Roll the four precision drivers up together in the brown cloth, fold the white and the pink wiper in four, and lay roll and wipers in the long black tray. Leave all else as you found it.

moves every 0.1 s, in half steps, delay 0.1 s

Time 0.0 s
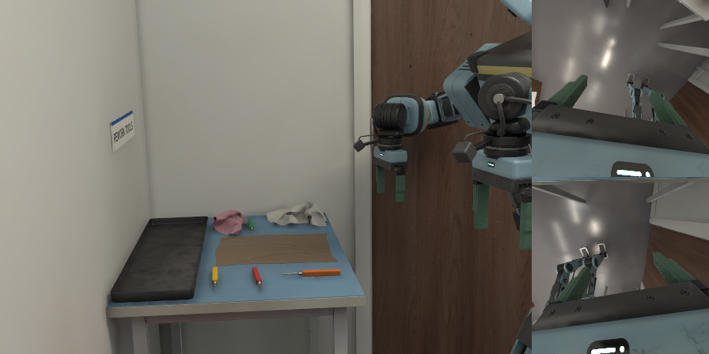C512 R580611684500600500477500597110e628560744 L588582497499600500475500597110e653545460

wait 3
R498502500
R494504498498498500500e500510498
R492504498496496500500e502516496
R492506496496496498500e500520496
R490508496496496498500e496518494
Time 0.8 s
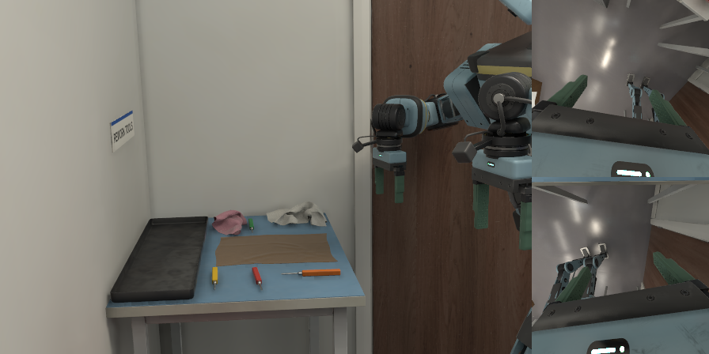C512 R579611684500600499476501597110e628561743 L588582497499600500475500597110e653545460

R488510494494494498500e496520494
R486510490494492498500e494524494
R484510488492492500500e492528488
R482510484492490500500e490530488
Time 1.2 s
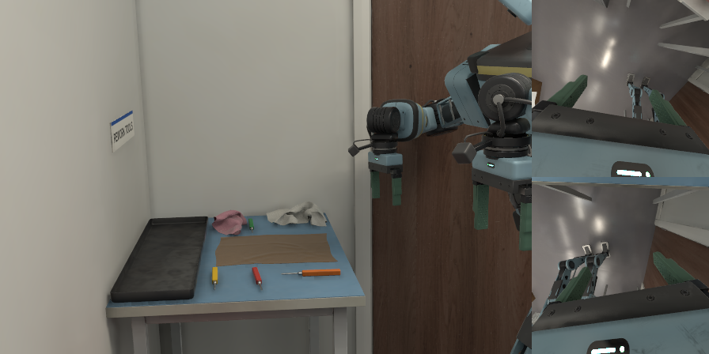C512 R577613682502600495472505596110e627566742 L588582497500600500475500597110e653545460

R482514482492488498500e486532486
R478514478492486498500e482534484
R476512474490484500500e478532480
R474512468490482500500e474534478
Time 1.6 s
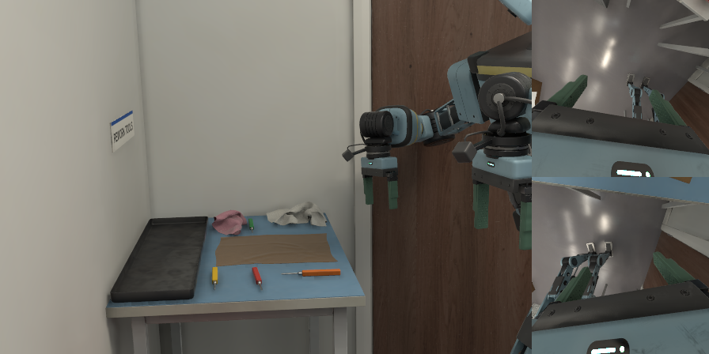C512 R572616678504599489463512592110e624573738 L588582497499600500475500597110e653545460

R472510464490480500500e470534476
R470510460490478500500e464530474
R470508456490476502500e460528472
R468504454490474502500e456526468
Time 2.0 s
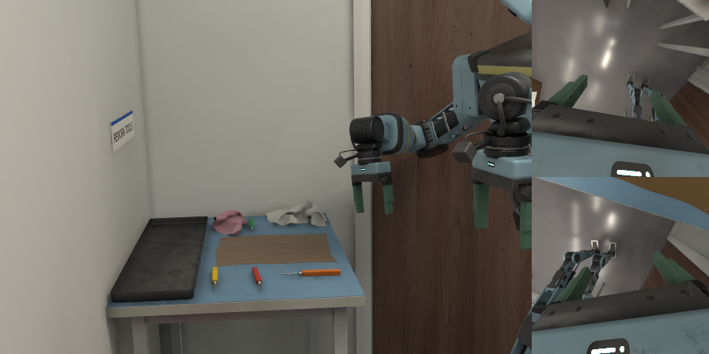C512 R567618671506598483451518585110e617580733 L588582497499600500475500597110e653545460

R468502450492472502500e452522466
R466500448492470504500e448516464
R466498446494468506500e446510464
R466492446496468506500e444504462
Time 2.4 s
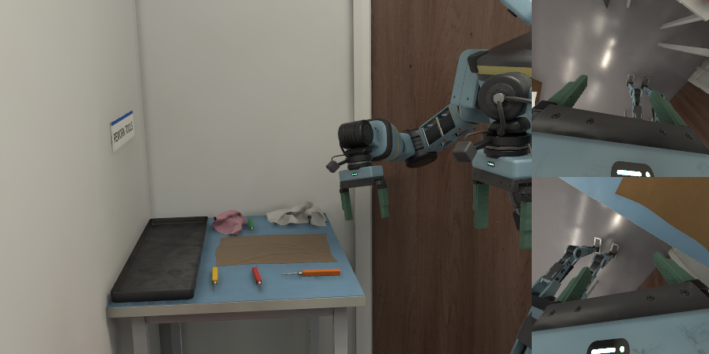C512 R559619659510597477432523570110e606584725 L588582497499600500475500597110e653545460

R466488446498468506500e442500460
R468488446498466506500e442496460
R468486448500466506500e444490460
R468482452502468508500e444482462
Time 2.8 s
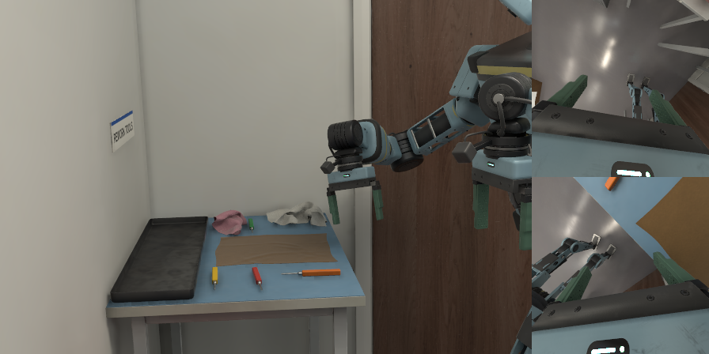C512 R553618648511597478418521553110e594585716 L588582497499600500475500597110e653545460

R470480454504470510500e448478464
R472480458504470508500e450476464
R472476462506470508500e454472464
R474478466508472508500e458472466
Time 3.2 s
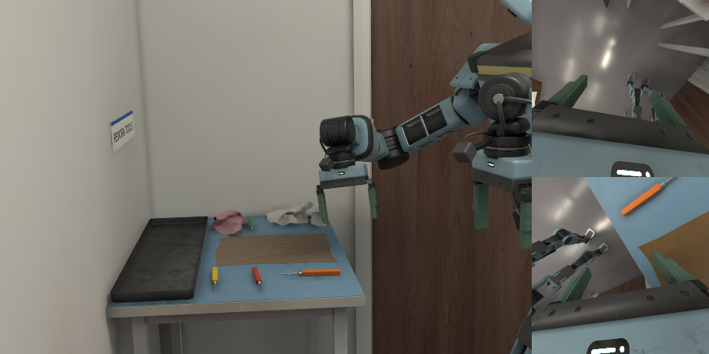C512 R546613637510598483405515529110e582580707 L588582497499600500475500597110e653545460

R476478470508476508500e462470470
R478478474508478508500e466470474
R478478478508480508500e470470476
R480480482508482508500e474470478
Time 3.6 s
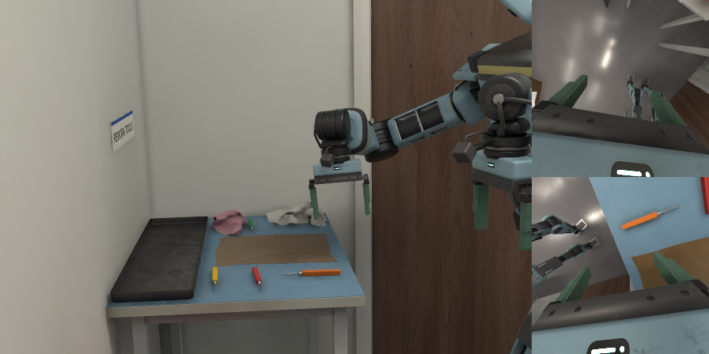C512 R540608630507599491401508510110e573574700 L588582497500600500475500597110e653545460

R482482484506484506500e478474480
R486484488506486506500e482476484
R488486492506490504500e484480486
R490488492504492504500e488484488
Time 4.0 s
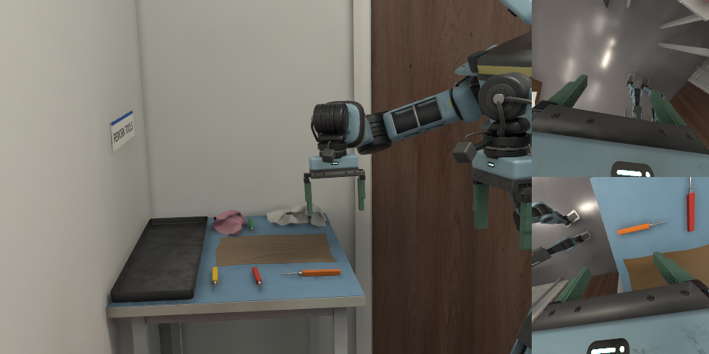C512 R537604627502600497400502498110e569568696 L588582497500600500475500597110e653545460

R492492494504494504500e492488492
R496494498
R498498500
R500500500
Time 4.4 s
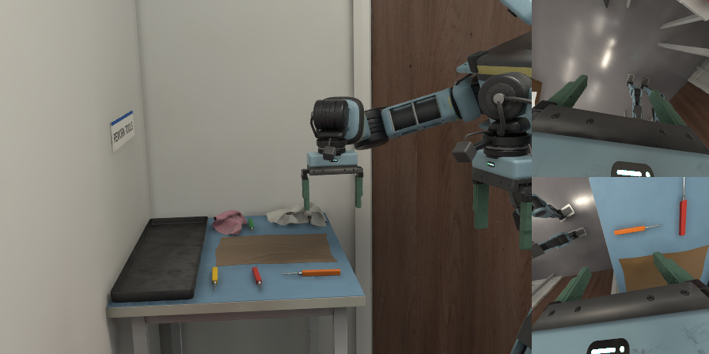C512 R535602625500600500400500494110e567565694 L588582497499600500475500597110e653545460

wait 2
L498502506500504500500
L494506514500508500492
L488510526500514500500
L484514534500518500492
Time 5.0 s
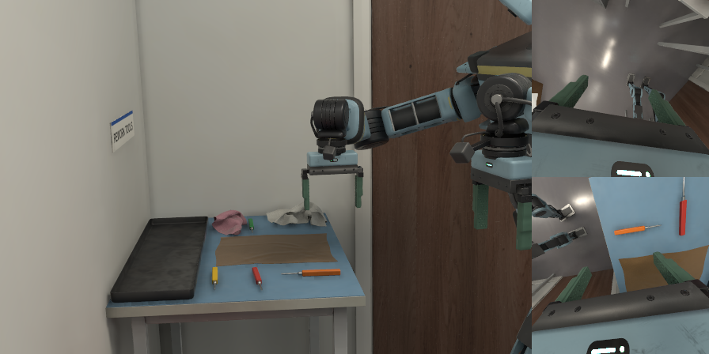C512 R535602625500600500400500494110e567565694 L588583497499600500477500597108e652546460

L480518544500524500500
L478520554500530500491
L474522560500534500500
L472524564500536500490
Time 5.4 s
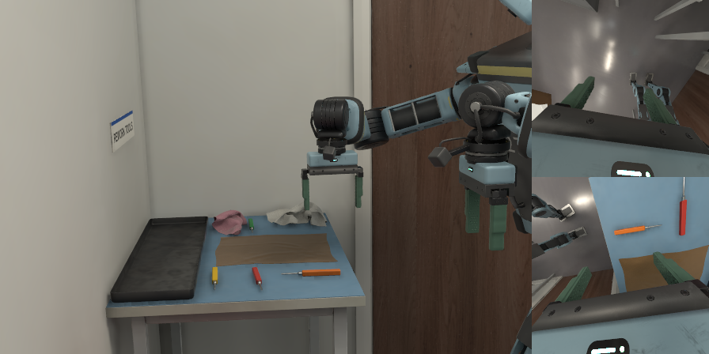C512 R535602625500600500400500494110e567565694 L584586506500600500493500600087e643549463

L470526566500536500500
L470526568500536500491
L470524568500538500500e442512536
L472524566500538500492e446510538
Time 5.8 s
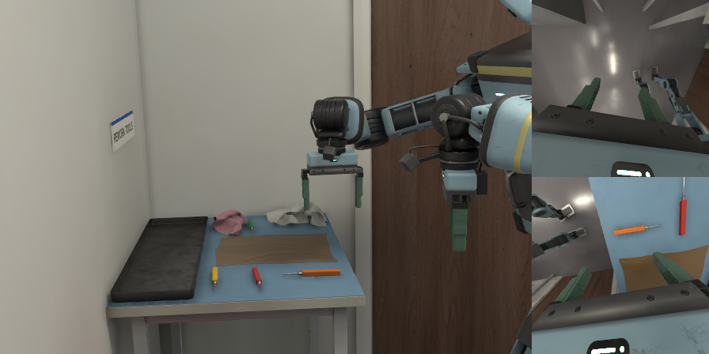C512 R535602625500600500400500494110e567565694 L577591520500600500520500598068e630553469

L472522560500534500500e452512538
L476522556502530500494e458512536
L480520548500526500500
L482514538500522500500
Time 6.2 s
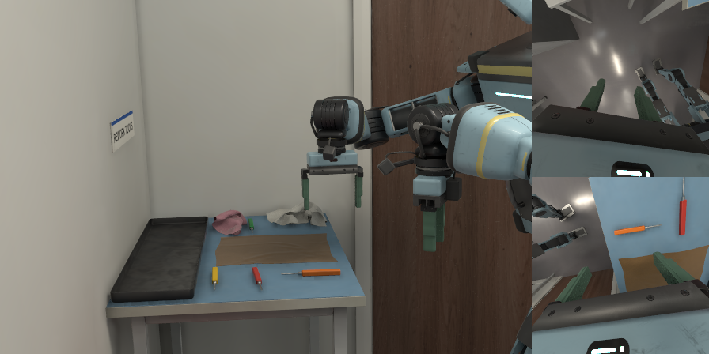C512 R535602625500600500400500494110e567565694 L570597535500600500548500588052e619555477

L488510528500516500500
L492508518500510502500
hold
L500500502502500500497
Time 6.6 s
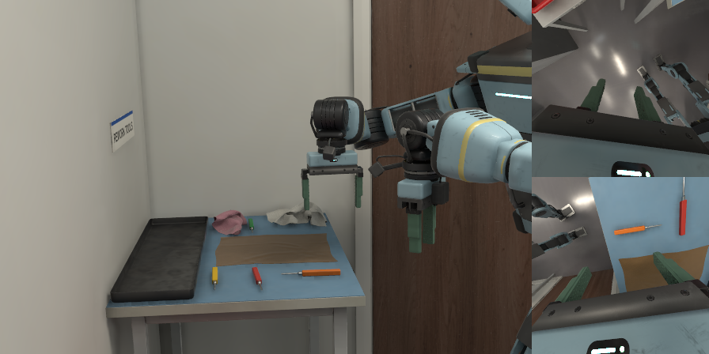C512 R535602625500600500400500494110e567565694 L567600541500600500559500581052e614557482

L500500500502500500497
L500500500500500500500
hold
hold
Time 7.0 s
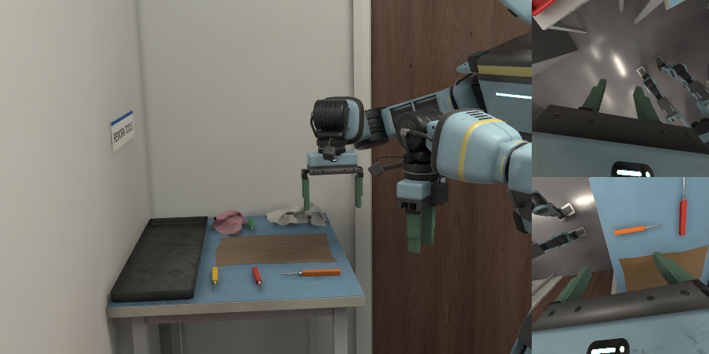C512 R535602625500600500400500494110e567565694 L567600542500600500559500581049e614557482

hold
B504500495
B515501482
B530502464
B543502449
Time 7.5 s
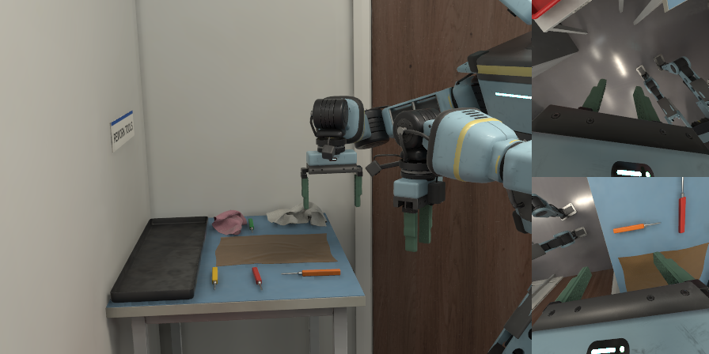C512 R534602628499600500400499496110e566565695 L564599543499600500561500579049e609557482

L490504498 B550502442
B549502444
B541502453
B527502467
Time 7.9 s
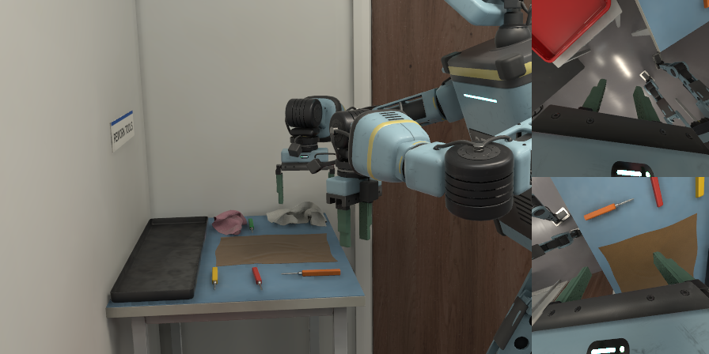C512 R520602641500600500401500510110e563565705 L538600553500600500571500570049e570557488

B511501486
B501500498
B498499500
B500500498
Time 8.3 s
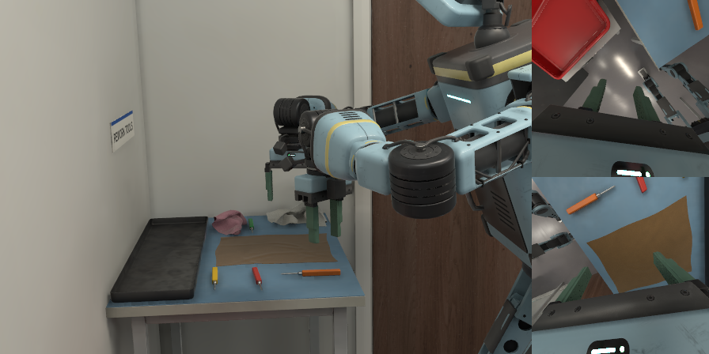C512 R514602650500600500402500518110e562565709 L525600561500600500577500564049e556557492

B503500496
B505500495
B506501494
B506501493
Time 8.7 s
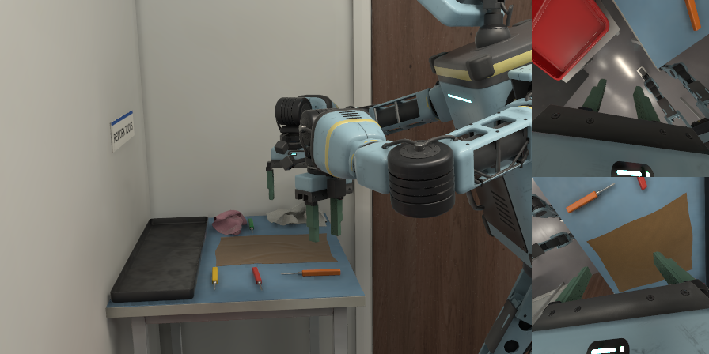C512 R514602652500600500402500519110e562565710 L524600562500600500578500563049e555557493

B507501492
B508500492
B508500491
B508501490
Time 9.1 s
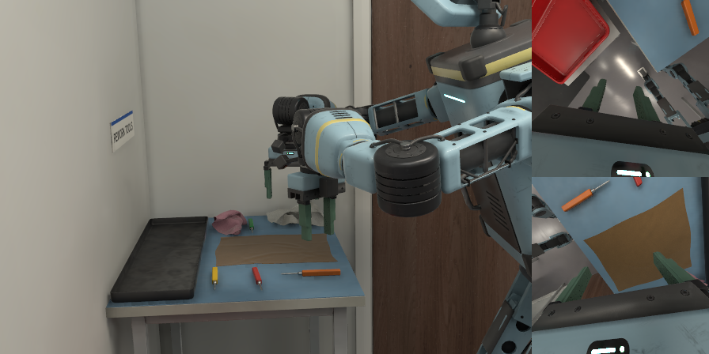C512 R513602654500600500402500521110e562565711 L520600565500600500579500561049e549557494

B509501489
B510501488
B510501488
B510501488
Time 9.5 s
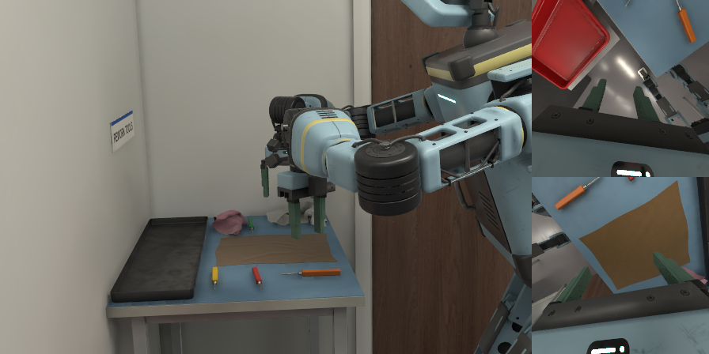C512 R511602657500600500403500524110e562565713 L516599568500600500581500559049e542557497

B510501488
B511501487
B511501487
B511500487
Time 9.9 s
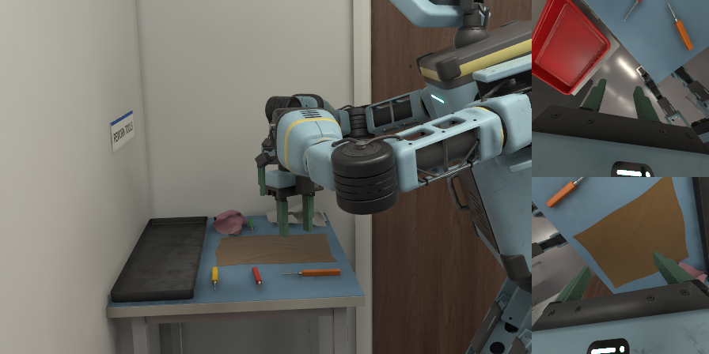C512 R509602662500600500404500528110e562565715 L511600572500600500583500556049e534557500

B510500488
B510501488
B510501488
B510501488
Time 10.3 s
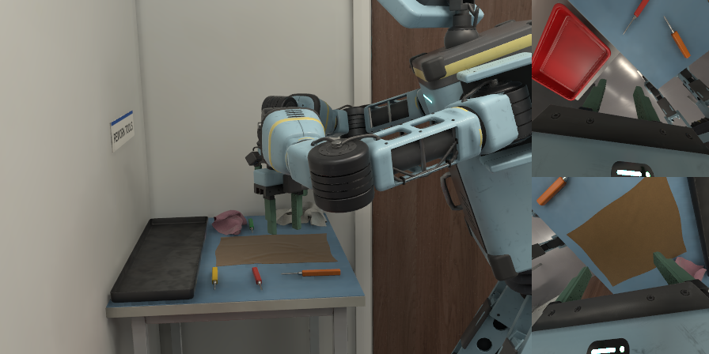C512 R506602666500600500405500531110e561565718 L505600577500600500585500553049e526557504

B510501489
B509501489
B508501490
B508500491
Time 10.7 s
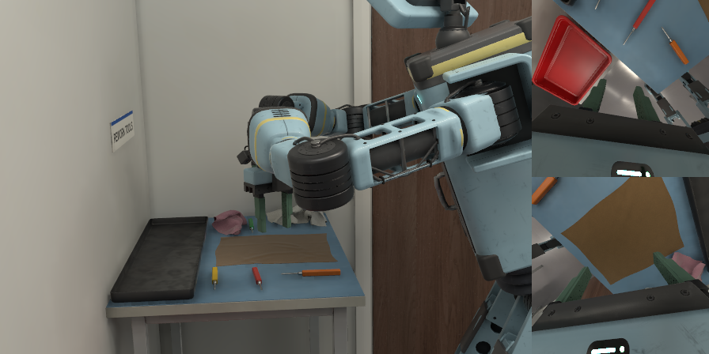C512 R504602671500600500406500535110e561565720 L499600581500600500587500549049e518557508

B507500492
B506501492
B506501493
B505500495
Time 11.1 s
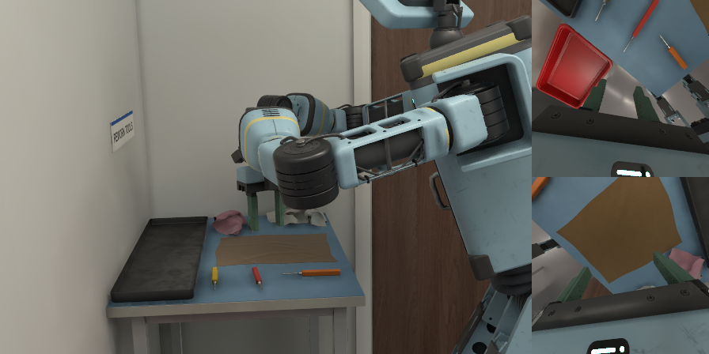C512 R503602674500600500407500537110e562565722 L496600585500600500588500547049e513557511

B504500496
B503500496
hold
B501500499
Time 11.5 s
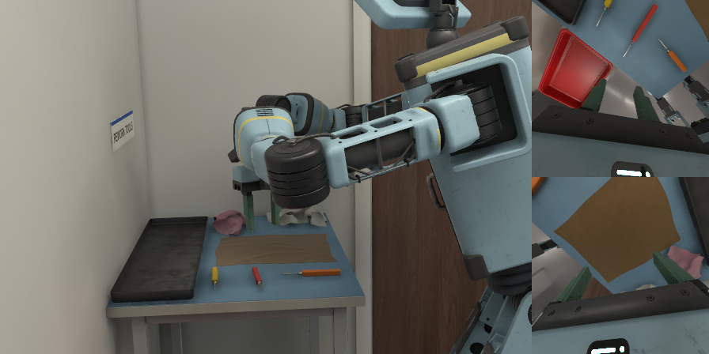C512 R502602676500600500408500539110e561565723 L494600587500600500589500546049e509557513

hold
hold
hold
hold
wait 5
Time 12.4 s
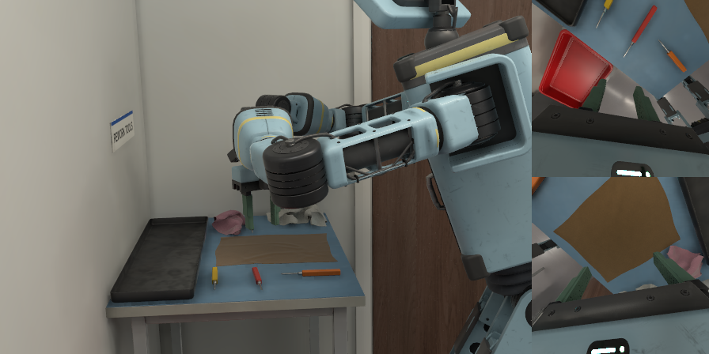C512 R502602676500600500408500539110e561565723 L494600587500600500589500546049e509557513

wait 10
R500506500 L500506500
R502522500500500498500e498532498 L502520500500500498500e498538504
R502540500e492562498 L502538500e496572506
R502552500500500498500e490576498 L502554500e492590508
R498550500e492572498 L498550500500500500500e494584508
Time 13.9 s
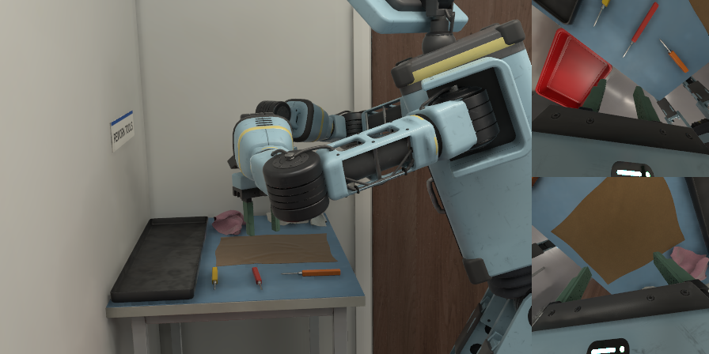C512 R503608676501600500408501539110e561572723 L494605587501600500589499546049e509565513

R500546500e494566498 L502548500e496576508
R500540500e494558500 L500542500e496566506
R498536500e492552500 L500534500e494558506
R498536500e494552500 L498536500e494558506
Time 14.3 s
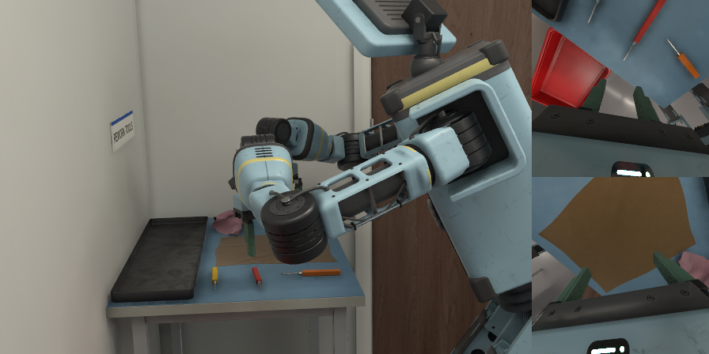C512 R503618676501600500408501539110e560586723 L494616587502600500589499546049e508582515

R500534500e494552500 L498536500500500502500e496558508
R500534500500500502500e494552498 L500534500e496558508
R498524500e492548498 L500524502e494552510
R498510502e492530498 L498510502500500502500e496536510
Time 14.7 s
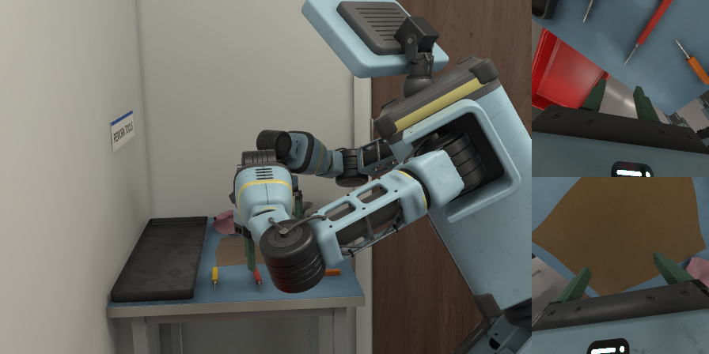C512 R503625676501600500408501539110e558598722 L494622587501600500589499546049e507595516

Le500516506
hold
hold
hold
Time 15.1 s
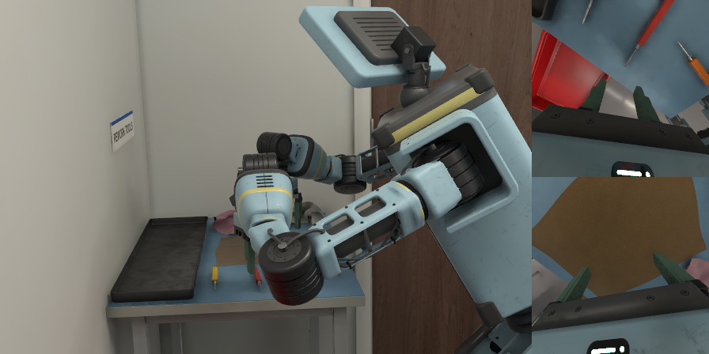C512 R502627676500600500408500539110e557601722 L493624587500600500589500546049e506599517

R496500512500498500494e504488510 L498500496502502500500
R492500526500494500478e508470522 L496498492502504500500e500486482
R484498544500488500500e512454532 L492496486502508500500e498476474
R478496560500482500477e514446536 L488494480504512500496e502476466
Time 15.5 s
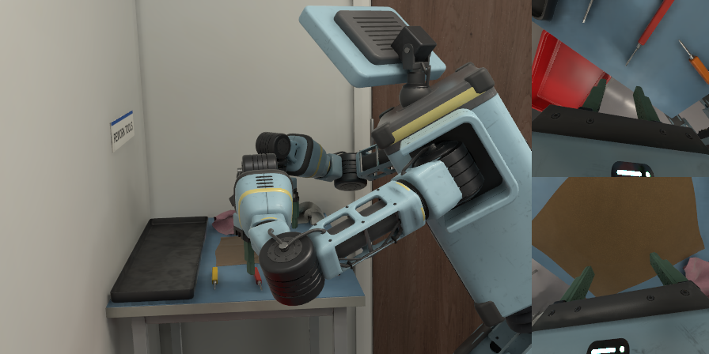C512 R502627678500600500407500538099e558599724 L493624587500600501589500545049e506598516

R471494574500480500500e516442536 L484492474506516500500e504472458
R469492582500478502476e516454528 L482490472508518500494e508466452
R469494584500476502500e512472516 L480490468508518500500e510462450
R469496580500478500486 L480490466508518502497e514464450
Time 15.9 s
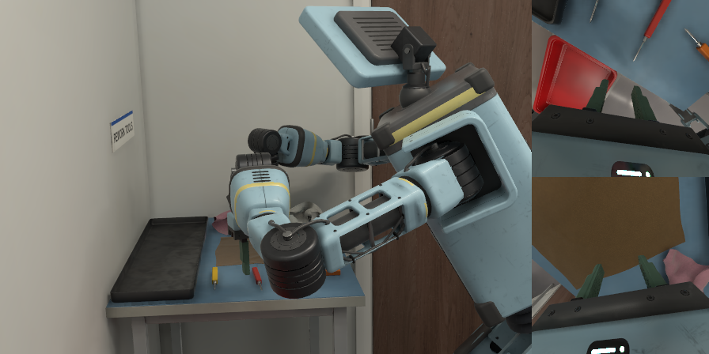C512 R495626694500600500403500523054e561587732 L490622581500600505594498534042e507592507

R473498572502480500500 L480490466508520502500e516472454
R476496560502482502495 L480488466510520502500e520488460
R482502548500486502500 L480488466508518502500e520492464
R484510540500488500496 L482490468508518502496
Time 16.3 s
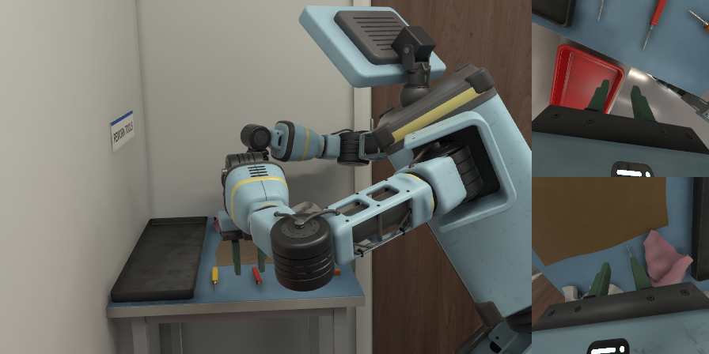C512 R489625710500600500400500508035e562584733 L486620574499599512598498520039e511586497

R486516536502490500500 L484490474506516502500
R486520532502490500500 L486494478504512502500
R488524530500490500500 L490496484504508500500
R490524526500492500497 L494498490502506500500
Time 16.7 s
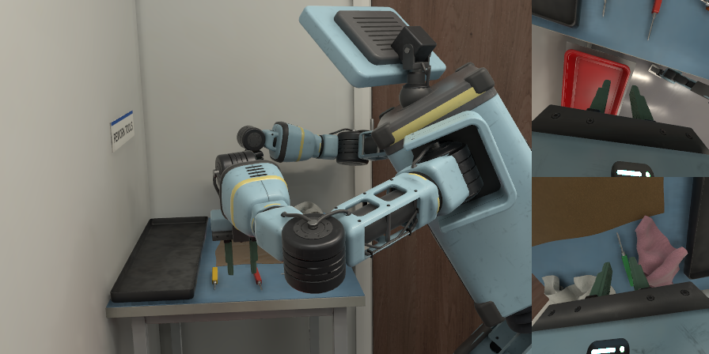C512 R486628718500600500400500499031e561584732 L482618568499599516600499508035e515584492

R492518518 L496498496
R496512510500496502500
R498506506
R500502502500500500500
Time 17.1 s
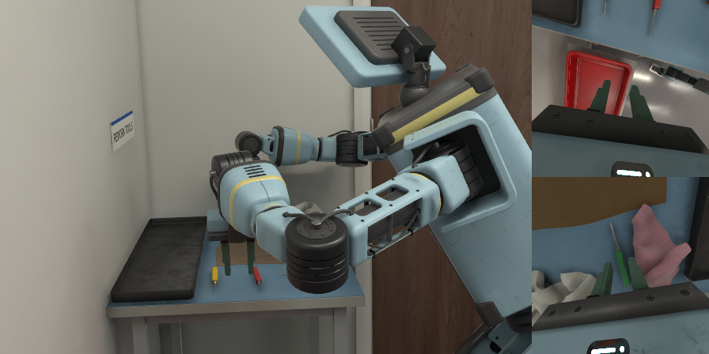C512 R484632722500600500400500495028e561585732 L481617566500599517600499505035e515584491

hold
hold
R500504500
R500510500500500500497
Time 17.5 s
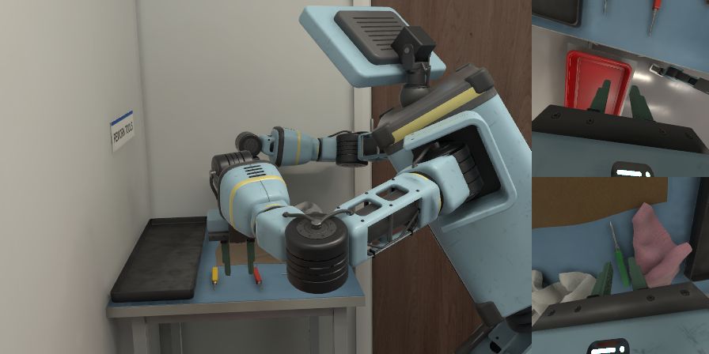C512 R484632723500600500400500495028e561585732 L481617566500599517600499505035e515584491

R500516500
R502520500
R502520500
R500518502
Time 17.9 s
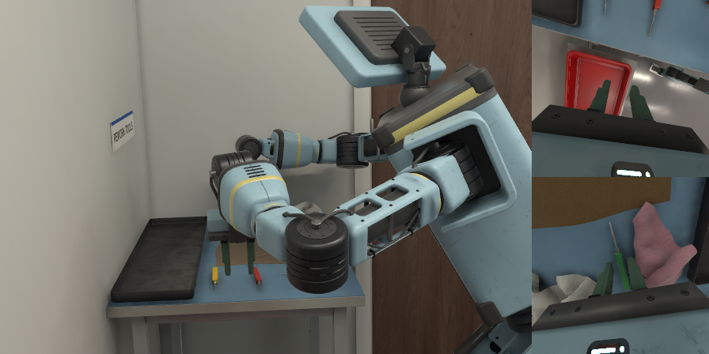C512 R484635723500600500400500495025e561586732 L481617566500599517600499505035e515584491

R500516500
R500514500
R500508500
R500506500
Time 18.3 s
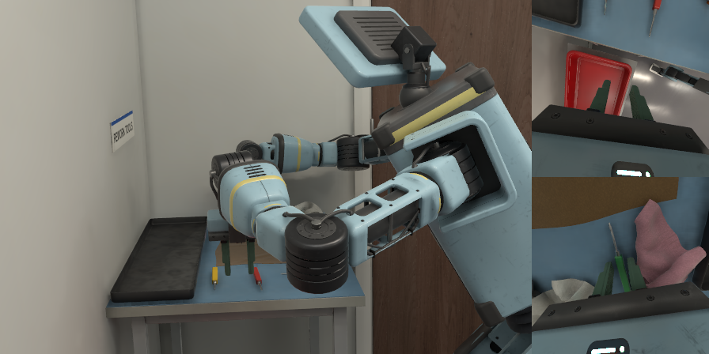C512 R484639723500600500400500495025e561588731 L481617566500599517600499505035e515584491

hold
hold
hold
R500502500
R500504500
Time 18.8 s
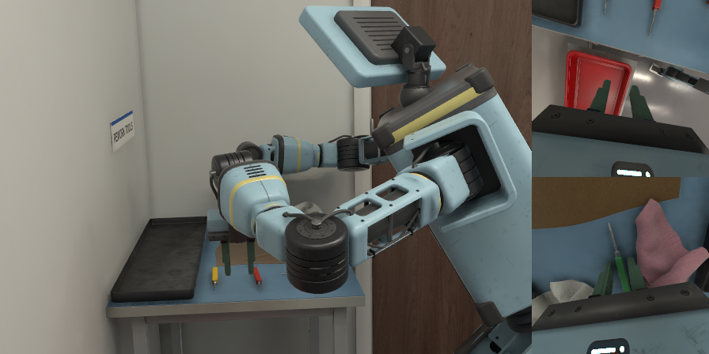C512 R484639723500600500400500495025e561588731 L481617566500599517600499505035e515584491

R500506500
R500506500
hold
hold
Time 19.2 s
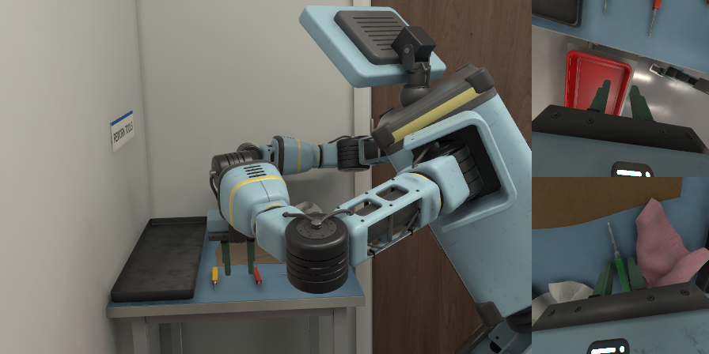C512 R484640723500600500400500495025e561588731 L481617566500599517600499505035e515584491

R500504500
R500506500
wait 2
R500502500
R500498500500500500495
hold
R500496500500500500495
R500498500500500500495
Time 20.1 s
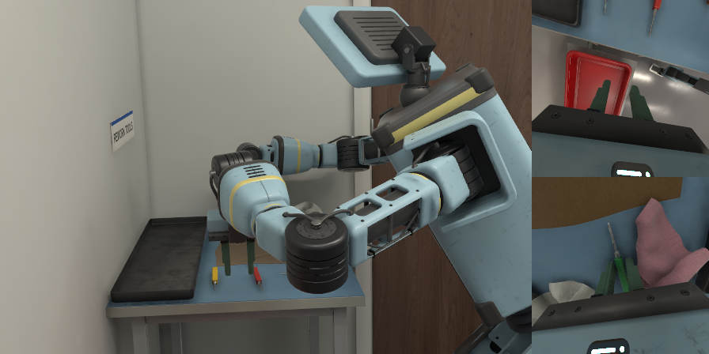C512 R484640723500600500400500495020e561588731 L481617566500599517600499505035e515584491

hold
R500500500500500500495
R500500500
R500500500500500500496
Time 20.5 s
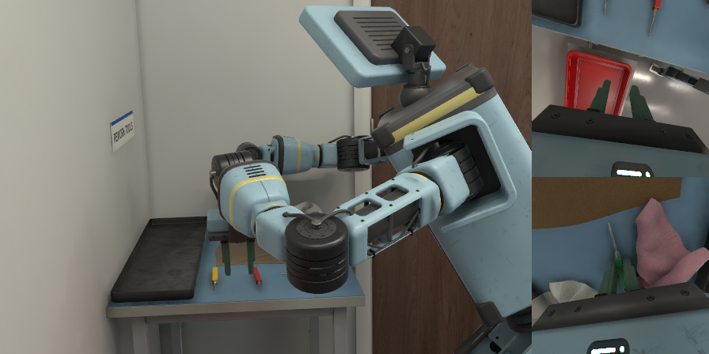C512 R484640723500600500400500495012e561588731 L481617566500599517600499505035e515584491

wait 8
R500494498
R502486496
R502476494500502500500
R502474492
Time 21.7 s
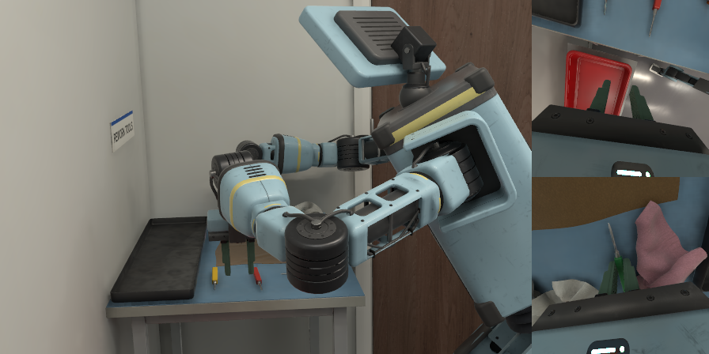C512 R484638722500600500400500495012e561588731 L481617566500599517600499505035e515584491

R502476490500502500500
R504480486
R502486474
R500494460500502500500
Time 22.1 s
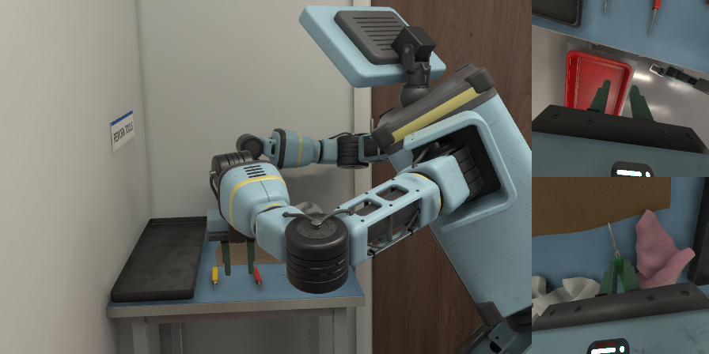C512 R485633719500600500400500496012e561586732 L481617566500599517600499505035e515584491

R498498440
R499498422e480502486
R499498406
R497496400
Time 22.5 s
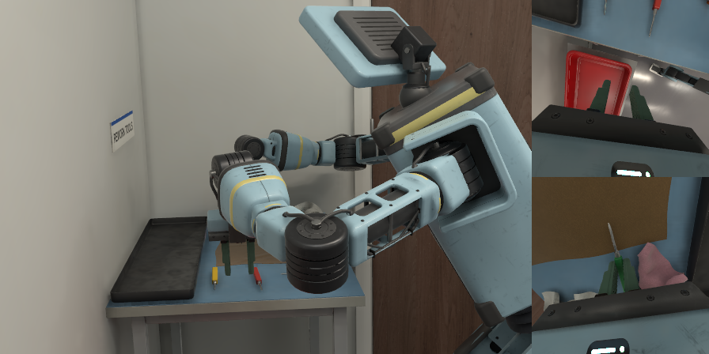C512 R485632705500600501400500497012e558587730 L481617566500599517600499505035e515584491

R497498398
R497500402500502500500
R497500414
R497502428
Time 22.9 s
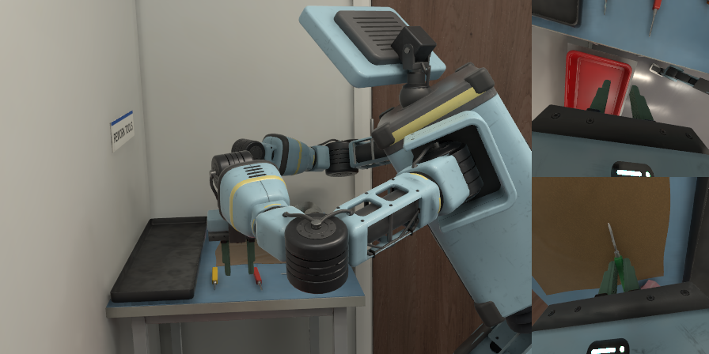C512 R485632683500600501400500498012e551590723 L481617566500599517600499505035e515584491

R496508440498500500500
R496516450
R496522462
R496526474
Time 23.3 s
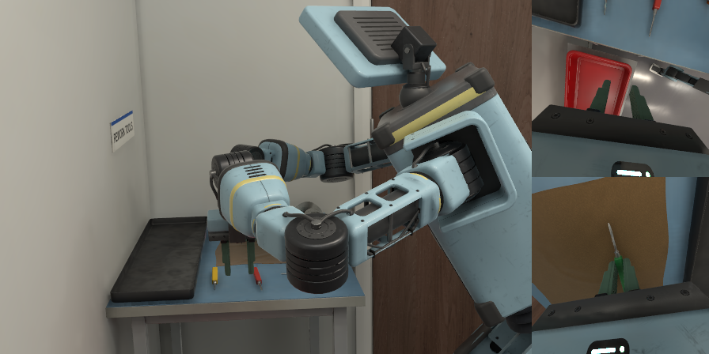C512 R484634671500600500400500498012e546592716 L481617566500599517600499505035e515584491

R498522486
R498518496
R498512500
R500508500
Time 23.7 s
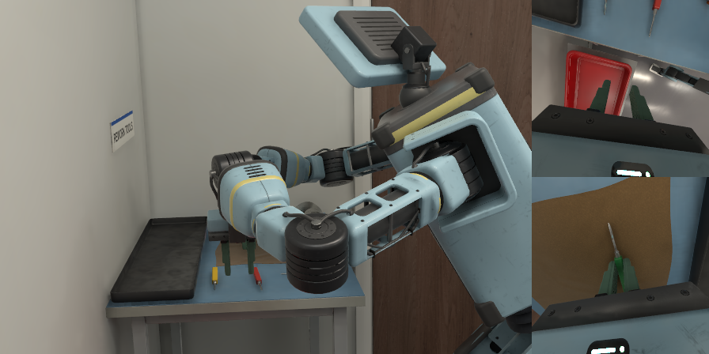C512 R484638668500600500400500498012e545595714 L481617566500599517600499505035e515584491

R500504500
hold
hold
R500500500500500500512
hold
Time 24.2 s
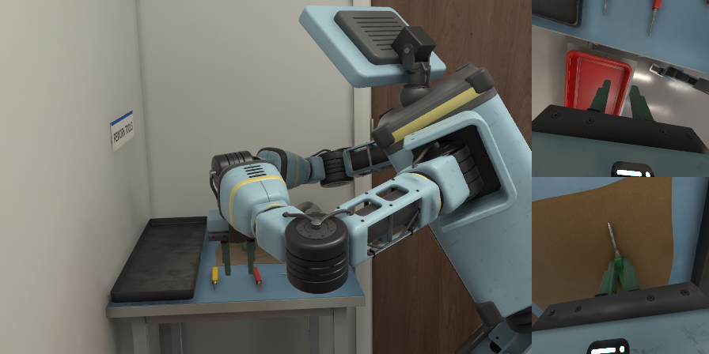C512 R483639668500600500400500498012e545595714 L481617566500599517600499505035e515584491

hold
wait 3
R500498500
R502486498
R502472496
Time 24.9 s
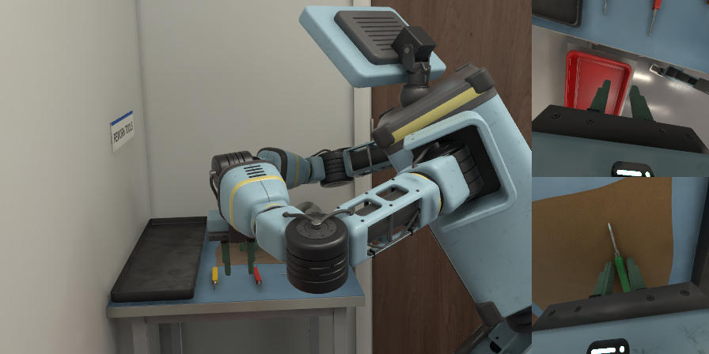C512 R483639668500600500400500498024e545595714 L481617566500599517600499505035e515584491

R500464494e490478500
R500466488
R500478478
R502490466500498500500
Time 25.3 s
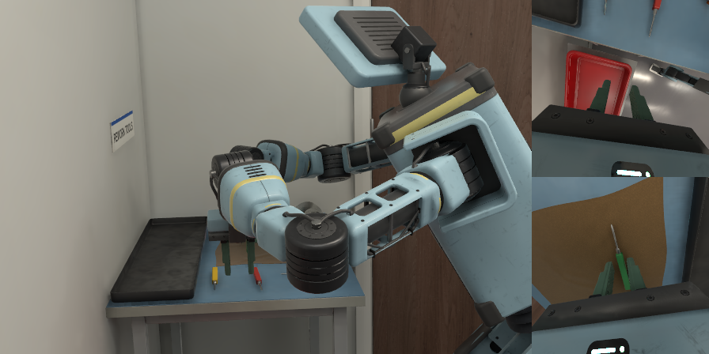C512 R484633667499600500400499498024e544592714 L481617566500599517600499505035e515584491

R504496450500496500500e478484480
R506498434500494500503e474480474
R507496424500494500500e470490462
R509498418500494498500
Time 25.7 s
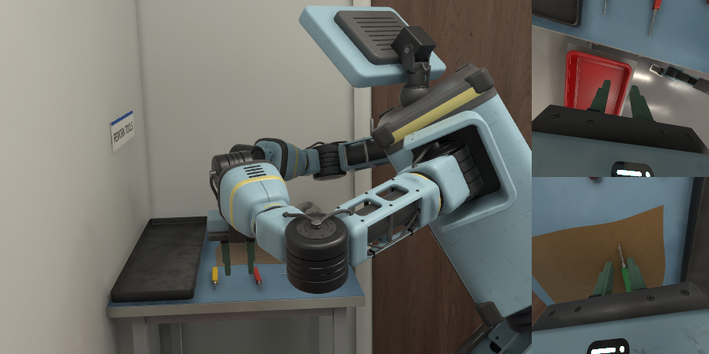C512 R485631656499600500400499495027e540589709 L481617566500599517600499505035e515584491

R509500418500494498500
R507498422500494500500 L500500500502500500500
R506498432
R504500442500498500500
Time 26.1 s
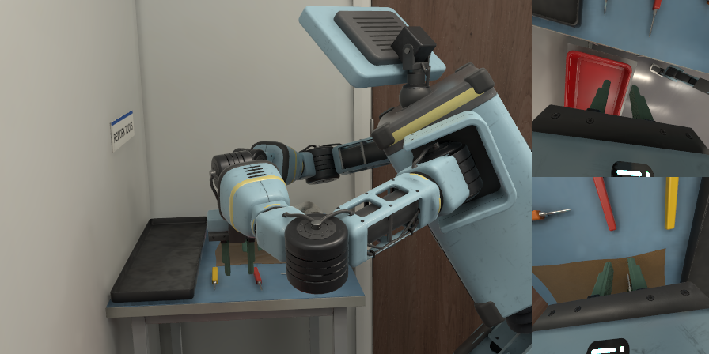C512 R486631641500600500400500491027e534590698 L481617566500599517600499505035e515584491

R504508454
R502516464
R502520474
R502518482
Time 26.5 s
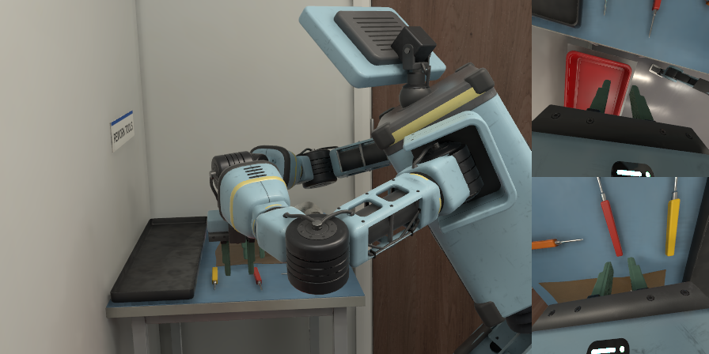C512 R488632628500600501401500490027e531591690 L481617566500598518600499505035e516584491

R500510492
R500504498
hold
hold
R500504500
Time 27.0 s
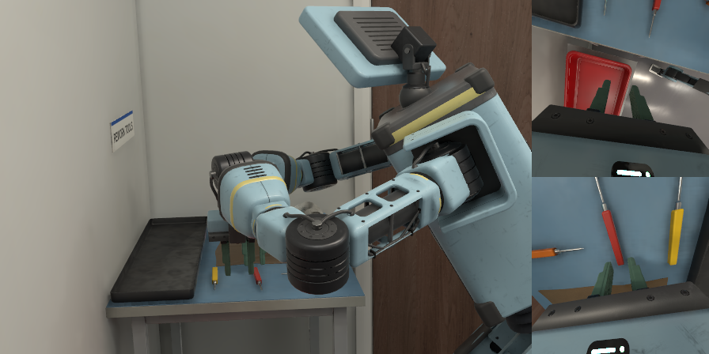C512 R488635626500600501401500490027e531592689 L482617566500598518600499505035e516584491

R500510500
R500518500
R500522500500500500497
R500518500
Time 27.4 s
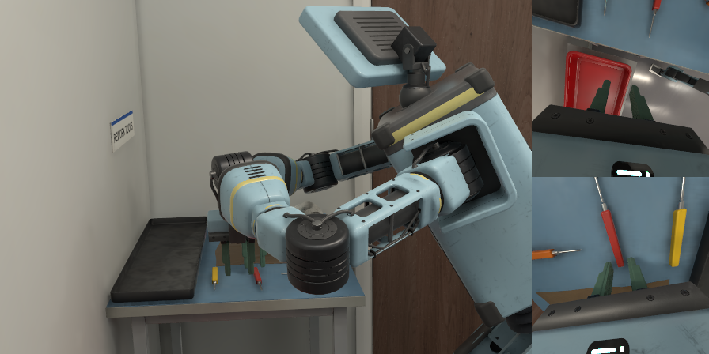C512 R488636626500600501401500490027e531593689 L482617566500598518600499505035e516584490

R500512500
R500508500
hold
hold
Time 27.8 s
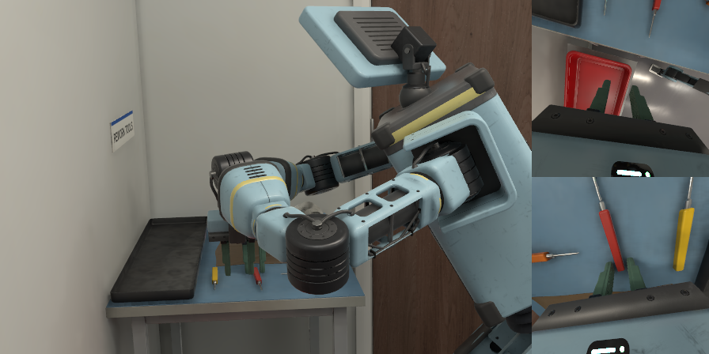C512 R488640626500600501401500490024e532594688 L482617566500598518600499505035e516584490

R500498500500500500494
hold
hold
R500500500500500500494
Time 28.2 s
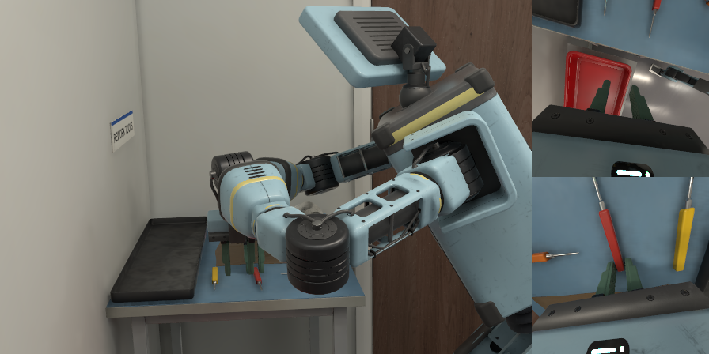C512 R488640626500600501401500490018e532594688 L482617566500598518600499505035e516584490

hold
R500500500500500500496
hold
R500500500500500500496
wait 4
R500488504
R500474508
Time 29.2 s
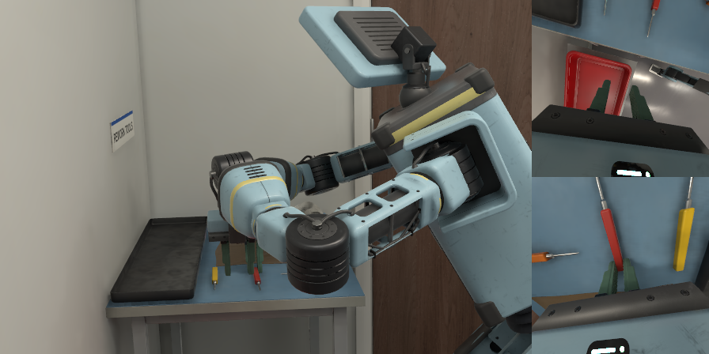C512 R488640626500600501401500490012e532594688 L482617566500598518600499505035e516584490

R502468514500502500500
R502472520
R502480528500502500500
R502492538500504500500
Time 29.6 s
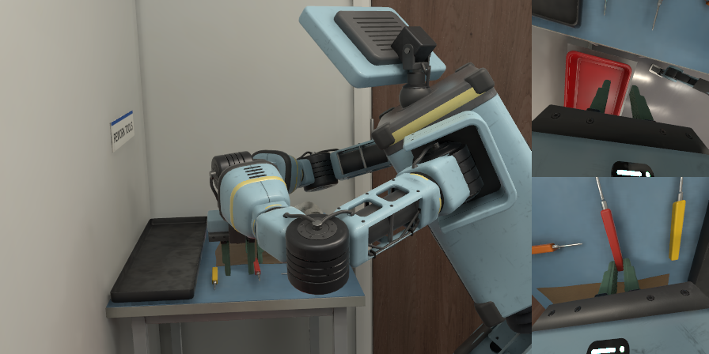C512 R488634629500600501400500491013e532592691 L482617566500598518600499505035e516584490

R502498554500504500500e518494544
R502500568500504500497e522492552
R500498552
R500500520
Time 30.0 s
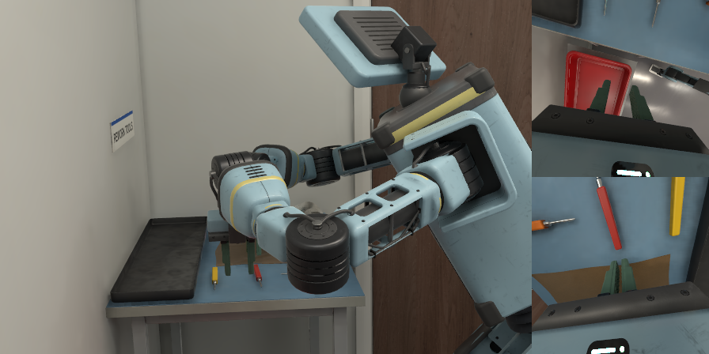C512 R488633640500600501400500493003e535591700 L481617566500598518600499505035e516584490

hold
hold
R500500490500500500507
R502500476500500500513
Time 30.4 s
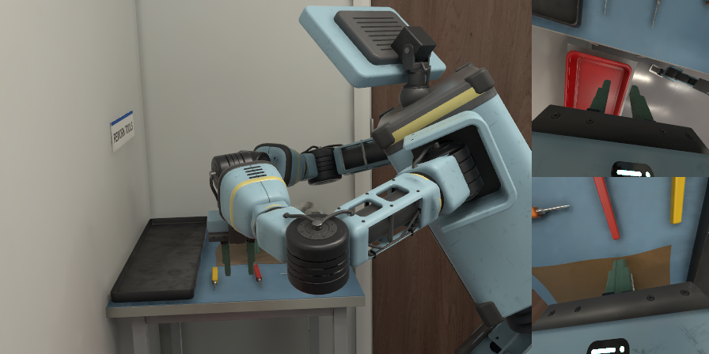C512 R488633642500600500400500494000e536591702 L481618566500598518600499505035e516584490

R504500458500498500500
R504500446500498500510
R504500438
R504500438500498500504
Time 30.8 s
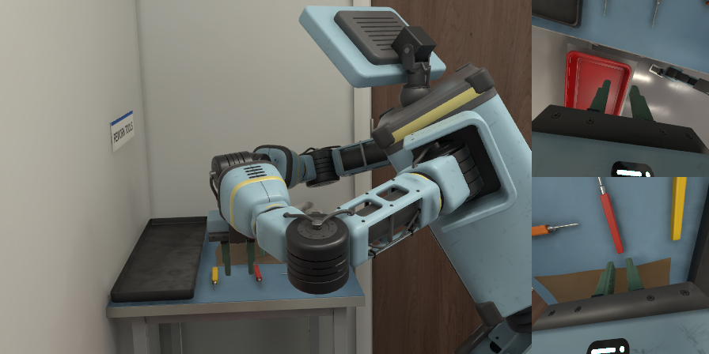C512 R489633634500600500400500493022e533591696 L482617566500598518600499505035e516584491

R502500444
R502502454
R502506466
R502512476
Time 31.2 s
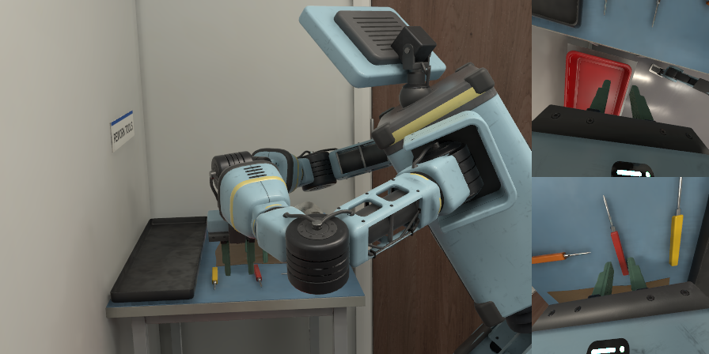C512 R490633622500600501400500492026e530591687 L481617566500598518600499505035e516584491

R500516482
R500518488
R500518494
R500518498
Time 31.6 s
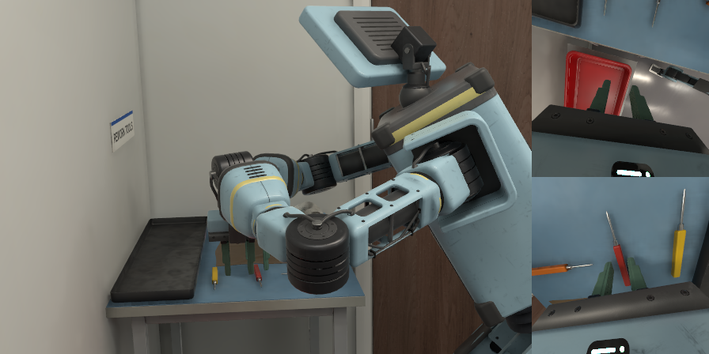C512 R490636618500600501400500492026e530593683 L481617566500598518600499505035e516584491

R500516500
R500512500
hold
R500502500
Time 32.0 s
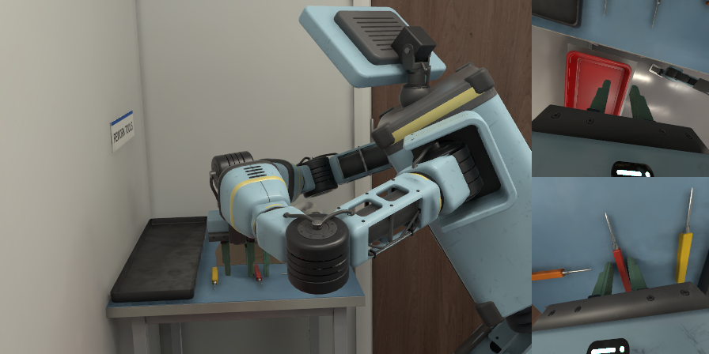C512 R490639618500600500400500492026e530595683 L481617566500598518600499505035e516584490

hold
hold
R500500500500500500495
hold
R500500500500500500495
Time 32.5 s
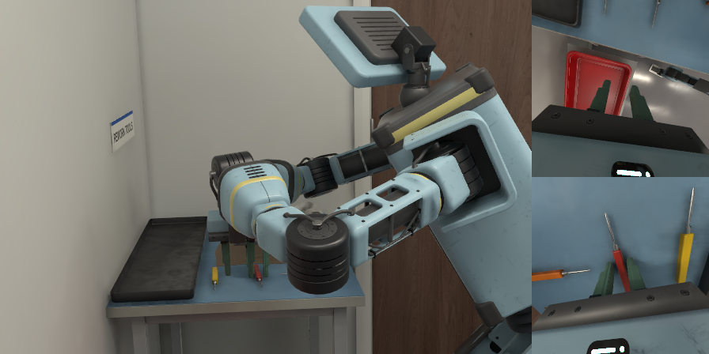C512 R490640618500600500400500492024e530595683 L482617566500598518600499505035e516584490

R500500500500500500495
R500500500500500500495
R500500500500500500495
R500500500500500500496
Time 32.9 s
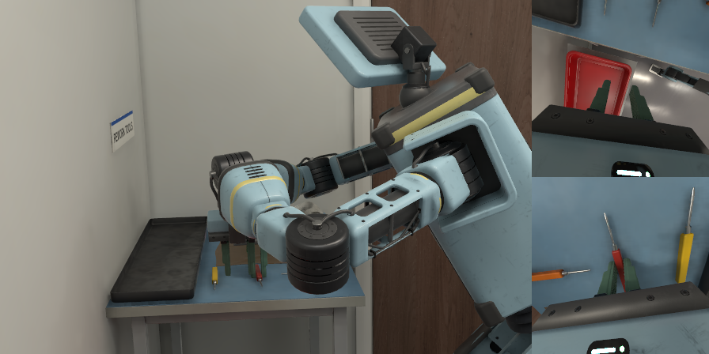C512 R490640618500600500400500492014e530595683 L482617566500598518600499505035e516584490

hold
R500500500500500500497
R500500500500500500497
R500494500500500500497
R500488500500500500497
R500482500500500500497
R500480500500500498497
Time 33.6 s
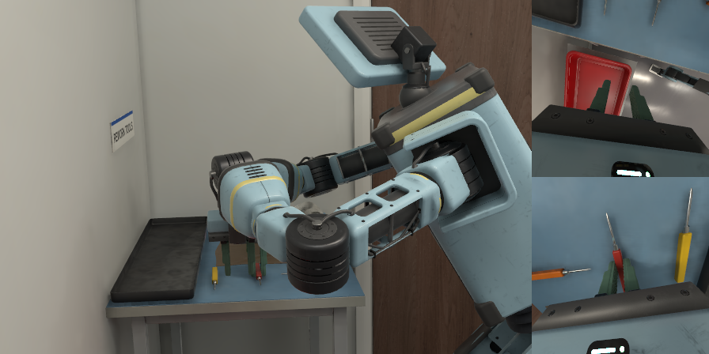C512 R490638618500600500400500492012e530594683 L481617566500598518600499505035e516584490

R500484500500500500497
R500492500500500500497
R500498500500500500497
R500500500500500500497
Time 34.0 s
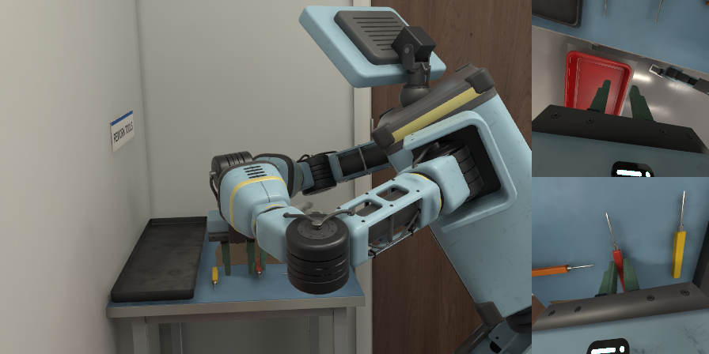C512 R490635618500600500400500492012e530593683 L482617566500598518600499505035e516584490

R500500500500500500497
R500500508500500500497
R500498522500500500497
R500496546500502500497
R501496572500502500497e518494560
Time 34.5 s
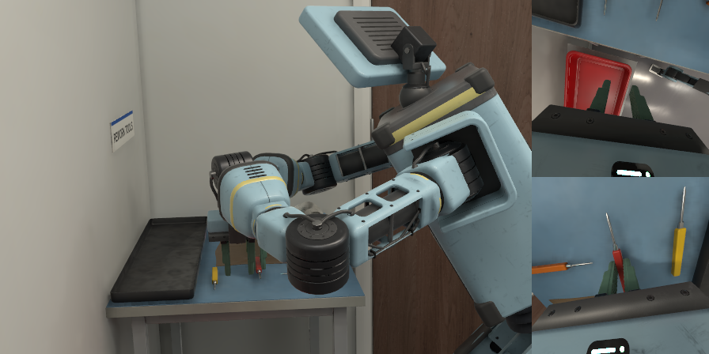C512 R490635619500600500400500492012e530593685 L481617566500598518600499505035e516584490

R501494590500502500497
R501492604500504500497
R503492608500504500497
R503492610500504500497
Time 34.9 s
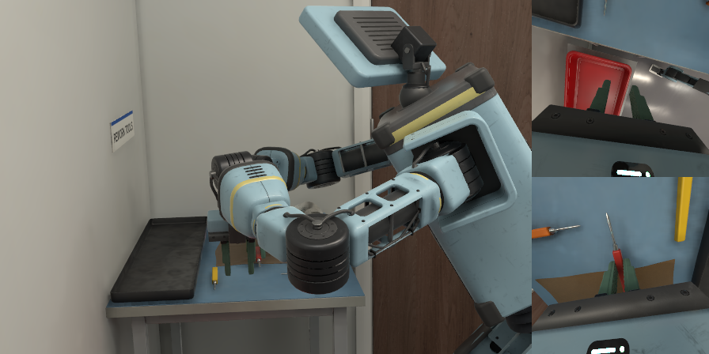C512 R490634638500600500400500494012e535592700 L481617566500598518600499505035e516584490

R501494602500504500497
R501496588500502500497
R501500572500502500497
R502508560500502500497
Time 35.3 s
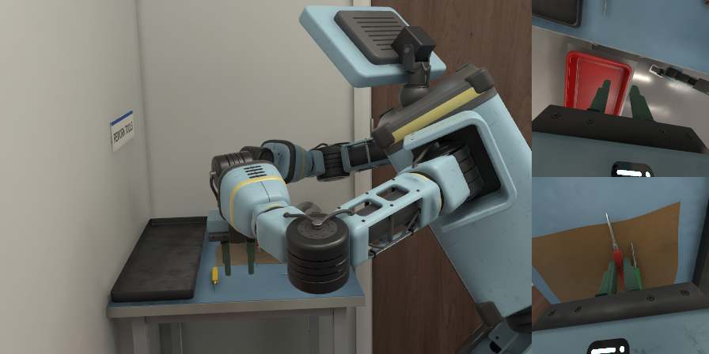C512 R490632660500600500400500497012e544591714 L482617566500598518600499505035e516584490

R502516548502502498497e522496526
R500520536502502500497
R500520524500500500497
R500518510500500500497
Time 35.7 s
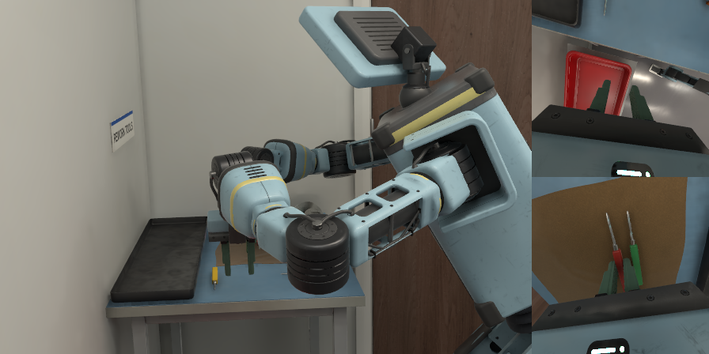C512 R490635671500600500400500498012e549590720 L482618566500598518600499505035e516584490

R500514502500500500497
R500512498500500500497
R500508500500500500497
R500502500500500500497
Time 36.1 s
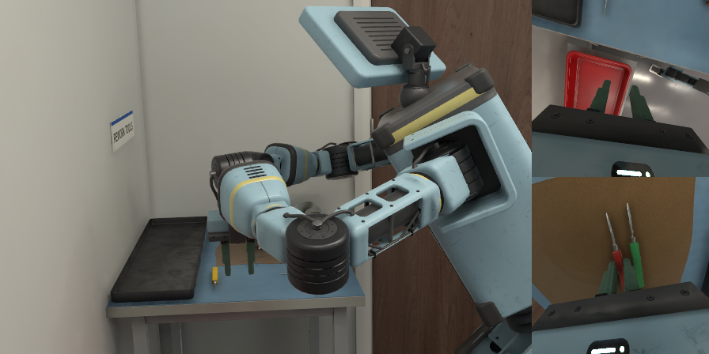C512 R490639672500600500400500498012e550592721 L481617566500598518600499505035e516584490

R500500500500500500497
R500500500500500500497
R500500500500500500497
R500500500500500500506
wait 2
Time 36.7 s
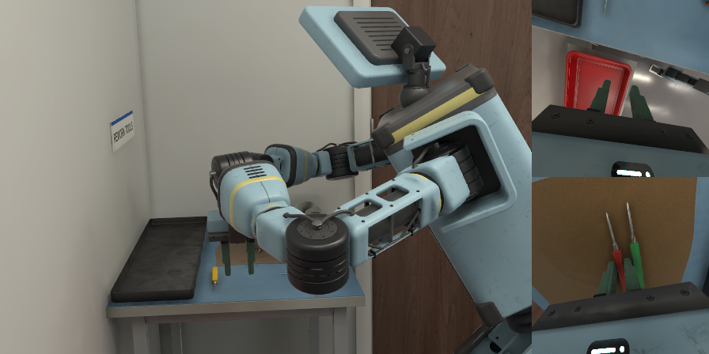C512 R490639672500600500400500498015e550592721 L481617566500598518600499505035e516584490

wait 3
R500494500
R500482500
R500470500
R500468500
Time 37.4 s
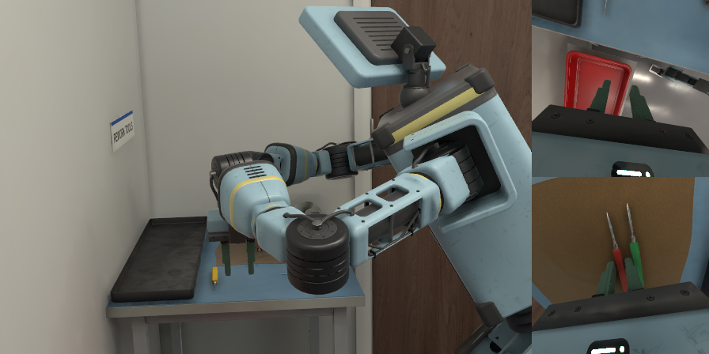C512 R490637672500600500400500498018e550591721 L481617566500598518600499505035e516584490

R498474494
R494488486
R486496472
R478498456
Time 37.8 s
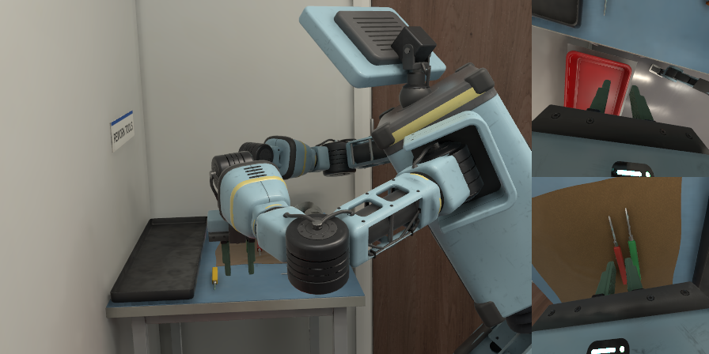C512 R490632671500600500400500498018e548589720 L482617566500598518600499505035e516584490

R470498440500498500503
R465498428
R461498420
R459500414
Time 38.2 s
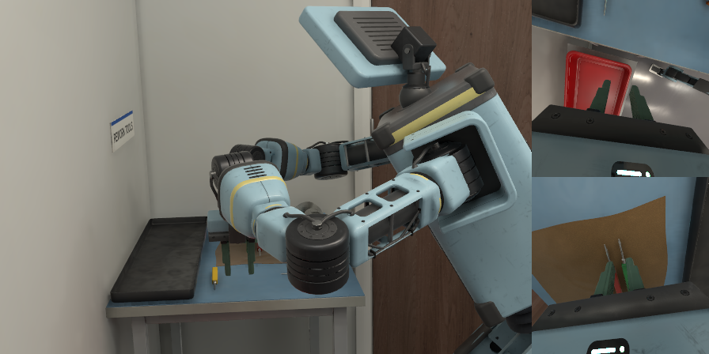C512 R484632659500600500400500497021e540589710 L482617566500598518600499505035e516584491

R457500412500498500503e455486420
R457498412
R461498414
R463500420500498502500
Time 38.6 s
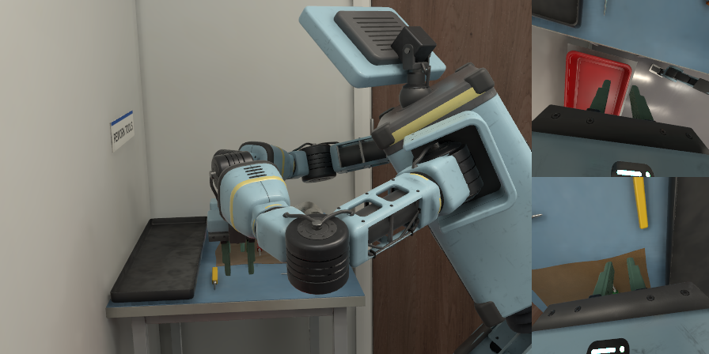C512 R475631640501600500400501496024e530587692 L481617566500598518600499505035e516584491

R466500430
R472500442500498500500
R478504454
R484512464
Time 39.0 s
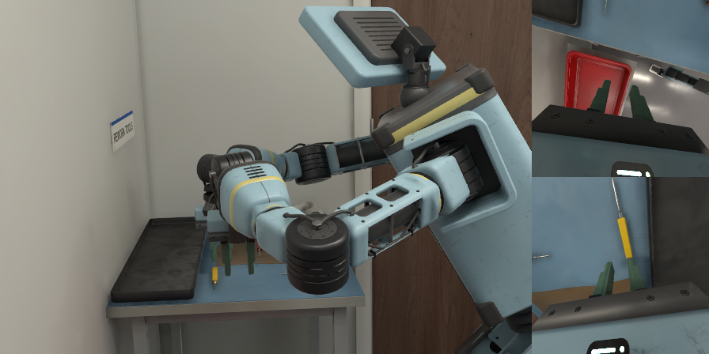C512 R468631625500600500400500495024e526584674 L481617566500598518600499505035e516584491

R488518472498498502500
R490524480
R494524488
R498522494
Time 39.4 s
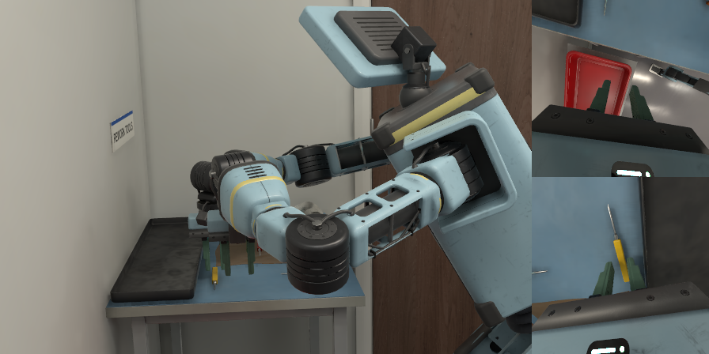C512 R465635618500600500400500494024e525584666 L482617566500598518600499505035e516584491

R500518498
R500516500
R500510500
hold
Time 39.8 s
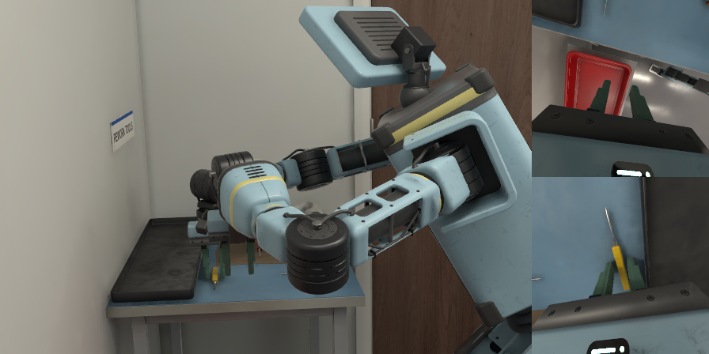C512 R465639617500600500400500494024e526586665 L482617566500598518600499505035e516584491

hold
R500500500500500500495
hold
R500500500500500500495
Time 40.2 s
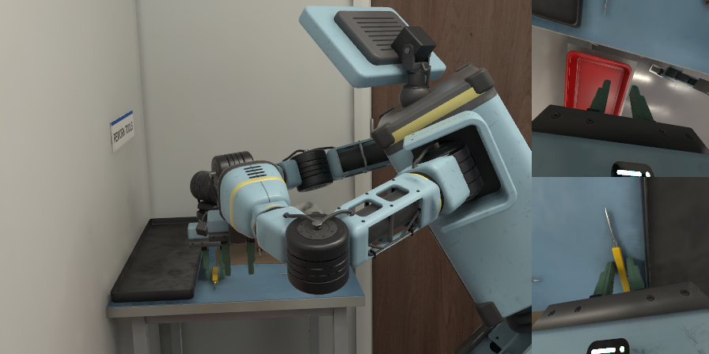C512 R465640617500600500400500494023e526586665 L482617566500598518600499505035e516584490

R500500500
R500500500500500500496
hold
R500500500500500500496
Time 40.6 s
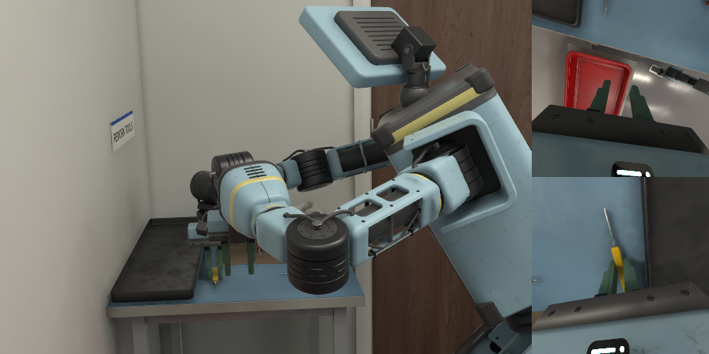C512 R465640617500600500400500494012e526586665 L482617566500598518600499505035e516584490

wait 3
R500498500
R500488502
R500476504
R502470506500502500500
R504468510
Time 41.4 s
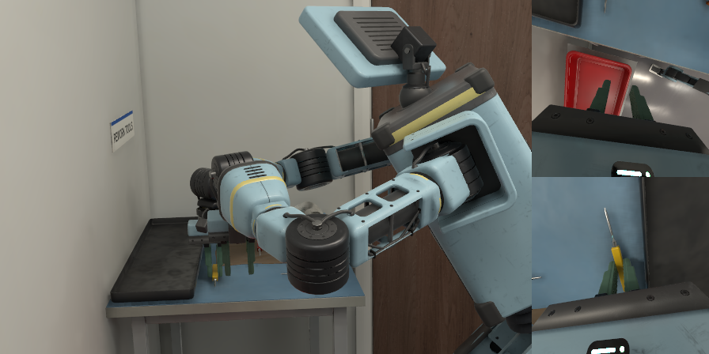C512 R465637617500600500400500494012e525585665 L481617566500598518600499505035e516584490

R508476520
R512486532e502496542
R520494552500502498500e508502562
R526494570
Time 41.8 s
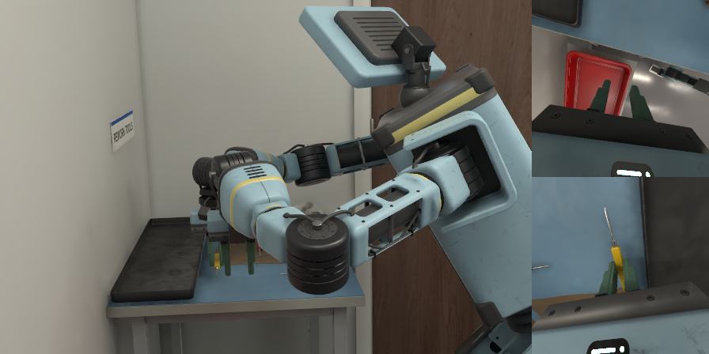C512 R466632621500600500400500495012e525584671 L482618566500598518600499505035e516584490

R531494584500502500500
R535494592
R535494598500502500500
R535496598500502498500
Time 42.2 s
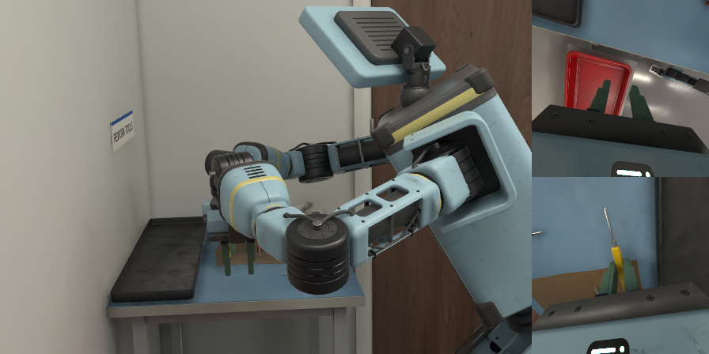C512 R473631639499600500400499496012e530586690 L481617566500598518600499505035e516584490

R533498594502502498500e541500580
R531498586e541496572
R525498572500502500500
R520500558
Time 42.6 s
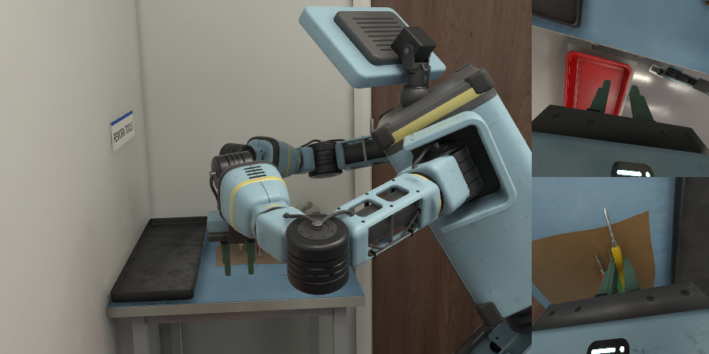C512 R480630659500600500400500497012e538587708 L482618566500598518600499505035e516584490

R514506546
R508510534
R506516524
R504518518
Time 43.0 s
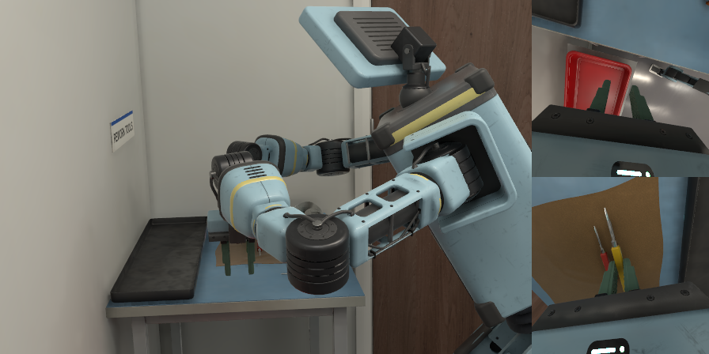C512 R483631670500600500400500498012e544588716 L482617566500598518600499505035e516584490

R502518510
R500516502
R500512500
R500506500
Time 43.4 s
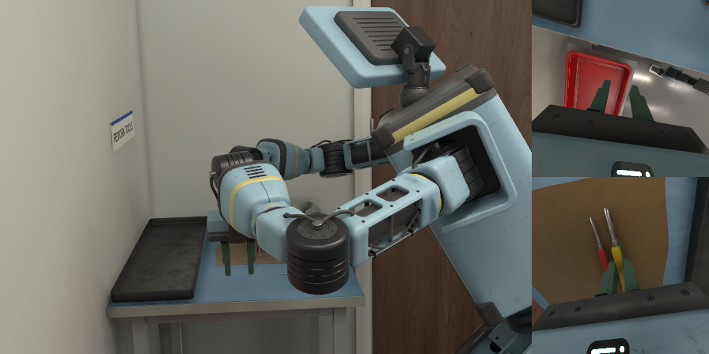C512 R483635673500600500400500498012e546589717 L482617566500598518600499505035e516584490

R500502500
hold
hold
R500500500500500500510
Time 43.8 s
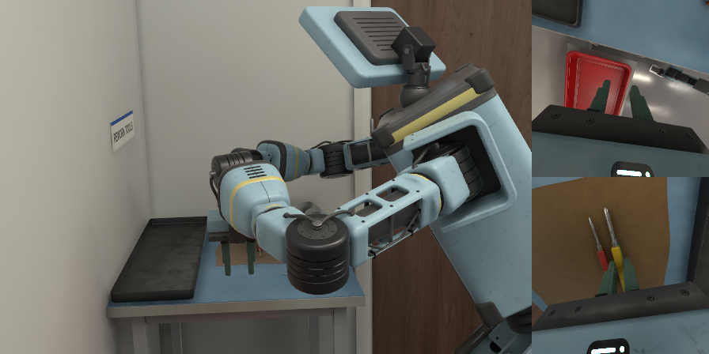C512 R483636672500600500400500498012e546590717 L482617566500598518600499505035e516584491

R500500500500500500506
hold
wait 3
R500494500
R500480500
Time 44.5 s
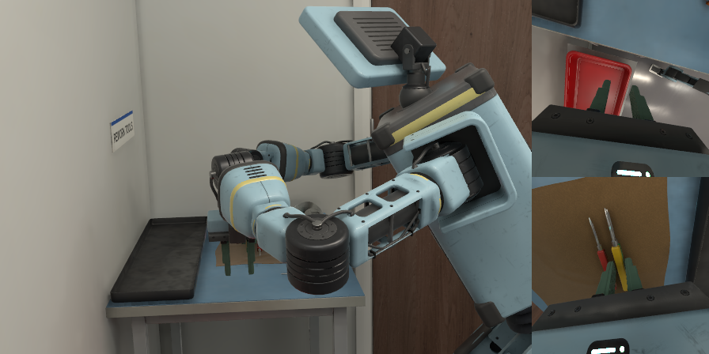C512 R483636672500600500400500498018e546590717 L482617566500598518600499505035e516584491

R498470500
R500468500
R502478498
R502490498500502500500
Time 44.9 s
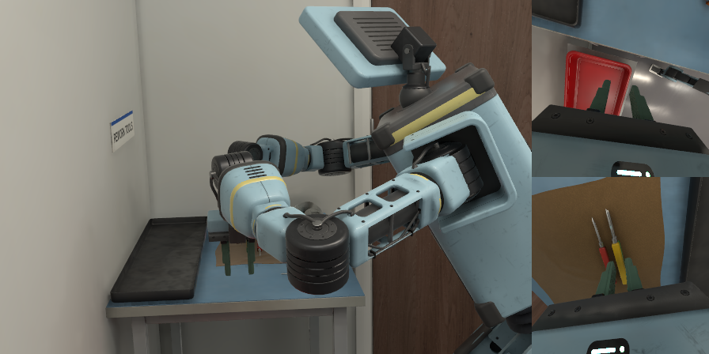C512 R483630672500600500400500498018e545588717 L482617566500598518600499505035e516584491

R504498494500506500500
R508500488500510500500
R512500484500514500500
R514500482500516500500
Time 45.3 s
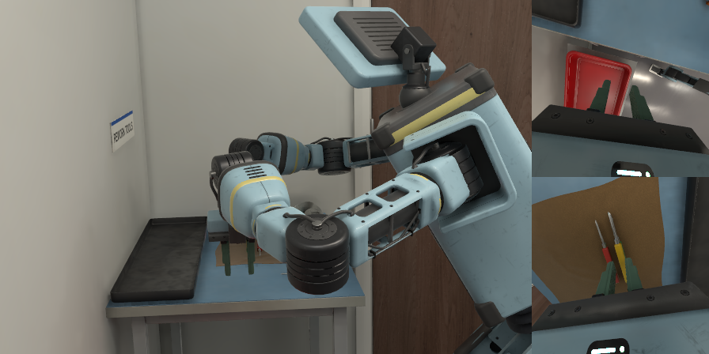C512 R484629671500600500400500502018e545588717 L481617566500598518600499505035e516584491

R518500478500520500500
R520500474500522500500
R522500470500524498503e498498498
R524500466500528498500e496486500
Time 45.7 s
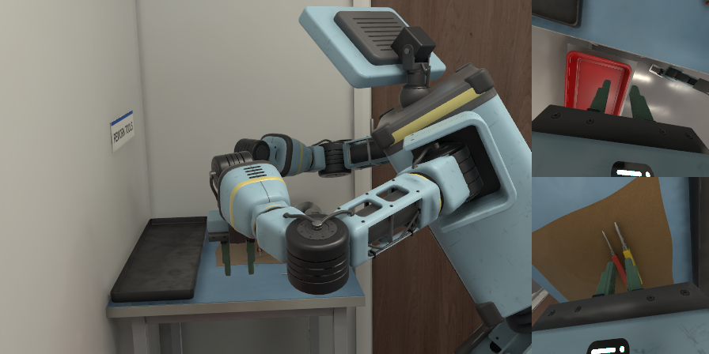C512 R488629666500600500401500517018e545589717 L482617566500598518600499505035e516584491

R526500464500530500500e496488500
R528502464500532500500e496500496
R530502462500534500500e494502492
R530500460500534500500e492492492
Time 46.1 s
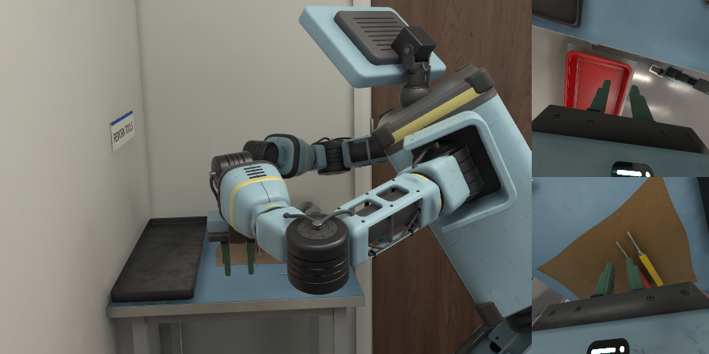C512 R494629659500600500408500539021e544588716 L482618566500598518600499505035e516584490

R530500458500534500503e490492492
R532500456498536498500e490502488
R532502456498538498500e490508484
R532500456500538500500e488494486
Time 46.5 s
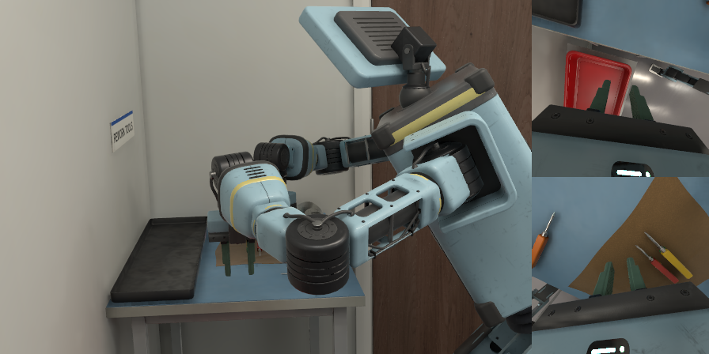C512 R501629650500600500421500561024e542587714 L482618566500598518600499505035e516584490

R532502456500536500500e484488484
R530500458500536498500e486496482
R530500458500536498500
R530502458500536500503e486504478
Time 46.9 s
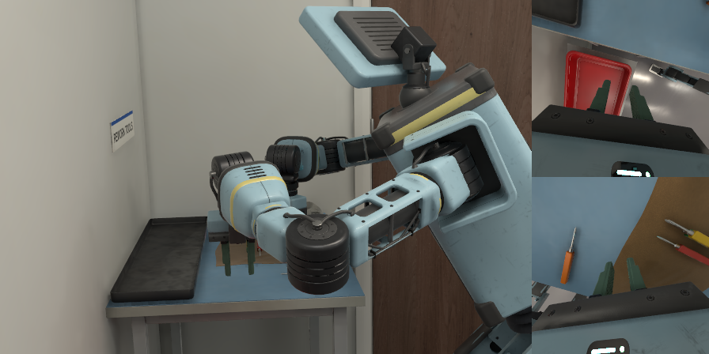C512 R508629640500600500441500581024e539586710 L482617566500598518600499505035e516584490

R530502458500534500500e484498478
R528500460500532500500
R526500462500530500500e486500476
R524502464498530500500e486488482
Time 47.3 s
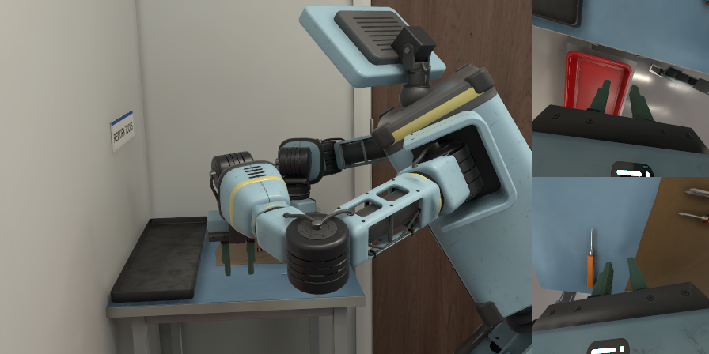C512 R515630632500600500464499593027e536587705 L482617566500598518600499505035e516584490

R522502468498528500500e486484482
R520502470500524498500
R516502472500520498500
R514502474500518500500
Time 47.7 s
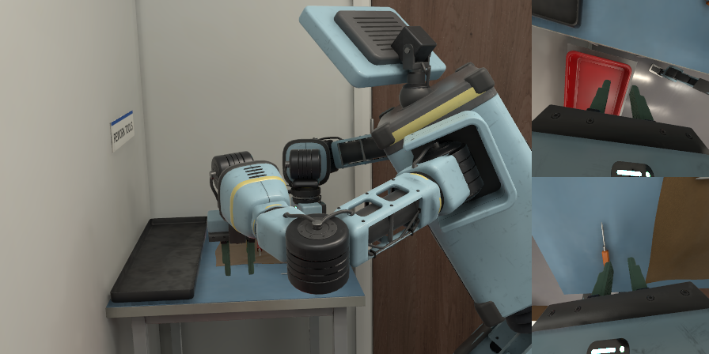C512 R520630624500600500484500599027e533585700 L482617566500598518600499505035e516584490

R512506478500514500500
R512516480500512500500
R508524484500512500500
R506526486500508500500
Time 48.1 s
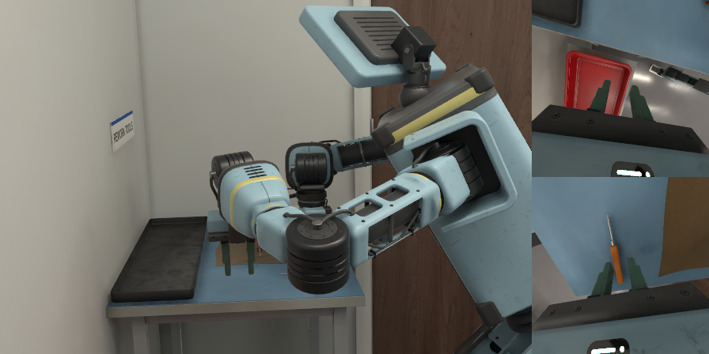C512 R523632619500600500495500600027e532587695 L482617566500598518600499505035e516584490

R504520490500504500500
hold
hold
hold
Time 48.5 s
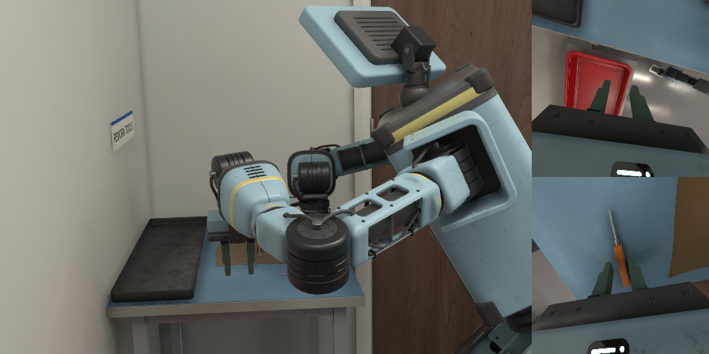C512 R523636617500600500499500600027e532590693 L481617566500598518600499505035e516584490

R502504500
R502508500500502500500
R504512498
R504514498498502500500
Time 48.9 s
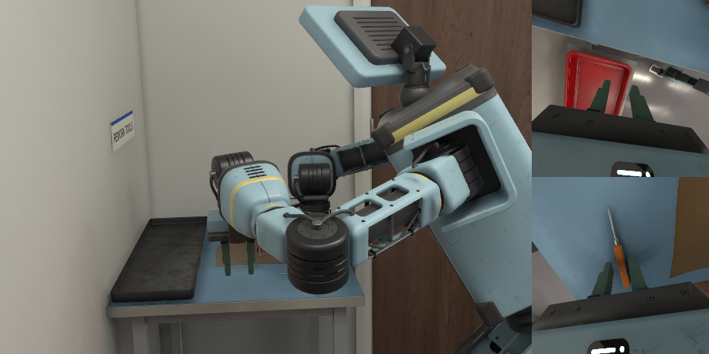C512 R524637617500600500500500600027e532590694 L482617566500598518600499505035e516584490

R504514498498502500500
R504510498500502500500
R502504498
hold
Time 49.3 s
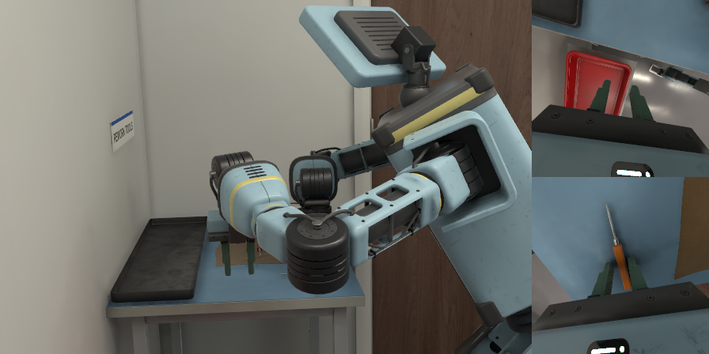C512 R525640617500600500501500600027e533592694 L482617566500598518600499505035e516584490

hold
R500500500500500500495
hold
R500500500500500500495
hold
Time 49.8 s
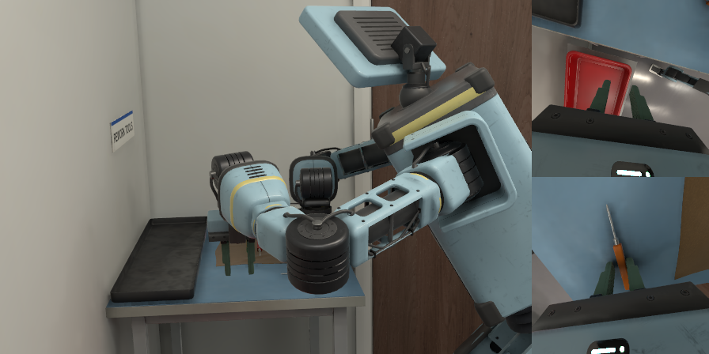C512 R525640617500600500501500600022e533592693 L482617566500598518600499505035e516584490

R500500500500500500495
hold
R500500500500500500496
hold
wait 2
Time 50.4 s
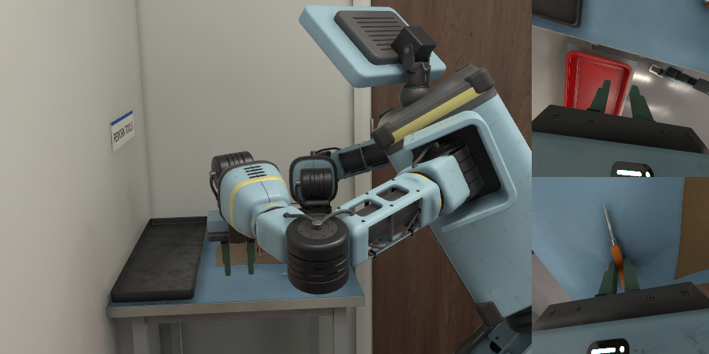C512 R525640617500600500501500600012e533592693 L482617566500598518600499505035e516584490

R500498500
R500486502500498500500
R498470502500494500500
R498464502500490500500
R498466504500488500500
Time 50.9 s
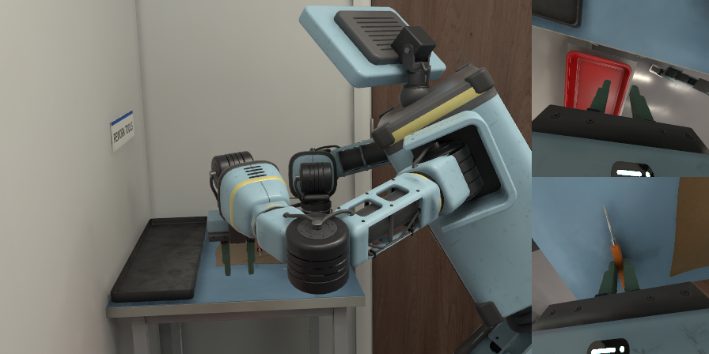C512 R524635617500600500498500600012e532590694 L482617566500598518600499505035e516584490

R496476506500488500500
R492488510500486500500
R490496516500482500500
R488498520500480500500
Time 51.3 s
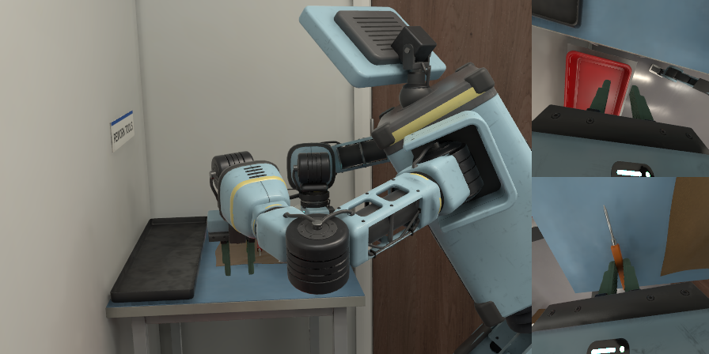C512 R523631619500600500488500599012e532587695 L482617566500598518600499505035e516584490

R486496524500476500500e506484522
R482496530500474500500
R480498534500472500500
R480498538500470500500
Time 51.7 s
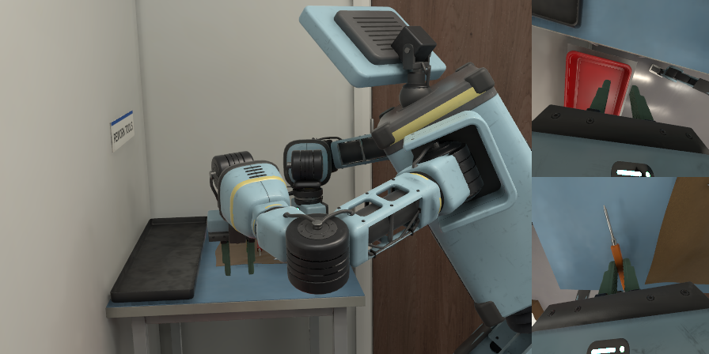C512 R520630625500600500470500595012e533584700 L482617566500598518600499505035e516584490

R478496540500468500500
R476496542500468500500
R474498544502466500500
R474498546502464502500
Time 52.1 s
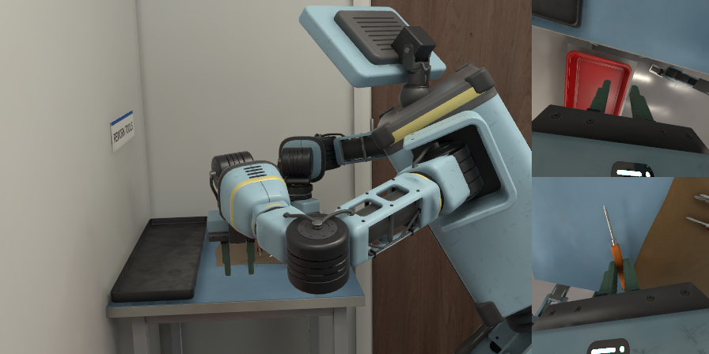C512 R515630633500600500448500585012e536583706 L482617566500598518600499505035e516584490

R474498548500464502500
R472498550500464500500
R472498550500464500500
R472498550500464500500
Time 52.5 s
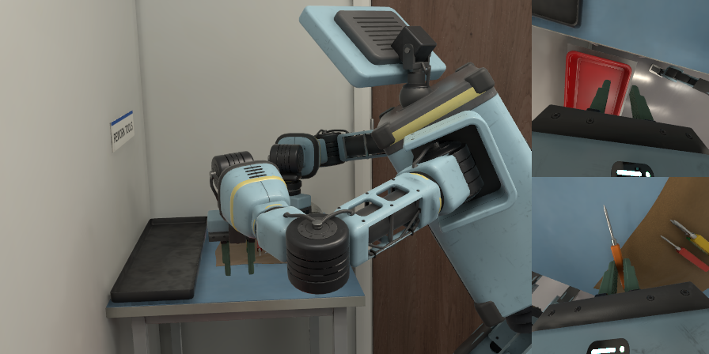C512 R508629644500600500427500568012e540581713 L482617566500598518600499505035e516584490

R472498548500464500500
R472498548500466500500e516486522
R472500546500466502500e516484522
R474500544500466502500
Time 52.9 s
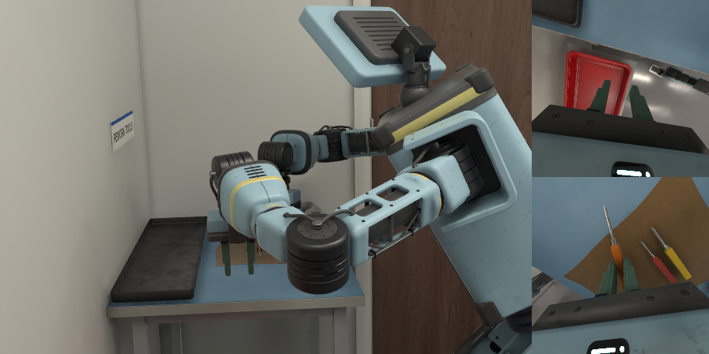C512 R503629653500600500413500549012e544579719 L482618566500598518600499505035e516584490

R476500544502468500500
R476498540502470500500
R478500538500474500500
R480500534500476500500
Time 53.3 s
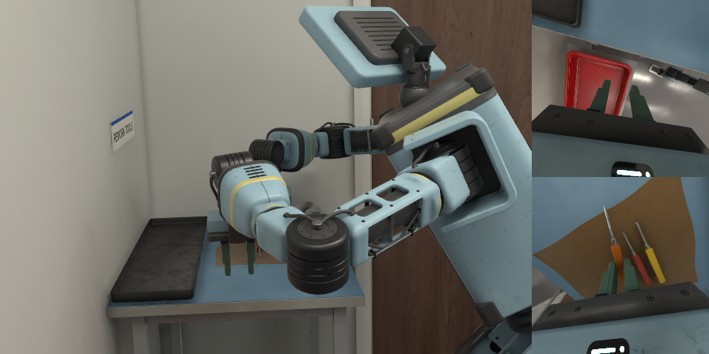C512 R497629663500600500403500524012e547577722 L481617566500598518600499505035e516584490

R482500530500478500500
R484498526500480502500
R486498520500482502500
R488500516500486500500
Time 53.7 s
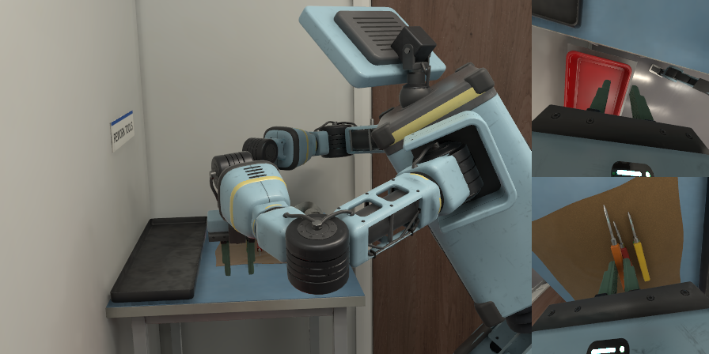C512 R493629670500600500400500508012e548576724 L481617566500598518600499505035e516584490

R490508512500488500500
R494512508500490500500
R496516506500494500500
R496514504500496500500
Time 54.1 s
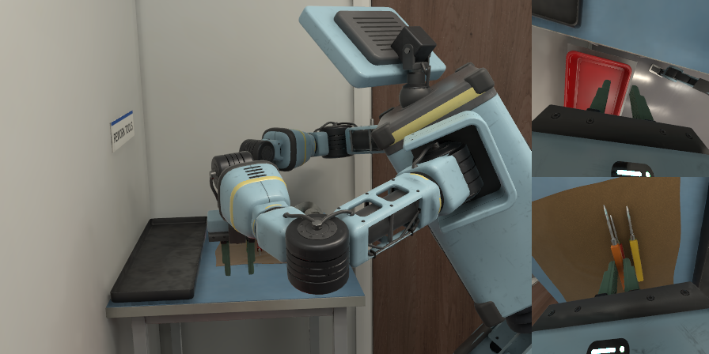C512 R491630672500600500400500500012e548577724 L481617566500598518600499505035e516584490

R498508502
hold
hold
R500504500
R500508500
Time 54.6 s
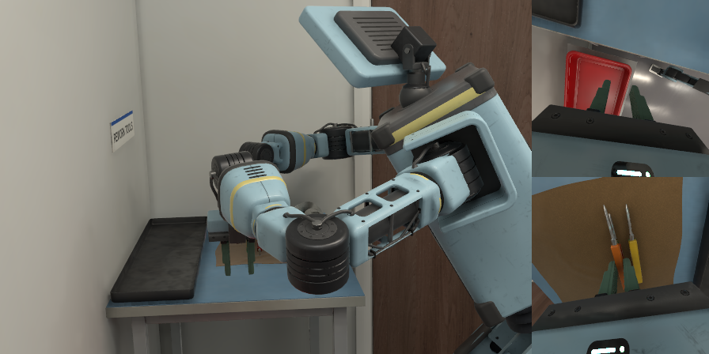C512 R490632673500600500400500498012e549578724 L482617566500598518600499505035e516584490

R500514502
R500516502
R500512502
R500508500
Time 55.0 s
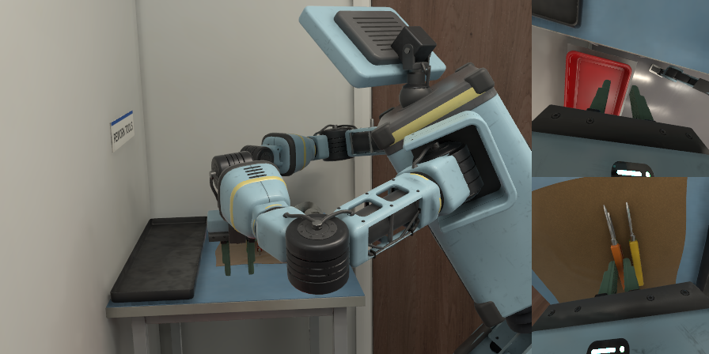C512 R490635673500600500400500498012e549579724 L481617566500598518600499505035e516584490

hold
R500502500500500500510
R498500500500500500506
hold
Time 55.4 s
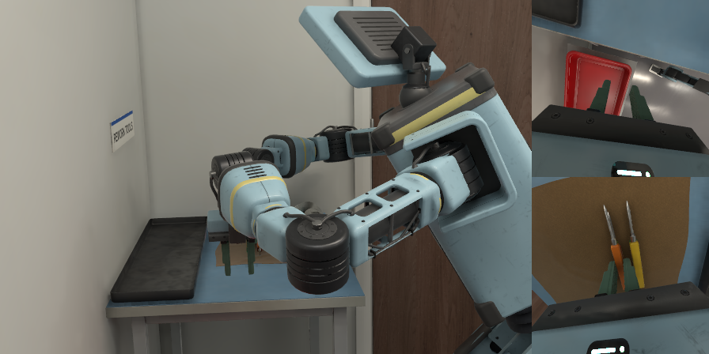C512 R490636673500600500400500498019e549579724 L482617566500598518600499505035e516584490

R500500500
hold
hold
R500498500
R500490500
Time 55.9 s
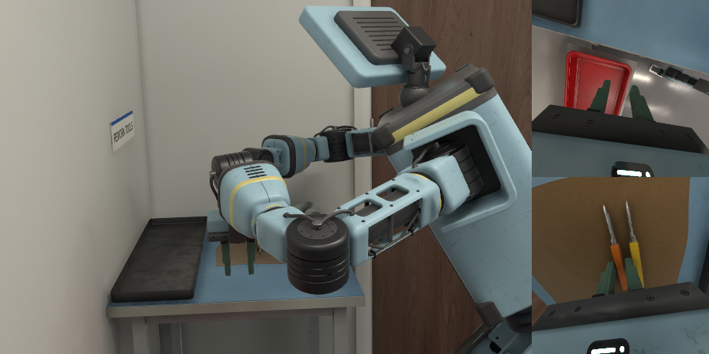C512 R490636673500600500400500498018e549579724 L482617566500598518600499505035e516584490

R500482500
R500480500
R500482500
R500488500
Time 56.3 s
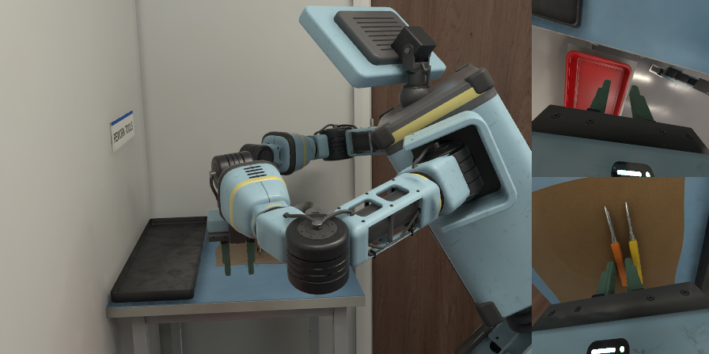C512 R490633673500600500400500498018e549578724 L482617566500598518600499505035e516584490

hold
hold
hold
R494500506500498500519
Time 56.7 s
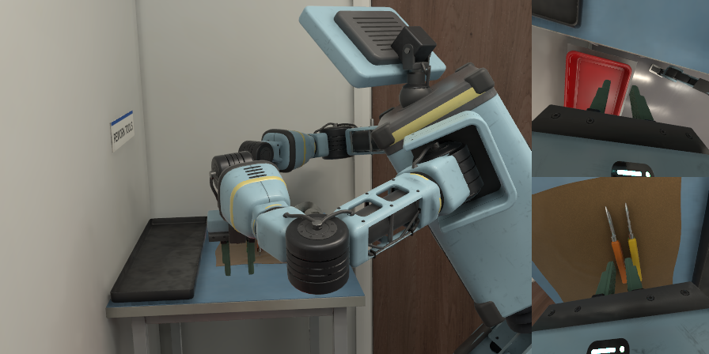C512 R490631673500600500400500498018e549577724 L482617566500598518600499505035e516584490

R488500512500498500538
R484500514
R484500514
R490498510
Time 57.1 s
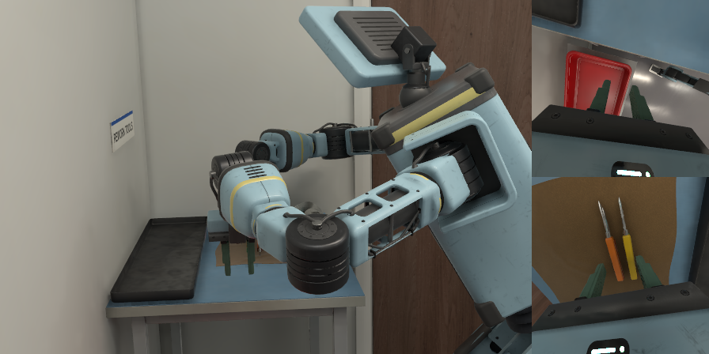C512 R488631675500600500400500497056e548577724 L481617566500598518600499505035e516584490

R496500504e498490500
R500508500e500496500
R500516500
R500526500
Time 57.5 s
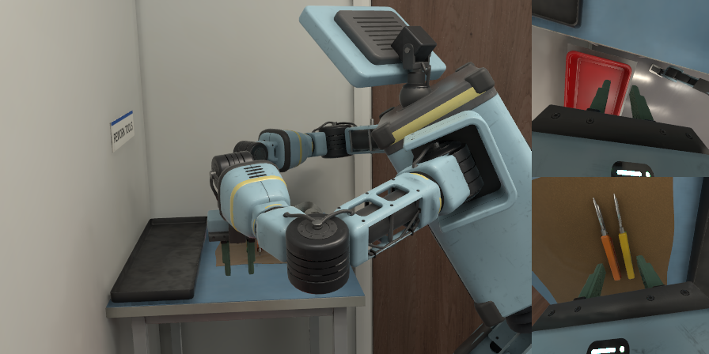C512 R487632676500600500400500498056e548576723 L482617566500598518600499505035e516584490

R500530500
R500526500
R500520500
hold
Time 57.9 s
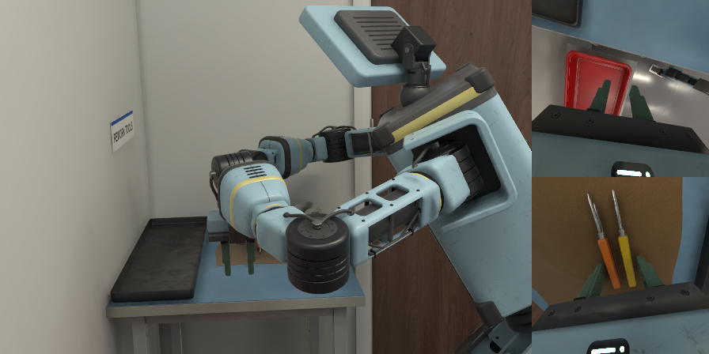C512 R487637676500600500400500497056e548579723 L481618566500598518600499505035e516584490

R500504500
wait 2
R500500500500502500497
hold
R500500500500500500500
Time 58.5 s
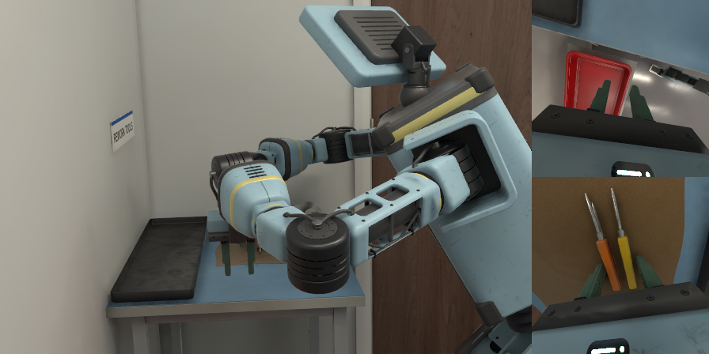C512 R487639676500600500400500498055e548580723 L481617566500598518600499505035e516584490

R500500500500498500497
hold
hold
R500500500500502500497
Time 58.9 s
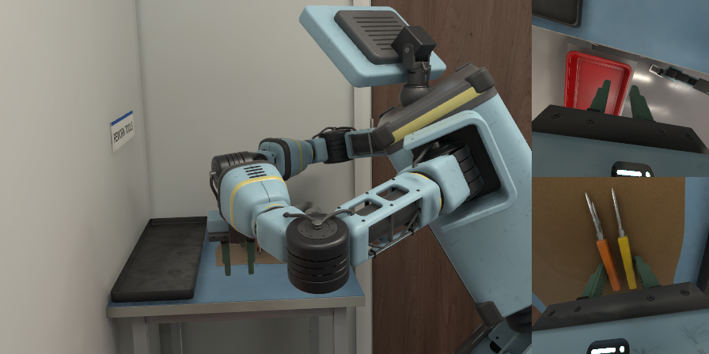C512 R487639676500600500400500497050e548580723 L481617566500598518600499505035e516584490

hold
R502500500500500500497
hold
R500500500500500500497
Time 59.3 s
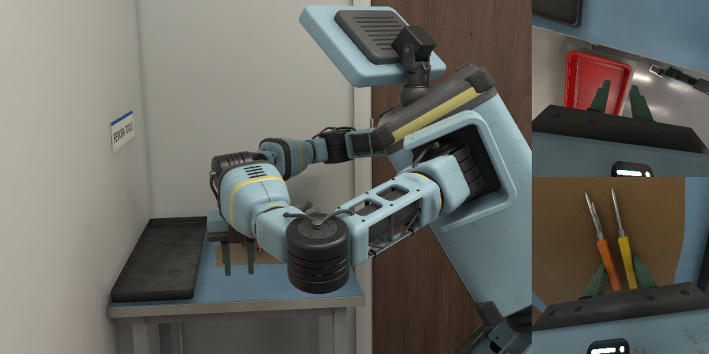C512 R487639676500600500400500498044e548580723 L481617566500598518600499505035e516584490

hold
R498500500500500500497
hold
R500500500500500500497
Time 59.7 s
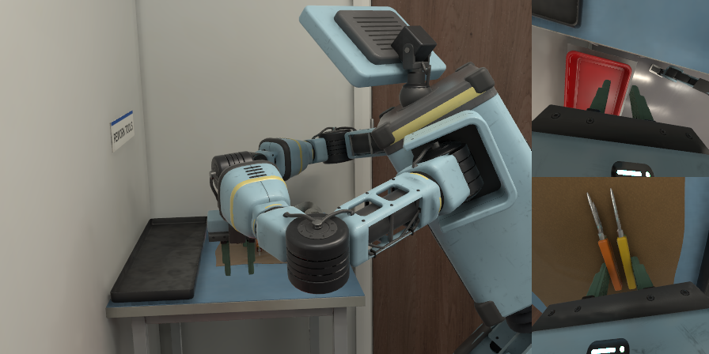C512 R487639676500600500400500498038e548580723 L482617566500598518600499505035e516584490

hold
R500500500500500500497
R498500500
hold
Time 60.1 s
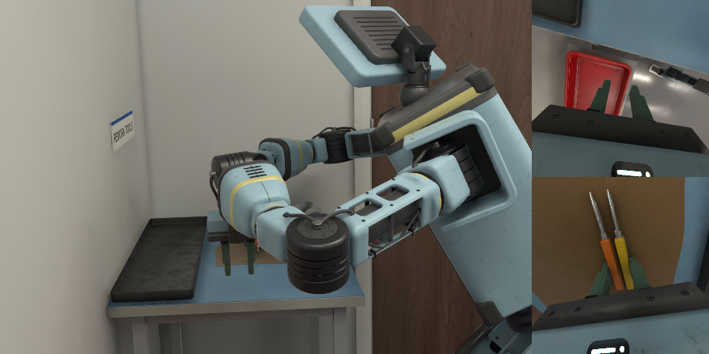C512 R487639676500600500400500498032e548580723 L482617566500598518600499505035e516584490

R500500500500500500497
R498500500
R498500500500500500497
hold
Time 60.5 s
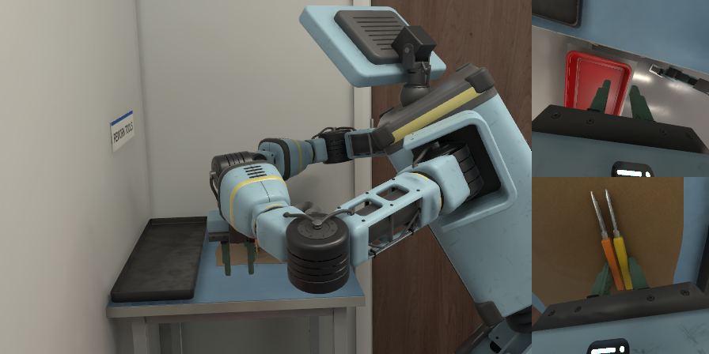C512 R486639676500600500400500498026e548580723 L482617566500598518600499505035e516584490

R498500500500500500497
hold
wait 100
R500498500500500500495
R500494500
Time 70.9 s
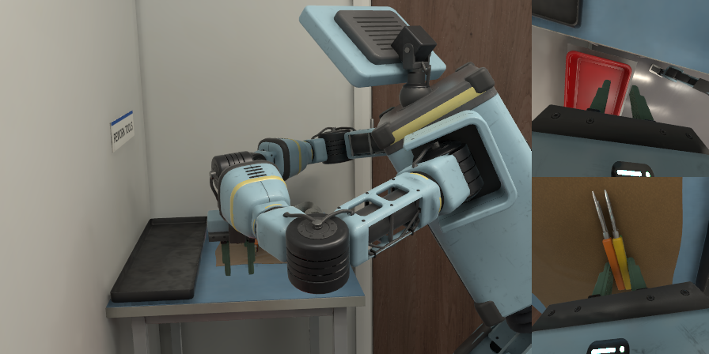C512 R486639676500600500400500498026e548580722 L482617566500598518600499505035e516584490

R500494500
R500494500
R500496500500500500505
hold
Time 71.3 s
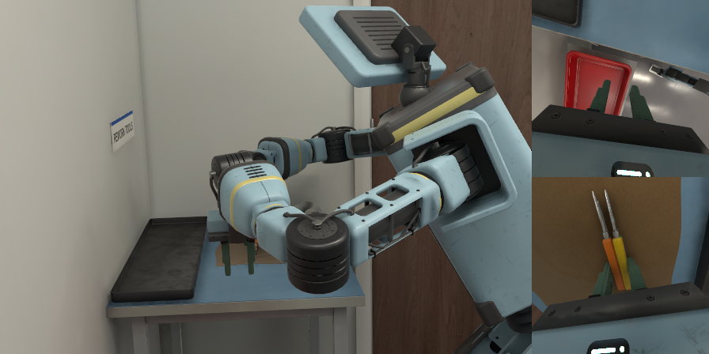C512 R486638676500600500400500498025e548580722 L481617566500598518600499505035e516584490

hold
R508498504
R516498508
R520500512
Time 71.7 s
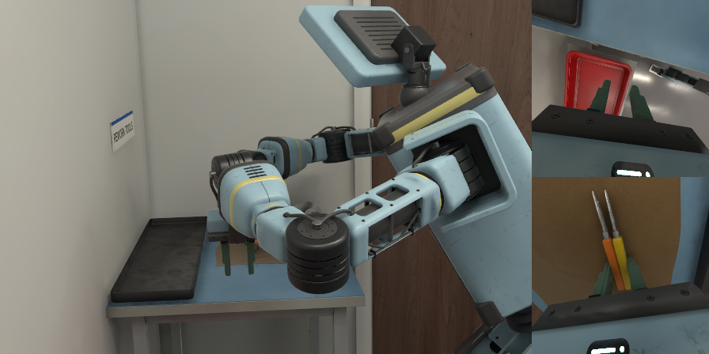C512 R486638676500600500400500498025e548580723 L481617566500598518600499505035e516584490

R520502512
R512502506
R504504502
R500504500
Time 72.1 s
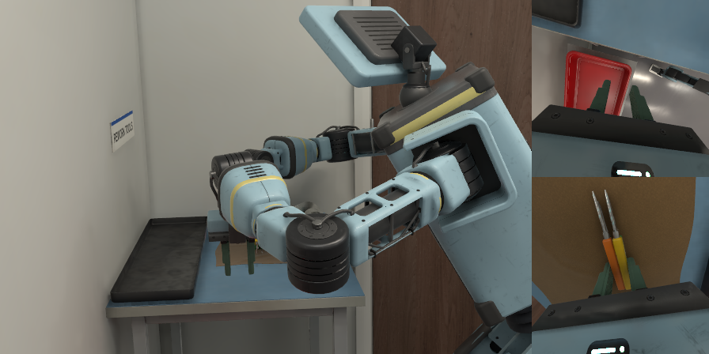C512 R490638679500600500400500498025e551580726 L482617566500598518600499505035e516584490

R500506500500500500510
R500502500500500500508
hold
R498500500
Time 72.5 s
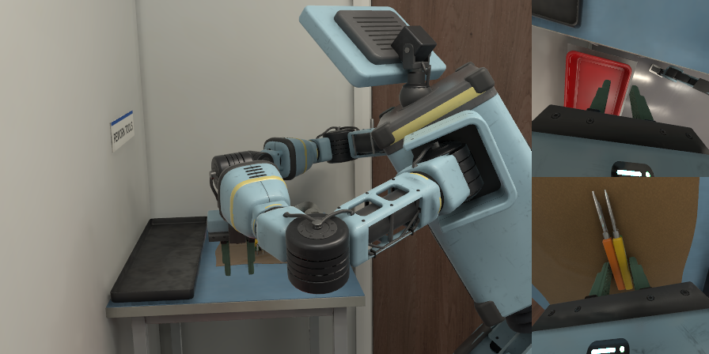C512 R490639679500600500400500498032e552580726 L481617566500598518600499505035e516584490

hold
hold
hold
R500490500 L500500508
R500482500 L498502516
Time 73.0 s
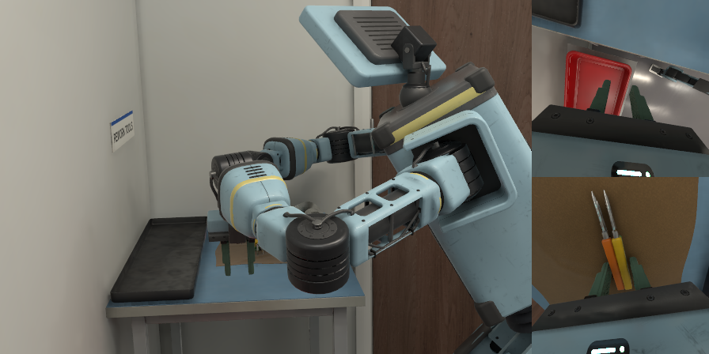C512 R490639679500600500400500498033e551580726 L482617566500598518600499505035e516584490

R500472500 L496504530498500500500
R502468500 L494506542496500500497
R500470500 L494506558494502500500
R498478502e498482502 L492508568494502500500
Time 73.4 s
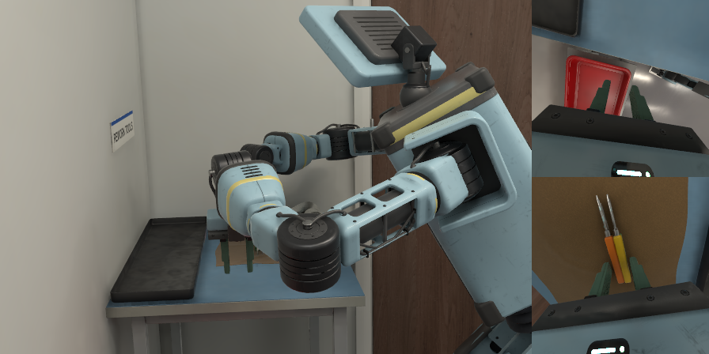C512 R490633679500600500400500498033e551578726 L481618572500599516600499505032e512585496

R494488504 L489510578494500502500
R490496508 L489510584494500502500
R480500514 L489510590494502500500
R472502522500500500497 L487512594494502500497
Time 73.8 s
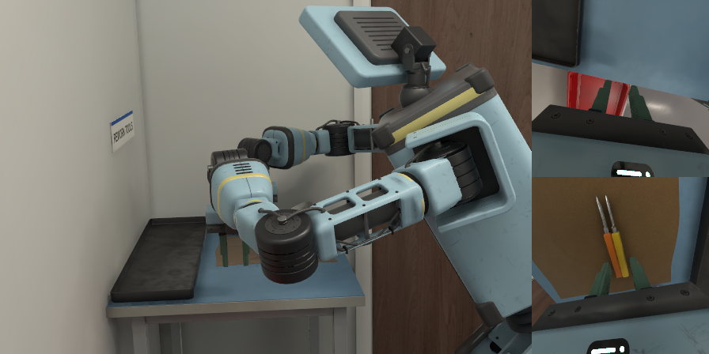C512 R489630679500600500400500498033e551576726 L478620589500599512600500505032e503587513

R464502526 L487514598494502502500
R460502528 L487514598494502502500e483490602
R460502530 L487514596494502500500e489486602
R460502530 L487514594494500500500
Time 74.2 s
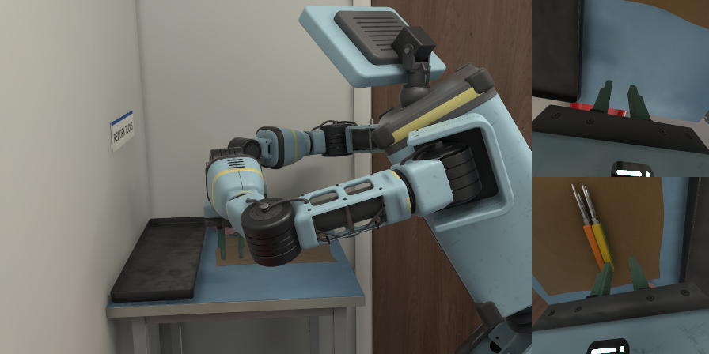C512 R482631685501600500400501498030e548576724 L475623610500600507600500503029e498587535

R460502528 L487516592496500502500
R464502524500498502497 L487516586496502502500
R472502520500500502497 L489516578
R480504514 L490516570498500502500
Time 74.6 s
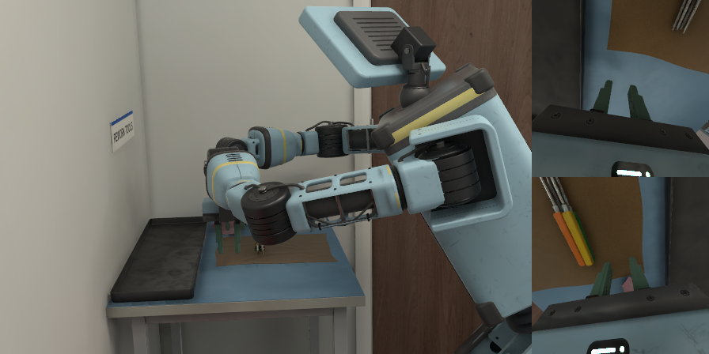C512 R473631691500600500400500498030e545576720 L472627629501600502600499502029e499584557

R486506510500500500500 L492516558498500502500
R492510506 L492516546
R494514504 L494520538
R494518502 L494522532
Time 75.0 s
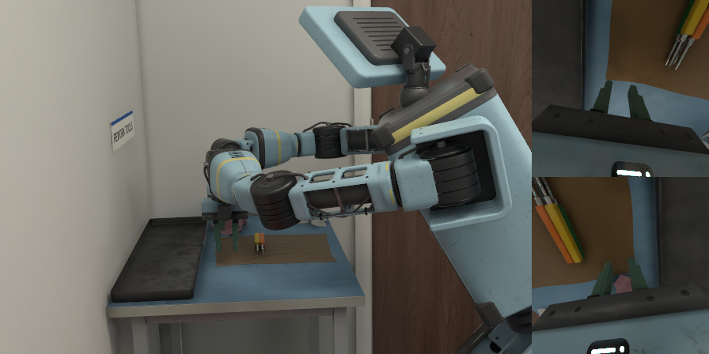C512 R470632693500600500400500498027e543576718 L471630641500600500600500502029e503582573

R496518502 L494524528
R498518504 L496526524
R498514502 L498522518
R498510500 L498514512
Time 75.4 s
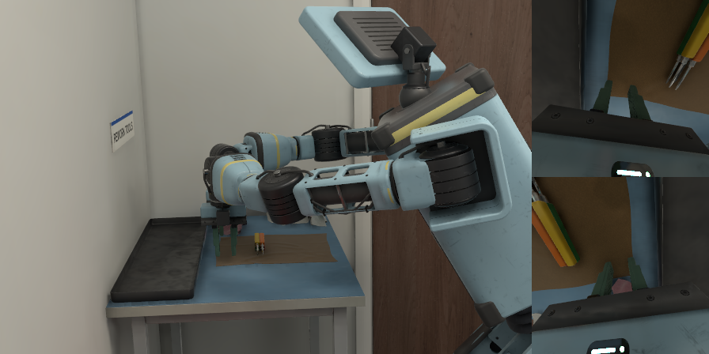C512 R469636694500600500400500498027e542578717 L469635649500600500600500502029e507582582

hold
L500502502
hold
hold
R500502500 L500504500
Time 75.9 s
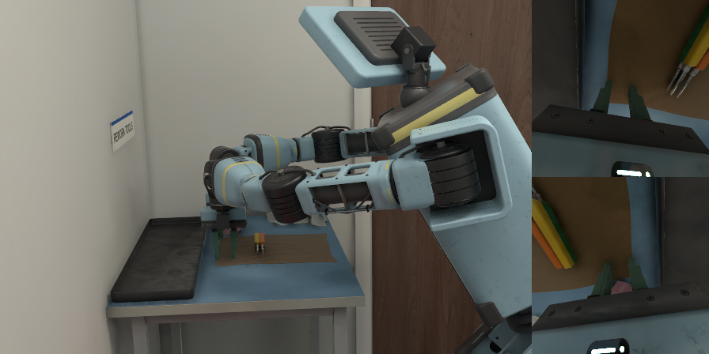C512 R469637694500600500400500498027e542579717 L469637650500600501600500502029e509582584

R500506500 L500508500
R500512500 L500510500
R500514500 L500512500
R500512500 L500512500
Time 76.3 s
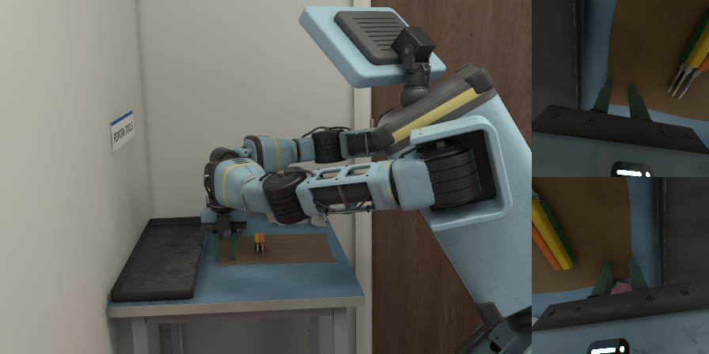C512 R469638694500600500400500498027e542579717 L469638650500600501600500502029e509583584

R500508500 L500514500500500498497
R498506502
L500516500
hold
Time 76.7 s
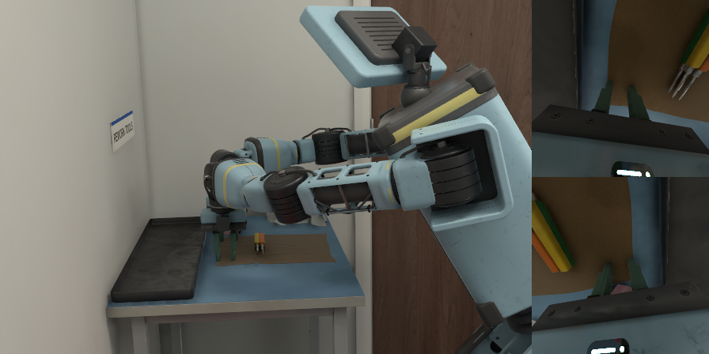C512 R469640694500600500400500498027e542580716 L469639650500600501600500502027e509583585

hold
hold
R500506500
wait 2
L500510500
R498504502500500500495 L500504500500500500497
hold
R500504500 L500504498
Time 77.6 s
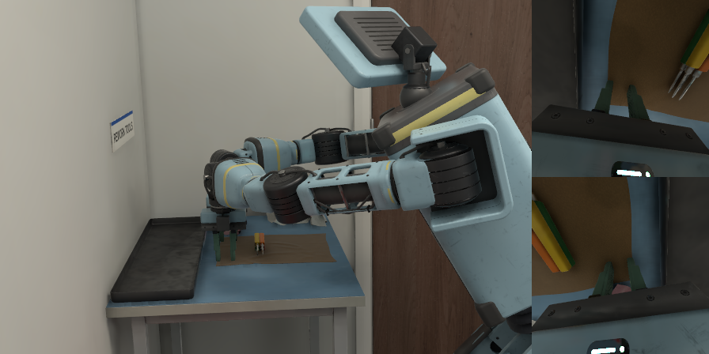C512 R469640694500600500400500498025e542580716 L469639651500600501600500502026e509583585

hold
hold
R500504500500500498490 L500504500498500498490
R500504500500500498490
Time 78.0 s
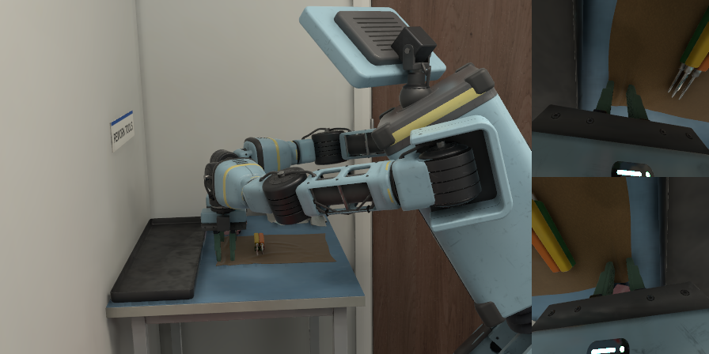C512 R469640694500600500400500498022e542580716 L469639651500600501600500502024e509583584

hold
hold
R500504500500500500494 L500504498500500500493
hold
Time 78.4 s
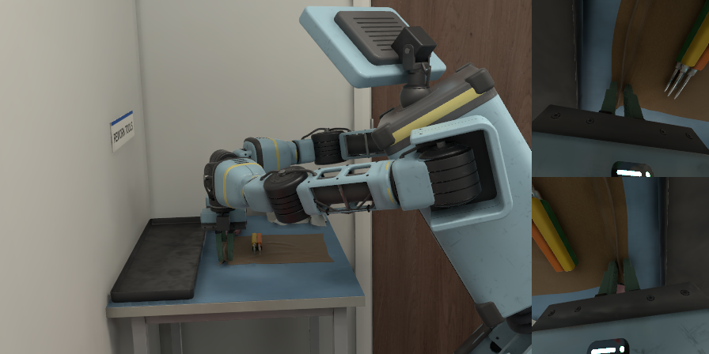C512 R468640694500600500400500498012e542580716 L469639651500600500600500502014e509583585

L500504498500500500504
R502504502500500500504
hold
L498504500500498498497
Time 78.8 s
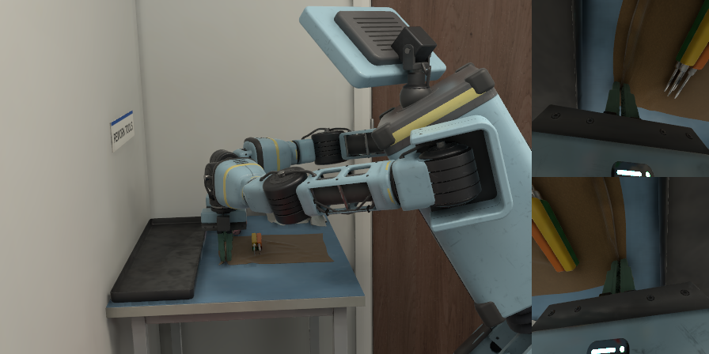C512 R469640694500600500400500498004e542580716 L469639650500600501600500501005e509583584

R500504500498500500495
Re498494500 L500504500500500500500
R500504500500500498500
hold
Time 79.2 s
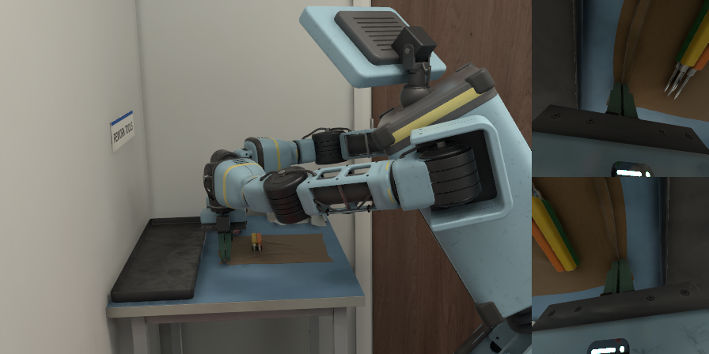C512 R469640694500600500400500498002e543579717 L469639651500600501600500502002e509583585

hold
hold
R500500502500500502500 L500500498
R502494502502500504500 L502494498500500502500
R502486500502500504500 L504486500500500506500
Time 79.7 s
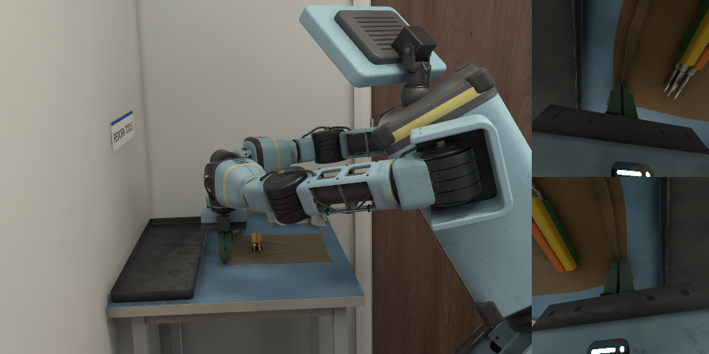C512 R469640694500600500400500498002e542579717 L469639650500600501600500502002e509583585

R504478500504500506500 L506478500500500508500
R506476500504500508500 L508476500500500510500
R508476500504500510500 L510476500500500510500e486488482
R508476502504502510500 L512478500498500510500
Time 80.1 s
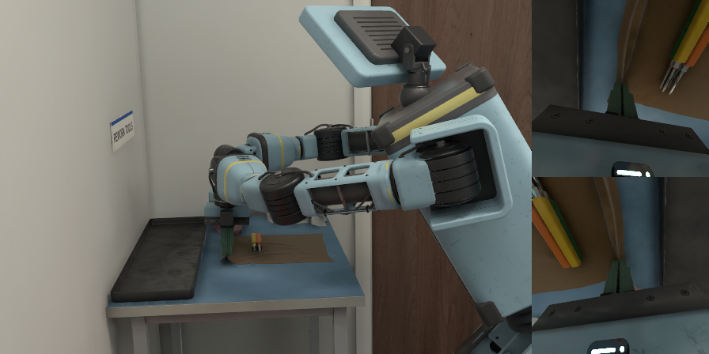C512 R470636694495600503400495497002e545577720 L470635650494600501600506502002e507583581

R510476502506502510500 L512478500500500512500
R514478500506500512500 L516478500500500514500
R518480500506500512500 L516478498500500514500
R520480502506502512500 L518482500500500514500
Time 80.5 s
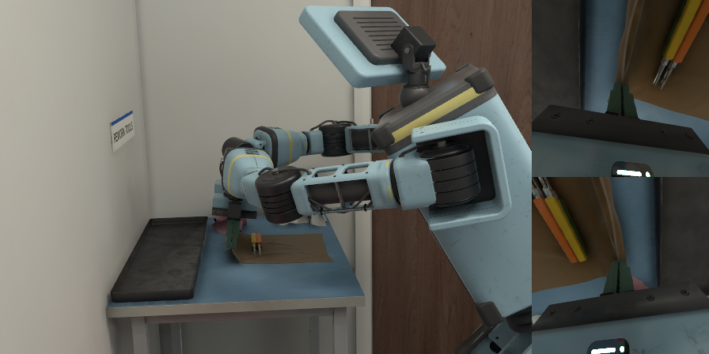C512 R472631694487599507401487498002e549575724 L473630651485599500599515502002e505581577

R520484502506502514500 L520484500500500516500
R522488502506502514500 L520486500498500516500
R524490500506500512500 L522488498498500514500
R524492500506500512500 L526492500500500514500
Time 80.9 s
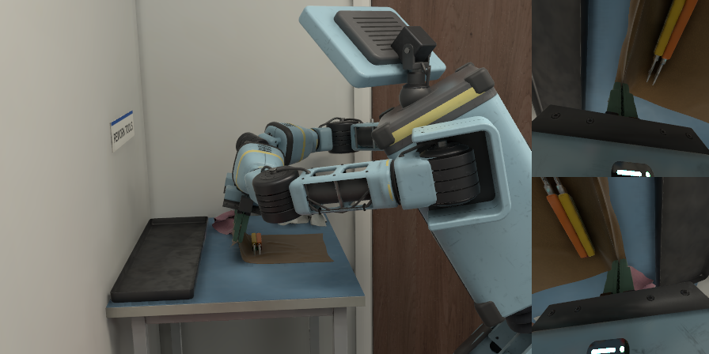C512 R476627694477597511403477498002e555574730 L477626651473596500596527502002e503580575

R526492500506502514500 L526494500500500516500
R526494502506502512500 L526496500500500514500
R524498502504502512500e524492516 L524496500500500514500
R522502502504502512500e526496516 L522500498500500514500
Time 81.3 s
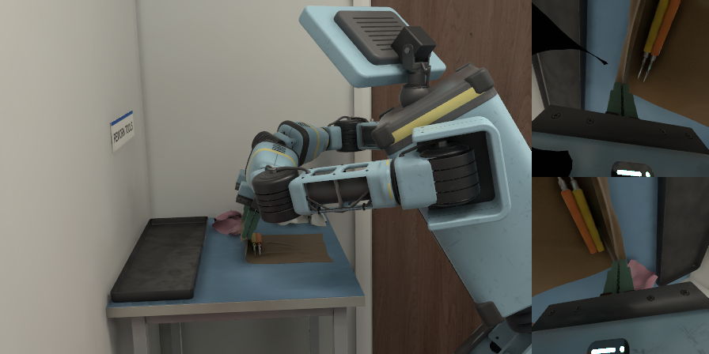C512 R481625694468594515405468498002e561574734 L482624651464593500593536502002e503580574

R522502502506504512500 L522502500500500512500
R520506502506504510500 L520506500500498512500
R518510502506502510500 L518510500500500512500
R516512500506502510500 L518510500500500512500
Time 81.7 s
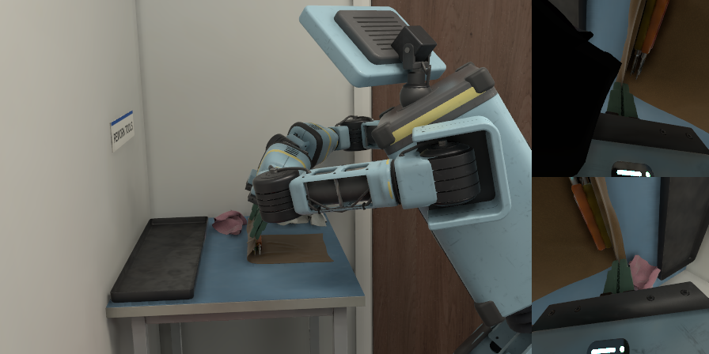C512 R487626694460590519409459498002e565574737 L487625651454589500589546502002e504581575

R516512500506504510500 L516512498498500512500
R516514502504504512500 L516512498498500512500
R514514502504502512500 L514514500500500512500
R512512502504502510500 L512514500500500512500
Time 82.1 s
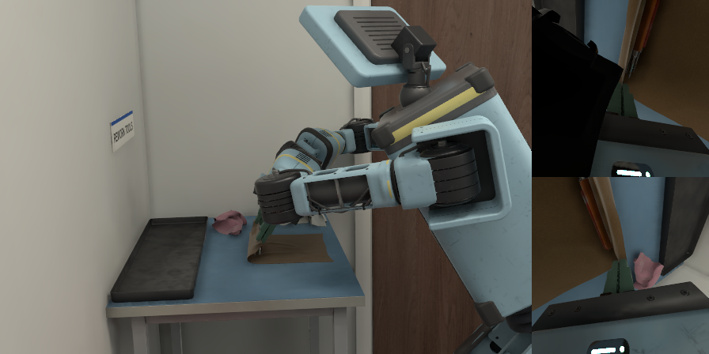C512 R490629694453585523412452499002e569576738 L491627651446584499584554502002e504582576

R508512500502502508500 L508512498500500510500
R504508500502500504500
hold
L500500500
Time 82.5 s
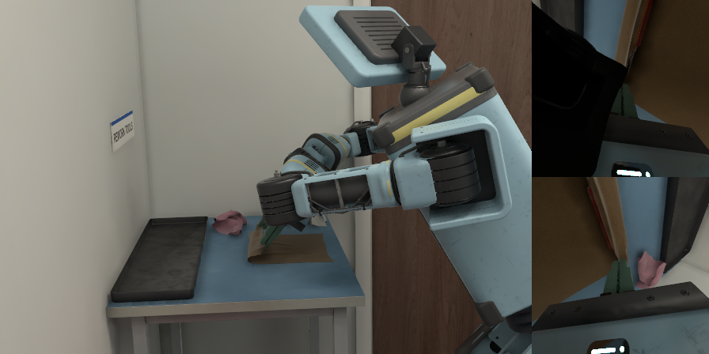C512 R492631694448582524415447498002e571578739 L493630651440580500580560502002e505583577

hold
L502502500
R502504500 L504506498
R506508500 L506510498
R508512500 L506512500
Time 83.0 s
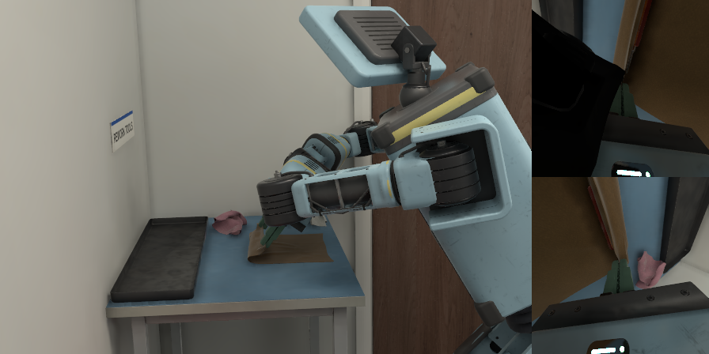C512 R492631694448582525415447498002e571578739 L493630651440580500580560502002e505584577

R506510500500500500510 L506510500
R504506500
hold
R500500500 L500500500
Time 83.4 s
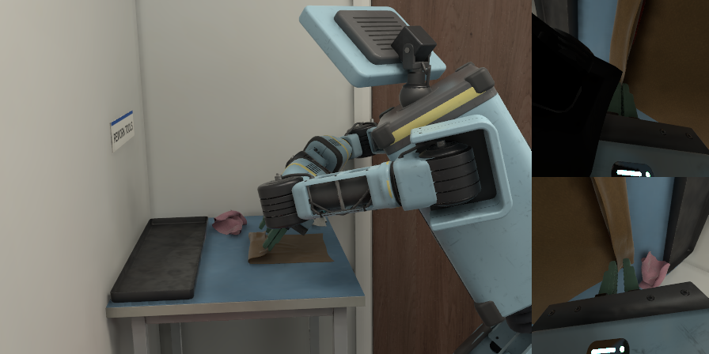C512 R494633694448582525415447498012e572579740 L494632651440580499580560501002e506585577

hold
R504498500
R508496498500500496500
R512492498500500492500
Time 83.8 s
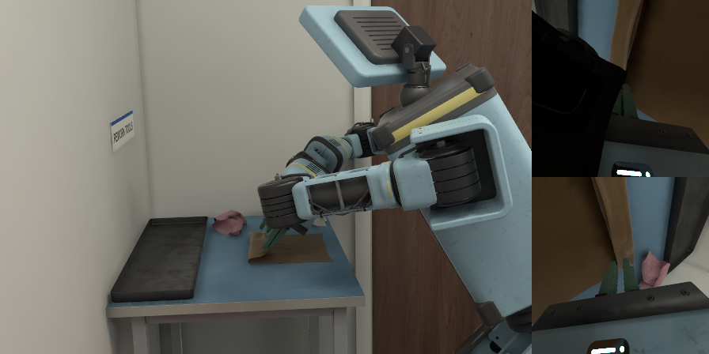C512 R494633694448582525415447498012e572579740 L494632651440580499580560502002e506585577

R514490498500500490503
R514490496500500488500
R510488496500500486505
R504484496498500484500
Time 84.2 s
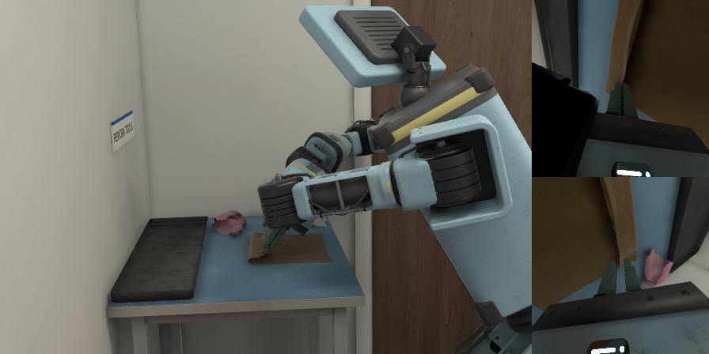C512 R497631694453585525412452498015e571577740 L494632651440580499580560502002e506585577

R498482494496498482509
R494478492494498480500
R492476490490496478508
R492476488490496476500e472476488
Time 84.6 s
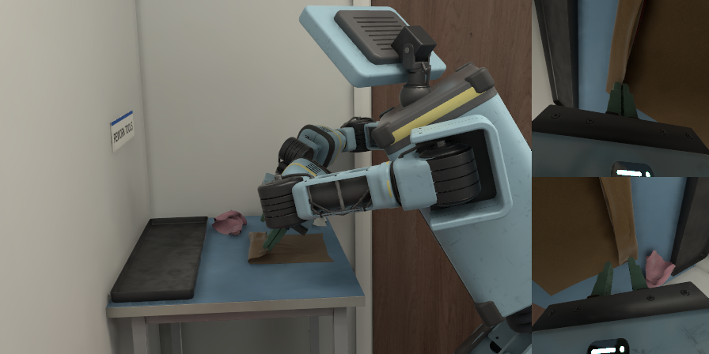C512 R497627693466591522406465498028e567575738 L494632651440580499580560502002e506585577

R494476490490498478504 Le498494500
R494482492492498484500
R496488496494498490500
R498496498
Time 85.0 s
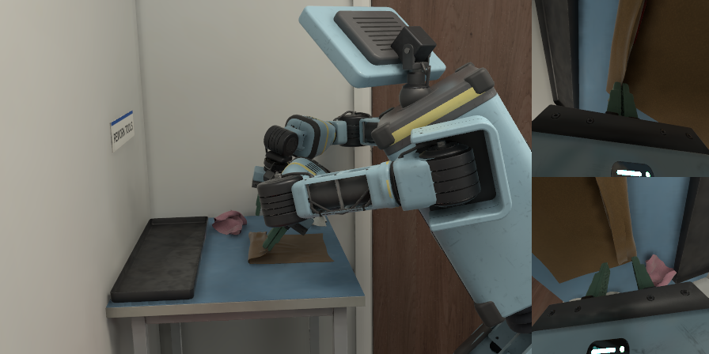C512 R496622691479597516402479498040e562570736 L494632651440580500580560502002e505584577

R500498498498500498500
hold
hold
hold
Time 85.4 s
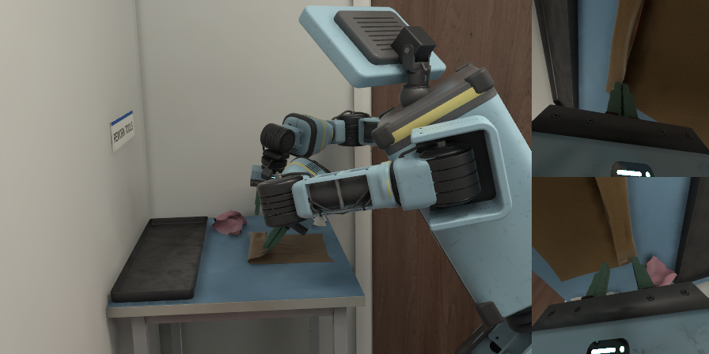C512 R495621690483598513402483498040e562570735 L494632651440580500580560502002e506584577

hold
Re500492500
Re502472502
Re500456500
Re498452498
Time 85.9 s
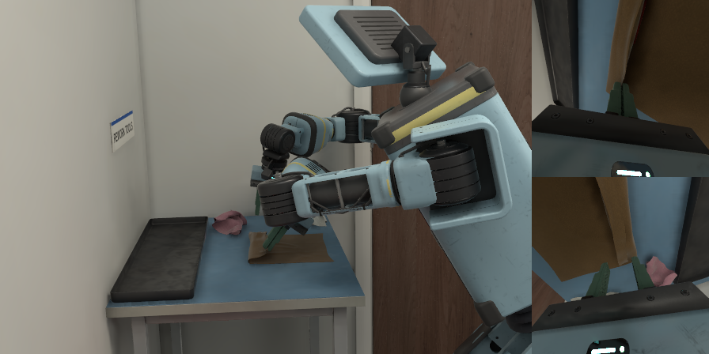C512 R495622690483598513402483498040e562568735 L494632651440580499580560502002e506584577

Re498448496
R500500498e496452494 L500500500
Re496450492 Le498500500
Re498450490
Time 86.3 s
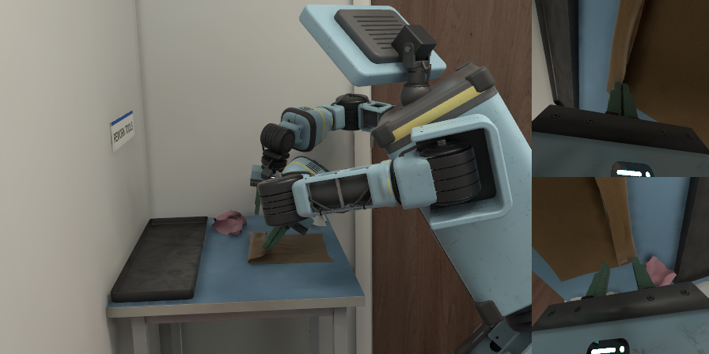C512 R495622690483598513402483498040e561557734 L494632651440580499580560502002e506584577

Re498450488
R500500500e498450486
R500502498e494448480
Re494448478
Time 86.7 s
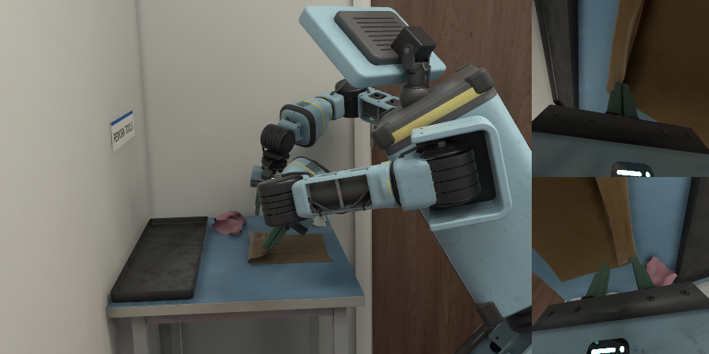C512 R495622690482598513402483498040e561546732 L494632651440580499580560502002e505584578

Re494450476
Re494448472
R500500500e494454472
Re496476484
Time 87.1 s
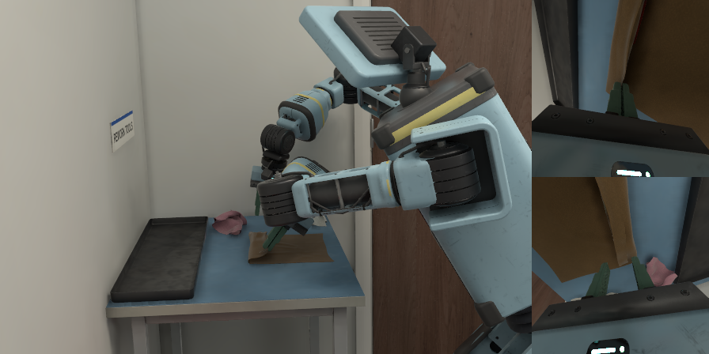C512 R495622690482598513402482498040e560535726 L494632651440580499580560502002e505584578

hold
hold
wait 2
R504500500500500498500 L500500500500498500510
R508502500500500498497e504512510 L500500500500498500511
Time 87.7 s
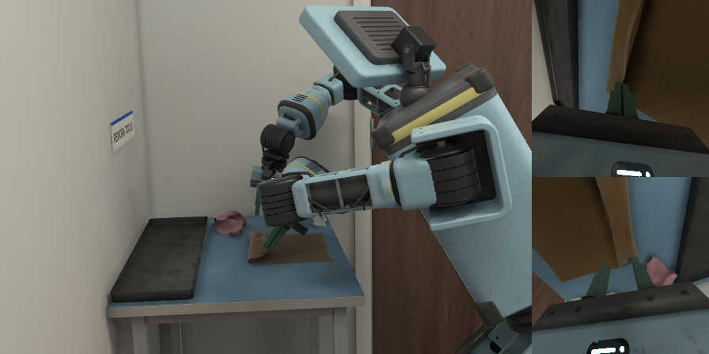C512 R495621690482597514402482498040e559532724 L494632651440580500580560502002e505584578

R514504500500500498500e508518516 L504500500500500498500
R520504502500500496497e512518518 L506498500500502496500
R526504502e516518520 L510496500500500492500
R528506502498500494497e516524522 L514494500500500490500
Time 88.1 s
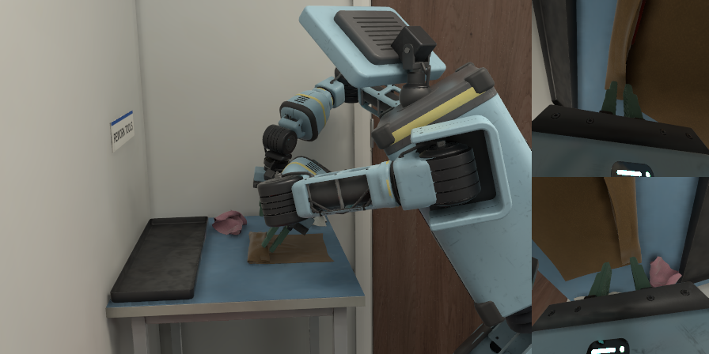C512 R498622690484598514401485498034e561535727 L495632651442581499581558502013e506584578

R530506502498500494500e516526522 L520494500500500488500
R532508502500500494500e518530524 L520494500500500486504
R532506502500500494500e516534522 L522494500500500484500
R532508502498500494497e518532522 L524494500500500482505e498492500
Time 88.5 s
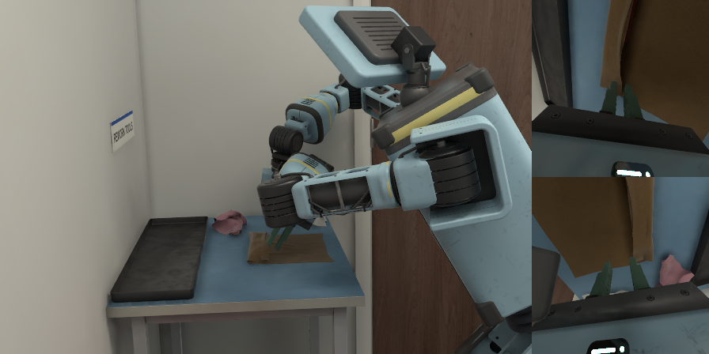C512 R505623691488598513401489498031e564540732 L499631651449586500586551502017e505584577

R530508502498500494500e516524516 L526492500500500480500e498490500
R526508502e512518512 L528490502500500478504e496488498
R522508500500500496500e510512508 L532492500500500478500e498492502
R522510502500500496500 L532492500500500478500e498490502
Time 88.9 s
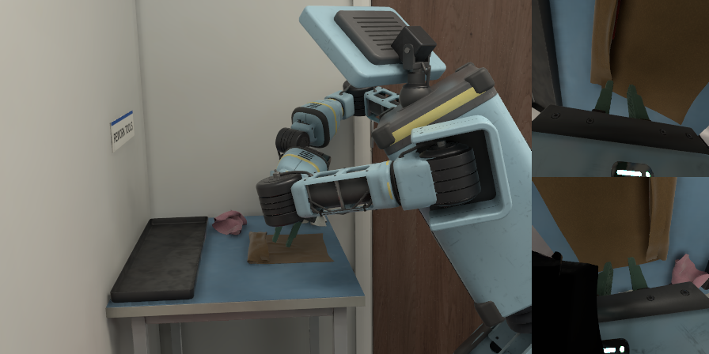C512 R511625691492599512400493498028e568546736 L505629651463593500593537502026e505583577

R524512502500500496500 L532496500498500478500e500496500
R524514500498500496500 L530496502500500480500e502502502
R522516500498500496500 L532500502500500480500e502506500
R522516502498500496500 L532504500500500480503e500502500
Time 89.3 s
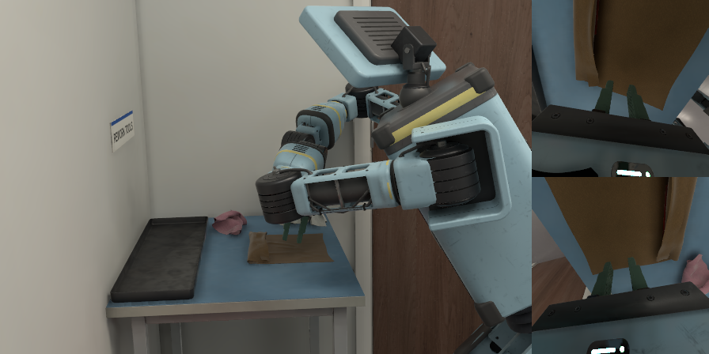C512 R516628692495599512400495498028e570547737 L512628651478597500597522502026e505582577

R520514502500500496500 L532510500500500482500e498496500
R518514500500500496500 L532512500500500484500e500502500
R516512500500500496500 L532512500500500484500
R514510500e508516508 L528510500500500486500
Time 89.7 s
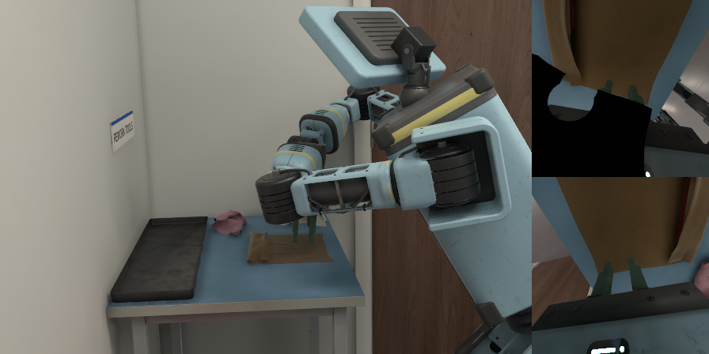C512 R520631692498599511400498498028e571549738 L519629652491600500600509502029e505582577

R510508502500500498500e508520508 L520510500500500488500
R506506502e508516508 L514506502500500492500
hold
L502500500
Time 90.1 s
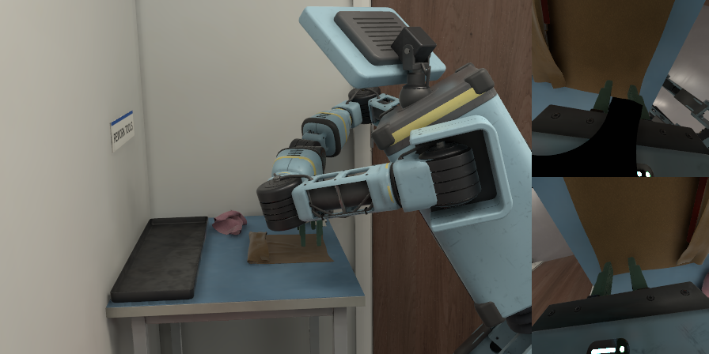C512 R523633692500599511400500498028e573553740 L523631652500600500600500502029e506585577

hold
hold
R510508500 L508508500
R520514500 L518516500
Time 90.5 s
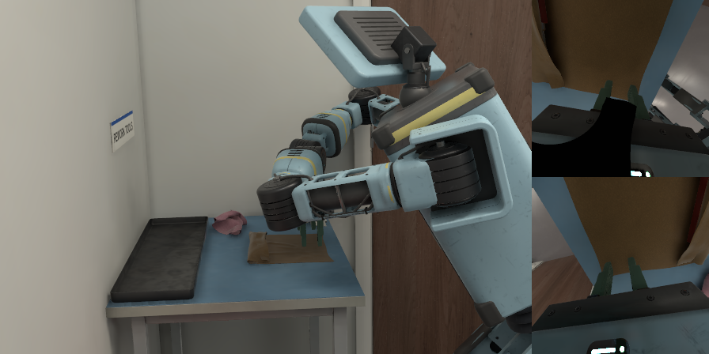C512 R523633692500599511400500498028e572553740 L524632652500600501600500502029e506585577

R526520500 L522522500
R526522500 L520522500
R516520500 L512520500
R506514500 L504514500
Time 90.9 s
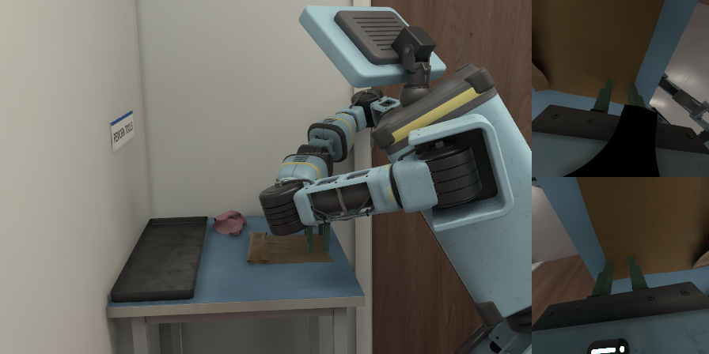C512 R528637692500599511400500498028e575555741 L528636652500600500600500502029e507588578

R500510500 L500512500
R500510500 L500510500
R500508500 L502508500
R500504500
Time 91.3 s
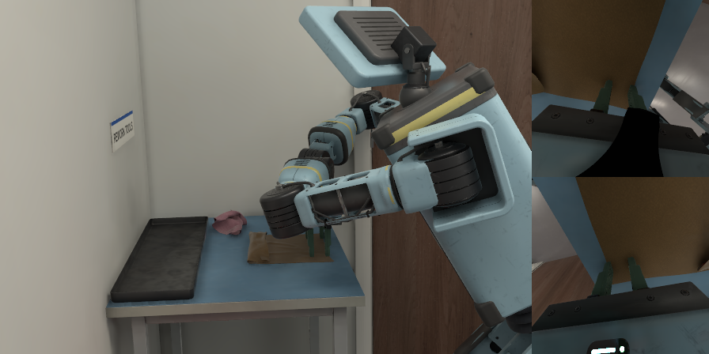C512 R529640692500599511400500498028e575556741 L528639652500600500600500502029e507589578

L500502500500500500497
hold
hold
R500504500
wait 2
R500504500498500500495 L500502500500500500497
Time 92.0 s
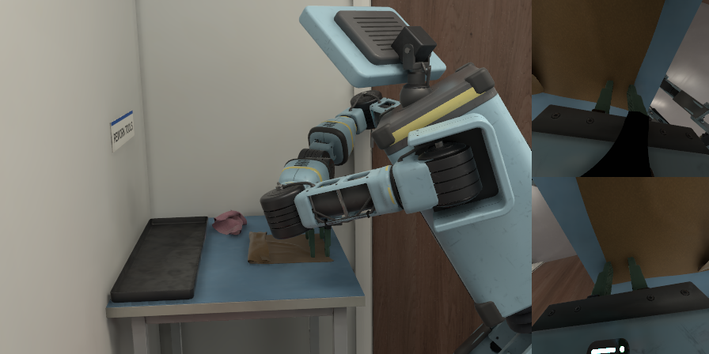C512 R529640692500599511400500498028e575556741 L528639652500600500600500502026e507590578

hold
R500504500500500500500
hold
R500504500500500500490 L498502500500500500490
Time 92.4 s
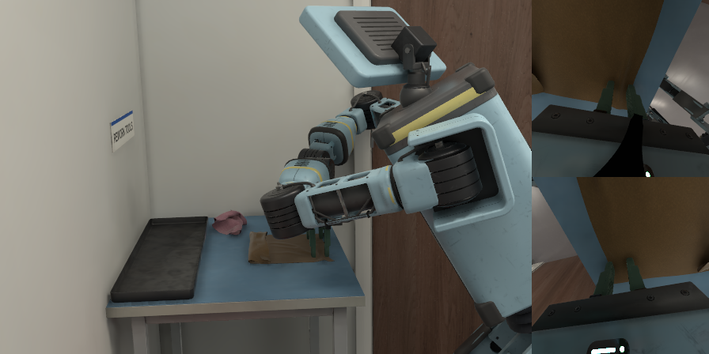C512 R529640692500599510400500498023e575556741 L529639652500600501600500502023e507590578

hold
hold
hold
R500504502500500500493 L498502500500500500494
hold
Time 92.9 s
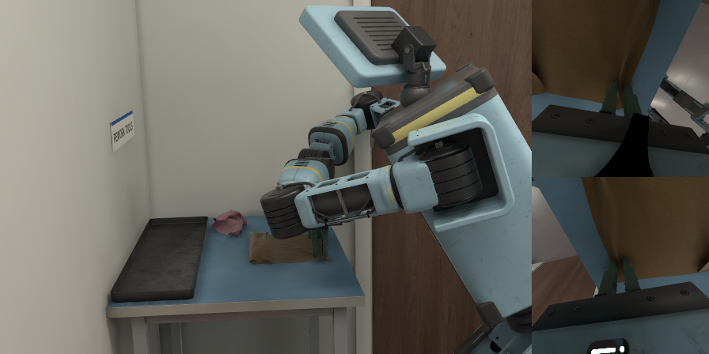C512 R529640692500599510400500498013e575556741 L528639652500600501600500502013e507590578

R500504502500500500505
hold
R500504500500500500495 L500502500500500500495
hold
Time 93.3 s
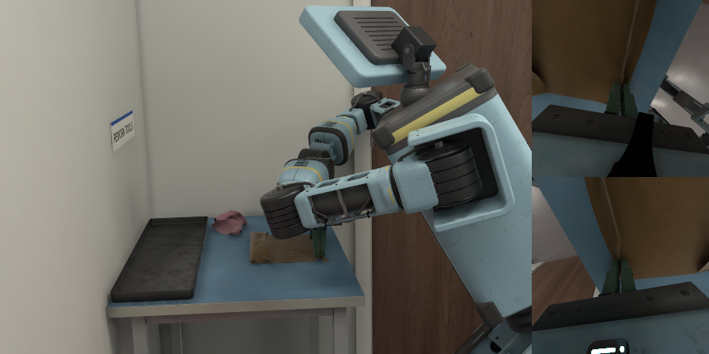C512 R529640692500599510400500498005e575557742 L528639652500600501600500502004e507590578

hold
hold
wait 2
R498494502 L498492500
R496482502 L496480500
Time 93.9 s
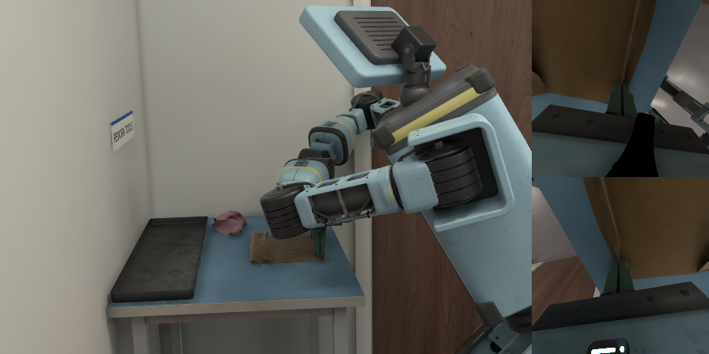C512 R529640692500599510400500498002e575557742 L528639652500600501600500502002e507590578

R492468500 L494466500
R488460500 L490460500
R484458500 L486456500
R482458500e496476494 L482458500
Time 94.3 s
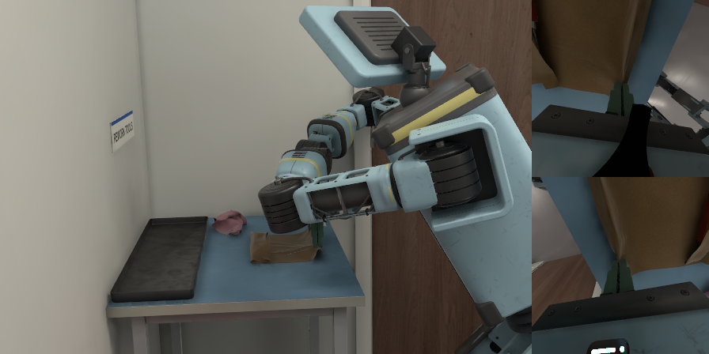C512 R527632692500599510400500498002e576554742 L527631652500600501600500502002e506587578

R478458500e490474490 L476458500
R474458500 L472458500e492466498
R470460500 L470460500e490454496
R468462500 L468464500e490452496
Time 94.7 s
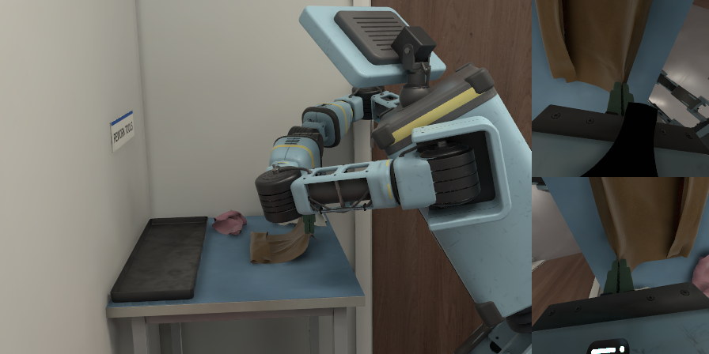C512 R521623692500599510400500498002e574549740 L521622652500600501600500502002e505581578

R468464500 L466464500e492460494
R466466500 L466464500
R464470500 L464470500
R462474500 L462476500
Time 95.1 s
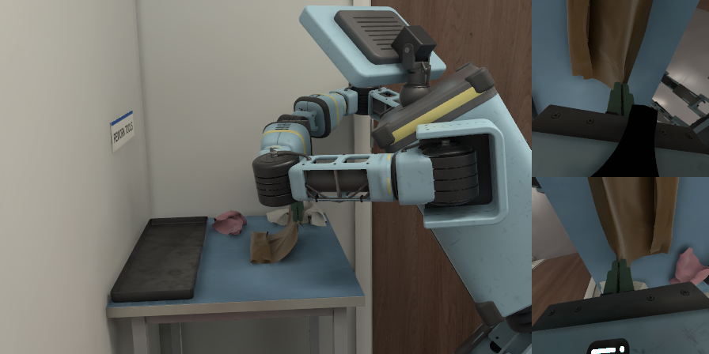C512 R514615692500599510400500498002e571546737 L514614652500600501600500502002e503572576

R458478500 L456478500
R452482498 L452482500
R448486498 L448484498
R448486500 L448486500
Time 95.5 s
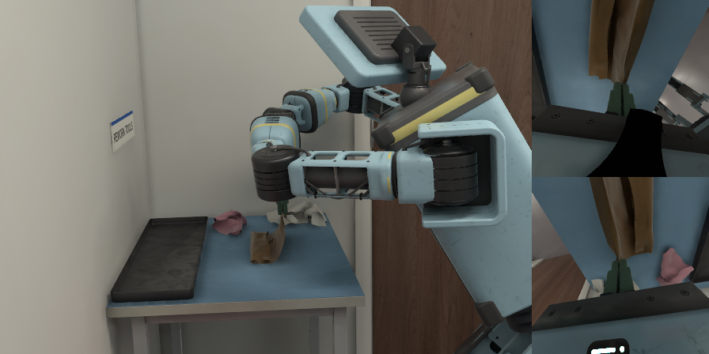C512 R504611691500599510400500498002e565544734 L504610652501600501600499502002e503569576

R458490500 L458490500
R472494500 L472494500
R486498500 L486496500
hold
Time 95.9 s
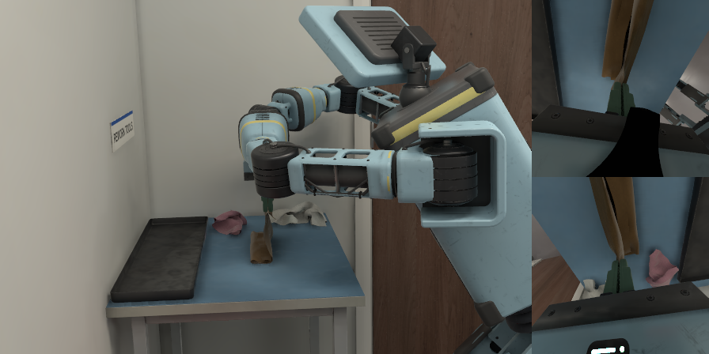C512 R496609691500599510400500498002e559543730 L496608651501600501600499502002e502567575

L500500500
hold
hold
hold
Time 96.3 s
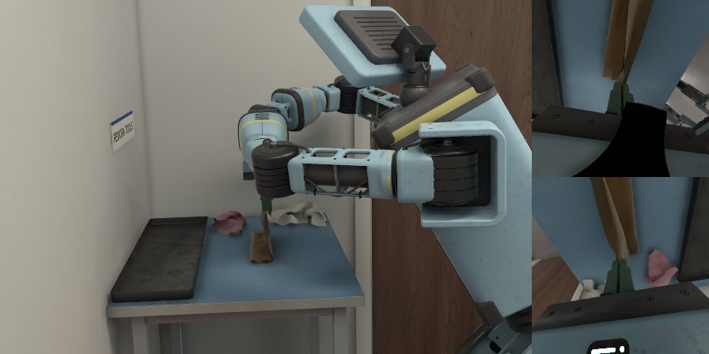C512 R496609691500599510400500498002e559543730 L496607651500600501600500502002e502567575

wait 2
R498500500e498494496 L498500500
R486500500e492494492 L486502500
R472502500e482498486 L474502500
R456504498 L458504500
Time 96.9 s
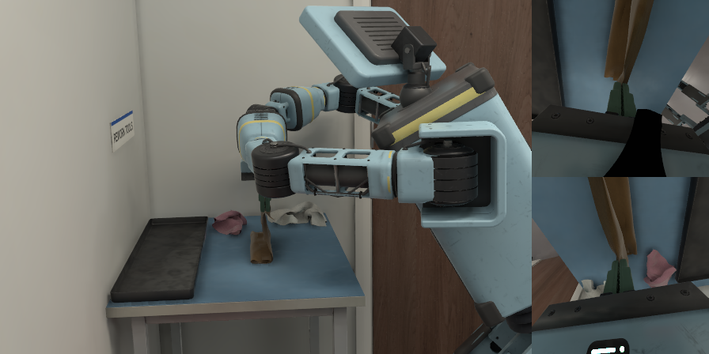C512 R494609691500599510400500498002e558543729 L494608651500600501600500502002e502567576

R446506500 L444506500
R442508498 L442506500
R446510498 L446508500
R456512500 L456514500
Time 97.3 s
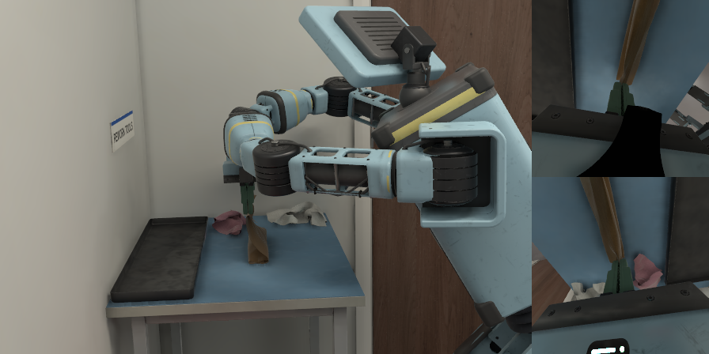C512 R483610691500599510400500498002e551544723 L483609651501600501600499502002e503567577

R464518500 L464518500
R468524500 L468524500
R472528500e478512480 L472530500
R476534500e480514482 L476534500
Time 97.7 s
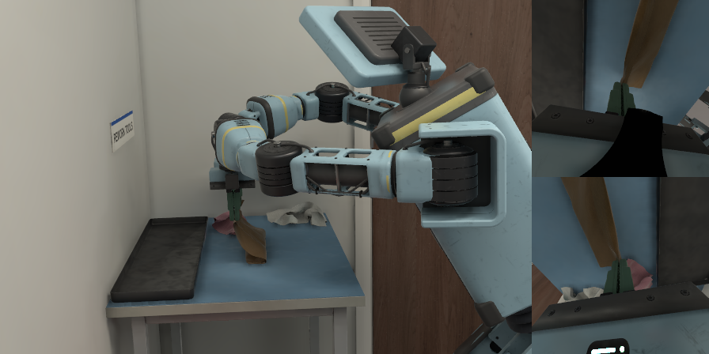C512 R475614691500599510400500498002e545548718 L475613651501600501600499502002e504568580

R478534500e480520484 L478534500
R482536500e482520486 L482536500
R484540500 L484540500
R486544500 L486544500
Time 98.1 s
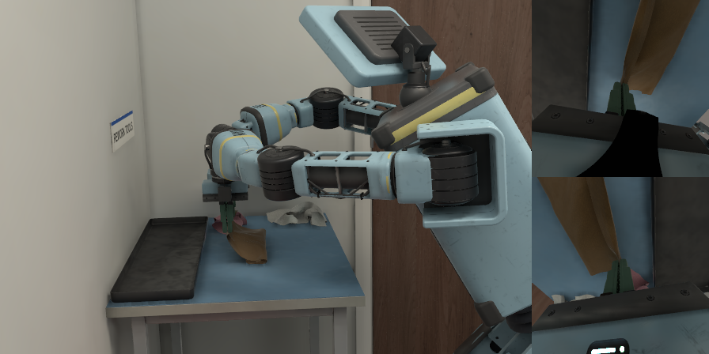C512 R471621691500599511400500498002e541551714 L471620651501600501600499502002e506571582

R488544500 L488542500
R492536500 L492534500
R494524500 L496524500
L498512500
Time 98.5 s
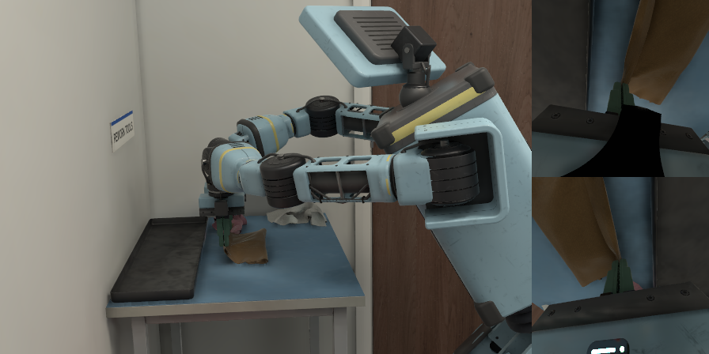C512 R468630691500599511400500498002e538557712 L468629650501600501600499502002e507575584

R500502500
hold
hold
R500512500 L500510500
R502524500 L502522500
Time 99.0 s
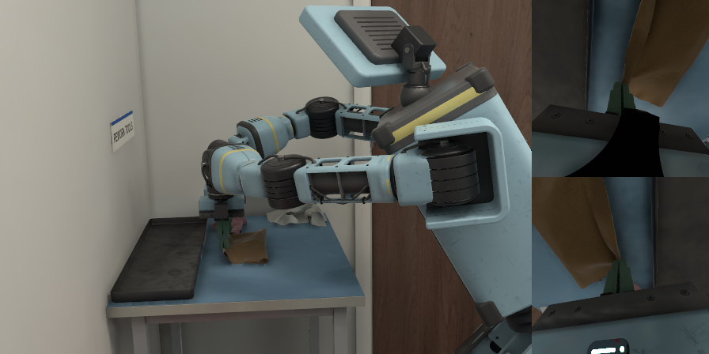C512 R468632691500599511400500498002e538558712 L468631650500600501600500502002e507576584

R502528500 L504528502
R502526500500500500514 L502526502500500500514
R502516500 L500516500
hold
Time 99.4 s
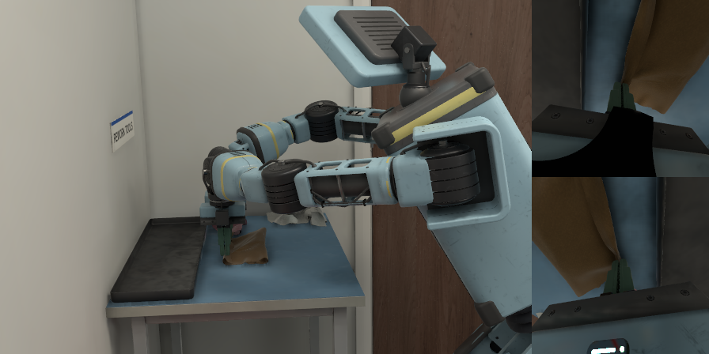C512 R468636691500599511400500498002e538561712 L468635651501600501600499502002e508578584

hold
hold
hold
hold
R498494500500500500503 L498496500500500500504
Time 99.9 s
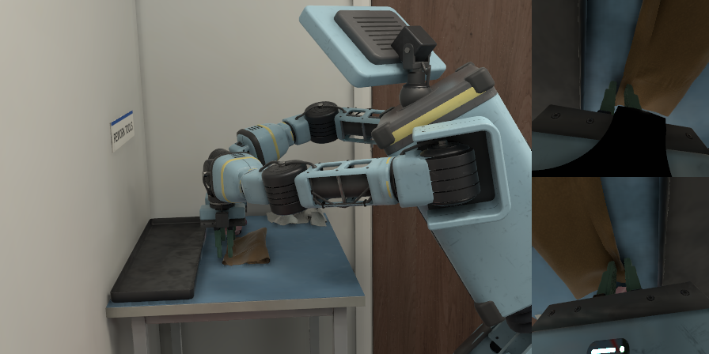C512 R469638691500599511400500498016e538561712 L468636651500600501600499502016e508579584

R494486500500500500507 L496490498500500500509
R490478498e496486492 L494482496e494482498
R490476498500500500505e494484490 L490478494500500500503
R492474498 L490476492
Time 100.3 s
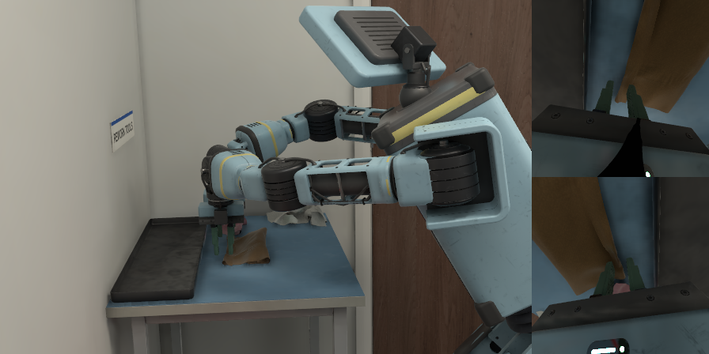C512 R467634690500599511400500498027e537560711 L467634650500600501600500502028e508577584

R494474496500500500506 L496480492
R504478492498500500500 L502482486
R514482490496500500508 L506486478
R528484486496500500500 L514486468
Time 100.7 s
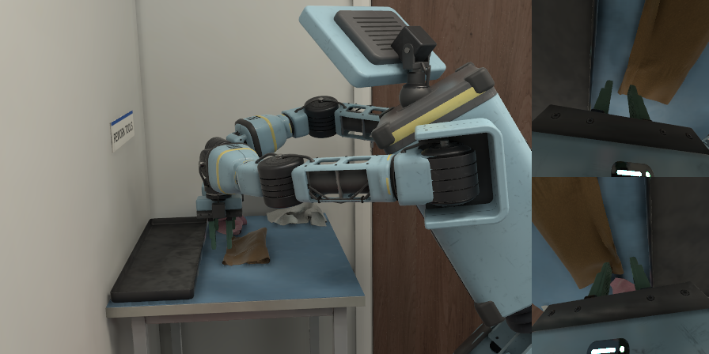C512 R467629689500600510400500498040e537557710 L467629647500600501600500502028e506575581

R538484478494500500507 L524488458
R546484474492500500500 L530488448
R550484472492500500505 L532488442
R552488474492500498500 L534488440
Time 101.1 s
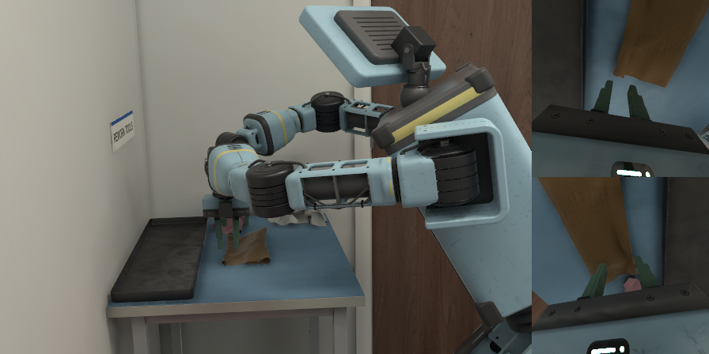C512 R476626685499600505400500498053e542554716 L472627638500600501600500502028e500576567

R548490476492500498500 L536488440
R540492480 L536490440
R532496482496500500500e514484510 L534492442
R524506488e508484504 L530494450
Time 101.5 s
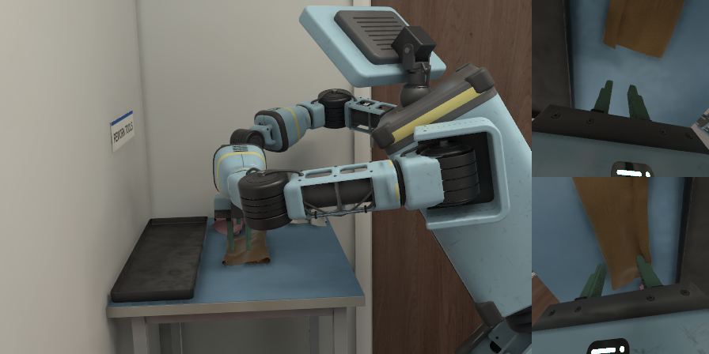C512 R486624680500600501400500498054e547553722 L480624625500600501600500502028e497577551

R516512490500500500503e504498502 L524494458e496494458
R512516494e500508502 L518496470
R508516496e498506500 L512496482
L506500492
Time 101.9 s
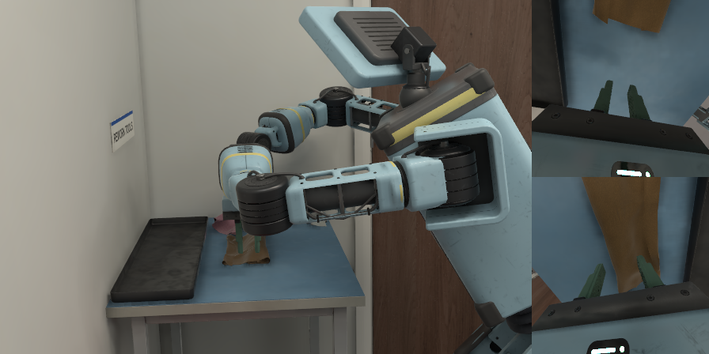C512 R489626678500600500400500498057e549551723 L485623617500600501600500502028e496577541

hold
hold
hold
R500506502
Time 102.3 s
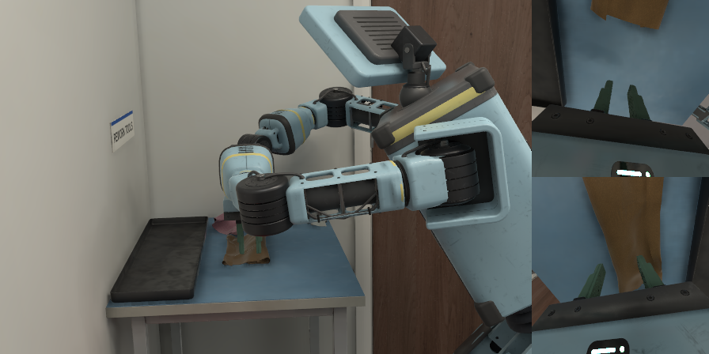C512 R489627678500600500400500498057e549552723 L486623616500600501600500502028e496576540

R500514504
R500520504
R502522504
R502522502
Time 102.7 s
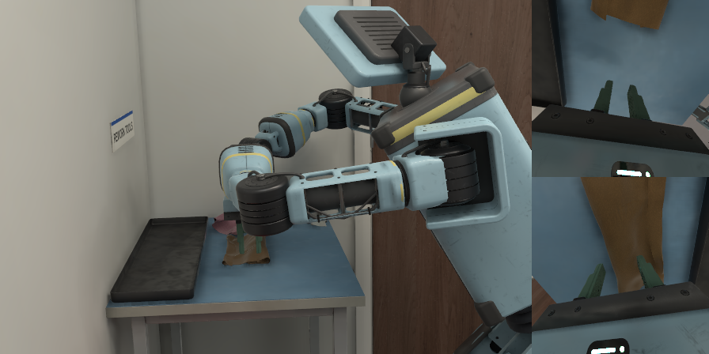C512 R489630678500600500400500498057e548553723 L486623616500600501600500502028e496576540

R500520500
R500520500
R502520500
R502518500
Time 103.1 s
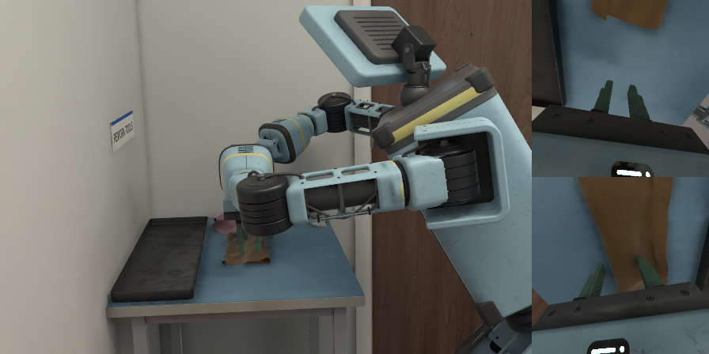C512 R490634679500600500400500498057e548555723 L486623616500600501600500502028e496576540

R500516500
R500512500
R500508500
hold
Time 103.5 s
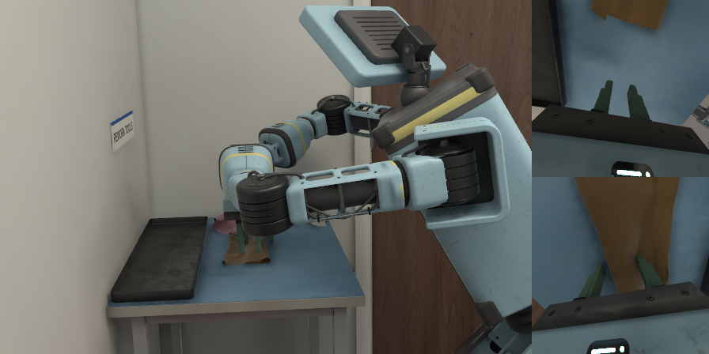C512 R490638679500600500400500498057e548557723 L486623616500600501600500502028e496576540

R500502500
hold
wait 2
R500500500500500500495
hold
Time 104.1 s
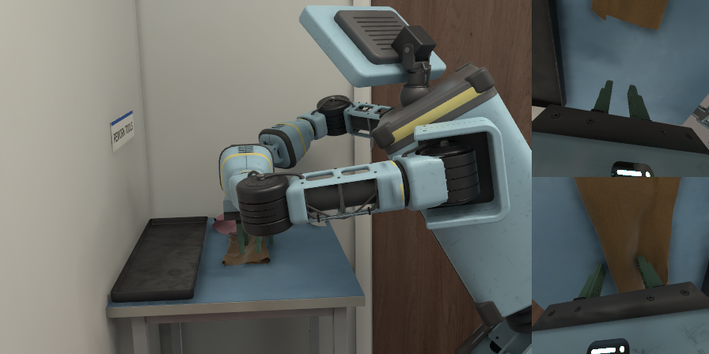C512 R490638679500600500400500498055e548558723 L486623616500600501600500502028e496576540

R500500500500500500495
hold
R500500500500500500495
hold
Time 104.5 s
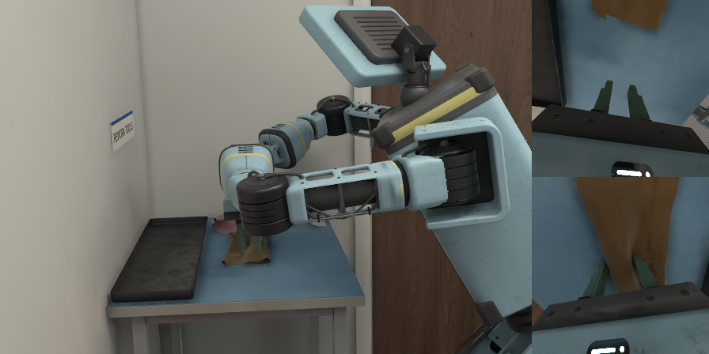C512 R490638679500600500400500498042e548558723 L486623616500600501600500502028e496576540

R500500500500500500495
hold
R500500500500500500495
hold
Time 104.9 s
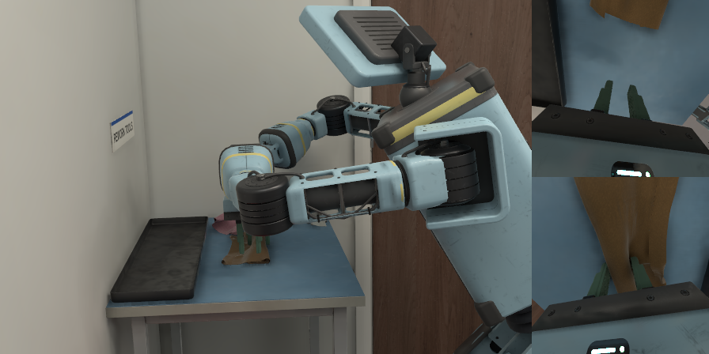C512 R490638679500600500400500498032e548558723 L486623616500600501600500502028e496576540

R500500500500500498495
hold
R500504500500500500495 L500500500
hold
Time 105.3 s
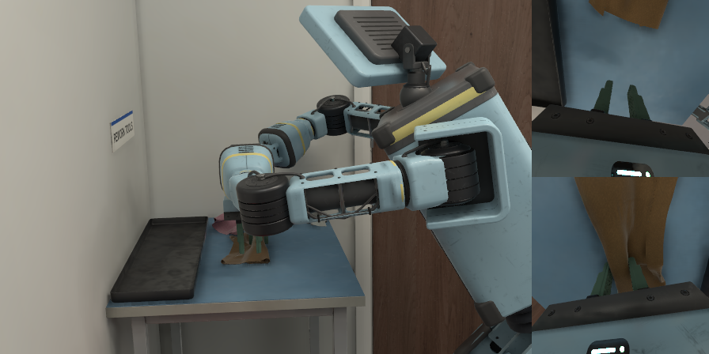C512 R490638679500600500400500498029e547557723 L486623616500600501600500502028e496576540

hold
hold
hold
R502506500
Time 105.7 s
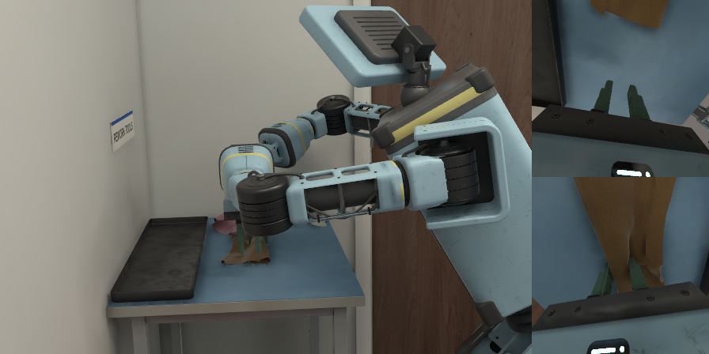C512 R489638679500600500400500498028e548557723 L486623616500600501600500502028e496576540

hold
hold
hold
hold
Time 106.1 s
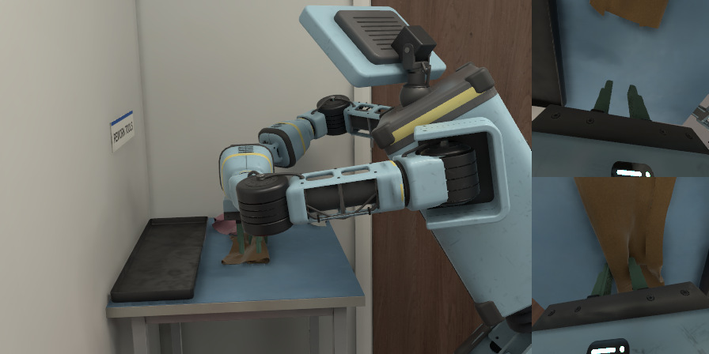C512 R489638679500600500400500497028e548557723 L486623616500600501600500502028e496576540

hold
R502506500500502500505
hold
hold
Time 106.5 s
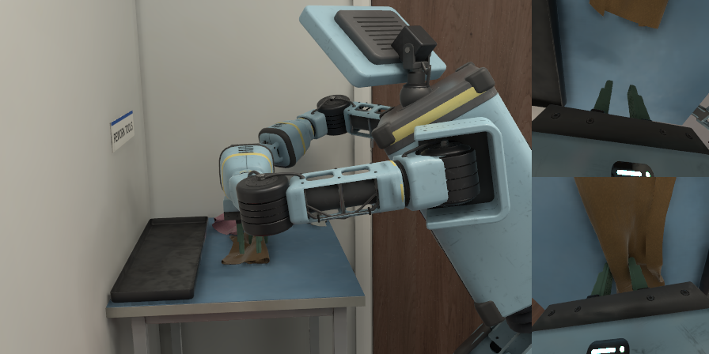C512 R489638678499600500400499498028e548557723 L486623616500600501600500502028e496576540

hold
hold
hold
hold
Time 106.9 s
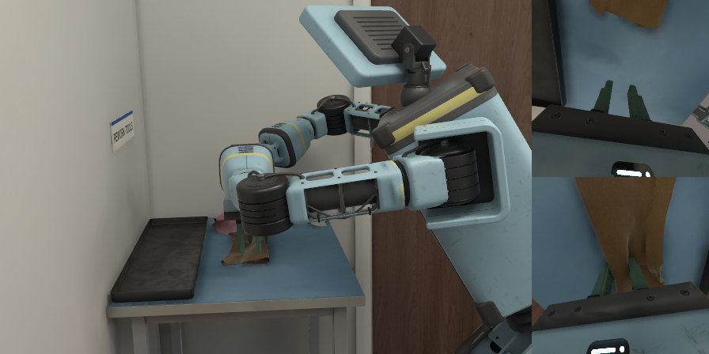C512 R489638678499600500400499497028e548557723 L486623616500600501600500502028e496576540

L500500500
hold
R504504502
R502500502
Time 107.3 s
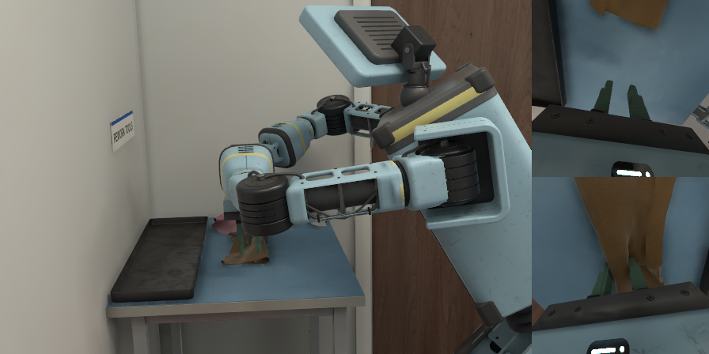C512 R489638678499600500400499497028e548557723 L486623616500600501600500502028e496576540

R502492502
R500482500500500502500
R498474500500502504500e506482504
R496468500500502504505e506480502
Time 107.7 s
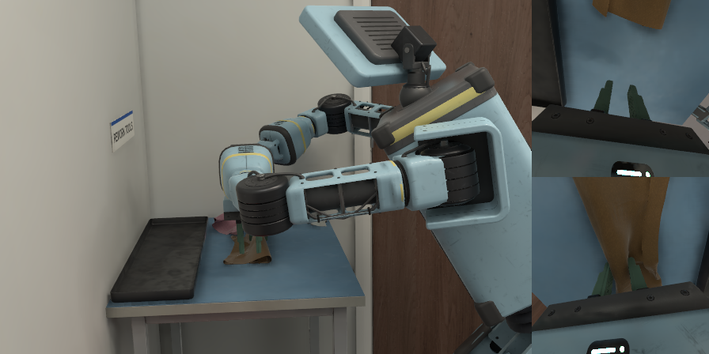C512 R490635679499600500400499498026e548556724 L486623616500600501600500502028e496576540

R494464500500500504500e506482502
R490462500500500508500e510478504
R488458500500500510500
R486454500500500510500
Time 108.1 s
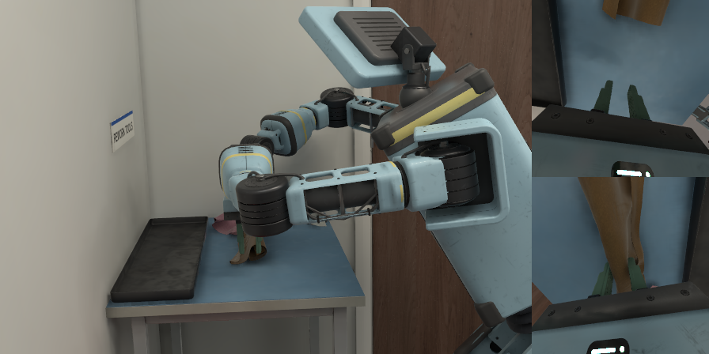C512 R488627679494600500400494498026e550552724 L486623616500600501600500502028e496577540

R482452500500500512500
R484456500500500512500
R486460500500500512500
R488470500500500508500
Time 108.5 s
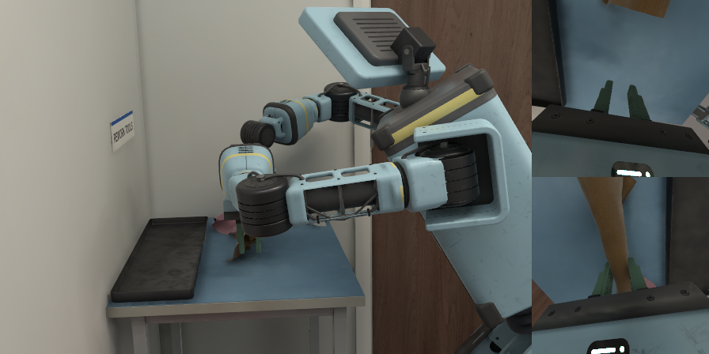C512 R485618678487599500401487498026e552548725 L486623616500600501600500502028e496577540

R492482500500500506500
hold
hold
hold
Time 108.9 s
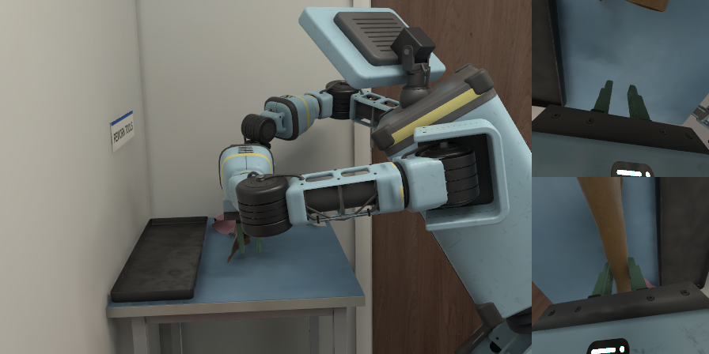C512 R483614678483598500402483498026e553547725 L486623616500600501600500502028e496577540

hold
hold
hold
hold
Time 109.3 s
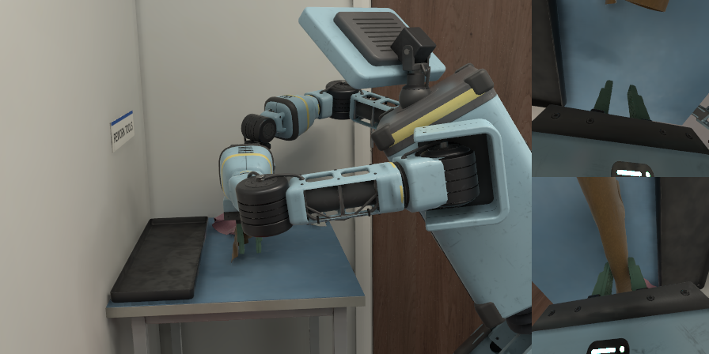C512 R483614678483598500402483498026e553547725 L486623616500600501600500502028e496577540

hold
hold
hold
hold
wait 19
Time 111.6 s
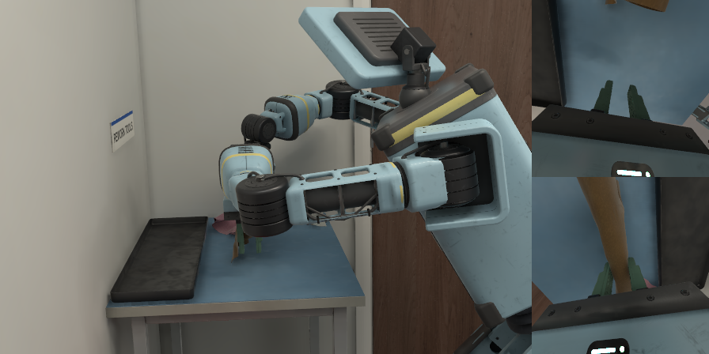C512 R483614678483598500402483498026e553547725 L486623616500600501600500502028e496577540

hold
hold
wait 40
R504496498500500502500
R510492494500500506500
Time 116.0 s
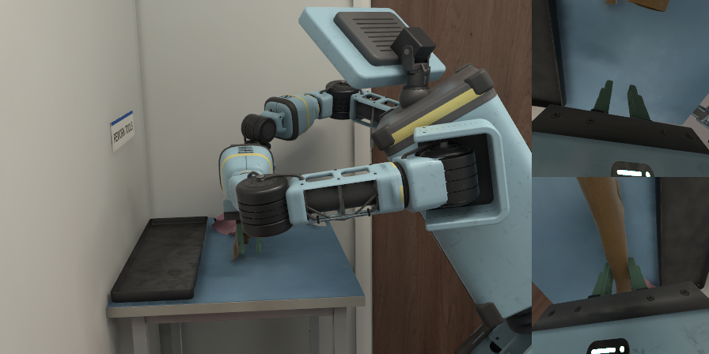C512 R483614678483598500402483498026e553547725 L486623616500600501600500502028e496577540

R518486490500500510500e520484512
R524482488500500514500
R526480488498500516500
R526484486498500516500
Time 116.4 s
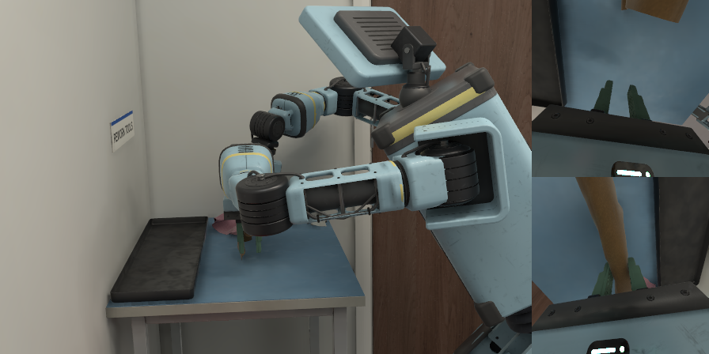C512 R486612677477597500403477498026e556544728 L486623616500600501600500502028e496576540

R518486486500500518500
R512490488502500518500
R504500490500500518500
R498510492500500516500
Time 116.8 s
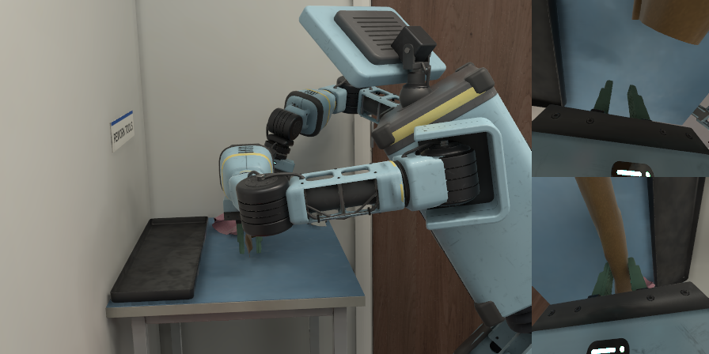C512 R491609674465594500406465498026e561544731 L486623616500600501600500502028e496576540

R496520494500500516500
R494526494500500518500
R492530494500500518500
R488530496500500518500
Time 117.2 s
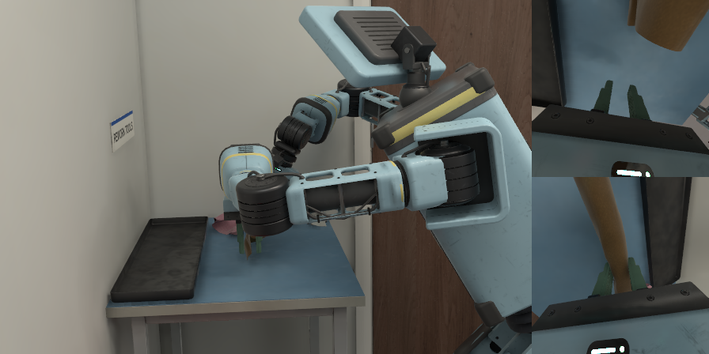C512 R490612672453588499412453498026e562547733 L486623616500600501600500502028e496576540

R486530498498500518500e500520506
R482526500498500518500
R476524500500500520500
R472526500500500518500
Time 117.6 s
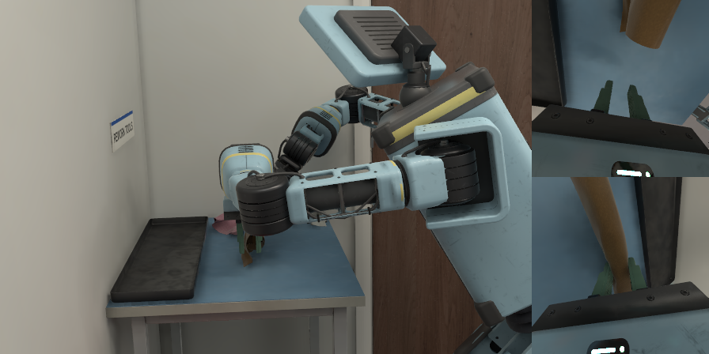C512 R487619672441581498419441499026e561551733 L486623616500600501600500502028e496576540

R470526500500500518500
R468524500500500518500
R468522500500500516500
R468522500500500516500
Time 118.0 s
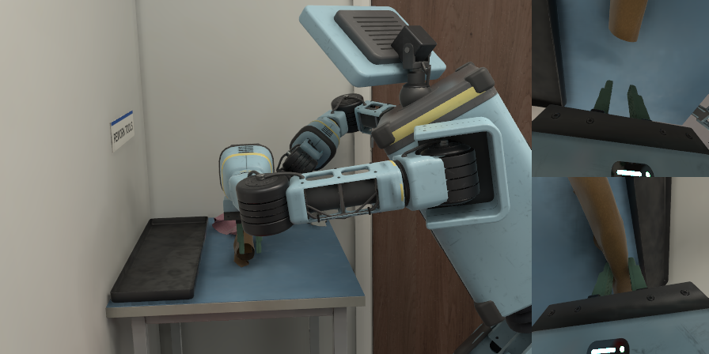C512 R481625671431573498427431499026e559558733 L486623616500600501600500502028e496576540

R468522500500500516500
R470520500500500514500
R472516502500500512500
R476514500500500510500
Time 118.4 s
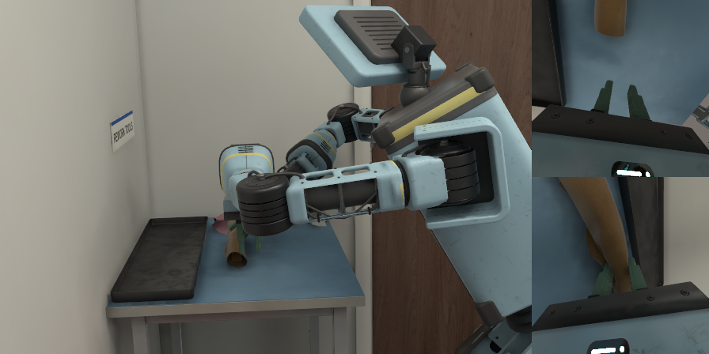C512 R475629671425566498434425499026e556565731 L486623616500600501600500502028e496576540

R480514500500500510500
R484512500500502508500
R488512500500500506500
R490508500500500506500
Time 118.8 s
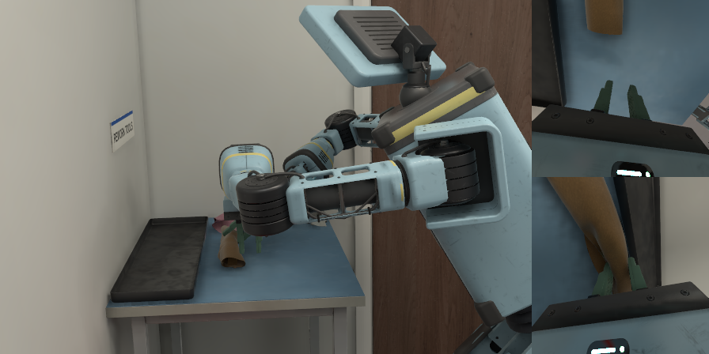C512 R469633671420560498440420499026e555570730 L486623616500600501600500502028e496576540

R492506500500500506500e496502498
R494504500e494498496
R496502500500500502500e498504498
hold
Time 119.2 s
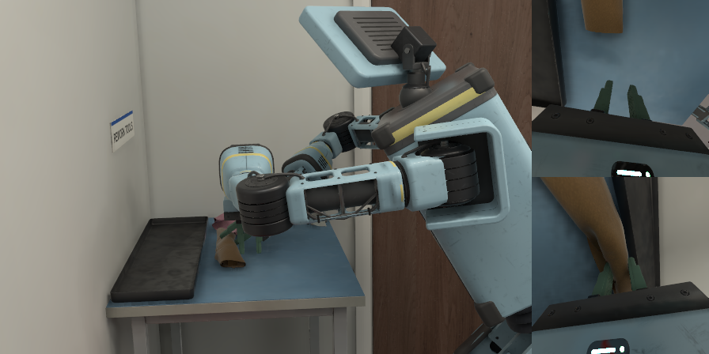C512 R467634671418558498442418499026e554571729 L486623616500600501600500502028e496577540

hold
hold
hold
hold
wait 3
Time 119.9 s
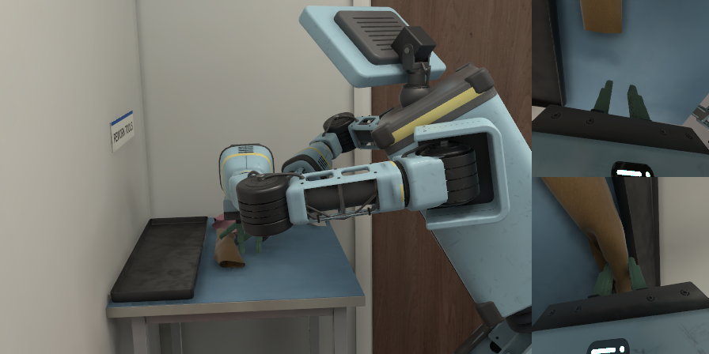C512 R467634671418558498442418499026e554571729 L486623616500600501600500502028e496576540

hold
hold
hold
hold
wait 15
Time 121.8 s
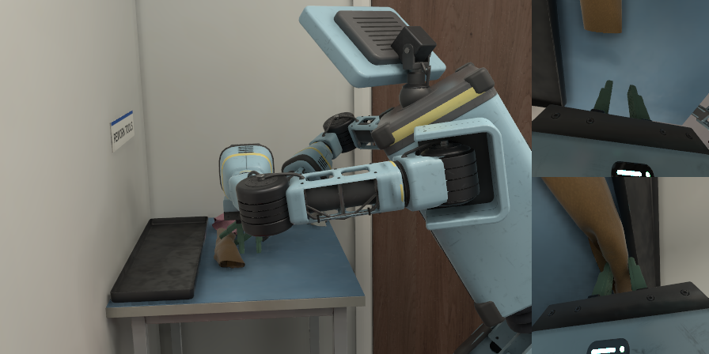C512 R467634671418558498442418499026e554571729 L486623616500600501600500502028e496576540

hold
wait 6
R502500500500500502510
R504502500500500498504
R508502500500500488500
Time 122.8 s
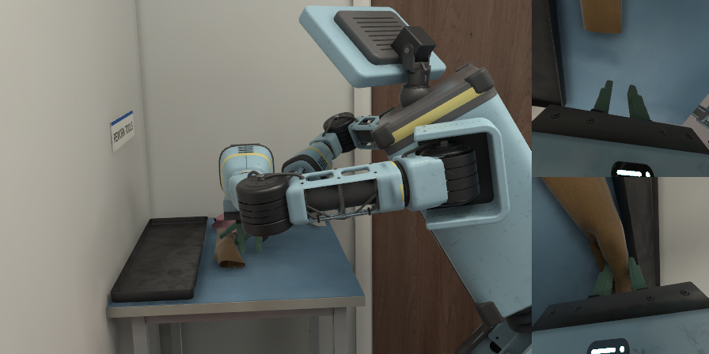C512 R467634671418557498443418499026e554571729 L486623616500600501600500502028e496576540

R512500498500500478503
R516500498500500472500
R520502500500500468504
R522502500500500466500
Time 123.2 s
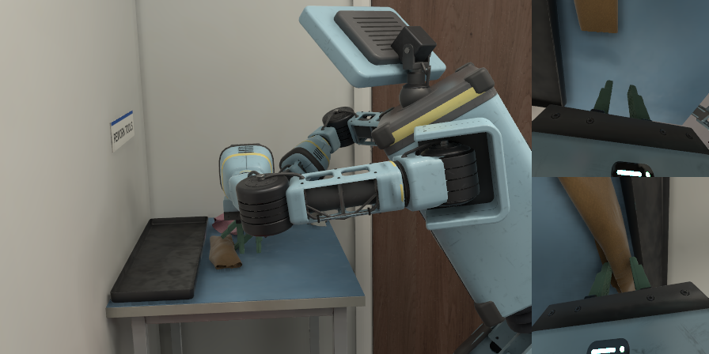C512 R470635671427568499432427499033e553566728 L486623616500600501600500502028e496576540

R522502498500498468506
R524502498500498470500e490462488
R524502500500500470507
R522500500500500474500
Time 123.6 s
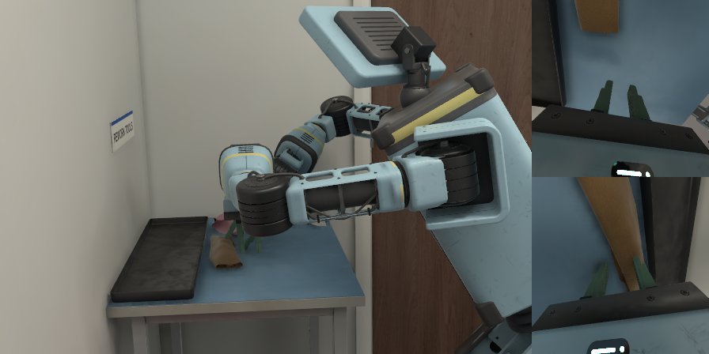C512 R475635671445583499417445498043e550558726 L486623616500600501600500502028e496577540

R518498500500500480504
R514498498500500486500
R508498498
R502498500500500498500
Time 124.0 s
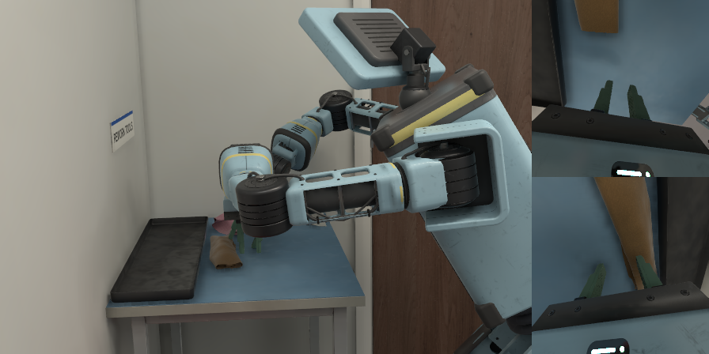C512 R478635671458591499409458498054e549554724 L486623616500600501600500502028e496577540

hold
hold
hold
R500494500500500498500 L498502502502500500503
R500486500500500494503 L496502504506500500508
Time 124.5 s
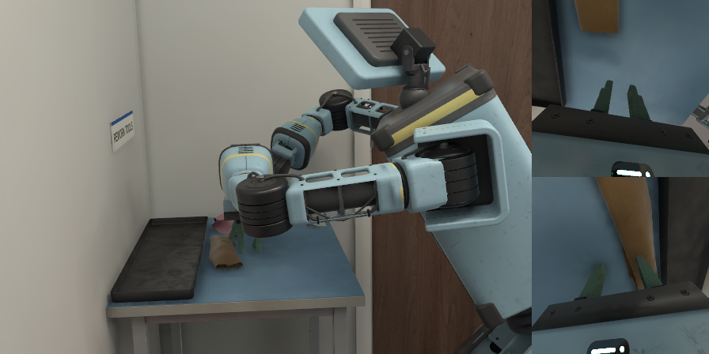C512 R479634671459591499409459498054e549554724 L486623616500600501600500502028e496577540

R498478500500500490500 L492504506512500500500
R496474500500500488500 L490506508518500500507
R496476500500500488500 L488510512524500500500
R496482500500500486505e490482486 L484510514528500500509
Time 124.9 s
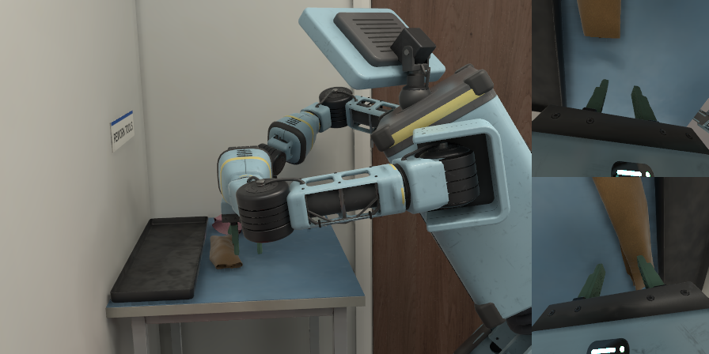C512 R479630671465594499406465498057e549552723 L484624617500600509600500502043e496579537

R492492502500500484500 L482512516530500500500
R486500500500500484503 L480512518532500500510
R480506500502498482500 L480516518534500500500
R474502500502498480503 L480510520536500500509
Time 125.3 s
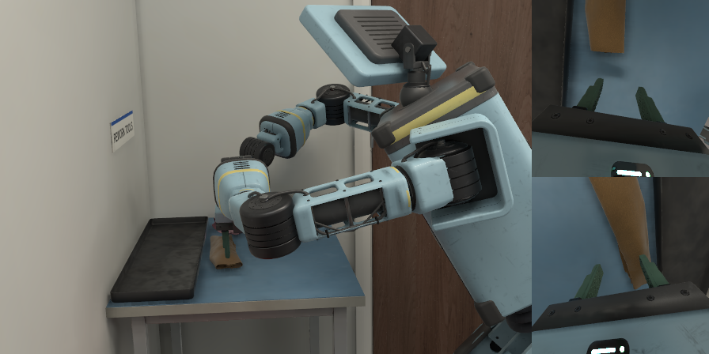C512 R477628671476597499403476498065e546550719 L480627621500595531600500502062e499585530

R472502500500498480500 L480512518536500500500
R470504500500496482503 L480512518534500500507
R472504500500496482500 L482510516532498500500
R474502500500498484500 L484510514528498500505
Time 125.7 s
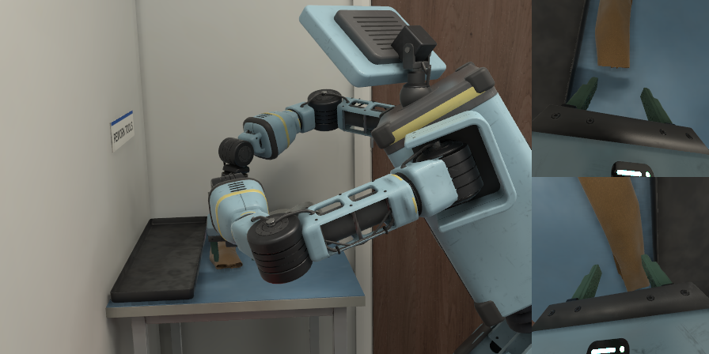C512 R471628671489599500401489496071e539553712 L476629624499586552600500502077e502593523

R480502500500498490500 L486510512524500500500
R488502500500498494500 L488508512520500500500
R494502500500500496500 L492504508516500500500
L494502504510500500500
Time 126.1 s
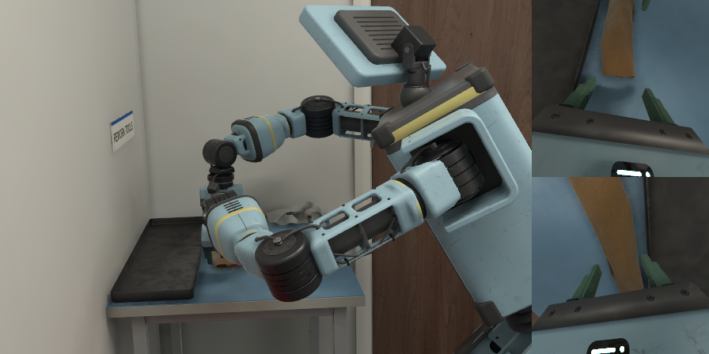C512 R466629671500600500400500494071e534556705 L472631627499573569600500502083e506600520

L496502502
L500502502502500500503
hold
hold
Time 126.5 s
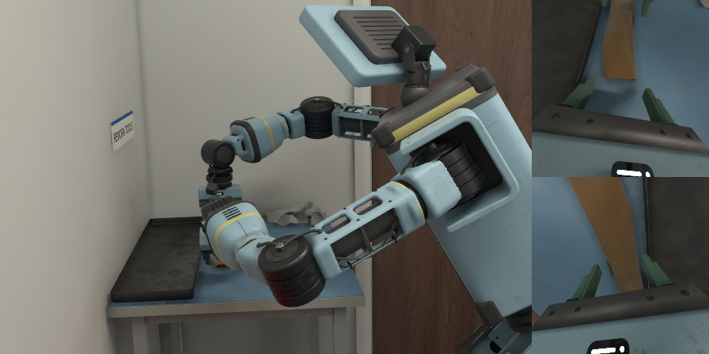C512 R466629671501600500400500494071e534557704 L472631628499569572600500502086e507601520

hold
hold
R500504500 L502496496496498498500
R500510500 L506492492494498498492
R502518500500498500500 L512488484490496498500
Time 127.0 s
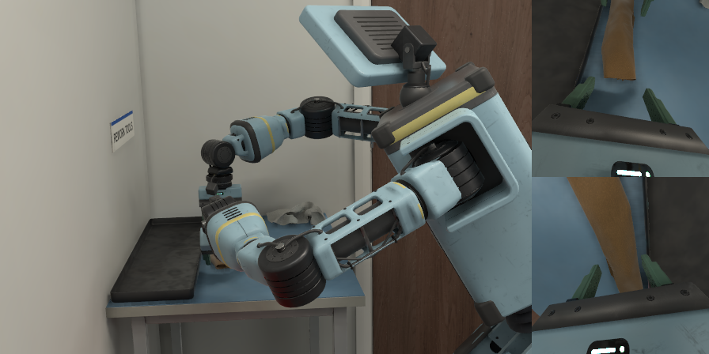C512 R466629671500600500400500494071e534557704 L472631628499569572600500502086e506601520

R502522500 L518484478484496496492
R502524502500498500500 L522478474480494494500
R500522502 L526474470478492492492
R500518500e498502498 L530472466476490492500e486458490
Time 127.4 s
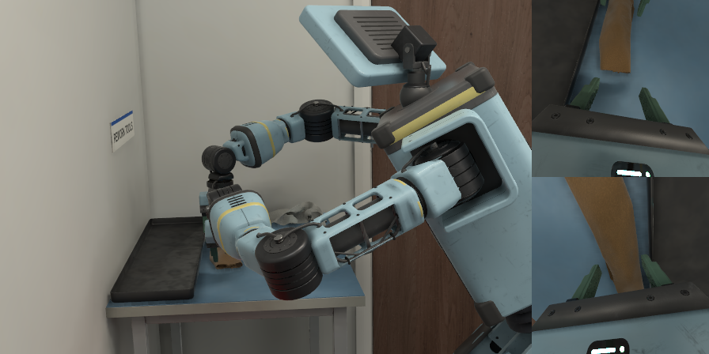C512 R466634671500600500400500493071e533559704 L476628623499577564600497506071e505596518

R500516498 L530470464474490494492
R500514500 L530468464474490494500
R500512500 L532468464474490494492
R500510500 L530470466474490494500
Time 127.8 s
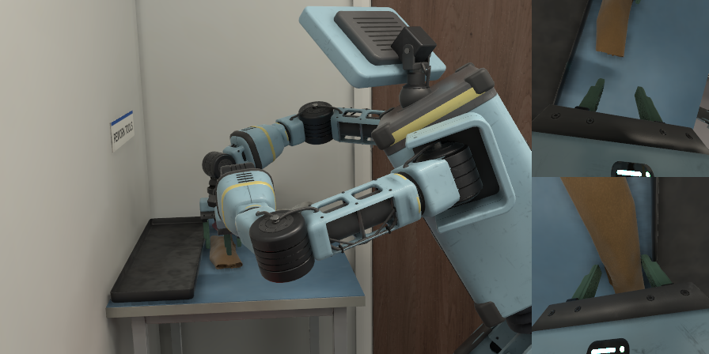C512 R466637671500600500400500493071e533560704 L482621616498587549599493515055e502588516

R500508500 L528472468476490494495
R500504500 L524476472480492496500
L520482476482494496500
L514486484488494498500
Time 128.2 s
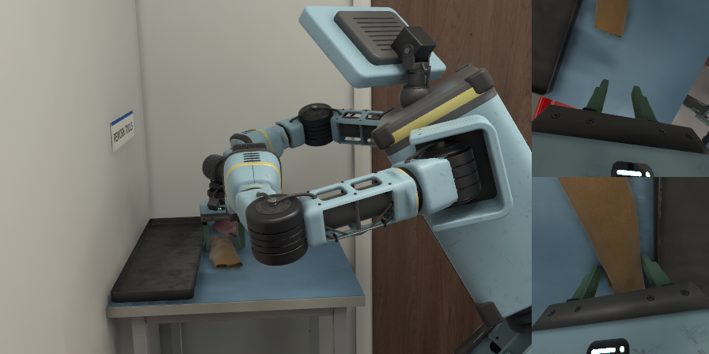C512 R466639671500600500400500493071e533561704 L488616610499594534597493523042e501581517

L510492490492496498500
hold
hold
L500500500
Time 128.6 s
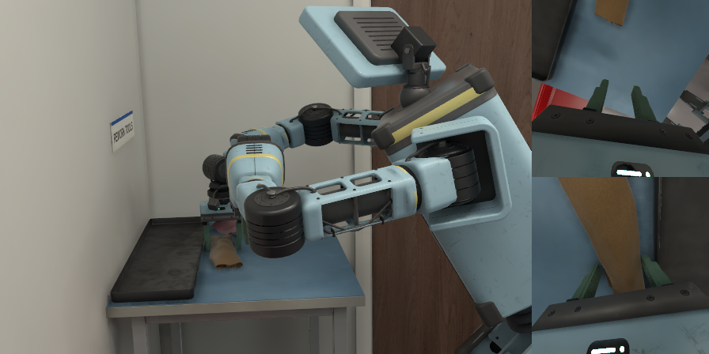C512 R466639671500600500400500493071e533561704 L491613606500596526596493527042e500579518

hold
R500500500500500500496
hold
R500500500500500500496
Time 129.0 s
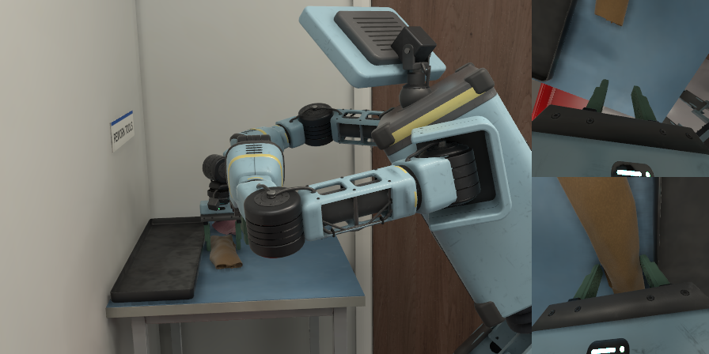C512 R466639671500600500400500493067e533561704 L491613606500596526596493527042e500579518

hold
R500500500500500500496
hold
R500500500500500500496
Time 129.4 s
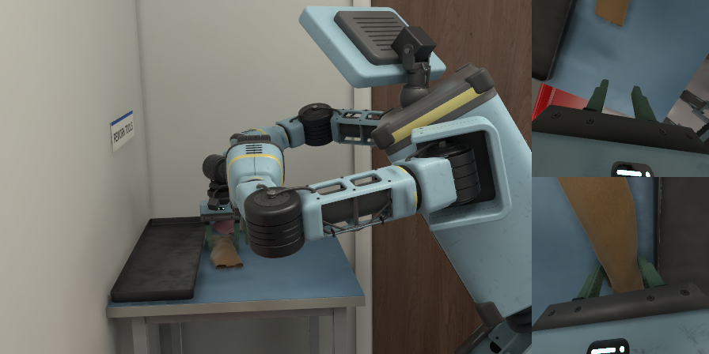C512 R466639671500600500400500493059e533561704 L491613606500596526596493527042e500579518

hold
R500500500500500500496
hold
R500500500500500500496
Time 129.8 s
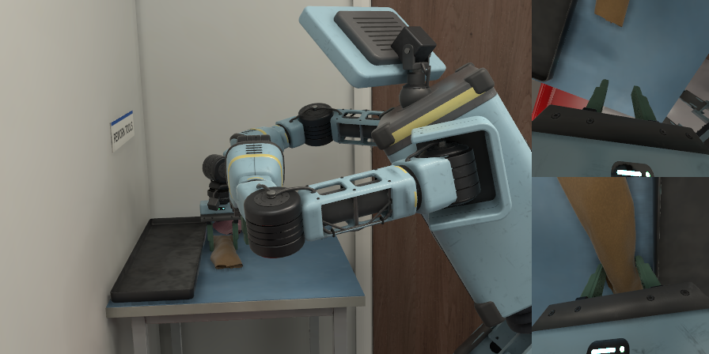C512 R466639671500600500400500493052e533561704 L491613606500596526596493527042e500579518

hold
R500500500500500500496
hold
R500500500500500500496
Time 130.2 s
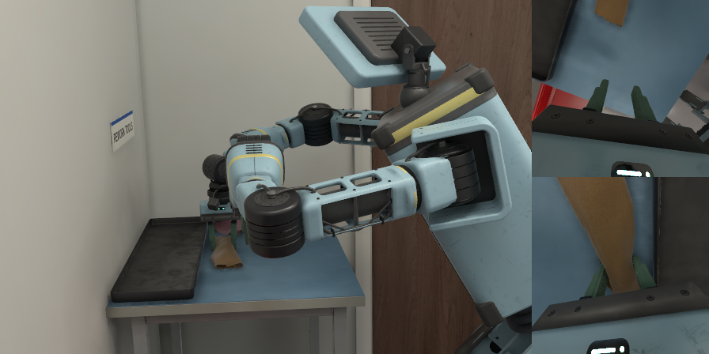C512 R466639671500600500400500493044e533561704 L491613606500596526596493527042e500579518

hold
R502502500500500500496
R500502500500500500496
R500500500500502500500
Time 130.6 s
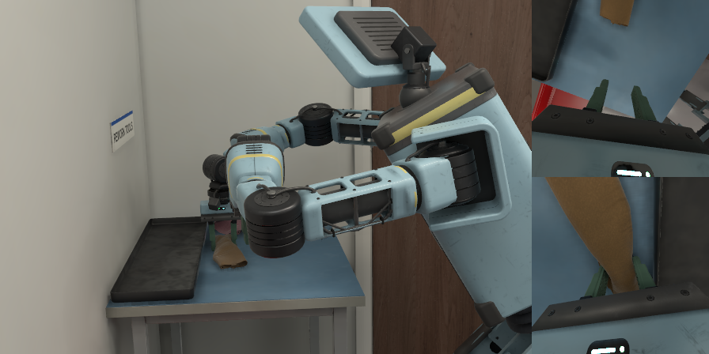C512 R467639671500600500400500492042e533561704 L491613606500596526596493527042e500579518

R500502500500502500496
R500500500
hold
hold
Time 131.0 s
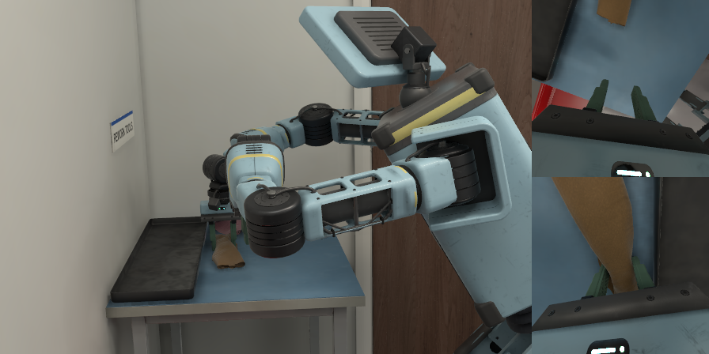C512 R467639671500600500400500492040e533561704 L491613606500596526596493527042e500579518

hold
hold
hold
hold
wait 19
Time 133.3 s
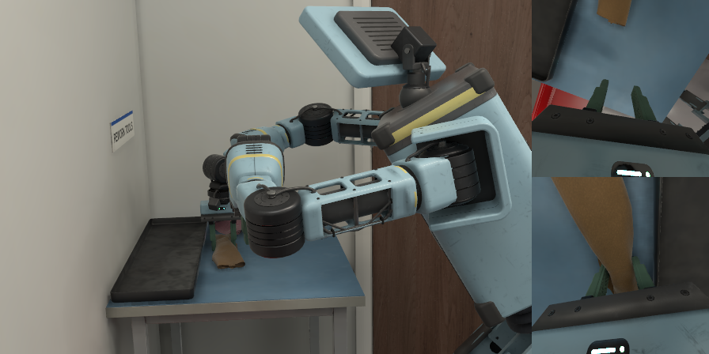C512 R466639671500600500400500492040e533561704 L491613606500596526596493527042e500579518

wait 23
R500500500500502500496
hold
R500500500500500500500
hold
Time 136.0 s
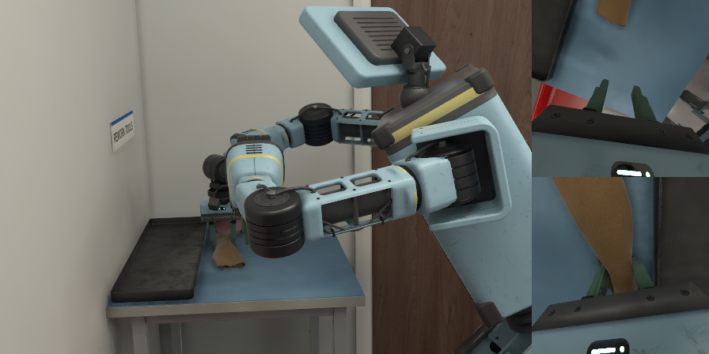C512 R467639671500600500400500493040e533561704 L491613606500596526596493527042e500579518

hold
hold
R500492500
R498484500500502502500
R498472500500502504500
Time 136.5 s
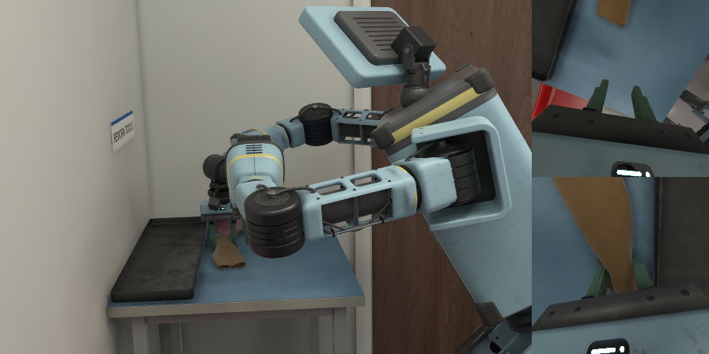C512 R467639671500600500400500492040e533561704 L491613606500596526596493527042e500579518

R498462500500504504500
R498454500500504506500
R498454500498504506500e512470512
R496454502498504506500e510470510
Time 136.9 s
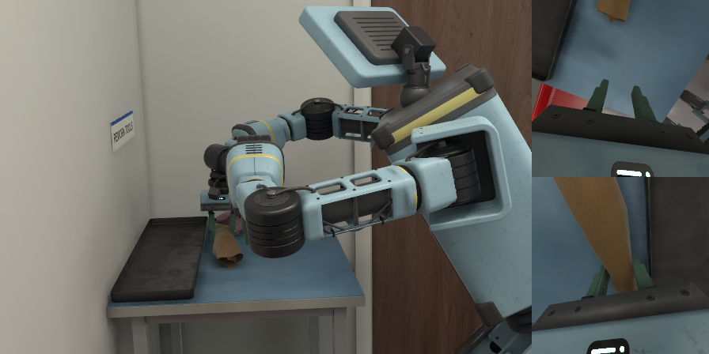C512 R466631671496600500400496494040e534557706 L491613606500596526596493527042e500579518

R492454502500504508500e510470506
R490452504500504510500
R490450508500504510500
R488450510498504510500
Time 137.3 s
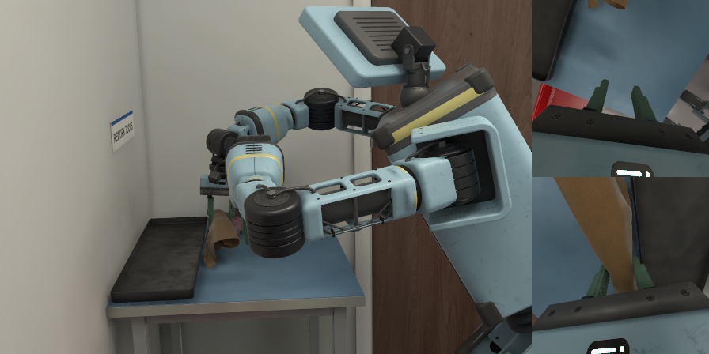C512 R465622672491600500401491495040e537550708 L491613606500596526596493527042e500579518

R486452512498504512500
R486462514500504512500
R484470516500502510500
R484480524500502508500
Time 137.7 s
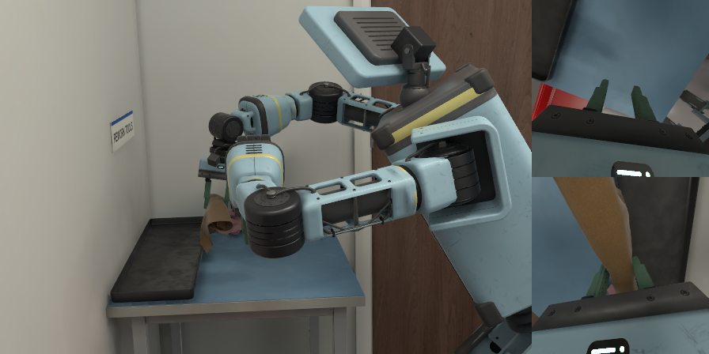C512 R462611674482598500402482498040e540546710 L491613606500596526596493527042e500579518

R482486536500502508500
R480488550500500508500e514498516
R478490562500500508500e514498516
R480492568498502508500
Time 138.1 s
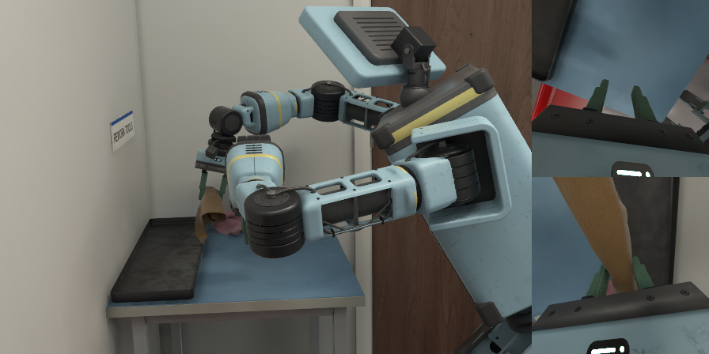C512 R458607682476597500403476498040e542546713 L491613606500596526596493527042e500579518

R482494570498502506500
R484494564500500506500
R486498556500500506500
R490500546500502506500
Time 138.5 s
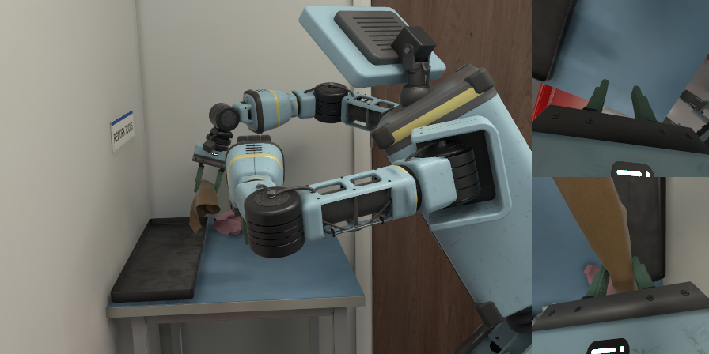C512 R453606696471596499404471498040e544548717 L491613606500596526596493527042e500579518

R494502542500502504500
R496504536500500504500
R498506532
R498504526500502502500e504500504
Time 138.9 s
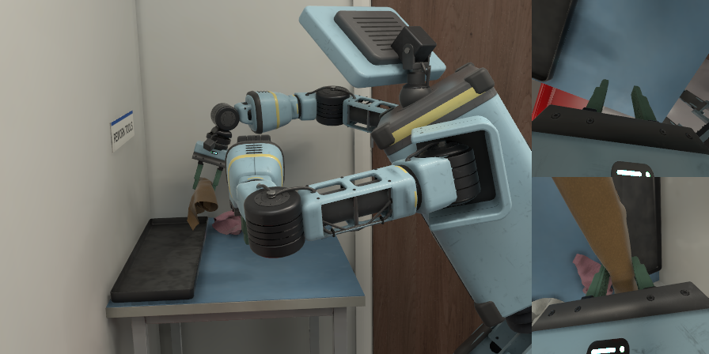C512 R451606706467594499406467498040e546550720 L491613606500596526596493527042e500579518

R498502516500502502500e502498502
R500500506e502498502
R500500502500500500500
hold
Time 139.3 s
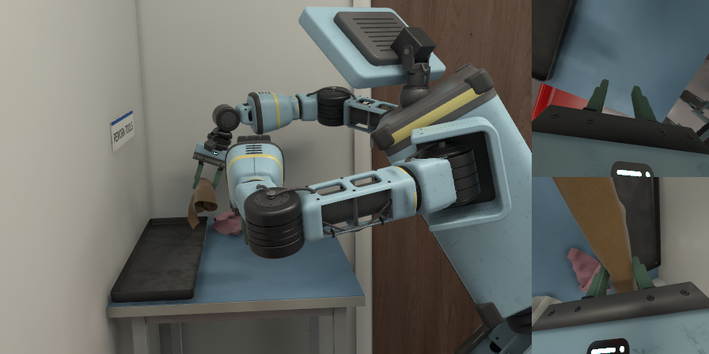C512 R451607710466594499406466499040e546551720 L491613606500596526596493527042e500579518

hold
hold
hold
hold
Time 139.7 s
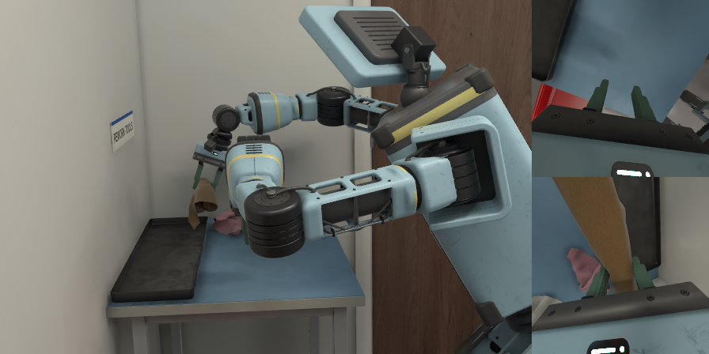C512 R451607710466594499406466498040e546551720 L491613606500596526596493527042e500579518

hold
hold
hold
hold
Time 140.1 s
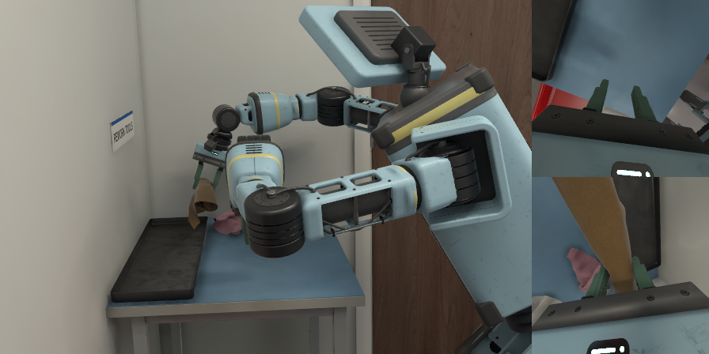C512 R451607710466594499406466498040e546551720 L491613606500596526596493527042e500579518

hold
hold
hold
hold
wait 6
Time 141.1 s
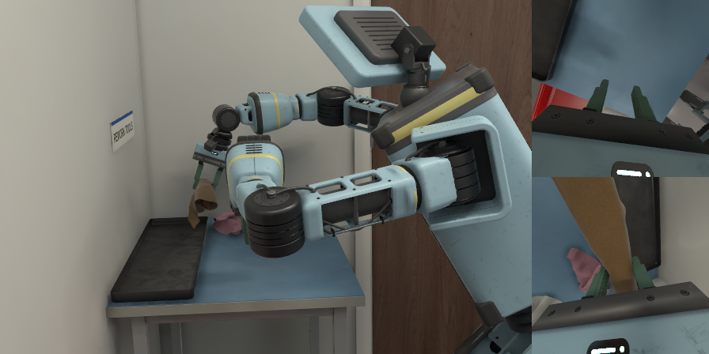C512 R451607710466594499406466498040e546551720 L491613606500596526596493527042e500579518

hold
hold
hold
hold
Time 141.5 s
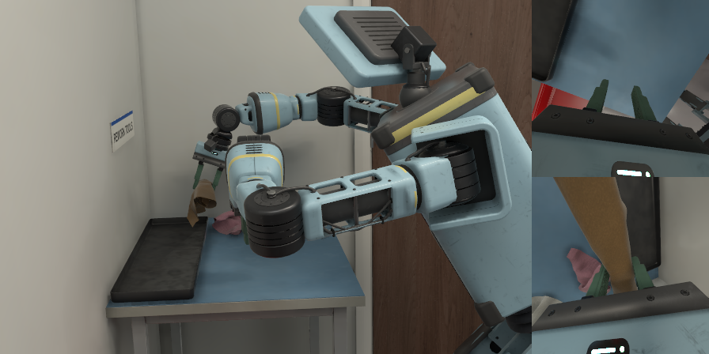C512 R451607710466594499406466498039e546551720 L491613606500596526596493527042e500579518

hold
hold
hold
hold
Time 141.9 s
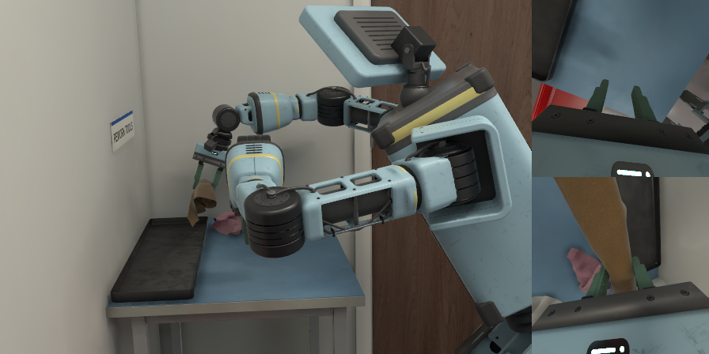C512 R451607710466594499406466498039e546551720 L491613606500596526596493527042e500579518

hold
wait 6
R498506500
R494514500
R488524500500500502500
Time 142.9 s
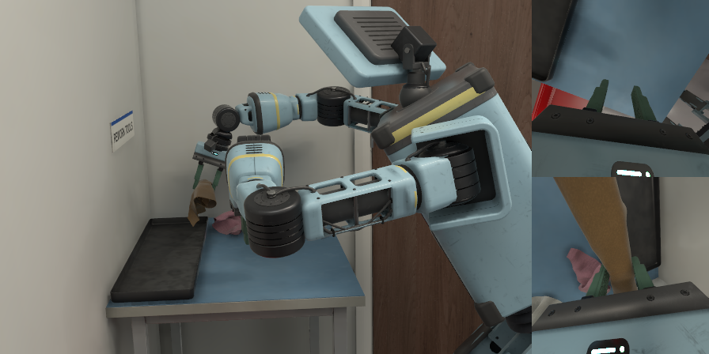C512 R451608710466594499406466498039e546551720 L491613606500596526596493527042e500579518

R484530500500500504500
R482534500500500504500
R480534500500500504500
R480532500500500504500
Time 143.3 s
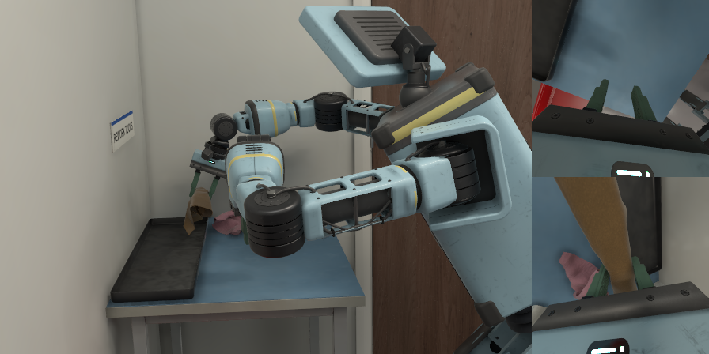C512 R448614710464593499407464498039e544555719 L491613606500596526596493527042e500579518

R480528500500500504500
R478528500500500504500
R476530500500500506500
R474528500500500506500
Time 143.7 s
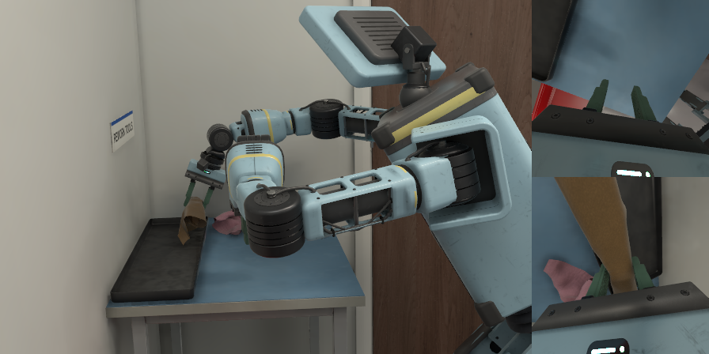C512 R443621710461592499408461498039e541560716 L491613606500596526596493527042e500579518

R474526500500500504500
R472524498500500506500
R472524500500500506500
R474522502500502506500
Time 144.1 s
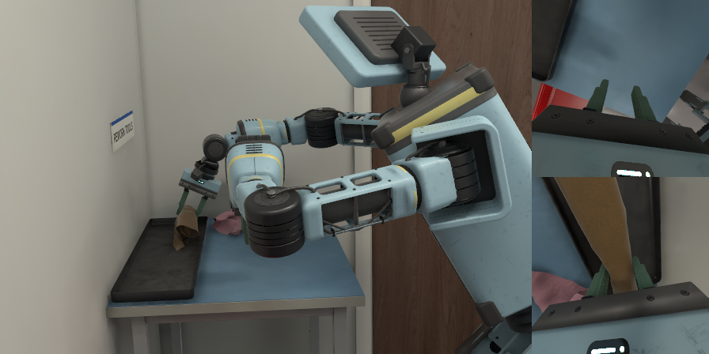C512 R437627709457590499410457498039e537565711 L491613606500596526596493527042e500579518

R472520500500502506500
R476518500500500506500
R478514500500500506500
R482512500500500506500
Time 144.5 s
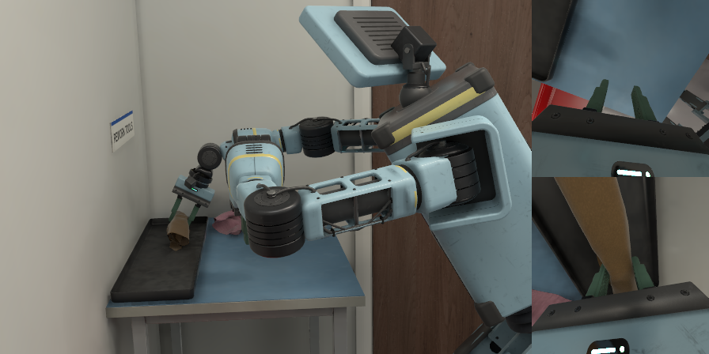C512 R431631709453588499412453498039e533571704 L491613606500596526596493527042e500579518

R488512500500500504500
R490510502500500504500
R488508500500500504500
R492508498
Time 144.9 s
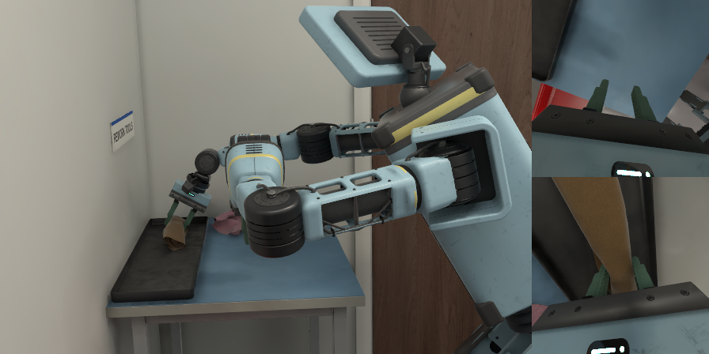C512 R428634710450587499413450498039e531574700 L491613606500596526596493527042e500579518

R496504498500500502500
R498502500
hold
hold
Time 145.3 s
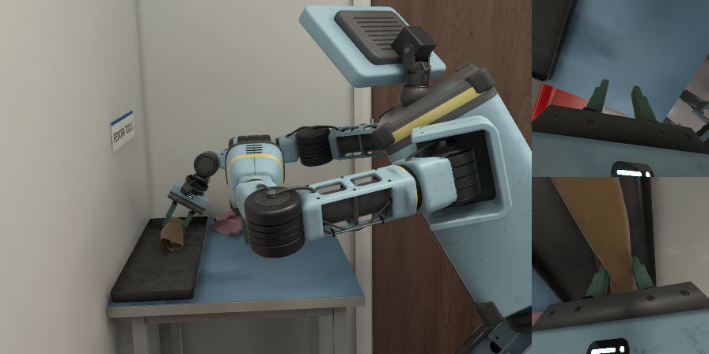C512 R427634709449586499414449498039e531575698 L491613606500596526596493527042e500579518

hold
hold
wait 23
R500498500500500500511
R500494500500500500517
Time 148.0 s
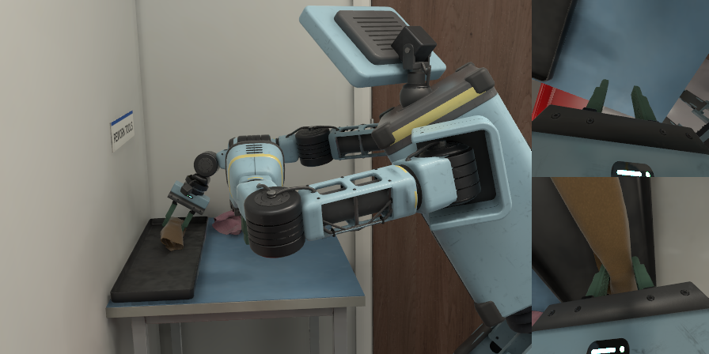C512 R427635709448586499414448498039e531575698 L491613606500596526596493527042e500579518

R502494500
R506498498
R506490500
R508480502500500498500
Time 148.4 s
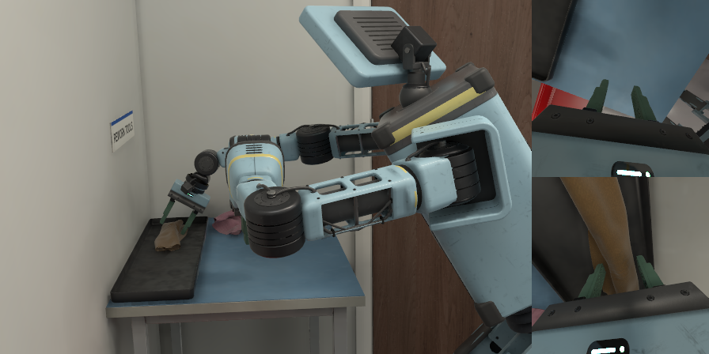C512 R427633709449586499414449498056e531574700 L491613606500596526596493527042e500579518

R514472498e508468526
R518468498500500496500e516464530
R520466498500500496500e516468530 L500500500
R522468498498500496500e514470528
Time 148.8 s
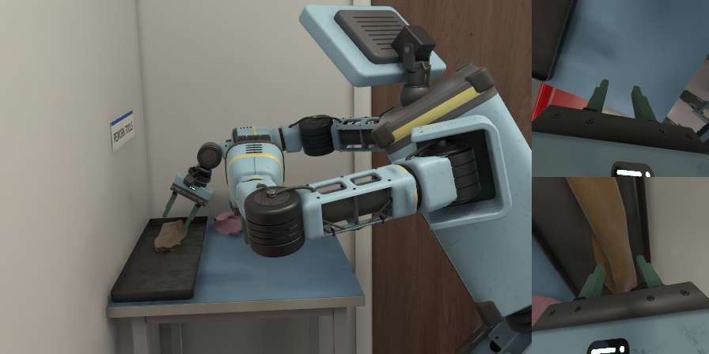C512 R430628709450586499414450498056e534568706 L491613606500596526596493527042e500579518

R526464496498504494500e516466526
R532466492496506490500
R540466490494510488500
R546464490492514486500
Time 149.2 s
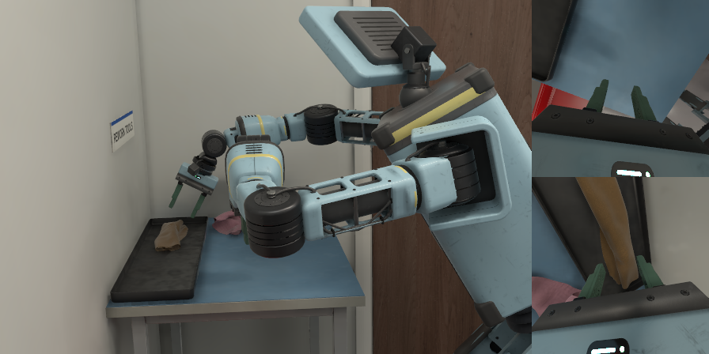C512 R436621708454589499411454501056e538562711 L491613606500596526596493527042e500579518

R546466488492516486500
R542470488494518486500
R532478490496514490500
R522486492496508494500
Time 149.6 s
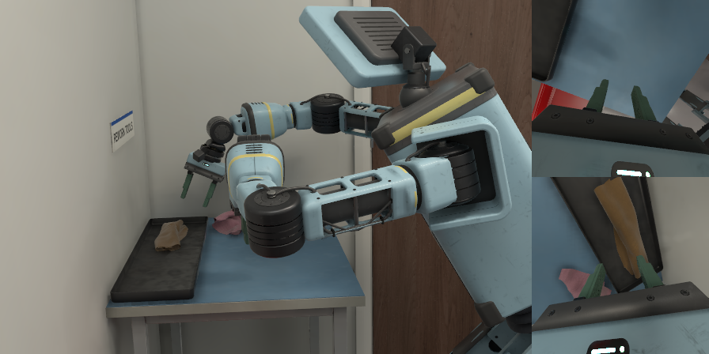C512 R445613706463593500408463514056e542555717 L491613606500596526596493527042e500579518

R512494498498504496500
hold
hold
hold
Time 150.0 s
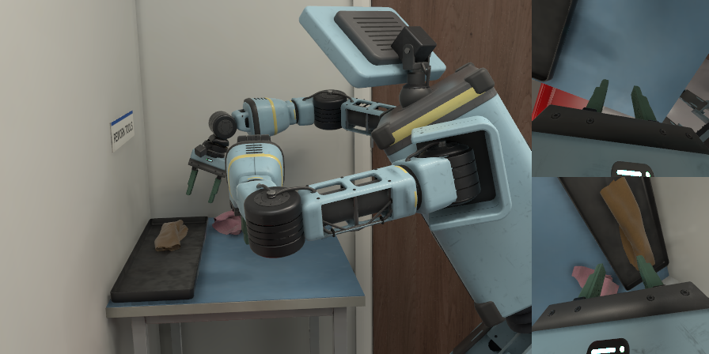C512 R448611705466594500408466519056e543553718 L491613606500596526596493527042e500579518

B499502500
B496509500
B493517500
R500498494500500500500 B492522500
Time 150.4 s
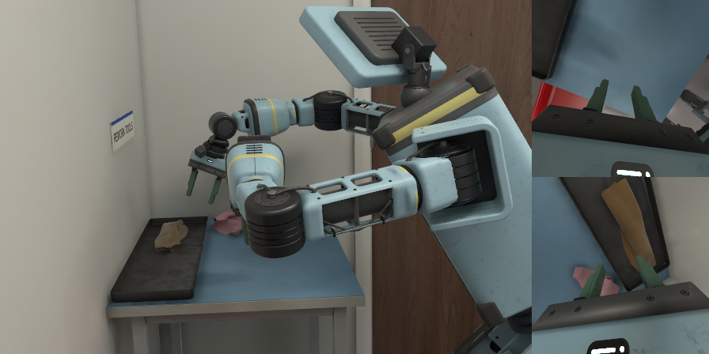C512 R449612704466594499408466519056e544553716 L491613605500597526596493527042e500579516

R500498494 B492521500
B495514500
hold
hold
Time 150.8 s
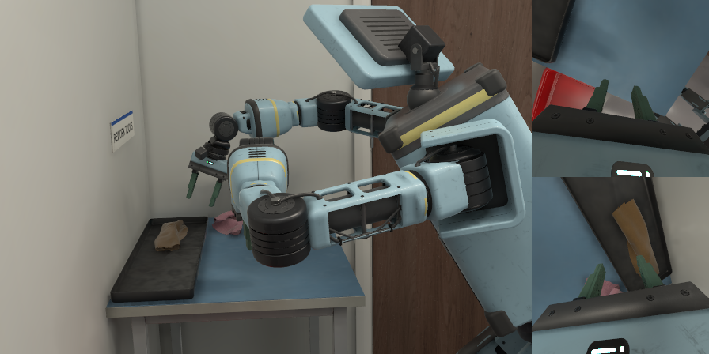C512 R450611694466594500408466519056e545553707 L492613595500596527596493527042e501579507

hold
hold
hold
hold
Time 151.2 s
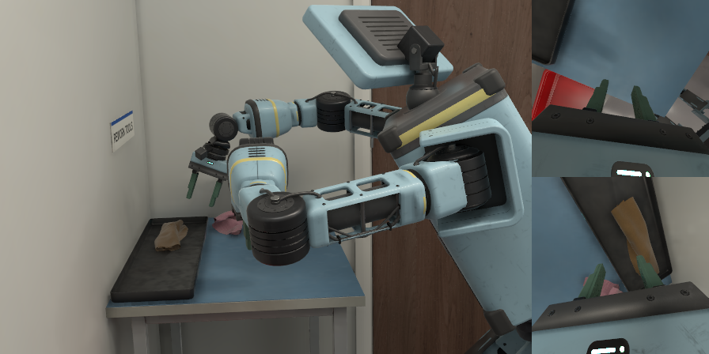C512 R450612695466594499408466519056e545553708 L492613596500596526596493527042e501579508

hold
R502500502
R504500500500502500500
R506500502498506498500
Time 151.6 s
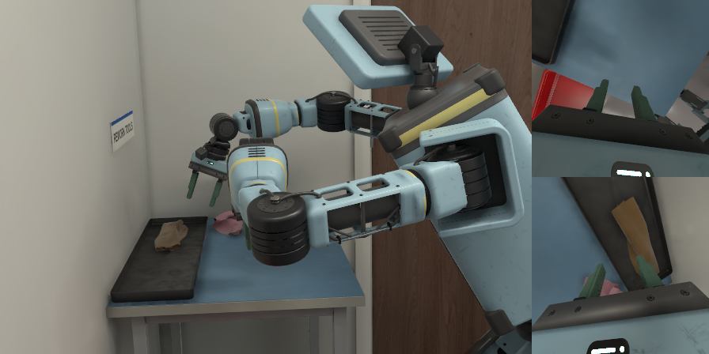C512 R450612695466594499408466519056e545553708 L492613596500596526596493527042e501579508

R510500504498510498503
R514498506496512498500
R516498506496512496500
R520500506496516496500
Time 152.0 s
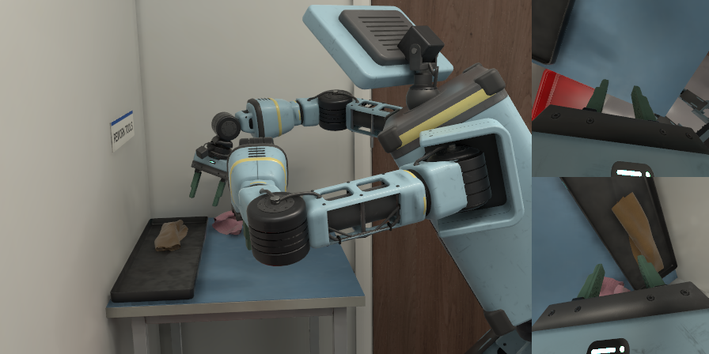C512 R452611696467594500409468525059e546552709 L492613596500596526596493527042e501579508

R522500508496518496500
R526500510494520494500
R528500510494522494504
R530500510494524494500
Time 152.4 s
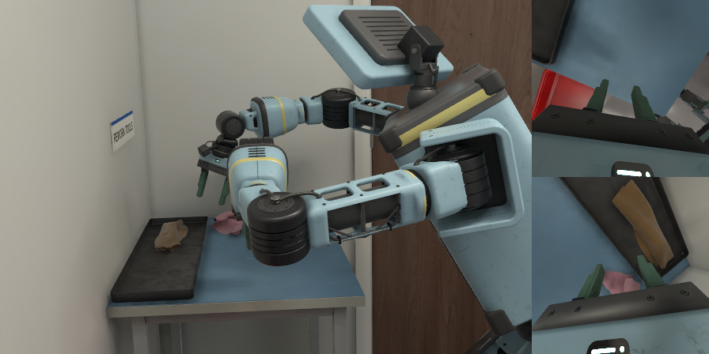C512 R458611698471596501413473541063e549551712 L492613596500596526596493527042e501579508

R532498512494526494500
R534498514494528492500e518486512
R536498512494530492505
R538498512496532492500
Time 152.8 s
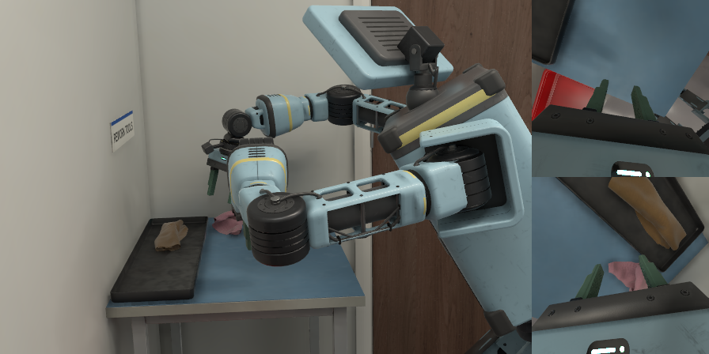C512 R465611701476597502422479559068e553549715 L492613596500596526596493527042e501579508

R540498514496532494503
R540500514494532494500
R540500516494534492500
R542498516496536492500
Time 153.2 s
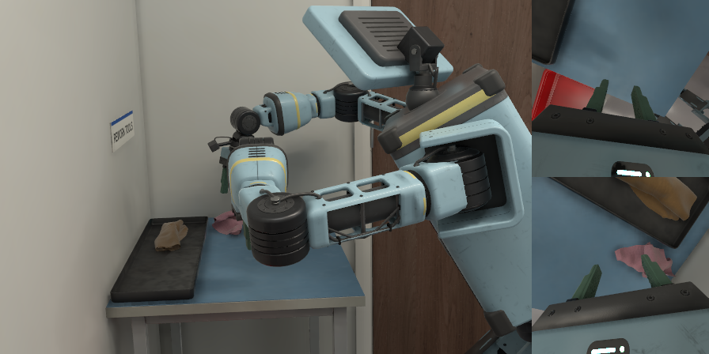C512 R473611704481598504438485577071e558548719 L492613596500596526596493527042e501579508

R544498514498536492505e524490514
R546500516498536492500e526488514
R544498516496536492503e528490514
R544500516498538492500e528494514
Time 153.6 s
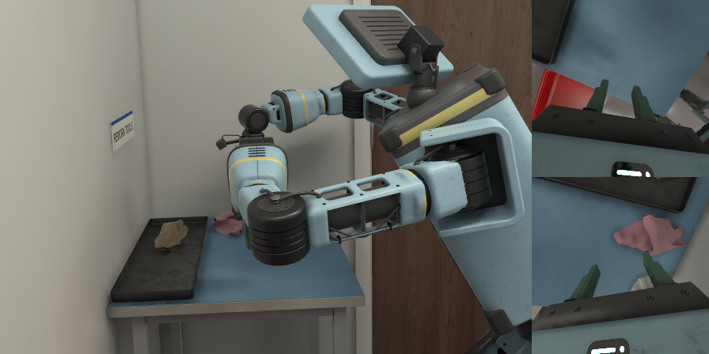C512 R483610708488599506461489591079e563546722 L492613596500596526596493527042e501579508

R544498516500538492503e526492512
R544498516500536494500
R544500516500536494503
R544498516500536494500
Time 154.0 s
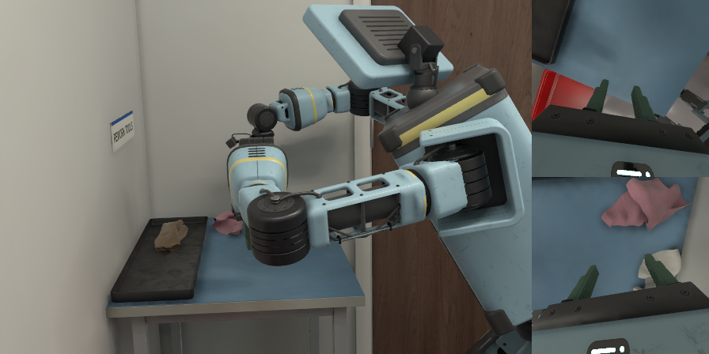C512 R493610711494599508487491599085e569545725 L492613596500596526596493527042e501579508

R544498516500536494500e526512516
R542498516502536494500e526516516
R542500516502536494505e524508512
R542500514502534494500
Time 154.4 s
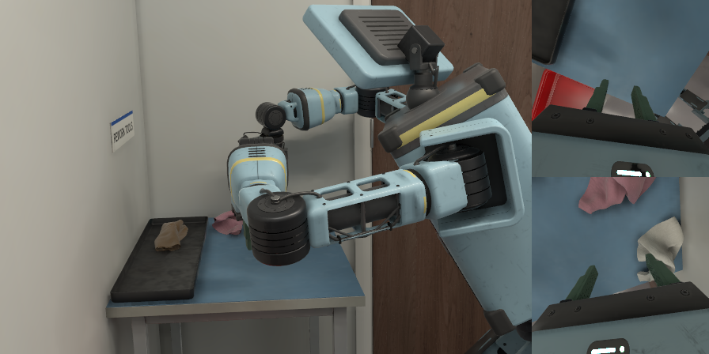C512 R501610714500600510511491599085e575546729 L492613596500596526596493527042e501579508

R540498514504532494500
R538498514504530494500
R536498514504530496504e522518512
R534498512504528496500
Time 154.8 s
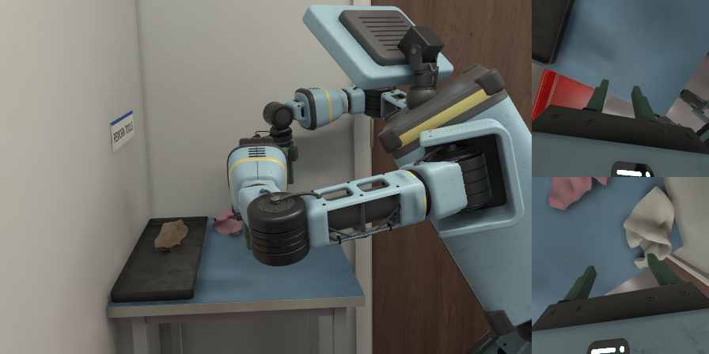C512 R510610718506599511535487593090e581547731 L492613596500596526596493527042e501579508

R534500512504528496500
R530500512504526496500
R528498510504524496504
R526498510504520498500
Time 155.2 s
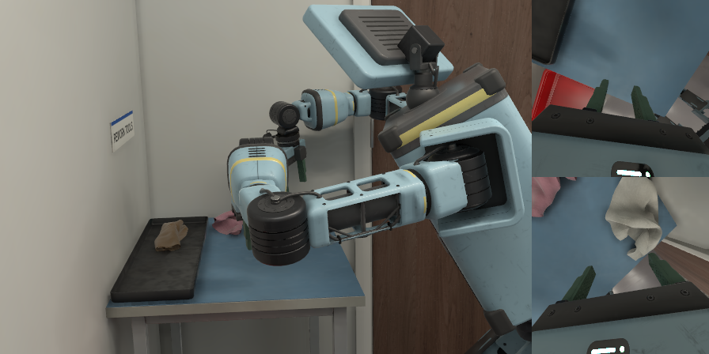C512 R518609721512598513555483582098e585550733 L492613596500596526596493527042e501579508

R524500508504518498500
R522500508504516498500
R518500508504516498500
R514500506502512498500
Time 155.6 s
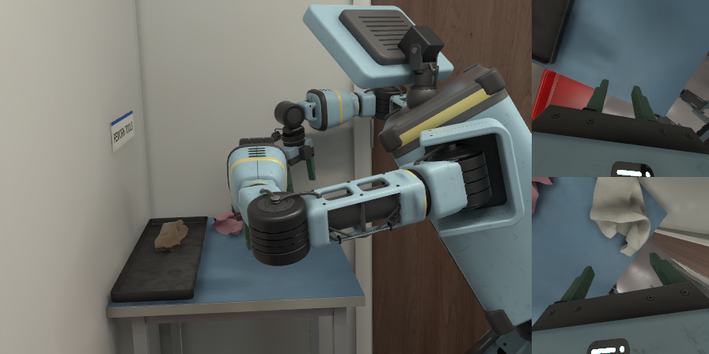C512 R522609722514598514565480574098e589551734 L492613596500596526596493527042e501579508

R512500502502508498500
R508500502502506498500
R504500502
R502500502500502500500
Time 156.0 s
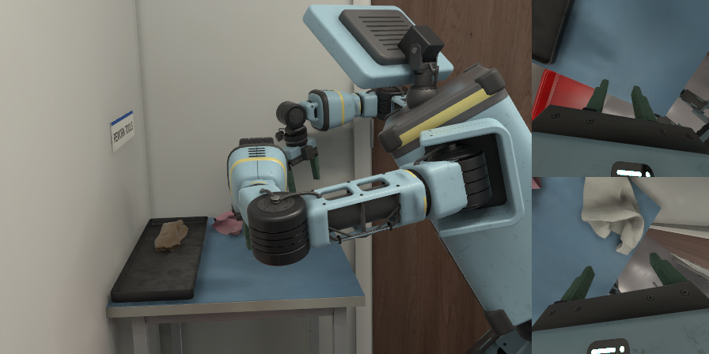C512 R525609723517598514570478568098e590551735 L492613596500596526596493527042e501579508

hold
hold
hold
R496508500498500502493
R490516502498502504473
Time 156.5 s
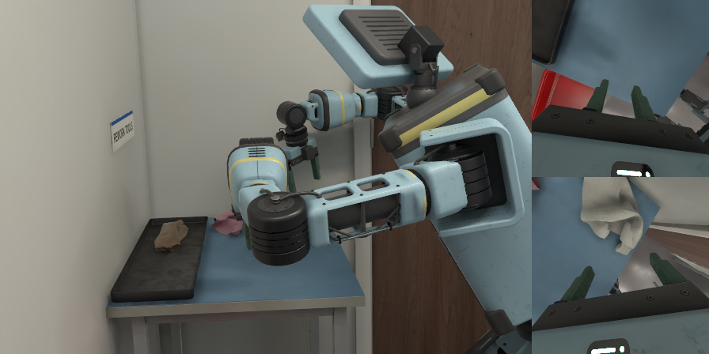C512 R525609724517598514570478568098e591551735 L492613596500596526596493527042e501579508

R486530506496504506500
R482540508494504508460
R478546510494504510460e500512502
R478546510494504512460e496506500
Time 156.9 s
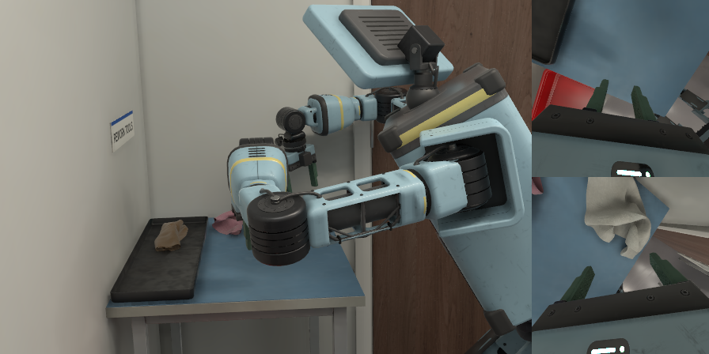C512 R523614724514598512572482567098e590554735 L492613596500596526596493527042e501579508

R480544508494502510460e502512502
R484538508494502510464e502514502
R490532508494502508500
R494526508494500506491
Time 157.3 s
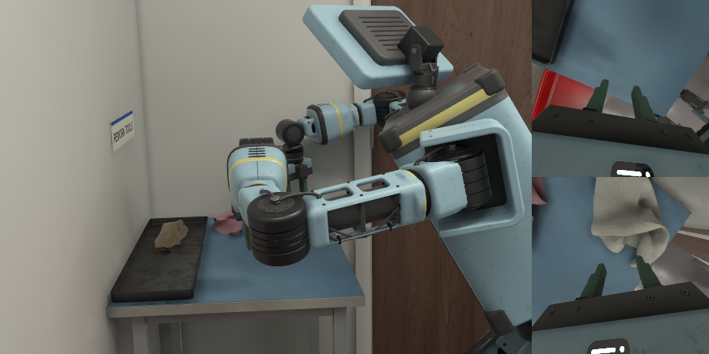C512 R518624726507600507575491566052e590556735 L492613596500596526596493527042e501579508

R496522506494500506500
R496520504494500506500
R496516502496500504500
R498510502498500504500
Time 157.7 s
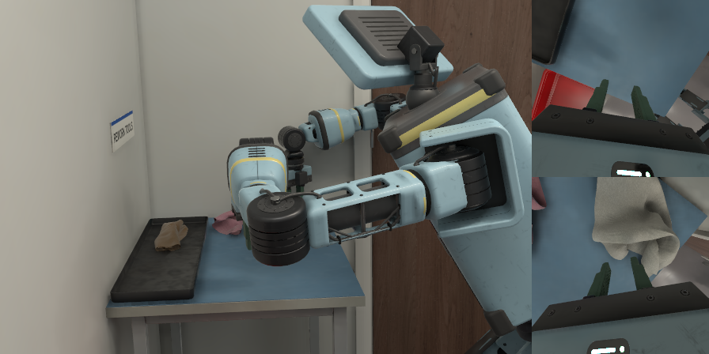C512 R517630728502600501575498566036e591558736 L492613596500596526596493527042e501579508

hold
hold
hold
R498504500
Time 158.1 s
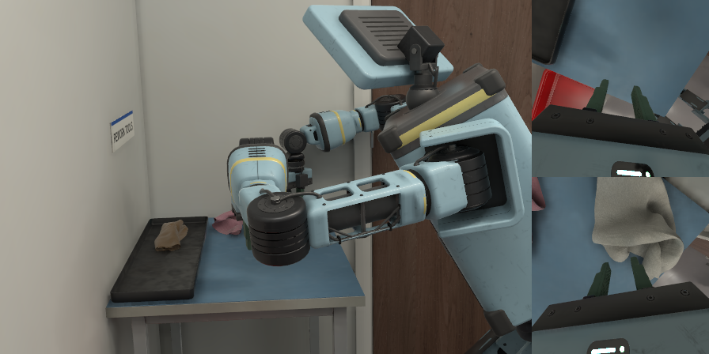C512 R517631728500600500575500566036e592559736 L492613596500596526596493527042e501579508

R500510500
R500518500
R500524500
R500524500
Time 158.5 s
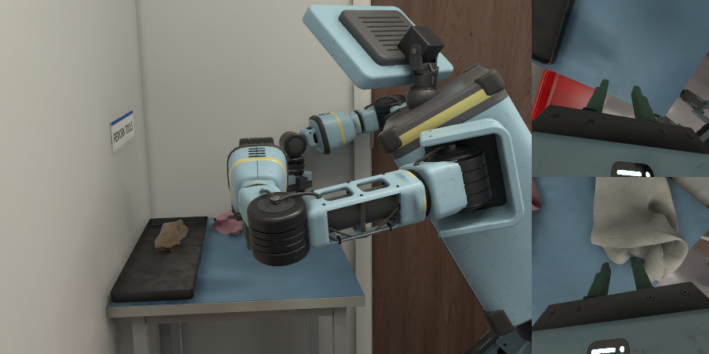C512 R516634728500600500575500566036e591559736 L492613596500596526596493527042e501579508

R500524500500500500497
R500518498
R500512498
R500508500
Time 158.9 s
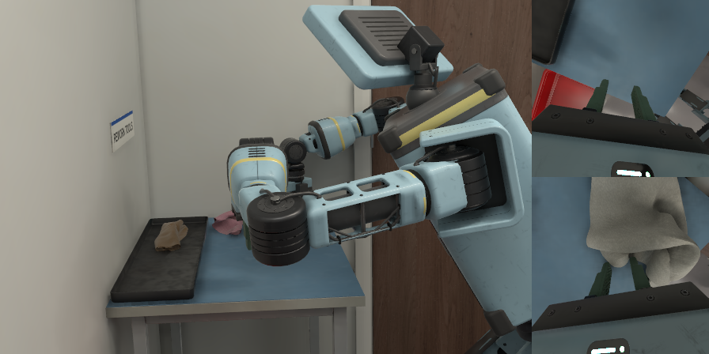C512 R516638728500600500575500566033e590561736 L492613596500596526596493527042e501579508

hold
R500500500
R500498500498500500490
hold
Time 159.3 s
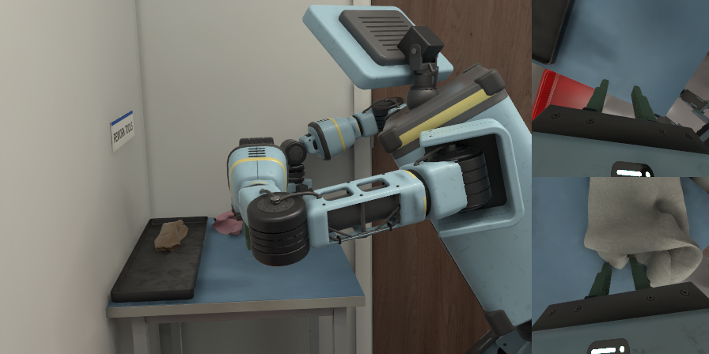C512 R516639728500600500575500566033e590561736 L492613596500596526596493527042e501579508

R500500500
hold
R500500500502500500490
R500500500502500500490
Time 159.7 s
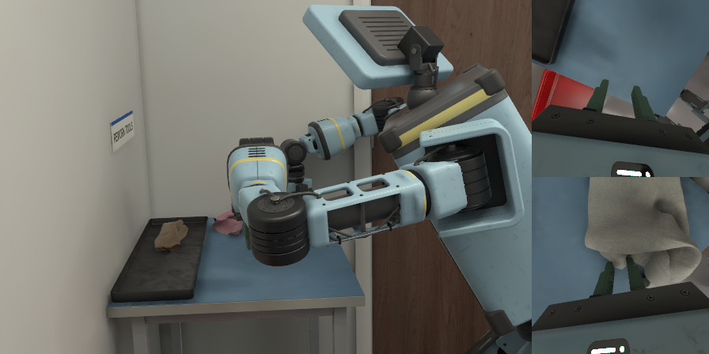C512 R516639728500600500575500566023e590561736 L492613596500596526596493527042e501579508

R500500500500500500495
hold
R500500500500500500503
hold
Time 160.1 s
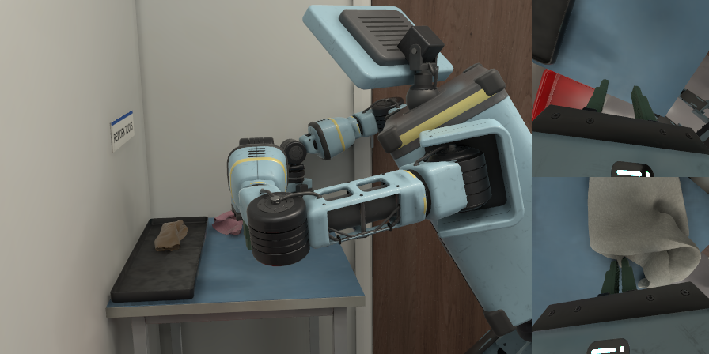C512 R516639728500600500575500566007e590561736 L492613596500596526596493527042e501579508

R500500500500500500495
R500500500500500500495
hold
hold
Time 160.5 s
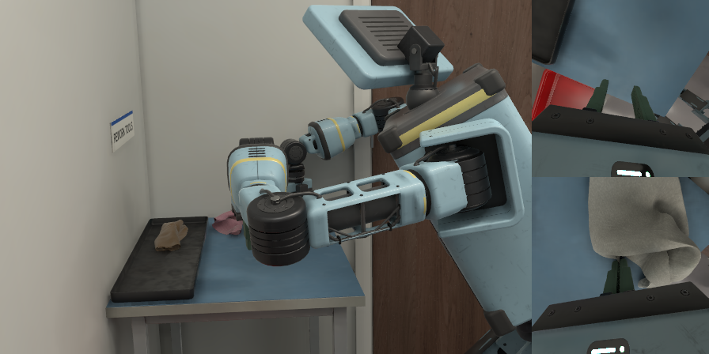C512 R516639728500600500575500566002e590561736 L492613596500596526596493527042e501579508

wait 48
R498488498 L500500500502500500500
R496472494500500502500 L502498502504502500500
R496452492500498504500 L504496504506502500500
R496438490500496504500e514480500 L506494506508502502503
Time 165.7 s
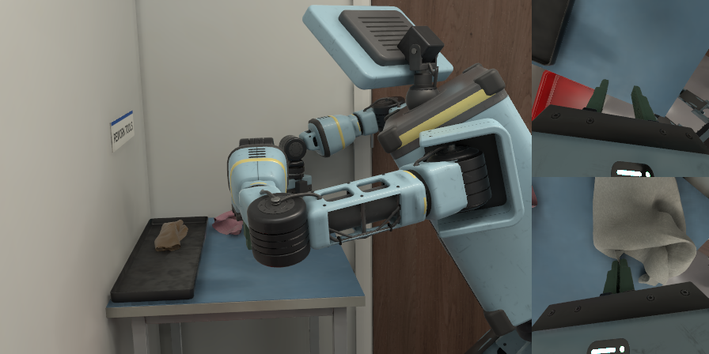C512 R516636727499600500575500566002e590560736 L492613596500596528596493526042e502579507

R494430486500496506500e512478500 L506494506510504502500
R492428486500496506500e512482500 L508492506514506502504
R494432484500494506500e510486500 L510492510516506502500
R494434480500494508500e510488500 L510490512516506502503
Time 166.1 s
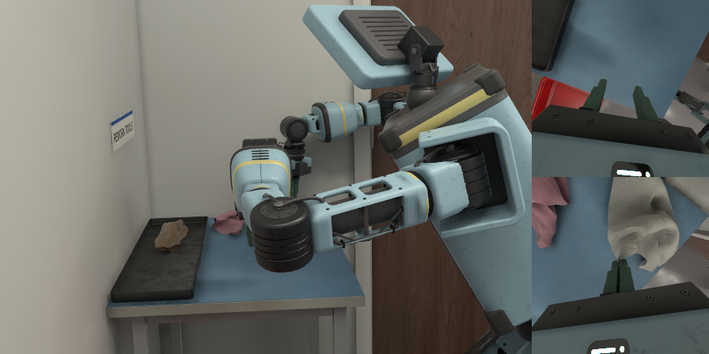C512 R515622725495600500573504568002e593557736 L494611598499594535597492523048e503580505

R494434476500492510500e512486500 L510490512518506502500
R492430474500492512500e512486500 L512490510520506504504
R492428468502492512500e508482498 L514488512520508504500
R494428466502490514500e506486498 L512488512522508504504
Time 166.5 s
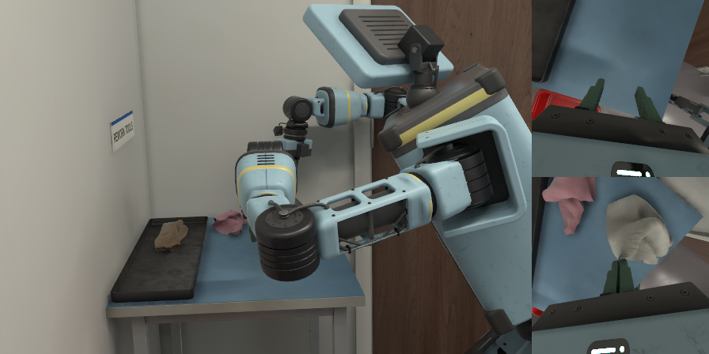C512 R513605719486599500568510572002e596554736 L497609601499587549598492516055e505583501

R494430464502488514500e504496500 L512488512522508504500
R492432462502488514500e500498500 L512486512522506506503
R492436460502490514500 L512490512520506506500
R490438460502490516500 L512488512520506504503
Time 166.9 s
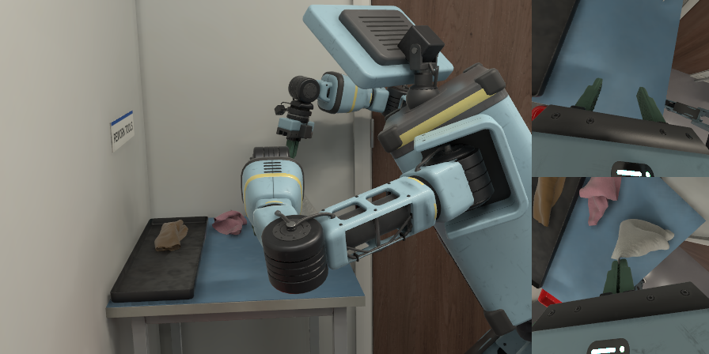C512 R512590711476597499561516578002e597552736 L499606603498578562599494510062e507586497

R490442458504488514500 L512488512518506504500
R490450458504488512500 L512490512518506506503
R490454456504488512500e480496496 L510492510516504506500
R488456450504488512500 L508492508514504504500
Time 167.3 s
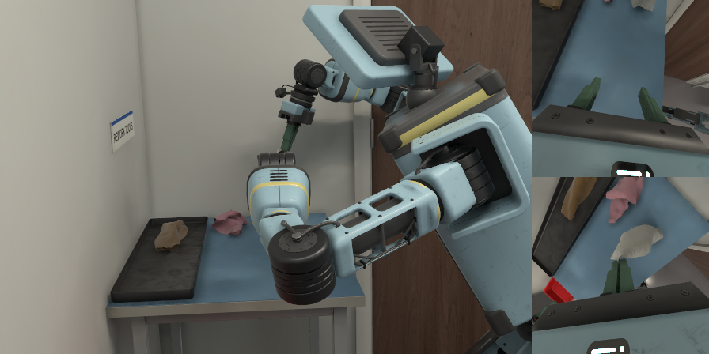C512 R510579702467594500553519583002e595548735 L501604606498570571600497505068e510590494

R488458444504486512500 L506492506512504502500
R486456438506486514500 L504494506510502502500
R486458434508486514500 L504496504508502502500
R484460432508484514500 L504498502504502502503
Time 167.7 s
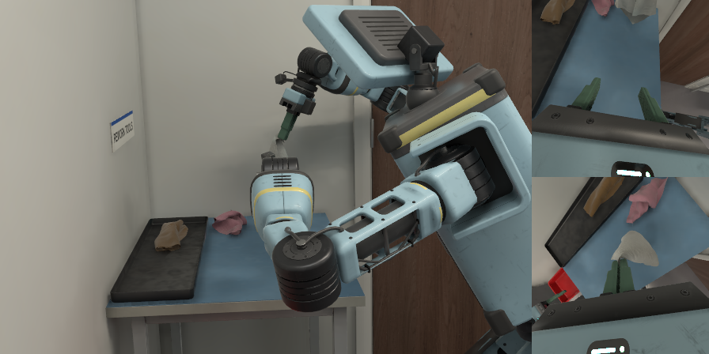C512 R507568688457590499541520589002e590546733 L503603607498563578600500502068e511592492

R484462432508484512500e458480482
R486464434508486512500
R486468436506486510500
R486470442506488510500
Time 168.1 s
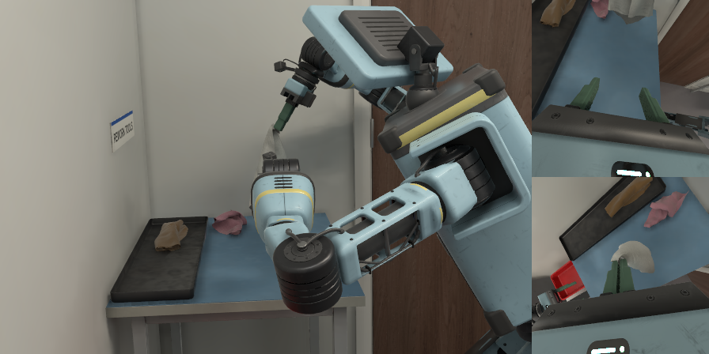C512 R504561675449586499530518593002e581541729 L503602608499562579600500502071e512592492

R488476450506490510500
R490480458506490508500
R494486470504492504500
R496492482502496502500
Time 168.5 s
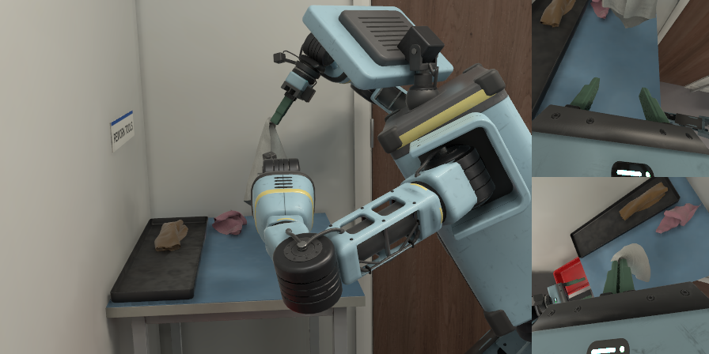C512 R502555664444583499521516596002e574536725 L503602608499562579600500502071e512592492

R498496492
R500498498500500502500
hold
hold
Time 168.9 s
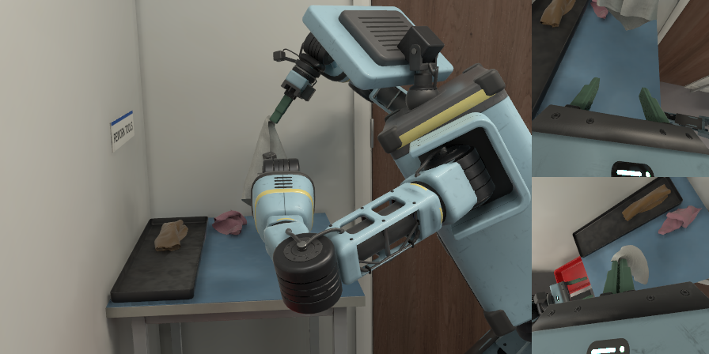C512 R502554662443582499519515597002e573535723 L503602608499562579600500502071e512592492

hold
hold
hold
hold
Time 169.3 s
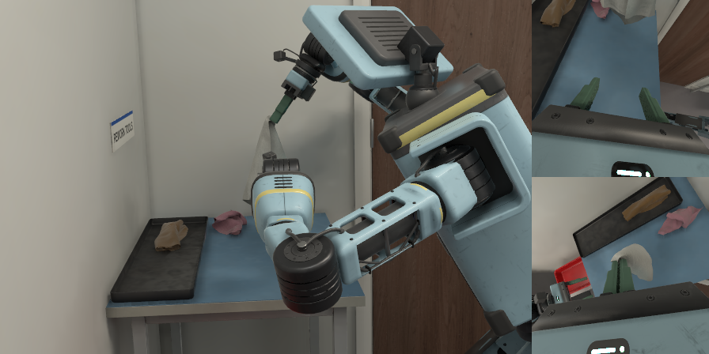C512 R502554662442582499519515597002e573535723 L503602608499562579600500502071e512592492

hold
hold
hold
hold
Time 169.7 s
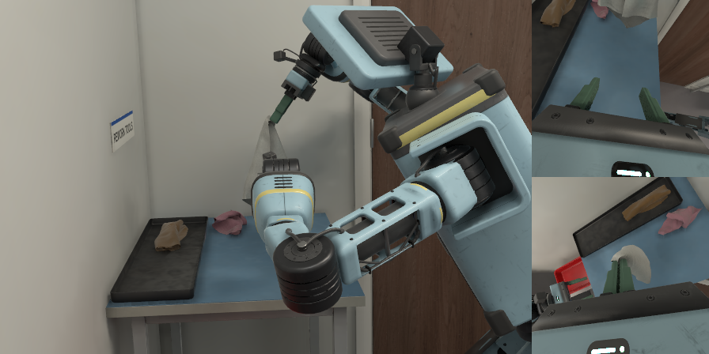C512 R502554662442582499519515597002e573535723 L503602608499562579600500502071e512592492

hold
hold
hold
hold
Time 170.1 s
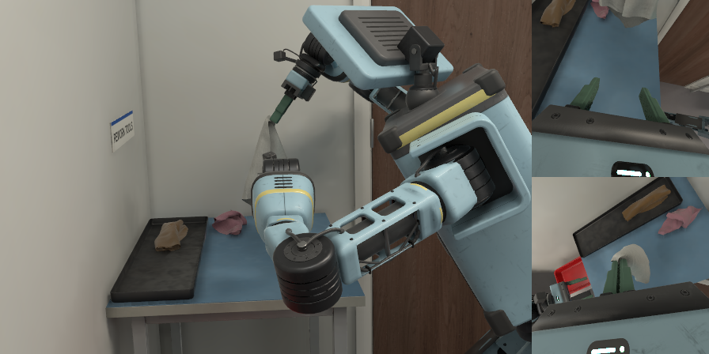C512 R502554662442582499519515597002e573535723 L503602608499562579600500502071e512592492

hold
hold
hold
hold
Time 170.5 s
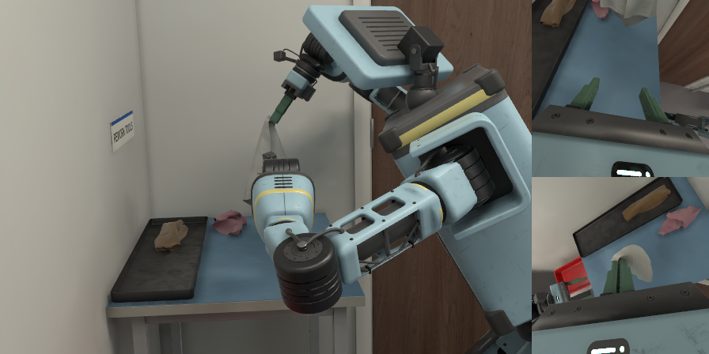C512 R502554662442582499519515597002e573535723 L503602608499562579600500502071e512592492

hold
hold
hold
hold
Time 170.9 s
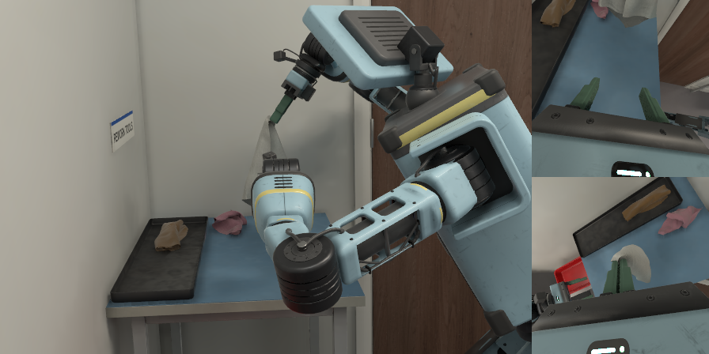C512 R502554662442582499519515597002e573535723 L503602608499562579600500502071e512592492

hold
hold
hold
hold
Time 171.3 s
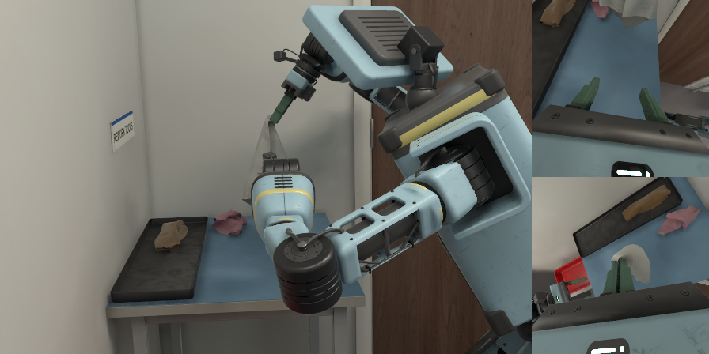C512 R502554662442582499519515597002e573535723 L503602608499562579600500502071e512592492

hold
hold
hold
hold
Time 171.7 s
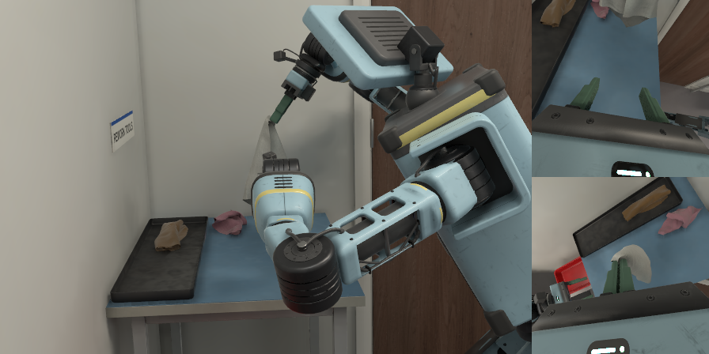C512 R502554662442582499519515597002e573535723 L503602608499562579600500502071e512592492

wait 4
R498502486 L500500492498500500500
R498506470 L502502480494500500500
R498510450500500498500e472480476 L502502466488500500500
R498514434e462476466 L502502452482500500500
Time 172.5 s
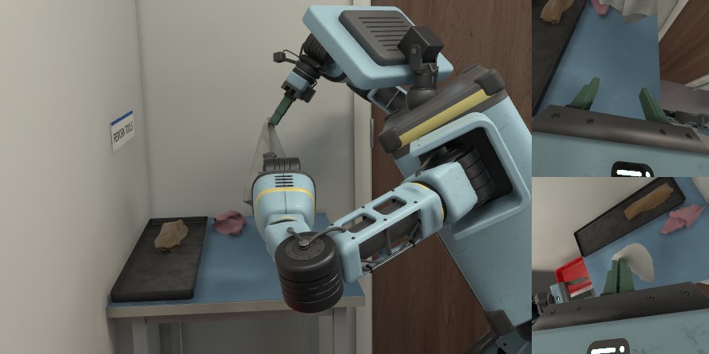C512 R501555657443582499520515597002e571534722 L504603605499564577600500502071e512592490

R499518420500500498500e452476456 L504504442478500500500
R499524416500500496500e446478448 L506506436476500500500
R499524418500498496500e448480446 L506506434474500500500
R499526426500498496500e454486450 L506506434472500500500
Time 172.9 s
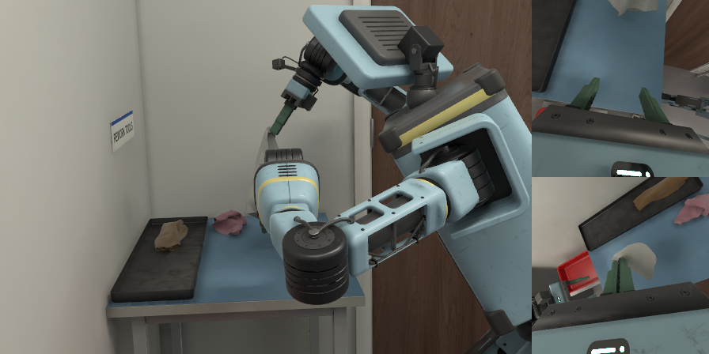C512 R501559640445583499520514597002e561529713 L505603592498576565600500502071e514586484

R498530446500500496500e464494460 L504506440472500500500
R498532464500500496500e474500474 L504504448474500500500
R498536484498500494500 L504504462476500500500
R500544498498500492500 L502506474480500500500
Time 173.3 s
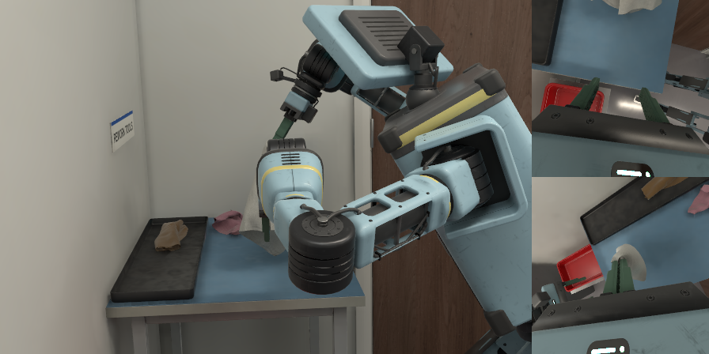C512 R501565629447585499520513597002e553527704 L506604579499587549600501502071e516580480

R500552506500500492500 L500506490484500498500
R500554508500500490500 L500504500486500500500
R500552512500500490500 L500504504486500500500
R500552518500498490500 L500504506488500500500
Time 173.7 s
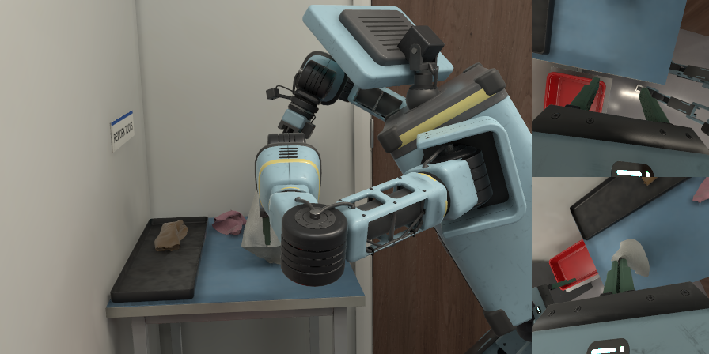C512 R501577630453588499521512597002e550532704 L506606577499593538600500502071e514578483

R502550526500498490500e506524520 L500504510490500500500
R500548534500500492500 L500504512490500500500
R500550540500500492500 L500504512490500500500
R500550544500500490500 L500504514490500500500
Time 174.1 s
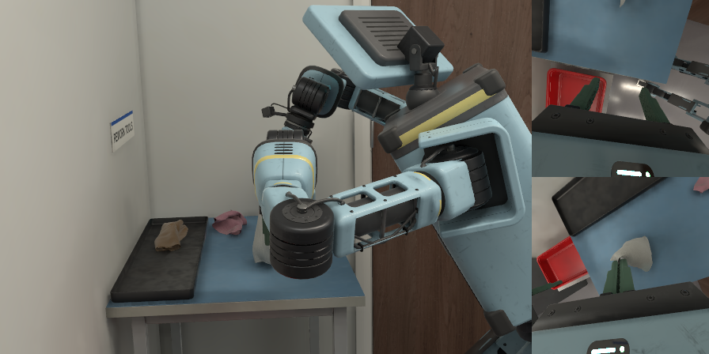C512 R501588637459591499521511597002e551538708 L506606580499595530600500502071e509577489

R500548546500500490500 L500504516492500500500
R500546548500500492500 L500504514492500500500
R500544548500500492500 L500504514492500500500
R500544546500500490500 L500504516492500500500
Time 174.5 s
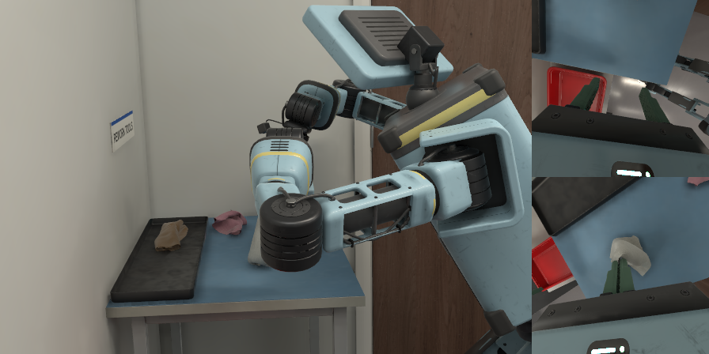C512 R501598647466594499522509597002e555545715 L506607583500597524600500502071e506577495

R500544548500502490500e522518522 L500504520492500500500
R500544554500502490500 L500506522490500500500
R500544558500500492500 L500506528490500500500
R502548564502500490500 L498506534492500500500
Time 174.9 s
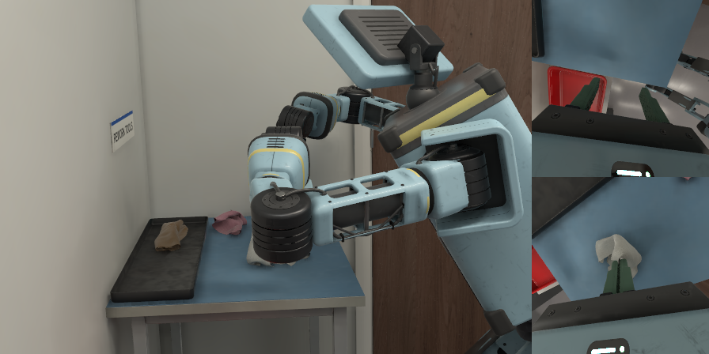C512 R501607656472596499523508597002e560551721 L506608586500598518600500502071e503576503

R500546566502500490500 L498508536492500502500
R500546566500500490500 L498508540490500502500
R500544564500500492500 L498508542490500500500
R500540562500500492500e526514516 L498506542492500500500
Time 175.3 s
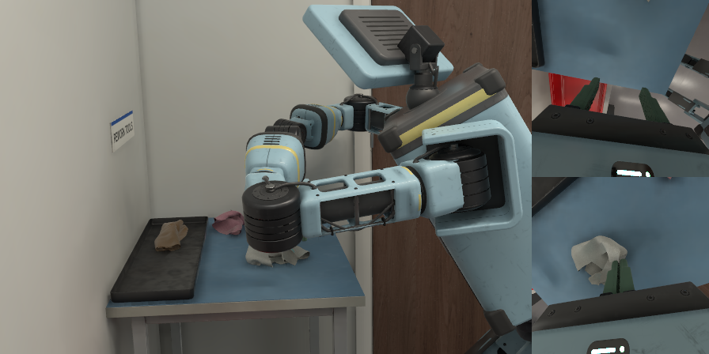C512 R501618672480598499524505597002e566557726 L505610595500600510600500502071e499575514

R500534554500500492500 L498506540492500500500
R500528544500500494500 L498508540492500500500
R500520530500500496500 L498508538494500500500
R500512520 L498506536494500500500e498492544
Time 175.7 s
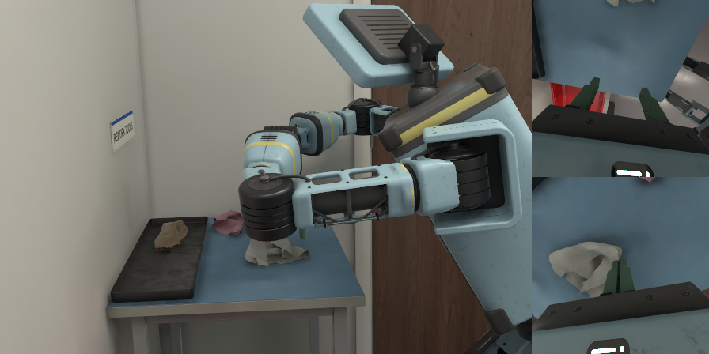C512 R500625683486599499524504597002e570560729 L505612604500600504600500502071e498574526

R500506510 L500504530e498482536
L500504524496500502500e498480526
L498502516e500480518
L500502512e500484510
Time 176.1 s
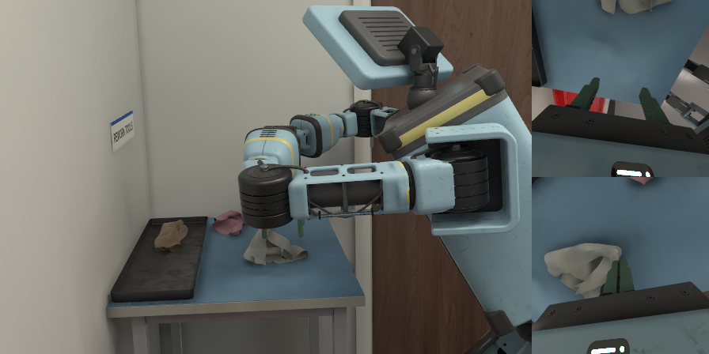C512 R500627685486599499524504597002e571562729 L505613611500600500600500502071e497571534

Le500490504
hold
hold
hold
L496504508500498500496
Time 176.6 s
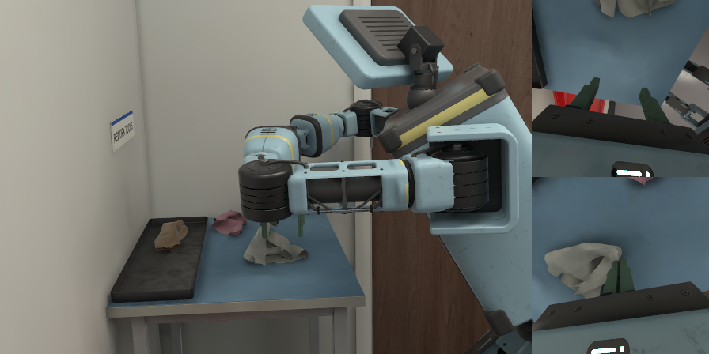C512 R500627685486599499524504597002e571561729 L505613612500600500600500502071e497569536

L490508516500496500489
L486514528500494500500
L482520540500492500491
L476526550500490500500
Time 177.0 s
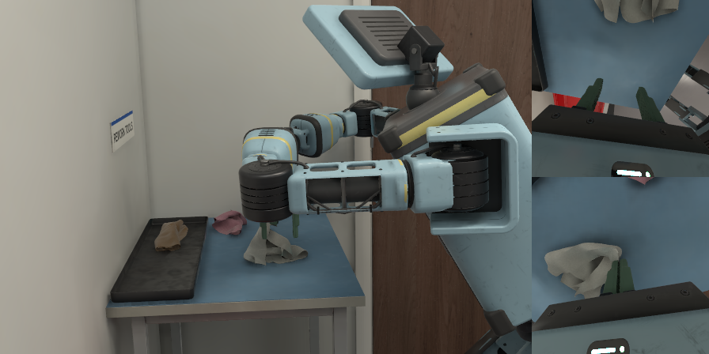C512 R500627685486599499524504597002e571561729 L503614615500600500600500505060e497570539

L472528554500490500493
L474528554500490500500
L476528552500488500496
L480528546500488500500
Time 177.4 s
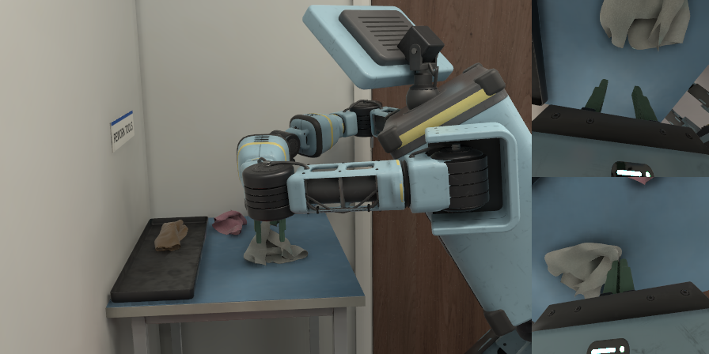C512 R500627685486599499524504597002e571561729 L497620625500600500599500511044e499572550

L484526538502490502500
L488524530502492502500
L490522524500492500500
L494522520500492500500
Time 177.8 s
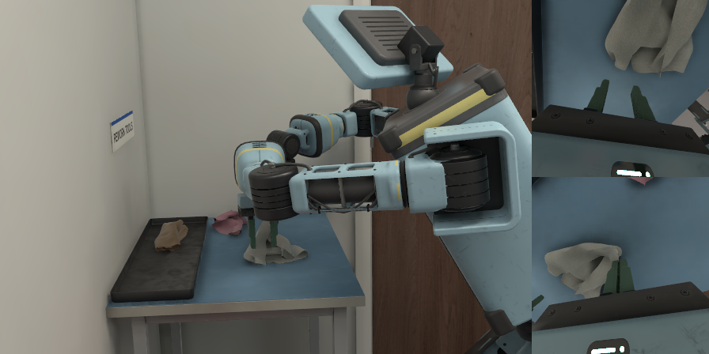C512 R500627685486599499524504597002e571561729 L493625634500600500598500520040e502575558

L494522518500492502500
L494516514
L498510510502498500500
L500506504502498500500
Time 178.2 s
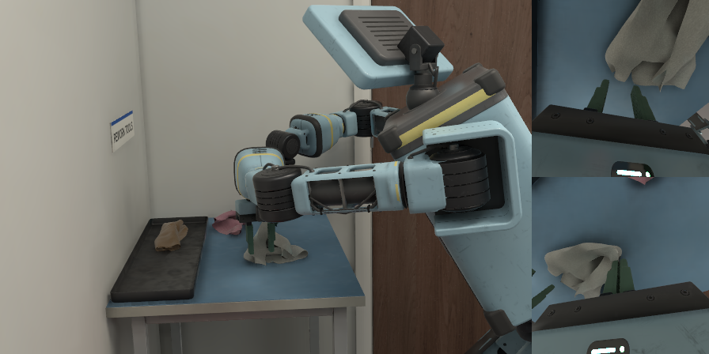C512 R500627685486599499524504597002e571561729 L491631639500600499597500525040e504577563

L500502500500498500500
hold
L500500500
hold
L498504500500502500500
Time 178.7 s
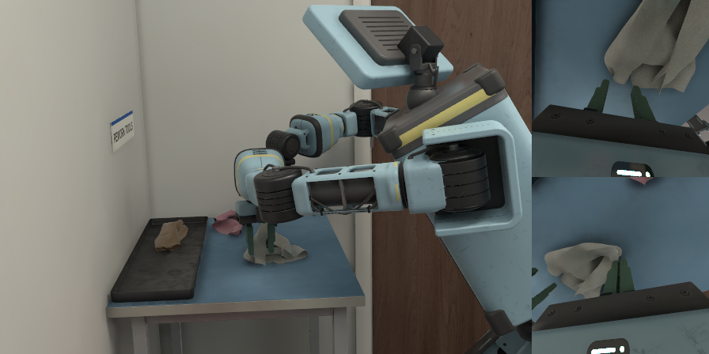C512 R500627685486599499524504597002e571561729 L491631639500600500596500526040e504577563

L500510500500504500497
L500518498500506500500e500502498
L500522498500508500500
L498522498500510500500
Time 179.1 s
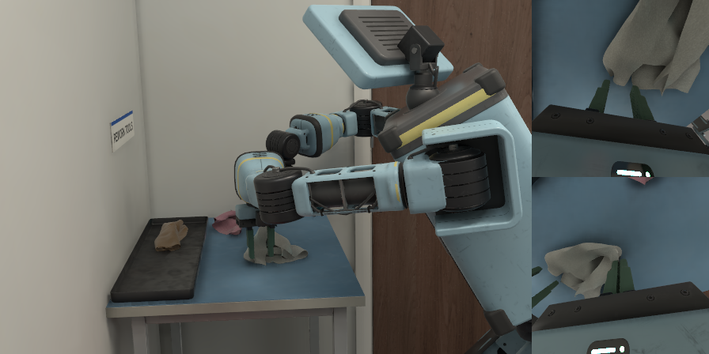C512 R500626685486599499524504597002e571561729 L491634639500600500597500523037e504578563

L500522498500510500500
L498516500500508500500
L498512500500504500497
L500508500500502500500
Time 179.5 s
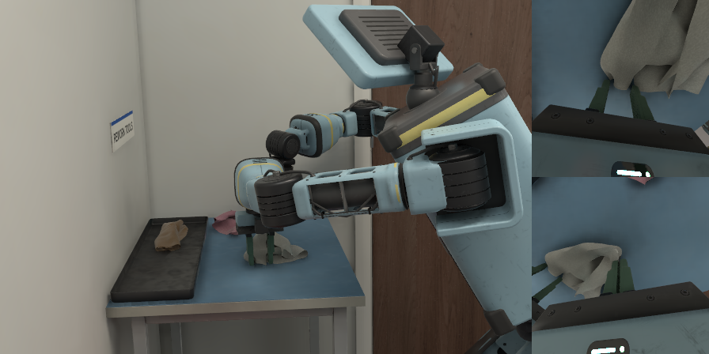C512 R500627685486599499524504597002e571561729 L491638639500600500599500517036e504580563

hold
hold
L500500500500500500490
L500500500500500500490
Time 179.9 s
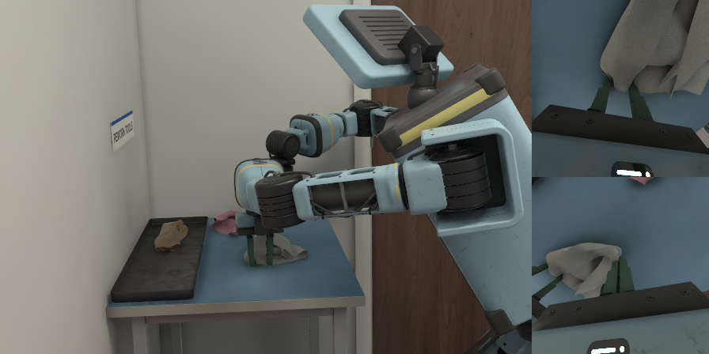C512 R500627685486599499524504597002e571561729 L491639639500600500599500516027e504580563

L500500500500500500490
L500500500500500500490
L500500500500500500503
hold
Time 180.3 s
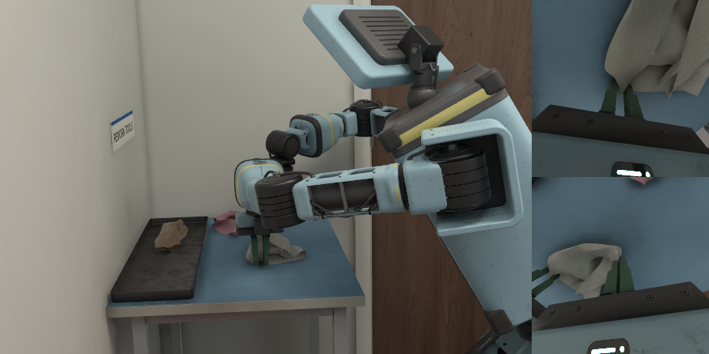C512 R500627685486599499524504597002e571561729 L491639639500600500599500516014e504580563

L500500500500500500492
L500500500500500500492
L500500500500500500494
hold
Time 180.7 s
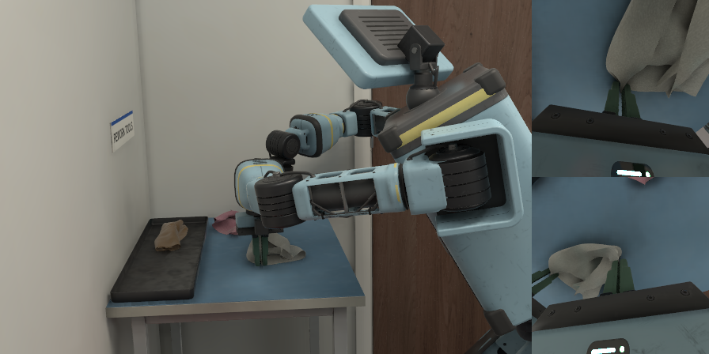C512 R500627685486599499524504597002e571561729 L491639639500600500599500516007e504580563

hold
L500502500500500500495
hold
hold
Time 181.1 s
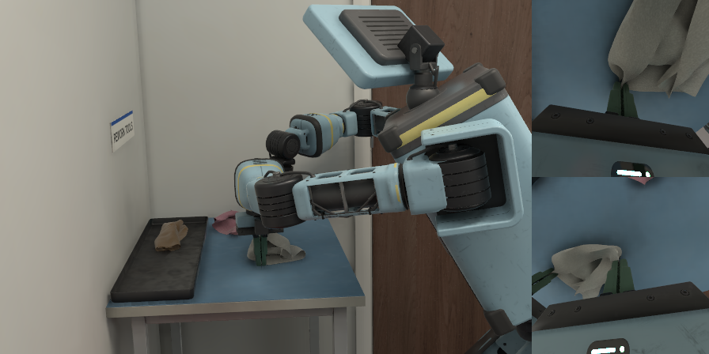C512 R500627685486599499524504597002e571561729 L491639639500600500599500516002e504580563

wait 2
R498496500500498500500 L500492498
R496492498500496500500 L500482498
R496488496502494500500 L500466498500498502500
R494486496502492500500 L498456496500496504500
R494482496502490500500 L498448496500496504500
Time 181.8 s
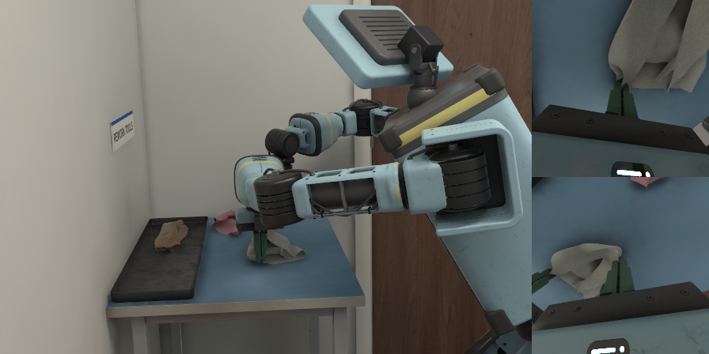C512 R500625685486599500521503598002e571561729 L491635638499600500599501517002e504579562

R492478494502490500500 L500448496500496504500
R490472490502488500500 L498448492500494506500e492464492
R488468486502486502500e488480494 L496448486500494506500
R486462480502484504500 L494446478500492508500
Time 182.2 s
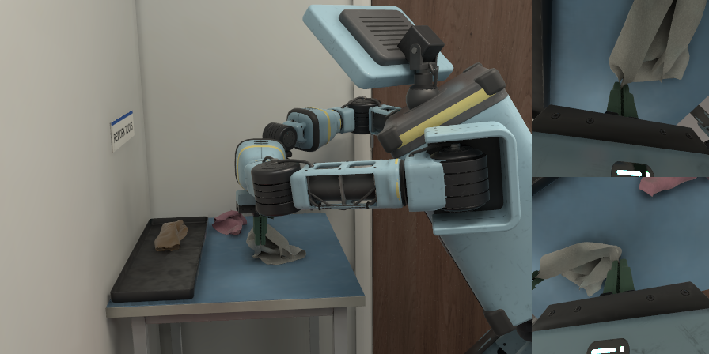C512 R498620683486599500513502599002e569559728 L491624637495600500598505520002e502572561

R482454474504482506500 L492444474500490512500
R480450470504480508500 L490444468500490512500
R476444468504478508500 L490440464502490512500
R476444466504478508500 L488442462502490514500
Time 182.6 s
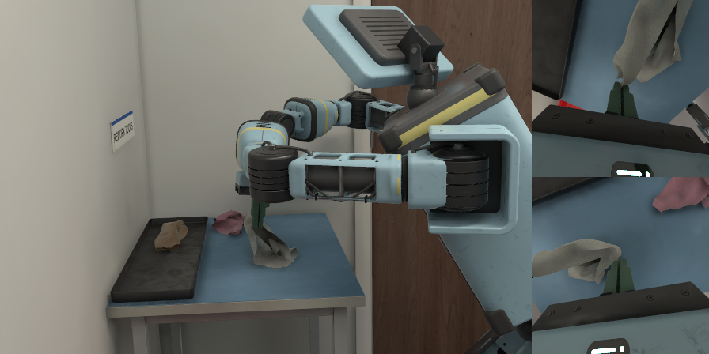C512 R494611678481598500500500600002e566554726 L489611632488599500596512526002e500565555

R478446464504478510500 L488444464502490514500
R478448466506478510500e484474484 L488446466500490514500
R480452470506478510500e484472482 L490450470500490514500
R480454472506480510500e486476484 L490452470502490512500e498466472
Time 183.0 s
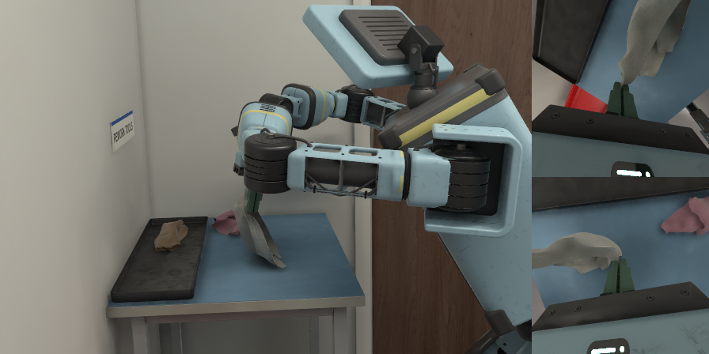C512 R490600671476597499485497599002e561549722 L487600624479598500592520533002e499558548

R480456474506480510500e486480484 L488454472504492512500e502454470
R480456472506480510500e486480484 L486452470502492512500e506446468
R480456472506480512500e488480484 L484452470502490512500e506456472
R480454470508478512500 L484452470504490512500e504468470
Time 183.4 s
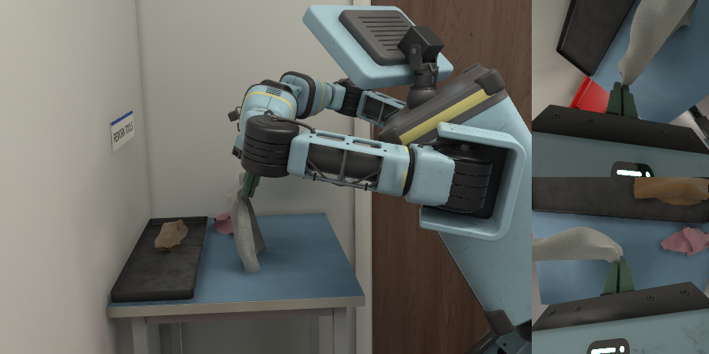C512 R485589664468595499469490594002e558545718 L485588617468595499587529540002e499549541

R480458472508478512500 L484456472504490512500e508460470
R480458472508480512500 L484456474504492512500e512452472
R484464476508482512500 L486460474502492512500e510466474
R486468478508484510500 L488466478502492510500e508476480
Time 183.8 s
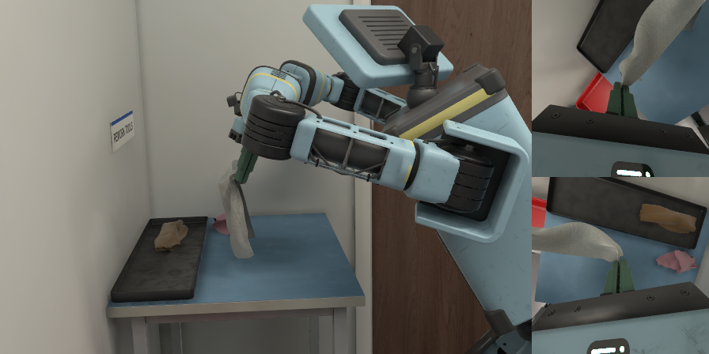C512 R481579658460591499455481587002e556540714 L481578611460591499581536547002e501540535

R488474484506488508500 L490474482502494508500
R490480488504492506500 L492480488502496506500
R494488492502494504500 L494488492
L498494496500498502500
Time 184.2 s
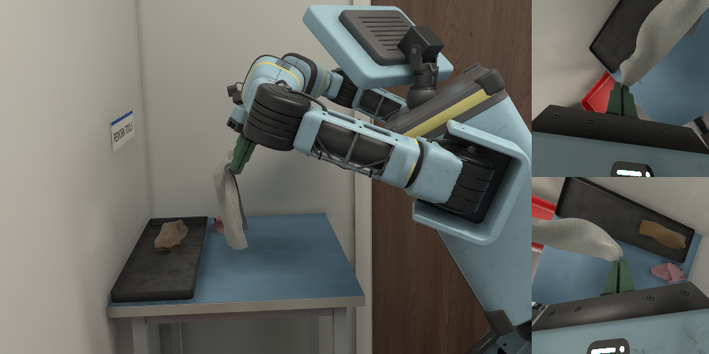C512 R478573654454589499449474582002e554538712 L479572607454589499576540551002e503536531

L500498500500500502500
hold
L500500500
R500500500
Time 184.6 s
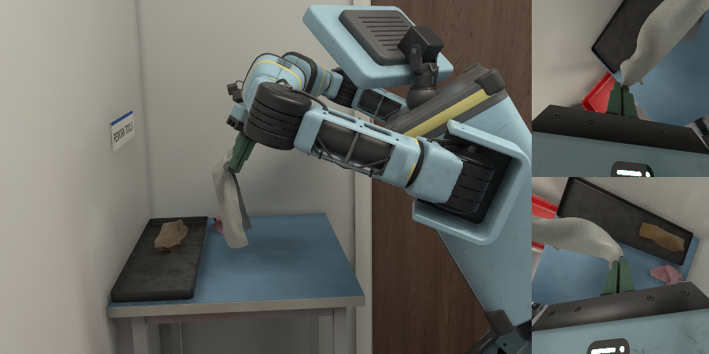C512 R478573654453588499448474581002e554537711 L479571606453588499575541551002e503536531

hold
hold
hold
hold
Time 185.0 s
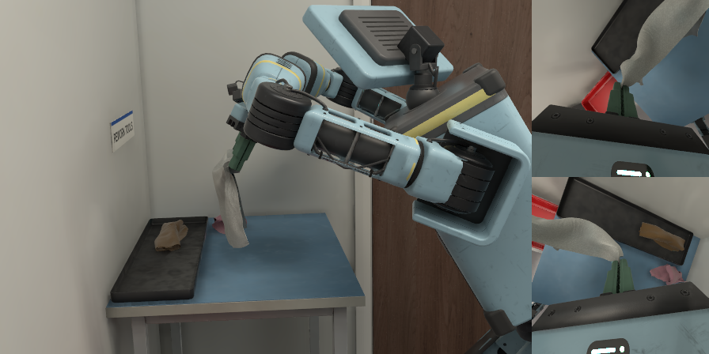C512 R478573654453588499448474581002e554537711 L479571606453588499575541551002e503536531

hold
hold
hold
hold
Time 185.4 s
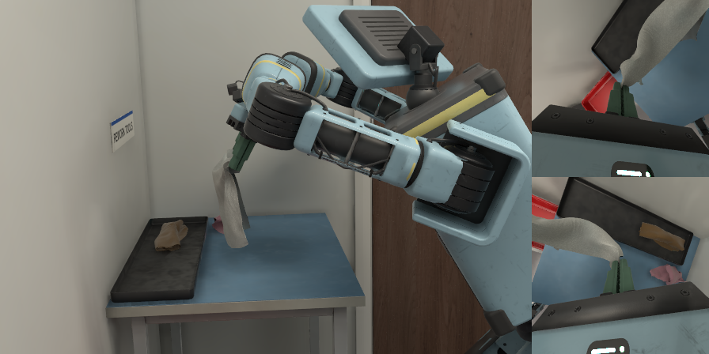C512 R478573654453588499448474581002e554537711 L479572606453588499575541551002e503536531

hold
hold
R506502502 L506502500
R514504502502500498500 L514504498500500498500
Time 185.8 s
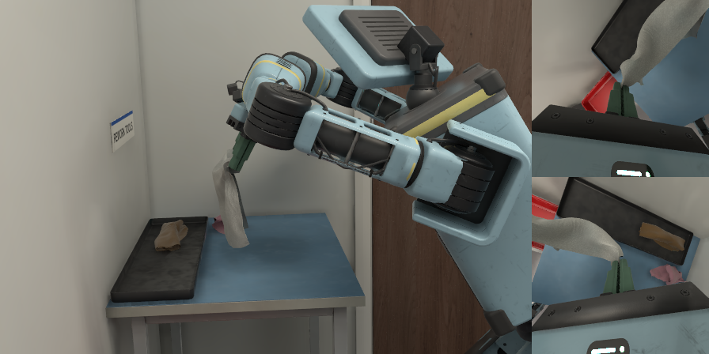C512 R478573654453588499448474581002e554537711 L479572606453588499575541551002e503536531

R526506502502500496500 L526506496500500496500
R536510502500500496500 L534508496500500494500
R544512506500500494500 L542512496500500494500e504490496
R548512506500500494500 L548514496500498494500e510476498
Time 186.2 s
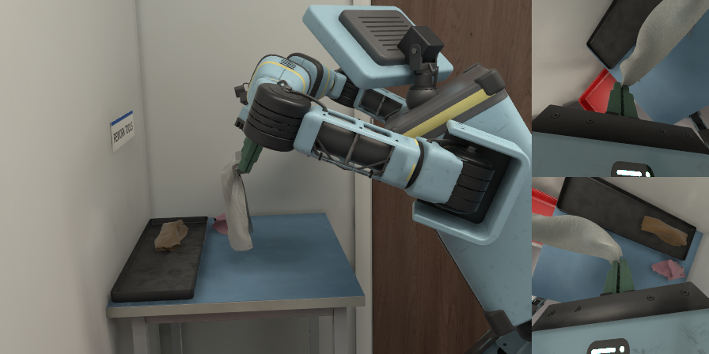C512 R484575654456590499447475581002e556538714 L485573606456590499577538551002e502536530

R550512504500500494500 L550514496500498494500e508480496
R548514504500500494500 L550514494500500492500e504492500
R544514506500500494500 L546514494500500492500
R538512506500500494500 L538510496500500494500
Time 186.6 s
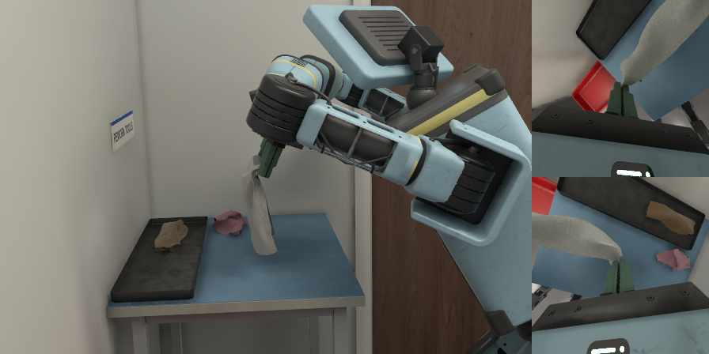C512 R495577656460591499446477581002e561539718 L496576605460592499578535552002e504533530

R528508502500500494500 L528508498
R518504500 L518506498500500498500
R510502500 L510502500500500498500
L502500500
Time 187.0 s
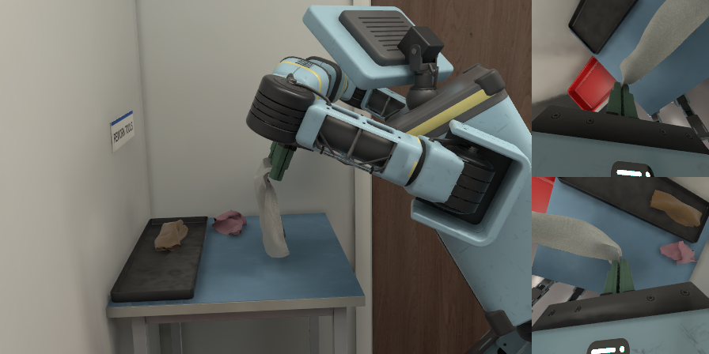C512 R500579656462593499445478581002e564540720 L502578604462593499579533552002e504533530

hold
hold
L500500500
hold
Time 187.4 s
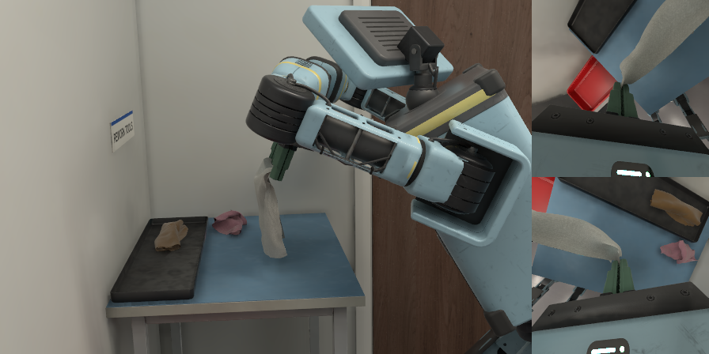C512 R501579656462593499445479581002e564540720 L502578604462593499579533552002e504533530

hold
hold
hold
hold
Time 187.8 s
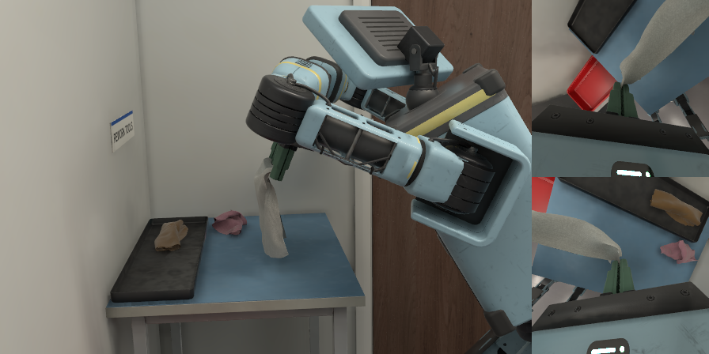C512 R501579656462593499445479581002e564540720 L502578604462593499579533552002e504533530

hold
R498502500
R496508500 L498508500
R494516500 L494516500
R492526500500500498500e496504500 L490526500500500498500
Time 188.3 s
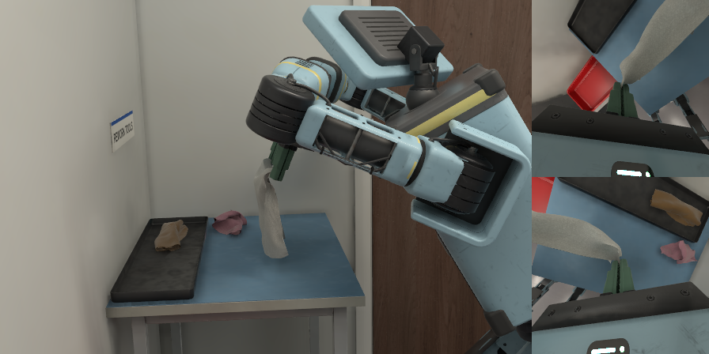C512 R500580656462593499445479581002e564540720 L502578604462593499579533552002e504533530

R488532500 L486534500
R484536500500500498500 L484538500500500498500
R480538500 L482536500500500498500
R478532500500500498500 L478532500500500498500
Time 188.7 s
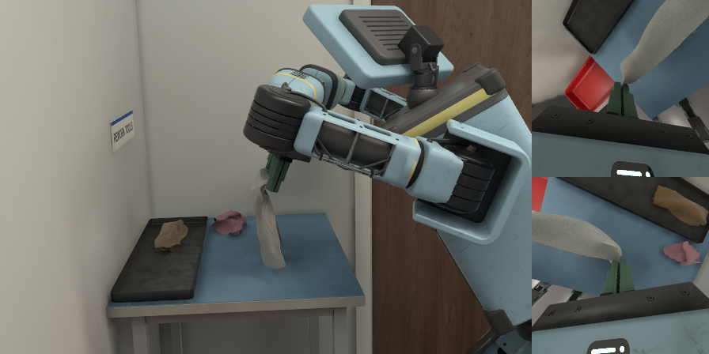C512 R498585656463593499445479581002e562542720 L499584604463593499579532552002e502537530

R474530500 L474530498500500498500
R468530500500500498500 L468530500
R462528500 L464530500500500498500
R460528500500500498500 L460528500
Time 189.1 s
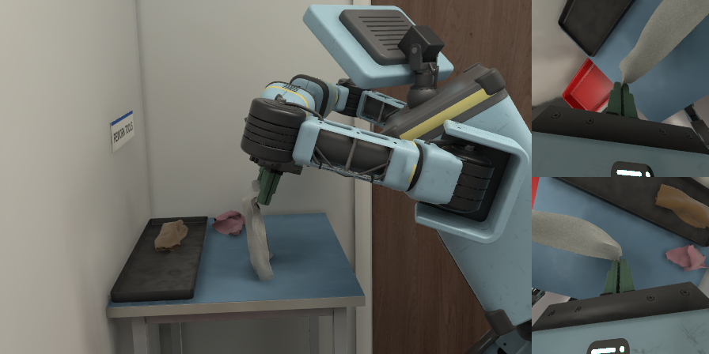C512 R493592656465594499445480581002e558545718 L494591604465594499580531552002e500542529

R460528500500500496500e476506482 L460528500500500498500
R460528498 L460528500502500498500
R462526500 L462528498500500498500
R466528500500500498500 L466528500500500498500e498510498
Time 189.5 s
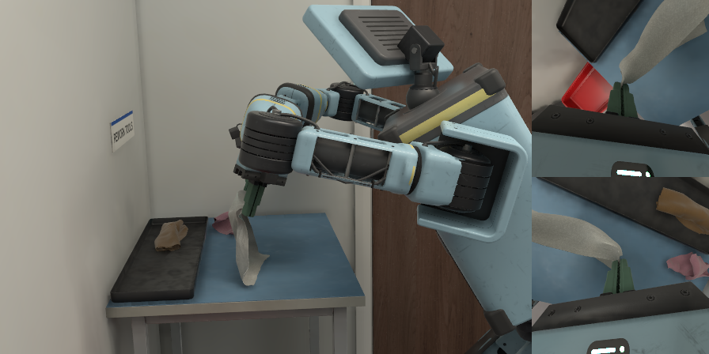C512 R483599656467594500444481581002e553548714 L484598604467594499581529552002e499547528

R468530500 L468530502500500498500
R466534500500500498500 L466532500500500498500
R464534500500500498500 L466534500500500496500
R466536500500500496500 L466534500
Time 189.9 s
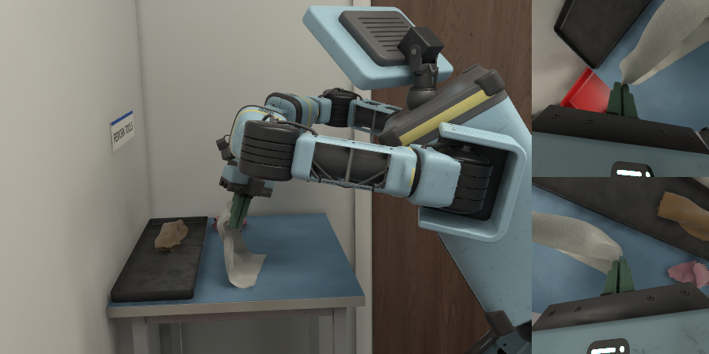C512 R476606656469595500444482581002e548552711 L477605604468595499581528552002e498551528

R466534498 L466534500502500498500
R468532500498500498500 L468532500502500498500
R470528500e482508480 L470530500500500498500
R474524500500500498500e486504482 L476526500500500498500
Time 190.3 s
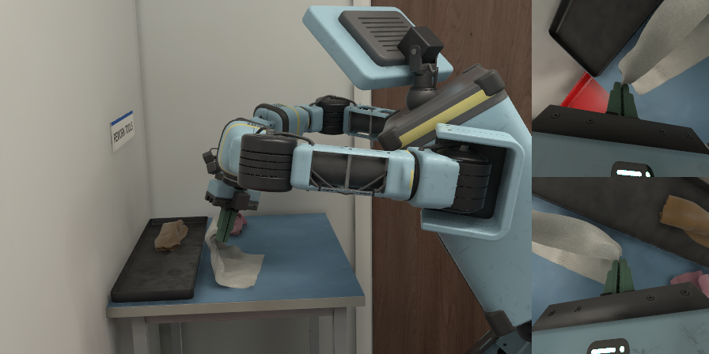C512 R469613656471596500444483581002e543556706 L470612604471596500582525552002e498556528

R480520500e486510484 L480522500
R488520498 L486518498500500498500
R490508500500500500500 L490508500
hold
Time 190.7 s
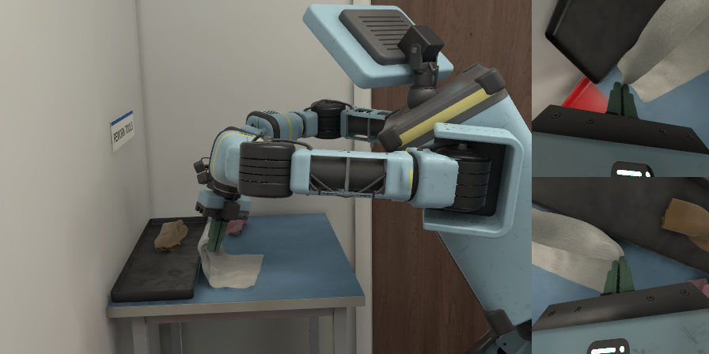C512 R464618656472596499443484581002e540558703 L465617603472596500582524552002e497558529

hold
hold
hold
R508502500 L504502500
R518504500 L510504500
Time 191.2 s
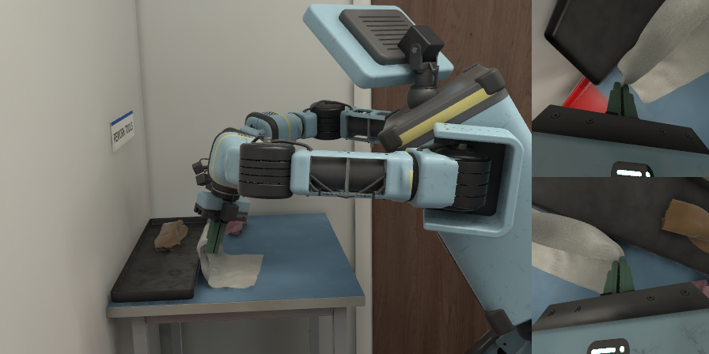C512 R463619656472596499443484581002e540558702 L464618603472596500582524552002e497559529

R530506500500500498500 L520508500500500498500
R540510500500502498500 L526510500498502498500
R546512498500502498500 L528512500498502498500
R546514498498502498500 L530514502500502498500
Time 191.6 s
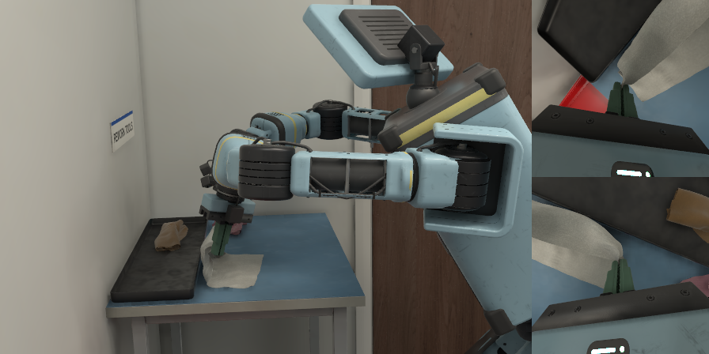C512 R468620656473596500443485581002e543559706 L467619603473596500583523551002e497559529

R542518500498502498500 L530516500500502496500
R540522500500502496500e514502516 L530520500500502496500
R538526500500504496500e512500510 L530526500500504496500e498510500
R536528500500504496500 L530530500498504496500e500506500
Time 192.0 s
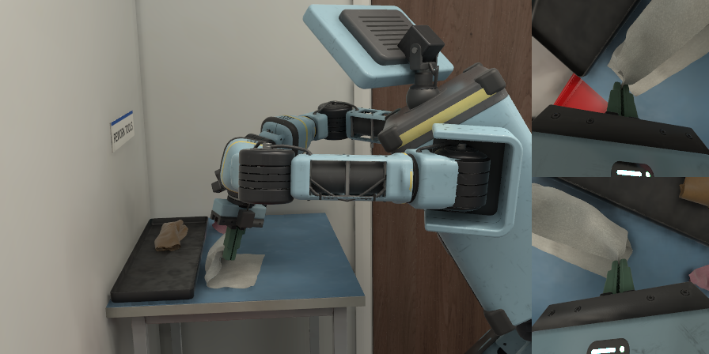C512 R479624656475597499445486582002e546560711 L475623604475597500584522550002e497562528

R532528500498502496500 L528530502
R528532502498502496500 L526532502500502496500
R520530500 L520528500500502496500
R514526500500502498500 L514526498500502498500
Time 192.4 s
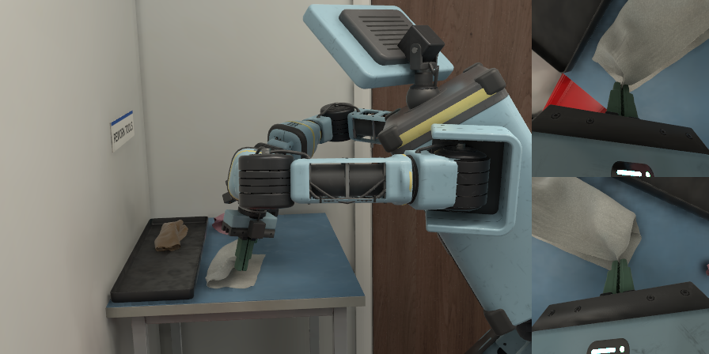C512 R486631656477597499446488584002e549562713 L481630604477597499586520548002e497564529

R512526500 L510526500500502498500
R512526500500502498500 L508524500500502498500
R508520500500502498500 L508520500500502498500
R504512500 L506514500
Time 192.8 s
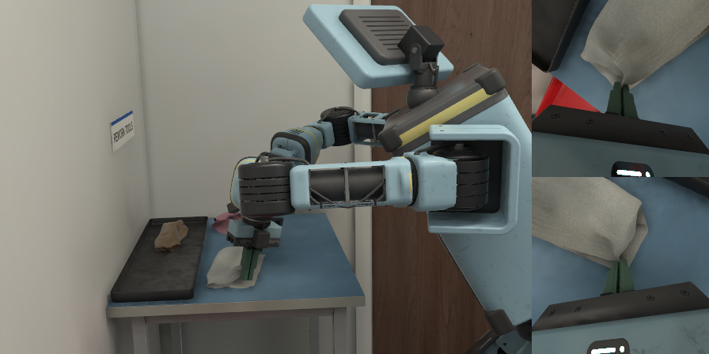C512 R489636656478598499447489584002e549565714 L483635604479598500587519546002e497567529

R502506500
hold
hold
hold
R504502502500500500510 L500502500500500500510
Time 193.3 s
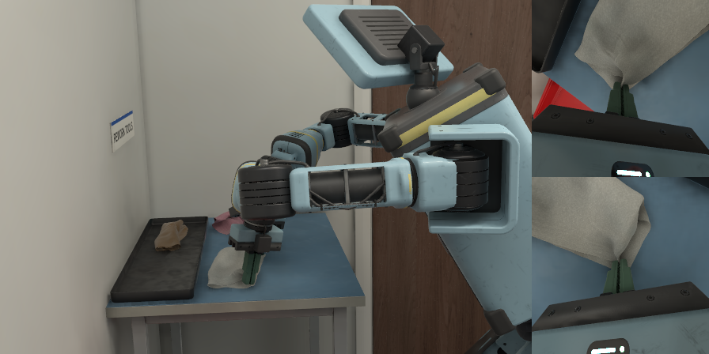C512 R490638656479598500448489585002e549565714 L484637604479598500587519546002e497568529

R506504504500500500518 L500504500500500500517
hold
R500500502500500500506 L500502500500500500505
R500500502
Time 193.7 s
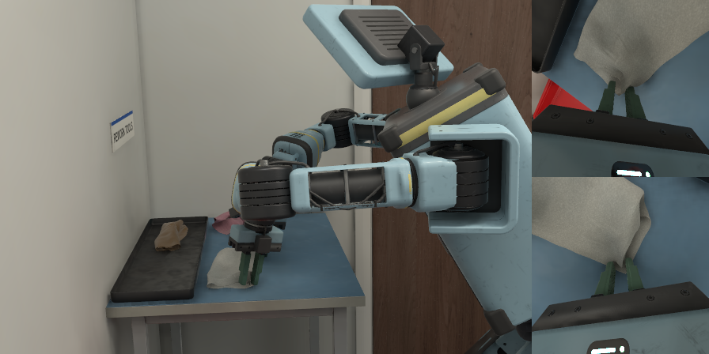C512 R490639656479598500448489585020e550566714 L484638604479598500587519546019e497569529

R500498502 L500498500
R500488502500502500500 L500486500500498500500
R500474502498504500504 L500472500500494498504
R500462504498506500500 L500462500502492498500
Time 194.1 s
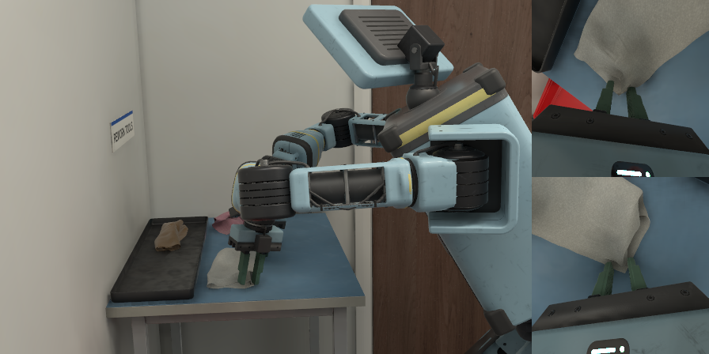C512 R490638657479598500448489585026e550565715 L484637604479598500587519546024e497568529

R500456506498508500500 L500458502502490498503
R496458510498512500500e506474504 L498462504502486496500
R494464518498514498505 L496468510504482496503e500480508
R490466528496516498500 L494472516504478496500
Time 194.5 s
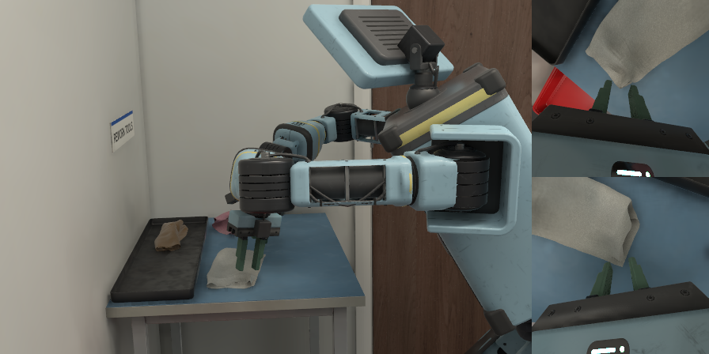C512 R490630658479598499453490588030e552561716 L484629604481598500584517552031e497565529

R486466538496518500500 L492472522504476496503
R482468548496522500500 L492474528504472496500
R478470550494524500504 L490476532504470496500
R478474554494524500500 L490480534504470494500
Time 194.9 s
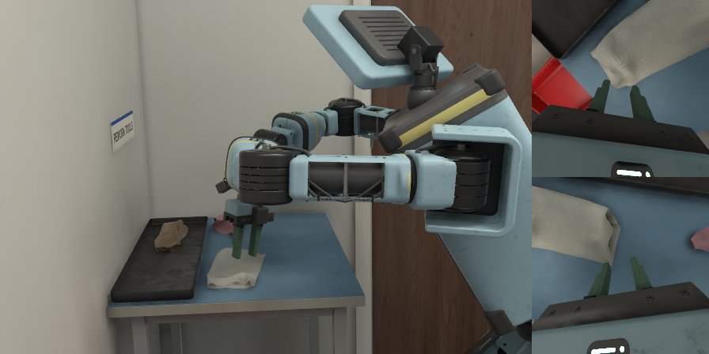C512 R488622665479598500464493593035e555558718 L482623608484599500574512566037e497562533

R478476556496524500500 L490484534504468494503
R478480552496522500500 L490488534504468496500
R478484548496522500500 L490492532504470496500
R480488548496522500500e506494504 L492498530504470496500
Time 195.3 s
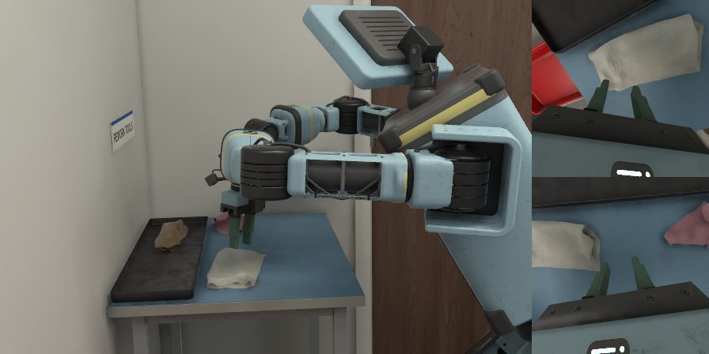C512 R482616677479598499484497599039e558558721 L480618616489599499554507584040e497562541

R480490548496520500500e504492502 L492502530504468496500
R478492550496520500500 L494502532504464496500
R476492552496522500500 L494502534502464496500e510498536
R480494548496520500500 L494506532502466498500
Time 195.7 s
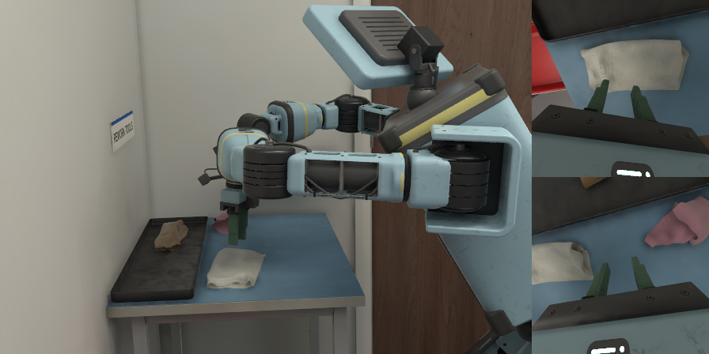C512 R478614687480598499498500600039e559557721 L478618622492600500535503593040e499563548

R482496542496518500500 L494504528502470498500
R486498530498512500500 L496504520502478498500
R490498520500508500500 L496502512502484498500
hold
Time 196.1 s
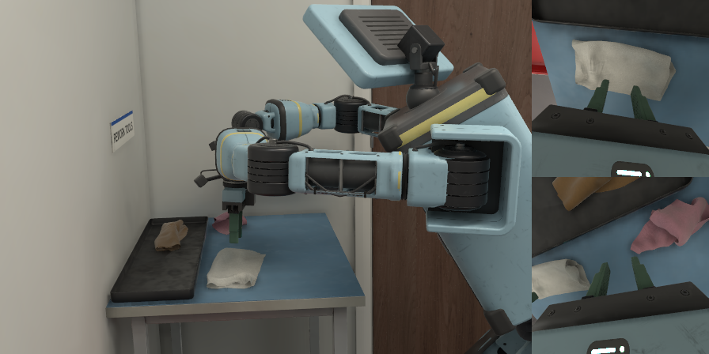C512 R473613697480598499513504599039e558557721 L477619629495600500510501599040e500563555

L500500502
R500498500500500502500
hold
hold
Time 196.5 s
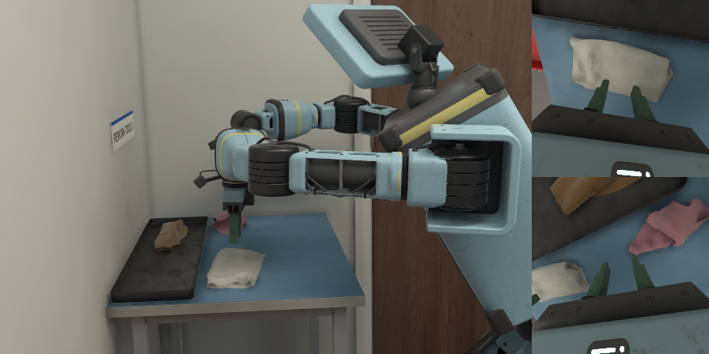C512 R473613698480598500515503599039e558557721 L477619630495600500507500600040e501564556

L498508500
L498516500500500498497
L498528500
L496536502500502496500
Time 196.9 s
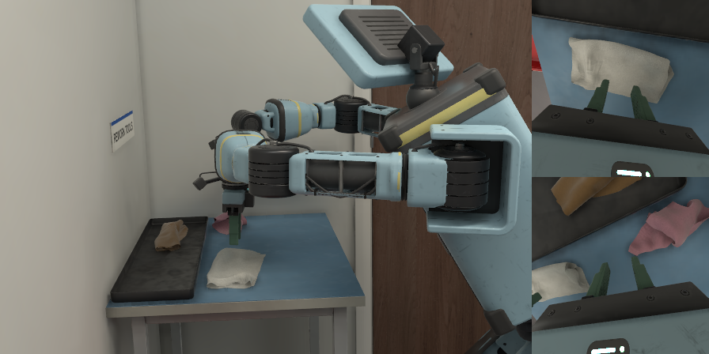C512 R473613698479598500515504599039e558557721 L476621630496600500507500600037e501565556

L496544502500502494500
L496544502500502496497
L498540502500502498500
L500534502500502498500
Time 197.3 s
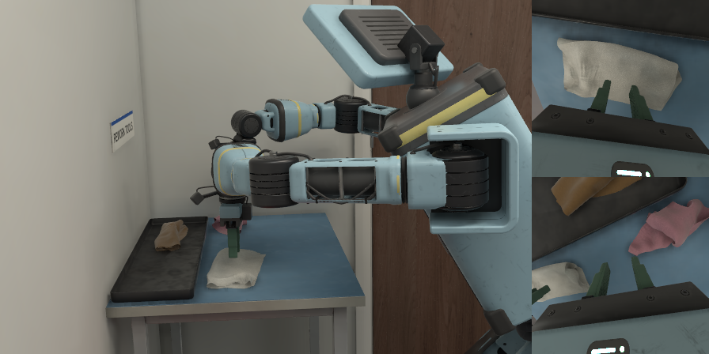C512 R473613698479598500515504599039e558557721 L475630630499600500508500600034e501570558

L500528502500500498500e502508506
L500522500
L500518500
L500516500
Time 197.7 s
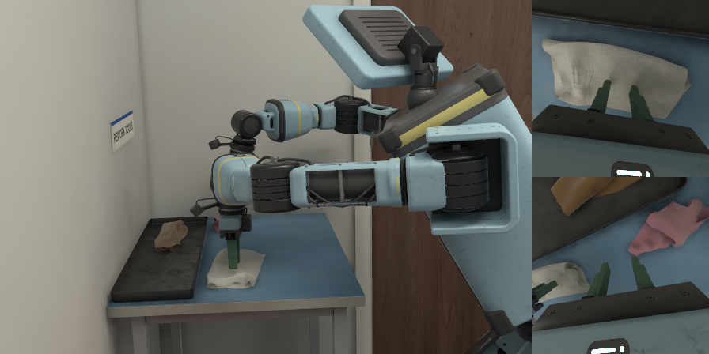C512 R473613698479598500515504599039e558558721 L475636630500600500508500600034e502573559

L500512500
L500508500
hold
L500504500
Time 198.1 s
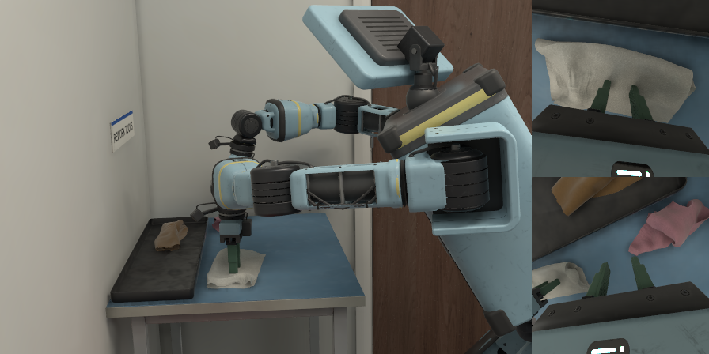C512 R473613698479598500515504599039e558557721 L475639630500600500508500600034e502574559

hold
hold
L500504500500500500496
hold
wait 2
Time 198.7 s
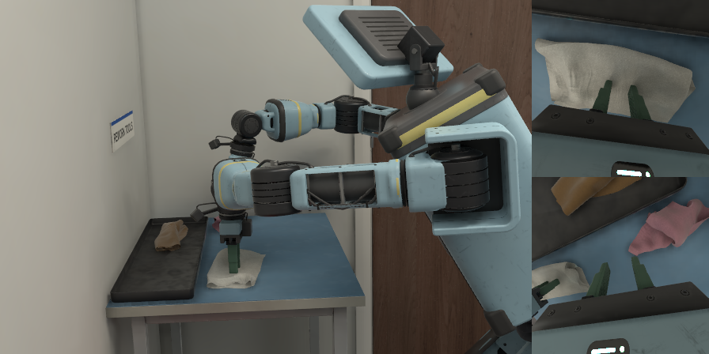C512 R473613698479598500515504599039e558558721 L475639631500600500508500600030e502574559

L500504498500500500490
L500504498500500500490
hold
hold
L500504500498500500490
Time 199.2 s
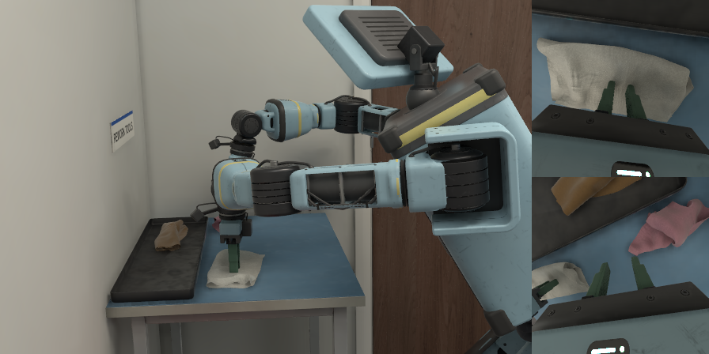C512 R473613698479598500515504599039e558558721 L475639630500600501508500600021e502574559

L500504500498500500490
hold
hold
L500504498500500500494
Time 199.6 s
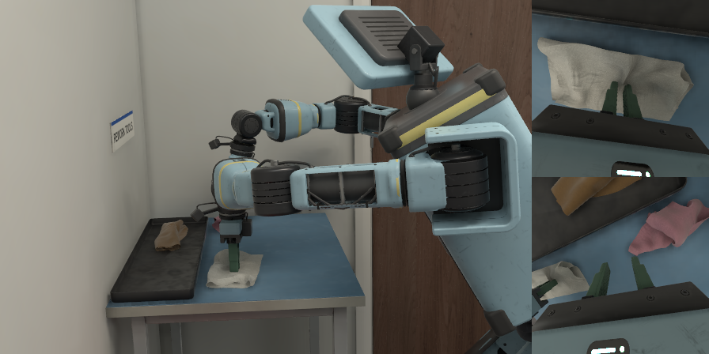C512 R473613698479598500515504599039e558558721 L475639631500600500508500600012e502574559

hold
L500504500500500500505
hold
hold
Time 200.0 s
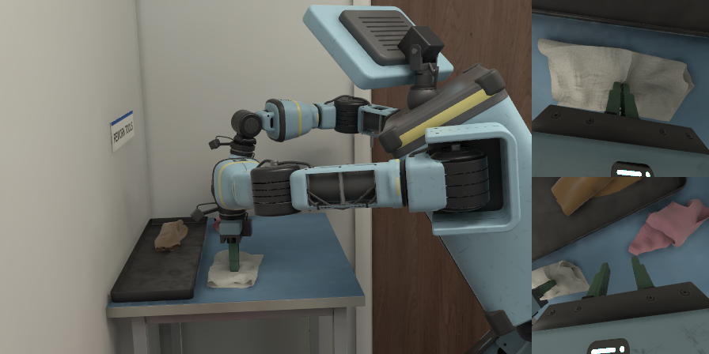C512 R473613698479598500515504599039e558558721 L475639630500600500508500600004e502574559

L500504500500500498497
hold
L500504500500500500505
hold
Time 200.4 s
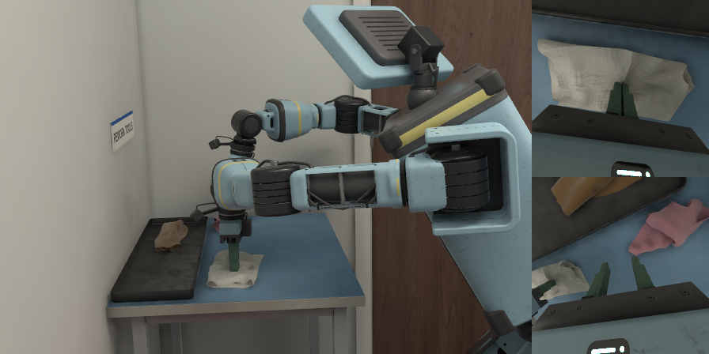C512 R473613698479598500515504599039e558558721 L475639630500600500508500600002e502574559

hold
L500500500
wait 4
L500502500500500500506
L500504500500500500512
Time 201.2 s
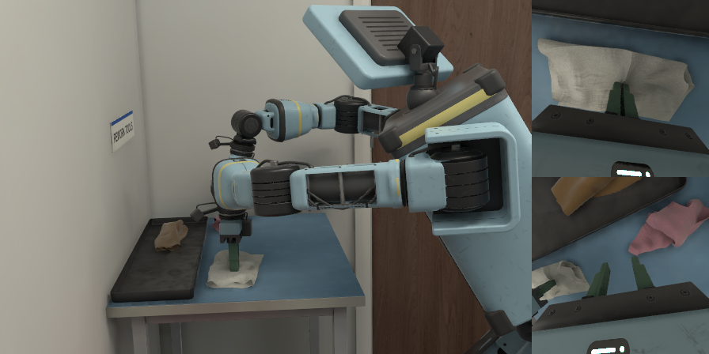C512 R473613698479598500515504599039e558558721 L475638630500600500508500600003e502574559

hold
L500502500500500500508
hold
L500504500500500500507
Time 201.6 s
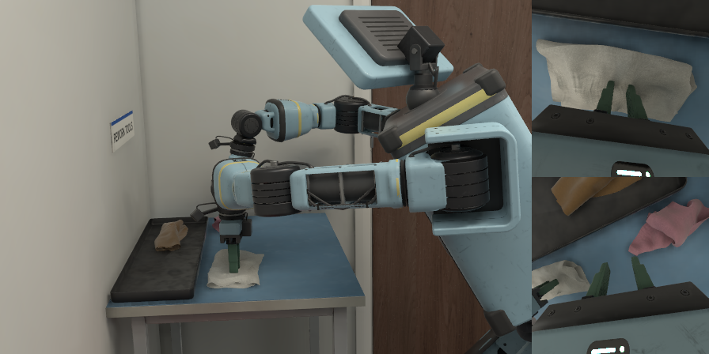C512 R473613698479598500515504599039e558558721 L475639630500600500508500600023e502574559

hold
L500502500500500500505
hold
hold
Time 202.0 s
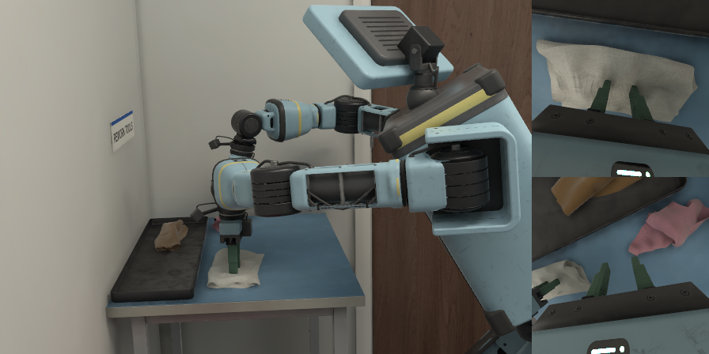C512 R473613698479598500515504599039e558558721 L475639630500600500508500600034e502574559

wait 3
L500504500500502500503
L500504500500506500503
L500502500500508500500
L500502498500510500497
L502504496500514500500
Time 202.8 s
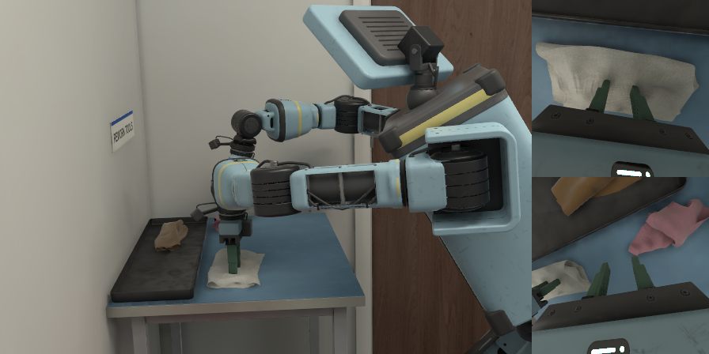C512 R473613698479598500515504599039e558558721 L475639630500600500512500599037e502574559

L502504496500516500500
L500502496500514500500
L500502498498512500500
L500504498498510500500
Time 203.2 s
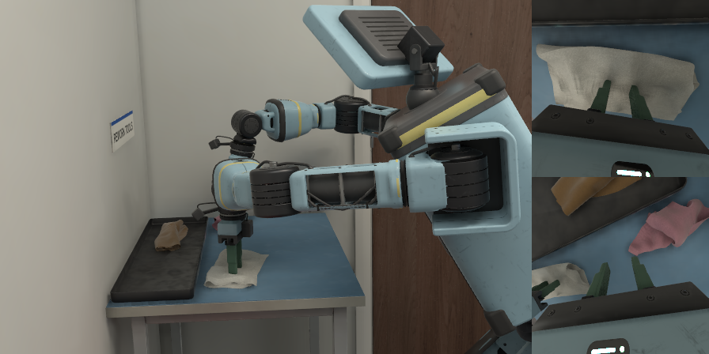C512 R473613698479598500515504599039e558558721 L476639630500600501522499598034e501575558

L500504498500506500503
hold
L500502500500502500500
hold
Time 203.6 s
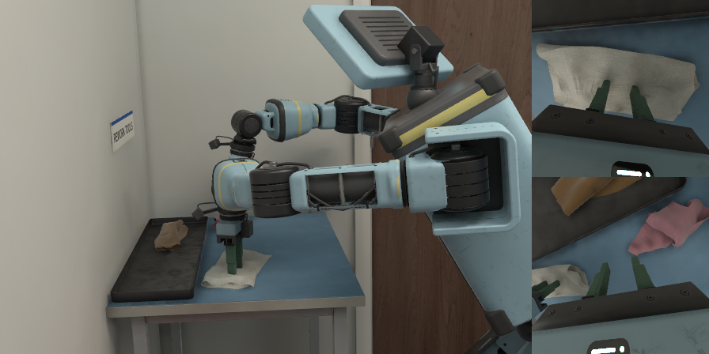C512 R473613698479598500515504599039e558558721 L476639630500600500527500596037e501575557

hold
hold
hold
R506504490498500500500
R512508480496500500492
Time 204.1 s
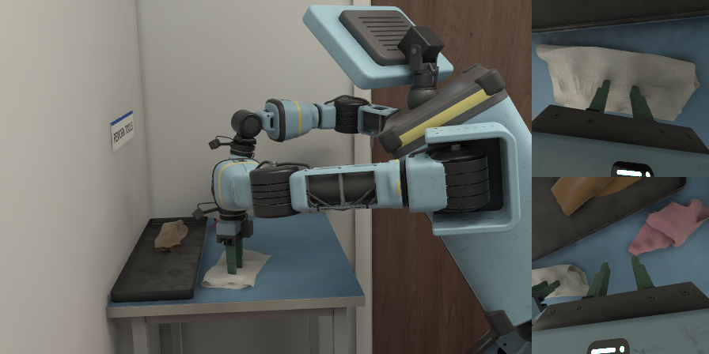C512 R473613698479598500515504599039e558558721 L476639630500600500527500596037e501575557

R522514464492502502500
R528520450488502504487
R536524440486502504500
R540528432484502502493
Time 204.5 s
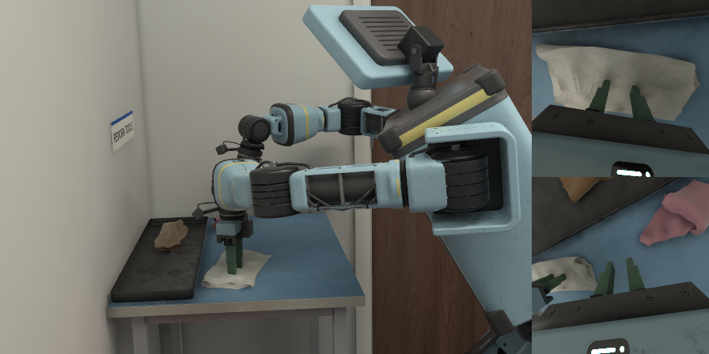C512 R478616689477597493516511598022e561559723 L476639630500600500527500596037e501575557

R540530428484502502500
R536530430486500502495e512512508
R530526436486500502500e506508504
R526526442488500502500
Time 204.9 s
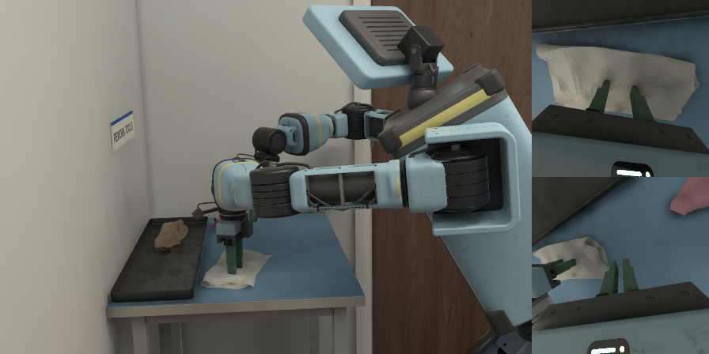C512 R487622674475595483516522596010e565563726 L476639630500600500527500596037e501575557

R522526450492498502500
R518526454492498500500
R514526456494498500500
R512526458494498502497
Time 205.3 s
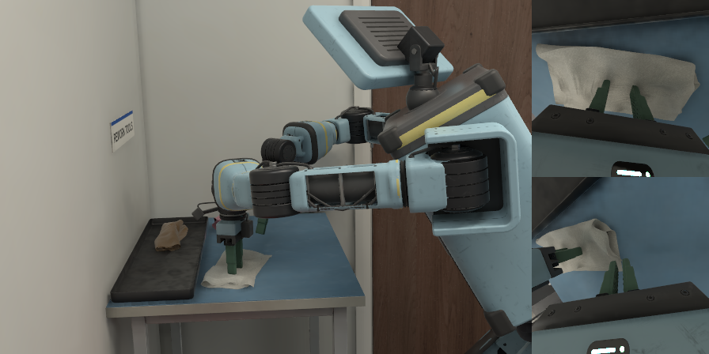C512 R491628663475594476516528595010e564566726 L476639630500600500527500596037e501575557

R510522462494498502500
R510520466
R506516476496500500500
R504512484
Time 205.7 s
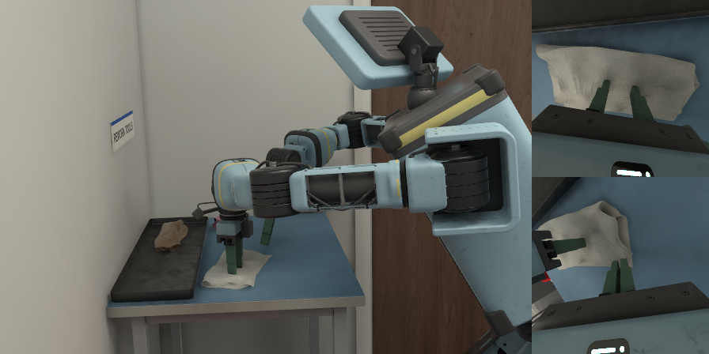C512 R494633655474593473514531594004e562569724 L476639630500600500527500596037e501575557

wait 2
R500500500
hold
R500500500500498500504 L500502500500500500496
R498498500502498500500 L500492498
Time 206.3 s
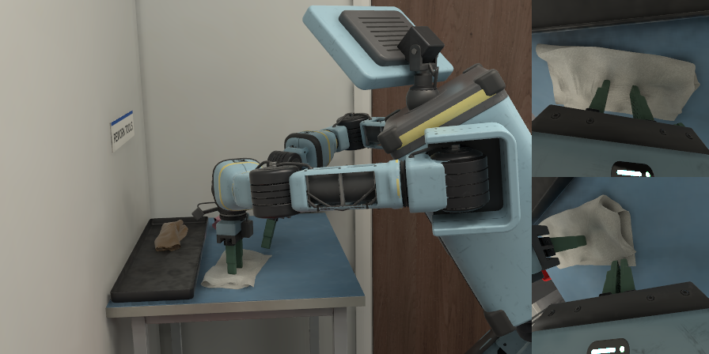C512 R494634654474592472514532594004e562570724 L476639630500600500527500596037e501575557

R498498502504500498505 L500480496500498500496
R498496502504500496500 L502472496
R498496502506498496503 L504474492500496500500
R496498502510498494500e480484486 L506482482500494500500
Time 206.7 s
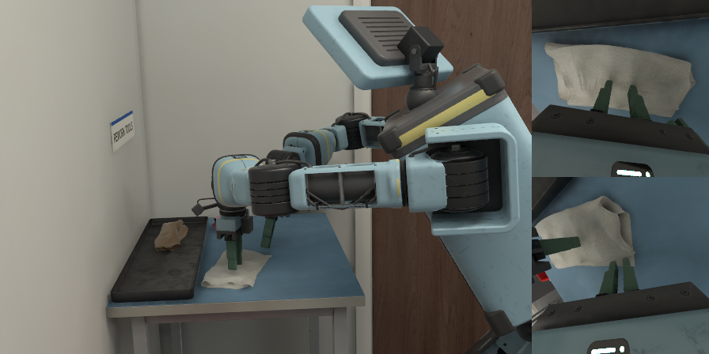C512 R494634654475593474514530594010e561569723 L476636629500600500527500596029e501573556

R496502500512498490503 L510492470500490498495
R494502500514496488500 L518498454500486498500
R492502502516494486503 L524500440500482500500e484492434
R492500500518492484500 L524498436500480500500e486488432
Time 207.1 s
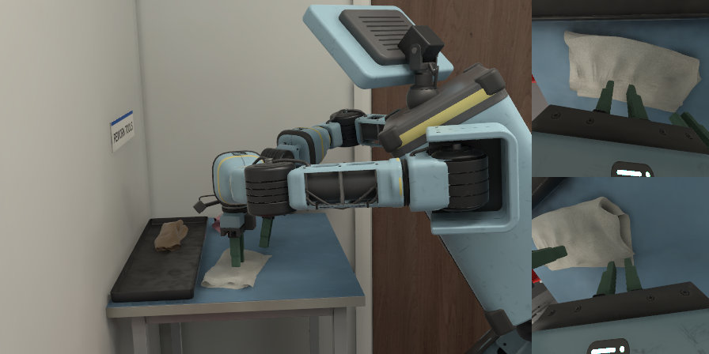C512 R493633655482597482514521597016e556566719 L479633623500600500519500598024e499572548

R492502500518492484500 L524498438500482498497
R492502500516492486500 L520498450500486498500
R494502502512494490500 L514500466498488500500
R496504502508496492500 L510506482498492500500
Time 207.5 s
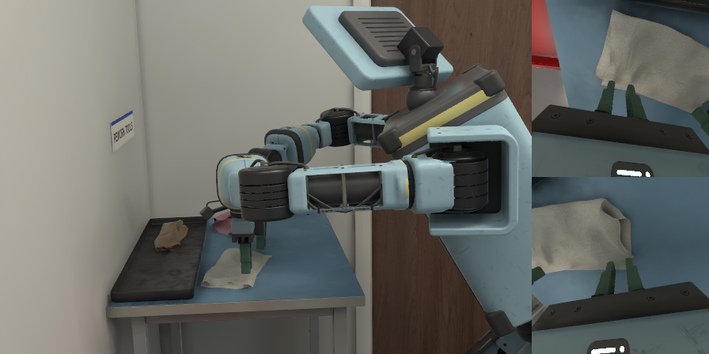C512 R491634655494600494509507599019e548565712 L484632610500600501506499600021e497570534

R496506502506496494500 L506512492500496500500
R496508500506498496500 L502516496500498500500
R498508498504498496500 L500514498
R498504500 L500510500
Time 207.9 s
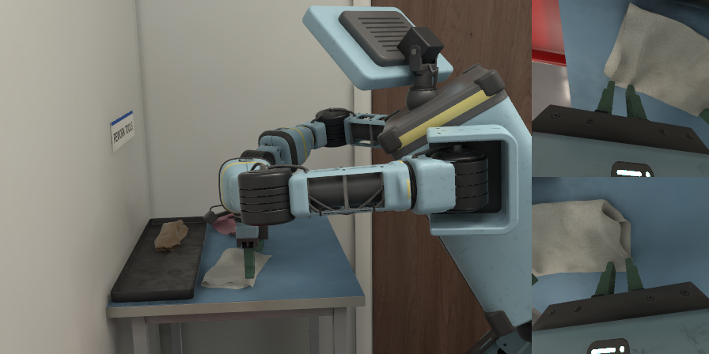C512 R490635655499600499507501600019e545565709 L485634607500600500502500600021e497571531

hold
hold
hold
R500506498 L502502500
R500510498 L502508500
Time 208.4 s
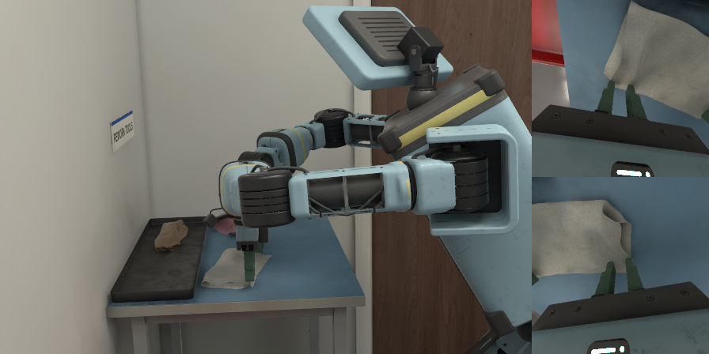C512 R490635655500600500506500600019e544565708 L485636607500600500502500600021e497572532

R500516498 L502512500
R500518498 L502514500
R500518498e496502494 L502512500
R500512498 L500510500
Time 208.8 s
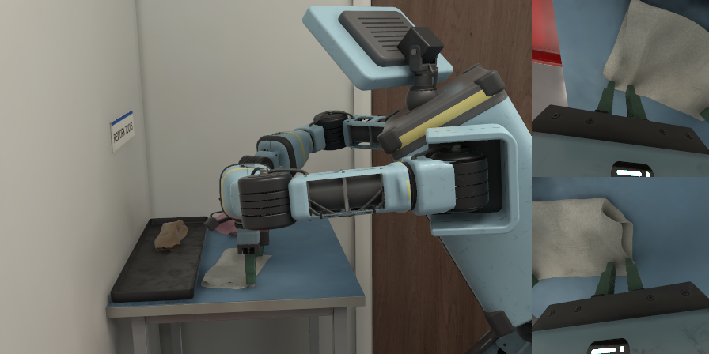C512 R490638654500600500506500600019e544566708 L486638607500600500502500600021e497573532

R500506498 L500506500
R500504500500500500497 L502506500500498500496
R500502498 L500506502
R500502496500500500490 L500506502500500498491
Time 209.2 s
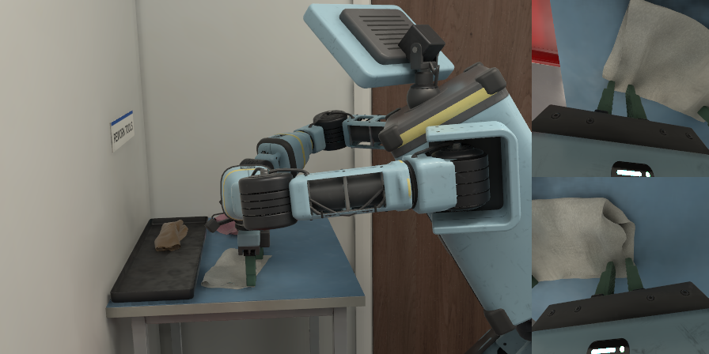C512 R490640654500600500506500600019e543566707 L486639607499600501501499600019e497573532

R500502494 L500506504
R498502494500500500497 L500506506498500500495
R498502492 L500506508498500500495
R500502492500500500495 L500506506
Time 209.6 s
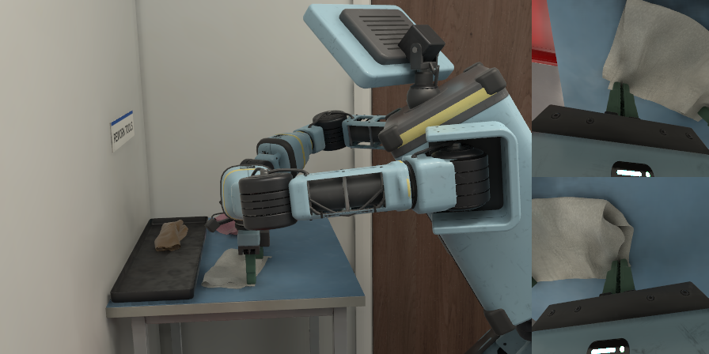C512 R490640653499600500506500600003e543566707 L486638608500600500501500600000e497573533

R500502494 L500506506
R498502496
hold
R500502498
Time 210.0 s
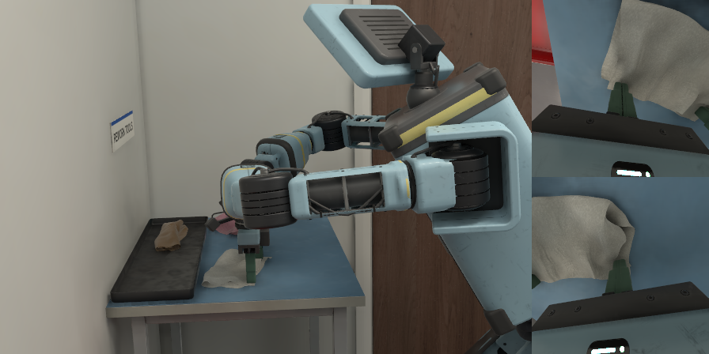C512 R490640652499600501506500600000e542566706 L486638609500600500501500600000e497573534

hold
hold
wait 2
R500502500494500500500 L500504502506500498500
R500500500488500500500 L500502502512500498500
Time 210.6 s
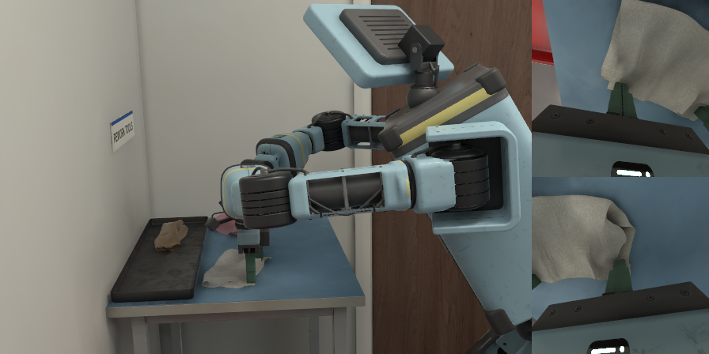C512 R490640652499600500506500600000e542566706 L486638609499600500501500600000e497573534

R500500502486500500500 L500502502514500500500
R500500502486500500510 L500502502514500500507
R500500500492500500507
R500502500496500500506 L500502500504500500509
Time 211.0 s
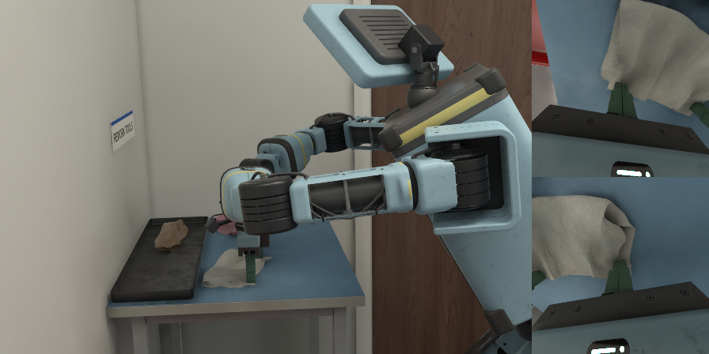C512 R490639652499600491506509599006e545568709 L486638610500600509501491600004e497575530

hold
R500502502
hold
R500502502502500498510 L500504498498500498510
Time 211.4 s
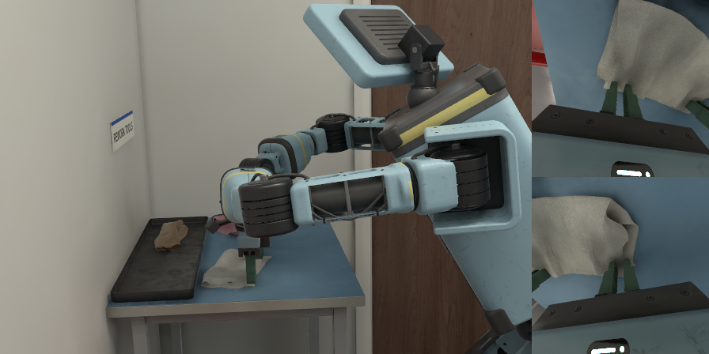C512 R490639652499599489506511599012e545568710 L486638610499599511502489599012e497575529

hold
R498504500500500500509 L500504500500500500509
hold
R500504502500502500503 L500506498500500500503
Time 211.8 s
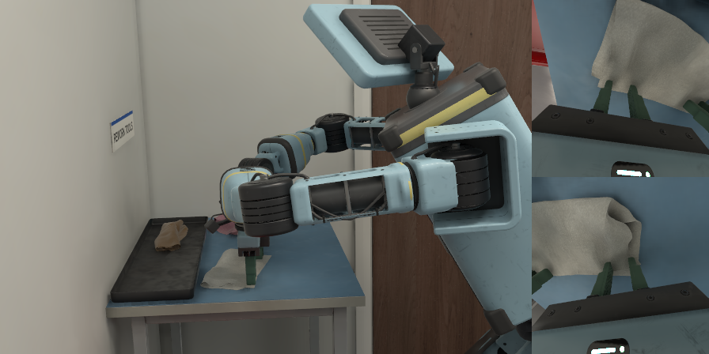C512 R490639652500599490506510599031e545568709 L486638610500599511502489599031e497575529

hold
hold
hold
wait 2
R500506502506500500500 L498506498494500498500
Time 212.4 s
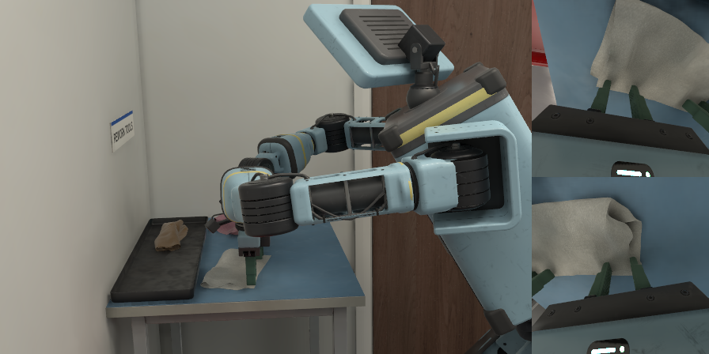C512 R490639652499599490507510599033e545568709 L486638610499599511502489599034e497575529

R500506502512500500500 L498508498488500498500
R500506502514500498500 L500508498486500500500
R500506500512500498500 L500506498486500500500
R500504500508500500500
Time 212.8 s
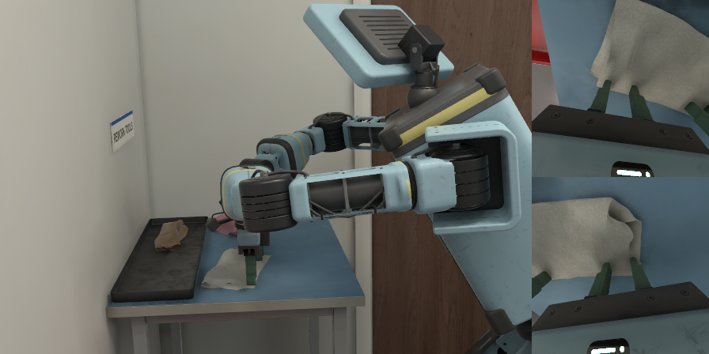C512 R490640652500600498507502600034e543567707 L486638610500600503502497600034e497574533

hold
hold
R500504502500500500496 L500504498500500500496
hold
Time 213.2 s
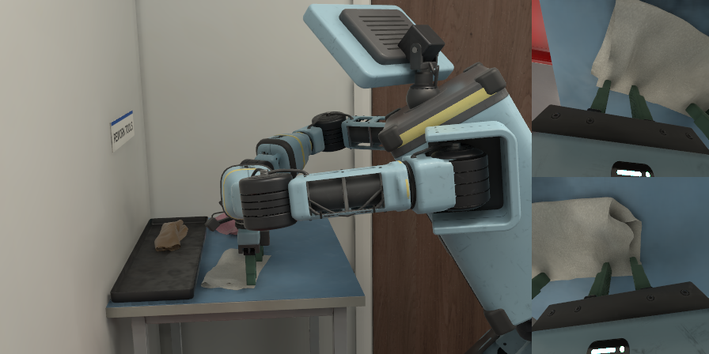C512 R490640652499600500507500600034e542567706 L486638610500600501502500600033e497574535

hold
hold
R500502500500500500490 L498504498498498500490
R500502500500500500490 L498504498498498500490
L500504500500500500500
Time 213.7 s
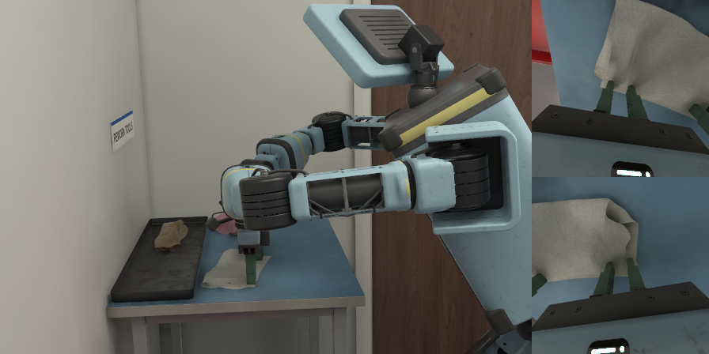C512 R490640652499600500507500600020e542567706 L486638610500600500501500600021e497574534

hold
hold
R500502500500500500490 L500504498500500500490
R500502500500500500490 L500504498500500498490
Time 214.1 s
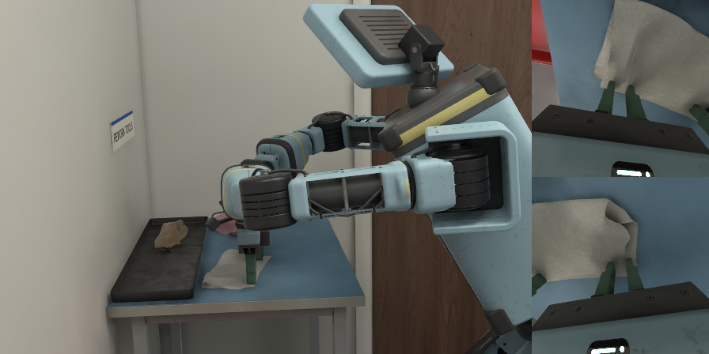C512 R490640652499600500507500600020e542567706 L486638610500600500501500600020e497574534

hold
hold
hold
R500502500500500500495 L498504500498500500495
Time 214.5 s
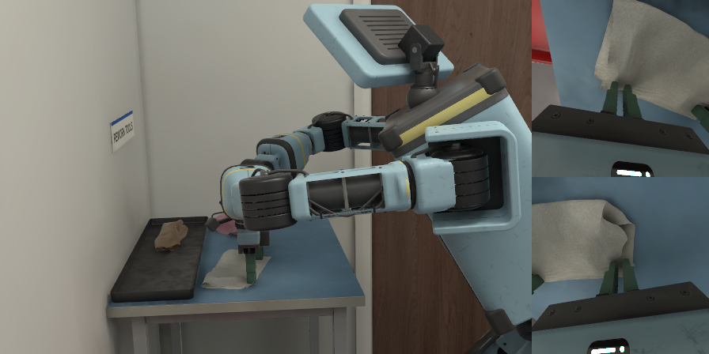C512 R490640652499600500507500600010e543567706 L486638610500600501502499600011e497574534

R498502500500500500495
R498502500500500498495
R500502498500500498506 L500504498500500500505
hold
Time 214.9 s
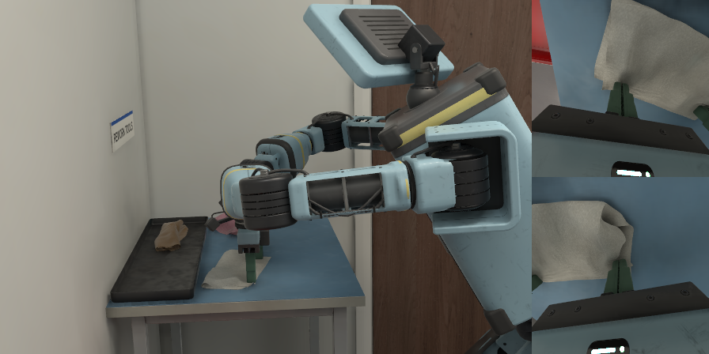C512 R490640652500600500507500600000e542567706 L486638610500600500502500600002e497574535

hold
R500502500500500500495 L500504498500500500495
hold
hold
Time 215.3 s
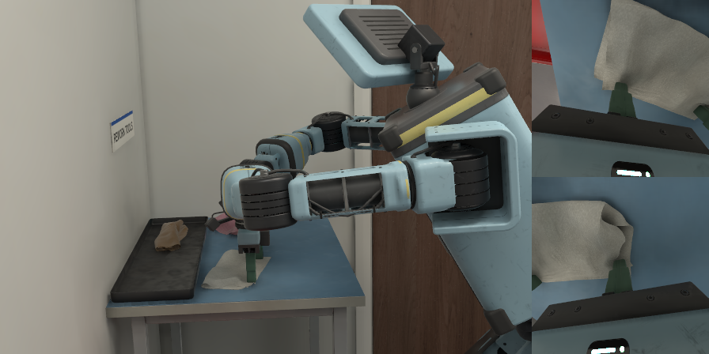C512 R490640652500600501507499600000e542567706 L486638610500600500502500600000e497574534

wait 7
R500494502 L500494500
R500484502 L500484500
R500474502498502500500 L500474500
R500468502498504500510e504478506 L498470500500500500510e498478498
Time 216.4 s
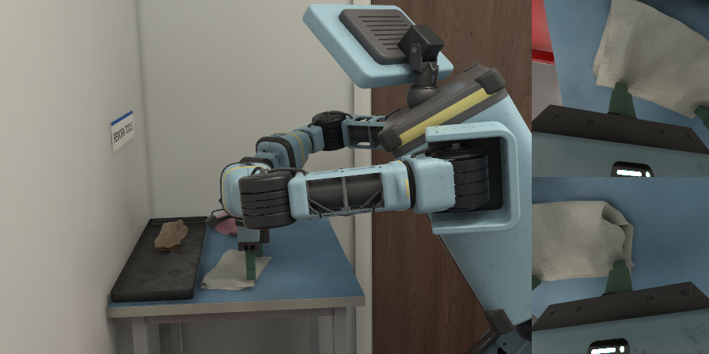C512 R490638652500600501507499600000e542566706 L486637610500600500502500600000e497573534

R498468510500508502506 L496474506500500500508
R494472518500512502503 L494480512500502500519
R490474532500518504500 L490484520500504500500
R488474544500524506513 L486484528500506500523
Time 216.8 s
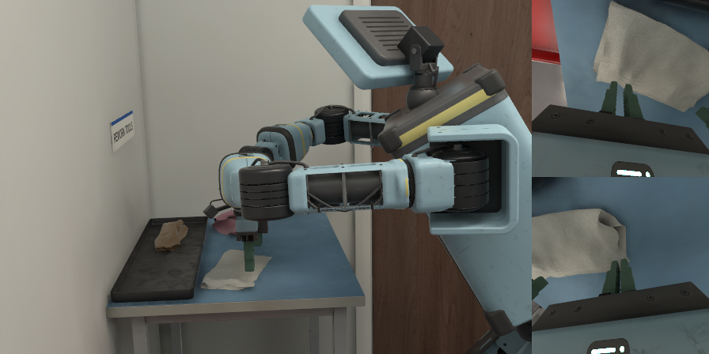C512 R489631655499600500515500599008e544562708 L485631612500600500503500600019e497570535

R486474554500530506500 L484486534500508500500
R484474560498534506507 L482486536500508500518
R482478562498536508500 L482490536500508500500
R482482560498538508506e522490520 L484492534500508500510
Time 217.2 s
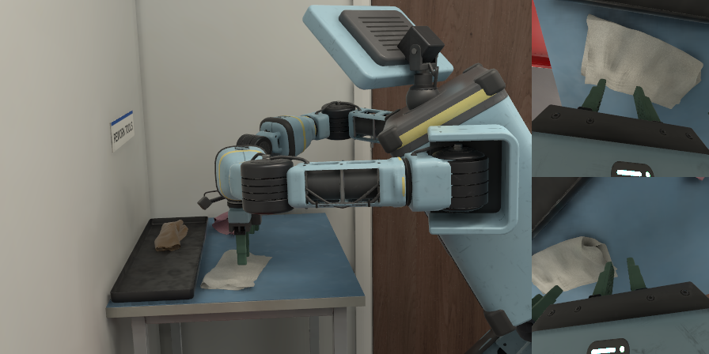C512 R486625667494600500537503593024e549560713 L481628619500600500508500600051e498569543

R482488556496536506500e518494516 L486494530500508500500
R484492552496534504500e520498516 L488496524500506500504
R484498548496534504500e512498510 L490498520500504500500
R484504544498534502505e510504508 L494502516500504500504
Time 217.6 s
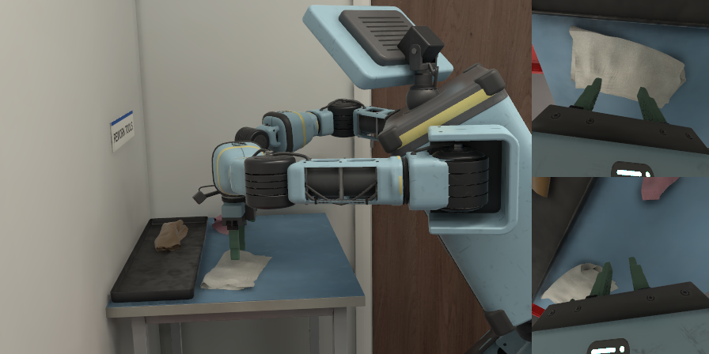C512 R482623679489599499560507579030e554559718 L478627625500600500513500599064e499568550

R482506544496536502500e506508506 L496504512500504500500
R482506544496536502500e508506506 L494502512500504502503
R482508544496536502500e506506504 L494502512500504502500
R482512542496536502504e502510502 L496504510500504500500
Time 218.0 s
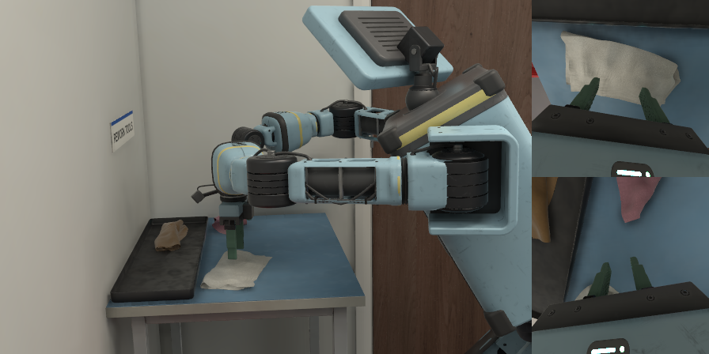C512 R478624689488599500579510560035e555560719 L477627628500600500516500599071e500569554

R484510536496532502500e498506500 L498504508
R486508528496528502500 L496502506500502500503
R490504520498520502500 L498500506
R494506514498512500500 L500502504
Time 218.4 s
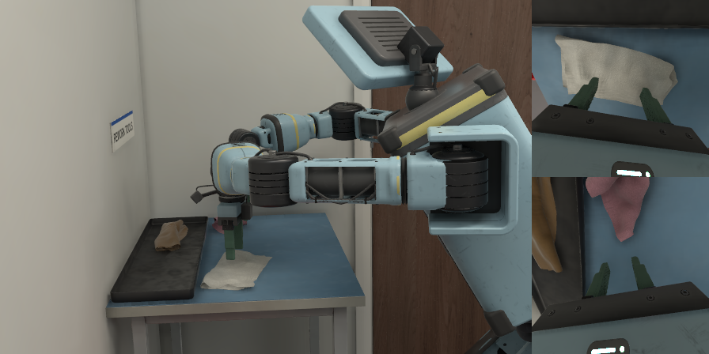C512 R475626695486599500590513541039e555562719 L476628629500600500518500598074e501569557

hold
R498500502500502500500
hold
hold
L500506500
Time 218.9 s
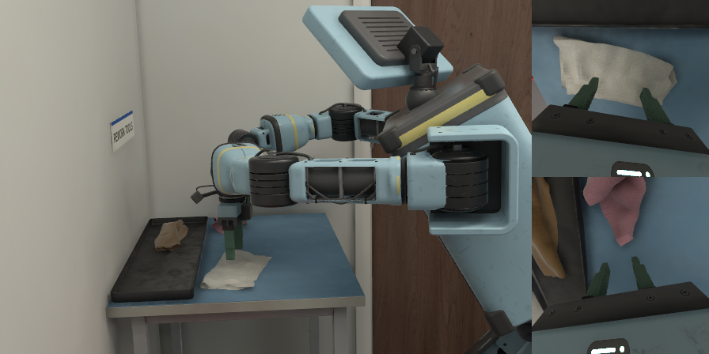C512 R474626697486599500592513536039e555562719 L476628630500600500518500598074e501569557

L500516498
L500526498
L500530496500498500500
L502530498
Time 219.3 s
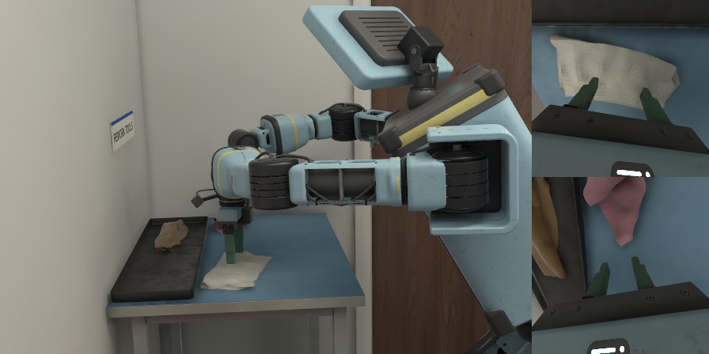C512 R474626697486599500592513536039e555562719 L476630630500600500518500598074e501571557

L502528498500498500500
L500524500
L498520498e500504502
L500514500
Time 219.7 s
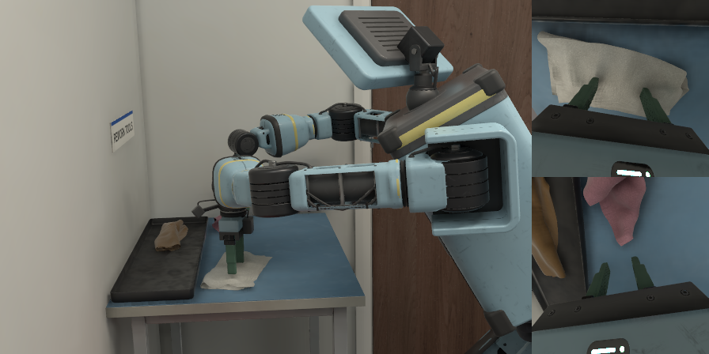C512 R474626697486599500592513536039e555562719 L476637629500600500517500599074e501574557

L500508500
hold
hold
R500502500 L502508500500500500496
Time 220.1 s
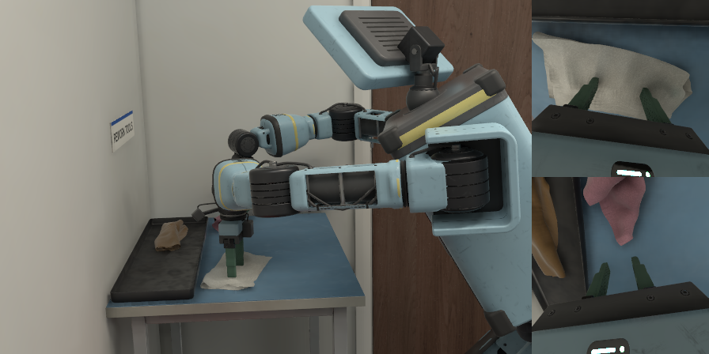C512 R474626697486599500592513536039e555562719 L476639629500600500517500599074e501574557

hold
hold
hold
L500508500500500498492
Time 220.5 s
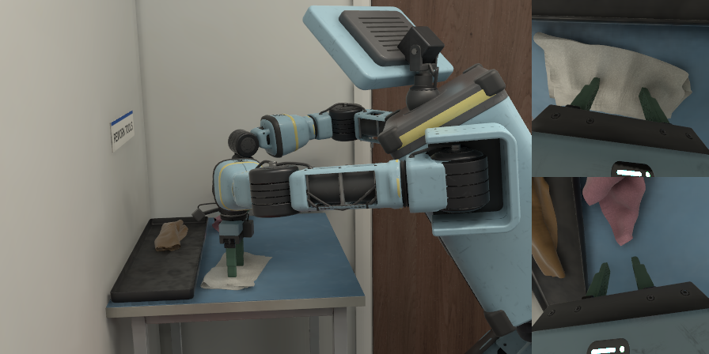C512 R474626697486599500592513536039e555562719 L476639629500600500517500599070e501574557

hold
hold
hold
L500508500500500500490
L500508500500500500490
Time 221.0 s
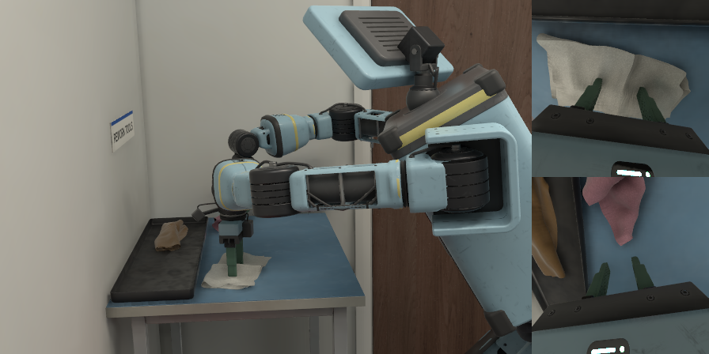C512 R474626697486599500592513536039e555562719 L476639629500600500517500599063e501574557

L502508500500500500503
hold
L500508498500500500490
L500508498500500500490
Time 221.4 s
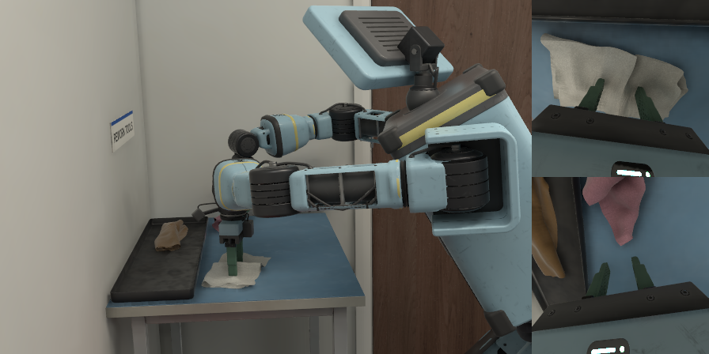C512 R474626697486599500592513536039e555562719 L476639629500600501517500599056e501574557

L500508498498500500494
L500508500500500498503
L502508500500500498497
hold
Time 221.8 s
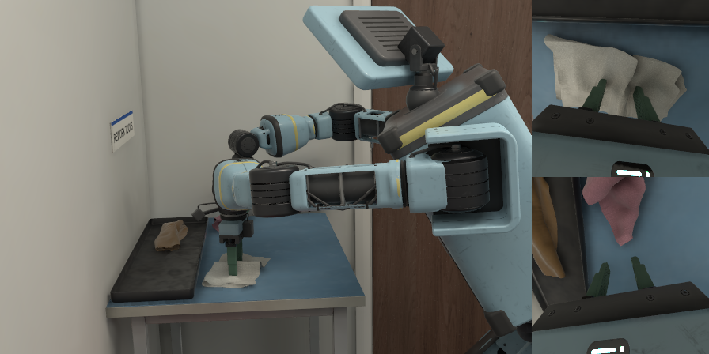C512 R474626697486599500592513536039e555562719 L476639629500600500517500599049e501574557

hold
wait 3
L500506500500500500496
hold
hold
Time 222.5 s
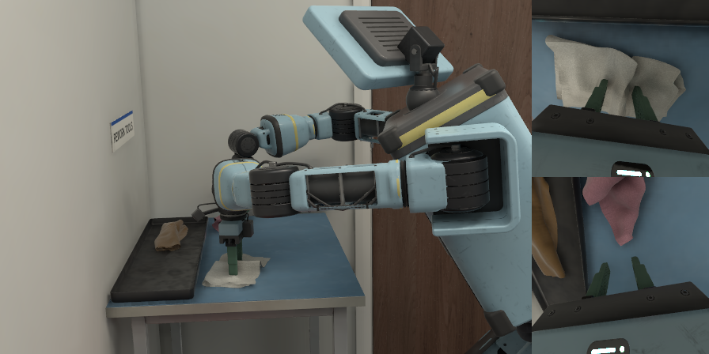C512 R474626697486599500592513536039e555562719 L476639629500600500517500599044e501574557

hold
L500506498500500500490
hold
L500506500498500500497
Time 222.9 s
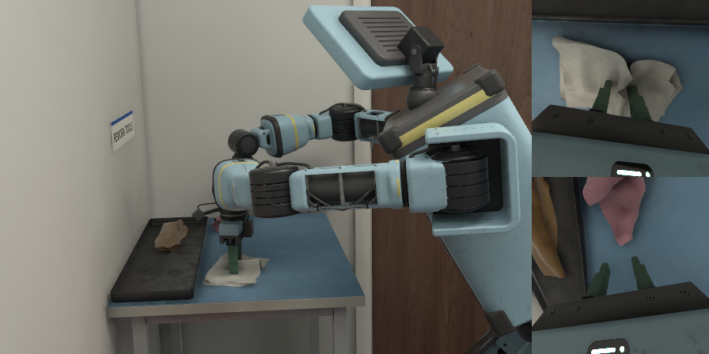C512 R474626697486599500592513536039e555562719 L476639629500600501517499599031e501574557

hold
L500506500500502498490
L500504498500502498490
L500504498500500500500
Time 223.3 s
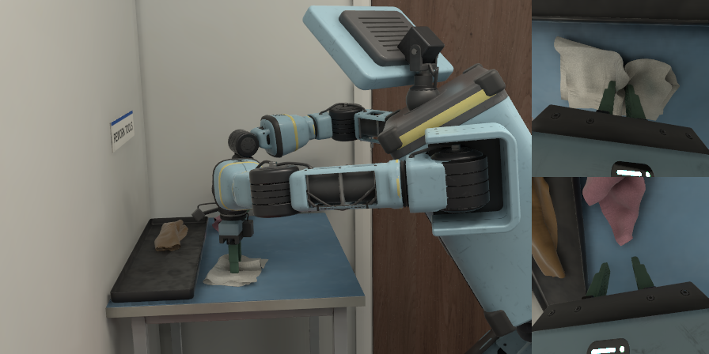C512 R474626697486599500592513536039e555562719 L476639629500600500517500599019e501574557

hold
hold
hold
L500504498500500500491
L500504498500500500491
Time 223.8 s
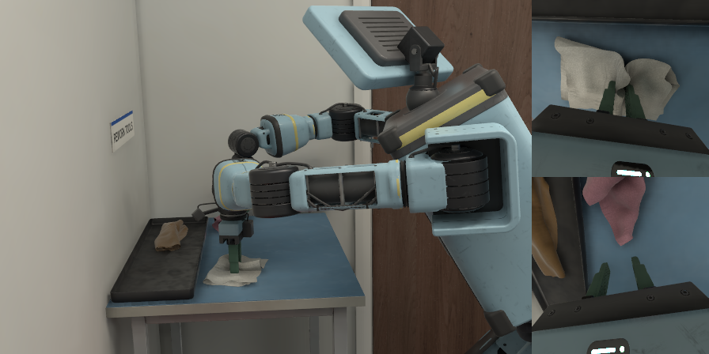C512 R474626697486599500592513536039e555562719 L476639629500600501517499599018e501574557

L500502498498500500503
hold
L500502500500500500494
hold
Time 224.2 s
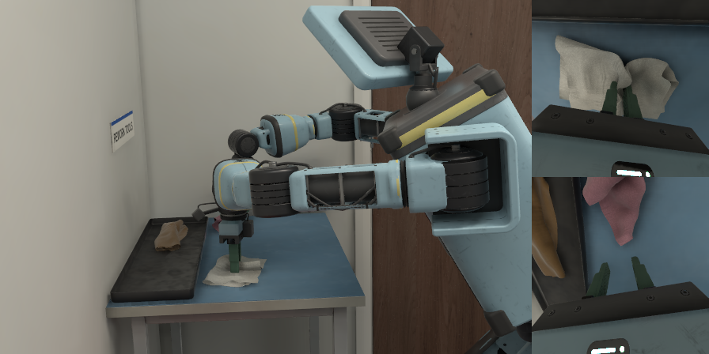C512 R474627697486599500592513536039e555562719 L476639629500600500517500598012e501574557

L500500500
hold
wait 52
L500492500
L500482500502498498500
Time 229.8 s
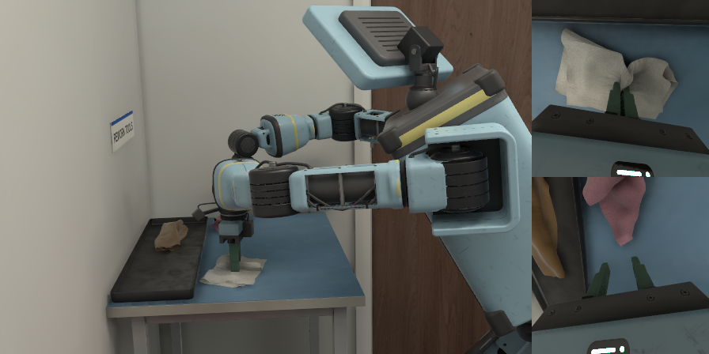C512 R474627697486599500592513536039e555562719 L476638629500600500517500599003e501574557

L500468500504498500500
L500458500504498500500
L500454500504498500500
L500458500504498500500
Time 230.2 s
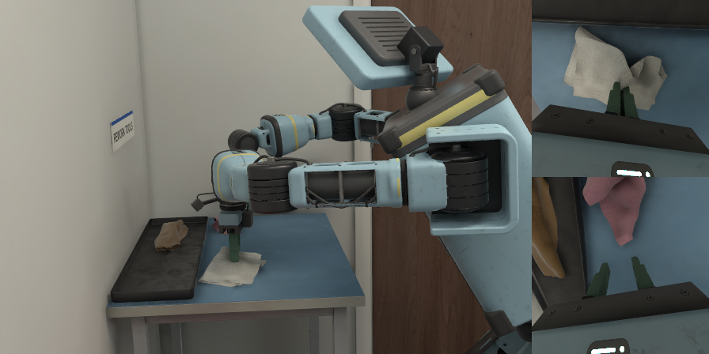C512 R474627697486599500592513536039e555562719 L476631629500600503516497599003e500572555

L500466500504500500500
L500476500e498482496
L500488500
hold
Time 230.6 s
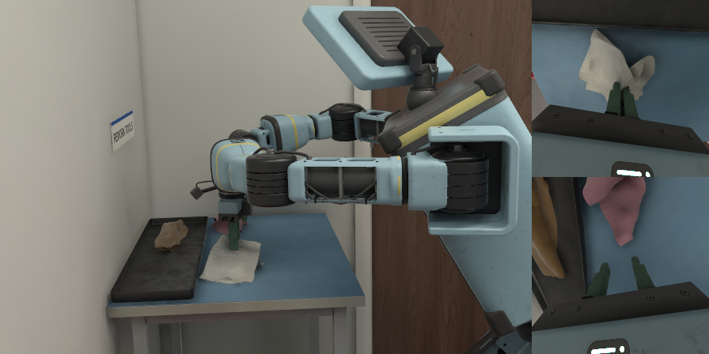C512 R474627697486599500592513536039e555562719 L476624629500600505516495599003e500568553

hold
hold
L498486500502498500500
L494470500504498500500
L488452500508498502500
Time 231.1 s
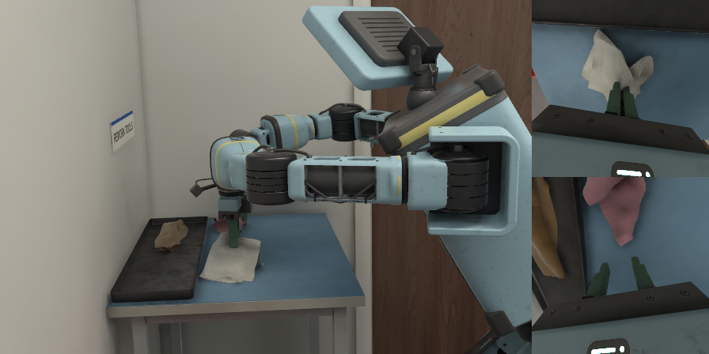C512 R474627697486599500592513536039e555562719 L476623629500600506515495599003e500567553

L486442500508498502500
L484442500508496504500
L480450500510496504500
L474462500510496504500
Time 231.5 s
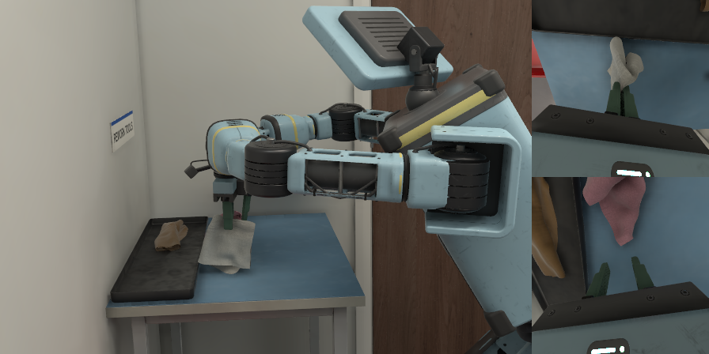C512 R474627697486599500592513536039e555562719 L473610629497599512513488598003e499562550

L466472500510496504500e498484496
L456480500508496506500e500488500
L450482500508496508500e500492502
L446486502510496508500e500494504
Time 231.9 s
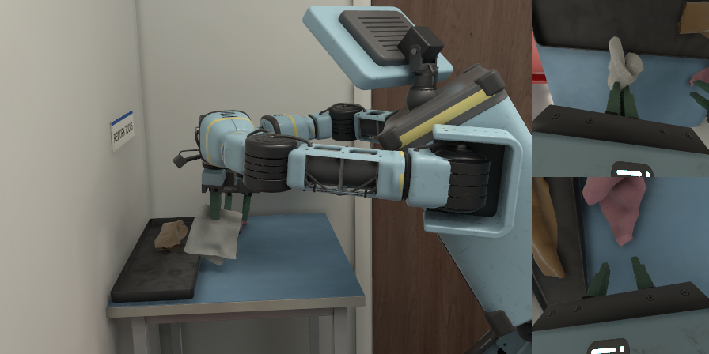C512 R474626697486599500592513536039e555562719 L464604629493598518511482598003e499559549

L444488500508496506500
L446490500508496506500
L450496502508496506500
L452500502508496506500
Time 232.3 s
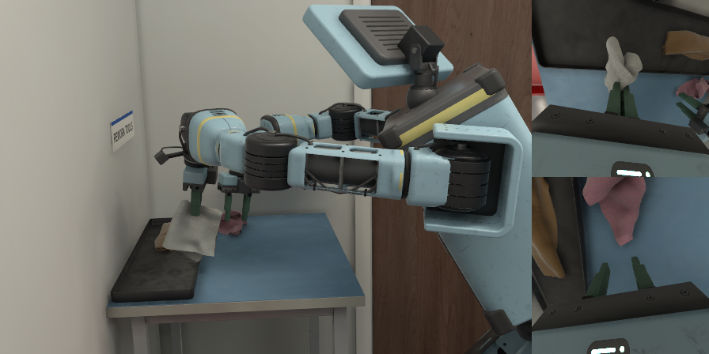C512 R474627697486599500592513536039e555562719 L453602629487596524509477597003e499558550

L454502500510496504500
L456506500510498504500
L456508500508498504500
L456508502508496504500
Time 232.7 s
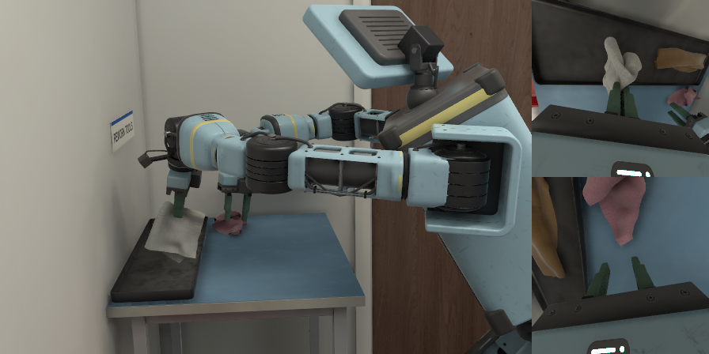C512 R474627697486599500592513536039e555562719 L443603629484594530508471595003e500560552

L458508500508496504500
L464510500508498504500
L470510500508498502500
L478506502506498502500
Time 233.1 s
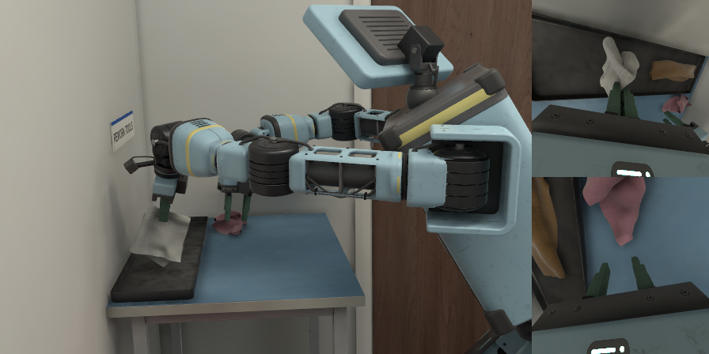C512 R474627697486599500592513536039e555562719 L434605628481592535506465594003e501562557

L486502502
L492502500
hold
L500500500
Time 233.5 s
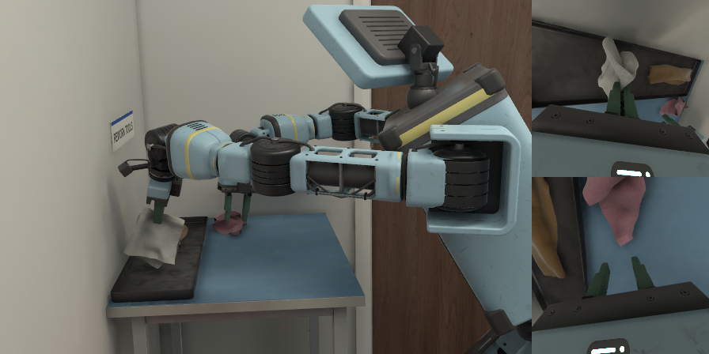C512 R474627697486599500592513536039e555562719 L431605629480591537506463593003e502563560

hold
hold
hold
hold
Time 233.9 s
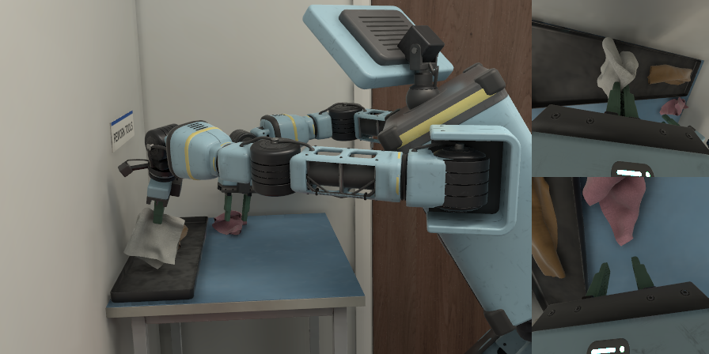C512 R474627697486599500592513536039e555562719 L431605629480591537506463593003e502563560

hold
hold
hold
L502502504504500500500
L504506508506502500500
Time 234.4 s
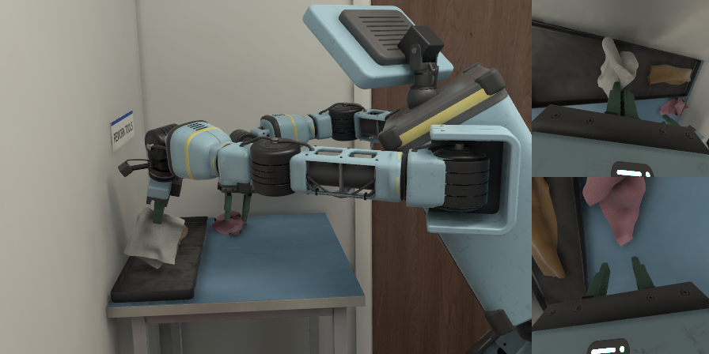C512 R474627697486599500592513536039e555562719 L431605629480591537506463593003e502563560

L506514512510502500500
L510518516514504500500
L510520518516504500500
L510520518516502500500
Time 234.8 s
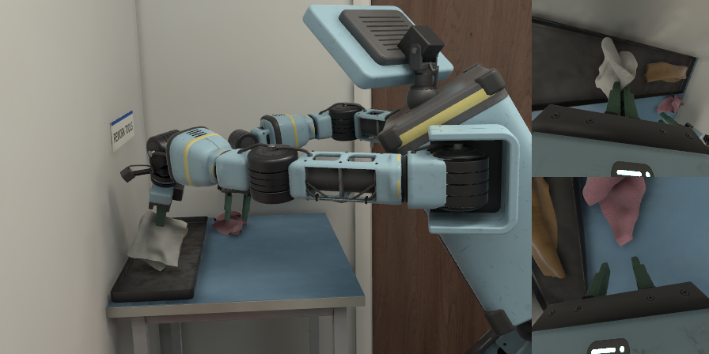C512 R474627697486599500592513536039e555562719 L433608631480588544507457590003e500566556

L508520516512502500500
L506518510510502500500
L504514500
L502514488504502498500e494504478
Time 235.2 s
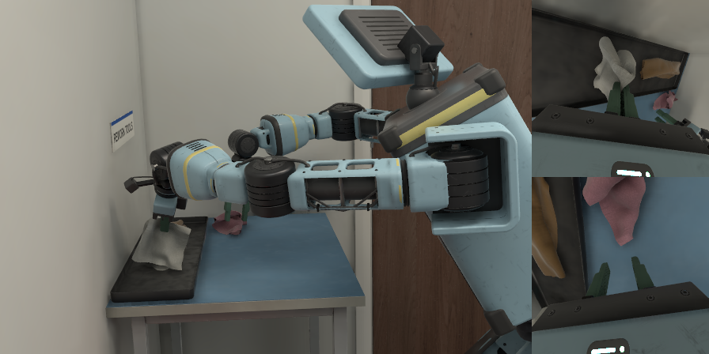C512 R474627697486599500592513536039e555562719 L434612634481583552509449585003e499572552

L500512478e494504472
L498512470e494508464
L500512468500500498500
L500514466
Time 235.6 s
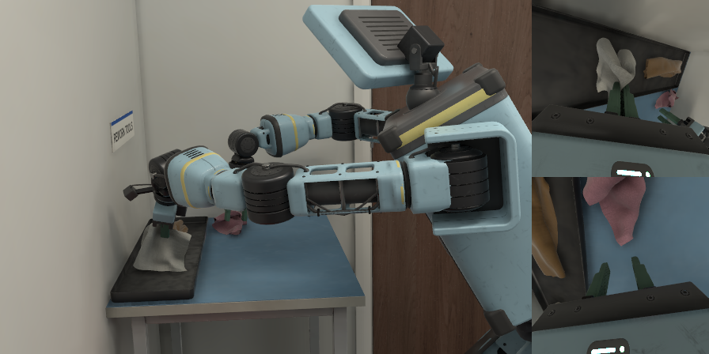C512 R474626697486599500592513536039e555562719 L435614631482582554509447584003e498573546

L500512466502500498500
L500514466502500496500
L500514466502500496500
L500514466502500496500
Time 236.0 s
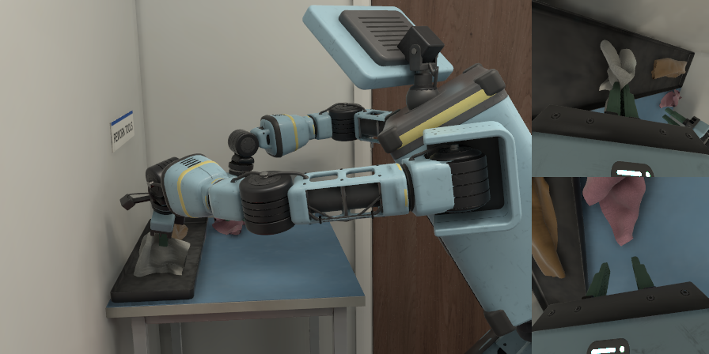C512 R474626697486599500592513536039e555562719 L435618623484582555508446584003e498576538

L500516464502500496500
L502518466
L500518470500502496500
L500518472
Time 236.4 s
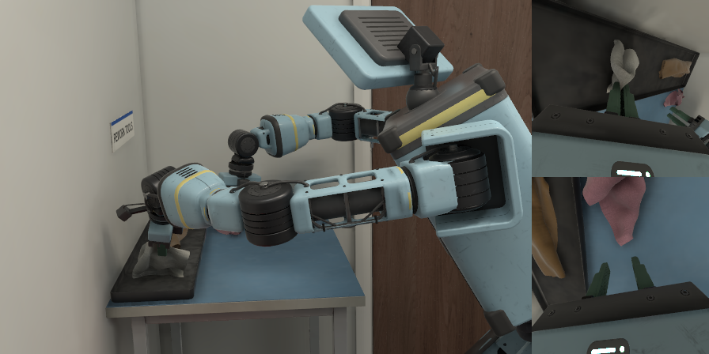C512 R474627697486599500592513536039e555562719 L435621615485582556507445583003e498579531

L500522472500500496500
L500524472
L500522476500500496500
L500522478
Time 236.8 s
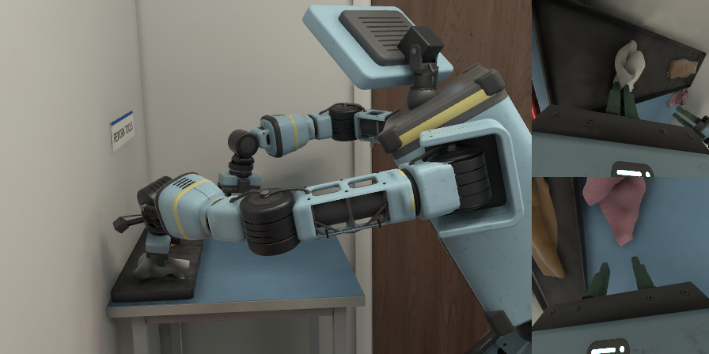C512 R474627697486599500592513536039e555562719 L435625610488582556506445583003e498581526

L500522482500500498500
L500520484
L500520484500500498500
L500520484e502504490
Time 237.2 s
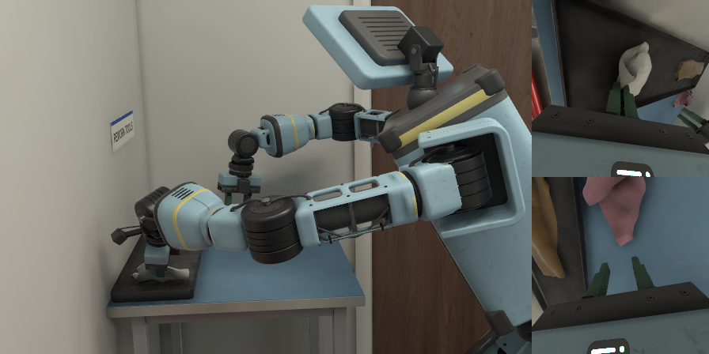C512 R474627697486599500592513536039e555562719 L435630605489582556505445583003e499584524

L500516488500500498500
L500510494
L502506496
hold
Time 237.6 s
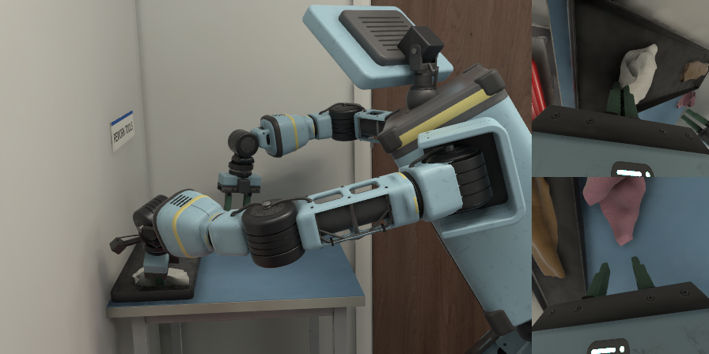C512 R474627697486599500592513536039e555562719 L435634602490582556504444583003e499585522

hold
hold
L500500500500500500509
hold
hold
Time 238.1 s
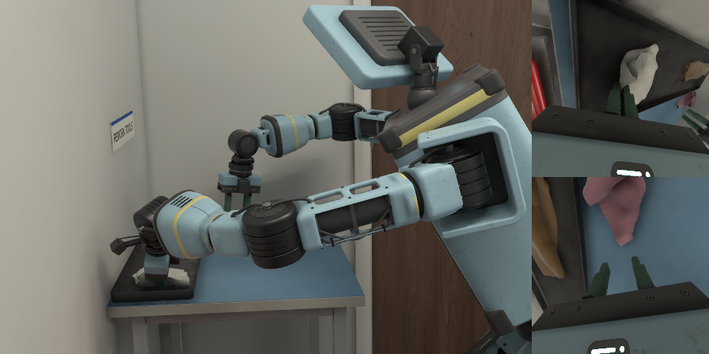C512 R474627697486599500592513536039e555562719 L435634602490582556504444583004e500585522

L498498500
L498498500500500500506
hold
hold
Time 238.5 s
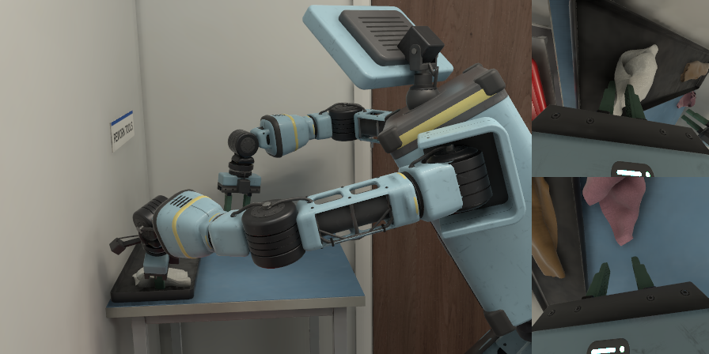C512 R474627697486599500592513536039e555562719 L435634602490582556504444583018e499585522

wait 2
L502500498
L502500494500500500503
L500500490
L498498486
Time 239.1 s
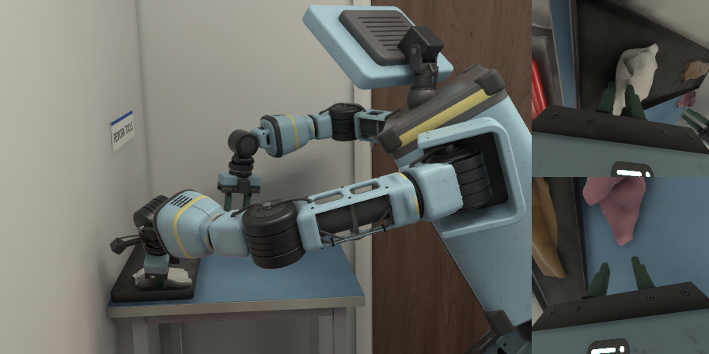C512 R474627697486599500592513536039e555562719 L435634602490582556504444583021e500585521

L500498484
L500496482
L500496480
L500492476
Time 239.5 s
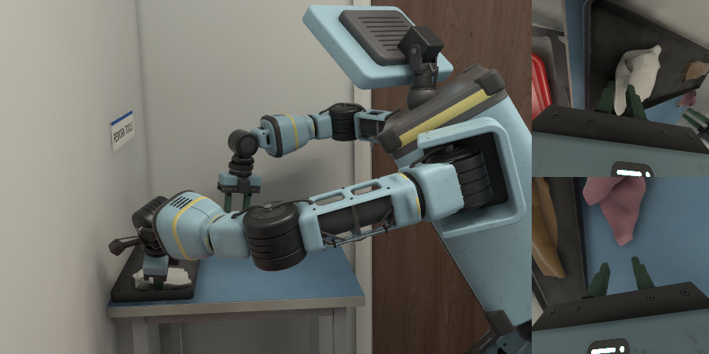C512 R474627697486599500592513536039e555562719 L435633598490582556504444583021e500585519

L502484474496500500500
L502476474492498500500
L502470474490498500500
L504466480488500500500
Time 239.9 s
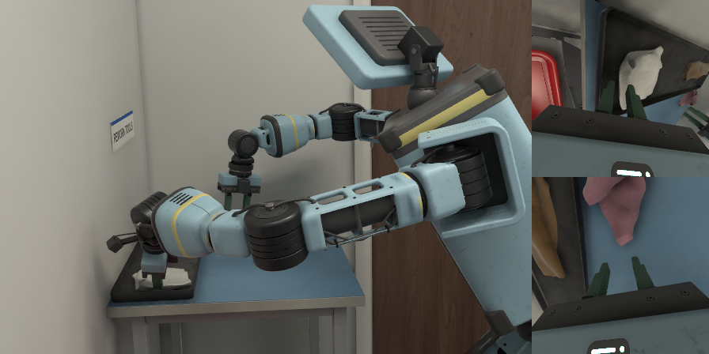C512 R474627697486599500592513536039e555562719 L436630593490584553504447585021e500583514

L508464484484504502500
L514464490482508504506e494460500
L518464492480512506500
L518466494480512506505
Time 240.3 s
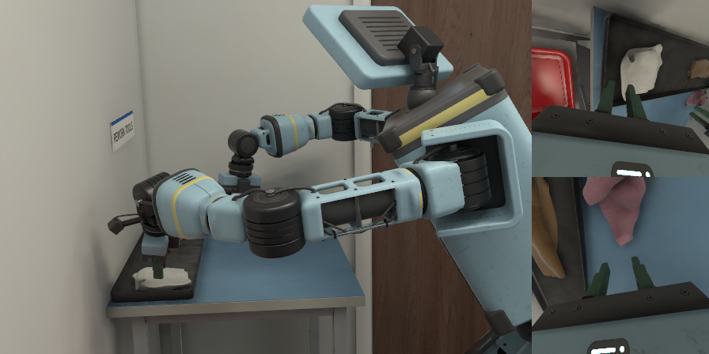C512 R474627697486599500592513536039e555562719 L438622589490589544507457590025e500576513

L516476496484510504500
L510486498492506502500
L504494500496504502500
hold
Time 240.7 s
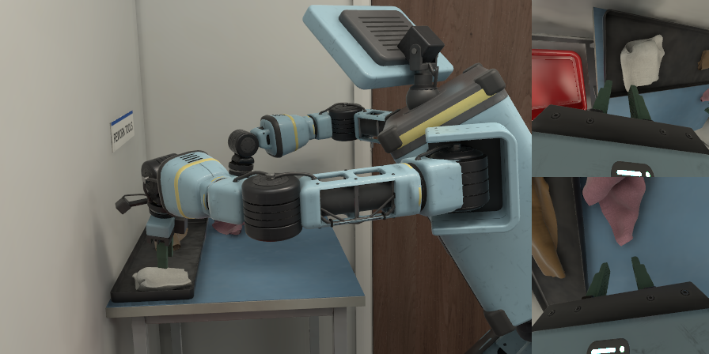C512 R474627697486599500592513536039e555562719 L441617588490593534515467593030e499571513

L500500500500500500500
hold
R500500502500502500500
R498504506500506498500
R498510512498510494505
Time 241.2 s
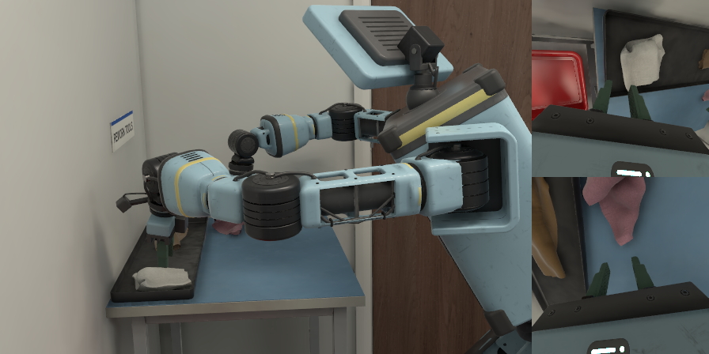C512 R474627697486599500592513536039e555562719 L441617588489593534515468593030e499571513

R498516516498516492500
R496518520498520490500
R496522522498520488500
R496522520500520490503
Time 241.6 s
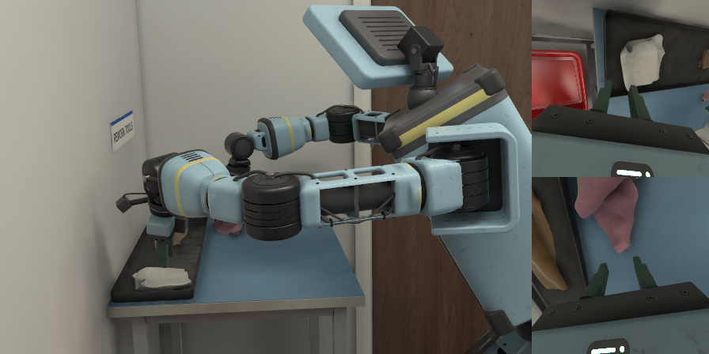C512 R473629700491600500596509527044e553564717 L441617588489593534515468593030e499571513

R498522516500516492500
R500522512500512494500
R500522508500508496500
R498522504500504498500
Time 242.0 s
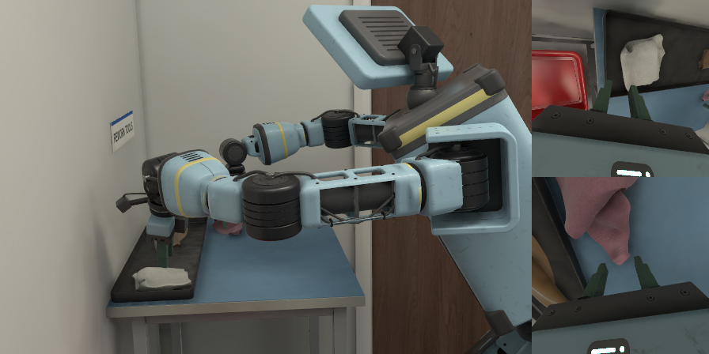C512 R473634704498600500599502514047e549567714 L441617588489593534515468593030e499571513

R500522502500504500500
R500518502
R500514502500502498500
R500510500
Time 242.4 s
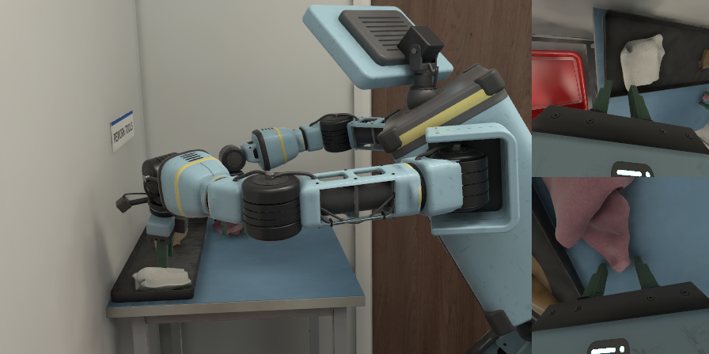C512 R473639705499600500600501510047e549569713 L441617588489593534515468593030e499571513

R500504500
hold
hold
hold
R500500504500500500493
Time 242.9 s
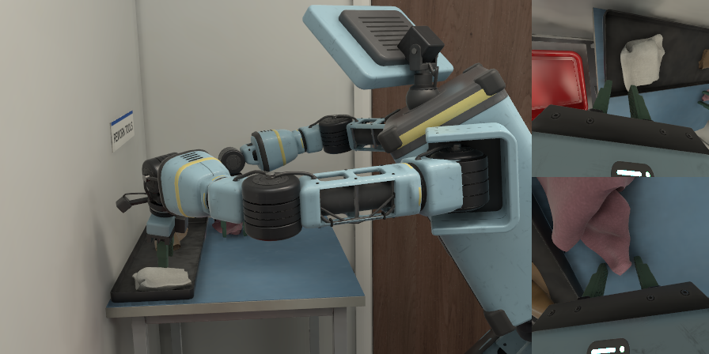C512 R473640705500600500600500509047e548570713 L441617588489593534515468593030e499571513

R500500506500500500483
R500500506
R500500502
hold
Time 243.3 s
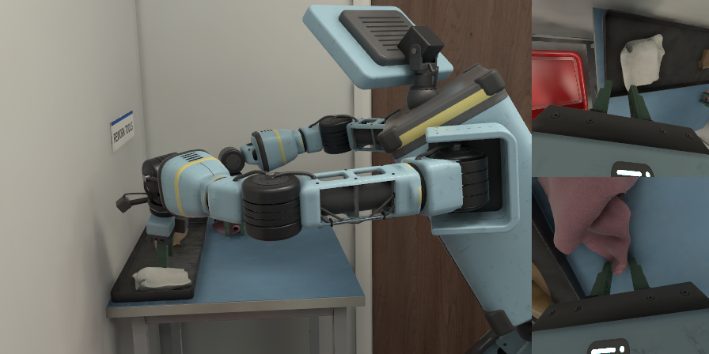C512 R473640706500600500600500509030e548570713 L441617588489593534515468593030e499571513

R500500500500500500490
R500500500
hold
hold
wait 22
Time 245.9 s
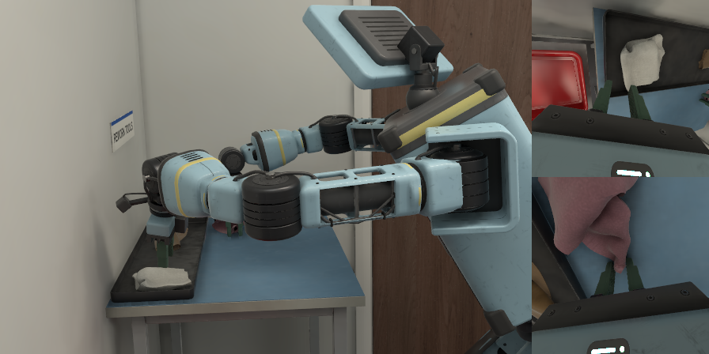C512 R473640706500600500600500509020e548570713 L441617588489593534515468593030e499571513

hold
hold
hold
hold
hold
hold
hold
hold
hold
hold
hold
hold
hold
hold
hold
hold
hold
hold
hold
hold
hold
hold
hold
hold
R500500500500500500490
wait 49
R500500500500500500495
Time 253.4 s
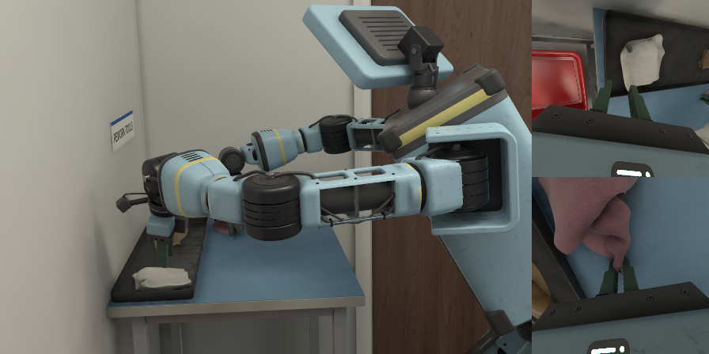C512 R473640706500600500600500509010e548570713 L441617588489593534515468593030e499571513

hold
hold
R500500500500500500504
R500500500500500500495
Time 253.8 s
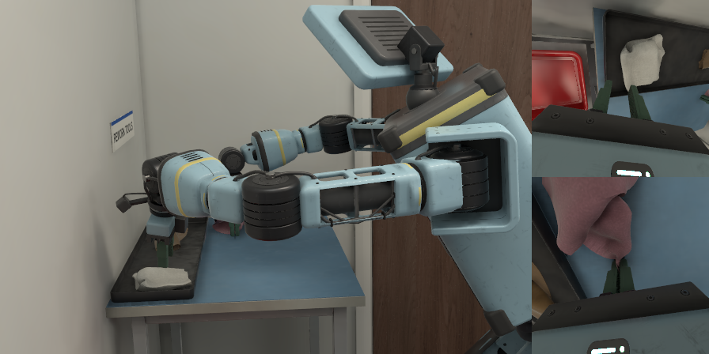C512 R473640706500600500600500509002e548570713 L441617588489593534515468593030e499571513

hold
hold
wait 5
R502488498500500502500
R504474498
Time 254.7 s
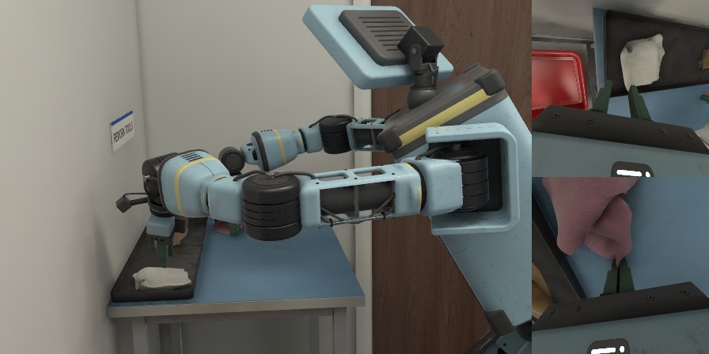C512 R473640706500600500600500509002e548570713 L441617588489593534515468593030e499571513

R506456498500500504500e514470514
R508444496500500506500
R510434494500500506500
R510434494500500504500
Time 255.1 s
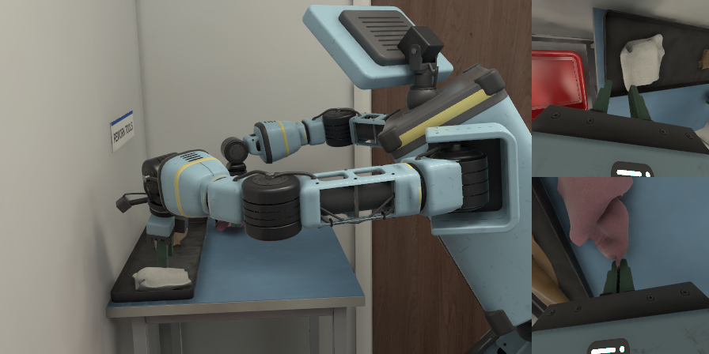C512 R474631705497600500600503509002e551564716 L441617588489593534515468593030e499571513

R510436492500500506500
R510438488500500506500
R512436484500500506500
R514432480498500506500e520466510 Le500500500
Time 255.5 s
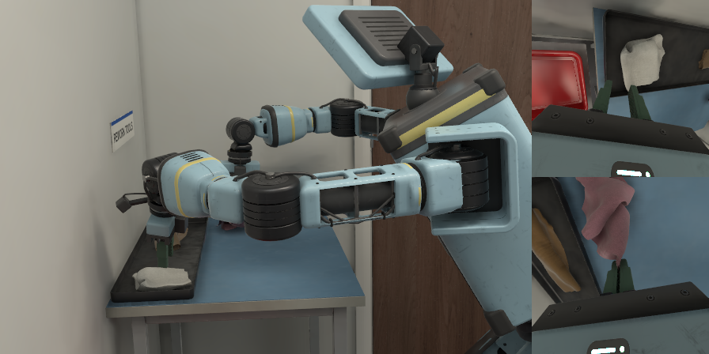C512 R476617704492600500599507509002e556559719 L441617588489593534515468593030e499571513

R516432476498500506500
R516432472498498506500
R514430468498498508500
R514432468498500508500
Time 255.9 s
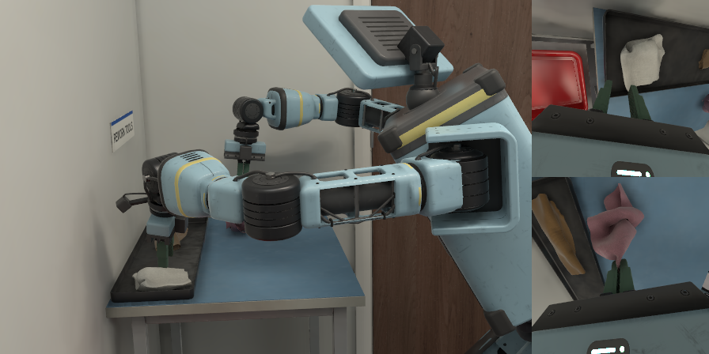C512 R479602698488599499599512509002e560552721 L441617588489593534515468593030e499571513

R514434466498500506500
R514436464498500506500e510470498
R514438462498500506500e508468496
R512442460498500506500e508474496
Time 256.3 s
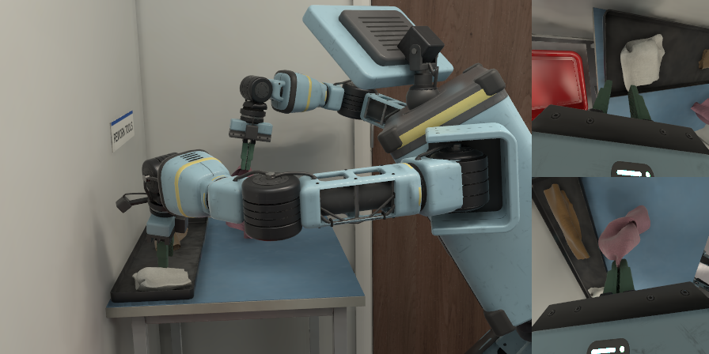C512 R482589692483598498598517509002e563546722 L441617588489593534515468593030e499571513

R510446458498498506500e502474492
R510448454498498506500
R510446448496500508500
R510448444496500508500
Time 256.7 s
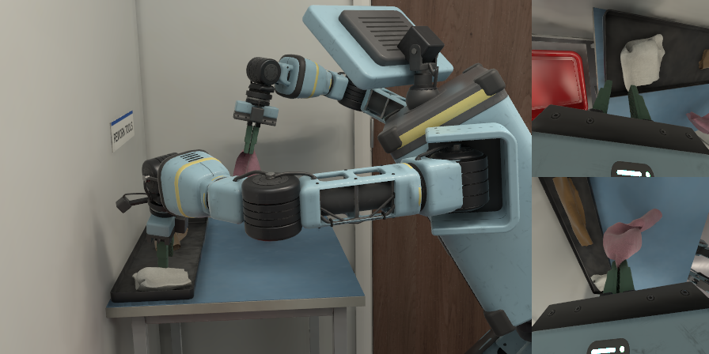C512 R485575682477597496597523509002e563540720 L441617588489593534515468593030e499571513

R510448438496498508500
R510450434496498506500
R510452434496498506500
R508456434498500506500
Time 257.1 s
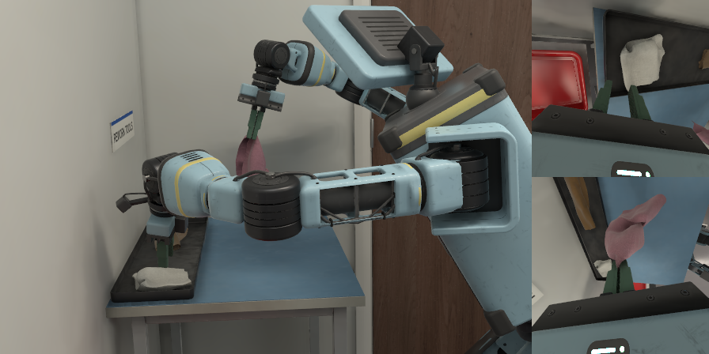C512 R487565670472596493596528509002e562535717 L441617588489593534515468593030e499571513

R506460432498500506500e488468472
R506468432496498506500e488470472
R504474438496498506500
R502482440
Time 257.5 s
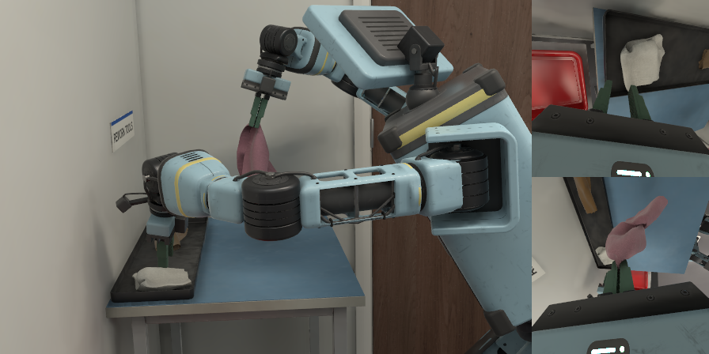C512 R489555654468594491594533509002e559529711 L441617588489593534515468593030e499571513

R502488440498498504500
R500490438496498504500
R500492436
R500494434498500502500
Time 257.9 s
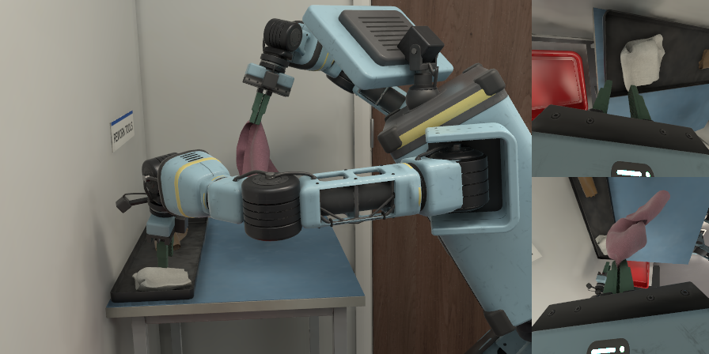C512 R490552642465593489593536509002e555526704 L441617588489593534515468593030e499571513

R500494436498500504500e484482464
R500494440496498504500e486482464
R500496446
R500498454
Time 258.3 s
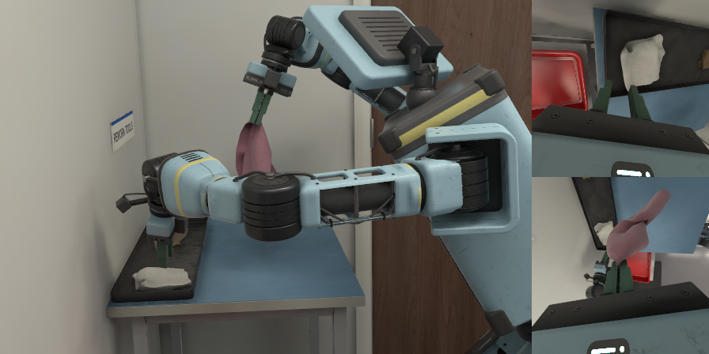C512 R490551628464592487592538509002e551522696 L441617588489593534515468593030e499571513

R500498468
R500498480
R500498490
hold
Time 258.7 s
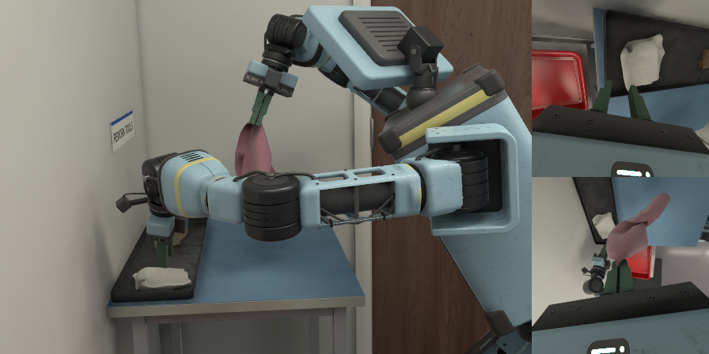C512 R490550619463592486592538509002e548521691 L441617588489593534515468593030e499571513

hold
hold
hold
hold
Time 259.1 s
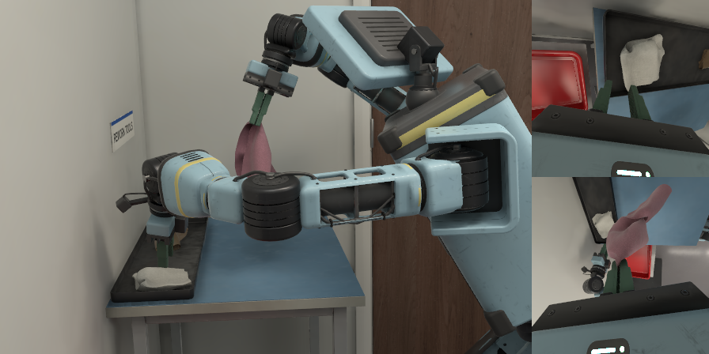C512 R490550618463592486592538509002e548521691 L441617588489593534515468593030e499571513

hold
hold
hold
hold
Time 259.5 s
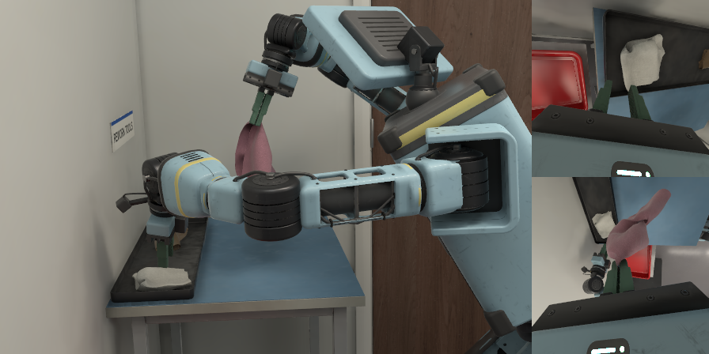C512 R490550618463592486592538509002e548521691 L441617588489593534515468593030e499571513

hold
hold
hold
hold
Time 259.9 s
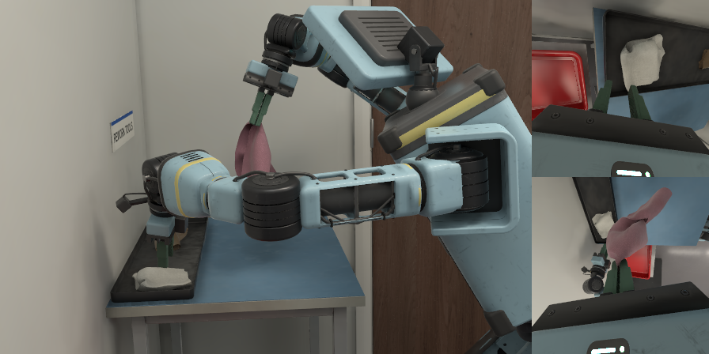C512 R490550618463592486592538509002e548521691 L441617588489593534515468593030e499571513

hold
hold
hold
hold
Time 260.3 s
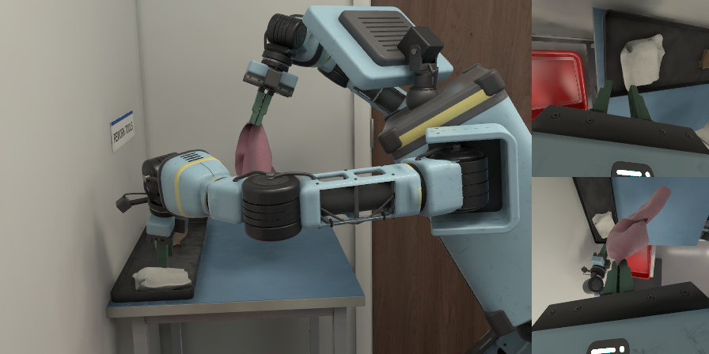C512 R490550618463592486592538509002e548521691 L441617588489593534515468593030e499571513

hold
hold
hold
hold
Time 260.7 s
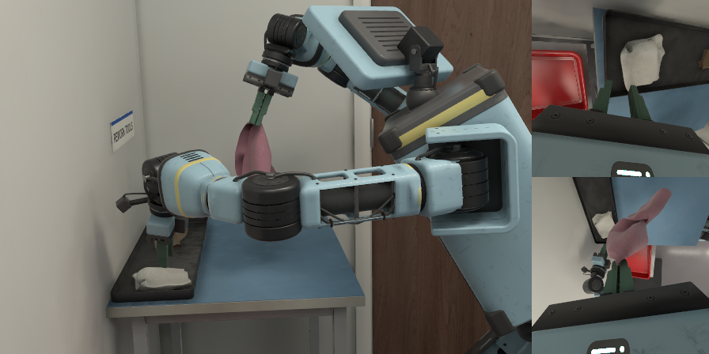C512 R490550618463592486592538509002e548521691 L441617588489593534515468593030e499571513

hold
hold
L504498500502502500500
L508494498504506502500
L516488496506510504500
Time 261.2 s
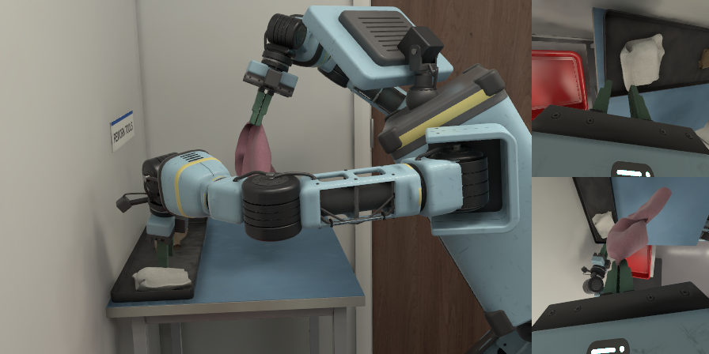C512 R490550618463592486592538509002e548521691 L441617588489593534516467593030e499571513

L522482496508514506497
L528476494510518508500
L534472494512520510500
L540470492514522512500
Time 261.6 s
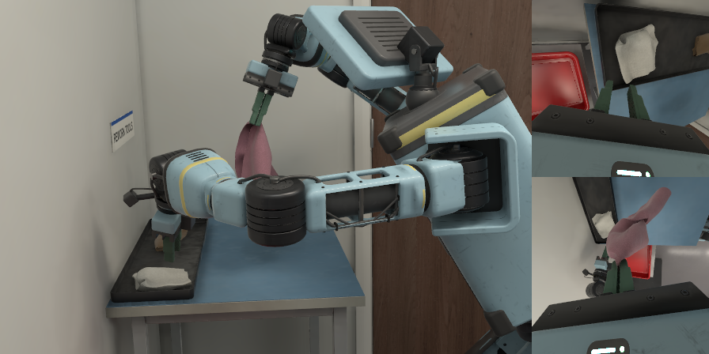C512 R490550618463592486592538509002e548521691 L446613587489591541527463589027e501571506

L542468492516524514500
L544464490518526516500
L546462490518526516496e526498446
L548462492516526518500
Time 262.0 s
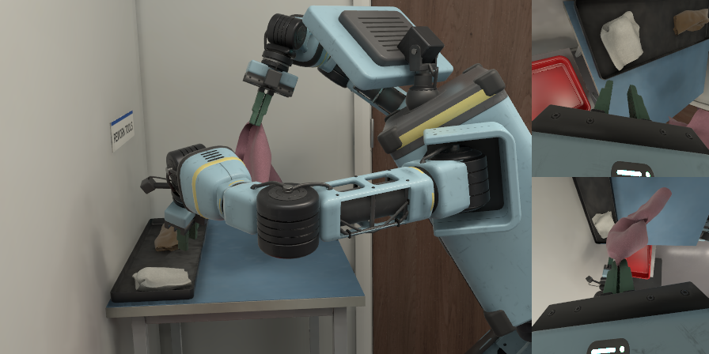C512 R490550618463592486592538509002e548521691 L454607586487585551544459580027e506573495

L548462492516526520500
L546466490516526520500
L542466490516524518500
L540468492516520516500
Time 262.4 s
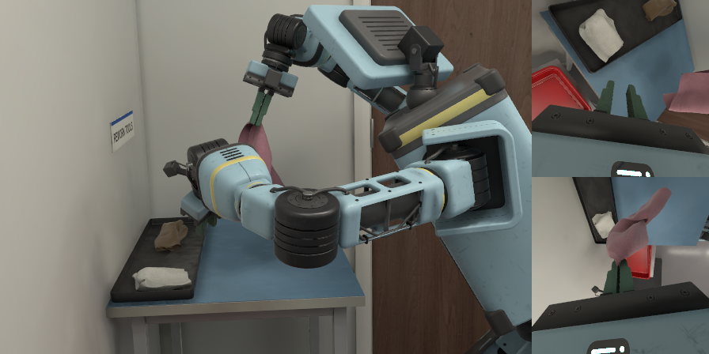C512 R490550618463592486592538509002e548521691 L465597584486575565567458562023e512573484

L536470494514518516497
L530476494512516516500
L524480496510512512500
L518486498506508508500
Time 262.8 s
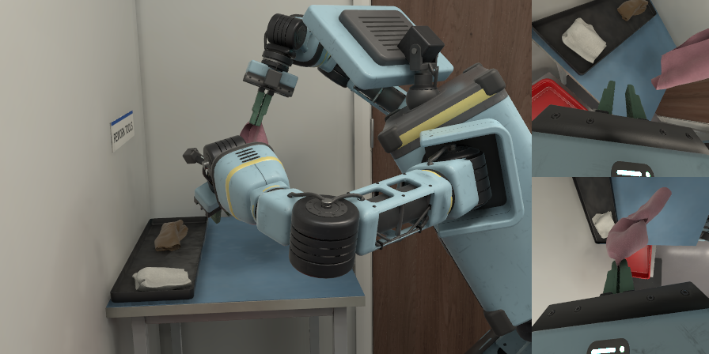C512 R490550618463592486592538509002e548521691 L473591582487566574579463548020e518574477

L512492498504506504500
L506496500502502502500
hold
L500500500500500500500
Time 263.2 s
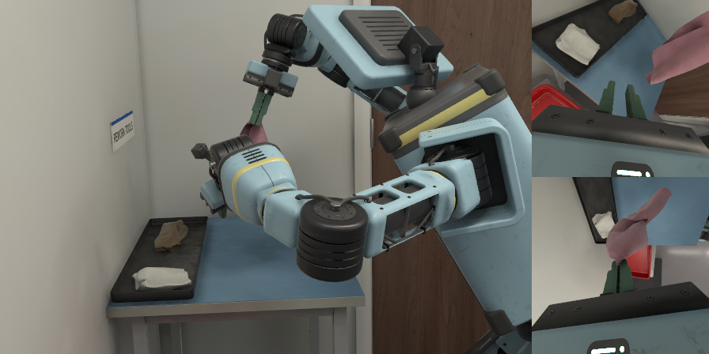C512 R490550618463592486592538509002e548521691 L476589582487563576583465543020e519574475

hold
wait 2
R500500500500496502500
R500500502502492502500
R500500502504490502500
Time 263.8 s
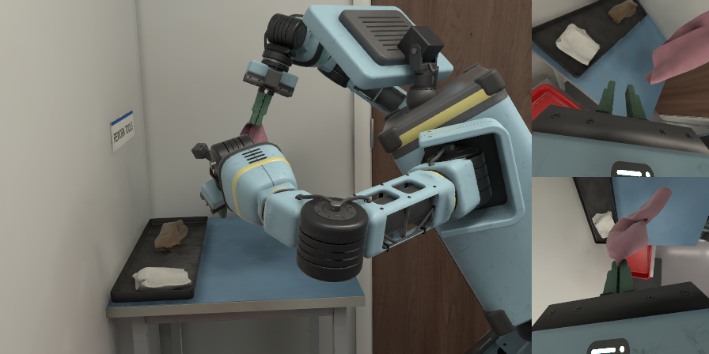C512 R490550618463592485592539510002e548521691 L476589582487563576583465543020e519574475

R500498502506486502500
R500498502506482502500
R500498502508480504500
R500500504508478504500
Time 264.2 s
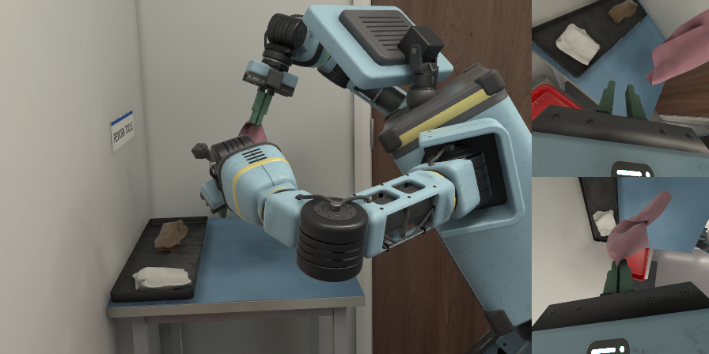C512 R490550619463592485589539521002e548521691 L476589582487563576583465543020e519574475

R500500504510474504500
R500498504510472504500
R500498502510472506500
R500498504512470506500e502500502
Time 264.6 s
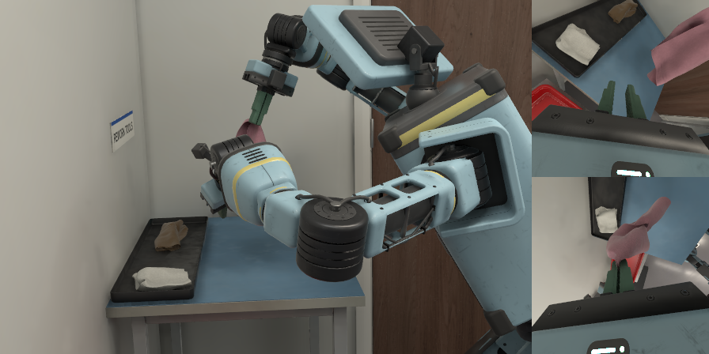C512 R490550620463592484582540540002e548523692 L476589582487563576583465543020e519574475

R500498504512468506500
R500496504512468506500
R500498504514468506500
R500498504514466506500
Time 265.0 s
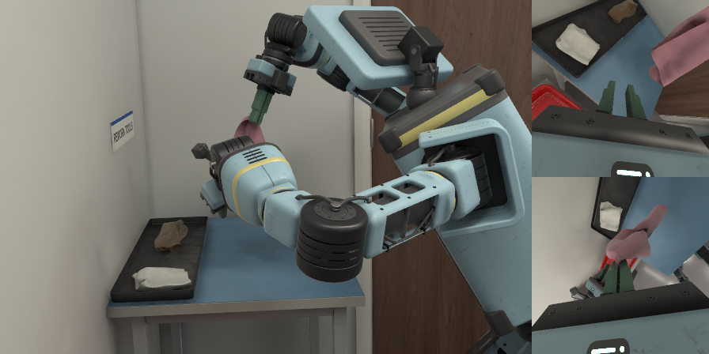C512 R490549620463591484568539562002e548523693 L476589582487563576583465543020e519574475

R500498504512466504500
R500498504512466504500
R500498504512466506500e502500504
R500498504512468508500
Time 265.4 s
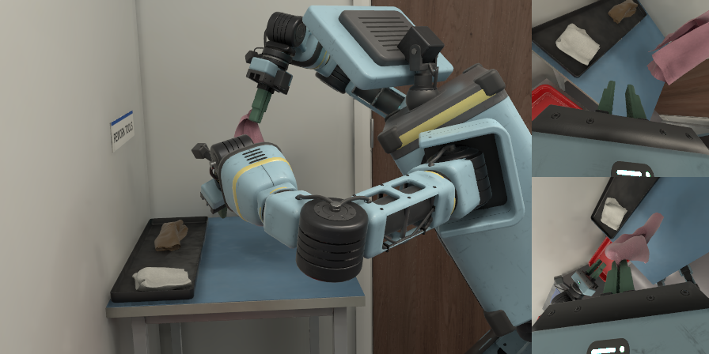C512 R490549621464592483549534581002e547525693 L476589582487563576583465543020e519574475

R500498504512468506500
R500498504512468506500
R498498504512470506500
R500498504510474504500
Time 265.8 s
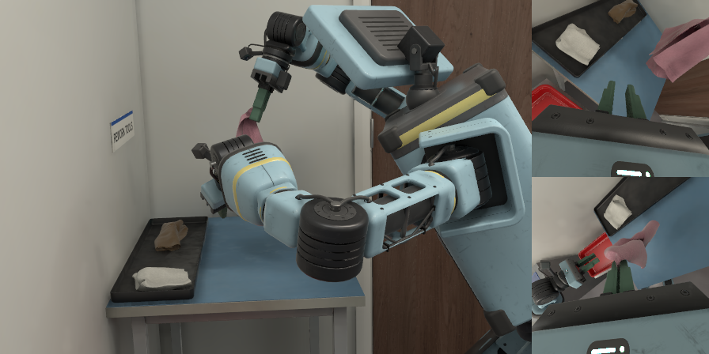C512 R490548622463591482525528593002e547526694 L476589582487563576583465543020e519574475

R500498504510476504500
R500498504510476506500
R500500502508478504500
R500500502506482502500
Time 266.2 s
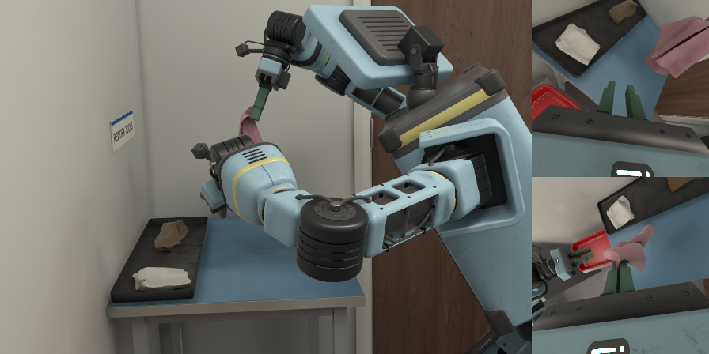C512 R490548623463591483506521598002e547527695 L476589582487563576583465543020e519574475

R500500502506484502500
R500498502504488504500
R500498500502492502500
R500500500502494500500
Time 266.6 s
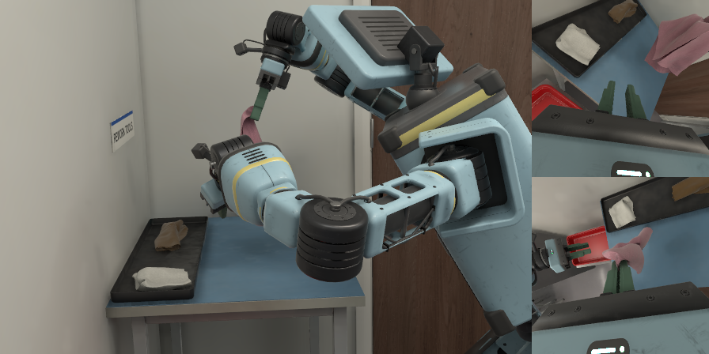C512 R490548623463591482494517598002e546528695 L476589582487563576583465543020e519574475

hold
hold
hold
hold
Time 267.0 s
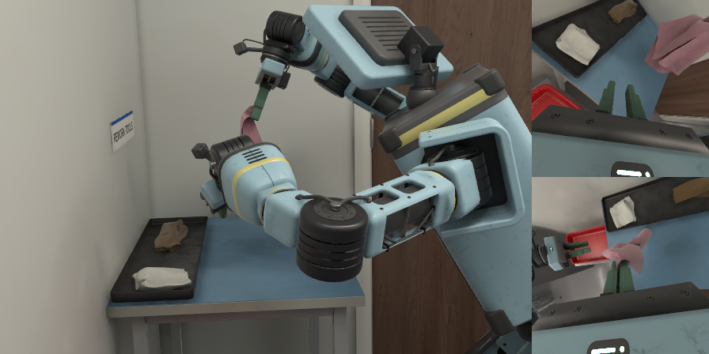C512 R490548623464591482491516598002e546528695 L476589582487563576583465543020e519574475

hold
hold
hold
hold
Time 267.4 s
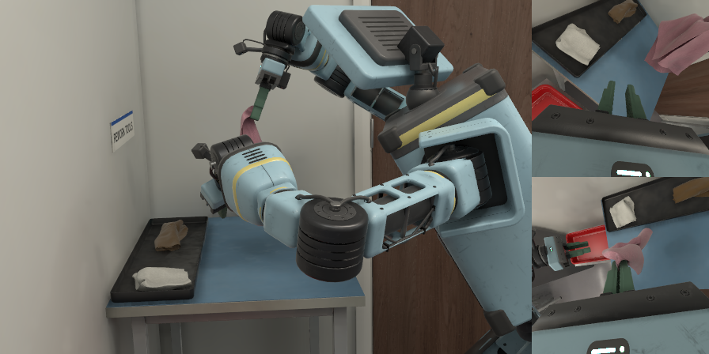C512 R490548623464591482491516598002e546528695 L476589582487563576583465543020e519574475

hold
hold
hold
hold
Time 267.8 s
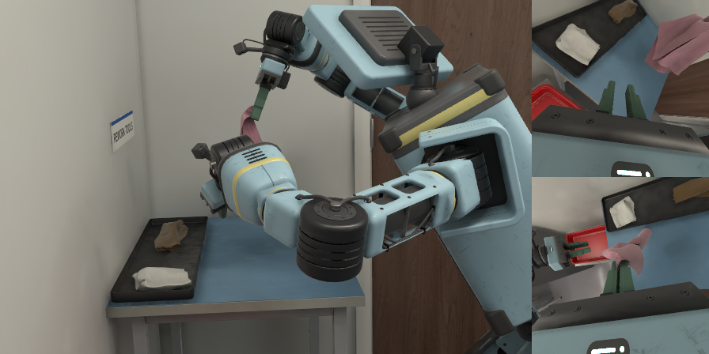C512 R490548623464591482491516598002e546528695 L476589582487563576583465543020e519574475

hold
L500498504502502502500
L502498508504504506500
L506498514508506510500
L510498518510510514503
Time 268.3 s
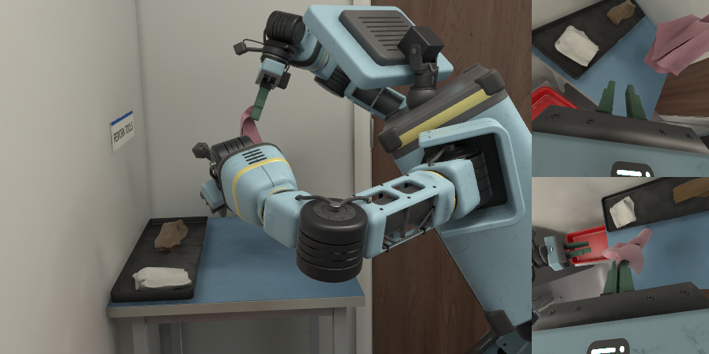C512 R490548623464591482491516598002e546528695 L476589583487562577584466541020e519574475

L512498524514512518500e502508500
L512496530516514522504
L514496532518514524500
L514496534520514526500
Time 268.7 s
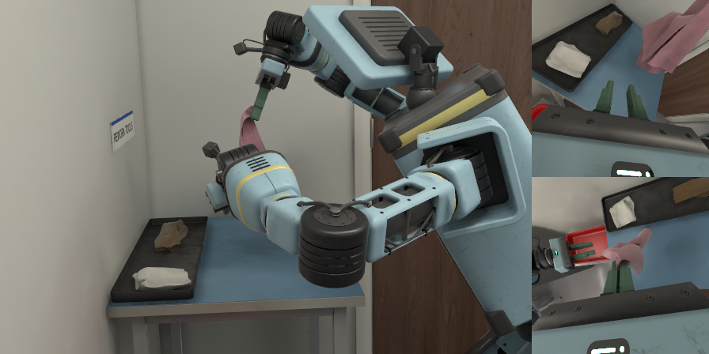C512 R490548623464591482491516598002e546528695 L479588588486553584592474531024e520577475

L516496534520514528500
L516496534518514528503
L514496532518514526500
L514496530516512524500
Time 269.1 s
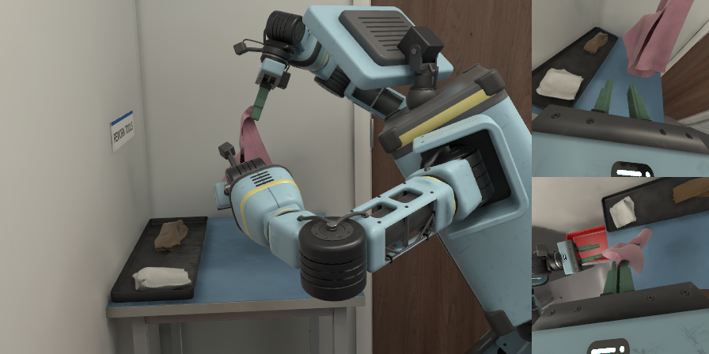C512 R490548623464591482491516598002e546528695 L482587596486538592598491518027e520582476

L512496528514510522500
L510496524512508518500
L506498516510506512500
L504498510506504508500
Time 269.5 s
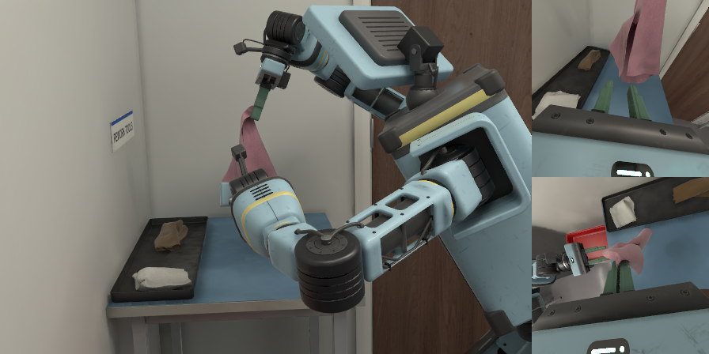C512 R490548623464591482491516598002e546528695 L484586601488527596599505511027e519587479

hold
hold
hold
L498502506
L496502514e490496510
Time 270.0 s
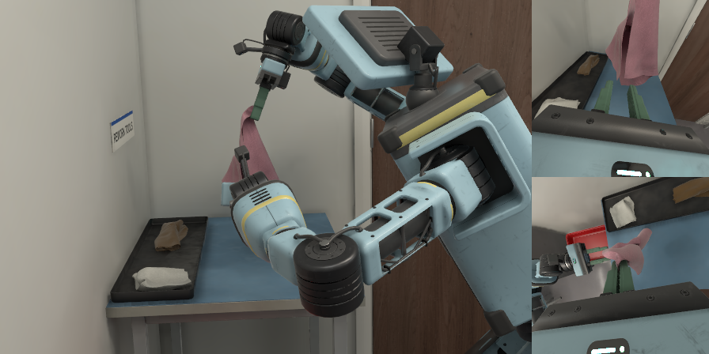C512 R490548623464591482491516598002e546528695 L485586603490523597599509509027e519589480

Re506494502 L494504526e484498520
L490504534e480502530
L488504540e478506536
L488506542e476504540
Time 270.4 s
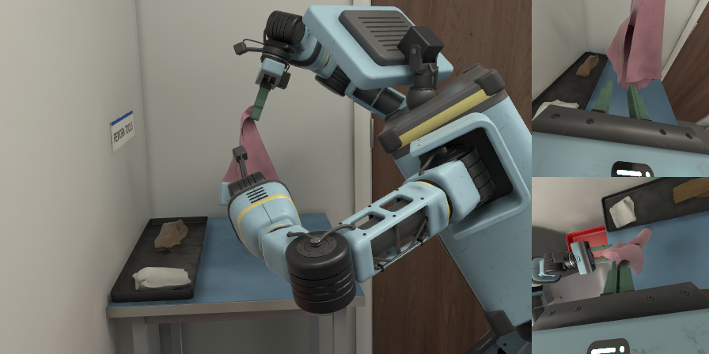C512 R490548623464591482491516598002e547527695 L483587608490523597599509508027e516589484

L490506542e478504536
L490504536e482504534
L492502528e488504526
L494504518e492502516
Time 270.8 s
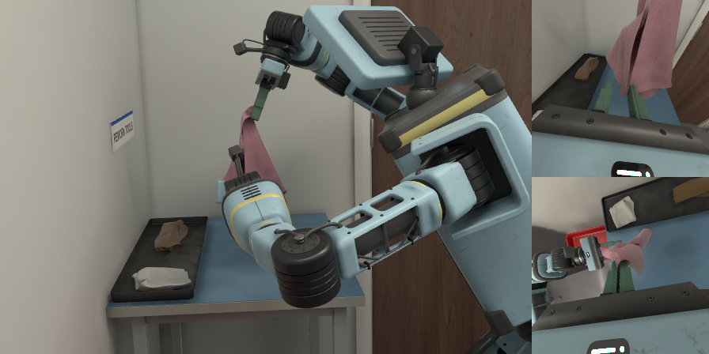C512 R490548623464591482491516598002e547527695 L481588617490523597599509508027e511590492

hold
L500500502
L500498500
hold
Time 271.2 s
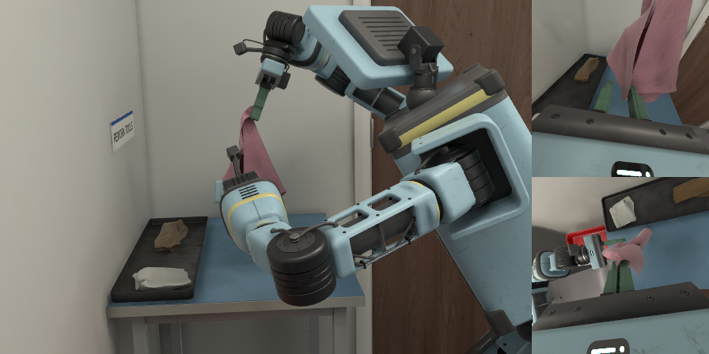C512 R490548623464591482491516598002e547527695 L480588619490523597599509509027e510590494

hold
hold
hold
hold
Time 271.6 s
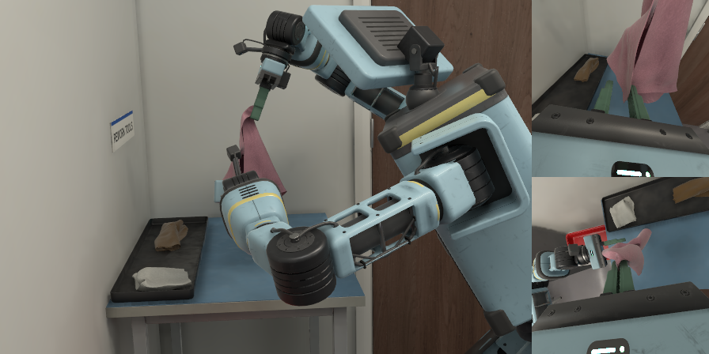C512 R490548623464591482491516598002e547527695 L480588619490523597599509509027e510590494

L500500502
L498500504500500500493
L496500506
L496500506500500500493
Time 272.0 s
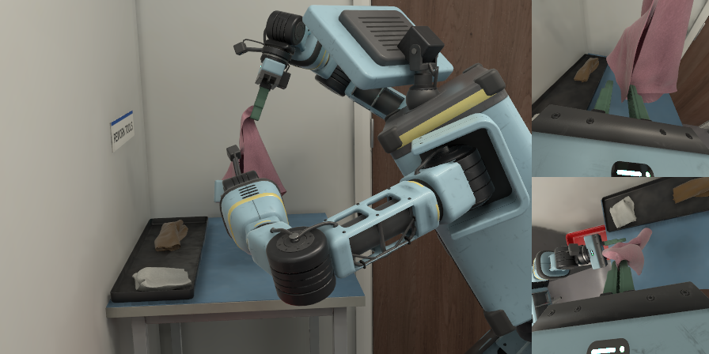C512 R490548623464591482491516598002e547527695 L480588619490523597599509509027e509590495

L498500506
L498500504
hold
hold
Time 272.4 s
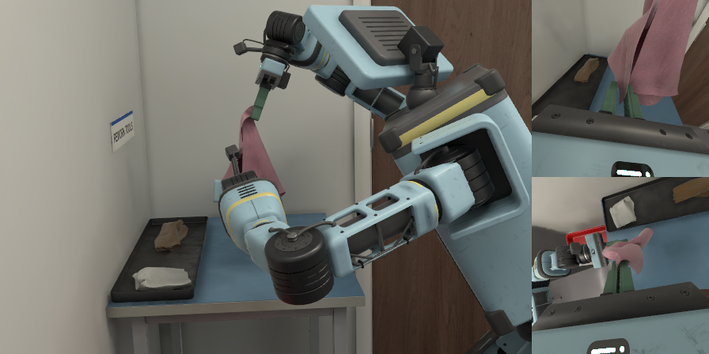C512 R490548623464591482491516598002e547527695 L479588621490523597599509508014e509591496

L500500500500500500496
hold
L500500500500500500497
hold
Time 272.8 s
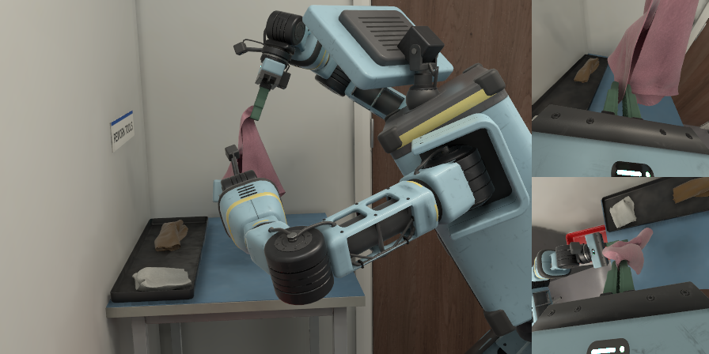C512 R490548623464591482491516598002e547527695 L479588621490523597599509509009e509591496

hold
hold
L500500500500500500495
hold
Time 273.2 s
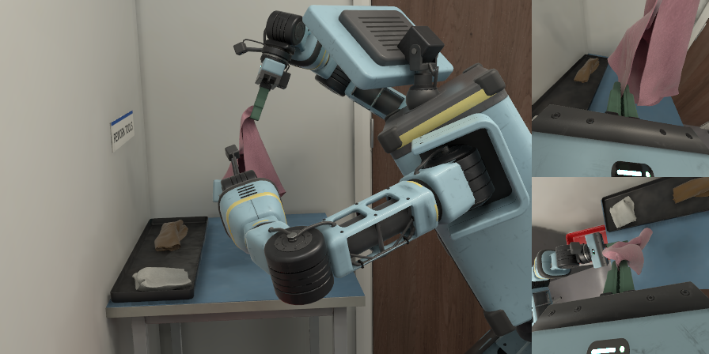C512 R490548623464591482491516598002e547527695 L479588621490523597599509509003e509591496

hold
hold
hold
hold
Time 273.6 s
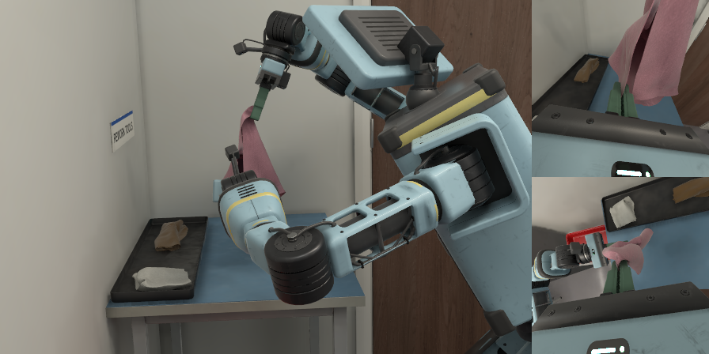C512 R490548623464591482491516598002e547527695 L479588621490523597599509509002e509591496

hold
hold
hold
hold
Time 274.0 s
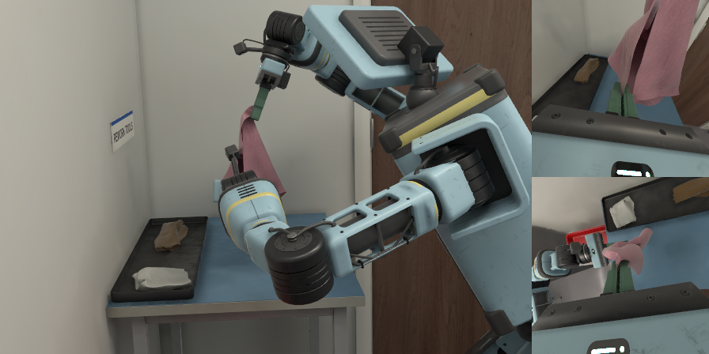C512 R490548623464591482491516598002e547527695 L479588621490523597599509509002e509591496

hold
hold
hold
hold
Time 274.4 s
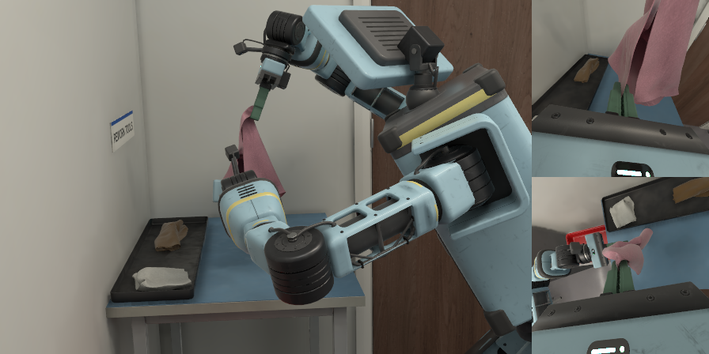C512 R490548623464591482491516598002e547527695 L479588621490523597599509509002e509591496

hold
hold
hold
R502502504502496502500 L502500498498500502500
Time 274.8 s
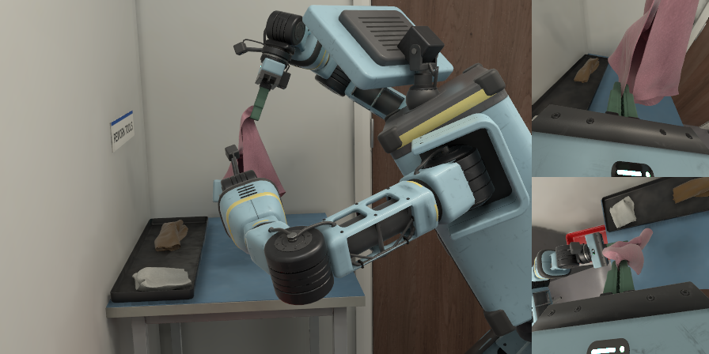C512 R490548623464591482491516598002e547527695 L479588621490523597599509509002e509591496

R504504510504490502500 L504500494494498502500
R506508516508484502500 L506500490488496502500
R506510522510478504500 L508500486482496502500
R508512526512474506500 L510502484478494504500
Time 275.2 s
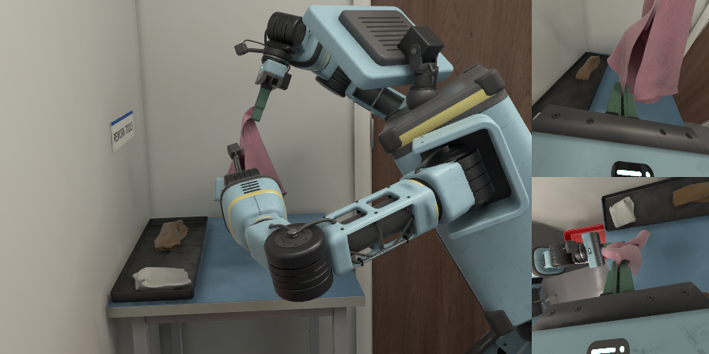C512 R491549625464591482484513598002e547528697 L480588620488527595599511509002e509588495

R508514528514470504500 L514502484476494504500
R508516528514470504500 L512500484478494504500
R508514524512472504500 L510498484478496504500
R506514522512474504500 L510498486480496502500
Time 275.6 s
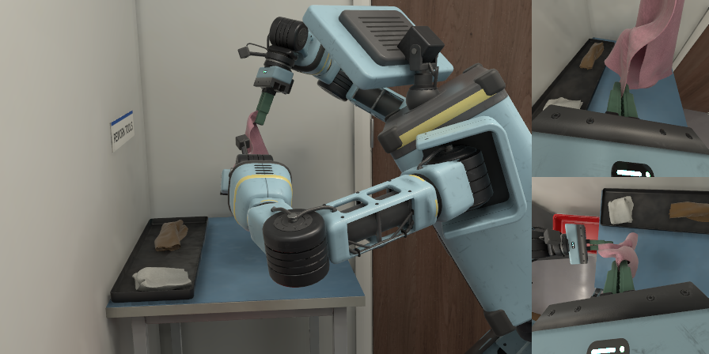C512 R492552631464592483464503593002e549531702 L482588616483542589598515512002e508582494

R506514520512476504500 L512498488480496502500
R506516520510478504500 L512498490482496502500
R506516520510478504500 L510496490482496502500
R506516520510476502500e510508516 L510496490482496502500e492466508
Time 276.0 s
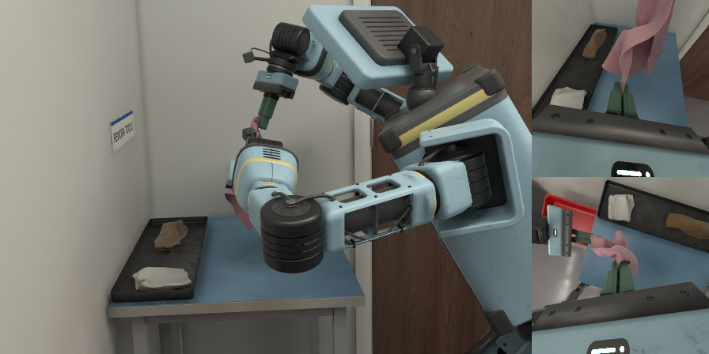C512 R494555636464592484447494585002e550534706 L485588613480554581598518512002e506577495

R504516518512476502500e510506514 L512494490482498502500
R504516516512476504500 L512492490480498502500
R506518516510476504500 L512492492480498502500
R504518516510478504500 L512494492482498502500
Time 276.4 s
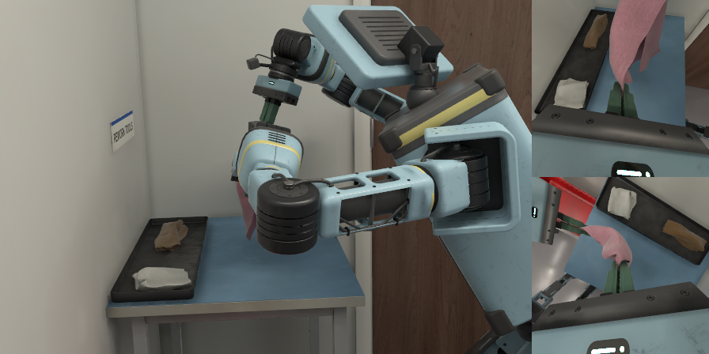C512 R495558639465592485435487574002e552536709 L487587612478564574597520512002e504570497

R504518516510478502500 L512494494482498502500
R504518514510476502500 L510492492482496502500
R504518514510476504500 L510490494482496502500
R504520514510476504500 L512490494480498502500
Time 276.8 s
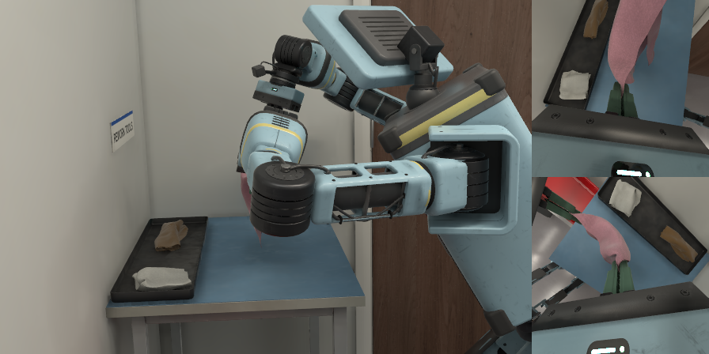C512 R496562643465593486422479559002e554540712 L490585610475574562597523511002e503564501

R504522514510478502500 L512490494480498502500
R504522512510478502500 L512490496482498502500
R504522512510476502500 L512490496482498502500
R504522512512474502500e510508512 L514488498480498502500
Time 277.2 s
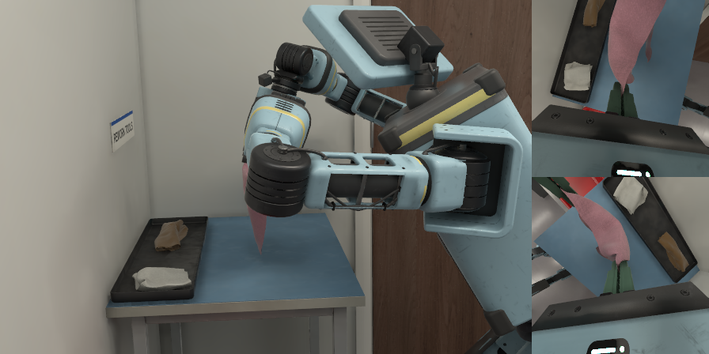C512 R497567646465593487413474542002e555543715 L493583609474582551596526509002e501557506

R504524512512472504500 L516488498478498500500
R506526512512472504500 L516486498476498500500
R506528512512470504500 L516486498476498500500
R504528510512472502500 L516486500476500502500
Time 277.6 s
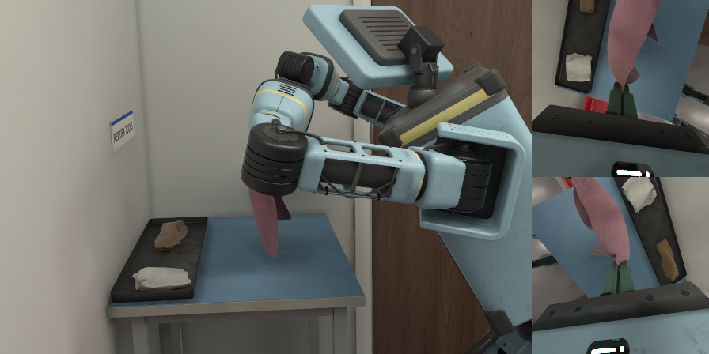C512 R498572649466593488407469521002e557546717 L496580608473589537596527506002e500550514

R502524510512476502500 L514488500480500502500
R502518508508480502500 L510490498484498500500
R502512504504486502500 L506494498490498500500
L502496500496500500500
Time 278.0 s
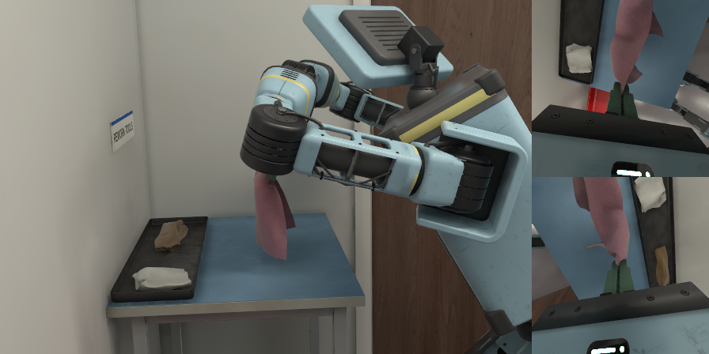C512 R498577651466593489406466502002e558549719 L499578608472593524596528503002e500544522

R500502500502498500500
L500500500
hold
hold
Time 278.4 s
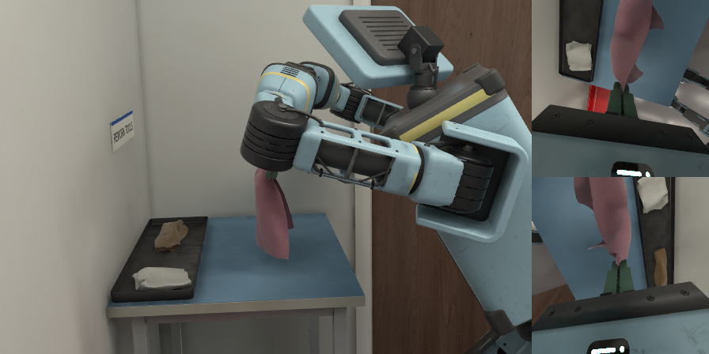C512 R498578651466593489406466497002e558549719 L499577608473594521596528502002e501543523

hold
hold
hold
hold
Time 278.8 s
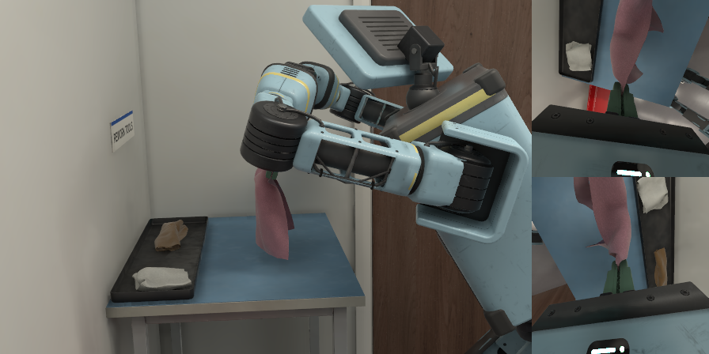C512 R498578651466593489406466498002e558549719 L499577608473594521596528502002e501543523

hold
hold
hold
R500500500502496500500
R500500502502492500500 L500500500500500498500
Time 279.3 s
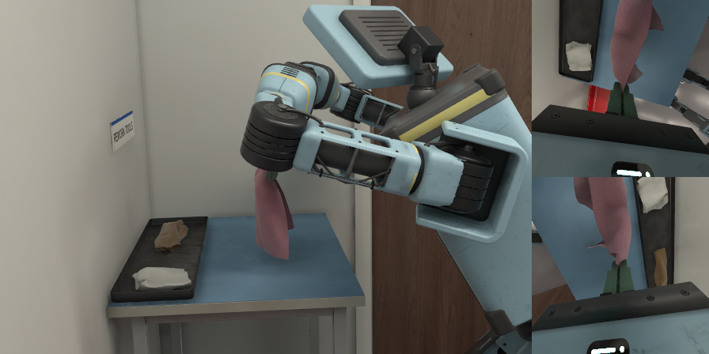C512 R498578651466593489406466498002e558549719 L499577608473594521596528502002e501543523

R500502502504488500500 L500500498500500496500
R500504502508482502500 L500500498500500496500
R500504502510474502500 L500502498500500494500
R500504504510470502500e502498500 L500502496500500492500
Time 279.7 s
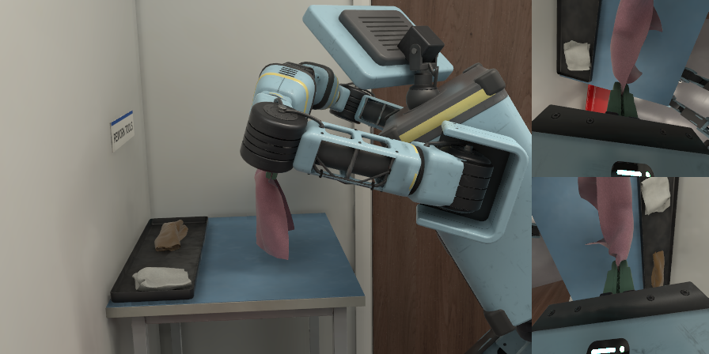C512 R498579651467594489407465488002e558550719 L499577608475595521597525502002e501544523

R500504506510470502500 L500502496500500492500
R500504504510470502500 L500502498500500494500e500500496
R500504504510470502500 L502500498500500494500e502494496
R500506504510470502500 L502500496500500492500e500502496
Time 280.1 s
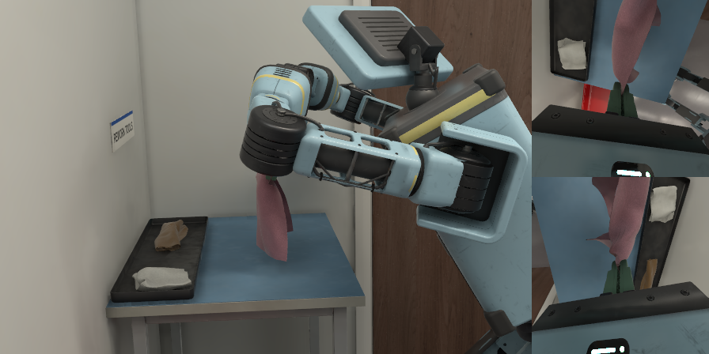C512 R498580652468594489412466467002e558550720 L499578607480596521598520502002e500545522

R500506504510474500500 L500502496500500494500e498508498
R500502504508478500500 L498502498500500494500e500502498
R500502502506484500500 Le500502498
R502502502504490502500 L500500498
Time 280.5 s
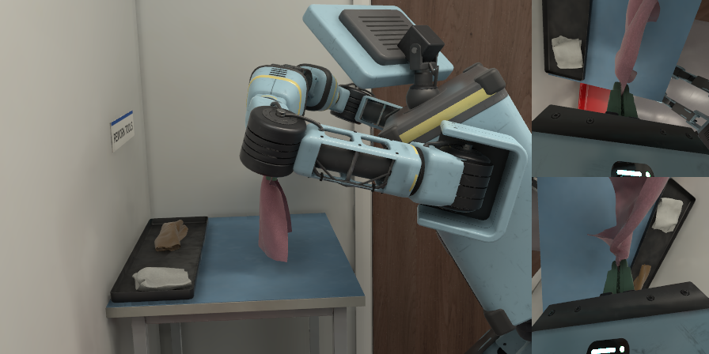C512 R498581653469595489422468446002e558550720 L499578606485597521599515502002e500545521

R500498500502494502500
R500500500
hold
hold
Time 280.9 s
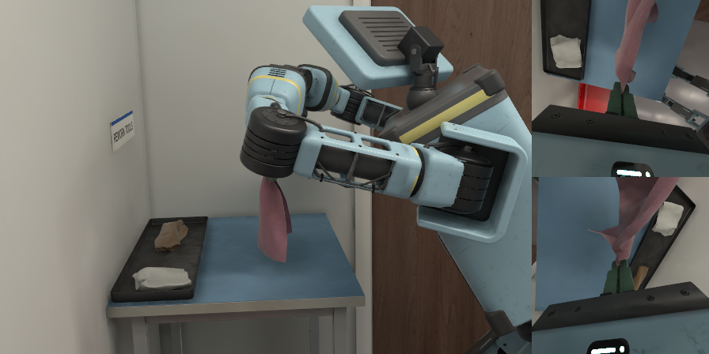C512 R498581653469594489425469441002e558551720 L499578606485597521599514503002e500545521

hold
hold
hold
hold
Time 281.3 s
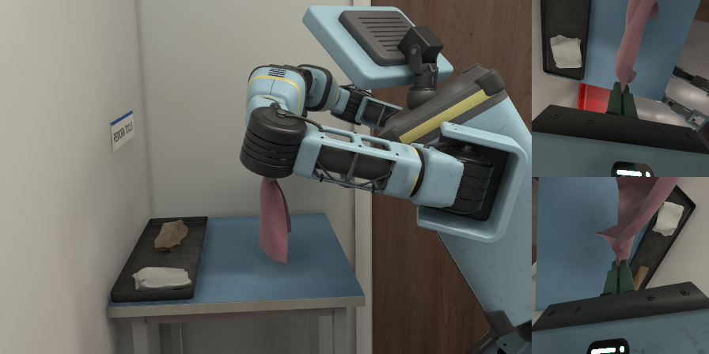C512 R498581653469594489425469441002e558551720 L499578606485597521599514503002e500545521

hold
hold
hold
hold
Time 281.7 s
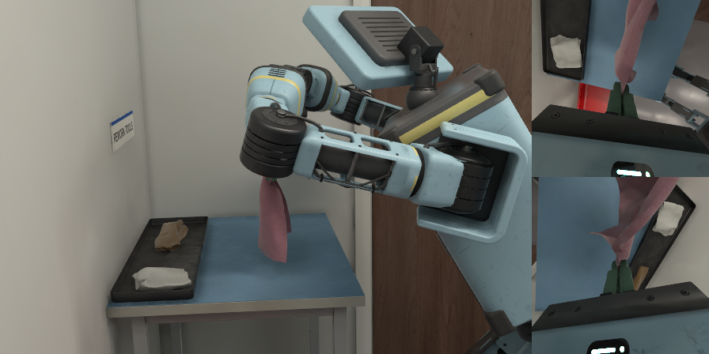C512 R498581653469594489425469441002e558551720 L499578606485597521599514503002e500545521

R498508500 L498506500
R496520500500500498500 L496516500
R494532500 L494528500
R492538500 L492534500
R490542500500500498500 L490536500
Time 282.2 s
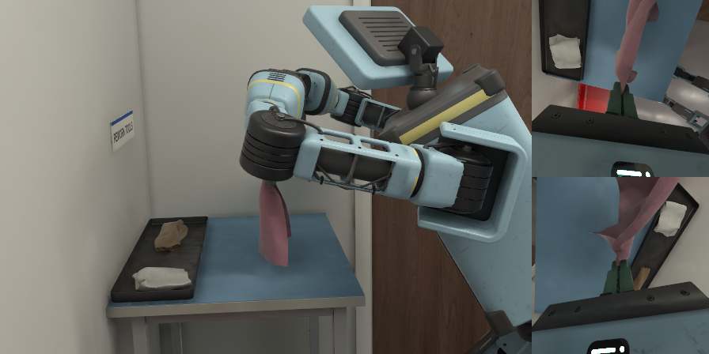C512 R498584653470595489425469441002e558553720 L499580606485597521599515503002e500547521

R486540500 L488536500
R482538500500500498500 L484534500
R478534500e490510494 L478530500
R472530500500500498500e486506490 L472528500498500498500e496510498
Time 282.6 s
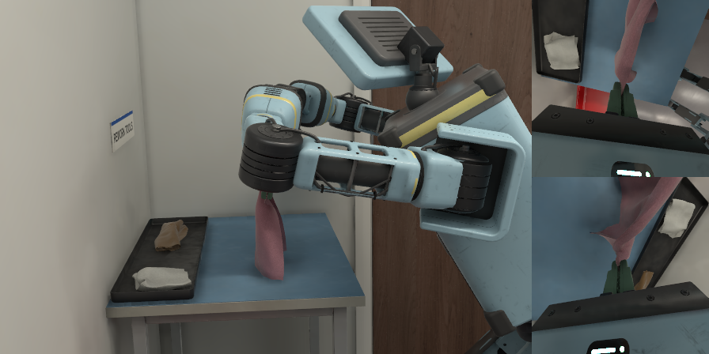C512 R495593653471595489425470441002e556557720 L496589606485597521599515502002e499552520

R466528500500500498500 L466528498
R460528500500500498500 L460528500
R460532500 L460532500498500500500
R462528500500500498500 L462528500
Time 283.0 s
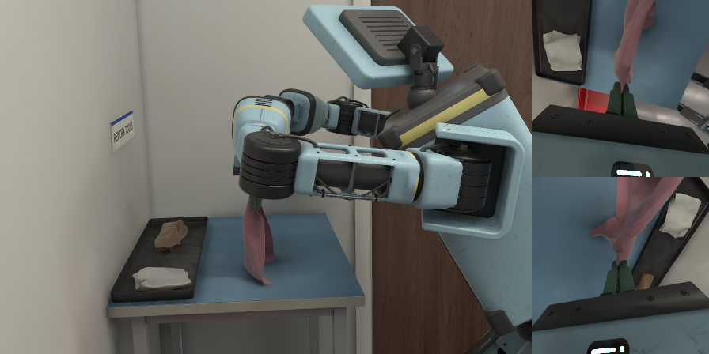C512 R488600653473596489424472441002e553559717 L489595606486597520599513502002e498555519

R466528500 L466528500
R468528500500500498500 L468530500
R470530498 L470530500
R470534500500500498500 L472534500
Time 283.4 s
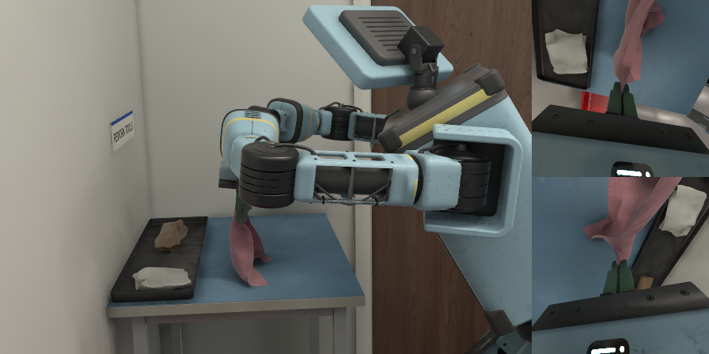C512 R481606653474596489424473441002e549563713 L482601606486597519599513502002e498559520

R470536500 L470536500498500502500
R470534500500500498500 L470536500
R470534500 L472536500
R472534500 L472536500
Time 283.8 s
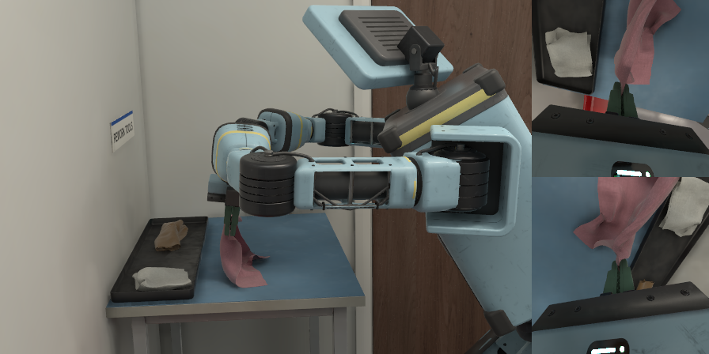C512 R473614653476597489423474441002e545566709 L474609606486597518599514502002e498563521

R476532500500500498500e484508482 L476532500498500500500
R478526500 L480528500e500506504
R482520500 L482524500
R488516500 L488516500
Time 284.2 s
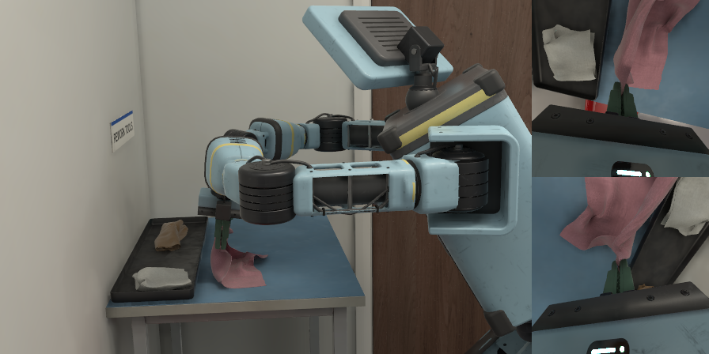C512 R468621653478597489423476441002e542569705 L469617606486598517599514502002e497567522

R492510500 L492512500
R496504500
hold
hold
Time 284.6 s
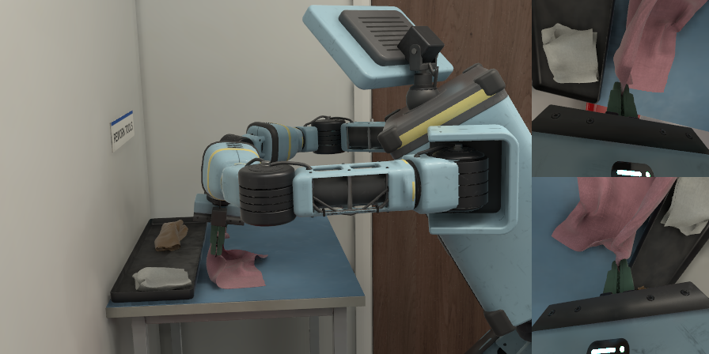C512 R466623653477597489423475441002e541570704 L467619606486597517599514502002e497568523

hold
hold
hold
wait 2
R500500500500504498500
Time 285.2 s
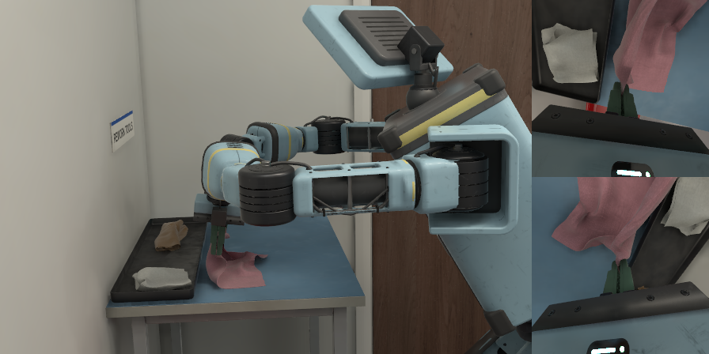C512 R466623653477597489423475441002e541570704 L467619606486597517599514502002e497568523

R500500500498508498500
R500500500498510498500
R500500500496512498500
R500498500496514498500
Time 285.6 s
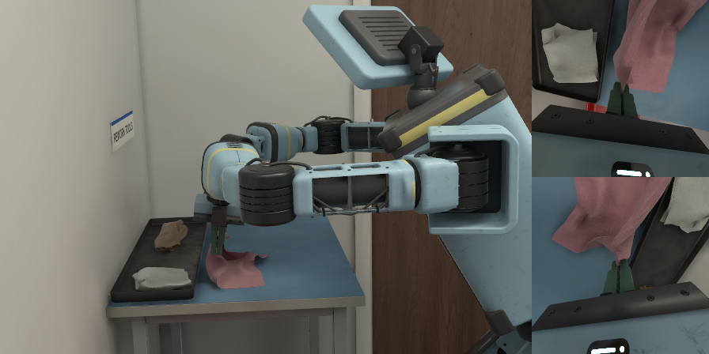C512 R466623653478597489420476446002e541570704 L467619606486597517599514502002e497568523

R500498502496518498500
R500500500496522498500
R500500500494524498500
R500498500494526496500
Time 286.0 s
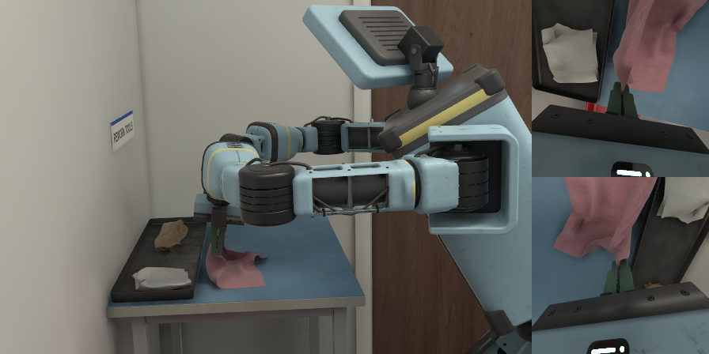C512 R466623653478597489413475458002e541570704 L467619606486597517599514502002e497568523

R500498500494528496500
R500498498494530496500
R500498500492532496500
R500498500492532496500
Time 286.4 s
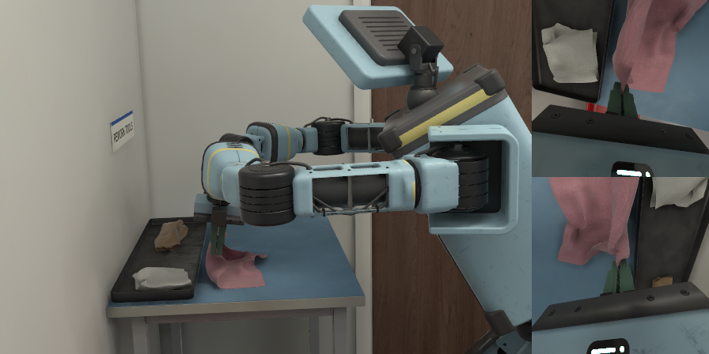C512 R466623653478597489405476478002e541571704 L467619606486597517599514502002e497568523

R500498502492534496500e502496502
R500498500492536496500
R498496500492536496500
R498498500492536496500
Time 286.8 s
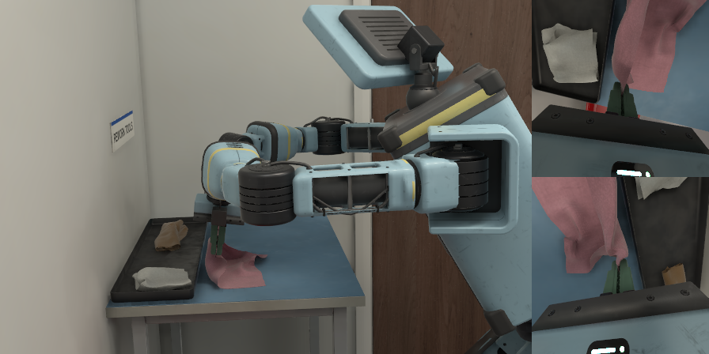C512 R466622653478597489403478505002e541571704 L467619606486597517599514502002e497568523

R500498502492536496500
R500498502492536496500
R500498500492536496500
R500498500492536496500e502496502
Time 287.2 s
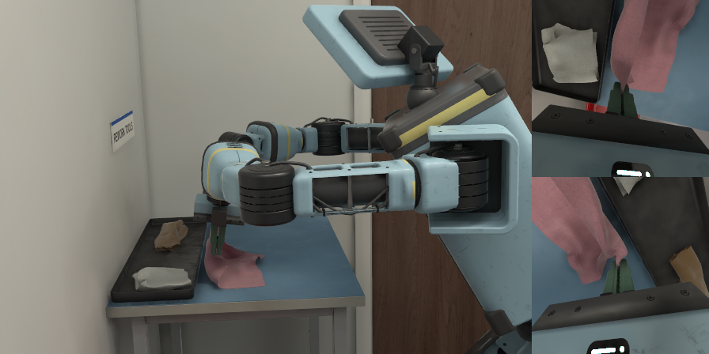C512 R466622653478597489407482532002e541571704 L467619606486597517599514502002e497568523

R500498500492536496500
R500498500490536496500
R500498500490534496500
R498498502492532496500
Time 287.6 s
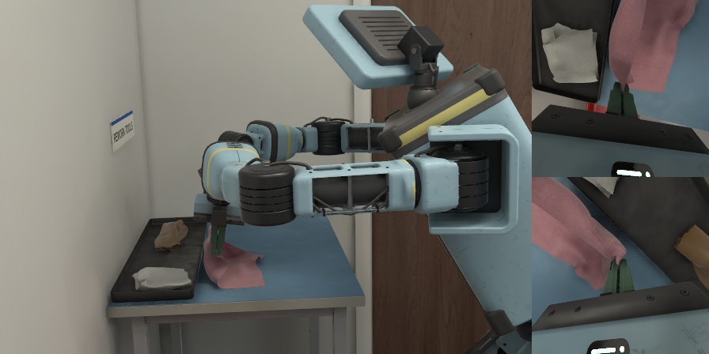C512 R466621653478597489419488557002e541571704 L467619606486597517599514502002e497568523

R498498500494532496500
R500498498494530496500
R500498500494528496500
R500500502494528498500
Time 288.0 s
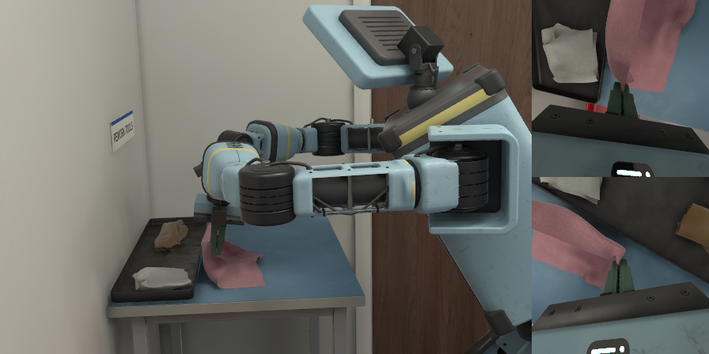C512 R465621653478597489435493576002e541572704 L467619606486597517599514502002e497568523

R500500502494526498500e500494502
R500498500494522498500
R500498500494520498500
R500498500496518498500
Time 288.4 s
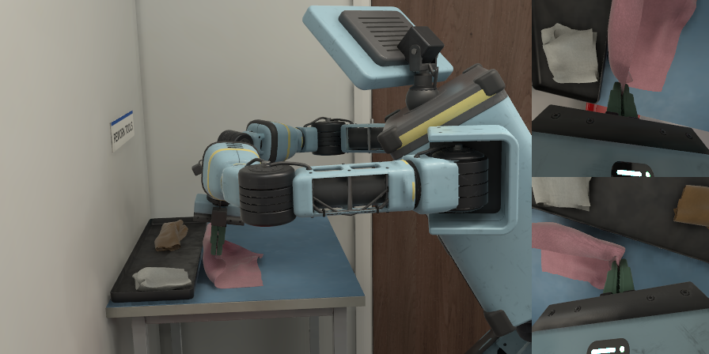C512 R465621653478597489449498586002e541571704 L467619606486597517599514502002e497568523

R500500500496514498500
R500498500498510498500
R500500500498508498500
hold
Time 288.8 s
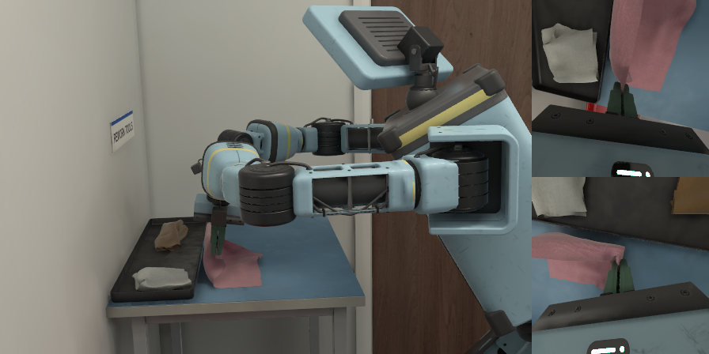C512 R465620653478597489460501591002e541571704 L467619606486597517599514502002e497568523

R500500500500502500500
hold
hold
hold
R506502500500504500500 L506502500500500502500
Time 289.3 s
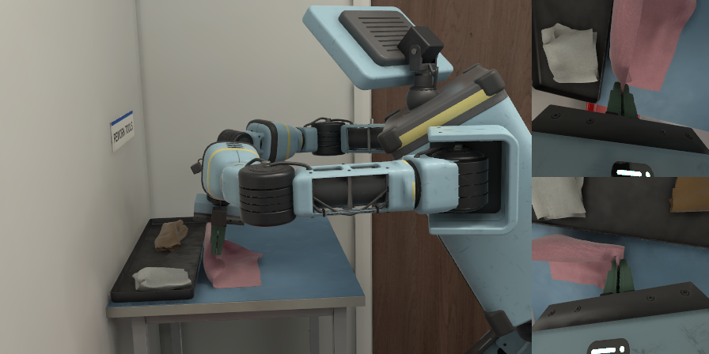C512 R465620653478597489462502593002e541571704 L467619606486597517599514502002e497568523

R514504500498506500500 L512504500500500506500
R526508500498510498500 L518506500498500510500
R534510500498514498500 L524508500498500512500
R536512500498516498500 L526510500498500514500
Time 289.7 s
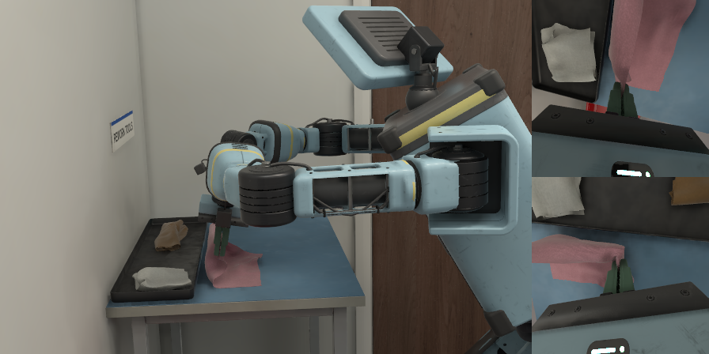C512 R468621653478597489467503594002e542572706 L469620606482597517598518502002e497568522

R536514498498514498500 L528514498498500516500
R536516500500514498500 L528516500498500516500
R536518500500514498500 L528518500498500516500
R536522500500514498500 L530524500496500518500
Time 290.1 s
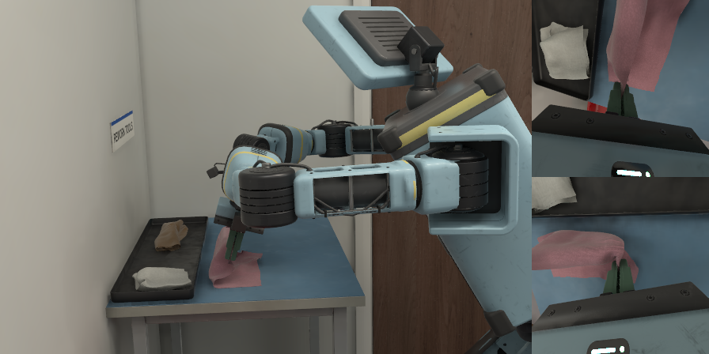C512 R476624653477597491477504597002e546574710 L475623606471594515596529502002e498568521

R536526500500514498500e516508514 L532526500496500518500
R532528500500512498500e514506512 L528526498496502518500
R528526500500510500500 L524524498496500516500
R522528500500510498500 L520526500498500516500
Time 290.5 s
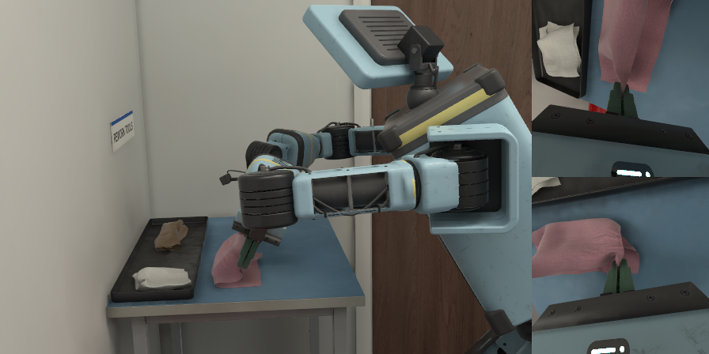C512 R484629653478597493487504599002e549576713 L482628606458590512591542500002e497570523

R516526498500510498500 L518524502498500514500
R514524498500508498500 L514524500498498514500
R514522498500506498500 L512522498498498512500e500508518
R510520500500506498500 L510516500498500510500
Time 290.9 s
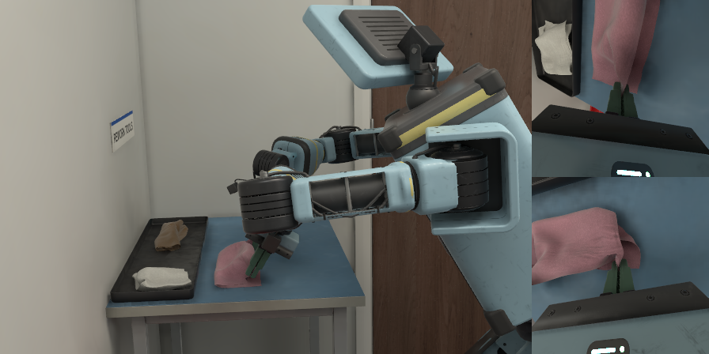C512 R488634653478597495493504600002e551579714 L485633606450586510586550500002e497574526

R506514500 L506510500500500506500
L504506500500500504500
hold
R500500500502502500500
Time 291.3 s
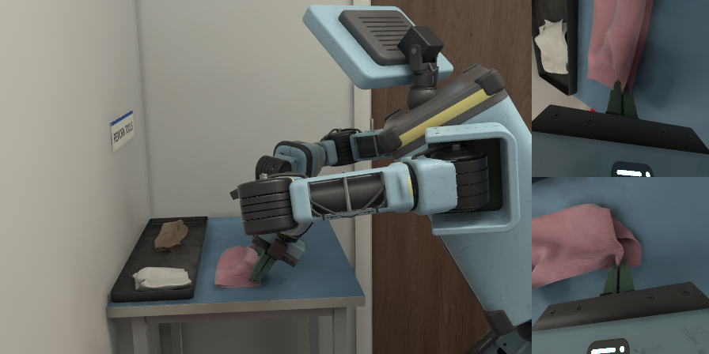C512 R490638653479598496497504600002e551580714 L487636606445583510583556500002e497575528

hold
R500500500500500500500
hold
hold
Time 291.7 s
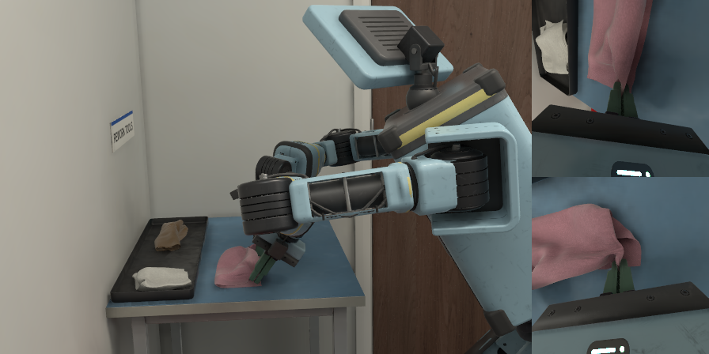C512 R490638653479598497497503600002e551580714 L487636606444582509583556500002e497575528

R500502500500500500510 L500498500500500500510
R500502500500500500516 L500498500500500500512
L500498500
R500500502500500500506 L502498500
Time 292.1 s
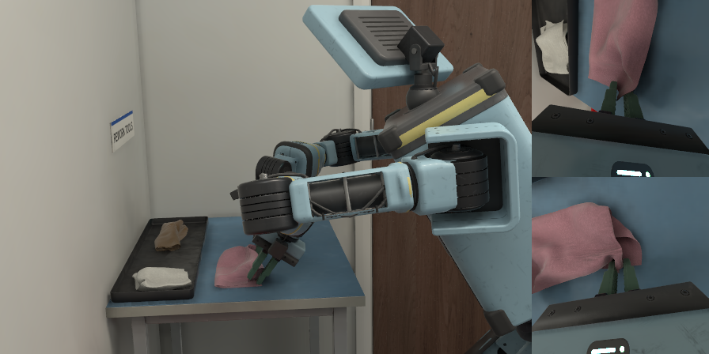C512 R490638653479598496497503600018e551580714 L487636606444582509583556500014e497574528

L504496500
R500498502500500500503 L506494500500500500504
R502488502 L512488498500500498500
R504474502500500500503 L520482496500500496500
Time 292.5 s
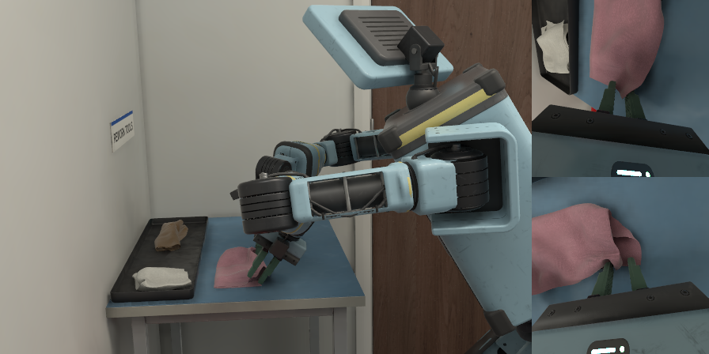C512 R490638653479598496497503600027e551580714 L488635606444582509583556500018e497574528

R504464502 L524474494500500496500
R504460502500500500506 L524468492500500494505
R500464498e496478500 L516464488502500492500
R494472494500500498508e490480494 L508464480504500490500
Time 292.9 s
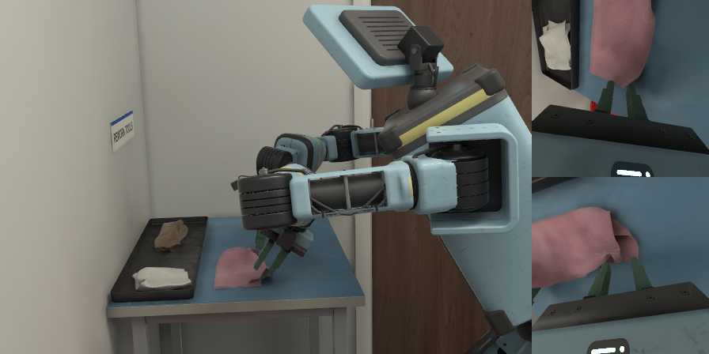C512 R490631654479598496497503600036e552577715 L493630605447584510585553500023e497572528

R484476492500502498500 L504462472508498488500
R478476490500502498507 L504460468512498486505
R476476488500502498500 L506460464514498484500
R476478486500502496507 L504462462514498484500e515482426
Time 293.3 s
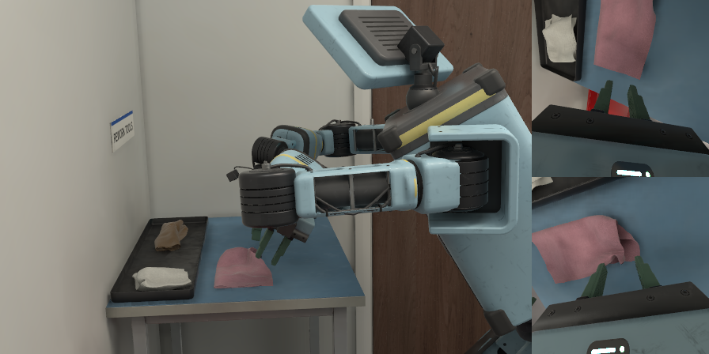C512 R488625652480598496498504600051e549574713 L494621599454588515589546504028e498568518

R476482486498502496500 L504466464512498484500
R478484488498504498500 L502468468512498486500
R484488492 L502476476508498490500
R490494494 L500486484506498494503
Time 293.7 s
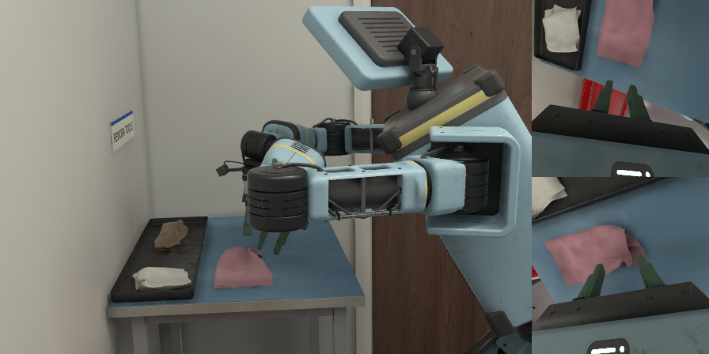C512 R482621649482598496500504600058e544572709 L496614591464590523593535509028e502565503

R494498498 L500494494
R498500500500500500503
hold
hold
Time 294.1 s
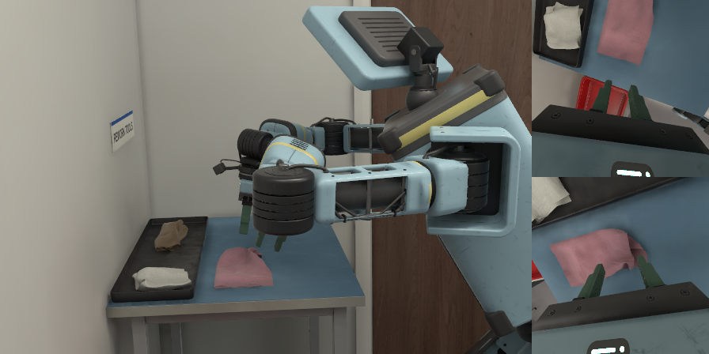C512 R481620648482598496501504600061e543572707 L496612589466591526594532511031e503565499

hold
hold
R504504502502500500497
R508508504502500502491
R516514508502498504500
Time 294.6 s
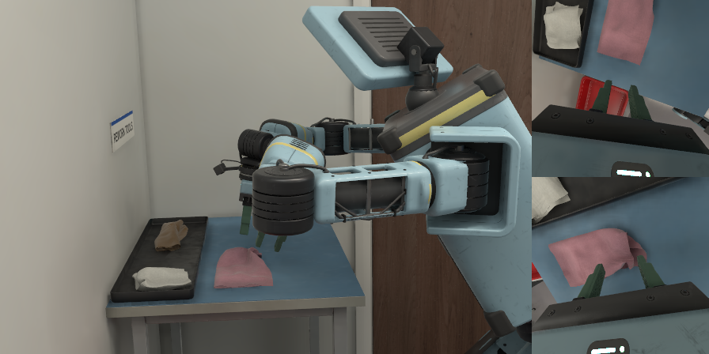C512 R482621649482598497501503600052e543572707 L496612589466591525594532511031e503565499

R520518510502498506493
R524522512502498508500
R526522512502498508494e524506522
R526522512504498508500e522502520
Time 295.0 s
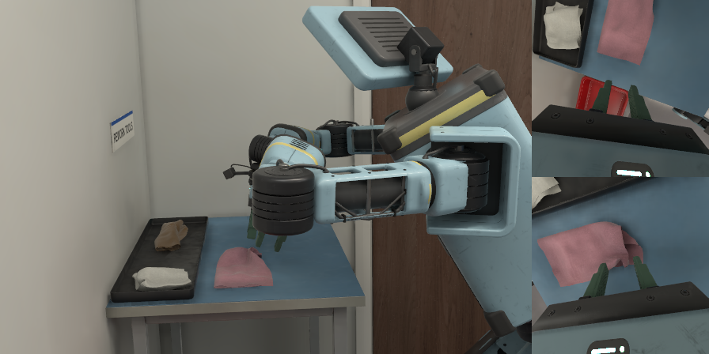C512 R485624651478598498499502600045e547574711 L496612589466591525594532511031e503565499

R524520510504498506497
R518516508502500504500
R510508506500500504500
R504506502
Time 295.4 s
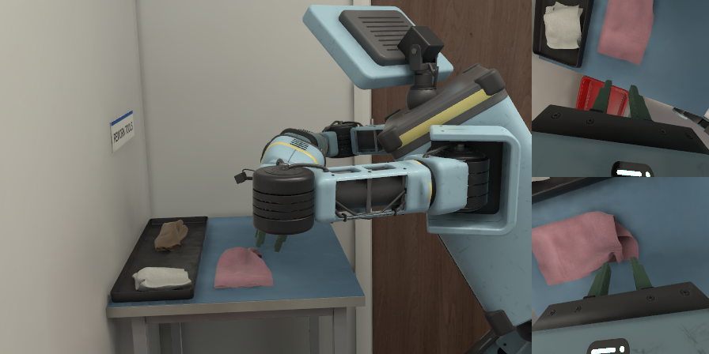C512 R491629653473596499498500600036e551575715 L496612589466591525594532511031e503565499

R502502500
hold
hold
R500500500 L500506506500496496496
R502502500500500500496 L500514512500492492489
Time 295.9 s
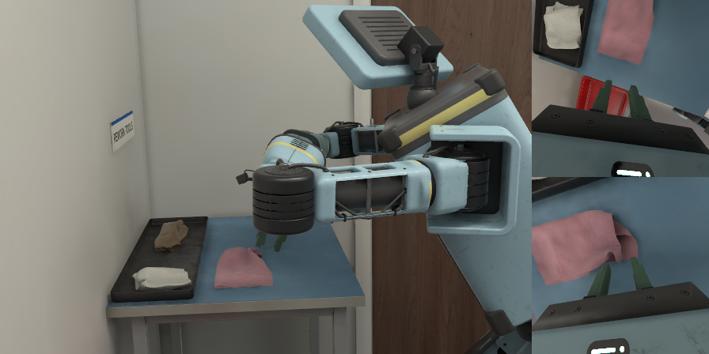C512 R491629653472596499498500600036e552575716 L496612589466591525594532511031e503565499

R502504500500500498500 L502526520500484488500
R502504498 L502536528498478484491
R504504498500500498500 L502542534498472480500
R506506500500500498497 L502546536498470478496
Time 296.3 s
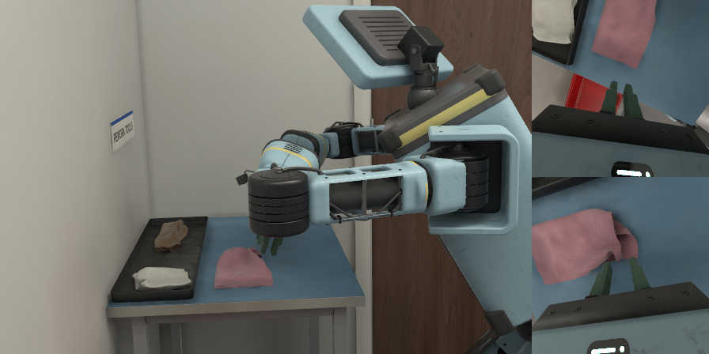C512 R491630653473596499498500600032e552576716 L496617593471593522595524521011e501568505

R506508500500500498500 L502548536496470478500
R504508498500500496500 L502546536496470478495
R504508498500500496500 L500542532494472482500
R506510498500500496500 L500536524494476484500e496514540
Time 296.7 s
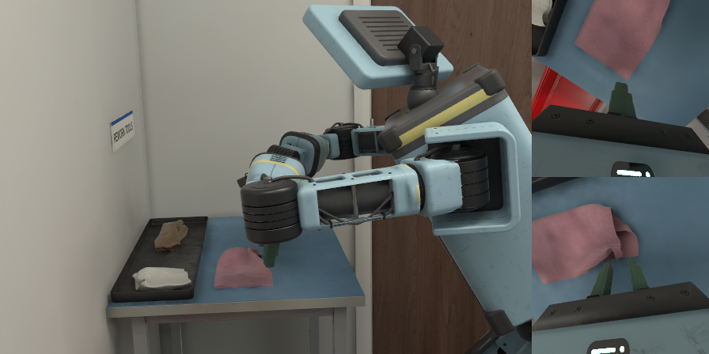C512 R493631653475597499498500600029e552576716 L496627601484598514590509542000e499574517

R506510498500500496500 L502532518494480488500
R506510498500500496497 L500526514494484490500
R504506500 L500520508494488492500
R502504500500500498500 L500514506496492494500
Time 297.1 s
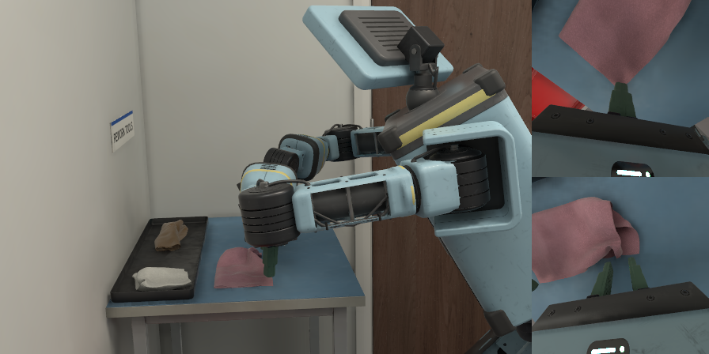C512 R494633652478598499498500600026e552577715 L496634606492599508583502556000e498577525

L502508504498496498500
hold
hold
hold
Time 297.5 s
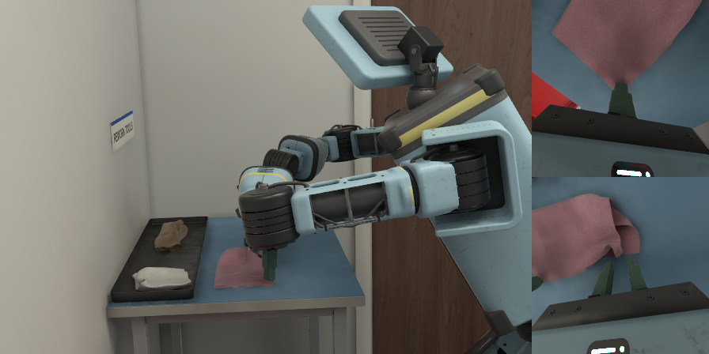C512 R494634652479598499498500600026e552577715 L496636607494600505581501559000e498579527

R498508500500500498500 L500506498
R498516498500500496500 L500512498
R498518498500500494500 L500514498
R498516498 L500512500
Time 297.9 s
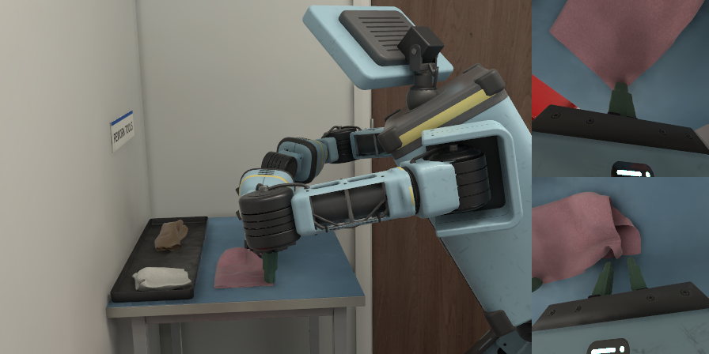C512 R494636652481598499498500600026e551578715 L496638606494600505581501559000e498579527

R500510498500500498500 L500508500
hold
hold
R500500500500500500496
hold
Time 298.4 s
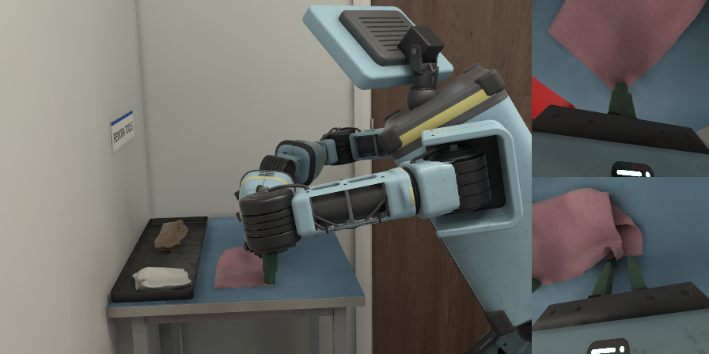C512 R494638652482598499498500600026e551579714 L496639606494600505581501559000e498580527

R498500500500500500488
hold
hold
R500500500500500500494
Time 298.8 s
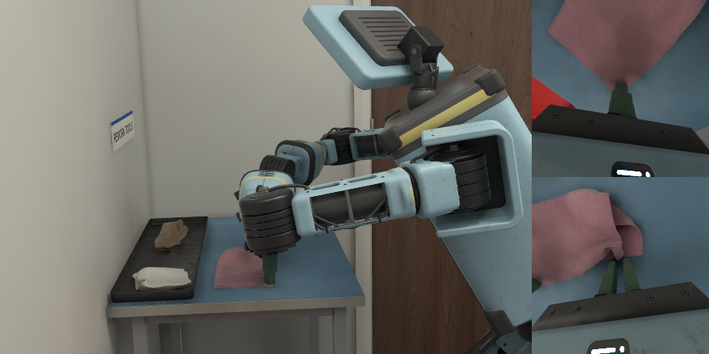C512 R494638652482598499498500600013e550579714 L496639606494600505581501559000e498580527

hold
R500500502500500500495
hold
hold
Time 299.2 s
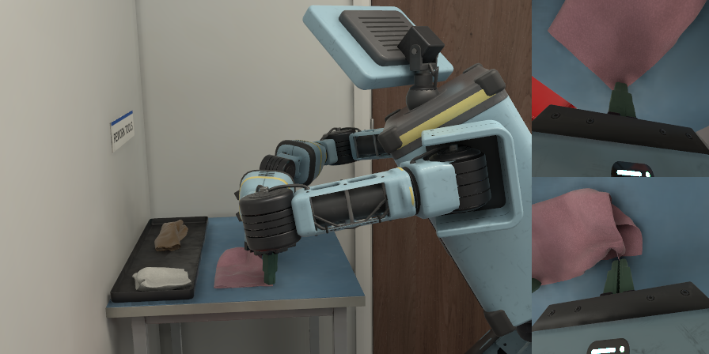C512 R494638652482598499498500600001e551579714 L496639606494600505581501559000e498580527

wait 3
R500498500502496500500
R500494502502492500500
R502490504500486500500
R504486506500480500500
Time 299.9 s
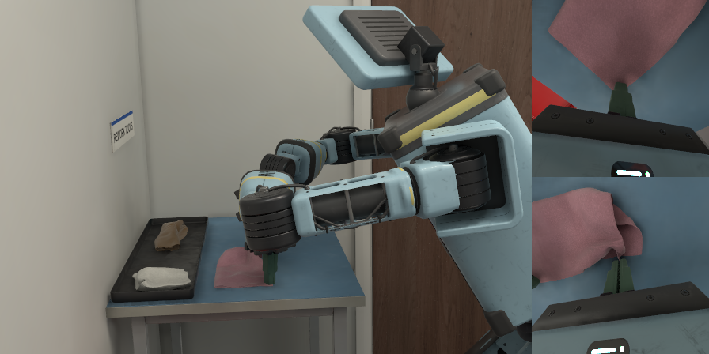C512 R494637652482598499494499600001e551579714 L496639606494600505581501559000e498580527

R504482508500476500500
R504478508500474500500
R506478508500472500500e510480512
R506480508502472502500
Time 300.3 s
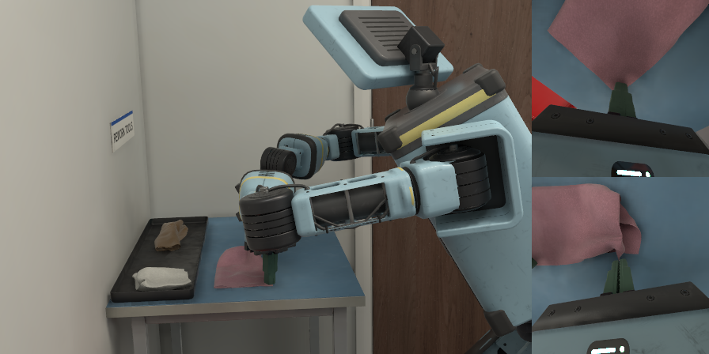C512 R495632654482598496476500597001e553577716 L496639606494600505581501559000e498580527

R504482508502474502500
R502482506500478500500
R502488504500484500500
R502494504500490500500
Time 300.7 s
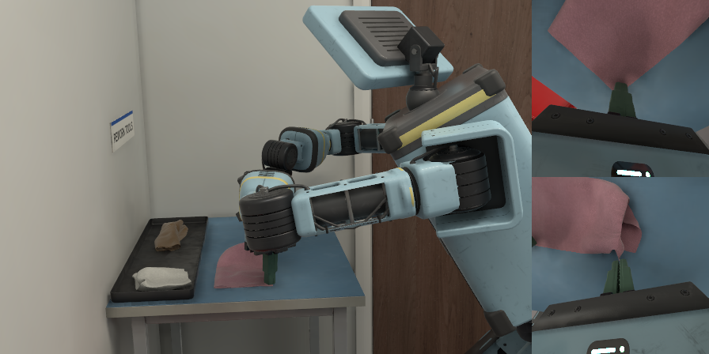C512 R496629655483598494460499592001e555574718 L496639606494600505581501559000e498580527

R502498502500494500500
R500498500
hold
hold
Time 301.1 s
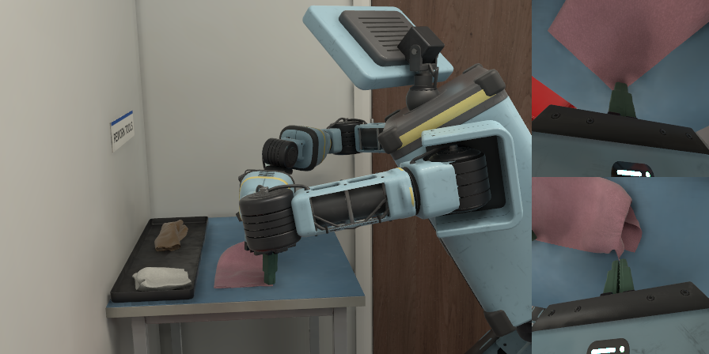C512 R496628656483598493455499589001e555573719 L496639606494600505581501559000e498580527

R500502502500498500500
R500504504500496500500
R502506508500492502500
R502506510500490502500
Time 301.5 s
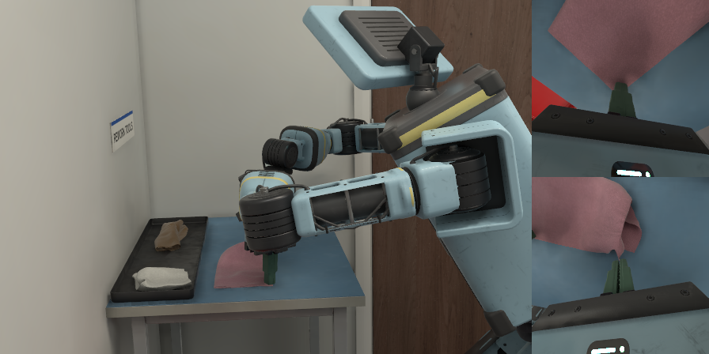C512 R496628656483598492453499588001e556574719 L496639606494600505581501559000e498580527

R504506512500488500500
R504506512500486500500
R504506512500486502500
R502506510500488502500
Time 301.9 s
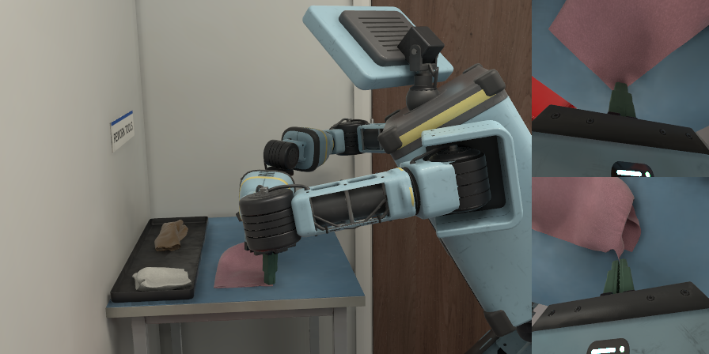C512 R497629659483598491446498584001e558574721 L496639606494600505581501559000e498580527

R502504508500492500500
R500504506500494500500
R500502504
hold
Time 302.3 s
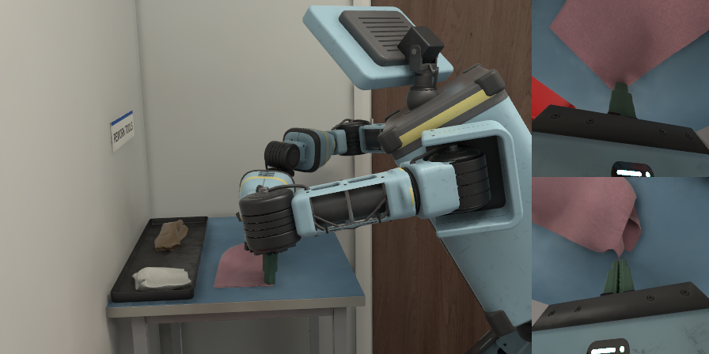C512 R497630660483598490440498580001e560575722 L496639606494600505581501559000e498580527

hold
hold
hold
hold
R498508502500496500500
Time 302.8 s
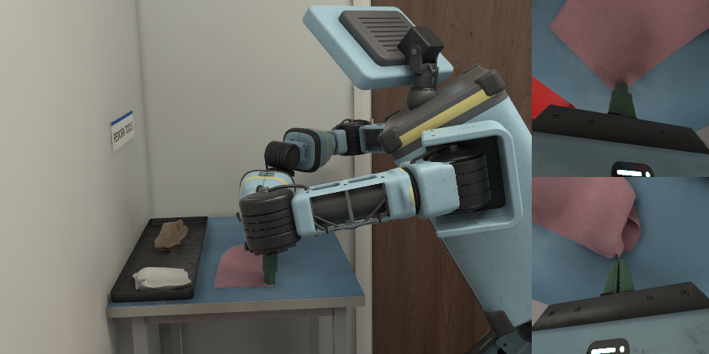C512 R498630660483598490440498580001e560575723 L496639606494600505581501559000e498580527

R496516502500494500500
R496526504500492500500
R496530504502490502500
R496528504502492502500
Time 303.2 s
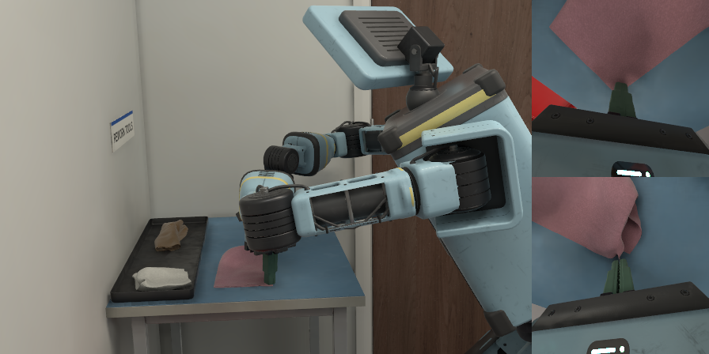C512 R497634661483598489437498577001e560576722 L496639606494600505581501559000e498580527

R496520504502494500510
R498510502500496500506
hold
R500500500
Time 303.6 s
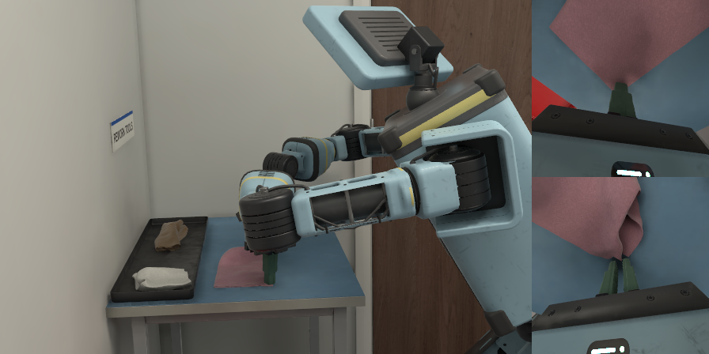C512 R496638662483598489434497575011e560578722 L496639606494600505581501559000e498580527

R500500500500500500511
hold
hold
hold
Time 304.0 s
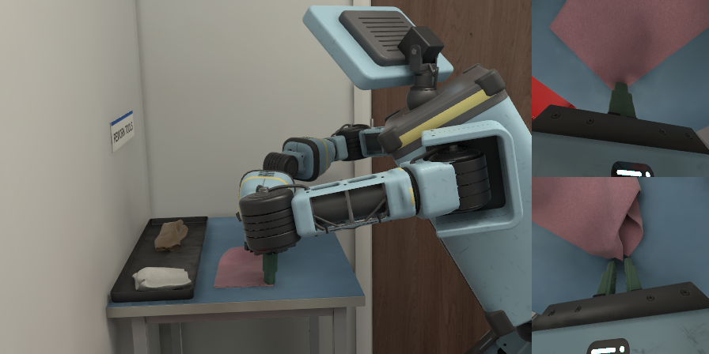C512 R497638662483598489434497575016e560578722 L496639606494600505581501559000e498580527

R500500500500500500506
hold
hold
R500490504
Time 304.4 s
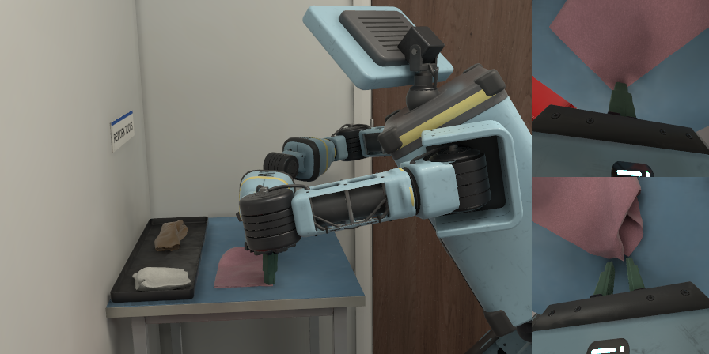C512 R497638662483598489434497575022e561578722 L496639606494600505581501559000e498580527

R502480506e506486506
R504472508e506480506
R504470510
R496472512498496500500
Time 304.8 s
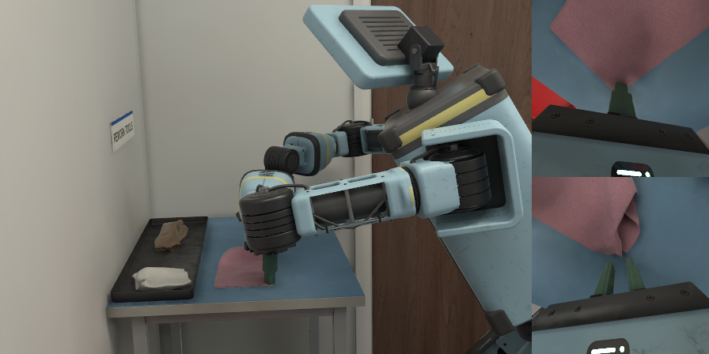C512 R497633663483598489434496575022e561576723 L496639606494600505581501559000e498580527

R486478512496490500504
R474482510494482500500
R466482510492476500504
R462484510492476500500
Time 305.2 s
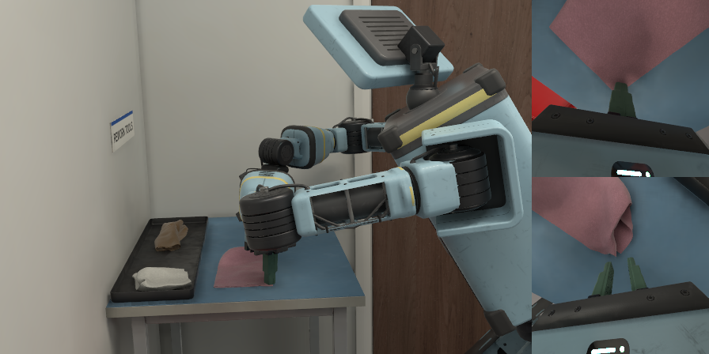C512 R494629665484598485428499570026e562574724 L496639606494600505581501559000e498580527

R464486508492476502500
R472490506494480502500
R480494504496488502500
R488498502498494502500
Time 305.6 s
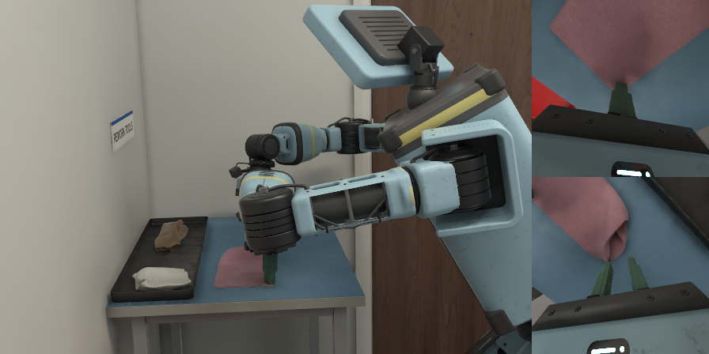C512 R487625667487596477417502555029e559574722 L496639606494600505581501559000e498580527

hold
hold
hold
R500500500500498502500
R500502500502496504500
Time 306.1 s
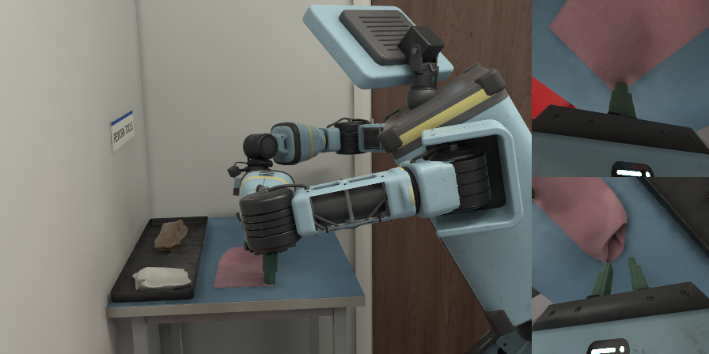C512 R486625667486596476416502554029e559574721 L496639606494600505581501559000e498580527

R500502498506492510500
R500502496508488514500
R498504494508484518500
R498504492510482522500e514496510
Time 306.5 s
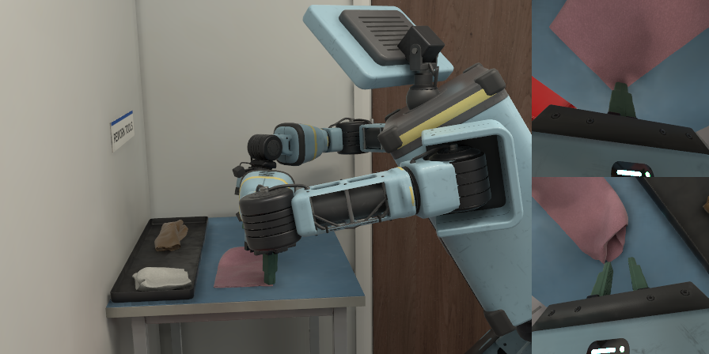C512 R486625666481596478413494548029e560574722 L496639606494600505581501559000e498580527

R500504492514482524500
R498502492516480526497
R498504490518480526500
R498504492518480526500
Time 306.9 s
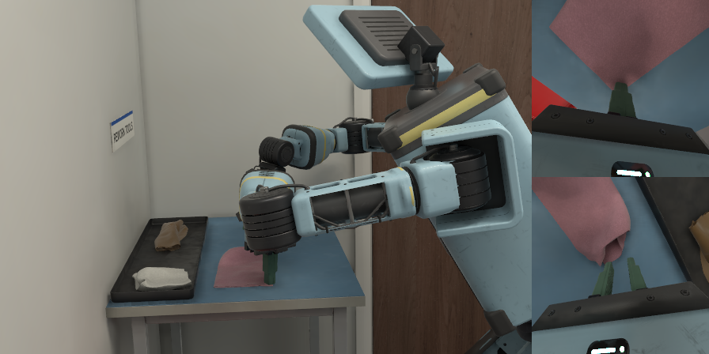C512 R485626665465592484410471532026e562574724 L496639606494600505581501559000e498580527

R498504492518480526500
R500504492520482524500
R500504492518484522500
R498502492516486520500
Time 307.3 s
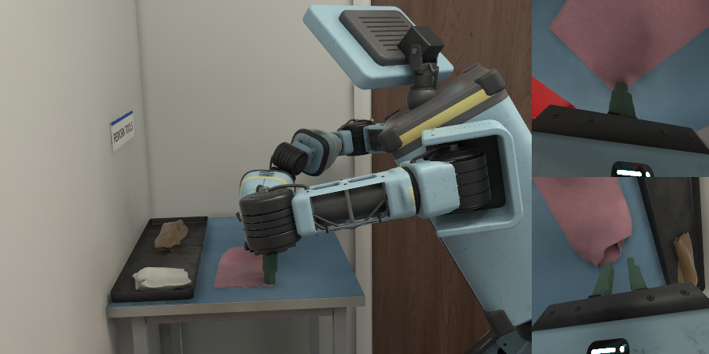C512 R485627663451587490413453515026e564575725 L496639606494600505581501559000e498580527

R498504494516488518500
R498502494514490514500
R500502496510494510500
R500502498506496506500
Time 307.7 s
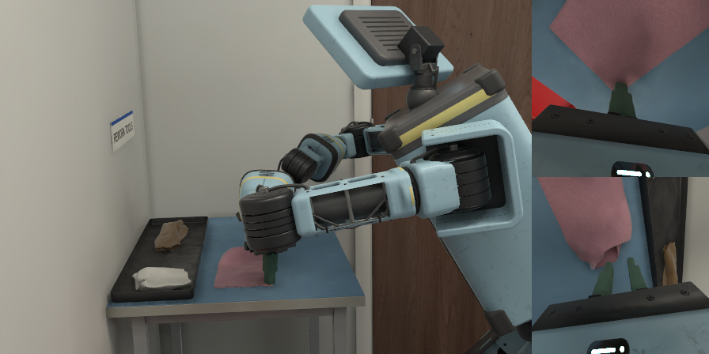C512 R485627661440580495420440500026e565577725 L496639606494600505581501559000e498580527

hold
hold
R496508498
R494514496
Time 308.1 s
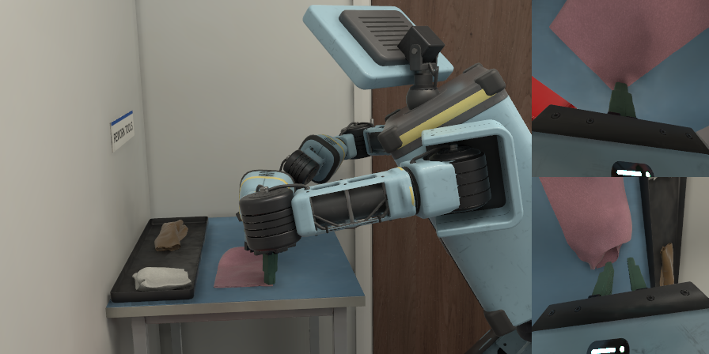C512 R485628661439579495421438498026e565577725 L496639606494600505581501559000e498580527

R490522492e488506492
R484526490e484510488
R482526492e484510488
R484522494
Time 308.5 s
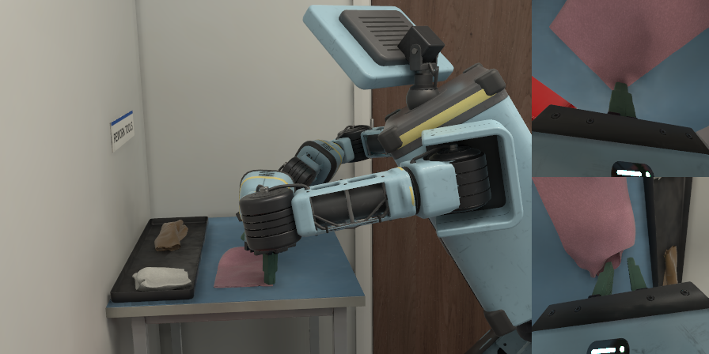C512 R483633659439579495421439498026e563579724 L496639606494600505581501559000e498580527

R482514496
R480508496
R482504498
R482502500
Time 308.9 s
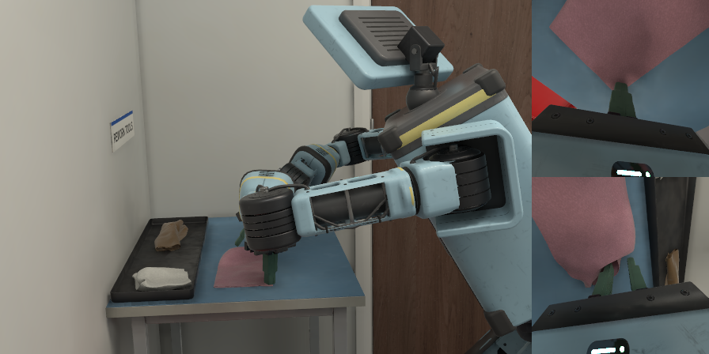C512 R479635658439579495421439498026e560580721 L496639606494600505581501559000e498580527

R482502500
R484500498
R486500500
R488500500
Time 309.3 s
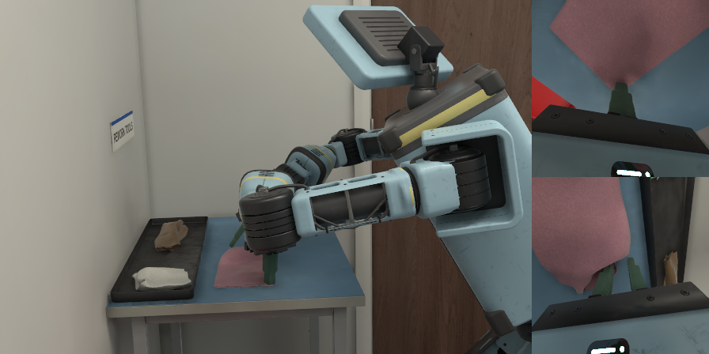C512 R476636658439579495421439498026e558581720 L496639606494600505581501559000e498580527

R492500500
R494500500
hold
hold
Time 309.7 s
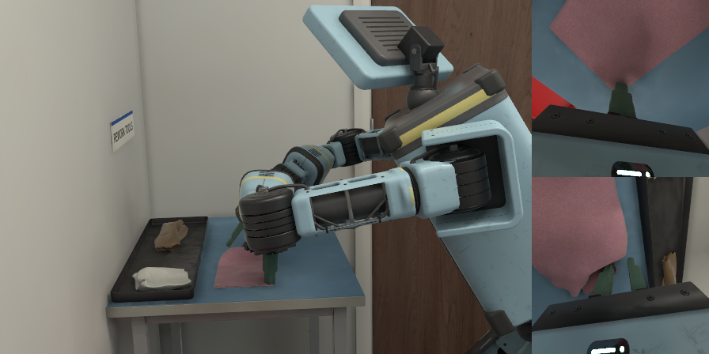C512 R474636658439579495421439498026e557581719 L496639606494600505581501559000e498580527

hold
R500502500500500500495
hold
R500502502
hold
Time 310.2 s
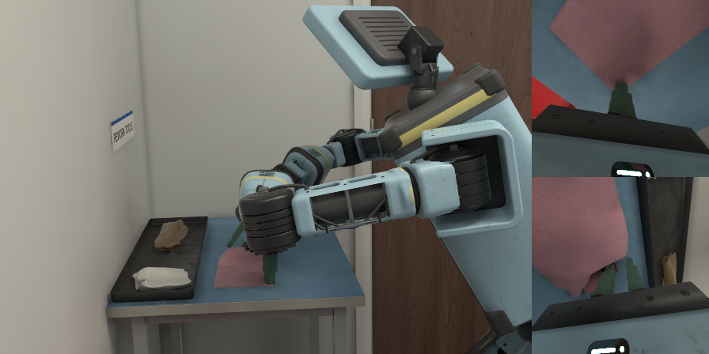C512 R474636658439579495421439498021e557581719 L496639606494600505581501559000e498580527

R500500502500500500491
R500502502
R502502502500500500495
R502504502
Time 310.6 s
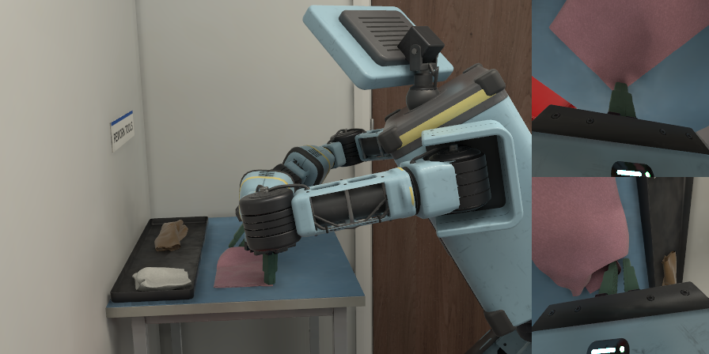C512 R474636658439579495421438498012e557581719 L496639606494600505581501559000e498580527

hold
hold
R500500502500500500495
hold
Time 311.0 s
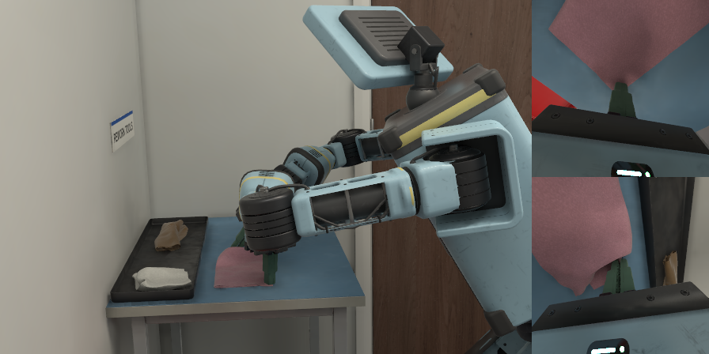C512 R474636658439579495421438498003e557581719 L496639606494600505581501559000e498580527

hold
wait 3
R498498506
R494494514
R492492520
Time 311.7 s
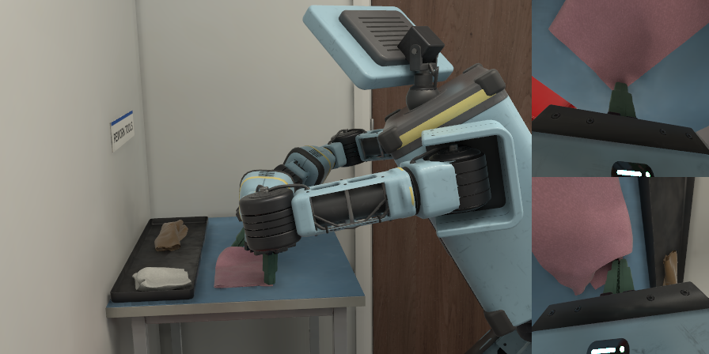C512 R474636659439579495421438498002e558581720 L496639606494600505581501559000e498580527

R492492520
R492496518498502500500
R492500516496504500500
R492502516496506500500
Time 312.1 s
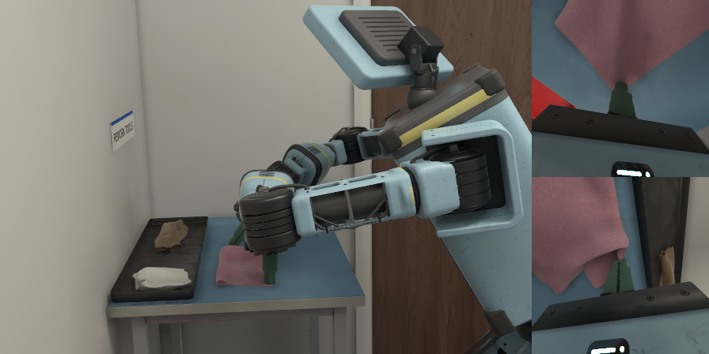C512 R472634663439579495421438499002e559580721 L496639606494600505581501559000e498580527

R494502516494508500500
R496502512494508500500
R496502508496506500500
hold
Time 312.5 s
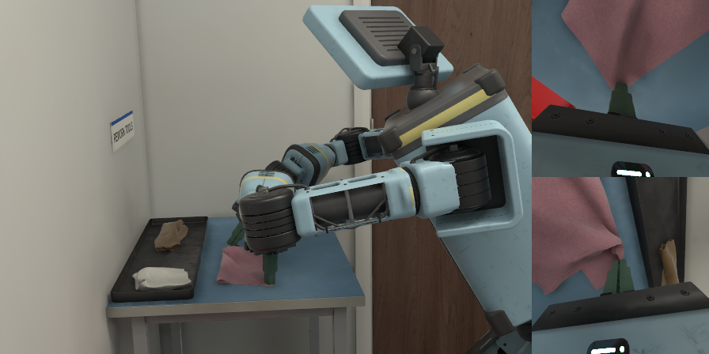C512 R471635666438579495421439505002e560580722 L496639606494600505581501559000e498580527

hold
hold
R500500500498502498500
R500500498494502498500
R500500498488504496500
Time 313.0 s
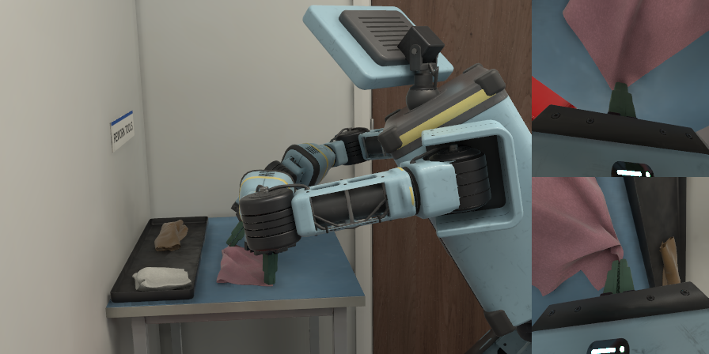C512 R471635667439579495421439508002e560581722 L496639606494600505581501559000e498580527

R502502500484508492500
R502500498482510490500
R502500496478512490500
R504502496476514488500
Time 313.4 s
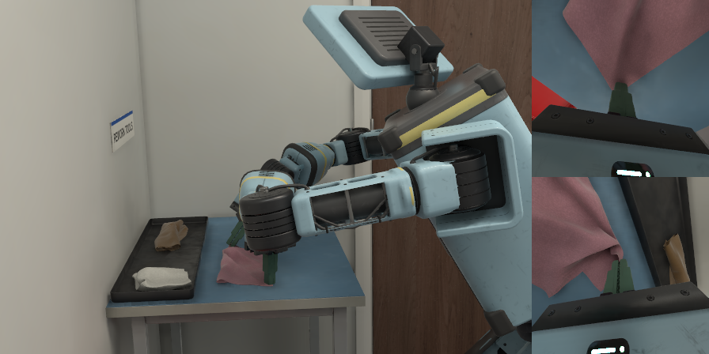C512 R471635666442581490419444518002e561581722 L496639606494600505581501559000e498580527

R504502496474516486500e502496502
R504500496472518484500
R504500498472518482500
R504500498474518482500
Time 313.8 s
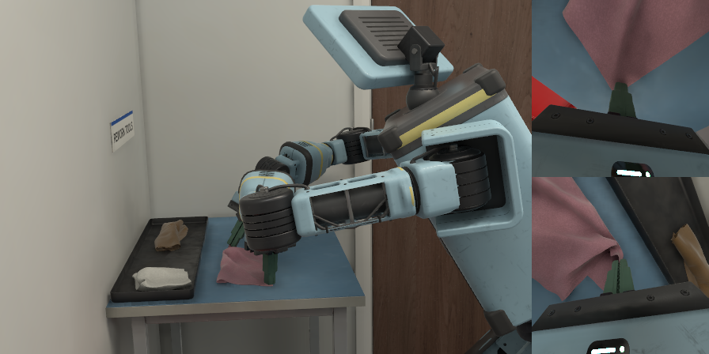C512 R472635665449584481417458537002e561581722 L496639606494600505581501559000e498580527

R502500496476518482500
R502500496476518482500
R504502496478518482500
R504500498480518482500
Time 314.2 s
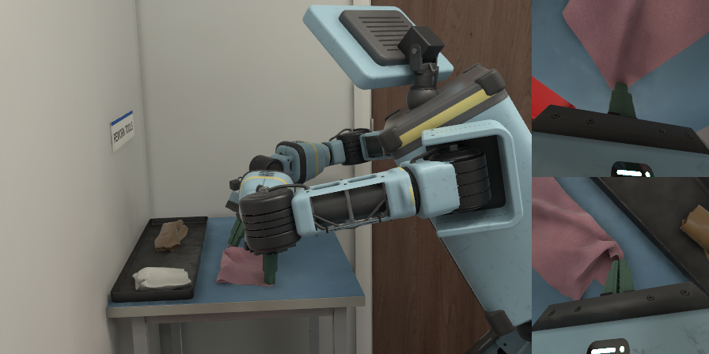C512 R473635665457586472419476553002e561582722 L496639606494600505581501559000e498580527

R502500498480518482500
R502502498478518480500
R504504498478520478500
R504502498480520476500
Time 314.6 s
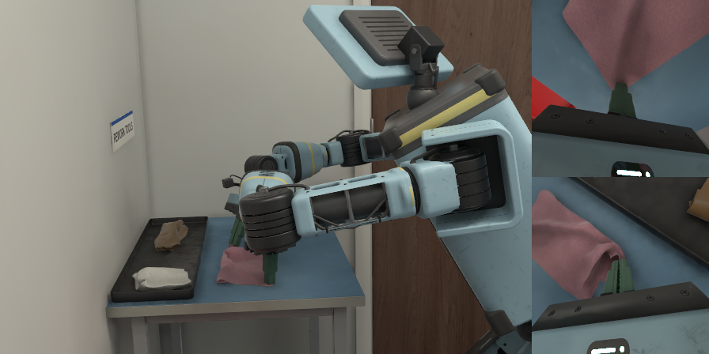C512 R474635664465586463426499567002e561583721 L496639606494600505581501559000e498580527

R504500498480522476500
R502502496480522476500
R504504496482520476500e492500494
R504502498484518478500
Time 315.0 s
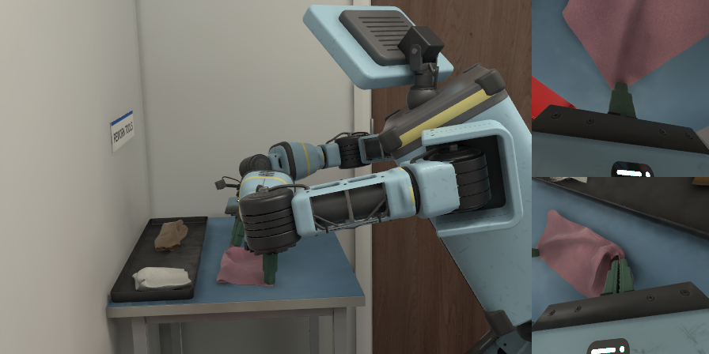C512 R475636664474586455440522577002e559584720 L496639606494600505581501559000e498580527

R502500500486518480500
R502502498488516482500
R502502498490512484500
R500502500492510490500
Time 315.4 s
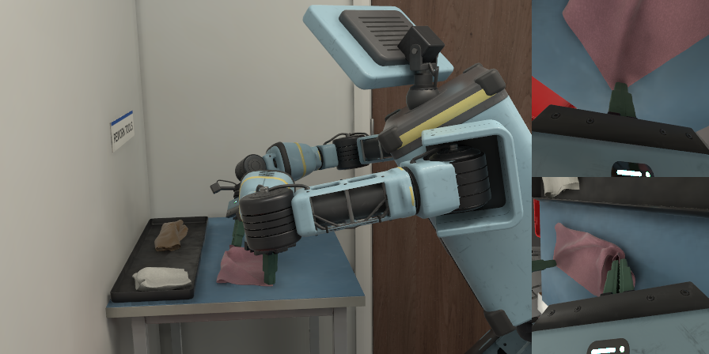C512 R475636663481584449456539581002e558584719 L496639606494600505581501559000e498580527

R500502500494506494500
hold
hold
R500488500504502498500 L500492498502500500500
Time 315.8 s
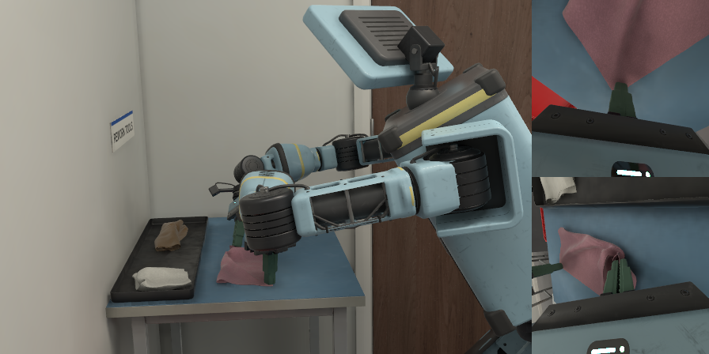C512 R476636663483583446462545581002e557585718 L496639606494600505581501559000e498580527

R502476498506504498500 L500476496506500500500
R506462498508504498500 L498456492510500502500
R506454498510504500500 L496448490512500504500
R506448496510504500500e498464506 L494448486512500502500
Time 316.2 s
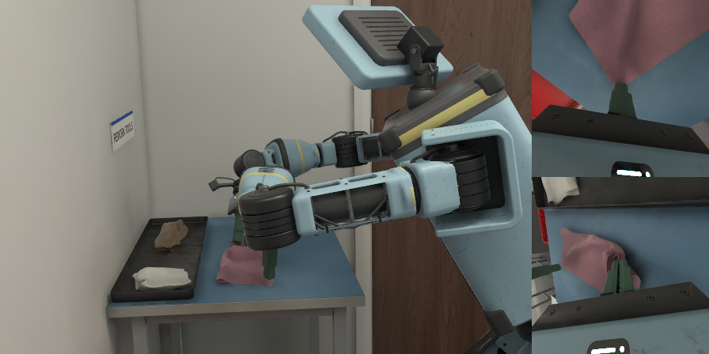C512 R476631663483585450464542583002e557582719 L496634605494599509581500559000e498578523

R508448492510506498500e496462504 L492452480514500502510
R508442490510506498500e500466504 L490452474516500502506
R510438486508508500500e498468502 L488454468518500502508
R510434484508508502500e498462502 L484454464520500502500
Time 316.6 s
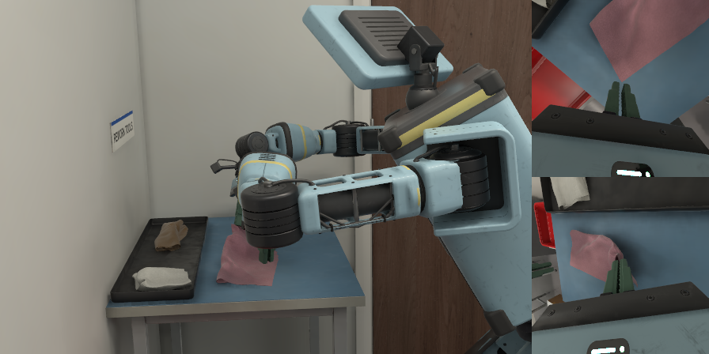C512 R478620661481589457468535588002e557575720 L494622601491598520581495559002e499574513

R512432482510508500500 L482454462522500502504
R512430480510508500500 L480456460522500502500
R512430478508508502500 L480458460522498502503
R512432476508510502500 L482460464522500502500
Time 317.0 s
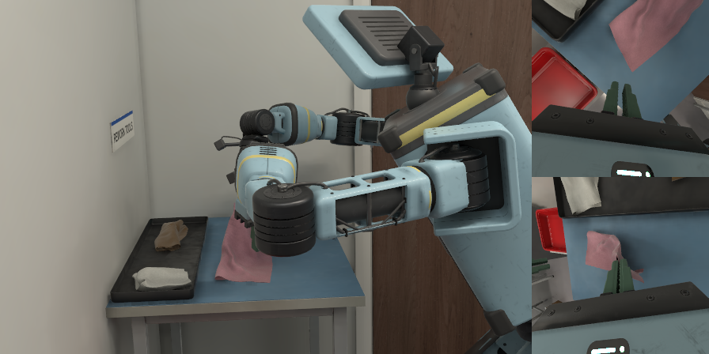C512 R480604658478591465473529592002e556566720 L491612593489593535581488557010e504573498

R512432476508510502500 L482462468522500502500e532494442
R510434474506508504500 L482466474520500502500e530494448
R510438474506508504500 L484468482520502502505
R512440470506508502500 L486472490520504502500
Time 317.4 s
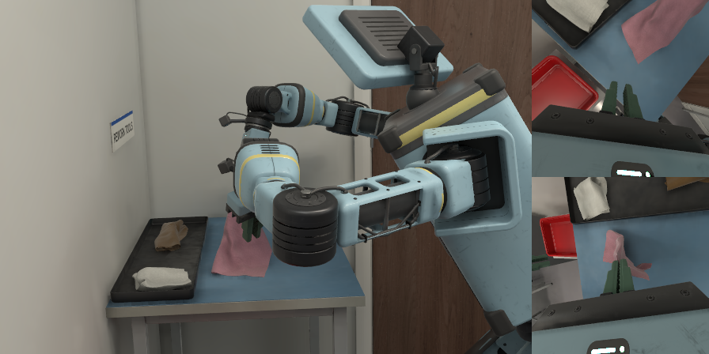C512 R483590652473592472479523595002e554558717 L487604586487586550581480555013e511572485

R512440468506506502500e486454478 L486474492520504504500
R512438460506506502500 L488474494520506506500
R512436456504508504500 L488472494522508508504
R512436452504508504500 L486474496522510510500
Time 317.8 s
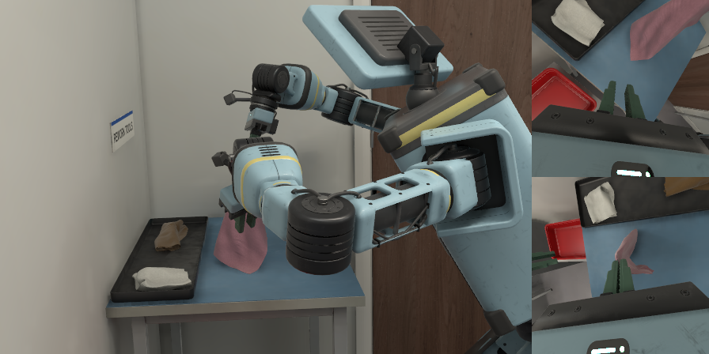C512 R485576645470593477483518597002e551549713 L484598584486577563584475549018e516573478

R512438450504508504500 L486476498520510510500
R512442450504508504500 L488478498518510510500
R510446454504506504500 L490480496518508510503
R510454458504506502500e490458462 L492484496516508508500
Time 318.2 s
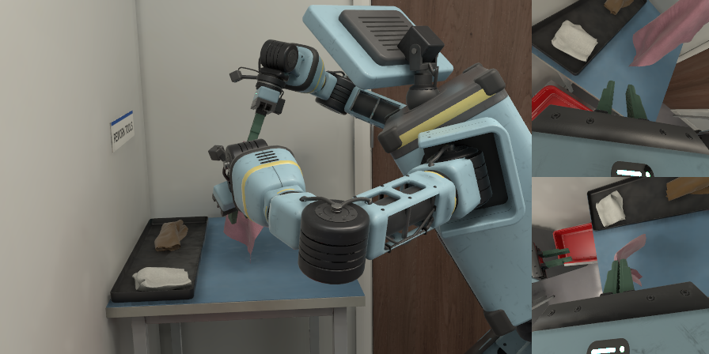C512 R488562635466592482489515598002e547540705 L481592583486566574589475538022e520575474

R508462464502504502500e494464468 L494486498512508508500
R506472474502504502500 L494490500510504506500
R504482486 L496494500506502504500
R502492494
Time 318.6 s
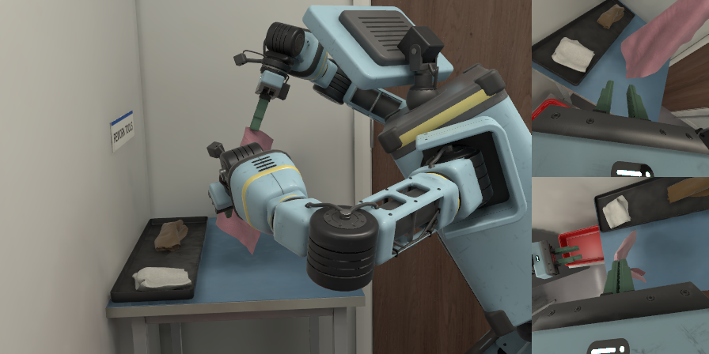C512 R490554627463592485492513599002e545532698 L480589582486558580592478532025e523576472

R500498498
hold
hold
hold
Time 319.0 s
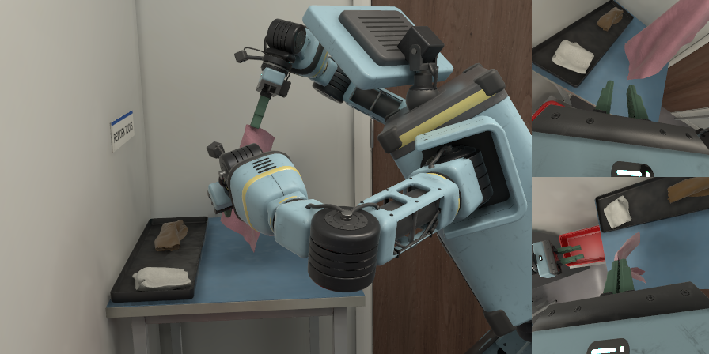C512 R490553626463592485493513599002e545532697 L480589582486556582593478531025e523577472

hold
hold
hold
hold
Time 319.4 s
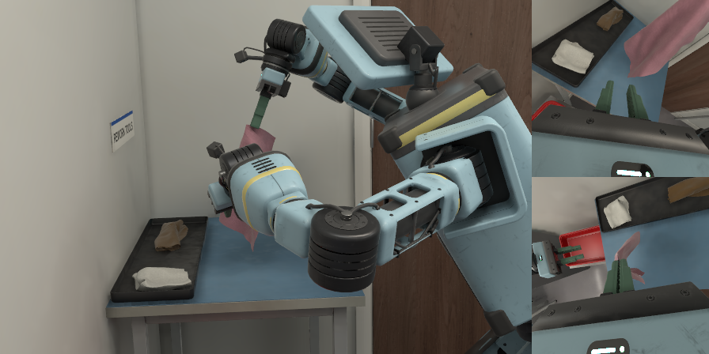C512 R490553626463592485493513599002e545532697 L480589582486556582593478531025e523577472

hold
hold
hold
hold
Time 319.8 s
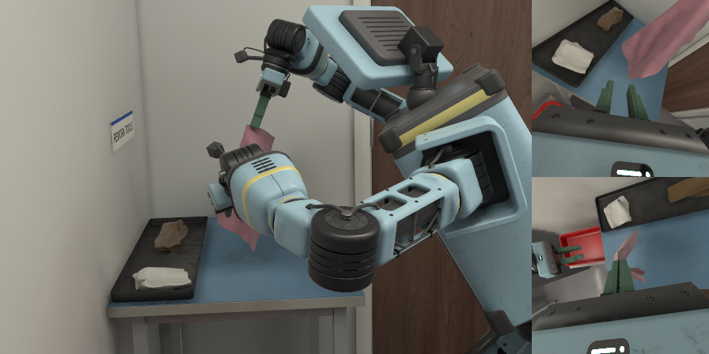C512 R490553626463592485493513599002e545532697 L480589582486556582593478531025e523577472

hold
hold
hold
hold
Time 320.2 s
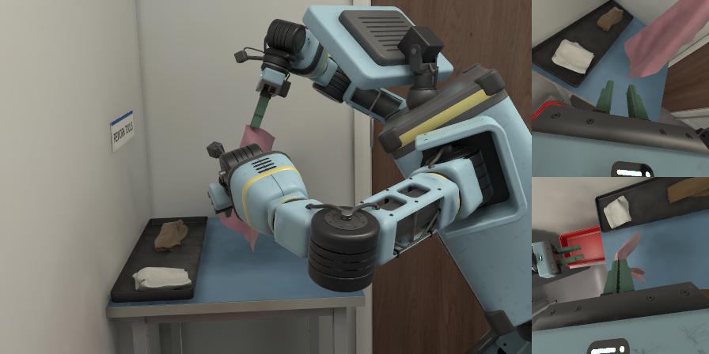C512 R490553626463592485493513599002e545532697 L480589582486556582593478531025e523577472

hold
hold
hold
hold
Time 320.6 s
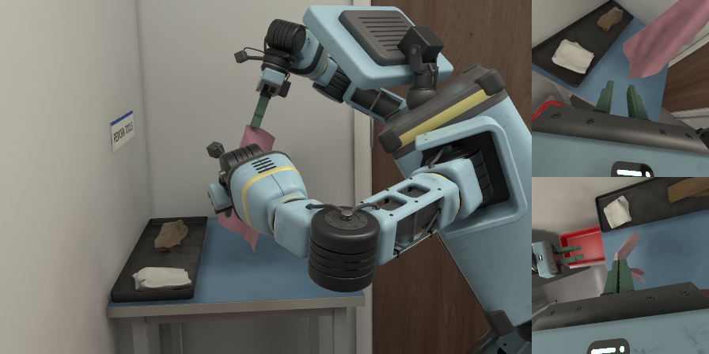C512 R490553626463592485493513599002e545532697 L480589582486556582593478531025e523577472

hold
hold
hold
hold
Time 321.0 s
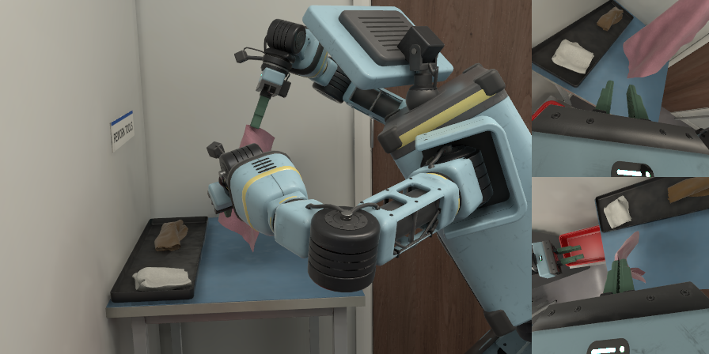C512 R490553626463592485493513599002e545532697 L480589582486556582593478531025e523577472

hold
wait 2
R500498500502496502500
R500498500504492502500
R500498500506486502500
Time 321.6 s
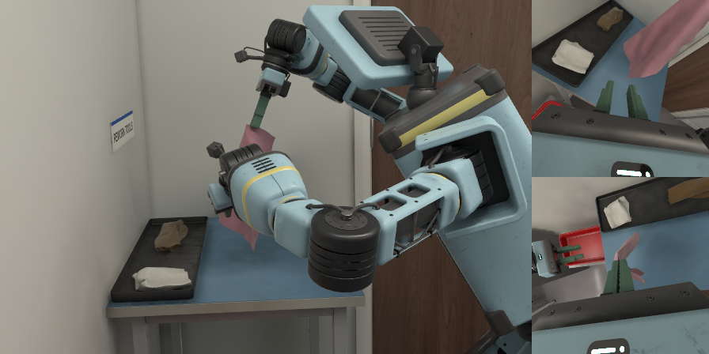C512 R490553626463592485491512599002e545532697 L480589582486556582593478531025e523577472

R500498500508480502500
R500498500510474504500
R500498500512470506500
R500496500514468506500
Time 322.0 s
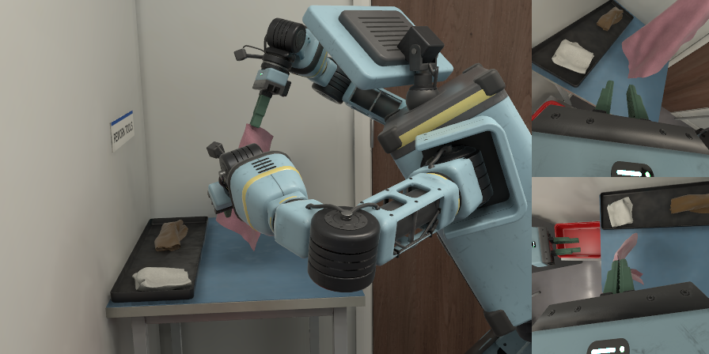C512 R490552626463592485474505596002e545532696 L480589582486556582593478531025e523577472

R500496500514468504500
R498498500512468504500
R498500500512470506500e502496500
R500498500512470506500
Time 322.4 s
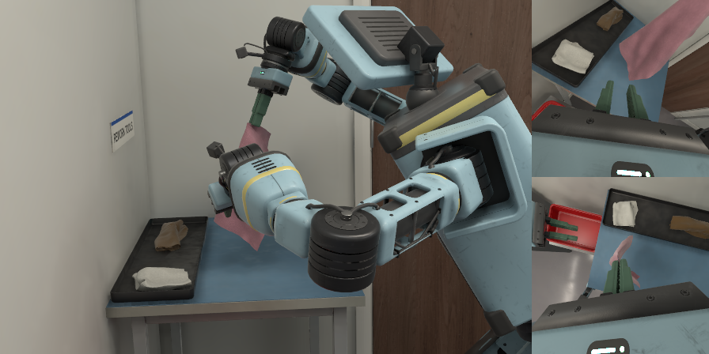C512 R490552626463592485451495587002e544533696 L480589582486556582593478531025e523577472

R502498500512470504500
R500500500512472504500
R498500500512472504500
R500498500512470506500
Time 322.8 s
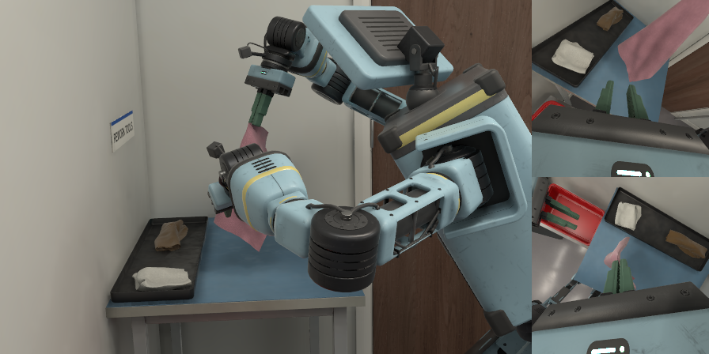C512 R490551626463592485434485574002e544532696 L480589582486556582593478531025e523577472

R500498500512468506500
R500498500512468504500
R500500500514468504500
R500500500514468506500
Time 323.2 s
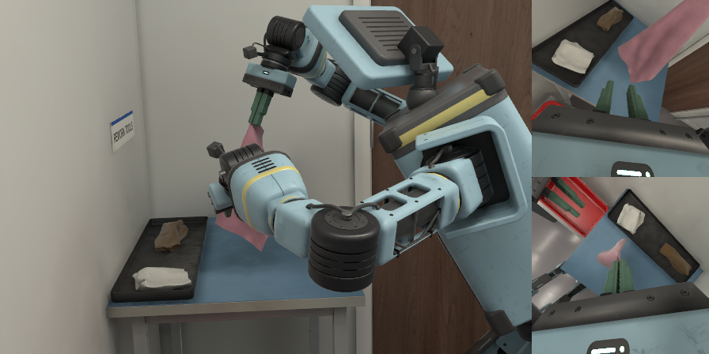C512 R490551626463592485419477554002e543533696 L480589582486556582593478531025e523577472

R500498500512468506500
R500498500512468506500e502496500
R500500502514468504500
R500500500514468504500
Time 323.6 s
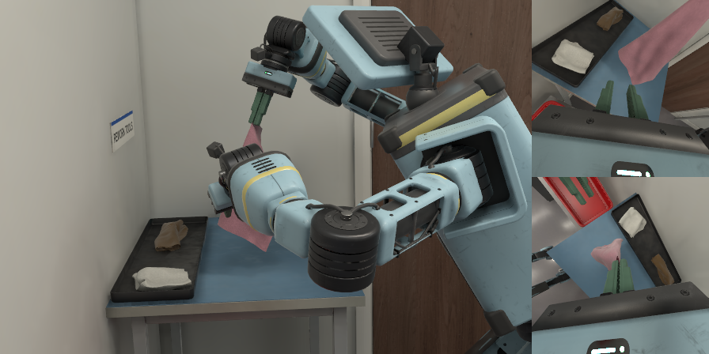C512 R490551626463592485411469534002e543534696 L480589582486556582593478531025e523577472

R500498500512468506500
R500498500512468506500
R500500500514468506500
R500500500514468506500
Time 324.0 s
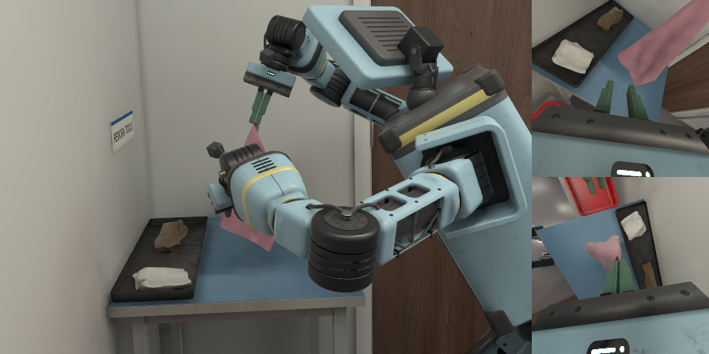C512 R490551626463592485407463505002e543534696 L480589582486556582593478531025e523577472

R500500500512468504500
R500500500512470504500
R500498500512470506500
R500498500512470506500e502496500
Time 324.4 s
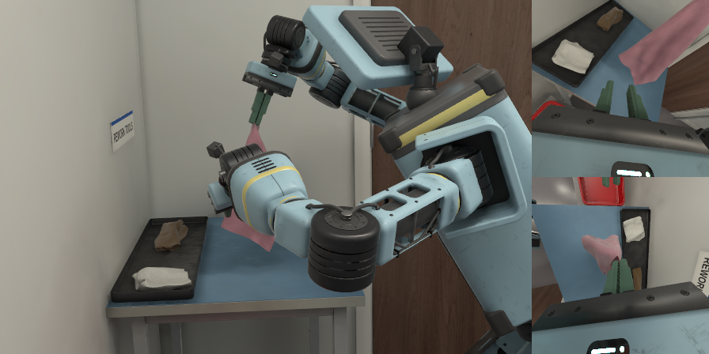C512 R490551626463592485410461482002e542535695 L480589582486556582593478531025e523577472

R500498500512470504500
R500498500512472504500
R500500500512472504500
R500500500512470506500
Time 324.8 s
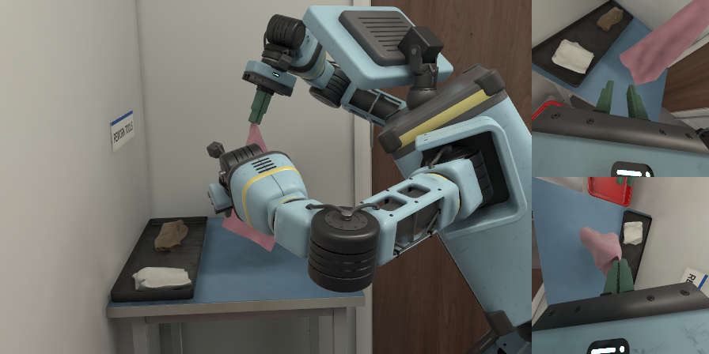C512 R490550626463592485418460459002e543535695 L480589582486556582593478531025e523577472

R500498500512470506500
R500496500514468504500
R500496500514466504500
R500498500512468506500
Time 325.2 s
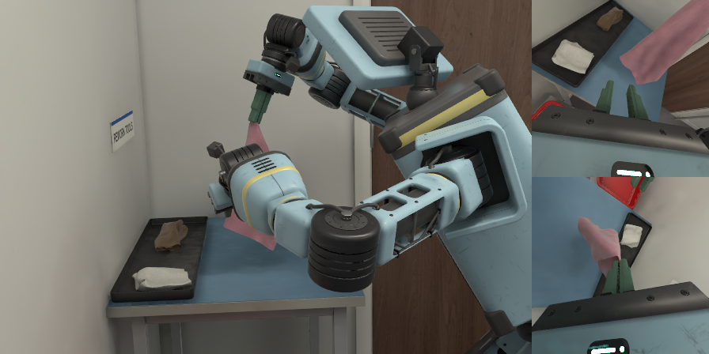C512 R490550626463592486434463435002e542535695 L480589582486556582593478531025e523577472

R500498500512470506500e502498502
R500498500512472504500
R500496500510476504500 L500500500
R500498500506484502500
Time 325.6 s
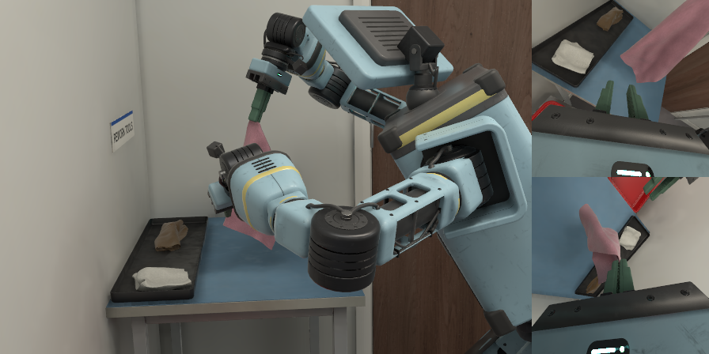C512 R490549626463592485451468419002e542535695 L480589582486556582593478531025e523576472

R500498500504490502500
hold
hold
hold
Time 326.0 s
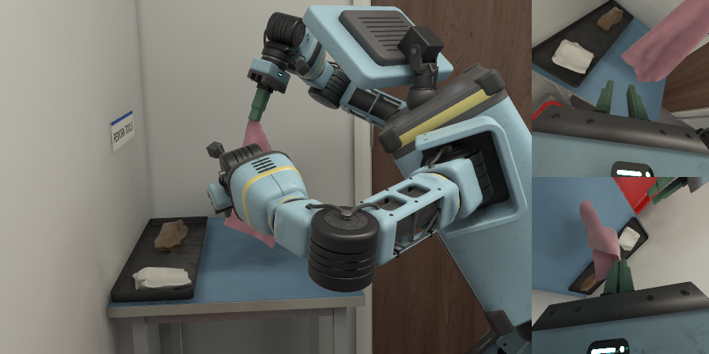C512 R490549626463592485457469415002e542535695 L480589582486556582593478531025e523577472

hold
hold
hold
hold
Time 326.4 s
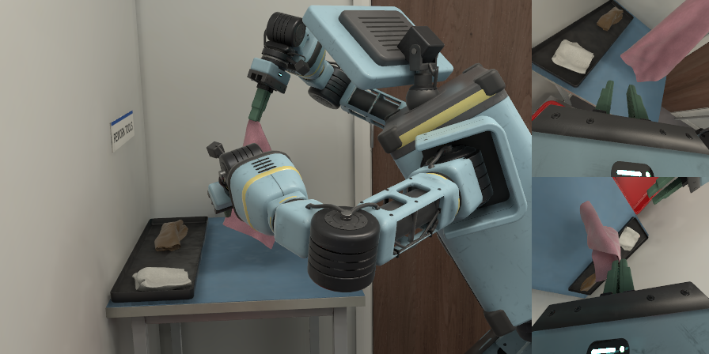C512 R490549626463592485457469415002e542535695 L480589582486556582593478531025e523577472

hold
hold
hold
hold
R500500500500498500500
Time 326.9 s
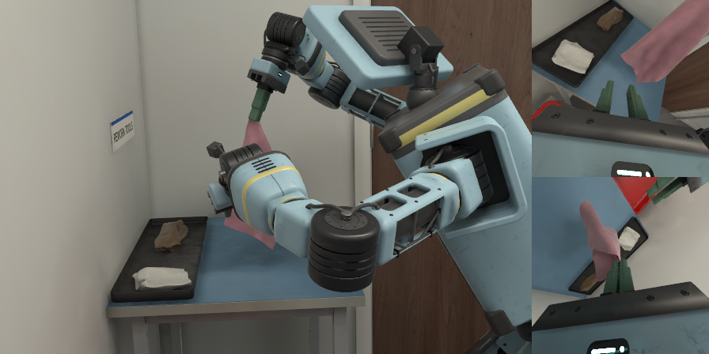C512 R490549626463592485457469415002e542535695 L480589582486556582593478531025e523577472

hold
hold
R500500500500502500500
R500502500500506498500
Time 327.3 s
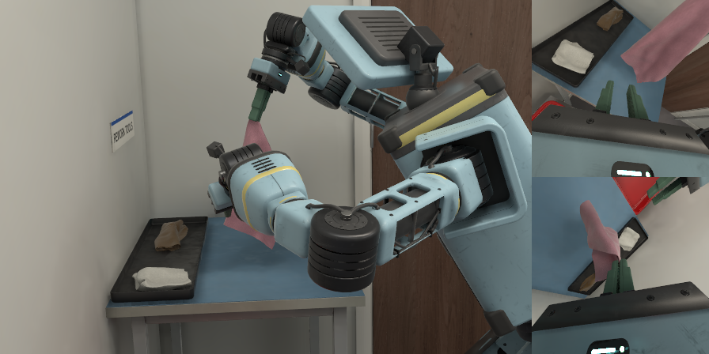C512 R490549626463592485457469415002e542535695 L480589582486556582593478531025e523577472

R500502500498512498500
R500500500494516498500
R502500502494522498500
R500502502494526496500
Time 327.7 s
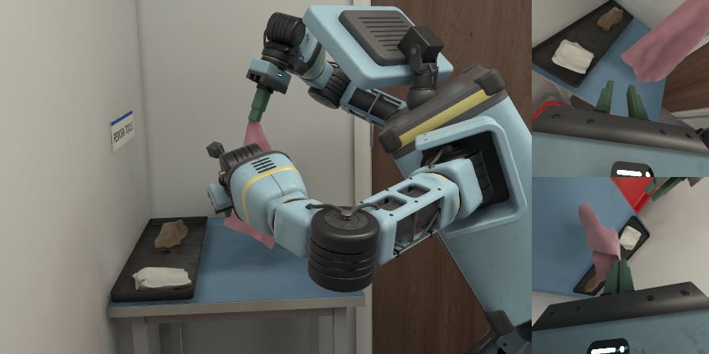C512 R490549626463592486452468418002e542535694 L480589582486556582593478531025e523577472

R500502502492528496500
R500502502492530496500e504492500
R500502502492530496500
R500502502492528496500
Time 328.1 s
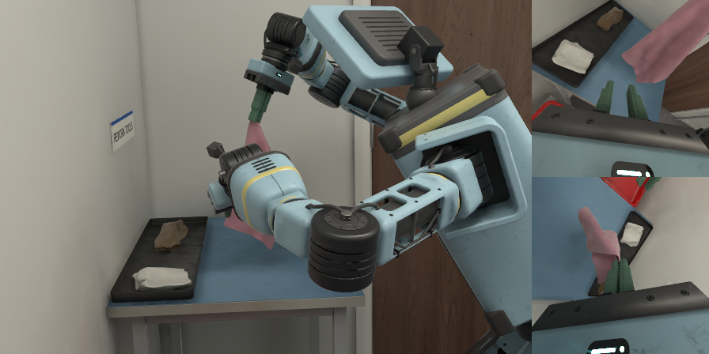C512 R490550626463592489434465434002e542534694 L480589582486556582593478531025e523576472

R500502502492528498500
R500502502492528498500
R500502502494528498500
R500500502494530498500
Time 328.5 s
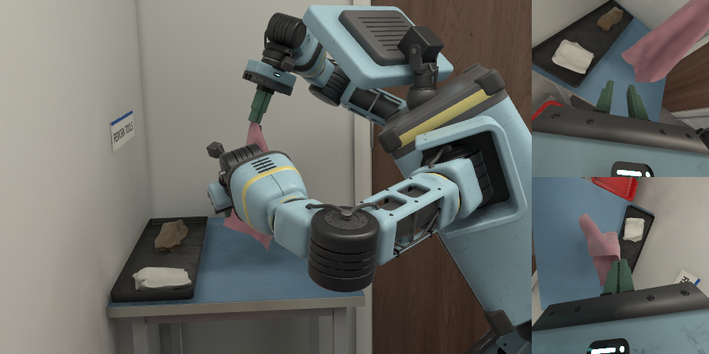C512 R490550627463592491421463451002e542533694 L480589582486556582593478531025e523576472

R500500502492530498500
R500500502492530498500e504490498
R500502502492530498500
R500502502492532498500
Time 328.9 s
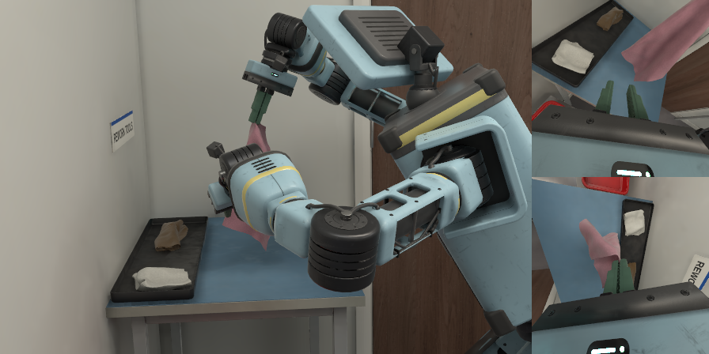C512 R490550627462593495411463472002e542532693 L480589582486556582593478531025e523576472

R500502504494532498500
R500500504494532498500
R500500502492534498500
R500502502492534500500
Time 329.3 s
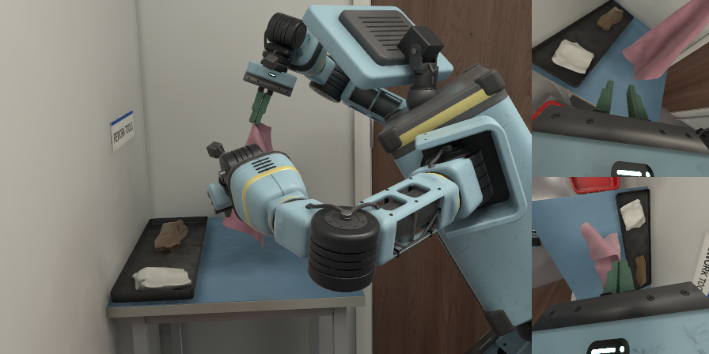C512 R490550628463593499407463496002e542531692 L480589582486556582593478531025e523576472

R500502502494534500500
R500500502494534500500
R500500502494534500500e504488494
R500502504492534500500
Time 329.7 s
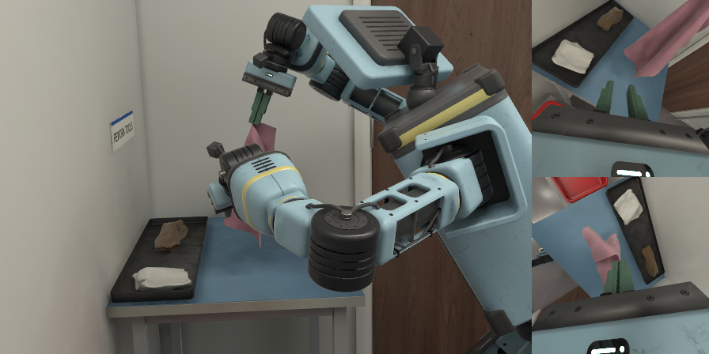C512 R490551628463593504410464523002e542529690 L480589582486556582593478531025e523576472

R500502504492534500500
R500502502494534502500
R500500502494532502500
R500500502494532502500
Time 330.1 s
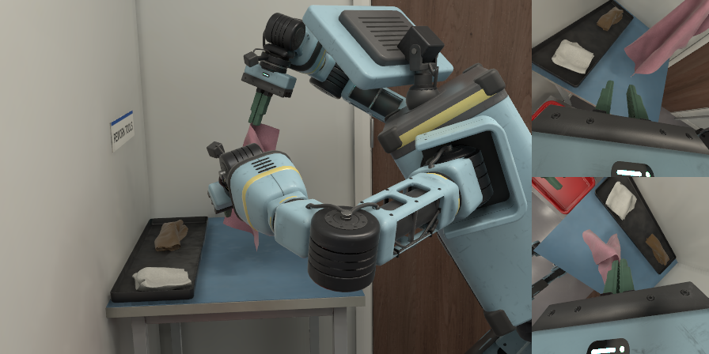C512 R490551629464593507417465544002e543528689 L480589582486556582593478531025e523576472

R500502502494532502500
R500502502494532502500
R500502504494532502500
R500502504494530504500e504490496
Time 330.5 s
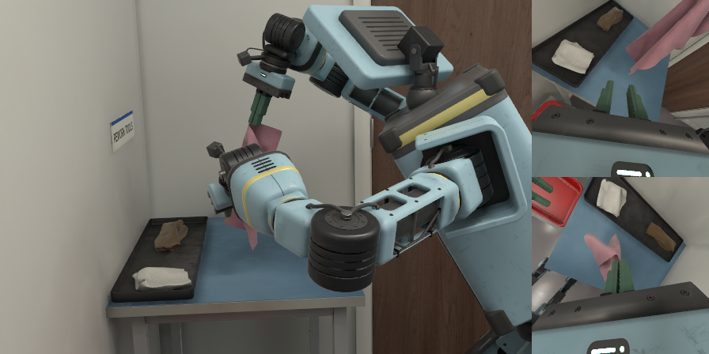C512 R490551629465593512431466564002e542527687 L480589582486556582593478531025e523576472

R500502502494530504500
R500502502494532504500
R500502502494534504500
R500502502494534504500
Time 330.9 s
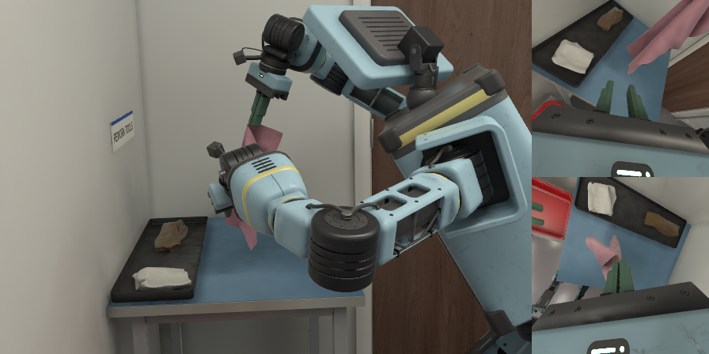C512 R490552630466593516452468582002e543525686 L480589582486556582593478531025e523577472

R500502502494534504500
R500504504494534504500
R500504504496530504500
R500502504496526504500
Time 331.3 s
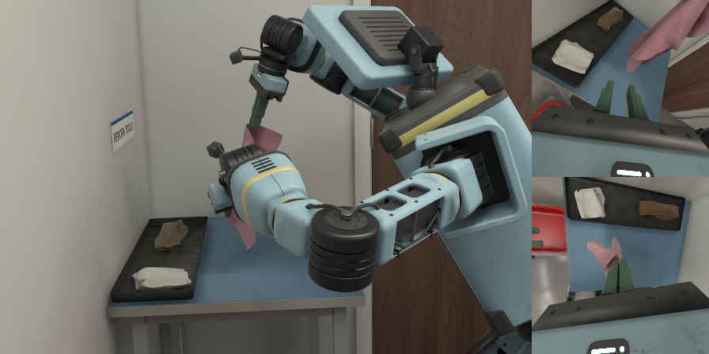C512 R490552631468592521476471593002e542525685 L480589582486556582593478531025e523577472

R500502502496520504500
R500502500498514502500
hold
R500500500500502500500
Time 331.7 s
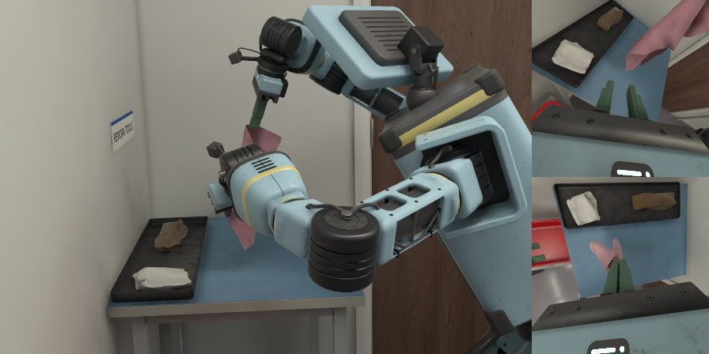C512 R490553631469592523491473596002e542525684 L480589582486556582593478531025e523577472

hold
hold
hold
hold
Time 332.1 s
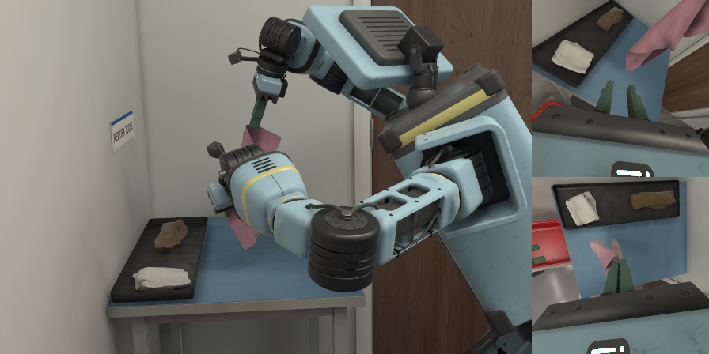C512 R490553631469592524492473596002e542525684 L480589582486556582593478531025e523577472

hold
hold
hold
hold
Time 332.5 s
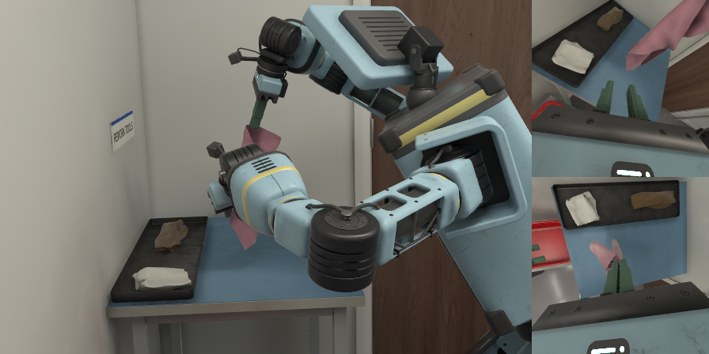C512 R490553631469592524492473596002e542525684 L480589582486556582593478531025e523577472

hold
hold
hold
hold
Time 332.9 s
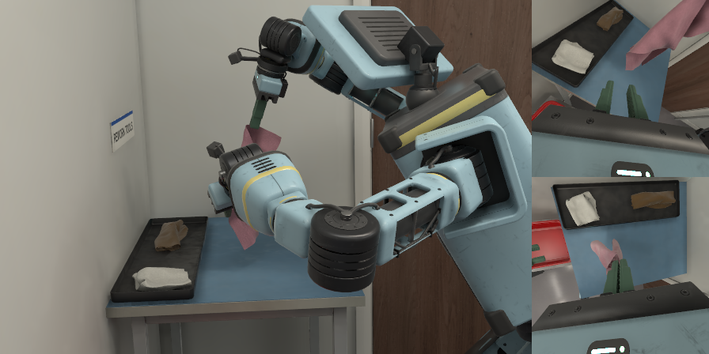C512 R490553631469592524492473596002e542525684 L480589582486556582593478531025e523577472

hold
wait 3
R500498500500502500500 L502498502
R498498500500506500500 L506498506500498502500
R498500500498510500500 L512496510498494506500
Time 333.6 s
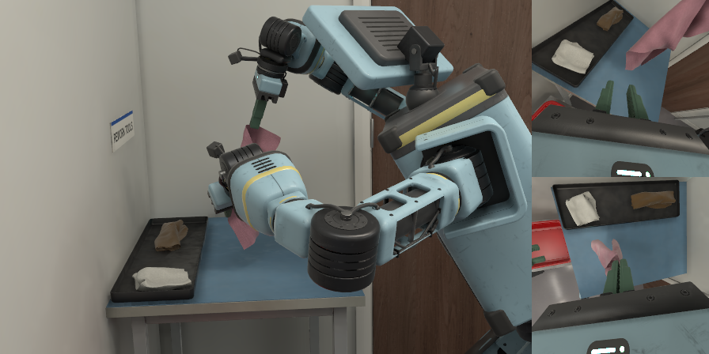C512 R490553631469592524492473596002e542525684 L480589582486556582593478531025e523576472

R496500500498512500500e502494494 L516494512496490508500
R494500500498514500500 L520492516496488508500
R494500500496518500500 L522490518496488510503
R494502500496522500500 L524490522496486510500e488486510
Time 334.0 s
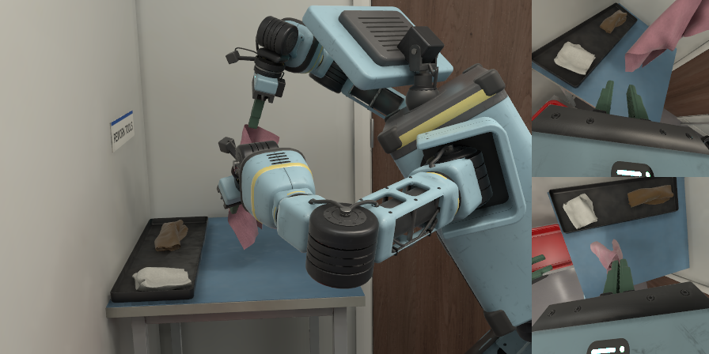C512 R489553631472593525501474597002e542524682 L483588585478557579591483537025e522575472

R492500500498524500500e500490484 L524490524498482512500
R492500500498524500500e502486482 L526490524498480512500
R492500500496524500500 L526490524500480512500
R492500500498526500500 L522490526500480514500
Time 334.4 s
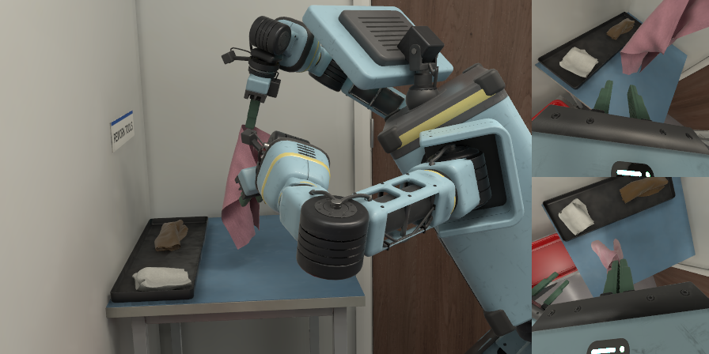C512 R488553631476593528517476596002e542522679 L488585590463557574587492549028e519573476

R490500500498528500500 L520490526500480514500
R490500500498526502500 L518490524502482512500
R492500500498526502500 L512490522504484510500
R492500500500526502500 L504494514502490506500
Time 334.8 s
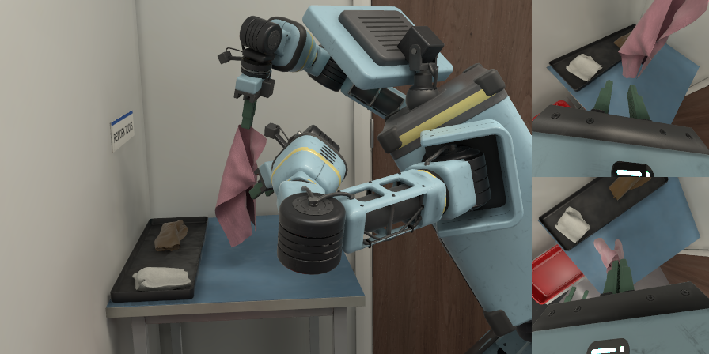C512 R486553631481594530534478591002e540522675 L493584595449552568580500560028e512574484

R492500500500522502500 L500498506
R496500500500512500500
R498500500500504500500
R500500500
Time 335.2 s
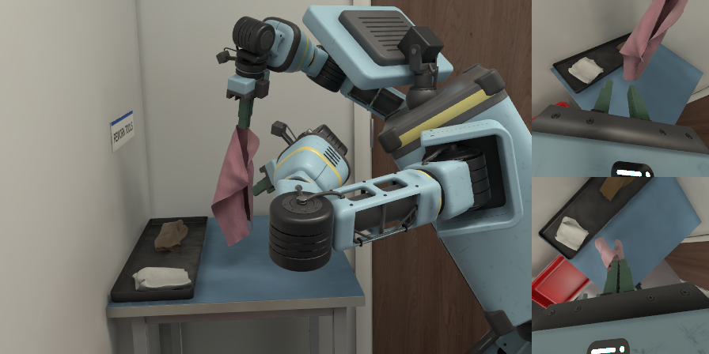C512 R484553631485594532549479584002e539522671 L493582598443550566576502565028e509574489

hold
hold
hold
hold
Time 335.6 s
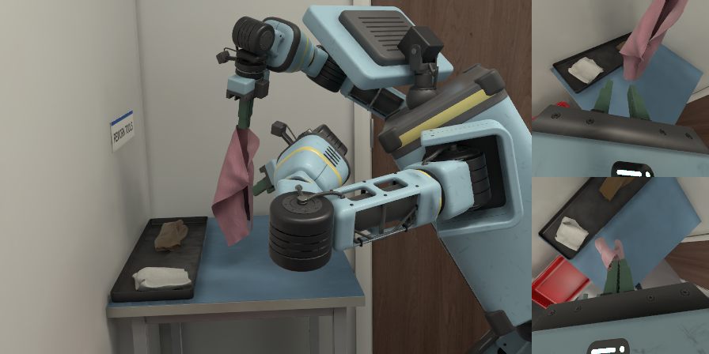C512 R484553631485594532550479584002e539522671 L493582598443550566576502565028e509574488

hold
hold
hold
hold
hold
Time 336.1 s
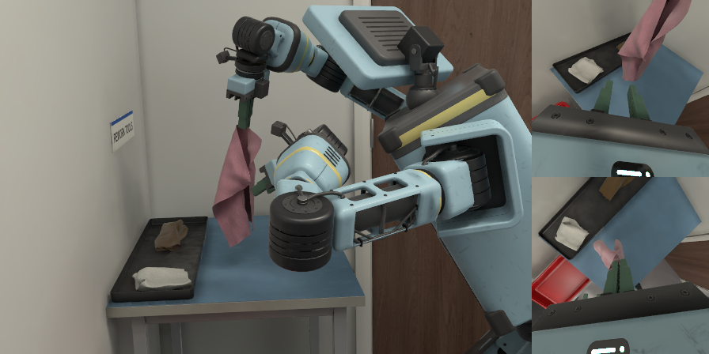C512 R484553631485594532550479584002e539522671 L493582598443550566576502565028e509574488

hold
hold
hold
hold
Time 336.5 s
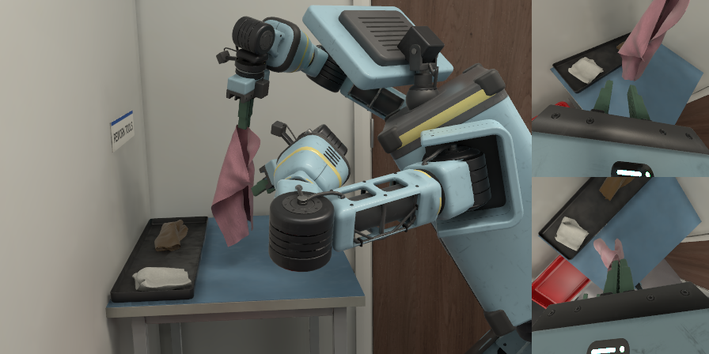C512 R484553631485594532550479584002e539522671 L493582598443550566576502565028e509574488

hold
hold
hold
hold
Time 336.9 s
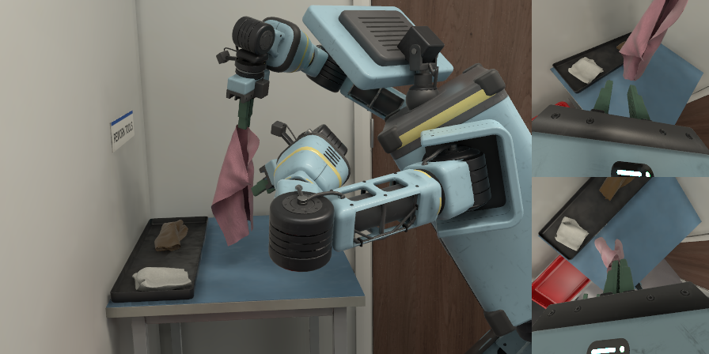C512 R484553631485594532550479584002e539522671 L493582598443550566576502565028e509574488

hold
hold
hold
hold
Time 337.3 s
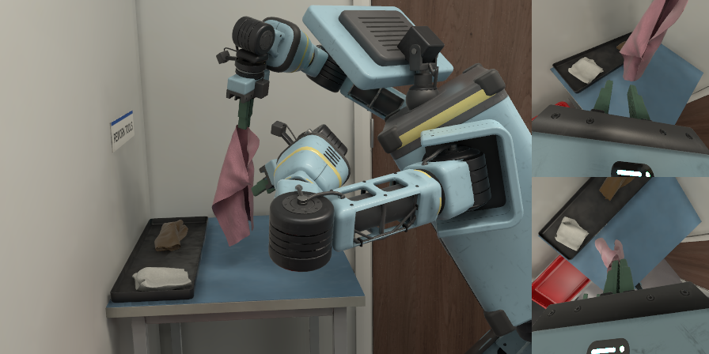C512 R484553631485594532550479584002e539522671 L493582598443550566576502565028e509574488

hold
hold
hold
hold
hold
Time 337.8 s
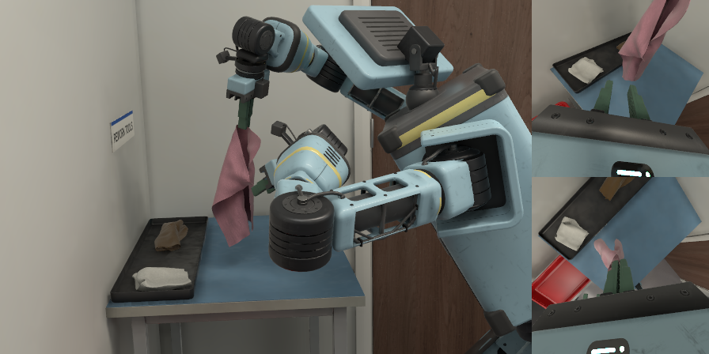C512 R484553631485594532550479584002e539522671 L493582598443550566576502564028e509574488

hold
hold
R498500500 L500498502
R496500502 L500498504500498500500
R492500504 L498498506500496502500
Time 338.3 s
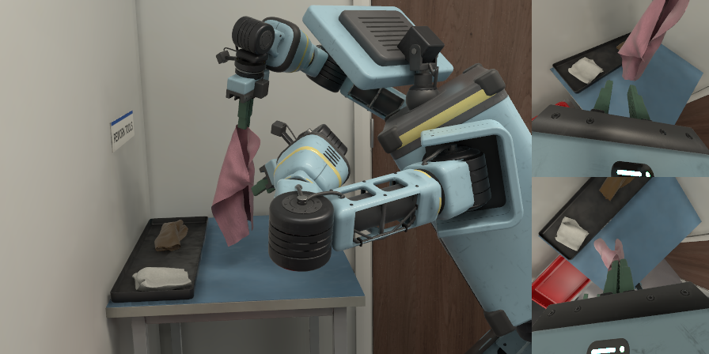C512 R484553631485594532550479584002e539522671 L493582598443550566576502564028e509574489

R488500504 L496496510502494502500
R484500504 L494494514502492502500
R482500506 L494494518502490504500
R480502508 L494492520502490504500
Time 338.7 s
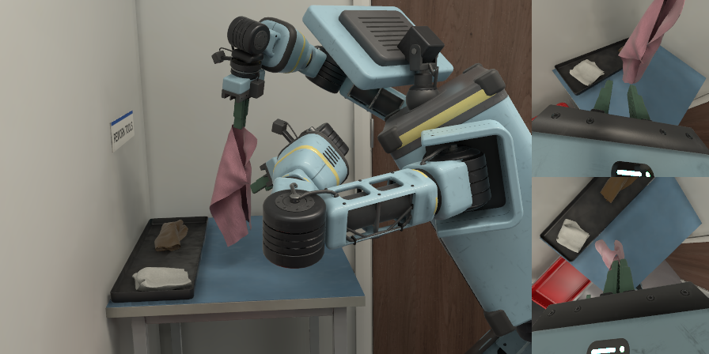C512 R481553632485594532550479584002e539523670 L492581600439548563573502568028e507575493

R478502508 L494490522502490506500
R476500508 L492490522504488506500
R476500508 L492490524504486506500e482494546
R478500508 L492490524504486506500e484492548
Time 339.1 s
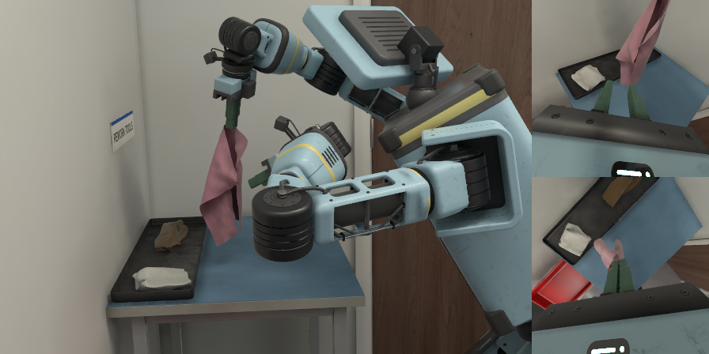C512 R476553634486594532550479584002e538524668 L491579605432544559567503575028e503575502

R478500508 L492488526506486508500e486496550
R480500506 L492488526506486508500
R482500506 L492488526506486508500
R484500506 L492490526506488506500
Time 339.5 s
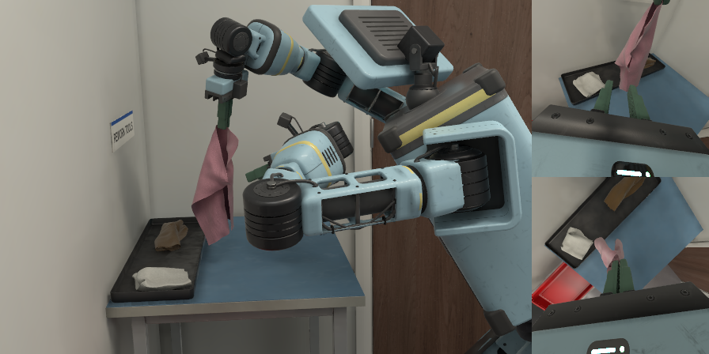C512 R472553635485594532550479584002e536525665 L489577611424538553558504581028e499574512

R486500504 L492490524506488506500
R490500502 L492490522508488508500
R494500502 L494490522508488508500
L496492520506490506500
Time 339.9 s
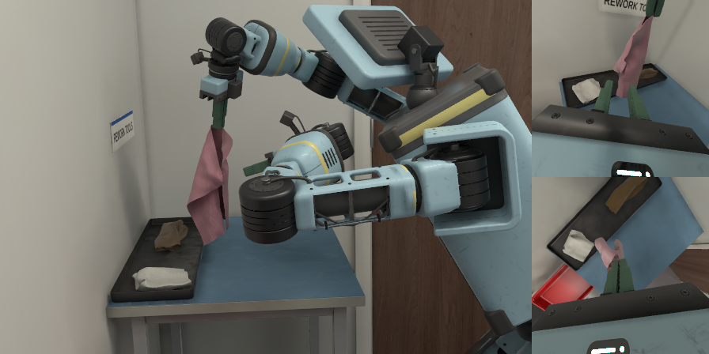C512 R469553636485594532550479584002e536526663 L487575615418532548551502586028e498574522

L496492518506492506500
L496494514506494504500
L496496512504494504500
L496498508
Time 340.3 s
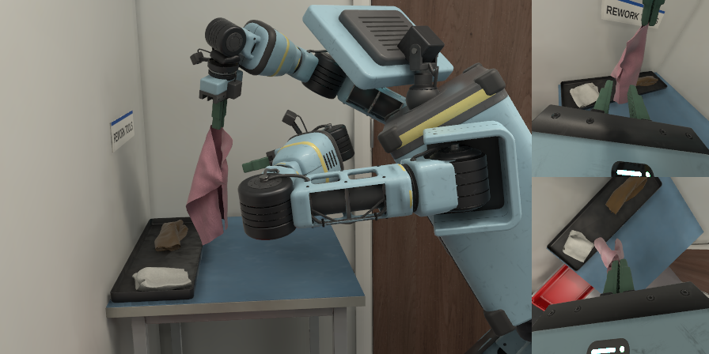C512 R469553636485593532550479584002e536526663 L486573619414526543545500589028e497575529

L498498506502498502500
hold
hold
hold
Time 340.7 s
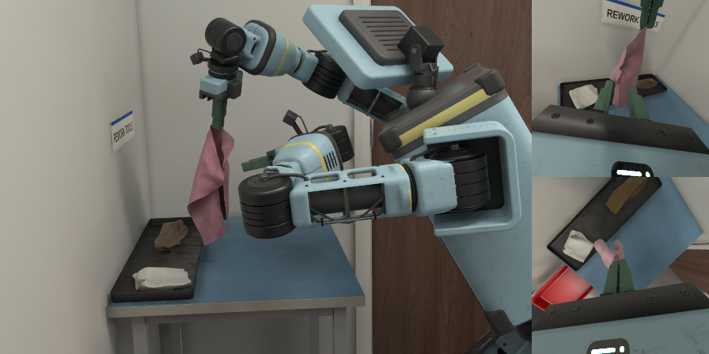C512 R469553636485593532550479584002e536526663 L486573621413524542544500590028e497575531

hold
hold
hold
hold
hold
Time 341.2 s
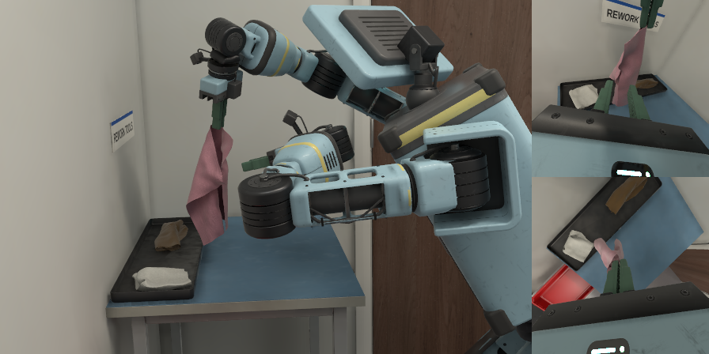C512 R469553636485593532550479584002e536526663 L486573621413524542544500590028e497575531

hold
hold
hold
hold
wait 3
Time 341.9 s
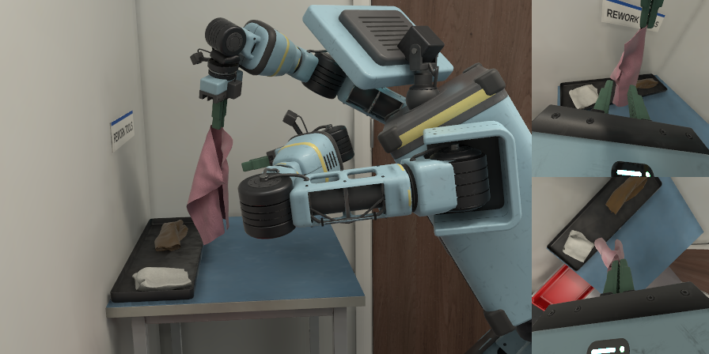C512 R469553636485593532550479584002e536526663 L486573620413524542544500590028e497575531

hold
hold
L500496498500502500500
L500492496500506500500
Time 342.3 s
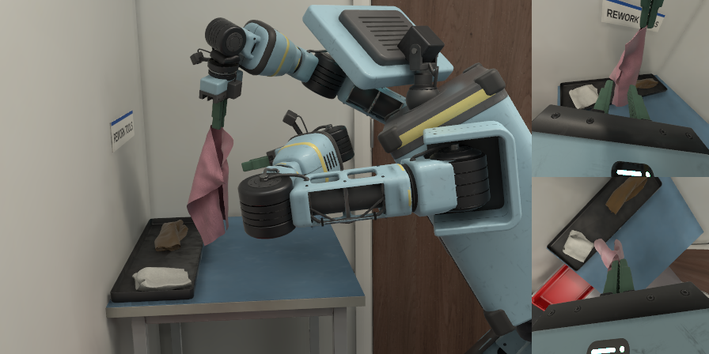C512 R469553636485593532550479584002e536526663 L486573620413524543544500590028e497575531

L500488492498510498500e498486470
L500484488498514498500
L500478488500518498500
L500476488500520498500
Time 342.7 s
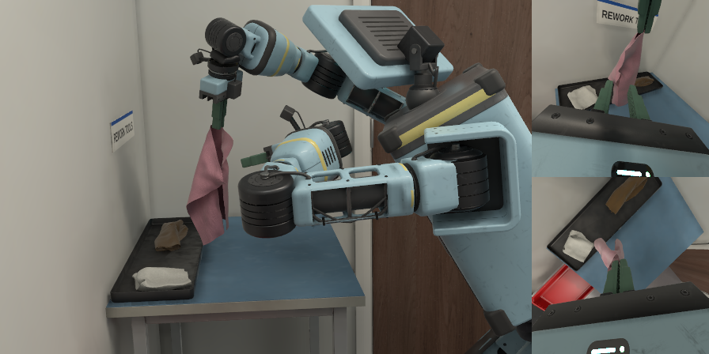C512 R469553636485594532550479584002e536526663 L486570619417526550552500586028e497573526

L502474488498520498500
L502474490498520498500
L500476492500518498500
L498480494500516498500
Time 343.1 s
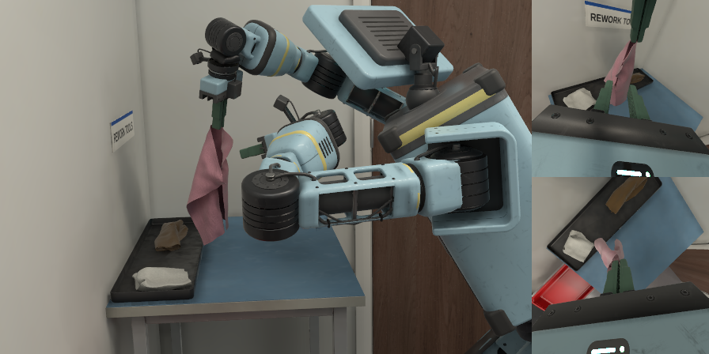C512 R469553636485593532550479584002e536526663 L486564616426527561564500577028e499571515

L498482498498516498500
L496482500496516498500
L494482502496516496500
L492480500496514496500
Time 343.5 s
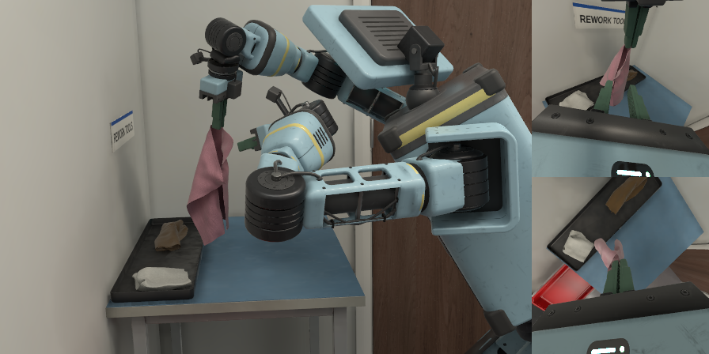C512 R469553636485593532550479584002e536526663 L486560616434530569573500569028e500569509

L490482500496514498500e506480478
L488484500496514498500
L490486500498514496500
L492486500498512498500
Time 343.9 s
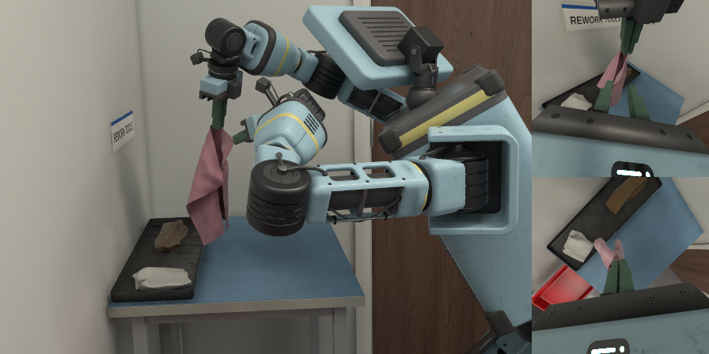C512 R469553636485593532550479584002e536526663 L483556616443533575579500561028e501565504

L492490500498508500500
L494494500500504500500
L498498500500502498500
hold
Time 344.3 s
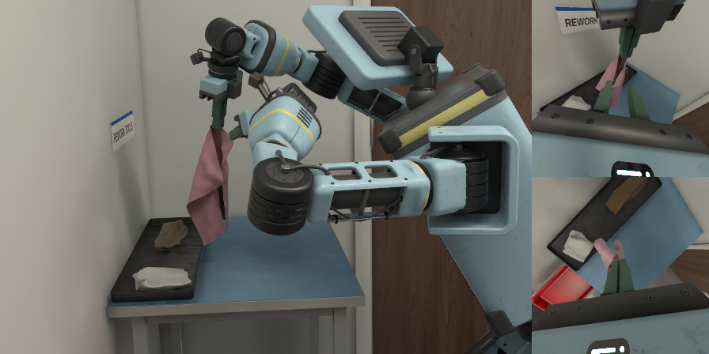C512 R469553636485593532550479584002e536526663 L482554616447534578583500556028e502564502

hold
hold
L498502504
L496504508500500500497
L492506514
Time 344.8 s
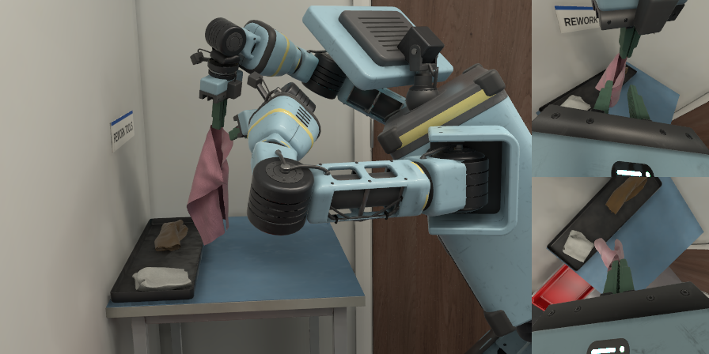C512 R469553636485593532550479584002e536526663 L482554616447535578583499556028e502564502

L488508518
L486512522
L484512524
L484512526
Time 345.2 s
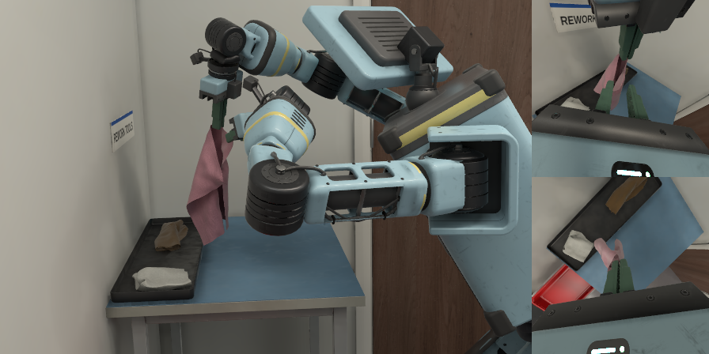C512 R469553636485593532550479584002e536526663 L479556620447535578583499556025e501565506

L484512526
L486512524
L488510520500500502497
L492506514
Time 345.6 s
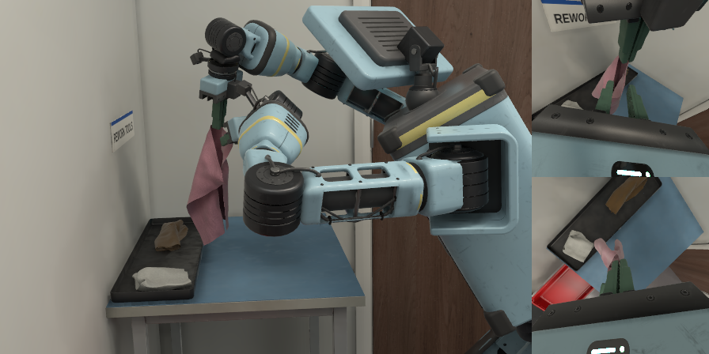C512 R469553636485593532550479584002e536526663 L476559625448535578583499556025e499567511

L494504508500500500500
hold
hold
L500500500500500500497
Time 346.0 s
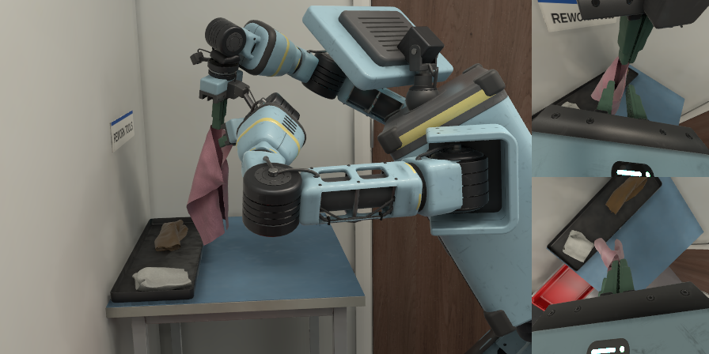C512 R469553636485593532550479584002e536526663 L474560627447535578583500556022e499568513

hold
L500500500500500500495
hold
L500500500500500500495
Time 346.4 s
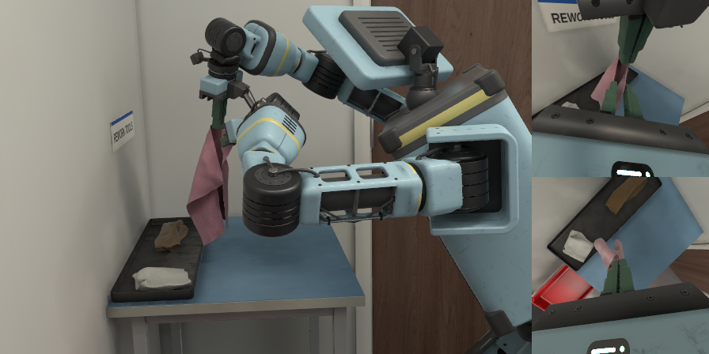C512 R469553636485593532550479584002e536526663 L474560627447535578583500556014e499568513

hold
L500500500500500500495
hold
hold
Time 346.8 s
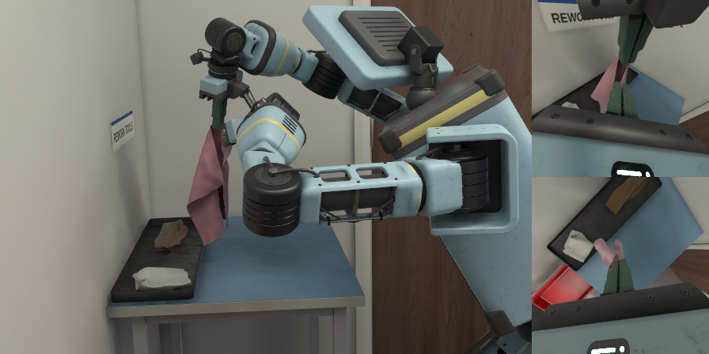C512 R469553636485593532550479584002e536526663 L474560627447535578583500556002e499568513

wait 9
R500500500500500500511
hold
hold
hold
R500500500500500500513
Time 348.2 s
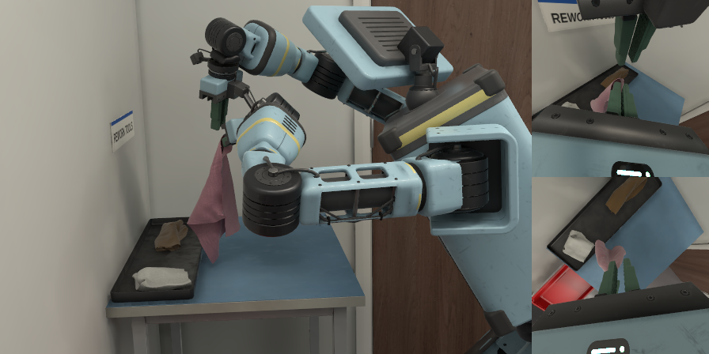C512 R469553636485593532550479584013e536526663 L474560627447535578583500556002e499568513

hold
hold
hold
R500500502
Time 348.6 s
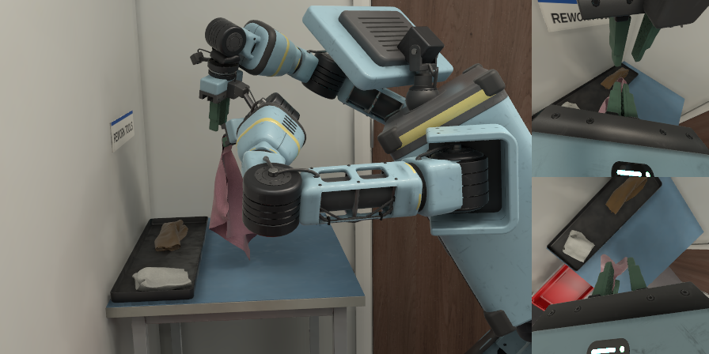C512 R469553636485593532550479584026e536526663 L474560627447535578583500556002e499568513

R500498504498500500500
R500498510496498500500e506492514
R502496514494494502500
R502494520492492504500 L500500500500498500500
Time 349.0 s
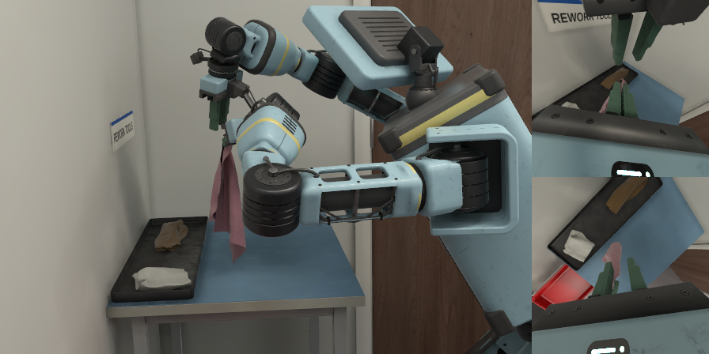C512 R469553637485594531549480584026e536525664 L474560627447535578583500556002e499568513

R502494524490490504500 L500498498500496498500
R502494528488490504500 L500494494498492496500
R504492528488488506500 L500490490496488492500
R504492528488486506500 L500488488496484490500
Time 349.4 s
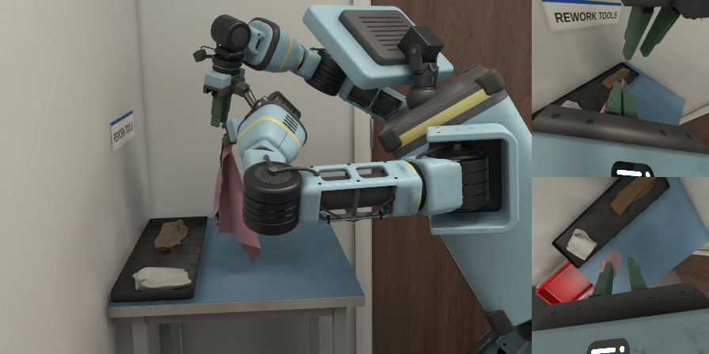C512 R469551642481595523544488589026e538525674 L474559627445536576581499559002e499567513

R504492526488486508500 L500486484494480490500
R504494524486486508500 L500486480494476488500e500460516
R504494522486484508500 L500484480492474488500e500456520
R504494518488484508500 L498482478492474488500
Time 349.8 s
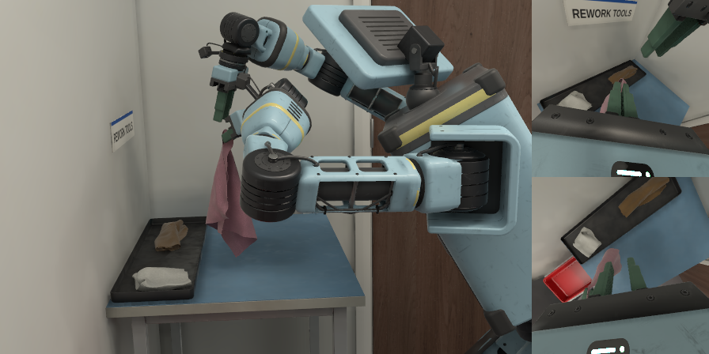C512 R470550647474596513535497593026e542526685 L474557624440542568573495568002e499561516

R504498512490484508500 L498484476492474488500
R506498506490484508500 L500482476492474488500
R506502500488484508500 L500484478490474490500
R506506496488484510500 L500486480490476490500
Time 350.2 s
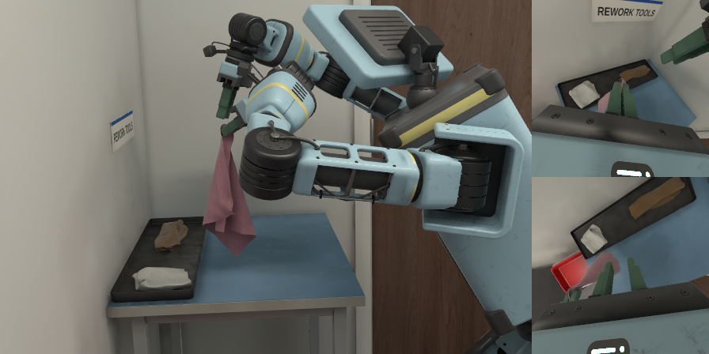C512 R471549651467594499522508597026e545529694 L474553618431552551556493583002e499553521

R508510494490482512500 L500488480490480492500
R510514492490480512500 L500490480490484492500
R510516490488478514500 L500492478490486492500
R510520488488478516500e522526540 L500492480490488492500
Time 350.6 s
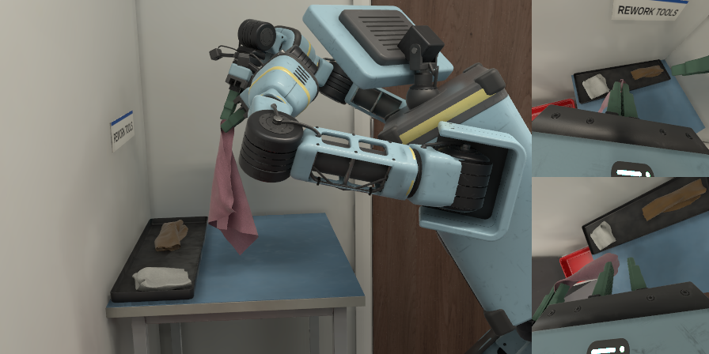C512 R473551650461591487507518598026e548534702 L475550614429560536542496591002e499547525

R512524486488476516500 L500492480488488492500
R514526484488474516500 L502492478488488490500e510466506
R514528484490474518500 L502492478488488488500e514456498
R514530482490474520500 L502492476488488486500e516454496
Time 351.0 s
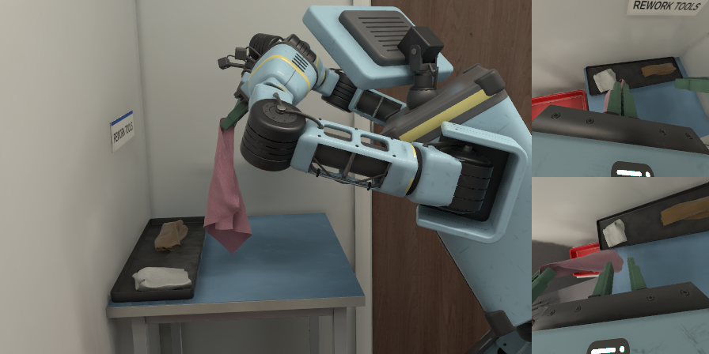C512 R475556647454584471487526596026e552541711 L475548609430568524534501594002e501542527

R514532480490474522500 L502494476488488486500e516458498
R516534482490474522500 L502494476488490486500e518458498
R516534480492474522500 L502494476486490484500e518460498
R516534480492474522500 L502492476486490484500e516466502
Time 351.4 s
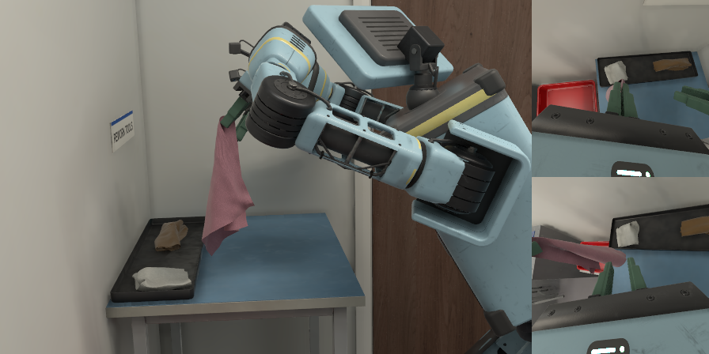C512 R479563642449573455464529589026e557551719 L476547604437576512527506596002e504532526

R516536480492474524500 L502492476488490484500e514472504
R516536480494474524500 L504496476488492482500e514474504
R516532478494476524500 L504494478488492482500e514476504
R514534478494478522500 L502494478488492484500e510482508
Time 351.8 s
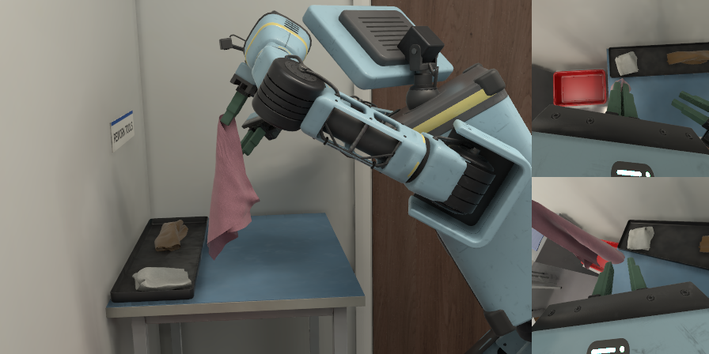C512 R482570639447563443445526579026e562561724 L476546600445584502521512597002e508526526

R514534480494478522500 L502494478488492484500e508486508
R514532482496478522500 L502496480488494486500e510484506
R514532482496480522500 L504496480488496486500e512482506
R512530484496482520500 L504494482490496486500e508486508
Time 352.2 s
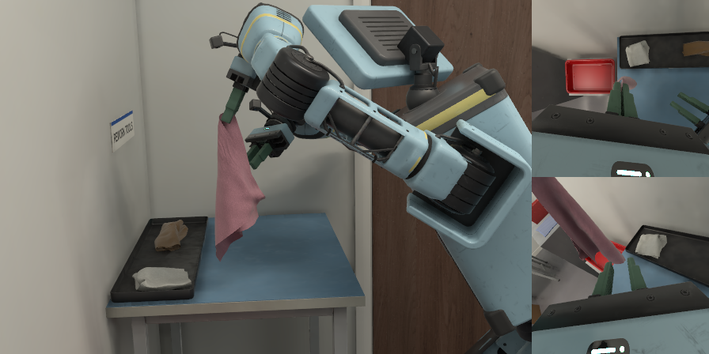C512 R486578633449550430426517566026e566570726 L477544594458590491518518597002e510522528

R510526484496484518500 L504496484490496486500e504494508
R510524486496486518500 L502498486492496488500e502496508
R510524488498486516500 L500498486492496490500e504496506
R508518490498488512500 L502496488494498492500e506492504
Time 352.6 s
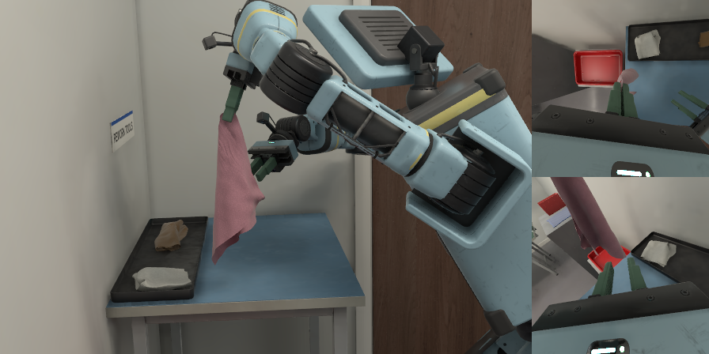C512 R488584630452540422417508555026e568577727 L478544591468593483517523596002e511520530

R506514490498492510500 L502496490494498494500e508490504
R504510494500494508500 L500498494496498494500e508490502
R502508496500496506500 L500500496
L500500498498500498500
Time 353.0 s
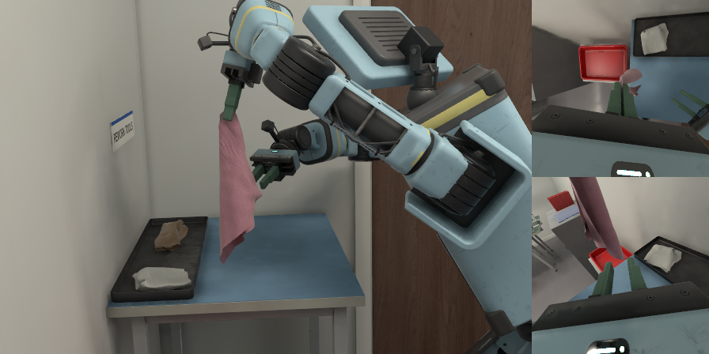C512 R490587628454535419413502550026e569581727 L478543589473594479517526595002e512518531

R502502498 L500500498
hold
hold
hold
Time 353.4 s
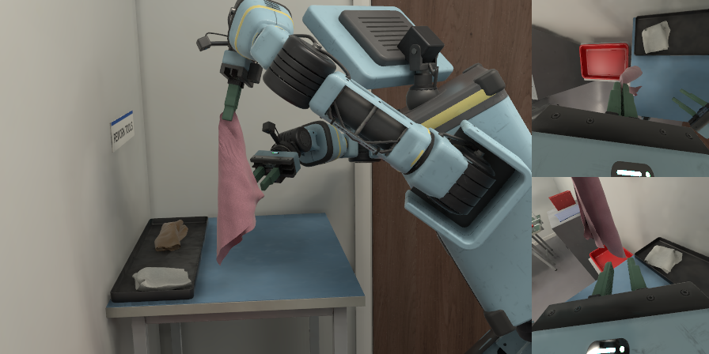C512 R490588628454534418413500549026e569582727 L478543588474594478517526595002e512518531

hold
hold
hold
hold
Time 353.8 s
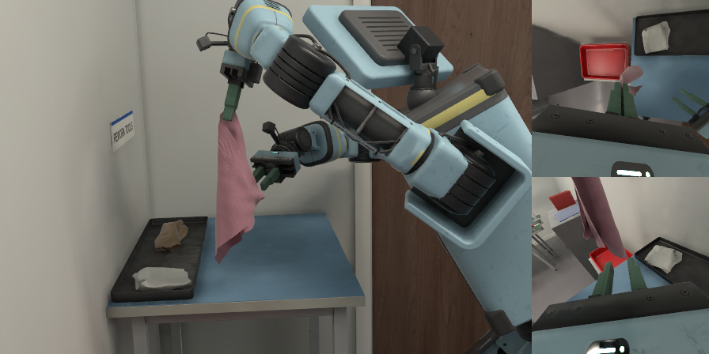C512 R490588628454535418413500549026e569582727 L478543588474594479517526595002e512518531

hold
hold
hold
hold
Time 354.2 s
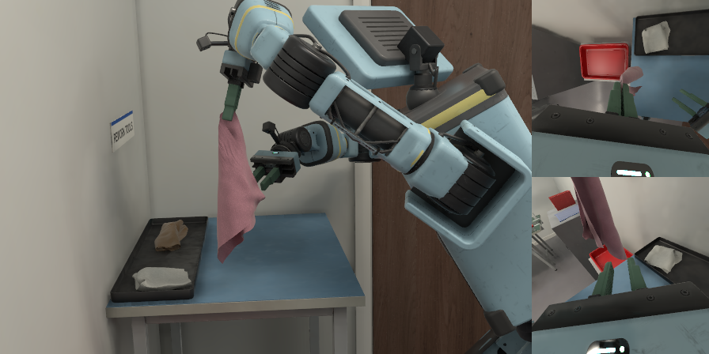C512 R490588628454535418413500549026e569582727 L478543588474594479517526595002e512518531

hold
hold
hold
hold
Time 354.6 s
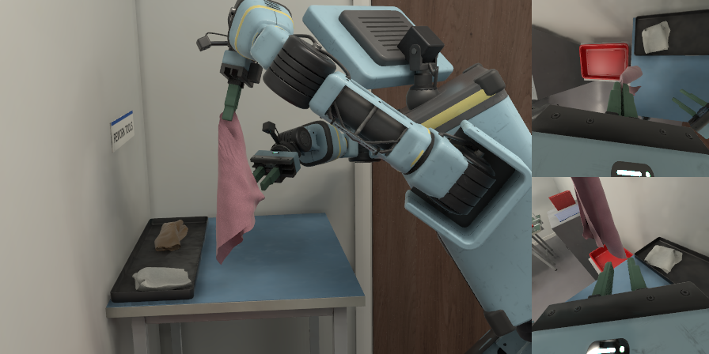C512 R490588628454535418413500549026e569582727 L478543588474594479517526595002e512518531

hold
hold
hold
R498502498498496500500
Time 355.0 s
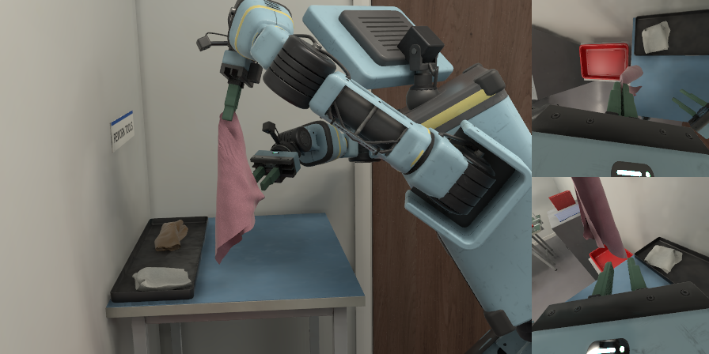C512 R490588628454535418413500549026e569582727 L478543588474594479517526595002e512518531

R498502496498494500500
R498502492496492500500
R498502488494490502500
R496504484494486502500
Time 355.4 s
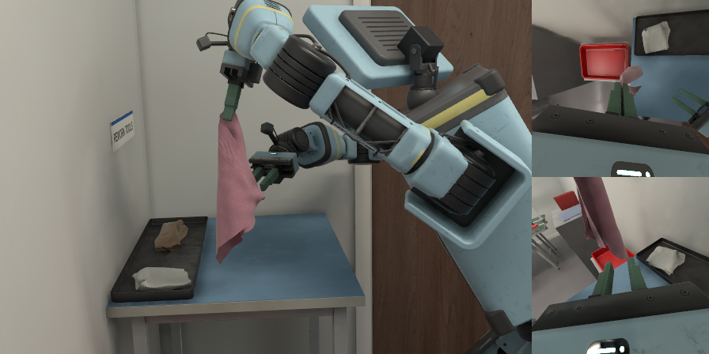C512 R490588627458533416411501545026e568584726 L478543588474594479517526595002e512518531

R496506482492482502500
R496504480490480502500
R496506478490480502500
R494506476490478502500
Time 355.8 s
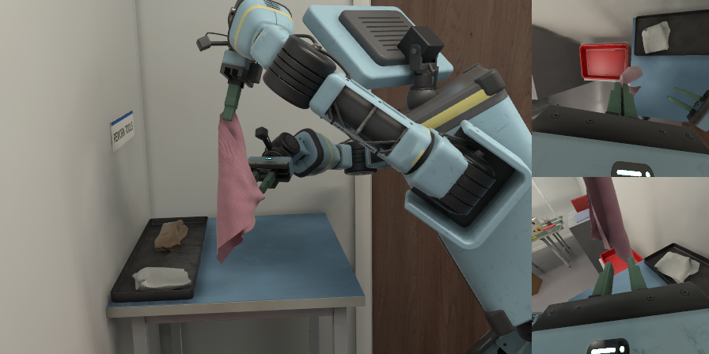C512 R489589623467528410406502535026e564590722 L478543588474594479517526595002e512518531

R494508474490478502500
R494506474488476504500
R494506474488476504500
R494508476490478502500
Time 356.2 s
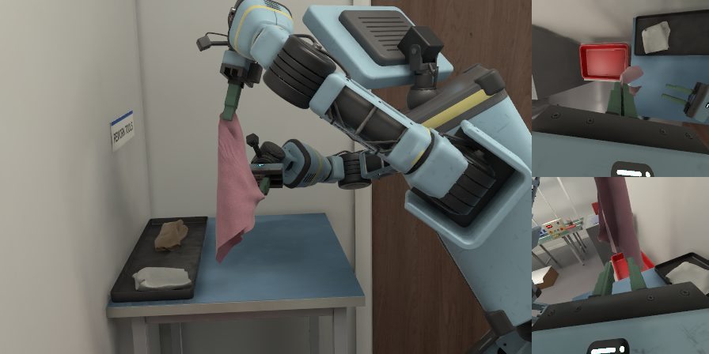C512 R488591617484519403401502517026e558598714 L478543588474594479517526595002e512518531

R494506478490480502500e470514464
R494506478492480502500
R496506480492482502500
R496504484492486502500
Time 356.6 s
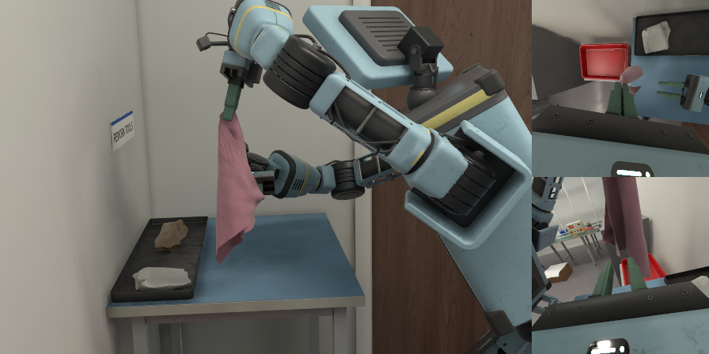C512 R487592612500512401400501500026e552602705 L478543588474594478517526595002e512518531

R496504486494488502500
R498504490496490500500
R500502494498494500500
hold
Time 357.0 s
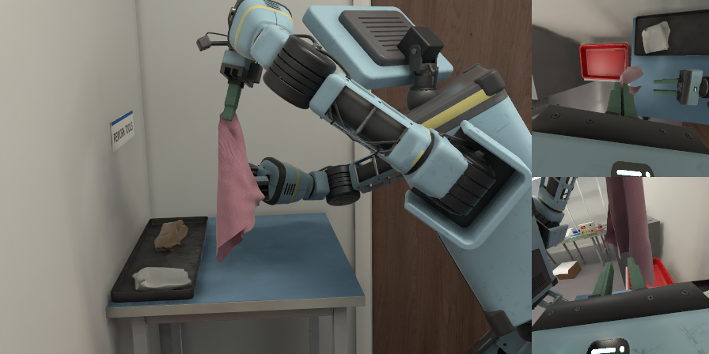C512 R486593609510507401400500490026e548604699 L478543588474594479517526595002e512518531

R500500500
hold
hold
R500500496
R500502490
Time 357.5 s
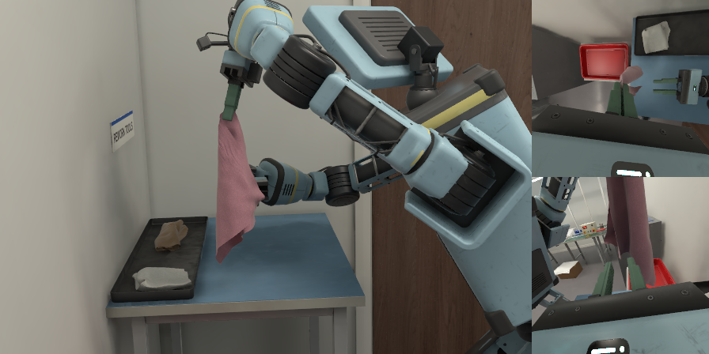C512 R486593609511507401401500489026e548604698 L478543588474594479517526595002e512518531

R502502482
R502502478
R502504474
R502504470
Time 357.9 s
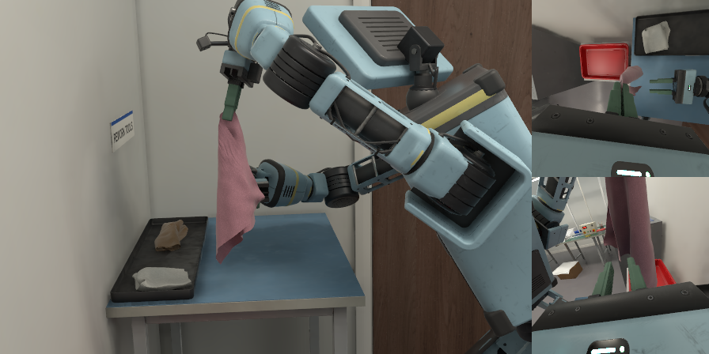C512 R486594605511507401401500489026e547605697 L478543588474594479517526595002e512518531

R504504468
R502504470500500500497e492498490
R502504472
R502502476
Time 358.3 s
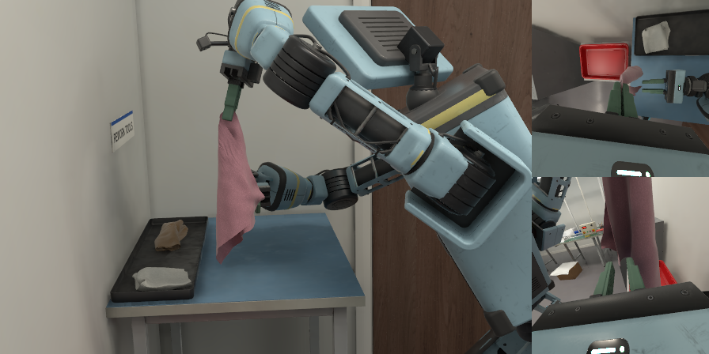C512 R487595599511507401401500489023e546606694 L478543588474594479517526595002e512518531

R502502482
R502502488
hold
hold
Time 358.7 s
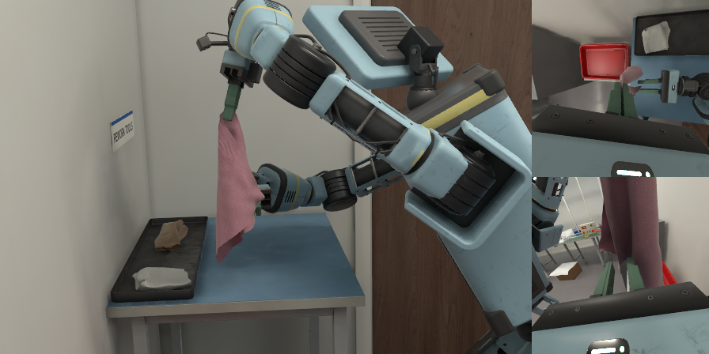C512 R488595594511507401401500489023e545606692 L478543588474594479517526595002e512518531

R500500500500500500496
hold
R500500500500500500495
hold
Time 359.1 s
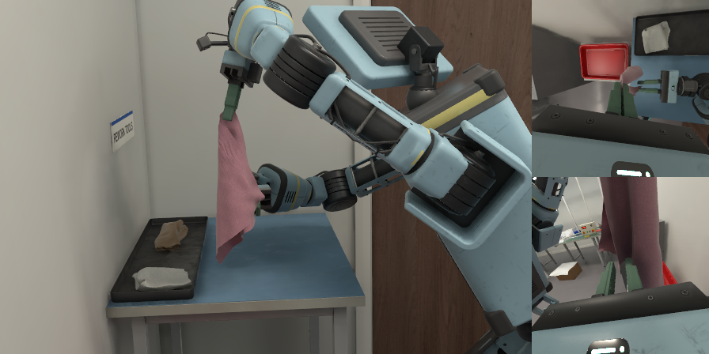C512 R488595594511507401401500489014e545606692 L478543588474594479517526595002e512518531

R500500500500500500495
hold
R500500500500500500493
hold
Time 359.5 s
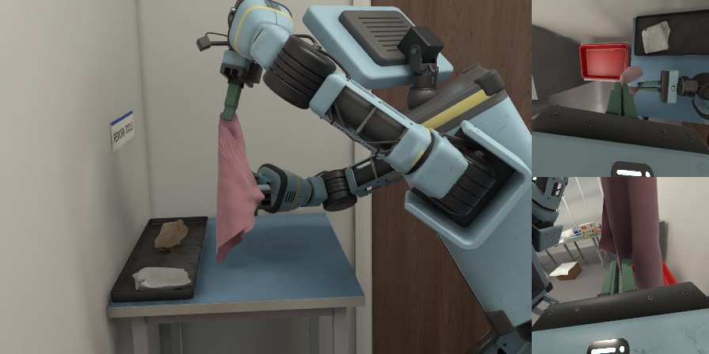C512 R488595594511507401401500489007e545606692 L478543588474594479517526595002e512518531

hold
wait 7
R500500498 L500504500
R502500496502502500500 L498508500502498500500
R504498502506502500500 L498508500504496498500
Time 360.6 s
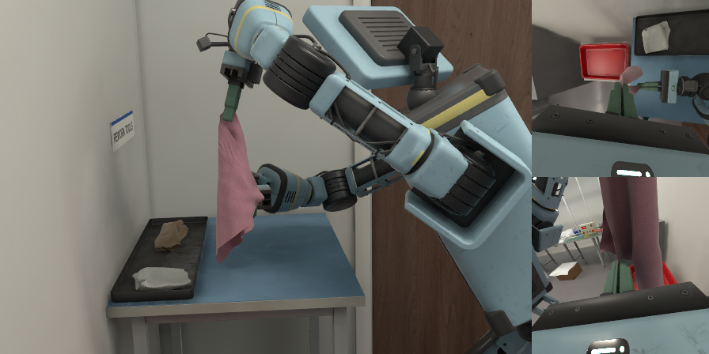C512 R488595594511507401401500489002e545606692 L478543588474594479517526595002e512518531

R506496512508502500500 L502502500504494498500
R508496518510504500500 L504500502506492498500
R510494522510504500500 L504500504506490498500
R510492526512506500500 L504502504508488496500
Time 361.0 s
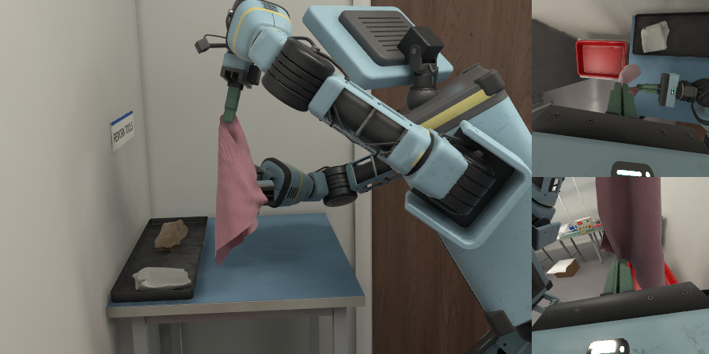C512 R489595597508514401400501492002e545604695 L478544588476595481513522597002e512519530

R512494530516506502500 L504502506510486496500
R514492534518506502500 L504502506510484496500
R514490536518506500500e516458542 L506504506512484496500
R516490538520508500500 L508506506512482494500
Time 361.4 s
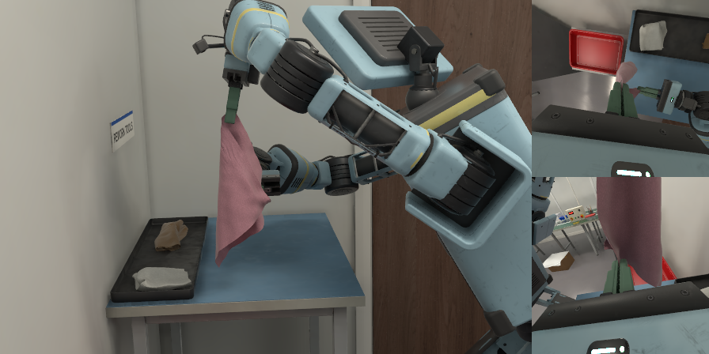C512 R491593603504523403400500496002e548598703 L479544590480597485504516599002e511520530

R516488540522508502500 L508506506514480494500
R516488542522508500500 L508508510514480494500
R516486544522510500500 L508508510514480494500
R518488544524510502500 L508510512516478494500
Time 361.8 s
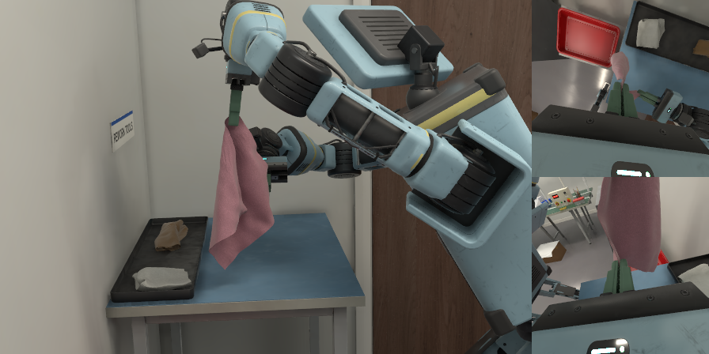C512 R495590612498538408400499502002e552589712 L481546591486599493490506599002e510521528

R518486546526510502500 L510512512516478494500e498506484
R518486546526510500500 L510516512516478492500e498506482
R518486546526510500500 L510516512516476492500
R516486546526510502500e524450524 L510520514518476492500
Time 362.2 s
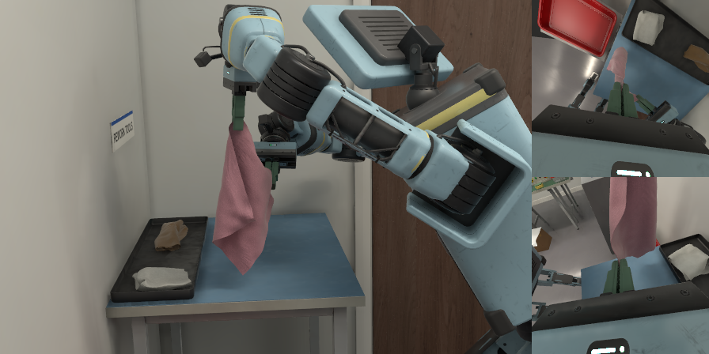C512 R499587623489557418401497511002e557579719 L483549594492600504472494596002e510522525

R516488548528510502500 L512522514518476494500
R518488546528512500500 L514522516516476494500
R518488544526512500500 L512524516516476492500
R516488544526510502500 L512526518518476492500
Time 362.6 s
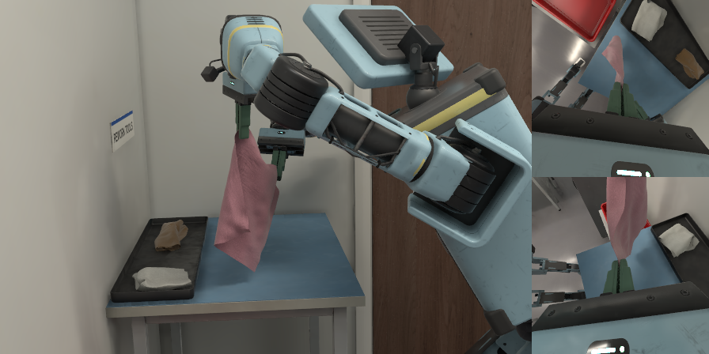C512 R502584633482572433402493518002e562569724 L486554598495599515454484588002e508526520

R514490544526510502500 L512528518518476494500
R514490542526510500500 L512528518516478494500
R514490540526510500500 L512528518516478492500
R514492538526510502500 L512530520516478492500
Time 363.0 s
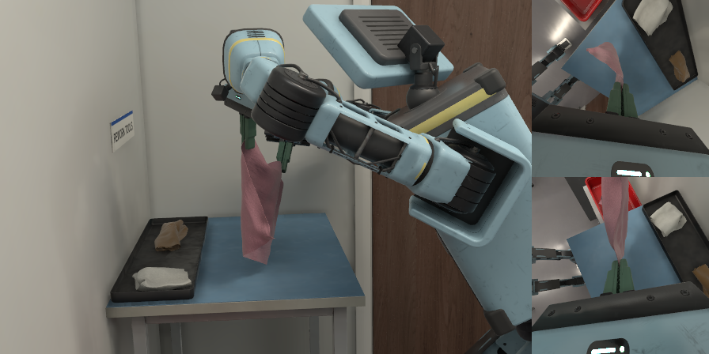C512 R505582643477583449404487523002e565562726 L488560602496596527439476576002e507530516

R512492536524510502500e512470506 L512530518514478494500
R512492534522510500500 L514530518514480494500e500510484
R512494532522508500500 L512528518514482494500
R510494528522508502500 L510526518514482496500
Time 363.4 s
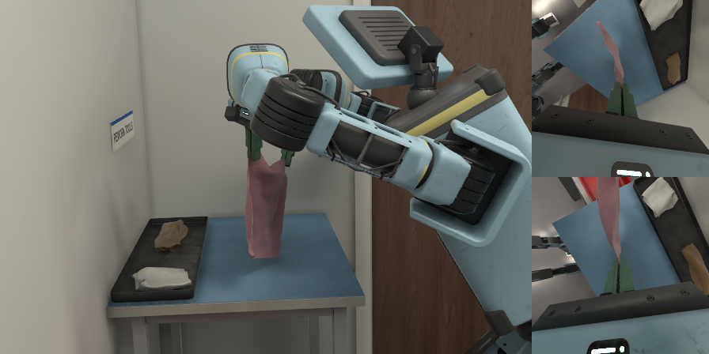C512 R508580650473589464405482527002e568556727 L490566605496593536428472564002e506533512

R508494526520508502500 L510528518512482496500
R508494524516508500500 L510524516510484496500
R508494522516506500500 L510522514510486496500
R506496520514506500500 L508520514510488496500
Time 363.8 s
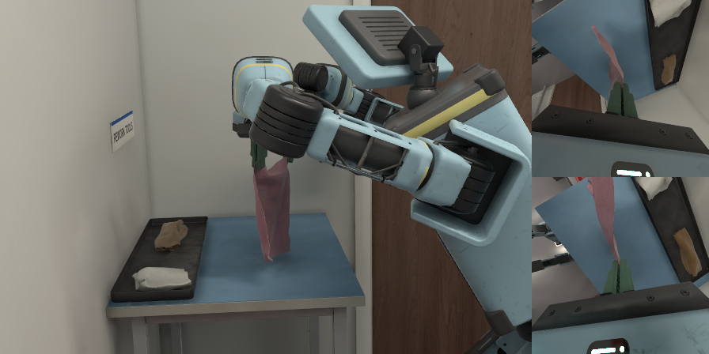C512 R510579657470594481407477530002e568553727 L493572610493590544419469550002e506536510

R506496516512506502500 L508516512508490496500
R504498512510504502500 L506514510506490498500
R504498510508504500500 L506512508504492498500
R502498506506502500500 L504508506504496498500
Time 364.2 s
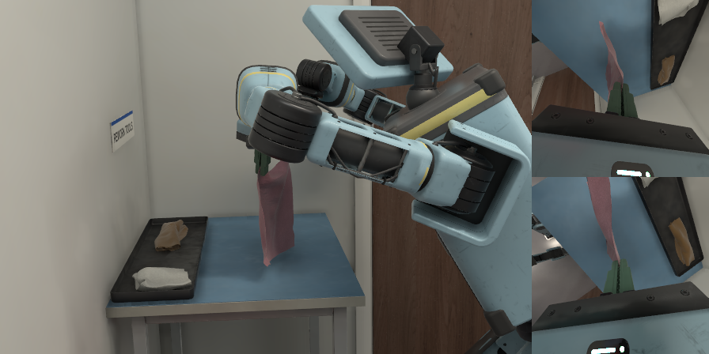C512 R511578660469594490409473531002e569551727 L494576612491587548415469541002e505538510

R502500504 L502504504
R500500502502500500500 L500502500500498500500
hold
L500500500
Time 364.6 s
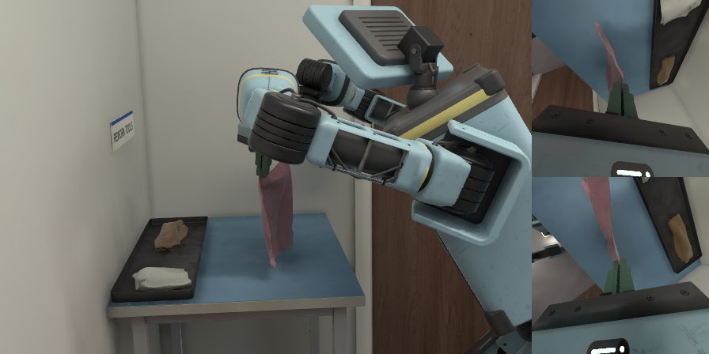C512 R511578661469595493409472531002e568550726 L495576613491587549414469539002e505538509

hold
hold
hold
hold
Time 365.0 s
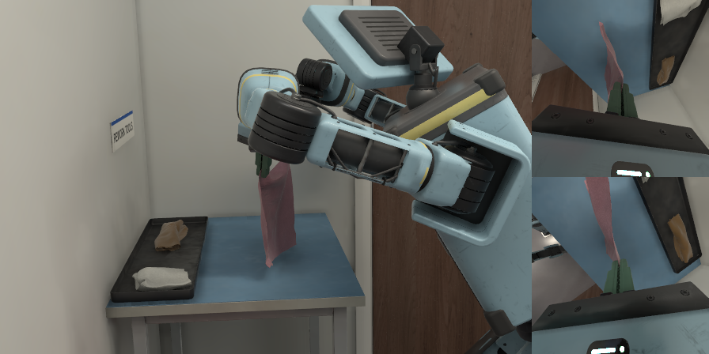C512 R511578661469595493409472531002e568550726 L495576613491587549414469539002e505538510

hold
hold
hold
hold
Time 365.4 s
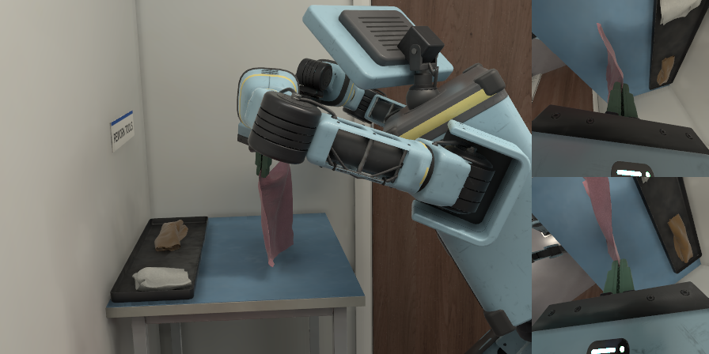C512 R511578661469595493409472531002e568550726 L495576613491587549414469540002e505538510

hold
hold
hold
hold
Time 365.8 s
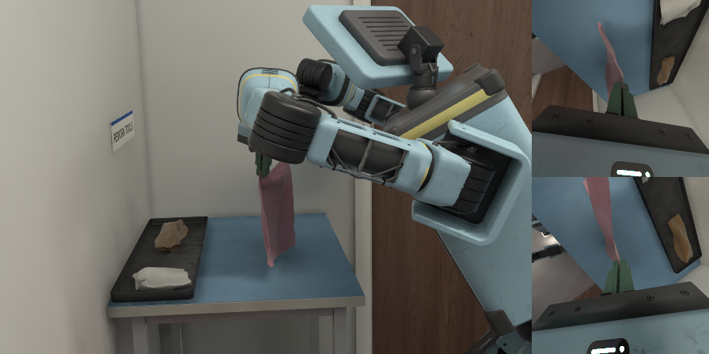C512 R511578661469595493409472531002e568550726 L495576613491587549414469540002e505538510

L500502500
R500504500 L500504500
R498508500 L498508500
R498514502 L496514500
R496520502 L494522502
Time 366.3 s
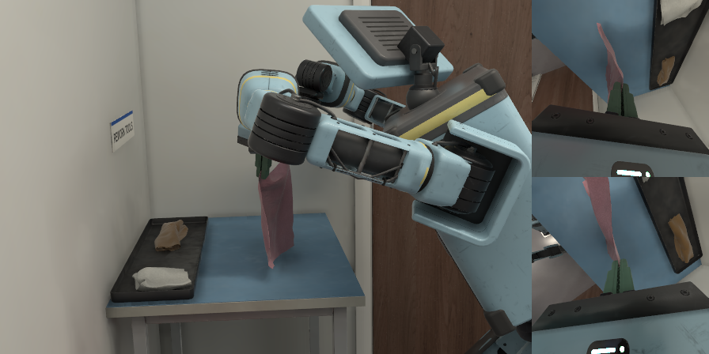C512 R511579661469595493409472531002e568551726 L494578613491587549414469540002e505539510

R494526502 L494526502
R492528504 L494526502
R492528504 L492528500
R492528504 L490528500
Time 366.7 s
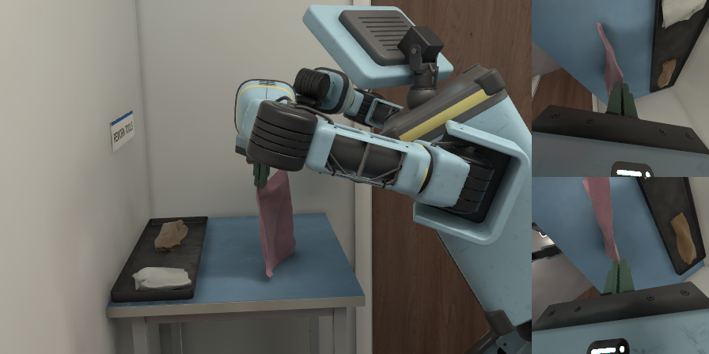C512 R510584661469595493409472531002e568553727 L493582613491587549414469540002e504541510

R486526506e502508502 L486528504e496510502
R480526508e500506500 L480528506e496508506
R474526510498500498500 L474528510500500498500
R468528512 L468528512500500496500
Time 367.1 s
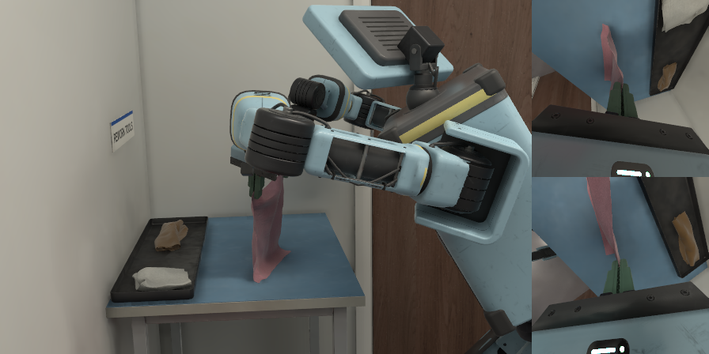C512 R506590663469595493409473531002e568556727 L489590614491587549414469540002e503544510

R464530512498500498500 L464528512
R462530512498502498500 L464530512498500498500
R464528512500502498500 L466530514
R466528512 L468528512500498498500
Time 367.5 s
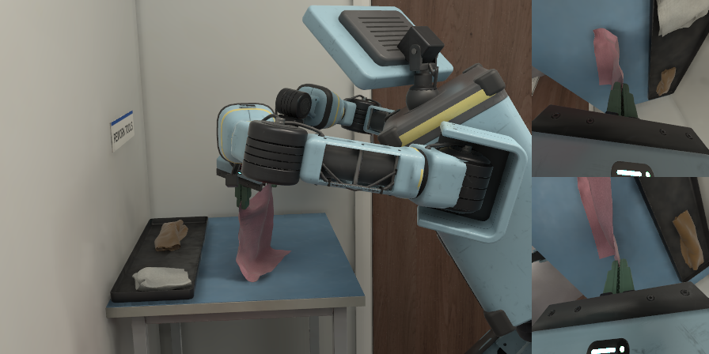C512 R498597665471595491408475532002e566559726 L482596617494587548413471540002e501549514

R470530510500500500500 L470530510
R472532510 L472532510
R472534510500500502500 L472536510500500502500
R472534510 L472536512e496514516
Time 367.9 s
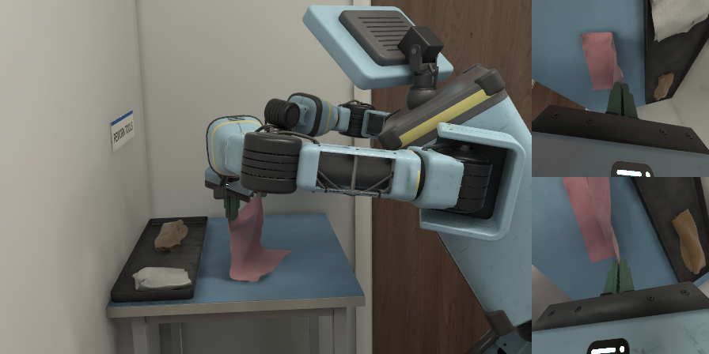C512 R492604668472596492408476531002e563562725 L475603619494587549413472539002e499553518

R472536510 L472538510502500502500
R472536510500500502500 L472536510502500504500
R474536510502500504500 L476536508
R476532510 L478532510
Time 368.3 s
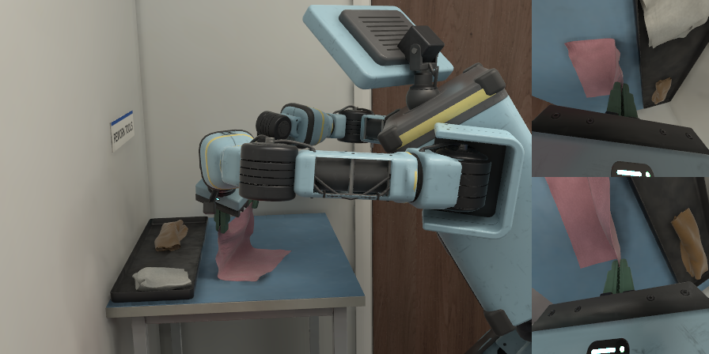C512 R485612670471595492408475531002e561566724 L469611621492587549413470540002e498558521

R480528508e494506496 L480528508500500502500
R484524506500500502500 L482524506
R488516504 L488516504502500502500
R494510502 L494510502
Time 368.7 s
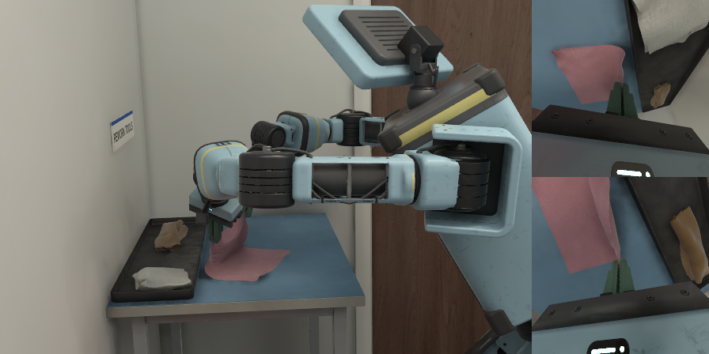C512 R482618671469595492409473531002e560568723 L465617622492587549414469540002e497562524

R496504500500502502500
hold
R500500500500500500500 L500500500
hold
hold
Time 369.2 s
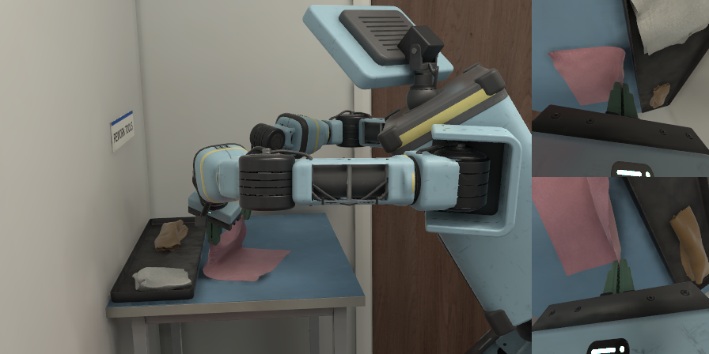C512 R481619672469595493409472531002e560569722 L464617623491586550414468540002e497563524

hold
R502500498 L500500500502500500500
R504500498498500502500 L502500500506502498500
R506500500498500504500 L504500498510504498500
R508500500496500504500 L508502496512504496500
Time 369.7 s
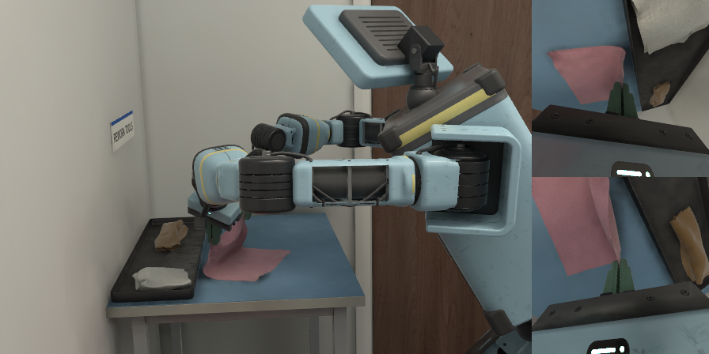C512 R481619671468594492409472531002e560569723 L465617623492585552414468540002e497564523

R512500500496500504500 L508502496516504496500
R514500498496500506500 L508500496518506496500
R514500498496500506500 L512502496516506496500
R514502498496500506500 L512500496516506496500
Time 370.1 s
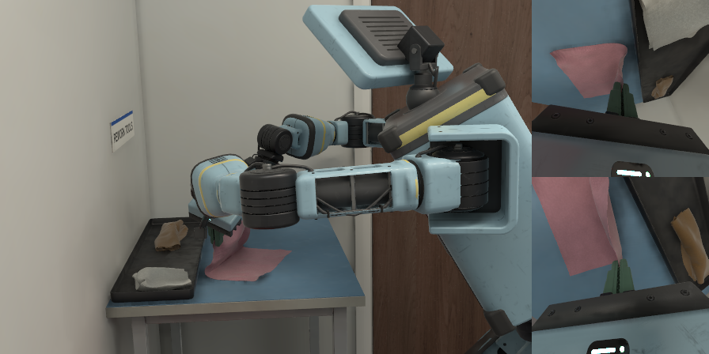C512 R484619671465593489410470532002e563570725 L466618622496579561415466539002e498568518

R514502498498498506500 L512500496512506498500e504512480
R514502498498498508500 L512502494508504500500
R516506496500500508500 L512504494506502500500
R518510496502502508500 L516510494504500500500
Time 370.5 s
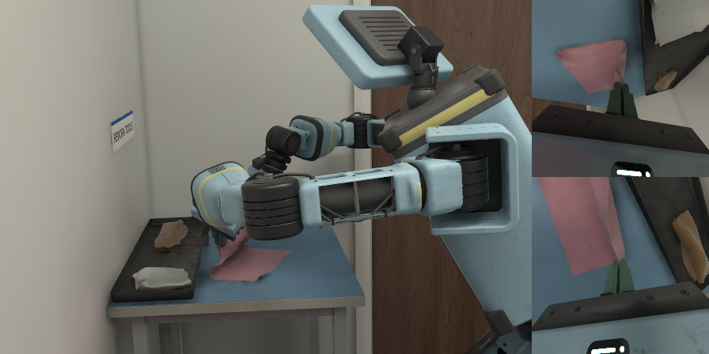C512 R487619671460591487412465532002e568571728 L469618620500573568416463539002e499571513

R520514494504500510500 L520514492502500502500
R522518492504500510500 L524520490502500504500
R522522490504500510500 L524522492502500504500
R522524490504500512500 L522524492502500504500
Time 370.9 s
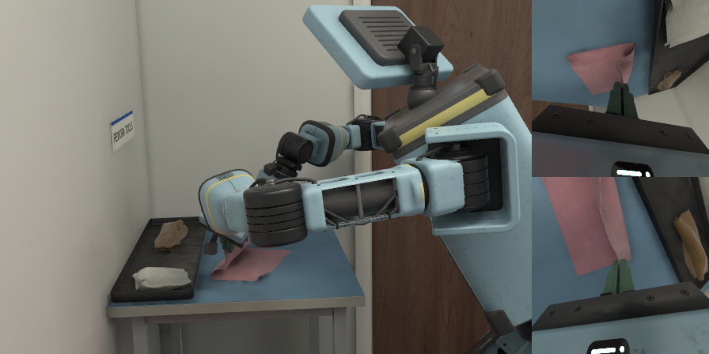C512 R491622669454588489414460531002e572573729 L473621619499572570416461539002e500573509

R520524492504500512500 L520522492502500506500
R518520494504500510500 L520520492
R514516496 L514516494500500502500
R508510496502500504500 L508510496500500502500
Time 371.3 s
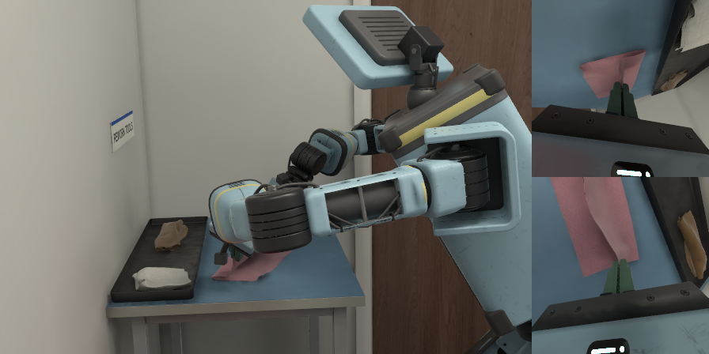C512 R496627667447584491418451530002e575576731 L478626617496571570418458538002e501575506

R504506498 L504506498
L502502500
hold
hold
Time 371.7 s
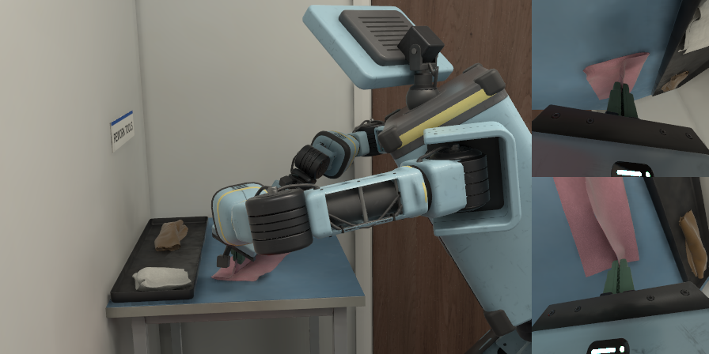C512 R497628667446584492418450529002e576577731 L479627617495571570418457538002e502575505

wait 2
R504504498 L504504498
R508508496502500502500 L510510496e500494498
R516514494502500504500 L516516494498498502500e500494498
R520518492502500504500 L518518494
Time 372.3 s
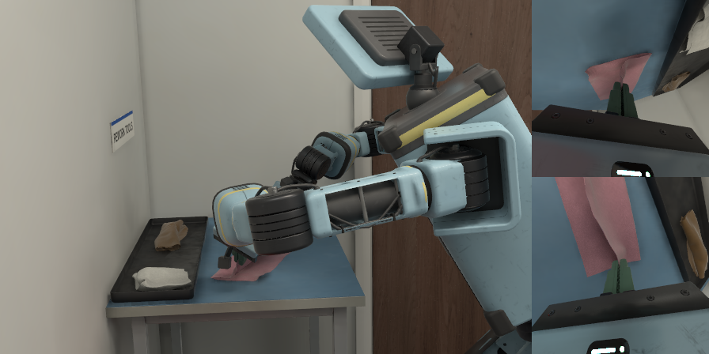C512 R498629667446583492419450529002e576577731 L480628617496571570418457538002e502575505

R522522492502500504500e508506502 L522520492496498502500
R522522492502500504500 L522520490
R516516494500500504500 L516516492
R512512496500500502510 L510512496498500500510
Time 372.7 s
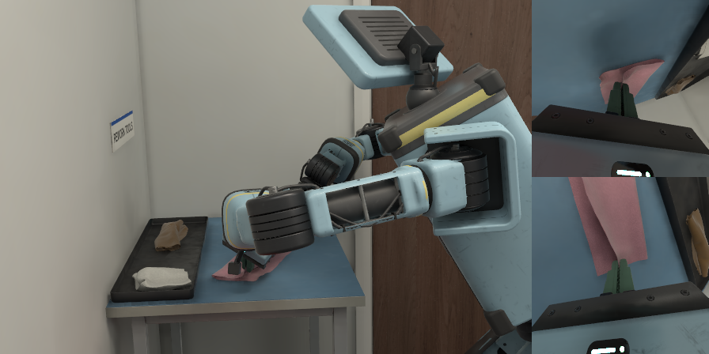C512 R502633665443582493420447528002e578579731 L484632615494573568418457538002e502575504

R506506498500502502507 L506506498498500500507
hold
R500500500500500500500 L500500500
R500500500500500500506 L500498500500500500506
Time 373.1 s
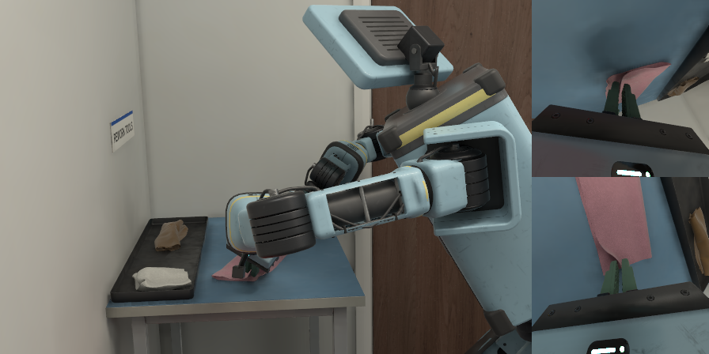C512 R504635665442581494421445529007e579580732 L486634615494573568418457539008e502576504

hold
L500500500
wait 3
R504496500 L502496496
R510490500 L504492492
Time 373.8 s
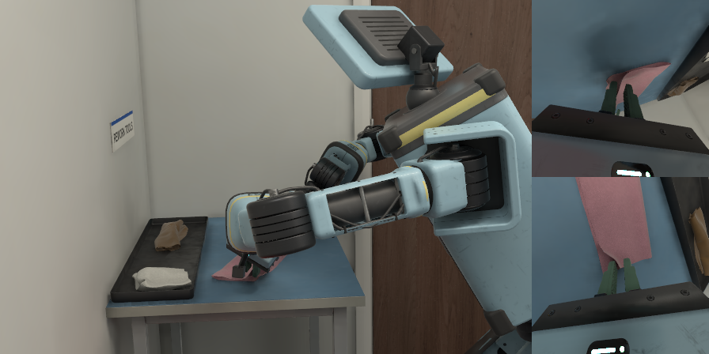C512 R504635665442581494421445529013e579580732 L486634615494573568418457539014e502576504

R518484500 L504486486
R522480500 L506482482
R520478500 L506480478
R514478500500500498503 L504478478500500500503
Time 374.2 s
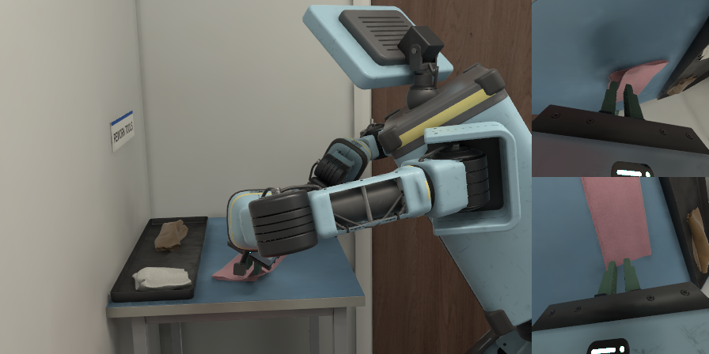C512 R507632665442581494421445529013e581579733 L487632612493573568418457538014e503575501

R506476500498504496500 L502474478
R500472498494508496507 L500470476498504502503
R498468496490516492500 L498464472494508506500e508470478
R496466496486524488507 L496458472492510508505e508466480
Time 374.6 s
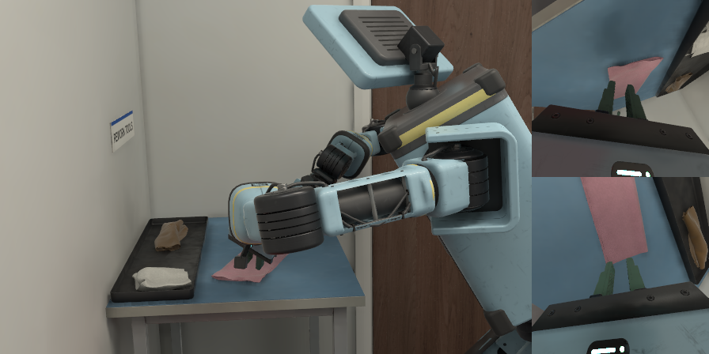C512 R509626665443582494421448533023e582576733 L488626607494574567419457540020e505572495

R494464496484528488500 L494458470490510508500e508466482
R494466496482530486507 L494458470490512508504
R496470494482528486500 L494462472490512508500
R496472496484526488503 L494466478492510508500
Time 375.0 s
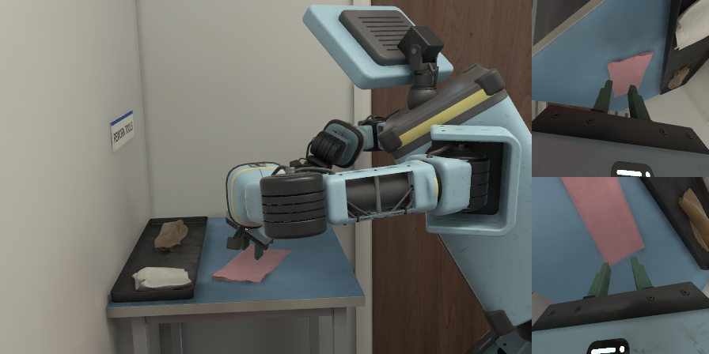C512 R508620664449586495425458551037e577574732 L487618601494577563424455547029e507565491

R496480498490520492500 L496476484494506506500
R498488498494512494500 L498484490496504504500
R498494498496506496500 L500492494
L500498498498502502500
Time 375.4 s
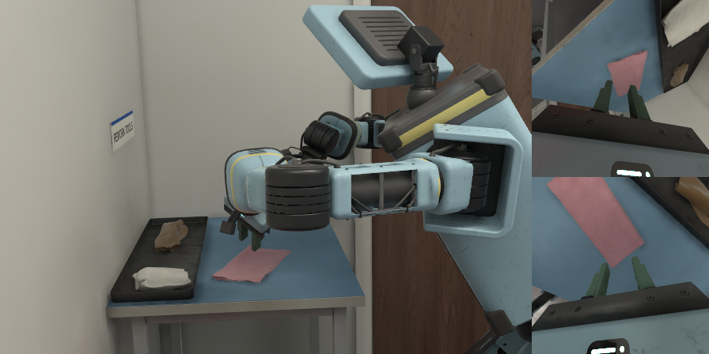C512 R507614663455589495432470567040e574572731 L486611597494580559430454555029e508561489

L500500500
L500500502500500500500
hold
R500500498498502500500e500492500
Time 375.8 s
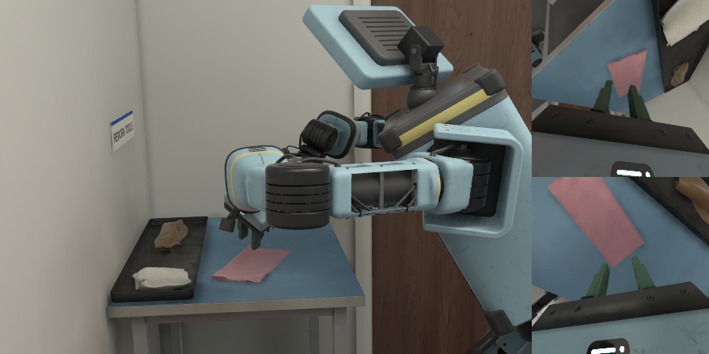C512 R507614663456590494433471568040e574572730 L486610596494581559431454556029e508561490

R498502498498504498503
R494502496498508496500
R492504492496512494500
R490504490494514494500
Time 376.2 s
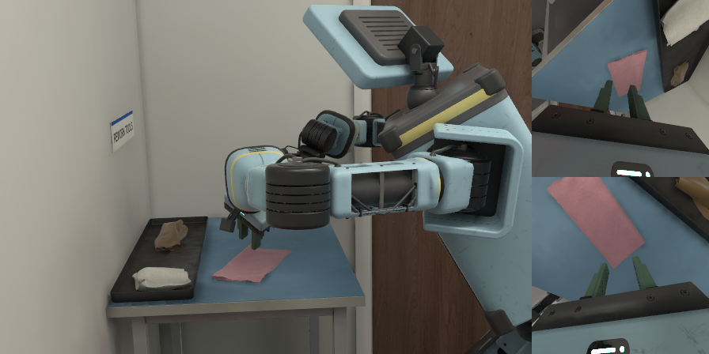C512 R507614662457590495434473571043e572571730 L486610596494581559431454556029e508561490

R488504488492518492504
R486506486492520490500
R484508484492522488504
R482508484492526488500
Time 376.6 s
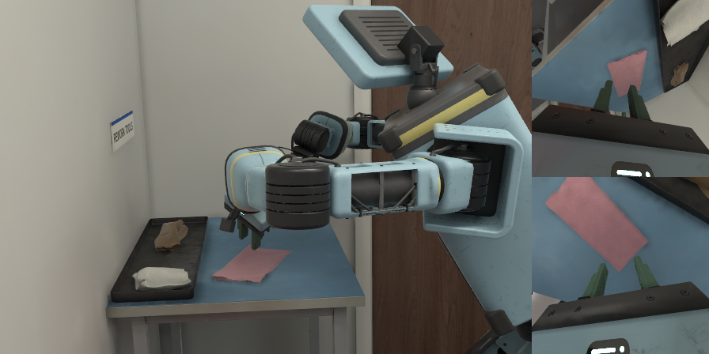C512 R504615660462592495443481580047e567572727 L486610596494581559431454556029e508561490

R482506484492528488504
R482508482492528488500
R482510480494530486503
R480510480494530486500
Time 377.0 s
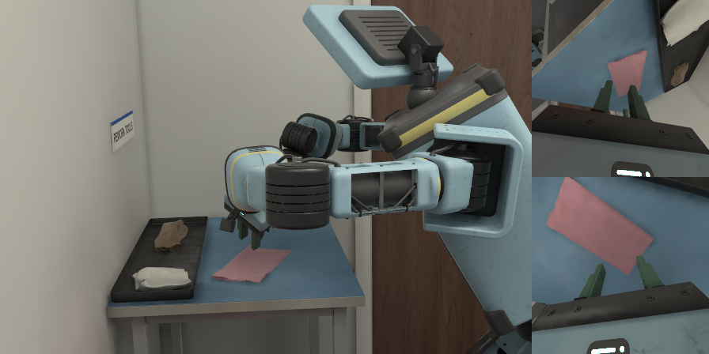C512 R501617656469595496457489590055e559573722 L486610596494581559431454556029e508561490

R480510480494530488504
R480510480494530488500
R480510482496530488503
R482510482496530488500e470498472
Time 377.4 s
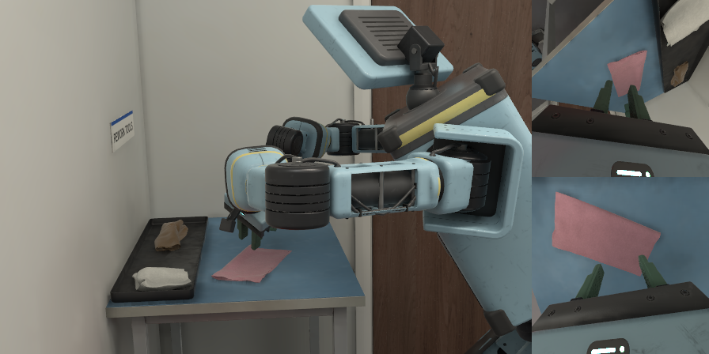C512 R496619651479598498481498598062e551574715 L486610596494581559431454556029e508561490

R484512482496528488503
R482512484498526490500
R484512484498524490500
R486512486498522492500
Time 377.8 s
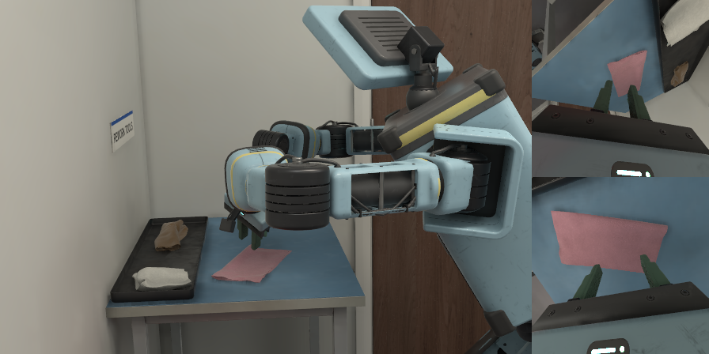C512 R492622648488599500502500600068e545575709 L486610596494581559431454556029e508561490

R488512488498520492503
R490516488498518494500
R490520488498516494500
R490524490500516494500
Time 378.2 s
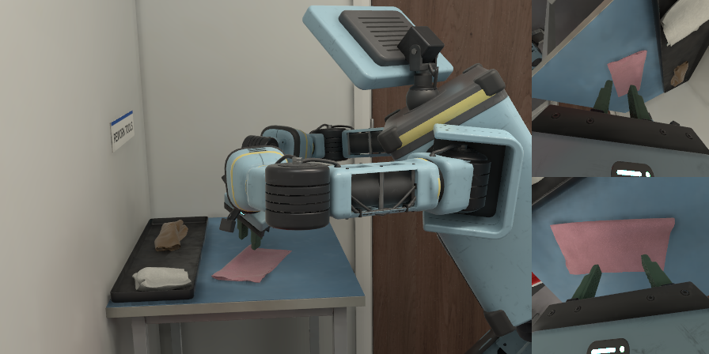C512 R490625645494600500518501598071e542576704 L486610596494581559431454556029e508561490

R490526490500514494500
R492528490500514494500
R492526492500512496503
R494520496500508498500
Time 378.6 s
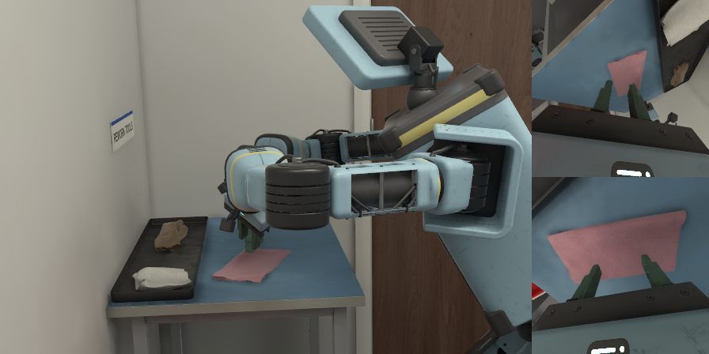C512 R488629643498600500527500596071e539579700 L486610596494581559431454556029e508561490

R496512496500506498500
hold
hold
hold
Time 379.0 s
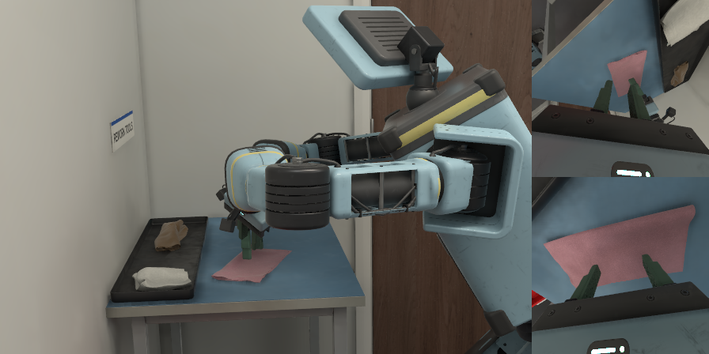C512 R487633641501600500533499594074e538581698 L486610596494581559431454556029e508561490

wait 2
R500504500
R500510500
R500518500
R502522500
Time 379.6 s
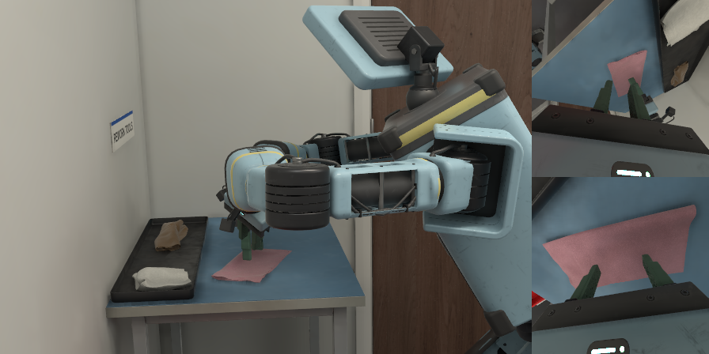C512 R487634641500600500533499594074e539581698 L486610596494581559431454556029e508561490

R502524500
R500522500
R500516500
R500512500e502498502
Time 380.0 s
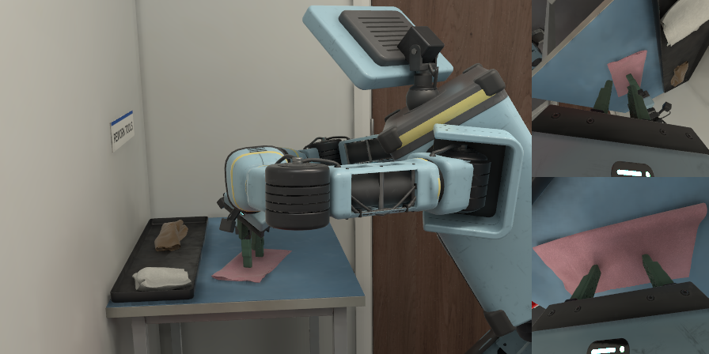C512 R487638641501600500533499594074e539584698 L486610596494581559431454556029e508561490

hold
R500506500500500500497
R500506500498500500496
hold
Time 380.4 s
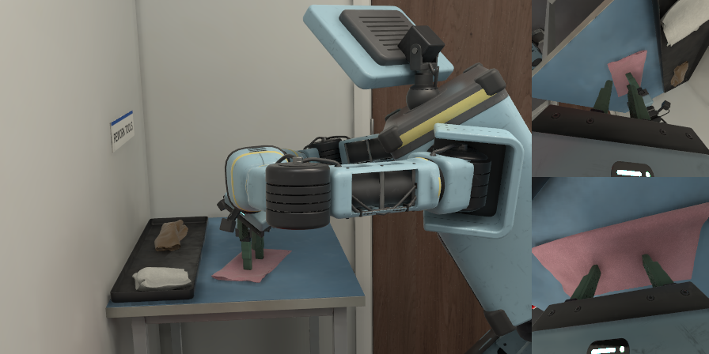C512 R487640641500600501533499594074e539583698 L486610596494581559431454556029e508561490

R502506500500500500503
hold
hold
hold
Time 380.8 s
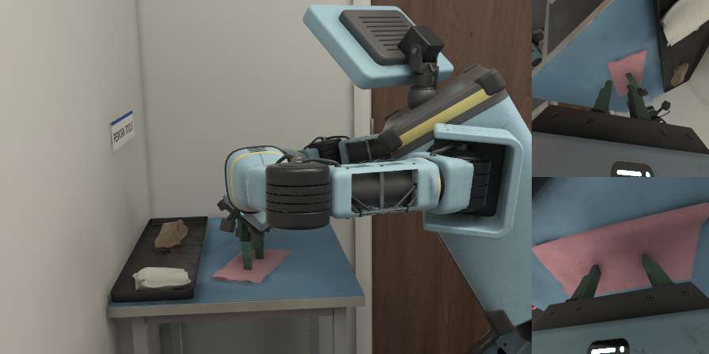C512 R487640641500600501533499594073e539583698 L486610596494581559431454556029e508561490

hold
R500506500498500500492
hold
hold
hold
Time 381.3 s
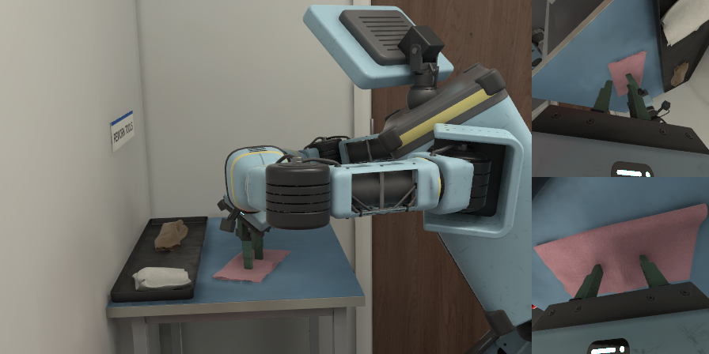C512 R487640642500600500533500594065e539584698 L486610596494581559431454556029e508561490

R500506500500500500493
hold
hold
hold
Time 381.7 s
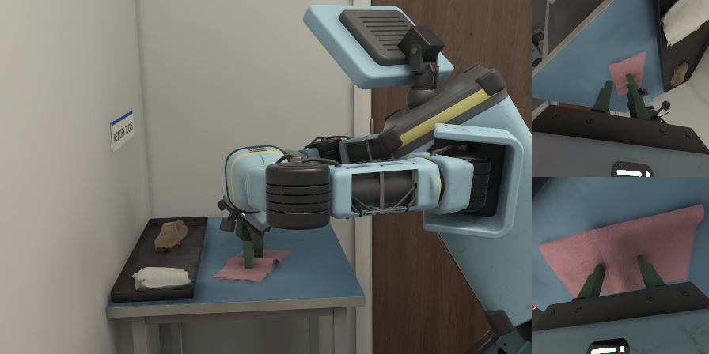C512 R487640642500600501533499594059e539583698 L486610596494581559431454556029e508561490

R500506498498500498494
hold
hold
hold
R502506500500500500492
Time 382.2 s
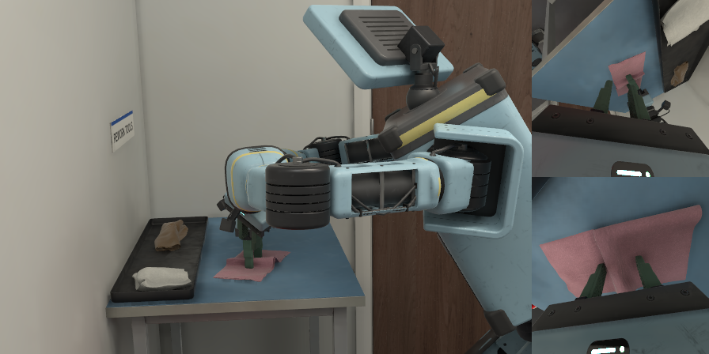C512 R487640641501600500533499594053e539584698 L486610596494581559431454556029e508561490

hold
R500506500
hold
R500506500498500500494
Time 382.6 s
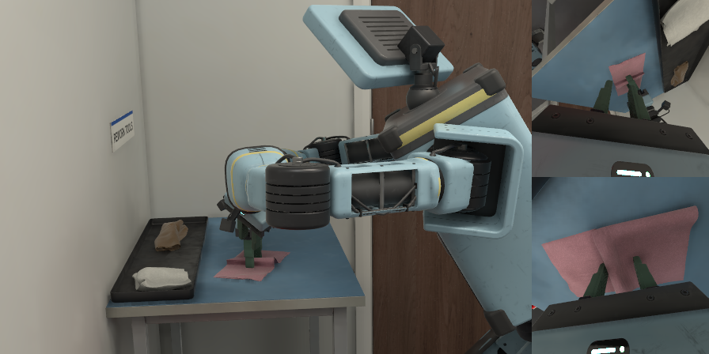C512 R487640641500600501533499594045e539584698 L486610596494581559431454556029e508561490

hold
hold
R500506500500500500500
R500506500500500500493
hold
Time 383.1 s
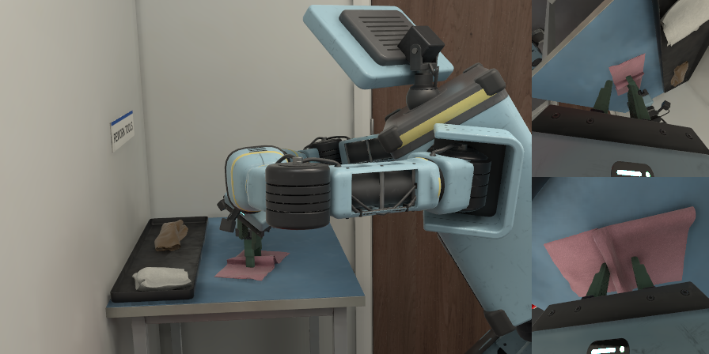C512 R487640641500600500534500594039e539584698 L486610596494581559431454556029e508561490

hold
hold
R502506500500500500493
hold
R500506500
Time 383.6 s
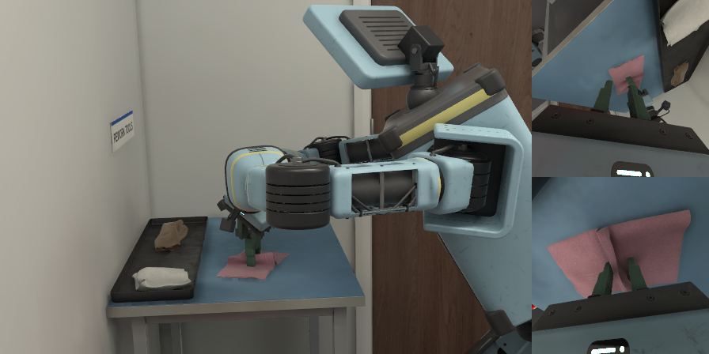C512 R487640641500600501533500594026e539584698 L486610596494581559431454556029e508561490

hold
R502506500498500500492
hold
hold
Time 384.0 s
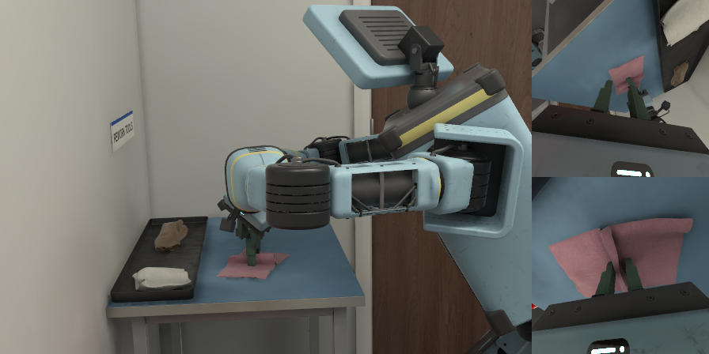C512 R487640641500600500533500594018e539584698 L486610596494581559431454556029e508561490

R500506500500500498500
R500506500500500498493
hold
hold
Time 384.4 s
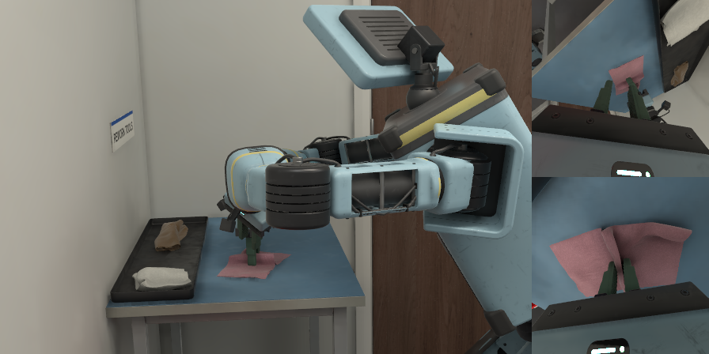C512 R487640641500600500533500594013e539584698 L486610596494581559431454556029e508561490

hold
R502506502500500500495
hold
R500506502
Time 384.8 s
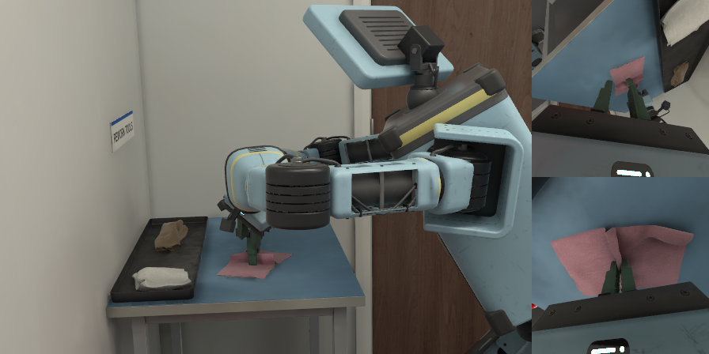C512 R487640641500600500533500594006e539584698 L486610596494581559431454556029e508561490

hold
hold
hold
R500500500
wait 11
R500498500
R500492500
R500484500
R500476500
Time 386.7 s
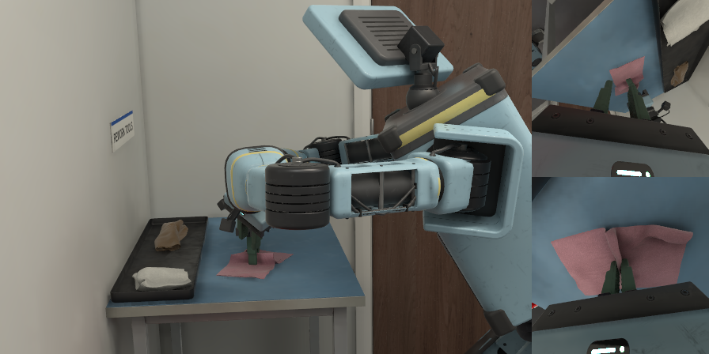C512 R487639641500600500533500594006e539583698 L486610596494581559431454556029e508561490

R500470502
R500466502
R500460500
R500456500
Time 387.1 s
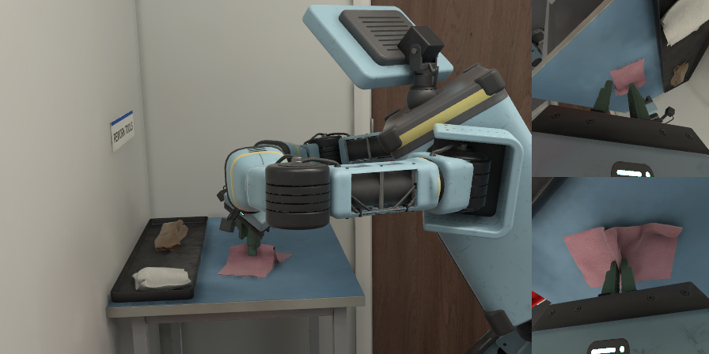C512 R487633641500600500533500594006e539581699 L486610596494581559431454556029e508561490

R500454498
R502454500
R500452500
R500452500e496468500
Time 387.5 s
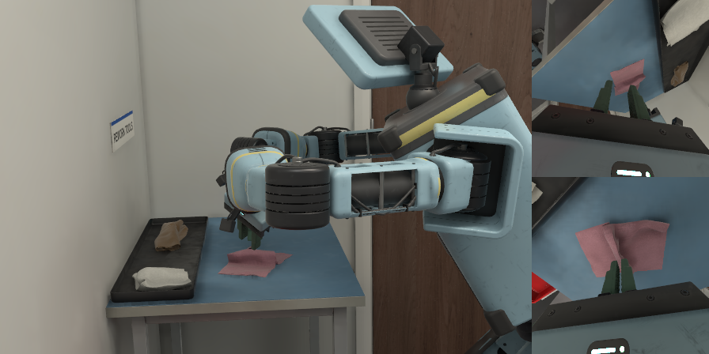C512 R487624641500600500533500594006e538576699 L486610596494581559431454556029e508561490

R500454500
R500456500
R500460500
R500462500
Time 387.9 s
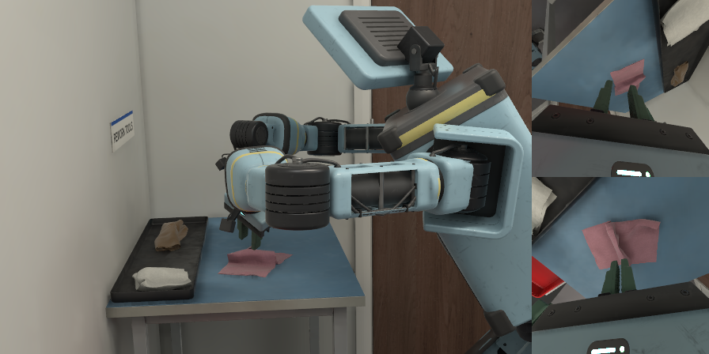C512 R487613641500600500534500594006e537570699 L486610596494581559431454556029e508561490

R500468500
R500474500
R500482500e500484500
R500490500e502482502
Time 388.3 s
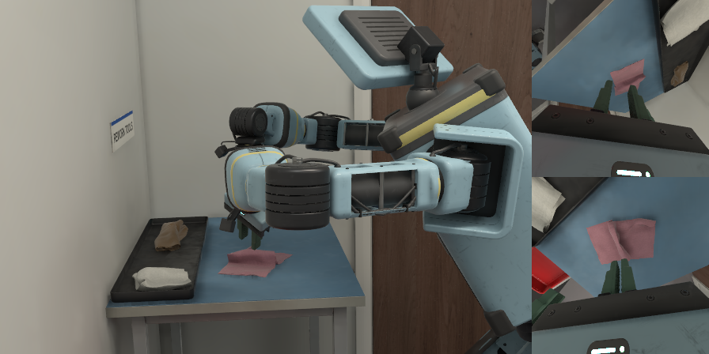C512 R487606641500600500534500594006e537567698 L486610596494581559431454556029e508561490

R500496500
hold
hold
hold
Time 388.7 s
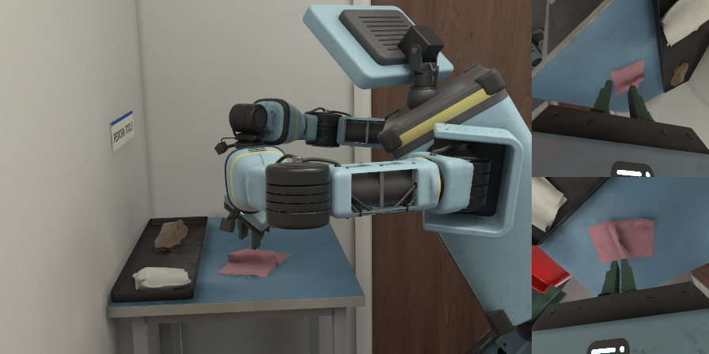C512 R487604641500600500534500594006e537565698 L486610596494581559431454556029e508561490

R500506500500498500504
R500514500500498500513
R500526500
R500536500500500500511
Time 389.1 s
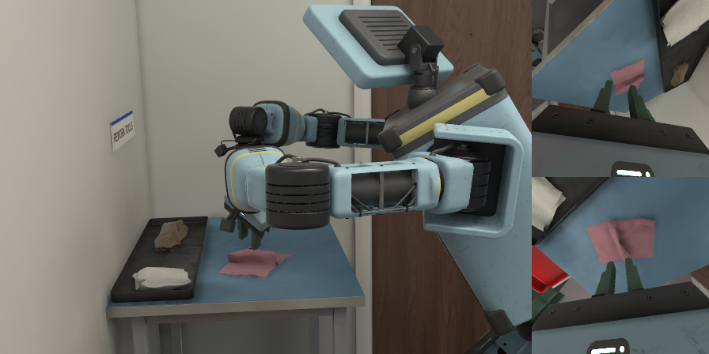C512 R487606641500600500533500595019e537565698 L486610596494581559431454556029e508561490

R498544500500498500500
R498546500500498500509
R500550500500498500500
R500550500500498500503
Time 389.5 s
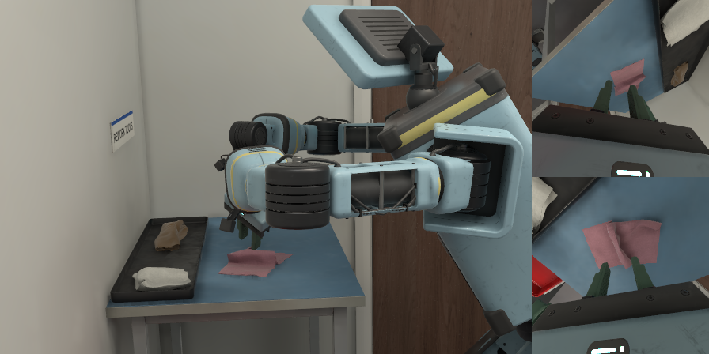C512 R487616641500600500532500595039e537570699 L486610596494581559431454556029e508561490

R500546500
R498540500e502516500
R500538500e502510502
R500534500
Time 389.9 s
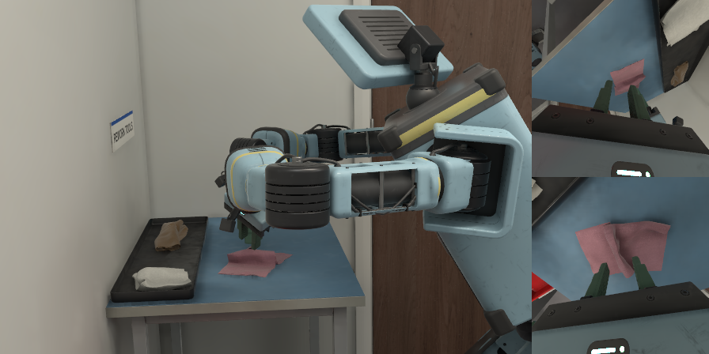C512 R487626641500600500531500595042e538575699 L486610596494581559431454556029e508561490

R500532500
R500532500
R500534498
R498530498
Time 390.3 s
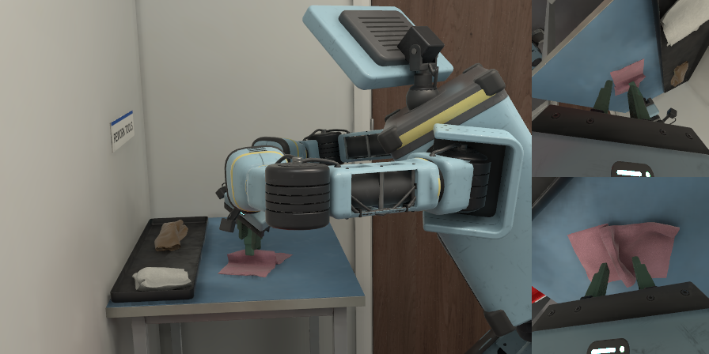C512 R487632641500600500531500595042e538578699 L486610596494581559431454556029e508561490

R500526500
R500524500
R500516500
R500510500
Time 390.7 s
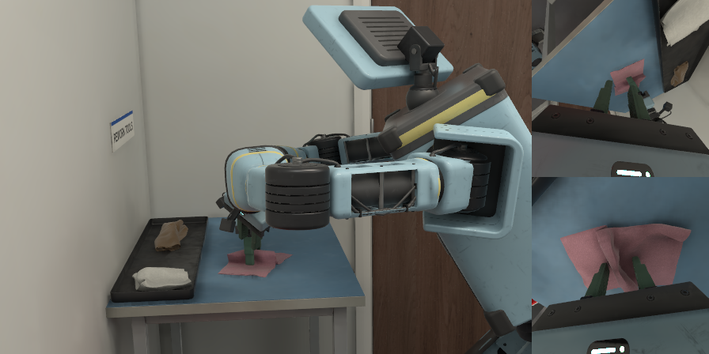C512 R487638641500600500531500595042e539582698 L486610596494581559431454556029e508561490

hold
hold
hold
R500500500500500500490
hold
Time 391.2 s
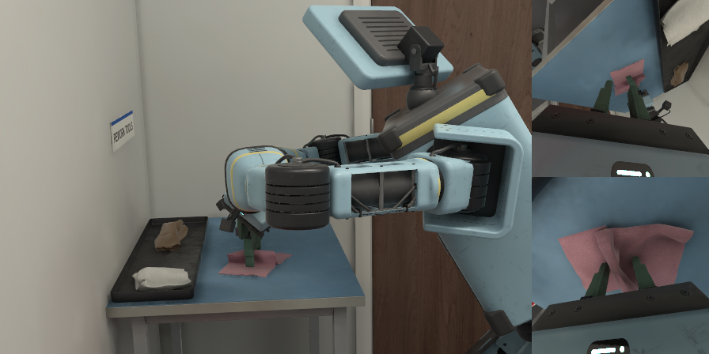C512 R487639641500600500531500595042e539582698 L486610596494581559431454556029e508561490

hold
hold
R500500500500500500490
hold
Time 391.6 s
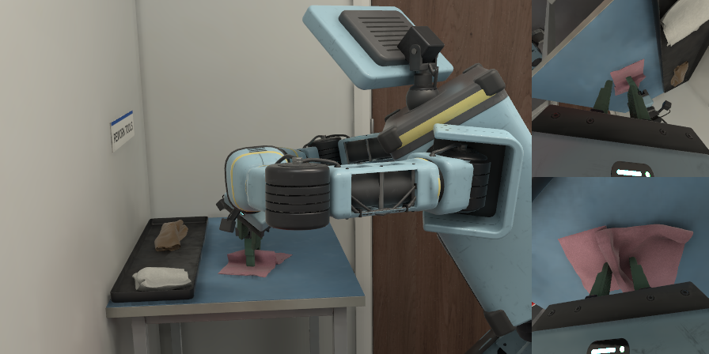C512 R487639641500600500531500595032e539582698 L486610596494581559431454556029e508561490

hold
hold
R500500500500500500490
hold
hold
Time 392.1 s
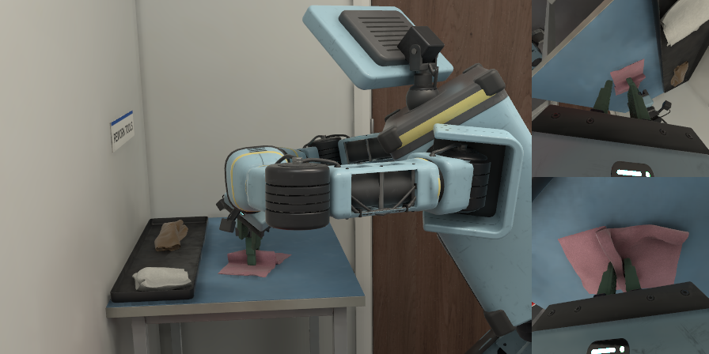C512 R487639641500600500531500595012e539582698 L486610596494581559431454556029e508561490

hold
R500500500500500500494
R500500500500500500494
hold
hold
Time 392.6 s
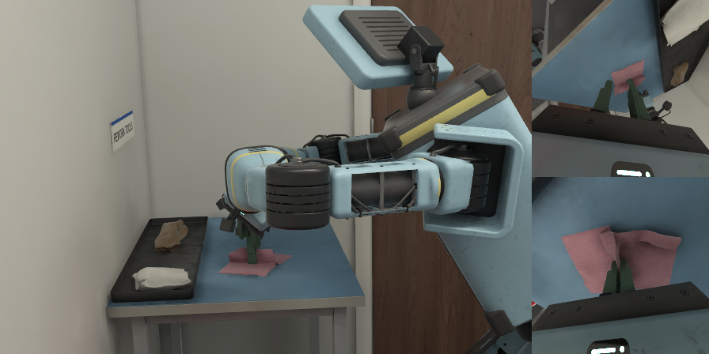C512 R487639641500600500531500595003e539582698 L486610596494581559431454556029e508561490

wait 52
R500498500
R500492500
R500486500
R500478500
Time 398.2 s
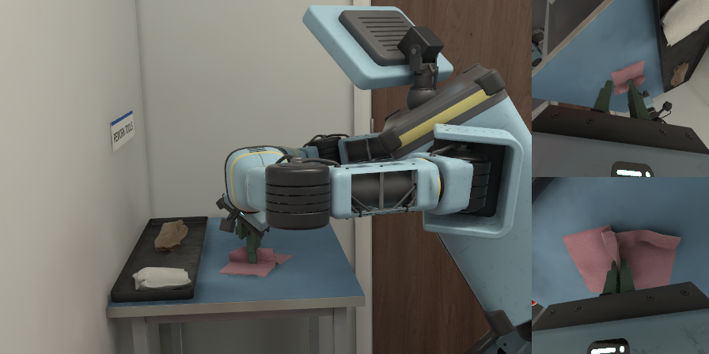C512 R487638641500600500531500595003e539582698 L486610596494581559431454556029e508561490

R500472500
R500468500
R500464500
R500460500
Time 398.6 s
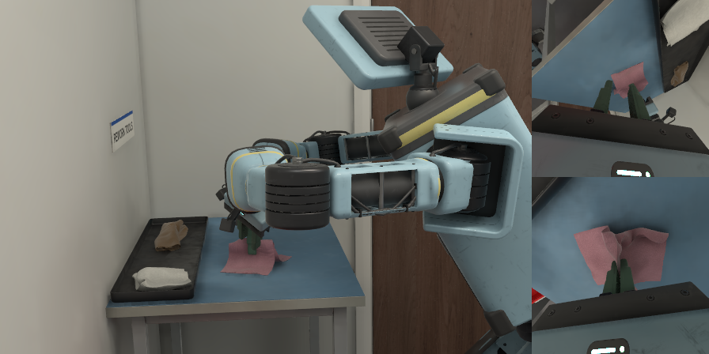C512 R487633641500600500531500595003e538580699 L486610596494581559431454556029e508561490

R500458502
R500456500e498472502
R500456500
R500456500
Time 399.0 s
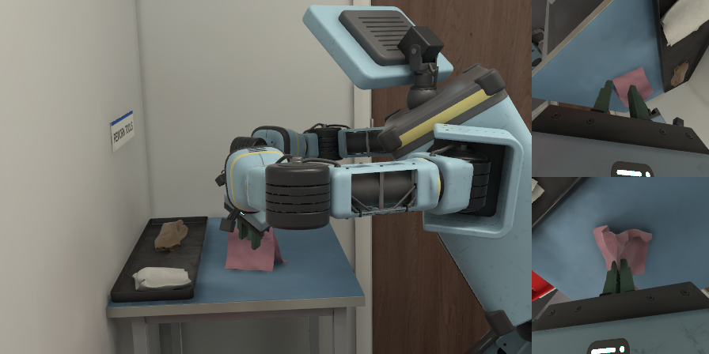C512 R487624641500600500531500595003e538575699 L486610596494581559431454556029e508561490

R500458500500498500500
R500458500
R500462500
R500466500
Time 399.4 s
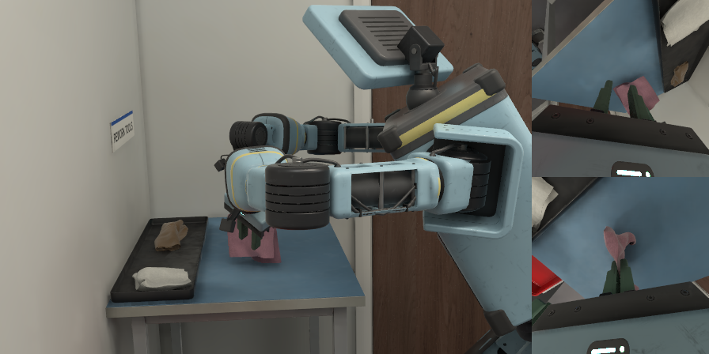C512 R487613641500600500530500595003e537570699 L486610596494581559431454556029e508561490

R500472500
R500476500
R500484500
R500490500
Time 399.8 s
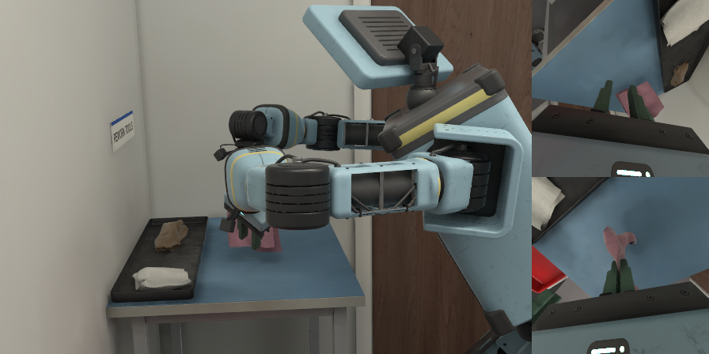C512 R487607641500600500530500595003e537567698 L486610596494581559431454556029e508561490

hold
hold
hold
hold
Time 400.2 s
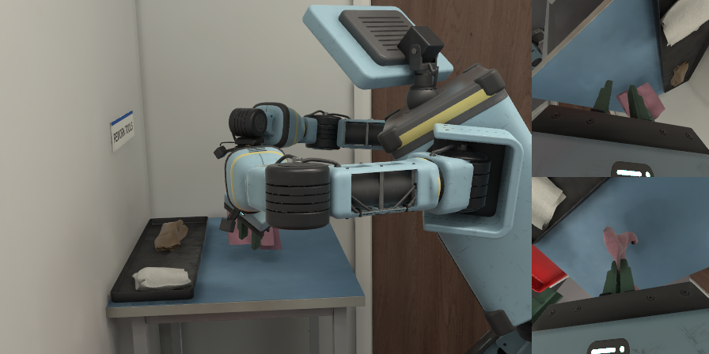C512 R487607641500600500530500595003e537566698 L486610596494581559431454556029e508561490

hold
hold
hold
hold
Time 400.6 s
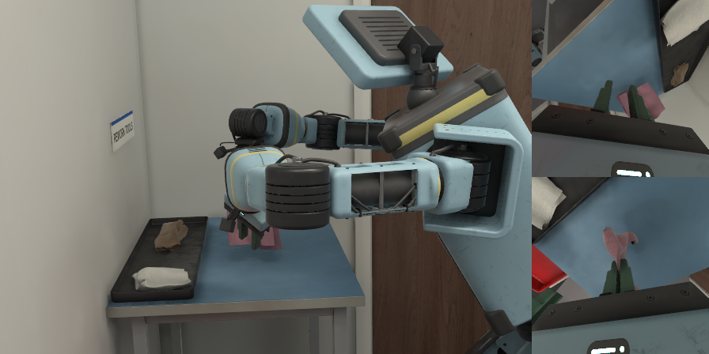C512 R487607641500600500530500595003e537566698 L486610596494581559431454556029e508561490

hold
hold
hold
hold
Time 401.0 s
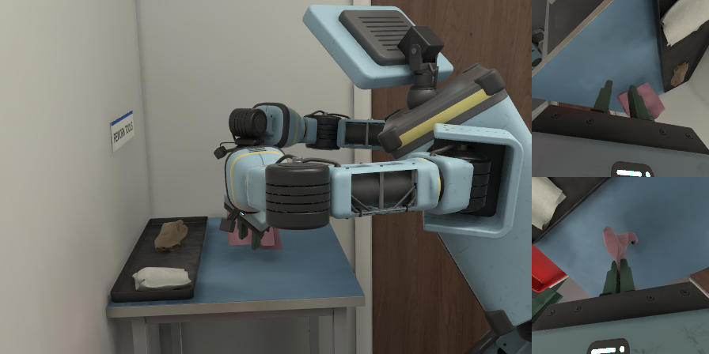C512 R487607641500600500530500595003e537566698 L486610596494581559431454556029e508561490

hold
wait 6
R498500500
R496500500500498502500 L500500498500502502503
R494500500500494502500 L498498498500504504500
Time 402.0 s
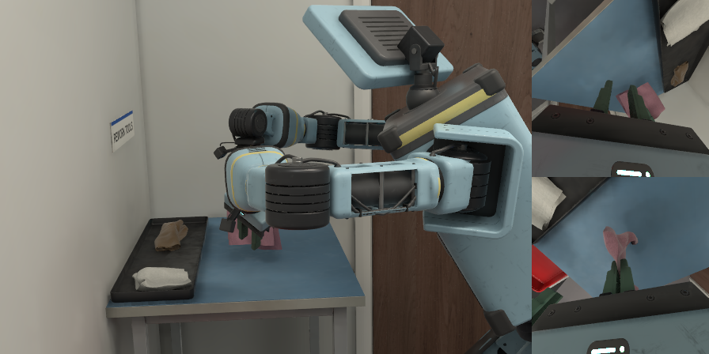C512 R487607641500600500530500595003e537566698 L486610596494581559431454556029e508561490

R492498502500492502500 L498498496502506506500
R488498502500490504500 L498498496502508508500
R484500502500488504500 L498498496502508510500
R482500502500486504500 L498498494502510512500
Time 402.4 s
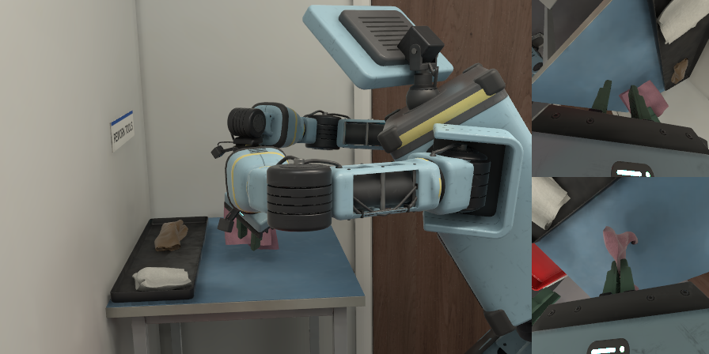C512 R485607641498600500525501597003e537566698 L486610595493580560436450558032e509561488

R480500502502484506500 L498498492500512512503
R478500502502482506500 L496496492500512514500
R476500504502480506500e498492496 L496496492502514516505
R474498504502478508500e498492496 L496496492502516518500
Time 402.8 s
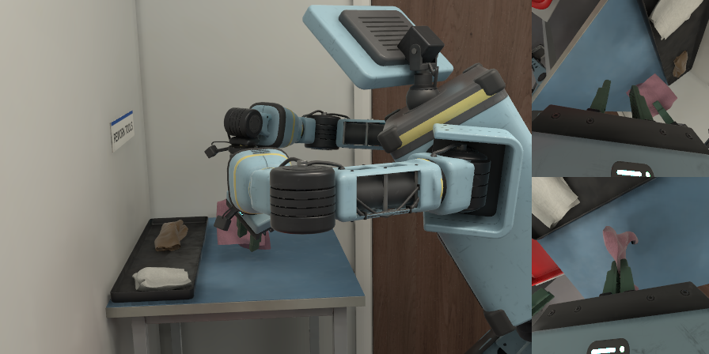C512 R480607642494600500513501599003e536566697 L485609594490579561446445563035e510562486

R472498504502478508500e498494496 L496496490502516520500
R468500504502476508500 L494496488502518520500
R466500504502474510500 L494496488502518520505
R466498504502474510500 L494496488502518522500
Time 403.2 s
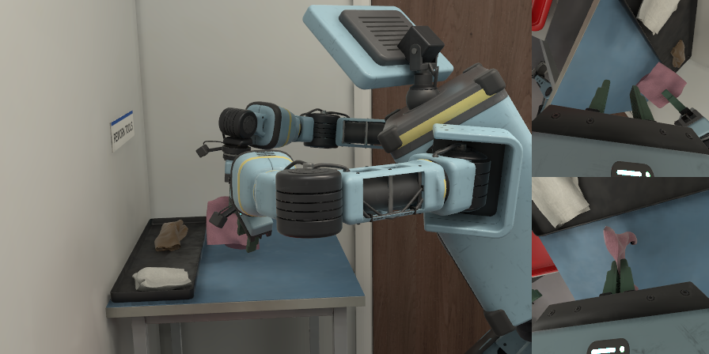C512 R474607643489599500496499600003e535565696 L484609592487576563463437568037e512562483

R466498506504472510500 L496496488500520524500
R464500504506472510500 L494494488500520524500
R464500504506470510500 L494494488500520526505
R462500506506470510500 L494496486500522526500
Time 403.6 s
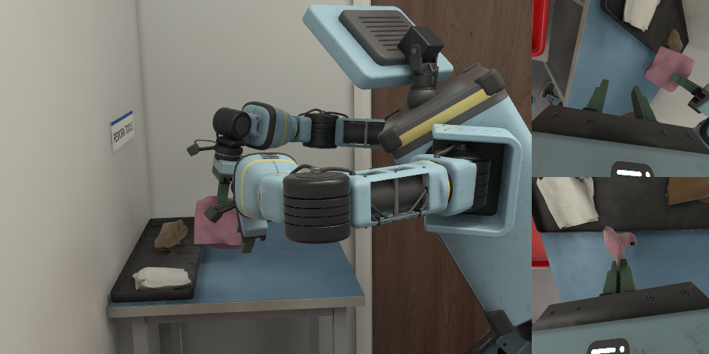C512 R466606644482598500475496597003e534565694 L483607589483573566485432572042e515563480

R462498506506470512500 L494496486500522526500e514498484
R460498504508470512500 L494494486500520528500
R460500506508470510500 L494494486500520528505
R460500506510470510500 L494496486500522528500
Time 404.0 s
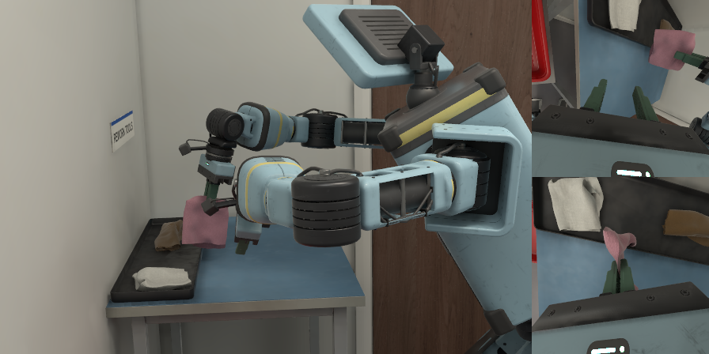C512 R458606645474597499454488588003e533564691 L482606586478570568510432573047e518563476

R460498506510468512500 L494494486498522528500
R460498506510468512500 L494494486498520528500
R460500506510470512500 L494494486498520528505
R462500504512470512500 L494494486498520528500
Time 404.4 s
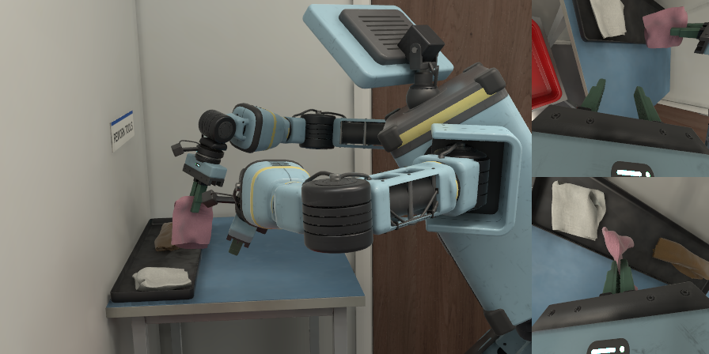C512 R450606646468595499438479576003e532564688 L481605583476566571533437570052e522565472

R462498506512472510500 L494496486498520528500
R462498506512472510500 L494496486498518528500
R462500504512472512500 L494494486498518528505
R464500504512474510500 L494494486498518528500
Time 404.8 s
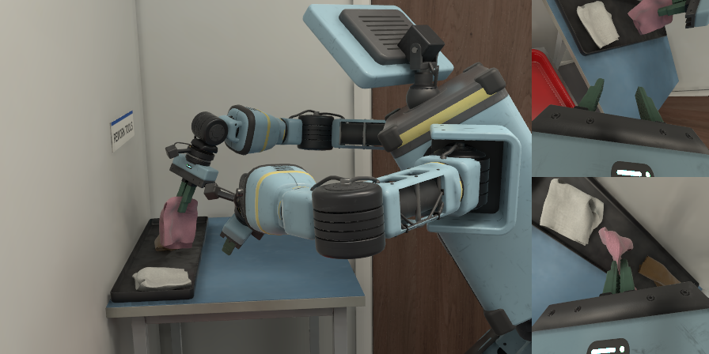C512 R442606647461592499425468558003e530564684 L480604580473562573556448565057e525566469

R464498504512474510500 L494496488498518528500
R466498504512476510500 L494496488496516526500
R468500506512478510500 L496496490496514524504
R468500504512478510500 L496496490498514524500
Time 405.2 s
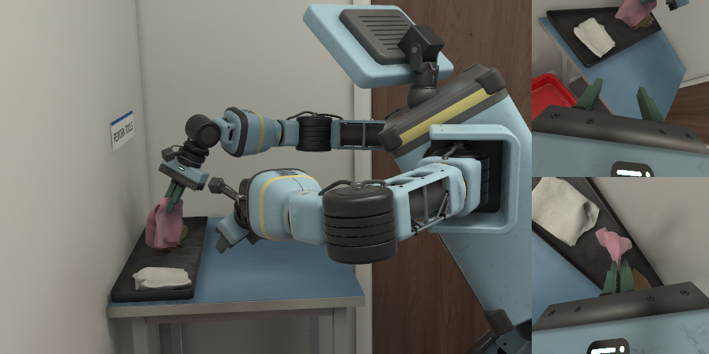C512 R433605648453588499417457536003e529565680 L478603577469558576575466556062e528566466

R470500504512480508500 L496496488498514522500
R472498502512480508500 L496496490498512520500e510494492
R474498504512482508500 L496496490498512520500
R478500504510484506500 L496496492498510518500
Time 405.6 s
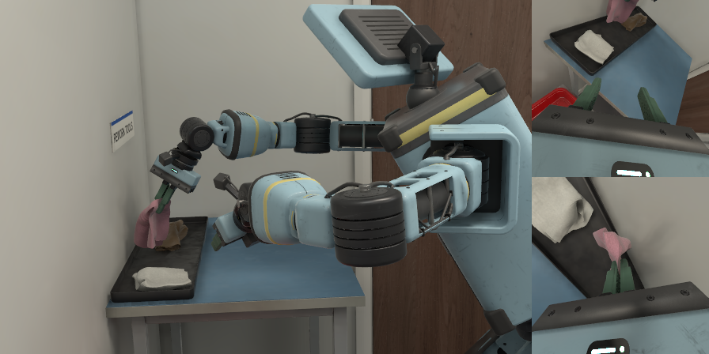C512 R426605648448585499416449519003e527565676 L477602575468554578585480549066e531566464

R480498504510486506500 L496496492498508516504
R482500502508488506500 L496498494498508514500
R484500502508490506500 L498498494498508512500
R486500502506492504500 L498498496498506510500
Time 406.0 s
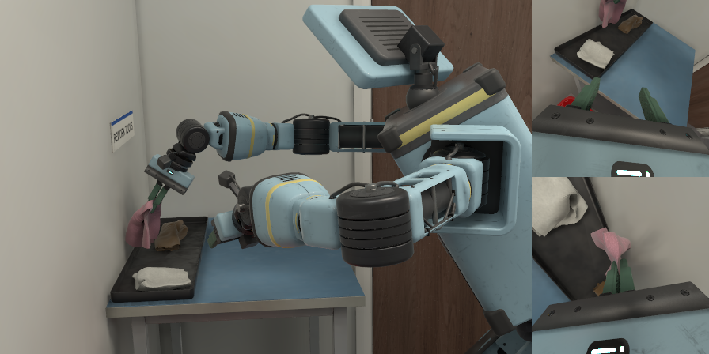C512 R422605649444583499417445505003e526565672 L477601573467551579590492543070e533566463

R488500502504494502500 L498498496498504508500
R492500502502496502500 L498500498498502506500
R496500500502496502500 L500500498500502504500
R498500500
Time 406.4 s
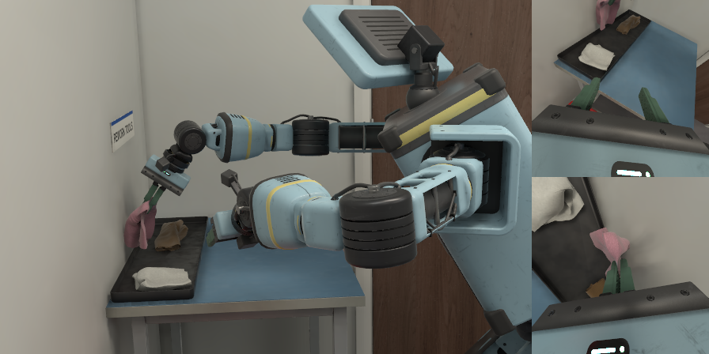C512 R419605649443582499418443499003e526565668 L476601572466550579592499540070e534567462

L500500500
hold
hold
R500502500
R498508500
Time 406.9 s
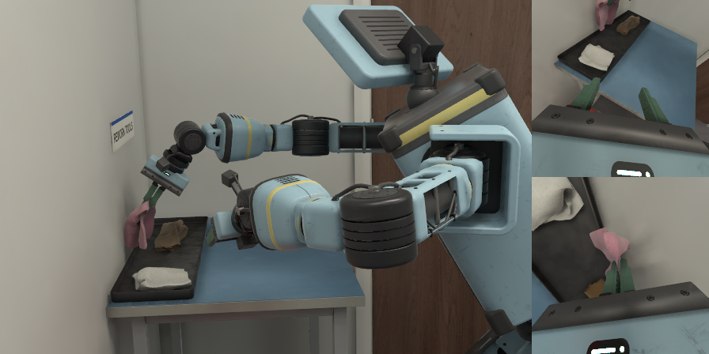C512 R419605649442582499418442498003e526565668 L476601572466550580592500539070e534567462

R496514500
R494518500
R494522500
R494524500
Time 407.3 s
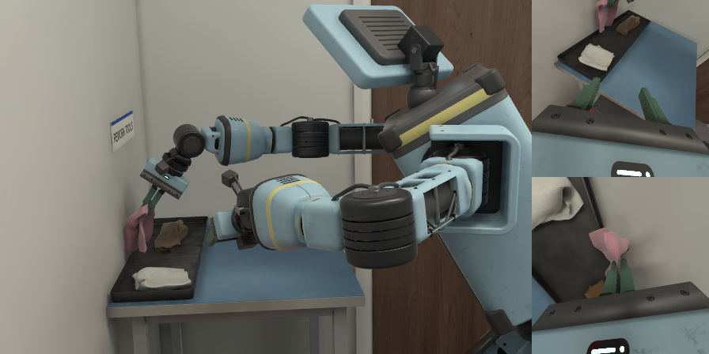C512 R418608649442582498418442498003e525567666 L476601572466550580592500539070e534567462

R494524500
R498522500
R502518500
R508516500
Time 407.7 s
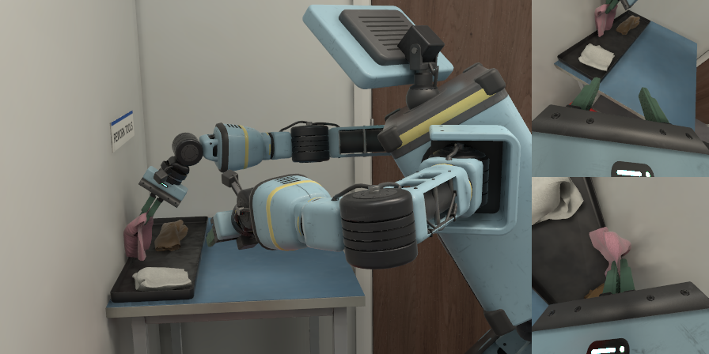C512 R417613649442582498418442498003e525569664 L476601572466550580592500539070e534567462

R516514500e504504542
R522514502
R526514502
R526516500
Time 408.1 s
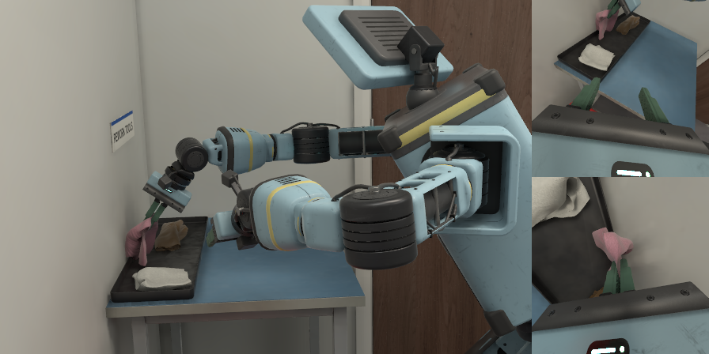C512 R420616649442582499418442498003e526570672 L476601572466550580592500539070e534567462

R526516500
R526516500
R524516500
R524516500
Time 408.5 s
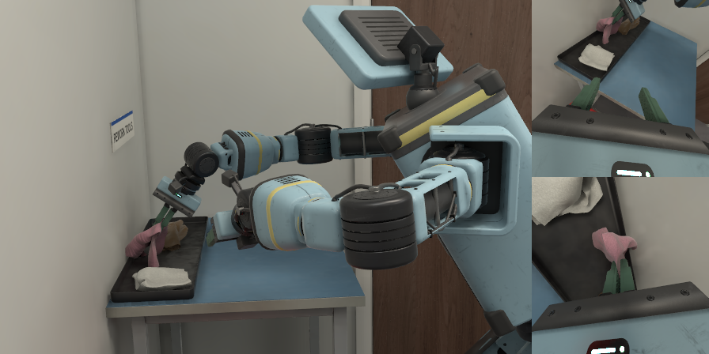C512 R426620650442582499418442498003e529572681 L476601572466550580592500539070e534567462

R524516500
R524518500
R520518500
R518518500
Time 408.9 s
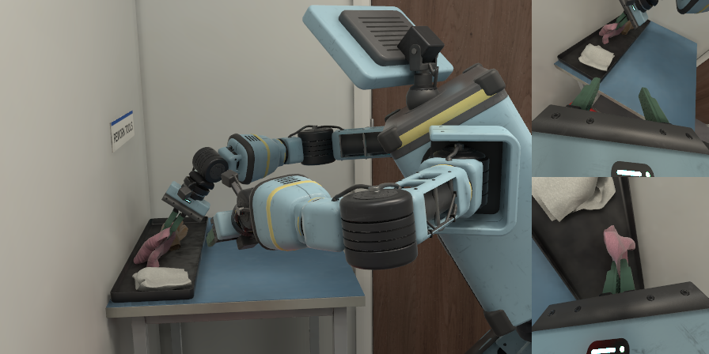C512 R431623650442582498418442498003e531574687 L476601572466550580592500539070e534567462

R516518500
R514518500
R512518500
R510518502
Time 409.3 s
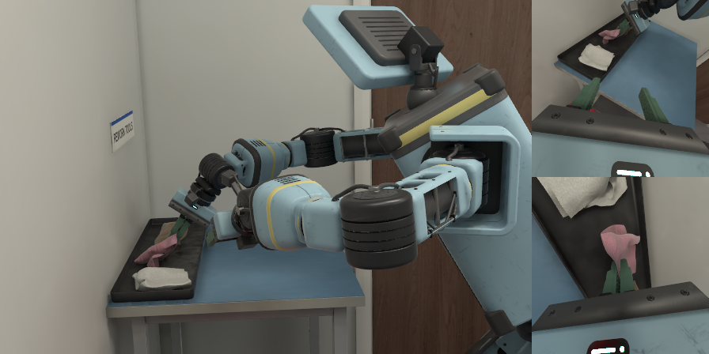C512 R435627650442582498418442498003e533576690 L476601572466550580592500539070e534567462

R508518500e502500504
R506516500
R506516500
R506518500
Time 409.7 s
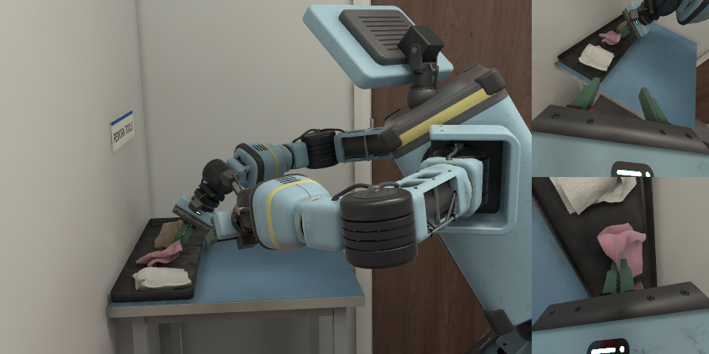C512 R437631650442582498418442498003e534577691 L476601572466550580592500539070e534567462

R502512500
R502508500
hold
hold
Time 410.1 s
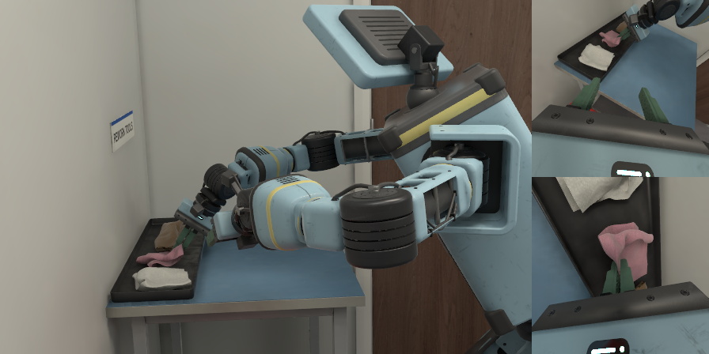C512 R437634650442582498418442498003e534578691 L476601572466550580592500539070e534567462

hold
R502498500
R506496500
R510492502
R512490502
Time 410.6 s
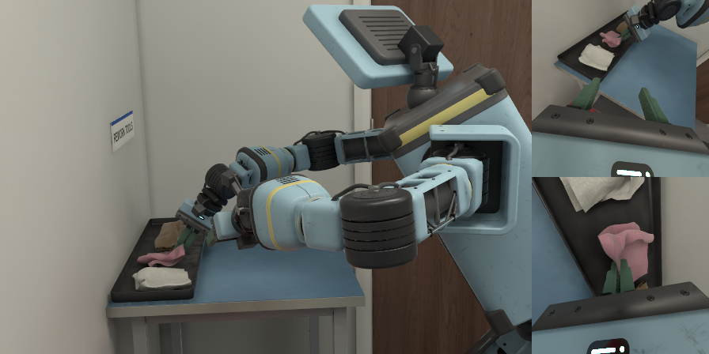C512 R439634650442582498418442498003e535578692 L476601572466550580592500539070e534567462

R514488500
R516486500
R518484502
R518486500
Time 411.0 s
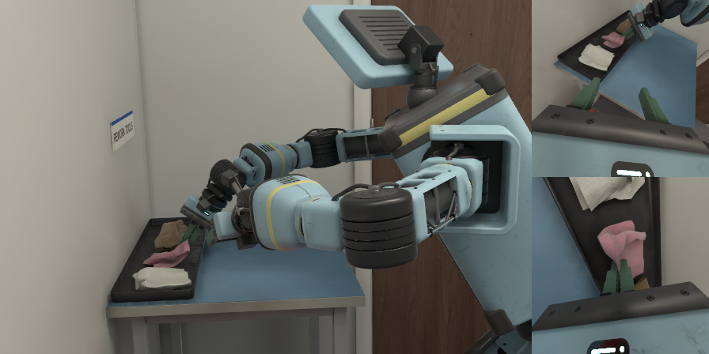C512 R442631650442582498418442498003e536577695 L476601572466550580592500539070e534567462

R516488502
R514488502
R510490500
R506494500
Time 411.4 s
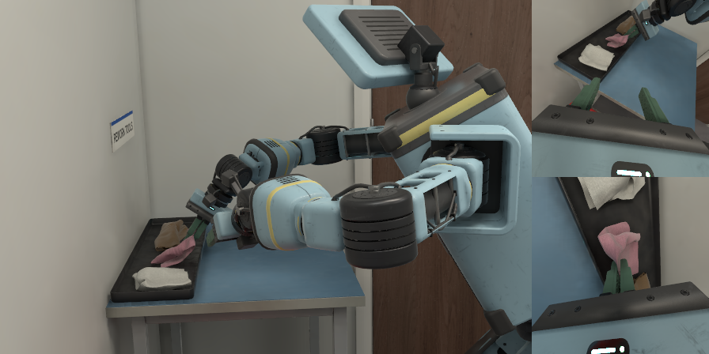C512 R445628650442582498418442498003e538576698 L476601572466550580592500539070e534567462

R504498500
R502500500
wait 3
R500504500
R498508500500500502500
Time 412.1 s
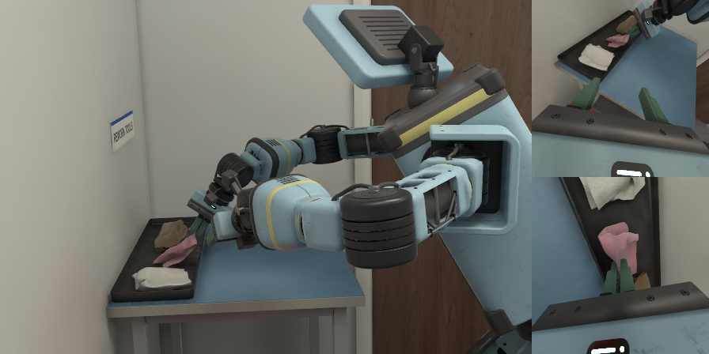C512 R446628651442582498418442498003e538575699 L476601572466550580592500539070e534567462

R496512498500500506500
R496514498500500508500
R496516500500502508500
R496514500500500508500
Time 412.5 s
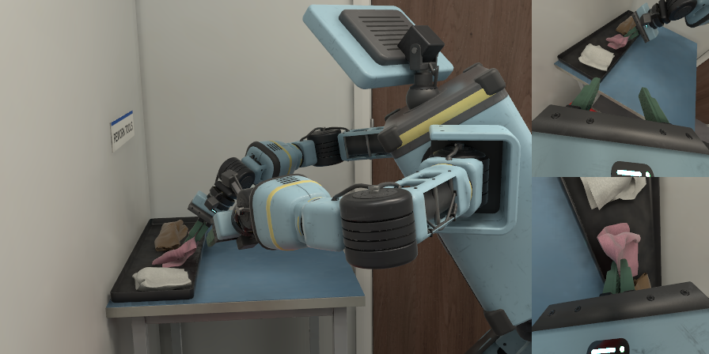C512 R445630650440580498420440498003e539577699 L476601572466550580592500539070e534567462

R494512498500500508500
R492510500500500508500
R490508498500500508500
R488508500500500508500
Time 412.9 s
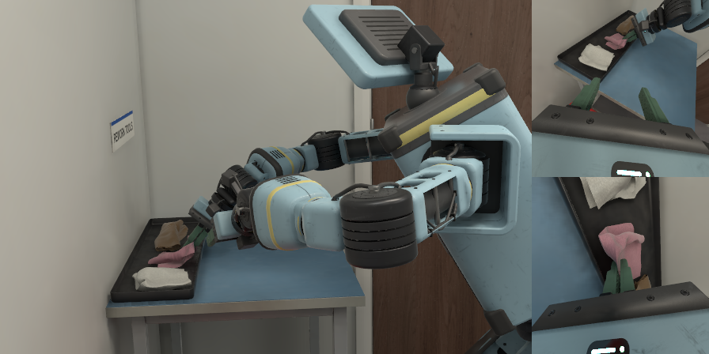C512 R444633650435576498424435499003e539580700 L476601572466550580592500539070e534567462

R488508500500500508500
R488506500500500508500
R488504498
R488502498500500504500
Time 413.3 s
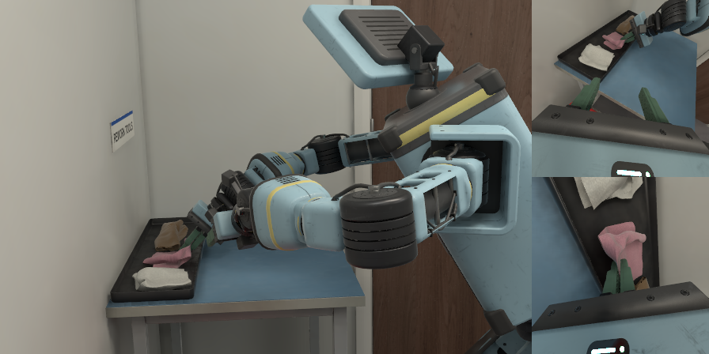C512 R441634650431572498428431499003e539582699 L476601572466550580592500539070e534567462

R488502500
R488502502500500504500
R490502500
R490502498500500502500
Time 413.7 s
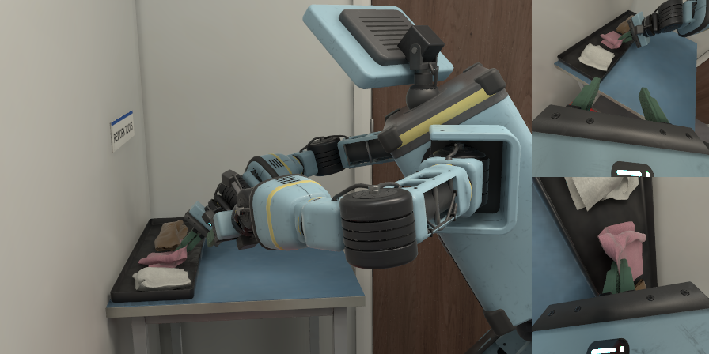C512 R439635650429571498429429499003e538583697 L476601572466550580592500539070e534567462

R492500498
R496500500
hold
hold
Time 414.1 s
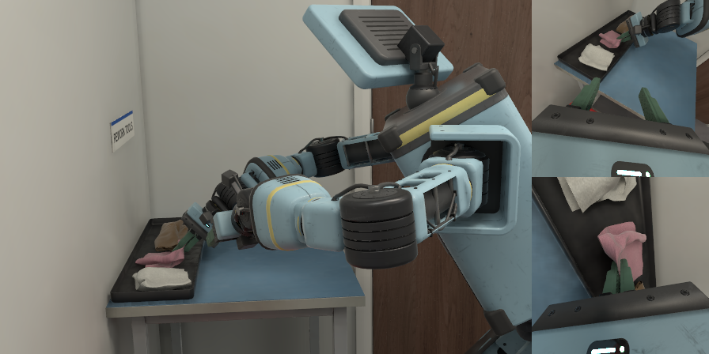C512 R437635650428570498430428498003e538583696 L476601572466550580592500539070e534567462

hold
R500500500500502500504
hold
R500500500500500500506
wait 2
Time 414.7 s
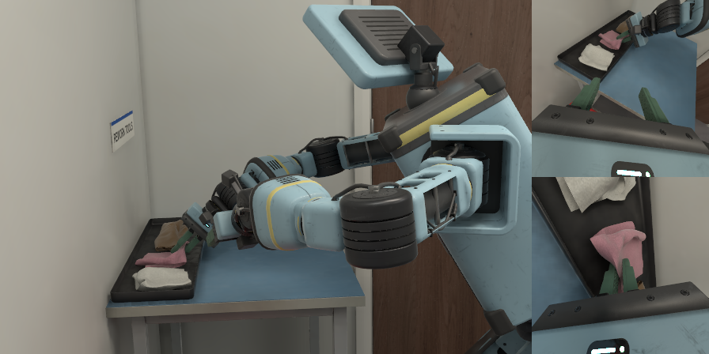C512 R437635650428570498430428499010e538583696 L476601572466550580592500539070e534567462

hold
R500500500500500500505
hold
R500498500
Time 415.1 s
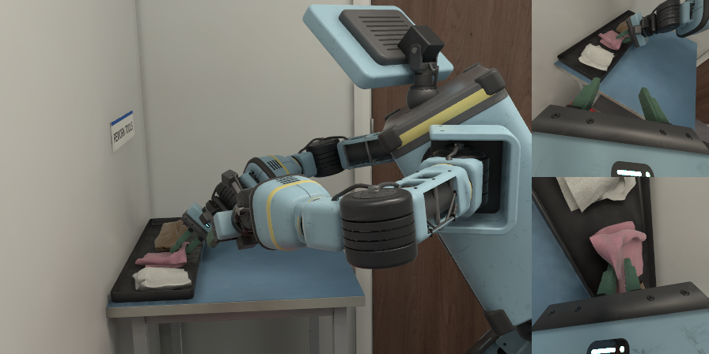C512 R437635650428570498430428499015e538583696 L476601572466550580592500539070e534567462

hold
R500498500
R504498500
R508494500500500500504
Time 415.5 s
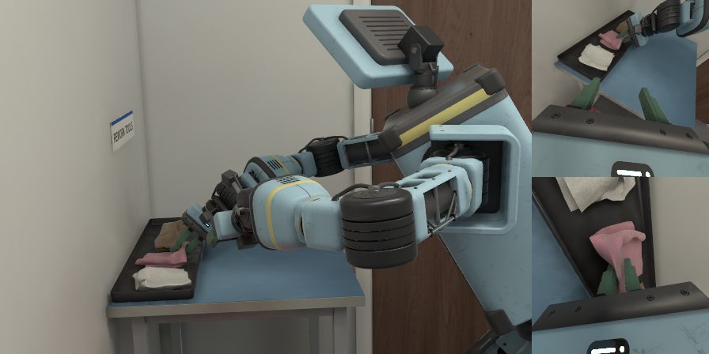C512 R437635650428570498430428499015e538583696 L476601572466550580592500539070e534567462

R512488500e502488510
R514486498
R518484500
R520482500
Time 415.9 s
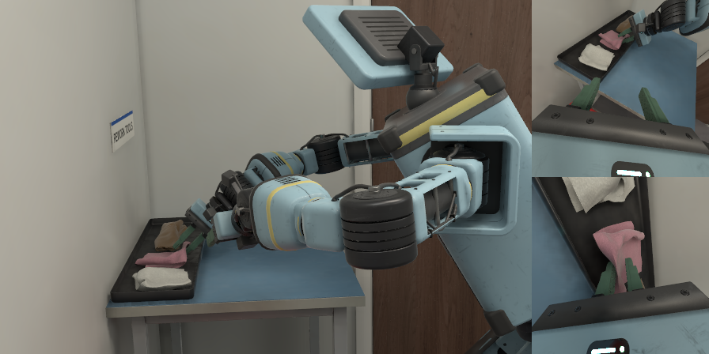C512 R440633650428570498430428499019e539581698 L476601572466550580592500539070e534567462

R522480500
R522480500500500500503
R520480500
R520478500500500500503
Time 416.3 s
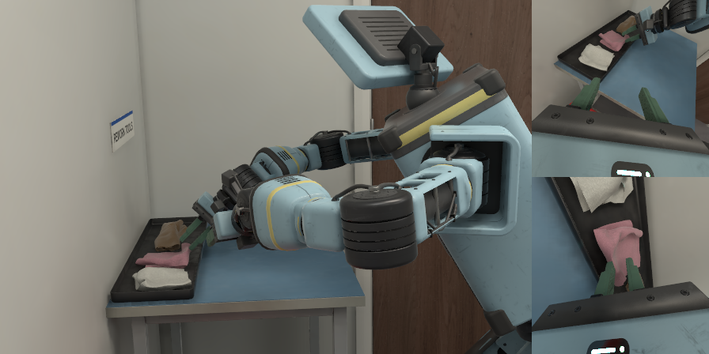C512 R445628650428569498431428499022e541580702 L476601572466550580592500539070e534567462

R520472502500500498500
R520466502500500494503
R522462500500498492500
R522460502500498490500
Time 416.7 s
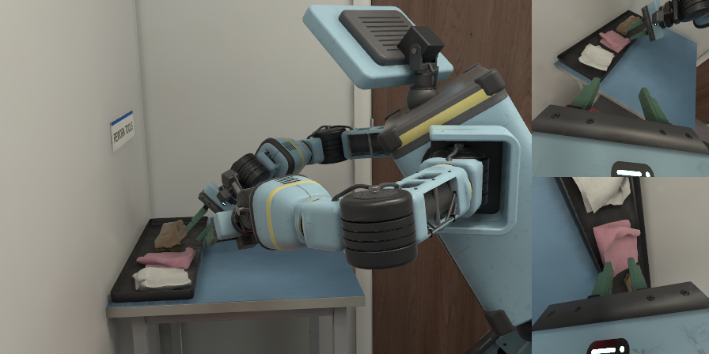C512 R449621650430571498429430499027e542576705 L476601572466550580592500539070e534567462

R522462502500500490500
R518468500500500492503e502470506
R512478502500500494500
R506486502500500496500
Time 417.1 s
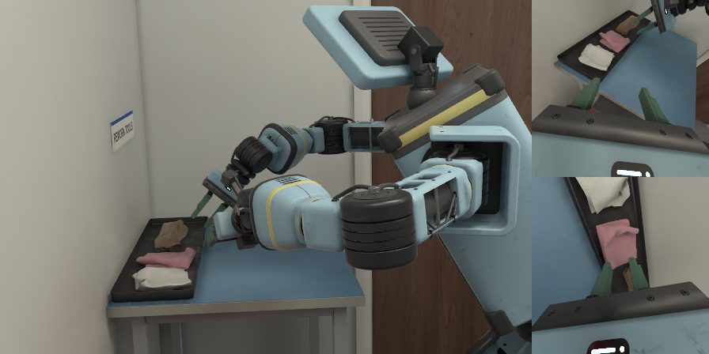C512 R453614650434575498425434499030e543570707 L476601572466550580592500539070e534567462

hold
hold
hold
R496504500
R490504502500500500494
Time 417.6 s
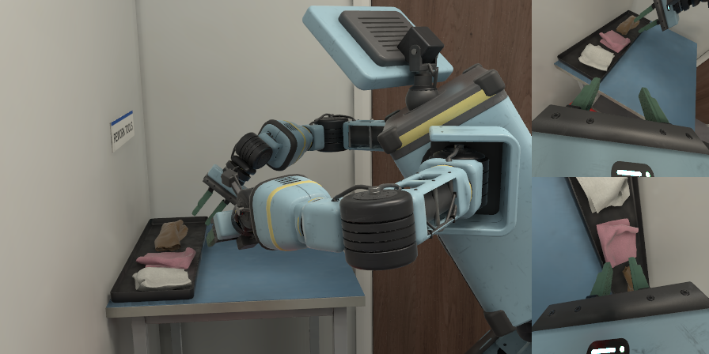C512 R454612651435576498424435499030e543569707 L476601572466550580592500539070e534567462

R480508502
R470510504500500500491
R464514504
R458514504500500502493
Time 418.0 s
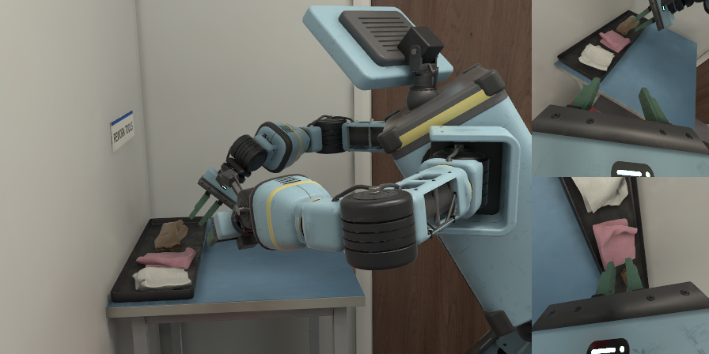C512 R451614651436576498424436499019e542570705 L476601572466550580592500539070e534567462

R454516504
R450518506500500502496
R450520506
R450522506500500502495
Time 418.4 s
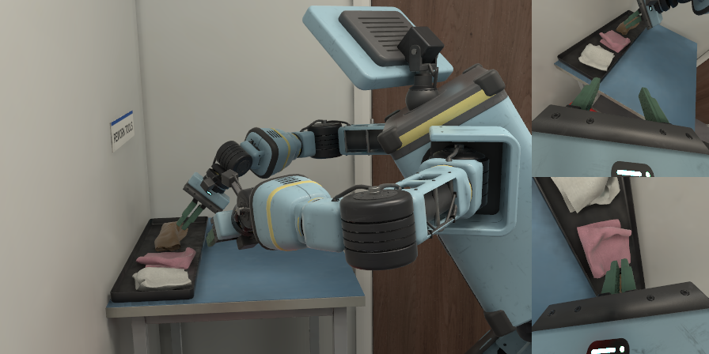C512 R440618652435576498424435498005e538572699 L476601572466550580592500539070e534567462

R452522504
R456522502
R462520502
R468522502
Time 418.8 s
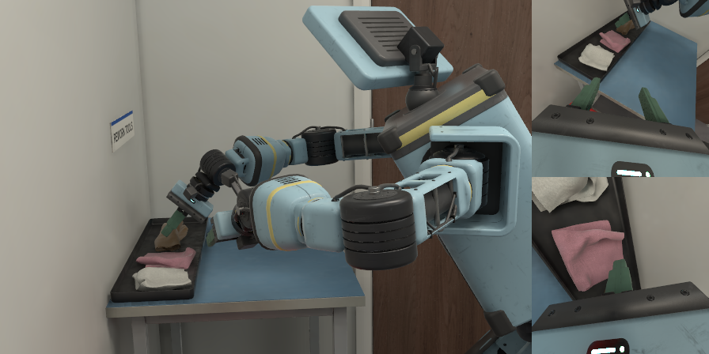C512 R429622653434575498425434498000e533575691 L476601572466550580592500539070e534567462

R472522502
R474524500
R476526498
R478528498
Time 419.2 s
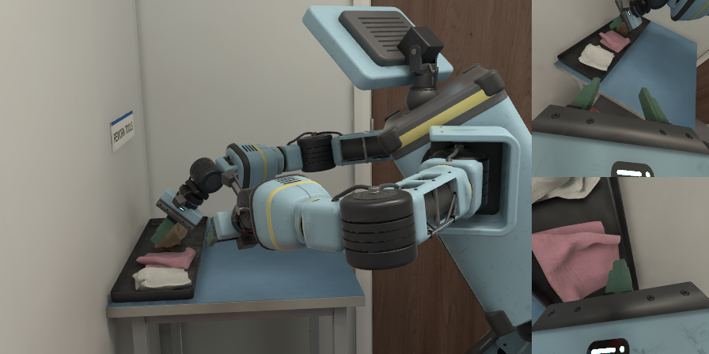C512 R423627653434575498425434498000e530578683 L476601572466550580592500539070e534567462

R480526500
R484524500
R488518498
R492514498
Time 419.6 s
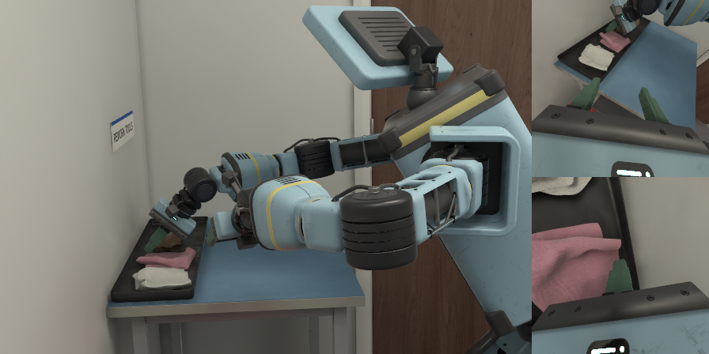C512 R419633653434575498425434498000e528581675 L476601572466550580592500539070e534567462

R496506496
R500502492
R500500490
R500500486
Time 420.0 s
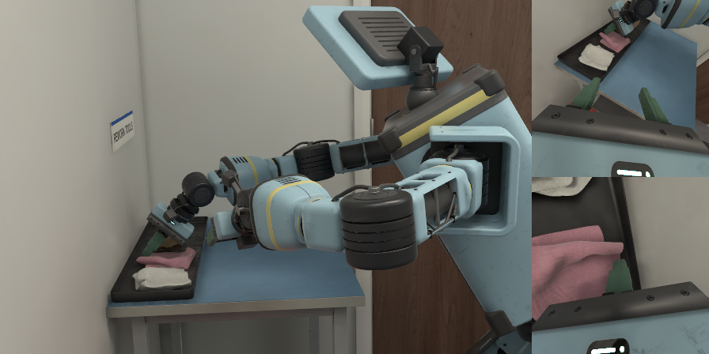C512 R418635652434575498425434498000e528582672 L476601572466550580592500539070e534567462

R500500480
R500500478
R500500476
R500500474e496492482
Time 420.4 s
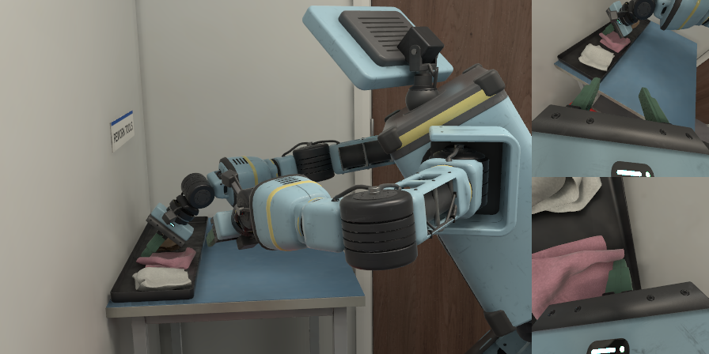C512 R418635648434575498425434498000e527582670 L476601572466550580592500539070e534567462

R500500474
R500500474
R502504476
R500500478
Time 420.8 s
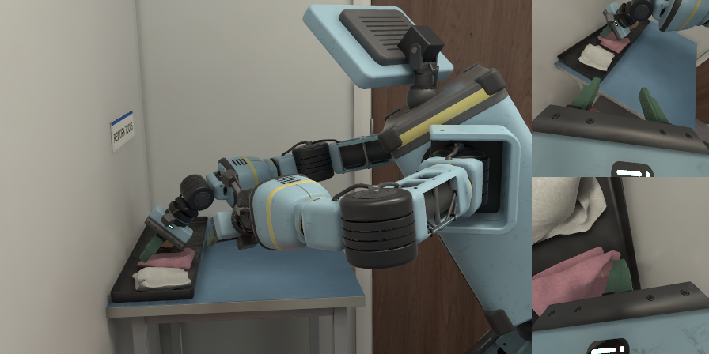C512 R418635642434575498425434498000e527581666 L476601572466550580592500539070e534567462

R500500480
R500500484
R500500490
R500500494
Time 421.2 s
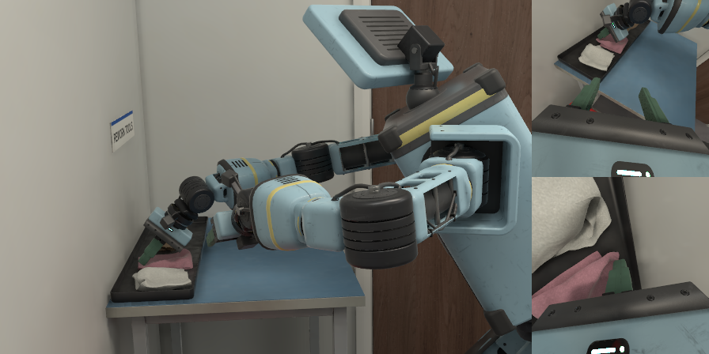C512 R418635638434575498425434498000e527582663 L476601572466550580592500539070e534567462

hold
R500500498
hold
hold
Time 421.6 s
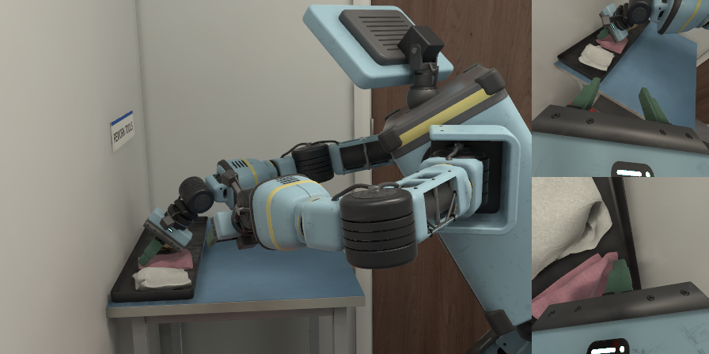C512 R418635637434575498425434498000e526582663 L476601572466550580592500539070e534567462

R502494500
R504488500
R506478502
R508474502
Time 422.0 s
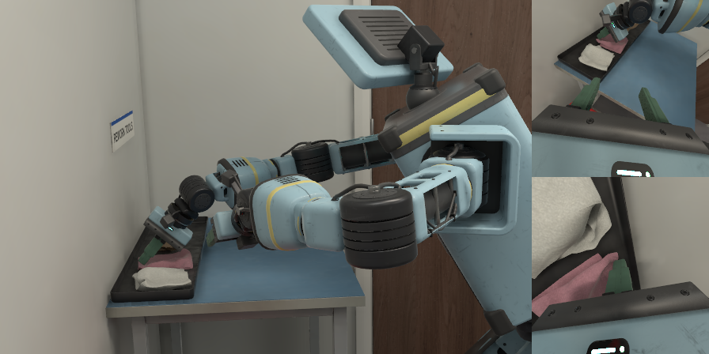C512 R418634637434575498425434498000e526581664 L476601572466550580592500539070e534567462

R510472500
R510474500500500500510
R510476498498502498507
R510478496498504498504
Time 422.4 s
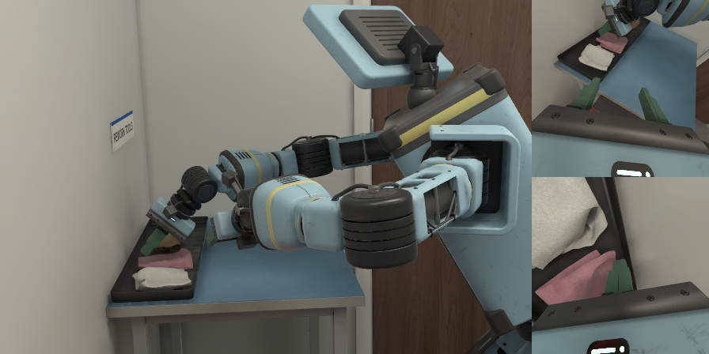C512 R420629637434575498425434498000e527578669 L476601572466550580592500539070e534567462

R510480490496506498500
R512480488494508496509
R512480486492510496500
R512480484492510496508
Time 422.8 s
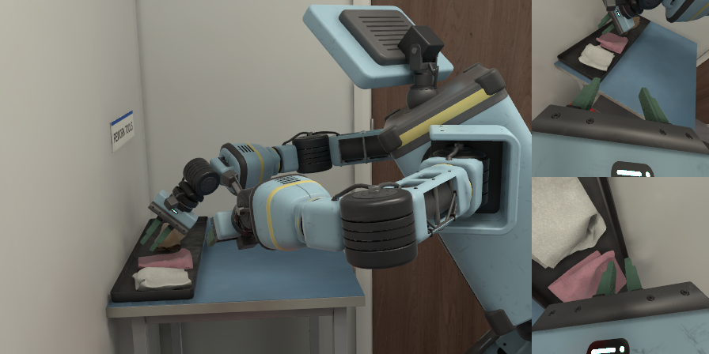C512 R423623635435576499424436504019e527576671 L476601572466550580592500539070e534567462

R510484486492508496500
R508486486492508496503
R506490490494508498500
R504494492496504498500
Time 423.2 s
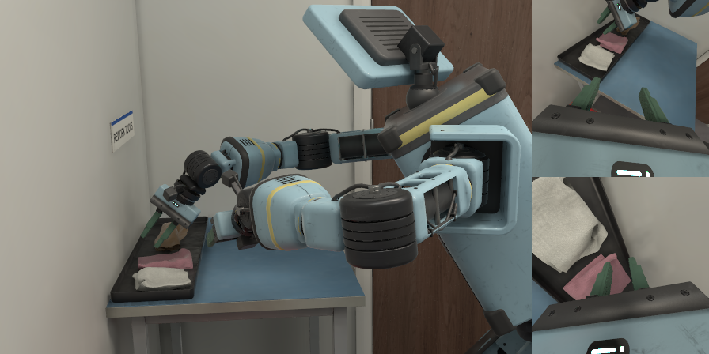C512 R425620632438578499422438513030e527574671 L476601572466550580592500539070e534567462

hold
R500498500
hold
hold
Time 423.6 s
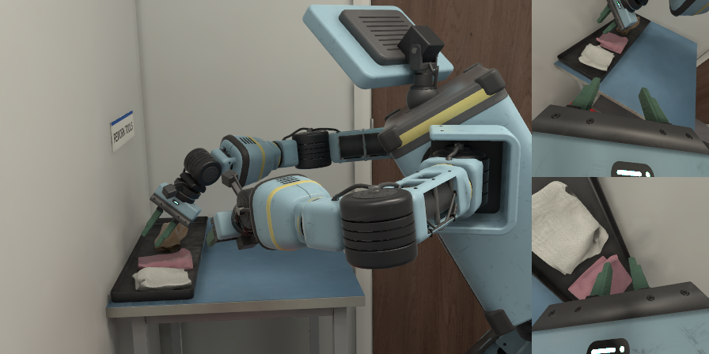C512 R426619631438579498422439516030e527573671 L476601572466550580592500539070e534567462

R500502498498502500500
R500502498496504498500e500494498
R500502494492508498500
R500500492488512498503
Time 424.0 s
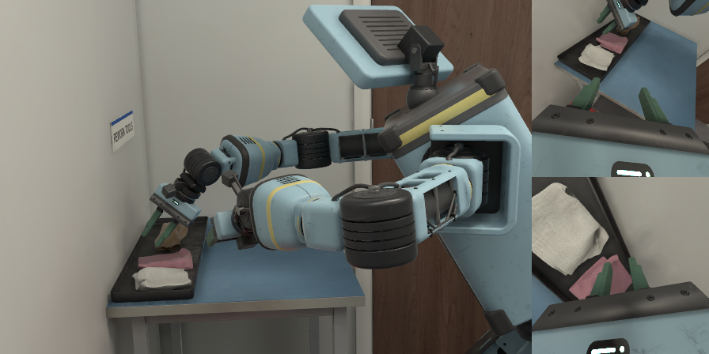C512 R426619631439579498422440518030e526573671 L476601572466550580592500539070e534567462

R500502490482514496500
R500502490480516496500
R500504490478520494500
R500502488476522494500
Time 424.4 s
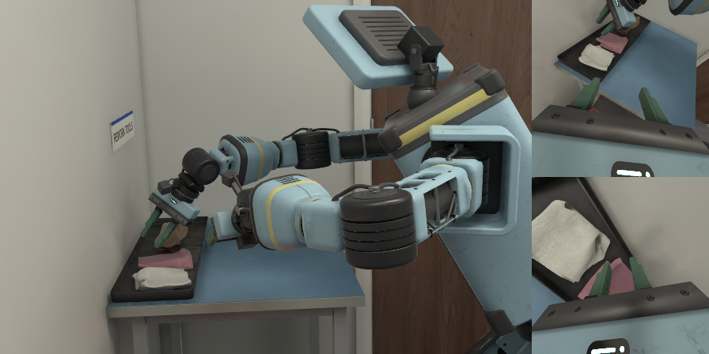C512 R426619629440580495423445533033e526574669 L476601572466550580592500539070e534567462

R500502486474522494500
R500504484472524494504
R500506484472524494500
R500504484472524494500
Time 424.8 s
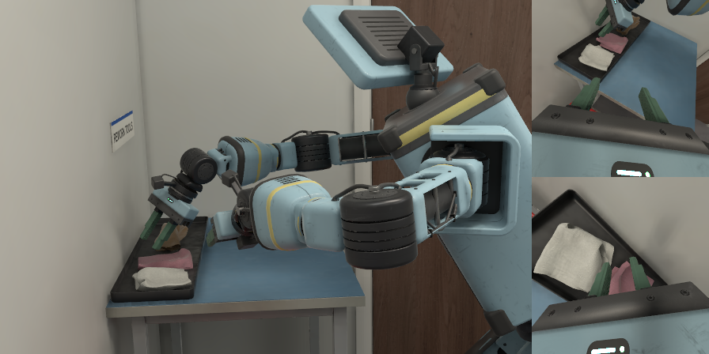C512 R426620627443581490427455552034e526575667 L476601572466550580592500539070e534567462

R500504486472526494500
R500504484472524494503
R500506484472522494500
R500506486474522494500
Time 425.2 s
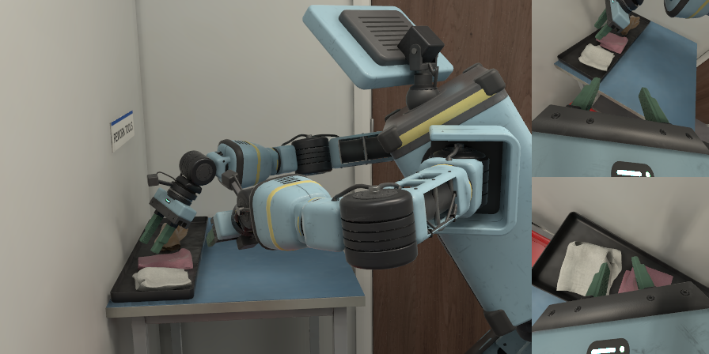C512 R426621623444581482439475575040e526577666 L476601572466550580592500539070e534567462

R500506486476520496500
R500506486480518496500
R500508488482516496500
R500506490486512498500
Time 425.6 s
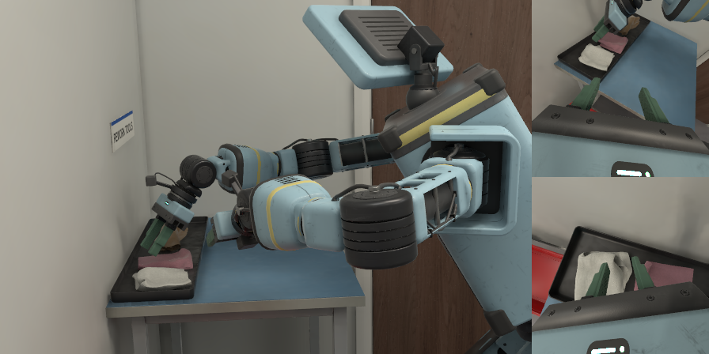C512 R426622620444580476451492587040e526580665 L476601572466550580592500539070e534567462

R500506492490508498500
R500508494494504498500
R500514494
R498518498
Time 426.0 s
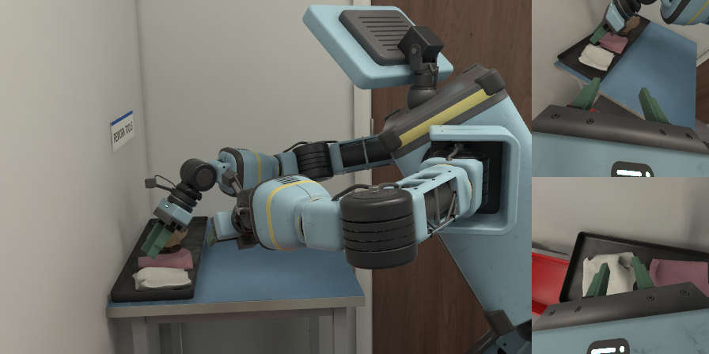C512 R426624618444579474457500590040e527582665 L476601572466550580592500539070e534567462

R494522498
R494524498
R494526496
R494524498500502500500
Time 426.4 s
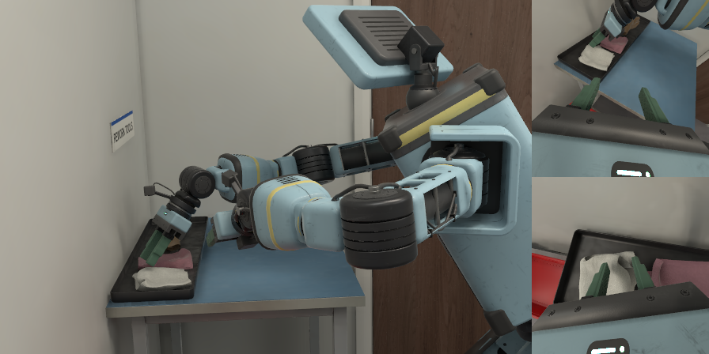C512 R425629617444579474457500590040e527583662 L476601572466550580592500539070e534567462

R494520498
R496514498
hold
hold
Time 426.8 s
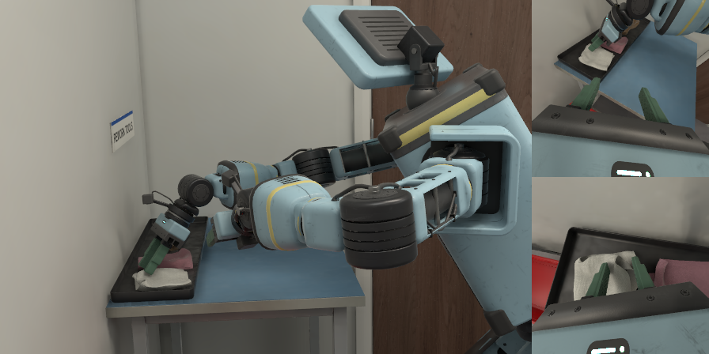C512 R424633617444579474458500591040e527585658 L476601572466550580592500539070e534567462

hold
R500500500
R500502500500500500495
R498506498
R498506496500500500490
R500504496
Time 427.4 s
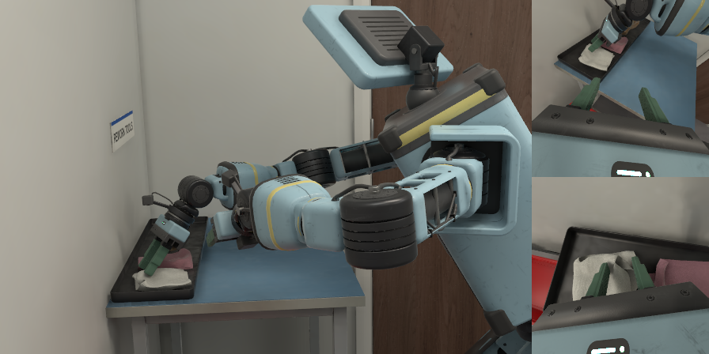C512 R424634617444579474458500591040e527585658 L476601572466550580592500539070e534567462

R500504498
hold
hold
hold
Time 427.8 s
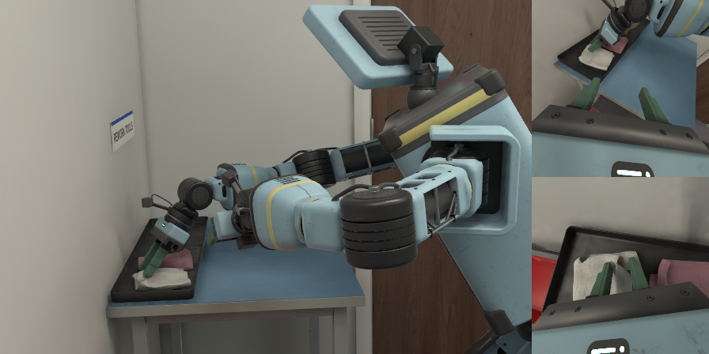C512 R424634616444579474458500591030e527585657 L476601572466550580592500539070e534567462

R500500500500500500490
R500500500500500500490
hold
hold
R500500500500500500490
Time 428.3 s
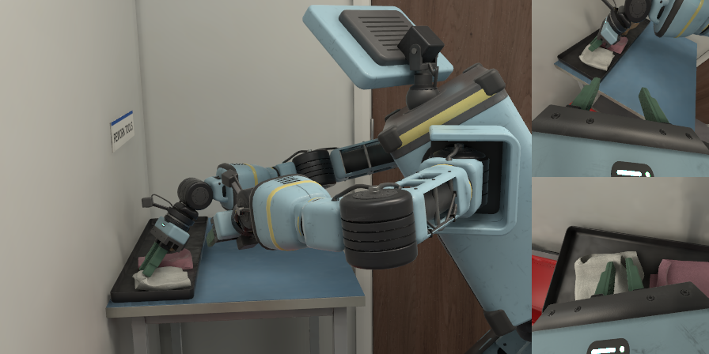C512 R424634616444579474458500591020e527585657 L476601572466550580592500539070e534567462

R500500500500500500490
hold
hold
R500500500500500500496
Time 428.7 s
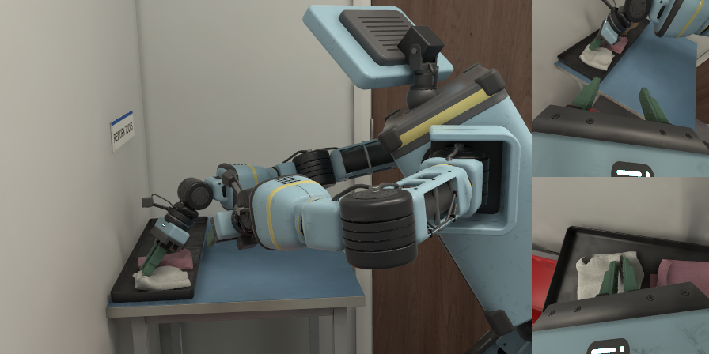C512 R424634616444579474458500591010e527585657 L476601572466550580592500539070e534567462

hold
hold
hold
R500500502500500500495
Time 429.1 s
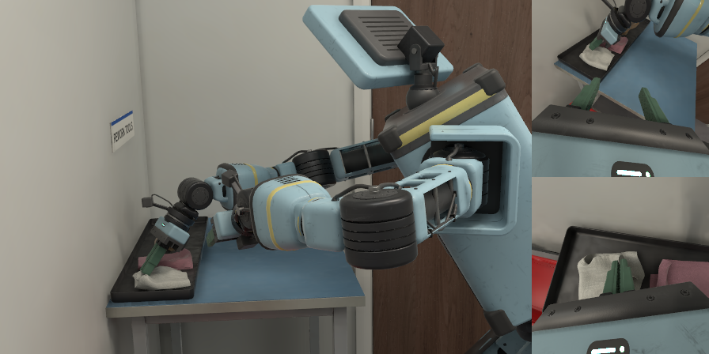C512 R424634616444579474458500591003e527585657 L476601572466550580592500539070e534567462

hold
R500500500
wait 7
R500496500
R500492498
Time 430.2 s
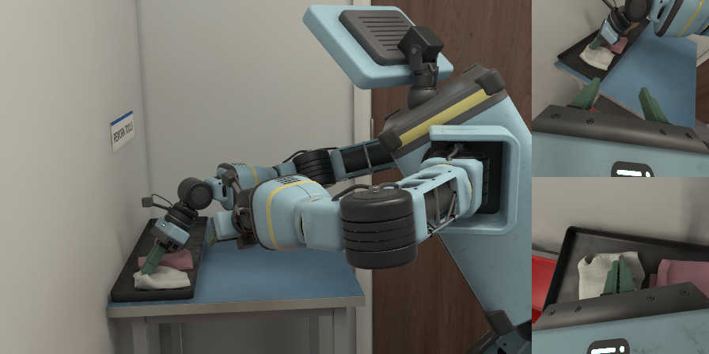C512 R424634616444579474458500591002e527585657 L476601572466550580592500539070e534567462

R500486498
R502482496e498486508
R502478494
R502476494
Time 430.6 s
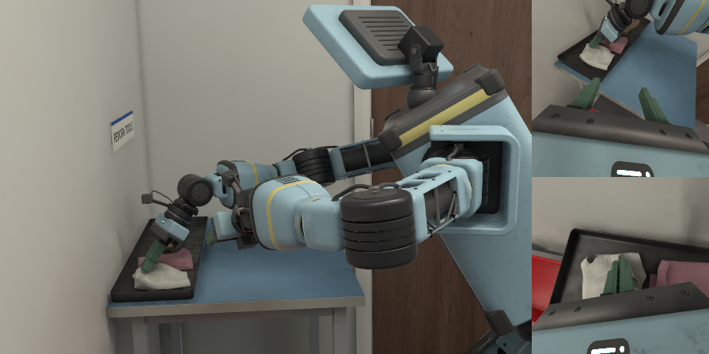C512 R424632616444579474458500591002e526583658 L476601572466550580592500539070e534567462

R502478494
R500480496
R500486498
R500490498
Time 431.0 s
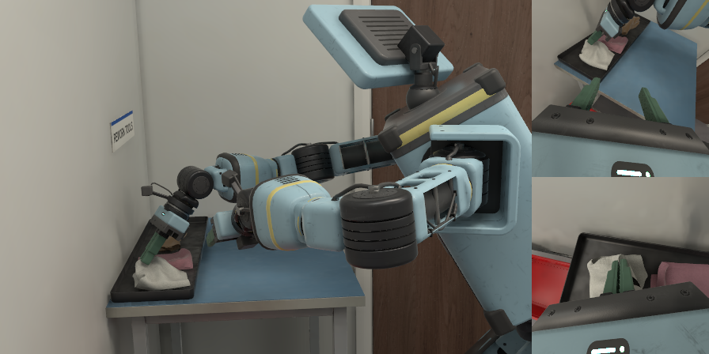C512 R424627614444579474458500591002e526581659 L476601572466550580592500539070e534567462

hold
R500498500
hold
hold
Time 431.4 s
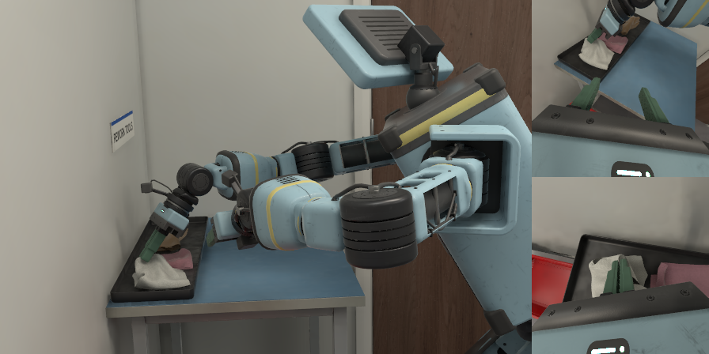C512 R424625614444579474458500591002e526581659 L476601572466550580592500539070e534567462

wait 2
R500502502
R498504506
R496506510
R496508512
R496508510
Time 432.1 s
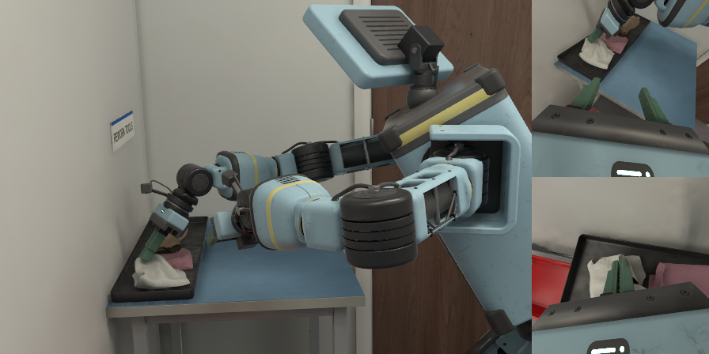C512 R424626615444579474458500591002e526581659 L476601572466550580592500539070e534567462

R498506508500500500515
R498502504
hold
hold
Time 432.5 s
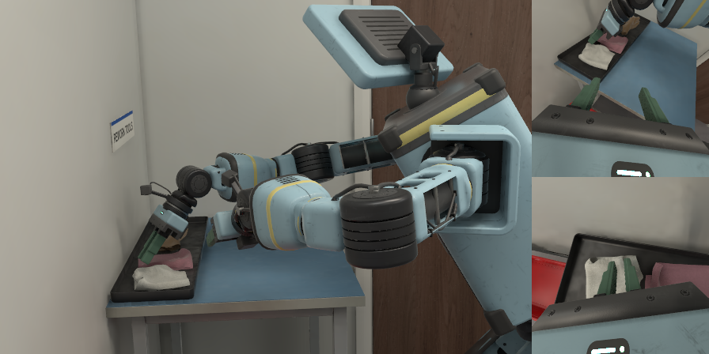C512 R423627617444579474458500591017e526581659 L476601572466550580592500539070e534567462

R500500500500500500518
R500498500
R502496500500500500506
R504492500
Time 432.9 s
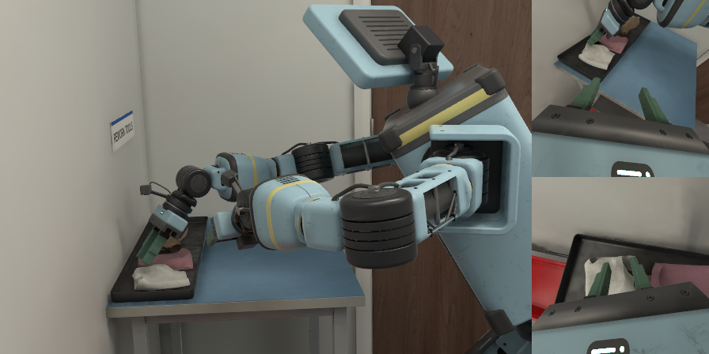C512 R423627617444579474458500591035e526581659 L476601572466550580592500539070e534567462

R504488502
R508480504
R512476504500500500503
R514474506
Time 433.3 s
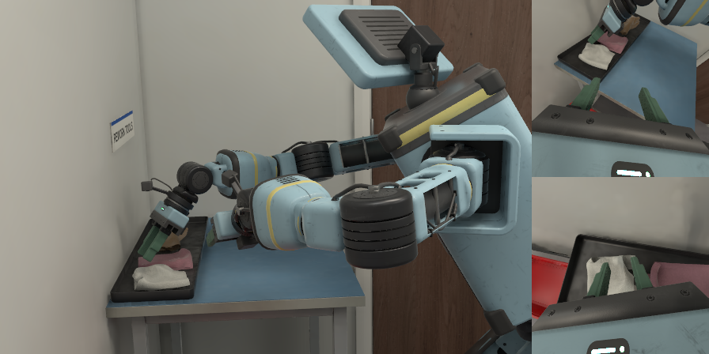C512 R424624617444579474458500591037e526581662 L476601572466550580592500539070e534567462

R516474508500498500500
R520476512502496500500
R522478516504494502505
R526478522510488502500
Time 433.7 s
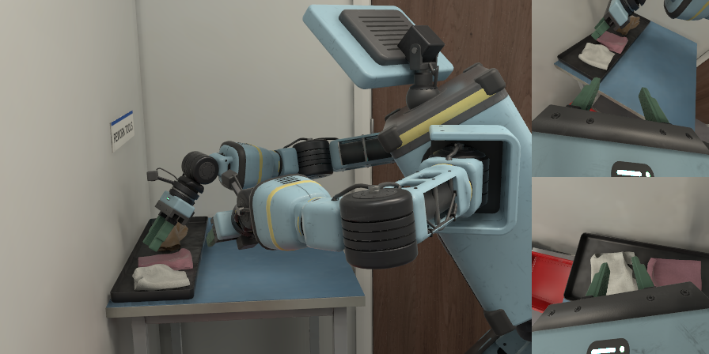C512 R428619619444579474457499590040e527580669 L476601572466550580592500539070e534567462

R530478528512482502500e512486552
R532478530514480504500
R532480532516480504504
R530480530516480504500
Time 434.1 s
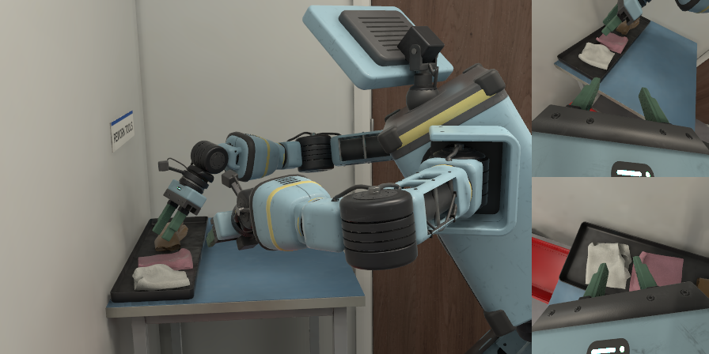C512 R434614625445580474447491584045e529577680 L476601572466550580592500539070e534567462

R526486528514482504500
R520490520510486502500
R512494512506490500500
R506496506
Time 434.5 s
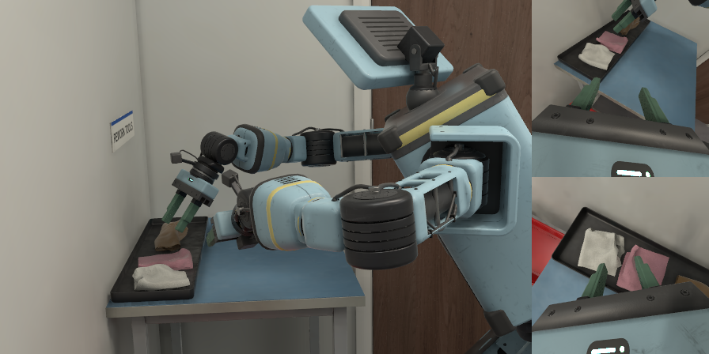C512 R439611631446580475437481576049e532576688 L476601572466550580592500539070e534567462

hold
R500500500500500500500
hold
R498500500500500500503
R498500500502498502500
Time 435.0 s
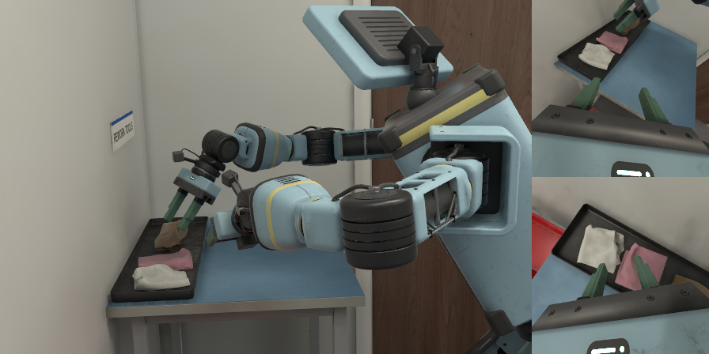C512 R440610632447581475435480573049e533576689 L476601572466550580592500539070e534567462

R496502500504496502504
R492504502508492502500
R488506502510490504505
R486506500514486506500
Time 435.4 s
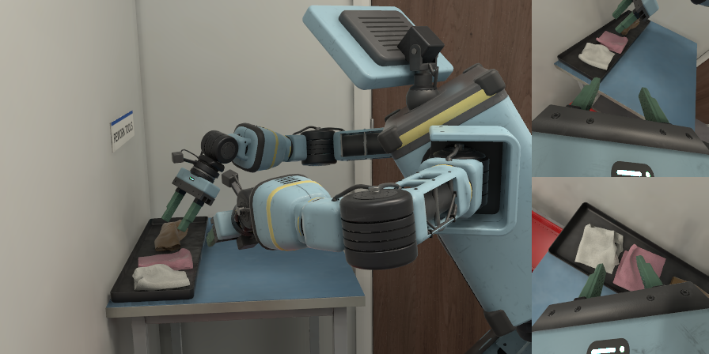C512 R439611632447581476433477570055e532575688 L476601572466550580592500539070e534567462

R484508502516484506506
R480508502518480508500
R480512502520480508506
R478512502522478508500
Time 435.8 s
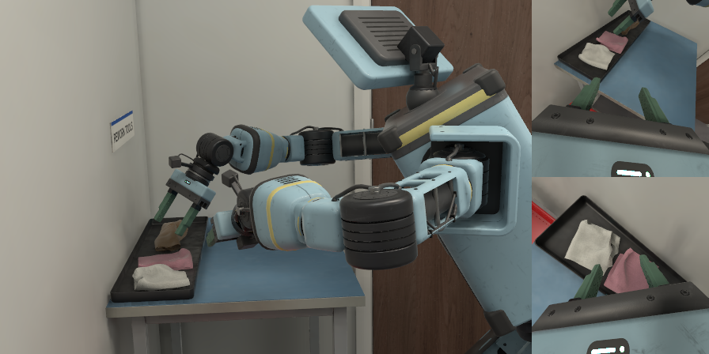C512 R436612632445581478426466558066e531575685 L476601572466550580592500539070e534567462

R478512504524478508507
R478512504524478508500
R478512504524478506506
R478510502522478506500
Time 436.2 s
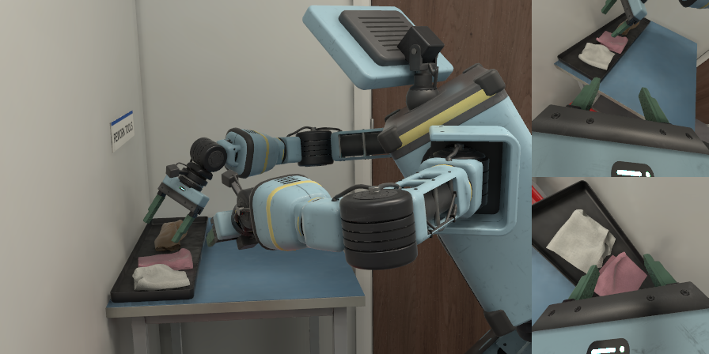C512 R431615633444581483421453538079e529574680 L476601572466550580592500539070e534567462

R478510502520478506505
R480510502520480506500
R482510502518484506504
R484508502516486504500
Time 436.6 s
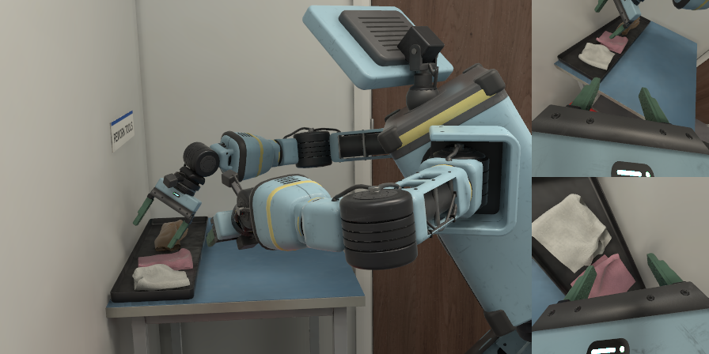C512 R426617633443581487418445516090e527574674 L476601572466550580592500539070e534567462

R488506502514488502500
R492502502510492502500
R494502500506496502500
hold
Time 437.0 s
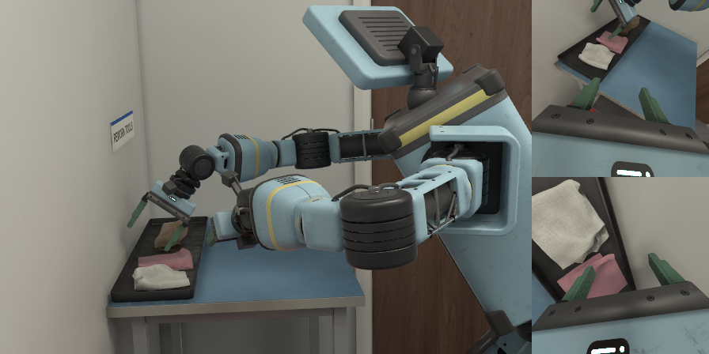C512 R423619634442581490419442503094e526574670 L476601572466550580592500539070e534567462

R500502500500498500500
R500500502
hold
hold
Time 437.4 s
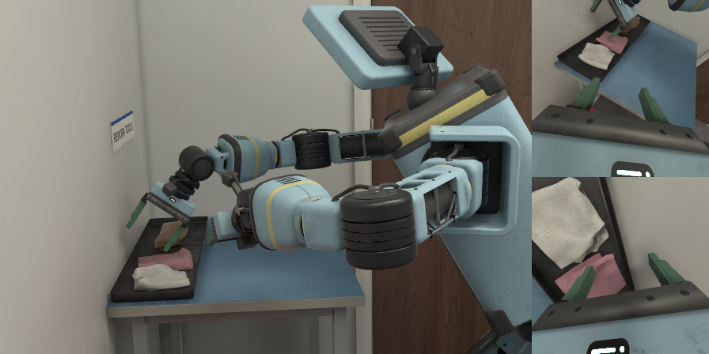C512 R423619634442581490419441501094e526574670 L476601572466550580592500539070e534567462

R500500498498502500500
R500500498496504500500
R500502496494508498500
R502502496490512498496
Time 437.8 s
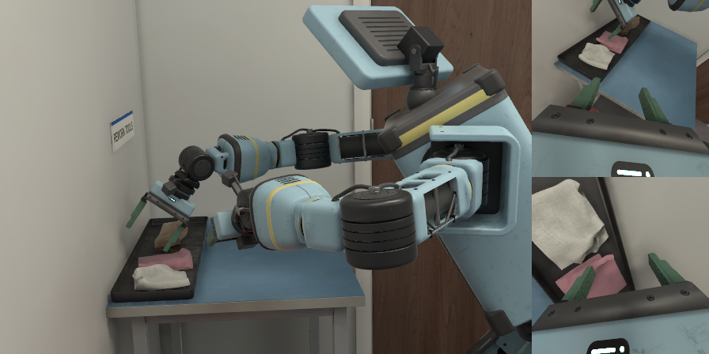C512 R423619633441580490419441503094e526574670 L476601572466550580592500539070e534567462

R502502494488514496500
R500502494486516496492
R502502490482520496500e498496496
R502502488480522496496
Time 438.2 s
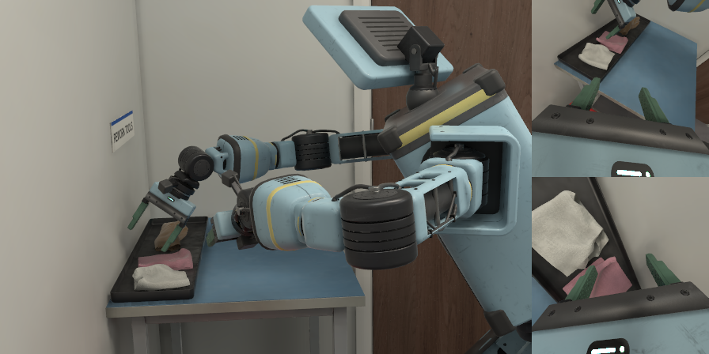C512 R423619632442581489419444517086e526574669 L476601572466550580592500539070e534567462

R502500488480524496500
R502504488478524494495
R502504486478526494500
R502504486476528494495
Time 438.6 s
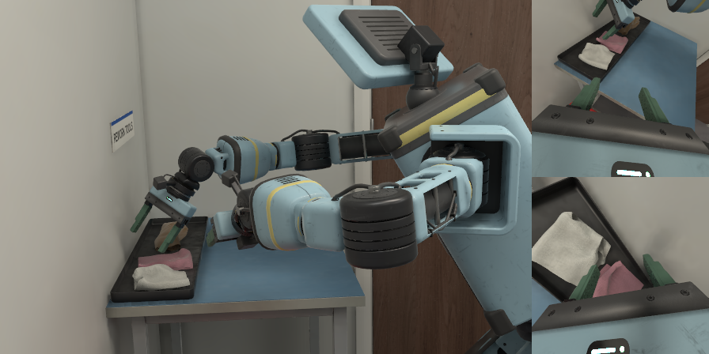C512 R424619630443581486422452539077e526575668 L476601572466550580592500539070e534567462

R502504486476528494500
R502504488476528494495
R502504486476528494500
R502504486476526494494
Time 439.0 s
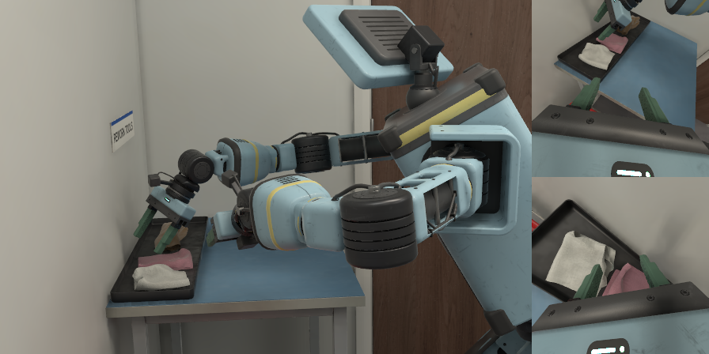C512 R424620627444581484431465563067e526576667 L476601572466550580592500539070e534567462

R502504486476526496500
R502504486478526496495
R500504488480524494500
R500506486480522494496
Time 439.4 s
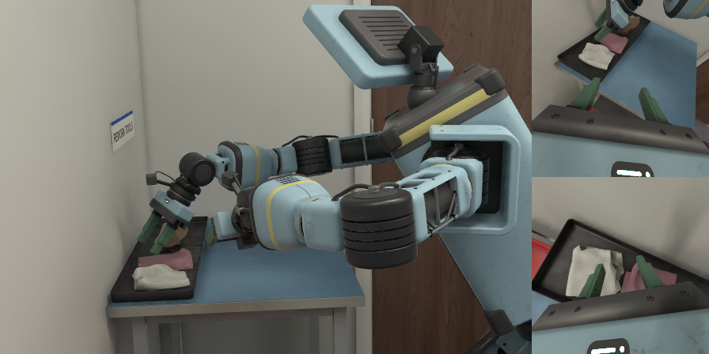C512 R425621624443580481444480581056e526578666 L476601572466550580592500539070e534567462

R502508488482520496500
R502506488484518498496
R502506490486516498500
R500506490490512498497
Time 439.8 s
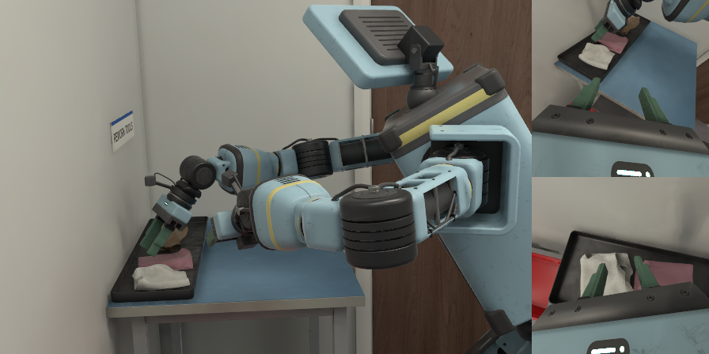C512 R425623621443579479456492589048e527580666 L476601572466550580592500539070e534567462

R500506492494508498500
R500508494496504498500e498496496
R498514496
R496516496498500500496
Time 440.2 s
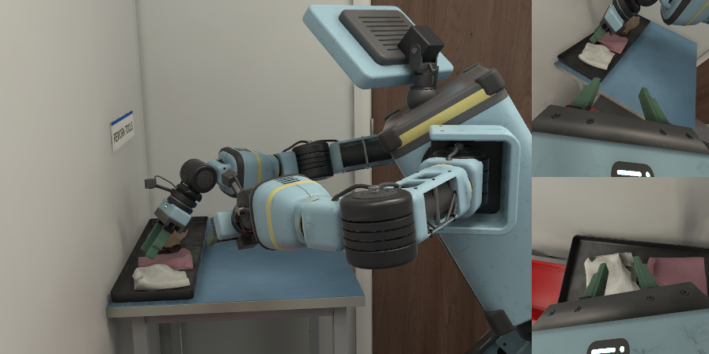C512 R425624619442579478463499593045e526581665 L476601572466550580592500539070e534567462

R496524494
R494528496
R492532496
R492530496500500500495
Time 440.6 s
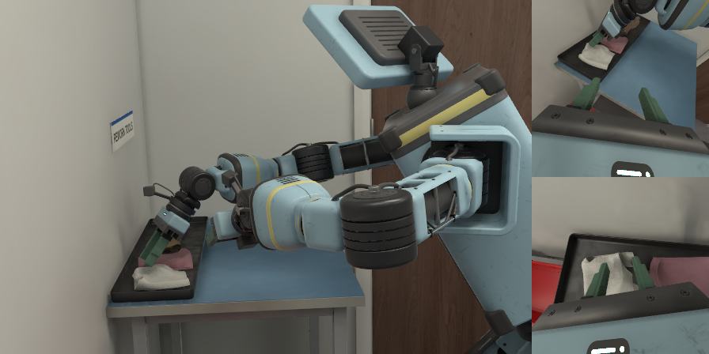C512 R424628618443579477464500593041e526582662 L476601572466550580592500539070e534567462

R494522496
R496514498
R498508500
hold
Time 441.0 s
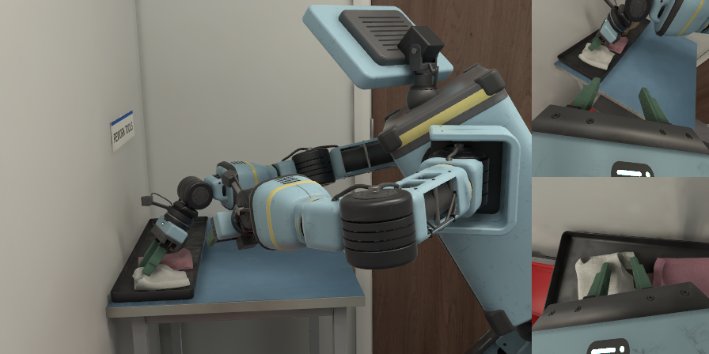C512 R423634618443579477464500593036e527584657 L476601572466550580592500539070e534567462

hold
R500500500500502500490
R500500500500500500490
R500500500502500500490
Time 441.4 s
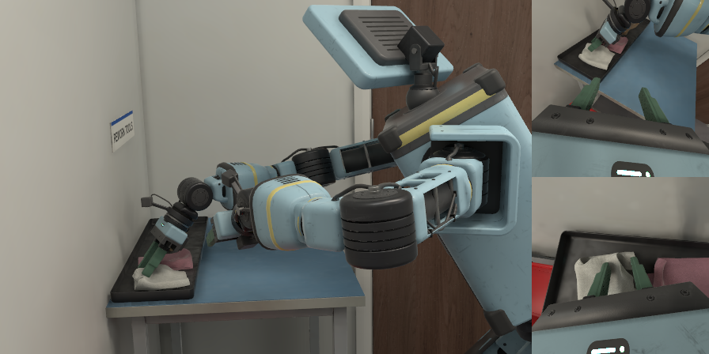C512 R423634618442579477464500593036e527584657 L476601572466550580592500539070e534567462

hold
R500500500500500500500
hold
hold
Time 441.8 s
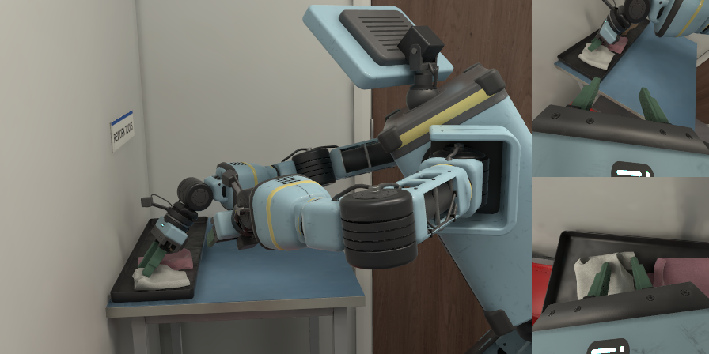C512 R423634618442579478464500593036e527584656 L476601572466550580592500539070e534567462

hold
R500500500500500500490
hold
hold
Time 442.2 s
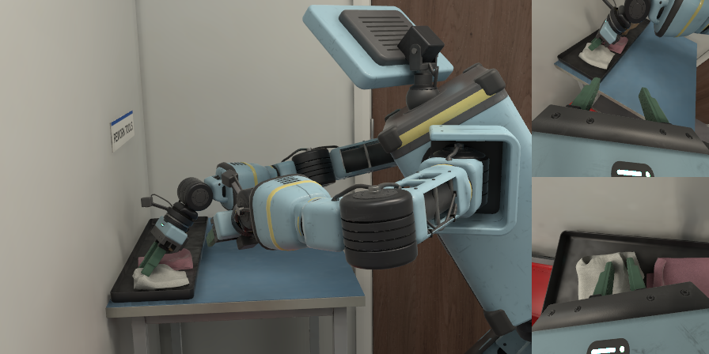C512 R423634618443579478464500593017e527584656 L476601572466550580592500539070e534567462

hold
R500500500500500500492
hold
R500498500500500500497
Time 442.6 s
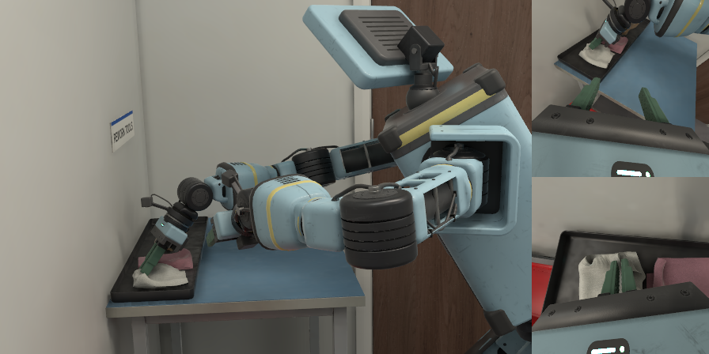C512 R423634618443579478464500593006e527584656 L476601572466550580592500539070e534567462

hold
R500500500500500500505
R500500500500500500495
hold
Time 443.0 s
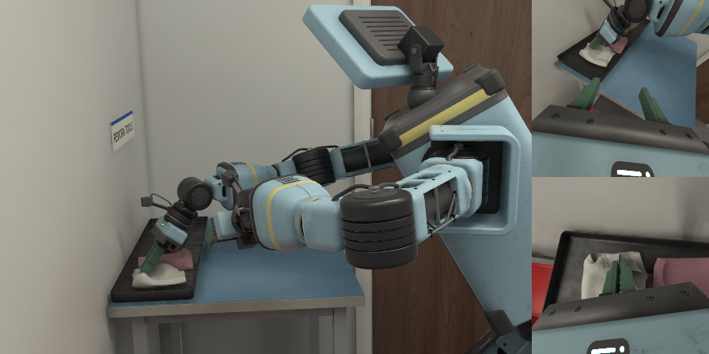C512 R423634618443579478464500593003e527584657 L476601572466550580592500539070e534567462

R500500500
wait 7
R500496498
R500488496
R502478492502502502500
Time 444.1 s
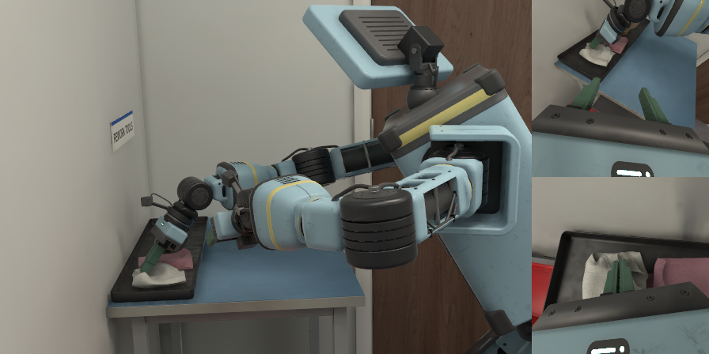C512 R423634617443579478464500593002e527584657 L476601572466550580592500539070e534567462

R504470488
R504462484502502502500
R504456482
R506452484504502502500
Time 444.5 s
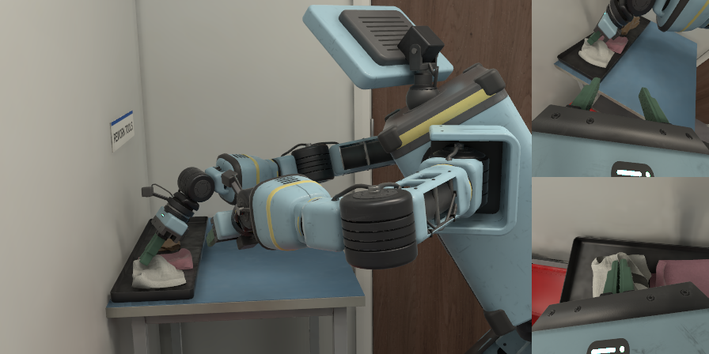C512 R423627614441578480465498594002e526581658 L476601572466550580592500539070e534567462

R506448484504502502500
R506448484504502500500
R506446486504502500500e498466500
R508448490504502502500e498464508
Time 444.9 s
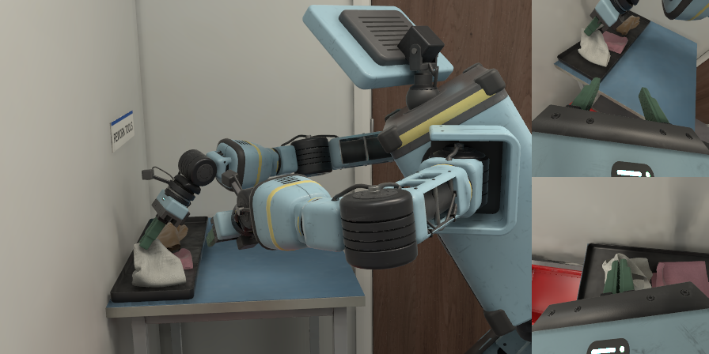C512 R425617612440578482467496594002e525576658 L476601572466550580592500539070e534567462

R508450494e498472506
R508452498502502500500
R508454500502504498500
R510450500504504498500
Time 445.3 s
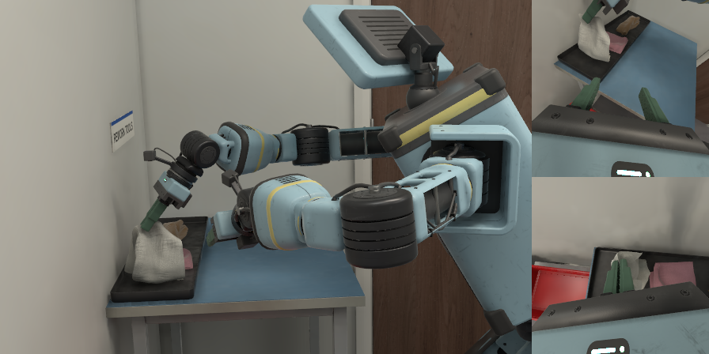C512 R427605610439578485468493595002e525570660 L476601572466550580592500539070e534567462

R512446500504504498500
R512444500502506498500
R512444500502506498500
R514444500502504498500
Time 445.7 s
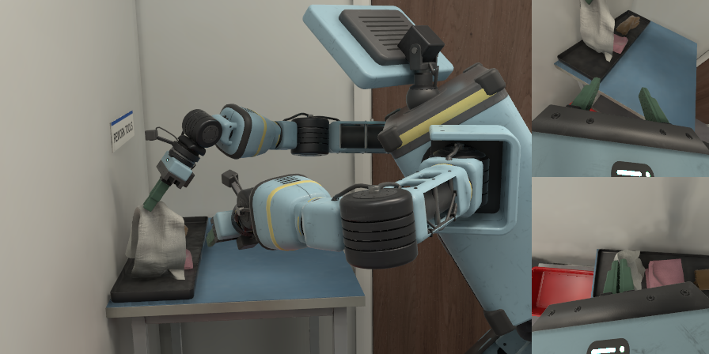C512 R429593610440579489472492596002e525564659 L476601572466550580592500539070e534567462

R516444500502506498500
R516444500502506498500
R518444500502506496500e506460496
R518448500502506496500
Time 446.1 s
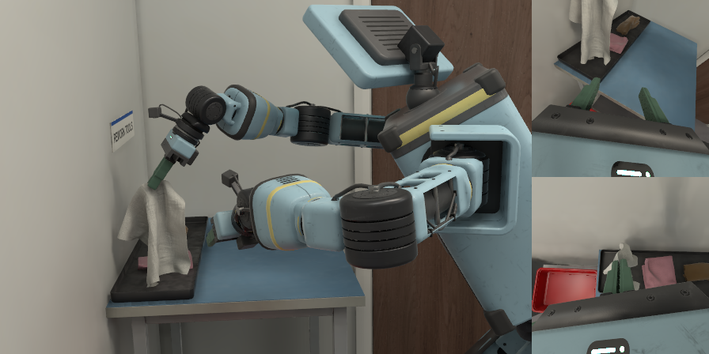C512 R432580610441580493476491597002e525557659 L476601572466550580592500539070e534567462

R518452500502508496500
R520456500500506496500
R520460500500506496500
R520464500502506498500
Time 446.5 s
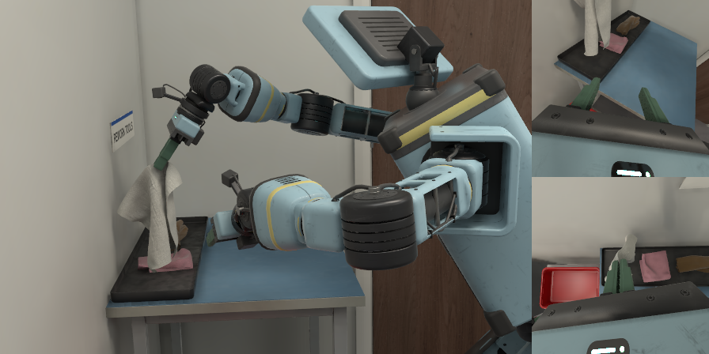C512 R436571610443582496480491597002e526549657 L476601572466550580592500539070e534567462

R522470500502506496500
R524474504500506496500
R528478510500508496500
R532480516500508494500
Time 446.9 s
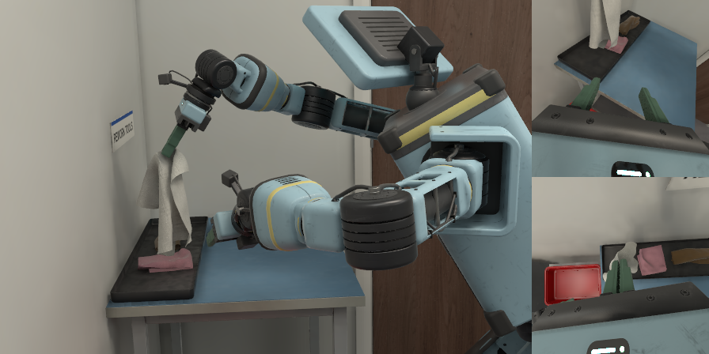C512 R442564611445583499485491598002e527545658 L476601572466550580592500539070e534567462

R538480522500506492500
R542480528500508492500
R544480532500508490500e512484538
R546482536500508490500
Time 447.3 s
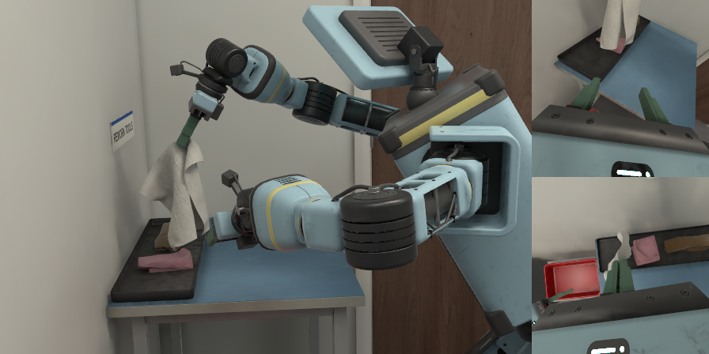C512 R450559616449586503490491599002e528543664 L476601572466550580592500539070e534567462

R546484538500508490500
R544486538500508490500
R544484538500508490500
R542486536500508492500
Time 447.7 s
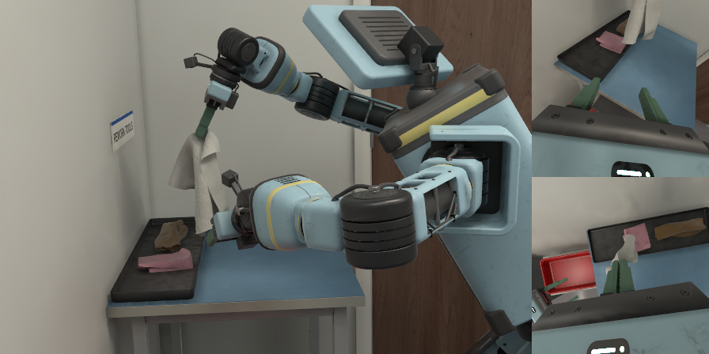C512 R459556624455589505495492600002e531541672 L476601572466550580592500539070e534567462

R538488534500508492500e516486534
R532492528500506492500e520474530
R526494524500504494500e520472526
R518496516500504496500e518478520
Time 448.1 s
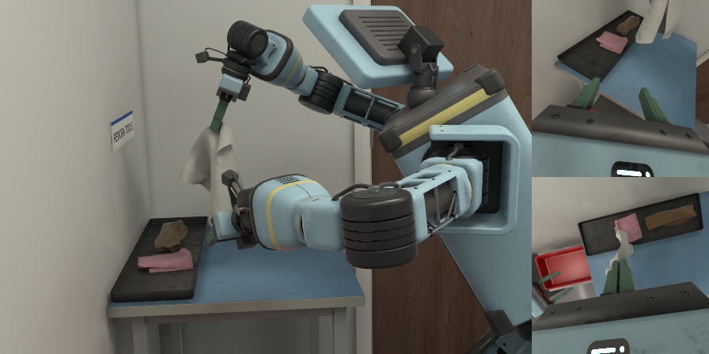C512 R468553632461592507500492600002e534537680 L476601572466550580592500539070e534567462

R512496510e510488512
Re506492506
R500500502
hold
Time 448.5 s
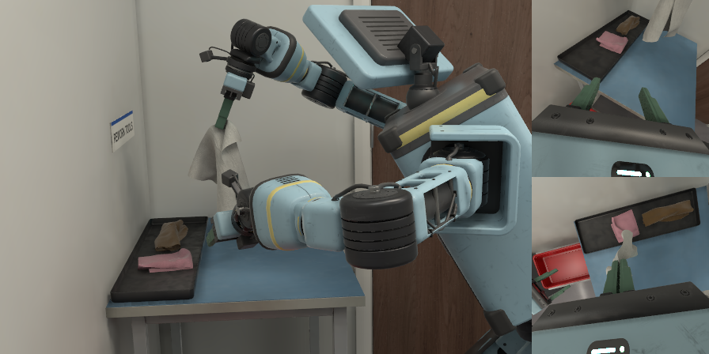C512 R470553634462592508501492600002e536534683 L476601572466550580592500539070e534567462

hold
hold
hold
hold
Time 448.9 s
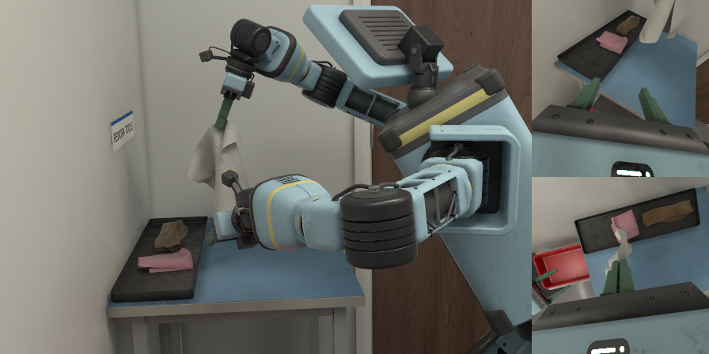C512 R470553634462592508501492600002e537534683 L476601572466550580592500539070e534567462

hold
hold
hold
hold
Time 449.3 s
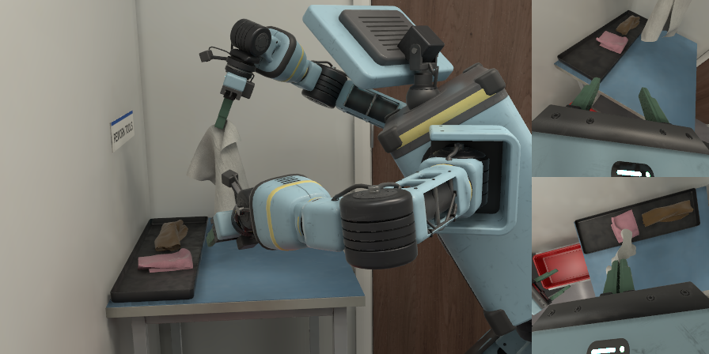C512 R470553634462592508501492600002e537534683 L476601572466550580592500539070e534567462

hold
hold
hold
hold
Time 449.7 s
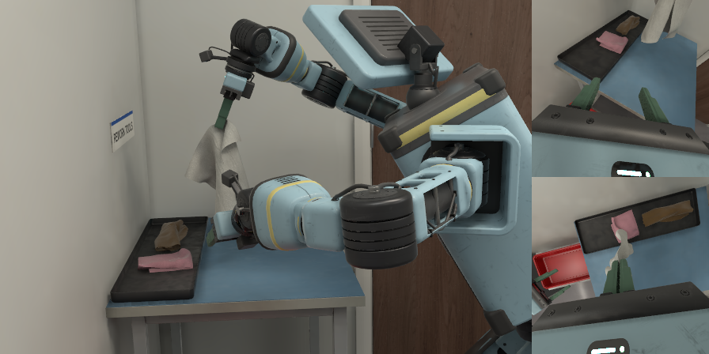C512 R470553634462592508501492600002e537534683 L476601572466550580592500539070e534567462

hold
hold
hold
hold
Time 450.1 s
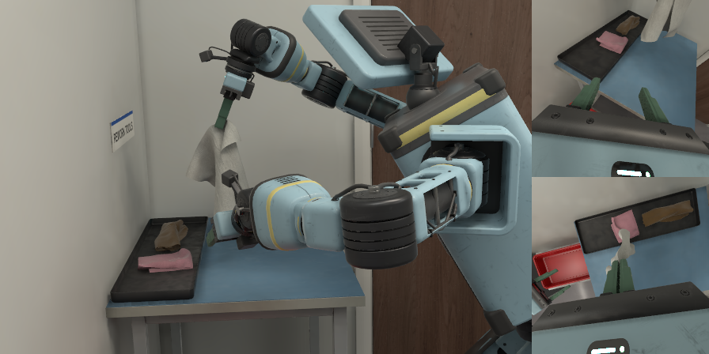C512 R470553634462592508501492600002e537534683 L476601572466550580592500539070e534567462

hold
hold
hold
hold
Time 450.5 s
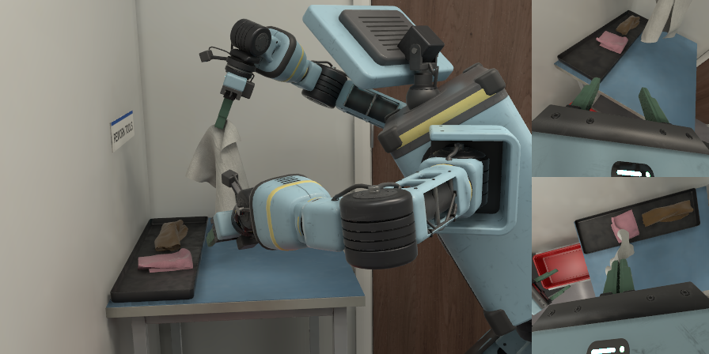C512 R470553634462592508501492600002e537534683 L476601572466550580592500539070e534567462

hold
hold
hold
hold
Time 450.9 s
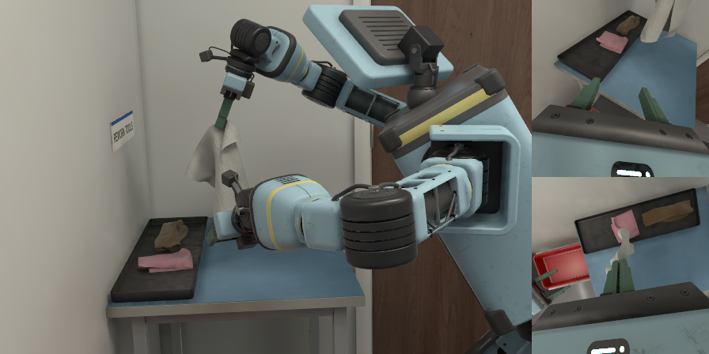C512 R470553634462592508501492600002e537534683 L476601572466550580592500539070e534567462

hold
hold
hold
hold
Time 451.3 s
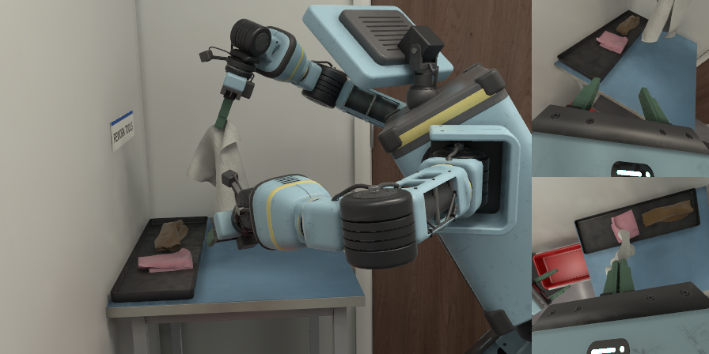C512 R470553634462592508501492600002e537534683 L476601572466550580592500539070e534567462

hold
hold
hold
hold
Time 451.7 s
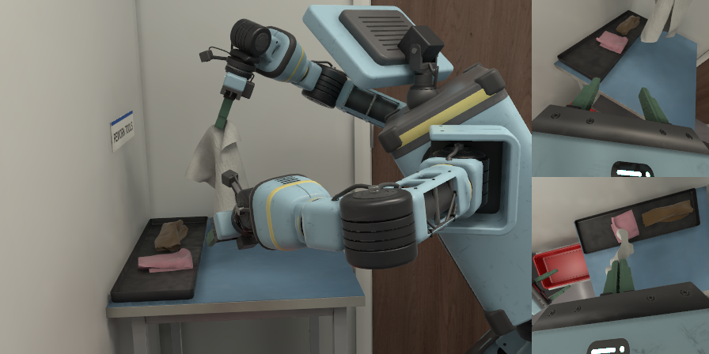C512 R470553634462592508501492600002e537534683 L476601572466550580592500539070e534567462

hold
L500496502502502500503
L502490506504504502507
L504484512506506502500
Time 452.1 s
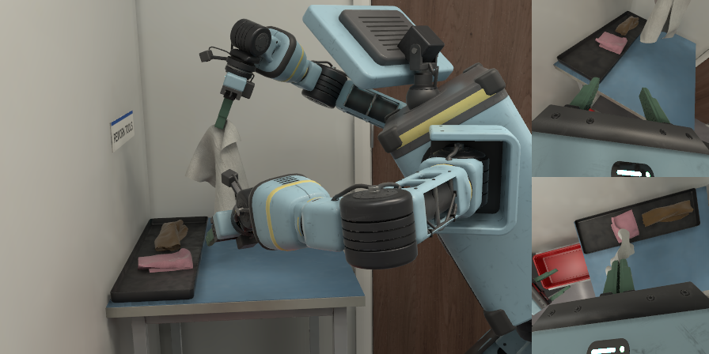C512 R470553634462592508501492600002e537534683 L476600572467549581592499538077e534567462

L504478516508510502506
L504472520512512502500
L506470522514512504506
L506468522512512504500
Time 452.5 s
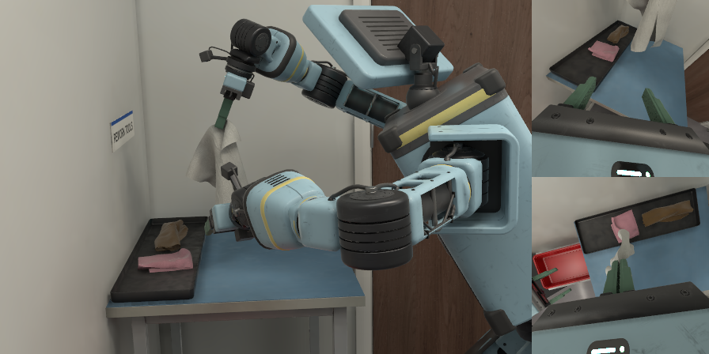C512 R470553634462592508501492600002e537534683 L477595576472542586595499531088e533567463

L506468522512512504505
L506472520512512504500
L506476518510510502500
L504482514508508502500
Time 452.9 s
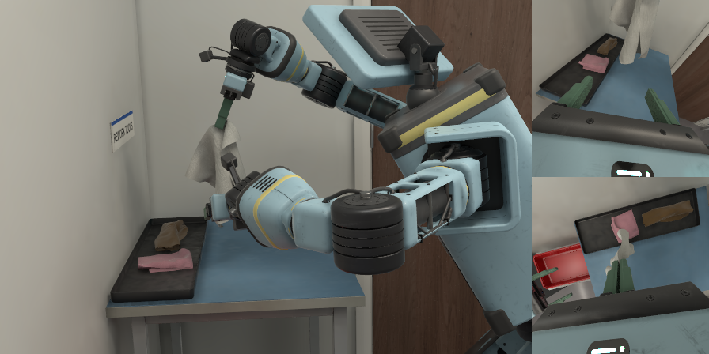C512 R470553634462592508501492600002e537534683 L478589581479534592597500523094e531569465

L502488508506506502500
L500494504
hold
hold
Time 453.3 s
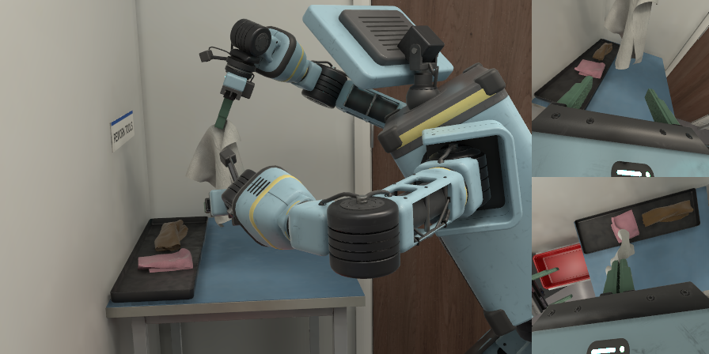C512 R470553634462592508501492600002e537534683 L479586582482531593598500519094e529571466

hold
R500500500500502500500 L502500500
L504500502
R500500500498506500500 L504500504
R500500500496510500500 L506500506502498500496
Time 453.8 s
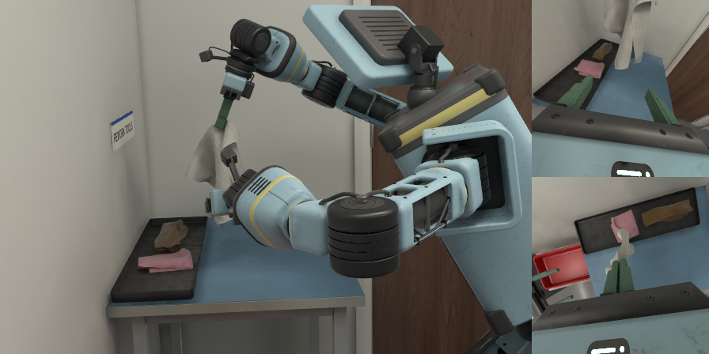C512 R470553634462592508502492600002e537534683 L479587583482531593598500519094e529570466

R498500498496512500500 L506498508e496490504
R498502498496512500500 L508498510500498500496
R498502498496516500500 L510498512500498500500
R498500500494518500500 L512498514502498500496
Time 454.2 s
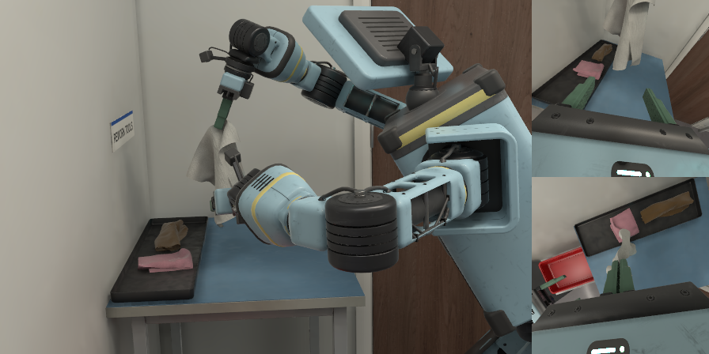C512 R469553634463592509512495599002e536534682 L481586585480530593598500521086e529569466

R498500500494520500500 L510498514502496500500
R498502500494522500500 L512498516502496500496
R498502498492524500500 L514496518
R498502498492526500500 L514498518502496500496
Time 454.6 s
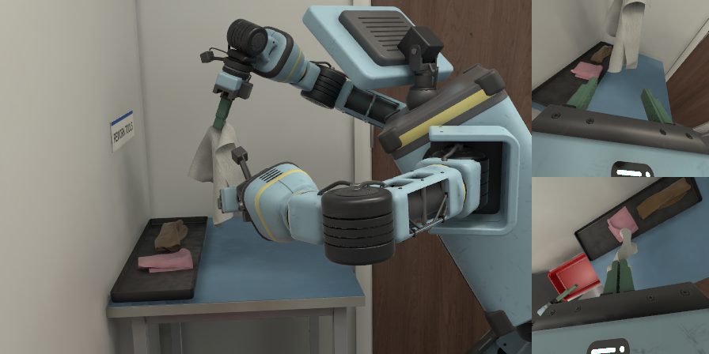C512 R469553633464593510527500596002e536534680 L483586588478529593597500523078e528567467

R498502498492528500500e502488492 L514498518
R498502498492530500500e506478492 L514496518502496502495
R498500498492530500500 L516498520502496502500
R496500498492530502500 L516498522502496500497e488508510
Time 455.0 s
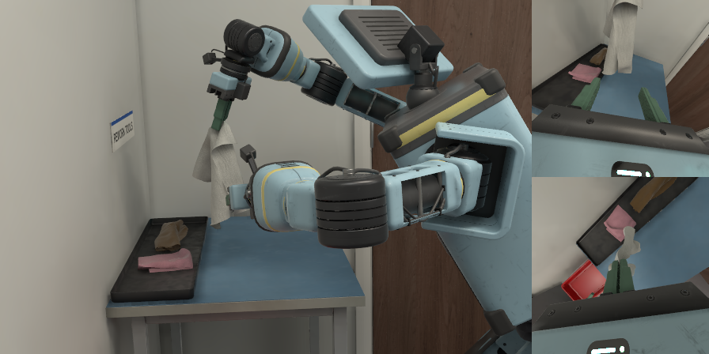C512 R468554633467594512547506588002e536532679 L486585592475527593597500526069e526562469

R496502498492530502500 L514498522502496500500e488524510
R496502498492532502500 L512496522502494500497e488536510
R498502498490532502500 L512498520502494500500
R498504500492532500500 L508498520502494500500
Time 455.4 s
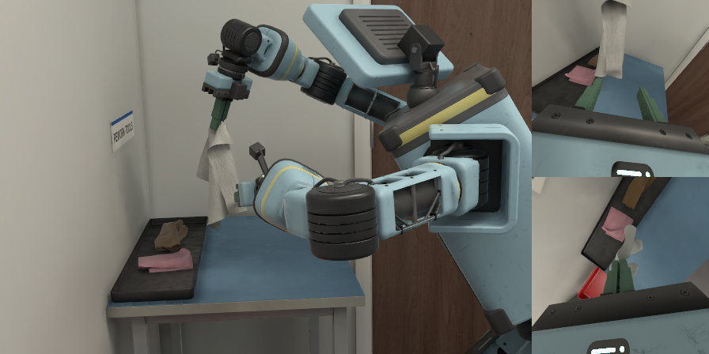C512 R468554633468594513567512574002e535531676 L489585597472526592596500529063e523566471

R496500500492534500500 L508496520502496500500
R496502498492534502500 L508496520502496500496
R496502498492532502500 L508498522502494502500
R496502498494532502500 L508498524502492502500
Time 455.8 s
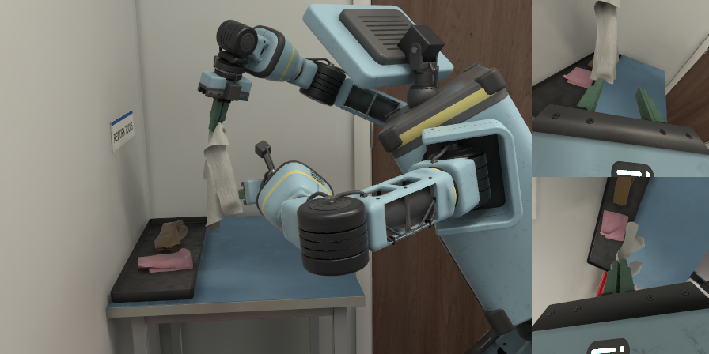C512 R467554632471595515581516557002e535532674 L491584601469525592595499532059e520572474

R498502498494532502500 L508496526502490500500
R498502498494532504500e502494492 L506496528502488500497
R496500498494530504500 L508498530504486502500
R496500498494528502500 L508498532504484502500
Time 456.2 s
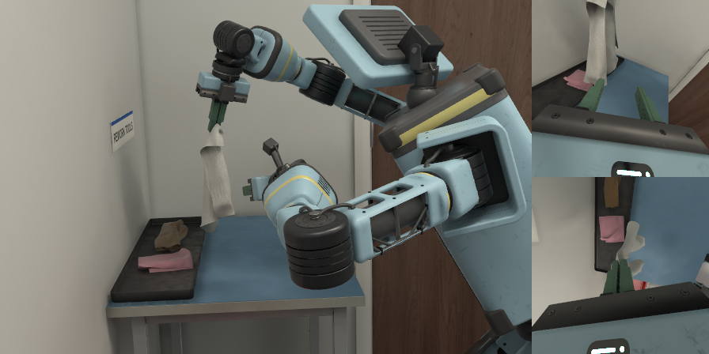C512 R466555632473595517593521532002e534531671 L492584607461523589592500540056e515579481

R498502498494528502500 L506496534502484502500e472526556
R498502500494528502500 L506496534502484502497e472522560
R498502500496524502500 L508496534502482502500
R498502498496522502500 L508496534502482500500
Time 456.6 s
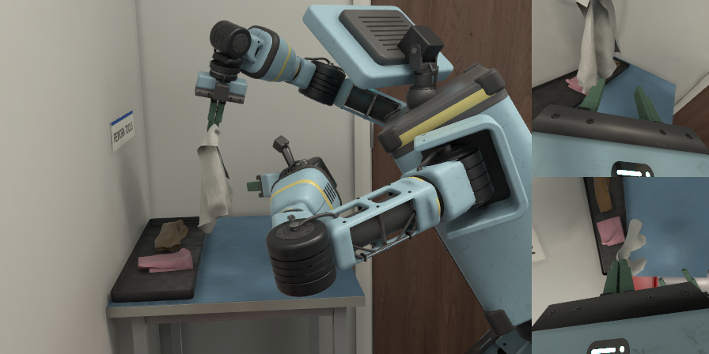C512 R466555632475595518597523511002e534531669 L494583615450520584586500551053e509586492

R498500498496522502500 L506496532502484502500
R498500500496520502500 L504498530502484502500
R498502500498518502500 L504498526502486500500
R498502498498516502500 L504498524502488500497
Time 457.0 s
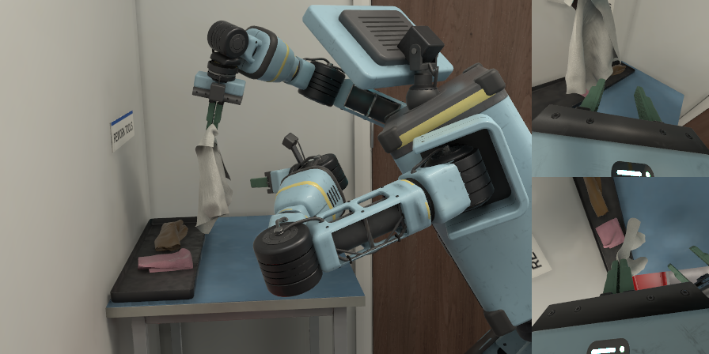C512 R465555631477595519597524497002e533531667 L495582621441519578580500560053e505591507

R498500498498512502500 L504498520500488502500
R498500500498508502500 L504498518500490502500e492502540
R500500500498506502500 L502498512502494500500e496496528
R500500500500504500500 L502498508502496500500e498500516
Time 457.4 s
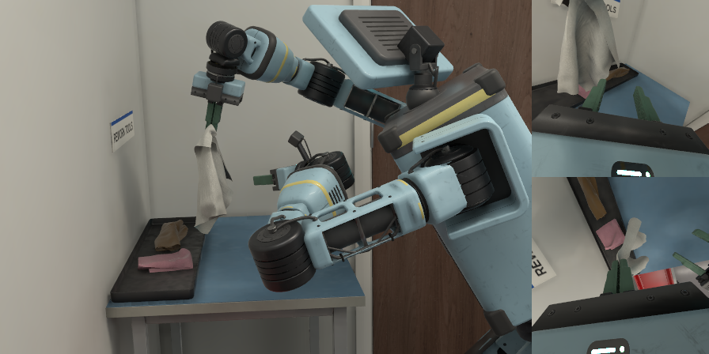C512 R465555631477595520596526487002e533531666 L495581626434518573574500567050e503593517

R500500500500502500500 L500500504500498500500e498502506
hold
L500500500
hold
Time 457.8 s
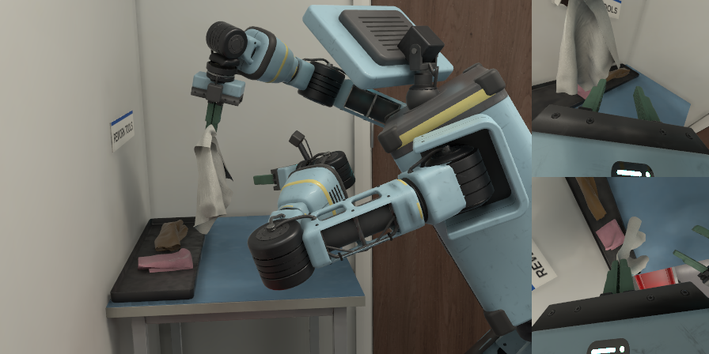C512 R465555631477595520595526485002e533531666 L495581626433518572573499568050e502593519

hold
hold
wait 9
R500498500 L498500500502500500500
R500496500 L498500502504498500500
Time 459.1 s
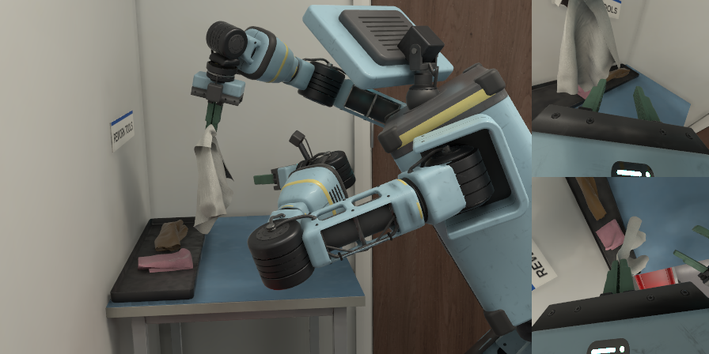C512 R465555631477595520595526485002e533531666 L496581626433518572573499568050e502593519

R500492500 L496500506506496500500
R500490500 L494498510510496500496
R500488500 L490498512514496500500
R500484500 L488498512516494500495
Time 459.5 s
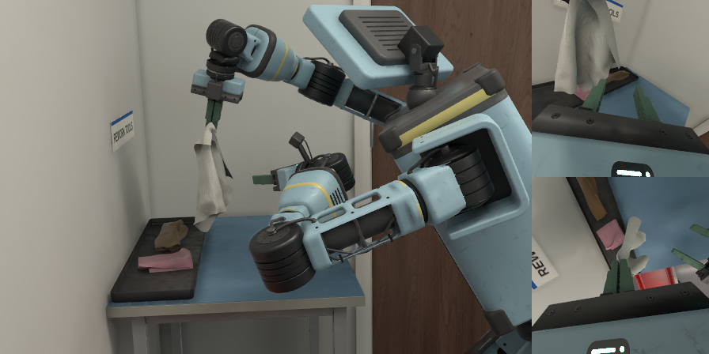C512 R465554631477595520595526485002e533531665 L495581628431514571572496570049e503596521

R500482500 L488496514518492500500
R500484500 L488496518520492498497
R500484500 L486496518522492498500
R500484500 L484494518524492500497e512526522
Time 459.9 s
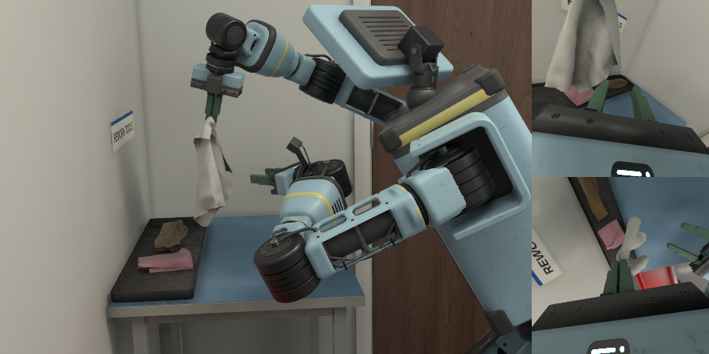C512 R465551631477595520595526485002e534529663 L492581630428506569568488572041e505602525

R500486500 L482496518524492500500
R500488500 L484496520524492500497
R500492500 L484496520524490500500
R500494498 L484496520522490500497
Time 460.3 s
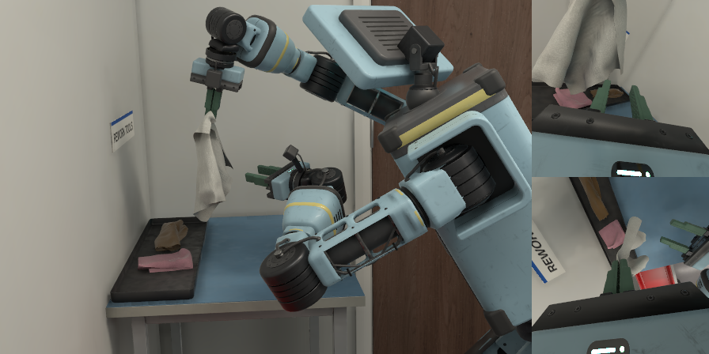C512 R465547631477595520595526485002e534528661 L488580635424493564563473573035e508608530

L486496518522492498500
L486496516522492498500e514516528
L488496514520492500500
L488496514516494500497
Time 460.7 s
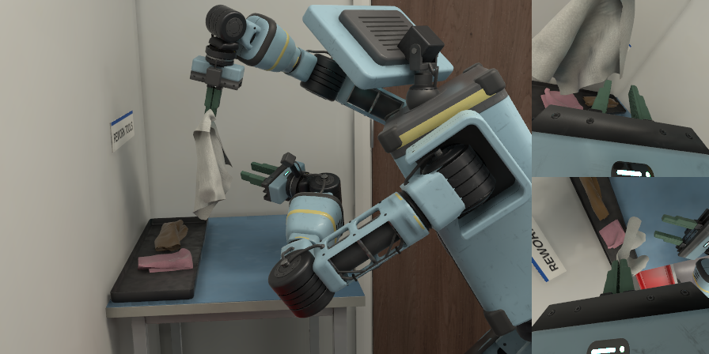C512 R465546631477595520595526485002e535527660 L484579639419483557558460571032e512613537

L490498512514496500500
L492498510512496500500
R500500500 L496498506508496500500
L498500504504498500500
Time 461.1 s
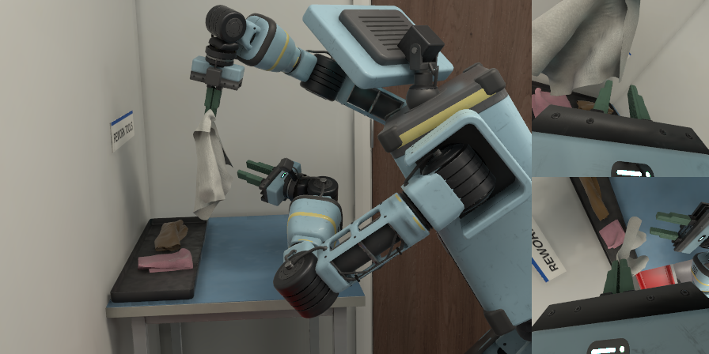C512 R465547631477595520595526485002e535527660 L482578641417477551555453569029e514616542

L498500502
hold
hold
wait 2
L496500502
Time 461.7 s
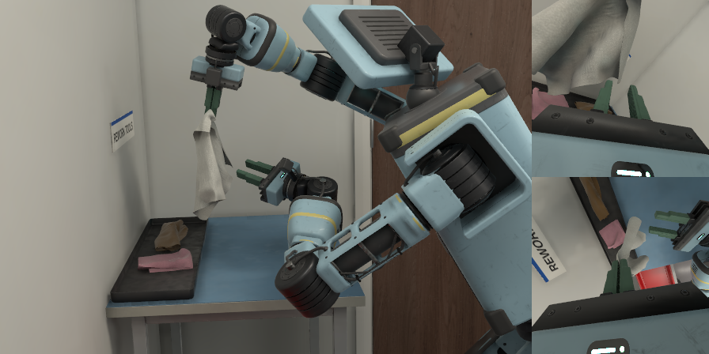C512 R465547631477595520595526485002e535527661 L482578642417476550555452568029e515616543

L492498504
L488496506
L484496510
L480494512
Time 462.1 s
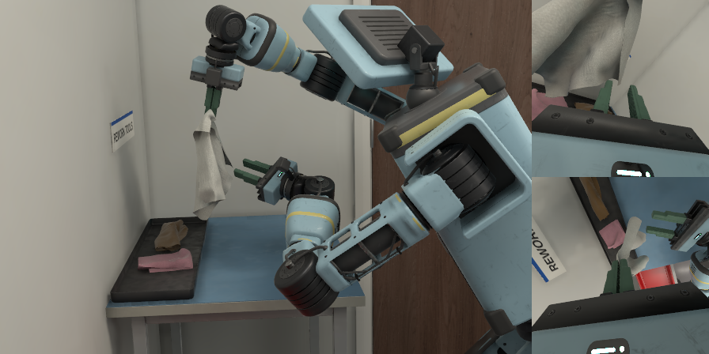C512 R465547631477595520595526485002e535527661 L480578643417476550555452568029e514616543

L478494514500500500497e490486510
L476494514
L476496514
L478494512
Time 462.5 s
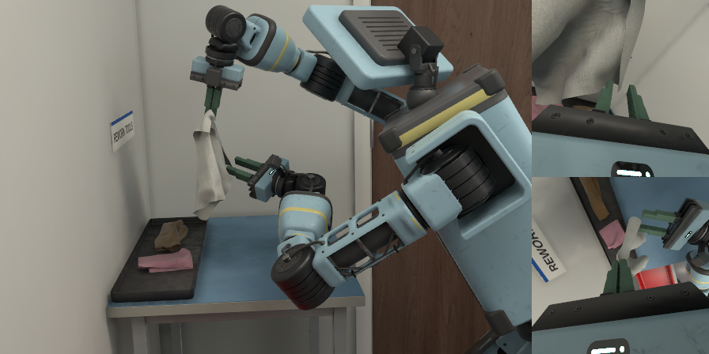C512 R465547631477595520595526485002e535527660 L475576646417476550555452568026e513614545

L482494510
L486496508
L490498506
hold
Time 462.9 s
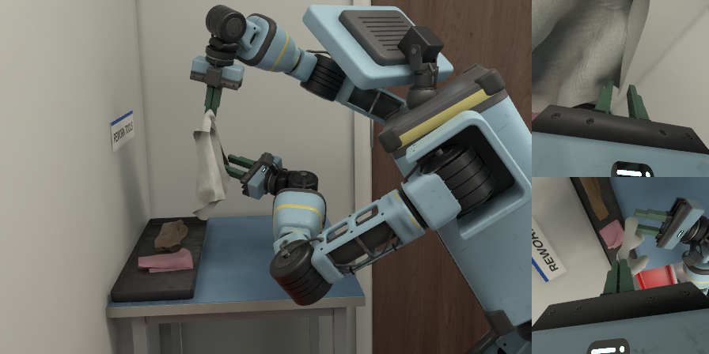C512 R465547631477595520595526485002e535527660 L471575648417476550555451568026e512612547

hold
L500500500500500500474
hold
hold
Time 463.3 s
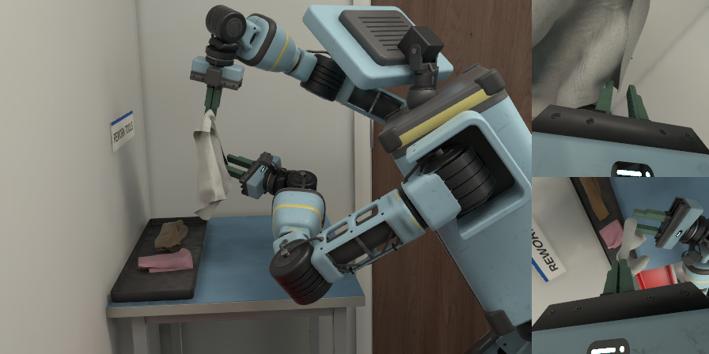C512 R465547631477595520595526485002e535527660 L471575648417476550555451568018e512612547

hold
hold
hold
hold
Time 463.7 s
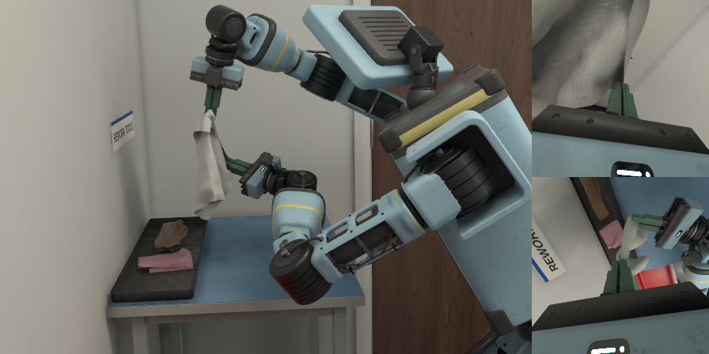C512 R465547631477595520595526485002e535527660 L471575648417476550555451568002e512612547

hold
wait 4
R502500504 L504498496498500500500
R504500506500498500500 L506496492494500500500
R508500512498496500500 L510492486486500500500e486484484
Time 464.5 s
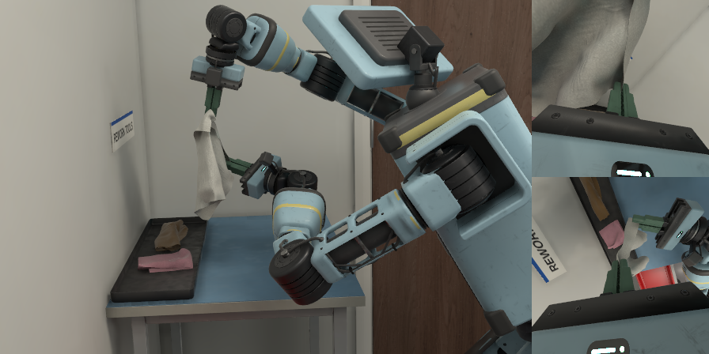C512 R465547631477595520595526485002e535527661 L471575648417476550555452568002e512612547

R510500516498494500500 L514490480480500500500e482476480
R512500520498494500500 L518486476476500502500e480474476
R514502522498492500500 L520484472474500502500e478470474
R514502526498490500500e512500546 L520482468470500500500
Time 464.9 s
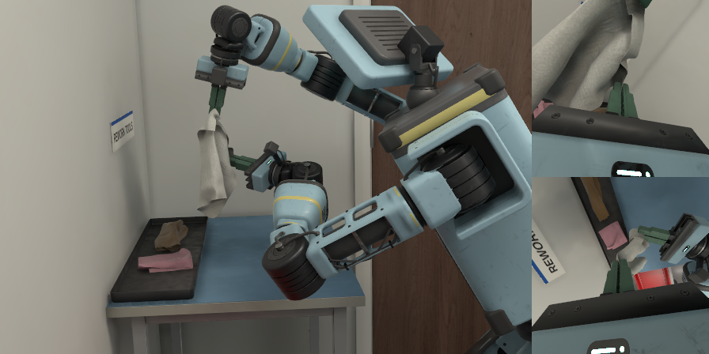C512 R467547635476595518596526490002e535528667 L475572643417484553555464575002e509608543

R514502528498488500500e514498546 L522480466468500500500
R514500528498488500500e518496544 L522478464468500502500
R514502528498486500512e520494544 L520478464468500502500
R514502530498482502500e518496546 L518480464470500500500
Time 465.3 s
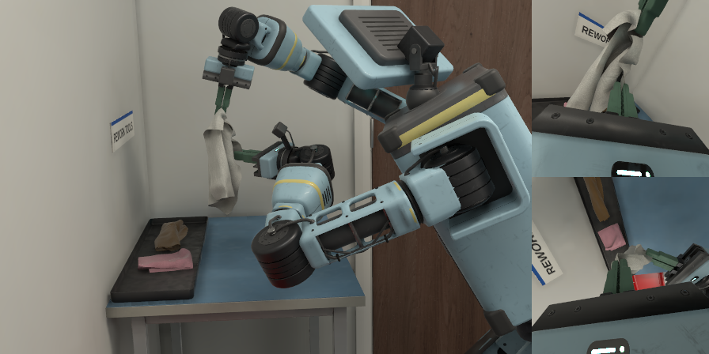C512 R470547641474596514596526498003e538527677 L480568636417497556555482581002e504599537

R514504534500478502521 L516480466474500500500
R512504534500474502500 L512482468478500500500
R508506532500472502505 L506482470482500500500
R506506524502472502500 L502484472488500500500
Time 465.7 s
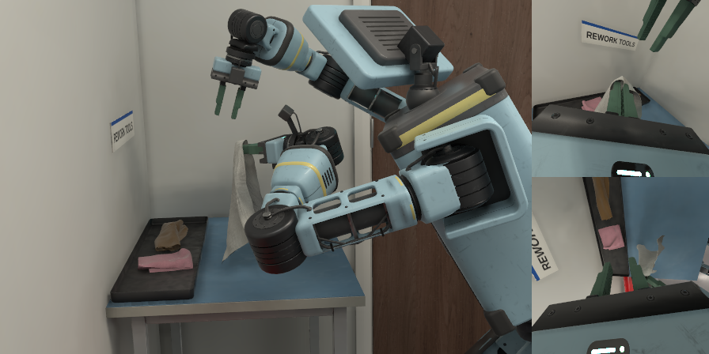C512 R473548648471595510595528512030e542528688 L483564629417507556556496583002e501591533

R506504516502474502500 L500486476492498498500
R506504512502474502500 L498486476492496494500
R506506512504472502504 L500486478492496492500
R504508512504472502500 L500486478494496490500
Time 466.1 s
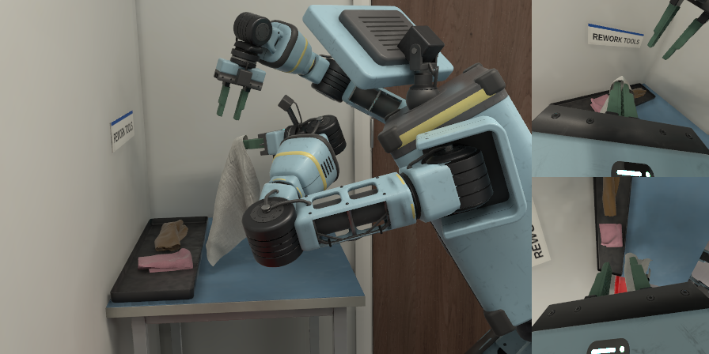C512 R474549652468595505589529535037e544531695 L483561623417514554554502584002e499587531

R504506512504472504500 L500486478494494488500
R504506512506472504500e514504522 L498488478494494488500e494476500
R504508510506472504503 L500486478494494488500
R504506508506472504500 L500486476494494486500
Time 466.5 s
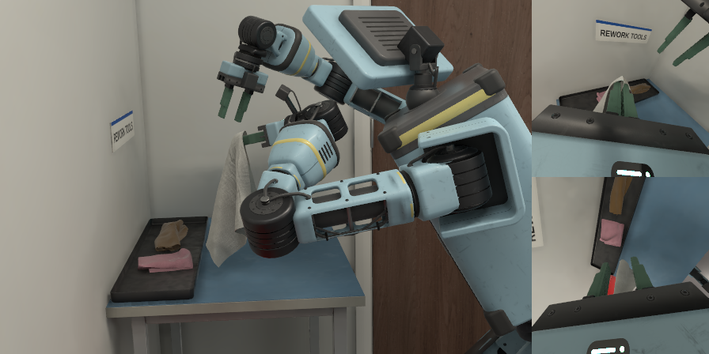C512 R475551655465594501579529554040e546533700 L483558618417523550551501586002e498582530

R504506510506472504500 L500488478494492486500
R502508510508470504500 L498488478492492488500
R502508510508470504500 L498486476492492488500
R504508508508472504500 L496486474492492486500e496460494
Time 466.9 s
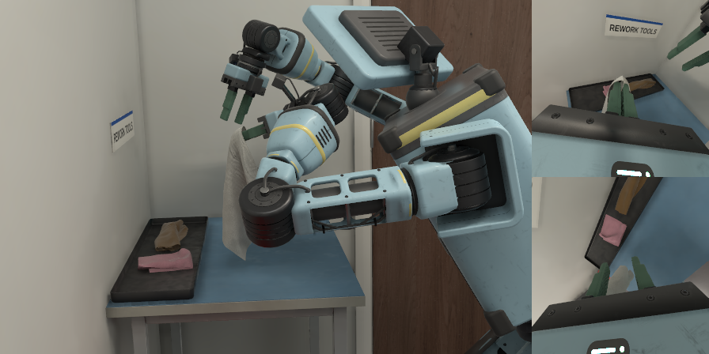C512 R475552657462593498566528570040e548536704 L483555613417533545547500588002e498578531

R504508508508472506503 L496486474490490486500e494446484
R502508506508472506500 L496486474490490486500e498440486
R502508508508472504500 L494486474490490486500e500444486
R502508506508472506500 L494486472488488486500e502442488
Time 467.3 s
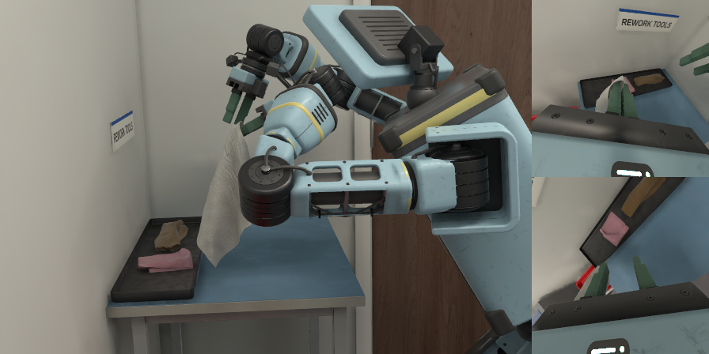C512 R476554658459591495546525585043e550538707 L483552607419546536541501591002e497568529

R502510506506474506500 L494486472488488484500e504444488
R504510506506474506500 L494486476490488484500e504450486
R502510504508474506503 L492488476490488484500e506450486
R502510504508476506500e504500506 L492488478488490484500e508450486
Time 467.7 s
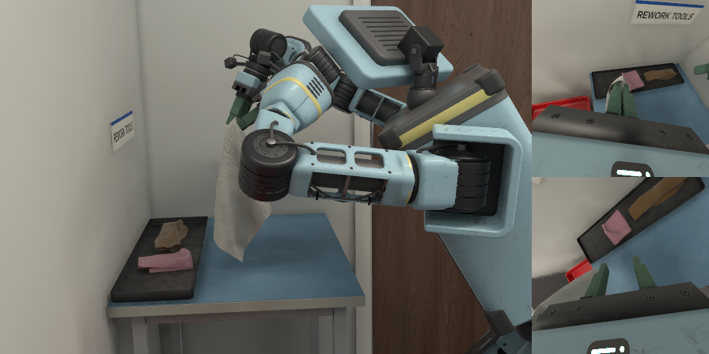C512 R477556660457590491529523593043e552541711 L482549602421556526534504594002e498556526

R502508504506476508500e512510516 L494486478490490484500e512450488
R504514504506476508500 L496492480490490484500e510458488
R504508504506476508500 L496492484490492484500e512456488
R504508502506478508500 L496494486490492484500e512460492
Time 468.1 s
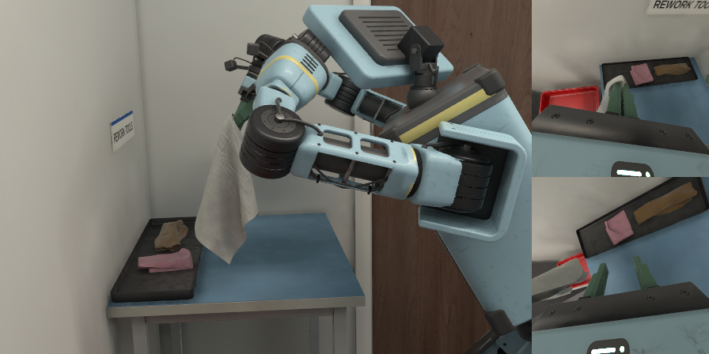C512 R477558660454588487507518598046e554543714 L480547597428568515527508596002e500546524

R504512502504478508500 L496494486490494482500e514460496
R504512502504480508503 L496494488488494482500e514460498
R504512504504480508504 L496494488488492480500e514462502
R504510500502480510500 L498494488488492480500e516460504
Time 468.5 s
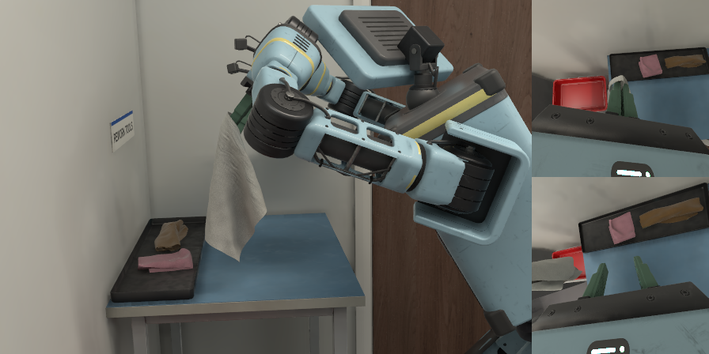C512 R478561661451585483490514598050e557546717 L479545594438578505523512597002e503537522

R506514500500482510500 L498494488488492480500e516464506
R506512498500482510500 L498494488488492480500e516464508
R506514496500482510504 L496496488488492480500e516466510
R508516490496482512500 L496496490488494480500e516468512
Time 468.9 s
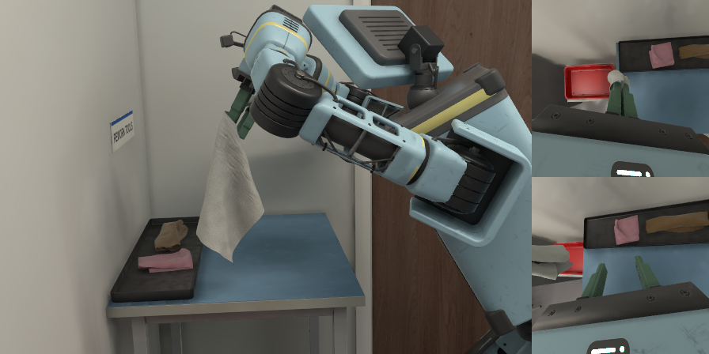C512 R479564661447581476475513596054e560550721 L479544591451587495520517597002e506529524

R510518488496482512500 L498496490488494482500e516472514
R506510492496488508500 L500496494494496490500e510482508
R502504496 L500498498
hold
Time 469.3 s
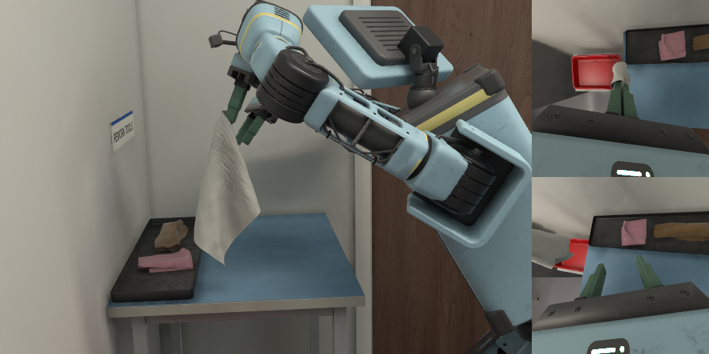C512 R481566659445577468464513592054e564555724 L479543590461591488519520596002e509523526

hold
hold
R506510492498490508503 L500500498494498494500e504492508
R510520480494480514504 L498498494490496488500e510484514
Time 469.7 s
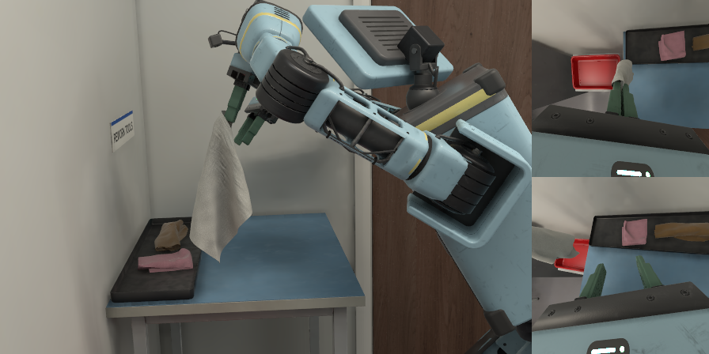C512 R481567659445577467463513592054e564555724 L479543590462592488519521596002e509523526

R512524476490476516500 L498496494492494486500e512482514
R514524474490474518503 L498496496494496490500
R514524472490474520500 L500498496496498494500e508486508
R514526470490476520500 L500500498496498496500
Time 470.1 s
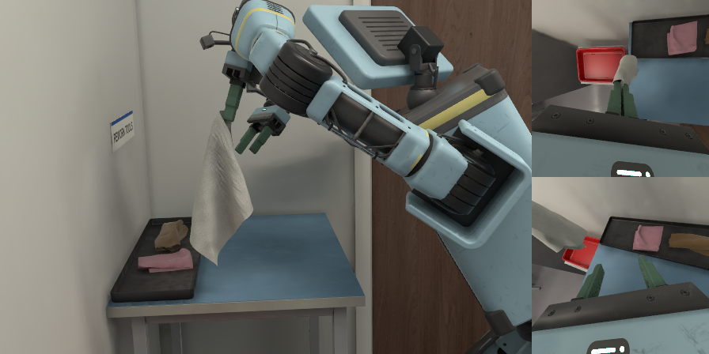C512 R484572653443567452445513583061e568562728 L478543589470594482518524595002e511520529

R514526468490476520500
R514526470490476518504
R514524470490476518500
R514522470490478518500
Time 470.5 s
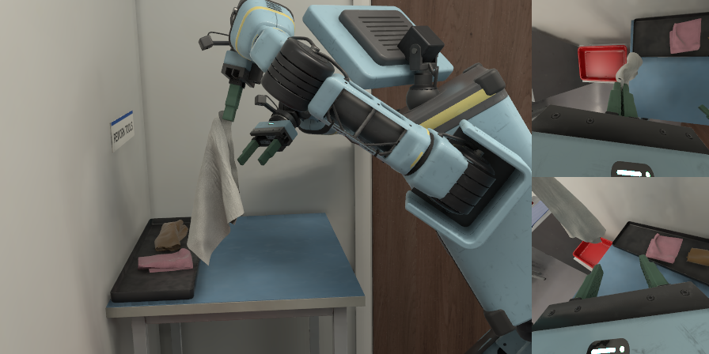C512 R487578646445554437430510570065e573570730 L478543588472594480517525595002e512519530

R512522470490478518500
R512522472490480516504
R510520474492482514500
R510516476494484514500
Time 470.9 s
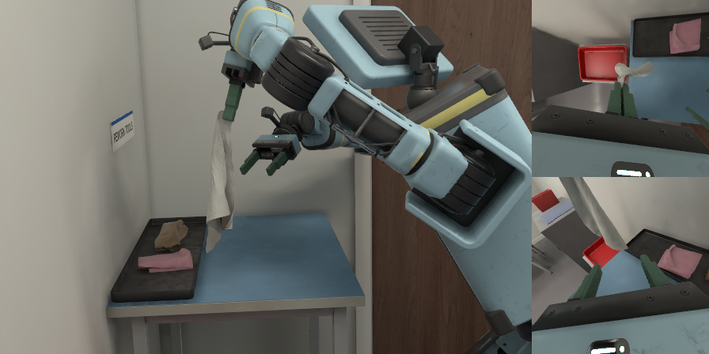C512 R490582640449542425419505558069e575577730 L478543588472594480517525595002e512519530

R508514480494486512500
R506512486494490508500
R504508490496492506500
R504504492
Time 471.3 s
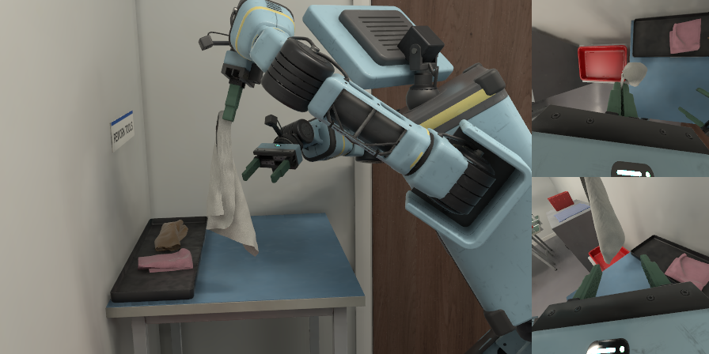C512 R492585636454535419413501550069e575583730 L478543588472594480517525595002e512519530

R502502496500498502500
hold
hold
hold
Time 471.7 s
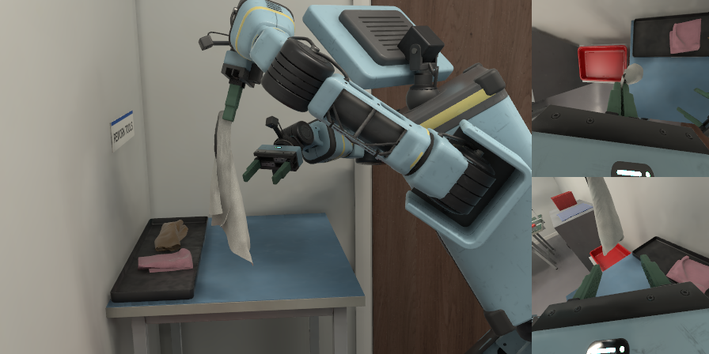C512 R492586636455534418412500548069e575584729 L478543588472594480517525595002e512519530

hold
hold
hold
hold
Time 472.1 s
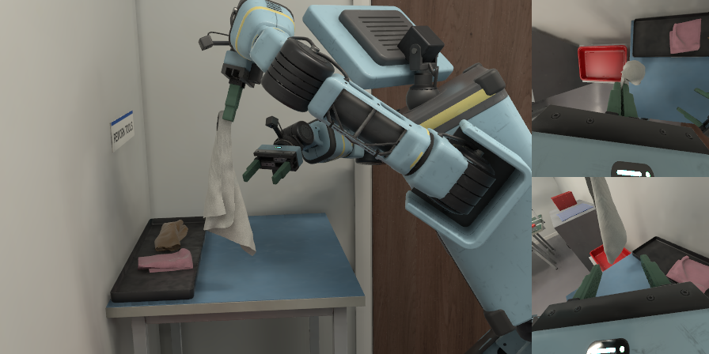C512 R492586636455534418412500548069e575584729 L478543588472594480517525595002e512519530

hold
hold
hold
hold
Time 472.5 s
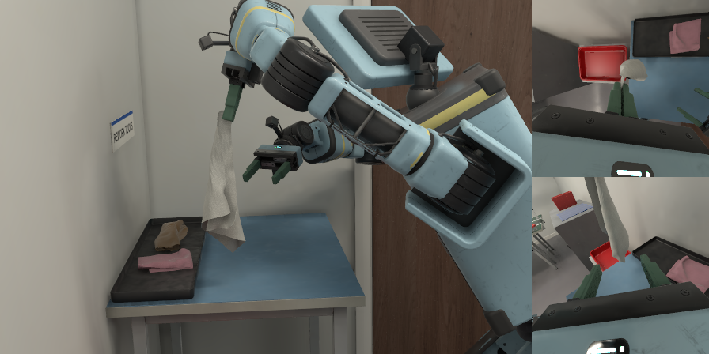C512 R492586636455534418412500548069e575584729 L478543588472594480517525595002e512519530

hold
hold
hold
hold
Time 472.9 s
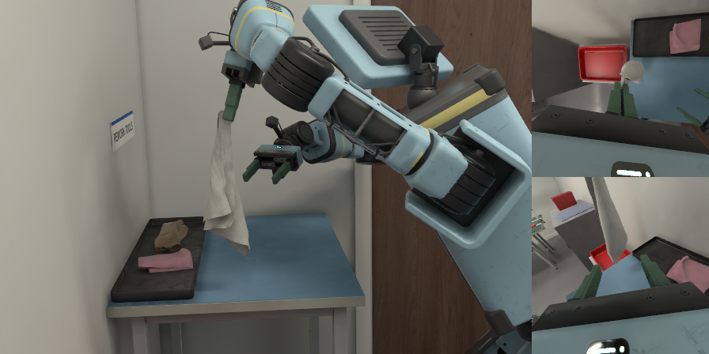C512 R492586636455534418412500548069e575584729 L478543588472594480517525595002e512519530

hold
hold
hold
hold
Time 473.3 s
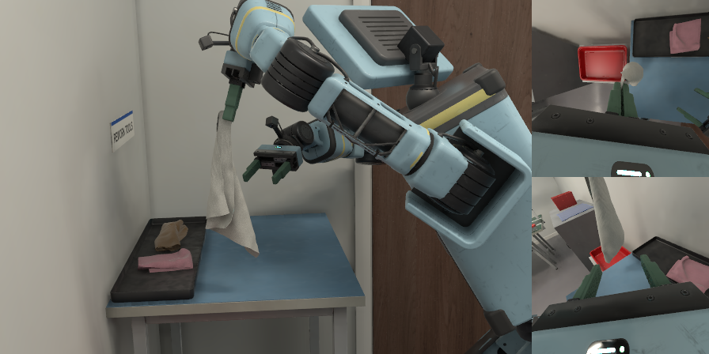C512 R492586636455534418412500548069e575584729 L478543588472594480517525595002e512519530

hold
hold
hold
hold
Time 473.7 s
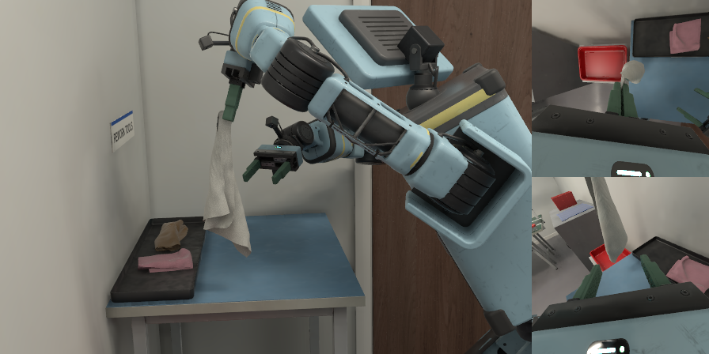C512 R492586636455534418412500548069e575584729 L478543588472594480517525595002e512519530

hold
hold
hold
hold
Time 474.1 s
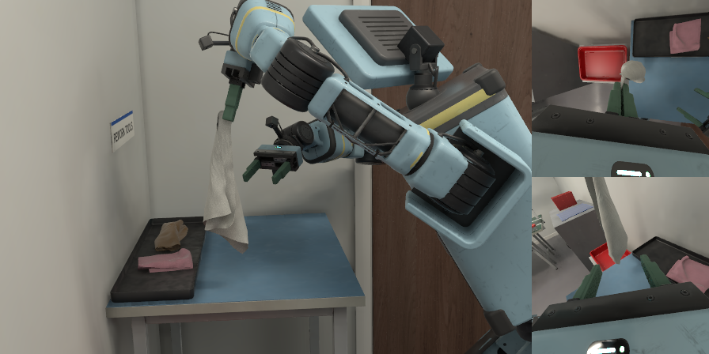C512 R492586636455534418412500548069e575584729 L478543588472594480517525595002e512519530

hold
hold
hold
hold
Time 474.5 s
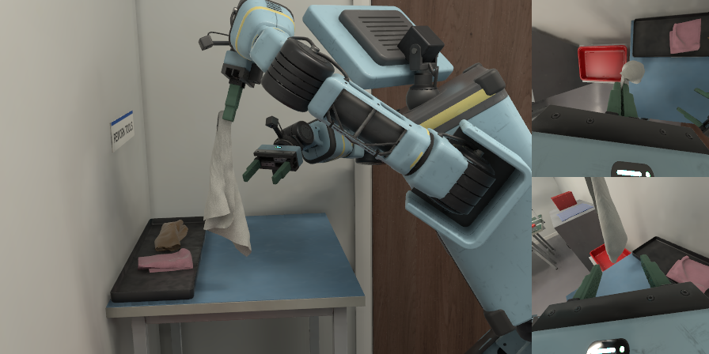C512 R492586636455534418412500548069e575584729 L478543588472594480517525595002e512519530

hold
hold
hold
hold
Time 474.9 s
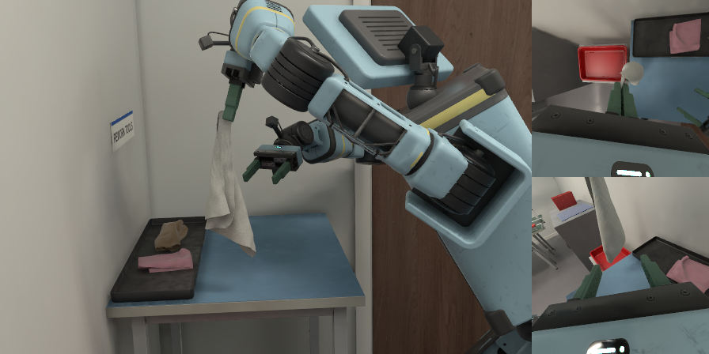C512 R492586636455534418412500548069e575584729 L478543588472594480517525595002e512519530

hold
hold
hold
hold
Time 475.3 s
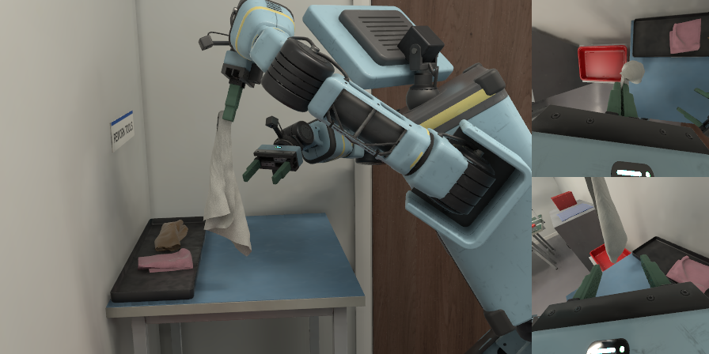C512 R492586636455534418412500548069e575584729 L478543588472594480517525595002e512519530

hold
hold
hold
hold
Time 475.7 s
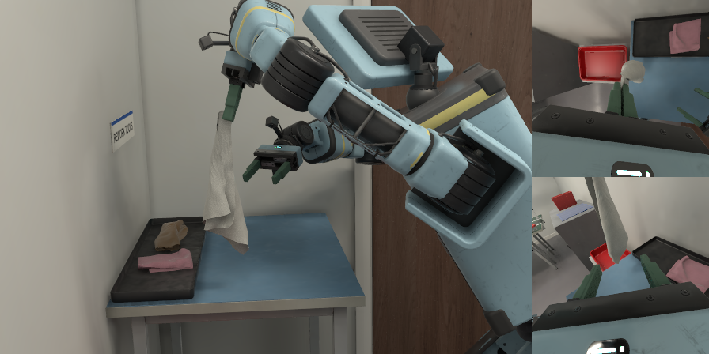C512 R492586636455534418412500548069e575584729 L478543588472594480517525595002e512519530

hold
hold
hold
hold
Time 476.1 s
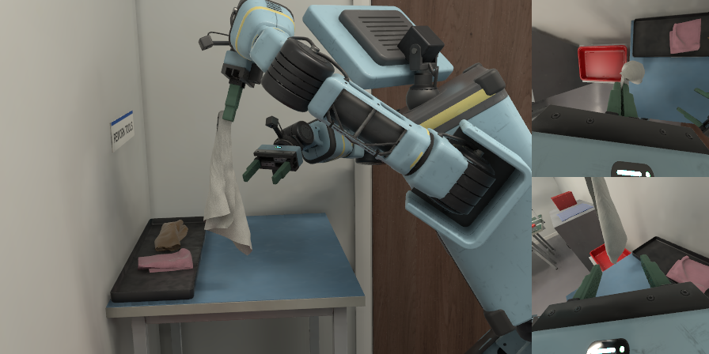C512 R492586636455534418412500548069e575584729 L478543588472594480517525595002e512519530

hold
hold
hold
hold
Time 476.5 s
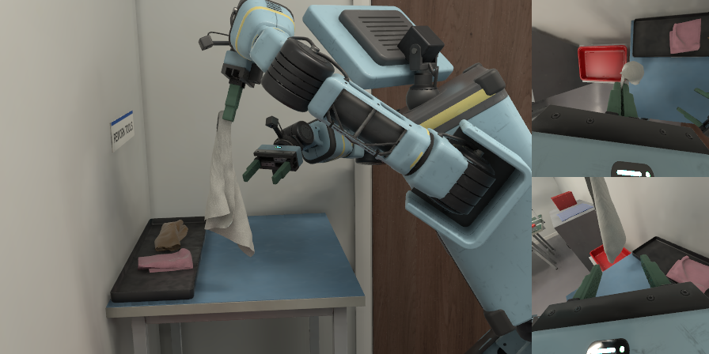C512 R492586636455534418412500548069e575584729 L478543588472594480517525595002e512519530

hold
R500502498 L500498498500498500500
R498502492 L498498498502494500500
R498502486 L496500496502490502500
R498502480498500500496e488494496 L496500496504486504500
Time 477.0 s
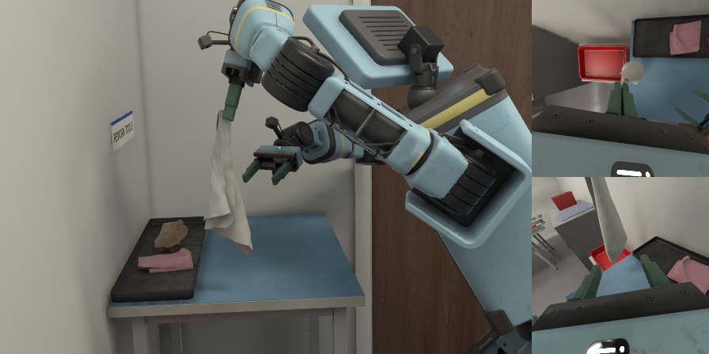C512 R492586635455534418412500548069e574584729 L478543588472594480516525596002e512519530

R496502474498502500500 L496500494504482504500
R496502468498502502497 L496498494504478506500
R496504464498502502500 L494498492506474506500
R496506460498502502496 L494498492508472506500
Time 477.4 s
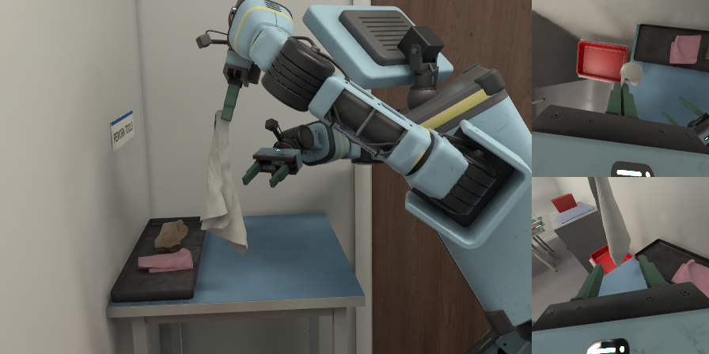C512 R491587628454533418413500549062e571583728 L477543587472594479500522598002e512519529

R494504458496502502500 L492498490508470506500e506492494
R494504454496502502497 L492498490508470508500
R494504452 L492498492508468508500
R494506452498502502496 L492500492508468508500
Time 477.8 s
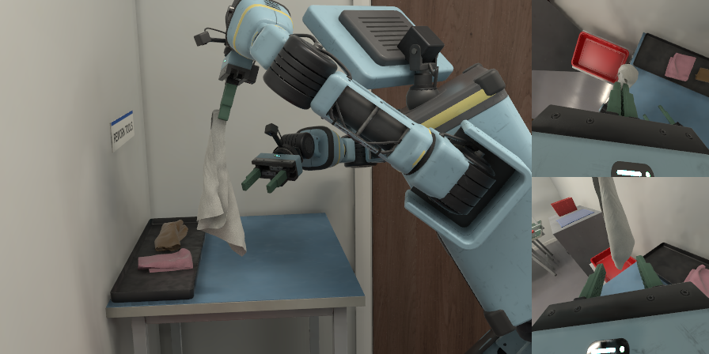C512 R490588619452530418414500550055e565585724 L475542585471593479477515596002e513518528

R492506452496504502500 L492500492508468508500
R494506452496504502496 L494498490508468508500
R494504452 L494498490506470506500
R494504454498502500497 L492498492506472506500
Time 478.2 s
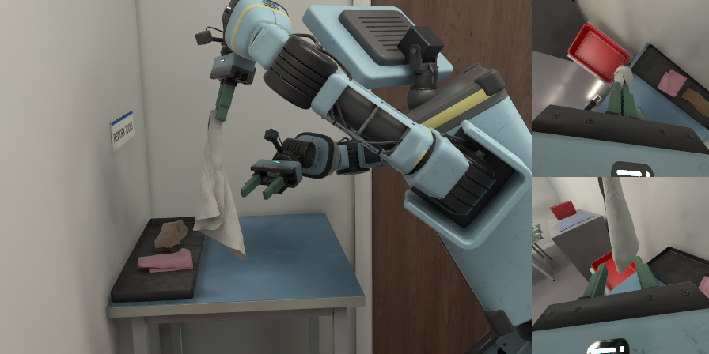C512 R489589608450528418415500552047e558588718 L474542583472593477453507588002e513518527

R494504458498502502500 L492498494506474506500
R494506460498502502500 L494498494506476506500
R496506462496502502500 L496500494504480506500
R496504466498502500496 L498500494504484504500
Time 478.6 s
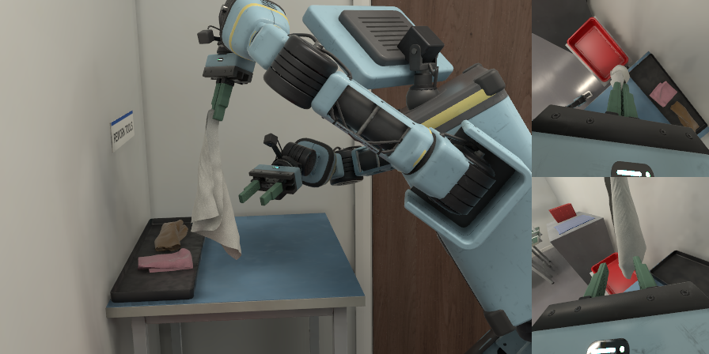C512 R488590598449526418415500553044e552594710 L472542581472593476437502578002e513518527

R496504474498502500500 L498500496504490502500
R496502478 L498498498502494502500
R498502486 Le504494500
R500500490 L500500500500498500500
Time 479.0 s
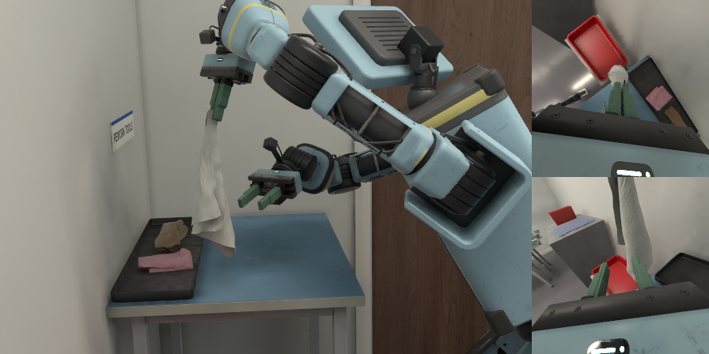C512 R487591593448524418416500554040e549598705 L472542580472593475432499573002e513518527

hold
hold
hold
hold
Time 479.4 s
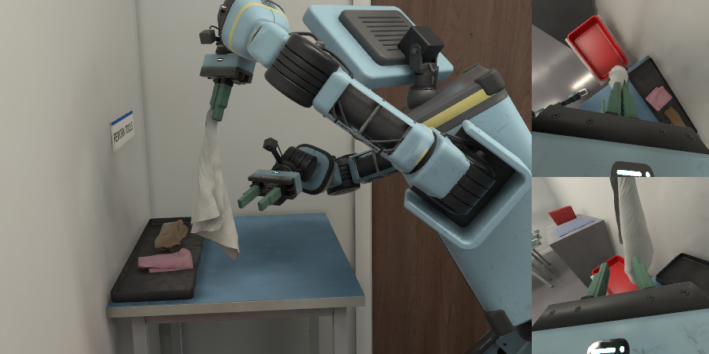C512 R487591592448525418416500554040e549598704 L472542580472593475432499573002e513517527

R500500500
hold
hold
hold
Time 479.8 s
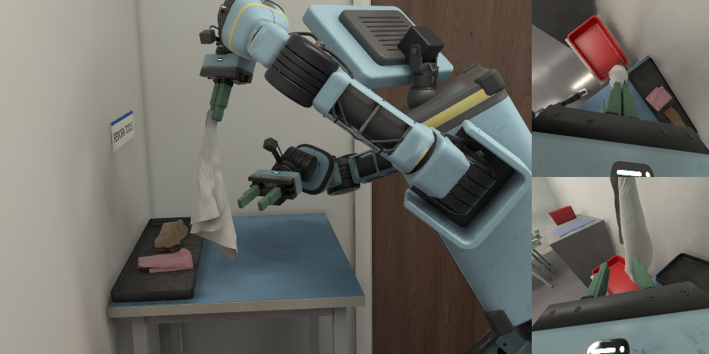C512 R487591592448524418416500554040e549598704 L472542580472593475432499573002e513517527

hold
hold
hold
hold
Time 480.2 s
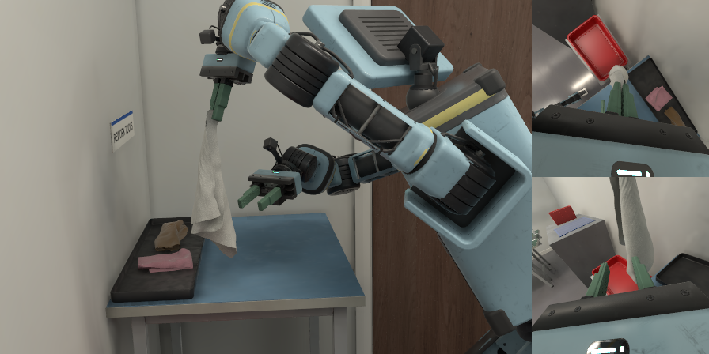C512 R487591592448524418416500554040e549598704 L472542580472593475432499573002e513517527

hold
hold
hold
hold
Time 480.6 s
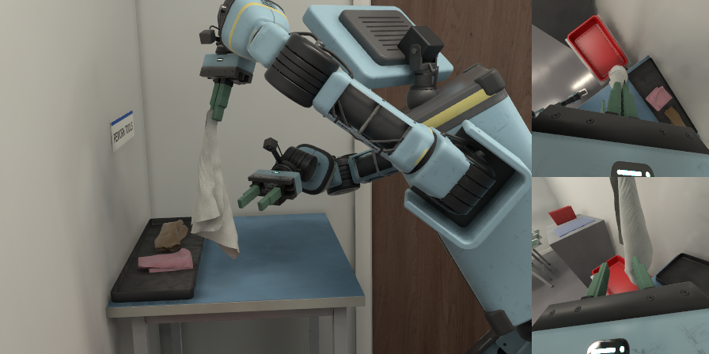C512 R487591592448524418416500554040e549598704 L472542580472593475432499573002e513517527

hold
hold
hold
hold
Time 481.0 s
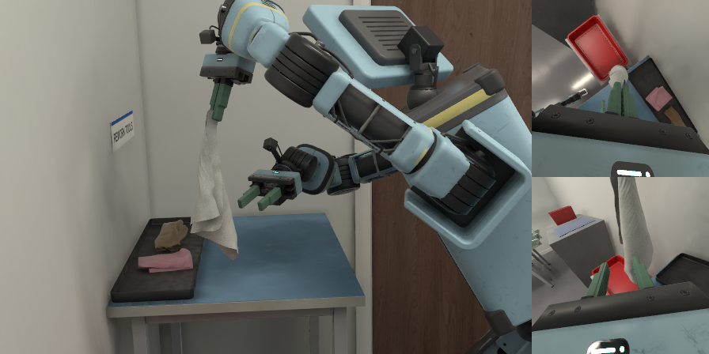C512 R487591592448524418416500554040e549598704 L472542580472593475432499573002e513517527

hold
hold
hold
hold
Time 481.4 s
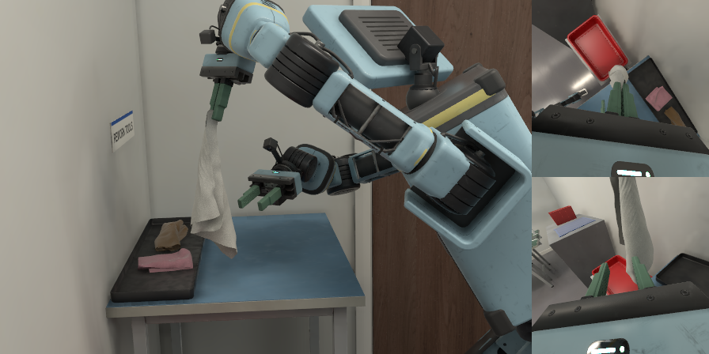C512 R487591592448524418416500554040e549598704 L472542580472593475432499573002e513517527

R500500498498500502497 L500500500500498500500
R500502494498500502494 L500500498500496500500
R502504490498502502500 L500500496502490502500
R502504488496502502496 L500500494502486502500
R502504484494500504500 L500500492502484502500
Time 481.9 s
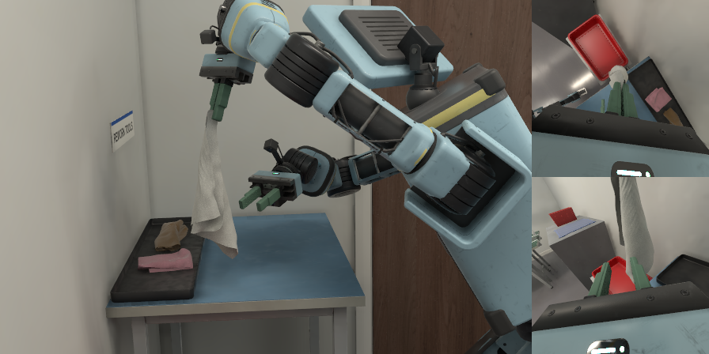C512 R487591591447523418416500554034e549600703 L472542580473593475429498570002e513517527

R502504482494500504496 L500500492502484502500e506492498
R502506480494500504500 L500500490502482502500e508490496
R502504478494500504500 L502498490502480502500e506494496
R502504480494500504500 L500500490502480504500e504494498
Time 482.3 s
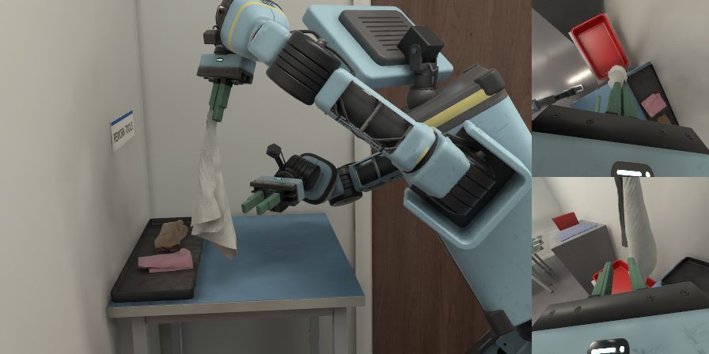C512 R488592587447518417416500554026e549605699 L472542579474593473422497562002e514516526

R500504482 L500500492502482504500e504496496
R496504482496500502500 L500500492502484502500e504496498
R494502478496500502500 L500500492502486500500e504496498
R490502476496500504500 L500500494502490502500
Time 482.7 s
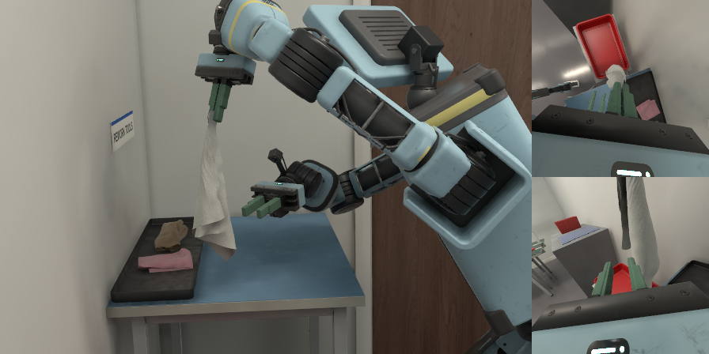C512 R488593582446514417416500554026e549610695 L472542576477593471413494550002e515515526

R484502476496498504500 L500500498502494502500
R482504476496498502500 L500500500500496500500
R480502478496500502500
R482502478496500502500
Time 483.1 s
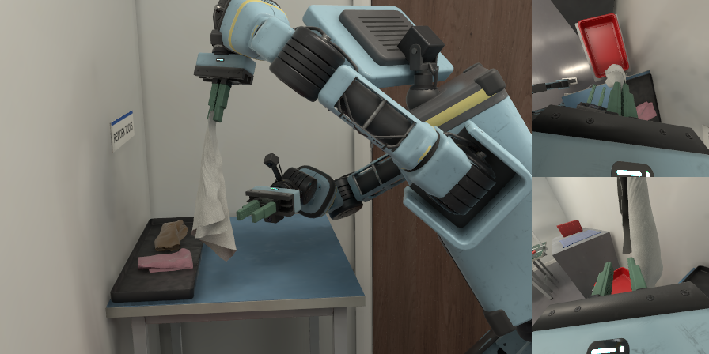C512 R485593577447510416415500553026e547611690 L472542576478593471411493545002e515514526

R484500482496498502500
R488500488
R492500492
R496500494
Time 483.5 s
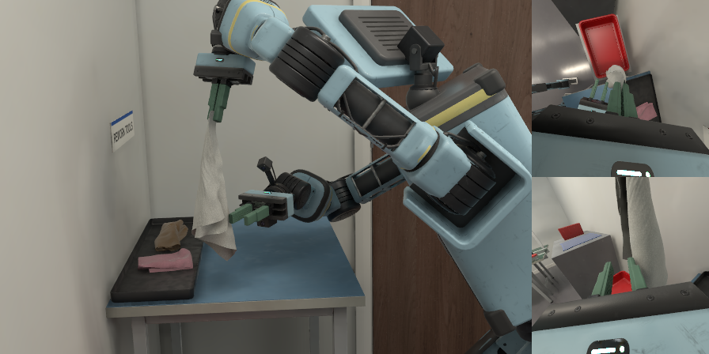C512 R482594573447507415415500553026e545611686 L472542576478593470411493544002e515514526

R498500498
hold
hold
hold
hold
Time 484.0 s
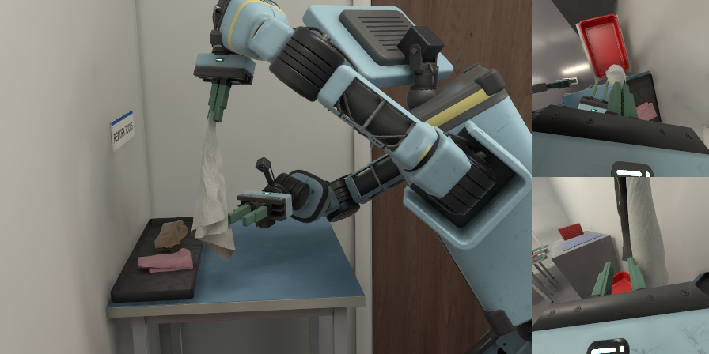C512 R481594572447507415415500553026e545611685 L472542576478593470411493544002e515514526

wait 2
L498500498502498500500
L498500498502496502500
L496500498502492504500
L496500498504488504500
L494500498506484506500
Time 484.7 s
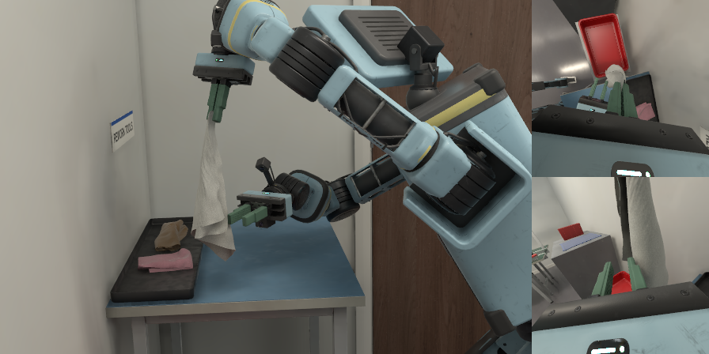C512 R481594572447507415415500553026e545611685 L472542575478593471410492543002e515514525

L492500496506480506500
L492500496506480506500
L492500496506480508500
L492500496506478508500
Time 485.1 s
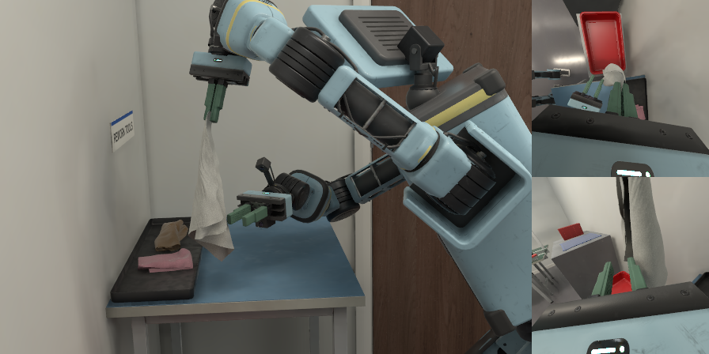C512 R481594572447507415415500553026e545611685 L470542575478593472406487530002e515515525

L492498496508478508500
L492500496508480508500
L492500496506482506500
L494500496506484506500e504494498
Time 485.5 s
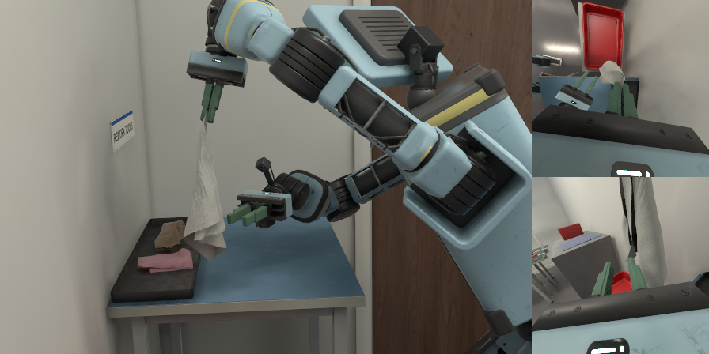C512 R481594572447507415415500553026e545611685 L469542574476593473403479512002e515515524

L496500496504486506500
L496498496502490504500
L496500500502494502500
L498500500502496500500
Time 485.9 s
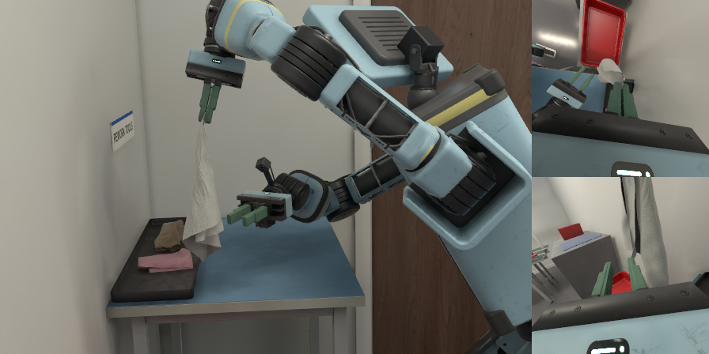C512 R481594572447507415415500553026e545611685 L468542573476593473403475502002e516514523

L500500500
hold
hold
hold
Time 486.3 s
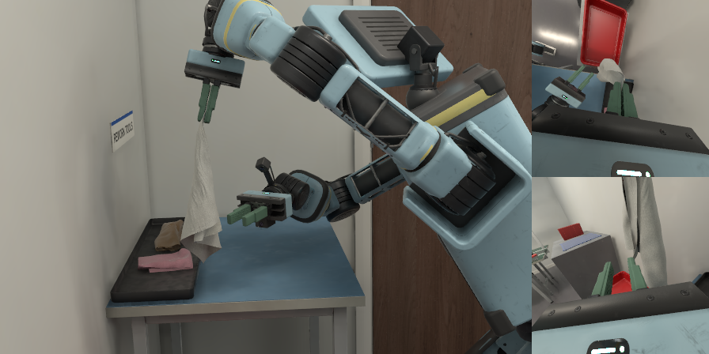C512 R481594572447507415415500553026e545611685 L467542573476594474403475500002e516514523

hold
hold
hold
hold
Re496490506
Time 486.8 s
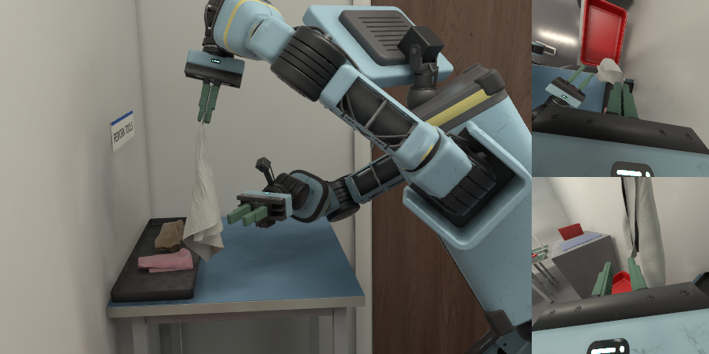C512 R481594572447507415415500553026e545611685 L467542573476594474403475500002e516514523

Re490474514
Re486462518
Re484458518
R500500500e484458516
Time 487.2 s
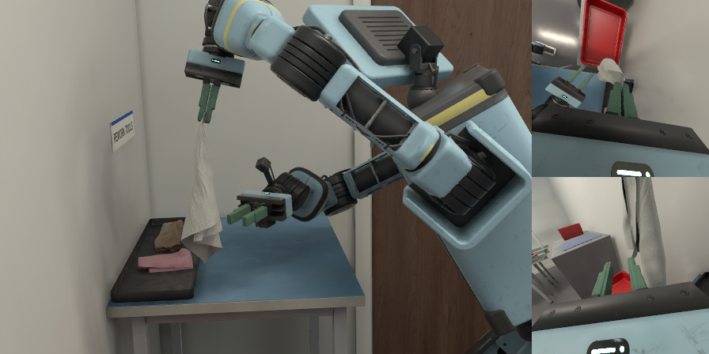C512 R481594572447507415415500553026e543607687 L467541573476593474403475500002e516514523

Re486458514
Re486460512
Re488462510
Re488464508
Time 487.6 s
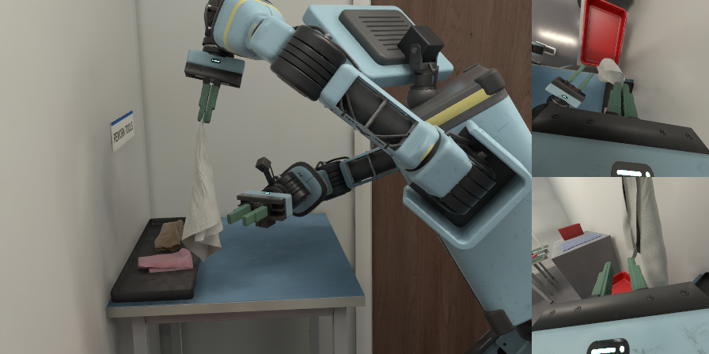C512 R481593572447507415415500553026e540598690 L467541573476593474403475500002e516514523

R500498498e488462506
Re490464504
Re490464504
Re492468504
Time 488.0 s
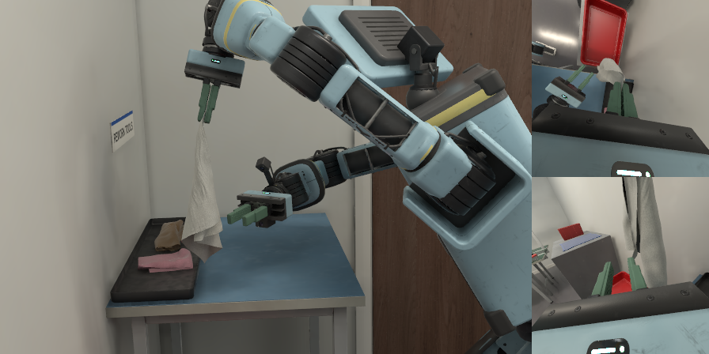C512 R481593572447507415415500553026e537590692 L467541573476593474403475500002e516514523

Re496480504
hold
hold
hold
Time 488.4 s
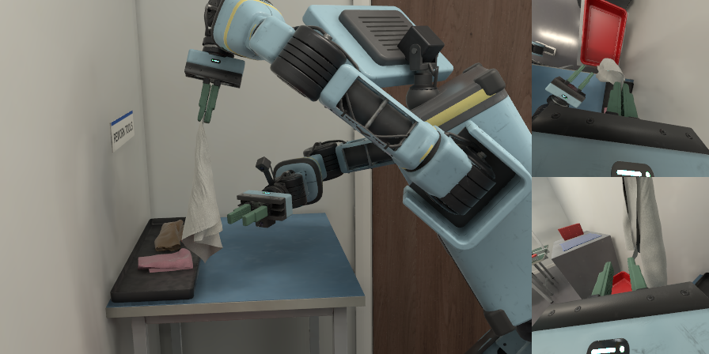C512 R481593572447507415415500553026e536586692 L467541573476593474403475500002e516514523

R500500500500502500500
R500500498500506498500
R502500496502512496500e492486492
R502500496504516494497
R500498496504520492500
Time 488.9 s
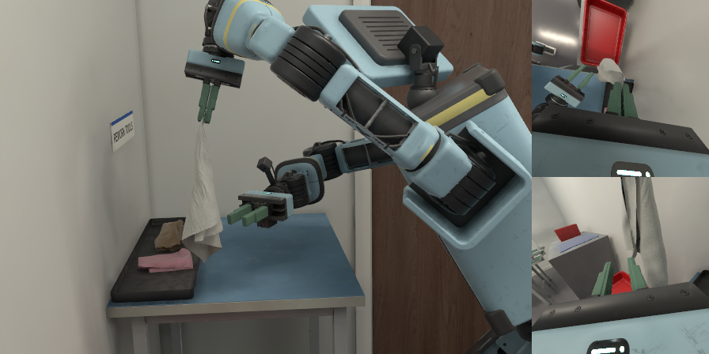C512 R481594572444509418418501557026e535585691 L467542573476593474403475500002e516514523

R500498496506524490500
R498498496506528490500
R500498496506532490500
R500500494508534488500e478480454
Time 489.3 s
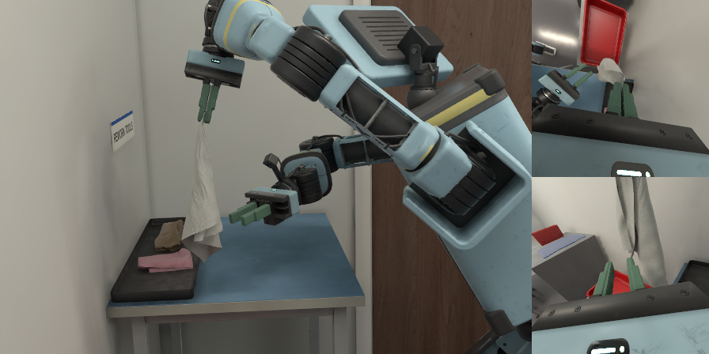C512 R481593571431516429429503570023e532581686 L467542573476593474403475500002e516514523

R500500494508534488500
R500498496508534488500
R500498496508534488500
R500498496508534488500e484484436
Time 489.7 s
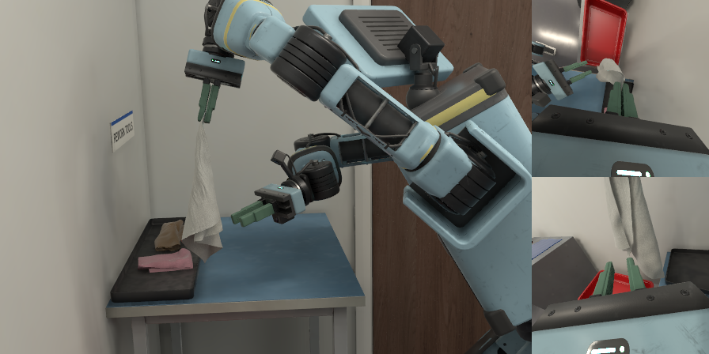C512 R481593570417525450449504586023e528578675 L467542573476593474403475500002e516514523

R500500494506532488500
R500498496506530488500
R500500496506528490500
R500498496506522492500e494486452
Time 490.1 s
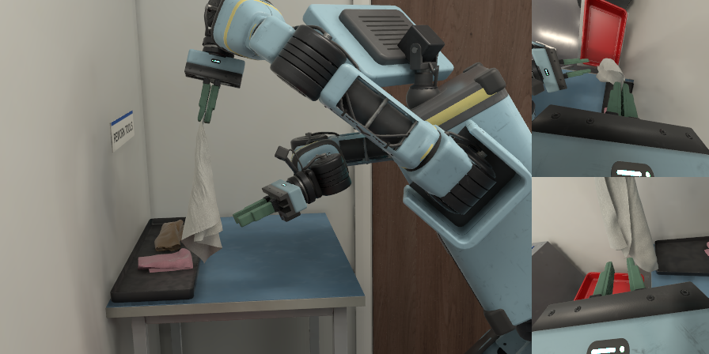C512 R481592569410535473472503596023e525575662 L467542573476593474403475500002e516514523

R500500498504518494500
R500498500502514496500
R500498498502508496500
R500502500502504498500
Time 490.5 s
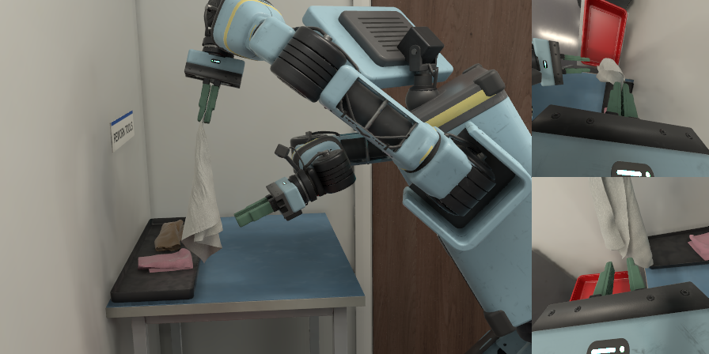C512 R481592569409540487486501599023e525573653 L467541573476594474403475500002e516514523

hold
R500500500
hold
hold
R500502500496502502500
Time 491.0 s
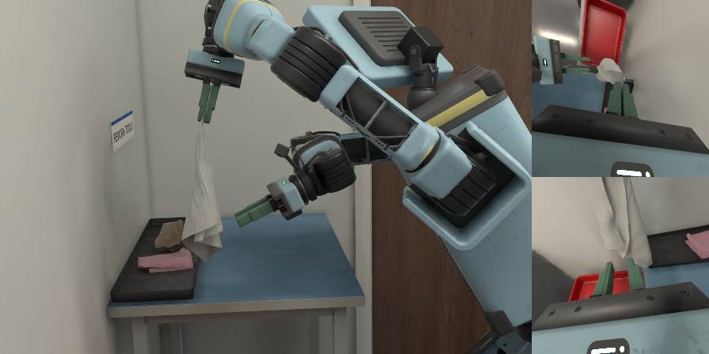C512 R481592569409541489488500599023e525573652 L467542573476593474403475500002e516514523

R498502500492504504500
R496504502486506504500
R492504502482508506500
R490506504476512510500
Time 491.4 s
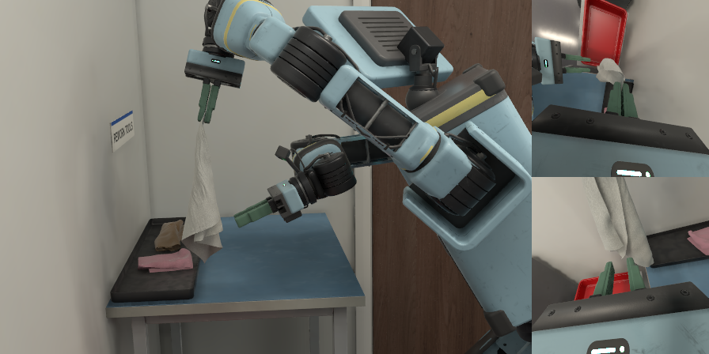C512 R481593569408537489491508599023e525575652 L467542573476594474403475500002e516514523

R490508504474514510500
R490508502474514510500e504522496
R488508502474512510500
R488508502476512510500
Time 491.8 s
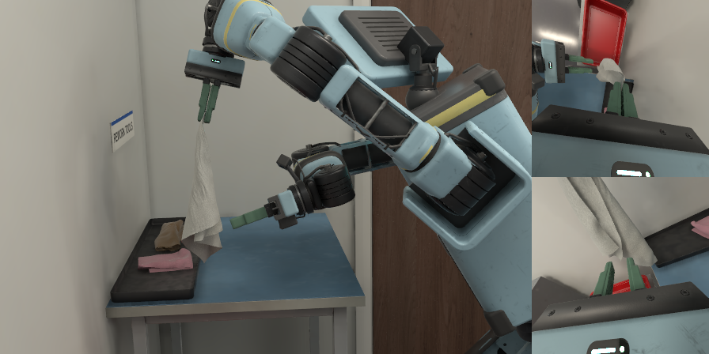C512 R478594569405529492499526597023e526581651 L467541573476593474403475500002e516514523

R488508504478510508500
R488506502484508506500
R486506502490506504500
R486506500
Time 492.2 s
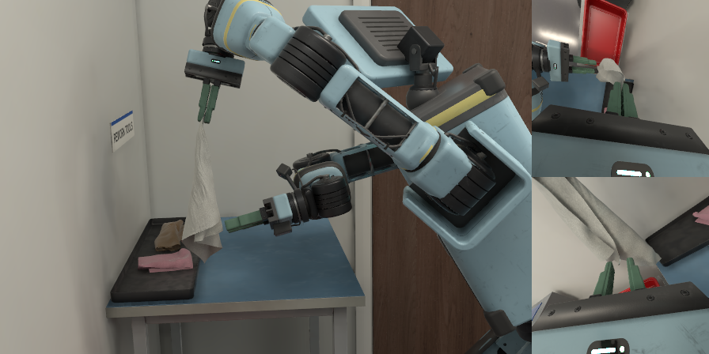C512 R476596570403523494504540592023e527586650 L467542573476593474403475500002e516514523

R484506500
R482504500
R482504500500500500497e500496502
R482504498500500500497e500496500
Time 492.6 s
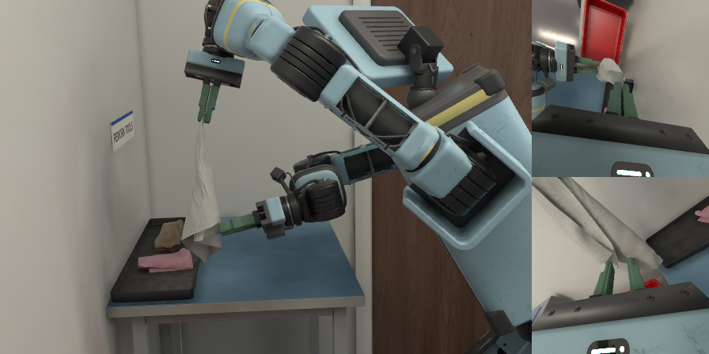C512 R472597570403522495505541591023e527587650 L467542573476593474403475500002e516514523

R484502498e500498500
R488502500e498496500
R492500500
R496502500
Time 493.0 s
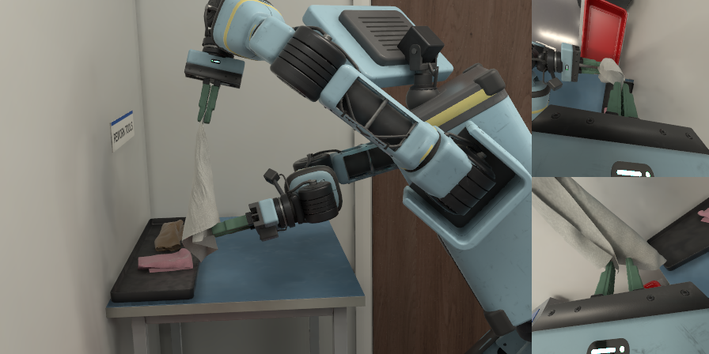C512 R469597570403522495505541591020e527586650 L467542573476594474403475500002e516514523

hold
R500500500
R500500500500500500490
R500500500500500500490
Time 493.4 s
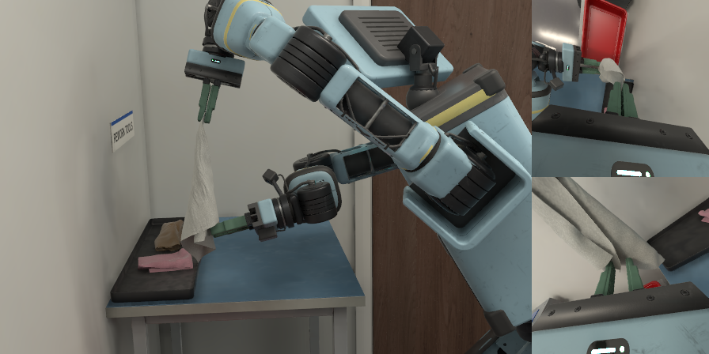C512 R468598570403522495505541591020e527586650 L467541573476594474403475500002e516514523

R500500500500500500493
R500500500500500500495
hold
hold
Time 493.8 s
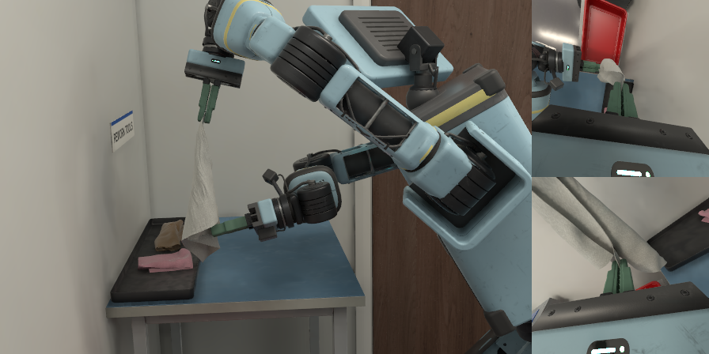C512 R468598570403522495505541591002e527586650 L467542573476593474403475500002e516514523

hold
hold
hold
hold
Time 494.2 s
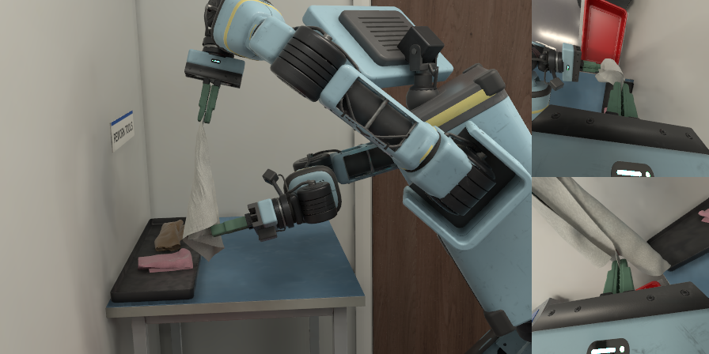C512 R468598570403522495505541591002e527586650 L467542573476593474403475500002e516514523

hold
hold
hold
hold
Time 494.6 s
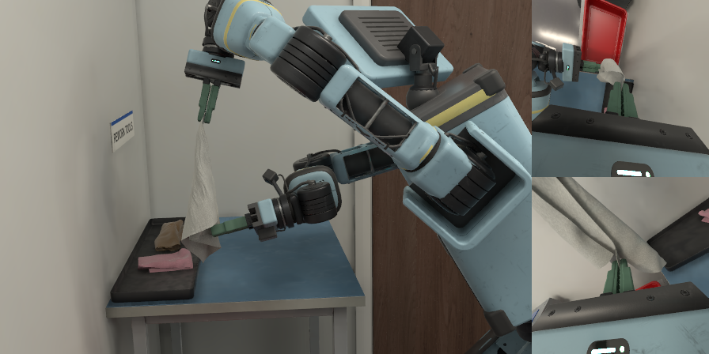C512 R468598570403522495505541591002e527586650 L467542573476594474403475500002e516514523

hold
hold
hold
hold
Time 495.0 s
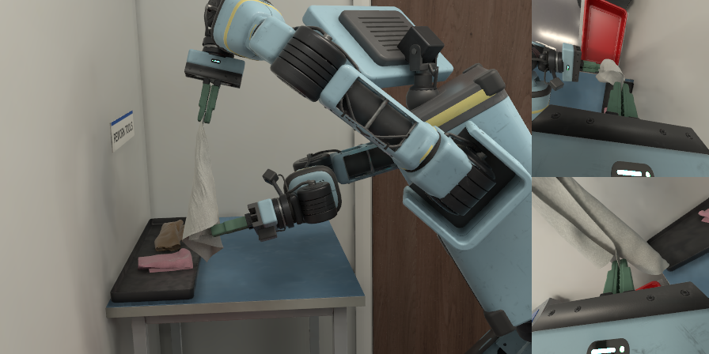C512 R468598570403522495505541591002e527586650 L467542573476594474403475500002e516514523

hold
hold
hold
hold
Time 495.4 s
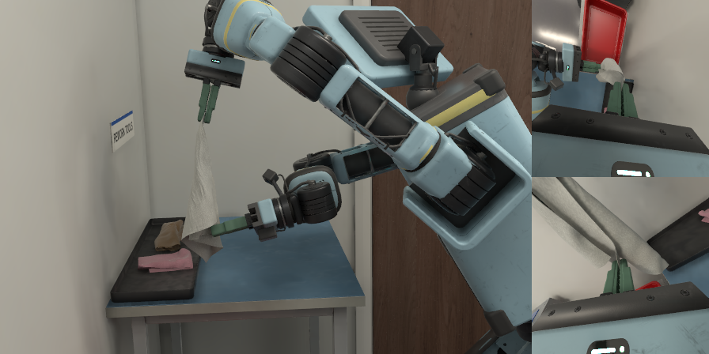C512 R468598570403522495505541591002e527586650 L467542573476594474403475500002e516514523

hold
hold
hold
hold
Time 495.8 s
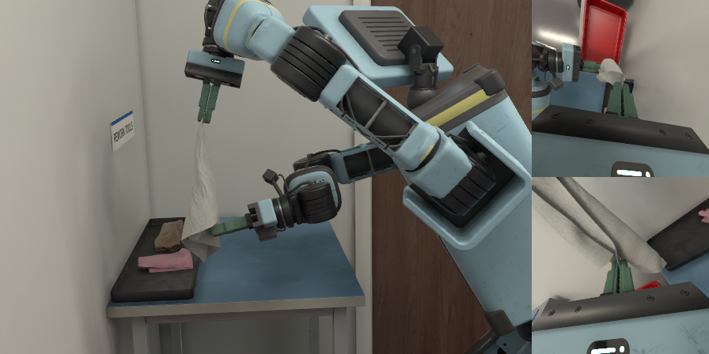C512 R468598570403522495505541591002e527586650 L467542573476594474403475500002e516514523

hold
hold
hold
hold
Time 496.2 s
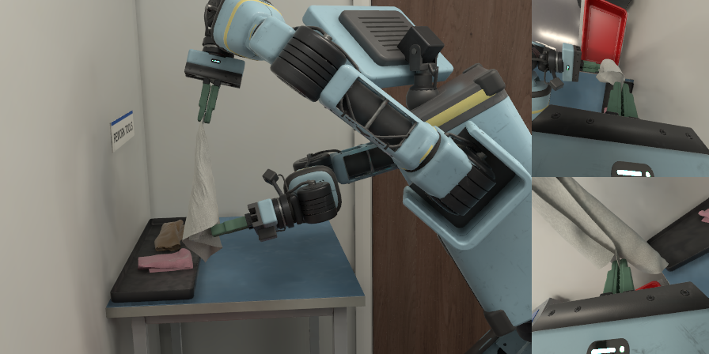C512 R468598570403522495505541591002e527586650 L467542573476594474403475500002e516514523

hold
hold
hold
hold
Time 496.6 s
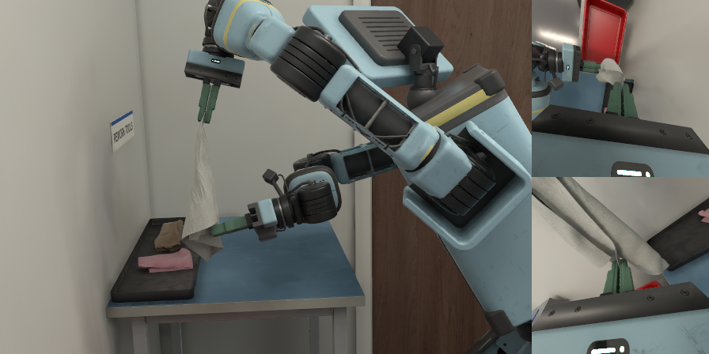C512 R468598570403522495505541591002e527586650 L467542573476594474403475500002e516514523

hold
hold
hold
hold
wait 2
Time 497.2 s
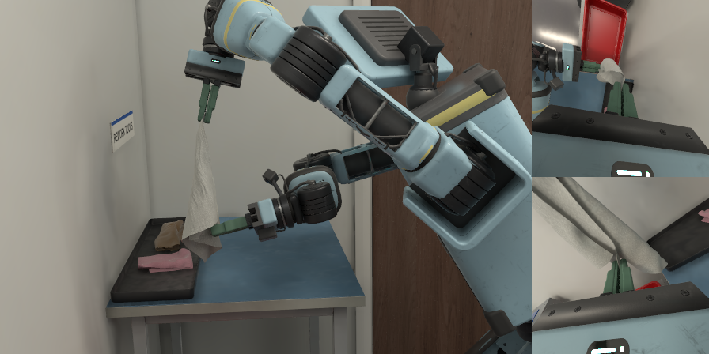C512 R468598570403522495505541591002e527586650 L467542573476594474403475500002e516514523

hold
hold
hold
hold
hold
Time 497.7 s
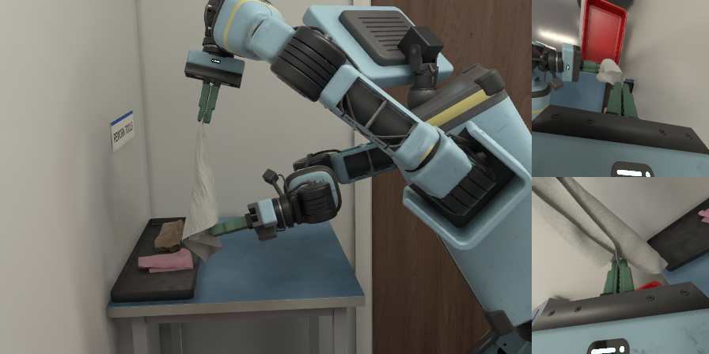C512 R468598570403522495505541591002e527586650 L467542573476594474403475500002e516514523

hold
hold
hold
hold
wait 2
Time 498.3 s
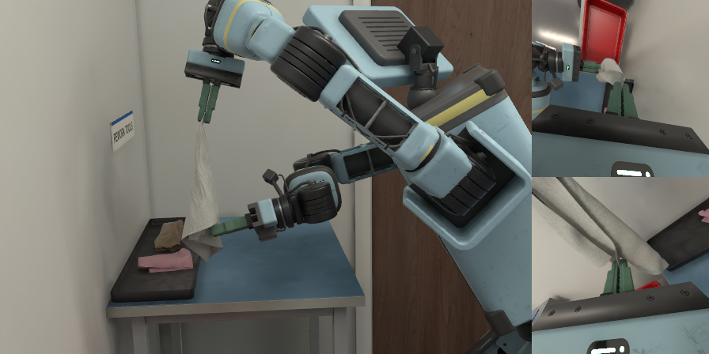C512 R468598570403522495505541591002e527586650 L467542573476594474403475500002e516514523

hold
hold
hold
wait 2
R502500502500498500500
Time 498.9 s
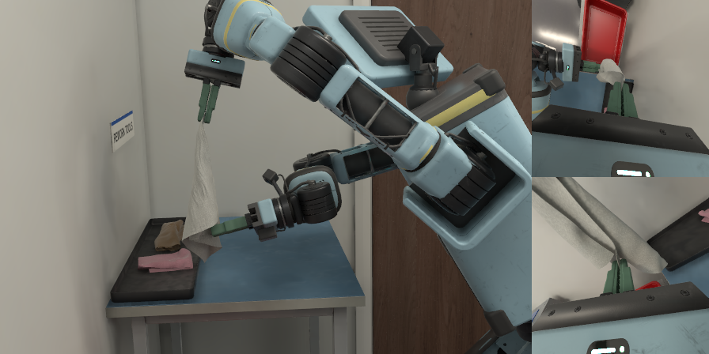C512 R468598570403522495505541591002e527586650 L467542573476594474403475500002e516514523

R502500504 L502500500502500500500
R502498506504496498500 L504500500504500500500
R504498510506494498500 L504500498506500500500
R506498514506494498500 L506498498506502500500
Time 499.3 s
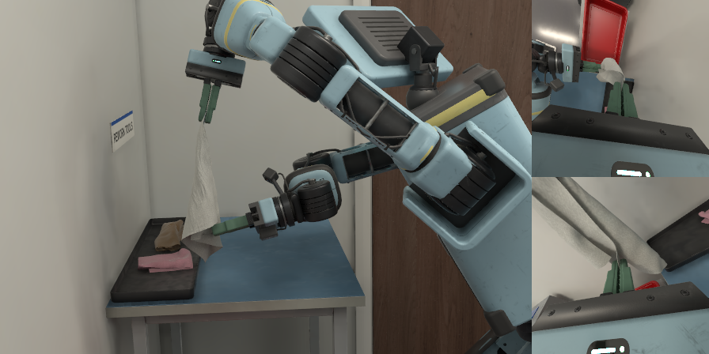C512 R469597571403523493503539592002e527586651 L468542573476594476403475499002e516514522

R508498516508492496500 L508500500508502500500
R508498520510490496500 L508500498510502500500
R508498522512488496500 L510500498510502500500
R510496524514486496500e500478542 L510500498512502498500
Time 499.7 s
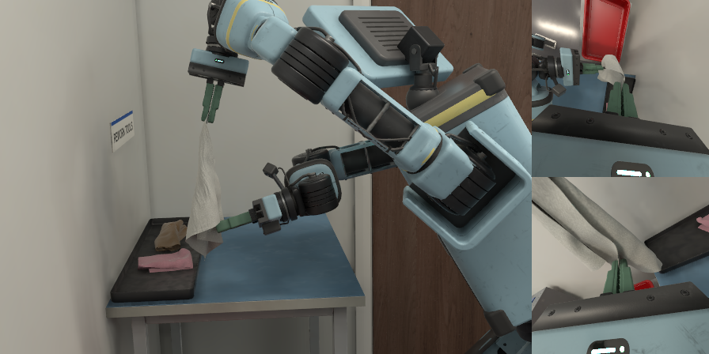C512 R470597574404526489498534594002e527585657 L469541572475595481403475499002e516515518

R512494528514486494500e500474546 L512500498514502498500
R512494530514486494500e502474546 L512502498516504500500
R512494530516484494500 L514502498516504500500
R514492532518482494500 L514502498516504498500
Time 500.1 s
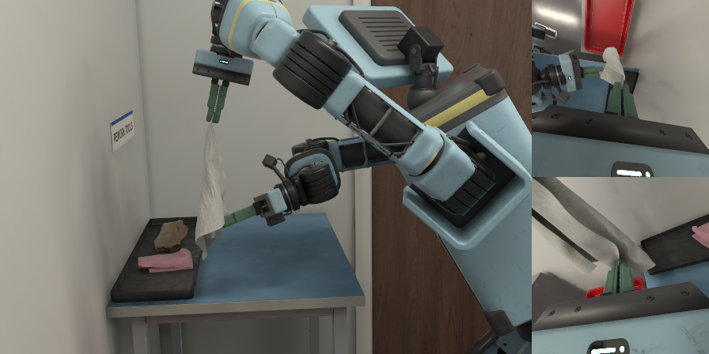C512 R473596581407532481488523597002e527580667 L472542572475597493403475499002e517516512

R516494534518480492500 L514506500518504498500
R516492536518480492500 L516506500520504498500
R516492538520480492500 L518506498520502500500
R516490538522480492500e518454556 L518506498520504500500
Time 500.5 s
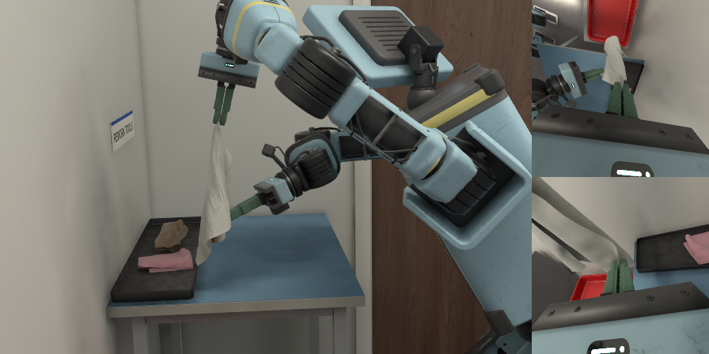C512 R476594588412540473475510596002e529574679 L475543572476597507403476499002e517519504

R516488538522478492500e520450550 L518508500520504498500
R518488538522478492500e524454552 L518510500520504498500
R520490540522478492500e528454552 L518514502522504498500
R518488540524478490500e530454548 L520514502522506498500e498540460
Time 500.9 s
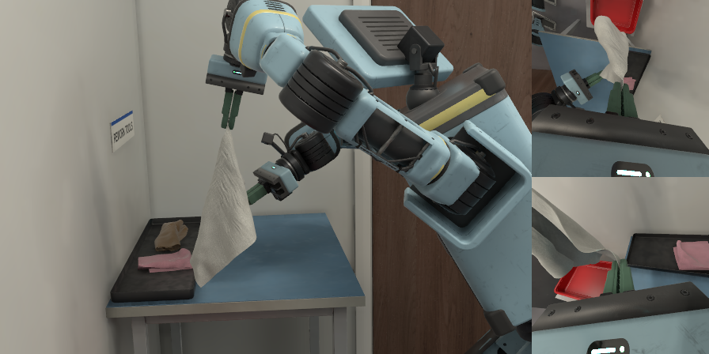C512 R480592597420549467460496591002e533564691 L479545572476594523403476498002e518524496

R518490540524476490500e530454540 L520516502522506498500
R518488538524476490500 L520516502522504500500
R520486540524476492500 L520516504524504500500
R522486538524476492500 L520518504524506498500
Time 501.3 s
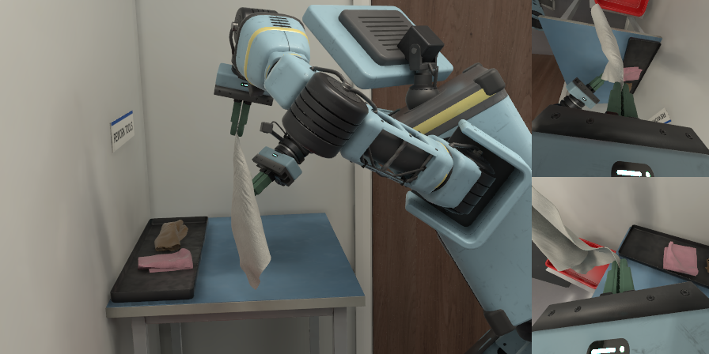C512 R484589606430561463443484581002e539554701 L484548573478589539403477498002e519531487

R520488538524476490500 L520520504522506498500
R518488536524476490500 L520522506522504498500
R518488536522478490500 L520524506522504498500
R518488534522478490500 L520524506522504500500
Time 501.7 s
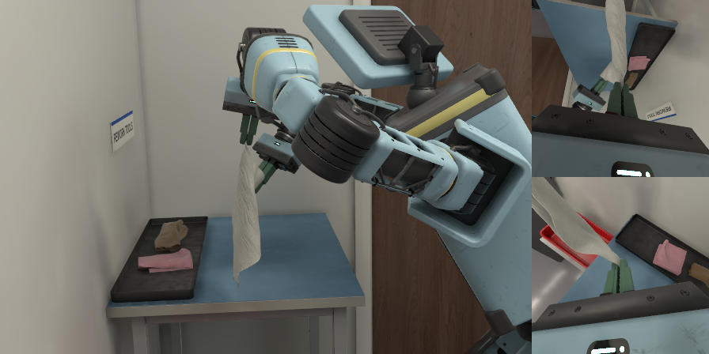C512 R488586614441572463429475566002e546547707 L488553574480581555403478498002e522539479

R518488534524476492500e522472512 L520524508522504500500
R518488532524476492500 L520524508522506498500
R518488530522478492500 L518524508522506498500e524526468
R518488528520480492500 L518526510520504498500
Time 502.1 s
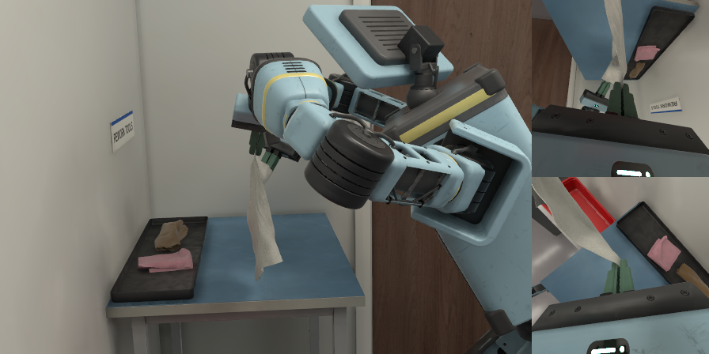C512 R492584622451581467417470548002e551541710 L492558576483571568402478498002e525547472

R518488528520480492500 L518524510520504500500
R516488526520480492500 L518524510520504500500
R514490524520480492500 L516524510518504500500
R512490522518482494500 L516524510516504500500
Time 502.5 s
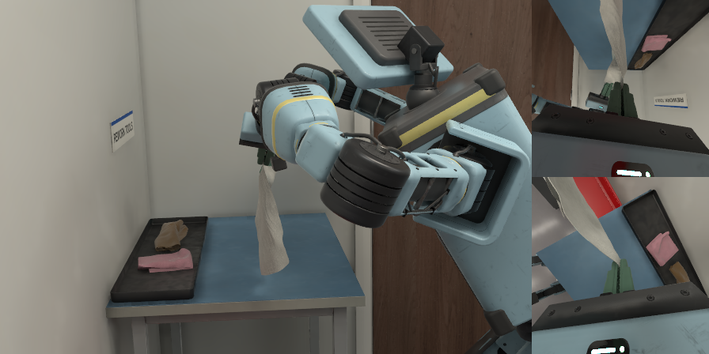C512 R495581628461588473410469530002e553539711 L496563578485560578402479498002e530552467

R514492520518484494500 L514524510516504498500
R514492520516484494500 L514522510516504498500
R512492516516486494500 L512520510514502500500
R510492516514488494500 L512518510512502500500
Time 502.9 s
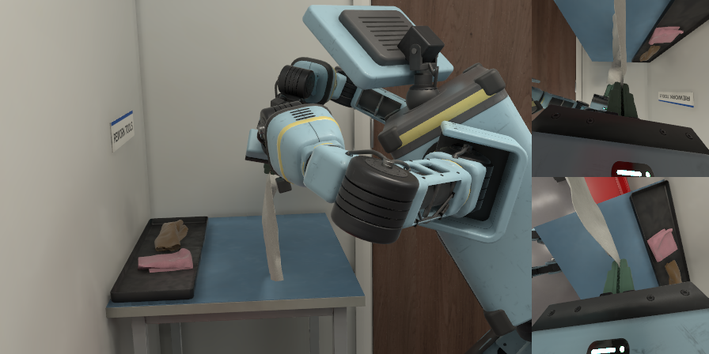C512 R498579632468593480406470514002e553537710 L499568580488551585402479498002e533557464

R508492514512488496500e502486494 L512516508512502500500
R508494512510490496500e504486496 L510514506512502498500
R508496510510490496500 L508512506510502498500
R506496506508492498500 L506510506506502500500
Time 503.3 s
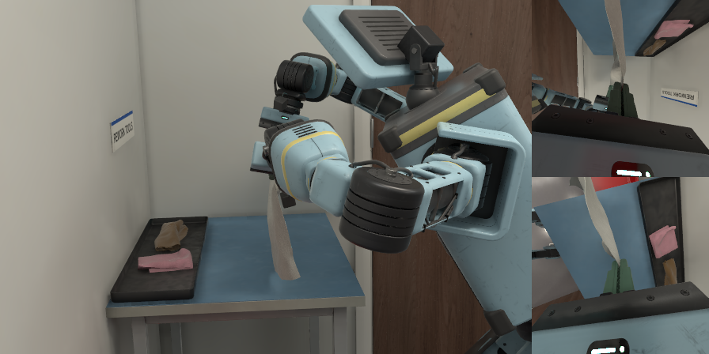C512 R500577635472595486404473503002e554534709 L502572582489543590402480498002e535560462

R504496506506494498500 L504510506504500500500
R504498504504496498500 L504506504504500500500
R502498502 L502504502
hold
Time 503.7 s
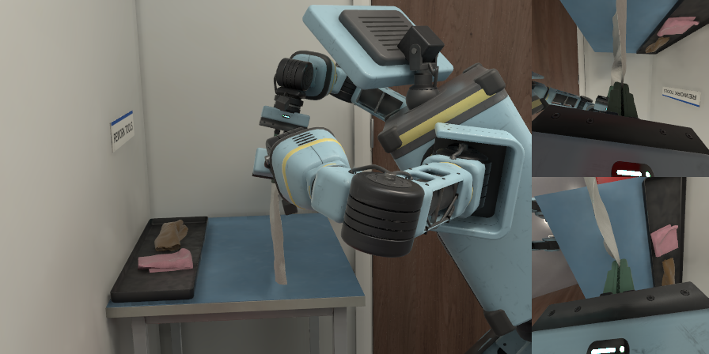C512 R501577636474596489403474498002e554533709 L502573583490540591402480498002e535562462

L500500500
hold
hold
hold
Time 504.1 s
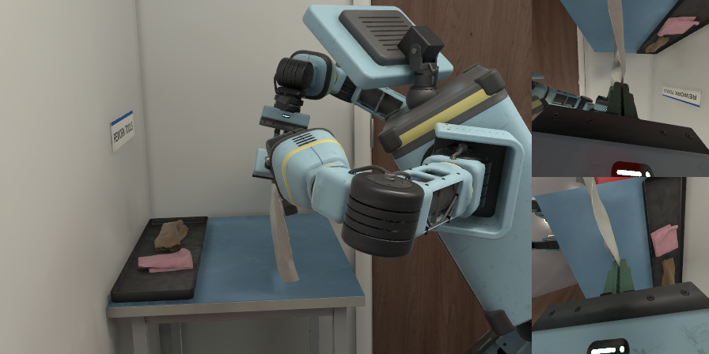C512 R501577636474596489403474498002e554533709 L502574583490540591402480498002e535562462

hold
hold
hold
hold
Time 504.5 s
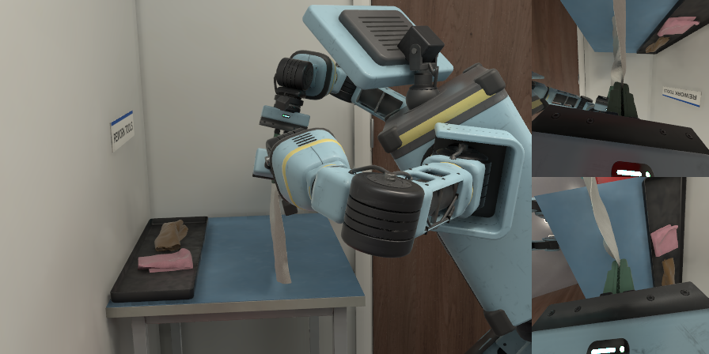C512 R501577636474596489403474498002e554533709 L502574583490540591402480498002e535562462

hold
hold
hold
hold
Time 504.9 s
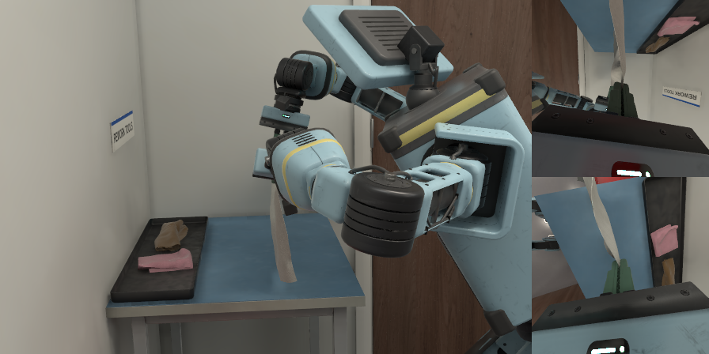C512 R501577636474596489403474498002e554533709 L502574583490540591402480498002e535562462

hold
hold
hold
hold
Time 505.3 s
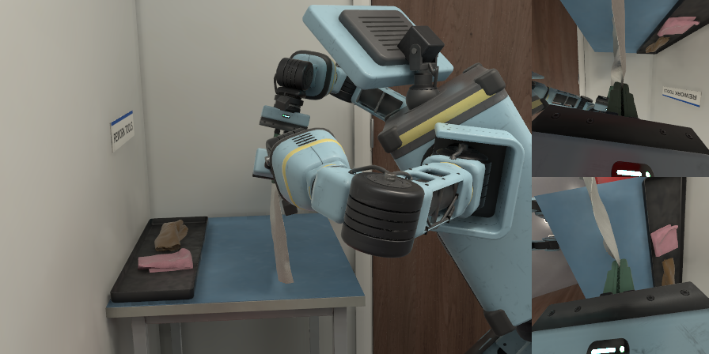C512 R501577636474596489403474498002e554533709 L502574583490540591402480498002e535562462

hold
R498504500 L498504498502500500500
R498508498502500500500 L498508498
R496512496 L496512496502500500500
R494516496504500500500 L494516494502500500500
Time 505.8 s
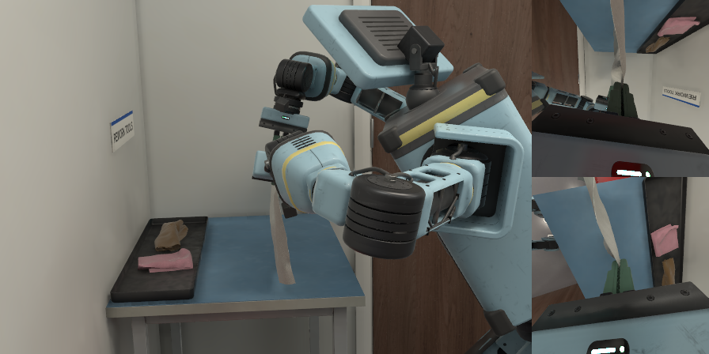C512 R501578636474596490403474498002e553533708 L502575583490539592402480498002e535562461

R494520496 L492520492504500500500
R492524496502500500500 L492524494
R490526498502502500500 L492526496502500500500
R488526498 L490526496
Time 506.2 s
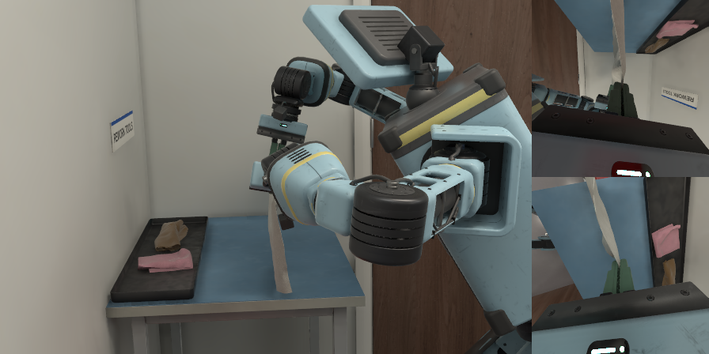C512 R499583635474596492403474498002e551535707 L501579582490537592402480498002e537565461

R484524498 L484526498
R480524500 L480526500500500500500
R472528502 L472528500
R466530502500500498500e484512488 L466530500
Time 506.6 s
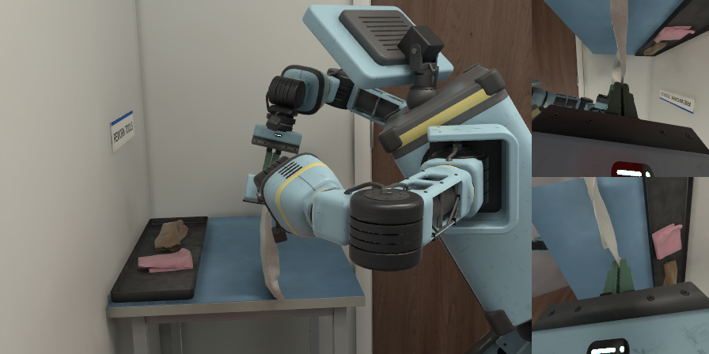C512 R495588635474596492403474498002e549537706 L497585581491537593402480498002e536567461

R462530502e482510484 L462530500
R462530500 L462530500
R462530500500500500500 L462532500
R464532500 L464532500
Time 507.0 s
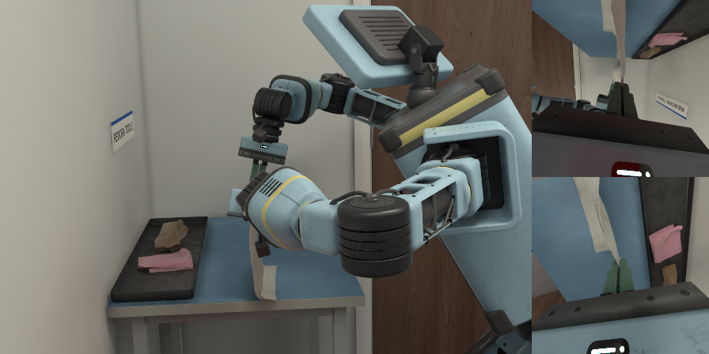C512 R488594635475597492403475498002e545541703 L490591581491537593402480498002e533570463

R466532500 L468532500e486510512
R468534502 L470534500e486510512
R468534500 L468536500e486514512
R468538500500500502500 L468538500
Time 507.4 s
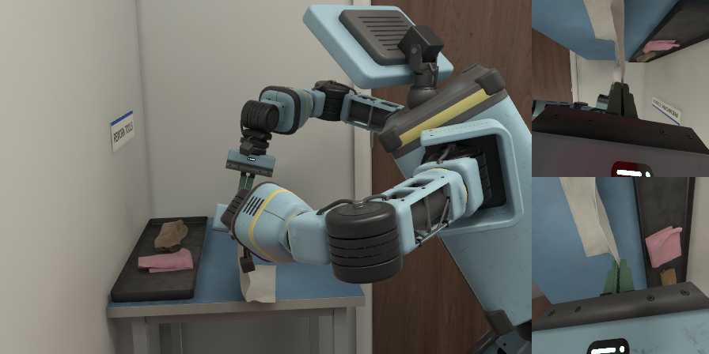C512 R480602635476597492403475498002e542545700 L482599581491537593402480498002e529572466

R468538500 L468538498
R468538500500500502500 L468540500
R470536500 L470538500
R472534498500500504500e488514486 L474534500
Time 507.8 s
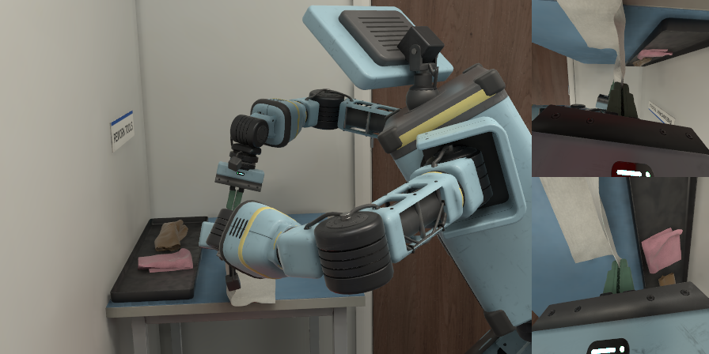C512 R473610635474596493403474498002e538550697 L474607581491537593402480498002e526577469

R476528500 L476528500
R482522500 L480524500
R486518500 L486518500
R490512500500500502500 L492512500
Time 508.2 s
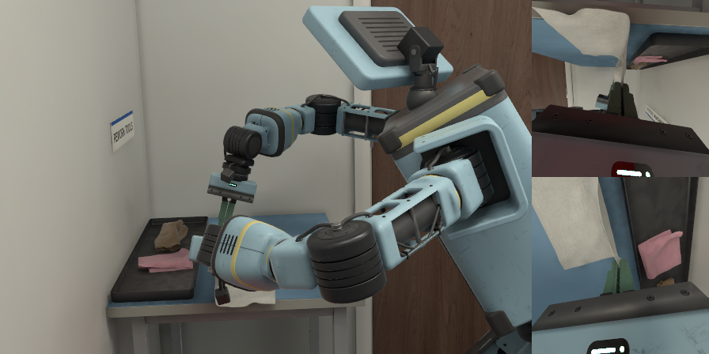C512 R468616635473596493404473498002e536554695 L470613581490537593402480498002e524581472

R496504500
hold
hold
hold
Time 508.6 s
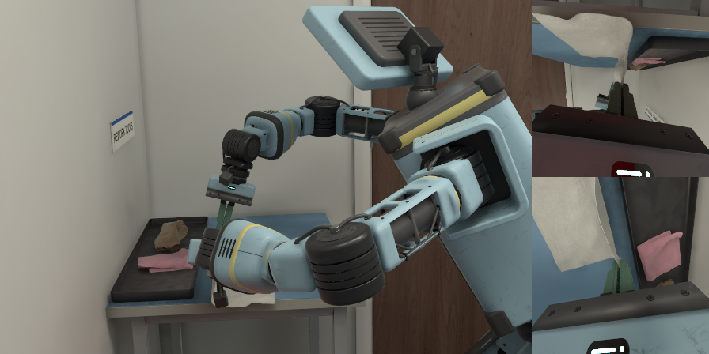C512 R467617635472596493404472498002e536555694 L469614581490537592402480498002e524582472

L498500500
hold
L500500500
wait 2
R502500500 L502500500
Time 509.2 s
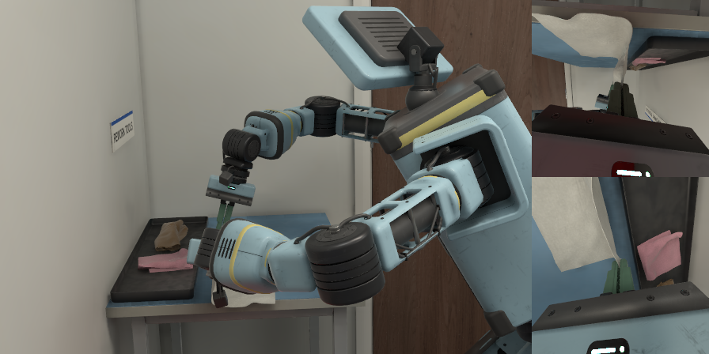C512 R467617635472596493404472498002e536555694 L469614581490537592402480498002e524582472

R504502500 L504500500502500502500
R508502502500500502500 L508502500
R512502502500500506500 L510502500502500502500
R516502500500500506500 L512502502502500504500
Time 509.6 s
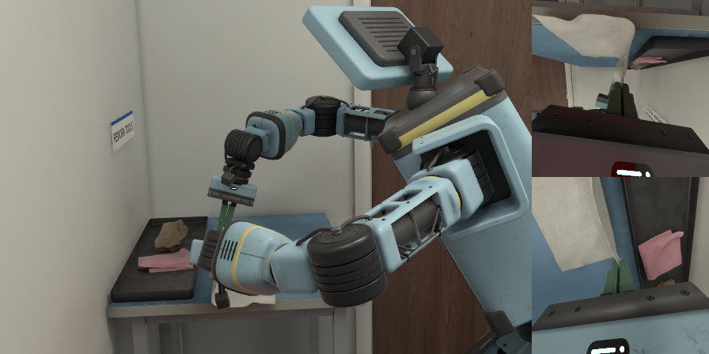C512 R468618635471595493404471498002e536555695 L470615581490536593402479498002e524583472

R520504500500500506500 L514504502504502504500
R520504502500500506500 L516506500504502504500
R520506502500500508500 L516504500502500506500
R520506502500500508500 L516504500
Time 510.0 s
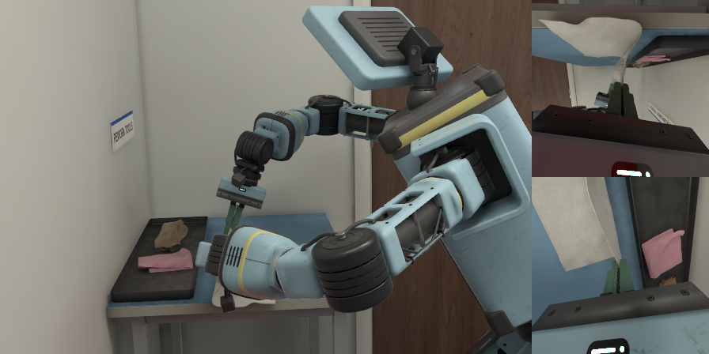C512 R472618635467594492406467498002e538554699 L473615581490534594403476498002e526584471

R520506500500500506500 L518506500500500504500
R520508500500500506500 L518508500502500506500
R520512500500500508500e508496514 L518512500502500506500
R524516500500500508500 L520518500500500506500
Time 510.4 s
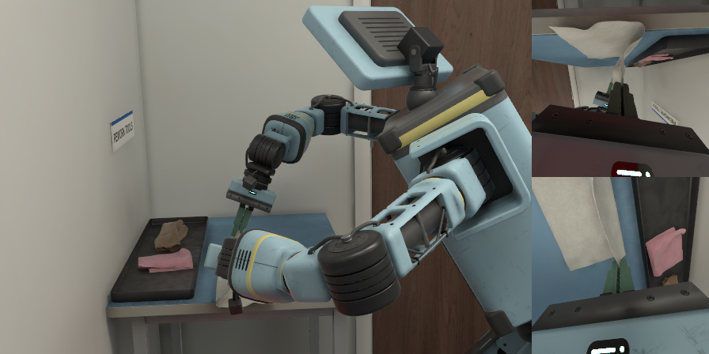C512 R477620635461592492408461498002e541555702 L477617581488532594404472498002e528585469

R526520500500500508500 L524522500500500508500
R526526500500500510500 L524524500500500508500
R524524500500500510500 L524524500500500506500
R522522502500500508500 L520522500500500506500
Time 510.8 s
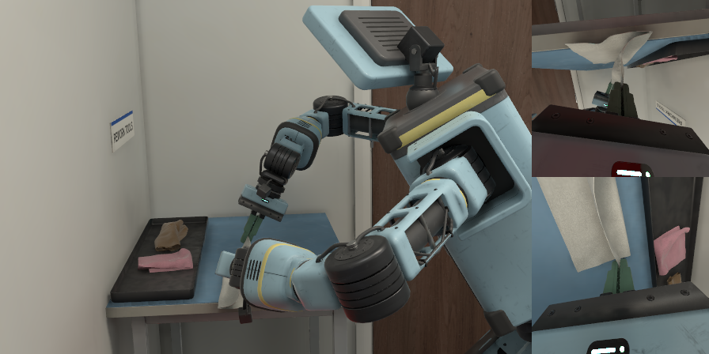C512 R482625635454589492411454498002e543556705 L482622581487532594406466498002e531586468

R520520500500500506500 L518518500500500506500
R516516500500500504500 L514514500500500504500
R510510500500500504500 L508510500
L504504500500500502500
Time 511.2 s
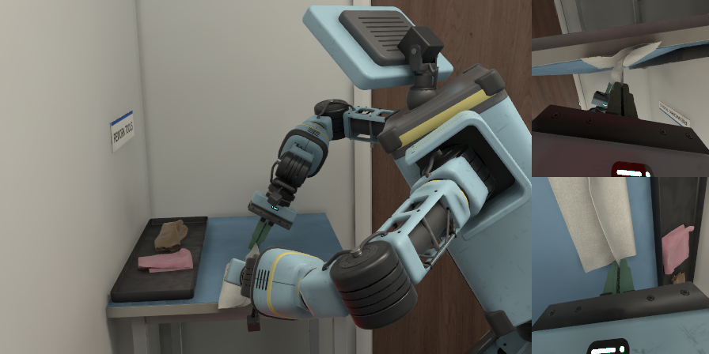C512 R486629636451587492413450498002e544559707 L486626581486532594407463498002e533588467

R502502500 L502502500
hold
hold
hold
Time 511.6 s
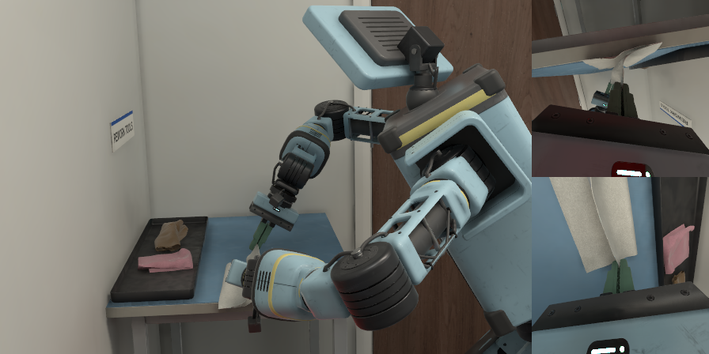C512 R487629636450586492414450498002e544559708 L486626581486532594407463498002e533589467

R504504500 L504504500
R510510500500500502500 L510510500500500502500
R518518500500500504500 L518516500500500506500
R524520500500500504500 L522520500500500506500
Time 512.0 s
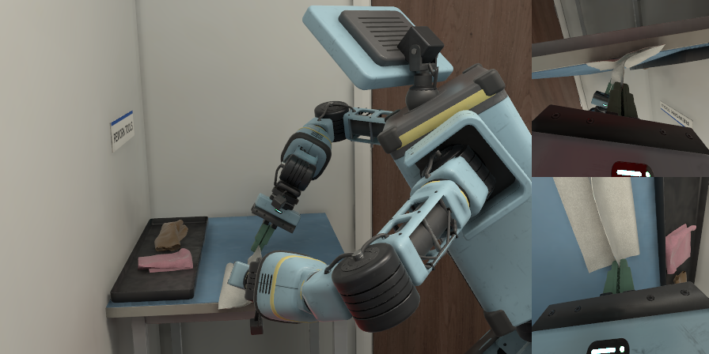C512 R488630636450586492414449498002e544560708 L487627581486532594407462498002e533589466

R526522500500500504500 L524524500500500506500
R524524500500500504500 L524522500500500506500
R520520502500500504500 L520518500500500506500
R514512502500500504507 L514512500500500504510
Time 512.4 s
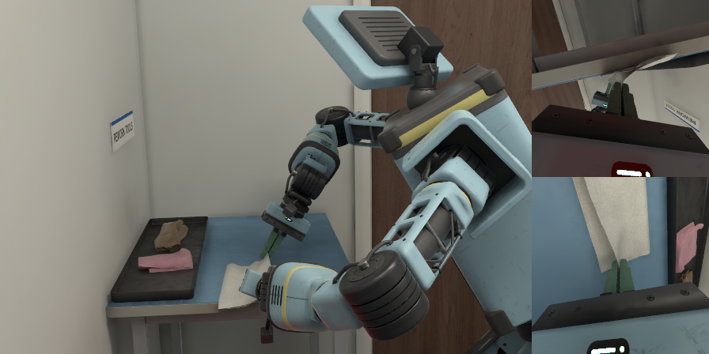C512 R494635636447584492416446498002e545564710 L493632581484531594409458498002e536592465

R506504500 L506506500500500502507
R502502498 L502502500
R500500498500500500497
R500500500
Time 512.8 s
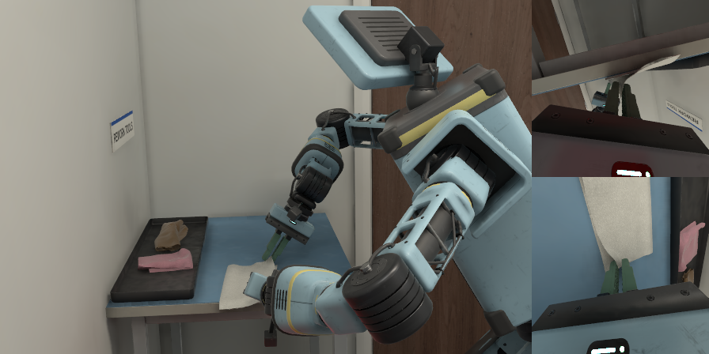C512 R495637636445583492416445498008e546566711 L494633581484531594410456499008e537593465

R500500500500500500505
hold
hold
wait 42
R500500500500500500507 L500500500500500500506
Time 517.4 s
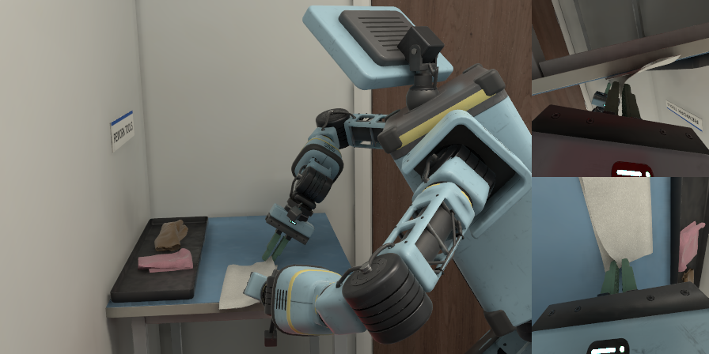C512 R495637636445583492416445498007e546566710 L494633581484531594410456499008e537593465

hold
hold
hold
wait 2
R506496500e500488500 L502498494
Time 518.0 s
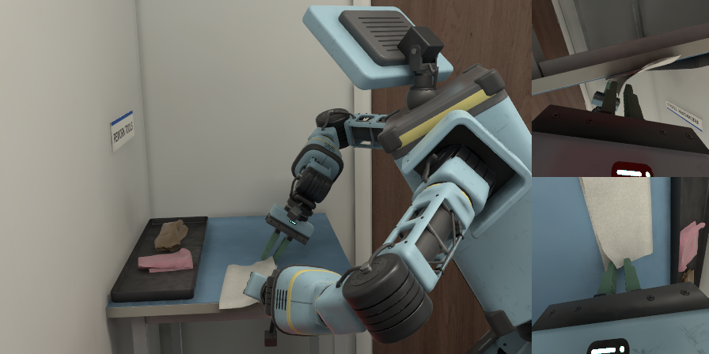C512 R495637636445583492416445498014e546566710 L494633581484531594410456499014e537593465

R512490502e502484500 L504494486
R516484502e506486506 L508488476
R520480502e508494506 L510488470
R518476502e508488506 L508488470
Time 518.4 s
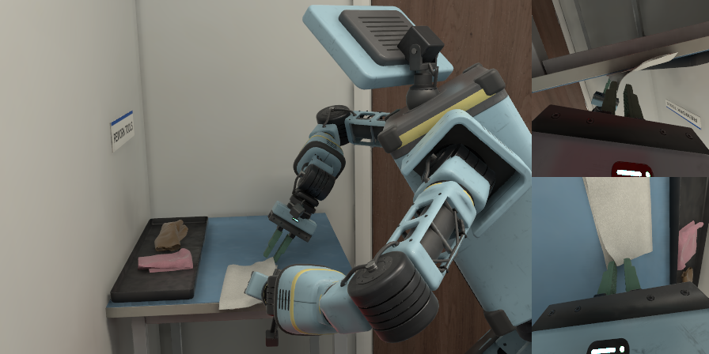C512 R497635636445583492416445498014e547563711 L495632579484531594410456499014e540591463

R514476504e510484510 L506488474
R506478504498500498500 L502490478
R500478506496500498506 L498490480500502504503
R496478510494500498500 L494492482498502508500
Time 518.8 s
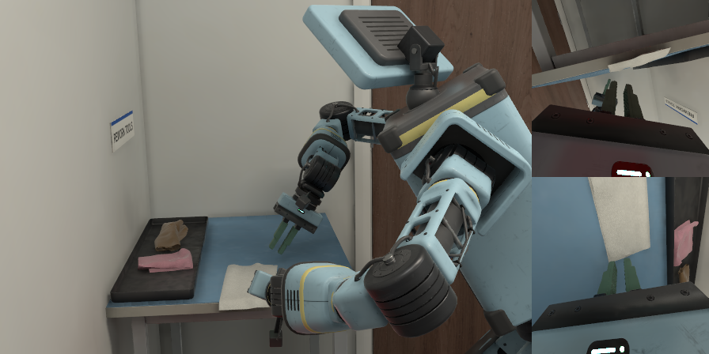C512 R500630637446583492416445498014e549561713 L496630573484531594410456499014e544588460

R494476516492500496507 L492492484496504510500
R492474518488500494500 L492492484494506512500
R490474522486498492509 L490492484494508516506
R490474524484498492500 L490492484494508518500
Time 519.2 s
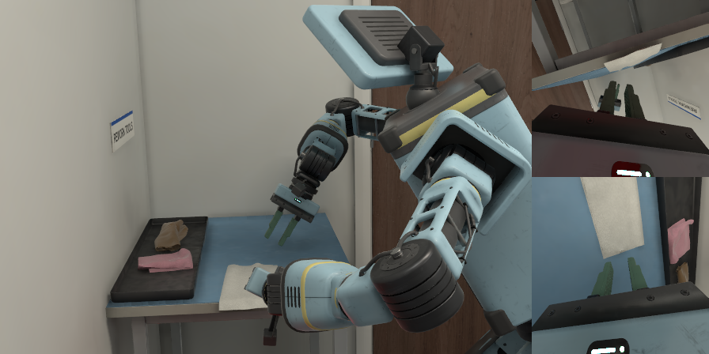C512 R499624640448584486415448502027e554558717 L495628569484532593414450503017e546585458

R490474526482500492510 L490494486494508520500
R488472528480500492500 L488494486492510522500
R486472528480498490511 L486494488492510522505
R488474528480498490500 L486494488492510522500
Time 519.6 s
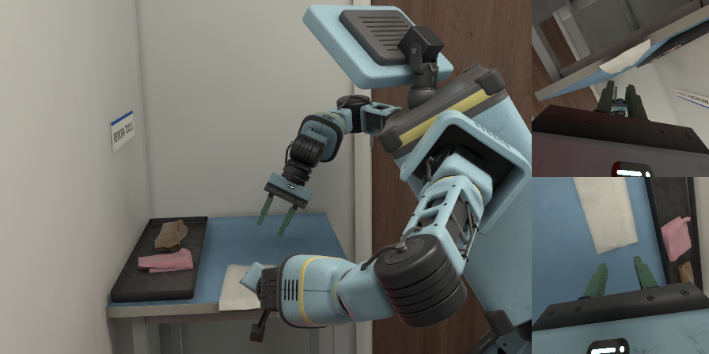C512 R496618645454585474411454508046e562557724 L493626566485535592423438512023e547584457

R488474530478498490510 L488496490492510522500
R488474530478498490500 L490496492492510522500
R486476528480500490509 L490496494492510522500
R488478526480500492500e518502510 L490498494492510520500
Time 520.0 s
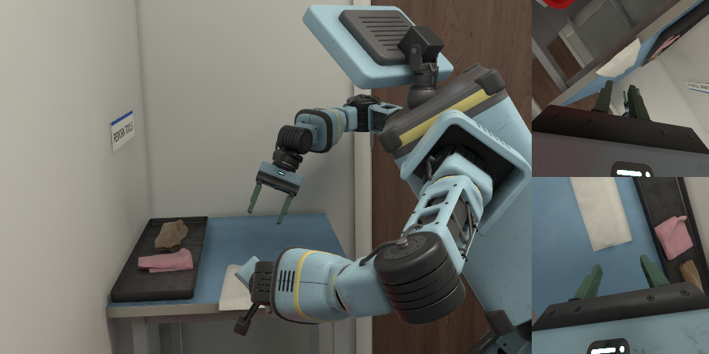C512 R493613652461583460408463513067e569558728 L490625563486539591435427521028e546583457

R488478526482498492507 L492500496492508520503
R490480524484498492500 L494500500494508518500
R492484520484500492505 L496502504494508518500
R492488518486500494500 L496504506492508520500
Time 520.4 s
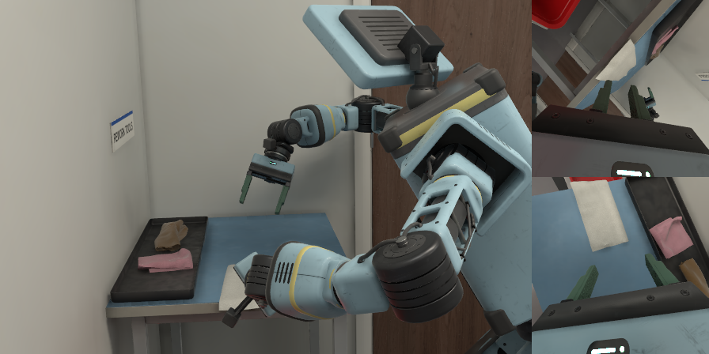C512 R491608657466580450406471517083e572559730 L489625562486542590447420529031e546583458

R492488514490500496500 L496506508492510520500
R496492510494500498500 L496508510492510520500
R498496506496500498500 L496510510492510522500
L496510512494510522500
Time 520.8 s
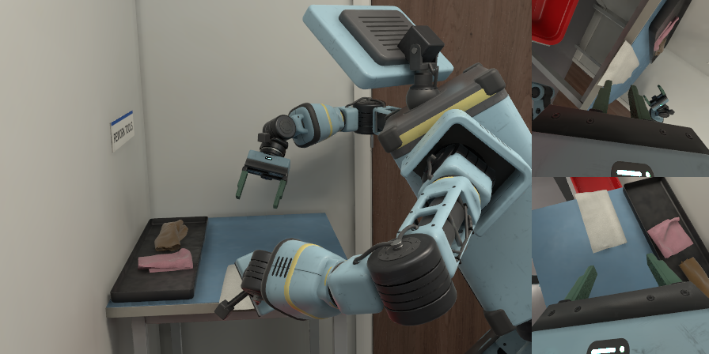C512 R489605660470576443405476519088e573560730 L487626564486546588463415538031e544584459

L496510512494508520500
L496512512494508518500
L498510510494508516500
L498510510494506514500
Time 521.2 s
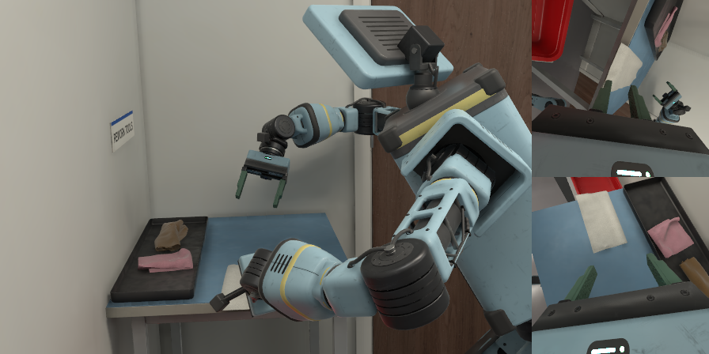C512 R489605661470576442405477519088e573561730 L486628567485548586480413545031e542586460

L498508508494504512500
L498504506496504508500
L500502504498502504500e494496502
L500502502500500502500
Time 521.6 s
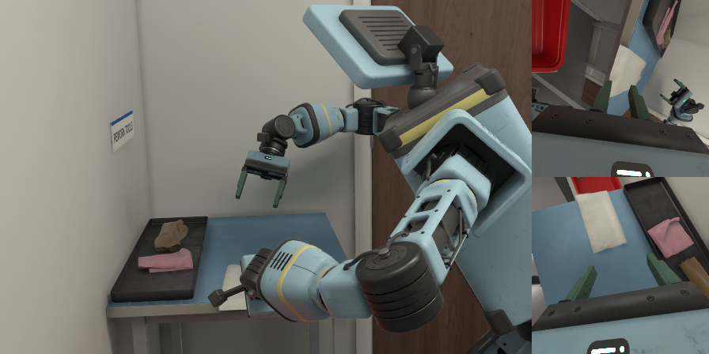C512 R489605661470576442405477519088e573561730 L486630568484550585488413549031e540587461

hold
hold
hold
L500504500502500500500
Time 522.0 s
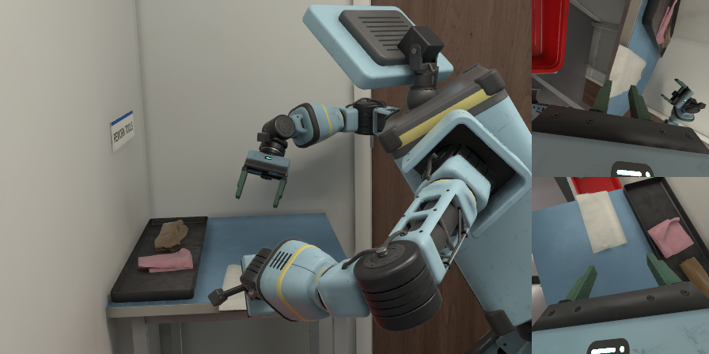C512 R489605661470576442405477519088e573561730 L486630569483550585490413549031e540587461

L500508500504502500500
L500512502508502502500
L500514504510502502503
L502518506512500502500
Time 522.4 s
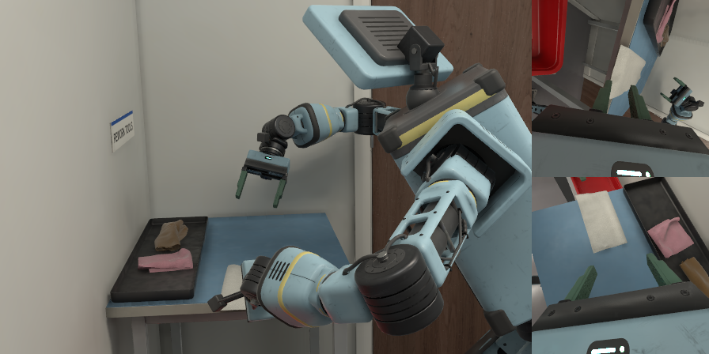C512 R489605661470576442405477519088e573561730 L486632569484546587491411545031e541588462

L502520506514500502504
L500520506512502502500
L500518506510502502500
L500514506508500502500
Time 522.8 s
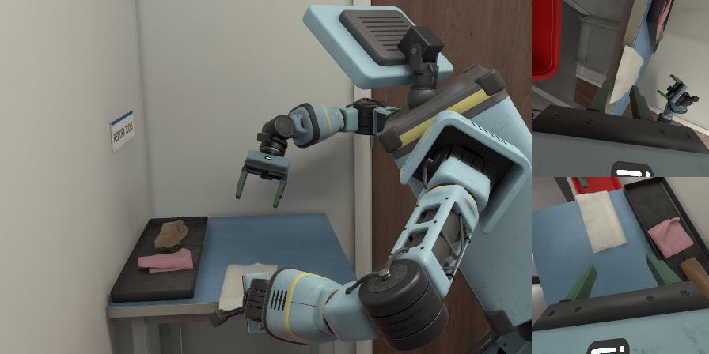C512 R489605661470576442405477519088e573561730 L486636570484539591493408538036e542594463

L500510508506500502500
L500506510
L498504512
L498502518
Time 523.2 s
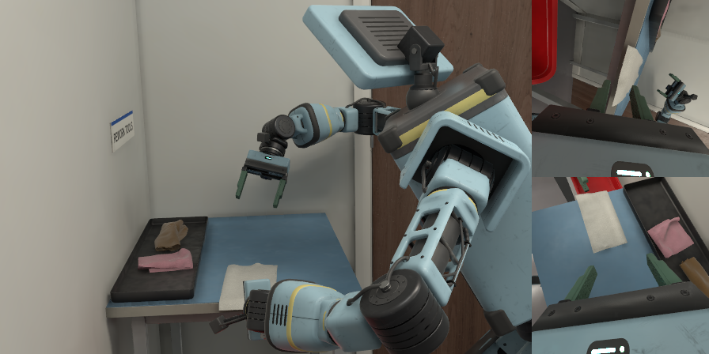C512 R489605661470576442405477519088e573561730 L486638572484534593494406534036e543599464

L498502522
L498502522
L496502522
L496500522e484502512
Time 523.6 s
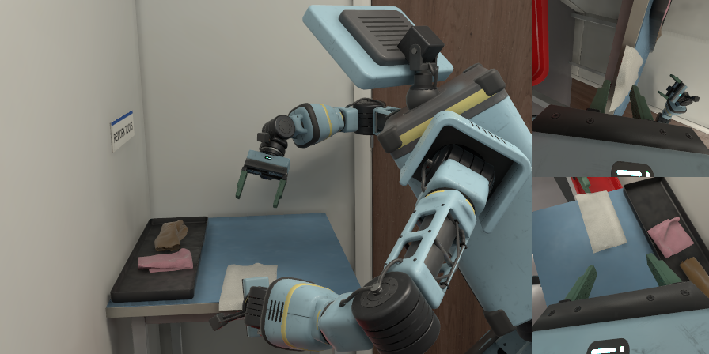C512 R489605661470576442405477519088e573561730 L485639577484534593494406534036e540600467

L498500520e484498510
L498500514
L498502508
L500500504
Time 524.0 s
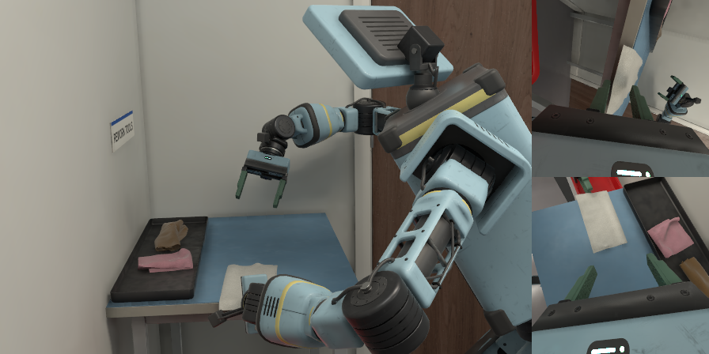C512 R489605661470576442405477519088e573561730 L485639580484534593494406534036e537601469

hold
L500500500
hold
L500500500500500500497
hold
L500498500500500500489
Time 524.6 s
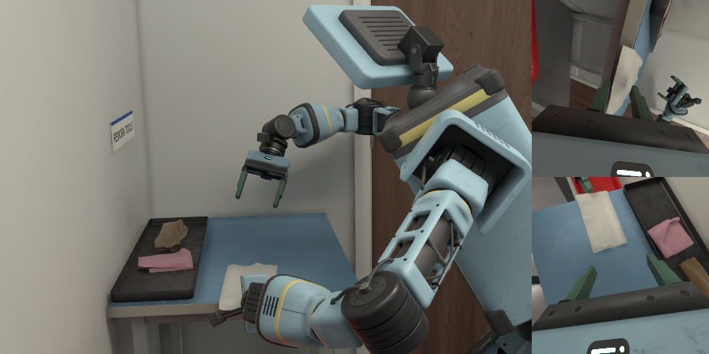C512 R489605661470576442405477519088e573561730 L485639581484534592494406534035e537601469

hold
L500496502500500500489
L500496502
L498494502500500500494
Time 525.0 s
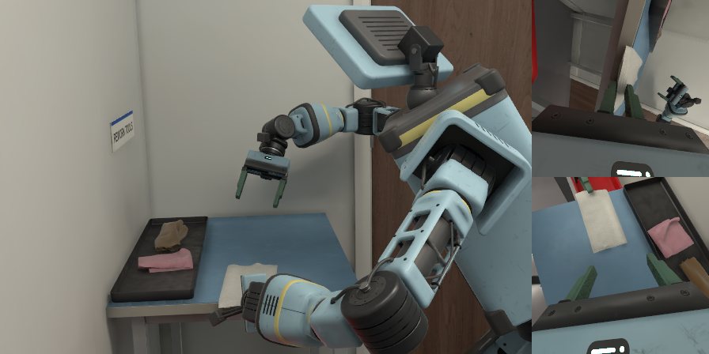C512 R489605661470576442405477519088e573561730 L485639581484534593494406534013e537601469

hold
L500496502
hold
L500498500500500500495
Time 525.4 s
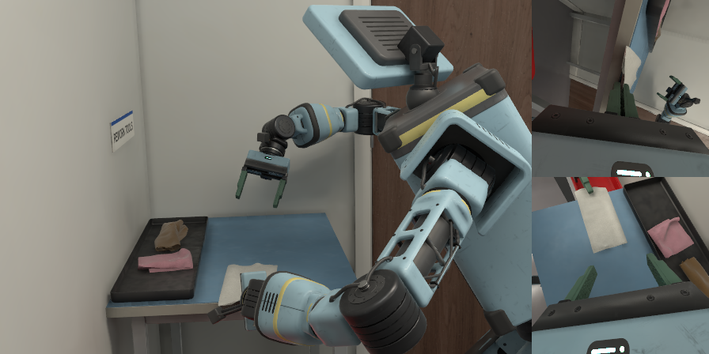C512 R489605661470576442405477519088e573561730 L485638581484534593494406534003e536600469

hold
hold
hold
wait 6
L500494500498500498500
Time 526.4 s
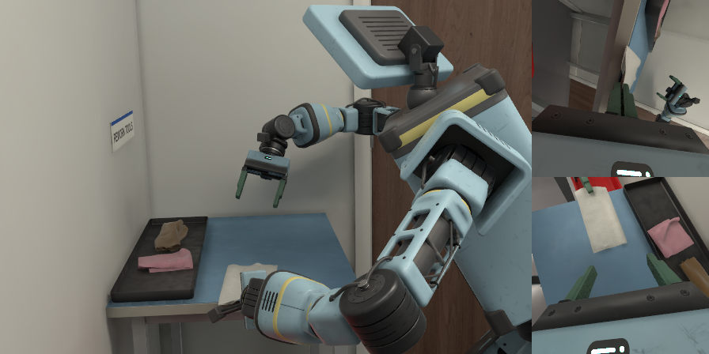C512 R489605661470576442405477519088e573561730 L485637581484534593494406534002e536600469

L500488502496500498500
L500480502492500500500
L500476504488500498500
L498472504486500498500
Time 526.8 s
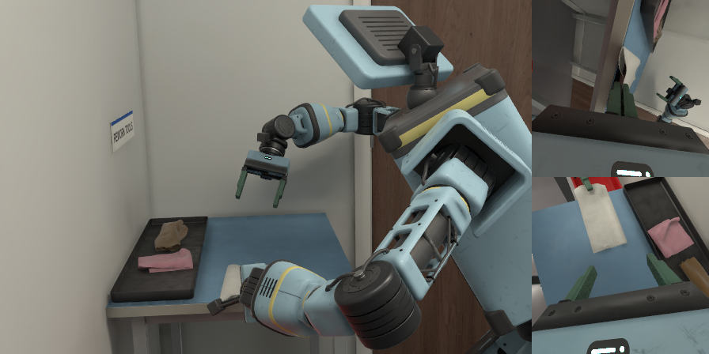C512 R489605661470576442405477519088e573561730 L485634582484538591493408538002e535597469

L498472502488500498500
L500478502490500498500
L502486502
L500494500496500500500
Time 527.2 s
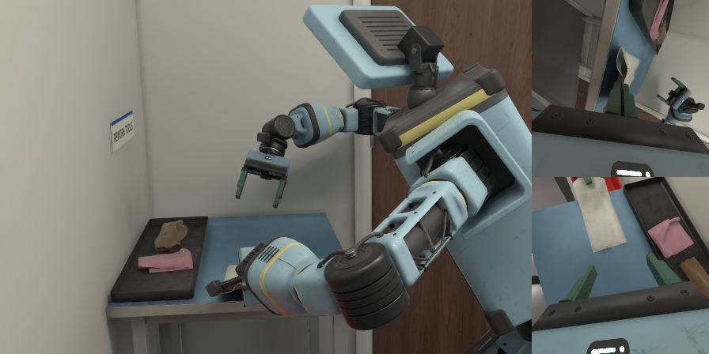C512 R489605661470576442405477519088e573561730 L484629582484546587492411545002e531589469

hold
L500500500
hold
hold
L500494504498500500500
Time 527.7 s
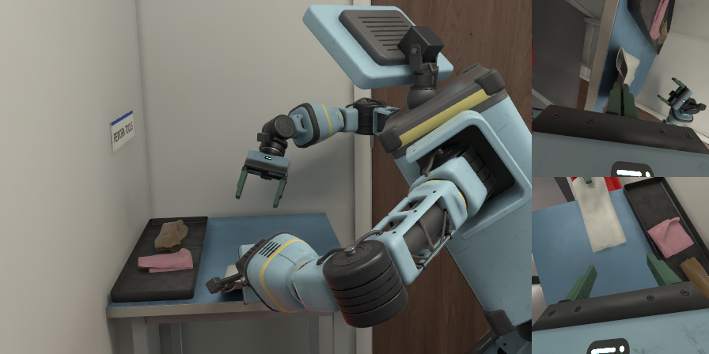C512 R489605661470576442405477519088e573561730 L484628582484547587492412546002e530589469

L500488508494500500500
L500482512490502502500
L500474516486504504500e476476514
L500466520480502504500
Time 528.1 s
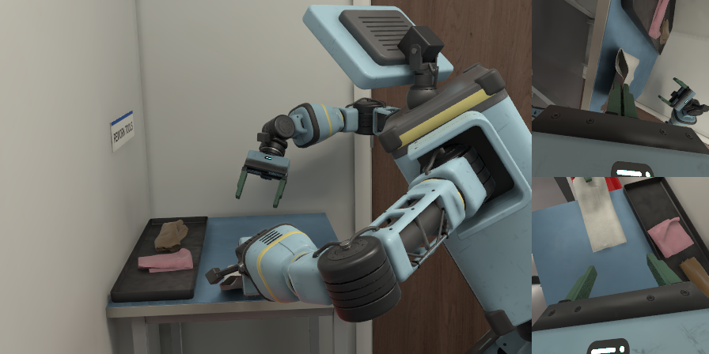C512 R489605661470576442405477519088e573561730 L484626584485550585492414550002e528587470

L498462524478502504500
L500458528476502504500
L498454528476502504500
L498452528476502504500
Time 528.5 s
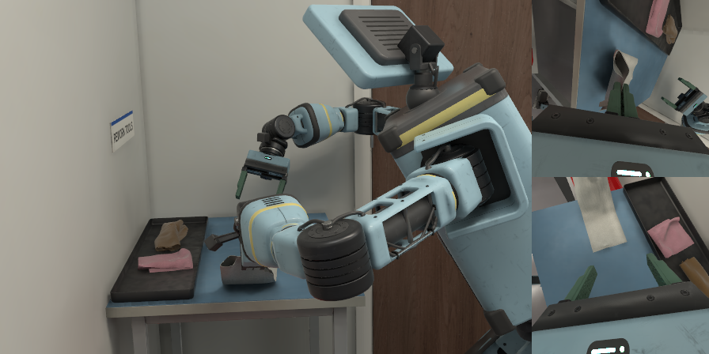C512 R489605661470576442405477519088e573561730 L484617590484564575496424565002e521582475

L498454528476502504500
L500456528478500504500
L500458528480500502500
L500460526482502502500
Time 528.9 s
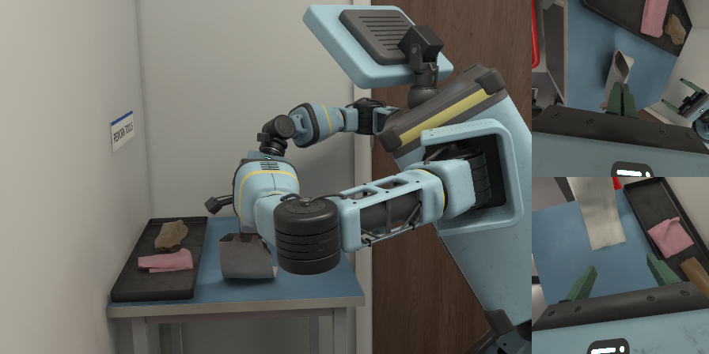C512 R489605661470576442405477519088e573561730 L484607596483576563498436577002e511575485

L498462526482502500500e470460550
L498462528484500500500e474456550
L498460530484500500500
L500460532484500500500
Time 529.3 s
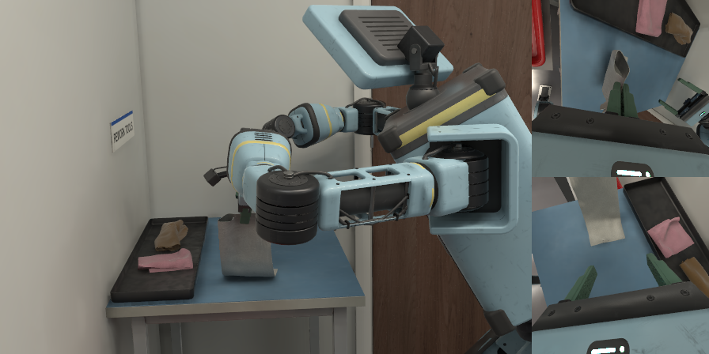C512 R489605661470576442405477519088e573561730 L484599601484582554498445583002e505567496

L500460532484500500500
L498460532484500500500
L496460530484500500500
L496462528486500502500
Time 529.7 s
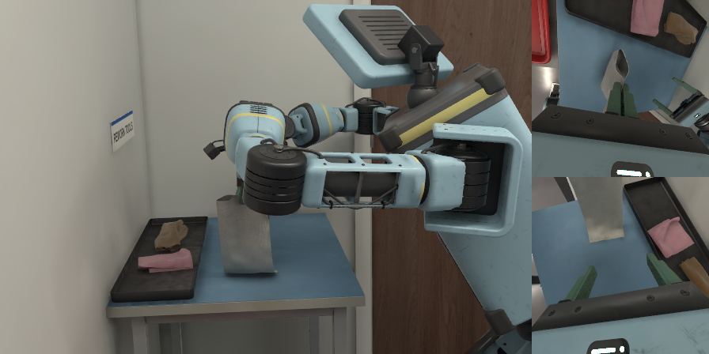C512 R489605661470576442405477519088e573560730 L483591608484588544498455589002e500559509

L498464526488500502500
L498466522490500500500
L496468518490500500500
L494472512492500500500
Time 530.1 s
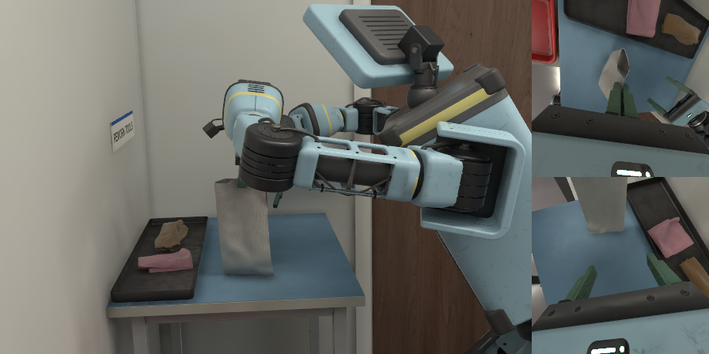C512 R489605661470576442405477519088e573560730 L482582614484593534498465594002e499551520

L494476506492500500500
L492478500494500500500
L486480496496500500500
L474480492496500500500
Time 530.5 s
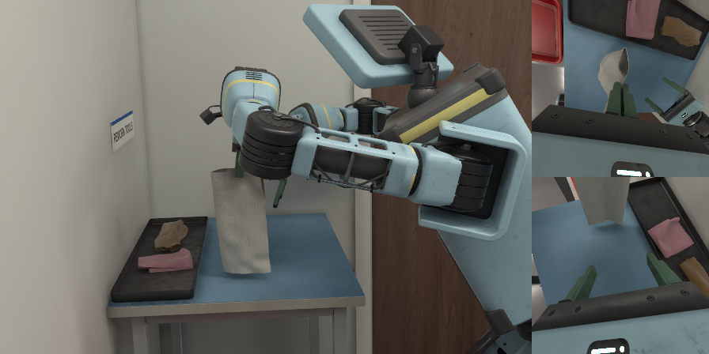C512 R489605661470576442405477519088e573560730 L481577615484594530498470595002e499547526

L466482488496500500500
L460484484e504488496
L456486480498500500500
L452486478496500502500
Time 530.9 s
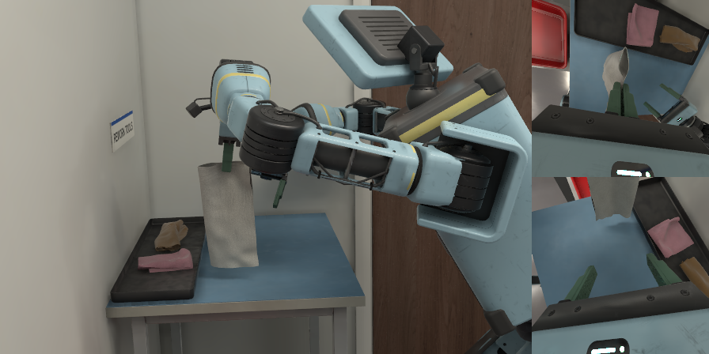C512 R489605661470576442405477519088e573561730 L473573612485595528498472596002e500545526

L450488478
L450492480
L452496480498498500500
L454500480
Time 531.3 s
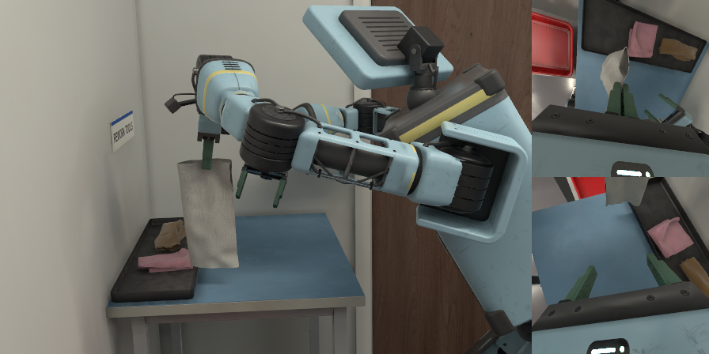C512 R489605661470576442405477519088e573561730 L463570607484595526498473596002e500544526

L452502480498500500500
L448502478
L446502476
L444504476
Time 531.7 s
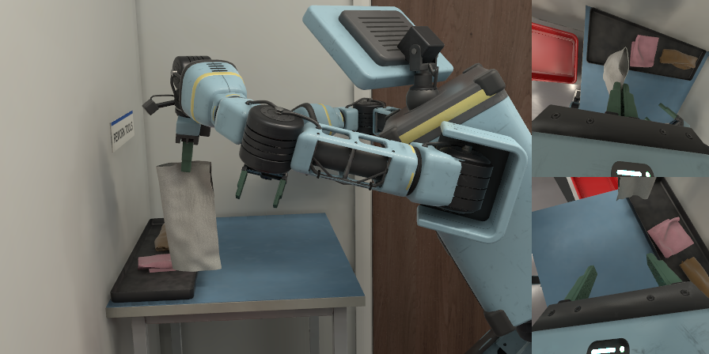C512 R489605661470576442405477519088e573561730 L452571602485596525498474597002e500545528

L444504476498500502500
L446504476
L448504478
L454504482
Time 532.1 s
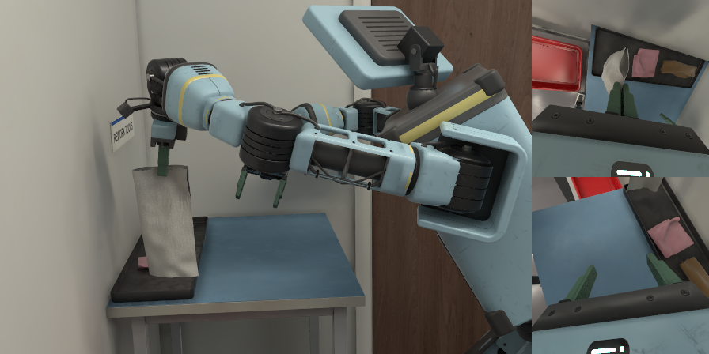C512 R489605661470576442405477519088e573561730 L441571597484596524498475597002e499546531

L462502484
L474502488498500500500
L484500492
L492500496
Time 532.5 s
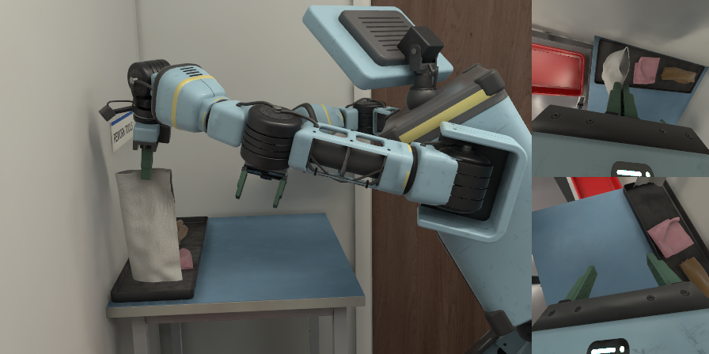C512 R489605661470576442405477519088e573561730 L433572593485596524498476597002e500545537

hold
hold
hold
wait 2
L500504498
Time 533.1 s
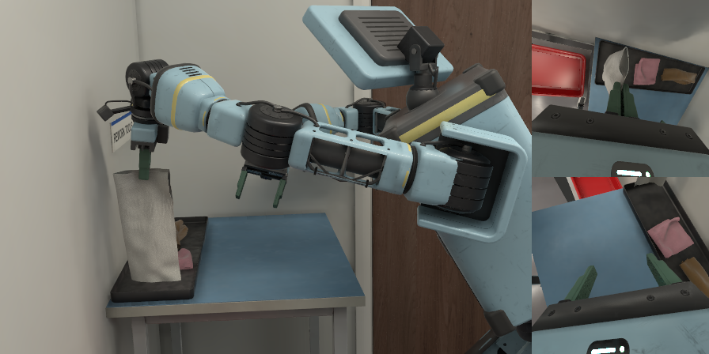C512 R489605661470576442405477519088e573561730 L432572593484596524498476597002e500545538

L500510496
L500516492e498502482
L500518490
L500518490
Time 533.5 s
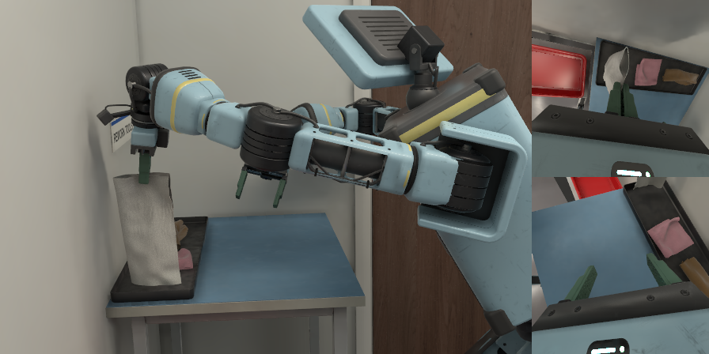C512 R489605661470576442405477519088e573561730 L432574592484596523498476597002e499546536

L500522494
L500518504
L500514512498500500500
L502514520
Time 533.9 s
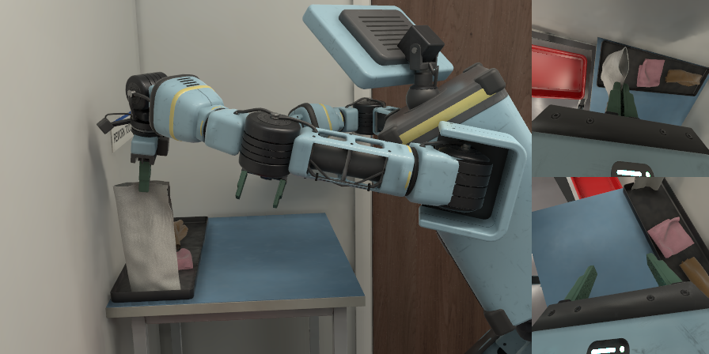C512 R489605661470576442405477519088e573561730 L432579591484596524498476597002e499548533

L502514524498500500500
L500510524498500500500
L500508526498500500500
L500508526
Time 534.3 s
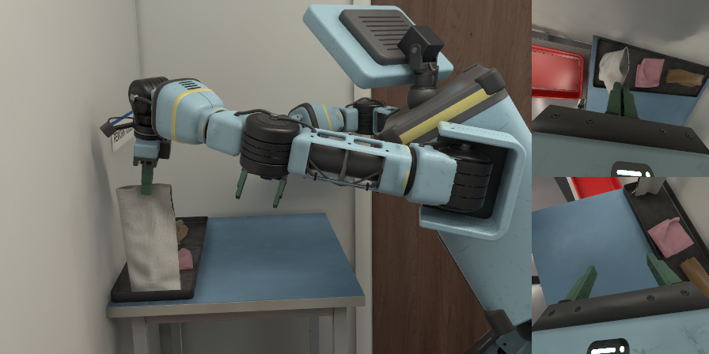C512 R489605661470576442405477519088e573560730 L432581596485596522498477597002e499549538

L500506526498500500500
L500506524
L500508524498500502500
L500512524498500502500
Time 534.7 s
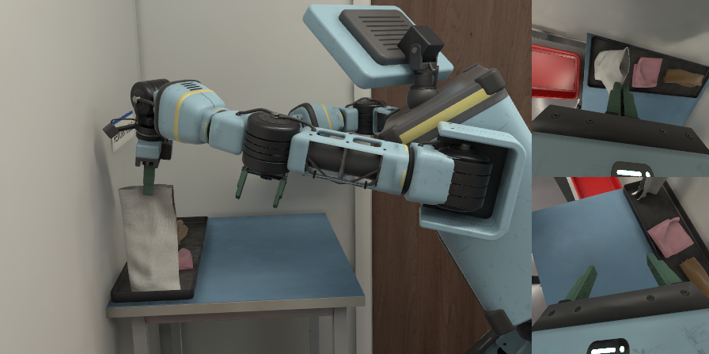C512 R489605661470576442405477519088e573560730 L432583602485597521498478598002e500549545

L500514524498500500500
L500518522498500500500
L500520522498500500500
L500516516498500500500
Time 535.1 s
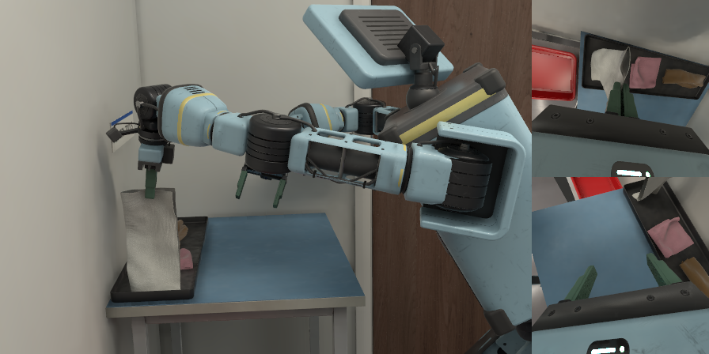C512 R489605661470576442405477519088e573560730 L432586607484597520498480598002e501550551

L500512512498500500500
hold
L500502502
hold
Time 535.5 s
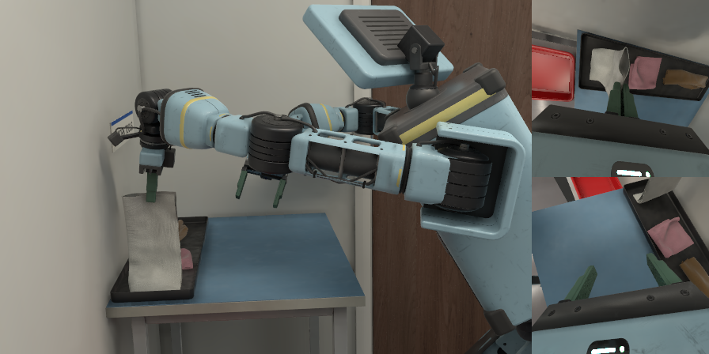C512 R489605661470576442405477519088e573560730 L432588609484597519498481598002e502551555

hold
hold
hold
hold
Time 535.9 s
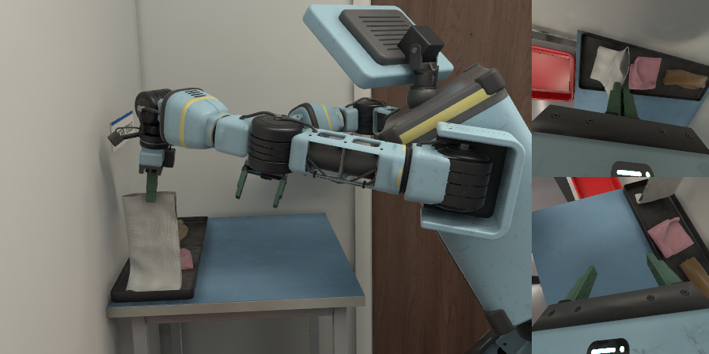C512 R489605661470576442405477519088e573560730 L432588609484597519498481598002e502551555

hold
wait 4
L500506506
L502514514500502500500
L502524522500504500500
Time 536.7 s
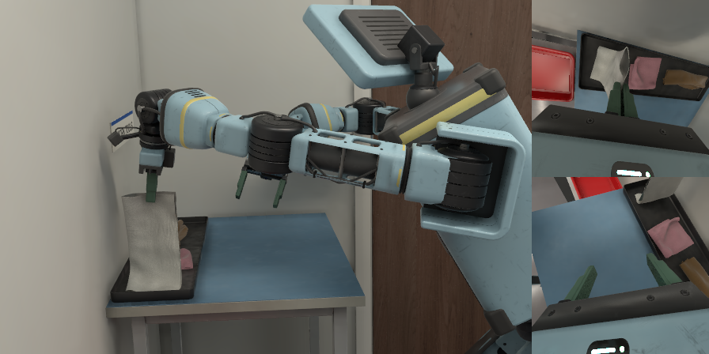C512 R489605661470576442405477519088e573560730 L432589610484597519498481598002e502552556

L502528526502506500500
L502532526502506500500
L502532524502506500500
L502530522504504500500
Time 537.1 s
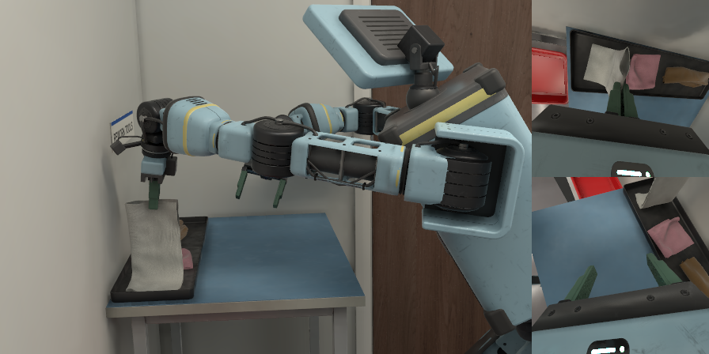C512 R489605661470576442405477519088e573560730 L432594614485597520501480598002e503555561

L504528518504504500500
L504530512506504500500
L502530512508504500500
L502530510510502500500
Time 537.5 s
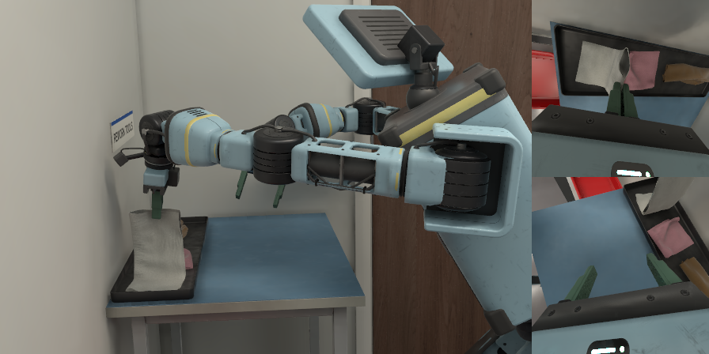C512 R489605661470576442405477519088e573560730 L433600619486596523505477597002e503559561

L502528506510502498500
L500532498512502498500e488522460
L500536492516502498500e484526444
L500538484518502498500
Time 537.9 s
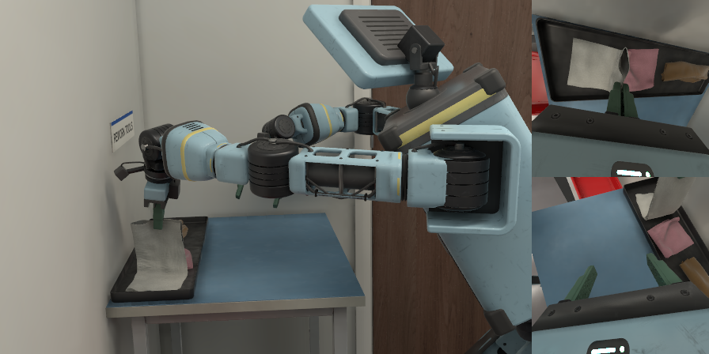C512 R489605661470576442405477519088e573561730 L433607620487594530506470595002e500564555

L498534480520502498500
L498528482516502498500
L500520488512502498500
L500510494
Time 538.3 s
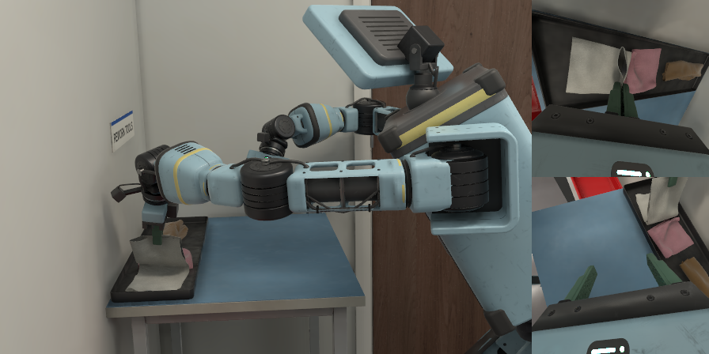C512 R489605661470576442405477519088e573561730 L433615616488589544507457590002e498571542

hold
hold
hold
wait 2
L500506496504500500500
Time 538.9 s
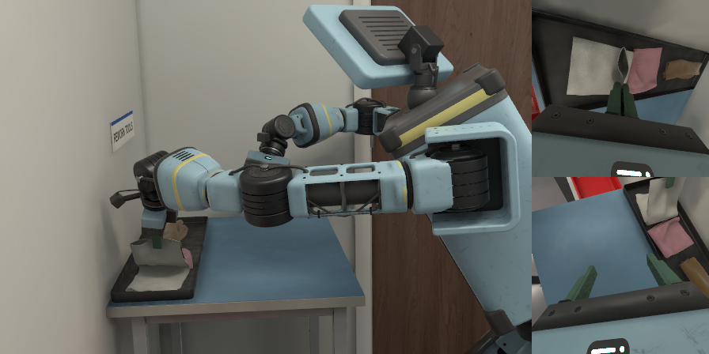C512 R489605661470576442405477519088e573561730 L433617615489588546507455589002e498572540

L498514490510500500500
L496526482514502498500
L498532480518504498500
L498534478520502498500
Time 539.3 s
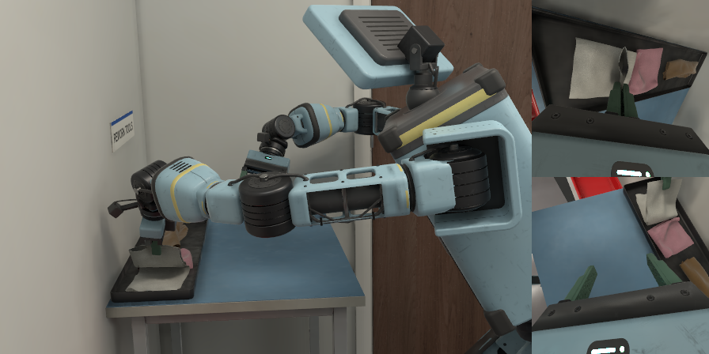C512 R489605661470576442405477519088e573561730 L432620613490584553508448585002e497576536

L496532478518500498500
L496530478516500498500
L498528480514500498500
L496526478512500498500
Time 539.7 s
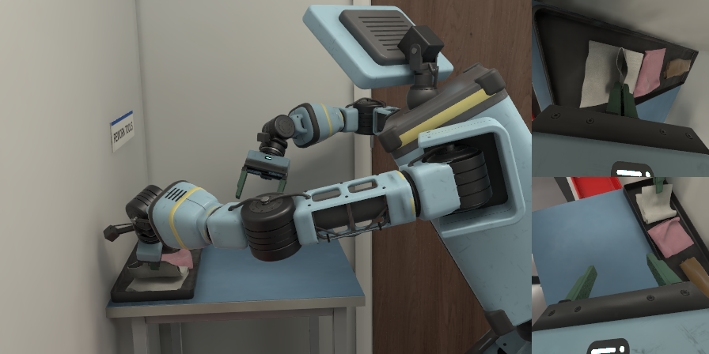C512 R489605661470576442405477519088e573561730 L432627608491577563508437578002e499584529

L496524480510500498500
L496520484508500500500
L500514490506500500500
L500506494
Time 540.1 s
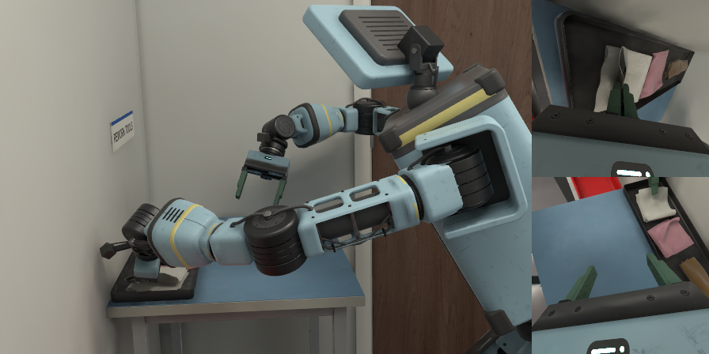C512 R489605661470576442405477519088e573561730 L431632604491573568507432573002e500589525

L500502498
hold
hold
L500500500500500500512
hold
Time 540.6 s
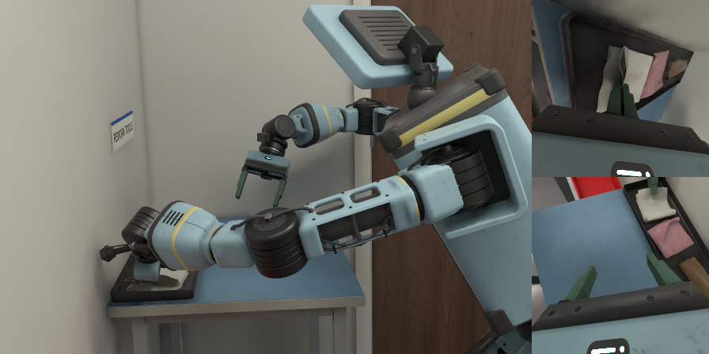C512 R489605661470576442405477519088e573561730 L431633603491572569507431572002e501590524

hold
hold
L500498498
L500496494
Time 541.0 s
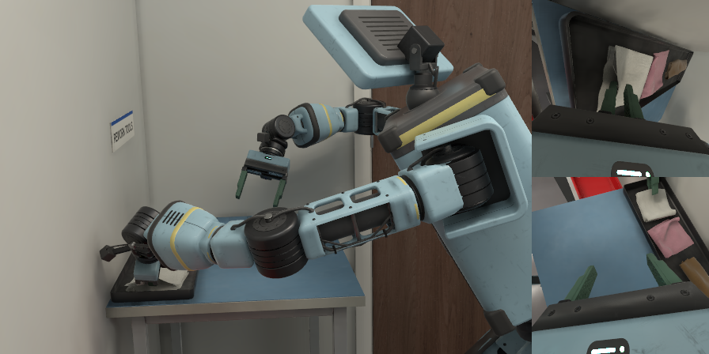C512 R489605661470576442405477519088e573561730 L431632603491572569507431572014e501590524

L500492488
L502488480
L502484476e498488474
L502480476
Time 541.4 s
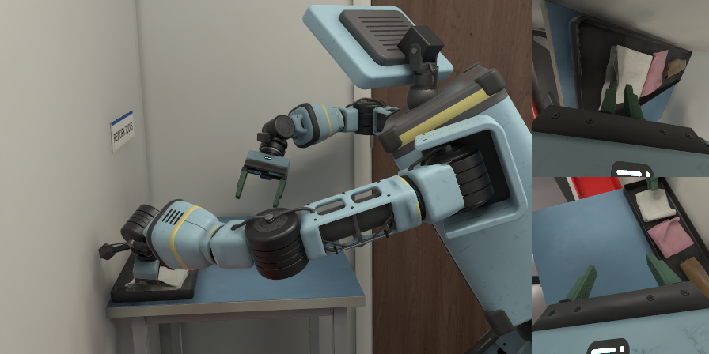C512 R489605661470576442405477519088e573561730 L431630600491572569507431572014e501589521

L502476476498500500504
L504472476
L504466474496500500508
L504462472494498500500
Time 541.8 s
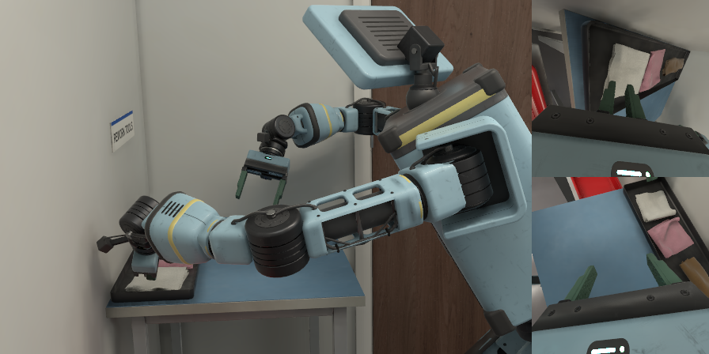C512 R489605661470576442405477519088e573561730 L432626596491573568507432573018e501586516

L506464476494498500504
L504474482496498500500
L502484490
L500494496498500500500
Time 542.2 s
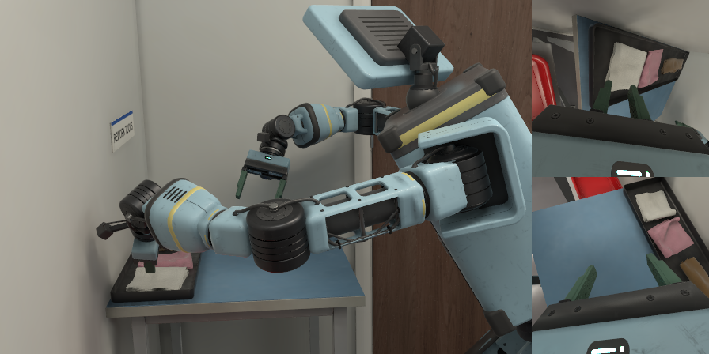C512 R489605661470576442405477519088e573561730 L433618590490575565506435576030e501582510

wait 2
L500500500
hold
L502498504498502502500
L504496508496506502500
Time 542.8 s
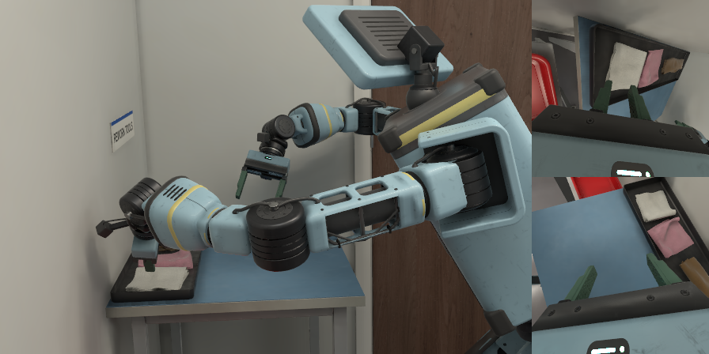C512 R489605661470576442405477519088e573561730 L433618590490576565506436576030e501582510

L506494516492510504500
L506494522488514506500
L508490530486518510500
L512488534484520512500
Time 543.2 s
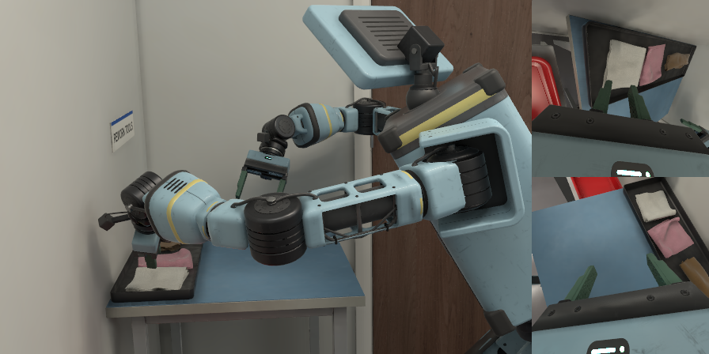C512 R489605661470576442405477519088e573561730 L434617592492578562512440579030e500580514

L514488538482522512500
L512490540480524512500
L512490542480526512500e494468554
L514492542482526514500
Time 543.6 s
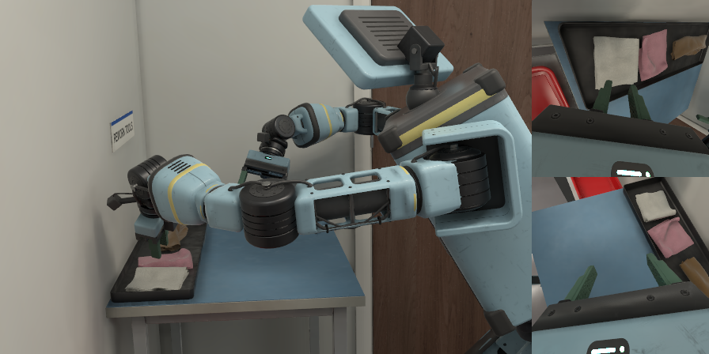C512 R489605661470576442405477519088e573561730 L437614601494586551532453583030e498575524

L514492540486524514500
L512496538488524514500
L512500538488524514500
L512502538490524514500
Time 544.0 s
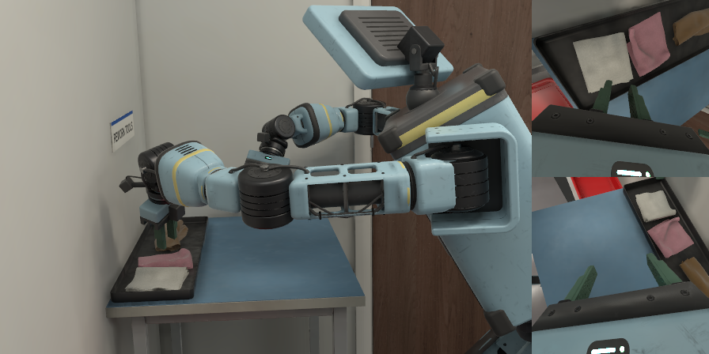C512 R489605661470576442405477519088e573561730 L439613610494591541552467579030e497571534

L512502538492526514500
L512504540492528516500
L514506542492528516500
L514508542494528516500
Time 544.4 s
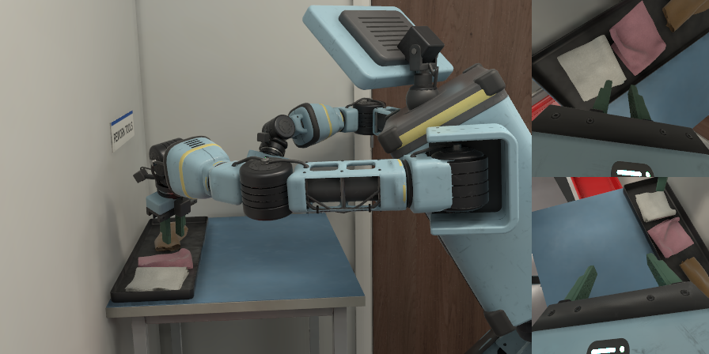C512 R489605661470576442405477519088e573561730 L442613619491593536569480569030e497569542

L512508540494528518500
L512510540494528518500
L512510540496528516500
L510510536496526516500e506496524
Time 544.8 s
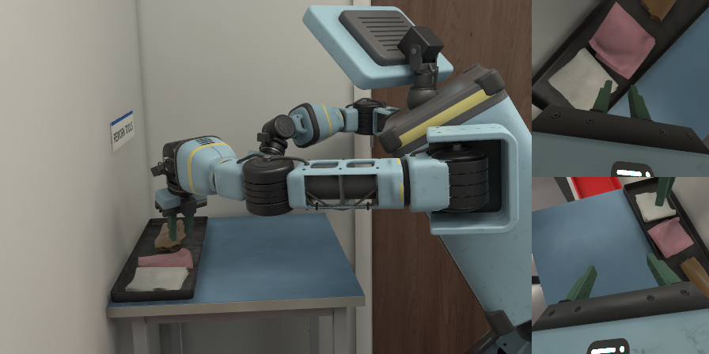C512 R489605661470576442405477519088e573561730 L444615628487593533584493553030e499569549

L508510534496522514500
L508510532498520512500
L506516530498520512500
L504516528498518512500
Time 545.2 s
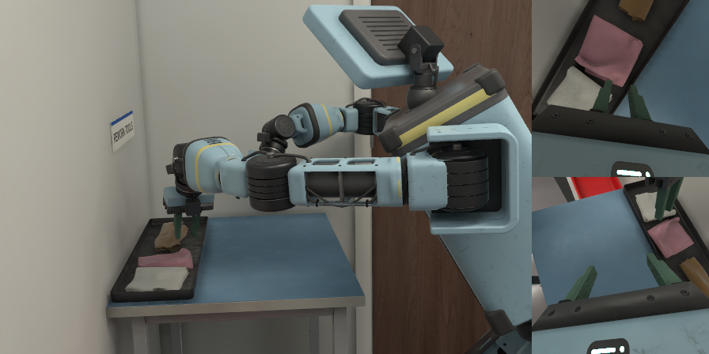C512 R489605661470576442405477519088e573561730 L446617636483593533593504537030e500570555

L504520528500518510500
L504522526500516510500
L502522524500514510500
L502520522500512508500
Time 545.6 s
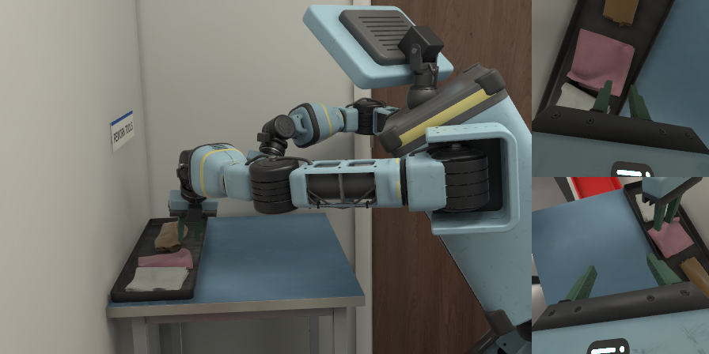C512 R489605661470576442405477519088e573561730 L447622642480592535596512524030e502572559

L502516516500510506500
L500510508498506504500
L500506504
hold
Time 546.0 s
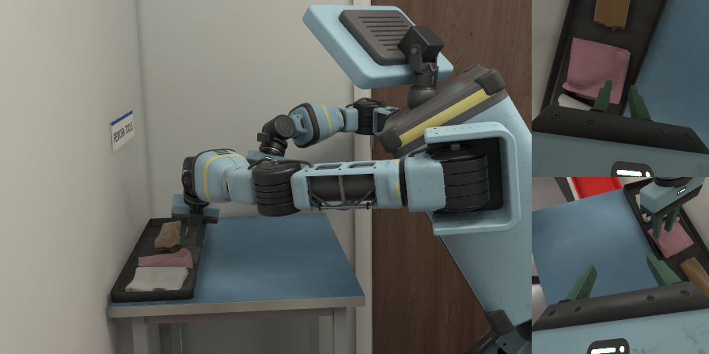C512 R489605661470576442405477519088e573561730 L447625645478591536597517517030e503574562

L500500500
hold
L500500500502500500500
L498504502
L496508506504502498500
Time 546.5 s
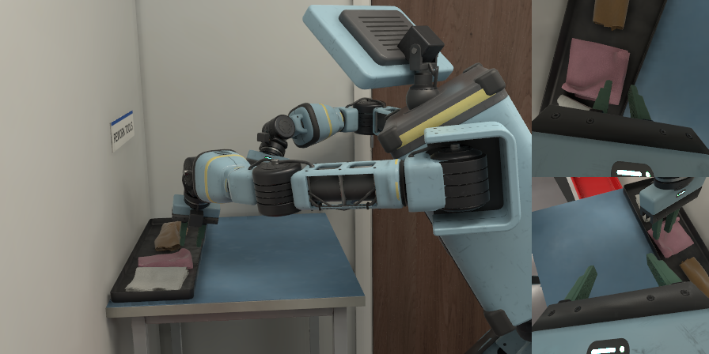C512 R489605661470576442405477519088e573561730 L447626645478591536597517517030e503574562

L492514510508502496500
L490520510510500494500
L490522512508500496500
L494520512506502498500
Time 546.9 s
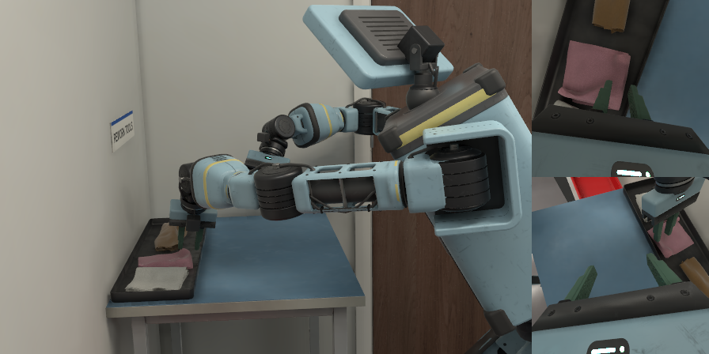C512 R489605661470576442405477519088e573561730 L446629647481589541598513517030e504577564

L496522510
L496520508
L498516506
L500512504
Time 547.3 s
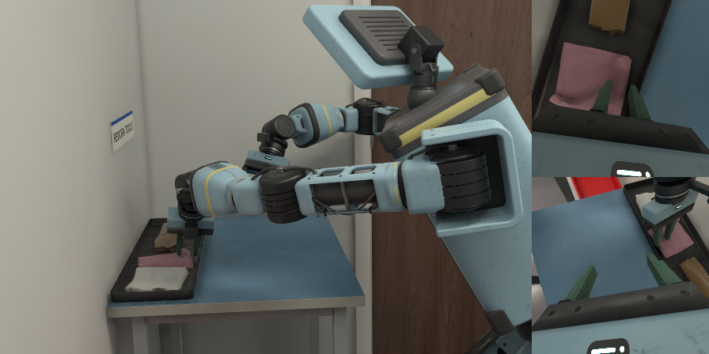C512 R489605661470576442405477519088e573561730 L445633649482588543598512516030e507579569

L500508502
hold
hold
hold
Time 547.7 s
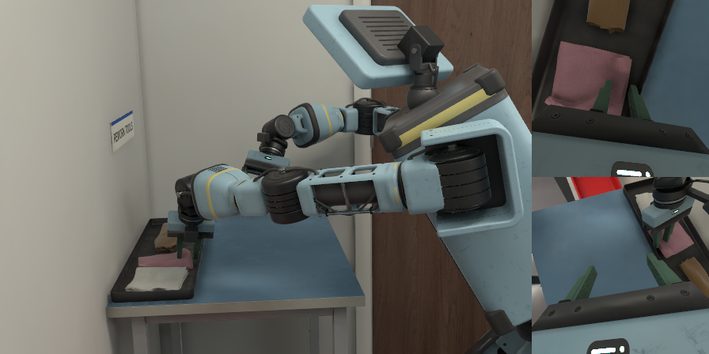C512 R489605661470576442405477519088e573561730 L444635650482588543598512517030e508580571

L498502502
L498504502
L500506504
L498508502
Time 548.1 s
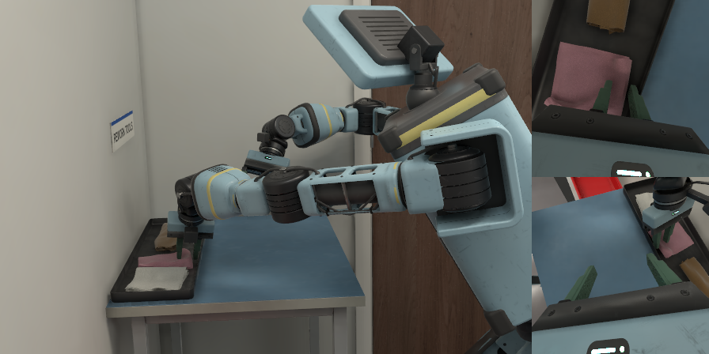C512 R489605661470576442405477519088e573561730 L444636650482588543598512516030e509580572

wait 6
L500502500500500500492
hold
hold
hold
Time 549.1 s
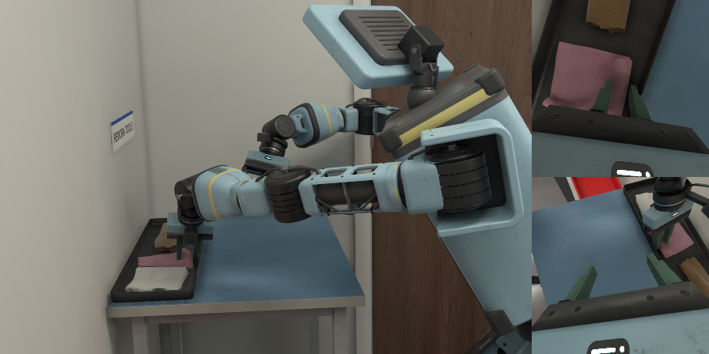C512 R489605661470576442405477519088e573561730 L444636650482588543598512517030e509580574

hold
hold
L500500500500500500492
hold
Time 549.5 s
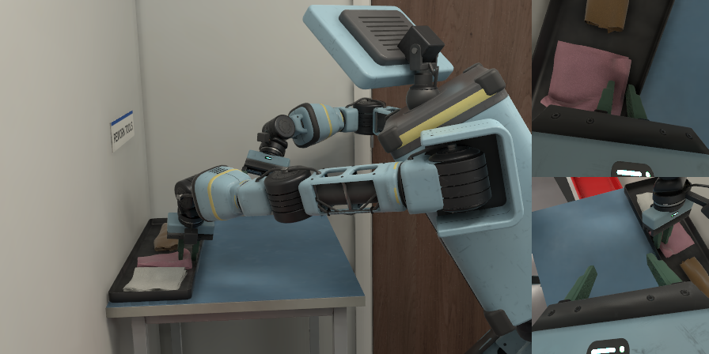C512 R489605661470576442405477519088e573561730 L444636650482588543598512516015e509580574

hold
hold
L498500500500500500495
hold
hold
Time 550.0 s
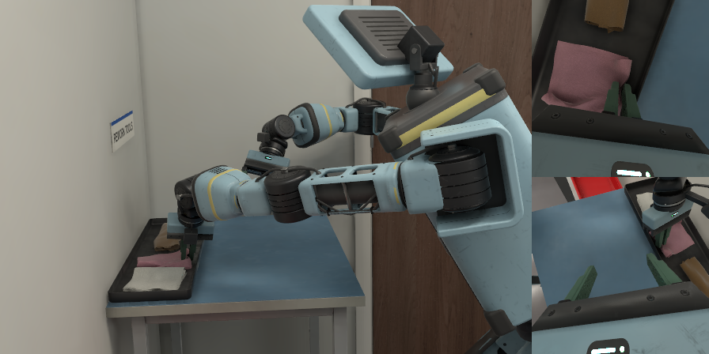C512 R489605661470576442405477519088e573561730 L444636650482588543598512516008e510580574

hold
L500500500500500500497
hold
L500498500500500500505
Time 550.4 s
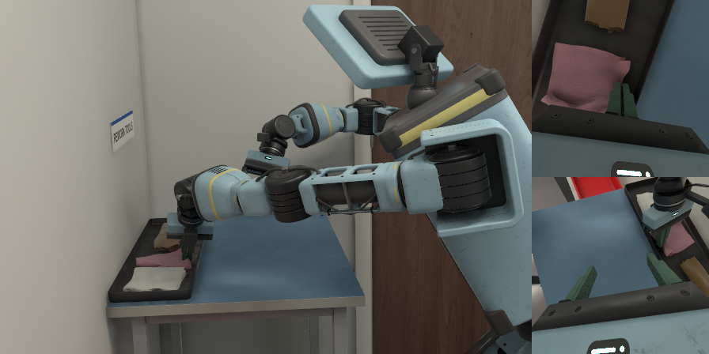C512 R489605661470576442405477519088e573561730 L444636650482588543598512516002e510580574

hold
L500500500500500500495
hold
hold
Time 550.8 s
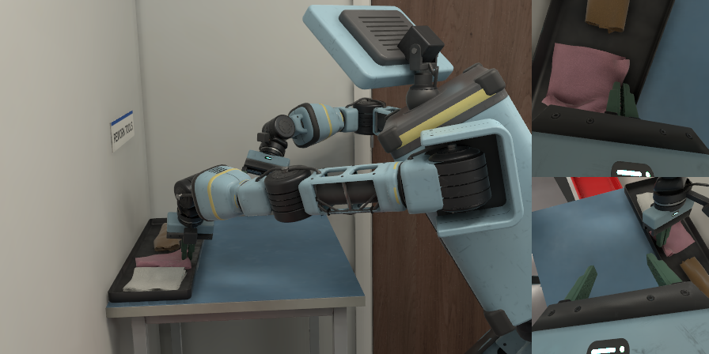C512 R489605661470576442405477519088e573561730 L444636650482588543598512516002e510580574

hold
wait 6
L504500500
L506500500
L508498500
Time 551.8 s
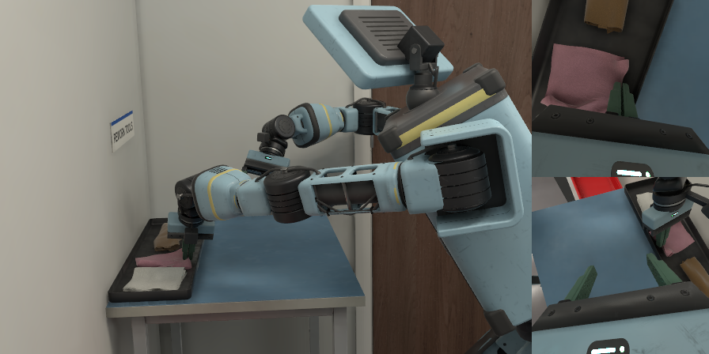C512 R489605661470576442405477519088e573561730 L444636650482588543598512516002e509580573

L510498502
L510498502
L508498502500500500510
L502498500500500500505
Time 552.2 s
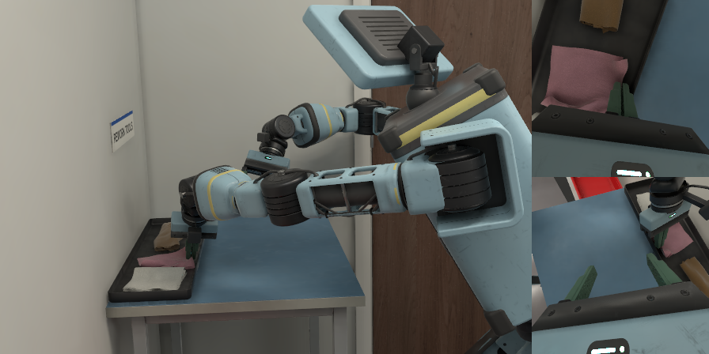C512 R489605661470576442405477519088e573561730 L446636651482588543598512516002e508581570

hold
L498500500
L498498500500500500508
L496496500502500498500
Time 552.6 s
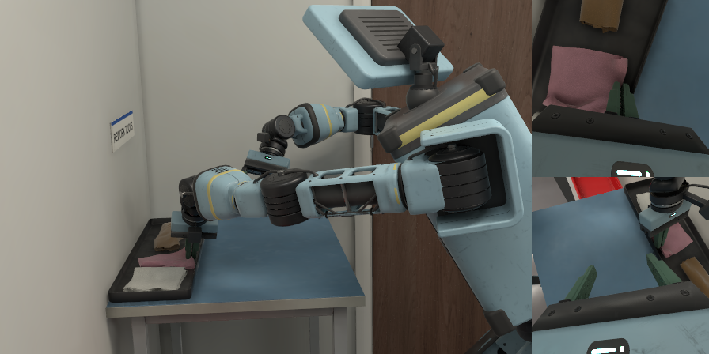C512 R489605661470576442405477519088e573561730 L446636651482588543598512516004e507581570

L496492498504500498512
L496490498504500496500
L496492498506500496507
L498496500506500496500
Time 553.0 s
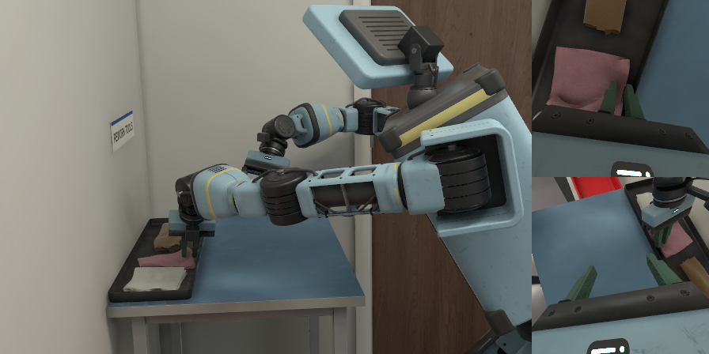C512 R489605661470576442405477519088e573561730 L445634650484588546598509517022e507580570

L496500496504500496506
L496502500504500496500
L496504500504500496503
L496502500504500496500
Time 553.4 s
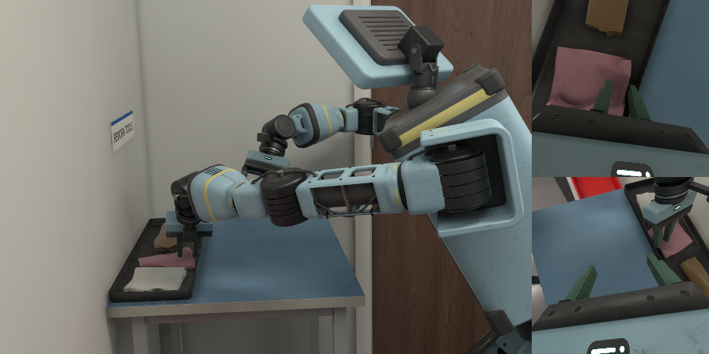C512 R489605661470576442405477519088e573561730 L445634650486586548598506517029e507580570

hold
L498500500
hold
hold
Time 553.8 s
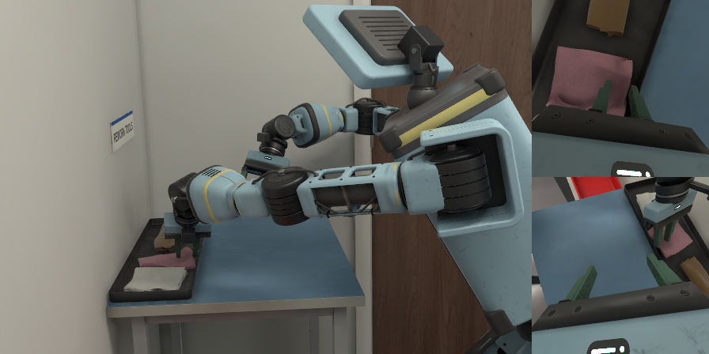C512 R489605661470576442405477519088e573561730 L444634650488586550598504517032e508580571

hold
L500502500
L500506502
L500508502
L500508502
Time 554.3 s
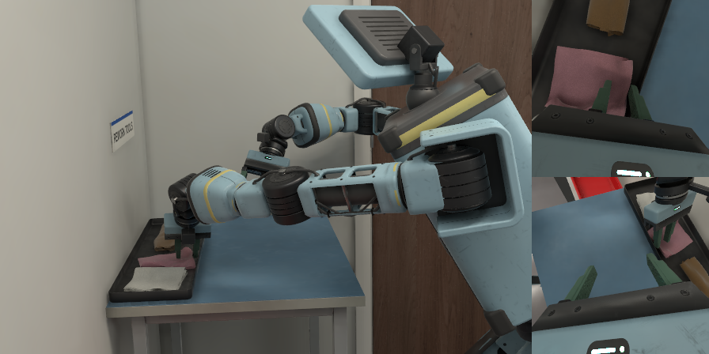C512 R489605661470576442405477519088e573561730 L444635650488586550598504517032e509580572

L498508502
L498508502500500502500
hold
L500502498500500500500
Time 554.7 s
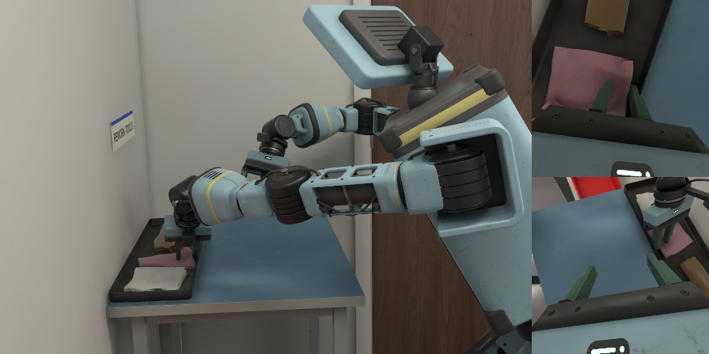C512 R489605661470576442405477519088e573561730 L444636651487586550598505517032e510580574

hold
L500502500
hold
hold
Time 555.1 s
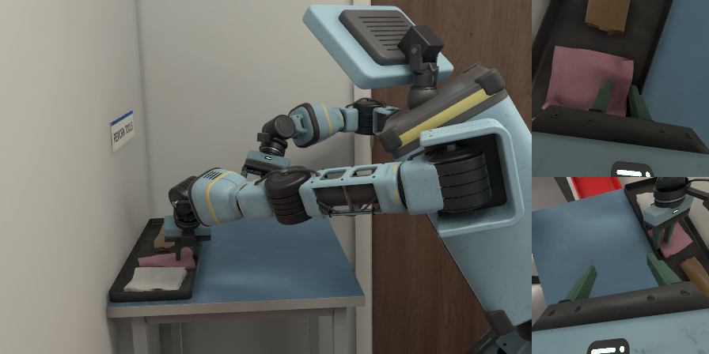C512 R489605661470576442405477519088e573561730 L444636651487586550598505517032e510581574

hold
L500504500
hold
L500506500
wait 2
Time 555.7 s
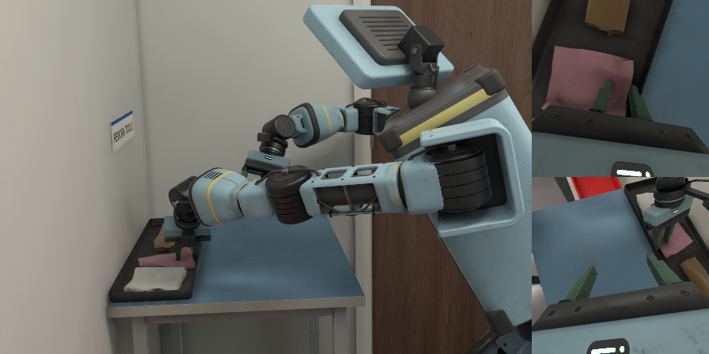C512 R489605661470576442405477519088e573561730 L444636651487585550598505517032e510580575

hold
hold
L502506500500500500494
L504506500
L506506500500500498492
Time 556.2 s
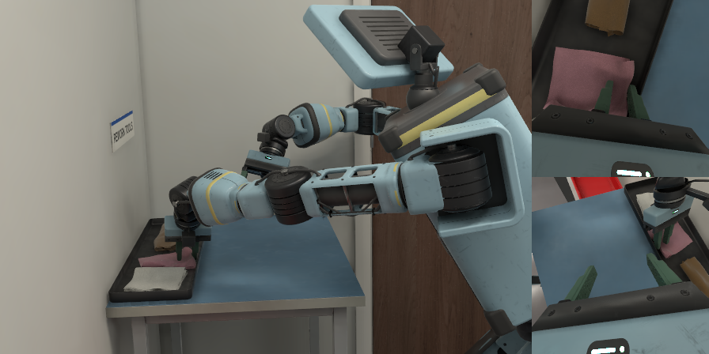C512 R489605661470576442405477519088e573561730 L444636651486585550598506517026e510581574

L506506500
L504506498
L504506500
hold
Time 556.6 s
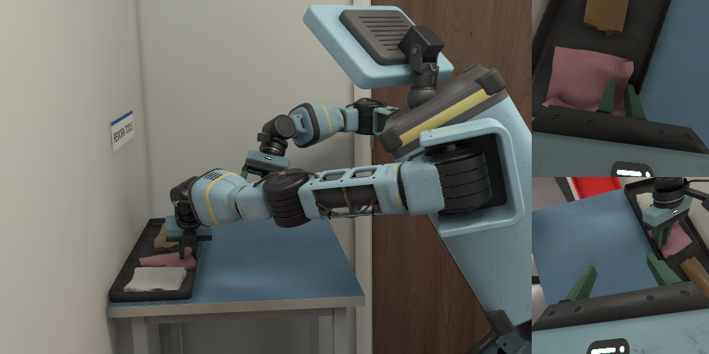C512 R489605661470576442405477519088e573561730 L444636651487585551598505517019e509581572

L504506500498500500497
L504506500498500500496
L502506498500500498500
hold
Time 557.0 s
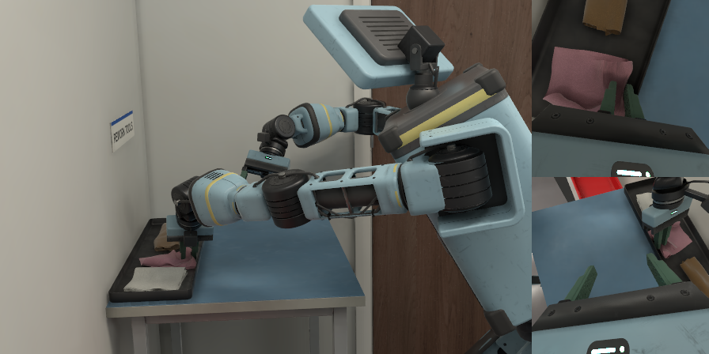C512 R489605661470576442405477519088e573561730 L445636651486585550598506517016e508582571

hold
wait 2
L502506500498500500492
L502506500498500500492
L502506500500500498492
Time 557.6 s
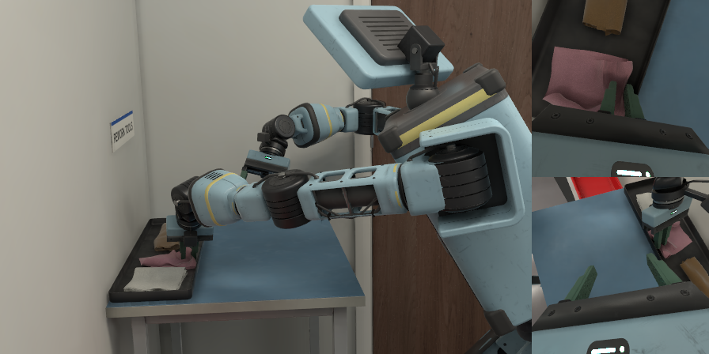C512 R489605661470576442405477519088e573561730 L445636651487585550598505517016e508582571

hold
hold
L500506498
L500506498498500500497
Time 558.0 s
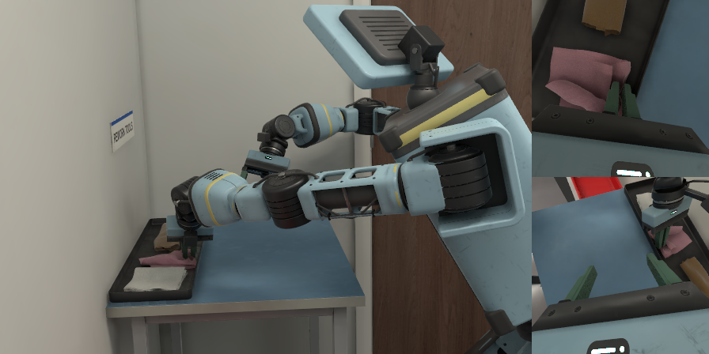C512 R489605661470576442405477519088e573561730 L445636651487585551598505517008e508582571

hold
hold
L500506500500500500504
L500506500500500500495
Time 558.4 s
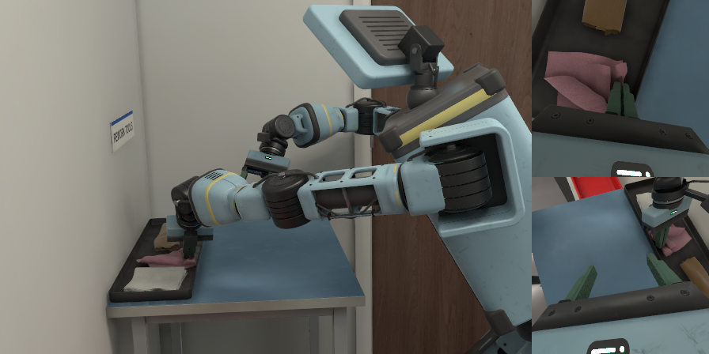C512 R489605661470576442405477519088e573561730 L445636651487585550598505517003e508582571

hold
hold
hold
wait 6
L500498498498500502500
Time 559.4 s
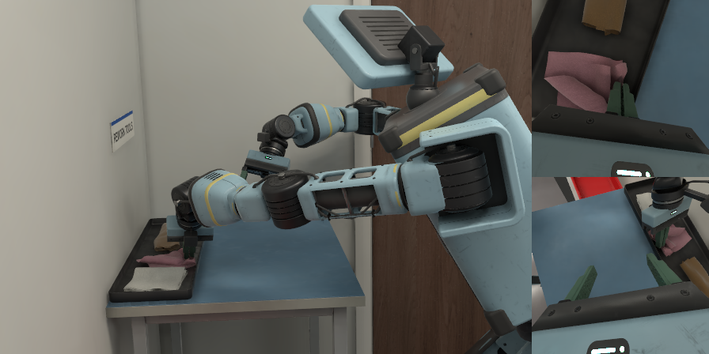C512 R489605661470576442405477519088e573561730 L445636651487585551598505517002e508582571

L500488498500500504500
L502474500500502508500e482488466
L502462498500502512500e476480460
L504452498502502514500
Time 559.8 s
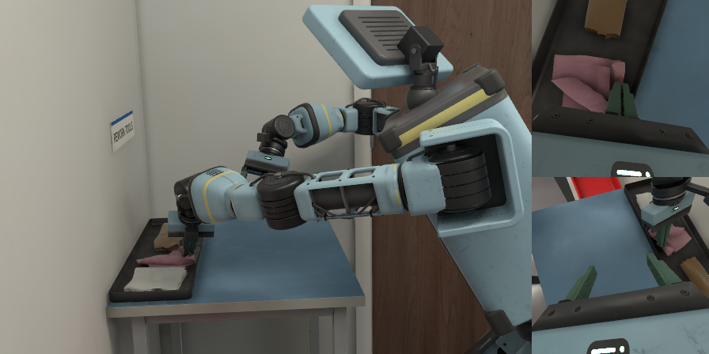C512 R489605661470576442405477519088e573561730 L445632651483585550598510516002e506581567

L506448498502502512500
L506446498502500512500
L506448496502500510500
L506448496502502506500
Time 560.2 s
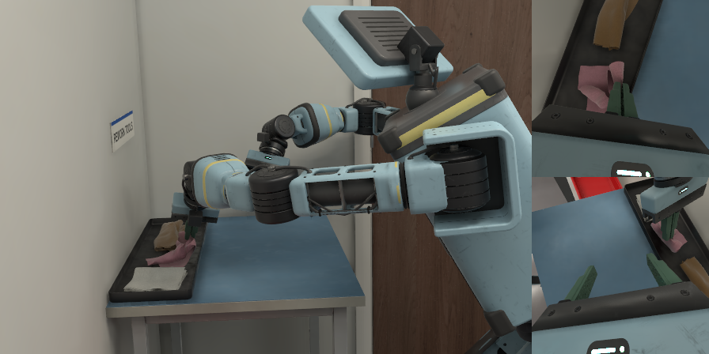C512 R489605661470576442405477519088e573561730 L447621650475582551597519516002e502576558

L506448496502504504500
L508444494504504504500
L510442492506504504500e492472468
L510440488508506504500
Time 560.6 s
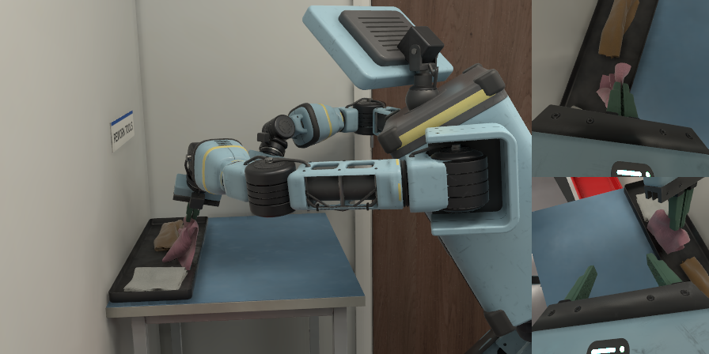C512 R489605661470576442405477519088e573561730 L448609649473580554596522514002e500571553

L512440488510506502500
L514442488510506502500
L514442488510506502500
L514448486510506500500
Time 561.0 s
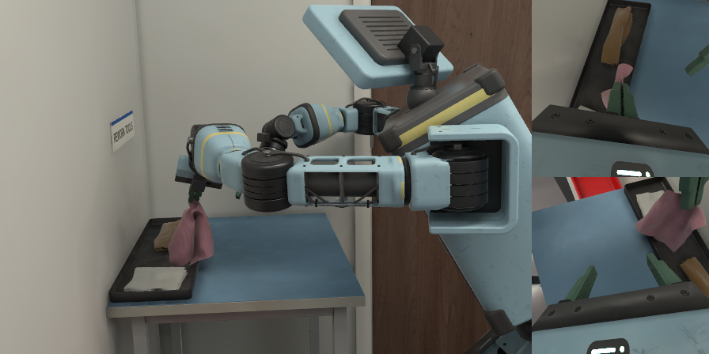C512 R489605661470576442405477519088e573561730 L451598647474576559596524512002e498567545

L516454484510506500500
L518458480510504500500e496490460
L520462474510504498500e496486456
L524462468510506496500e498494450
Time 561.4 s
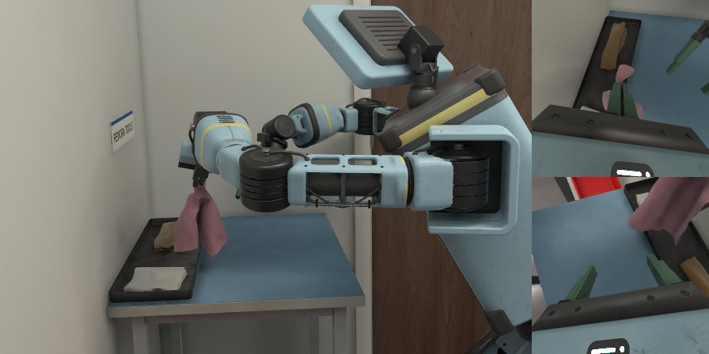C512 R489605661470576442405477519088e573561730 L454587643476571566597523510002e497564538

L528462462512508494500
L530464458514508492500
L532464454514506492500
L532464452514506490500
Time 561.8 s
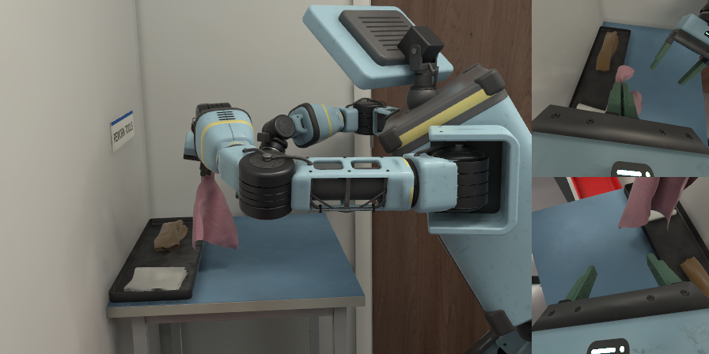C512 R489605661470576442405477519088e573561730 L460579635481565573598519508002e497564526

L532466452514508490500
L530472454512508490500
L528474458512506492500
L526478462510504492500
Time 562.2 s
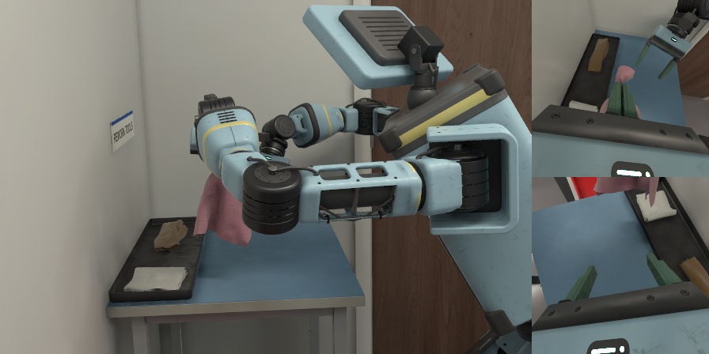C512 R489605661470576442405477519088e573561730 L468571624490558581599511504002e499567514

L522482468508504494500
L514488478506504496500
L508494488504504496500
L504496494
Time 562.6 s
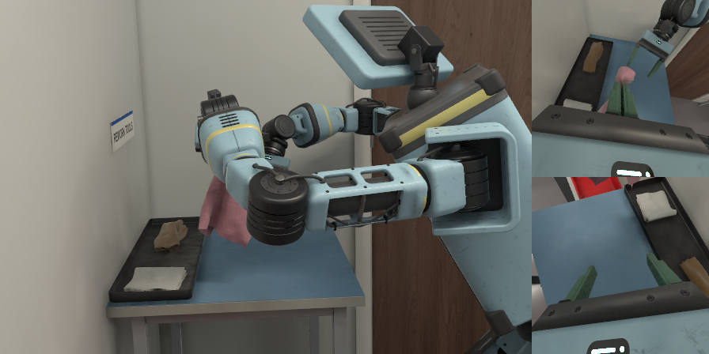C512 R489605661470576442405477519088e573561730 L473567618494553585600507502002e501569506

hold
L500500500
hold
hold
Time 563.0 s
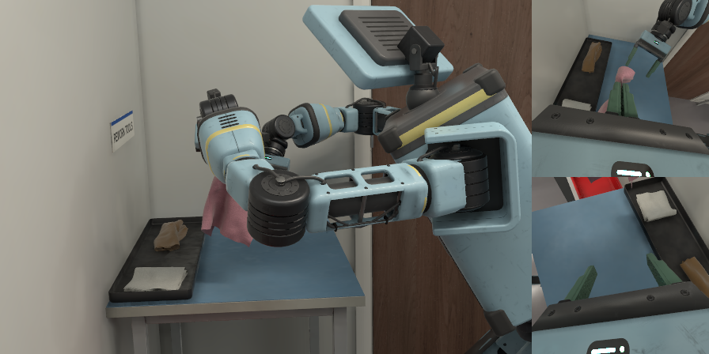C512 R489605661470576442405477519088e573561730 L473567617495553585600507502002e501570505

hold
hold
hold
hold
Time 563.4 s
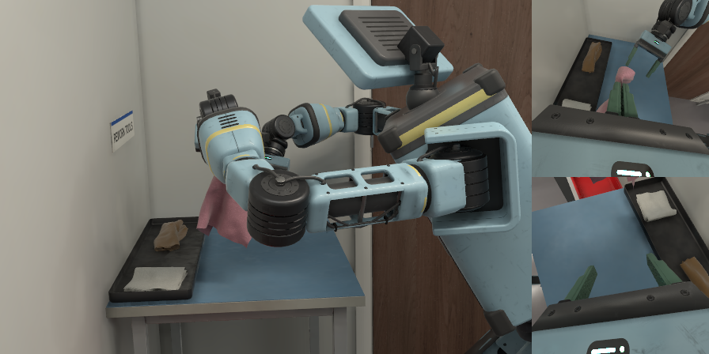C512 R489605661470576442405477519088e573561730 L473567617495553585600507502002e501570505

hold
hold
hold
hold
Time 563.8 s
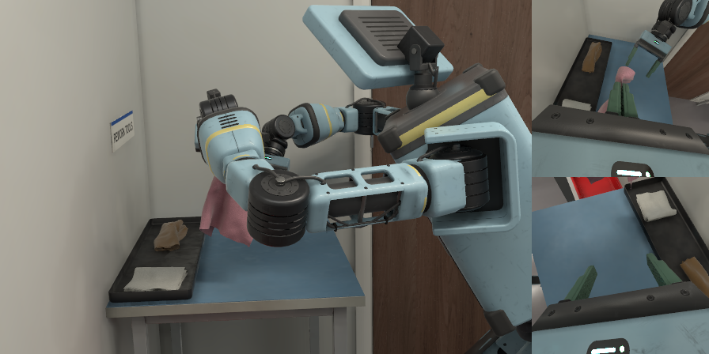C512 R489605661470576442405477519088e573561730 L473567617495553585600507502002e501570505

hold
hold
R498496500496500500500
R496490500492500498492
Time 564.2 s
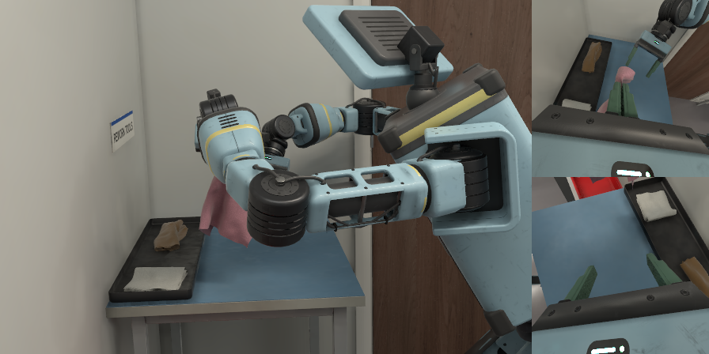C512 R489605661470576442405477519088e573561730 L473567617495553585600507502002e501570505

R492480498486498498500
R490472496480498498490
R486466494474498496500
R484462494470498496489
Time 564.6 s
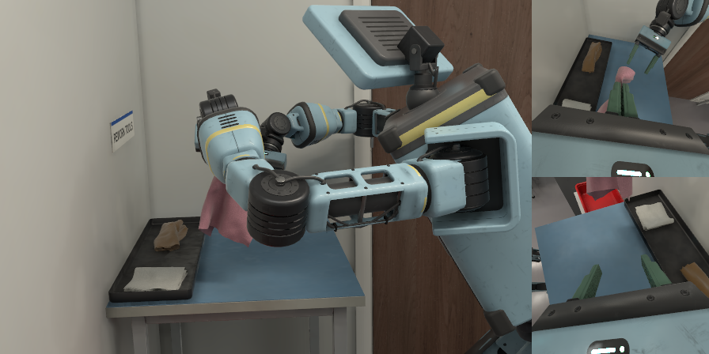C512 R488601660472570435404481521070e573562730 L473567617495553585600507502002e501570505

R484458494468500496500
R484456494468500496490e490508496
R484456494470498496500 Le502494494
R484460494470498496493
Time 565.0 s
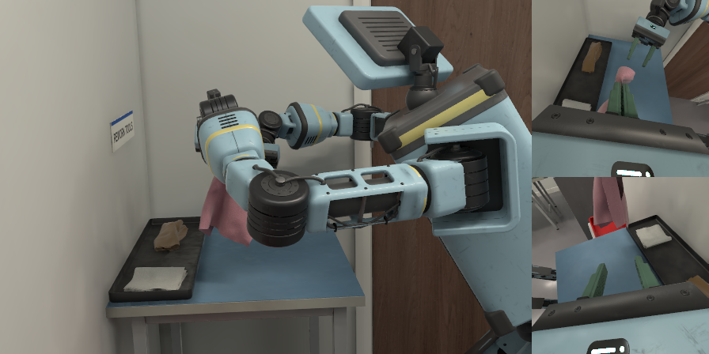C512 R484591659475552418403491524049e571565729 L473567617495553585600507502002e501570505

R486464494474498496500e490524494
R490472498478500496500e488532494
R492478498484500498500e490528494
R494486498488500498500
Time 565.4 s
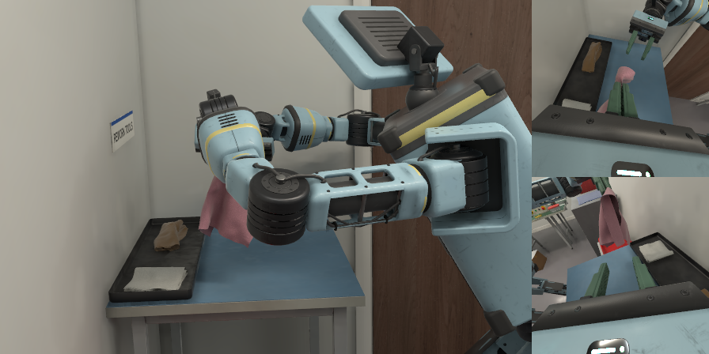C512 R481585658477539411403498524042e568570728 L473567617495553585600507502002e501569505

R498494498
R500498500498500500497
hold
hold
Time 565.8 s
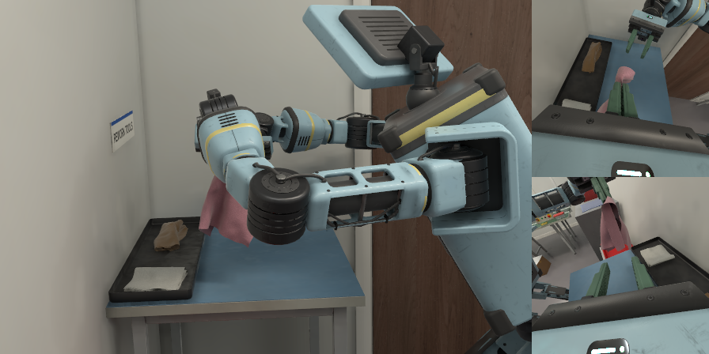C512 R480583657477534409403500524039e567572727 L473567617495553585600507502002e501569505

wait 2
R500502498 L502500500500498500500
R500502498500502500500e502512500 L502500498500494500500
R500502496498504500500e502518500 L504500498500488500500
R498504494496504502500e502516500 L506500496500484500500
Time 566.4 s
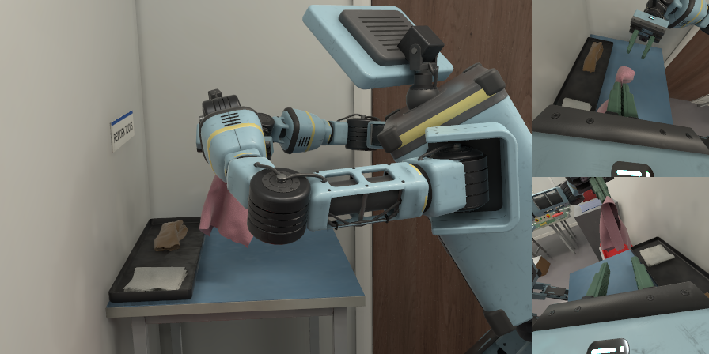C512 R480583657477534409403500525039e568573727 L473567617492553585600507505002e501568504

R498504492496506502500e508516502 L506498496500480500500
R498504488494508502497e508518502 L508498496500478500500
R498506488494508502500 L510502494500474500500
R498508486494508502500 L508500494500472500500
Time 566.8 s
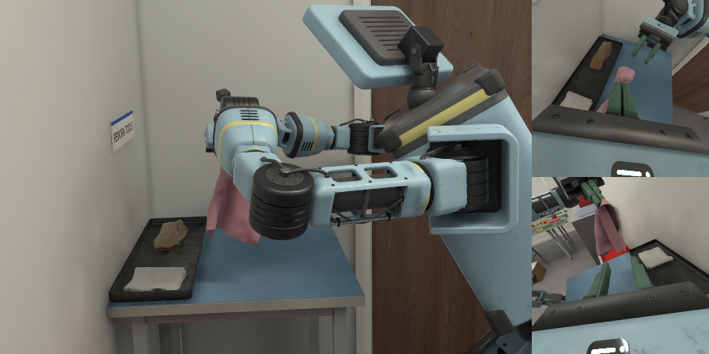C512 R480584655472530409404500529036e569576728 L475567616479553582598507521002e503566501

R498506484494508502500 L510500494500470500500
R498508484492510502497 L510500494498470500500
R496508484492510504500 L510500494498470500500
R496508484492508504500 L510500494500470500500
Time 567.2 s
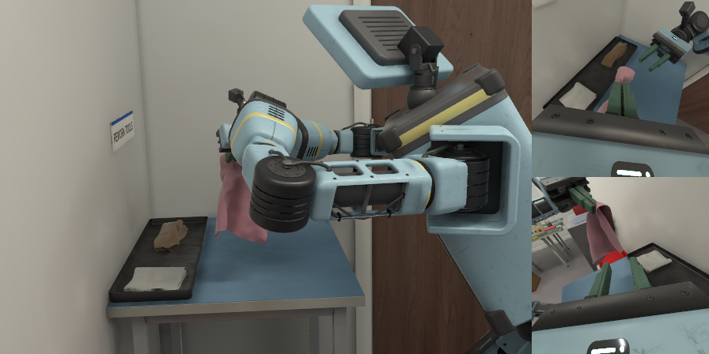C512 R480585652466525409406500535033e571579728 L477567615463553577592507539002e503563500

R496506484494508502500 L510498494502472500500
R496506484494508502497 L508498494500476500500
R496506482494508502500 L508500496500478500500e496482516
R496506482494506502500 L506502498500482500500
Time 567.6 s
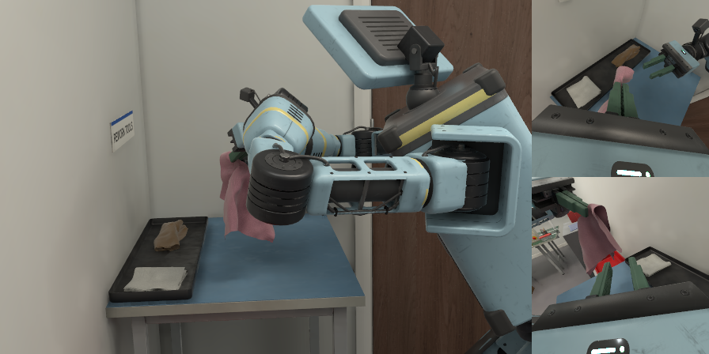C512 R479587648459519411409500542030e572582728 L479567614447553567581507559002e502561503

R494506480494504502500e498522494 L504500498500488500500
R492506480494504502496e492524490 L502500498500492498500
R490506476494506504500
R490504474496506504500
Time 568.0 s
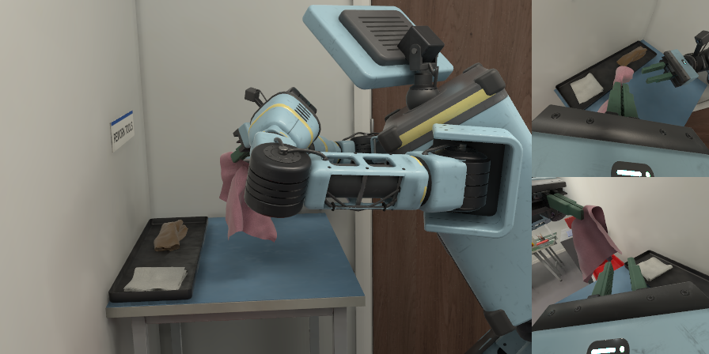C512 R477588643455515412411500545026e571586727 L480567613442553562575506565002e501558506

R490506474496504502500
R490506478496502502500
R490504484496502502500
R494502488498502502497
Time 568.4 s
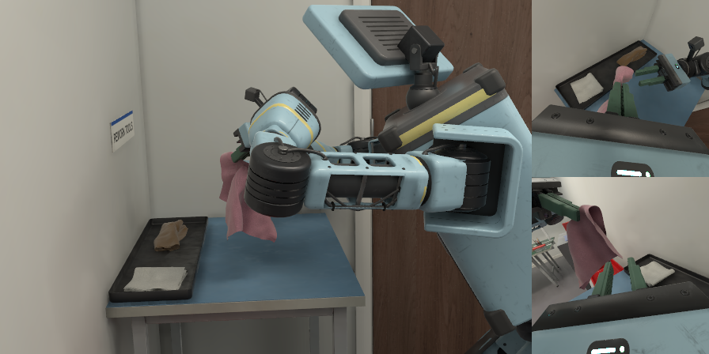C512 R476589638453512413412500547026e569589725 L480567613442553562575506565002e501558506

hold
R500500498
hold
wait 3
R498500498502500504500
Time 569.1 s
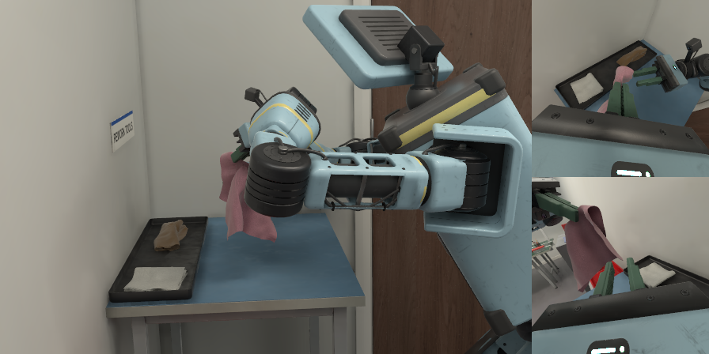C512 R475589637452510413412500548023e568590724 L480567613442553562575506565002e501558506

R496500496506500510500
R496502490510498518500
R494502486512496522500
R492502484514498524500
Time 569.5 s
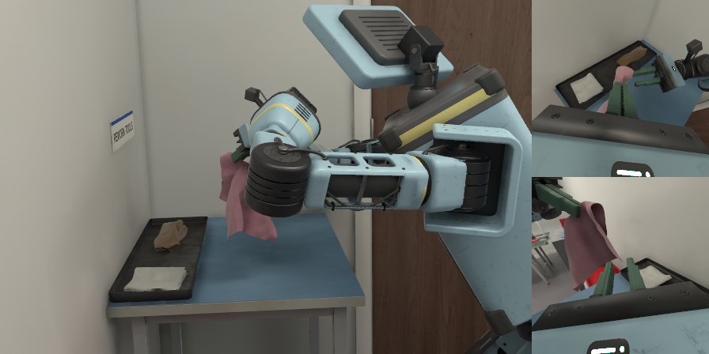C512 R474590635452510413412489547023e567590723 L480567613442553562575506565002e501558506

R490502482514498524500
R492502482510498520500
R490502482508498514500e486500492
R490502482
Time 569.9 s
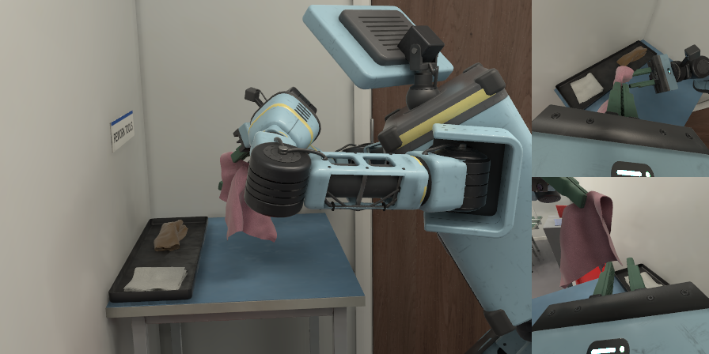C512 R472590631452510413415471544023e564593720 L480567613442553562575506565002e501558506

R490500480
R488502480
R488502480
R490502484
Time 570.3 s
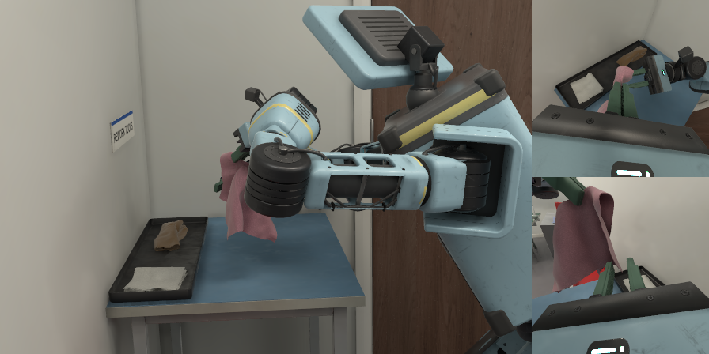C512 R470590627452510413415469543023e561592718 L480567613442553562575506565002e501558506

R494502490
R496500494
hold
R500500500
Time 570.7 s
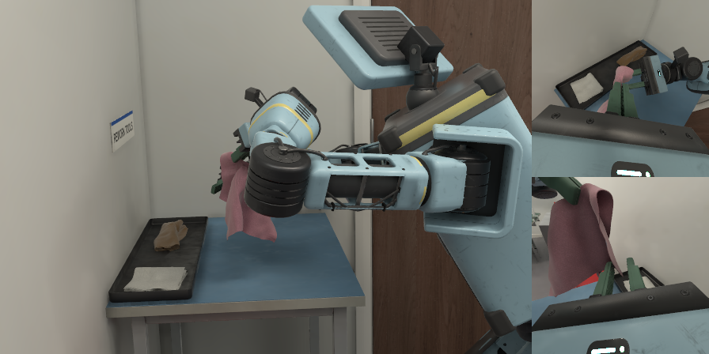C512 R469591625452510413415469543023e558593716 L480567613442553562575506565002e501558506

R500502500500500500477
R500500500
hold
hold
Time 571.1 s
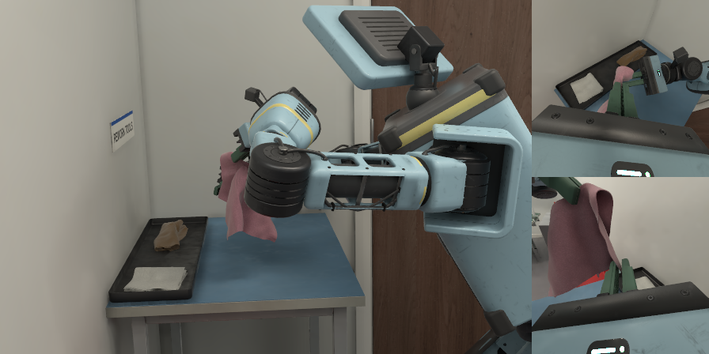C512 R469591625452510413415469543002e558593716 L480567613442553562575506565002e501558506

hold
hold
hold
hold
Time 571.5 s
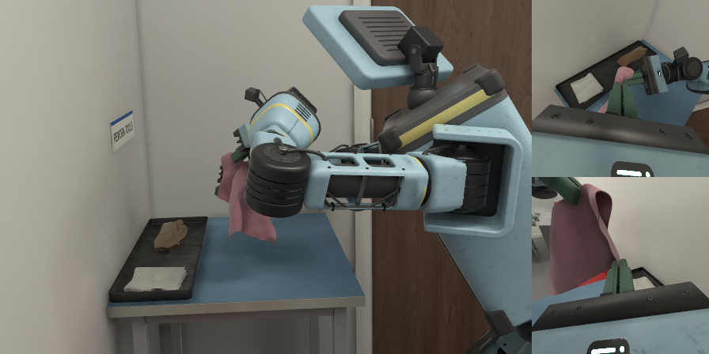C512 R469591625452510413415469543002e558593716 L480567613442553562575506565002e501558506

hold
hold
hold
hold
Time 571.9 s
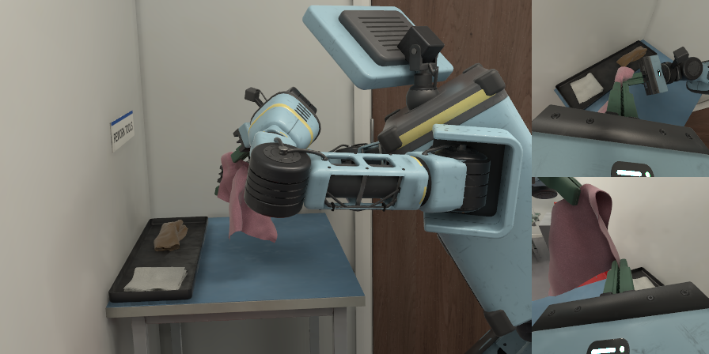C512 R469591625452510413415469543002e558593716 L480567613442553562575506565002e501558506

hold
hold
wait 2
R504494500 L502492500
R506486502 L506484502
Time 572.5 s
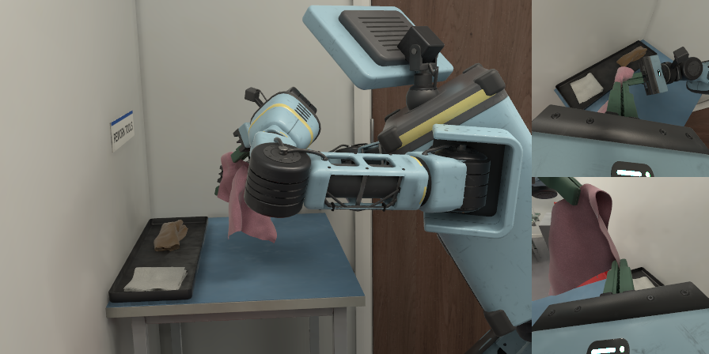C512 R469591625452510413415469543002e558593716 L480567613442553562575506565002e501558506

R510474502 L510472504
R514466502 L512462504
R516460502e506466516 L514456504
R516458504e508466516 L514456504
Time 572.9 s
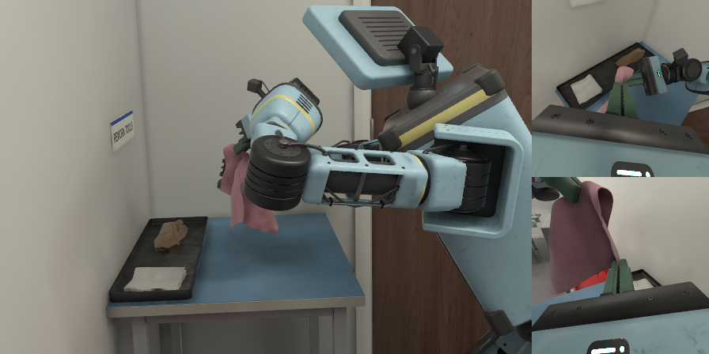C512 R470586625452510413415469543002e559589718 L482561614442553562575506565002e501555507

R514458504e506468512 L514460502
R510460504e504472510 L510466502500500500513
R506464504e502476508 L506474500
R504470506 L504478498500500500522
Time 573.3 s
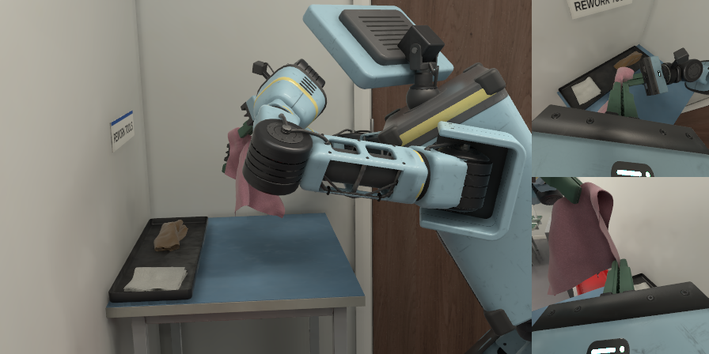C512 R473576626452510413415469543002e560582721 L485553615442553562575506565008e502549510

R504470510 L504484496
R502472512 L504490496
R502476510500502496500 L506496492502502500500
R502478510502502490500 L510500486502506498500
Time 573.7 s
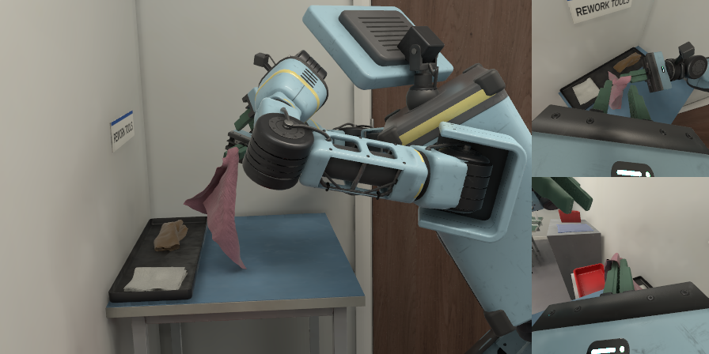C512 R474570628452510413415469543002e561578722 L486549614442553562575506565030e502547510

R504478510506504484500 L514504480504510496500
R504478510508506478500 L514504476508512496500
R504480510508506474500 L512506476508514496500
R502482512510508470500e506430502 L508508478508516498500
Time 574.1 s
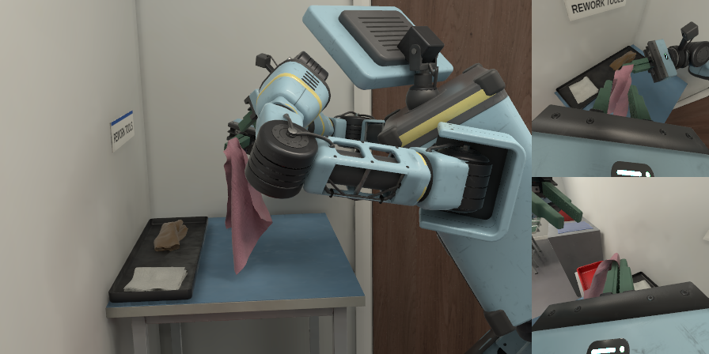C512 R475565631451519415414477545002e562569724 L488550610447552567580502560030e503551503

R502484512512508468500e502426498 L504512482506516498500
R504482512512508468500 L500514484506514500500
R504484512514508470500 L498522486506514500500
R502482510514506476500 L496526486508514502500
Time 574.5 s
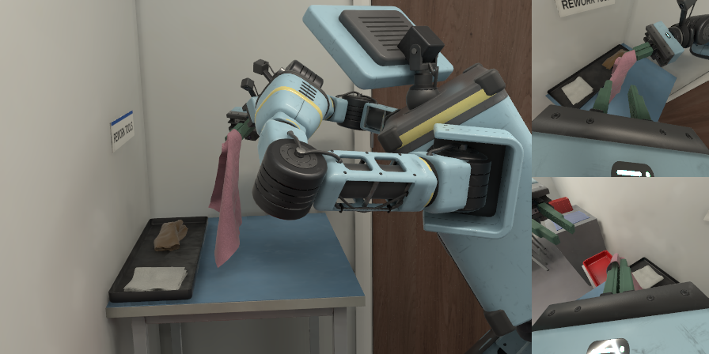C512 R475561633452537420413493549002e562555723 L489552606456549575586499551030e506557495

R502486508514504482500 L494534484508514502500
R502486504514500486500 L492538484508516502500e522536462
R502486504516498492500 L492540484506516502500e524532460
R502486504518496498500 L490544484506516502500e524534464
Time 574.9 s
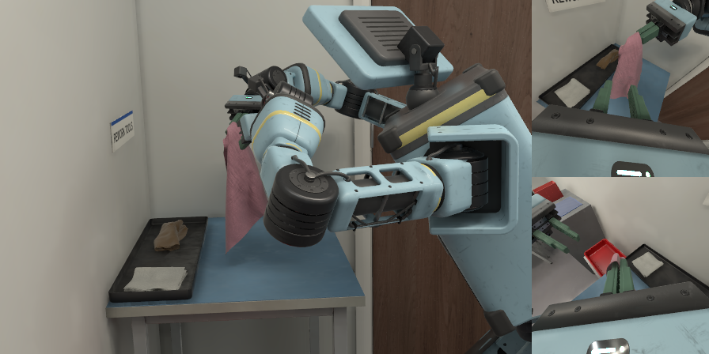C512 R476558635456552427414500551002e561546720 L488559603464544583591498541030e510565487

R502486504520494500500 L490546486508516502500e524536468
R502486504522492500500 L490548486508514502500e524534472
R502484502526492500500 L490548486506514502500
R502486504530492500500 L490548488506514502500
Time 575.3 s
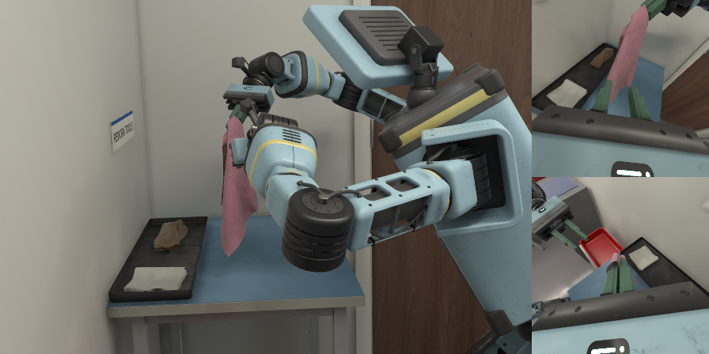C512 R476555636459561432412494548002e559540717 L486567600472539588595498531030e515573480

R502486504532490500500 L488546490506514502500
R502486502532488500500 L490542490506512502500
R500486502534488500500 L492538490506510502500
R500486504534488500500e488460460 L492536492504510504500
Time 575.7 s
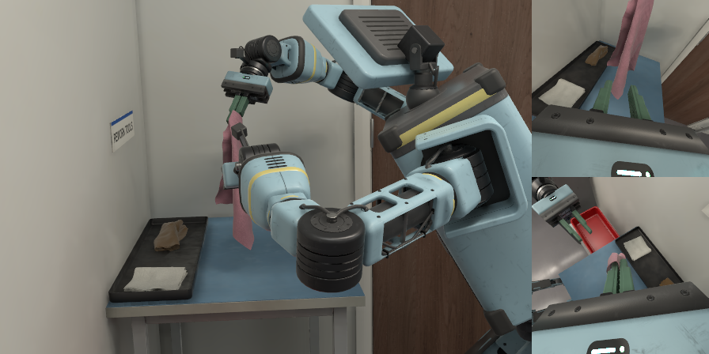C512 R477551637464576447409483537002e556533710 L484579597482534592598498520030e519579476

R502486504534488502500e492460462 L492530494502508502500
R502488502534488502500 L496524494502506502500
R502488502534488500500 L496516496502504502500
R500490504534490500500e480486462 L498512498502504500500
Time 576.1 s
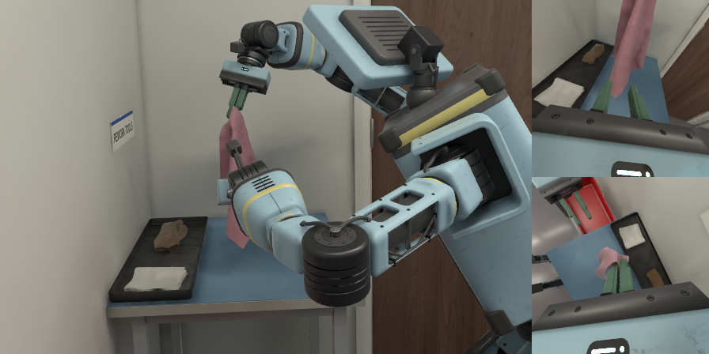C512 R477548638467587465406474523002e553524702 L482585595487532594599500514030e521584475

R500490504530490500500 L500506500
R500492502528490500500e484490468 L500502500
R502490502526492500500e484494472
R500492502524494500500
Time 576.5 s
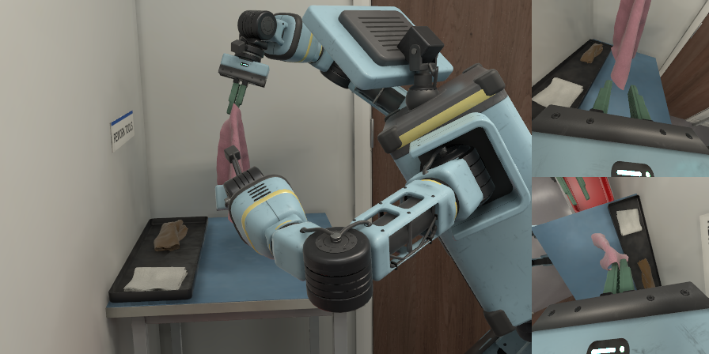C512 R477546639469594484405470509002e550521694 L482587595489531595599499512030e522585475

R500496502520494500500
R500496500516494500500
R500496500510496500500
R500498500506498500500
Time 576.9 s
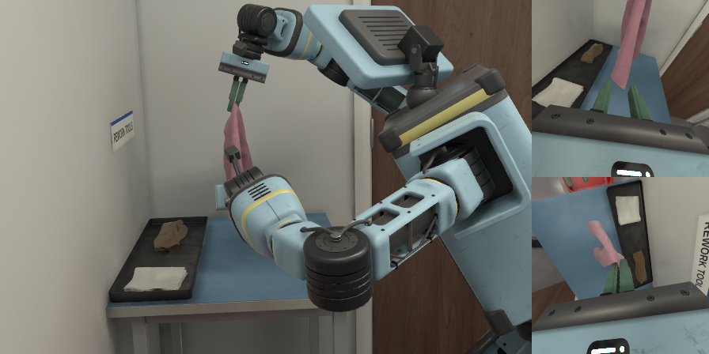C512 R477544639469595497405469500002e548520689 L482587595488531594599499512030e522585475

R500500502504498500500
R500500500
hold
hold
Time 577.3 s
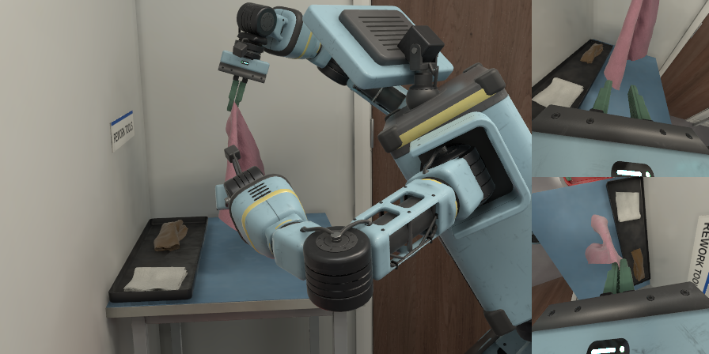C512 R477544639469595500405469498002e548519688 L482587595488531594599499512030e522585475

hold
hold
hold
hold
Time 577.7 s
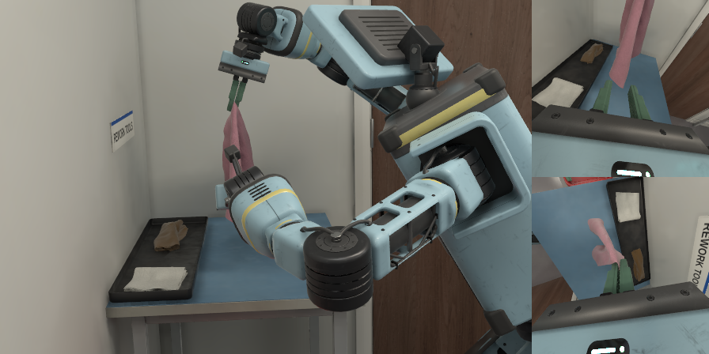C512 R477544639469595499405469498002e548519688 L482587595488531594599499512030e522585475

hold
hold
hold
hold
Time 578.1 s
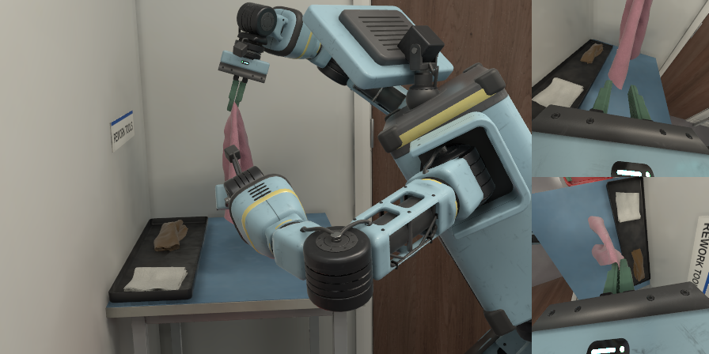C512 R477544639469595499405469498002e548519688 L482587595488531594599499512030e522585475

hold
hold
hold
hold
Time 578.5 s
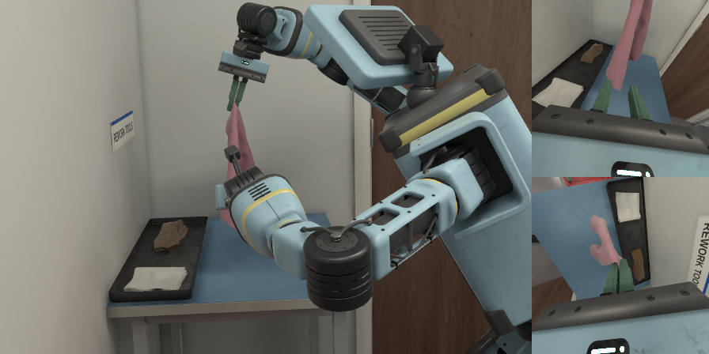C512 R477544639469595499405469498002e548519688 L482587595488531594599499512030e522585475

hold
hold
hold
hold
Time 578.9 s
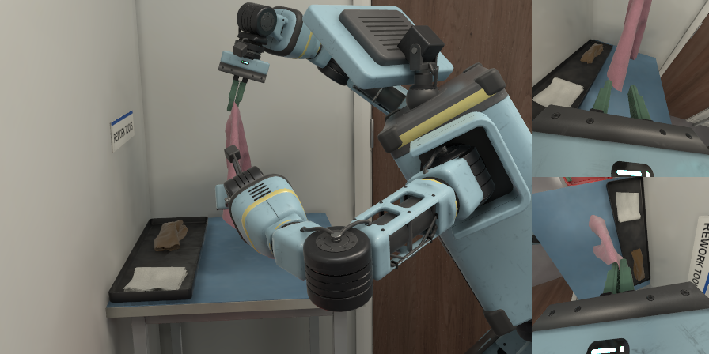C512 R477544639469595499405469498002e548519688 L482587595488531594599499512030e522585475

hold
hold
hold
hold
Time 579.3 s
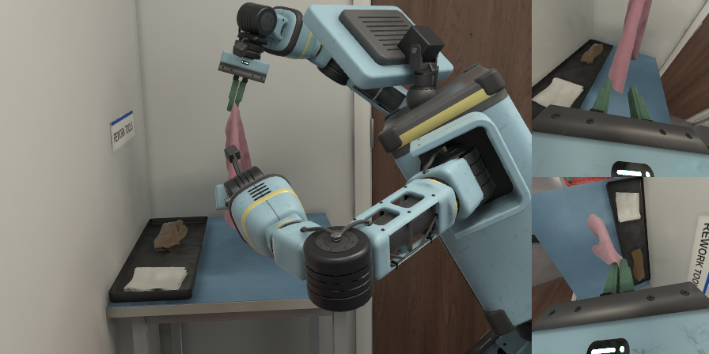C512 R477544639469595499405469498002e548519688 L482587595488531594599499512030e522585475

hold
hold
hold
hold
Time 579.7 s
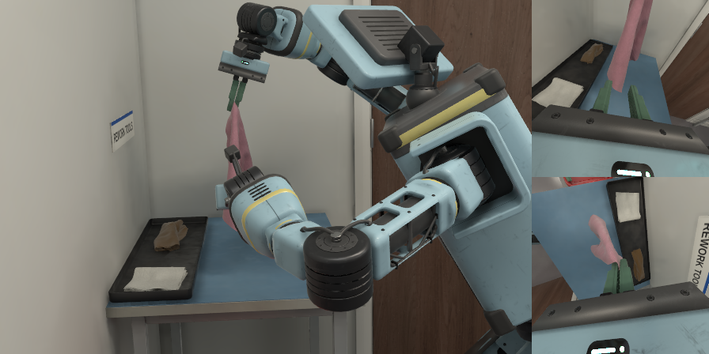C512 R477544639469595499405469498002e548519688 L482587595488531594599499512030e522585475

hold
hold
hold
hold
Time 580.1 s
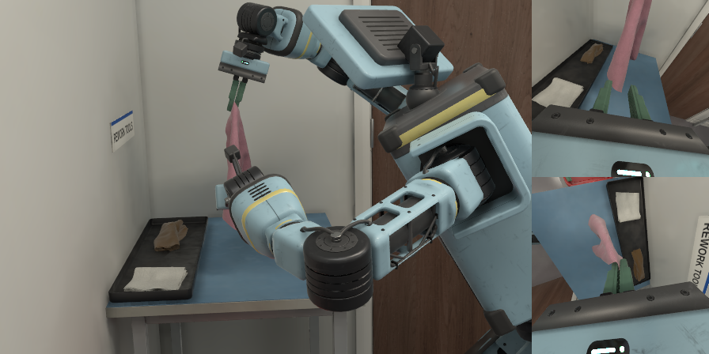C512 R477544639469595499405469498002e548519688 L482587595488531594599499512030e522585475

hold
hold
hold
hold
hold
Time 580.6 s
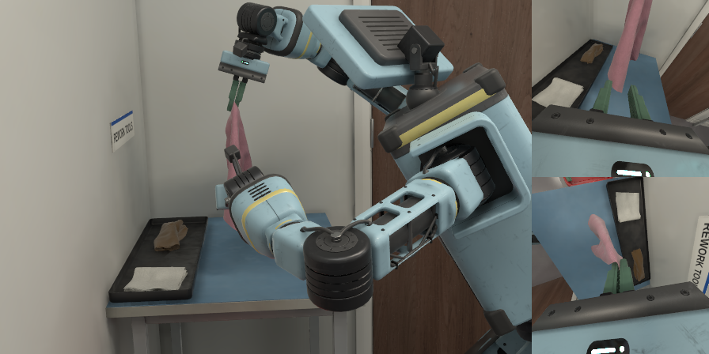C512 R477544639469595499405469498002e548519688 L482587595488531594599499512030e522585475

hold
R500500500500498500500
R500500500500496500500
R500500500502494500500
R500500500502492502500
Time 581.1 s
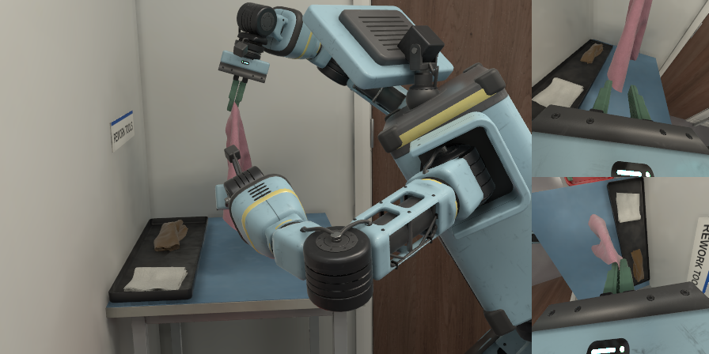C512 R477544639469595499405469496002e548519688 L482587595488531594599499512030e522585475

R500500498504488502500
R500498500504484500500
R500498500506482500500
R500500498506480500500
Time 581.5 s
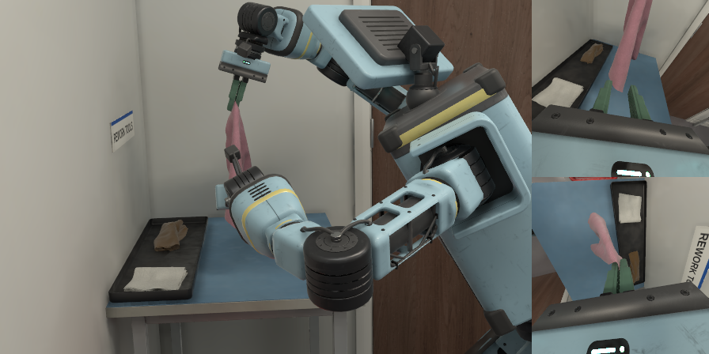C512 R477544639469595499406469486002e548520688 L482587595488531594599499512030e522585475

R502500498506478500500
R502500498506476502500
R500500498508474502500
R500500498508472500500e502498500
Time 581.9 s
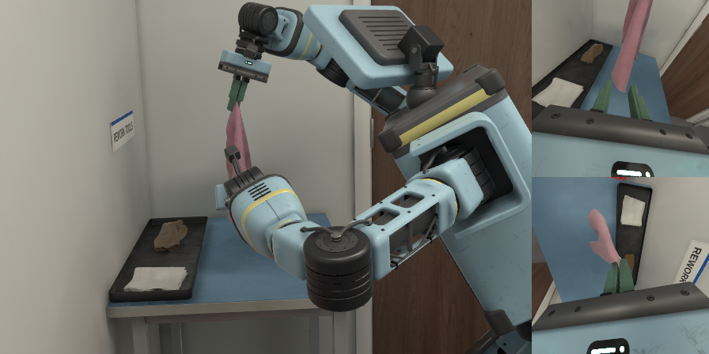C512 R477544638468595498409469471002e547520689 L482587595488531594599499512030e522585475

R500498498508470500500
R500498498508468502500
R500500498508468502500
R502500498510466502500
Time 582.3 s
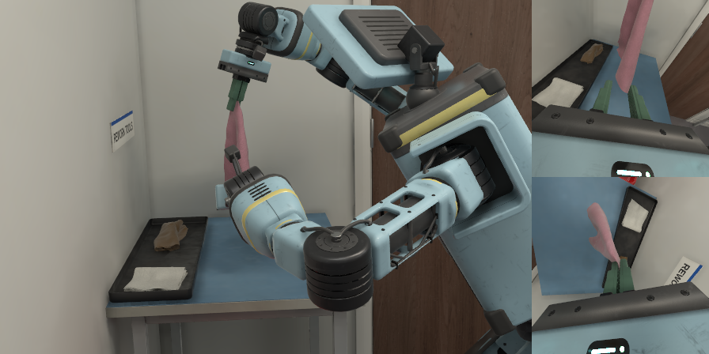C512 R477544638468595497420471447002e547521689 L482587595488531594599499512030e522585475

R502498498510466500500
R502498498510466500500
R500500498510466502500
R500500496510464502500e500500500
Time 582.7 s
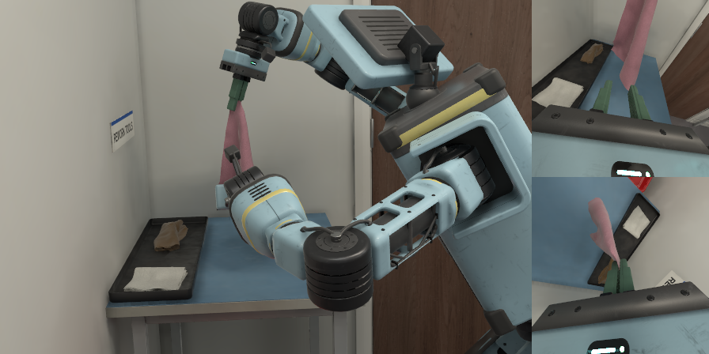C512 R478543637469595496437476426002e546522689 L482587595488531594599499512030e522585475

R500500498510464500500
R502498498510464500500
R502498496510464502500
R500498496510466502500
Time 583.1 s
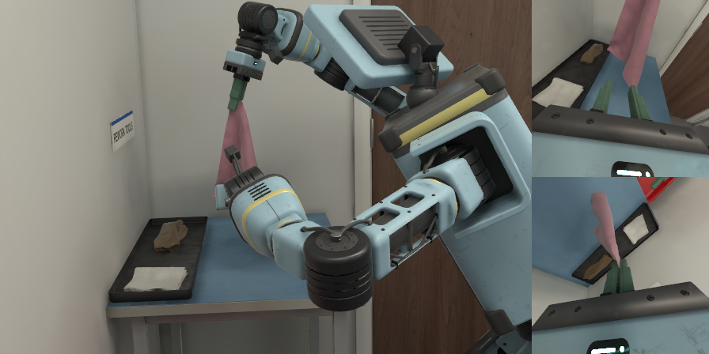C512 R478543637470595494456481412002e546522689 L482587595488531594599499512030e522585475

R500500498510466502500
R500500498508466500500e502500500
R502500498508468500500
R502498498508468502500
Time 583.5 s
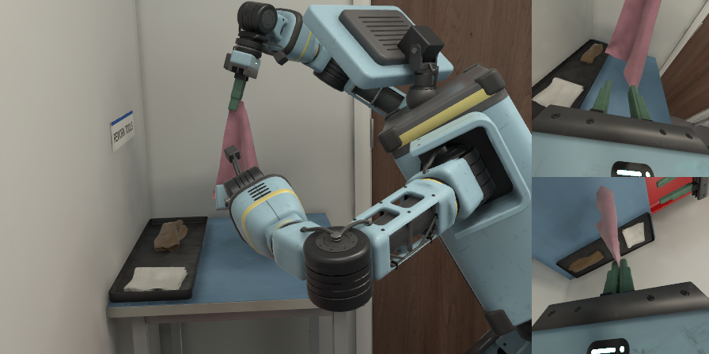C512 R478543636470595493484488402002e545523689 L482587595488531594599499512030e522585475

R502498496508470502500
R500500498508472500500
R500500498508472500500
R500500498508474502500
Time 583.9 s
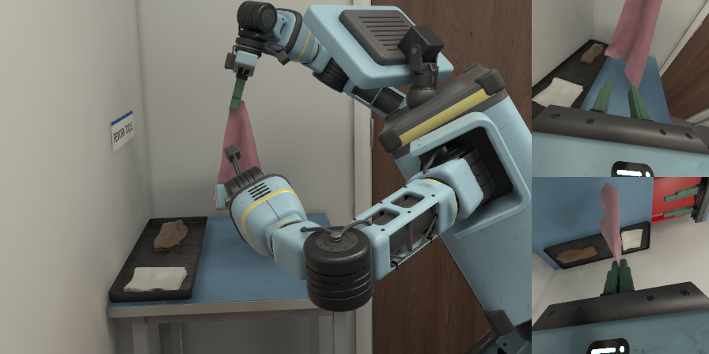C512 R478543636471596492506494400002e545524688 L482587595488531594599499512030e522585475

R500500498508478502500
R502500498506480500500
R500498498504482500500
R500500500504484500500
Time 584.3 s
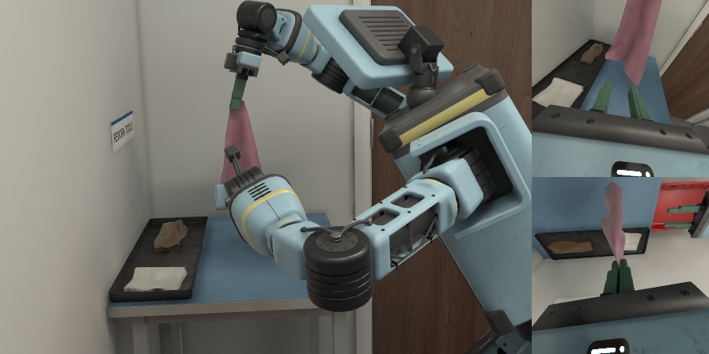C512 R479543635472596492523499403002e544524688 L482587595488531594599499512030e522585475

R500500500504486500500
R500500500504488500500
R500500500502492500500
Re506494502
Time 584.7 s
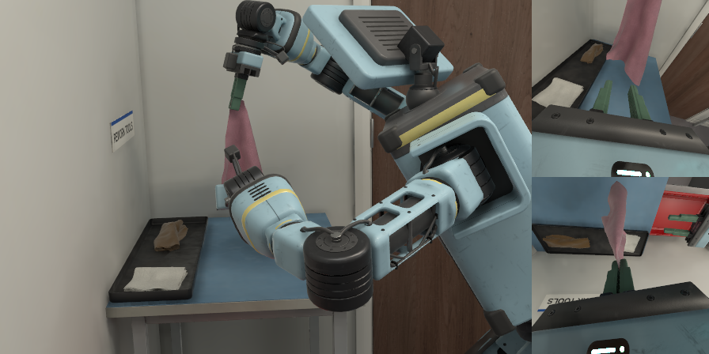C512 R478543635473596493532502405002e543525687 L482587595488531594599499512030e522585475

R500500500500498500500
hold
hold
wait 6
R498500498496504498500
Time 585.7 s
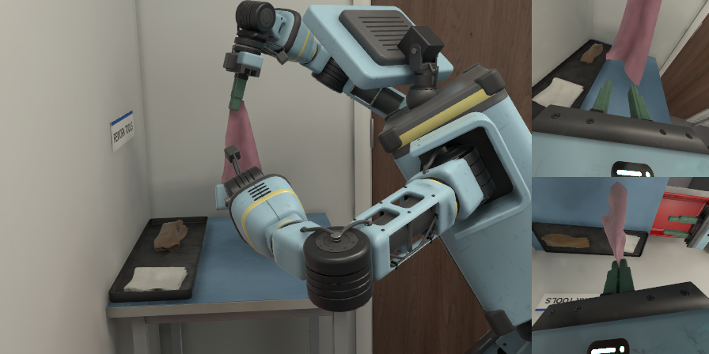C512 R478543635473596492533502406002e544524687 L482587595488531594599499512030e522585475

R494500498492510496500
R490502498488516494500
R488502496486522492500
R486502496484526492500
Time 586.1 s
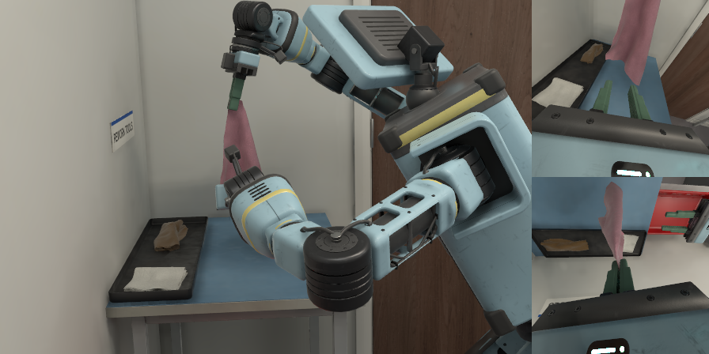C512 R477543635475596489527496404002e543525687 L482587595488531594599499512030e522585475

R488502496484532490500
R492502498484548490500
R498500500484562490500
R500500500484568488500e506490500
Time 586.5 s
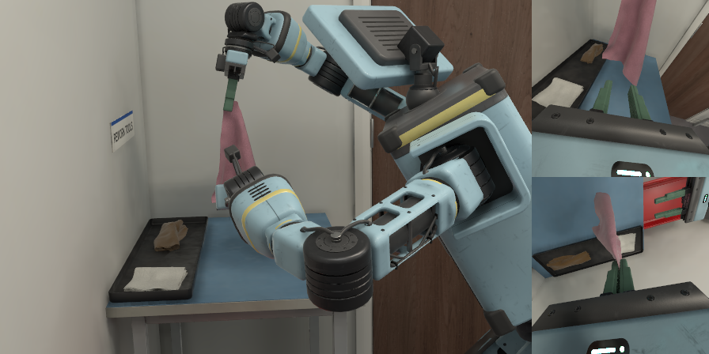C512 R475544634478596484499483401002e542526685 L482587595488531594599499512030e522585475

R500500500484568488500
R500500500484568488500
R500500500484568488500
R500500500484568488500e506490498
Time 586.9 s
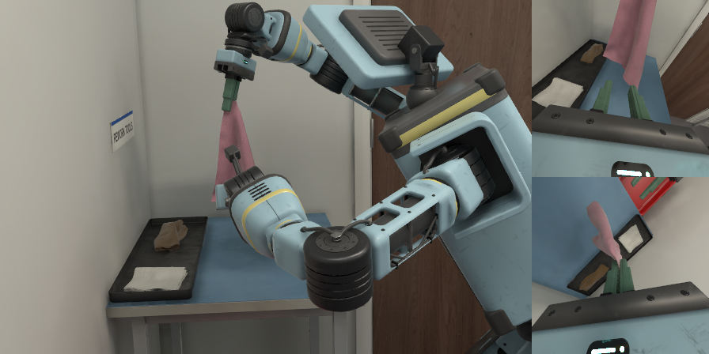C512 R475544634478596484450474417002e543524685 L482587595488531594599499512030e522585475

R500500500484568488500
R500498500484570488500
R500500500484570488500
R500500500484568488500e506488498
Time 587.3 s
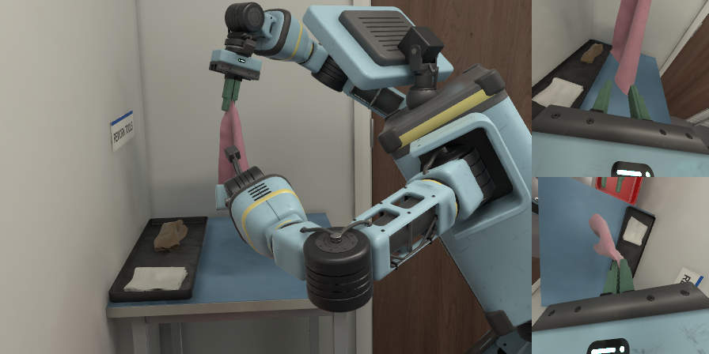C512 R475543634478596484414473457002e544523685 L482587595488531594599499512030e522585475

R500500500484568488500
R502500500484568488500
R500502500484568488500
R500500500484568488500e506488498
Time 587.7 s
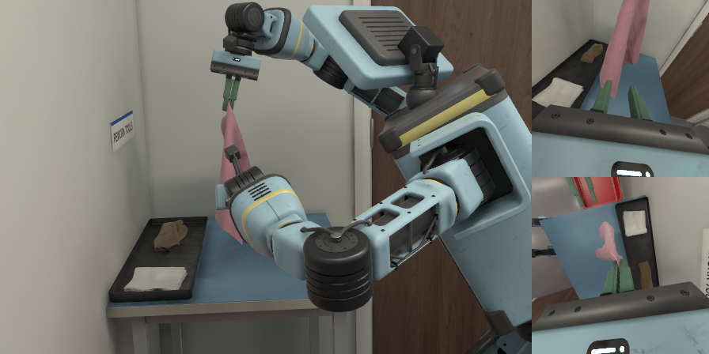C512 R475544634478596484403479508002e545521685 L482587595488531594599500512030e522585475

R500500500484568486500 L500500502500498500500
R500498498484568488500 L500502502
R500500500484570488500e506490496 L500502502502498500500
R500500500484570488500 L500502504504496500500
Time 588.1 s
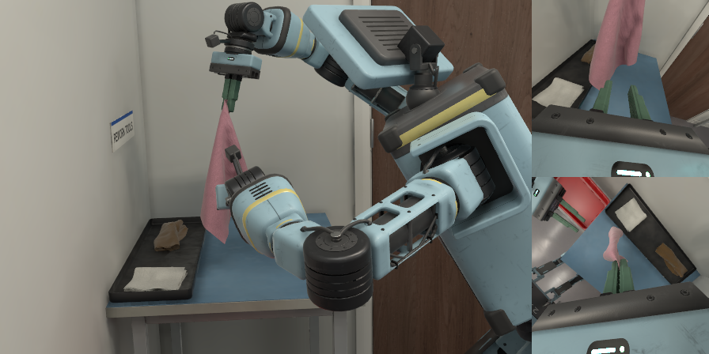C512 R475544634478596484418491557002e546520684 L482587595488531594599500513030e522585475

R500500500484568488500 L500502504504494502500e502494496
R500500500484568488500 L498502506504494502500
R500500500484568488500e500500500 L498504506504494502500
R500500500484568488500 L498506506504492500500
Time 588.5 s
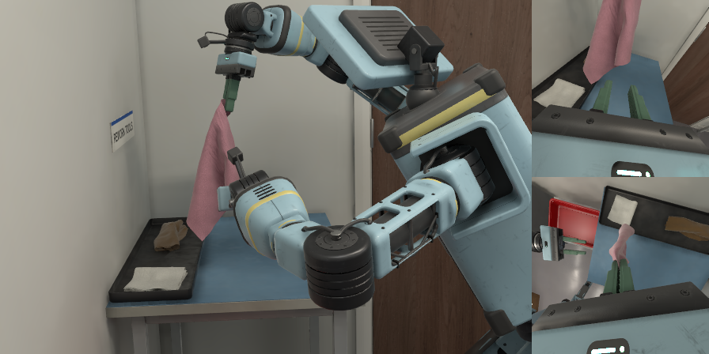C512 R475543634478596484457506590002e547517684 L482587596484528595599500517030e522584475

R500500500484568488500 L498504506504492500500
R500500500484568488500 L500504508504492502500
R500500500484570488500e496504502 L500506508506492502500
R500500500484570488500 L498504508506492502500
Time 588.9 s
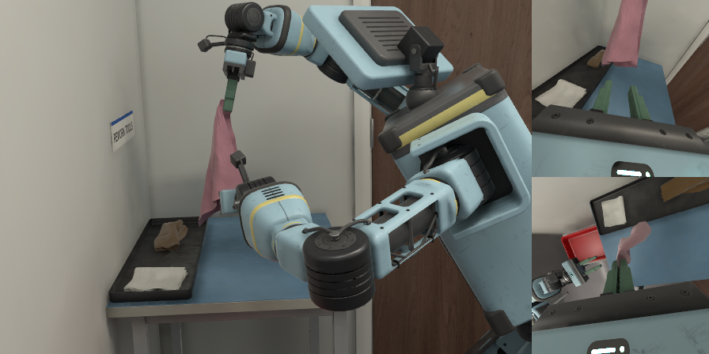C512 R475543634478596483501517598002e547517684 L481588597479525594598500522030e522585475

R500500500484568488500 L498504508506492502500
R500500500484568488500 L500504508506490502500
R500500500484568488500e498504500 L500504508506490500497
R500500500486568488500 L498504508506492500500e502524508
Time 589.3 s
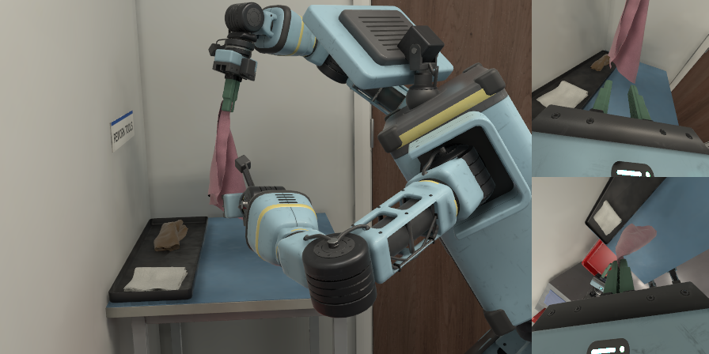C512 R475544634478596483557527578002e547517684 L481589599472520594596501529030e522588476

R500500500484570488500 L498506508506492502500e504528510
R500498500484570488500 L498504508504492502500
R500500502484566488500e494510504 L498504506504492502500
R494500498486554488500 L498502506506492502500
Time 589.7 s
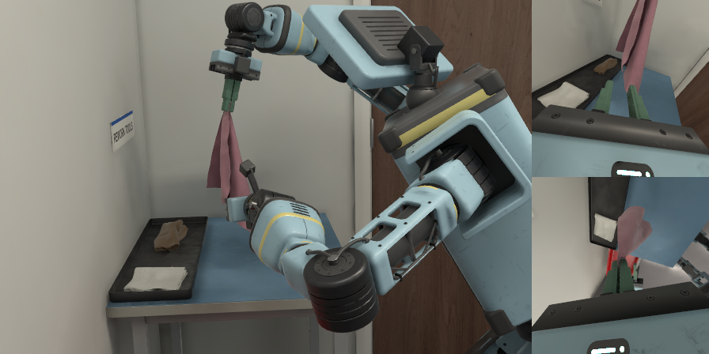C512 R475544634478596484590527536002e548517683 L481591601466516593594500535027e523595478

R488504498486540488500 L498504506504492500500
R488504496488530490500 L500502506504494500500
R488502498490526490500 L500502504504494502500
R490500498490520490500 L500502504
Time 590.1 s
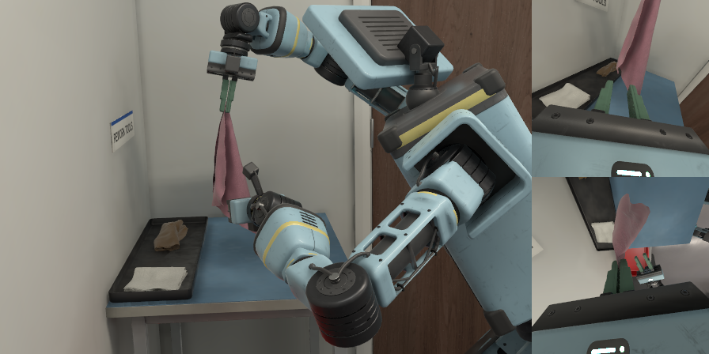C512 R473544633480596481598521502002e545519682 L481591602461513591592500540027e524602481

R494502498492512492500 L498502502502496500500
R496502498494506494500 L498502502
R496500498494504496500 L500502502
R498500498496502498500
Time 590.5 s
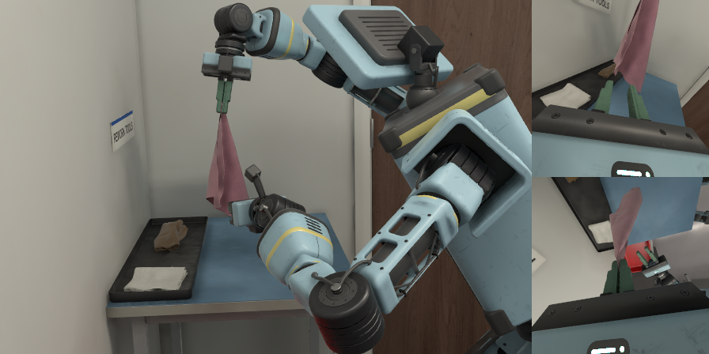C512 R472544633484596478599515491002e543520680 L480592603458511590591499542027e525605482

R500500500
hold
hold
hold
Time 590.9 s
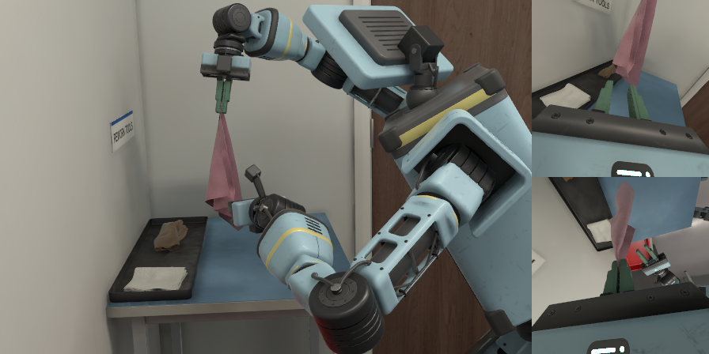C512 R471544633485596475599513489002e543521680 L480592603458511590591499542027e525605482

hold
hold
hold
hold
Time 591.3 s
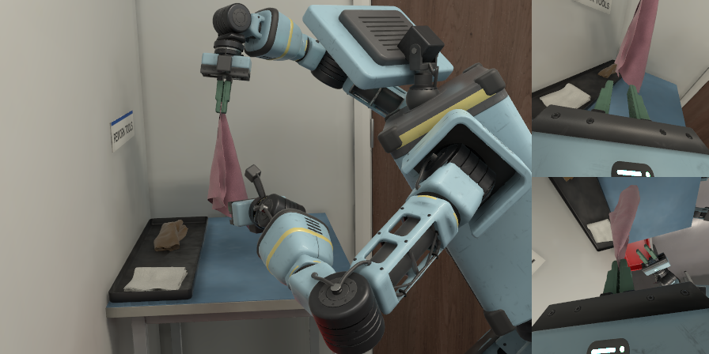C512 R471544633485596476599513489002e543521680 L480592603458511590591499542027e525605482

hold
hold
hold
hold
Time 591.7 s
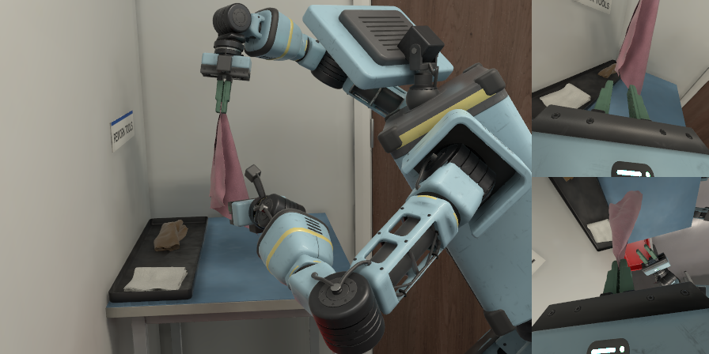C512 R471544633485596476599513489002e543521680 L480592603458511590591499542027e525605482

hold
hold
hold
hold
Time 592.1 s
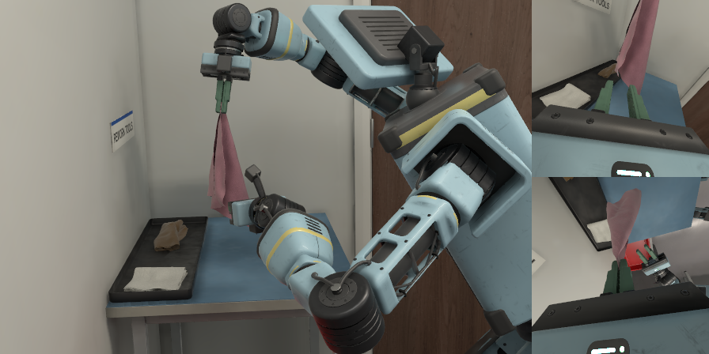C512 R471544633485596476599513489002e543521680 L480592603458511590591499542027e525605482

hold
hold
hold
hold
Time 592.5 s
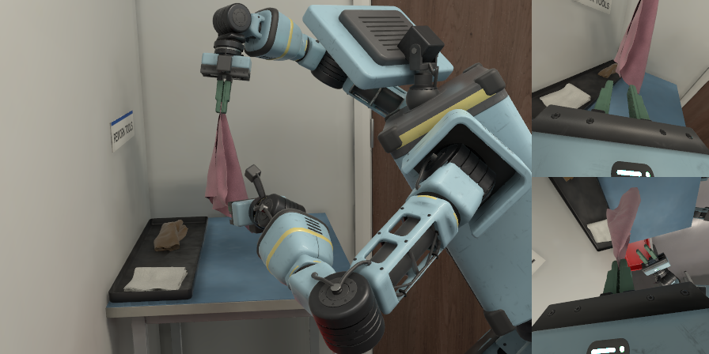C512 R471544633485596476599513489002e543521680 L480592603458511590591499542027e525605482

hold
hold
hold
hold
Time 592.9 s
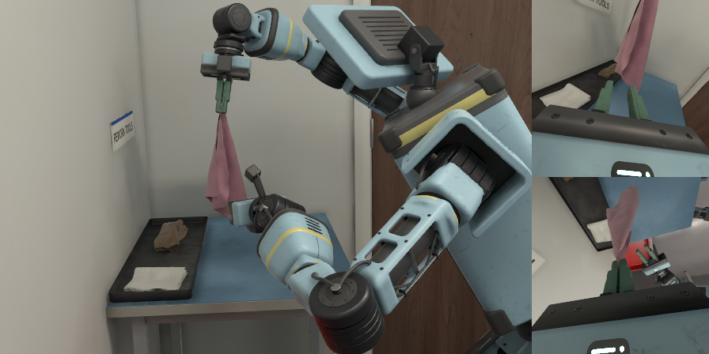C512 R471544633485596476599513489002e543521680 L480592603458511590591499542027e525605482

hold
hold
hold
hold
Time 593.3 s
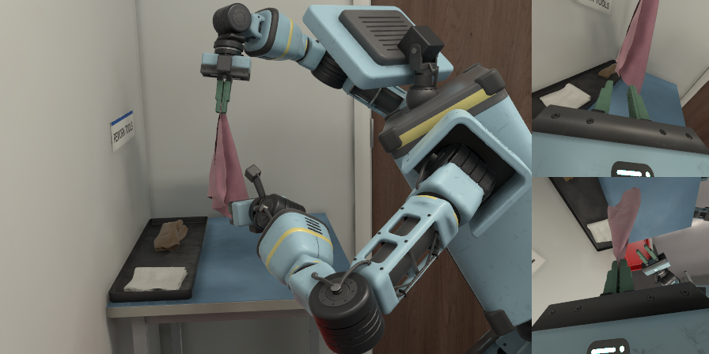C512 R471544633485596476599513489002e543521680 L480592603458511590591499542027e525605482

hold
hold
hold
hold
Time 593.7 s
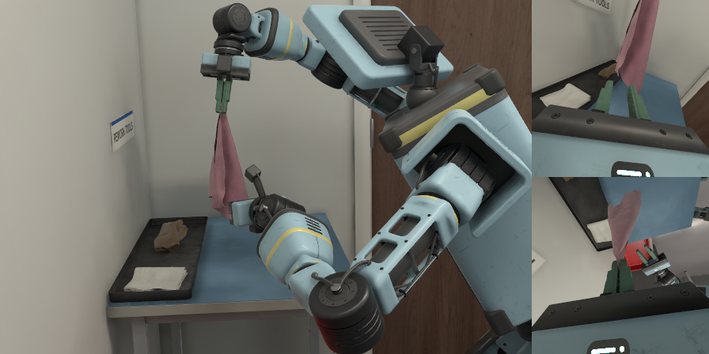C512 R471544633485596476599513489002e543521680 L480592603458511590591499542027e525605482

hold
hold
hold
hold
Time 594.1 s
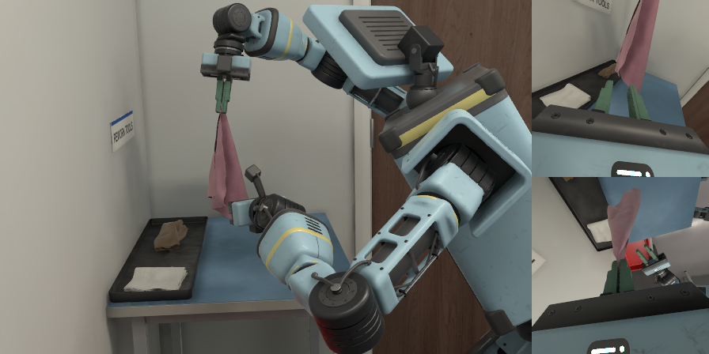C512 R471544633485596476599513489002e543521680 L480592603458511590591499542027e525605482

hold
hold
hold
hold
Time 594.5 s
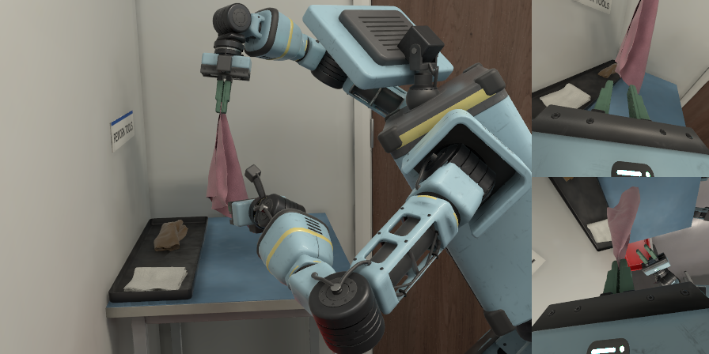C512 R471544633485596476599513489002e543521680 L480592603458511590591499542027e525605482

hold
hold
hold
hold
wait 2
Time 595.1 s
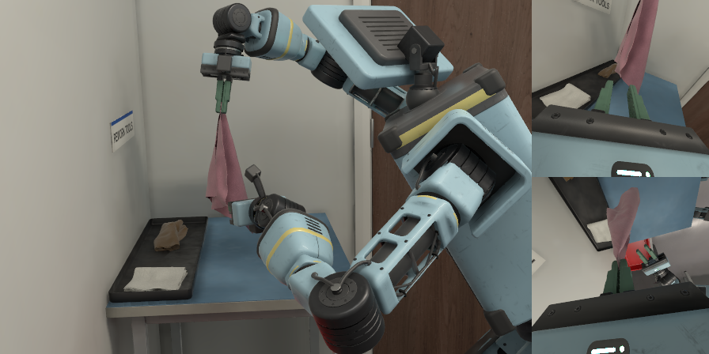C512 R471544633485596476599513489002e543521680 L480592603458511590591499542027e525605482

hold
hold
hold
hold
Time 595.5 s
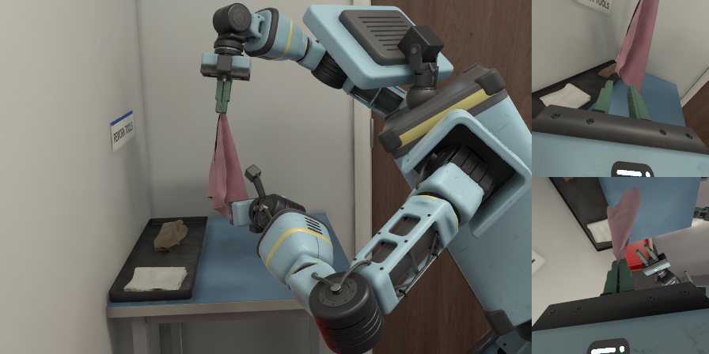C512 R471544633485596476599513489002e543521680 L480592603458511590591499542027e525605482

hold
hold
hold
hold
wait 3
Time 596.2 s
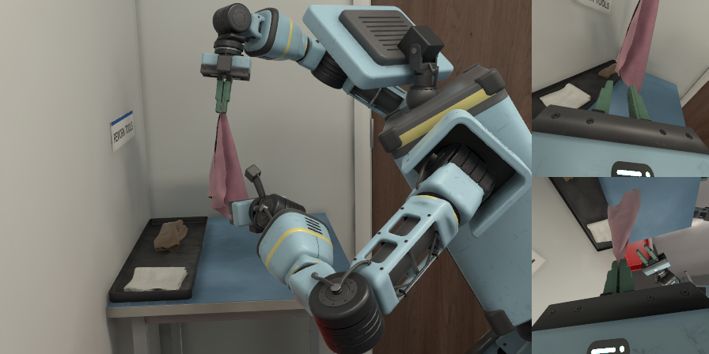C512 R471544633485596476599513489002e543521680 L480592603458511590591499542027e525605482

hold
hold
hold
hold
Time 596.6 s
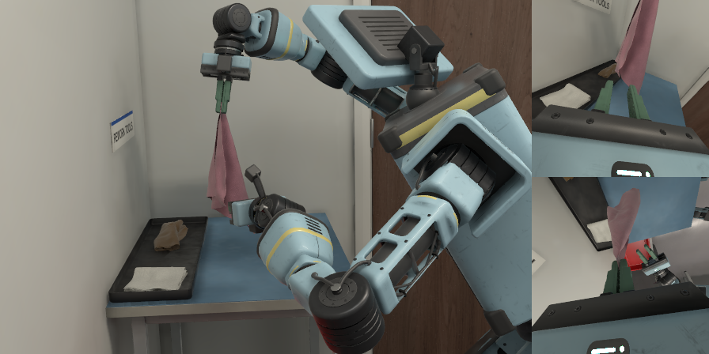C512 R471544633485596476599513489002e543521680 L480592603458511590591499542027e525605482

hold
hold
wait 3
L500500502
L498500506
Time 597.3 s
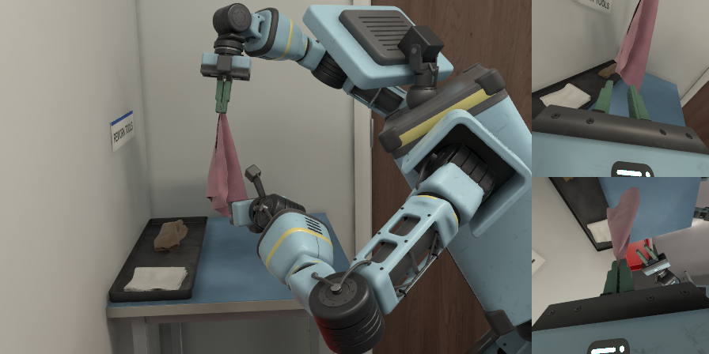C512 R471544633485596476599513489002e543521680 L480592603458511590591499542027e525605482

L496502510
L492502518
L490502524500500502497
L488502530
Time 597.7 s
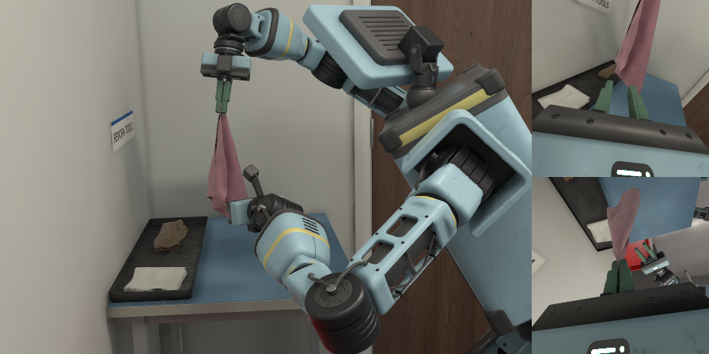C512 R471544633485596476599513489002e543521680 L479592605458511590591499542027e524607485

L488504530
L488504530
L488504526
L492502520
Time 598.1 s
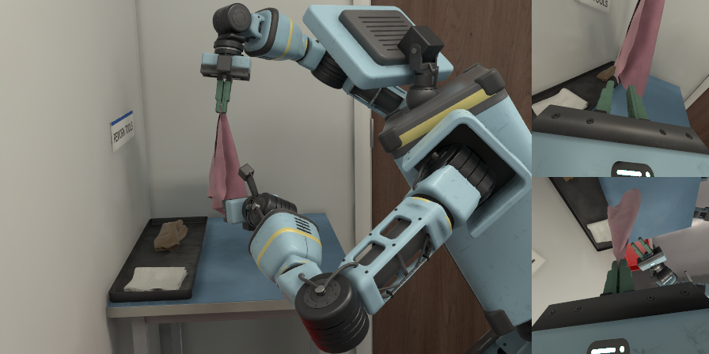C512 R471544633485596476599513489002e543521680 L477593612458511590591500542024e521609492

L496502514
hold
hold
L498500500
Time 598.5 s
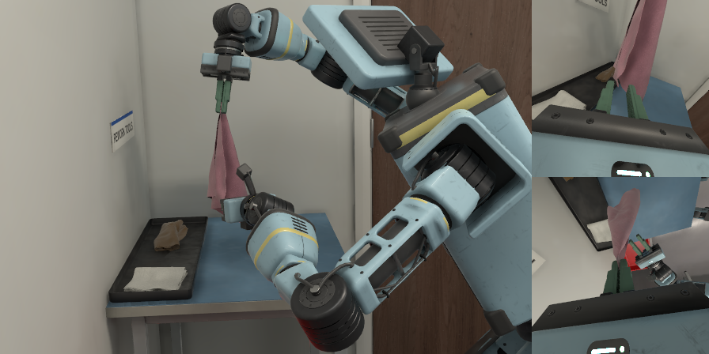C512 R471544633485596476599513489002e543521680 L475593615458511590591500542024e519610495

hold
L500500500
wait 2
L498500504
L496502510
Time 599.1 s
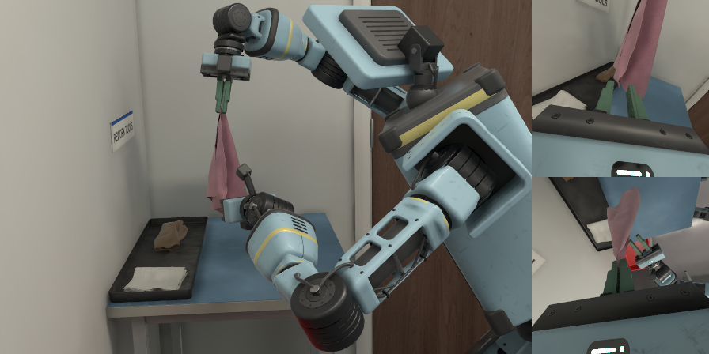C512 R471544633485596476599513489002e543521680 L475593615458511590591500542024e519610495

L492504520
L490504526
L490504526
L490504526500500500496
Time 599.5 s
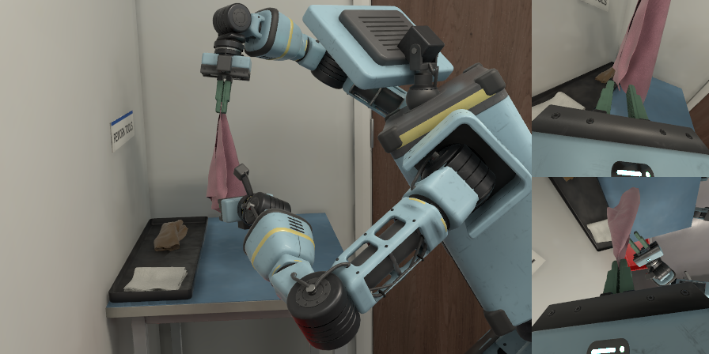C512 R471544633485596476599513489002e543521680 L473594619458511590591500542024e518611499

L490502520
L494500514
L498502506
hold
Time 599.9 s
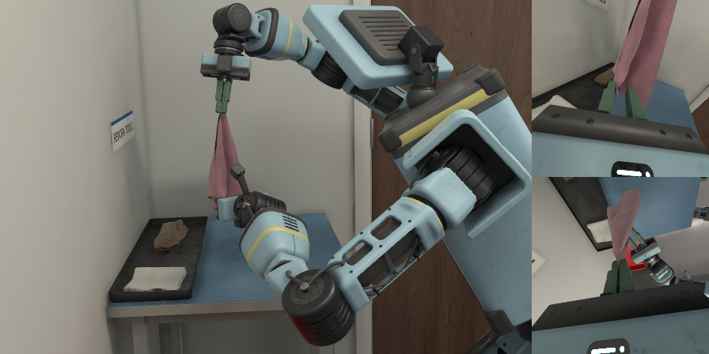C512 R471544633485596476599513489002e543521680 L471594623458511590591500542020e516611503

hold
L500500500500500500480
hold
hold
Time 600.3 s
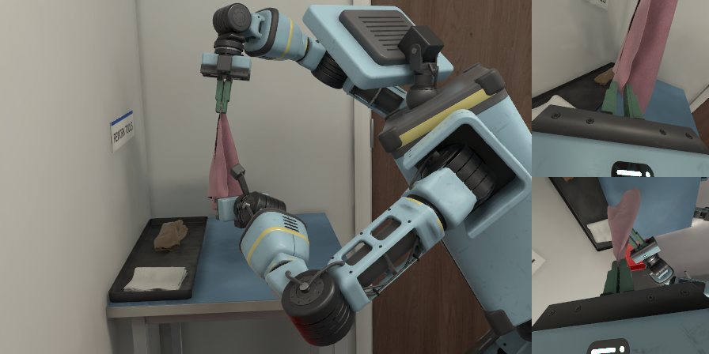C512 R471544633485596476599513489002e543521680 L471594623458511590591500542006e516612504

hold
hold
hold
hold
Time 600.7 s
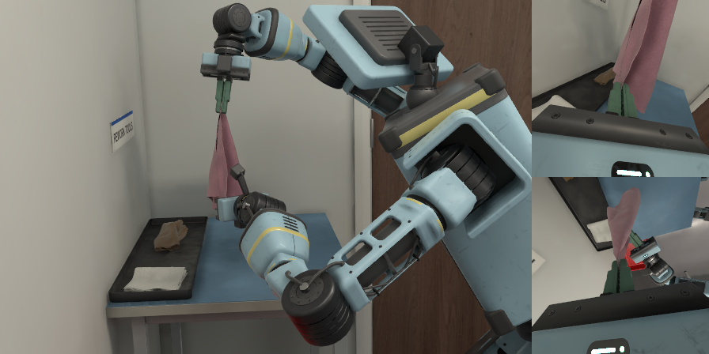C512 R471544633485596476599513489002e543521680 L471594623458511590591500542002e516612504

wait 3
L500498498
R502500500498500498500
R504500500496500500500 L502498496498500500500
R504500502496500500500 L504498494494500500500
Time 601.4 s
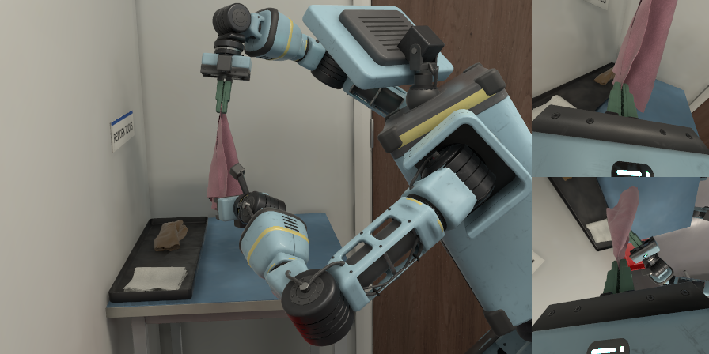C512 R471544633485596475599512489002e543521680 L471594623458511590591500542002e516612503

R504498504496498500500 L506496490492500500500
R506498502494498500500 L506496488492502498500
R508500502492498502500 L506496486492502498500
R508500504492498502500 L508494486490502500500
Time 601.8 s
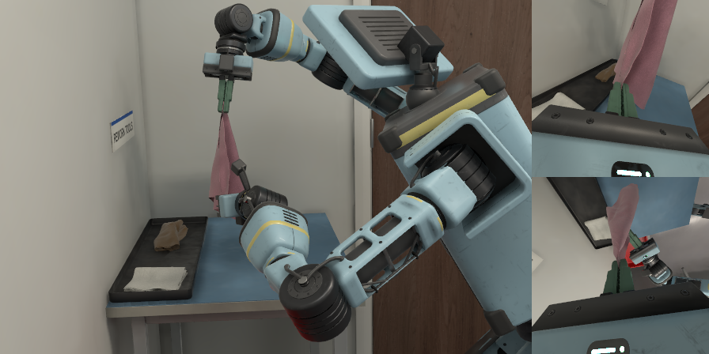C512 R472544633485595471599512490002e544521683 L473593621458515590591502542002e515608501

R508500506492498502500 L508492484488502500500
R510502504490498502500 L510492482486502500500e488462480
R512502504488496500500 L510492480486502500500
R512500504488496500500 L510490480484502500500
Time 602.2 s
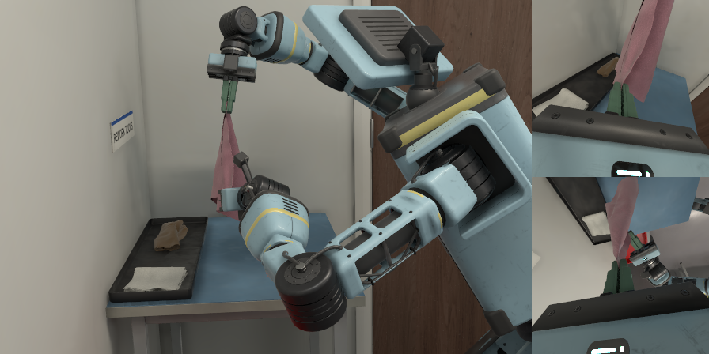C512 R475544634484592464599513491002e545523689 L475592617460524588591505540002e513602497

R512502504488498502500 L512490478484502500500
R514502504488496502500 L514490476484502500500
R514504504486496502500 L514488476482504500500
R512506504486496502500 L514486476480504498500
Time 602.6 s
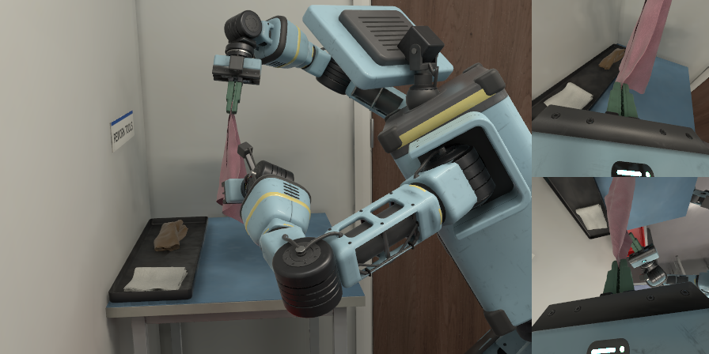C512 R477545635485588455599514493002e547526695 L478589612461535585592510538002e512595493

R512506504484496502500 L514486476480502498500
R516506504484496502500 L514488476480502500500
R516508504484496502500e518518534 L514488474480504500500
R516510504484494504500 L516486474478504500500
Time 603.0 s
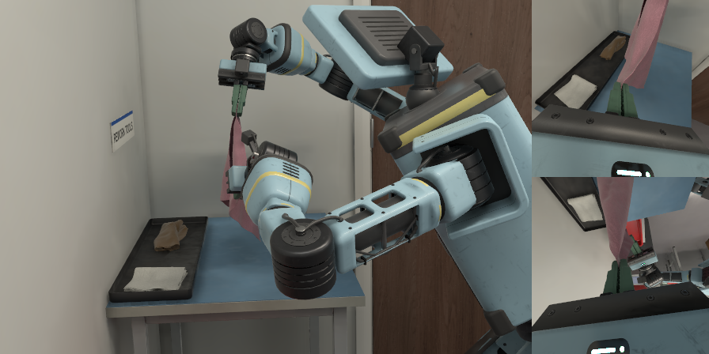C512 R480546636485582445599515494002e550530702 L481587607463548580593514534002e510586491

R516512504484494502500 L516486474478502500500
R516512504484496502500 L516488474478502498500
R516512502484496502500 L516488474478504498500
R516514500484494504500 L516486476478504500500
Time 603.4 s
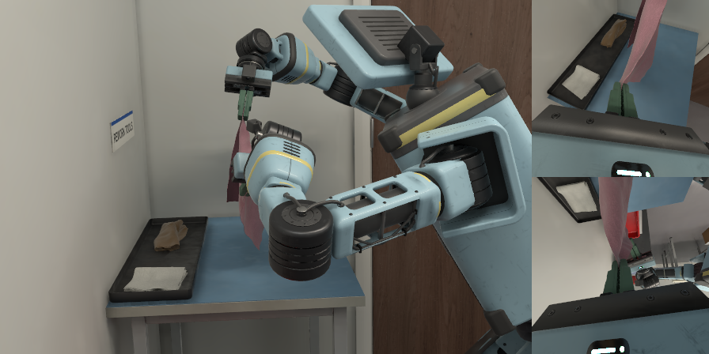C512 R484549637485574435599516496002e553536709 L485584601465560572594518530002e509578490

R516516500484494502500 L516486476478504500500
R516518502482496502500 L516488476478504500500
R516518500482496502500 L516490476478502500500
R516520500484494502500 L516490478478502500500
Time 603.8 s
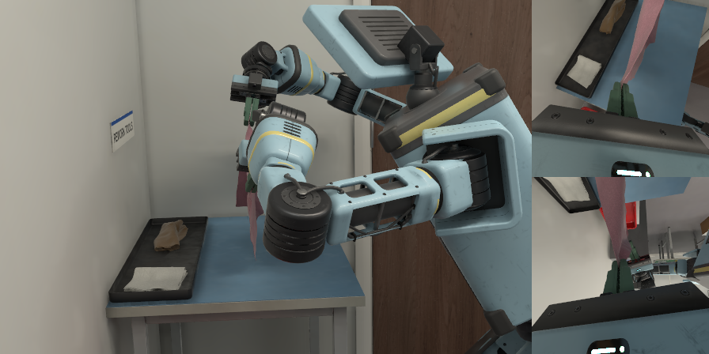C512 R487553637487565425598517498002e556543715 L488581596467571562594522524002e508572490

R516522500484494504500 L514488478480504498500
R516522500484496504500 L514488478480504498500
R516522498484496502500 L514490480480502500500
R516522498486496502500 L514492480480502500500
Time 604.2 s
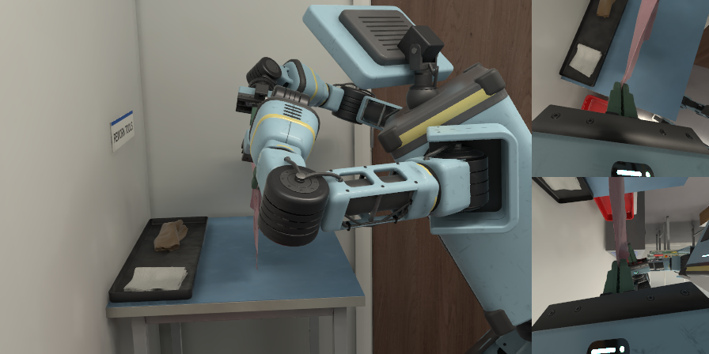C512 R491557637488555417598520499002e559550720 L492578591469581551595525518002e507566492

R514522496486496502500 L514492482480502500500e496468512
R512522496486496502500 L514492482480502500500
R514522498486494502500 L514492482480502500500
R514524498486494502500 L514492484482504498500
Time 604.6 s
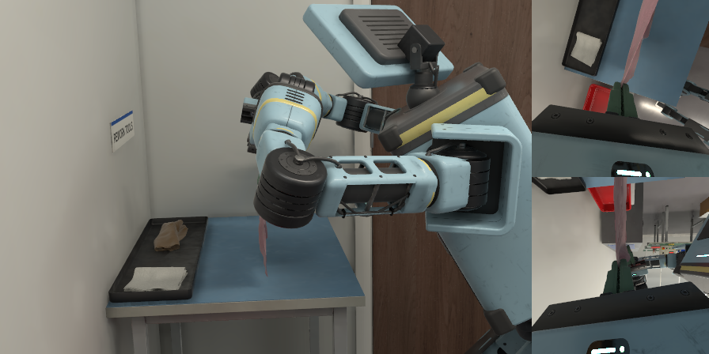C512 R494562636490546412598521500002e562557724 L495577587470587539595527513002e506559495

R512522496488496502500 L512492486484504500500
R512520496488498502500 L510494488484502500500
R512520496488498502500 L510494488486502500500
R510520496490496502500 L510494490486502498500
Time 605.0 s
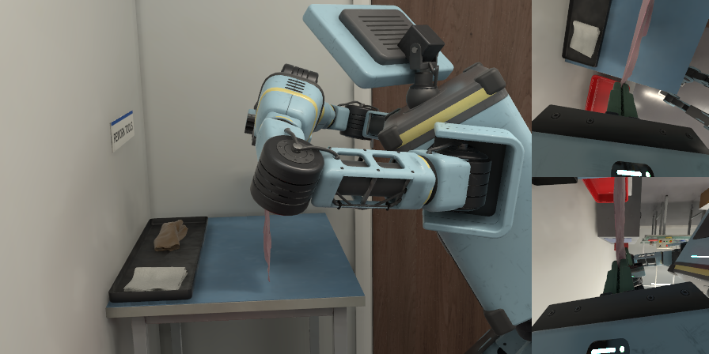C512 R497567635492537407597522501002e565564726 L498575584472592528596527508002e505555498

R508516496492496502500 L510494490488502500500
R506514496492498502500e504530502 L508496492488502500500
R508514496492498502500e504532502 L508496492490502500500e500480508
R506512498494498502500e504528500 L506496494492500500500e506474502
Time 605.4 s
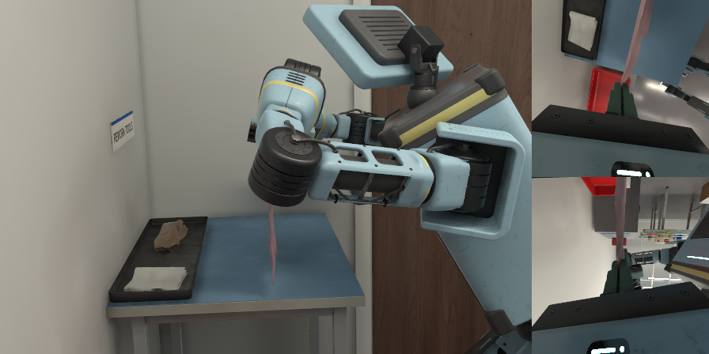C512 R498570634494532405597523502002e566570727 L499574582472594521596527505002e504552500

R506508498494498502500e502522500 L504496494494500500500e504476500
R504510498e502520500 L504498496494502500500e502482500
R502506500498500500500 Le504484502
R502504500 L502498498498500500500
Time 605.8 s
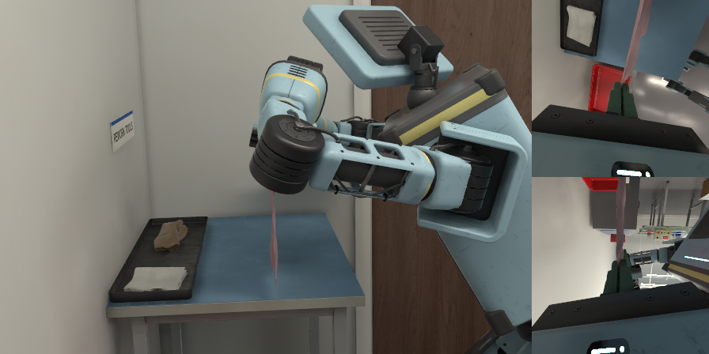C512 R500573634495527404597524502002e567575727 L501573581472595516596528502002e505547501

hold
R500500500500500500500
hold
hold
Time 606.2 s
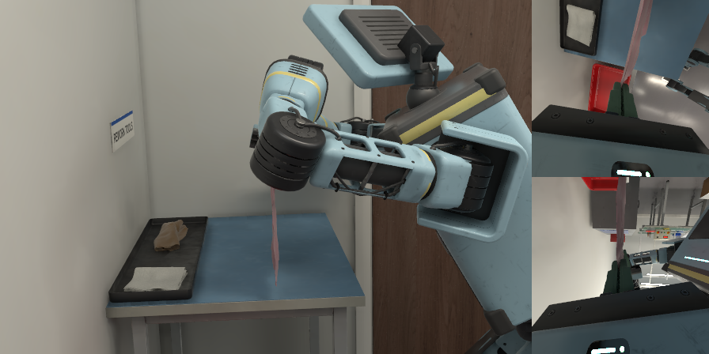C512 R500573634495527404597524502002e567575727 L501573581473595516596527502002e506546501

hold
hold
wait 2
R500504498 L500504496
R500510494 L500510492
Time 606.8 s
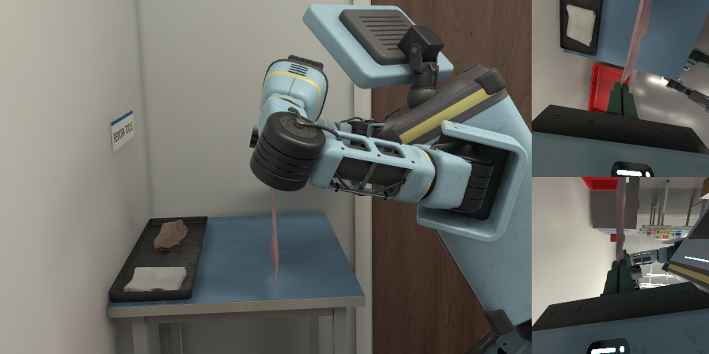C512 R500573634495527404597524502002e567575727 L501573581473595516596527502002e506546501

R500516490500500498500 L500516490500500498500
R500518488 L500518488
R500520490500500498500 L500520488498500498500
R500520492 L500520490
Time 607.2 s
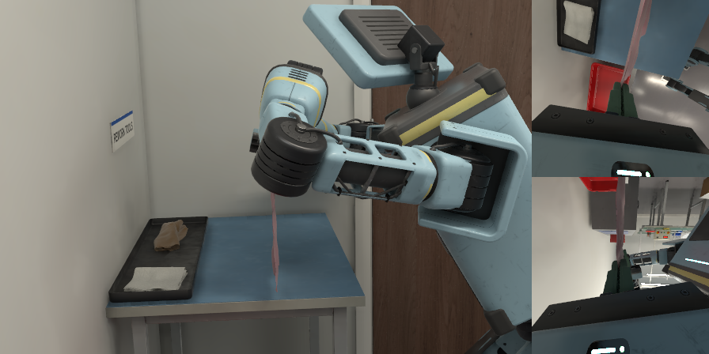C512 R500576632495527404597524502002e566577726 L501576579473595516596527502002e506548498

R496518496500500498500 L498518494500500498500
R492514498 L494514498
R488512500500500498500 L488512500500500498500
R484514502 L484512500
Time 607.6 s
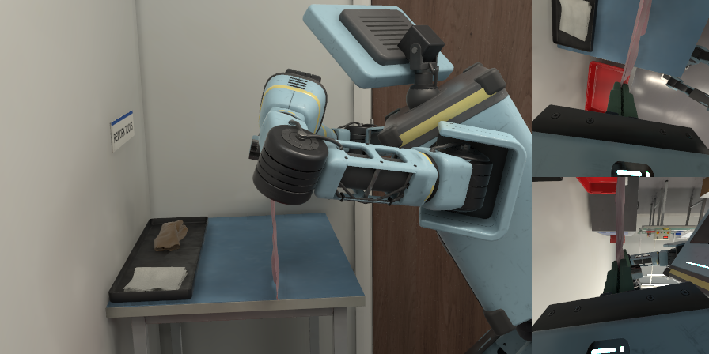C512 R499579630496527404597522502002e565579725 L500580578475595515597525502002e506551496

R480514502 L482514500
R480514500 L480516500500500498500
R478518500 L478518498
R476522502 L476520498500500498500
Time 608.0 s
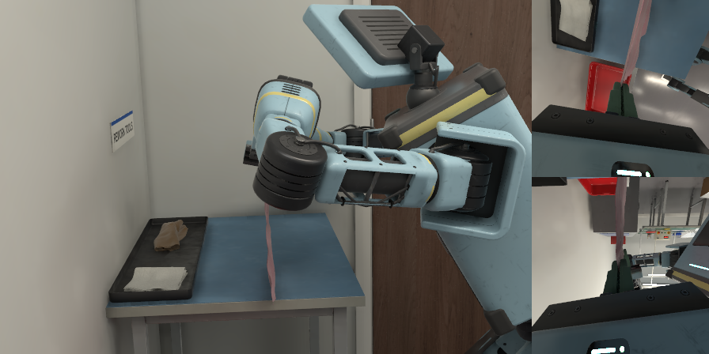C512 R496582630496527404598522502002e563580723 L497583578475596515597524502002e506553496

R472524502 L472524500500502498500
R470526500 L470528500500502496500
R468528500500502498500 L470528500
R468528500 L470530500498500498500
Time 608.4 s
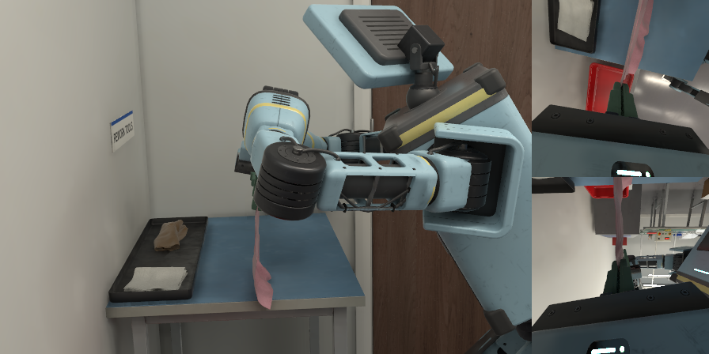C512 R490588630496527404598522502002e559583720 L491588578478596516598522502002e506557495

R470528502 L470528500
R470528502 L472528500500500498500
R472530500 L474530500
R474532500 L474532500
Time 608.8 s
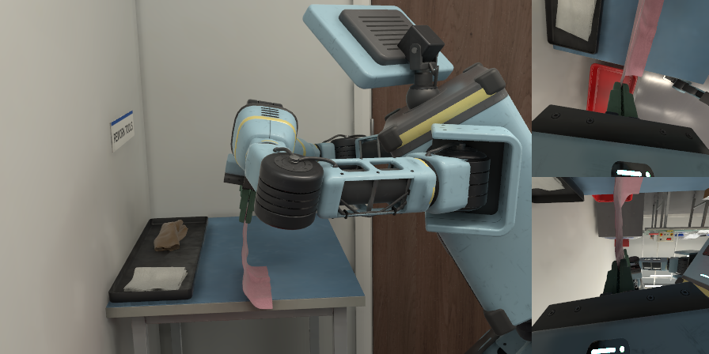C512 R483594630496526404598521502002e555586716 L484594578480597515598520502002e505561495

R472532500502500502500e482508482 L472534500500500502500
R472534502e480504482 L474534500
R472536500 L474536498
R472536500502502500500 L474534498500500502500e500512500
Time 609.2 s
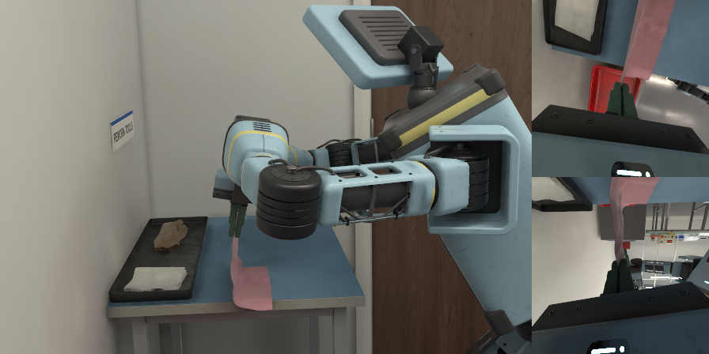C512 R477601630496527404598522502002e551588712 L478602578479597515598521502002e505565496

R474534500504502500500 L474534500e500508500
R478532502504502502500 L476532500
R480528502 L482528500
R482524500 L486524500500500502500
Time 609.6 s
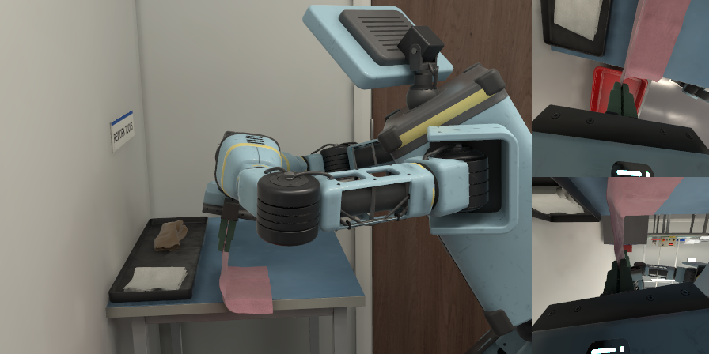C512 R472608630496529404598522502002e548590707 L473608577479596515598521502002e505568496

R488516500502500500500 L488516500
R494512500 L492510500
hold
R498502502
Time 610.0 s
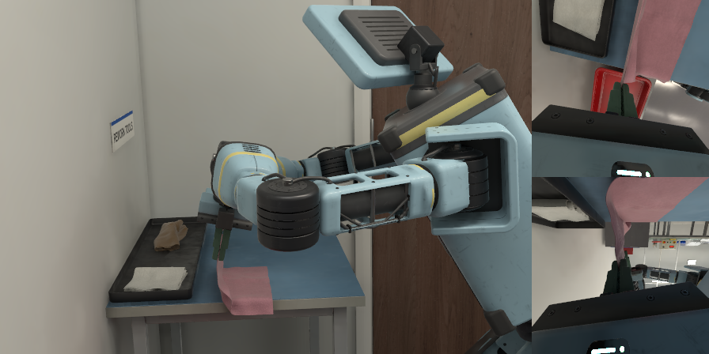C512 R469612630495530405597522502002e546592704 L470613577478596516597522502002e505570496

hold
L500500498
hold
hold
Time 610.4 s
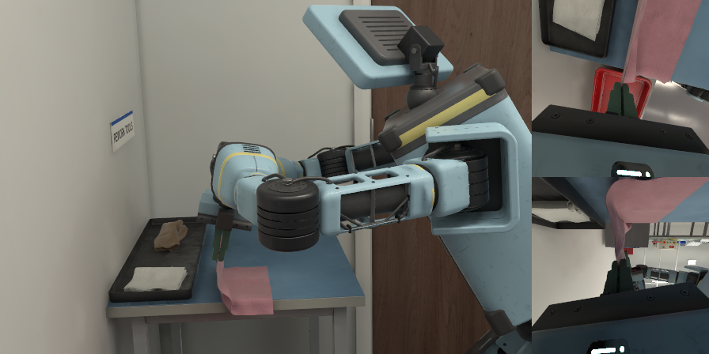C512 R469613630495530405597522502002e546592704 L470613577478596516597522502002e505570496

hold
R506492502 L506492500
R512482502 L512484502
R520470504498500502500 L520470504
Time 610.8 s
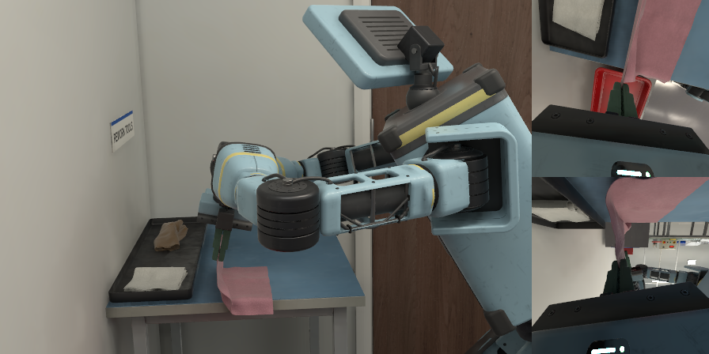C512 R469612630495530405597522502002e546592704 L470613577478596516597522502002e505570496

R528460506 L526458504
R534450508496500500500 L532450506
R536446506 L536448506
R536448506498498500500e526494526 L536448504
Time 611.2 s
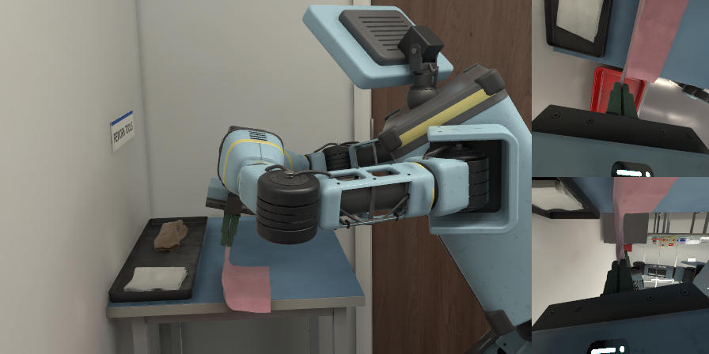C512 R475604631495528404597523501002e550589710 L476604578478596516597522502002e505566496

R536450506 L536450504
R538452508 L536450506
R540450508 L538450506e500464506
R542450506 L542450506
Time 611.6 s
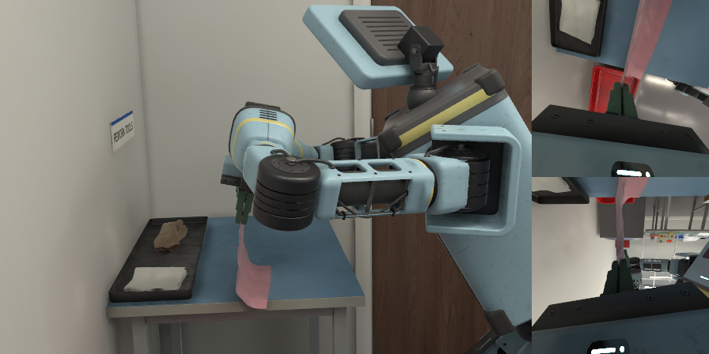C512 R482594632495527404597523502002e556587716 L483595579478596516597522502002e504561497

R544448506 L544448506500500502500
R544452506 L542452504
R540458506 L538458504
R532468504 L530468504
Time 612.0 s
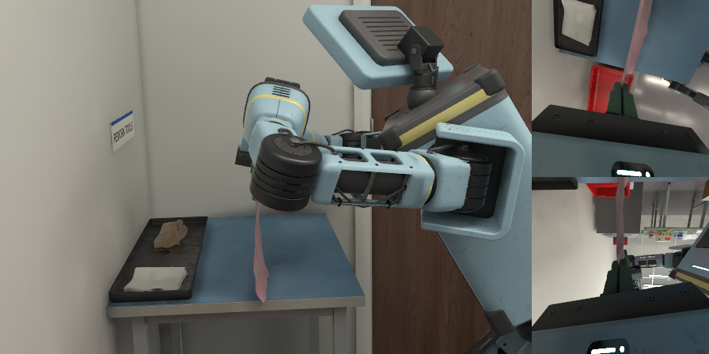C512 R491583634495527404597523502002e561583722 L492583581476596516597524502002e505553499

R522480504 L522480502498500500500
R514494502 L514492500
R508502500 L508502500
R504508500 L504508500
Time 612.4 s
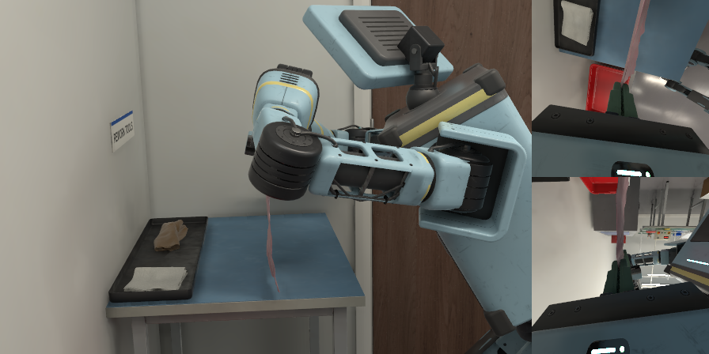C512 R497577634496527404597523502002e565581725 L498578582476596515597524502002e504550501

R502512502 L502512500
R498512502 L500512500
R494512500 L496512500
R490512500500500498500 L490510498
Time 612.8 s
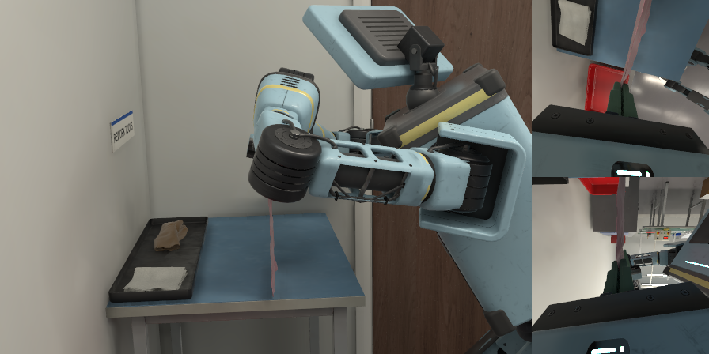C512 R498579634496527404597523502002e566582725 L499580582476596515597523502002e504551501

R486512500e492498496 L486512498
R484512500500500498500 L484514500
R482512502 L482514500
R480516500 L480516500
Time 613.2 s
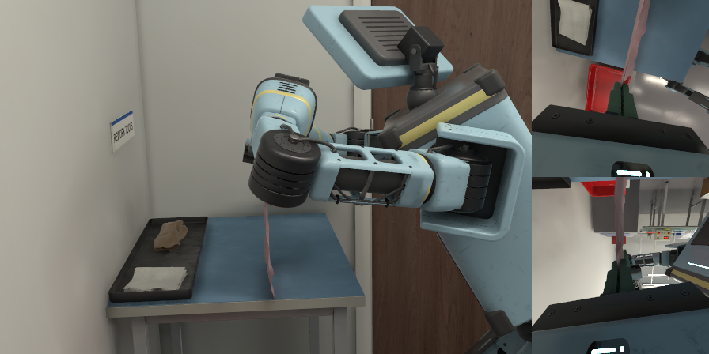C512 R495582634496527404598521502002e564582724 L496582582477596515597523502002e504553500

R478522500 L478520500
R474524500 L474524500500500498500
R470526502 L472528500
R468528502 L470530498500500498500
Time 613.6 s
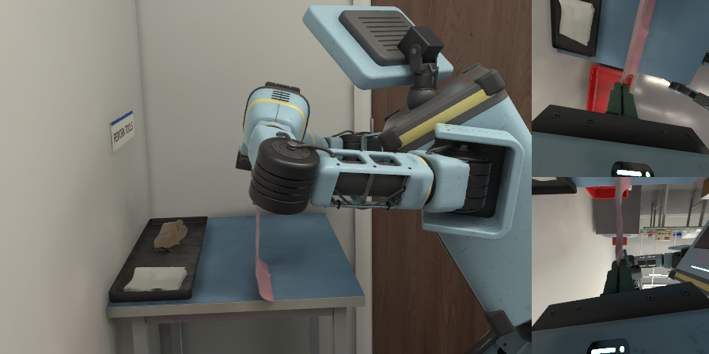C512 R491586634496527404598521502002e561584721 L492586582477596515597523502002e504556500

R470530500 L470530498500500498500
R472530500 L472528500500500498500
R472528502 L474528500500500498500
R474528500 L474530500e500512498
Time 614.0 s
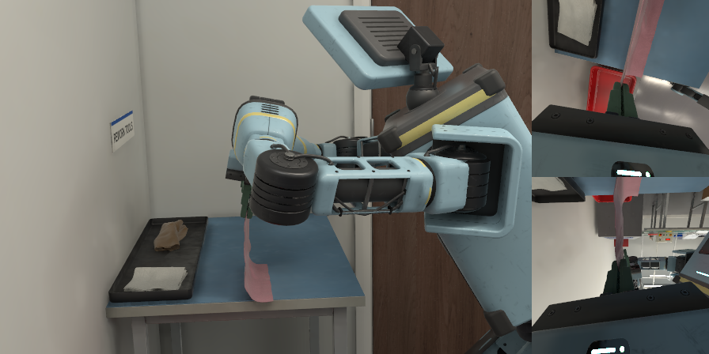C512 R484592634496527404598521502002e557587717 L485592582479597515598521503002e504560499

R474530500 L474530498e502508494
R474532500 L474532500
R474534502502502500500 L474534500
R474536502 L476536500
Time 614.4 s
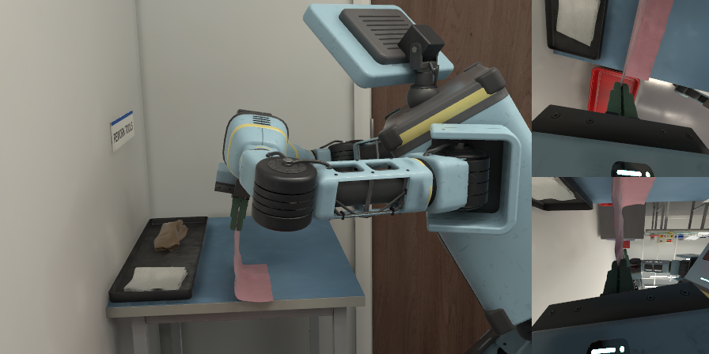C512 R479598634496527404598521502002e553589713 L480599581479597515598520503002e504563499

R474534500502500502500 L476534500500502502500
R476532500504500502500 L476532500
R478530500 L478530498500500502500
R480526500502502502500 L482526500
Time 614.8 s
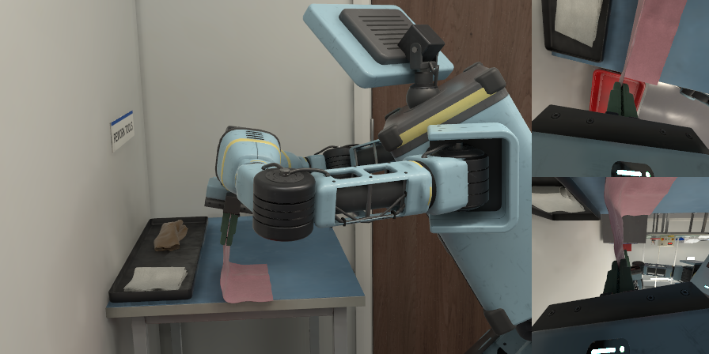C512 R473606634496528404598522502002e549592708 L474606581479597515598521502002e503567499

R484524500 L486522500
R488516502 L490514500
R492510502502500500500 L492510500500500502500
hold
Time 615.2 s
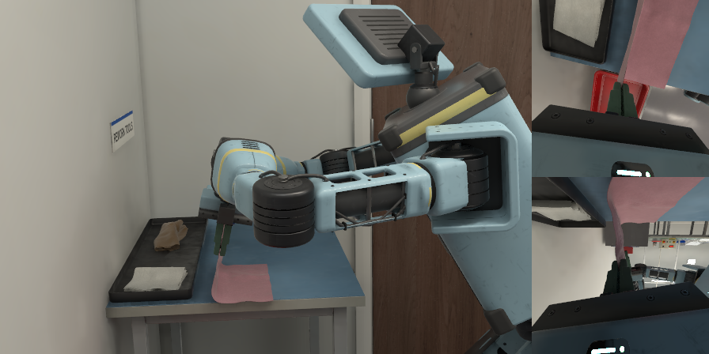C512 R469611634495529405597523502002e547593704 L471612581478596515598521502002e503569500

hold
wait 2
R500500500
L502500498
R502502500 L504502498
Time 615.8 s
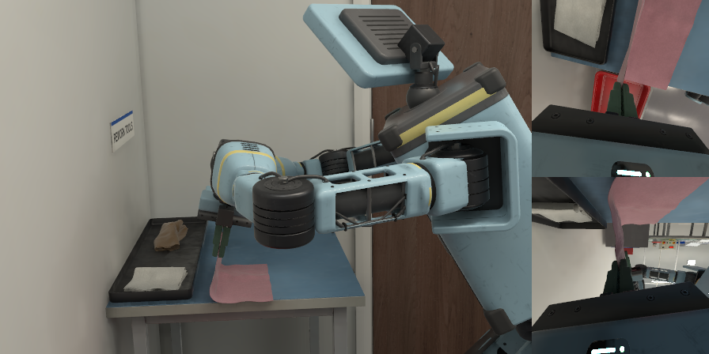C512 R469612634495530405597523502002e547593704 L470613581478596516597522502002e503570500

R504506500502502502500 L506506498498500502500
R506510500502502504500 L508510500498500504500
R510512502504500504500 L512512500498500506500
R512516502504500504500e510500516 L514514498498500506500
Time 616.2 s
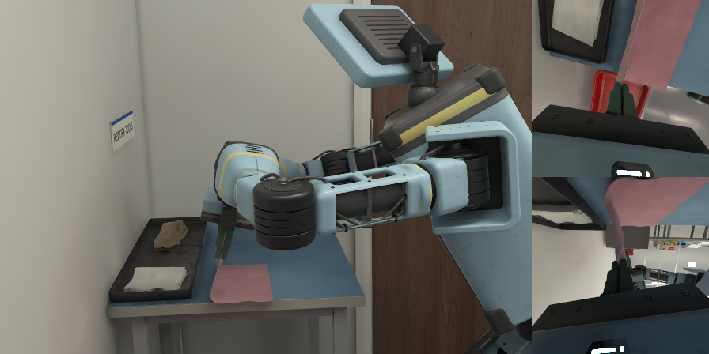C512 R470614634494531405597524502002e548594705 L471614581476596515597524502002e504570499

R514518500504502504500 L516516498498500508500e502502492
R514516500504502504500 L518516498500500508500
R514514500506502504500 L518514500500500508500
R514520500506502504500 L518520500498500506500
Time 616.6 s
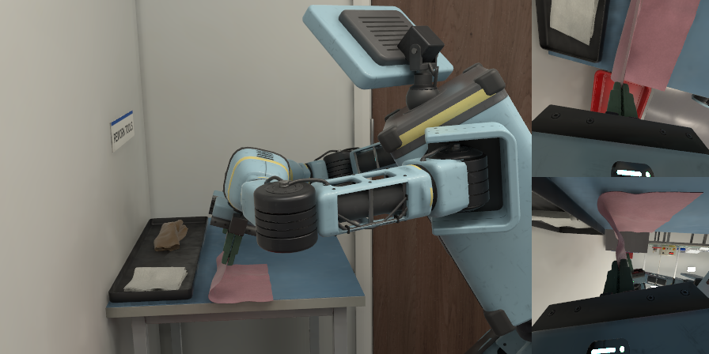C512 R473617633492534406596527502002e550594708 L475618581470594514595530502002e504571498

R516520502506502504500 L518518500498500506500
R518520500506502502500 L520518500500500506500
R520520500508502502500 L522520498500500508500
R520520500510502502500 L524522498500500508500
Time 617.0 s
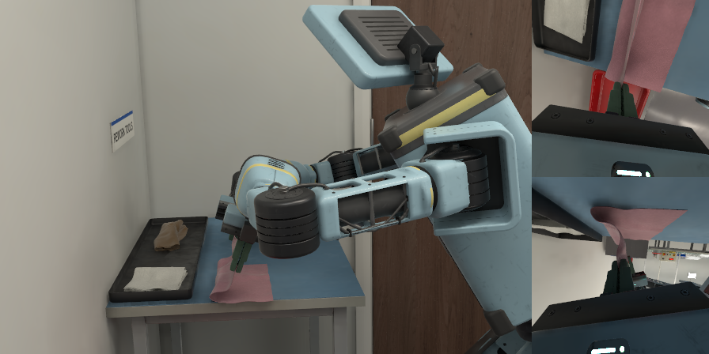C512 R476621634490537408596529502002e554596711 L478621581466593514594534502002e505573497

R520522502510502502500 L522520500500500506500
R520522502508504502500 L522520500500500506500
R520520500508504502500 L522520500500500506500
R520520500510502502500 L522520500498500508500
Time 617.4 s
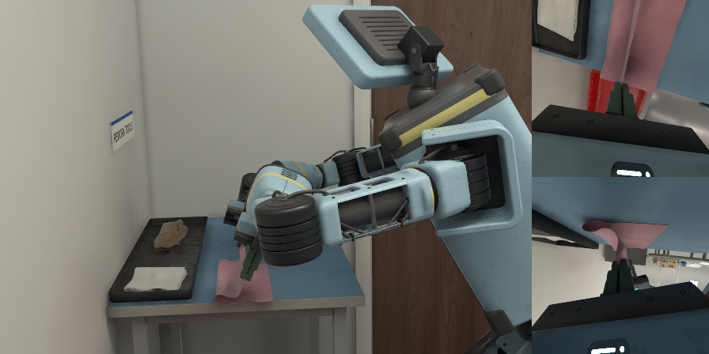C512 R481626633487543411595531501002e557596714 L484626581461591514592539502002e505576497

R520520500510502500500 L520522498498500508500
R520520502510504500500 L522522498500500506500
R520520500510504500500 L522520500500500506500
R518518500510502500500 L520520500500500508500
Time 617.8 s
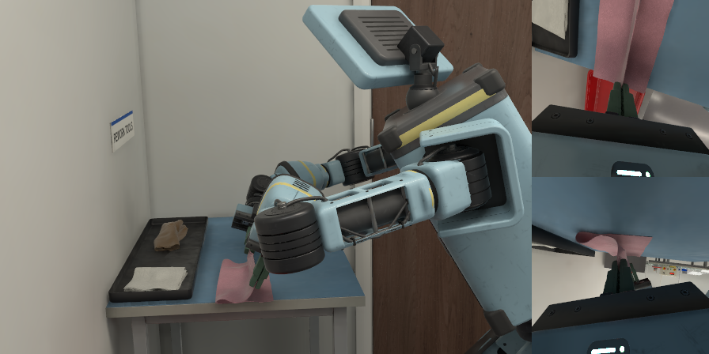C512 R485630633486549414595531502002e561595717 L488630582456589513590544502002e505580498

R516516502508502500500 L518518500500500506500
R512512502506502500500 L512512498500500504500
R508508502504502500500 L508508498
hold
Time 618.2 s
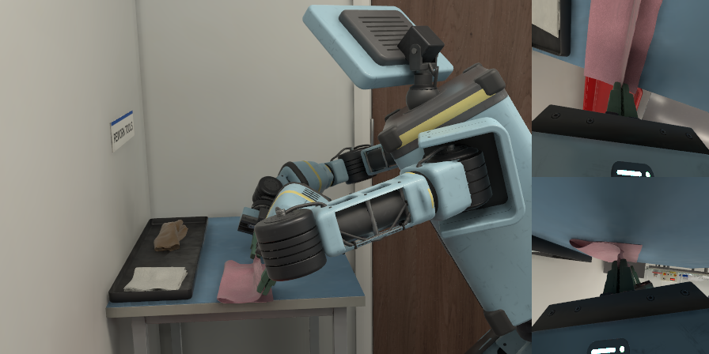C512 R488634633484554417595531502002e563594719 L492634582452587514588548502002e506583498

hold
R500500502500500500512 L500500500498500502512
hold
R500500500 L500498500500500500500
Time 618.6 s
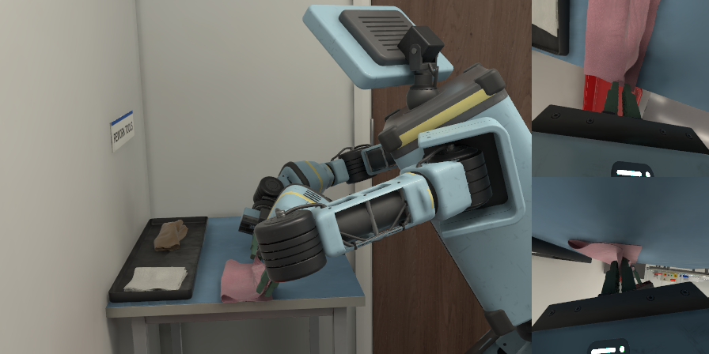C512 R489634634484554418595531502013e563594719 L492635582452587513588548502014e506583499

L498498500
hold
hold
R502496504 L504494500
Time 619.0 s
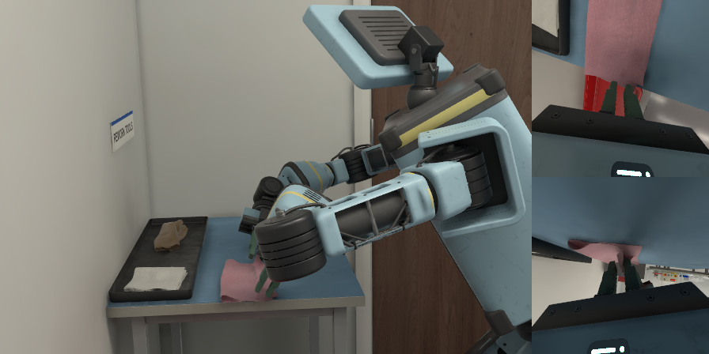C512 R489634634484554418595531502014e563594719 L492634581452587513588548502014e506583499

R506492512 L510488498502498498500e498488498
R510486520 L516482496504496496500
R514482524 L518478494506496496500
R512480526 L514478494506496496500
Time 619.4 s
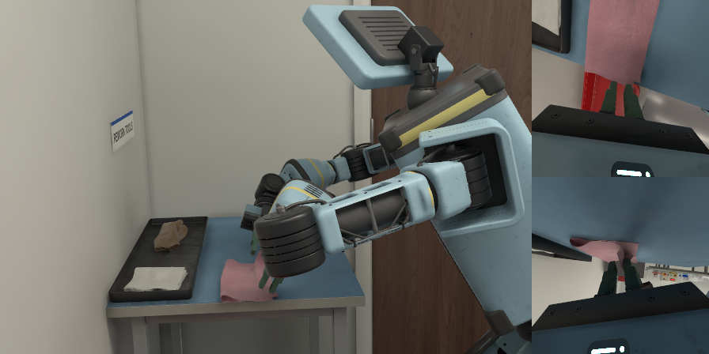C512 R490632636484554418595531502014e565593721 L494632581453587514588547504014e505581498

R508480526e514482514 L512482492506494494500
R504482524 L504488492508492494500
R502484522498502500503 L500492492510492492500
R500486522496504498500 L500496492512490490500
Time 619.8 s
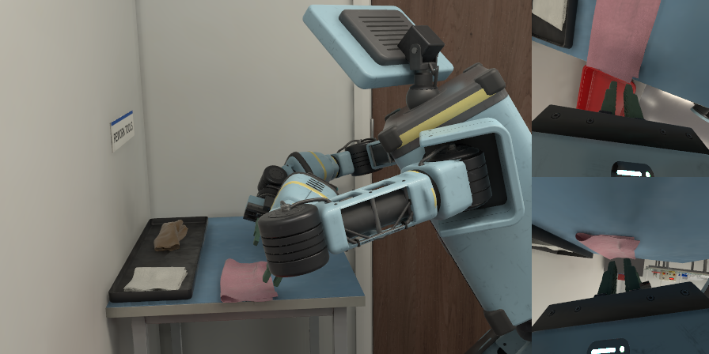C512 R492628642484554418595531501014e568590724 L496628579456588517590543511014e507580495

R500484522494504498503 L498494490514490490503
R500484522492504498500 L498496488516488488500
R500484524490506496503 L496496488520486486500
R500484524488508496500 L496496486520484486500
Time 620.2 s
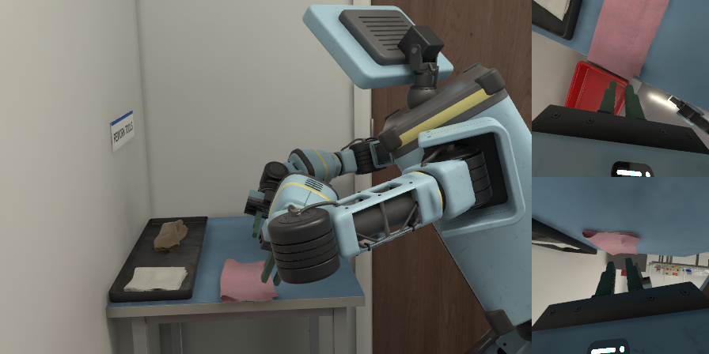C512 R492624647481550415596529497022e571589726 L496627577462589524591533524017e510580488

R500484524488510496504 L496496486522482484504
R500482524486510494500 L496496486524482482500
R502484522486510494504 L494496486524482482503
R500484524486512496500 L494496486524480482500
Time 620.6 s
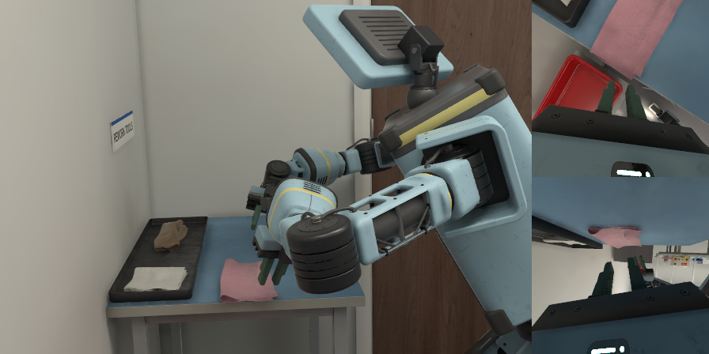C512 R492621652477543412596524487030e576590728 L495626574469588535590516540024e517581479

R500484524484512496504 L494498488524480482500
R500484524484512494500 L494498488526480482500
R500484522484512494504 L494498488526480482504
R500484520484512494500 L496498488526480482500
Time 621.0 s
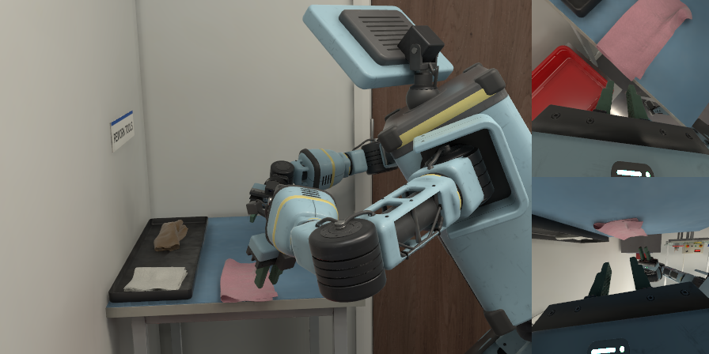C512 R492618657471535411595519477034e581590730 L494625572473585546585498553024e525581471

R500488520484510494504 L494498490524480482500
R500488518484510494500 L494498492524480482500
R500488518486512494503e520512502 L494498494524480482500
R498488518486512496500e520516500 L496498496524482484500
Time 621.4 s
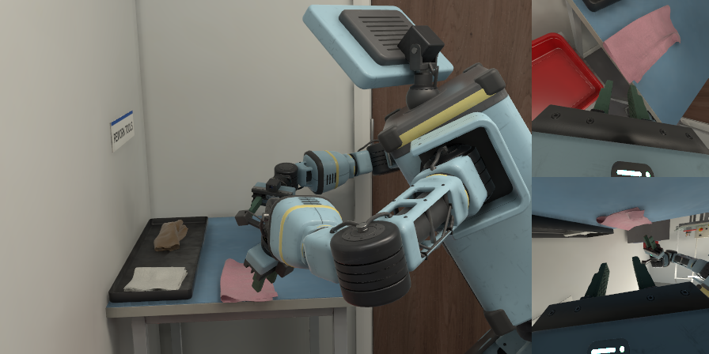C512 R491615661465526410594511467042e585591731 L493625569477579557574476563028e532580465

R500490516486510496503e518514500 L496500498522484484503
R500490514488508496500e514510500 L496502500522484484500
R500492510490506496500e512510500 L496502500522482484500
R500494508492506498500e512512498 L496504500522482484500
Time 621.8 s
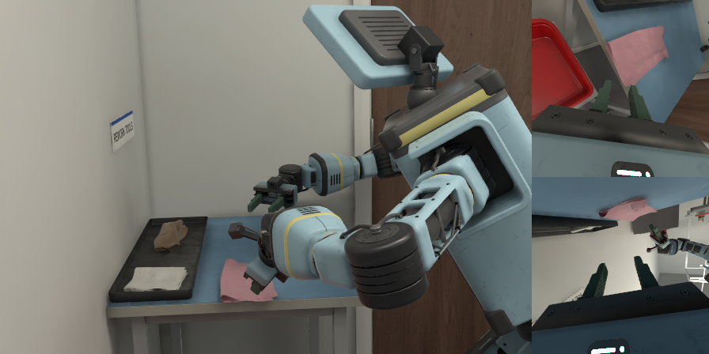C512 R491612665458517411591504458048e589594731 L492625569477569569560454566031e536580462

R500494508494506498500e510510498 L496506502522482482500
R500496506496504498500e508508498 L498508504524482482500
R500500504496502500503e504508498 L496508504524480482500
Re502506498 L496510504526480482500
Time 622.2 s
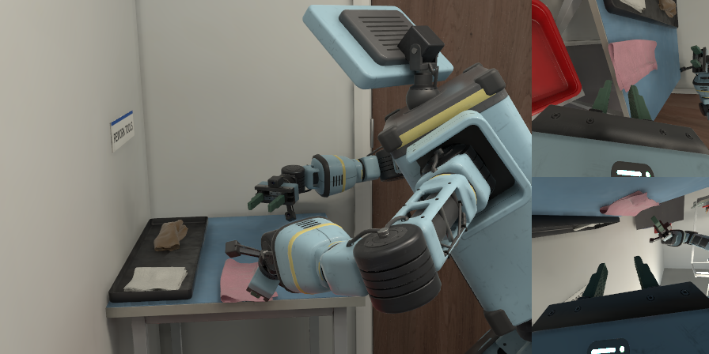C512 R491611667456514412589500455050e591596731 L491626569475559577543436563031e540580460

R500500500 L496510504526480482503
L496510504524480482500
L496512504524480482500
L496514504524480482500
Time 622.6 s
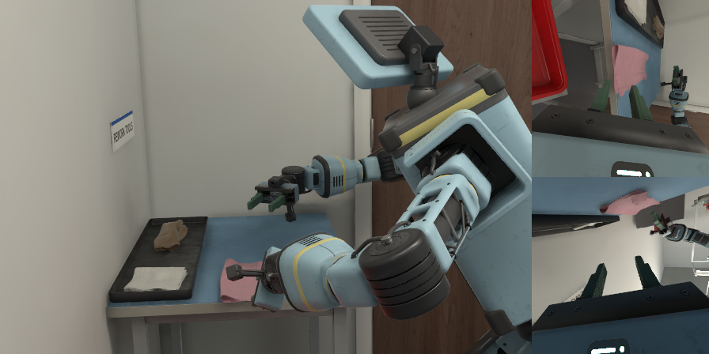C512 R491611667455513412589500455051e591597731 L490628570470547583524420555034e542582459

L496512504524482484500
L498512506524482484500
L498512506522482484500
L498512504520484486500
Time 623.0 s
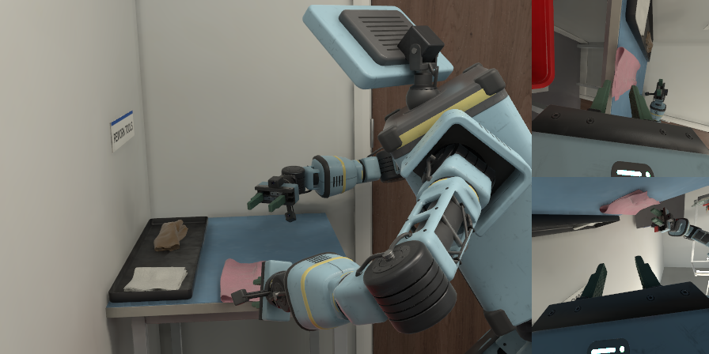C512 R491611667455513412589500455051e591597731 L489631571464536586507409541034e544587460

L496512502518486486500
L496510502516486488500
L496508502514488490500
L498508502512490492500
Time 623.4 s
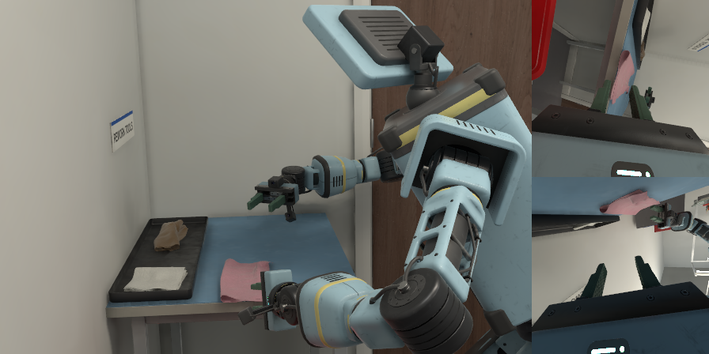C512 R491611667455513412589500455051e591597731 L489633572458529586496405530034e550597461

L498506502510492494500
L498506500506494494500
L498504500504496496500
hold
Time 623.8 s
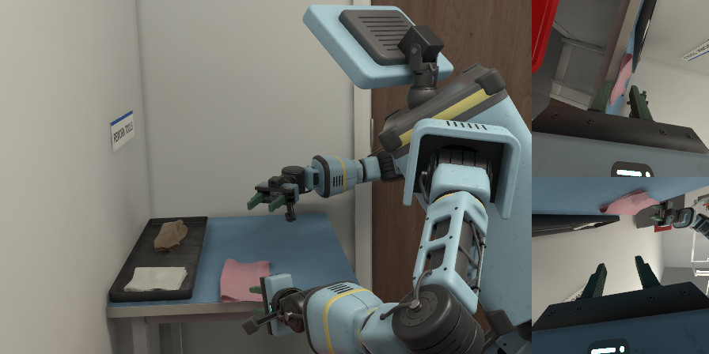C512 R491611667455513412589500455051e591597731 L488635572454525586488403522034e554604462

hold
hold
L500502504
L498502506500500500497
L494502510e490506506
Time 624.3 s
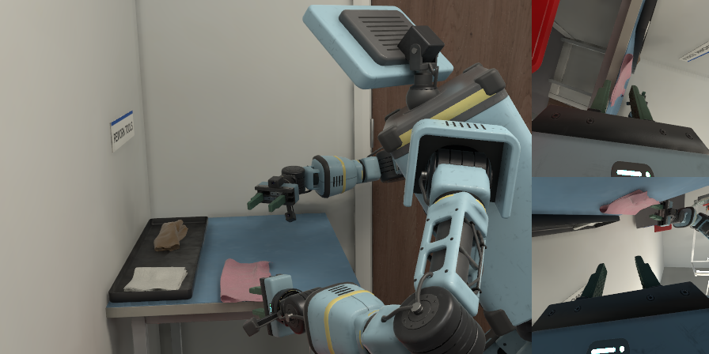C512 R491611667455513412589500455051e591597731 L488635572454524585488403521034e554605462

L494504514
L492506518
L492506520500500500496
L490506522
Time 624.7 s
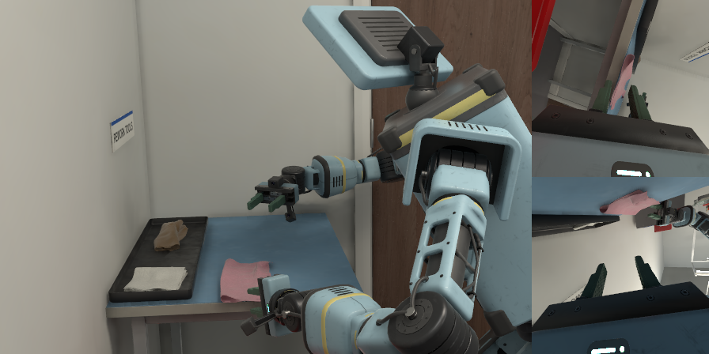C512 R491611667455513412589500455051e591597731 L487636575454524585488403521031e553608464

L490508520
L490506518
L492506516500500500497
L494506510
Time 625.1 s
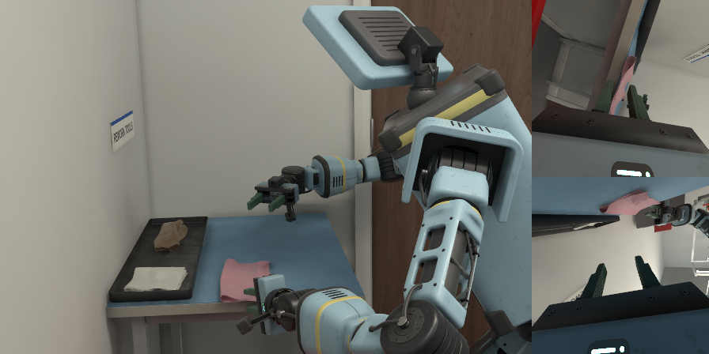C512 R491611667455513412589500455051e591597731 L485637579454524585488403521027e551612468

L496502506
L498500504
L500500502
hold
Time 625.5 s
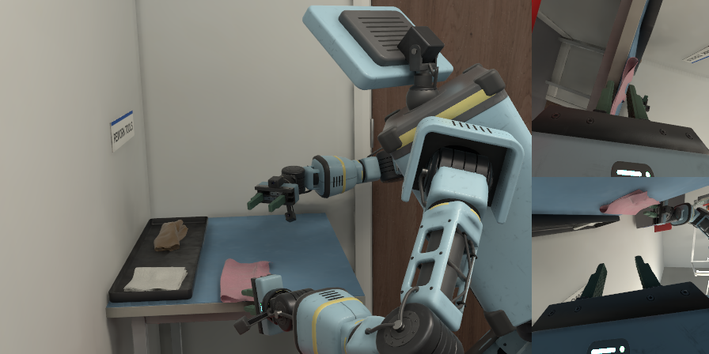C512 R491611667455513412589500455051e591597731 L484638581454524585488403521024e550614470

hold
L500500500500500500497
hold
L500498500500500500495
hold
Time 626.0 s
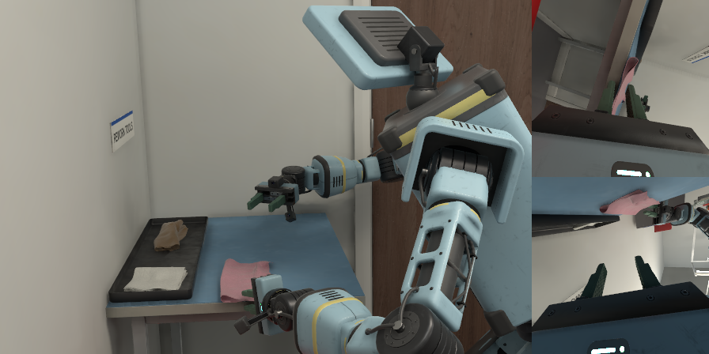C512 R491611667455513412589500455051e591597731 L484638581454524585488403521021e550614470

hold
hold
L500500502500500500493
hold
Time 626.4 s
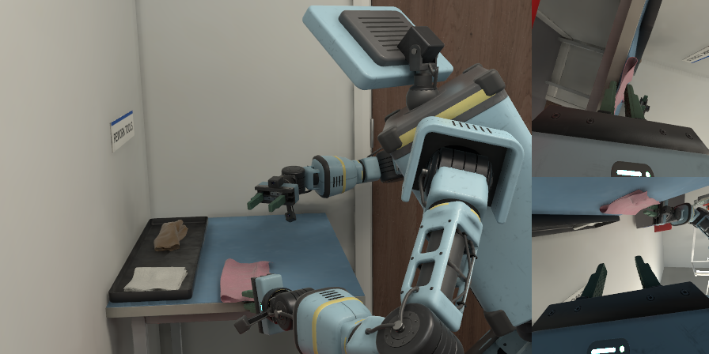C512 R491611667455513412589500455051e591597731 L484638581454524585488403521010e550614470

L498496504
hold
hold
hold
L498496504502500500503
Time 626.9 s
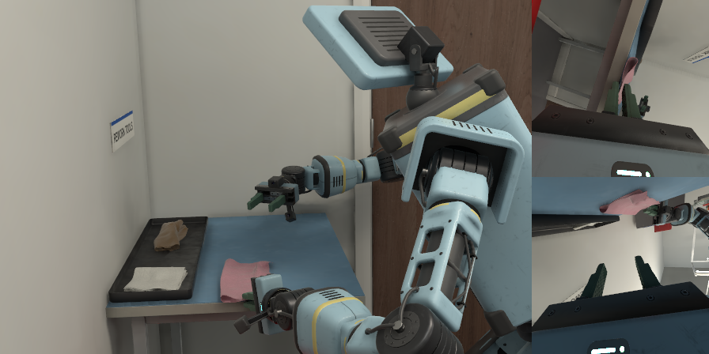C512 R491611666455513412589500455051e591597731 L484638581454525585488403522008e550614470

L498496504502500500503
L498498504500500500496
hold
hold
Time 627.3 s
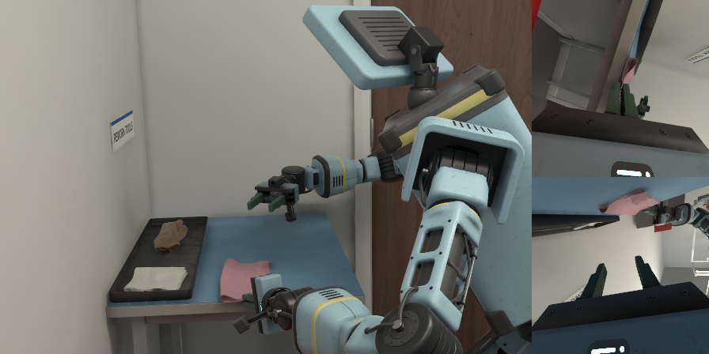C512 R491611666455514412589500455051e591597731 L484638581454525585488403522003e549614470

hold
L500498504502500500495
hold
hold
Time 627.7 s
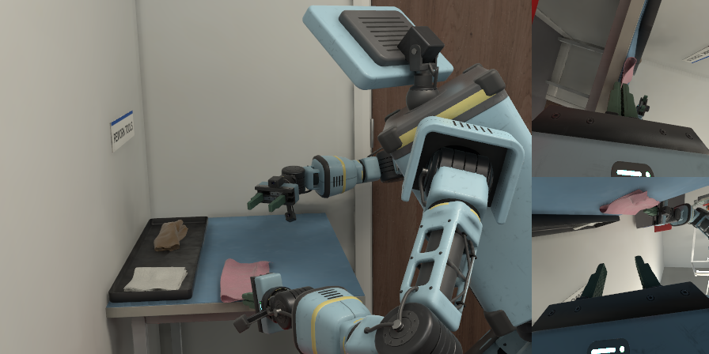C512 R491611667455514412589500455051e591597731 L483637582454524586488403521002e549614470

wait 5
L500500500
L500500496
L500500490
L500500484
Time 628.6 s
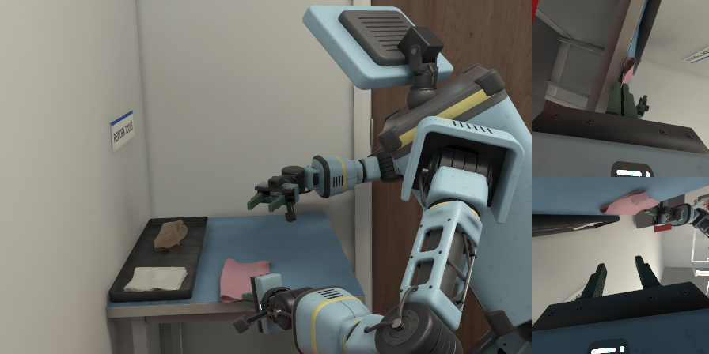C512 R491611667455513412589500455051e591597731 L483637581454524586488403521002e549613470

L500500484
L500500484
L500498488
L500498492
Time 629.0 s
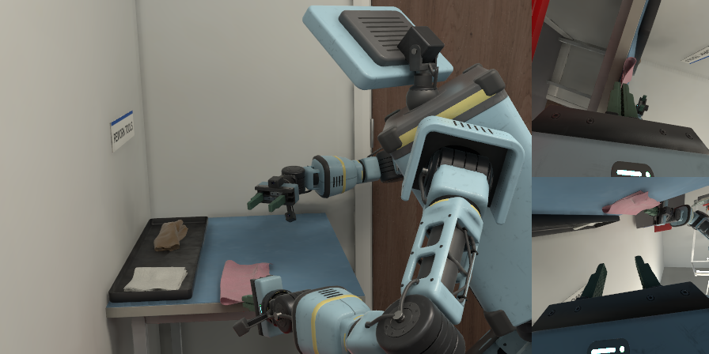C512 R491611667455513412589500455051e591597731 L483637578454524586488403521002e549609467

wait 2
L500500500
hold
L500500500500500500510
L500502500500500500508
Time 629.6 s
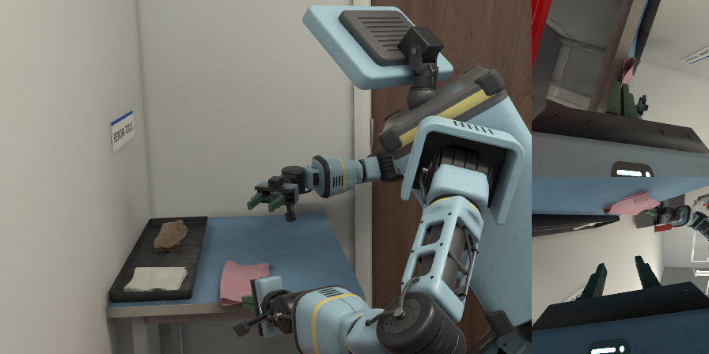C512 R491611667455513412589500455051e591597731 L484637577454524586488403521002e549608466

L500504500500500500523
L500504500
L500506500500500500524
L500506500
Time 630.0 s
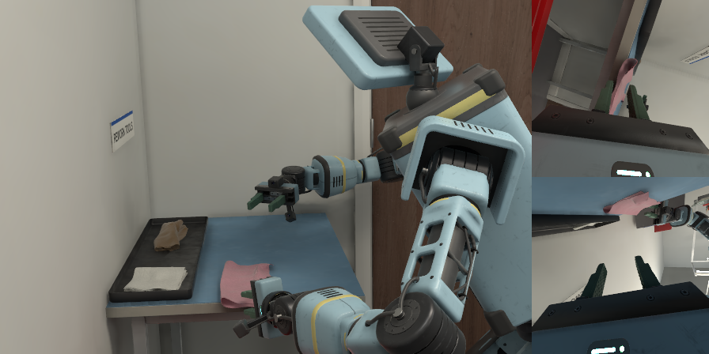C512 R491611667455513412589500455051e591597731 L484638577454524586488403521033e549608466

L500504500
hold
hold
L498500504
L498500510
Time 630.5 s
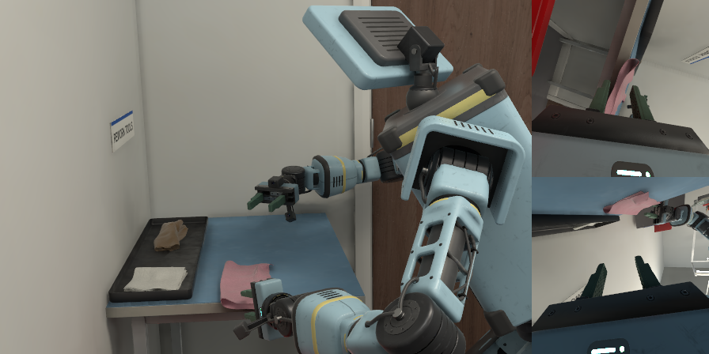C512 R491611667455513412589500455051e591597731 L484639577454524586488403521037e549608467

L498500514
L498500516
L498500516
L498500512
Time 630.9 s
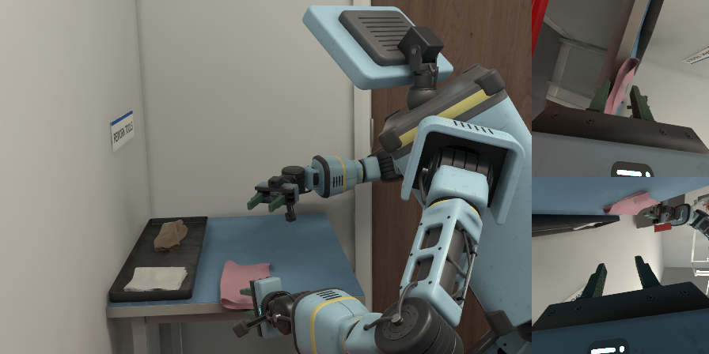C512 R491611667455513412589500455051e591597731 L483638580454524586488403521037e549611469

L498500506
L500500502
hold
hold
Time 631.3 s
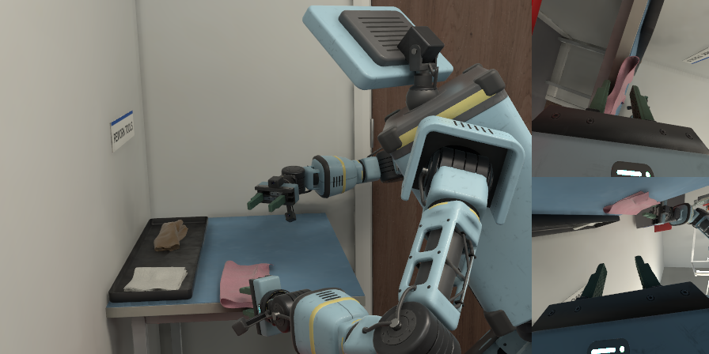C512 R491611667455513412589500455051e591597731 L483639581454524586488403521037e549613470

hold
L500498498500500500497
hold
L502496496500500500496
L502494496500500500493
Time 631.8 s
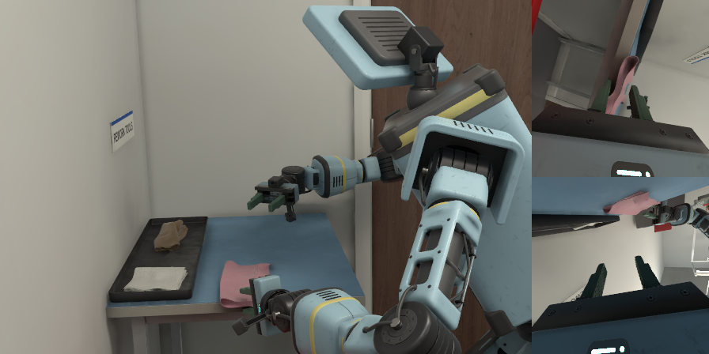C512 R491611667455513412589500455051e591597731 L483638581454524586488403521034e549613470

L502494496
L502496496500500500496
L500498500
L498498504500500500496
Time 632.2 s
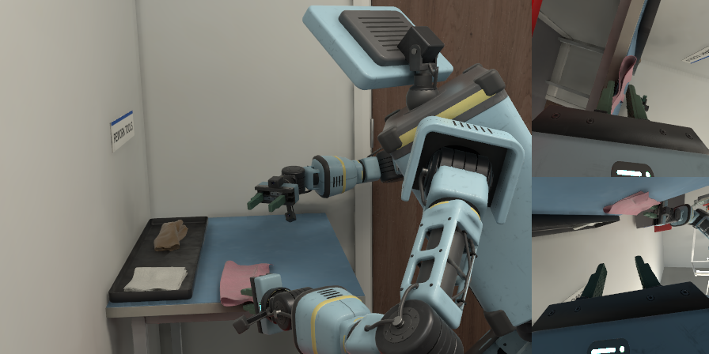C512 R491611667455513412589500455051e591597731 L483637580454524586488403521023e549612469

L498498506
L498498506500500500496
L500498506
L500498504500500500494
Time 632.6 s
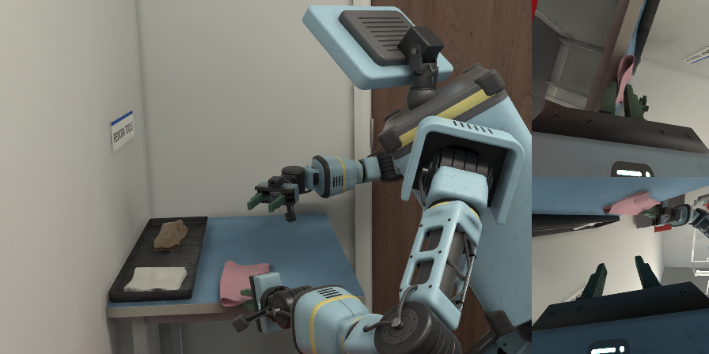C512 R491611667455513412589500455051e591597731 L483637581454524586488403521015e549613470

L500500502
L500502500500500500495
hold
L500502500
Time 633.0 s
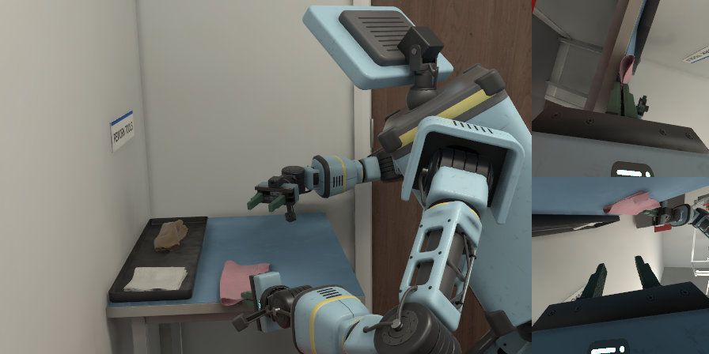C512 R491611667455513412589500455051e591597731 L483637582454524586488403521002e549613470

hold
hold
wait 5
L498494502492502506500
L500484506484502512500
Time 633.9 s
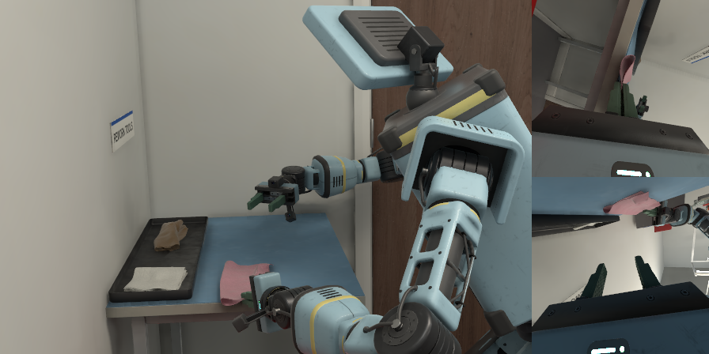C512 R491611667455513412589500455051e591597731 L483637582454524586488403521002e549613470

L500472510478502516500
L500466512472504514500
L500458516470502508500
L498454520468500504500
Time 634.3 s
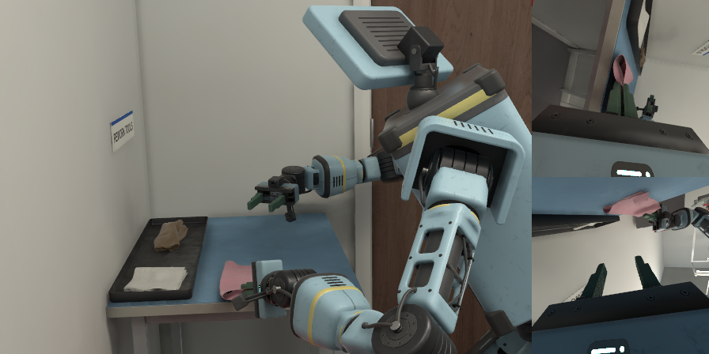C512 R491611667455513412589500455051e591597731 L483633583453531583496406534002e547615472

L498448528468500500500
L498444534468500498500
L498440538466500500500
L500438538466502500500
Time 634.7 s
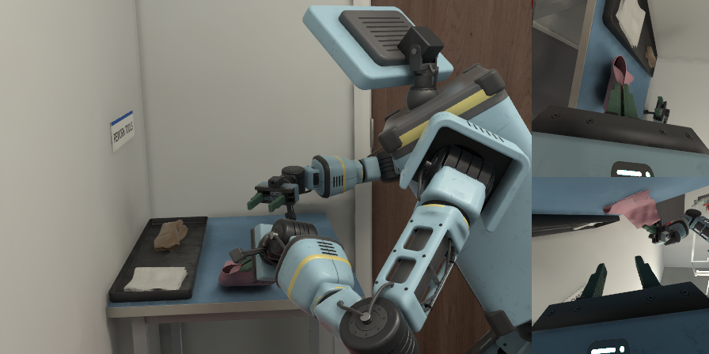C512 R491611667455513412589500455051e591597731 L483622588453549573498416555002e535614481

L500438538468502500500e411460583
L498442536470500500500
L498442534472502500500
L498442534472504500500
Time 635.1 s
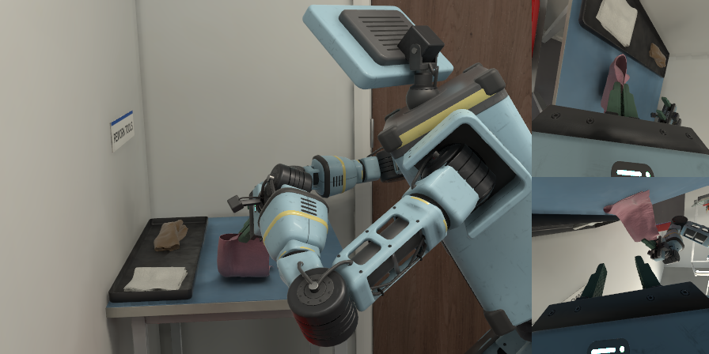C512 R491611667455513412589501455051e591597730 L482608597453565560499432573002e516607498

L498442534472508500500
L498442534474510502500
L496442534476512502500
L496442534476514502500e470428562
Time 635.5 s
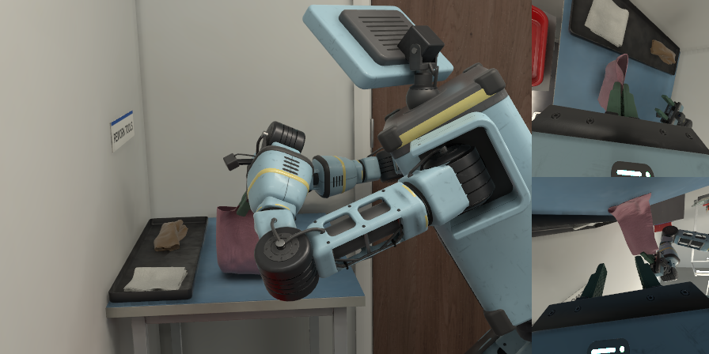C512 R491611667455513412589500455051e591597730 L482596604456576547502448586002e503594516

L496448534478514502500e474414544
L494454534480516504500e482418538
L494460532482518504500e490428536
L494468532486518502500e494434526
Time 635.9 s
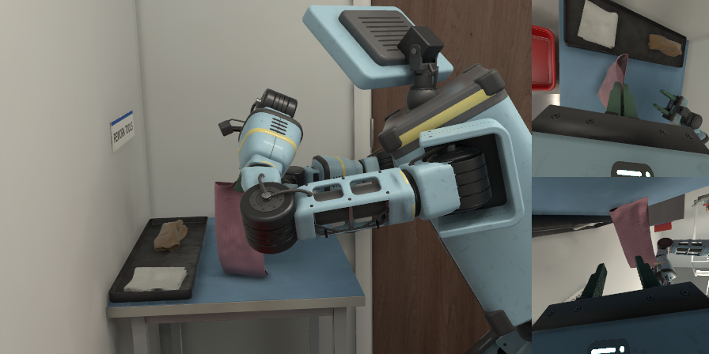C512 R491611667455513412589500455051e591597731 L481584612459583537512464593002e498577527

L492476532488518502500
L490482530488522504500
L490484530488524504500
L488486530488526506500
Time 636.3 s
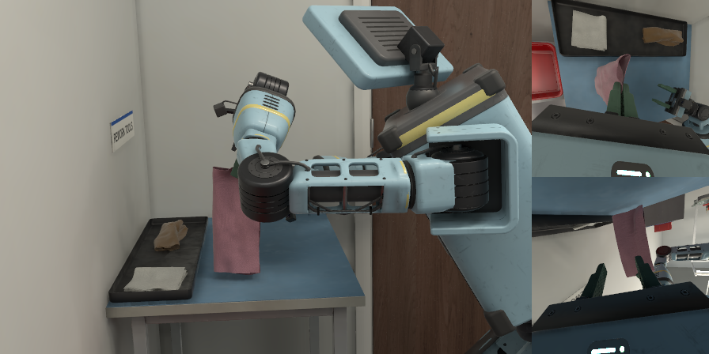C512 R491611667455513412589500455051e591597731 L479577619463587533528476593002e497566534

L486484530488530508500
L486486530488532506500
L486488530490532506500
L484490528490532508500
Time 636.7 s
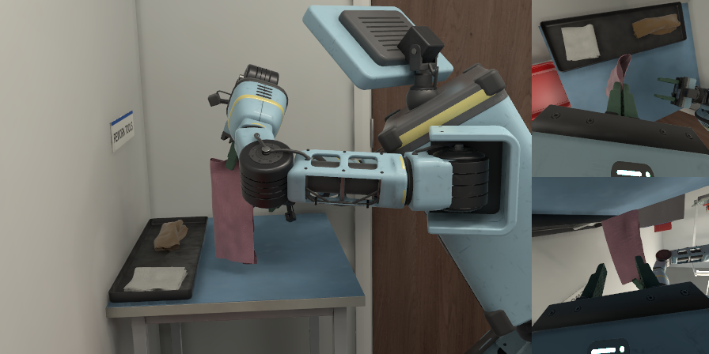C512 R491611667455513412589500455051e591597731 L476574626467588533548486586002e497562540

L484492528492532508500
L484494528492532508500
L486496526492530508500
L486496524494530508500
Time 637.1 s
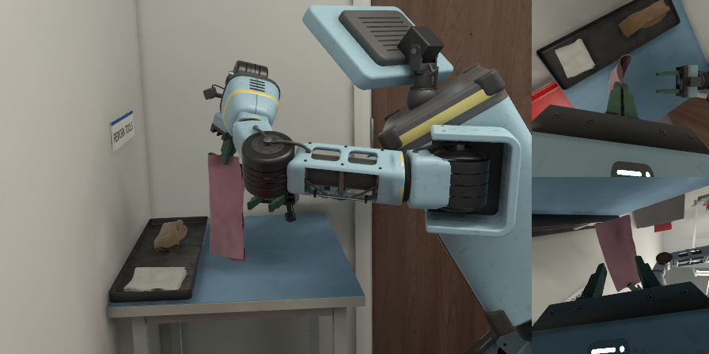C512 R491611667455513412589500455051e591597731 L472572632470589534568495573002e498559546

L486498524496530508500
L486500524496528508500
L486502524498530508500
L484502524498532510500
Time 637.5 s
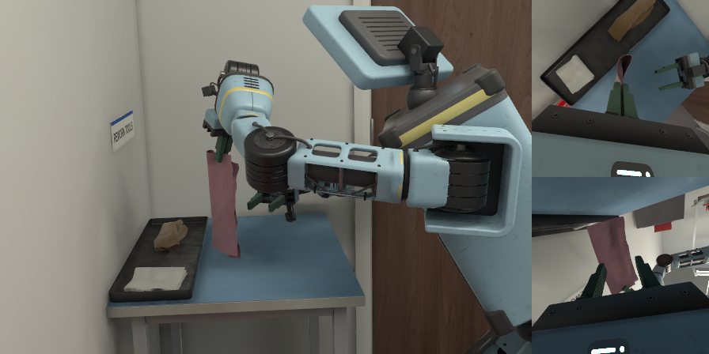C512 R491611667455514412589500455051e591597731 L469572637473589537583502556002e499558551

L484502524498532510500
L484502524498532510500
L484502524498532510500
L486504524496532510500
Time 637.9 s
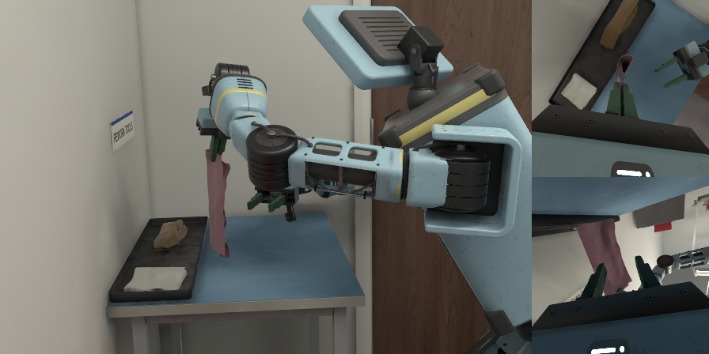C512 R491611667455513412589500455051e591597731 L465572643476588541593509534002e500557554

L486502520498528510500
L488502518498526510500
L490502514498522508500
L492502514498518506500
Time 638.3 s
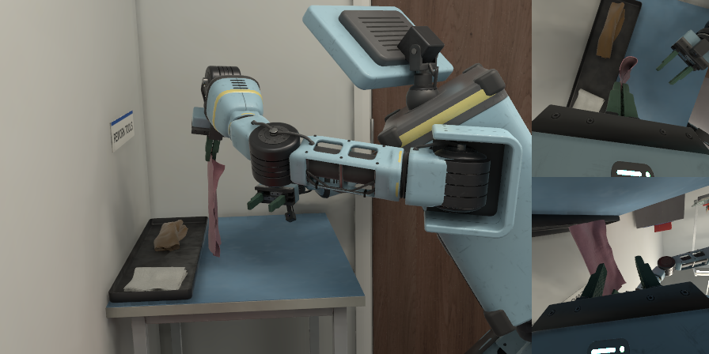C512 R491611667455513412589500455051e591597731 L463573647479587544598516515002e502557559

L494502510498512504500
L496500506500508504500
L498500502500504502500
hold
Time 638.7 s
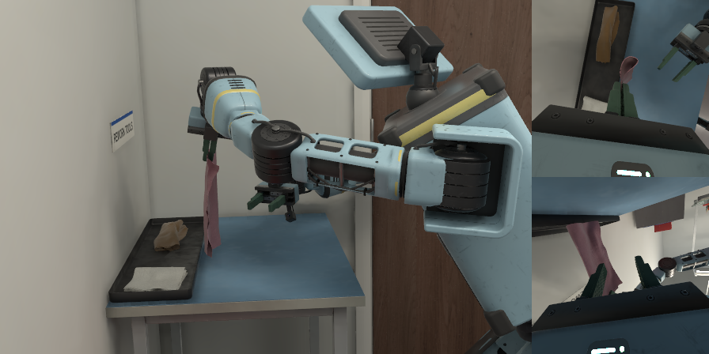C512 R491611667455513412589500455051e591597731 L461573649481587545598520503002e503556561

hold
hold
hold
hold
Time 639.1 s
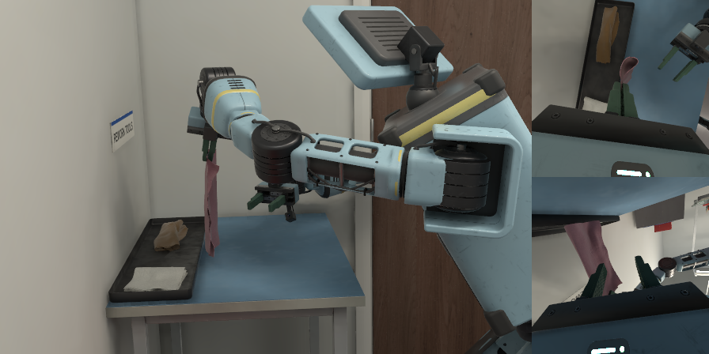C512 R491611667455513412589500455051e591597731 L461573649481587545598520502002e503556562

hold
hold
hold
hold
hold
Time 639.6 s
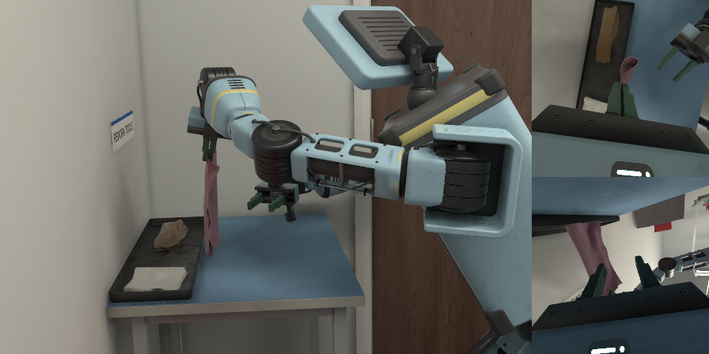C512 R491611667455513412589500455051e591597731 L461573649481587545598520502002e503556562

L496504500
L490510500
L484518502500500502500
L478524502500500504500
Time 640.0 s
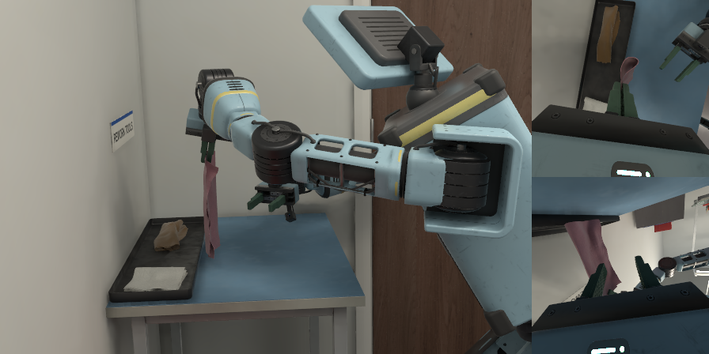C512 R491611667455513412589500455051e591597731 L459574649481587545598521502002e503557562

L474524502500500504500
L474522502500500506500
L474520502500500506500
L476520500500500506500
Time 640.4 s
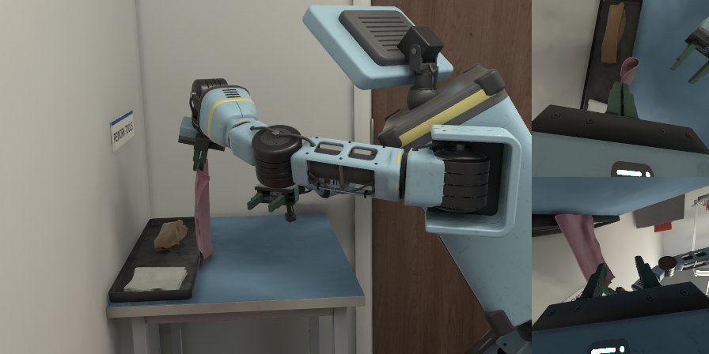C512 R491611667455513412589500455051e591597731 L454580650477586545597524502002e503559563

L476518500500500508500
L476518500500500510500
L476518502500500510500
L474518502500500510500
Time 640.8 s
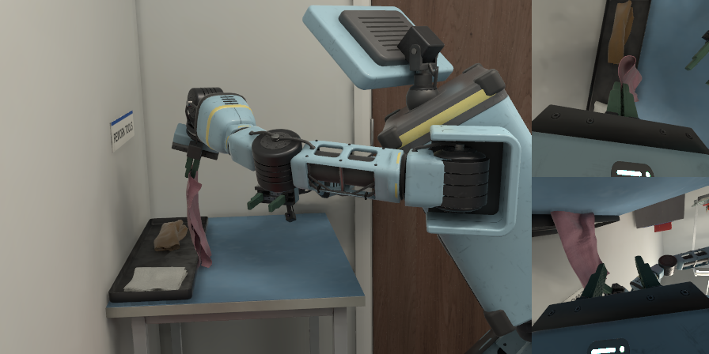C512 R491611667455513412589500455051e591597731 L449584650472585545595530502002e503561563

L474516502500500512500
L476516500500500512500
L472518498500500512500
L470520500500500510500
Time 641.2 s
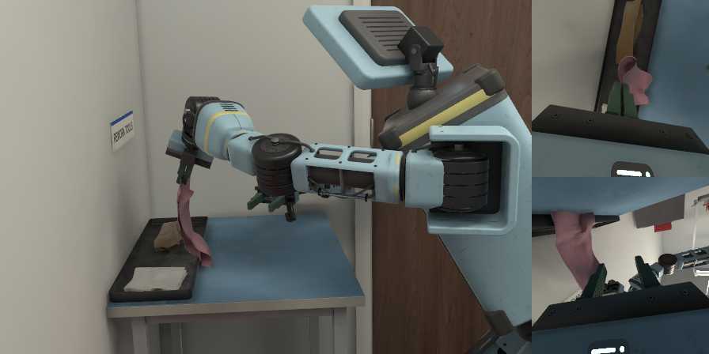C512 R491611667455513412589500455051e591597731 L444587650466583545593537502002e503563564

L468520500500500512500
L468518502500500512500
L468518500500500512500
L472516500500500510500
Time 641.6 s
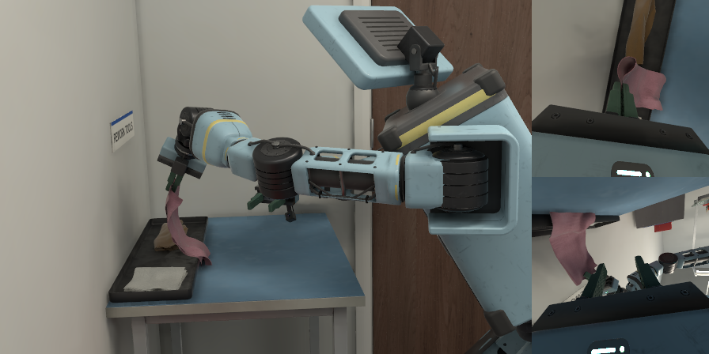C512 R491611667455513412589500455051e591597731 L436592650459580544589545502002e504565565

L480512500502500508500
L486508500
L492504500500500502500
hold
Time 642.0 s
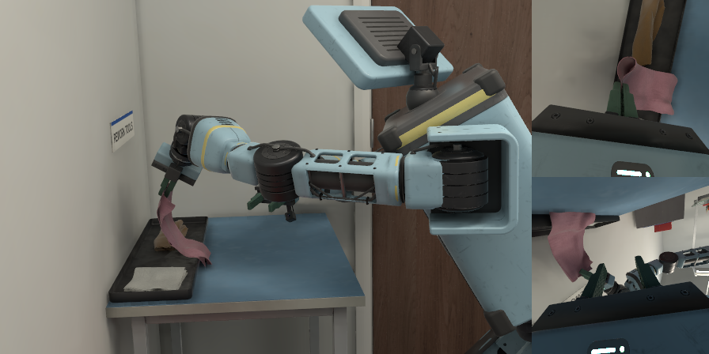C512 R491611667455513412589500455051e591597731 L432594650455577545587549502002e504566566

L502498500
hold
hold
hold
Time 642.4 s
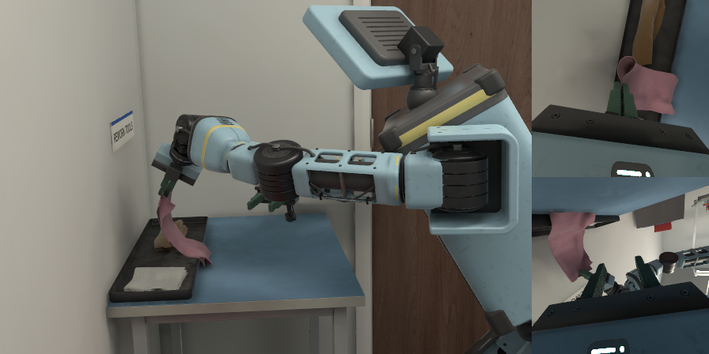C512 R491611667455513412589500455051e591597731 L432594650455577545587550502002e504566566

hold
L496498500500500502500
L492496500500500504500
L486494500500500506500
L480492500500500510500
L478490502500500512500
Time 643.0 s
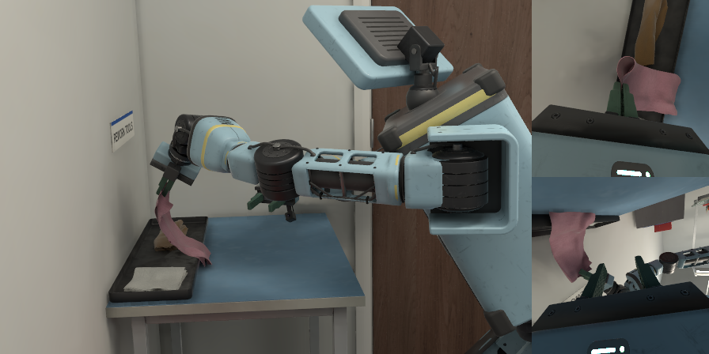C512 R491611667455513412589500455051e591597731 L430593649453576545586552502002e505566567

L476492500500500510500
L476492500500500510500
L478492500500500510500
L484494500500500508500
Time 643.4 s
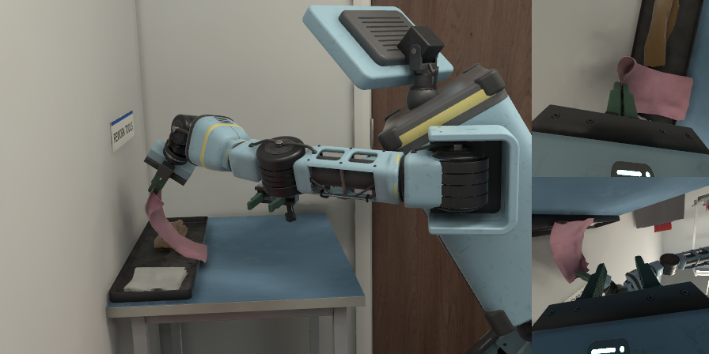C512 R491611667455513412589500455051e591597731 L426592649448573544582557502002e506565569

L490496500
L494496500500500502500
L498498500500500502500
L500500500
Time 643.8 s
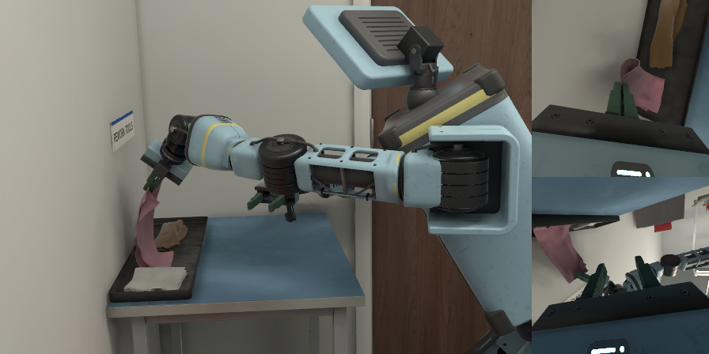C512 R491611667455513412589500455051e591597731 L423591649445571544579561502002e507564571

hold
hold
hold
hold
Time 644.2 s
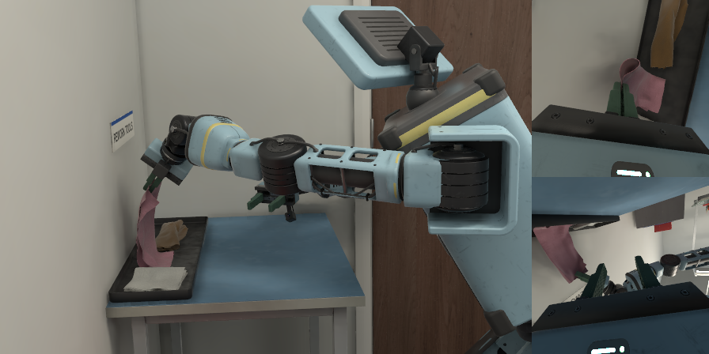C512 R491611667455513412589500455051e591597731 L423591649444570544579561502002e506564570

hold
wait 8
L502496500500500498500
L506490500500500496500
L512482500500500494500
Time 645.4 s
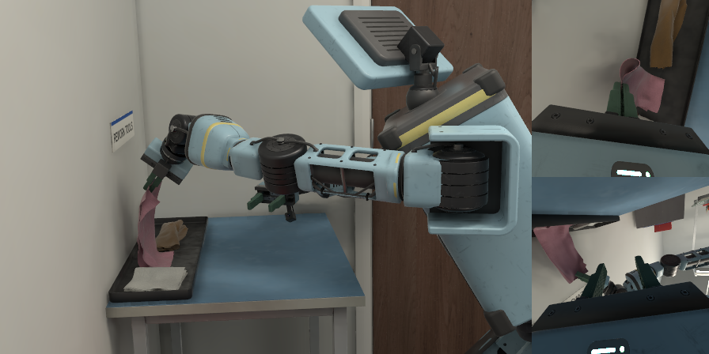C512 R491611667455513412589500455051e591597731 L423590649445571544580561502002e506564571

L518476500500500490500
L520472500500500488500
L522470500500500486500
L524472500500500486500
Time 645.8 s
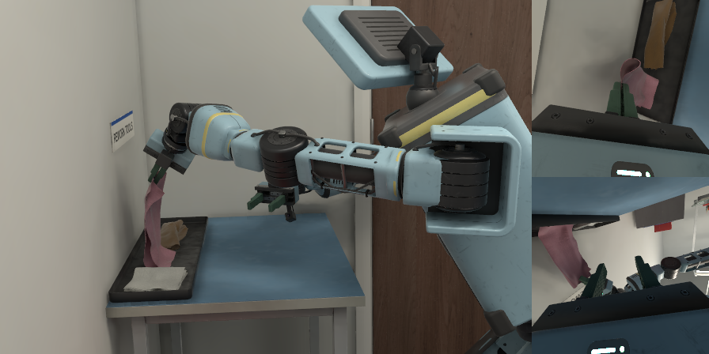C512 R491611667455513412589500455051e591597731 L427585649451575545584554502002e507560571

L524476500500500488500
L524480500500500488500
L526482500500500488500
L528482500500500488500
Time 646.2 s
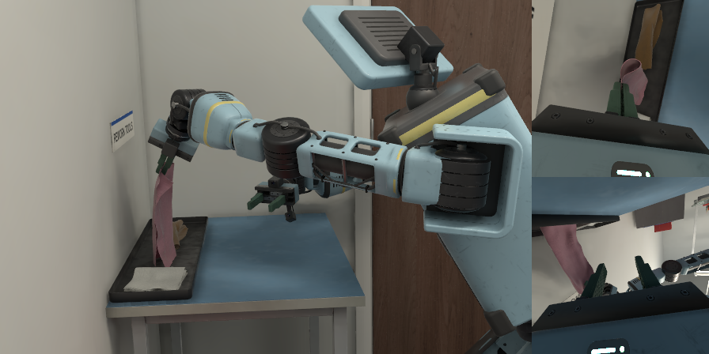C512 R491611667455513412589500455051e591597731 L432580650458579545589546502002e508556572

L528484500500500488500
L528488498500500490500
L526492498500500490500
Re502500500 L524498498500500490500e496494490
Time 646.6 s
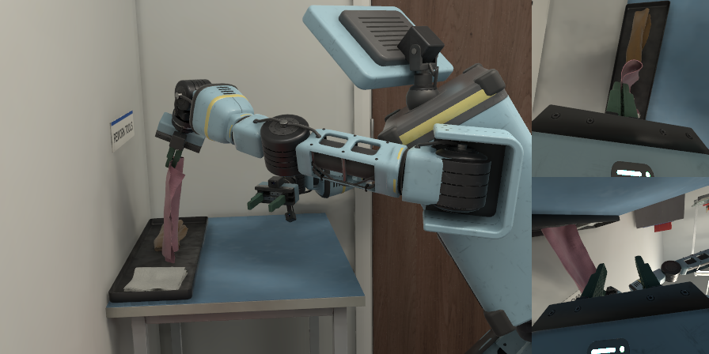C512 R491611667455513412589500455051e591597731 L438577650464582545592540502002e507555571

L524500502500500492500
L524500500500500492500
L524500500500500492500
L522500500500500492500
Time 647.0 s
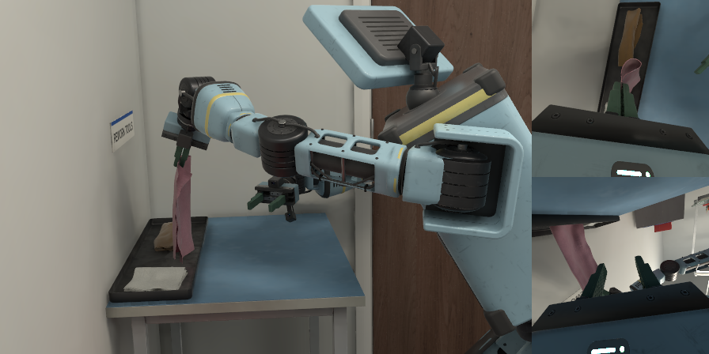C512 R491611667455513412589500455051e591597730 L443576650469584545594534502002e506555568

L520502500500500492500
L518500500500500494500
L516500500500500496500
L512500500500502496500
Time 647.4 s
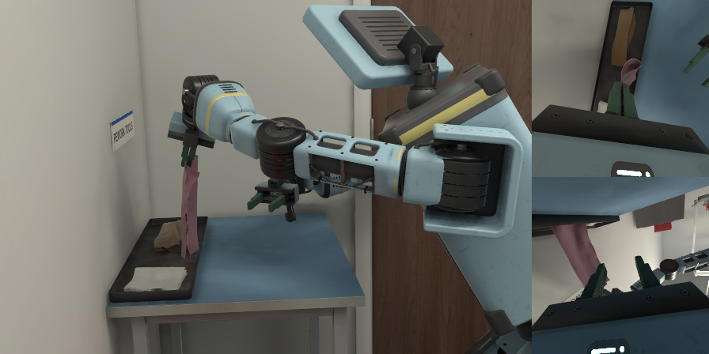C512 R491611667455513412589500455051e591597730 L448576650473585545596529502002e505555567

L506500500
hold
L502500500
hold
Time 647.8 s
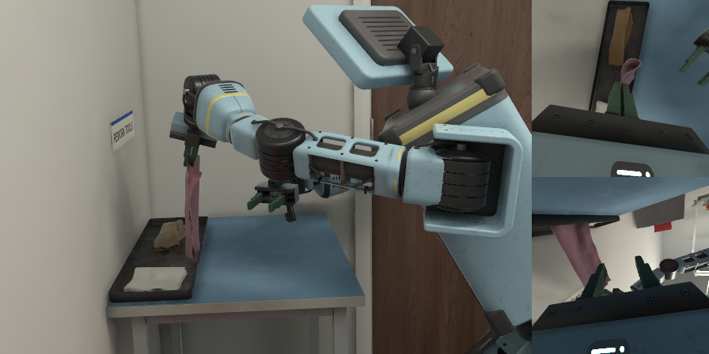C512 R491611667455513412589500455051e591597730 L449576650475586545596527502002e505556566

L500500500
hold
hold
hold
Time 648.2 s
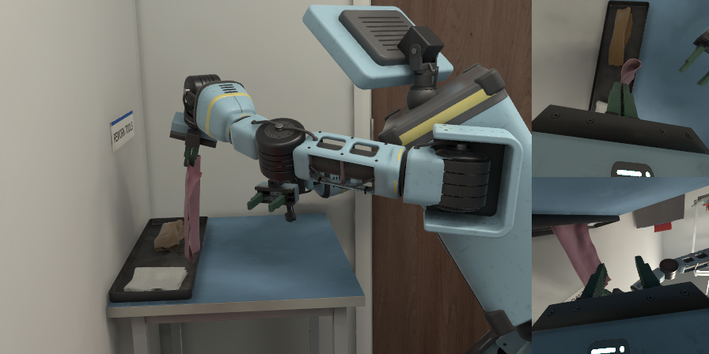C512 R491611667455513412589500455051e591597730 L449576650475586545596527502002e505556566

hold
hold
hold
hold
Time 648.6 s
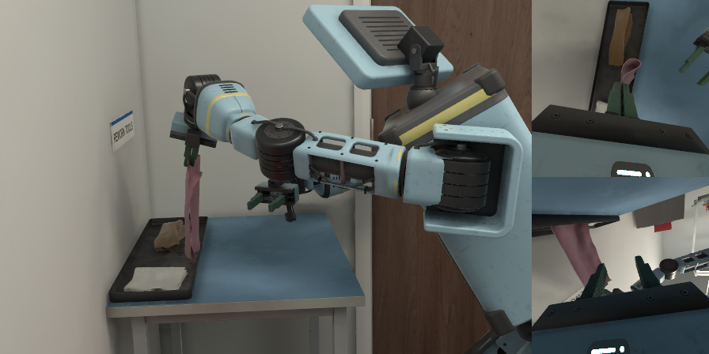C512 R491611667455513412589500455051e591597730 L449576650475586545596527502002e505556566

hold
hold
L498506500
L496512500
L494516500
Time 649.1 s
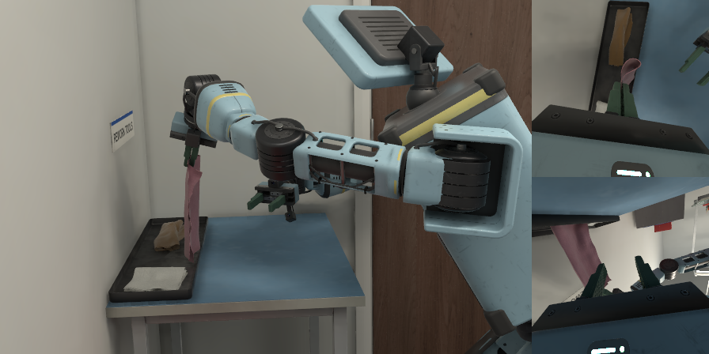C512 R491611667455513412589500455051e591597730 L449577650475586545596527502002e505556566

L492518500
L488516500500498502500
L484510500
L482508500500500504500
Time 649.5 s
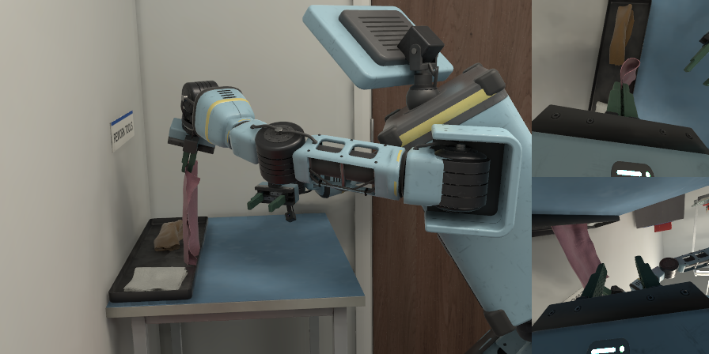C512 R491611667455513412589500455051e591597730 L447580650474585545596528502002e505558567

L480506500500500506500
L478508498500500508500
L478508500500500508500
L478512500500500508500
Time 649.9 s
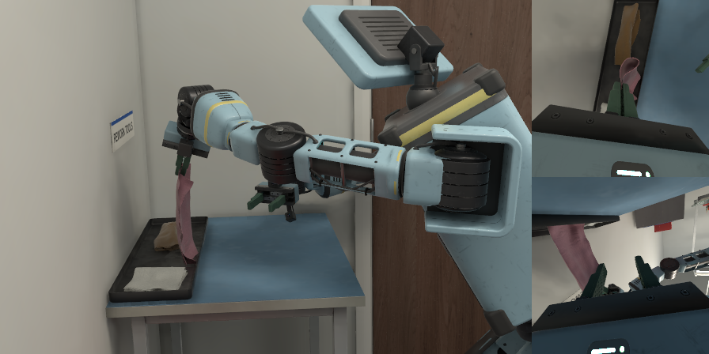C512 R491611667455513412589500455051e591597730 L443582650471584545595532502002e506558568

L480512500500500508500
L482516500500500508500
L482518500500500508500
L482518500500500508500
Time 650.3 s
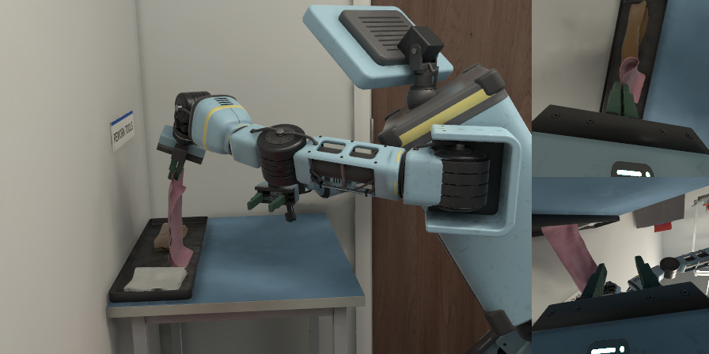C512 R491611667455513412589500455051e591597730 L439584650466583545593537502002e506559569

L482518500500500508500
L480520500500500508500
L480524500500500510500
L482526502500500510500
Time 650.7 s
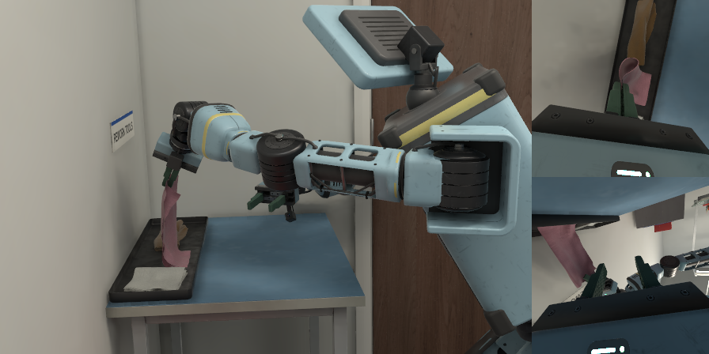C512 R491611667455513412589500455051e591597730 L434589649461580545590543502002e506562569

L480528500500500510500
L482526500500500510500
L484524500500500510500
L488516500500500508500
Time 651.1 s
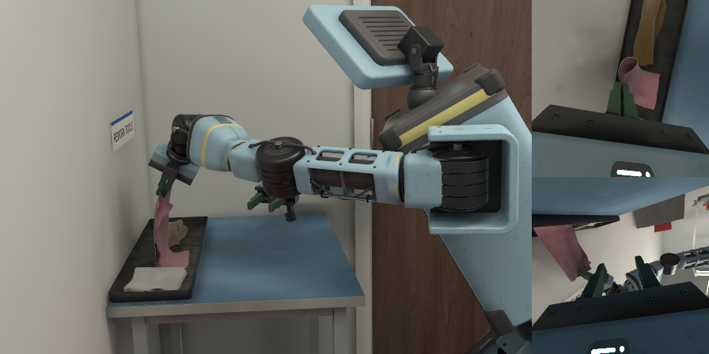C512 R491611667455513412589500455051e591597730 L430595649455577544587549502002e505566568

L492510500
L496506500500500502500
hold
hold
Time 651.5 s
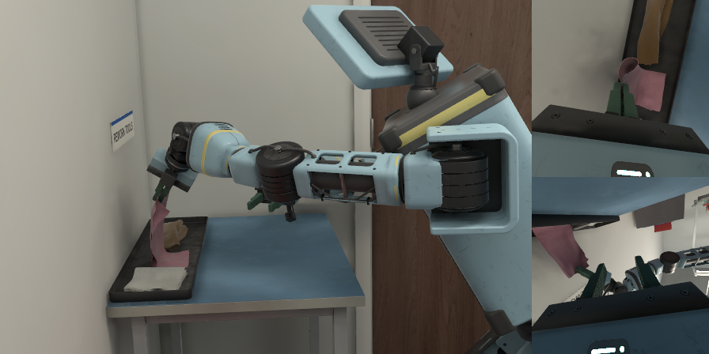C512 R491611667455513412589500455051e591597730 L428597650452576544585553502002e505568568

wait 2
L496508500500500502500
L492516500500500504500
L490526502500498506500
L488532502500498510500
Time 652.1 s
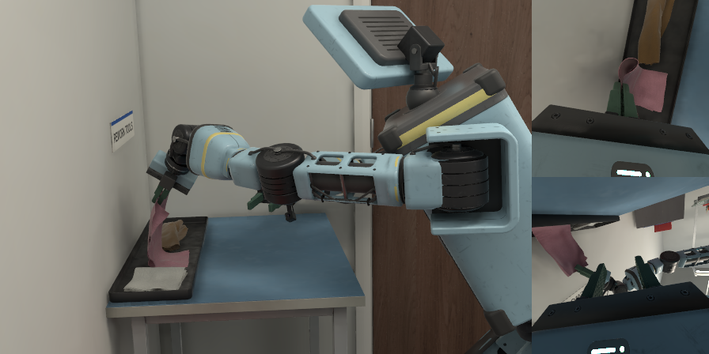C512 R491611667455513412589500455051e591597730 L427599649451575544584554502002e505569568

L490536502500498510500
L492536500500498510500e496518490
L498534500500498508500
L504534500500498508500
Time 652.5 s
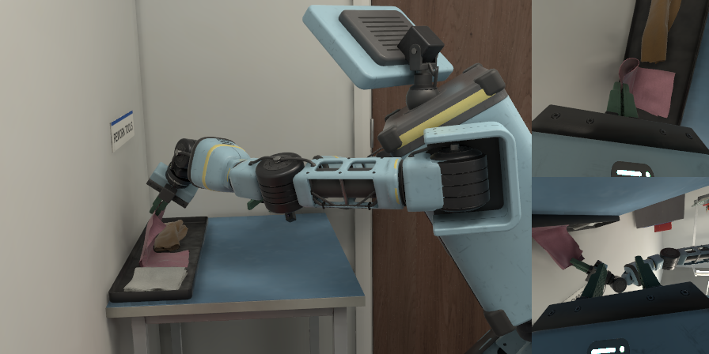C512 R491611667455513412589500455051e591597730 L425607650445572543580560503002e505573567

L510534500500498508500
L512532498500500508500
L512530498500500506500
L512526500500498506500
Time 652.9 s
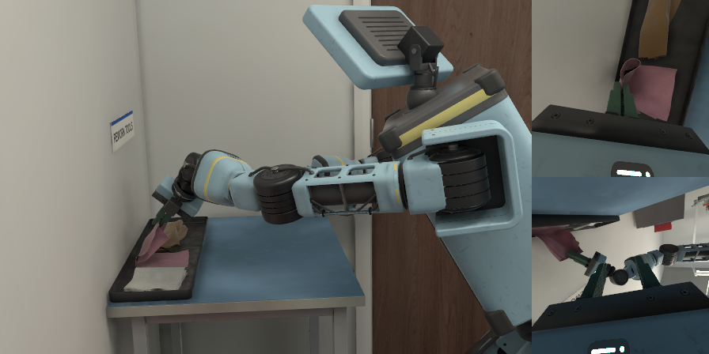C512 R491611667455513412589500455051e591597731 L427613650441569542577564504002e504578563

L512520500
L508512500500500502500
hold
hold
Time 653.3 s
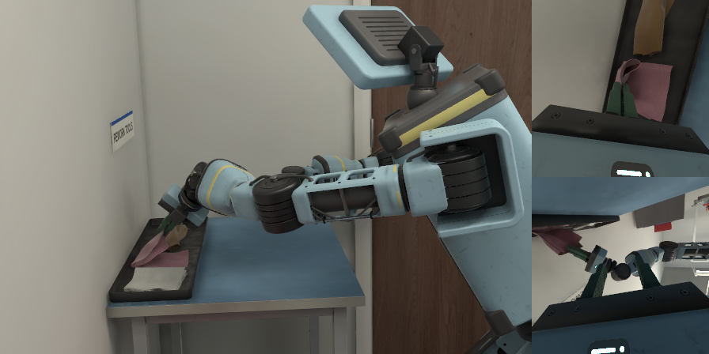C512 R491611667455513412589500455051e591597731 L429618650438567542575566504002e504581561

L500500500
hold
L502502500
L504506500500500502500
L508510500500500504500
L514518502500500506500
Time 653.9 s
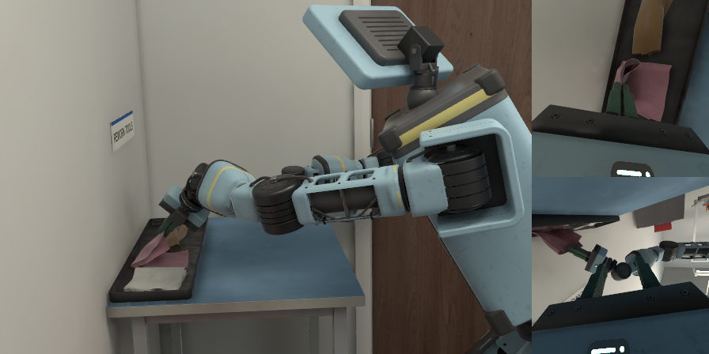C512 R491611667455513412589500455051e591597731 L430619650438567542575567504002e504582561

L520524502500500508500
L522524502500500508500
L520524502500500508500
L516520502500500506500
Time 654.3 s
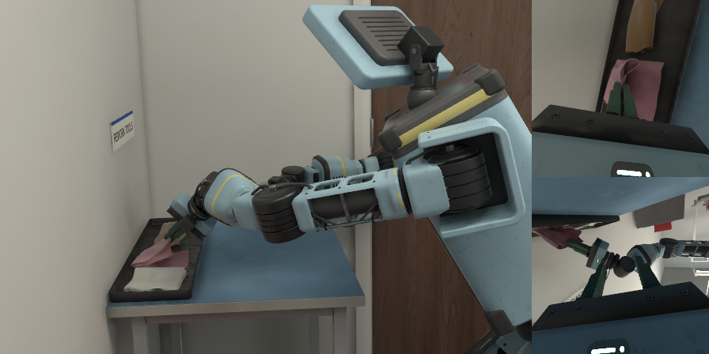C512 R491611667455513412589500455051e591597731 L434624650435563542571571504002e504586558

L510514502500500504500
hold
L502502500
hold
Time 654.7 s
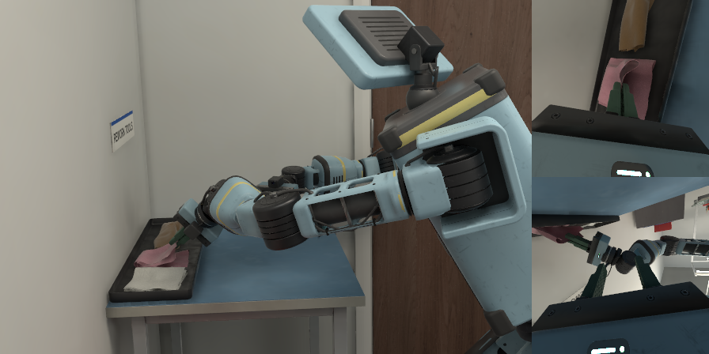C512 R491611667455513412589500455051e591597731 L436627650433561542569573504002e504589557

hold
L502504500
L504508500
L506512502500500502500
L508514502
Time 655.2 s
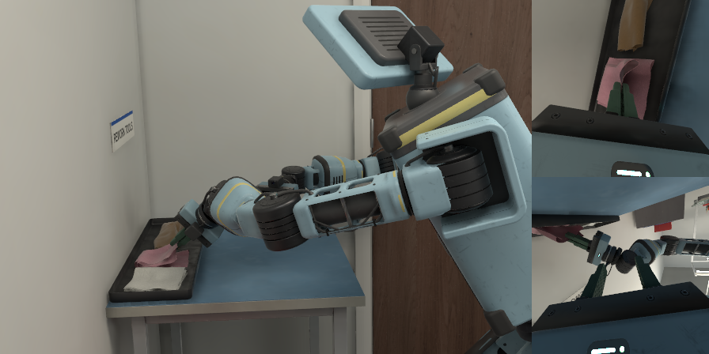C512 R491611667455513412589500455051e591597731 L436628650433561542569573504002e504589557

L510518502500500502500
L508518502500500502500
L506514502
L504508500
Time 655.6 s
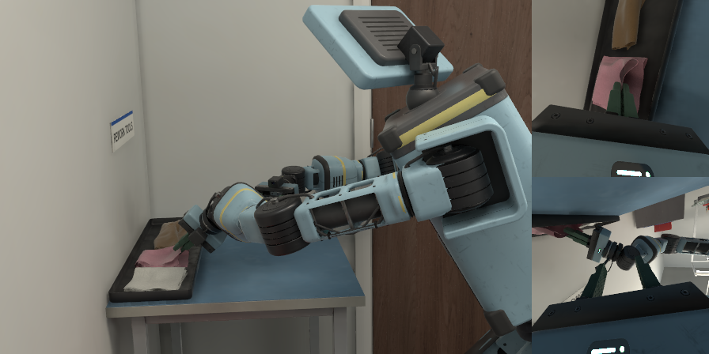C512 R491611667455513412589500455051e591597731 L438631651432560542568574504002e505592557

L502504500
hold
hold
L500500502
L500500506
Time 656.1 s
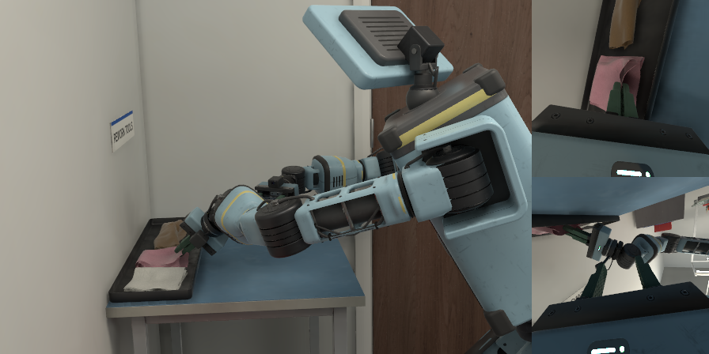C512 R491611667455513412589500455051e591597731 L439632651432560542567574504002e505592557

L500500506
L500500506500500502512
hold
L502500502500500500500
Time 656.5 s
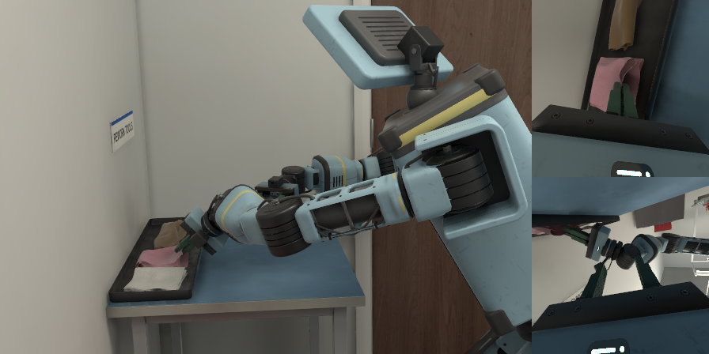C512 R491611667455513412589500455051e591597731 L439632652432560542567574504002e505592558

hold
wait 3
L502498500
L504496498e496492496
L508494496
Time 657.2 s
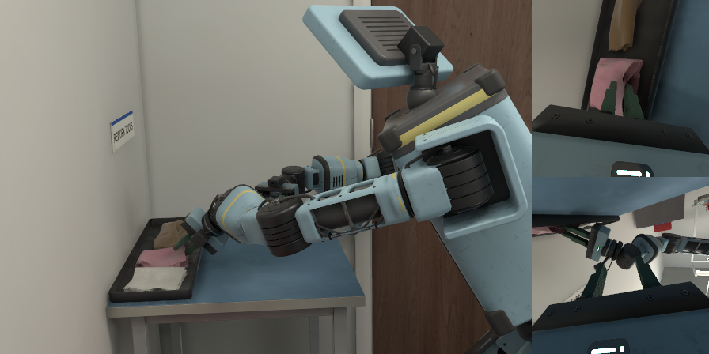C512 R491611667455513412589500455051e591597731 L439632652432560542567574504014e506592558

L512492494
L516492492
L518488492
L518486494
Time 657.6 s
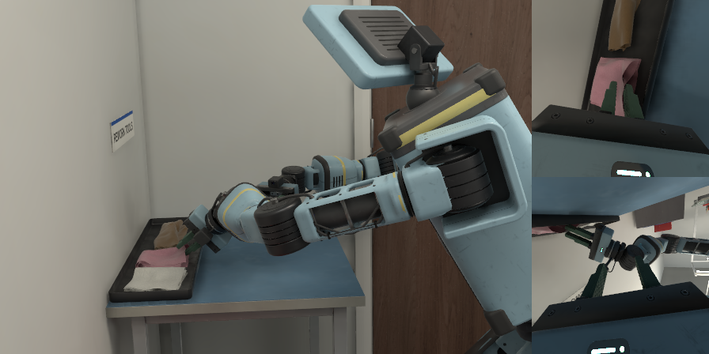C512 R491611667455513412589500455051e591597730 L441631651431560542567574504014e504591556

L516486492500500500503
L518482488500500498500
L522478484500500498506
L524474480500498496500
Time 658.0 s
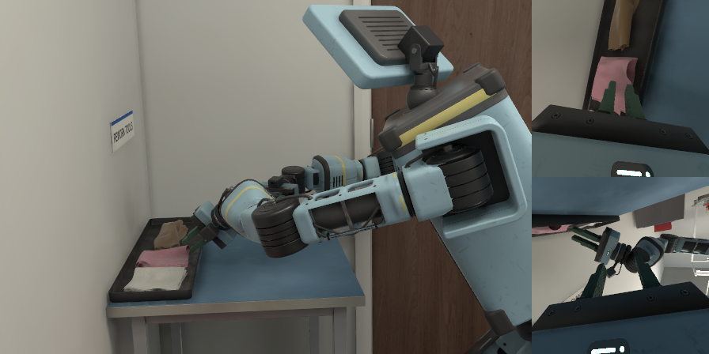C512 R491611667455513412589500455051e591597730 L446627649432560542567574504017e503591552

L528470476500498494508
L528464472500498492500
L526464472500496492506
L524468474500496492500e490480476
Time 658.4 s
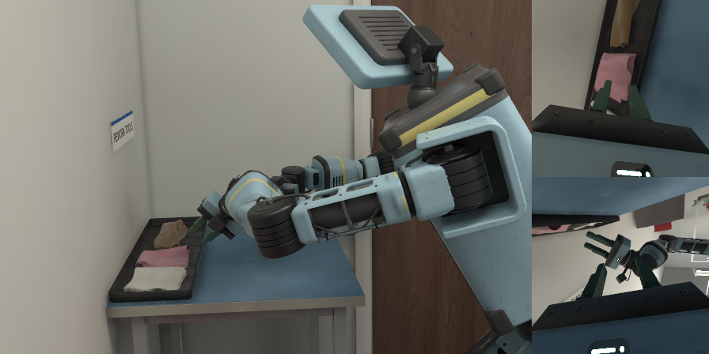C512 R491611667455513412589500455051e591597730 L452620644434562541570571505032e501589546

L522472478500498492503
L516480484500500494500
L508486488500498496500
L504494494
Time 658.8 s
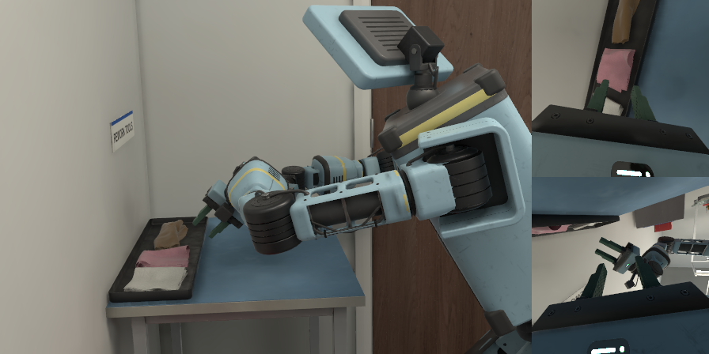C512 R491611667455513412589500455051e591597731 L456614640436566540574567507041e500585541

hold
hold
L504496494500500498503
R500500500500500500507 L510490488500500496510
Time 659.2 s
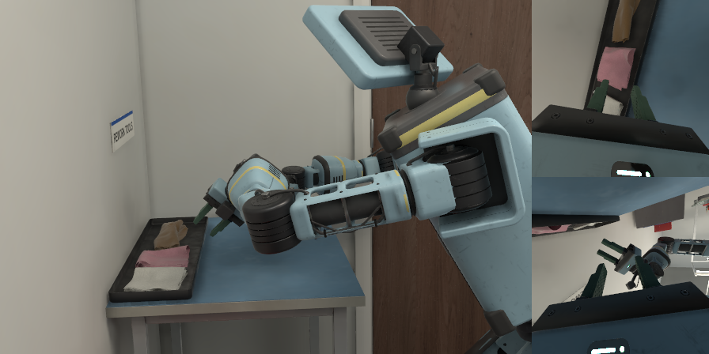C512 R491611667455513412589500455051e591597731 L457613639437566540574567507041e499585541

L516478478500500494500
R500500500500500500508 L524470470500500490509
L530462464502498488500
R500500500500500500508 L532458458502498486511
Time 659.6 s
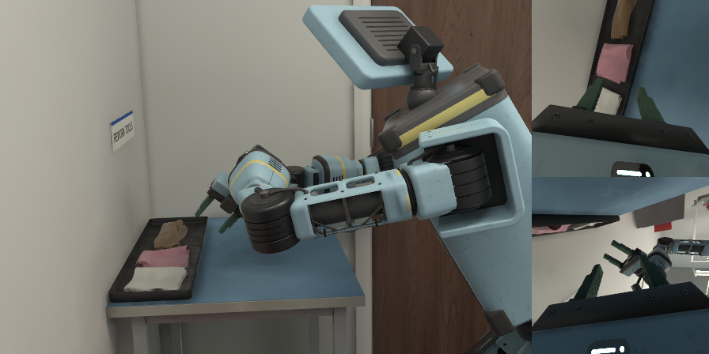C512 R491611667455513412589500455066e591597731 L462608633441570540578562508060e499583537

L536456454500498484500
R500500500500500500508 L538454452500498484510
L538454452502498486500e498476464
R500500500500500500506 L534456456502498486507e498472466
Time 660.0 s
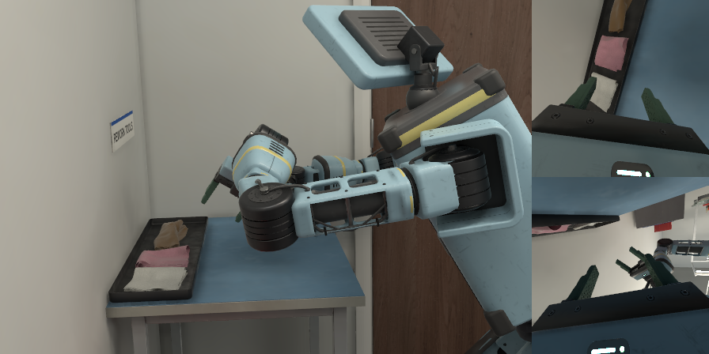C512 R491611667455513412589500455082e591597731 L470598624448575540584553510081e498579529

L530460460500498486500
L526468466500498488503
L520476476500500492500
L512486486500500494500
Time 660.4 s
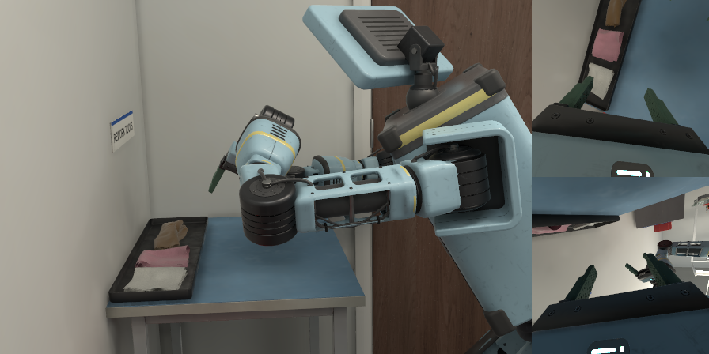C512 R491611667455513412589500455088e591597730 L476591616454579540588546511091e498574522

L506492494
R500500500500500500503
hold
hold
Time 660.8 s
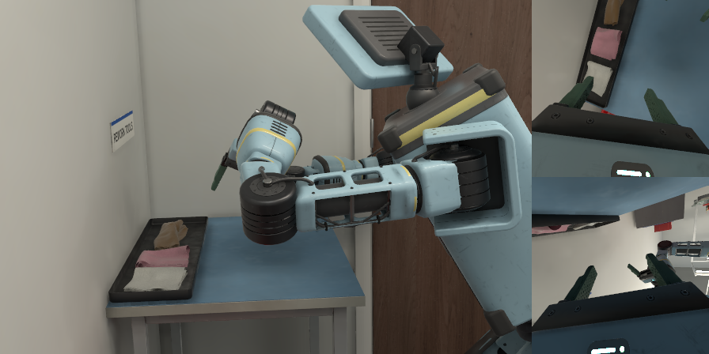C512 R491611667455513412589500455091e591597730 L478589614456580540589543511091e498574521

hold
hold
hold
hold
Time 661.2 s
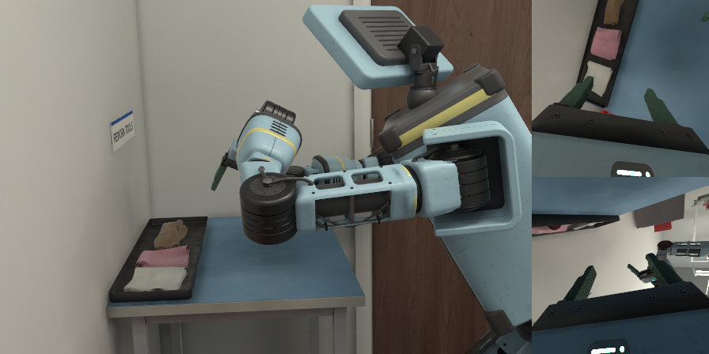C512 R491611667455513412589500455091e591597730 L478589614456580540589544511091e498574521

hold
hold
hold
hold
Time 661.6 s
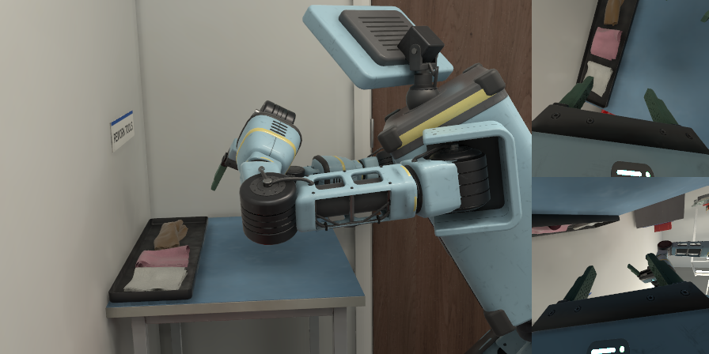C512 R491611667455513412589500455091e591597730 L478589614456580540589544511091e498574521

done
